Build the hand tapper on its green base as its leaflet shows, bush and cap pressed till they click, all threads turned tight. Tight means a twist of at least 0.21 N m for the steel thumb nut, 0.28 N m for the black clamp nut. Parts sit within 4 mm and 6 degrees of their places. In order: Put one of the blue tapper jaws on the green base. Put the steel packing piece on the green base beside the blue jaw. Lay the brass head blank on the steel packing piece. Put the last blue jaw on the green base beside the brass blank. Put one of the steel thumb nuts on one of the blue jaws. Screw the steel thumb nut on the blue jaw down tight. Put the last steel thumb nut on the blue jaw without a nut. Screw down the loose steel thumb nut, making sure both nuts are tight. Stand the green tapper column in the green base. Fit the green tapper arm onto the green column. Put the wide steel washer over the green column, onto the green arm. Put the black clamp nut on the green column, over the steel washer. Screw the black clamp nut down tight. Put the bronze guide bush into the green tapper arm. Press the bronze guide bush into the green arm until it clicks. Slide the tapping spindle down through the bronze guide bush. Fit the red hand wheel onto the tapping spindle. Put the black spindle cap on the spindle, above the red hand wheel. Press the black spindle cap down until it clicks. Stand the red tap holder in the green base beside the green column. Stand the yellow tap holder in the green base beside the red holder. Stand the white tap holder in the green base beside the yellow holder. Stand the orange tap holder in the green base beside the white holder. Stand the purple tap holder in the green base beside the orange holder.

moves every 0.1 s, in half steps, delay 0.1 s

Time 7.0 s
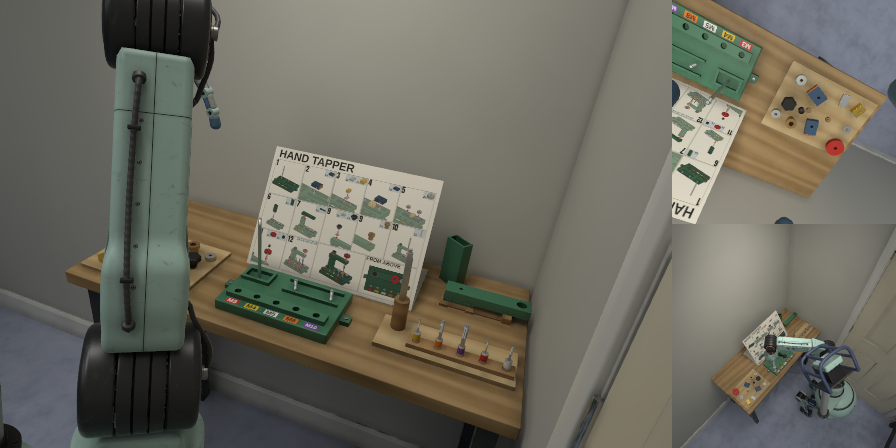C528 R431563471500600500408500540143t500418647i571541647m429541647e454515388

hold
B505500501
B517501504
B533503507
B546504509
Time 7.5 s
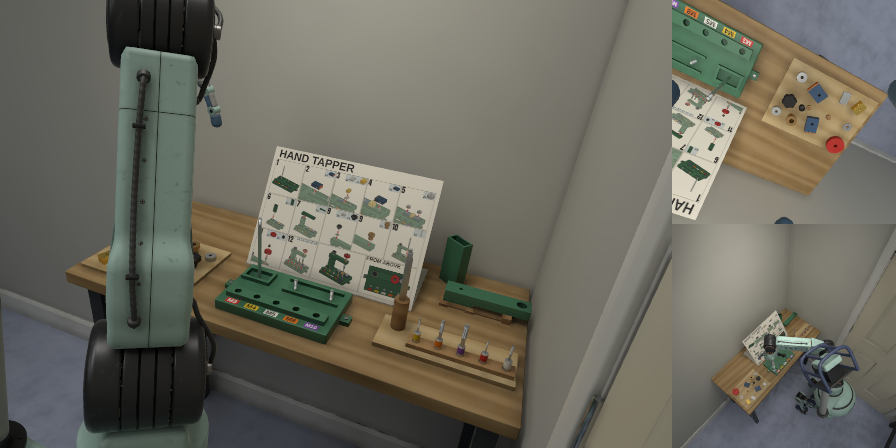C528 R431563474500600500408500539143t500418647i571541647m429541647e455515391

B553504511
B553504511
B546503510
B533502507
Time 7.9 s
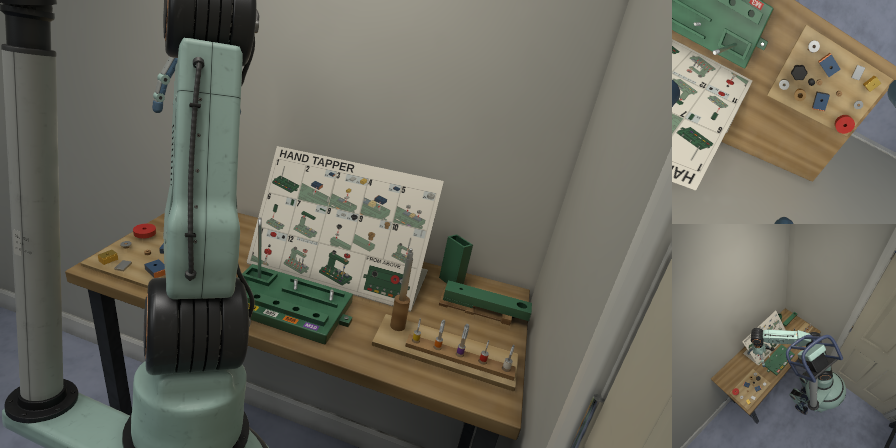C528 R436563496500600500407500536143t500418647i571541647m429541647e461515412

B517501504
hold
hold
hold
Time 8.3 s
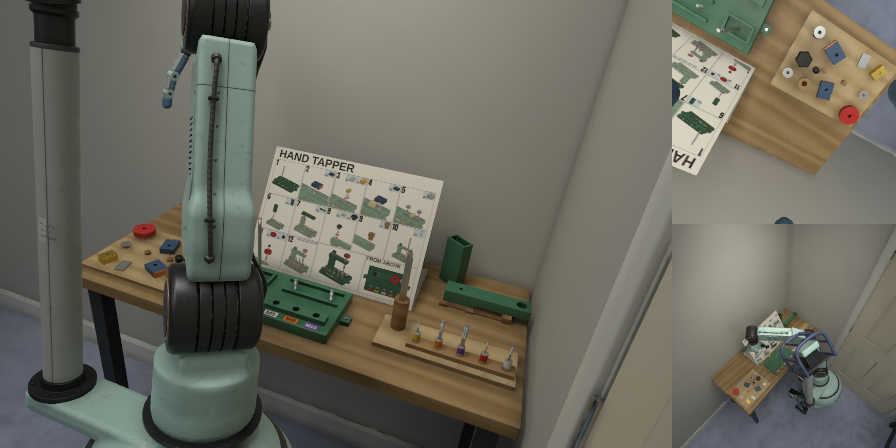C528 R436563502500600500406500535143t500418647i571541647m429541647e464515421

hold
hold
hold
hold
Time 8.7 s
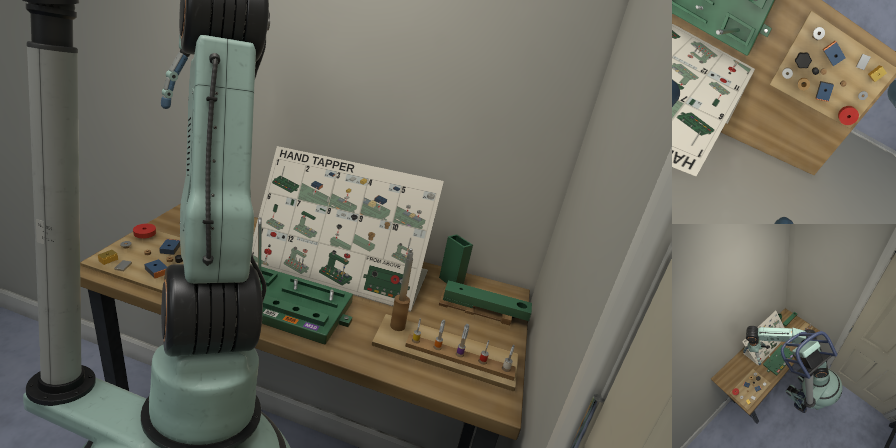C528 R436563501500600500406500535143t500418647i571541647m429541647e463515420

hold
R500498500t500501500i499500500m501500500
R500492500t500512500i490494500m510494500
R497486499
R486496497500492500500t500510499i491495499m509495499
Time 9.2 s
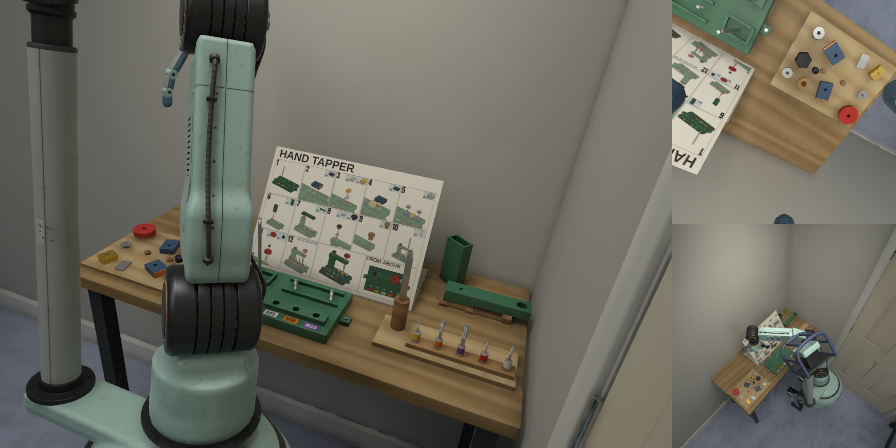C528 R436562502500600500406500535134t500425647i565537647m435537647e463515420

R475510494500486500500t500507499i491495499m509495499
R468530494500482500500t500506500i490495500m510495500
R465544494500480500500t500505500i490494500m510494500
R464550492500480500500t500506500i489494500m511494500
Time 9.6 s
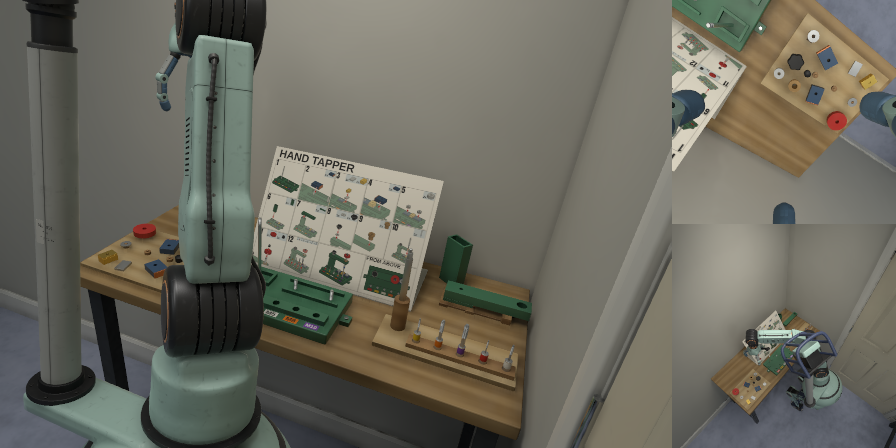C528 R431566500500600500403500525110t500435647i553531647m447531647e462515420

R464550492500480500500t500507500i490494500m510494500
R464552492500480500500t500508500i490494500m510494500
R465552494501480502500t500508500i490494500m510494500
R465550494501480502500t500509500i490494500m510494500
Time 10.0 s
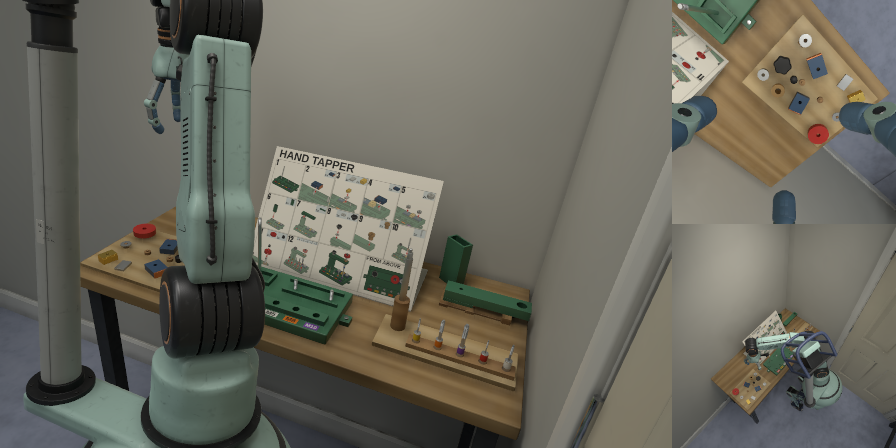C528 R423577499501600500400501510086t500444647i541524647m459524647e461515420

R467550493500480500500t500509500i491494500m509494500
R467552493500482500500t500511500i496497500m504497500
R468554494500484500500t500512500i496498500m504498500
R470556493501484502500t500508500i499500500m501500500
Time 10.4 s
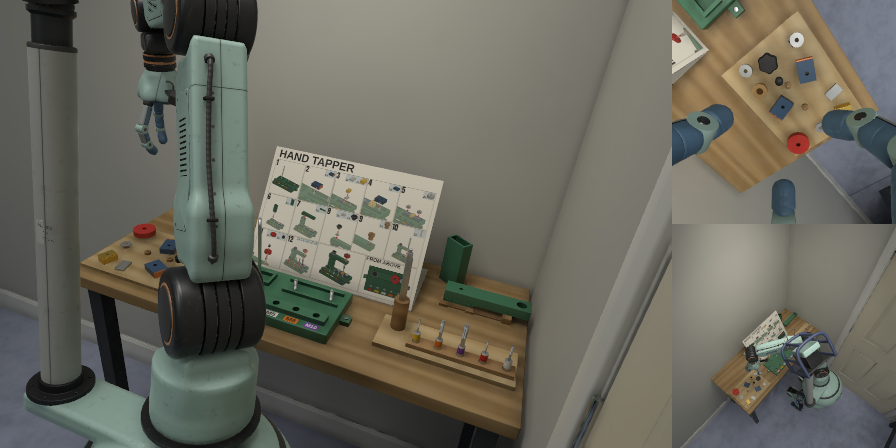C528 R415588497501600500400501495064t500456647i533518647m467518647e459516422

R472556494499484503500t500507499i487493497m513493497
R475556494498486501500t500504500i499499500m501499500
R476556496500488500500t500509498i490494497m510494497
R479558497500488500500t500501500i505503501m495503501
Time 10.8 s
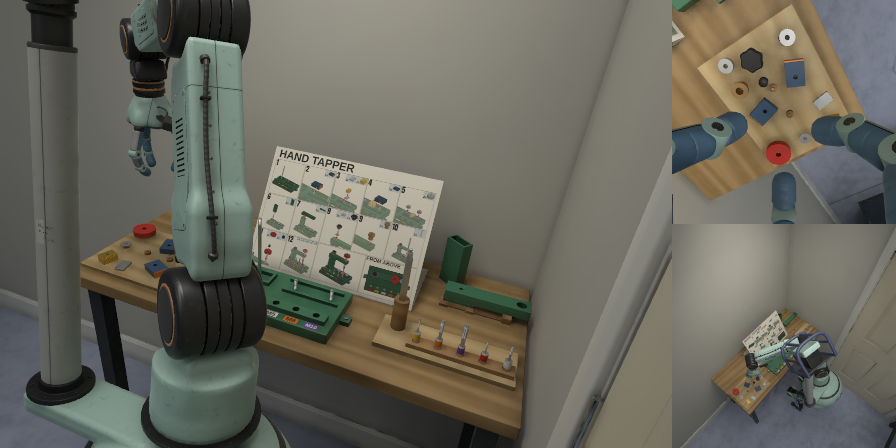C528 R410601496500600499401500484049t500464646i526515646m474515646e456517425

R482560495500490500500t500499501
R485560498501492502500
R487562499501492502500
R490562499500494500500
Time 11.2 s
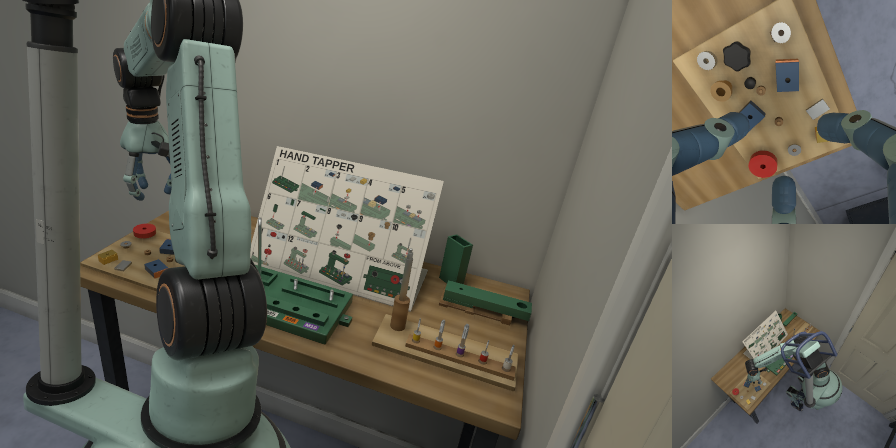C528 R406614495500600500403500477054t500465647i530517646m470517646e453520428

R492562498500496500500
R496562498
R500562500
R500562500
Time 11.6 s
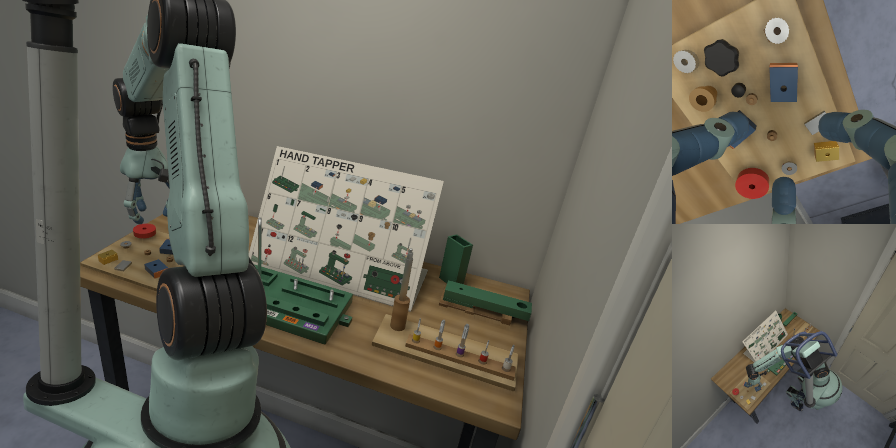C528 R404628495500600499403500474055t500465647i530517646m470517646e450523433

R498562501
R500562500
R500562500
R500560500
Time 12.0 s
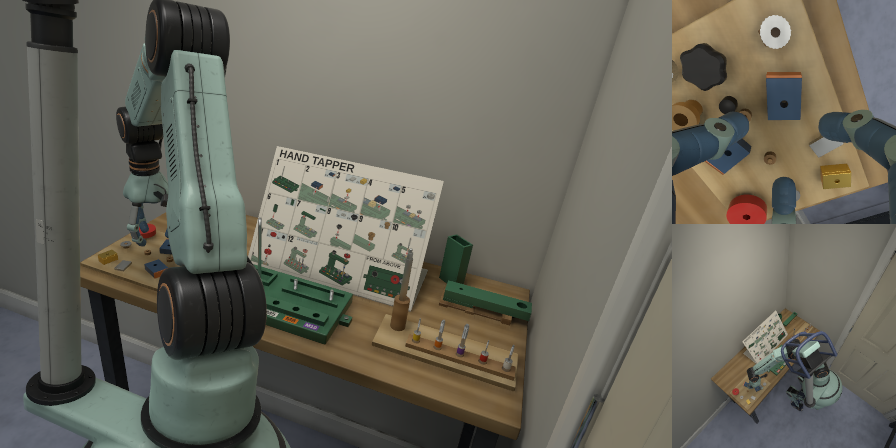C528 R404642495500600499403500474055t500465647i530517646m470517646e447526438

R500554500
R500540500
R500524500
R500512500
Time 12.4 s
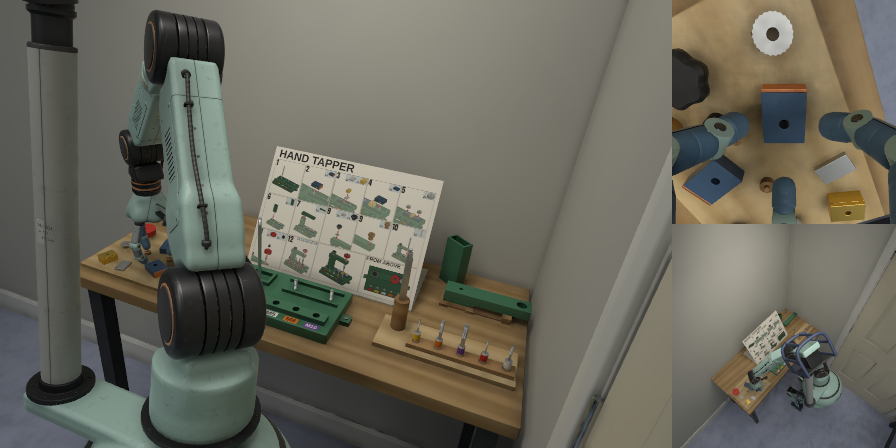C528 R404652495500600499403500474055t500465647i530517646m470517646e444531443

hold
hold
hold
R502506499
R502514499502498499500
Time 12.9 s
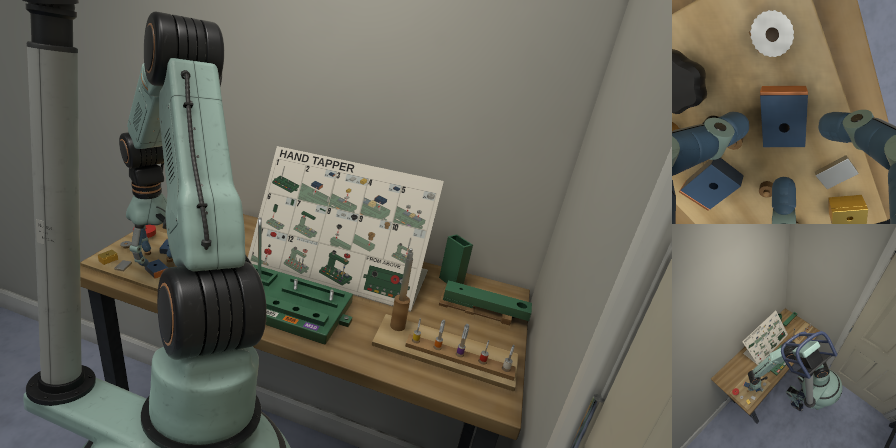C528 R404653495500600500403500474055t500465647i530517646m470517646e443531443

R502524499
R501530497
R502526499
R502518499
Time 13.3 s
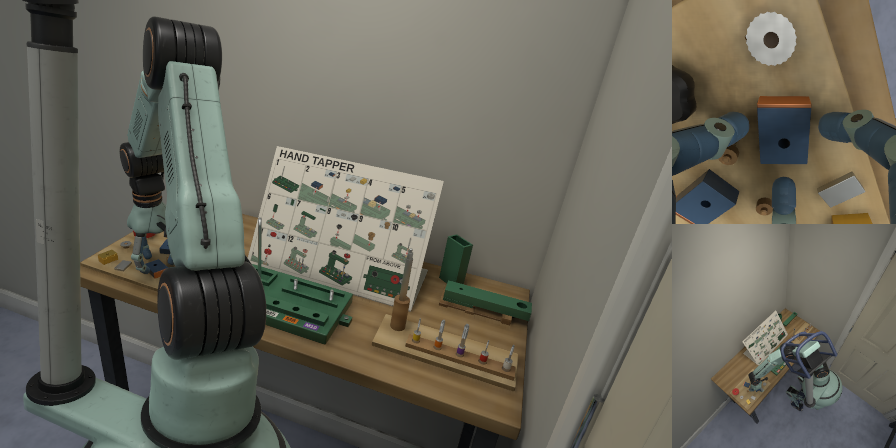C528 R405658494501600500404501474055t500465647i530517646m470517646e442533445

hold
hold
hold
Rt500506500i496498500m504498500
hold
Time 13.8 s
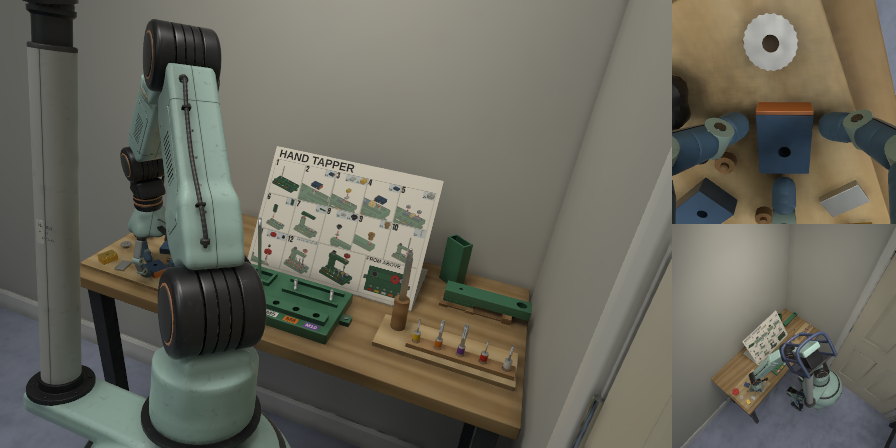C528 R405660494500600500404501474054t500465647i530517646m470517646e442534446

Rt500506499i496498500m504498500
Rt500505500i496498500m504498500
Rt500504500i496498500m504498500
Rt500499500i496498500m504498500
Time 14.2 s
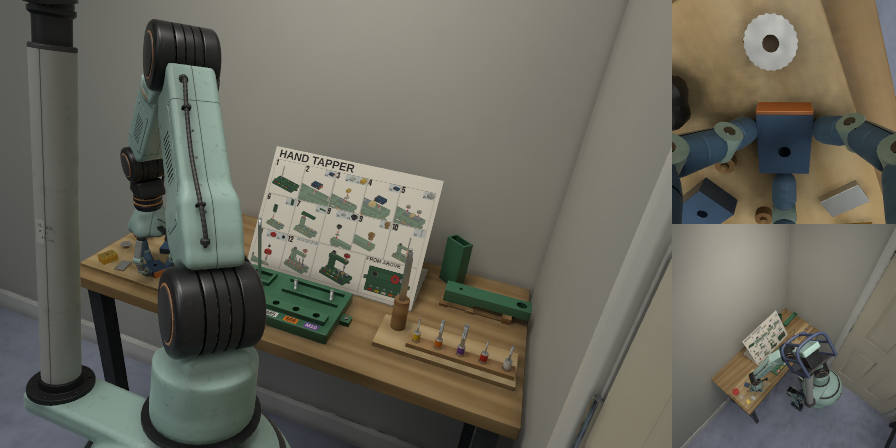C528 R405660494500600500404501474043t500472647i526515646m475515646e442534446

Rt500504499i496497499m503498499
Rt500510496i489493495m510494496
Rt500516494i483489492m516490492
Rt500515494i483489492m517490492
R500496500i483489492
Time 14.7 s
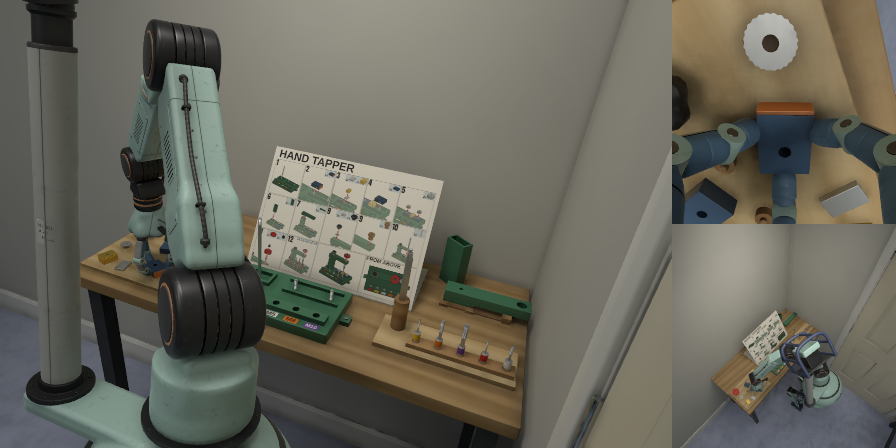C528 R405660494500600500404501474037t500474646i523514646m478513646e442534446

R500488500t500510496i489492495m509495496
R510470496500498500500i490491495m507496497
R526448486500496500500t500509496m506497497
R548438472500492500500t500511496i489490495m508496497
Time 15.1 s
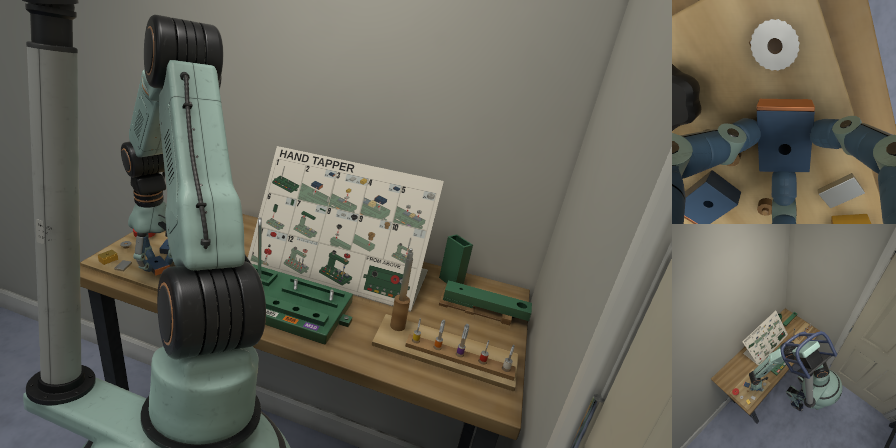C528 R406656494500600500404500473036t500474646i523515646m480512645e443533445

R568442462500488500500t500512495i487488493m510494495
R578450455500486500500t500514494i484487491m512493494
R583454455500486500500i484486491
R585454458499486498500
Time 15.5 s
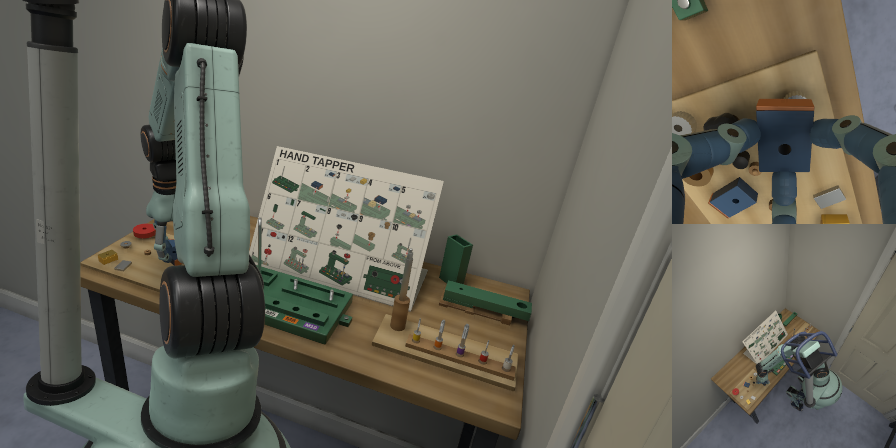C528 R421644485500600501407500464035t500474646i523514646m480512645e454522433

R588454463499486498500
R591454471499486498500
R592454477499488498500
R593454486499488498500
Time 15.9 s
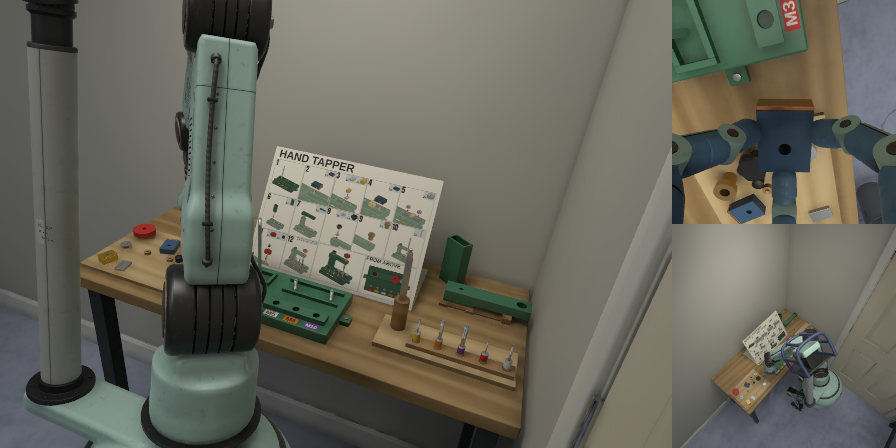C528 R440634478499600501411500455035t500474646i523514646m480512644e465514418

R594454495499486498500t500515494i485485491m511493495
R595456504498486497500
R596458510498488497500
R597462512499488498500
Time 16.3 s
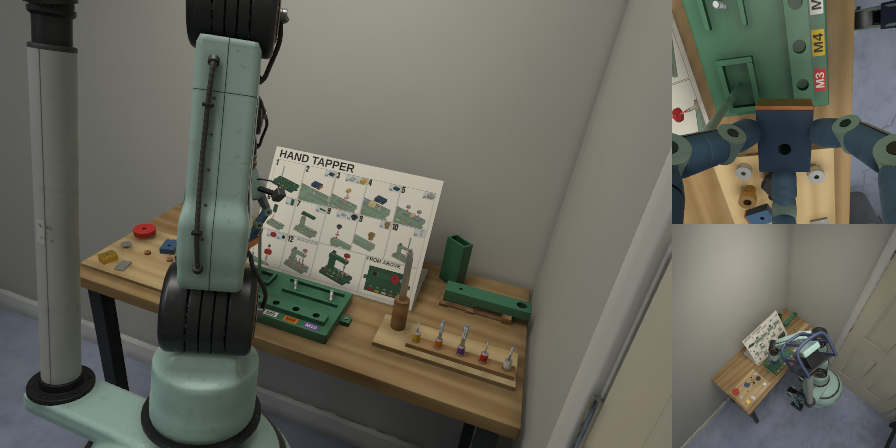C528 R461624477500600501416500446035t500474646i523514646m480512644e470511406

R599470515499486498500
R598492516499486498500
R586526517501490497500
R562560513501492497500
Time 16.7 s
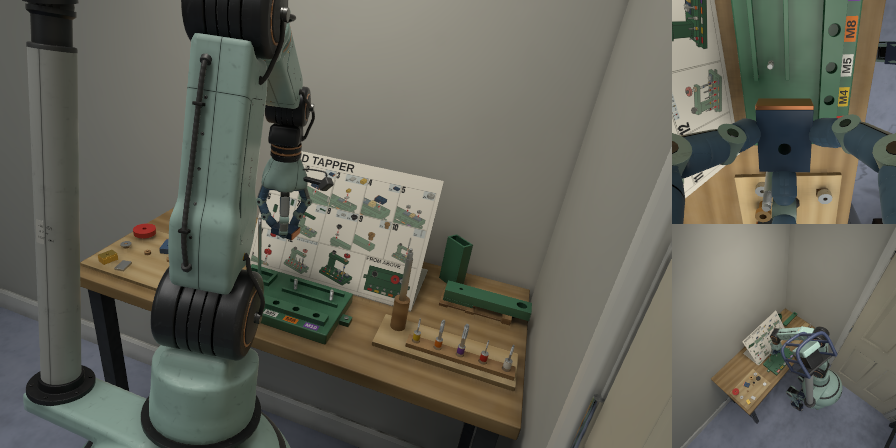C528 R481621480499600500421499438035t500474646i523514646m480512644e471511406

R533588507
R512598504i485484491m510494496
R504596502
R500576500
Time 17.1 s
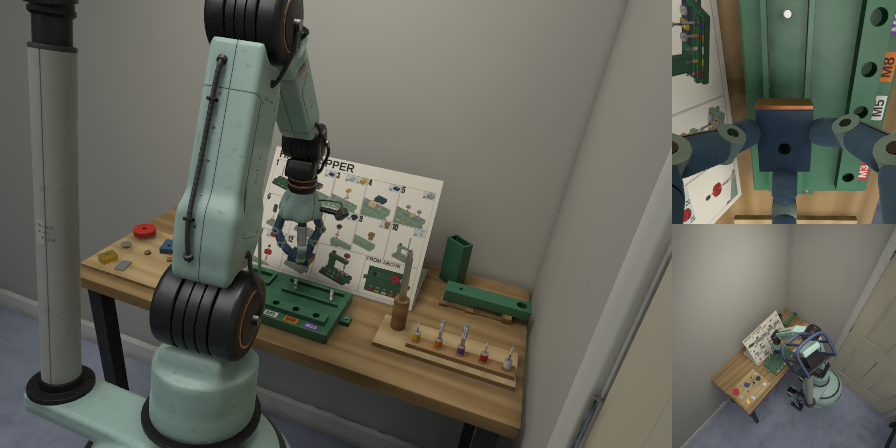C528 R488639481500600500423500436035t500474646i523513646m481512645e474515418

R500548500
R500522500
hold
Rt500514494i485485491m508494496
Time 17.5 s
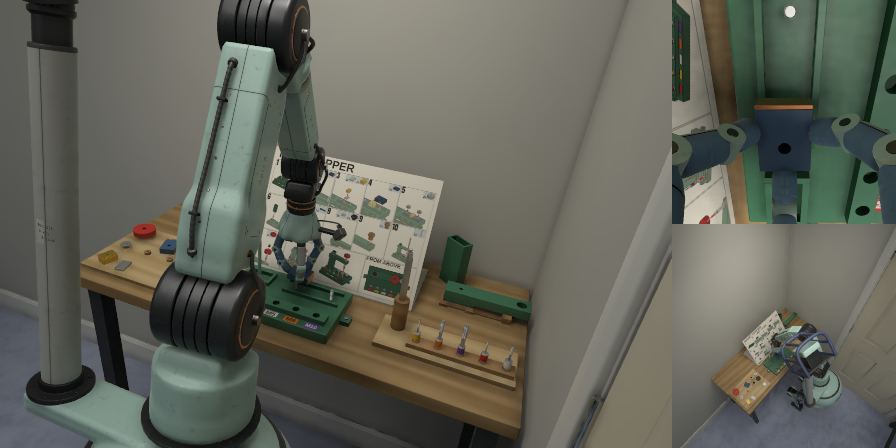C528 R488648481500600500423500436035t500474646i524513646m481512645e476519426

hold
hold
R498500501499500498500t501516494i485484491
R497500499
R496500500500502496500
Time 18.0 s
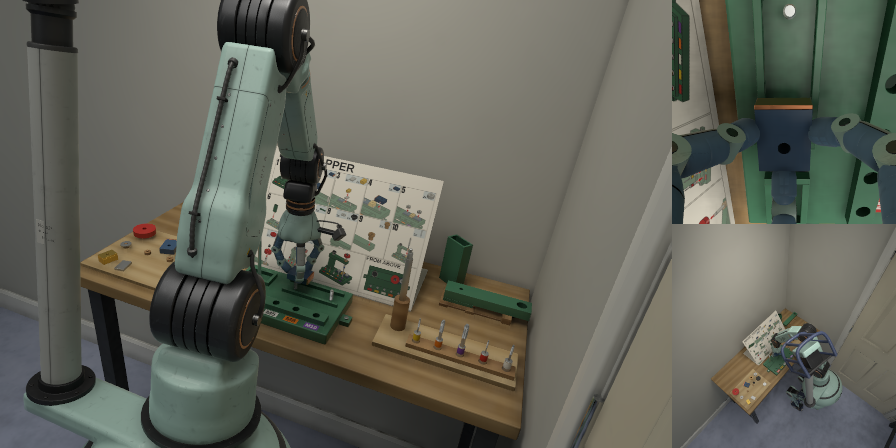C528 R488649481501600500423501436035t500473646i524513646m481511645e476519426

R493502500499504491500
R493504500
R497506499500502496500t501515494m507495497
R499508498
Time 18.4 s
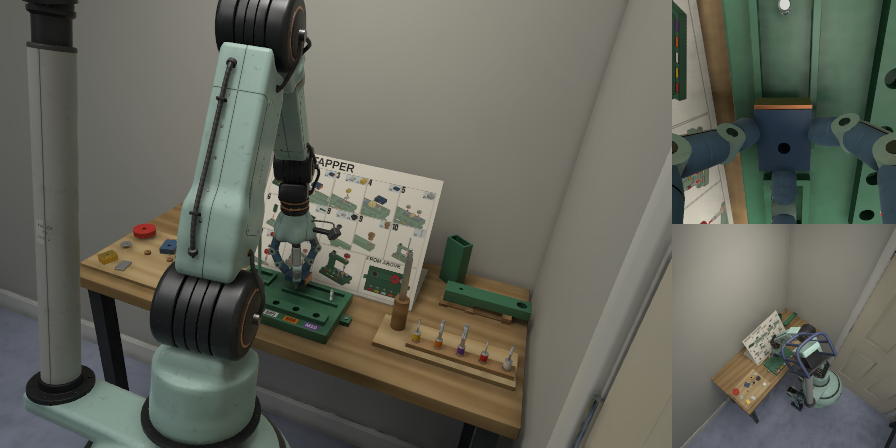C528 R487649481505600500422504438035t500473646i524513646m481511645e475519427

R499510498
R500508500t501516493i484484490
R500506500502500499500
R499504498
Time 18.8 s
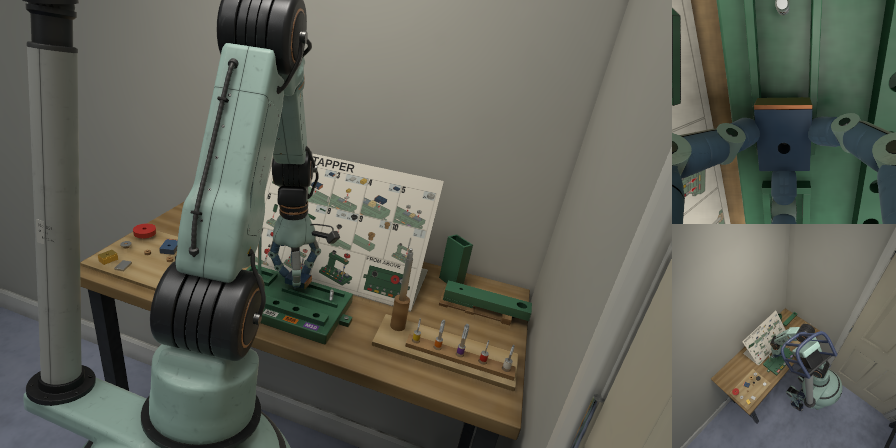C528 R487651481506600500421504438035t500473646i524513646m481511645e475520428

R499504498504500500500
R500504500504500500500
R500504500503500498500t501515494m506495498
R499504498
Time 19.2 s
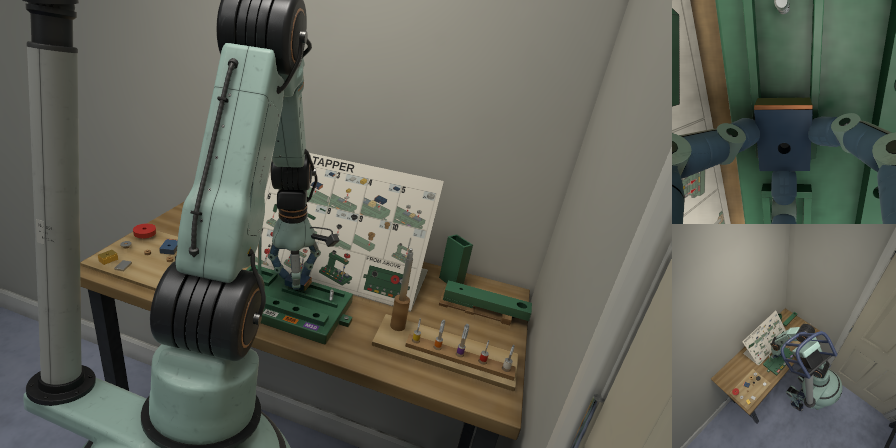C528 R487653481506600502422507438035t500473646i524513646m481511645e475520428

R499504498502500499500
R500504500
R500504500t501515494i485484491m505495497
R501504502497500502500
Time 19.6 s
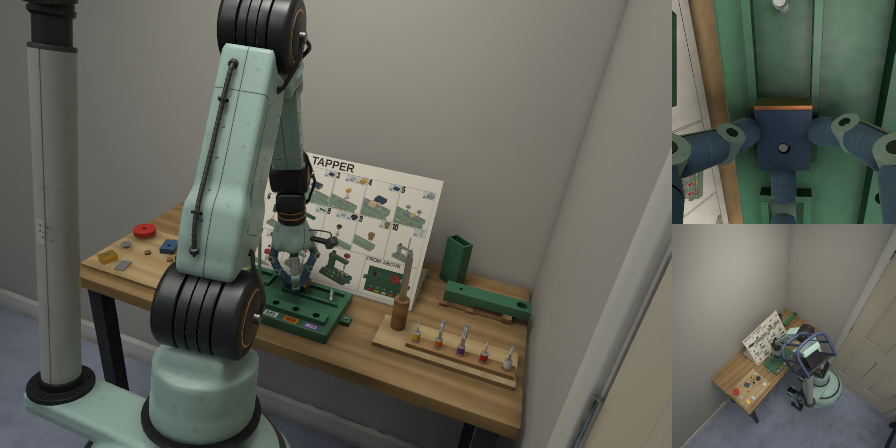C528 R486654481507600503422508438035t500473646i524513646m480511645e475520429

R501504502493500504500
R501504502492500503500
R501506502
R501506502
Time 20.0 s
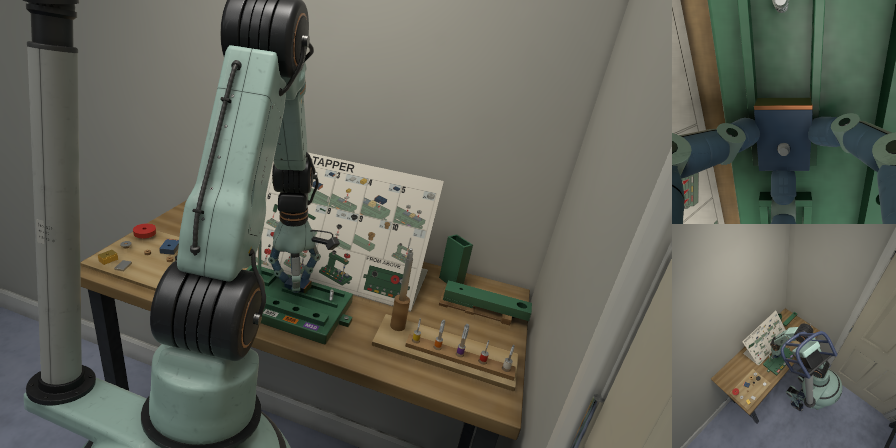C528 R487655481505600499421503438035t500473646i524513646m480511645e476521431

R500498500
hold
hold
hold
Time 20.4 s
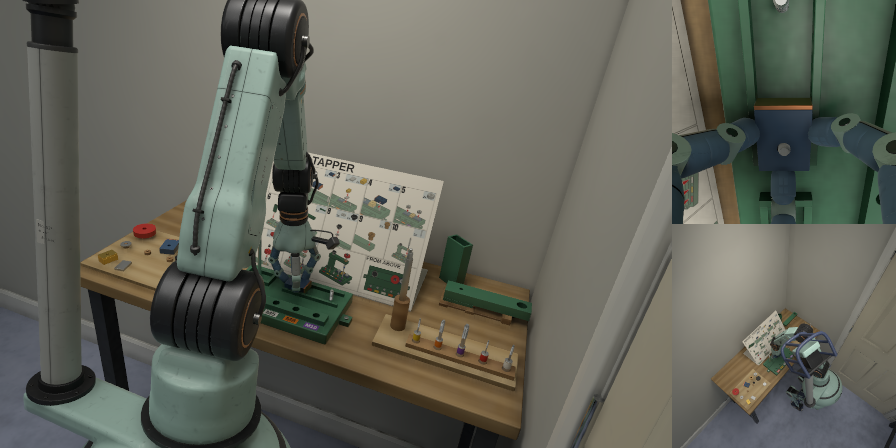C528 R487655481505600499421503438035t500473646i523513646m480511645e476521431

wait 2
R500500500t501511496i489490494m503497499
Rt500503499i497497499m501499500
Rt500499500i501501500m499501500
Rt500497500i503501500m497502500
Rt500496500i503501500m496502500
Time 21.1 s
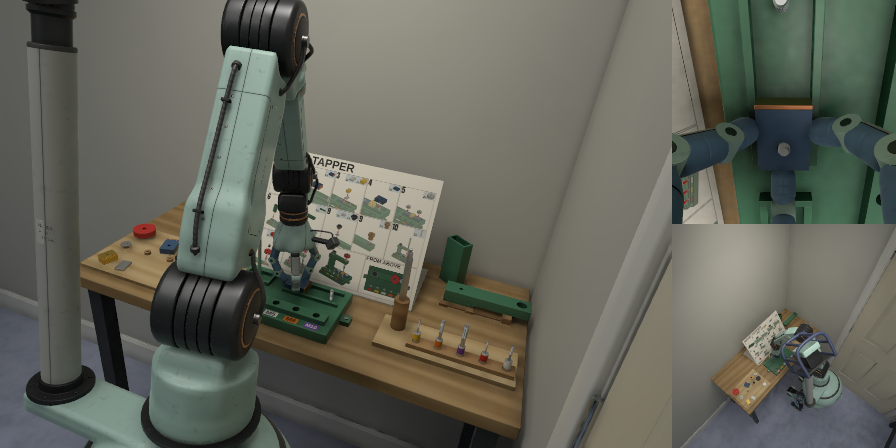C528 R487655481505600499421504438038t500472646i524514646m479512646e476521431

Rt500497500i503501500
Ri501501500m497502500
Rt500499500i501501501m497502501
Rm497502501
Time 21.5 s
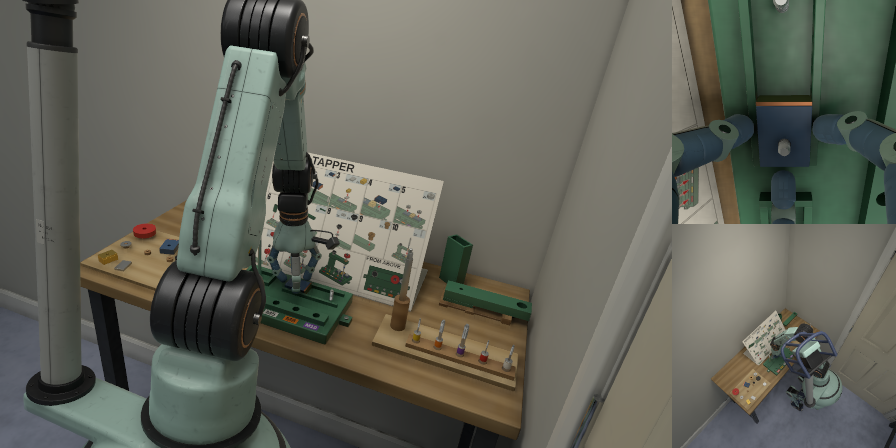C528 R487655481505600499421504438046t500468646i527515646m475514646e476521431

Rm497502501
Ri501501500
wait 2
R500492500
R498482497
R490470473
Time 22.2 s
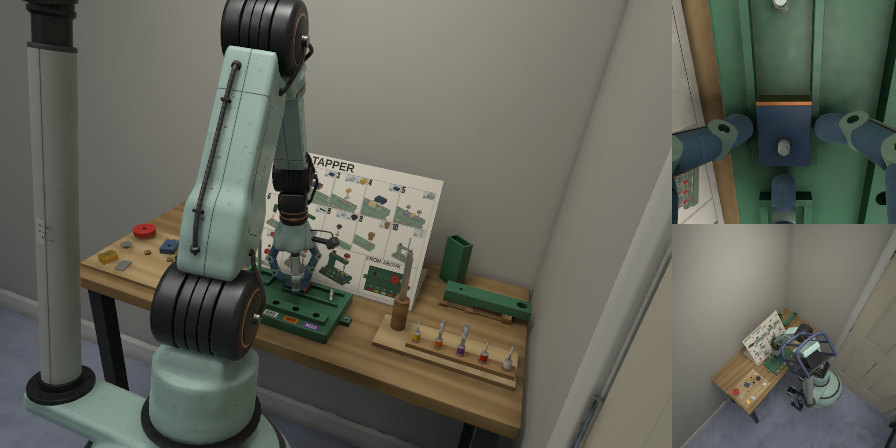C528 R487654481505600499421504438049t500468646i528516646m472516647e476521431

R477464448
R450468447501506502500
R425478460501514502500
R410490488501522502500
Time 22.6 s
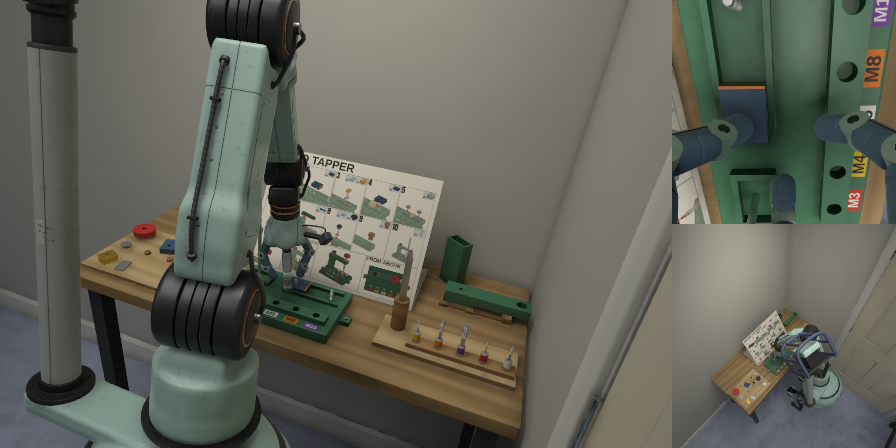C528 R481647472505600500420504440049t500468646i528516646m472516647e473515420

R401498513501524502500
R396504526499526503500
R396506530500526504500
R397506532500526504500
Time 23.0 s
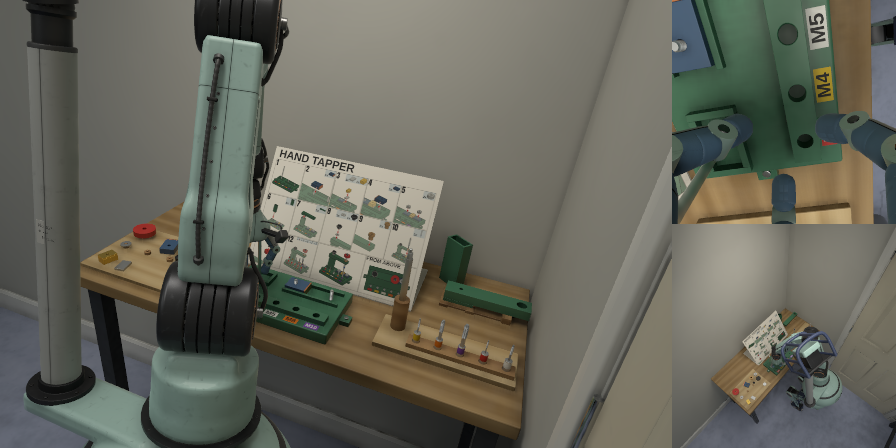C528 R460646473505600500411505454049t500468646i528516646m472516647e468515420

R399504531500526504500
R399506531502528503500
R397506532502528503500
R397506532500526504500
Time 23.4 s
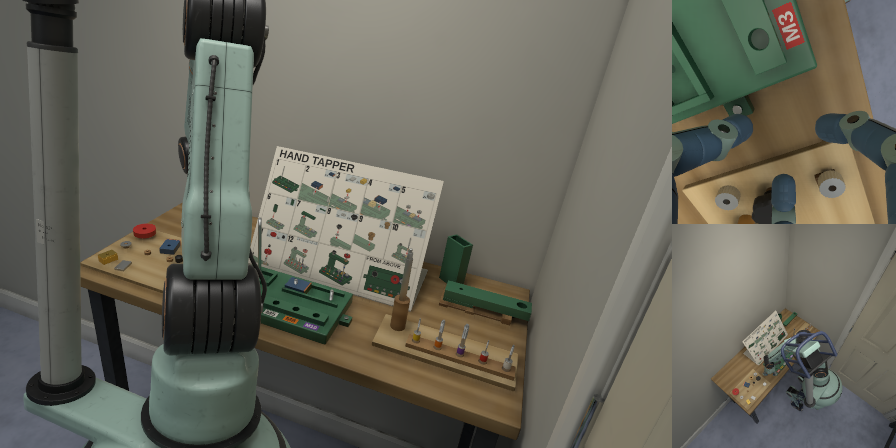C528 R438647480504600500404504473049t500468646i528516646m472516647e461519428

R397506532500526504500
R399506531502526503500
R399504531502526503500
R399504531500526504500
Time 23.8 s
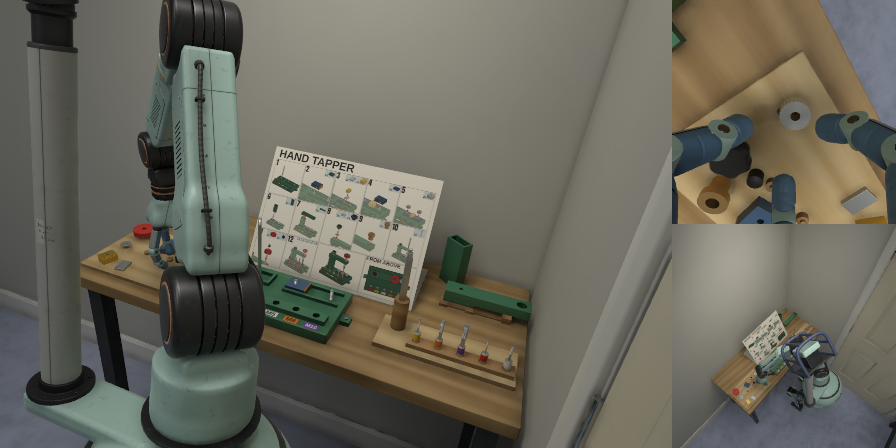C528 R416648486503600500400503492049t500468646i528516646m472516647e451524436

R400506530500526504500
R407514528502524503500
R421520524502520503500
R452526514499512503500
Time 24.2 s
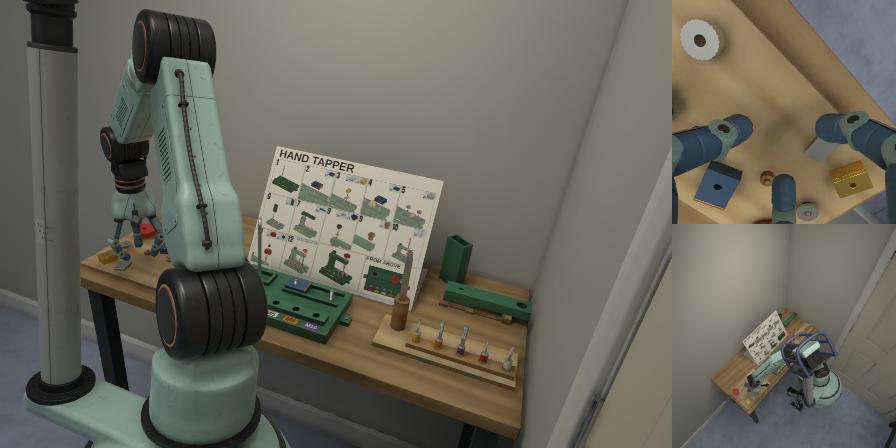C528 R395650493501600500401501511049t500468646i528516646m472516647e439532442

R484528505
R498518501
R500506500
hold
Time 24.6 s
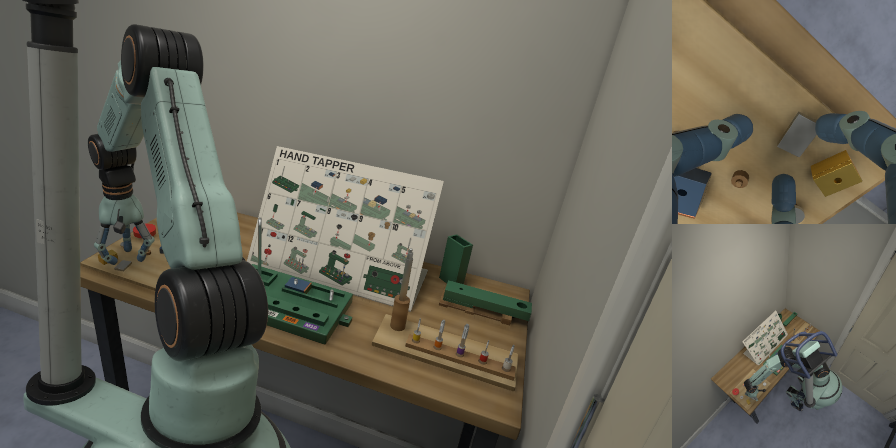C528 R389655495500600500401500517049t500468646i528516646m472516647e434537446

hold
R500506500
R500512500
R500520500
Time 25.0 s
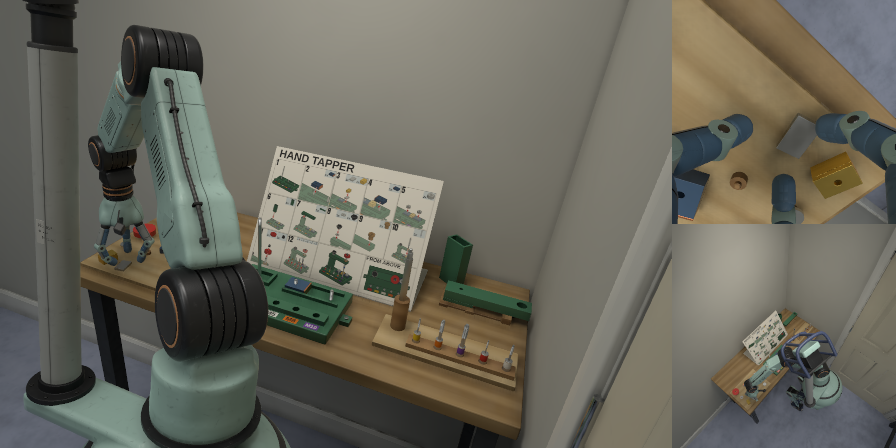C528 R389656495500600500401500517049t500468646i528516646m472516647e434537446

R501526502
R501522502
R500514500
R502508499
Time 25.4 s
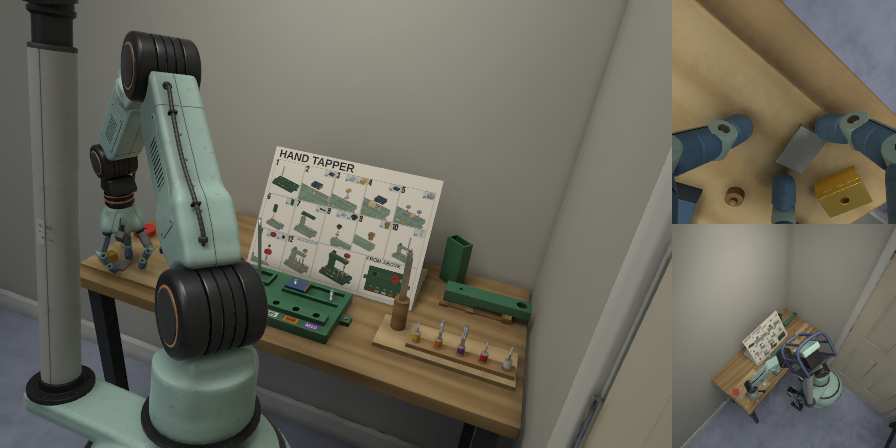C528 R389660495500600500401500517049t500468646i528516646m472516647e433539448

hold
R500500500
hold
Rt500506500i495497500m505497500
Rt500512500i490494500m510494500
Rt500512500m510494500
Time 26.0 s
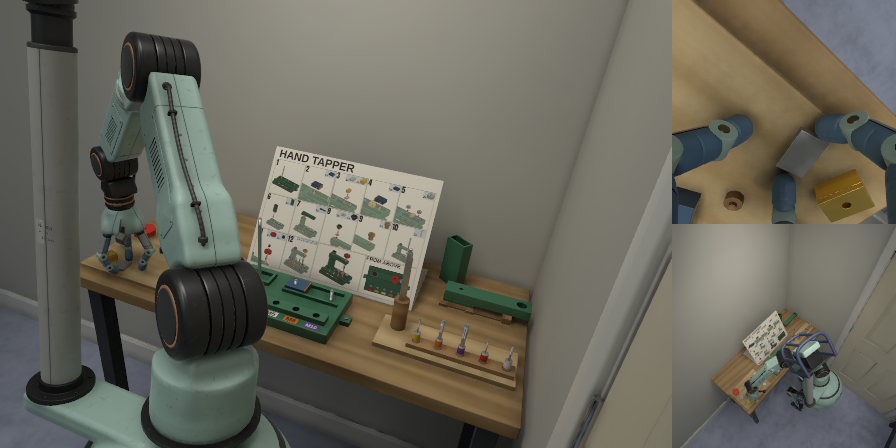C528 R389661495500600500401500517048t500469646i528516646m473516647e433539448

Rt500500499i499500500m501499500
Rt500499498i496499497m505498497
Rt500500498i494498496m506498496
Rt500504499i492497497m508496497
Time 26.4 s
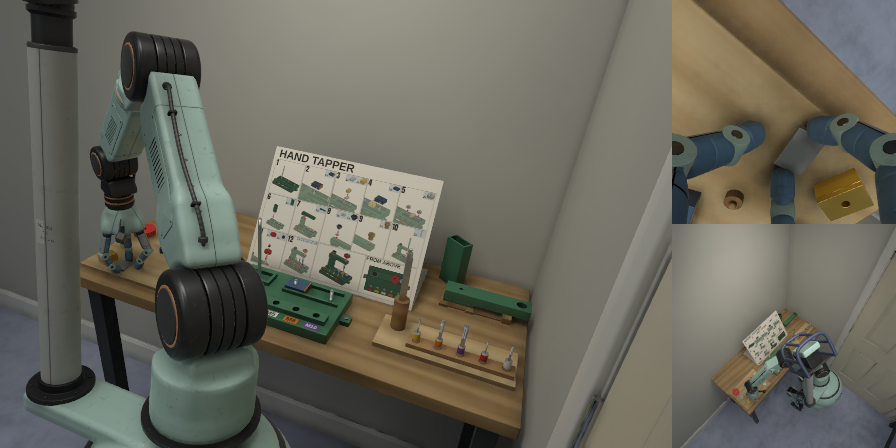C528 R389661495500600500401500517036t500476646i524513647m476512647e433539448

Rm507497498
hold
Rt500502500i493497498m507498498
Rt500502499i492497497m508497497
Rt500503499i491496497m509496497
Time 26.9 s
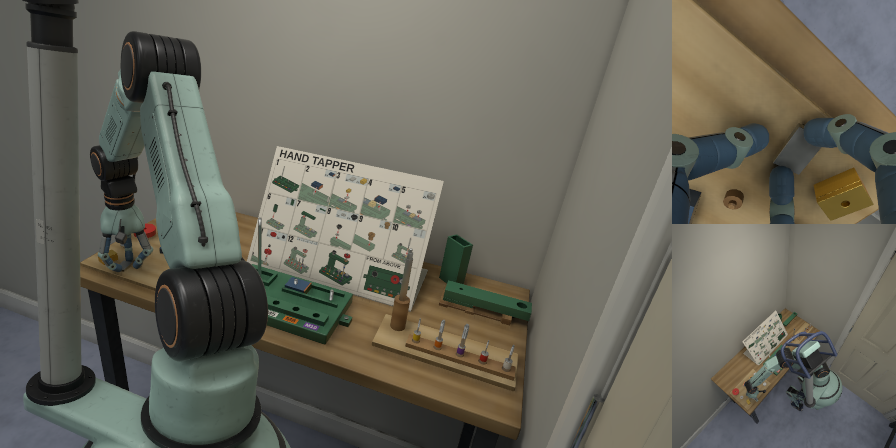C528 R389661495500600500401500517030t500480645i522511645m479510646e433539448

Rt500503499i490496497m511496496
Rt500503499i489496496m512496496
Ri488497496
hold
hold
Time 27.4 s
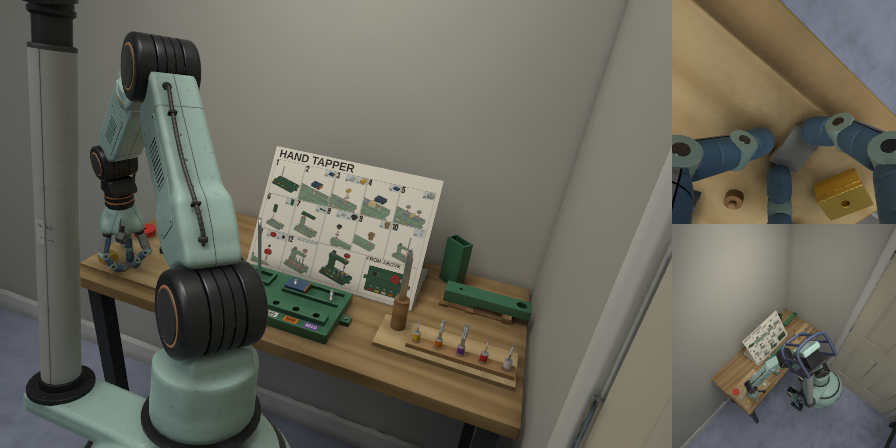C528 R389661495500600500401500517026t500484643i522509645m479508646e433539448

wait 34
R502494499
R502478499
R504444500
R511416495
R536414482500502496500
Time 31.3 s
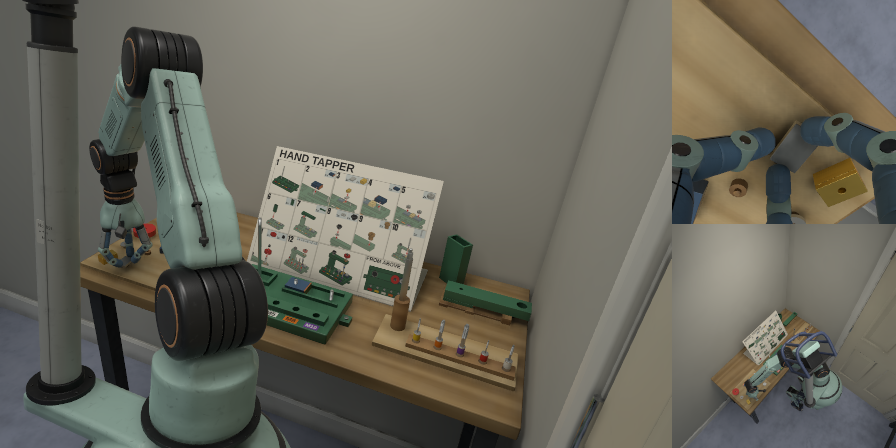C528 R389655495500600500401500517026t500484643i522509645m479507646e435536445

R563428469497504492500
R583446462496506490500
R594460457495506489500
R595468456494506487500
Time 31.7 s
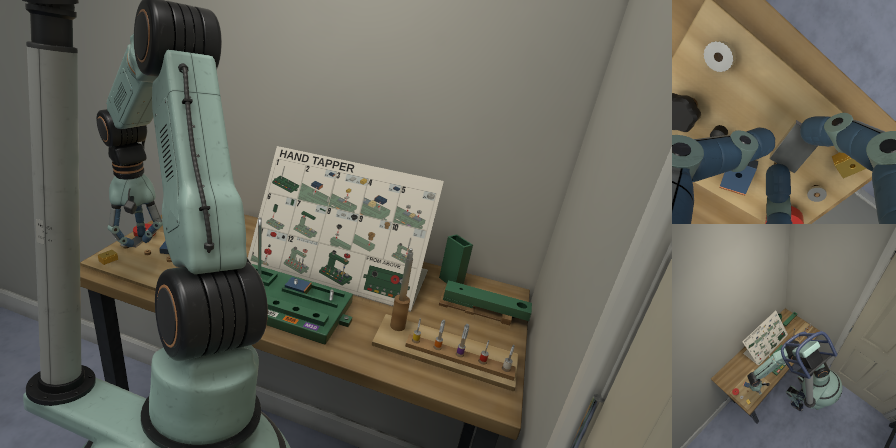C528 R402639489504600499402504519025t500484643i522509645m479507646e445525436

R596468458494506487500
R599468461497506488500
R602468464497506488500
R602470471494506487500
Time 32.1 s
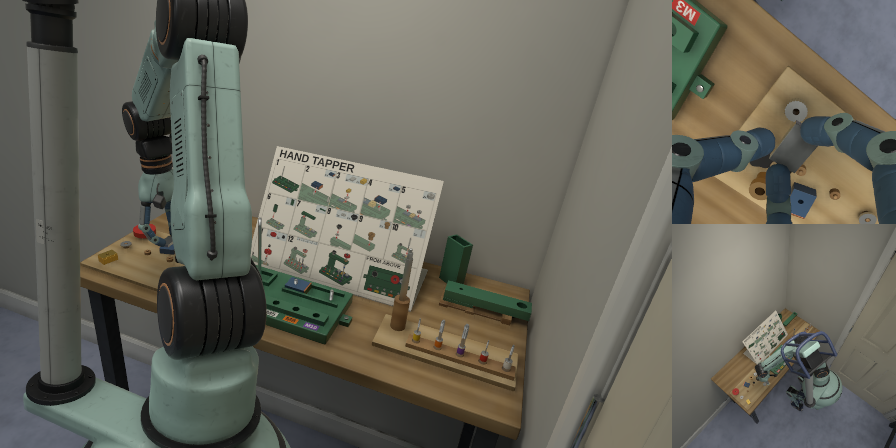C528 R423632480512599496404512523025t500484643i522509645m479507646e456518425

R605470479494504487500
R606468485496504486500
R607468489496506486500
R607470497497506488500
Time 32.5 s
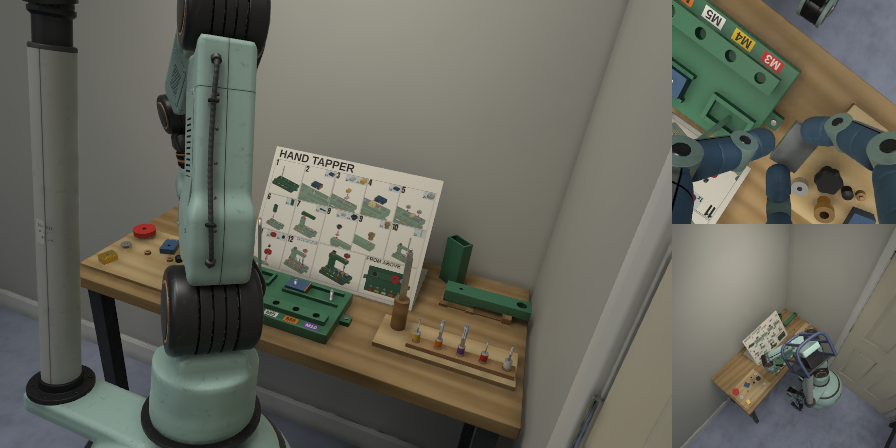C528 R445625474520598493406521526025t500484643i522509645m479507646e465513415

R607472501497506488500
R608472505497504488500
R609476507499504487500
R610486509498504485500
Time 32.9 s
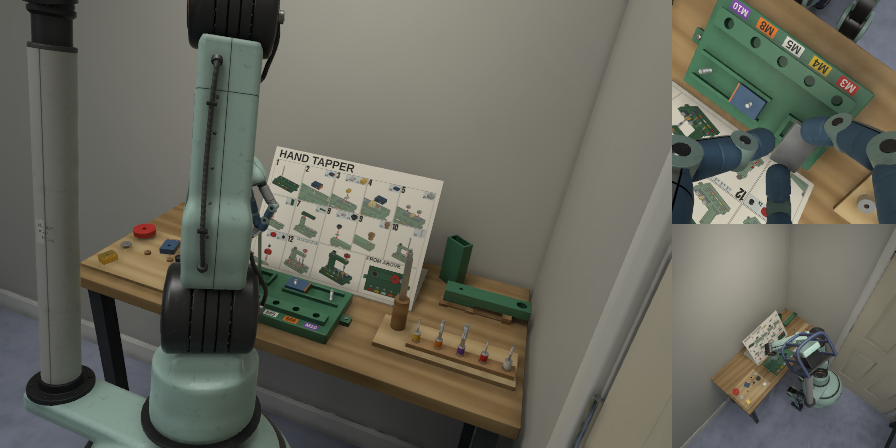C528 R469618474527596490409528529025t500484643i522509645m479507646e469512409

R608500510496506486500
R596530510497504488500
R582562510499504491500
R549588507500502493500
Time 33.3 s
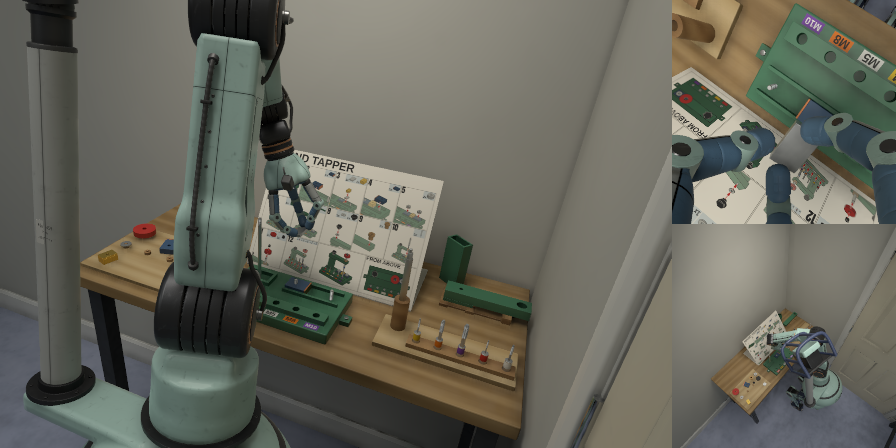C528 R491619476534593487412536532025t500484643i522509645m479507646e471513411

R519604504
R504608502
R500602500
R500572500
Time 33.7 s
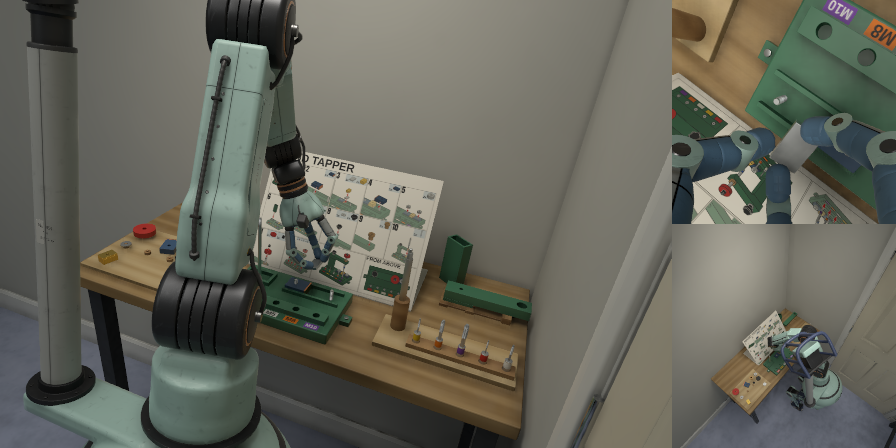C528 R498640477537592486414539533025t500484643i522509645m479507646e472518426

R500540500
R499516498
hold
hold
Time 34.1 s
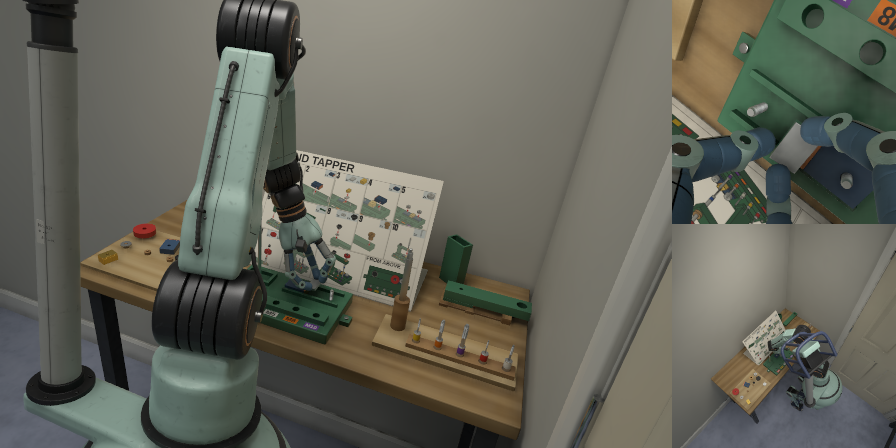C528 R498651477537592486414539533025t500484643i522509645m479507646e473522434

R500500500
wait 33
R500502500502498499500
R500504500504496500500
R500506500507494500500
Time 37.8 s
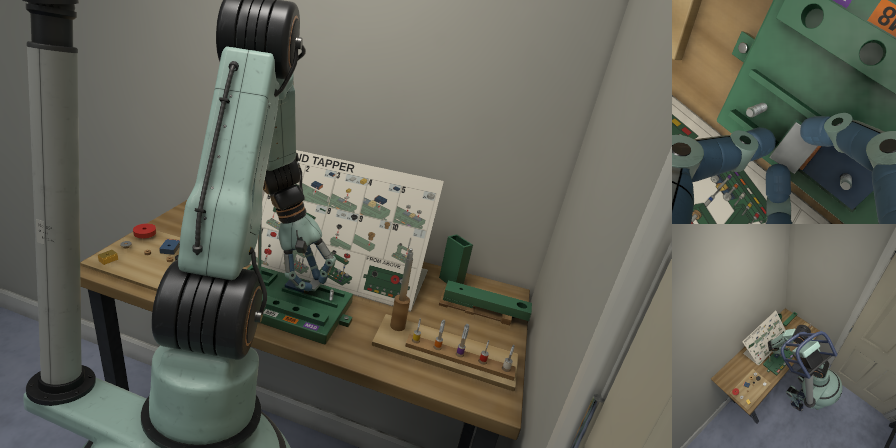C528 R498651476537592487414539532025t500484643i522509645m479507646e473522434

R501508497509494499500
R501508497507496500500
R499506498503498501500
hold
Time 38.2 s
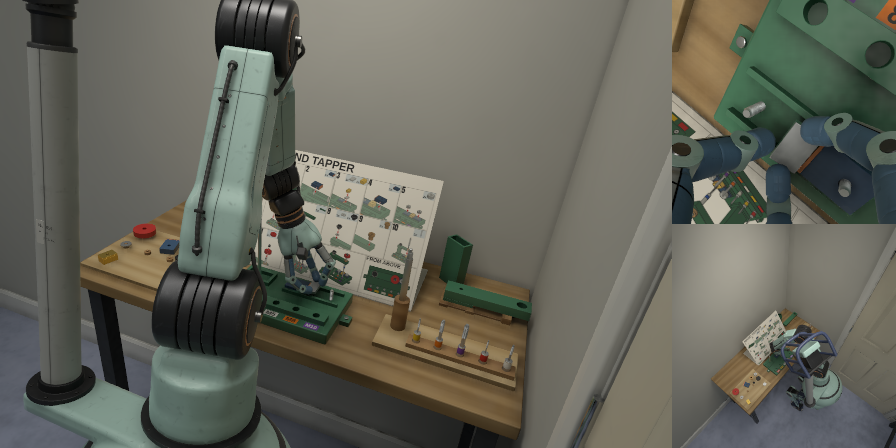C528 R498652476537593494413537531025t500484643i522509645m479507646e473521432

R499502498
R499500498498500501500
R500500500494500502500
R501502502492500503500
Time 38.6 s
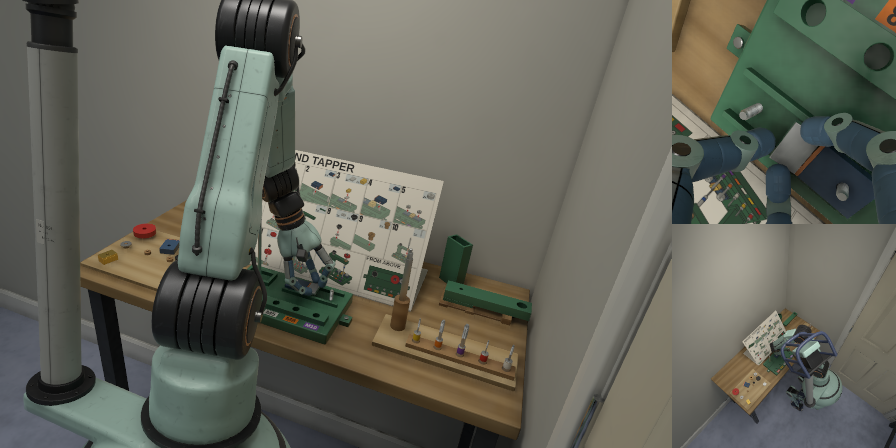C528 R498653476537593493412537531025t500484643i522509645m479507646e473522433

R501502502492500503500
R501500502494500502500
R500500500495500503500
R500502500495500503500
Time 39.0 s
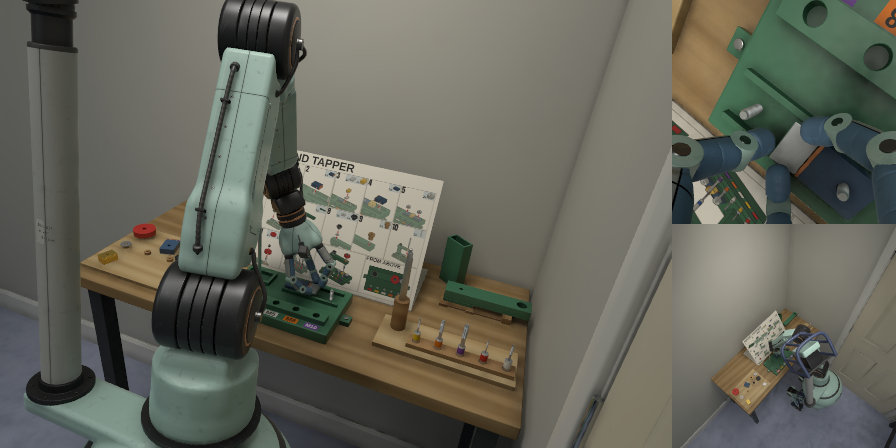C528 R498653476536593488412538529025t500484643i522509645m479507646e473523435

R501504502
hold
R498502501
hold
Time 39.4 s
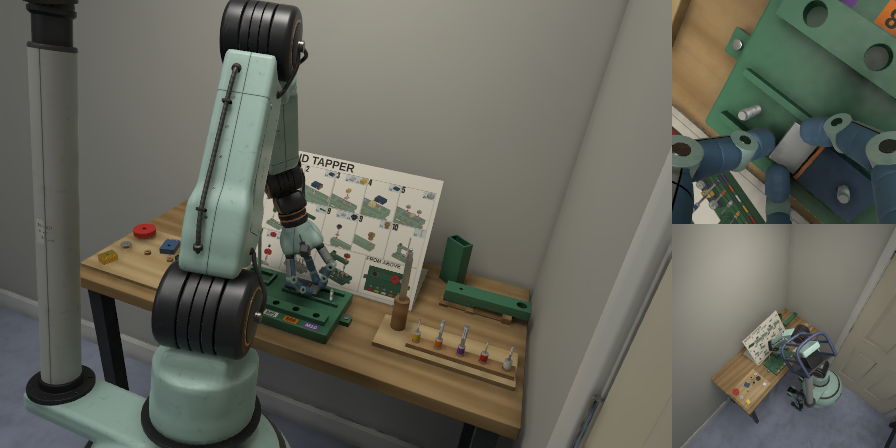C528 R498654476534593486411537528025t500484643i521509645m478507646e474524436

R500500500
Rm512499495
hold
hold
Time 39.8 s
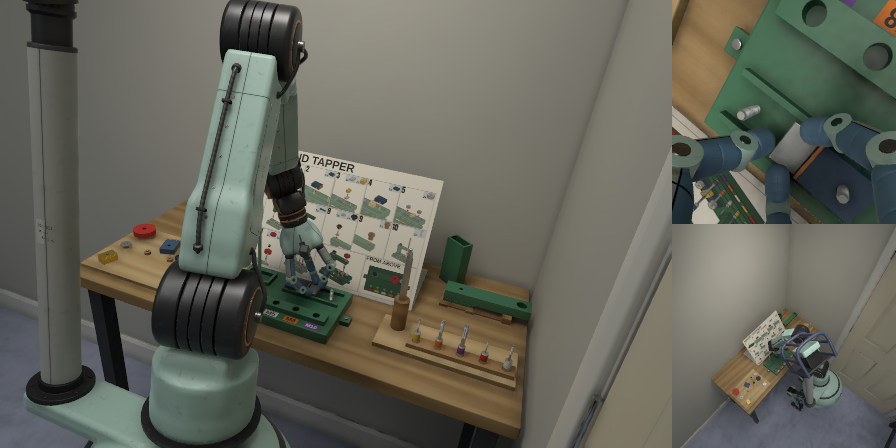C528 R498654476534593486411537528025t500484643i521509645m478507646e474524436

hold
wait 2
Rt500499500i489498496m510498496
Rt500496502i494500498m506500498
Rt500490503i500504500m500504500
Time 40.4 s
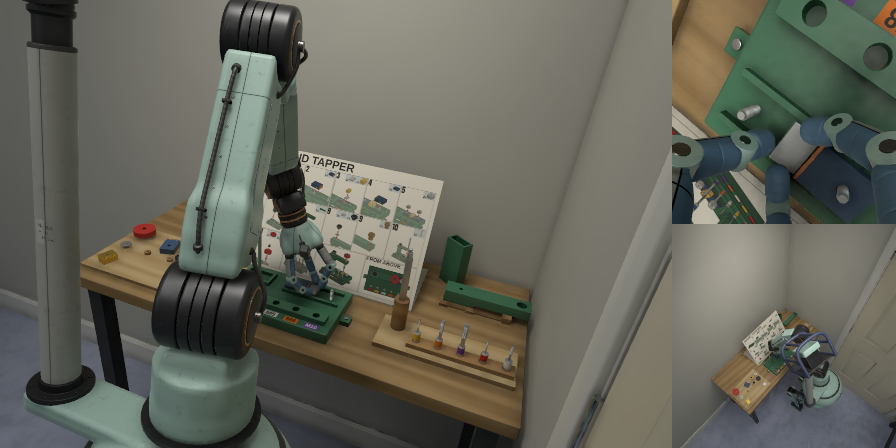C528 R498654476534593486411537528025t500484643i522509646m479507645e474524436

Rt500489503i503505501m496506501
Ri503505501m496506501
Ri503504501m497507501
Ri503504501m497506501
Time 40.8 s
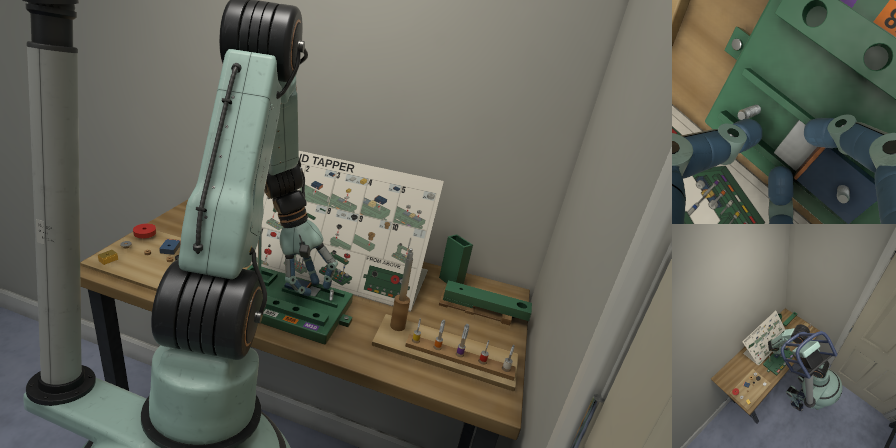C528 R498654476534593486411537528036t500474646i522512646m477510646e474523436

Ri503504501m497506501
hold
Rm497506502
Ri503503501
R500500500t500494500i508506501m492508502
R500492500i509506501m490509502
R500474500i508505501m490509501
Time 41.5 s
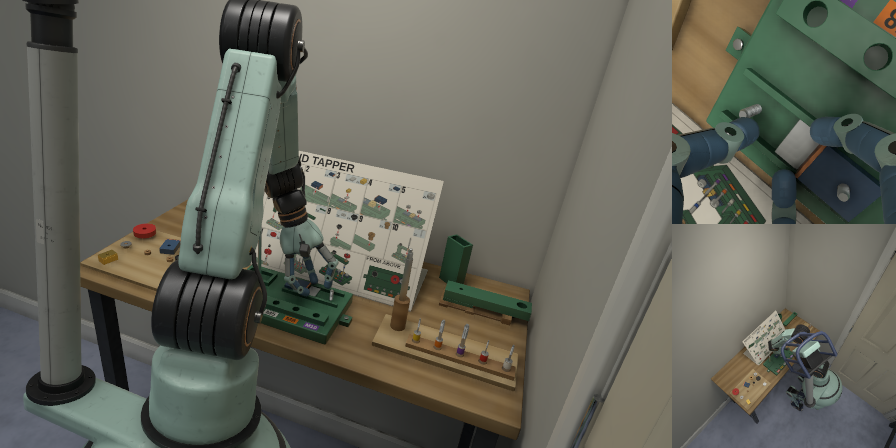C528 R498653476534593486411537528042t500471646i526515646m476514646e474523435

R500446500i501500500m494504500
R499420498i498498499m501497499
R499402498m504495499
R497398499i498498500
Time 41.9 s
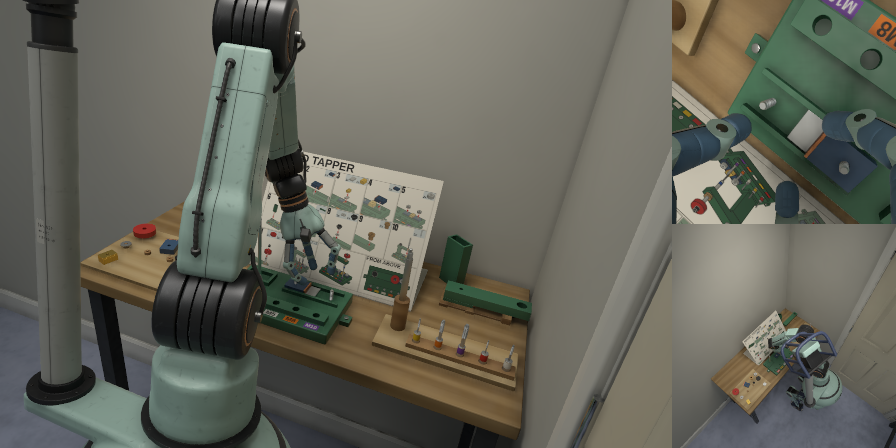C528 R498642476534593487411537528057t500467646i531519647m467522647e473519427

R489398502
R473406505501504502500
R445424511502506503500
R421446514503506505500
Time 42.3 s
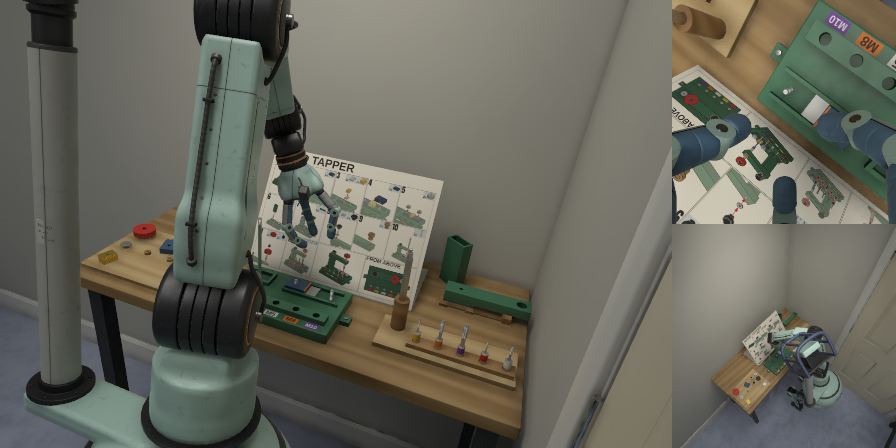C528 R495621477534593487411536529052t500467646i530517647m471518646e471513413

R406472519505508508500m500499500
R399492519505508508500
R397506520504508510500
R397514520504510510500
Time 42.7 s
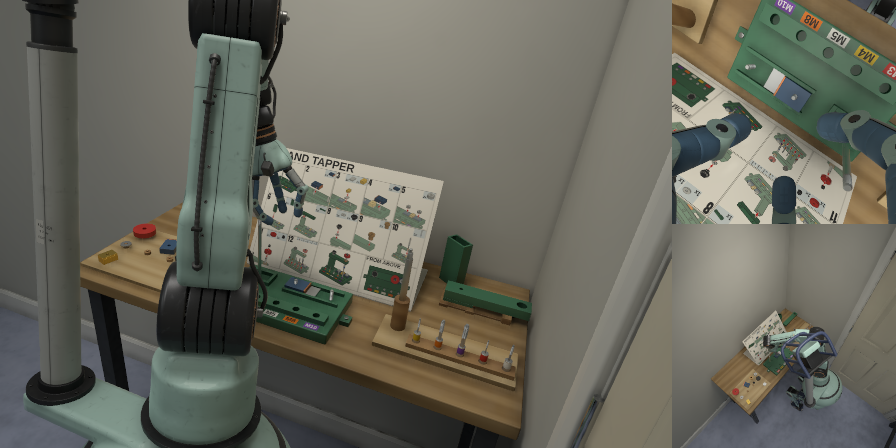C528 R476613481529595489412531535052t500467646i529517647m471517646e469512411

R397520520505510508500
R397524520506508510500
R399526519506508510500
R399526519506508510500
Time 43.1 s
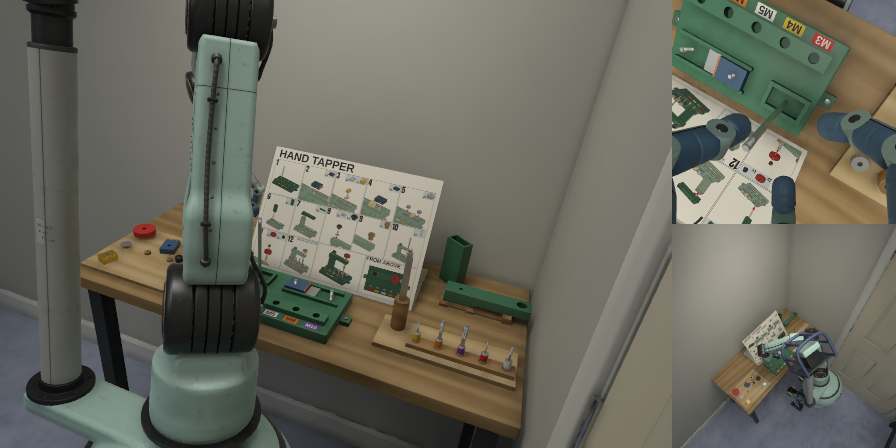C528 R453616485523597491412525541052t500467646i529517647m471517646e465514418

R397528520504508510500
R397528520504510510500
R400528521506510510500
R399528519506508510500
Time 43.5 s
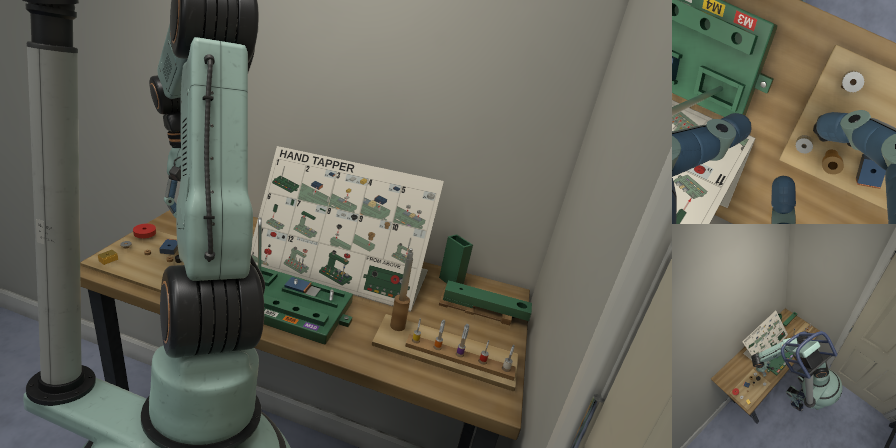C528 R431622489517598493414518548052t500467646i529517647m471517646e458518427

R399526519505508511500
R399526519504508510500
R399528519504510510500
R399528519505510511500
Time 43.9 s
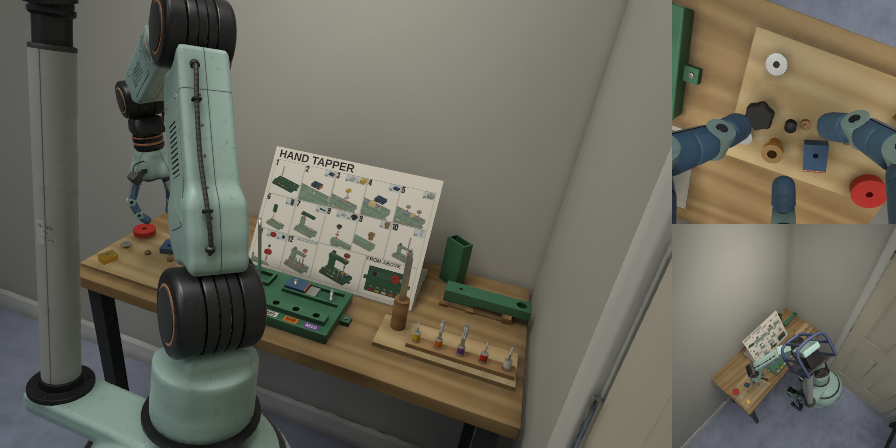C528 R410627493511599496416511554052t500467646i529517647m471517646e448524434

R400528521506508510500
R400534518505508508500
R405544518504508510500
R420558515504508510500
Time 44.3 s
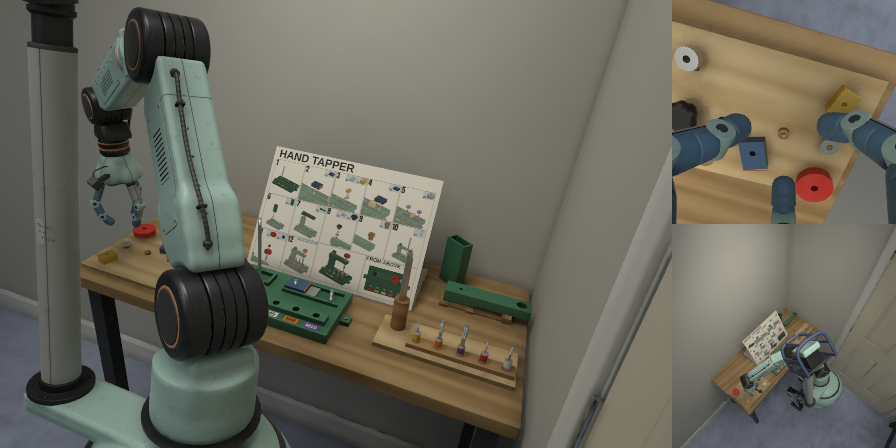C528 R388633498505600498420505559052t500467646i529517647m471517646e437531441

R450576510
R475580506
R490560504
R498536501
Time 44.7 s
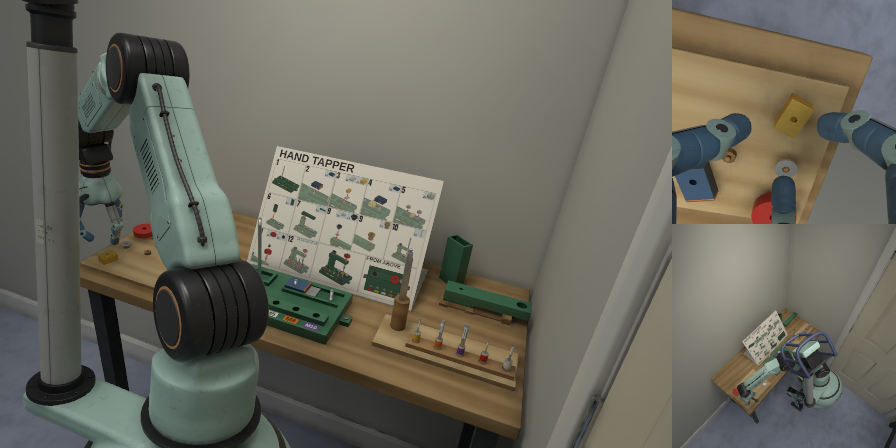C528 R376648500501600499422501562052t500467646i529517647m471517646e428541447

R502516499501500502500
hold
hold
hold
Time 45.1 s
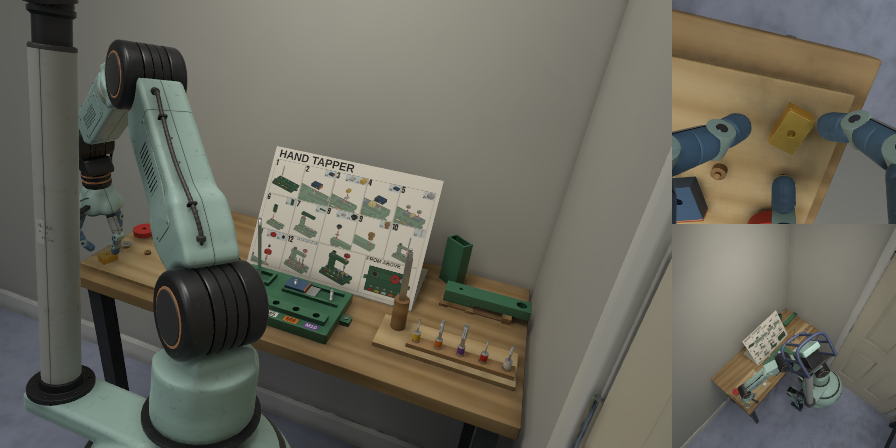C528 R376652500500600500422500562052t500467646i529517647m471517646e427542448

R500508500
R498516501
R498526501
R500532500
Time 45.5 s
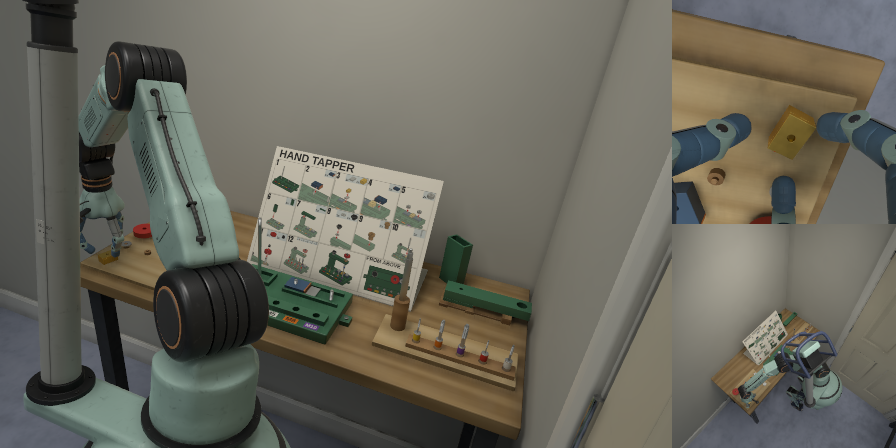C528 R375655500500600500422500562052t500467646i529517647m471517646e427543448

R500528500
R500518500
R500510500
hold
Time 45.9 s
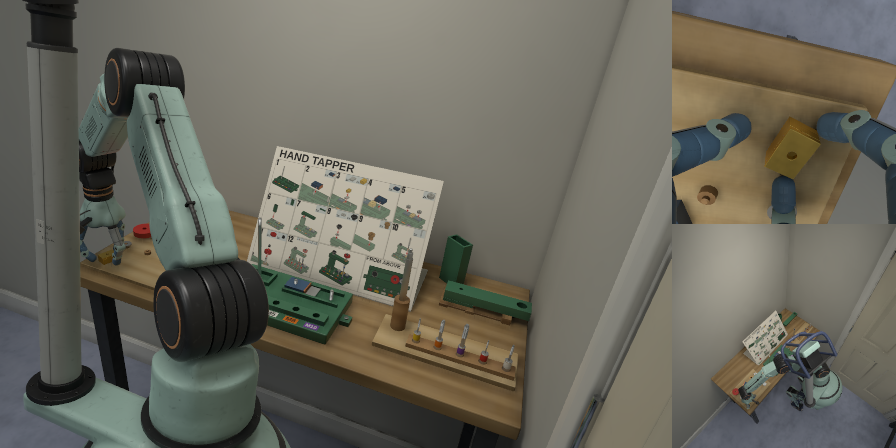C528 R375660500500600500422500562052t500467646i529517647m471517646e425546450

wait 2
Rt500504500i495497500m504498500
hold
Rt500504500i495497500m504498500
Rt500504500i495497500m504498500
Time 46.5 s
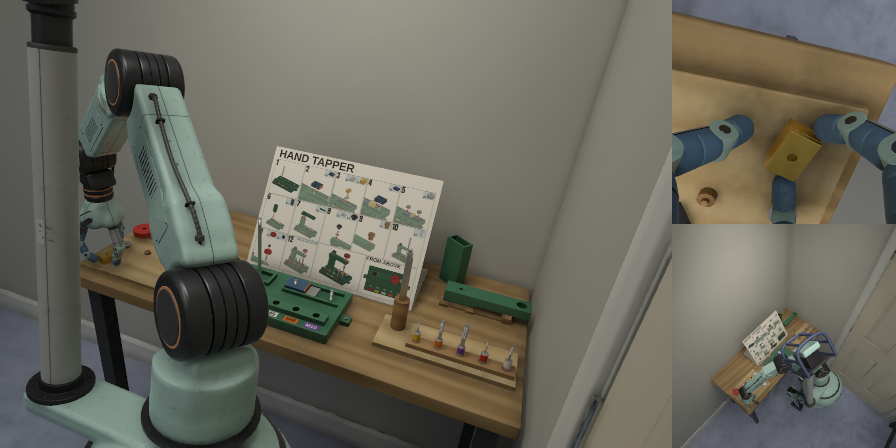C528 R375660500500600500422500562046t500469646i526515647m473515646e425546450

Rt500504500i495497500m504498500
Rt500504500i499500499m500501500
Rt500504500i500500499m499501500
Rt500504500
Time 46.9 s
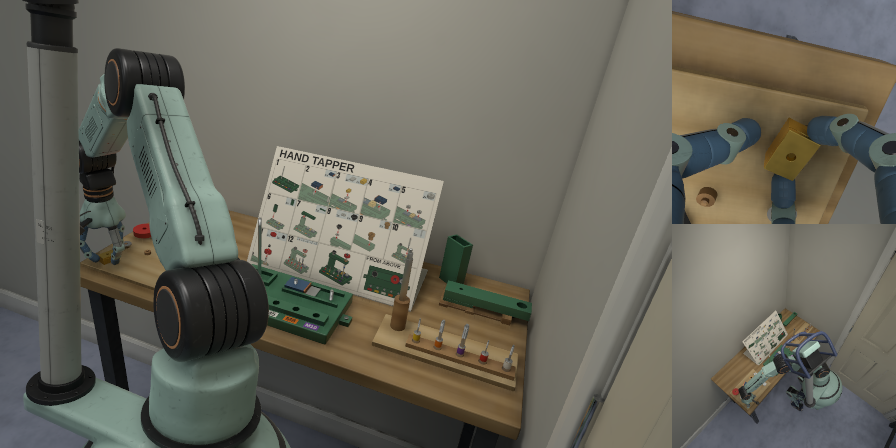C528 R375660500500600500422500562039t500474646i524513647m474514647e425546450

Rt500504500
Rt500504500i499500500
Rt500504500
Rt500504500
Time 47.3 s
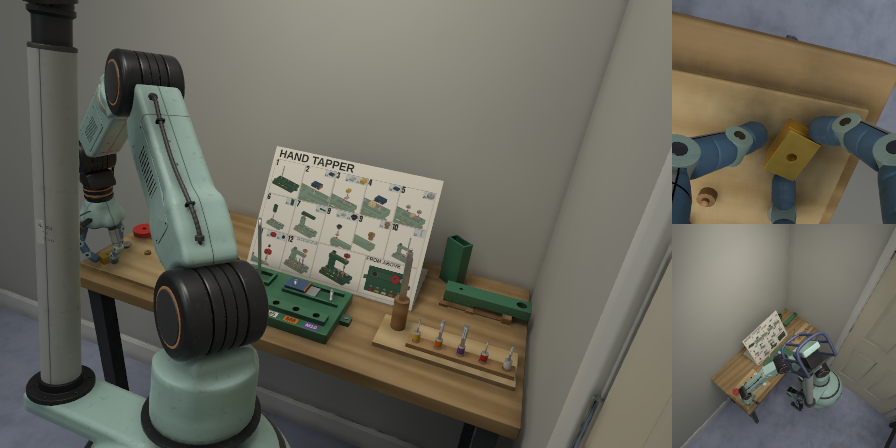C528 R375660500500600500422500562038t500479646i525514647m473515647e425546450

Rt500504500
Rt500504500
Rt500504500
Rt500504500
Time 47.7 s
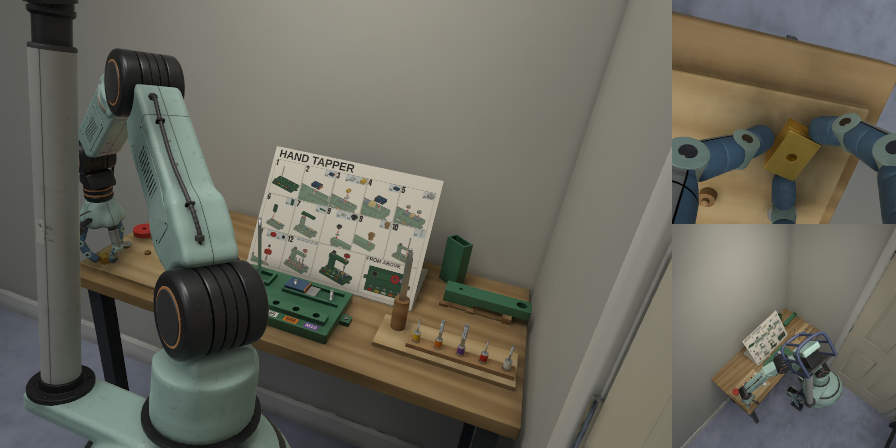C528 R375660500500600500422500562034t500484646i525514647m473515647e425546450

Rt500504500
Rt500504500
Rt500500499i498499499m502499499
Rt500503498i493496498m507496498
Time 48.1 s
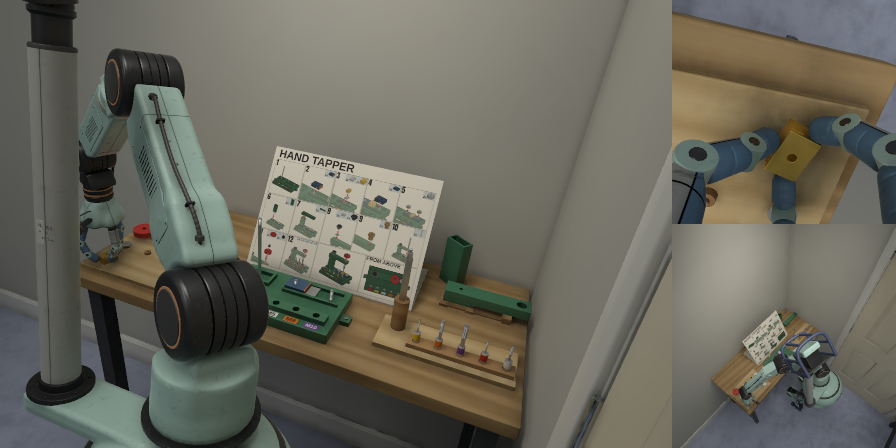C528 R375660500500600500422500562031t500488647i524514647m473515647e425546450

Rt500506496i488493495m512494496
Rt500508496i487493495m513493495
R500494500
R500486500i488495495
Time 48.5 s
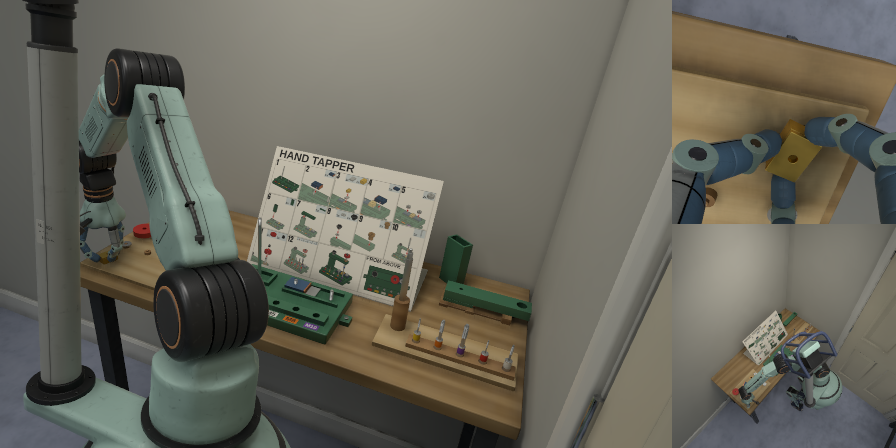C528 R375660500500600500422500562027t500490645i523512646m475513646e425546450

R513470494
R535452485500498500500
R561444473500496500500
R581452463502494499500
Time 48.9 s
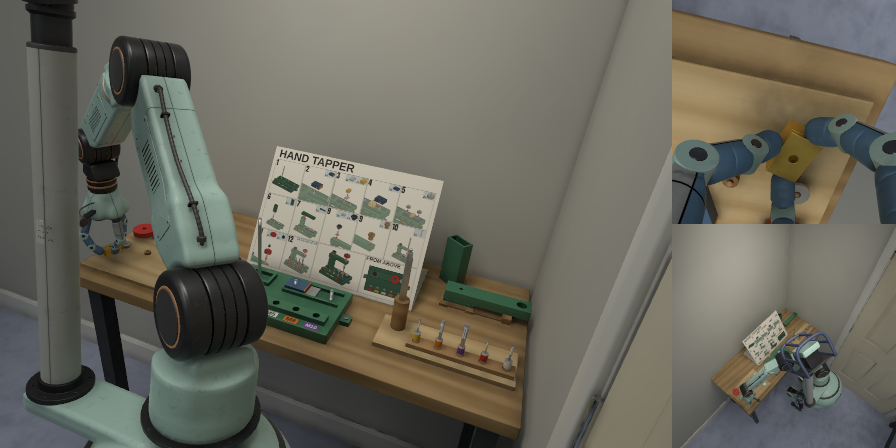C528 R381652498500600500421500561027t500490645i523512646m475513646e429541447

R589460458502492499500
R593464456500492500500
R595464456499492498500
R596464458501492497500
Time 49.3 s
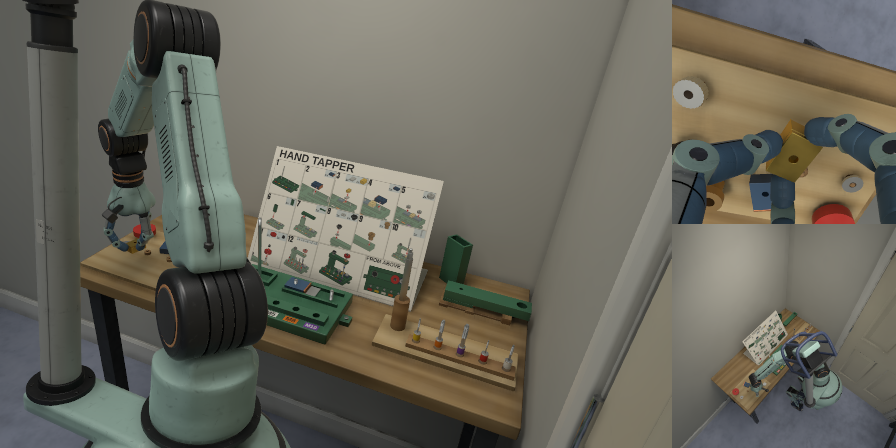C528 R400644489499600501418499557026t500490645i522511646m475513646e443527438

R596464461501494497500
R596464465501494497500
R598464471499492498500i487496495m513495495
R600462475499492498500
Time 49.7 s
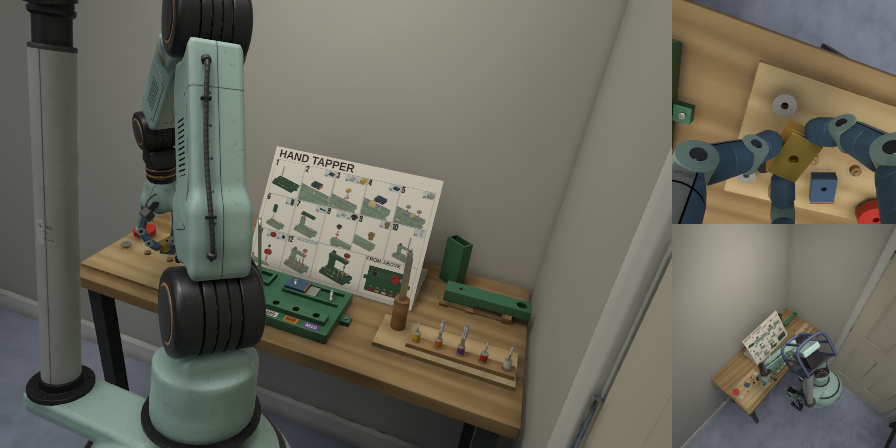C528 R421636480500600503415498552026t500490645i522511646m475513646e457518425

R602462478501492497500
R603464480501492497500
R602464485501494497500
R603464491500494496500
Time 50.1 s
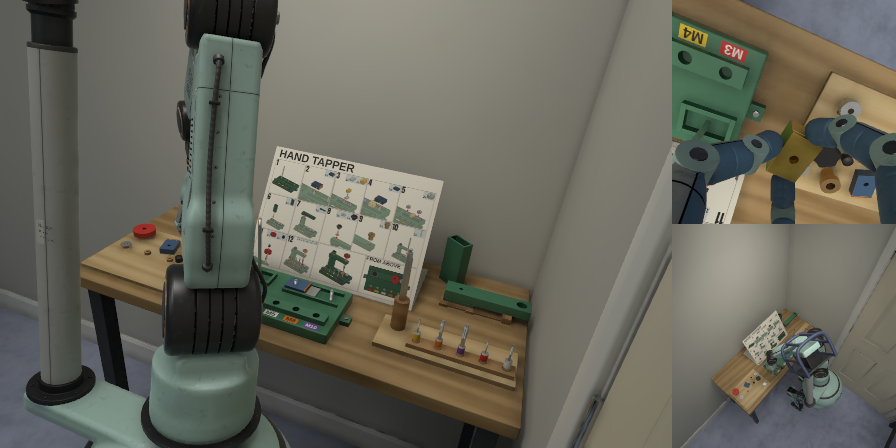C528 R443628476500600503412498547026t500490645i522512646m475513646e468512411

R606464495500492496500
R604464500501492497500
R605466502501494497500
R606472504501494497500
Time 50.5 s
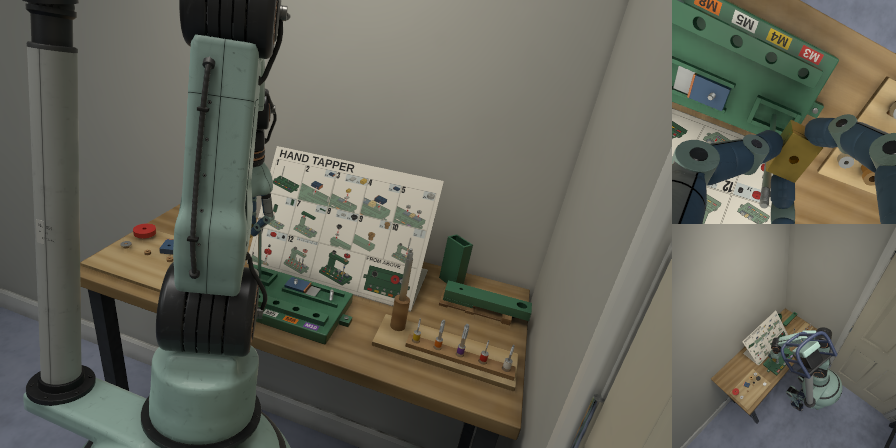C528 R466620475500600504409499542026t500490645i522512646m475513646e471510400

R608480505501492497500
R609492504501492497500
R602516504500494496500
R584548506500496496500
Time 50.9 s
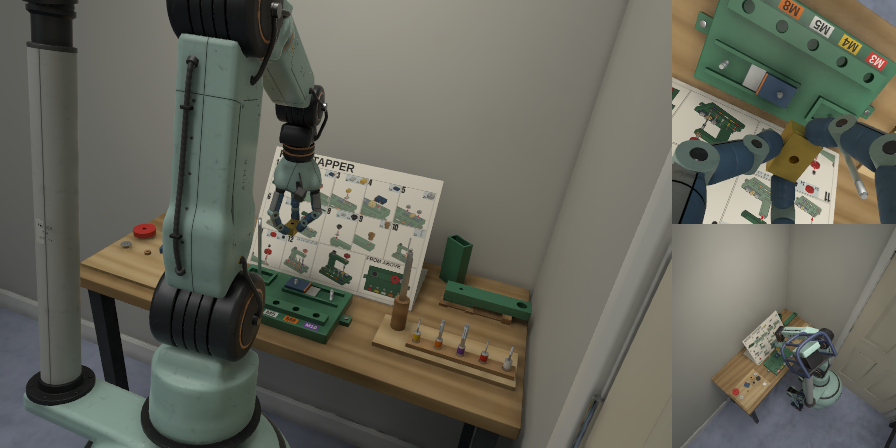C528 R489617475500600505407499537026t500490645i522512646m475513646e470510399

R558578506501496497500
R531598504
R510604501
R501604502
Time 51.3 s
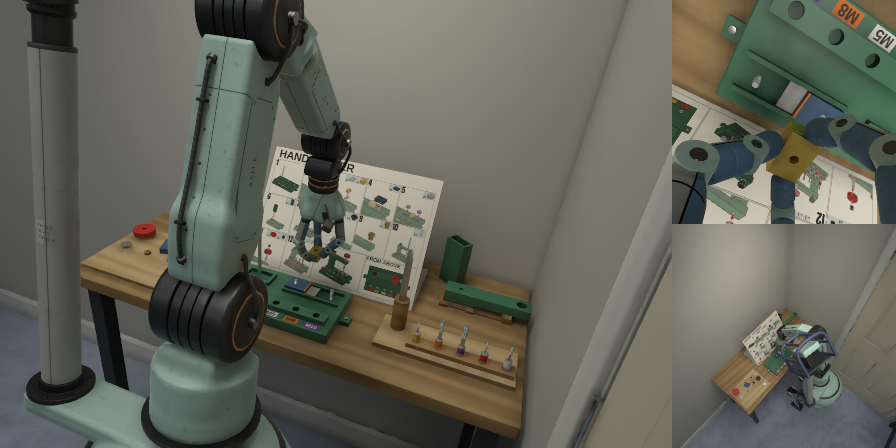C528 R499635476501600505406499535026t500490645i522512646m475513646e474513411

R499584503
R498552501
R500524500
R500510500t500505498i487497495m514496495
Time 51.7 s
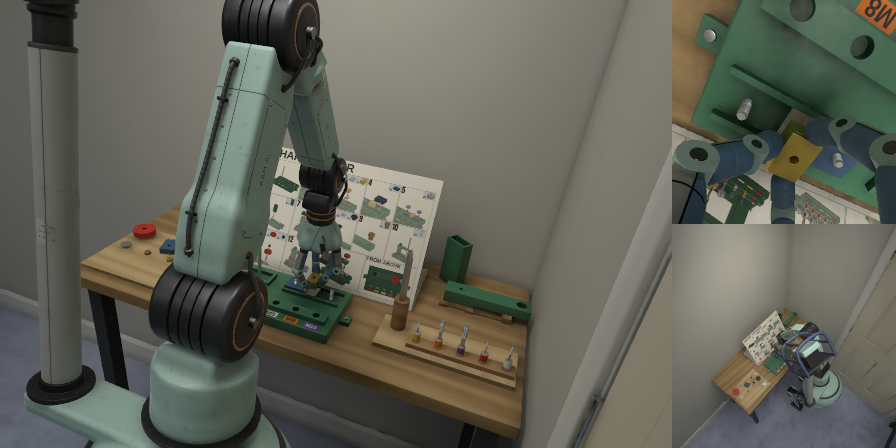C528 R499650476502600505406500535026t500490645i522512646m475513646e479518423

hold
hold
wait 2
R500500500
R502504499503500501500
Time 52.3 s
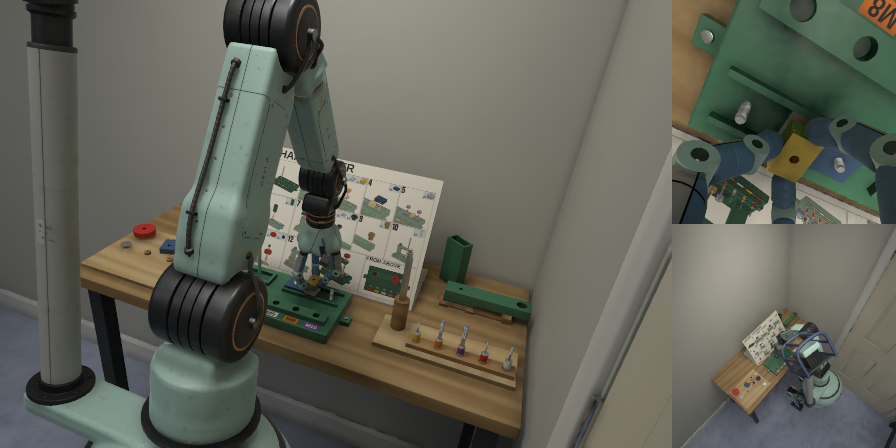C528 R499651476502600505406500535026t500491645i522512646m476514646e479518424

R503506498506498501500
R503508498506498501500
R502508499504500502500
R499508498
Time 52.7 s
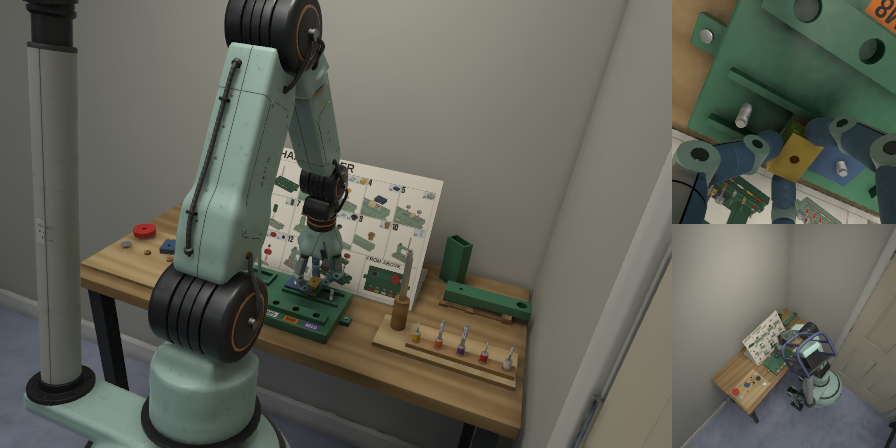C528 R500652476501600508406498534026t500491645i522512646m476514646e480518424

R499506498
hold
R499500498
R499500498498500501500
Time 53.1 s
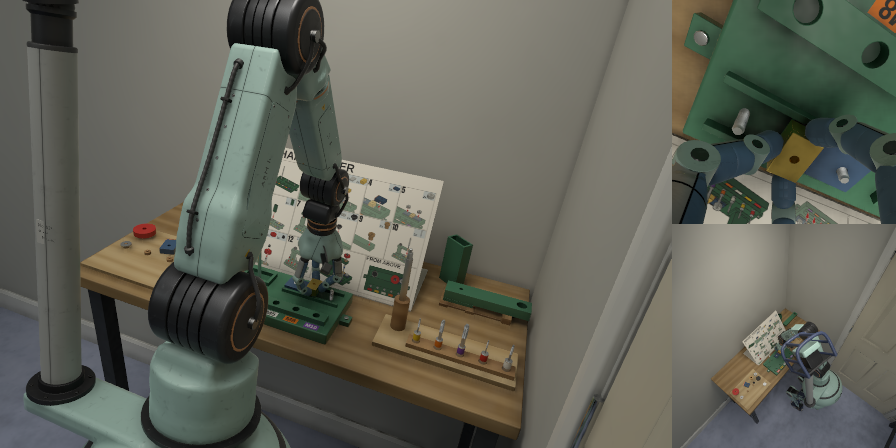C528 R499654475500600508406497535026t500491645i522512646m476514646e480519425

R500500500495500503500
R501500502492500503500
R501500502492500503500
R501500502495500503500
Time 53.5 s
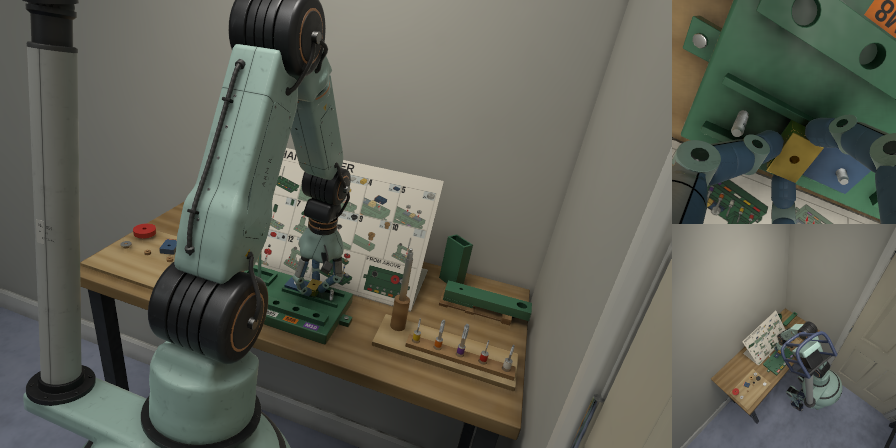C528 R499654475499600505406497535026t500491645i522512646m476514646e481519426

R501502502495500503500
hold
R498502501497498499500
hold
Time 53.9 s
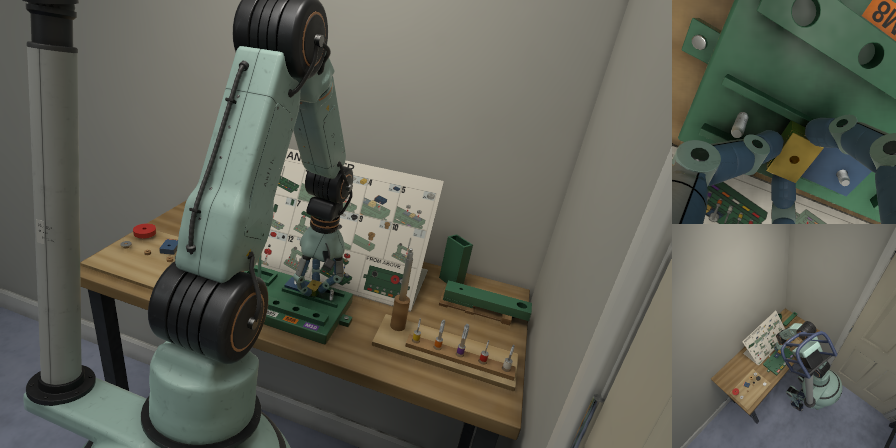C528 R499654475497600501406497535026t500491645i522512646m476514646e481520428

R498500501500500500500
Rt500504498i486496494m515496494
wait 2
Rt500501500i503502500m496502500
Rt500501500i503502499
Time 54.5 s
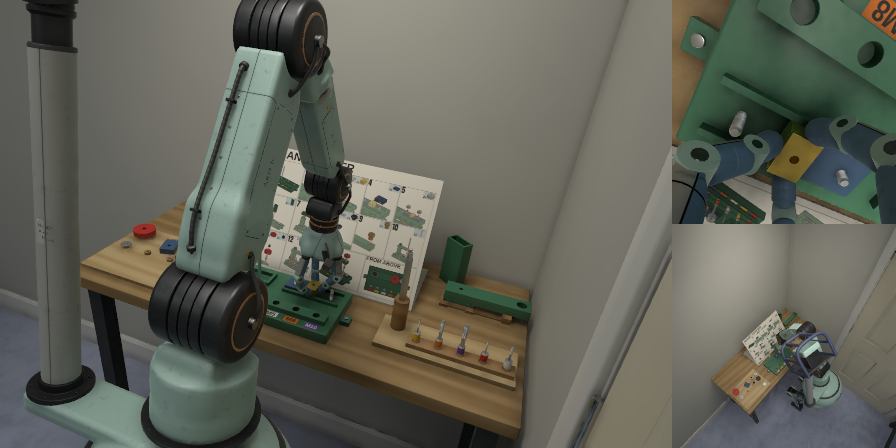C528 R499654476497600501406497534027t500491645i522512646m476514646e481521428

Rt500501500m497501499
Ri503502500m497502500
Rt500500499i505502501
Ri503502501
hold
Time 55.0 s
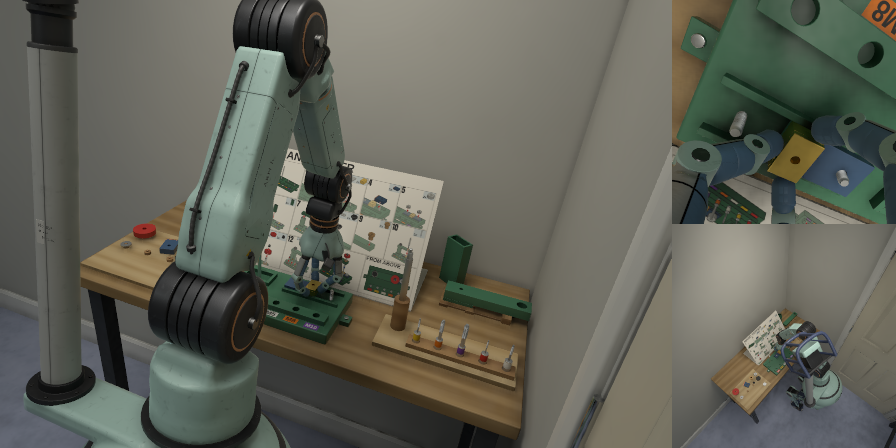C528 R499654476497600501406497534033t500490645i527515645m471516646e481521428

hold
Rt500501500
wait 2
R500492500t500474501i502502501m499501501
R500476500t500470501
R500448500
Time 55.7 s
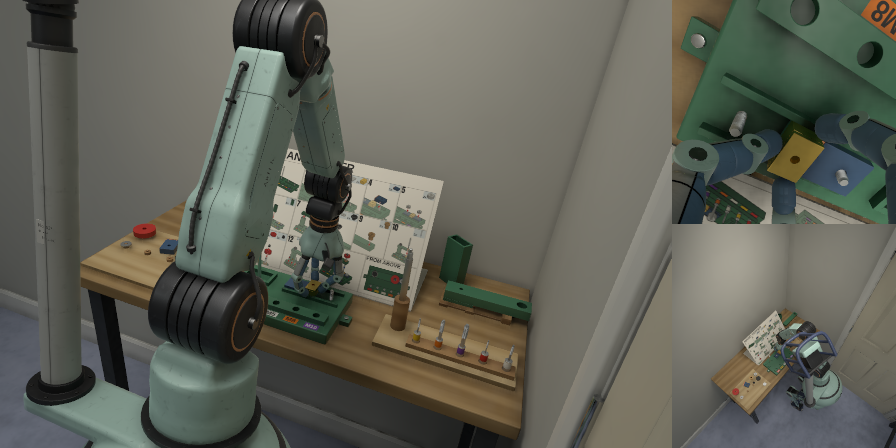C528 R499654476497600501406497534039t500485646i529516646m470517646e481520428

R500420500t500488501
R499400498t500499501
R496394500498502501500t500503501
R481396507498508501500t500503500
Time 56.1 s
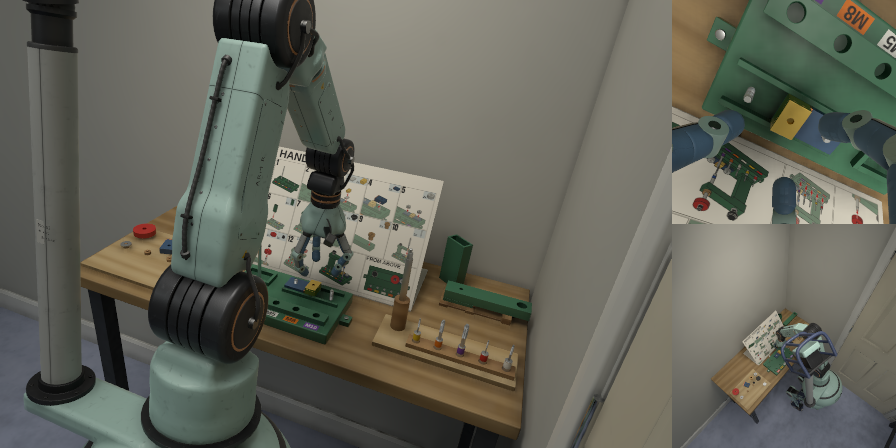C528 R499638476497600501406497534057t500462647i530518647m469518647e476515417

R460406518498516501500
R434430530498524501500
R413454538498532501500
R404474542498538501500
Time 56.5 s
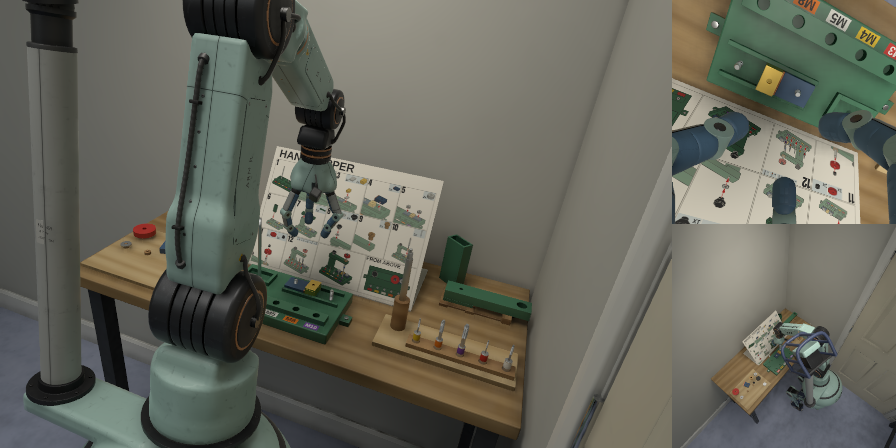C528 R491618479498600501411497545055t500465647i530518647m469518647e472511406

R400488544498540501500
R398498545498538501500
R398506548498538501500
R398510545499538503500
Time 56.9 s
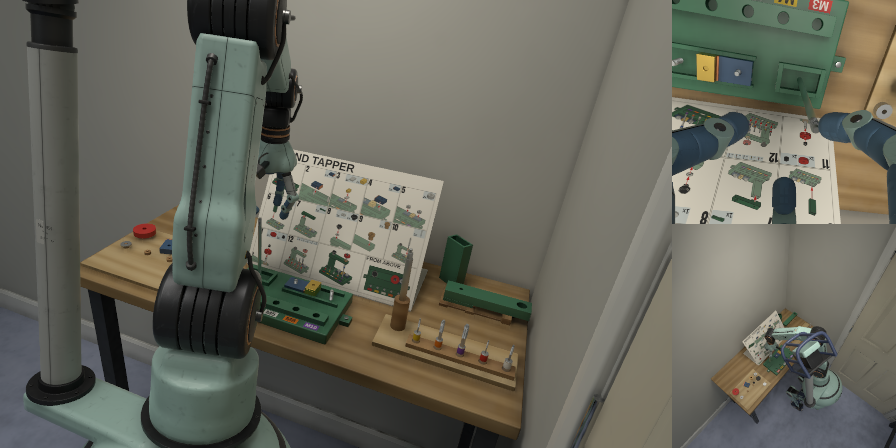C528 R470614489499600500427499568055t500465647i530518647m469518647e471512410

R398512545501540502500
R398512545501540502500
R396512545501538502500
R398512545500538500500
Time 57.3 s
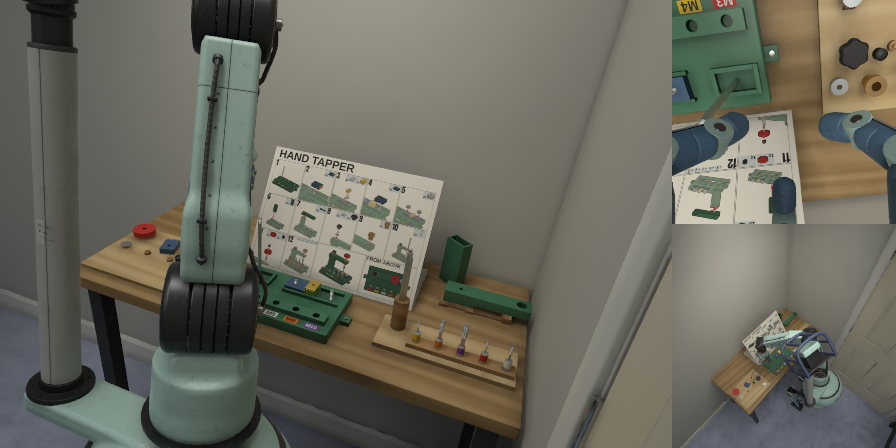C528 R448616499499600500450499587055t500465647i530518647m469518647e466516422

R398512545498540501500
R397518546499540503500
R398526545501538502500
R404540542501536502500
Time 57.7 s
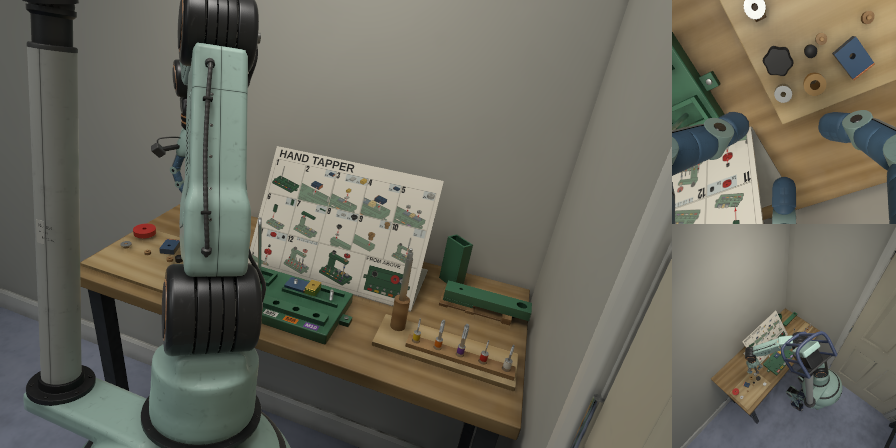C528 R426618508500600499477501597055t500465647i530518647m469518647e457522434

R411556539501534502500
R434578530501526502500
R456596521503516501500
R478604509
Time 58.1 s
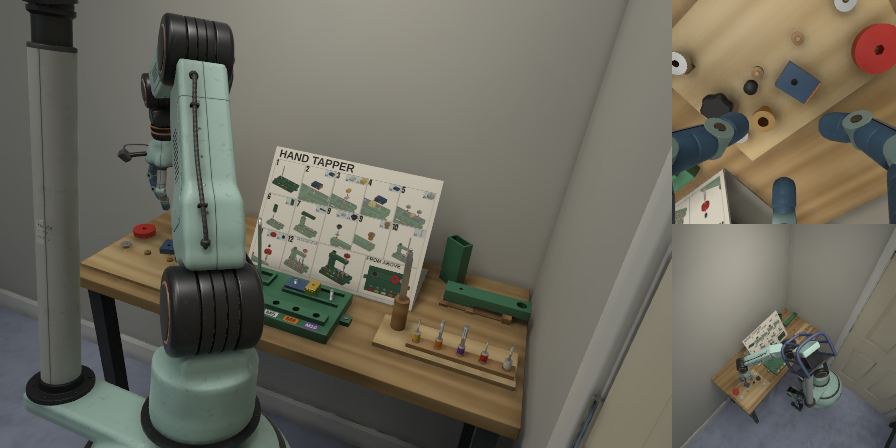C528 R408630517500600499501501600055t500465647i530518647m469518647e446533446

R492600503501502502500
R500576500
R500550500
R500524500
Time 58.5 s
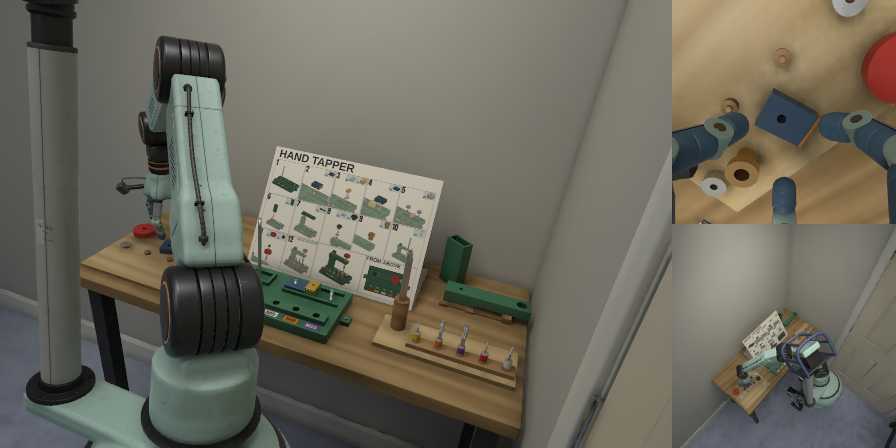C528 R405650518500600500505500600055t500465647i530518647m469518647e442541453

hold
hold
hold
R500506500
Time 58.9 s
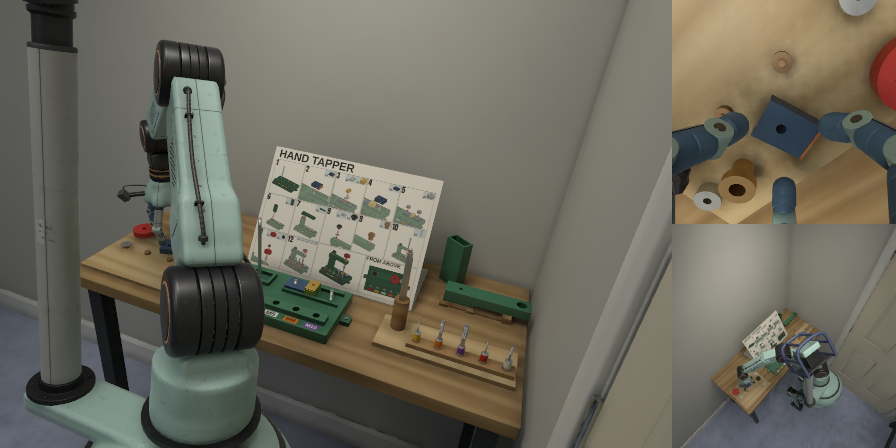C528 R405653518499600500505500600055t500465647i530518647m469518647e442542454

R500514500499500498500
R500526500
R499532498
R499528498
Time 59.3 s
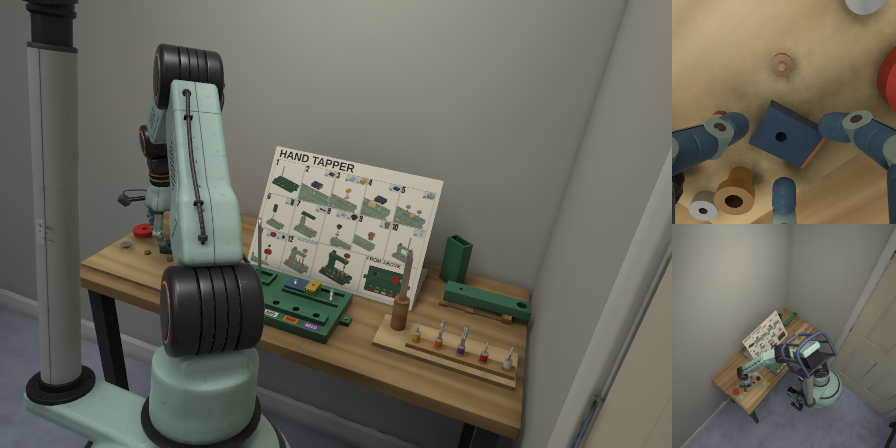C528 R405657518500600500505500600055t500465647i530518647m469518647e441544455

R500516500
R502508499
hold
hold
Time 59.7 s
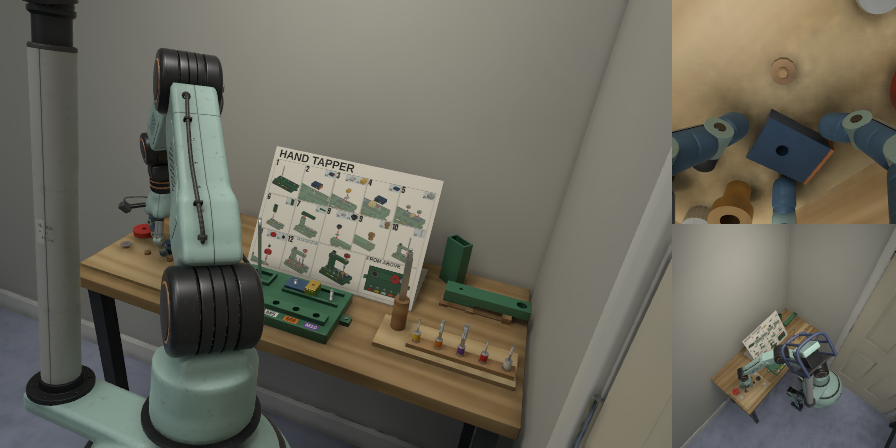C528 R405660517500600500505500600055t500465647i530518647m469518647e440546457

hold
Rt500505500i495497500m505497500
hold
Rt500505500i495497500
Rt500505500i495497500m505497500
Rt500502500i499499500m502499500
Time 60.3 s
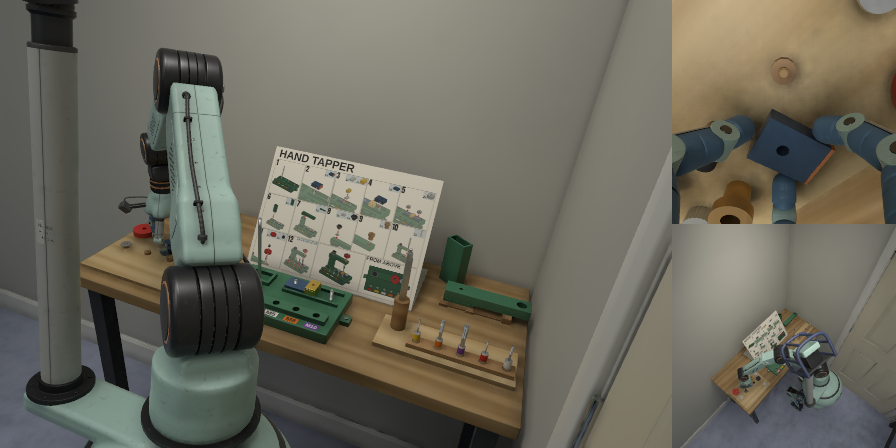C528 R405660517500600500505500600045t500470647i526515647m474515647e440546457

Rt500504499i494496498m506497498
Rt500508497i488493495m512493495
Rt500513495i481489491m519489491
R500494500t500513495i481490491
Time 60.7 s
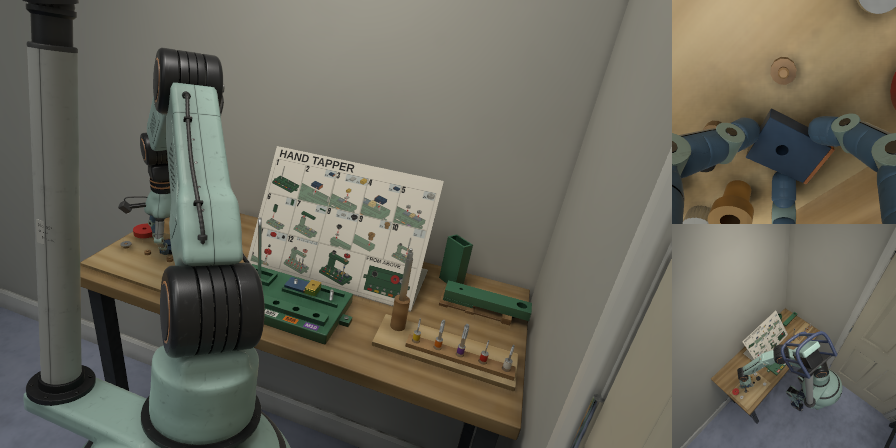C528 R405660517500600500505500600039t500473646i524513647m476514646e440546457

R500484500
R500460500m518492492
R500426500t500510496i482492492
R500400500i483493492m517493492
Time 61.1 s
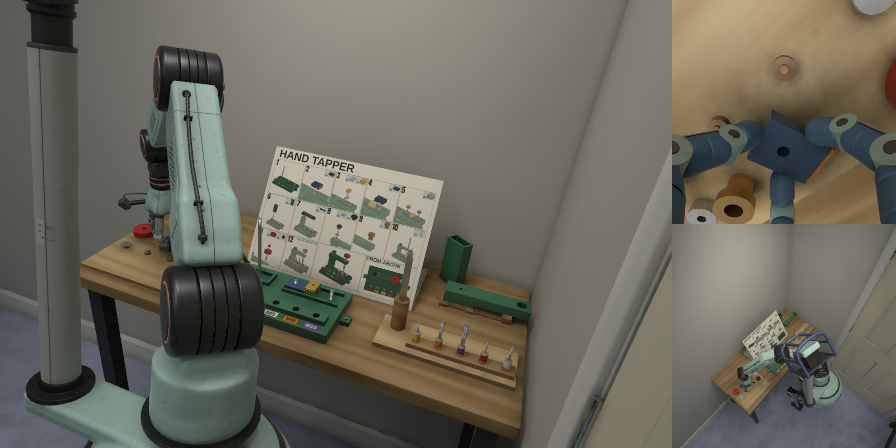C528 R405656517500600500505500600036t500475645i523512646m476512646e441544455

R502390499
R511390495500496500500t500509496i483493493m517493493
R528396487499490498500
R552412477499482498500
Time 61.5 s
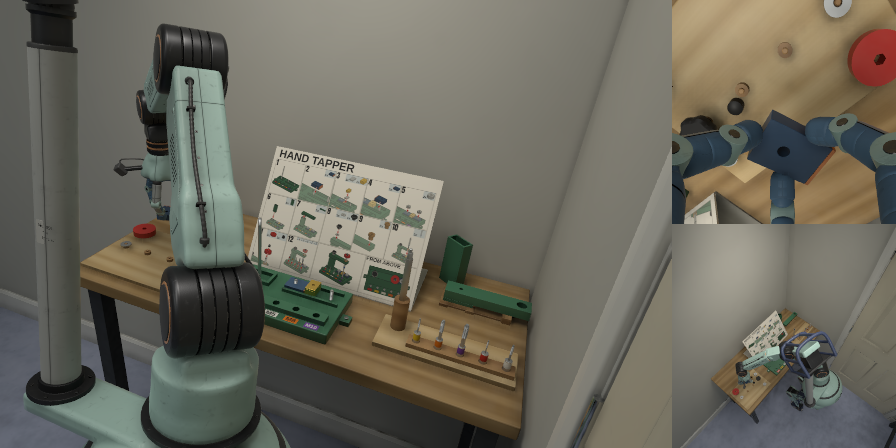C528 R406634517500600500503500600036t500475645i523512646m476512646e445534448

R572428469499474498500i482493492
R587448462498470497500m518493492
R596464458498466497500
R600476456498464497500
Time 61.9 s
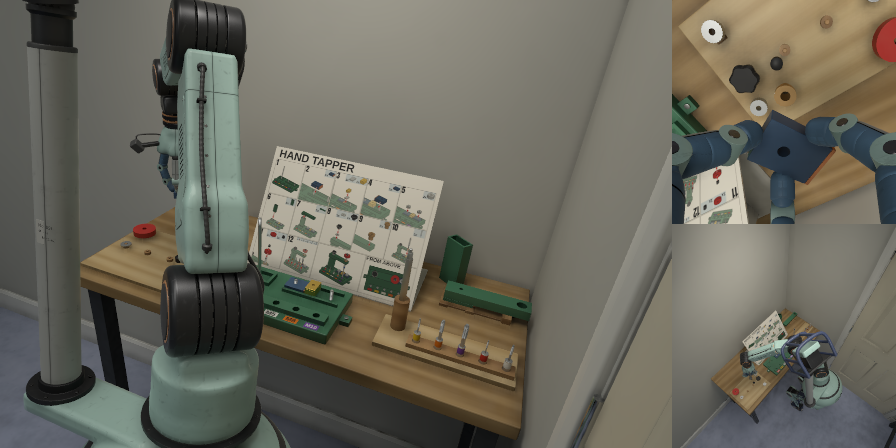C528 R421618511501600500486500599036t500476645i523512646m476512646e454524437

R601484458498464497500
R603490456495464496500t500510496i481493491m519493492
R603496456495466496500
R603498456498464497500
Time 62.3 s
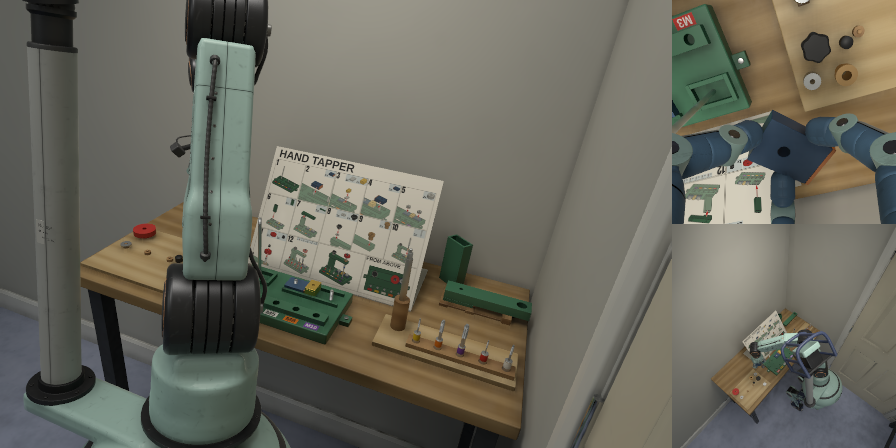C528 R442614501503600499460502591036t500476645i523512646m477513646e464517425

R602498455498464497500
R603498454497464495500
R603498456497464495500i480494491
R603498456496464498500
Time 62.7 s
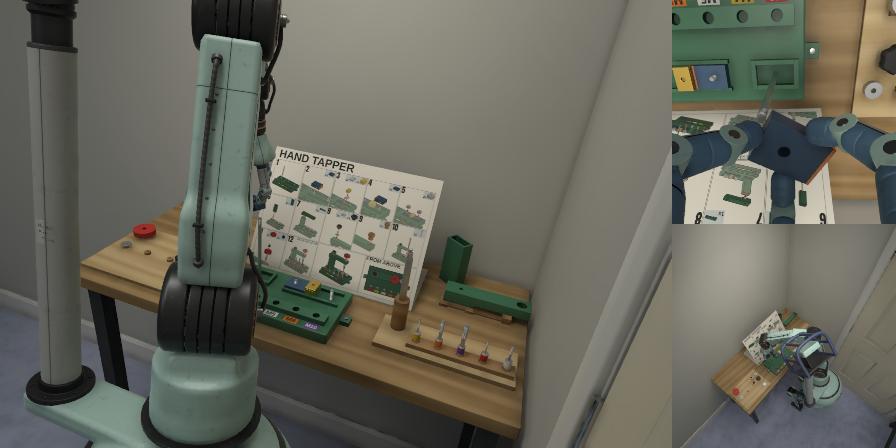C528 R465613491504600499437504577036t500476645i523512646m477513646e470513414

R604500455496464498500
R604506455495464496500
R601514458495464496500
R598530460497466495500
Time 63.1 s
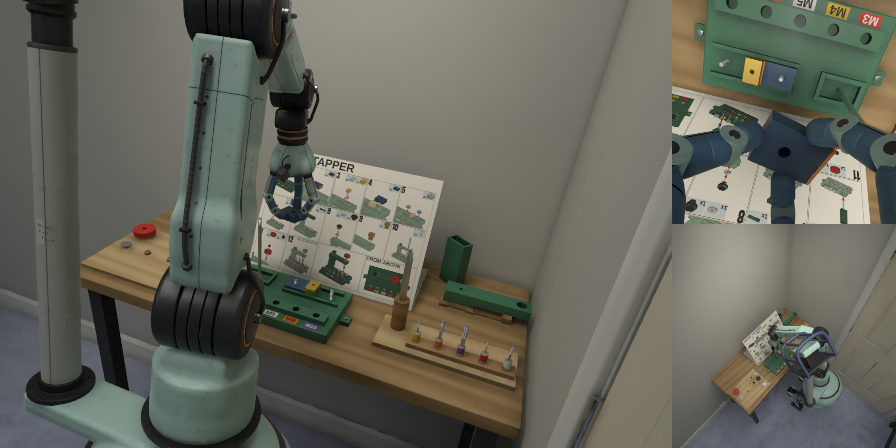C528 R487614482506600498418506557036t500476645i523513646m476513646e471511406

R590550462497468495500t500509496m520494491
R567572472496476498500
R538594485499488498500
R516604495499494498500
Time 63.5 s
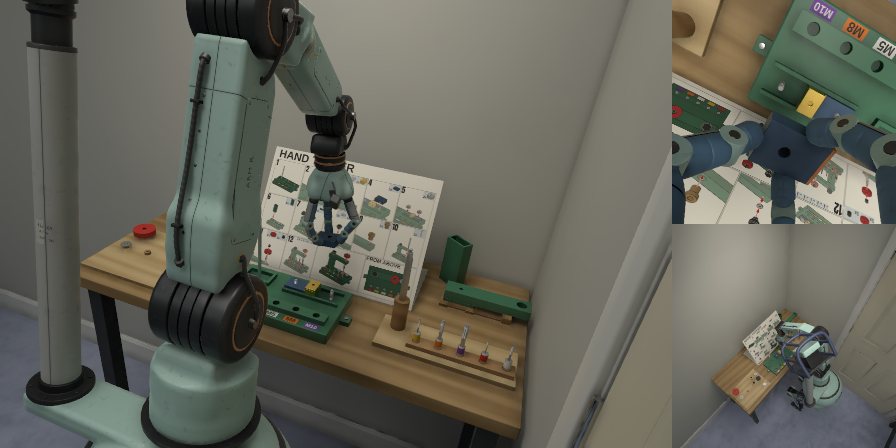C528 R505624474507600497408508537036t500476645i523513646m476513646e473512409

R504604500
R502584499
R499554498
R500526500
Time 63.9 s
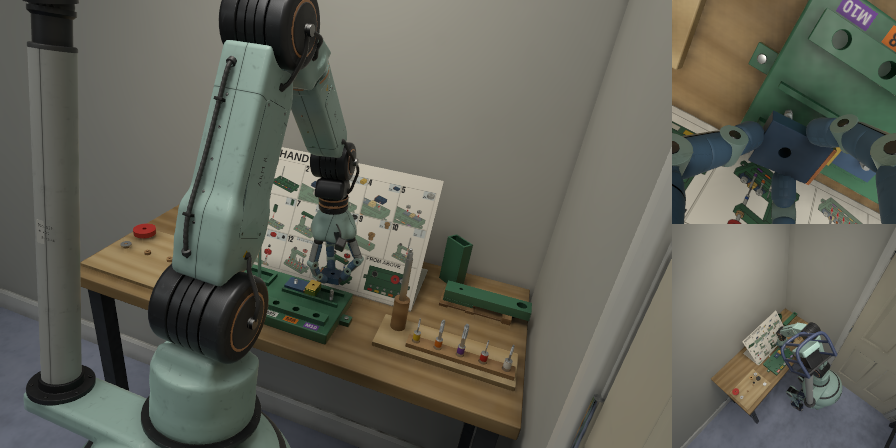C528 R507645473508600496407508535036t500476645i523513646m477513646e479517422

hold
hold
hold
R499500498
R502502499501502502500t500508497i479494490m521493491
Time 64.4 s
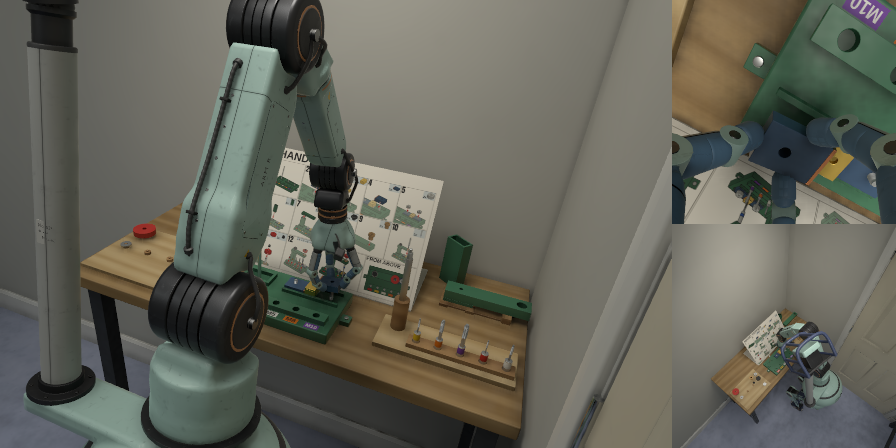C528 R507648473508600497407508535036t500476645i523513646m477513646e480518424

R502502499500502504500
R502506499500502504500
R502506499500502504500
R498504501500500504500
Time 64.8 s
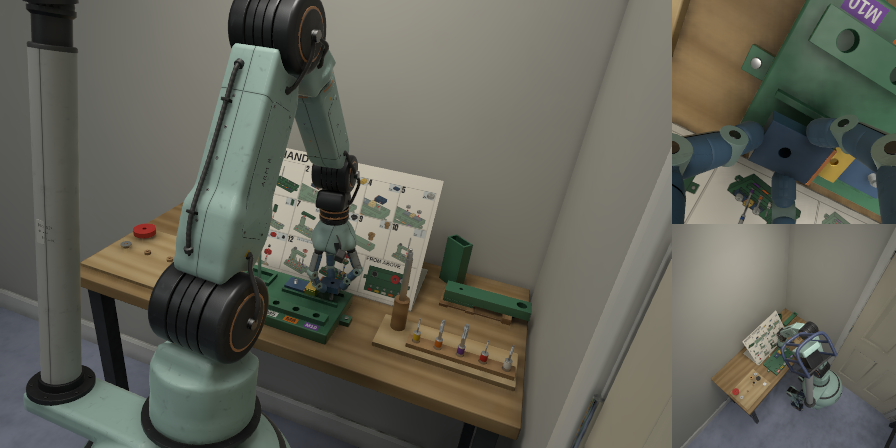C528 R508649473506600497407506536036t500476645i523513646m477513646e481519425

R498504501503500505500
R499504498504500507500
R502504499503500508500
R502504499503500508500
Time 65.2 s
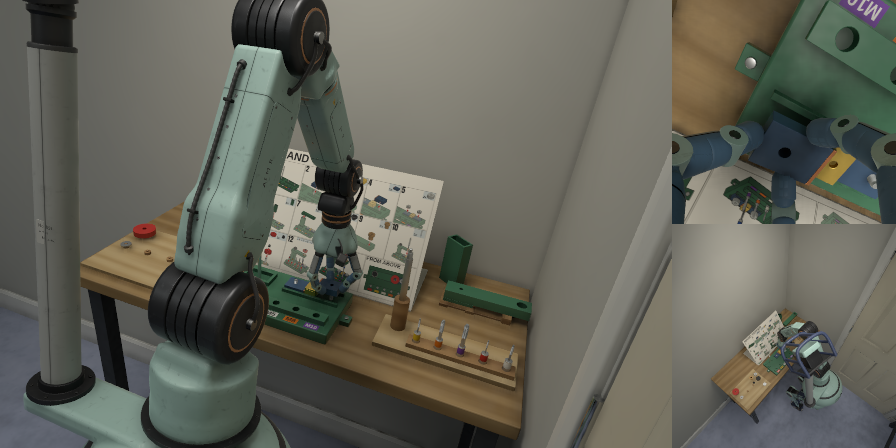C528 R507651473502600499407502536036t500476645i523513646m477513646e482519425

R502504499504500507500
R501504497
R501504497503500501500t500507497m522494490
R500504500
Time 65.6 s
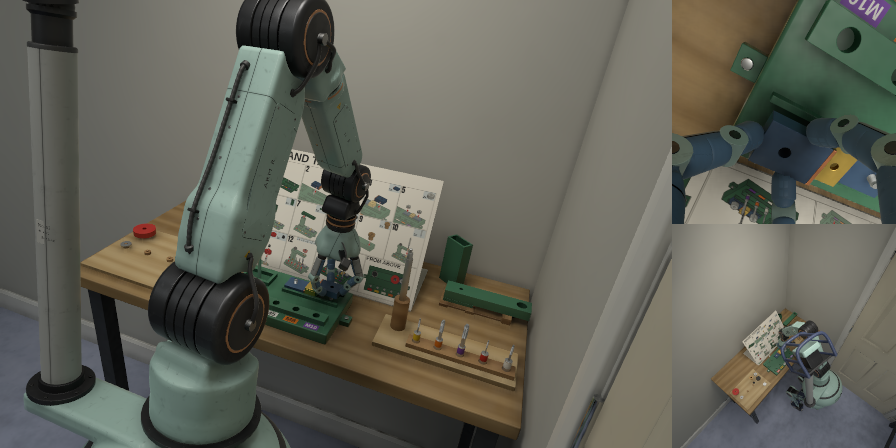C528 R508652472497600501407497536036t500476645i523513646m477513646e483520426

R500504500503500498500m521495491
R499504498i479494491m521494491
R499502498504500500500t500507498
R499504498i478494490
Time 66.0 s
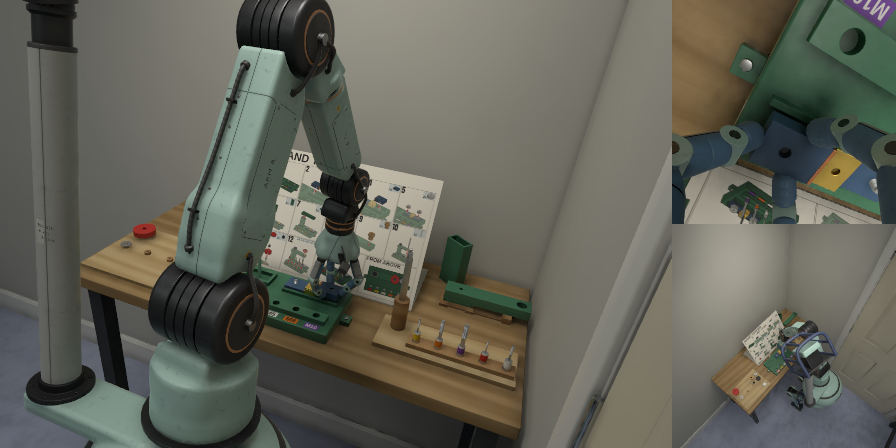C528 R508653472498600503407497536036t500476645i523513646m477514646e483520426

R499504498
R500504500
R500504500497500499500t500506497i480495491m521495491
R501504502494500502500t500506498i480495492m520495492
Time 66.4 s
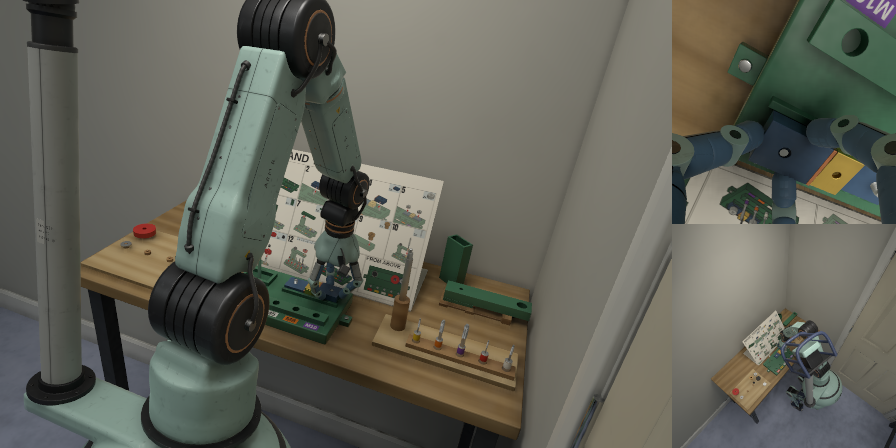C528 R507654472498600505407497536036t500476645i523513646m477514646e483520426

R501506502492500503500t500505498
R501508502i479494491m521494491
R500498500500500500500i480495492m520495492
Rt500506498m520495492
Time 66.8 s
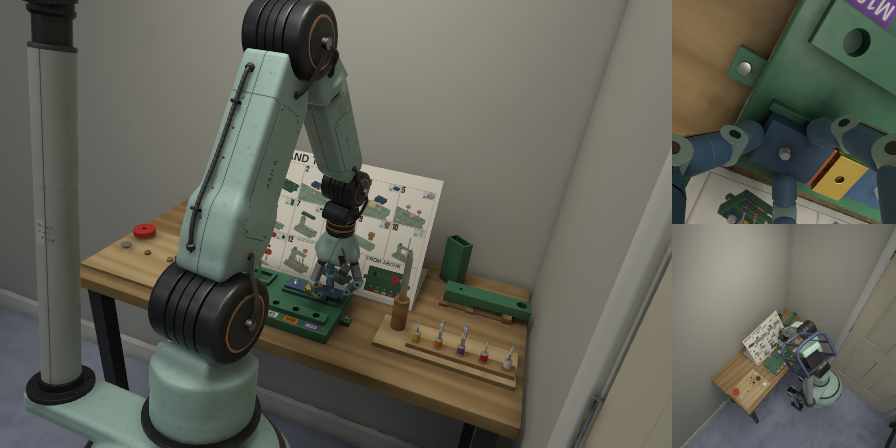C528 R508655473497600500407497536036t500476645i523513646m477514646e484521428

R500500500i479495491
Rm521495491
Rm520495491
hold
Rt500505498i481494492m518493492
Rt500502499i490498497m510498497
R500500500498500501500t500499500i500500501m500500501
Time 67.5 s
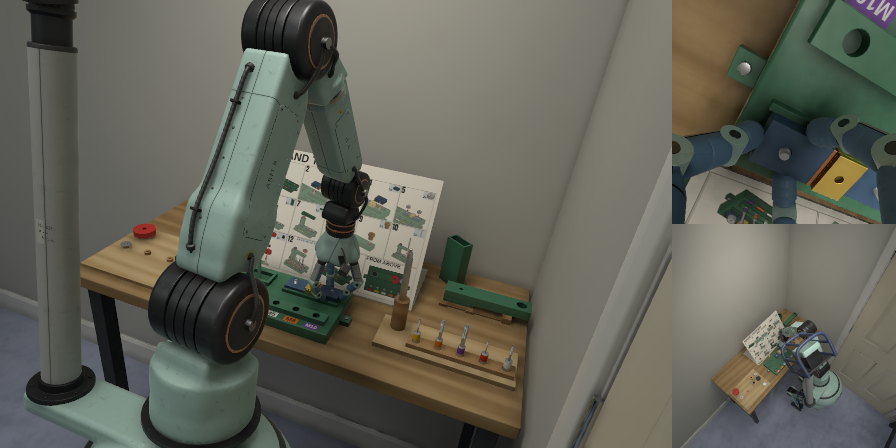C528 R508655473497600501407497536036t500476645i523513646m477513646e484521428

Rt500498500i502501500m498502500
Rt500496500i503502500m497502500
hold
hold
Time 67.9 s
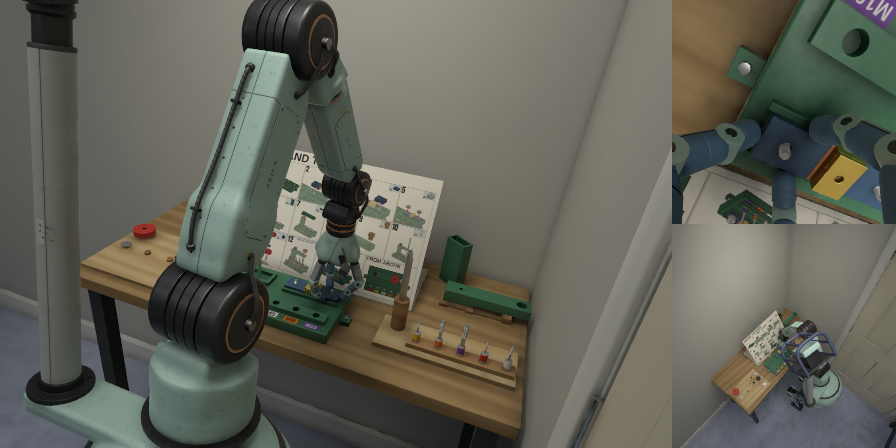C528 R508655473497600500407497536042t500473645i525514646m474515646e484521428

Rm498501500
hold
Rm499501500
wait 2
R500488500
R500476500
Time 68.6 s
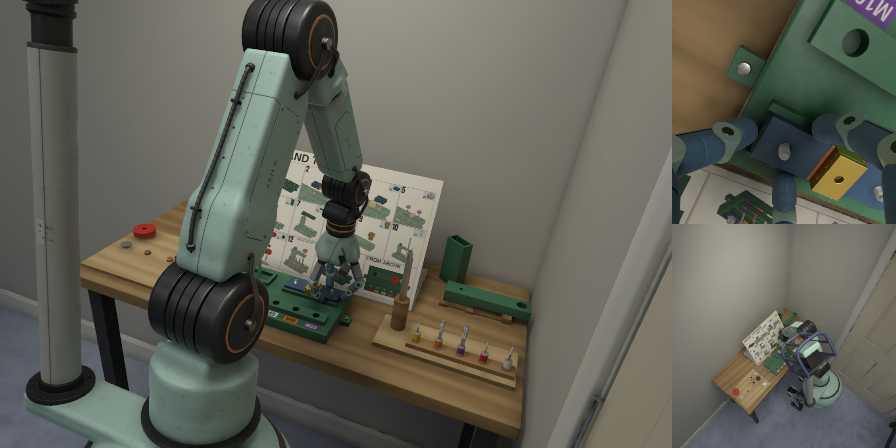C528 R508655472497600500407497536045t500471645i526515646m473516646e484521428

R500470500t500498501i501501500
R500472500t500497501
R501482502i501501500
R500494500
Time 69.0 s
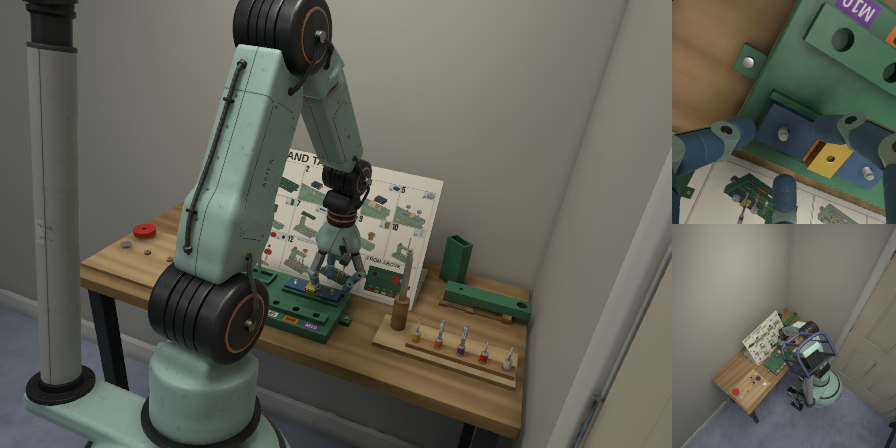C528 R508649473497600500407497537047t500469646i527516646m473516646e482519424

Rt500499500
hold
R500498500t500504500i496498500m503498500
R498486501
R492474498500498500500t500504500
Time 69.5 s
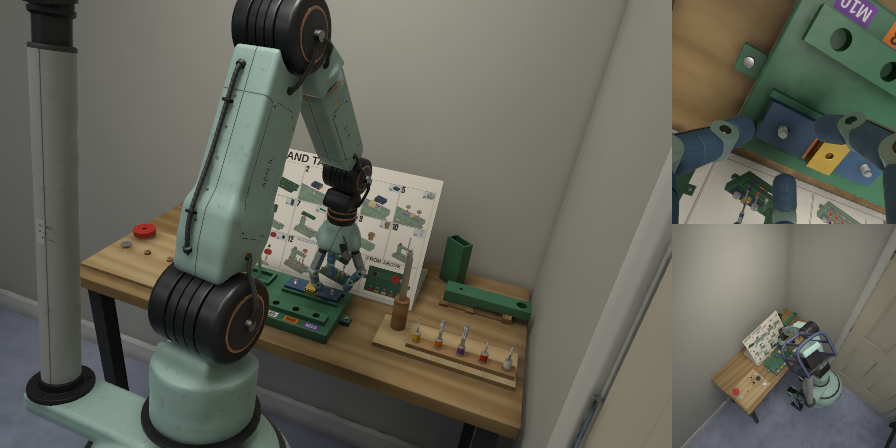C528 R507648472497600500407497537045t500470646i526515647m474516646e482518424

R460474492502496499500i497498499
R423484487502492499500t500506498i492495497m508495498
R399494483500490500500t500502499i497498499m502499499
R394502482500488500500t500506499i493496498m507496498
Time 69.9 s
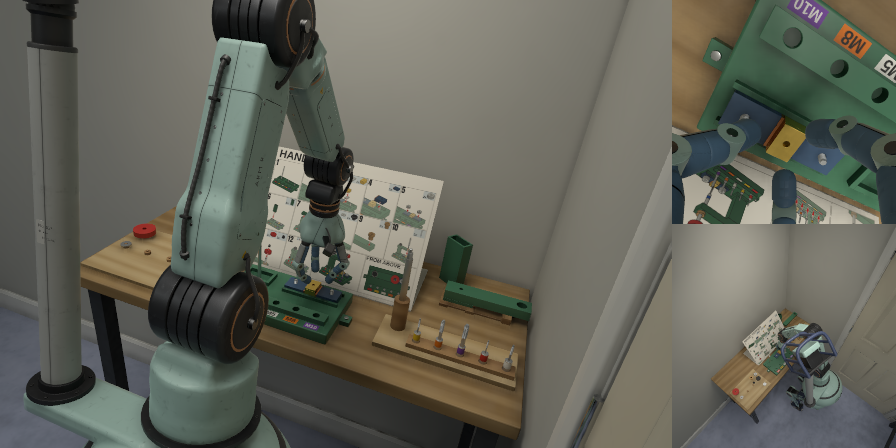C528 R496643471498600501405498532033t500475645i520512645m479513645e477515418

R392504483500488500500t500497502i504502502m497501502
R392504486500488500500
R390504491500488500500t500496501i505503502m496502502
R390506498499488503500
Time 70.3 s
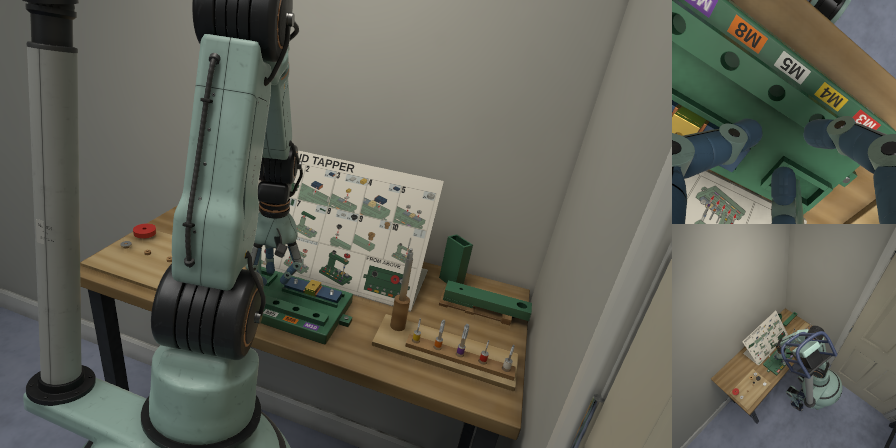C528 R473644467499600501403499524036t500474647i522512646m478513647e472513413

R389506508499488503500
R392504516498488501500
R394504527500488500500
R395506536501486502500
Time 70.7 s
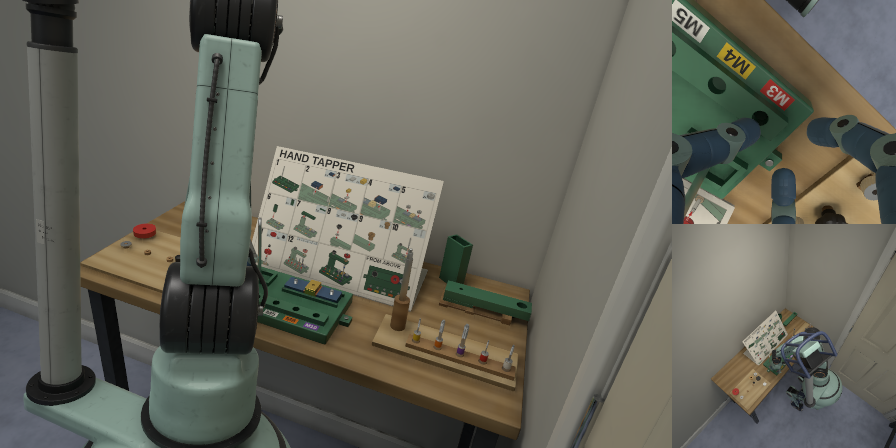C528 R449645470500600500401500515038t500473647i523513647m477513647e468514416

R397506544499486503500
R400506547499488503500
R404512546501488502500
R417518541500490500500
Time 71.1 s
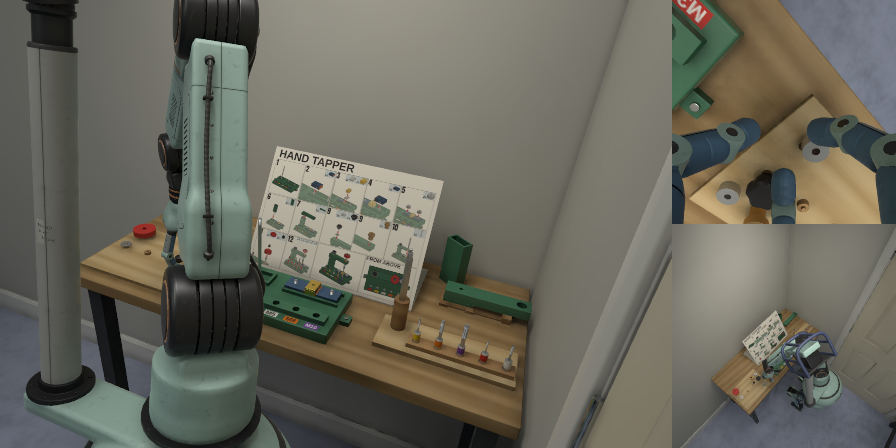C528 R427646479500600500400500505038t500473647i523513647m477513647e459518427

R449526525500494500500
R483530511
R499520503
hold
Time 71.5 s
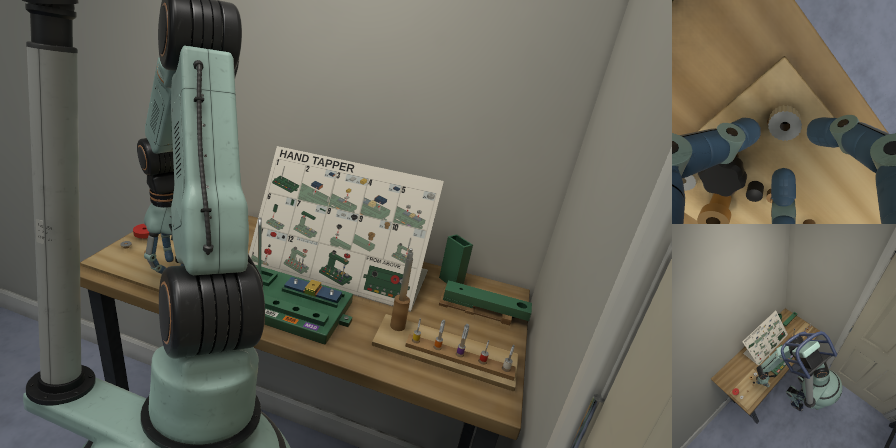C528 R418652483501600500400501501038t500473647i523513647m477513647e452524435

R500500500501500502500
hold
R500502500
R500506500
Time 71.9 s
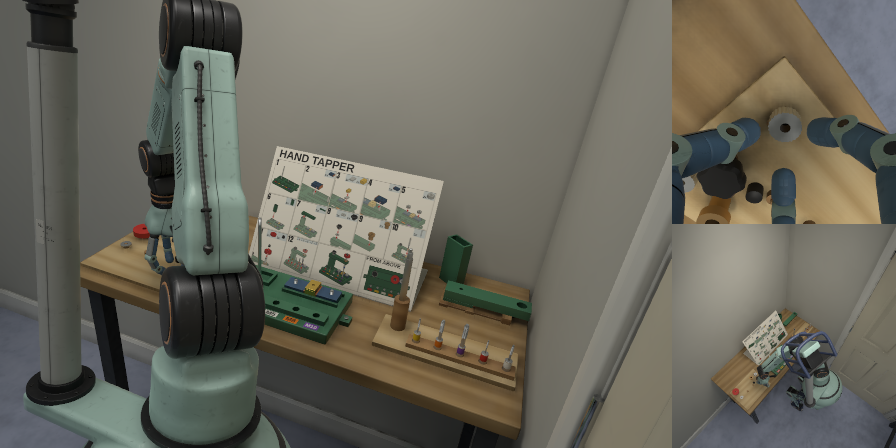C528 R418652483500600500400500501038t500473647i523513647m477513647e452524436

R499514498
R499524498
R499530498
R500526500
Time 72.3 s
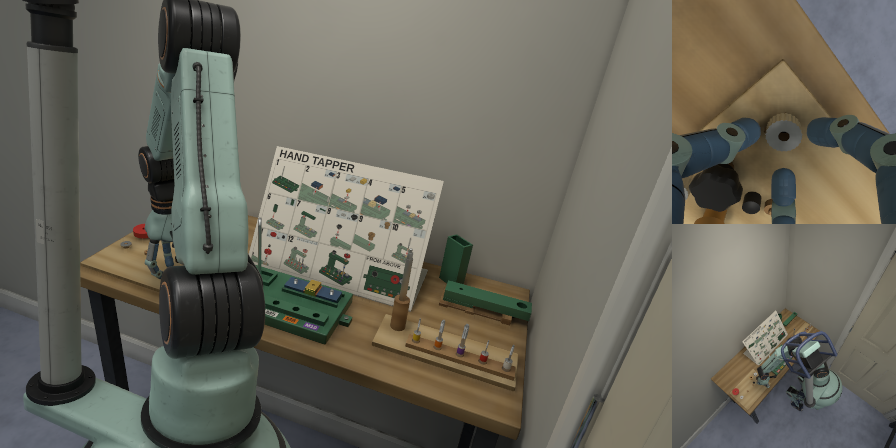C528 R418656483500600500400500501038t500473647i523513647m477513647e451525437

R500518500
R500508500
hold
hold
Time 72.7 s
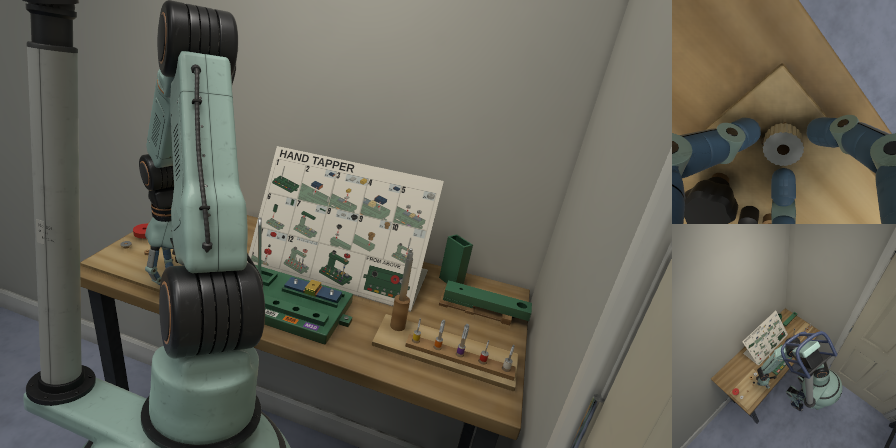C528 R418659483500600500400500501038t500473647i523513647m477513647e450527440

Rt500505500i496498500m505497500
hold
Rt500505500i496497500m505497500
Rt500505500i496497500m505497500
Rt500505500i496497500m505497500
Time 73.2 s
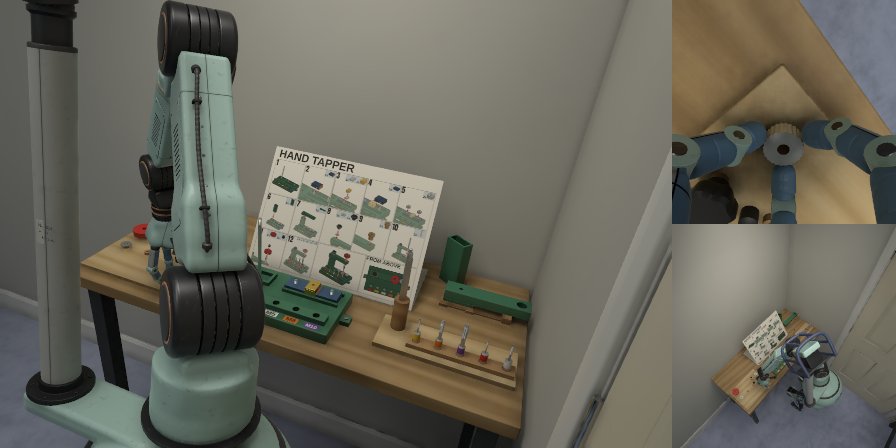C528 R418659483500600500400500501028t500478647i519511647m481510647e450527440

Rt500501500i495498500m505497500
Rt500503499i496498498m504498498
Rt500507497i491495495m509495495
Rt500511495i487493493m513493492
hold
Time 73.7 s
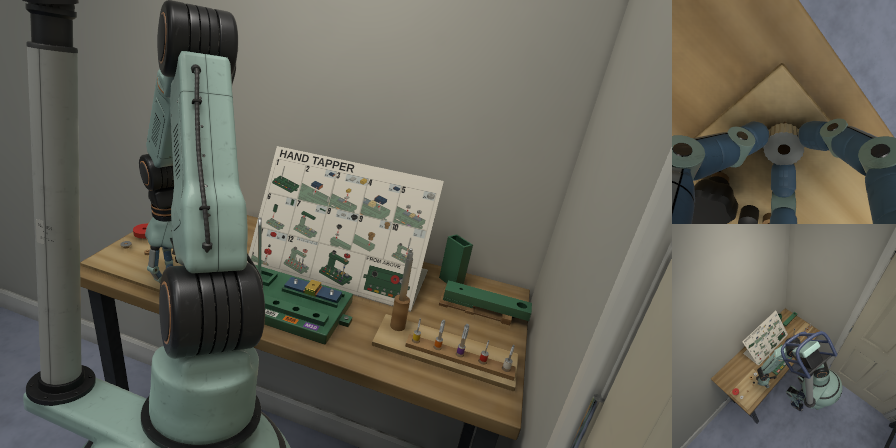C528 R418659483500600500400500501024t500480647i517510647m484509647e450527440

R500496500
R500486500t500509496
R510474494500494500500
R530458484500484500500
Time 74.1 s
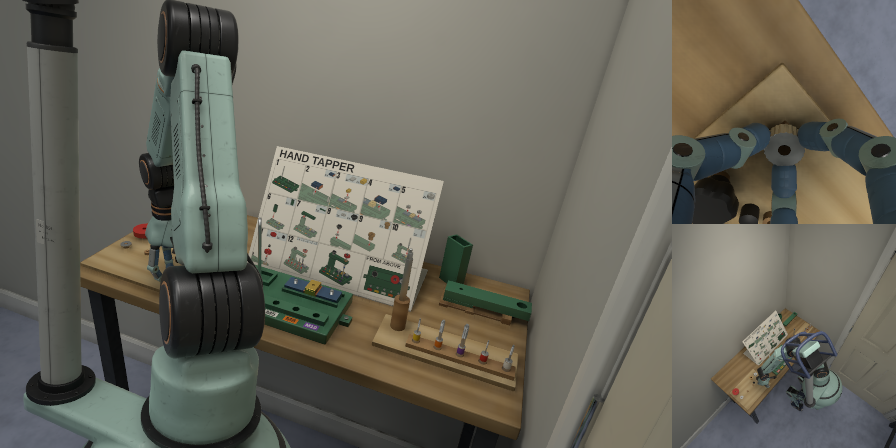C528 R418658483500600500400500501023t500481646i517510647m484509646e450526439

R549458473500476500500
R566472466500468500500
R574482463500464500500
R576484466499464498500
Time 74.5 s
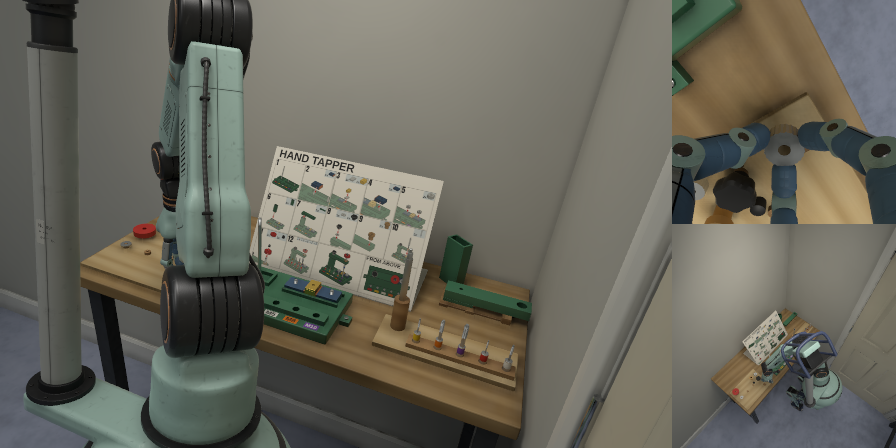C528 R428650478499600501401499484023t500481646i517510647m484509646e458520430

R579484471499464498500
R581486482499462498500
R587486492499462498500
R588486501499464498500i488493494m511493495
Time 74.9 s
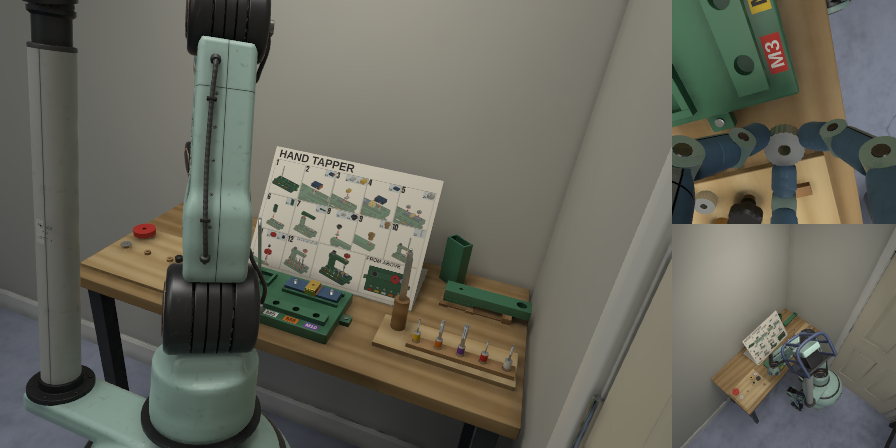C528 R445647472499600501410499457023t500481646i517510647m484509646e465516421

R592484511499464498500
R595484520499462498500
R601486529501462497500
R601486533501462497500
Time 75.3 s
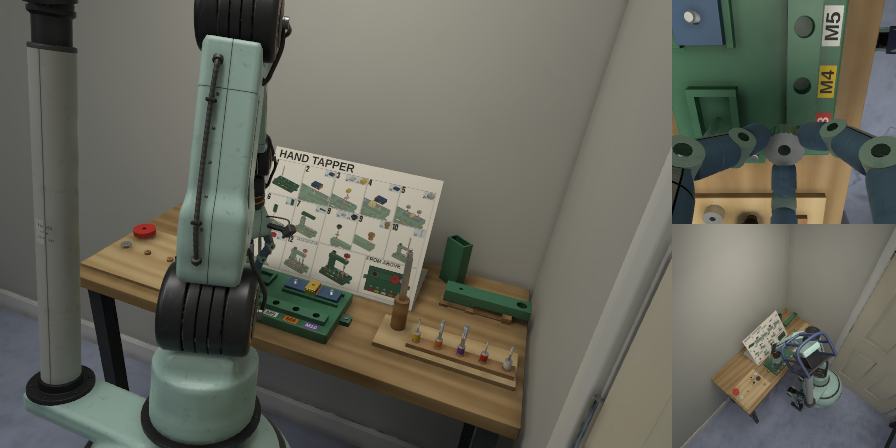C528 R465643473498600500425499434023t500481646i517509646m484509647e470514417

R592498529501466497500
R572522523501474497500
R546536516501484497500
R520534509
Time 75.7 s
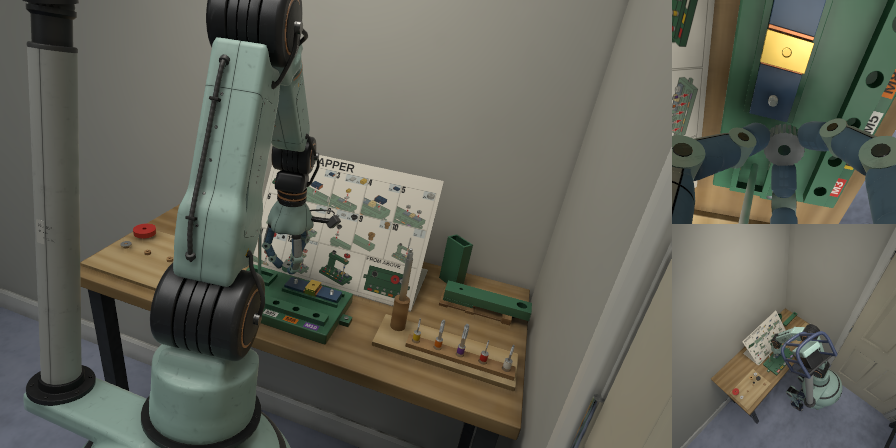C528 R484644479499600500444499417023t500481646i517509646m484509647e475516422

R504522502
Rm511492494
hold
hold
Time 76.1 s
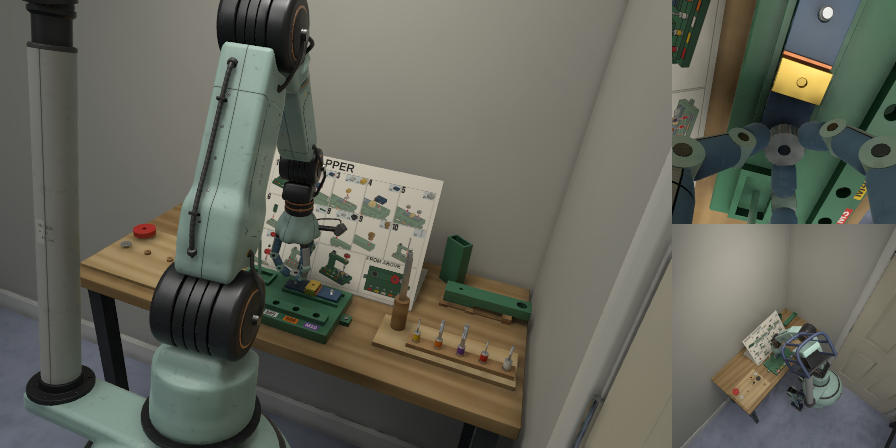C528 R487649480500600500446500416023t500481646i517509646m484509647e476519426

hold
R501502502
R501504502
R501506502
R501508502
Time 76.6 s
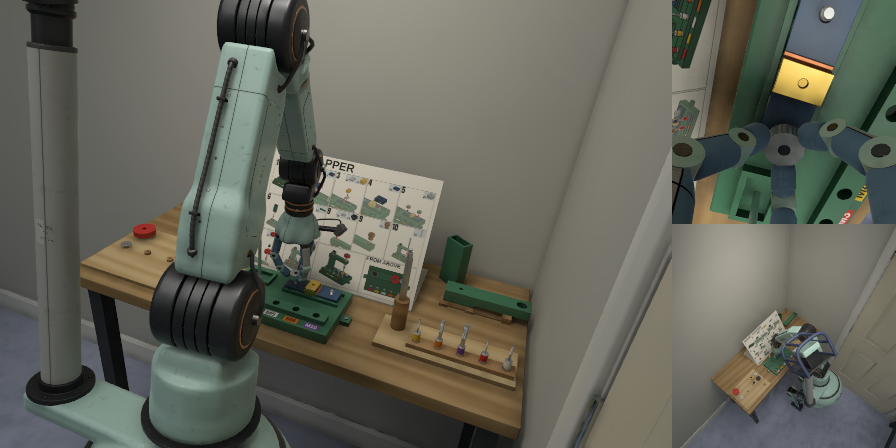C528 R487649480500600500446500416023t500481646i517509646m484509647e476519426

R501508502
R500508500
R500508500
R500508500
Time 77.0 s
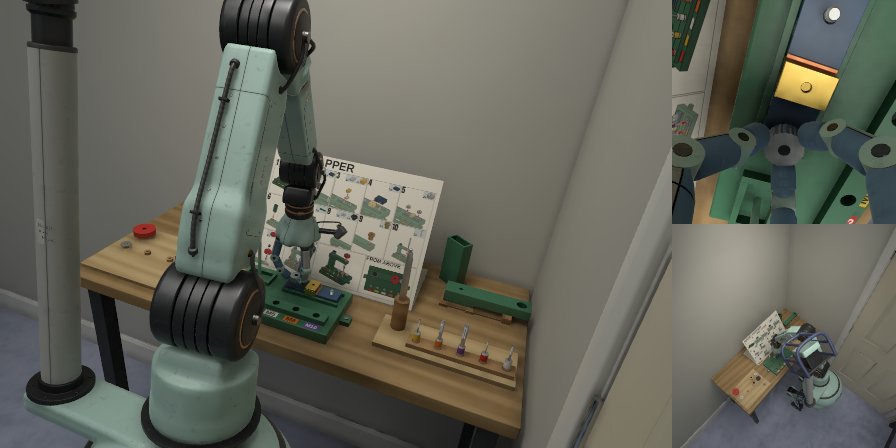C528 R487651481500600500446500416023t500481646i517509646m484509647e476520428

R500506500
R500500500
hold
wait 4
R500500500500522500500
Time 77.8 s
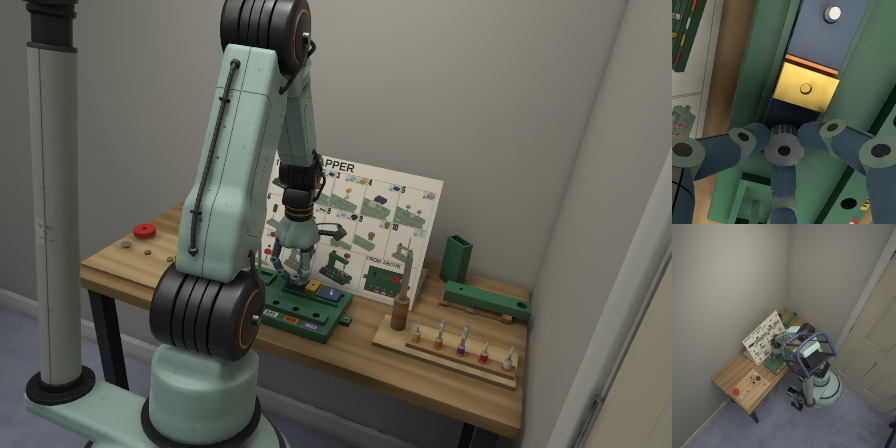C528 R487652481500600500446500416023t500481646i517510646m484509647e476520428

R500500500500548500500
R501500502500578500500
R500500500500598500500
R500500500500608500500
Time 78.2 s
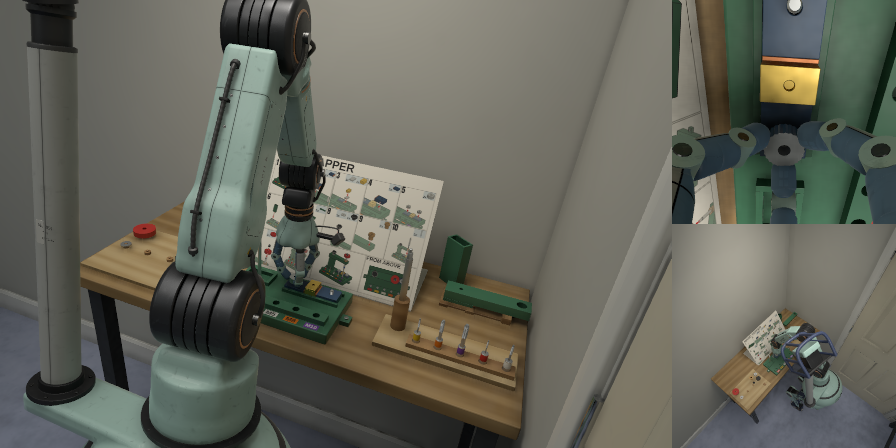C528 R487652481500600500421500439023t500481646i517509646m484509647e476520428

R500500500500610500500
R500500500500610500500
R500500500500610500500
R500500500501612502500
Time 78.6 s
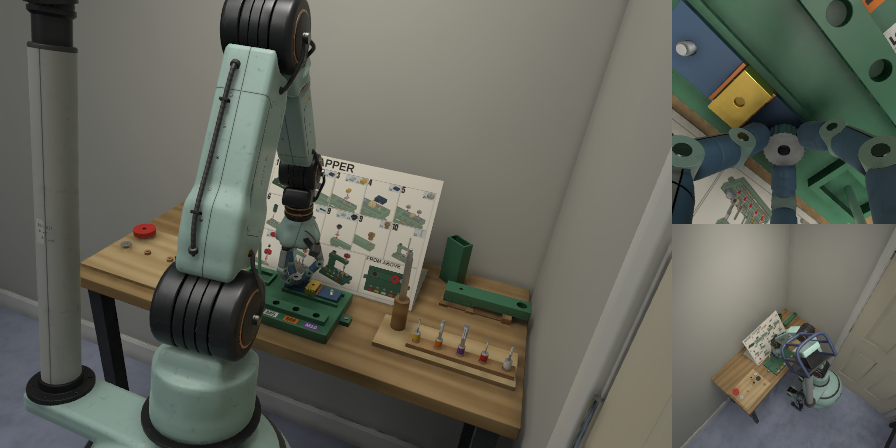C528 R487652481500600500401500516023t500481646i517509646m484509647e476520428

R500500500501610502500
R500500500498610501500
R500500500498612501500
R500500500500612500500
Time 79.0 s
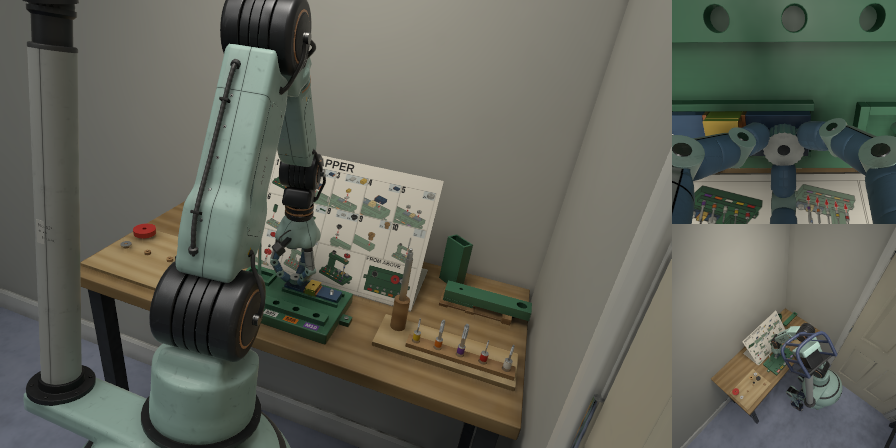C528 R487652481500600500445500584023t500480646i517509646m484509647e476520429

R499500498500610500500
R499500498501608502500
R500500500501602502500
R498500501500564500500
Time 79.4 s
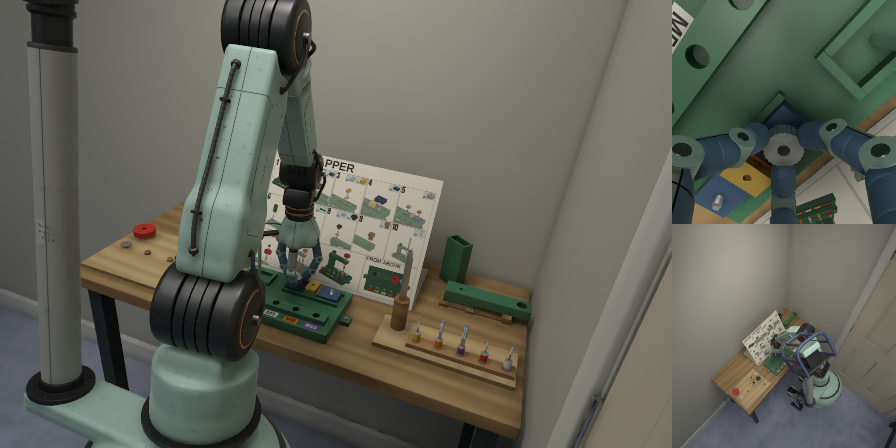C528 R487652481500600500525500597023t500480646i517509646m484509647e477520429

R498500501500524500500
hold
hold
R498500501500484500500t500507497i491495496m508494496
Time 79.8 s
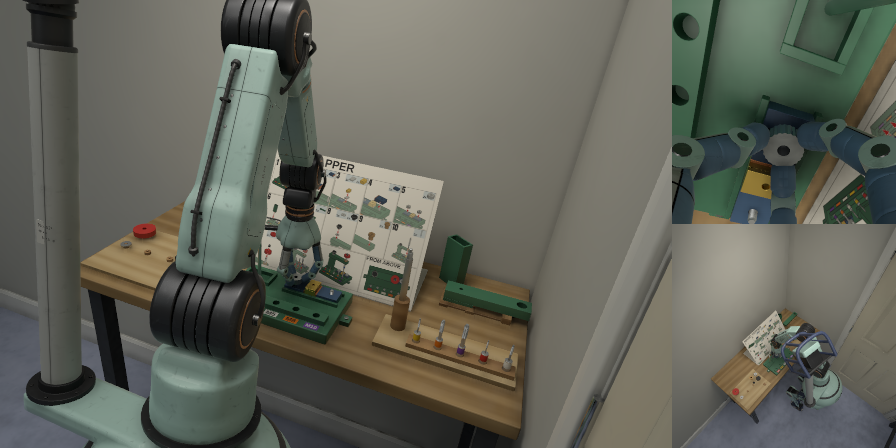C528 R487652481500600500553500585023t500480646i517509646m484509647e477520429

R497500499500464500500t500502499i497498499m503498499
R497500499502436499500t500499500i501500500m499501500
R500500500502412499500t500497500i504501500m498502500
R500500500499400498500t500497500
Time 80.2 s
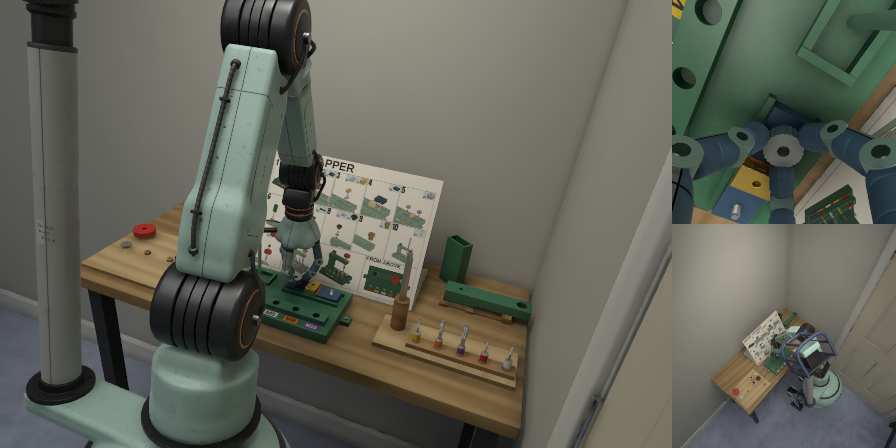C528 R487652481500600500529500596025t500480646i517510647m482509647e476520428

R500500500499400498500
R500500500500400500500m499501500
R500500500500402500500m499501500
R500500500500402500500m499501500
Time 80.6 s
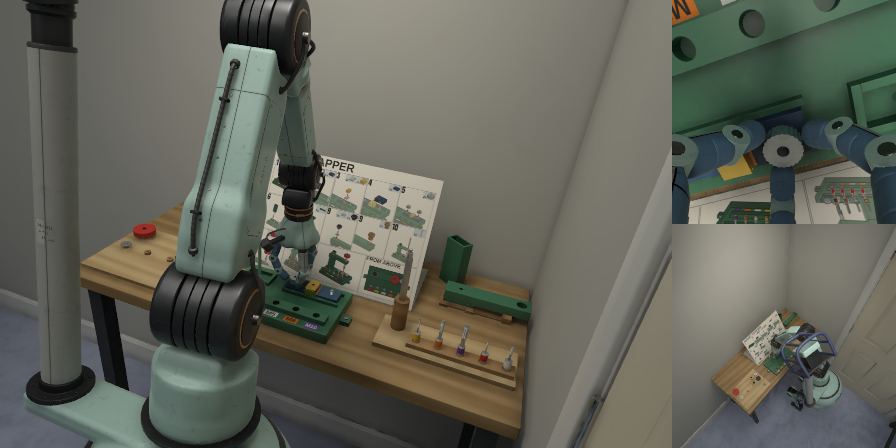C528 R487652481500600500455500590030t500477646i520511646m480510647e476520428

R500500500500402500500
R500500500500400500500
R500500500499400498500
R500500500499400498500
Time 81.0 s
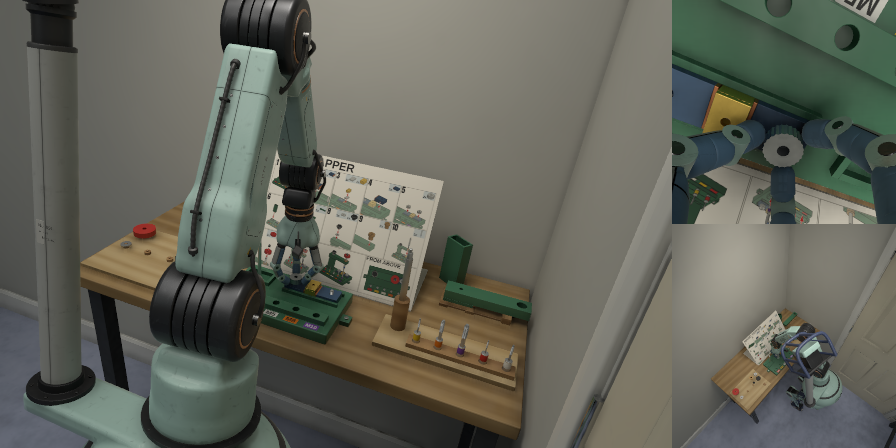C528 R487652481499600500406499535031t500477646i520511646m479511647e477520428

R500500500500400500500i500501500
R500500500500402500500
R500500500500400500500
R500500500500400500500
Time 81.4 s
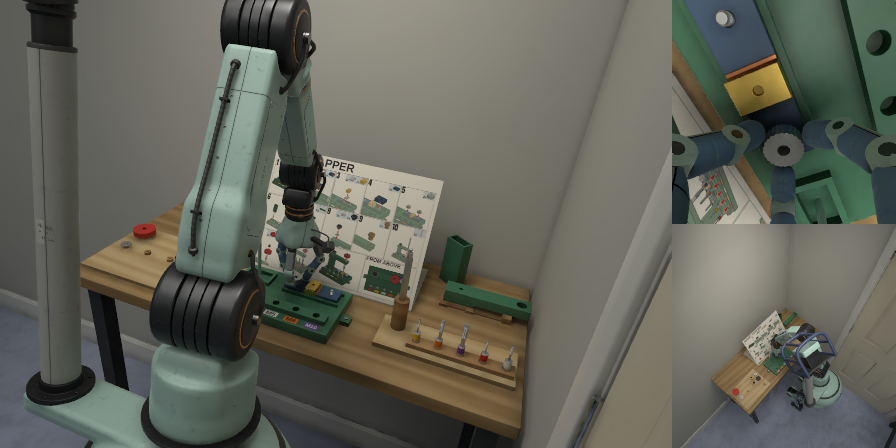C528 R487652481500600500407500462031t500477646i520512646m479511647e476520429

R500500500500408500500
R500500500500442500500
hold
hold
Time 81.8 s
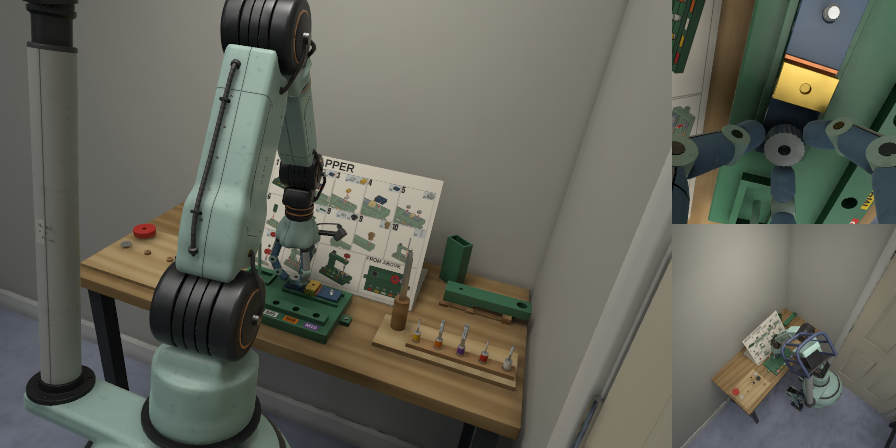C528 R487652481500600500447499415031t500477646i520512647m479511647e477520429

hold
R500500500502516499500t500505500i496497500m506498499
R502500499502536499500
R502500499500562500500t500505500i496497500m505498500
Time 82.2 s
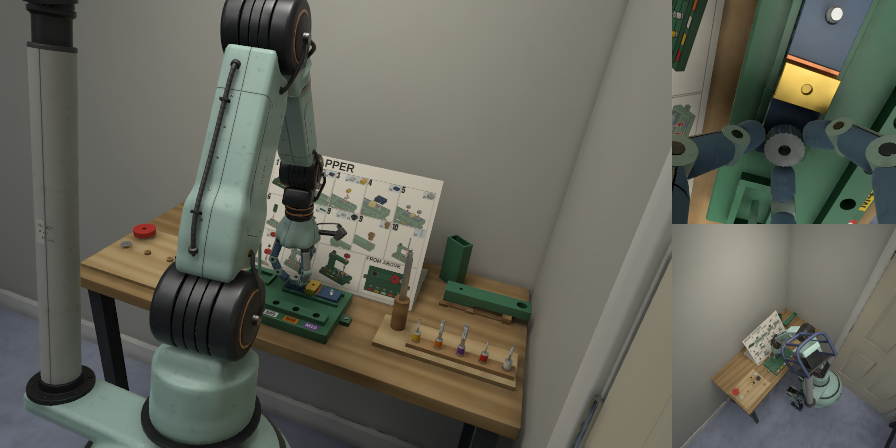C528 R487652481500600500444500417030t500478646i520512647m480511647e476520429

R500500500500586500500t500501499i498499499m502499499
R500500500500598500500t500505498i494497497m506495497
R500500500500600500500t500508496i489495495m511492494
R500500500500600500500t500510496i487495494m512491493
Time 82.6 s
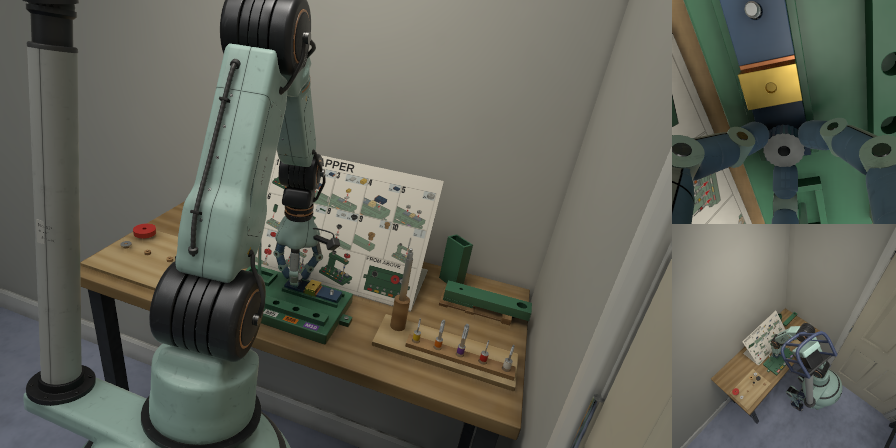C528 R487652481500600500408500462025t500480647i518509647m483511647e476520428

R500500500500600500500
R500500500500600500500
R500500500501600502500m511491494
R500500500501598502500
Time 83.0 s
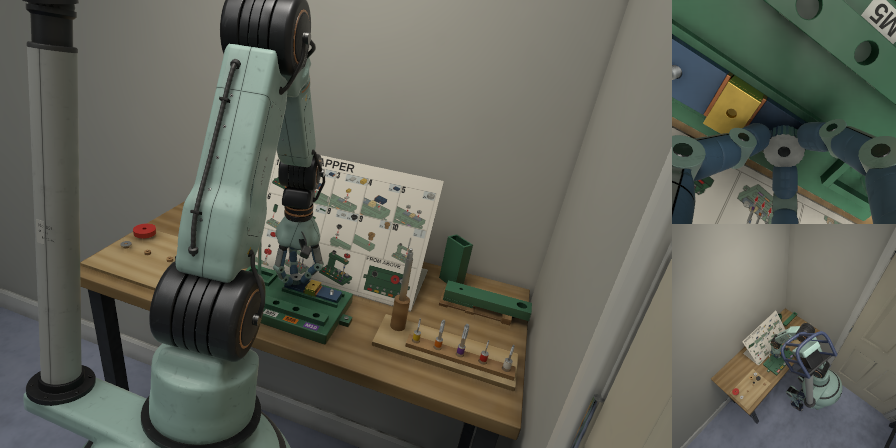C528 R487652481501600500407501536023t500481646i517509646m484510646e476520429

R500500500500600500500
R500500500500600500500
R500500500500600500500
R500500500501600502500
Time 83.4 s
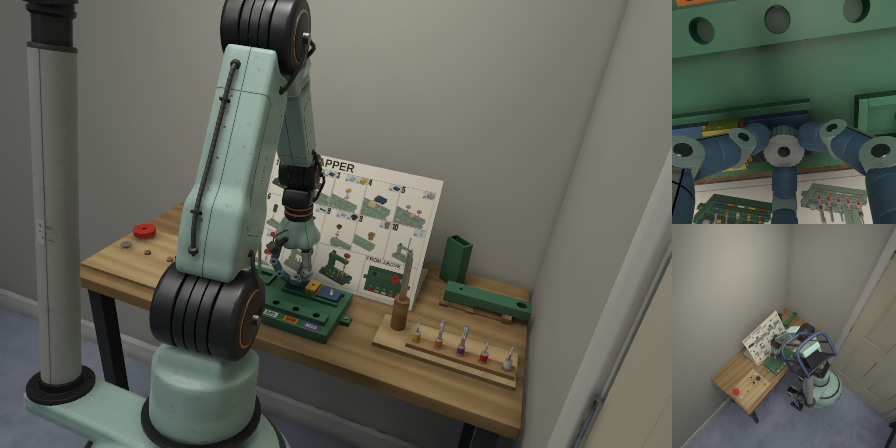C528 R487652481501600500456500590023t500481646i517509646m484510646e476520429

R500500500501600502500
R500500500500598500500
R500500500500592500500
R500500500500558500500
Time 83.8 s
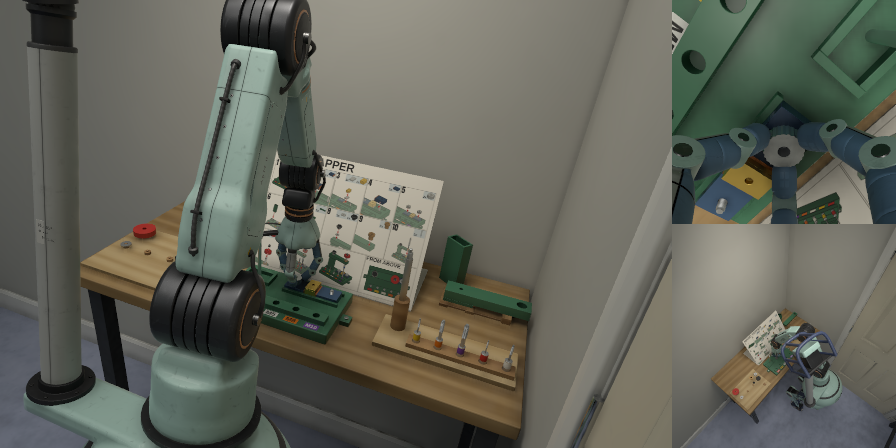C528 R487652481500600500529500596023t500481646i517509646m484510646e476520429

R500498500500520500500
hold
R500500500i489496495m511490494
R500500500501498502500t500507497i491497496m508493495
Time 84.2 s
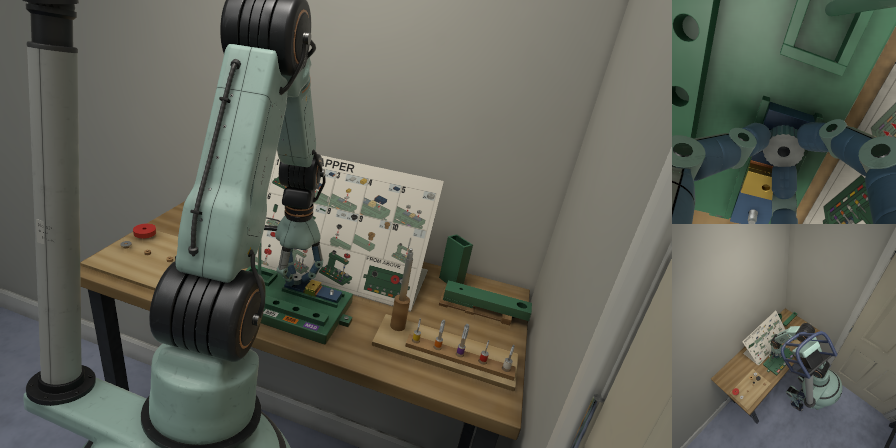C528 R487652481500600500552500585023t500481646i517509646m484510646e476520429

R500500500501486502500t500502499i497499499m503498499
R500500500500466500500t500499500i501500500m499501500
R500500500500438500500t500497500i503501500m498502500
R500500500500412500500
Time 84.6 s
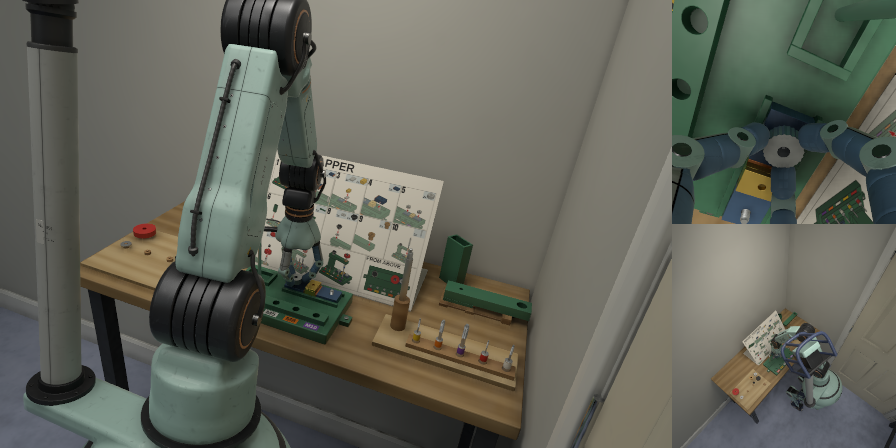C528 R487652481500600500542500591025t500480646i517510646m482510647e477520429

R502500499500402500500
R500500500500402500500m499501500
R500500500500402500500t500499500
R500500500500400500500i501500500
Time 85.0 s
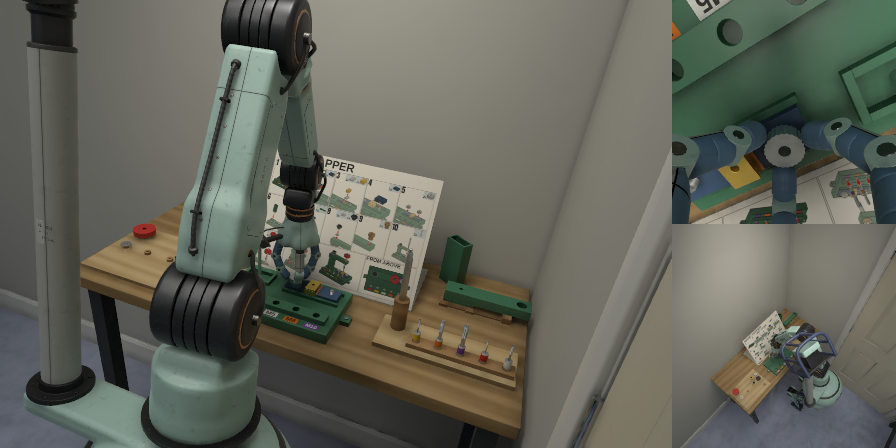C528 R487652480499600500474500596029t500478646i519511646m481511647e477520429

R500500500499402498500i501501500
R500500500499400498500
R500500500500400500500
R500500500500402500500
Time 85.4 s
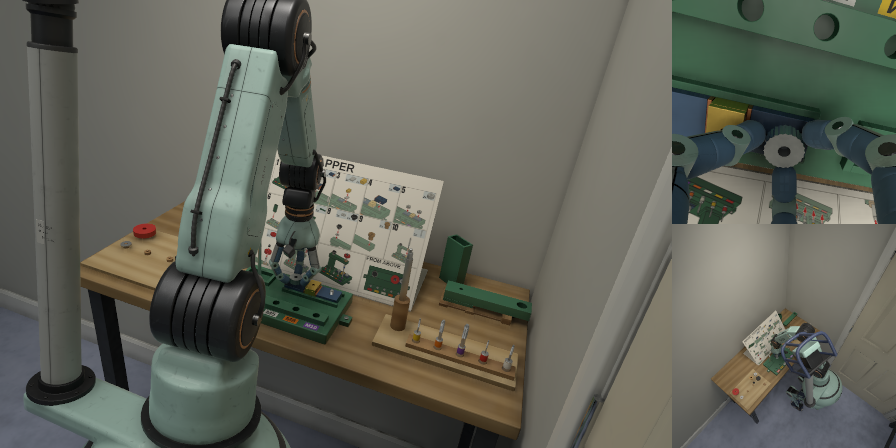C528 R487652481500600499415500552031t500477646i520512646m480512647e477520429

R500500500500402500500
R500500500500400500500
R500500500500400500500
R500500500502400499500
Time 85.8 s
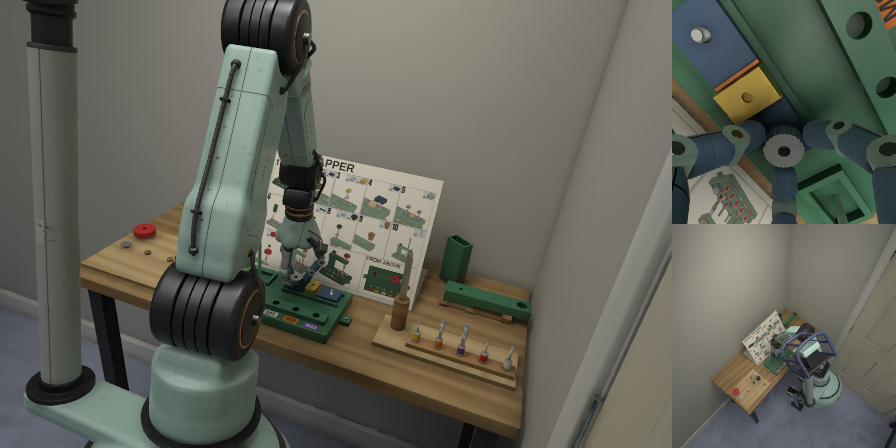C528 R487652481500600499402500481031t500477646i520512646m480512647e477520429

R500500500502400499500
R500498500500408500500
R500500500500442500500
R500500500500478500500
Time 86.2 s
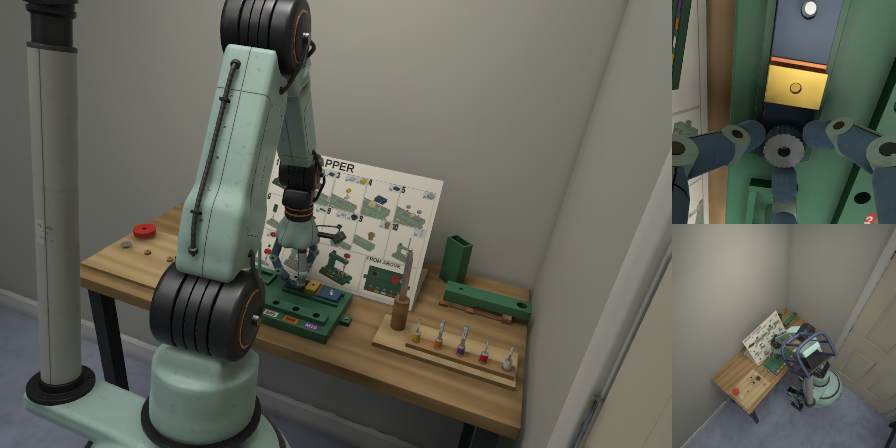C528 R487652481500600500440500420031t500477646i520512646m480512647e476520429

hold
hold
R500500500500518500500t500504500i497498500m504497500
R500500500500536500500
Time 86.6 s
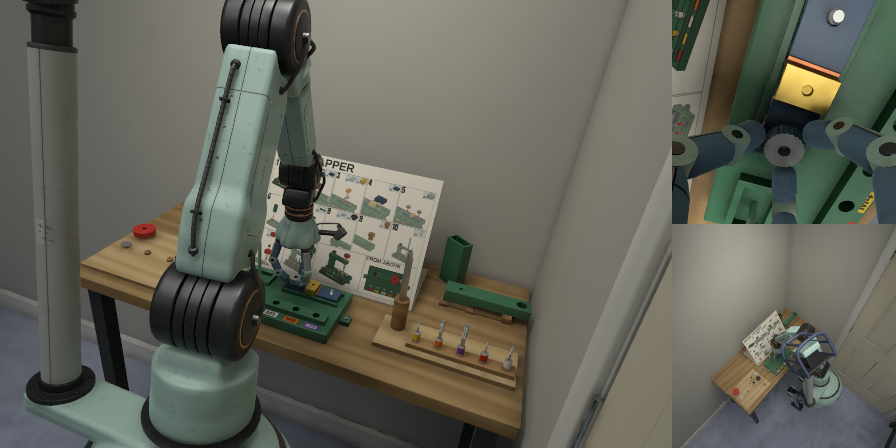C528 R487652481500600500448500415031t500477646i520512646m480512647e476520429

R500500500500562500500t500504500i497498500m505497500
R500500500500586500500t500499500i499499500m500500499
R500500500501598502500t500504498i496498498m505497497
R500500500501600502500t500507497i491496496m509494495
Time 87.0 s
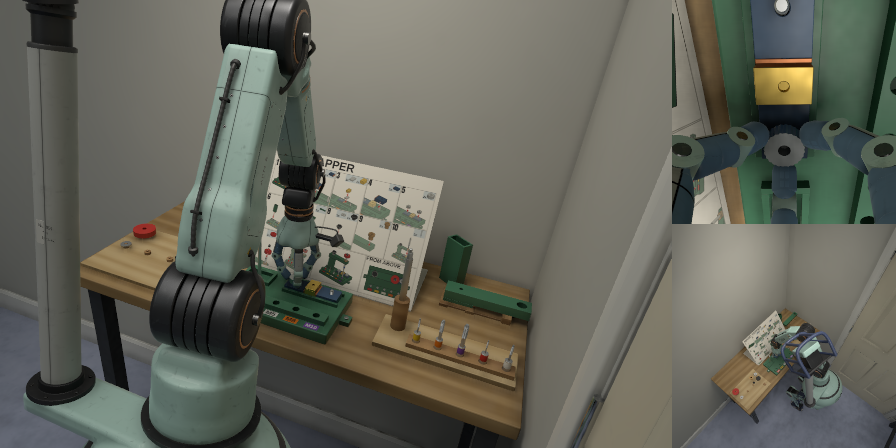C528 R487652481500600500416500445026t500479647i518510647m483511647e476520429

R500500500500598500500t500511496i487494494m512492494
R500500500500600500500m512492494
R500500500500600500500t500509496
R500500500500600500500
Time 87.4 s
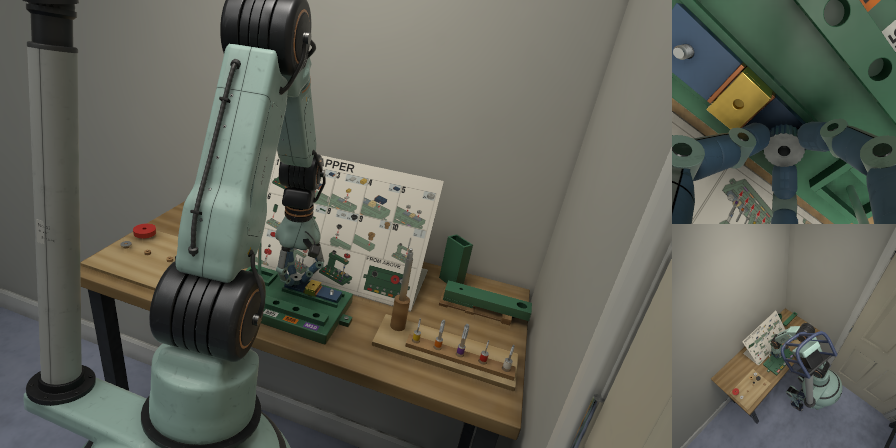C528 R487652481500600500402500518023t500481646i517509646m484510646e476520429

R500500500498600501500m511492494
R500500500501600502500
R500500500500600500500
R500500500500598500500
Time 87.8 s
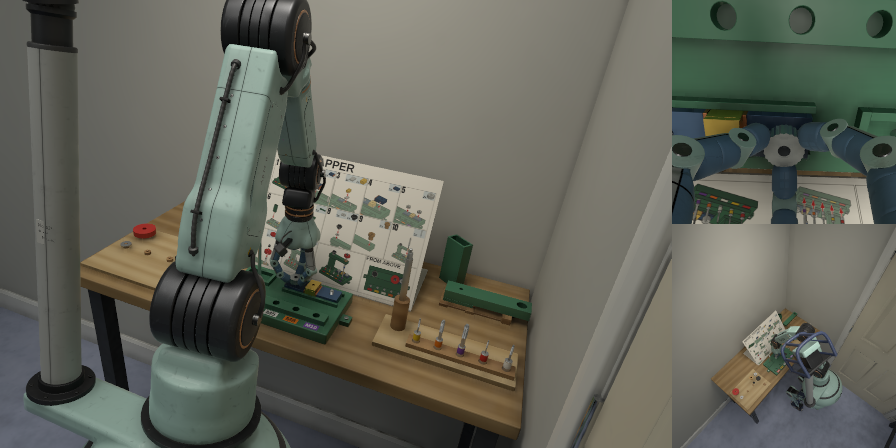C528 R487652481500600500440500580023t500481646i517509646m484510646e477520429

R500500500500598500500
R500500500501600502500
R500500500501600502500
R500500500500592500500
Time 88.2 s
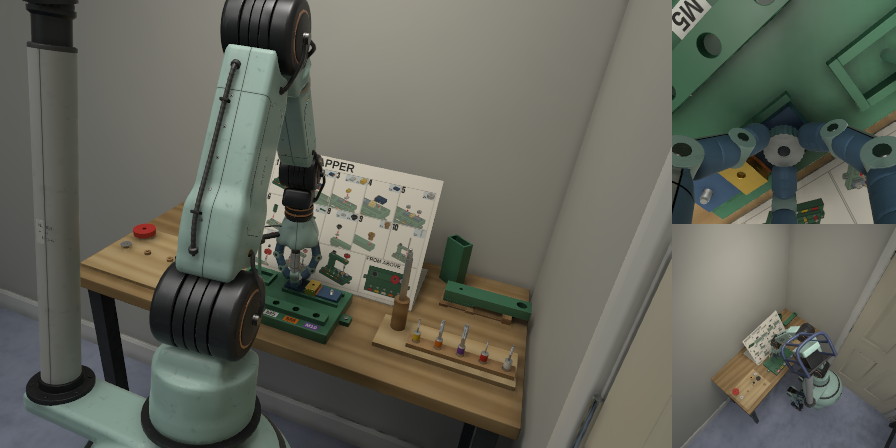C528 R487652481500600500511500599023t500481646i517509646m484510646e477520429

R500500500500558500500
R500500500500520500500
R500500500500504500500t500507497i491496496m509493496
Rt500506498i493497497m507494497
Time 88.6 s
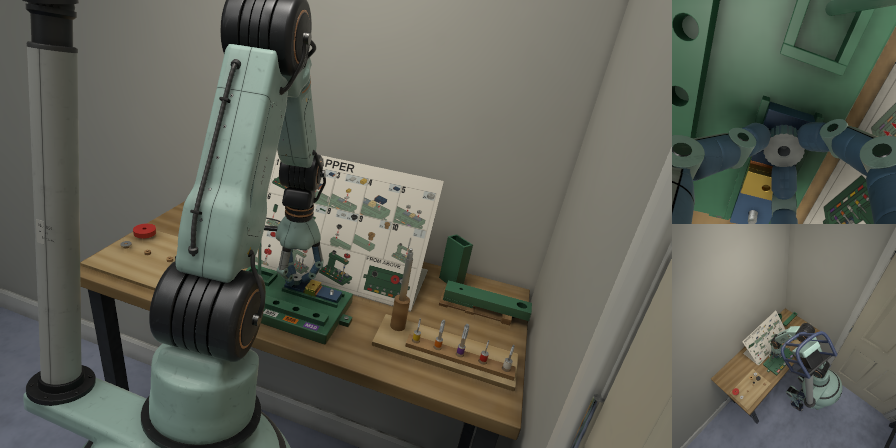C528 R487652481500600500553500585023t500481646i517510646m484510646e477520429

hold
R500500500500496500500t500505498i494497497m506496497
R500500500500484500500t500502499i498499499m502499499
R500500500500466500500t500499500i501500500m499501500
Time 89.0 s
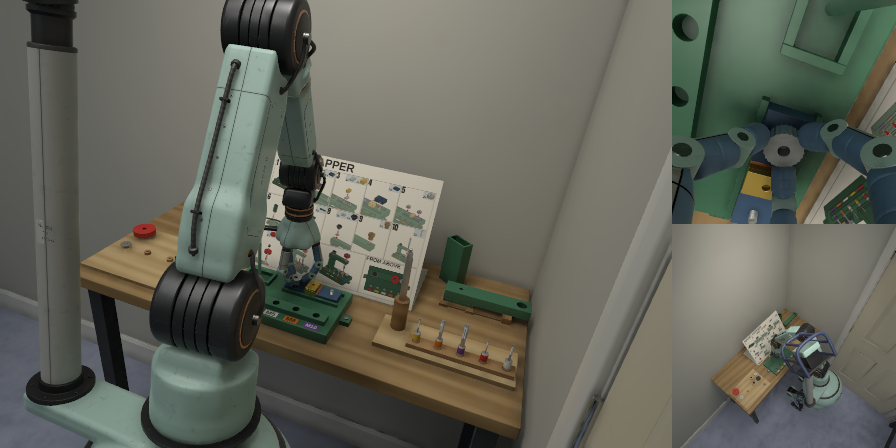C528 R487652481500600500552500585024t500480646i517510646m483509646e477520429

R500500500500438500500t500497500i502501500m498502500
R500500500500414500500t500498500
R500500500500402500500
R500500500500402500500i501500500
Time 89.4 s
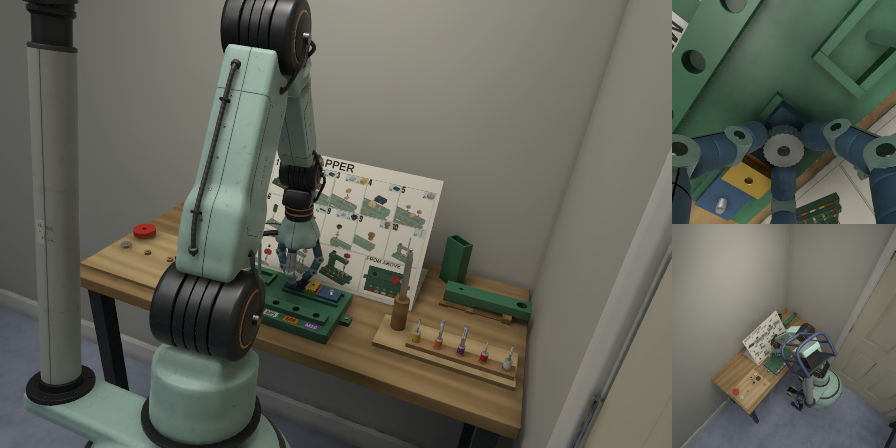C528 R487652481500600500511500599028t500478646i519511646m481511647e477520429

R500500500500402500500m499500500
R500500500500400500500t500499500
R500500500500400500500
R500500500500400500500i501501500
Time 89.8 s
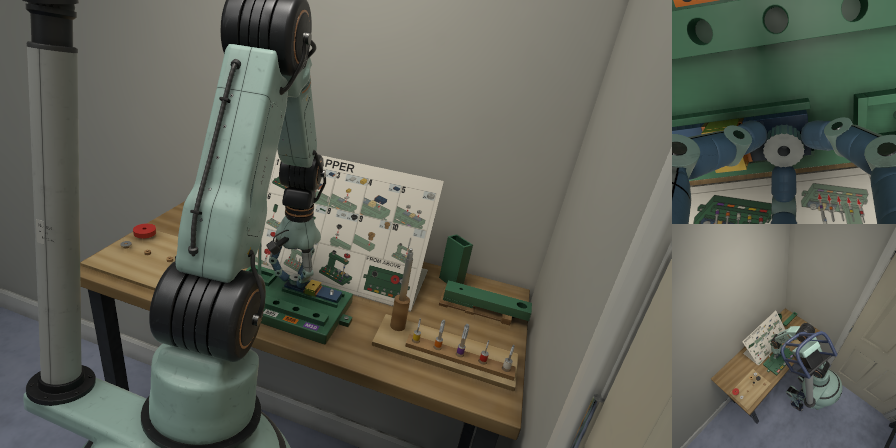C528 R487652481500600500440500580029t500478646i519511646m480511647e477520429

R500500500499400498500
R500500500499400498500m500501500
R500500500500400500500
R500500500500402500500
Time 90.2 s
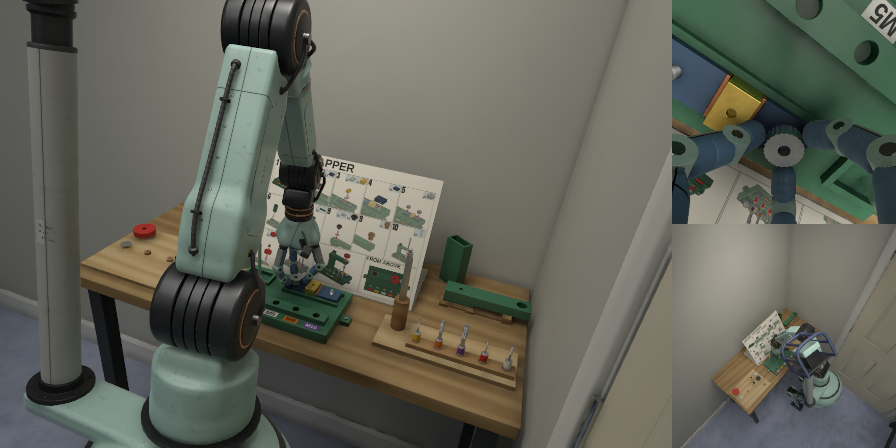C528 R487652481500600500401500517031t500477646i520512646m480511647e477520429

R500500500500402500500
R500500500500402500500
R500500500500400500500
R500500500500408500500
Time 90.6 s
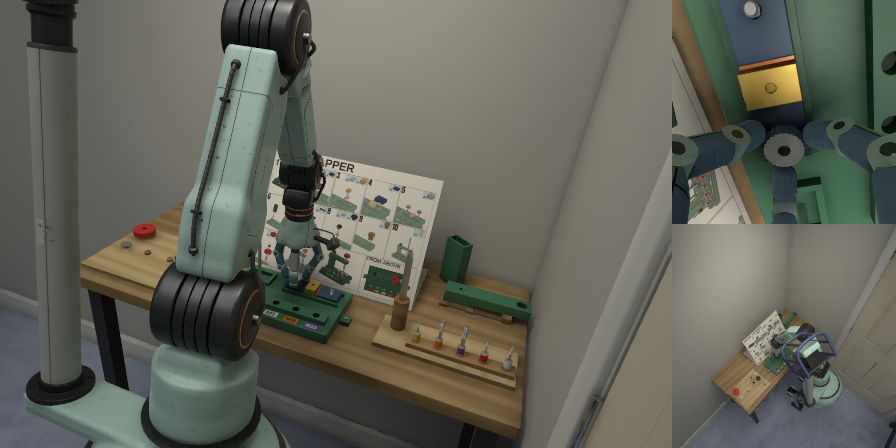C528 R487652481500600500416500446031t500477646i520512646m480512647e477520429

R500500500500442500500
R500500500502478499500
hold
hold
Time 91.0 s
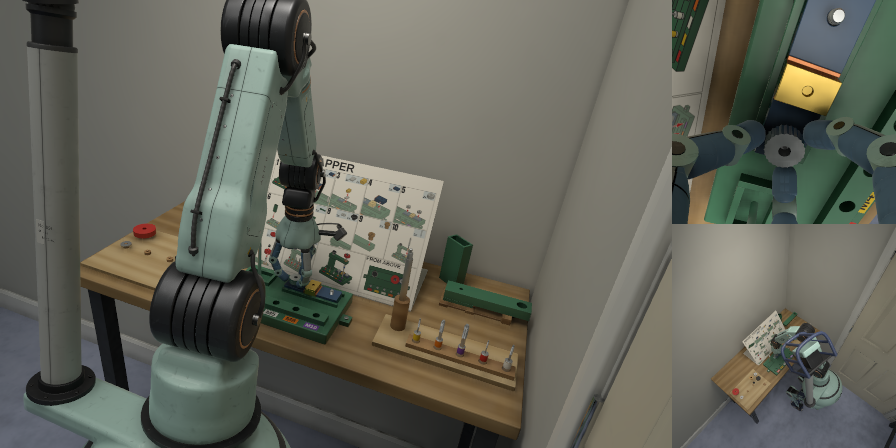C528 R487652481500600500448500414031t500477646i520512646m480512647e476520429

R500500500498518501500t500505500i497498500m504497500
R500500500499536503500
R500500500501562502500t500505500m504497500
R501500497500588500500t500501499i499500500m501499499
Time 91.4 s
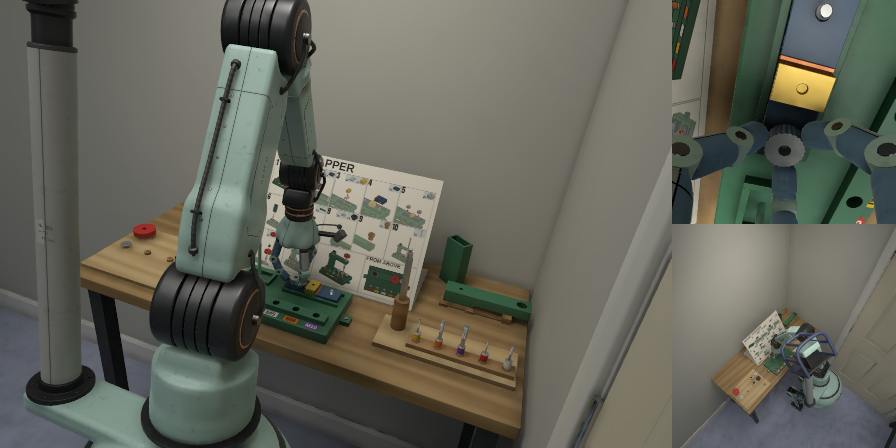C528 R487652481500600500438500422026t500480647i519511646m482511647e477520429

R499500498500598500500t500504498i495497498m506496497
R500500500500600500500t500508496i491495495m510493494
R500500500500598500500t500511495i489494494m512492493
R500500500500600500500m511492494
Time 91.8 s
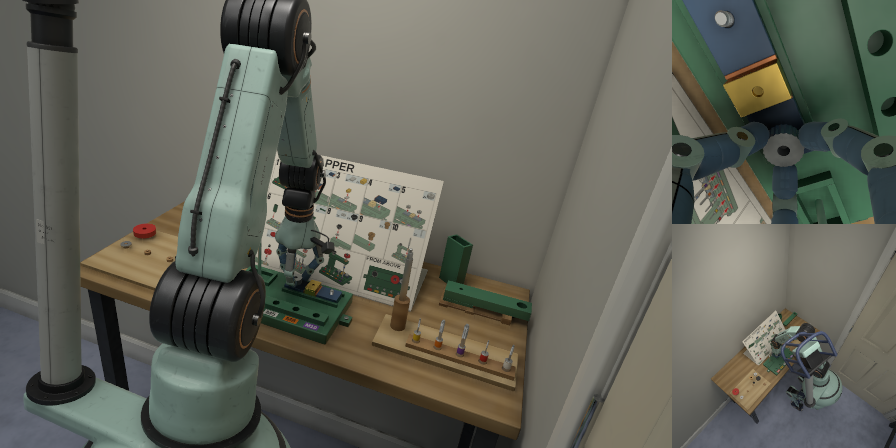C528 R487652481500600500402500480024t500480646i517510646m484510646e477520429

R500500500500600500500i490495496
R500500500500600500500
R500500500501598502500
R500500500501600502500
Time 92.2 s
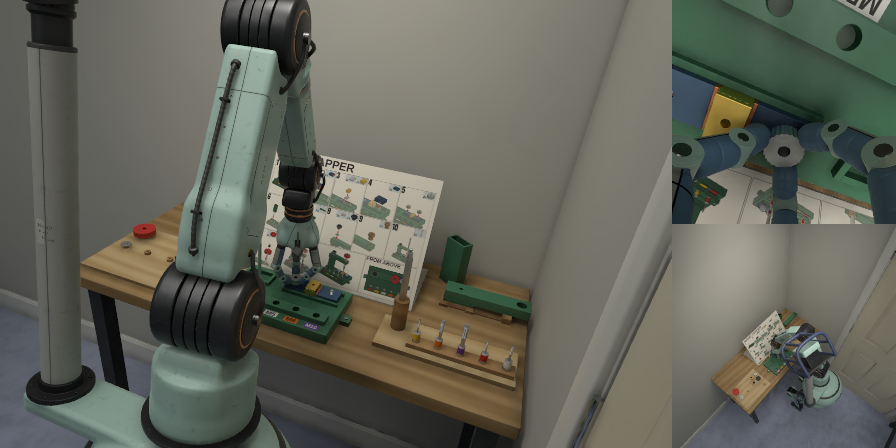C528 R487652481500600500415500552023t500481646i517510646m484510646e476520429

R500498500500600500500
R500500500498598501500
R500500500501600502500
R500500500500600500500
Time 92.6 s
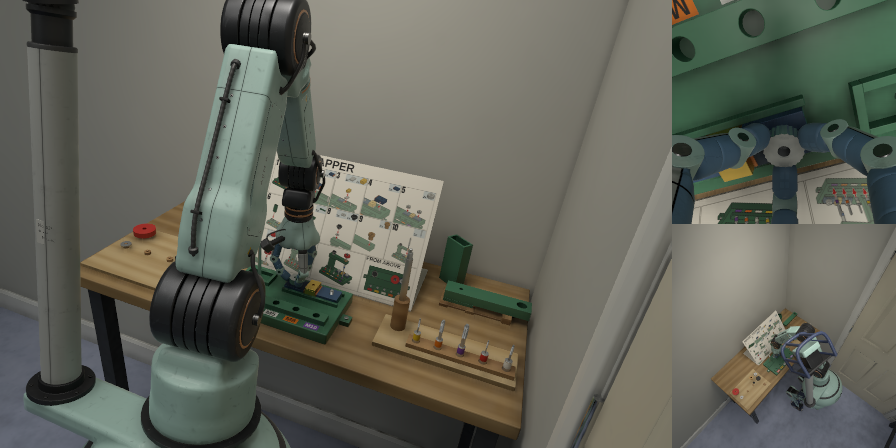C528 R487652481500600500473500596023t500481646i517510646m484510646e477520429

R500500500500600500500
R500500500500594500500
R500500500500558500500
R500500500500520500500
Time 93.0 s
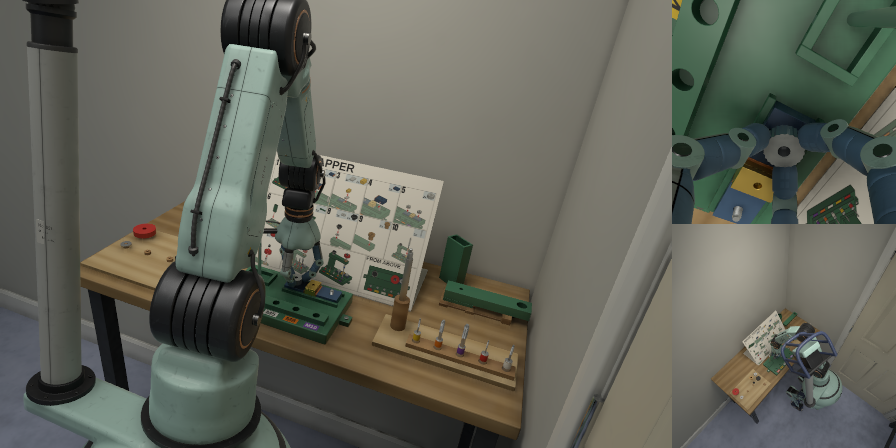C528 R487652480500600500545500589023t500481646i517510646m484510646e476520429

hold
hold
R500500500501484502500t500505499i495497498m505496498
R500500500501466502500t500499500i499500500m501500500
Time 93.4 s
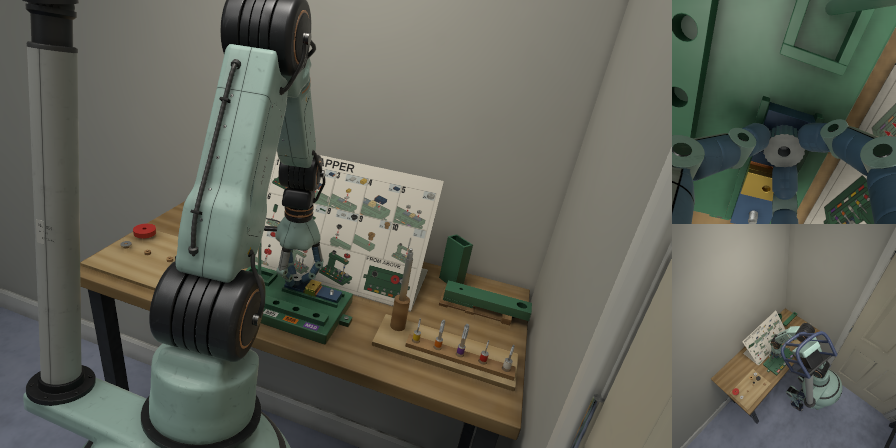C528 R487652480500600500553500585023t500481646i517510646m484510646e477520429

R500500500500438500500t500498500i502501500m498501500
R500500500500414500500m499502500
R500500500500402500500t500499500i502500500
R500500500500400500500
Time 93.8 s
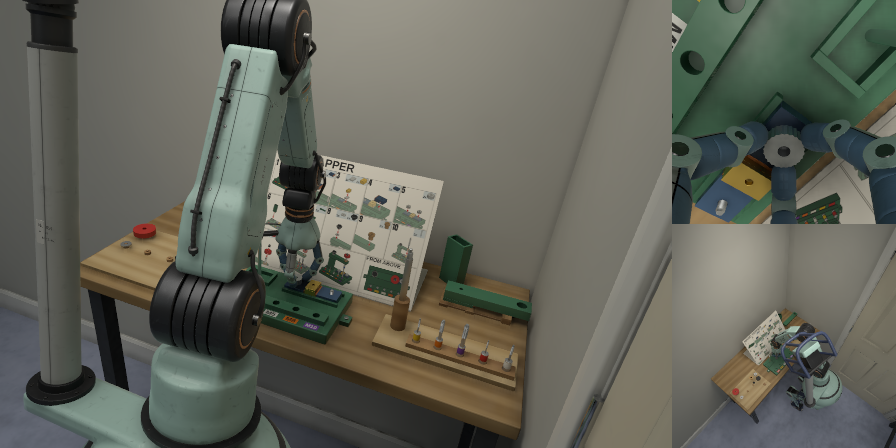C528 R487652481500600500512500599027t500479646i518512646m482511646e477520429

R500500500499400498500m499500500
R500500500499400498500t500499500
R500500500500400500500
R500500500500402500500t500499500i501500500m499500500
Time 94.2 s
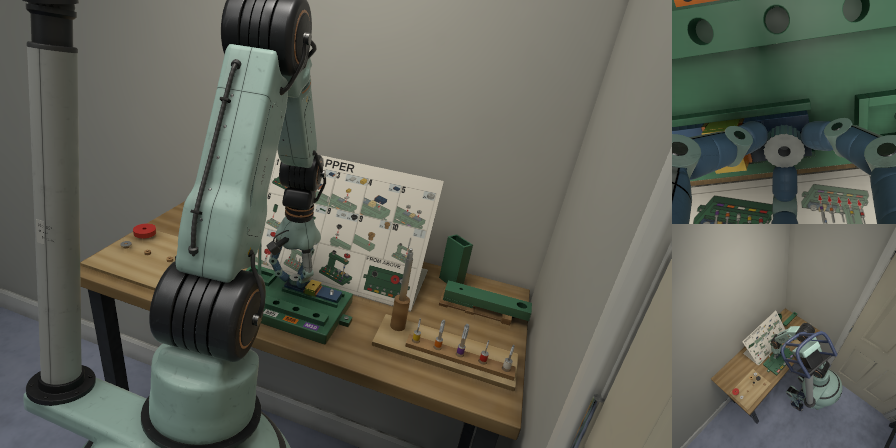C528 R487652480500600500440500580028t500478646i519511646m481511647e477520429

R500500500500402500500t500499500
R500500500500400500500
R500500500500400500500
R500500500500400500500m499500500
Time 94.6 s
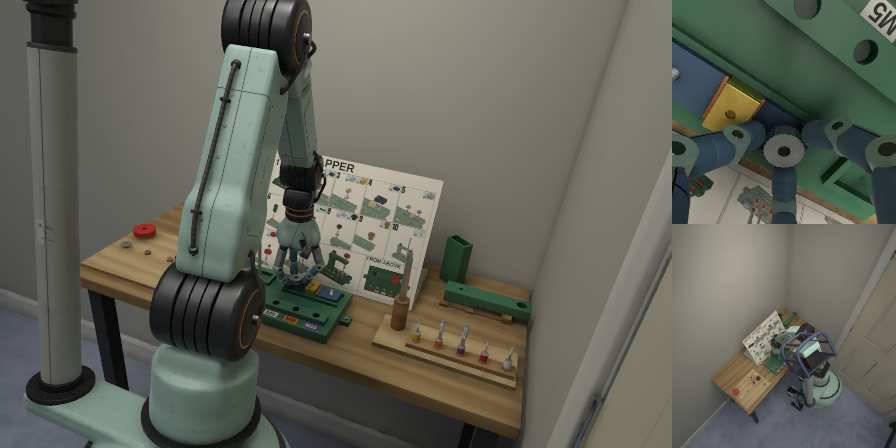C528 R487652481500600500402500518030t500477646i520511646m480511647e477520429

R500500500500402500500
R500500500502402499500
R500500500502400499500
R500498500500408500500
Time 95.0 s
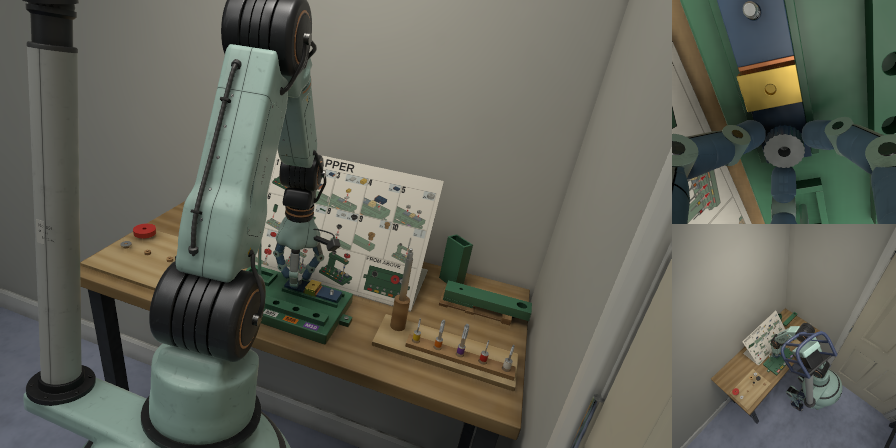C528 R487652481500600500416500446031t500477646i520511646m480511647e477520429

R500500500500442500500
R500500500
hold
hold
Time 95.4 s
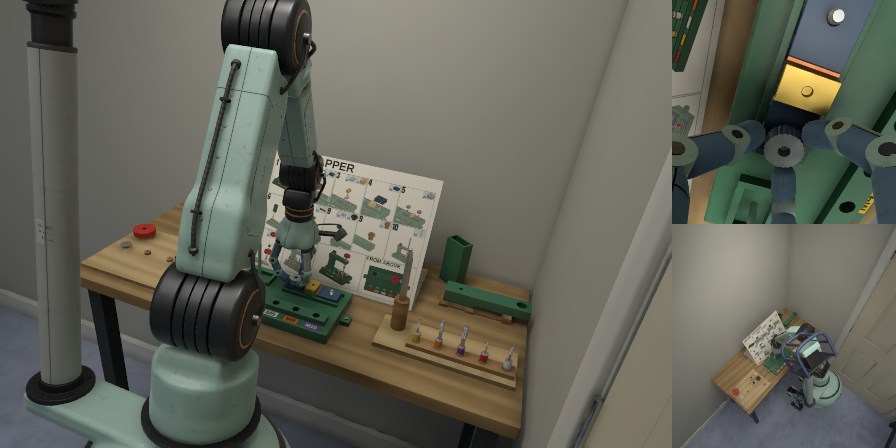C528 R487652481500600500448500415031t500477646i520511646m480511647e477520429

R500500500500516500500t500505500i497498500m504498500
R500500500499536498500
R500500500500562500500i497498500m504498500
R500500500500586500500t500501500i499500500m502499500
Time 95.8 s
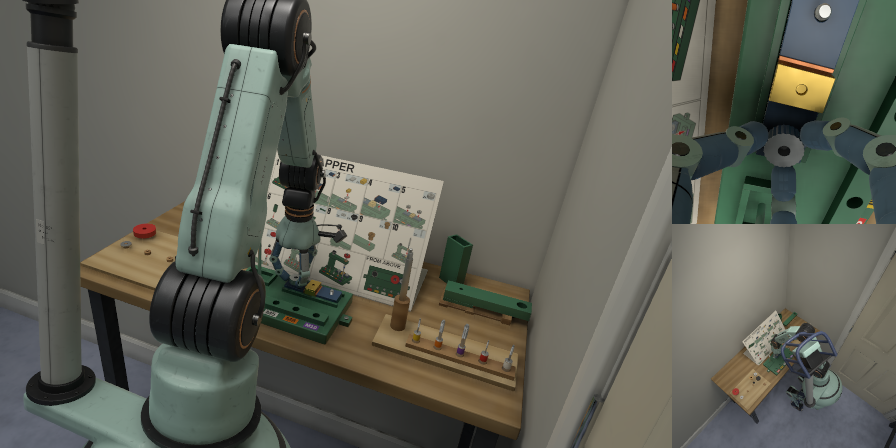C528 R487652481500600500437500422026t500480647i519510646m482511647e476520429

R500500500500596500500t500504498i494498497m505496497
R500502500500600500500t500508496i490495495m510493494
R500502500500600500500t500510495i488494494m512492493
R500500500500600500500m511492494
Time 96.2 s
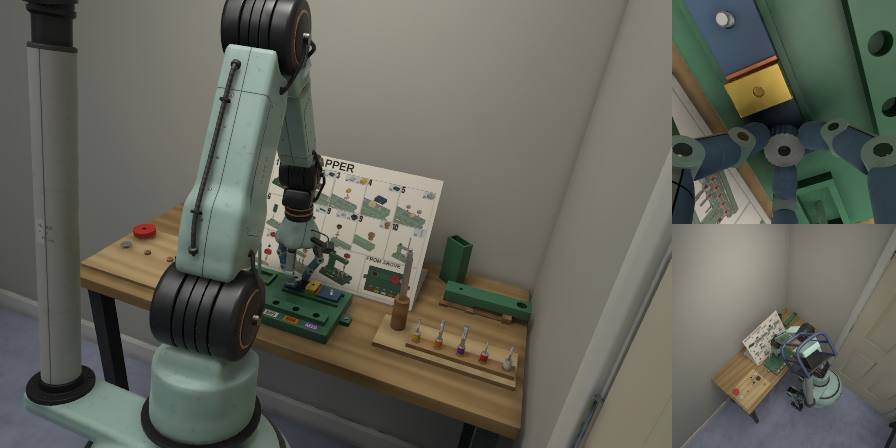C528 R487652481500600500402500480024t500481646i517509646m483510646e477520429

R500500500501600502500
R500500500501598502500
R500498500500598500500
R500500500500600500500
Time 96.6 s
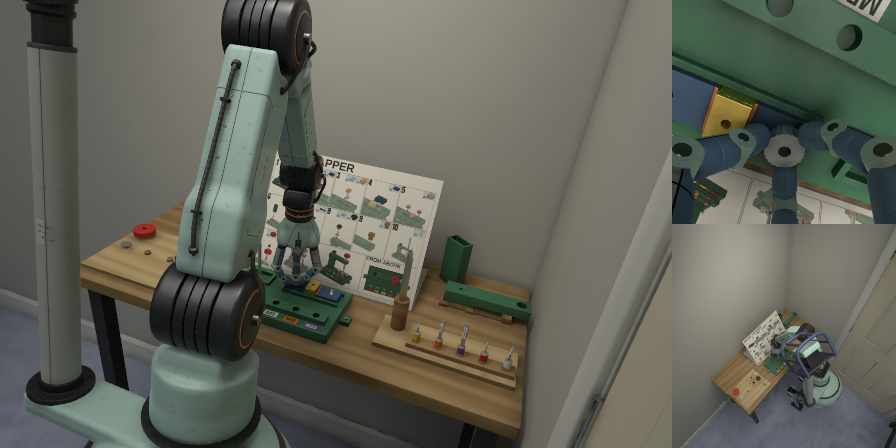C528 R487652481500600500415500552023t500481646i517509646m484510646e477520429

R500500500500600500500
R500498500501598502500
R500500500501598502500
R500500500500600500500
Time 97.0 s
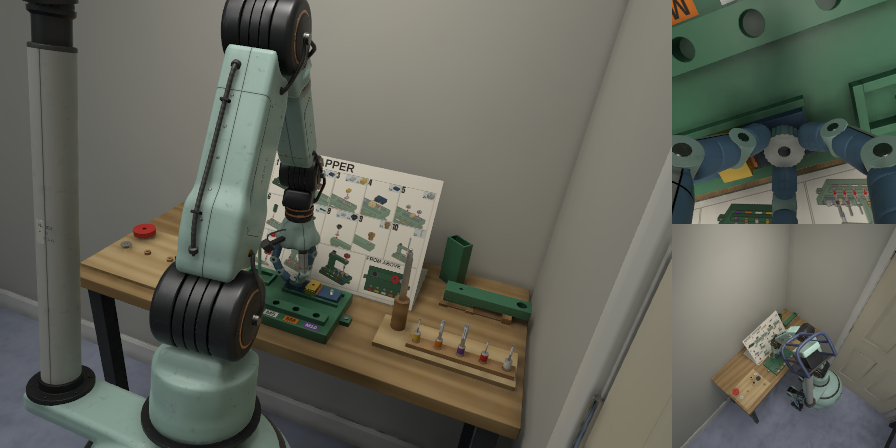C528 R487652481500600500473500596023t500481646i517509646m484510646e477520429

R500500500498600501500
R500500500500592500500
R500500500500558500500
hold
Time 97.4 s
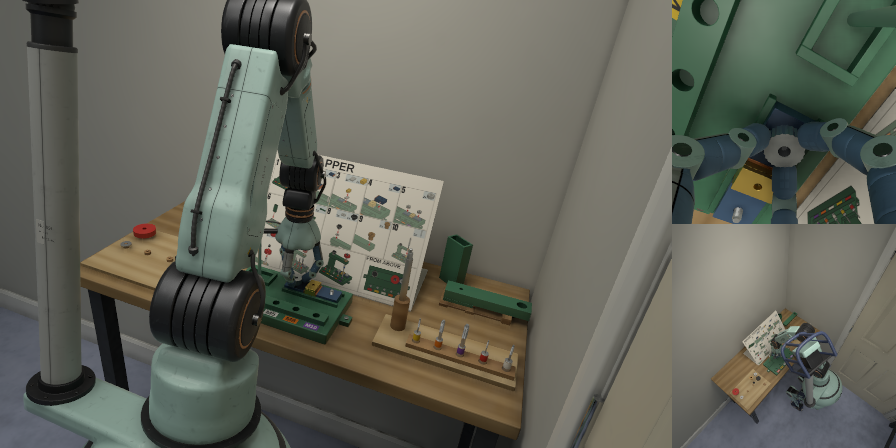C528 R487653480500600500545500589023t500481646i517509646m484510646e477520429

hold
Ri489495495m510492495
R500500500500498500500t500507497i491496496m507494496
R500500500500484500500t500502499i497499499m503498499
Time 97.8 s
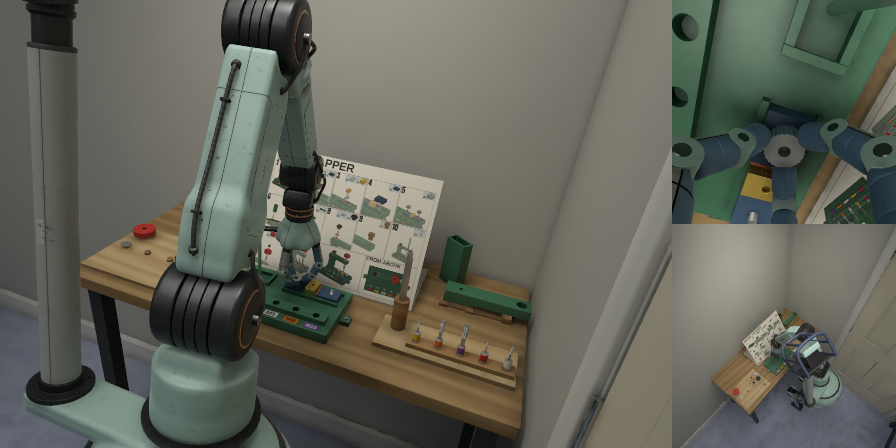C528 R487653480500600500552500585023t500481646i517509646m484510646e477520429

R500500500500466500500t500499500i501500500m499501500
R500500500502438499500t500498500i502501500m499502500
R500500500502414499500i502500500
R500500500500404500500
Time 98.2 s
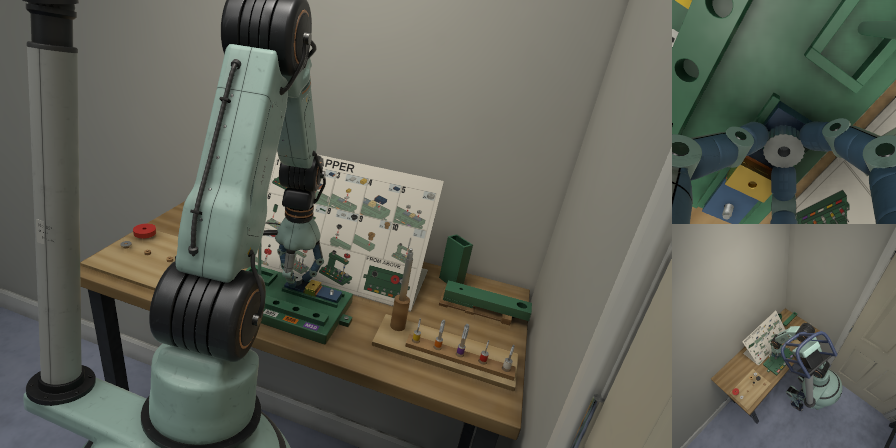C528 R487653481500600501520499598027t500479646i518511646m482511646e477520429

R500500500500402500500
R500500500500400500500
R500500500499400498500
R500500500499402498500i499500500
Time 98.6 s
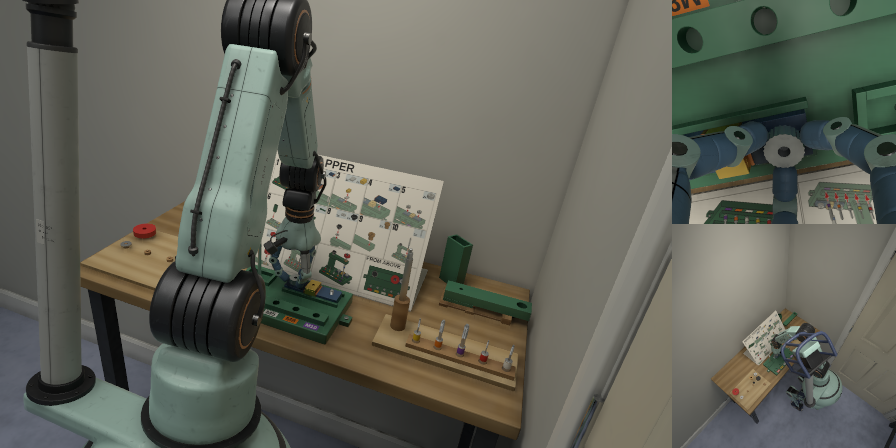C528 R487652480499600500448499585028t500479646i519510646m482511646e477520429

R498500501500400500500t500499500i500501500m499500500
R500500500500400500500
R500500500500402500500
R500500500500400500500m499500500
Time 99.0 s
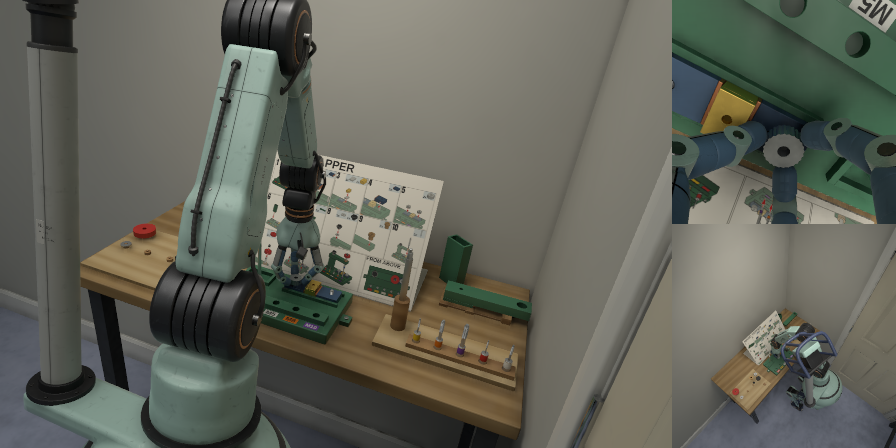C528 R487652481500600500404500527029t500478646i519511646m481511646e477520429

R500500500500400500500t500499500i501500500
R500500500500400500500
R500500500502402499500m499500500
R500500500502400499500
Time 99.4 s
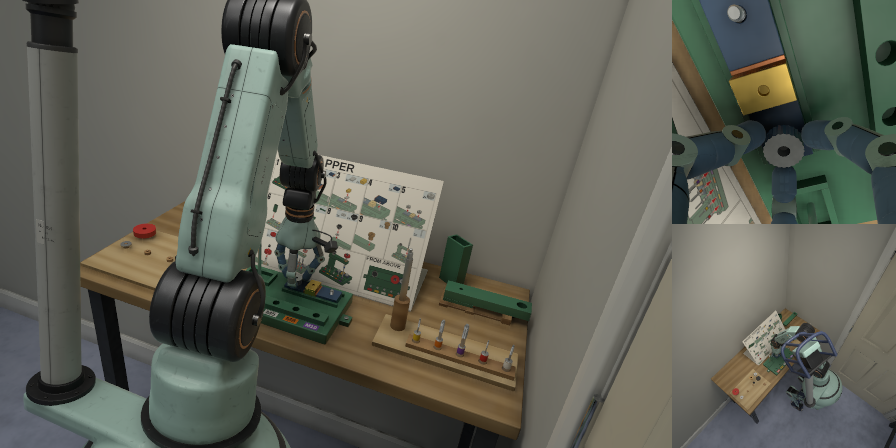C528 R487653481499600500411499454030t500477646i520511646m480511646e477520429

R500498500499408498500
R500500500499442498500
R500500500
hold
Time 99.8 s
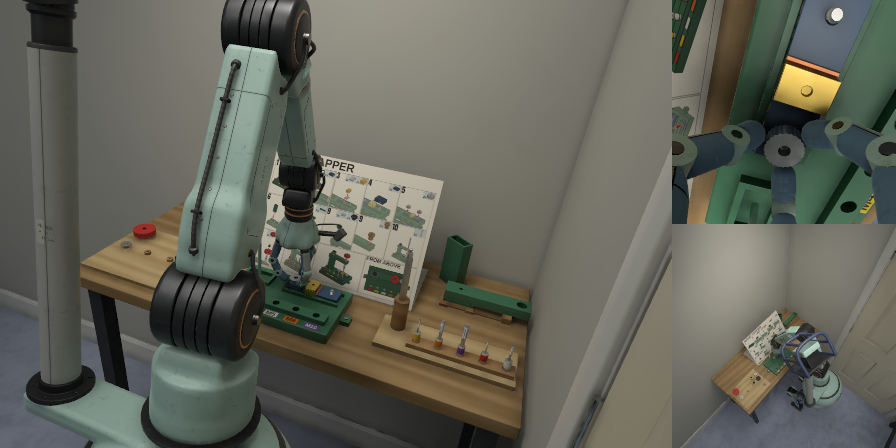C528 R487652481500600499447500415031t500477646i520511646m480511646e477520429

R500500500500500500500
hold
R500500500500502500500t500504500i497499500m504498500
R500500500501516502500
R500500500501534502500
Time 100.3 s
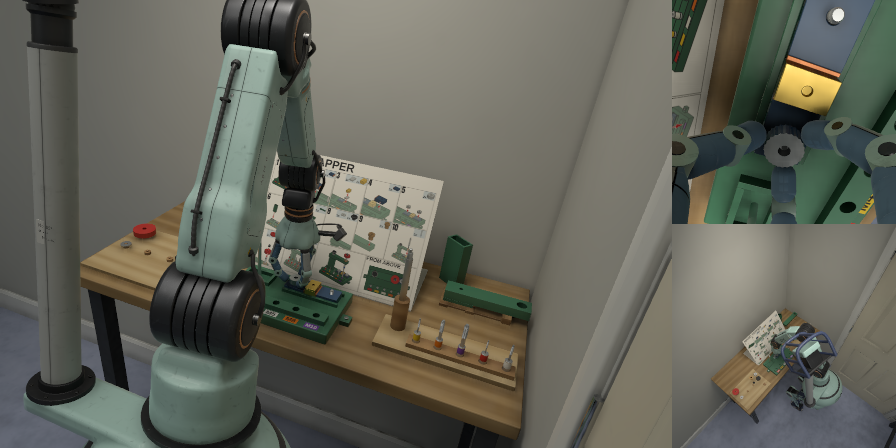C528 R487652481500600500446500416028t500479646i519511646m481511646e477520429

R502500499500562500500t500499500i501501500
R500500500500586500500t500503499i496498499m504497498
R500500500500598500500t500507497i492495496m509494495
R500500500500600500500t500510496i488493495m512492494
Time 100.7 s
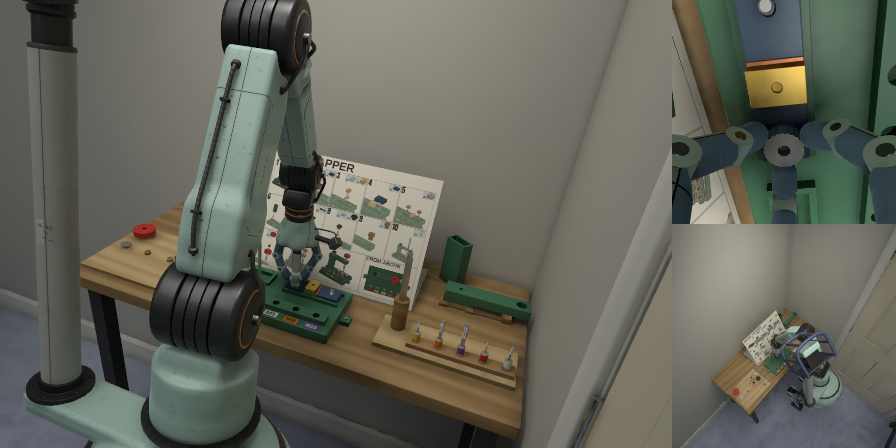C528 R487652481500600500411500454025t500480646i518510646m483510646e477520429

R500500500500598500500
R500500500500600500500
R500500500500600500500
R500500500500598500500
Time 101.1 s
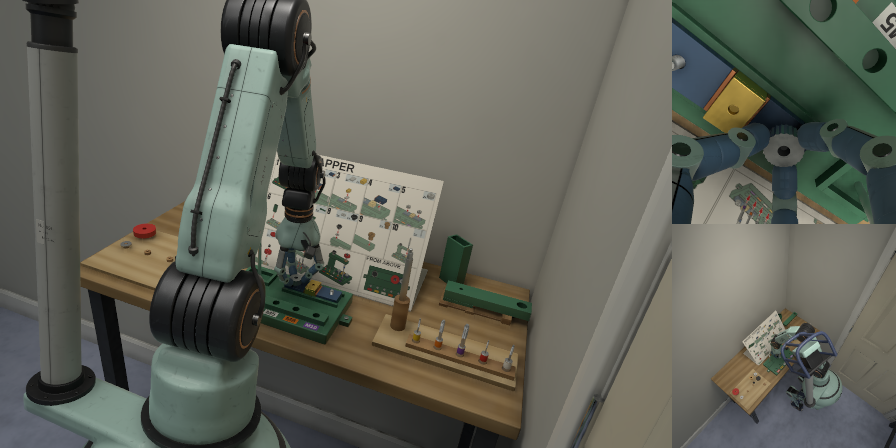C528 R487653481500600500404500527023t500481646i517509646m484510646e477520429

R500500500500598500500i489495495
R500500500501600502500
R500500500501600502500
R500500500500600500500
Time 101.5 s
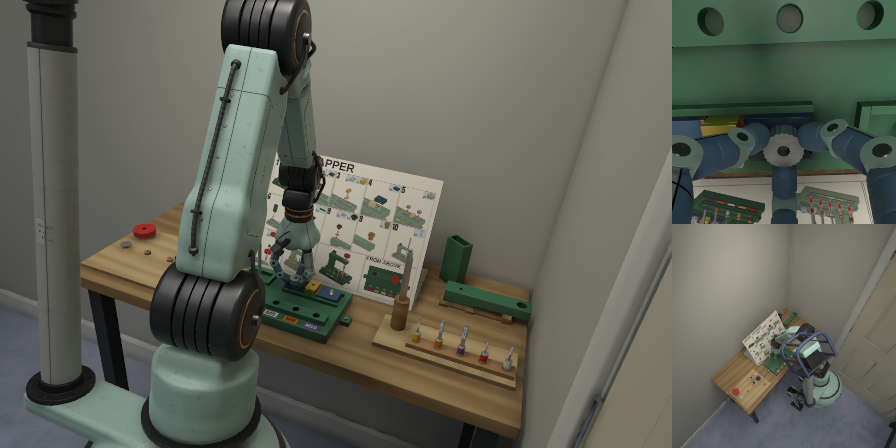C528 R487653481500600500448500585023t500480646i517509646m484510646e477520429

R500500500500598500500
R500500500500600500500
R500500500500600500500
R500500500500592500500
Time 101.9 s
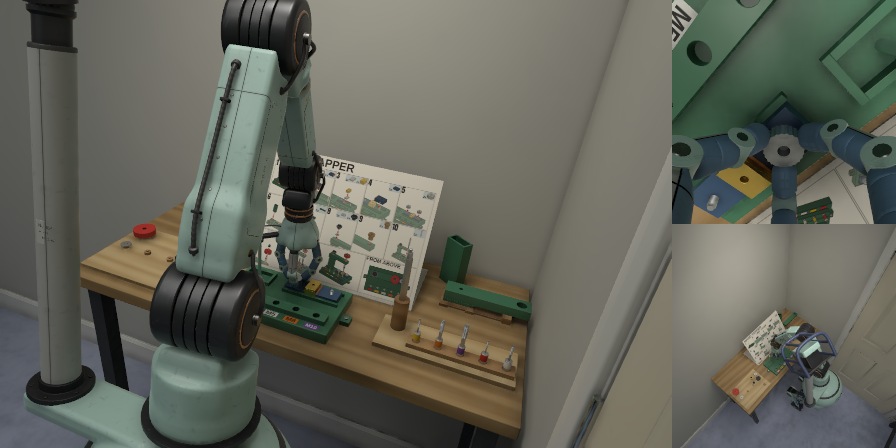C528 R487653481501600500520500598023t500481646i517510646m484510646e477520429

R500500500501556502500
R500500500501520502500
R500500500500504500500
hold
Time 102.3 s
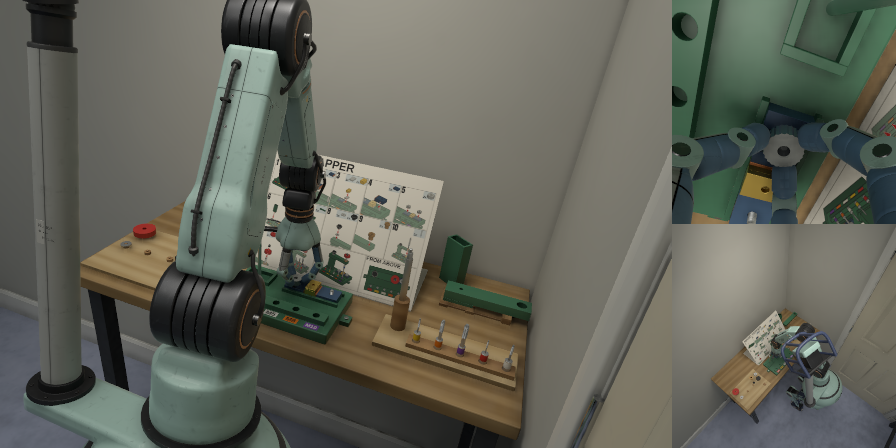C528 R487653481500600500552500585023t500481646i517510646m484510646e477520429

hold
R500500500500484500500t500506497i492496496m508495496
R500500500500464500500t500502499i497499499m503498499
R500500500500438500500t500499500i501500500m499501500
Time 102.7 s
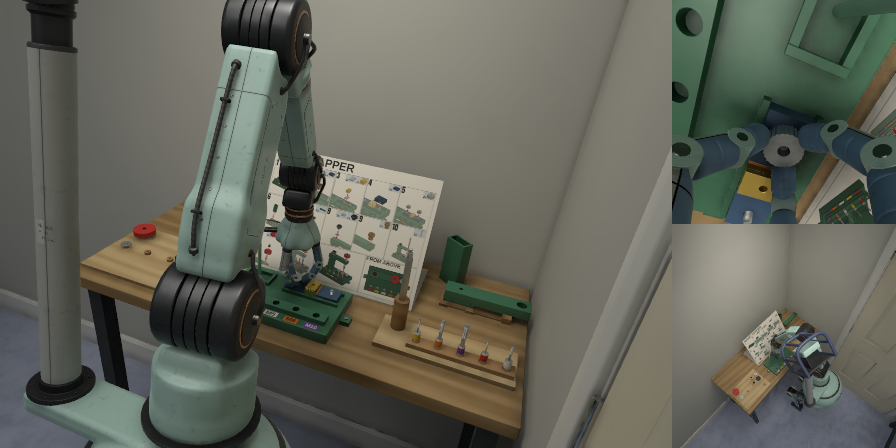C528 R487653481500600500545500589023t500480646i516510646m483509646e477520429

R500500500500414500500t500498500i502501500m499502500
R500500500500402500500i502500500
R500500500500400500500
R500500500500400500500
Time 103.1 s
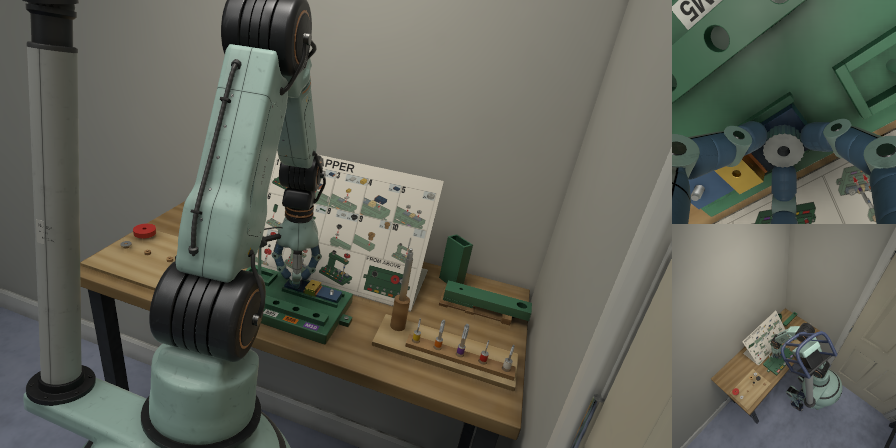C528 R487653481500600500483500598028t500478646i518511646m482511646e477520429

R500500500500400500500m499500500
R500500500500402500500
R500500500500400500500
R500500500500400500500t500499500i501500500m499501500
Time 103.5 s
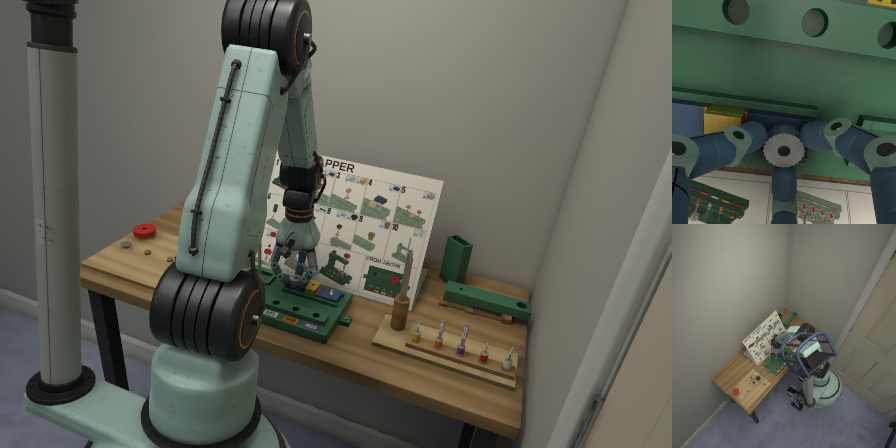C528 R487653481500600500420500560028t500478646i519511646m481511646e477520429

R500500500502402499500
R500500500502400499500
R500500500499400498500i501501500m499500500
R500500500499402498500
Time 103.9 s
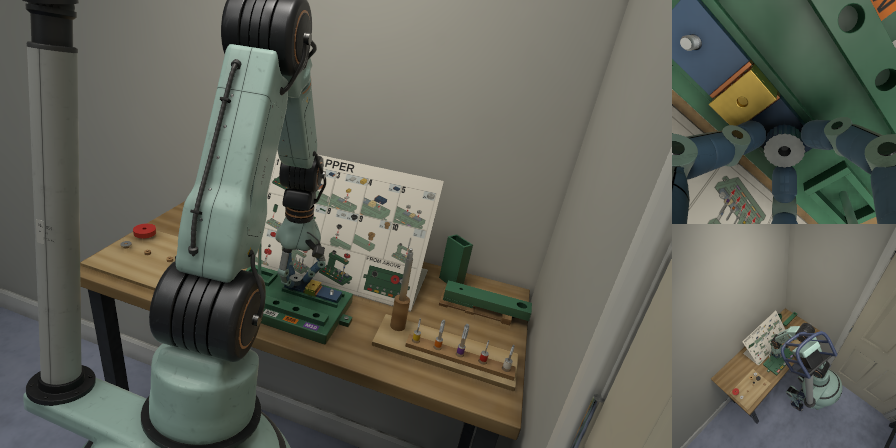C528 R487653481500600500401500489030t500477646i520511646m480512646e477520429

R500500500500402500500
R500500500500400500500t500499501
R500500500500408500500
R500500500500442500500
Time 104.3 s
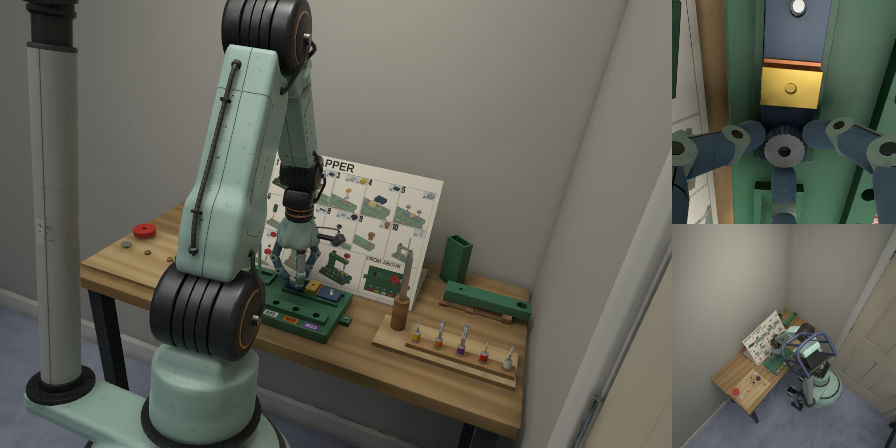C528 R487653481500600500434500424031t500477646i520512646m480511646e477520429

hold
hold
hold
R500500500502516499500t500506500i497498501m504498501
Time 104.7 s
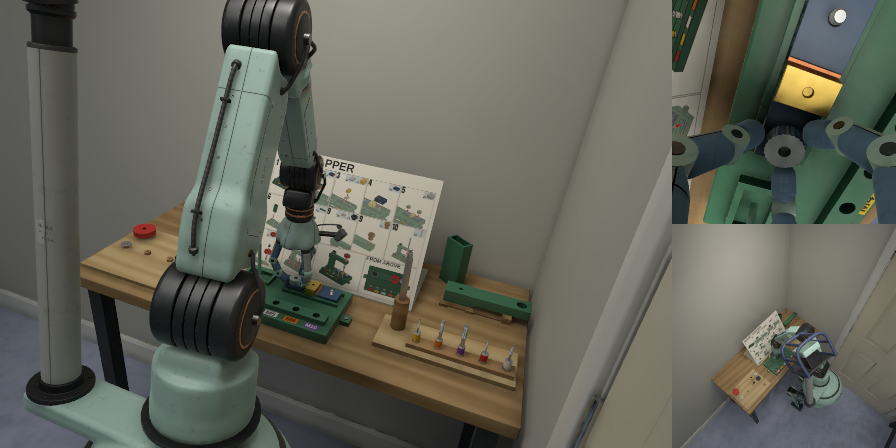C528 R487653481500600500448500415031t500476647i520512646m480511646e477520429

R499500498502536499500
R499500498500564500500t500506500i496498500m504498500
R500500500500586500500t500501499i495497499m506497499
R500500500500598500500t500503499i498499499m503498499
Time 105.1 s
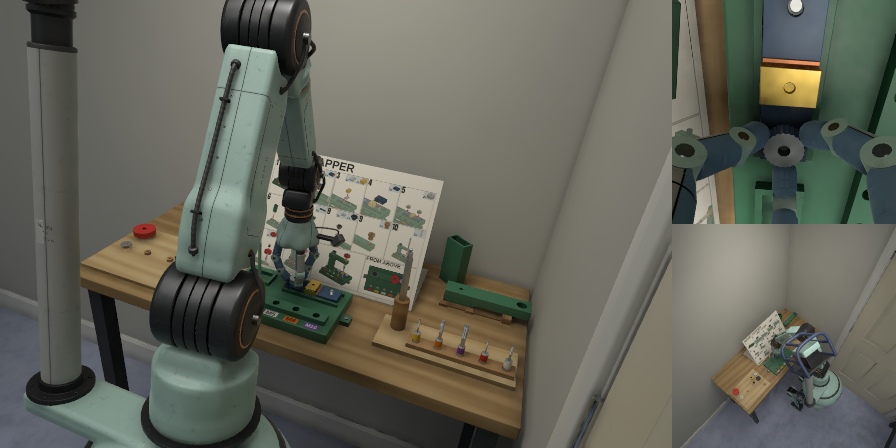C528 R487653481500600500421501438025t500480648i518510647m483511647e477520429

R500500500500598500500t500507497i493497497m507495496
R500500500501600502500t500511496i489495495m511492494
R500500500501600502500t500512494i486493493m513491492
R500500500498600501500t500512495m512491493
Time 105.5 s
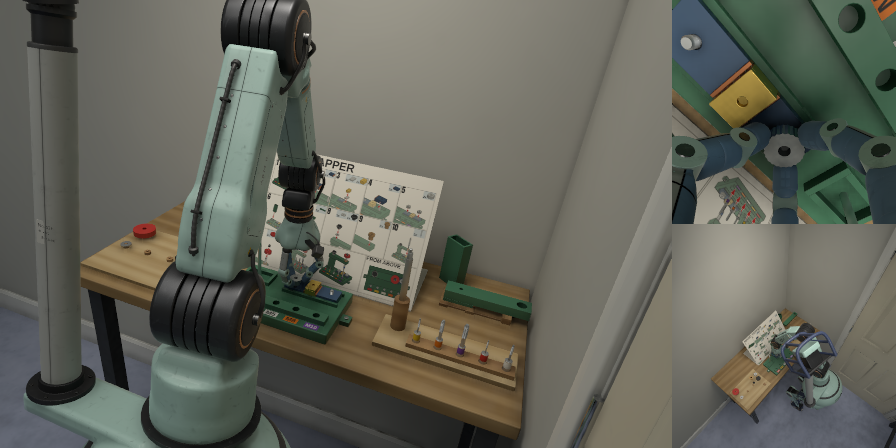C528 R487653481500600501400500508023t500481647i517509647m484510647e477520429

R500500500498600501500t500511495
R500500500500600500500
R499500498500600500500
R500500500500600500500
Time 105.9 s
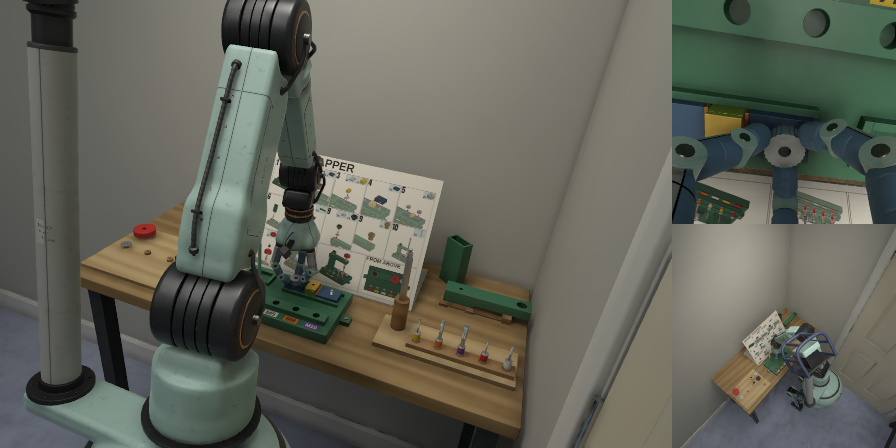C528 R487653481500600500432501574022t500481647i517509646m484510647e477520429

R500500500500600500500
R500500500500600500500
R500500500501600502500
R500500500501600502500
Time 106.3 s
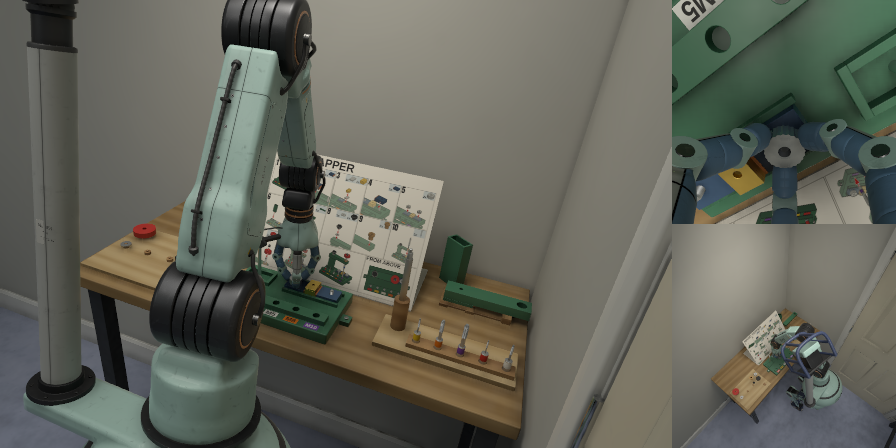C528 R487653480500600499501501600022t500481647i517509646m484510647e477520429

R500500500500592500500
R500500500500556500500
R500500500500520500500
hold
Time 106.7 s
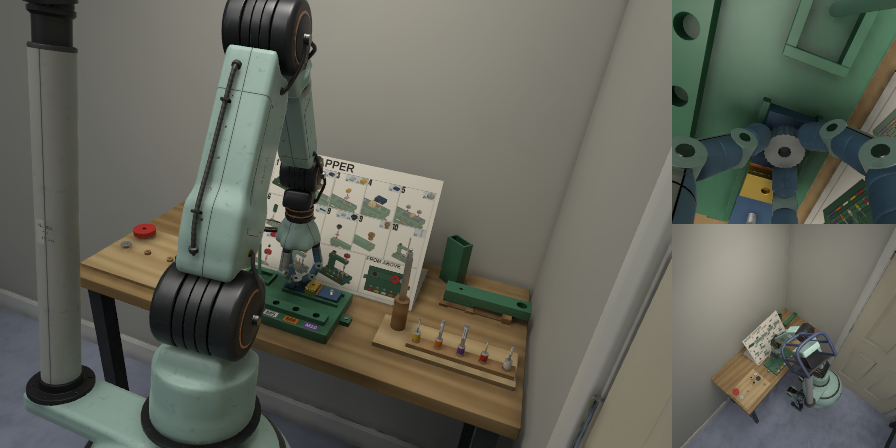C528 R487653480500600500552501585022t500481647i517509646m484510647e477520429

hold
R500498500502484499500t500508497i490495496m509493496
R500498500502466499500t500503499i497498499m503497499
R500500500500438500500t500499500i501500500m499501500
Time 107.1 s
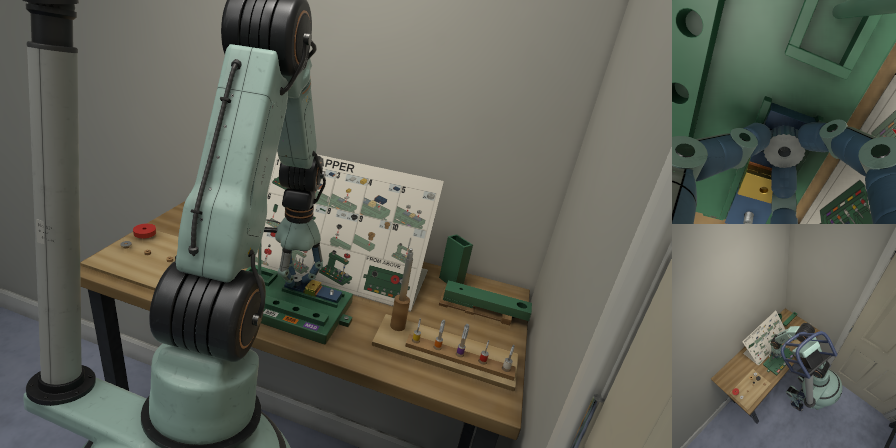C528 R487653480500600500545500589023t500481647i517510647m483509647e477520429

R501500502500414500500t500497500i503501500m498502500
R501500502500402500500t500496499i504501499m498503499
R500500500500400500500i503501500
R500500500500402500500t500499500i501500500
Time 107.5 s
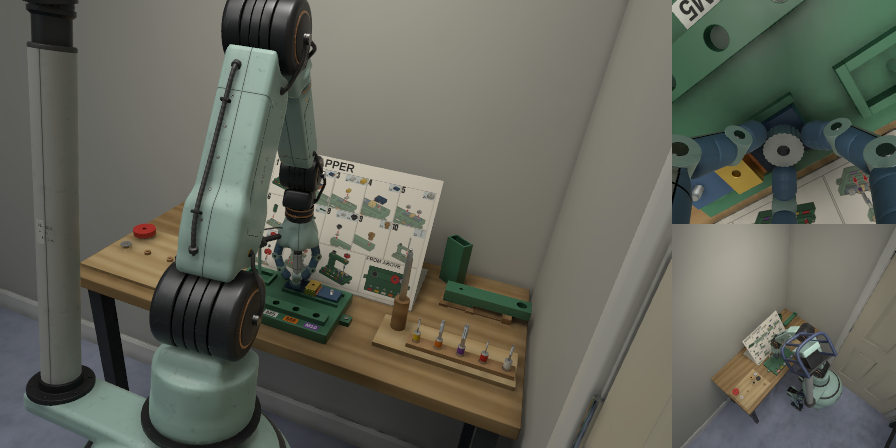C528 R487653481500600500483500599029t500477647i520511646m481512647e477520429

R500500500500400500500m499500500
R500500500500400500500
R500500500500402500500
R500500500502400499500
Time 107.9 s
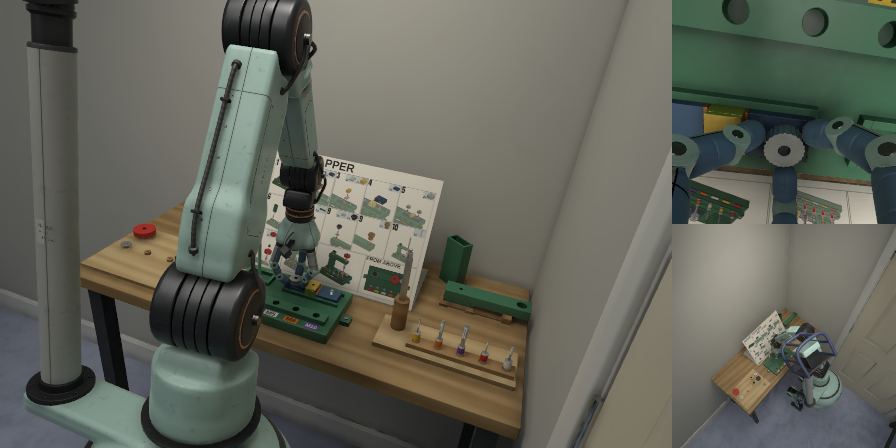C528 R487653481499600500420499560031t500477647i520511647m480512646e477520429

R500500500502400499500
R499500498499402498500
R500500500499400498500
R500500500500402500500
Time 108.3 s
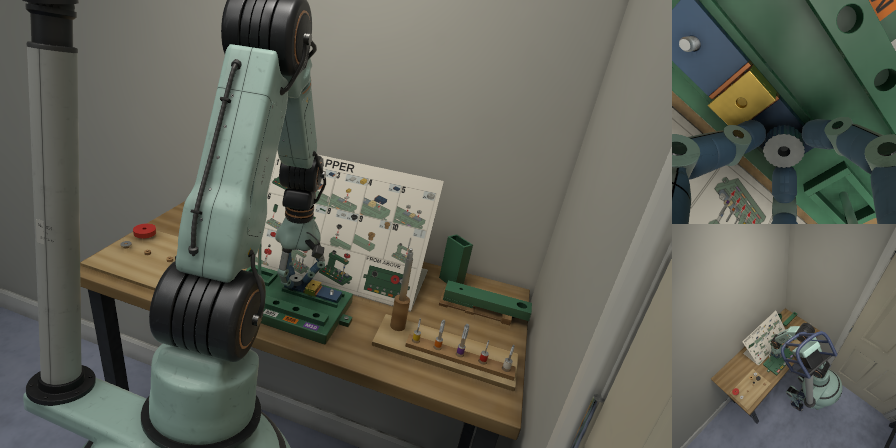C528 R487653480500600500401500490031t500477647i520511646m480512646e477520429

R500500500500402500500i500501500
R500500500500400500500
R500500500500406500500
R500500500500444500500
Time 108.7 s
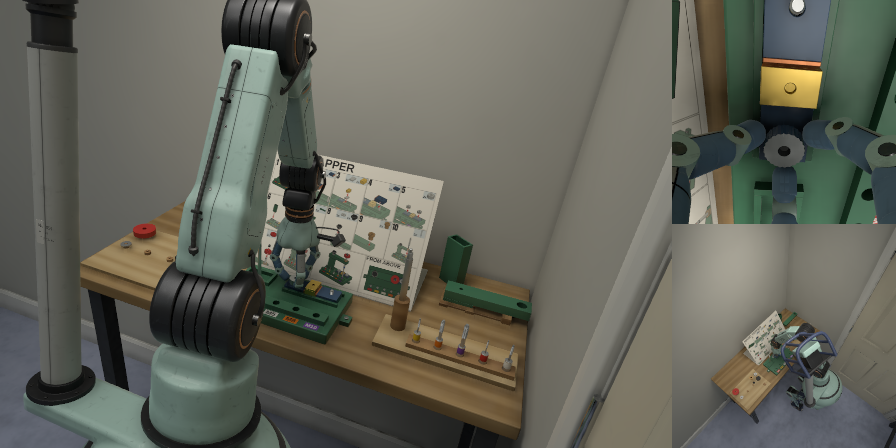C528 R487653481500600500434499425031t500477647i520512647m480512646e477520429

R500500500500480500500
hold
hold
R500500500502516499500t500506500i496497500m504497500
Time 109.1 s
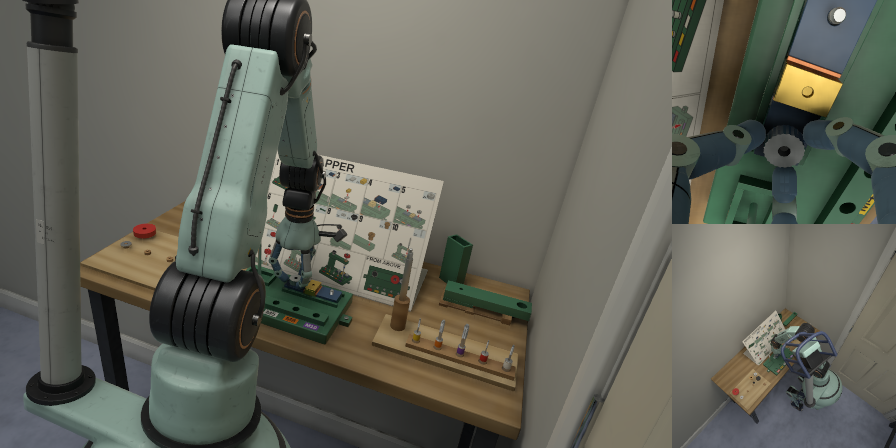C528 R487653481500600499448499415031t500477647i520512647m480512646e477520429

R500500500502536499500
R500500500500562500500t500506500i496497500m504497500
R500500500500586500500t500502499i499499499m501499499
R500500500500598500500t500506497i493498497m505497497
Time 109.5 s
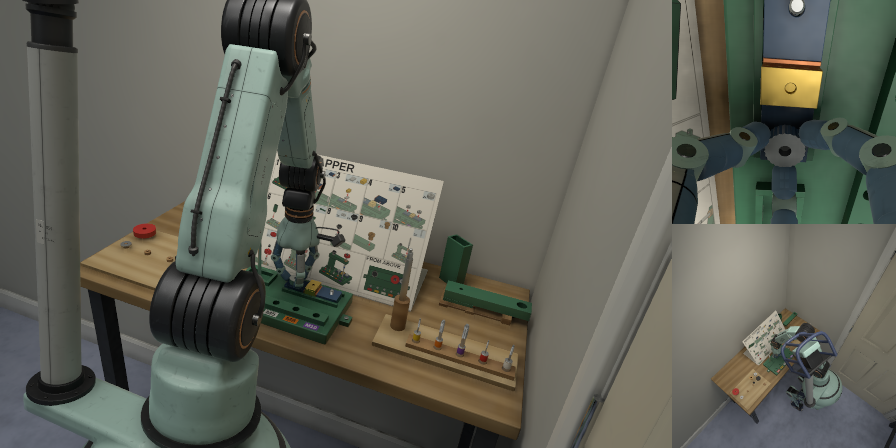C528 R487653481500600500421500438025t500481648i518510647m483510647e477520429

R499500498500600500500t500509496i488495495m510494495
R499500498500600500500t500511495i486494493m512492494
R500500500500600500500
R500500500500598500500
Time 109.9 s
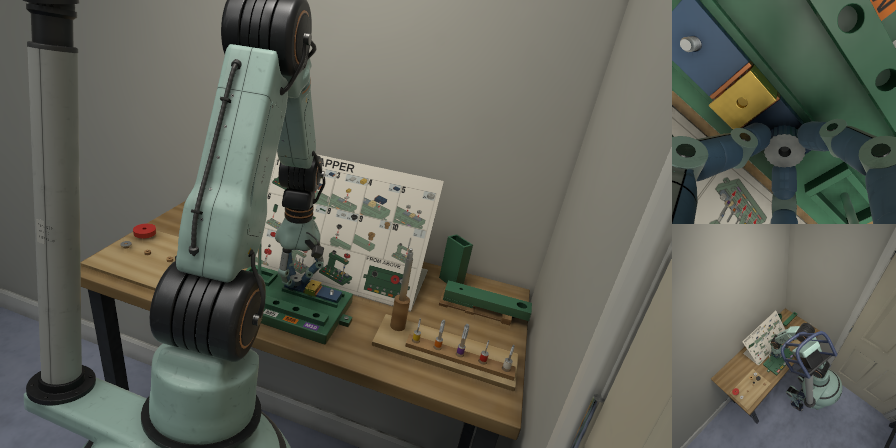C528 R487653481501600500400501509023t500481647i517509646m483510646e477520429

R498500501500598500500i488494494
R498500501501600502500
R500500500501600502500
R500500500500598500500
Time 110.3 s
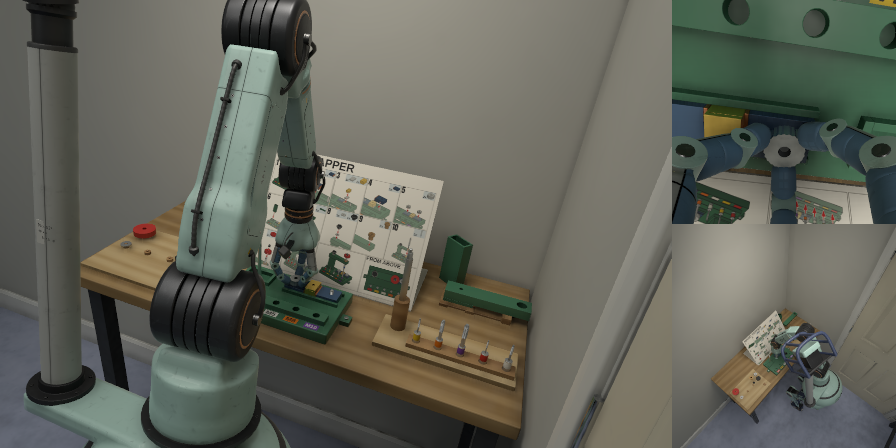C528 R487653480500600500433500574022t500481647i517509646m483509646e477520429

R498500501500600500500
R498500501500600500500
R500500500501600502500
R501500502501600502500
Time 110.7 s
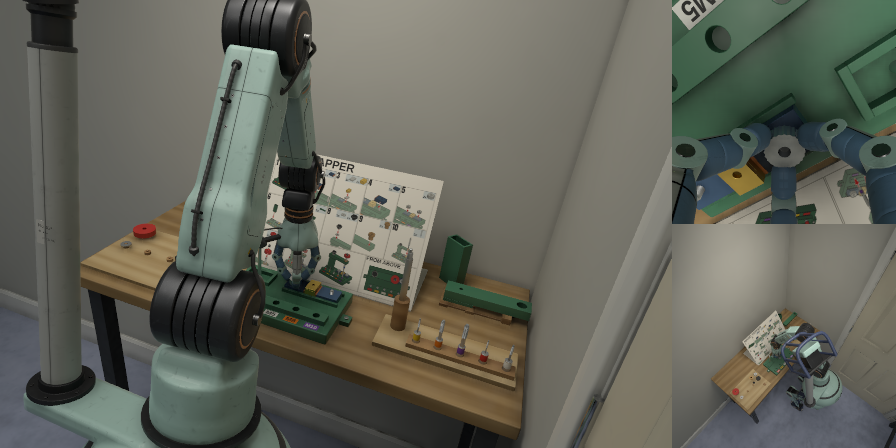C528 R487653480500600499501501600022t500482647i517509646m483509646e477520430

R501500502500592500500
R498500501500558500500
hold
R501500502500504500500
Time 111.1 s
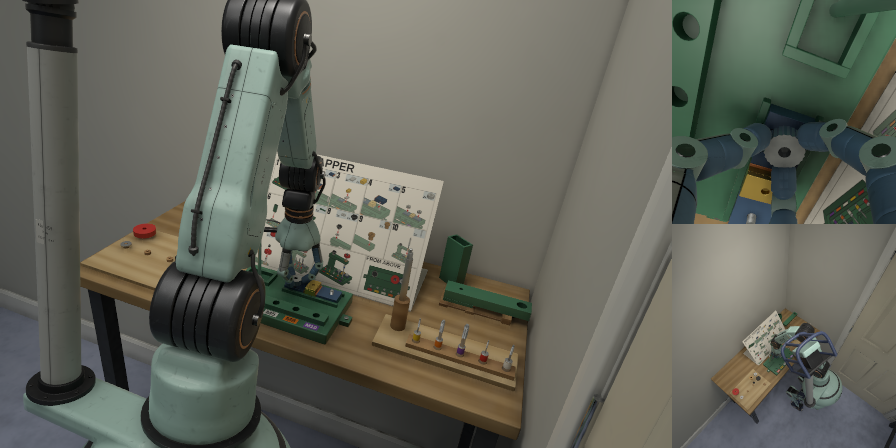C528 R487653480500600499552501585022t500482647i517509646m483509646e477520430

hold
hold
R501498502503484501500t500508497i491496496m509495496
R501498502503464501500t500503499i497499499m503498499
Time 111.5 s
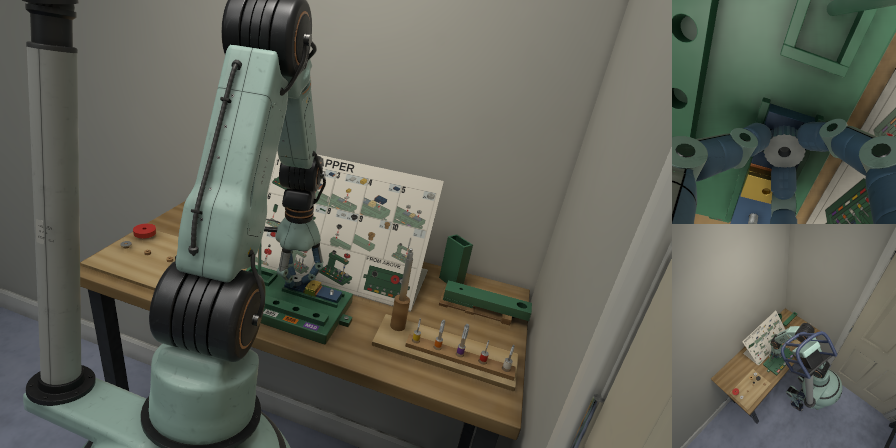C528 R487653480500600499552501586022t500481647i517509646m483509646e477520430

R501500502502436499500t500499500i501500500m499501500
R500500500500412500500t500497500i503501500m498502500
R500500500500400500500i503501500m498503500
R500500500500398500500
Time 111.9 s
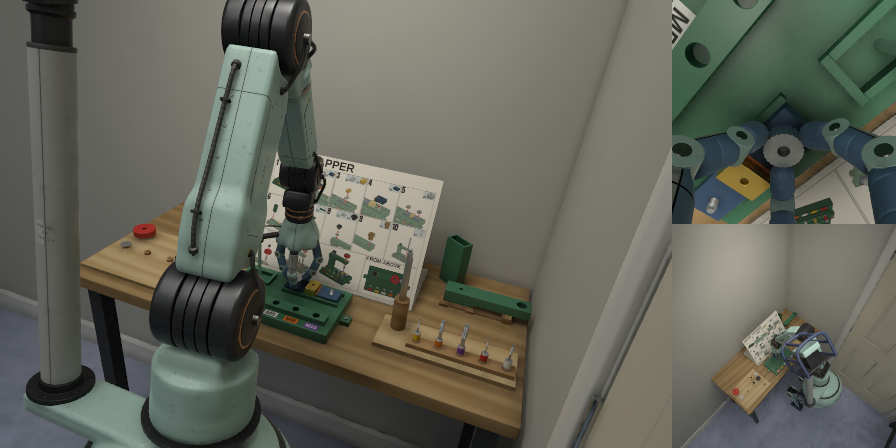C528 R487653481500600500502500600028t500478647i519511646m481510646e477520429

R500500500500400500500i501500500m500501500
R500500500499402498500t500498500
R500500500499402498500m499500500
R500500500500400500500i500501500
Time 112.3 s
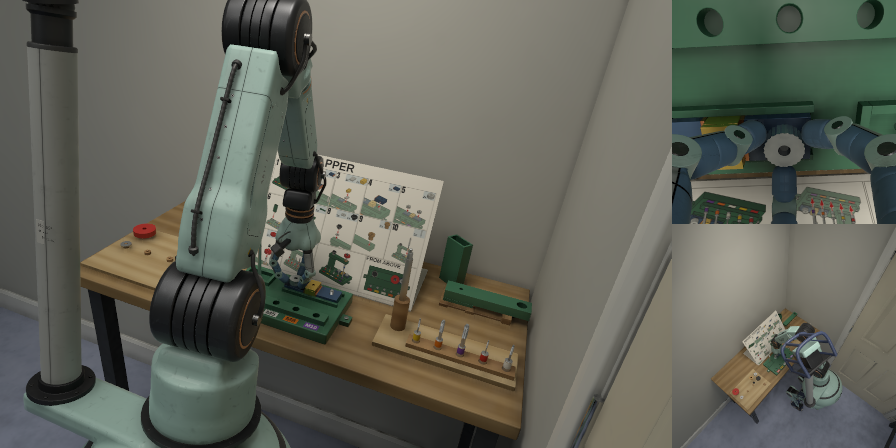C528 R487653481500600500433500574030t500477647i520511646m481512646e477520429

R500500500500400500500t500500499
R500500500500400500500
R500500500500400500500
R500500500500400500500
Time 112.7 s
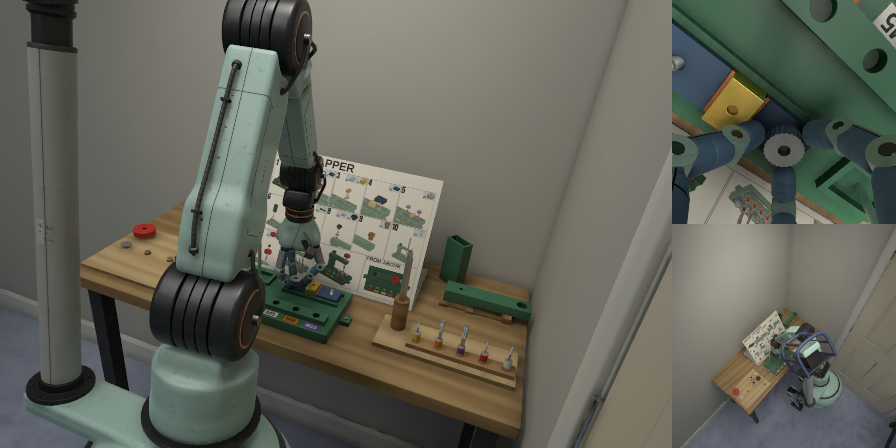C528 R487653481500600500400500508031t500477646i520512646m480511647e477520429

R500500500500402500500
R500500500500400500500
R500500500502402499500
R500500500502408499500
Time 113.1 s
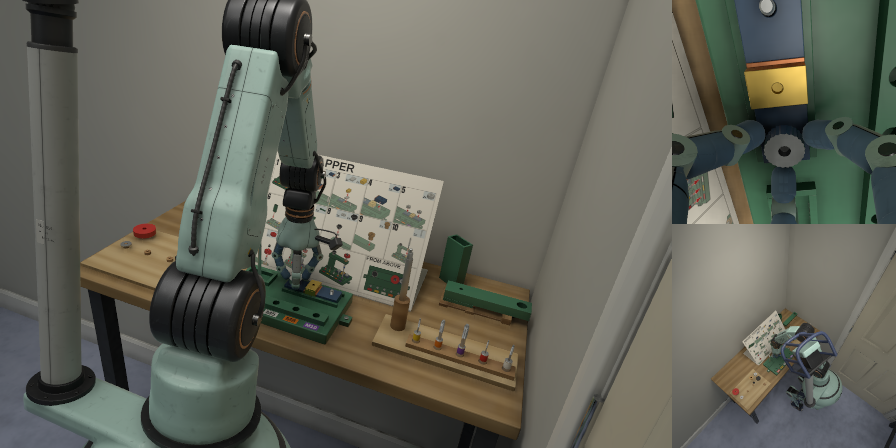C528 R487653481500600499422499438031t500477646i520512647m480512647e477520430

R500500500500442500500
R500500500500480500500
hold
hold
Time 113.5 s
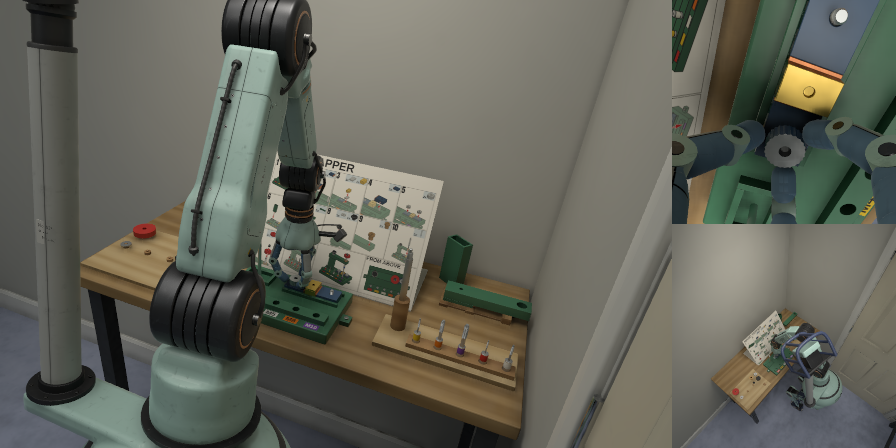C528 R487653481500600500448500415031t500477646i520512647m480512647e477520429

R500500500500516500500t500504500i496498500m504498500
R500500500500536500500
R499500498500562500500t500504500i496498500m504498500
R499500498500586500500t500504500i500500499m502499500
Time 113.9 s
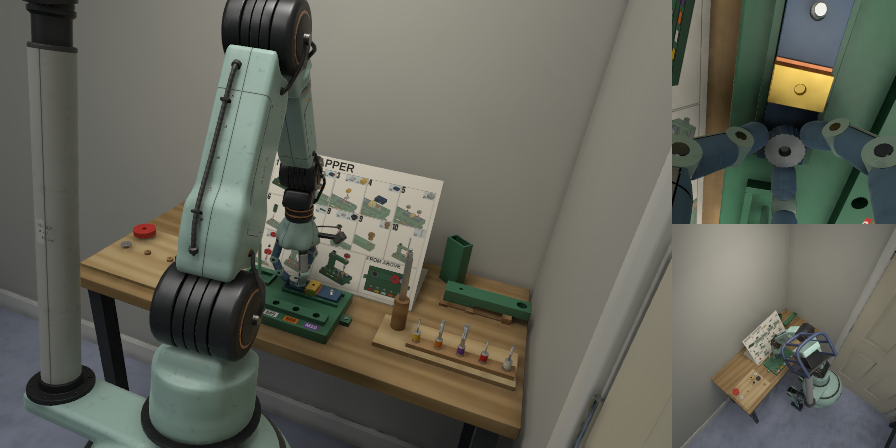C528 R487653481500600500433500426026t500480646i518511647m482510647e477520429

R500500500500596500500t500502499i496498498m503497498
R500500500500600500500t500506497i491495496m508494496
R500500500500600500500t500509495i487493494m512492493
R500500500501598502500
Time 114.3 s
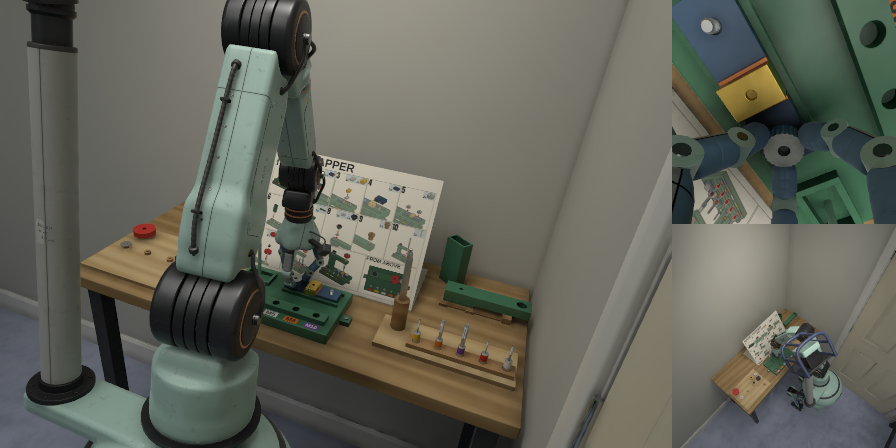C528 R487653481500600500401500489024t500480646i517510646m483510646e477520429

R500500500501600502500t500509496m511493494
R500498500500600500500
R500500500498600501500
R500500500500600500500
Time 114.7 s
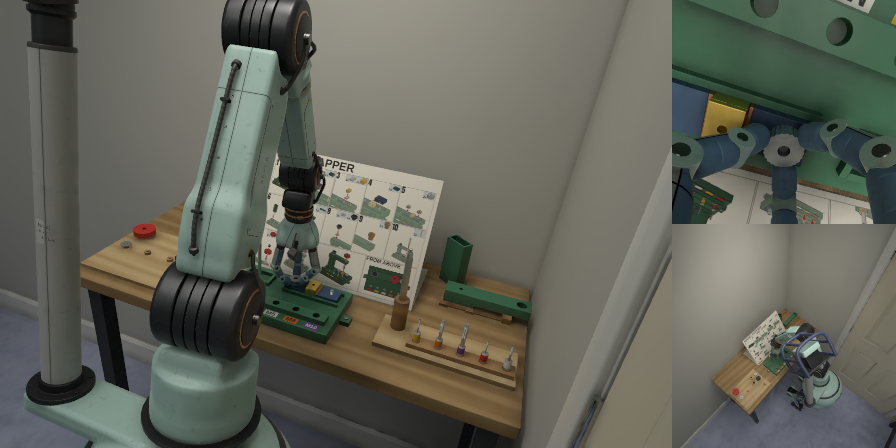C528 R487653481500600500420500560023t500481646i517509646m484510646e477520429

R500498500500600500500
R500498500500600500500
R500500500501600502500
R500500500501600502500
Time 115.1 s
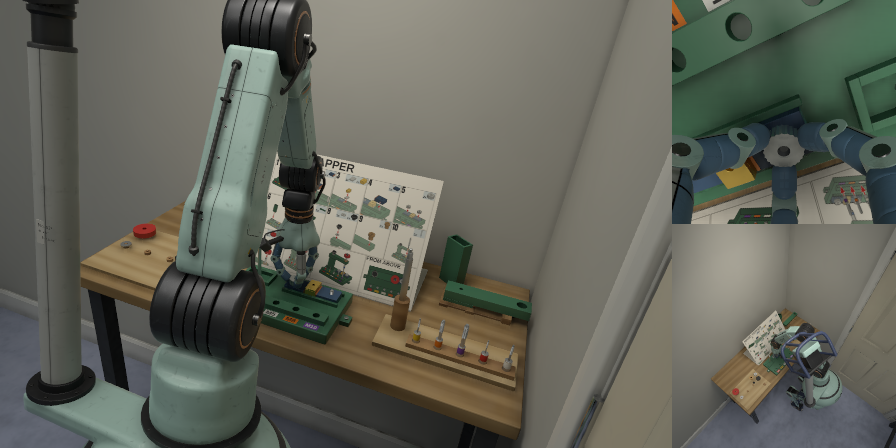C528 R487653481500600500483500598023t500481646i517509646m484510646e477520429

R500498500500600500500
R500500500500592500500
R500500500500556500500
R500498500500520500500
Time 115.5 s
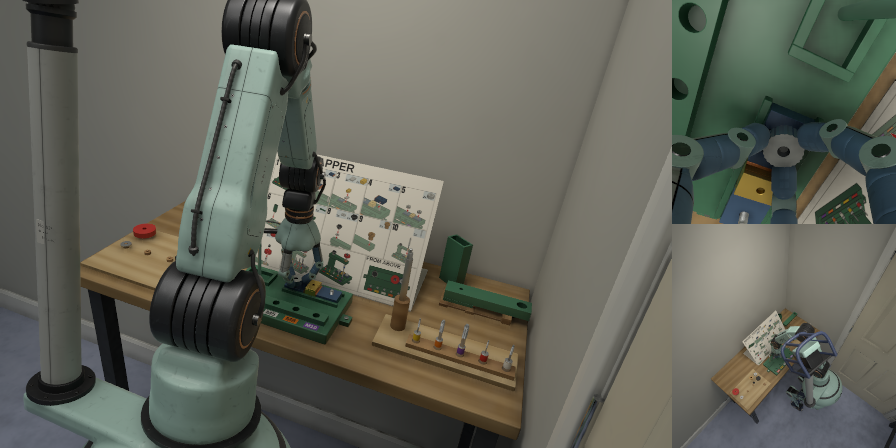C528 R487653481500600500549500587023t500481646i517509646m484509646e477520429

hold
hold
R500500500500484500500t500507497i491495496m508494496
R500500500500464500500t500502499i497498499m503498499
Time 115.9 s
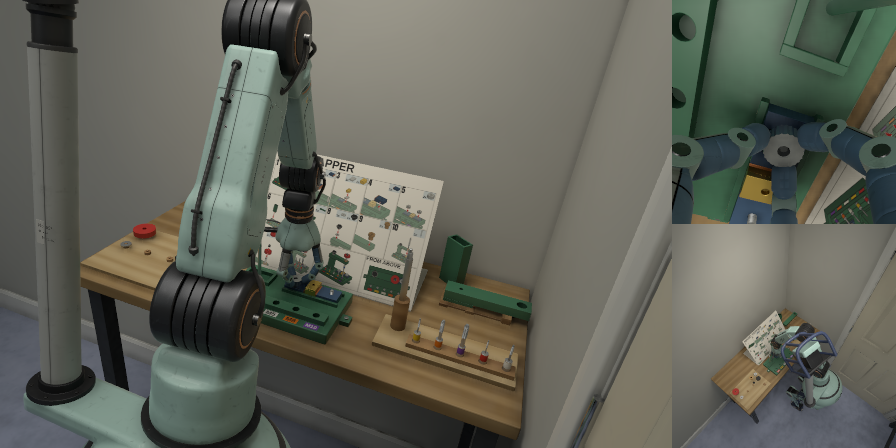C528 R487653481500600500551500586023t500481646i517509646m484509646e477520429

R500498500500438500500t500499500i501500500m499501500
R500498500500414500500t500498500i503501500m499502500
R500500500500402500500
R500500500500400500500
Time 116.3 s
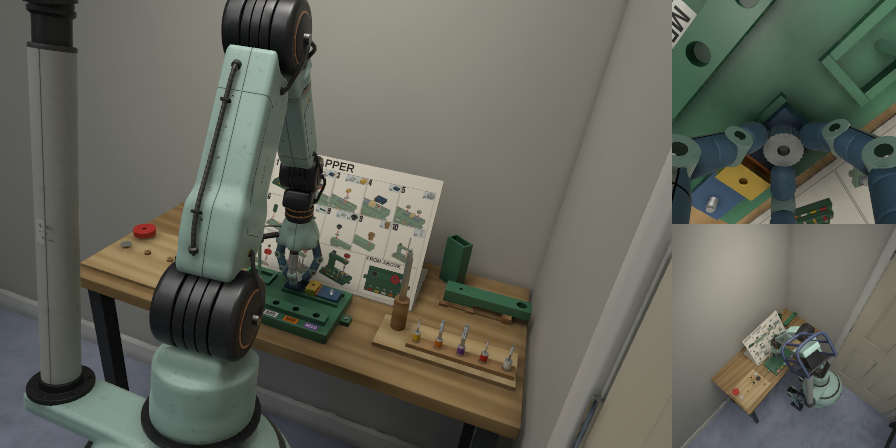C528 R487653481500600500501500600027t500478646i518511646m482510646e477520429

R500500500500400500500
R500500500500402500500m499501500
R500500500499402498500
R500500500499400498500
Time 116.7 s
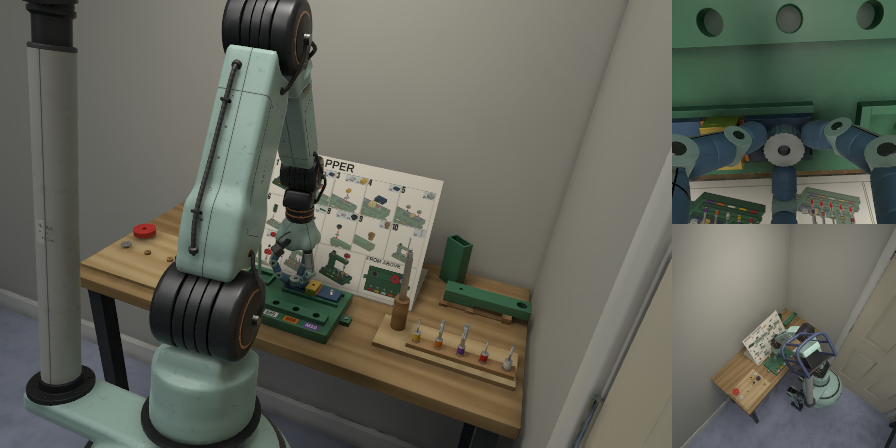C528 R487653481500600500433500574028t500478646i519511646m481511646e477520429

R500500500500400500500t500499500i501500500m499500500
R500500500500402500500i501501500m499500500
R500500500500400500500
R500500500500400500500
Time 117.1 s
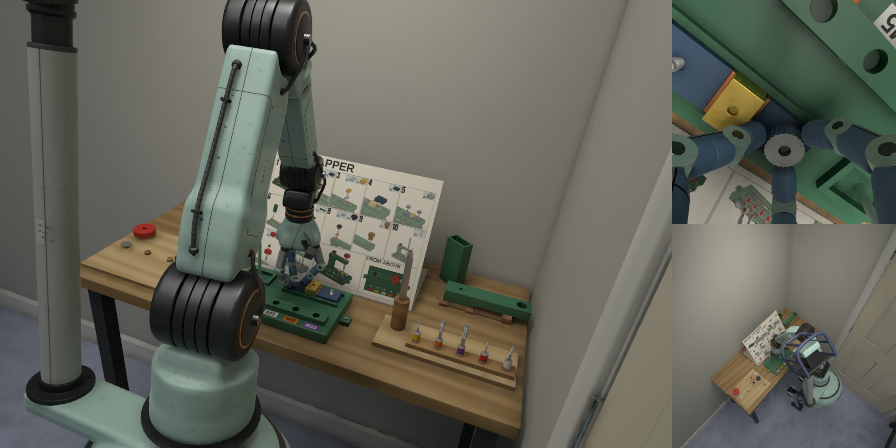C528 R487653481500600500400500508030t500477646i520511646m480511646e477520429

R500500500500400500500
R500500500502402499500
R500500500502402499500
R499500498500406500500
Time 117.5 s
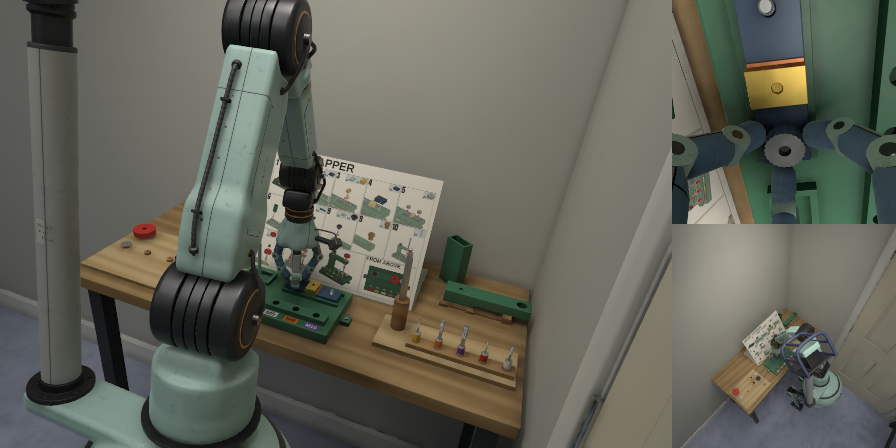C528 R487653481500600500421500438031t500477646i520512646m480511646e477520429

R499500498500442500500
R500500500500480500500
hold
R500500500500500500500
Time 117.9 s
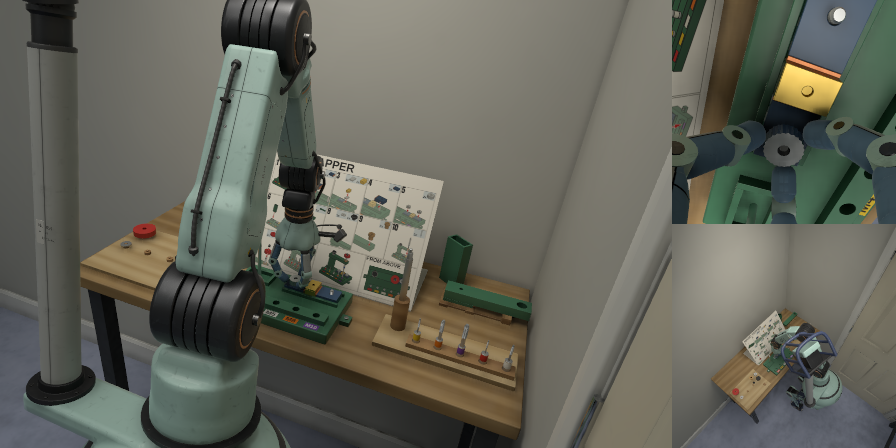C528 R487653480500600500448500415031t500477646i520512646m480511646e477520429

R500500500500502500500t500504500i497498500m504498500
R500500500500516500500
R501500502500534500500i497498500m504498500
R500500500500562500500t500498500i496498500m499500500
R500502500500586500500t500502499i497498498m503497498
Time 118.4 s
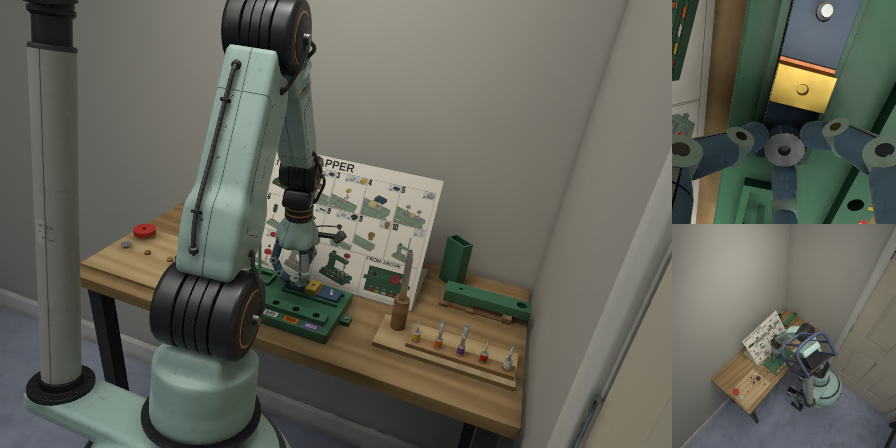C528 R487653481500600500438500422026t500480646i519510646m483511647e477520429

R500500500500598500500t500506498i492496497m508494496
R500500500500600500500t500510496i488494494m513492494
R500500500500600500500
R500500500500600500500
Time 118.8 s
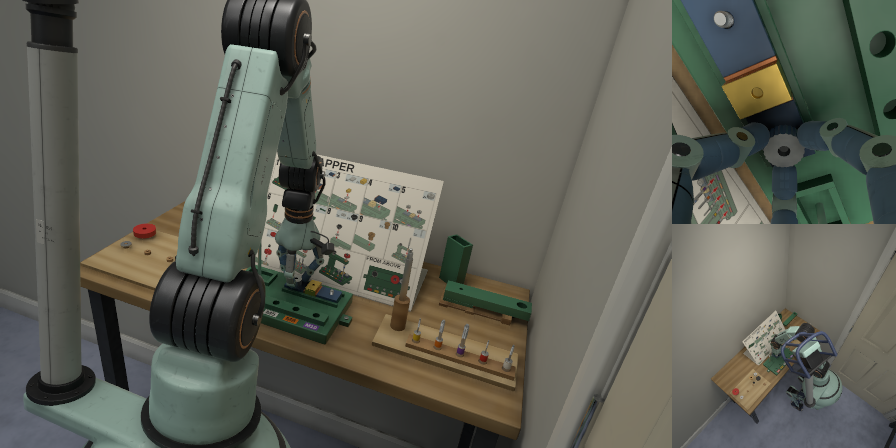C528 R487653481500600500402500480024t500480646i517509646m483510646e477520429

R500500500501600502500
R500500500501600502500
R500500500500600500500
R500500500500598500500
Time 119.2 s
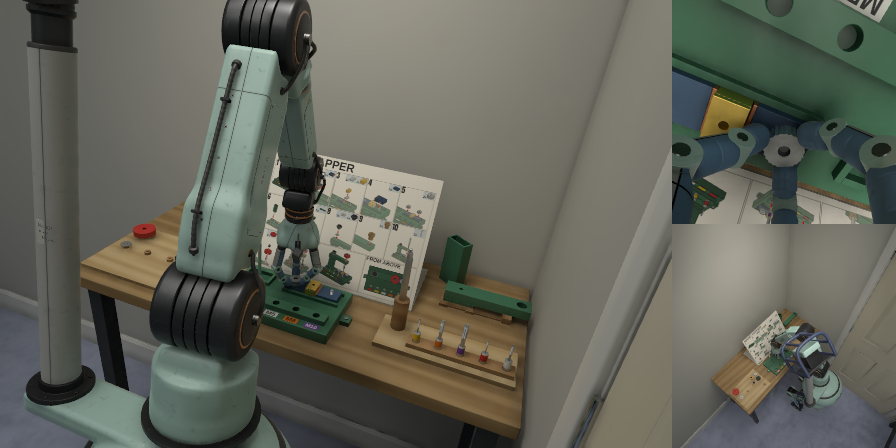C528 R487653481500600500415500553023t500481646i517509646m484510646e477520429

R500500500500598500500
R500500500500600500500
R500500500501600502500
R500500500501598502500
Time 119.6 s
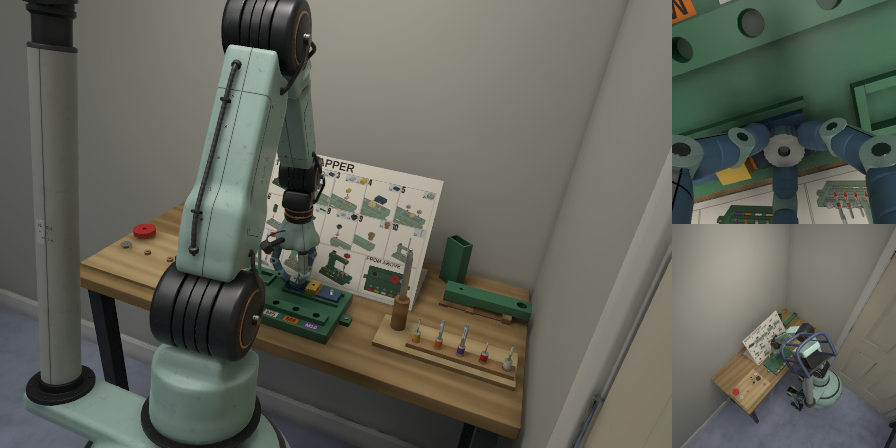C528 R487653481501600500474500596023t500481646i518508646m484510646e477520429

R500498500500600500500i487497494
R500500500500592500500i486499494m509489494
R500500500501558502500i486501495
Rm507487494
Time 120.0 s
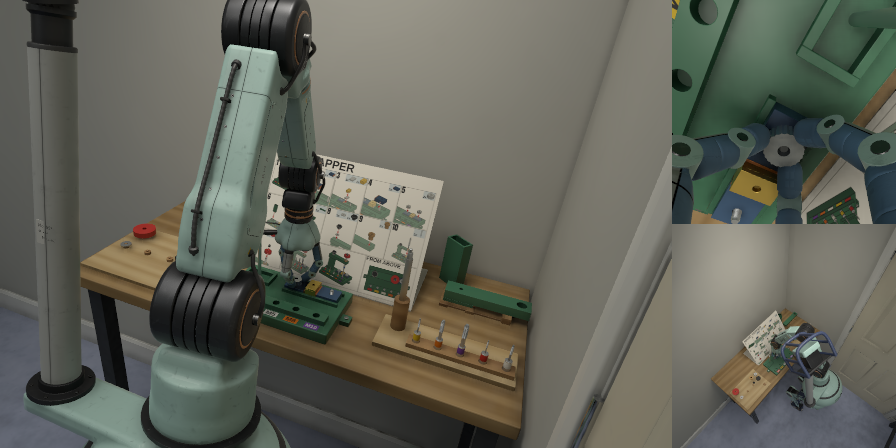C528 R487653481500600500544500590023t500481646i518506645m486513646e477520429

R500498500500504500500
R500500500500500500500i485502495m506486494
hold
hold
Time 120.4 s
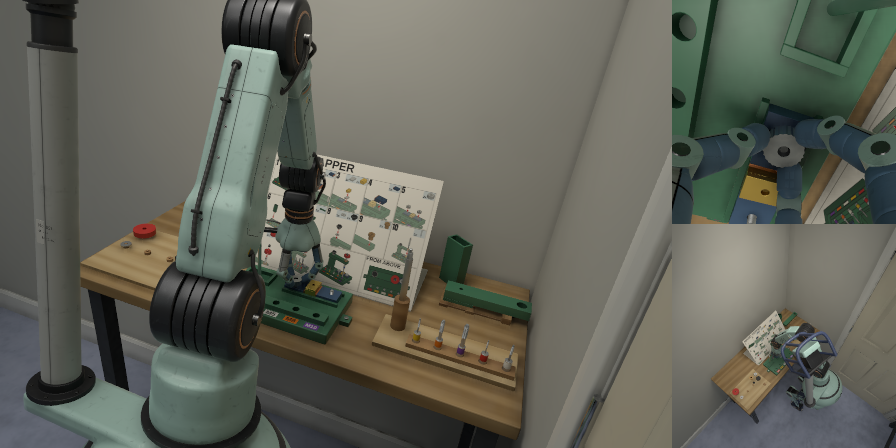C528 R487653481500600500552500585023t500481646i518507646m486513646e477520429

Ri485502495m506485495
hold
Rt500505498i492499497m505493497
Rt500501500i499499500m502499500
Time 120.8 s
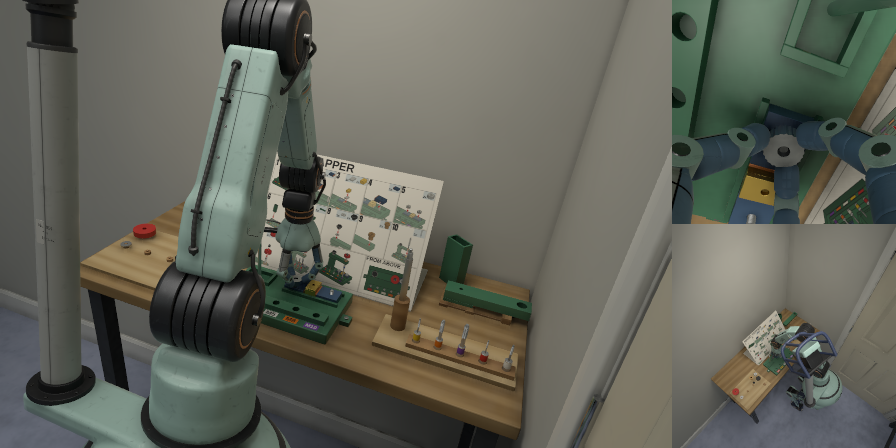C528 R487653481500600500552500586024t500480646i518508646m485512646e477520429

Rt500498500i502500500m499502500
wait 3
R500500500500494500500
R500500500500480500500
R500500500499460498500
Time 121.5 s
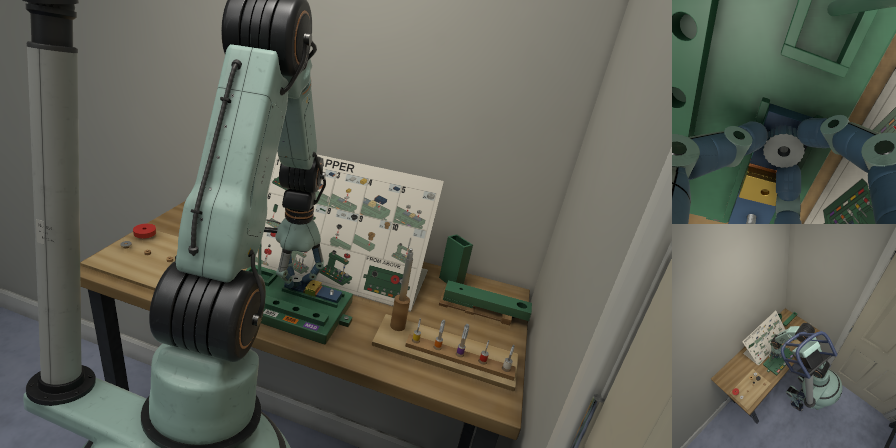C528 R487653481500600500551500586027t500478646i520508646m484513646e477520429

R500500500499432498500
R500500500500414500500
R500500500500408500500
R500500500500406500500
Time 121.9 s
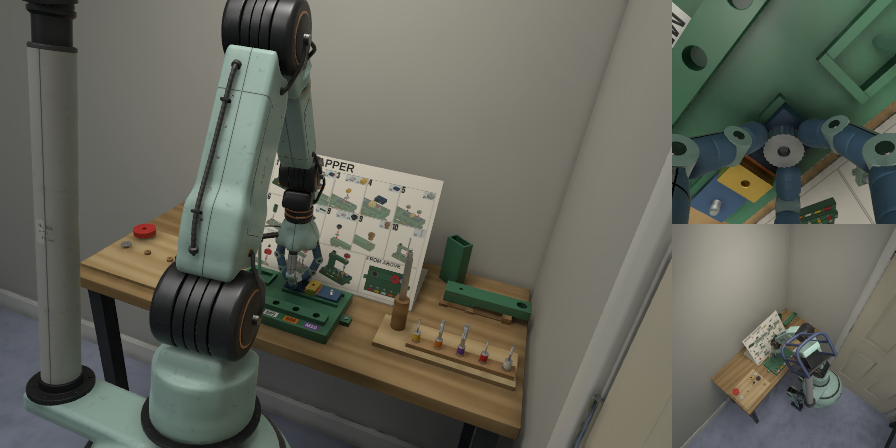C528 R487653481500600500506500600027t500478646i520508646m483513646e477520429

R500500500500406500500
R500500500499408498500
R500498500499408498500
R500500500500406500500
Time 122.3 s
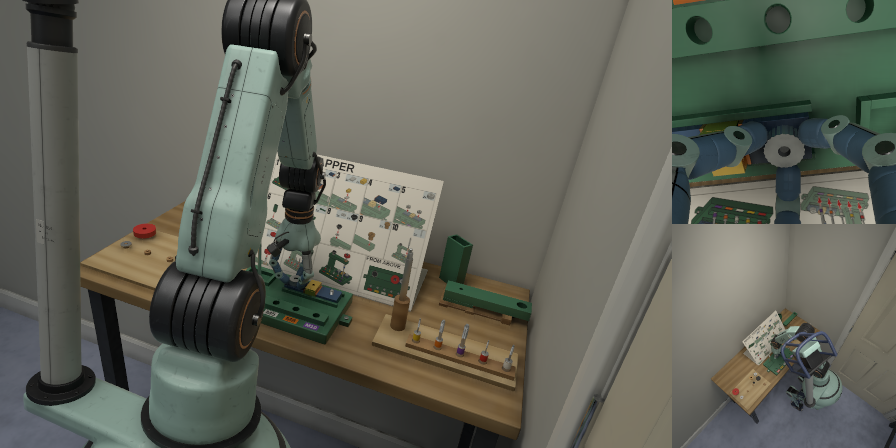C528 R487653481500600500440500580027t500478646i520508646m483513646e477520429

R500500500500406500500
R500500500500420500500
R500500500500458500500
R500500500500488500500
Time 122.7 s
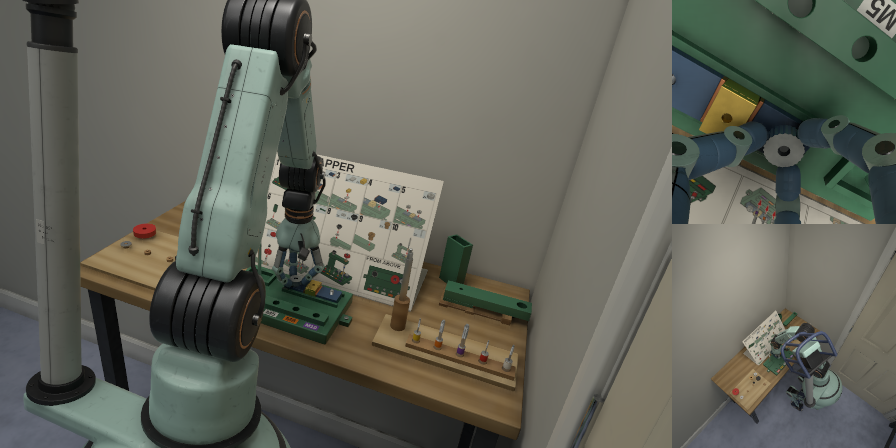C528 R487653481500600500403500525027t500478646i520509646m483513646e477520429

hold
hold
Rt500503501i496500501m502495501
hold
R500502500t500499500i499502500m499497500
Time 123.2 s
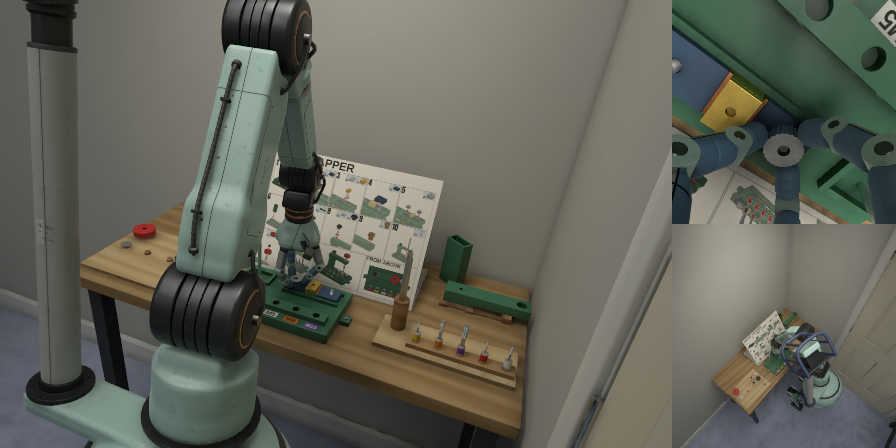C528 R487653481500600500402500520026t500479647i519509647m483512647e477520429

Rt500509495i487494493m512492492
Rt500521488i473485482m526484481
Rt500531481i464479470m536478469
Rt500529482
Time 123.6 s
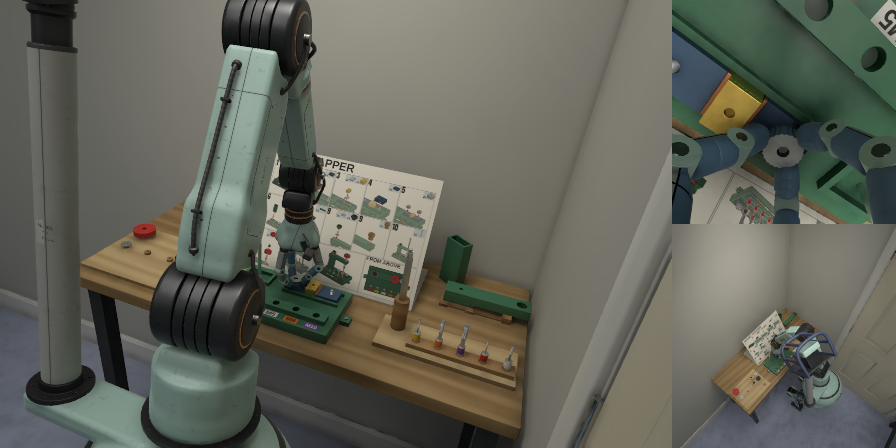C528 R487653480500600500402500520022t500481645i516509645m486511646e477520430

R502498499i467480472m534478471
hold
Ri468479472
hold
R500498500500502500500
R500498500500506500500
R502498499500514500500
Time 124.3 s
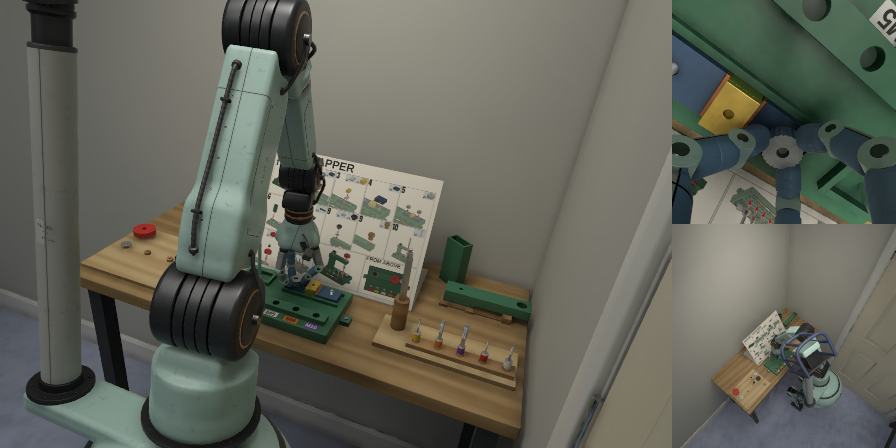C528 R487653480500600500402500522021t500481645i516508645m486512645e477520430

R502498499500520500500
R502498499500524500500
R502498499500526500500m531475472
R502498499500528500500
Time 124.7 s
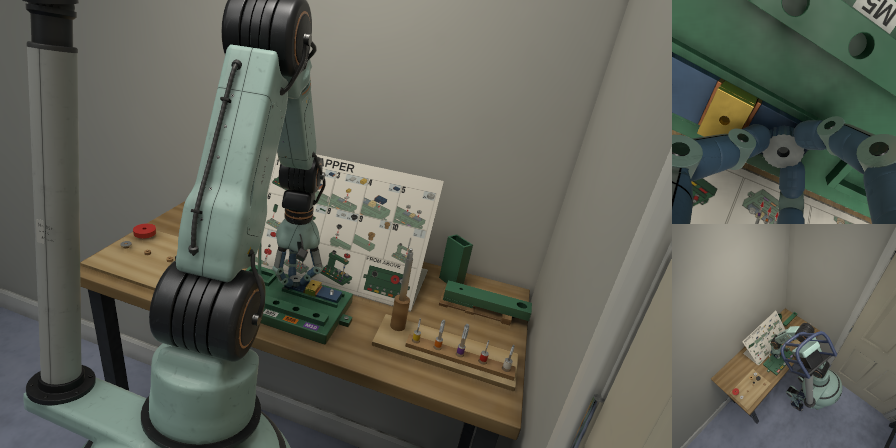C528 R487653481500600500407500537021t500481645i517506645m489514645e477520430

R501498497500528500500i465482472m528473473
R501498497500528500500
R501498497500528500500i464485472m525471474
R501498497500528500500
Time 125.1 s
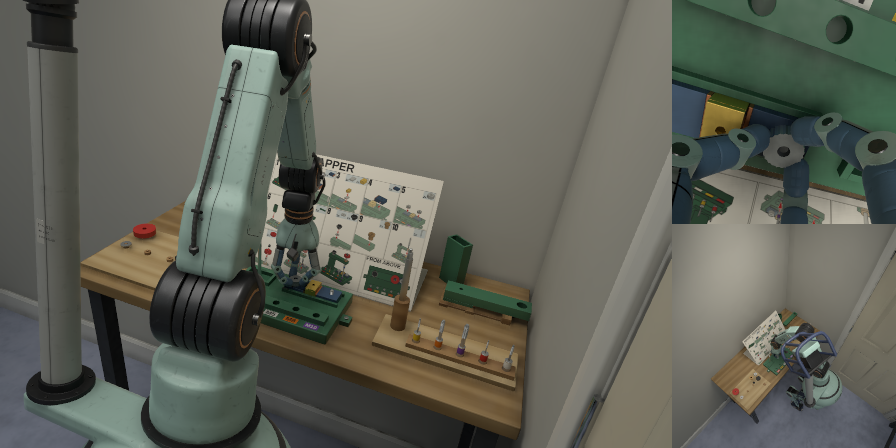C528 R487653481500600500417500555021t500481645i519503645m492515644e477520430

R501498497500528500500i462487472m522469475
R501498497500528500500
R501498497500530500500i461490472m521467474
R502498499500530500500m522465473
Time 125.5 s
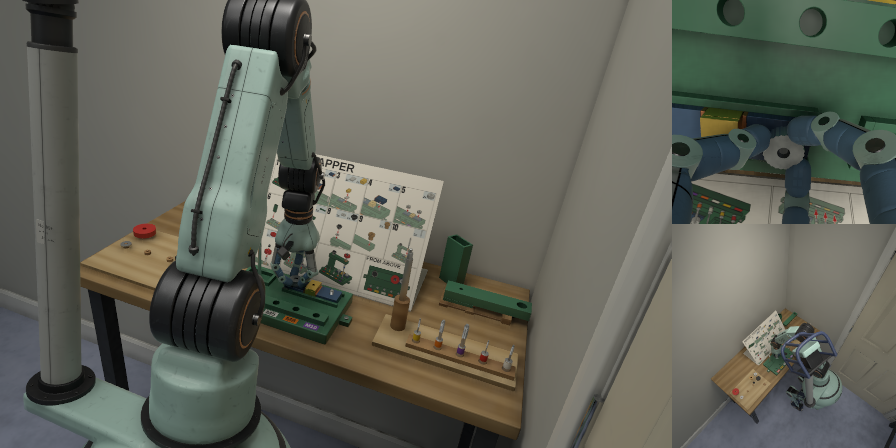C528 R487654480501600500430500571021t500482645i517501644m492517644e477520430

R503498501500528500500t501528482i464493474
R503498501500528500500t501528482i464494474m522463472
R503498501501528502500t501528482i463496475m521463472
R503496501501528502500t501528482i463497476m520461472
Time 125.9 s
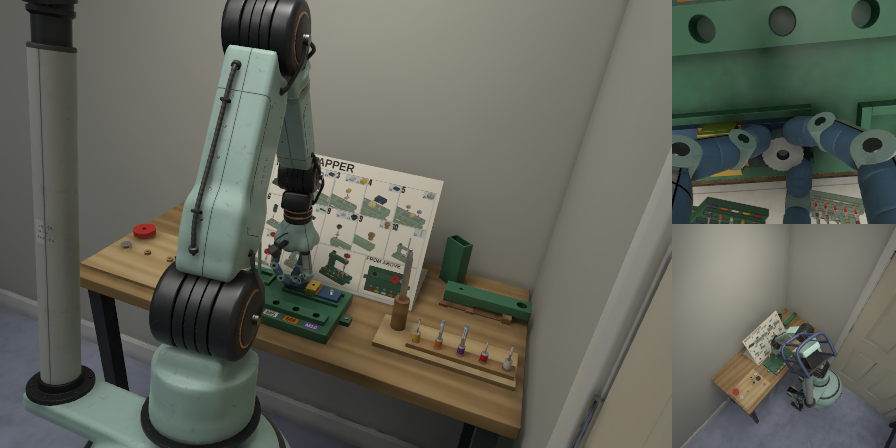C528 R487654480501600500446500584020t500482644i517499643m493517644e477520430

R503496501500530500500t501529482i463498476m519460471
R503496501500526500500t501528482i463499476m519459471
R503496501500520500500t501529482i463500477m518458471
R502496503500514500500t501528481i463501477m517456470
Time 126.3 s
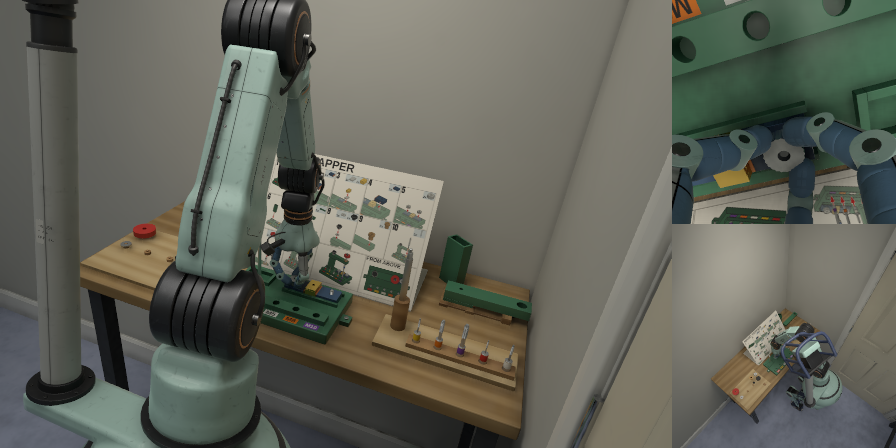C528 R487654480500600500462500593020t500483644i516498643m494519644e477520430

R504496502500510500500t501528482i464503478m516454470
R507496503501510502500t502528482i465505479
R505496504501510502500t502527482
R506496506500512500500t502527482i465506478
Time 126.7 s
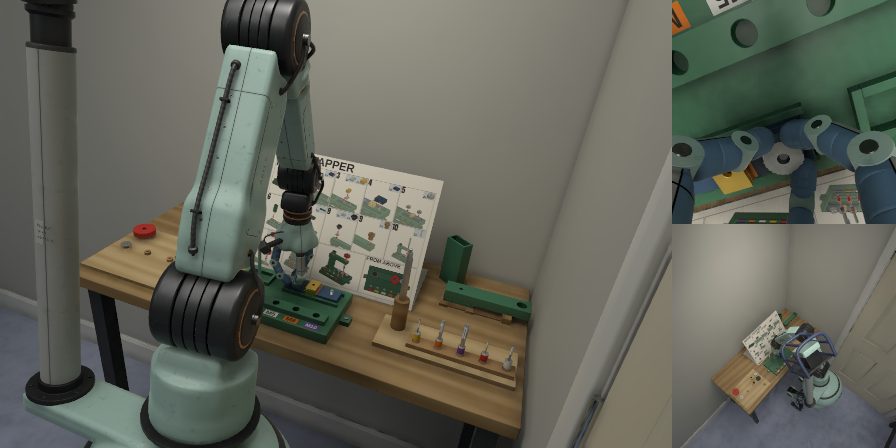C528 R486654480500600500470500595018t500484644i514498643m494520644e477520430

R506496506500520500500t502527483i464506478
R506496506502526499500t502526483i464507478
R506496506502528499500t502526483i464508478
R506496506502528499500t502525483
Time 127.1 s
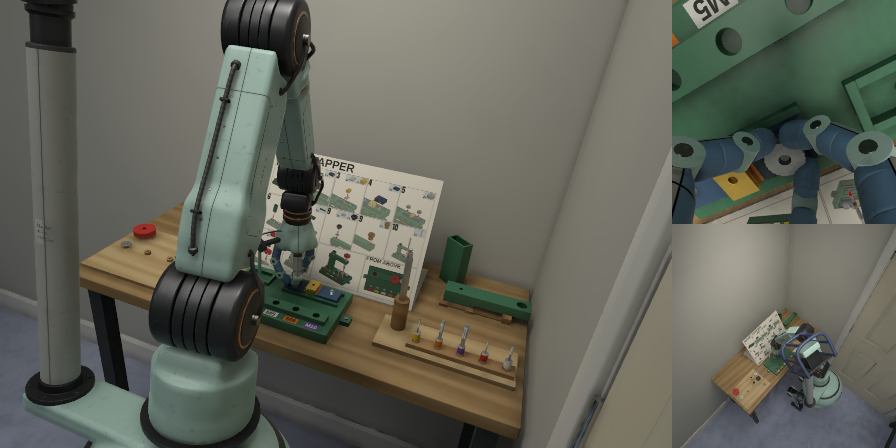C528 R486654480500600499484501599018t500485643i514497643m497521643e477521430

R507496507501528502500t502525484i463510478m514452471
R507494507501524502500t502524484
R507494507502514499500t500523485i469493476m520467475
hold
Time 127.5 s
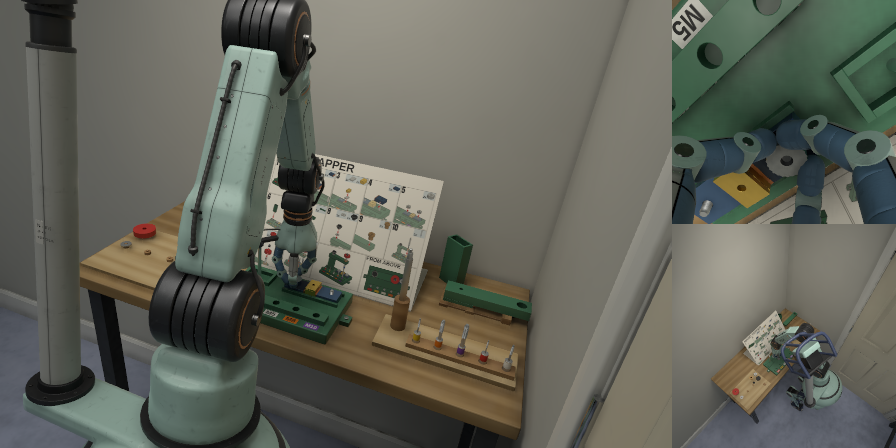C528 R486654480500600499502501600018t500486643i513496642m500522641e477521430

hold
Ri474500483m516468478
R499502503500500500500t500525485i474499484m505485493
hold
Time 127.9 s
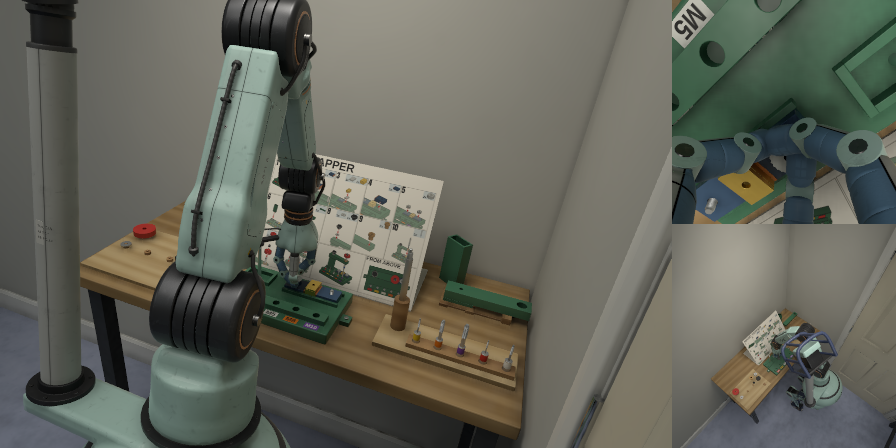C528 R487654479500600499503501600011t500486643i508490637m512505631e477520430

Rt500525484i473498482m506484491
Rt500528482i469496479m510482488
Rt500529482i468495478m511482487
Rt500525487i472494481m510487489
Rt500510495i485501493m497495501
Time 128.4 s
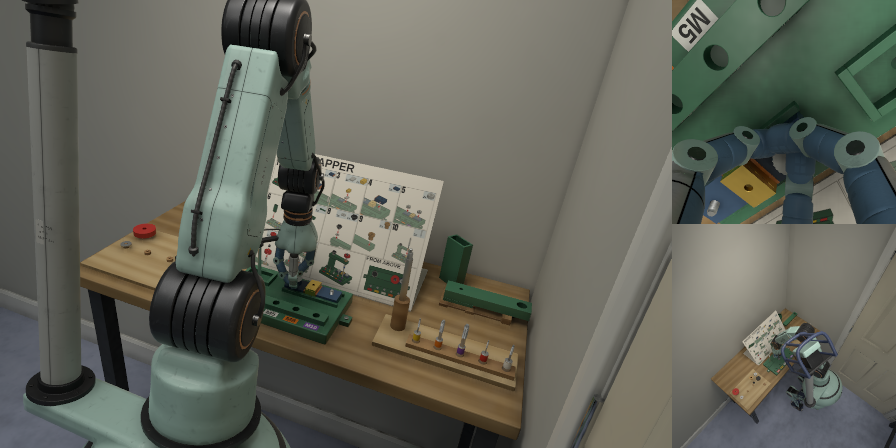C528 R487654479500600498503502600009t500489645i508490640m512505634e477520430

Rt500492501i505511503m478507509
Rt500486501i515517506m469512511
Ri515517506m470512511
Ri514516506m470513512
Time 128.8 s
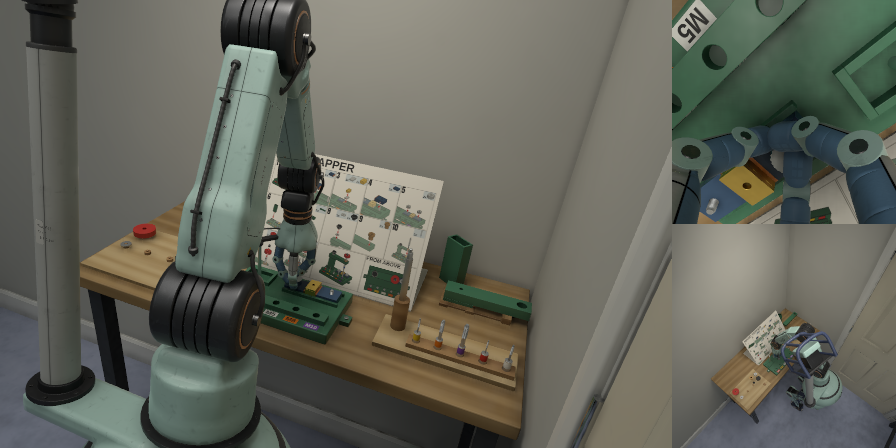C528 R486653479500600499503501600010t500483646i513494641m504506636e476520429

Rt500498500i504512502m470512512
Ri499506501m468512513
R504508502500492500500m466512513
R506506506502476499500t500501500i498499500m463512513
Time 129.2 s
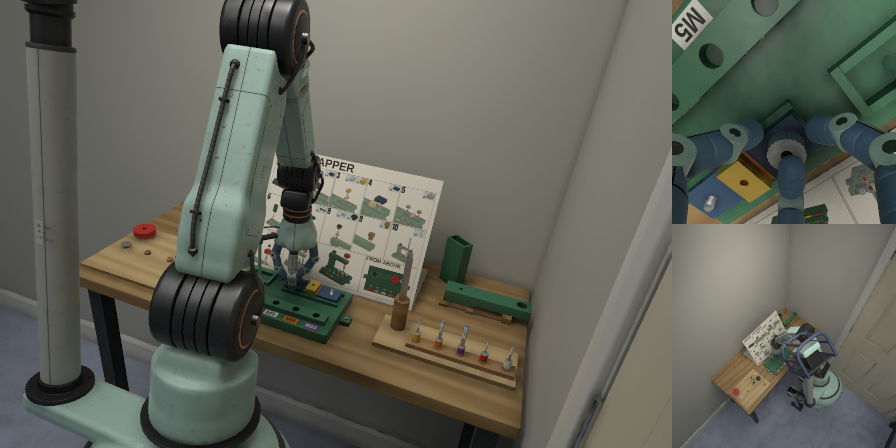C528 R486653480500600499503501600026t500475647i523512647m494509638e476520429

R506508506500448500500i498499500m461512512
R505510504500416500500m459513511
R507512503500396500500m458515510
R505512504500390500500m459516510
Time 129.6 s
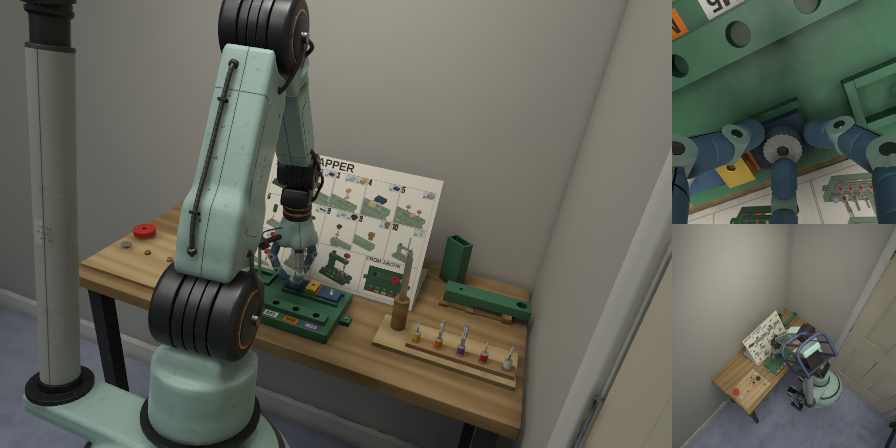C528 R486652480500600500466500594026t500476647i521512647m488506641e476520428

R503512505497388499500m460517509
R503514505497388499500m461519508
R502516506500414500500m462519508
R500516507500458500500m464524508
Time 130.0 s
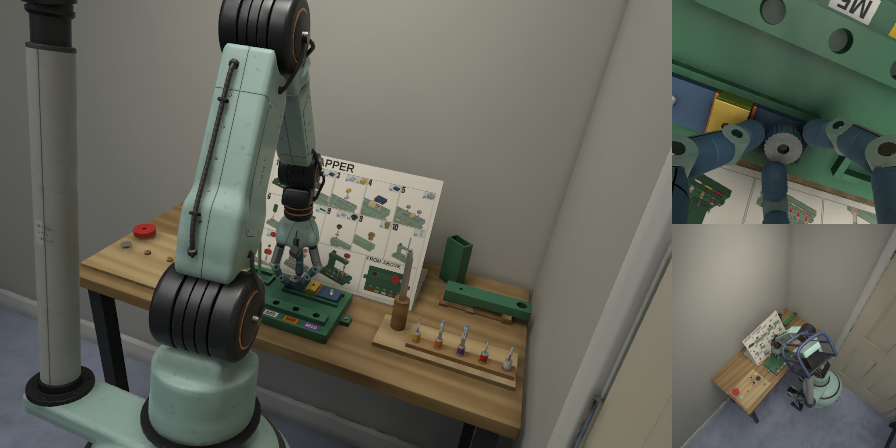C528 R487651480500600500408500539029t500476647i521512647m481502643e476519428

Rm465526508
R497516507497496499500m466528507
Rm492513502
Rm522492497
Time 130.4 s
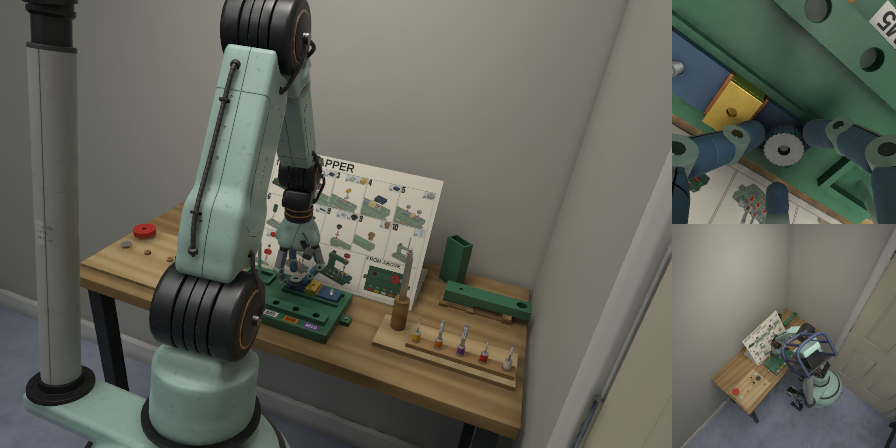C528 R487653481501600500402501520051t500477647i520512647m452522652e477520429

Rm527487496
Rm520489496
Rt500505500i495497500m512494497
R502500499m507496499
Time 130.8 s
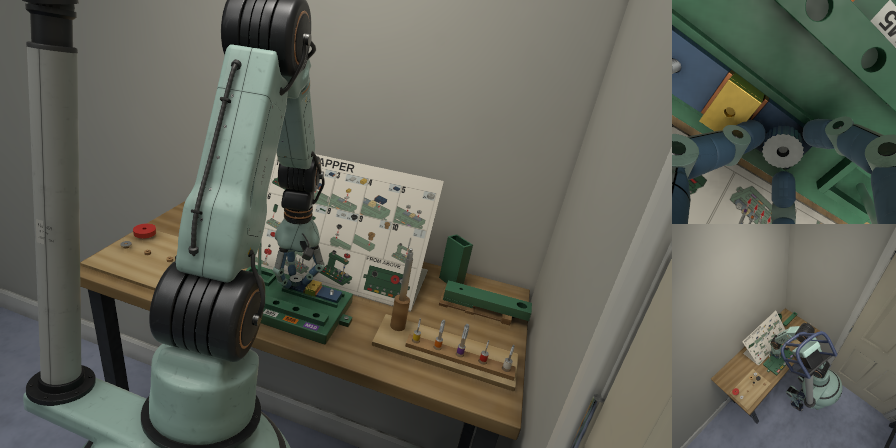C528 R487653480501600500402501520035t500477647i520512647m475514648e477520429

Rt500505500i495497500m502499499
Rt500506497i491495495m511494495
Rt500518490i476486484m526485485
Rt500528482i464480471m538478472
Rt500530480i461478467m541476468
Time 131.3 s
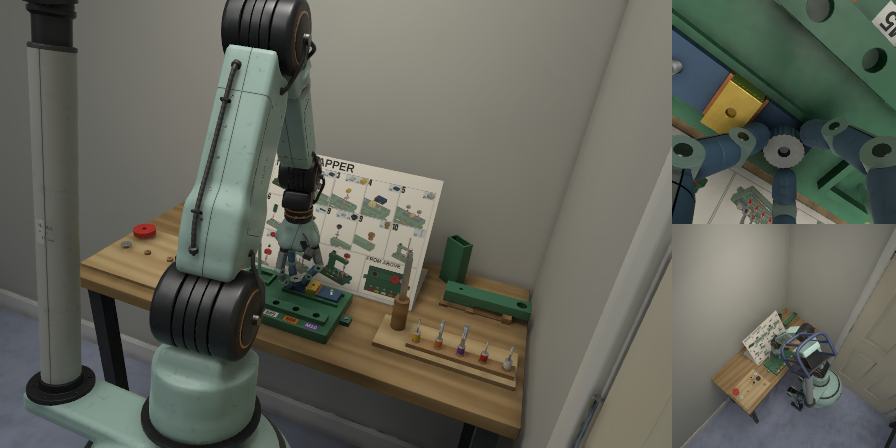C528 R487653480501600500402501520030t500481646i519510647m477514648e477520429

R499500498500504500500
R499500498500510500500t500529481
R500500500500516500500t500526484i464480471m538478472
R500500500499522498500t500529482i461479468m541476468
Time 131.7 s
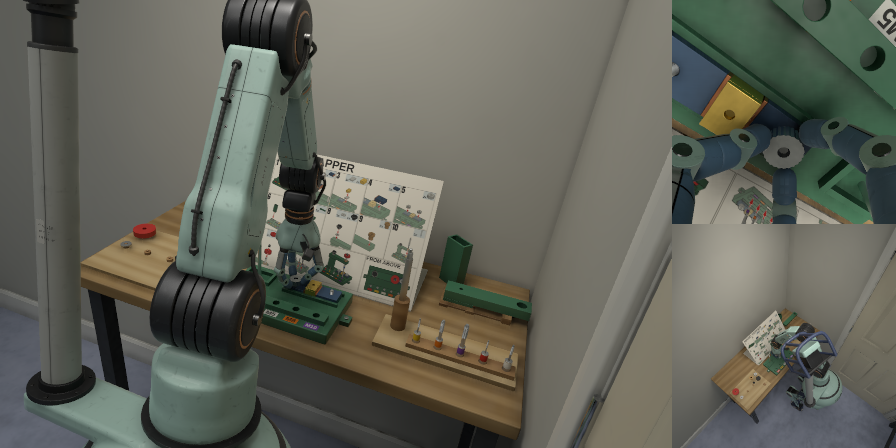C528 R487653480499600501403499523029t500482645i519509647m477514648e477520429

R500500500499526498500t500526484i463481471m538476471
R500500500499528498500t500521489i468486479m531479479
R499500498499528498500t500521488i467487478m531477478
R499500498499526498500t500520489i468489480m528477480
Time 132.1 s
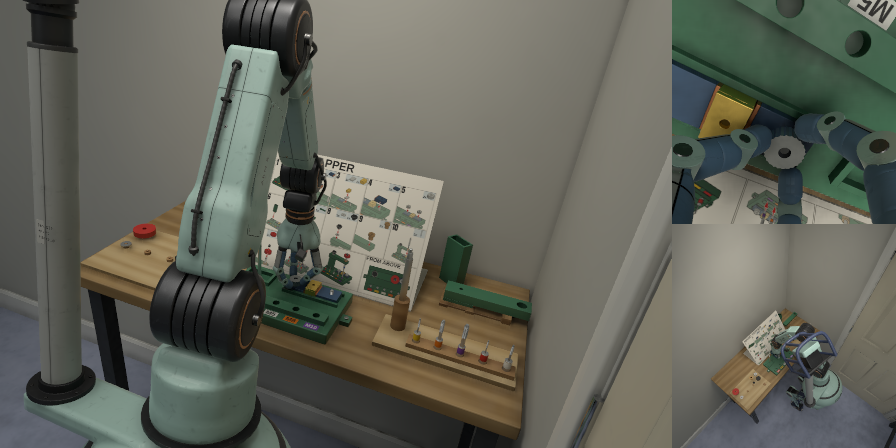C528 R487653480499600500409499541028t500482645i521505647m480518647e477520429

R500500500499526498500t500523487i465488476m531475477
R500500500500526500500t500526484i461487471m534472471
R498500501500516500500t500528482i459487468m535472469
R498500501500494500500t500526483i459490470m536478470
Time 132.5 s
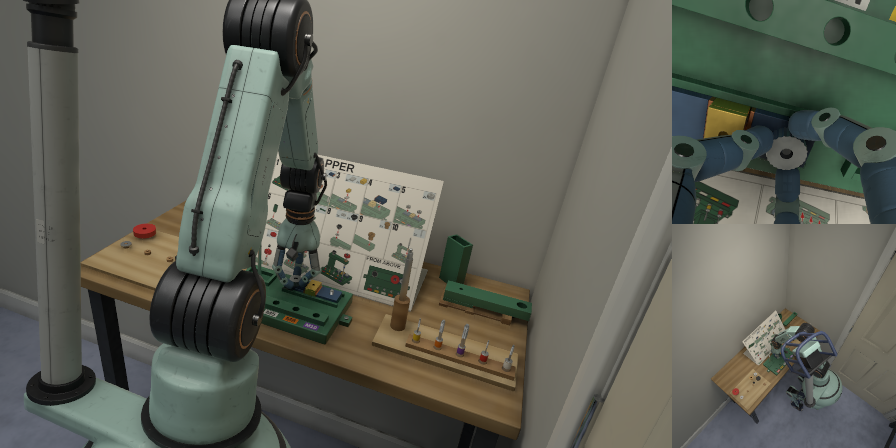C528 R488653480499600500419499558024t500484645i522499646m482512646e477520430

Ri464495475m533480473
Rt500524485i473501485m533484475
Rt500522485i474501484
Ri475502484
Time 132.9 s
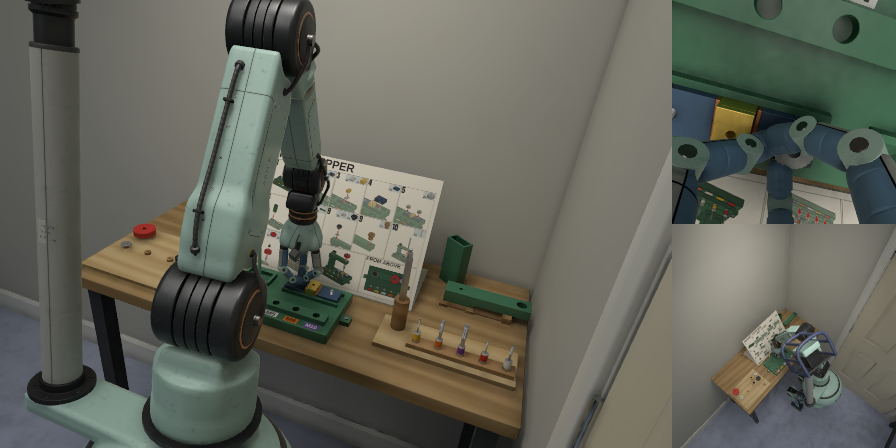C528 R489653480499600500418499557012t500488643i509489637m485505643e477521430

R497500499500500500500
Ri474501483
Rt500523485i473500483m532484474
Rm526494481
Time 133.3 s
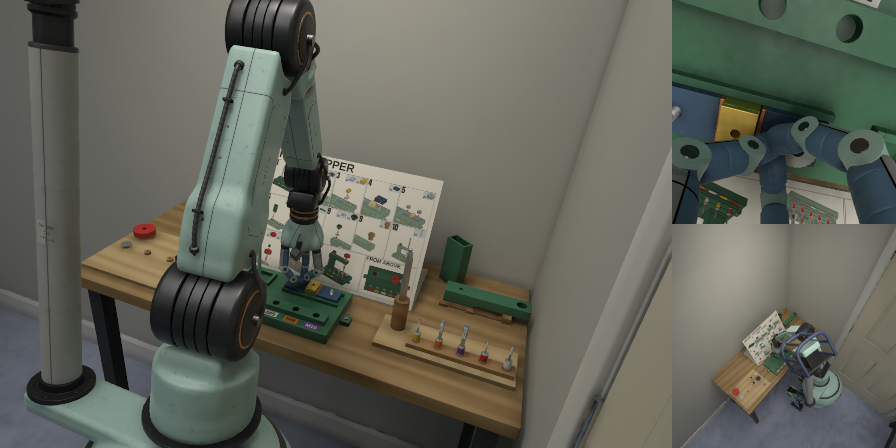C528 R490653480499600500418500557006t500490642i509491637m492496639e477520430

Rt500522486i472498483
Ri473496482m524493482
Rt500516490i479499488m518496488
Rt500502498i494508499m503505499
Rt500488503i510517507m489514506
Rt500486503i515520508m485516507
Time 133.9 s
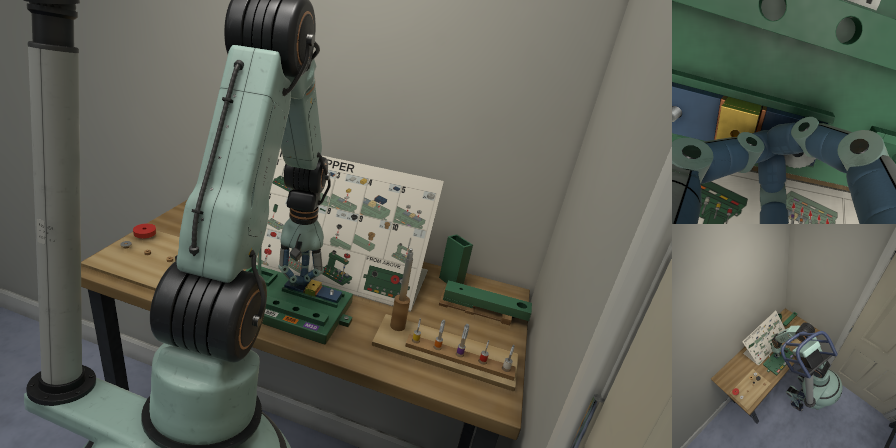C528 R489653480500600500418500557007t500488643i509492638m491495639e477520429

Rm485518508
Rt500491503i514521509m486519508
R498506504t500492503i510520508m494512504
R501504502500498500500i504514504m501502501
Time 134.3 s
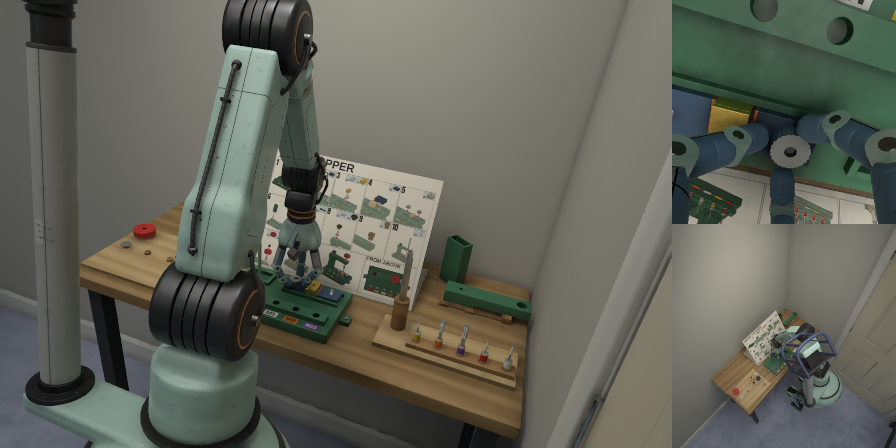C528 R488653480500600500418500557034t500479645i524510646m476514647e477520429

R493502500500486500500t500494502i499505501m504498499
R483502499499470498500t500493502i498503500m504496498
R486502500501452497500i498500500
R493500500502440499500t500498501i497496499m502498500
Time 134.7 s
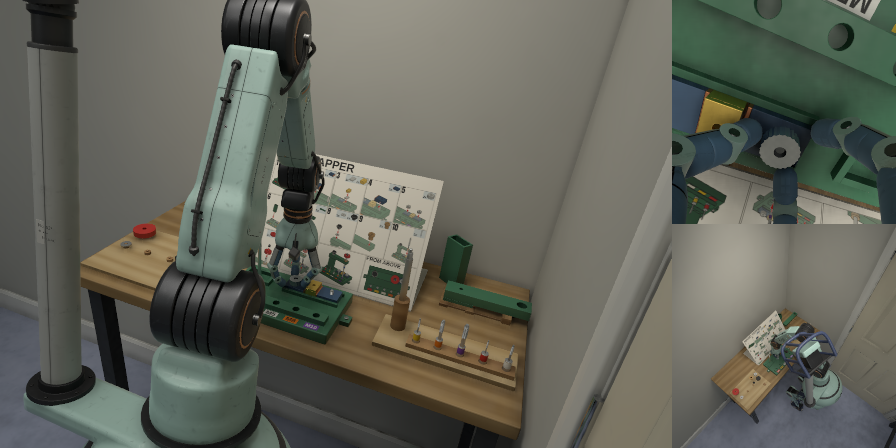C528 R486653480500600499410501544038t500473647i523516648m478513647e476520430

R498502501500456500500t500503499i496495498m503498499
R500502500500482500500t500509497i491492496m508495497
Rt500503499i500498500m500499500
Rt500502500m498501501
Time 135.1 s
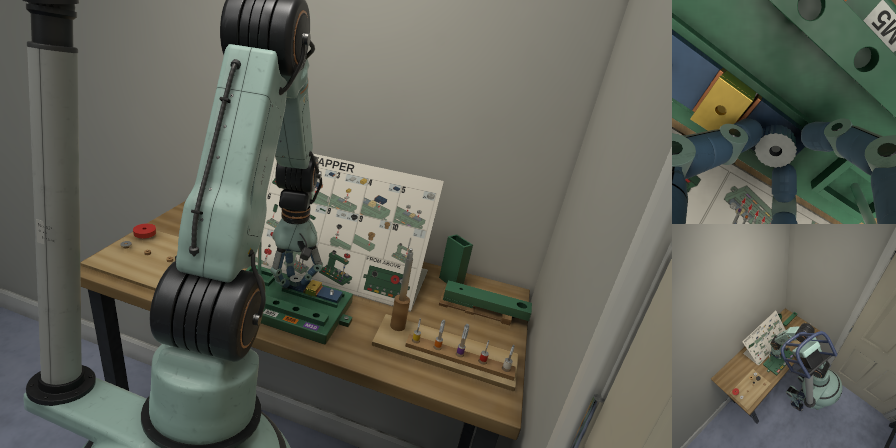C528 R486653480501600500402501519027t500475647i517510645m483510645e476520429

Rt500501500i500500502
R504500502t500501500i497498501m499501501
R509502504t500501500i495498500
Ri495497500
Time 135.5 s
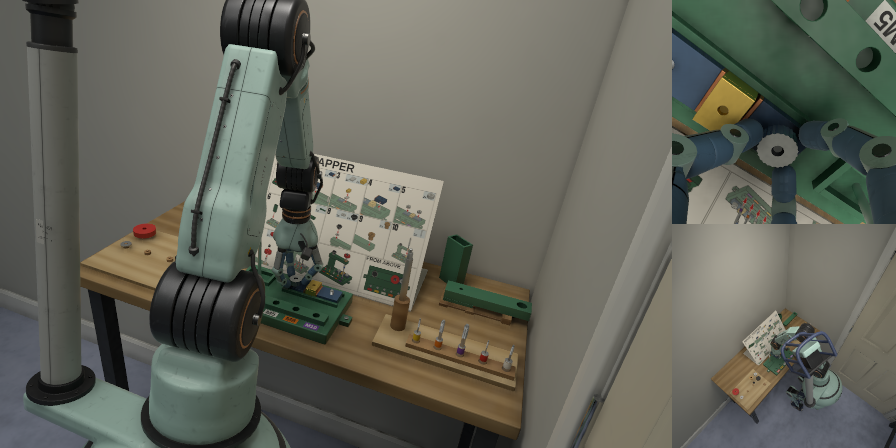C528 R486653480501600500402501519030t500475647i518510647m480512647e476520429

Rt500509496i487493493m511493495
Rt500521489i472484481m525484484
Rt500530482i462478467m535479472
Rt500529483i461478466m534480472
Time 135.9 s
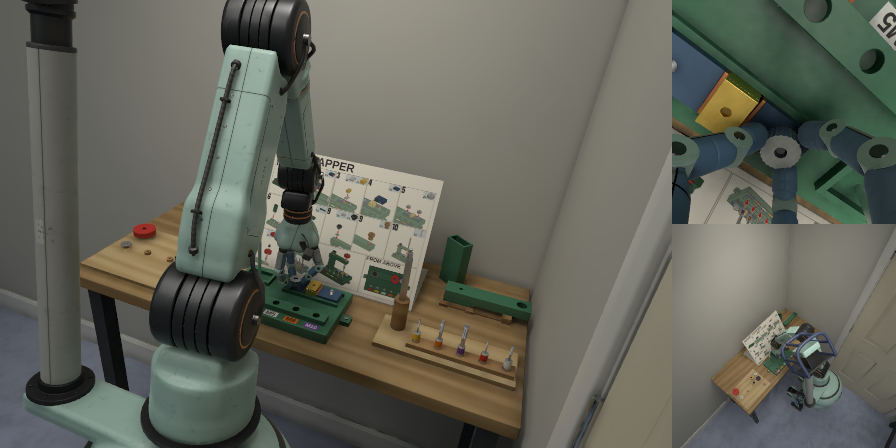C528 R487653480500600500402500519024t500479645i517510647m484510645e477520430

R504500502500506500500
R505500504503512501500
R505500504503518501500m533479472
R503500505502524499500
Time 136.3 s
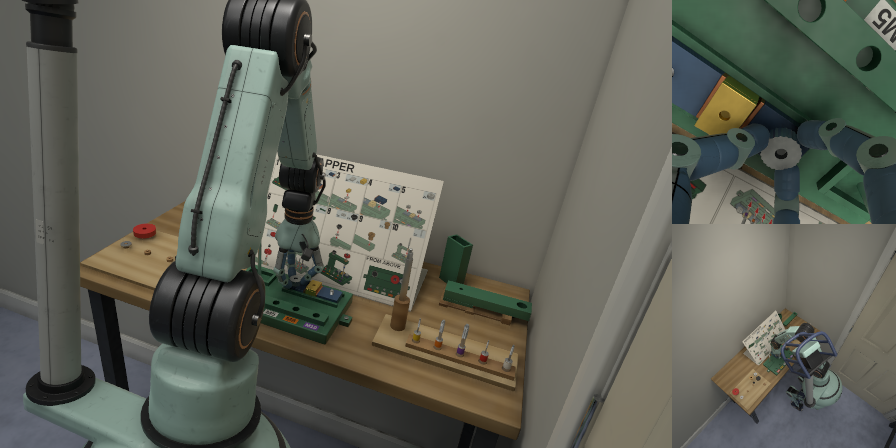C528 R487653480499600499403499525023t500481645i518509647m485512645e477521430

R502500503501528497500
R502500503503528498500i458482465m531476473
R502500503503528498500
R501500502502528499500i455487465m528474473
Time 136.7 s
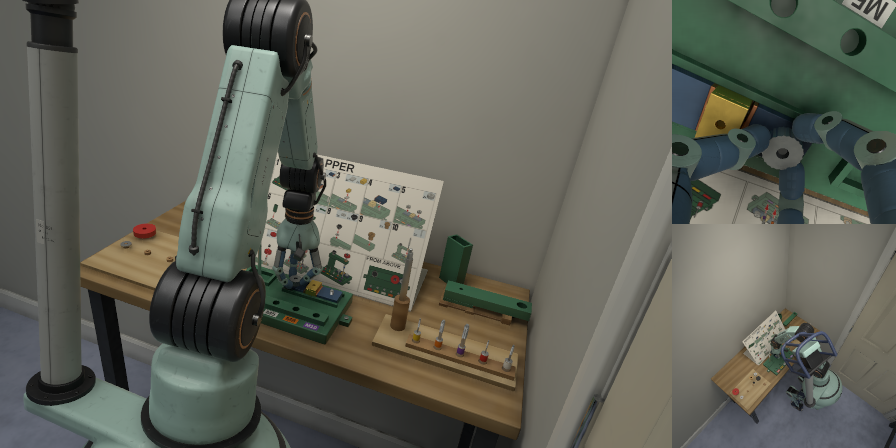C528 R487654480499600499410499543023t500481645i521503647m488514644e477521430

R501500502502530499500t500526484i455489465m527472473
R501500502503530498500i454491465m526471473
R501498502503522498500
R502498503502514499500i453495466m524468473
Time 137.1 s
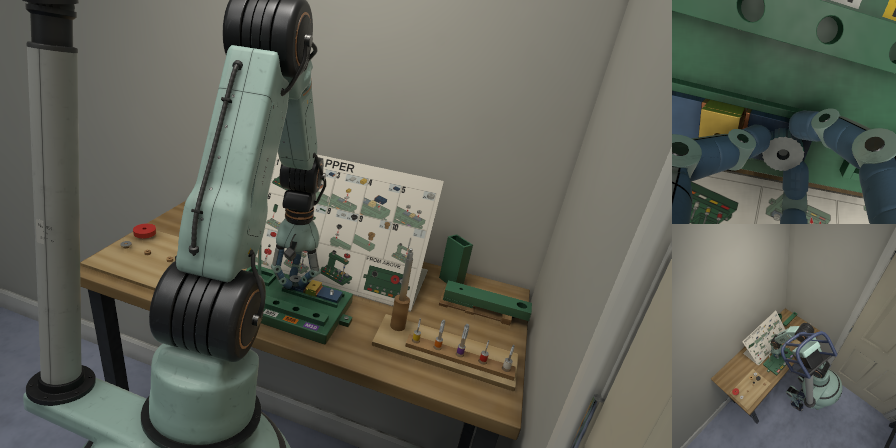C528 R487654480499600499420500560023t500482644i521500647m490516644e477521430

R501500502500498500500t501526485i453496466m524466473
R501500502
Rt501526484i453498466m523465472
Rt501525485i453499466m523464472
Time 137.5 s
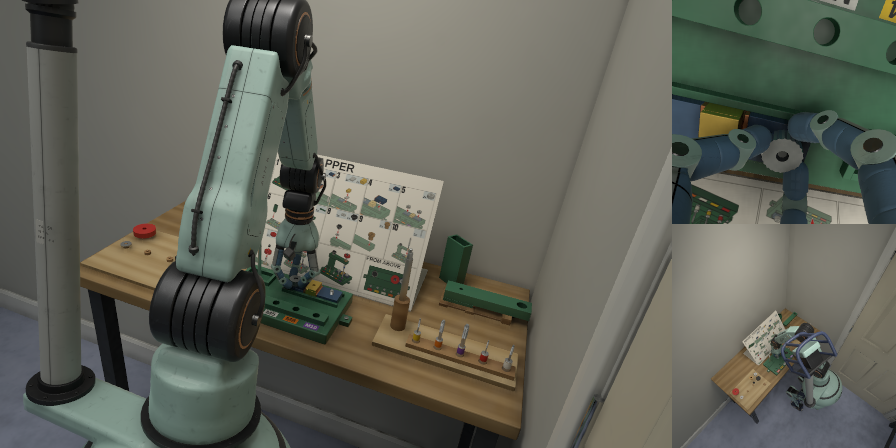C528 R487654480499600499420500560023t500482644i520501646m489516644e477521430

Rt501525485i452499466m523463472
R500500500500500500500t501525485i452500466m522463472
Rt501525485i452501466m522462471
Rt502525485i453503467m523462471
Rt502525485i454504468m524461471
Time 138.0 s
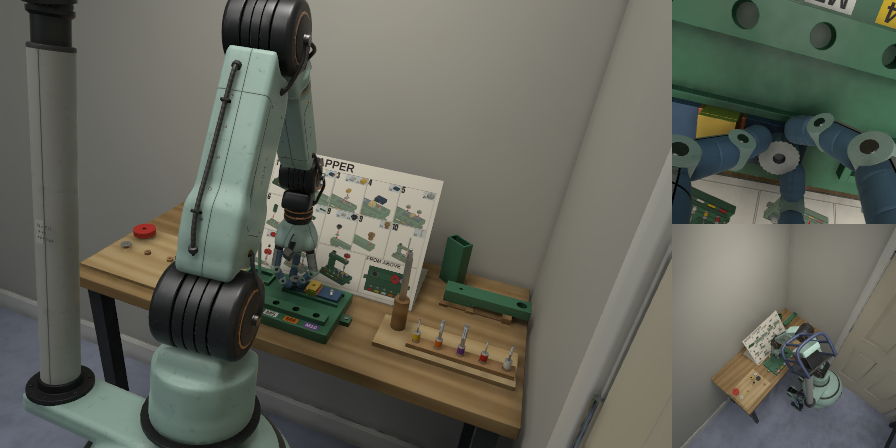C528 R486654480499600498419500559022t500482644i517500646m486515645e477521430

Rt502525485i455505468m524461470
Rt501516492i466500479m522474481
Rt500503499i494501498m503495499
Rt500498500i502501500m499501500
Rt500498500m498500500
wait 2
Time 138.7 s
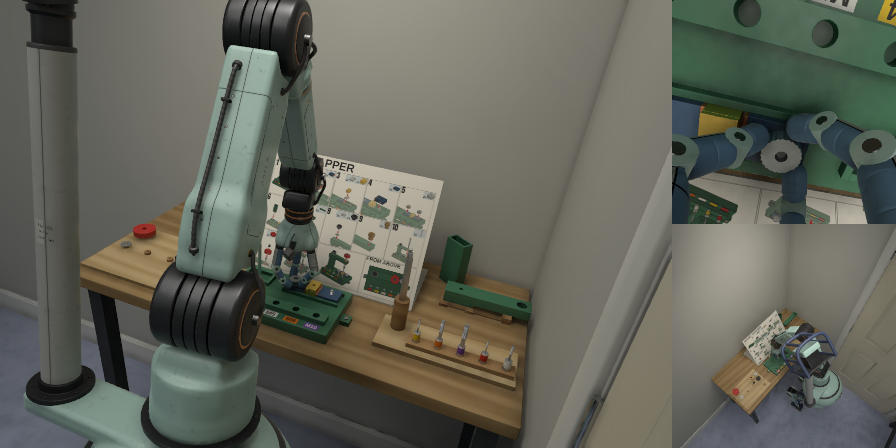C528 R487654480499600499420500559026t500479645i519500646m486517645e477521430

R501500502
R499498503m498498501
R499492503502500499500
R499478503i498501499
R500474500t500501499m501500500
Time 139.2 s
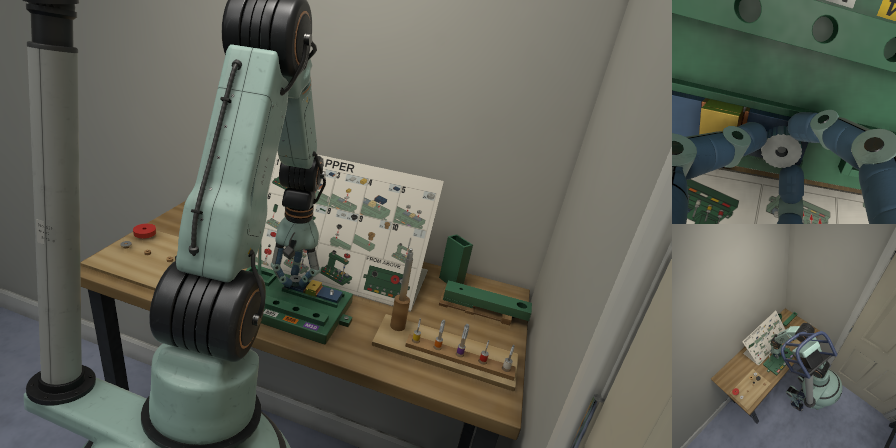C528 R487652480499600499420500560027t500478645i520501646m484516645e477520429

R499486498t500501500i502503500m501499500
R500496500t500500501i504508501m498498501
Rt500498502i503509501m496497501
Ri501507501
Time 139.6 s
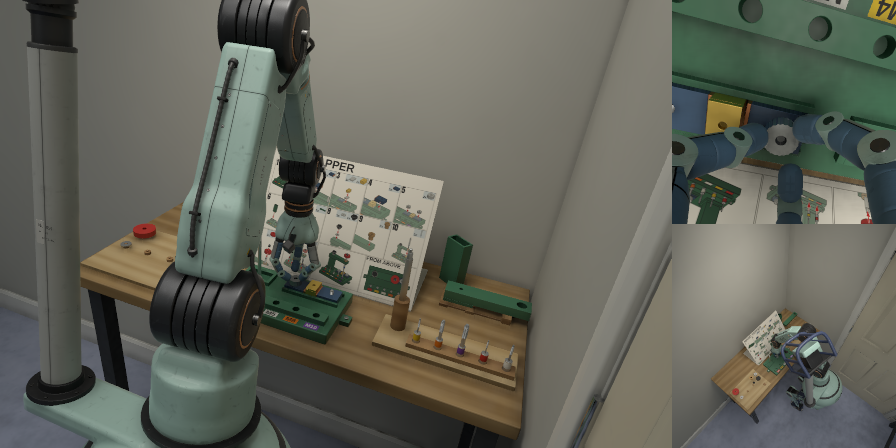C528 R487649480499600499420500560028t500479645i521506646m483514646e476519427

R500496500t500495501i502506500m495500500
R500484500i502504500
R500462500t500496500m497501500
R500436500
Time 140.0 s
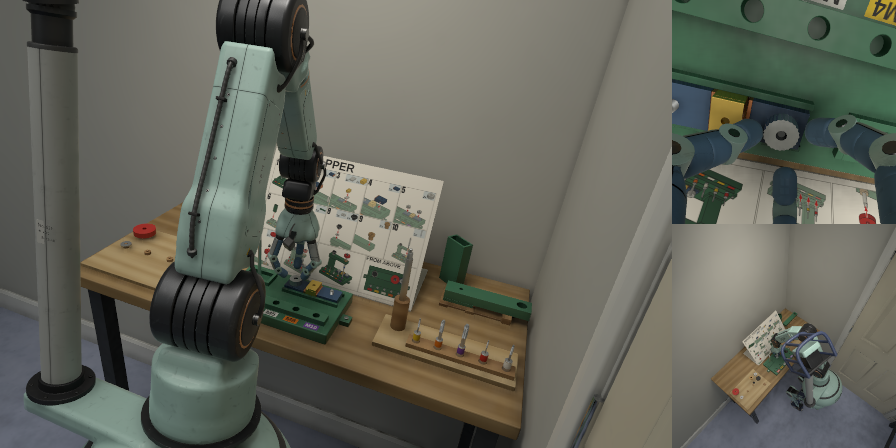C528 R487647480499600499420500560036t500474646i523513646m478513646e476518426

R500416500t500499500
R497404502
R485404507500502500500
R466414517
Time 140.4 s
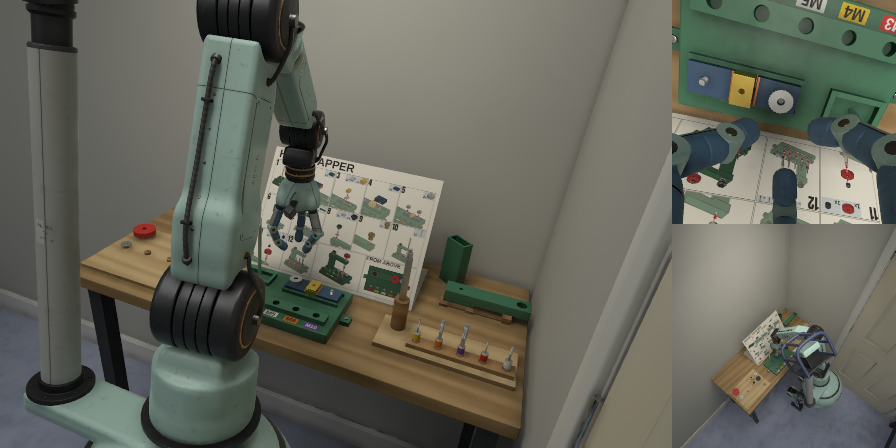C528 R486628481500600500420500560038t500473646i523513646m477514646e473513414

R444432531498502501500
R425458543498502501500
R415480549500504500500
R411496549
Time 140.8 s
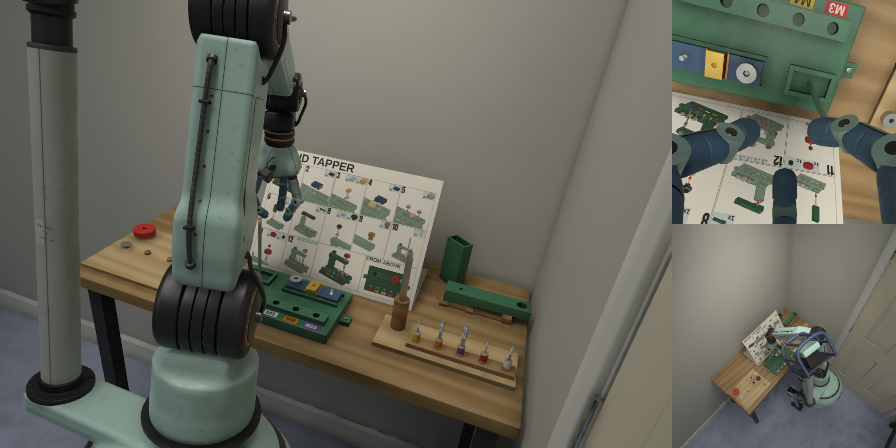C528 R473615488500600500421500561038t500473646i523513646m477514646e471512410

R411508549501502502500
R411518549501504502500
R412524548
R415532549501504502500
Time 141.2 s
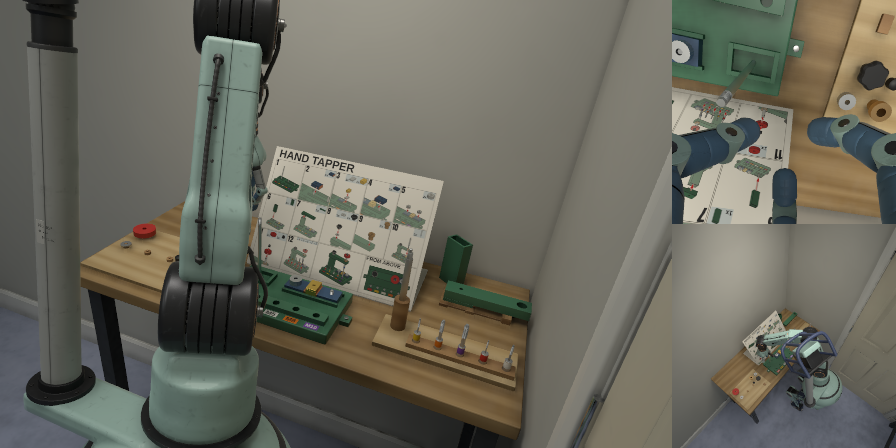C528 R454617499500600500423501563038t500473646i523513646m477514646e468515420

R418542547
R425556543501502502500
R439572534501502502500
R462588522
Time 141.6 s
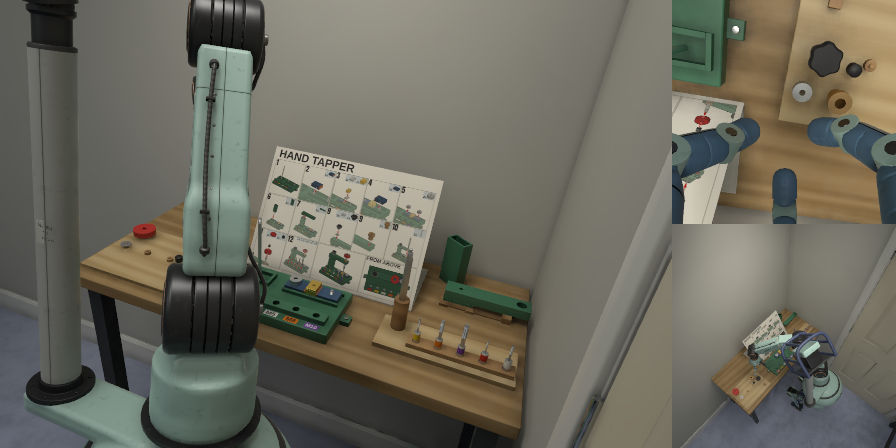C528 R437627508501600499424501565038t500473646i523513646m477514646e461522434

R481598512
R493596504
R498584501
R500560500
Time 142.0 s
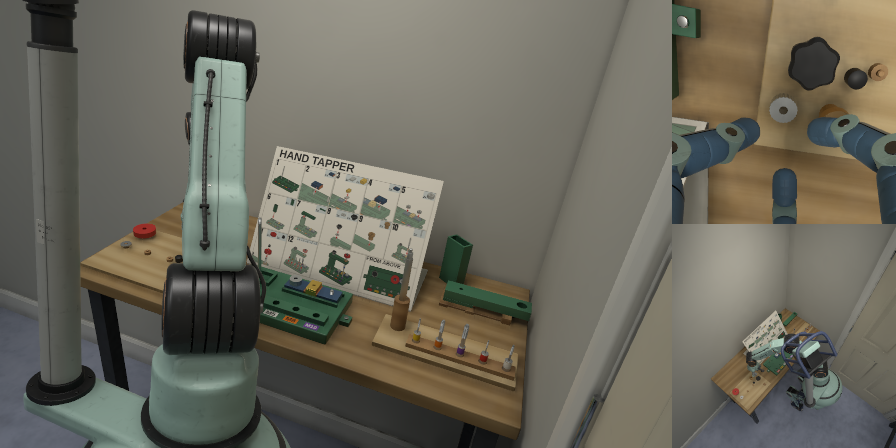C528 R433647511500600499424500565038t500473646i523513646m477514646e456530445

R500534500
R502514499
hold
hold
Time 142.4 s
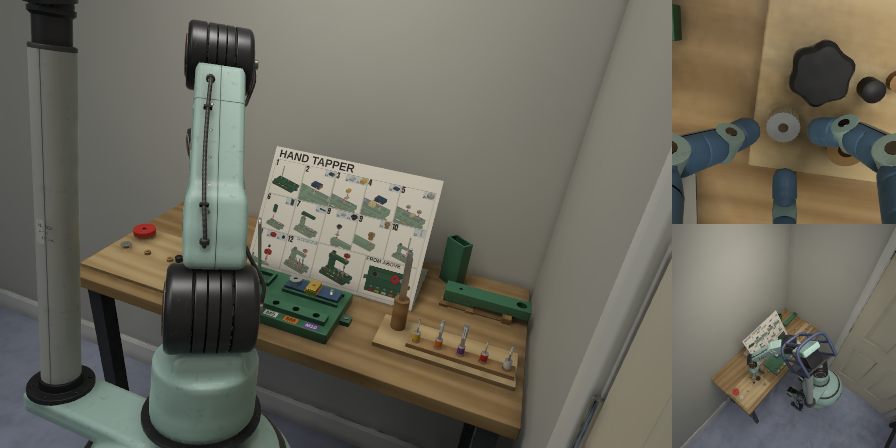C528 R433654511500600500424500565038t500473646i523513646m477514646e455533449

hold
R500506500
R500514500
R499526498
R499532498
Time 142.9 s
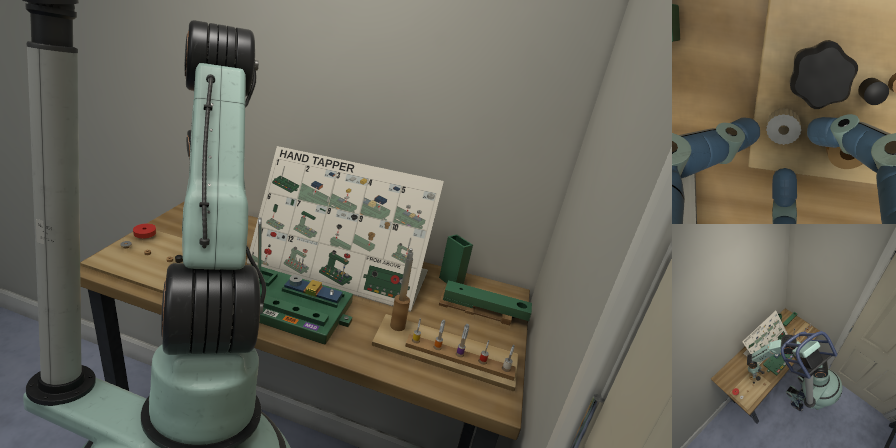C528 R433655511500600500424500565038t500473646i523513646m477514646e455534449

R500526500
R500518500
hold
R500502500
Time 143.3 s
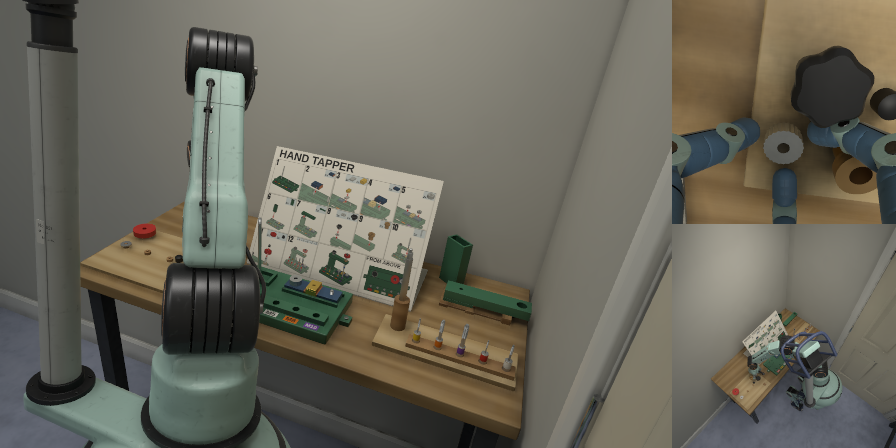C528 R433661510500600500424500565038t500473646i523513646m477514646e455537452

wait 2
Rt500504500i496498500m503498500
hold
Rt500504500i496498500m503498500
Rt500504500i496498500m503498500
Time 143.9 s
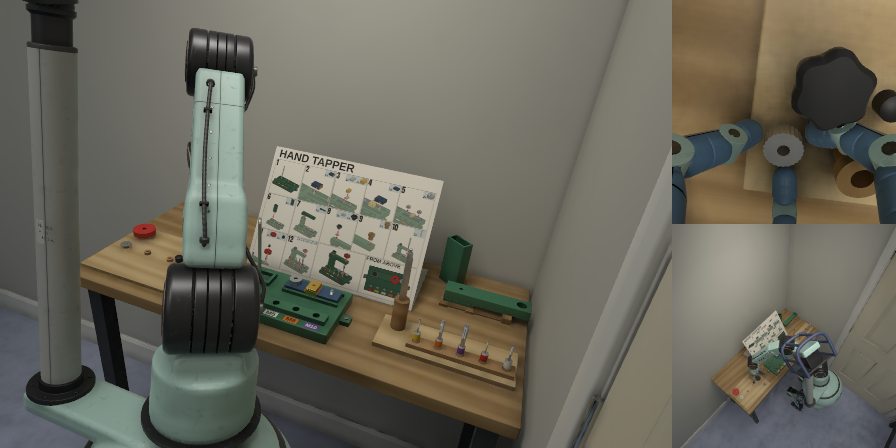C528 R433661510500600500424500565033t500476646i521512646m479513646e455537452

Rt500504500i496498500m503498500
Rt500504500i496498500m503498500
Rt500499500i496497500m503498500
Rt500501500i499499500m500499500
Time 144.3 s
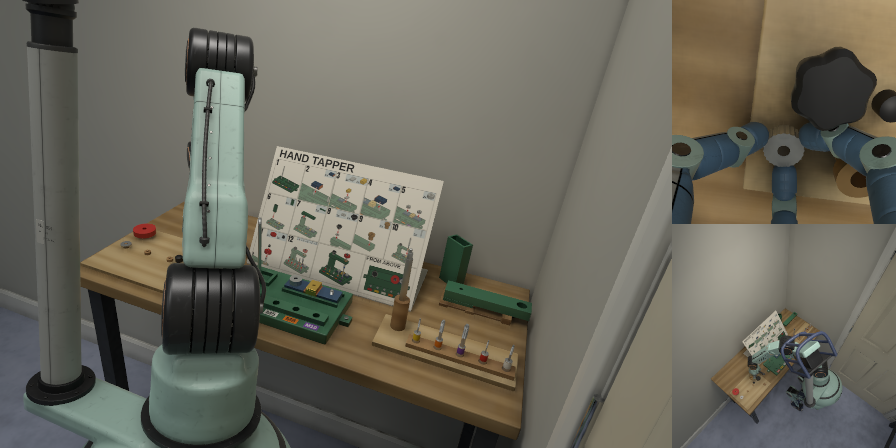C528 R433661510500600500424500565025t500479647i517510647m482510647e455537452

Rt500505498i494496497m505497498
Rt500509496i490494494m509495495
Rt500511495i488493493m512494494
Rt500510496
R500496500
R500486500t500506498i493495497m507496497
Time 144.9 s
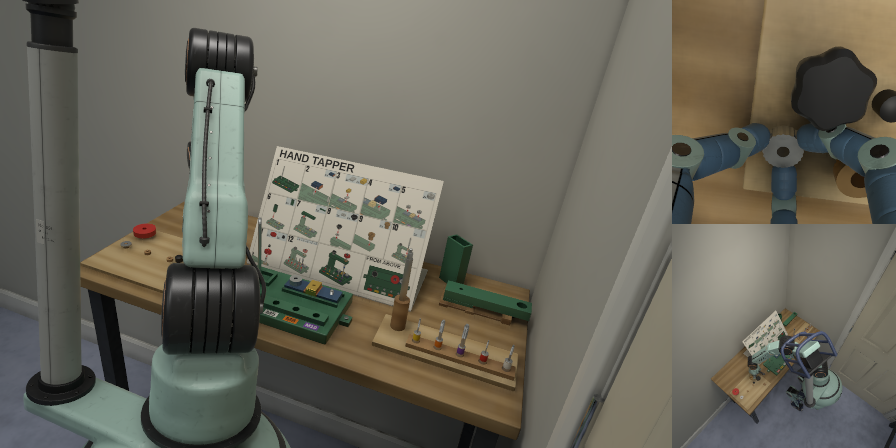C528 R433661510500600500424500565023t500481646i516509646m483510646e455537452

R500462500
R500432500
R502408499i492495496
R501396497
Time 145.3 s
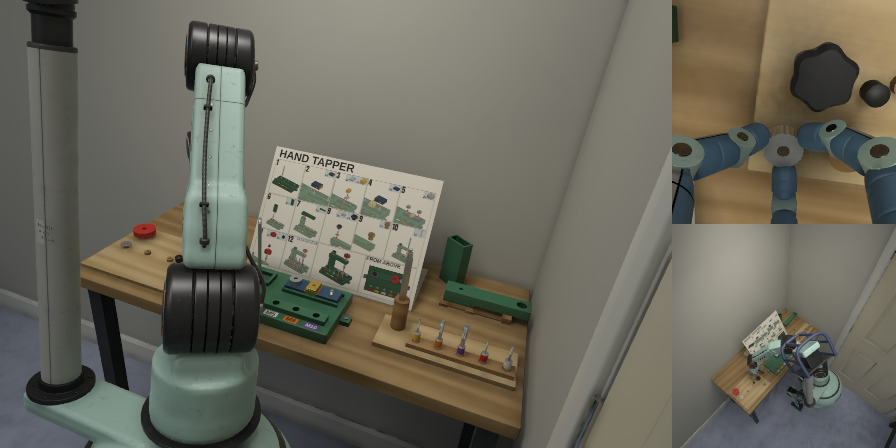C528 R433653510500600500424500565023t500480646i516509647m483510646e456533448

R508396495499496498500t500508497i490494495m509495496
R522398491499488498500t500509496i489494494m510494495
R538410481500478500500i488493494m511493495
R554432473498470501500t500509496
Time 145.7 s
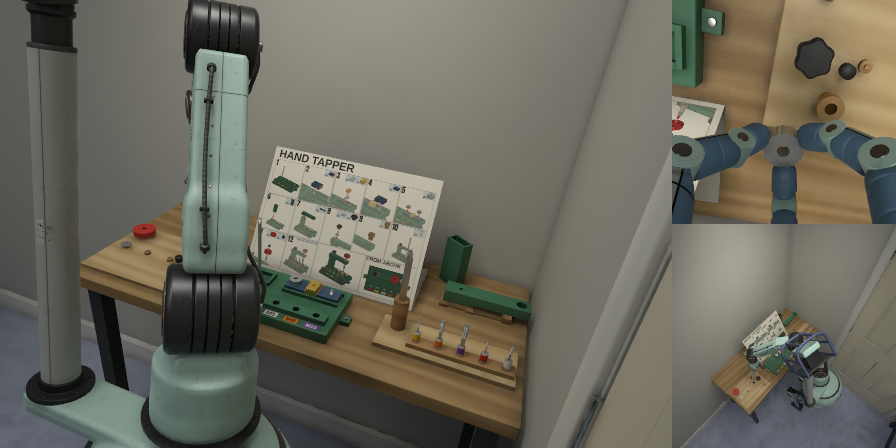C528 R435630509500600501421500562023t500481646i516509646m483510646e459524437

R563450469497466499500
R565464468499464498500
R562476468499462498500
R565482468499462498500
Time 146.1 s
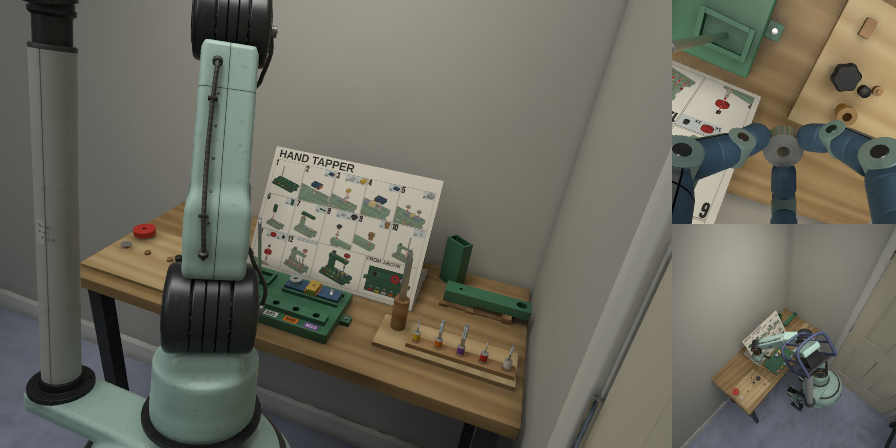C528 R448618503500600500409500541023t500481646i516509646m483509646e466518426

R565486468499464498500
R565490468500464500500
R562492468500462500500
R563494469499462498500
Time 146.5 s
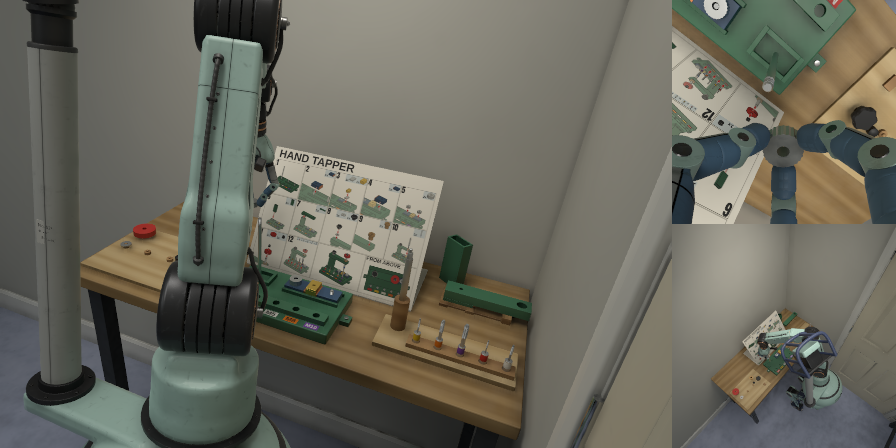C528 R462615496499600500401499514023t500481646i516509646m483509646e469514417

R563498469499464498500
R565498468499464498500
R564498467501462497500
R564500467501462497500
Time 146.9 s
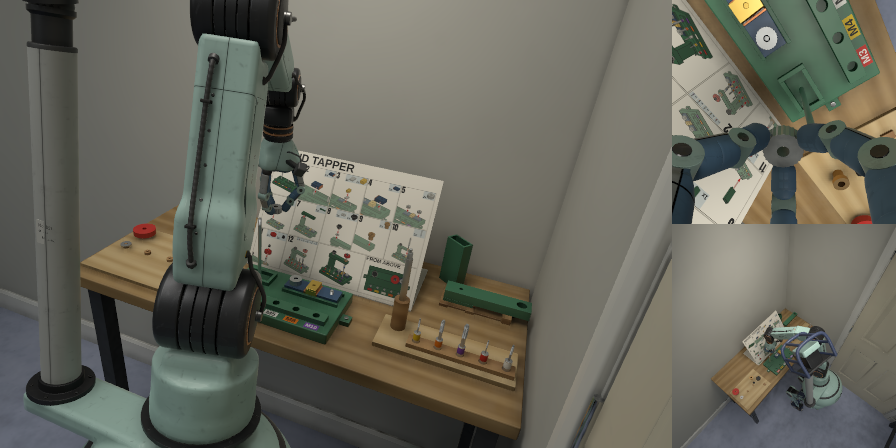C528 R476614489499600500401499486023t500481646i516509646m483509646e471512411

R565502468499462498500
R566504470499462498500
R565510468499464498500
R562516468499464498500
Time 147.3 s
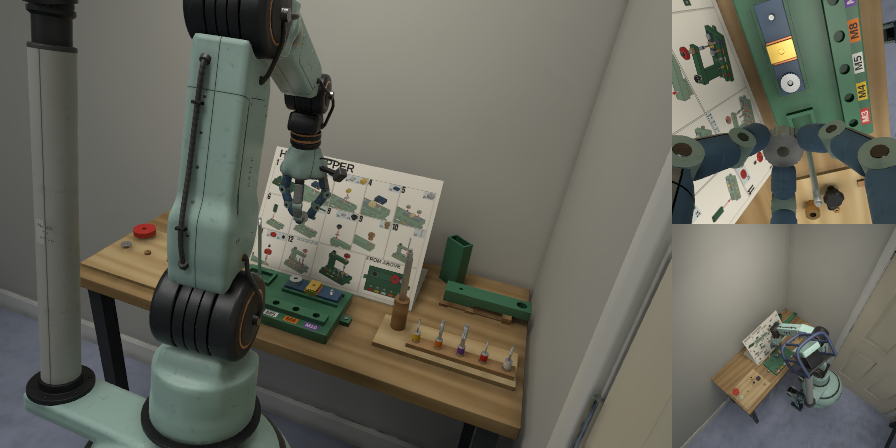C528 R490614482500600500409500458023t500481646i516509646m483509646e472511406

R563530469499464498500
R562550470499464498500
R549570476499472498500
R528590487501484497500
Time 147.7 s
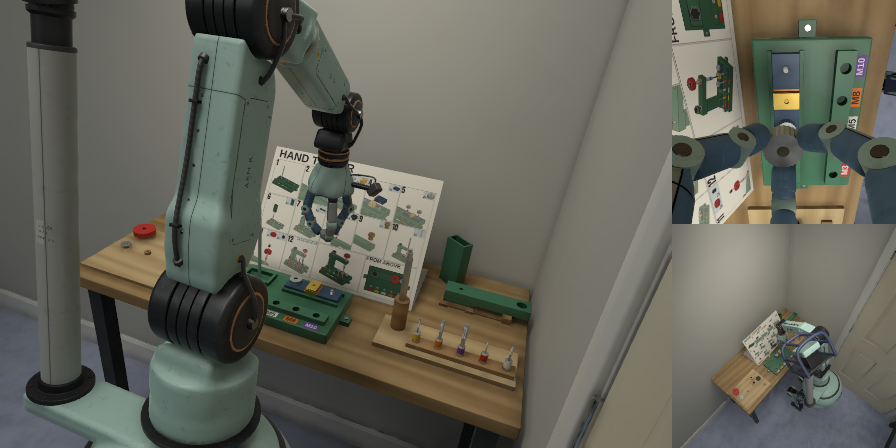C528 R504621475499600500424500435022t500481646i516509646m483509646e473512408

R510600496
R502598499500498500500
R498580501i490493495m512494494
R498552501
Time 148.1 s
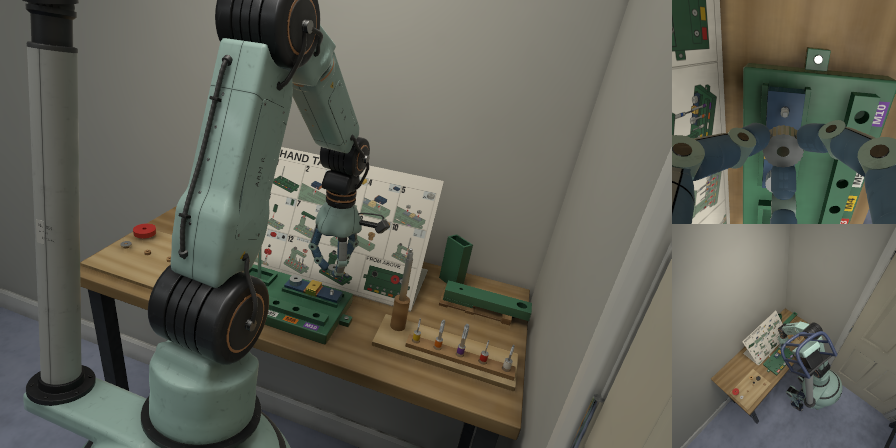C528 R508642473500600500429499430022t500481646i516509646m483509646e479516420

R500524500
Rt500508497i491494496m509495496
Rt500506498i493495497m507496497
hold
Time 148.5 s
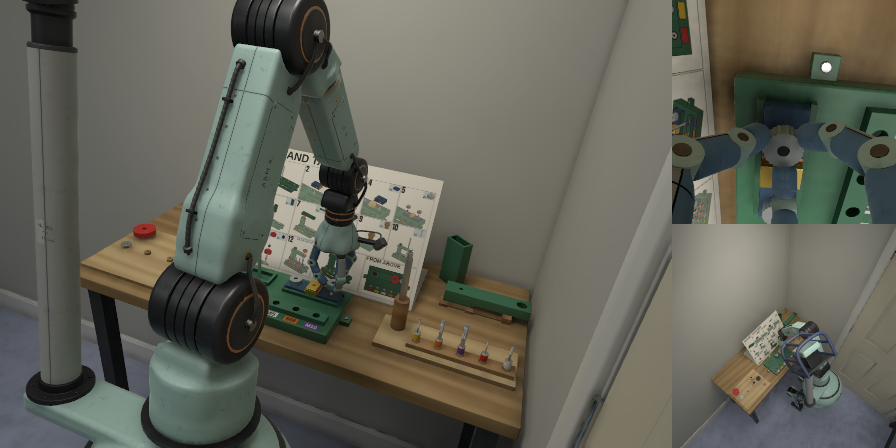C528 R508649473500600500429500430023t500481646i516509646m484510646e482519424

Ri492495496
Rt500507497
R497502499
R497504499499500498500
R499506498
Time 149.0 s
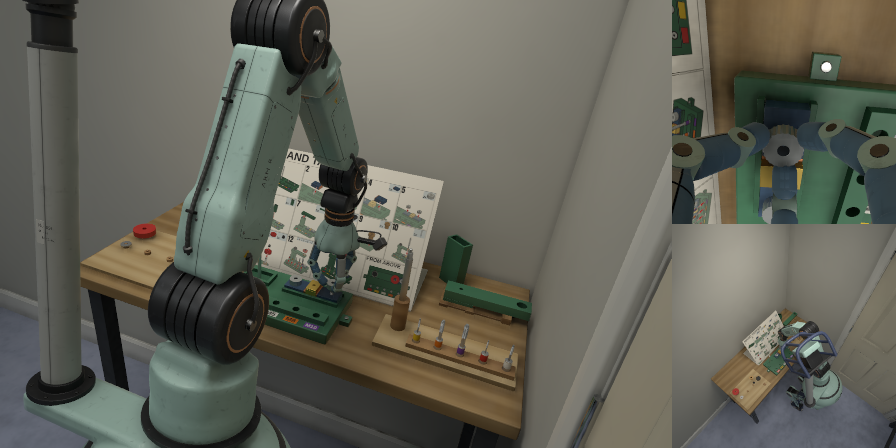C528 R507649473500600500429500430023t500480646i517509647m484510646e482519424

R500508500
R500510500
R500510500
R500508500
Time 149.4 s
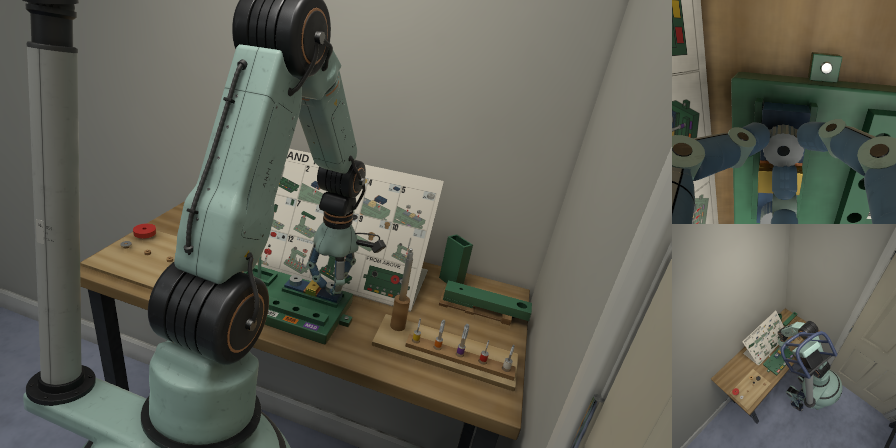C528 R507651473500600499429500430023t500480646i517509647m484510646e482519425

R500506500
R500504500i491495496m507494496
R500504500t500507497i490495496m508494496
R500500500t500508496i489494494m509493495
hold
Ri489494495
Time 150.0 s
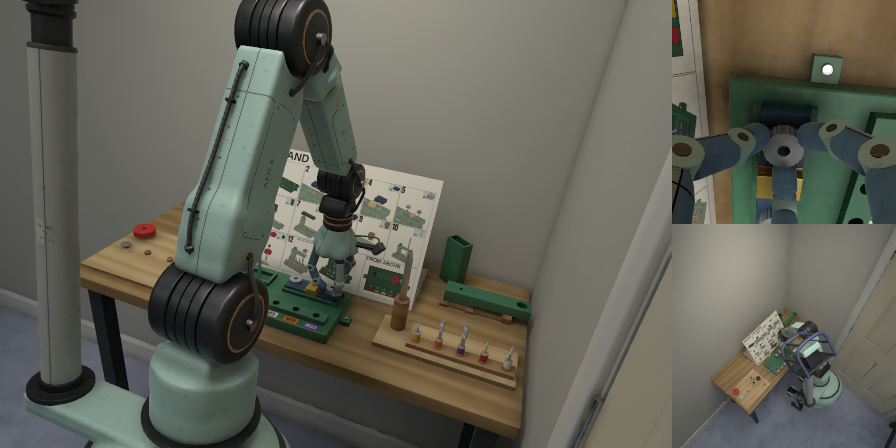C528 R507652473501600499429500430023t500481646i516509646m484510646e482520426

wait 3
R498500501502516499500t500506498i492496497m506495497
R499500503503536501500
R501500502501566502500i491496496
R501500502500594500500t500508497i490495495m507495496
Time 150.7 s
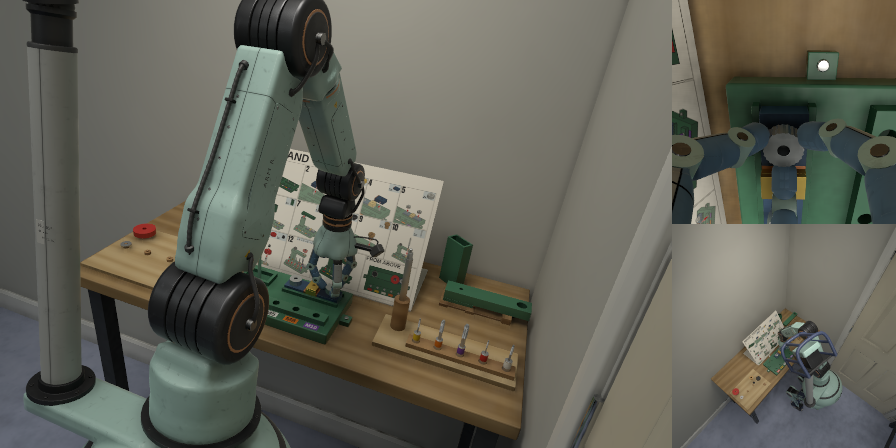C528 R507652473501600500421501439023t500480646i517509647m484510646e482520426

R499500503500608500500t500509496i489494494m509493495
R498500501500610500500t500509496i487494494m510493495
R500500500500610500500
R501500502500608500500
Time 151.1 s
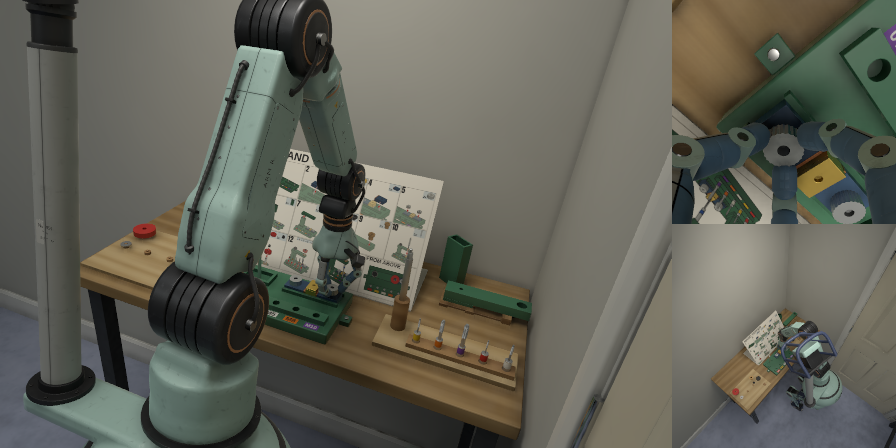C528 R507652473501600500401501511023t500480646i517509646m484510646e482520426

R501500502501610502500i488494494
R500500500501608502500
R500500500500610500500
R498500501500610500500
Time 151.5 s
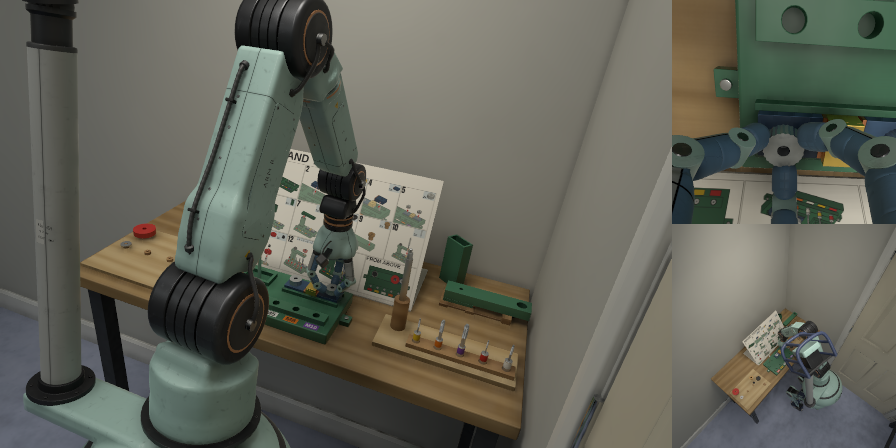C528 R507652473500600500440500580023t500481646i517509646m484510646e483520426

R498500501500608500500
R500500500500610500500
R500500500501610502500
R500500500501608502500
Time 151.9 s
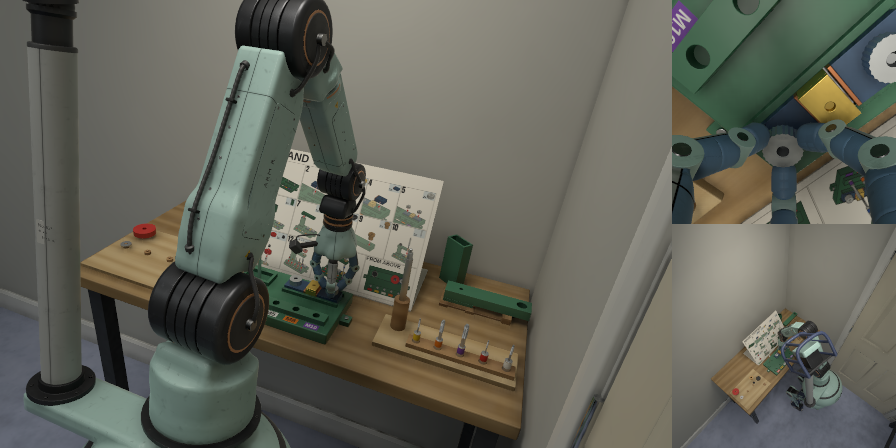C528 R507652473500600499518500598023t500480646i516509646m484510646e483520426

R500500500500608500500
R498500501500610500500
R498500501500610500500
R500500500500610500500
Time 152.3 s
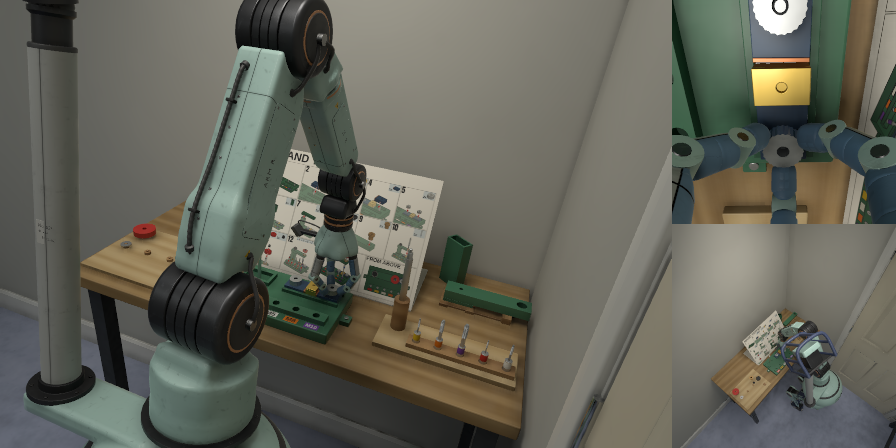C528 R507652473500600500584500554023t500481646i516509646m483510646e483520426

R500500500500610500500
R498500501501608502500
R498500501501610502500
R500498500500610500500m511492494
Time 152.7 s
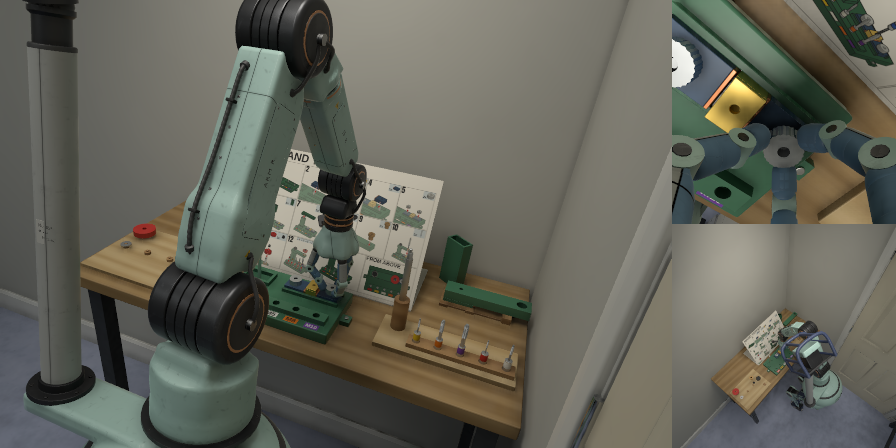C528 R507652473499600500597501475023t500481646i516510646m483510646e483520426

R498498501500608500500
R498500501500608500500
R500500500500608500500
R498498501500602500500
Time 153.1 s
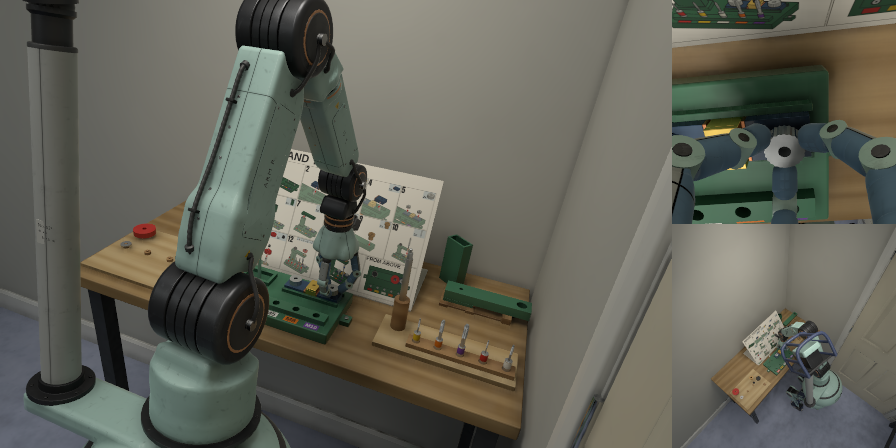C528 R507652473499600500547500412023t500481646i516510646m484510646e483520426

R498498501500564500500
hold
hold
hold
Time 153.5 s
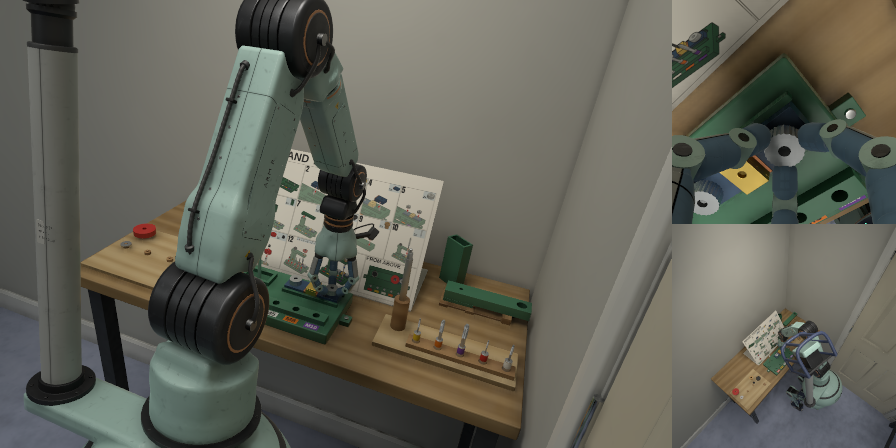C528 R507652473500600500499500400023t500481646i517510646m484510646e483520426

R498500501499484498500t500504498i494497497m505496497
R498500501499464498500t500499500i499500500m501500500
R498498501500432500500t500498500i502501500m498501500
R500500500500404500500t500498500i502500500m498501500
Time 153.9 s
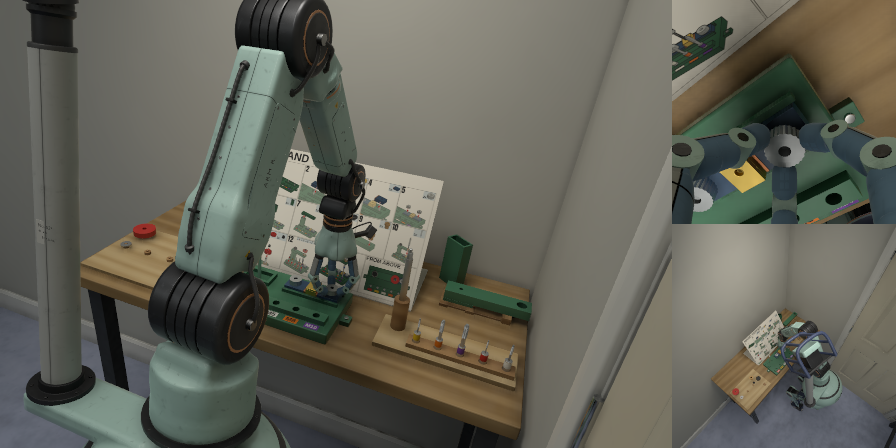C528 R507652473500600500512500401024t500481646i517511646m483510646e482520426

R500500500500392500500m499501500
R500500500500392500500
R501500502500390500500
R500500500500390500500
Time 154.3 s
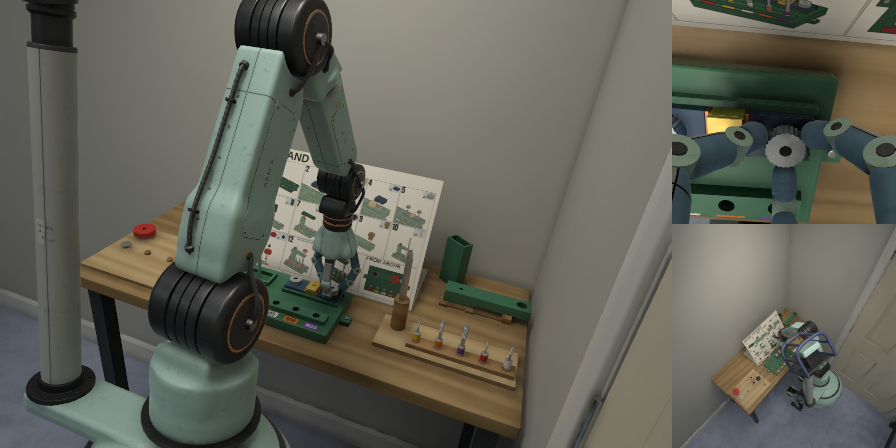C528 R507652473500600500577500436028t500479646i519511647m481511646e482520426

R500500500500390500500
R500500500500390500500
R501500502500390500500
R500500500500390500500
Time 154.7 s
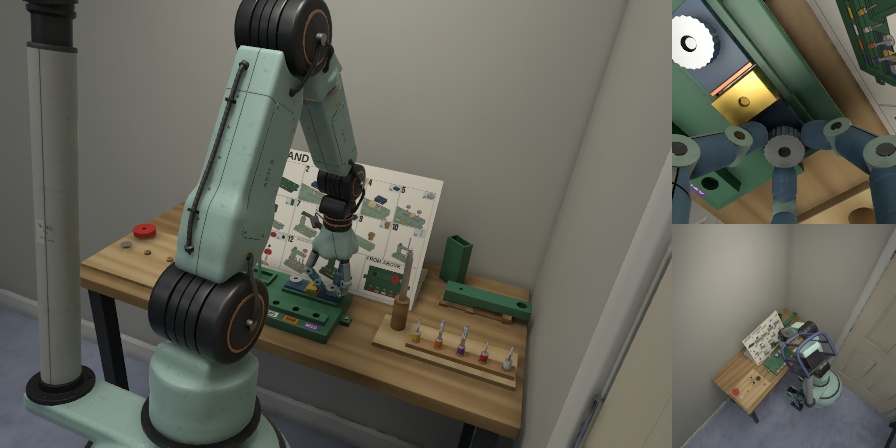C528 R507652473500600500599500514028t500479646i519511647m481511646e482520426

R500500500500390500500
R500500500500390500500
R500500500500390500500
R500500500500390500500
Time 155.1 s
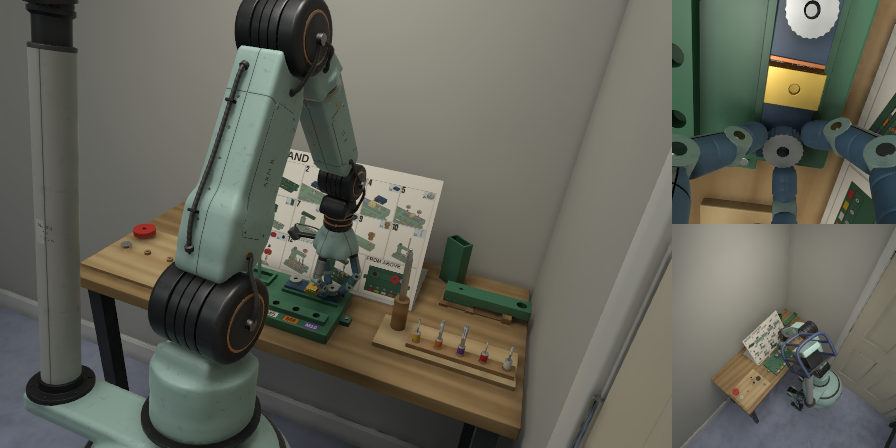C528 R507652473500600500557500582028t500478646i519511647m481511646e483520426

R500500500500392500500
R500500500499392498500
R500500500499390498500
R500500500500390500500
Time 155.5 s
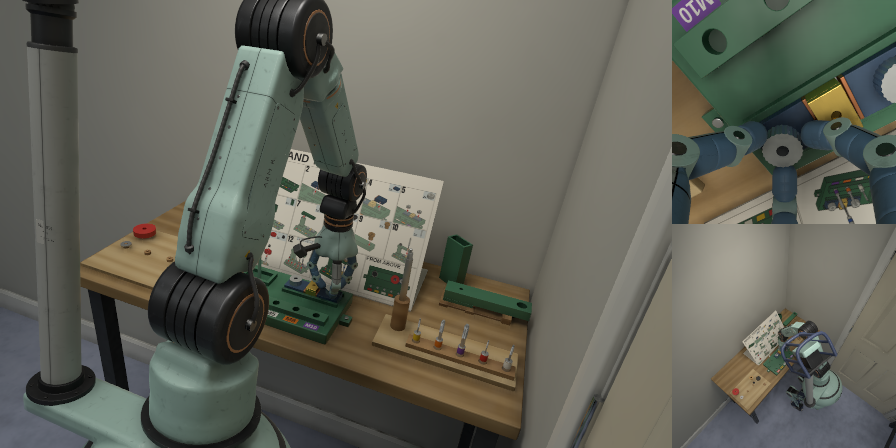C528 R507652473500600500478500598028t500478646i519511647m481512646e483520426

R500500500500390500500
R500500500500390500500
R500500500500392500500
R500500500500392500500
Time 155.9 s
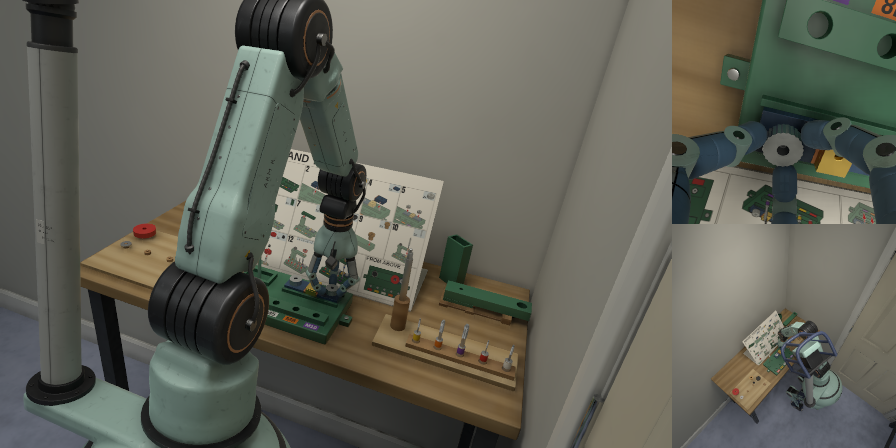C528 R507652473500600500413500549028t500478646i519511647m481512646e483520426

R500500500499392498500
R500500500499390498500
R500500500500390500500i501501500
R500500500500398500500t500499500m499500500
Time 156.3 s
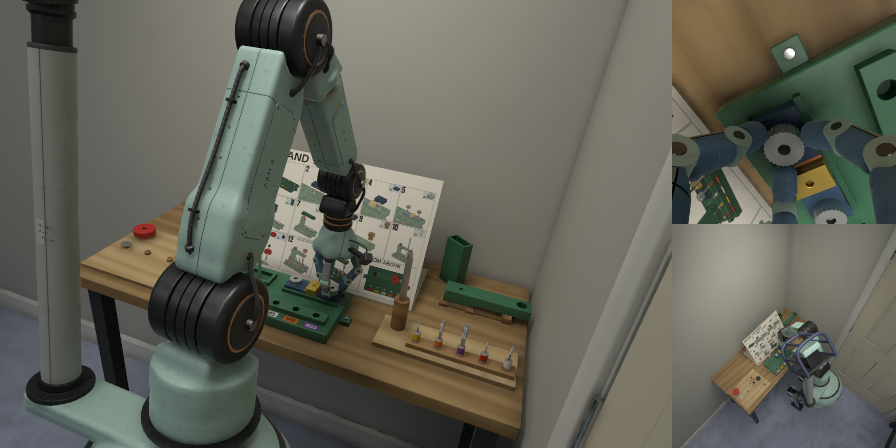C528 R507652473500600499405500470028t500478646i519511647m481512646e482520426

R500500500500436500500
hold
hold
hold
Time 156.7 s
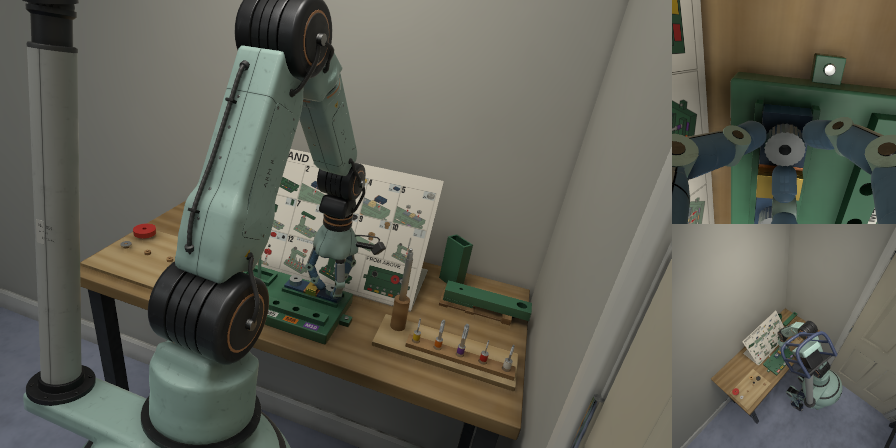C528 R507652473500600499430500428030t500477646i520512647m481512646e482520426

R500500500503516501500t500504500i496497500m504498500
R500500500503536501500
R500500500500568500500i496497500m504498500
R500500500500594500500t500499500i500500499m501499500
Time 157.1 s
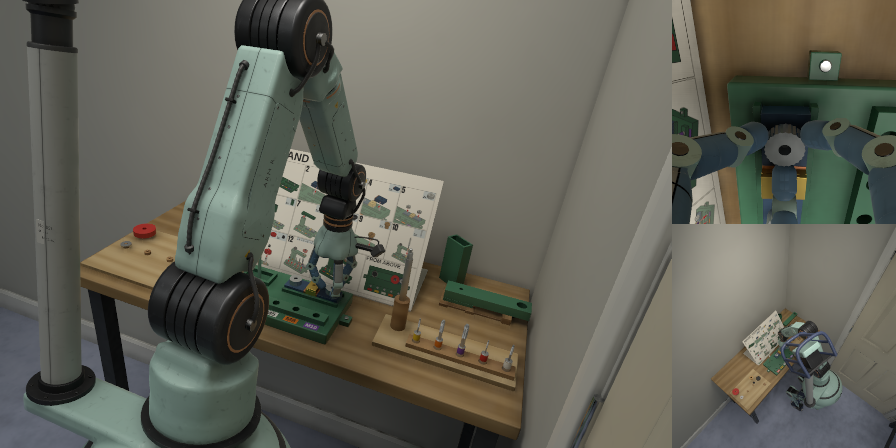C528 R507652473500600500422500438026t500480646i519510647m483510646e482520426

R500500500500606500500t500503499i494498498m504496498
R500500500500610500500t500507497i489496495m508494496
R500500500500610500500t500511496i486494494m511491494
R500500500500608500500m511492494
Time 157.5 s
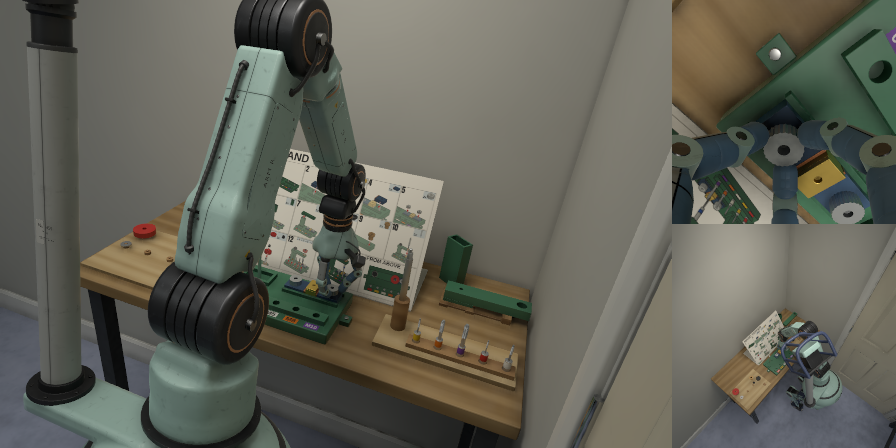C528 R507652473500600500400500509024t500480646i518509647m484510647e482520426

R500500500500610500500
R500500500500610500500t500509496
R500500500501610502500
R500500500501610502500
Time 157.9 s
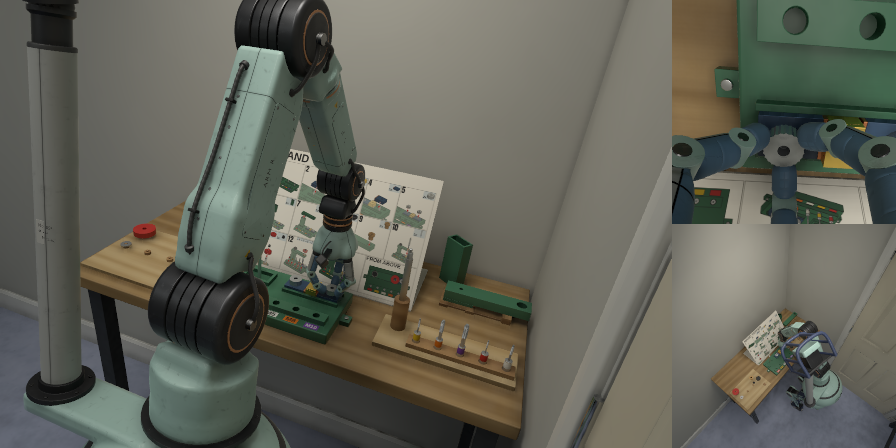C528 R507652473501600500439501580023t500481646i517509646m484510646e482520426

R500500500500610500500
R498500501500610500500
R500500500500610500500
R500500500500610500500
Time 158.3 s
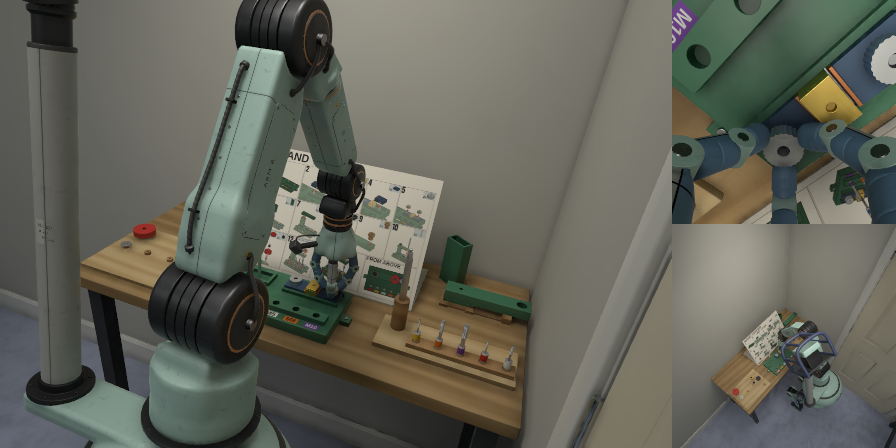C528 R507652473500600500518500598023t500481646i516509646m483510646e482520426

R500500500500610500500
R500500500501608502500
R500500500501608502500
R500500500500610500500
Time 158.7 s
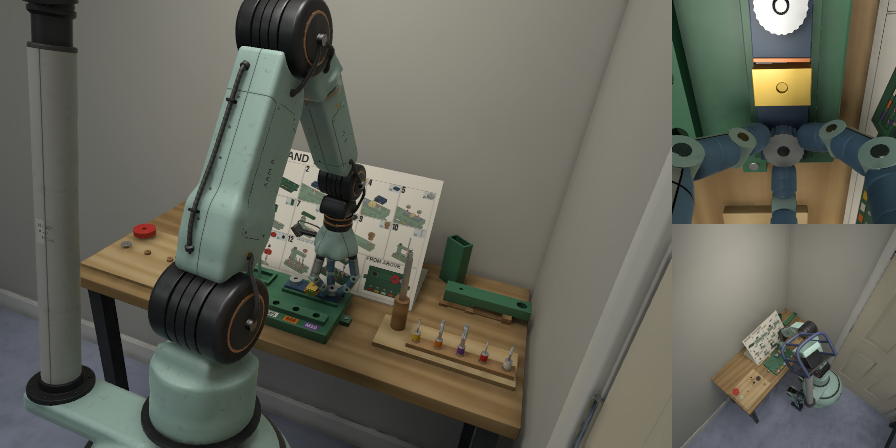C528 R507652473500600499584500554023t500481646i516509646m483510646e483520426

R498500501500610500500i490493495
R498500501500610500500
R500500500500610500500
R500500500500610500500
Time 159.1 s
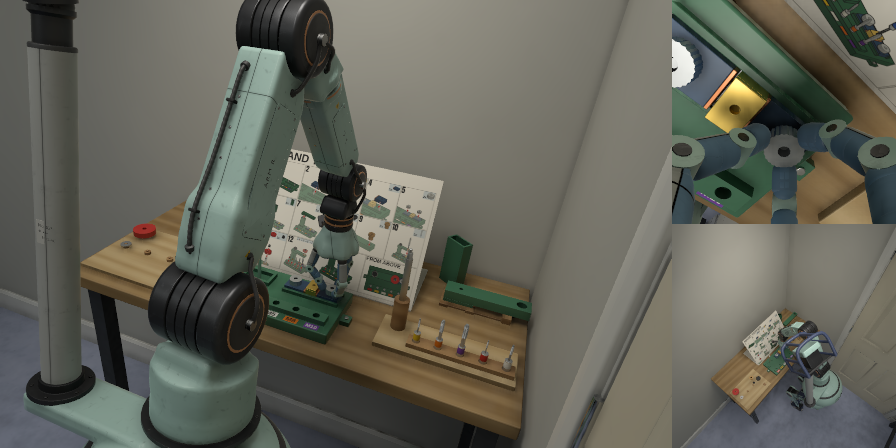C528 R507652473499600500597500474023t500481646i517509646m483510646e483520426

R500500500500610500500
R498500501500610500500m512491493
R498500501500610500500
R500500500500602500500
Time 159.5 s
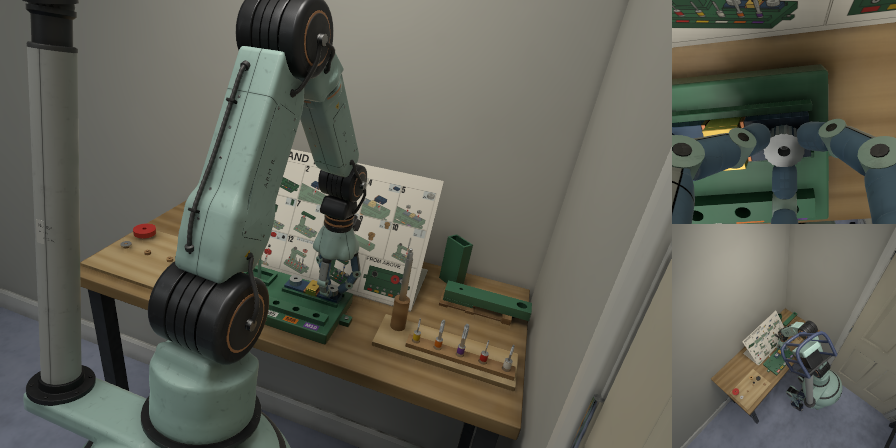C528 R507652473499600500546500411023t500481646i517509646m484510646e483520426

R500500500500564500500
R498500501500522500500
Rt500507497i490495496m509492495
Rt500506497i491496496m507493496
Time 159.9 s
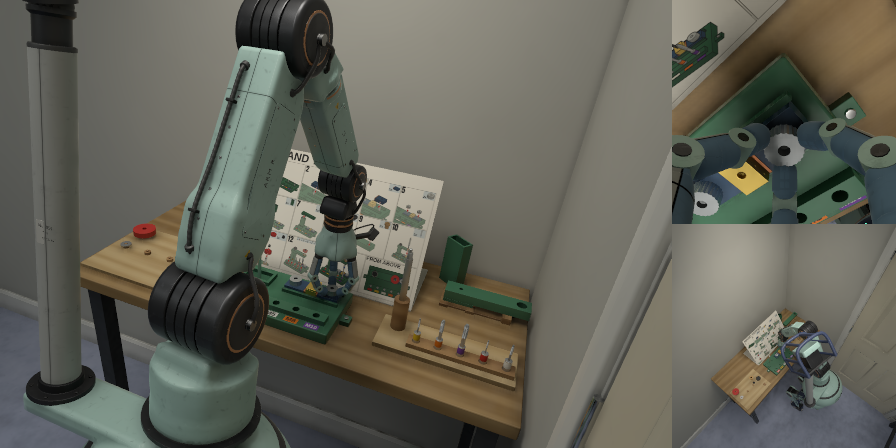C528 R507652473499600500499500400023t500481646i517509647m484510646e483520426

R501500502500498500500t500505498i493497497m506494497
R501500502500484500500t500502499i497499499m502498499
R499500503501464497500t500499500i501500500m500501500
R498500501501434497500t500497500i503500500m498502500
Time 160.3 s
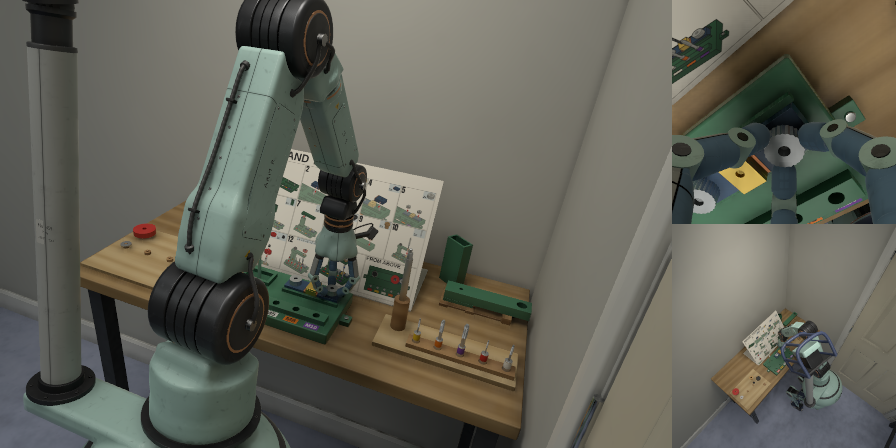C528 R507652473500600500508500400024t500480646i517510647m483510646e483520426

R500500500500406500500i503500500
R500500500500394500500
R500500500500390500500
R500500500500390500500
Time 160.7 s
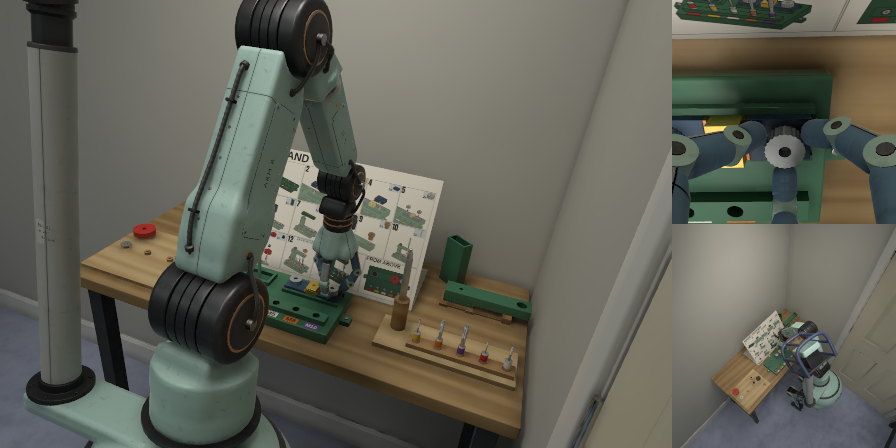C528 R507652473500600501570500428029t500478646i520511647m481512646e482520426

R500500500500390500500
R500500500500390500500
R500500500500390500500
R500500500500390500500
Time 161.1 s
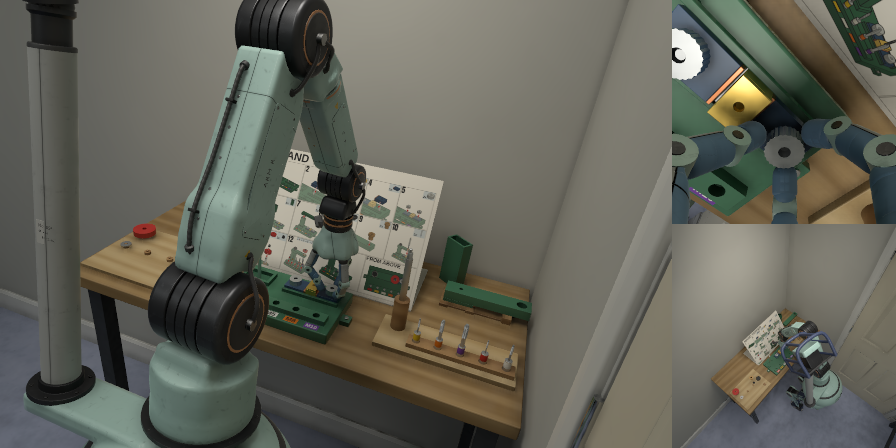C528 R507652473500600501600500503030t500478646i520511647m481512647e483520426

R500500500499390498500
R500500500499390498500
R500500500500392500500
R500500500500392500500i500501500m499500500
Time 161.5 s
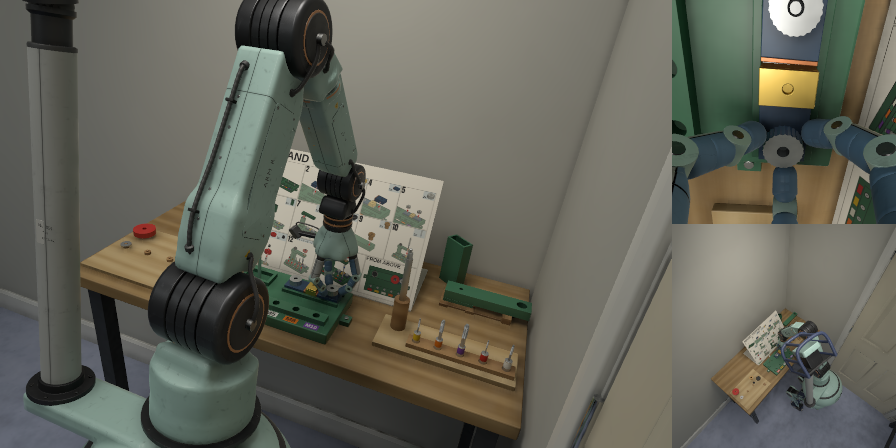C528 R507652473500600500565500576030t500478646i520511647m481512646e483520426

R500500500500390500500
R500500500500390500500t500499501
R501500502499390498500
R500500500499390498500t500499500
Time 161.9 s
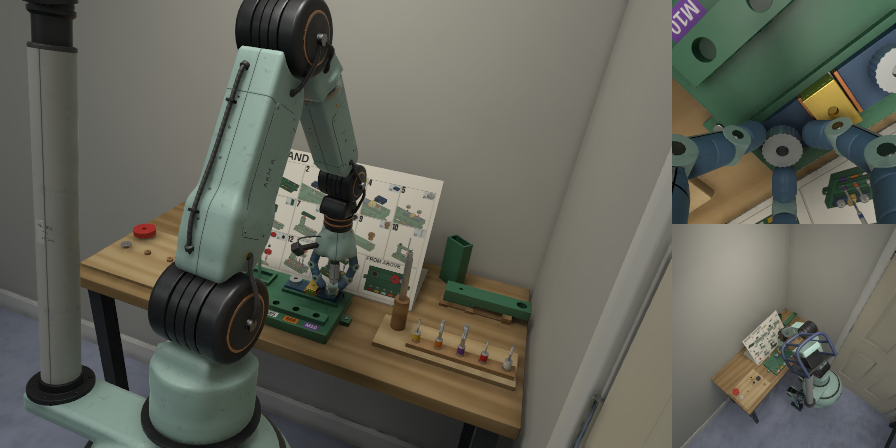C528 R507652473500600500488500599031t500477647i520512647m480512647e483520426

R500500500500390500500
R500500500500390500500
R500500500500392500500
R500500500499390498500
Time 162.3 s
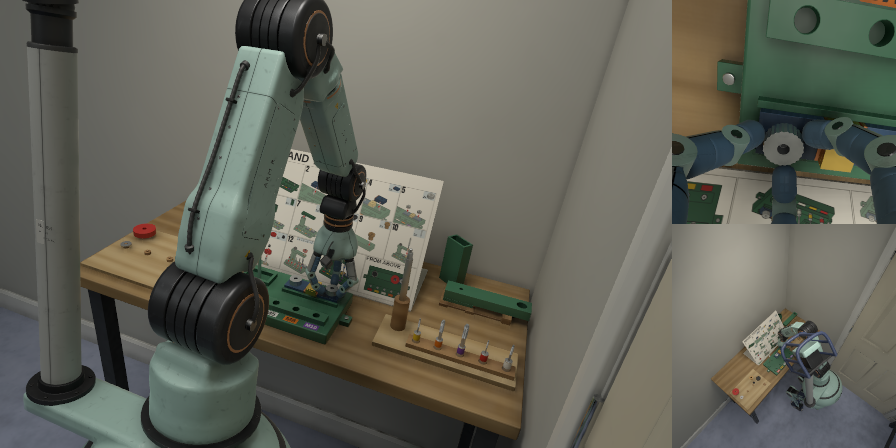C528 R507652473500600500419500558031t500476646i520512647m480512647e483520426

R500500500499390498500
R500500500500390500500
R500500500500390500500
R500500500500390500500
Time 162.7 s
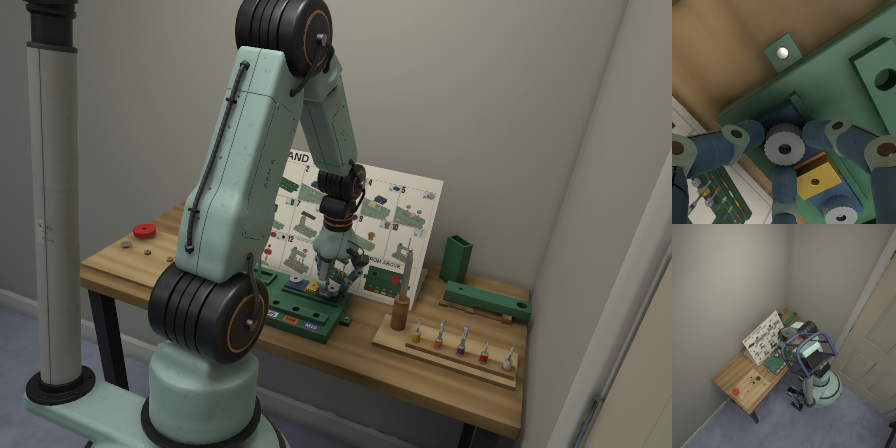C528 R507652473500600500402500480031t500476646i520512647m480512647e483520426

R500500500500398500500
R500500500500438500500
R500500500500478500500
hold
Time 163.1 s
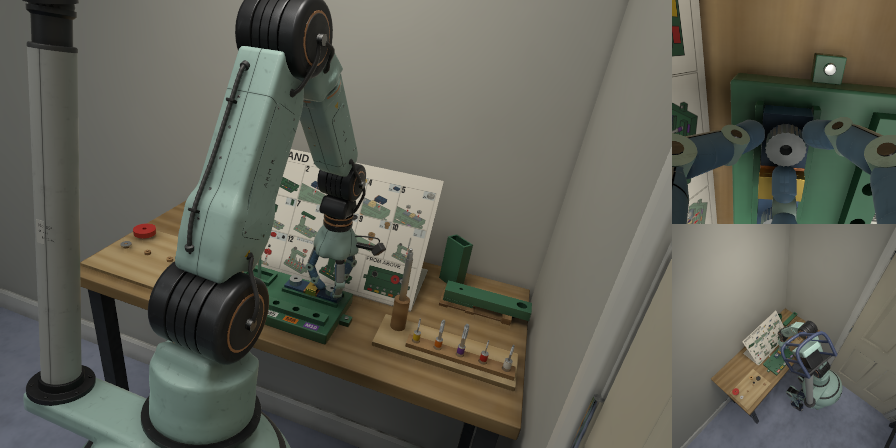C528 R507652473500600500430500429031t500476646i520512647m480512646e483520426

hold
R499500498500516500500t500504500i495497500m504498500
R499500498502536499500
R500500500502568499500t500504500i495497500m504497500
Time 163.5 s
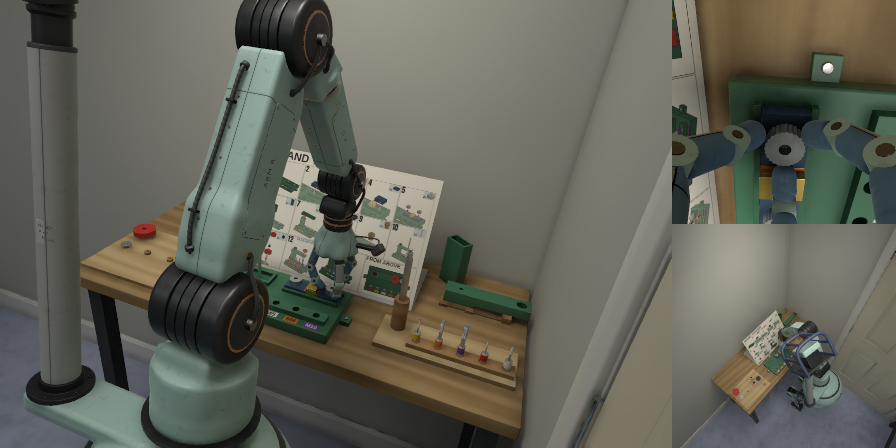C528 R507652473500600500425500434028t500478646i518511647m481511647e483520426

R500500500500596500500i499500499m504497500
R500502500500606500500t500502499i494498497m503498498
R500502500500608500500t500506497i490496495m507495496
R500500500501610502500t500509496i485493493m511493493
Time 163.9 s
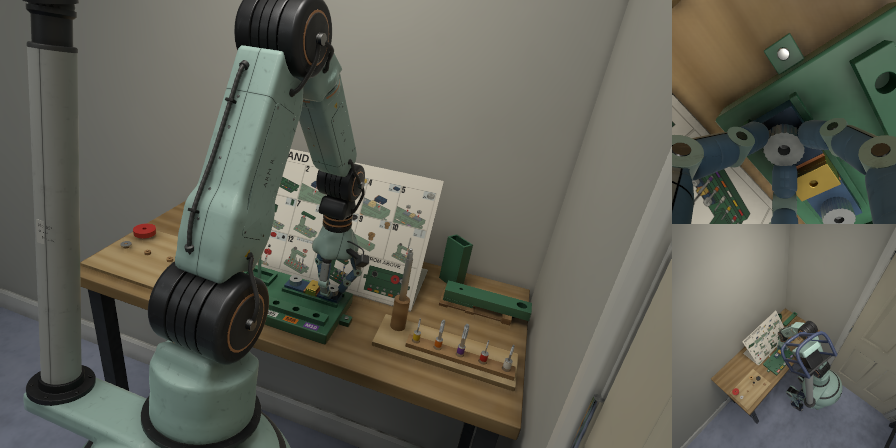C528 R507652473501600500400501498024t500480646i518509647m483510647e482520426

R500500500501610502500t500510496m512493494
R500500500500610500500t500509496
R500500500498610501500
R500500500500610500500m511493494
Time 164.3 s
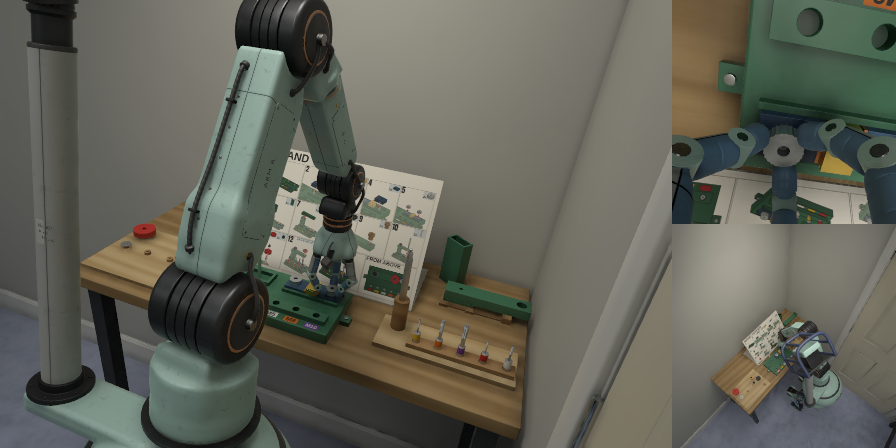C528 R507652473501600500431501573023t500480646i517509646m484510646e483520426

R500500500500610500500
R500500500501610502500
R500500500501610502500
R500500500500610500500
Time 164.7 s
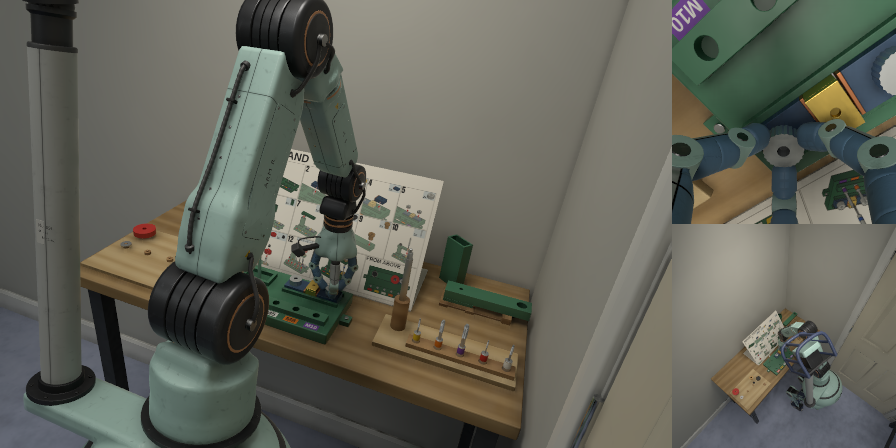C528 R507652473500600500507500600023t500481646i517509646m484510646e483520427

R500500500500610500500
R500500500500608500500
R500500500500608500500
R498500501500610500500
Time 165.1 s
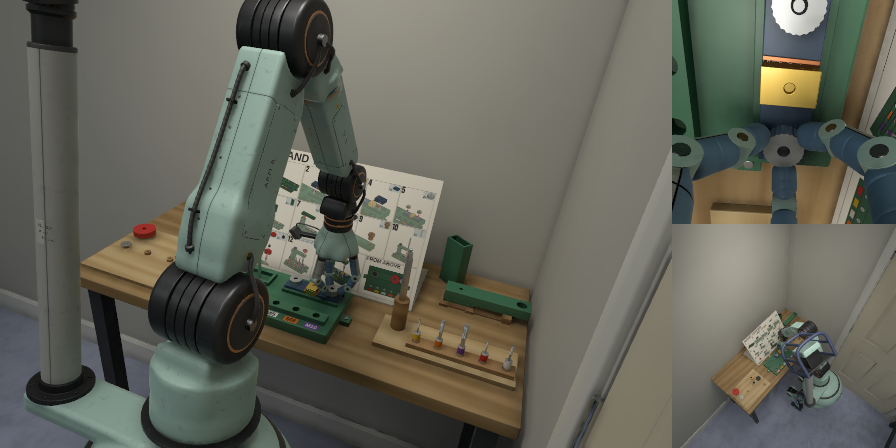C528 R507652473500600500578500562023t500481646i516509646m484510646e483520427

R500500500500610500500
R500500500500610500500
R500500500500610500500
R500500500502610499500
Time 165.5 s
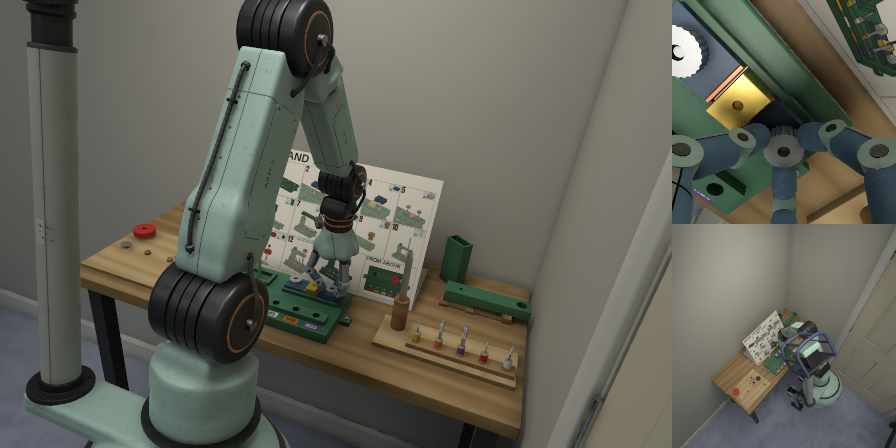C528 R507652473500600499599500484023t500481646i516509646m483510646e483520427

R498500501502610499500
R498500501501608502500
R500500500501610502500
R500500500500610500500
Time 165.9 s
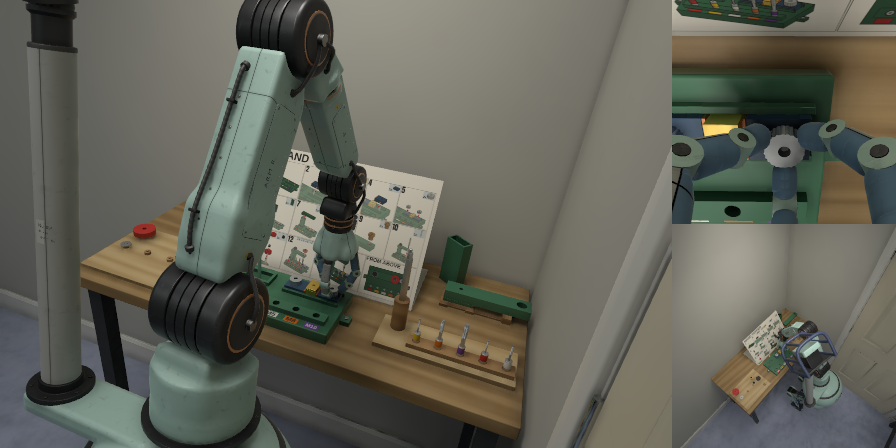C528 R507653473499600500555501417023t500481646i516509647m484510646e483520426

R498500501500602500500
R498500501500564500500
hold
R500500500500504500500
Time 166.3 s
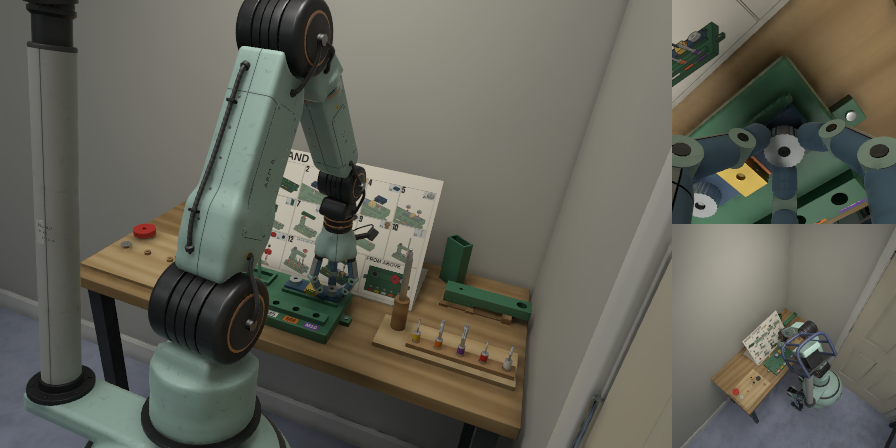C528 R507653473500600501499501400023t500481646i517509647m484510646e483520426

hold
R498500501500496500500t500506498i490495496m509494496
R498500501500484500500t500502499i497498499m503498499
R498500501498466501500t500499500i501500500m499501500
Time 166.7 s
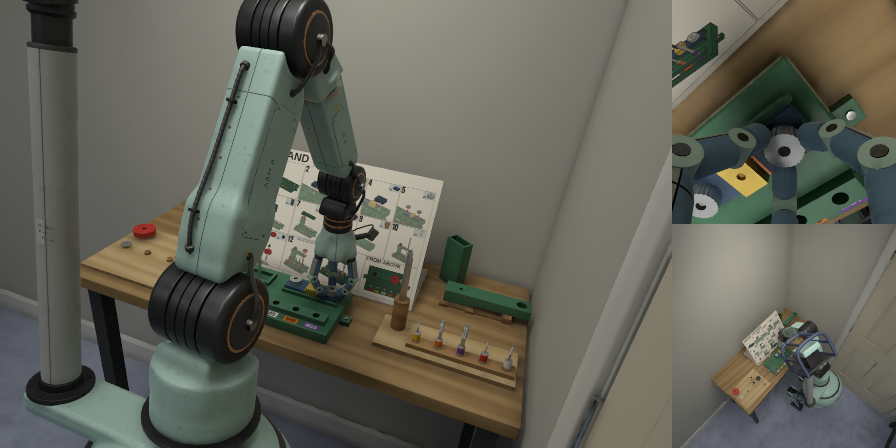C528 R507653473500600501501501400023t500481646i517510647m484510646e483520426

R498500501498434501500t500497500i502501500m498502500
R501500502500404500500t500498500
R500500500500392500500
R500500500500390500500t500501500
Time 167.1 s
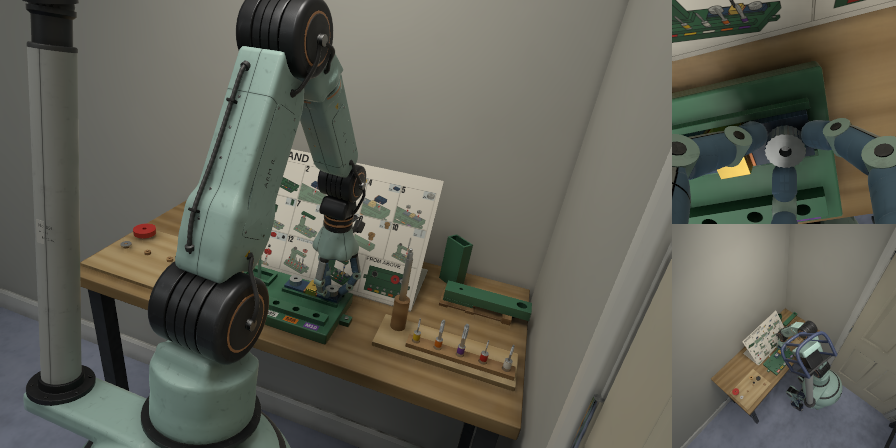C528 R507652473500600500554500416028t500478646i519511647m481511646e483520427

R500500500500390500500i502500500
R500500500500390500500
R500500500500392500500
R500500500500390500500t500499500
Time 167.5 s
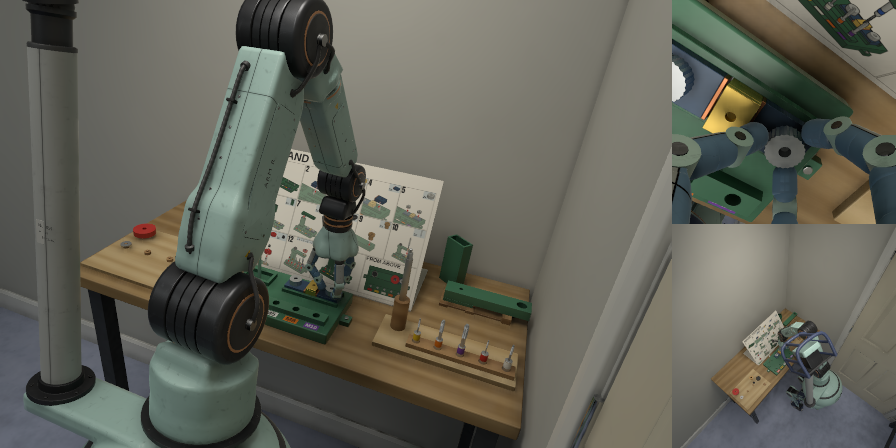C528 R507652473500600500598500483029t500479646i520511647m481512646e483520427

R500500500500390500500
R500500500500390500500
R500500500500390500500
R500500500500390500500
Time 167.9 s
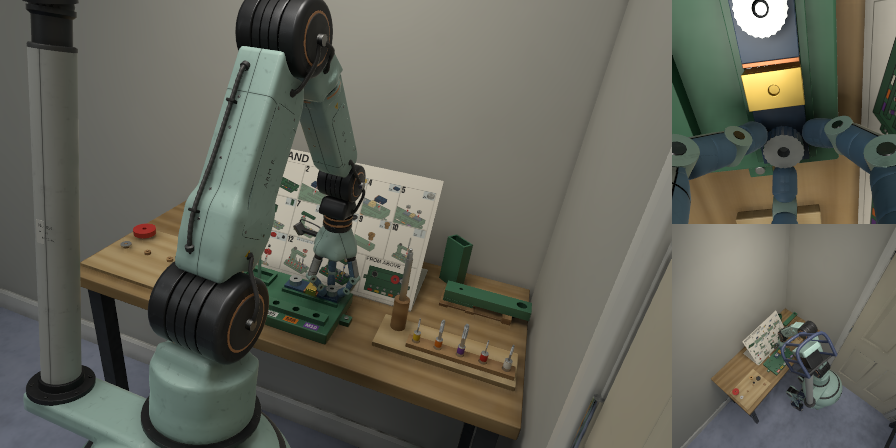C528 R507652473500600500580500561030t500478646i521511647m481512646e483520427

R500500500500390500500m499500500
R500500500500392500500
R500500500500390500500t500499500i500501499
R500500500500390500500
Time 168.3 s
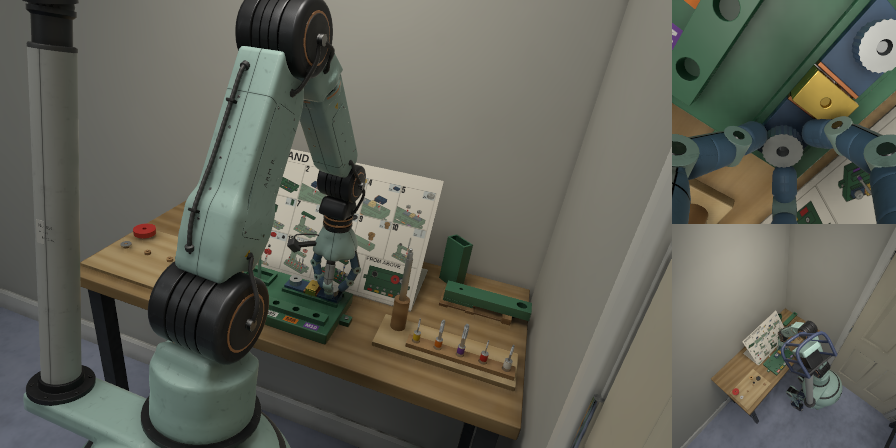C528 R507652473500600500509500600030t500478646i520511647m480512646e483520426

R500500500500390500500
R500500500499390498500
R500500500499390498500
R500500500500390500500
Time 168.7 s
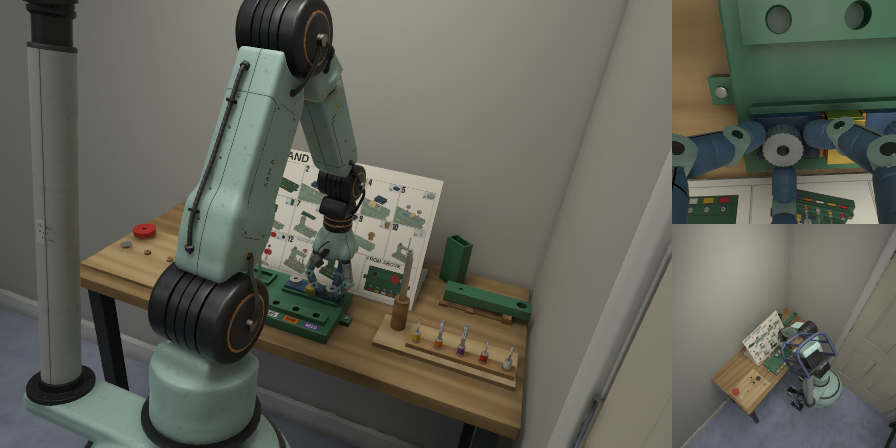C528 R507652473500600500433500574031t500477646i521512646m480512646e483520426

R500500500500390500500
R500500500500392500500
R500500500500390500500
R500500500500390500500
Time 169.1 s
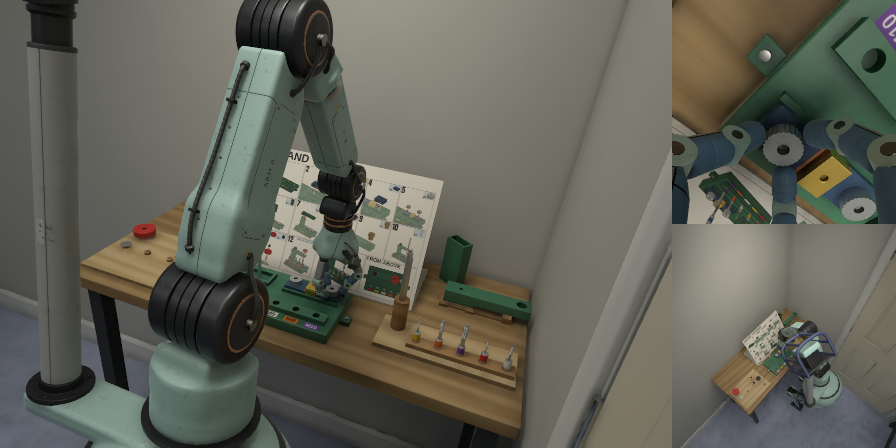C528 R507652473500600500400500500031t500477646i521512646m480512646e483520427

R500500500500392500500
R500500500500398500500
R500500500502436499500
hold
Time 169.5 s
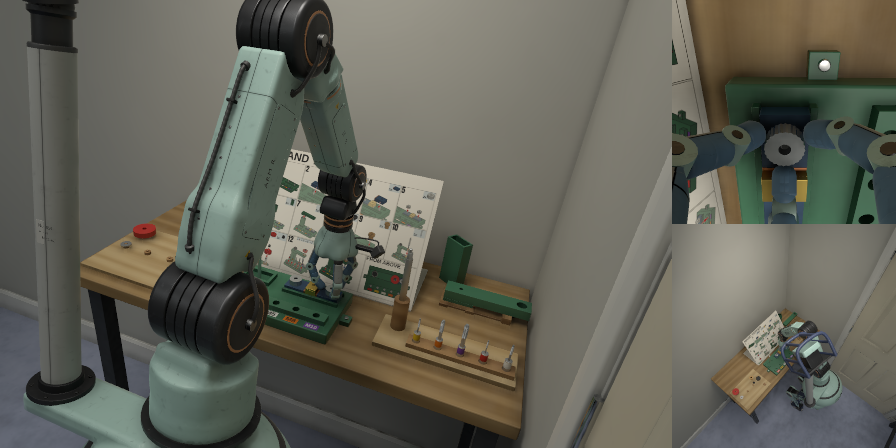C528 R507652473500600500427500431031t500477646i521512646m480512646e483520427

R500500500500496500500
hold
hold
R500500500500518500500t500504500i496498500m503498500
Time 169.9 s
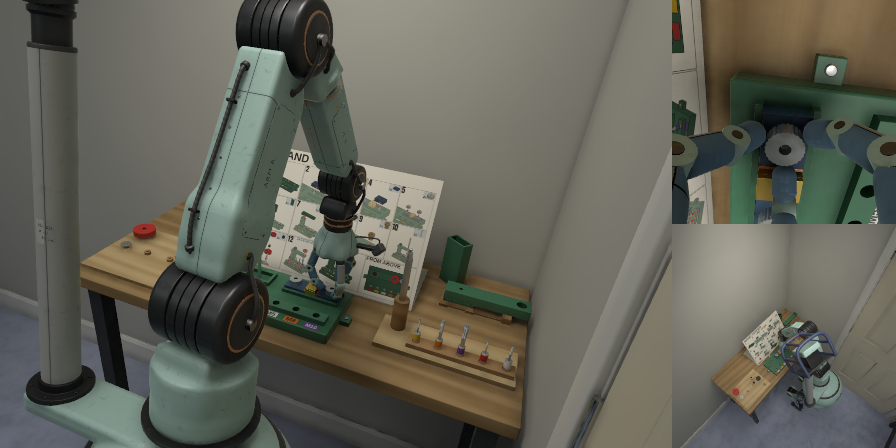C528 R507652473500600500431500428031t500477646i521512646m480512646e483520427

R500500500500538500500
R500500500500568500500m503498500
R500500500500594500500t500499500i501500500m504498500
R500500500500606500500t500501500i498499500m501499500
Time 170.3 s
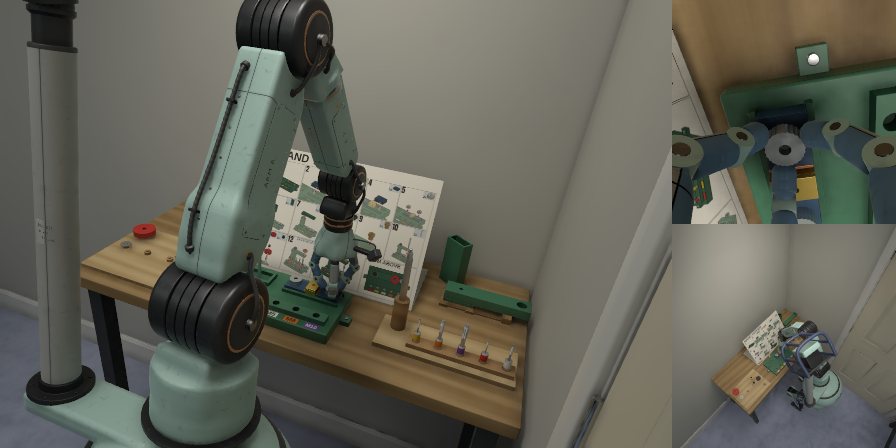C528 R507652473500600500409500459026t500480646i519510647m483510646e483520426

R500500500500610500500t500504498i493497497m505497497
R500502500500610500500t500509497i488494495m509494495
R500500500500608500500t500510496i487494494m511493494
R500500500500610500500m510493495
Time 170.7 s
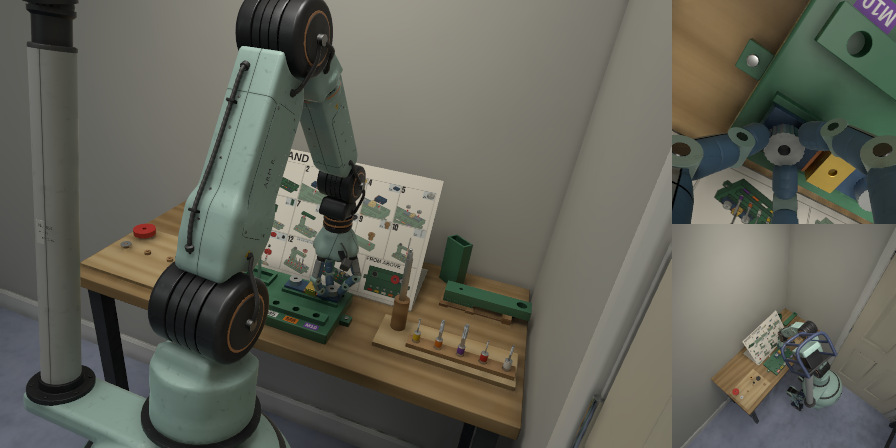C528 R507653473500600500408500539023t500480646i517509646m484510646e483520427

R500500500500610500500
R500500500501610502500
R498500501501610502500m510493495
R498500501500610500500
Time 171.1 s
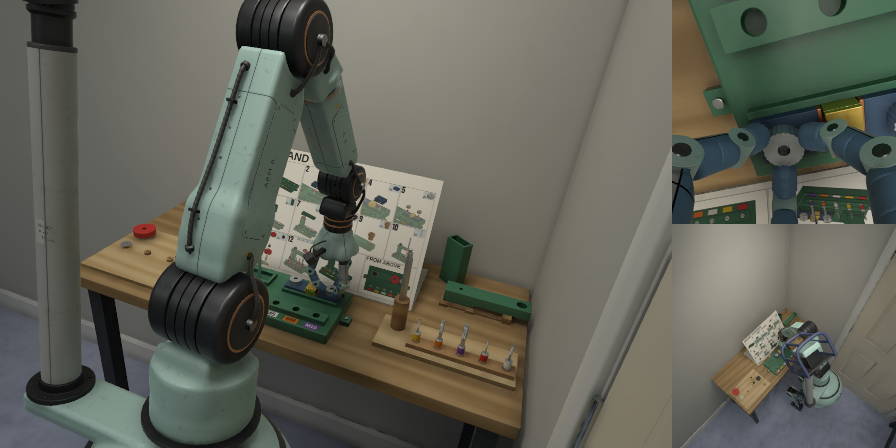C528 R507653473500600500466500594023t500481646i517509646m484510646e483520427

R498500501500610500500
R500500500501610502500
R500500500501610502500
R498500501500610500500i490494495m510493494
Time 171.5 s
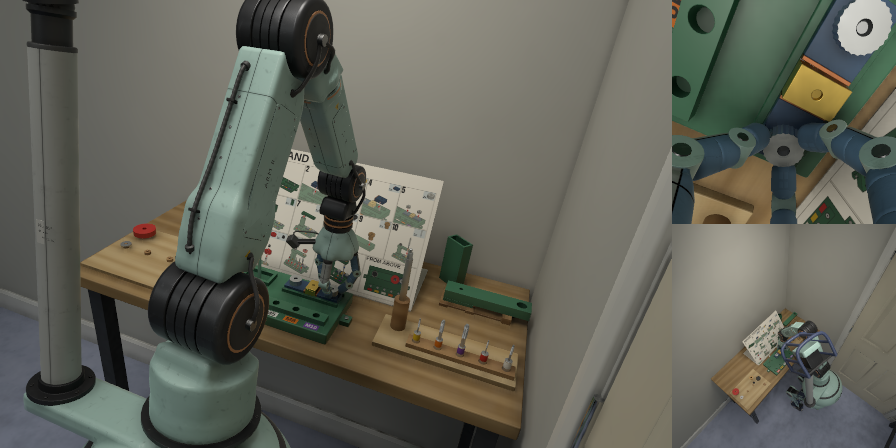C528 R507653473500600500547500588023t500481646i516510646m484509646e483520427

R498500501500610500500
R498500501501610502500
R500500500501610502500
R500500500500610500500
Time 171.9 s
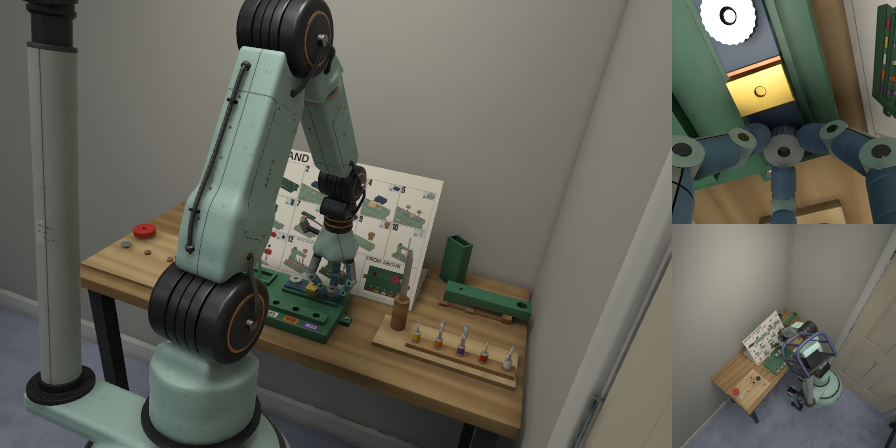C528 R507653473499600500597500525023t500481646i516510646m483509646e483520427

R498500501500610500500
R498500501500608500500
R500500500500610500500
R500500500500610500500
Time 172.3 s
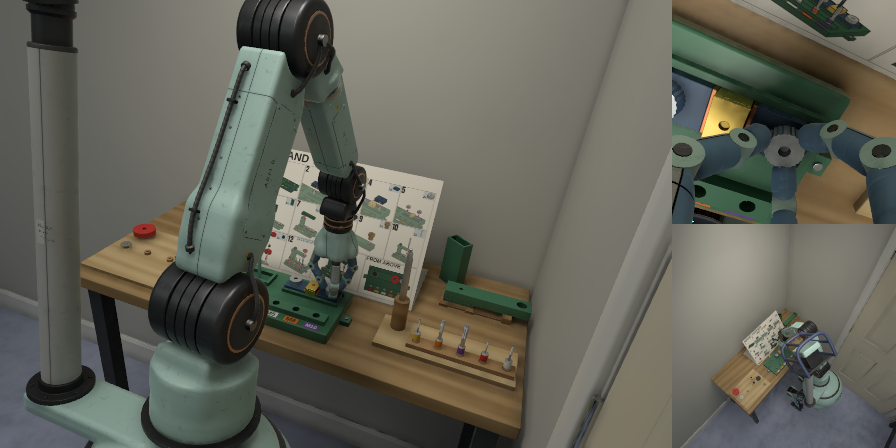C528 R507653473500600500584500446023t500481646i516510646m483510646e483520427

R500500500500610500500
R498500501500610500500
R498500501500602500500
R500500500500564500500
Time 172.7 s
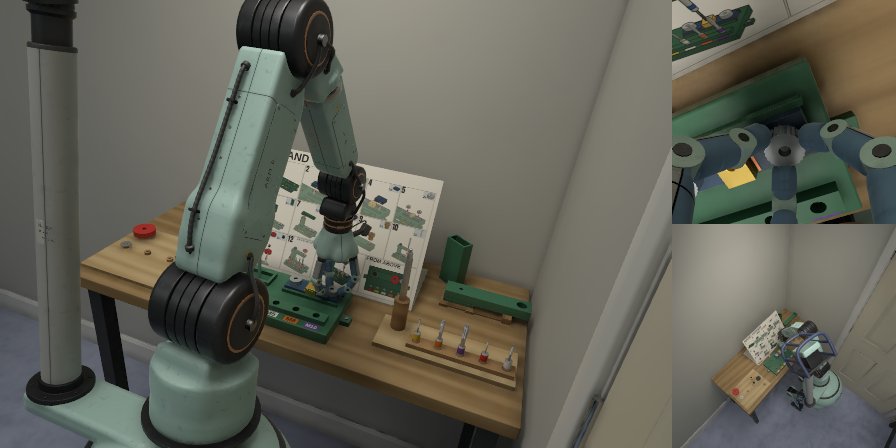C528 R507653473500600500517500402023t500481646i517510646m484510645e483520427

R500500500500522500500
hold
hold
R501500502500484500500t500504498i495496498m505496498
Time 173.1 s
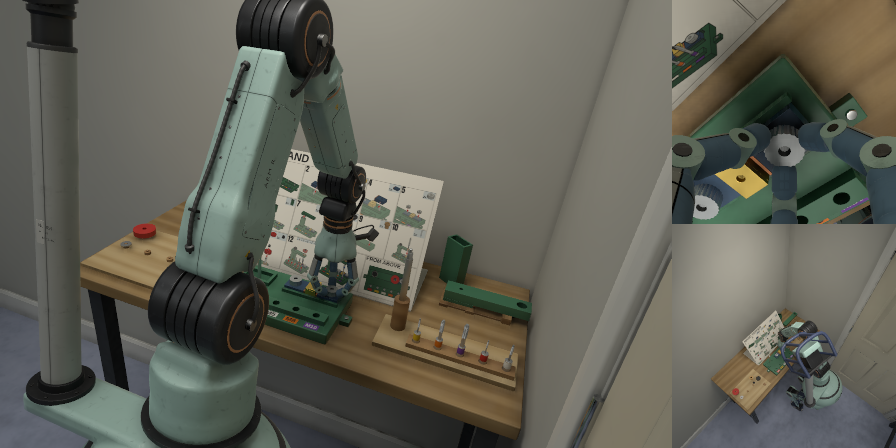C528 R507653473500600500499500400023t500481646i517510646m484510645e483520427

R501500502500464500500t500501500i499500500m501500500
R498500501499434498500t500498500i502501500m498501500
R498500501499406498500t500498500
R500500500500394500500
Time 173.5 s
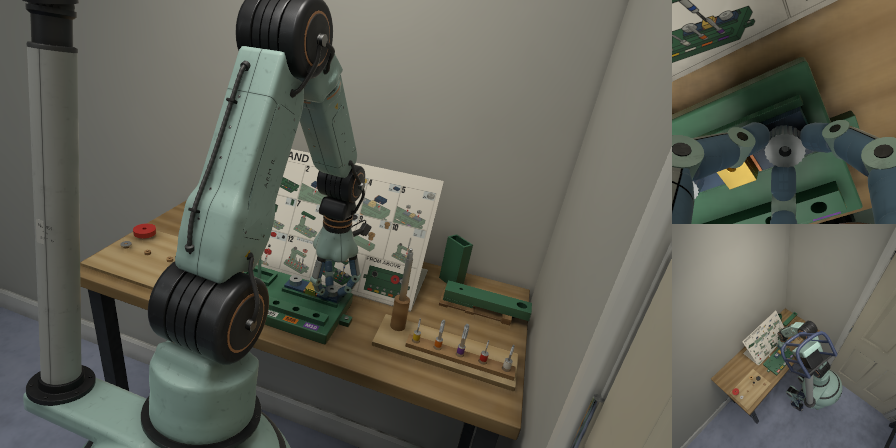C528 R507653473501600500535500406026t500480646i518512647m482510646e483520427

R502500499500390500500t500499500m500501500
R500500500500390500500
R500500500500390500500
R500500500500390500500
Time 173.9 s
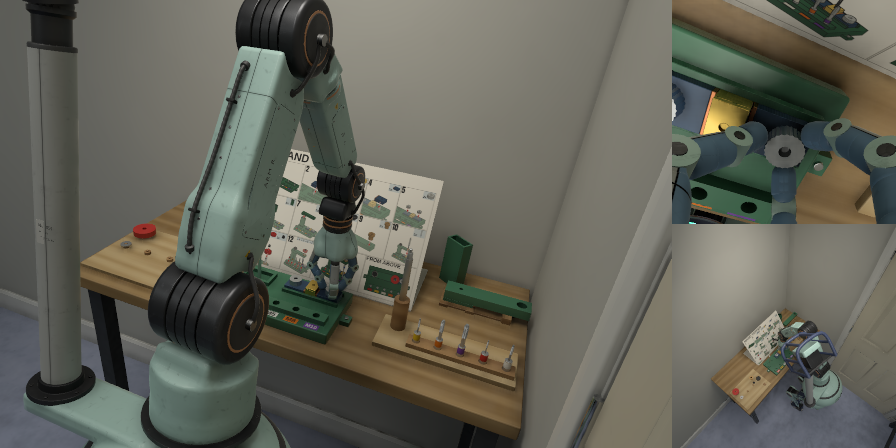C528 R507653473500600500593500463028t500479646i519511646m481511646e483520427

R500500500500390500500
R500500500500392500500
R500500500500390500500
R500500500499390498500
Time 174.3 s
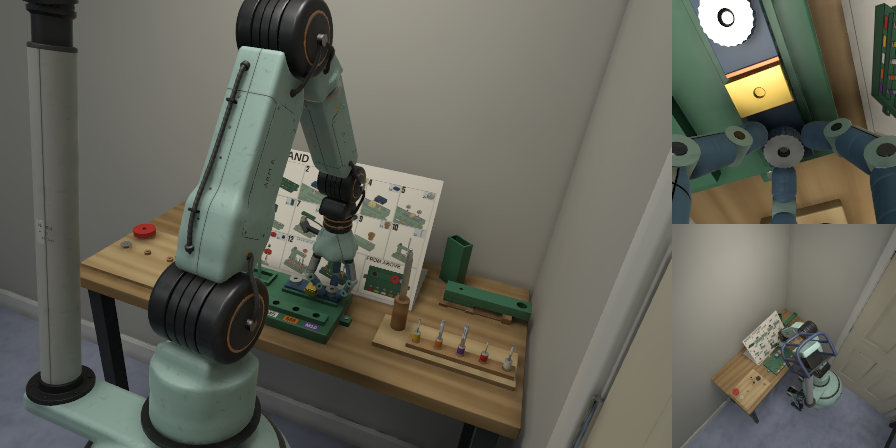C528 R507653473500600501590500543028t500479646i519511646m481511646e483520427

R501500502499392498500
R500500500500390500500t500499500i501500500
R500500500500390500500
R500500500500390500500
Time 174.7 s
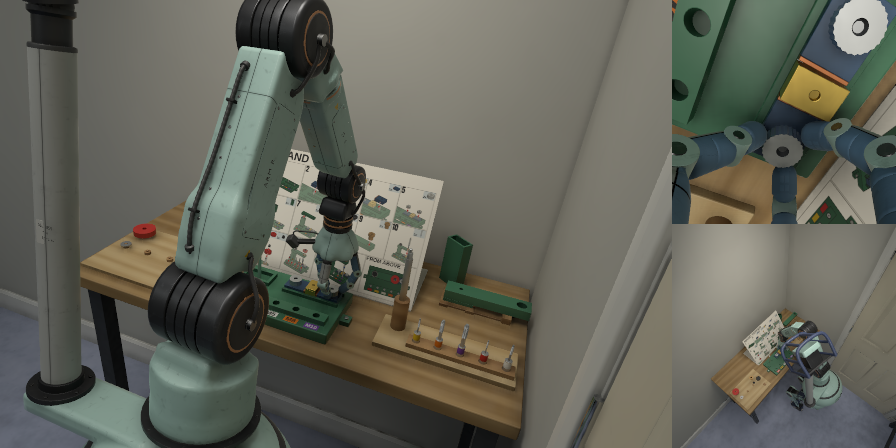C528 R507653473500600501530499596029t500478646i519511646m481511646e483520427

R500500500499390498500m499500500
R500500500499390498500
R500500500500390500500
R500500500500390500500
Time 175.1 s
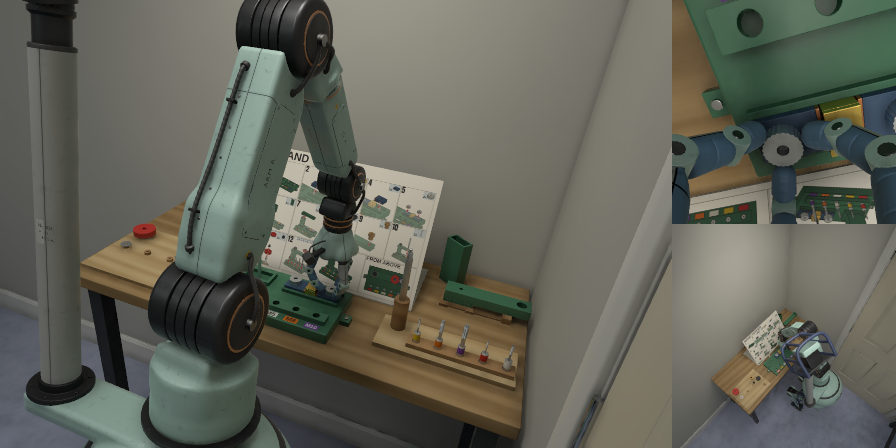C528 R507653473500600500450500586029t500477646i519511646m480511646e483520427

R500500500500390500500
R500500500499390498500t500499500
R500500500499390498500
R500500500500390500500
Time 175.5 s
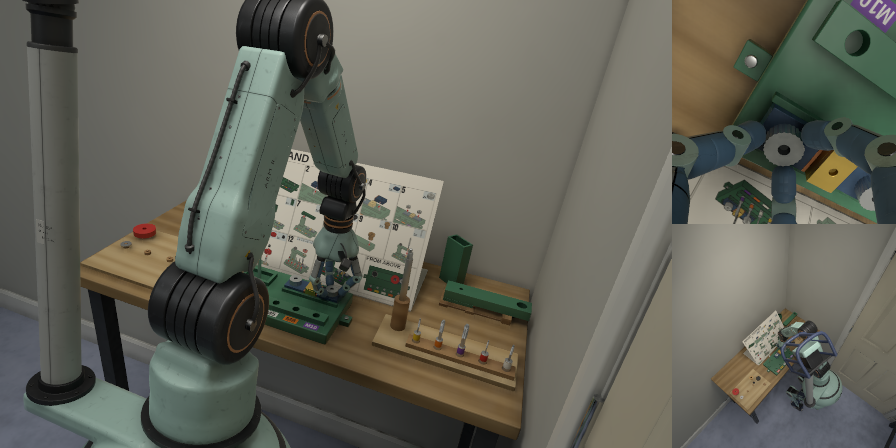C528 R507653473500600500402500521030t500477646i519511646m480511646e483520427

R500500500500390500500
R500500500500392500500
R500500500500400500500
R500500500500436500500i501500501m499501501
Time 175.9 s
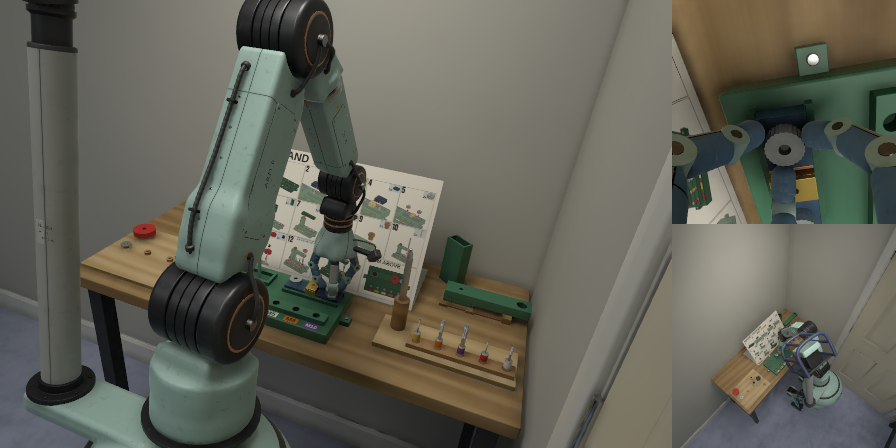C528 R507653473500600500418500443030t500476646i519511646m480511646e483520427

hold
R500500500500496500500
hold
hold
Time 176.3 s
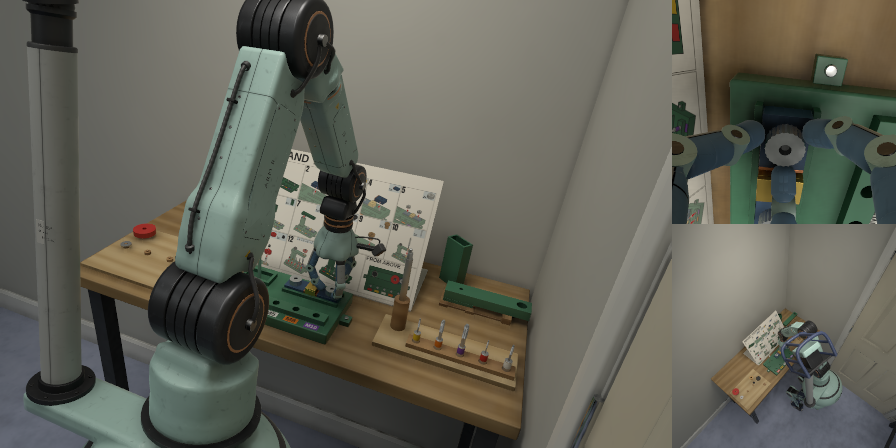C528 R507653473500600500431499428031t500477646i521511647m480511646e483520427

R500502500502516499500t500504500i495497499m504498500
R499502498502538499500
R499500498500568500500t500504500i495497499m504498500
R498500501500594500500i500501500m500499500
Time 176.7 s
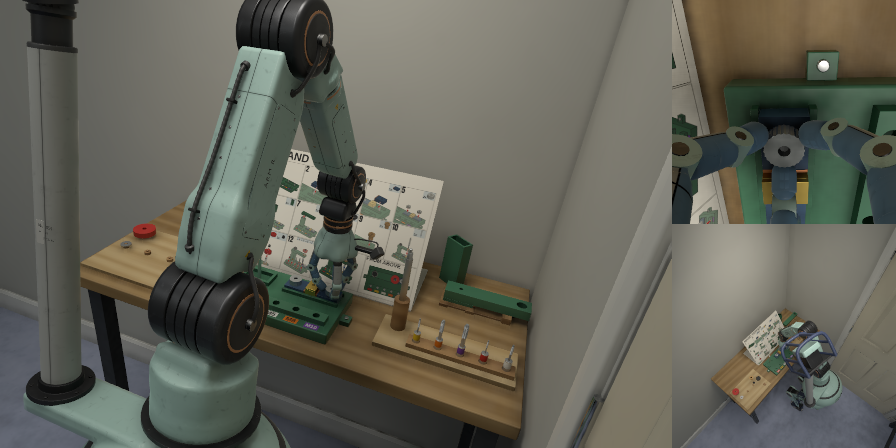C528 R507653473500600500418500443025t500479646i518509647m483510647e483520427

R499500503500608500500t500503499i495499498m504497498
R500500500500610500500t500507497i489496495m509494495
R500500500500608500500t500510496i485493493m512492494
R500500500500610500500t500509496
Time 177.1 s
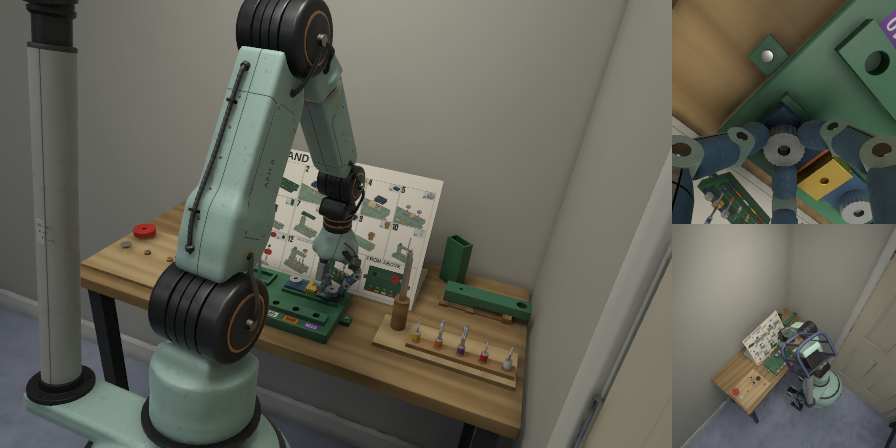C528 R507653473501600500402501519024t500480646i517509646m484510646e483520427

R500500500500610500500i487494494
R500500500501610502500i488494494m511494494
R500498500501612502500
R500498500500610500500
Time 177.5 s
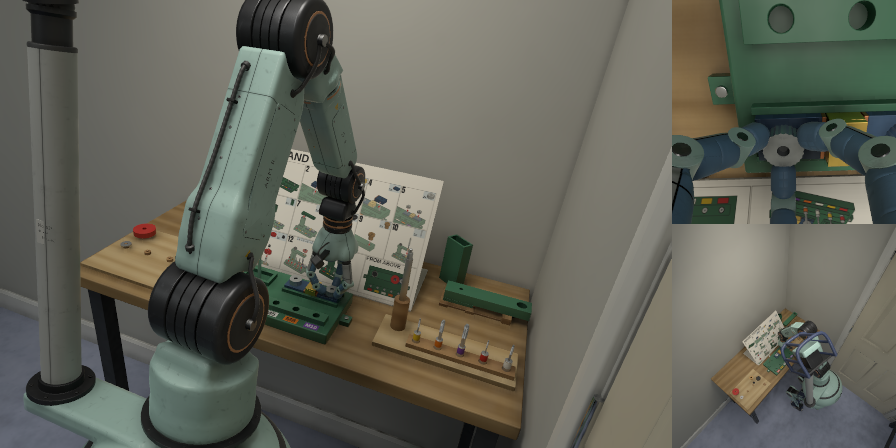C528 R507653473500600500448500585023t500480646i517509646m484509646e483520427

R500500500500610500500
R500500500501610502500
R498498501501610502500
R498498501500608500500
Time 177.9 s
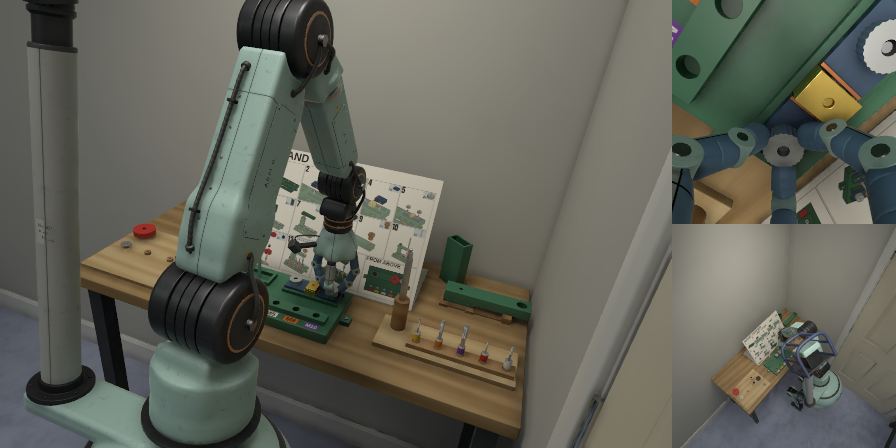C528 R507653473500600500528500596023t500480646i517509646m484509646e483520427

R498500501500608500500
R498500501501610502500
R500498500501610502500
R500498500500610500500
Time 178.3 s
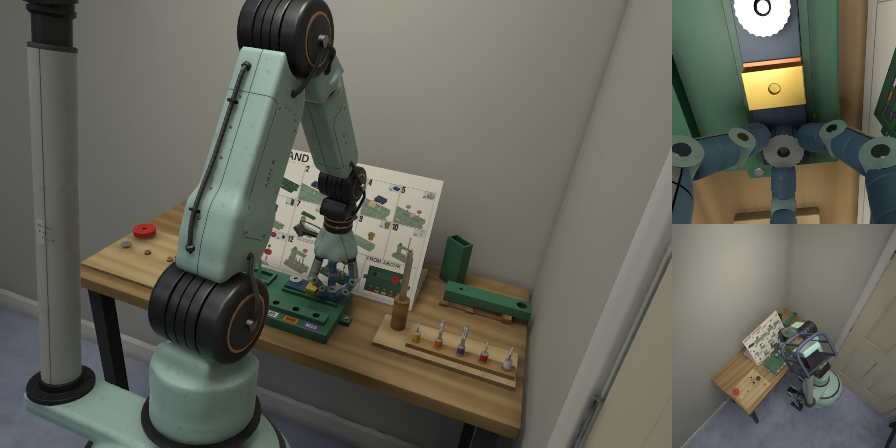C528 R507653473499600500590501544023t500481646i516510646m483509646e483520427

R498500501500610500500
R498500501500608500500
R500498500500610500500i489492494m512493494
R498498501500610500500
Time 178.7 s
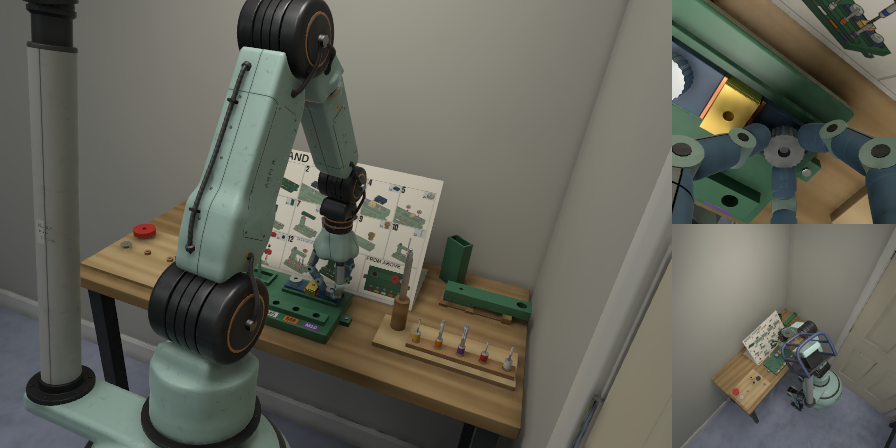C528 R507653473500600500594500465023t500481646i516510646m483510646e483520427

R498500501500610500500
R500500500500608500500
R500498500500610500500
R498498501500602500500
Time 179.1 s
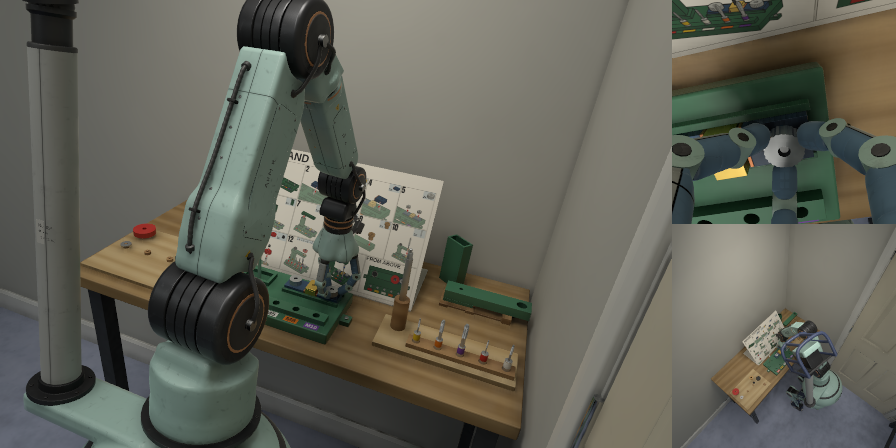C528 R507653473500600500537500407023t500481646i517509646m484510646e483520427

R498500501500564500500
R500500500500524500500
Ri486495494m509491495
R501498502
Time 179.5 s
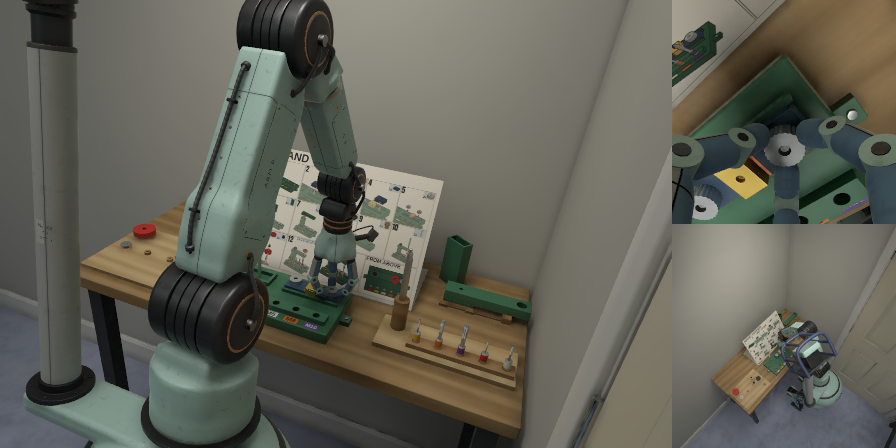C528 R507653473500600500499500400023t500481646i519508646m485511646e483520427

R501498502500498500500t500506497i489497495m507493496
R501500502502484499500t500502499i496498499m503498499
R501500502502466499500t500499500i501500500m499501500
R501498502500434500500t500497500i503500500m498501500
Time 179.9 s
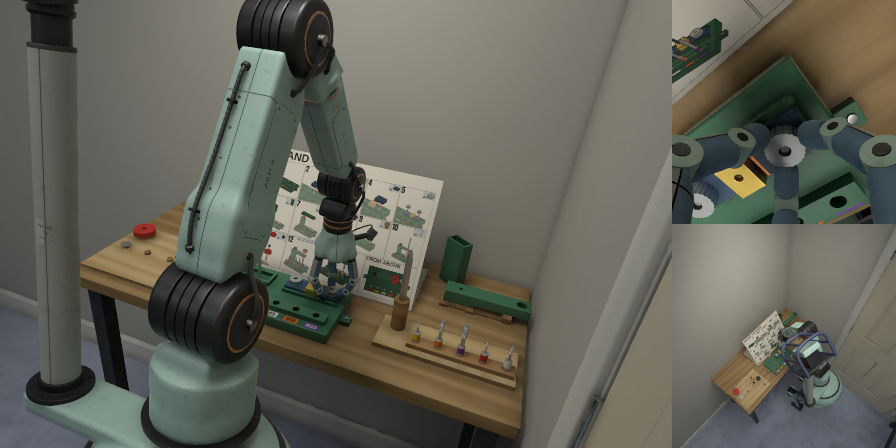C528 R507653473500600501508501400024t500480646i518509647m484511646e483520427

R501500502499406498500
R500500500499394498500
R499500498500390500500
R500500500500390500500m502500499
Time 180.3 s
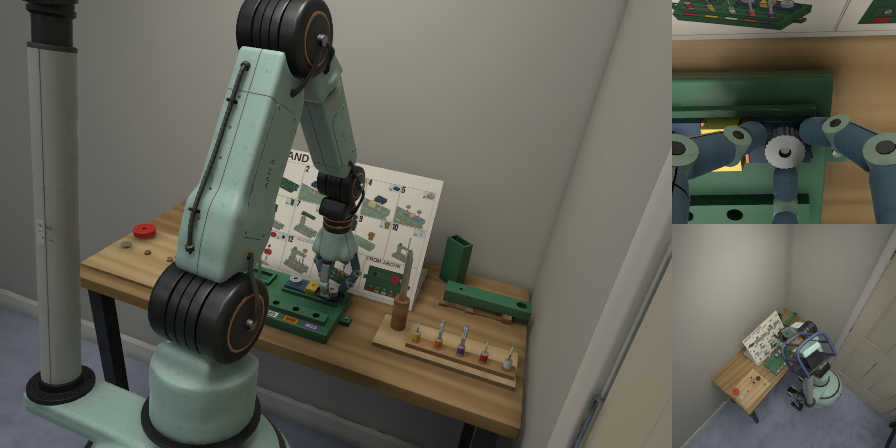C528 R507653473500600500570500428029t500478646i521509646m481512647e483520427

R500500500500390500500
R500500500500390500500
R500500500500392500500
R500500500500392500500m502500499
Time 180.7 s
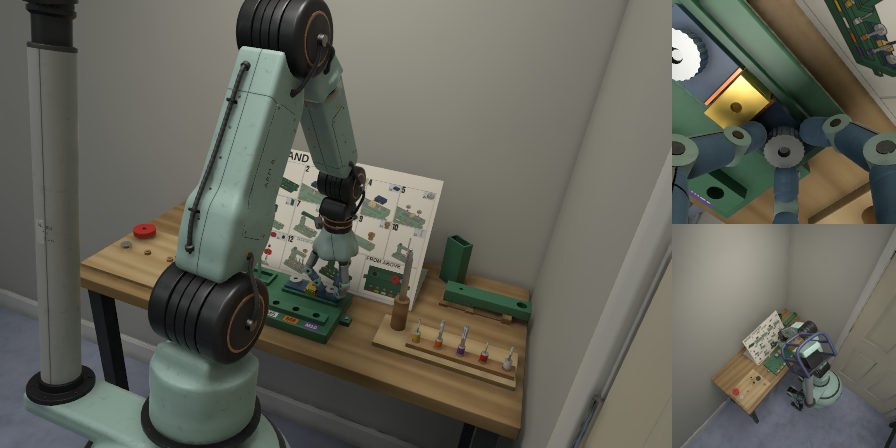C528 R507653473500600501600500503029t500478646i521509646m482512646e483520427

R500500500500390500500
R500500500500390500500
R500500500499390498500
R500500500499390498500
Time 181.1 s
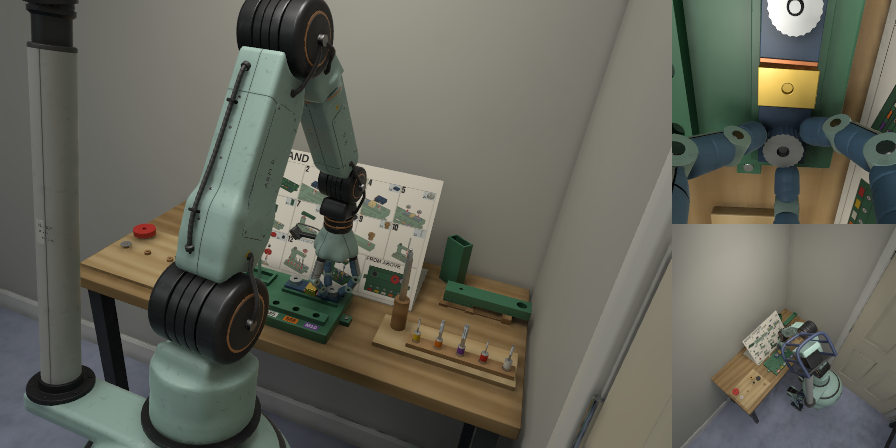C528 R507653473500600500565500576029t500478646i521509646m483513646e483520427

R500500500500390500500
R500500500500390500500m500500501
R500500500500390500500
R500500500499390498500
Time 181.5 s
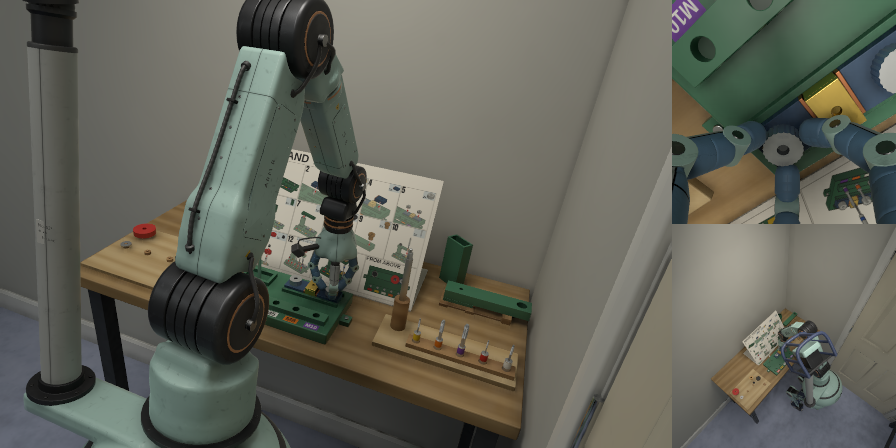C528 R507653473500600500489500599028t500478646i520509646m483513646e483520427

R500500500499390498500
R500500500500390500500i500501500m499500500
R500500500500390500500i500502500m498499500
R500500500500390500500t500499501m497499500
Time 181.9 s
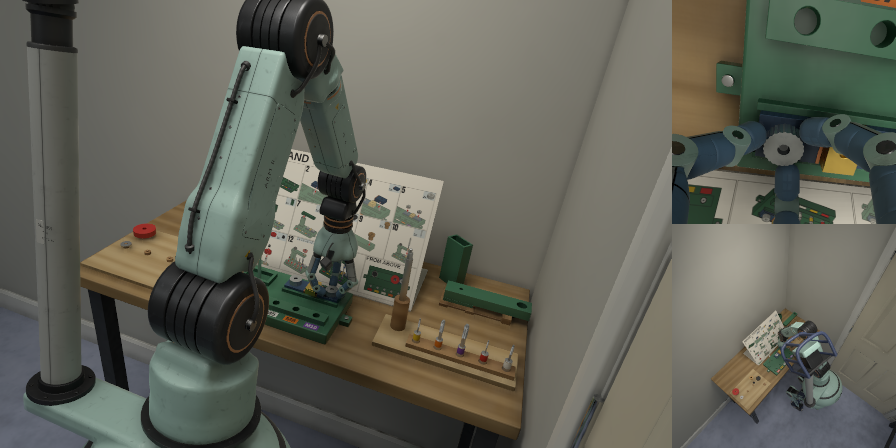C528 R507653473500600500419500559029t500478646i521509646m482513646e483520427

R498500501499390498500i500502500
R500500500499390498500
R500500500500390500500
R500500500500392500500
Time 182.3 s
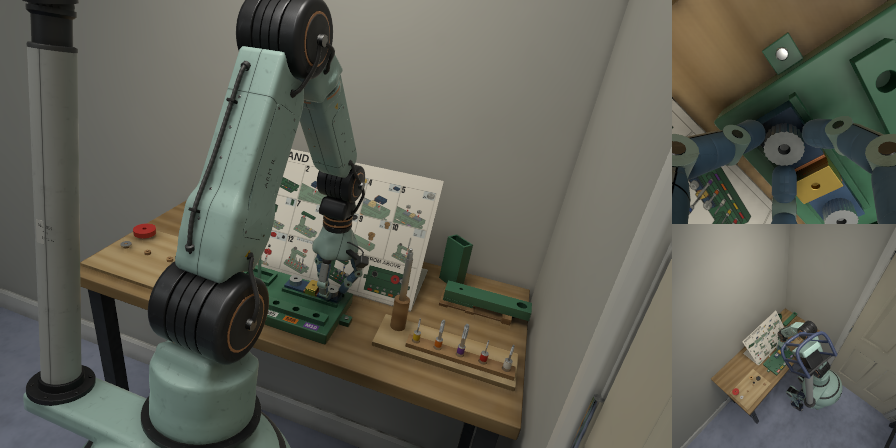C528 R507653473500600499402500480031t500477647i521511646m480512646e483520427

R500500500500398500500
R500500500500436500500
hold
R500500500500496500500
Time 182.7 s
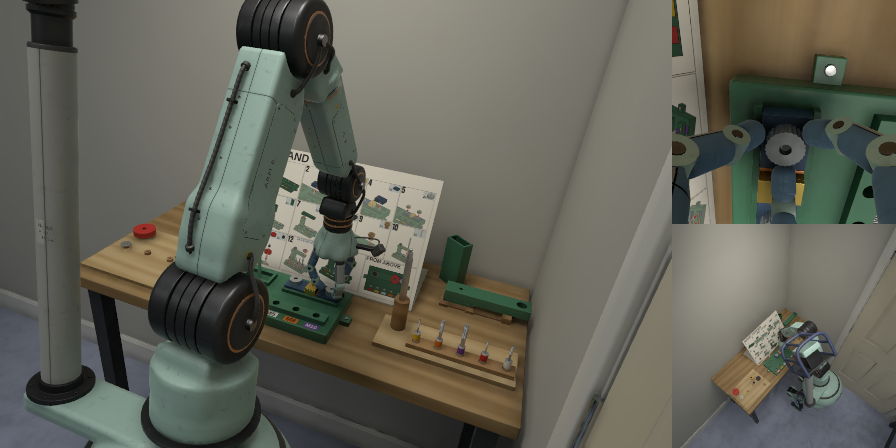C528 R507653473500600500430500429031t500477647i521511646m481511646e483520427

Rm499501501
hold
R500500500500504500500t500505500i496498500m503499501
R500502500500516500500m504498500
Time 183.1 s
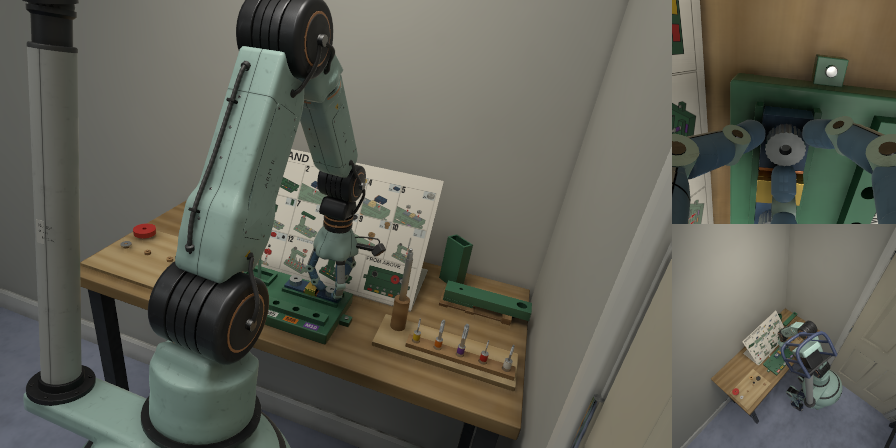C528 R507653473500600500430500428031t500477647i520511646m480511647e483520427

R499502498502534499500t500506500i496498500m505497500
R499500498502566499500t500501500i500501500m503498500
R500500500500594500500t500504498i495498498m505496498
R500500500501608502500t500508496i490496496m508493495
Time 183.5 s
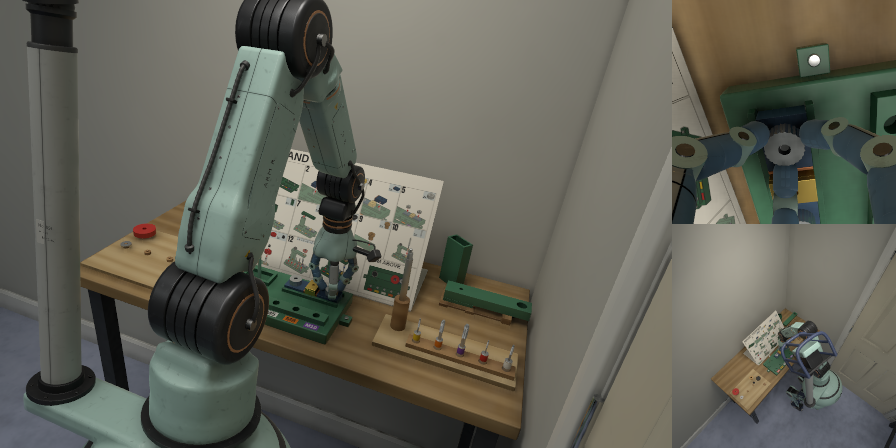C528 R507653473501600500409501459026t500480648i519510647m483511648e483520427

R500500500501610502500t500510495i489494495m509493494
R500500500500612500500t500508497i490496496m507494496
R499500498498610501500i490498496m505492496
R499500498500610500500t500508497i487500496m505489496
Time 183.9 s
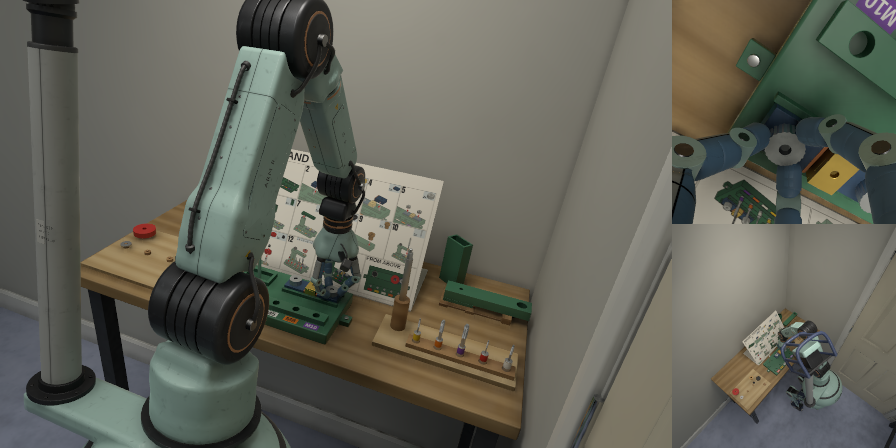C528 R507653473501600500408501539023t500481647i519506646m486513646e483520427

R501498502500610500500t500510496i487502496m506486495
R498500501501612502500t500508496i490502497m504489496
R501500502501606502500t500509496i489502496m505486495
R500500500500580500500i489499496m506486495
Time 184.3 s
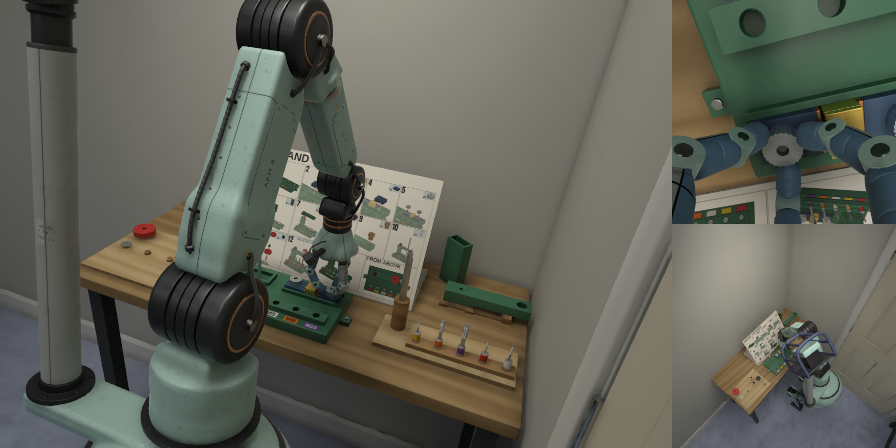C528 R507653473500600500466500594023t500480647i517508646m485511646e483520427

R498500501500554500500t500511495i487499495m508486494
R500500500500492500500m507485494
Ri490497496m507484494
R500500500500490500500
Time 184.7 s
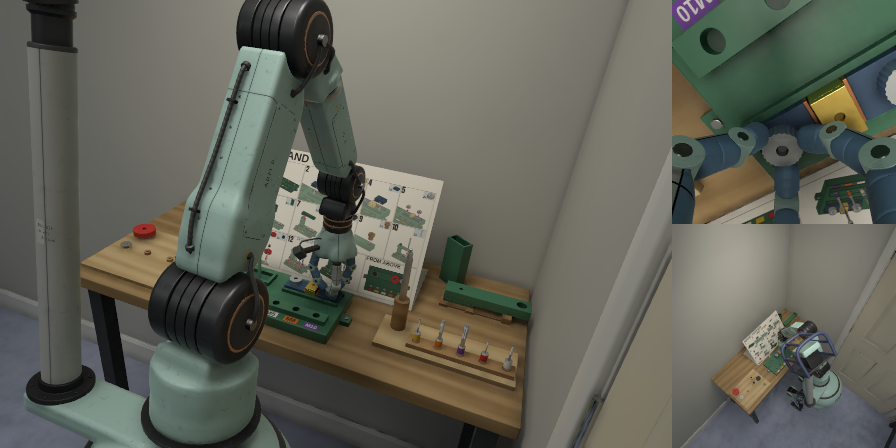C528 R507653473500600500484500599023t500480647i515510646m484511647e483520427

R502500499
hold
Rt500514493i489493494m511484491
R502502499t500524487i478486485m523478482
R503502498t500533479i467480473m533473469
Rm533473469
Ri468480473
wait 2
R503500498500506500500
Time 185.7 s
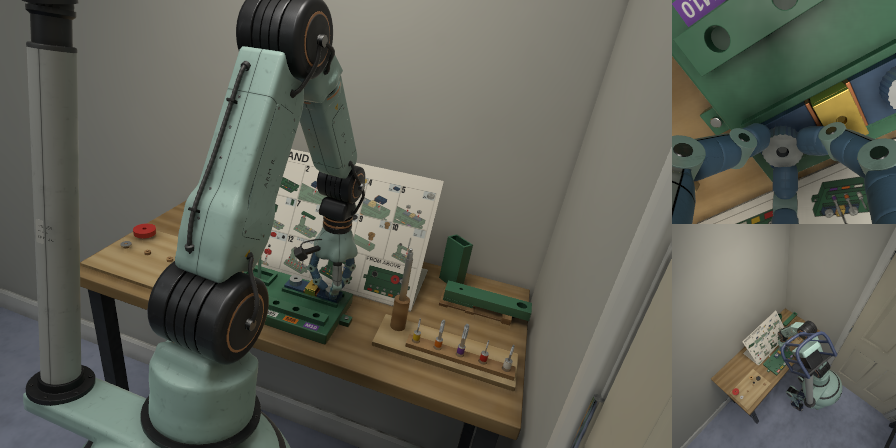C528 R507653473500600500484500599021t500481646i514510645m484510646e483520427

R503500498500512500500
R503502498501520502500
R503500498501524502500
R503500498500528500500
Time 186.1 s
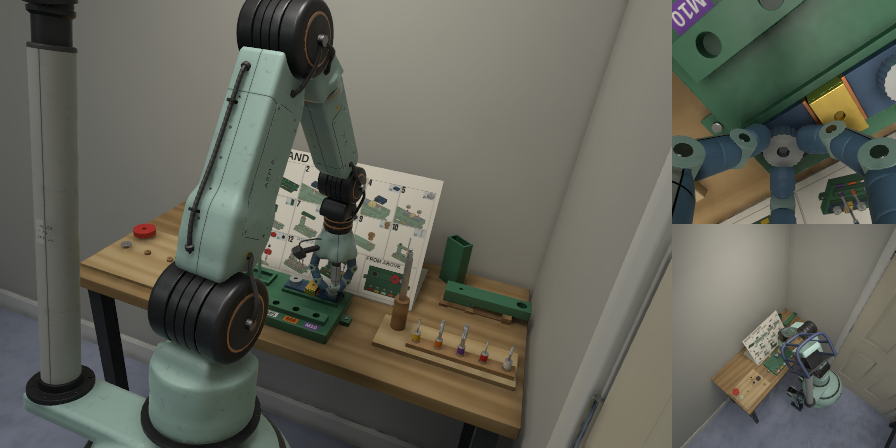C528 R507653473499600500495500600020t500482646i515509645m484508646e483520427

R502502499500528500500
R501500497500528500500
R501500497500528500500
R499502498500520500500
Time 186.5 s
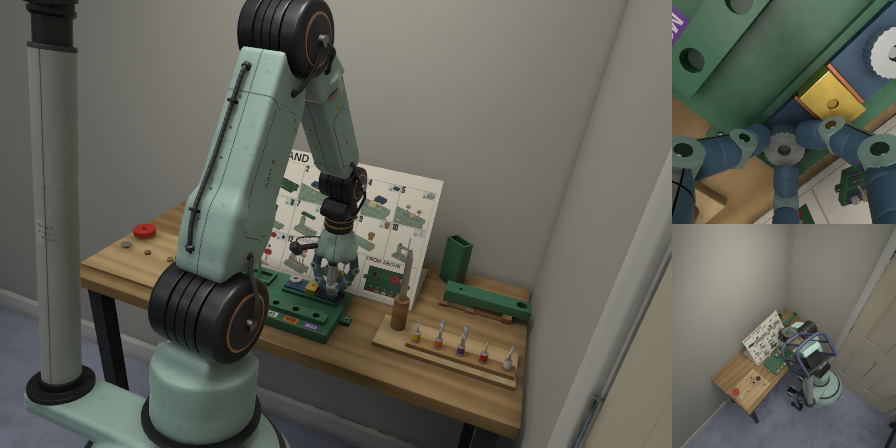C528 R508653473500600500515500599021t500482646i518507645m487510645e483520427

R499500498500514500500i464484473m529472471
R499500498500512500500
R499502498500510500500
R499500498500510500500i463486473m528471471
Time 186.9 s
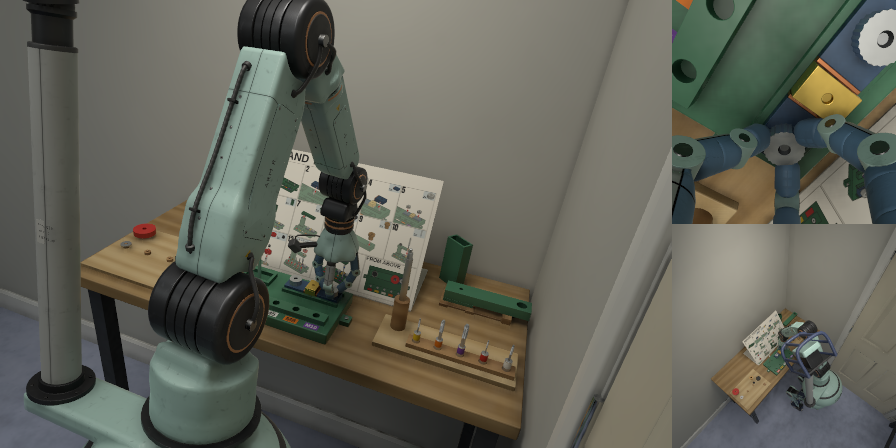C528 R508653473500600500524500597021t500482646i518506645m487510645e483520427

R499500498500512500500
R499502498500512500500
R499502498500510500500
R499500498500510500500
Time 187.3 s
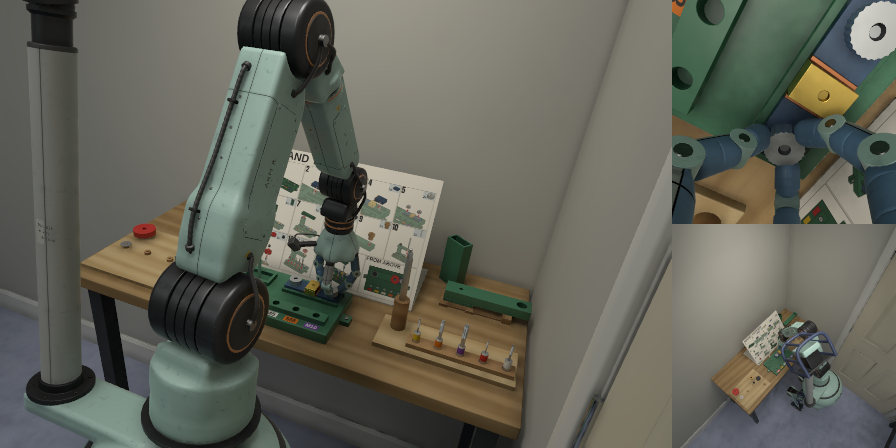C528 R508653473500600501531500595021t500482646i518506645m487510645e483520427

R500500500500498500500i462487473m527470471
hold
hold
hold
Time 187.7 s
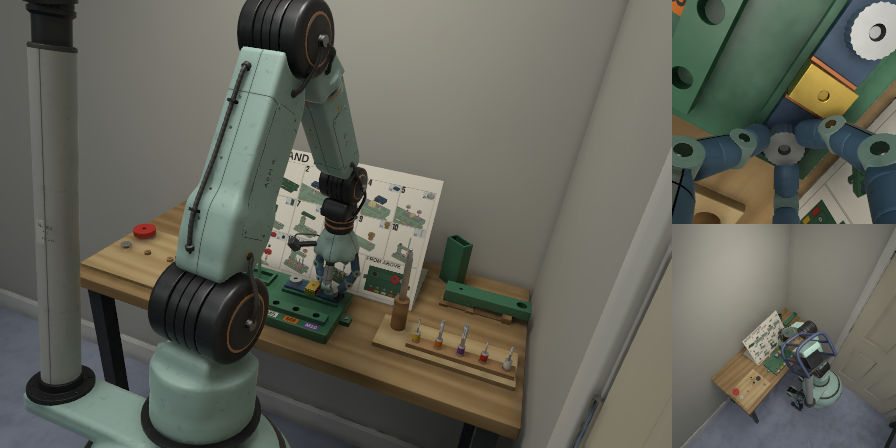C528 R508653473500600501530500595021t500481646i518506646m487510645e483520427

hold
Rt501522488i474489485m521478482
Rt500505498i493498498m505494497
Rt500498500i501501500m499501500
Rt500497500i502502500m497501500
hold
Rm498500500
Rt500499500
R502498499
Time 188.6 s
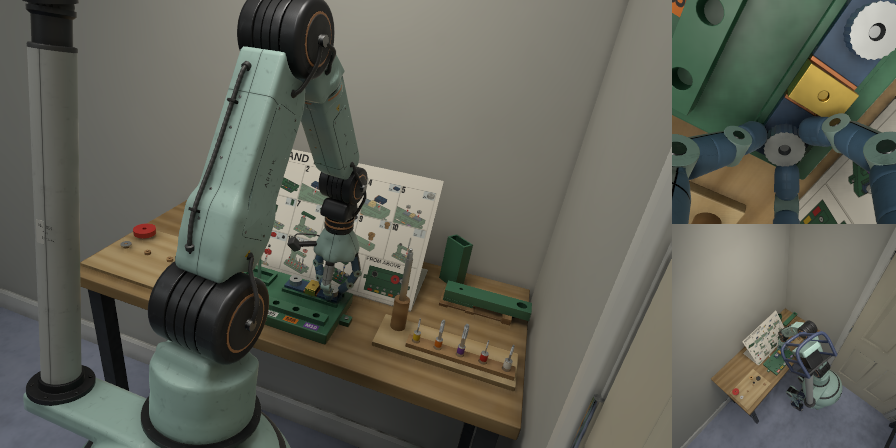C528 R508653473500600501531500595028t500478646i521508646m484512646e483520427

R502492499
R502480499
R502474499t500501500
R500482500t500501500i499501500m498500500
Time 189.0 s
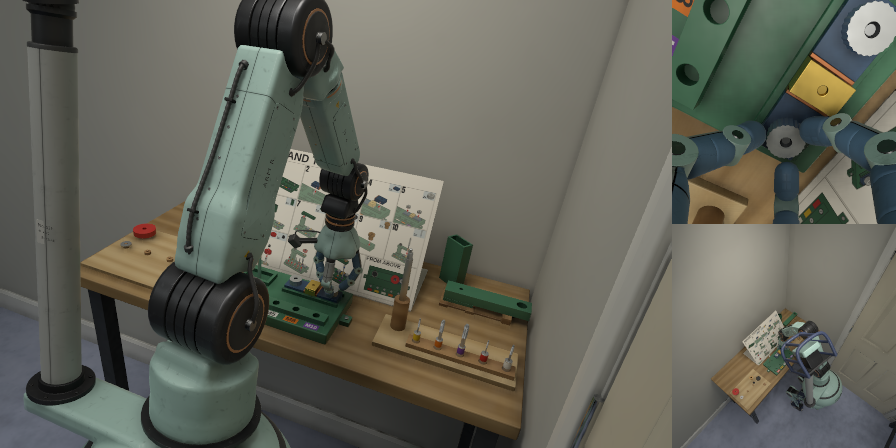C528 R508650473500600501531499595028t500477646i521508646m484512646e482519425

Rt500499500i499502500m497500500
Ri500502500
Ri500502500m497500500
Rt500498501i502502501m497501501
R497496502500496500500
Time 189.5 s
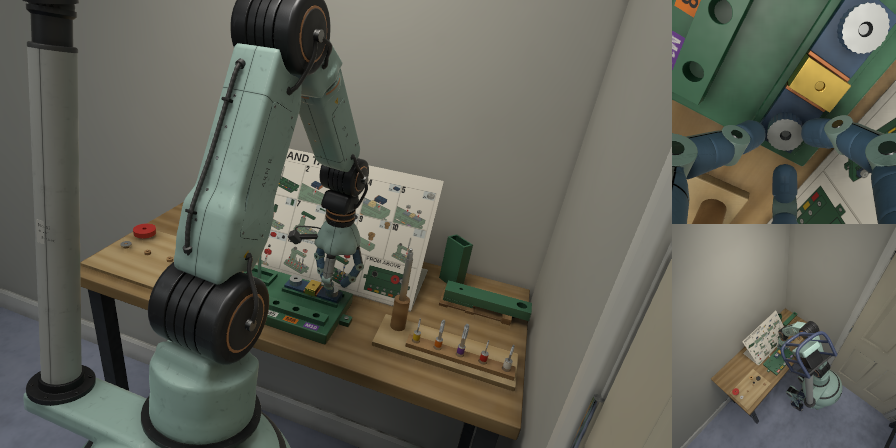C528 R508649473500600501531500595031t500477646i521511646m481512646e482518424

R492492503500490500500t500498500i501502500
R483494506500482500500
R475500509500474500500
R471500511500468500500
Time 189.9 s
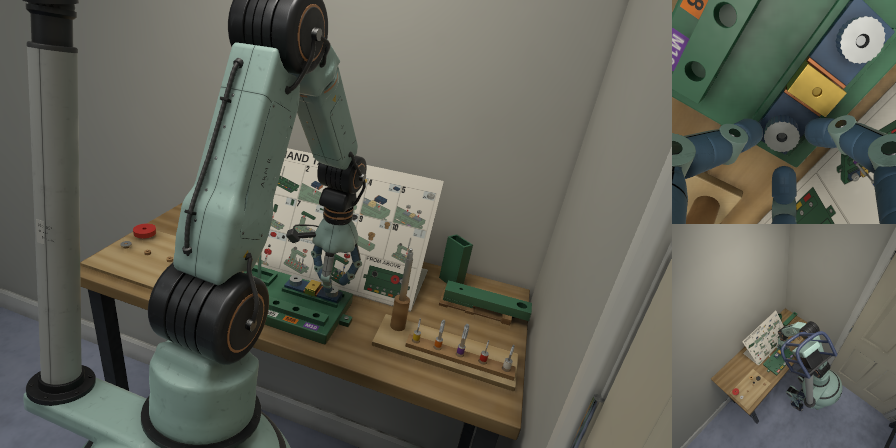C528 R506648473500600501524499597035t500475647i522513646m479513647e481518423

R470500512500464500500
R470500512500464500500
R470500512500466500500
R470500512500466500500
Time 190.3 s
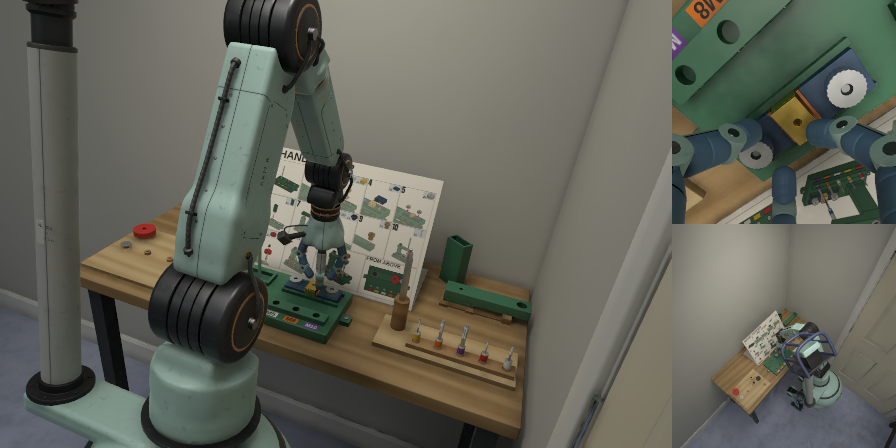C528 R500648476500600500498500600035t500474646i522513646m479513647e479518424

R470500512500466500500
R470500512500464500500
R470500512500466500500
R470500509500468500500
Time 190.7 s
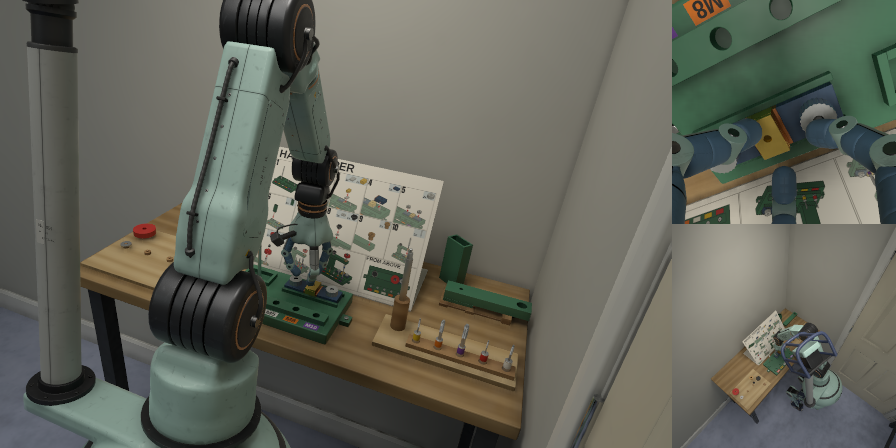C528 R493648478500600500472500596035t500474646i522513646m479513647e477518425

R475500509500472500500
R483502506500480500500
R489504505500488500500
hold
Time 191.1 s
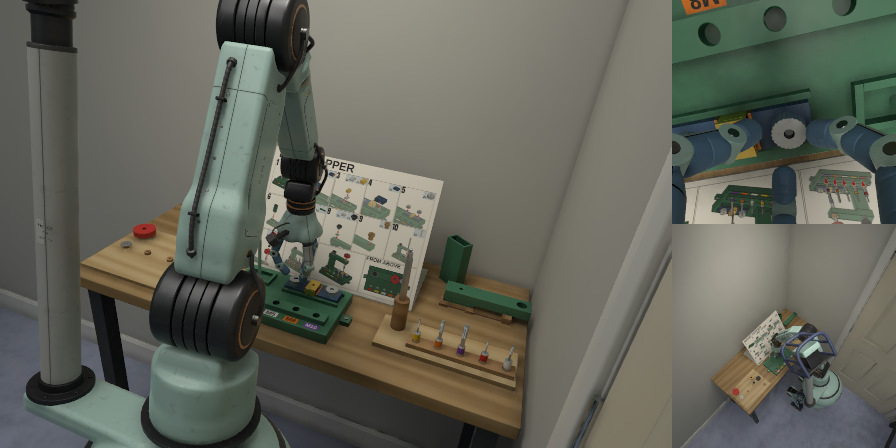C528 R488648480500600500453500588035t500474646i522513646m479513647e476518426

hold
R500504500
R500510500
R500516500
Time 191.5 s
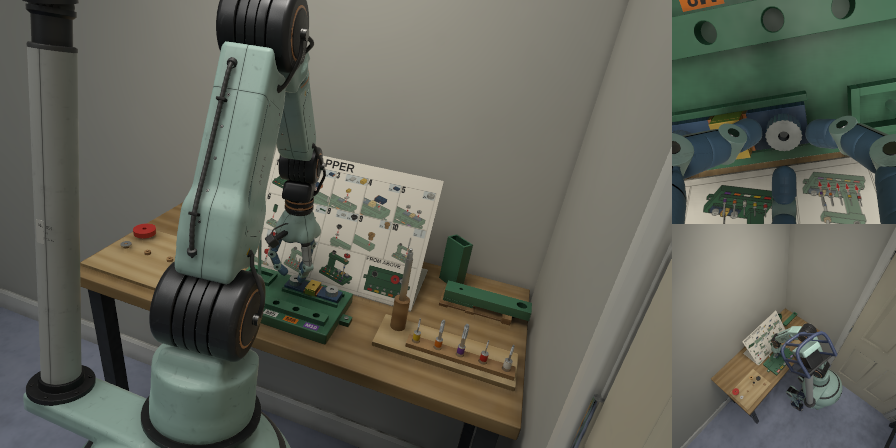C528 R487649481500600500451500587035t500474646i522513646m479513647e476519426

R501520502
R500516500
R500512500
hold
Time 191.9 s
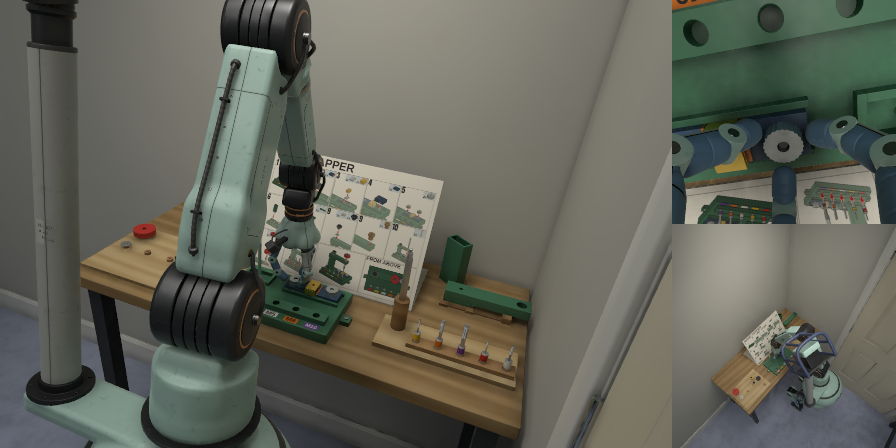C528 R487652481500600500451500587035t500474646i522513646m479513647e476520429

hold
hold
hold
Rt500505500i496498500m505497500
hold
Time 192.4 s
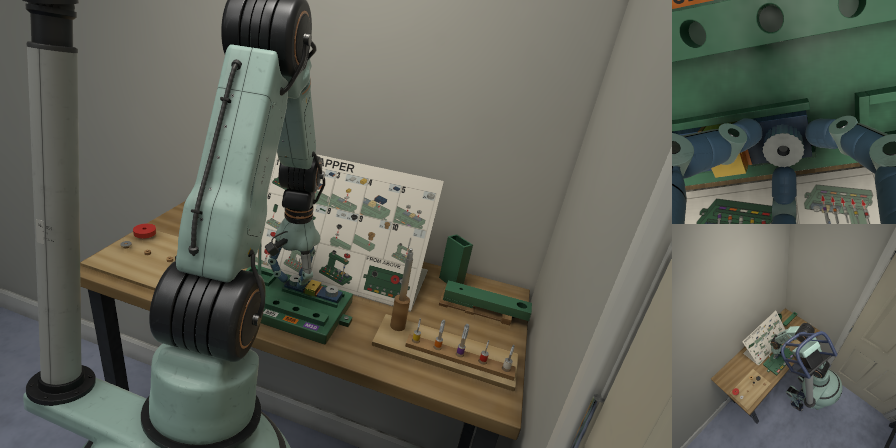C528 R487653481500600500451500587035t500474646i522513646m479513647e477520429

hold
Rt500505500i496497500m505497500
Rt500499500m505497500
Rt500499500i499499500m501500499
R500502500t500512494i486492492m516491491
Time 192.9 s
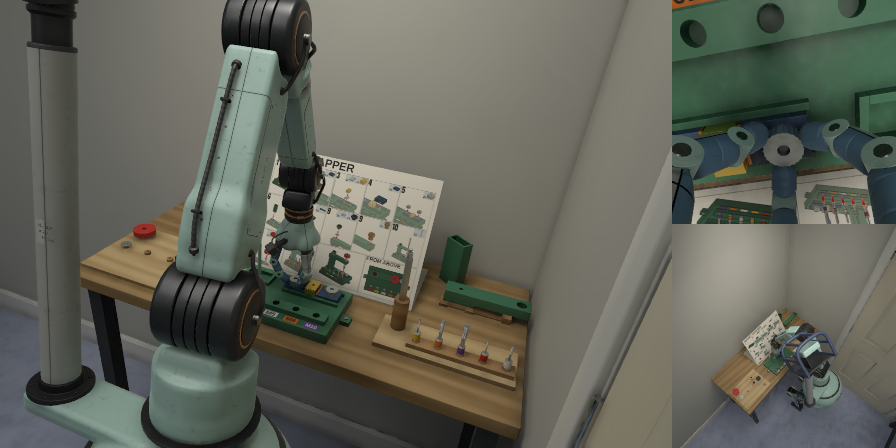C528 R487653481500600500451500587025t500478647i518510647m484510648e477520429

Rt500525487i472484480m529483478
Rt500532480i464479469m537478467
Rt500530481i465480470m536479468
Rt500525486i470483478m531481476
Rt500521489i474485483m527484481
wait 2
R500498500498506501500
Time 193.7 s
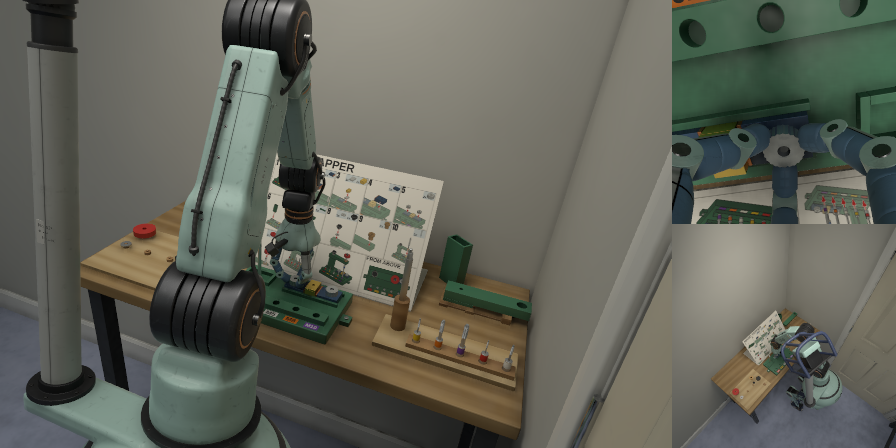C528 R487653481500600500451500587021t500481645i516509645m485509646e477520430

R500498500498512501500
R499500498501520502500
R499500498501524502500t500523488i471485480m528482479
R499500498500526500500t500526485i467484476m530479475
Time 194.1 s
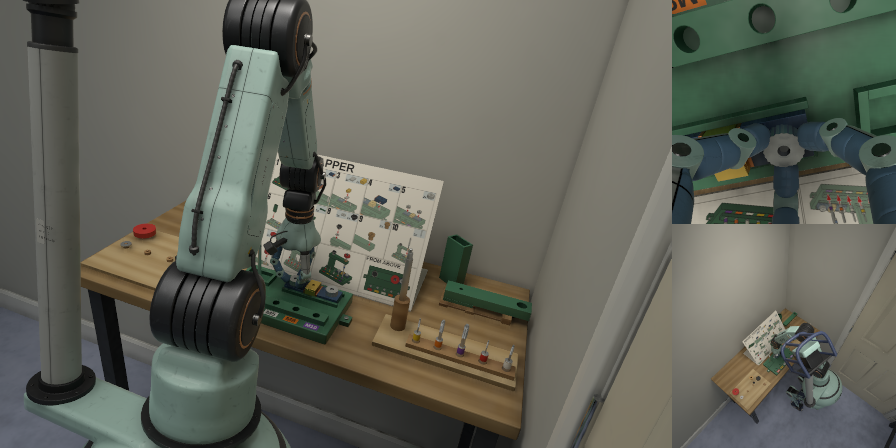C528 R487653481500600500459500591021t500481646i517508646m486510646e477520430

R497500499500528500500t500528483i464483472m532477471
R497498499500528500500t500530482i461484470m532475470
R497498499500526500500
R497498499500520500500i460487471m530474471
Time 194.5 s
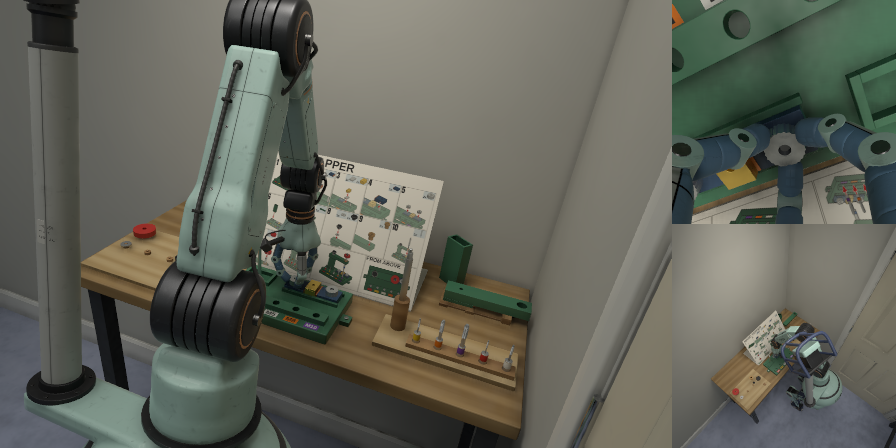C528 R488653481500600500477500597021t500481645i519506645m489512645e477520430

R497498499500516500500
R496498500500512500500m529472471
R497498499500510500500i459488470
R498498501500510500500i460489471m530470470
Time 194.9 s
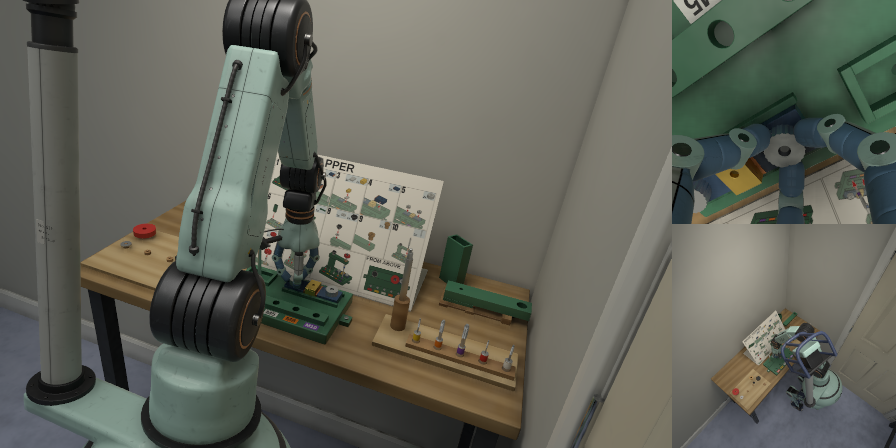C528 R487653481500600500488500599021t500481646i518505645m489513646e477520430

R500500500500512500500
R500500500500518500500t501530481i460491471m529469469
R500500500500522500500
R500500500501520502500
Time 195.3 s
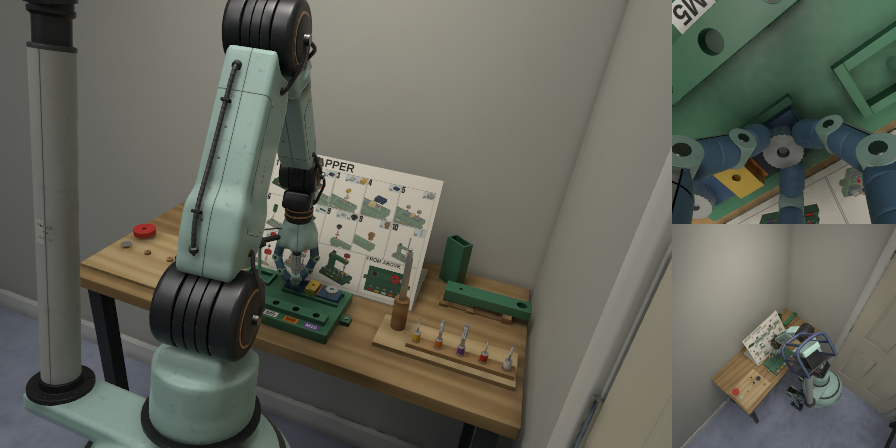C528 R487653481500600500498500600021t500481645i517505645m489514646e477520430

R500500500501514502500t501530481m528467469
R500500500500512500500
R500500500500498500500t501530481m527465469
hold
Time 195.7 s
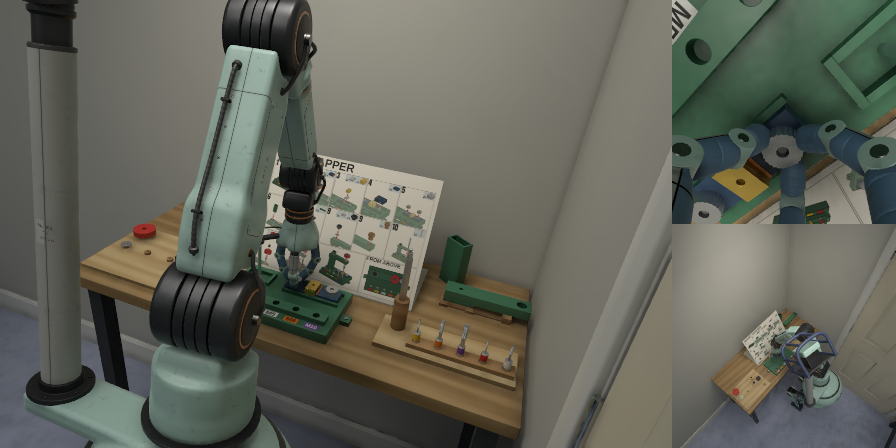C528 R487653481500600500509500600020t500481646i515508645m489514646e477520430

Rt501530481i463488472m526465469
hold
Rt501530481m526464468
Rt501522488i472490482m524473477
Rt500507497i491497496m507492496
Rt500499500i501500500m499501500
Rt500497500i502502500m497501500
Ri501502500
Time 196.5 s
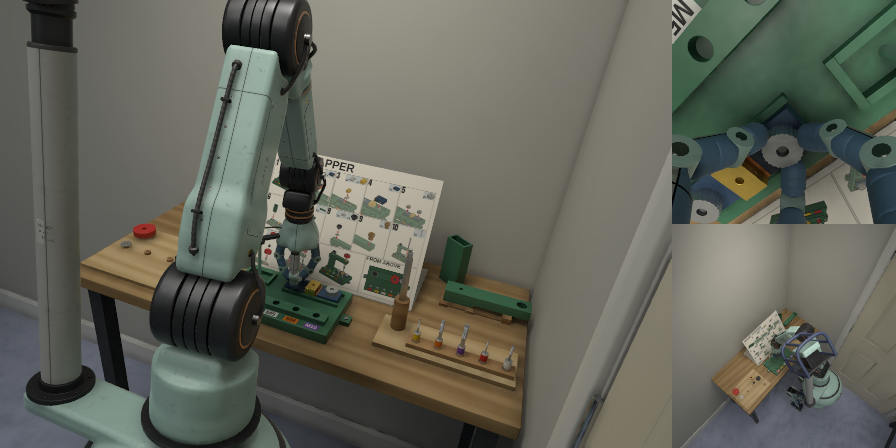C528 R487653481500600500505500600024t500479646i517509646m488515646e477520430

Rm498500500
hold
R498498501t500501500
R498494501
R498482501m499499500
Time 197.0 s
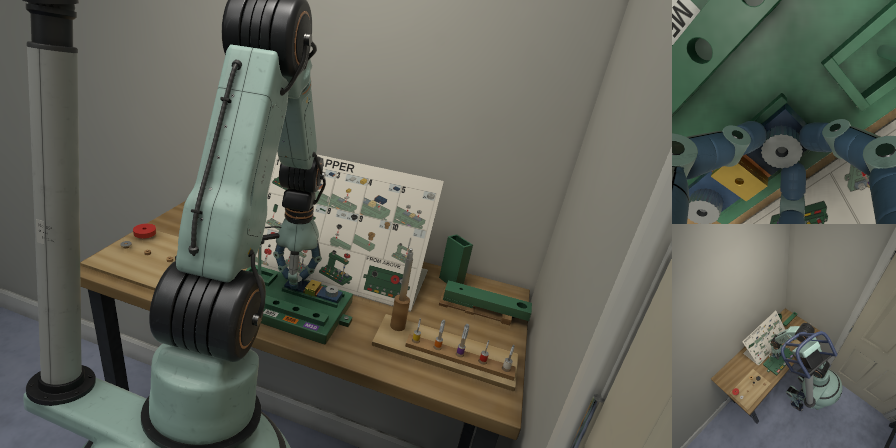C528 R487653481500600500506500600027t500478646i518511646m486516646e477520430

R499474498
R499482498i501500500m497500500
R500494500t500499500i502501500m496499500
Ri502501501m495498501
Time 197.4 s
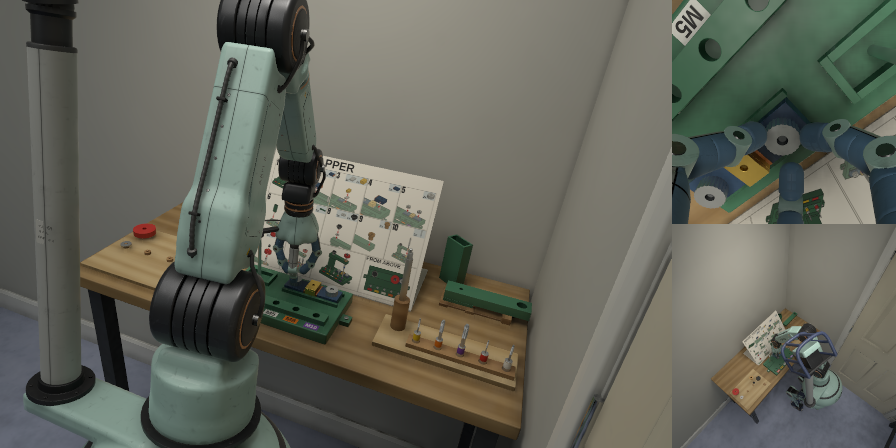C528 R487649481500600501506499600027t500478646i518511646m484515646e476519426

Rt500498501i502501501
R500496500t500492501i508504501m491502501
R500482500
R510470501500496500500t500494500m494502500
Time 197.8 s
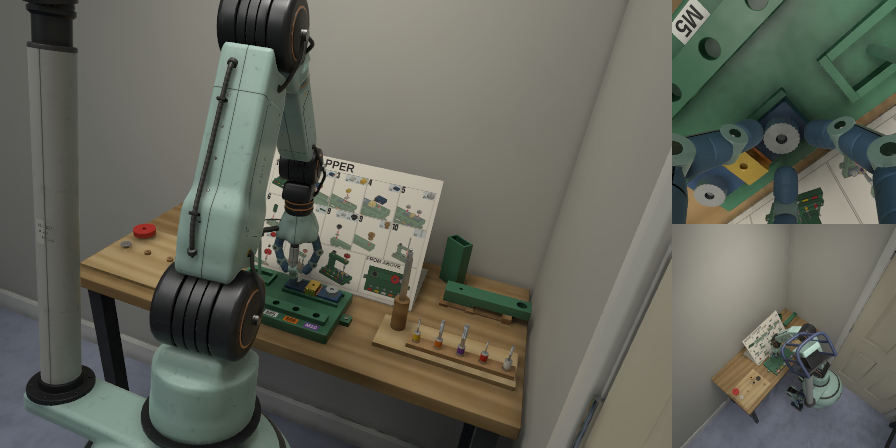C528 R487648481500600500506500600038t500473647i523513647m478514647e476519426

R540460500500484500500
R572456502500474500500
R590460500500466500500
R598464502501462497500
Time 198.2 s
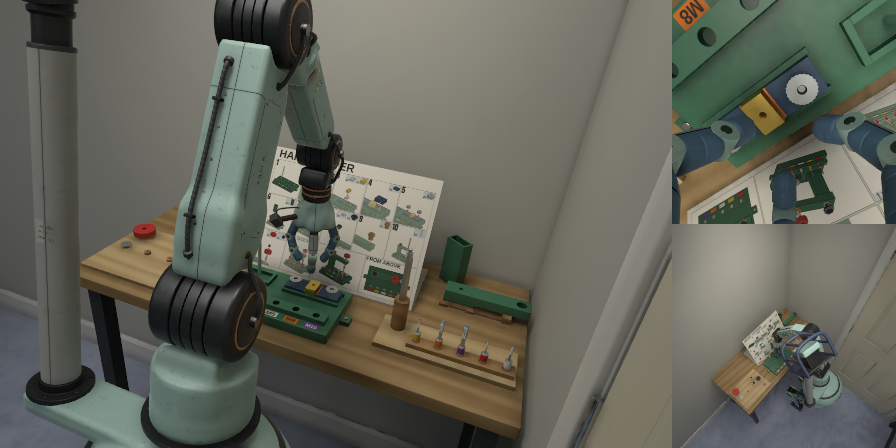C528 R498640481499600501492499600046t500469647i527515647m474516647e477517421

R601464503501462497500
R600464501501462497500
R598466502501462497500
R598466502501462497500
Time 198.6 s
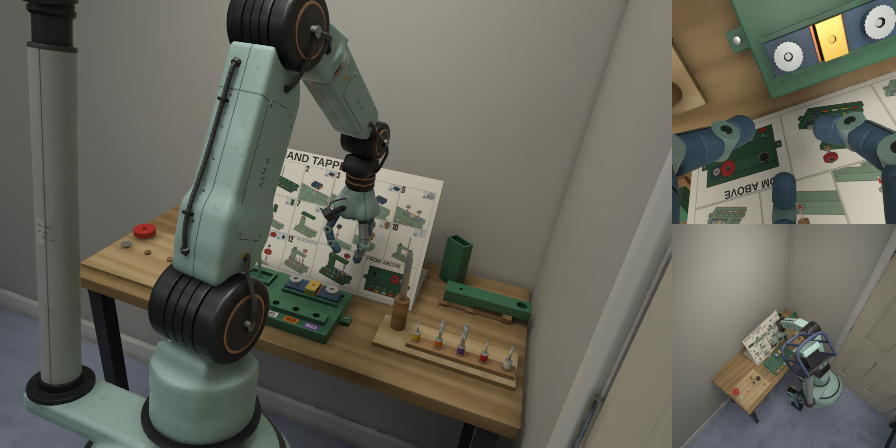C528 R519632481499600502463498593046t500469647i527515647m474516647e481517421

R598466502501462497500
R598466502500462496500
R601466503500462496500
R600468505501462497500
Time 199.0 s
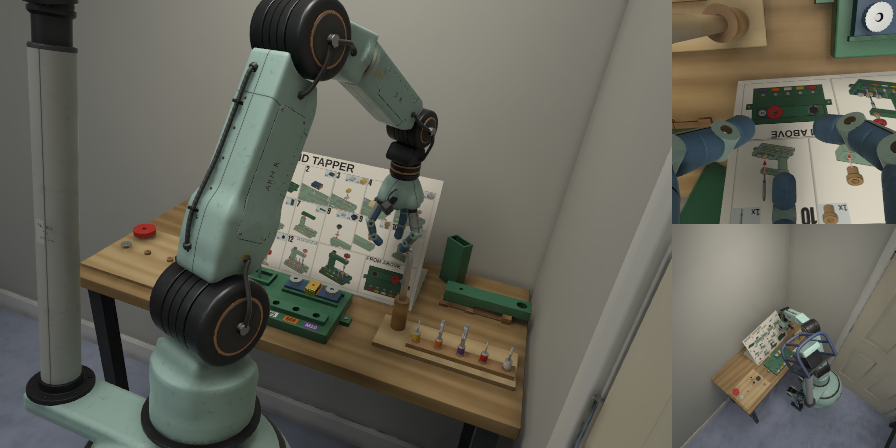C528 R541624482500600502438499579046t500469647i527515647m474516647e488520423

R602470511501462497500
R602476519501464497500
R602484530501466497500
R596496543499468498500
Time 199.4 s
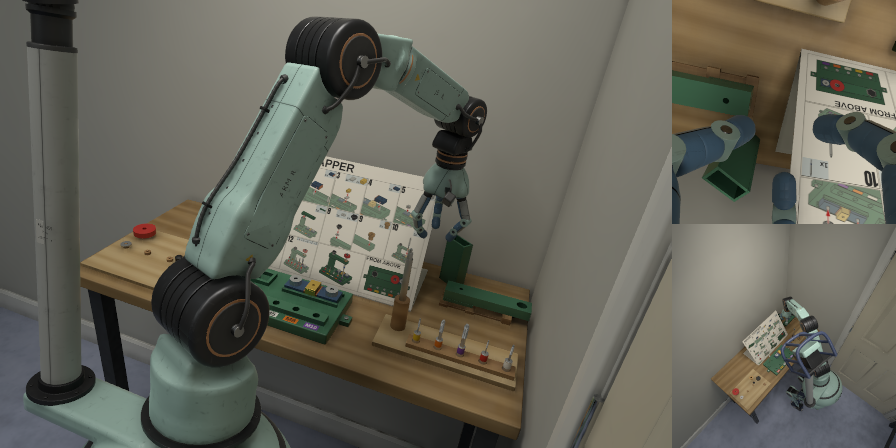C528 R563618485500600503419499559046t500469647i527515647m474516647e499526428

R579518561501478497500
R561534578501488497500
R544544585
R532546581
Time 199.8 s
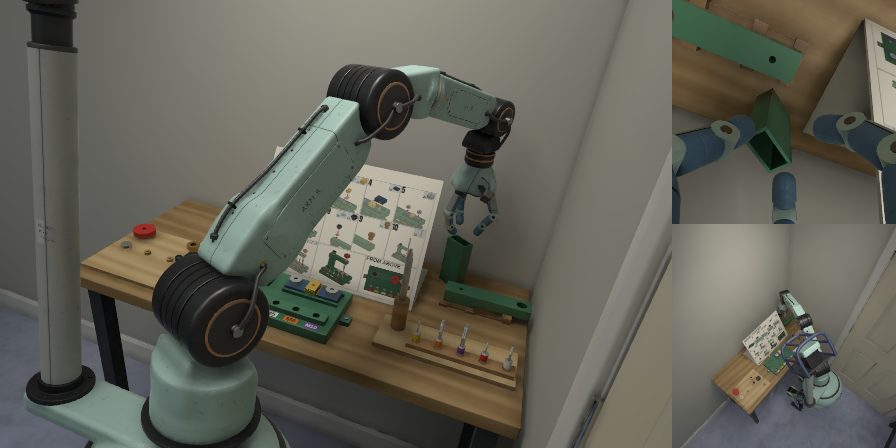C528 R580622499500600502411499546046t500469647i527515647m474516647e514542438

R522538562502500499500
R511524540
hold
R500502504
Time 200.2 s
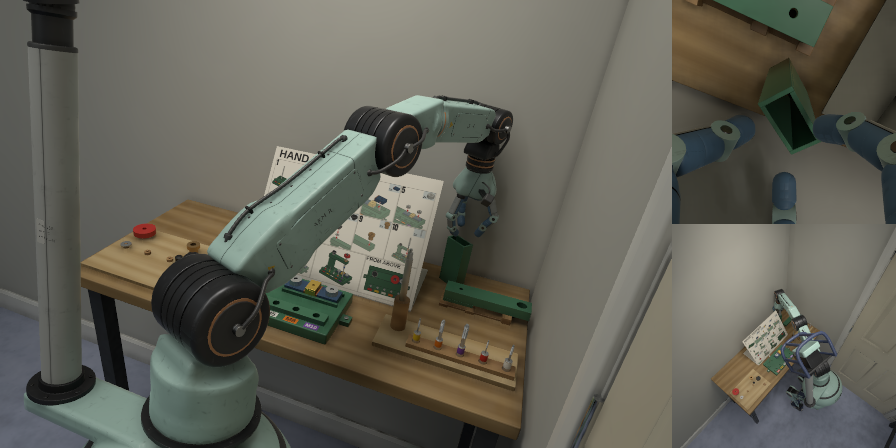C528 R584629510500600502411500546046t500469647i527515647m474516647e521560448

hold
hold
R500506500
R499512498500502500500
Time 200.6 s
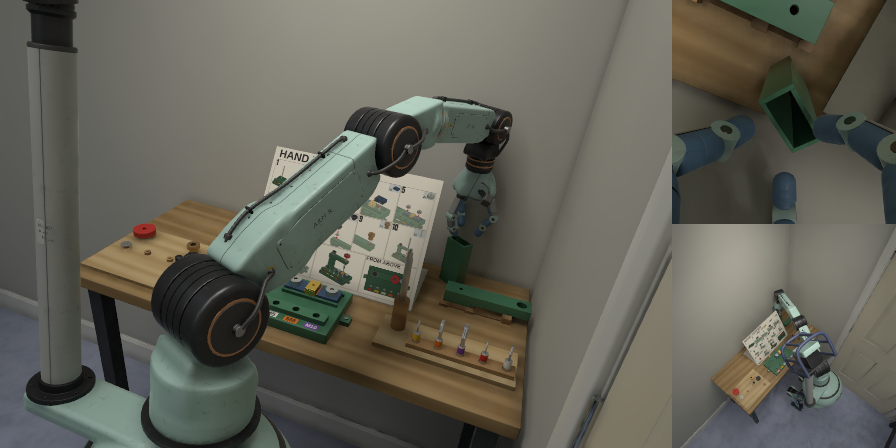C528 R584629510501600502411500546046t500469647i527515647m474516647e521560448

R498524497
R500534496498504501500
R501538497
R500538500
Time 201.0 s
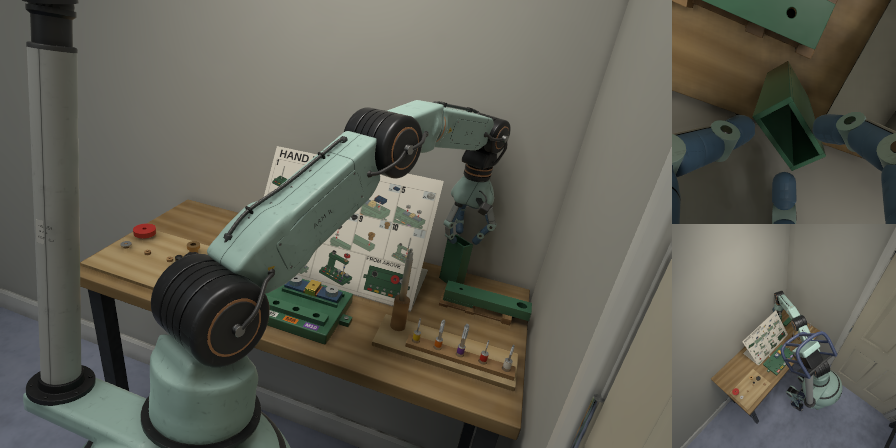C528 R584635509500600502412499548046t500469647i527515647m473516647e521561448

R498530501
R500518500
hold
R500502500
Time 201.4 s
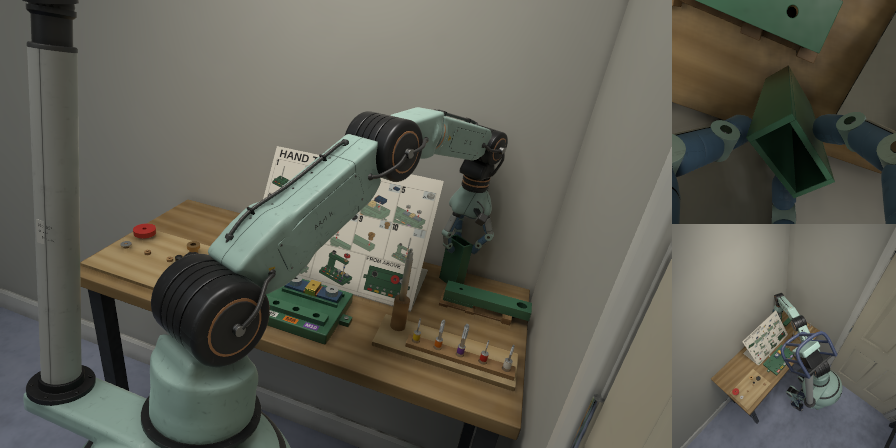C528 R584641509500600502412500548046t500469647i527515647m473515647e522562449

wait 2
Rt500505500i495497500m505497500
hold
Rt500505500i495497500m505497500
Rt500502499i497499499m502499499
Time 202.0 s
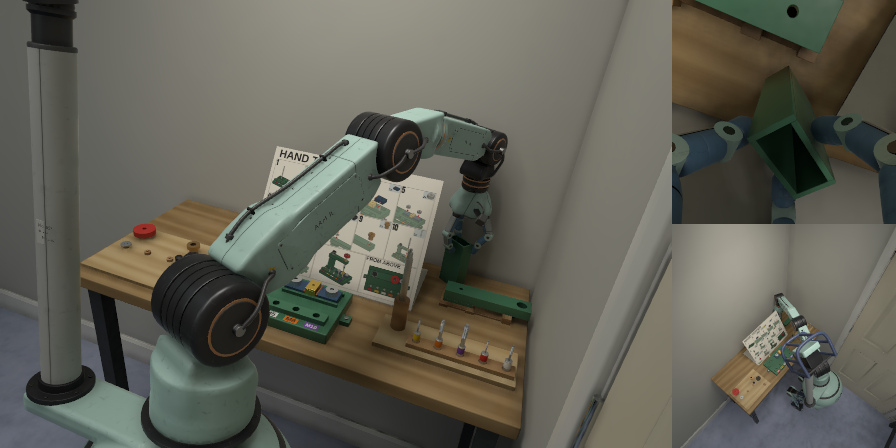C528 R584641509500600502412500548042t500471647i525514647m475514647e522562449

Rt500508497i489494495m510495495
Rt500515494i480489490m519490491
R500498500t500519492i475486487m523488488
R499490498t500514494i478487489m517494493
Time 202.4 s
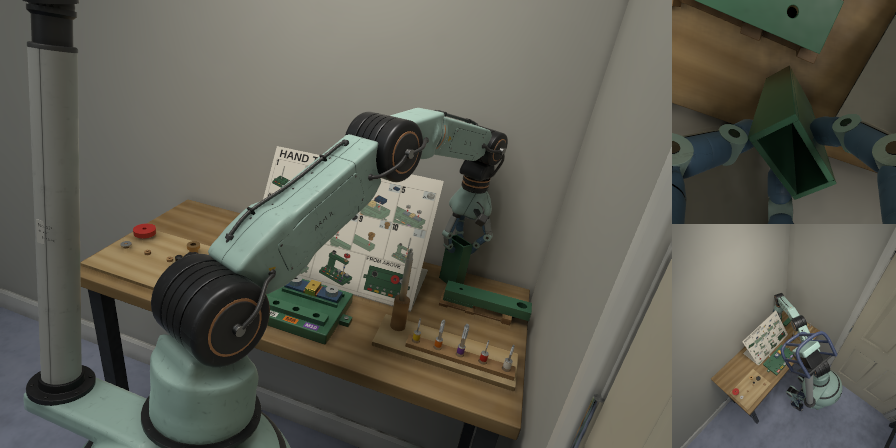C528 R584641509500600501412499548032t500477645i524515647m481506644e522563449

R498478494t500507497i482488491m509503498
R492448477t500506498i480484489m510507498
R484422460t500508497i476482486m513506496
R480404449t500510496i473480484m516505495
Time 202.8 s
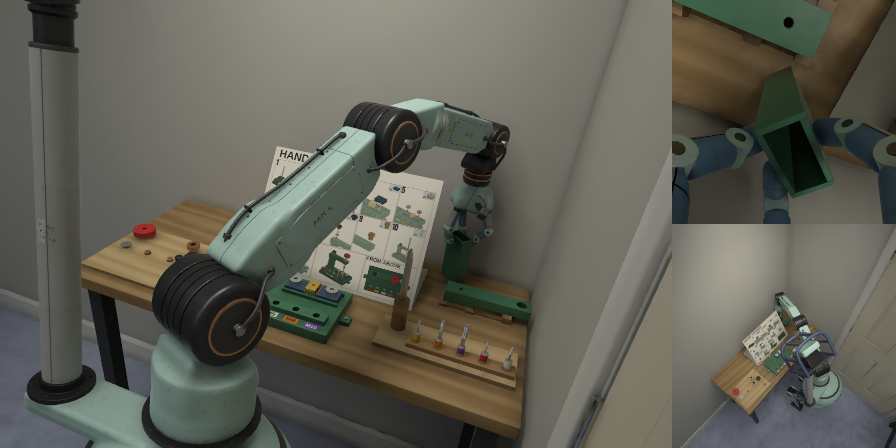C528 R583634506500600502412500548028t500480644i524515647m484502643e521558447

R479400447i476482486m515505494
R476402447m515506495
R471404447498498501500m515506495
R457410454498496501500t500508496m515507495
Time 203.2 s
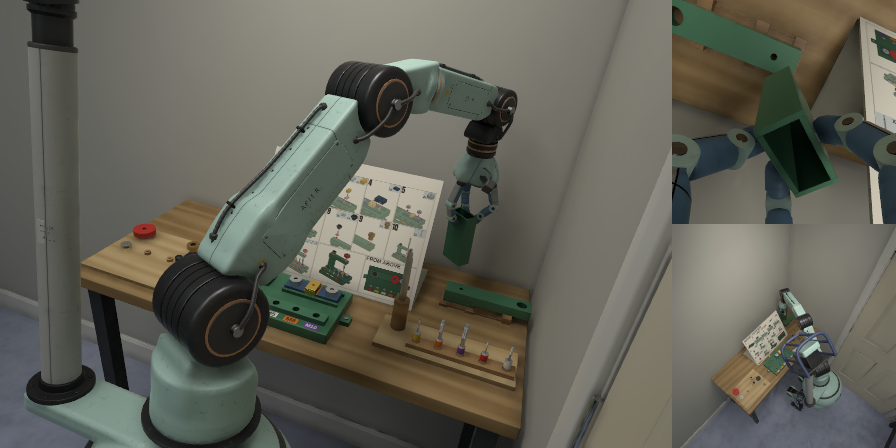C528 R578613495501600502412500548027t500481644i526515647m486504643e513541438

R441418459500492500500
R423430468498488501500
R411440476498486501500
R402452484498484501500t500509495i472485486m512495492
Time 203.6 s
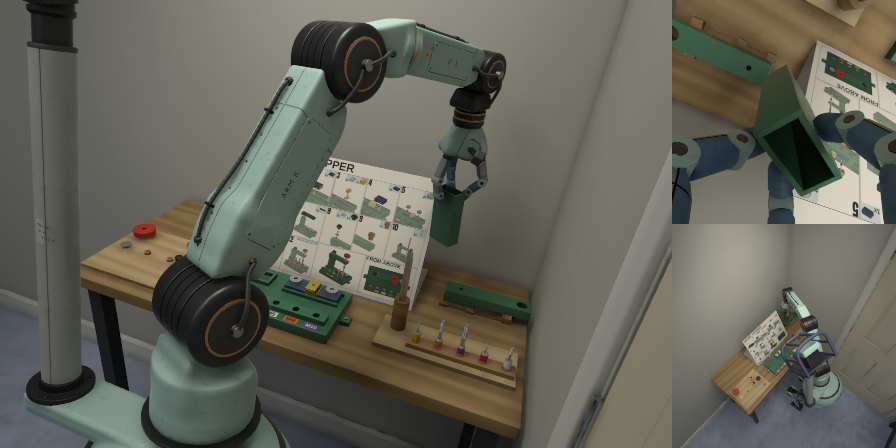C528 R564597487501600502409500542027t500482644i527515647m487505643e501527428

R396462490498482501500
R394472496498482501500
R393478499498482501500i474483486m512501495
R391484503498482501500i476481486m512504497
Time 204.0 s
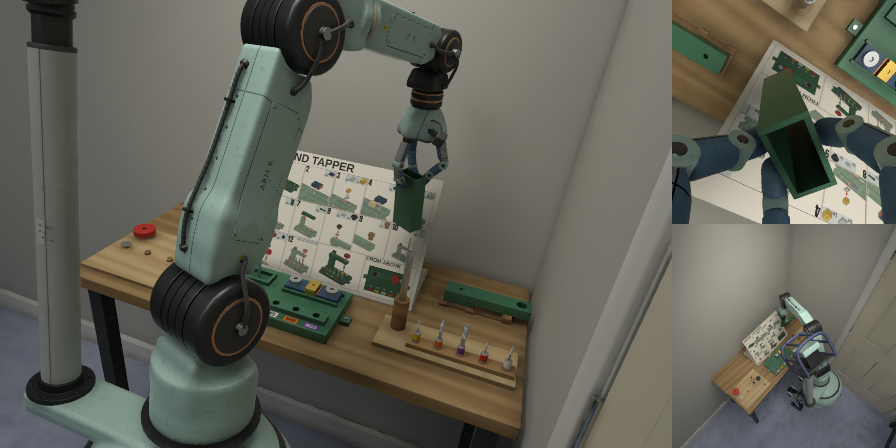C528 R541590485501600502405501530025t500483643i524517647m487500640e486517419

R392488505499480503500
R391490507499480503500i477480486m512505496
R390492510501480502500m512505496
R390494510501480502500i476480486
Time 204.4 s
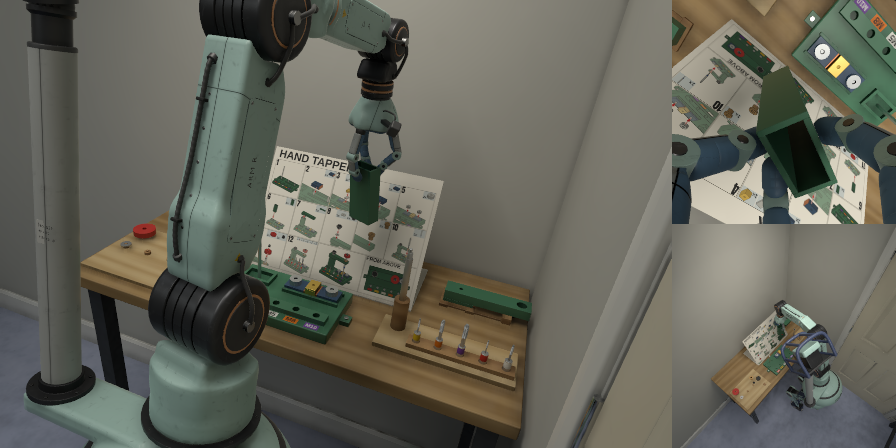C528 R518589486501600501401501516024t500483643i525516647m487500641e476513411

R390494510499480503500
R390494510499480503500i476480486m512506496
R390494510499482503500
R392496509500482500500
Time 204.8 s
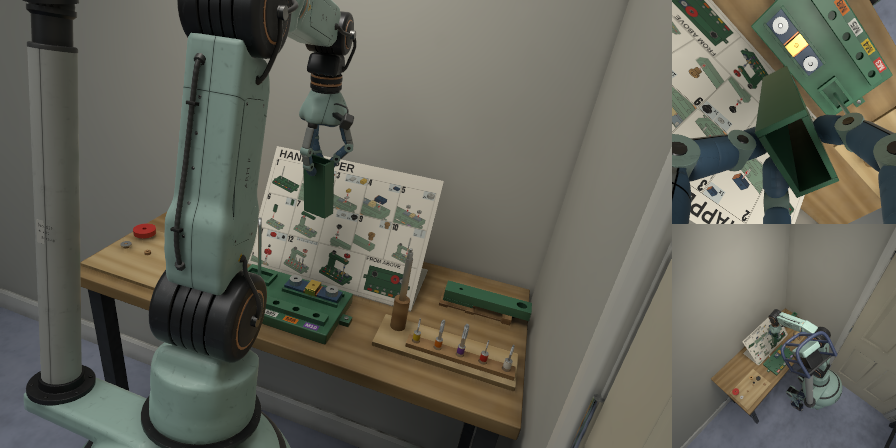C528 R494588488501600502400501501024t500483643i526515648m488501641e471511404

R393496511501480502500i476480485m512507496
R396500511499480503500
R407508509499484503500
R442520506499490503500i471486486m510499495
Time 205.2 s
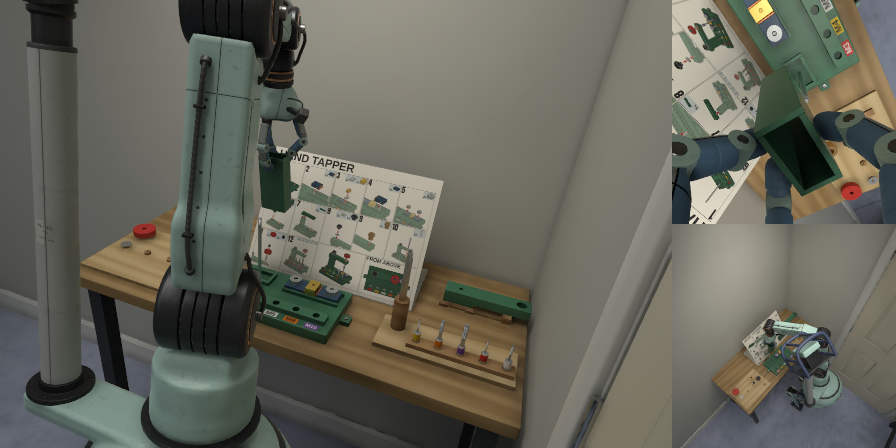C528 R471588490501600502401501487025t500483643i528514648m489502641e471511403

R481526503
R497518502
Ri474483486m511501495
Ri476481486
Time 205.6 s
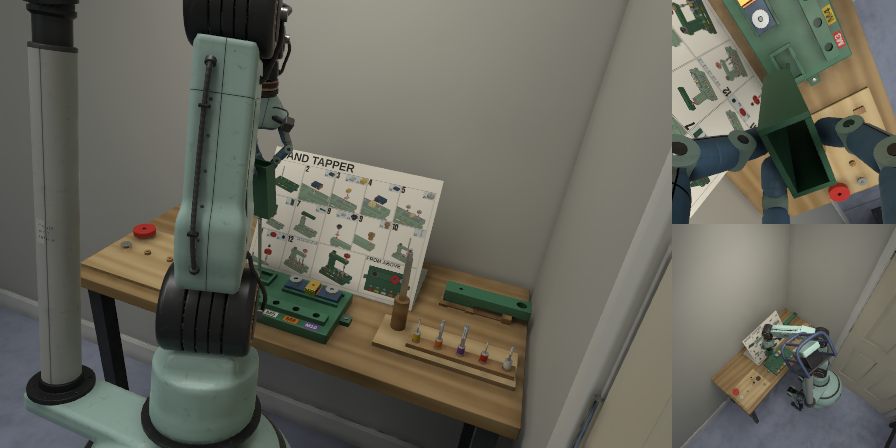C528 R466593490500600502401500484024t500483643i525517648m487499641e471511404

Ri477481486m512503495
hold
R501498502498496501500i477481486
R501502502497492502500m512504495
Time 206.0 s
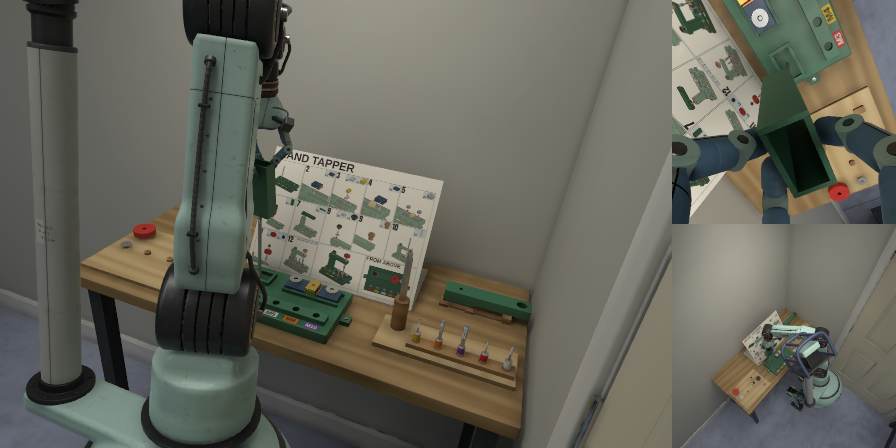C528 R466593491499600502401500484024t500483643i525516648m487500640e471511404

R500506504490484504500i477480486
R500512507487480506500
R502538506492484505500
R501564502
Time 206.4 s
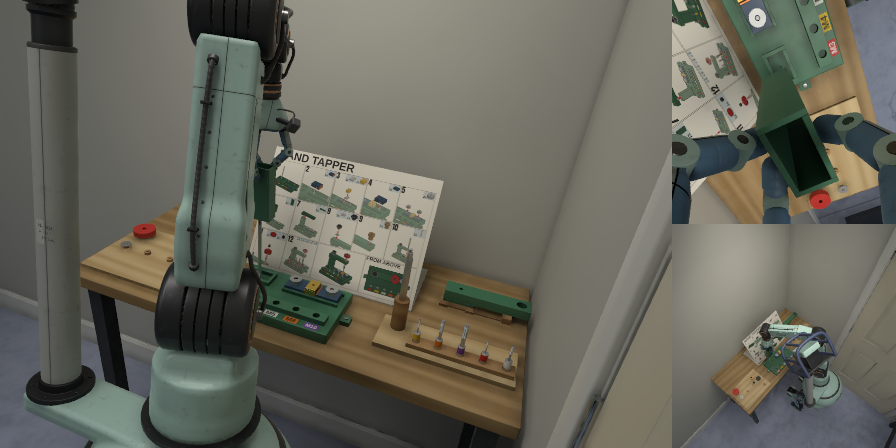C528 R466596492496600495404495472024t500483643i526515648m488500640e470512409

R499574498m512505496
R499574498
R500572500499500498500
R499564503497500499500
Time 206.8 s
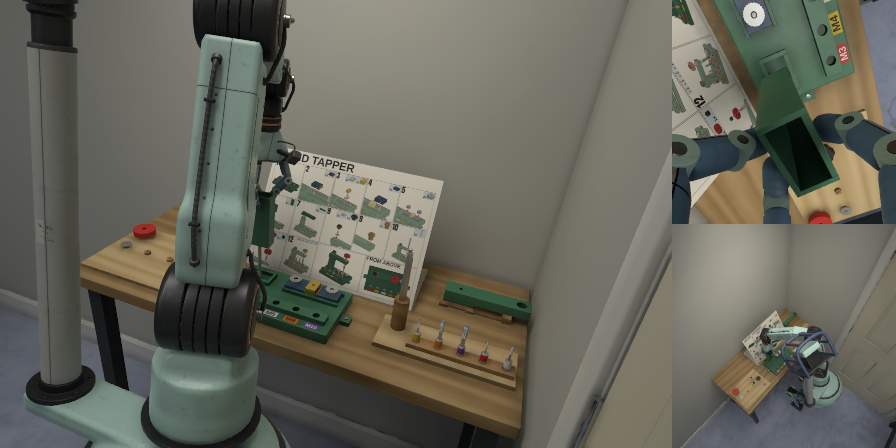C528 R466613491496600494405494471024t500483643i527515648m488500640e470514415

R498556501497500499500
R498550501496500498500
R499540503496500498500
R498532504494500499500
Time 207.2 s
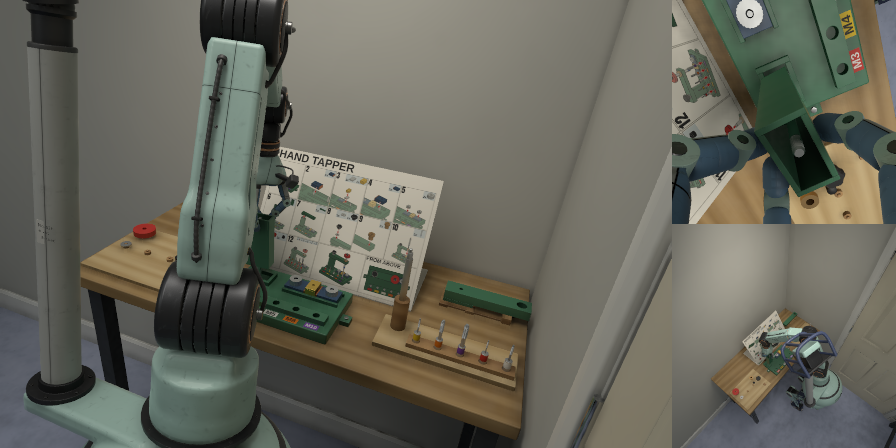C528 R466626492497600491404495471024t500483643i527514648m488500640e470516422

R499522503494500499500i476480486m512505496
R499512503
R500504500499500498500
hold
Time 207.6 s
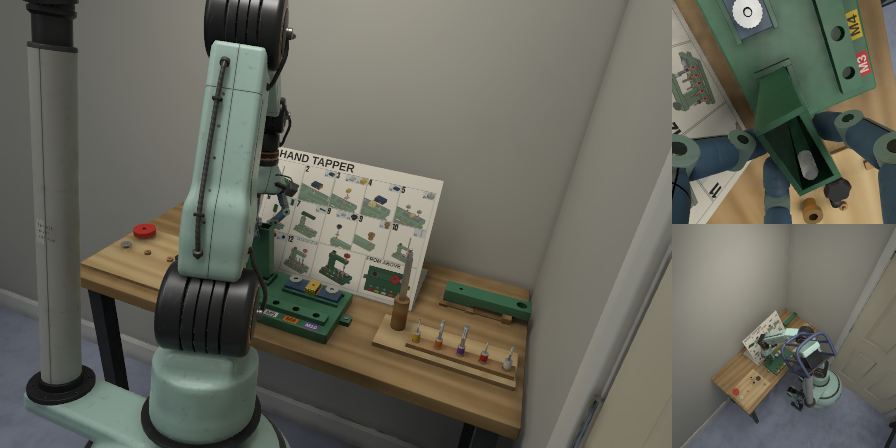C528 R466630492498599488404495471024t500483643i528514648m489501640e470519427

hold
Ri471486486m509500496
hold
hold
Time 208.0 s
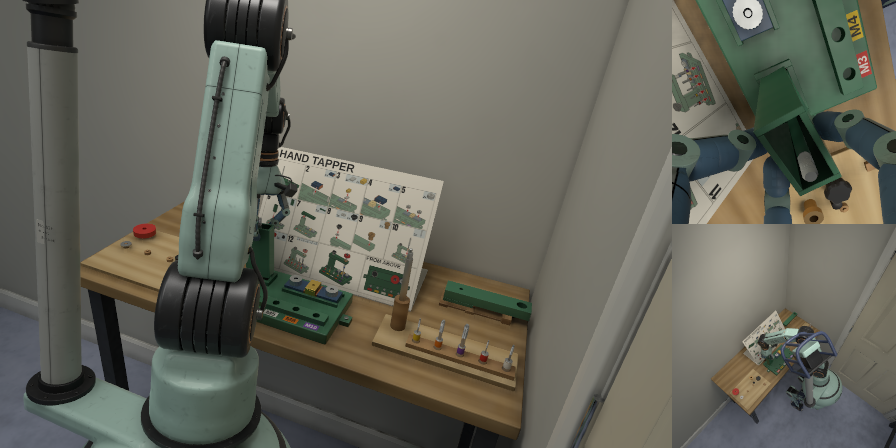C528 R466631492498599488404495471024t500483643i527515648m488500640e470519428

R501498502i475483486m511502495
hold
R504500502i477481486m512503495
R504500502i477480486m512504495
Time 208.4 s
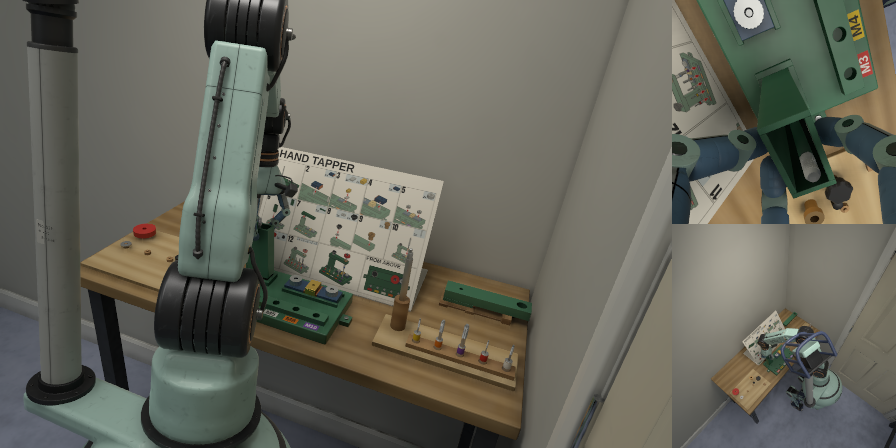C528 R466631493498599488404495471024t500483643i525516648m488499640e470519428

R501500502
hold
R499498503i477481486
R498498504
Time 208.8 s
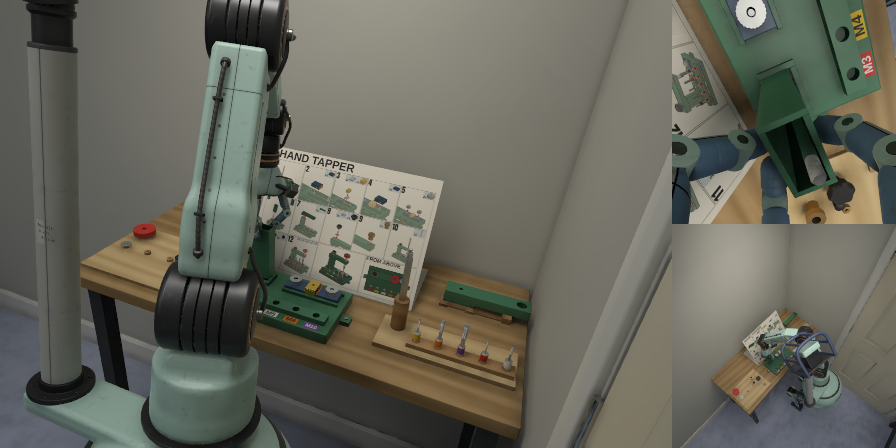C528 R466631493498599488404495471024t500483643i526515648m488499640e470519428

R496498505
R498496504i477480486m512505496
R499496503500504500500
R501498502501508502500
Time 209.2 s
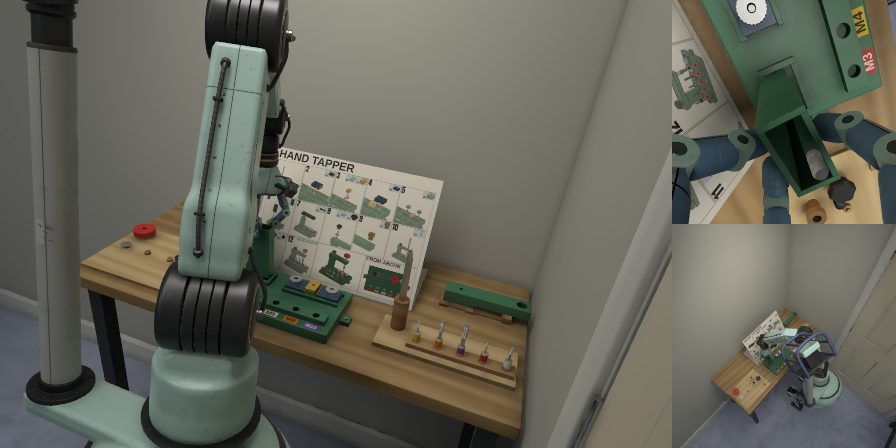C528 R466631494498599488404495471024t500483643i527514648m489500640e470519429

R501498497503510501500
R501498494503512501500
R501498494503512501500
R501498494501510502500i471486486m509501496
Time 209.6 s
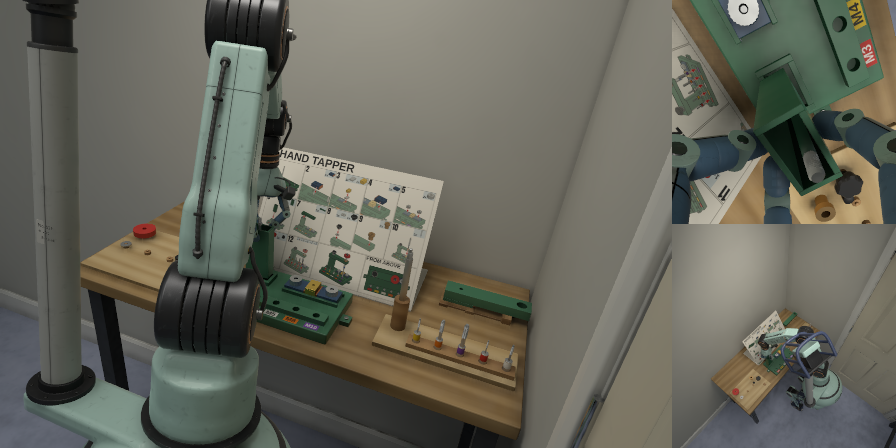C528 R466632493497600491402495479024t500483643i528513648m489500640e470519428

R501500494501508502500
R501502497501506502500
R501504497
R501506497t500507497i474483486m510502496
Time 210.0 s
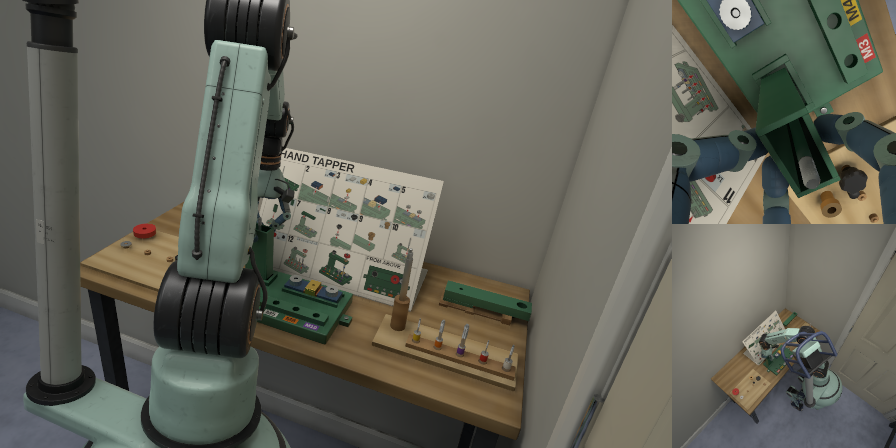C528 R466632492495600492401494484024t500483642i527515648m489500640e471518427

R501510497
R501512497
R500496500
R499496503i475481486m510503497
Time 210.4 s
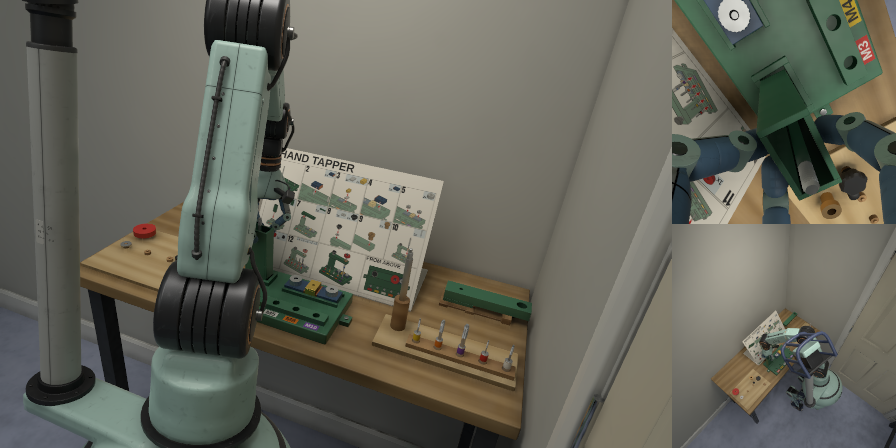C528 R466632492495600492401494484023t500484642i526516647m489499639e471518427

hold
hold
Ri476480486m511505496
hold
hold
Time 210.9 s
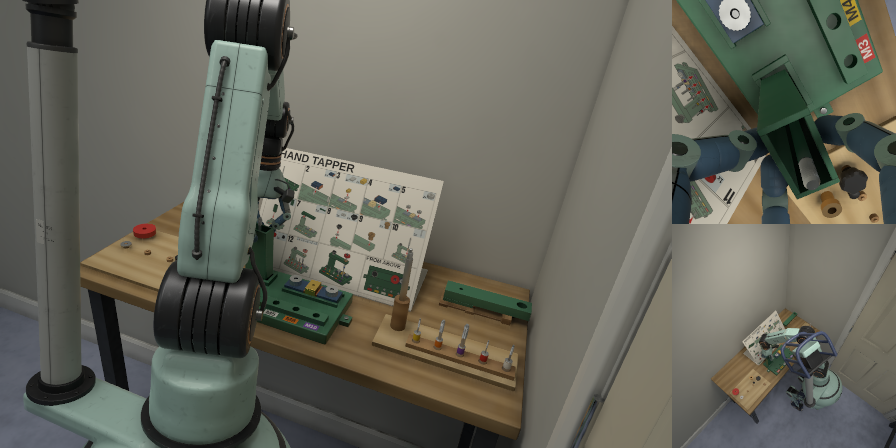C528 R466632492495600492401494484023t500484642i526516647m489499640e471518427

R500496500499500498500i476479486
R498494501496500498500
R497492502493500497500
R497490502491500496500
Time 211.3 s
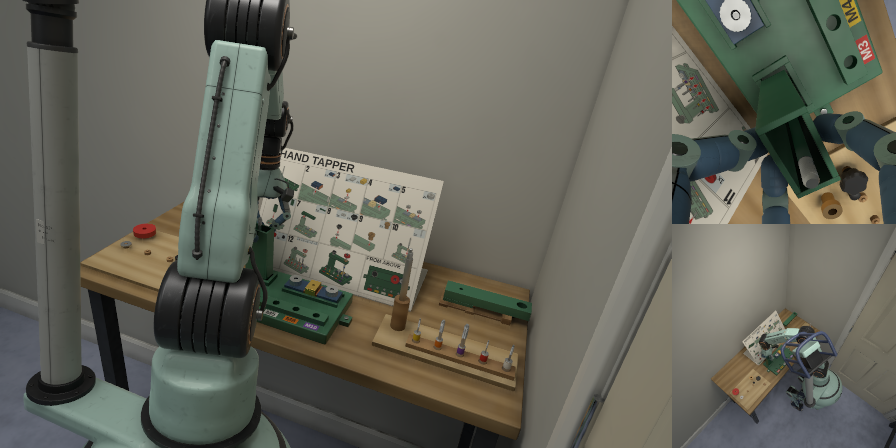C528 R466632492496600491401495484023t500483643i527515648m489499640e470518427

R499492503493500497500i476479486m511506497
hold
hold
hold
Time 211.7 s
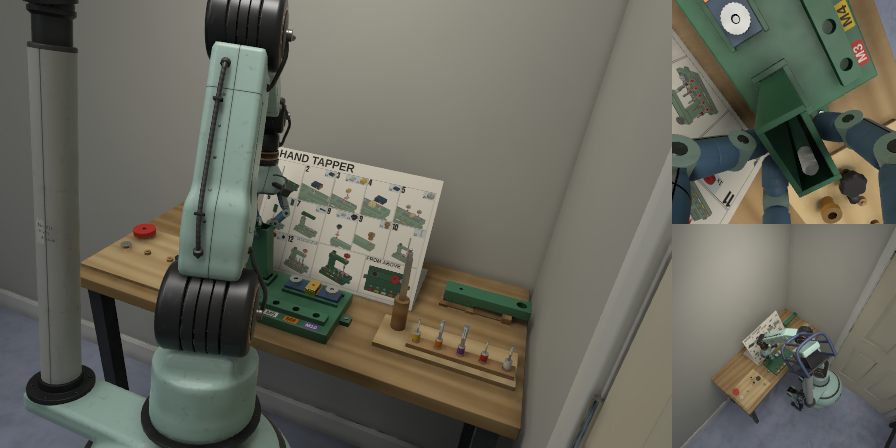C528 R466631493498599487401496485023t500483643i528514648m490499640e470519429

hold
R499498498i471487485m508502496
R500500496
R501500494
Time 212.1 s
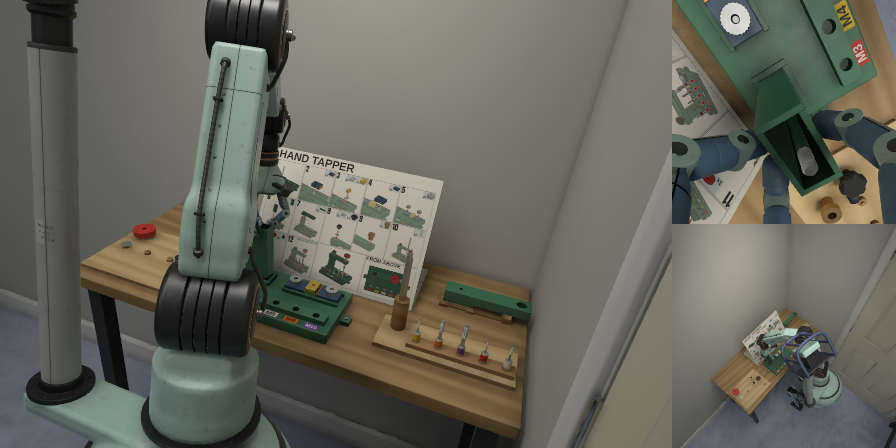C528 R466631493498599487401496485023t500483643i528514648m490499640e470519429

R502500496i476482487m510503496
R501500497i478480487m511504496
Ri479479487
R498498501
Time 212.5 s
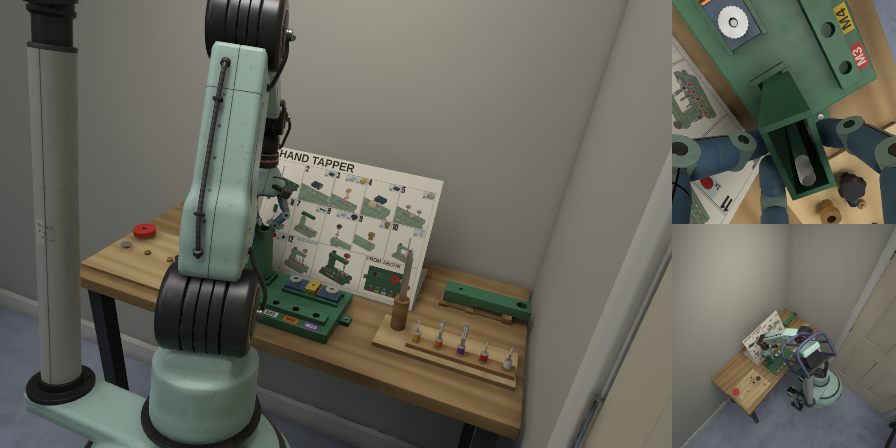C528 R466632492498599487401496485023t500483643i525517647m488498640e470519429

R499498503m511505496
R499498506i478480487
R499498506t500508496
R498498504500498500500
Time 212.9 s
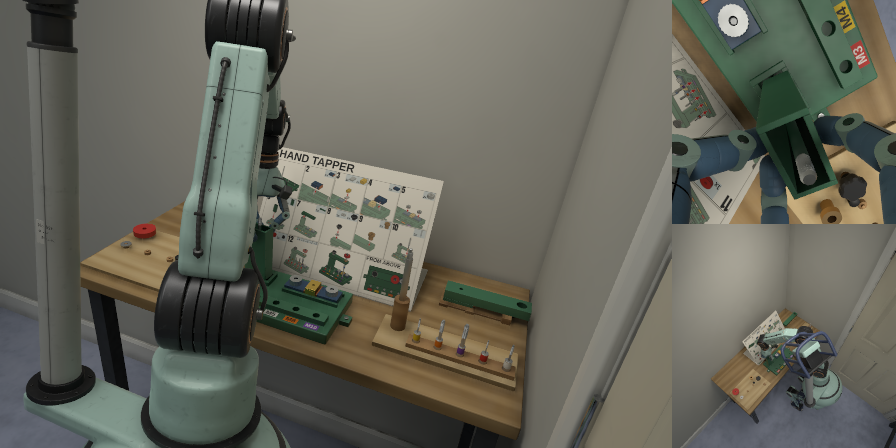C528 R466632492498599487401496485023t500483643i526515647m489498640e470519429

hold
R500500500503498501500
R502500499504498502500i477480487m511506497
hold
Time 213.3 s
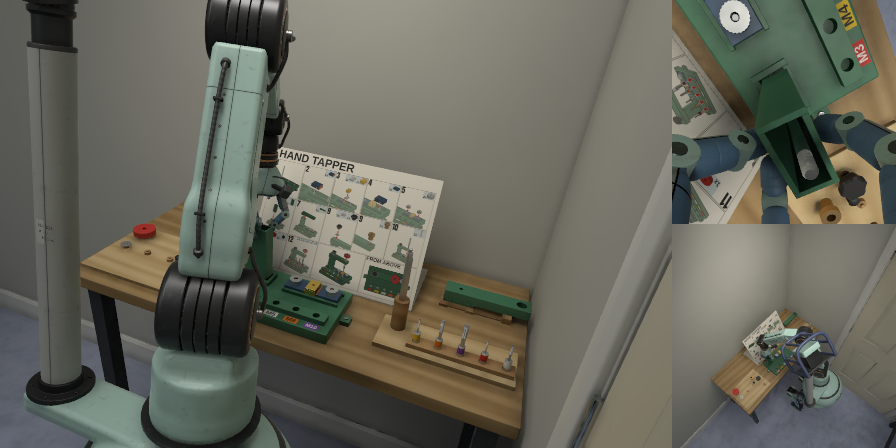C528 R466632493498599487401496483023t500483643i527515647m489498639e470519429

R501500497501498502500
R501502497503496501500
R502502496
R503504498i476479486
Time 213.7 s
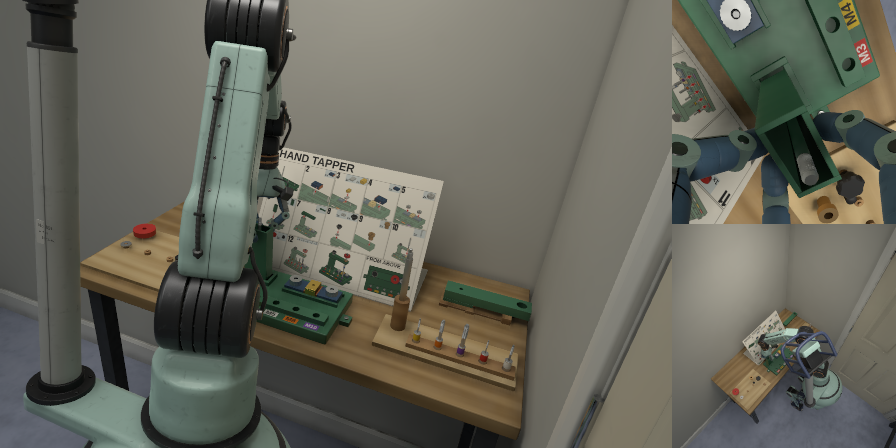C528 R466632492497599489402495481023t500483643i528514647m490499640e470519428

R502508499
R501510497
R499510498
R499510498i474482486m508508498
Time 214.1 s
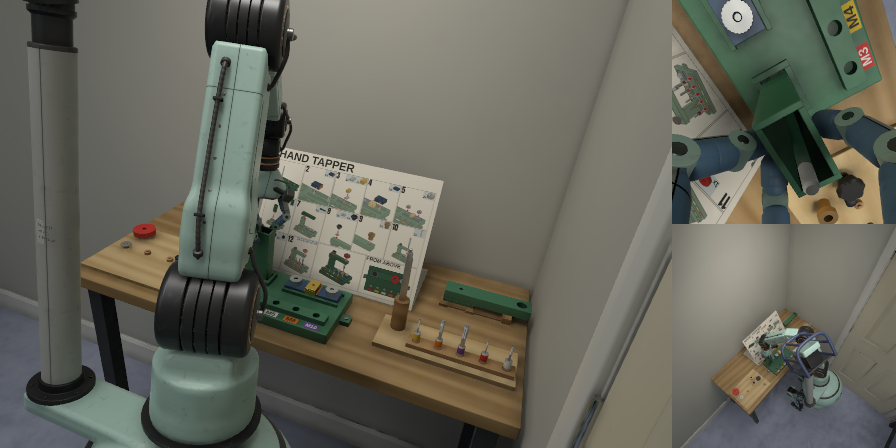C528 R466633492497599490402495481023t500483643i529512647m491498639e470519428

R498496501
hold
hold
hold
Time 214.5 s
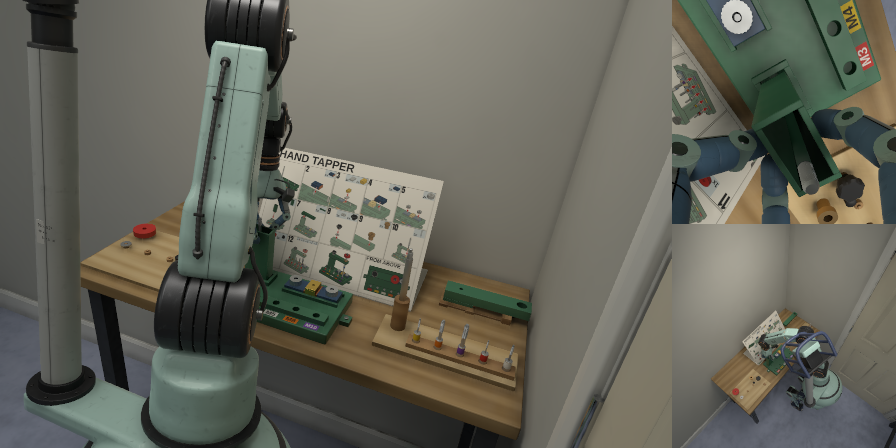C528 R466632492497599489402495481023t500483642i529512647m490498639e470519428

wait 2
R498500501
R497500502499500498500
R497502502i473483486m509509499
R497504502501500497500
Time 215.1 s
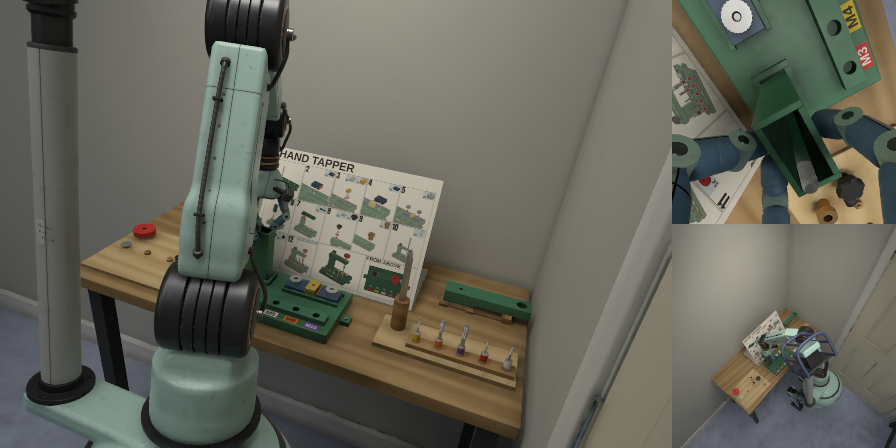C528 R466632492498599489402496481023t500484642i529512647m490498638e470519428

R496508500
R496512500
R500498500
R498496501
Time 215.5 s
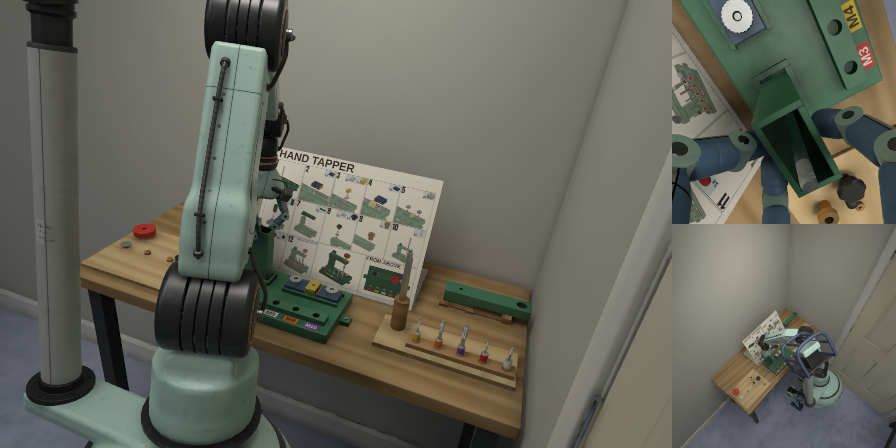C528 R466633492499599489402497481023t500484642i529512647m491498638e470519428

hold
hold
hold
hold
R498496501497502499500
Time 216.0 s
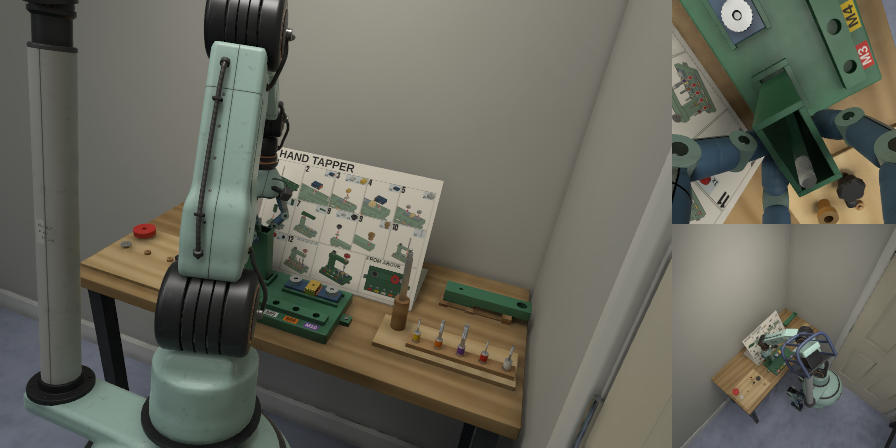C528 R466632492499599489402497481023t500484642i529513647m490498639e470519428

R498494501496502498500
R499494503492500495500
R500492504490500495500
hold
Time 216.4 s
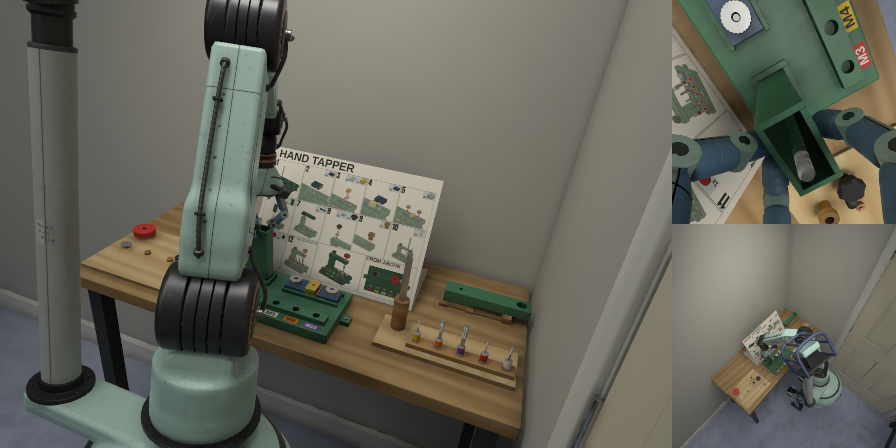C528 R465632492500599486402498482023t500484642i529513648m490499640e470520430

R498496501
Ri472484486
hold
hold
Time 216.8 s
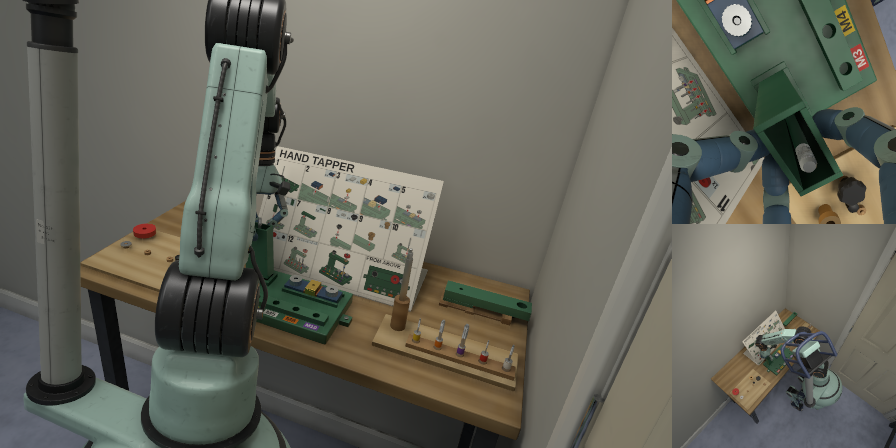C528 R465631493501599483402498482023t500484642i529513648m490499640e469520431

R500498500
hold
R499498498i473482486m511508497
R501498497
R501498497
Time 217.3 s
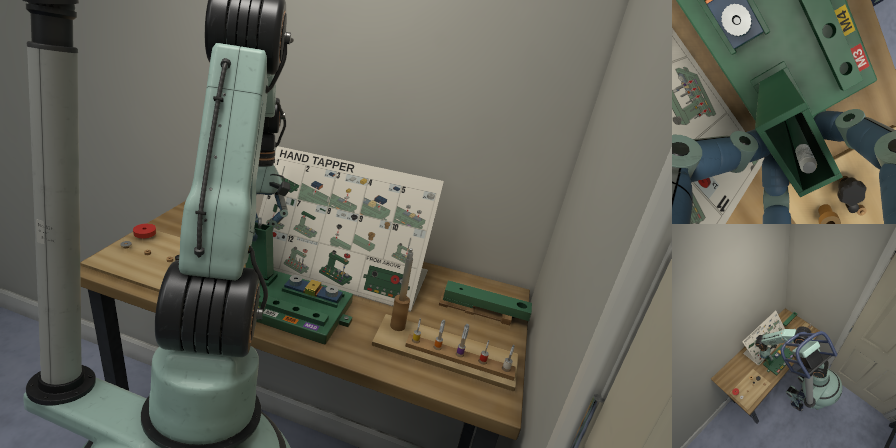C528 R465632493501599483402498482022t500485642i528514648m490499640e469520431

hold
R498498501
hold
R498498504
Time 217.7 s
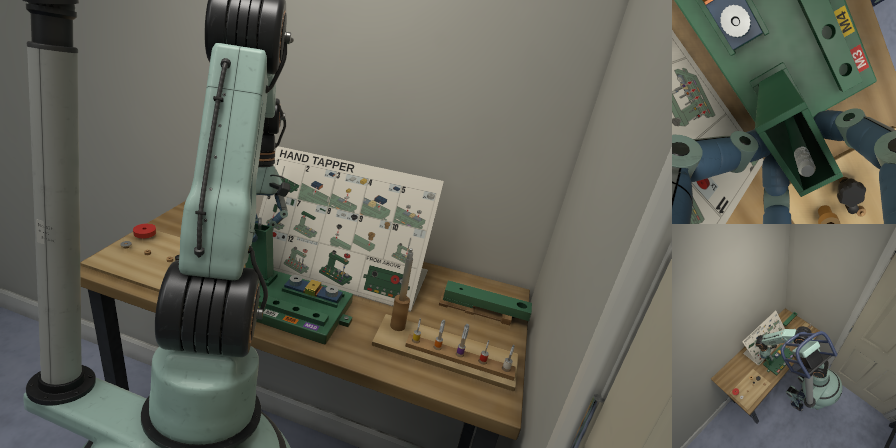C528 R465632493501599483402498482022t500485642i529514648m490499640e469520431

R499498506
R499498506
hold
R500498500501500502500
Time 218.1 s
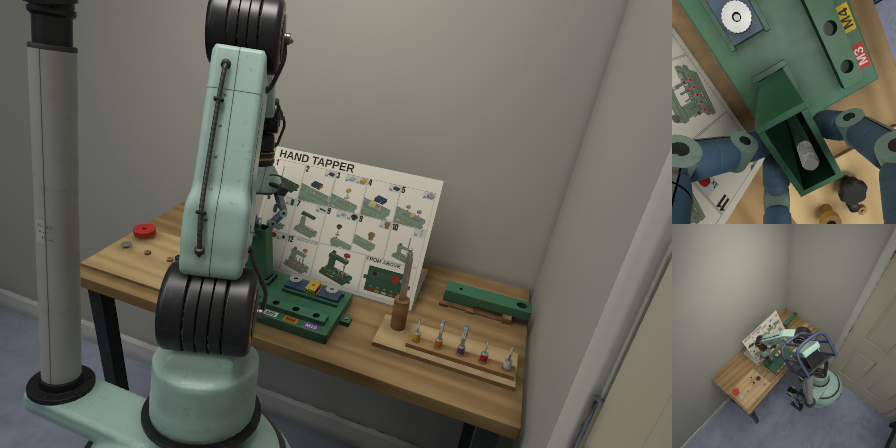C528 R465632494501599483402498482022t500485642i529514648m490499640e469521432

R502498499505500504500
R505498497505500504500
R505498497504502502500
R502498496502502503500
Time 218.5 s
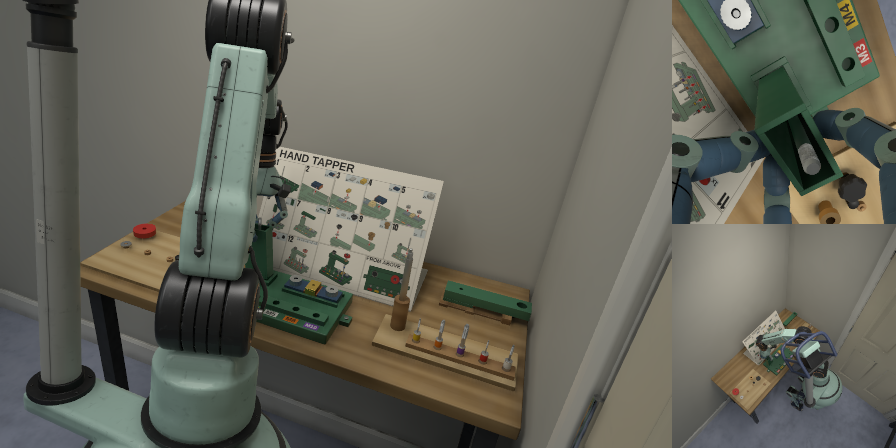C528 R465632493499599486402497482022t500485642i529513648m490500640e470520431

R502500496502500503500
R502500496
R502500496t500506497i472484485m511508496
R501504497
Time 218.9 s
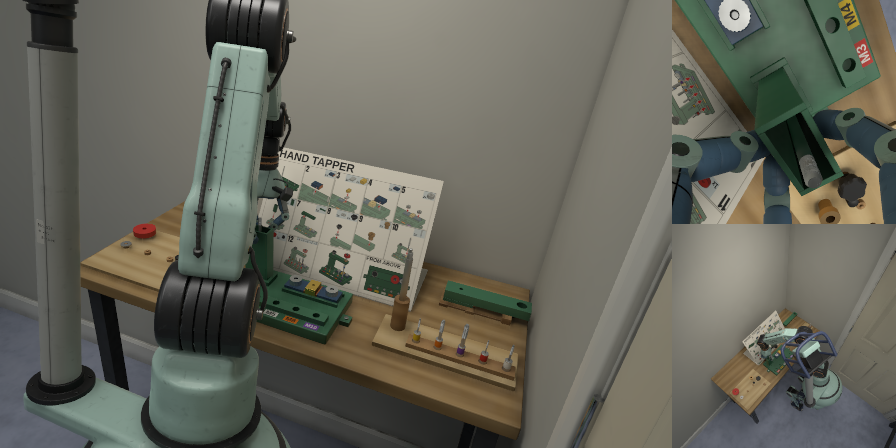C528 R466633493497599487402495483022t500485642i529513648m490500640e470520430

R501506497
R502504499
R502502499
hold
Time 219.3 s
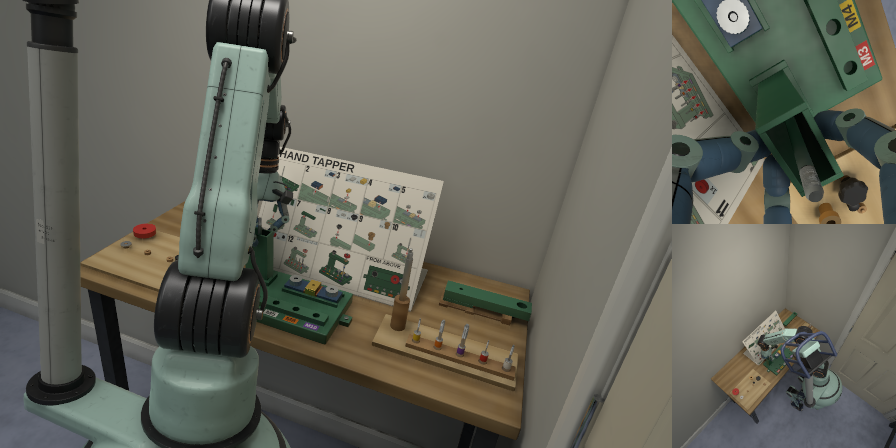C528 R466634492497599487402495483022t500485642i529514648m490500640e470520430

hold
hold
R500500500t500503499i485491495m504502499
Rt500501500i499500500m500500501
Rt500498500i502501500m498501500
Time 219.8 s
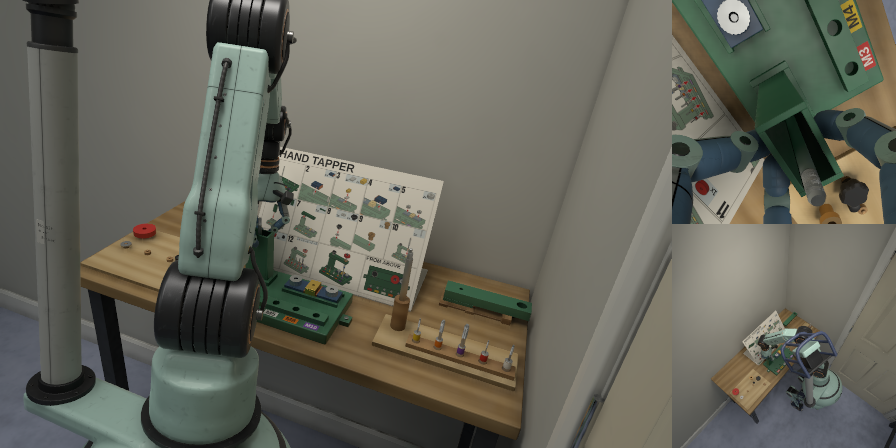C528 R466635492497599487402495482023t500485642i529514648m490499639e470520430

Rt500496500i503502500m496503501
R499502498t500495500i503502499m495503500
hold
Rt500498500i499500500m498501500
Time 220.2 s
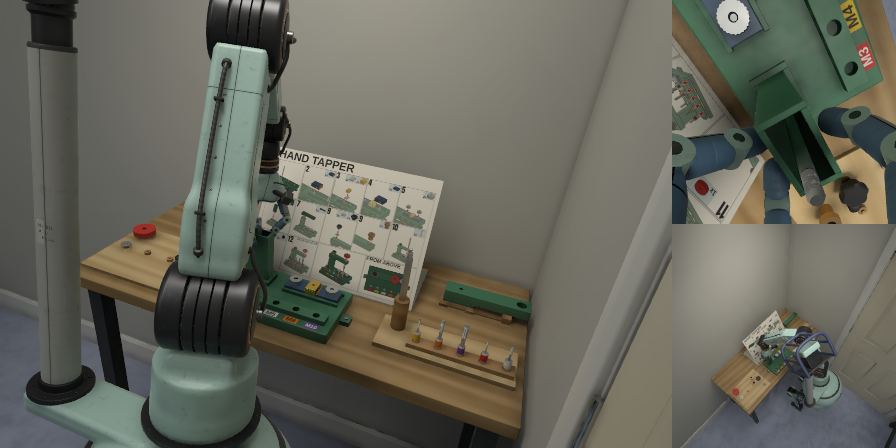C528 R466635492497599487402495482031t500480643i533516648m486502640e470520430

Rt500499500i497499500
Rt500499500i497498500
hold
hold
R500490500t500484503i507505500m484512505
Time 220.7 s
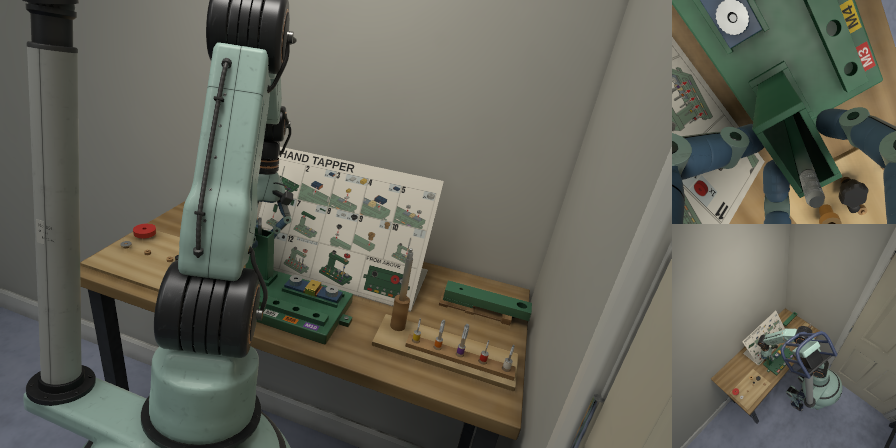C528 R466635492497599487402495483032t500479643i531515648m485502640e470520430

R500480500t500482503i507506499m481515505
R500462500t500484503i505505499m483515505
R500448500m490509502
R500438500t500496501m495505502
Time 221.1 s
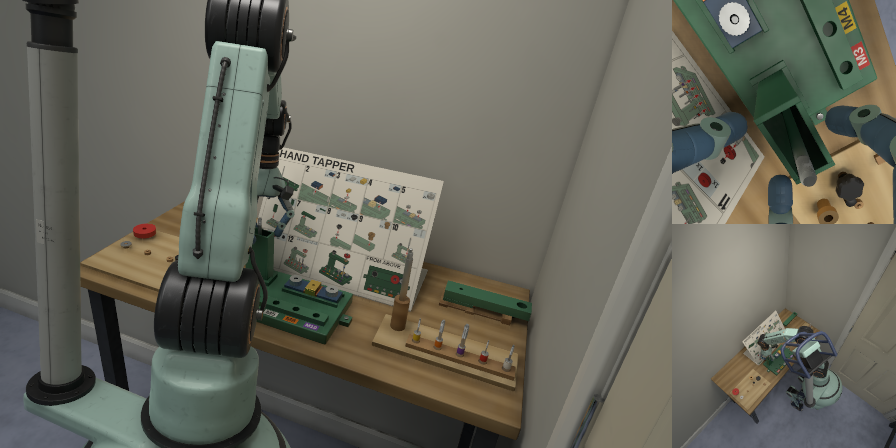C528 R466630492497599487402495483060t500462646i536520647m469515645e470519428

R503436498500502500500i500501500m497503501
R521442492500510500500
R542456488501520497500
R560480483500530496500
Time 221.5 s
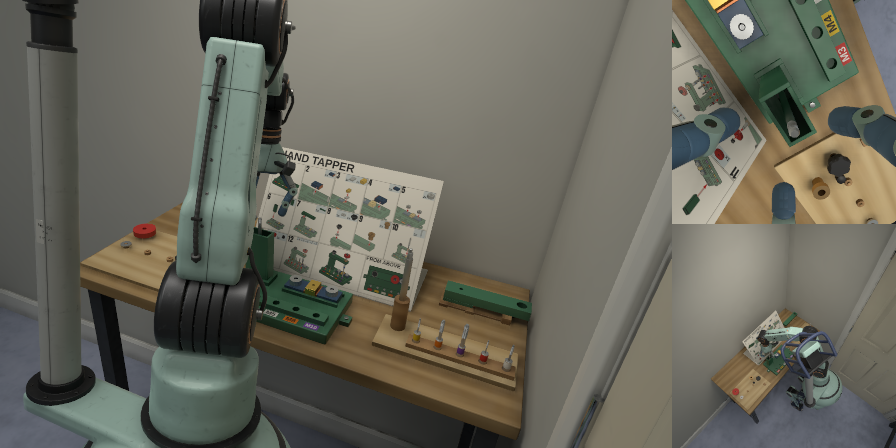C528 R468617491497599488401495486068t500458647i536521647m464520647e471516421

R568502481500534496500
R573512480501536494500
R574512479501536494500
R573512477501536494500
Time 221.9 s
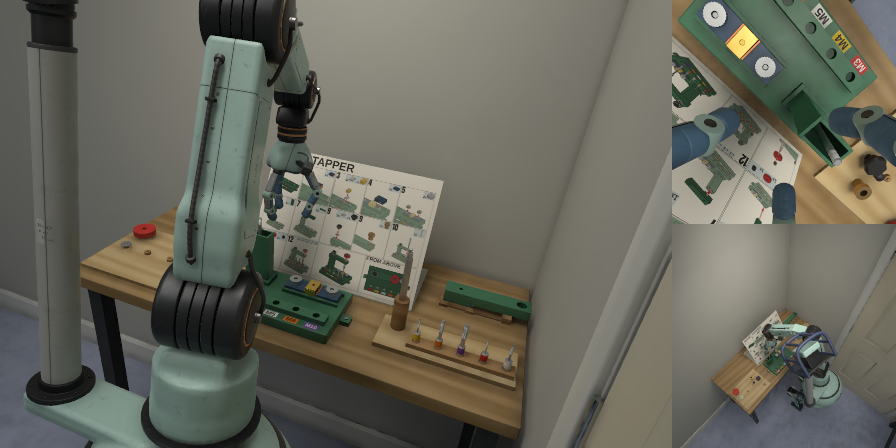C528 R482615488497599489401498510068t500458647i536521647m464521647e473514417

R573514480501536494500
R573514480501536494500
R575512481501538494500
R576512482501538494500
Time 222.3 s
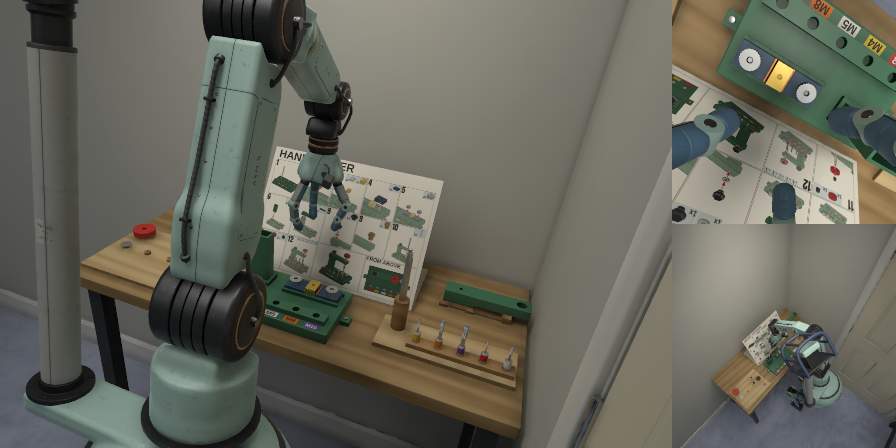C528 R498618483498600491407501537068t500458647i536521647m464521647e475514416

R576512485501536494500
R575512488501536494500
R576512490502536496500
R578512493502536496500
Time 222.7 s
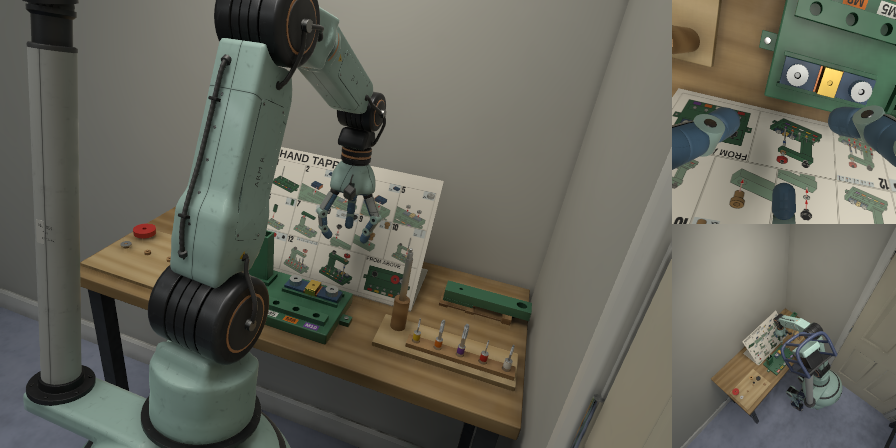C528 R515621479498600493421503562068t500458647i536521647m464521647e479515418

R579512495501536494500
R581514496501538494500
R582514498501538497500
R582512503501536497500
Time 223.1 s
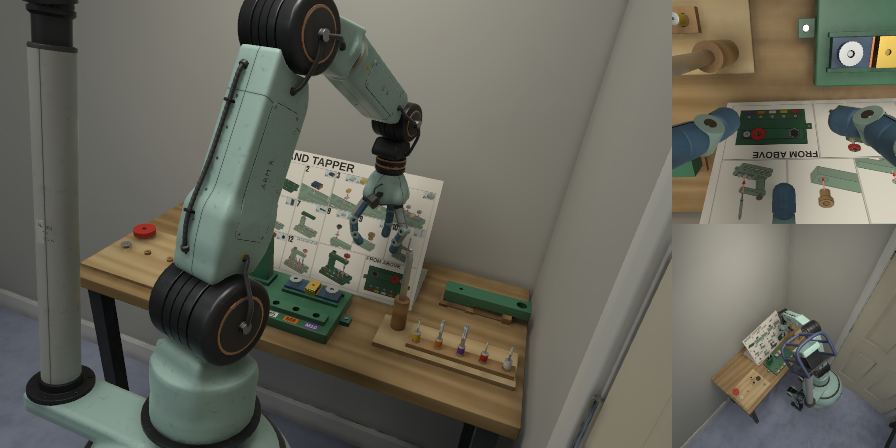C528 R532624478499600494442504581068t500458647i536521647m464521647e486519422

R583512504502536496500
R583512504502536496500
R584512506502536496500
R585512510502538496500
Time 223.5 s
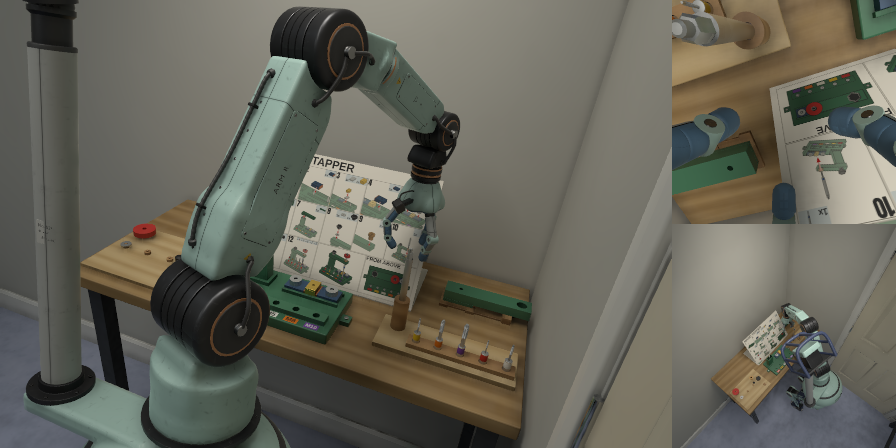C528 R551626479499600496467504594068t500458647i536521647m464521647e495524427

R587512514502538496500
R587514514503536498500
R587514514503536498500
R586514512502536496500
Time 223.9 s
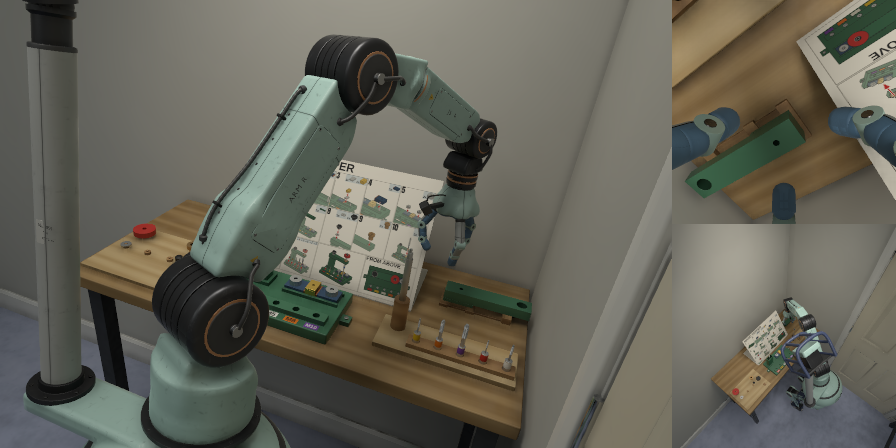C528 R569629481499600498494502600068t500458647i536521647m464521647e507533432

R584514513502536496500
R587524514503538498500
R581538513503536498500
R559562508502524499500
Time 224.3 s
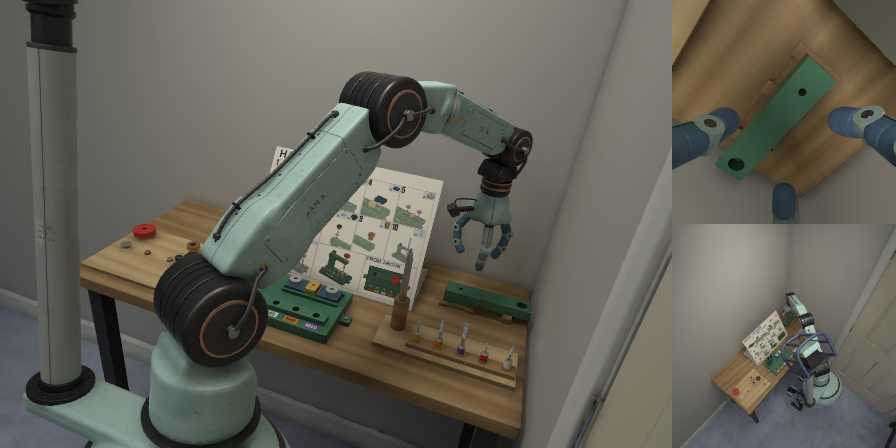C528 R588633484500600499523501597068t500458647i536521647m464521647e520546436

R532578506502512499500
R514568503502506499500
R504542502
R500520500
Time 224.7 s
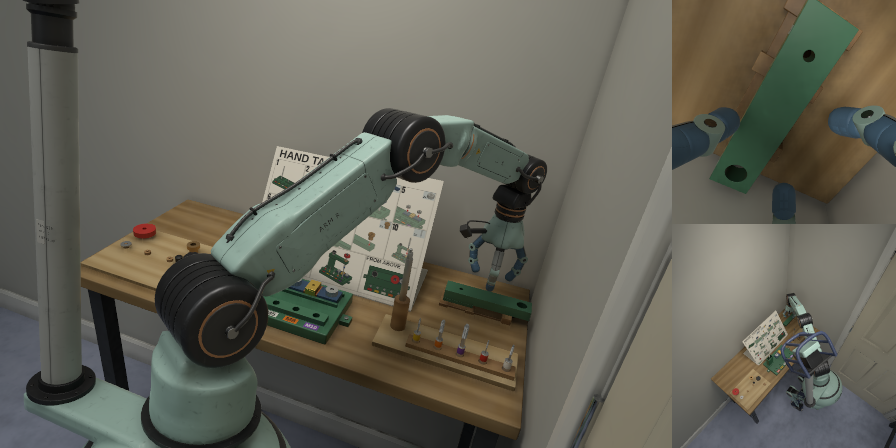C528 R597647485499600500535500594068t500458647i536521647m464521647e529559439

hold
hold
hold
R500504500
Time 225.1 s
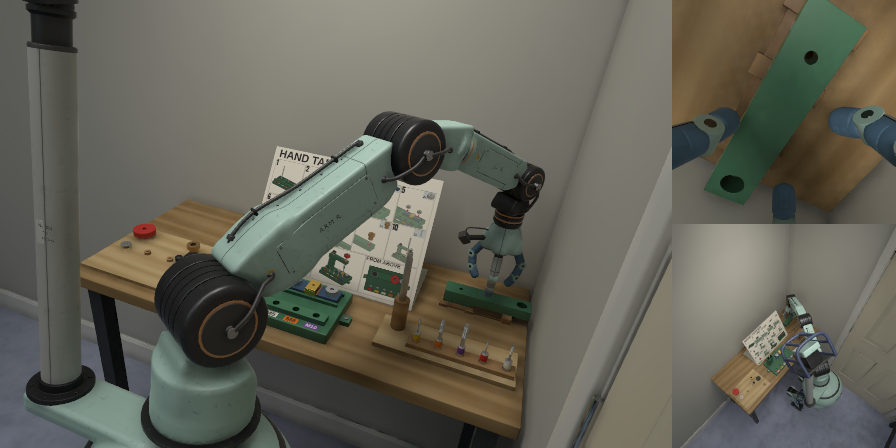C528 R597650485500600500535500594068t500458647i536521647m464521647e529559439

R497510499
R496520498
R496528498
R497532499
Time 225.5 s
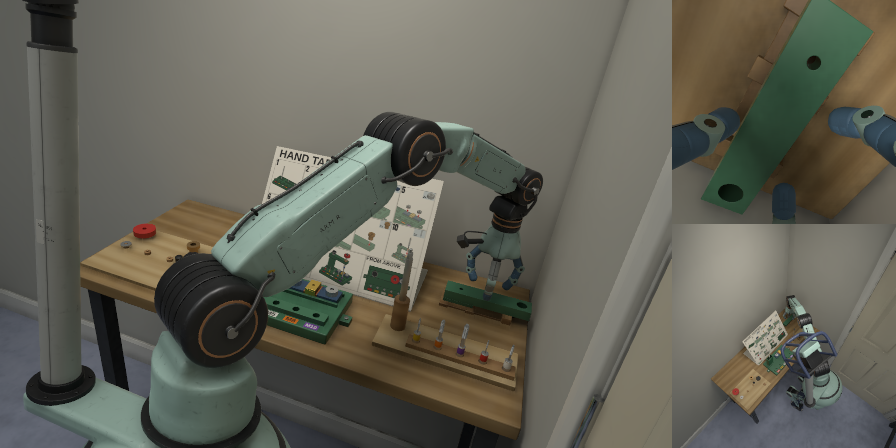C528 R597653485500600500535500594068t500458647i536521647m464521647e529559439

R500530500
R500522500
R500514500
hold
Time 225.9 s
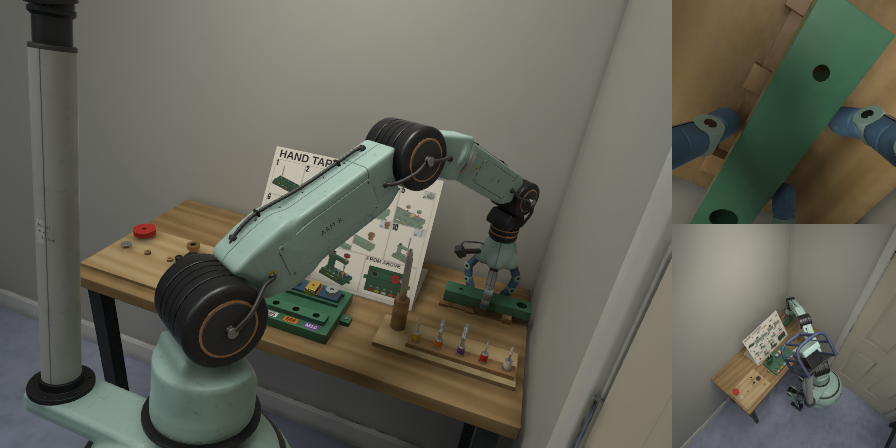C528 R596658485500600500535500594068t500458647i536521647m464521647e530562440

R500502500
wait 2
Rt500505500i495497500m504498500
hold
Rt500505500m504498500
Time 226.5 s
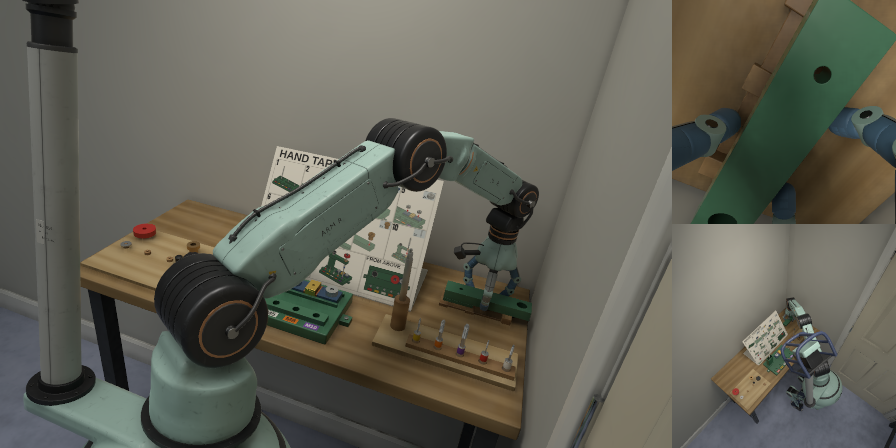C528 R596659485500600500535500594064t500461647i534520647m466520647e530562440

Rt500505500i495497500m504497500
Rt500500499i495497500m504497500
Rm500499500
Ri495496500m499500500
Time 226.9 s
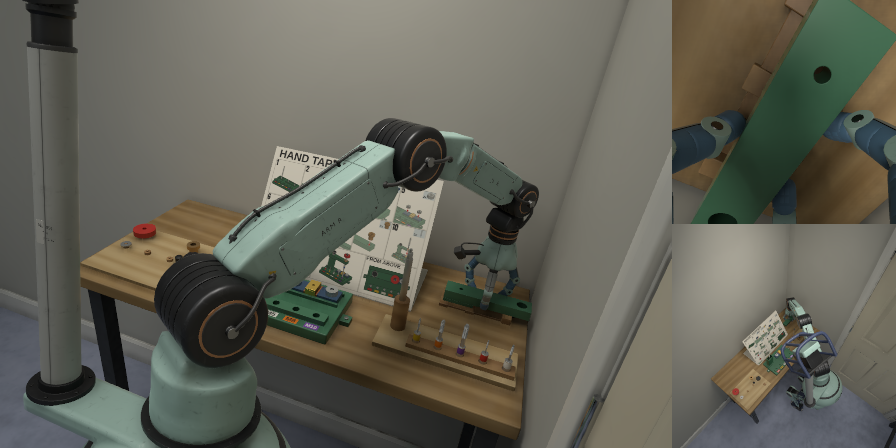C528 R596659485500600500535500594057t500462647i530518647m469518647e530562440

Ri495496499
Rt500499501i495496500
Ri494496499
Ri498497499
Rt500507498i491493496m509494497
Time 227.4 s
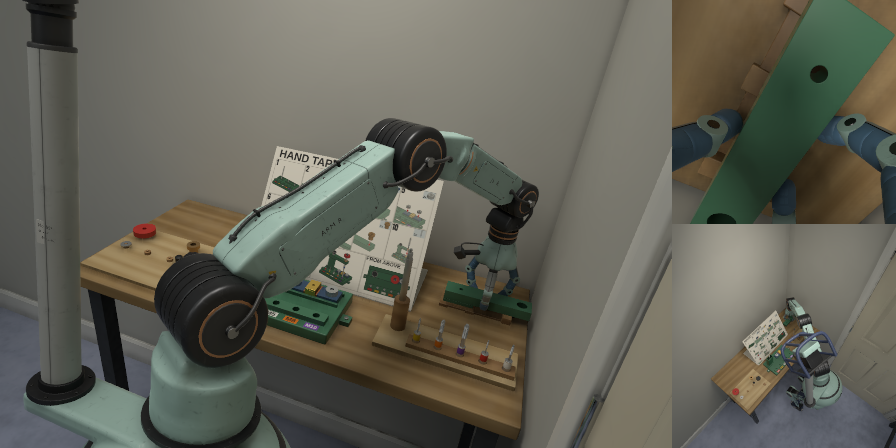C528 R596659485500600500535500594056t500460647i526517647m468518647e530562440

Rt500515496i483489492m518489494
Rt500520494i477485488m524486490
R500496500t500520494i482486490m517488492
R500490500t500523493i488485493m511488495
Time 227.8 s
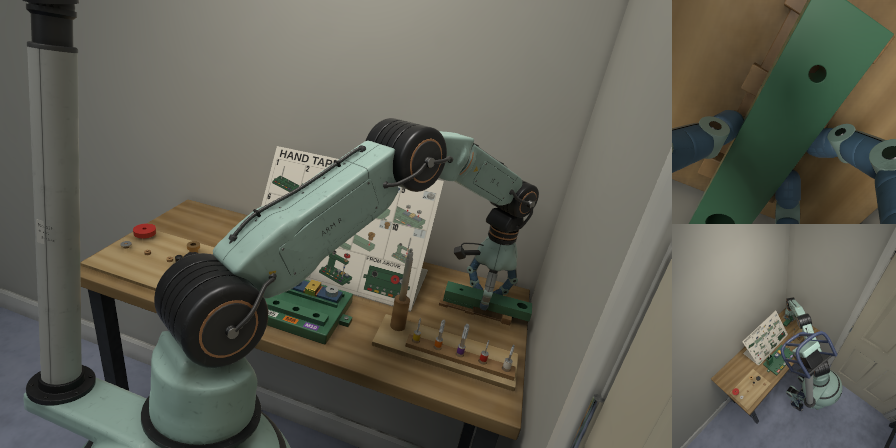C528 R596659485500600500535500594039t500462646i514515643m483515643e530562440

R500468500t500522493i494484495m504488497
R500436500i495483495m502488497
R500408500i496482494m502487497
R499396498
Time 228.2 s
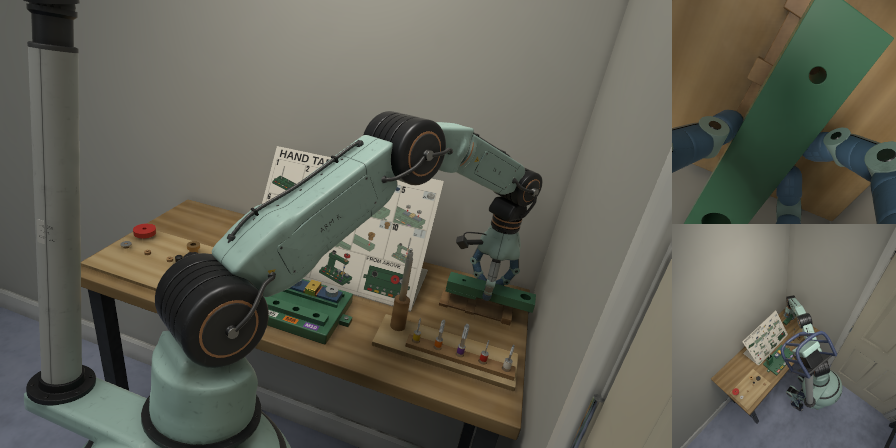C528 R597650485500600500535500594037t500461646i512514643m484514643e529559439

R497390499i497481494m502487497
R494390499
R480396498i498481495m500487498
R460404500
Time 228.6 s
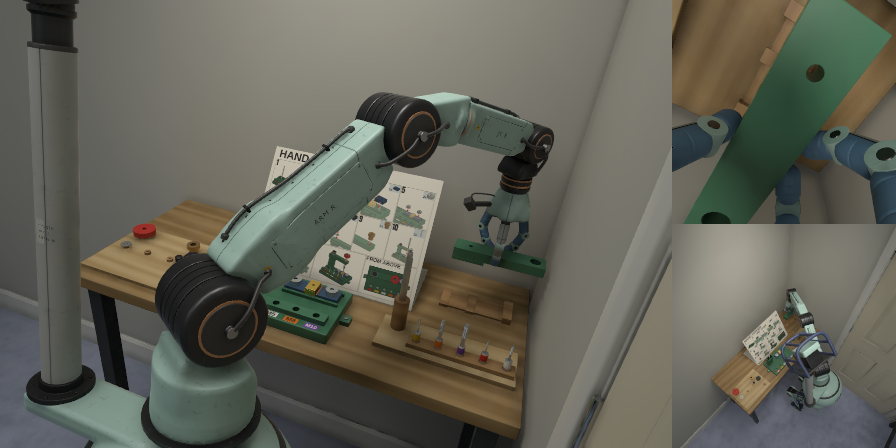C528 R596627485500600500535500594037t500460647i513513643m484513643e525551436

R436418500i499481495m499487498
R417436500
R405454499m498486498
R398466500
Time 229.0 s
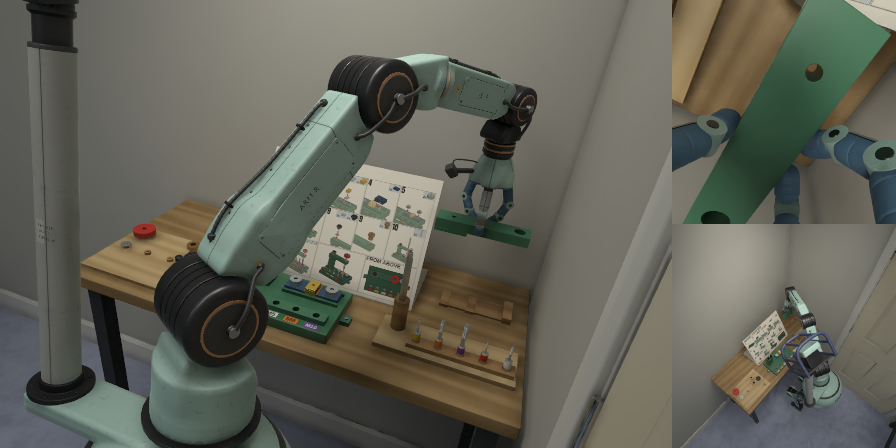C528 R581611485501600501535499594037t500460647i513512644m484512644e514538433

R394476501498500501500t500525492i500482495m497486497
R394482501
R394488501
R394494501
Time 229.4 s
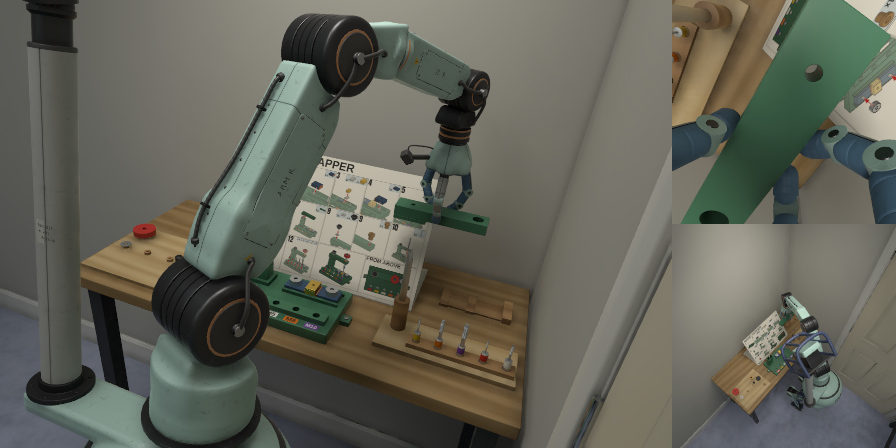C528 R558607485501600500535499594037t500459647i513512644m483511643e498525427

R394498501
R394498501
R394498501
R393498499
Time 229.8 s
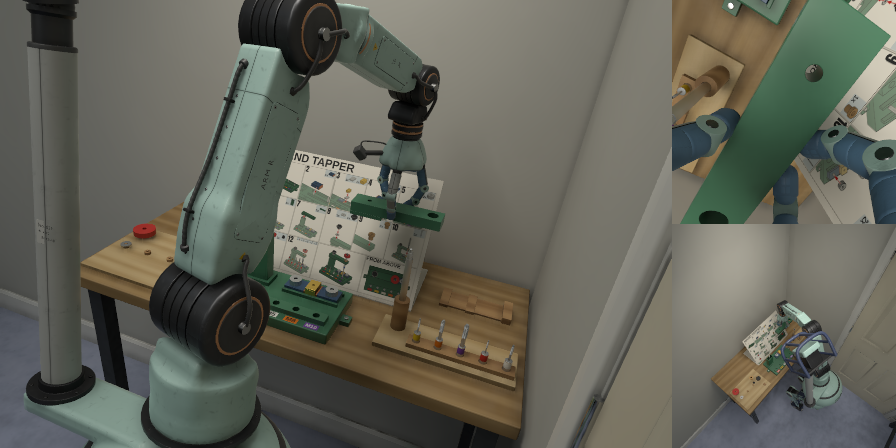C528 R535607486501600500535500594037t500459647i513512644m483511643e485518420

R394498501
R394498501
R392498502
R392498502m497487498
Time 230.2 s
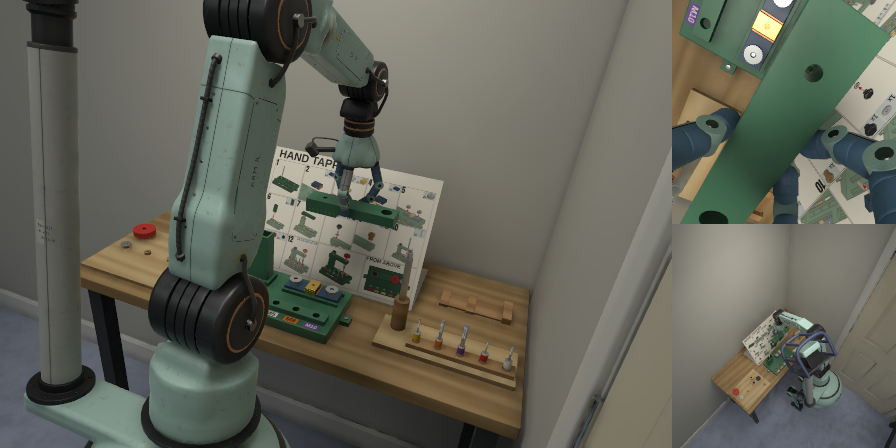C528 R511607486501600500535500594037t500459647i513512644m483511643e476514413

R394498501
R394498501
R406510500
R428532503
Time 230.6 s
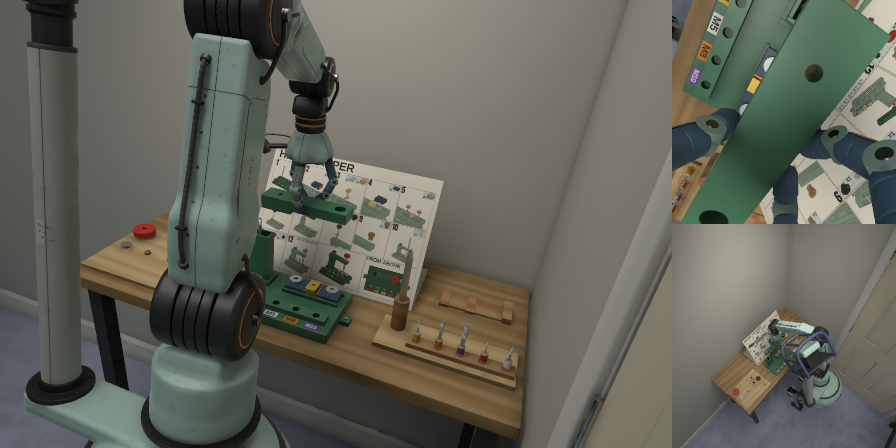C528 R488607486501600500535500594037t500459647i513512644m483511643e472511407

R457540503
R482534502
R496520500
R500506500
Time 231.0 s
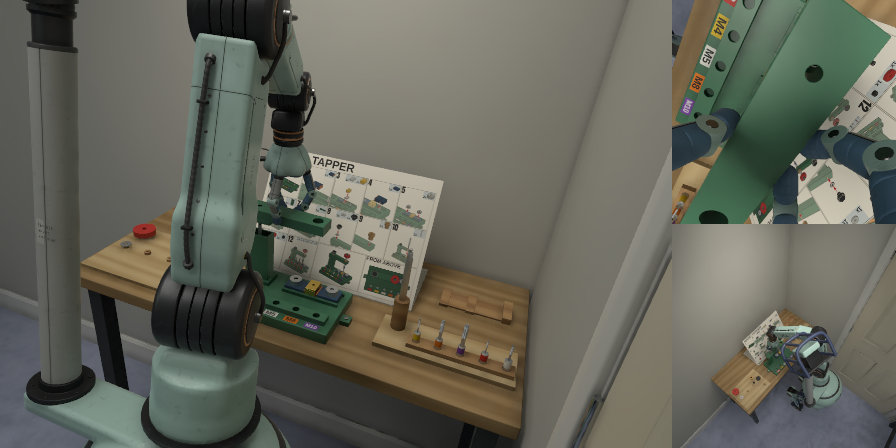C528 R480615486501600500535500594037t500459647i513512644m483511643e471512409

hold
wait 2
R499498503
R499498506497498499500
R500500507494498499500
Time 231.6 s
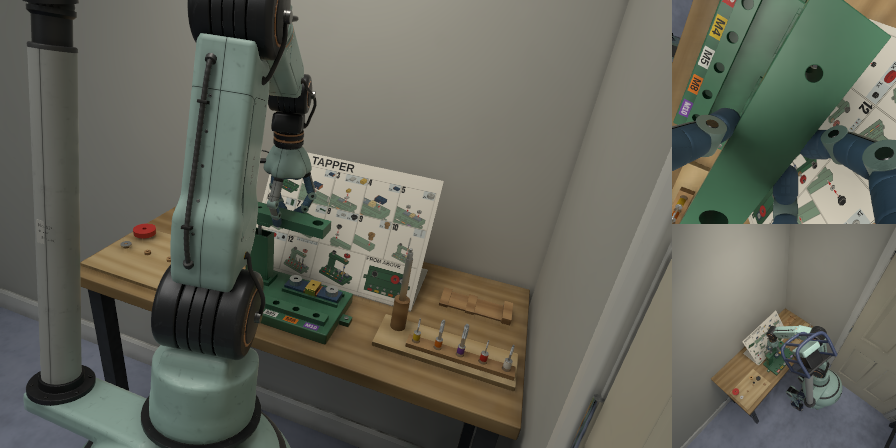C528 R480616486500600500535500594037t500459647i513512644m483511643e471512410

R500502507494498499500
R499506506496498500500
R499506503
R500508500
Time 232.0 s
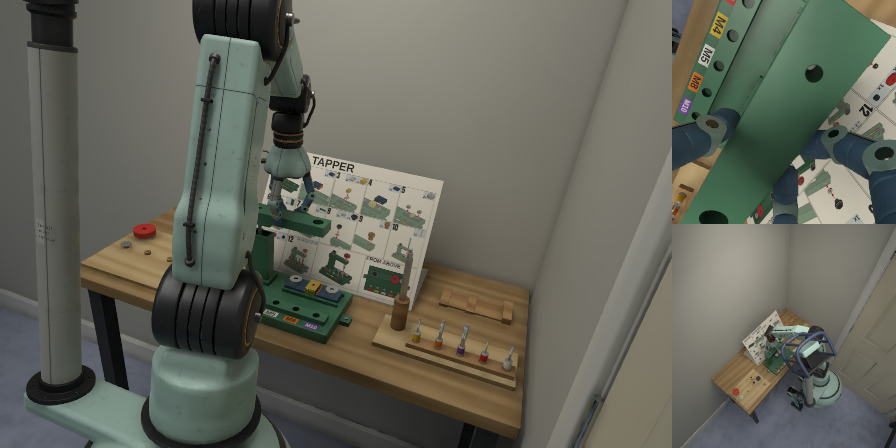C528 R480617488501600496533503594037t500459647i513512644m483511643e472513413

R500508500
R500508500
R500508500
R500508500
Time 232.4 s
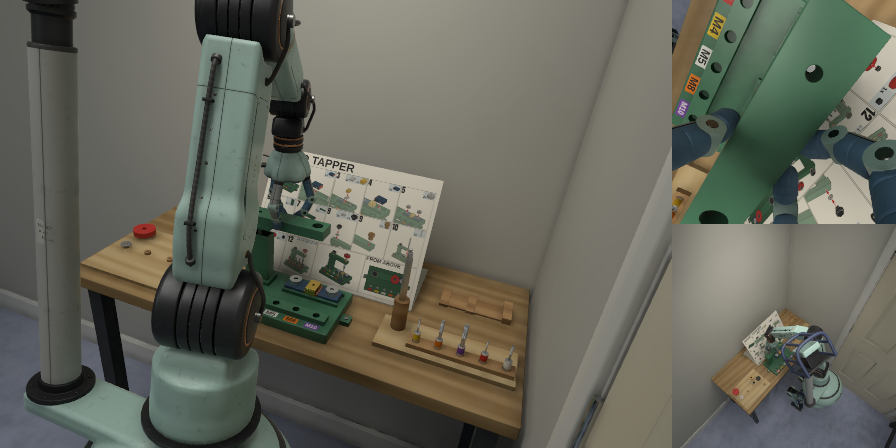C528 R480619488501600496533503594037t500459647i513512644m483511643e472514414

R500508500
R499506498
R499506498
R500504500
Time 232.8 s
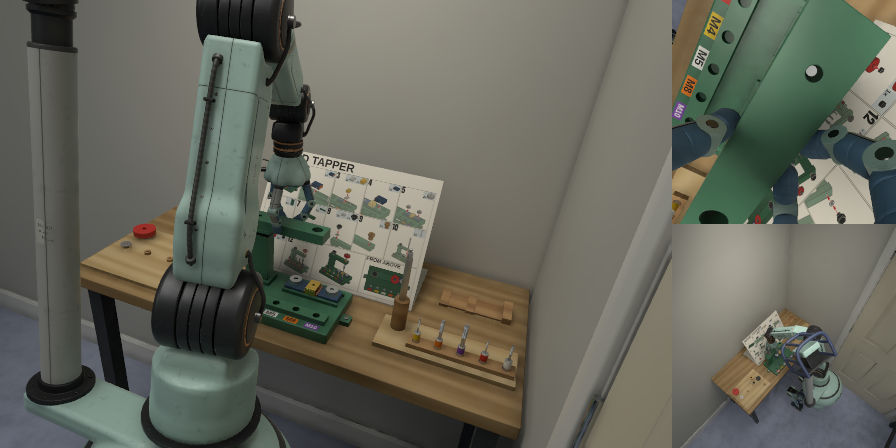C528 R480622488501600496533503594037t500459647i513512644m483511644e472514415

R500502500
R500502500
R500504500
R500506500501500502500
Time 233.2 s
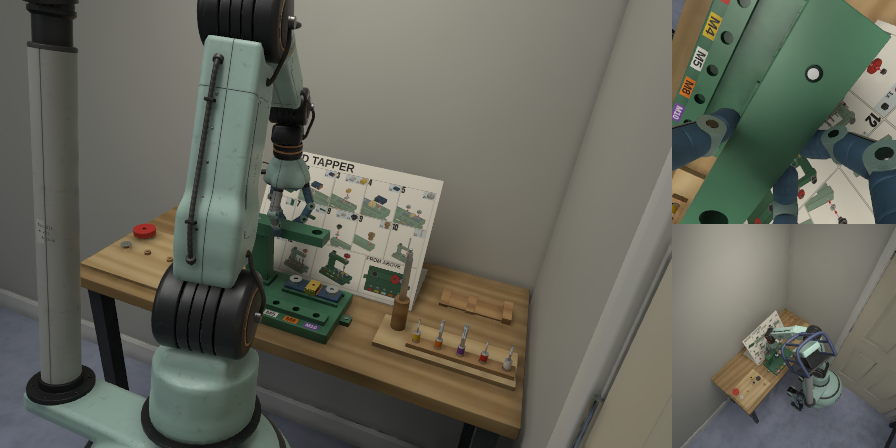C528 R480623488501600496533503594037t500459647i513512644m483511644e472514416

R500506500
R500506500
R500506500
R500496500
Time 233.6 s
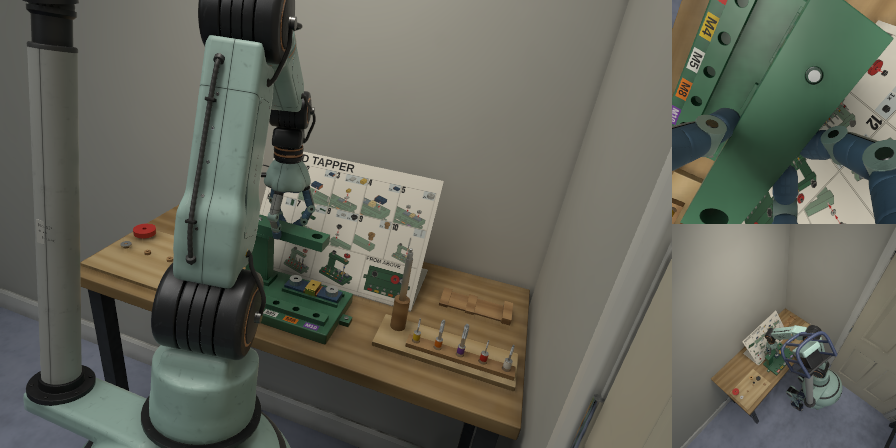C528 R480625488500600497533503594037t500459647i512512643m482511644e472514417

Ri501483497
hold
hold
hold
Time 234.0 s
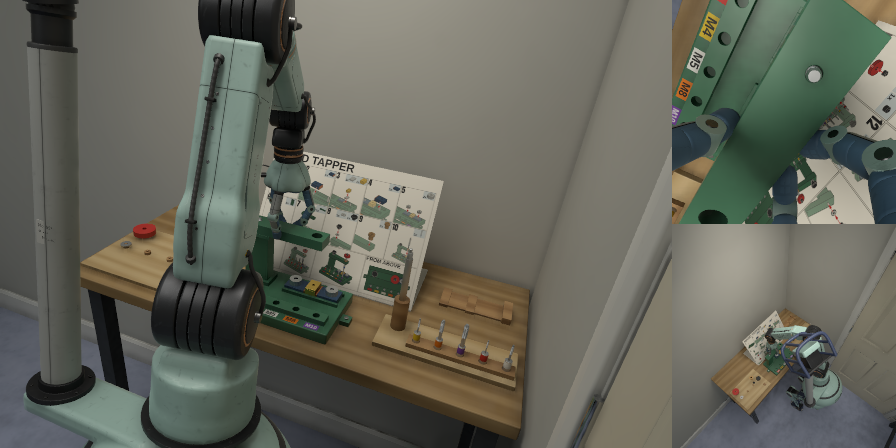C528 R480625488500600497533503594037t500459647i513512644m482511644e472514417

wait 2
R499498498
R499500498498498501500
R500502500
R500502500
R499502498
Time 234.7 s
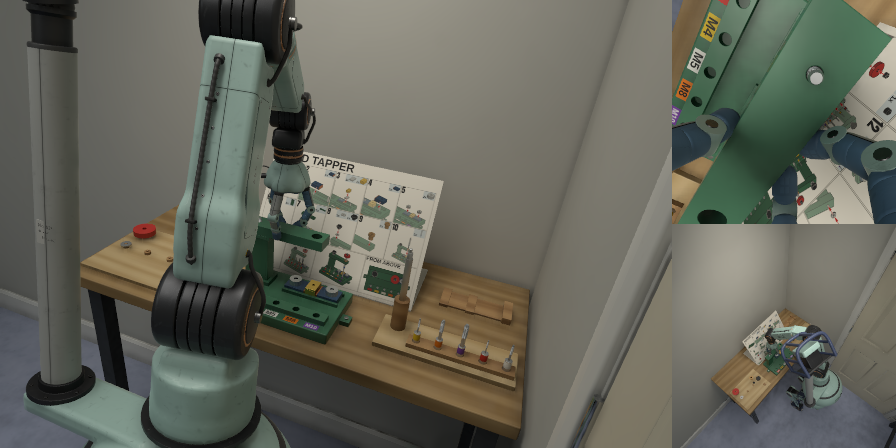C528 R480625488500600496532504595037t500459647i512512644m482511644e472514417

hold
R500498500
hold
hold
R499500498t500523493i499487496m500492498
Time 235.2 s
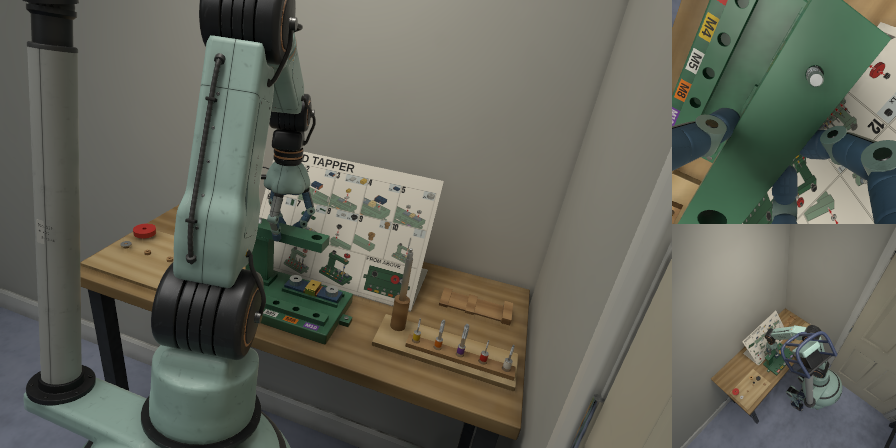C528 R480626488500600496532504595037t500459647i512512644m482511644e472515418

Rt500511498i500493499m500496500
Rt500499500i501500500m499500500
Rt500497500i503501500m497501500
R500498500t500496500i505502500m496501500
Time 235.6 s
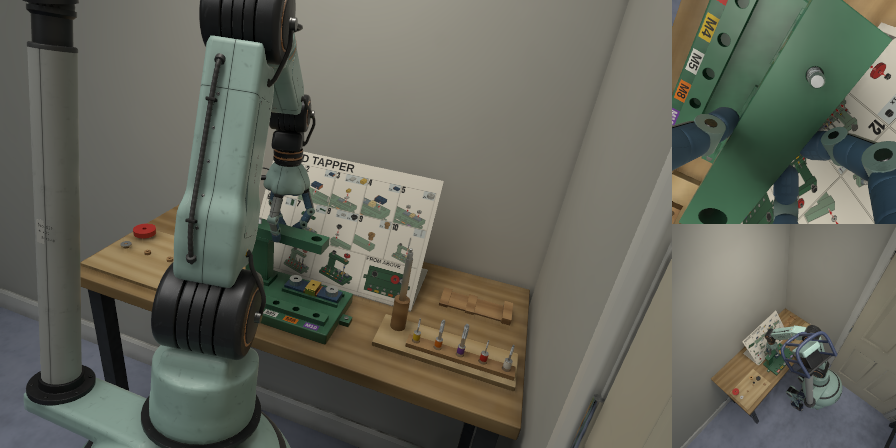C528 R480626487500600496532503595040t500457647i512513644m482512644e472515418

Rt500493499i518507501m485507501
Rt500494500i524509502m484508502
Rt500499500i518506502m488506502
Rt500505500i509502501
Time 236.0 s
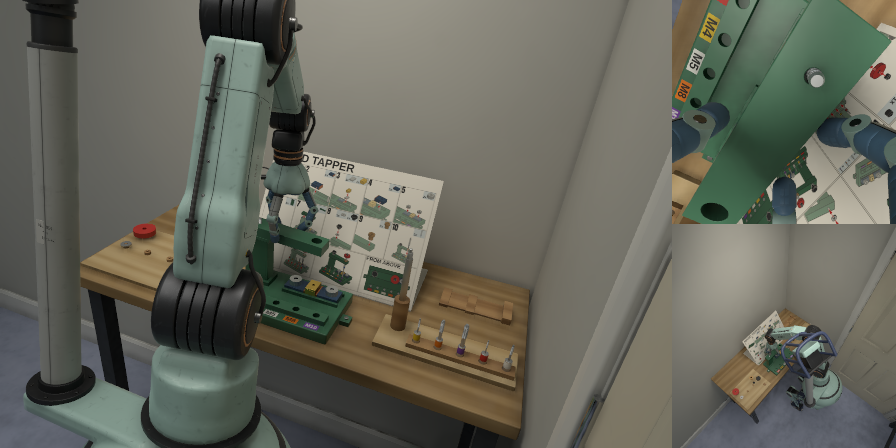C528 R480626487500600496532504595066t500451647i531520646m468519646e472515418

Rt500508500
hold
hold
Rt500502500m499501500
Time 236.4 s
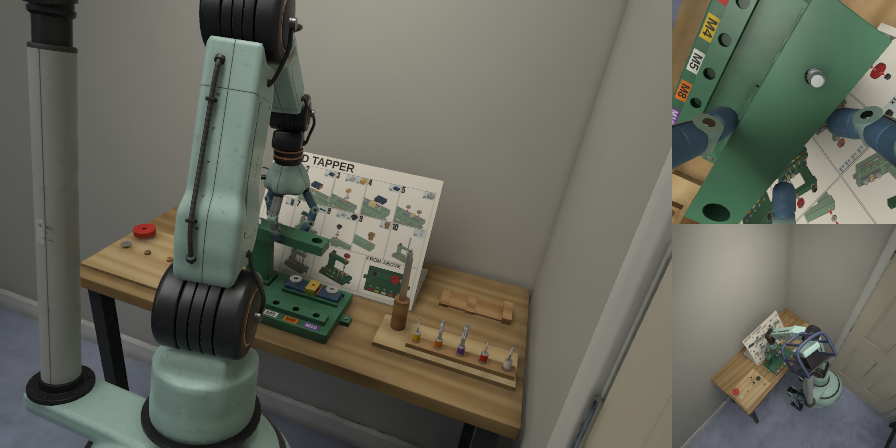C528 R480626487500600496532504595067t500458647i535520646m465520646e472515418

hold
R500488500t500502499
R500474500
R500464500t500503499
R500464500t500501500
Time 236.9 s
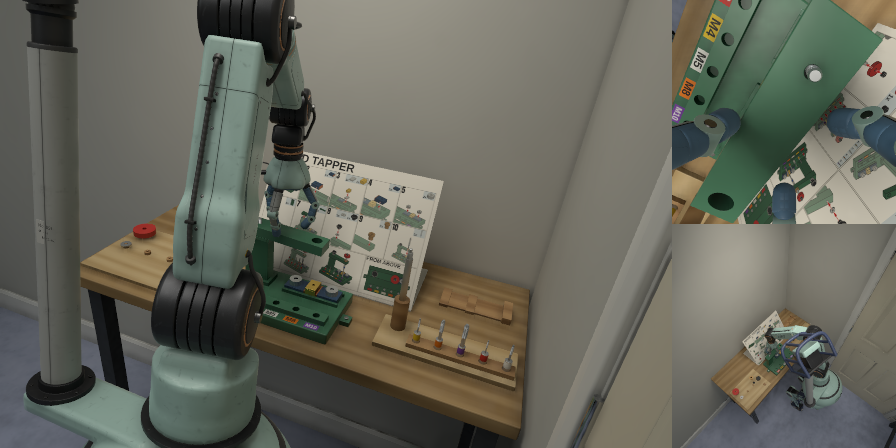C528 R480622487500600496532504595066t500459646i535520646m465521646e472514416

R500474500
hold
hold
Rt500499500
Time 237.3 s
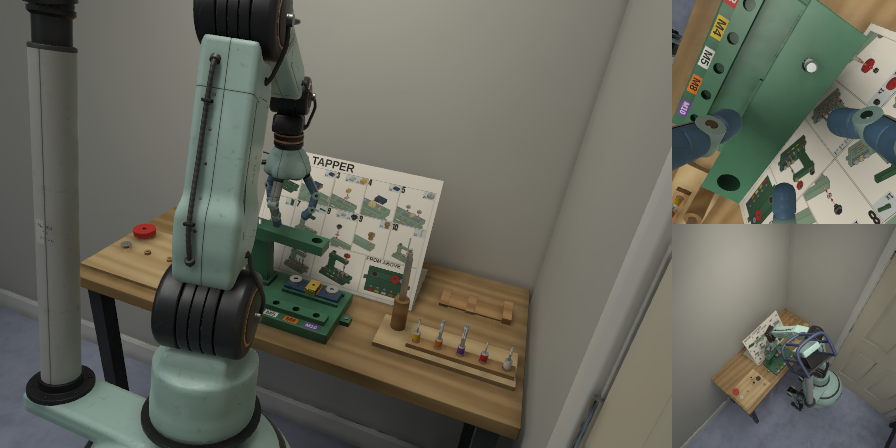C528 R480618487500600496532504595066t500460646i535520646m465521646e472513413

R500500500t500502500i498499500m502499500
R500488500t500511500i490494500m510494500
R500474500
R480464506t500511500i490494500m510494500
R451462512502498499500t500503499i496498499m504497499
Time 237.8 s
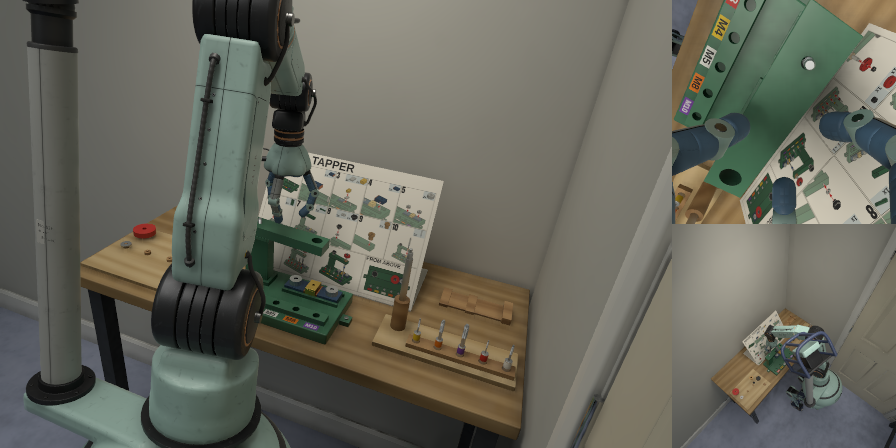C528 R480615488500600496532504595050t500468646i529517646m471517646e472513412

R424484522502496499500t500500501i499500500m501499500
R408516527500496500500t500503500i496498499m505497499
R402534531501496502500t500499501i501500501m500500501
R399538531501496502500t500504499i496497499m505498499
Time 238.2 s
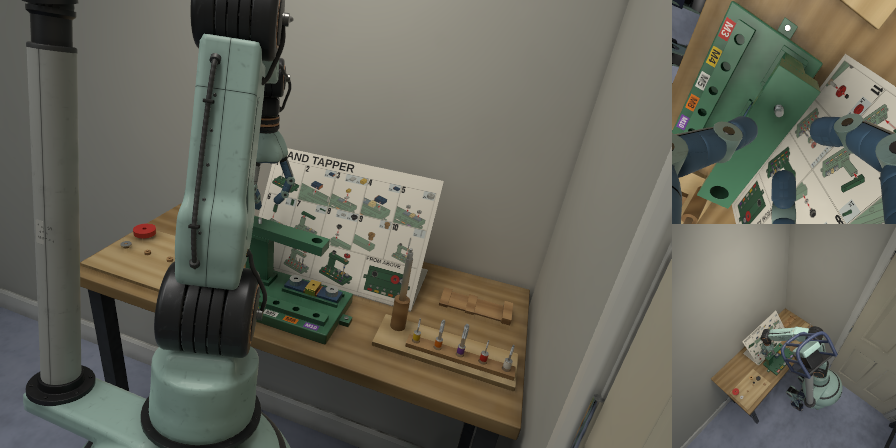C528 R465612492501600497530503595041t500472646i524514646m476514646e470513414

R398538529501496502500t500501500i501500501m499500501
R398536529501496502500t500505499i495497499m505497499
R398538529501496502500t500500501i500501501m498501501
R398538529502496503500
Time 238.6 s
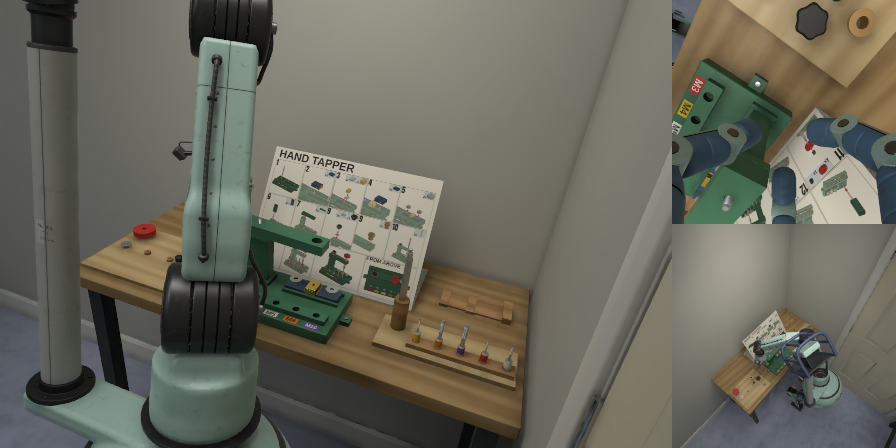C528 R443620498501600497527502596035t500475646i522513646m478512646e464517425

R399538531504496502500i502501501
R399538531503496501500t500499500m499501500
R396538530501496502500
R396538530501496502500
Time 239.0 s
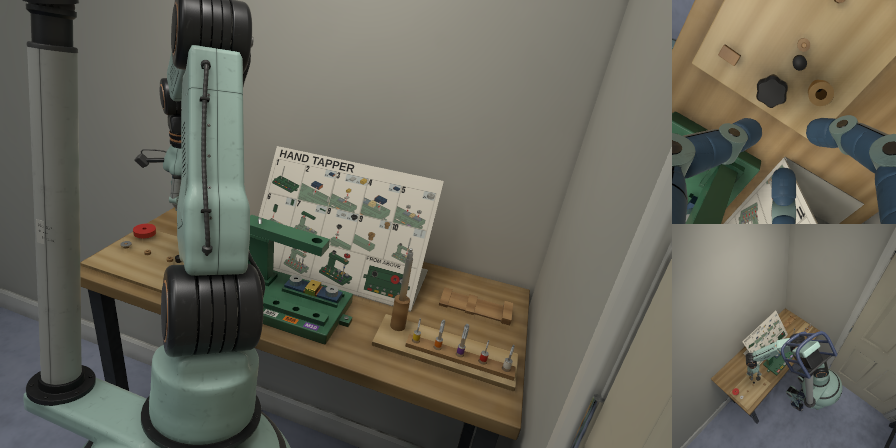C528 R421628505501600498525501597037t500474647i523513647m477513647e454524437

R399538531501496502500
R399538531504496502500
R399538531504496502500
R400540530501494502500
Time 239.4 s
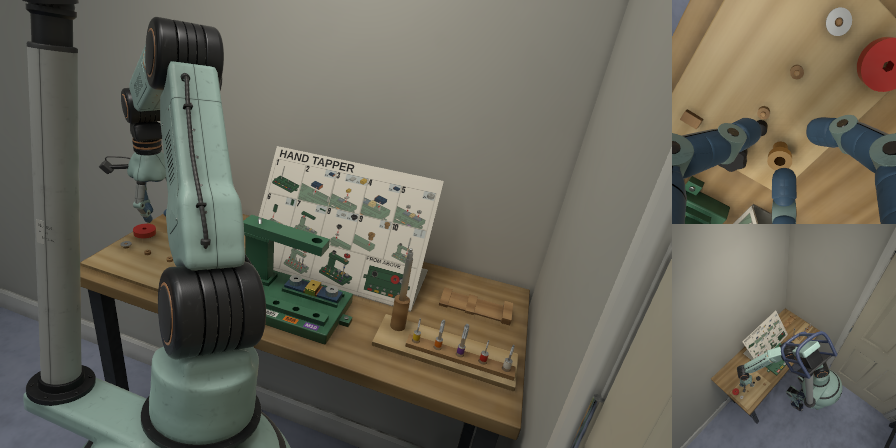C528 R398636511501600499522501598037t500474647i523513647m477513647e441535447

R414552526
R435568520503498501500
R464566514
R487552506
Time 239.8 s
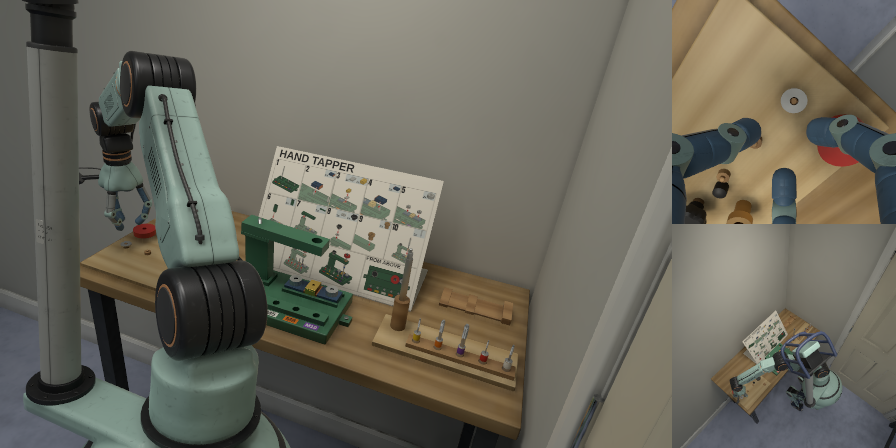C528 R380647517501600499519500598037t500474647i523513647m477513647e428549454

R498530501
hold
hold
hold
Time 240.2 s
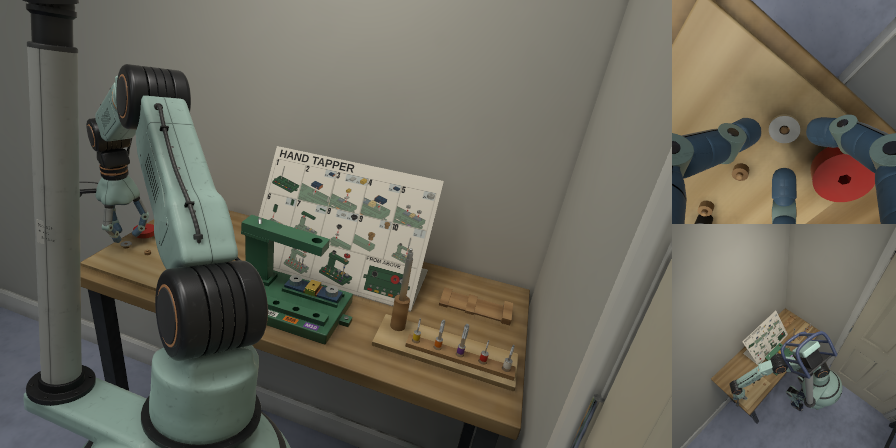C528 R378654517501600500519500598037t500474647i523513647m477513647e426553456

R501506502
R501514502499498503500
R501524502
R501532502
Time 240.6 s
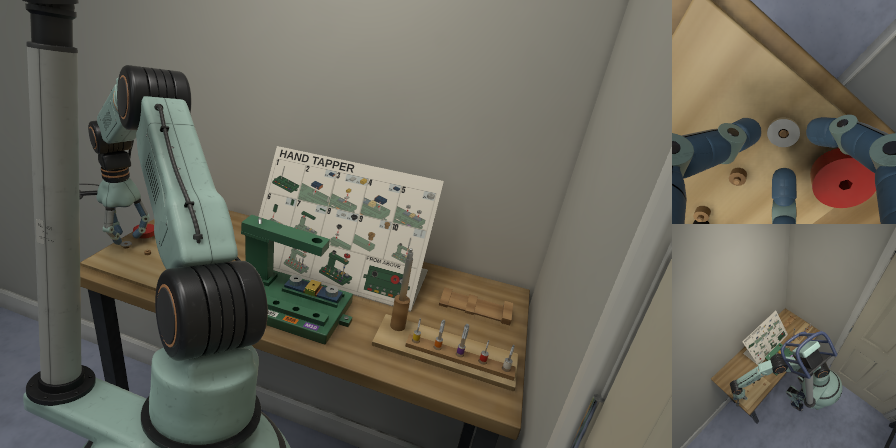C528 R378656517500600500518500598037t500474647i523513647m477513647e426553456

R501528502
R500518500
R500508500
hold
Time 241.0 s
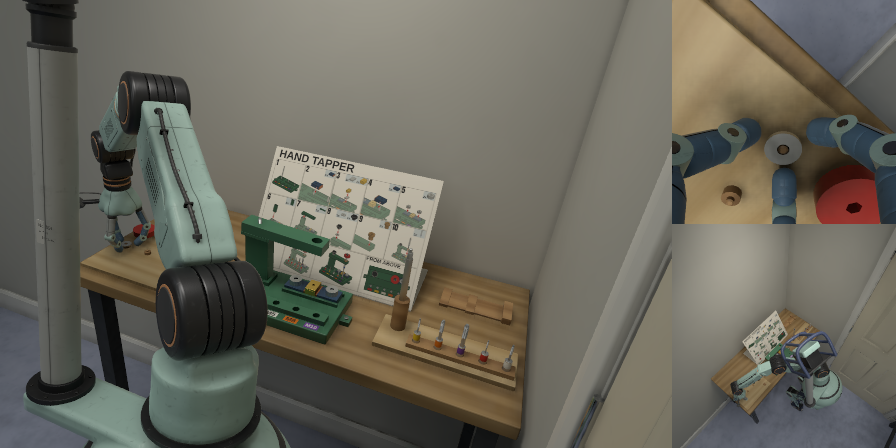C528 R378661517500600500518500598037t500474647i523513647m477513647e426556458

hold
Rt500505500i495497500m504497500
hold
Rt500505500m504497500
Rt500505500i495497500m504498500
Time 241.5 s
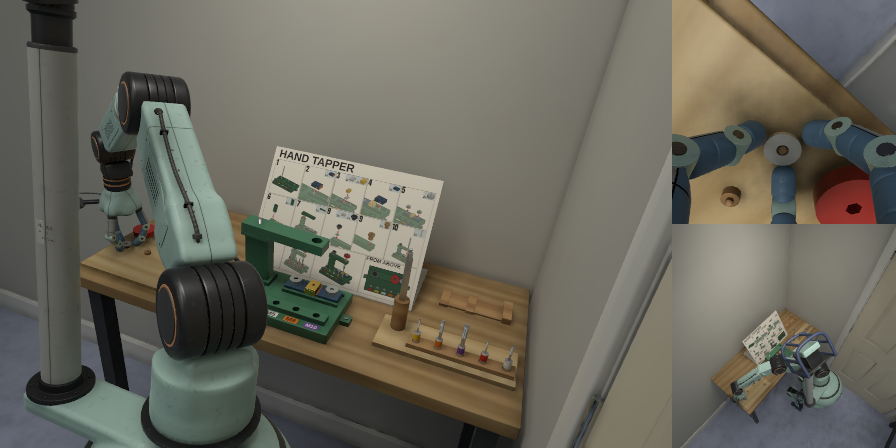C528 R378661518500600500518500598029t500478647i519511647m480511647e425556458

Rt500505500i495497500m504498500
Rt500505500i495497500m504498500
Rt500502499i497499499m503499499
Rt500505497i493496496m507496496
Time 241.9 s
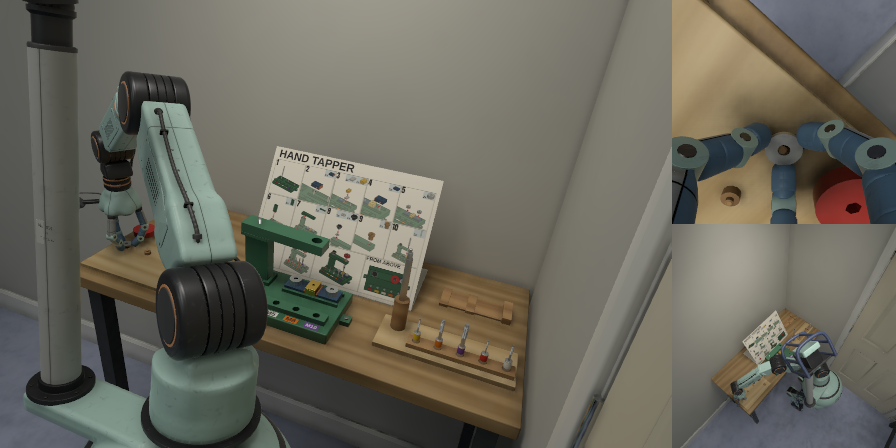C528 R378661518500600500518500598023t500481648i516509648m482510647e426556458

Rt500507496i491495494m509495495
R500496500i491495495
R502486499i492495496
R508464497500498500500
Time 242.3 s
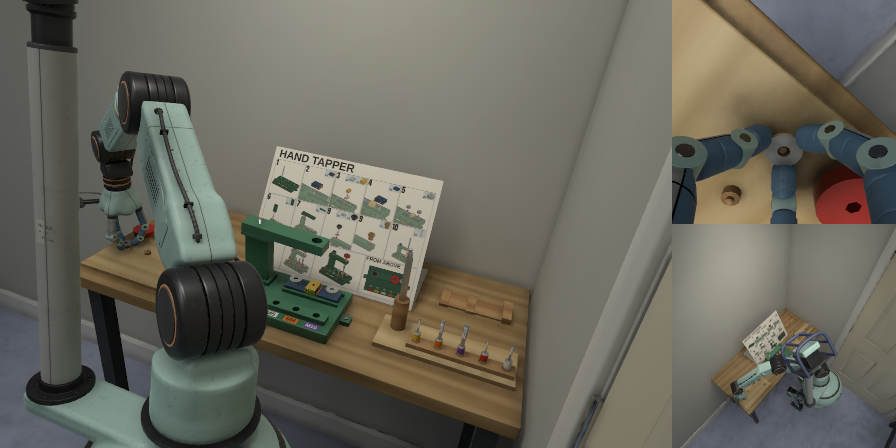C528 R378661518500600500518500598021t500482646i515509646m483509646e426556458

R520444494500496500500
R549442483500490500500
R577448475500484500500
R591452471500482500500
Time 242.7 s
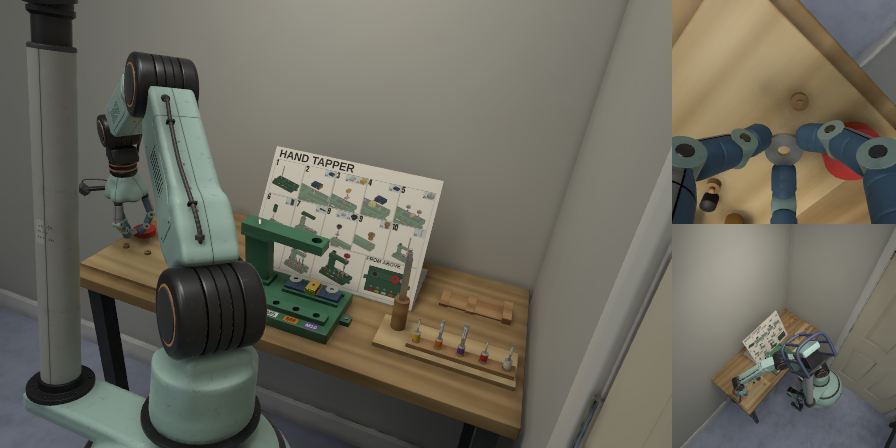C528 R386650515499600501512500599021t500482646i515509646m483509646e431547454

R592454470499482498500
R592456470499482498500
R592456470497482499500
R592456470497482499500
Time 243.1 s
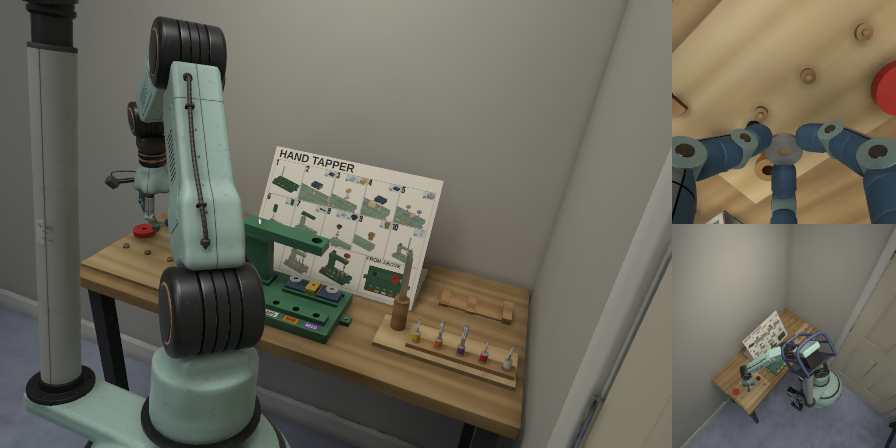C528 R406640509499600501499499600021t500482646i515509646m483509646e444533446

R592454470499482498500
R591456471499482498500
R592456470499482498500
R592456470499482498500
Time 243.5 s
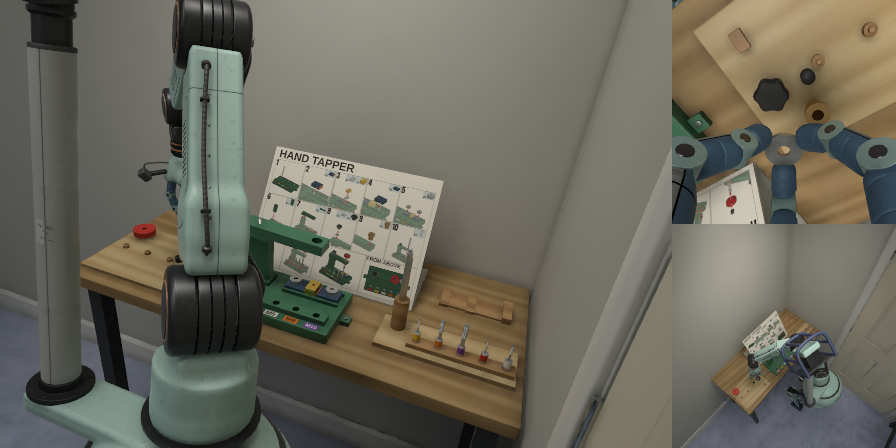C528 R426630502499600500485499599021t500482646i515509646m483509646e456523435

R592454470499482498500
R592454470499480498500
R592454470498480497500
R592456470498482497500
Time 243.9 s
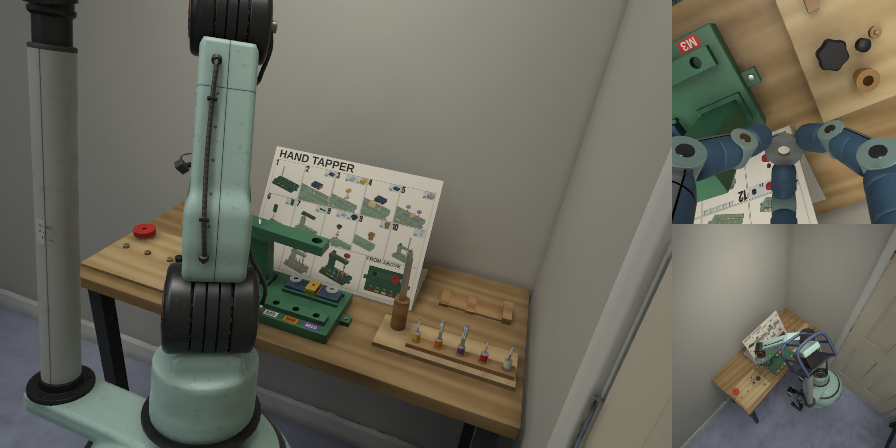C528 R446620495499600500471499596021t500482646i515509646m483509646e465516423

R591460471499482498500
R575486476499486498500
R556514484499490498500
R529526494499494498500
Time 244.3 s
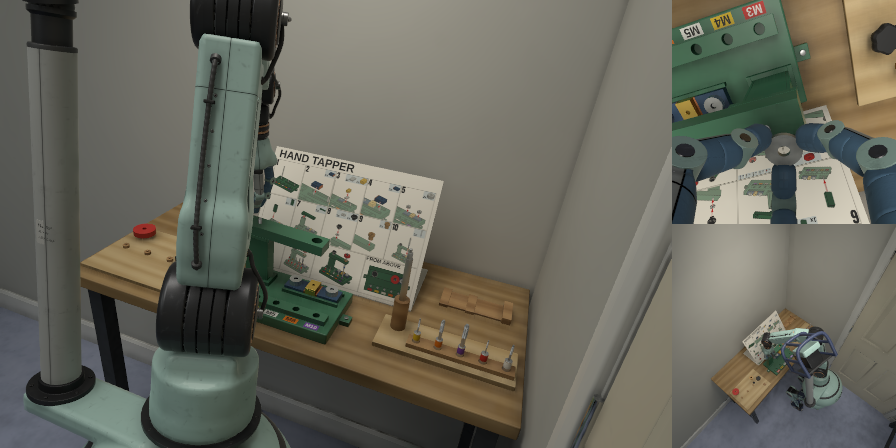C528 R463615490499600500460499592021t500482646i515509646m483509646e470513412

R509524499
hold
R500504500
R500500500
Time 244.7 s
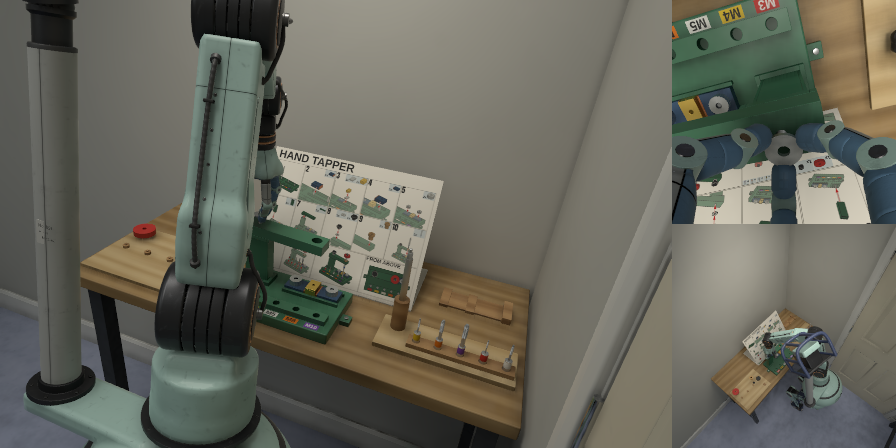C528 R466619489499600500459500591021t500482646i515509646m483509646e470513413

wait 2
R500502500
hold
R499506498
R499508498
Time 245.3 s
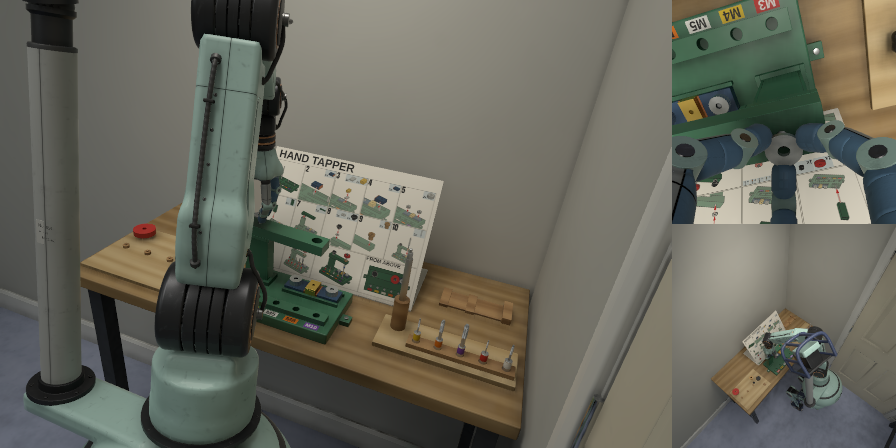C528 R466619489500600500459500591021t500482646i515509646m483509646e470513413

R500508500
R502508499
R502508499
hold
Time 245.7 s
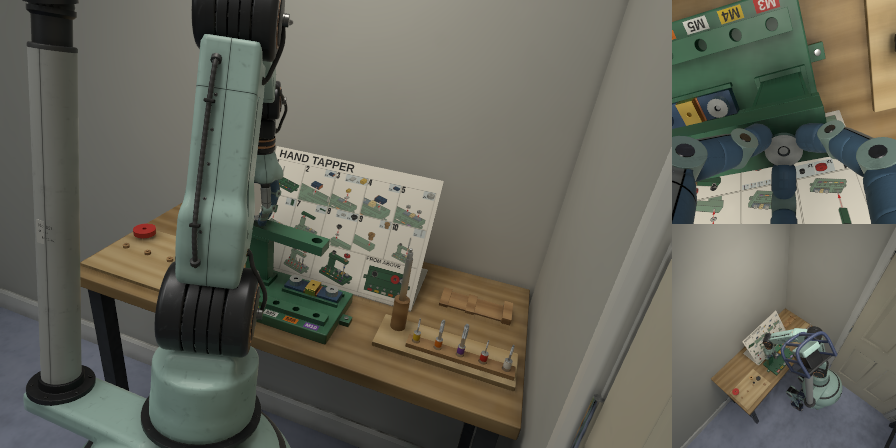C528 R466621489500600500459500591021t500482646i515509646m483509646e470513414

hold
R500500500
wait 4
Ri493496497m508494496
Rt500504498i495497498m505496497
Rt500501499i498499499m502499499
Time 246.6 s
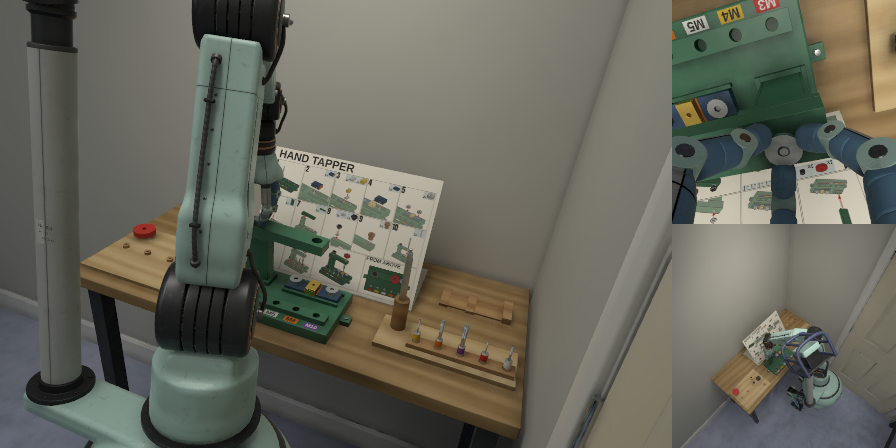C528 R466621489500600500459500591021t500482646i515509646m483509646e470513414

Rt500499500i501501500m499501500
Rt500497500i503502500m498502500
Rt500495500i505503500m496503500
Rt500495500i506503500m496503500
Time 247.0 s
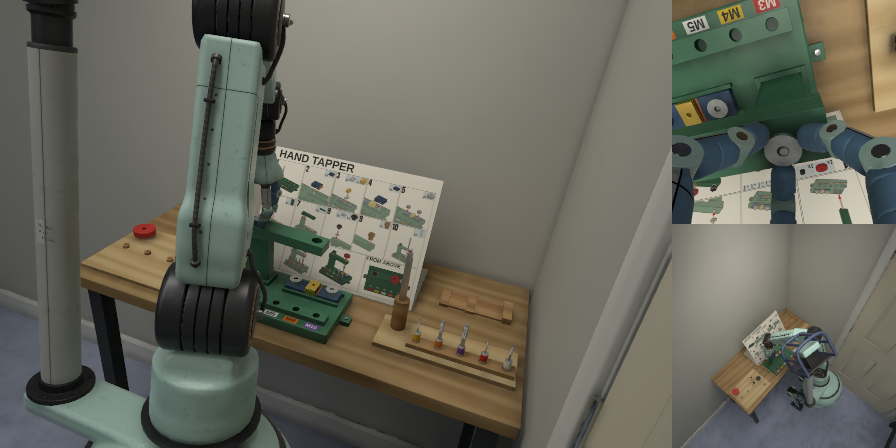C528 R466621489500600500459500591026t500479646i517510646m481510646e470513414

Ri506503500m498502500
Ri505503501m499501500
Ri504502501
Ri503502501
hold
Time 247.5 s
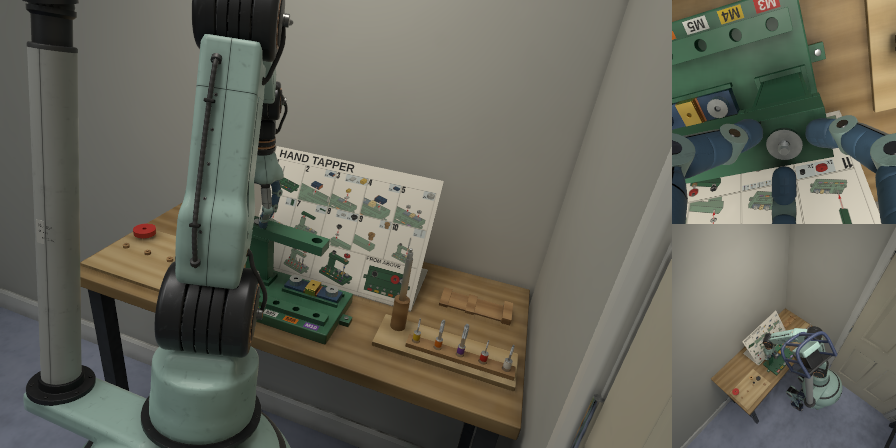C528 R466621489500600500459500591035t500475647i523513646m478513646e470513414

hold
R500492500t500492500i509505501m493504500
R498480501499496498500t500491500i511507501m492504500
R486466504499482498500i506504500
R469462508502464499500i501501500
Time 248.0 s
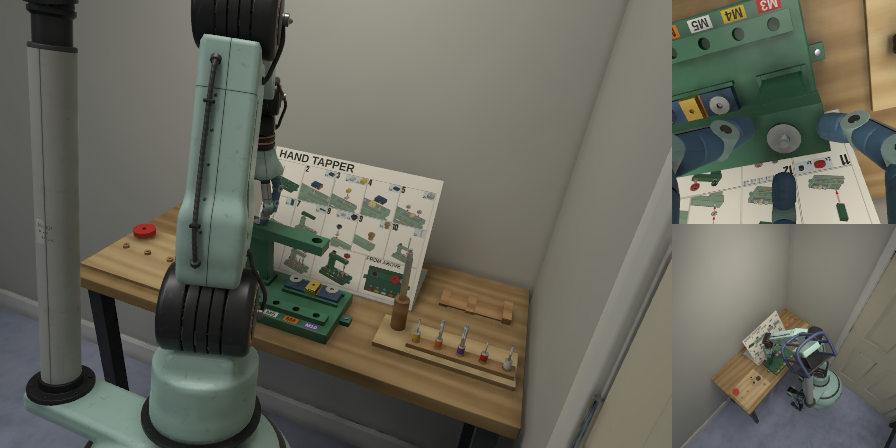C528 R465618489500600499456501590051t500468647i531518647m473516646e470513413

R451484512500440500500i498499500m499501500
R438510518500420500500
R432524519500414500500i499499500
R431524518500412500500
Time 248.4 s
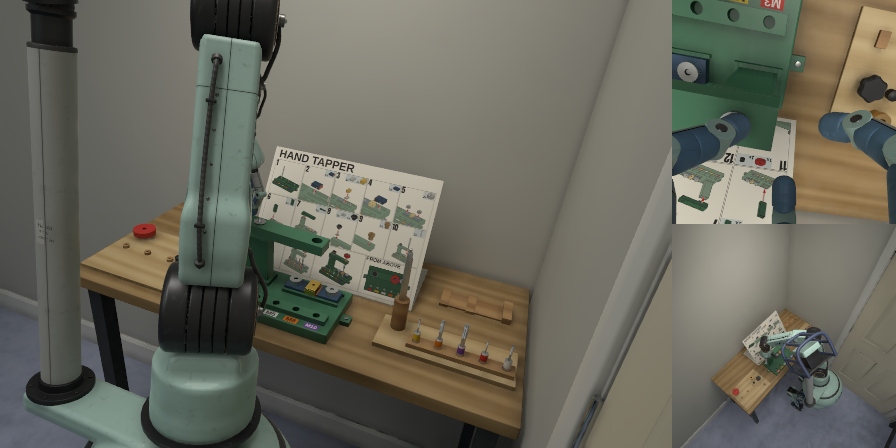C528 R454616492501600500419501559053t500466647i530518647m471517646e469513415

R429524519501410502500
R429526519501412502500
R432530519500412500500
R432538519500412500500
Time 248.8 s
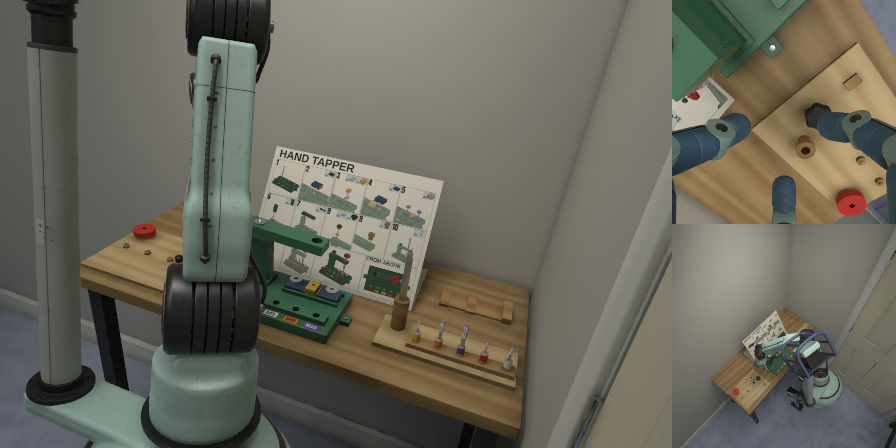C528 R439622496501600500400501495053t500466647i530517647m471517646e464516423

R434554518501416502500
R439570515501424502500
R461584510501452502500
R486588504501480502500
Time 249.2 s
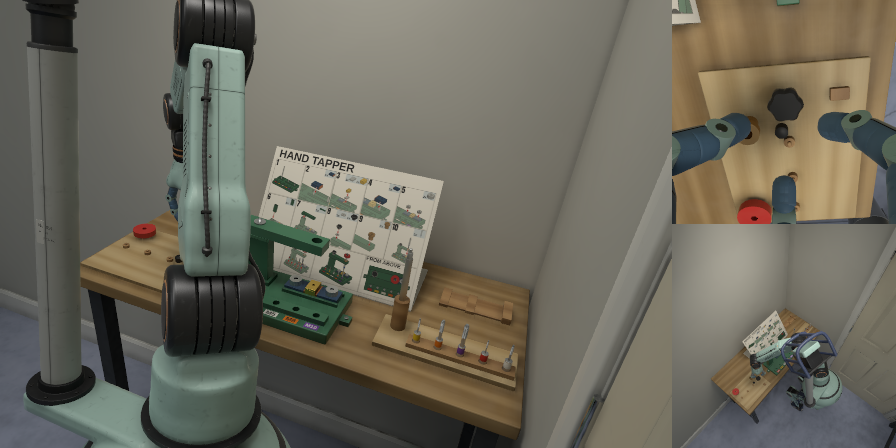C528 R425635500500600500420500440053t500466647i530517647m471517646e457522433

R498570501
R502544499
R502522499
hold
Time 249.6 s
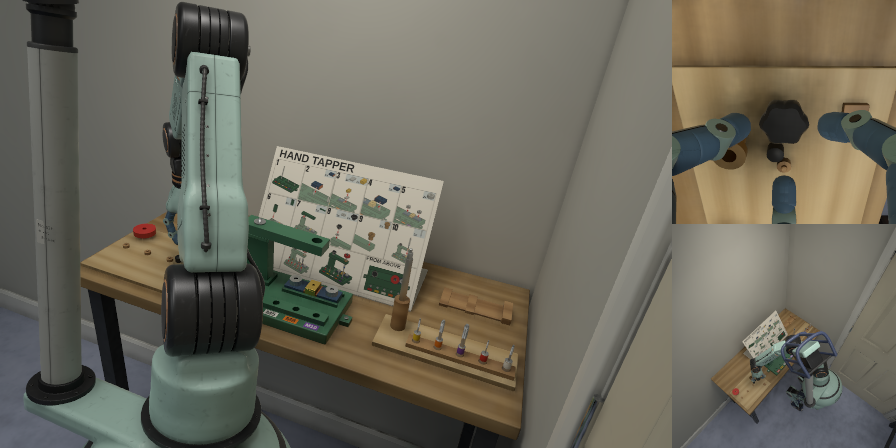C528 R424648500500600500423500436053t500466647i530517647m471517646e454527441

hold
hold
R500508500
R500516500
R502528499
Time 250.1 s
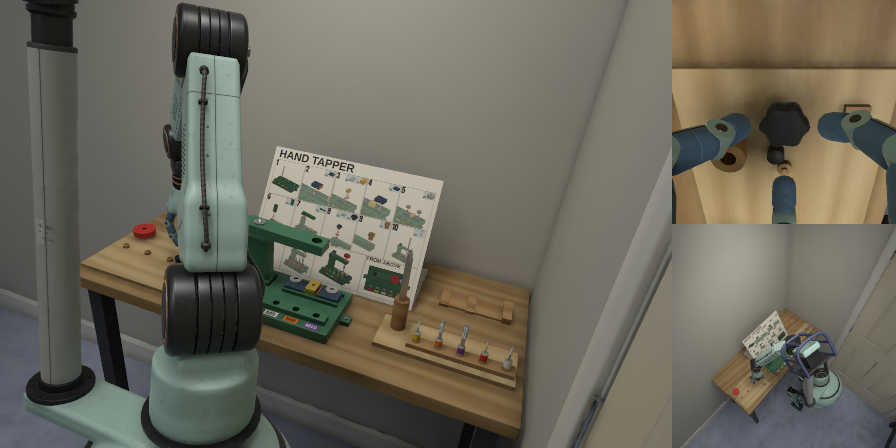C528 R424649500500600501423500437053t500466647i530517647m471517646e454528442

R502534499
R500530500
R500520500
R500510500
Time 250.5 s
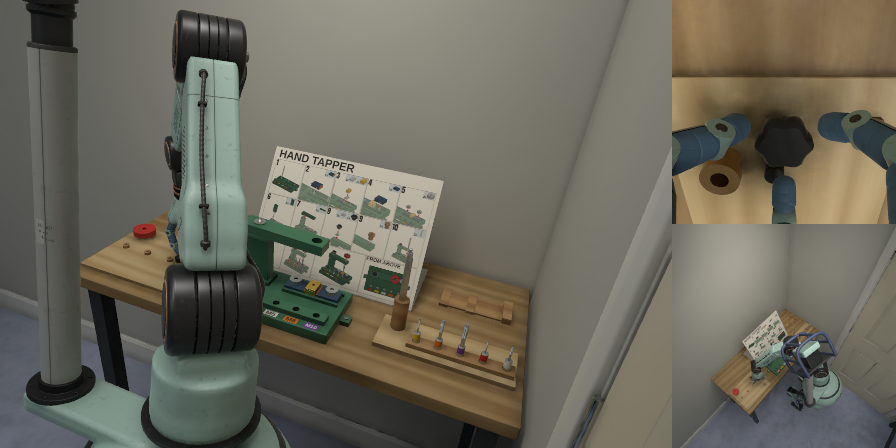C528 R425655500500600500423500437053t500466647i530517647m471517646e452530445

hold
hold
hold
Rt500505500i495497500m504498500
hold
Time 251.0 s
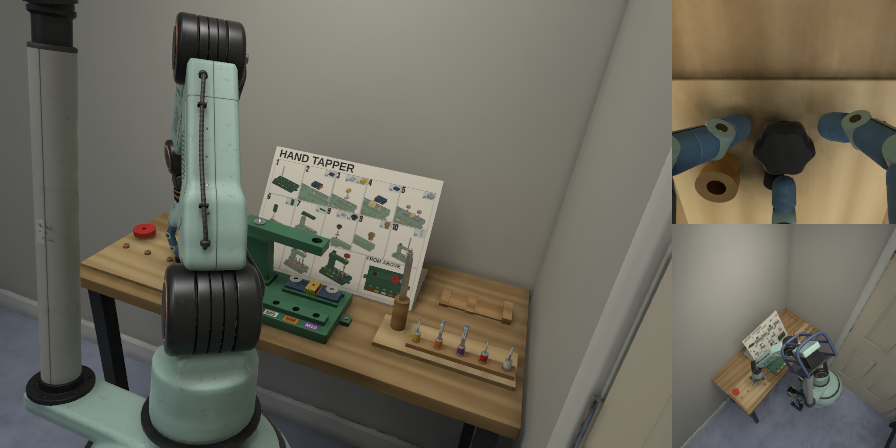C528 R425657500500600501423500437052t500466647i530517647m471517646e452531445

Rt500505500i495497500m504498500
Rt500505500i495497500m504497500
Rt500505500i495497500m504497500
Rt500505500i495497500m504498500
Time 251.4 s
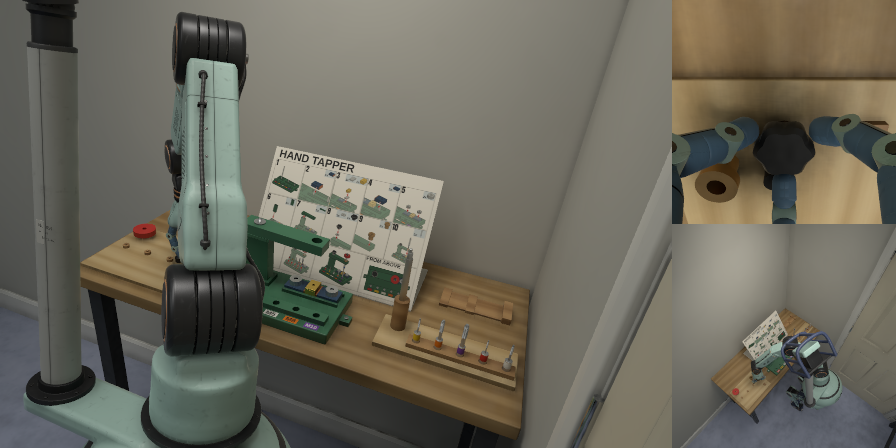C528 R425657500500600501423500437039t500473647i524514647m476514646e452531445

Rt500501500i498499499m501500500
Rt500505498i492495497m506496498
Rt500510495i486492493m513492494
Rt500514494i482489491m517490492
R500498500
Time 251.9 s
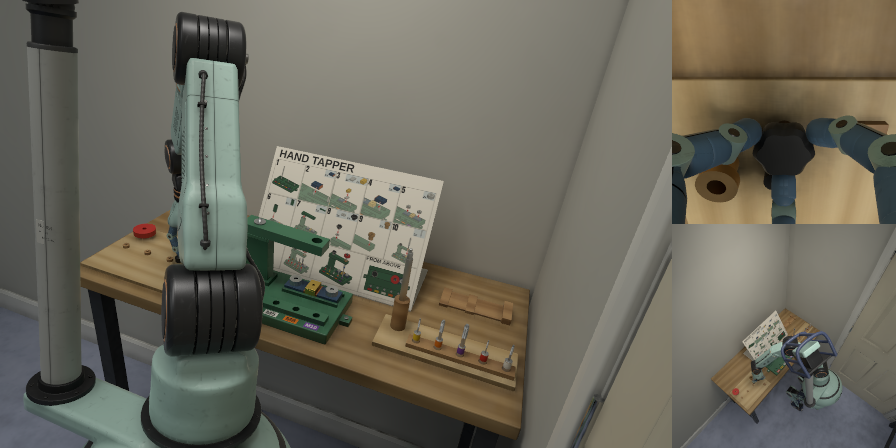C528 R425657500500600501423500437036t500474646i522513647m477513647e452531445

R500490500
R500470500i484490492
R500444500
R508424497499496498500
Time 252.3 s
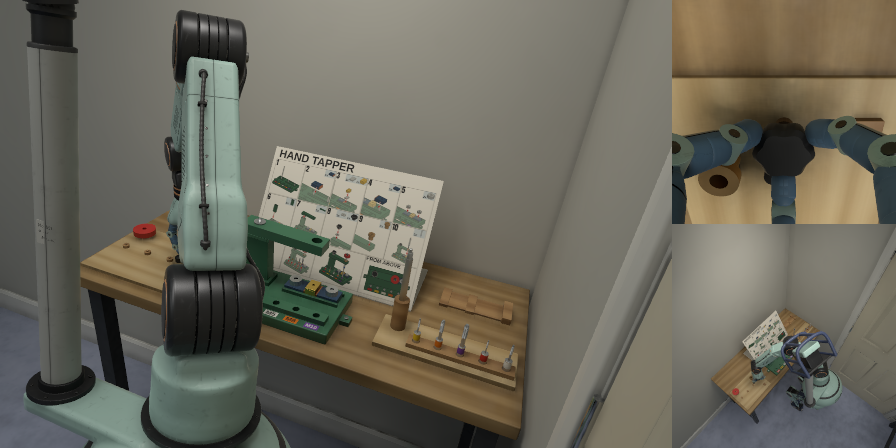C528 R425654500500600501423500437035t500475646i521513646m477513646e453530444

R522414493499490498500
R540414489500484500500
R559422484500478500500
R569432482499474498500
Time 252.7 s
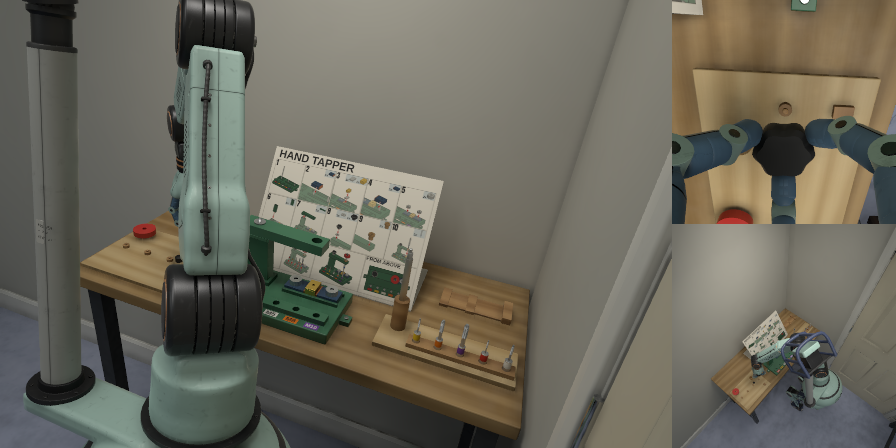C528 R429636498500600501427501431035t500475646i521513646m477513646e458522433

R574436482499472498500
R577440480499470498500
R579440479499470498500
R577440480499470498500
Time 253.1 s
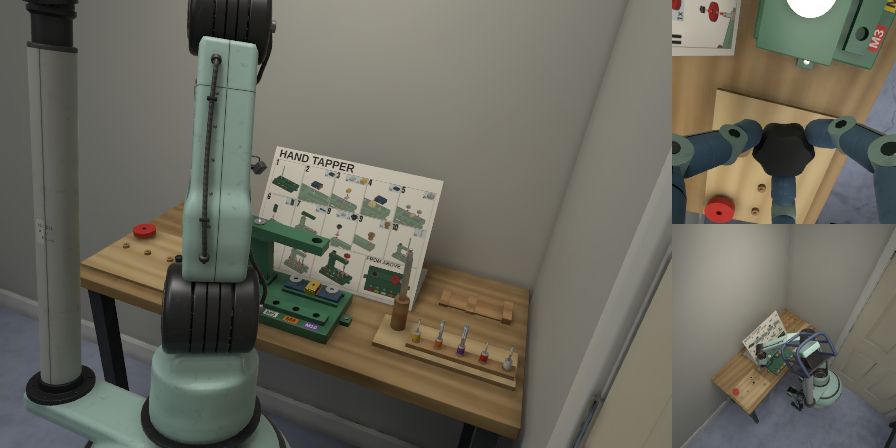C528 R445622494500600501443501418035t500475646i521513646m477513646e466515421

R577440480499470498500
R569460482499474498500
R553496486499480498500
R531520492499486498500
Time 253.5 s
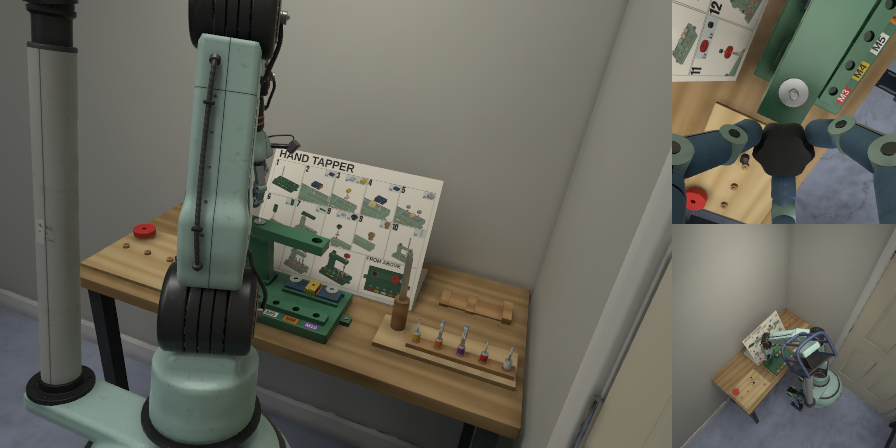C528 R461610490500600501462501407035t500475646i521512646m477513646e470512410

R513524499
R503518501
hold
hold
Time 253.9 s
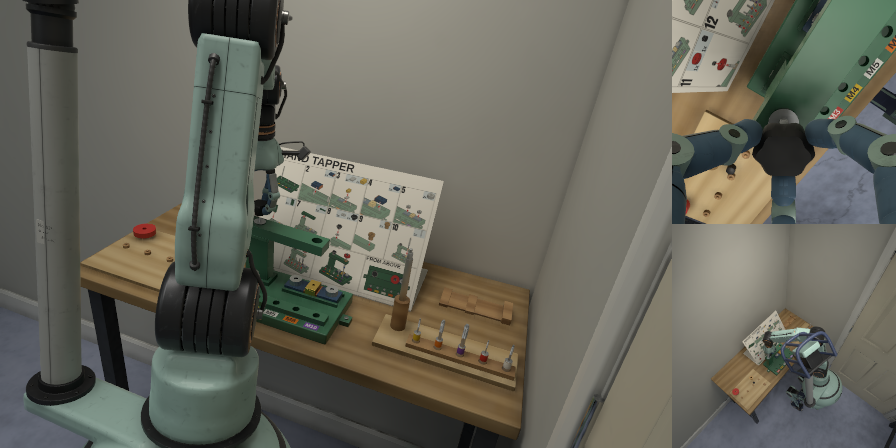C528 R466614489500600501468501405035t500475646i521512646m477513646e470512411

hold
R500500500
R501502502
R503504501
R503506501499502503500
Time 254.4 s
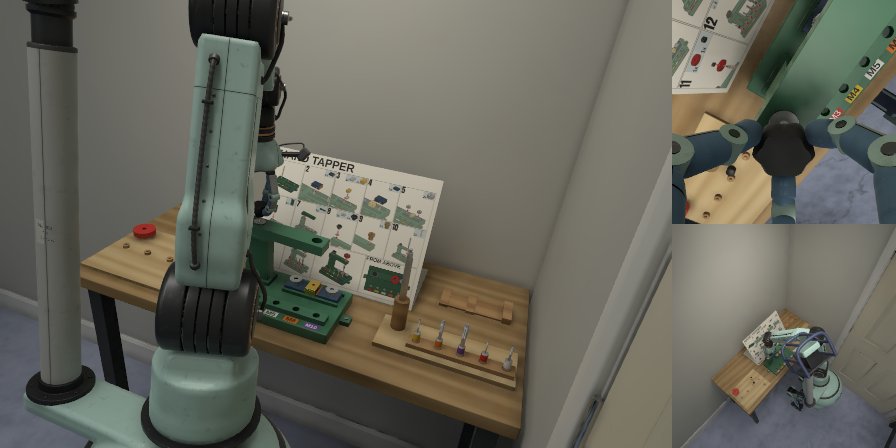C528 R466614489500600501468501405035t500475646i521512646m477513646e470512411

R502506499
R500508500
R500508500
R500508500
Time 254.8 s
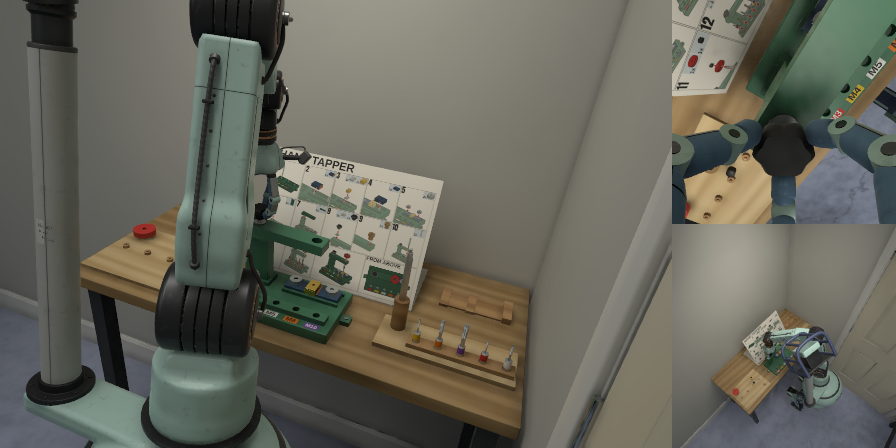C528 R466616489499600500467500406035t500475646i521512646m477513646e470513412

R500508500
hold
R500500500
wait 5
R500500500499514498500t500511496i487492494m514493494
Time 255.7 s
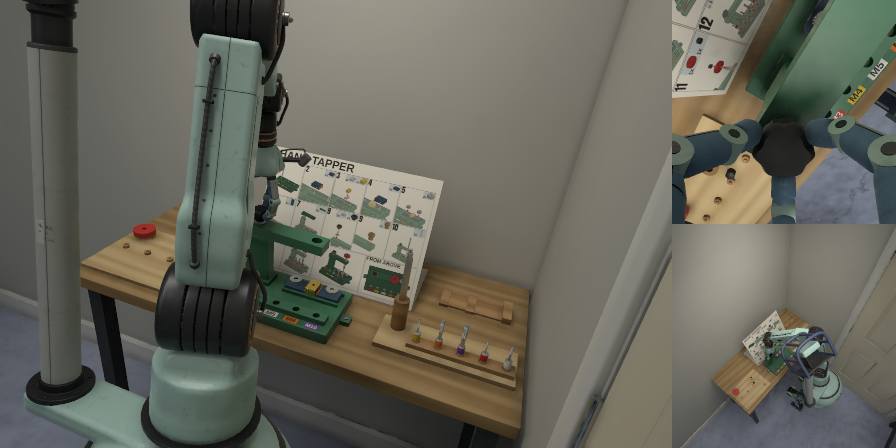C528 R466617489499600500467500406035t500475646i522512646m478513646e470513412

R498500501499536498500t500508498i490494496m511495496
R498500501499568498500t500507498m510494496
R500500500500594500500i489495496m508494496
R500500500500606500500m508493496
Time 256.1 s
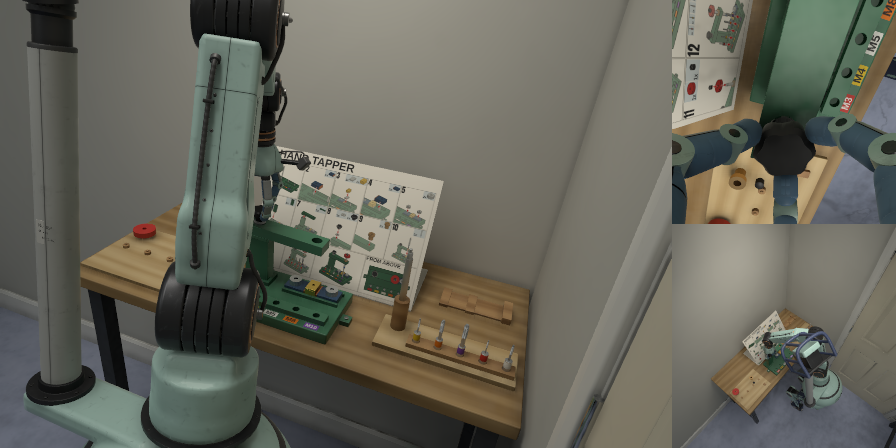C528 R466617489500600500435500424036t500475646i523512647m479514646e470513412

R500500500500610500500t500509497i487494495m510492496
R500500500500608500500t500510496i486494494m511492495
R500500500500608500500
R500500500501610502500
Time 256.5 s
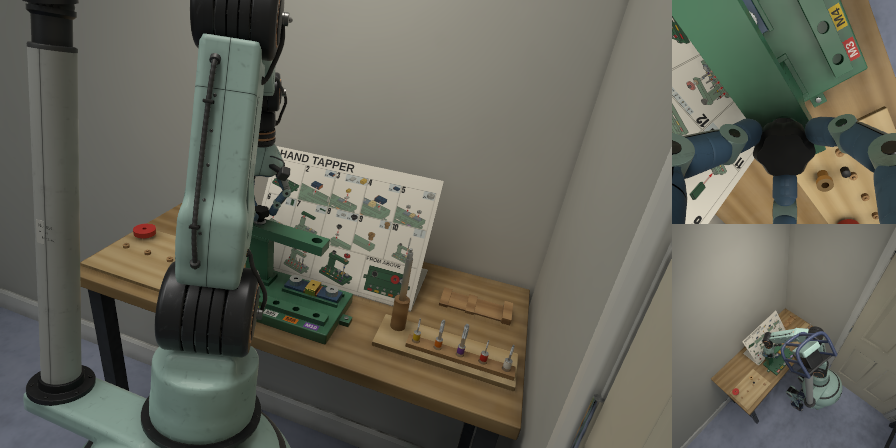C528 R466617489500600500400500495035t500475646i523512647m478513646e470513412

R500500500501610502500m511491495
R500500500498610501500
R499500503498610501500
R500500500500610500500
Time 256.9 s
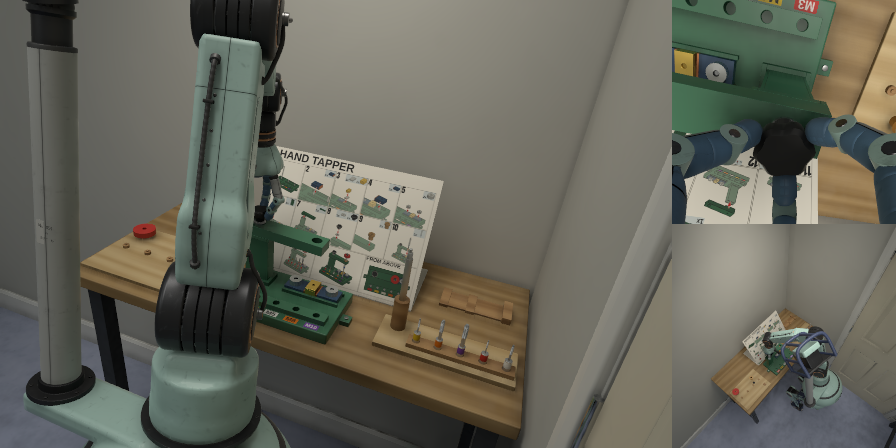C528 R466617489500600499429500570035t500475646i522512647m478513646e470513412

R500500500500610500500
R500500500500610500500
R500500500501610502500
R500500500501610502500
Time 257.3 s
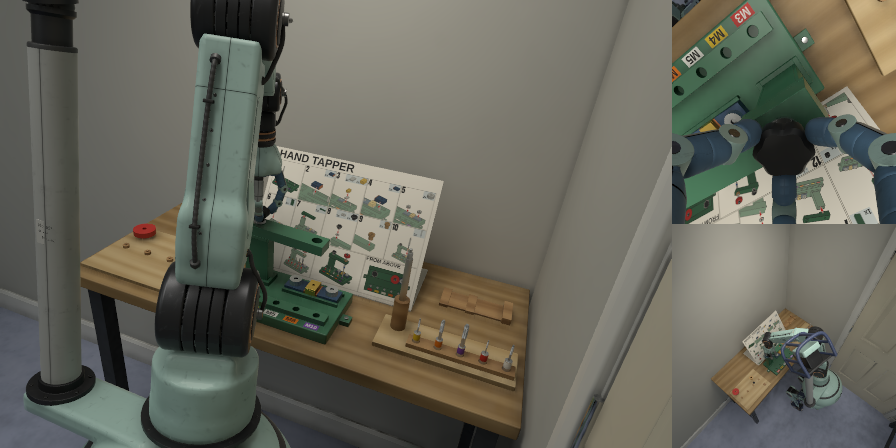C528 R466617489500600500503500600035t500475646i522512647m478513646e470513413

R500500500500610500500
R500500500500610500500
R500500500500610500500
R500500500500610500500i486495495m510492495
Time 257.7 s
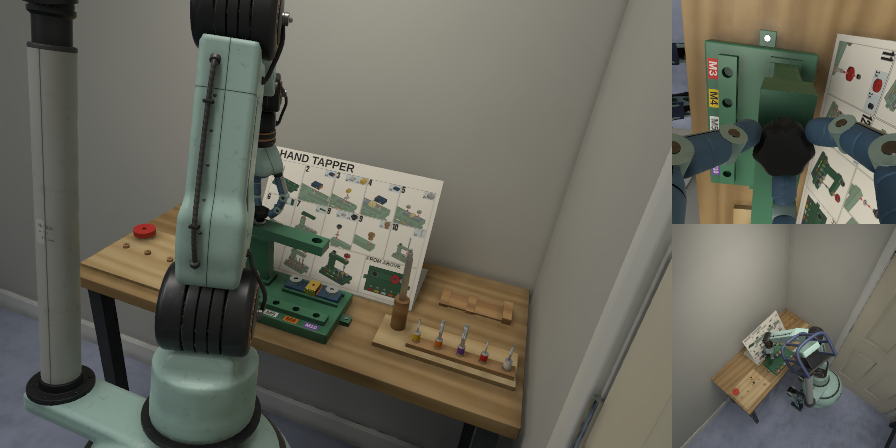C528 R466617489500600500576500565035t500475646i522512647m478513646e470513412

R500500500500610500500
R500500500501610502500
R500500500500610500500
R500500500500608500500
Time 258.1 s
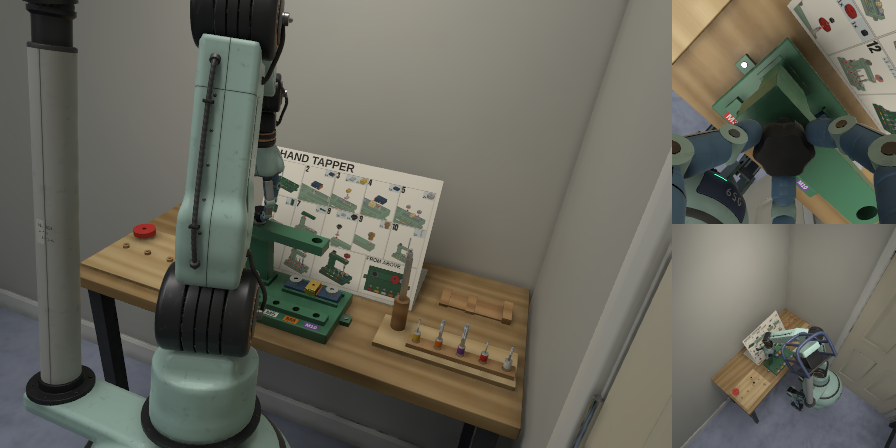C528 R466617489499600500599501488035t500475646i522513647m478513646e470513412

R500500500500608500500
R500500500500610500500
R500500500500602500500
R500500500500564500500
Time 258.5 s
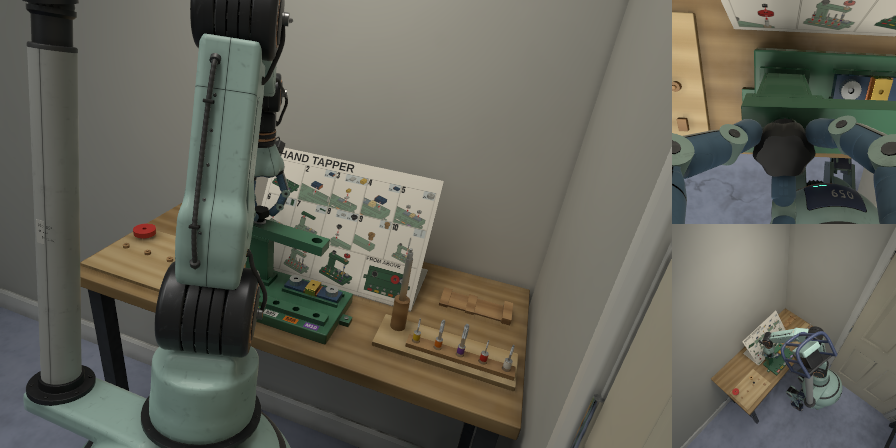C528 R466617489500600500559500419035t500475646i522513647m477513646e470513413

R500500500500522500500
Rt500508498i489495496m509493496
Rt500506498i491496497m508494497
R500500500500498500500t500505499i493497498m506495498
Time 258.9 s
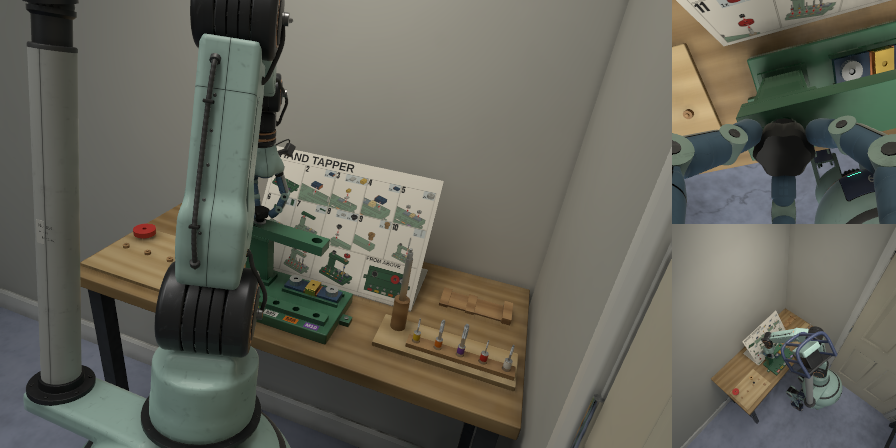C528 R466617489500600500543500410036t500475646i522513647m477513646e470513412

R500500500500486500500t500502499i497499499m502498499
R500500500499466498500t500499500i501500500m499500500
R500500500499434498500t500497500i503501500m498502500
R498500501500404500500t500496500i504501500m498503500
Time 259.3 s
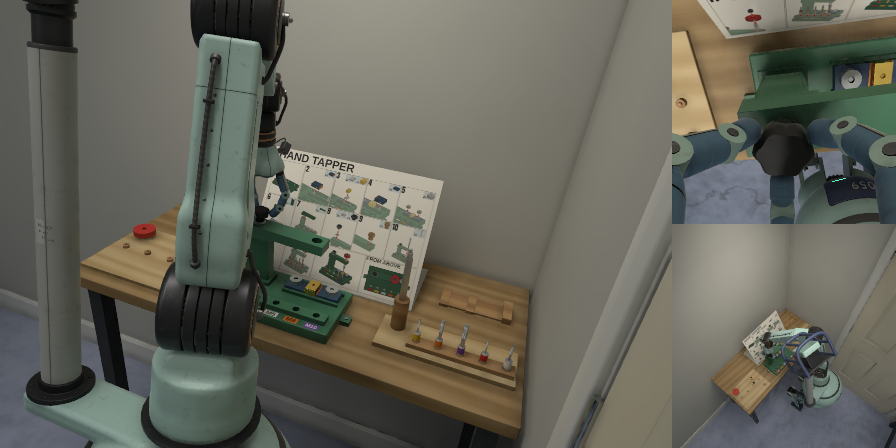C528 R466617489500600500559499419038t500473647i523514647m476513646e470513413

R500500500500392500500
R500500500500392500500i503502500
R500500500500392500500
R500500500500390500500m499500500
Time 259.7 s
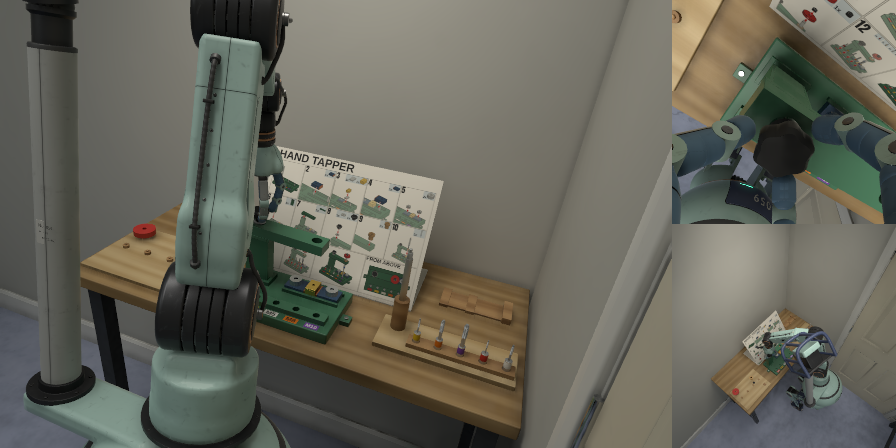C528 R466617489500600500599500486045t500470647i526515647m474515646e470513413

R500500500500390500500
R500500500500392500500
R500500500500390500500
R500500500500390500500t500499500
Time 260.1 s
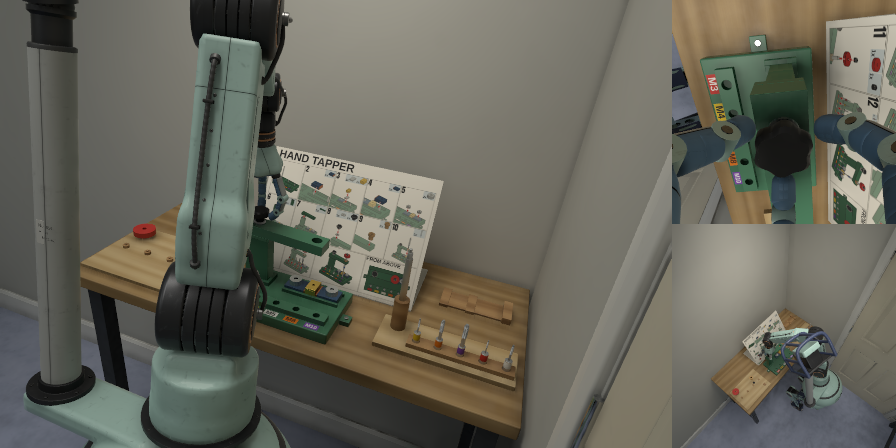C528 R466617489500600500577500564046t500470647i527516647m473515647e470513412

R500500500500392500500
R500500500500392500500
R500500500500390500500
R500500500500390500500
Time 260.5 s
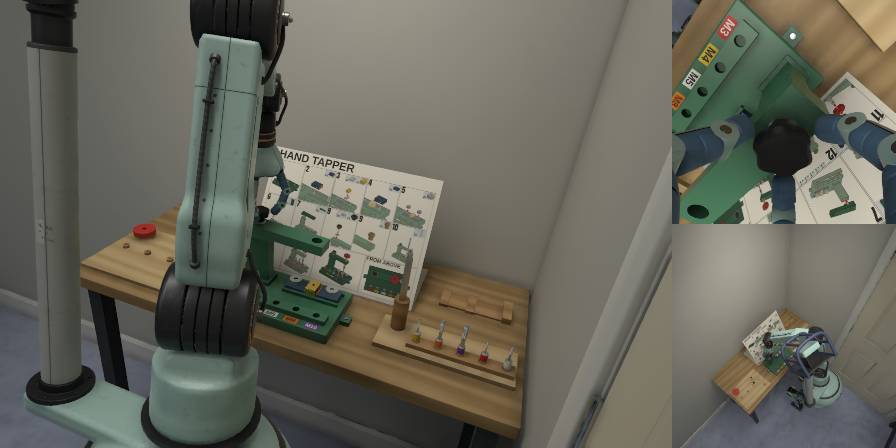C528 R466617489500600500506500600047t500469647i527516647m473515647e470513412

R500500500499390498500
R500500500499392498500
R500500500500390500500
R500500500500390500500
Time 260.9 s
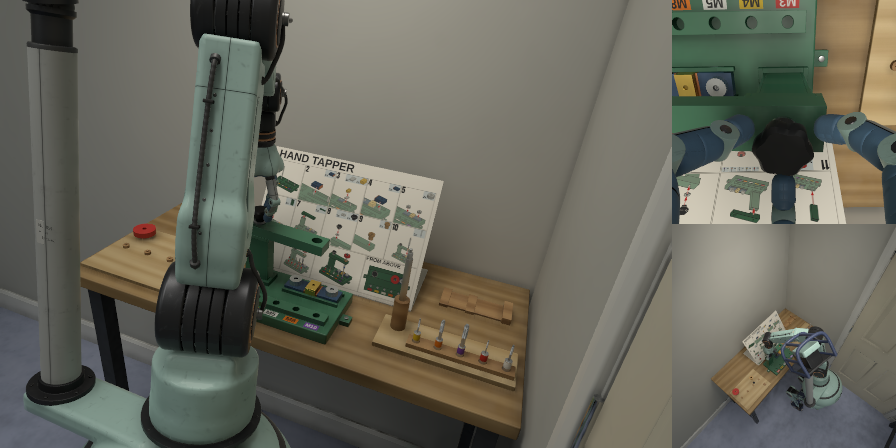C528 R466617489500600500430500572047t500469647i527516647m473515647e470513413

R500500500500392500500
R500500500500390500500
R500500500500390500500
R500500500502392499500
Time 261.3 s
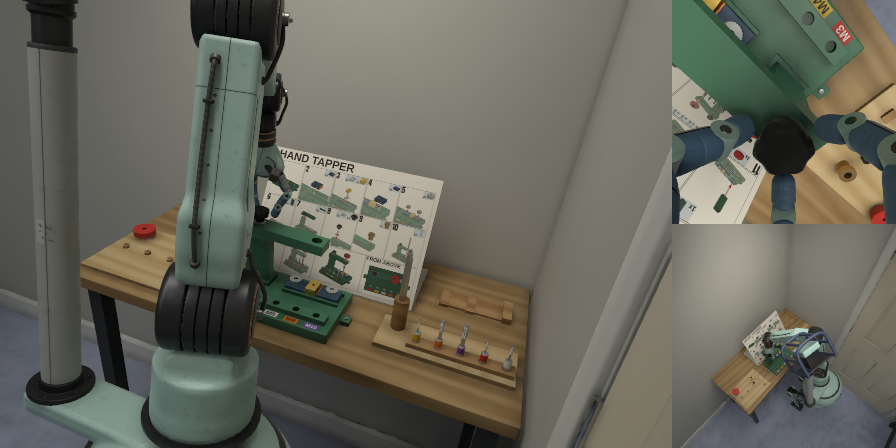C528 R466617489499600500400499497047t500469647i527516647m473515647e470513413

R500502500502390499500
R500500500499390498500
R500500500499392498500
R500500500500400500500
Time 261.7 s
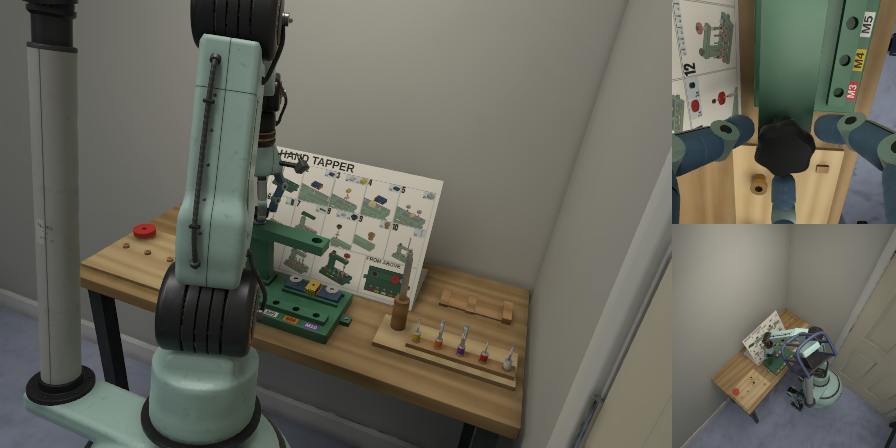C528 R466617489500600499434500425047t500469647i527516647m473515647e470513413

R500500500500436500500
R500500500500478500500
hold
hold
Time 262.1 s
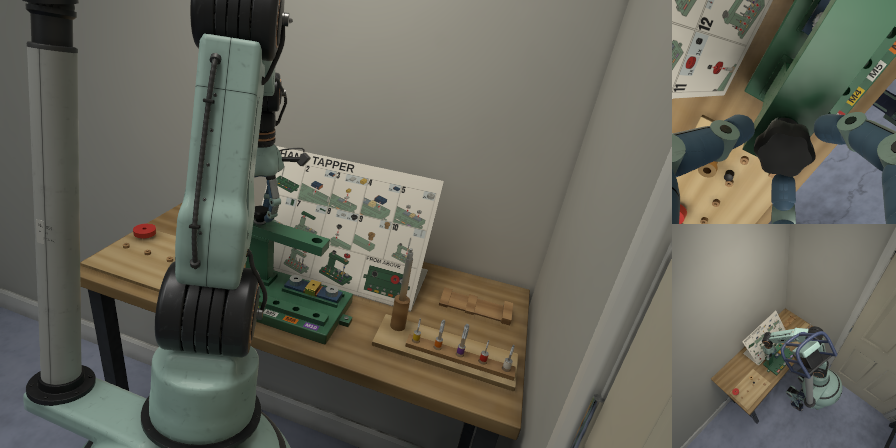C528 R466617489500600499468500405047t500469647i527516647m473515647e470513413

R500500500501516502500t500505500i495497500m504498500
R500500500501536502500
R502500499500568500500t500505500i495497500m504498500
R502500499500594500500t500505500i495497499m504498500
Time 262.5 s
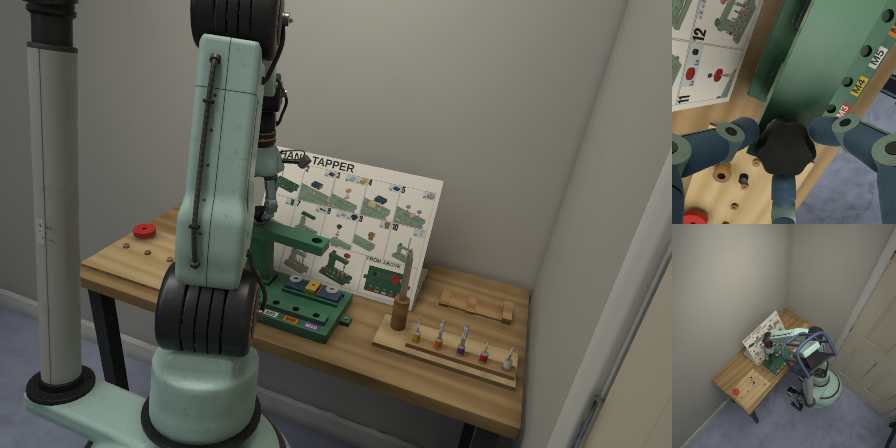C528 R466617489500600500450500413039t500473647i524514647m476514647e470513413

R500500500500606500500t500501500i499500499m504498500
R500500500500610500500t500502499i496498498m503498499
R500500500500610500500t500506497i490495496m507495496
R500500500500610500500t500510496i486493494m511492494
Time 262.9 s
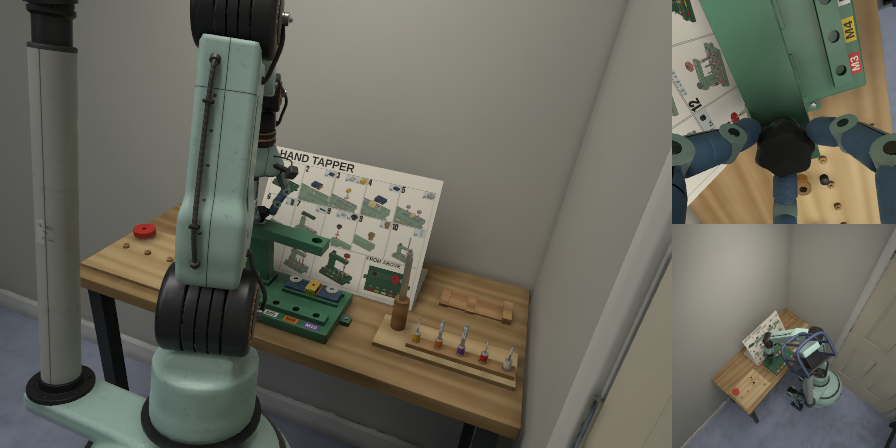C528 R466617489500600500403500475036t500474647i523513647m478514647e470513412

R500500500500610500500t500510496i486493494
R500500500500610500500m511492495
R500498500500610500500
R500498500500610500500
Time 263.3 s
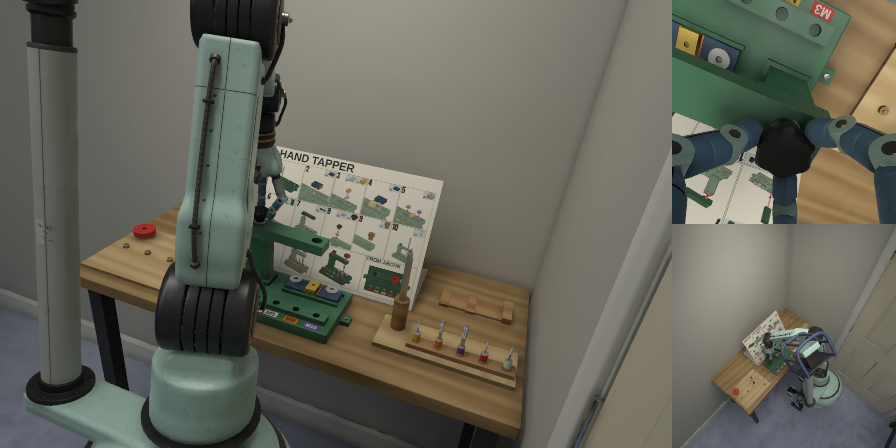C528 R466617489501600500416500554034t500475646i522512646m479513646e470513412

R500500500501610502500
R500498500501608502500
R500498500500608500500
R501500502500610500500
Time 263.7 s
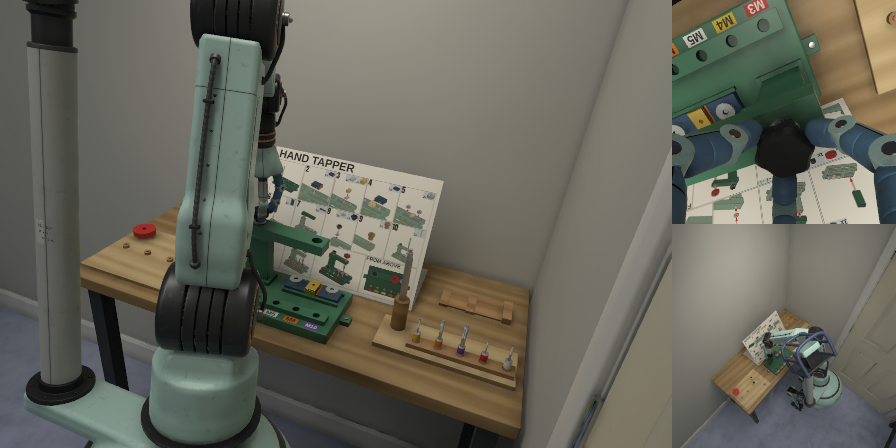C528 R466618489500600500483500599034t500475646i522512646m478513646e470513412

R500498500500610500500
R500498500501610502500
R500500500501610502500
R500498500500612500500
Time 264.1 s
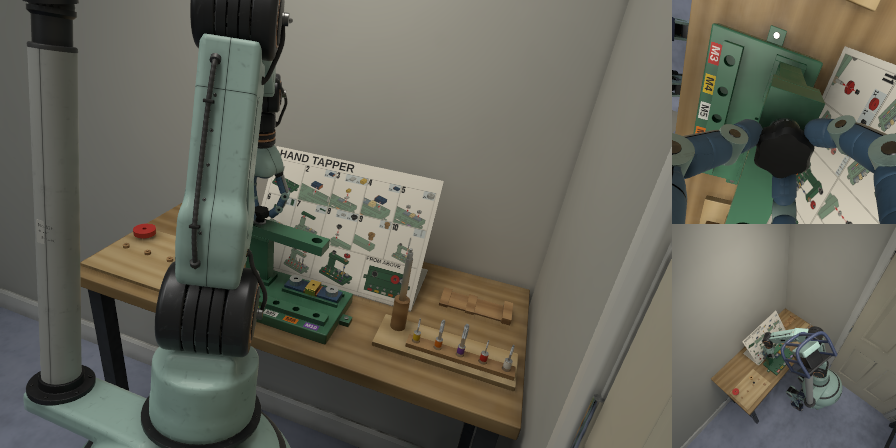C528 R466618489500600500561500579034t500475646i522512646m478513646e470513413

R500498500500612500500
R500498500500610500500
R500498500500608500500i487494495m511491495
R500498500500610500500
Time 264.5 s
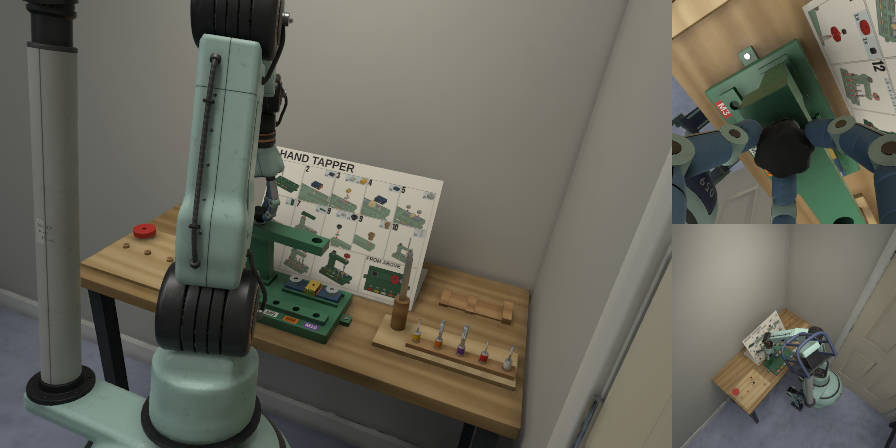C528 R466618489500600500600500508034t500475646i522512646m478513646e470513413

R500498500500610500500
R500500500500608500500
R500500500500608500500
R500498500500602500500
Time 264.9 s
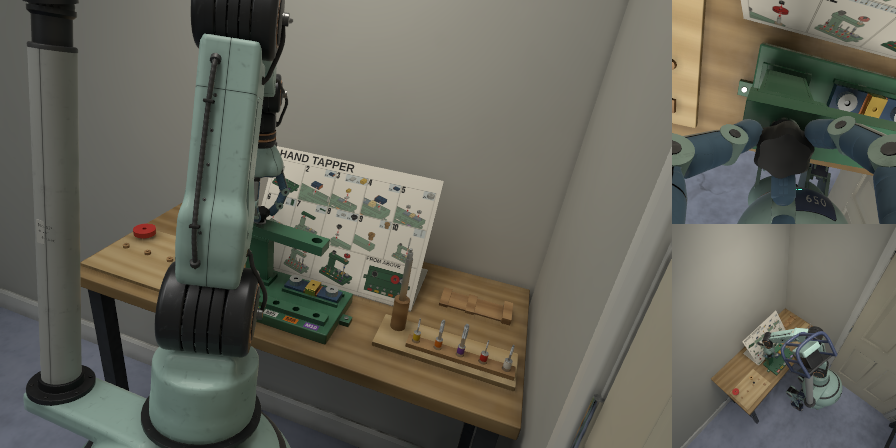C528 R466618489500600500574500432034t500475646i521512646m478512646e470513413

R500498500500564500500
R500498500500524500500
hold
hold
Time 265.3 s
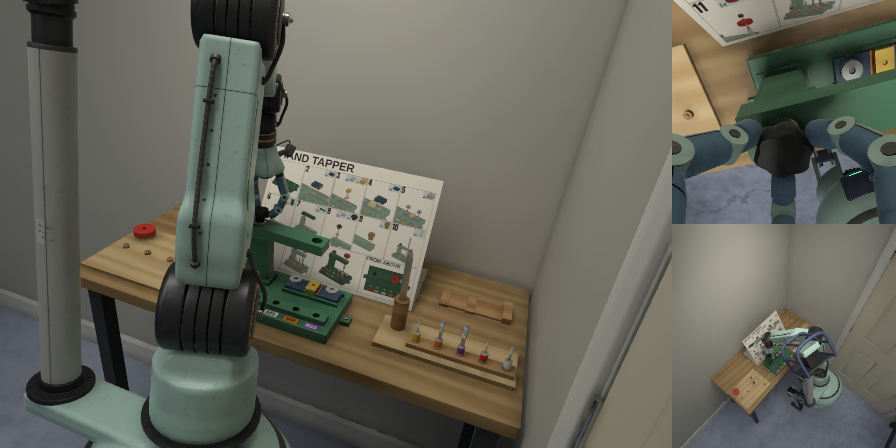C528 R466618489500600500542500409034t500475646i521512646m478512646e470513413

hold
Ri489493495
hold
Rt500508497i491494496m510493495
Rt500507497i492495497m508494496
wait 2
R498498501502484499500t500503499i496498499m504497499
R498498501502464499500t500500501i499500500m501500500
R498498501500434500500t500498500i502500500m498501500
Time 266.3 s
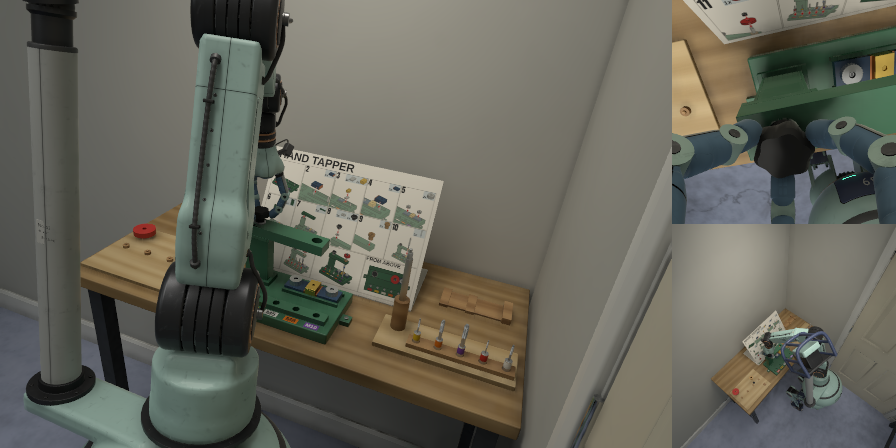C528 R466618489500600500550500413035t500475646i521514647m477512646e470513413

R500498500500406500500t500496500i504501500m497502500
R500500500500394500500t500496499
R500500500500390500500t500497500m498502500
R500500500500390500500i502501500m499501500
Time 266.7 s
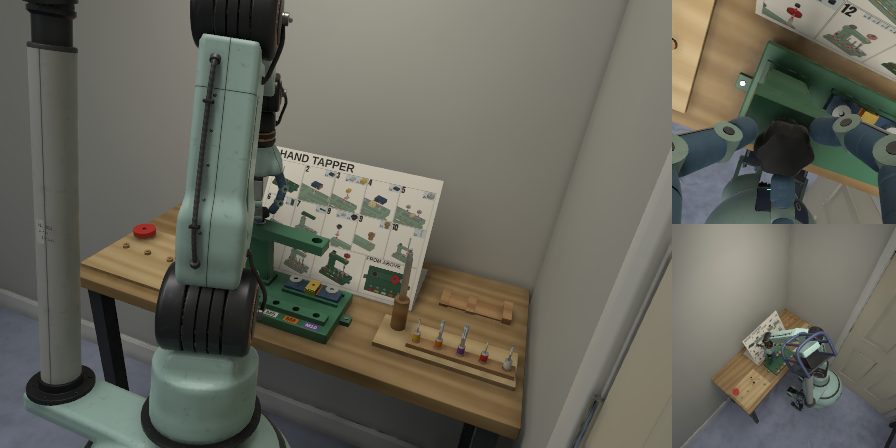C528 R466617489500600500594500466043t500471646i525515647m474514647e470513412

R500500500500390500500
R500500500500390500500m500501500
R500500500500390500500t500499500
R500500500500390500500
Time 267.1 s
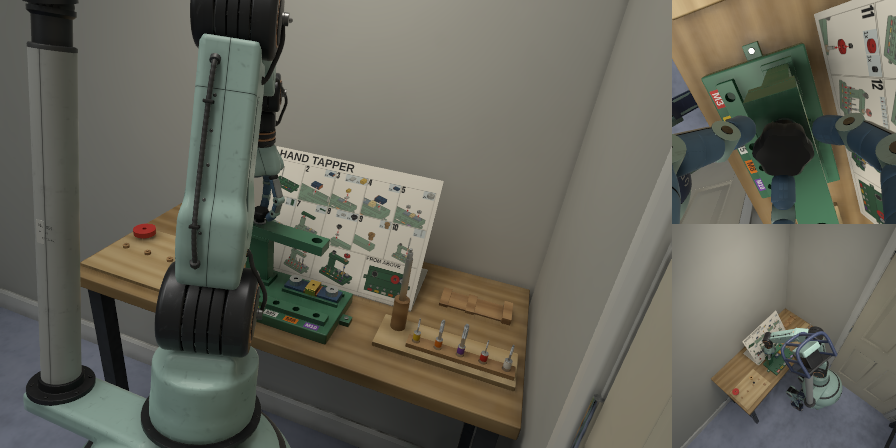C528 R466617489500600500589500546045t500470646i526515647m473515647e470513412

R500500500500390500500
R500500500500390500500
R500500500500390500500
R500500500499390498500
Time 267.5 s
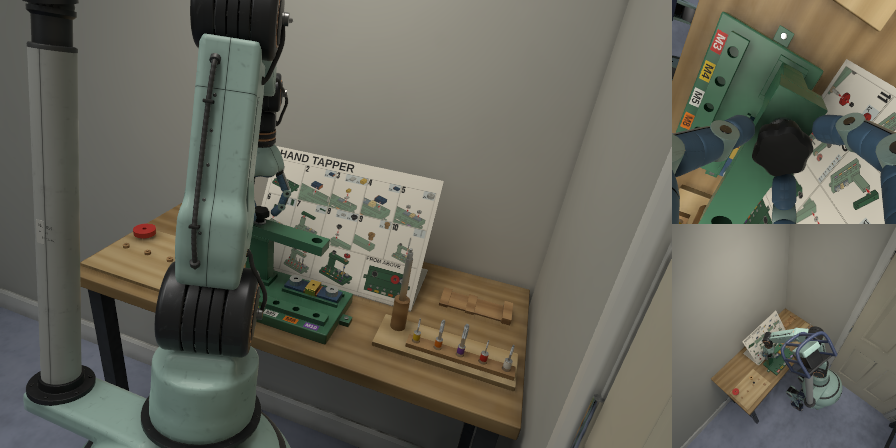C528 R466617489499600500526500596046t500469646i526515647m474515647e470513413

R500500500499390498500
R500500500500390500500
R500500500500390500500
R500500500500392500500
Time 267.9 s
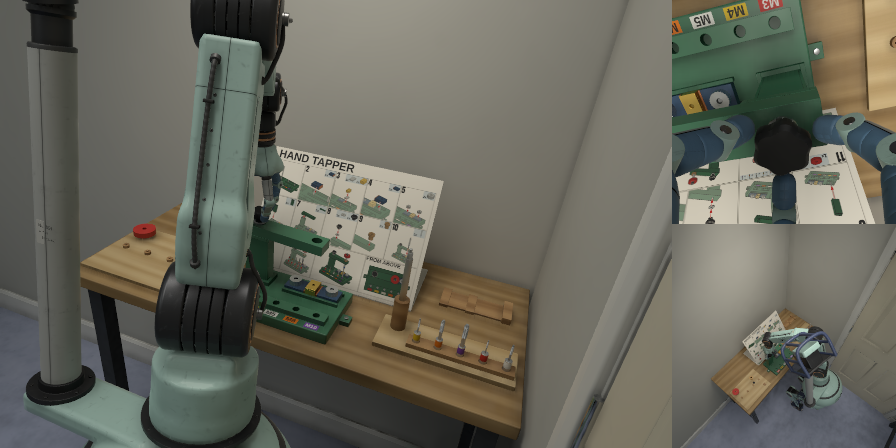C528 R466617489500600500447500585046t500469646i526515647m474515647e470513413

R500500500500390500500
R500500500500390500500
R500500500500390500500
R500500500500392500500
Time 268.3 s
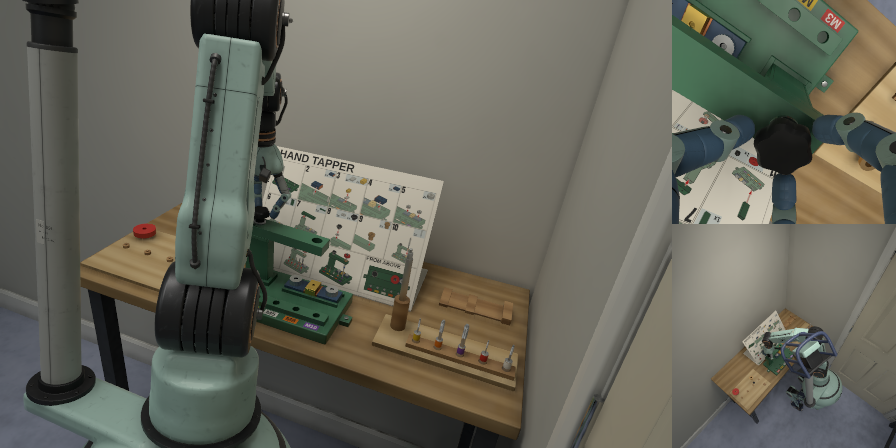C528 R466617489500600499402500518046t500469646i526515647m474515647e470513413

R500500500502390499500
R500500500502390499500
R500500500500390500500
R500500500499390498500
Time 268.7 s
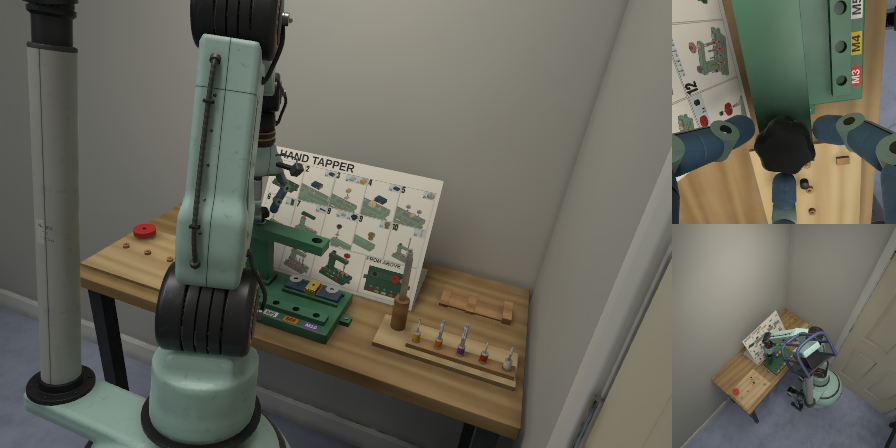C528 R466617489500600500420500439046t500469646i526515647m474515647e470513413

R500500500500398500500
R499500498500438500500
R500500500500478500500
R500500500
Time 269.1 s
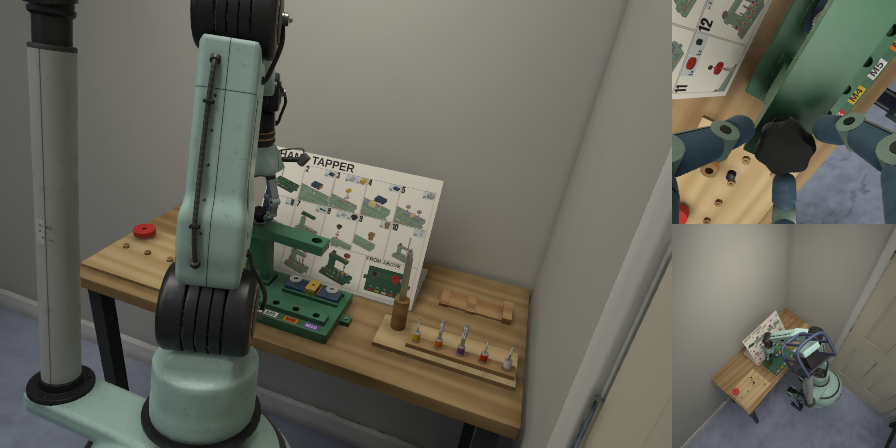C528 R466617489500600500468500405046t500469646i526516647m474515647e470513413

hold
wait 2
R500502500
hold
hold
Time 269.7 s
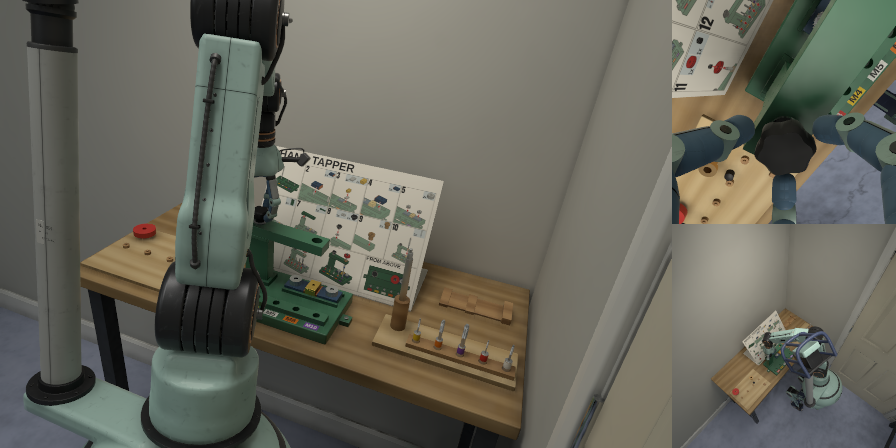C528 R466617489500600500468500405046t500469646i526516647m474515647e470513413

hold
R502500499500516500500t500504500i495497500m505497500
R502500499500536500500
R500500500500566500500t500504500i495497500
R500500500500594500500t500504500i495497499m505497499
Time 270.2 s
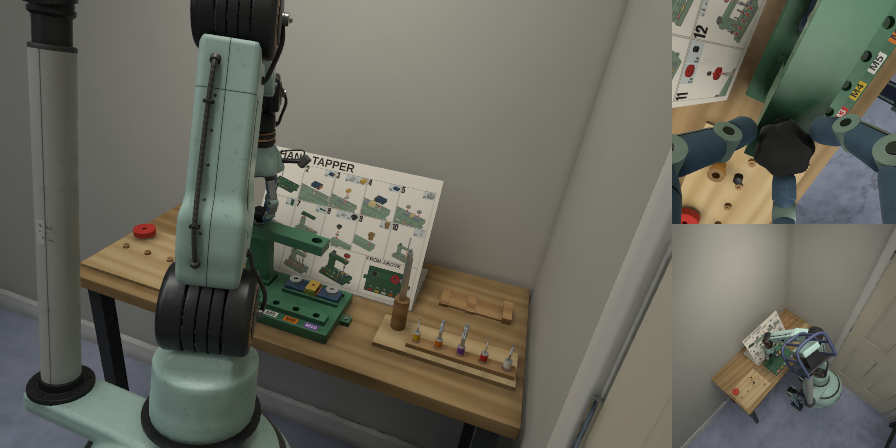C528 R466617489500600500456500410039t500472646i523514647m476514647e470513413

R500500500502608499500t500504500i499499499m500499499
R500500500500610500500t500503499i493497498m505496498
R500500500501608502500t500506498i489495496m510493496
R501500502500610500500t500509496i485493493m514491494
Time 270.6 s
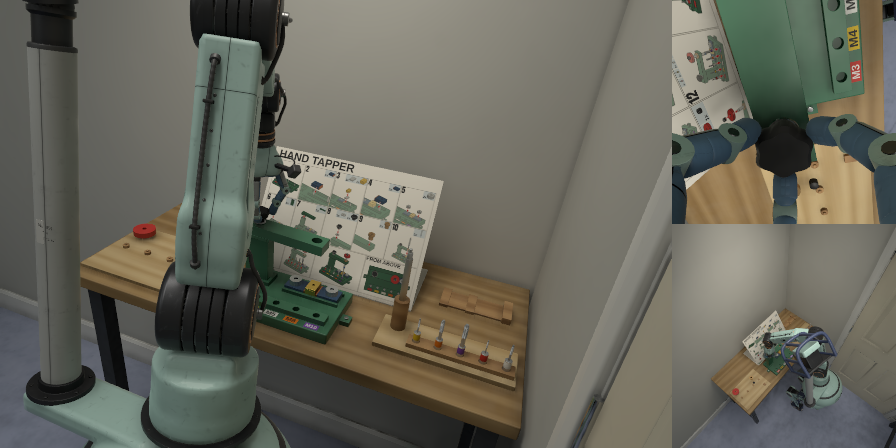C528 R466617489501600500406500465037t500474647i523512647m477514647e470513412

R500500500500610500500
R500500500500610500500
R501500502500610500500i486494494
R501500502501610502500
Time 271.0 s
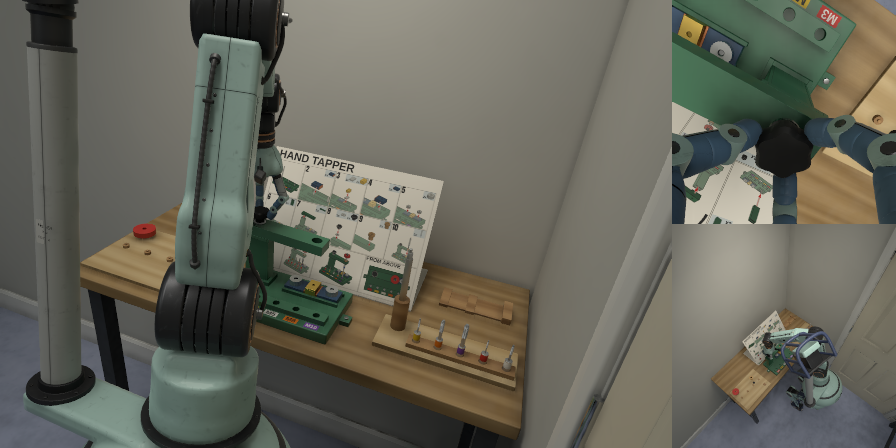C528 R466618489501600500411501545035t500475646i522512647m478513647e470513413

R500500500501608502500
R500500500500610500500
R501500502500610500500
R500500500500610500500
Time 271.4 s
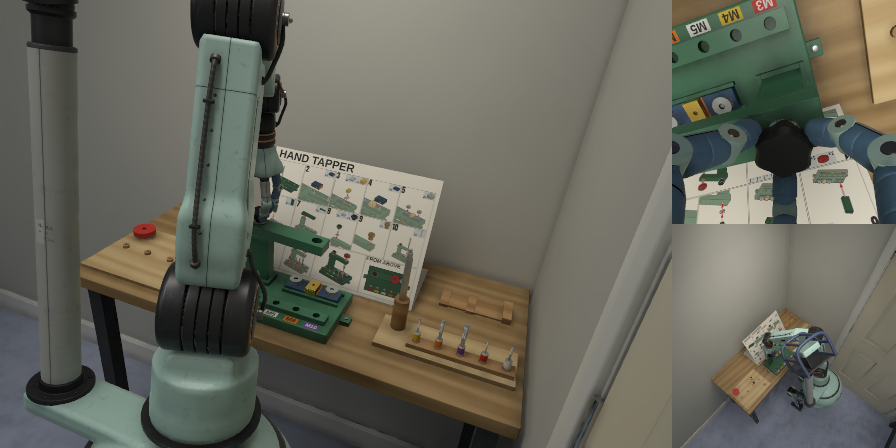C528 R466618489500600500473500596035t500474646i522512647m479513646e470513413

R500500500501610502500
R500500500501610502500
R502500499500610500500
R500500500500610500500
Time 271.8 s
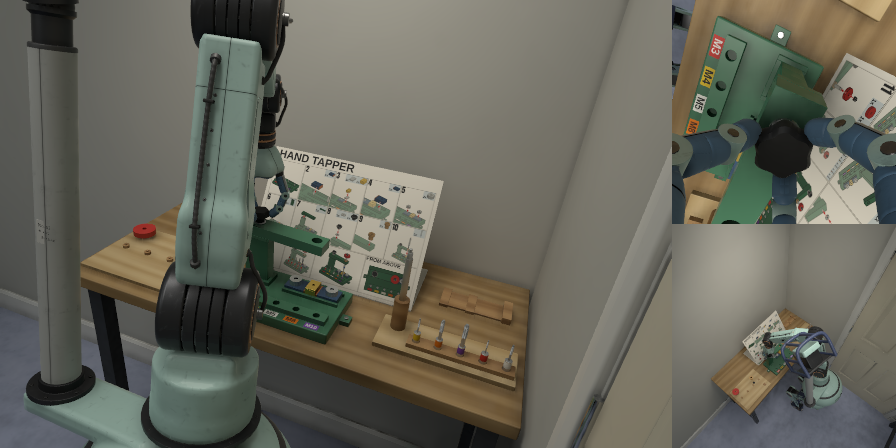C528 R466618489500600500553500585035t500474646i522512647m478513646e470513413

R500500500500610500500
R500500500501610502500
R500500500501610502500
R500500500500610500500
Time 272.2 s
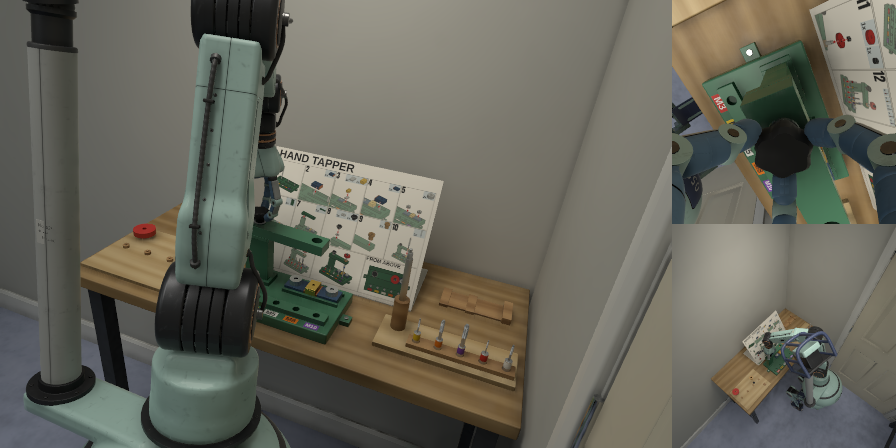C528 R466618489500600500598500519035t500474646i522512647m478513646e470513413

R500500500500608500500
R500500500500608500500
R500500500500610500500
R500500500500604500500
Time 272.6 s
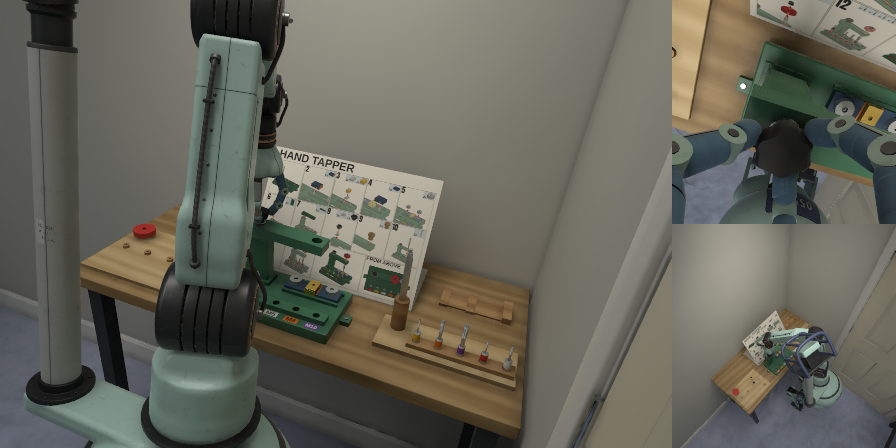C528 R466618489500600500580500441035t500474646i522512647m478513646e470513413

R500500500500564500500
R500500500500522500500
R500500500500504500500t500507497i488496495m510493495
Rt500506498i490497497m508494497
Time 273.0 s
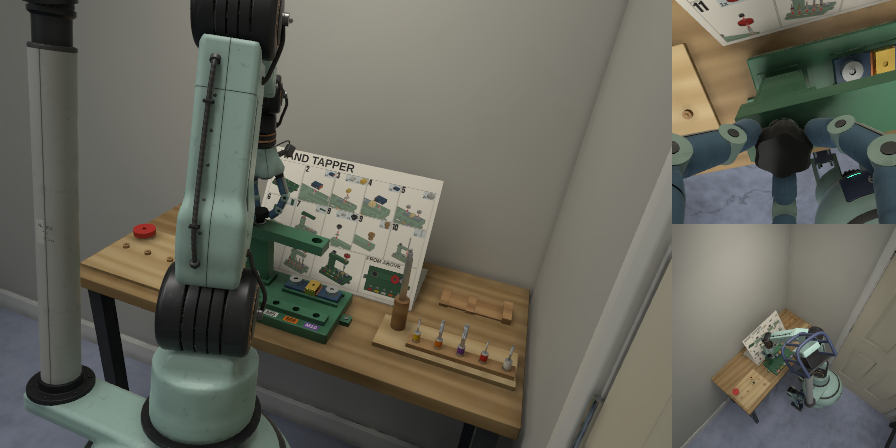C528 R466618489500600500543500410035t500474646i522512647m478513646e470513413

hold
R498500501500496500500t500505499i492498498m507496498
R498500501502484499500t500502499i497499499m503499499
R498500501502466499500t500499500i501500500m499500500
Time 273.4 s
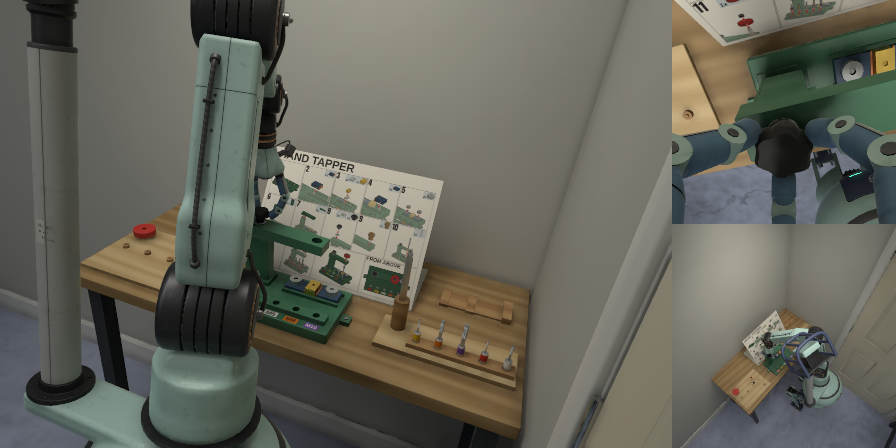C528 R466618489500600500543500410036t500474646i522513647m478513647e470513413

R498500501500434500500t500496500i503500500m498502500
R501500502499406498500t500496500i504500500m497502500
R501500502500394500500t500498500
R500500500500392500500
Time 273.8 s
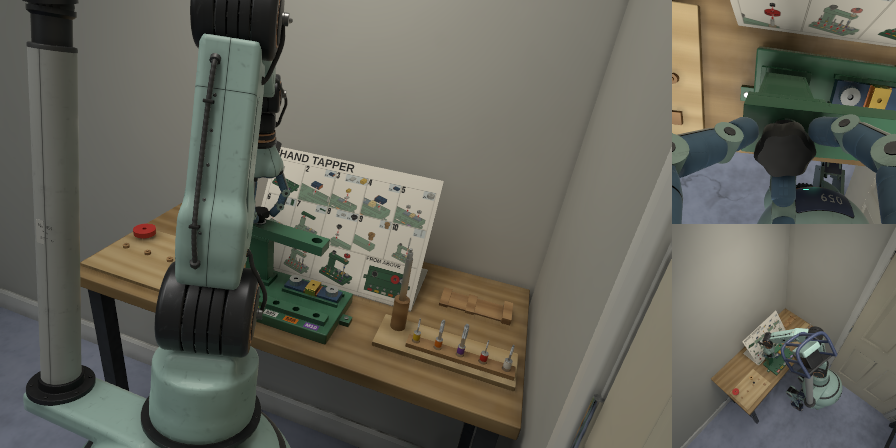C528 R466618489500600500579500439041t500471646i524514647m475514647e470513413

R500500500500390500500t500499500i502501499m499501499
R500500500500390500500
R500500500500392500500m499501500
R500500500500392500500
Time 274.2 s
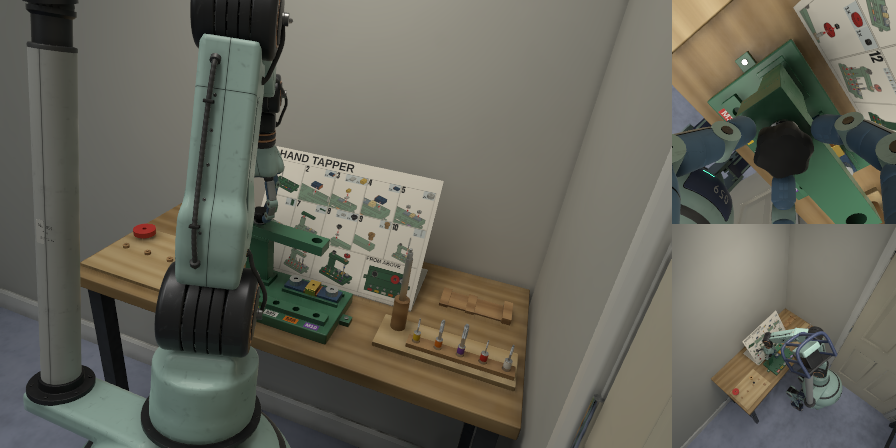C528 R466618489500600500598500518045t500470646i526515646m474515646e470513413

R500500500500390500500
R500500500500390500500
R500500500500390500500
R500500500500392500500
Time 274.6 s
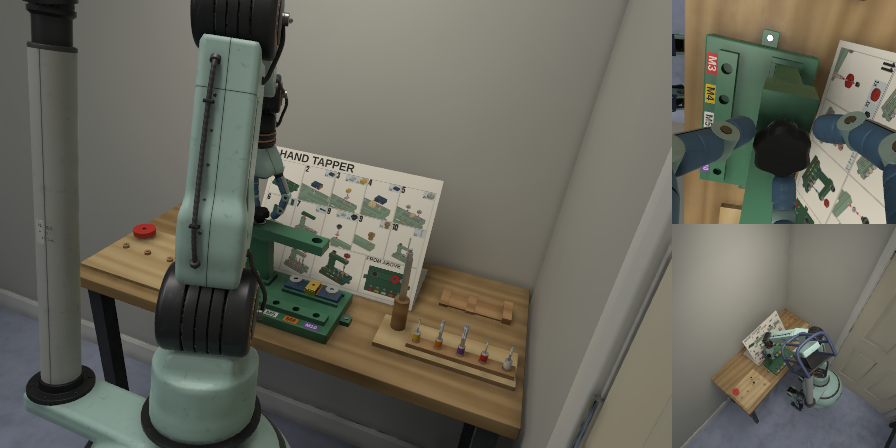C528 R466618489499600500554500584046t500470646i527515646m473516647e470513413

R500500500499392498500
R500500500499392498500
R500500500500390500500
R500500500500390500500
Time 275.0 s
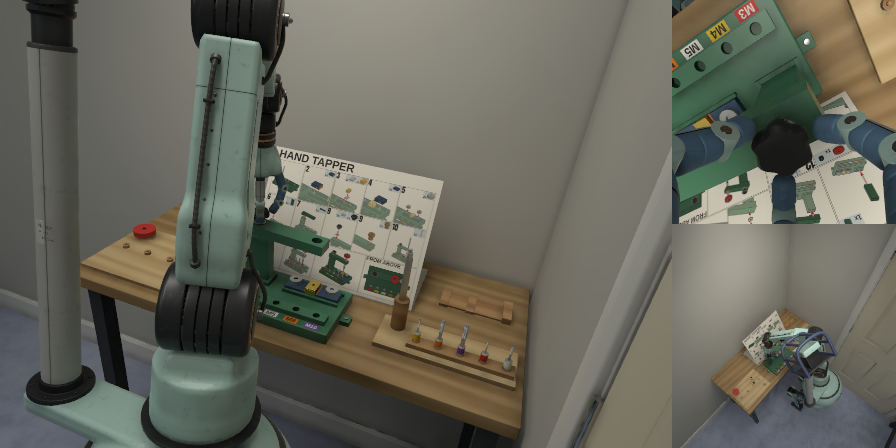C528 R466618489500600499475501597046t500470646i527515646m473516647e470513413

R500500500500390500500
R500500500500390500500
R500500500500390500500
R500500500500390500500
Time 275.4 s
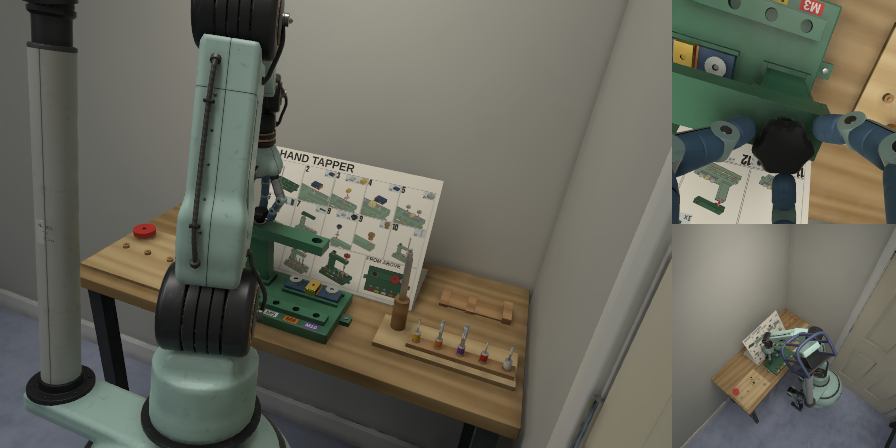C528 R466618489500600499412500547046t500470646i527515646m473516647e470513413

R500500500500390500500
R500500500502390499500
R499500498502390499500
R499500498500392500500
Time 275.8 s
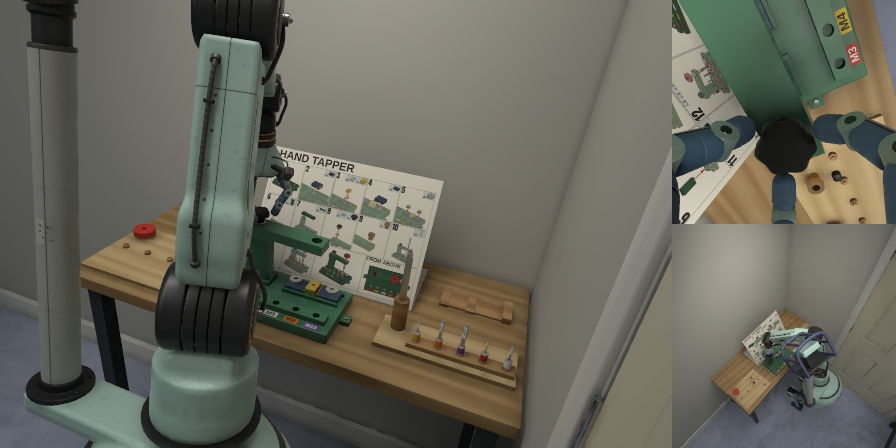C528 R466618489500600500406500467046t500470646i527515646m473516647e470513413

R500500500500390500500
R501500502500398500500
R500500500500436500500
hold
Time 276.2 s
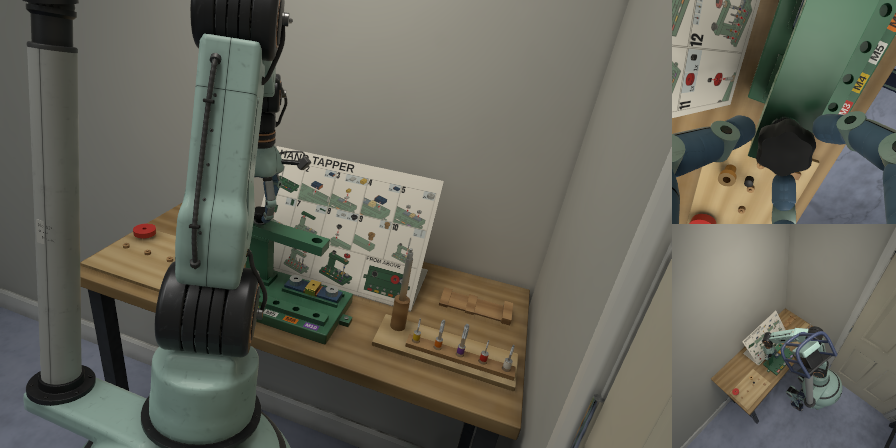C528 R466618489500600500459500409046t500470646i527515646m473516647e470513413

hold
hold
R502500499500516500500t500504500i496499500m504498500
R502500499502536499500
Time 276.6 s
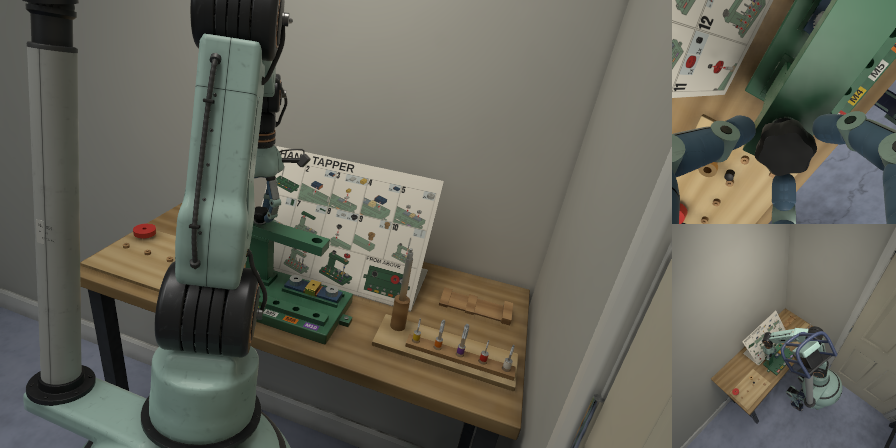C528 R466618489500600500468500405046t500470646i527515646m473516647e470513413

R502500499500566500500t500504500i496498500m504497500
R500500500500594500500t500504500i497498500m504497500
R501500502500606500500t500499500i497498500m501500500
R500500500500610500500t500501500i498499500m503499499
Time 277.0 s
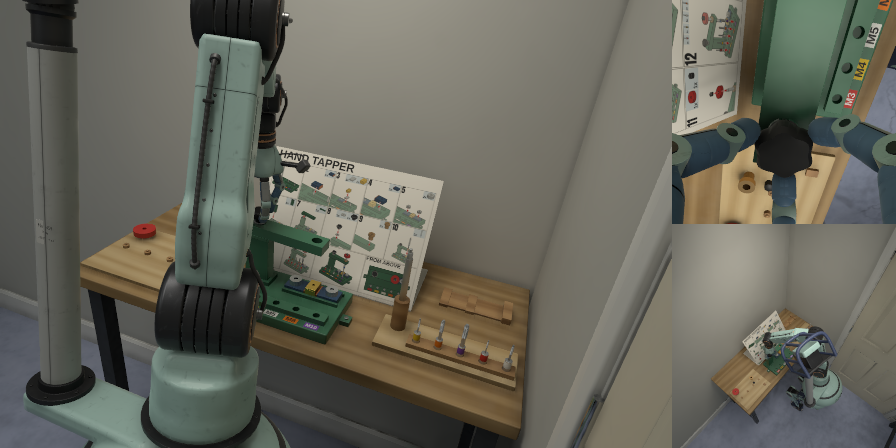C528 R466618489500600500428500430038t500474646i523513646m477513647e470513413

R500500500500610500500t500504499i493497498m507496497
R500500500500610500500t500509497i489495495m512492495
R500502500500610500500t500509496i487494494m512491494
R500500500500610500500t500508497m511492495
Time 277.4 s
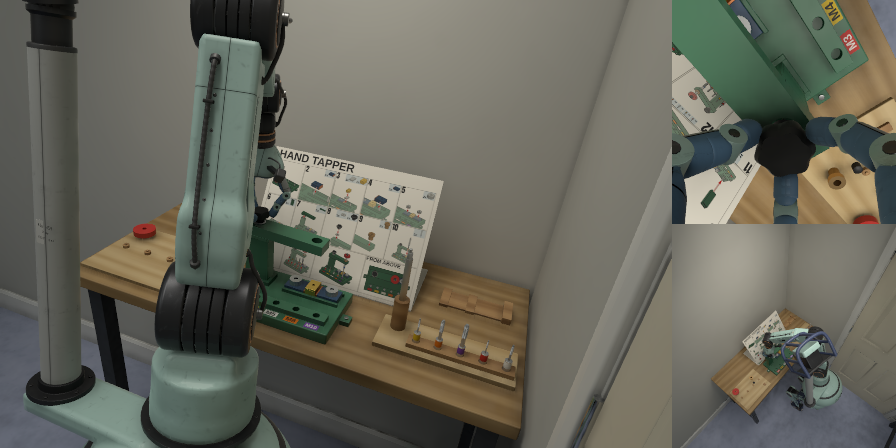C528 R466618489501600500400501505035t500475646i523512646m479514646e470513413

R500500500501608502500
R500500500501610502500
R501500502498610501500
R501500502498610501500
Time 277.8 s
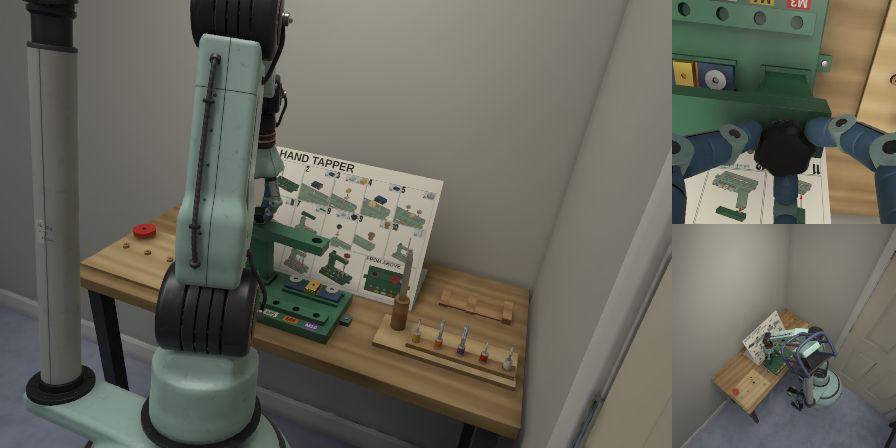C528 R466618489500600500436500577034t500475646i522512646m479514646e470513413

R500500500500610500500
R500500500500610500500
R500500500501610502500
R500500500501610502500
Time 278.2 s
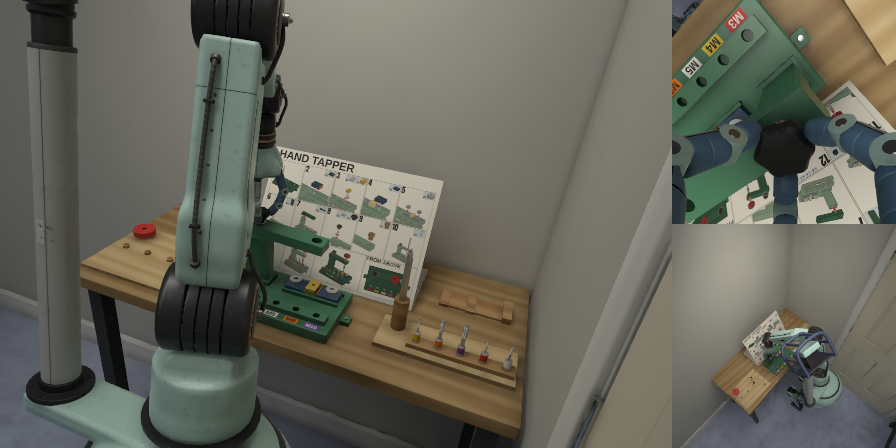C528 R466618489500600499514501599034t500475646i523511646m479513646e470513413

R500500500500610500500
R500500500500610500500
R500500500500610500500
R501500502500610500500
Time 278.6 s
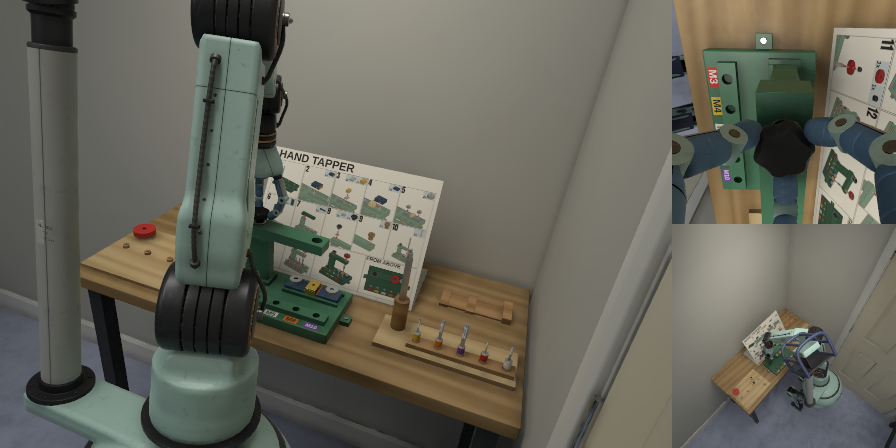C528 R466618489499600500583501556034t500475646i522511646m479513646e470513413

R501500502500608500500
R500500500502608499500
R500500500502610499500
R501500502500612500500
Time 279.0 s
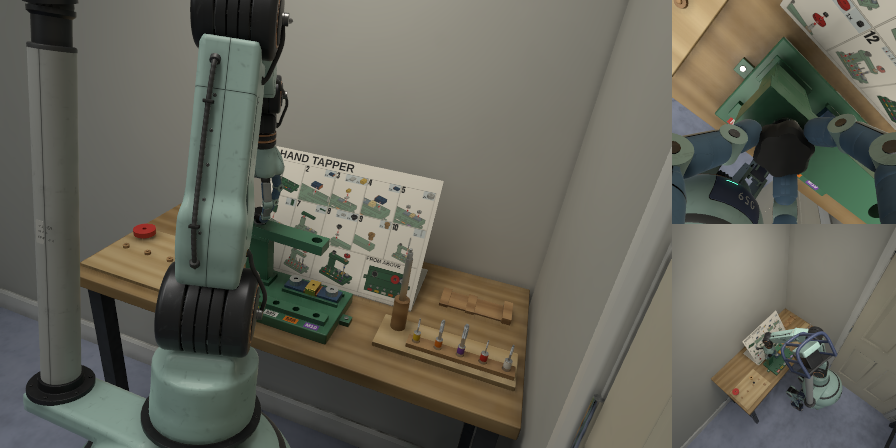C528 R466618489500600500598500478034t500475646i522511646m479513646e470513413

R501500502500610500500
R500500500500602500500
R500500500500564500500
R501500502500522500500
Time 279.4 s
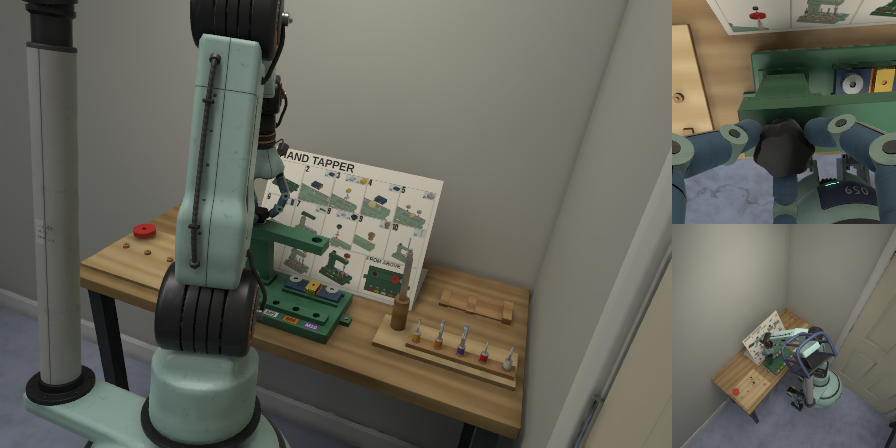C528 R466618489500600500551500414034t500475646i522511646m479513646e470513413

hold
hold
R500500500500484500500t500506498i492496497m508495497
R500500500500464500500t500502499i497499499m503498499
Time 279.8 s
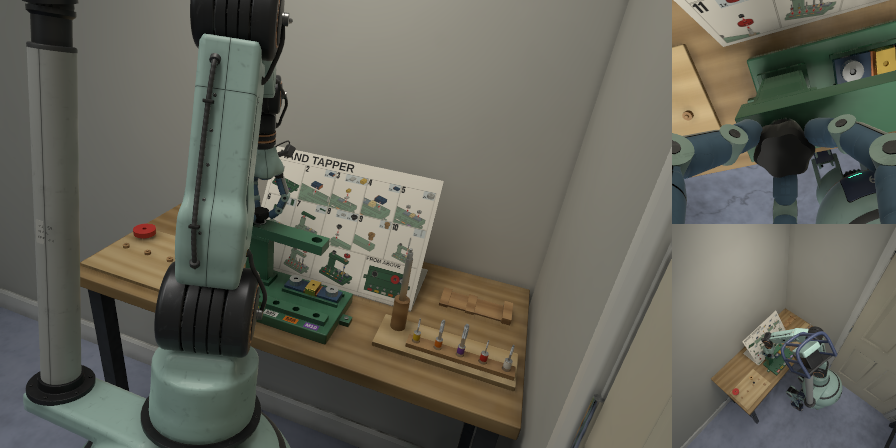C528 R466618489500600500542500409034t500475646i522512646m479513646e470513413

R500500500501434497500t500499500i501500500m499501500
R500500500501406497500t500497500i503501500m498502500
R500500500500392500500t500496500i504501500m498502500
R500500500500390500500
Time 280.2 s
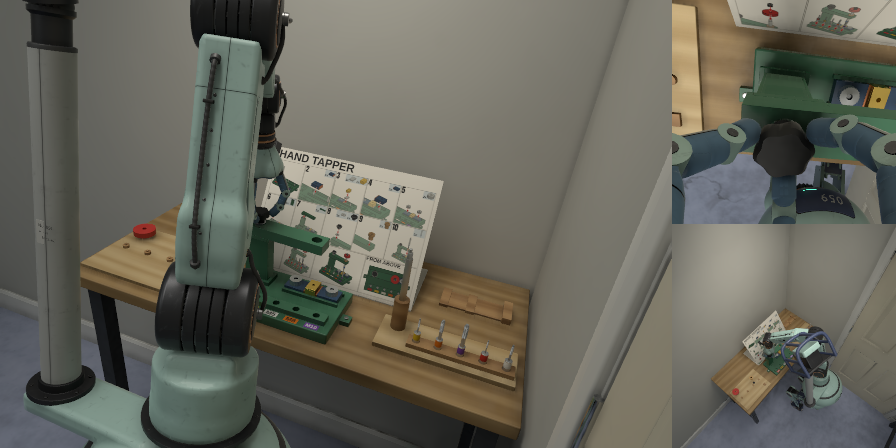C528 R466618489501600500579500439039t500473646i523513646m476514647e470513413

R500500500500392500500m498501500
R500500500500390500500t500499500i501501500
R500500500500390500500i501502500
R500500500500390500500t500499500m499500500
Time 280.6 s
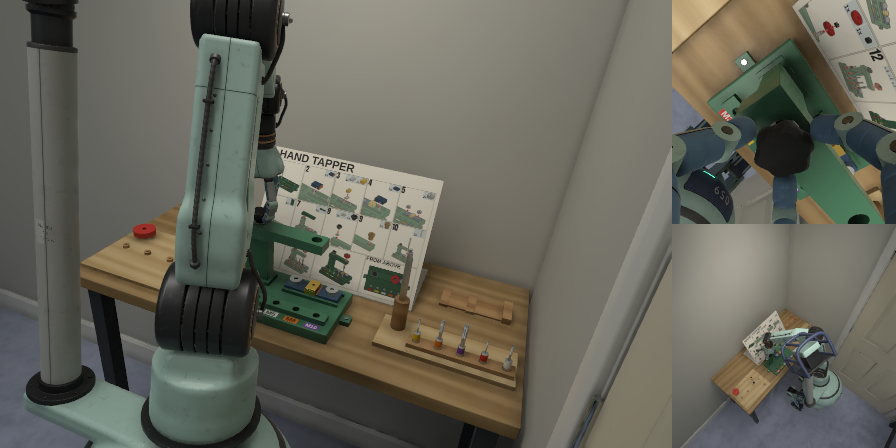C528 R466618489500600501599500517044t500470646i526514646m475515646e470513413

R500500500500392500500m499500500
R501500502499390498500
R501500502499390498500
R500500500500390500500
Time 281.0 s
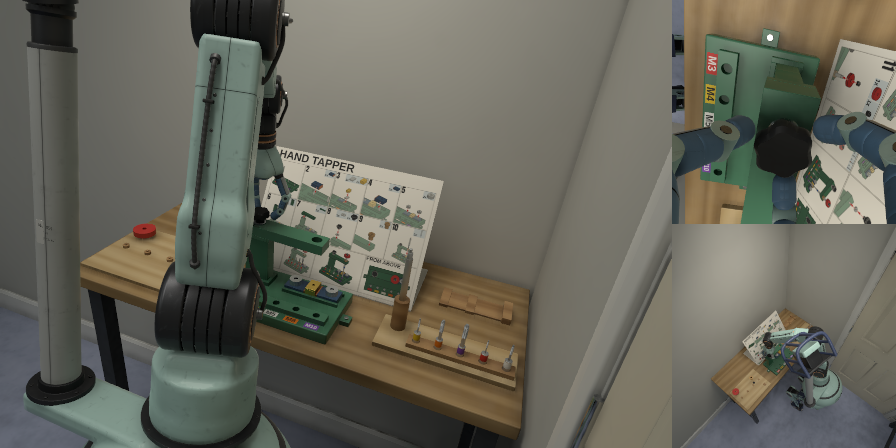C528 R466618489500600500554500584046t500469646i527515646m474515647e470513413

R499500498500390500500
R500500500500390500500
R500500500500390500500
R500500500500390500500
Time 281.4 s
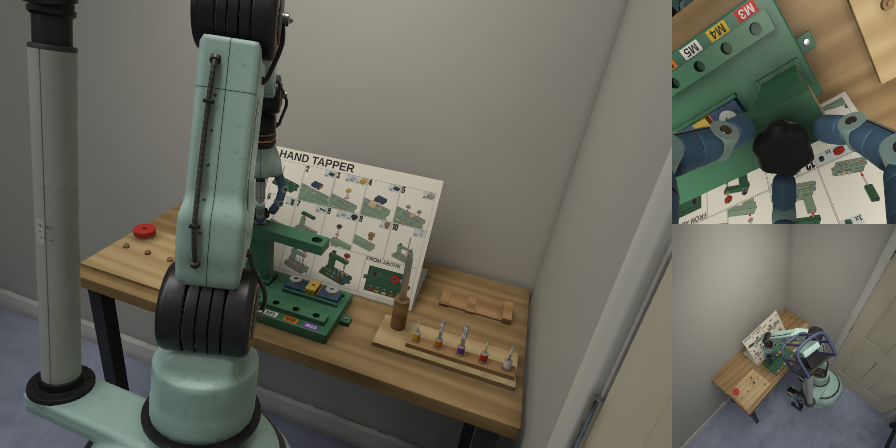C528 R466618489500600500475500597046t500469646i527515646m473515647e470513413

R500500500499390498500
R500500500499390498500
R500500500500390500500
R500500500500390500500
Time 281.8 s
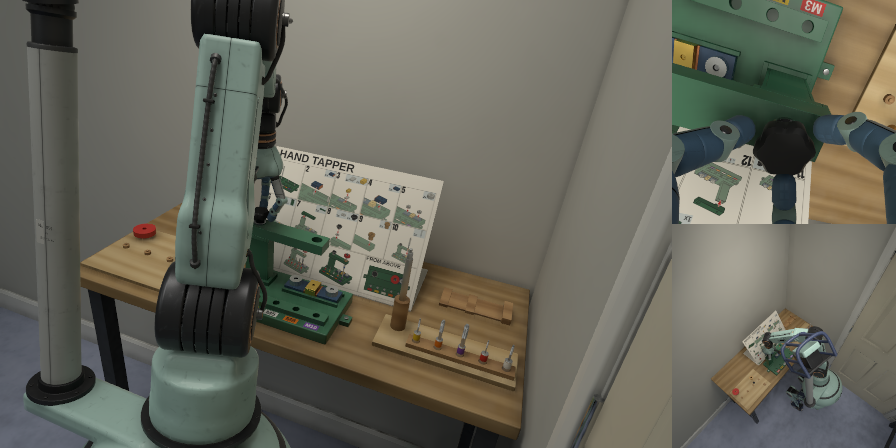C528 R466618489500600499412500547046t500469646i527515646m473515647e470513413

R500500500500392500500
R500502500500392500500
R500500500500392500500
R500500500502390499500
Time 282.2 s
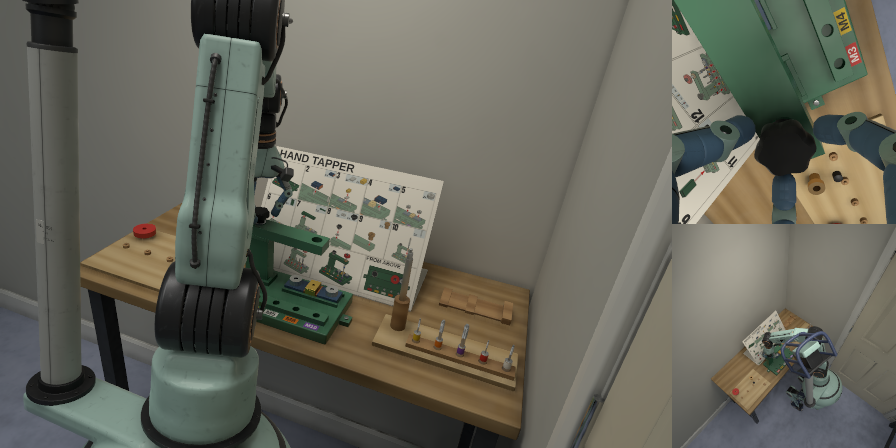C528 R466618489500600499406500467046t500469646i527515646m473515647e470513413

R500500500502390499500
R499500498500398500500
R500500500500436500500
R500500500500476500500
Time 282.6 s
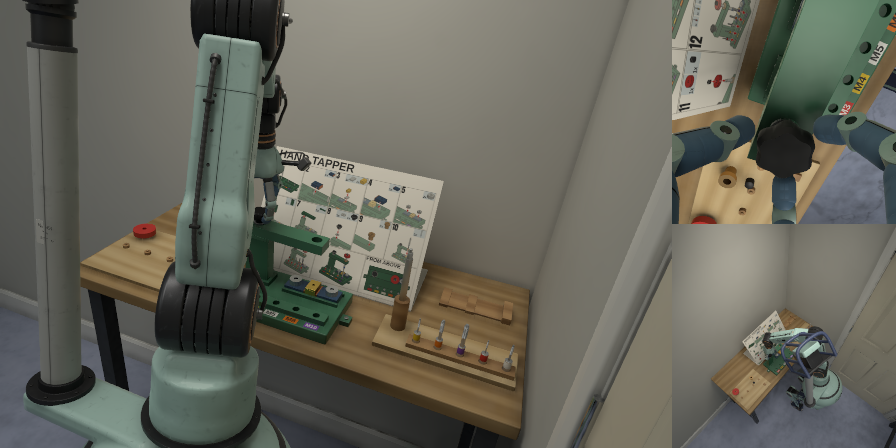C528 R466618489500600500458500409046t500469646i527515646m473515647e470513413

hold
hold
R500500500500516500500t500504500i497498500m504497500
R500500500500536500500
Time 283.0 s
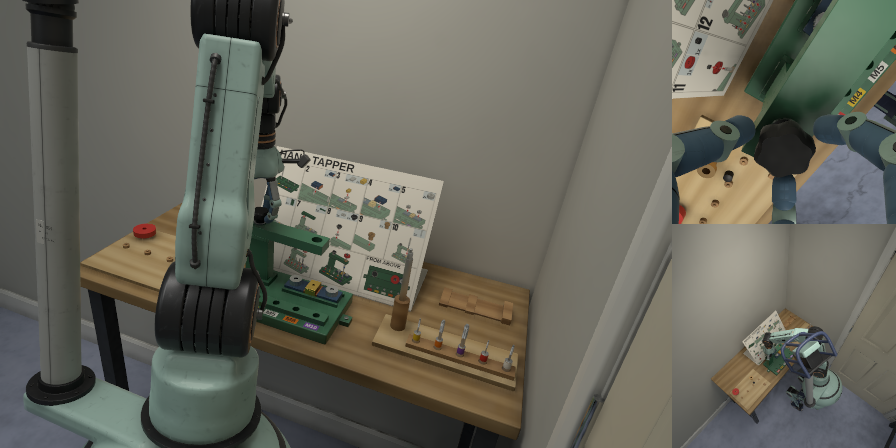C528 R466618489500600500468500405046t500469646i527515646m473515647e470513413

R500500500500568500500i497498500m504497500
R500500500500596500500t500504500i497498500m504498500
R500500500500606500500t500501501i497498501m501500500
R500500500500608500500t500499501i496498501
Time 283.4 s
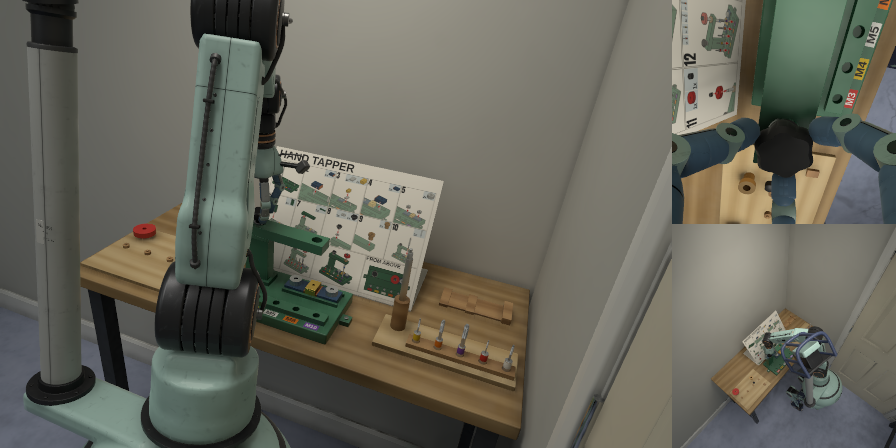C528 R466618489500600500428500431038t500473646i524513646m477513647e470513413

R500500500500610500500t500502499i498500499m503497498
R501500502500610500500t500506498i493498497m508494497
R501500502500608500500t500510496i489494494m513492494
R500500500500610500500t500510496i487493494m513492494
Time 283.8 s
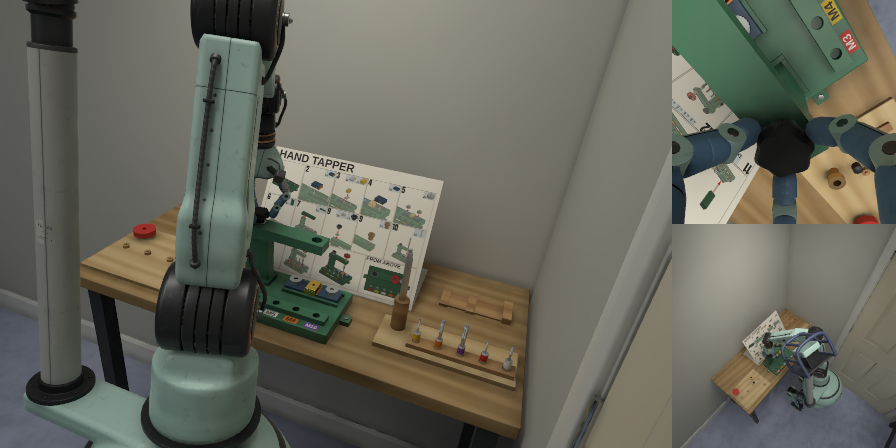C528 R466618489500600500400500506036t500474646i523513647m478513646e470513413

R500500500501610502500m512492495
R500500500501610502500i488495495m511492495
R500500500500610500500
R500500500500610500500
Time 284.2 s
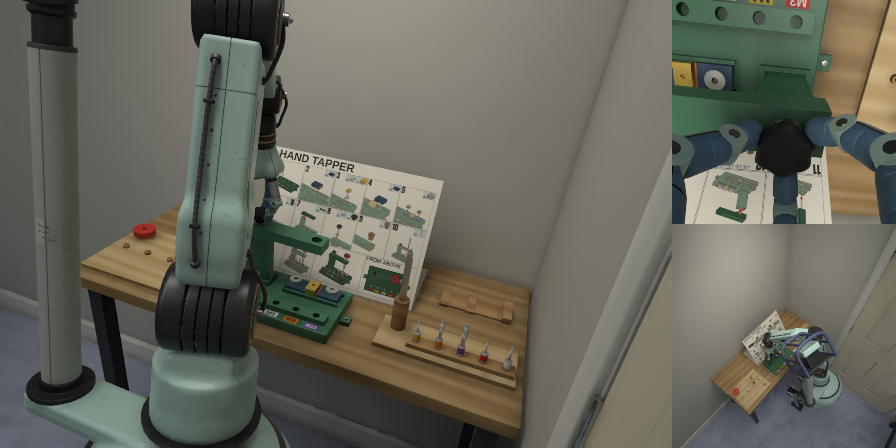C528 R466618489500600500437500577034t500475646i523512646m480513646e470513413

R500500500500610500500
R500500500501610502500
R498500501501610502500
R498498501500610500500
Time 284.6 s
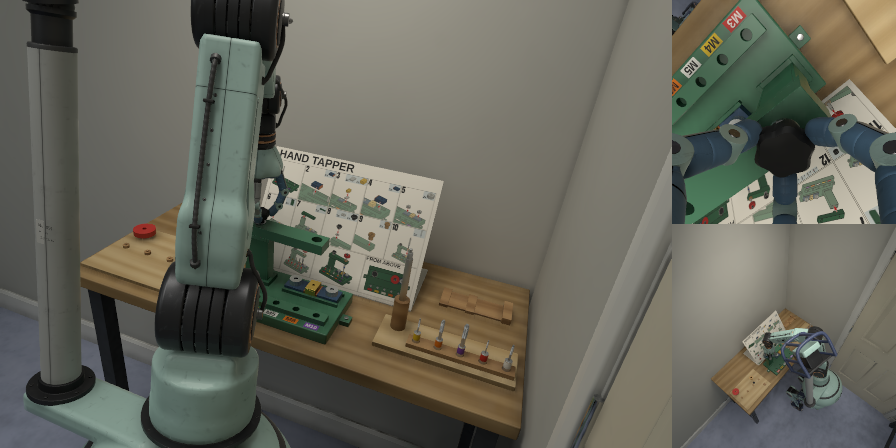C528 R466618489500600500515500599034t500475646i523512646m479513646e470513413

R498500501500610500500
R498500501501610502500
R501498502501610502500
R501498502500608500500
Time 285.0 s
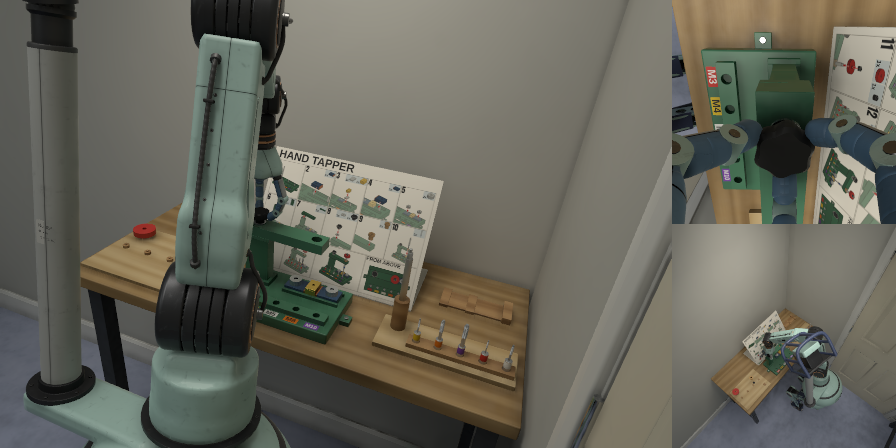C528 R466618489500600500583500556034t500475646i522512646m479513646e470513413

R499500503500610500500
R499500503500610500500
R501498502500610500500
R501498502502608499500
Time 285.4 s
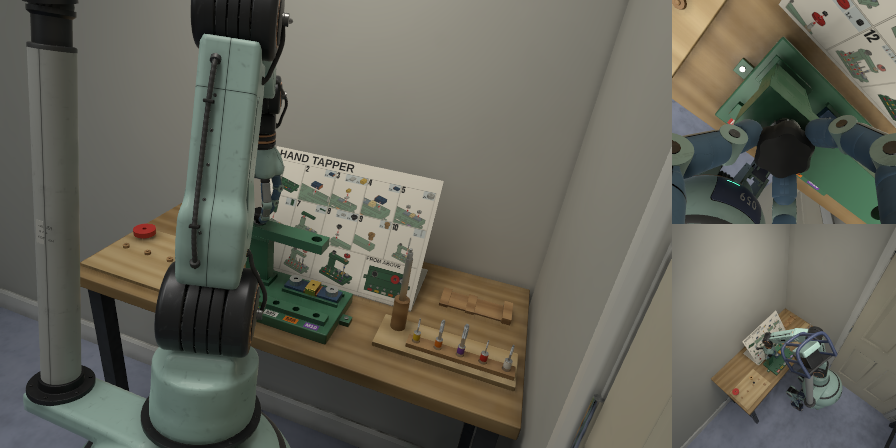C528 R466618489500600500597500477034t500475646i522512646m479513646e470513413

R501500502502610499500
R501500502500602500500m513493495
R501498502500564500500
hold
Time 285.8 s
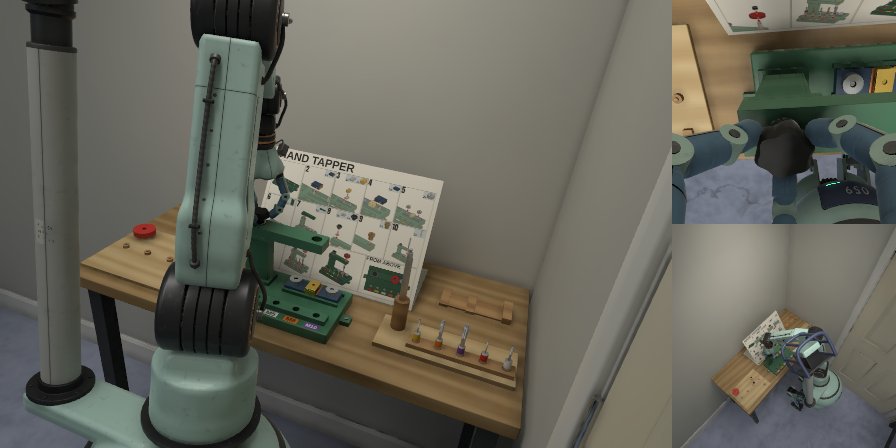C528 R466618489500600500551500414034t500475646i522512646m479513646e470513413

hold
hold
R501500502502484499500t500504498i494497498m507496497
R501500502502464499500t500501500i499500500m501500500
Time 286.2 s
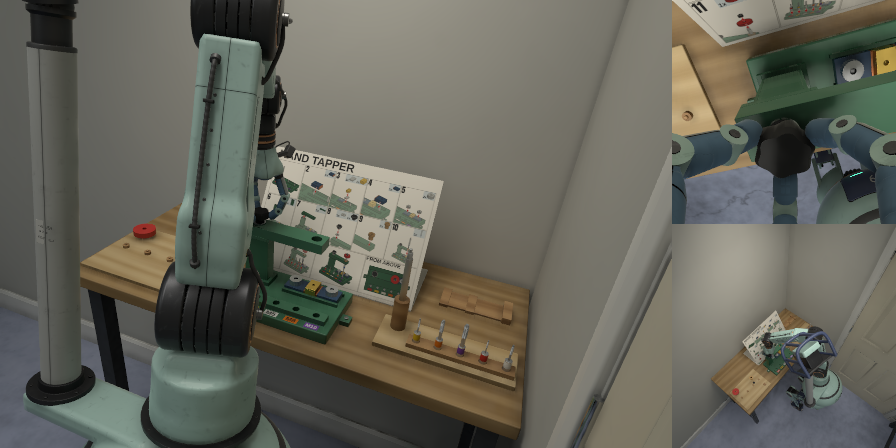C528 R466618489500600500542500409034t500475646i522512646m479513646e470513413

R501498502500432500500t500498500i502501500m499502500
R500500500500404500500t500496500i504501500m497503500
R500500500500392500500
R502500499500390500500
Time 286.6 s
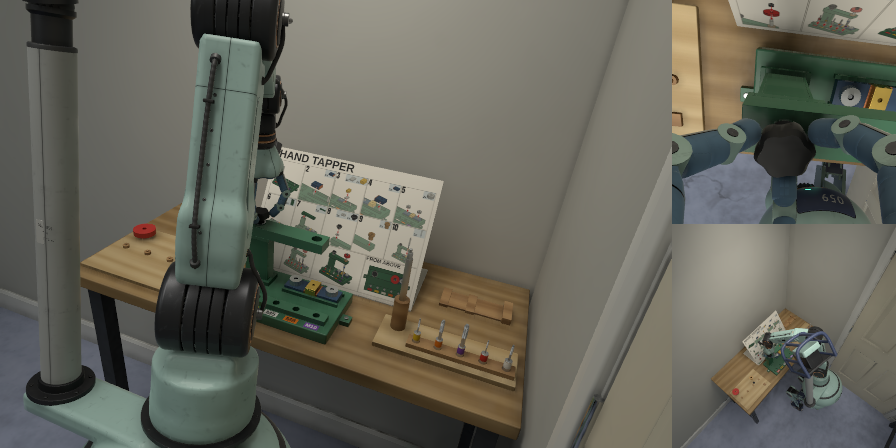C528 R466618489500600500579500439040t500473646i524514646m476514647e470513413

R502500499500390500500t500499500m498501500
R500500500500390500500t500499500i501501500m498500500
R500500500500390500500
R500500500500392500500t500499500
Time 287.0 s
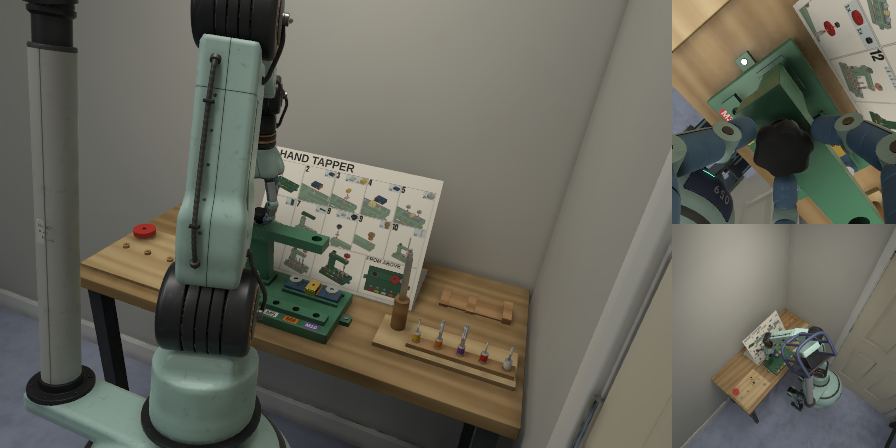C528 R466618489500600500599500517044t500471646i526515646m474516647e470513413

R500500500500390500500t500499501
R500500500500390500500
R500500500500390500500
R500500500500392500500
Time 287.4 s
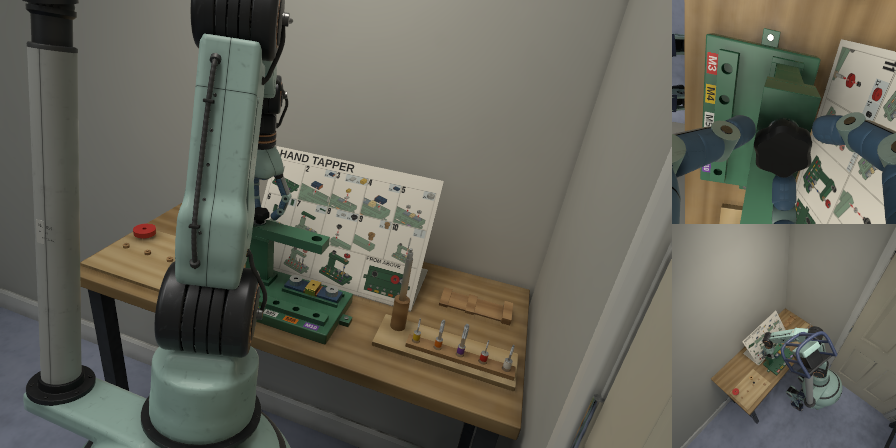C528 R466618489499600500554500584046t500469647i526515646m473516647e470513413

R500500500500392500500
R500500500500390500500
R500500500500390500500
R500500500499390498500
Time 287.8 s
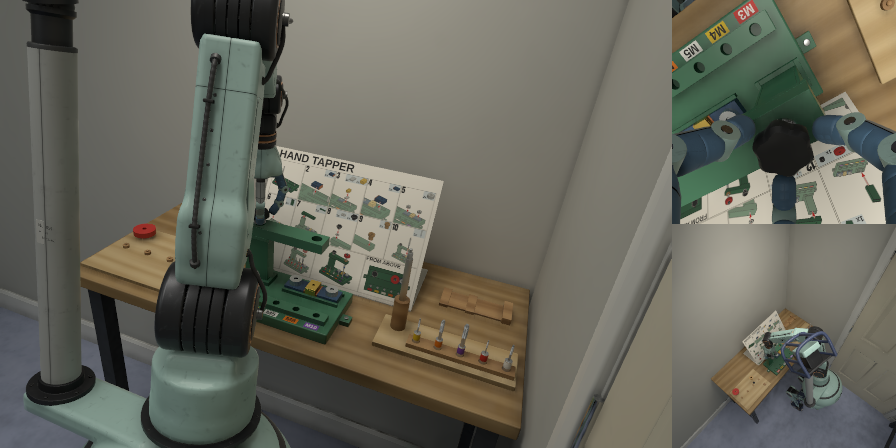C528 R466618489499600500475500597046t500469647i526515646m473516647e470513413

R500500500501390497500
R500500500500390500500
R500500500500392500500
R500500500500392500500
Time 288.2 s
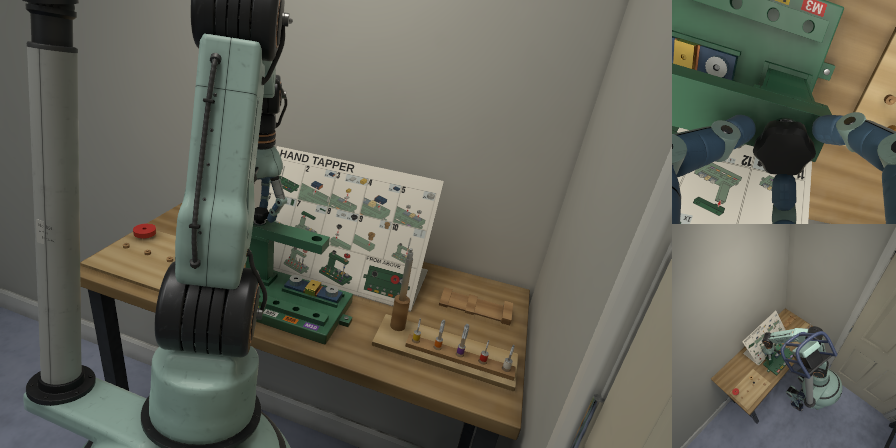C528 R466618489500600499412500547046t500469647i526515646m473516647e470513413

R500500500500390500500
R500500500500390500500
R500500500500390500500
R500500500502392499500
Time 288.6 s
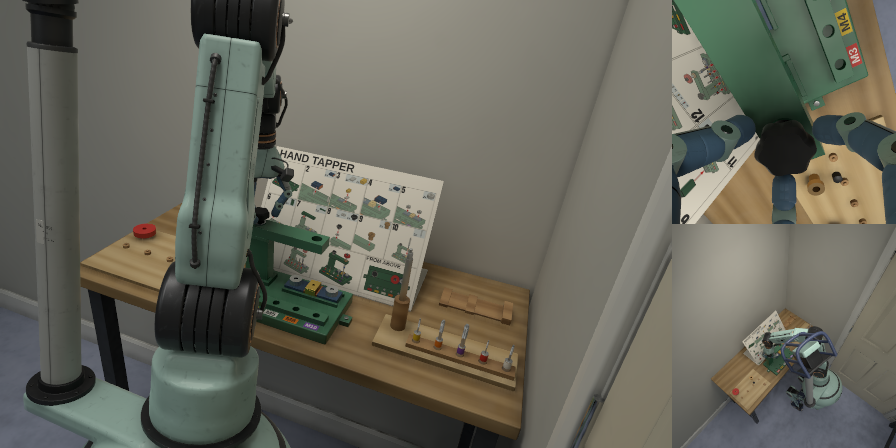C528 R466618489500600500406500467046t500469647i526515646m473516647e470513413

R500500500502390499500
R500500500500398500500
R500500500500438500500
R500500500500478500500
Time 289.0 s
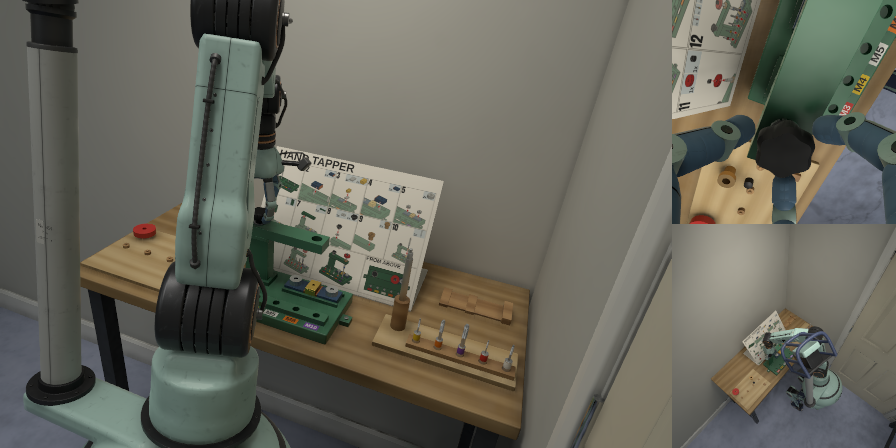C528 R466618489500600500459500409046t500469647i526515646m473516647e470513413

hold
hold
R500500500500516500500t500506500i496498500m504497500
R500500500500536500500
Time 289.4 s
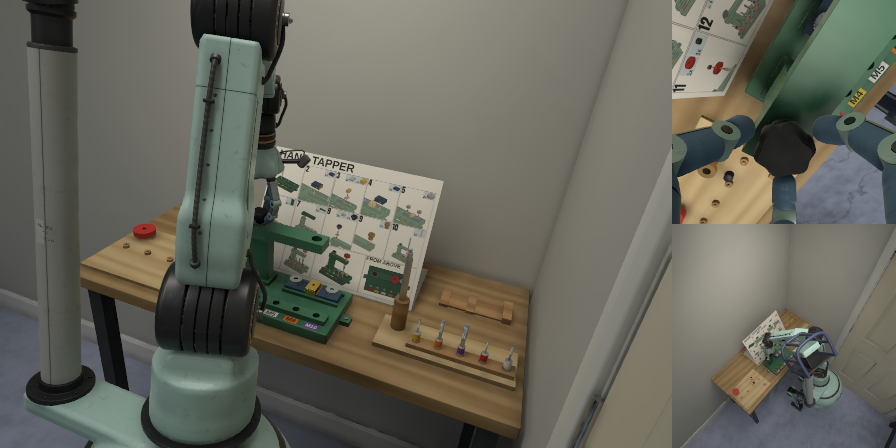C528 R466618489500600500468500405046t500469647i526515646m473516647e470513413

R500500500500568500500t500506500i496498500m504498500
R500500500500594500500t500506500i496498500m504498500
R500500500500608500500t500503499i498499499m502499499
R498500501500610500500t500506497i493497497m506496497
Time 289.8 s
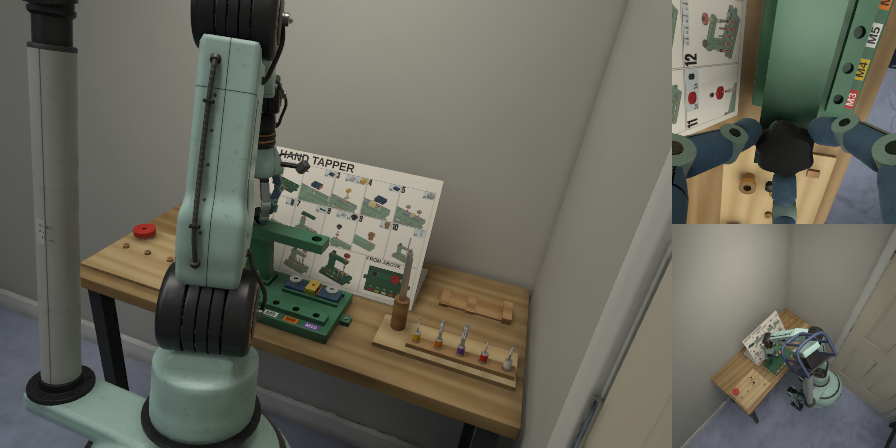C528 R466618489500600500428500431037t500475647i524513647m477514647e470513413

R498500501500610500500t500509496i488494495m510493495
R500500500501610502500t500511496i486494495m511492495
R500500500501608502500t500510496
R498498501500610500500i487495495
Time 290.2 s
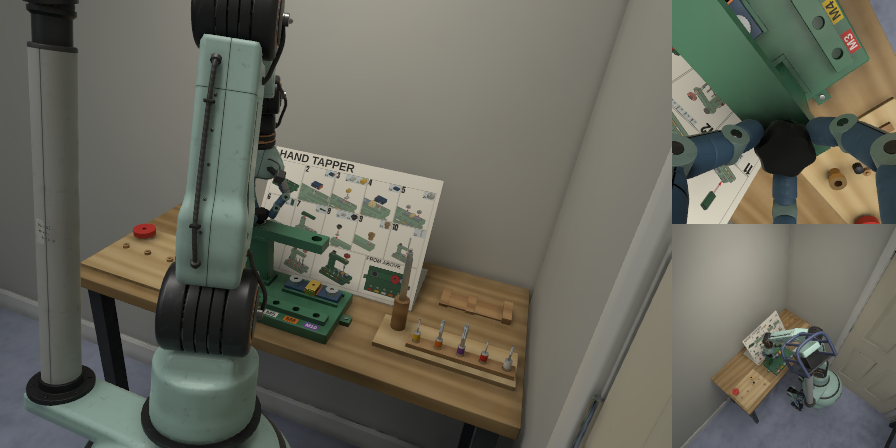C528 R466618489500600500400500506034t500476647i523512646m479513646e470513413

R498498501498610501500m510493496
R498498501501610502500
R498498501500608500500
R498498501500610500500
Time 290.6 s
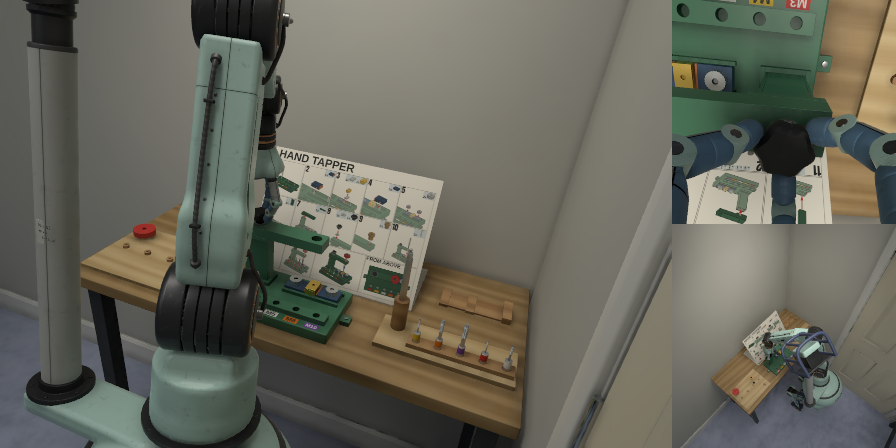C528 R466618489500600500437500577034t500475647i522512646m479512646e470513413

R498498501501610502500
R498498501501610502500
R499498503500610500500
R499498503500612500500
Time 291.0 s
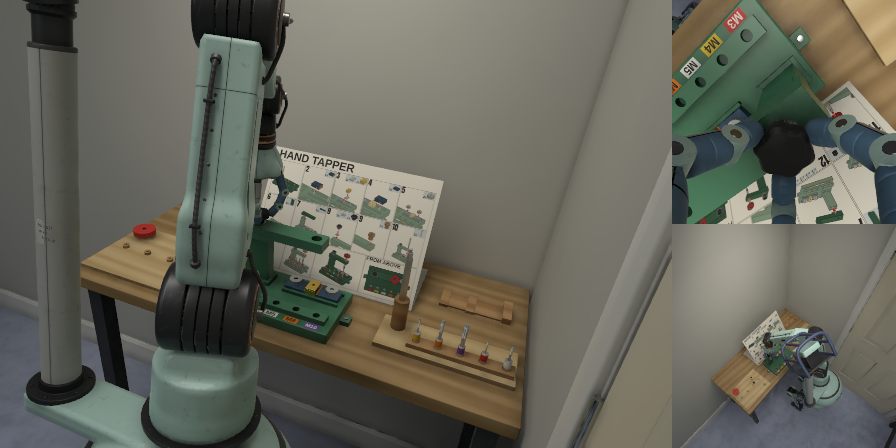C528 R466618489500600500514500599034t500476647i522512646m478512646e470513413

R499498503500610500500
R499498503501606502500i487498495m509491496
R500500500500482500500
Ri486501496m507486495
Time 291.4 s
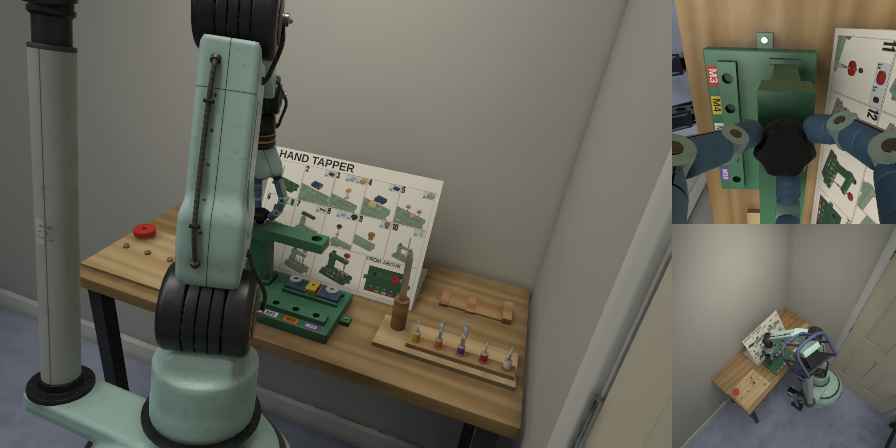C528 R466618489500600500581501558035t500475647i523509646m480517646e470513413

hold
Ri490496496m510490495
hold
Rt500514494i486493494m515488492
R503502498t500524488i475487485m527482483
Rt500532481i465481474m536477472
Rm536477472
R504500500
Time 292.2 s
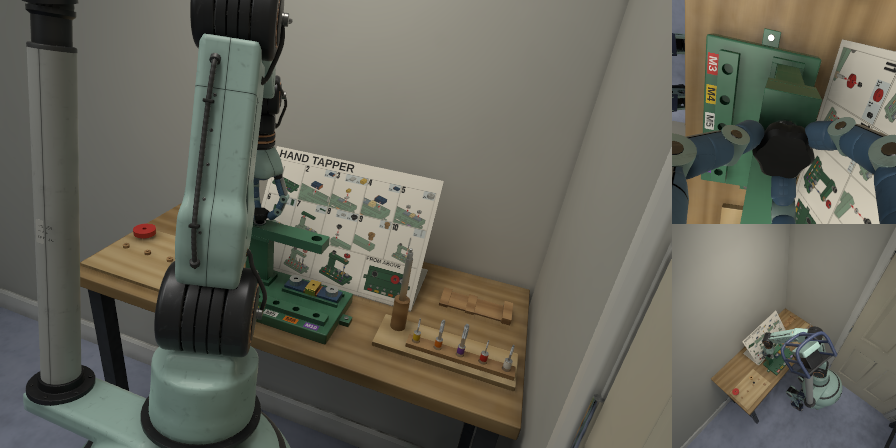C528 R466619489500600499563500578032t500477646i520512645m478512646e470513413

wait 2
R506500498500506500500
R506500498502512499500
R504500500502518499500
R504500500500524500500
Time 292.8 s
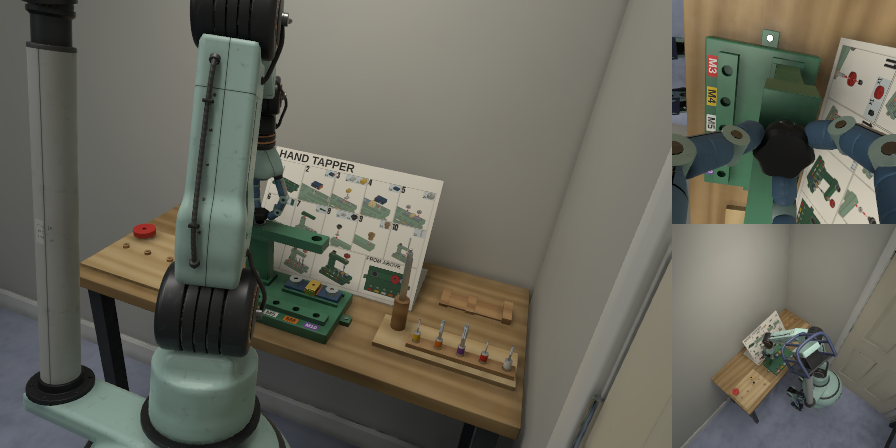C528 R466619489500600500566500575032t500476646i521512645m479513646e470513413

R504500500500528500500m533475474
R504500500500528500500
R503500501500522500500i462485474m531473474
R503500501500514500500
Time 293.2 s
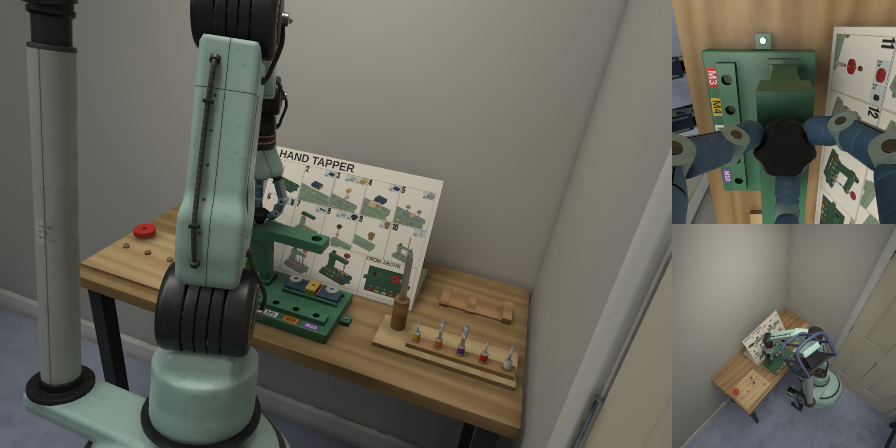C528 R466619489500600500578500562032t500476646i523510645m481514645e470513413

R503500501502512499500
R500500500500500500500i461486474m530472474
hold
hold
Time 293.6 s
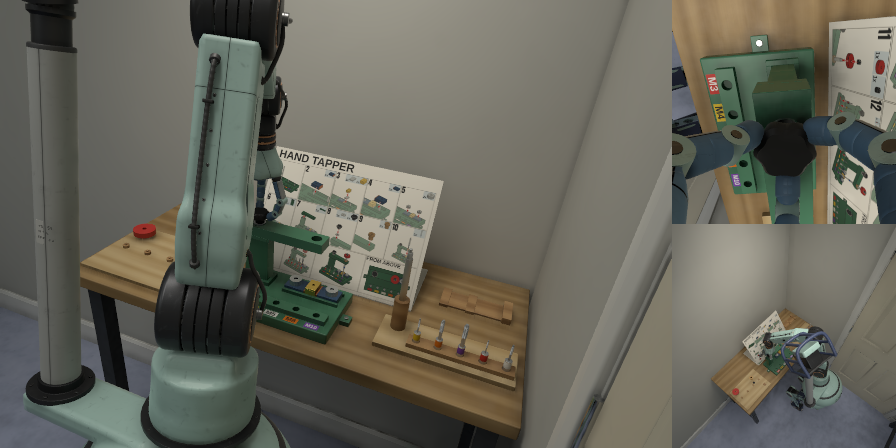C528 R466619489499600500581500558032t500476646i522510645m481514645e470513413

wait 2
Rt500529484i466484477m531475475
Rt500514494i482493492m515488492
Rt500499500i500500501m500500501
Rt500497500i502501500m498501500
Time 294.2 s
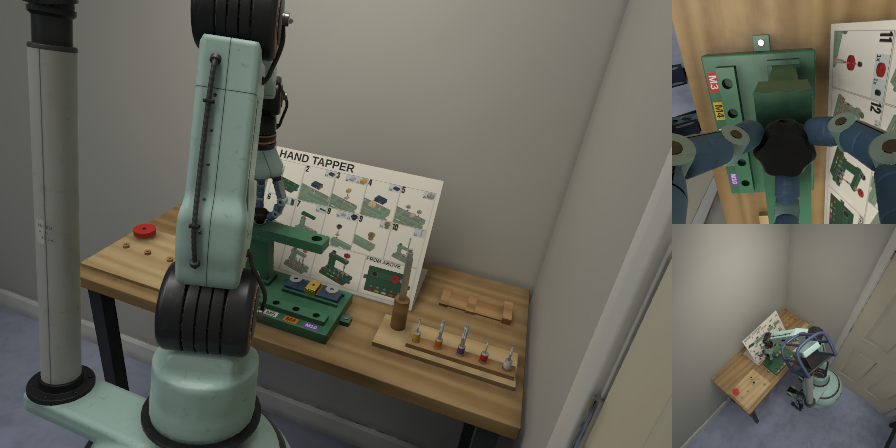C528 R466619489499600500581501559034t500476646i523510645m481514646e470513413

Rt500496500i503502500m496501500
Rt500494500i504505500m493502500
Rt500494500i505506500m492502500
Ri503504500m495501500
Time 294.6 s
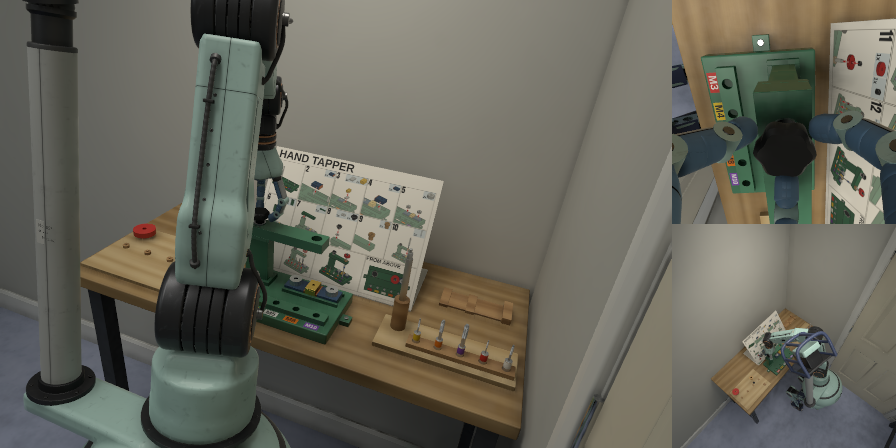C528 R466619489499600500581501558044t500470646i527514646m475516646e470513413

Ri501502500m498500500
hold
Ri500500501
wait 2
R500490500
R500478500
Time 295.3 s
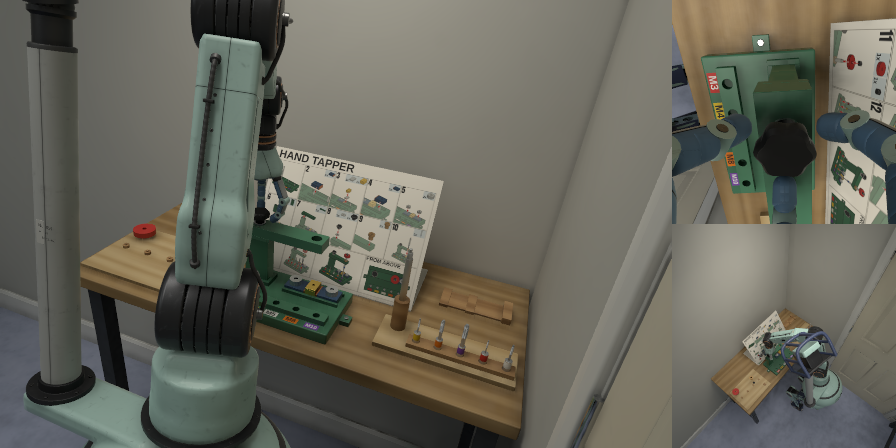C528 R466618489499600500581501558051t500467646i529517647m472517646e470513413

R500474500
R500476500
R500486500
hold
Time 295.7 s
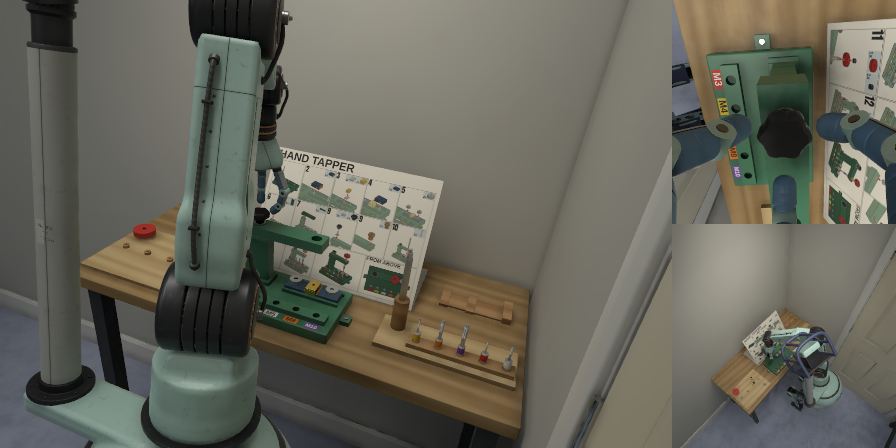C528 R466613489499600500581501558051t500467646i529517647m472517646e470512411

R500500500
hold
R500498500t500504501i496498500m503498501
R500486500t500507499i490495497m508495498
R498474501500498500500t500503500i497498500m503498500
R482468509500490500500t500509497i488493496m511493496
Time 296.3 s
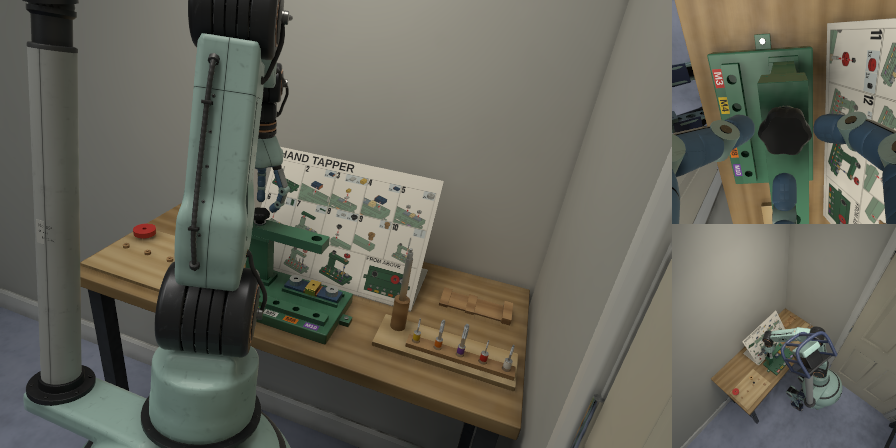C528 R466612489499600500581501558044t500470647i526515646m475515646e470512410

R463472521500482500500t500499500i502501501m498501501
R445500532500474500500t500498501
R433532540500468500500
R426548544500464500500i503502501
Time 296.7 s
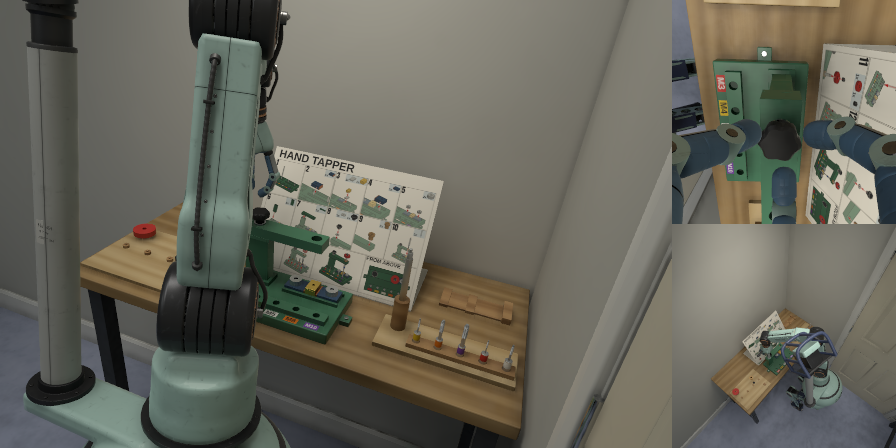C528 R459607493500600500573500568037t500473646i522513646m478513646e469513413

R426550544500464500500
R425550543501464502500
R427550541501464502500
R427552541501464502500
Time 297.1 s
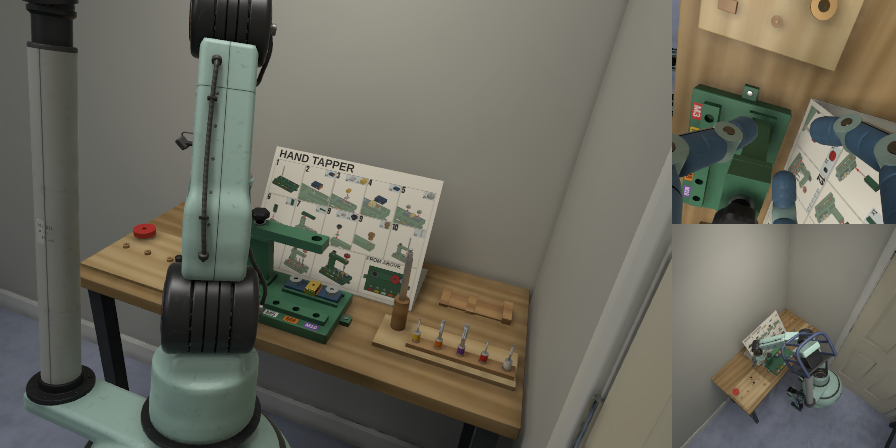C528 R443618502500600499552501585042t500471647i525514647m475514646e464518427

R427554541501464502500
R431562541503466501500
R440572536503470501500
R460582523501480502500
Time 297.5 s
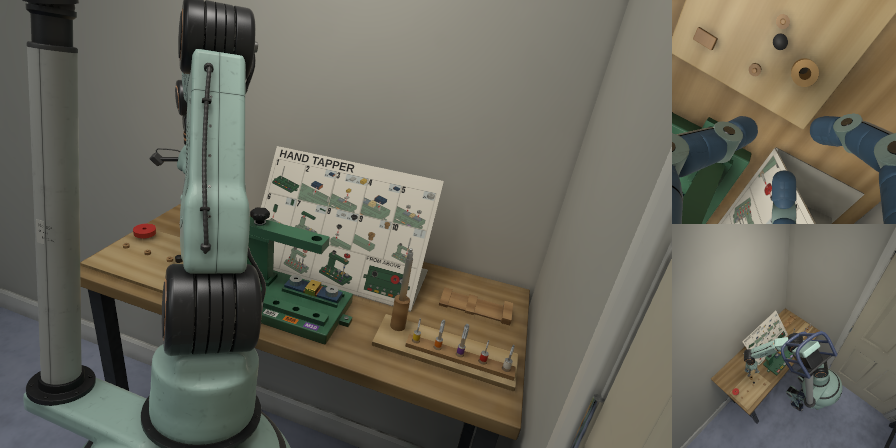C528 R427630511500600499528501596042t500471647i525514647m475514646e456527440

R481584512501490502500
R494566506
R498542501
R500518500
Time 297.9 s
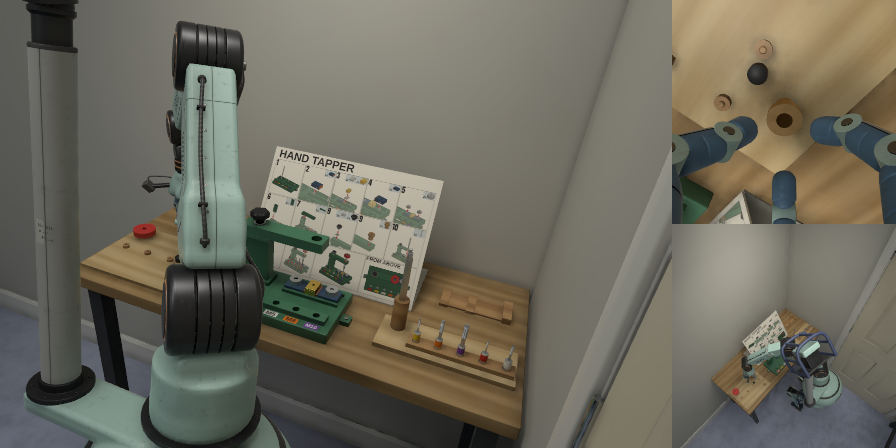C528 R421647515500600500518500598042t500471647i525514647m475514646e451535450

R502506499
hold
hold
R500506500
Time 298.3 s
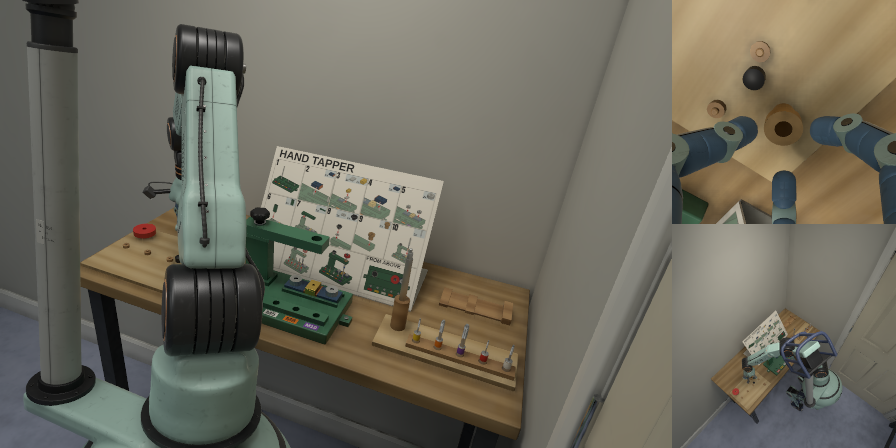C528 R421649515500600500518500598042t500471647i525514647m475514646e450536450

R498514501
R497526499
R500532500
R500528500
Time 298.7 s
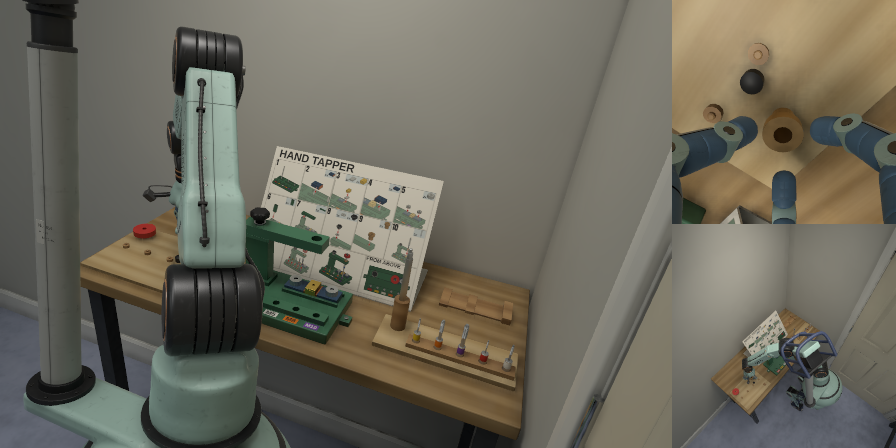C528 R421653515500600500518500598042t500471647i525514647m475514646e450537452

R500520500
hold
R500502500
R500500500
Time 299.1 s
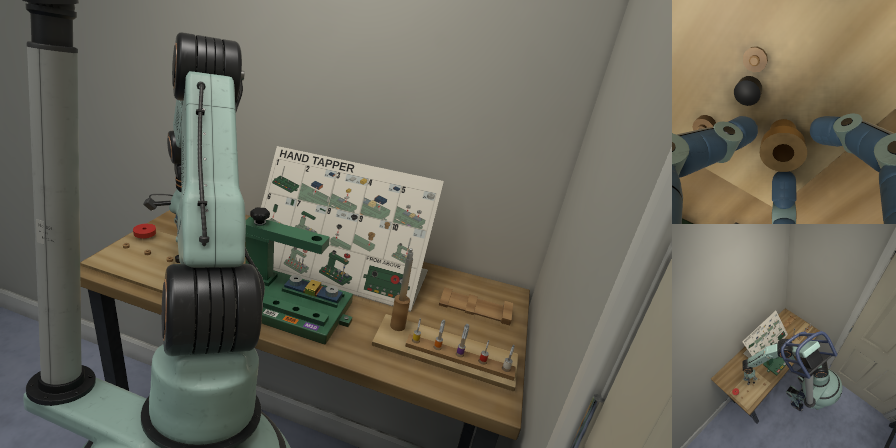C528 R421657515500600500518500598042t500471647i525514647m475514646e449539453

hold
Rt500505500i496497500m504498500
hold
Rt500505500i496497500m504498500
Rt500505500i495498500m504498500
Rt500505500i495498500m504498500
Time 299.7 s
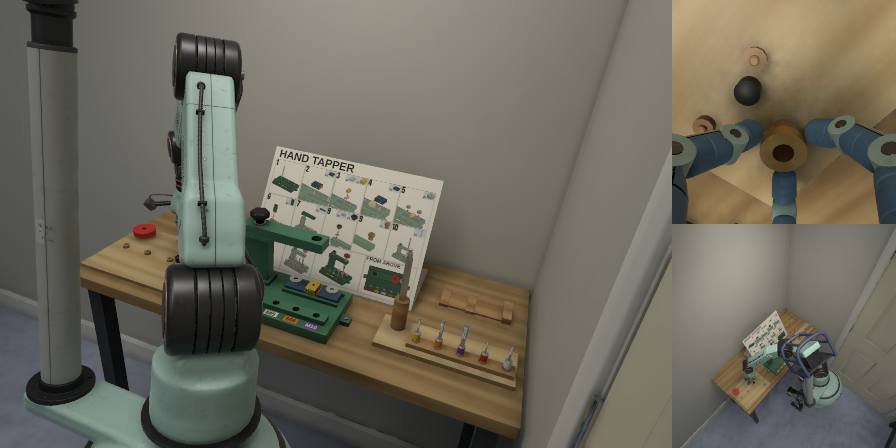C528 R421657515500600500518500598033t500476647i521512647m479513646e449539453

Rt500501500i495498500m504497500
Rt500503498i497498498m503498498
Rt500508496i491494495m509494495
Rt500514494i485491492m515491492
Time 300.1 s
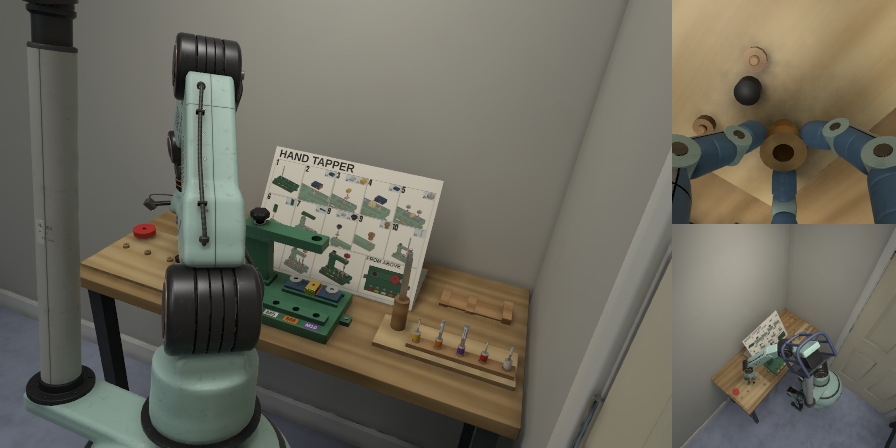C528 R421657515500600500518500598029t500478647i519511647m480512647e449539453

Rt500514494i484491491m516490491
R500498500m516491492
R500490500
R500476500
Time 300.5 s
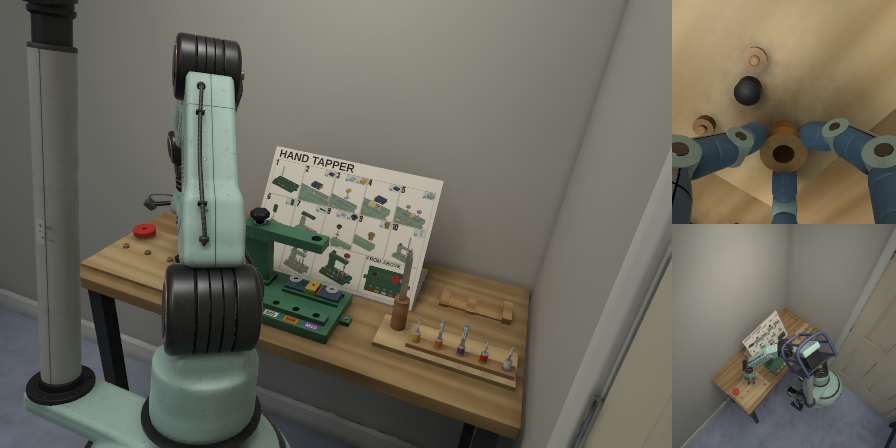C528 R421657515500600500518500598027t500479646i518510646m481511646e449539453

R500446500
R500416500
R501398497
R502396496
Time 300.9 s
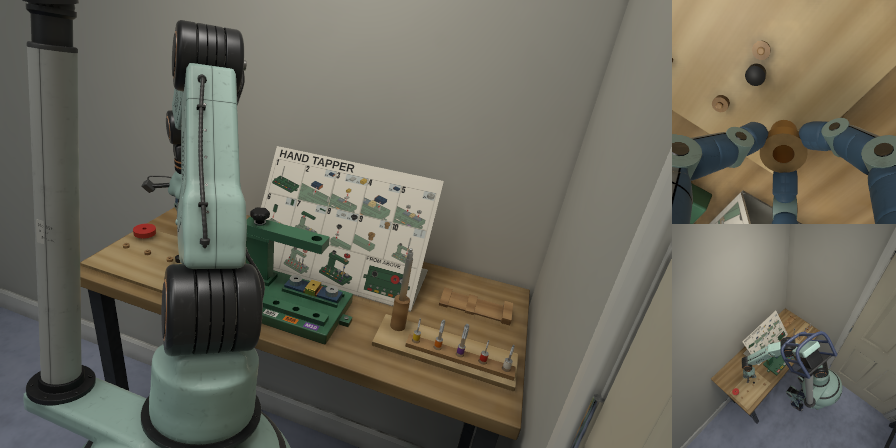C528 R421643515500600500518500598027t500479646i518510646m482512646e451534449

R515396493499496498500i484492492m514490492
R531402485499490498500
R552414474500484500500
R569430466500478500500
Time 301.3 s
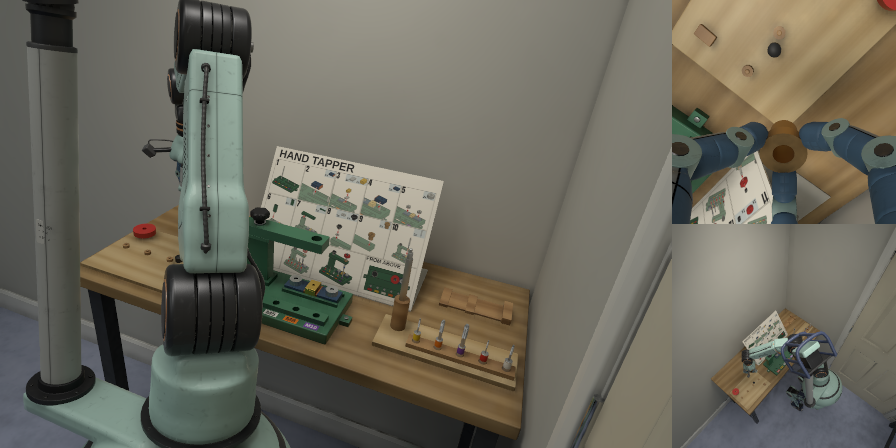C528 R426621512500600501513499599027t500479646i518510646m481511646e455526439

R581446460497474499500
R588458456497470499500
R594468455499468498500
R596476454499468498500
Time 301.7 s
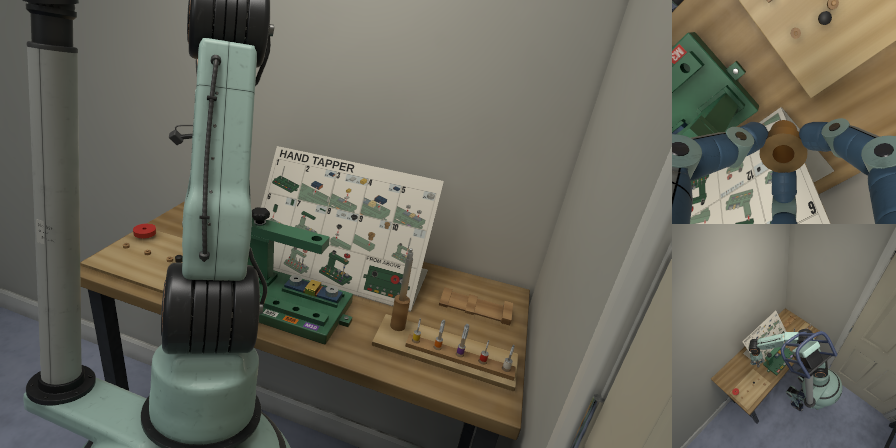C528 R444610503499600500493500600027t500479646i518510646m481511646e464518426

R596482454499470498500
R596486454499470498500
R596488454499468498500
R598488452499468498500
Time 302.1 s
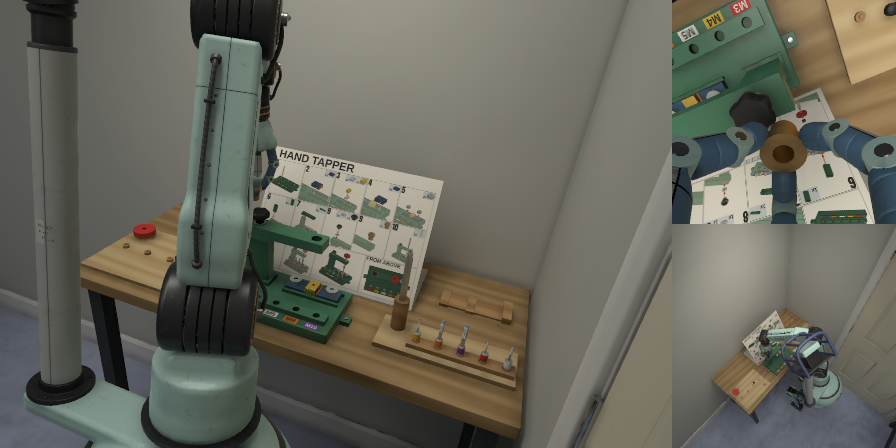C528 R464606493499600500470499595027t500479646i518510646m481511646e470513413

R598488452499468498500
R598490452499468498500
R596494454501468497500
R591506457501470497500
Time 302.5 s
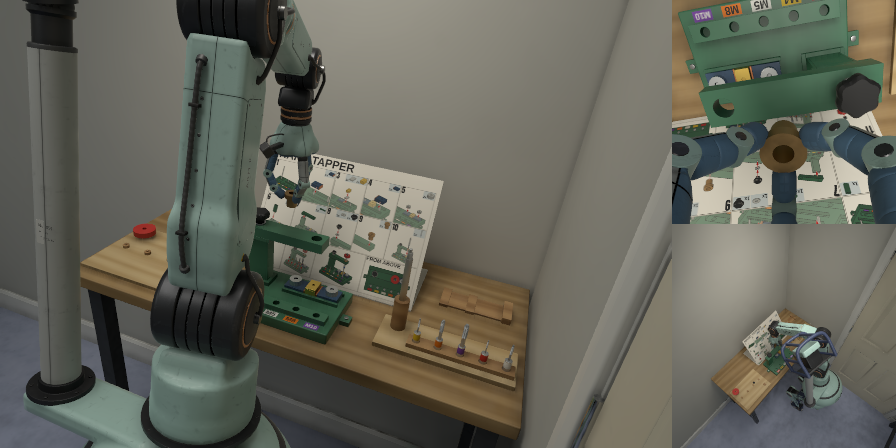C528 R486603483499600500448499585027t500479646i518510646m481511646e471511403

R565540468498480497500
R535566485498488497500
R514560496
R504536500
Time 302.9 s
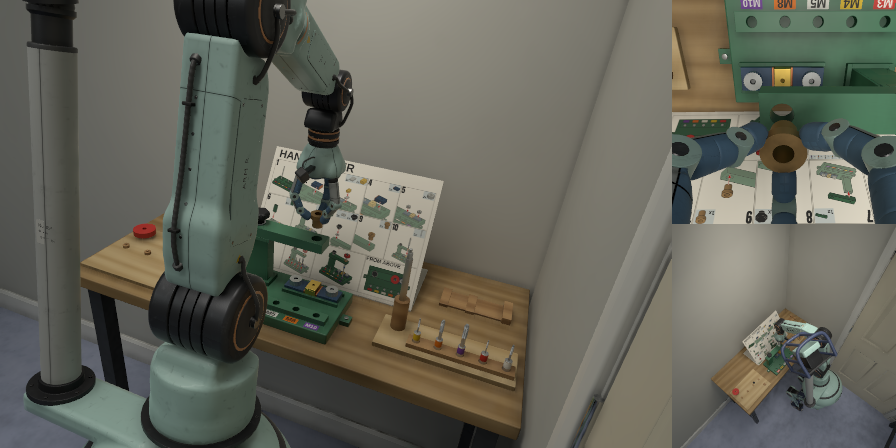C528 R497613477500600500436500577027t500479646i518510646m481511646e471511403

R502516499
hold
hold
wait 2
R497500499
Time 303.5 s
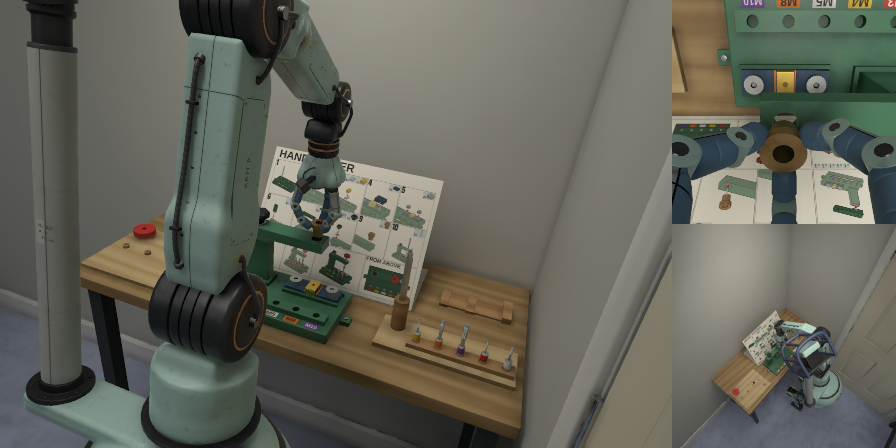C528 R498616477500600500437500577027t500479646i518510646m481511646e471511405

R497502499498500501500
R499506498496500500500
R499508498
R498508501
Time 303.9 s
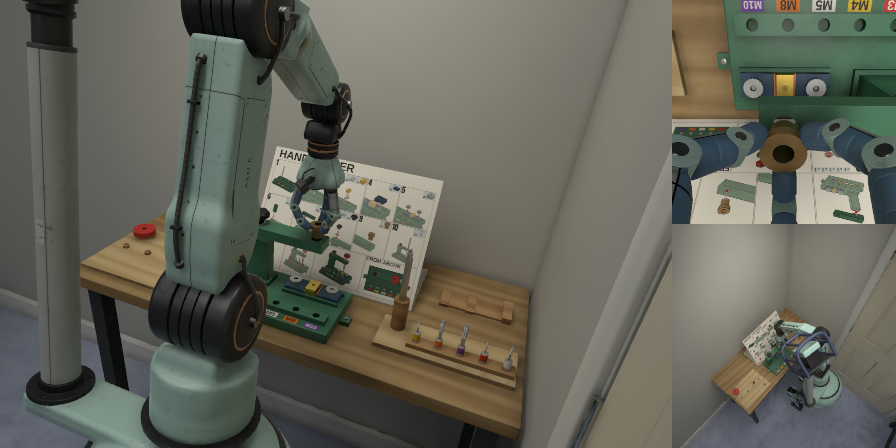C528 R497617477500600498437502577027t500479646i518510646m481511646e472511406

R500510500
R500510500
R500510500
R500510500
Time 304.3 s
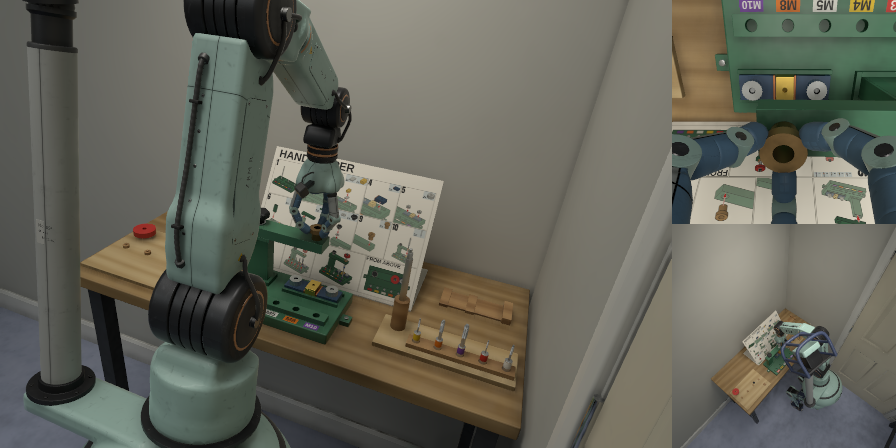C528 R497619477500600498437502577027t500479646i518510646m481511646e472511407

R500510500
R500510500
R500508500
hold
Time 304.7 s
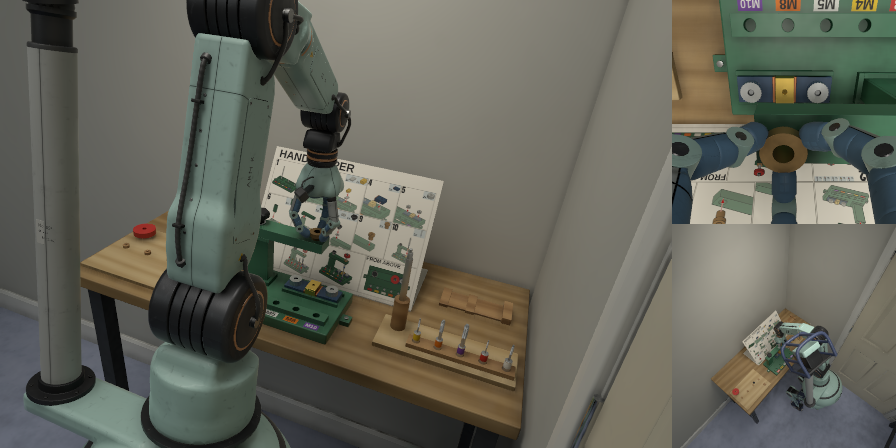C528 R497621477500600498437502577027t500479646i518510646m481511646e473512408

hold
R500500500
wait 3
Rt500507498i492495497m508495497
Rt500501500i499500500m501500500
Rt500498500i502501500m498501500
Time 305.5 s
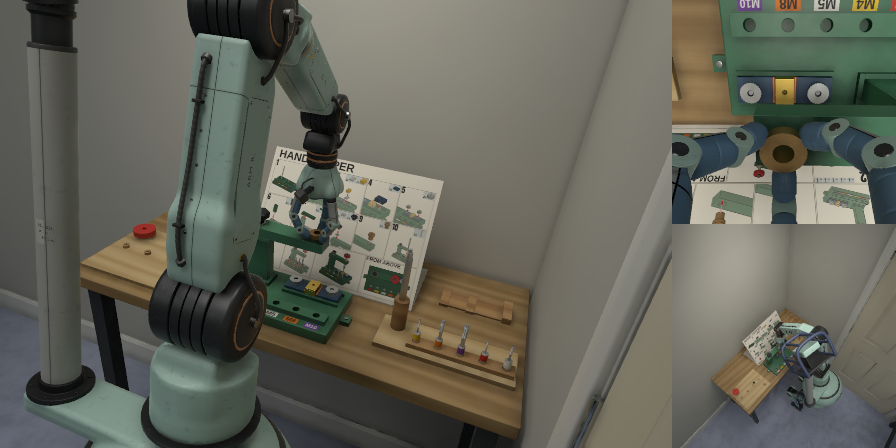C528 R497621477500600498437502577027t500479646i518510646m481511646e473512408

Rt500496500i503502500m497502500
Rt500497499
hold
Rt500498500i502501500m499500500
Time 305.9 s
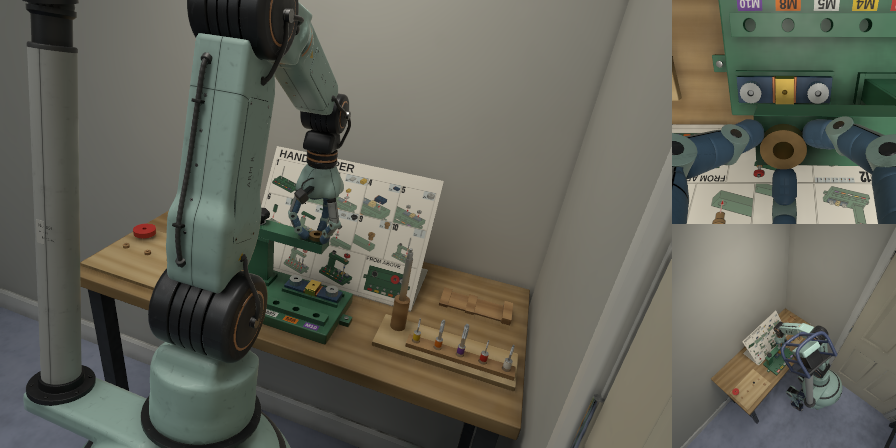C528 R497621477500600498437502577034t500475646i521512647m478513646e473512408

Ri502501500
R500492500m499500500
R500476500
R499474498
R499486498
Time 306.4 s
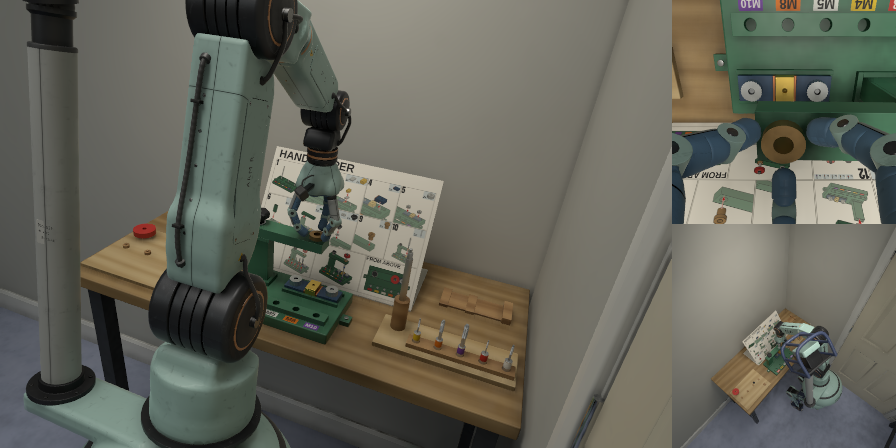C528 R497619477500600498437502577037t500473646i523513647m477513646e472512407

hold
hold
hold
Rt500512500i490494500m510494500
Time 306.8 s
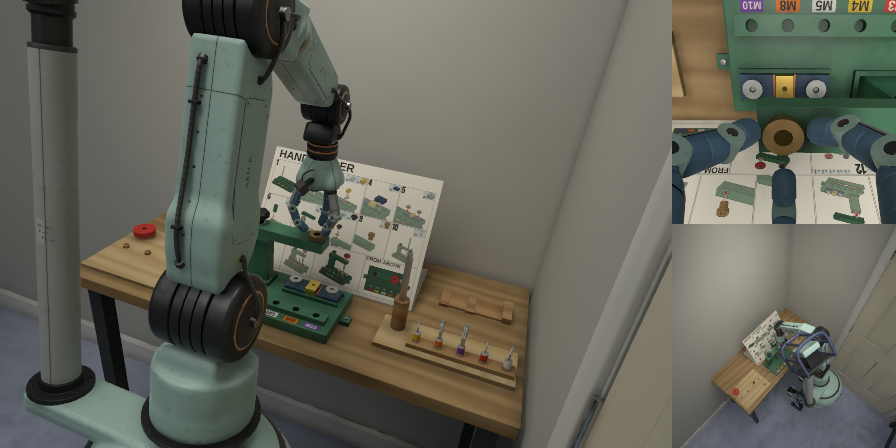C528 R497617477500600498437502577038t500473646i523513647m477513646e472511406

hold
Rt500508500i493496500m507496500
Rt500504498i494497497m505497498
Rt500502500i497499500m502499500
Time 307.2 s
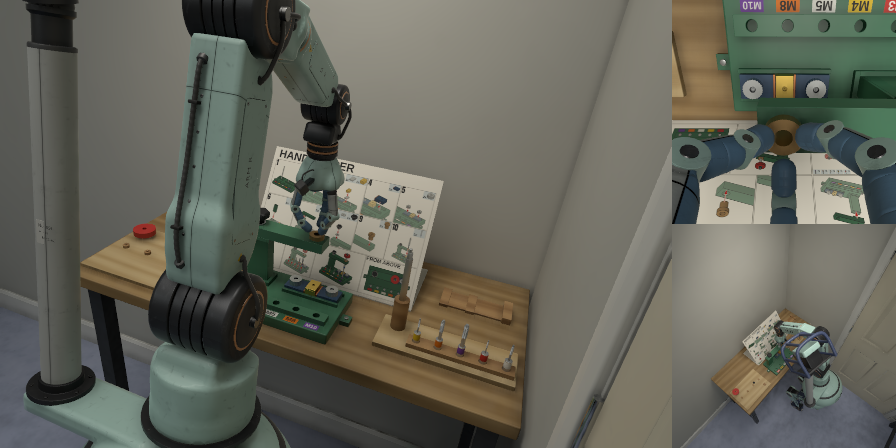C528 R497617477500600498437502577018t500484647i515508647m485508646e472511406

Rt500504499i495497498m504497498
Rt500507497i492495496m508495496
Rt500499501i501500501m499501501
Ri503502502m498501502
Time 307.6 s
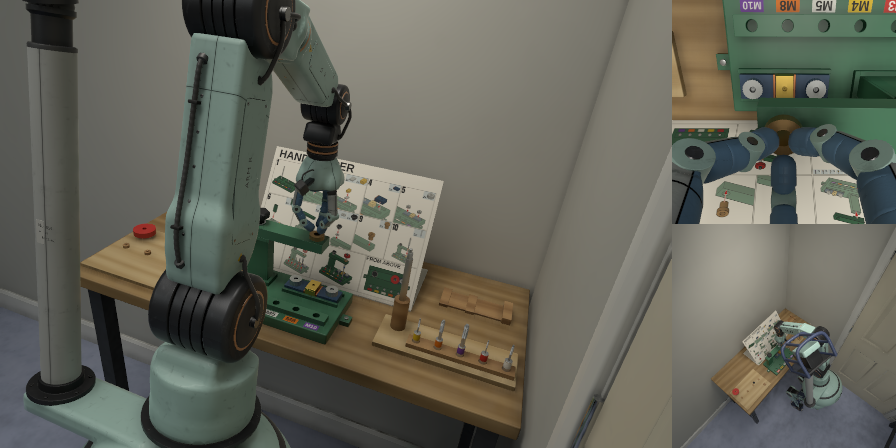C528 R497617477500600498437502577007t500489645i509505645m490506644e472511406

Rt500496502
Rm499501501
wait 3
R500502500
R500504500
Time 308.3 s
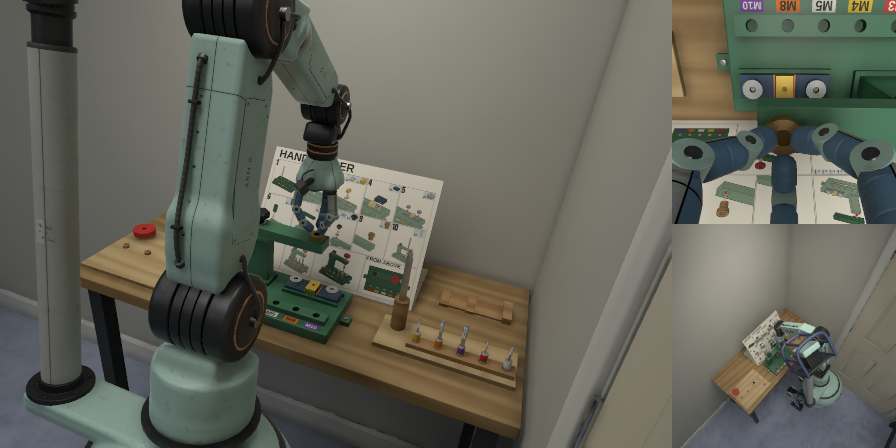C528 R497617477500600498437502577013t500486646i512507646m488507646e472511406

R500508500
R501510502
R501510502
R500510500
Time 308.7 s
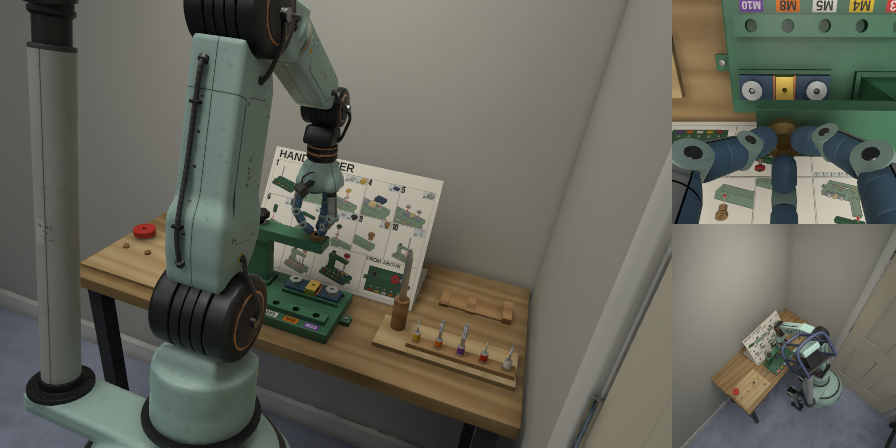C528 R497619477500600498437502577013t500486646i512507646m488507646e472512407

R499512498
R500516500
R500520500
R500524500m499500501
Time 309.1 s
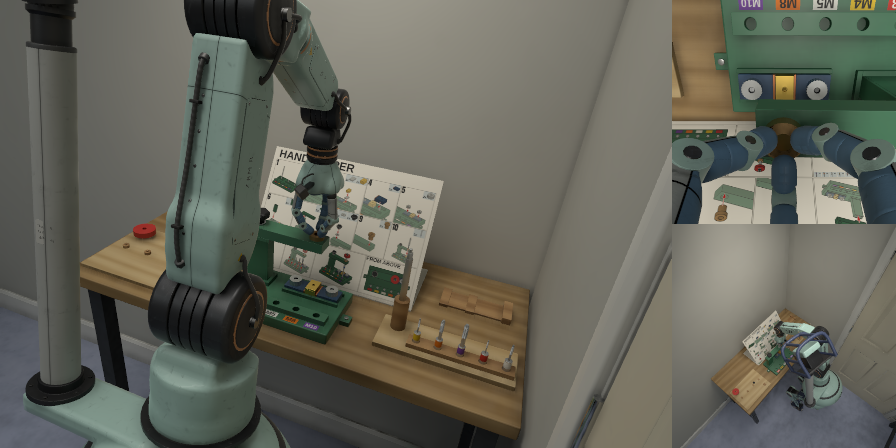C528 R497619477500600499437501577013t500486646i512507646m488507646e472512407

R500526500t500502499i498499499m502499499
R500500500t500505498i494497497m506496497
Rt500508497i490494495m510494495
hold
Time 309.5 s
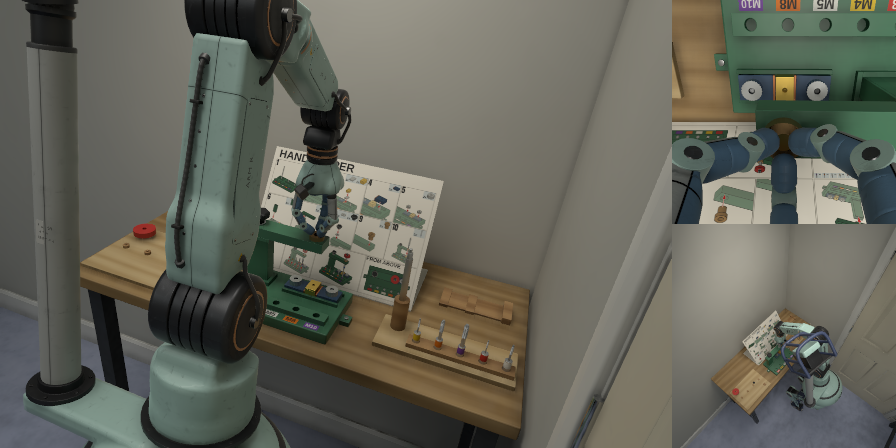C528 R497619477500600498437502577006t500489645i509505644m491505644e472512407

hold
Rt500503499i495498498
hold
R500496500t500488503i512507504m488507504
R500486500
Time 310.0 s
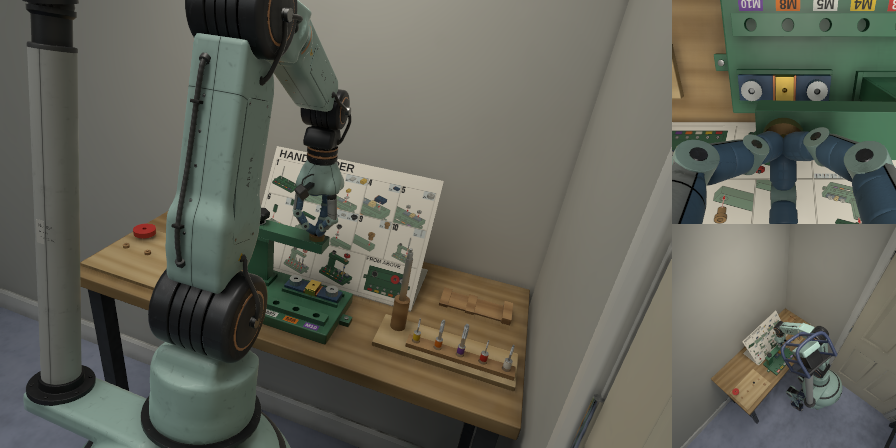C528 R497620477500600498437502577000t500491644i506503643m494503643e472512407

R510470496
R526454488i505503501
R553454479
R580472469m499501500
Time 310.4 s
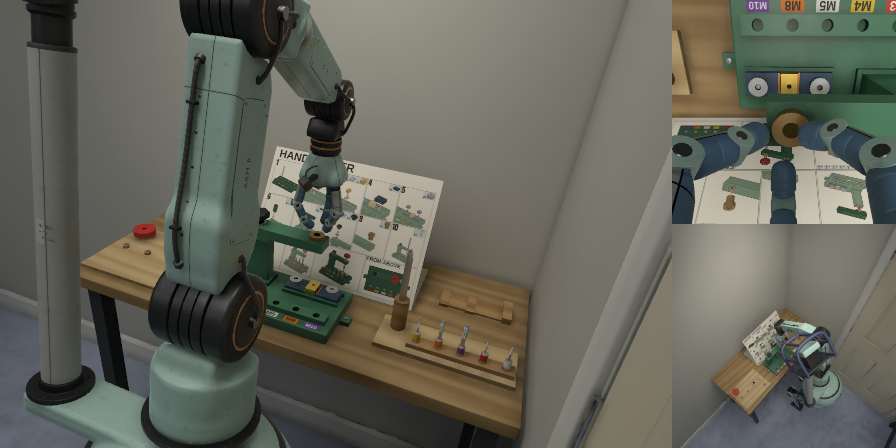C528 R500613476500600498436501577025t500480647i518510647m483510647e471511404

R595486464500500500500
R599490461502500499500
R599490461
R599490461
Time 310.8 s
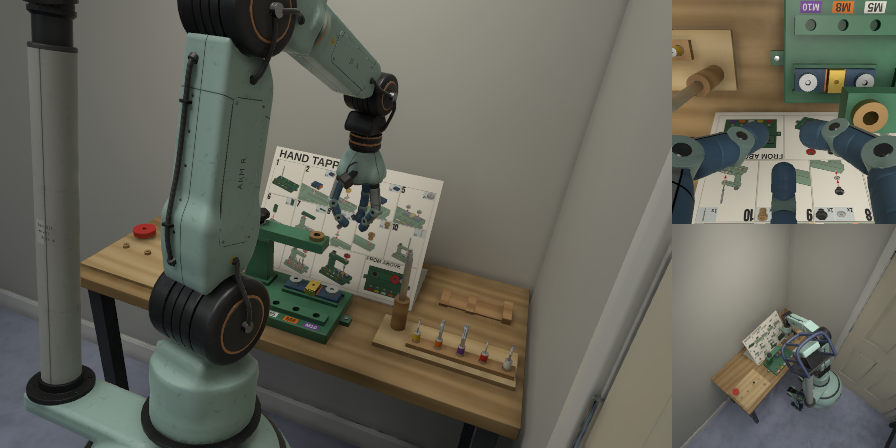C528 R519609468499600499437500577026t500479647i518510647m482510647e472511404

R597494462
R591504464
R568514473
R532526487502500499500
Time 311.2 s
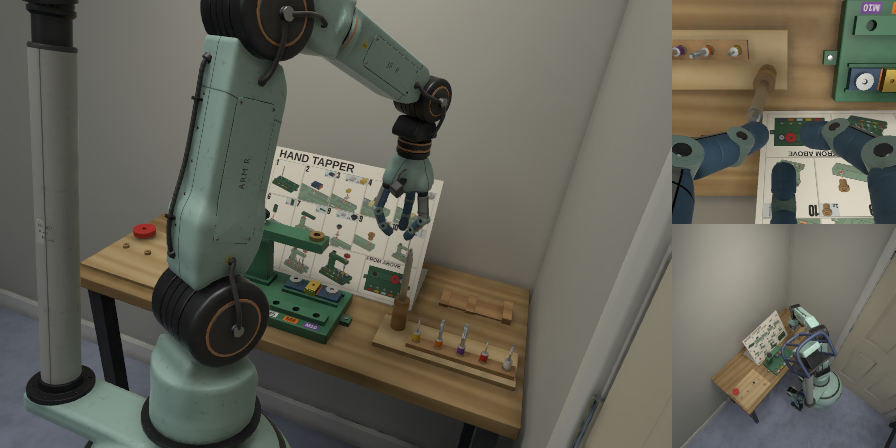C528 R539607460499600500437500577026t500479647i518510647m482510647e477512408

R508524497
R500512500499500498500
hold
hold
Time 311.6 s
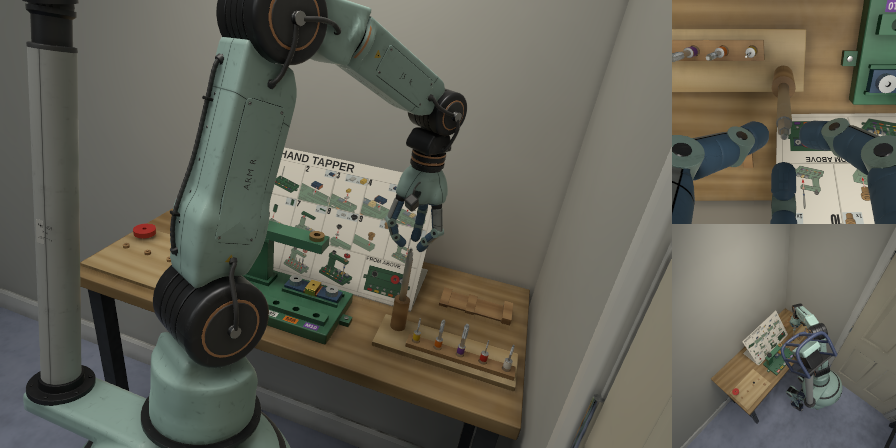C528 R543612458499600500437500577026t500479647i518510647m482510647e480513410

hold
R500506500
R500514500
R498528501
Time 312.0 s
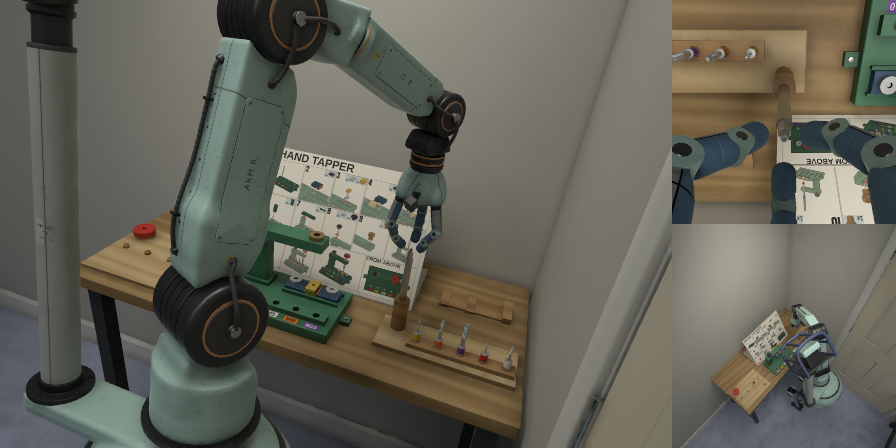C528 R543613458500600500437500577026t500479647i518510647m482510647e480513410

R498538501
R500542500
R500540500
R500530500
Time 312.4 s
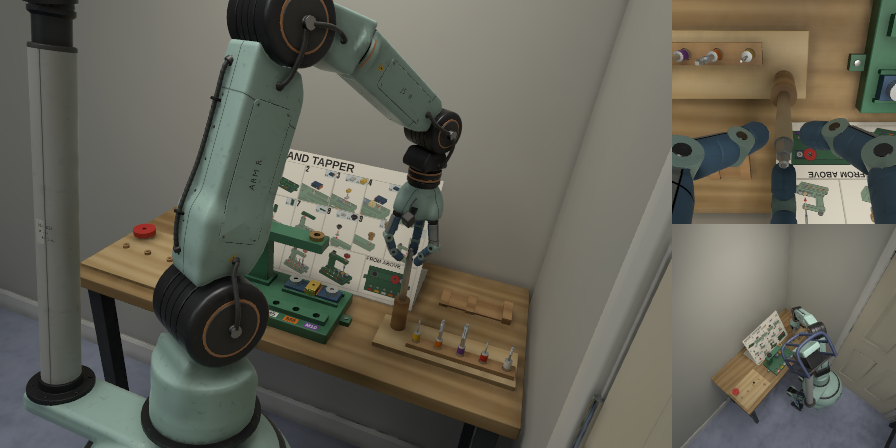C528 R543620458500600500437500577026t500479647i518510647m482510647e483514412

R500520500
hold
hold
hold
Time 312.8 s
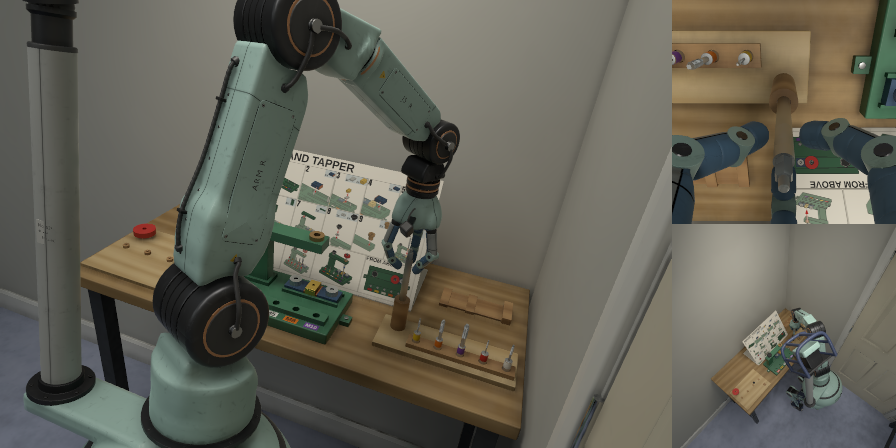C528 R543624458500600500437500577026t500479647i518510647m482510647e484515414

Rt500506500i495498500m505497500
hold
Rt500506500i495498500
Rt500506500i495497500m505497500
Rt500506500i496497500m505497500
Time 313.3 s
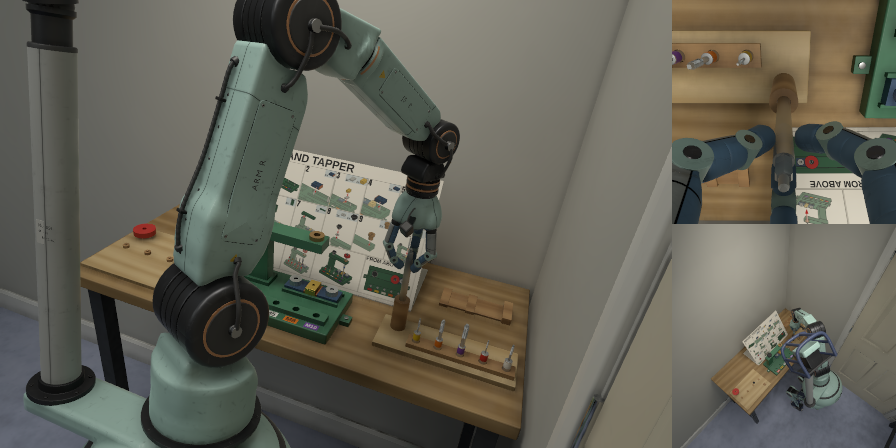C528 R543624458500600500437500577016t500485647i514509647m486508647e484515414

Rt500506500i495497500m505497500
Rt500504497i495497497m505497497
Rt500509494i488493492m512493492
Rt500515491i482489487m518490487
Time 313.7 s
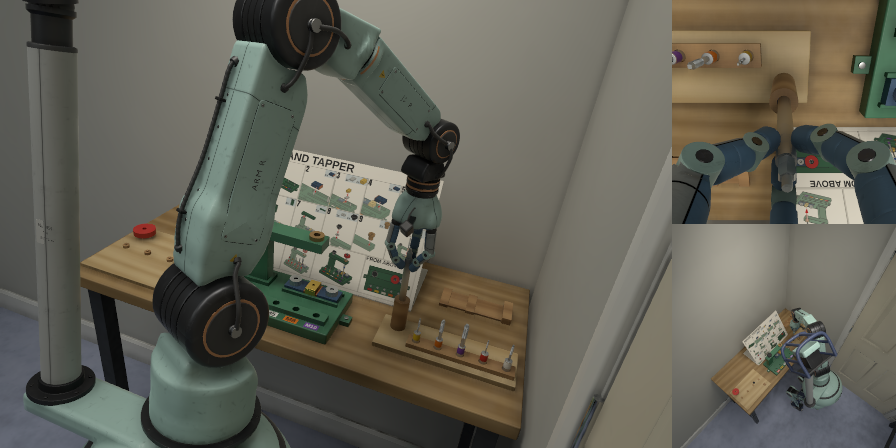C528 R543624458500600500437500577011t500488648i512507648m488507648e484515414

Rt500516491i481489487m519489487
R500492500
R500480500m518490488
R500460500
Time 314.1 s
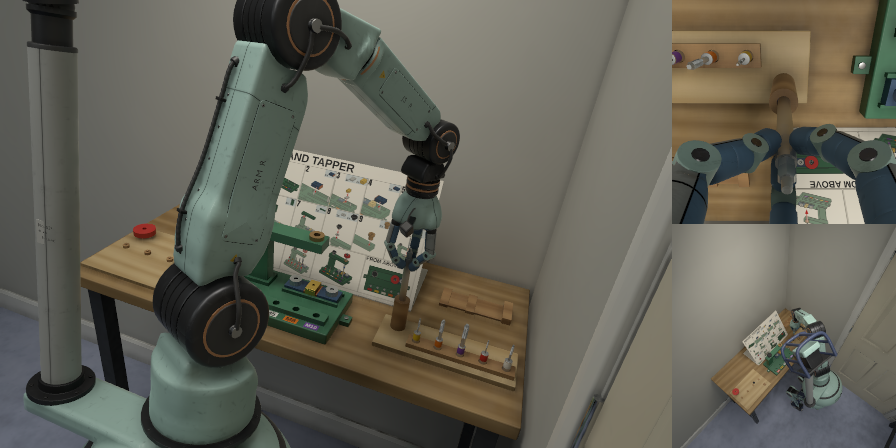C528 R543624458500600500437500577008t500489646i511507646m489506646e484515414

R500436500
R499418498
R497406499
R479410508
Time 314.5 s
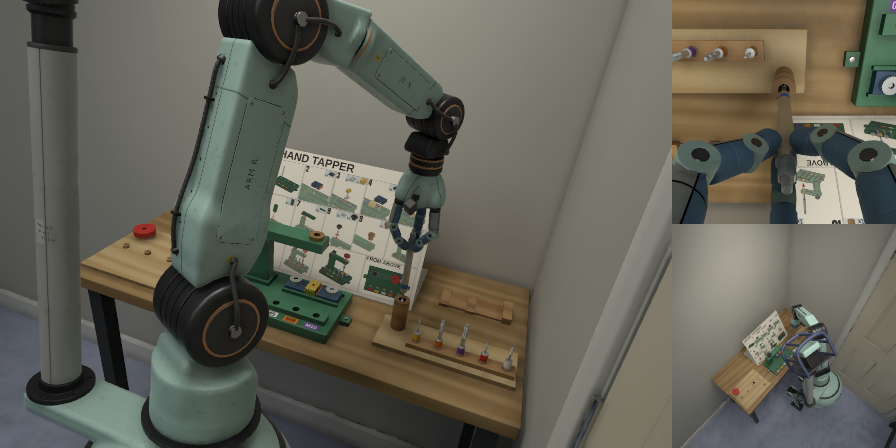C528 R543611458500600500437500577008t500489646i511507646m489506646e480513410

R449424520
R422436530500500500500
R412444532
R408448534
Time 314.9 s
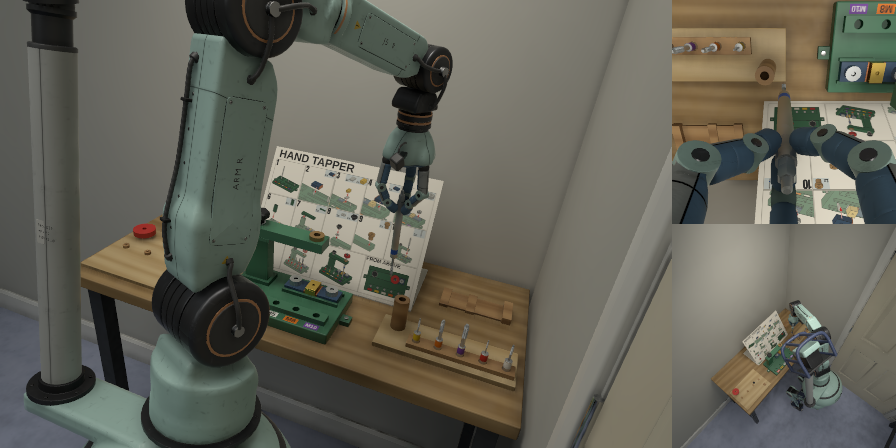C528 R533594462501600500437500577008t500489646i511507646m489506646e472511403

R409448536
R411448535
R409448536
R413460534
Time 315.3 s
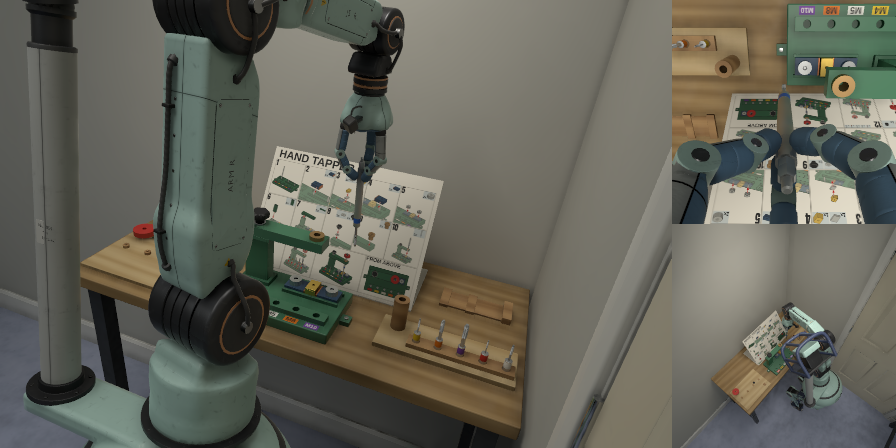C528 R514582470501600500437501577008t500489646i511507646m489506646e467509397

R424484529
R447504521
R476520510
R495520503
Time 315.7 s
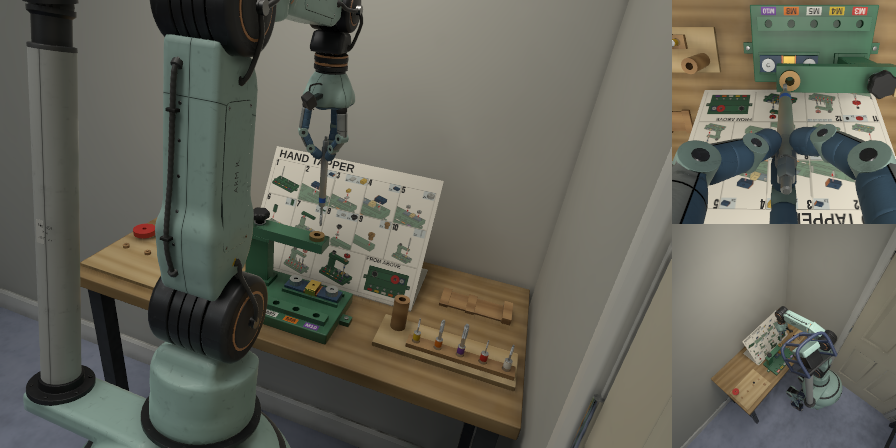C528 R498578476501600500437501577008t500489646i511507646m489506646e468509394

R500510500
hold
hold
hold
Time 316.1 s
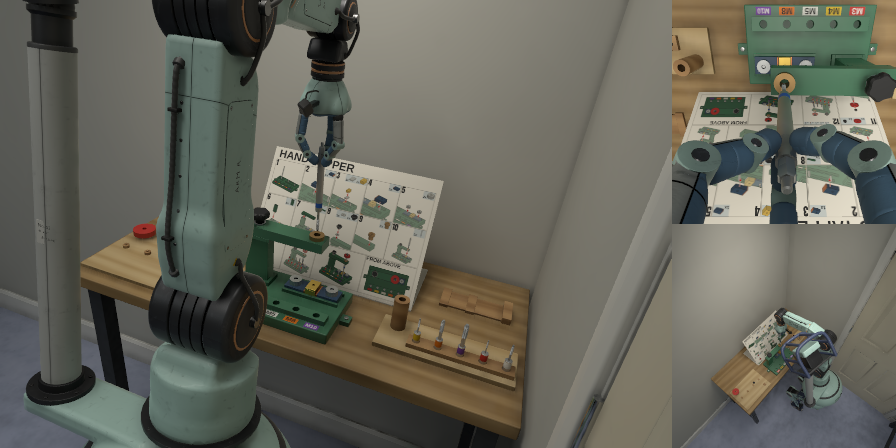C528 R497580476500600500437500577008t500489646i511507646m489506646e468509395

R503506501501500502500
R503516501
R503530501503500501500
R501542502
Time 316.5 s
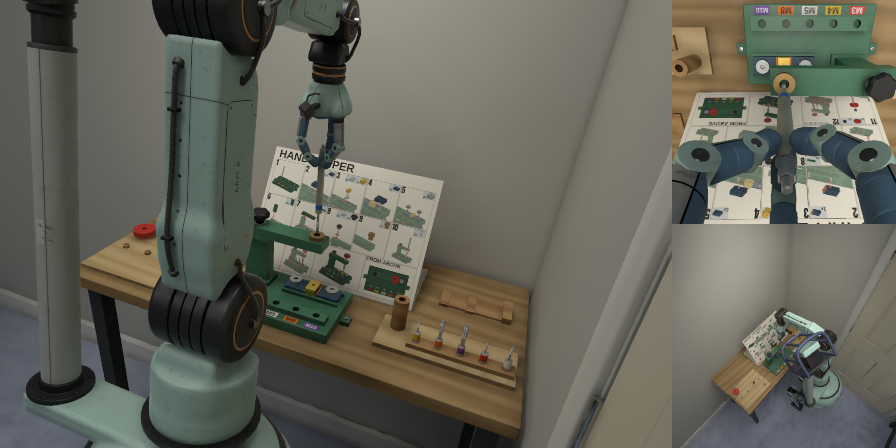C528 R497582477500600500437499577008t500489646i511507646m489506646e468509395

R500550500
R500554500
R500554500
R500554500
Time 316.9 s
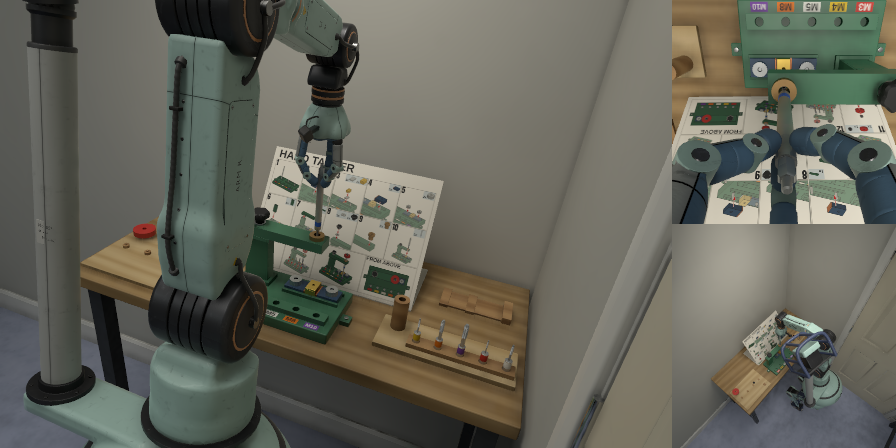C528 R498593477500600501437499577008t500489646i511507646m489506646e468509396

R500554500
R500554500
R500552500
R500546500
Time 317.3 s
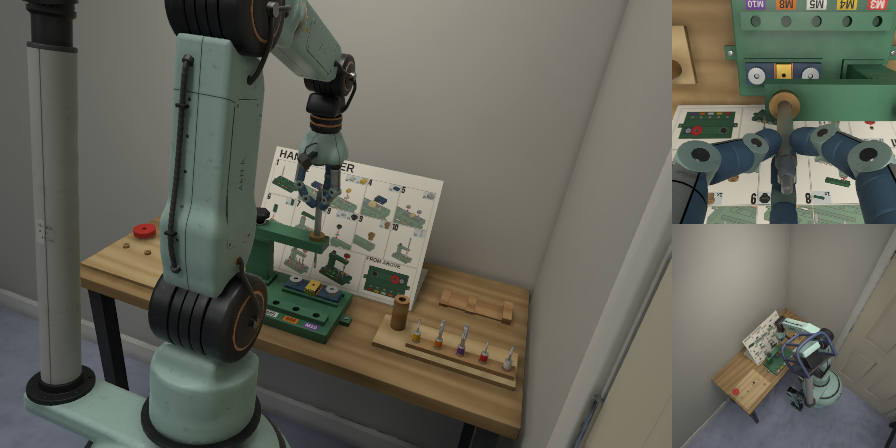C528 R498605477499600501437499577008t500489646i511507646m489506646e470510400

R500532500
R498520501
R499510498
R500502500
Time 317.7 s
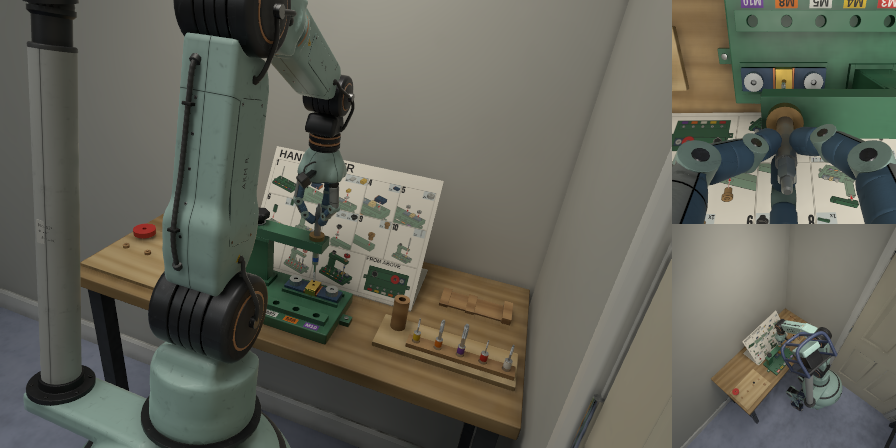C528 R497613477500600501437499577008t500489646i511507646m489506646e471511403

hold
hold
hold
R500500500
R500500500498500501500
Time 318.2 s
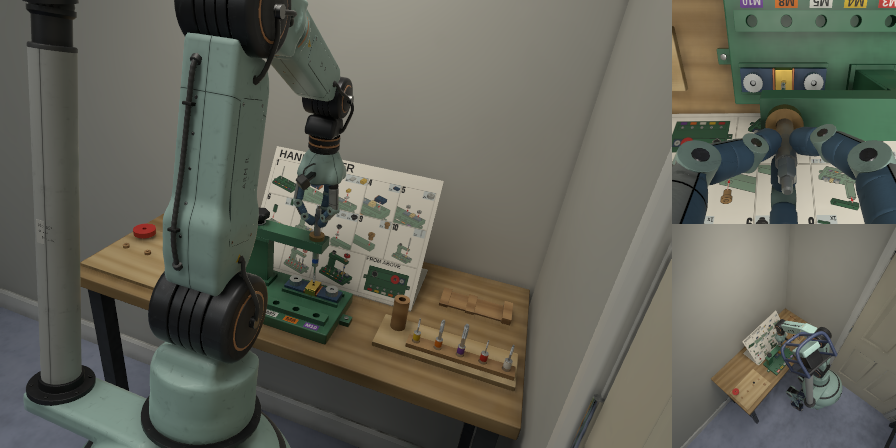C528 R497613477500600501437499577008t500489646i511507646m489506646e471511403

R500502500
R501504502
R500506500
R500506500
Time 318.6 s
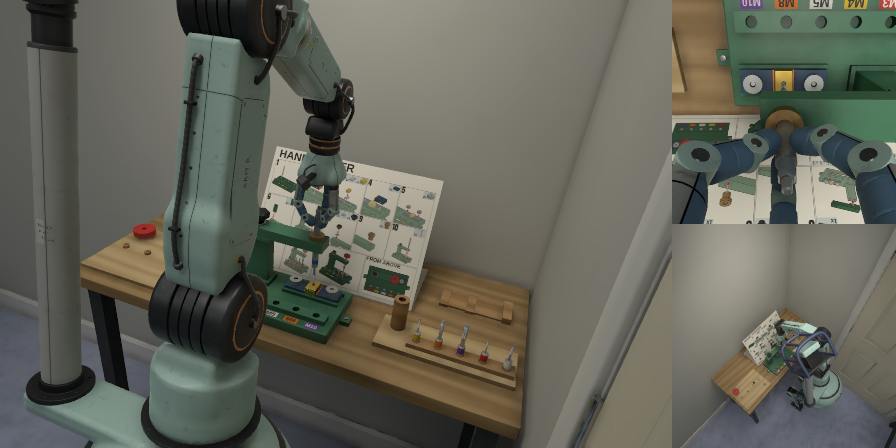C528 R498614477499600501437499577008t500489646i511507646m489506646e471511404

R500506500
R500504500
R500502500
hold
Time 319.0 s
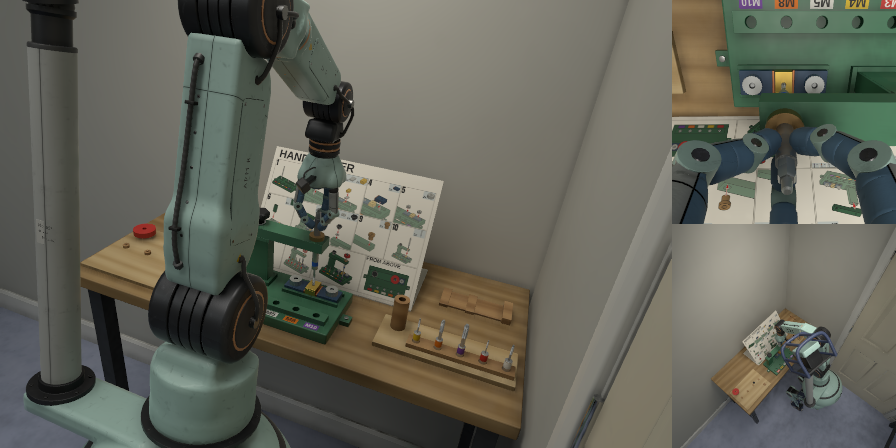C528 R497615477499600501437499577008t500489646i511507646m489506646e471511404

R500500500t500514492m519491488
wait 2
R500500500t500507497i490494495m510495495
Rt500500501i499500500m500499500
Rt500498500i502501500m498501500
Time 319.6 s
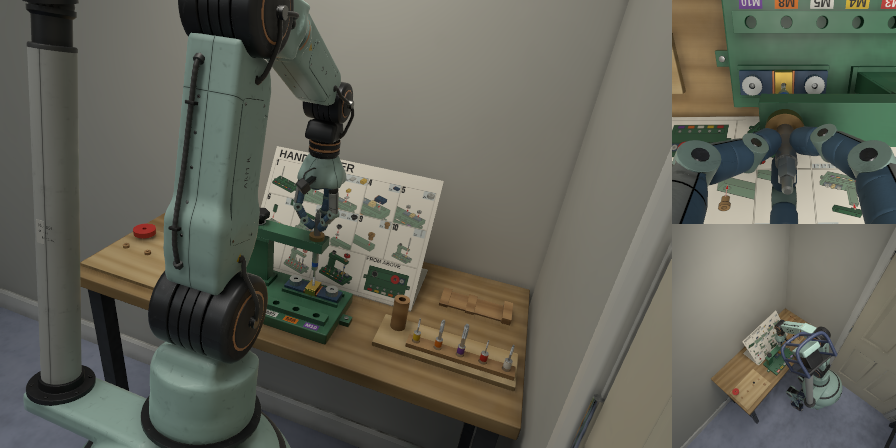C528 R497616477499600501437499577010t500488647i512507647m489506647e471511405

Rt500496500i503502500m497502500
Rt500491499i507504499m493504499
Rt500491500i507504500m493504500
Rt500494500i504502500m496503500
Rt500498500
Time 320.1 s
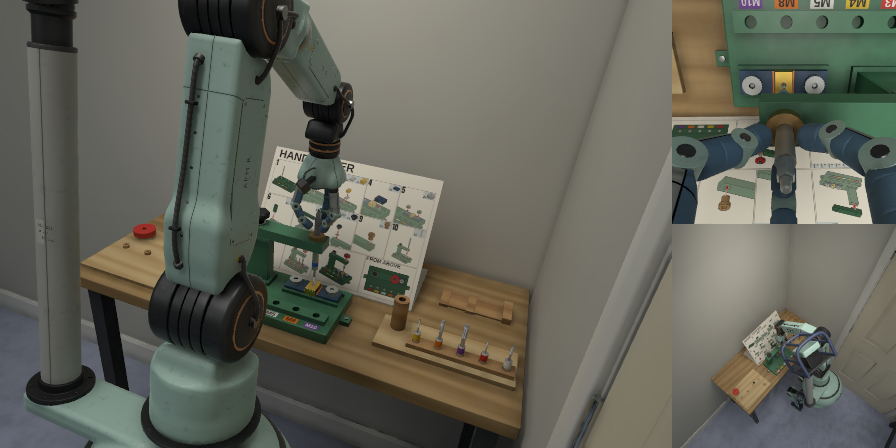C528 R497616477499600501437499577024t500480647i517510646m483510646e471511405

hold
hold
R500492500t500488500i510506500m490506500
R500478500t500481500i517510500m483510500
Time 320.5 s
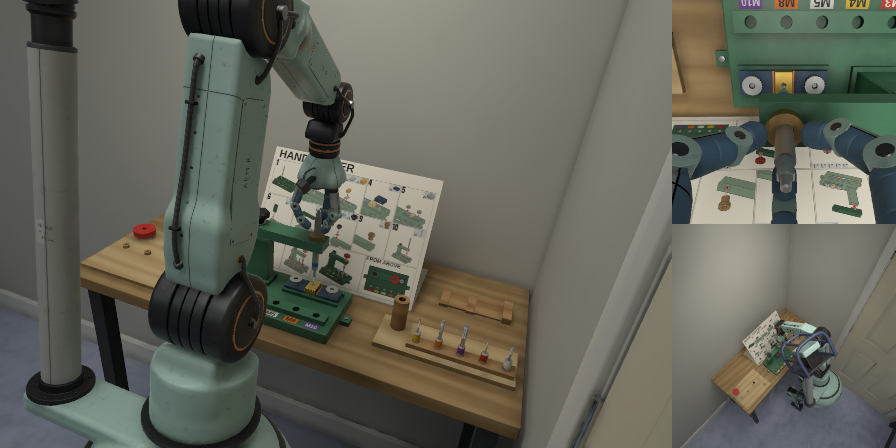C528 R497616477499600501437499577028t500478647i519511646m482511647e471511405

R500460500t500483500
R498446501m490505500
R490436504m496502500
R478436509
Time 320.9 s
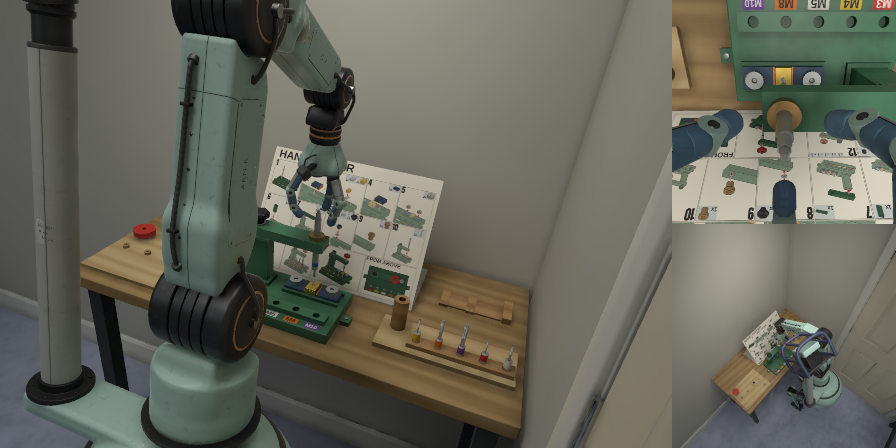C528 R497608477499600501437499577064t500460647i534520647m466520647e470510401

R448468526
R420506541
R406526550
R405528548
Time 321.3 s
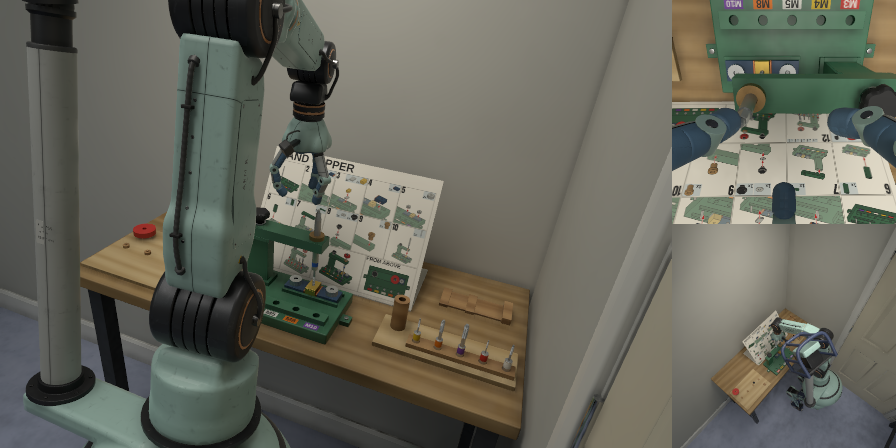C528 R487601482500600500437500577066t500459647i536521647m465520647e470510401

R404528546
R404528546
R405528548
R405528548
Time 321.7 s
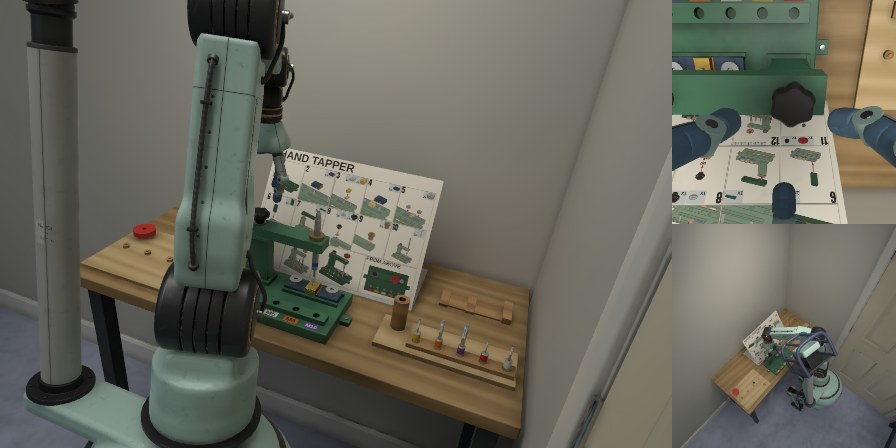C528 R466606492500600500437500577066t500459647i536521647m465520647e470512411

R405528548
R405528548
R404528546
R402530548
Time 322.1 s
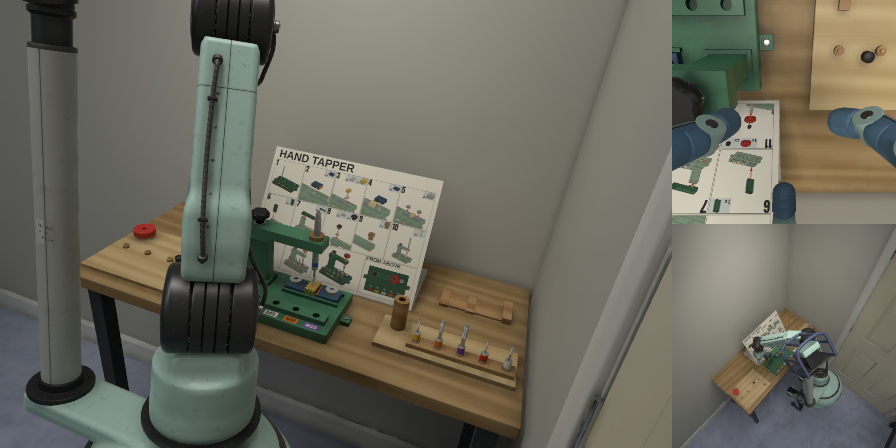C528 R446612503500600500437500577066t500459647i536521647m465520647e465517424

R403530549
R405528548
R404528546
R402528548
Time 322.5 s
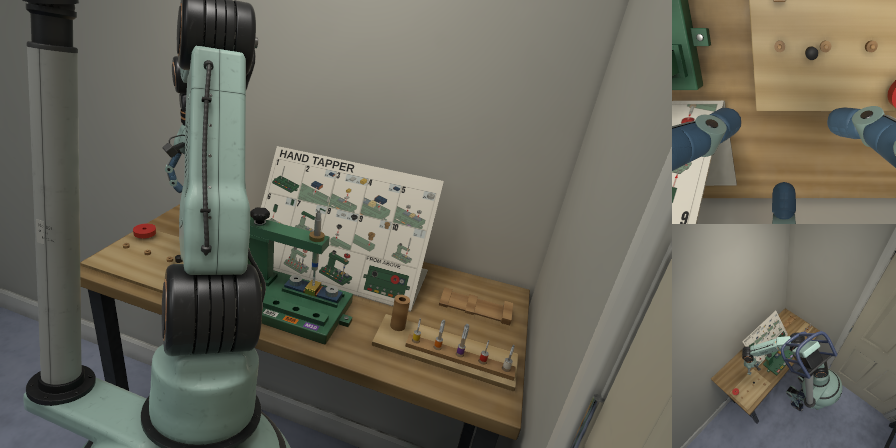C528 R425618513500600500437500577066t500459647i536521647m465520647e456525437

R405528548
R405530548
R407534547
R408540546
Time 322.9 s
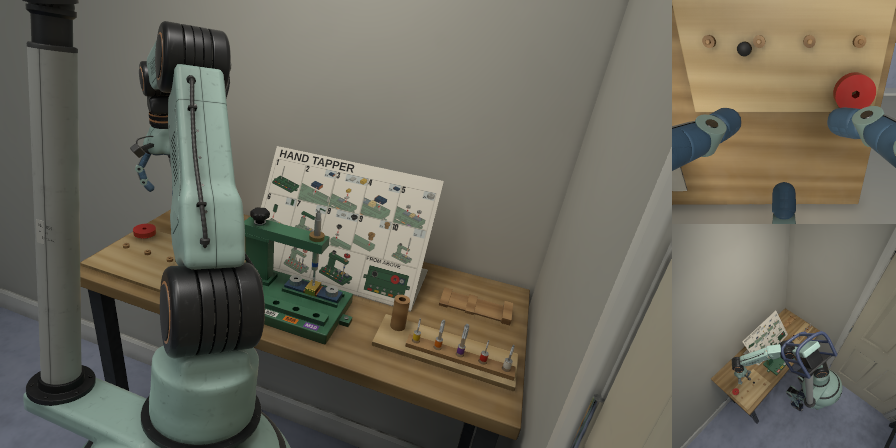C528 R404624523500600500437500577066t500459647i536521647m465520647e444537449

R418556542
R433572536
R457586522
R483592511
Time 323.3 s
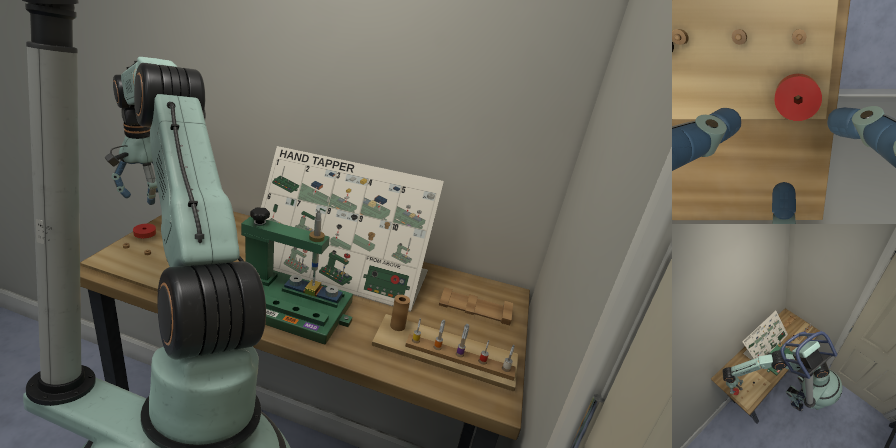C528 R386635532500600500437500577066t500459647i536521647m465520647e431554459

R498572504
R500546500500500500500
R500522500
R500508500
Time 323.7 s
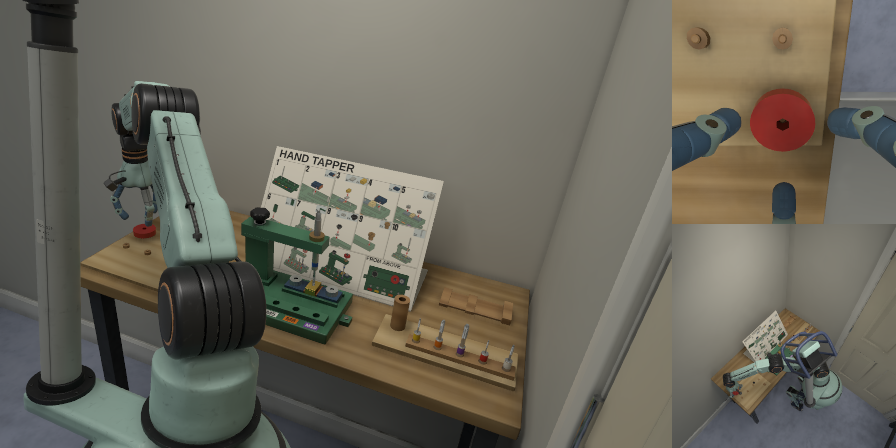C528 R384650533500600500437500577066t500459647i536521647m465520647e428562463

hold
hold
R500504500
R500510500
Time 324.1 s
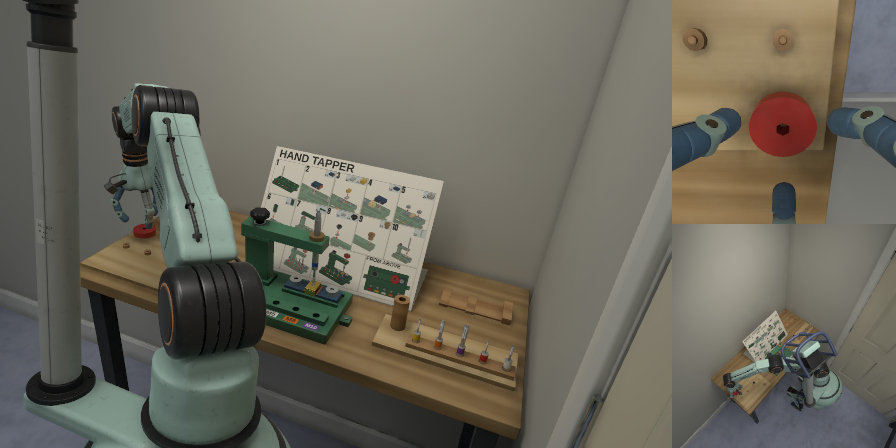C528 R384651533500600500437500577066t500459647i536521647m465520647e428562463

R501520502
R501526502500502500500
R500530500
R500528500
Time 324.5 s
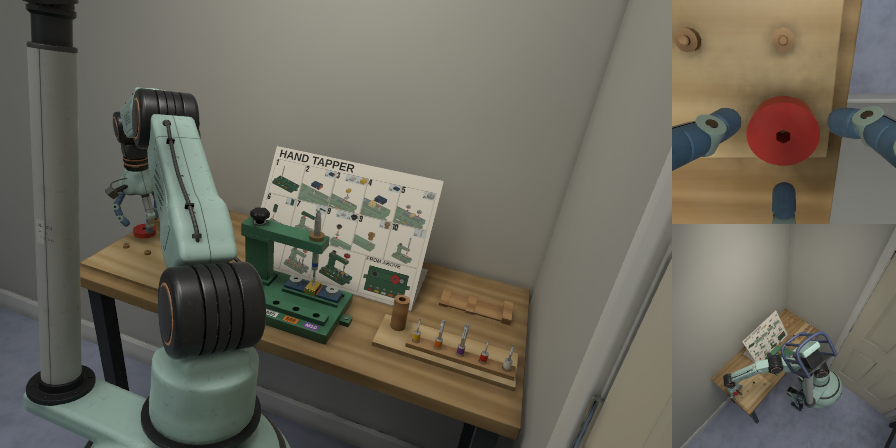C528 R384655534500600500437500578066t500459647i536521647m465520647e428564463

R500522500
R500514500
hold
hold
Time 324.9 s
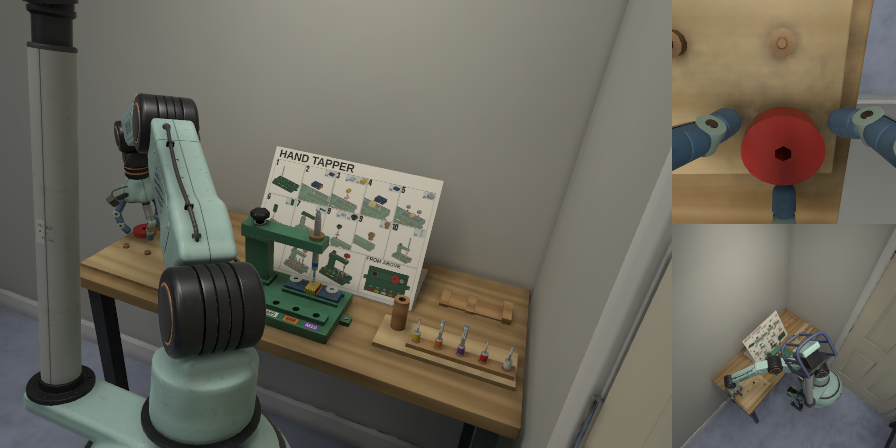C528 R384660534500600500437500578066t500459647i536521647m465520647e427566464

hold
Rt500505500i496497500m504497500
hold
Rt500505500i496497500m504497500
Rt500505500i496498500m505498500
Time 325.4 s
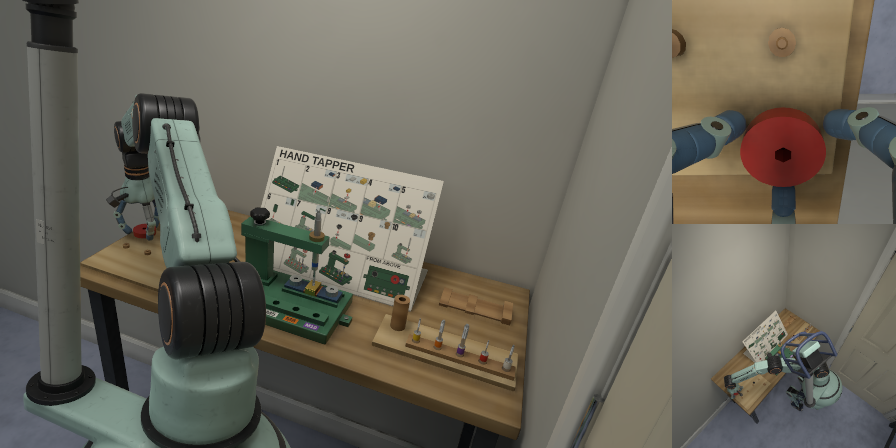C528 R384660534500600500437500578059t500463647i533519647m468518647e427566464

Rt500506500i496498500m505498500
Rt500501500i496498500m505498500
Rt500503499i497498499m503498499
Rt500508498i490494497m510494497
Rt500514496i484491495m516490494
Rt500515495i483490493m517490493
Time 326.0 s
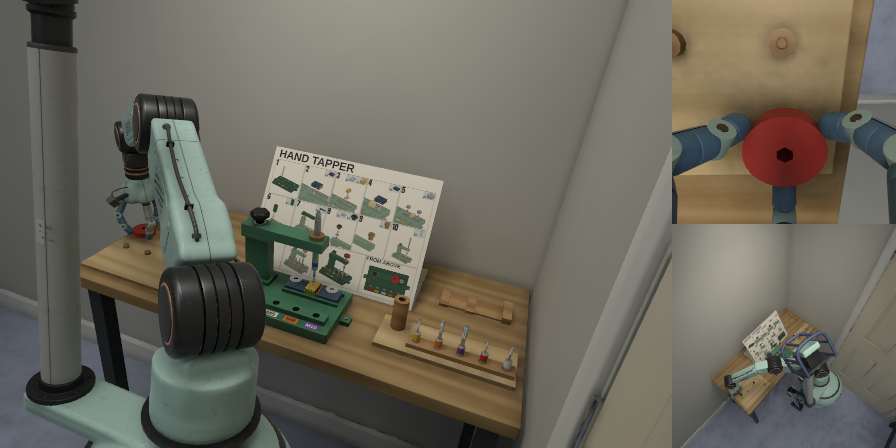C528 R384660534500600500437500578052t500467647i530517647m471517647e427566464

R500496500m517490493
R500488500
R500464500i483491494
R500430500
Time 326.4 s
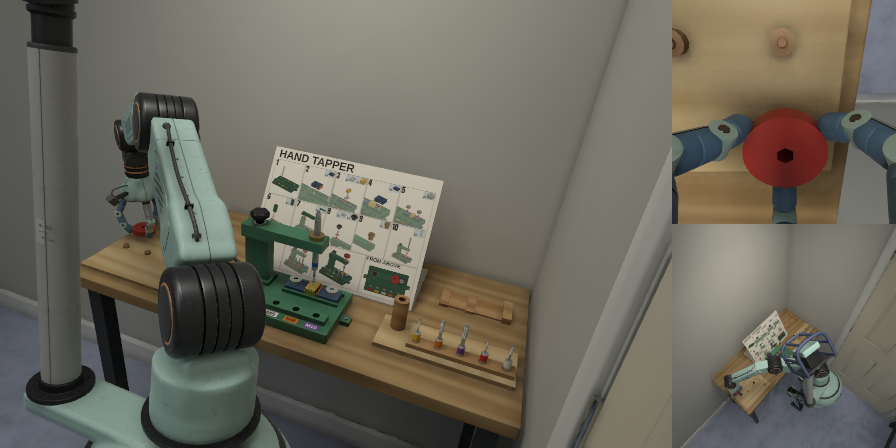C528 R384658533500600500437500578051t500468647i530517646m472517646e427566464

R510408494
R526402486
R549412476
R570428465
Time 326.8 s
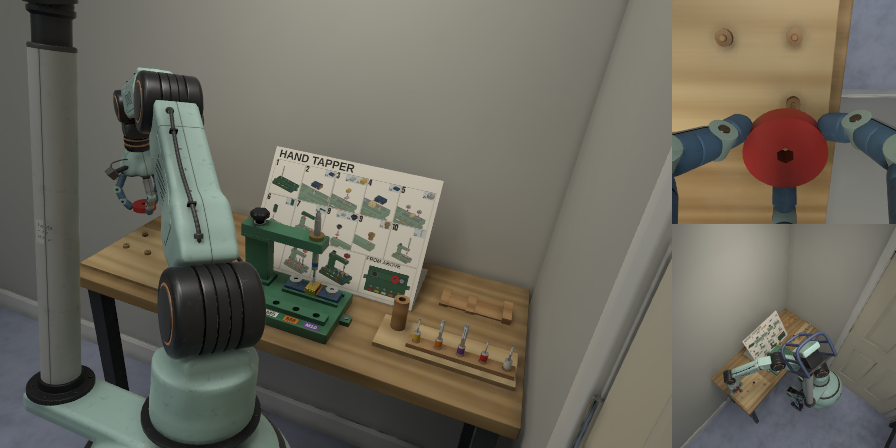C528 R388639532500600500437499578051t500468646i529517646m471517646e431555460

R585446458
R592458454
R593464453
R596466454
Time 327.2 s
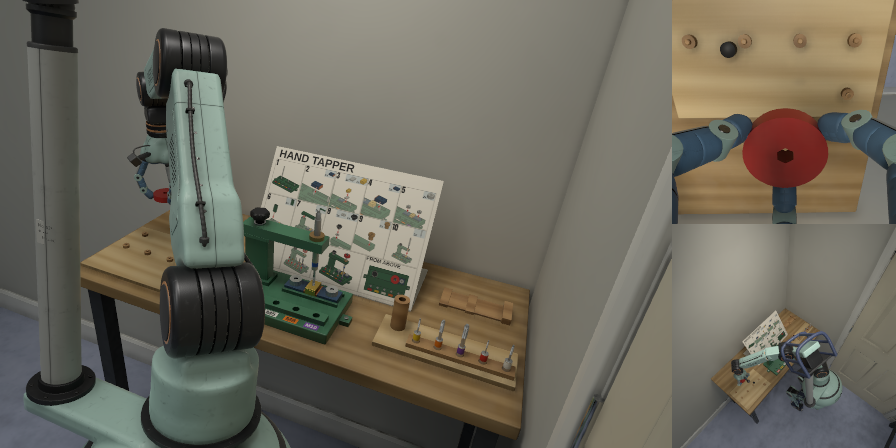C528 R406628522499600501437499578051t500468646i529517646m471517646e443538450

R596466454
R596466454
R596466454499498498500
R595466452
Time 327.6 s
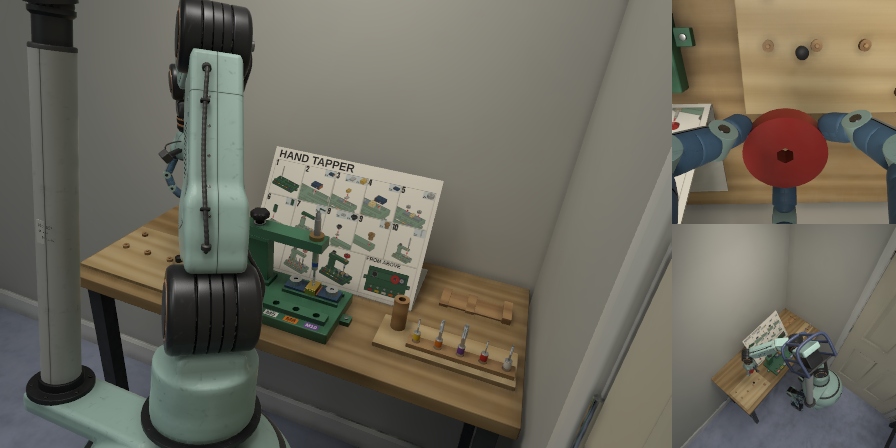C528 R427620512499600501437499578051t500468646i529517646m471517646e456525438

R597466451
R596466454
R596466454
R596466454
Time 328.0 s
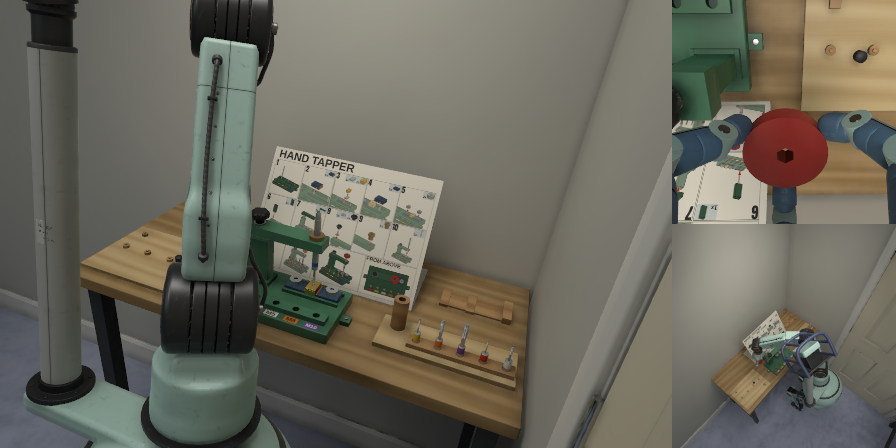C528 R448613502499600501437499577051t500468646i529517646m471517646e465517424

R595466452
R595466452
R596466454
R596466454496500498500
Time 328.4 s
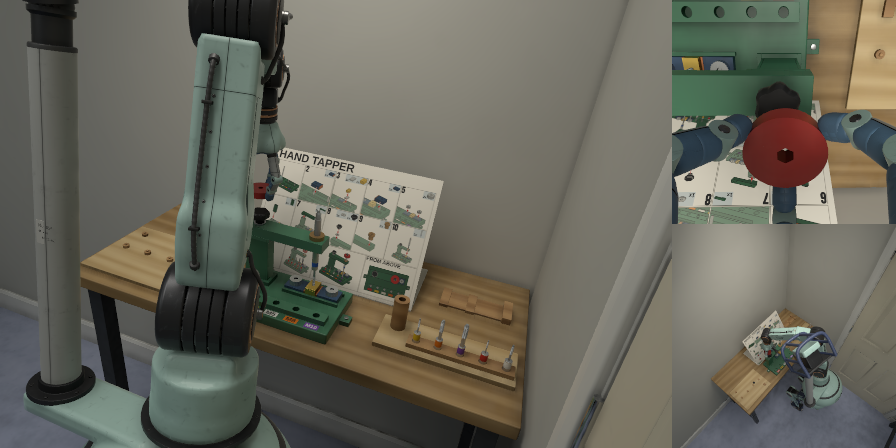C528 R468605491499600501437499577051t500468646i529517646m471517646e470512410

R596466454
R596466454
R588480459499498498500
R573506466
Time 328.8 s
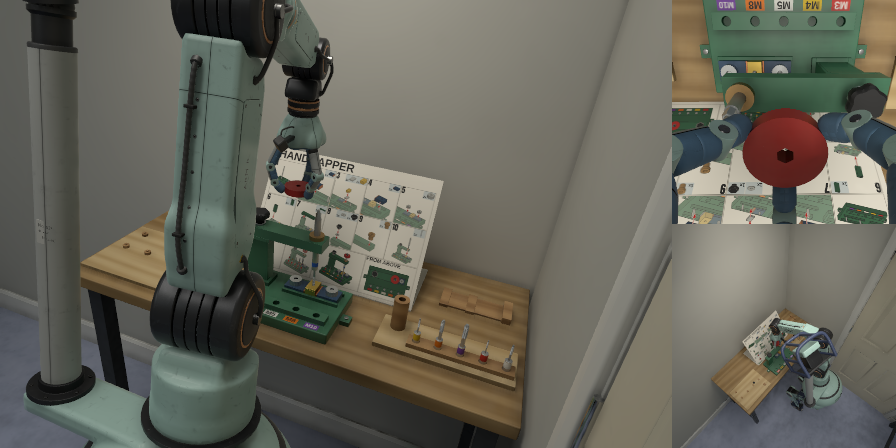C528 R489598481499600500436499577051t500468646i529517646m471517646e470510400

R548526479
R521530492
R506522498
hold
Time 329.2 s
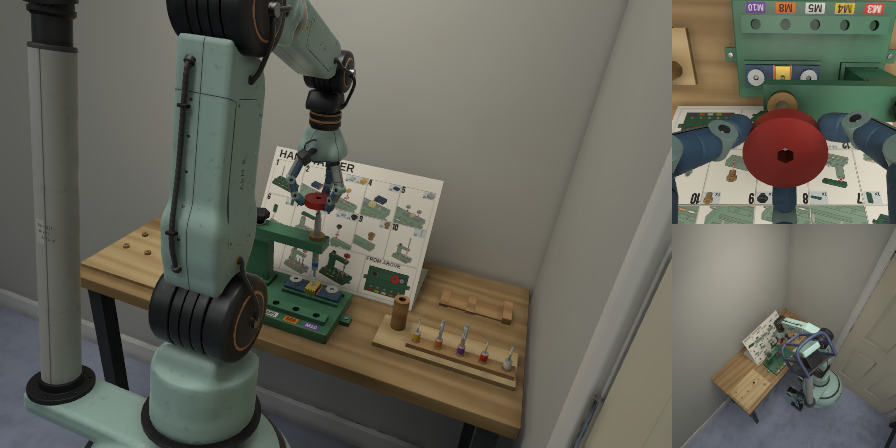C528 R497603477499600499436500577051t500468646i529517646m471517646e470510400

hold
hold
R500500500500502500500
R500502500
R502504499499502498500
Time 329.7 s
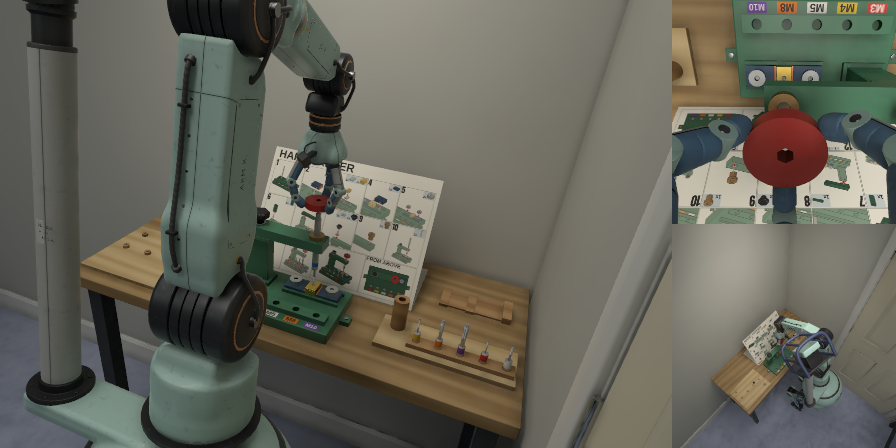C528 R497604477500600499436500577051t500468646i529517646m471517646e470510400

R502508499t500513496i483492494m516489494
R500510500500502500500
R500510500
R500510500
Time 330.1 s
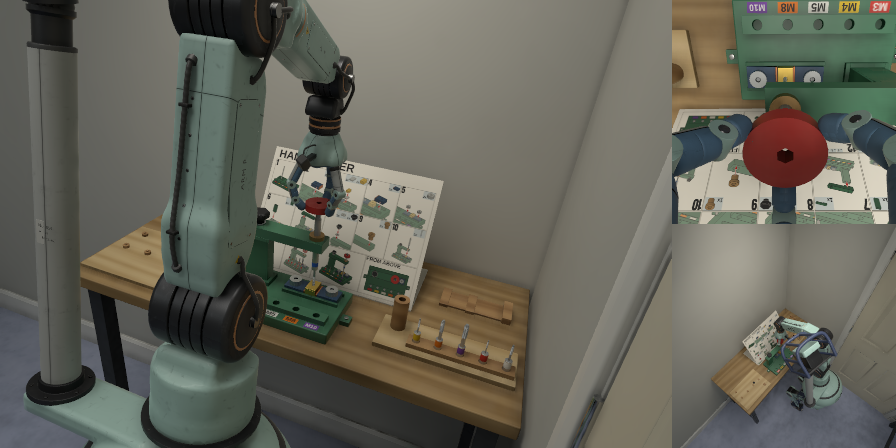C528 R497605477500600499437501578051t500468647i529517646m471517647e470510401

R500510500
R500512500
R500512500
R500510500
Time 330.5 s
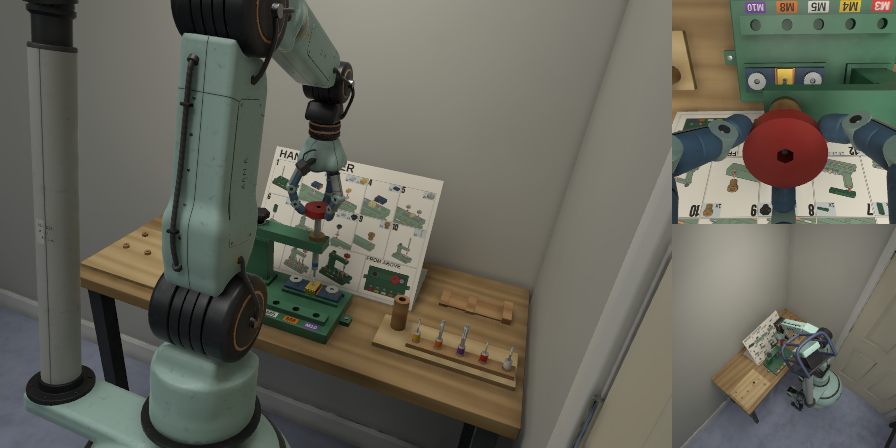C528 R497608477500600499438501578051t500468647i529517646m471516647e470510402

R500510500
R500508500
R500504500
R500502500
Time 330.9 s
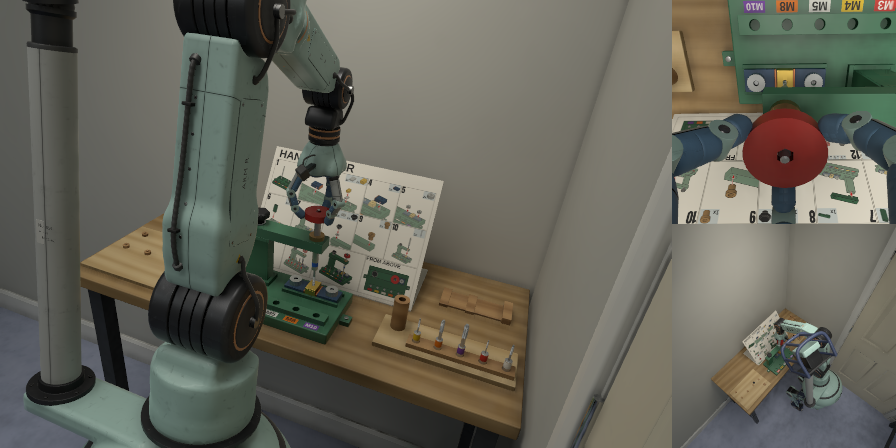C528 R497610477500600499438501578051t500468647i529517646m471516647e471511403

Ri484490494m517490493
hold
hold
R500500500t500507498i491495497m509495497
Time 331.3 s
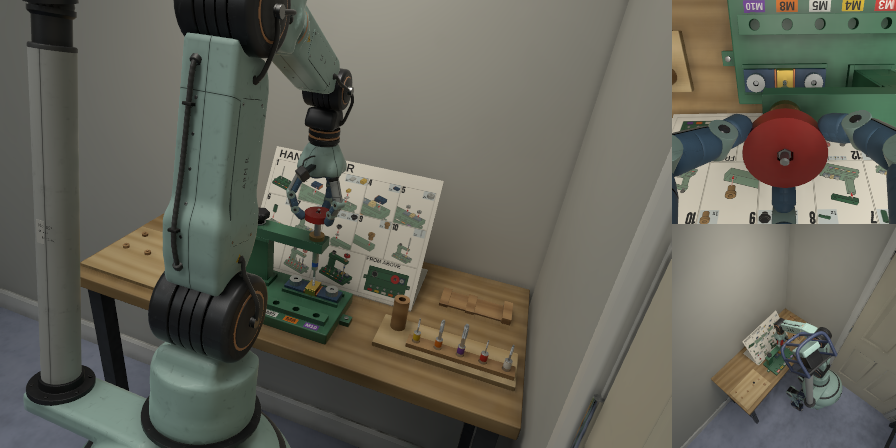C528 R497610477500600499438501578051t500468647i529517646m471517646e471511403

Rt500501500i499500500m500499500
Rt500498500i502502500m498501500
Rt500496500i503502500m496502500
Rt500493500i505503500m495503500
hold
Rt500497500i502501500m498501500
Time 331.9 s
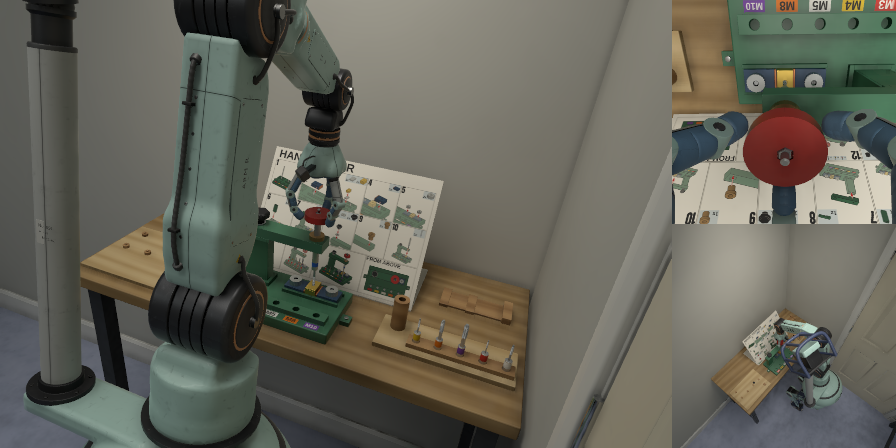C528 R497610477500600499438501578060t500463647i533519646m467519647e471511403

hold
R500492500
R500480500
R500470500
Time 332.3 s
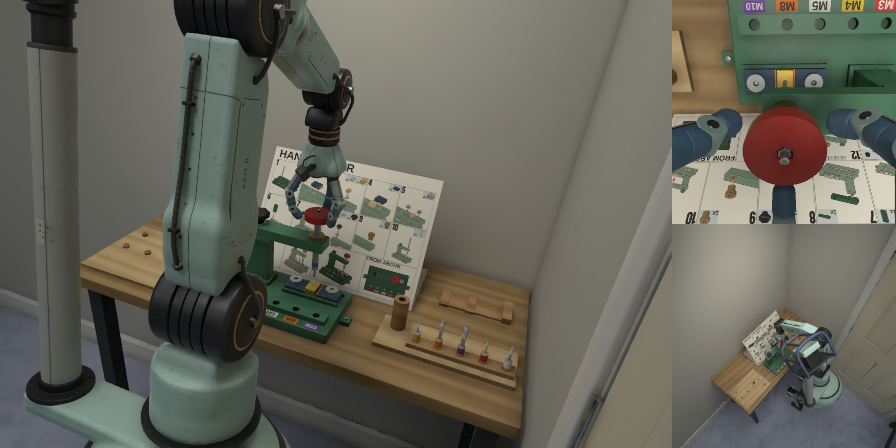C528 R497610477500600499438501578065t500460647i535520646m465520647e471511403

R500468500
R500476500
hold
R500496500
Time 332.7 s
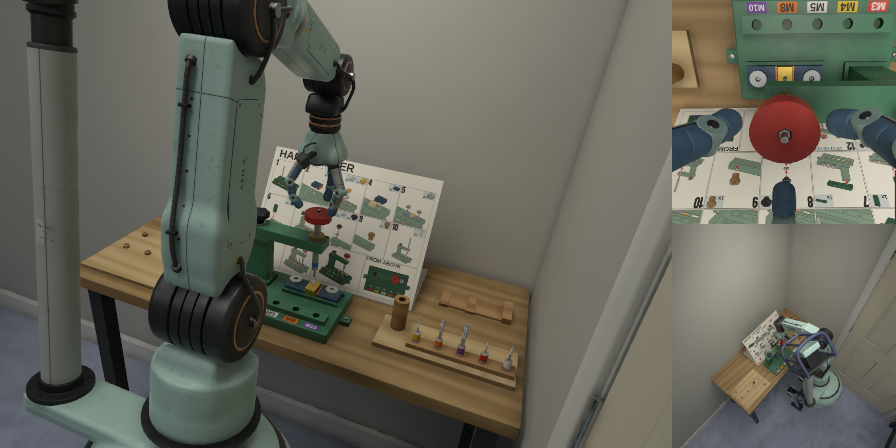C528 R497604477500600499438501578065t500460647i535520646m465520647e470510400

hold
R500500500
R500494500t500512500i490494500m511494500
R498480501
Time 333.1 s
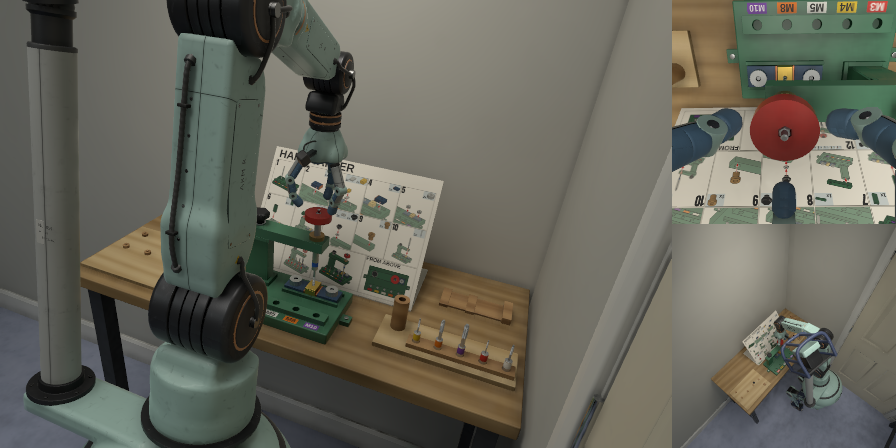C528 R497603477500600499438501578065t500460647i535520646m465520647e470510400

R478478507500494500500t500513500i490494500m511494500
R445492518500482500500t500506500i490494500m506496500
R419508530500474500500t500506500i496497500m505497500
R408520534501472502500t500505500i496497500m505497500
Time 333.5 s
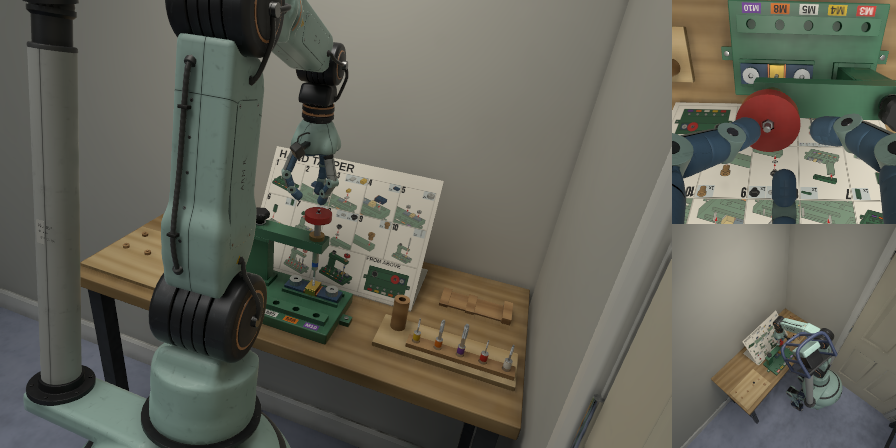C528 R492600478500600499433501574038t500474647i524514647m477514647e470510399

R404526535501472502500t500503499i497498499m504498499
R403528533501470502500t500507497i491495496m509495496
R401528534501470502500t500501500i498499500m501500500
R404526535501470502500t500499501
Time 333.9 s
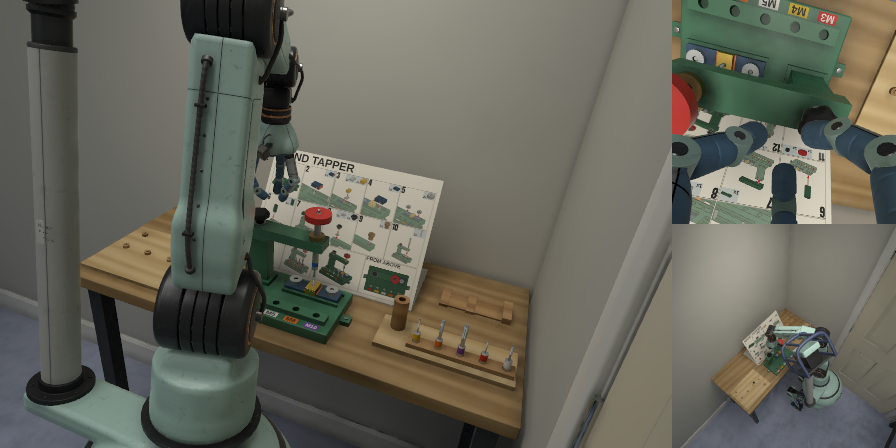C528 R471605486501600499418501558025t500479646i518510646m483510646e471511405

R402528536501470502500i503502502
R404528535501470502500
R404528535502470503500m499500500
R402530536500470504500
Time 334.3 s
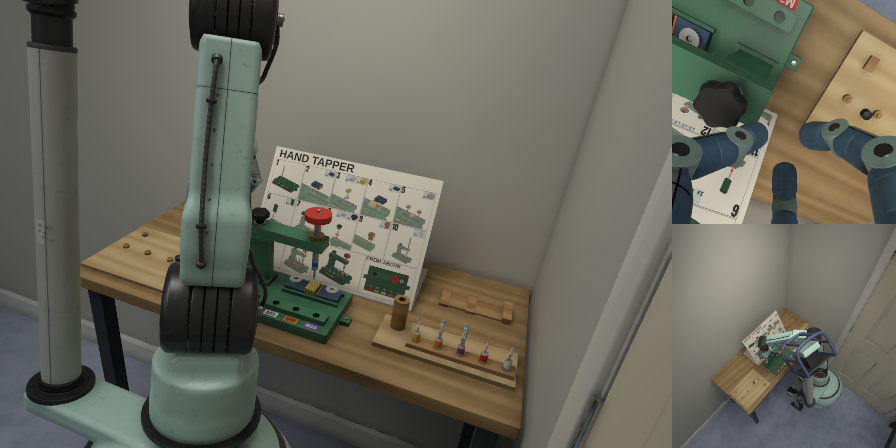C528 R450611493501600499407502538026t500479647i518510646m482511647e468514416

R404536535499470503500
R407542533501472502500
R413552531501474502500
R421564529501476502500
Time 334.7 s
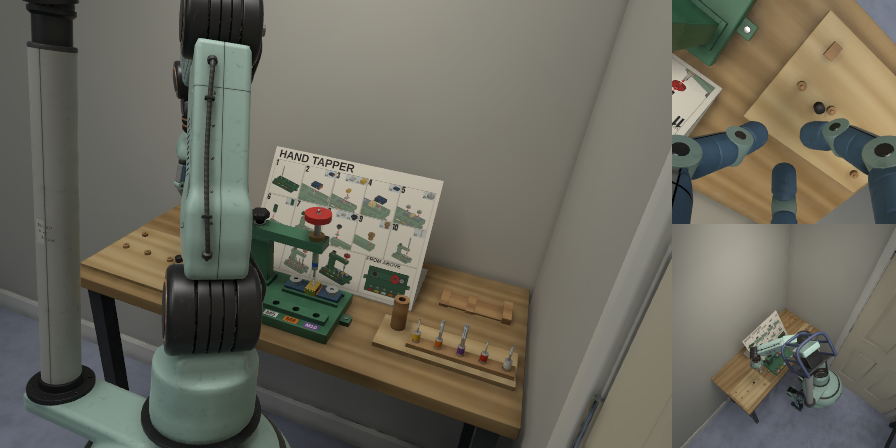C528 R429618501501600499401501517027t500479647i518511646m482511647e460519428

R437578523501480502500
R459592517501486502500
R478600509
R493600504
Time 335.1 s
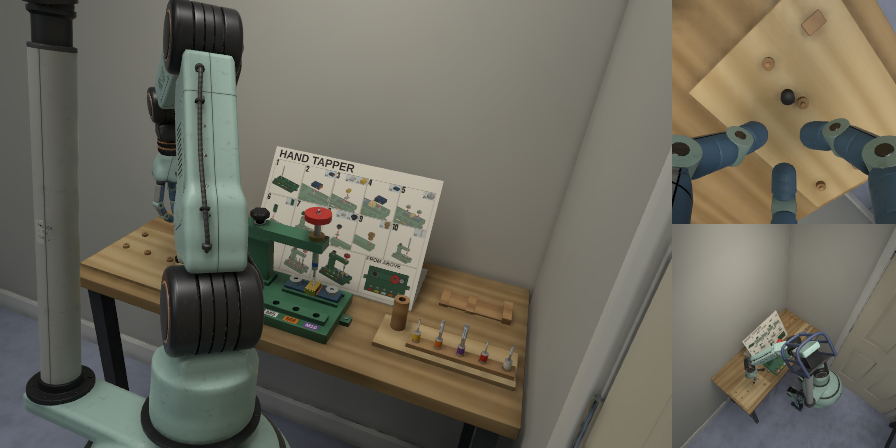C528 R415635506501600499400501502027t500479647i518511646m481511647e451527440

R501582502
R502556499
R500530500
R500512500
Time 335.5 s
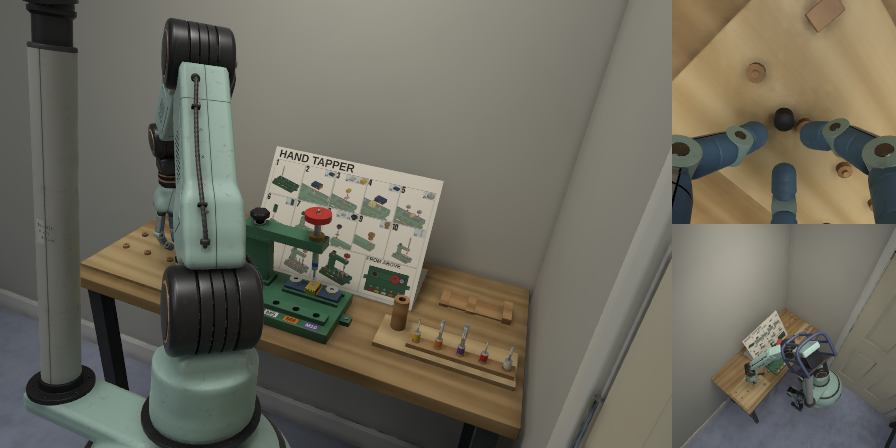C528 R415652506500600499400500501027t500479647i518511646m481511647e448534448

hold
hold
R500506500
R500514500
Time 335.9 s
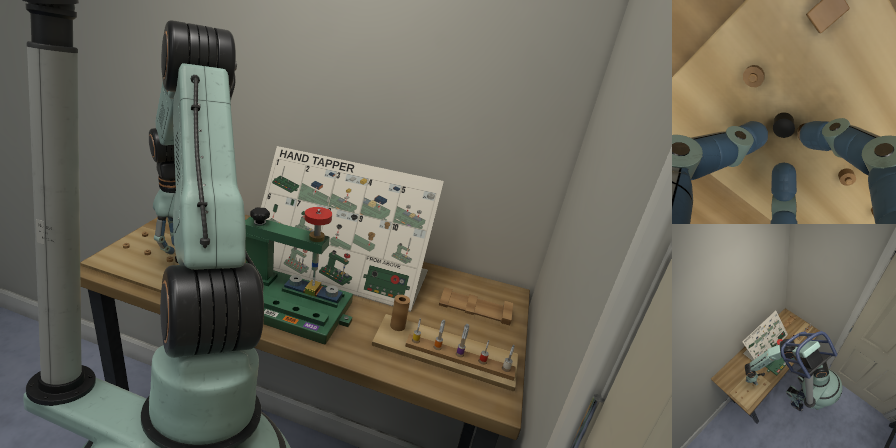C528 R415654506500600500400500501027t500479647i518511646m481511647e447534448

R502526499502498499500
R501532497
R499526498
R500518500
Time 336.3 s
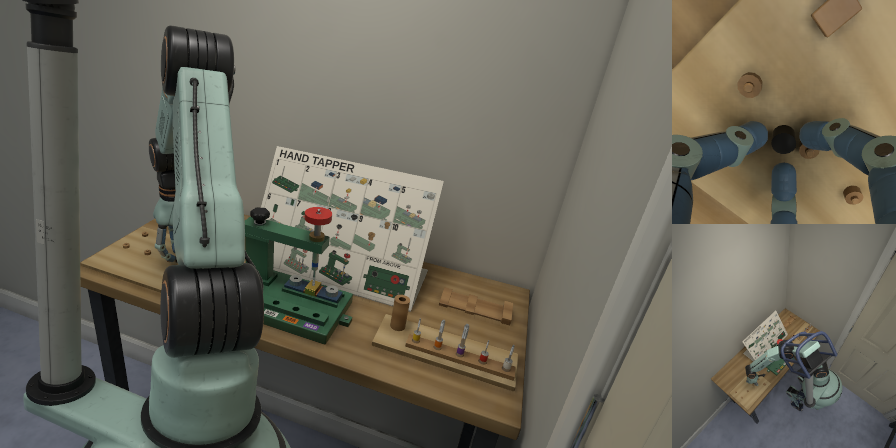C528 R415659506500600500400500501027t500479647i518511646m481511647e446536450

R500510500
hold
hold
Rt500505500i496498500m504498500
hold
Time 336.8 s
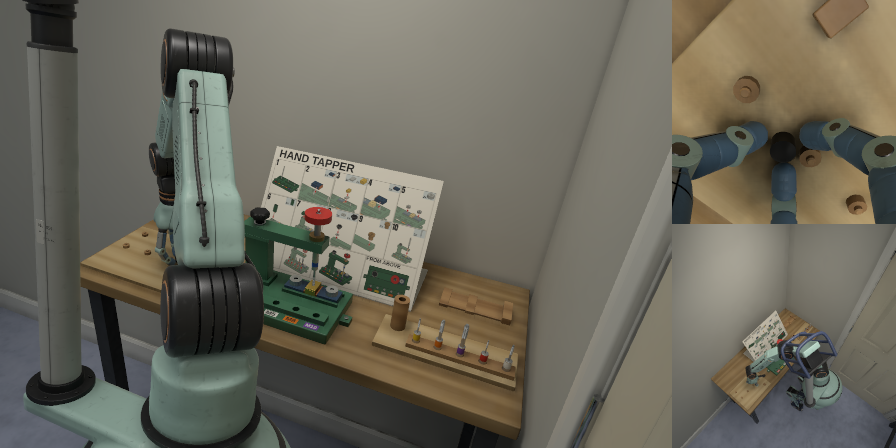C528 R415661506500600500400500501027t500479647i518511646m482511647e446538451

Rt500506500i496498500m504498500
Rt500505500i496497500m504497500
Rt500505500i496497500m504497500
Rt500501500i498499500m501500500
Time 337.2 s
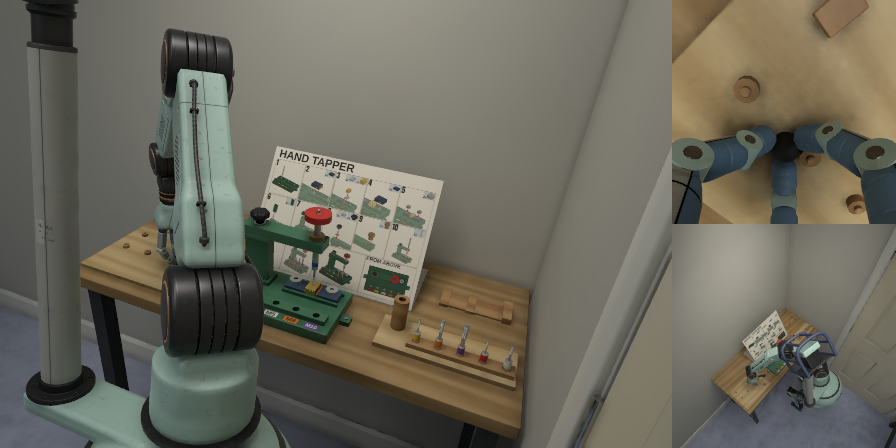C528 R415661506500600501400500501016t500485647i514508647m486508647e446538451

Rt500504497i495497497m505497497
Rt500508495i491495494m510495494
R500500500t500511494i488493492m513492492
R500494500m512493493
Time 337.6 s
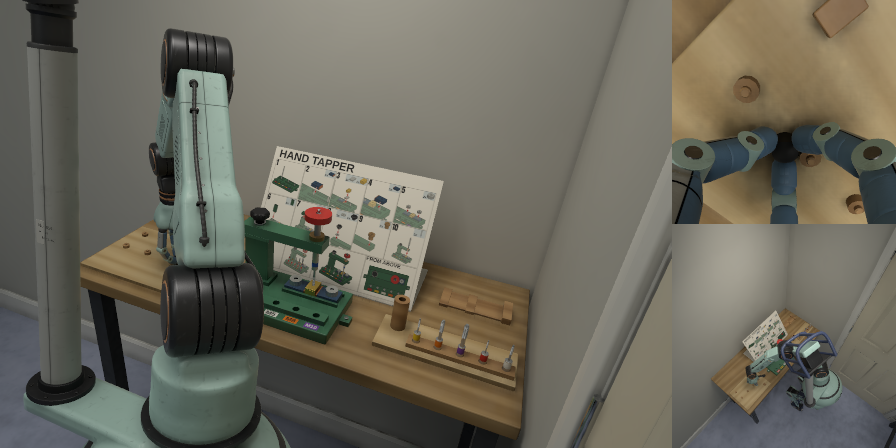C528 R415661506500600500400500501014t500486646i513507646m487508646e446538451

R500482500t500509496i488494494
R500452500
R502422499
R503404498
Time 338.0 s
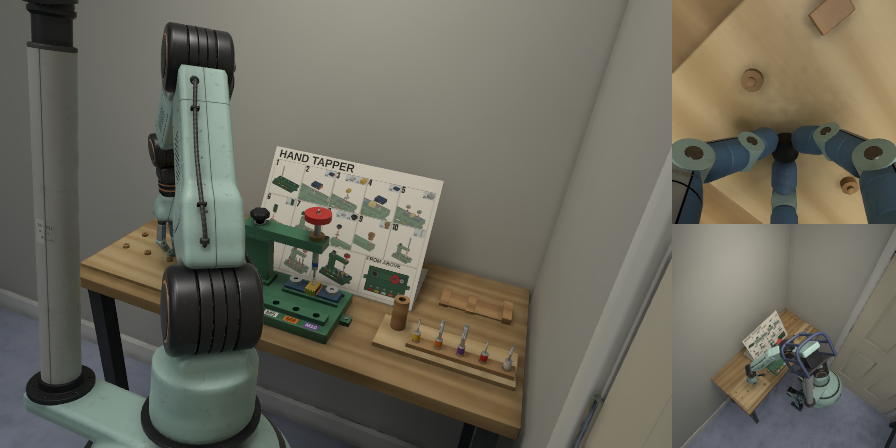C528 R415653506500600501400500501013t500487646i513507646m487508646e447535449

R508398497500502500500
R525404491498508501500
R544412484498514501500
R564424478498520501500
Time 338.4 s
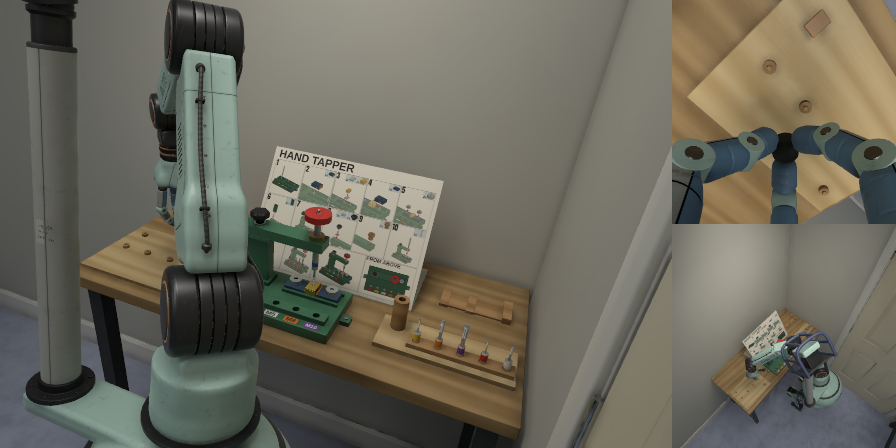C528 R418632505500600501400500505013t500487646i513507646m487508646e452526439

R577434473499524498500
R585444470499526498500
R590452469499528498500
R593460467497528499500
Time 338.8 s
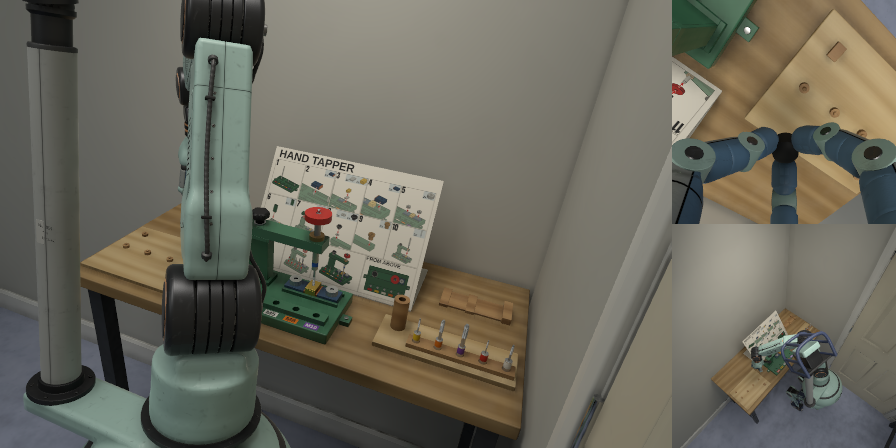C528 R435618499500600501403499523013t500487646i513507646m487508646e462518426

R595464466497528499500
R596464468499530498500
R597464467499530498500
R595466466499528498500
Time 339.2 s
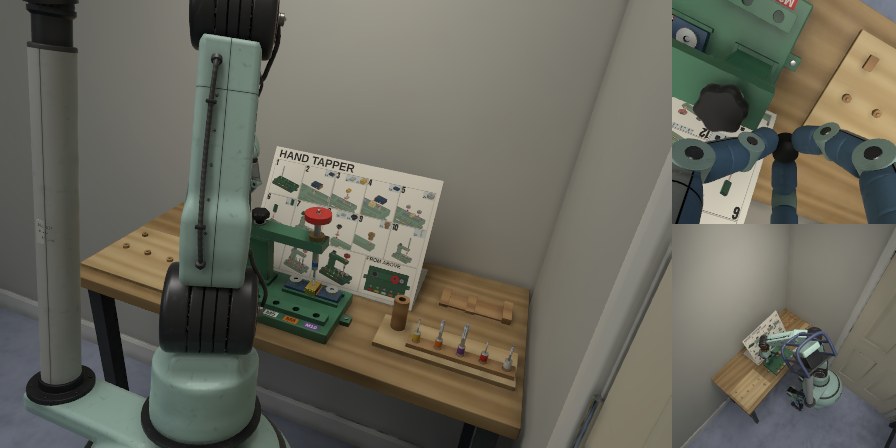C528 R456610491499600501410499543013t500487646i513507646m487508646e469513413

R595466466499530498500
R596466468498530497500
R596466468498530497500
R596466468499530498500
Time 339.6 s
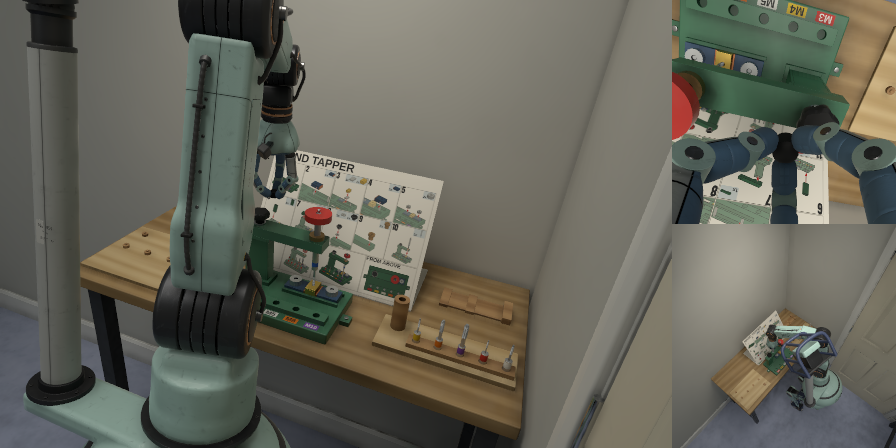C528 R477602484500600500422500562013t500487646i513507646m487508646e471511403

R593470467499528498500
R578494474499524498500
R558520483498516497500
R532530491498508497500
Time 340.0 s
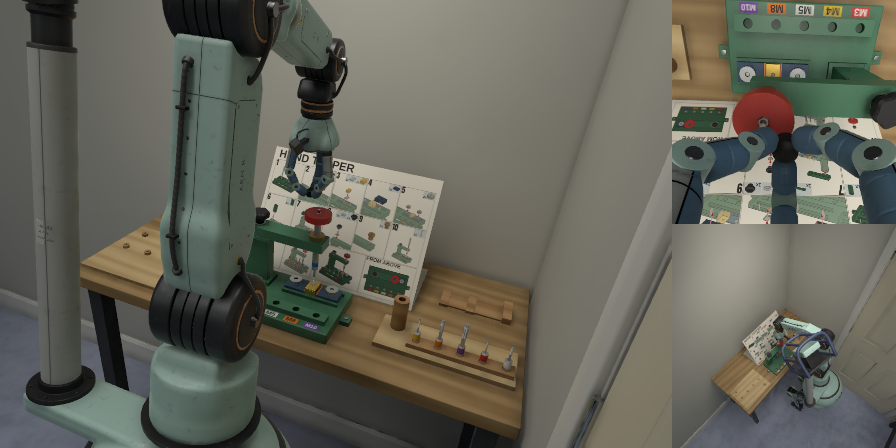C528 R494599477499600500435500576013t500487646i513507646m487508646e469510398

R511526498499504498500
R500516500
hold
hold
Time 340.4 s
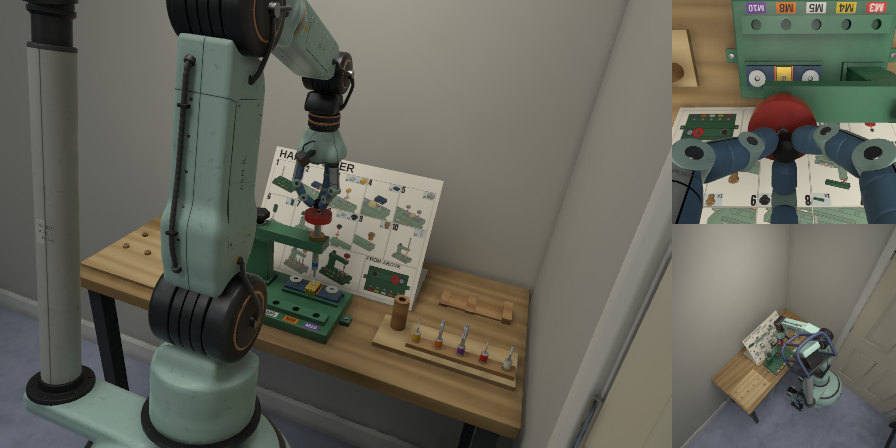C528 R497603477500600499437501578013t500487646i513507646m487508646e470510400

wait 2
R503500501
R504504500500498500500
R502508499
R500510500
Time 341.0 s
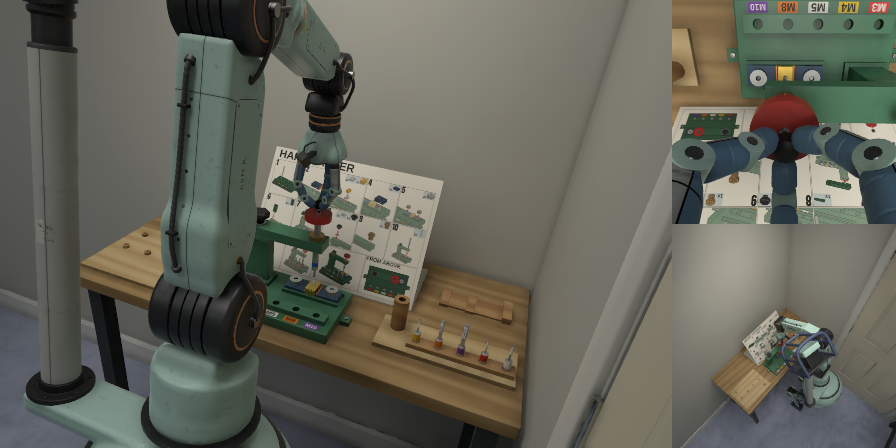C528 R497604477500600499436501577013t500487646i513507646m487508646e470510400

R500510500
R502508499
R500506500
R500504500
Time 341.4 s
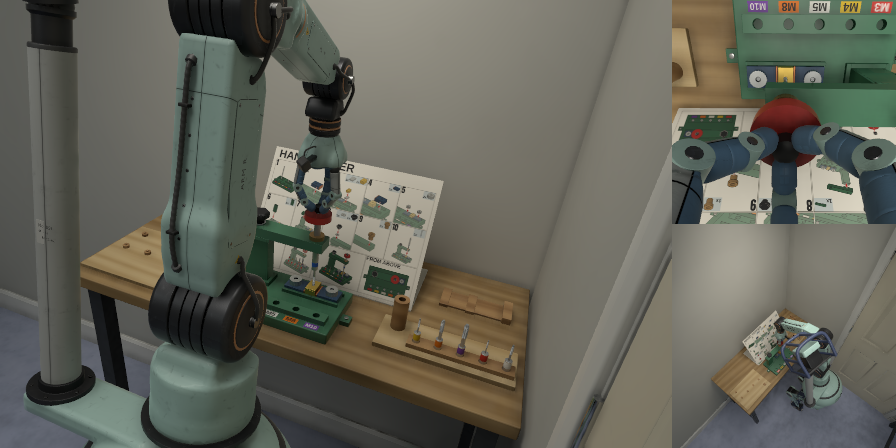C528 R498606477500600499436501577013t500487646i513507646m487508646e470510401

hold
hold
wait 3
Rt500504498i494497497m506496497
Rt500499500i499500500m501500500
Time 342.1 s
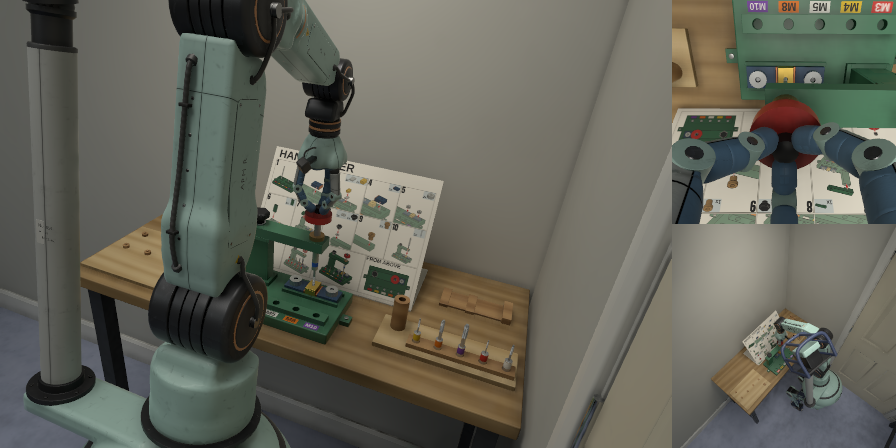C528 R497606477500600499436501577013t500487646i513507646m487508646e470510401

Rt500498500i502501500m498501500
Rt500496500i504502500m497502500
Rt500496500m496502500
Rm497502500
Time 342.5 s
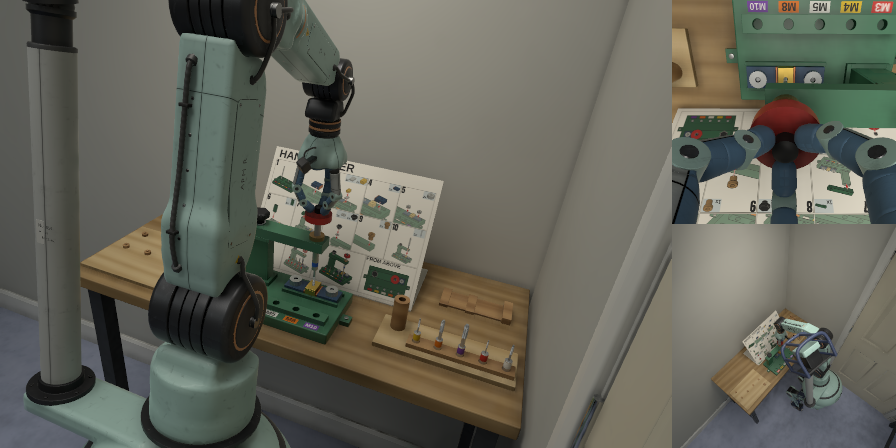C528 R497606477500600499436501577019t500483646i516509646m485509646e470510401

Rt500497500
Ri501501500
R500490500
R500472500t500499500
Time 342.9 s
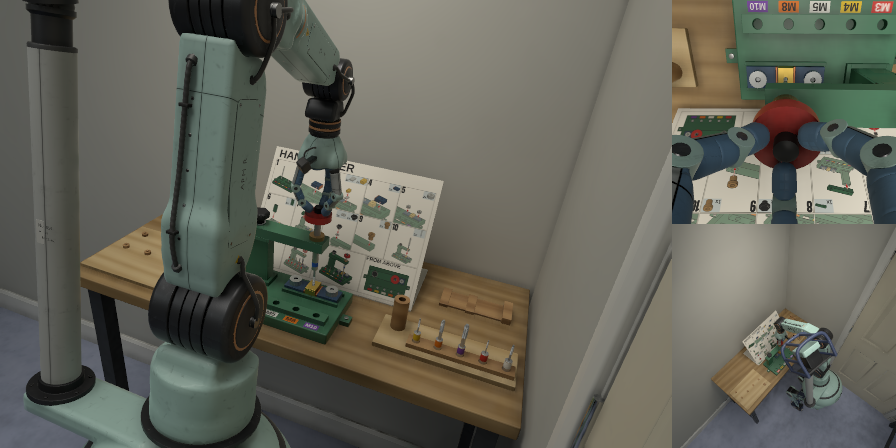C528 R497606477500600499436501577025t500480646i517510646m482511646e470510401

R500470500
R500484500
hold
hold
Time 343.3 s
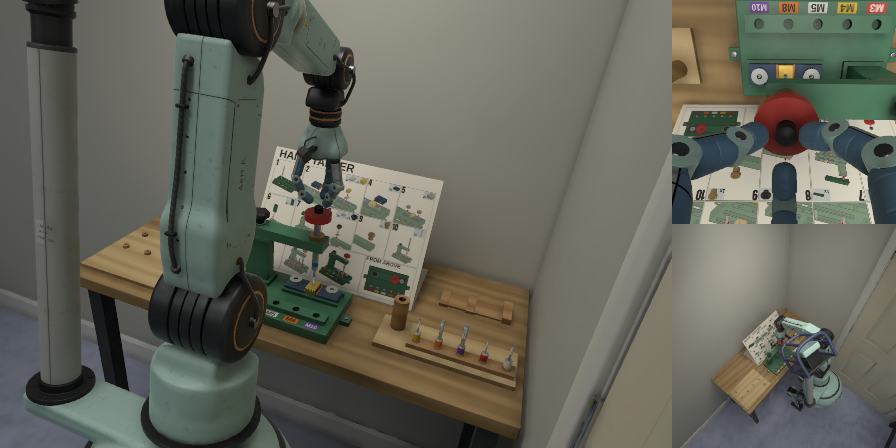C528 R497601477500600499436501577026t500479646i518510646m482511646e470510399

Rt500504500i496498500m504497500
hold
Rt500504500
Rt500504500i496498500m504498500
Rt500504500i496498500m504498500
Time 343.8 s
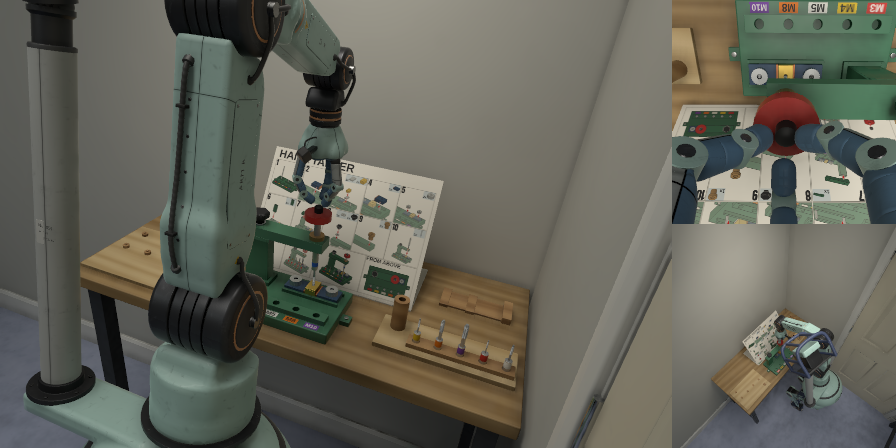C528 R497601477500600499436501577018t500483646i514509646m485508647e470510399

Rt500504500i496498500m504498500
Rt500504500i496497500m504497500
Rt500504500i496497500m504497500
Rt500504500i496497500m505497500
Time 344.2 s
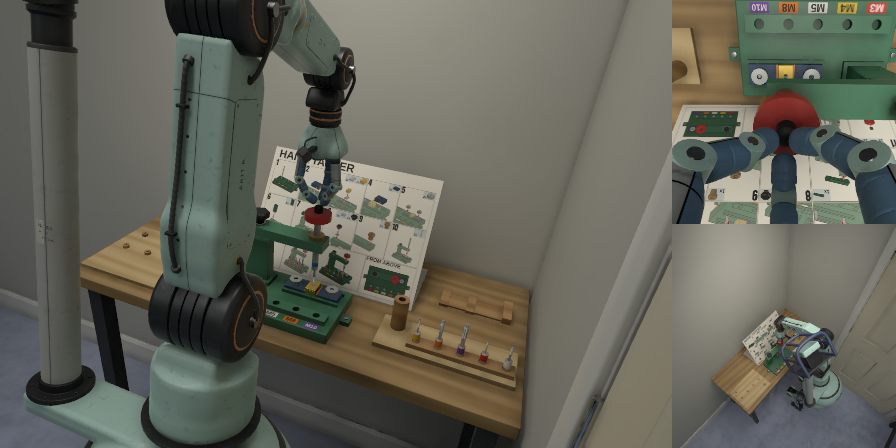C528 R497601477500600499436501577009t500488646i510506646m490506647e470510399

Rt500504500i496498500m505498500
Rt500504500i496498500m505498500
Rt500505500i496498500
Rt500504498i495497497m506497496
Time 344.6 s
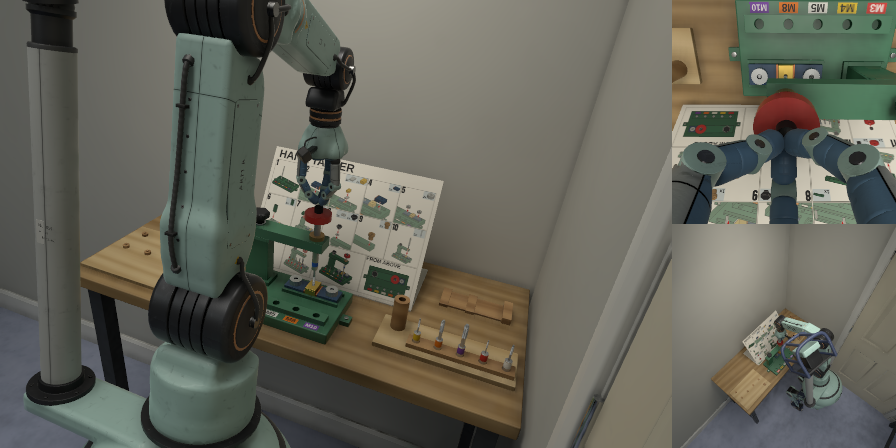C528 R497601477500600499436501577000t500492647i507504647m493504648e470510399

Rt500505498i493496496m508495496
Ri493496496
Rt500505498
Rm507496496
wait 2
R498502501
R498506501
R498508501
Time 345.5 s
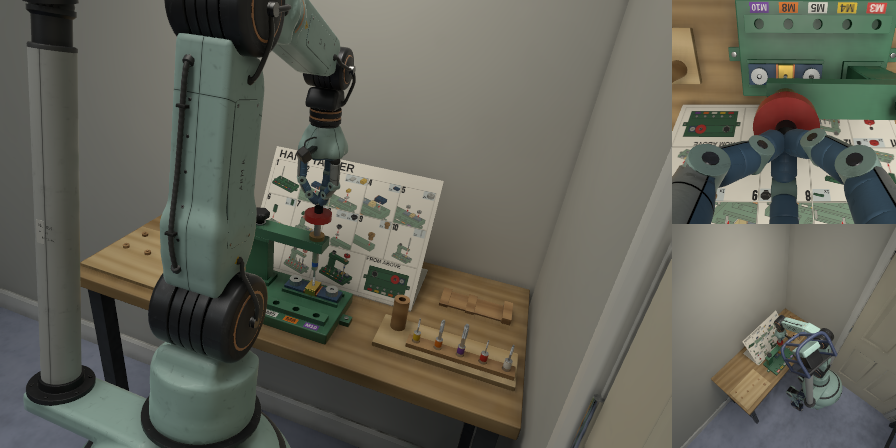C528 R497601477500600499436501577000t500493647i507504648m494503648e470510399

R498508501
R498510501t500504497
R500512500
R500514500
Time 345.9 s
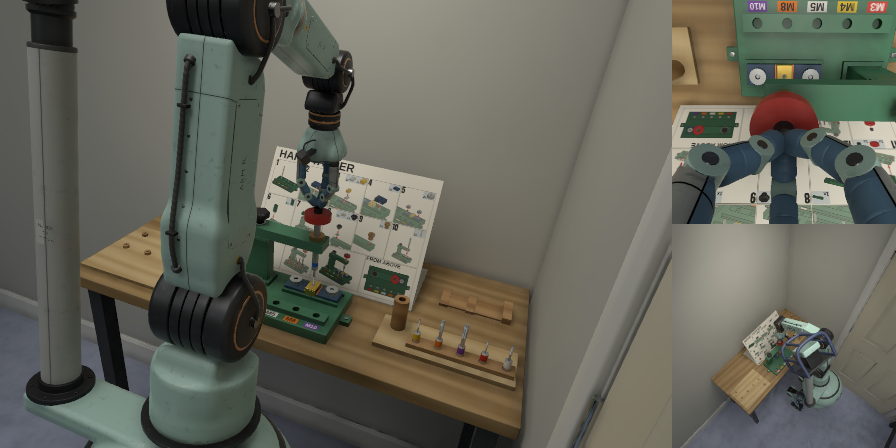C528 R497603477500600500436501577000t500492647i507503647m494503648e470510400

R501516497
R500500500m507498497
hold
hold
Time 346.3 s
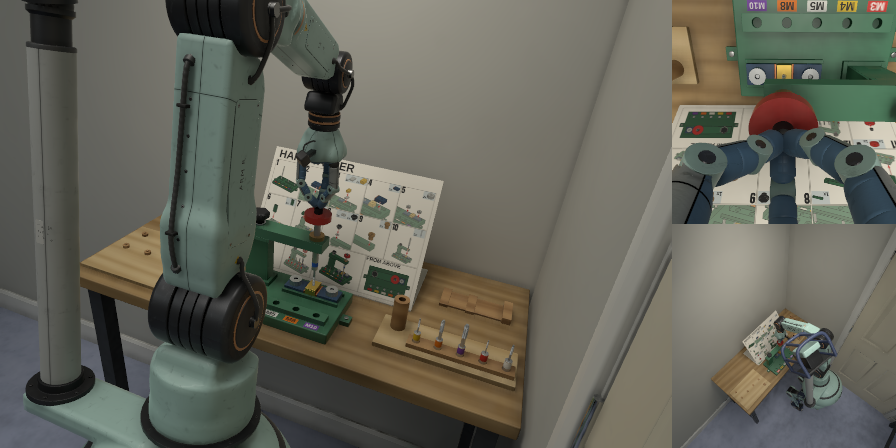C528 R497603477500600500436501577000t500492647i506503647m494503648e470510400

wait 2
Ri494497497
R502500499t500504498m506497496
R501492497t500500499i498499498m502499498
R502482496t500493500i506503499m494504499
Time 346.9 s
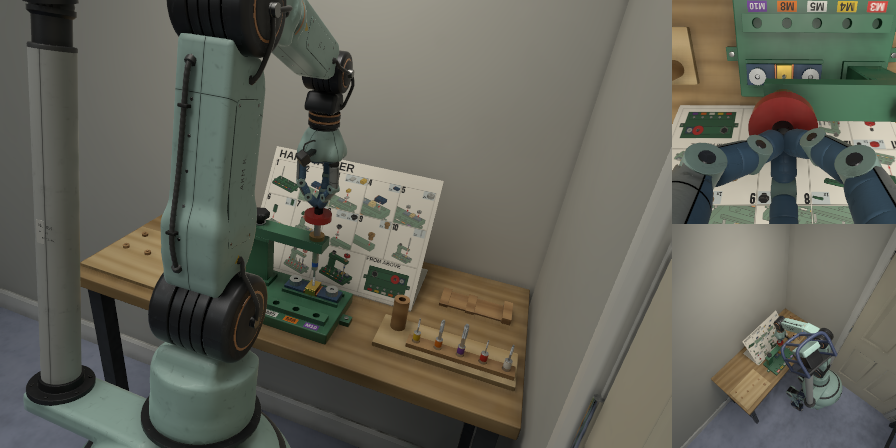C528 R497603477500600499436501577000t500492647i507503647m494503648e470510400

R515472490t500488500i511506499m489507499
R534472483
R557498471502500499500
R575526462
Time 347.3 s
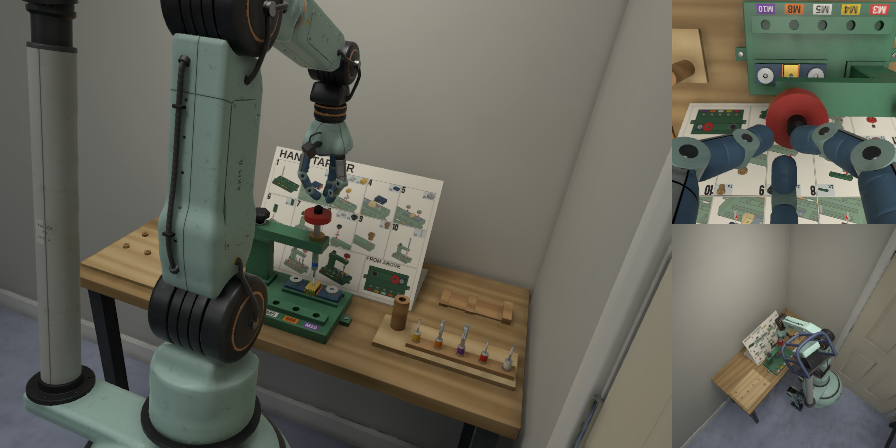C528 R501598475500600499436501577018t500482647i514508646m486508646e469510398

R584540457502500499500
R585544458t500501500i500501500
R587544457501500497500
R587544457502500496500
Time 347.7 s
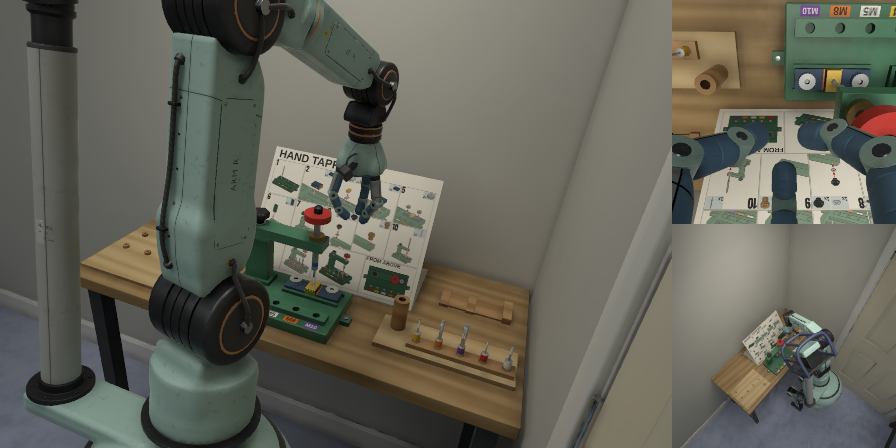C528 R518605466500600501436499577024t500480647i517509646m483510646e469510400

R584544457
R584544457
R584544457501500497500
R585544456
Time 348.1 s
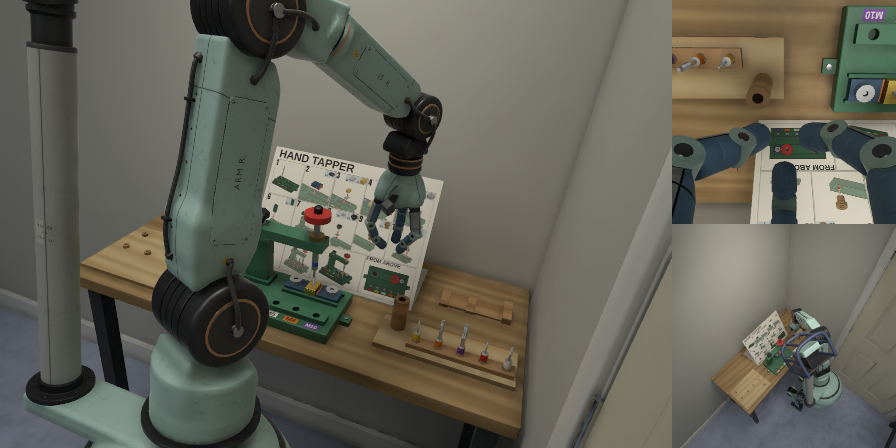C528 R536614457501600503436498577024t500481647i517510646m483510646e475512406

R585542456502500496500
R585542458
R584544457502500499500
R584546457
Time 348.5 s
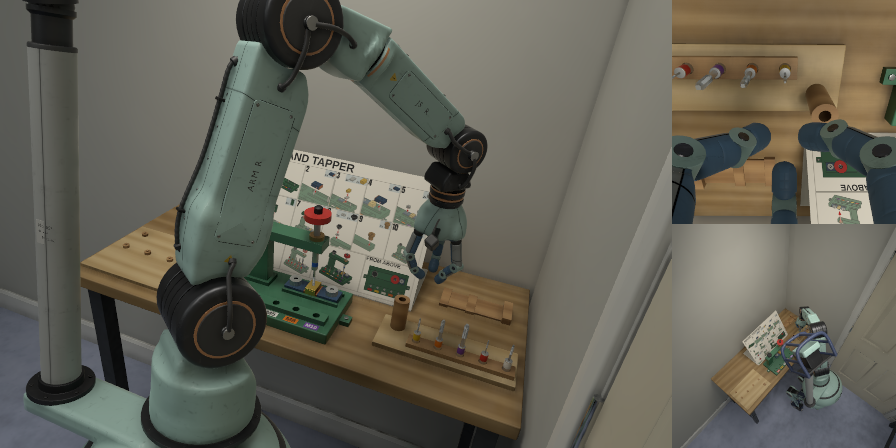C528 R555623447502600504436498577024t500481647i517510646m483510646e487515411

R587544457501500497500
R583542459502500496500
R575546462
R564550467
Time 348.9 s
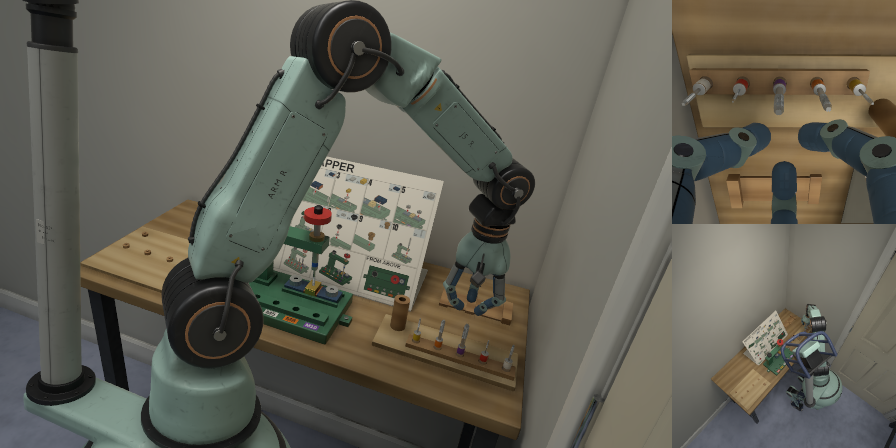C528 R573633438502600506436496577024t500481647i517510646m483510646e502521414

R539544480
R513534494
R500518500
R498506501
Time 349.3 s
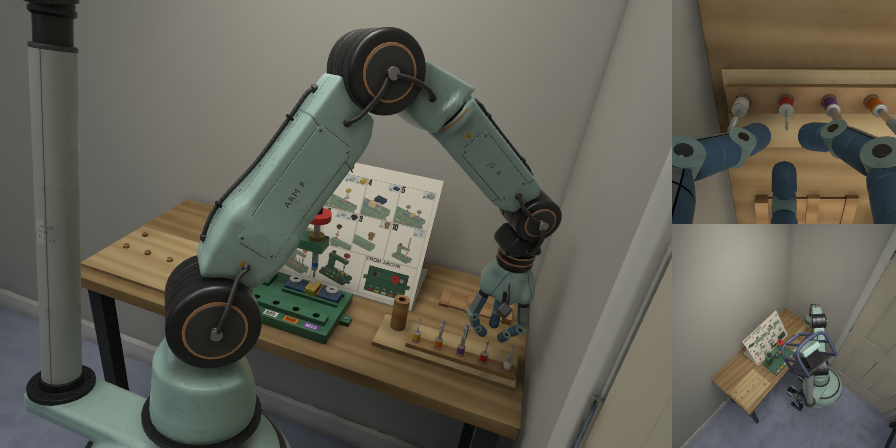C528 R582642433502600506436496577024t500481647i517510646m483510646e512527414

hold
hold
R500504500
R499512498
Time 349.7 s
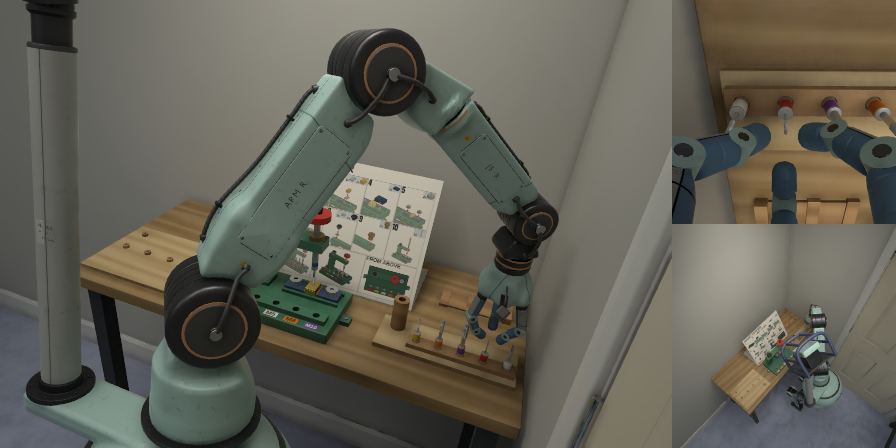C528 R582643433503600506436497577024t500481647i517510646m483510646e512527414

R497522499
R497528499502502499500
R498534501
R500540500
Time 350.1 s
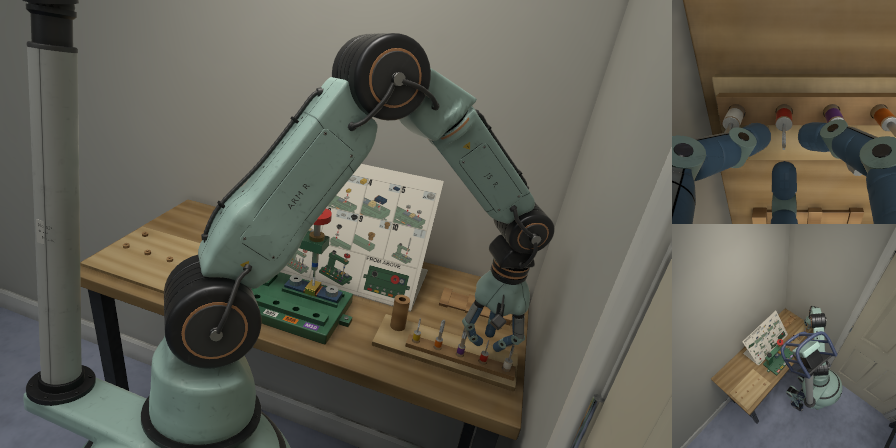C528 R581648433503600507437497578024t500481647i517510646m483510646e514528415

R500538500
R500532500
R500522500
R500514500
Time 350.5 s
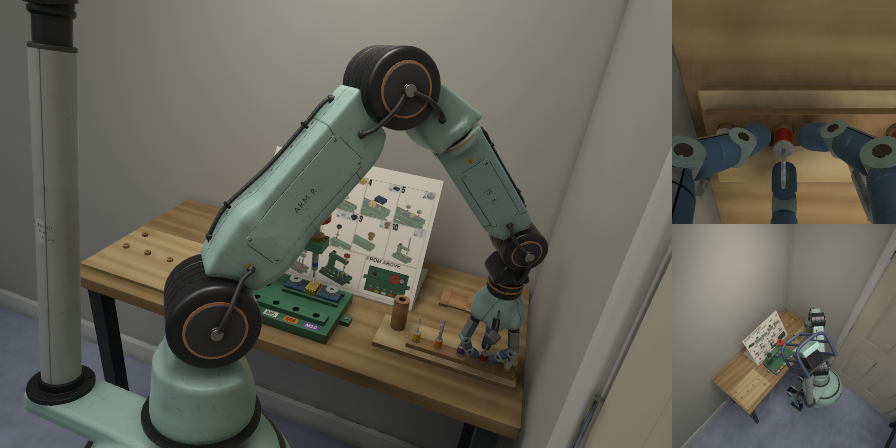C528 R581656433503600507437497578024t500481647i517510646m483510646e518532416

hold
hold
hold
Rt500505500i496498500m504497500
hold
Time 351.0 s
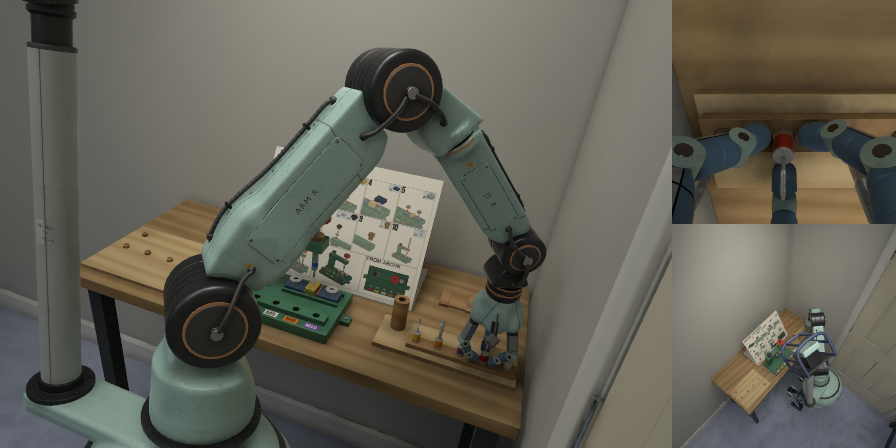C528 R581657433503600507437497578024t500481647i517510646m483510646e519532417

Rt500505500i496498500
Rt500505500i496497500m504498500
Rt500505500i496497500m504498500
Rt500503500i496497500m504498500
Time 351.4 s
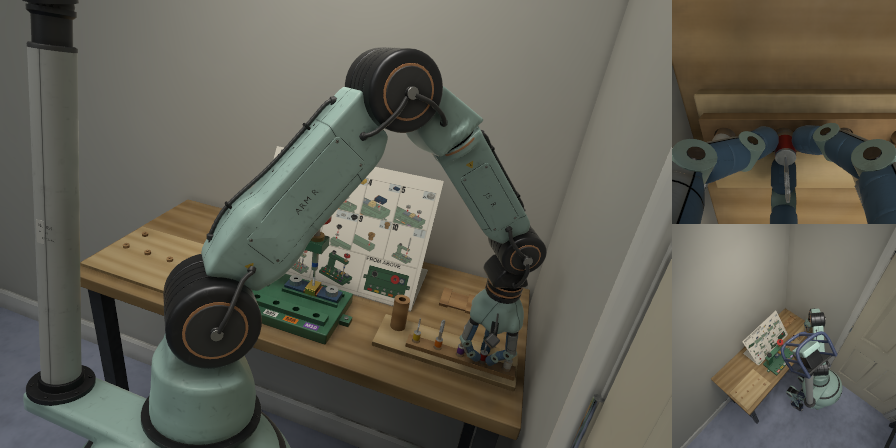C528 R581657433503600507437497578013t500487647i513508647m487507647e519532417

Rt500502498i497498498m503498498
R500502500t500507496i492495495m508496495
Rt500511494i487493492m512493492
Rt500511494i486492492m513493492
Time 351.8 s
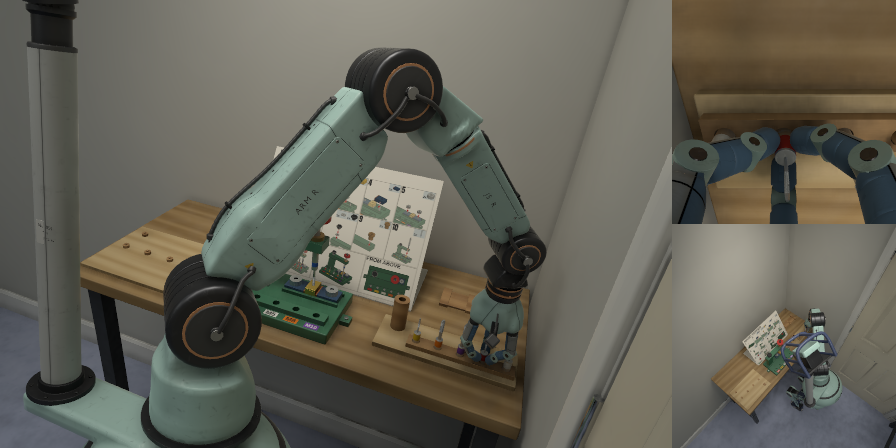C528 R581657433503600507437497578010t500488646i512507646m489506646e519532417

R500496500
R500488500
R500466500t500510495
R500436500
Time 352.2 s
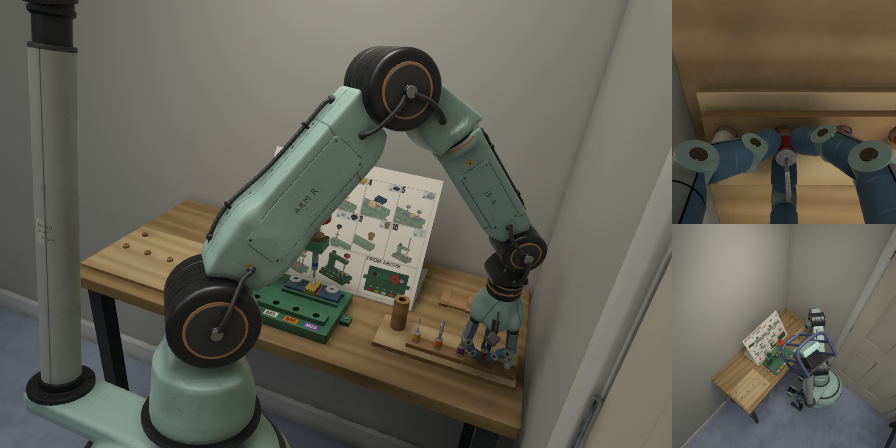C528 R581655433503600507437497578009t500489646i511507646m489506646e518532416

R491414501
R472406501
R444422505
R414452507
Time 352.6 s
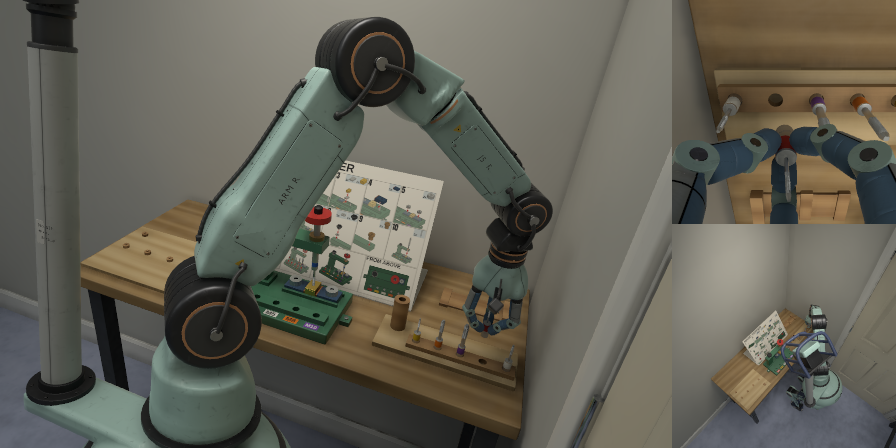C528 R577637433504600507437497578009t500489646i511507646m489506646e508524413

R397480509
R391498507
R391506507
R389508508
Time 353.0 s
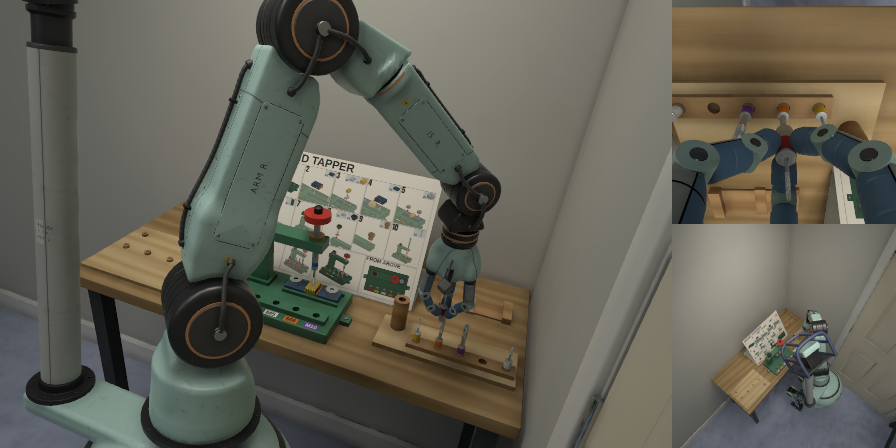C528 R555633435504600507437497578009t500489646i511507646m489506646e490516410

R389508511
R388508514
R390508517
R392508523
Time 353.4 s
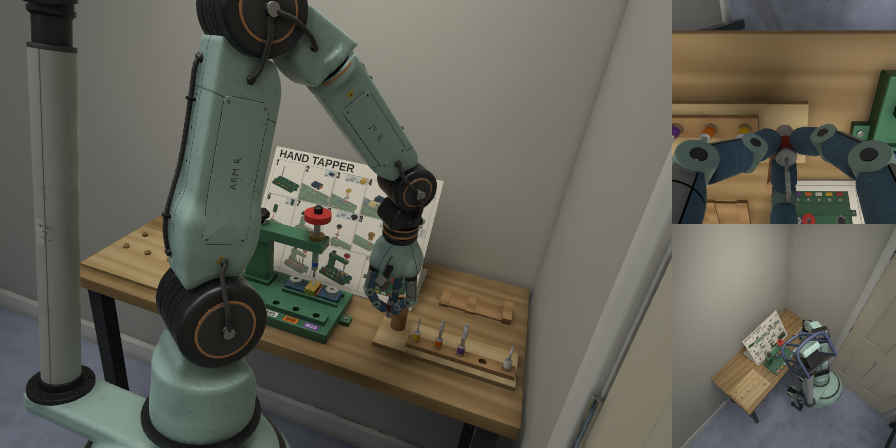C528 R531635438504600507437497578009t500489646i511507646m489506646e475511405

R392508528
R394508531
R396506537
R396506542
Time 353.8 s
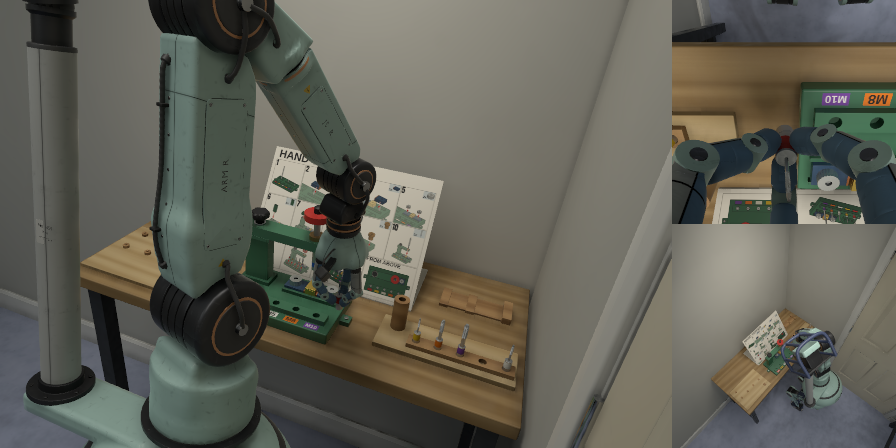C528 R508636444504600506437498578009t500489646i511507646m489506646e466510397

R398508548
R398508552
R400508556
R403508556
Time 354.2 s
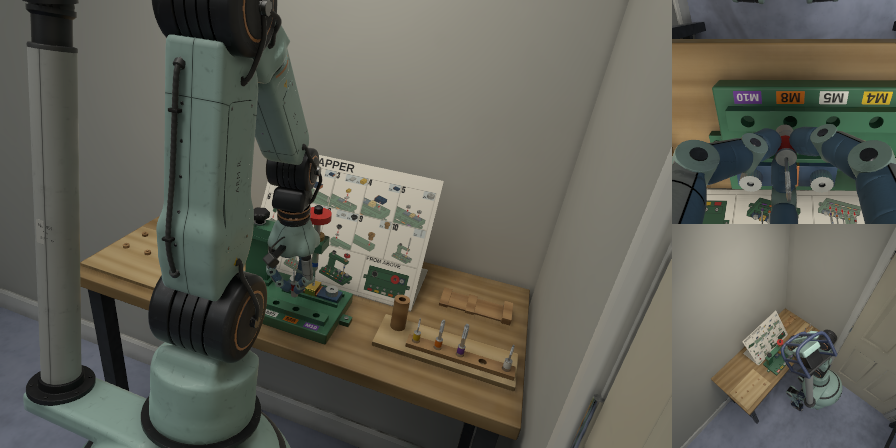C528 R486638454504600506437498578009t500489646i511507646m489506646e468509394

R401508557
R401508557
R410518552502500503500i486491491m511493493
R430538542
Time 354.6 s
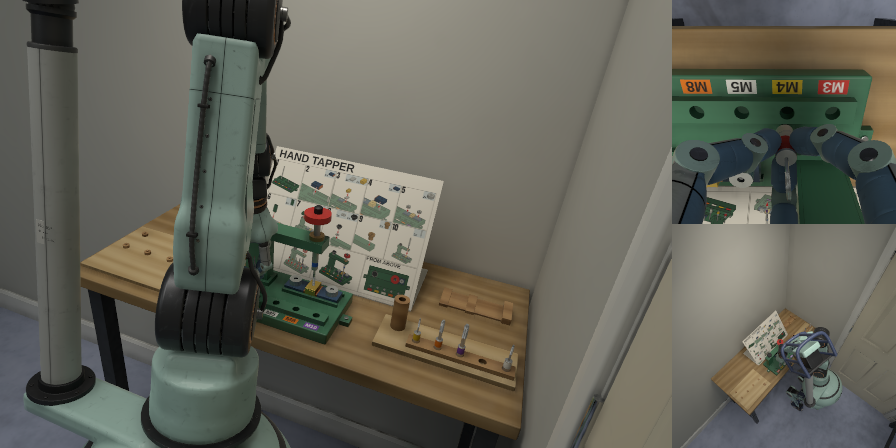C528 R465640466504600506437498577009t500489646i511507646m489506646e471511404

R454546529
R481538515
R496522505
R500510500
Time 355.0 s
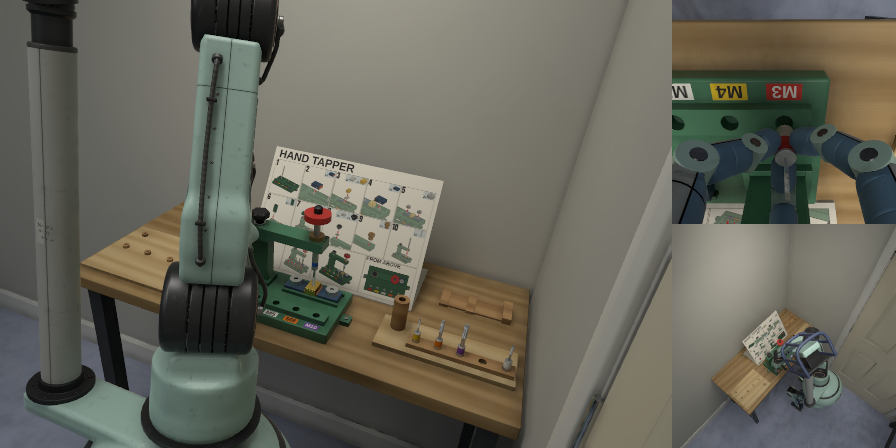C528 R457648470503600507437497577009t500489646i511507646m489506646e468514417

hold
hold
hold
R500500500501498502500
R500500500499498503500
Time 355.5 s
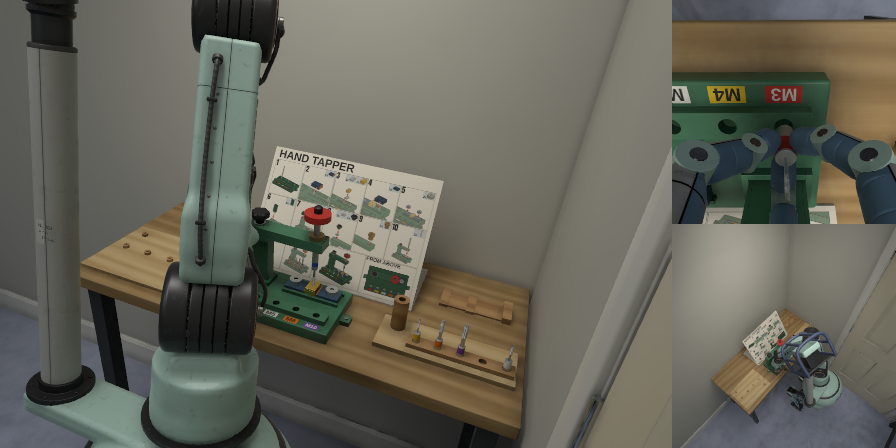C528 R457649470503600507437496577009t500489646i511507646m489506646e468515418

R502504499498500504500
R503506501498500504500
R503508501
R500508500
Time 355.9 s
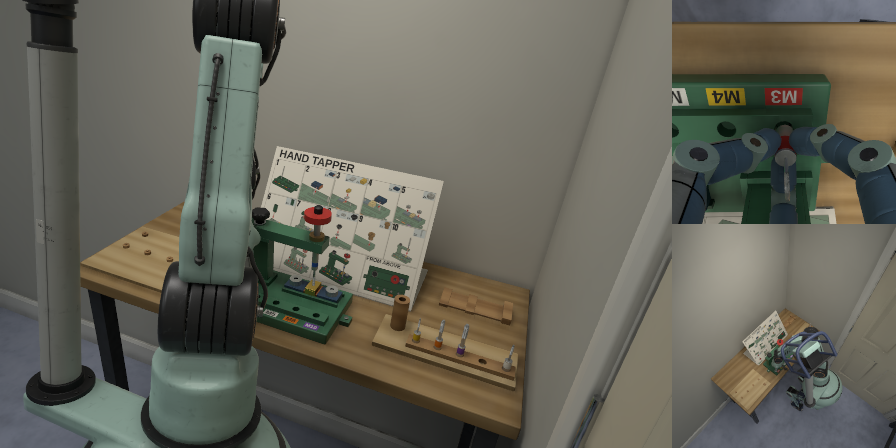C528 R457650470500600506436496577009t500489646i511507646m489506646e468515419

R500510500
R500510500
R500508500
R500508500
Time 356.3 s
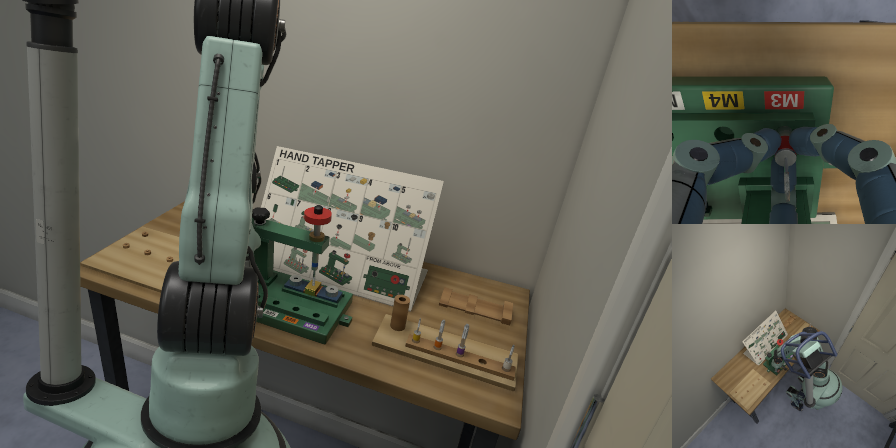C528 R457652470500600506436495577009t500489646i511507646m489506646e468516421

R500506500
R500504500
hold
hold
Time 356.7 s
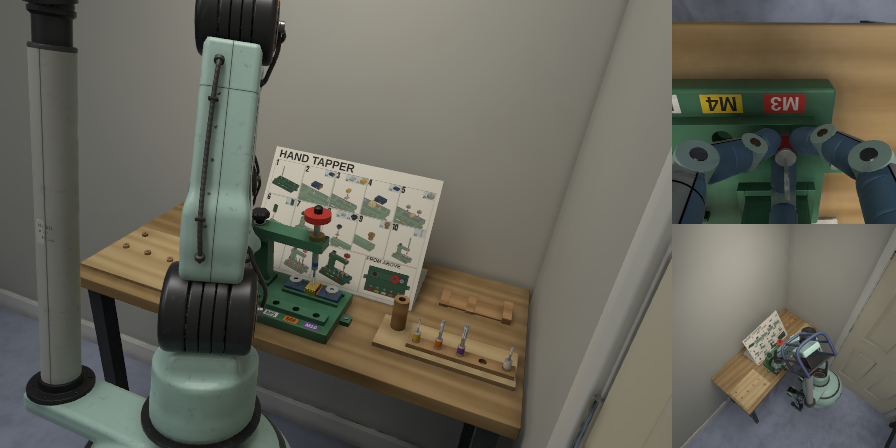C528 R457653470500600506436496577009t500489646i511507646m489506646e468516422

R500500500
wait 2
Rt500505498i493495496m506497497
Rt500501500i499500500m501500500
Rt500498500i502501500m498501500
Rt500496500i503502500m497502500
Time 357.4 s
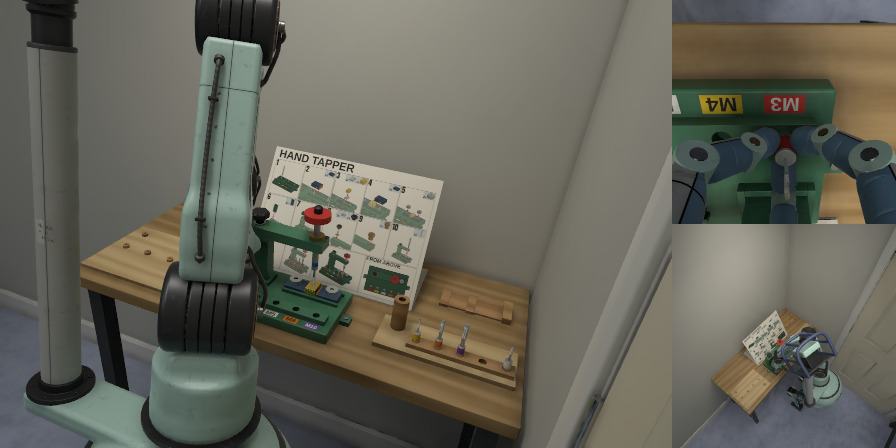C528 R457653470500600506436495577011t500488647i512507647m488507646e468516422

Rt500493500i505502500m495503500
Rt500494500m495503500
Rm498501500
hold
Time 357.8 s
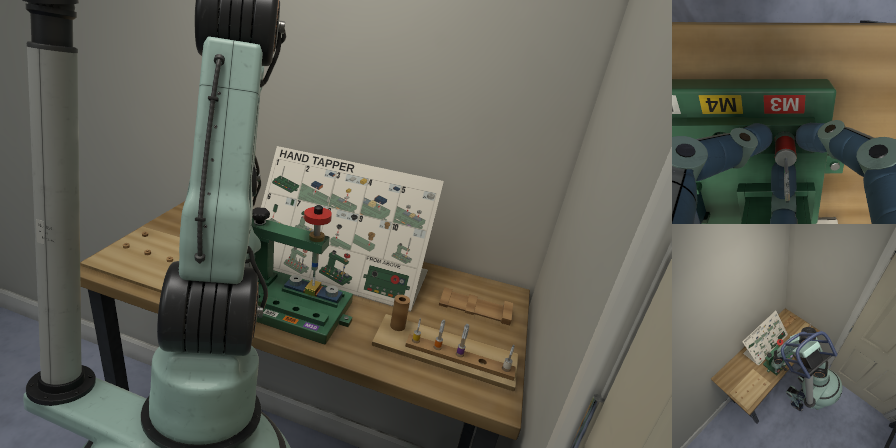C528 R457653470500600506436496577022t500481647i516509647m483510646e468516422

hold
Rm500500501
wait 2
R500492500
R500480500
R499464498
R499450498
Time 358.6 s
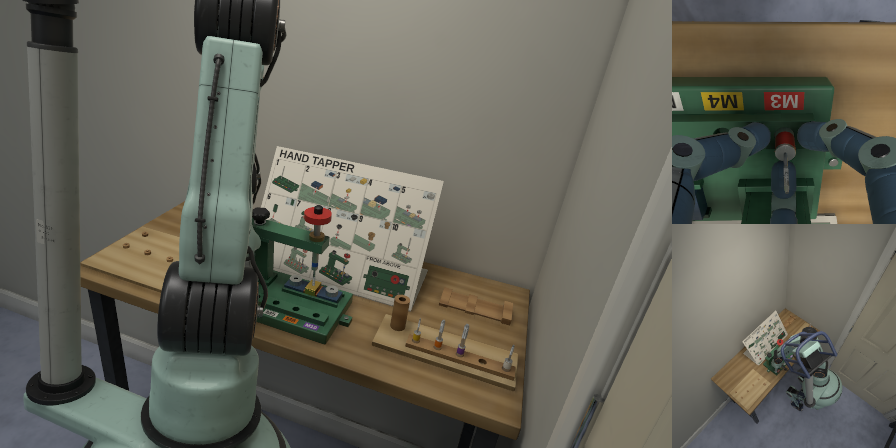C528 R457651470500600506436495577024t500481646i517510647m483510647e468515420

R502436499
R507432496498500501500
R536450478
R568474457
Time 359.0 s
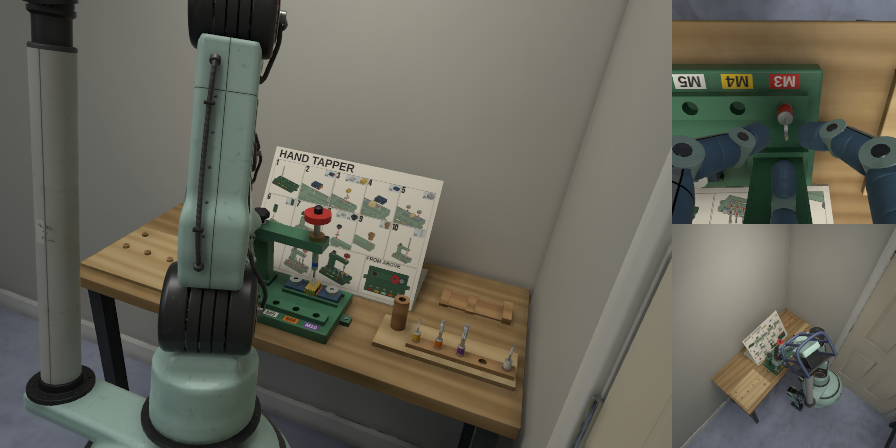C528 R458638470500600506436495577024t500481646i517509647m483510647e470512408

R585490447497500499500
R588500444
R589504446497500499500
R590504448
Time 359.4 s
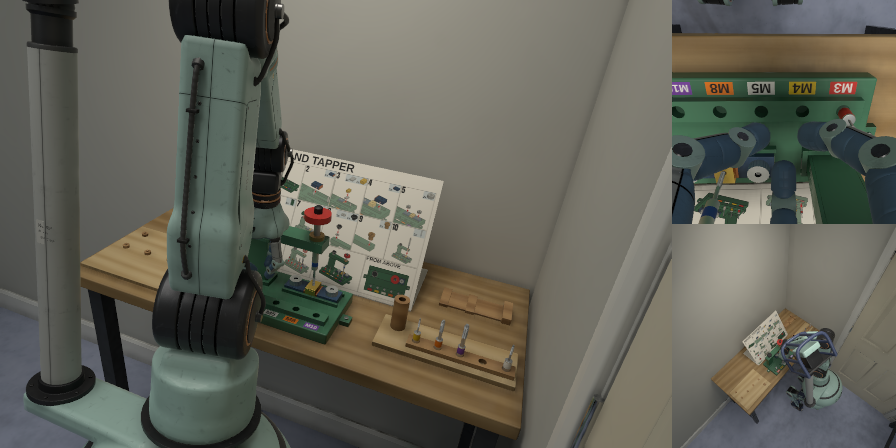C528 R474635459499600505436495577024t500481646i517510647m483510647e470510396

R593502453496500498500
R598502460
R600504468
R603504473496500498500
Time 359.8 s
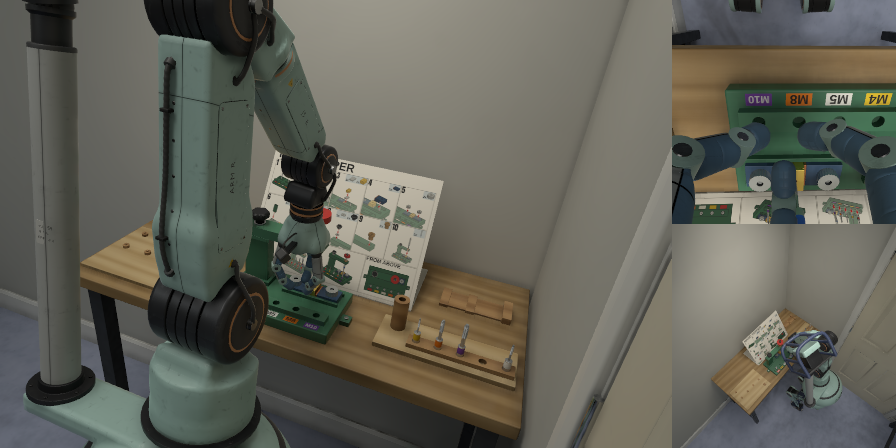C528 R494635449498600504436496577024t500481646i517510647m483510647e466509394

R604504481
R606504488495500496500
R607504494
R606504499
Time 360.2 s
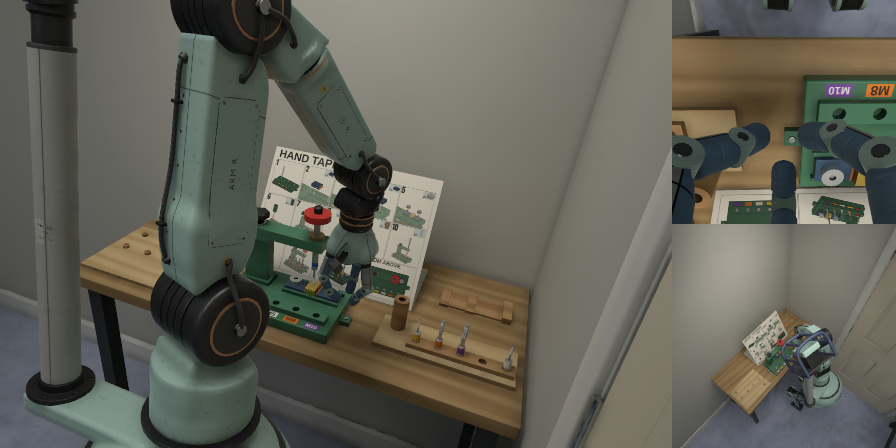C528 R516636445498600502436497577024t500481646i517510647m483510647e471511403

R605504502
R605504502496500498500
R599510504
R587520502
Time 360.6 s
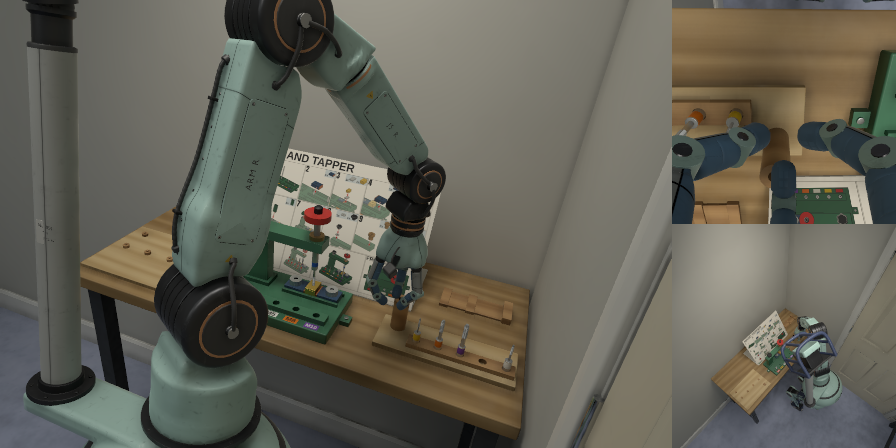C528 R539636445499600501436498577024t500481646i517510647m483510647e484514412

R552528500
R519528500
R503518501
R498508501
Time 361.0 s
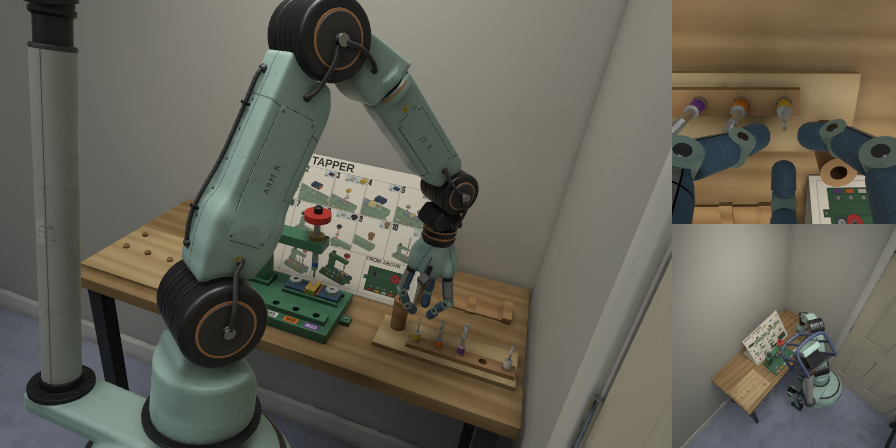C528 R551641445499600500436499577024t500481646i517510647m483510647e494519416

hold
hold
R500504500
R499512498
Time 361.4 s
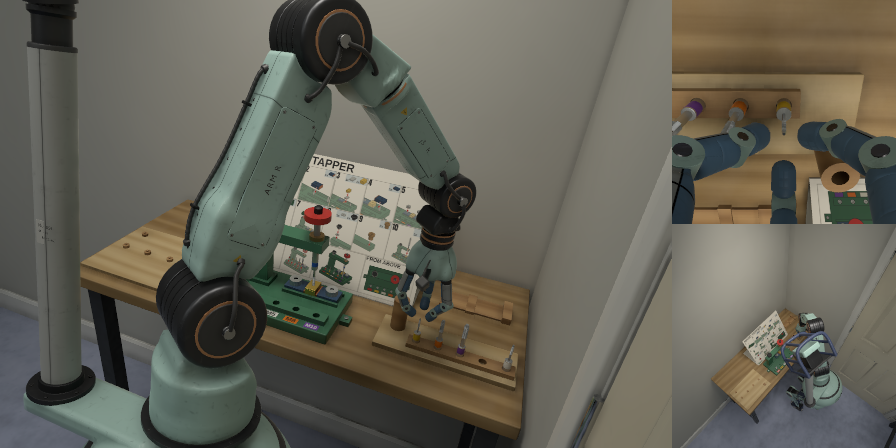C528 R551642445500600500436500577024t500481646i517510647m483510647e494519417

R499522498
R499530498500502500500
R499538498
R500542500
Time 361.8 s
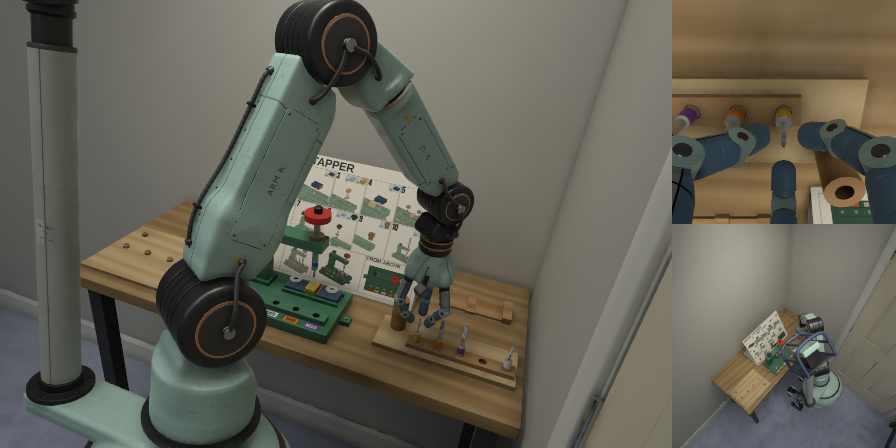C528 R550646445500600500437500577024t500481646i517510647m483510647e497520418

R500540500
R500534500
R500524500
R500514500
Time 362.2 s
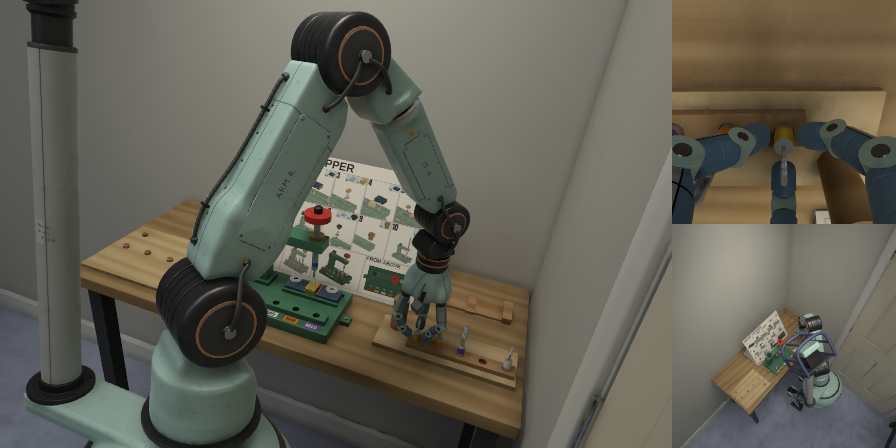C528 R550655445499600500437500578024t500481646i517510647m483510647e502524421

R498506501
hold
hold
hold
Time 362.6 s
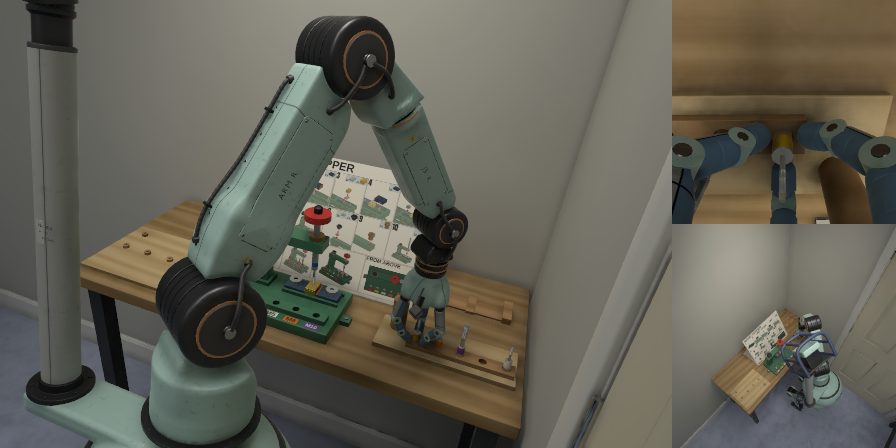C528 R550657445500600500437500578024t500481646i517510647m483510647e503525422

Rt500505500i495498500m505497500
hold
Rt500505500i495498500m505497500
Rt500505500i495497500m506497499
Rt500505500i495497500m506497500
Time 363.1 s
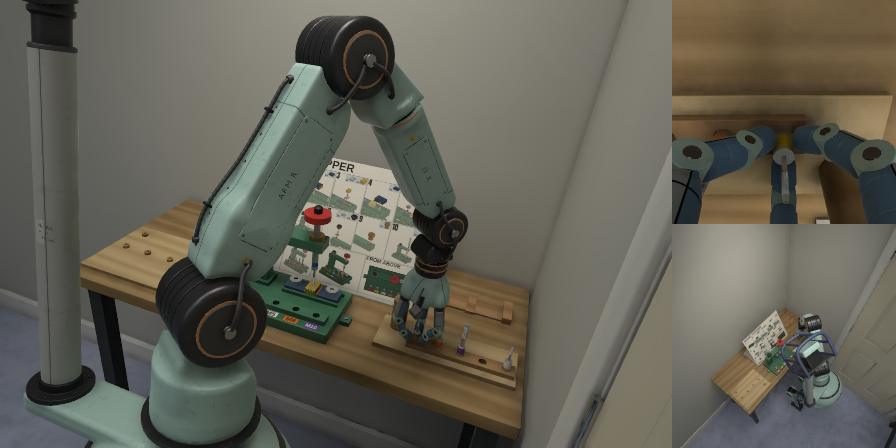C528 R550657445500600500437500578013t500485647i513508647m488507647e503525422

Rt500501499i499499499m502499499
Rt500504497i494496496m506496496
R500502500t500508495i489493493m512493492
Rt500511494i486492491m515492491
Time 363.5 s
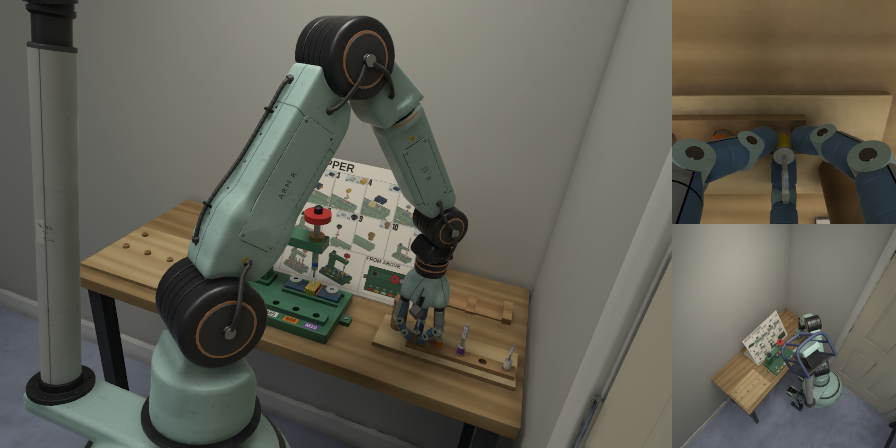C528 R550657445500600500437500578010t500486646i511507647m489506647e503525422

Rm514492492
R500496500
R500488500
R499468498
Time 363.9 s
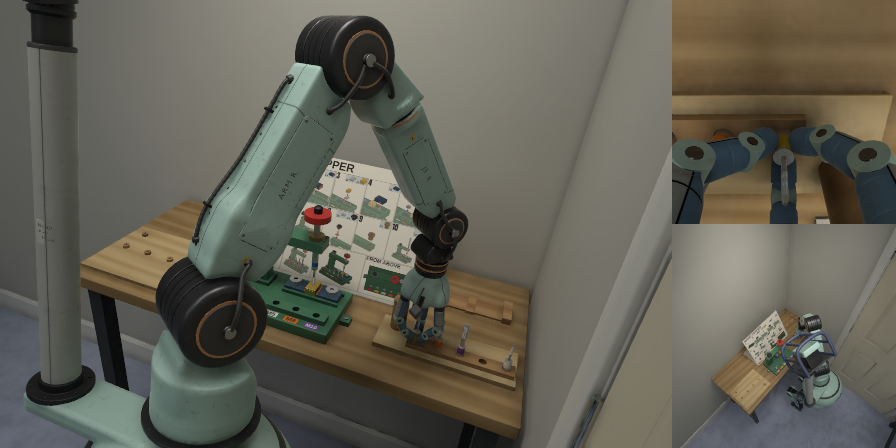C528 R550656445500600500437500578009t500487646i511506646m490506647e502525422

R496438498
R473432498499494498500
R434448497500484500500
R407470495500476500500
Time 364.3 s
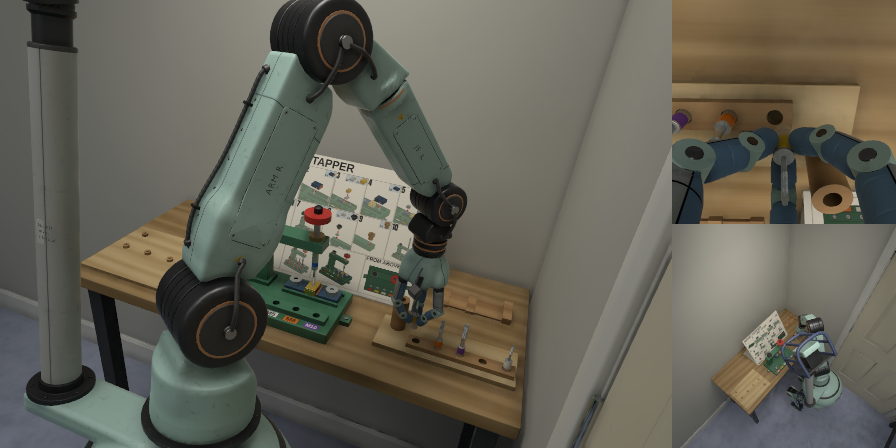C528 R546645445501600500434500575009t500487646i511506646m490506647e495519417

R396488492498474501500
R392496495498474501500
R392498497499474503500
R392498505501472502500
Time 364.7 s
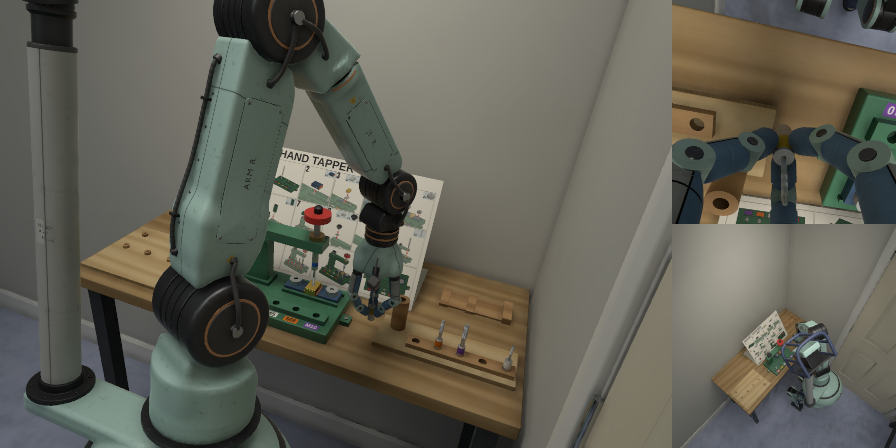C528 R523642443501600500421501561009t500487646i511506646m490506647e479513410

R393498513501472502500
R393498522499472503500
R395498533499470503500
R399498542501470502500
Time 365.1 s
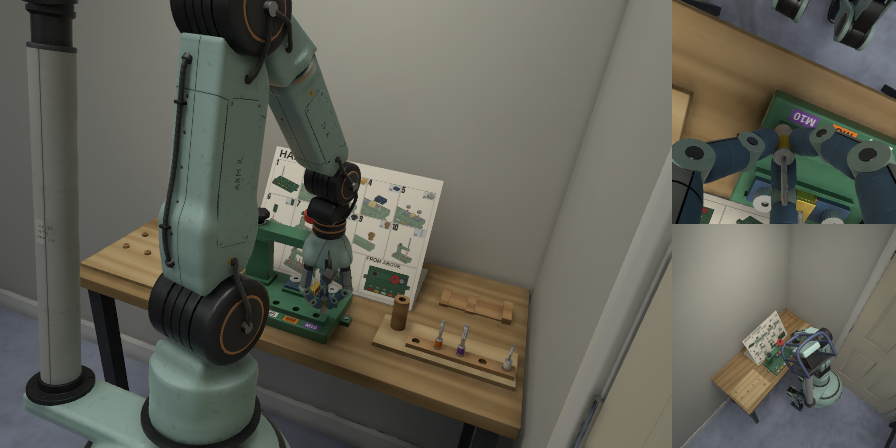C528 R500641447501600499410501543009t500487646i511506646m490506647e470510402

R405498553501472502500
R405498560500472504500
R407498563500472504500
R418510557501474502500
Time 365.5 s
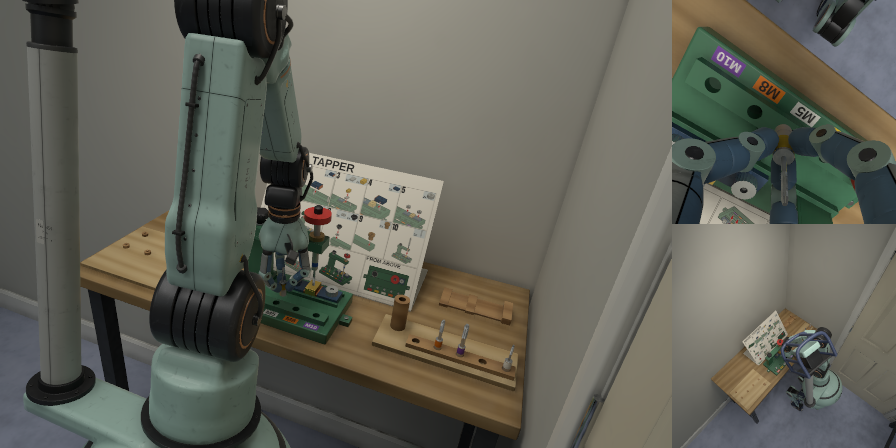C528 R480641458501600499403501523009t500487646i511506646m490506647e471510402

R433532544501480502500
R459542528500488504500
R484536515
R496522505501498502500
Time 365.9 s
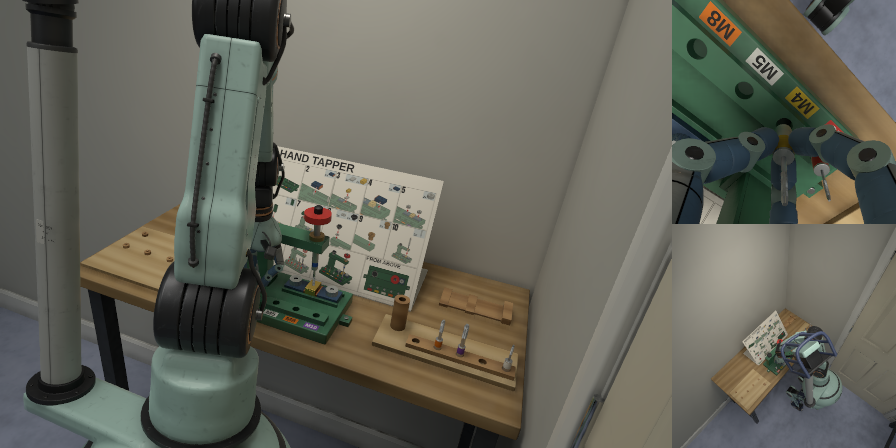C528 R468647466500600499401500510009t500487646i511506646m490506647e471513414

hold
R500502500
hold
hold
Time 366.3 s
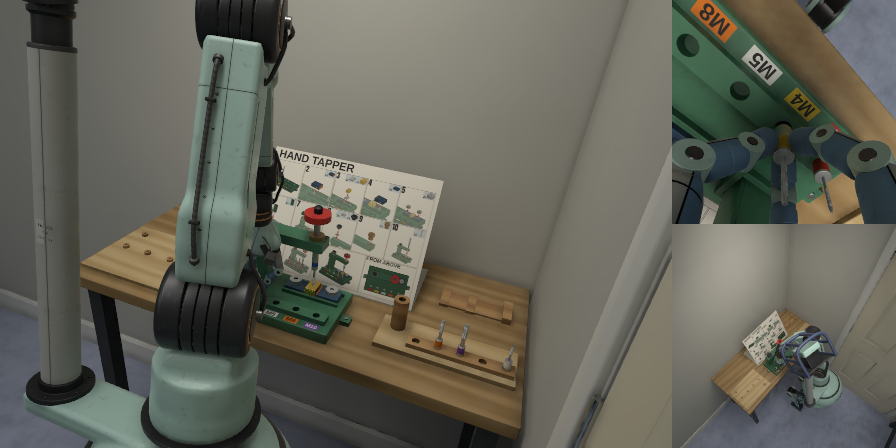C528 R468649466500600500400500510009t500487646i511506646m490506647e471514417

R500500500503500501500
R500500500507500503500i488492493m513491492
R500502500509500506500
R500506500513500509500
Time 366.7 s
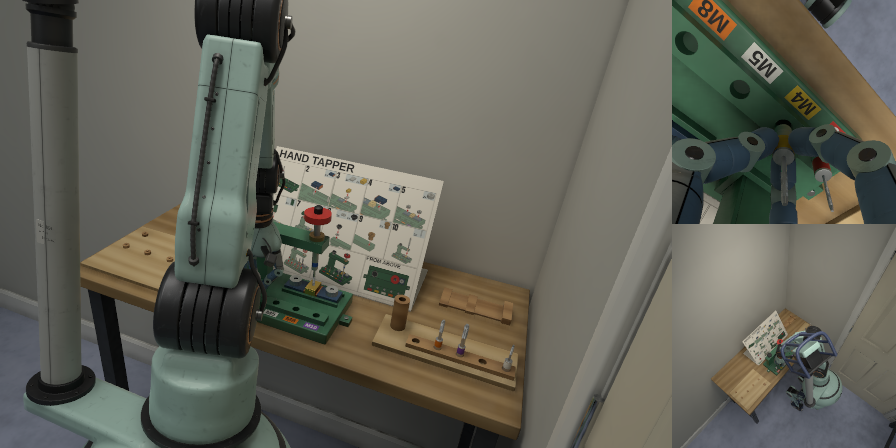C528 R468649467498600503400498509009t500487646i511506646m490505647e471514416

R501508502513500509500
R500508500
R500508500
R500510500
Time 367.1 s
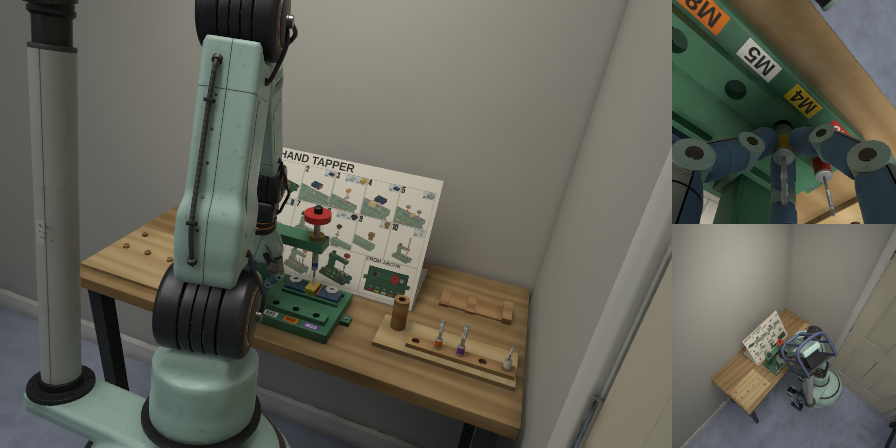C528 R468651467494599509401493509009t500487646i511506646m490505646e471514415

R500500500
hold
hold
R500500500
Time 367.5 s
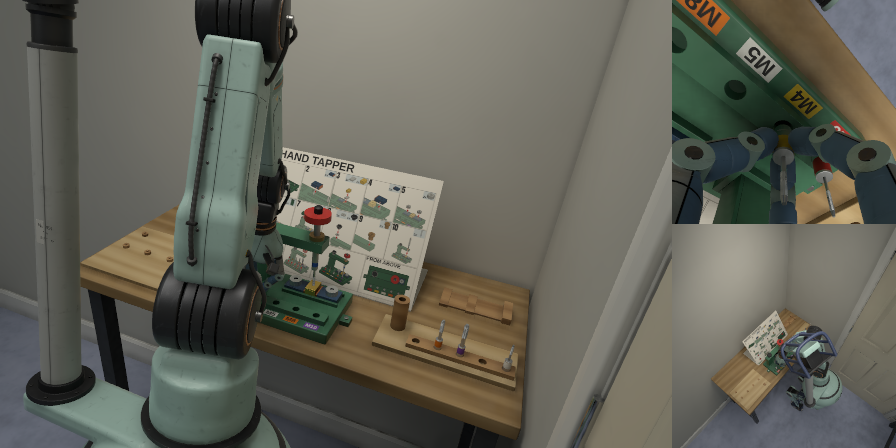C528 R468651467494599509401493509009t500487646i511506646m490505646e471514415

hold
hold
R500498500496500498500
R500496500491500496500
R500496500490502495500
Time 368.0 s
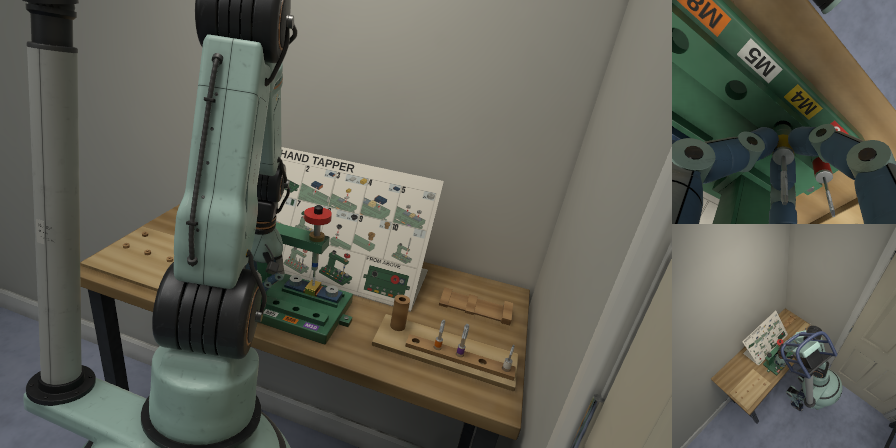C528 R468650467495600507401494509009t500487646i511506646m490505646e471514416

R500498500490502495500
hold
hold
R500498500
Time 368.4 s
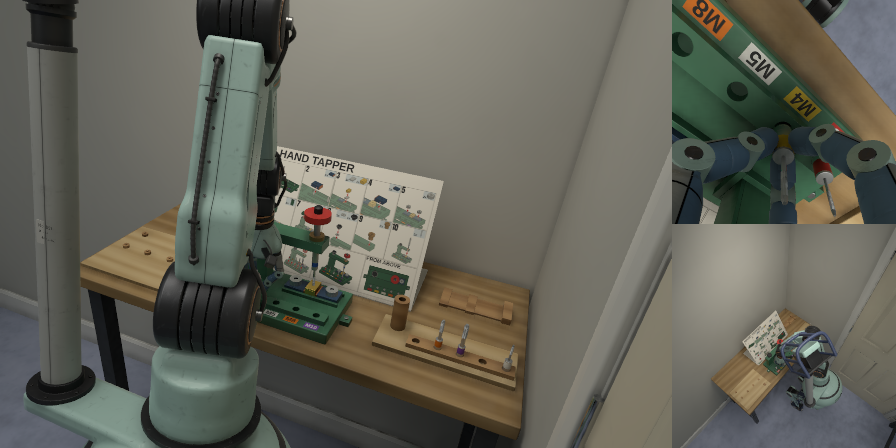C528 R468650467498600502401497510009t500487646i511506646m490505646e471514417

hold
hold
R500502500499498498500
R500504500
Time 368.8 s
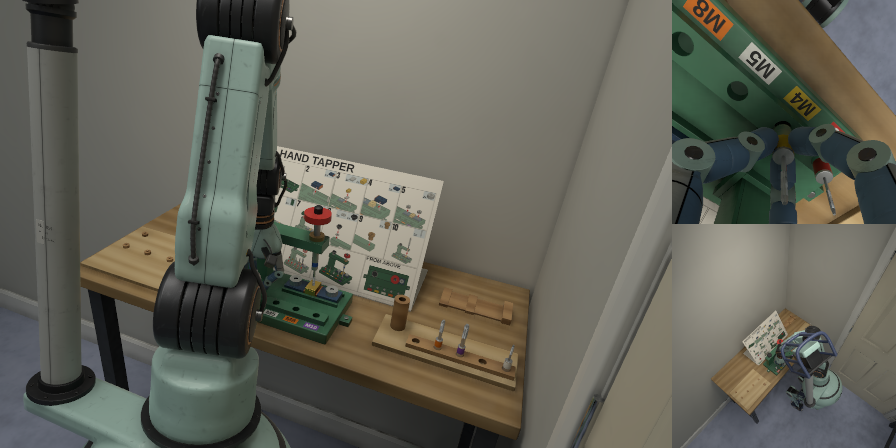C528 R468650467498600501401498510009t500487646i511506646m490505646e471514417

R501506502
R500508500
R500508500
R500510500
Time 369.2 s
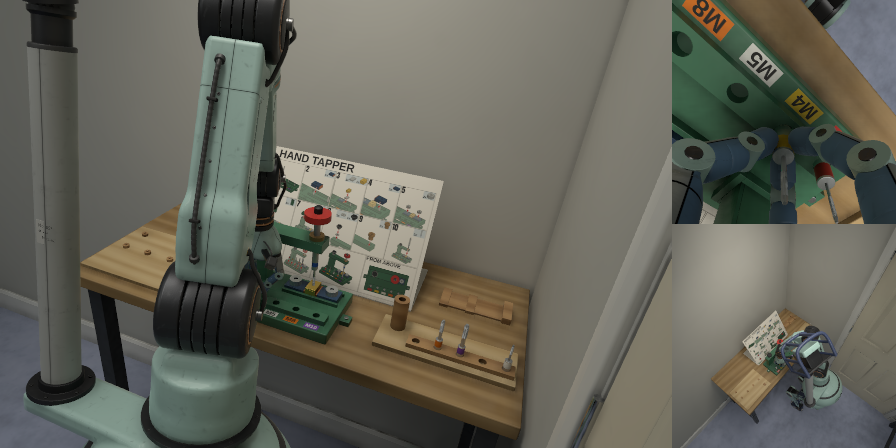C528 R468651467498600501400498510009t500487646i511506646m490505646e471515419

R500510500
R500508500
R500506500
hold
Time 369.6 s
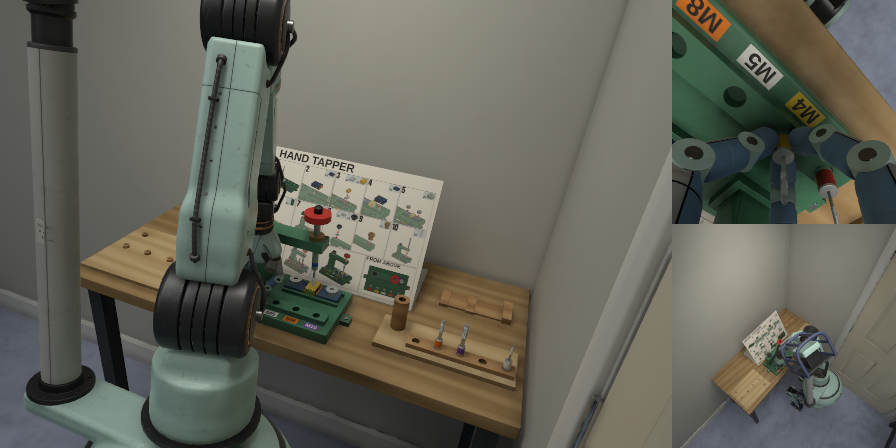C528 R468653467498600501400498510009t500487646i511506646m490505646e471516421

hold
hold
Rt500505498i494496497m507496496
Rt500499500i499500500m501500500
Rt500498500i502501500m498501500
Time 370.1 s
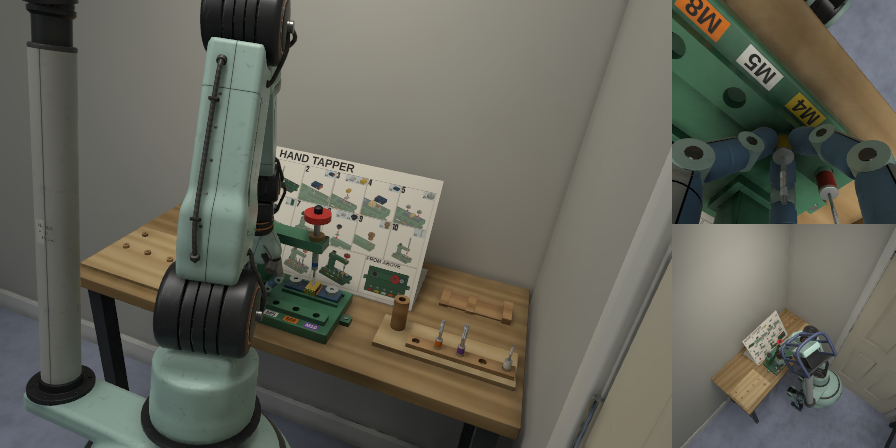C528 R468653467498600501400498510010t500486646i511506646m489505647e471516421

R500502500t500496500i504502500m496502500
Rt500496500
Ri503502500
Rt500499500i502502500m497502500
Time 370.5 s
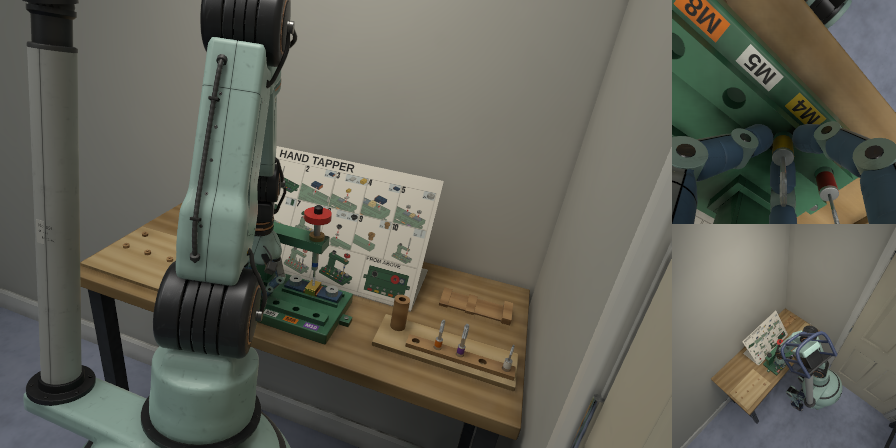C528 R468654467498600501400498510018t500482646i514508646m486507647e471516421

Ri502501500m497502500
Rt500499500m498502500
Ri501501500
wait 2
R500490500
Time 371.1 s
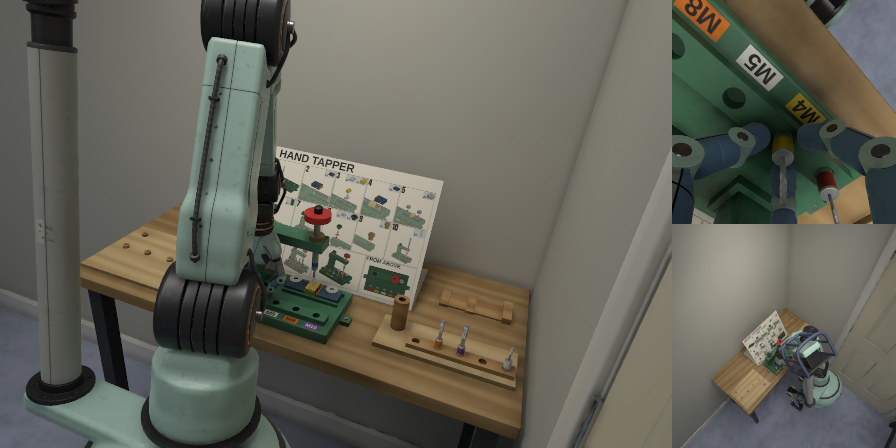C528 R468654467498600501400498510023t500480646i517510646m483509647e471516421

R500478500
R500460500
R500444500
R502430499
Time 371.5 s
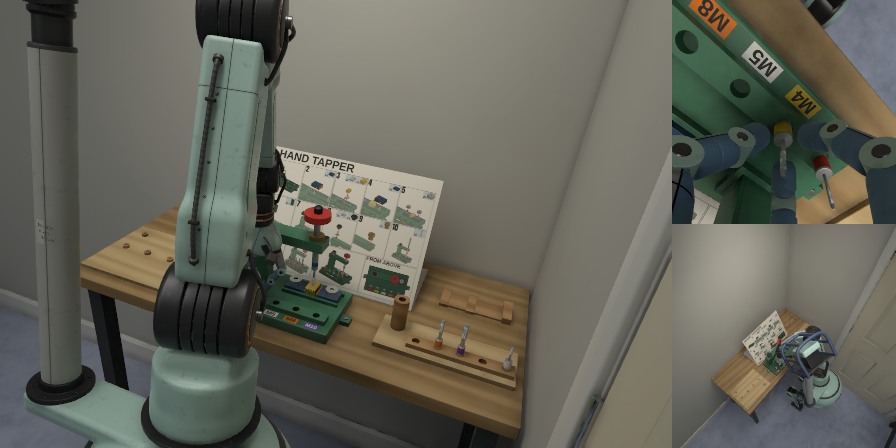C528 R468647467498600501400498510023t500480646i517510646m483509647e471514417

R510426494498502501500
R542450476497510499500
R577478456498520497500
R595494447498526497500
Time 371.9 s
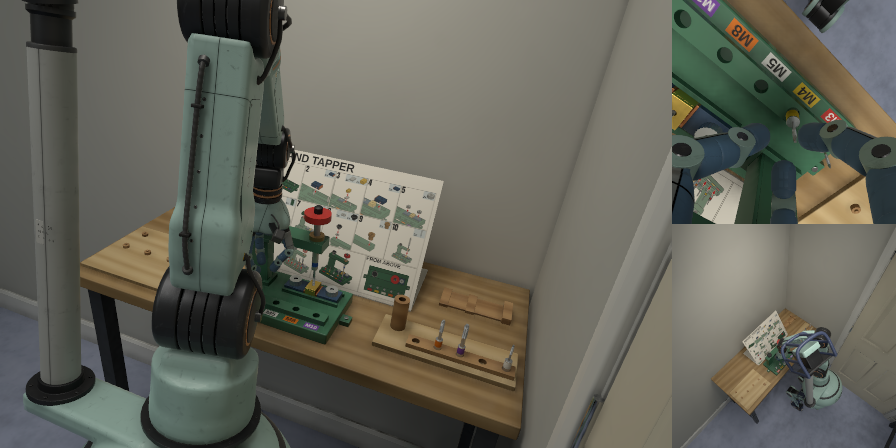C528 R474635463498600501401498515023t500480646i517510646m483509647e471511403

R598500445497526495500
R596502446495526496500
R598502445497526495500
R599504447497526495500
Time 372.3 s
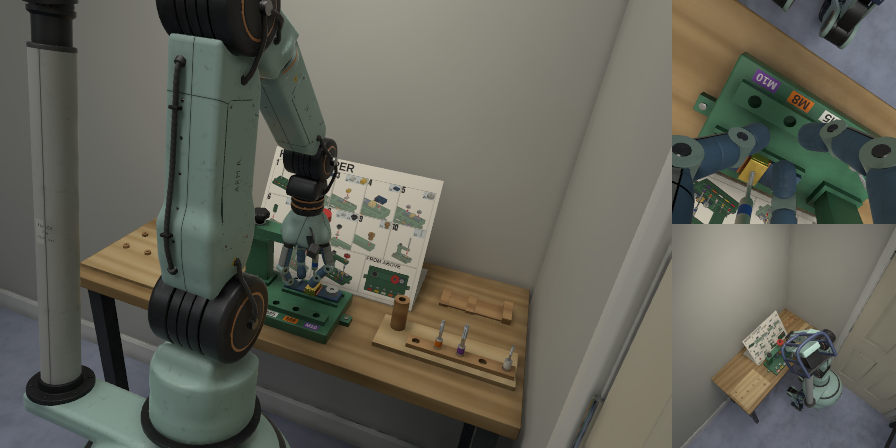C528 R495634452500600499406500534023t500480646i517510646m483509647e468510397

R601504450496526493500
R603502456496526493500
R605502460497526492500
R605504464497526492500
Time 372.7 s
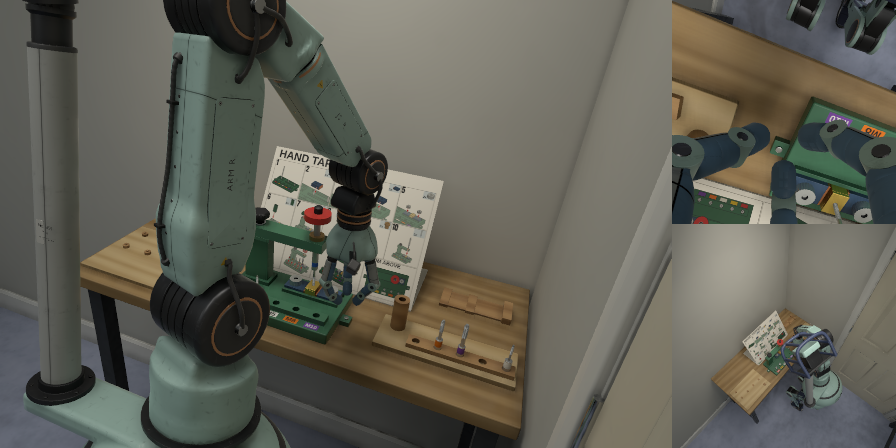C528 R516635441502600498414503552023t500480646i517510646m483509647e469510400

R607502468497526492500
R611502473497526495500
R611504477498526494500
R611504482497526492500
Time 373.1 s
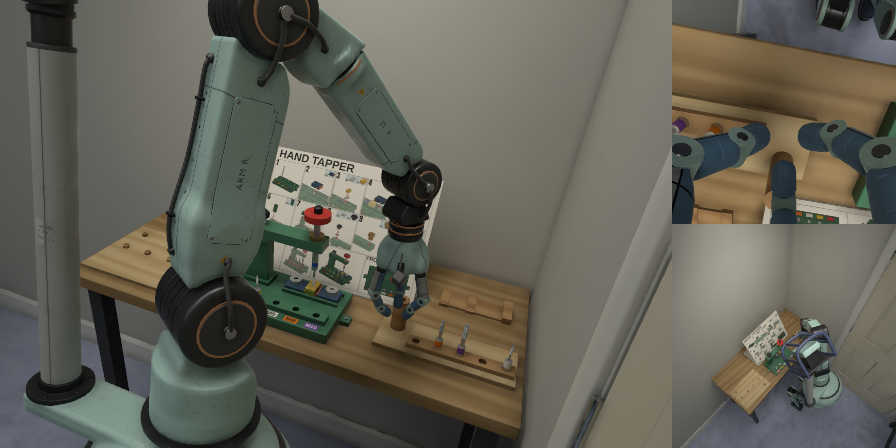C528 R540635435504600496426506567023t500480646i517510646m483509647e478512407

R612502486497524492500
R612502491498524494500
R613504492498526494500
R613504492500526493500
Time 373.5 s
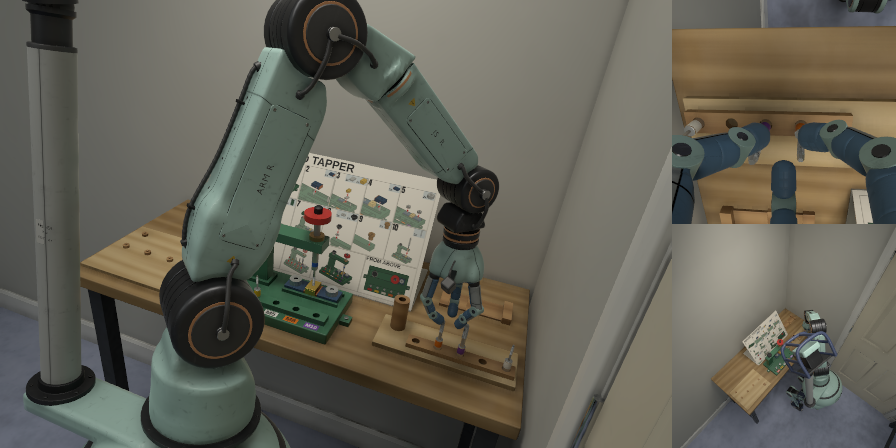C528 R564635432507600494440509580023t500480646i517510646m483509647e493517412

R611504492500524493500
R604510493500522493500
R594518495500520493500
R560526498500514496500
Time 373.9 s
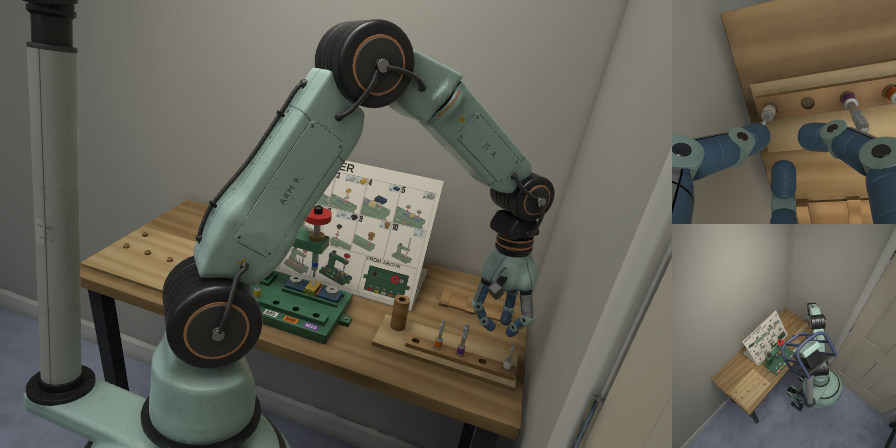C528 R587636430510599493455511589023t500480646i517510646m483509647e508525415

R523530499
R504522500
hold
hold
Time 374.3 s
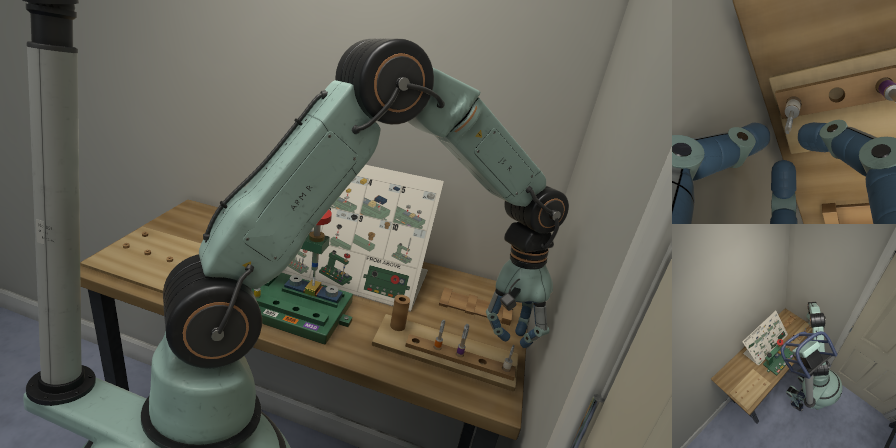C528 R592641430510599492459512591023t500480646i517510646m483509647e516530416

hold
R498506501
R497512499
R498522497
R498532497499500498500
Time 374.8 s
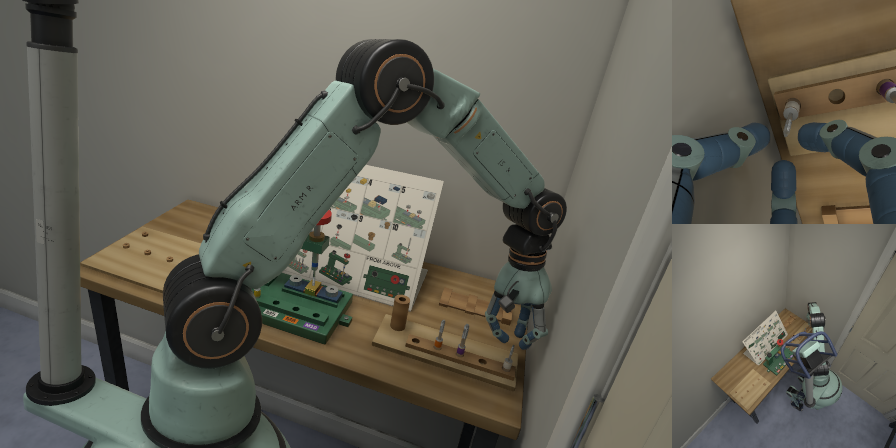C528 R592642430511599492459512591023t500480646i517510646m483509647e516530417

R497540499
R498542501
R500542500
R500538500
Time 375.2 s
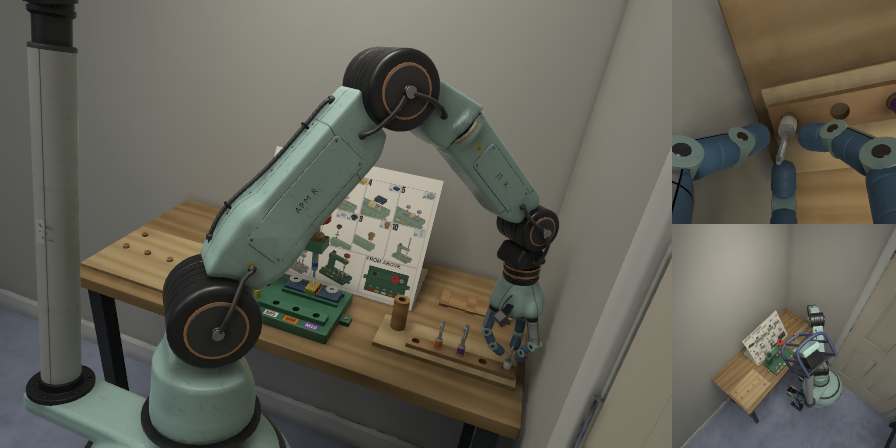C528 R591650429511599491459513590023t500480646i517510646m483509647e519533418

R500526500
R500516500
hold
R500502500
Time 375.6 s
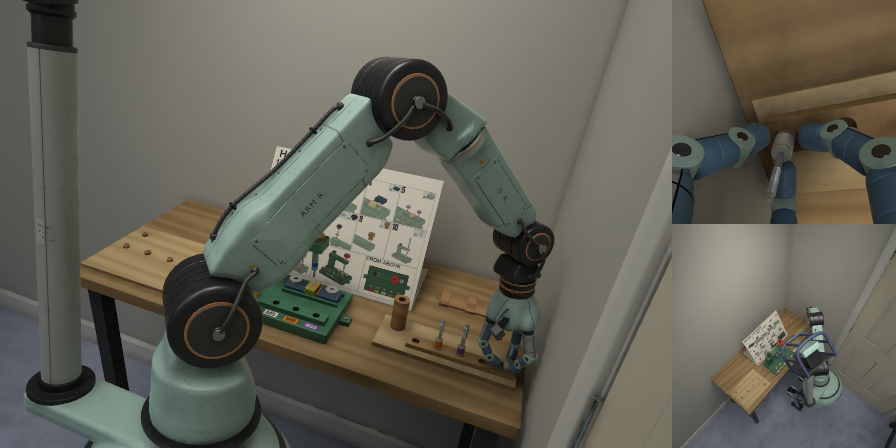C528 R591657429511599491459513590023t500480646i517510646m483509647e521536419

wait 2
Rt500504500i496497500m504498500
hold
Rt500504500m505498500
Rt500504500i496498500m505497500
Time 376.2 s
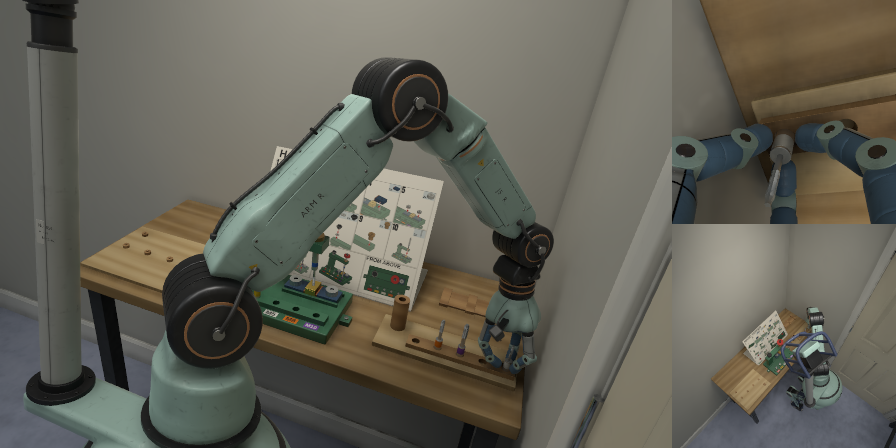C528 R591657429511599491459513590018t500483646i514508647m486508647e522536419

Rt500504500i496498500m505497500
Rt500502500i496498500m505497500
Ri498499499m503498498
Rt500506497i493496496m508495495
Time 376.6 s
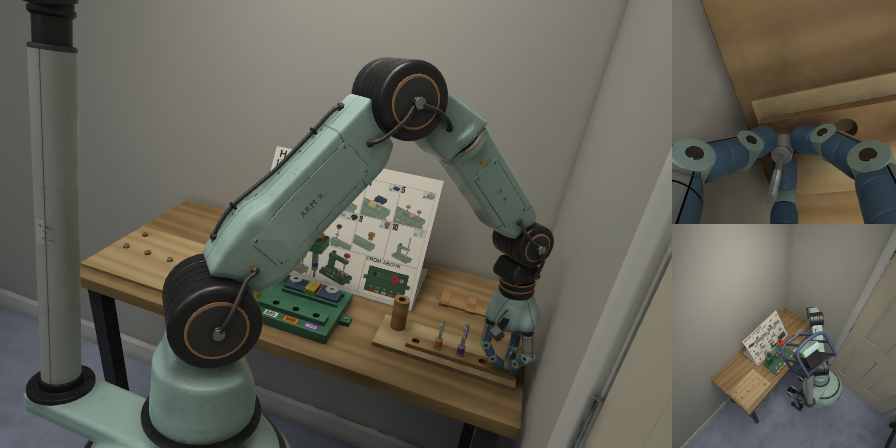C528 R591657429512599491459513590012t500486647i512507647m489507648e522536419

Rt500510494i488493492m513492491
Rt500511494i486492492m514492491
R500496500i487493492
R500488500t500507497i491495495m509494495
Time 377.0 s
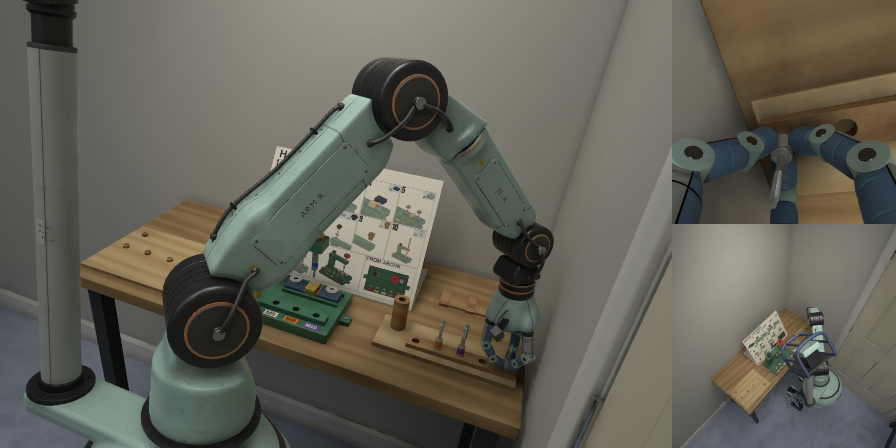C528 R591657429511599491459513590009t500487646i511506646m490506646e522536419

R500468500
R500438500
R483422499500496500500
R456424502500490500500
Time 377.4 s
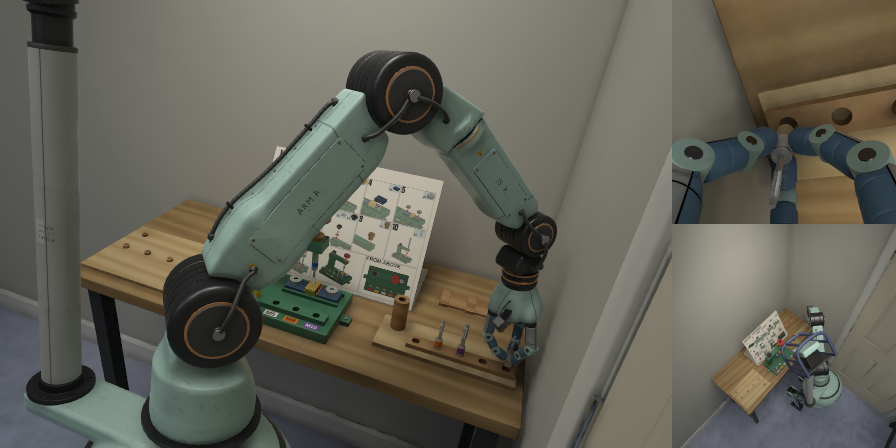C528 R591650429512599492459513590010t500486646i511506646m490506647e518532418

R427444504501484502500t500508496i490494494m511493493
R405472503501478502500t500510495i489494493m512492492
R395492502499474503500t500511495i487493493m513492492
R393500503499474503500
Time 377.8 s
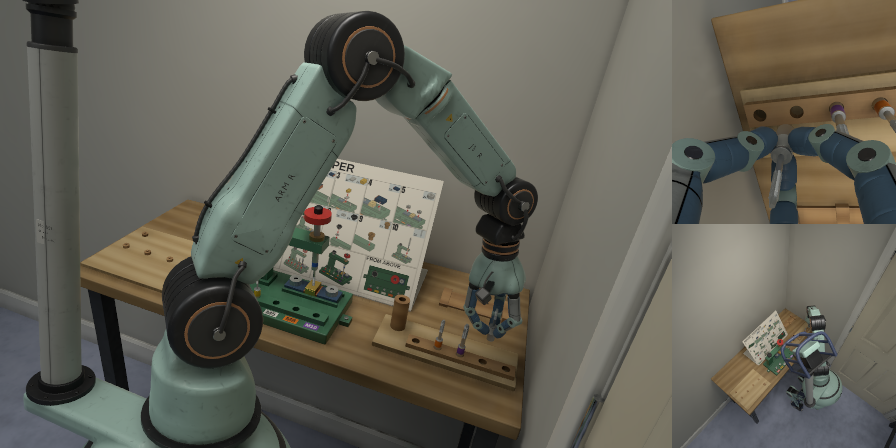C528 R577638430513599494449512585009t500486646i511506646m490506646e503522414

R392504505501474502500
R391504507501472502500t500510495
R392504512499472503500
R394504515499474503500
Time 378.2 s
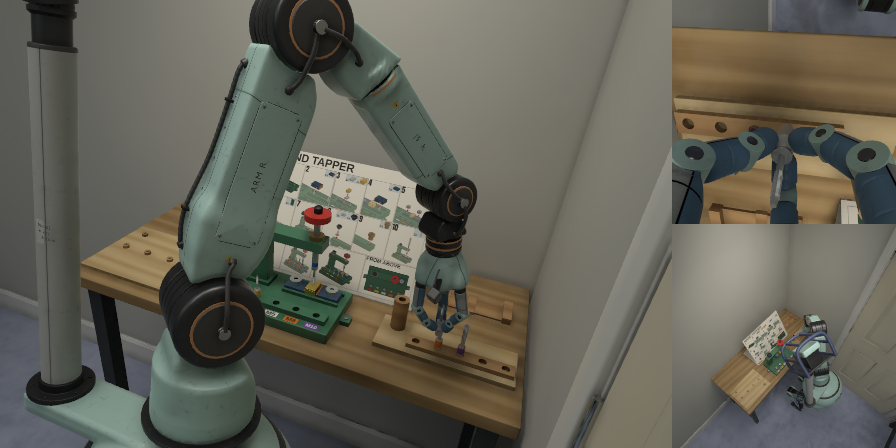C528 R553638431514599497433512573009t500487646i511506646m490506646e486515410

R395504521499474503500
R396502526501472502500
R397502532501472502500
R398504536501472502500
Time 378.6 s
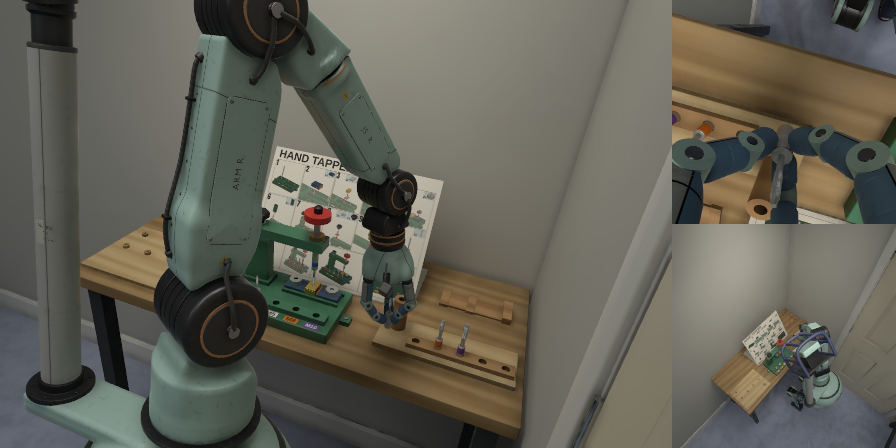C528 R530639436514599499419512558009t500487646i511506646m490506646e473511404

R401504541501472502500
R402504548501472502500
R403504552501472502500
R405502555501474502500
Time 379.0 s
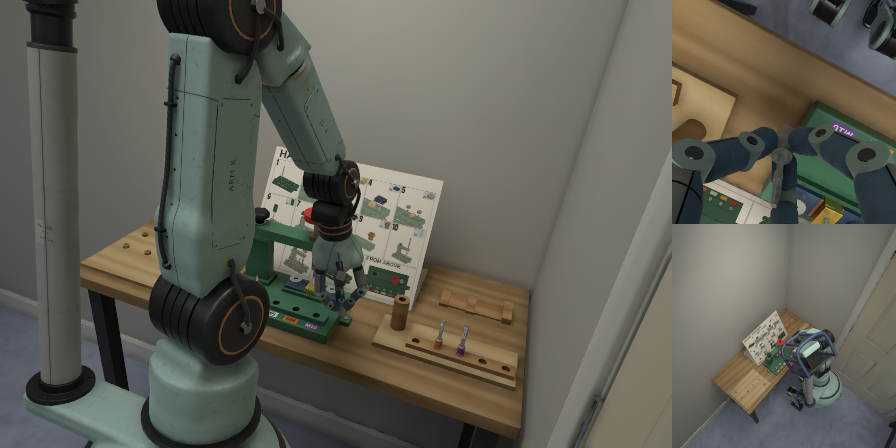C528 R508639444514599502409512539009t500487646i511506646m490506646e468510398

R406502557501474502500
R404504558501472502500
R415516553501474502500
R434536542501480502500i488492492m512491492
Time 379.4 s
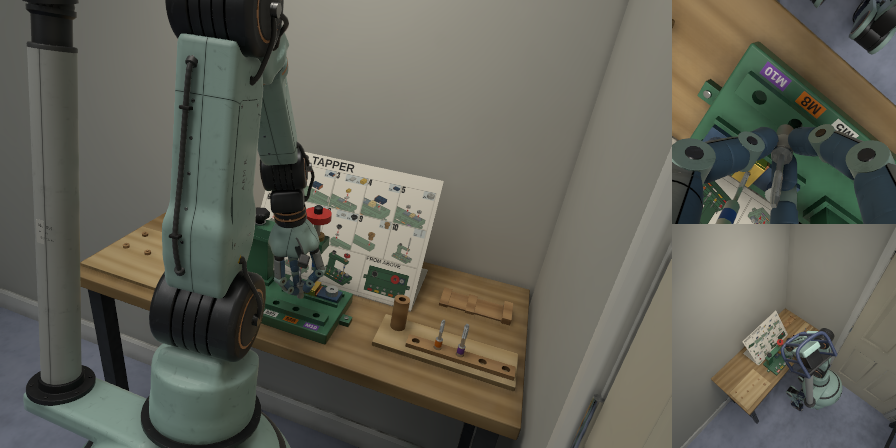C528 R488640456514599505403513520009t500487646i511506646m490506646e470510399

R459544528501488502500
R481536515
R495522503
Rt500509496i490494494m510493494
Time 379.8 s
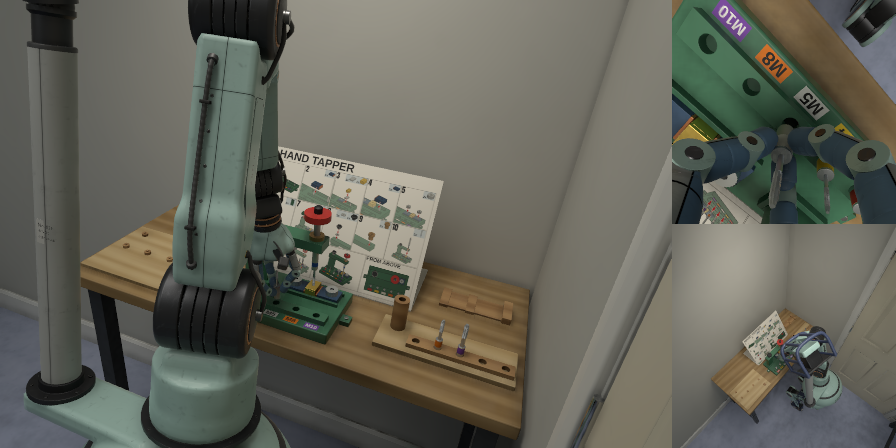C528 R478648462514599506401513510009t500487646i510505646m490506646e471512411

R500502500t500507497i492495495m508494495
hold
hold
R500500500499500503500
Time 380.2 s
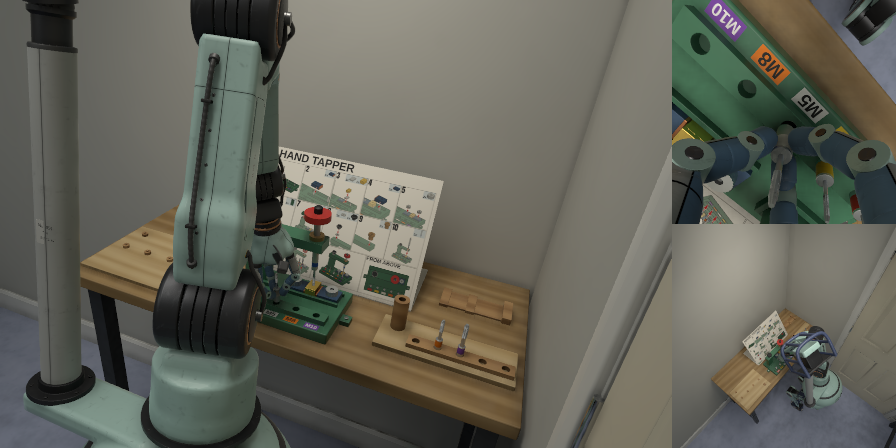C528 R478649462513599506401513510010t500486646i511506646m490506646e471513412

R501502502
R499504503498500504500
R499506503499500506500
R501506502
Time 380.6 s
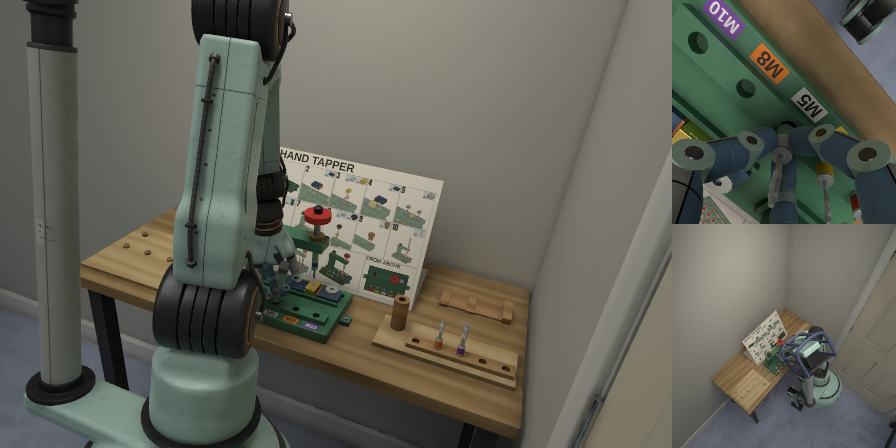C528 R478649462511599506401511510010t500486646i511506646m490506646e471513413

R500508500498500501500
R500510500
R500510500
R500510500
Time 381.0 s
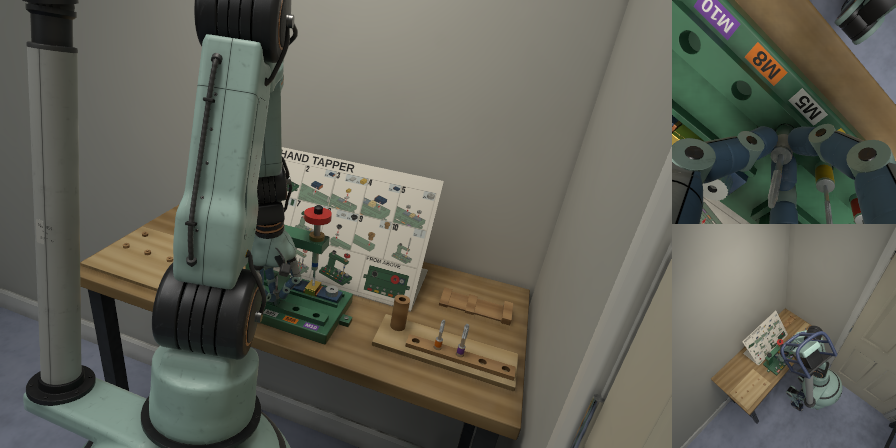C528 R478651463510599505401509510010t500486646i511506646m490506646e472514415

R500508500
R500506500
R500504500
hold
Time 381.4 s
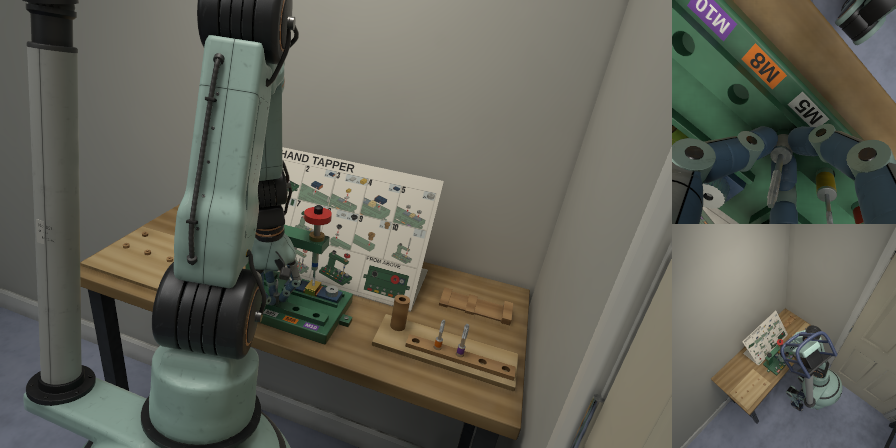C528 R478653463510599505401509510010t500486646i511506646m490506646e472514417

R500502500
hold
R500500500t500509496i491494495m509493495
Rt500510495i490493494m510492494
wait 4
Rt500508496i492494495m509493495
Rt500503498i496498498m504497498
Rt500499500i501500500m499500500
Rt500497500i502501500m498501500
Rt500496500i504502500m496502500
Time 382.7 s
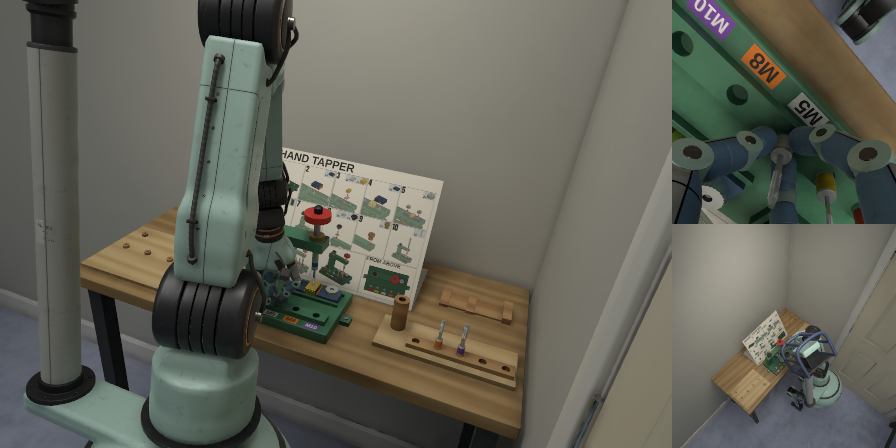C528 R478653463510599505401509510011t500485646i511506646m489506647e472515417

Rt500496500i504502500m496502500
Rt500498500i503502500m495503500
Rt500499500i502502500m497502500
hold
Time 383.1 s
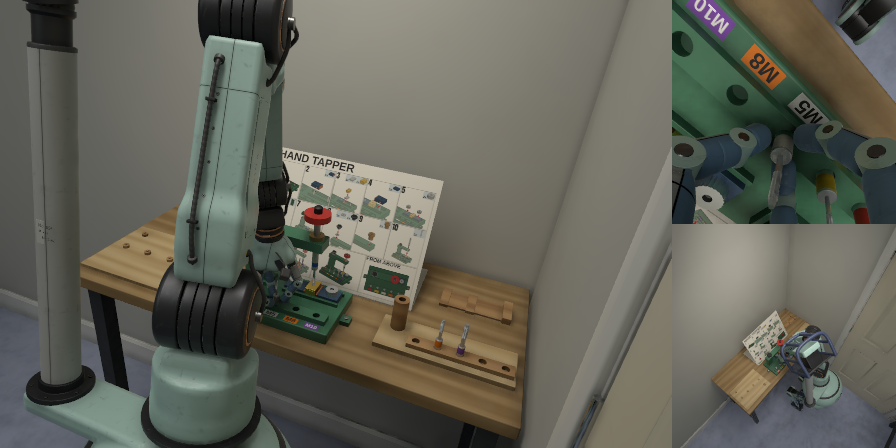C528 R478653463510599505401509510020t500481646i515508646m485508647e472515417

hold
R500492500
R500480500
R500462500
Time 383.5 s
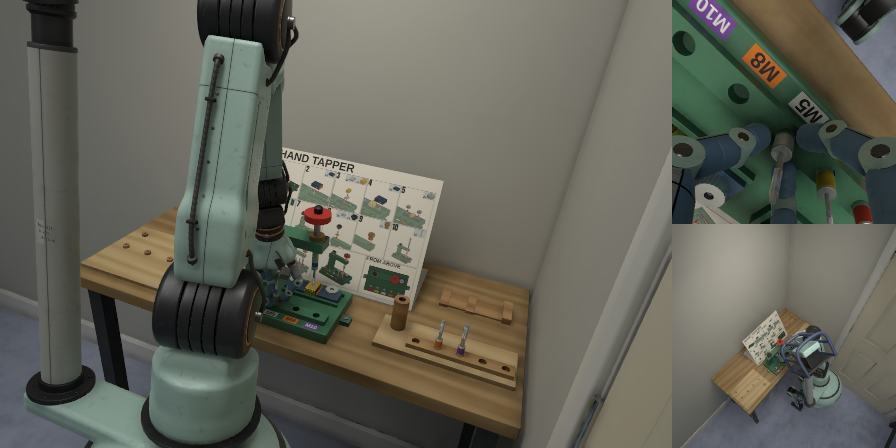C528 R478652463510599505401509510022t500481646i516509646m483509647e472514417

R500448500
R499436498
R504434495500502500500
R529444479501510502500
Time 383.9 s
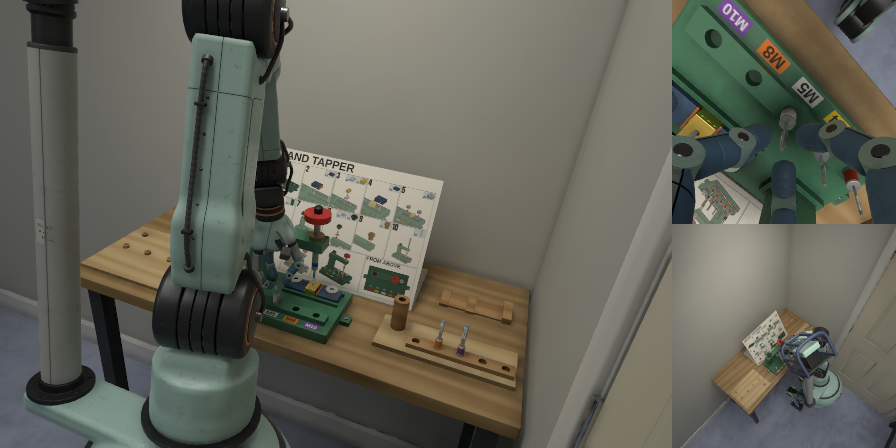C528 R478640462510599505401509510022t500481646i516509646m483509647e471511405

R560462460501518502500
R578482448501524502500
R587494443501526502500
R590502443499528503500
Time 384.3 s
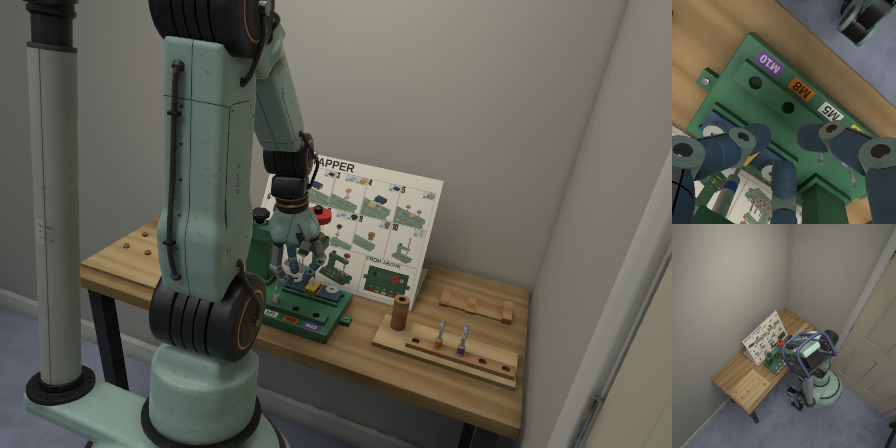C528 R491633454508599505403507524022t500481646i516509646m483509647e468509392

R593502448500528500500
R599502454500528500500
R603502461500528500500
R603502473500528500500
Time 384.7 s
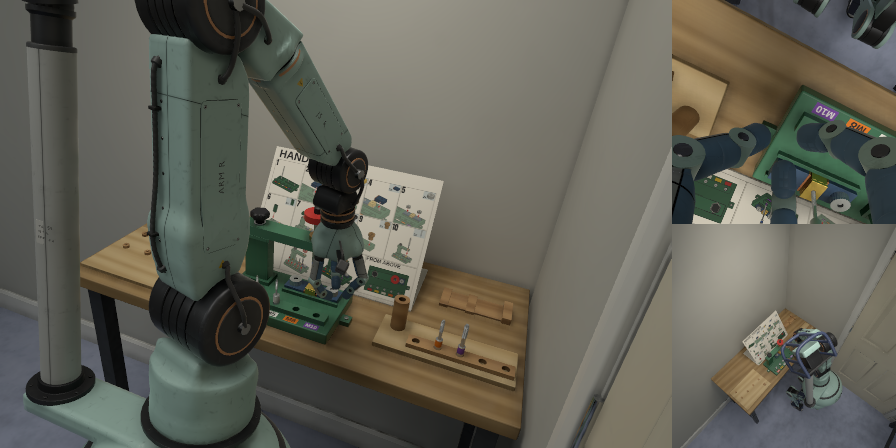C528 R511633443507600505410504544022t500481646i516509646m483509647e464509394

R607502482500528500500i501500501
R610502490500528500500
R608502498500528500500
R609502504499526498500
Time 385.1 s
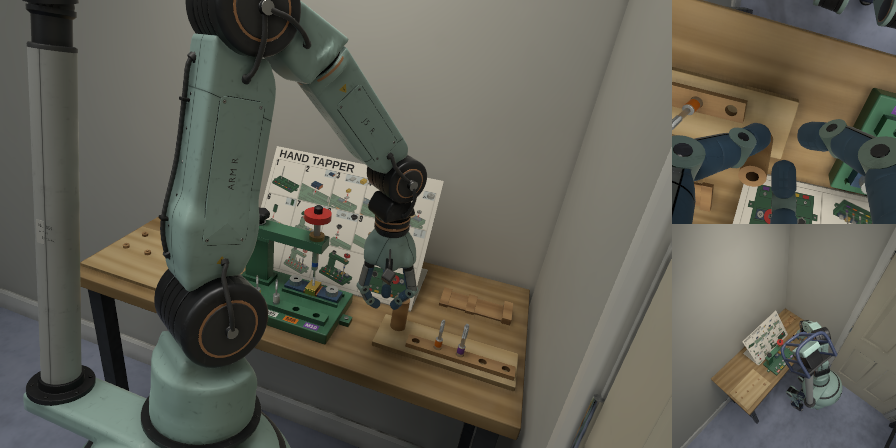C528 R534633440506600505421502561023t500481646i517510647m483509647e473511404

R609504507499526498500
R601510507500524500500
R589518506500522500500
R555526505500514500500
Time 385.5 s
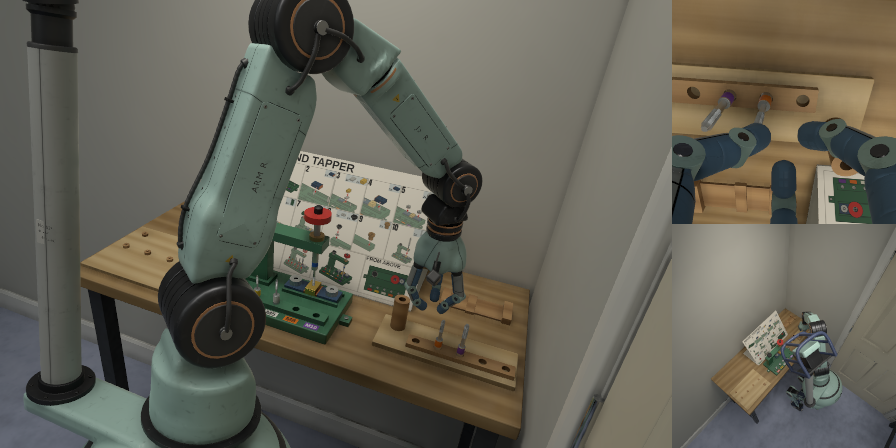C528 R556634441506600503433501575023t500481646i517510647m483509647e488516412

R520530502
R503518501
R498506501
hold
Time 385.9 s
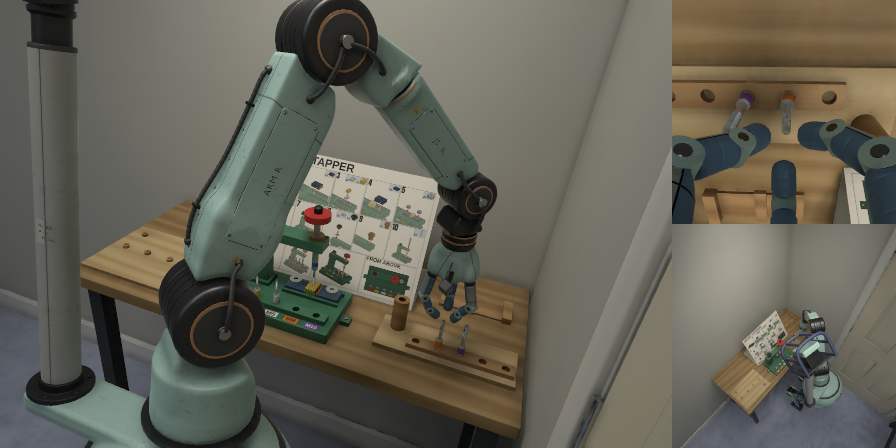C528 R561639441506600503437501577023t500481646i517510647m483509647e496519415

hold
R500506500
R499516498
R499528498
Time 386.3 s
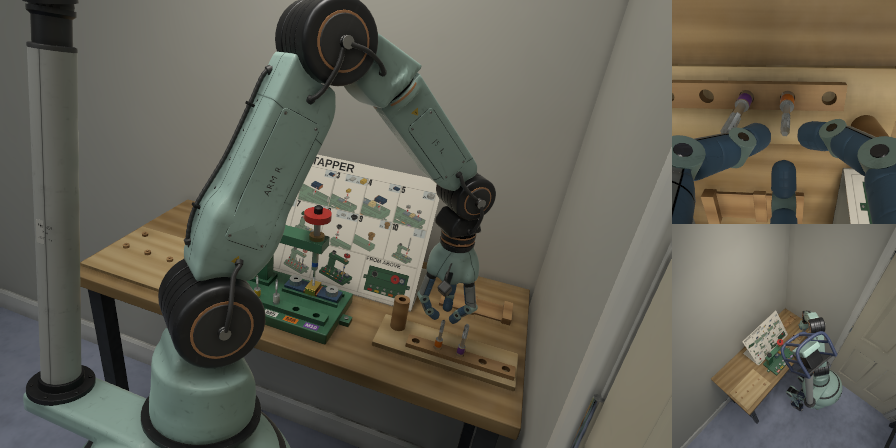C528 R561640441506600503437501577023t500481646i517510647m483509647e496519415

R499538498499500498500
R499544498
R500546500
R500546500
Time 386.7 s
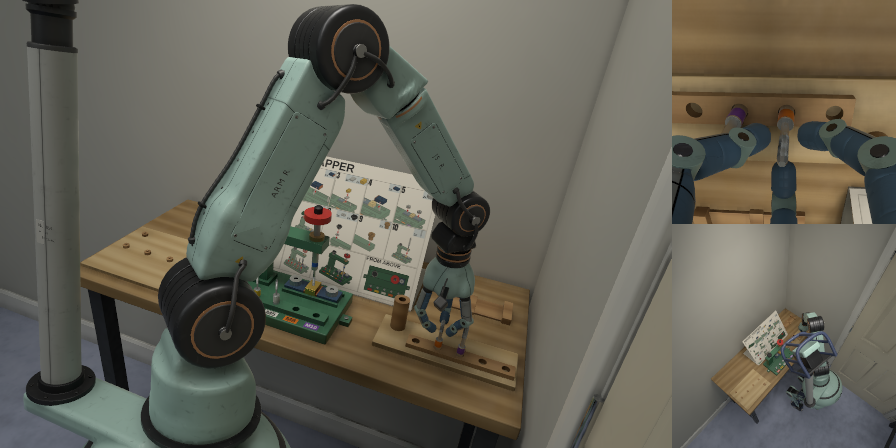C528 R561648441507600503437502577023t500481646i517510647m483509647e500522417

R500542500
R500530500
R500520500
hold
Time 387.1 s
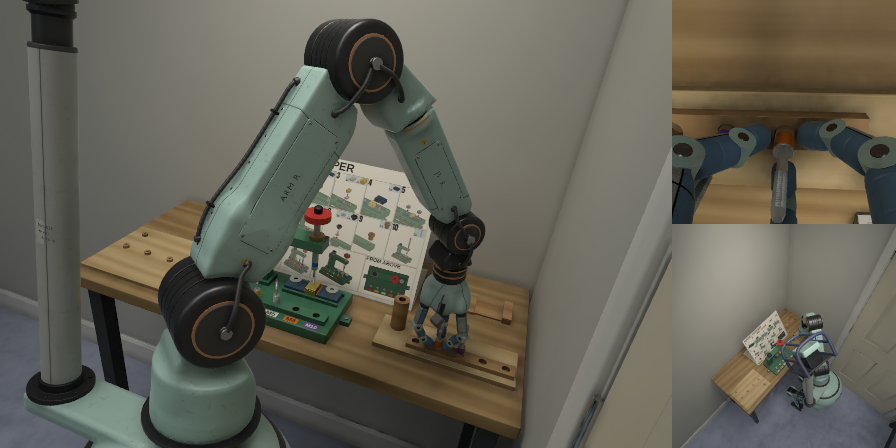C528 R561656441507600503437502577023t500481646i517510647m483509647e505525420

hold
hold
R500500500t500504501i495497500m505497500
hold
Rt500505500i494497499m505497500
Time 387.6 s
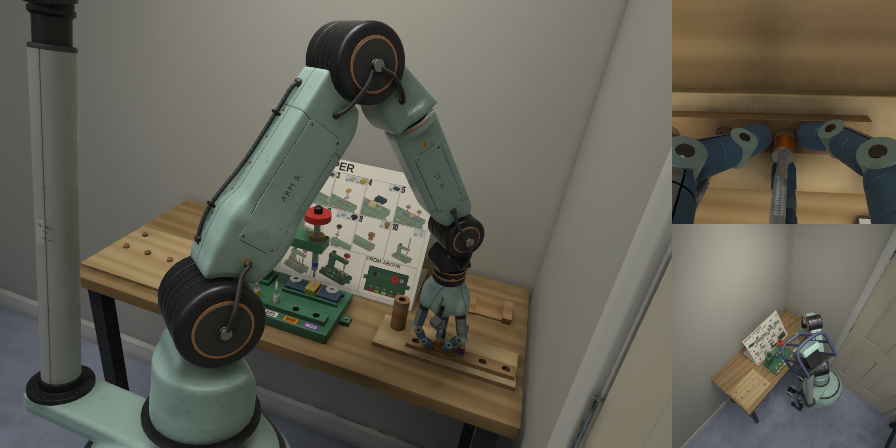C528 R561657441507600503437502577019t500483647i515508647m485508647e506526420

Rt500506499i494497499m505497499
Rt500506500i495497500m505497500
Rt500502499i497498499m503499499
Rt500506497i492495495m508496496
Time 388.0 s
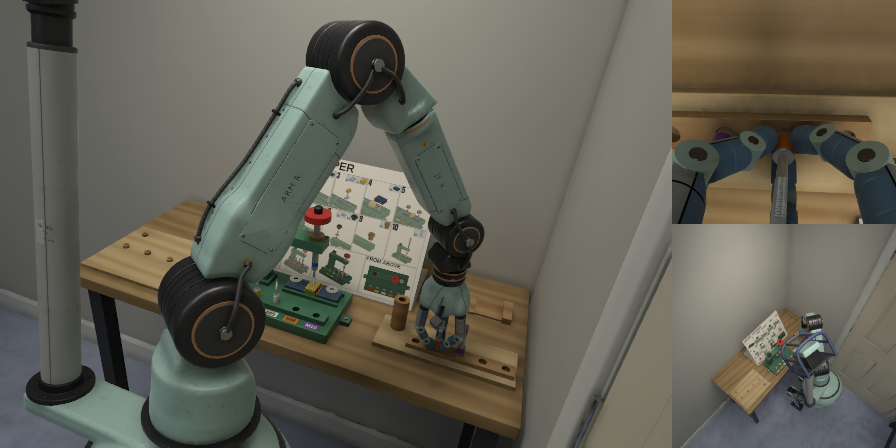C528 R561657441507600503437502577011t500487648i512507648m489506648e506526420

Rt500510494i487492491m513493492
R500498500t500511494i486492491m514492491
R500490500
R494472499
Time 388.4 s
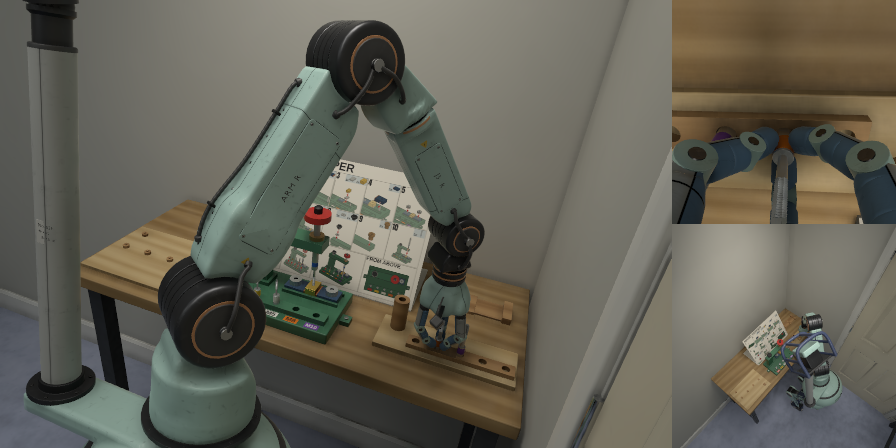C528 R561657441507600503437502577009t500487647i511506647m490506647e506526420

R485450498500496500500t500507496i491494494m509495494
R458450493500492500500
R423468490500486500500t500508496i490494494
R401484489500482500500t500509496i488494493m511494494
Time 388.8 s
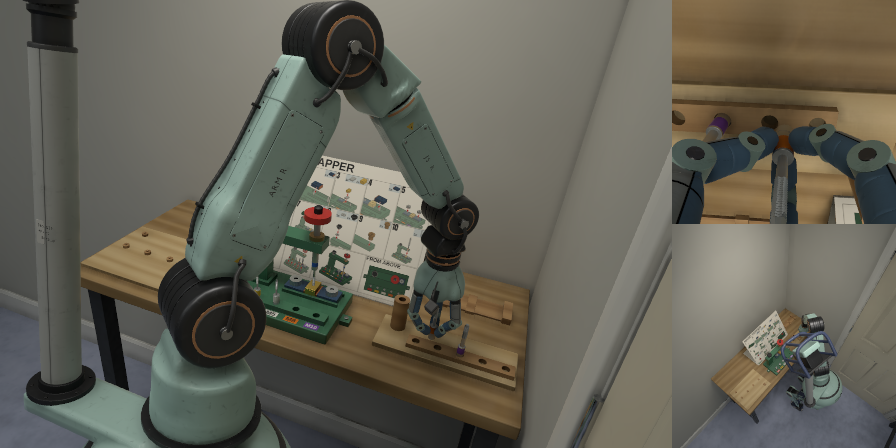C528 R554648440507600503433502575010t500487646i511506646m490506646e498521417

R395490488501482502500t500510495i487493492m512493493
R395490491499480503500t500511495i487492492
R396490500499480503500
R396490511501480502500
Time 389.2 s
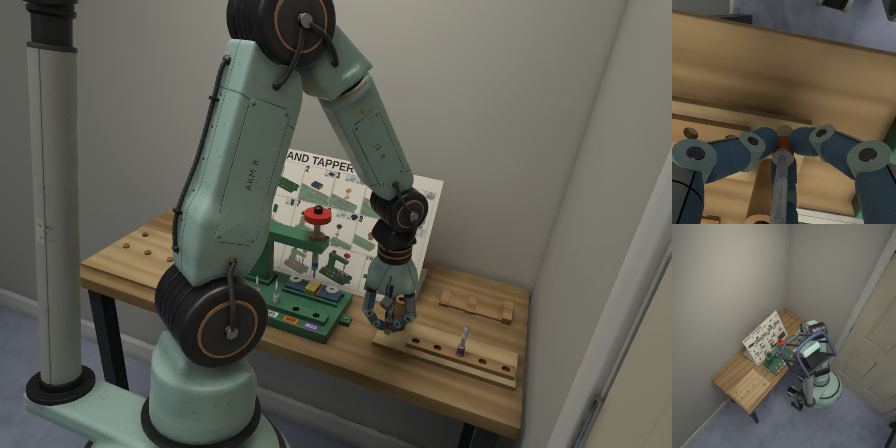C528 R531645438507600504423502564009t500487646i511506646m490506646e483514411

R398490522500478500500t500510495
R401490534498478501500
R407490547499478503500
R410490557502478503500
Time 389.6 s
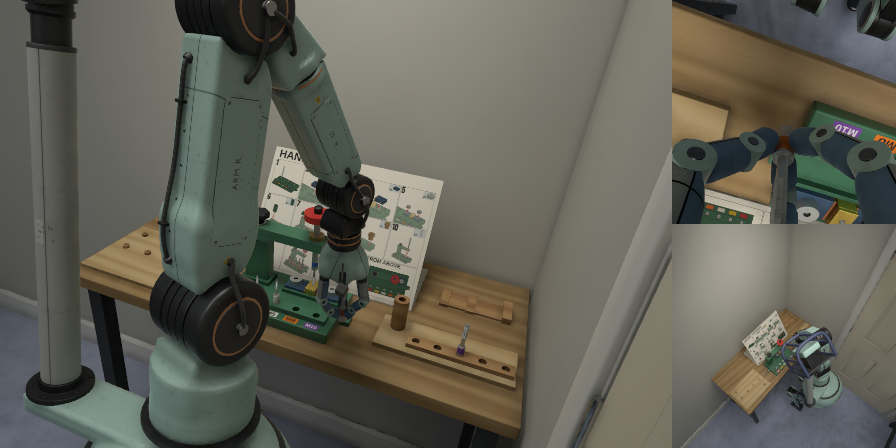C528 R510643444506600504414503551009t500487646i511506646m490506646e471511403

R414488562501480502500
R423502558501482502500
R442528546501486502500
R464538530500490504500
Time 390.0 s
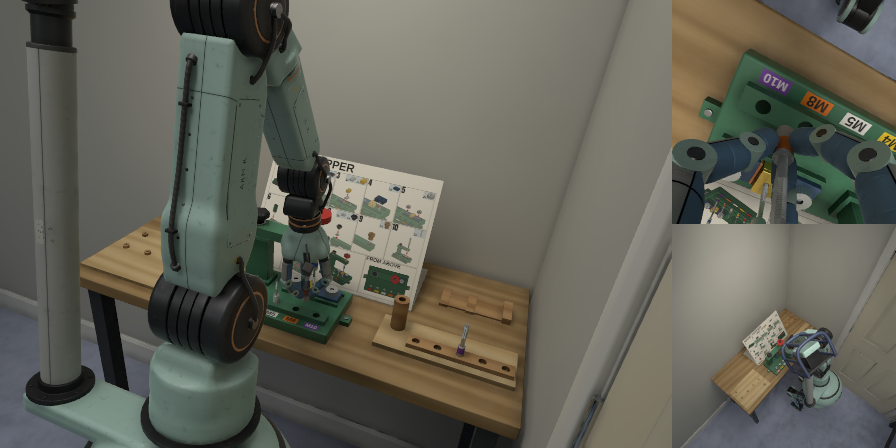C528 R492643456506600506408503538009t500487646i511506646m490506646e470510402

R484534515
R496520505501500502500
R500508500
R500502500
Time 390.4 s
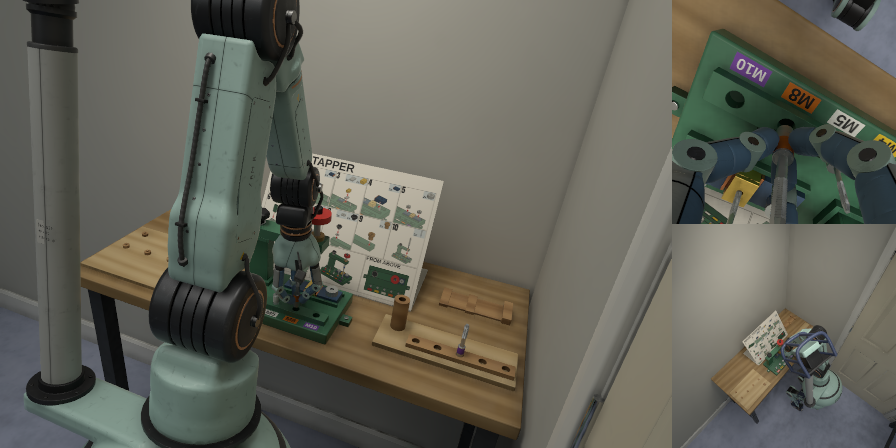C528 R489649458504600506406502535009t500487646i511506646m490506646e473512410

hold
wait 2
R500502500
R500504500
R500506500
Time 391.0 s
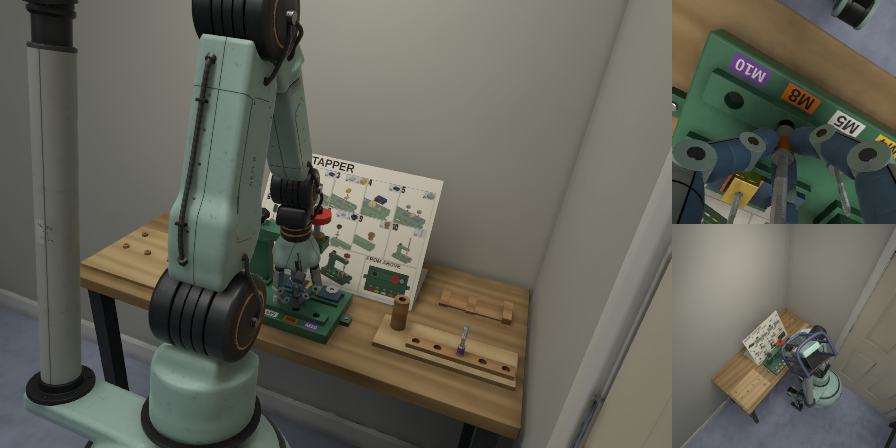C528 R489649458504600506407502535009t500487646i511506646m490506646e473513411

R500506500
R500508500
R500510500
R500510500
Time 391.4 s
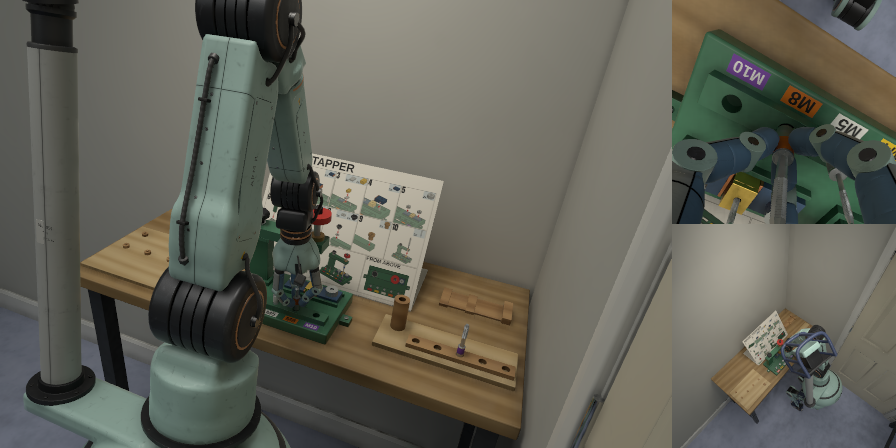C528 R489651458504600506407502535009t500487646i511506646m490506646e474513412

R500510500
R499508498
R500506500
R500504500
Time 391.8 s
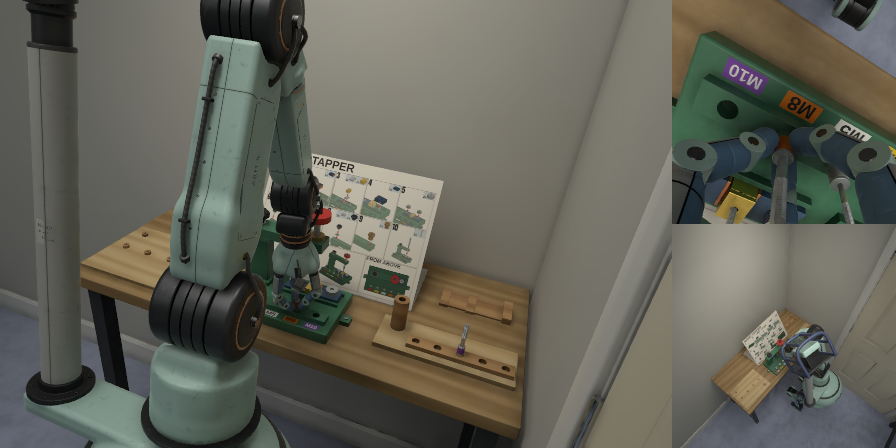C528 R489653458504600506407502536009t500487646i511506646m490506646e474514414

hold
hold
R500500500
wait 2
Rt500505498i493495497m506496497
Rt500499500i499500500m501500500
Rt500498500i502501500m498501500
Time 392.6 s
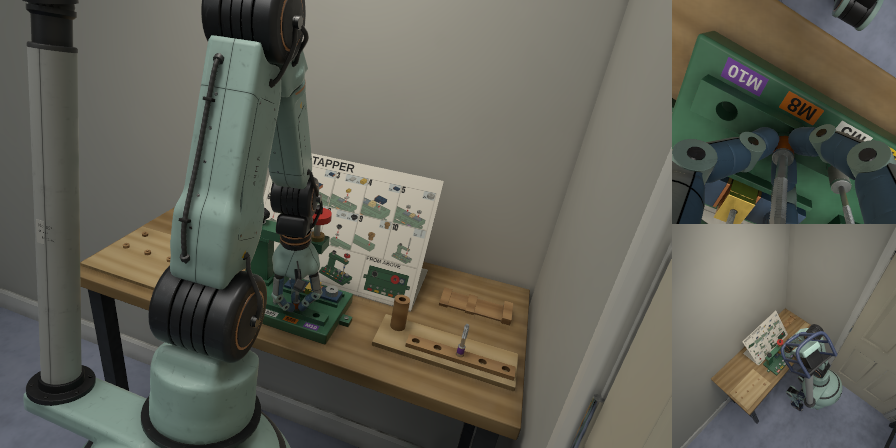C528 R489654458504600506407502536009t500487646i511506646m490506646e475514415

Rt500496500i504502500m497502500
Rt500495500i505503500m495503500
Ri505503500
Ri503502500
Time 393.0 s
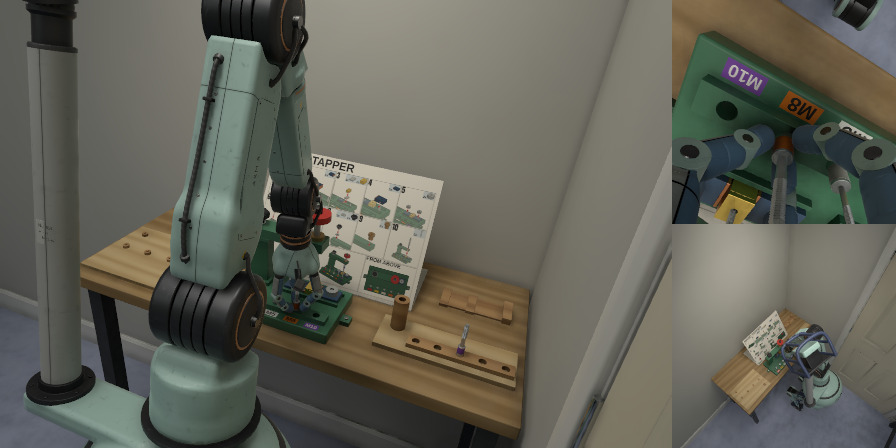C528 R489653458504600506407502535017t500483647i514508646m486508646e475514415

Ri502501500
hold
hold
R500492500
R500480500
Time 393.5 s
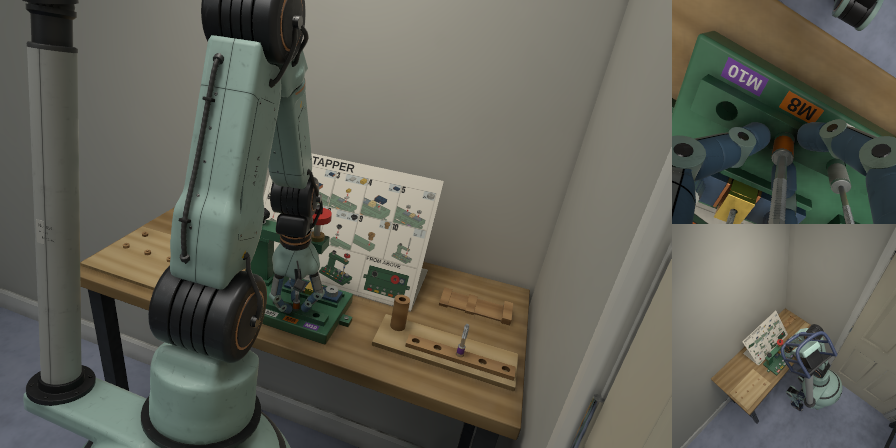C528 R489653458504600506407502535023t500480647i517510646m484509647e475514415

R500462500
R499446498
R499438498
R503434498
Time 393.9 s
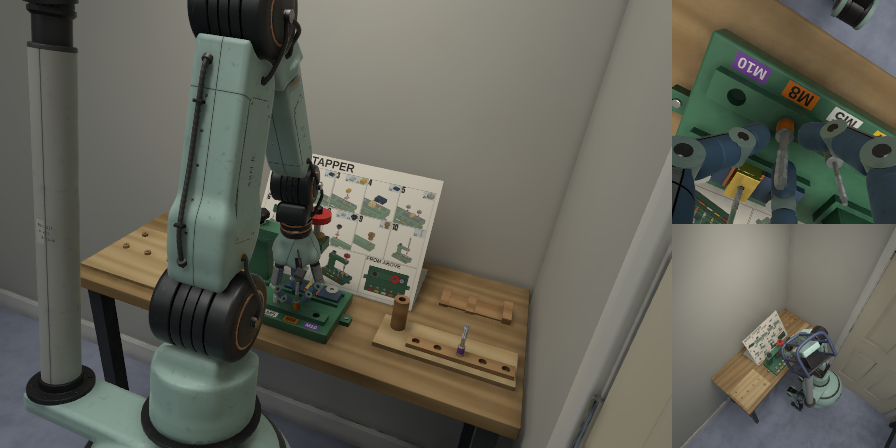C528 R489646458504600506407502536023t500480647i517510646m483509647e472511407

R522438486
R543446471498500501500
R567468456
R585490447497500502500
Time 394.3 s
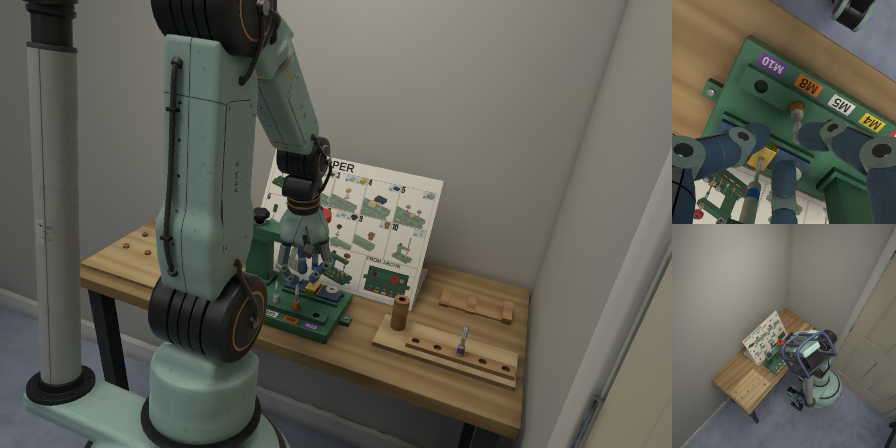C528 R494632455504600506406502535023t500480647i517510646m483509647e467509393

R591502442
R595504445496500500500
R598504450
R602504459494500499500
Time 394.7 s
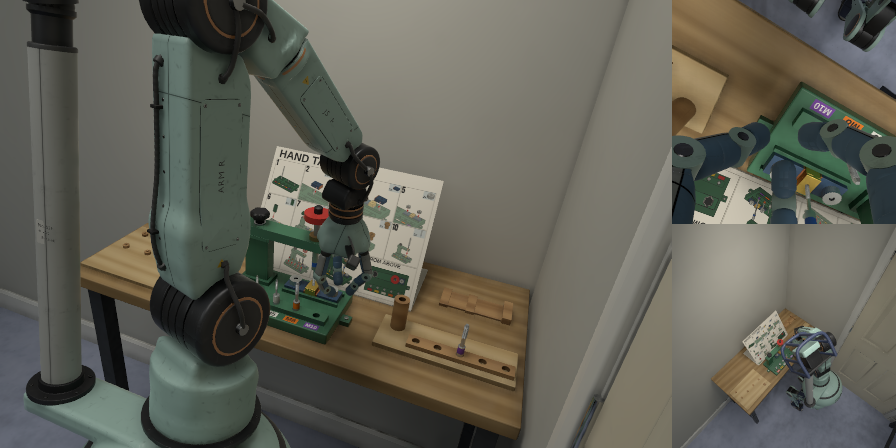C528 R512631443502600505406500535023t500480647i517510646m483510647e465509396

R607504468
R609502478497500499500
R610502490497500499500
R612504498494500499500
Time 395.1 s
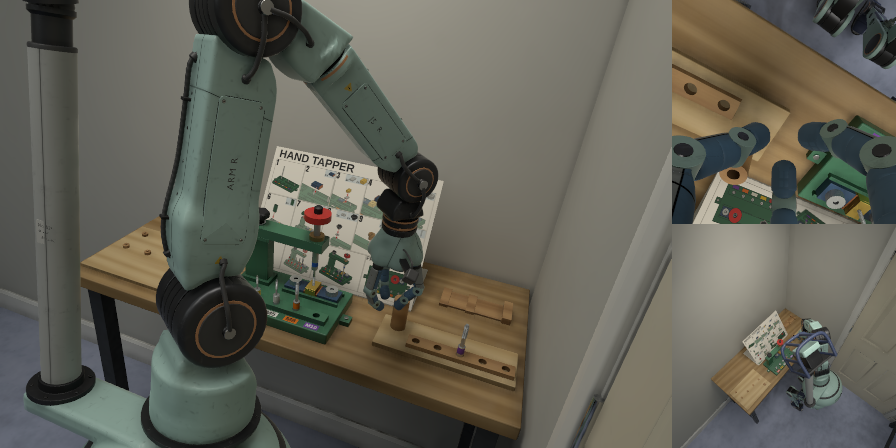C528 R535631436501600503406499535023t500480647i517510646m483510647e475511405

R611504503
R609504507497500499500
R602510509
R592518508
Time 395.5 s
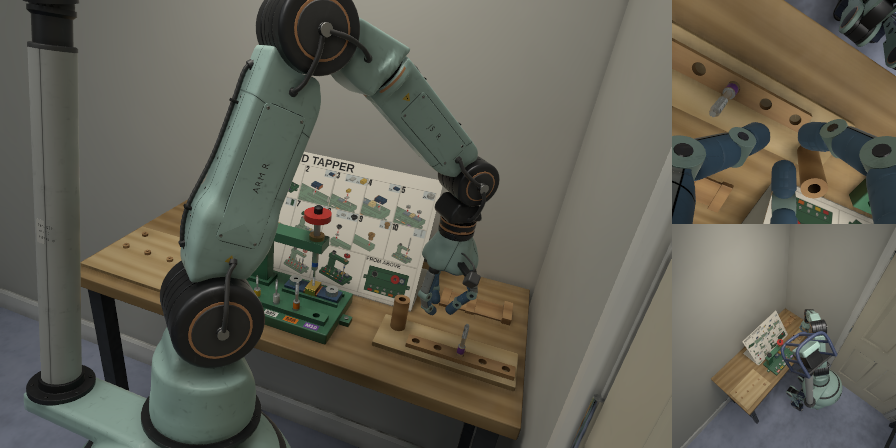C528 R558632436500600501406499535023t500480647i517510646m483510647e493517412

R557526504499500498500
R521530503
R503520501
hold
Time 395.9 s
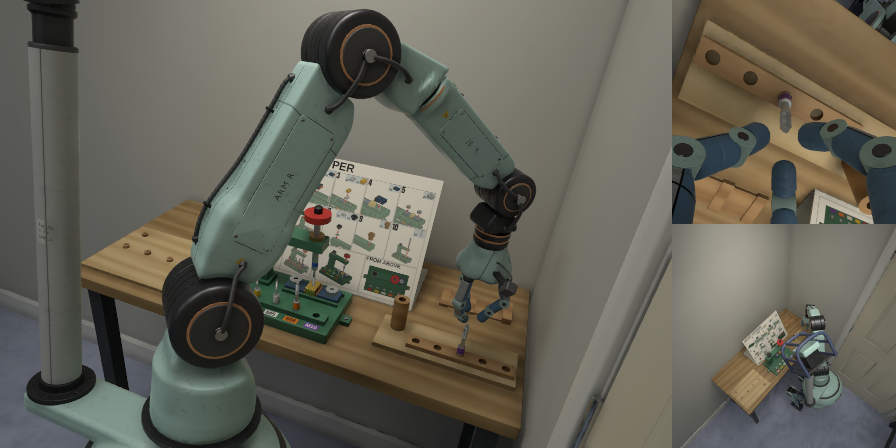C528 R572637437500600500406500535023t500480647i517510646m483510647e504523415

hold
hold
R498506501
R498512501
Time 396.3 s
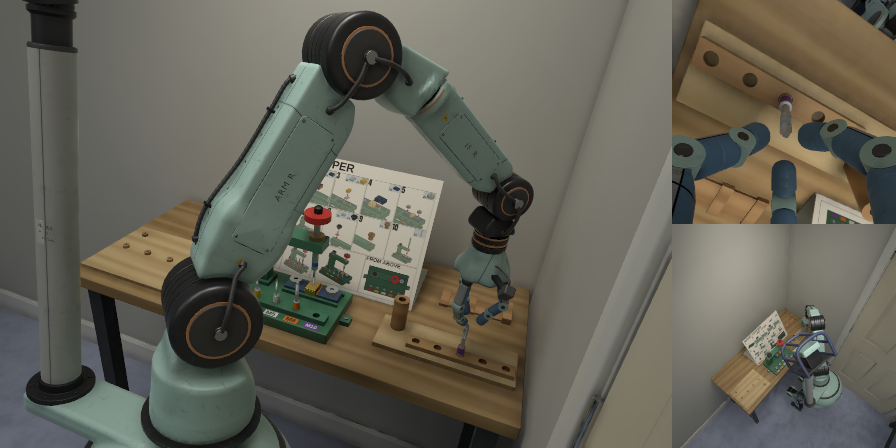C528 R571638437500600500406500535023t500480647i517510646m483510647e504523415

R499522498
R499530498
R499538498
R499542498
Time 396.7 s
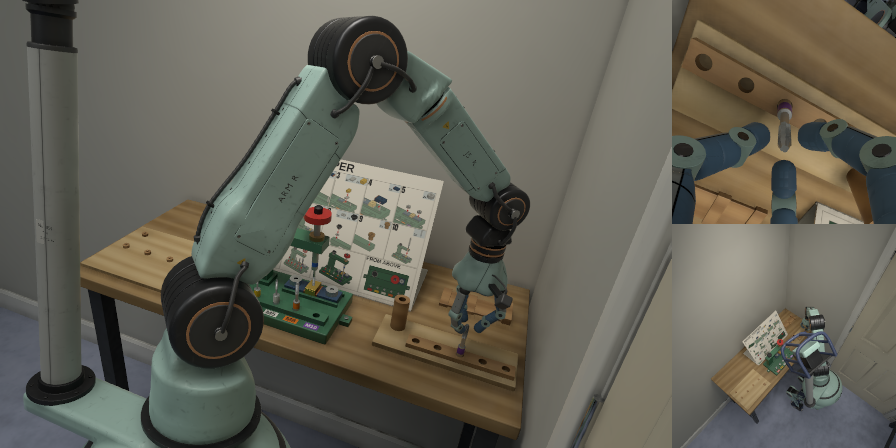C528 R571643437500600500406500535023t500480647i517510646m483510647e506524416

R500542500
R500540500
R500538500
R500534500
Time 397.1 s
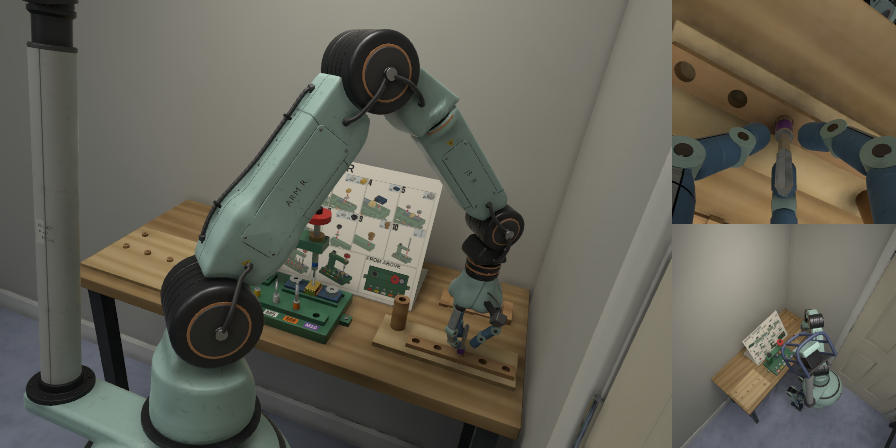C528 R571652437500600500406500535023t500480647i517510646m483510647e511528418

R498524501
R500516500500502500500
hold
R500502500
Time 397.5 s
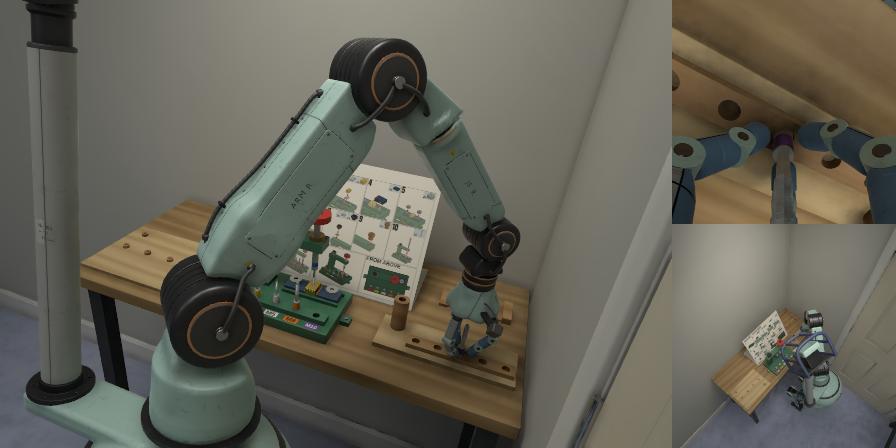C528 R571657437500600500407500536023t500480647i517510646m483510647e514530420

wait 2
Rt500506500i496498500m505497500
hold
Rt500506500i496498500
Rt500506500i496498500m505497500
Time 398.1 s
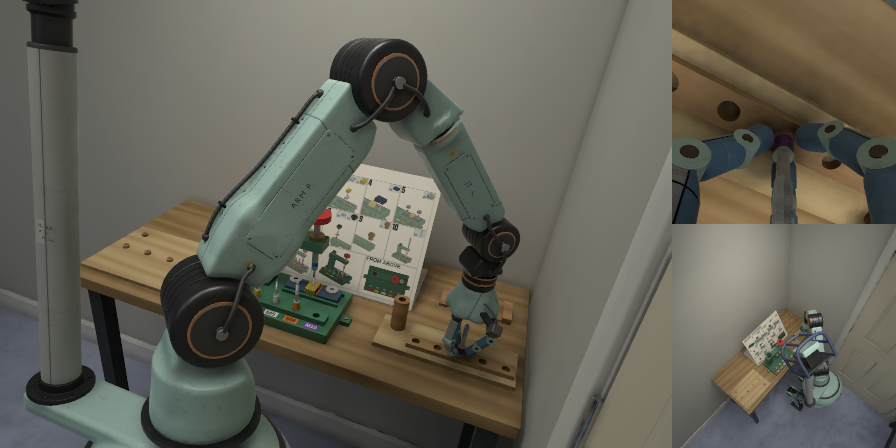C528 R571657437500600500407500536017t500485647i515509647m486508647e514530420

Rt500506500i496498500m505497500
Rt500502499i499500500m501499499
Rt500505497i494496497m506496496
Rt500509494i489493493m511494492
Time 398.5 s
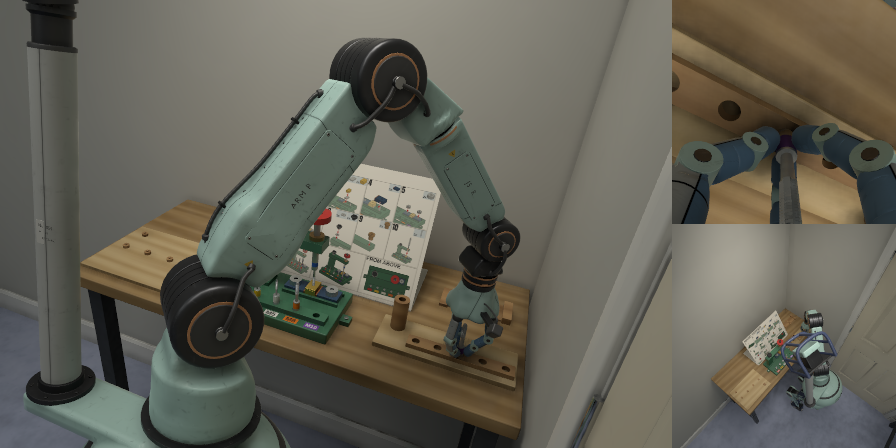C528 R571657437500600500407500536011t500488648i513508647m489507648e514530420

R500500500t500512493i486491491m515492491
R500494500t500511494i487492492m514492492
R498484501
R492462503500498500500
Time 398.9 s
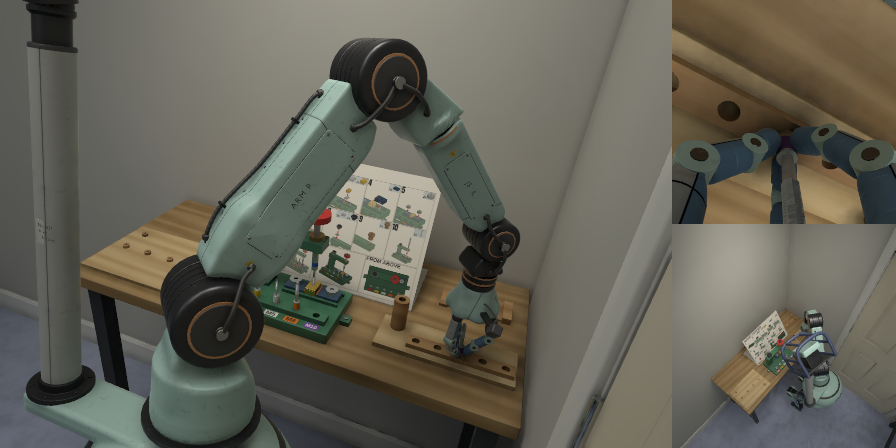C528 R571657437500600500407500536009t500489646i512507646m490506646e514530420

R479446504
R448456511500494500500
R417476519500490500500
R402486524498490501500
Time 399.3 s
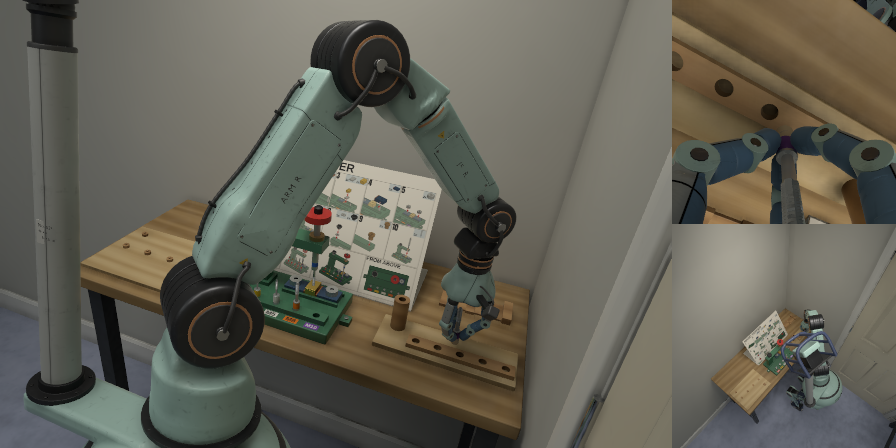C528 R565648438500600500406500533009t500489646i512507646m490506646e506524418

R400488525499490503500
R402490524501490502500
R402490524501490502500
R402490524501488502500
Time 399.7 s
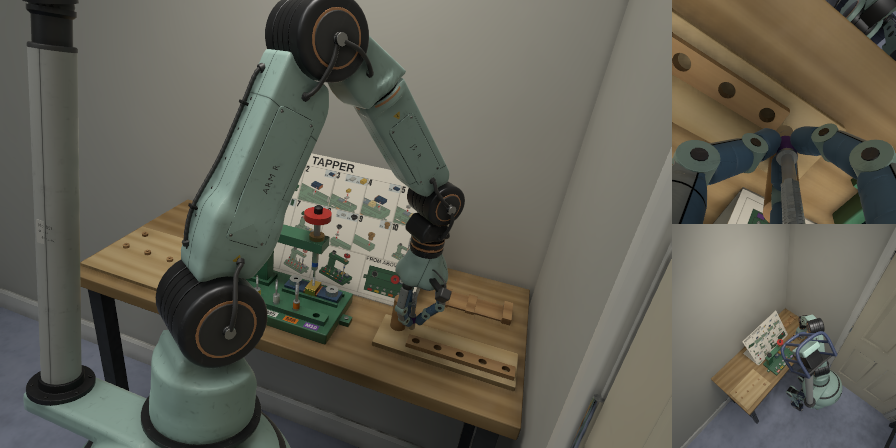C528 R544645444501600500403501526009t500489646i512507646m490506646e492518416

R402490524499488503500
R402490524499490503500
R402490524501490502500
R402488524501490502500
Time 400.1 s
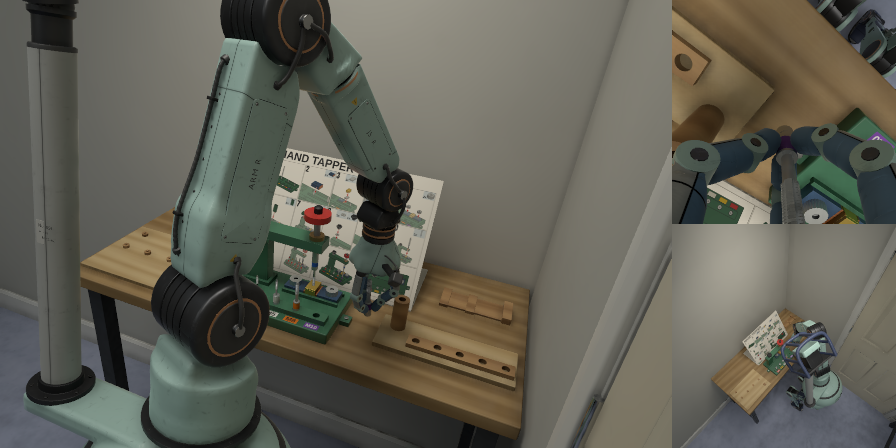C528 R522643449500600500402500518009t500489646i512507646m490506646e480514412

R403492523501490502500
R425516519501492502500
R449538513499494503500
R474540507
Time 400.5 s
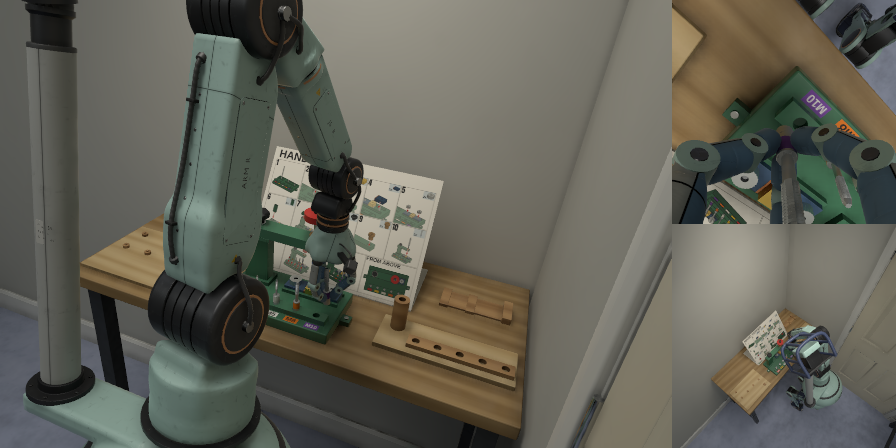C528 R503643453501600500401501511009t500489646i512507646m490506646e474512407

R492526503
R500512500
hold
hold
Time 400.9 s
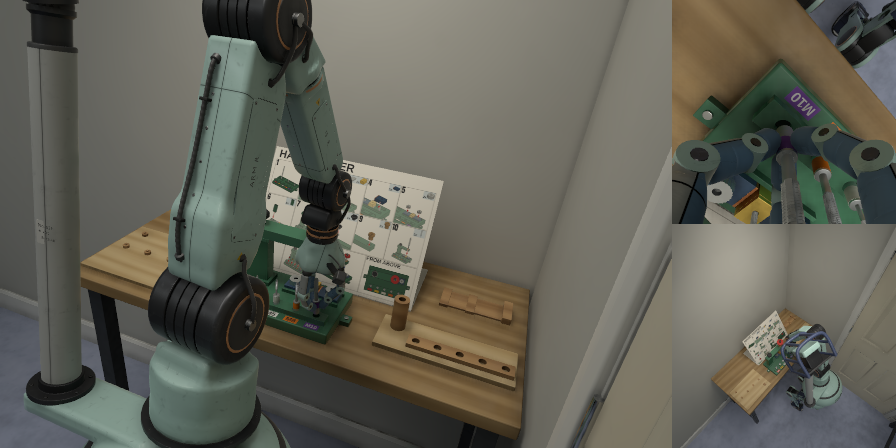C528 R500649454500600500400500510009t500489646i512507646m490506646e476513413

hold
R500500500501500502500
R501500502502500503500
R503502501502500506500
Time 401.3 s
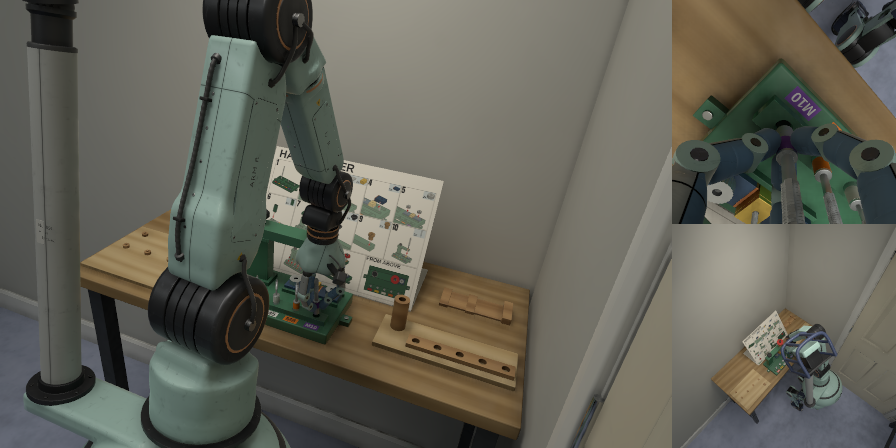C528 R500649454499600500400499510009t500489646i512507646m490506646e476513413

R503506501501500509500
R503508501503500508500
R503508501
R500510500500500500500
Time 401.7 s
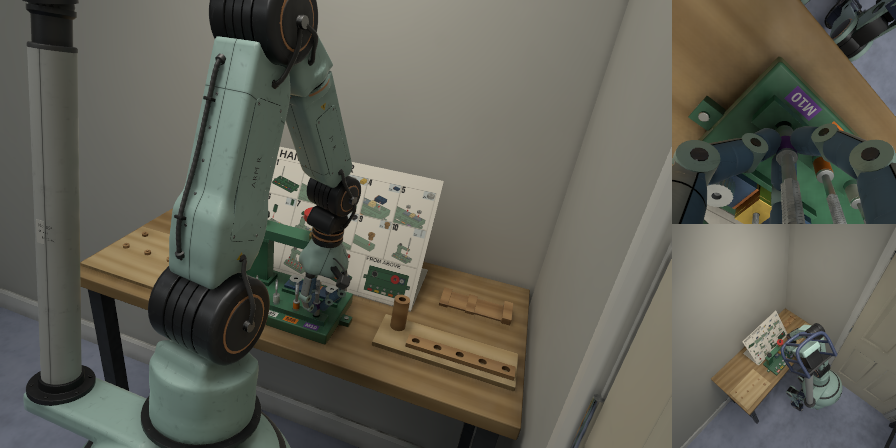C528 R500650455494600501401494510009t500489646i512507646m490506646e478514414

R500510500
R500508500
R500508500
R500508500t500510495m513493492
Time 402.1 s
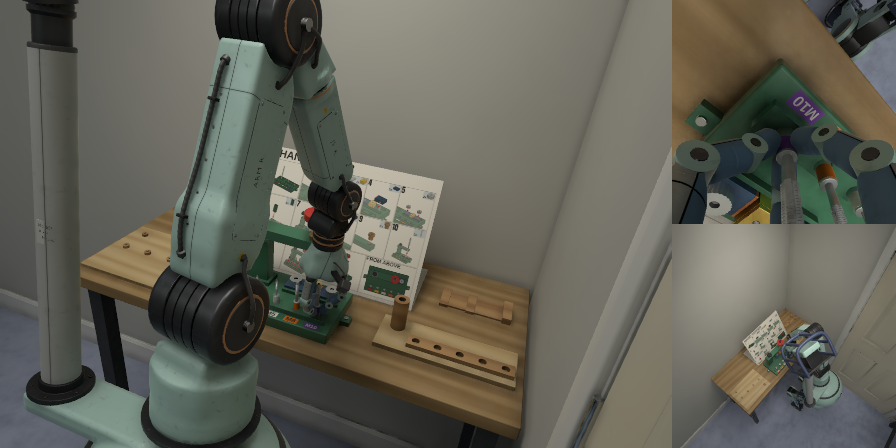C528 R500652454494600501401494510009t500489646i512507646m490506646e479515416

R500506500i487492491
hold
hold
hold
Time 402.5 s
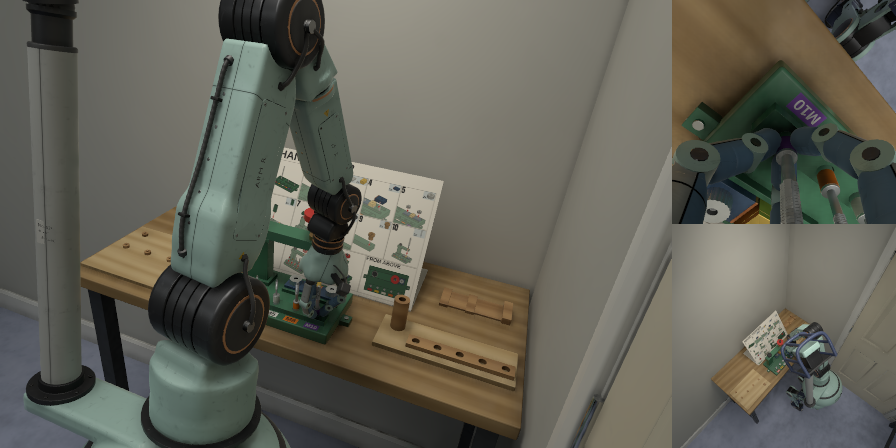C528 R500654454494600501401494510009t500489646i512507646m490506646e480515417

Rt500505498i493496497m507497497
Rt500499500i500500501m501500500
Rt500498500i502501500m498501500
Rt500496500i503502500m496502500
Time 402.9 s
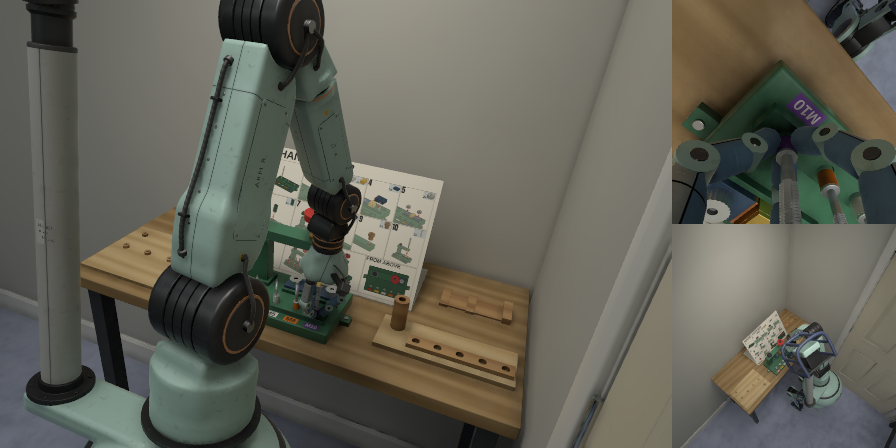C528 R500653454494600501401494510010t500488647i513508646m489506647e480515417

Rt500494499i505503499m495503499
Rt500494500i505503500m495503500
Ri501501500m497502500
Ri500500501
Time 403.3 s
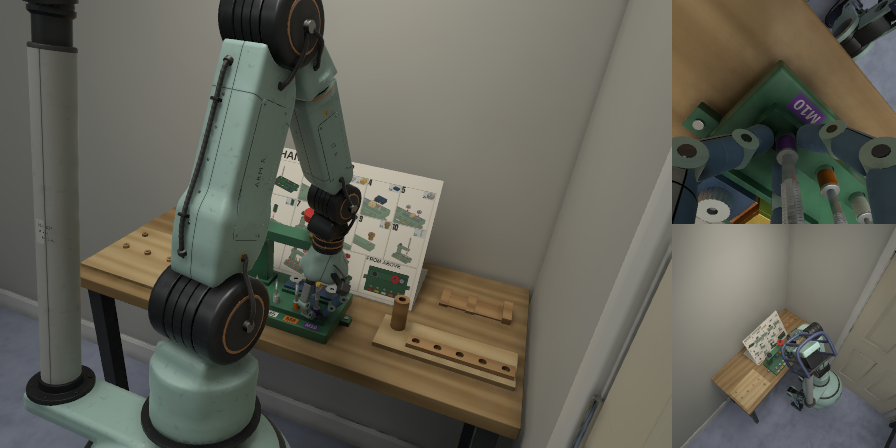C528 R500653454494600501401494510021t500482646i517510646m485509646e479515417

hold
hold
R500488500
R500474500
R500450500
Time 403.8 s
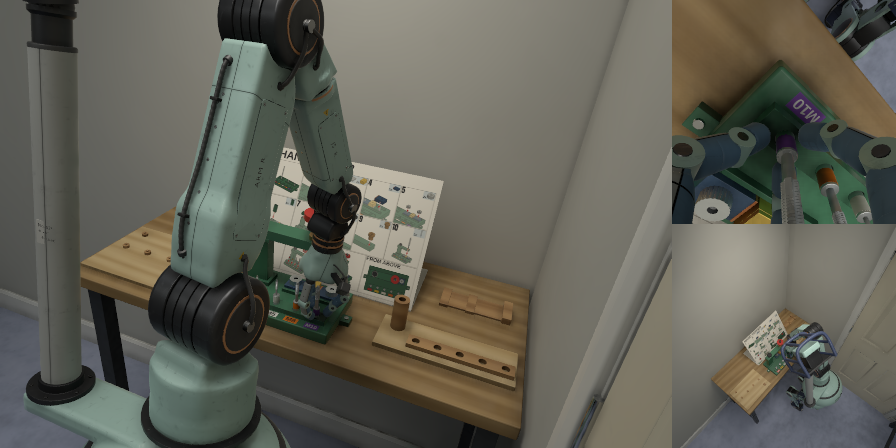C528 R500652455494600501401494510024t500481647i517510647m483510646e479515416

R500430500
R500418496
R495416489
R489420471498500497500
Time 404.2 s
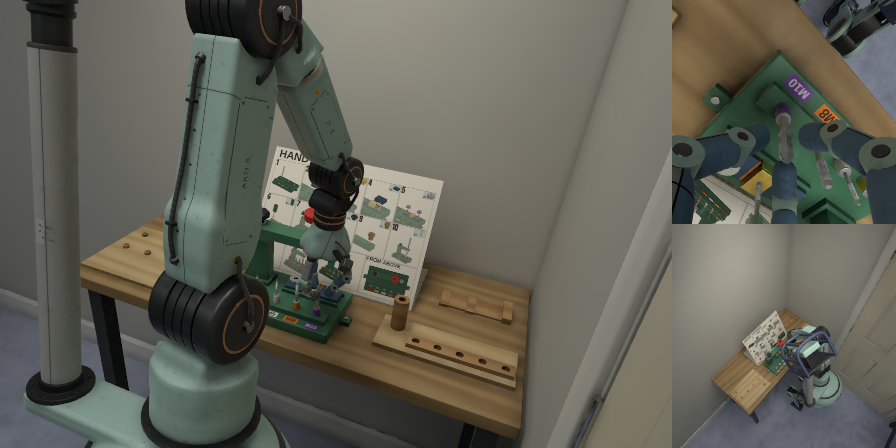C528 R500638454494600502401494510024t500480647i517510647m483510646e472511404

R483428454497500495500
R479436447497500495500
R481444451497500495500
R486460464498500497500
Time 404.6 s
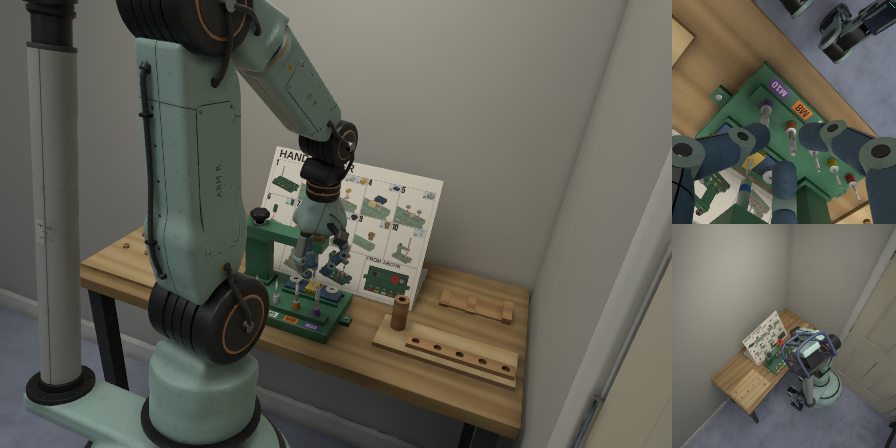C528 R497622446498600501401498510024t500480647i517510647m483510646e460509385

R492476479499500498500
R496488490497500499500
hold
hold
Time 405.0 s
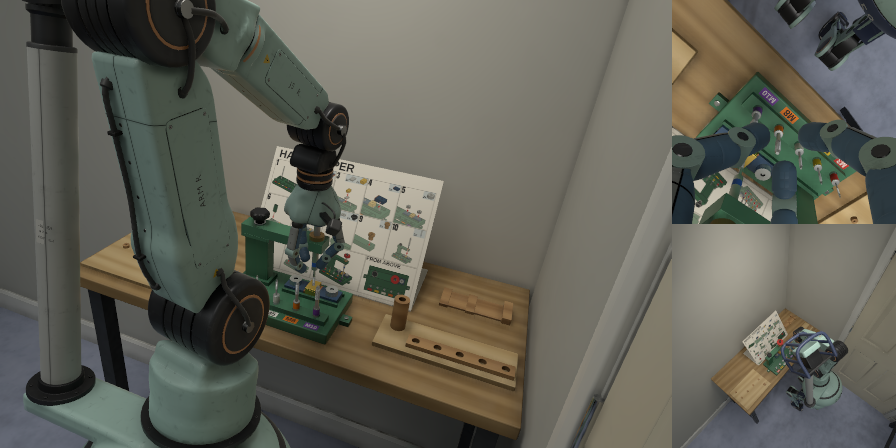C528 R495616440500600500401500510024t500480647i517510647m483510646e455510376

hold
hold
hold
hold
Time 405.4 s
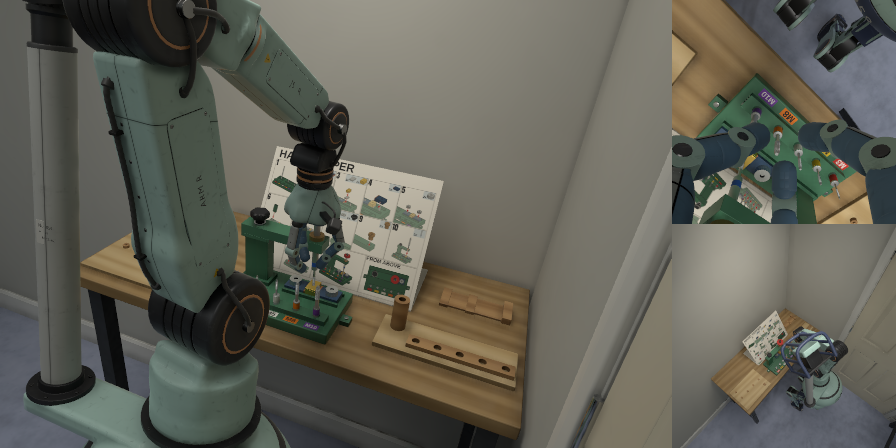C528 R495616440500600500400500510024t500480647i517510647m483510646e455510376

hold
hold
hold
hold
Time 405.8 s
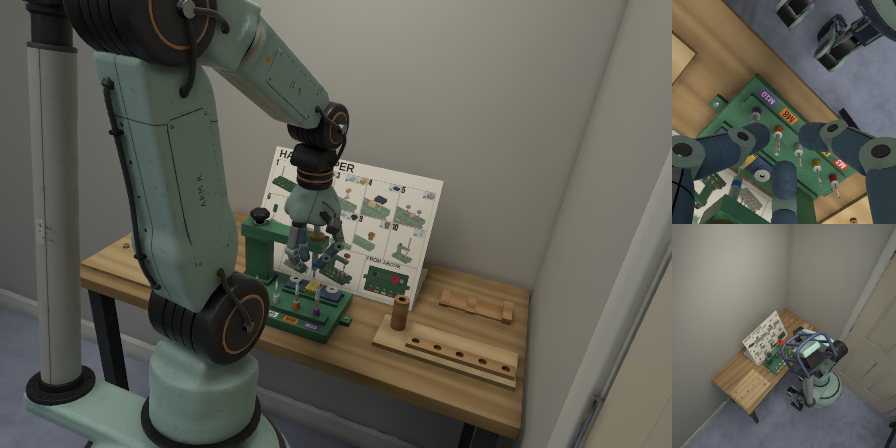C528 R495616440500600500400500510024t500480647i517510647m483510646e455510376

hold
hold
hold
hold
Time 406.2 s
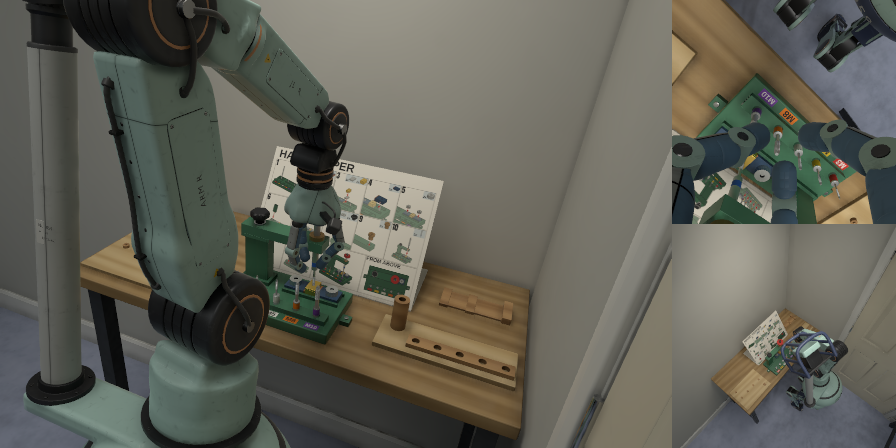C528 R495616440500600500400500510024t500480647i517510647m483510646e455510376

done
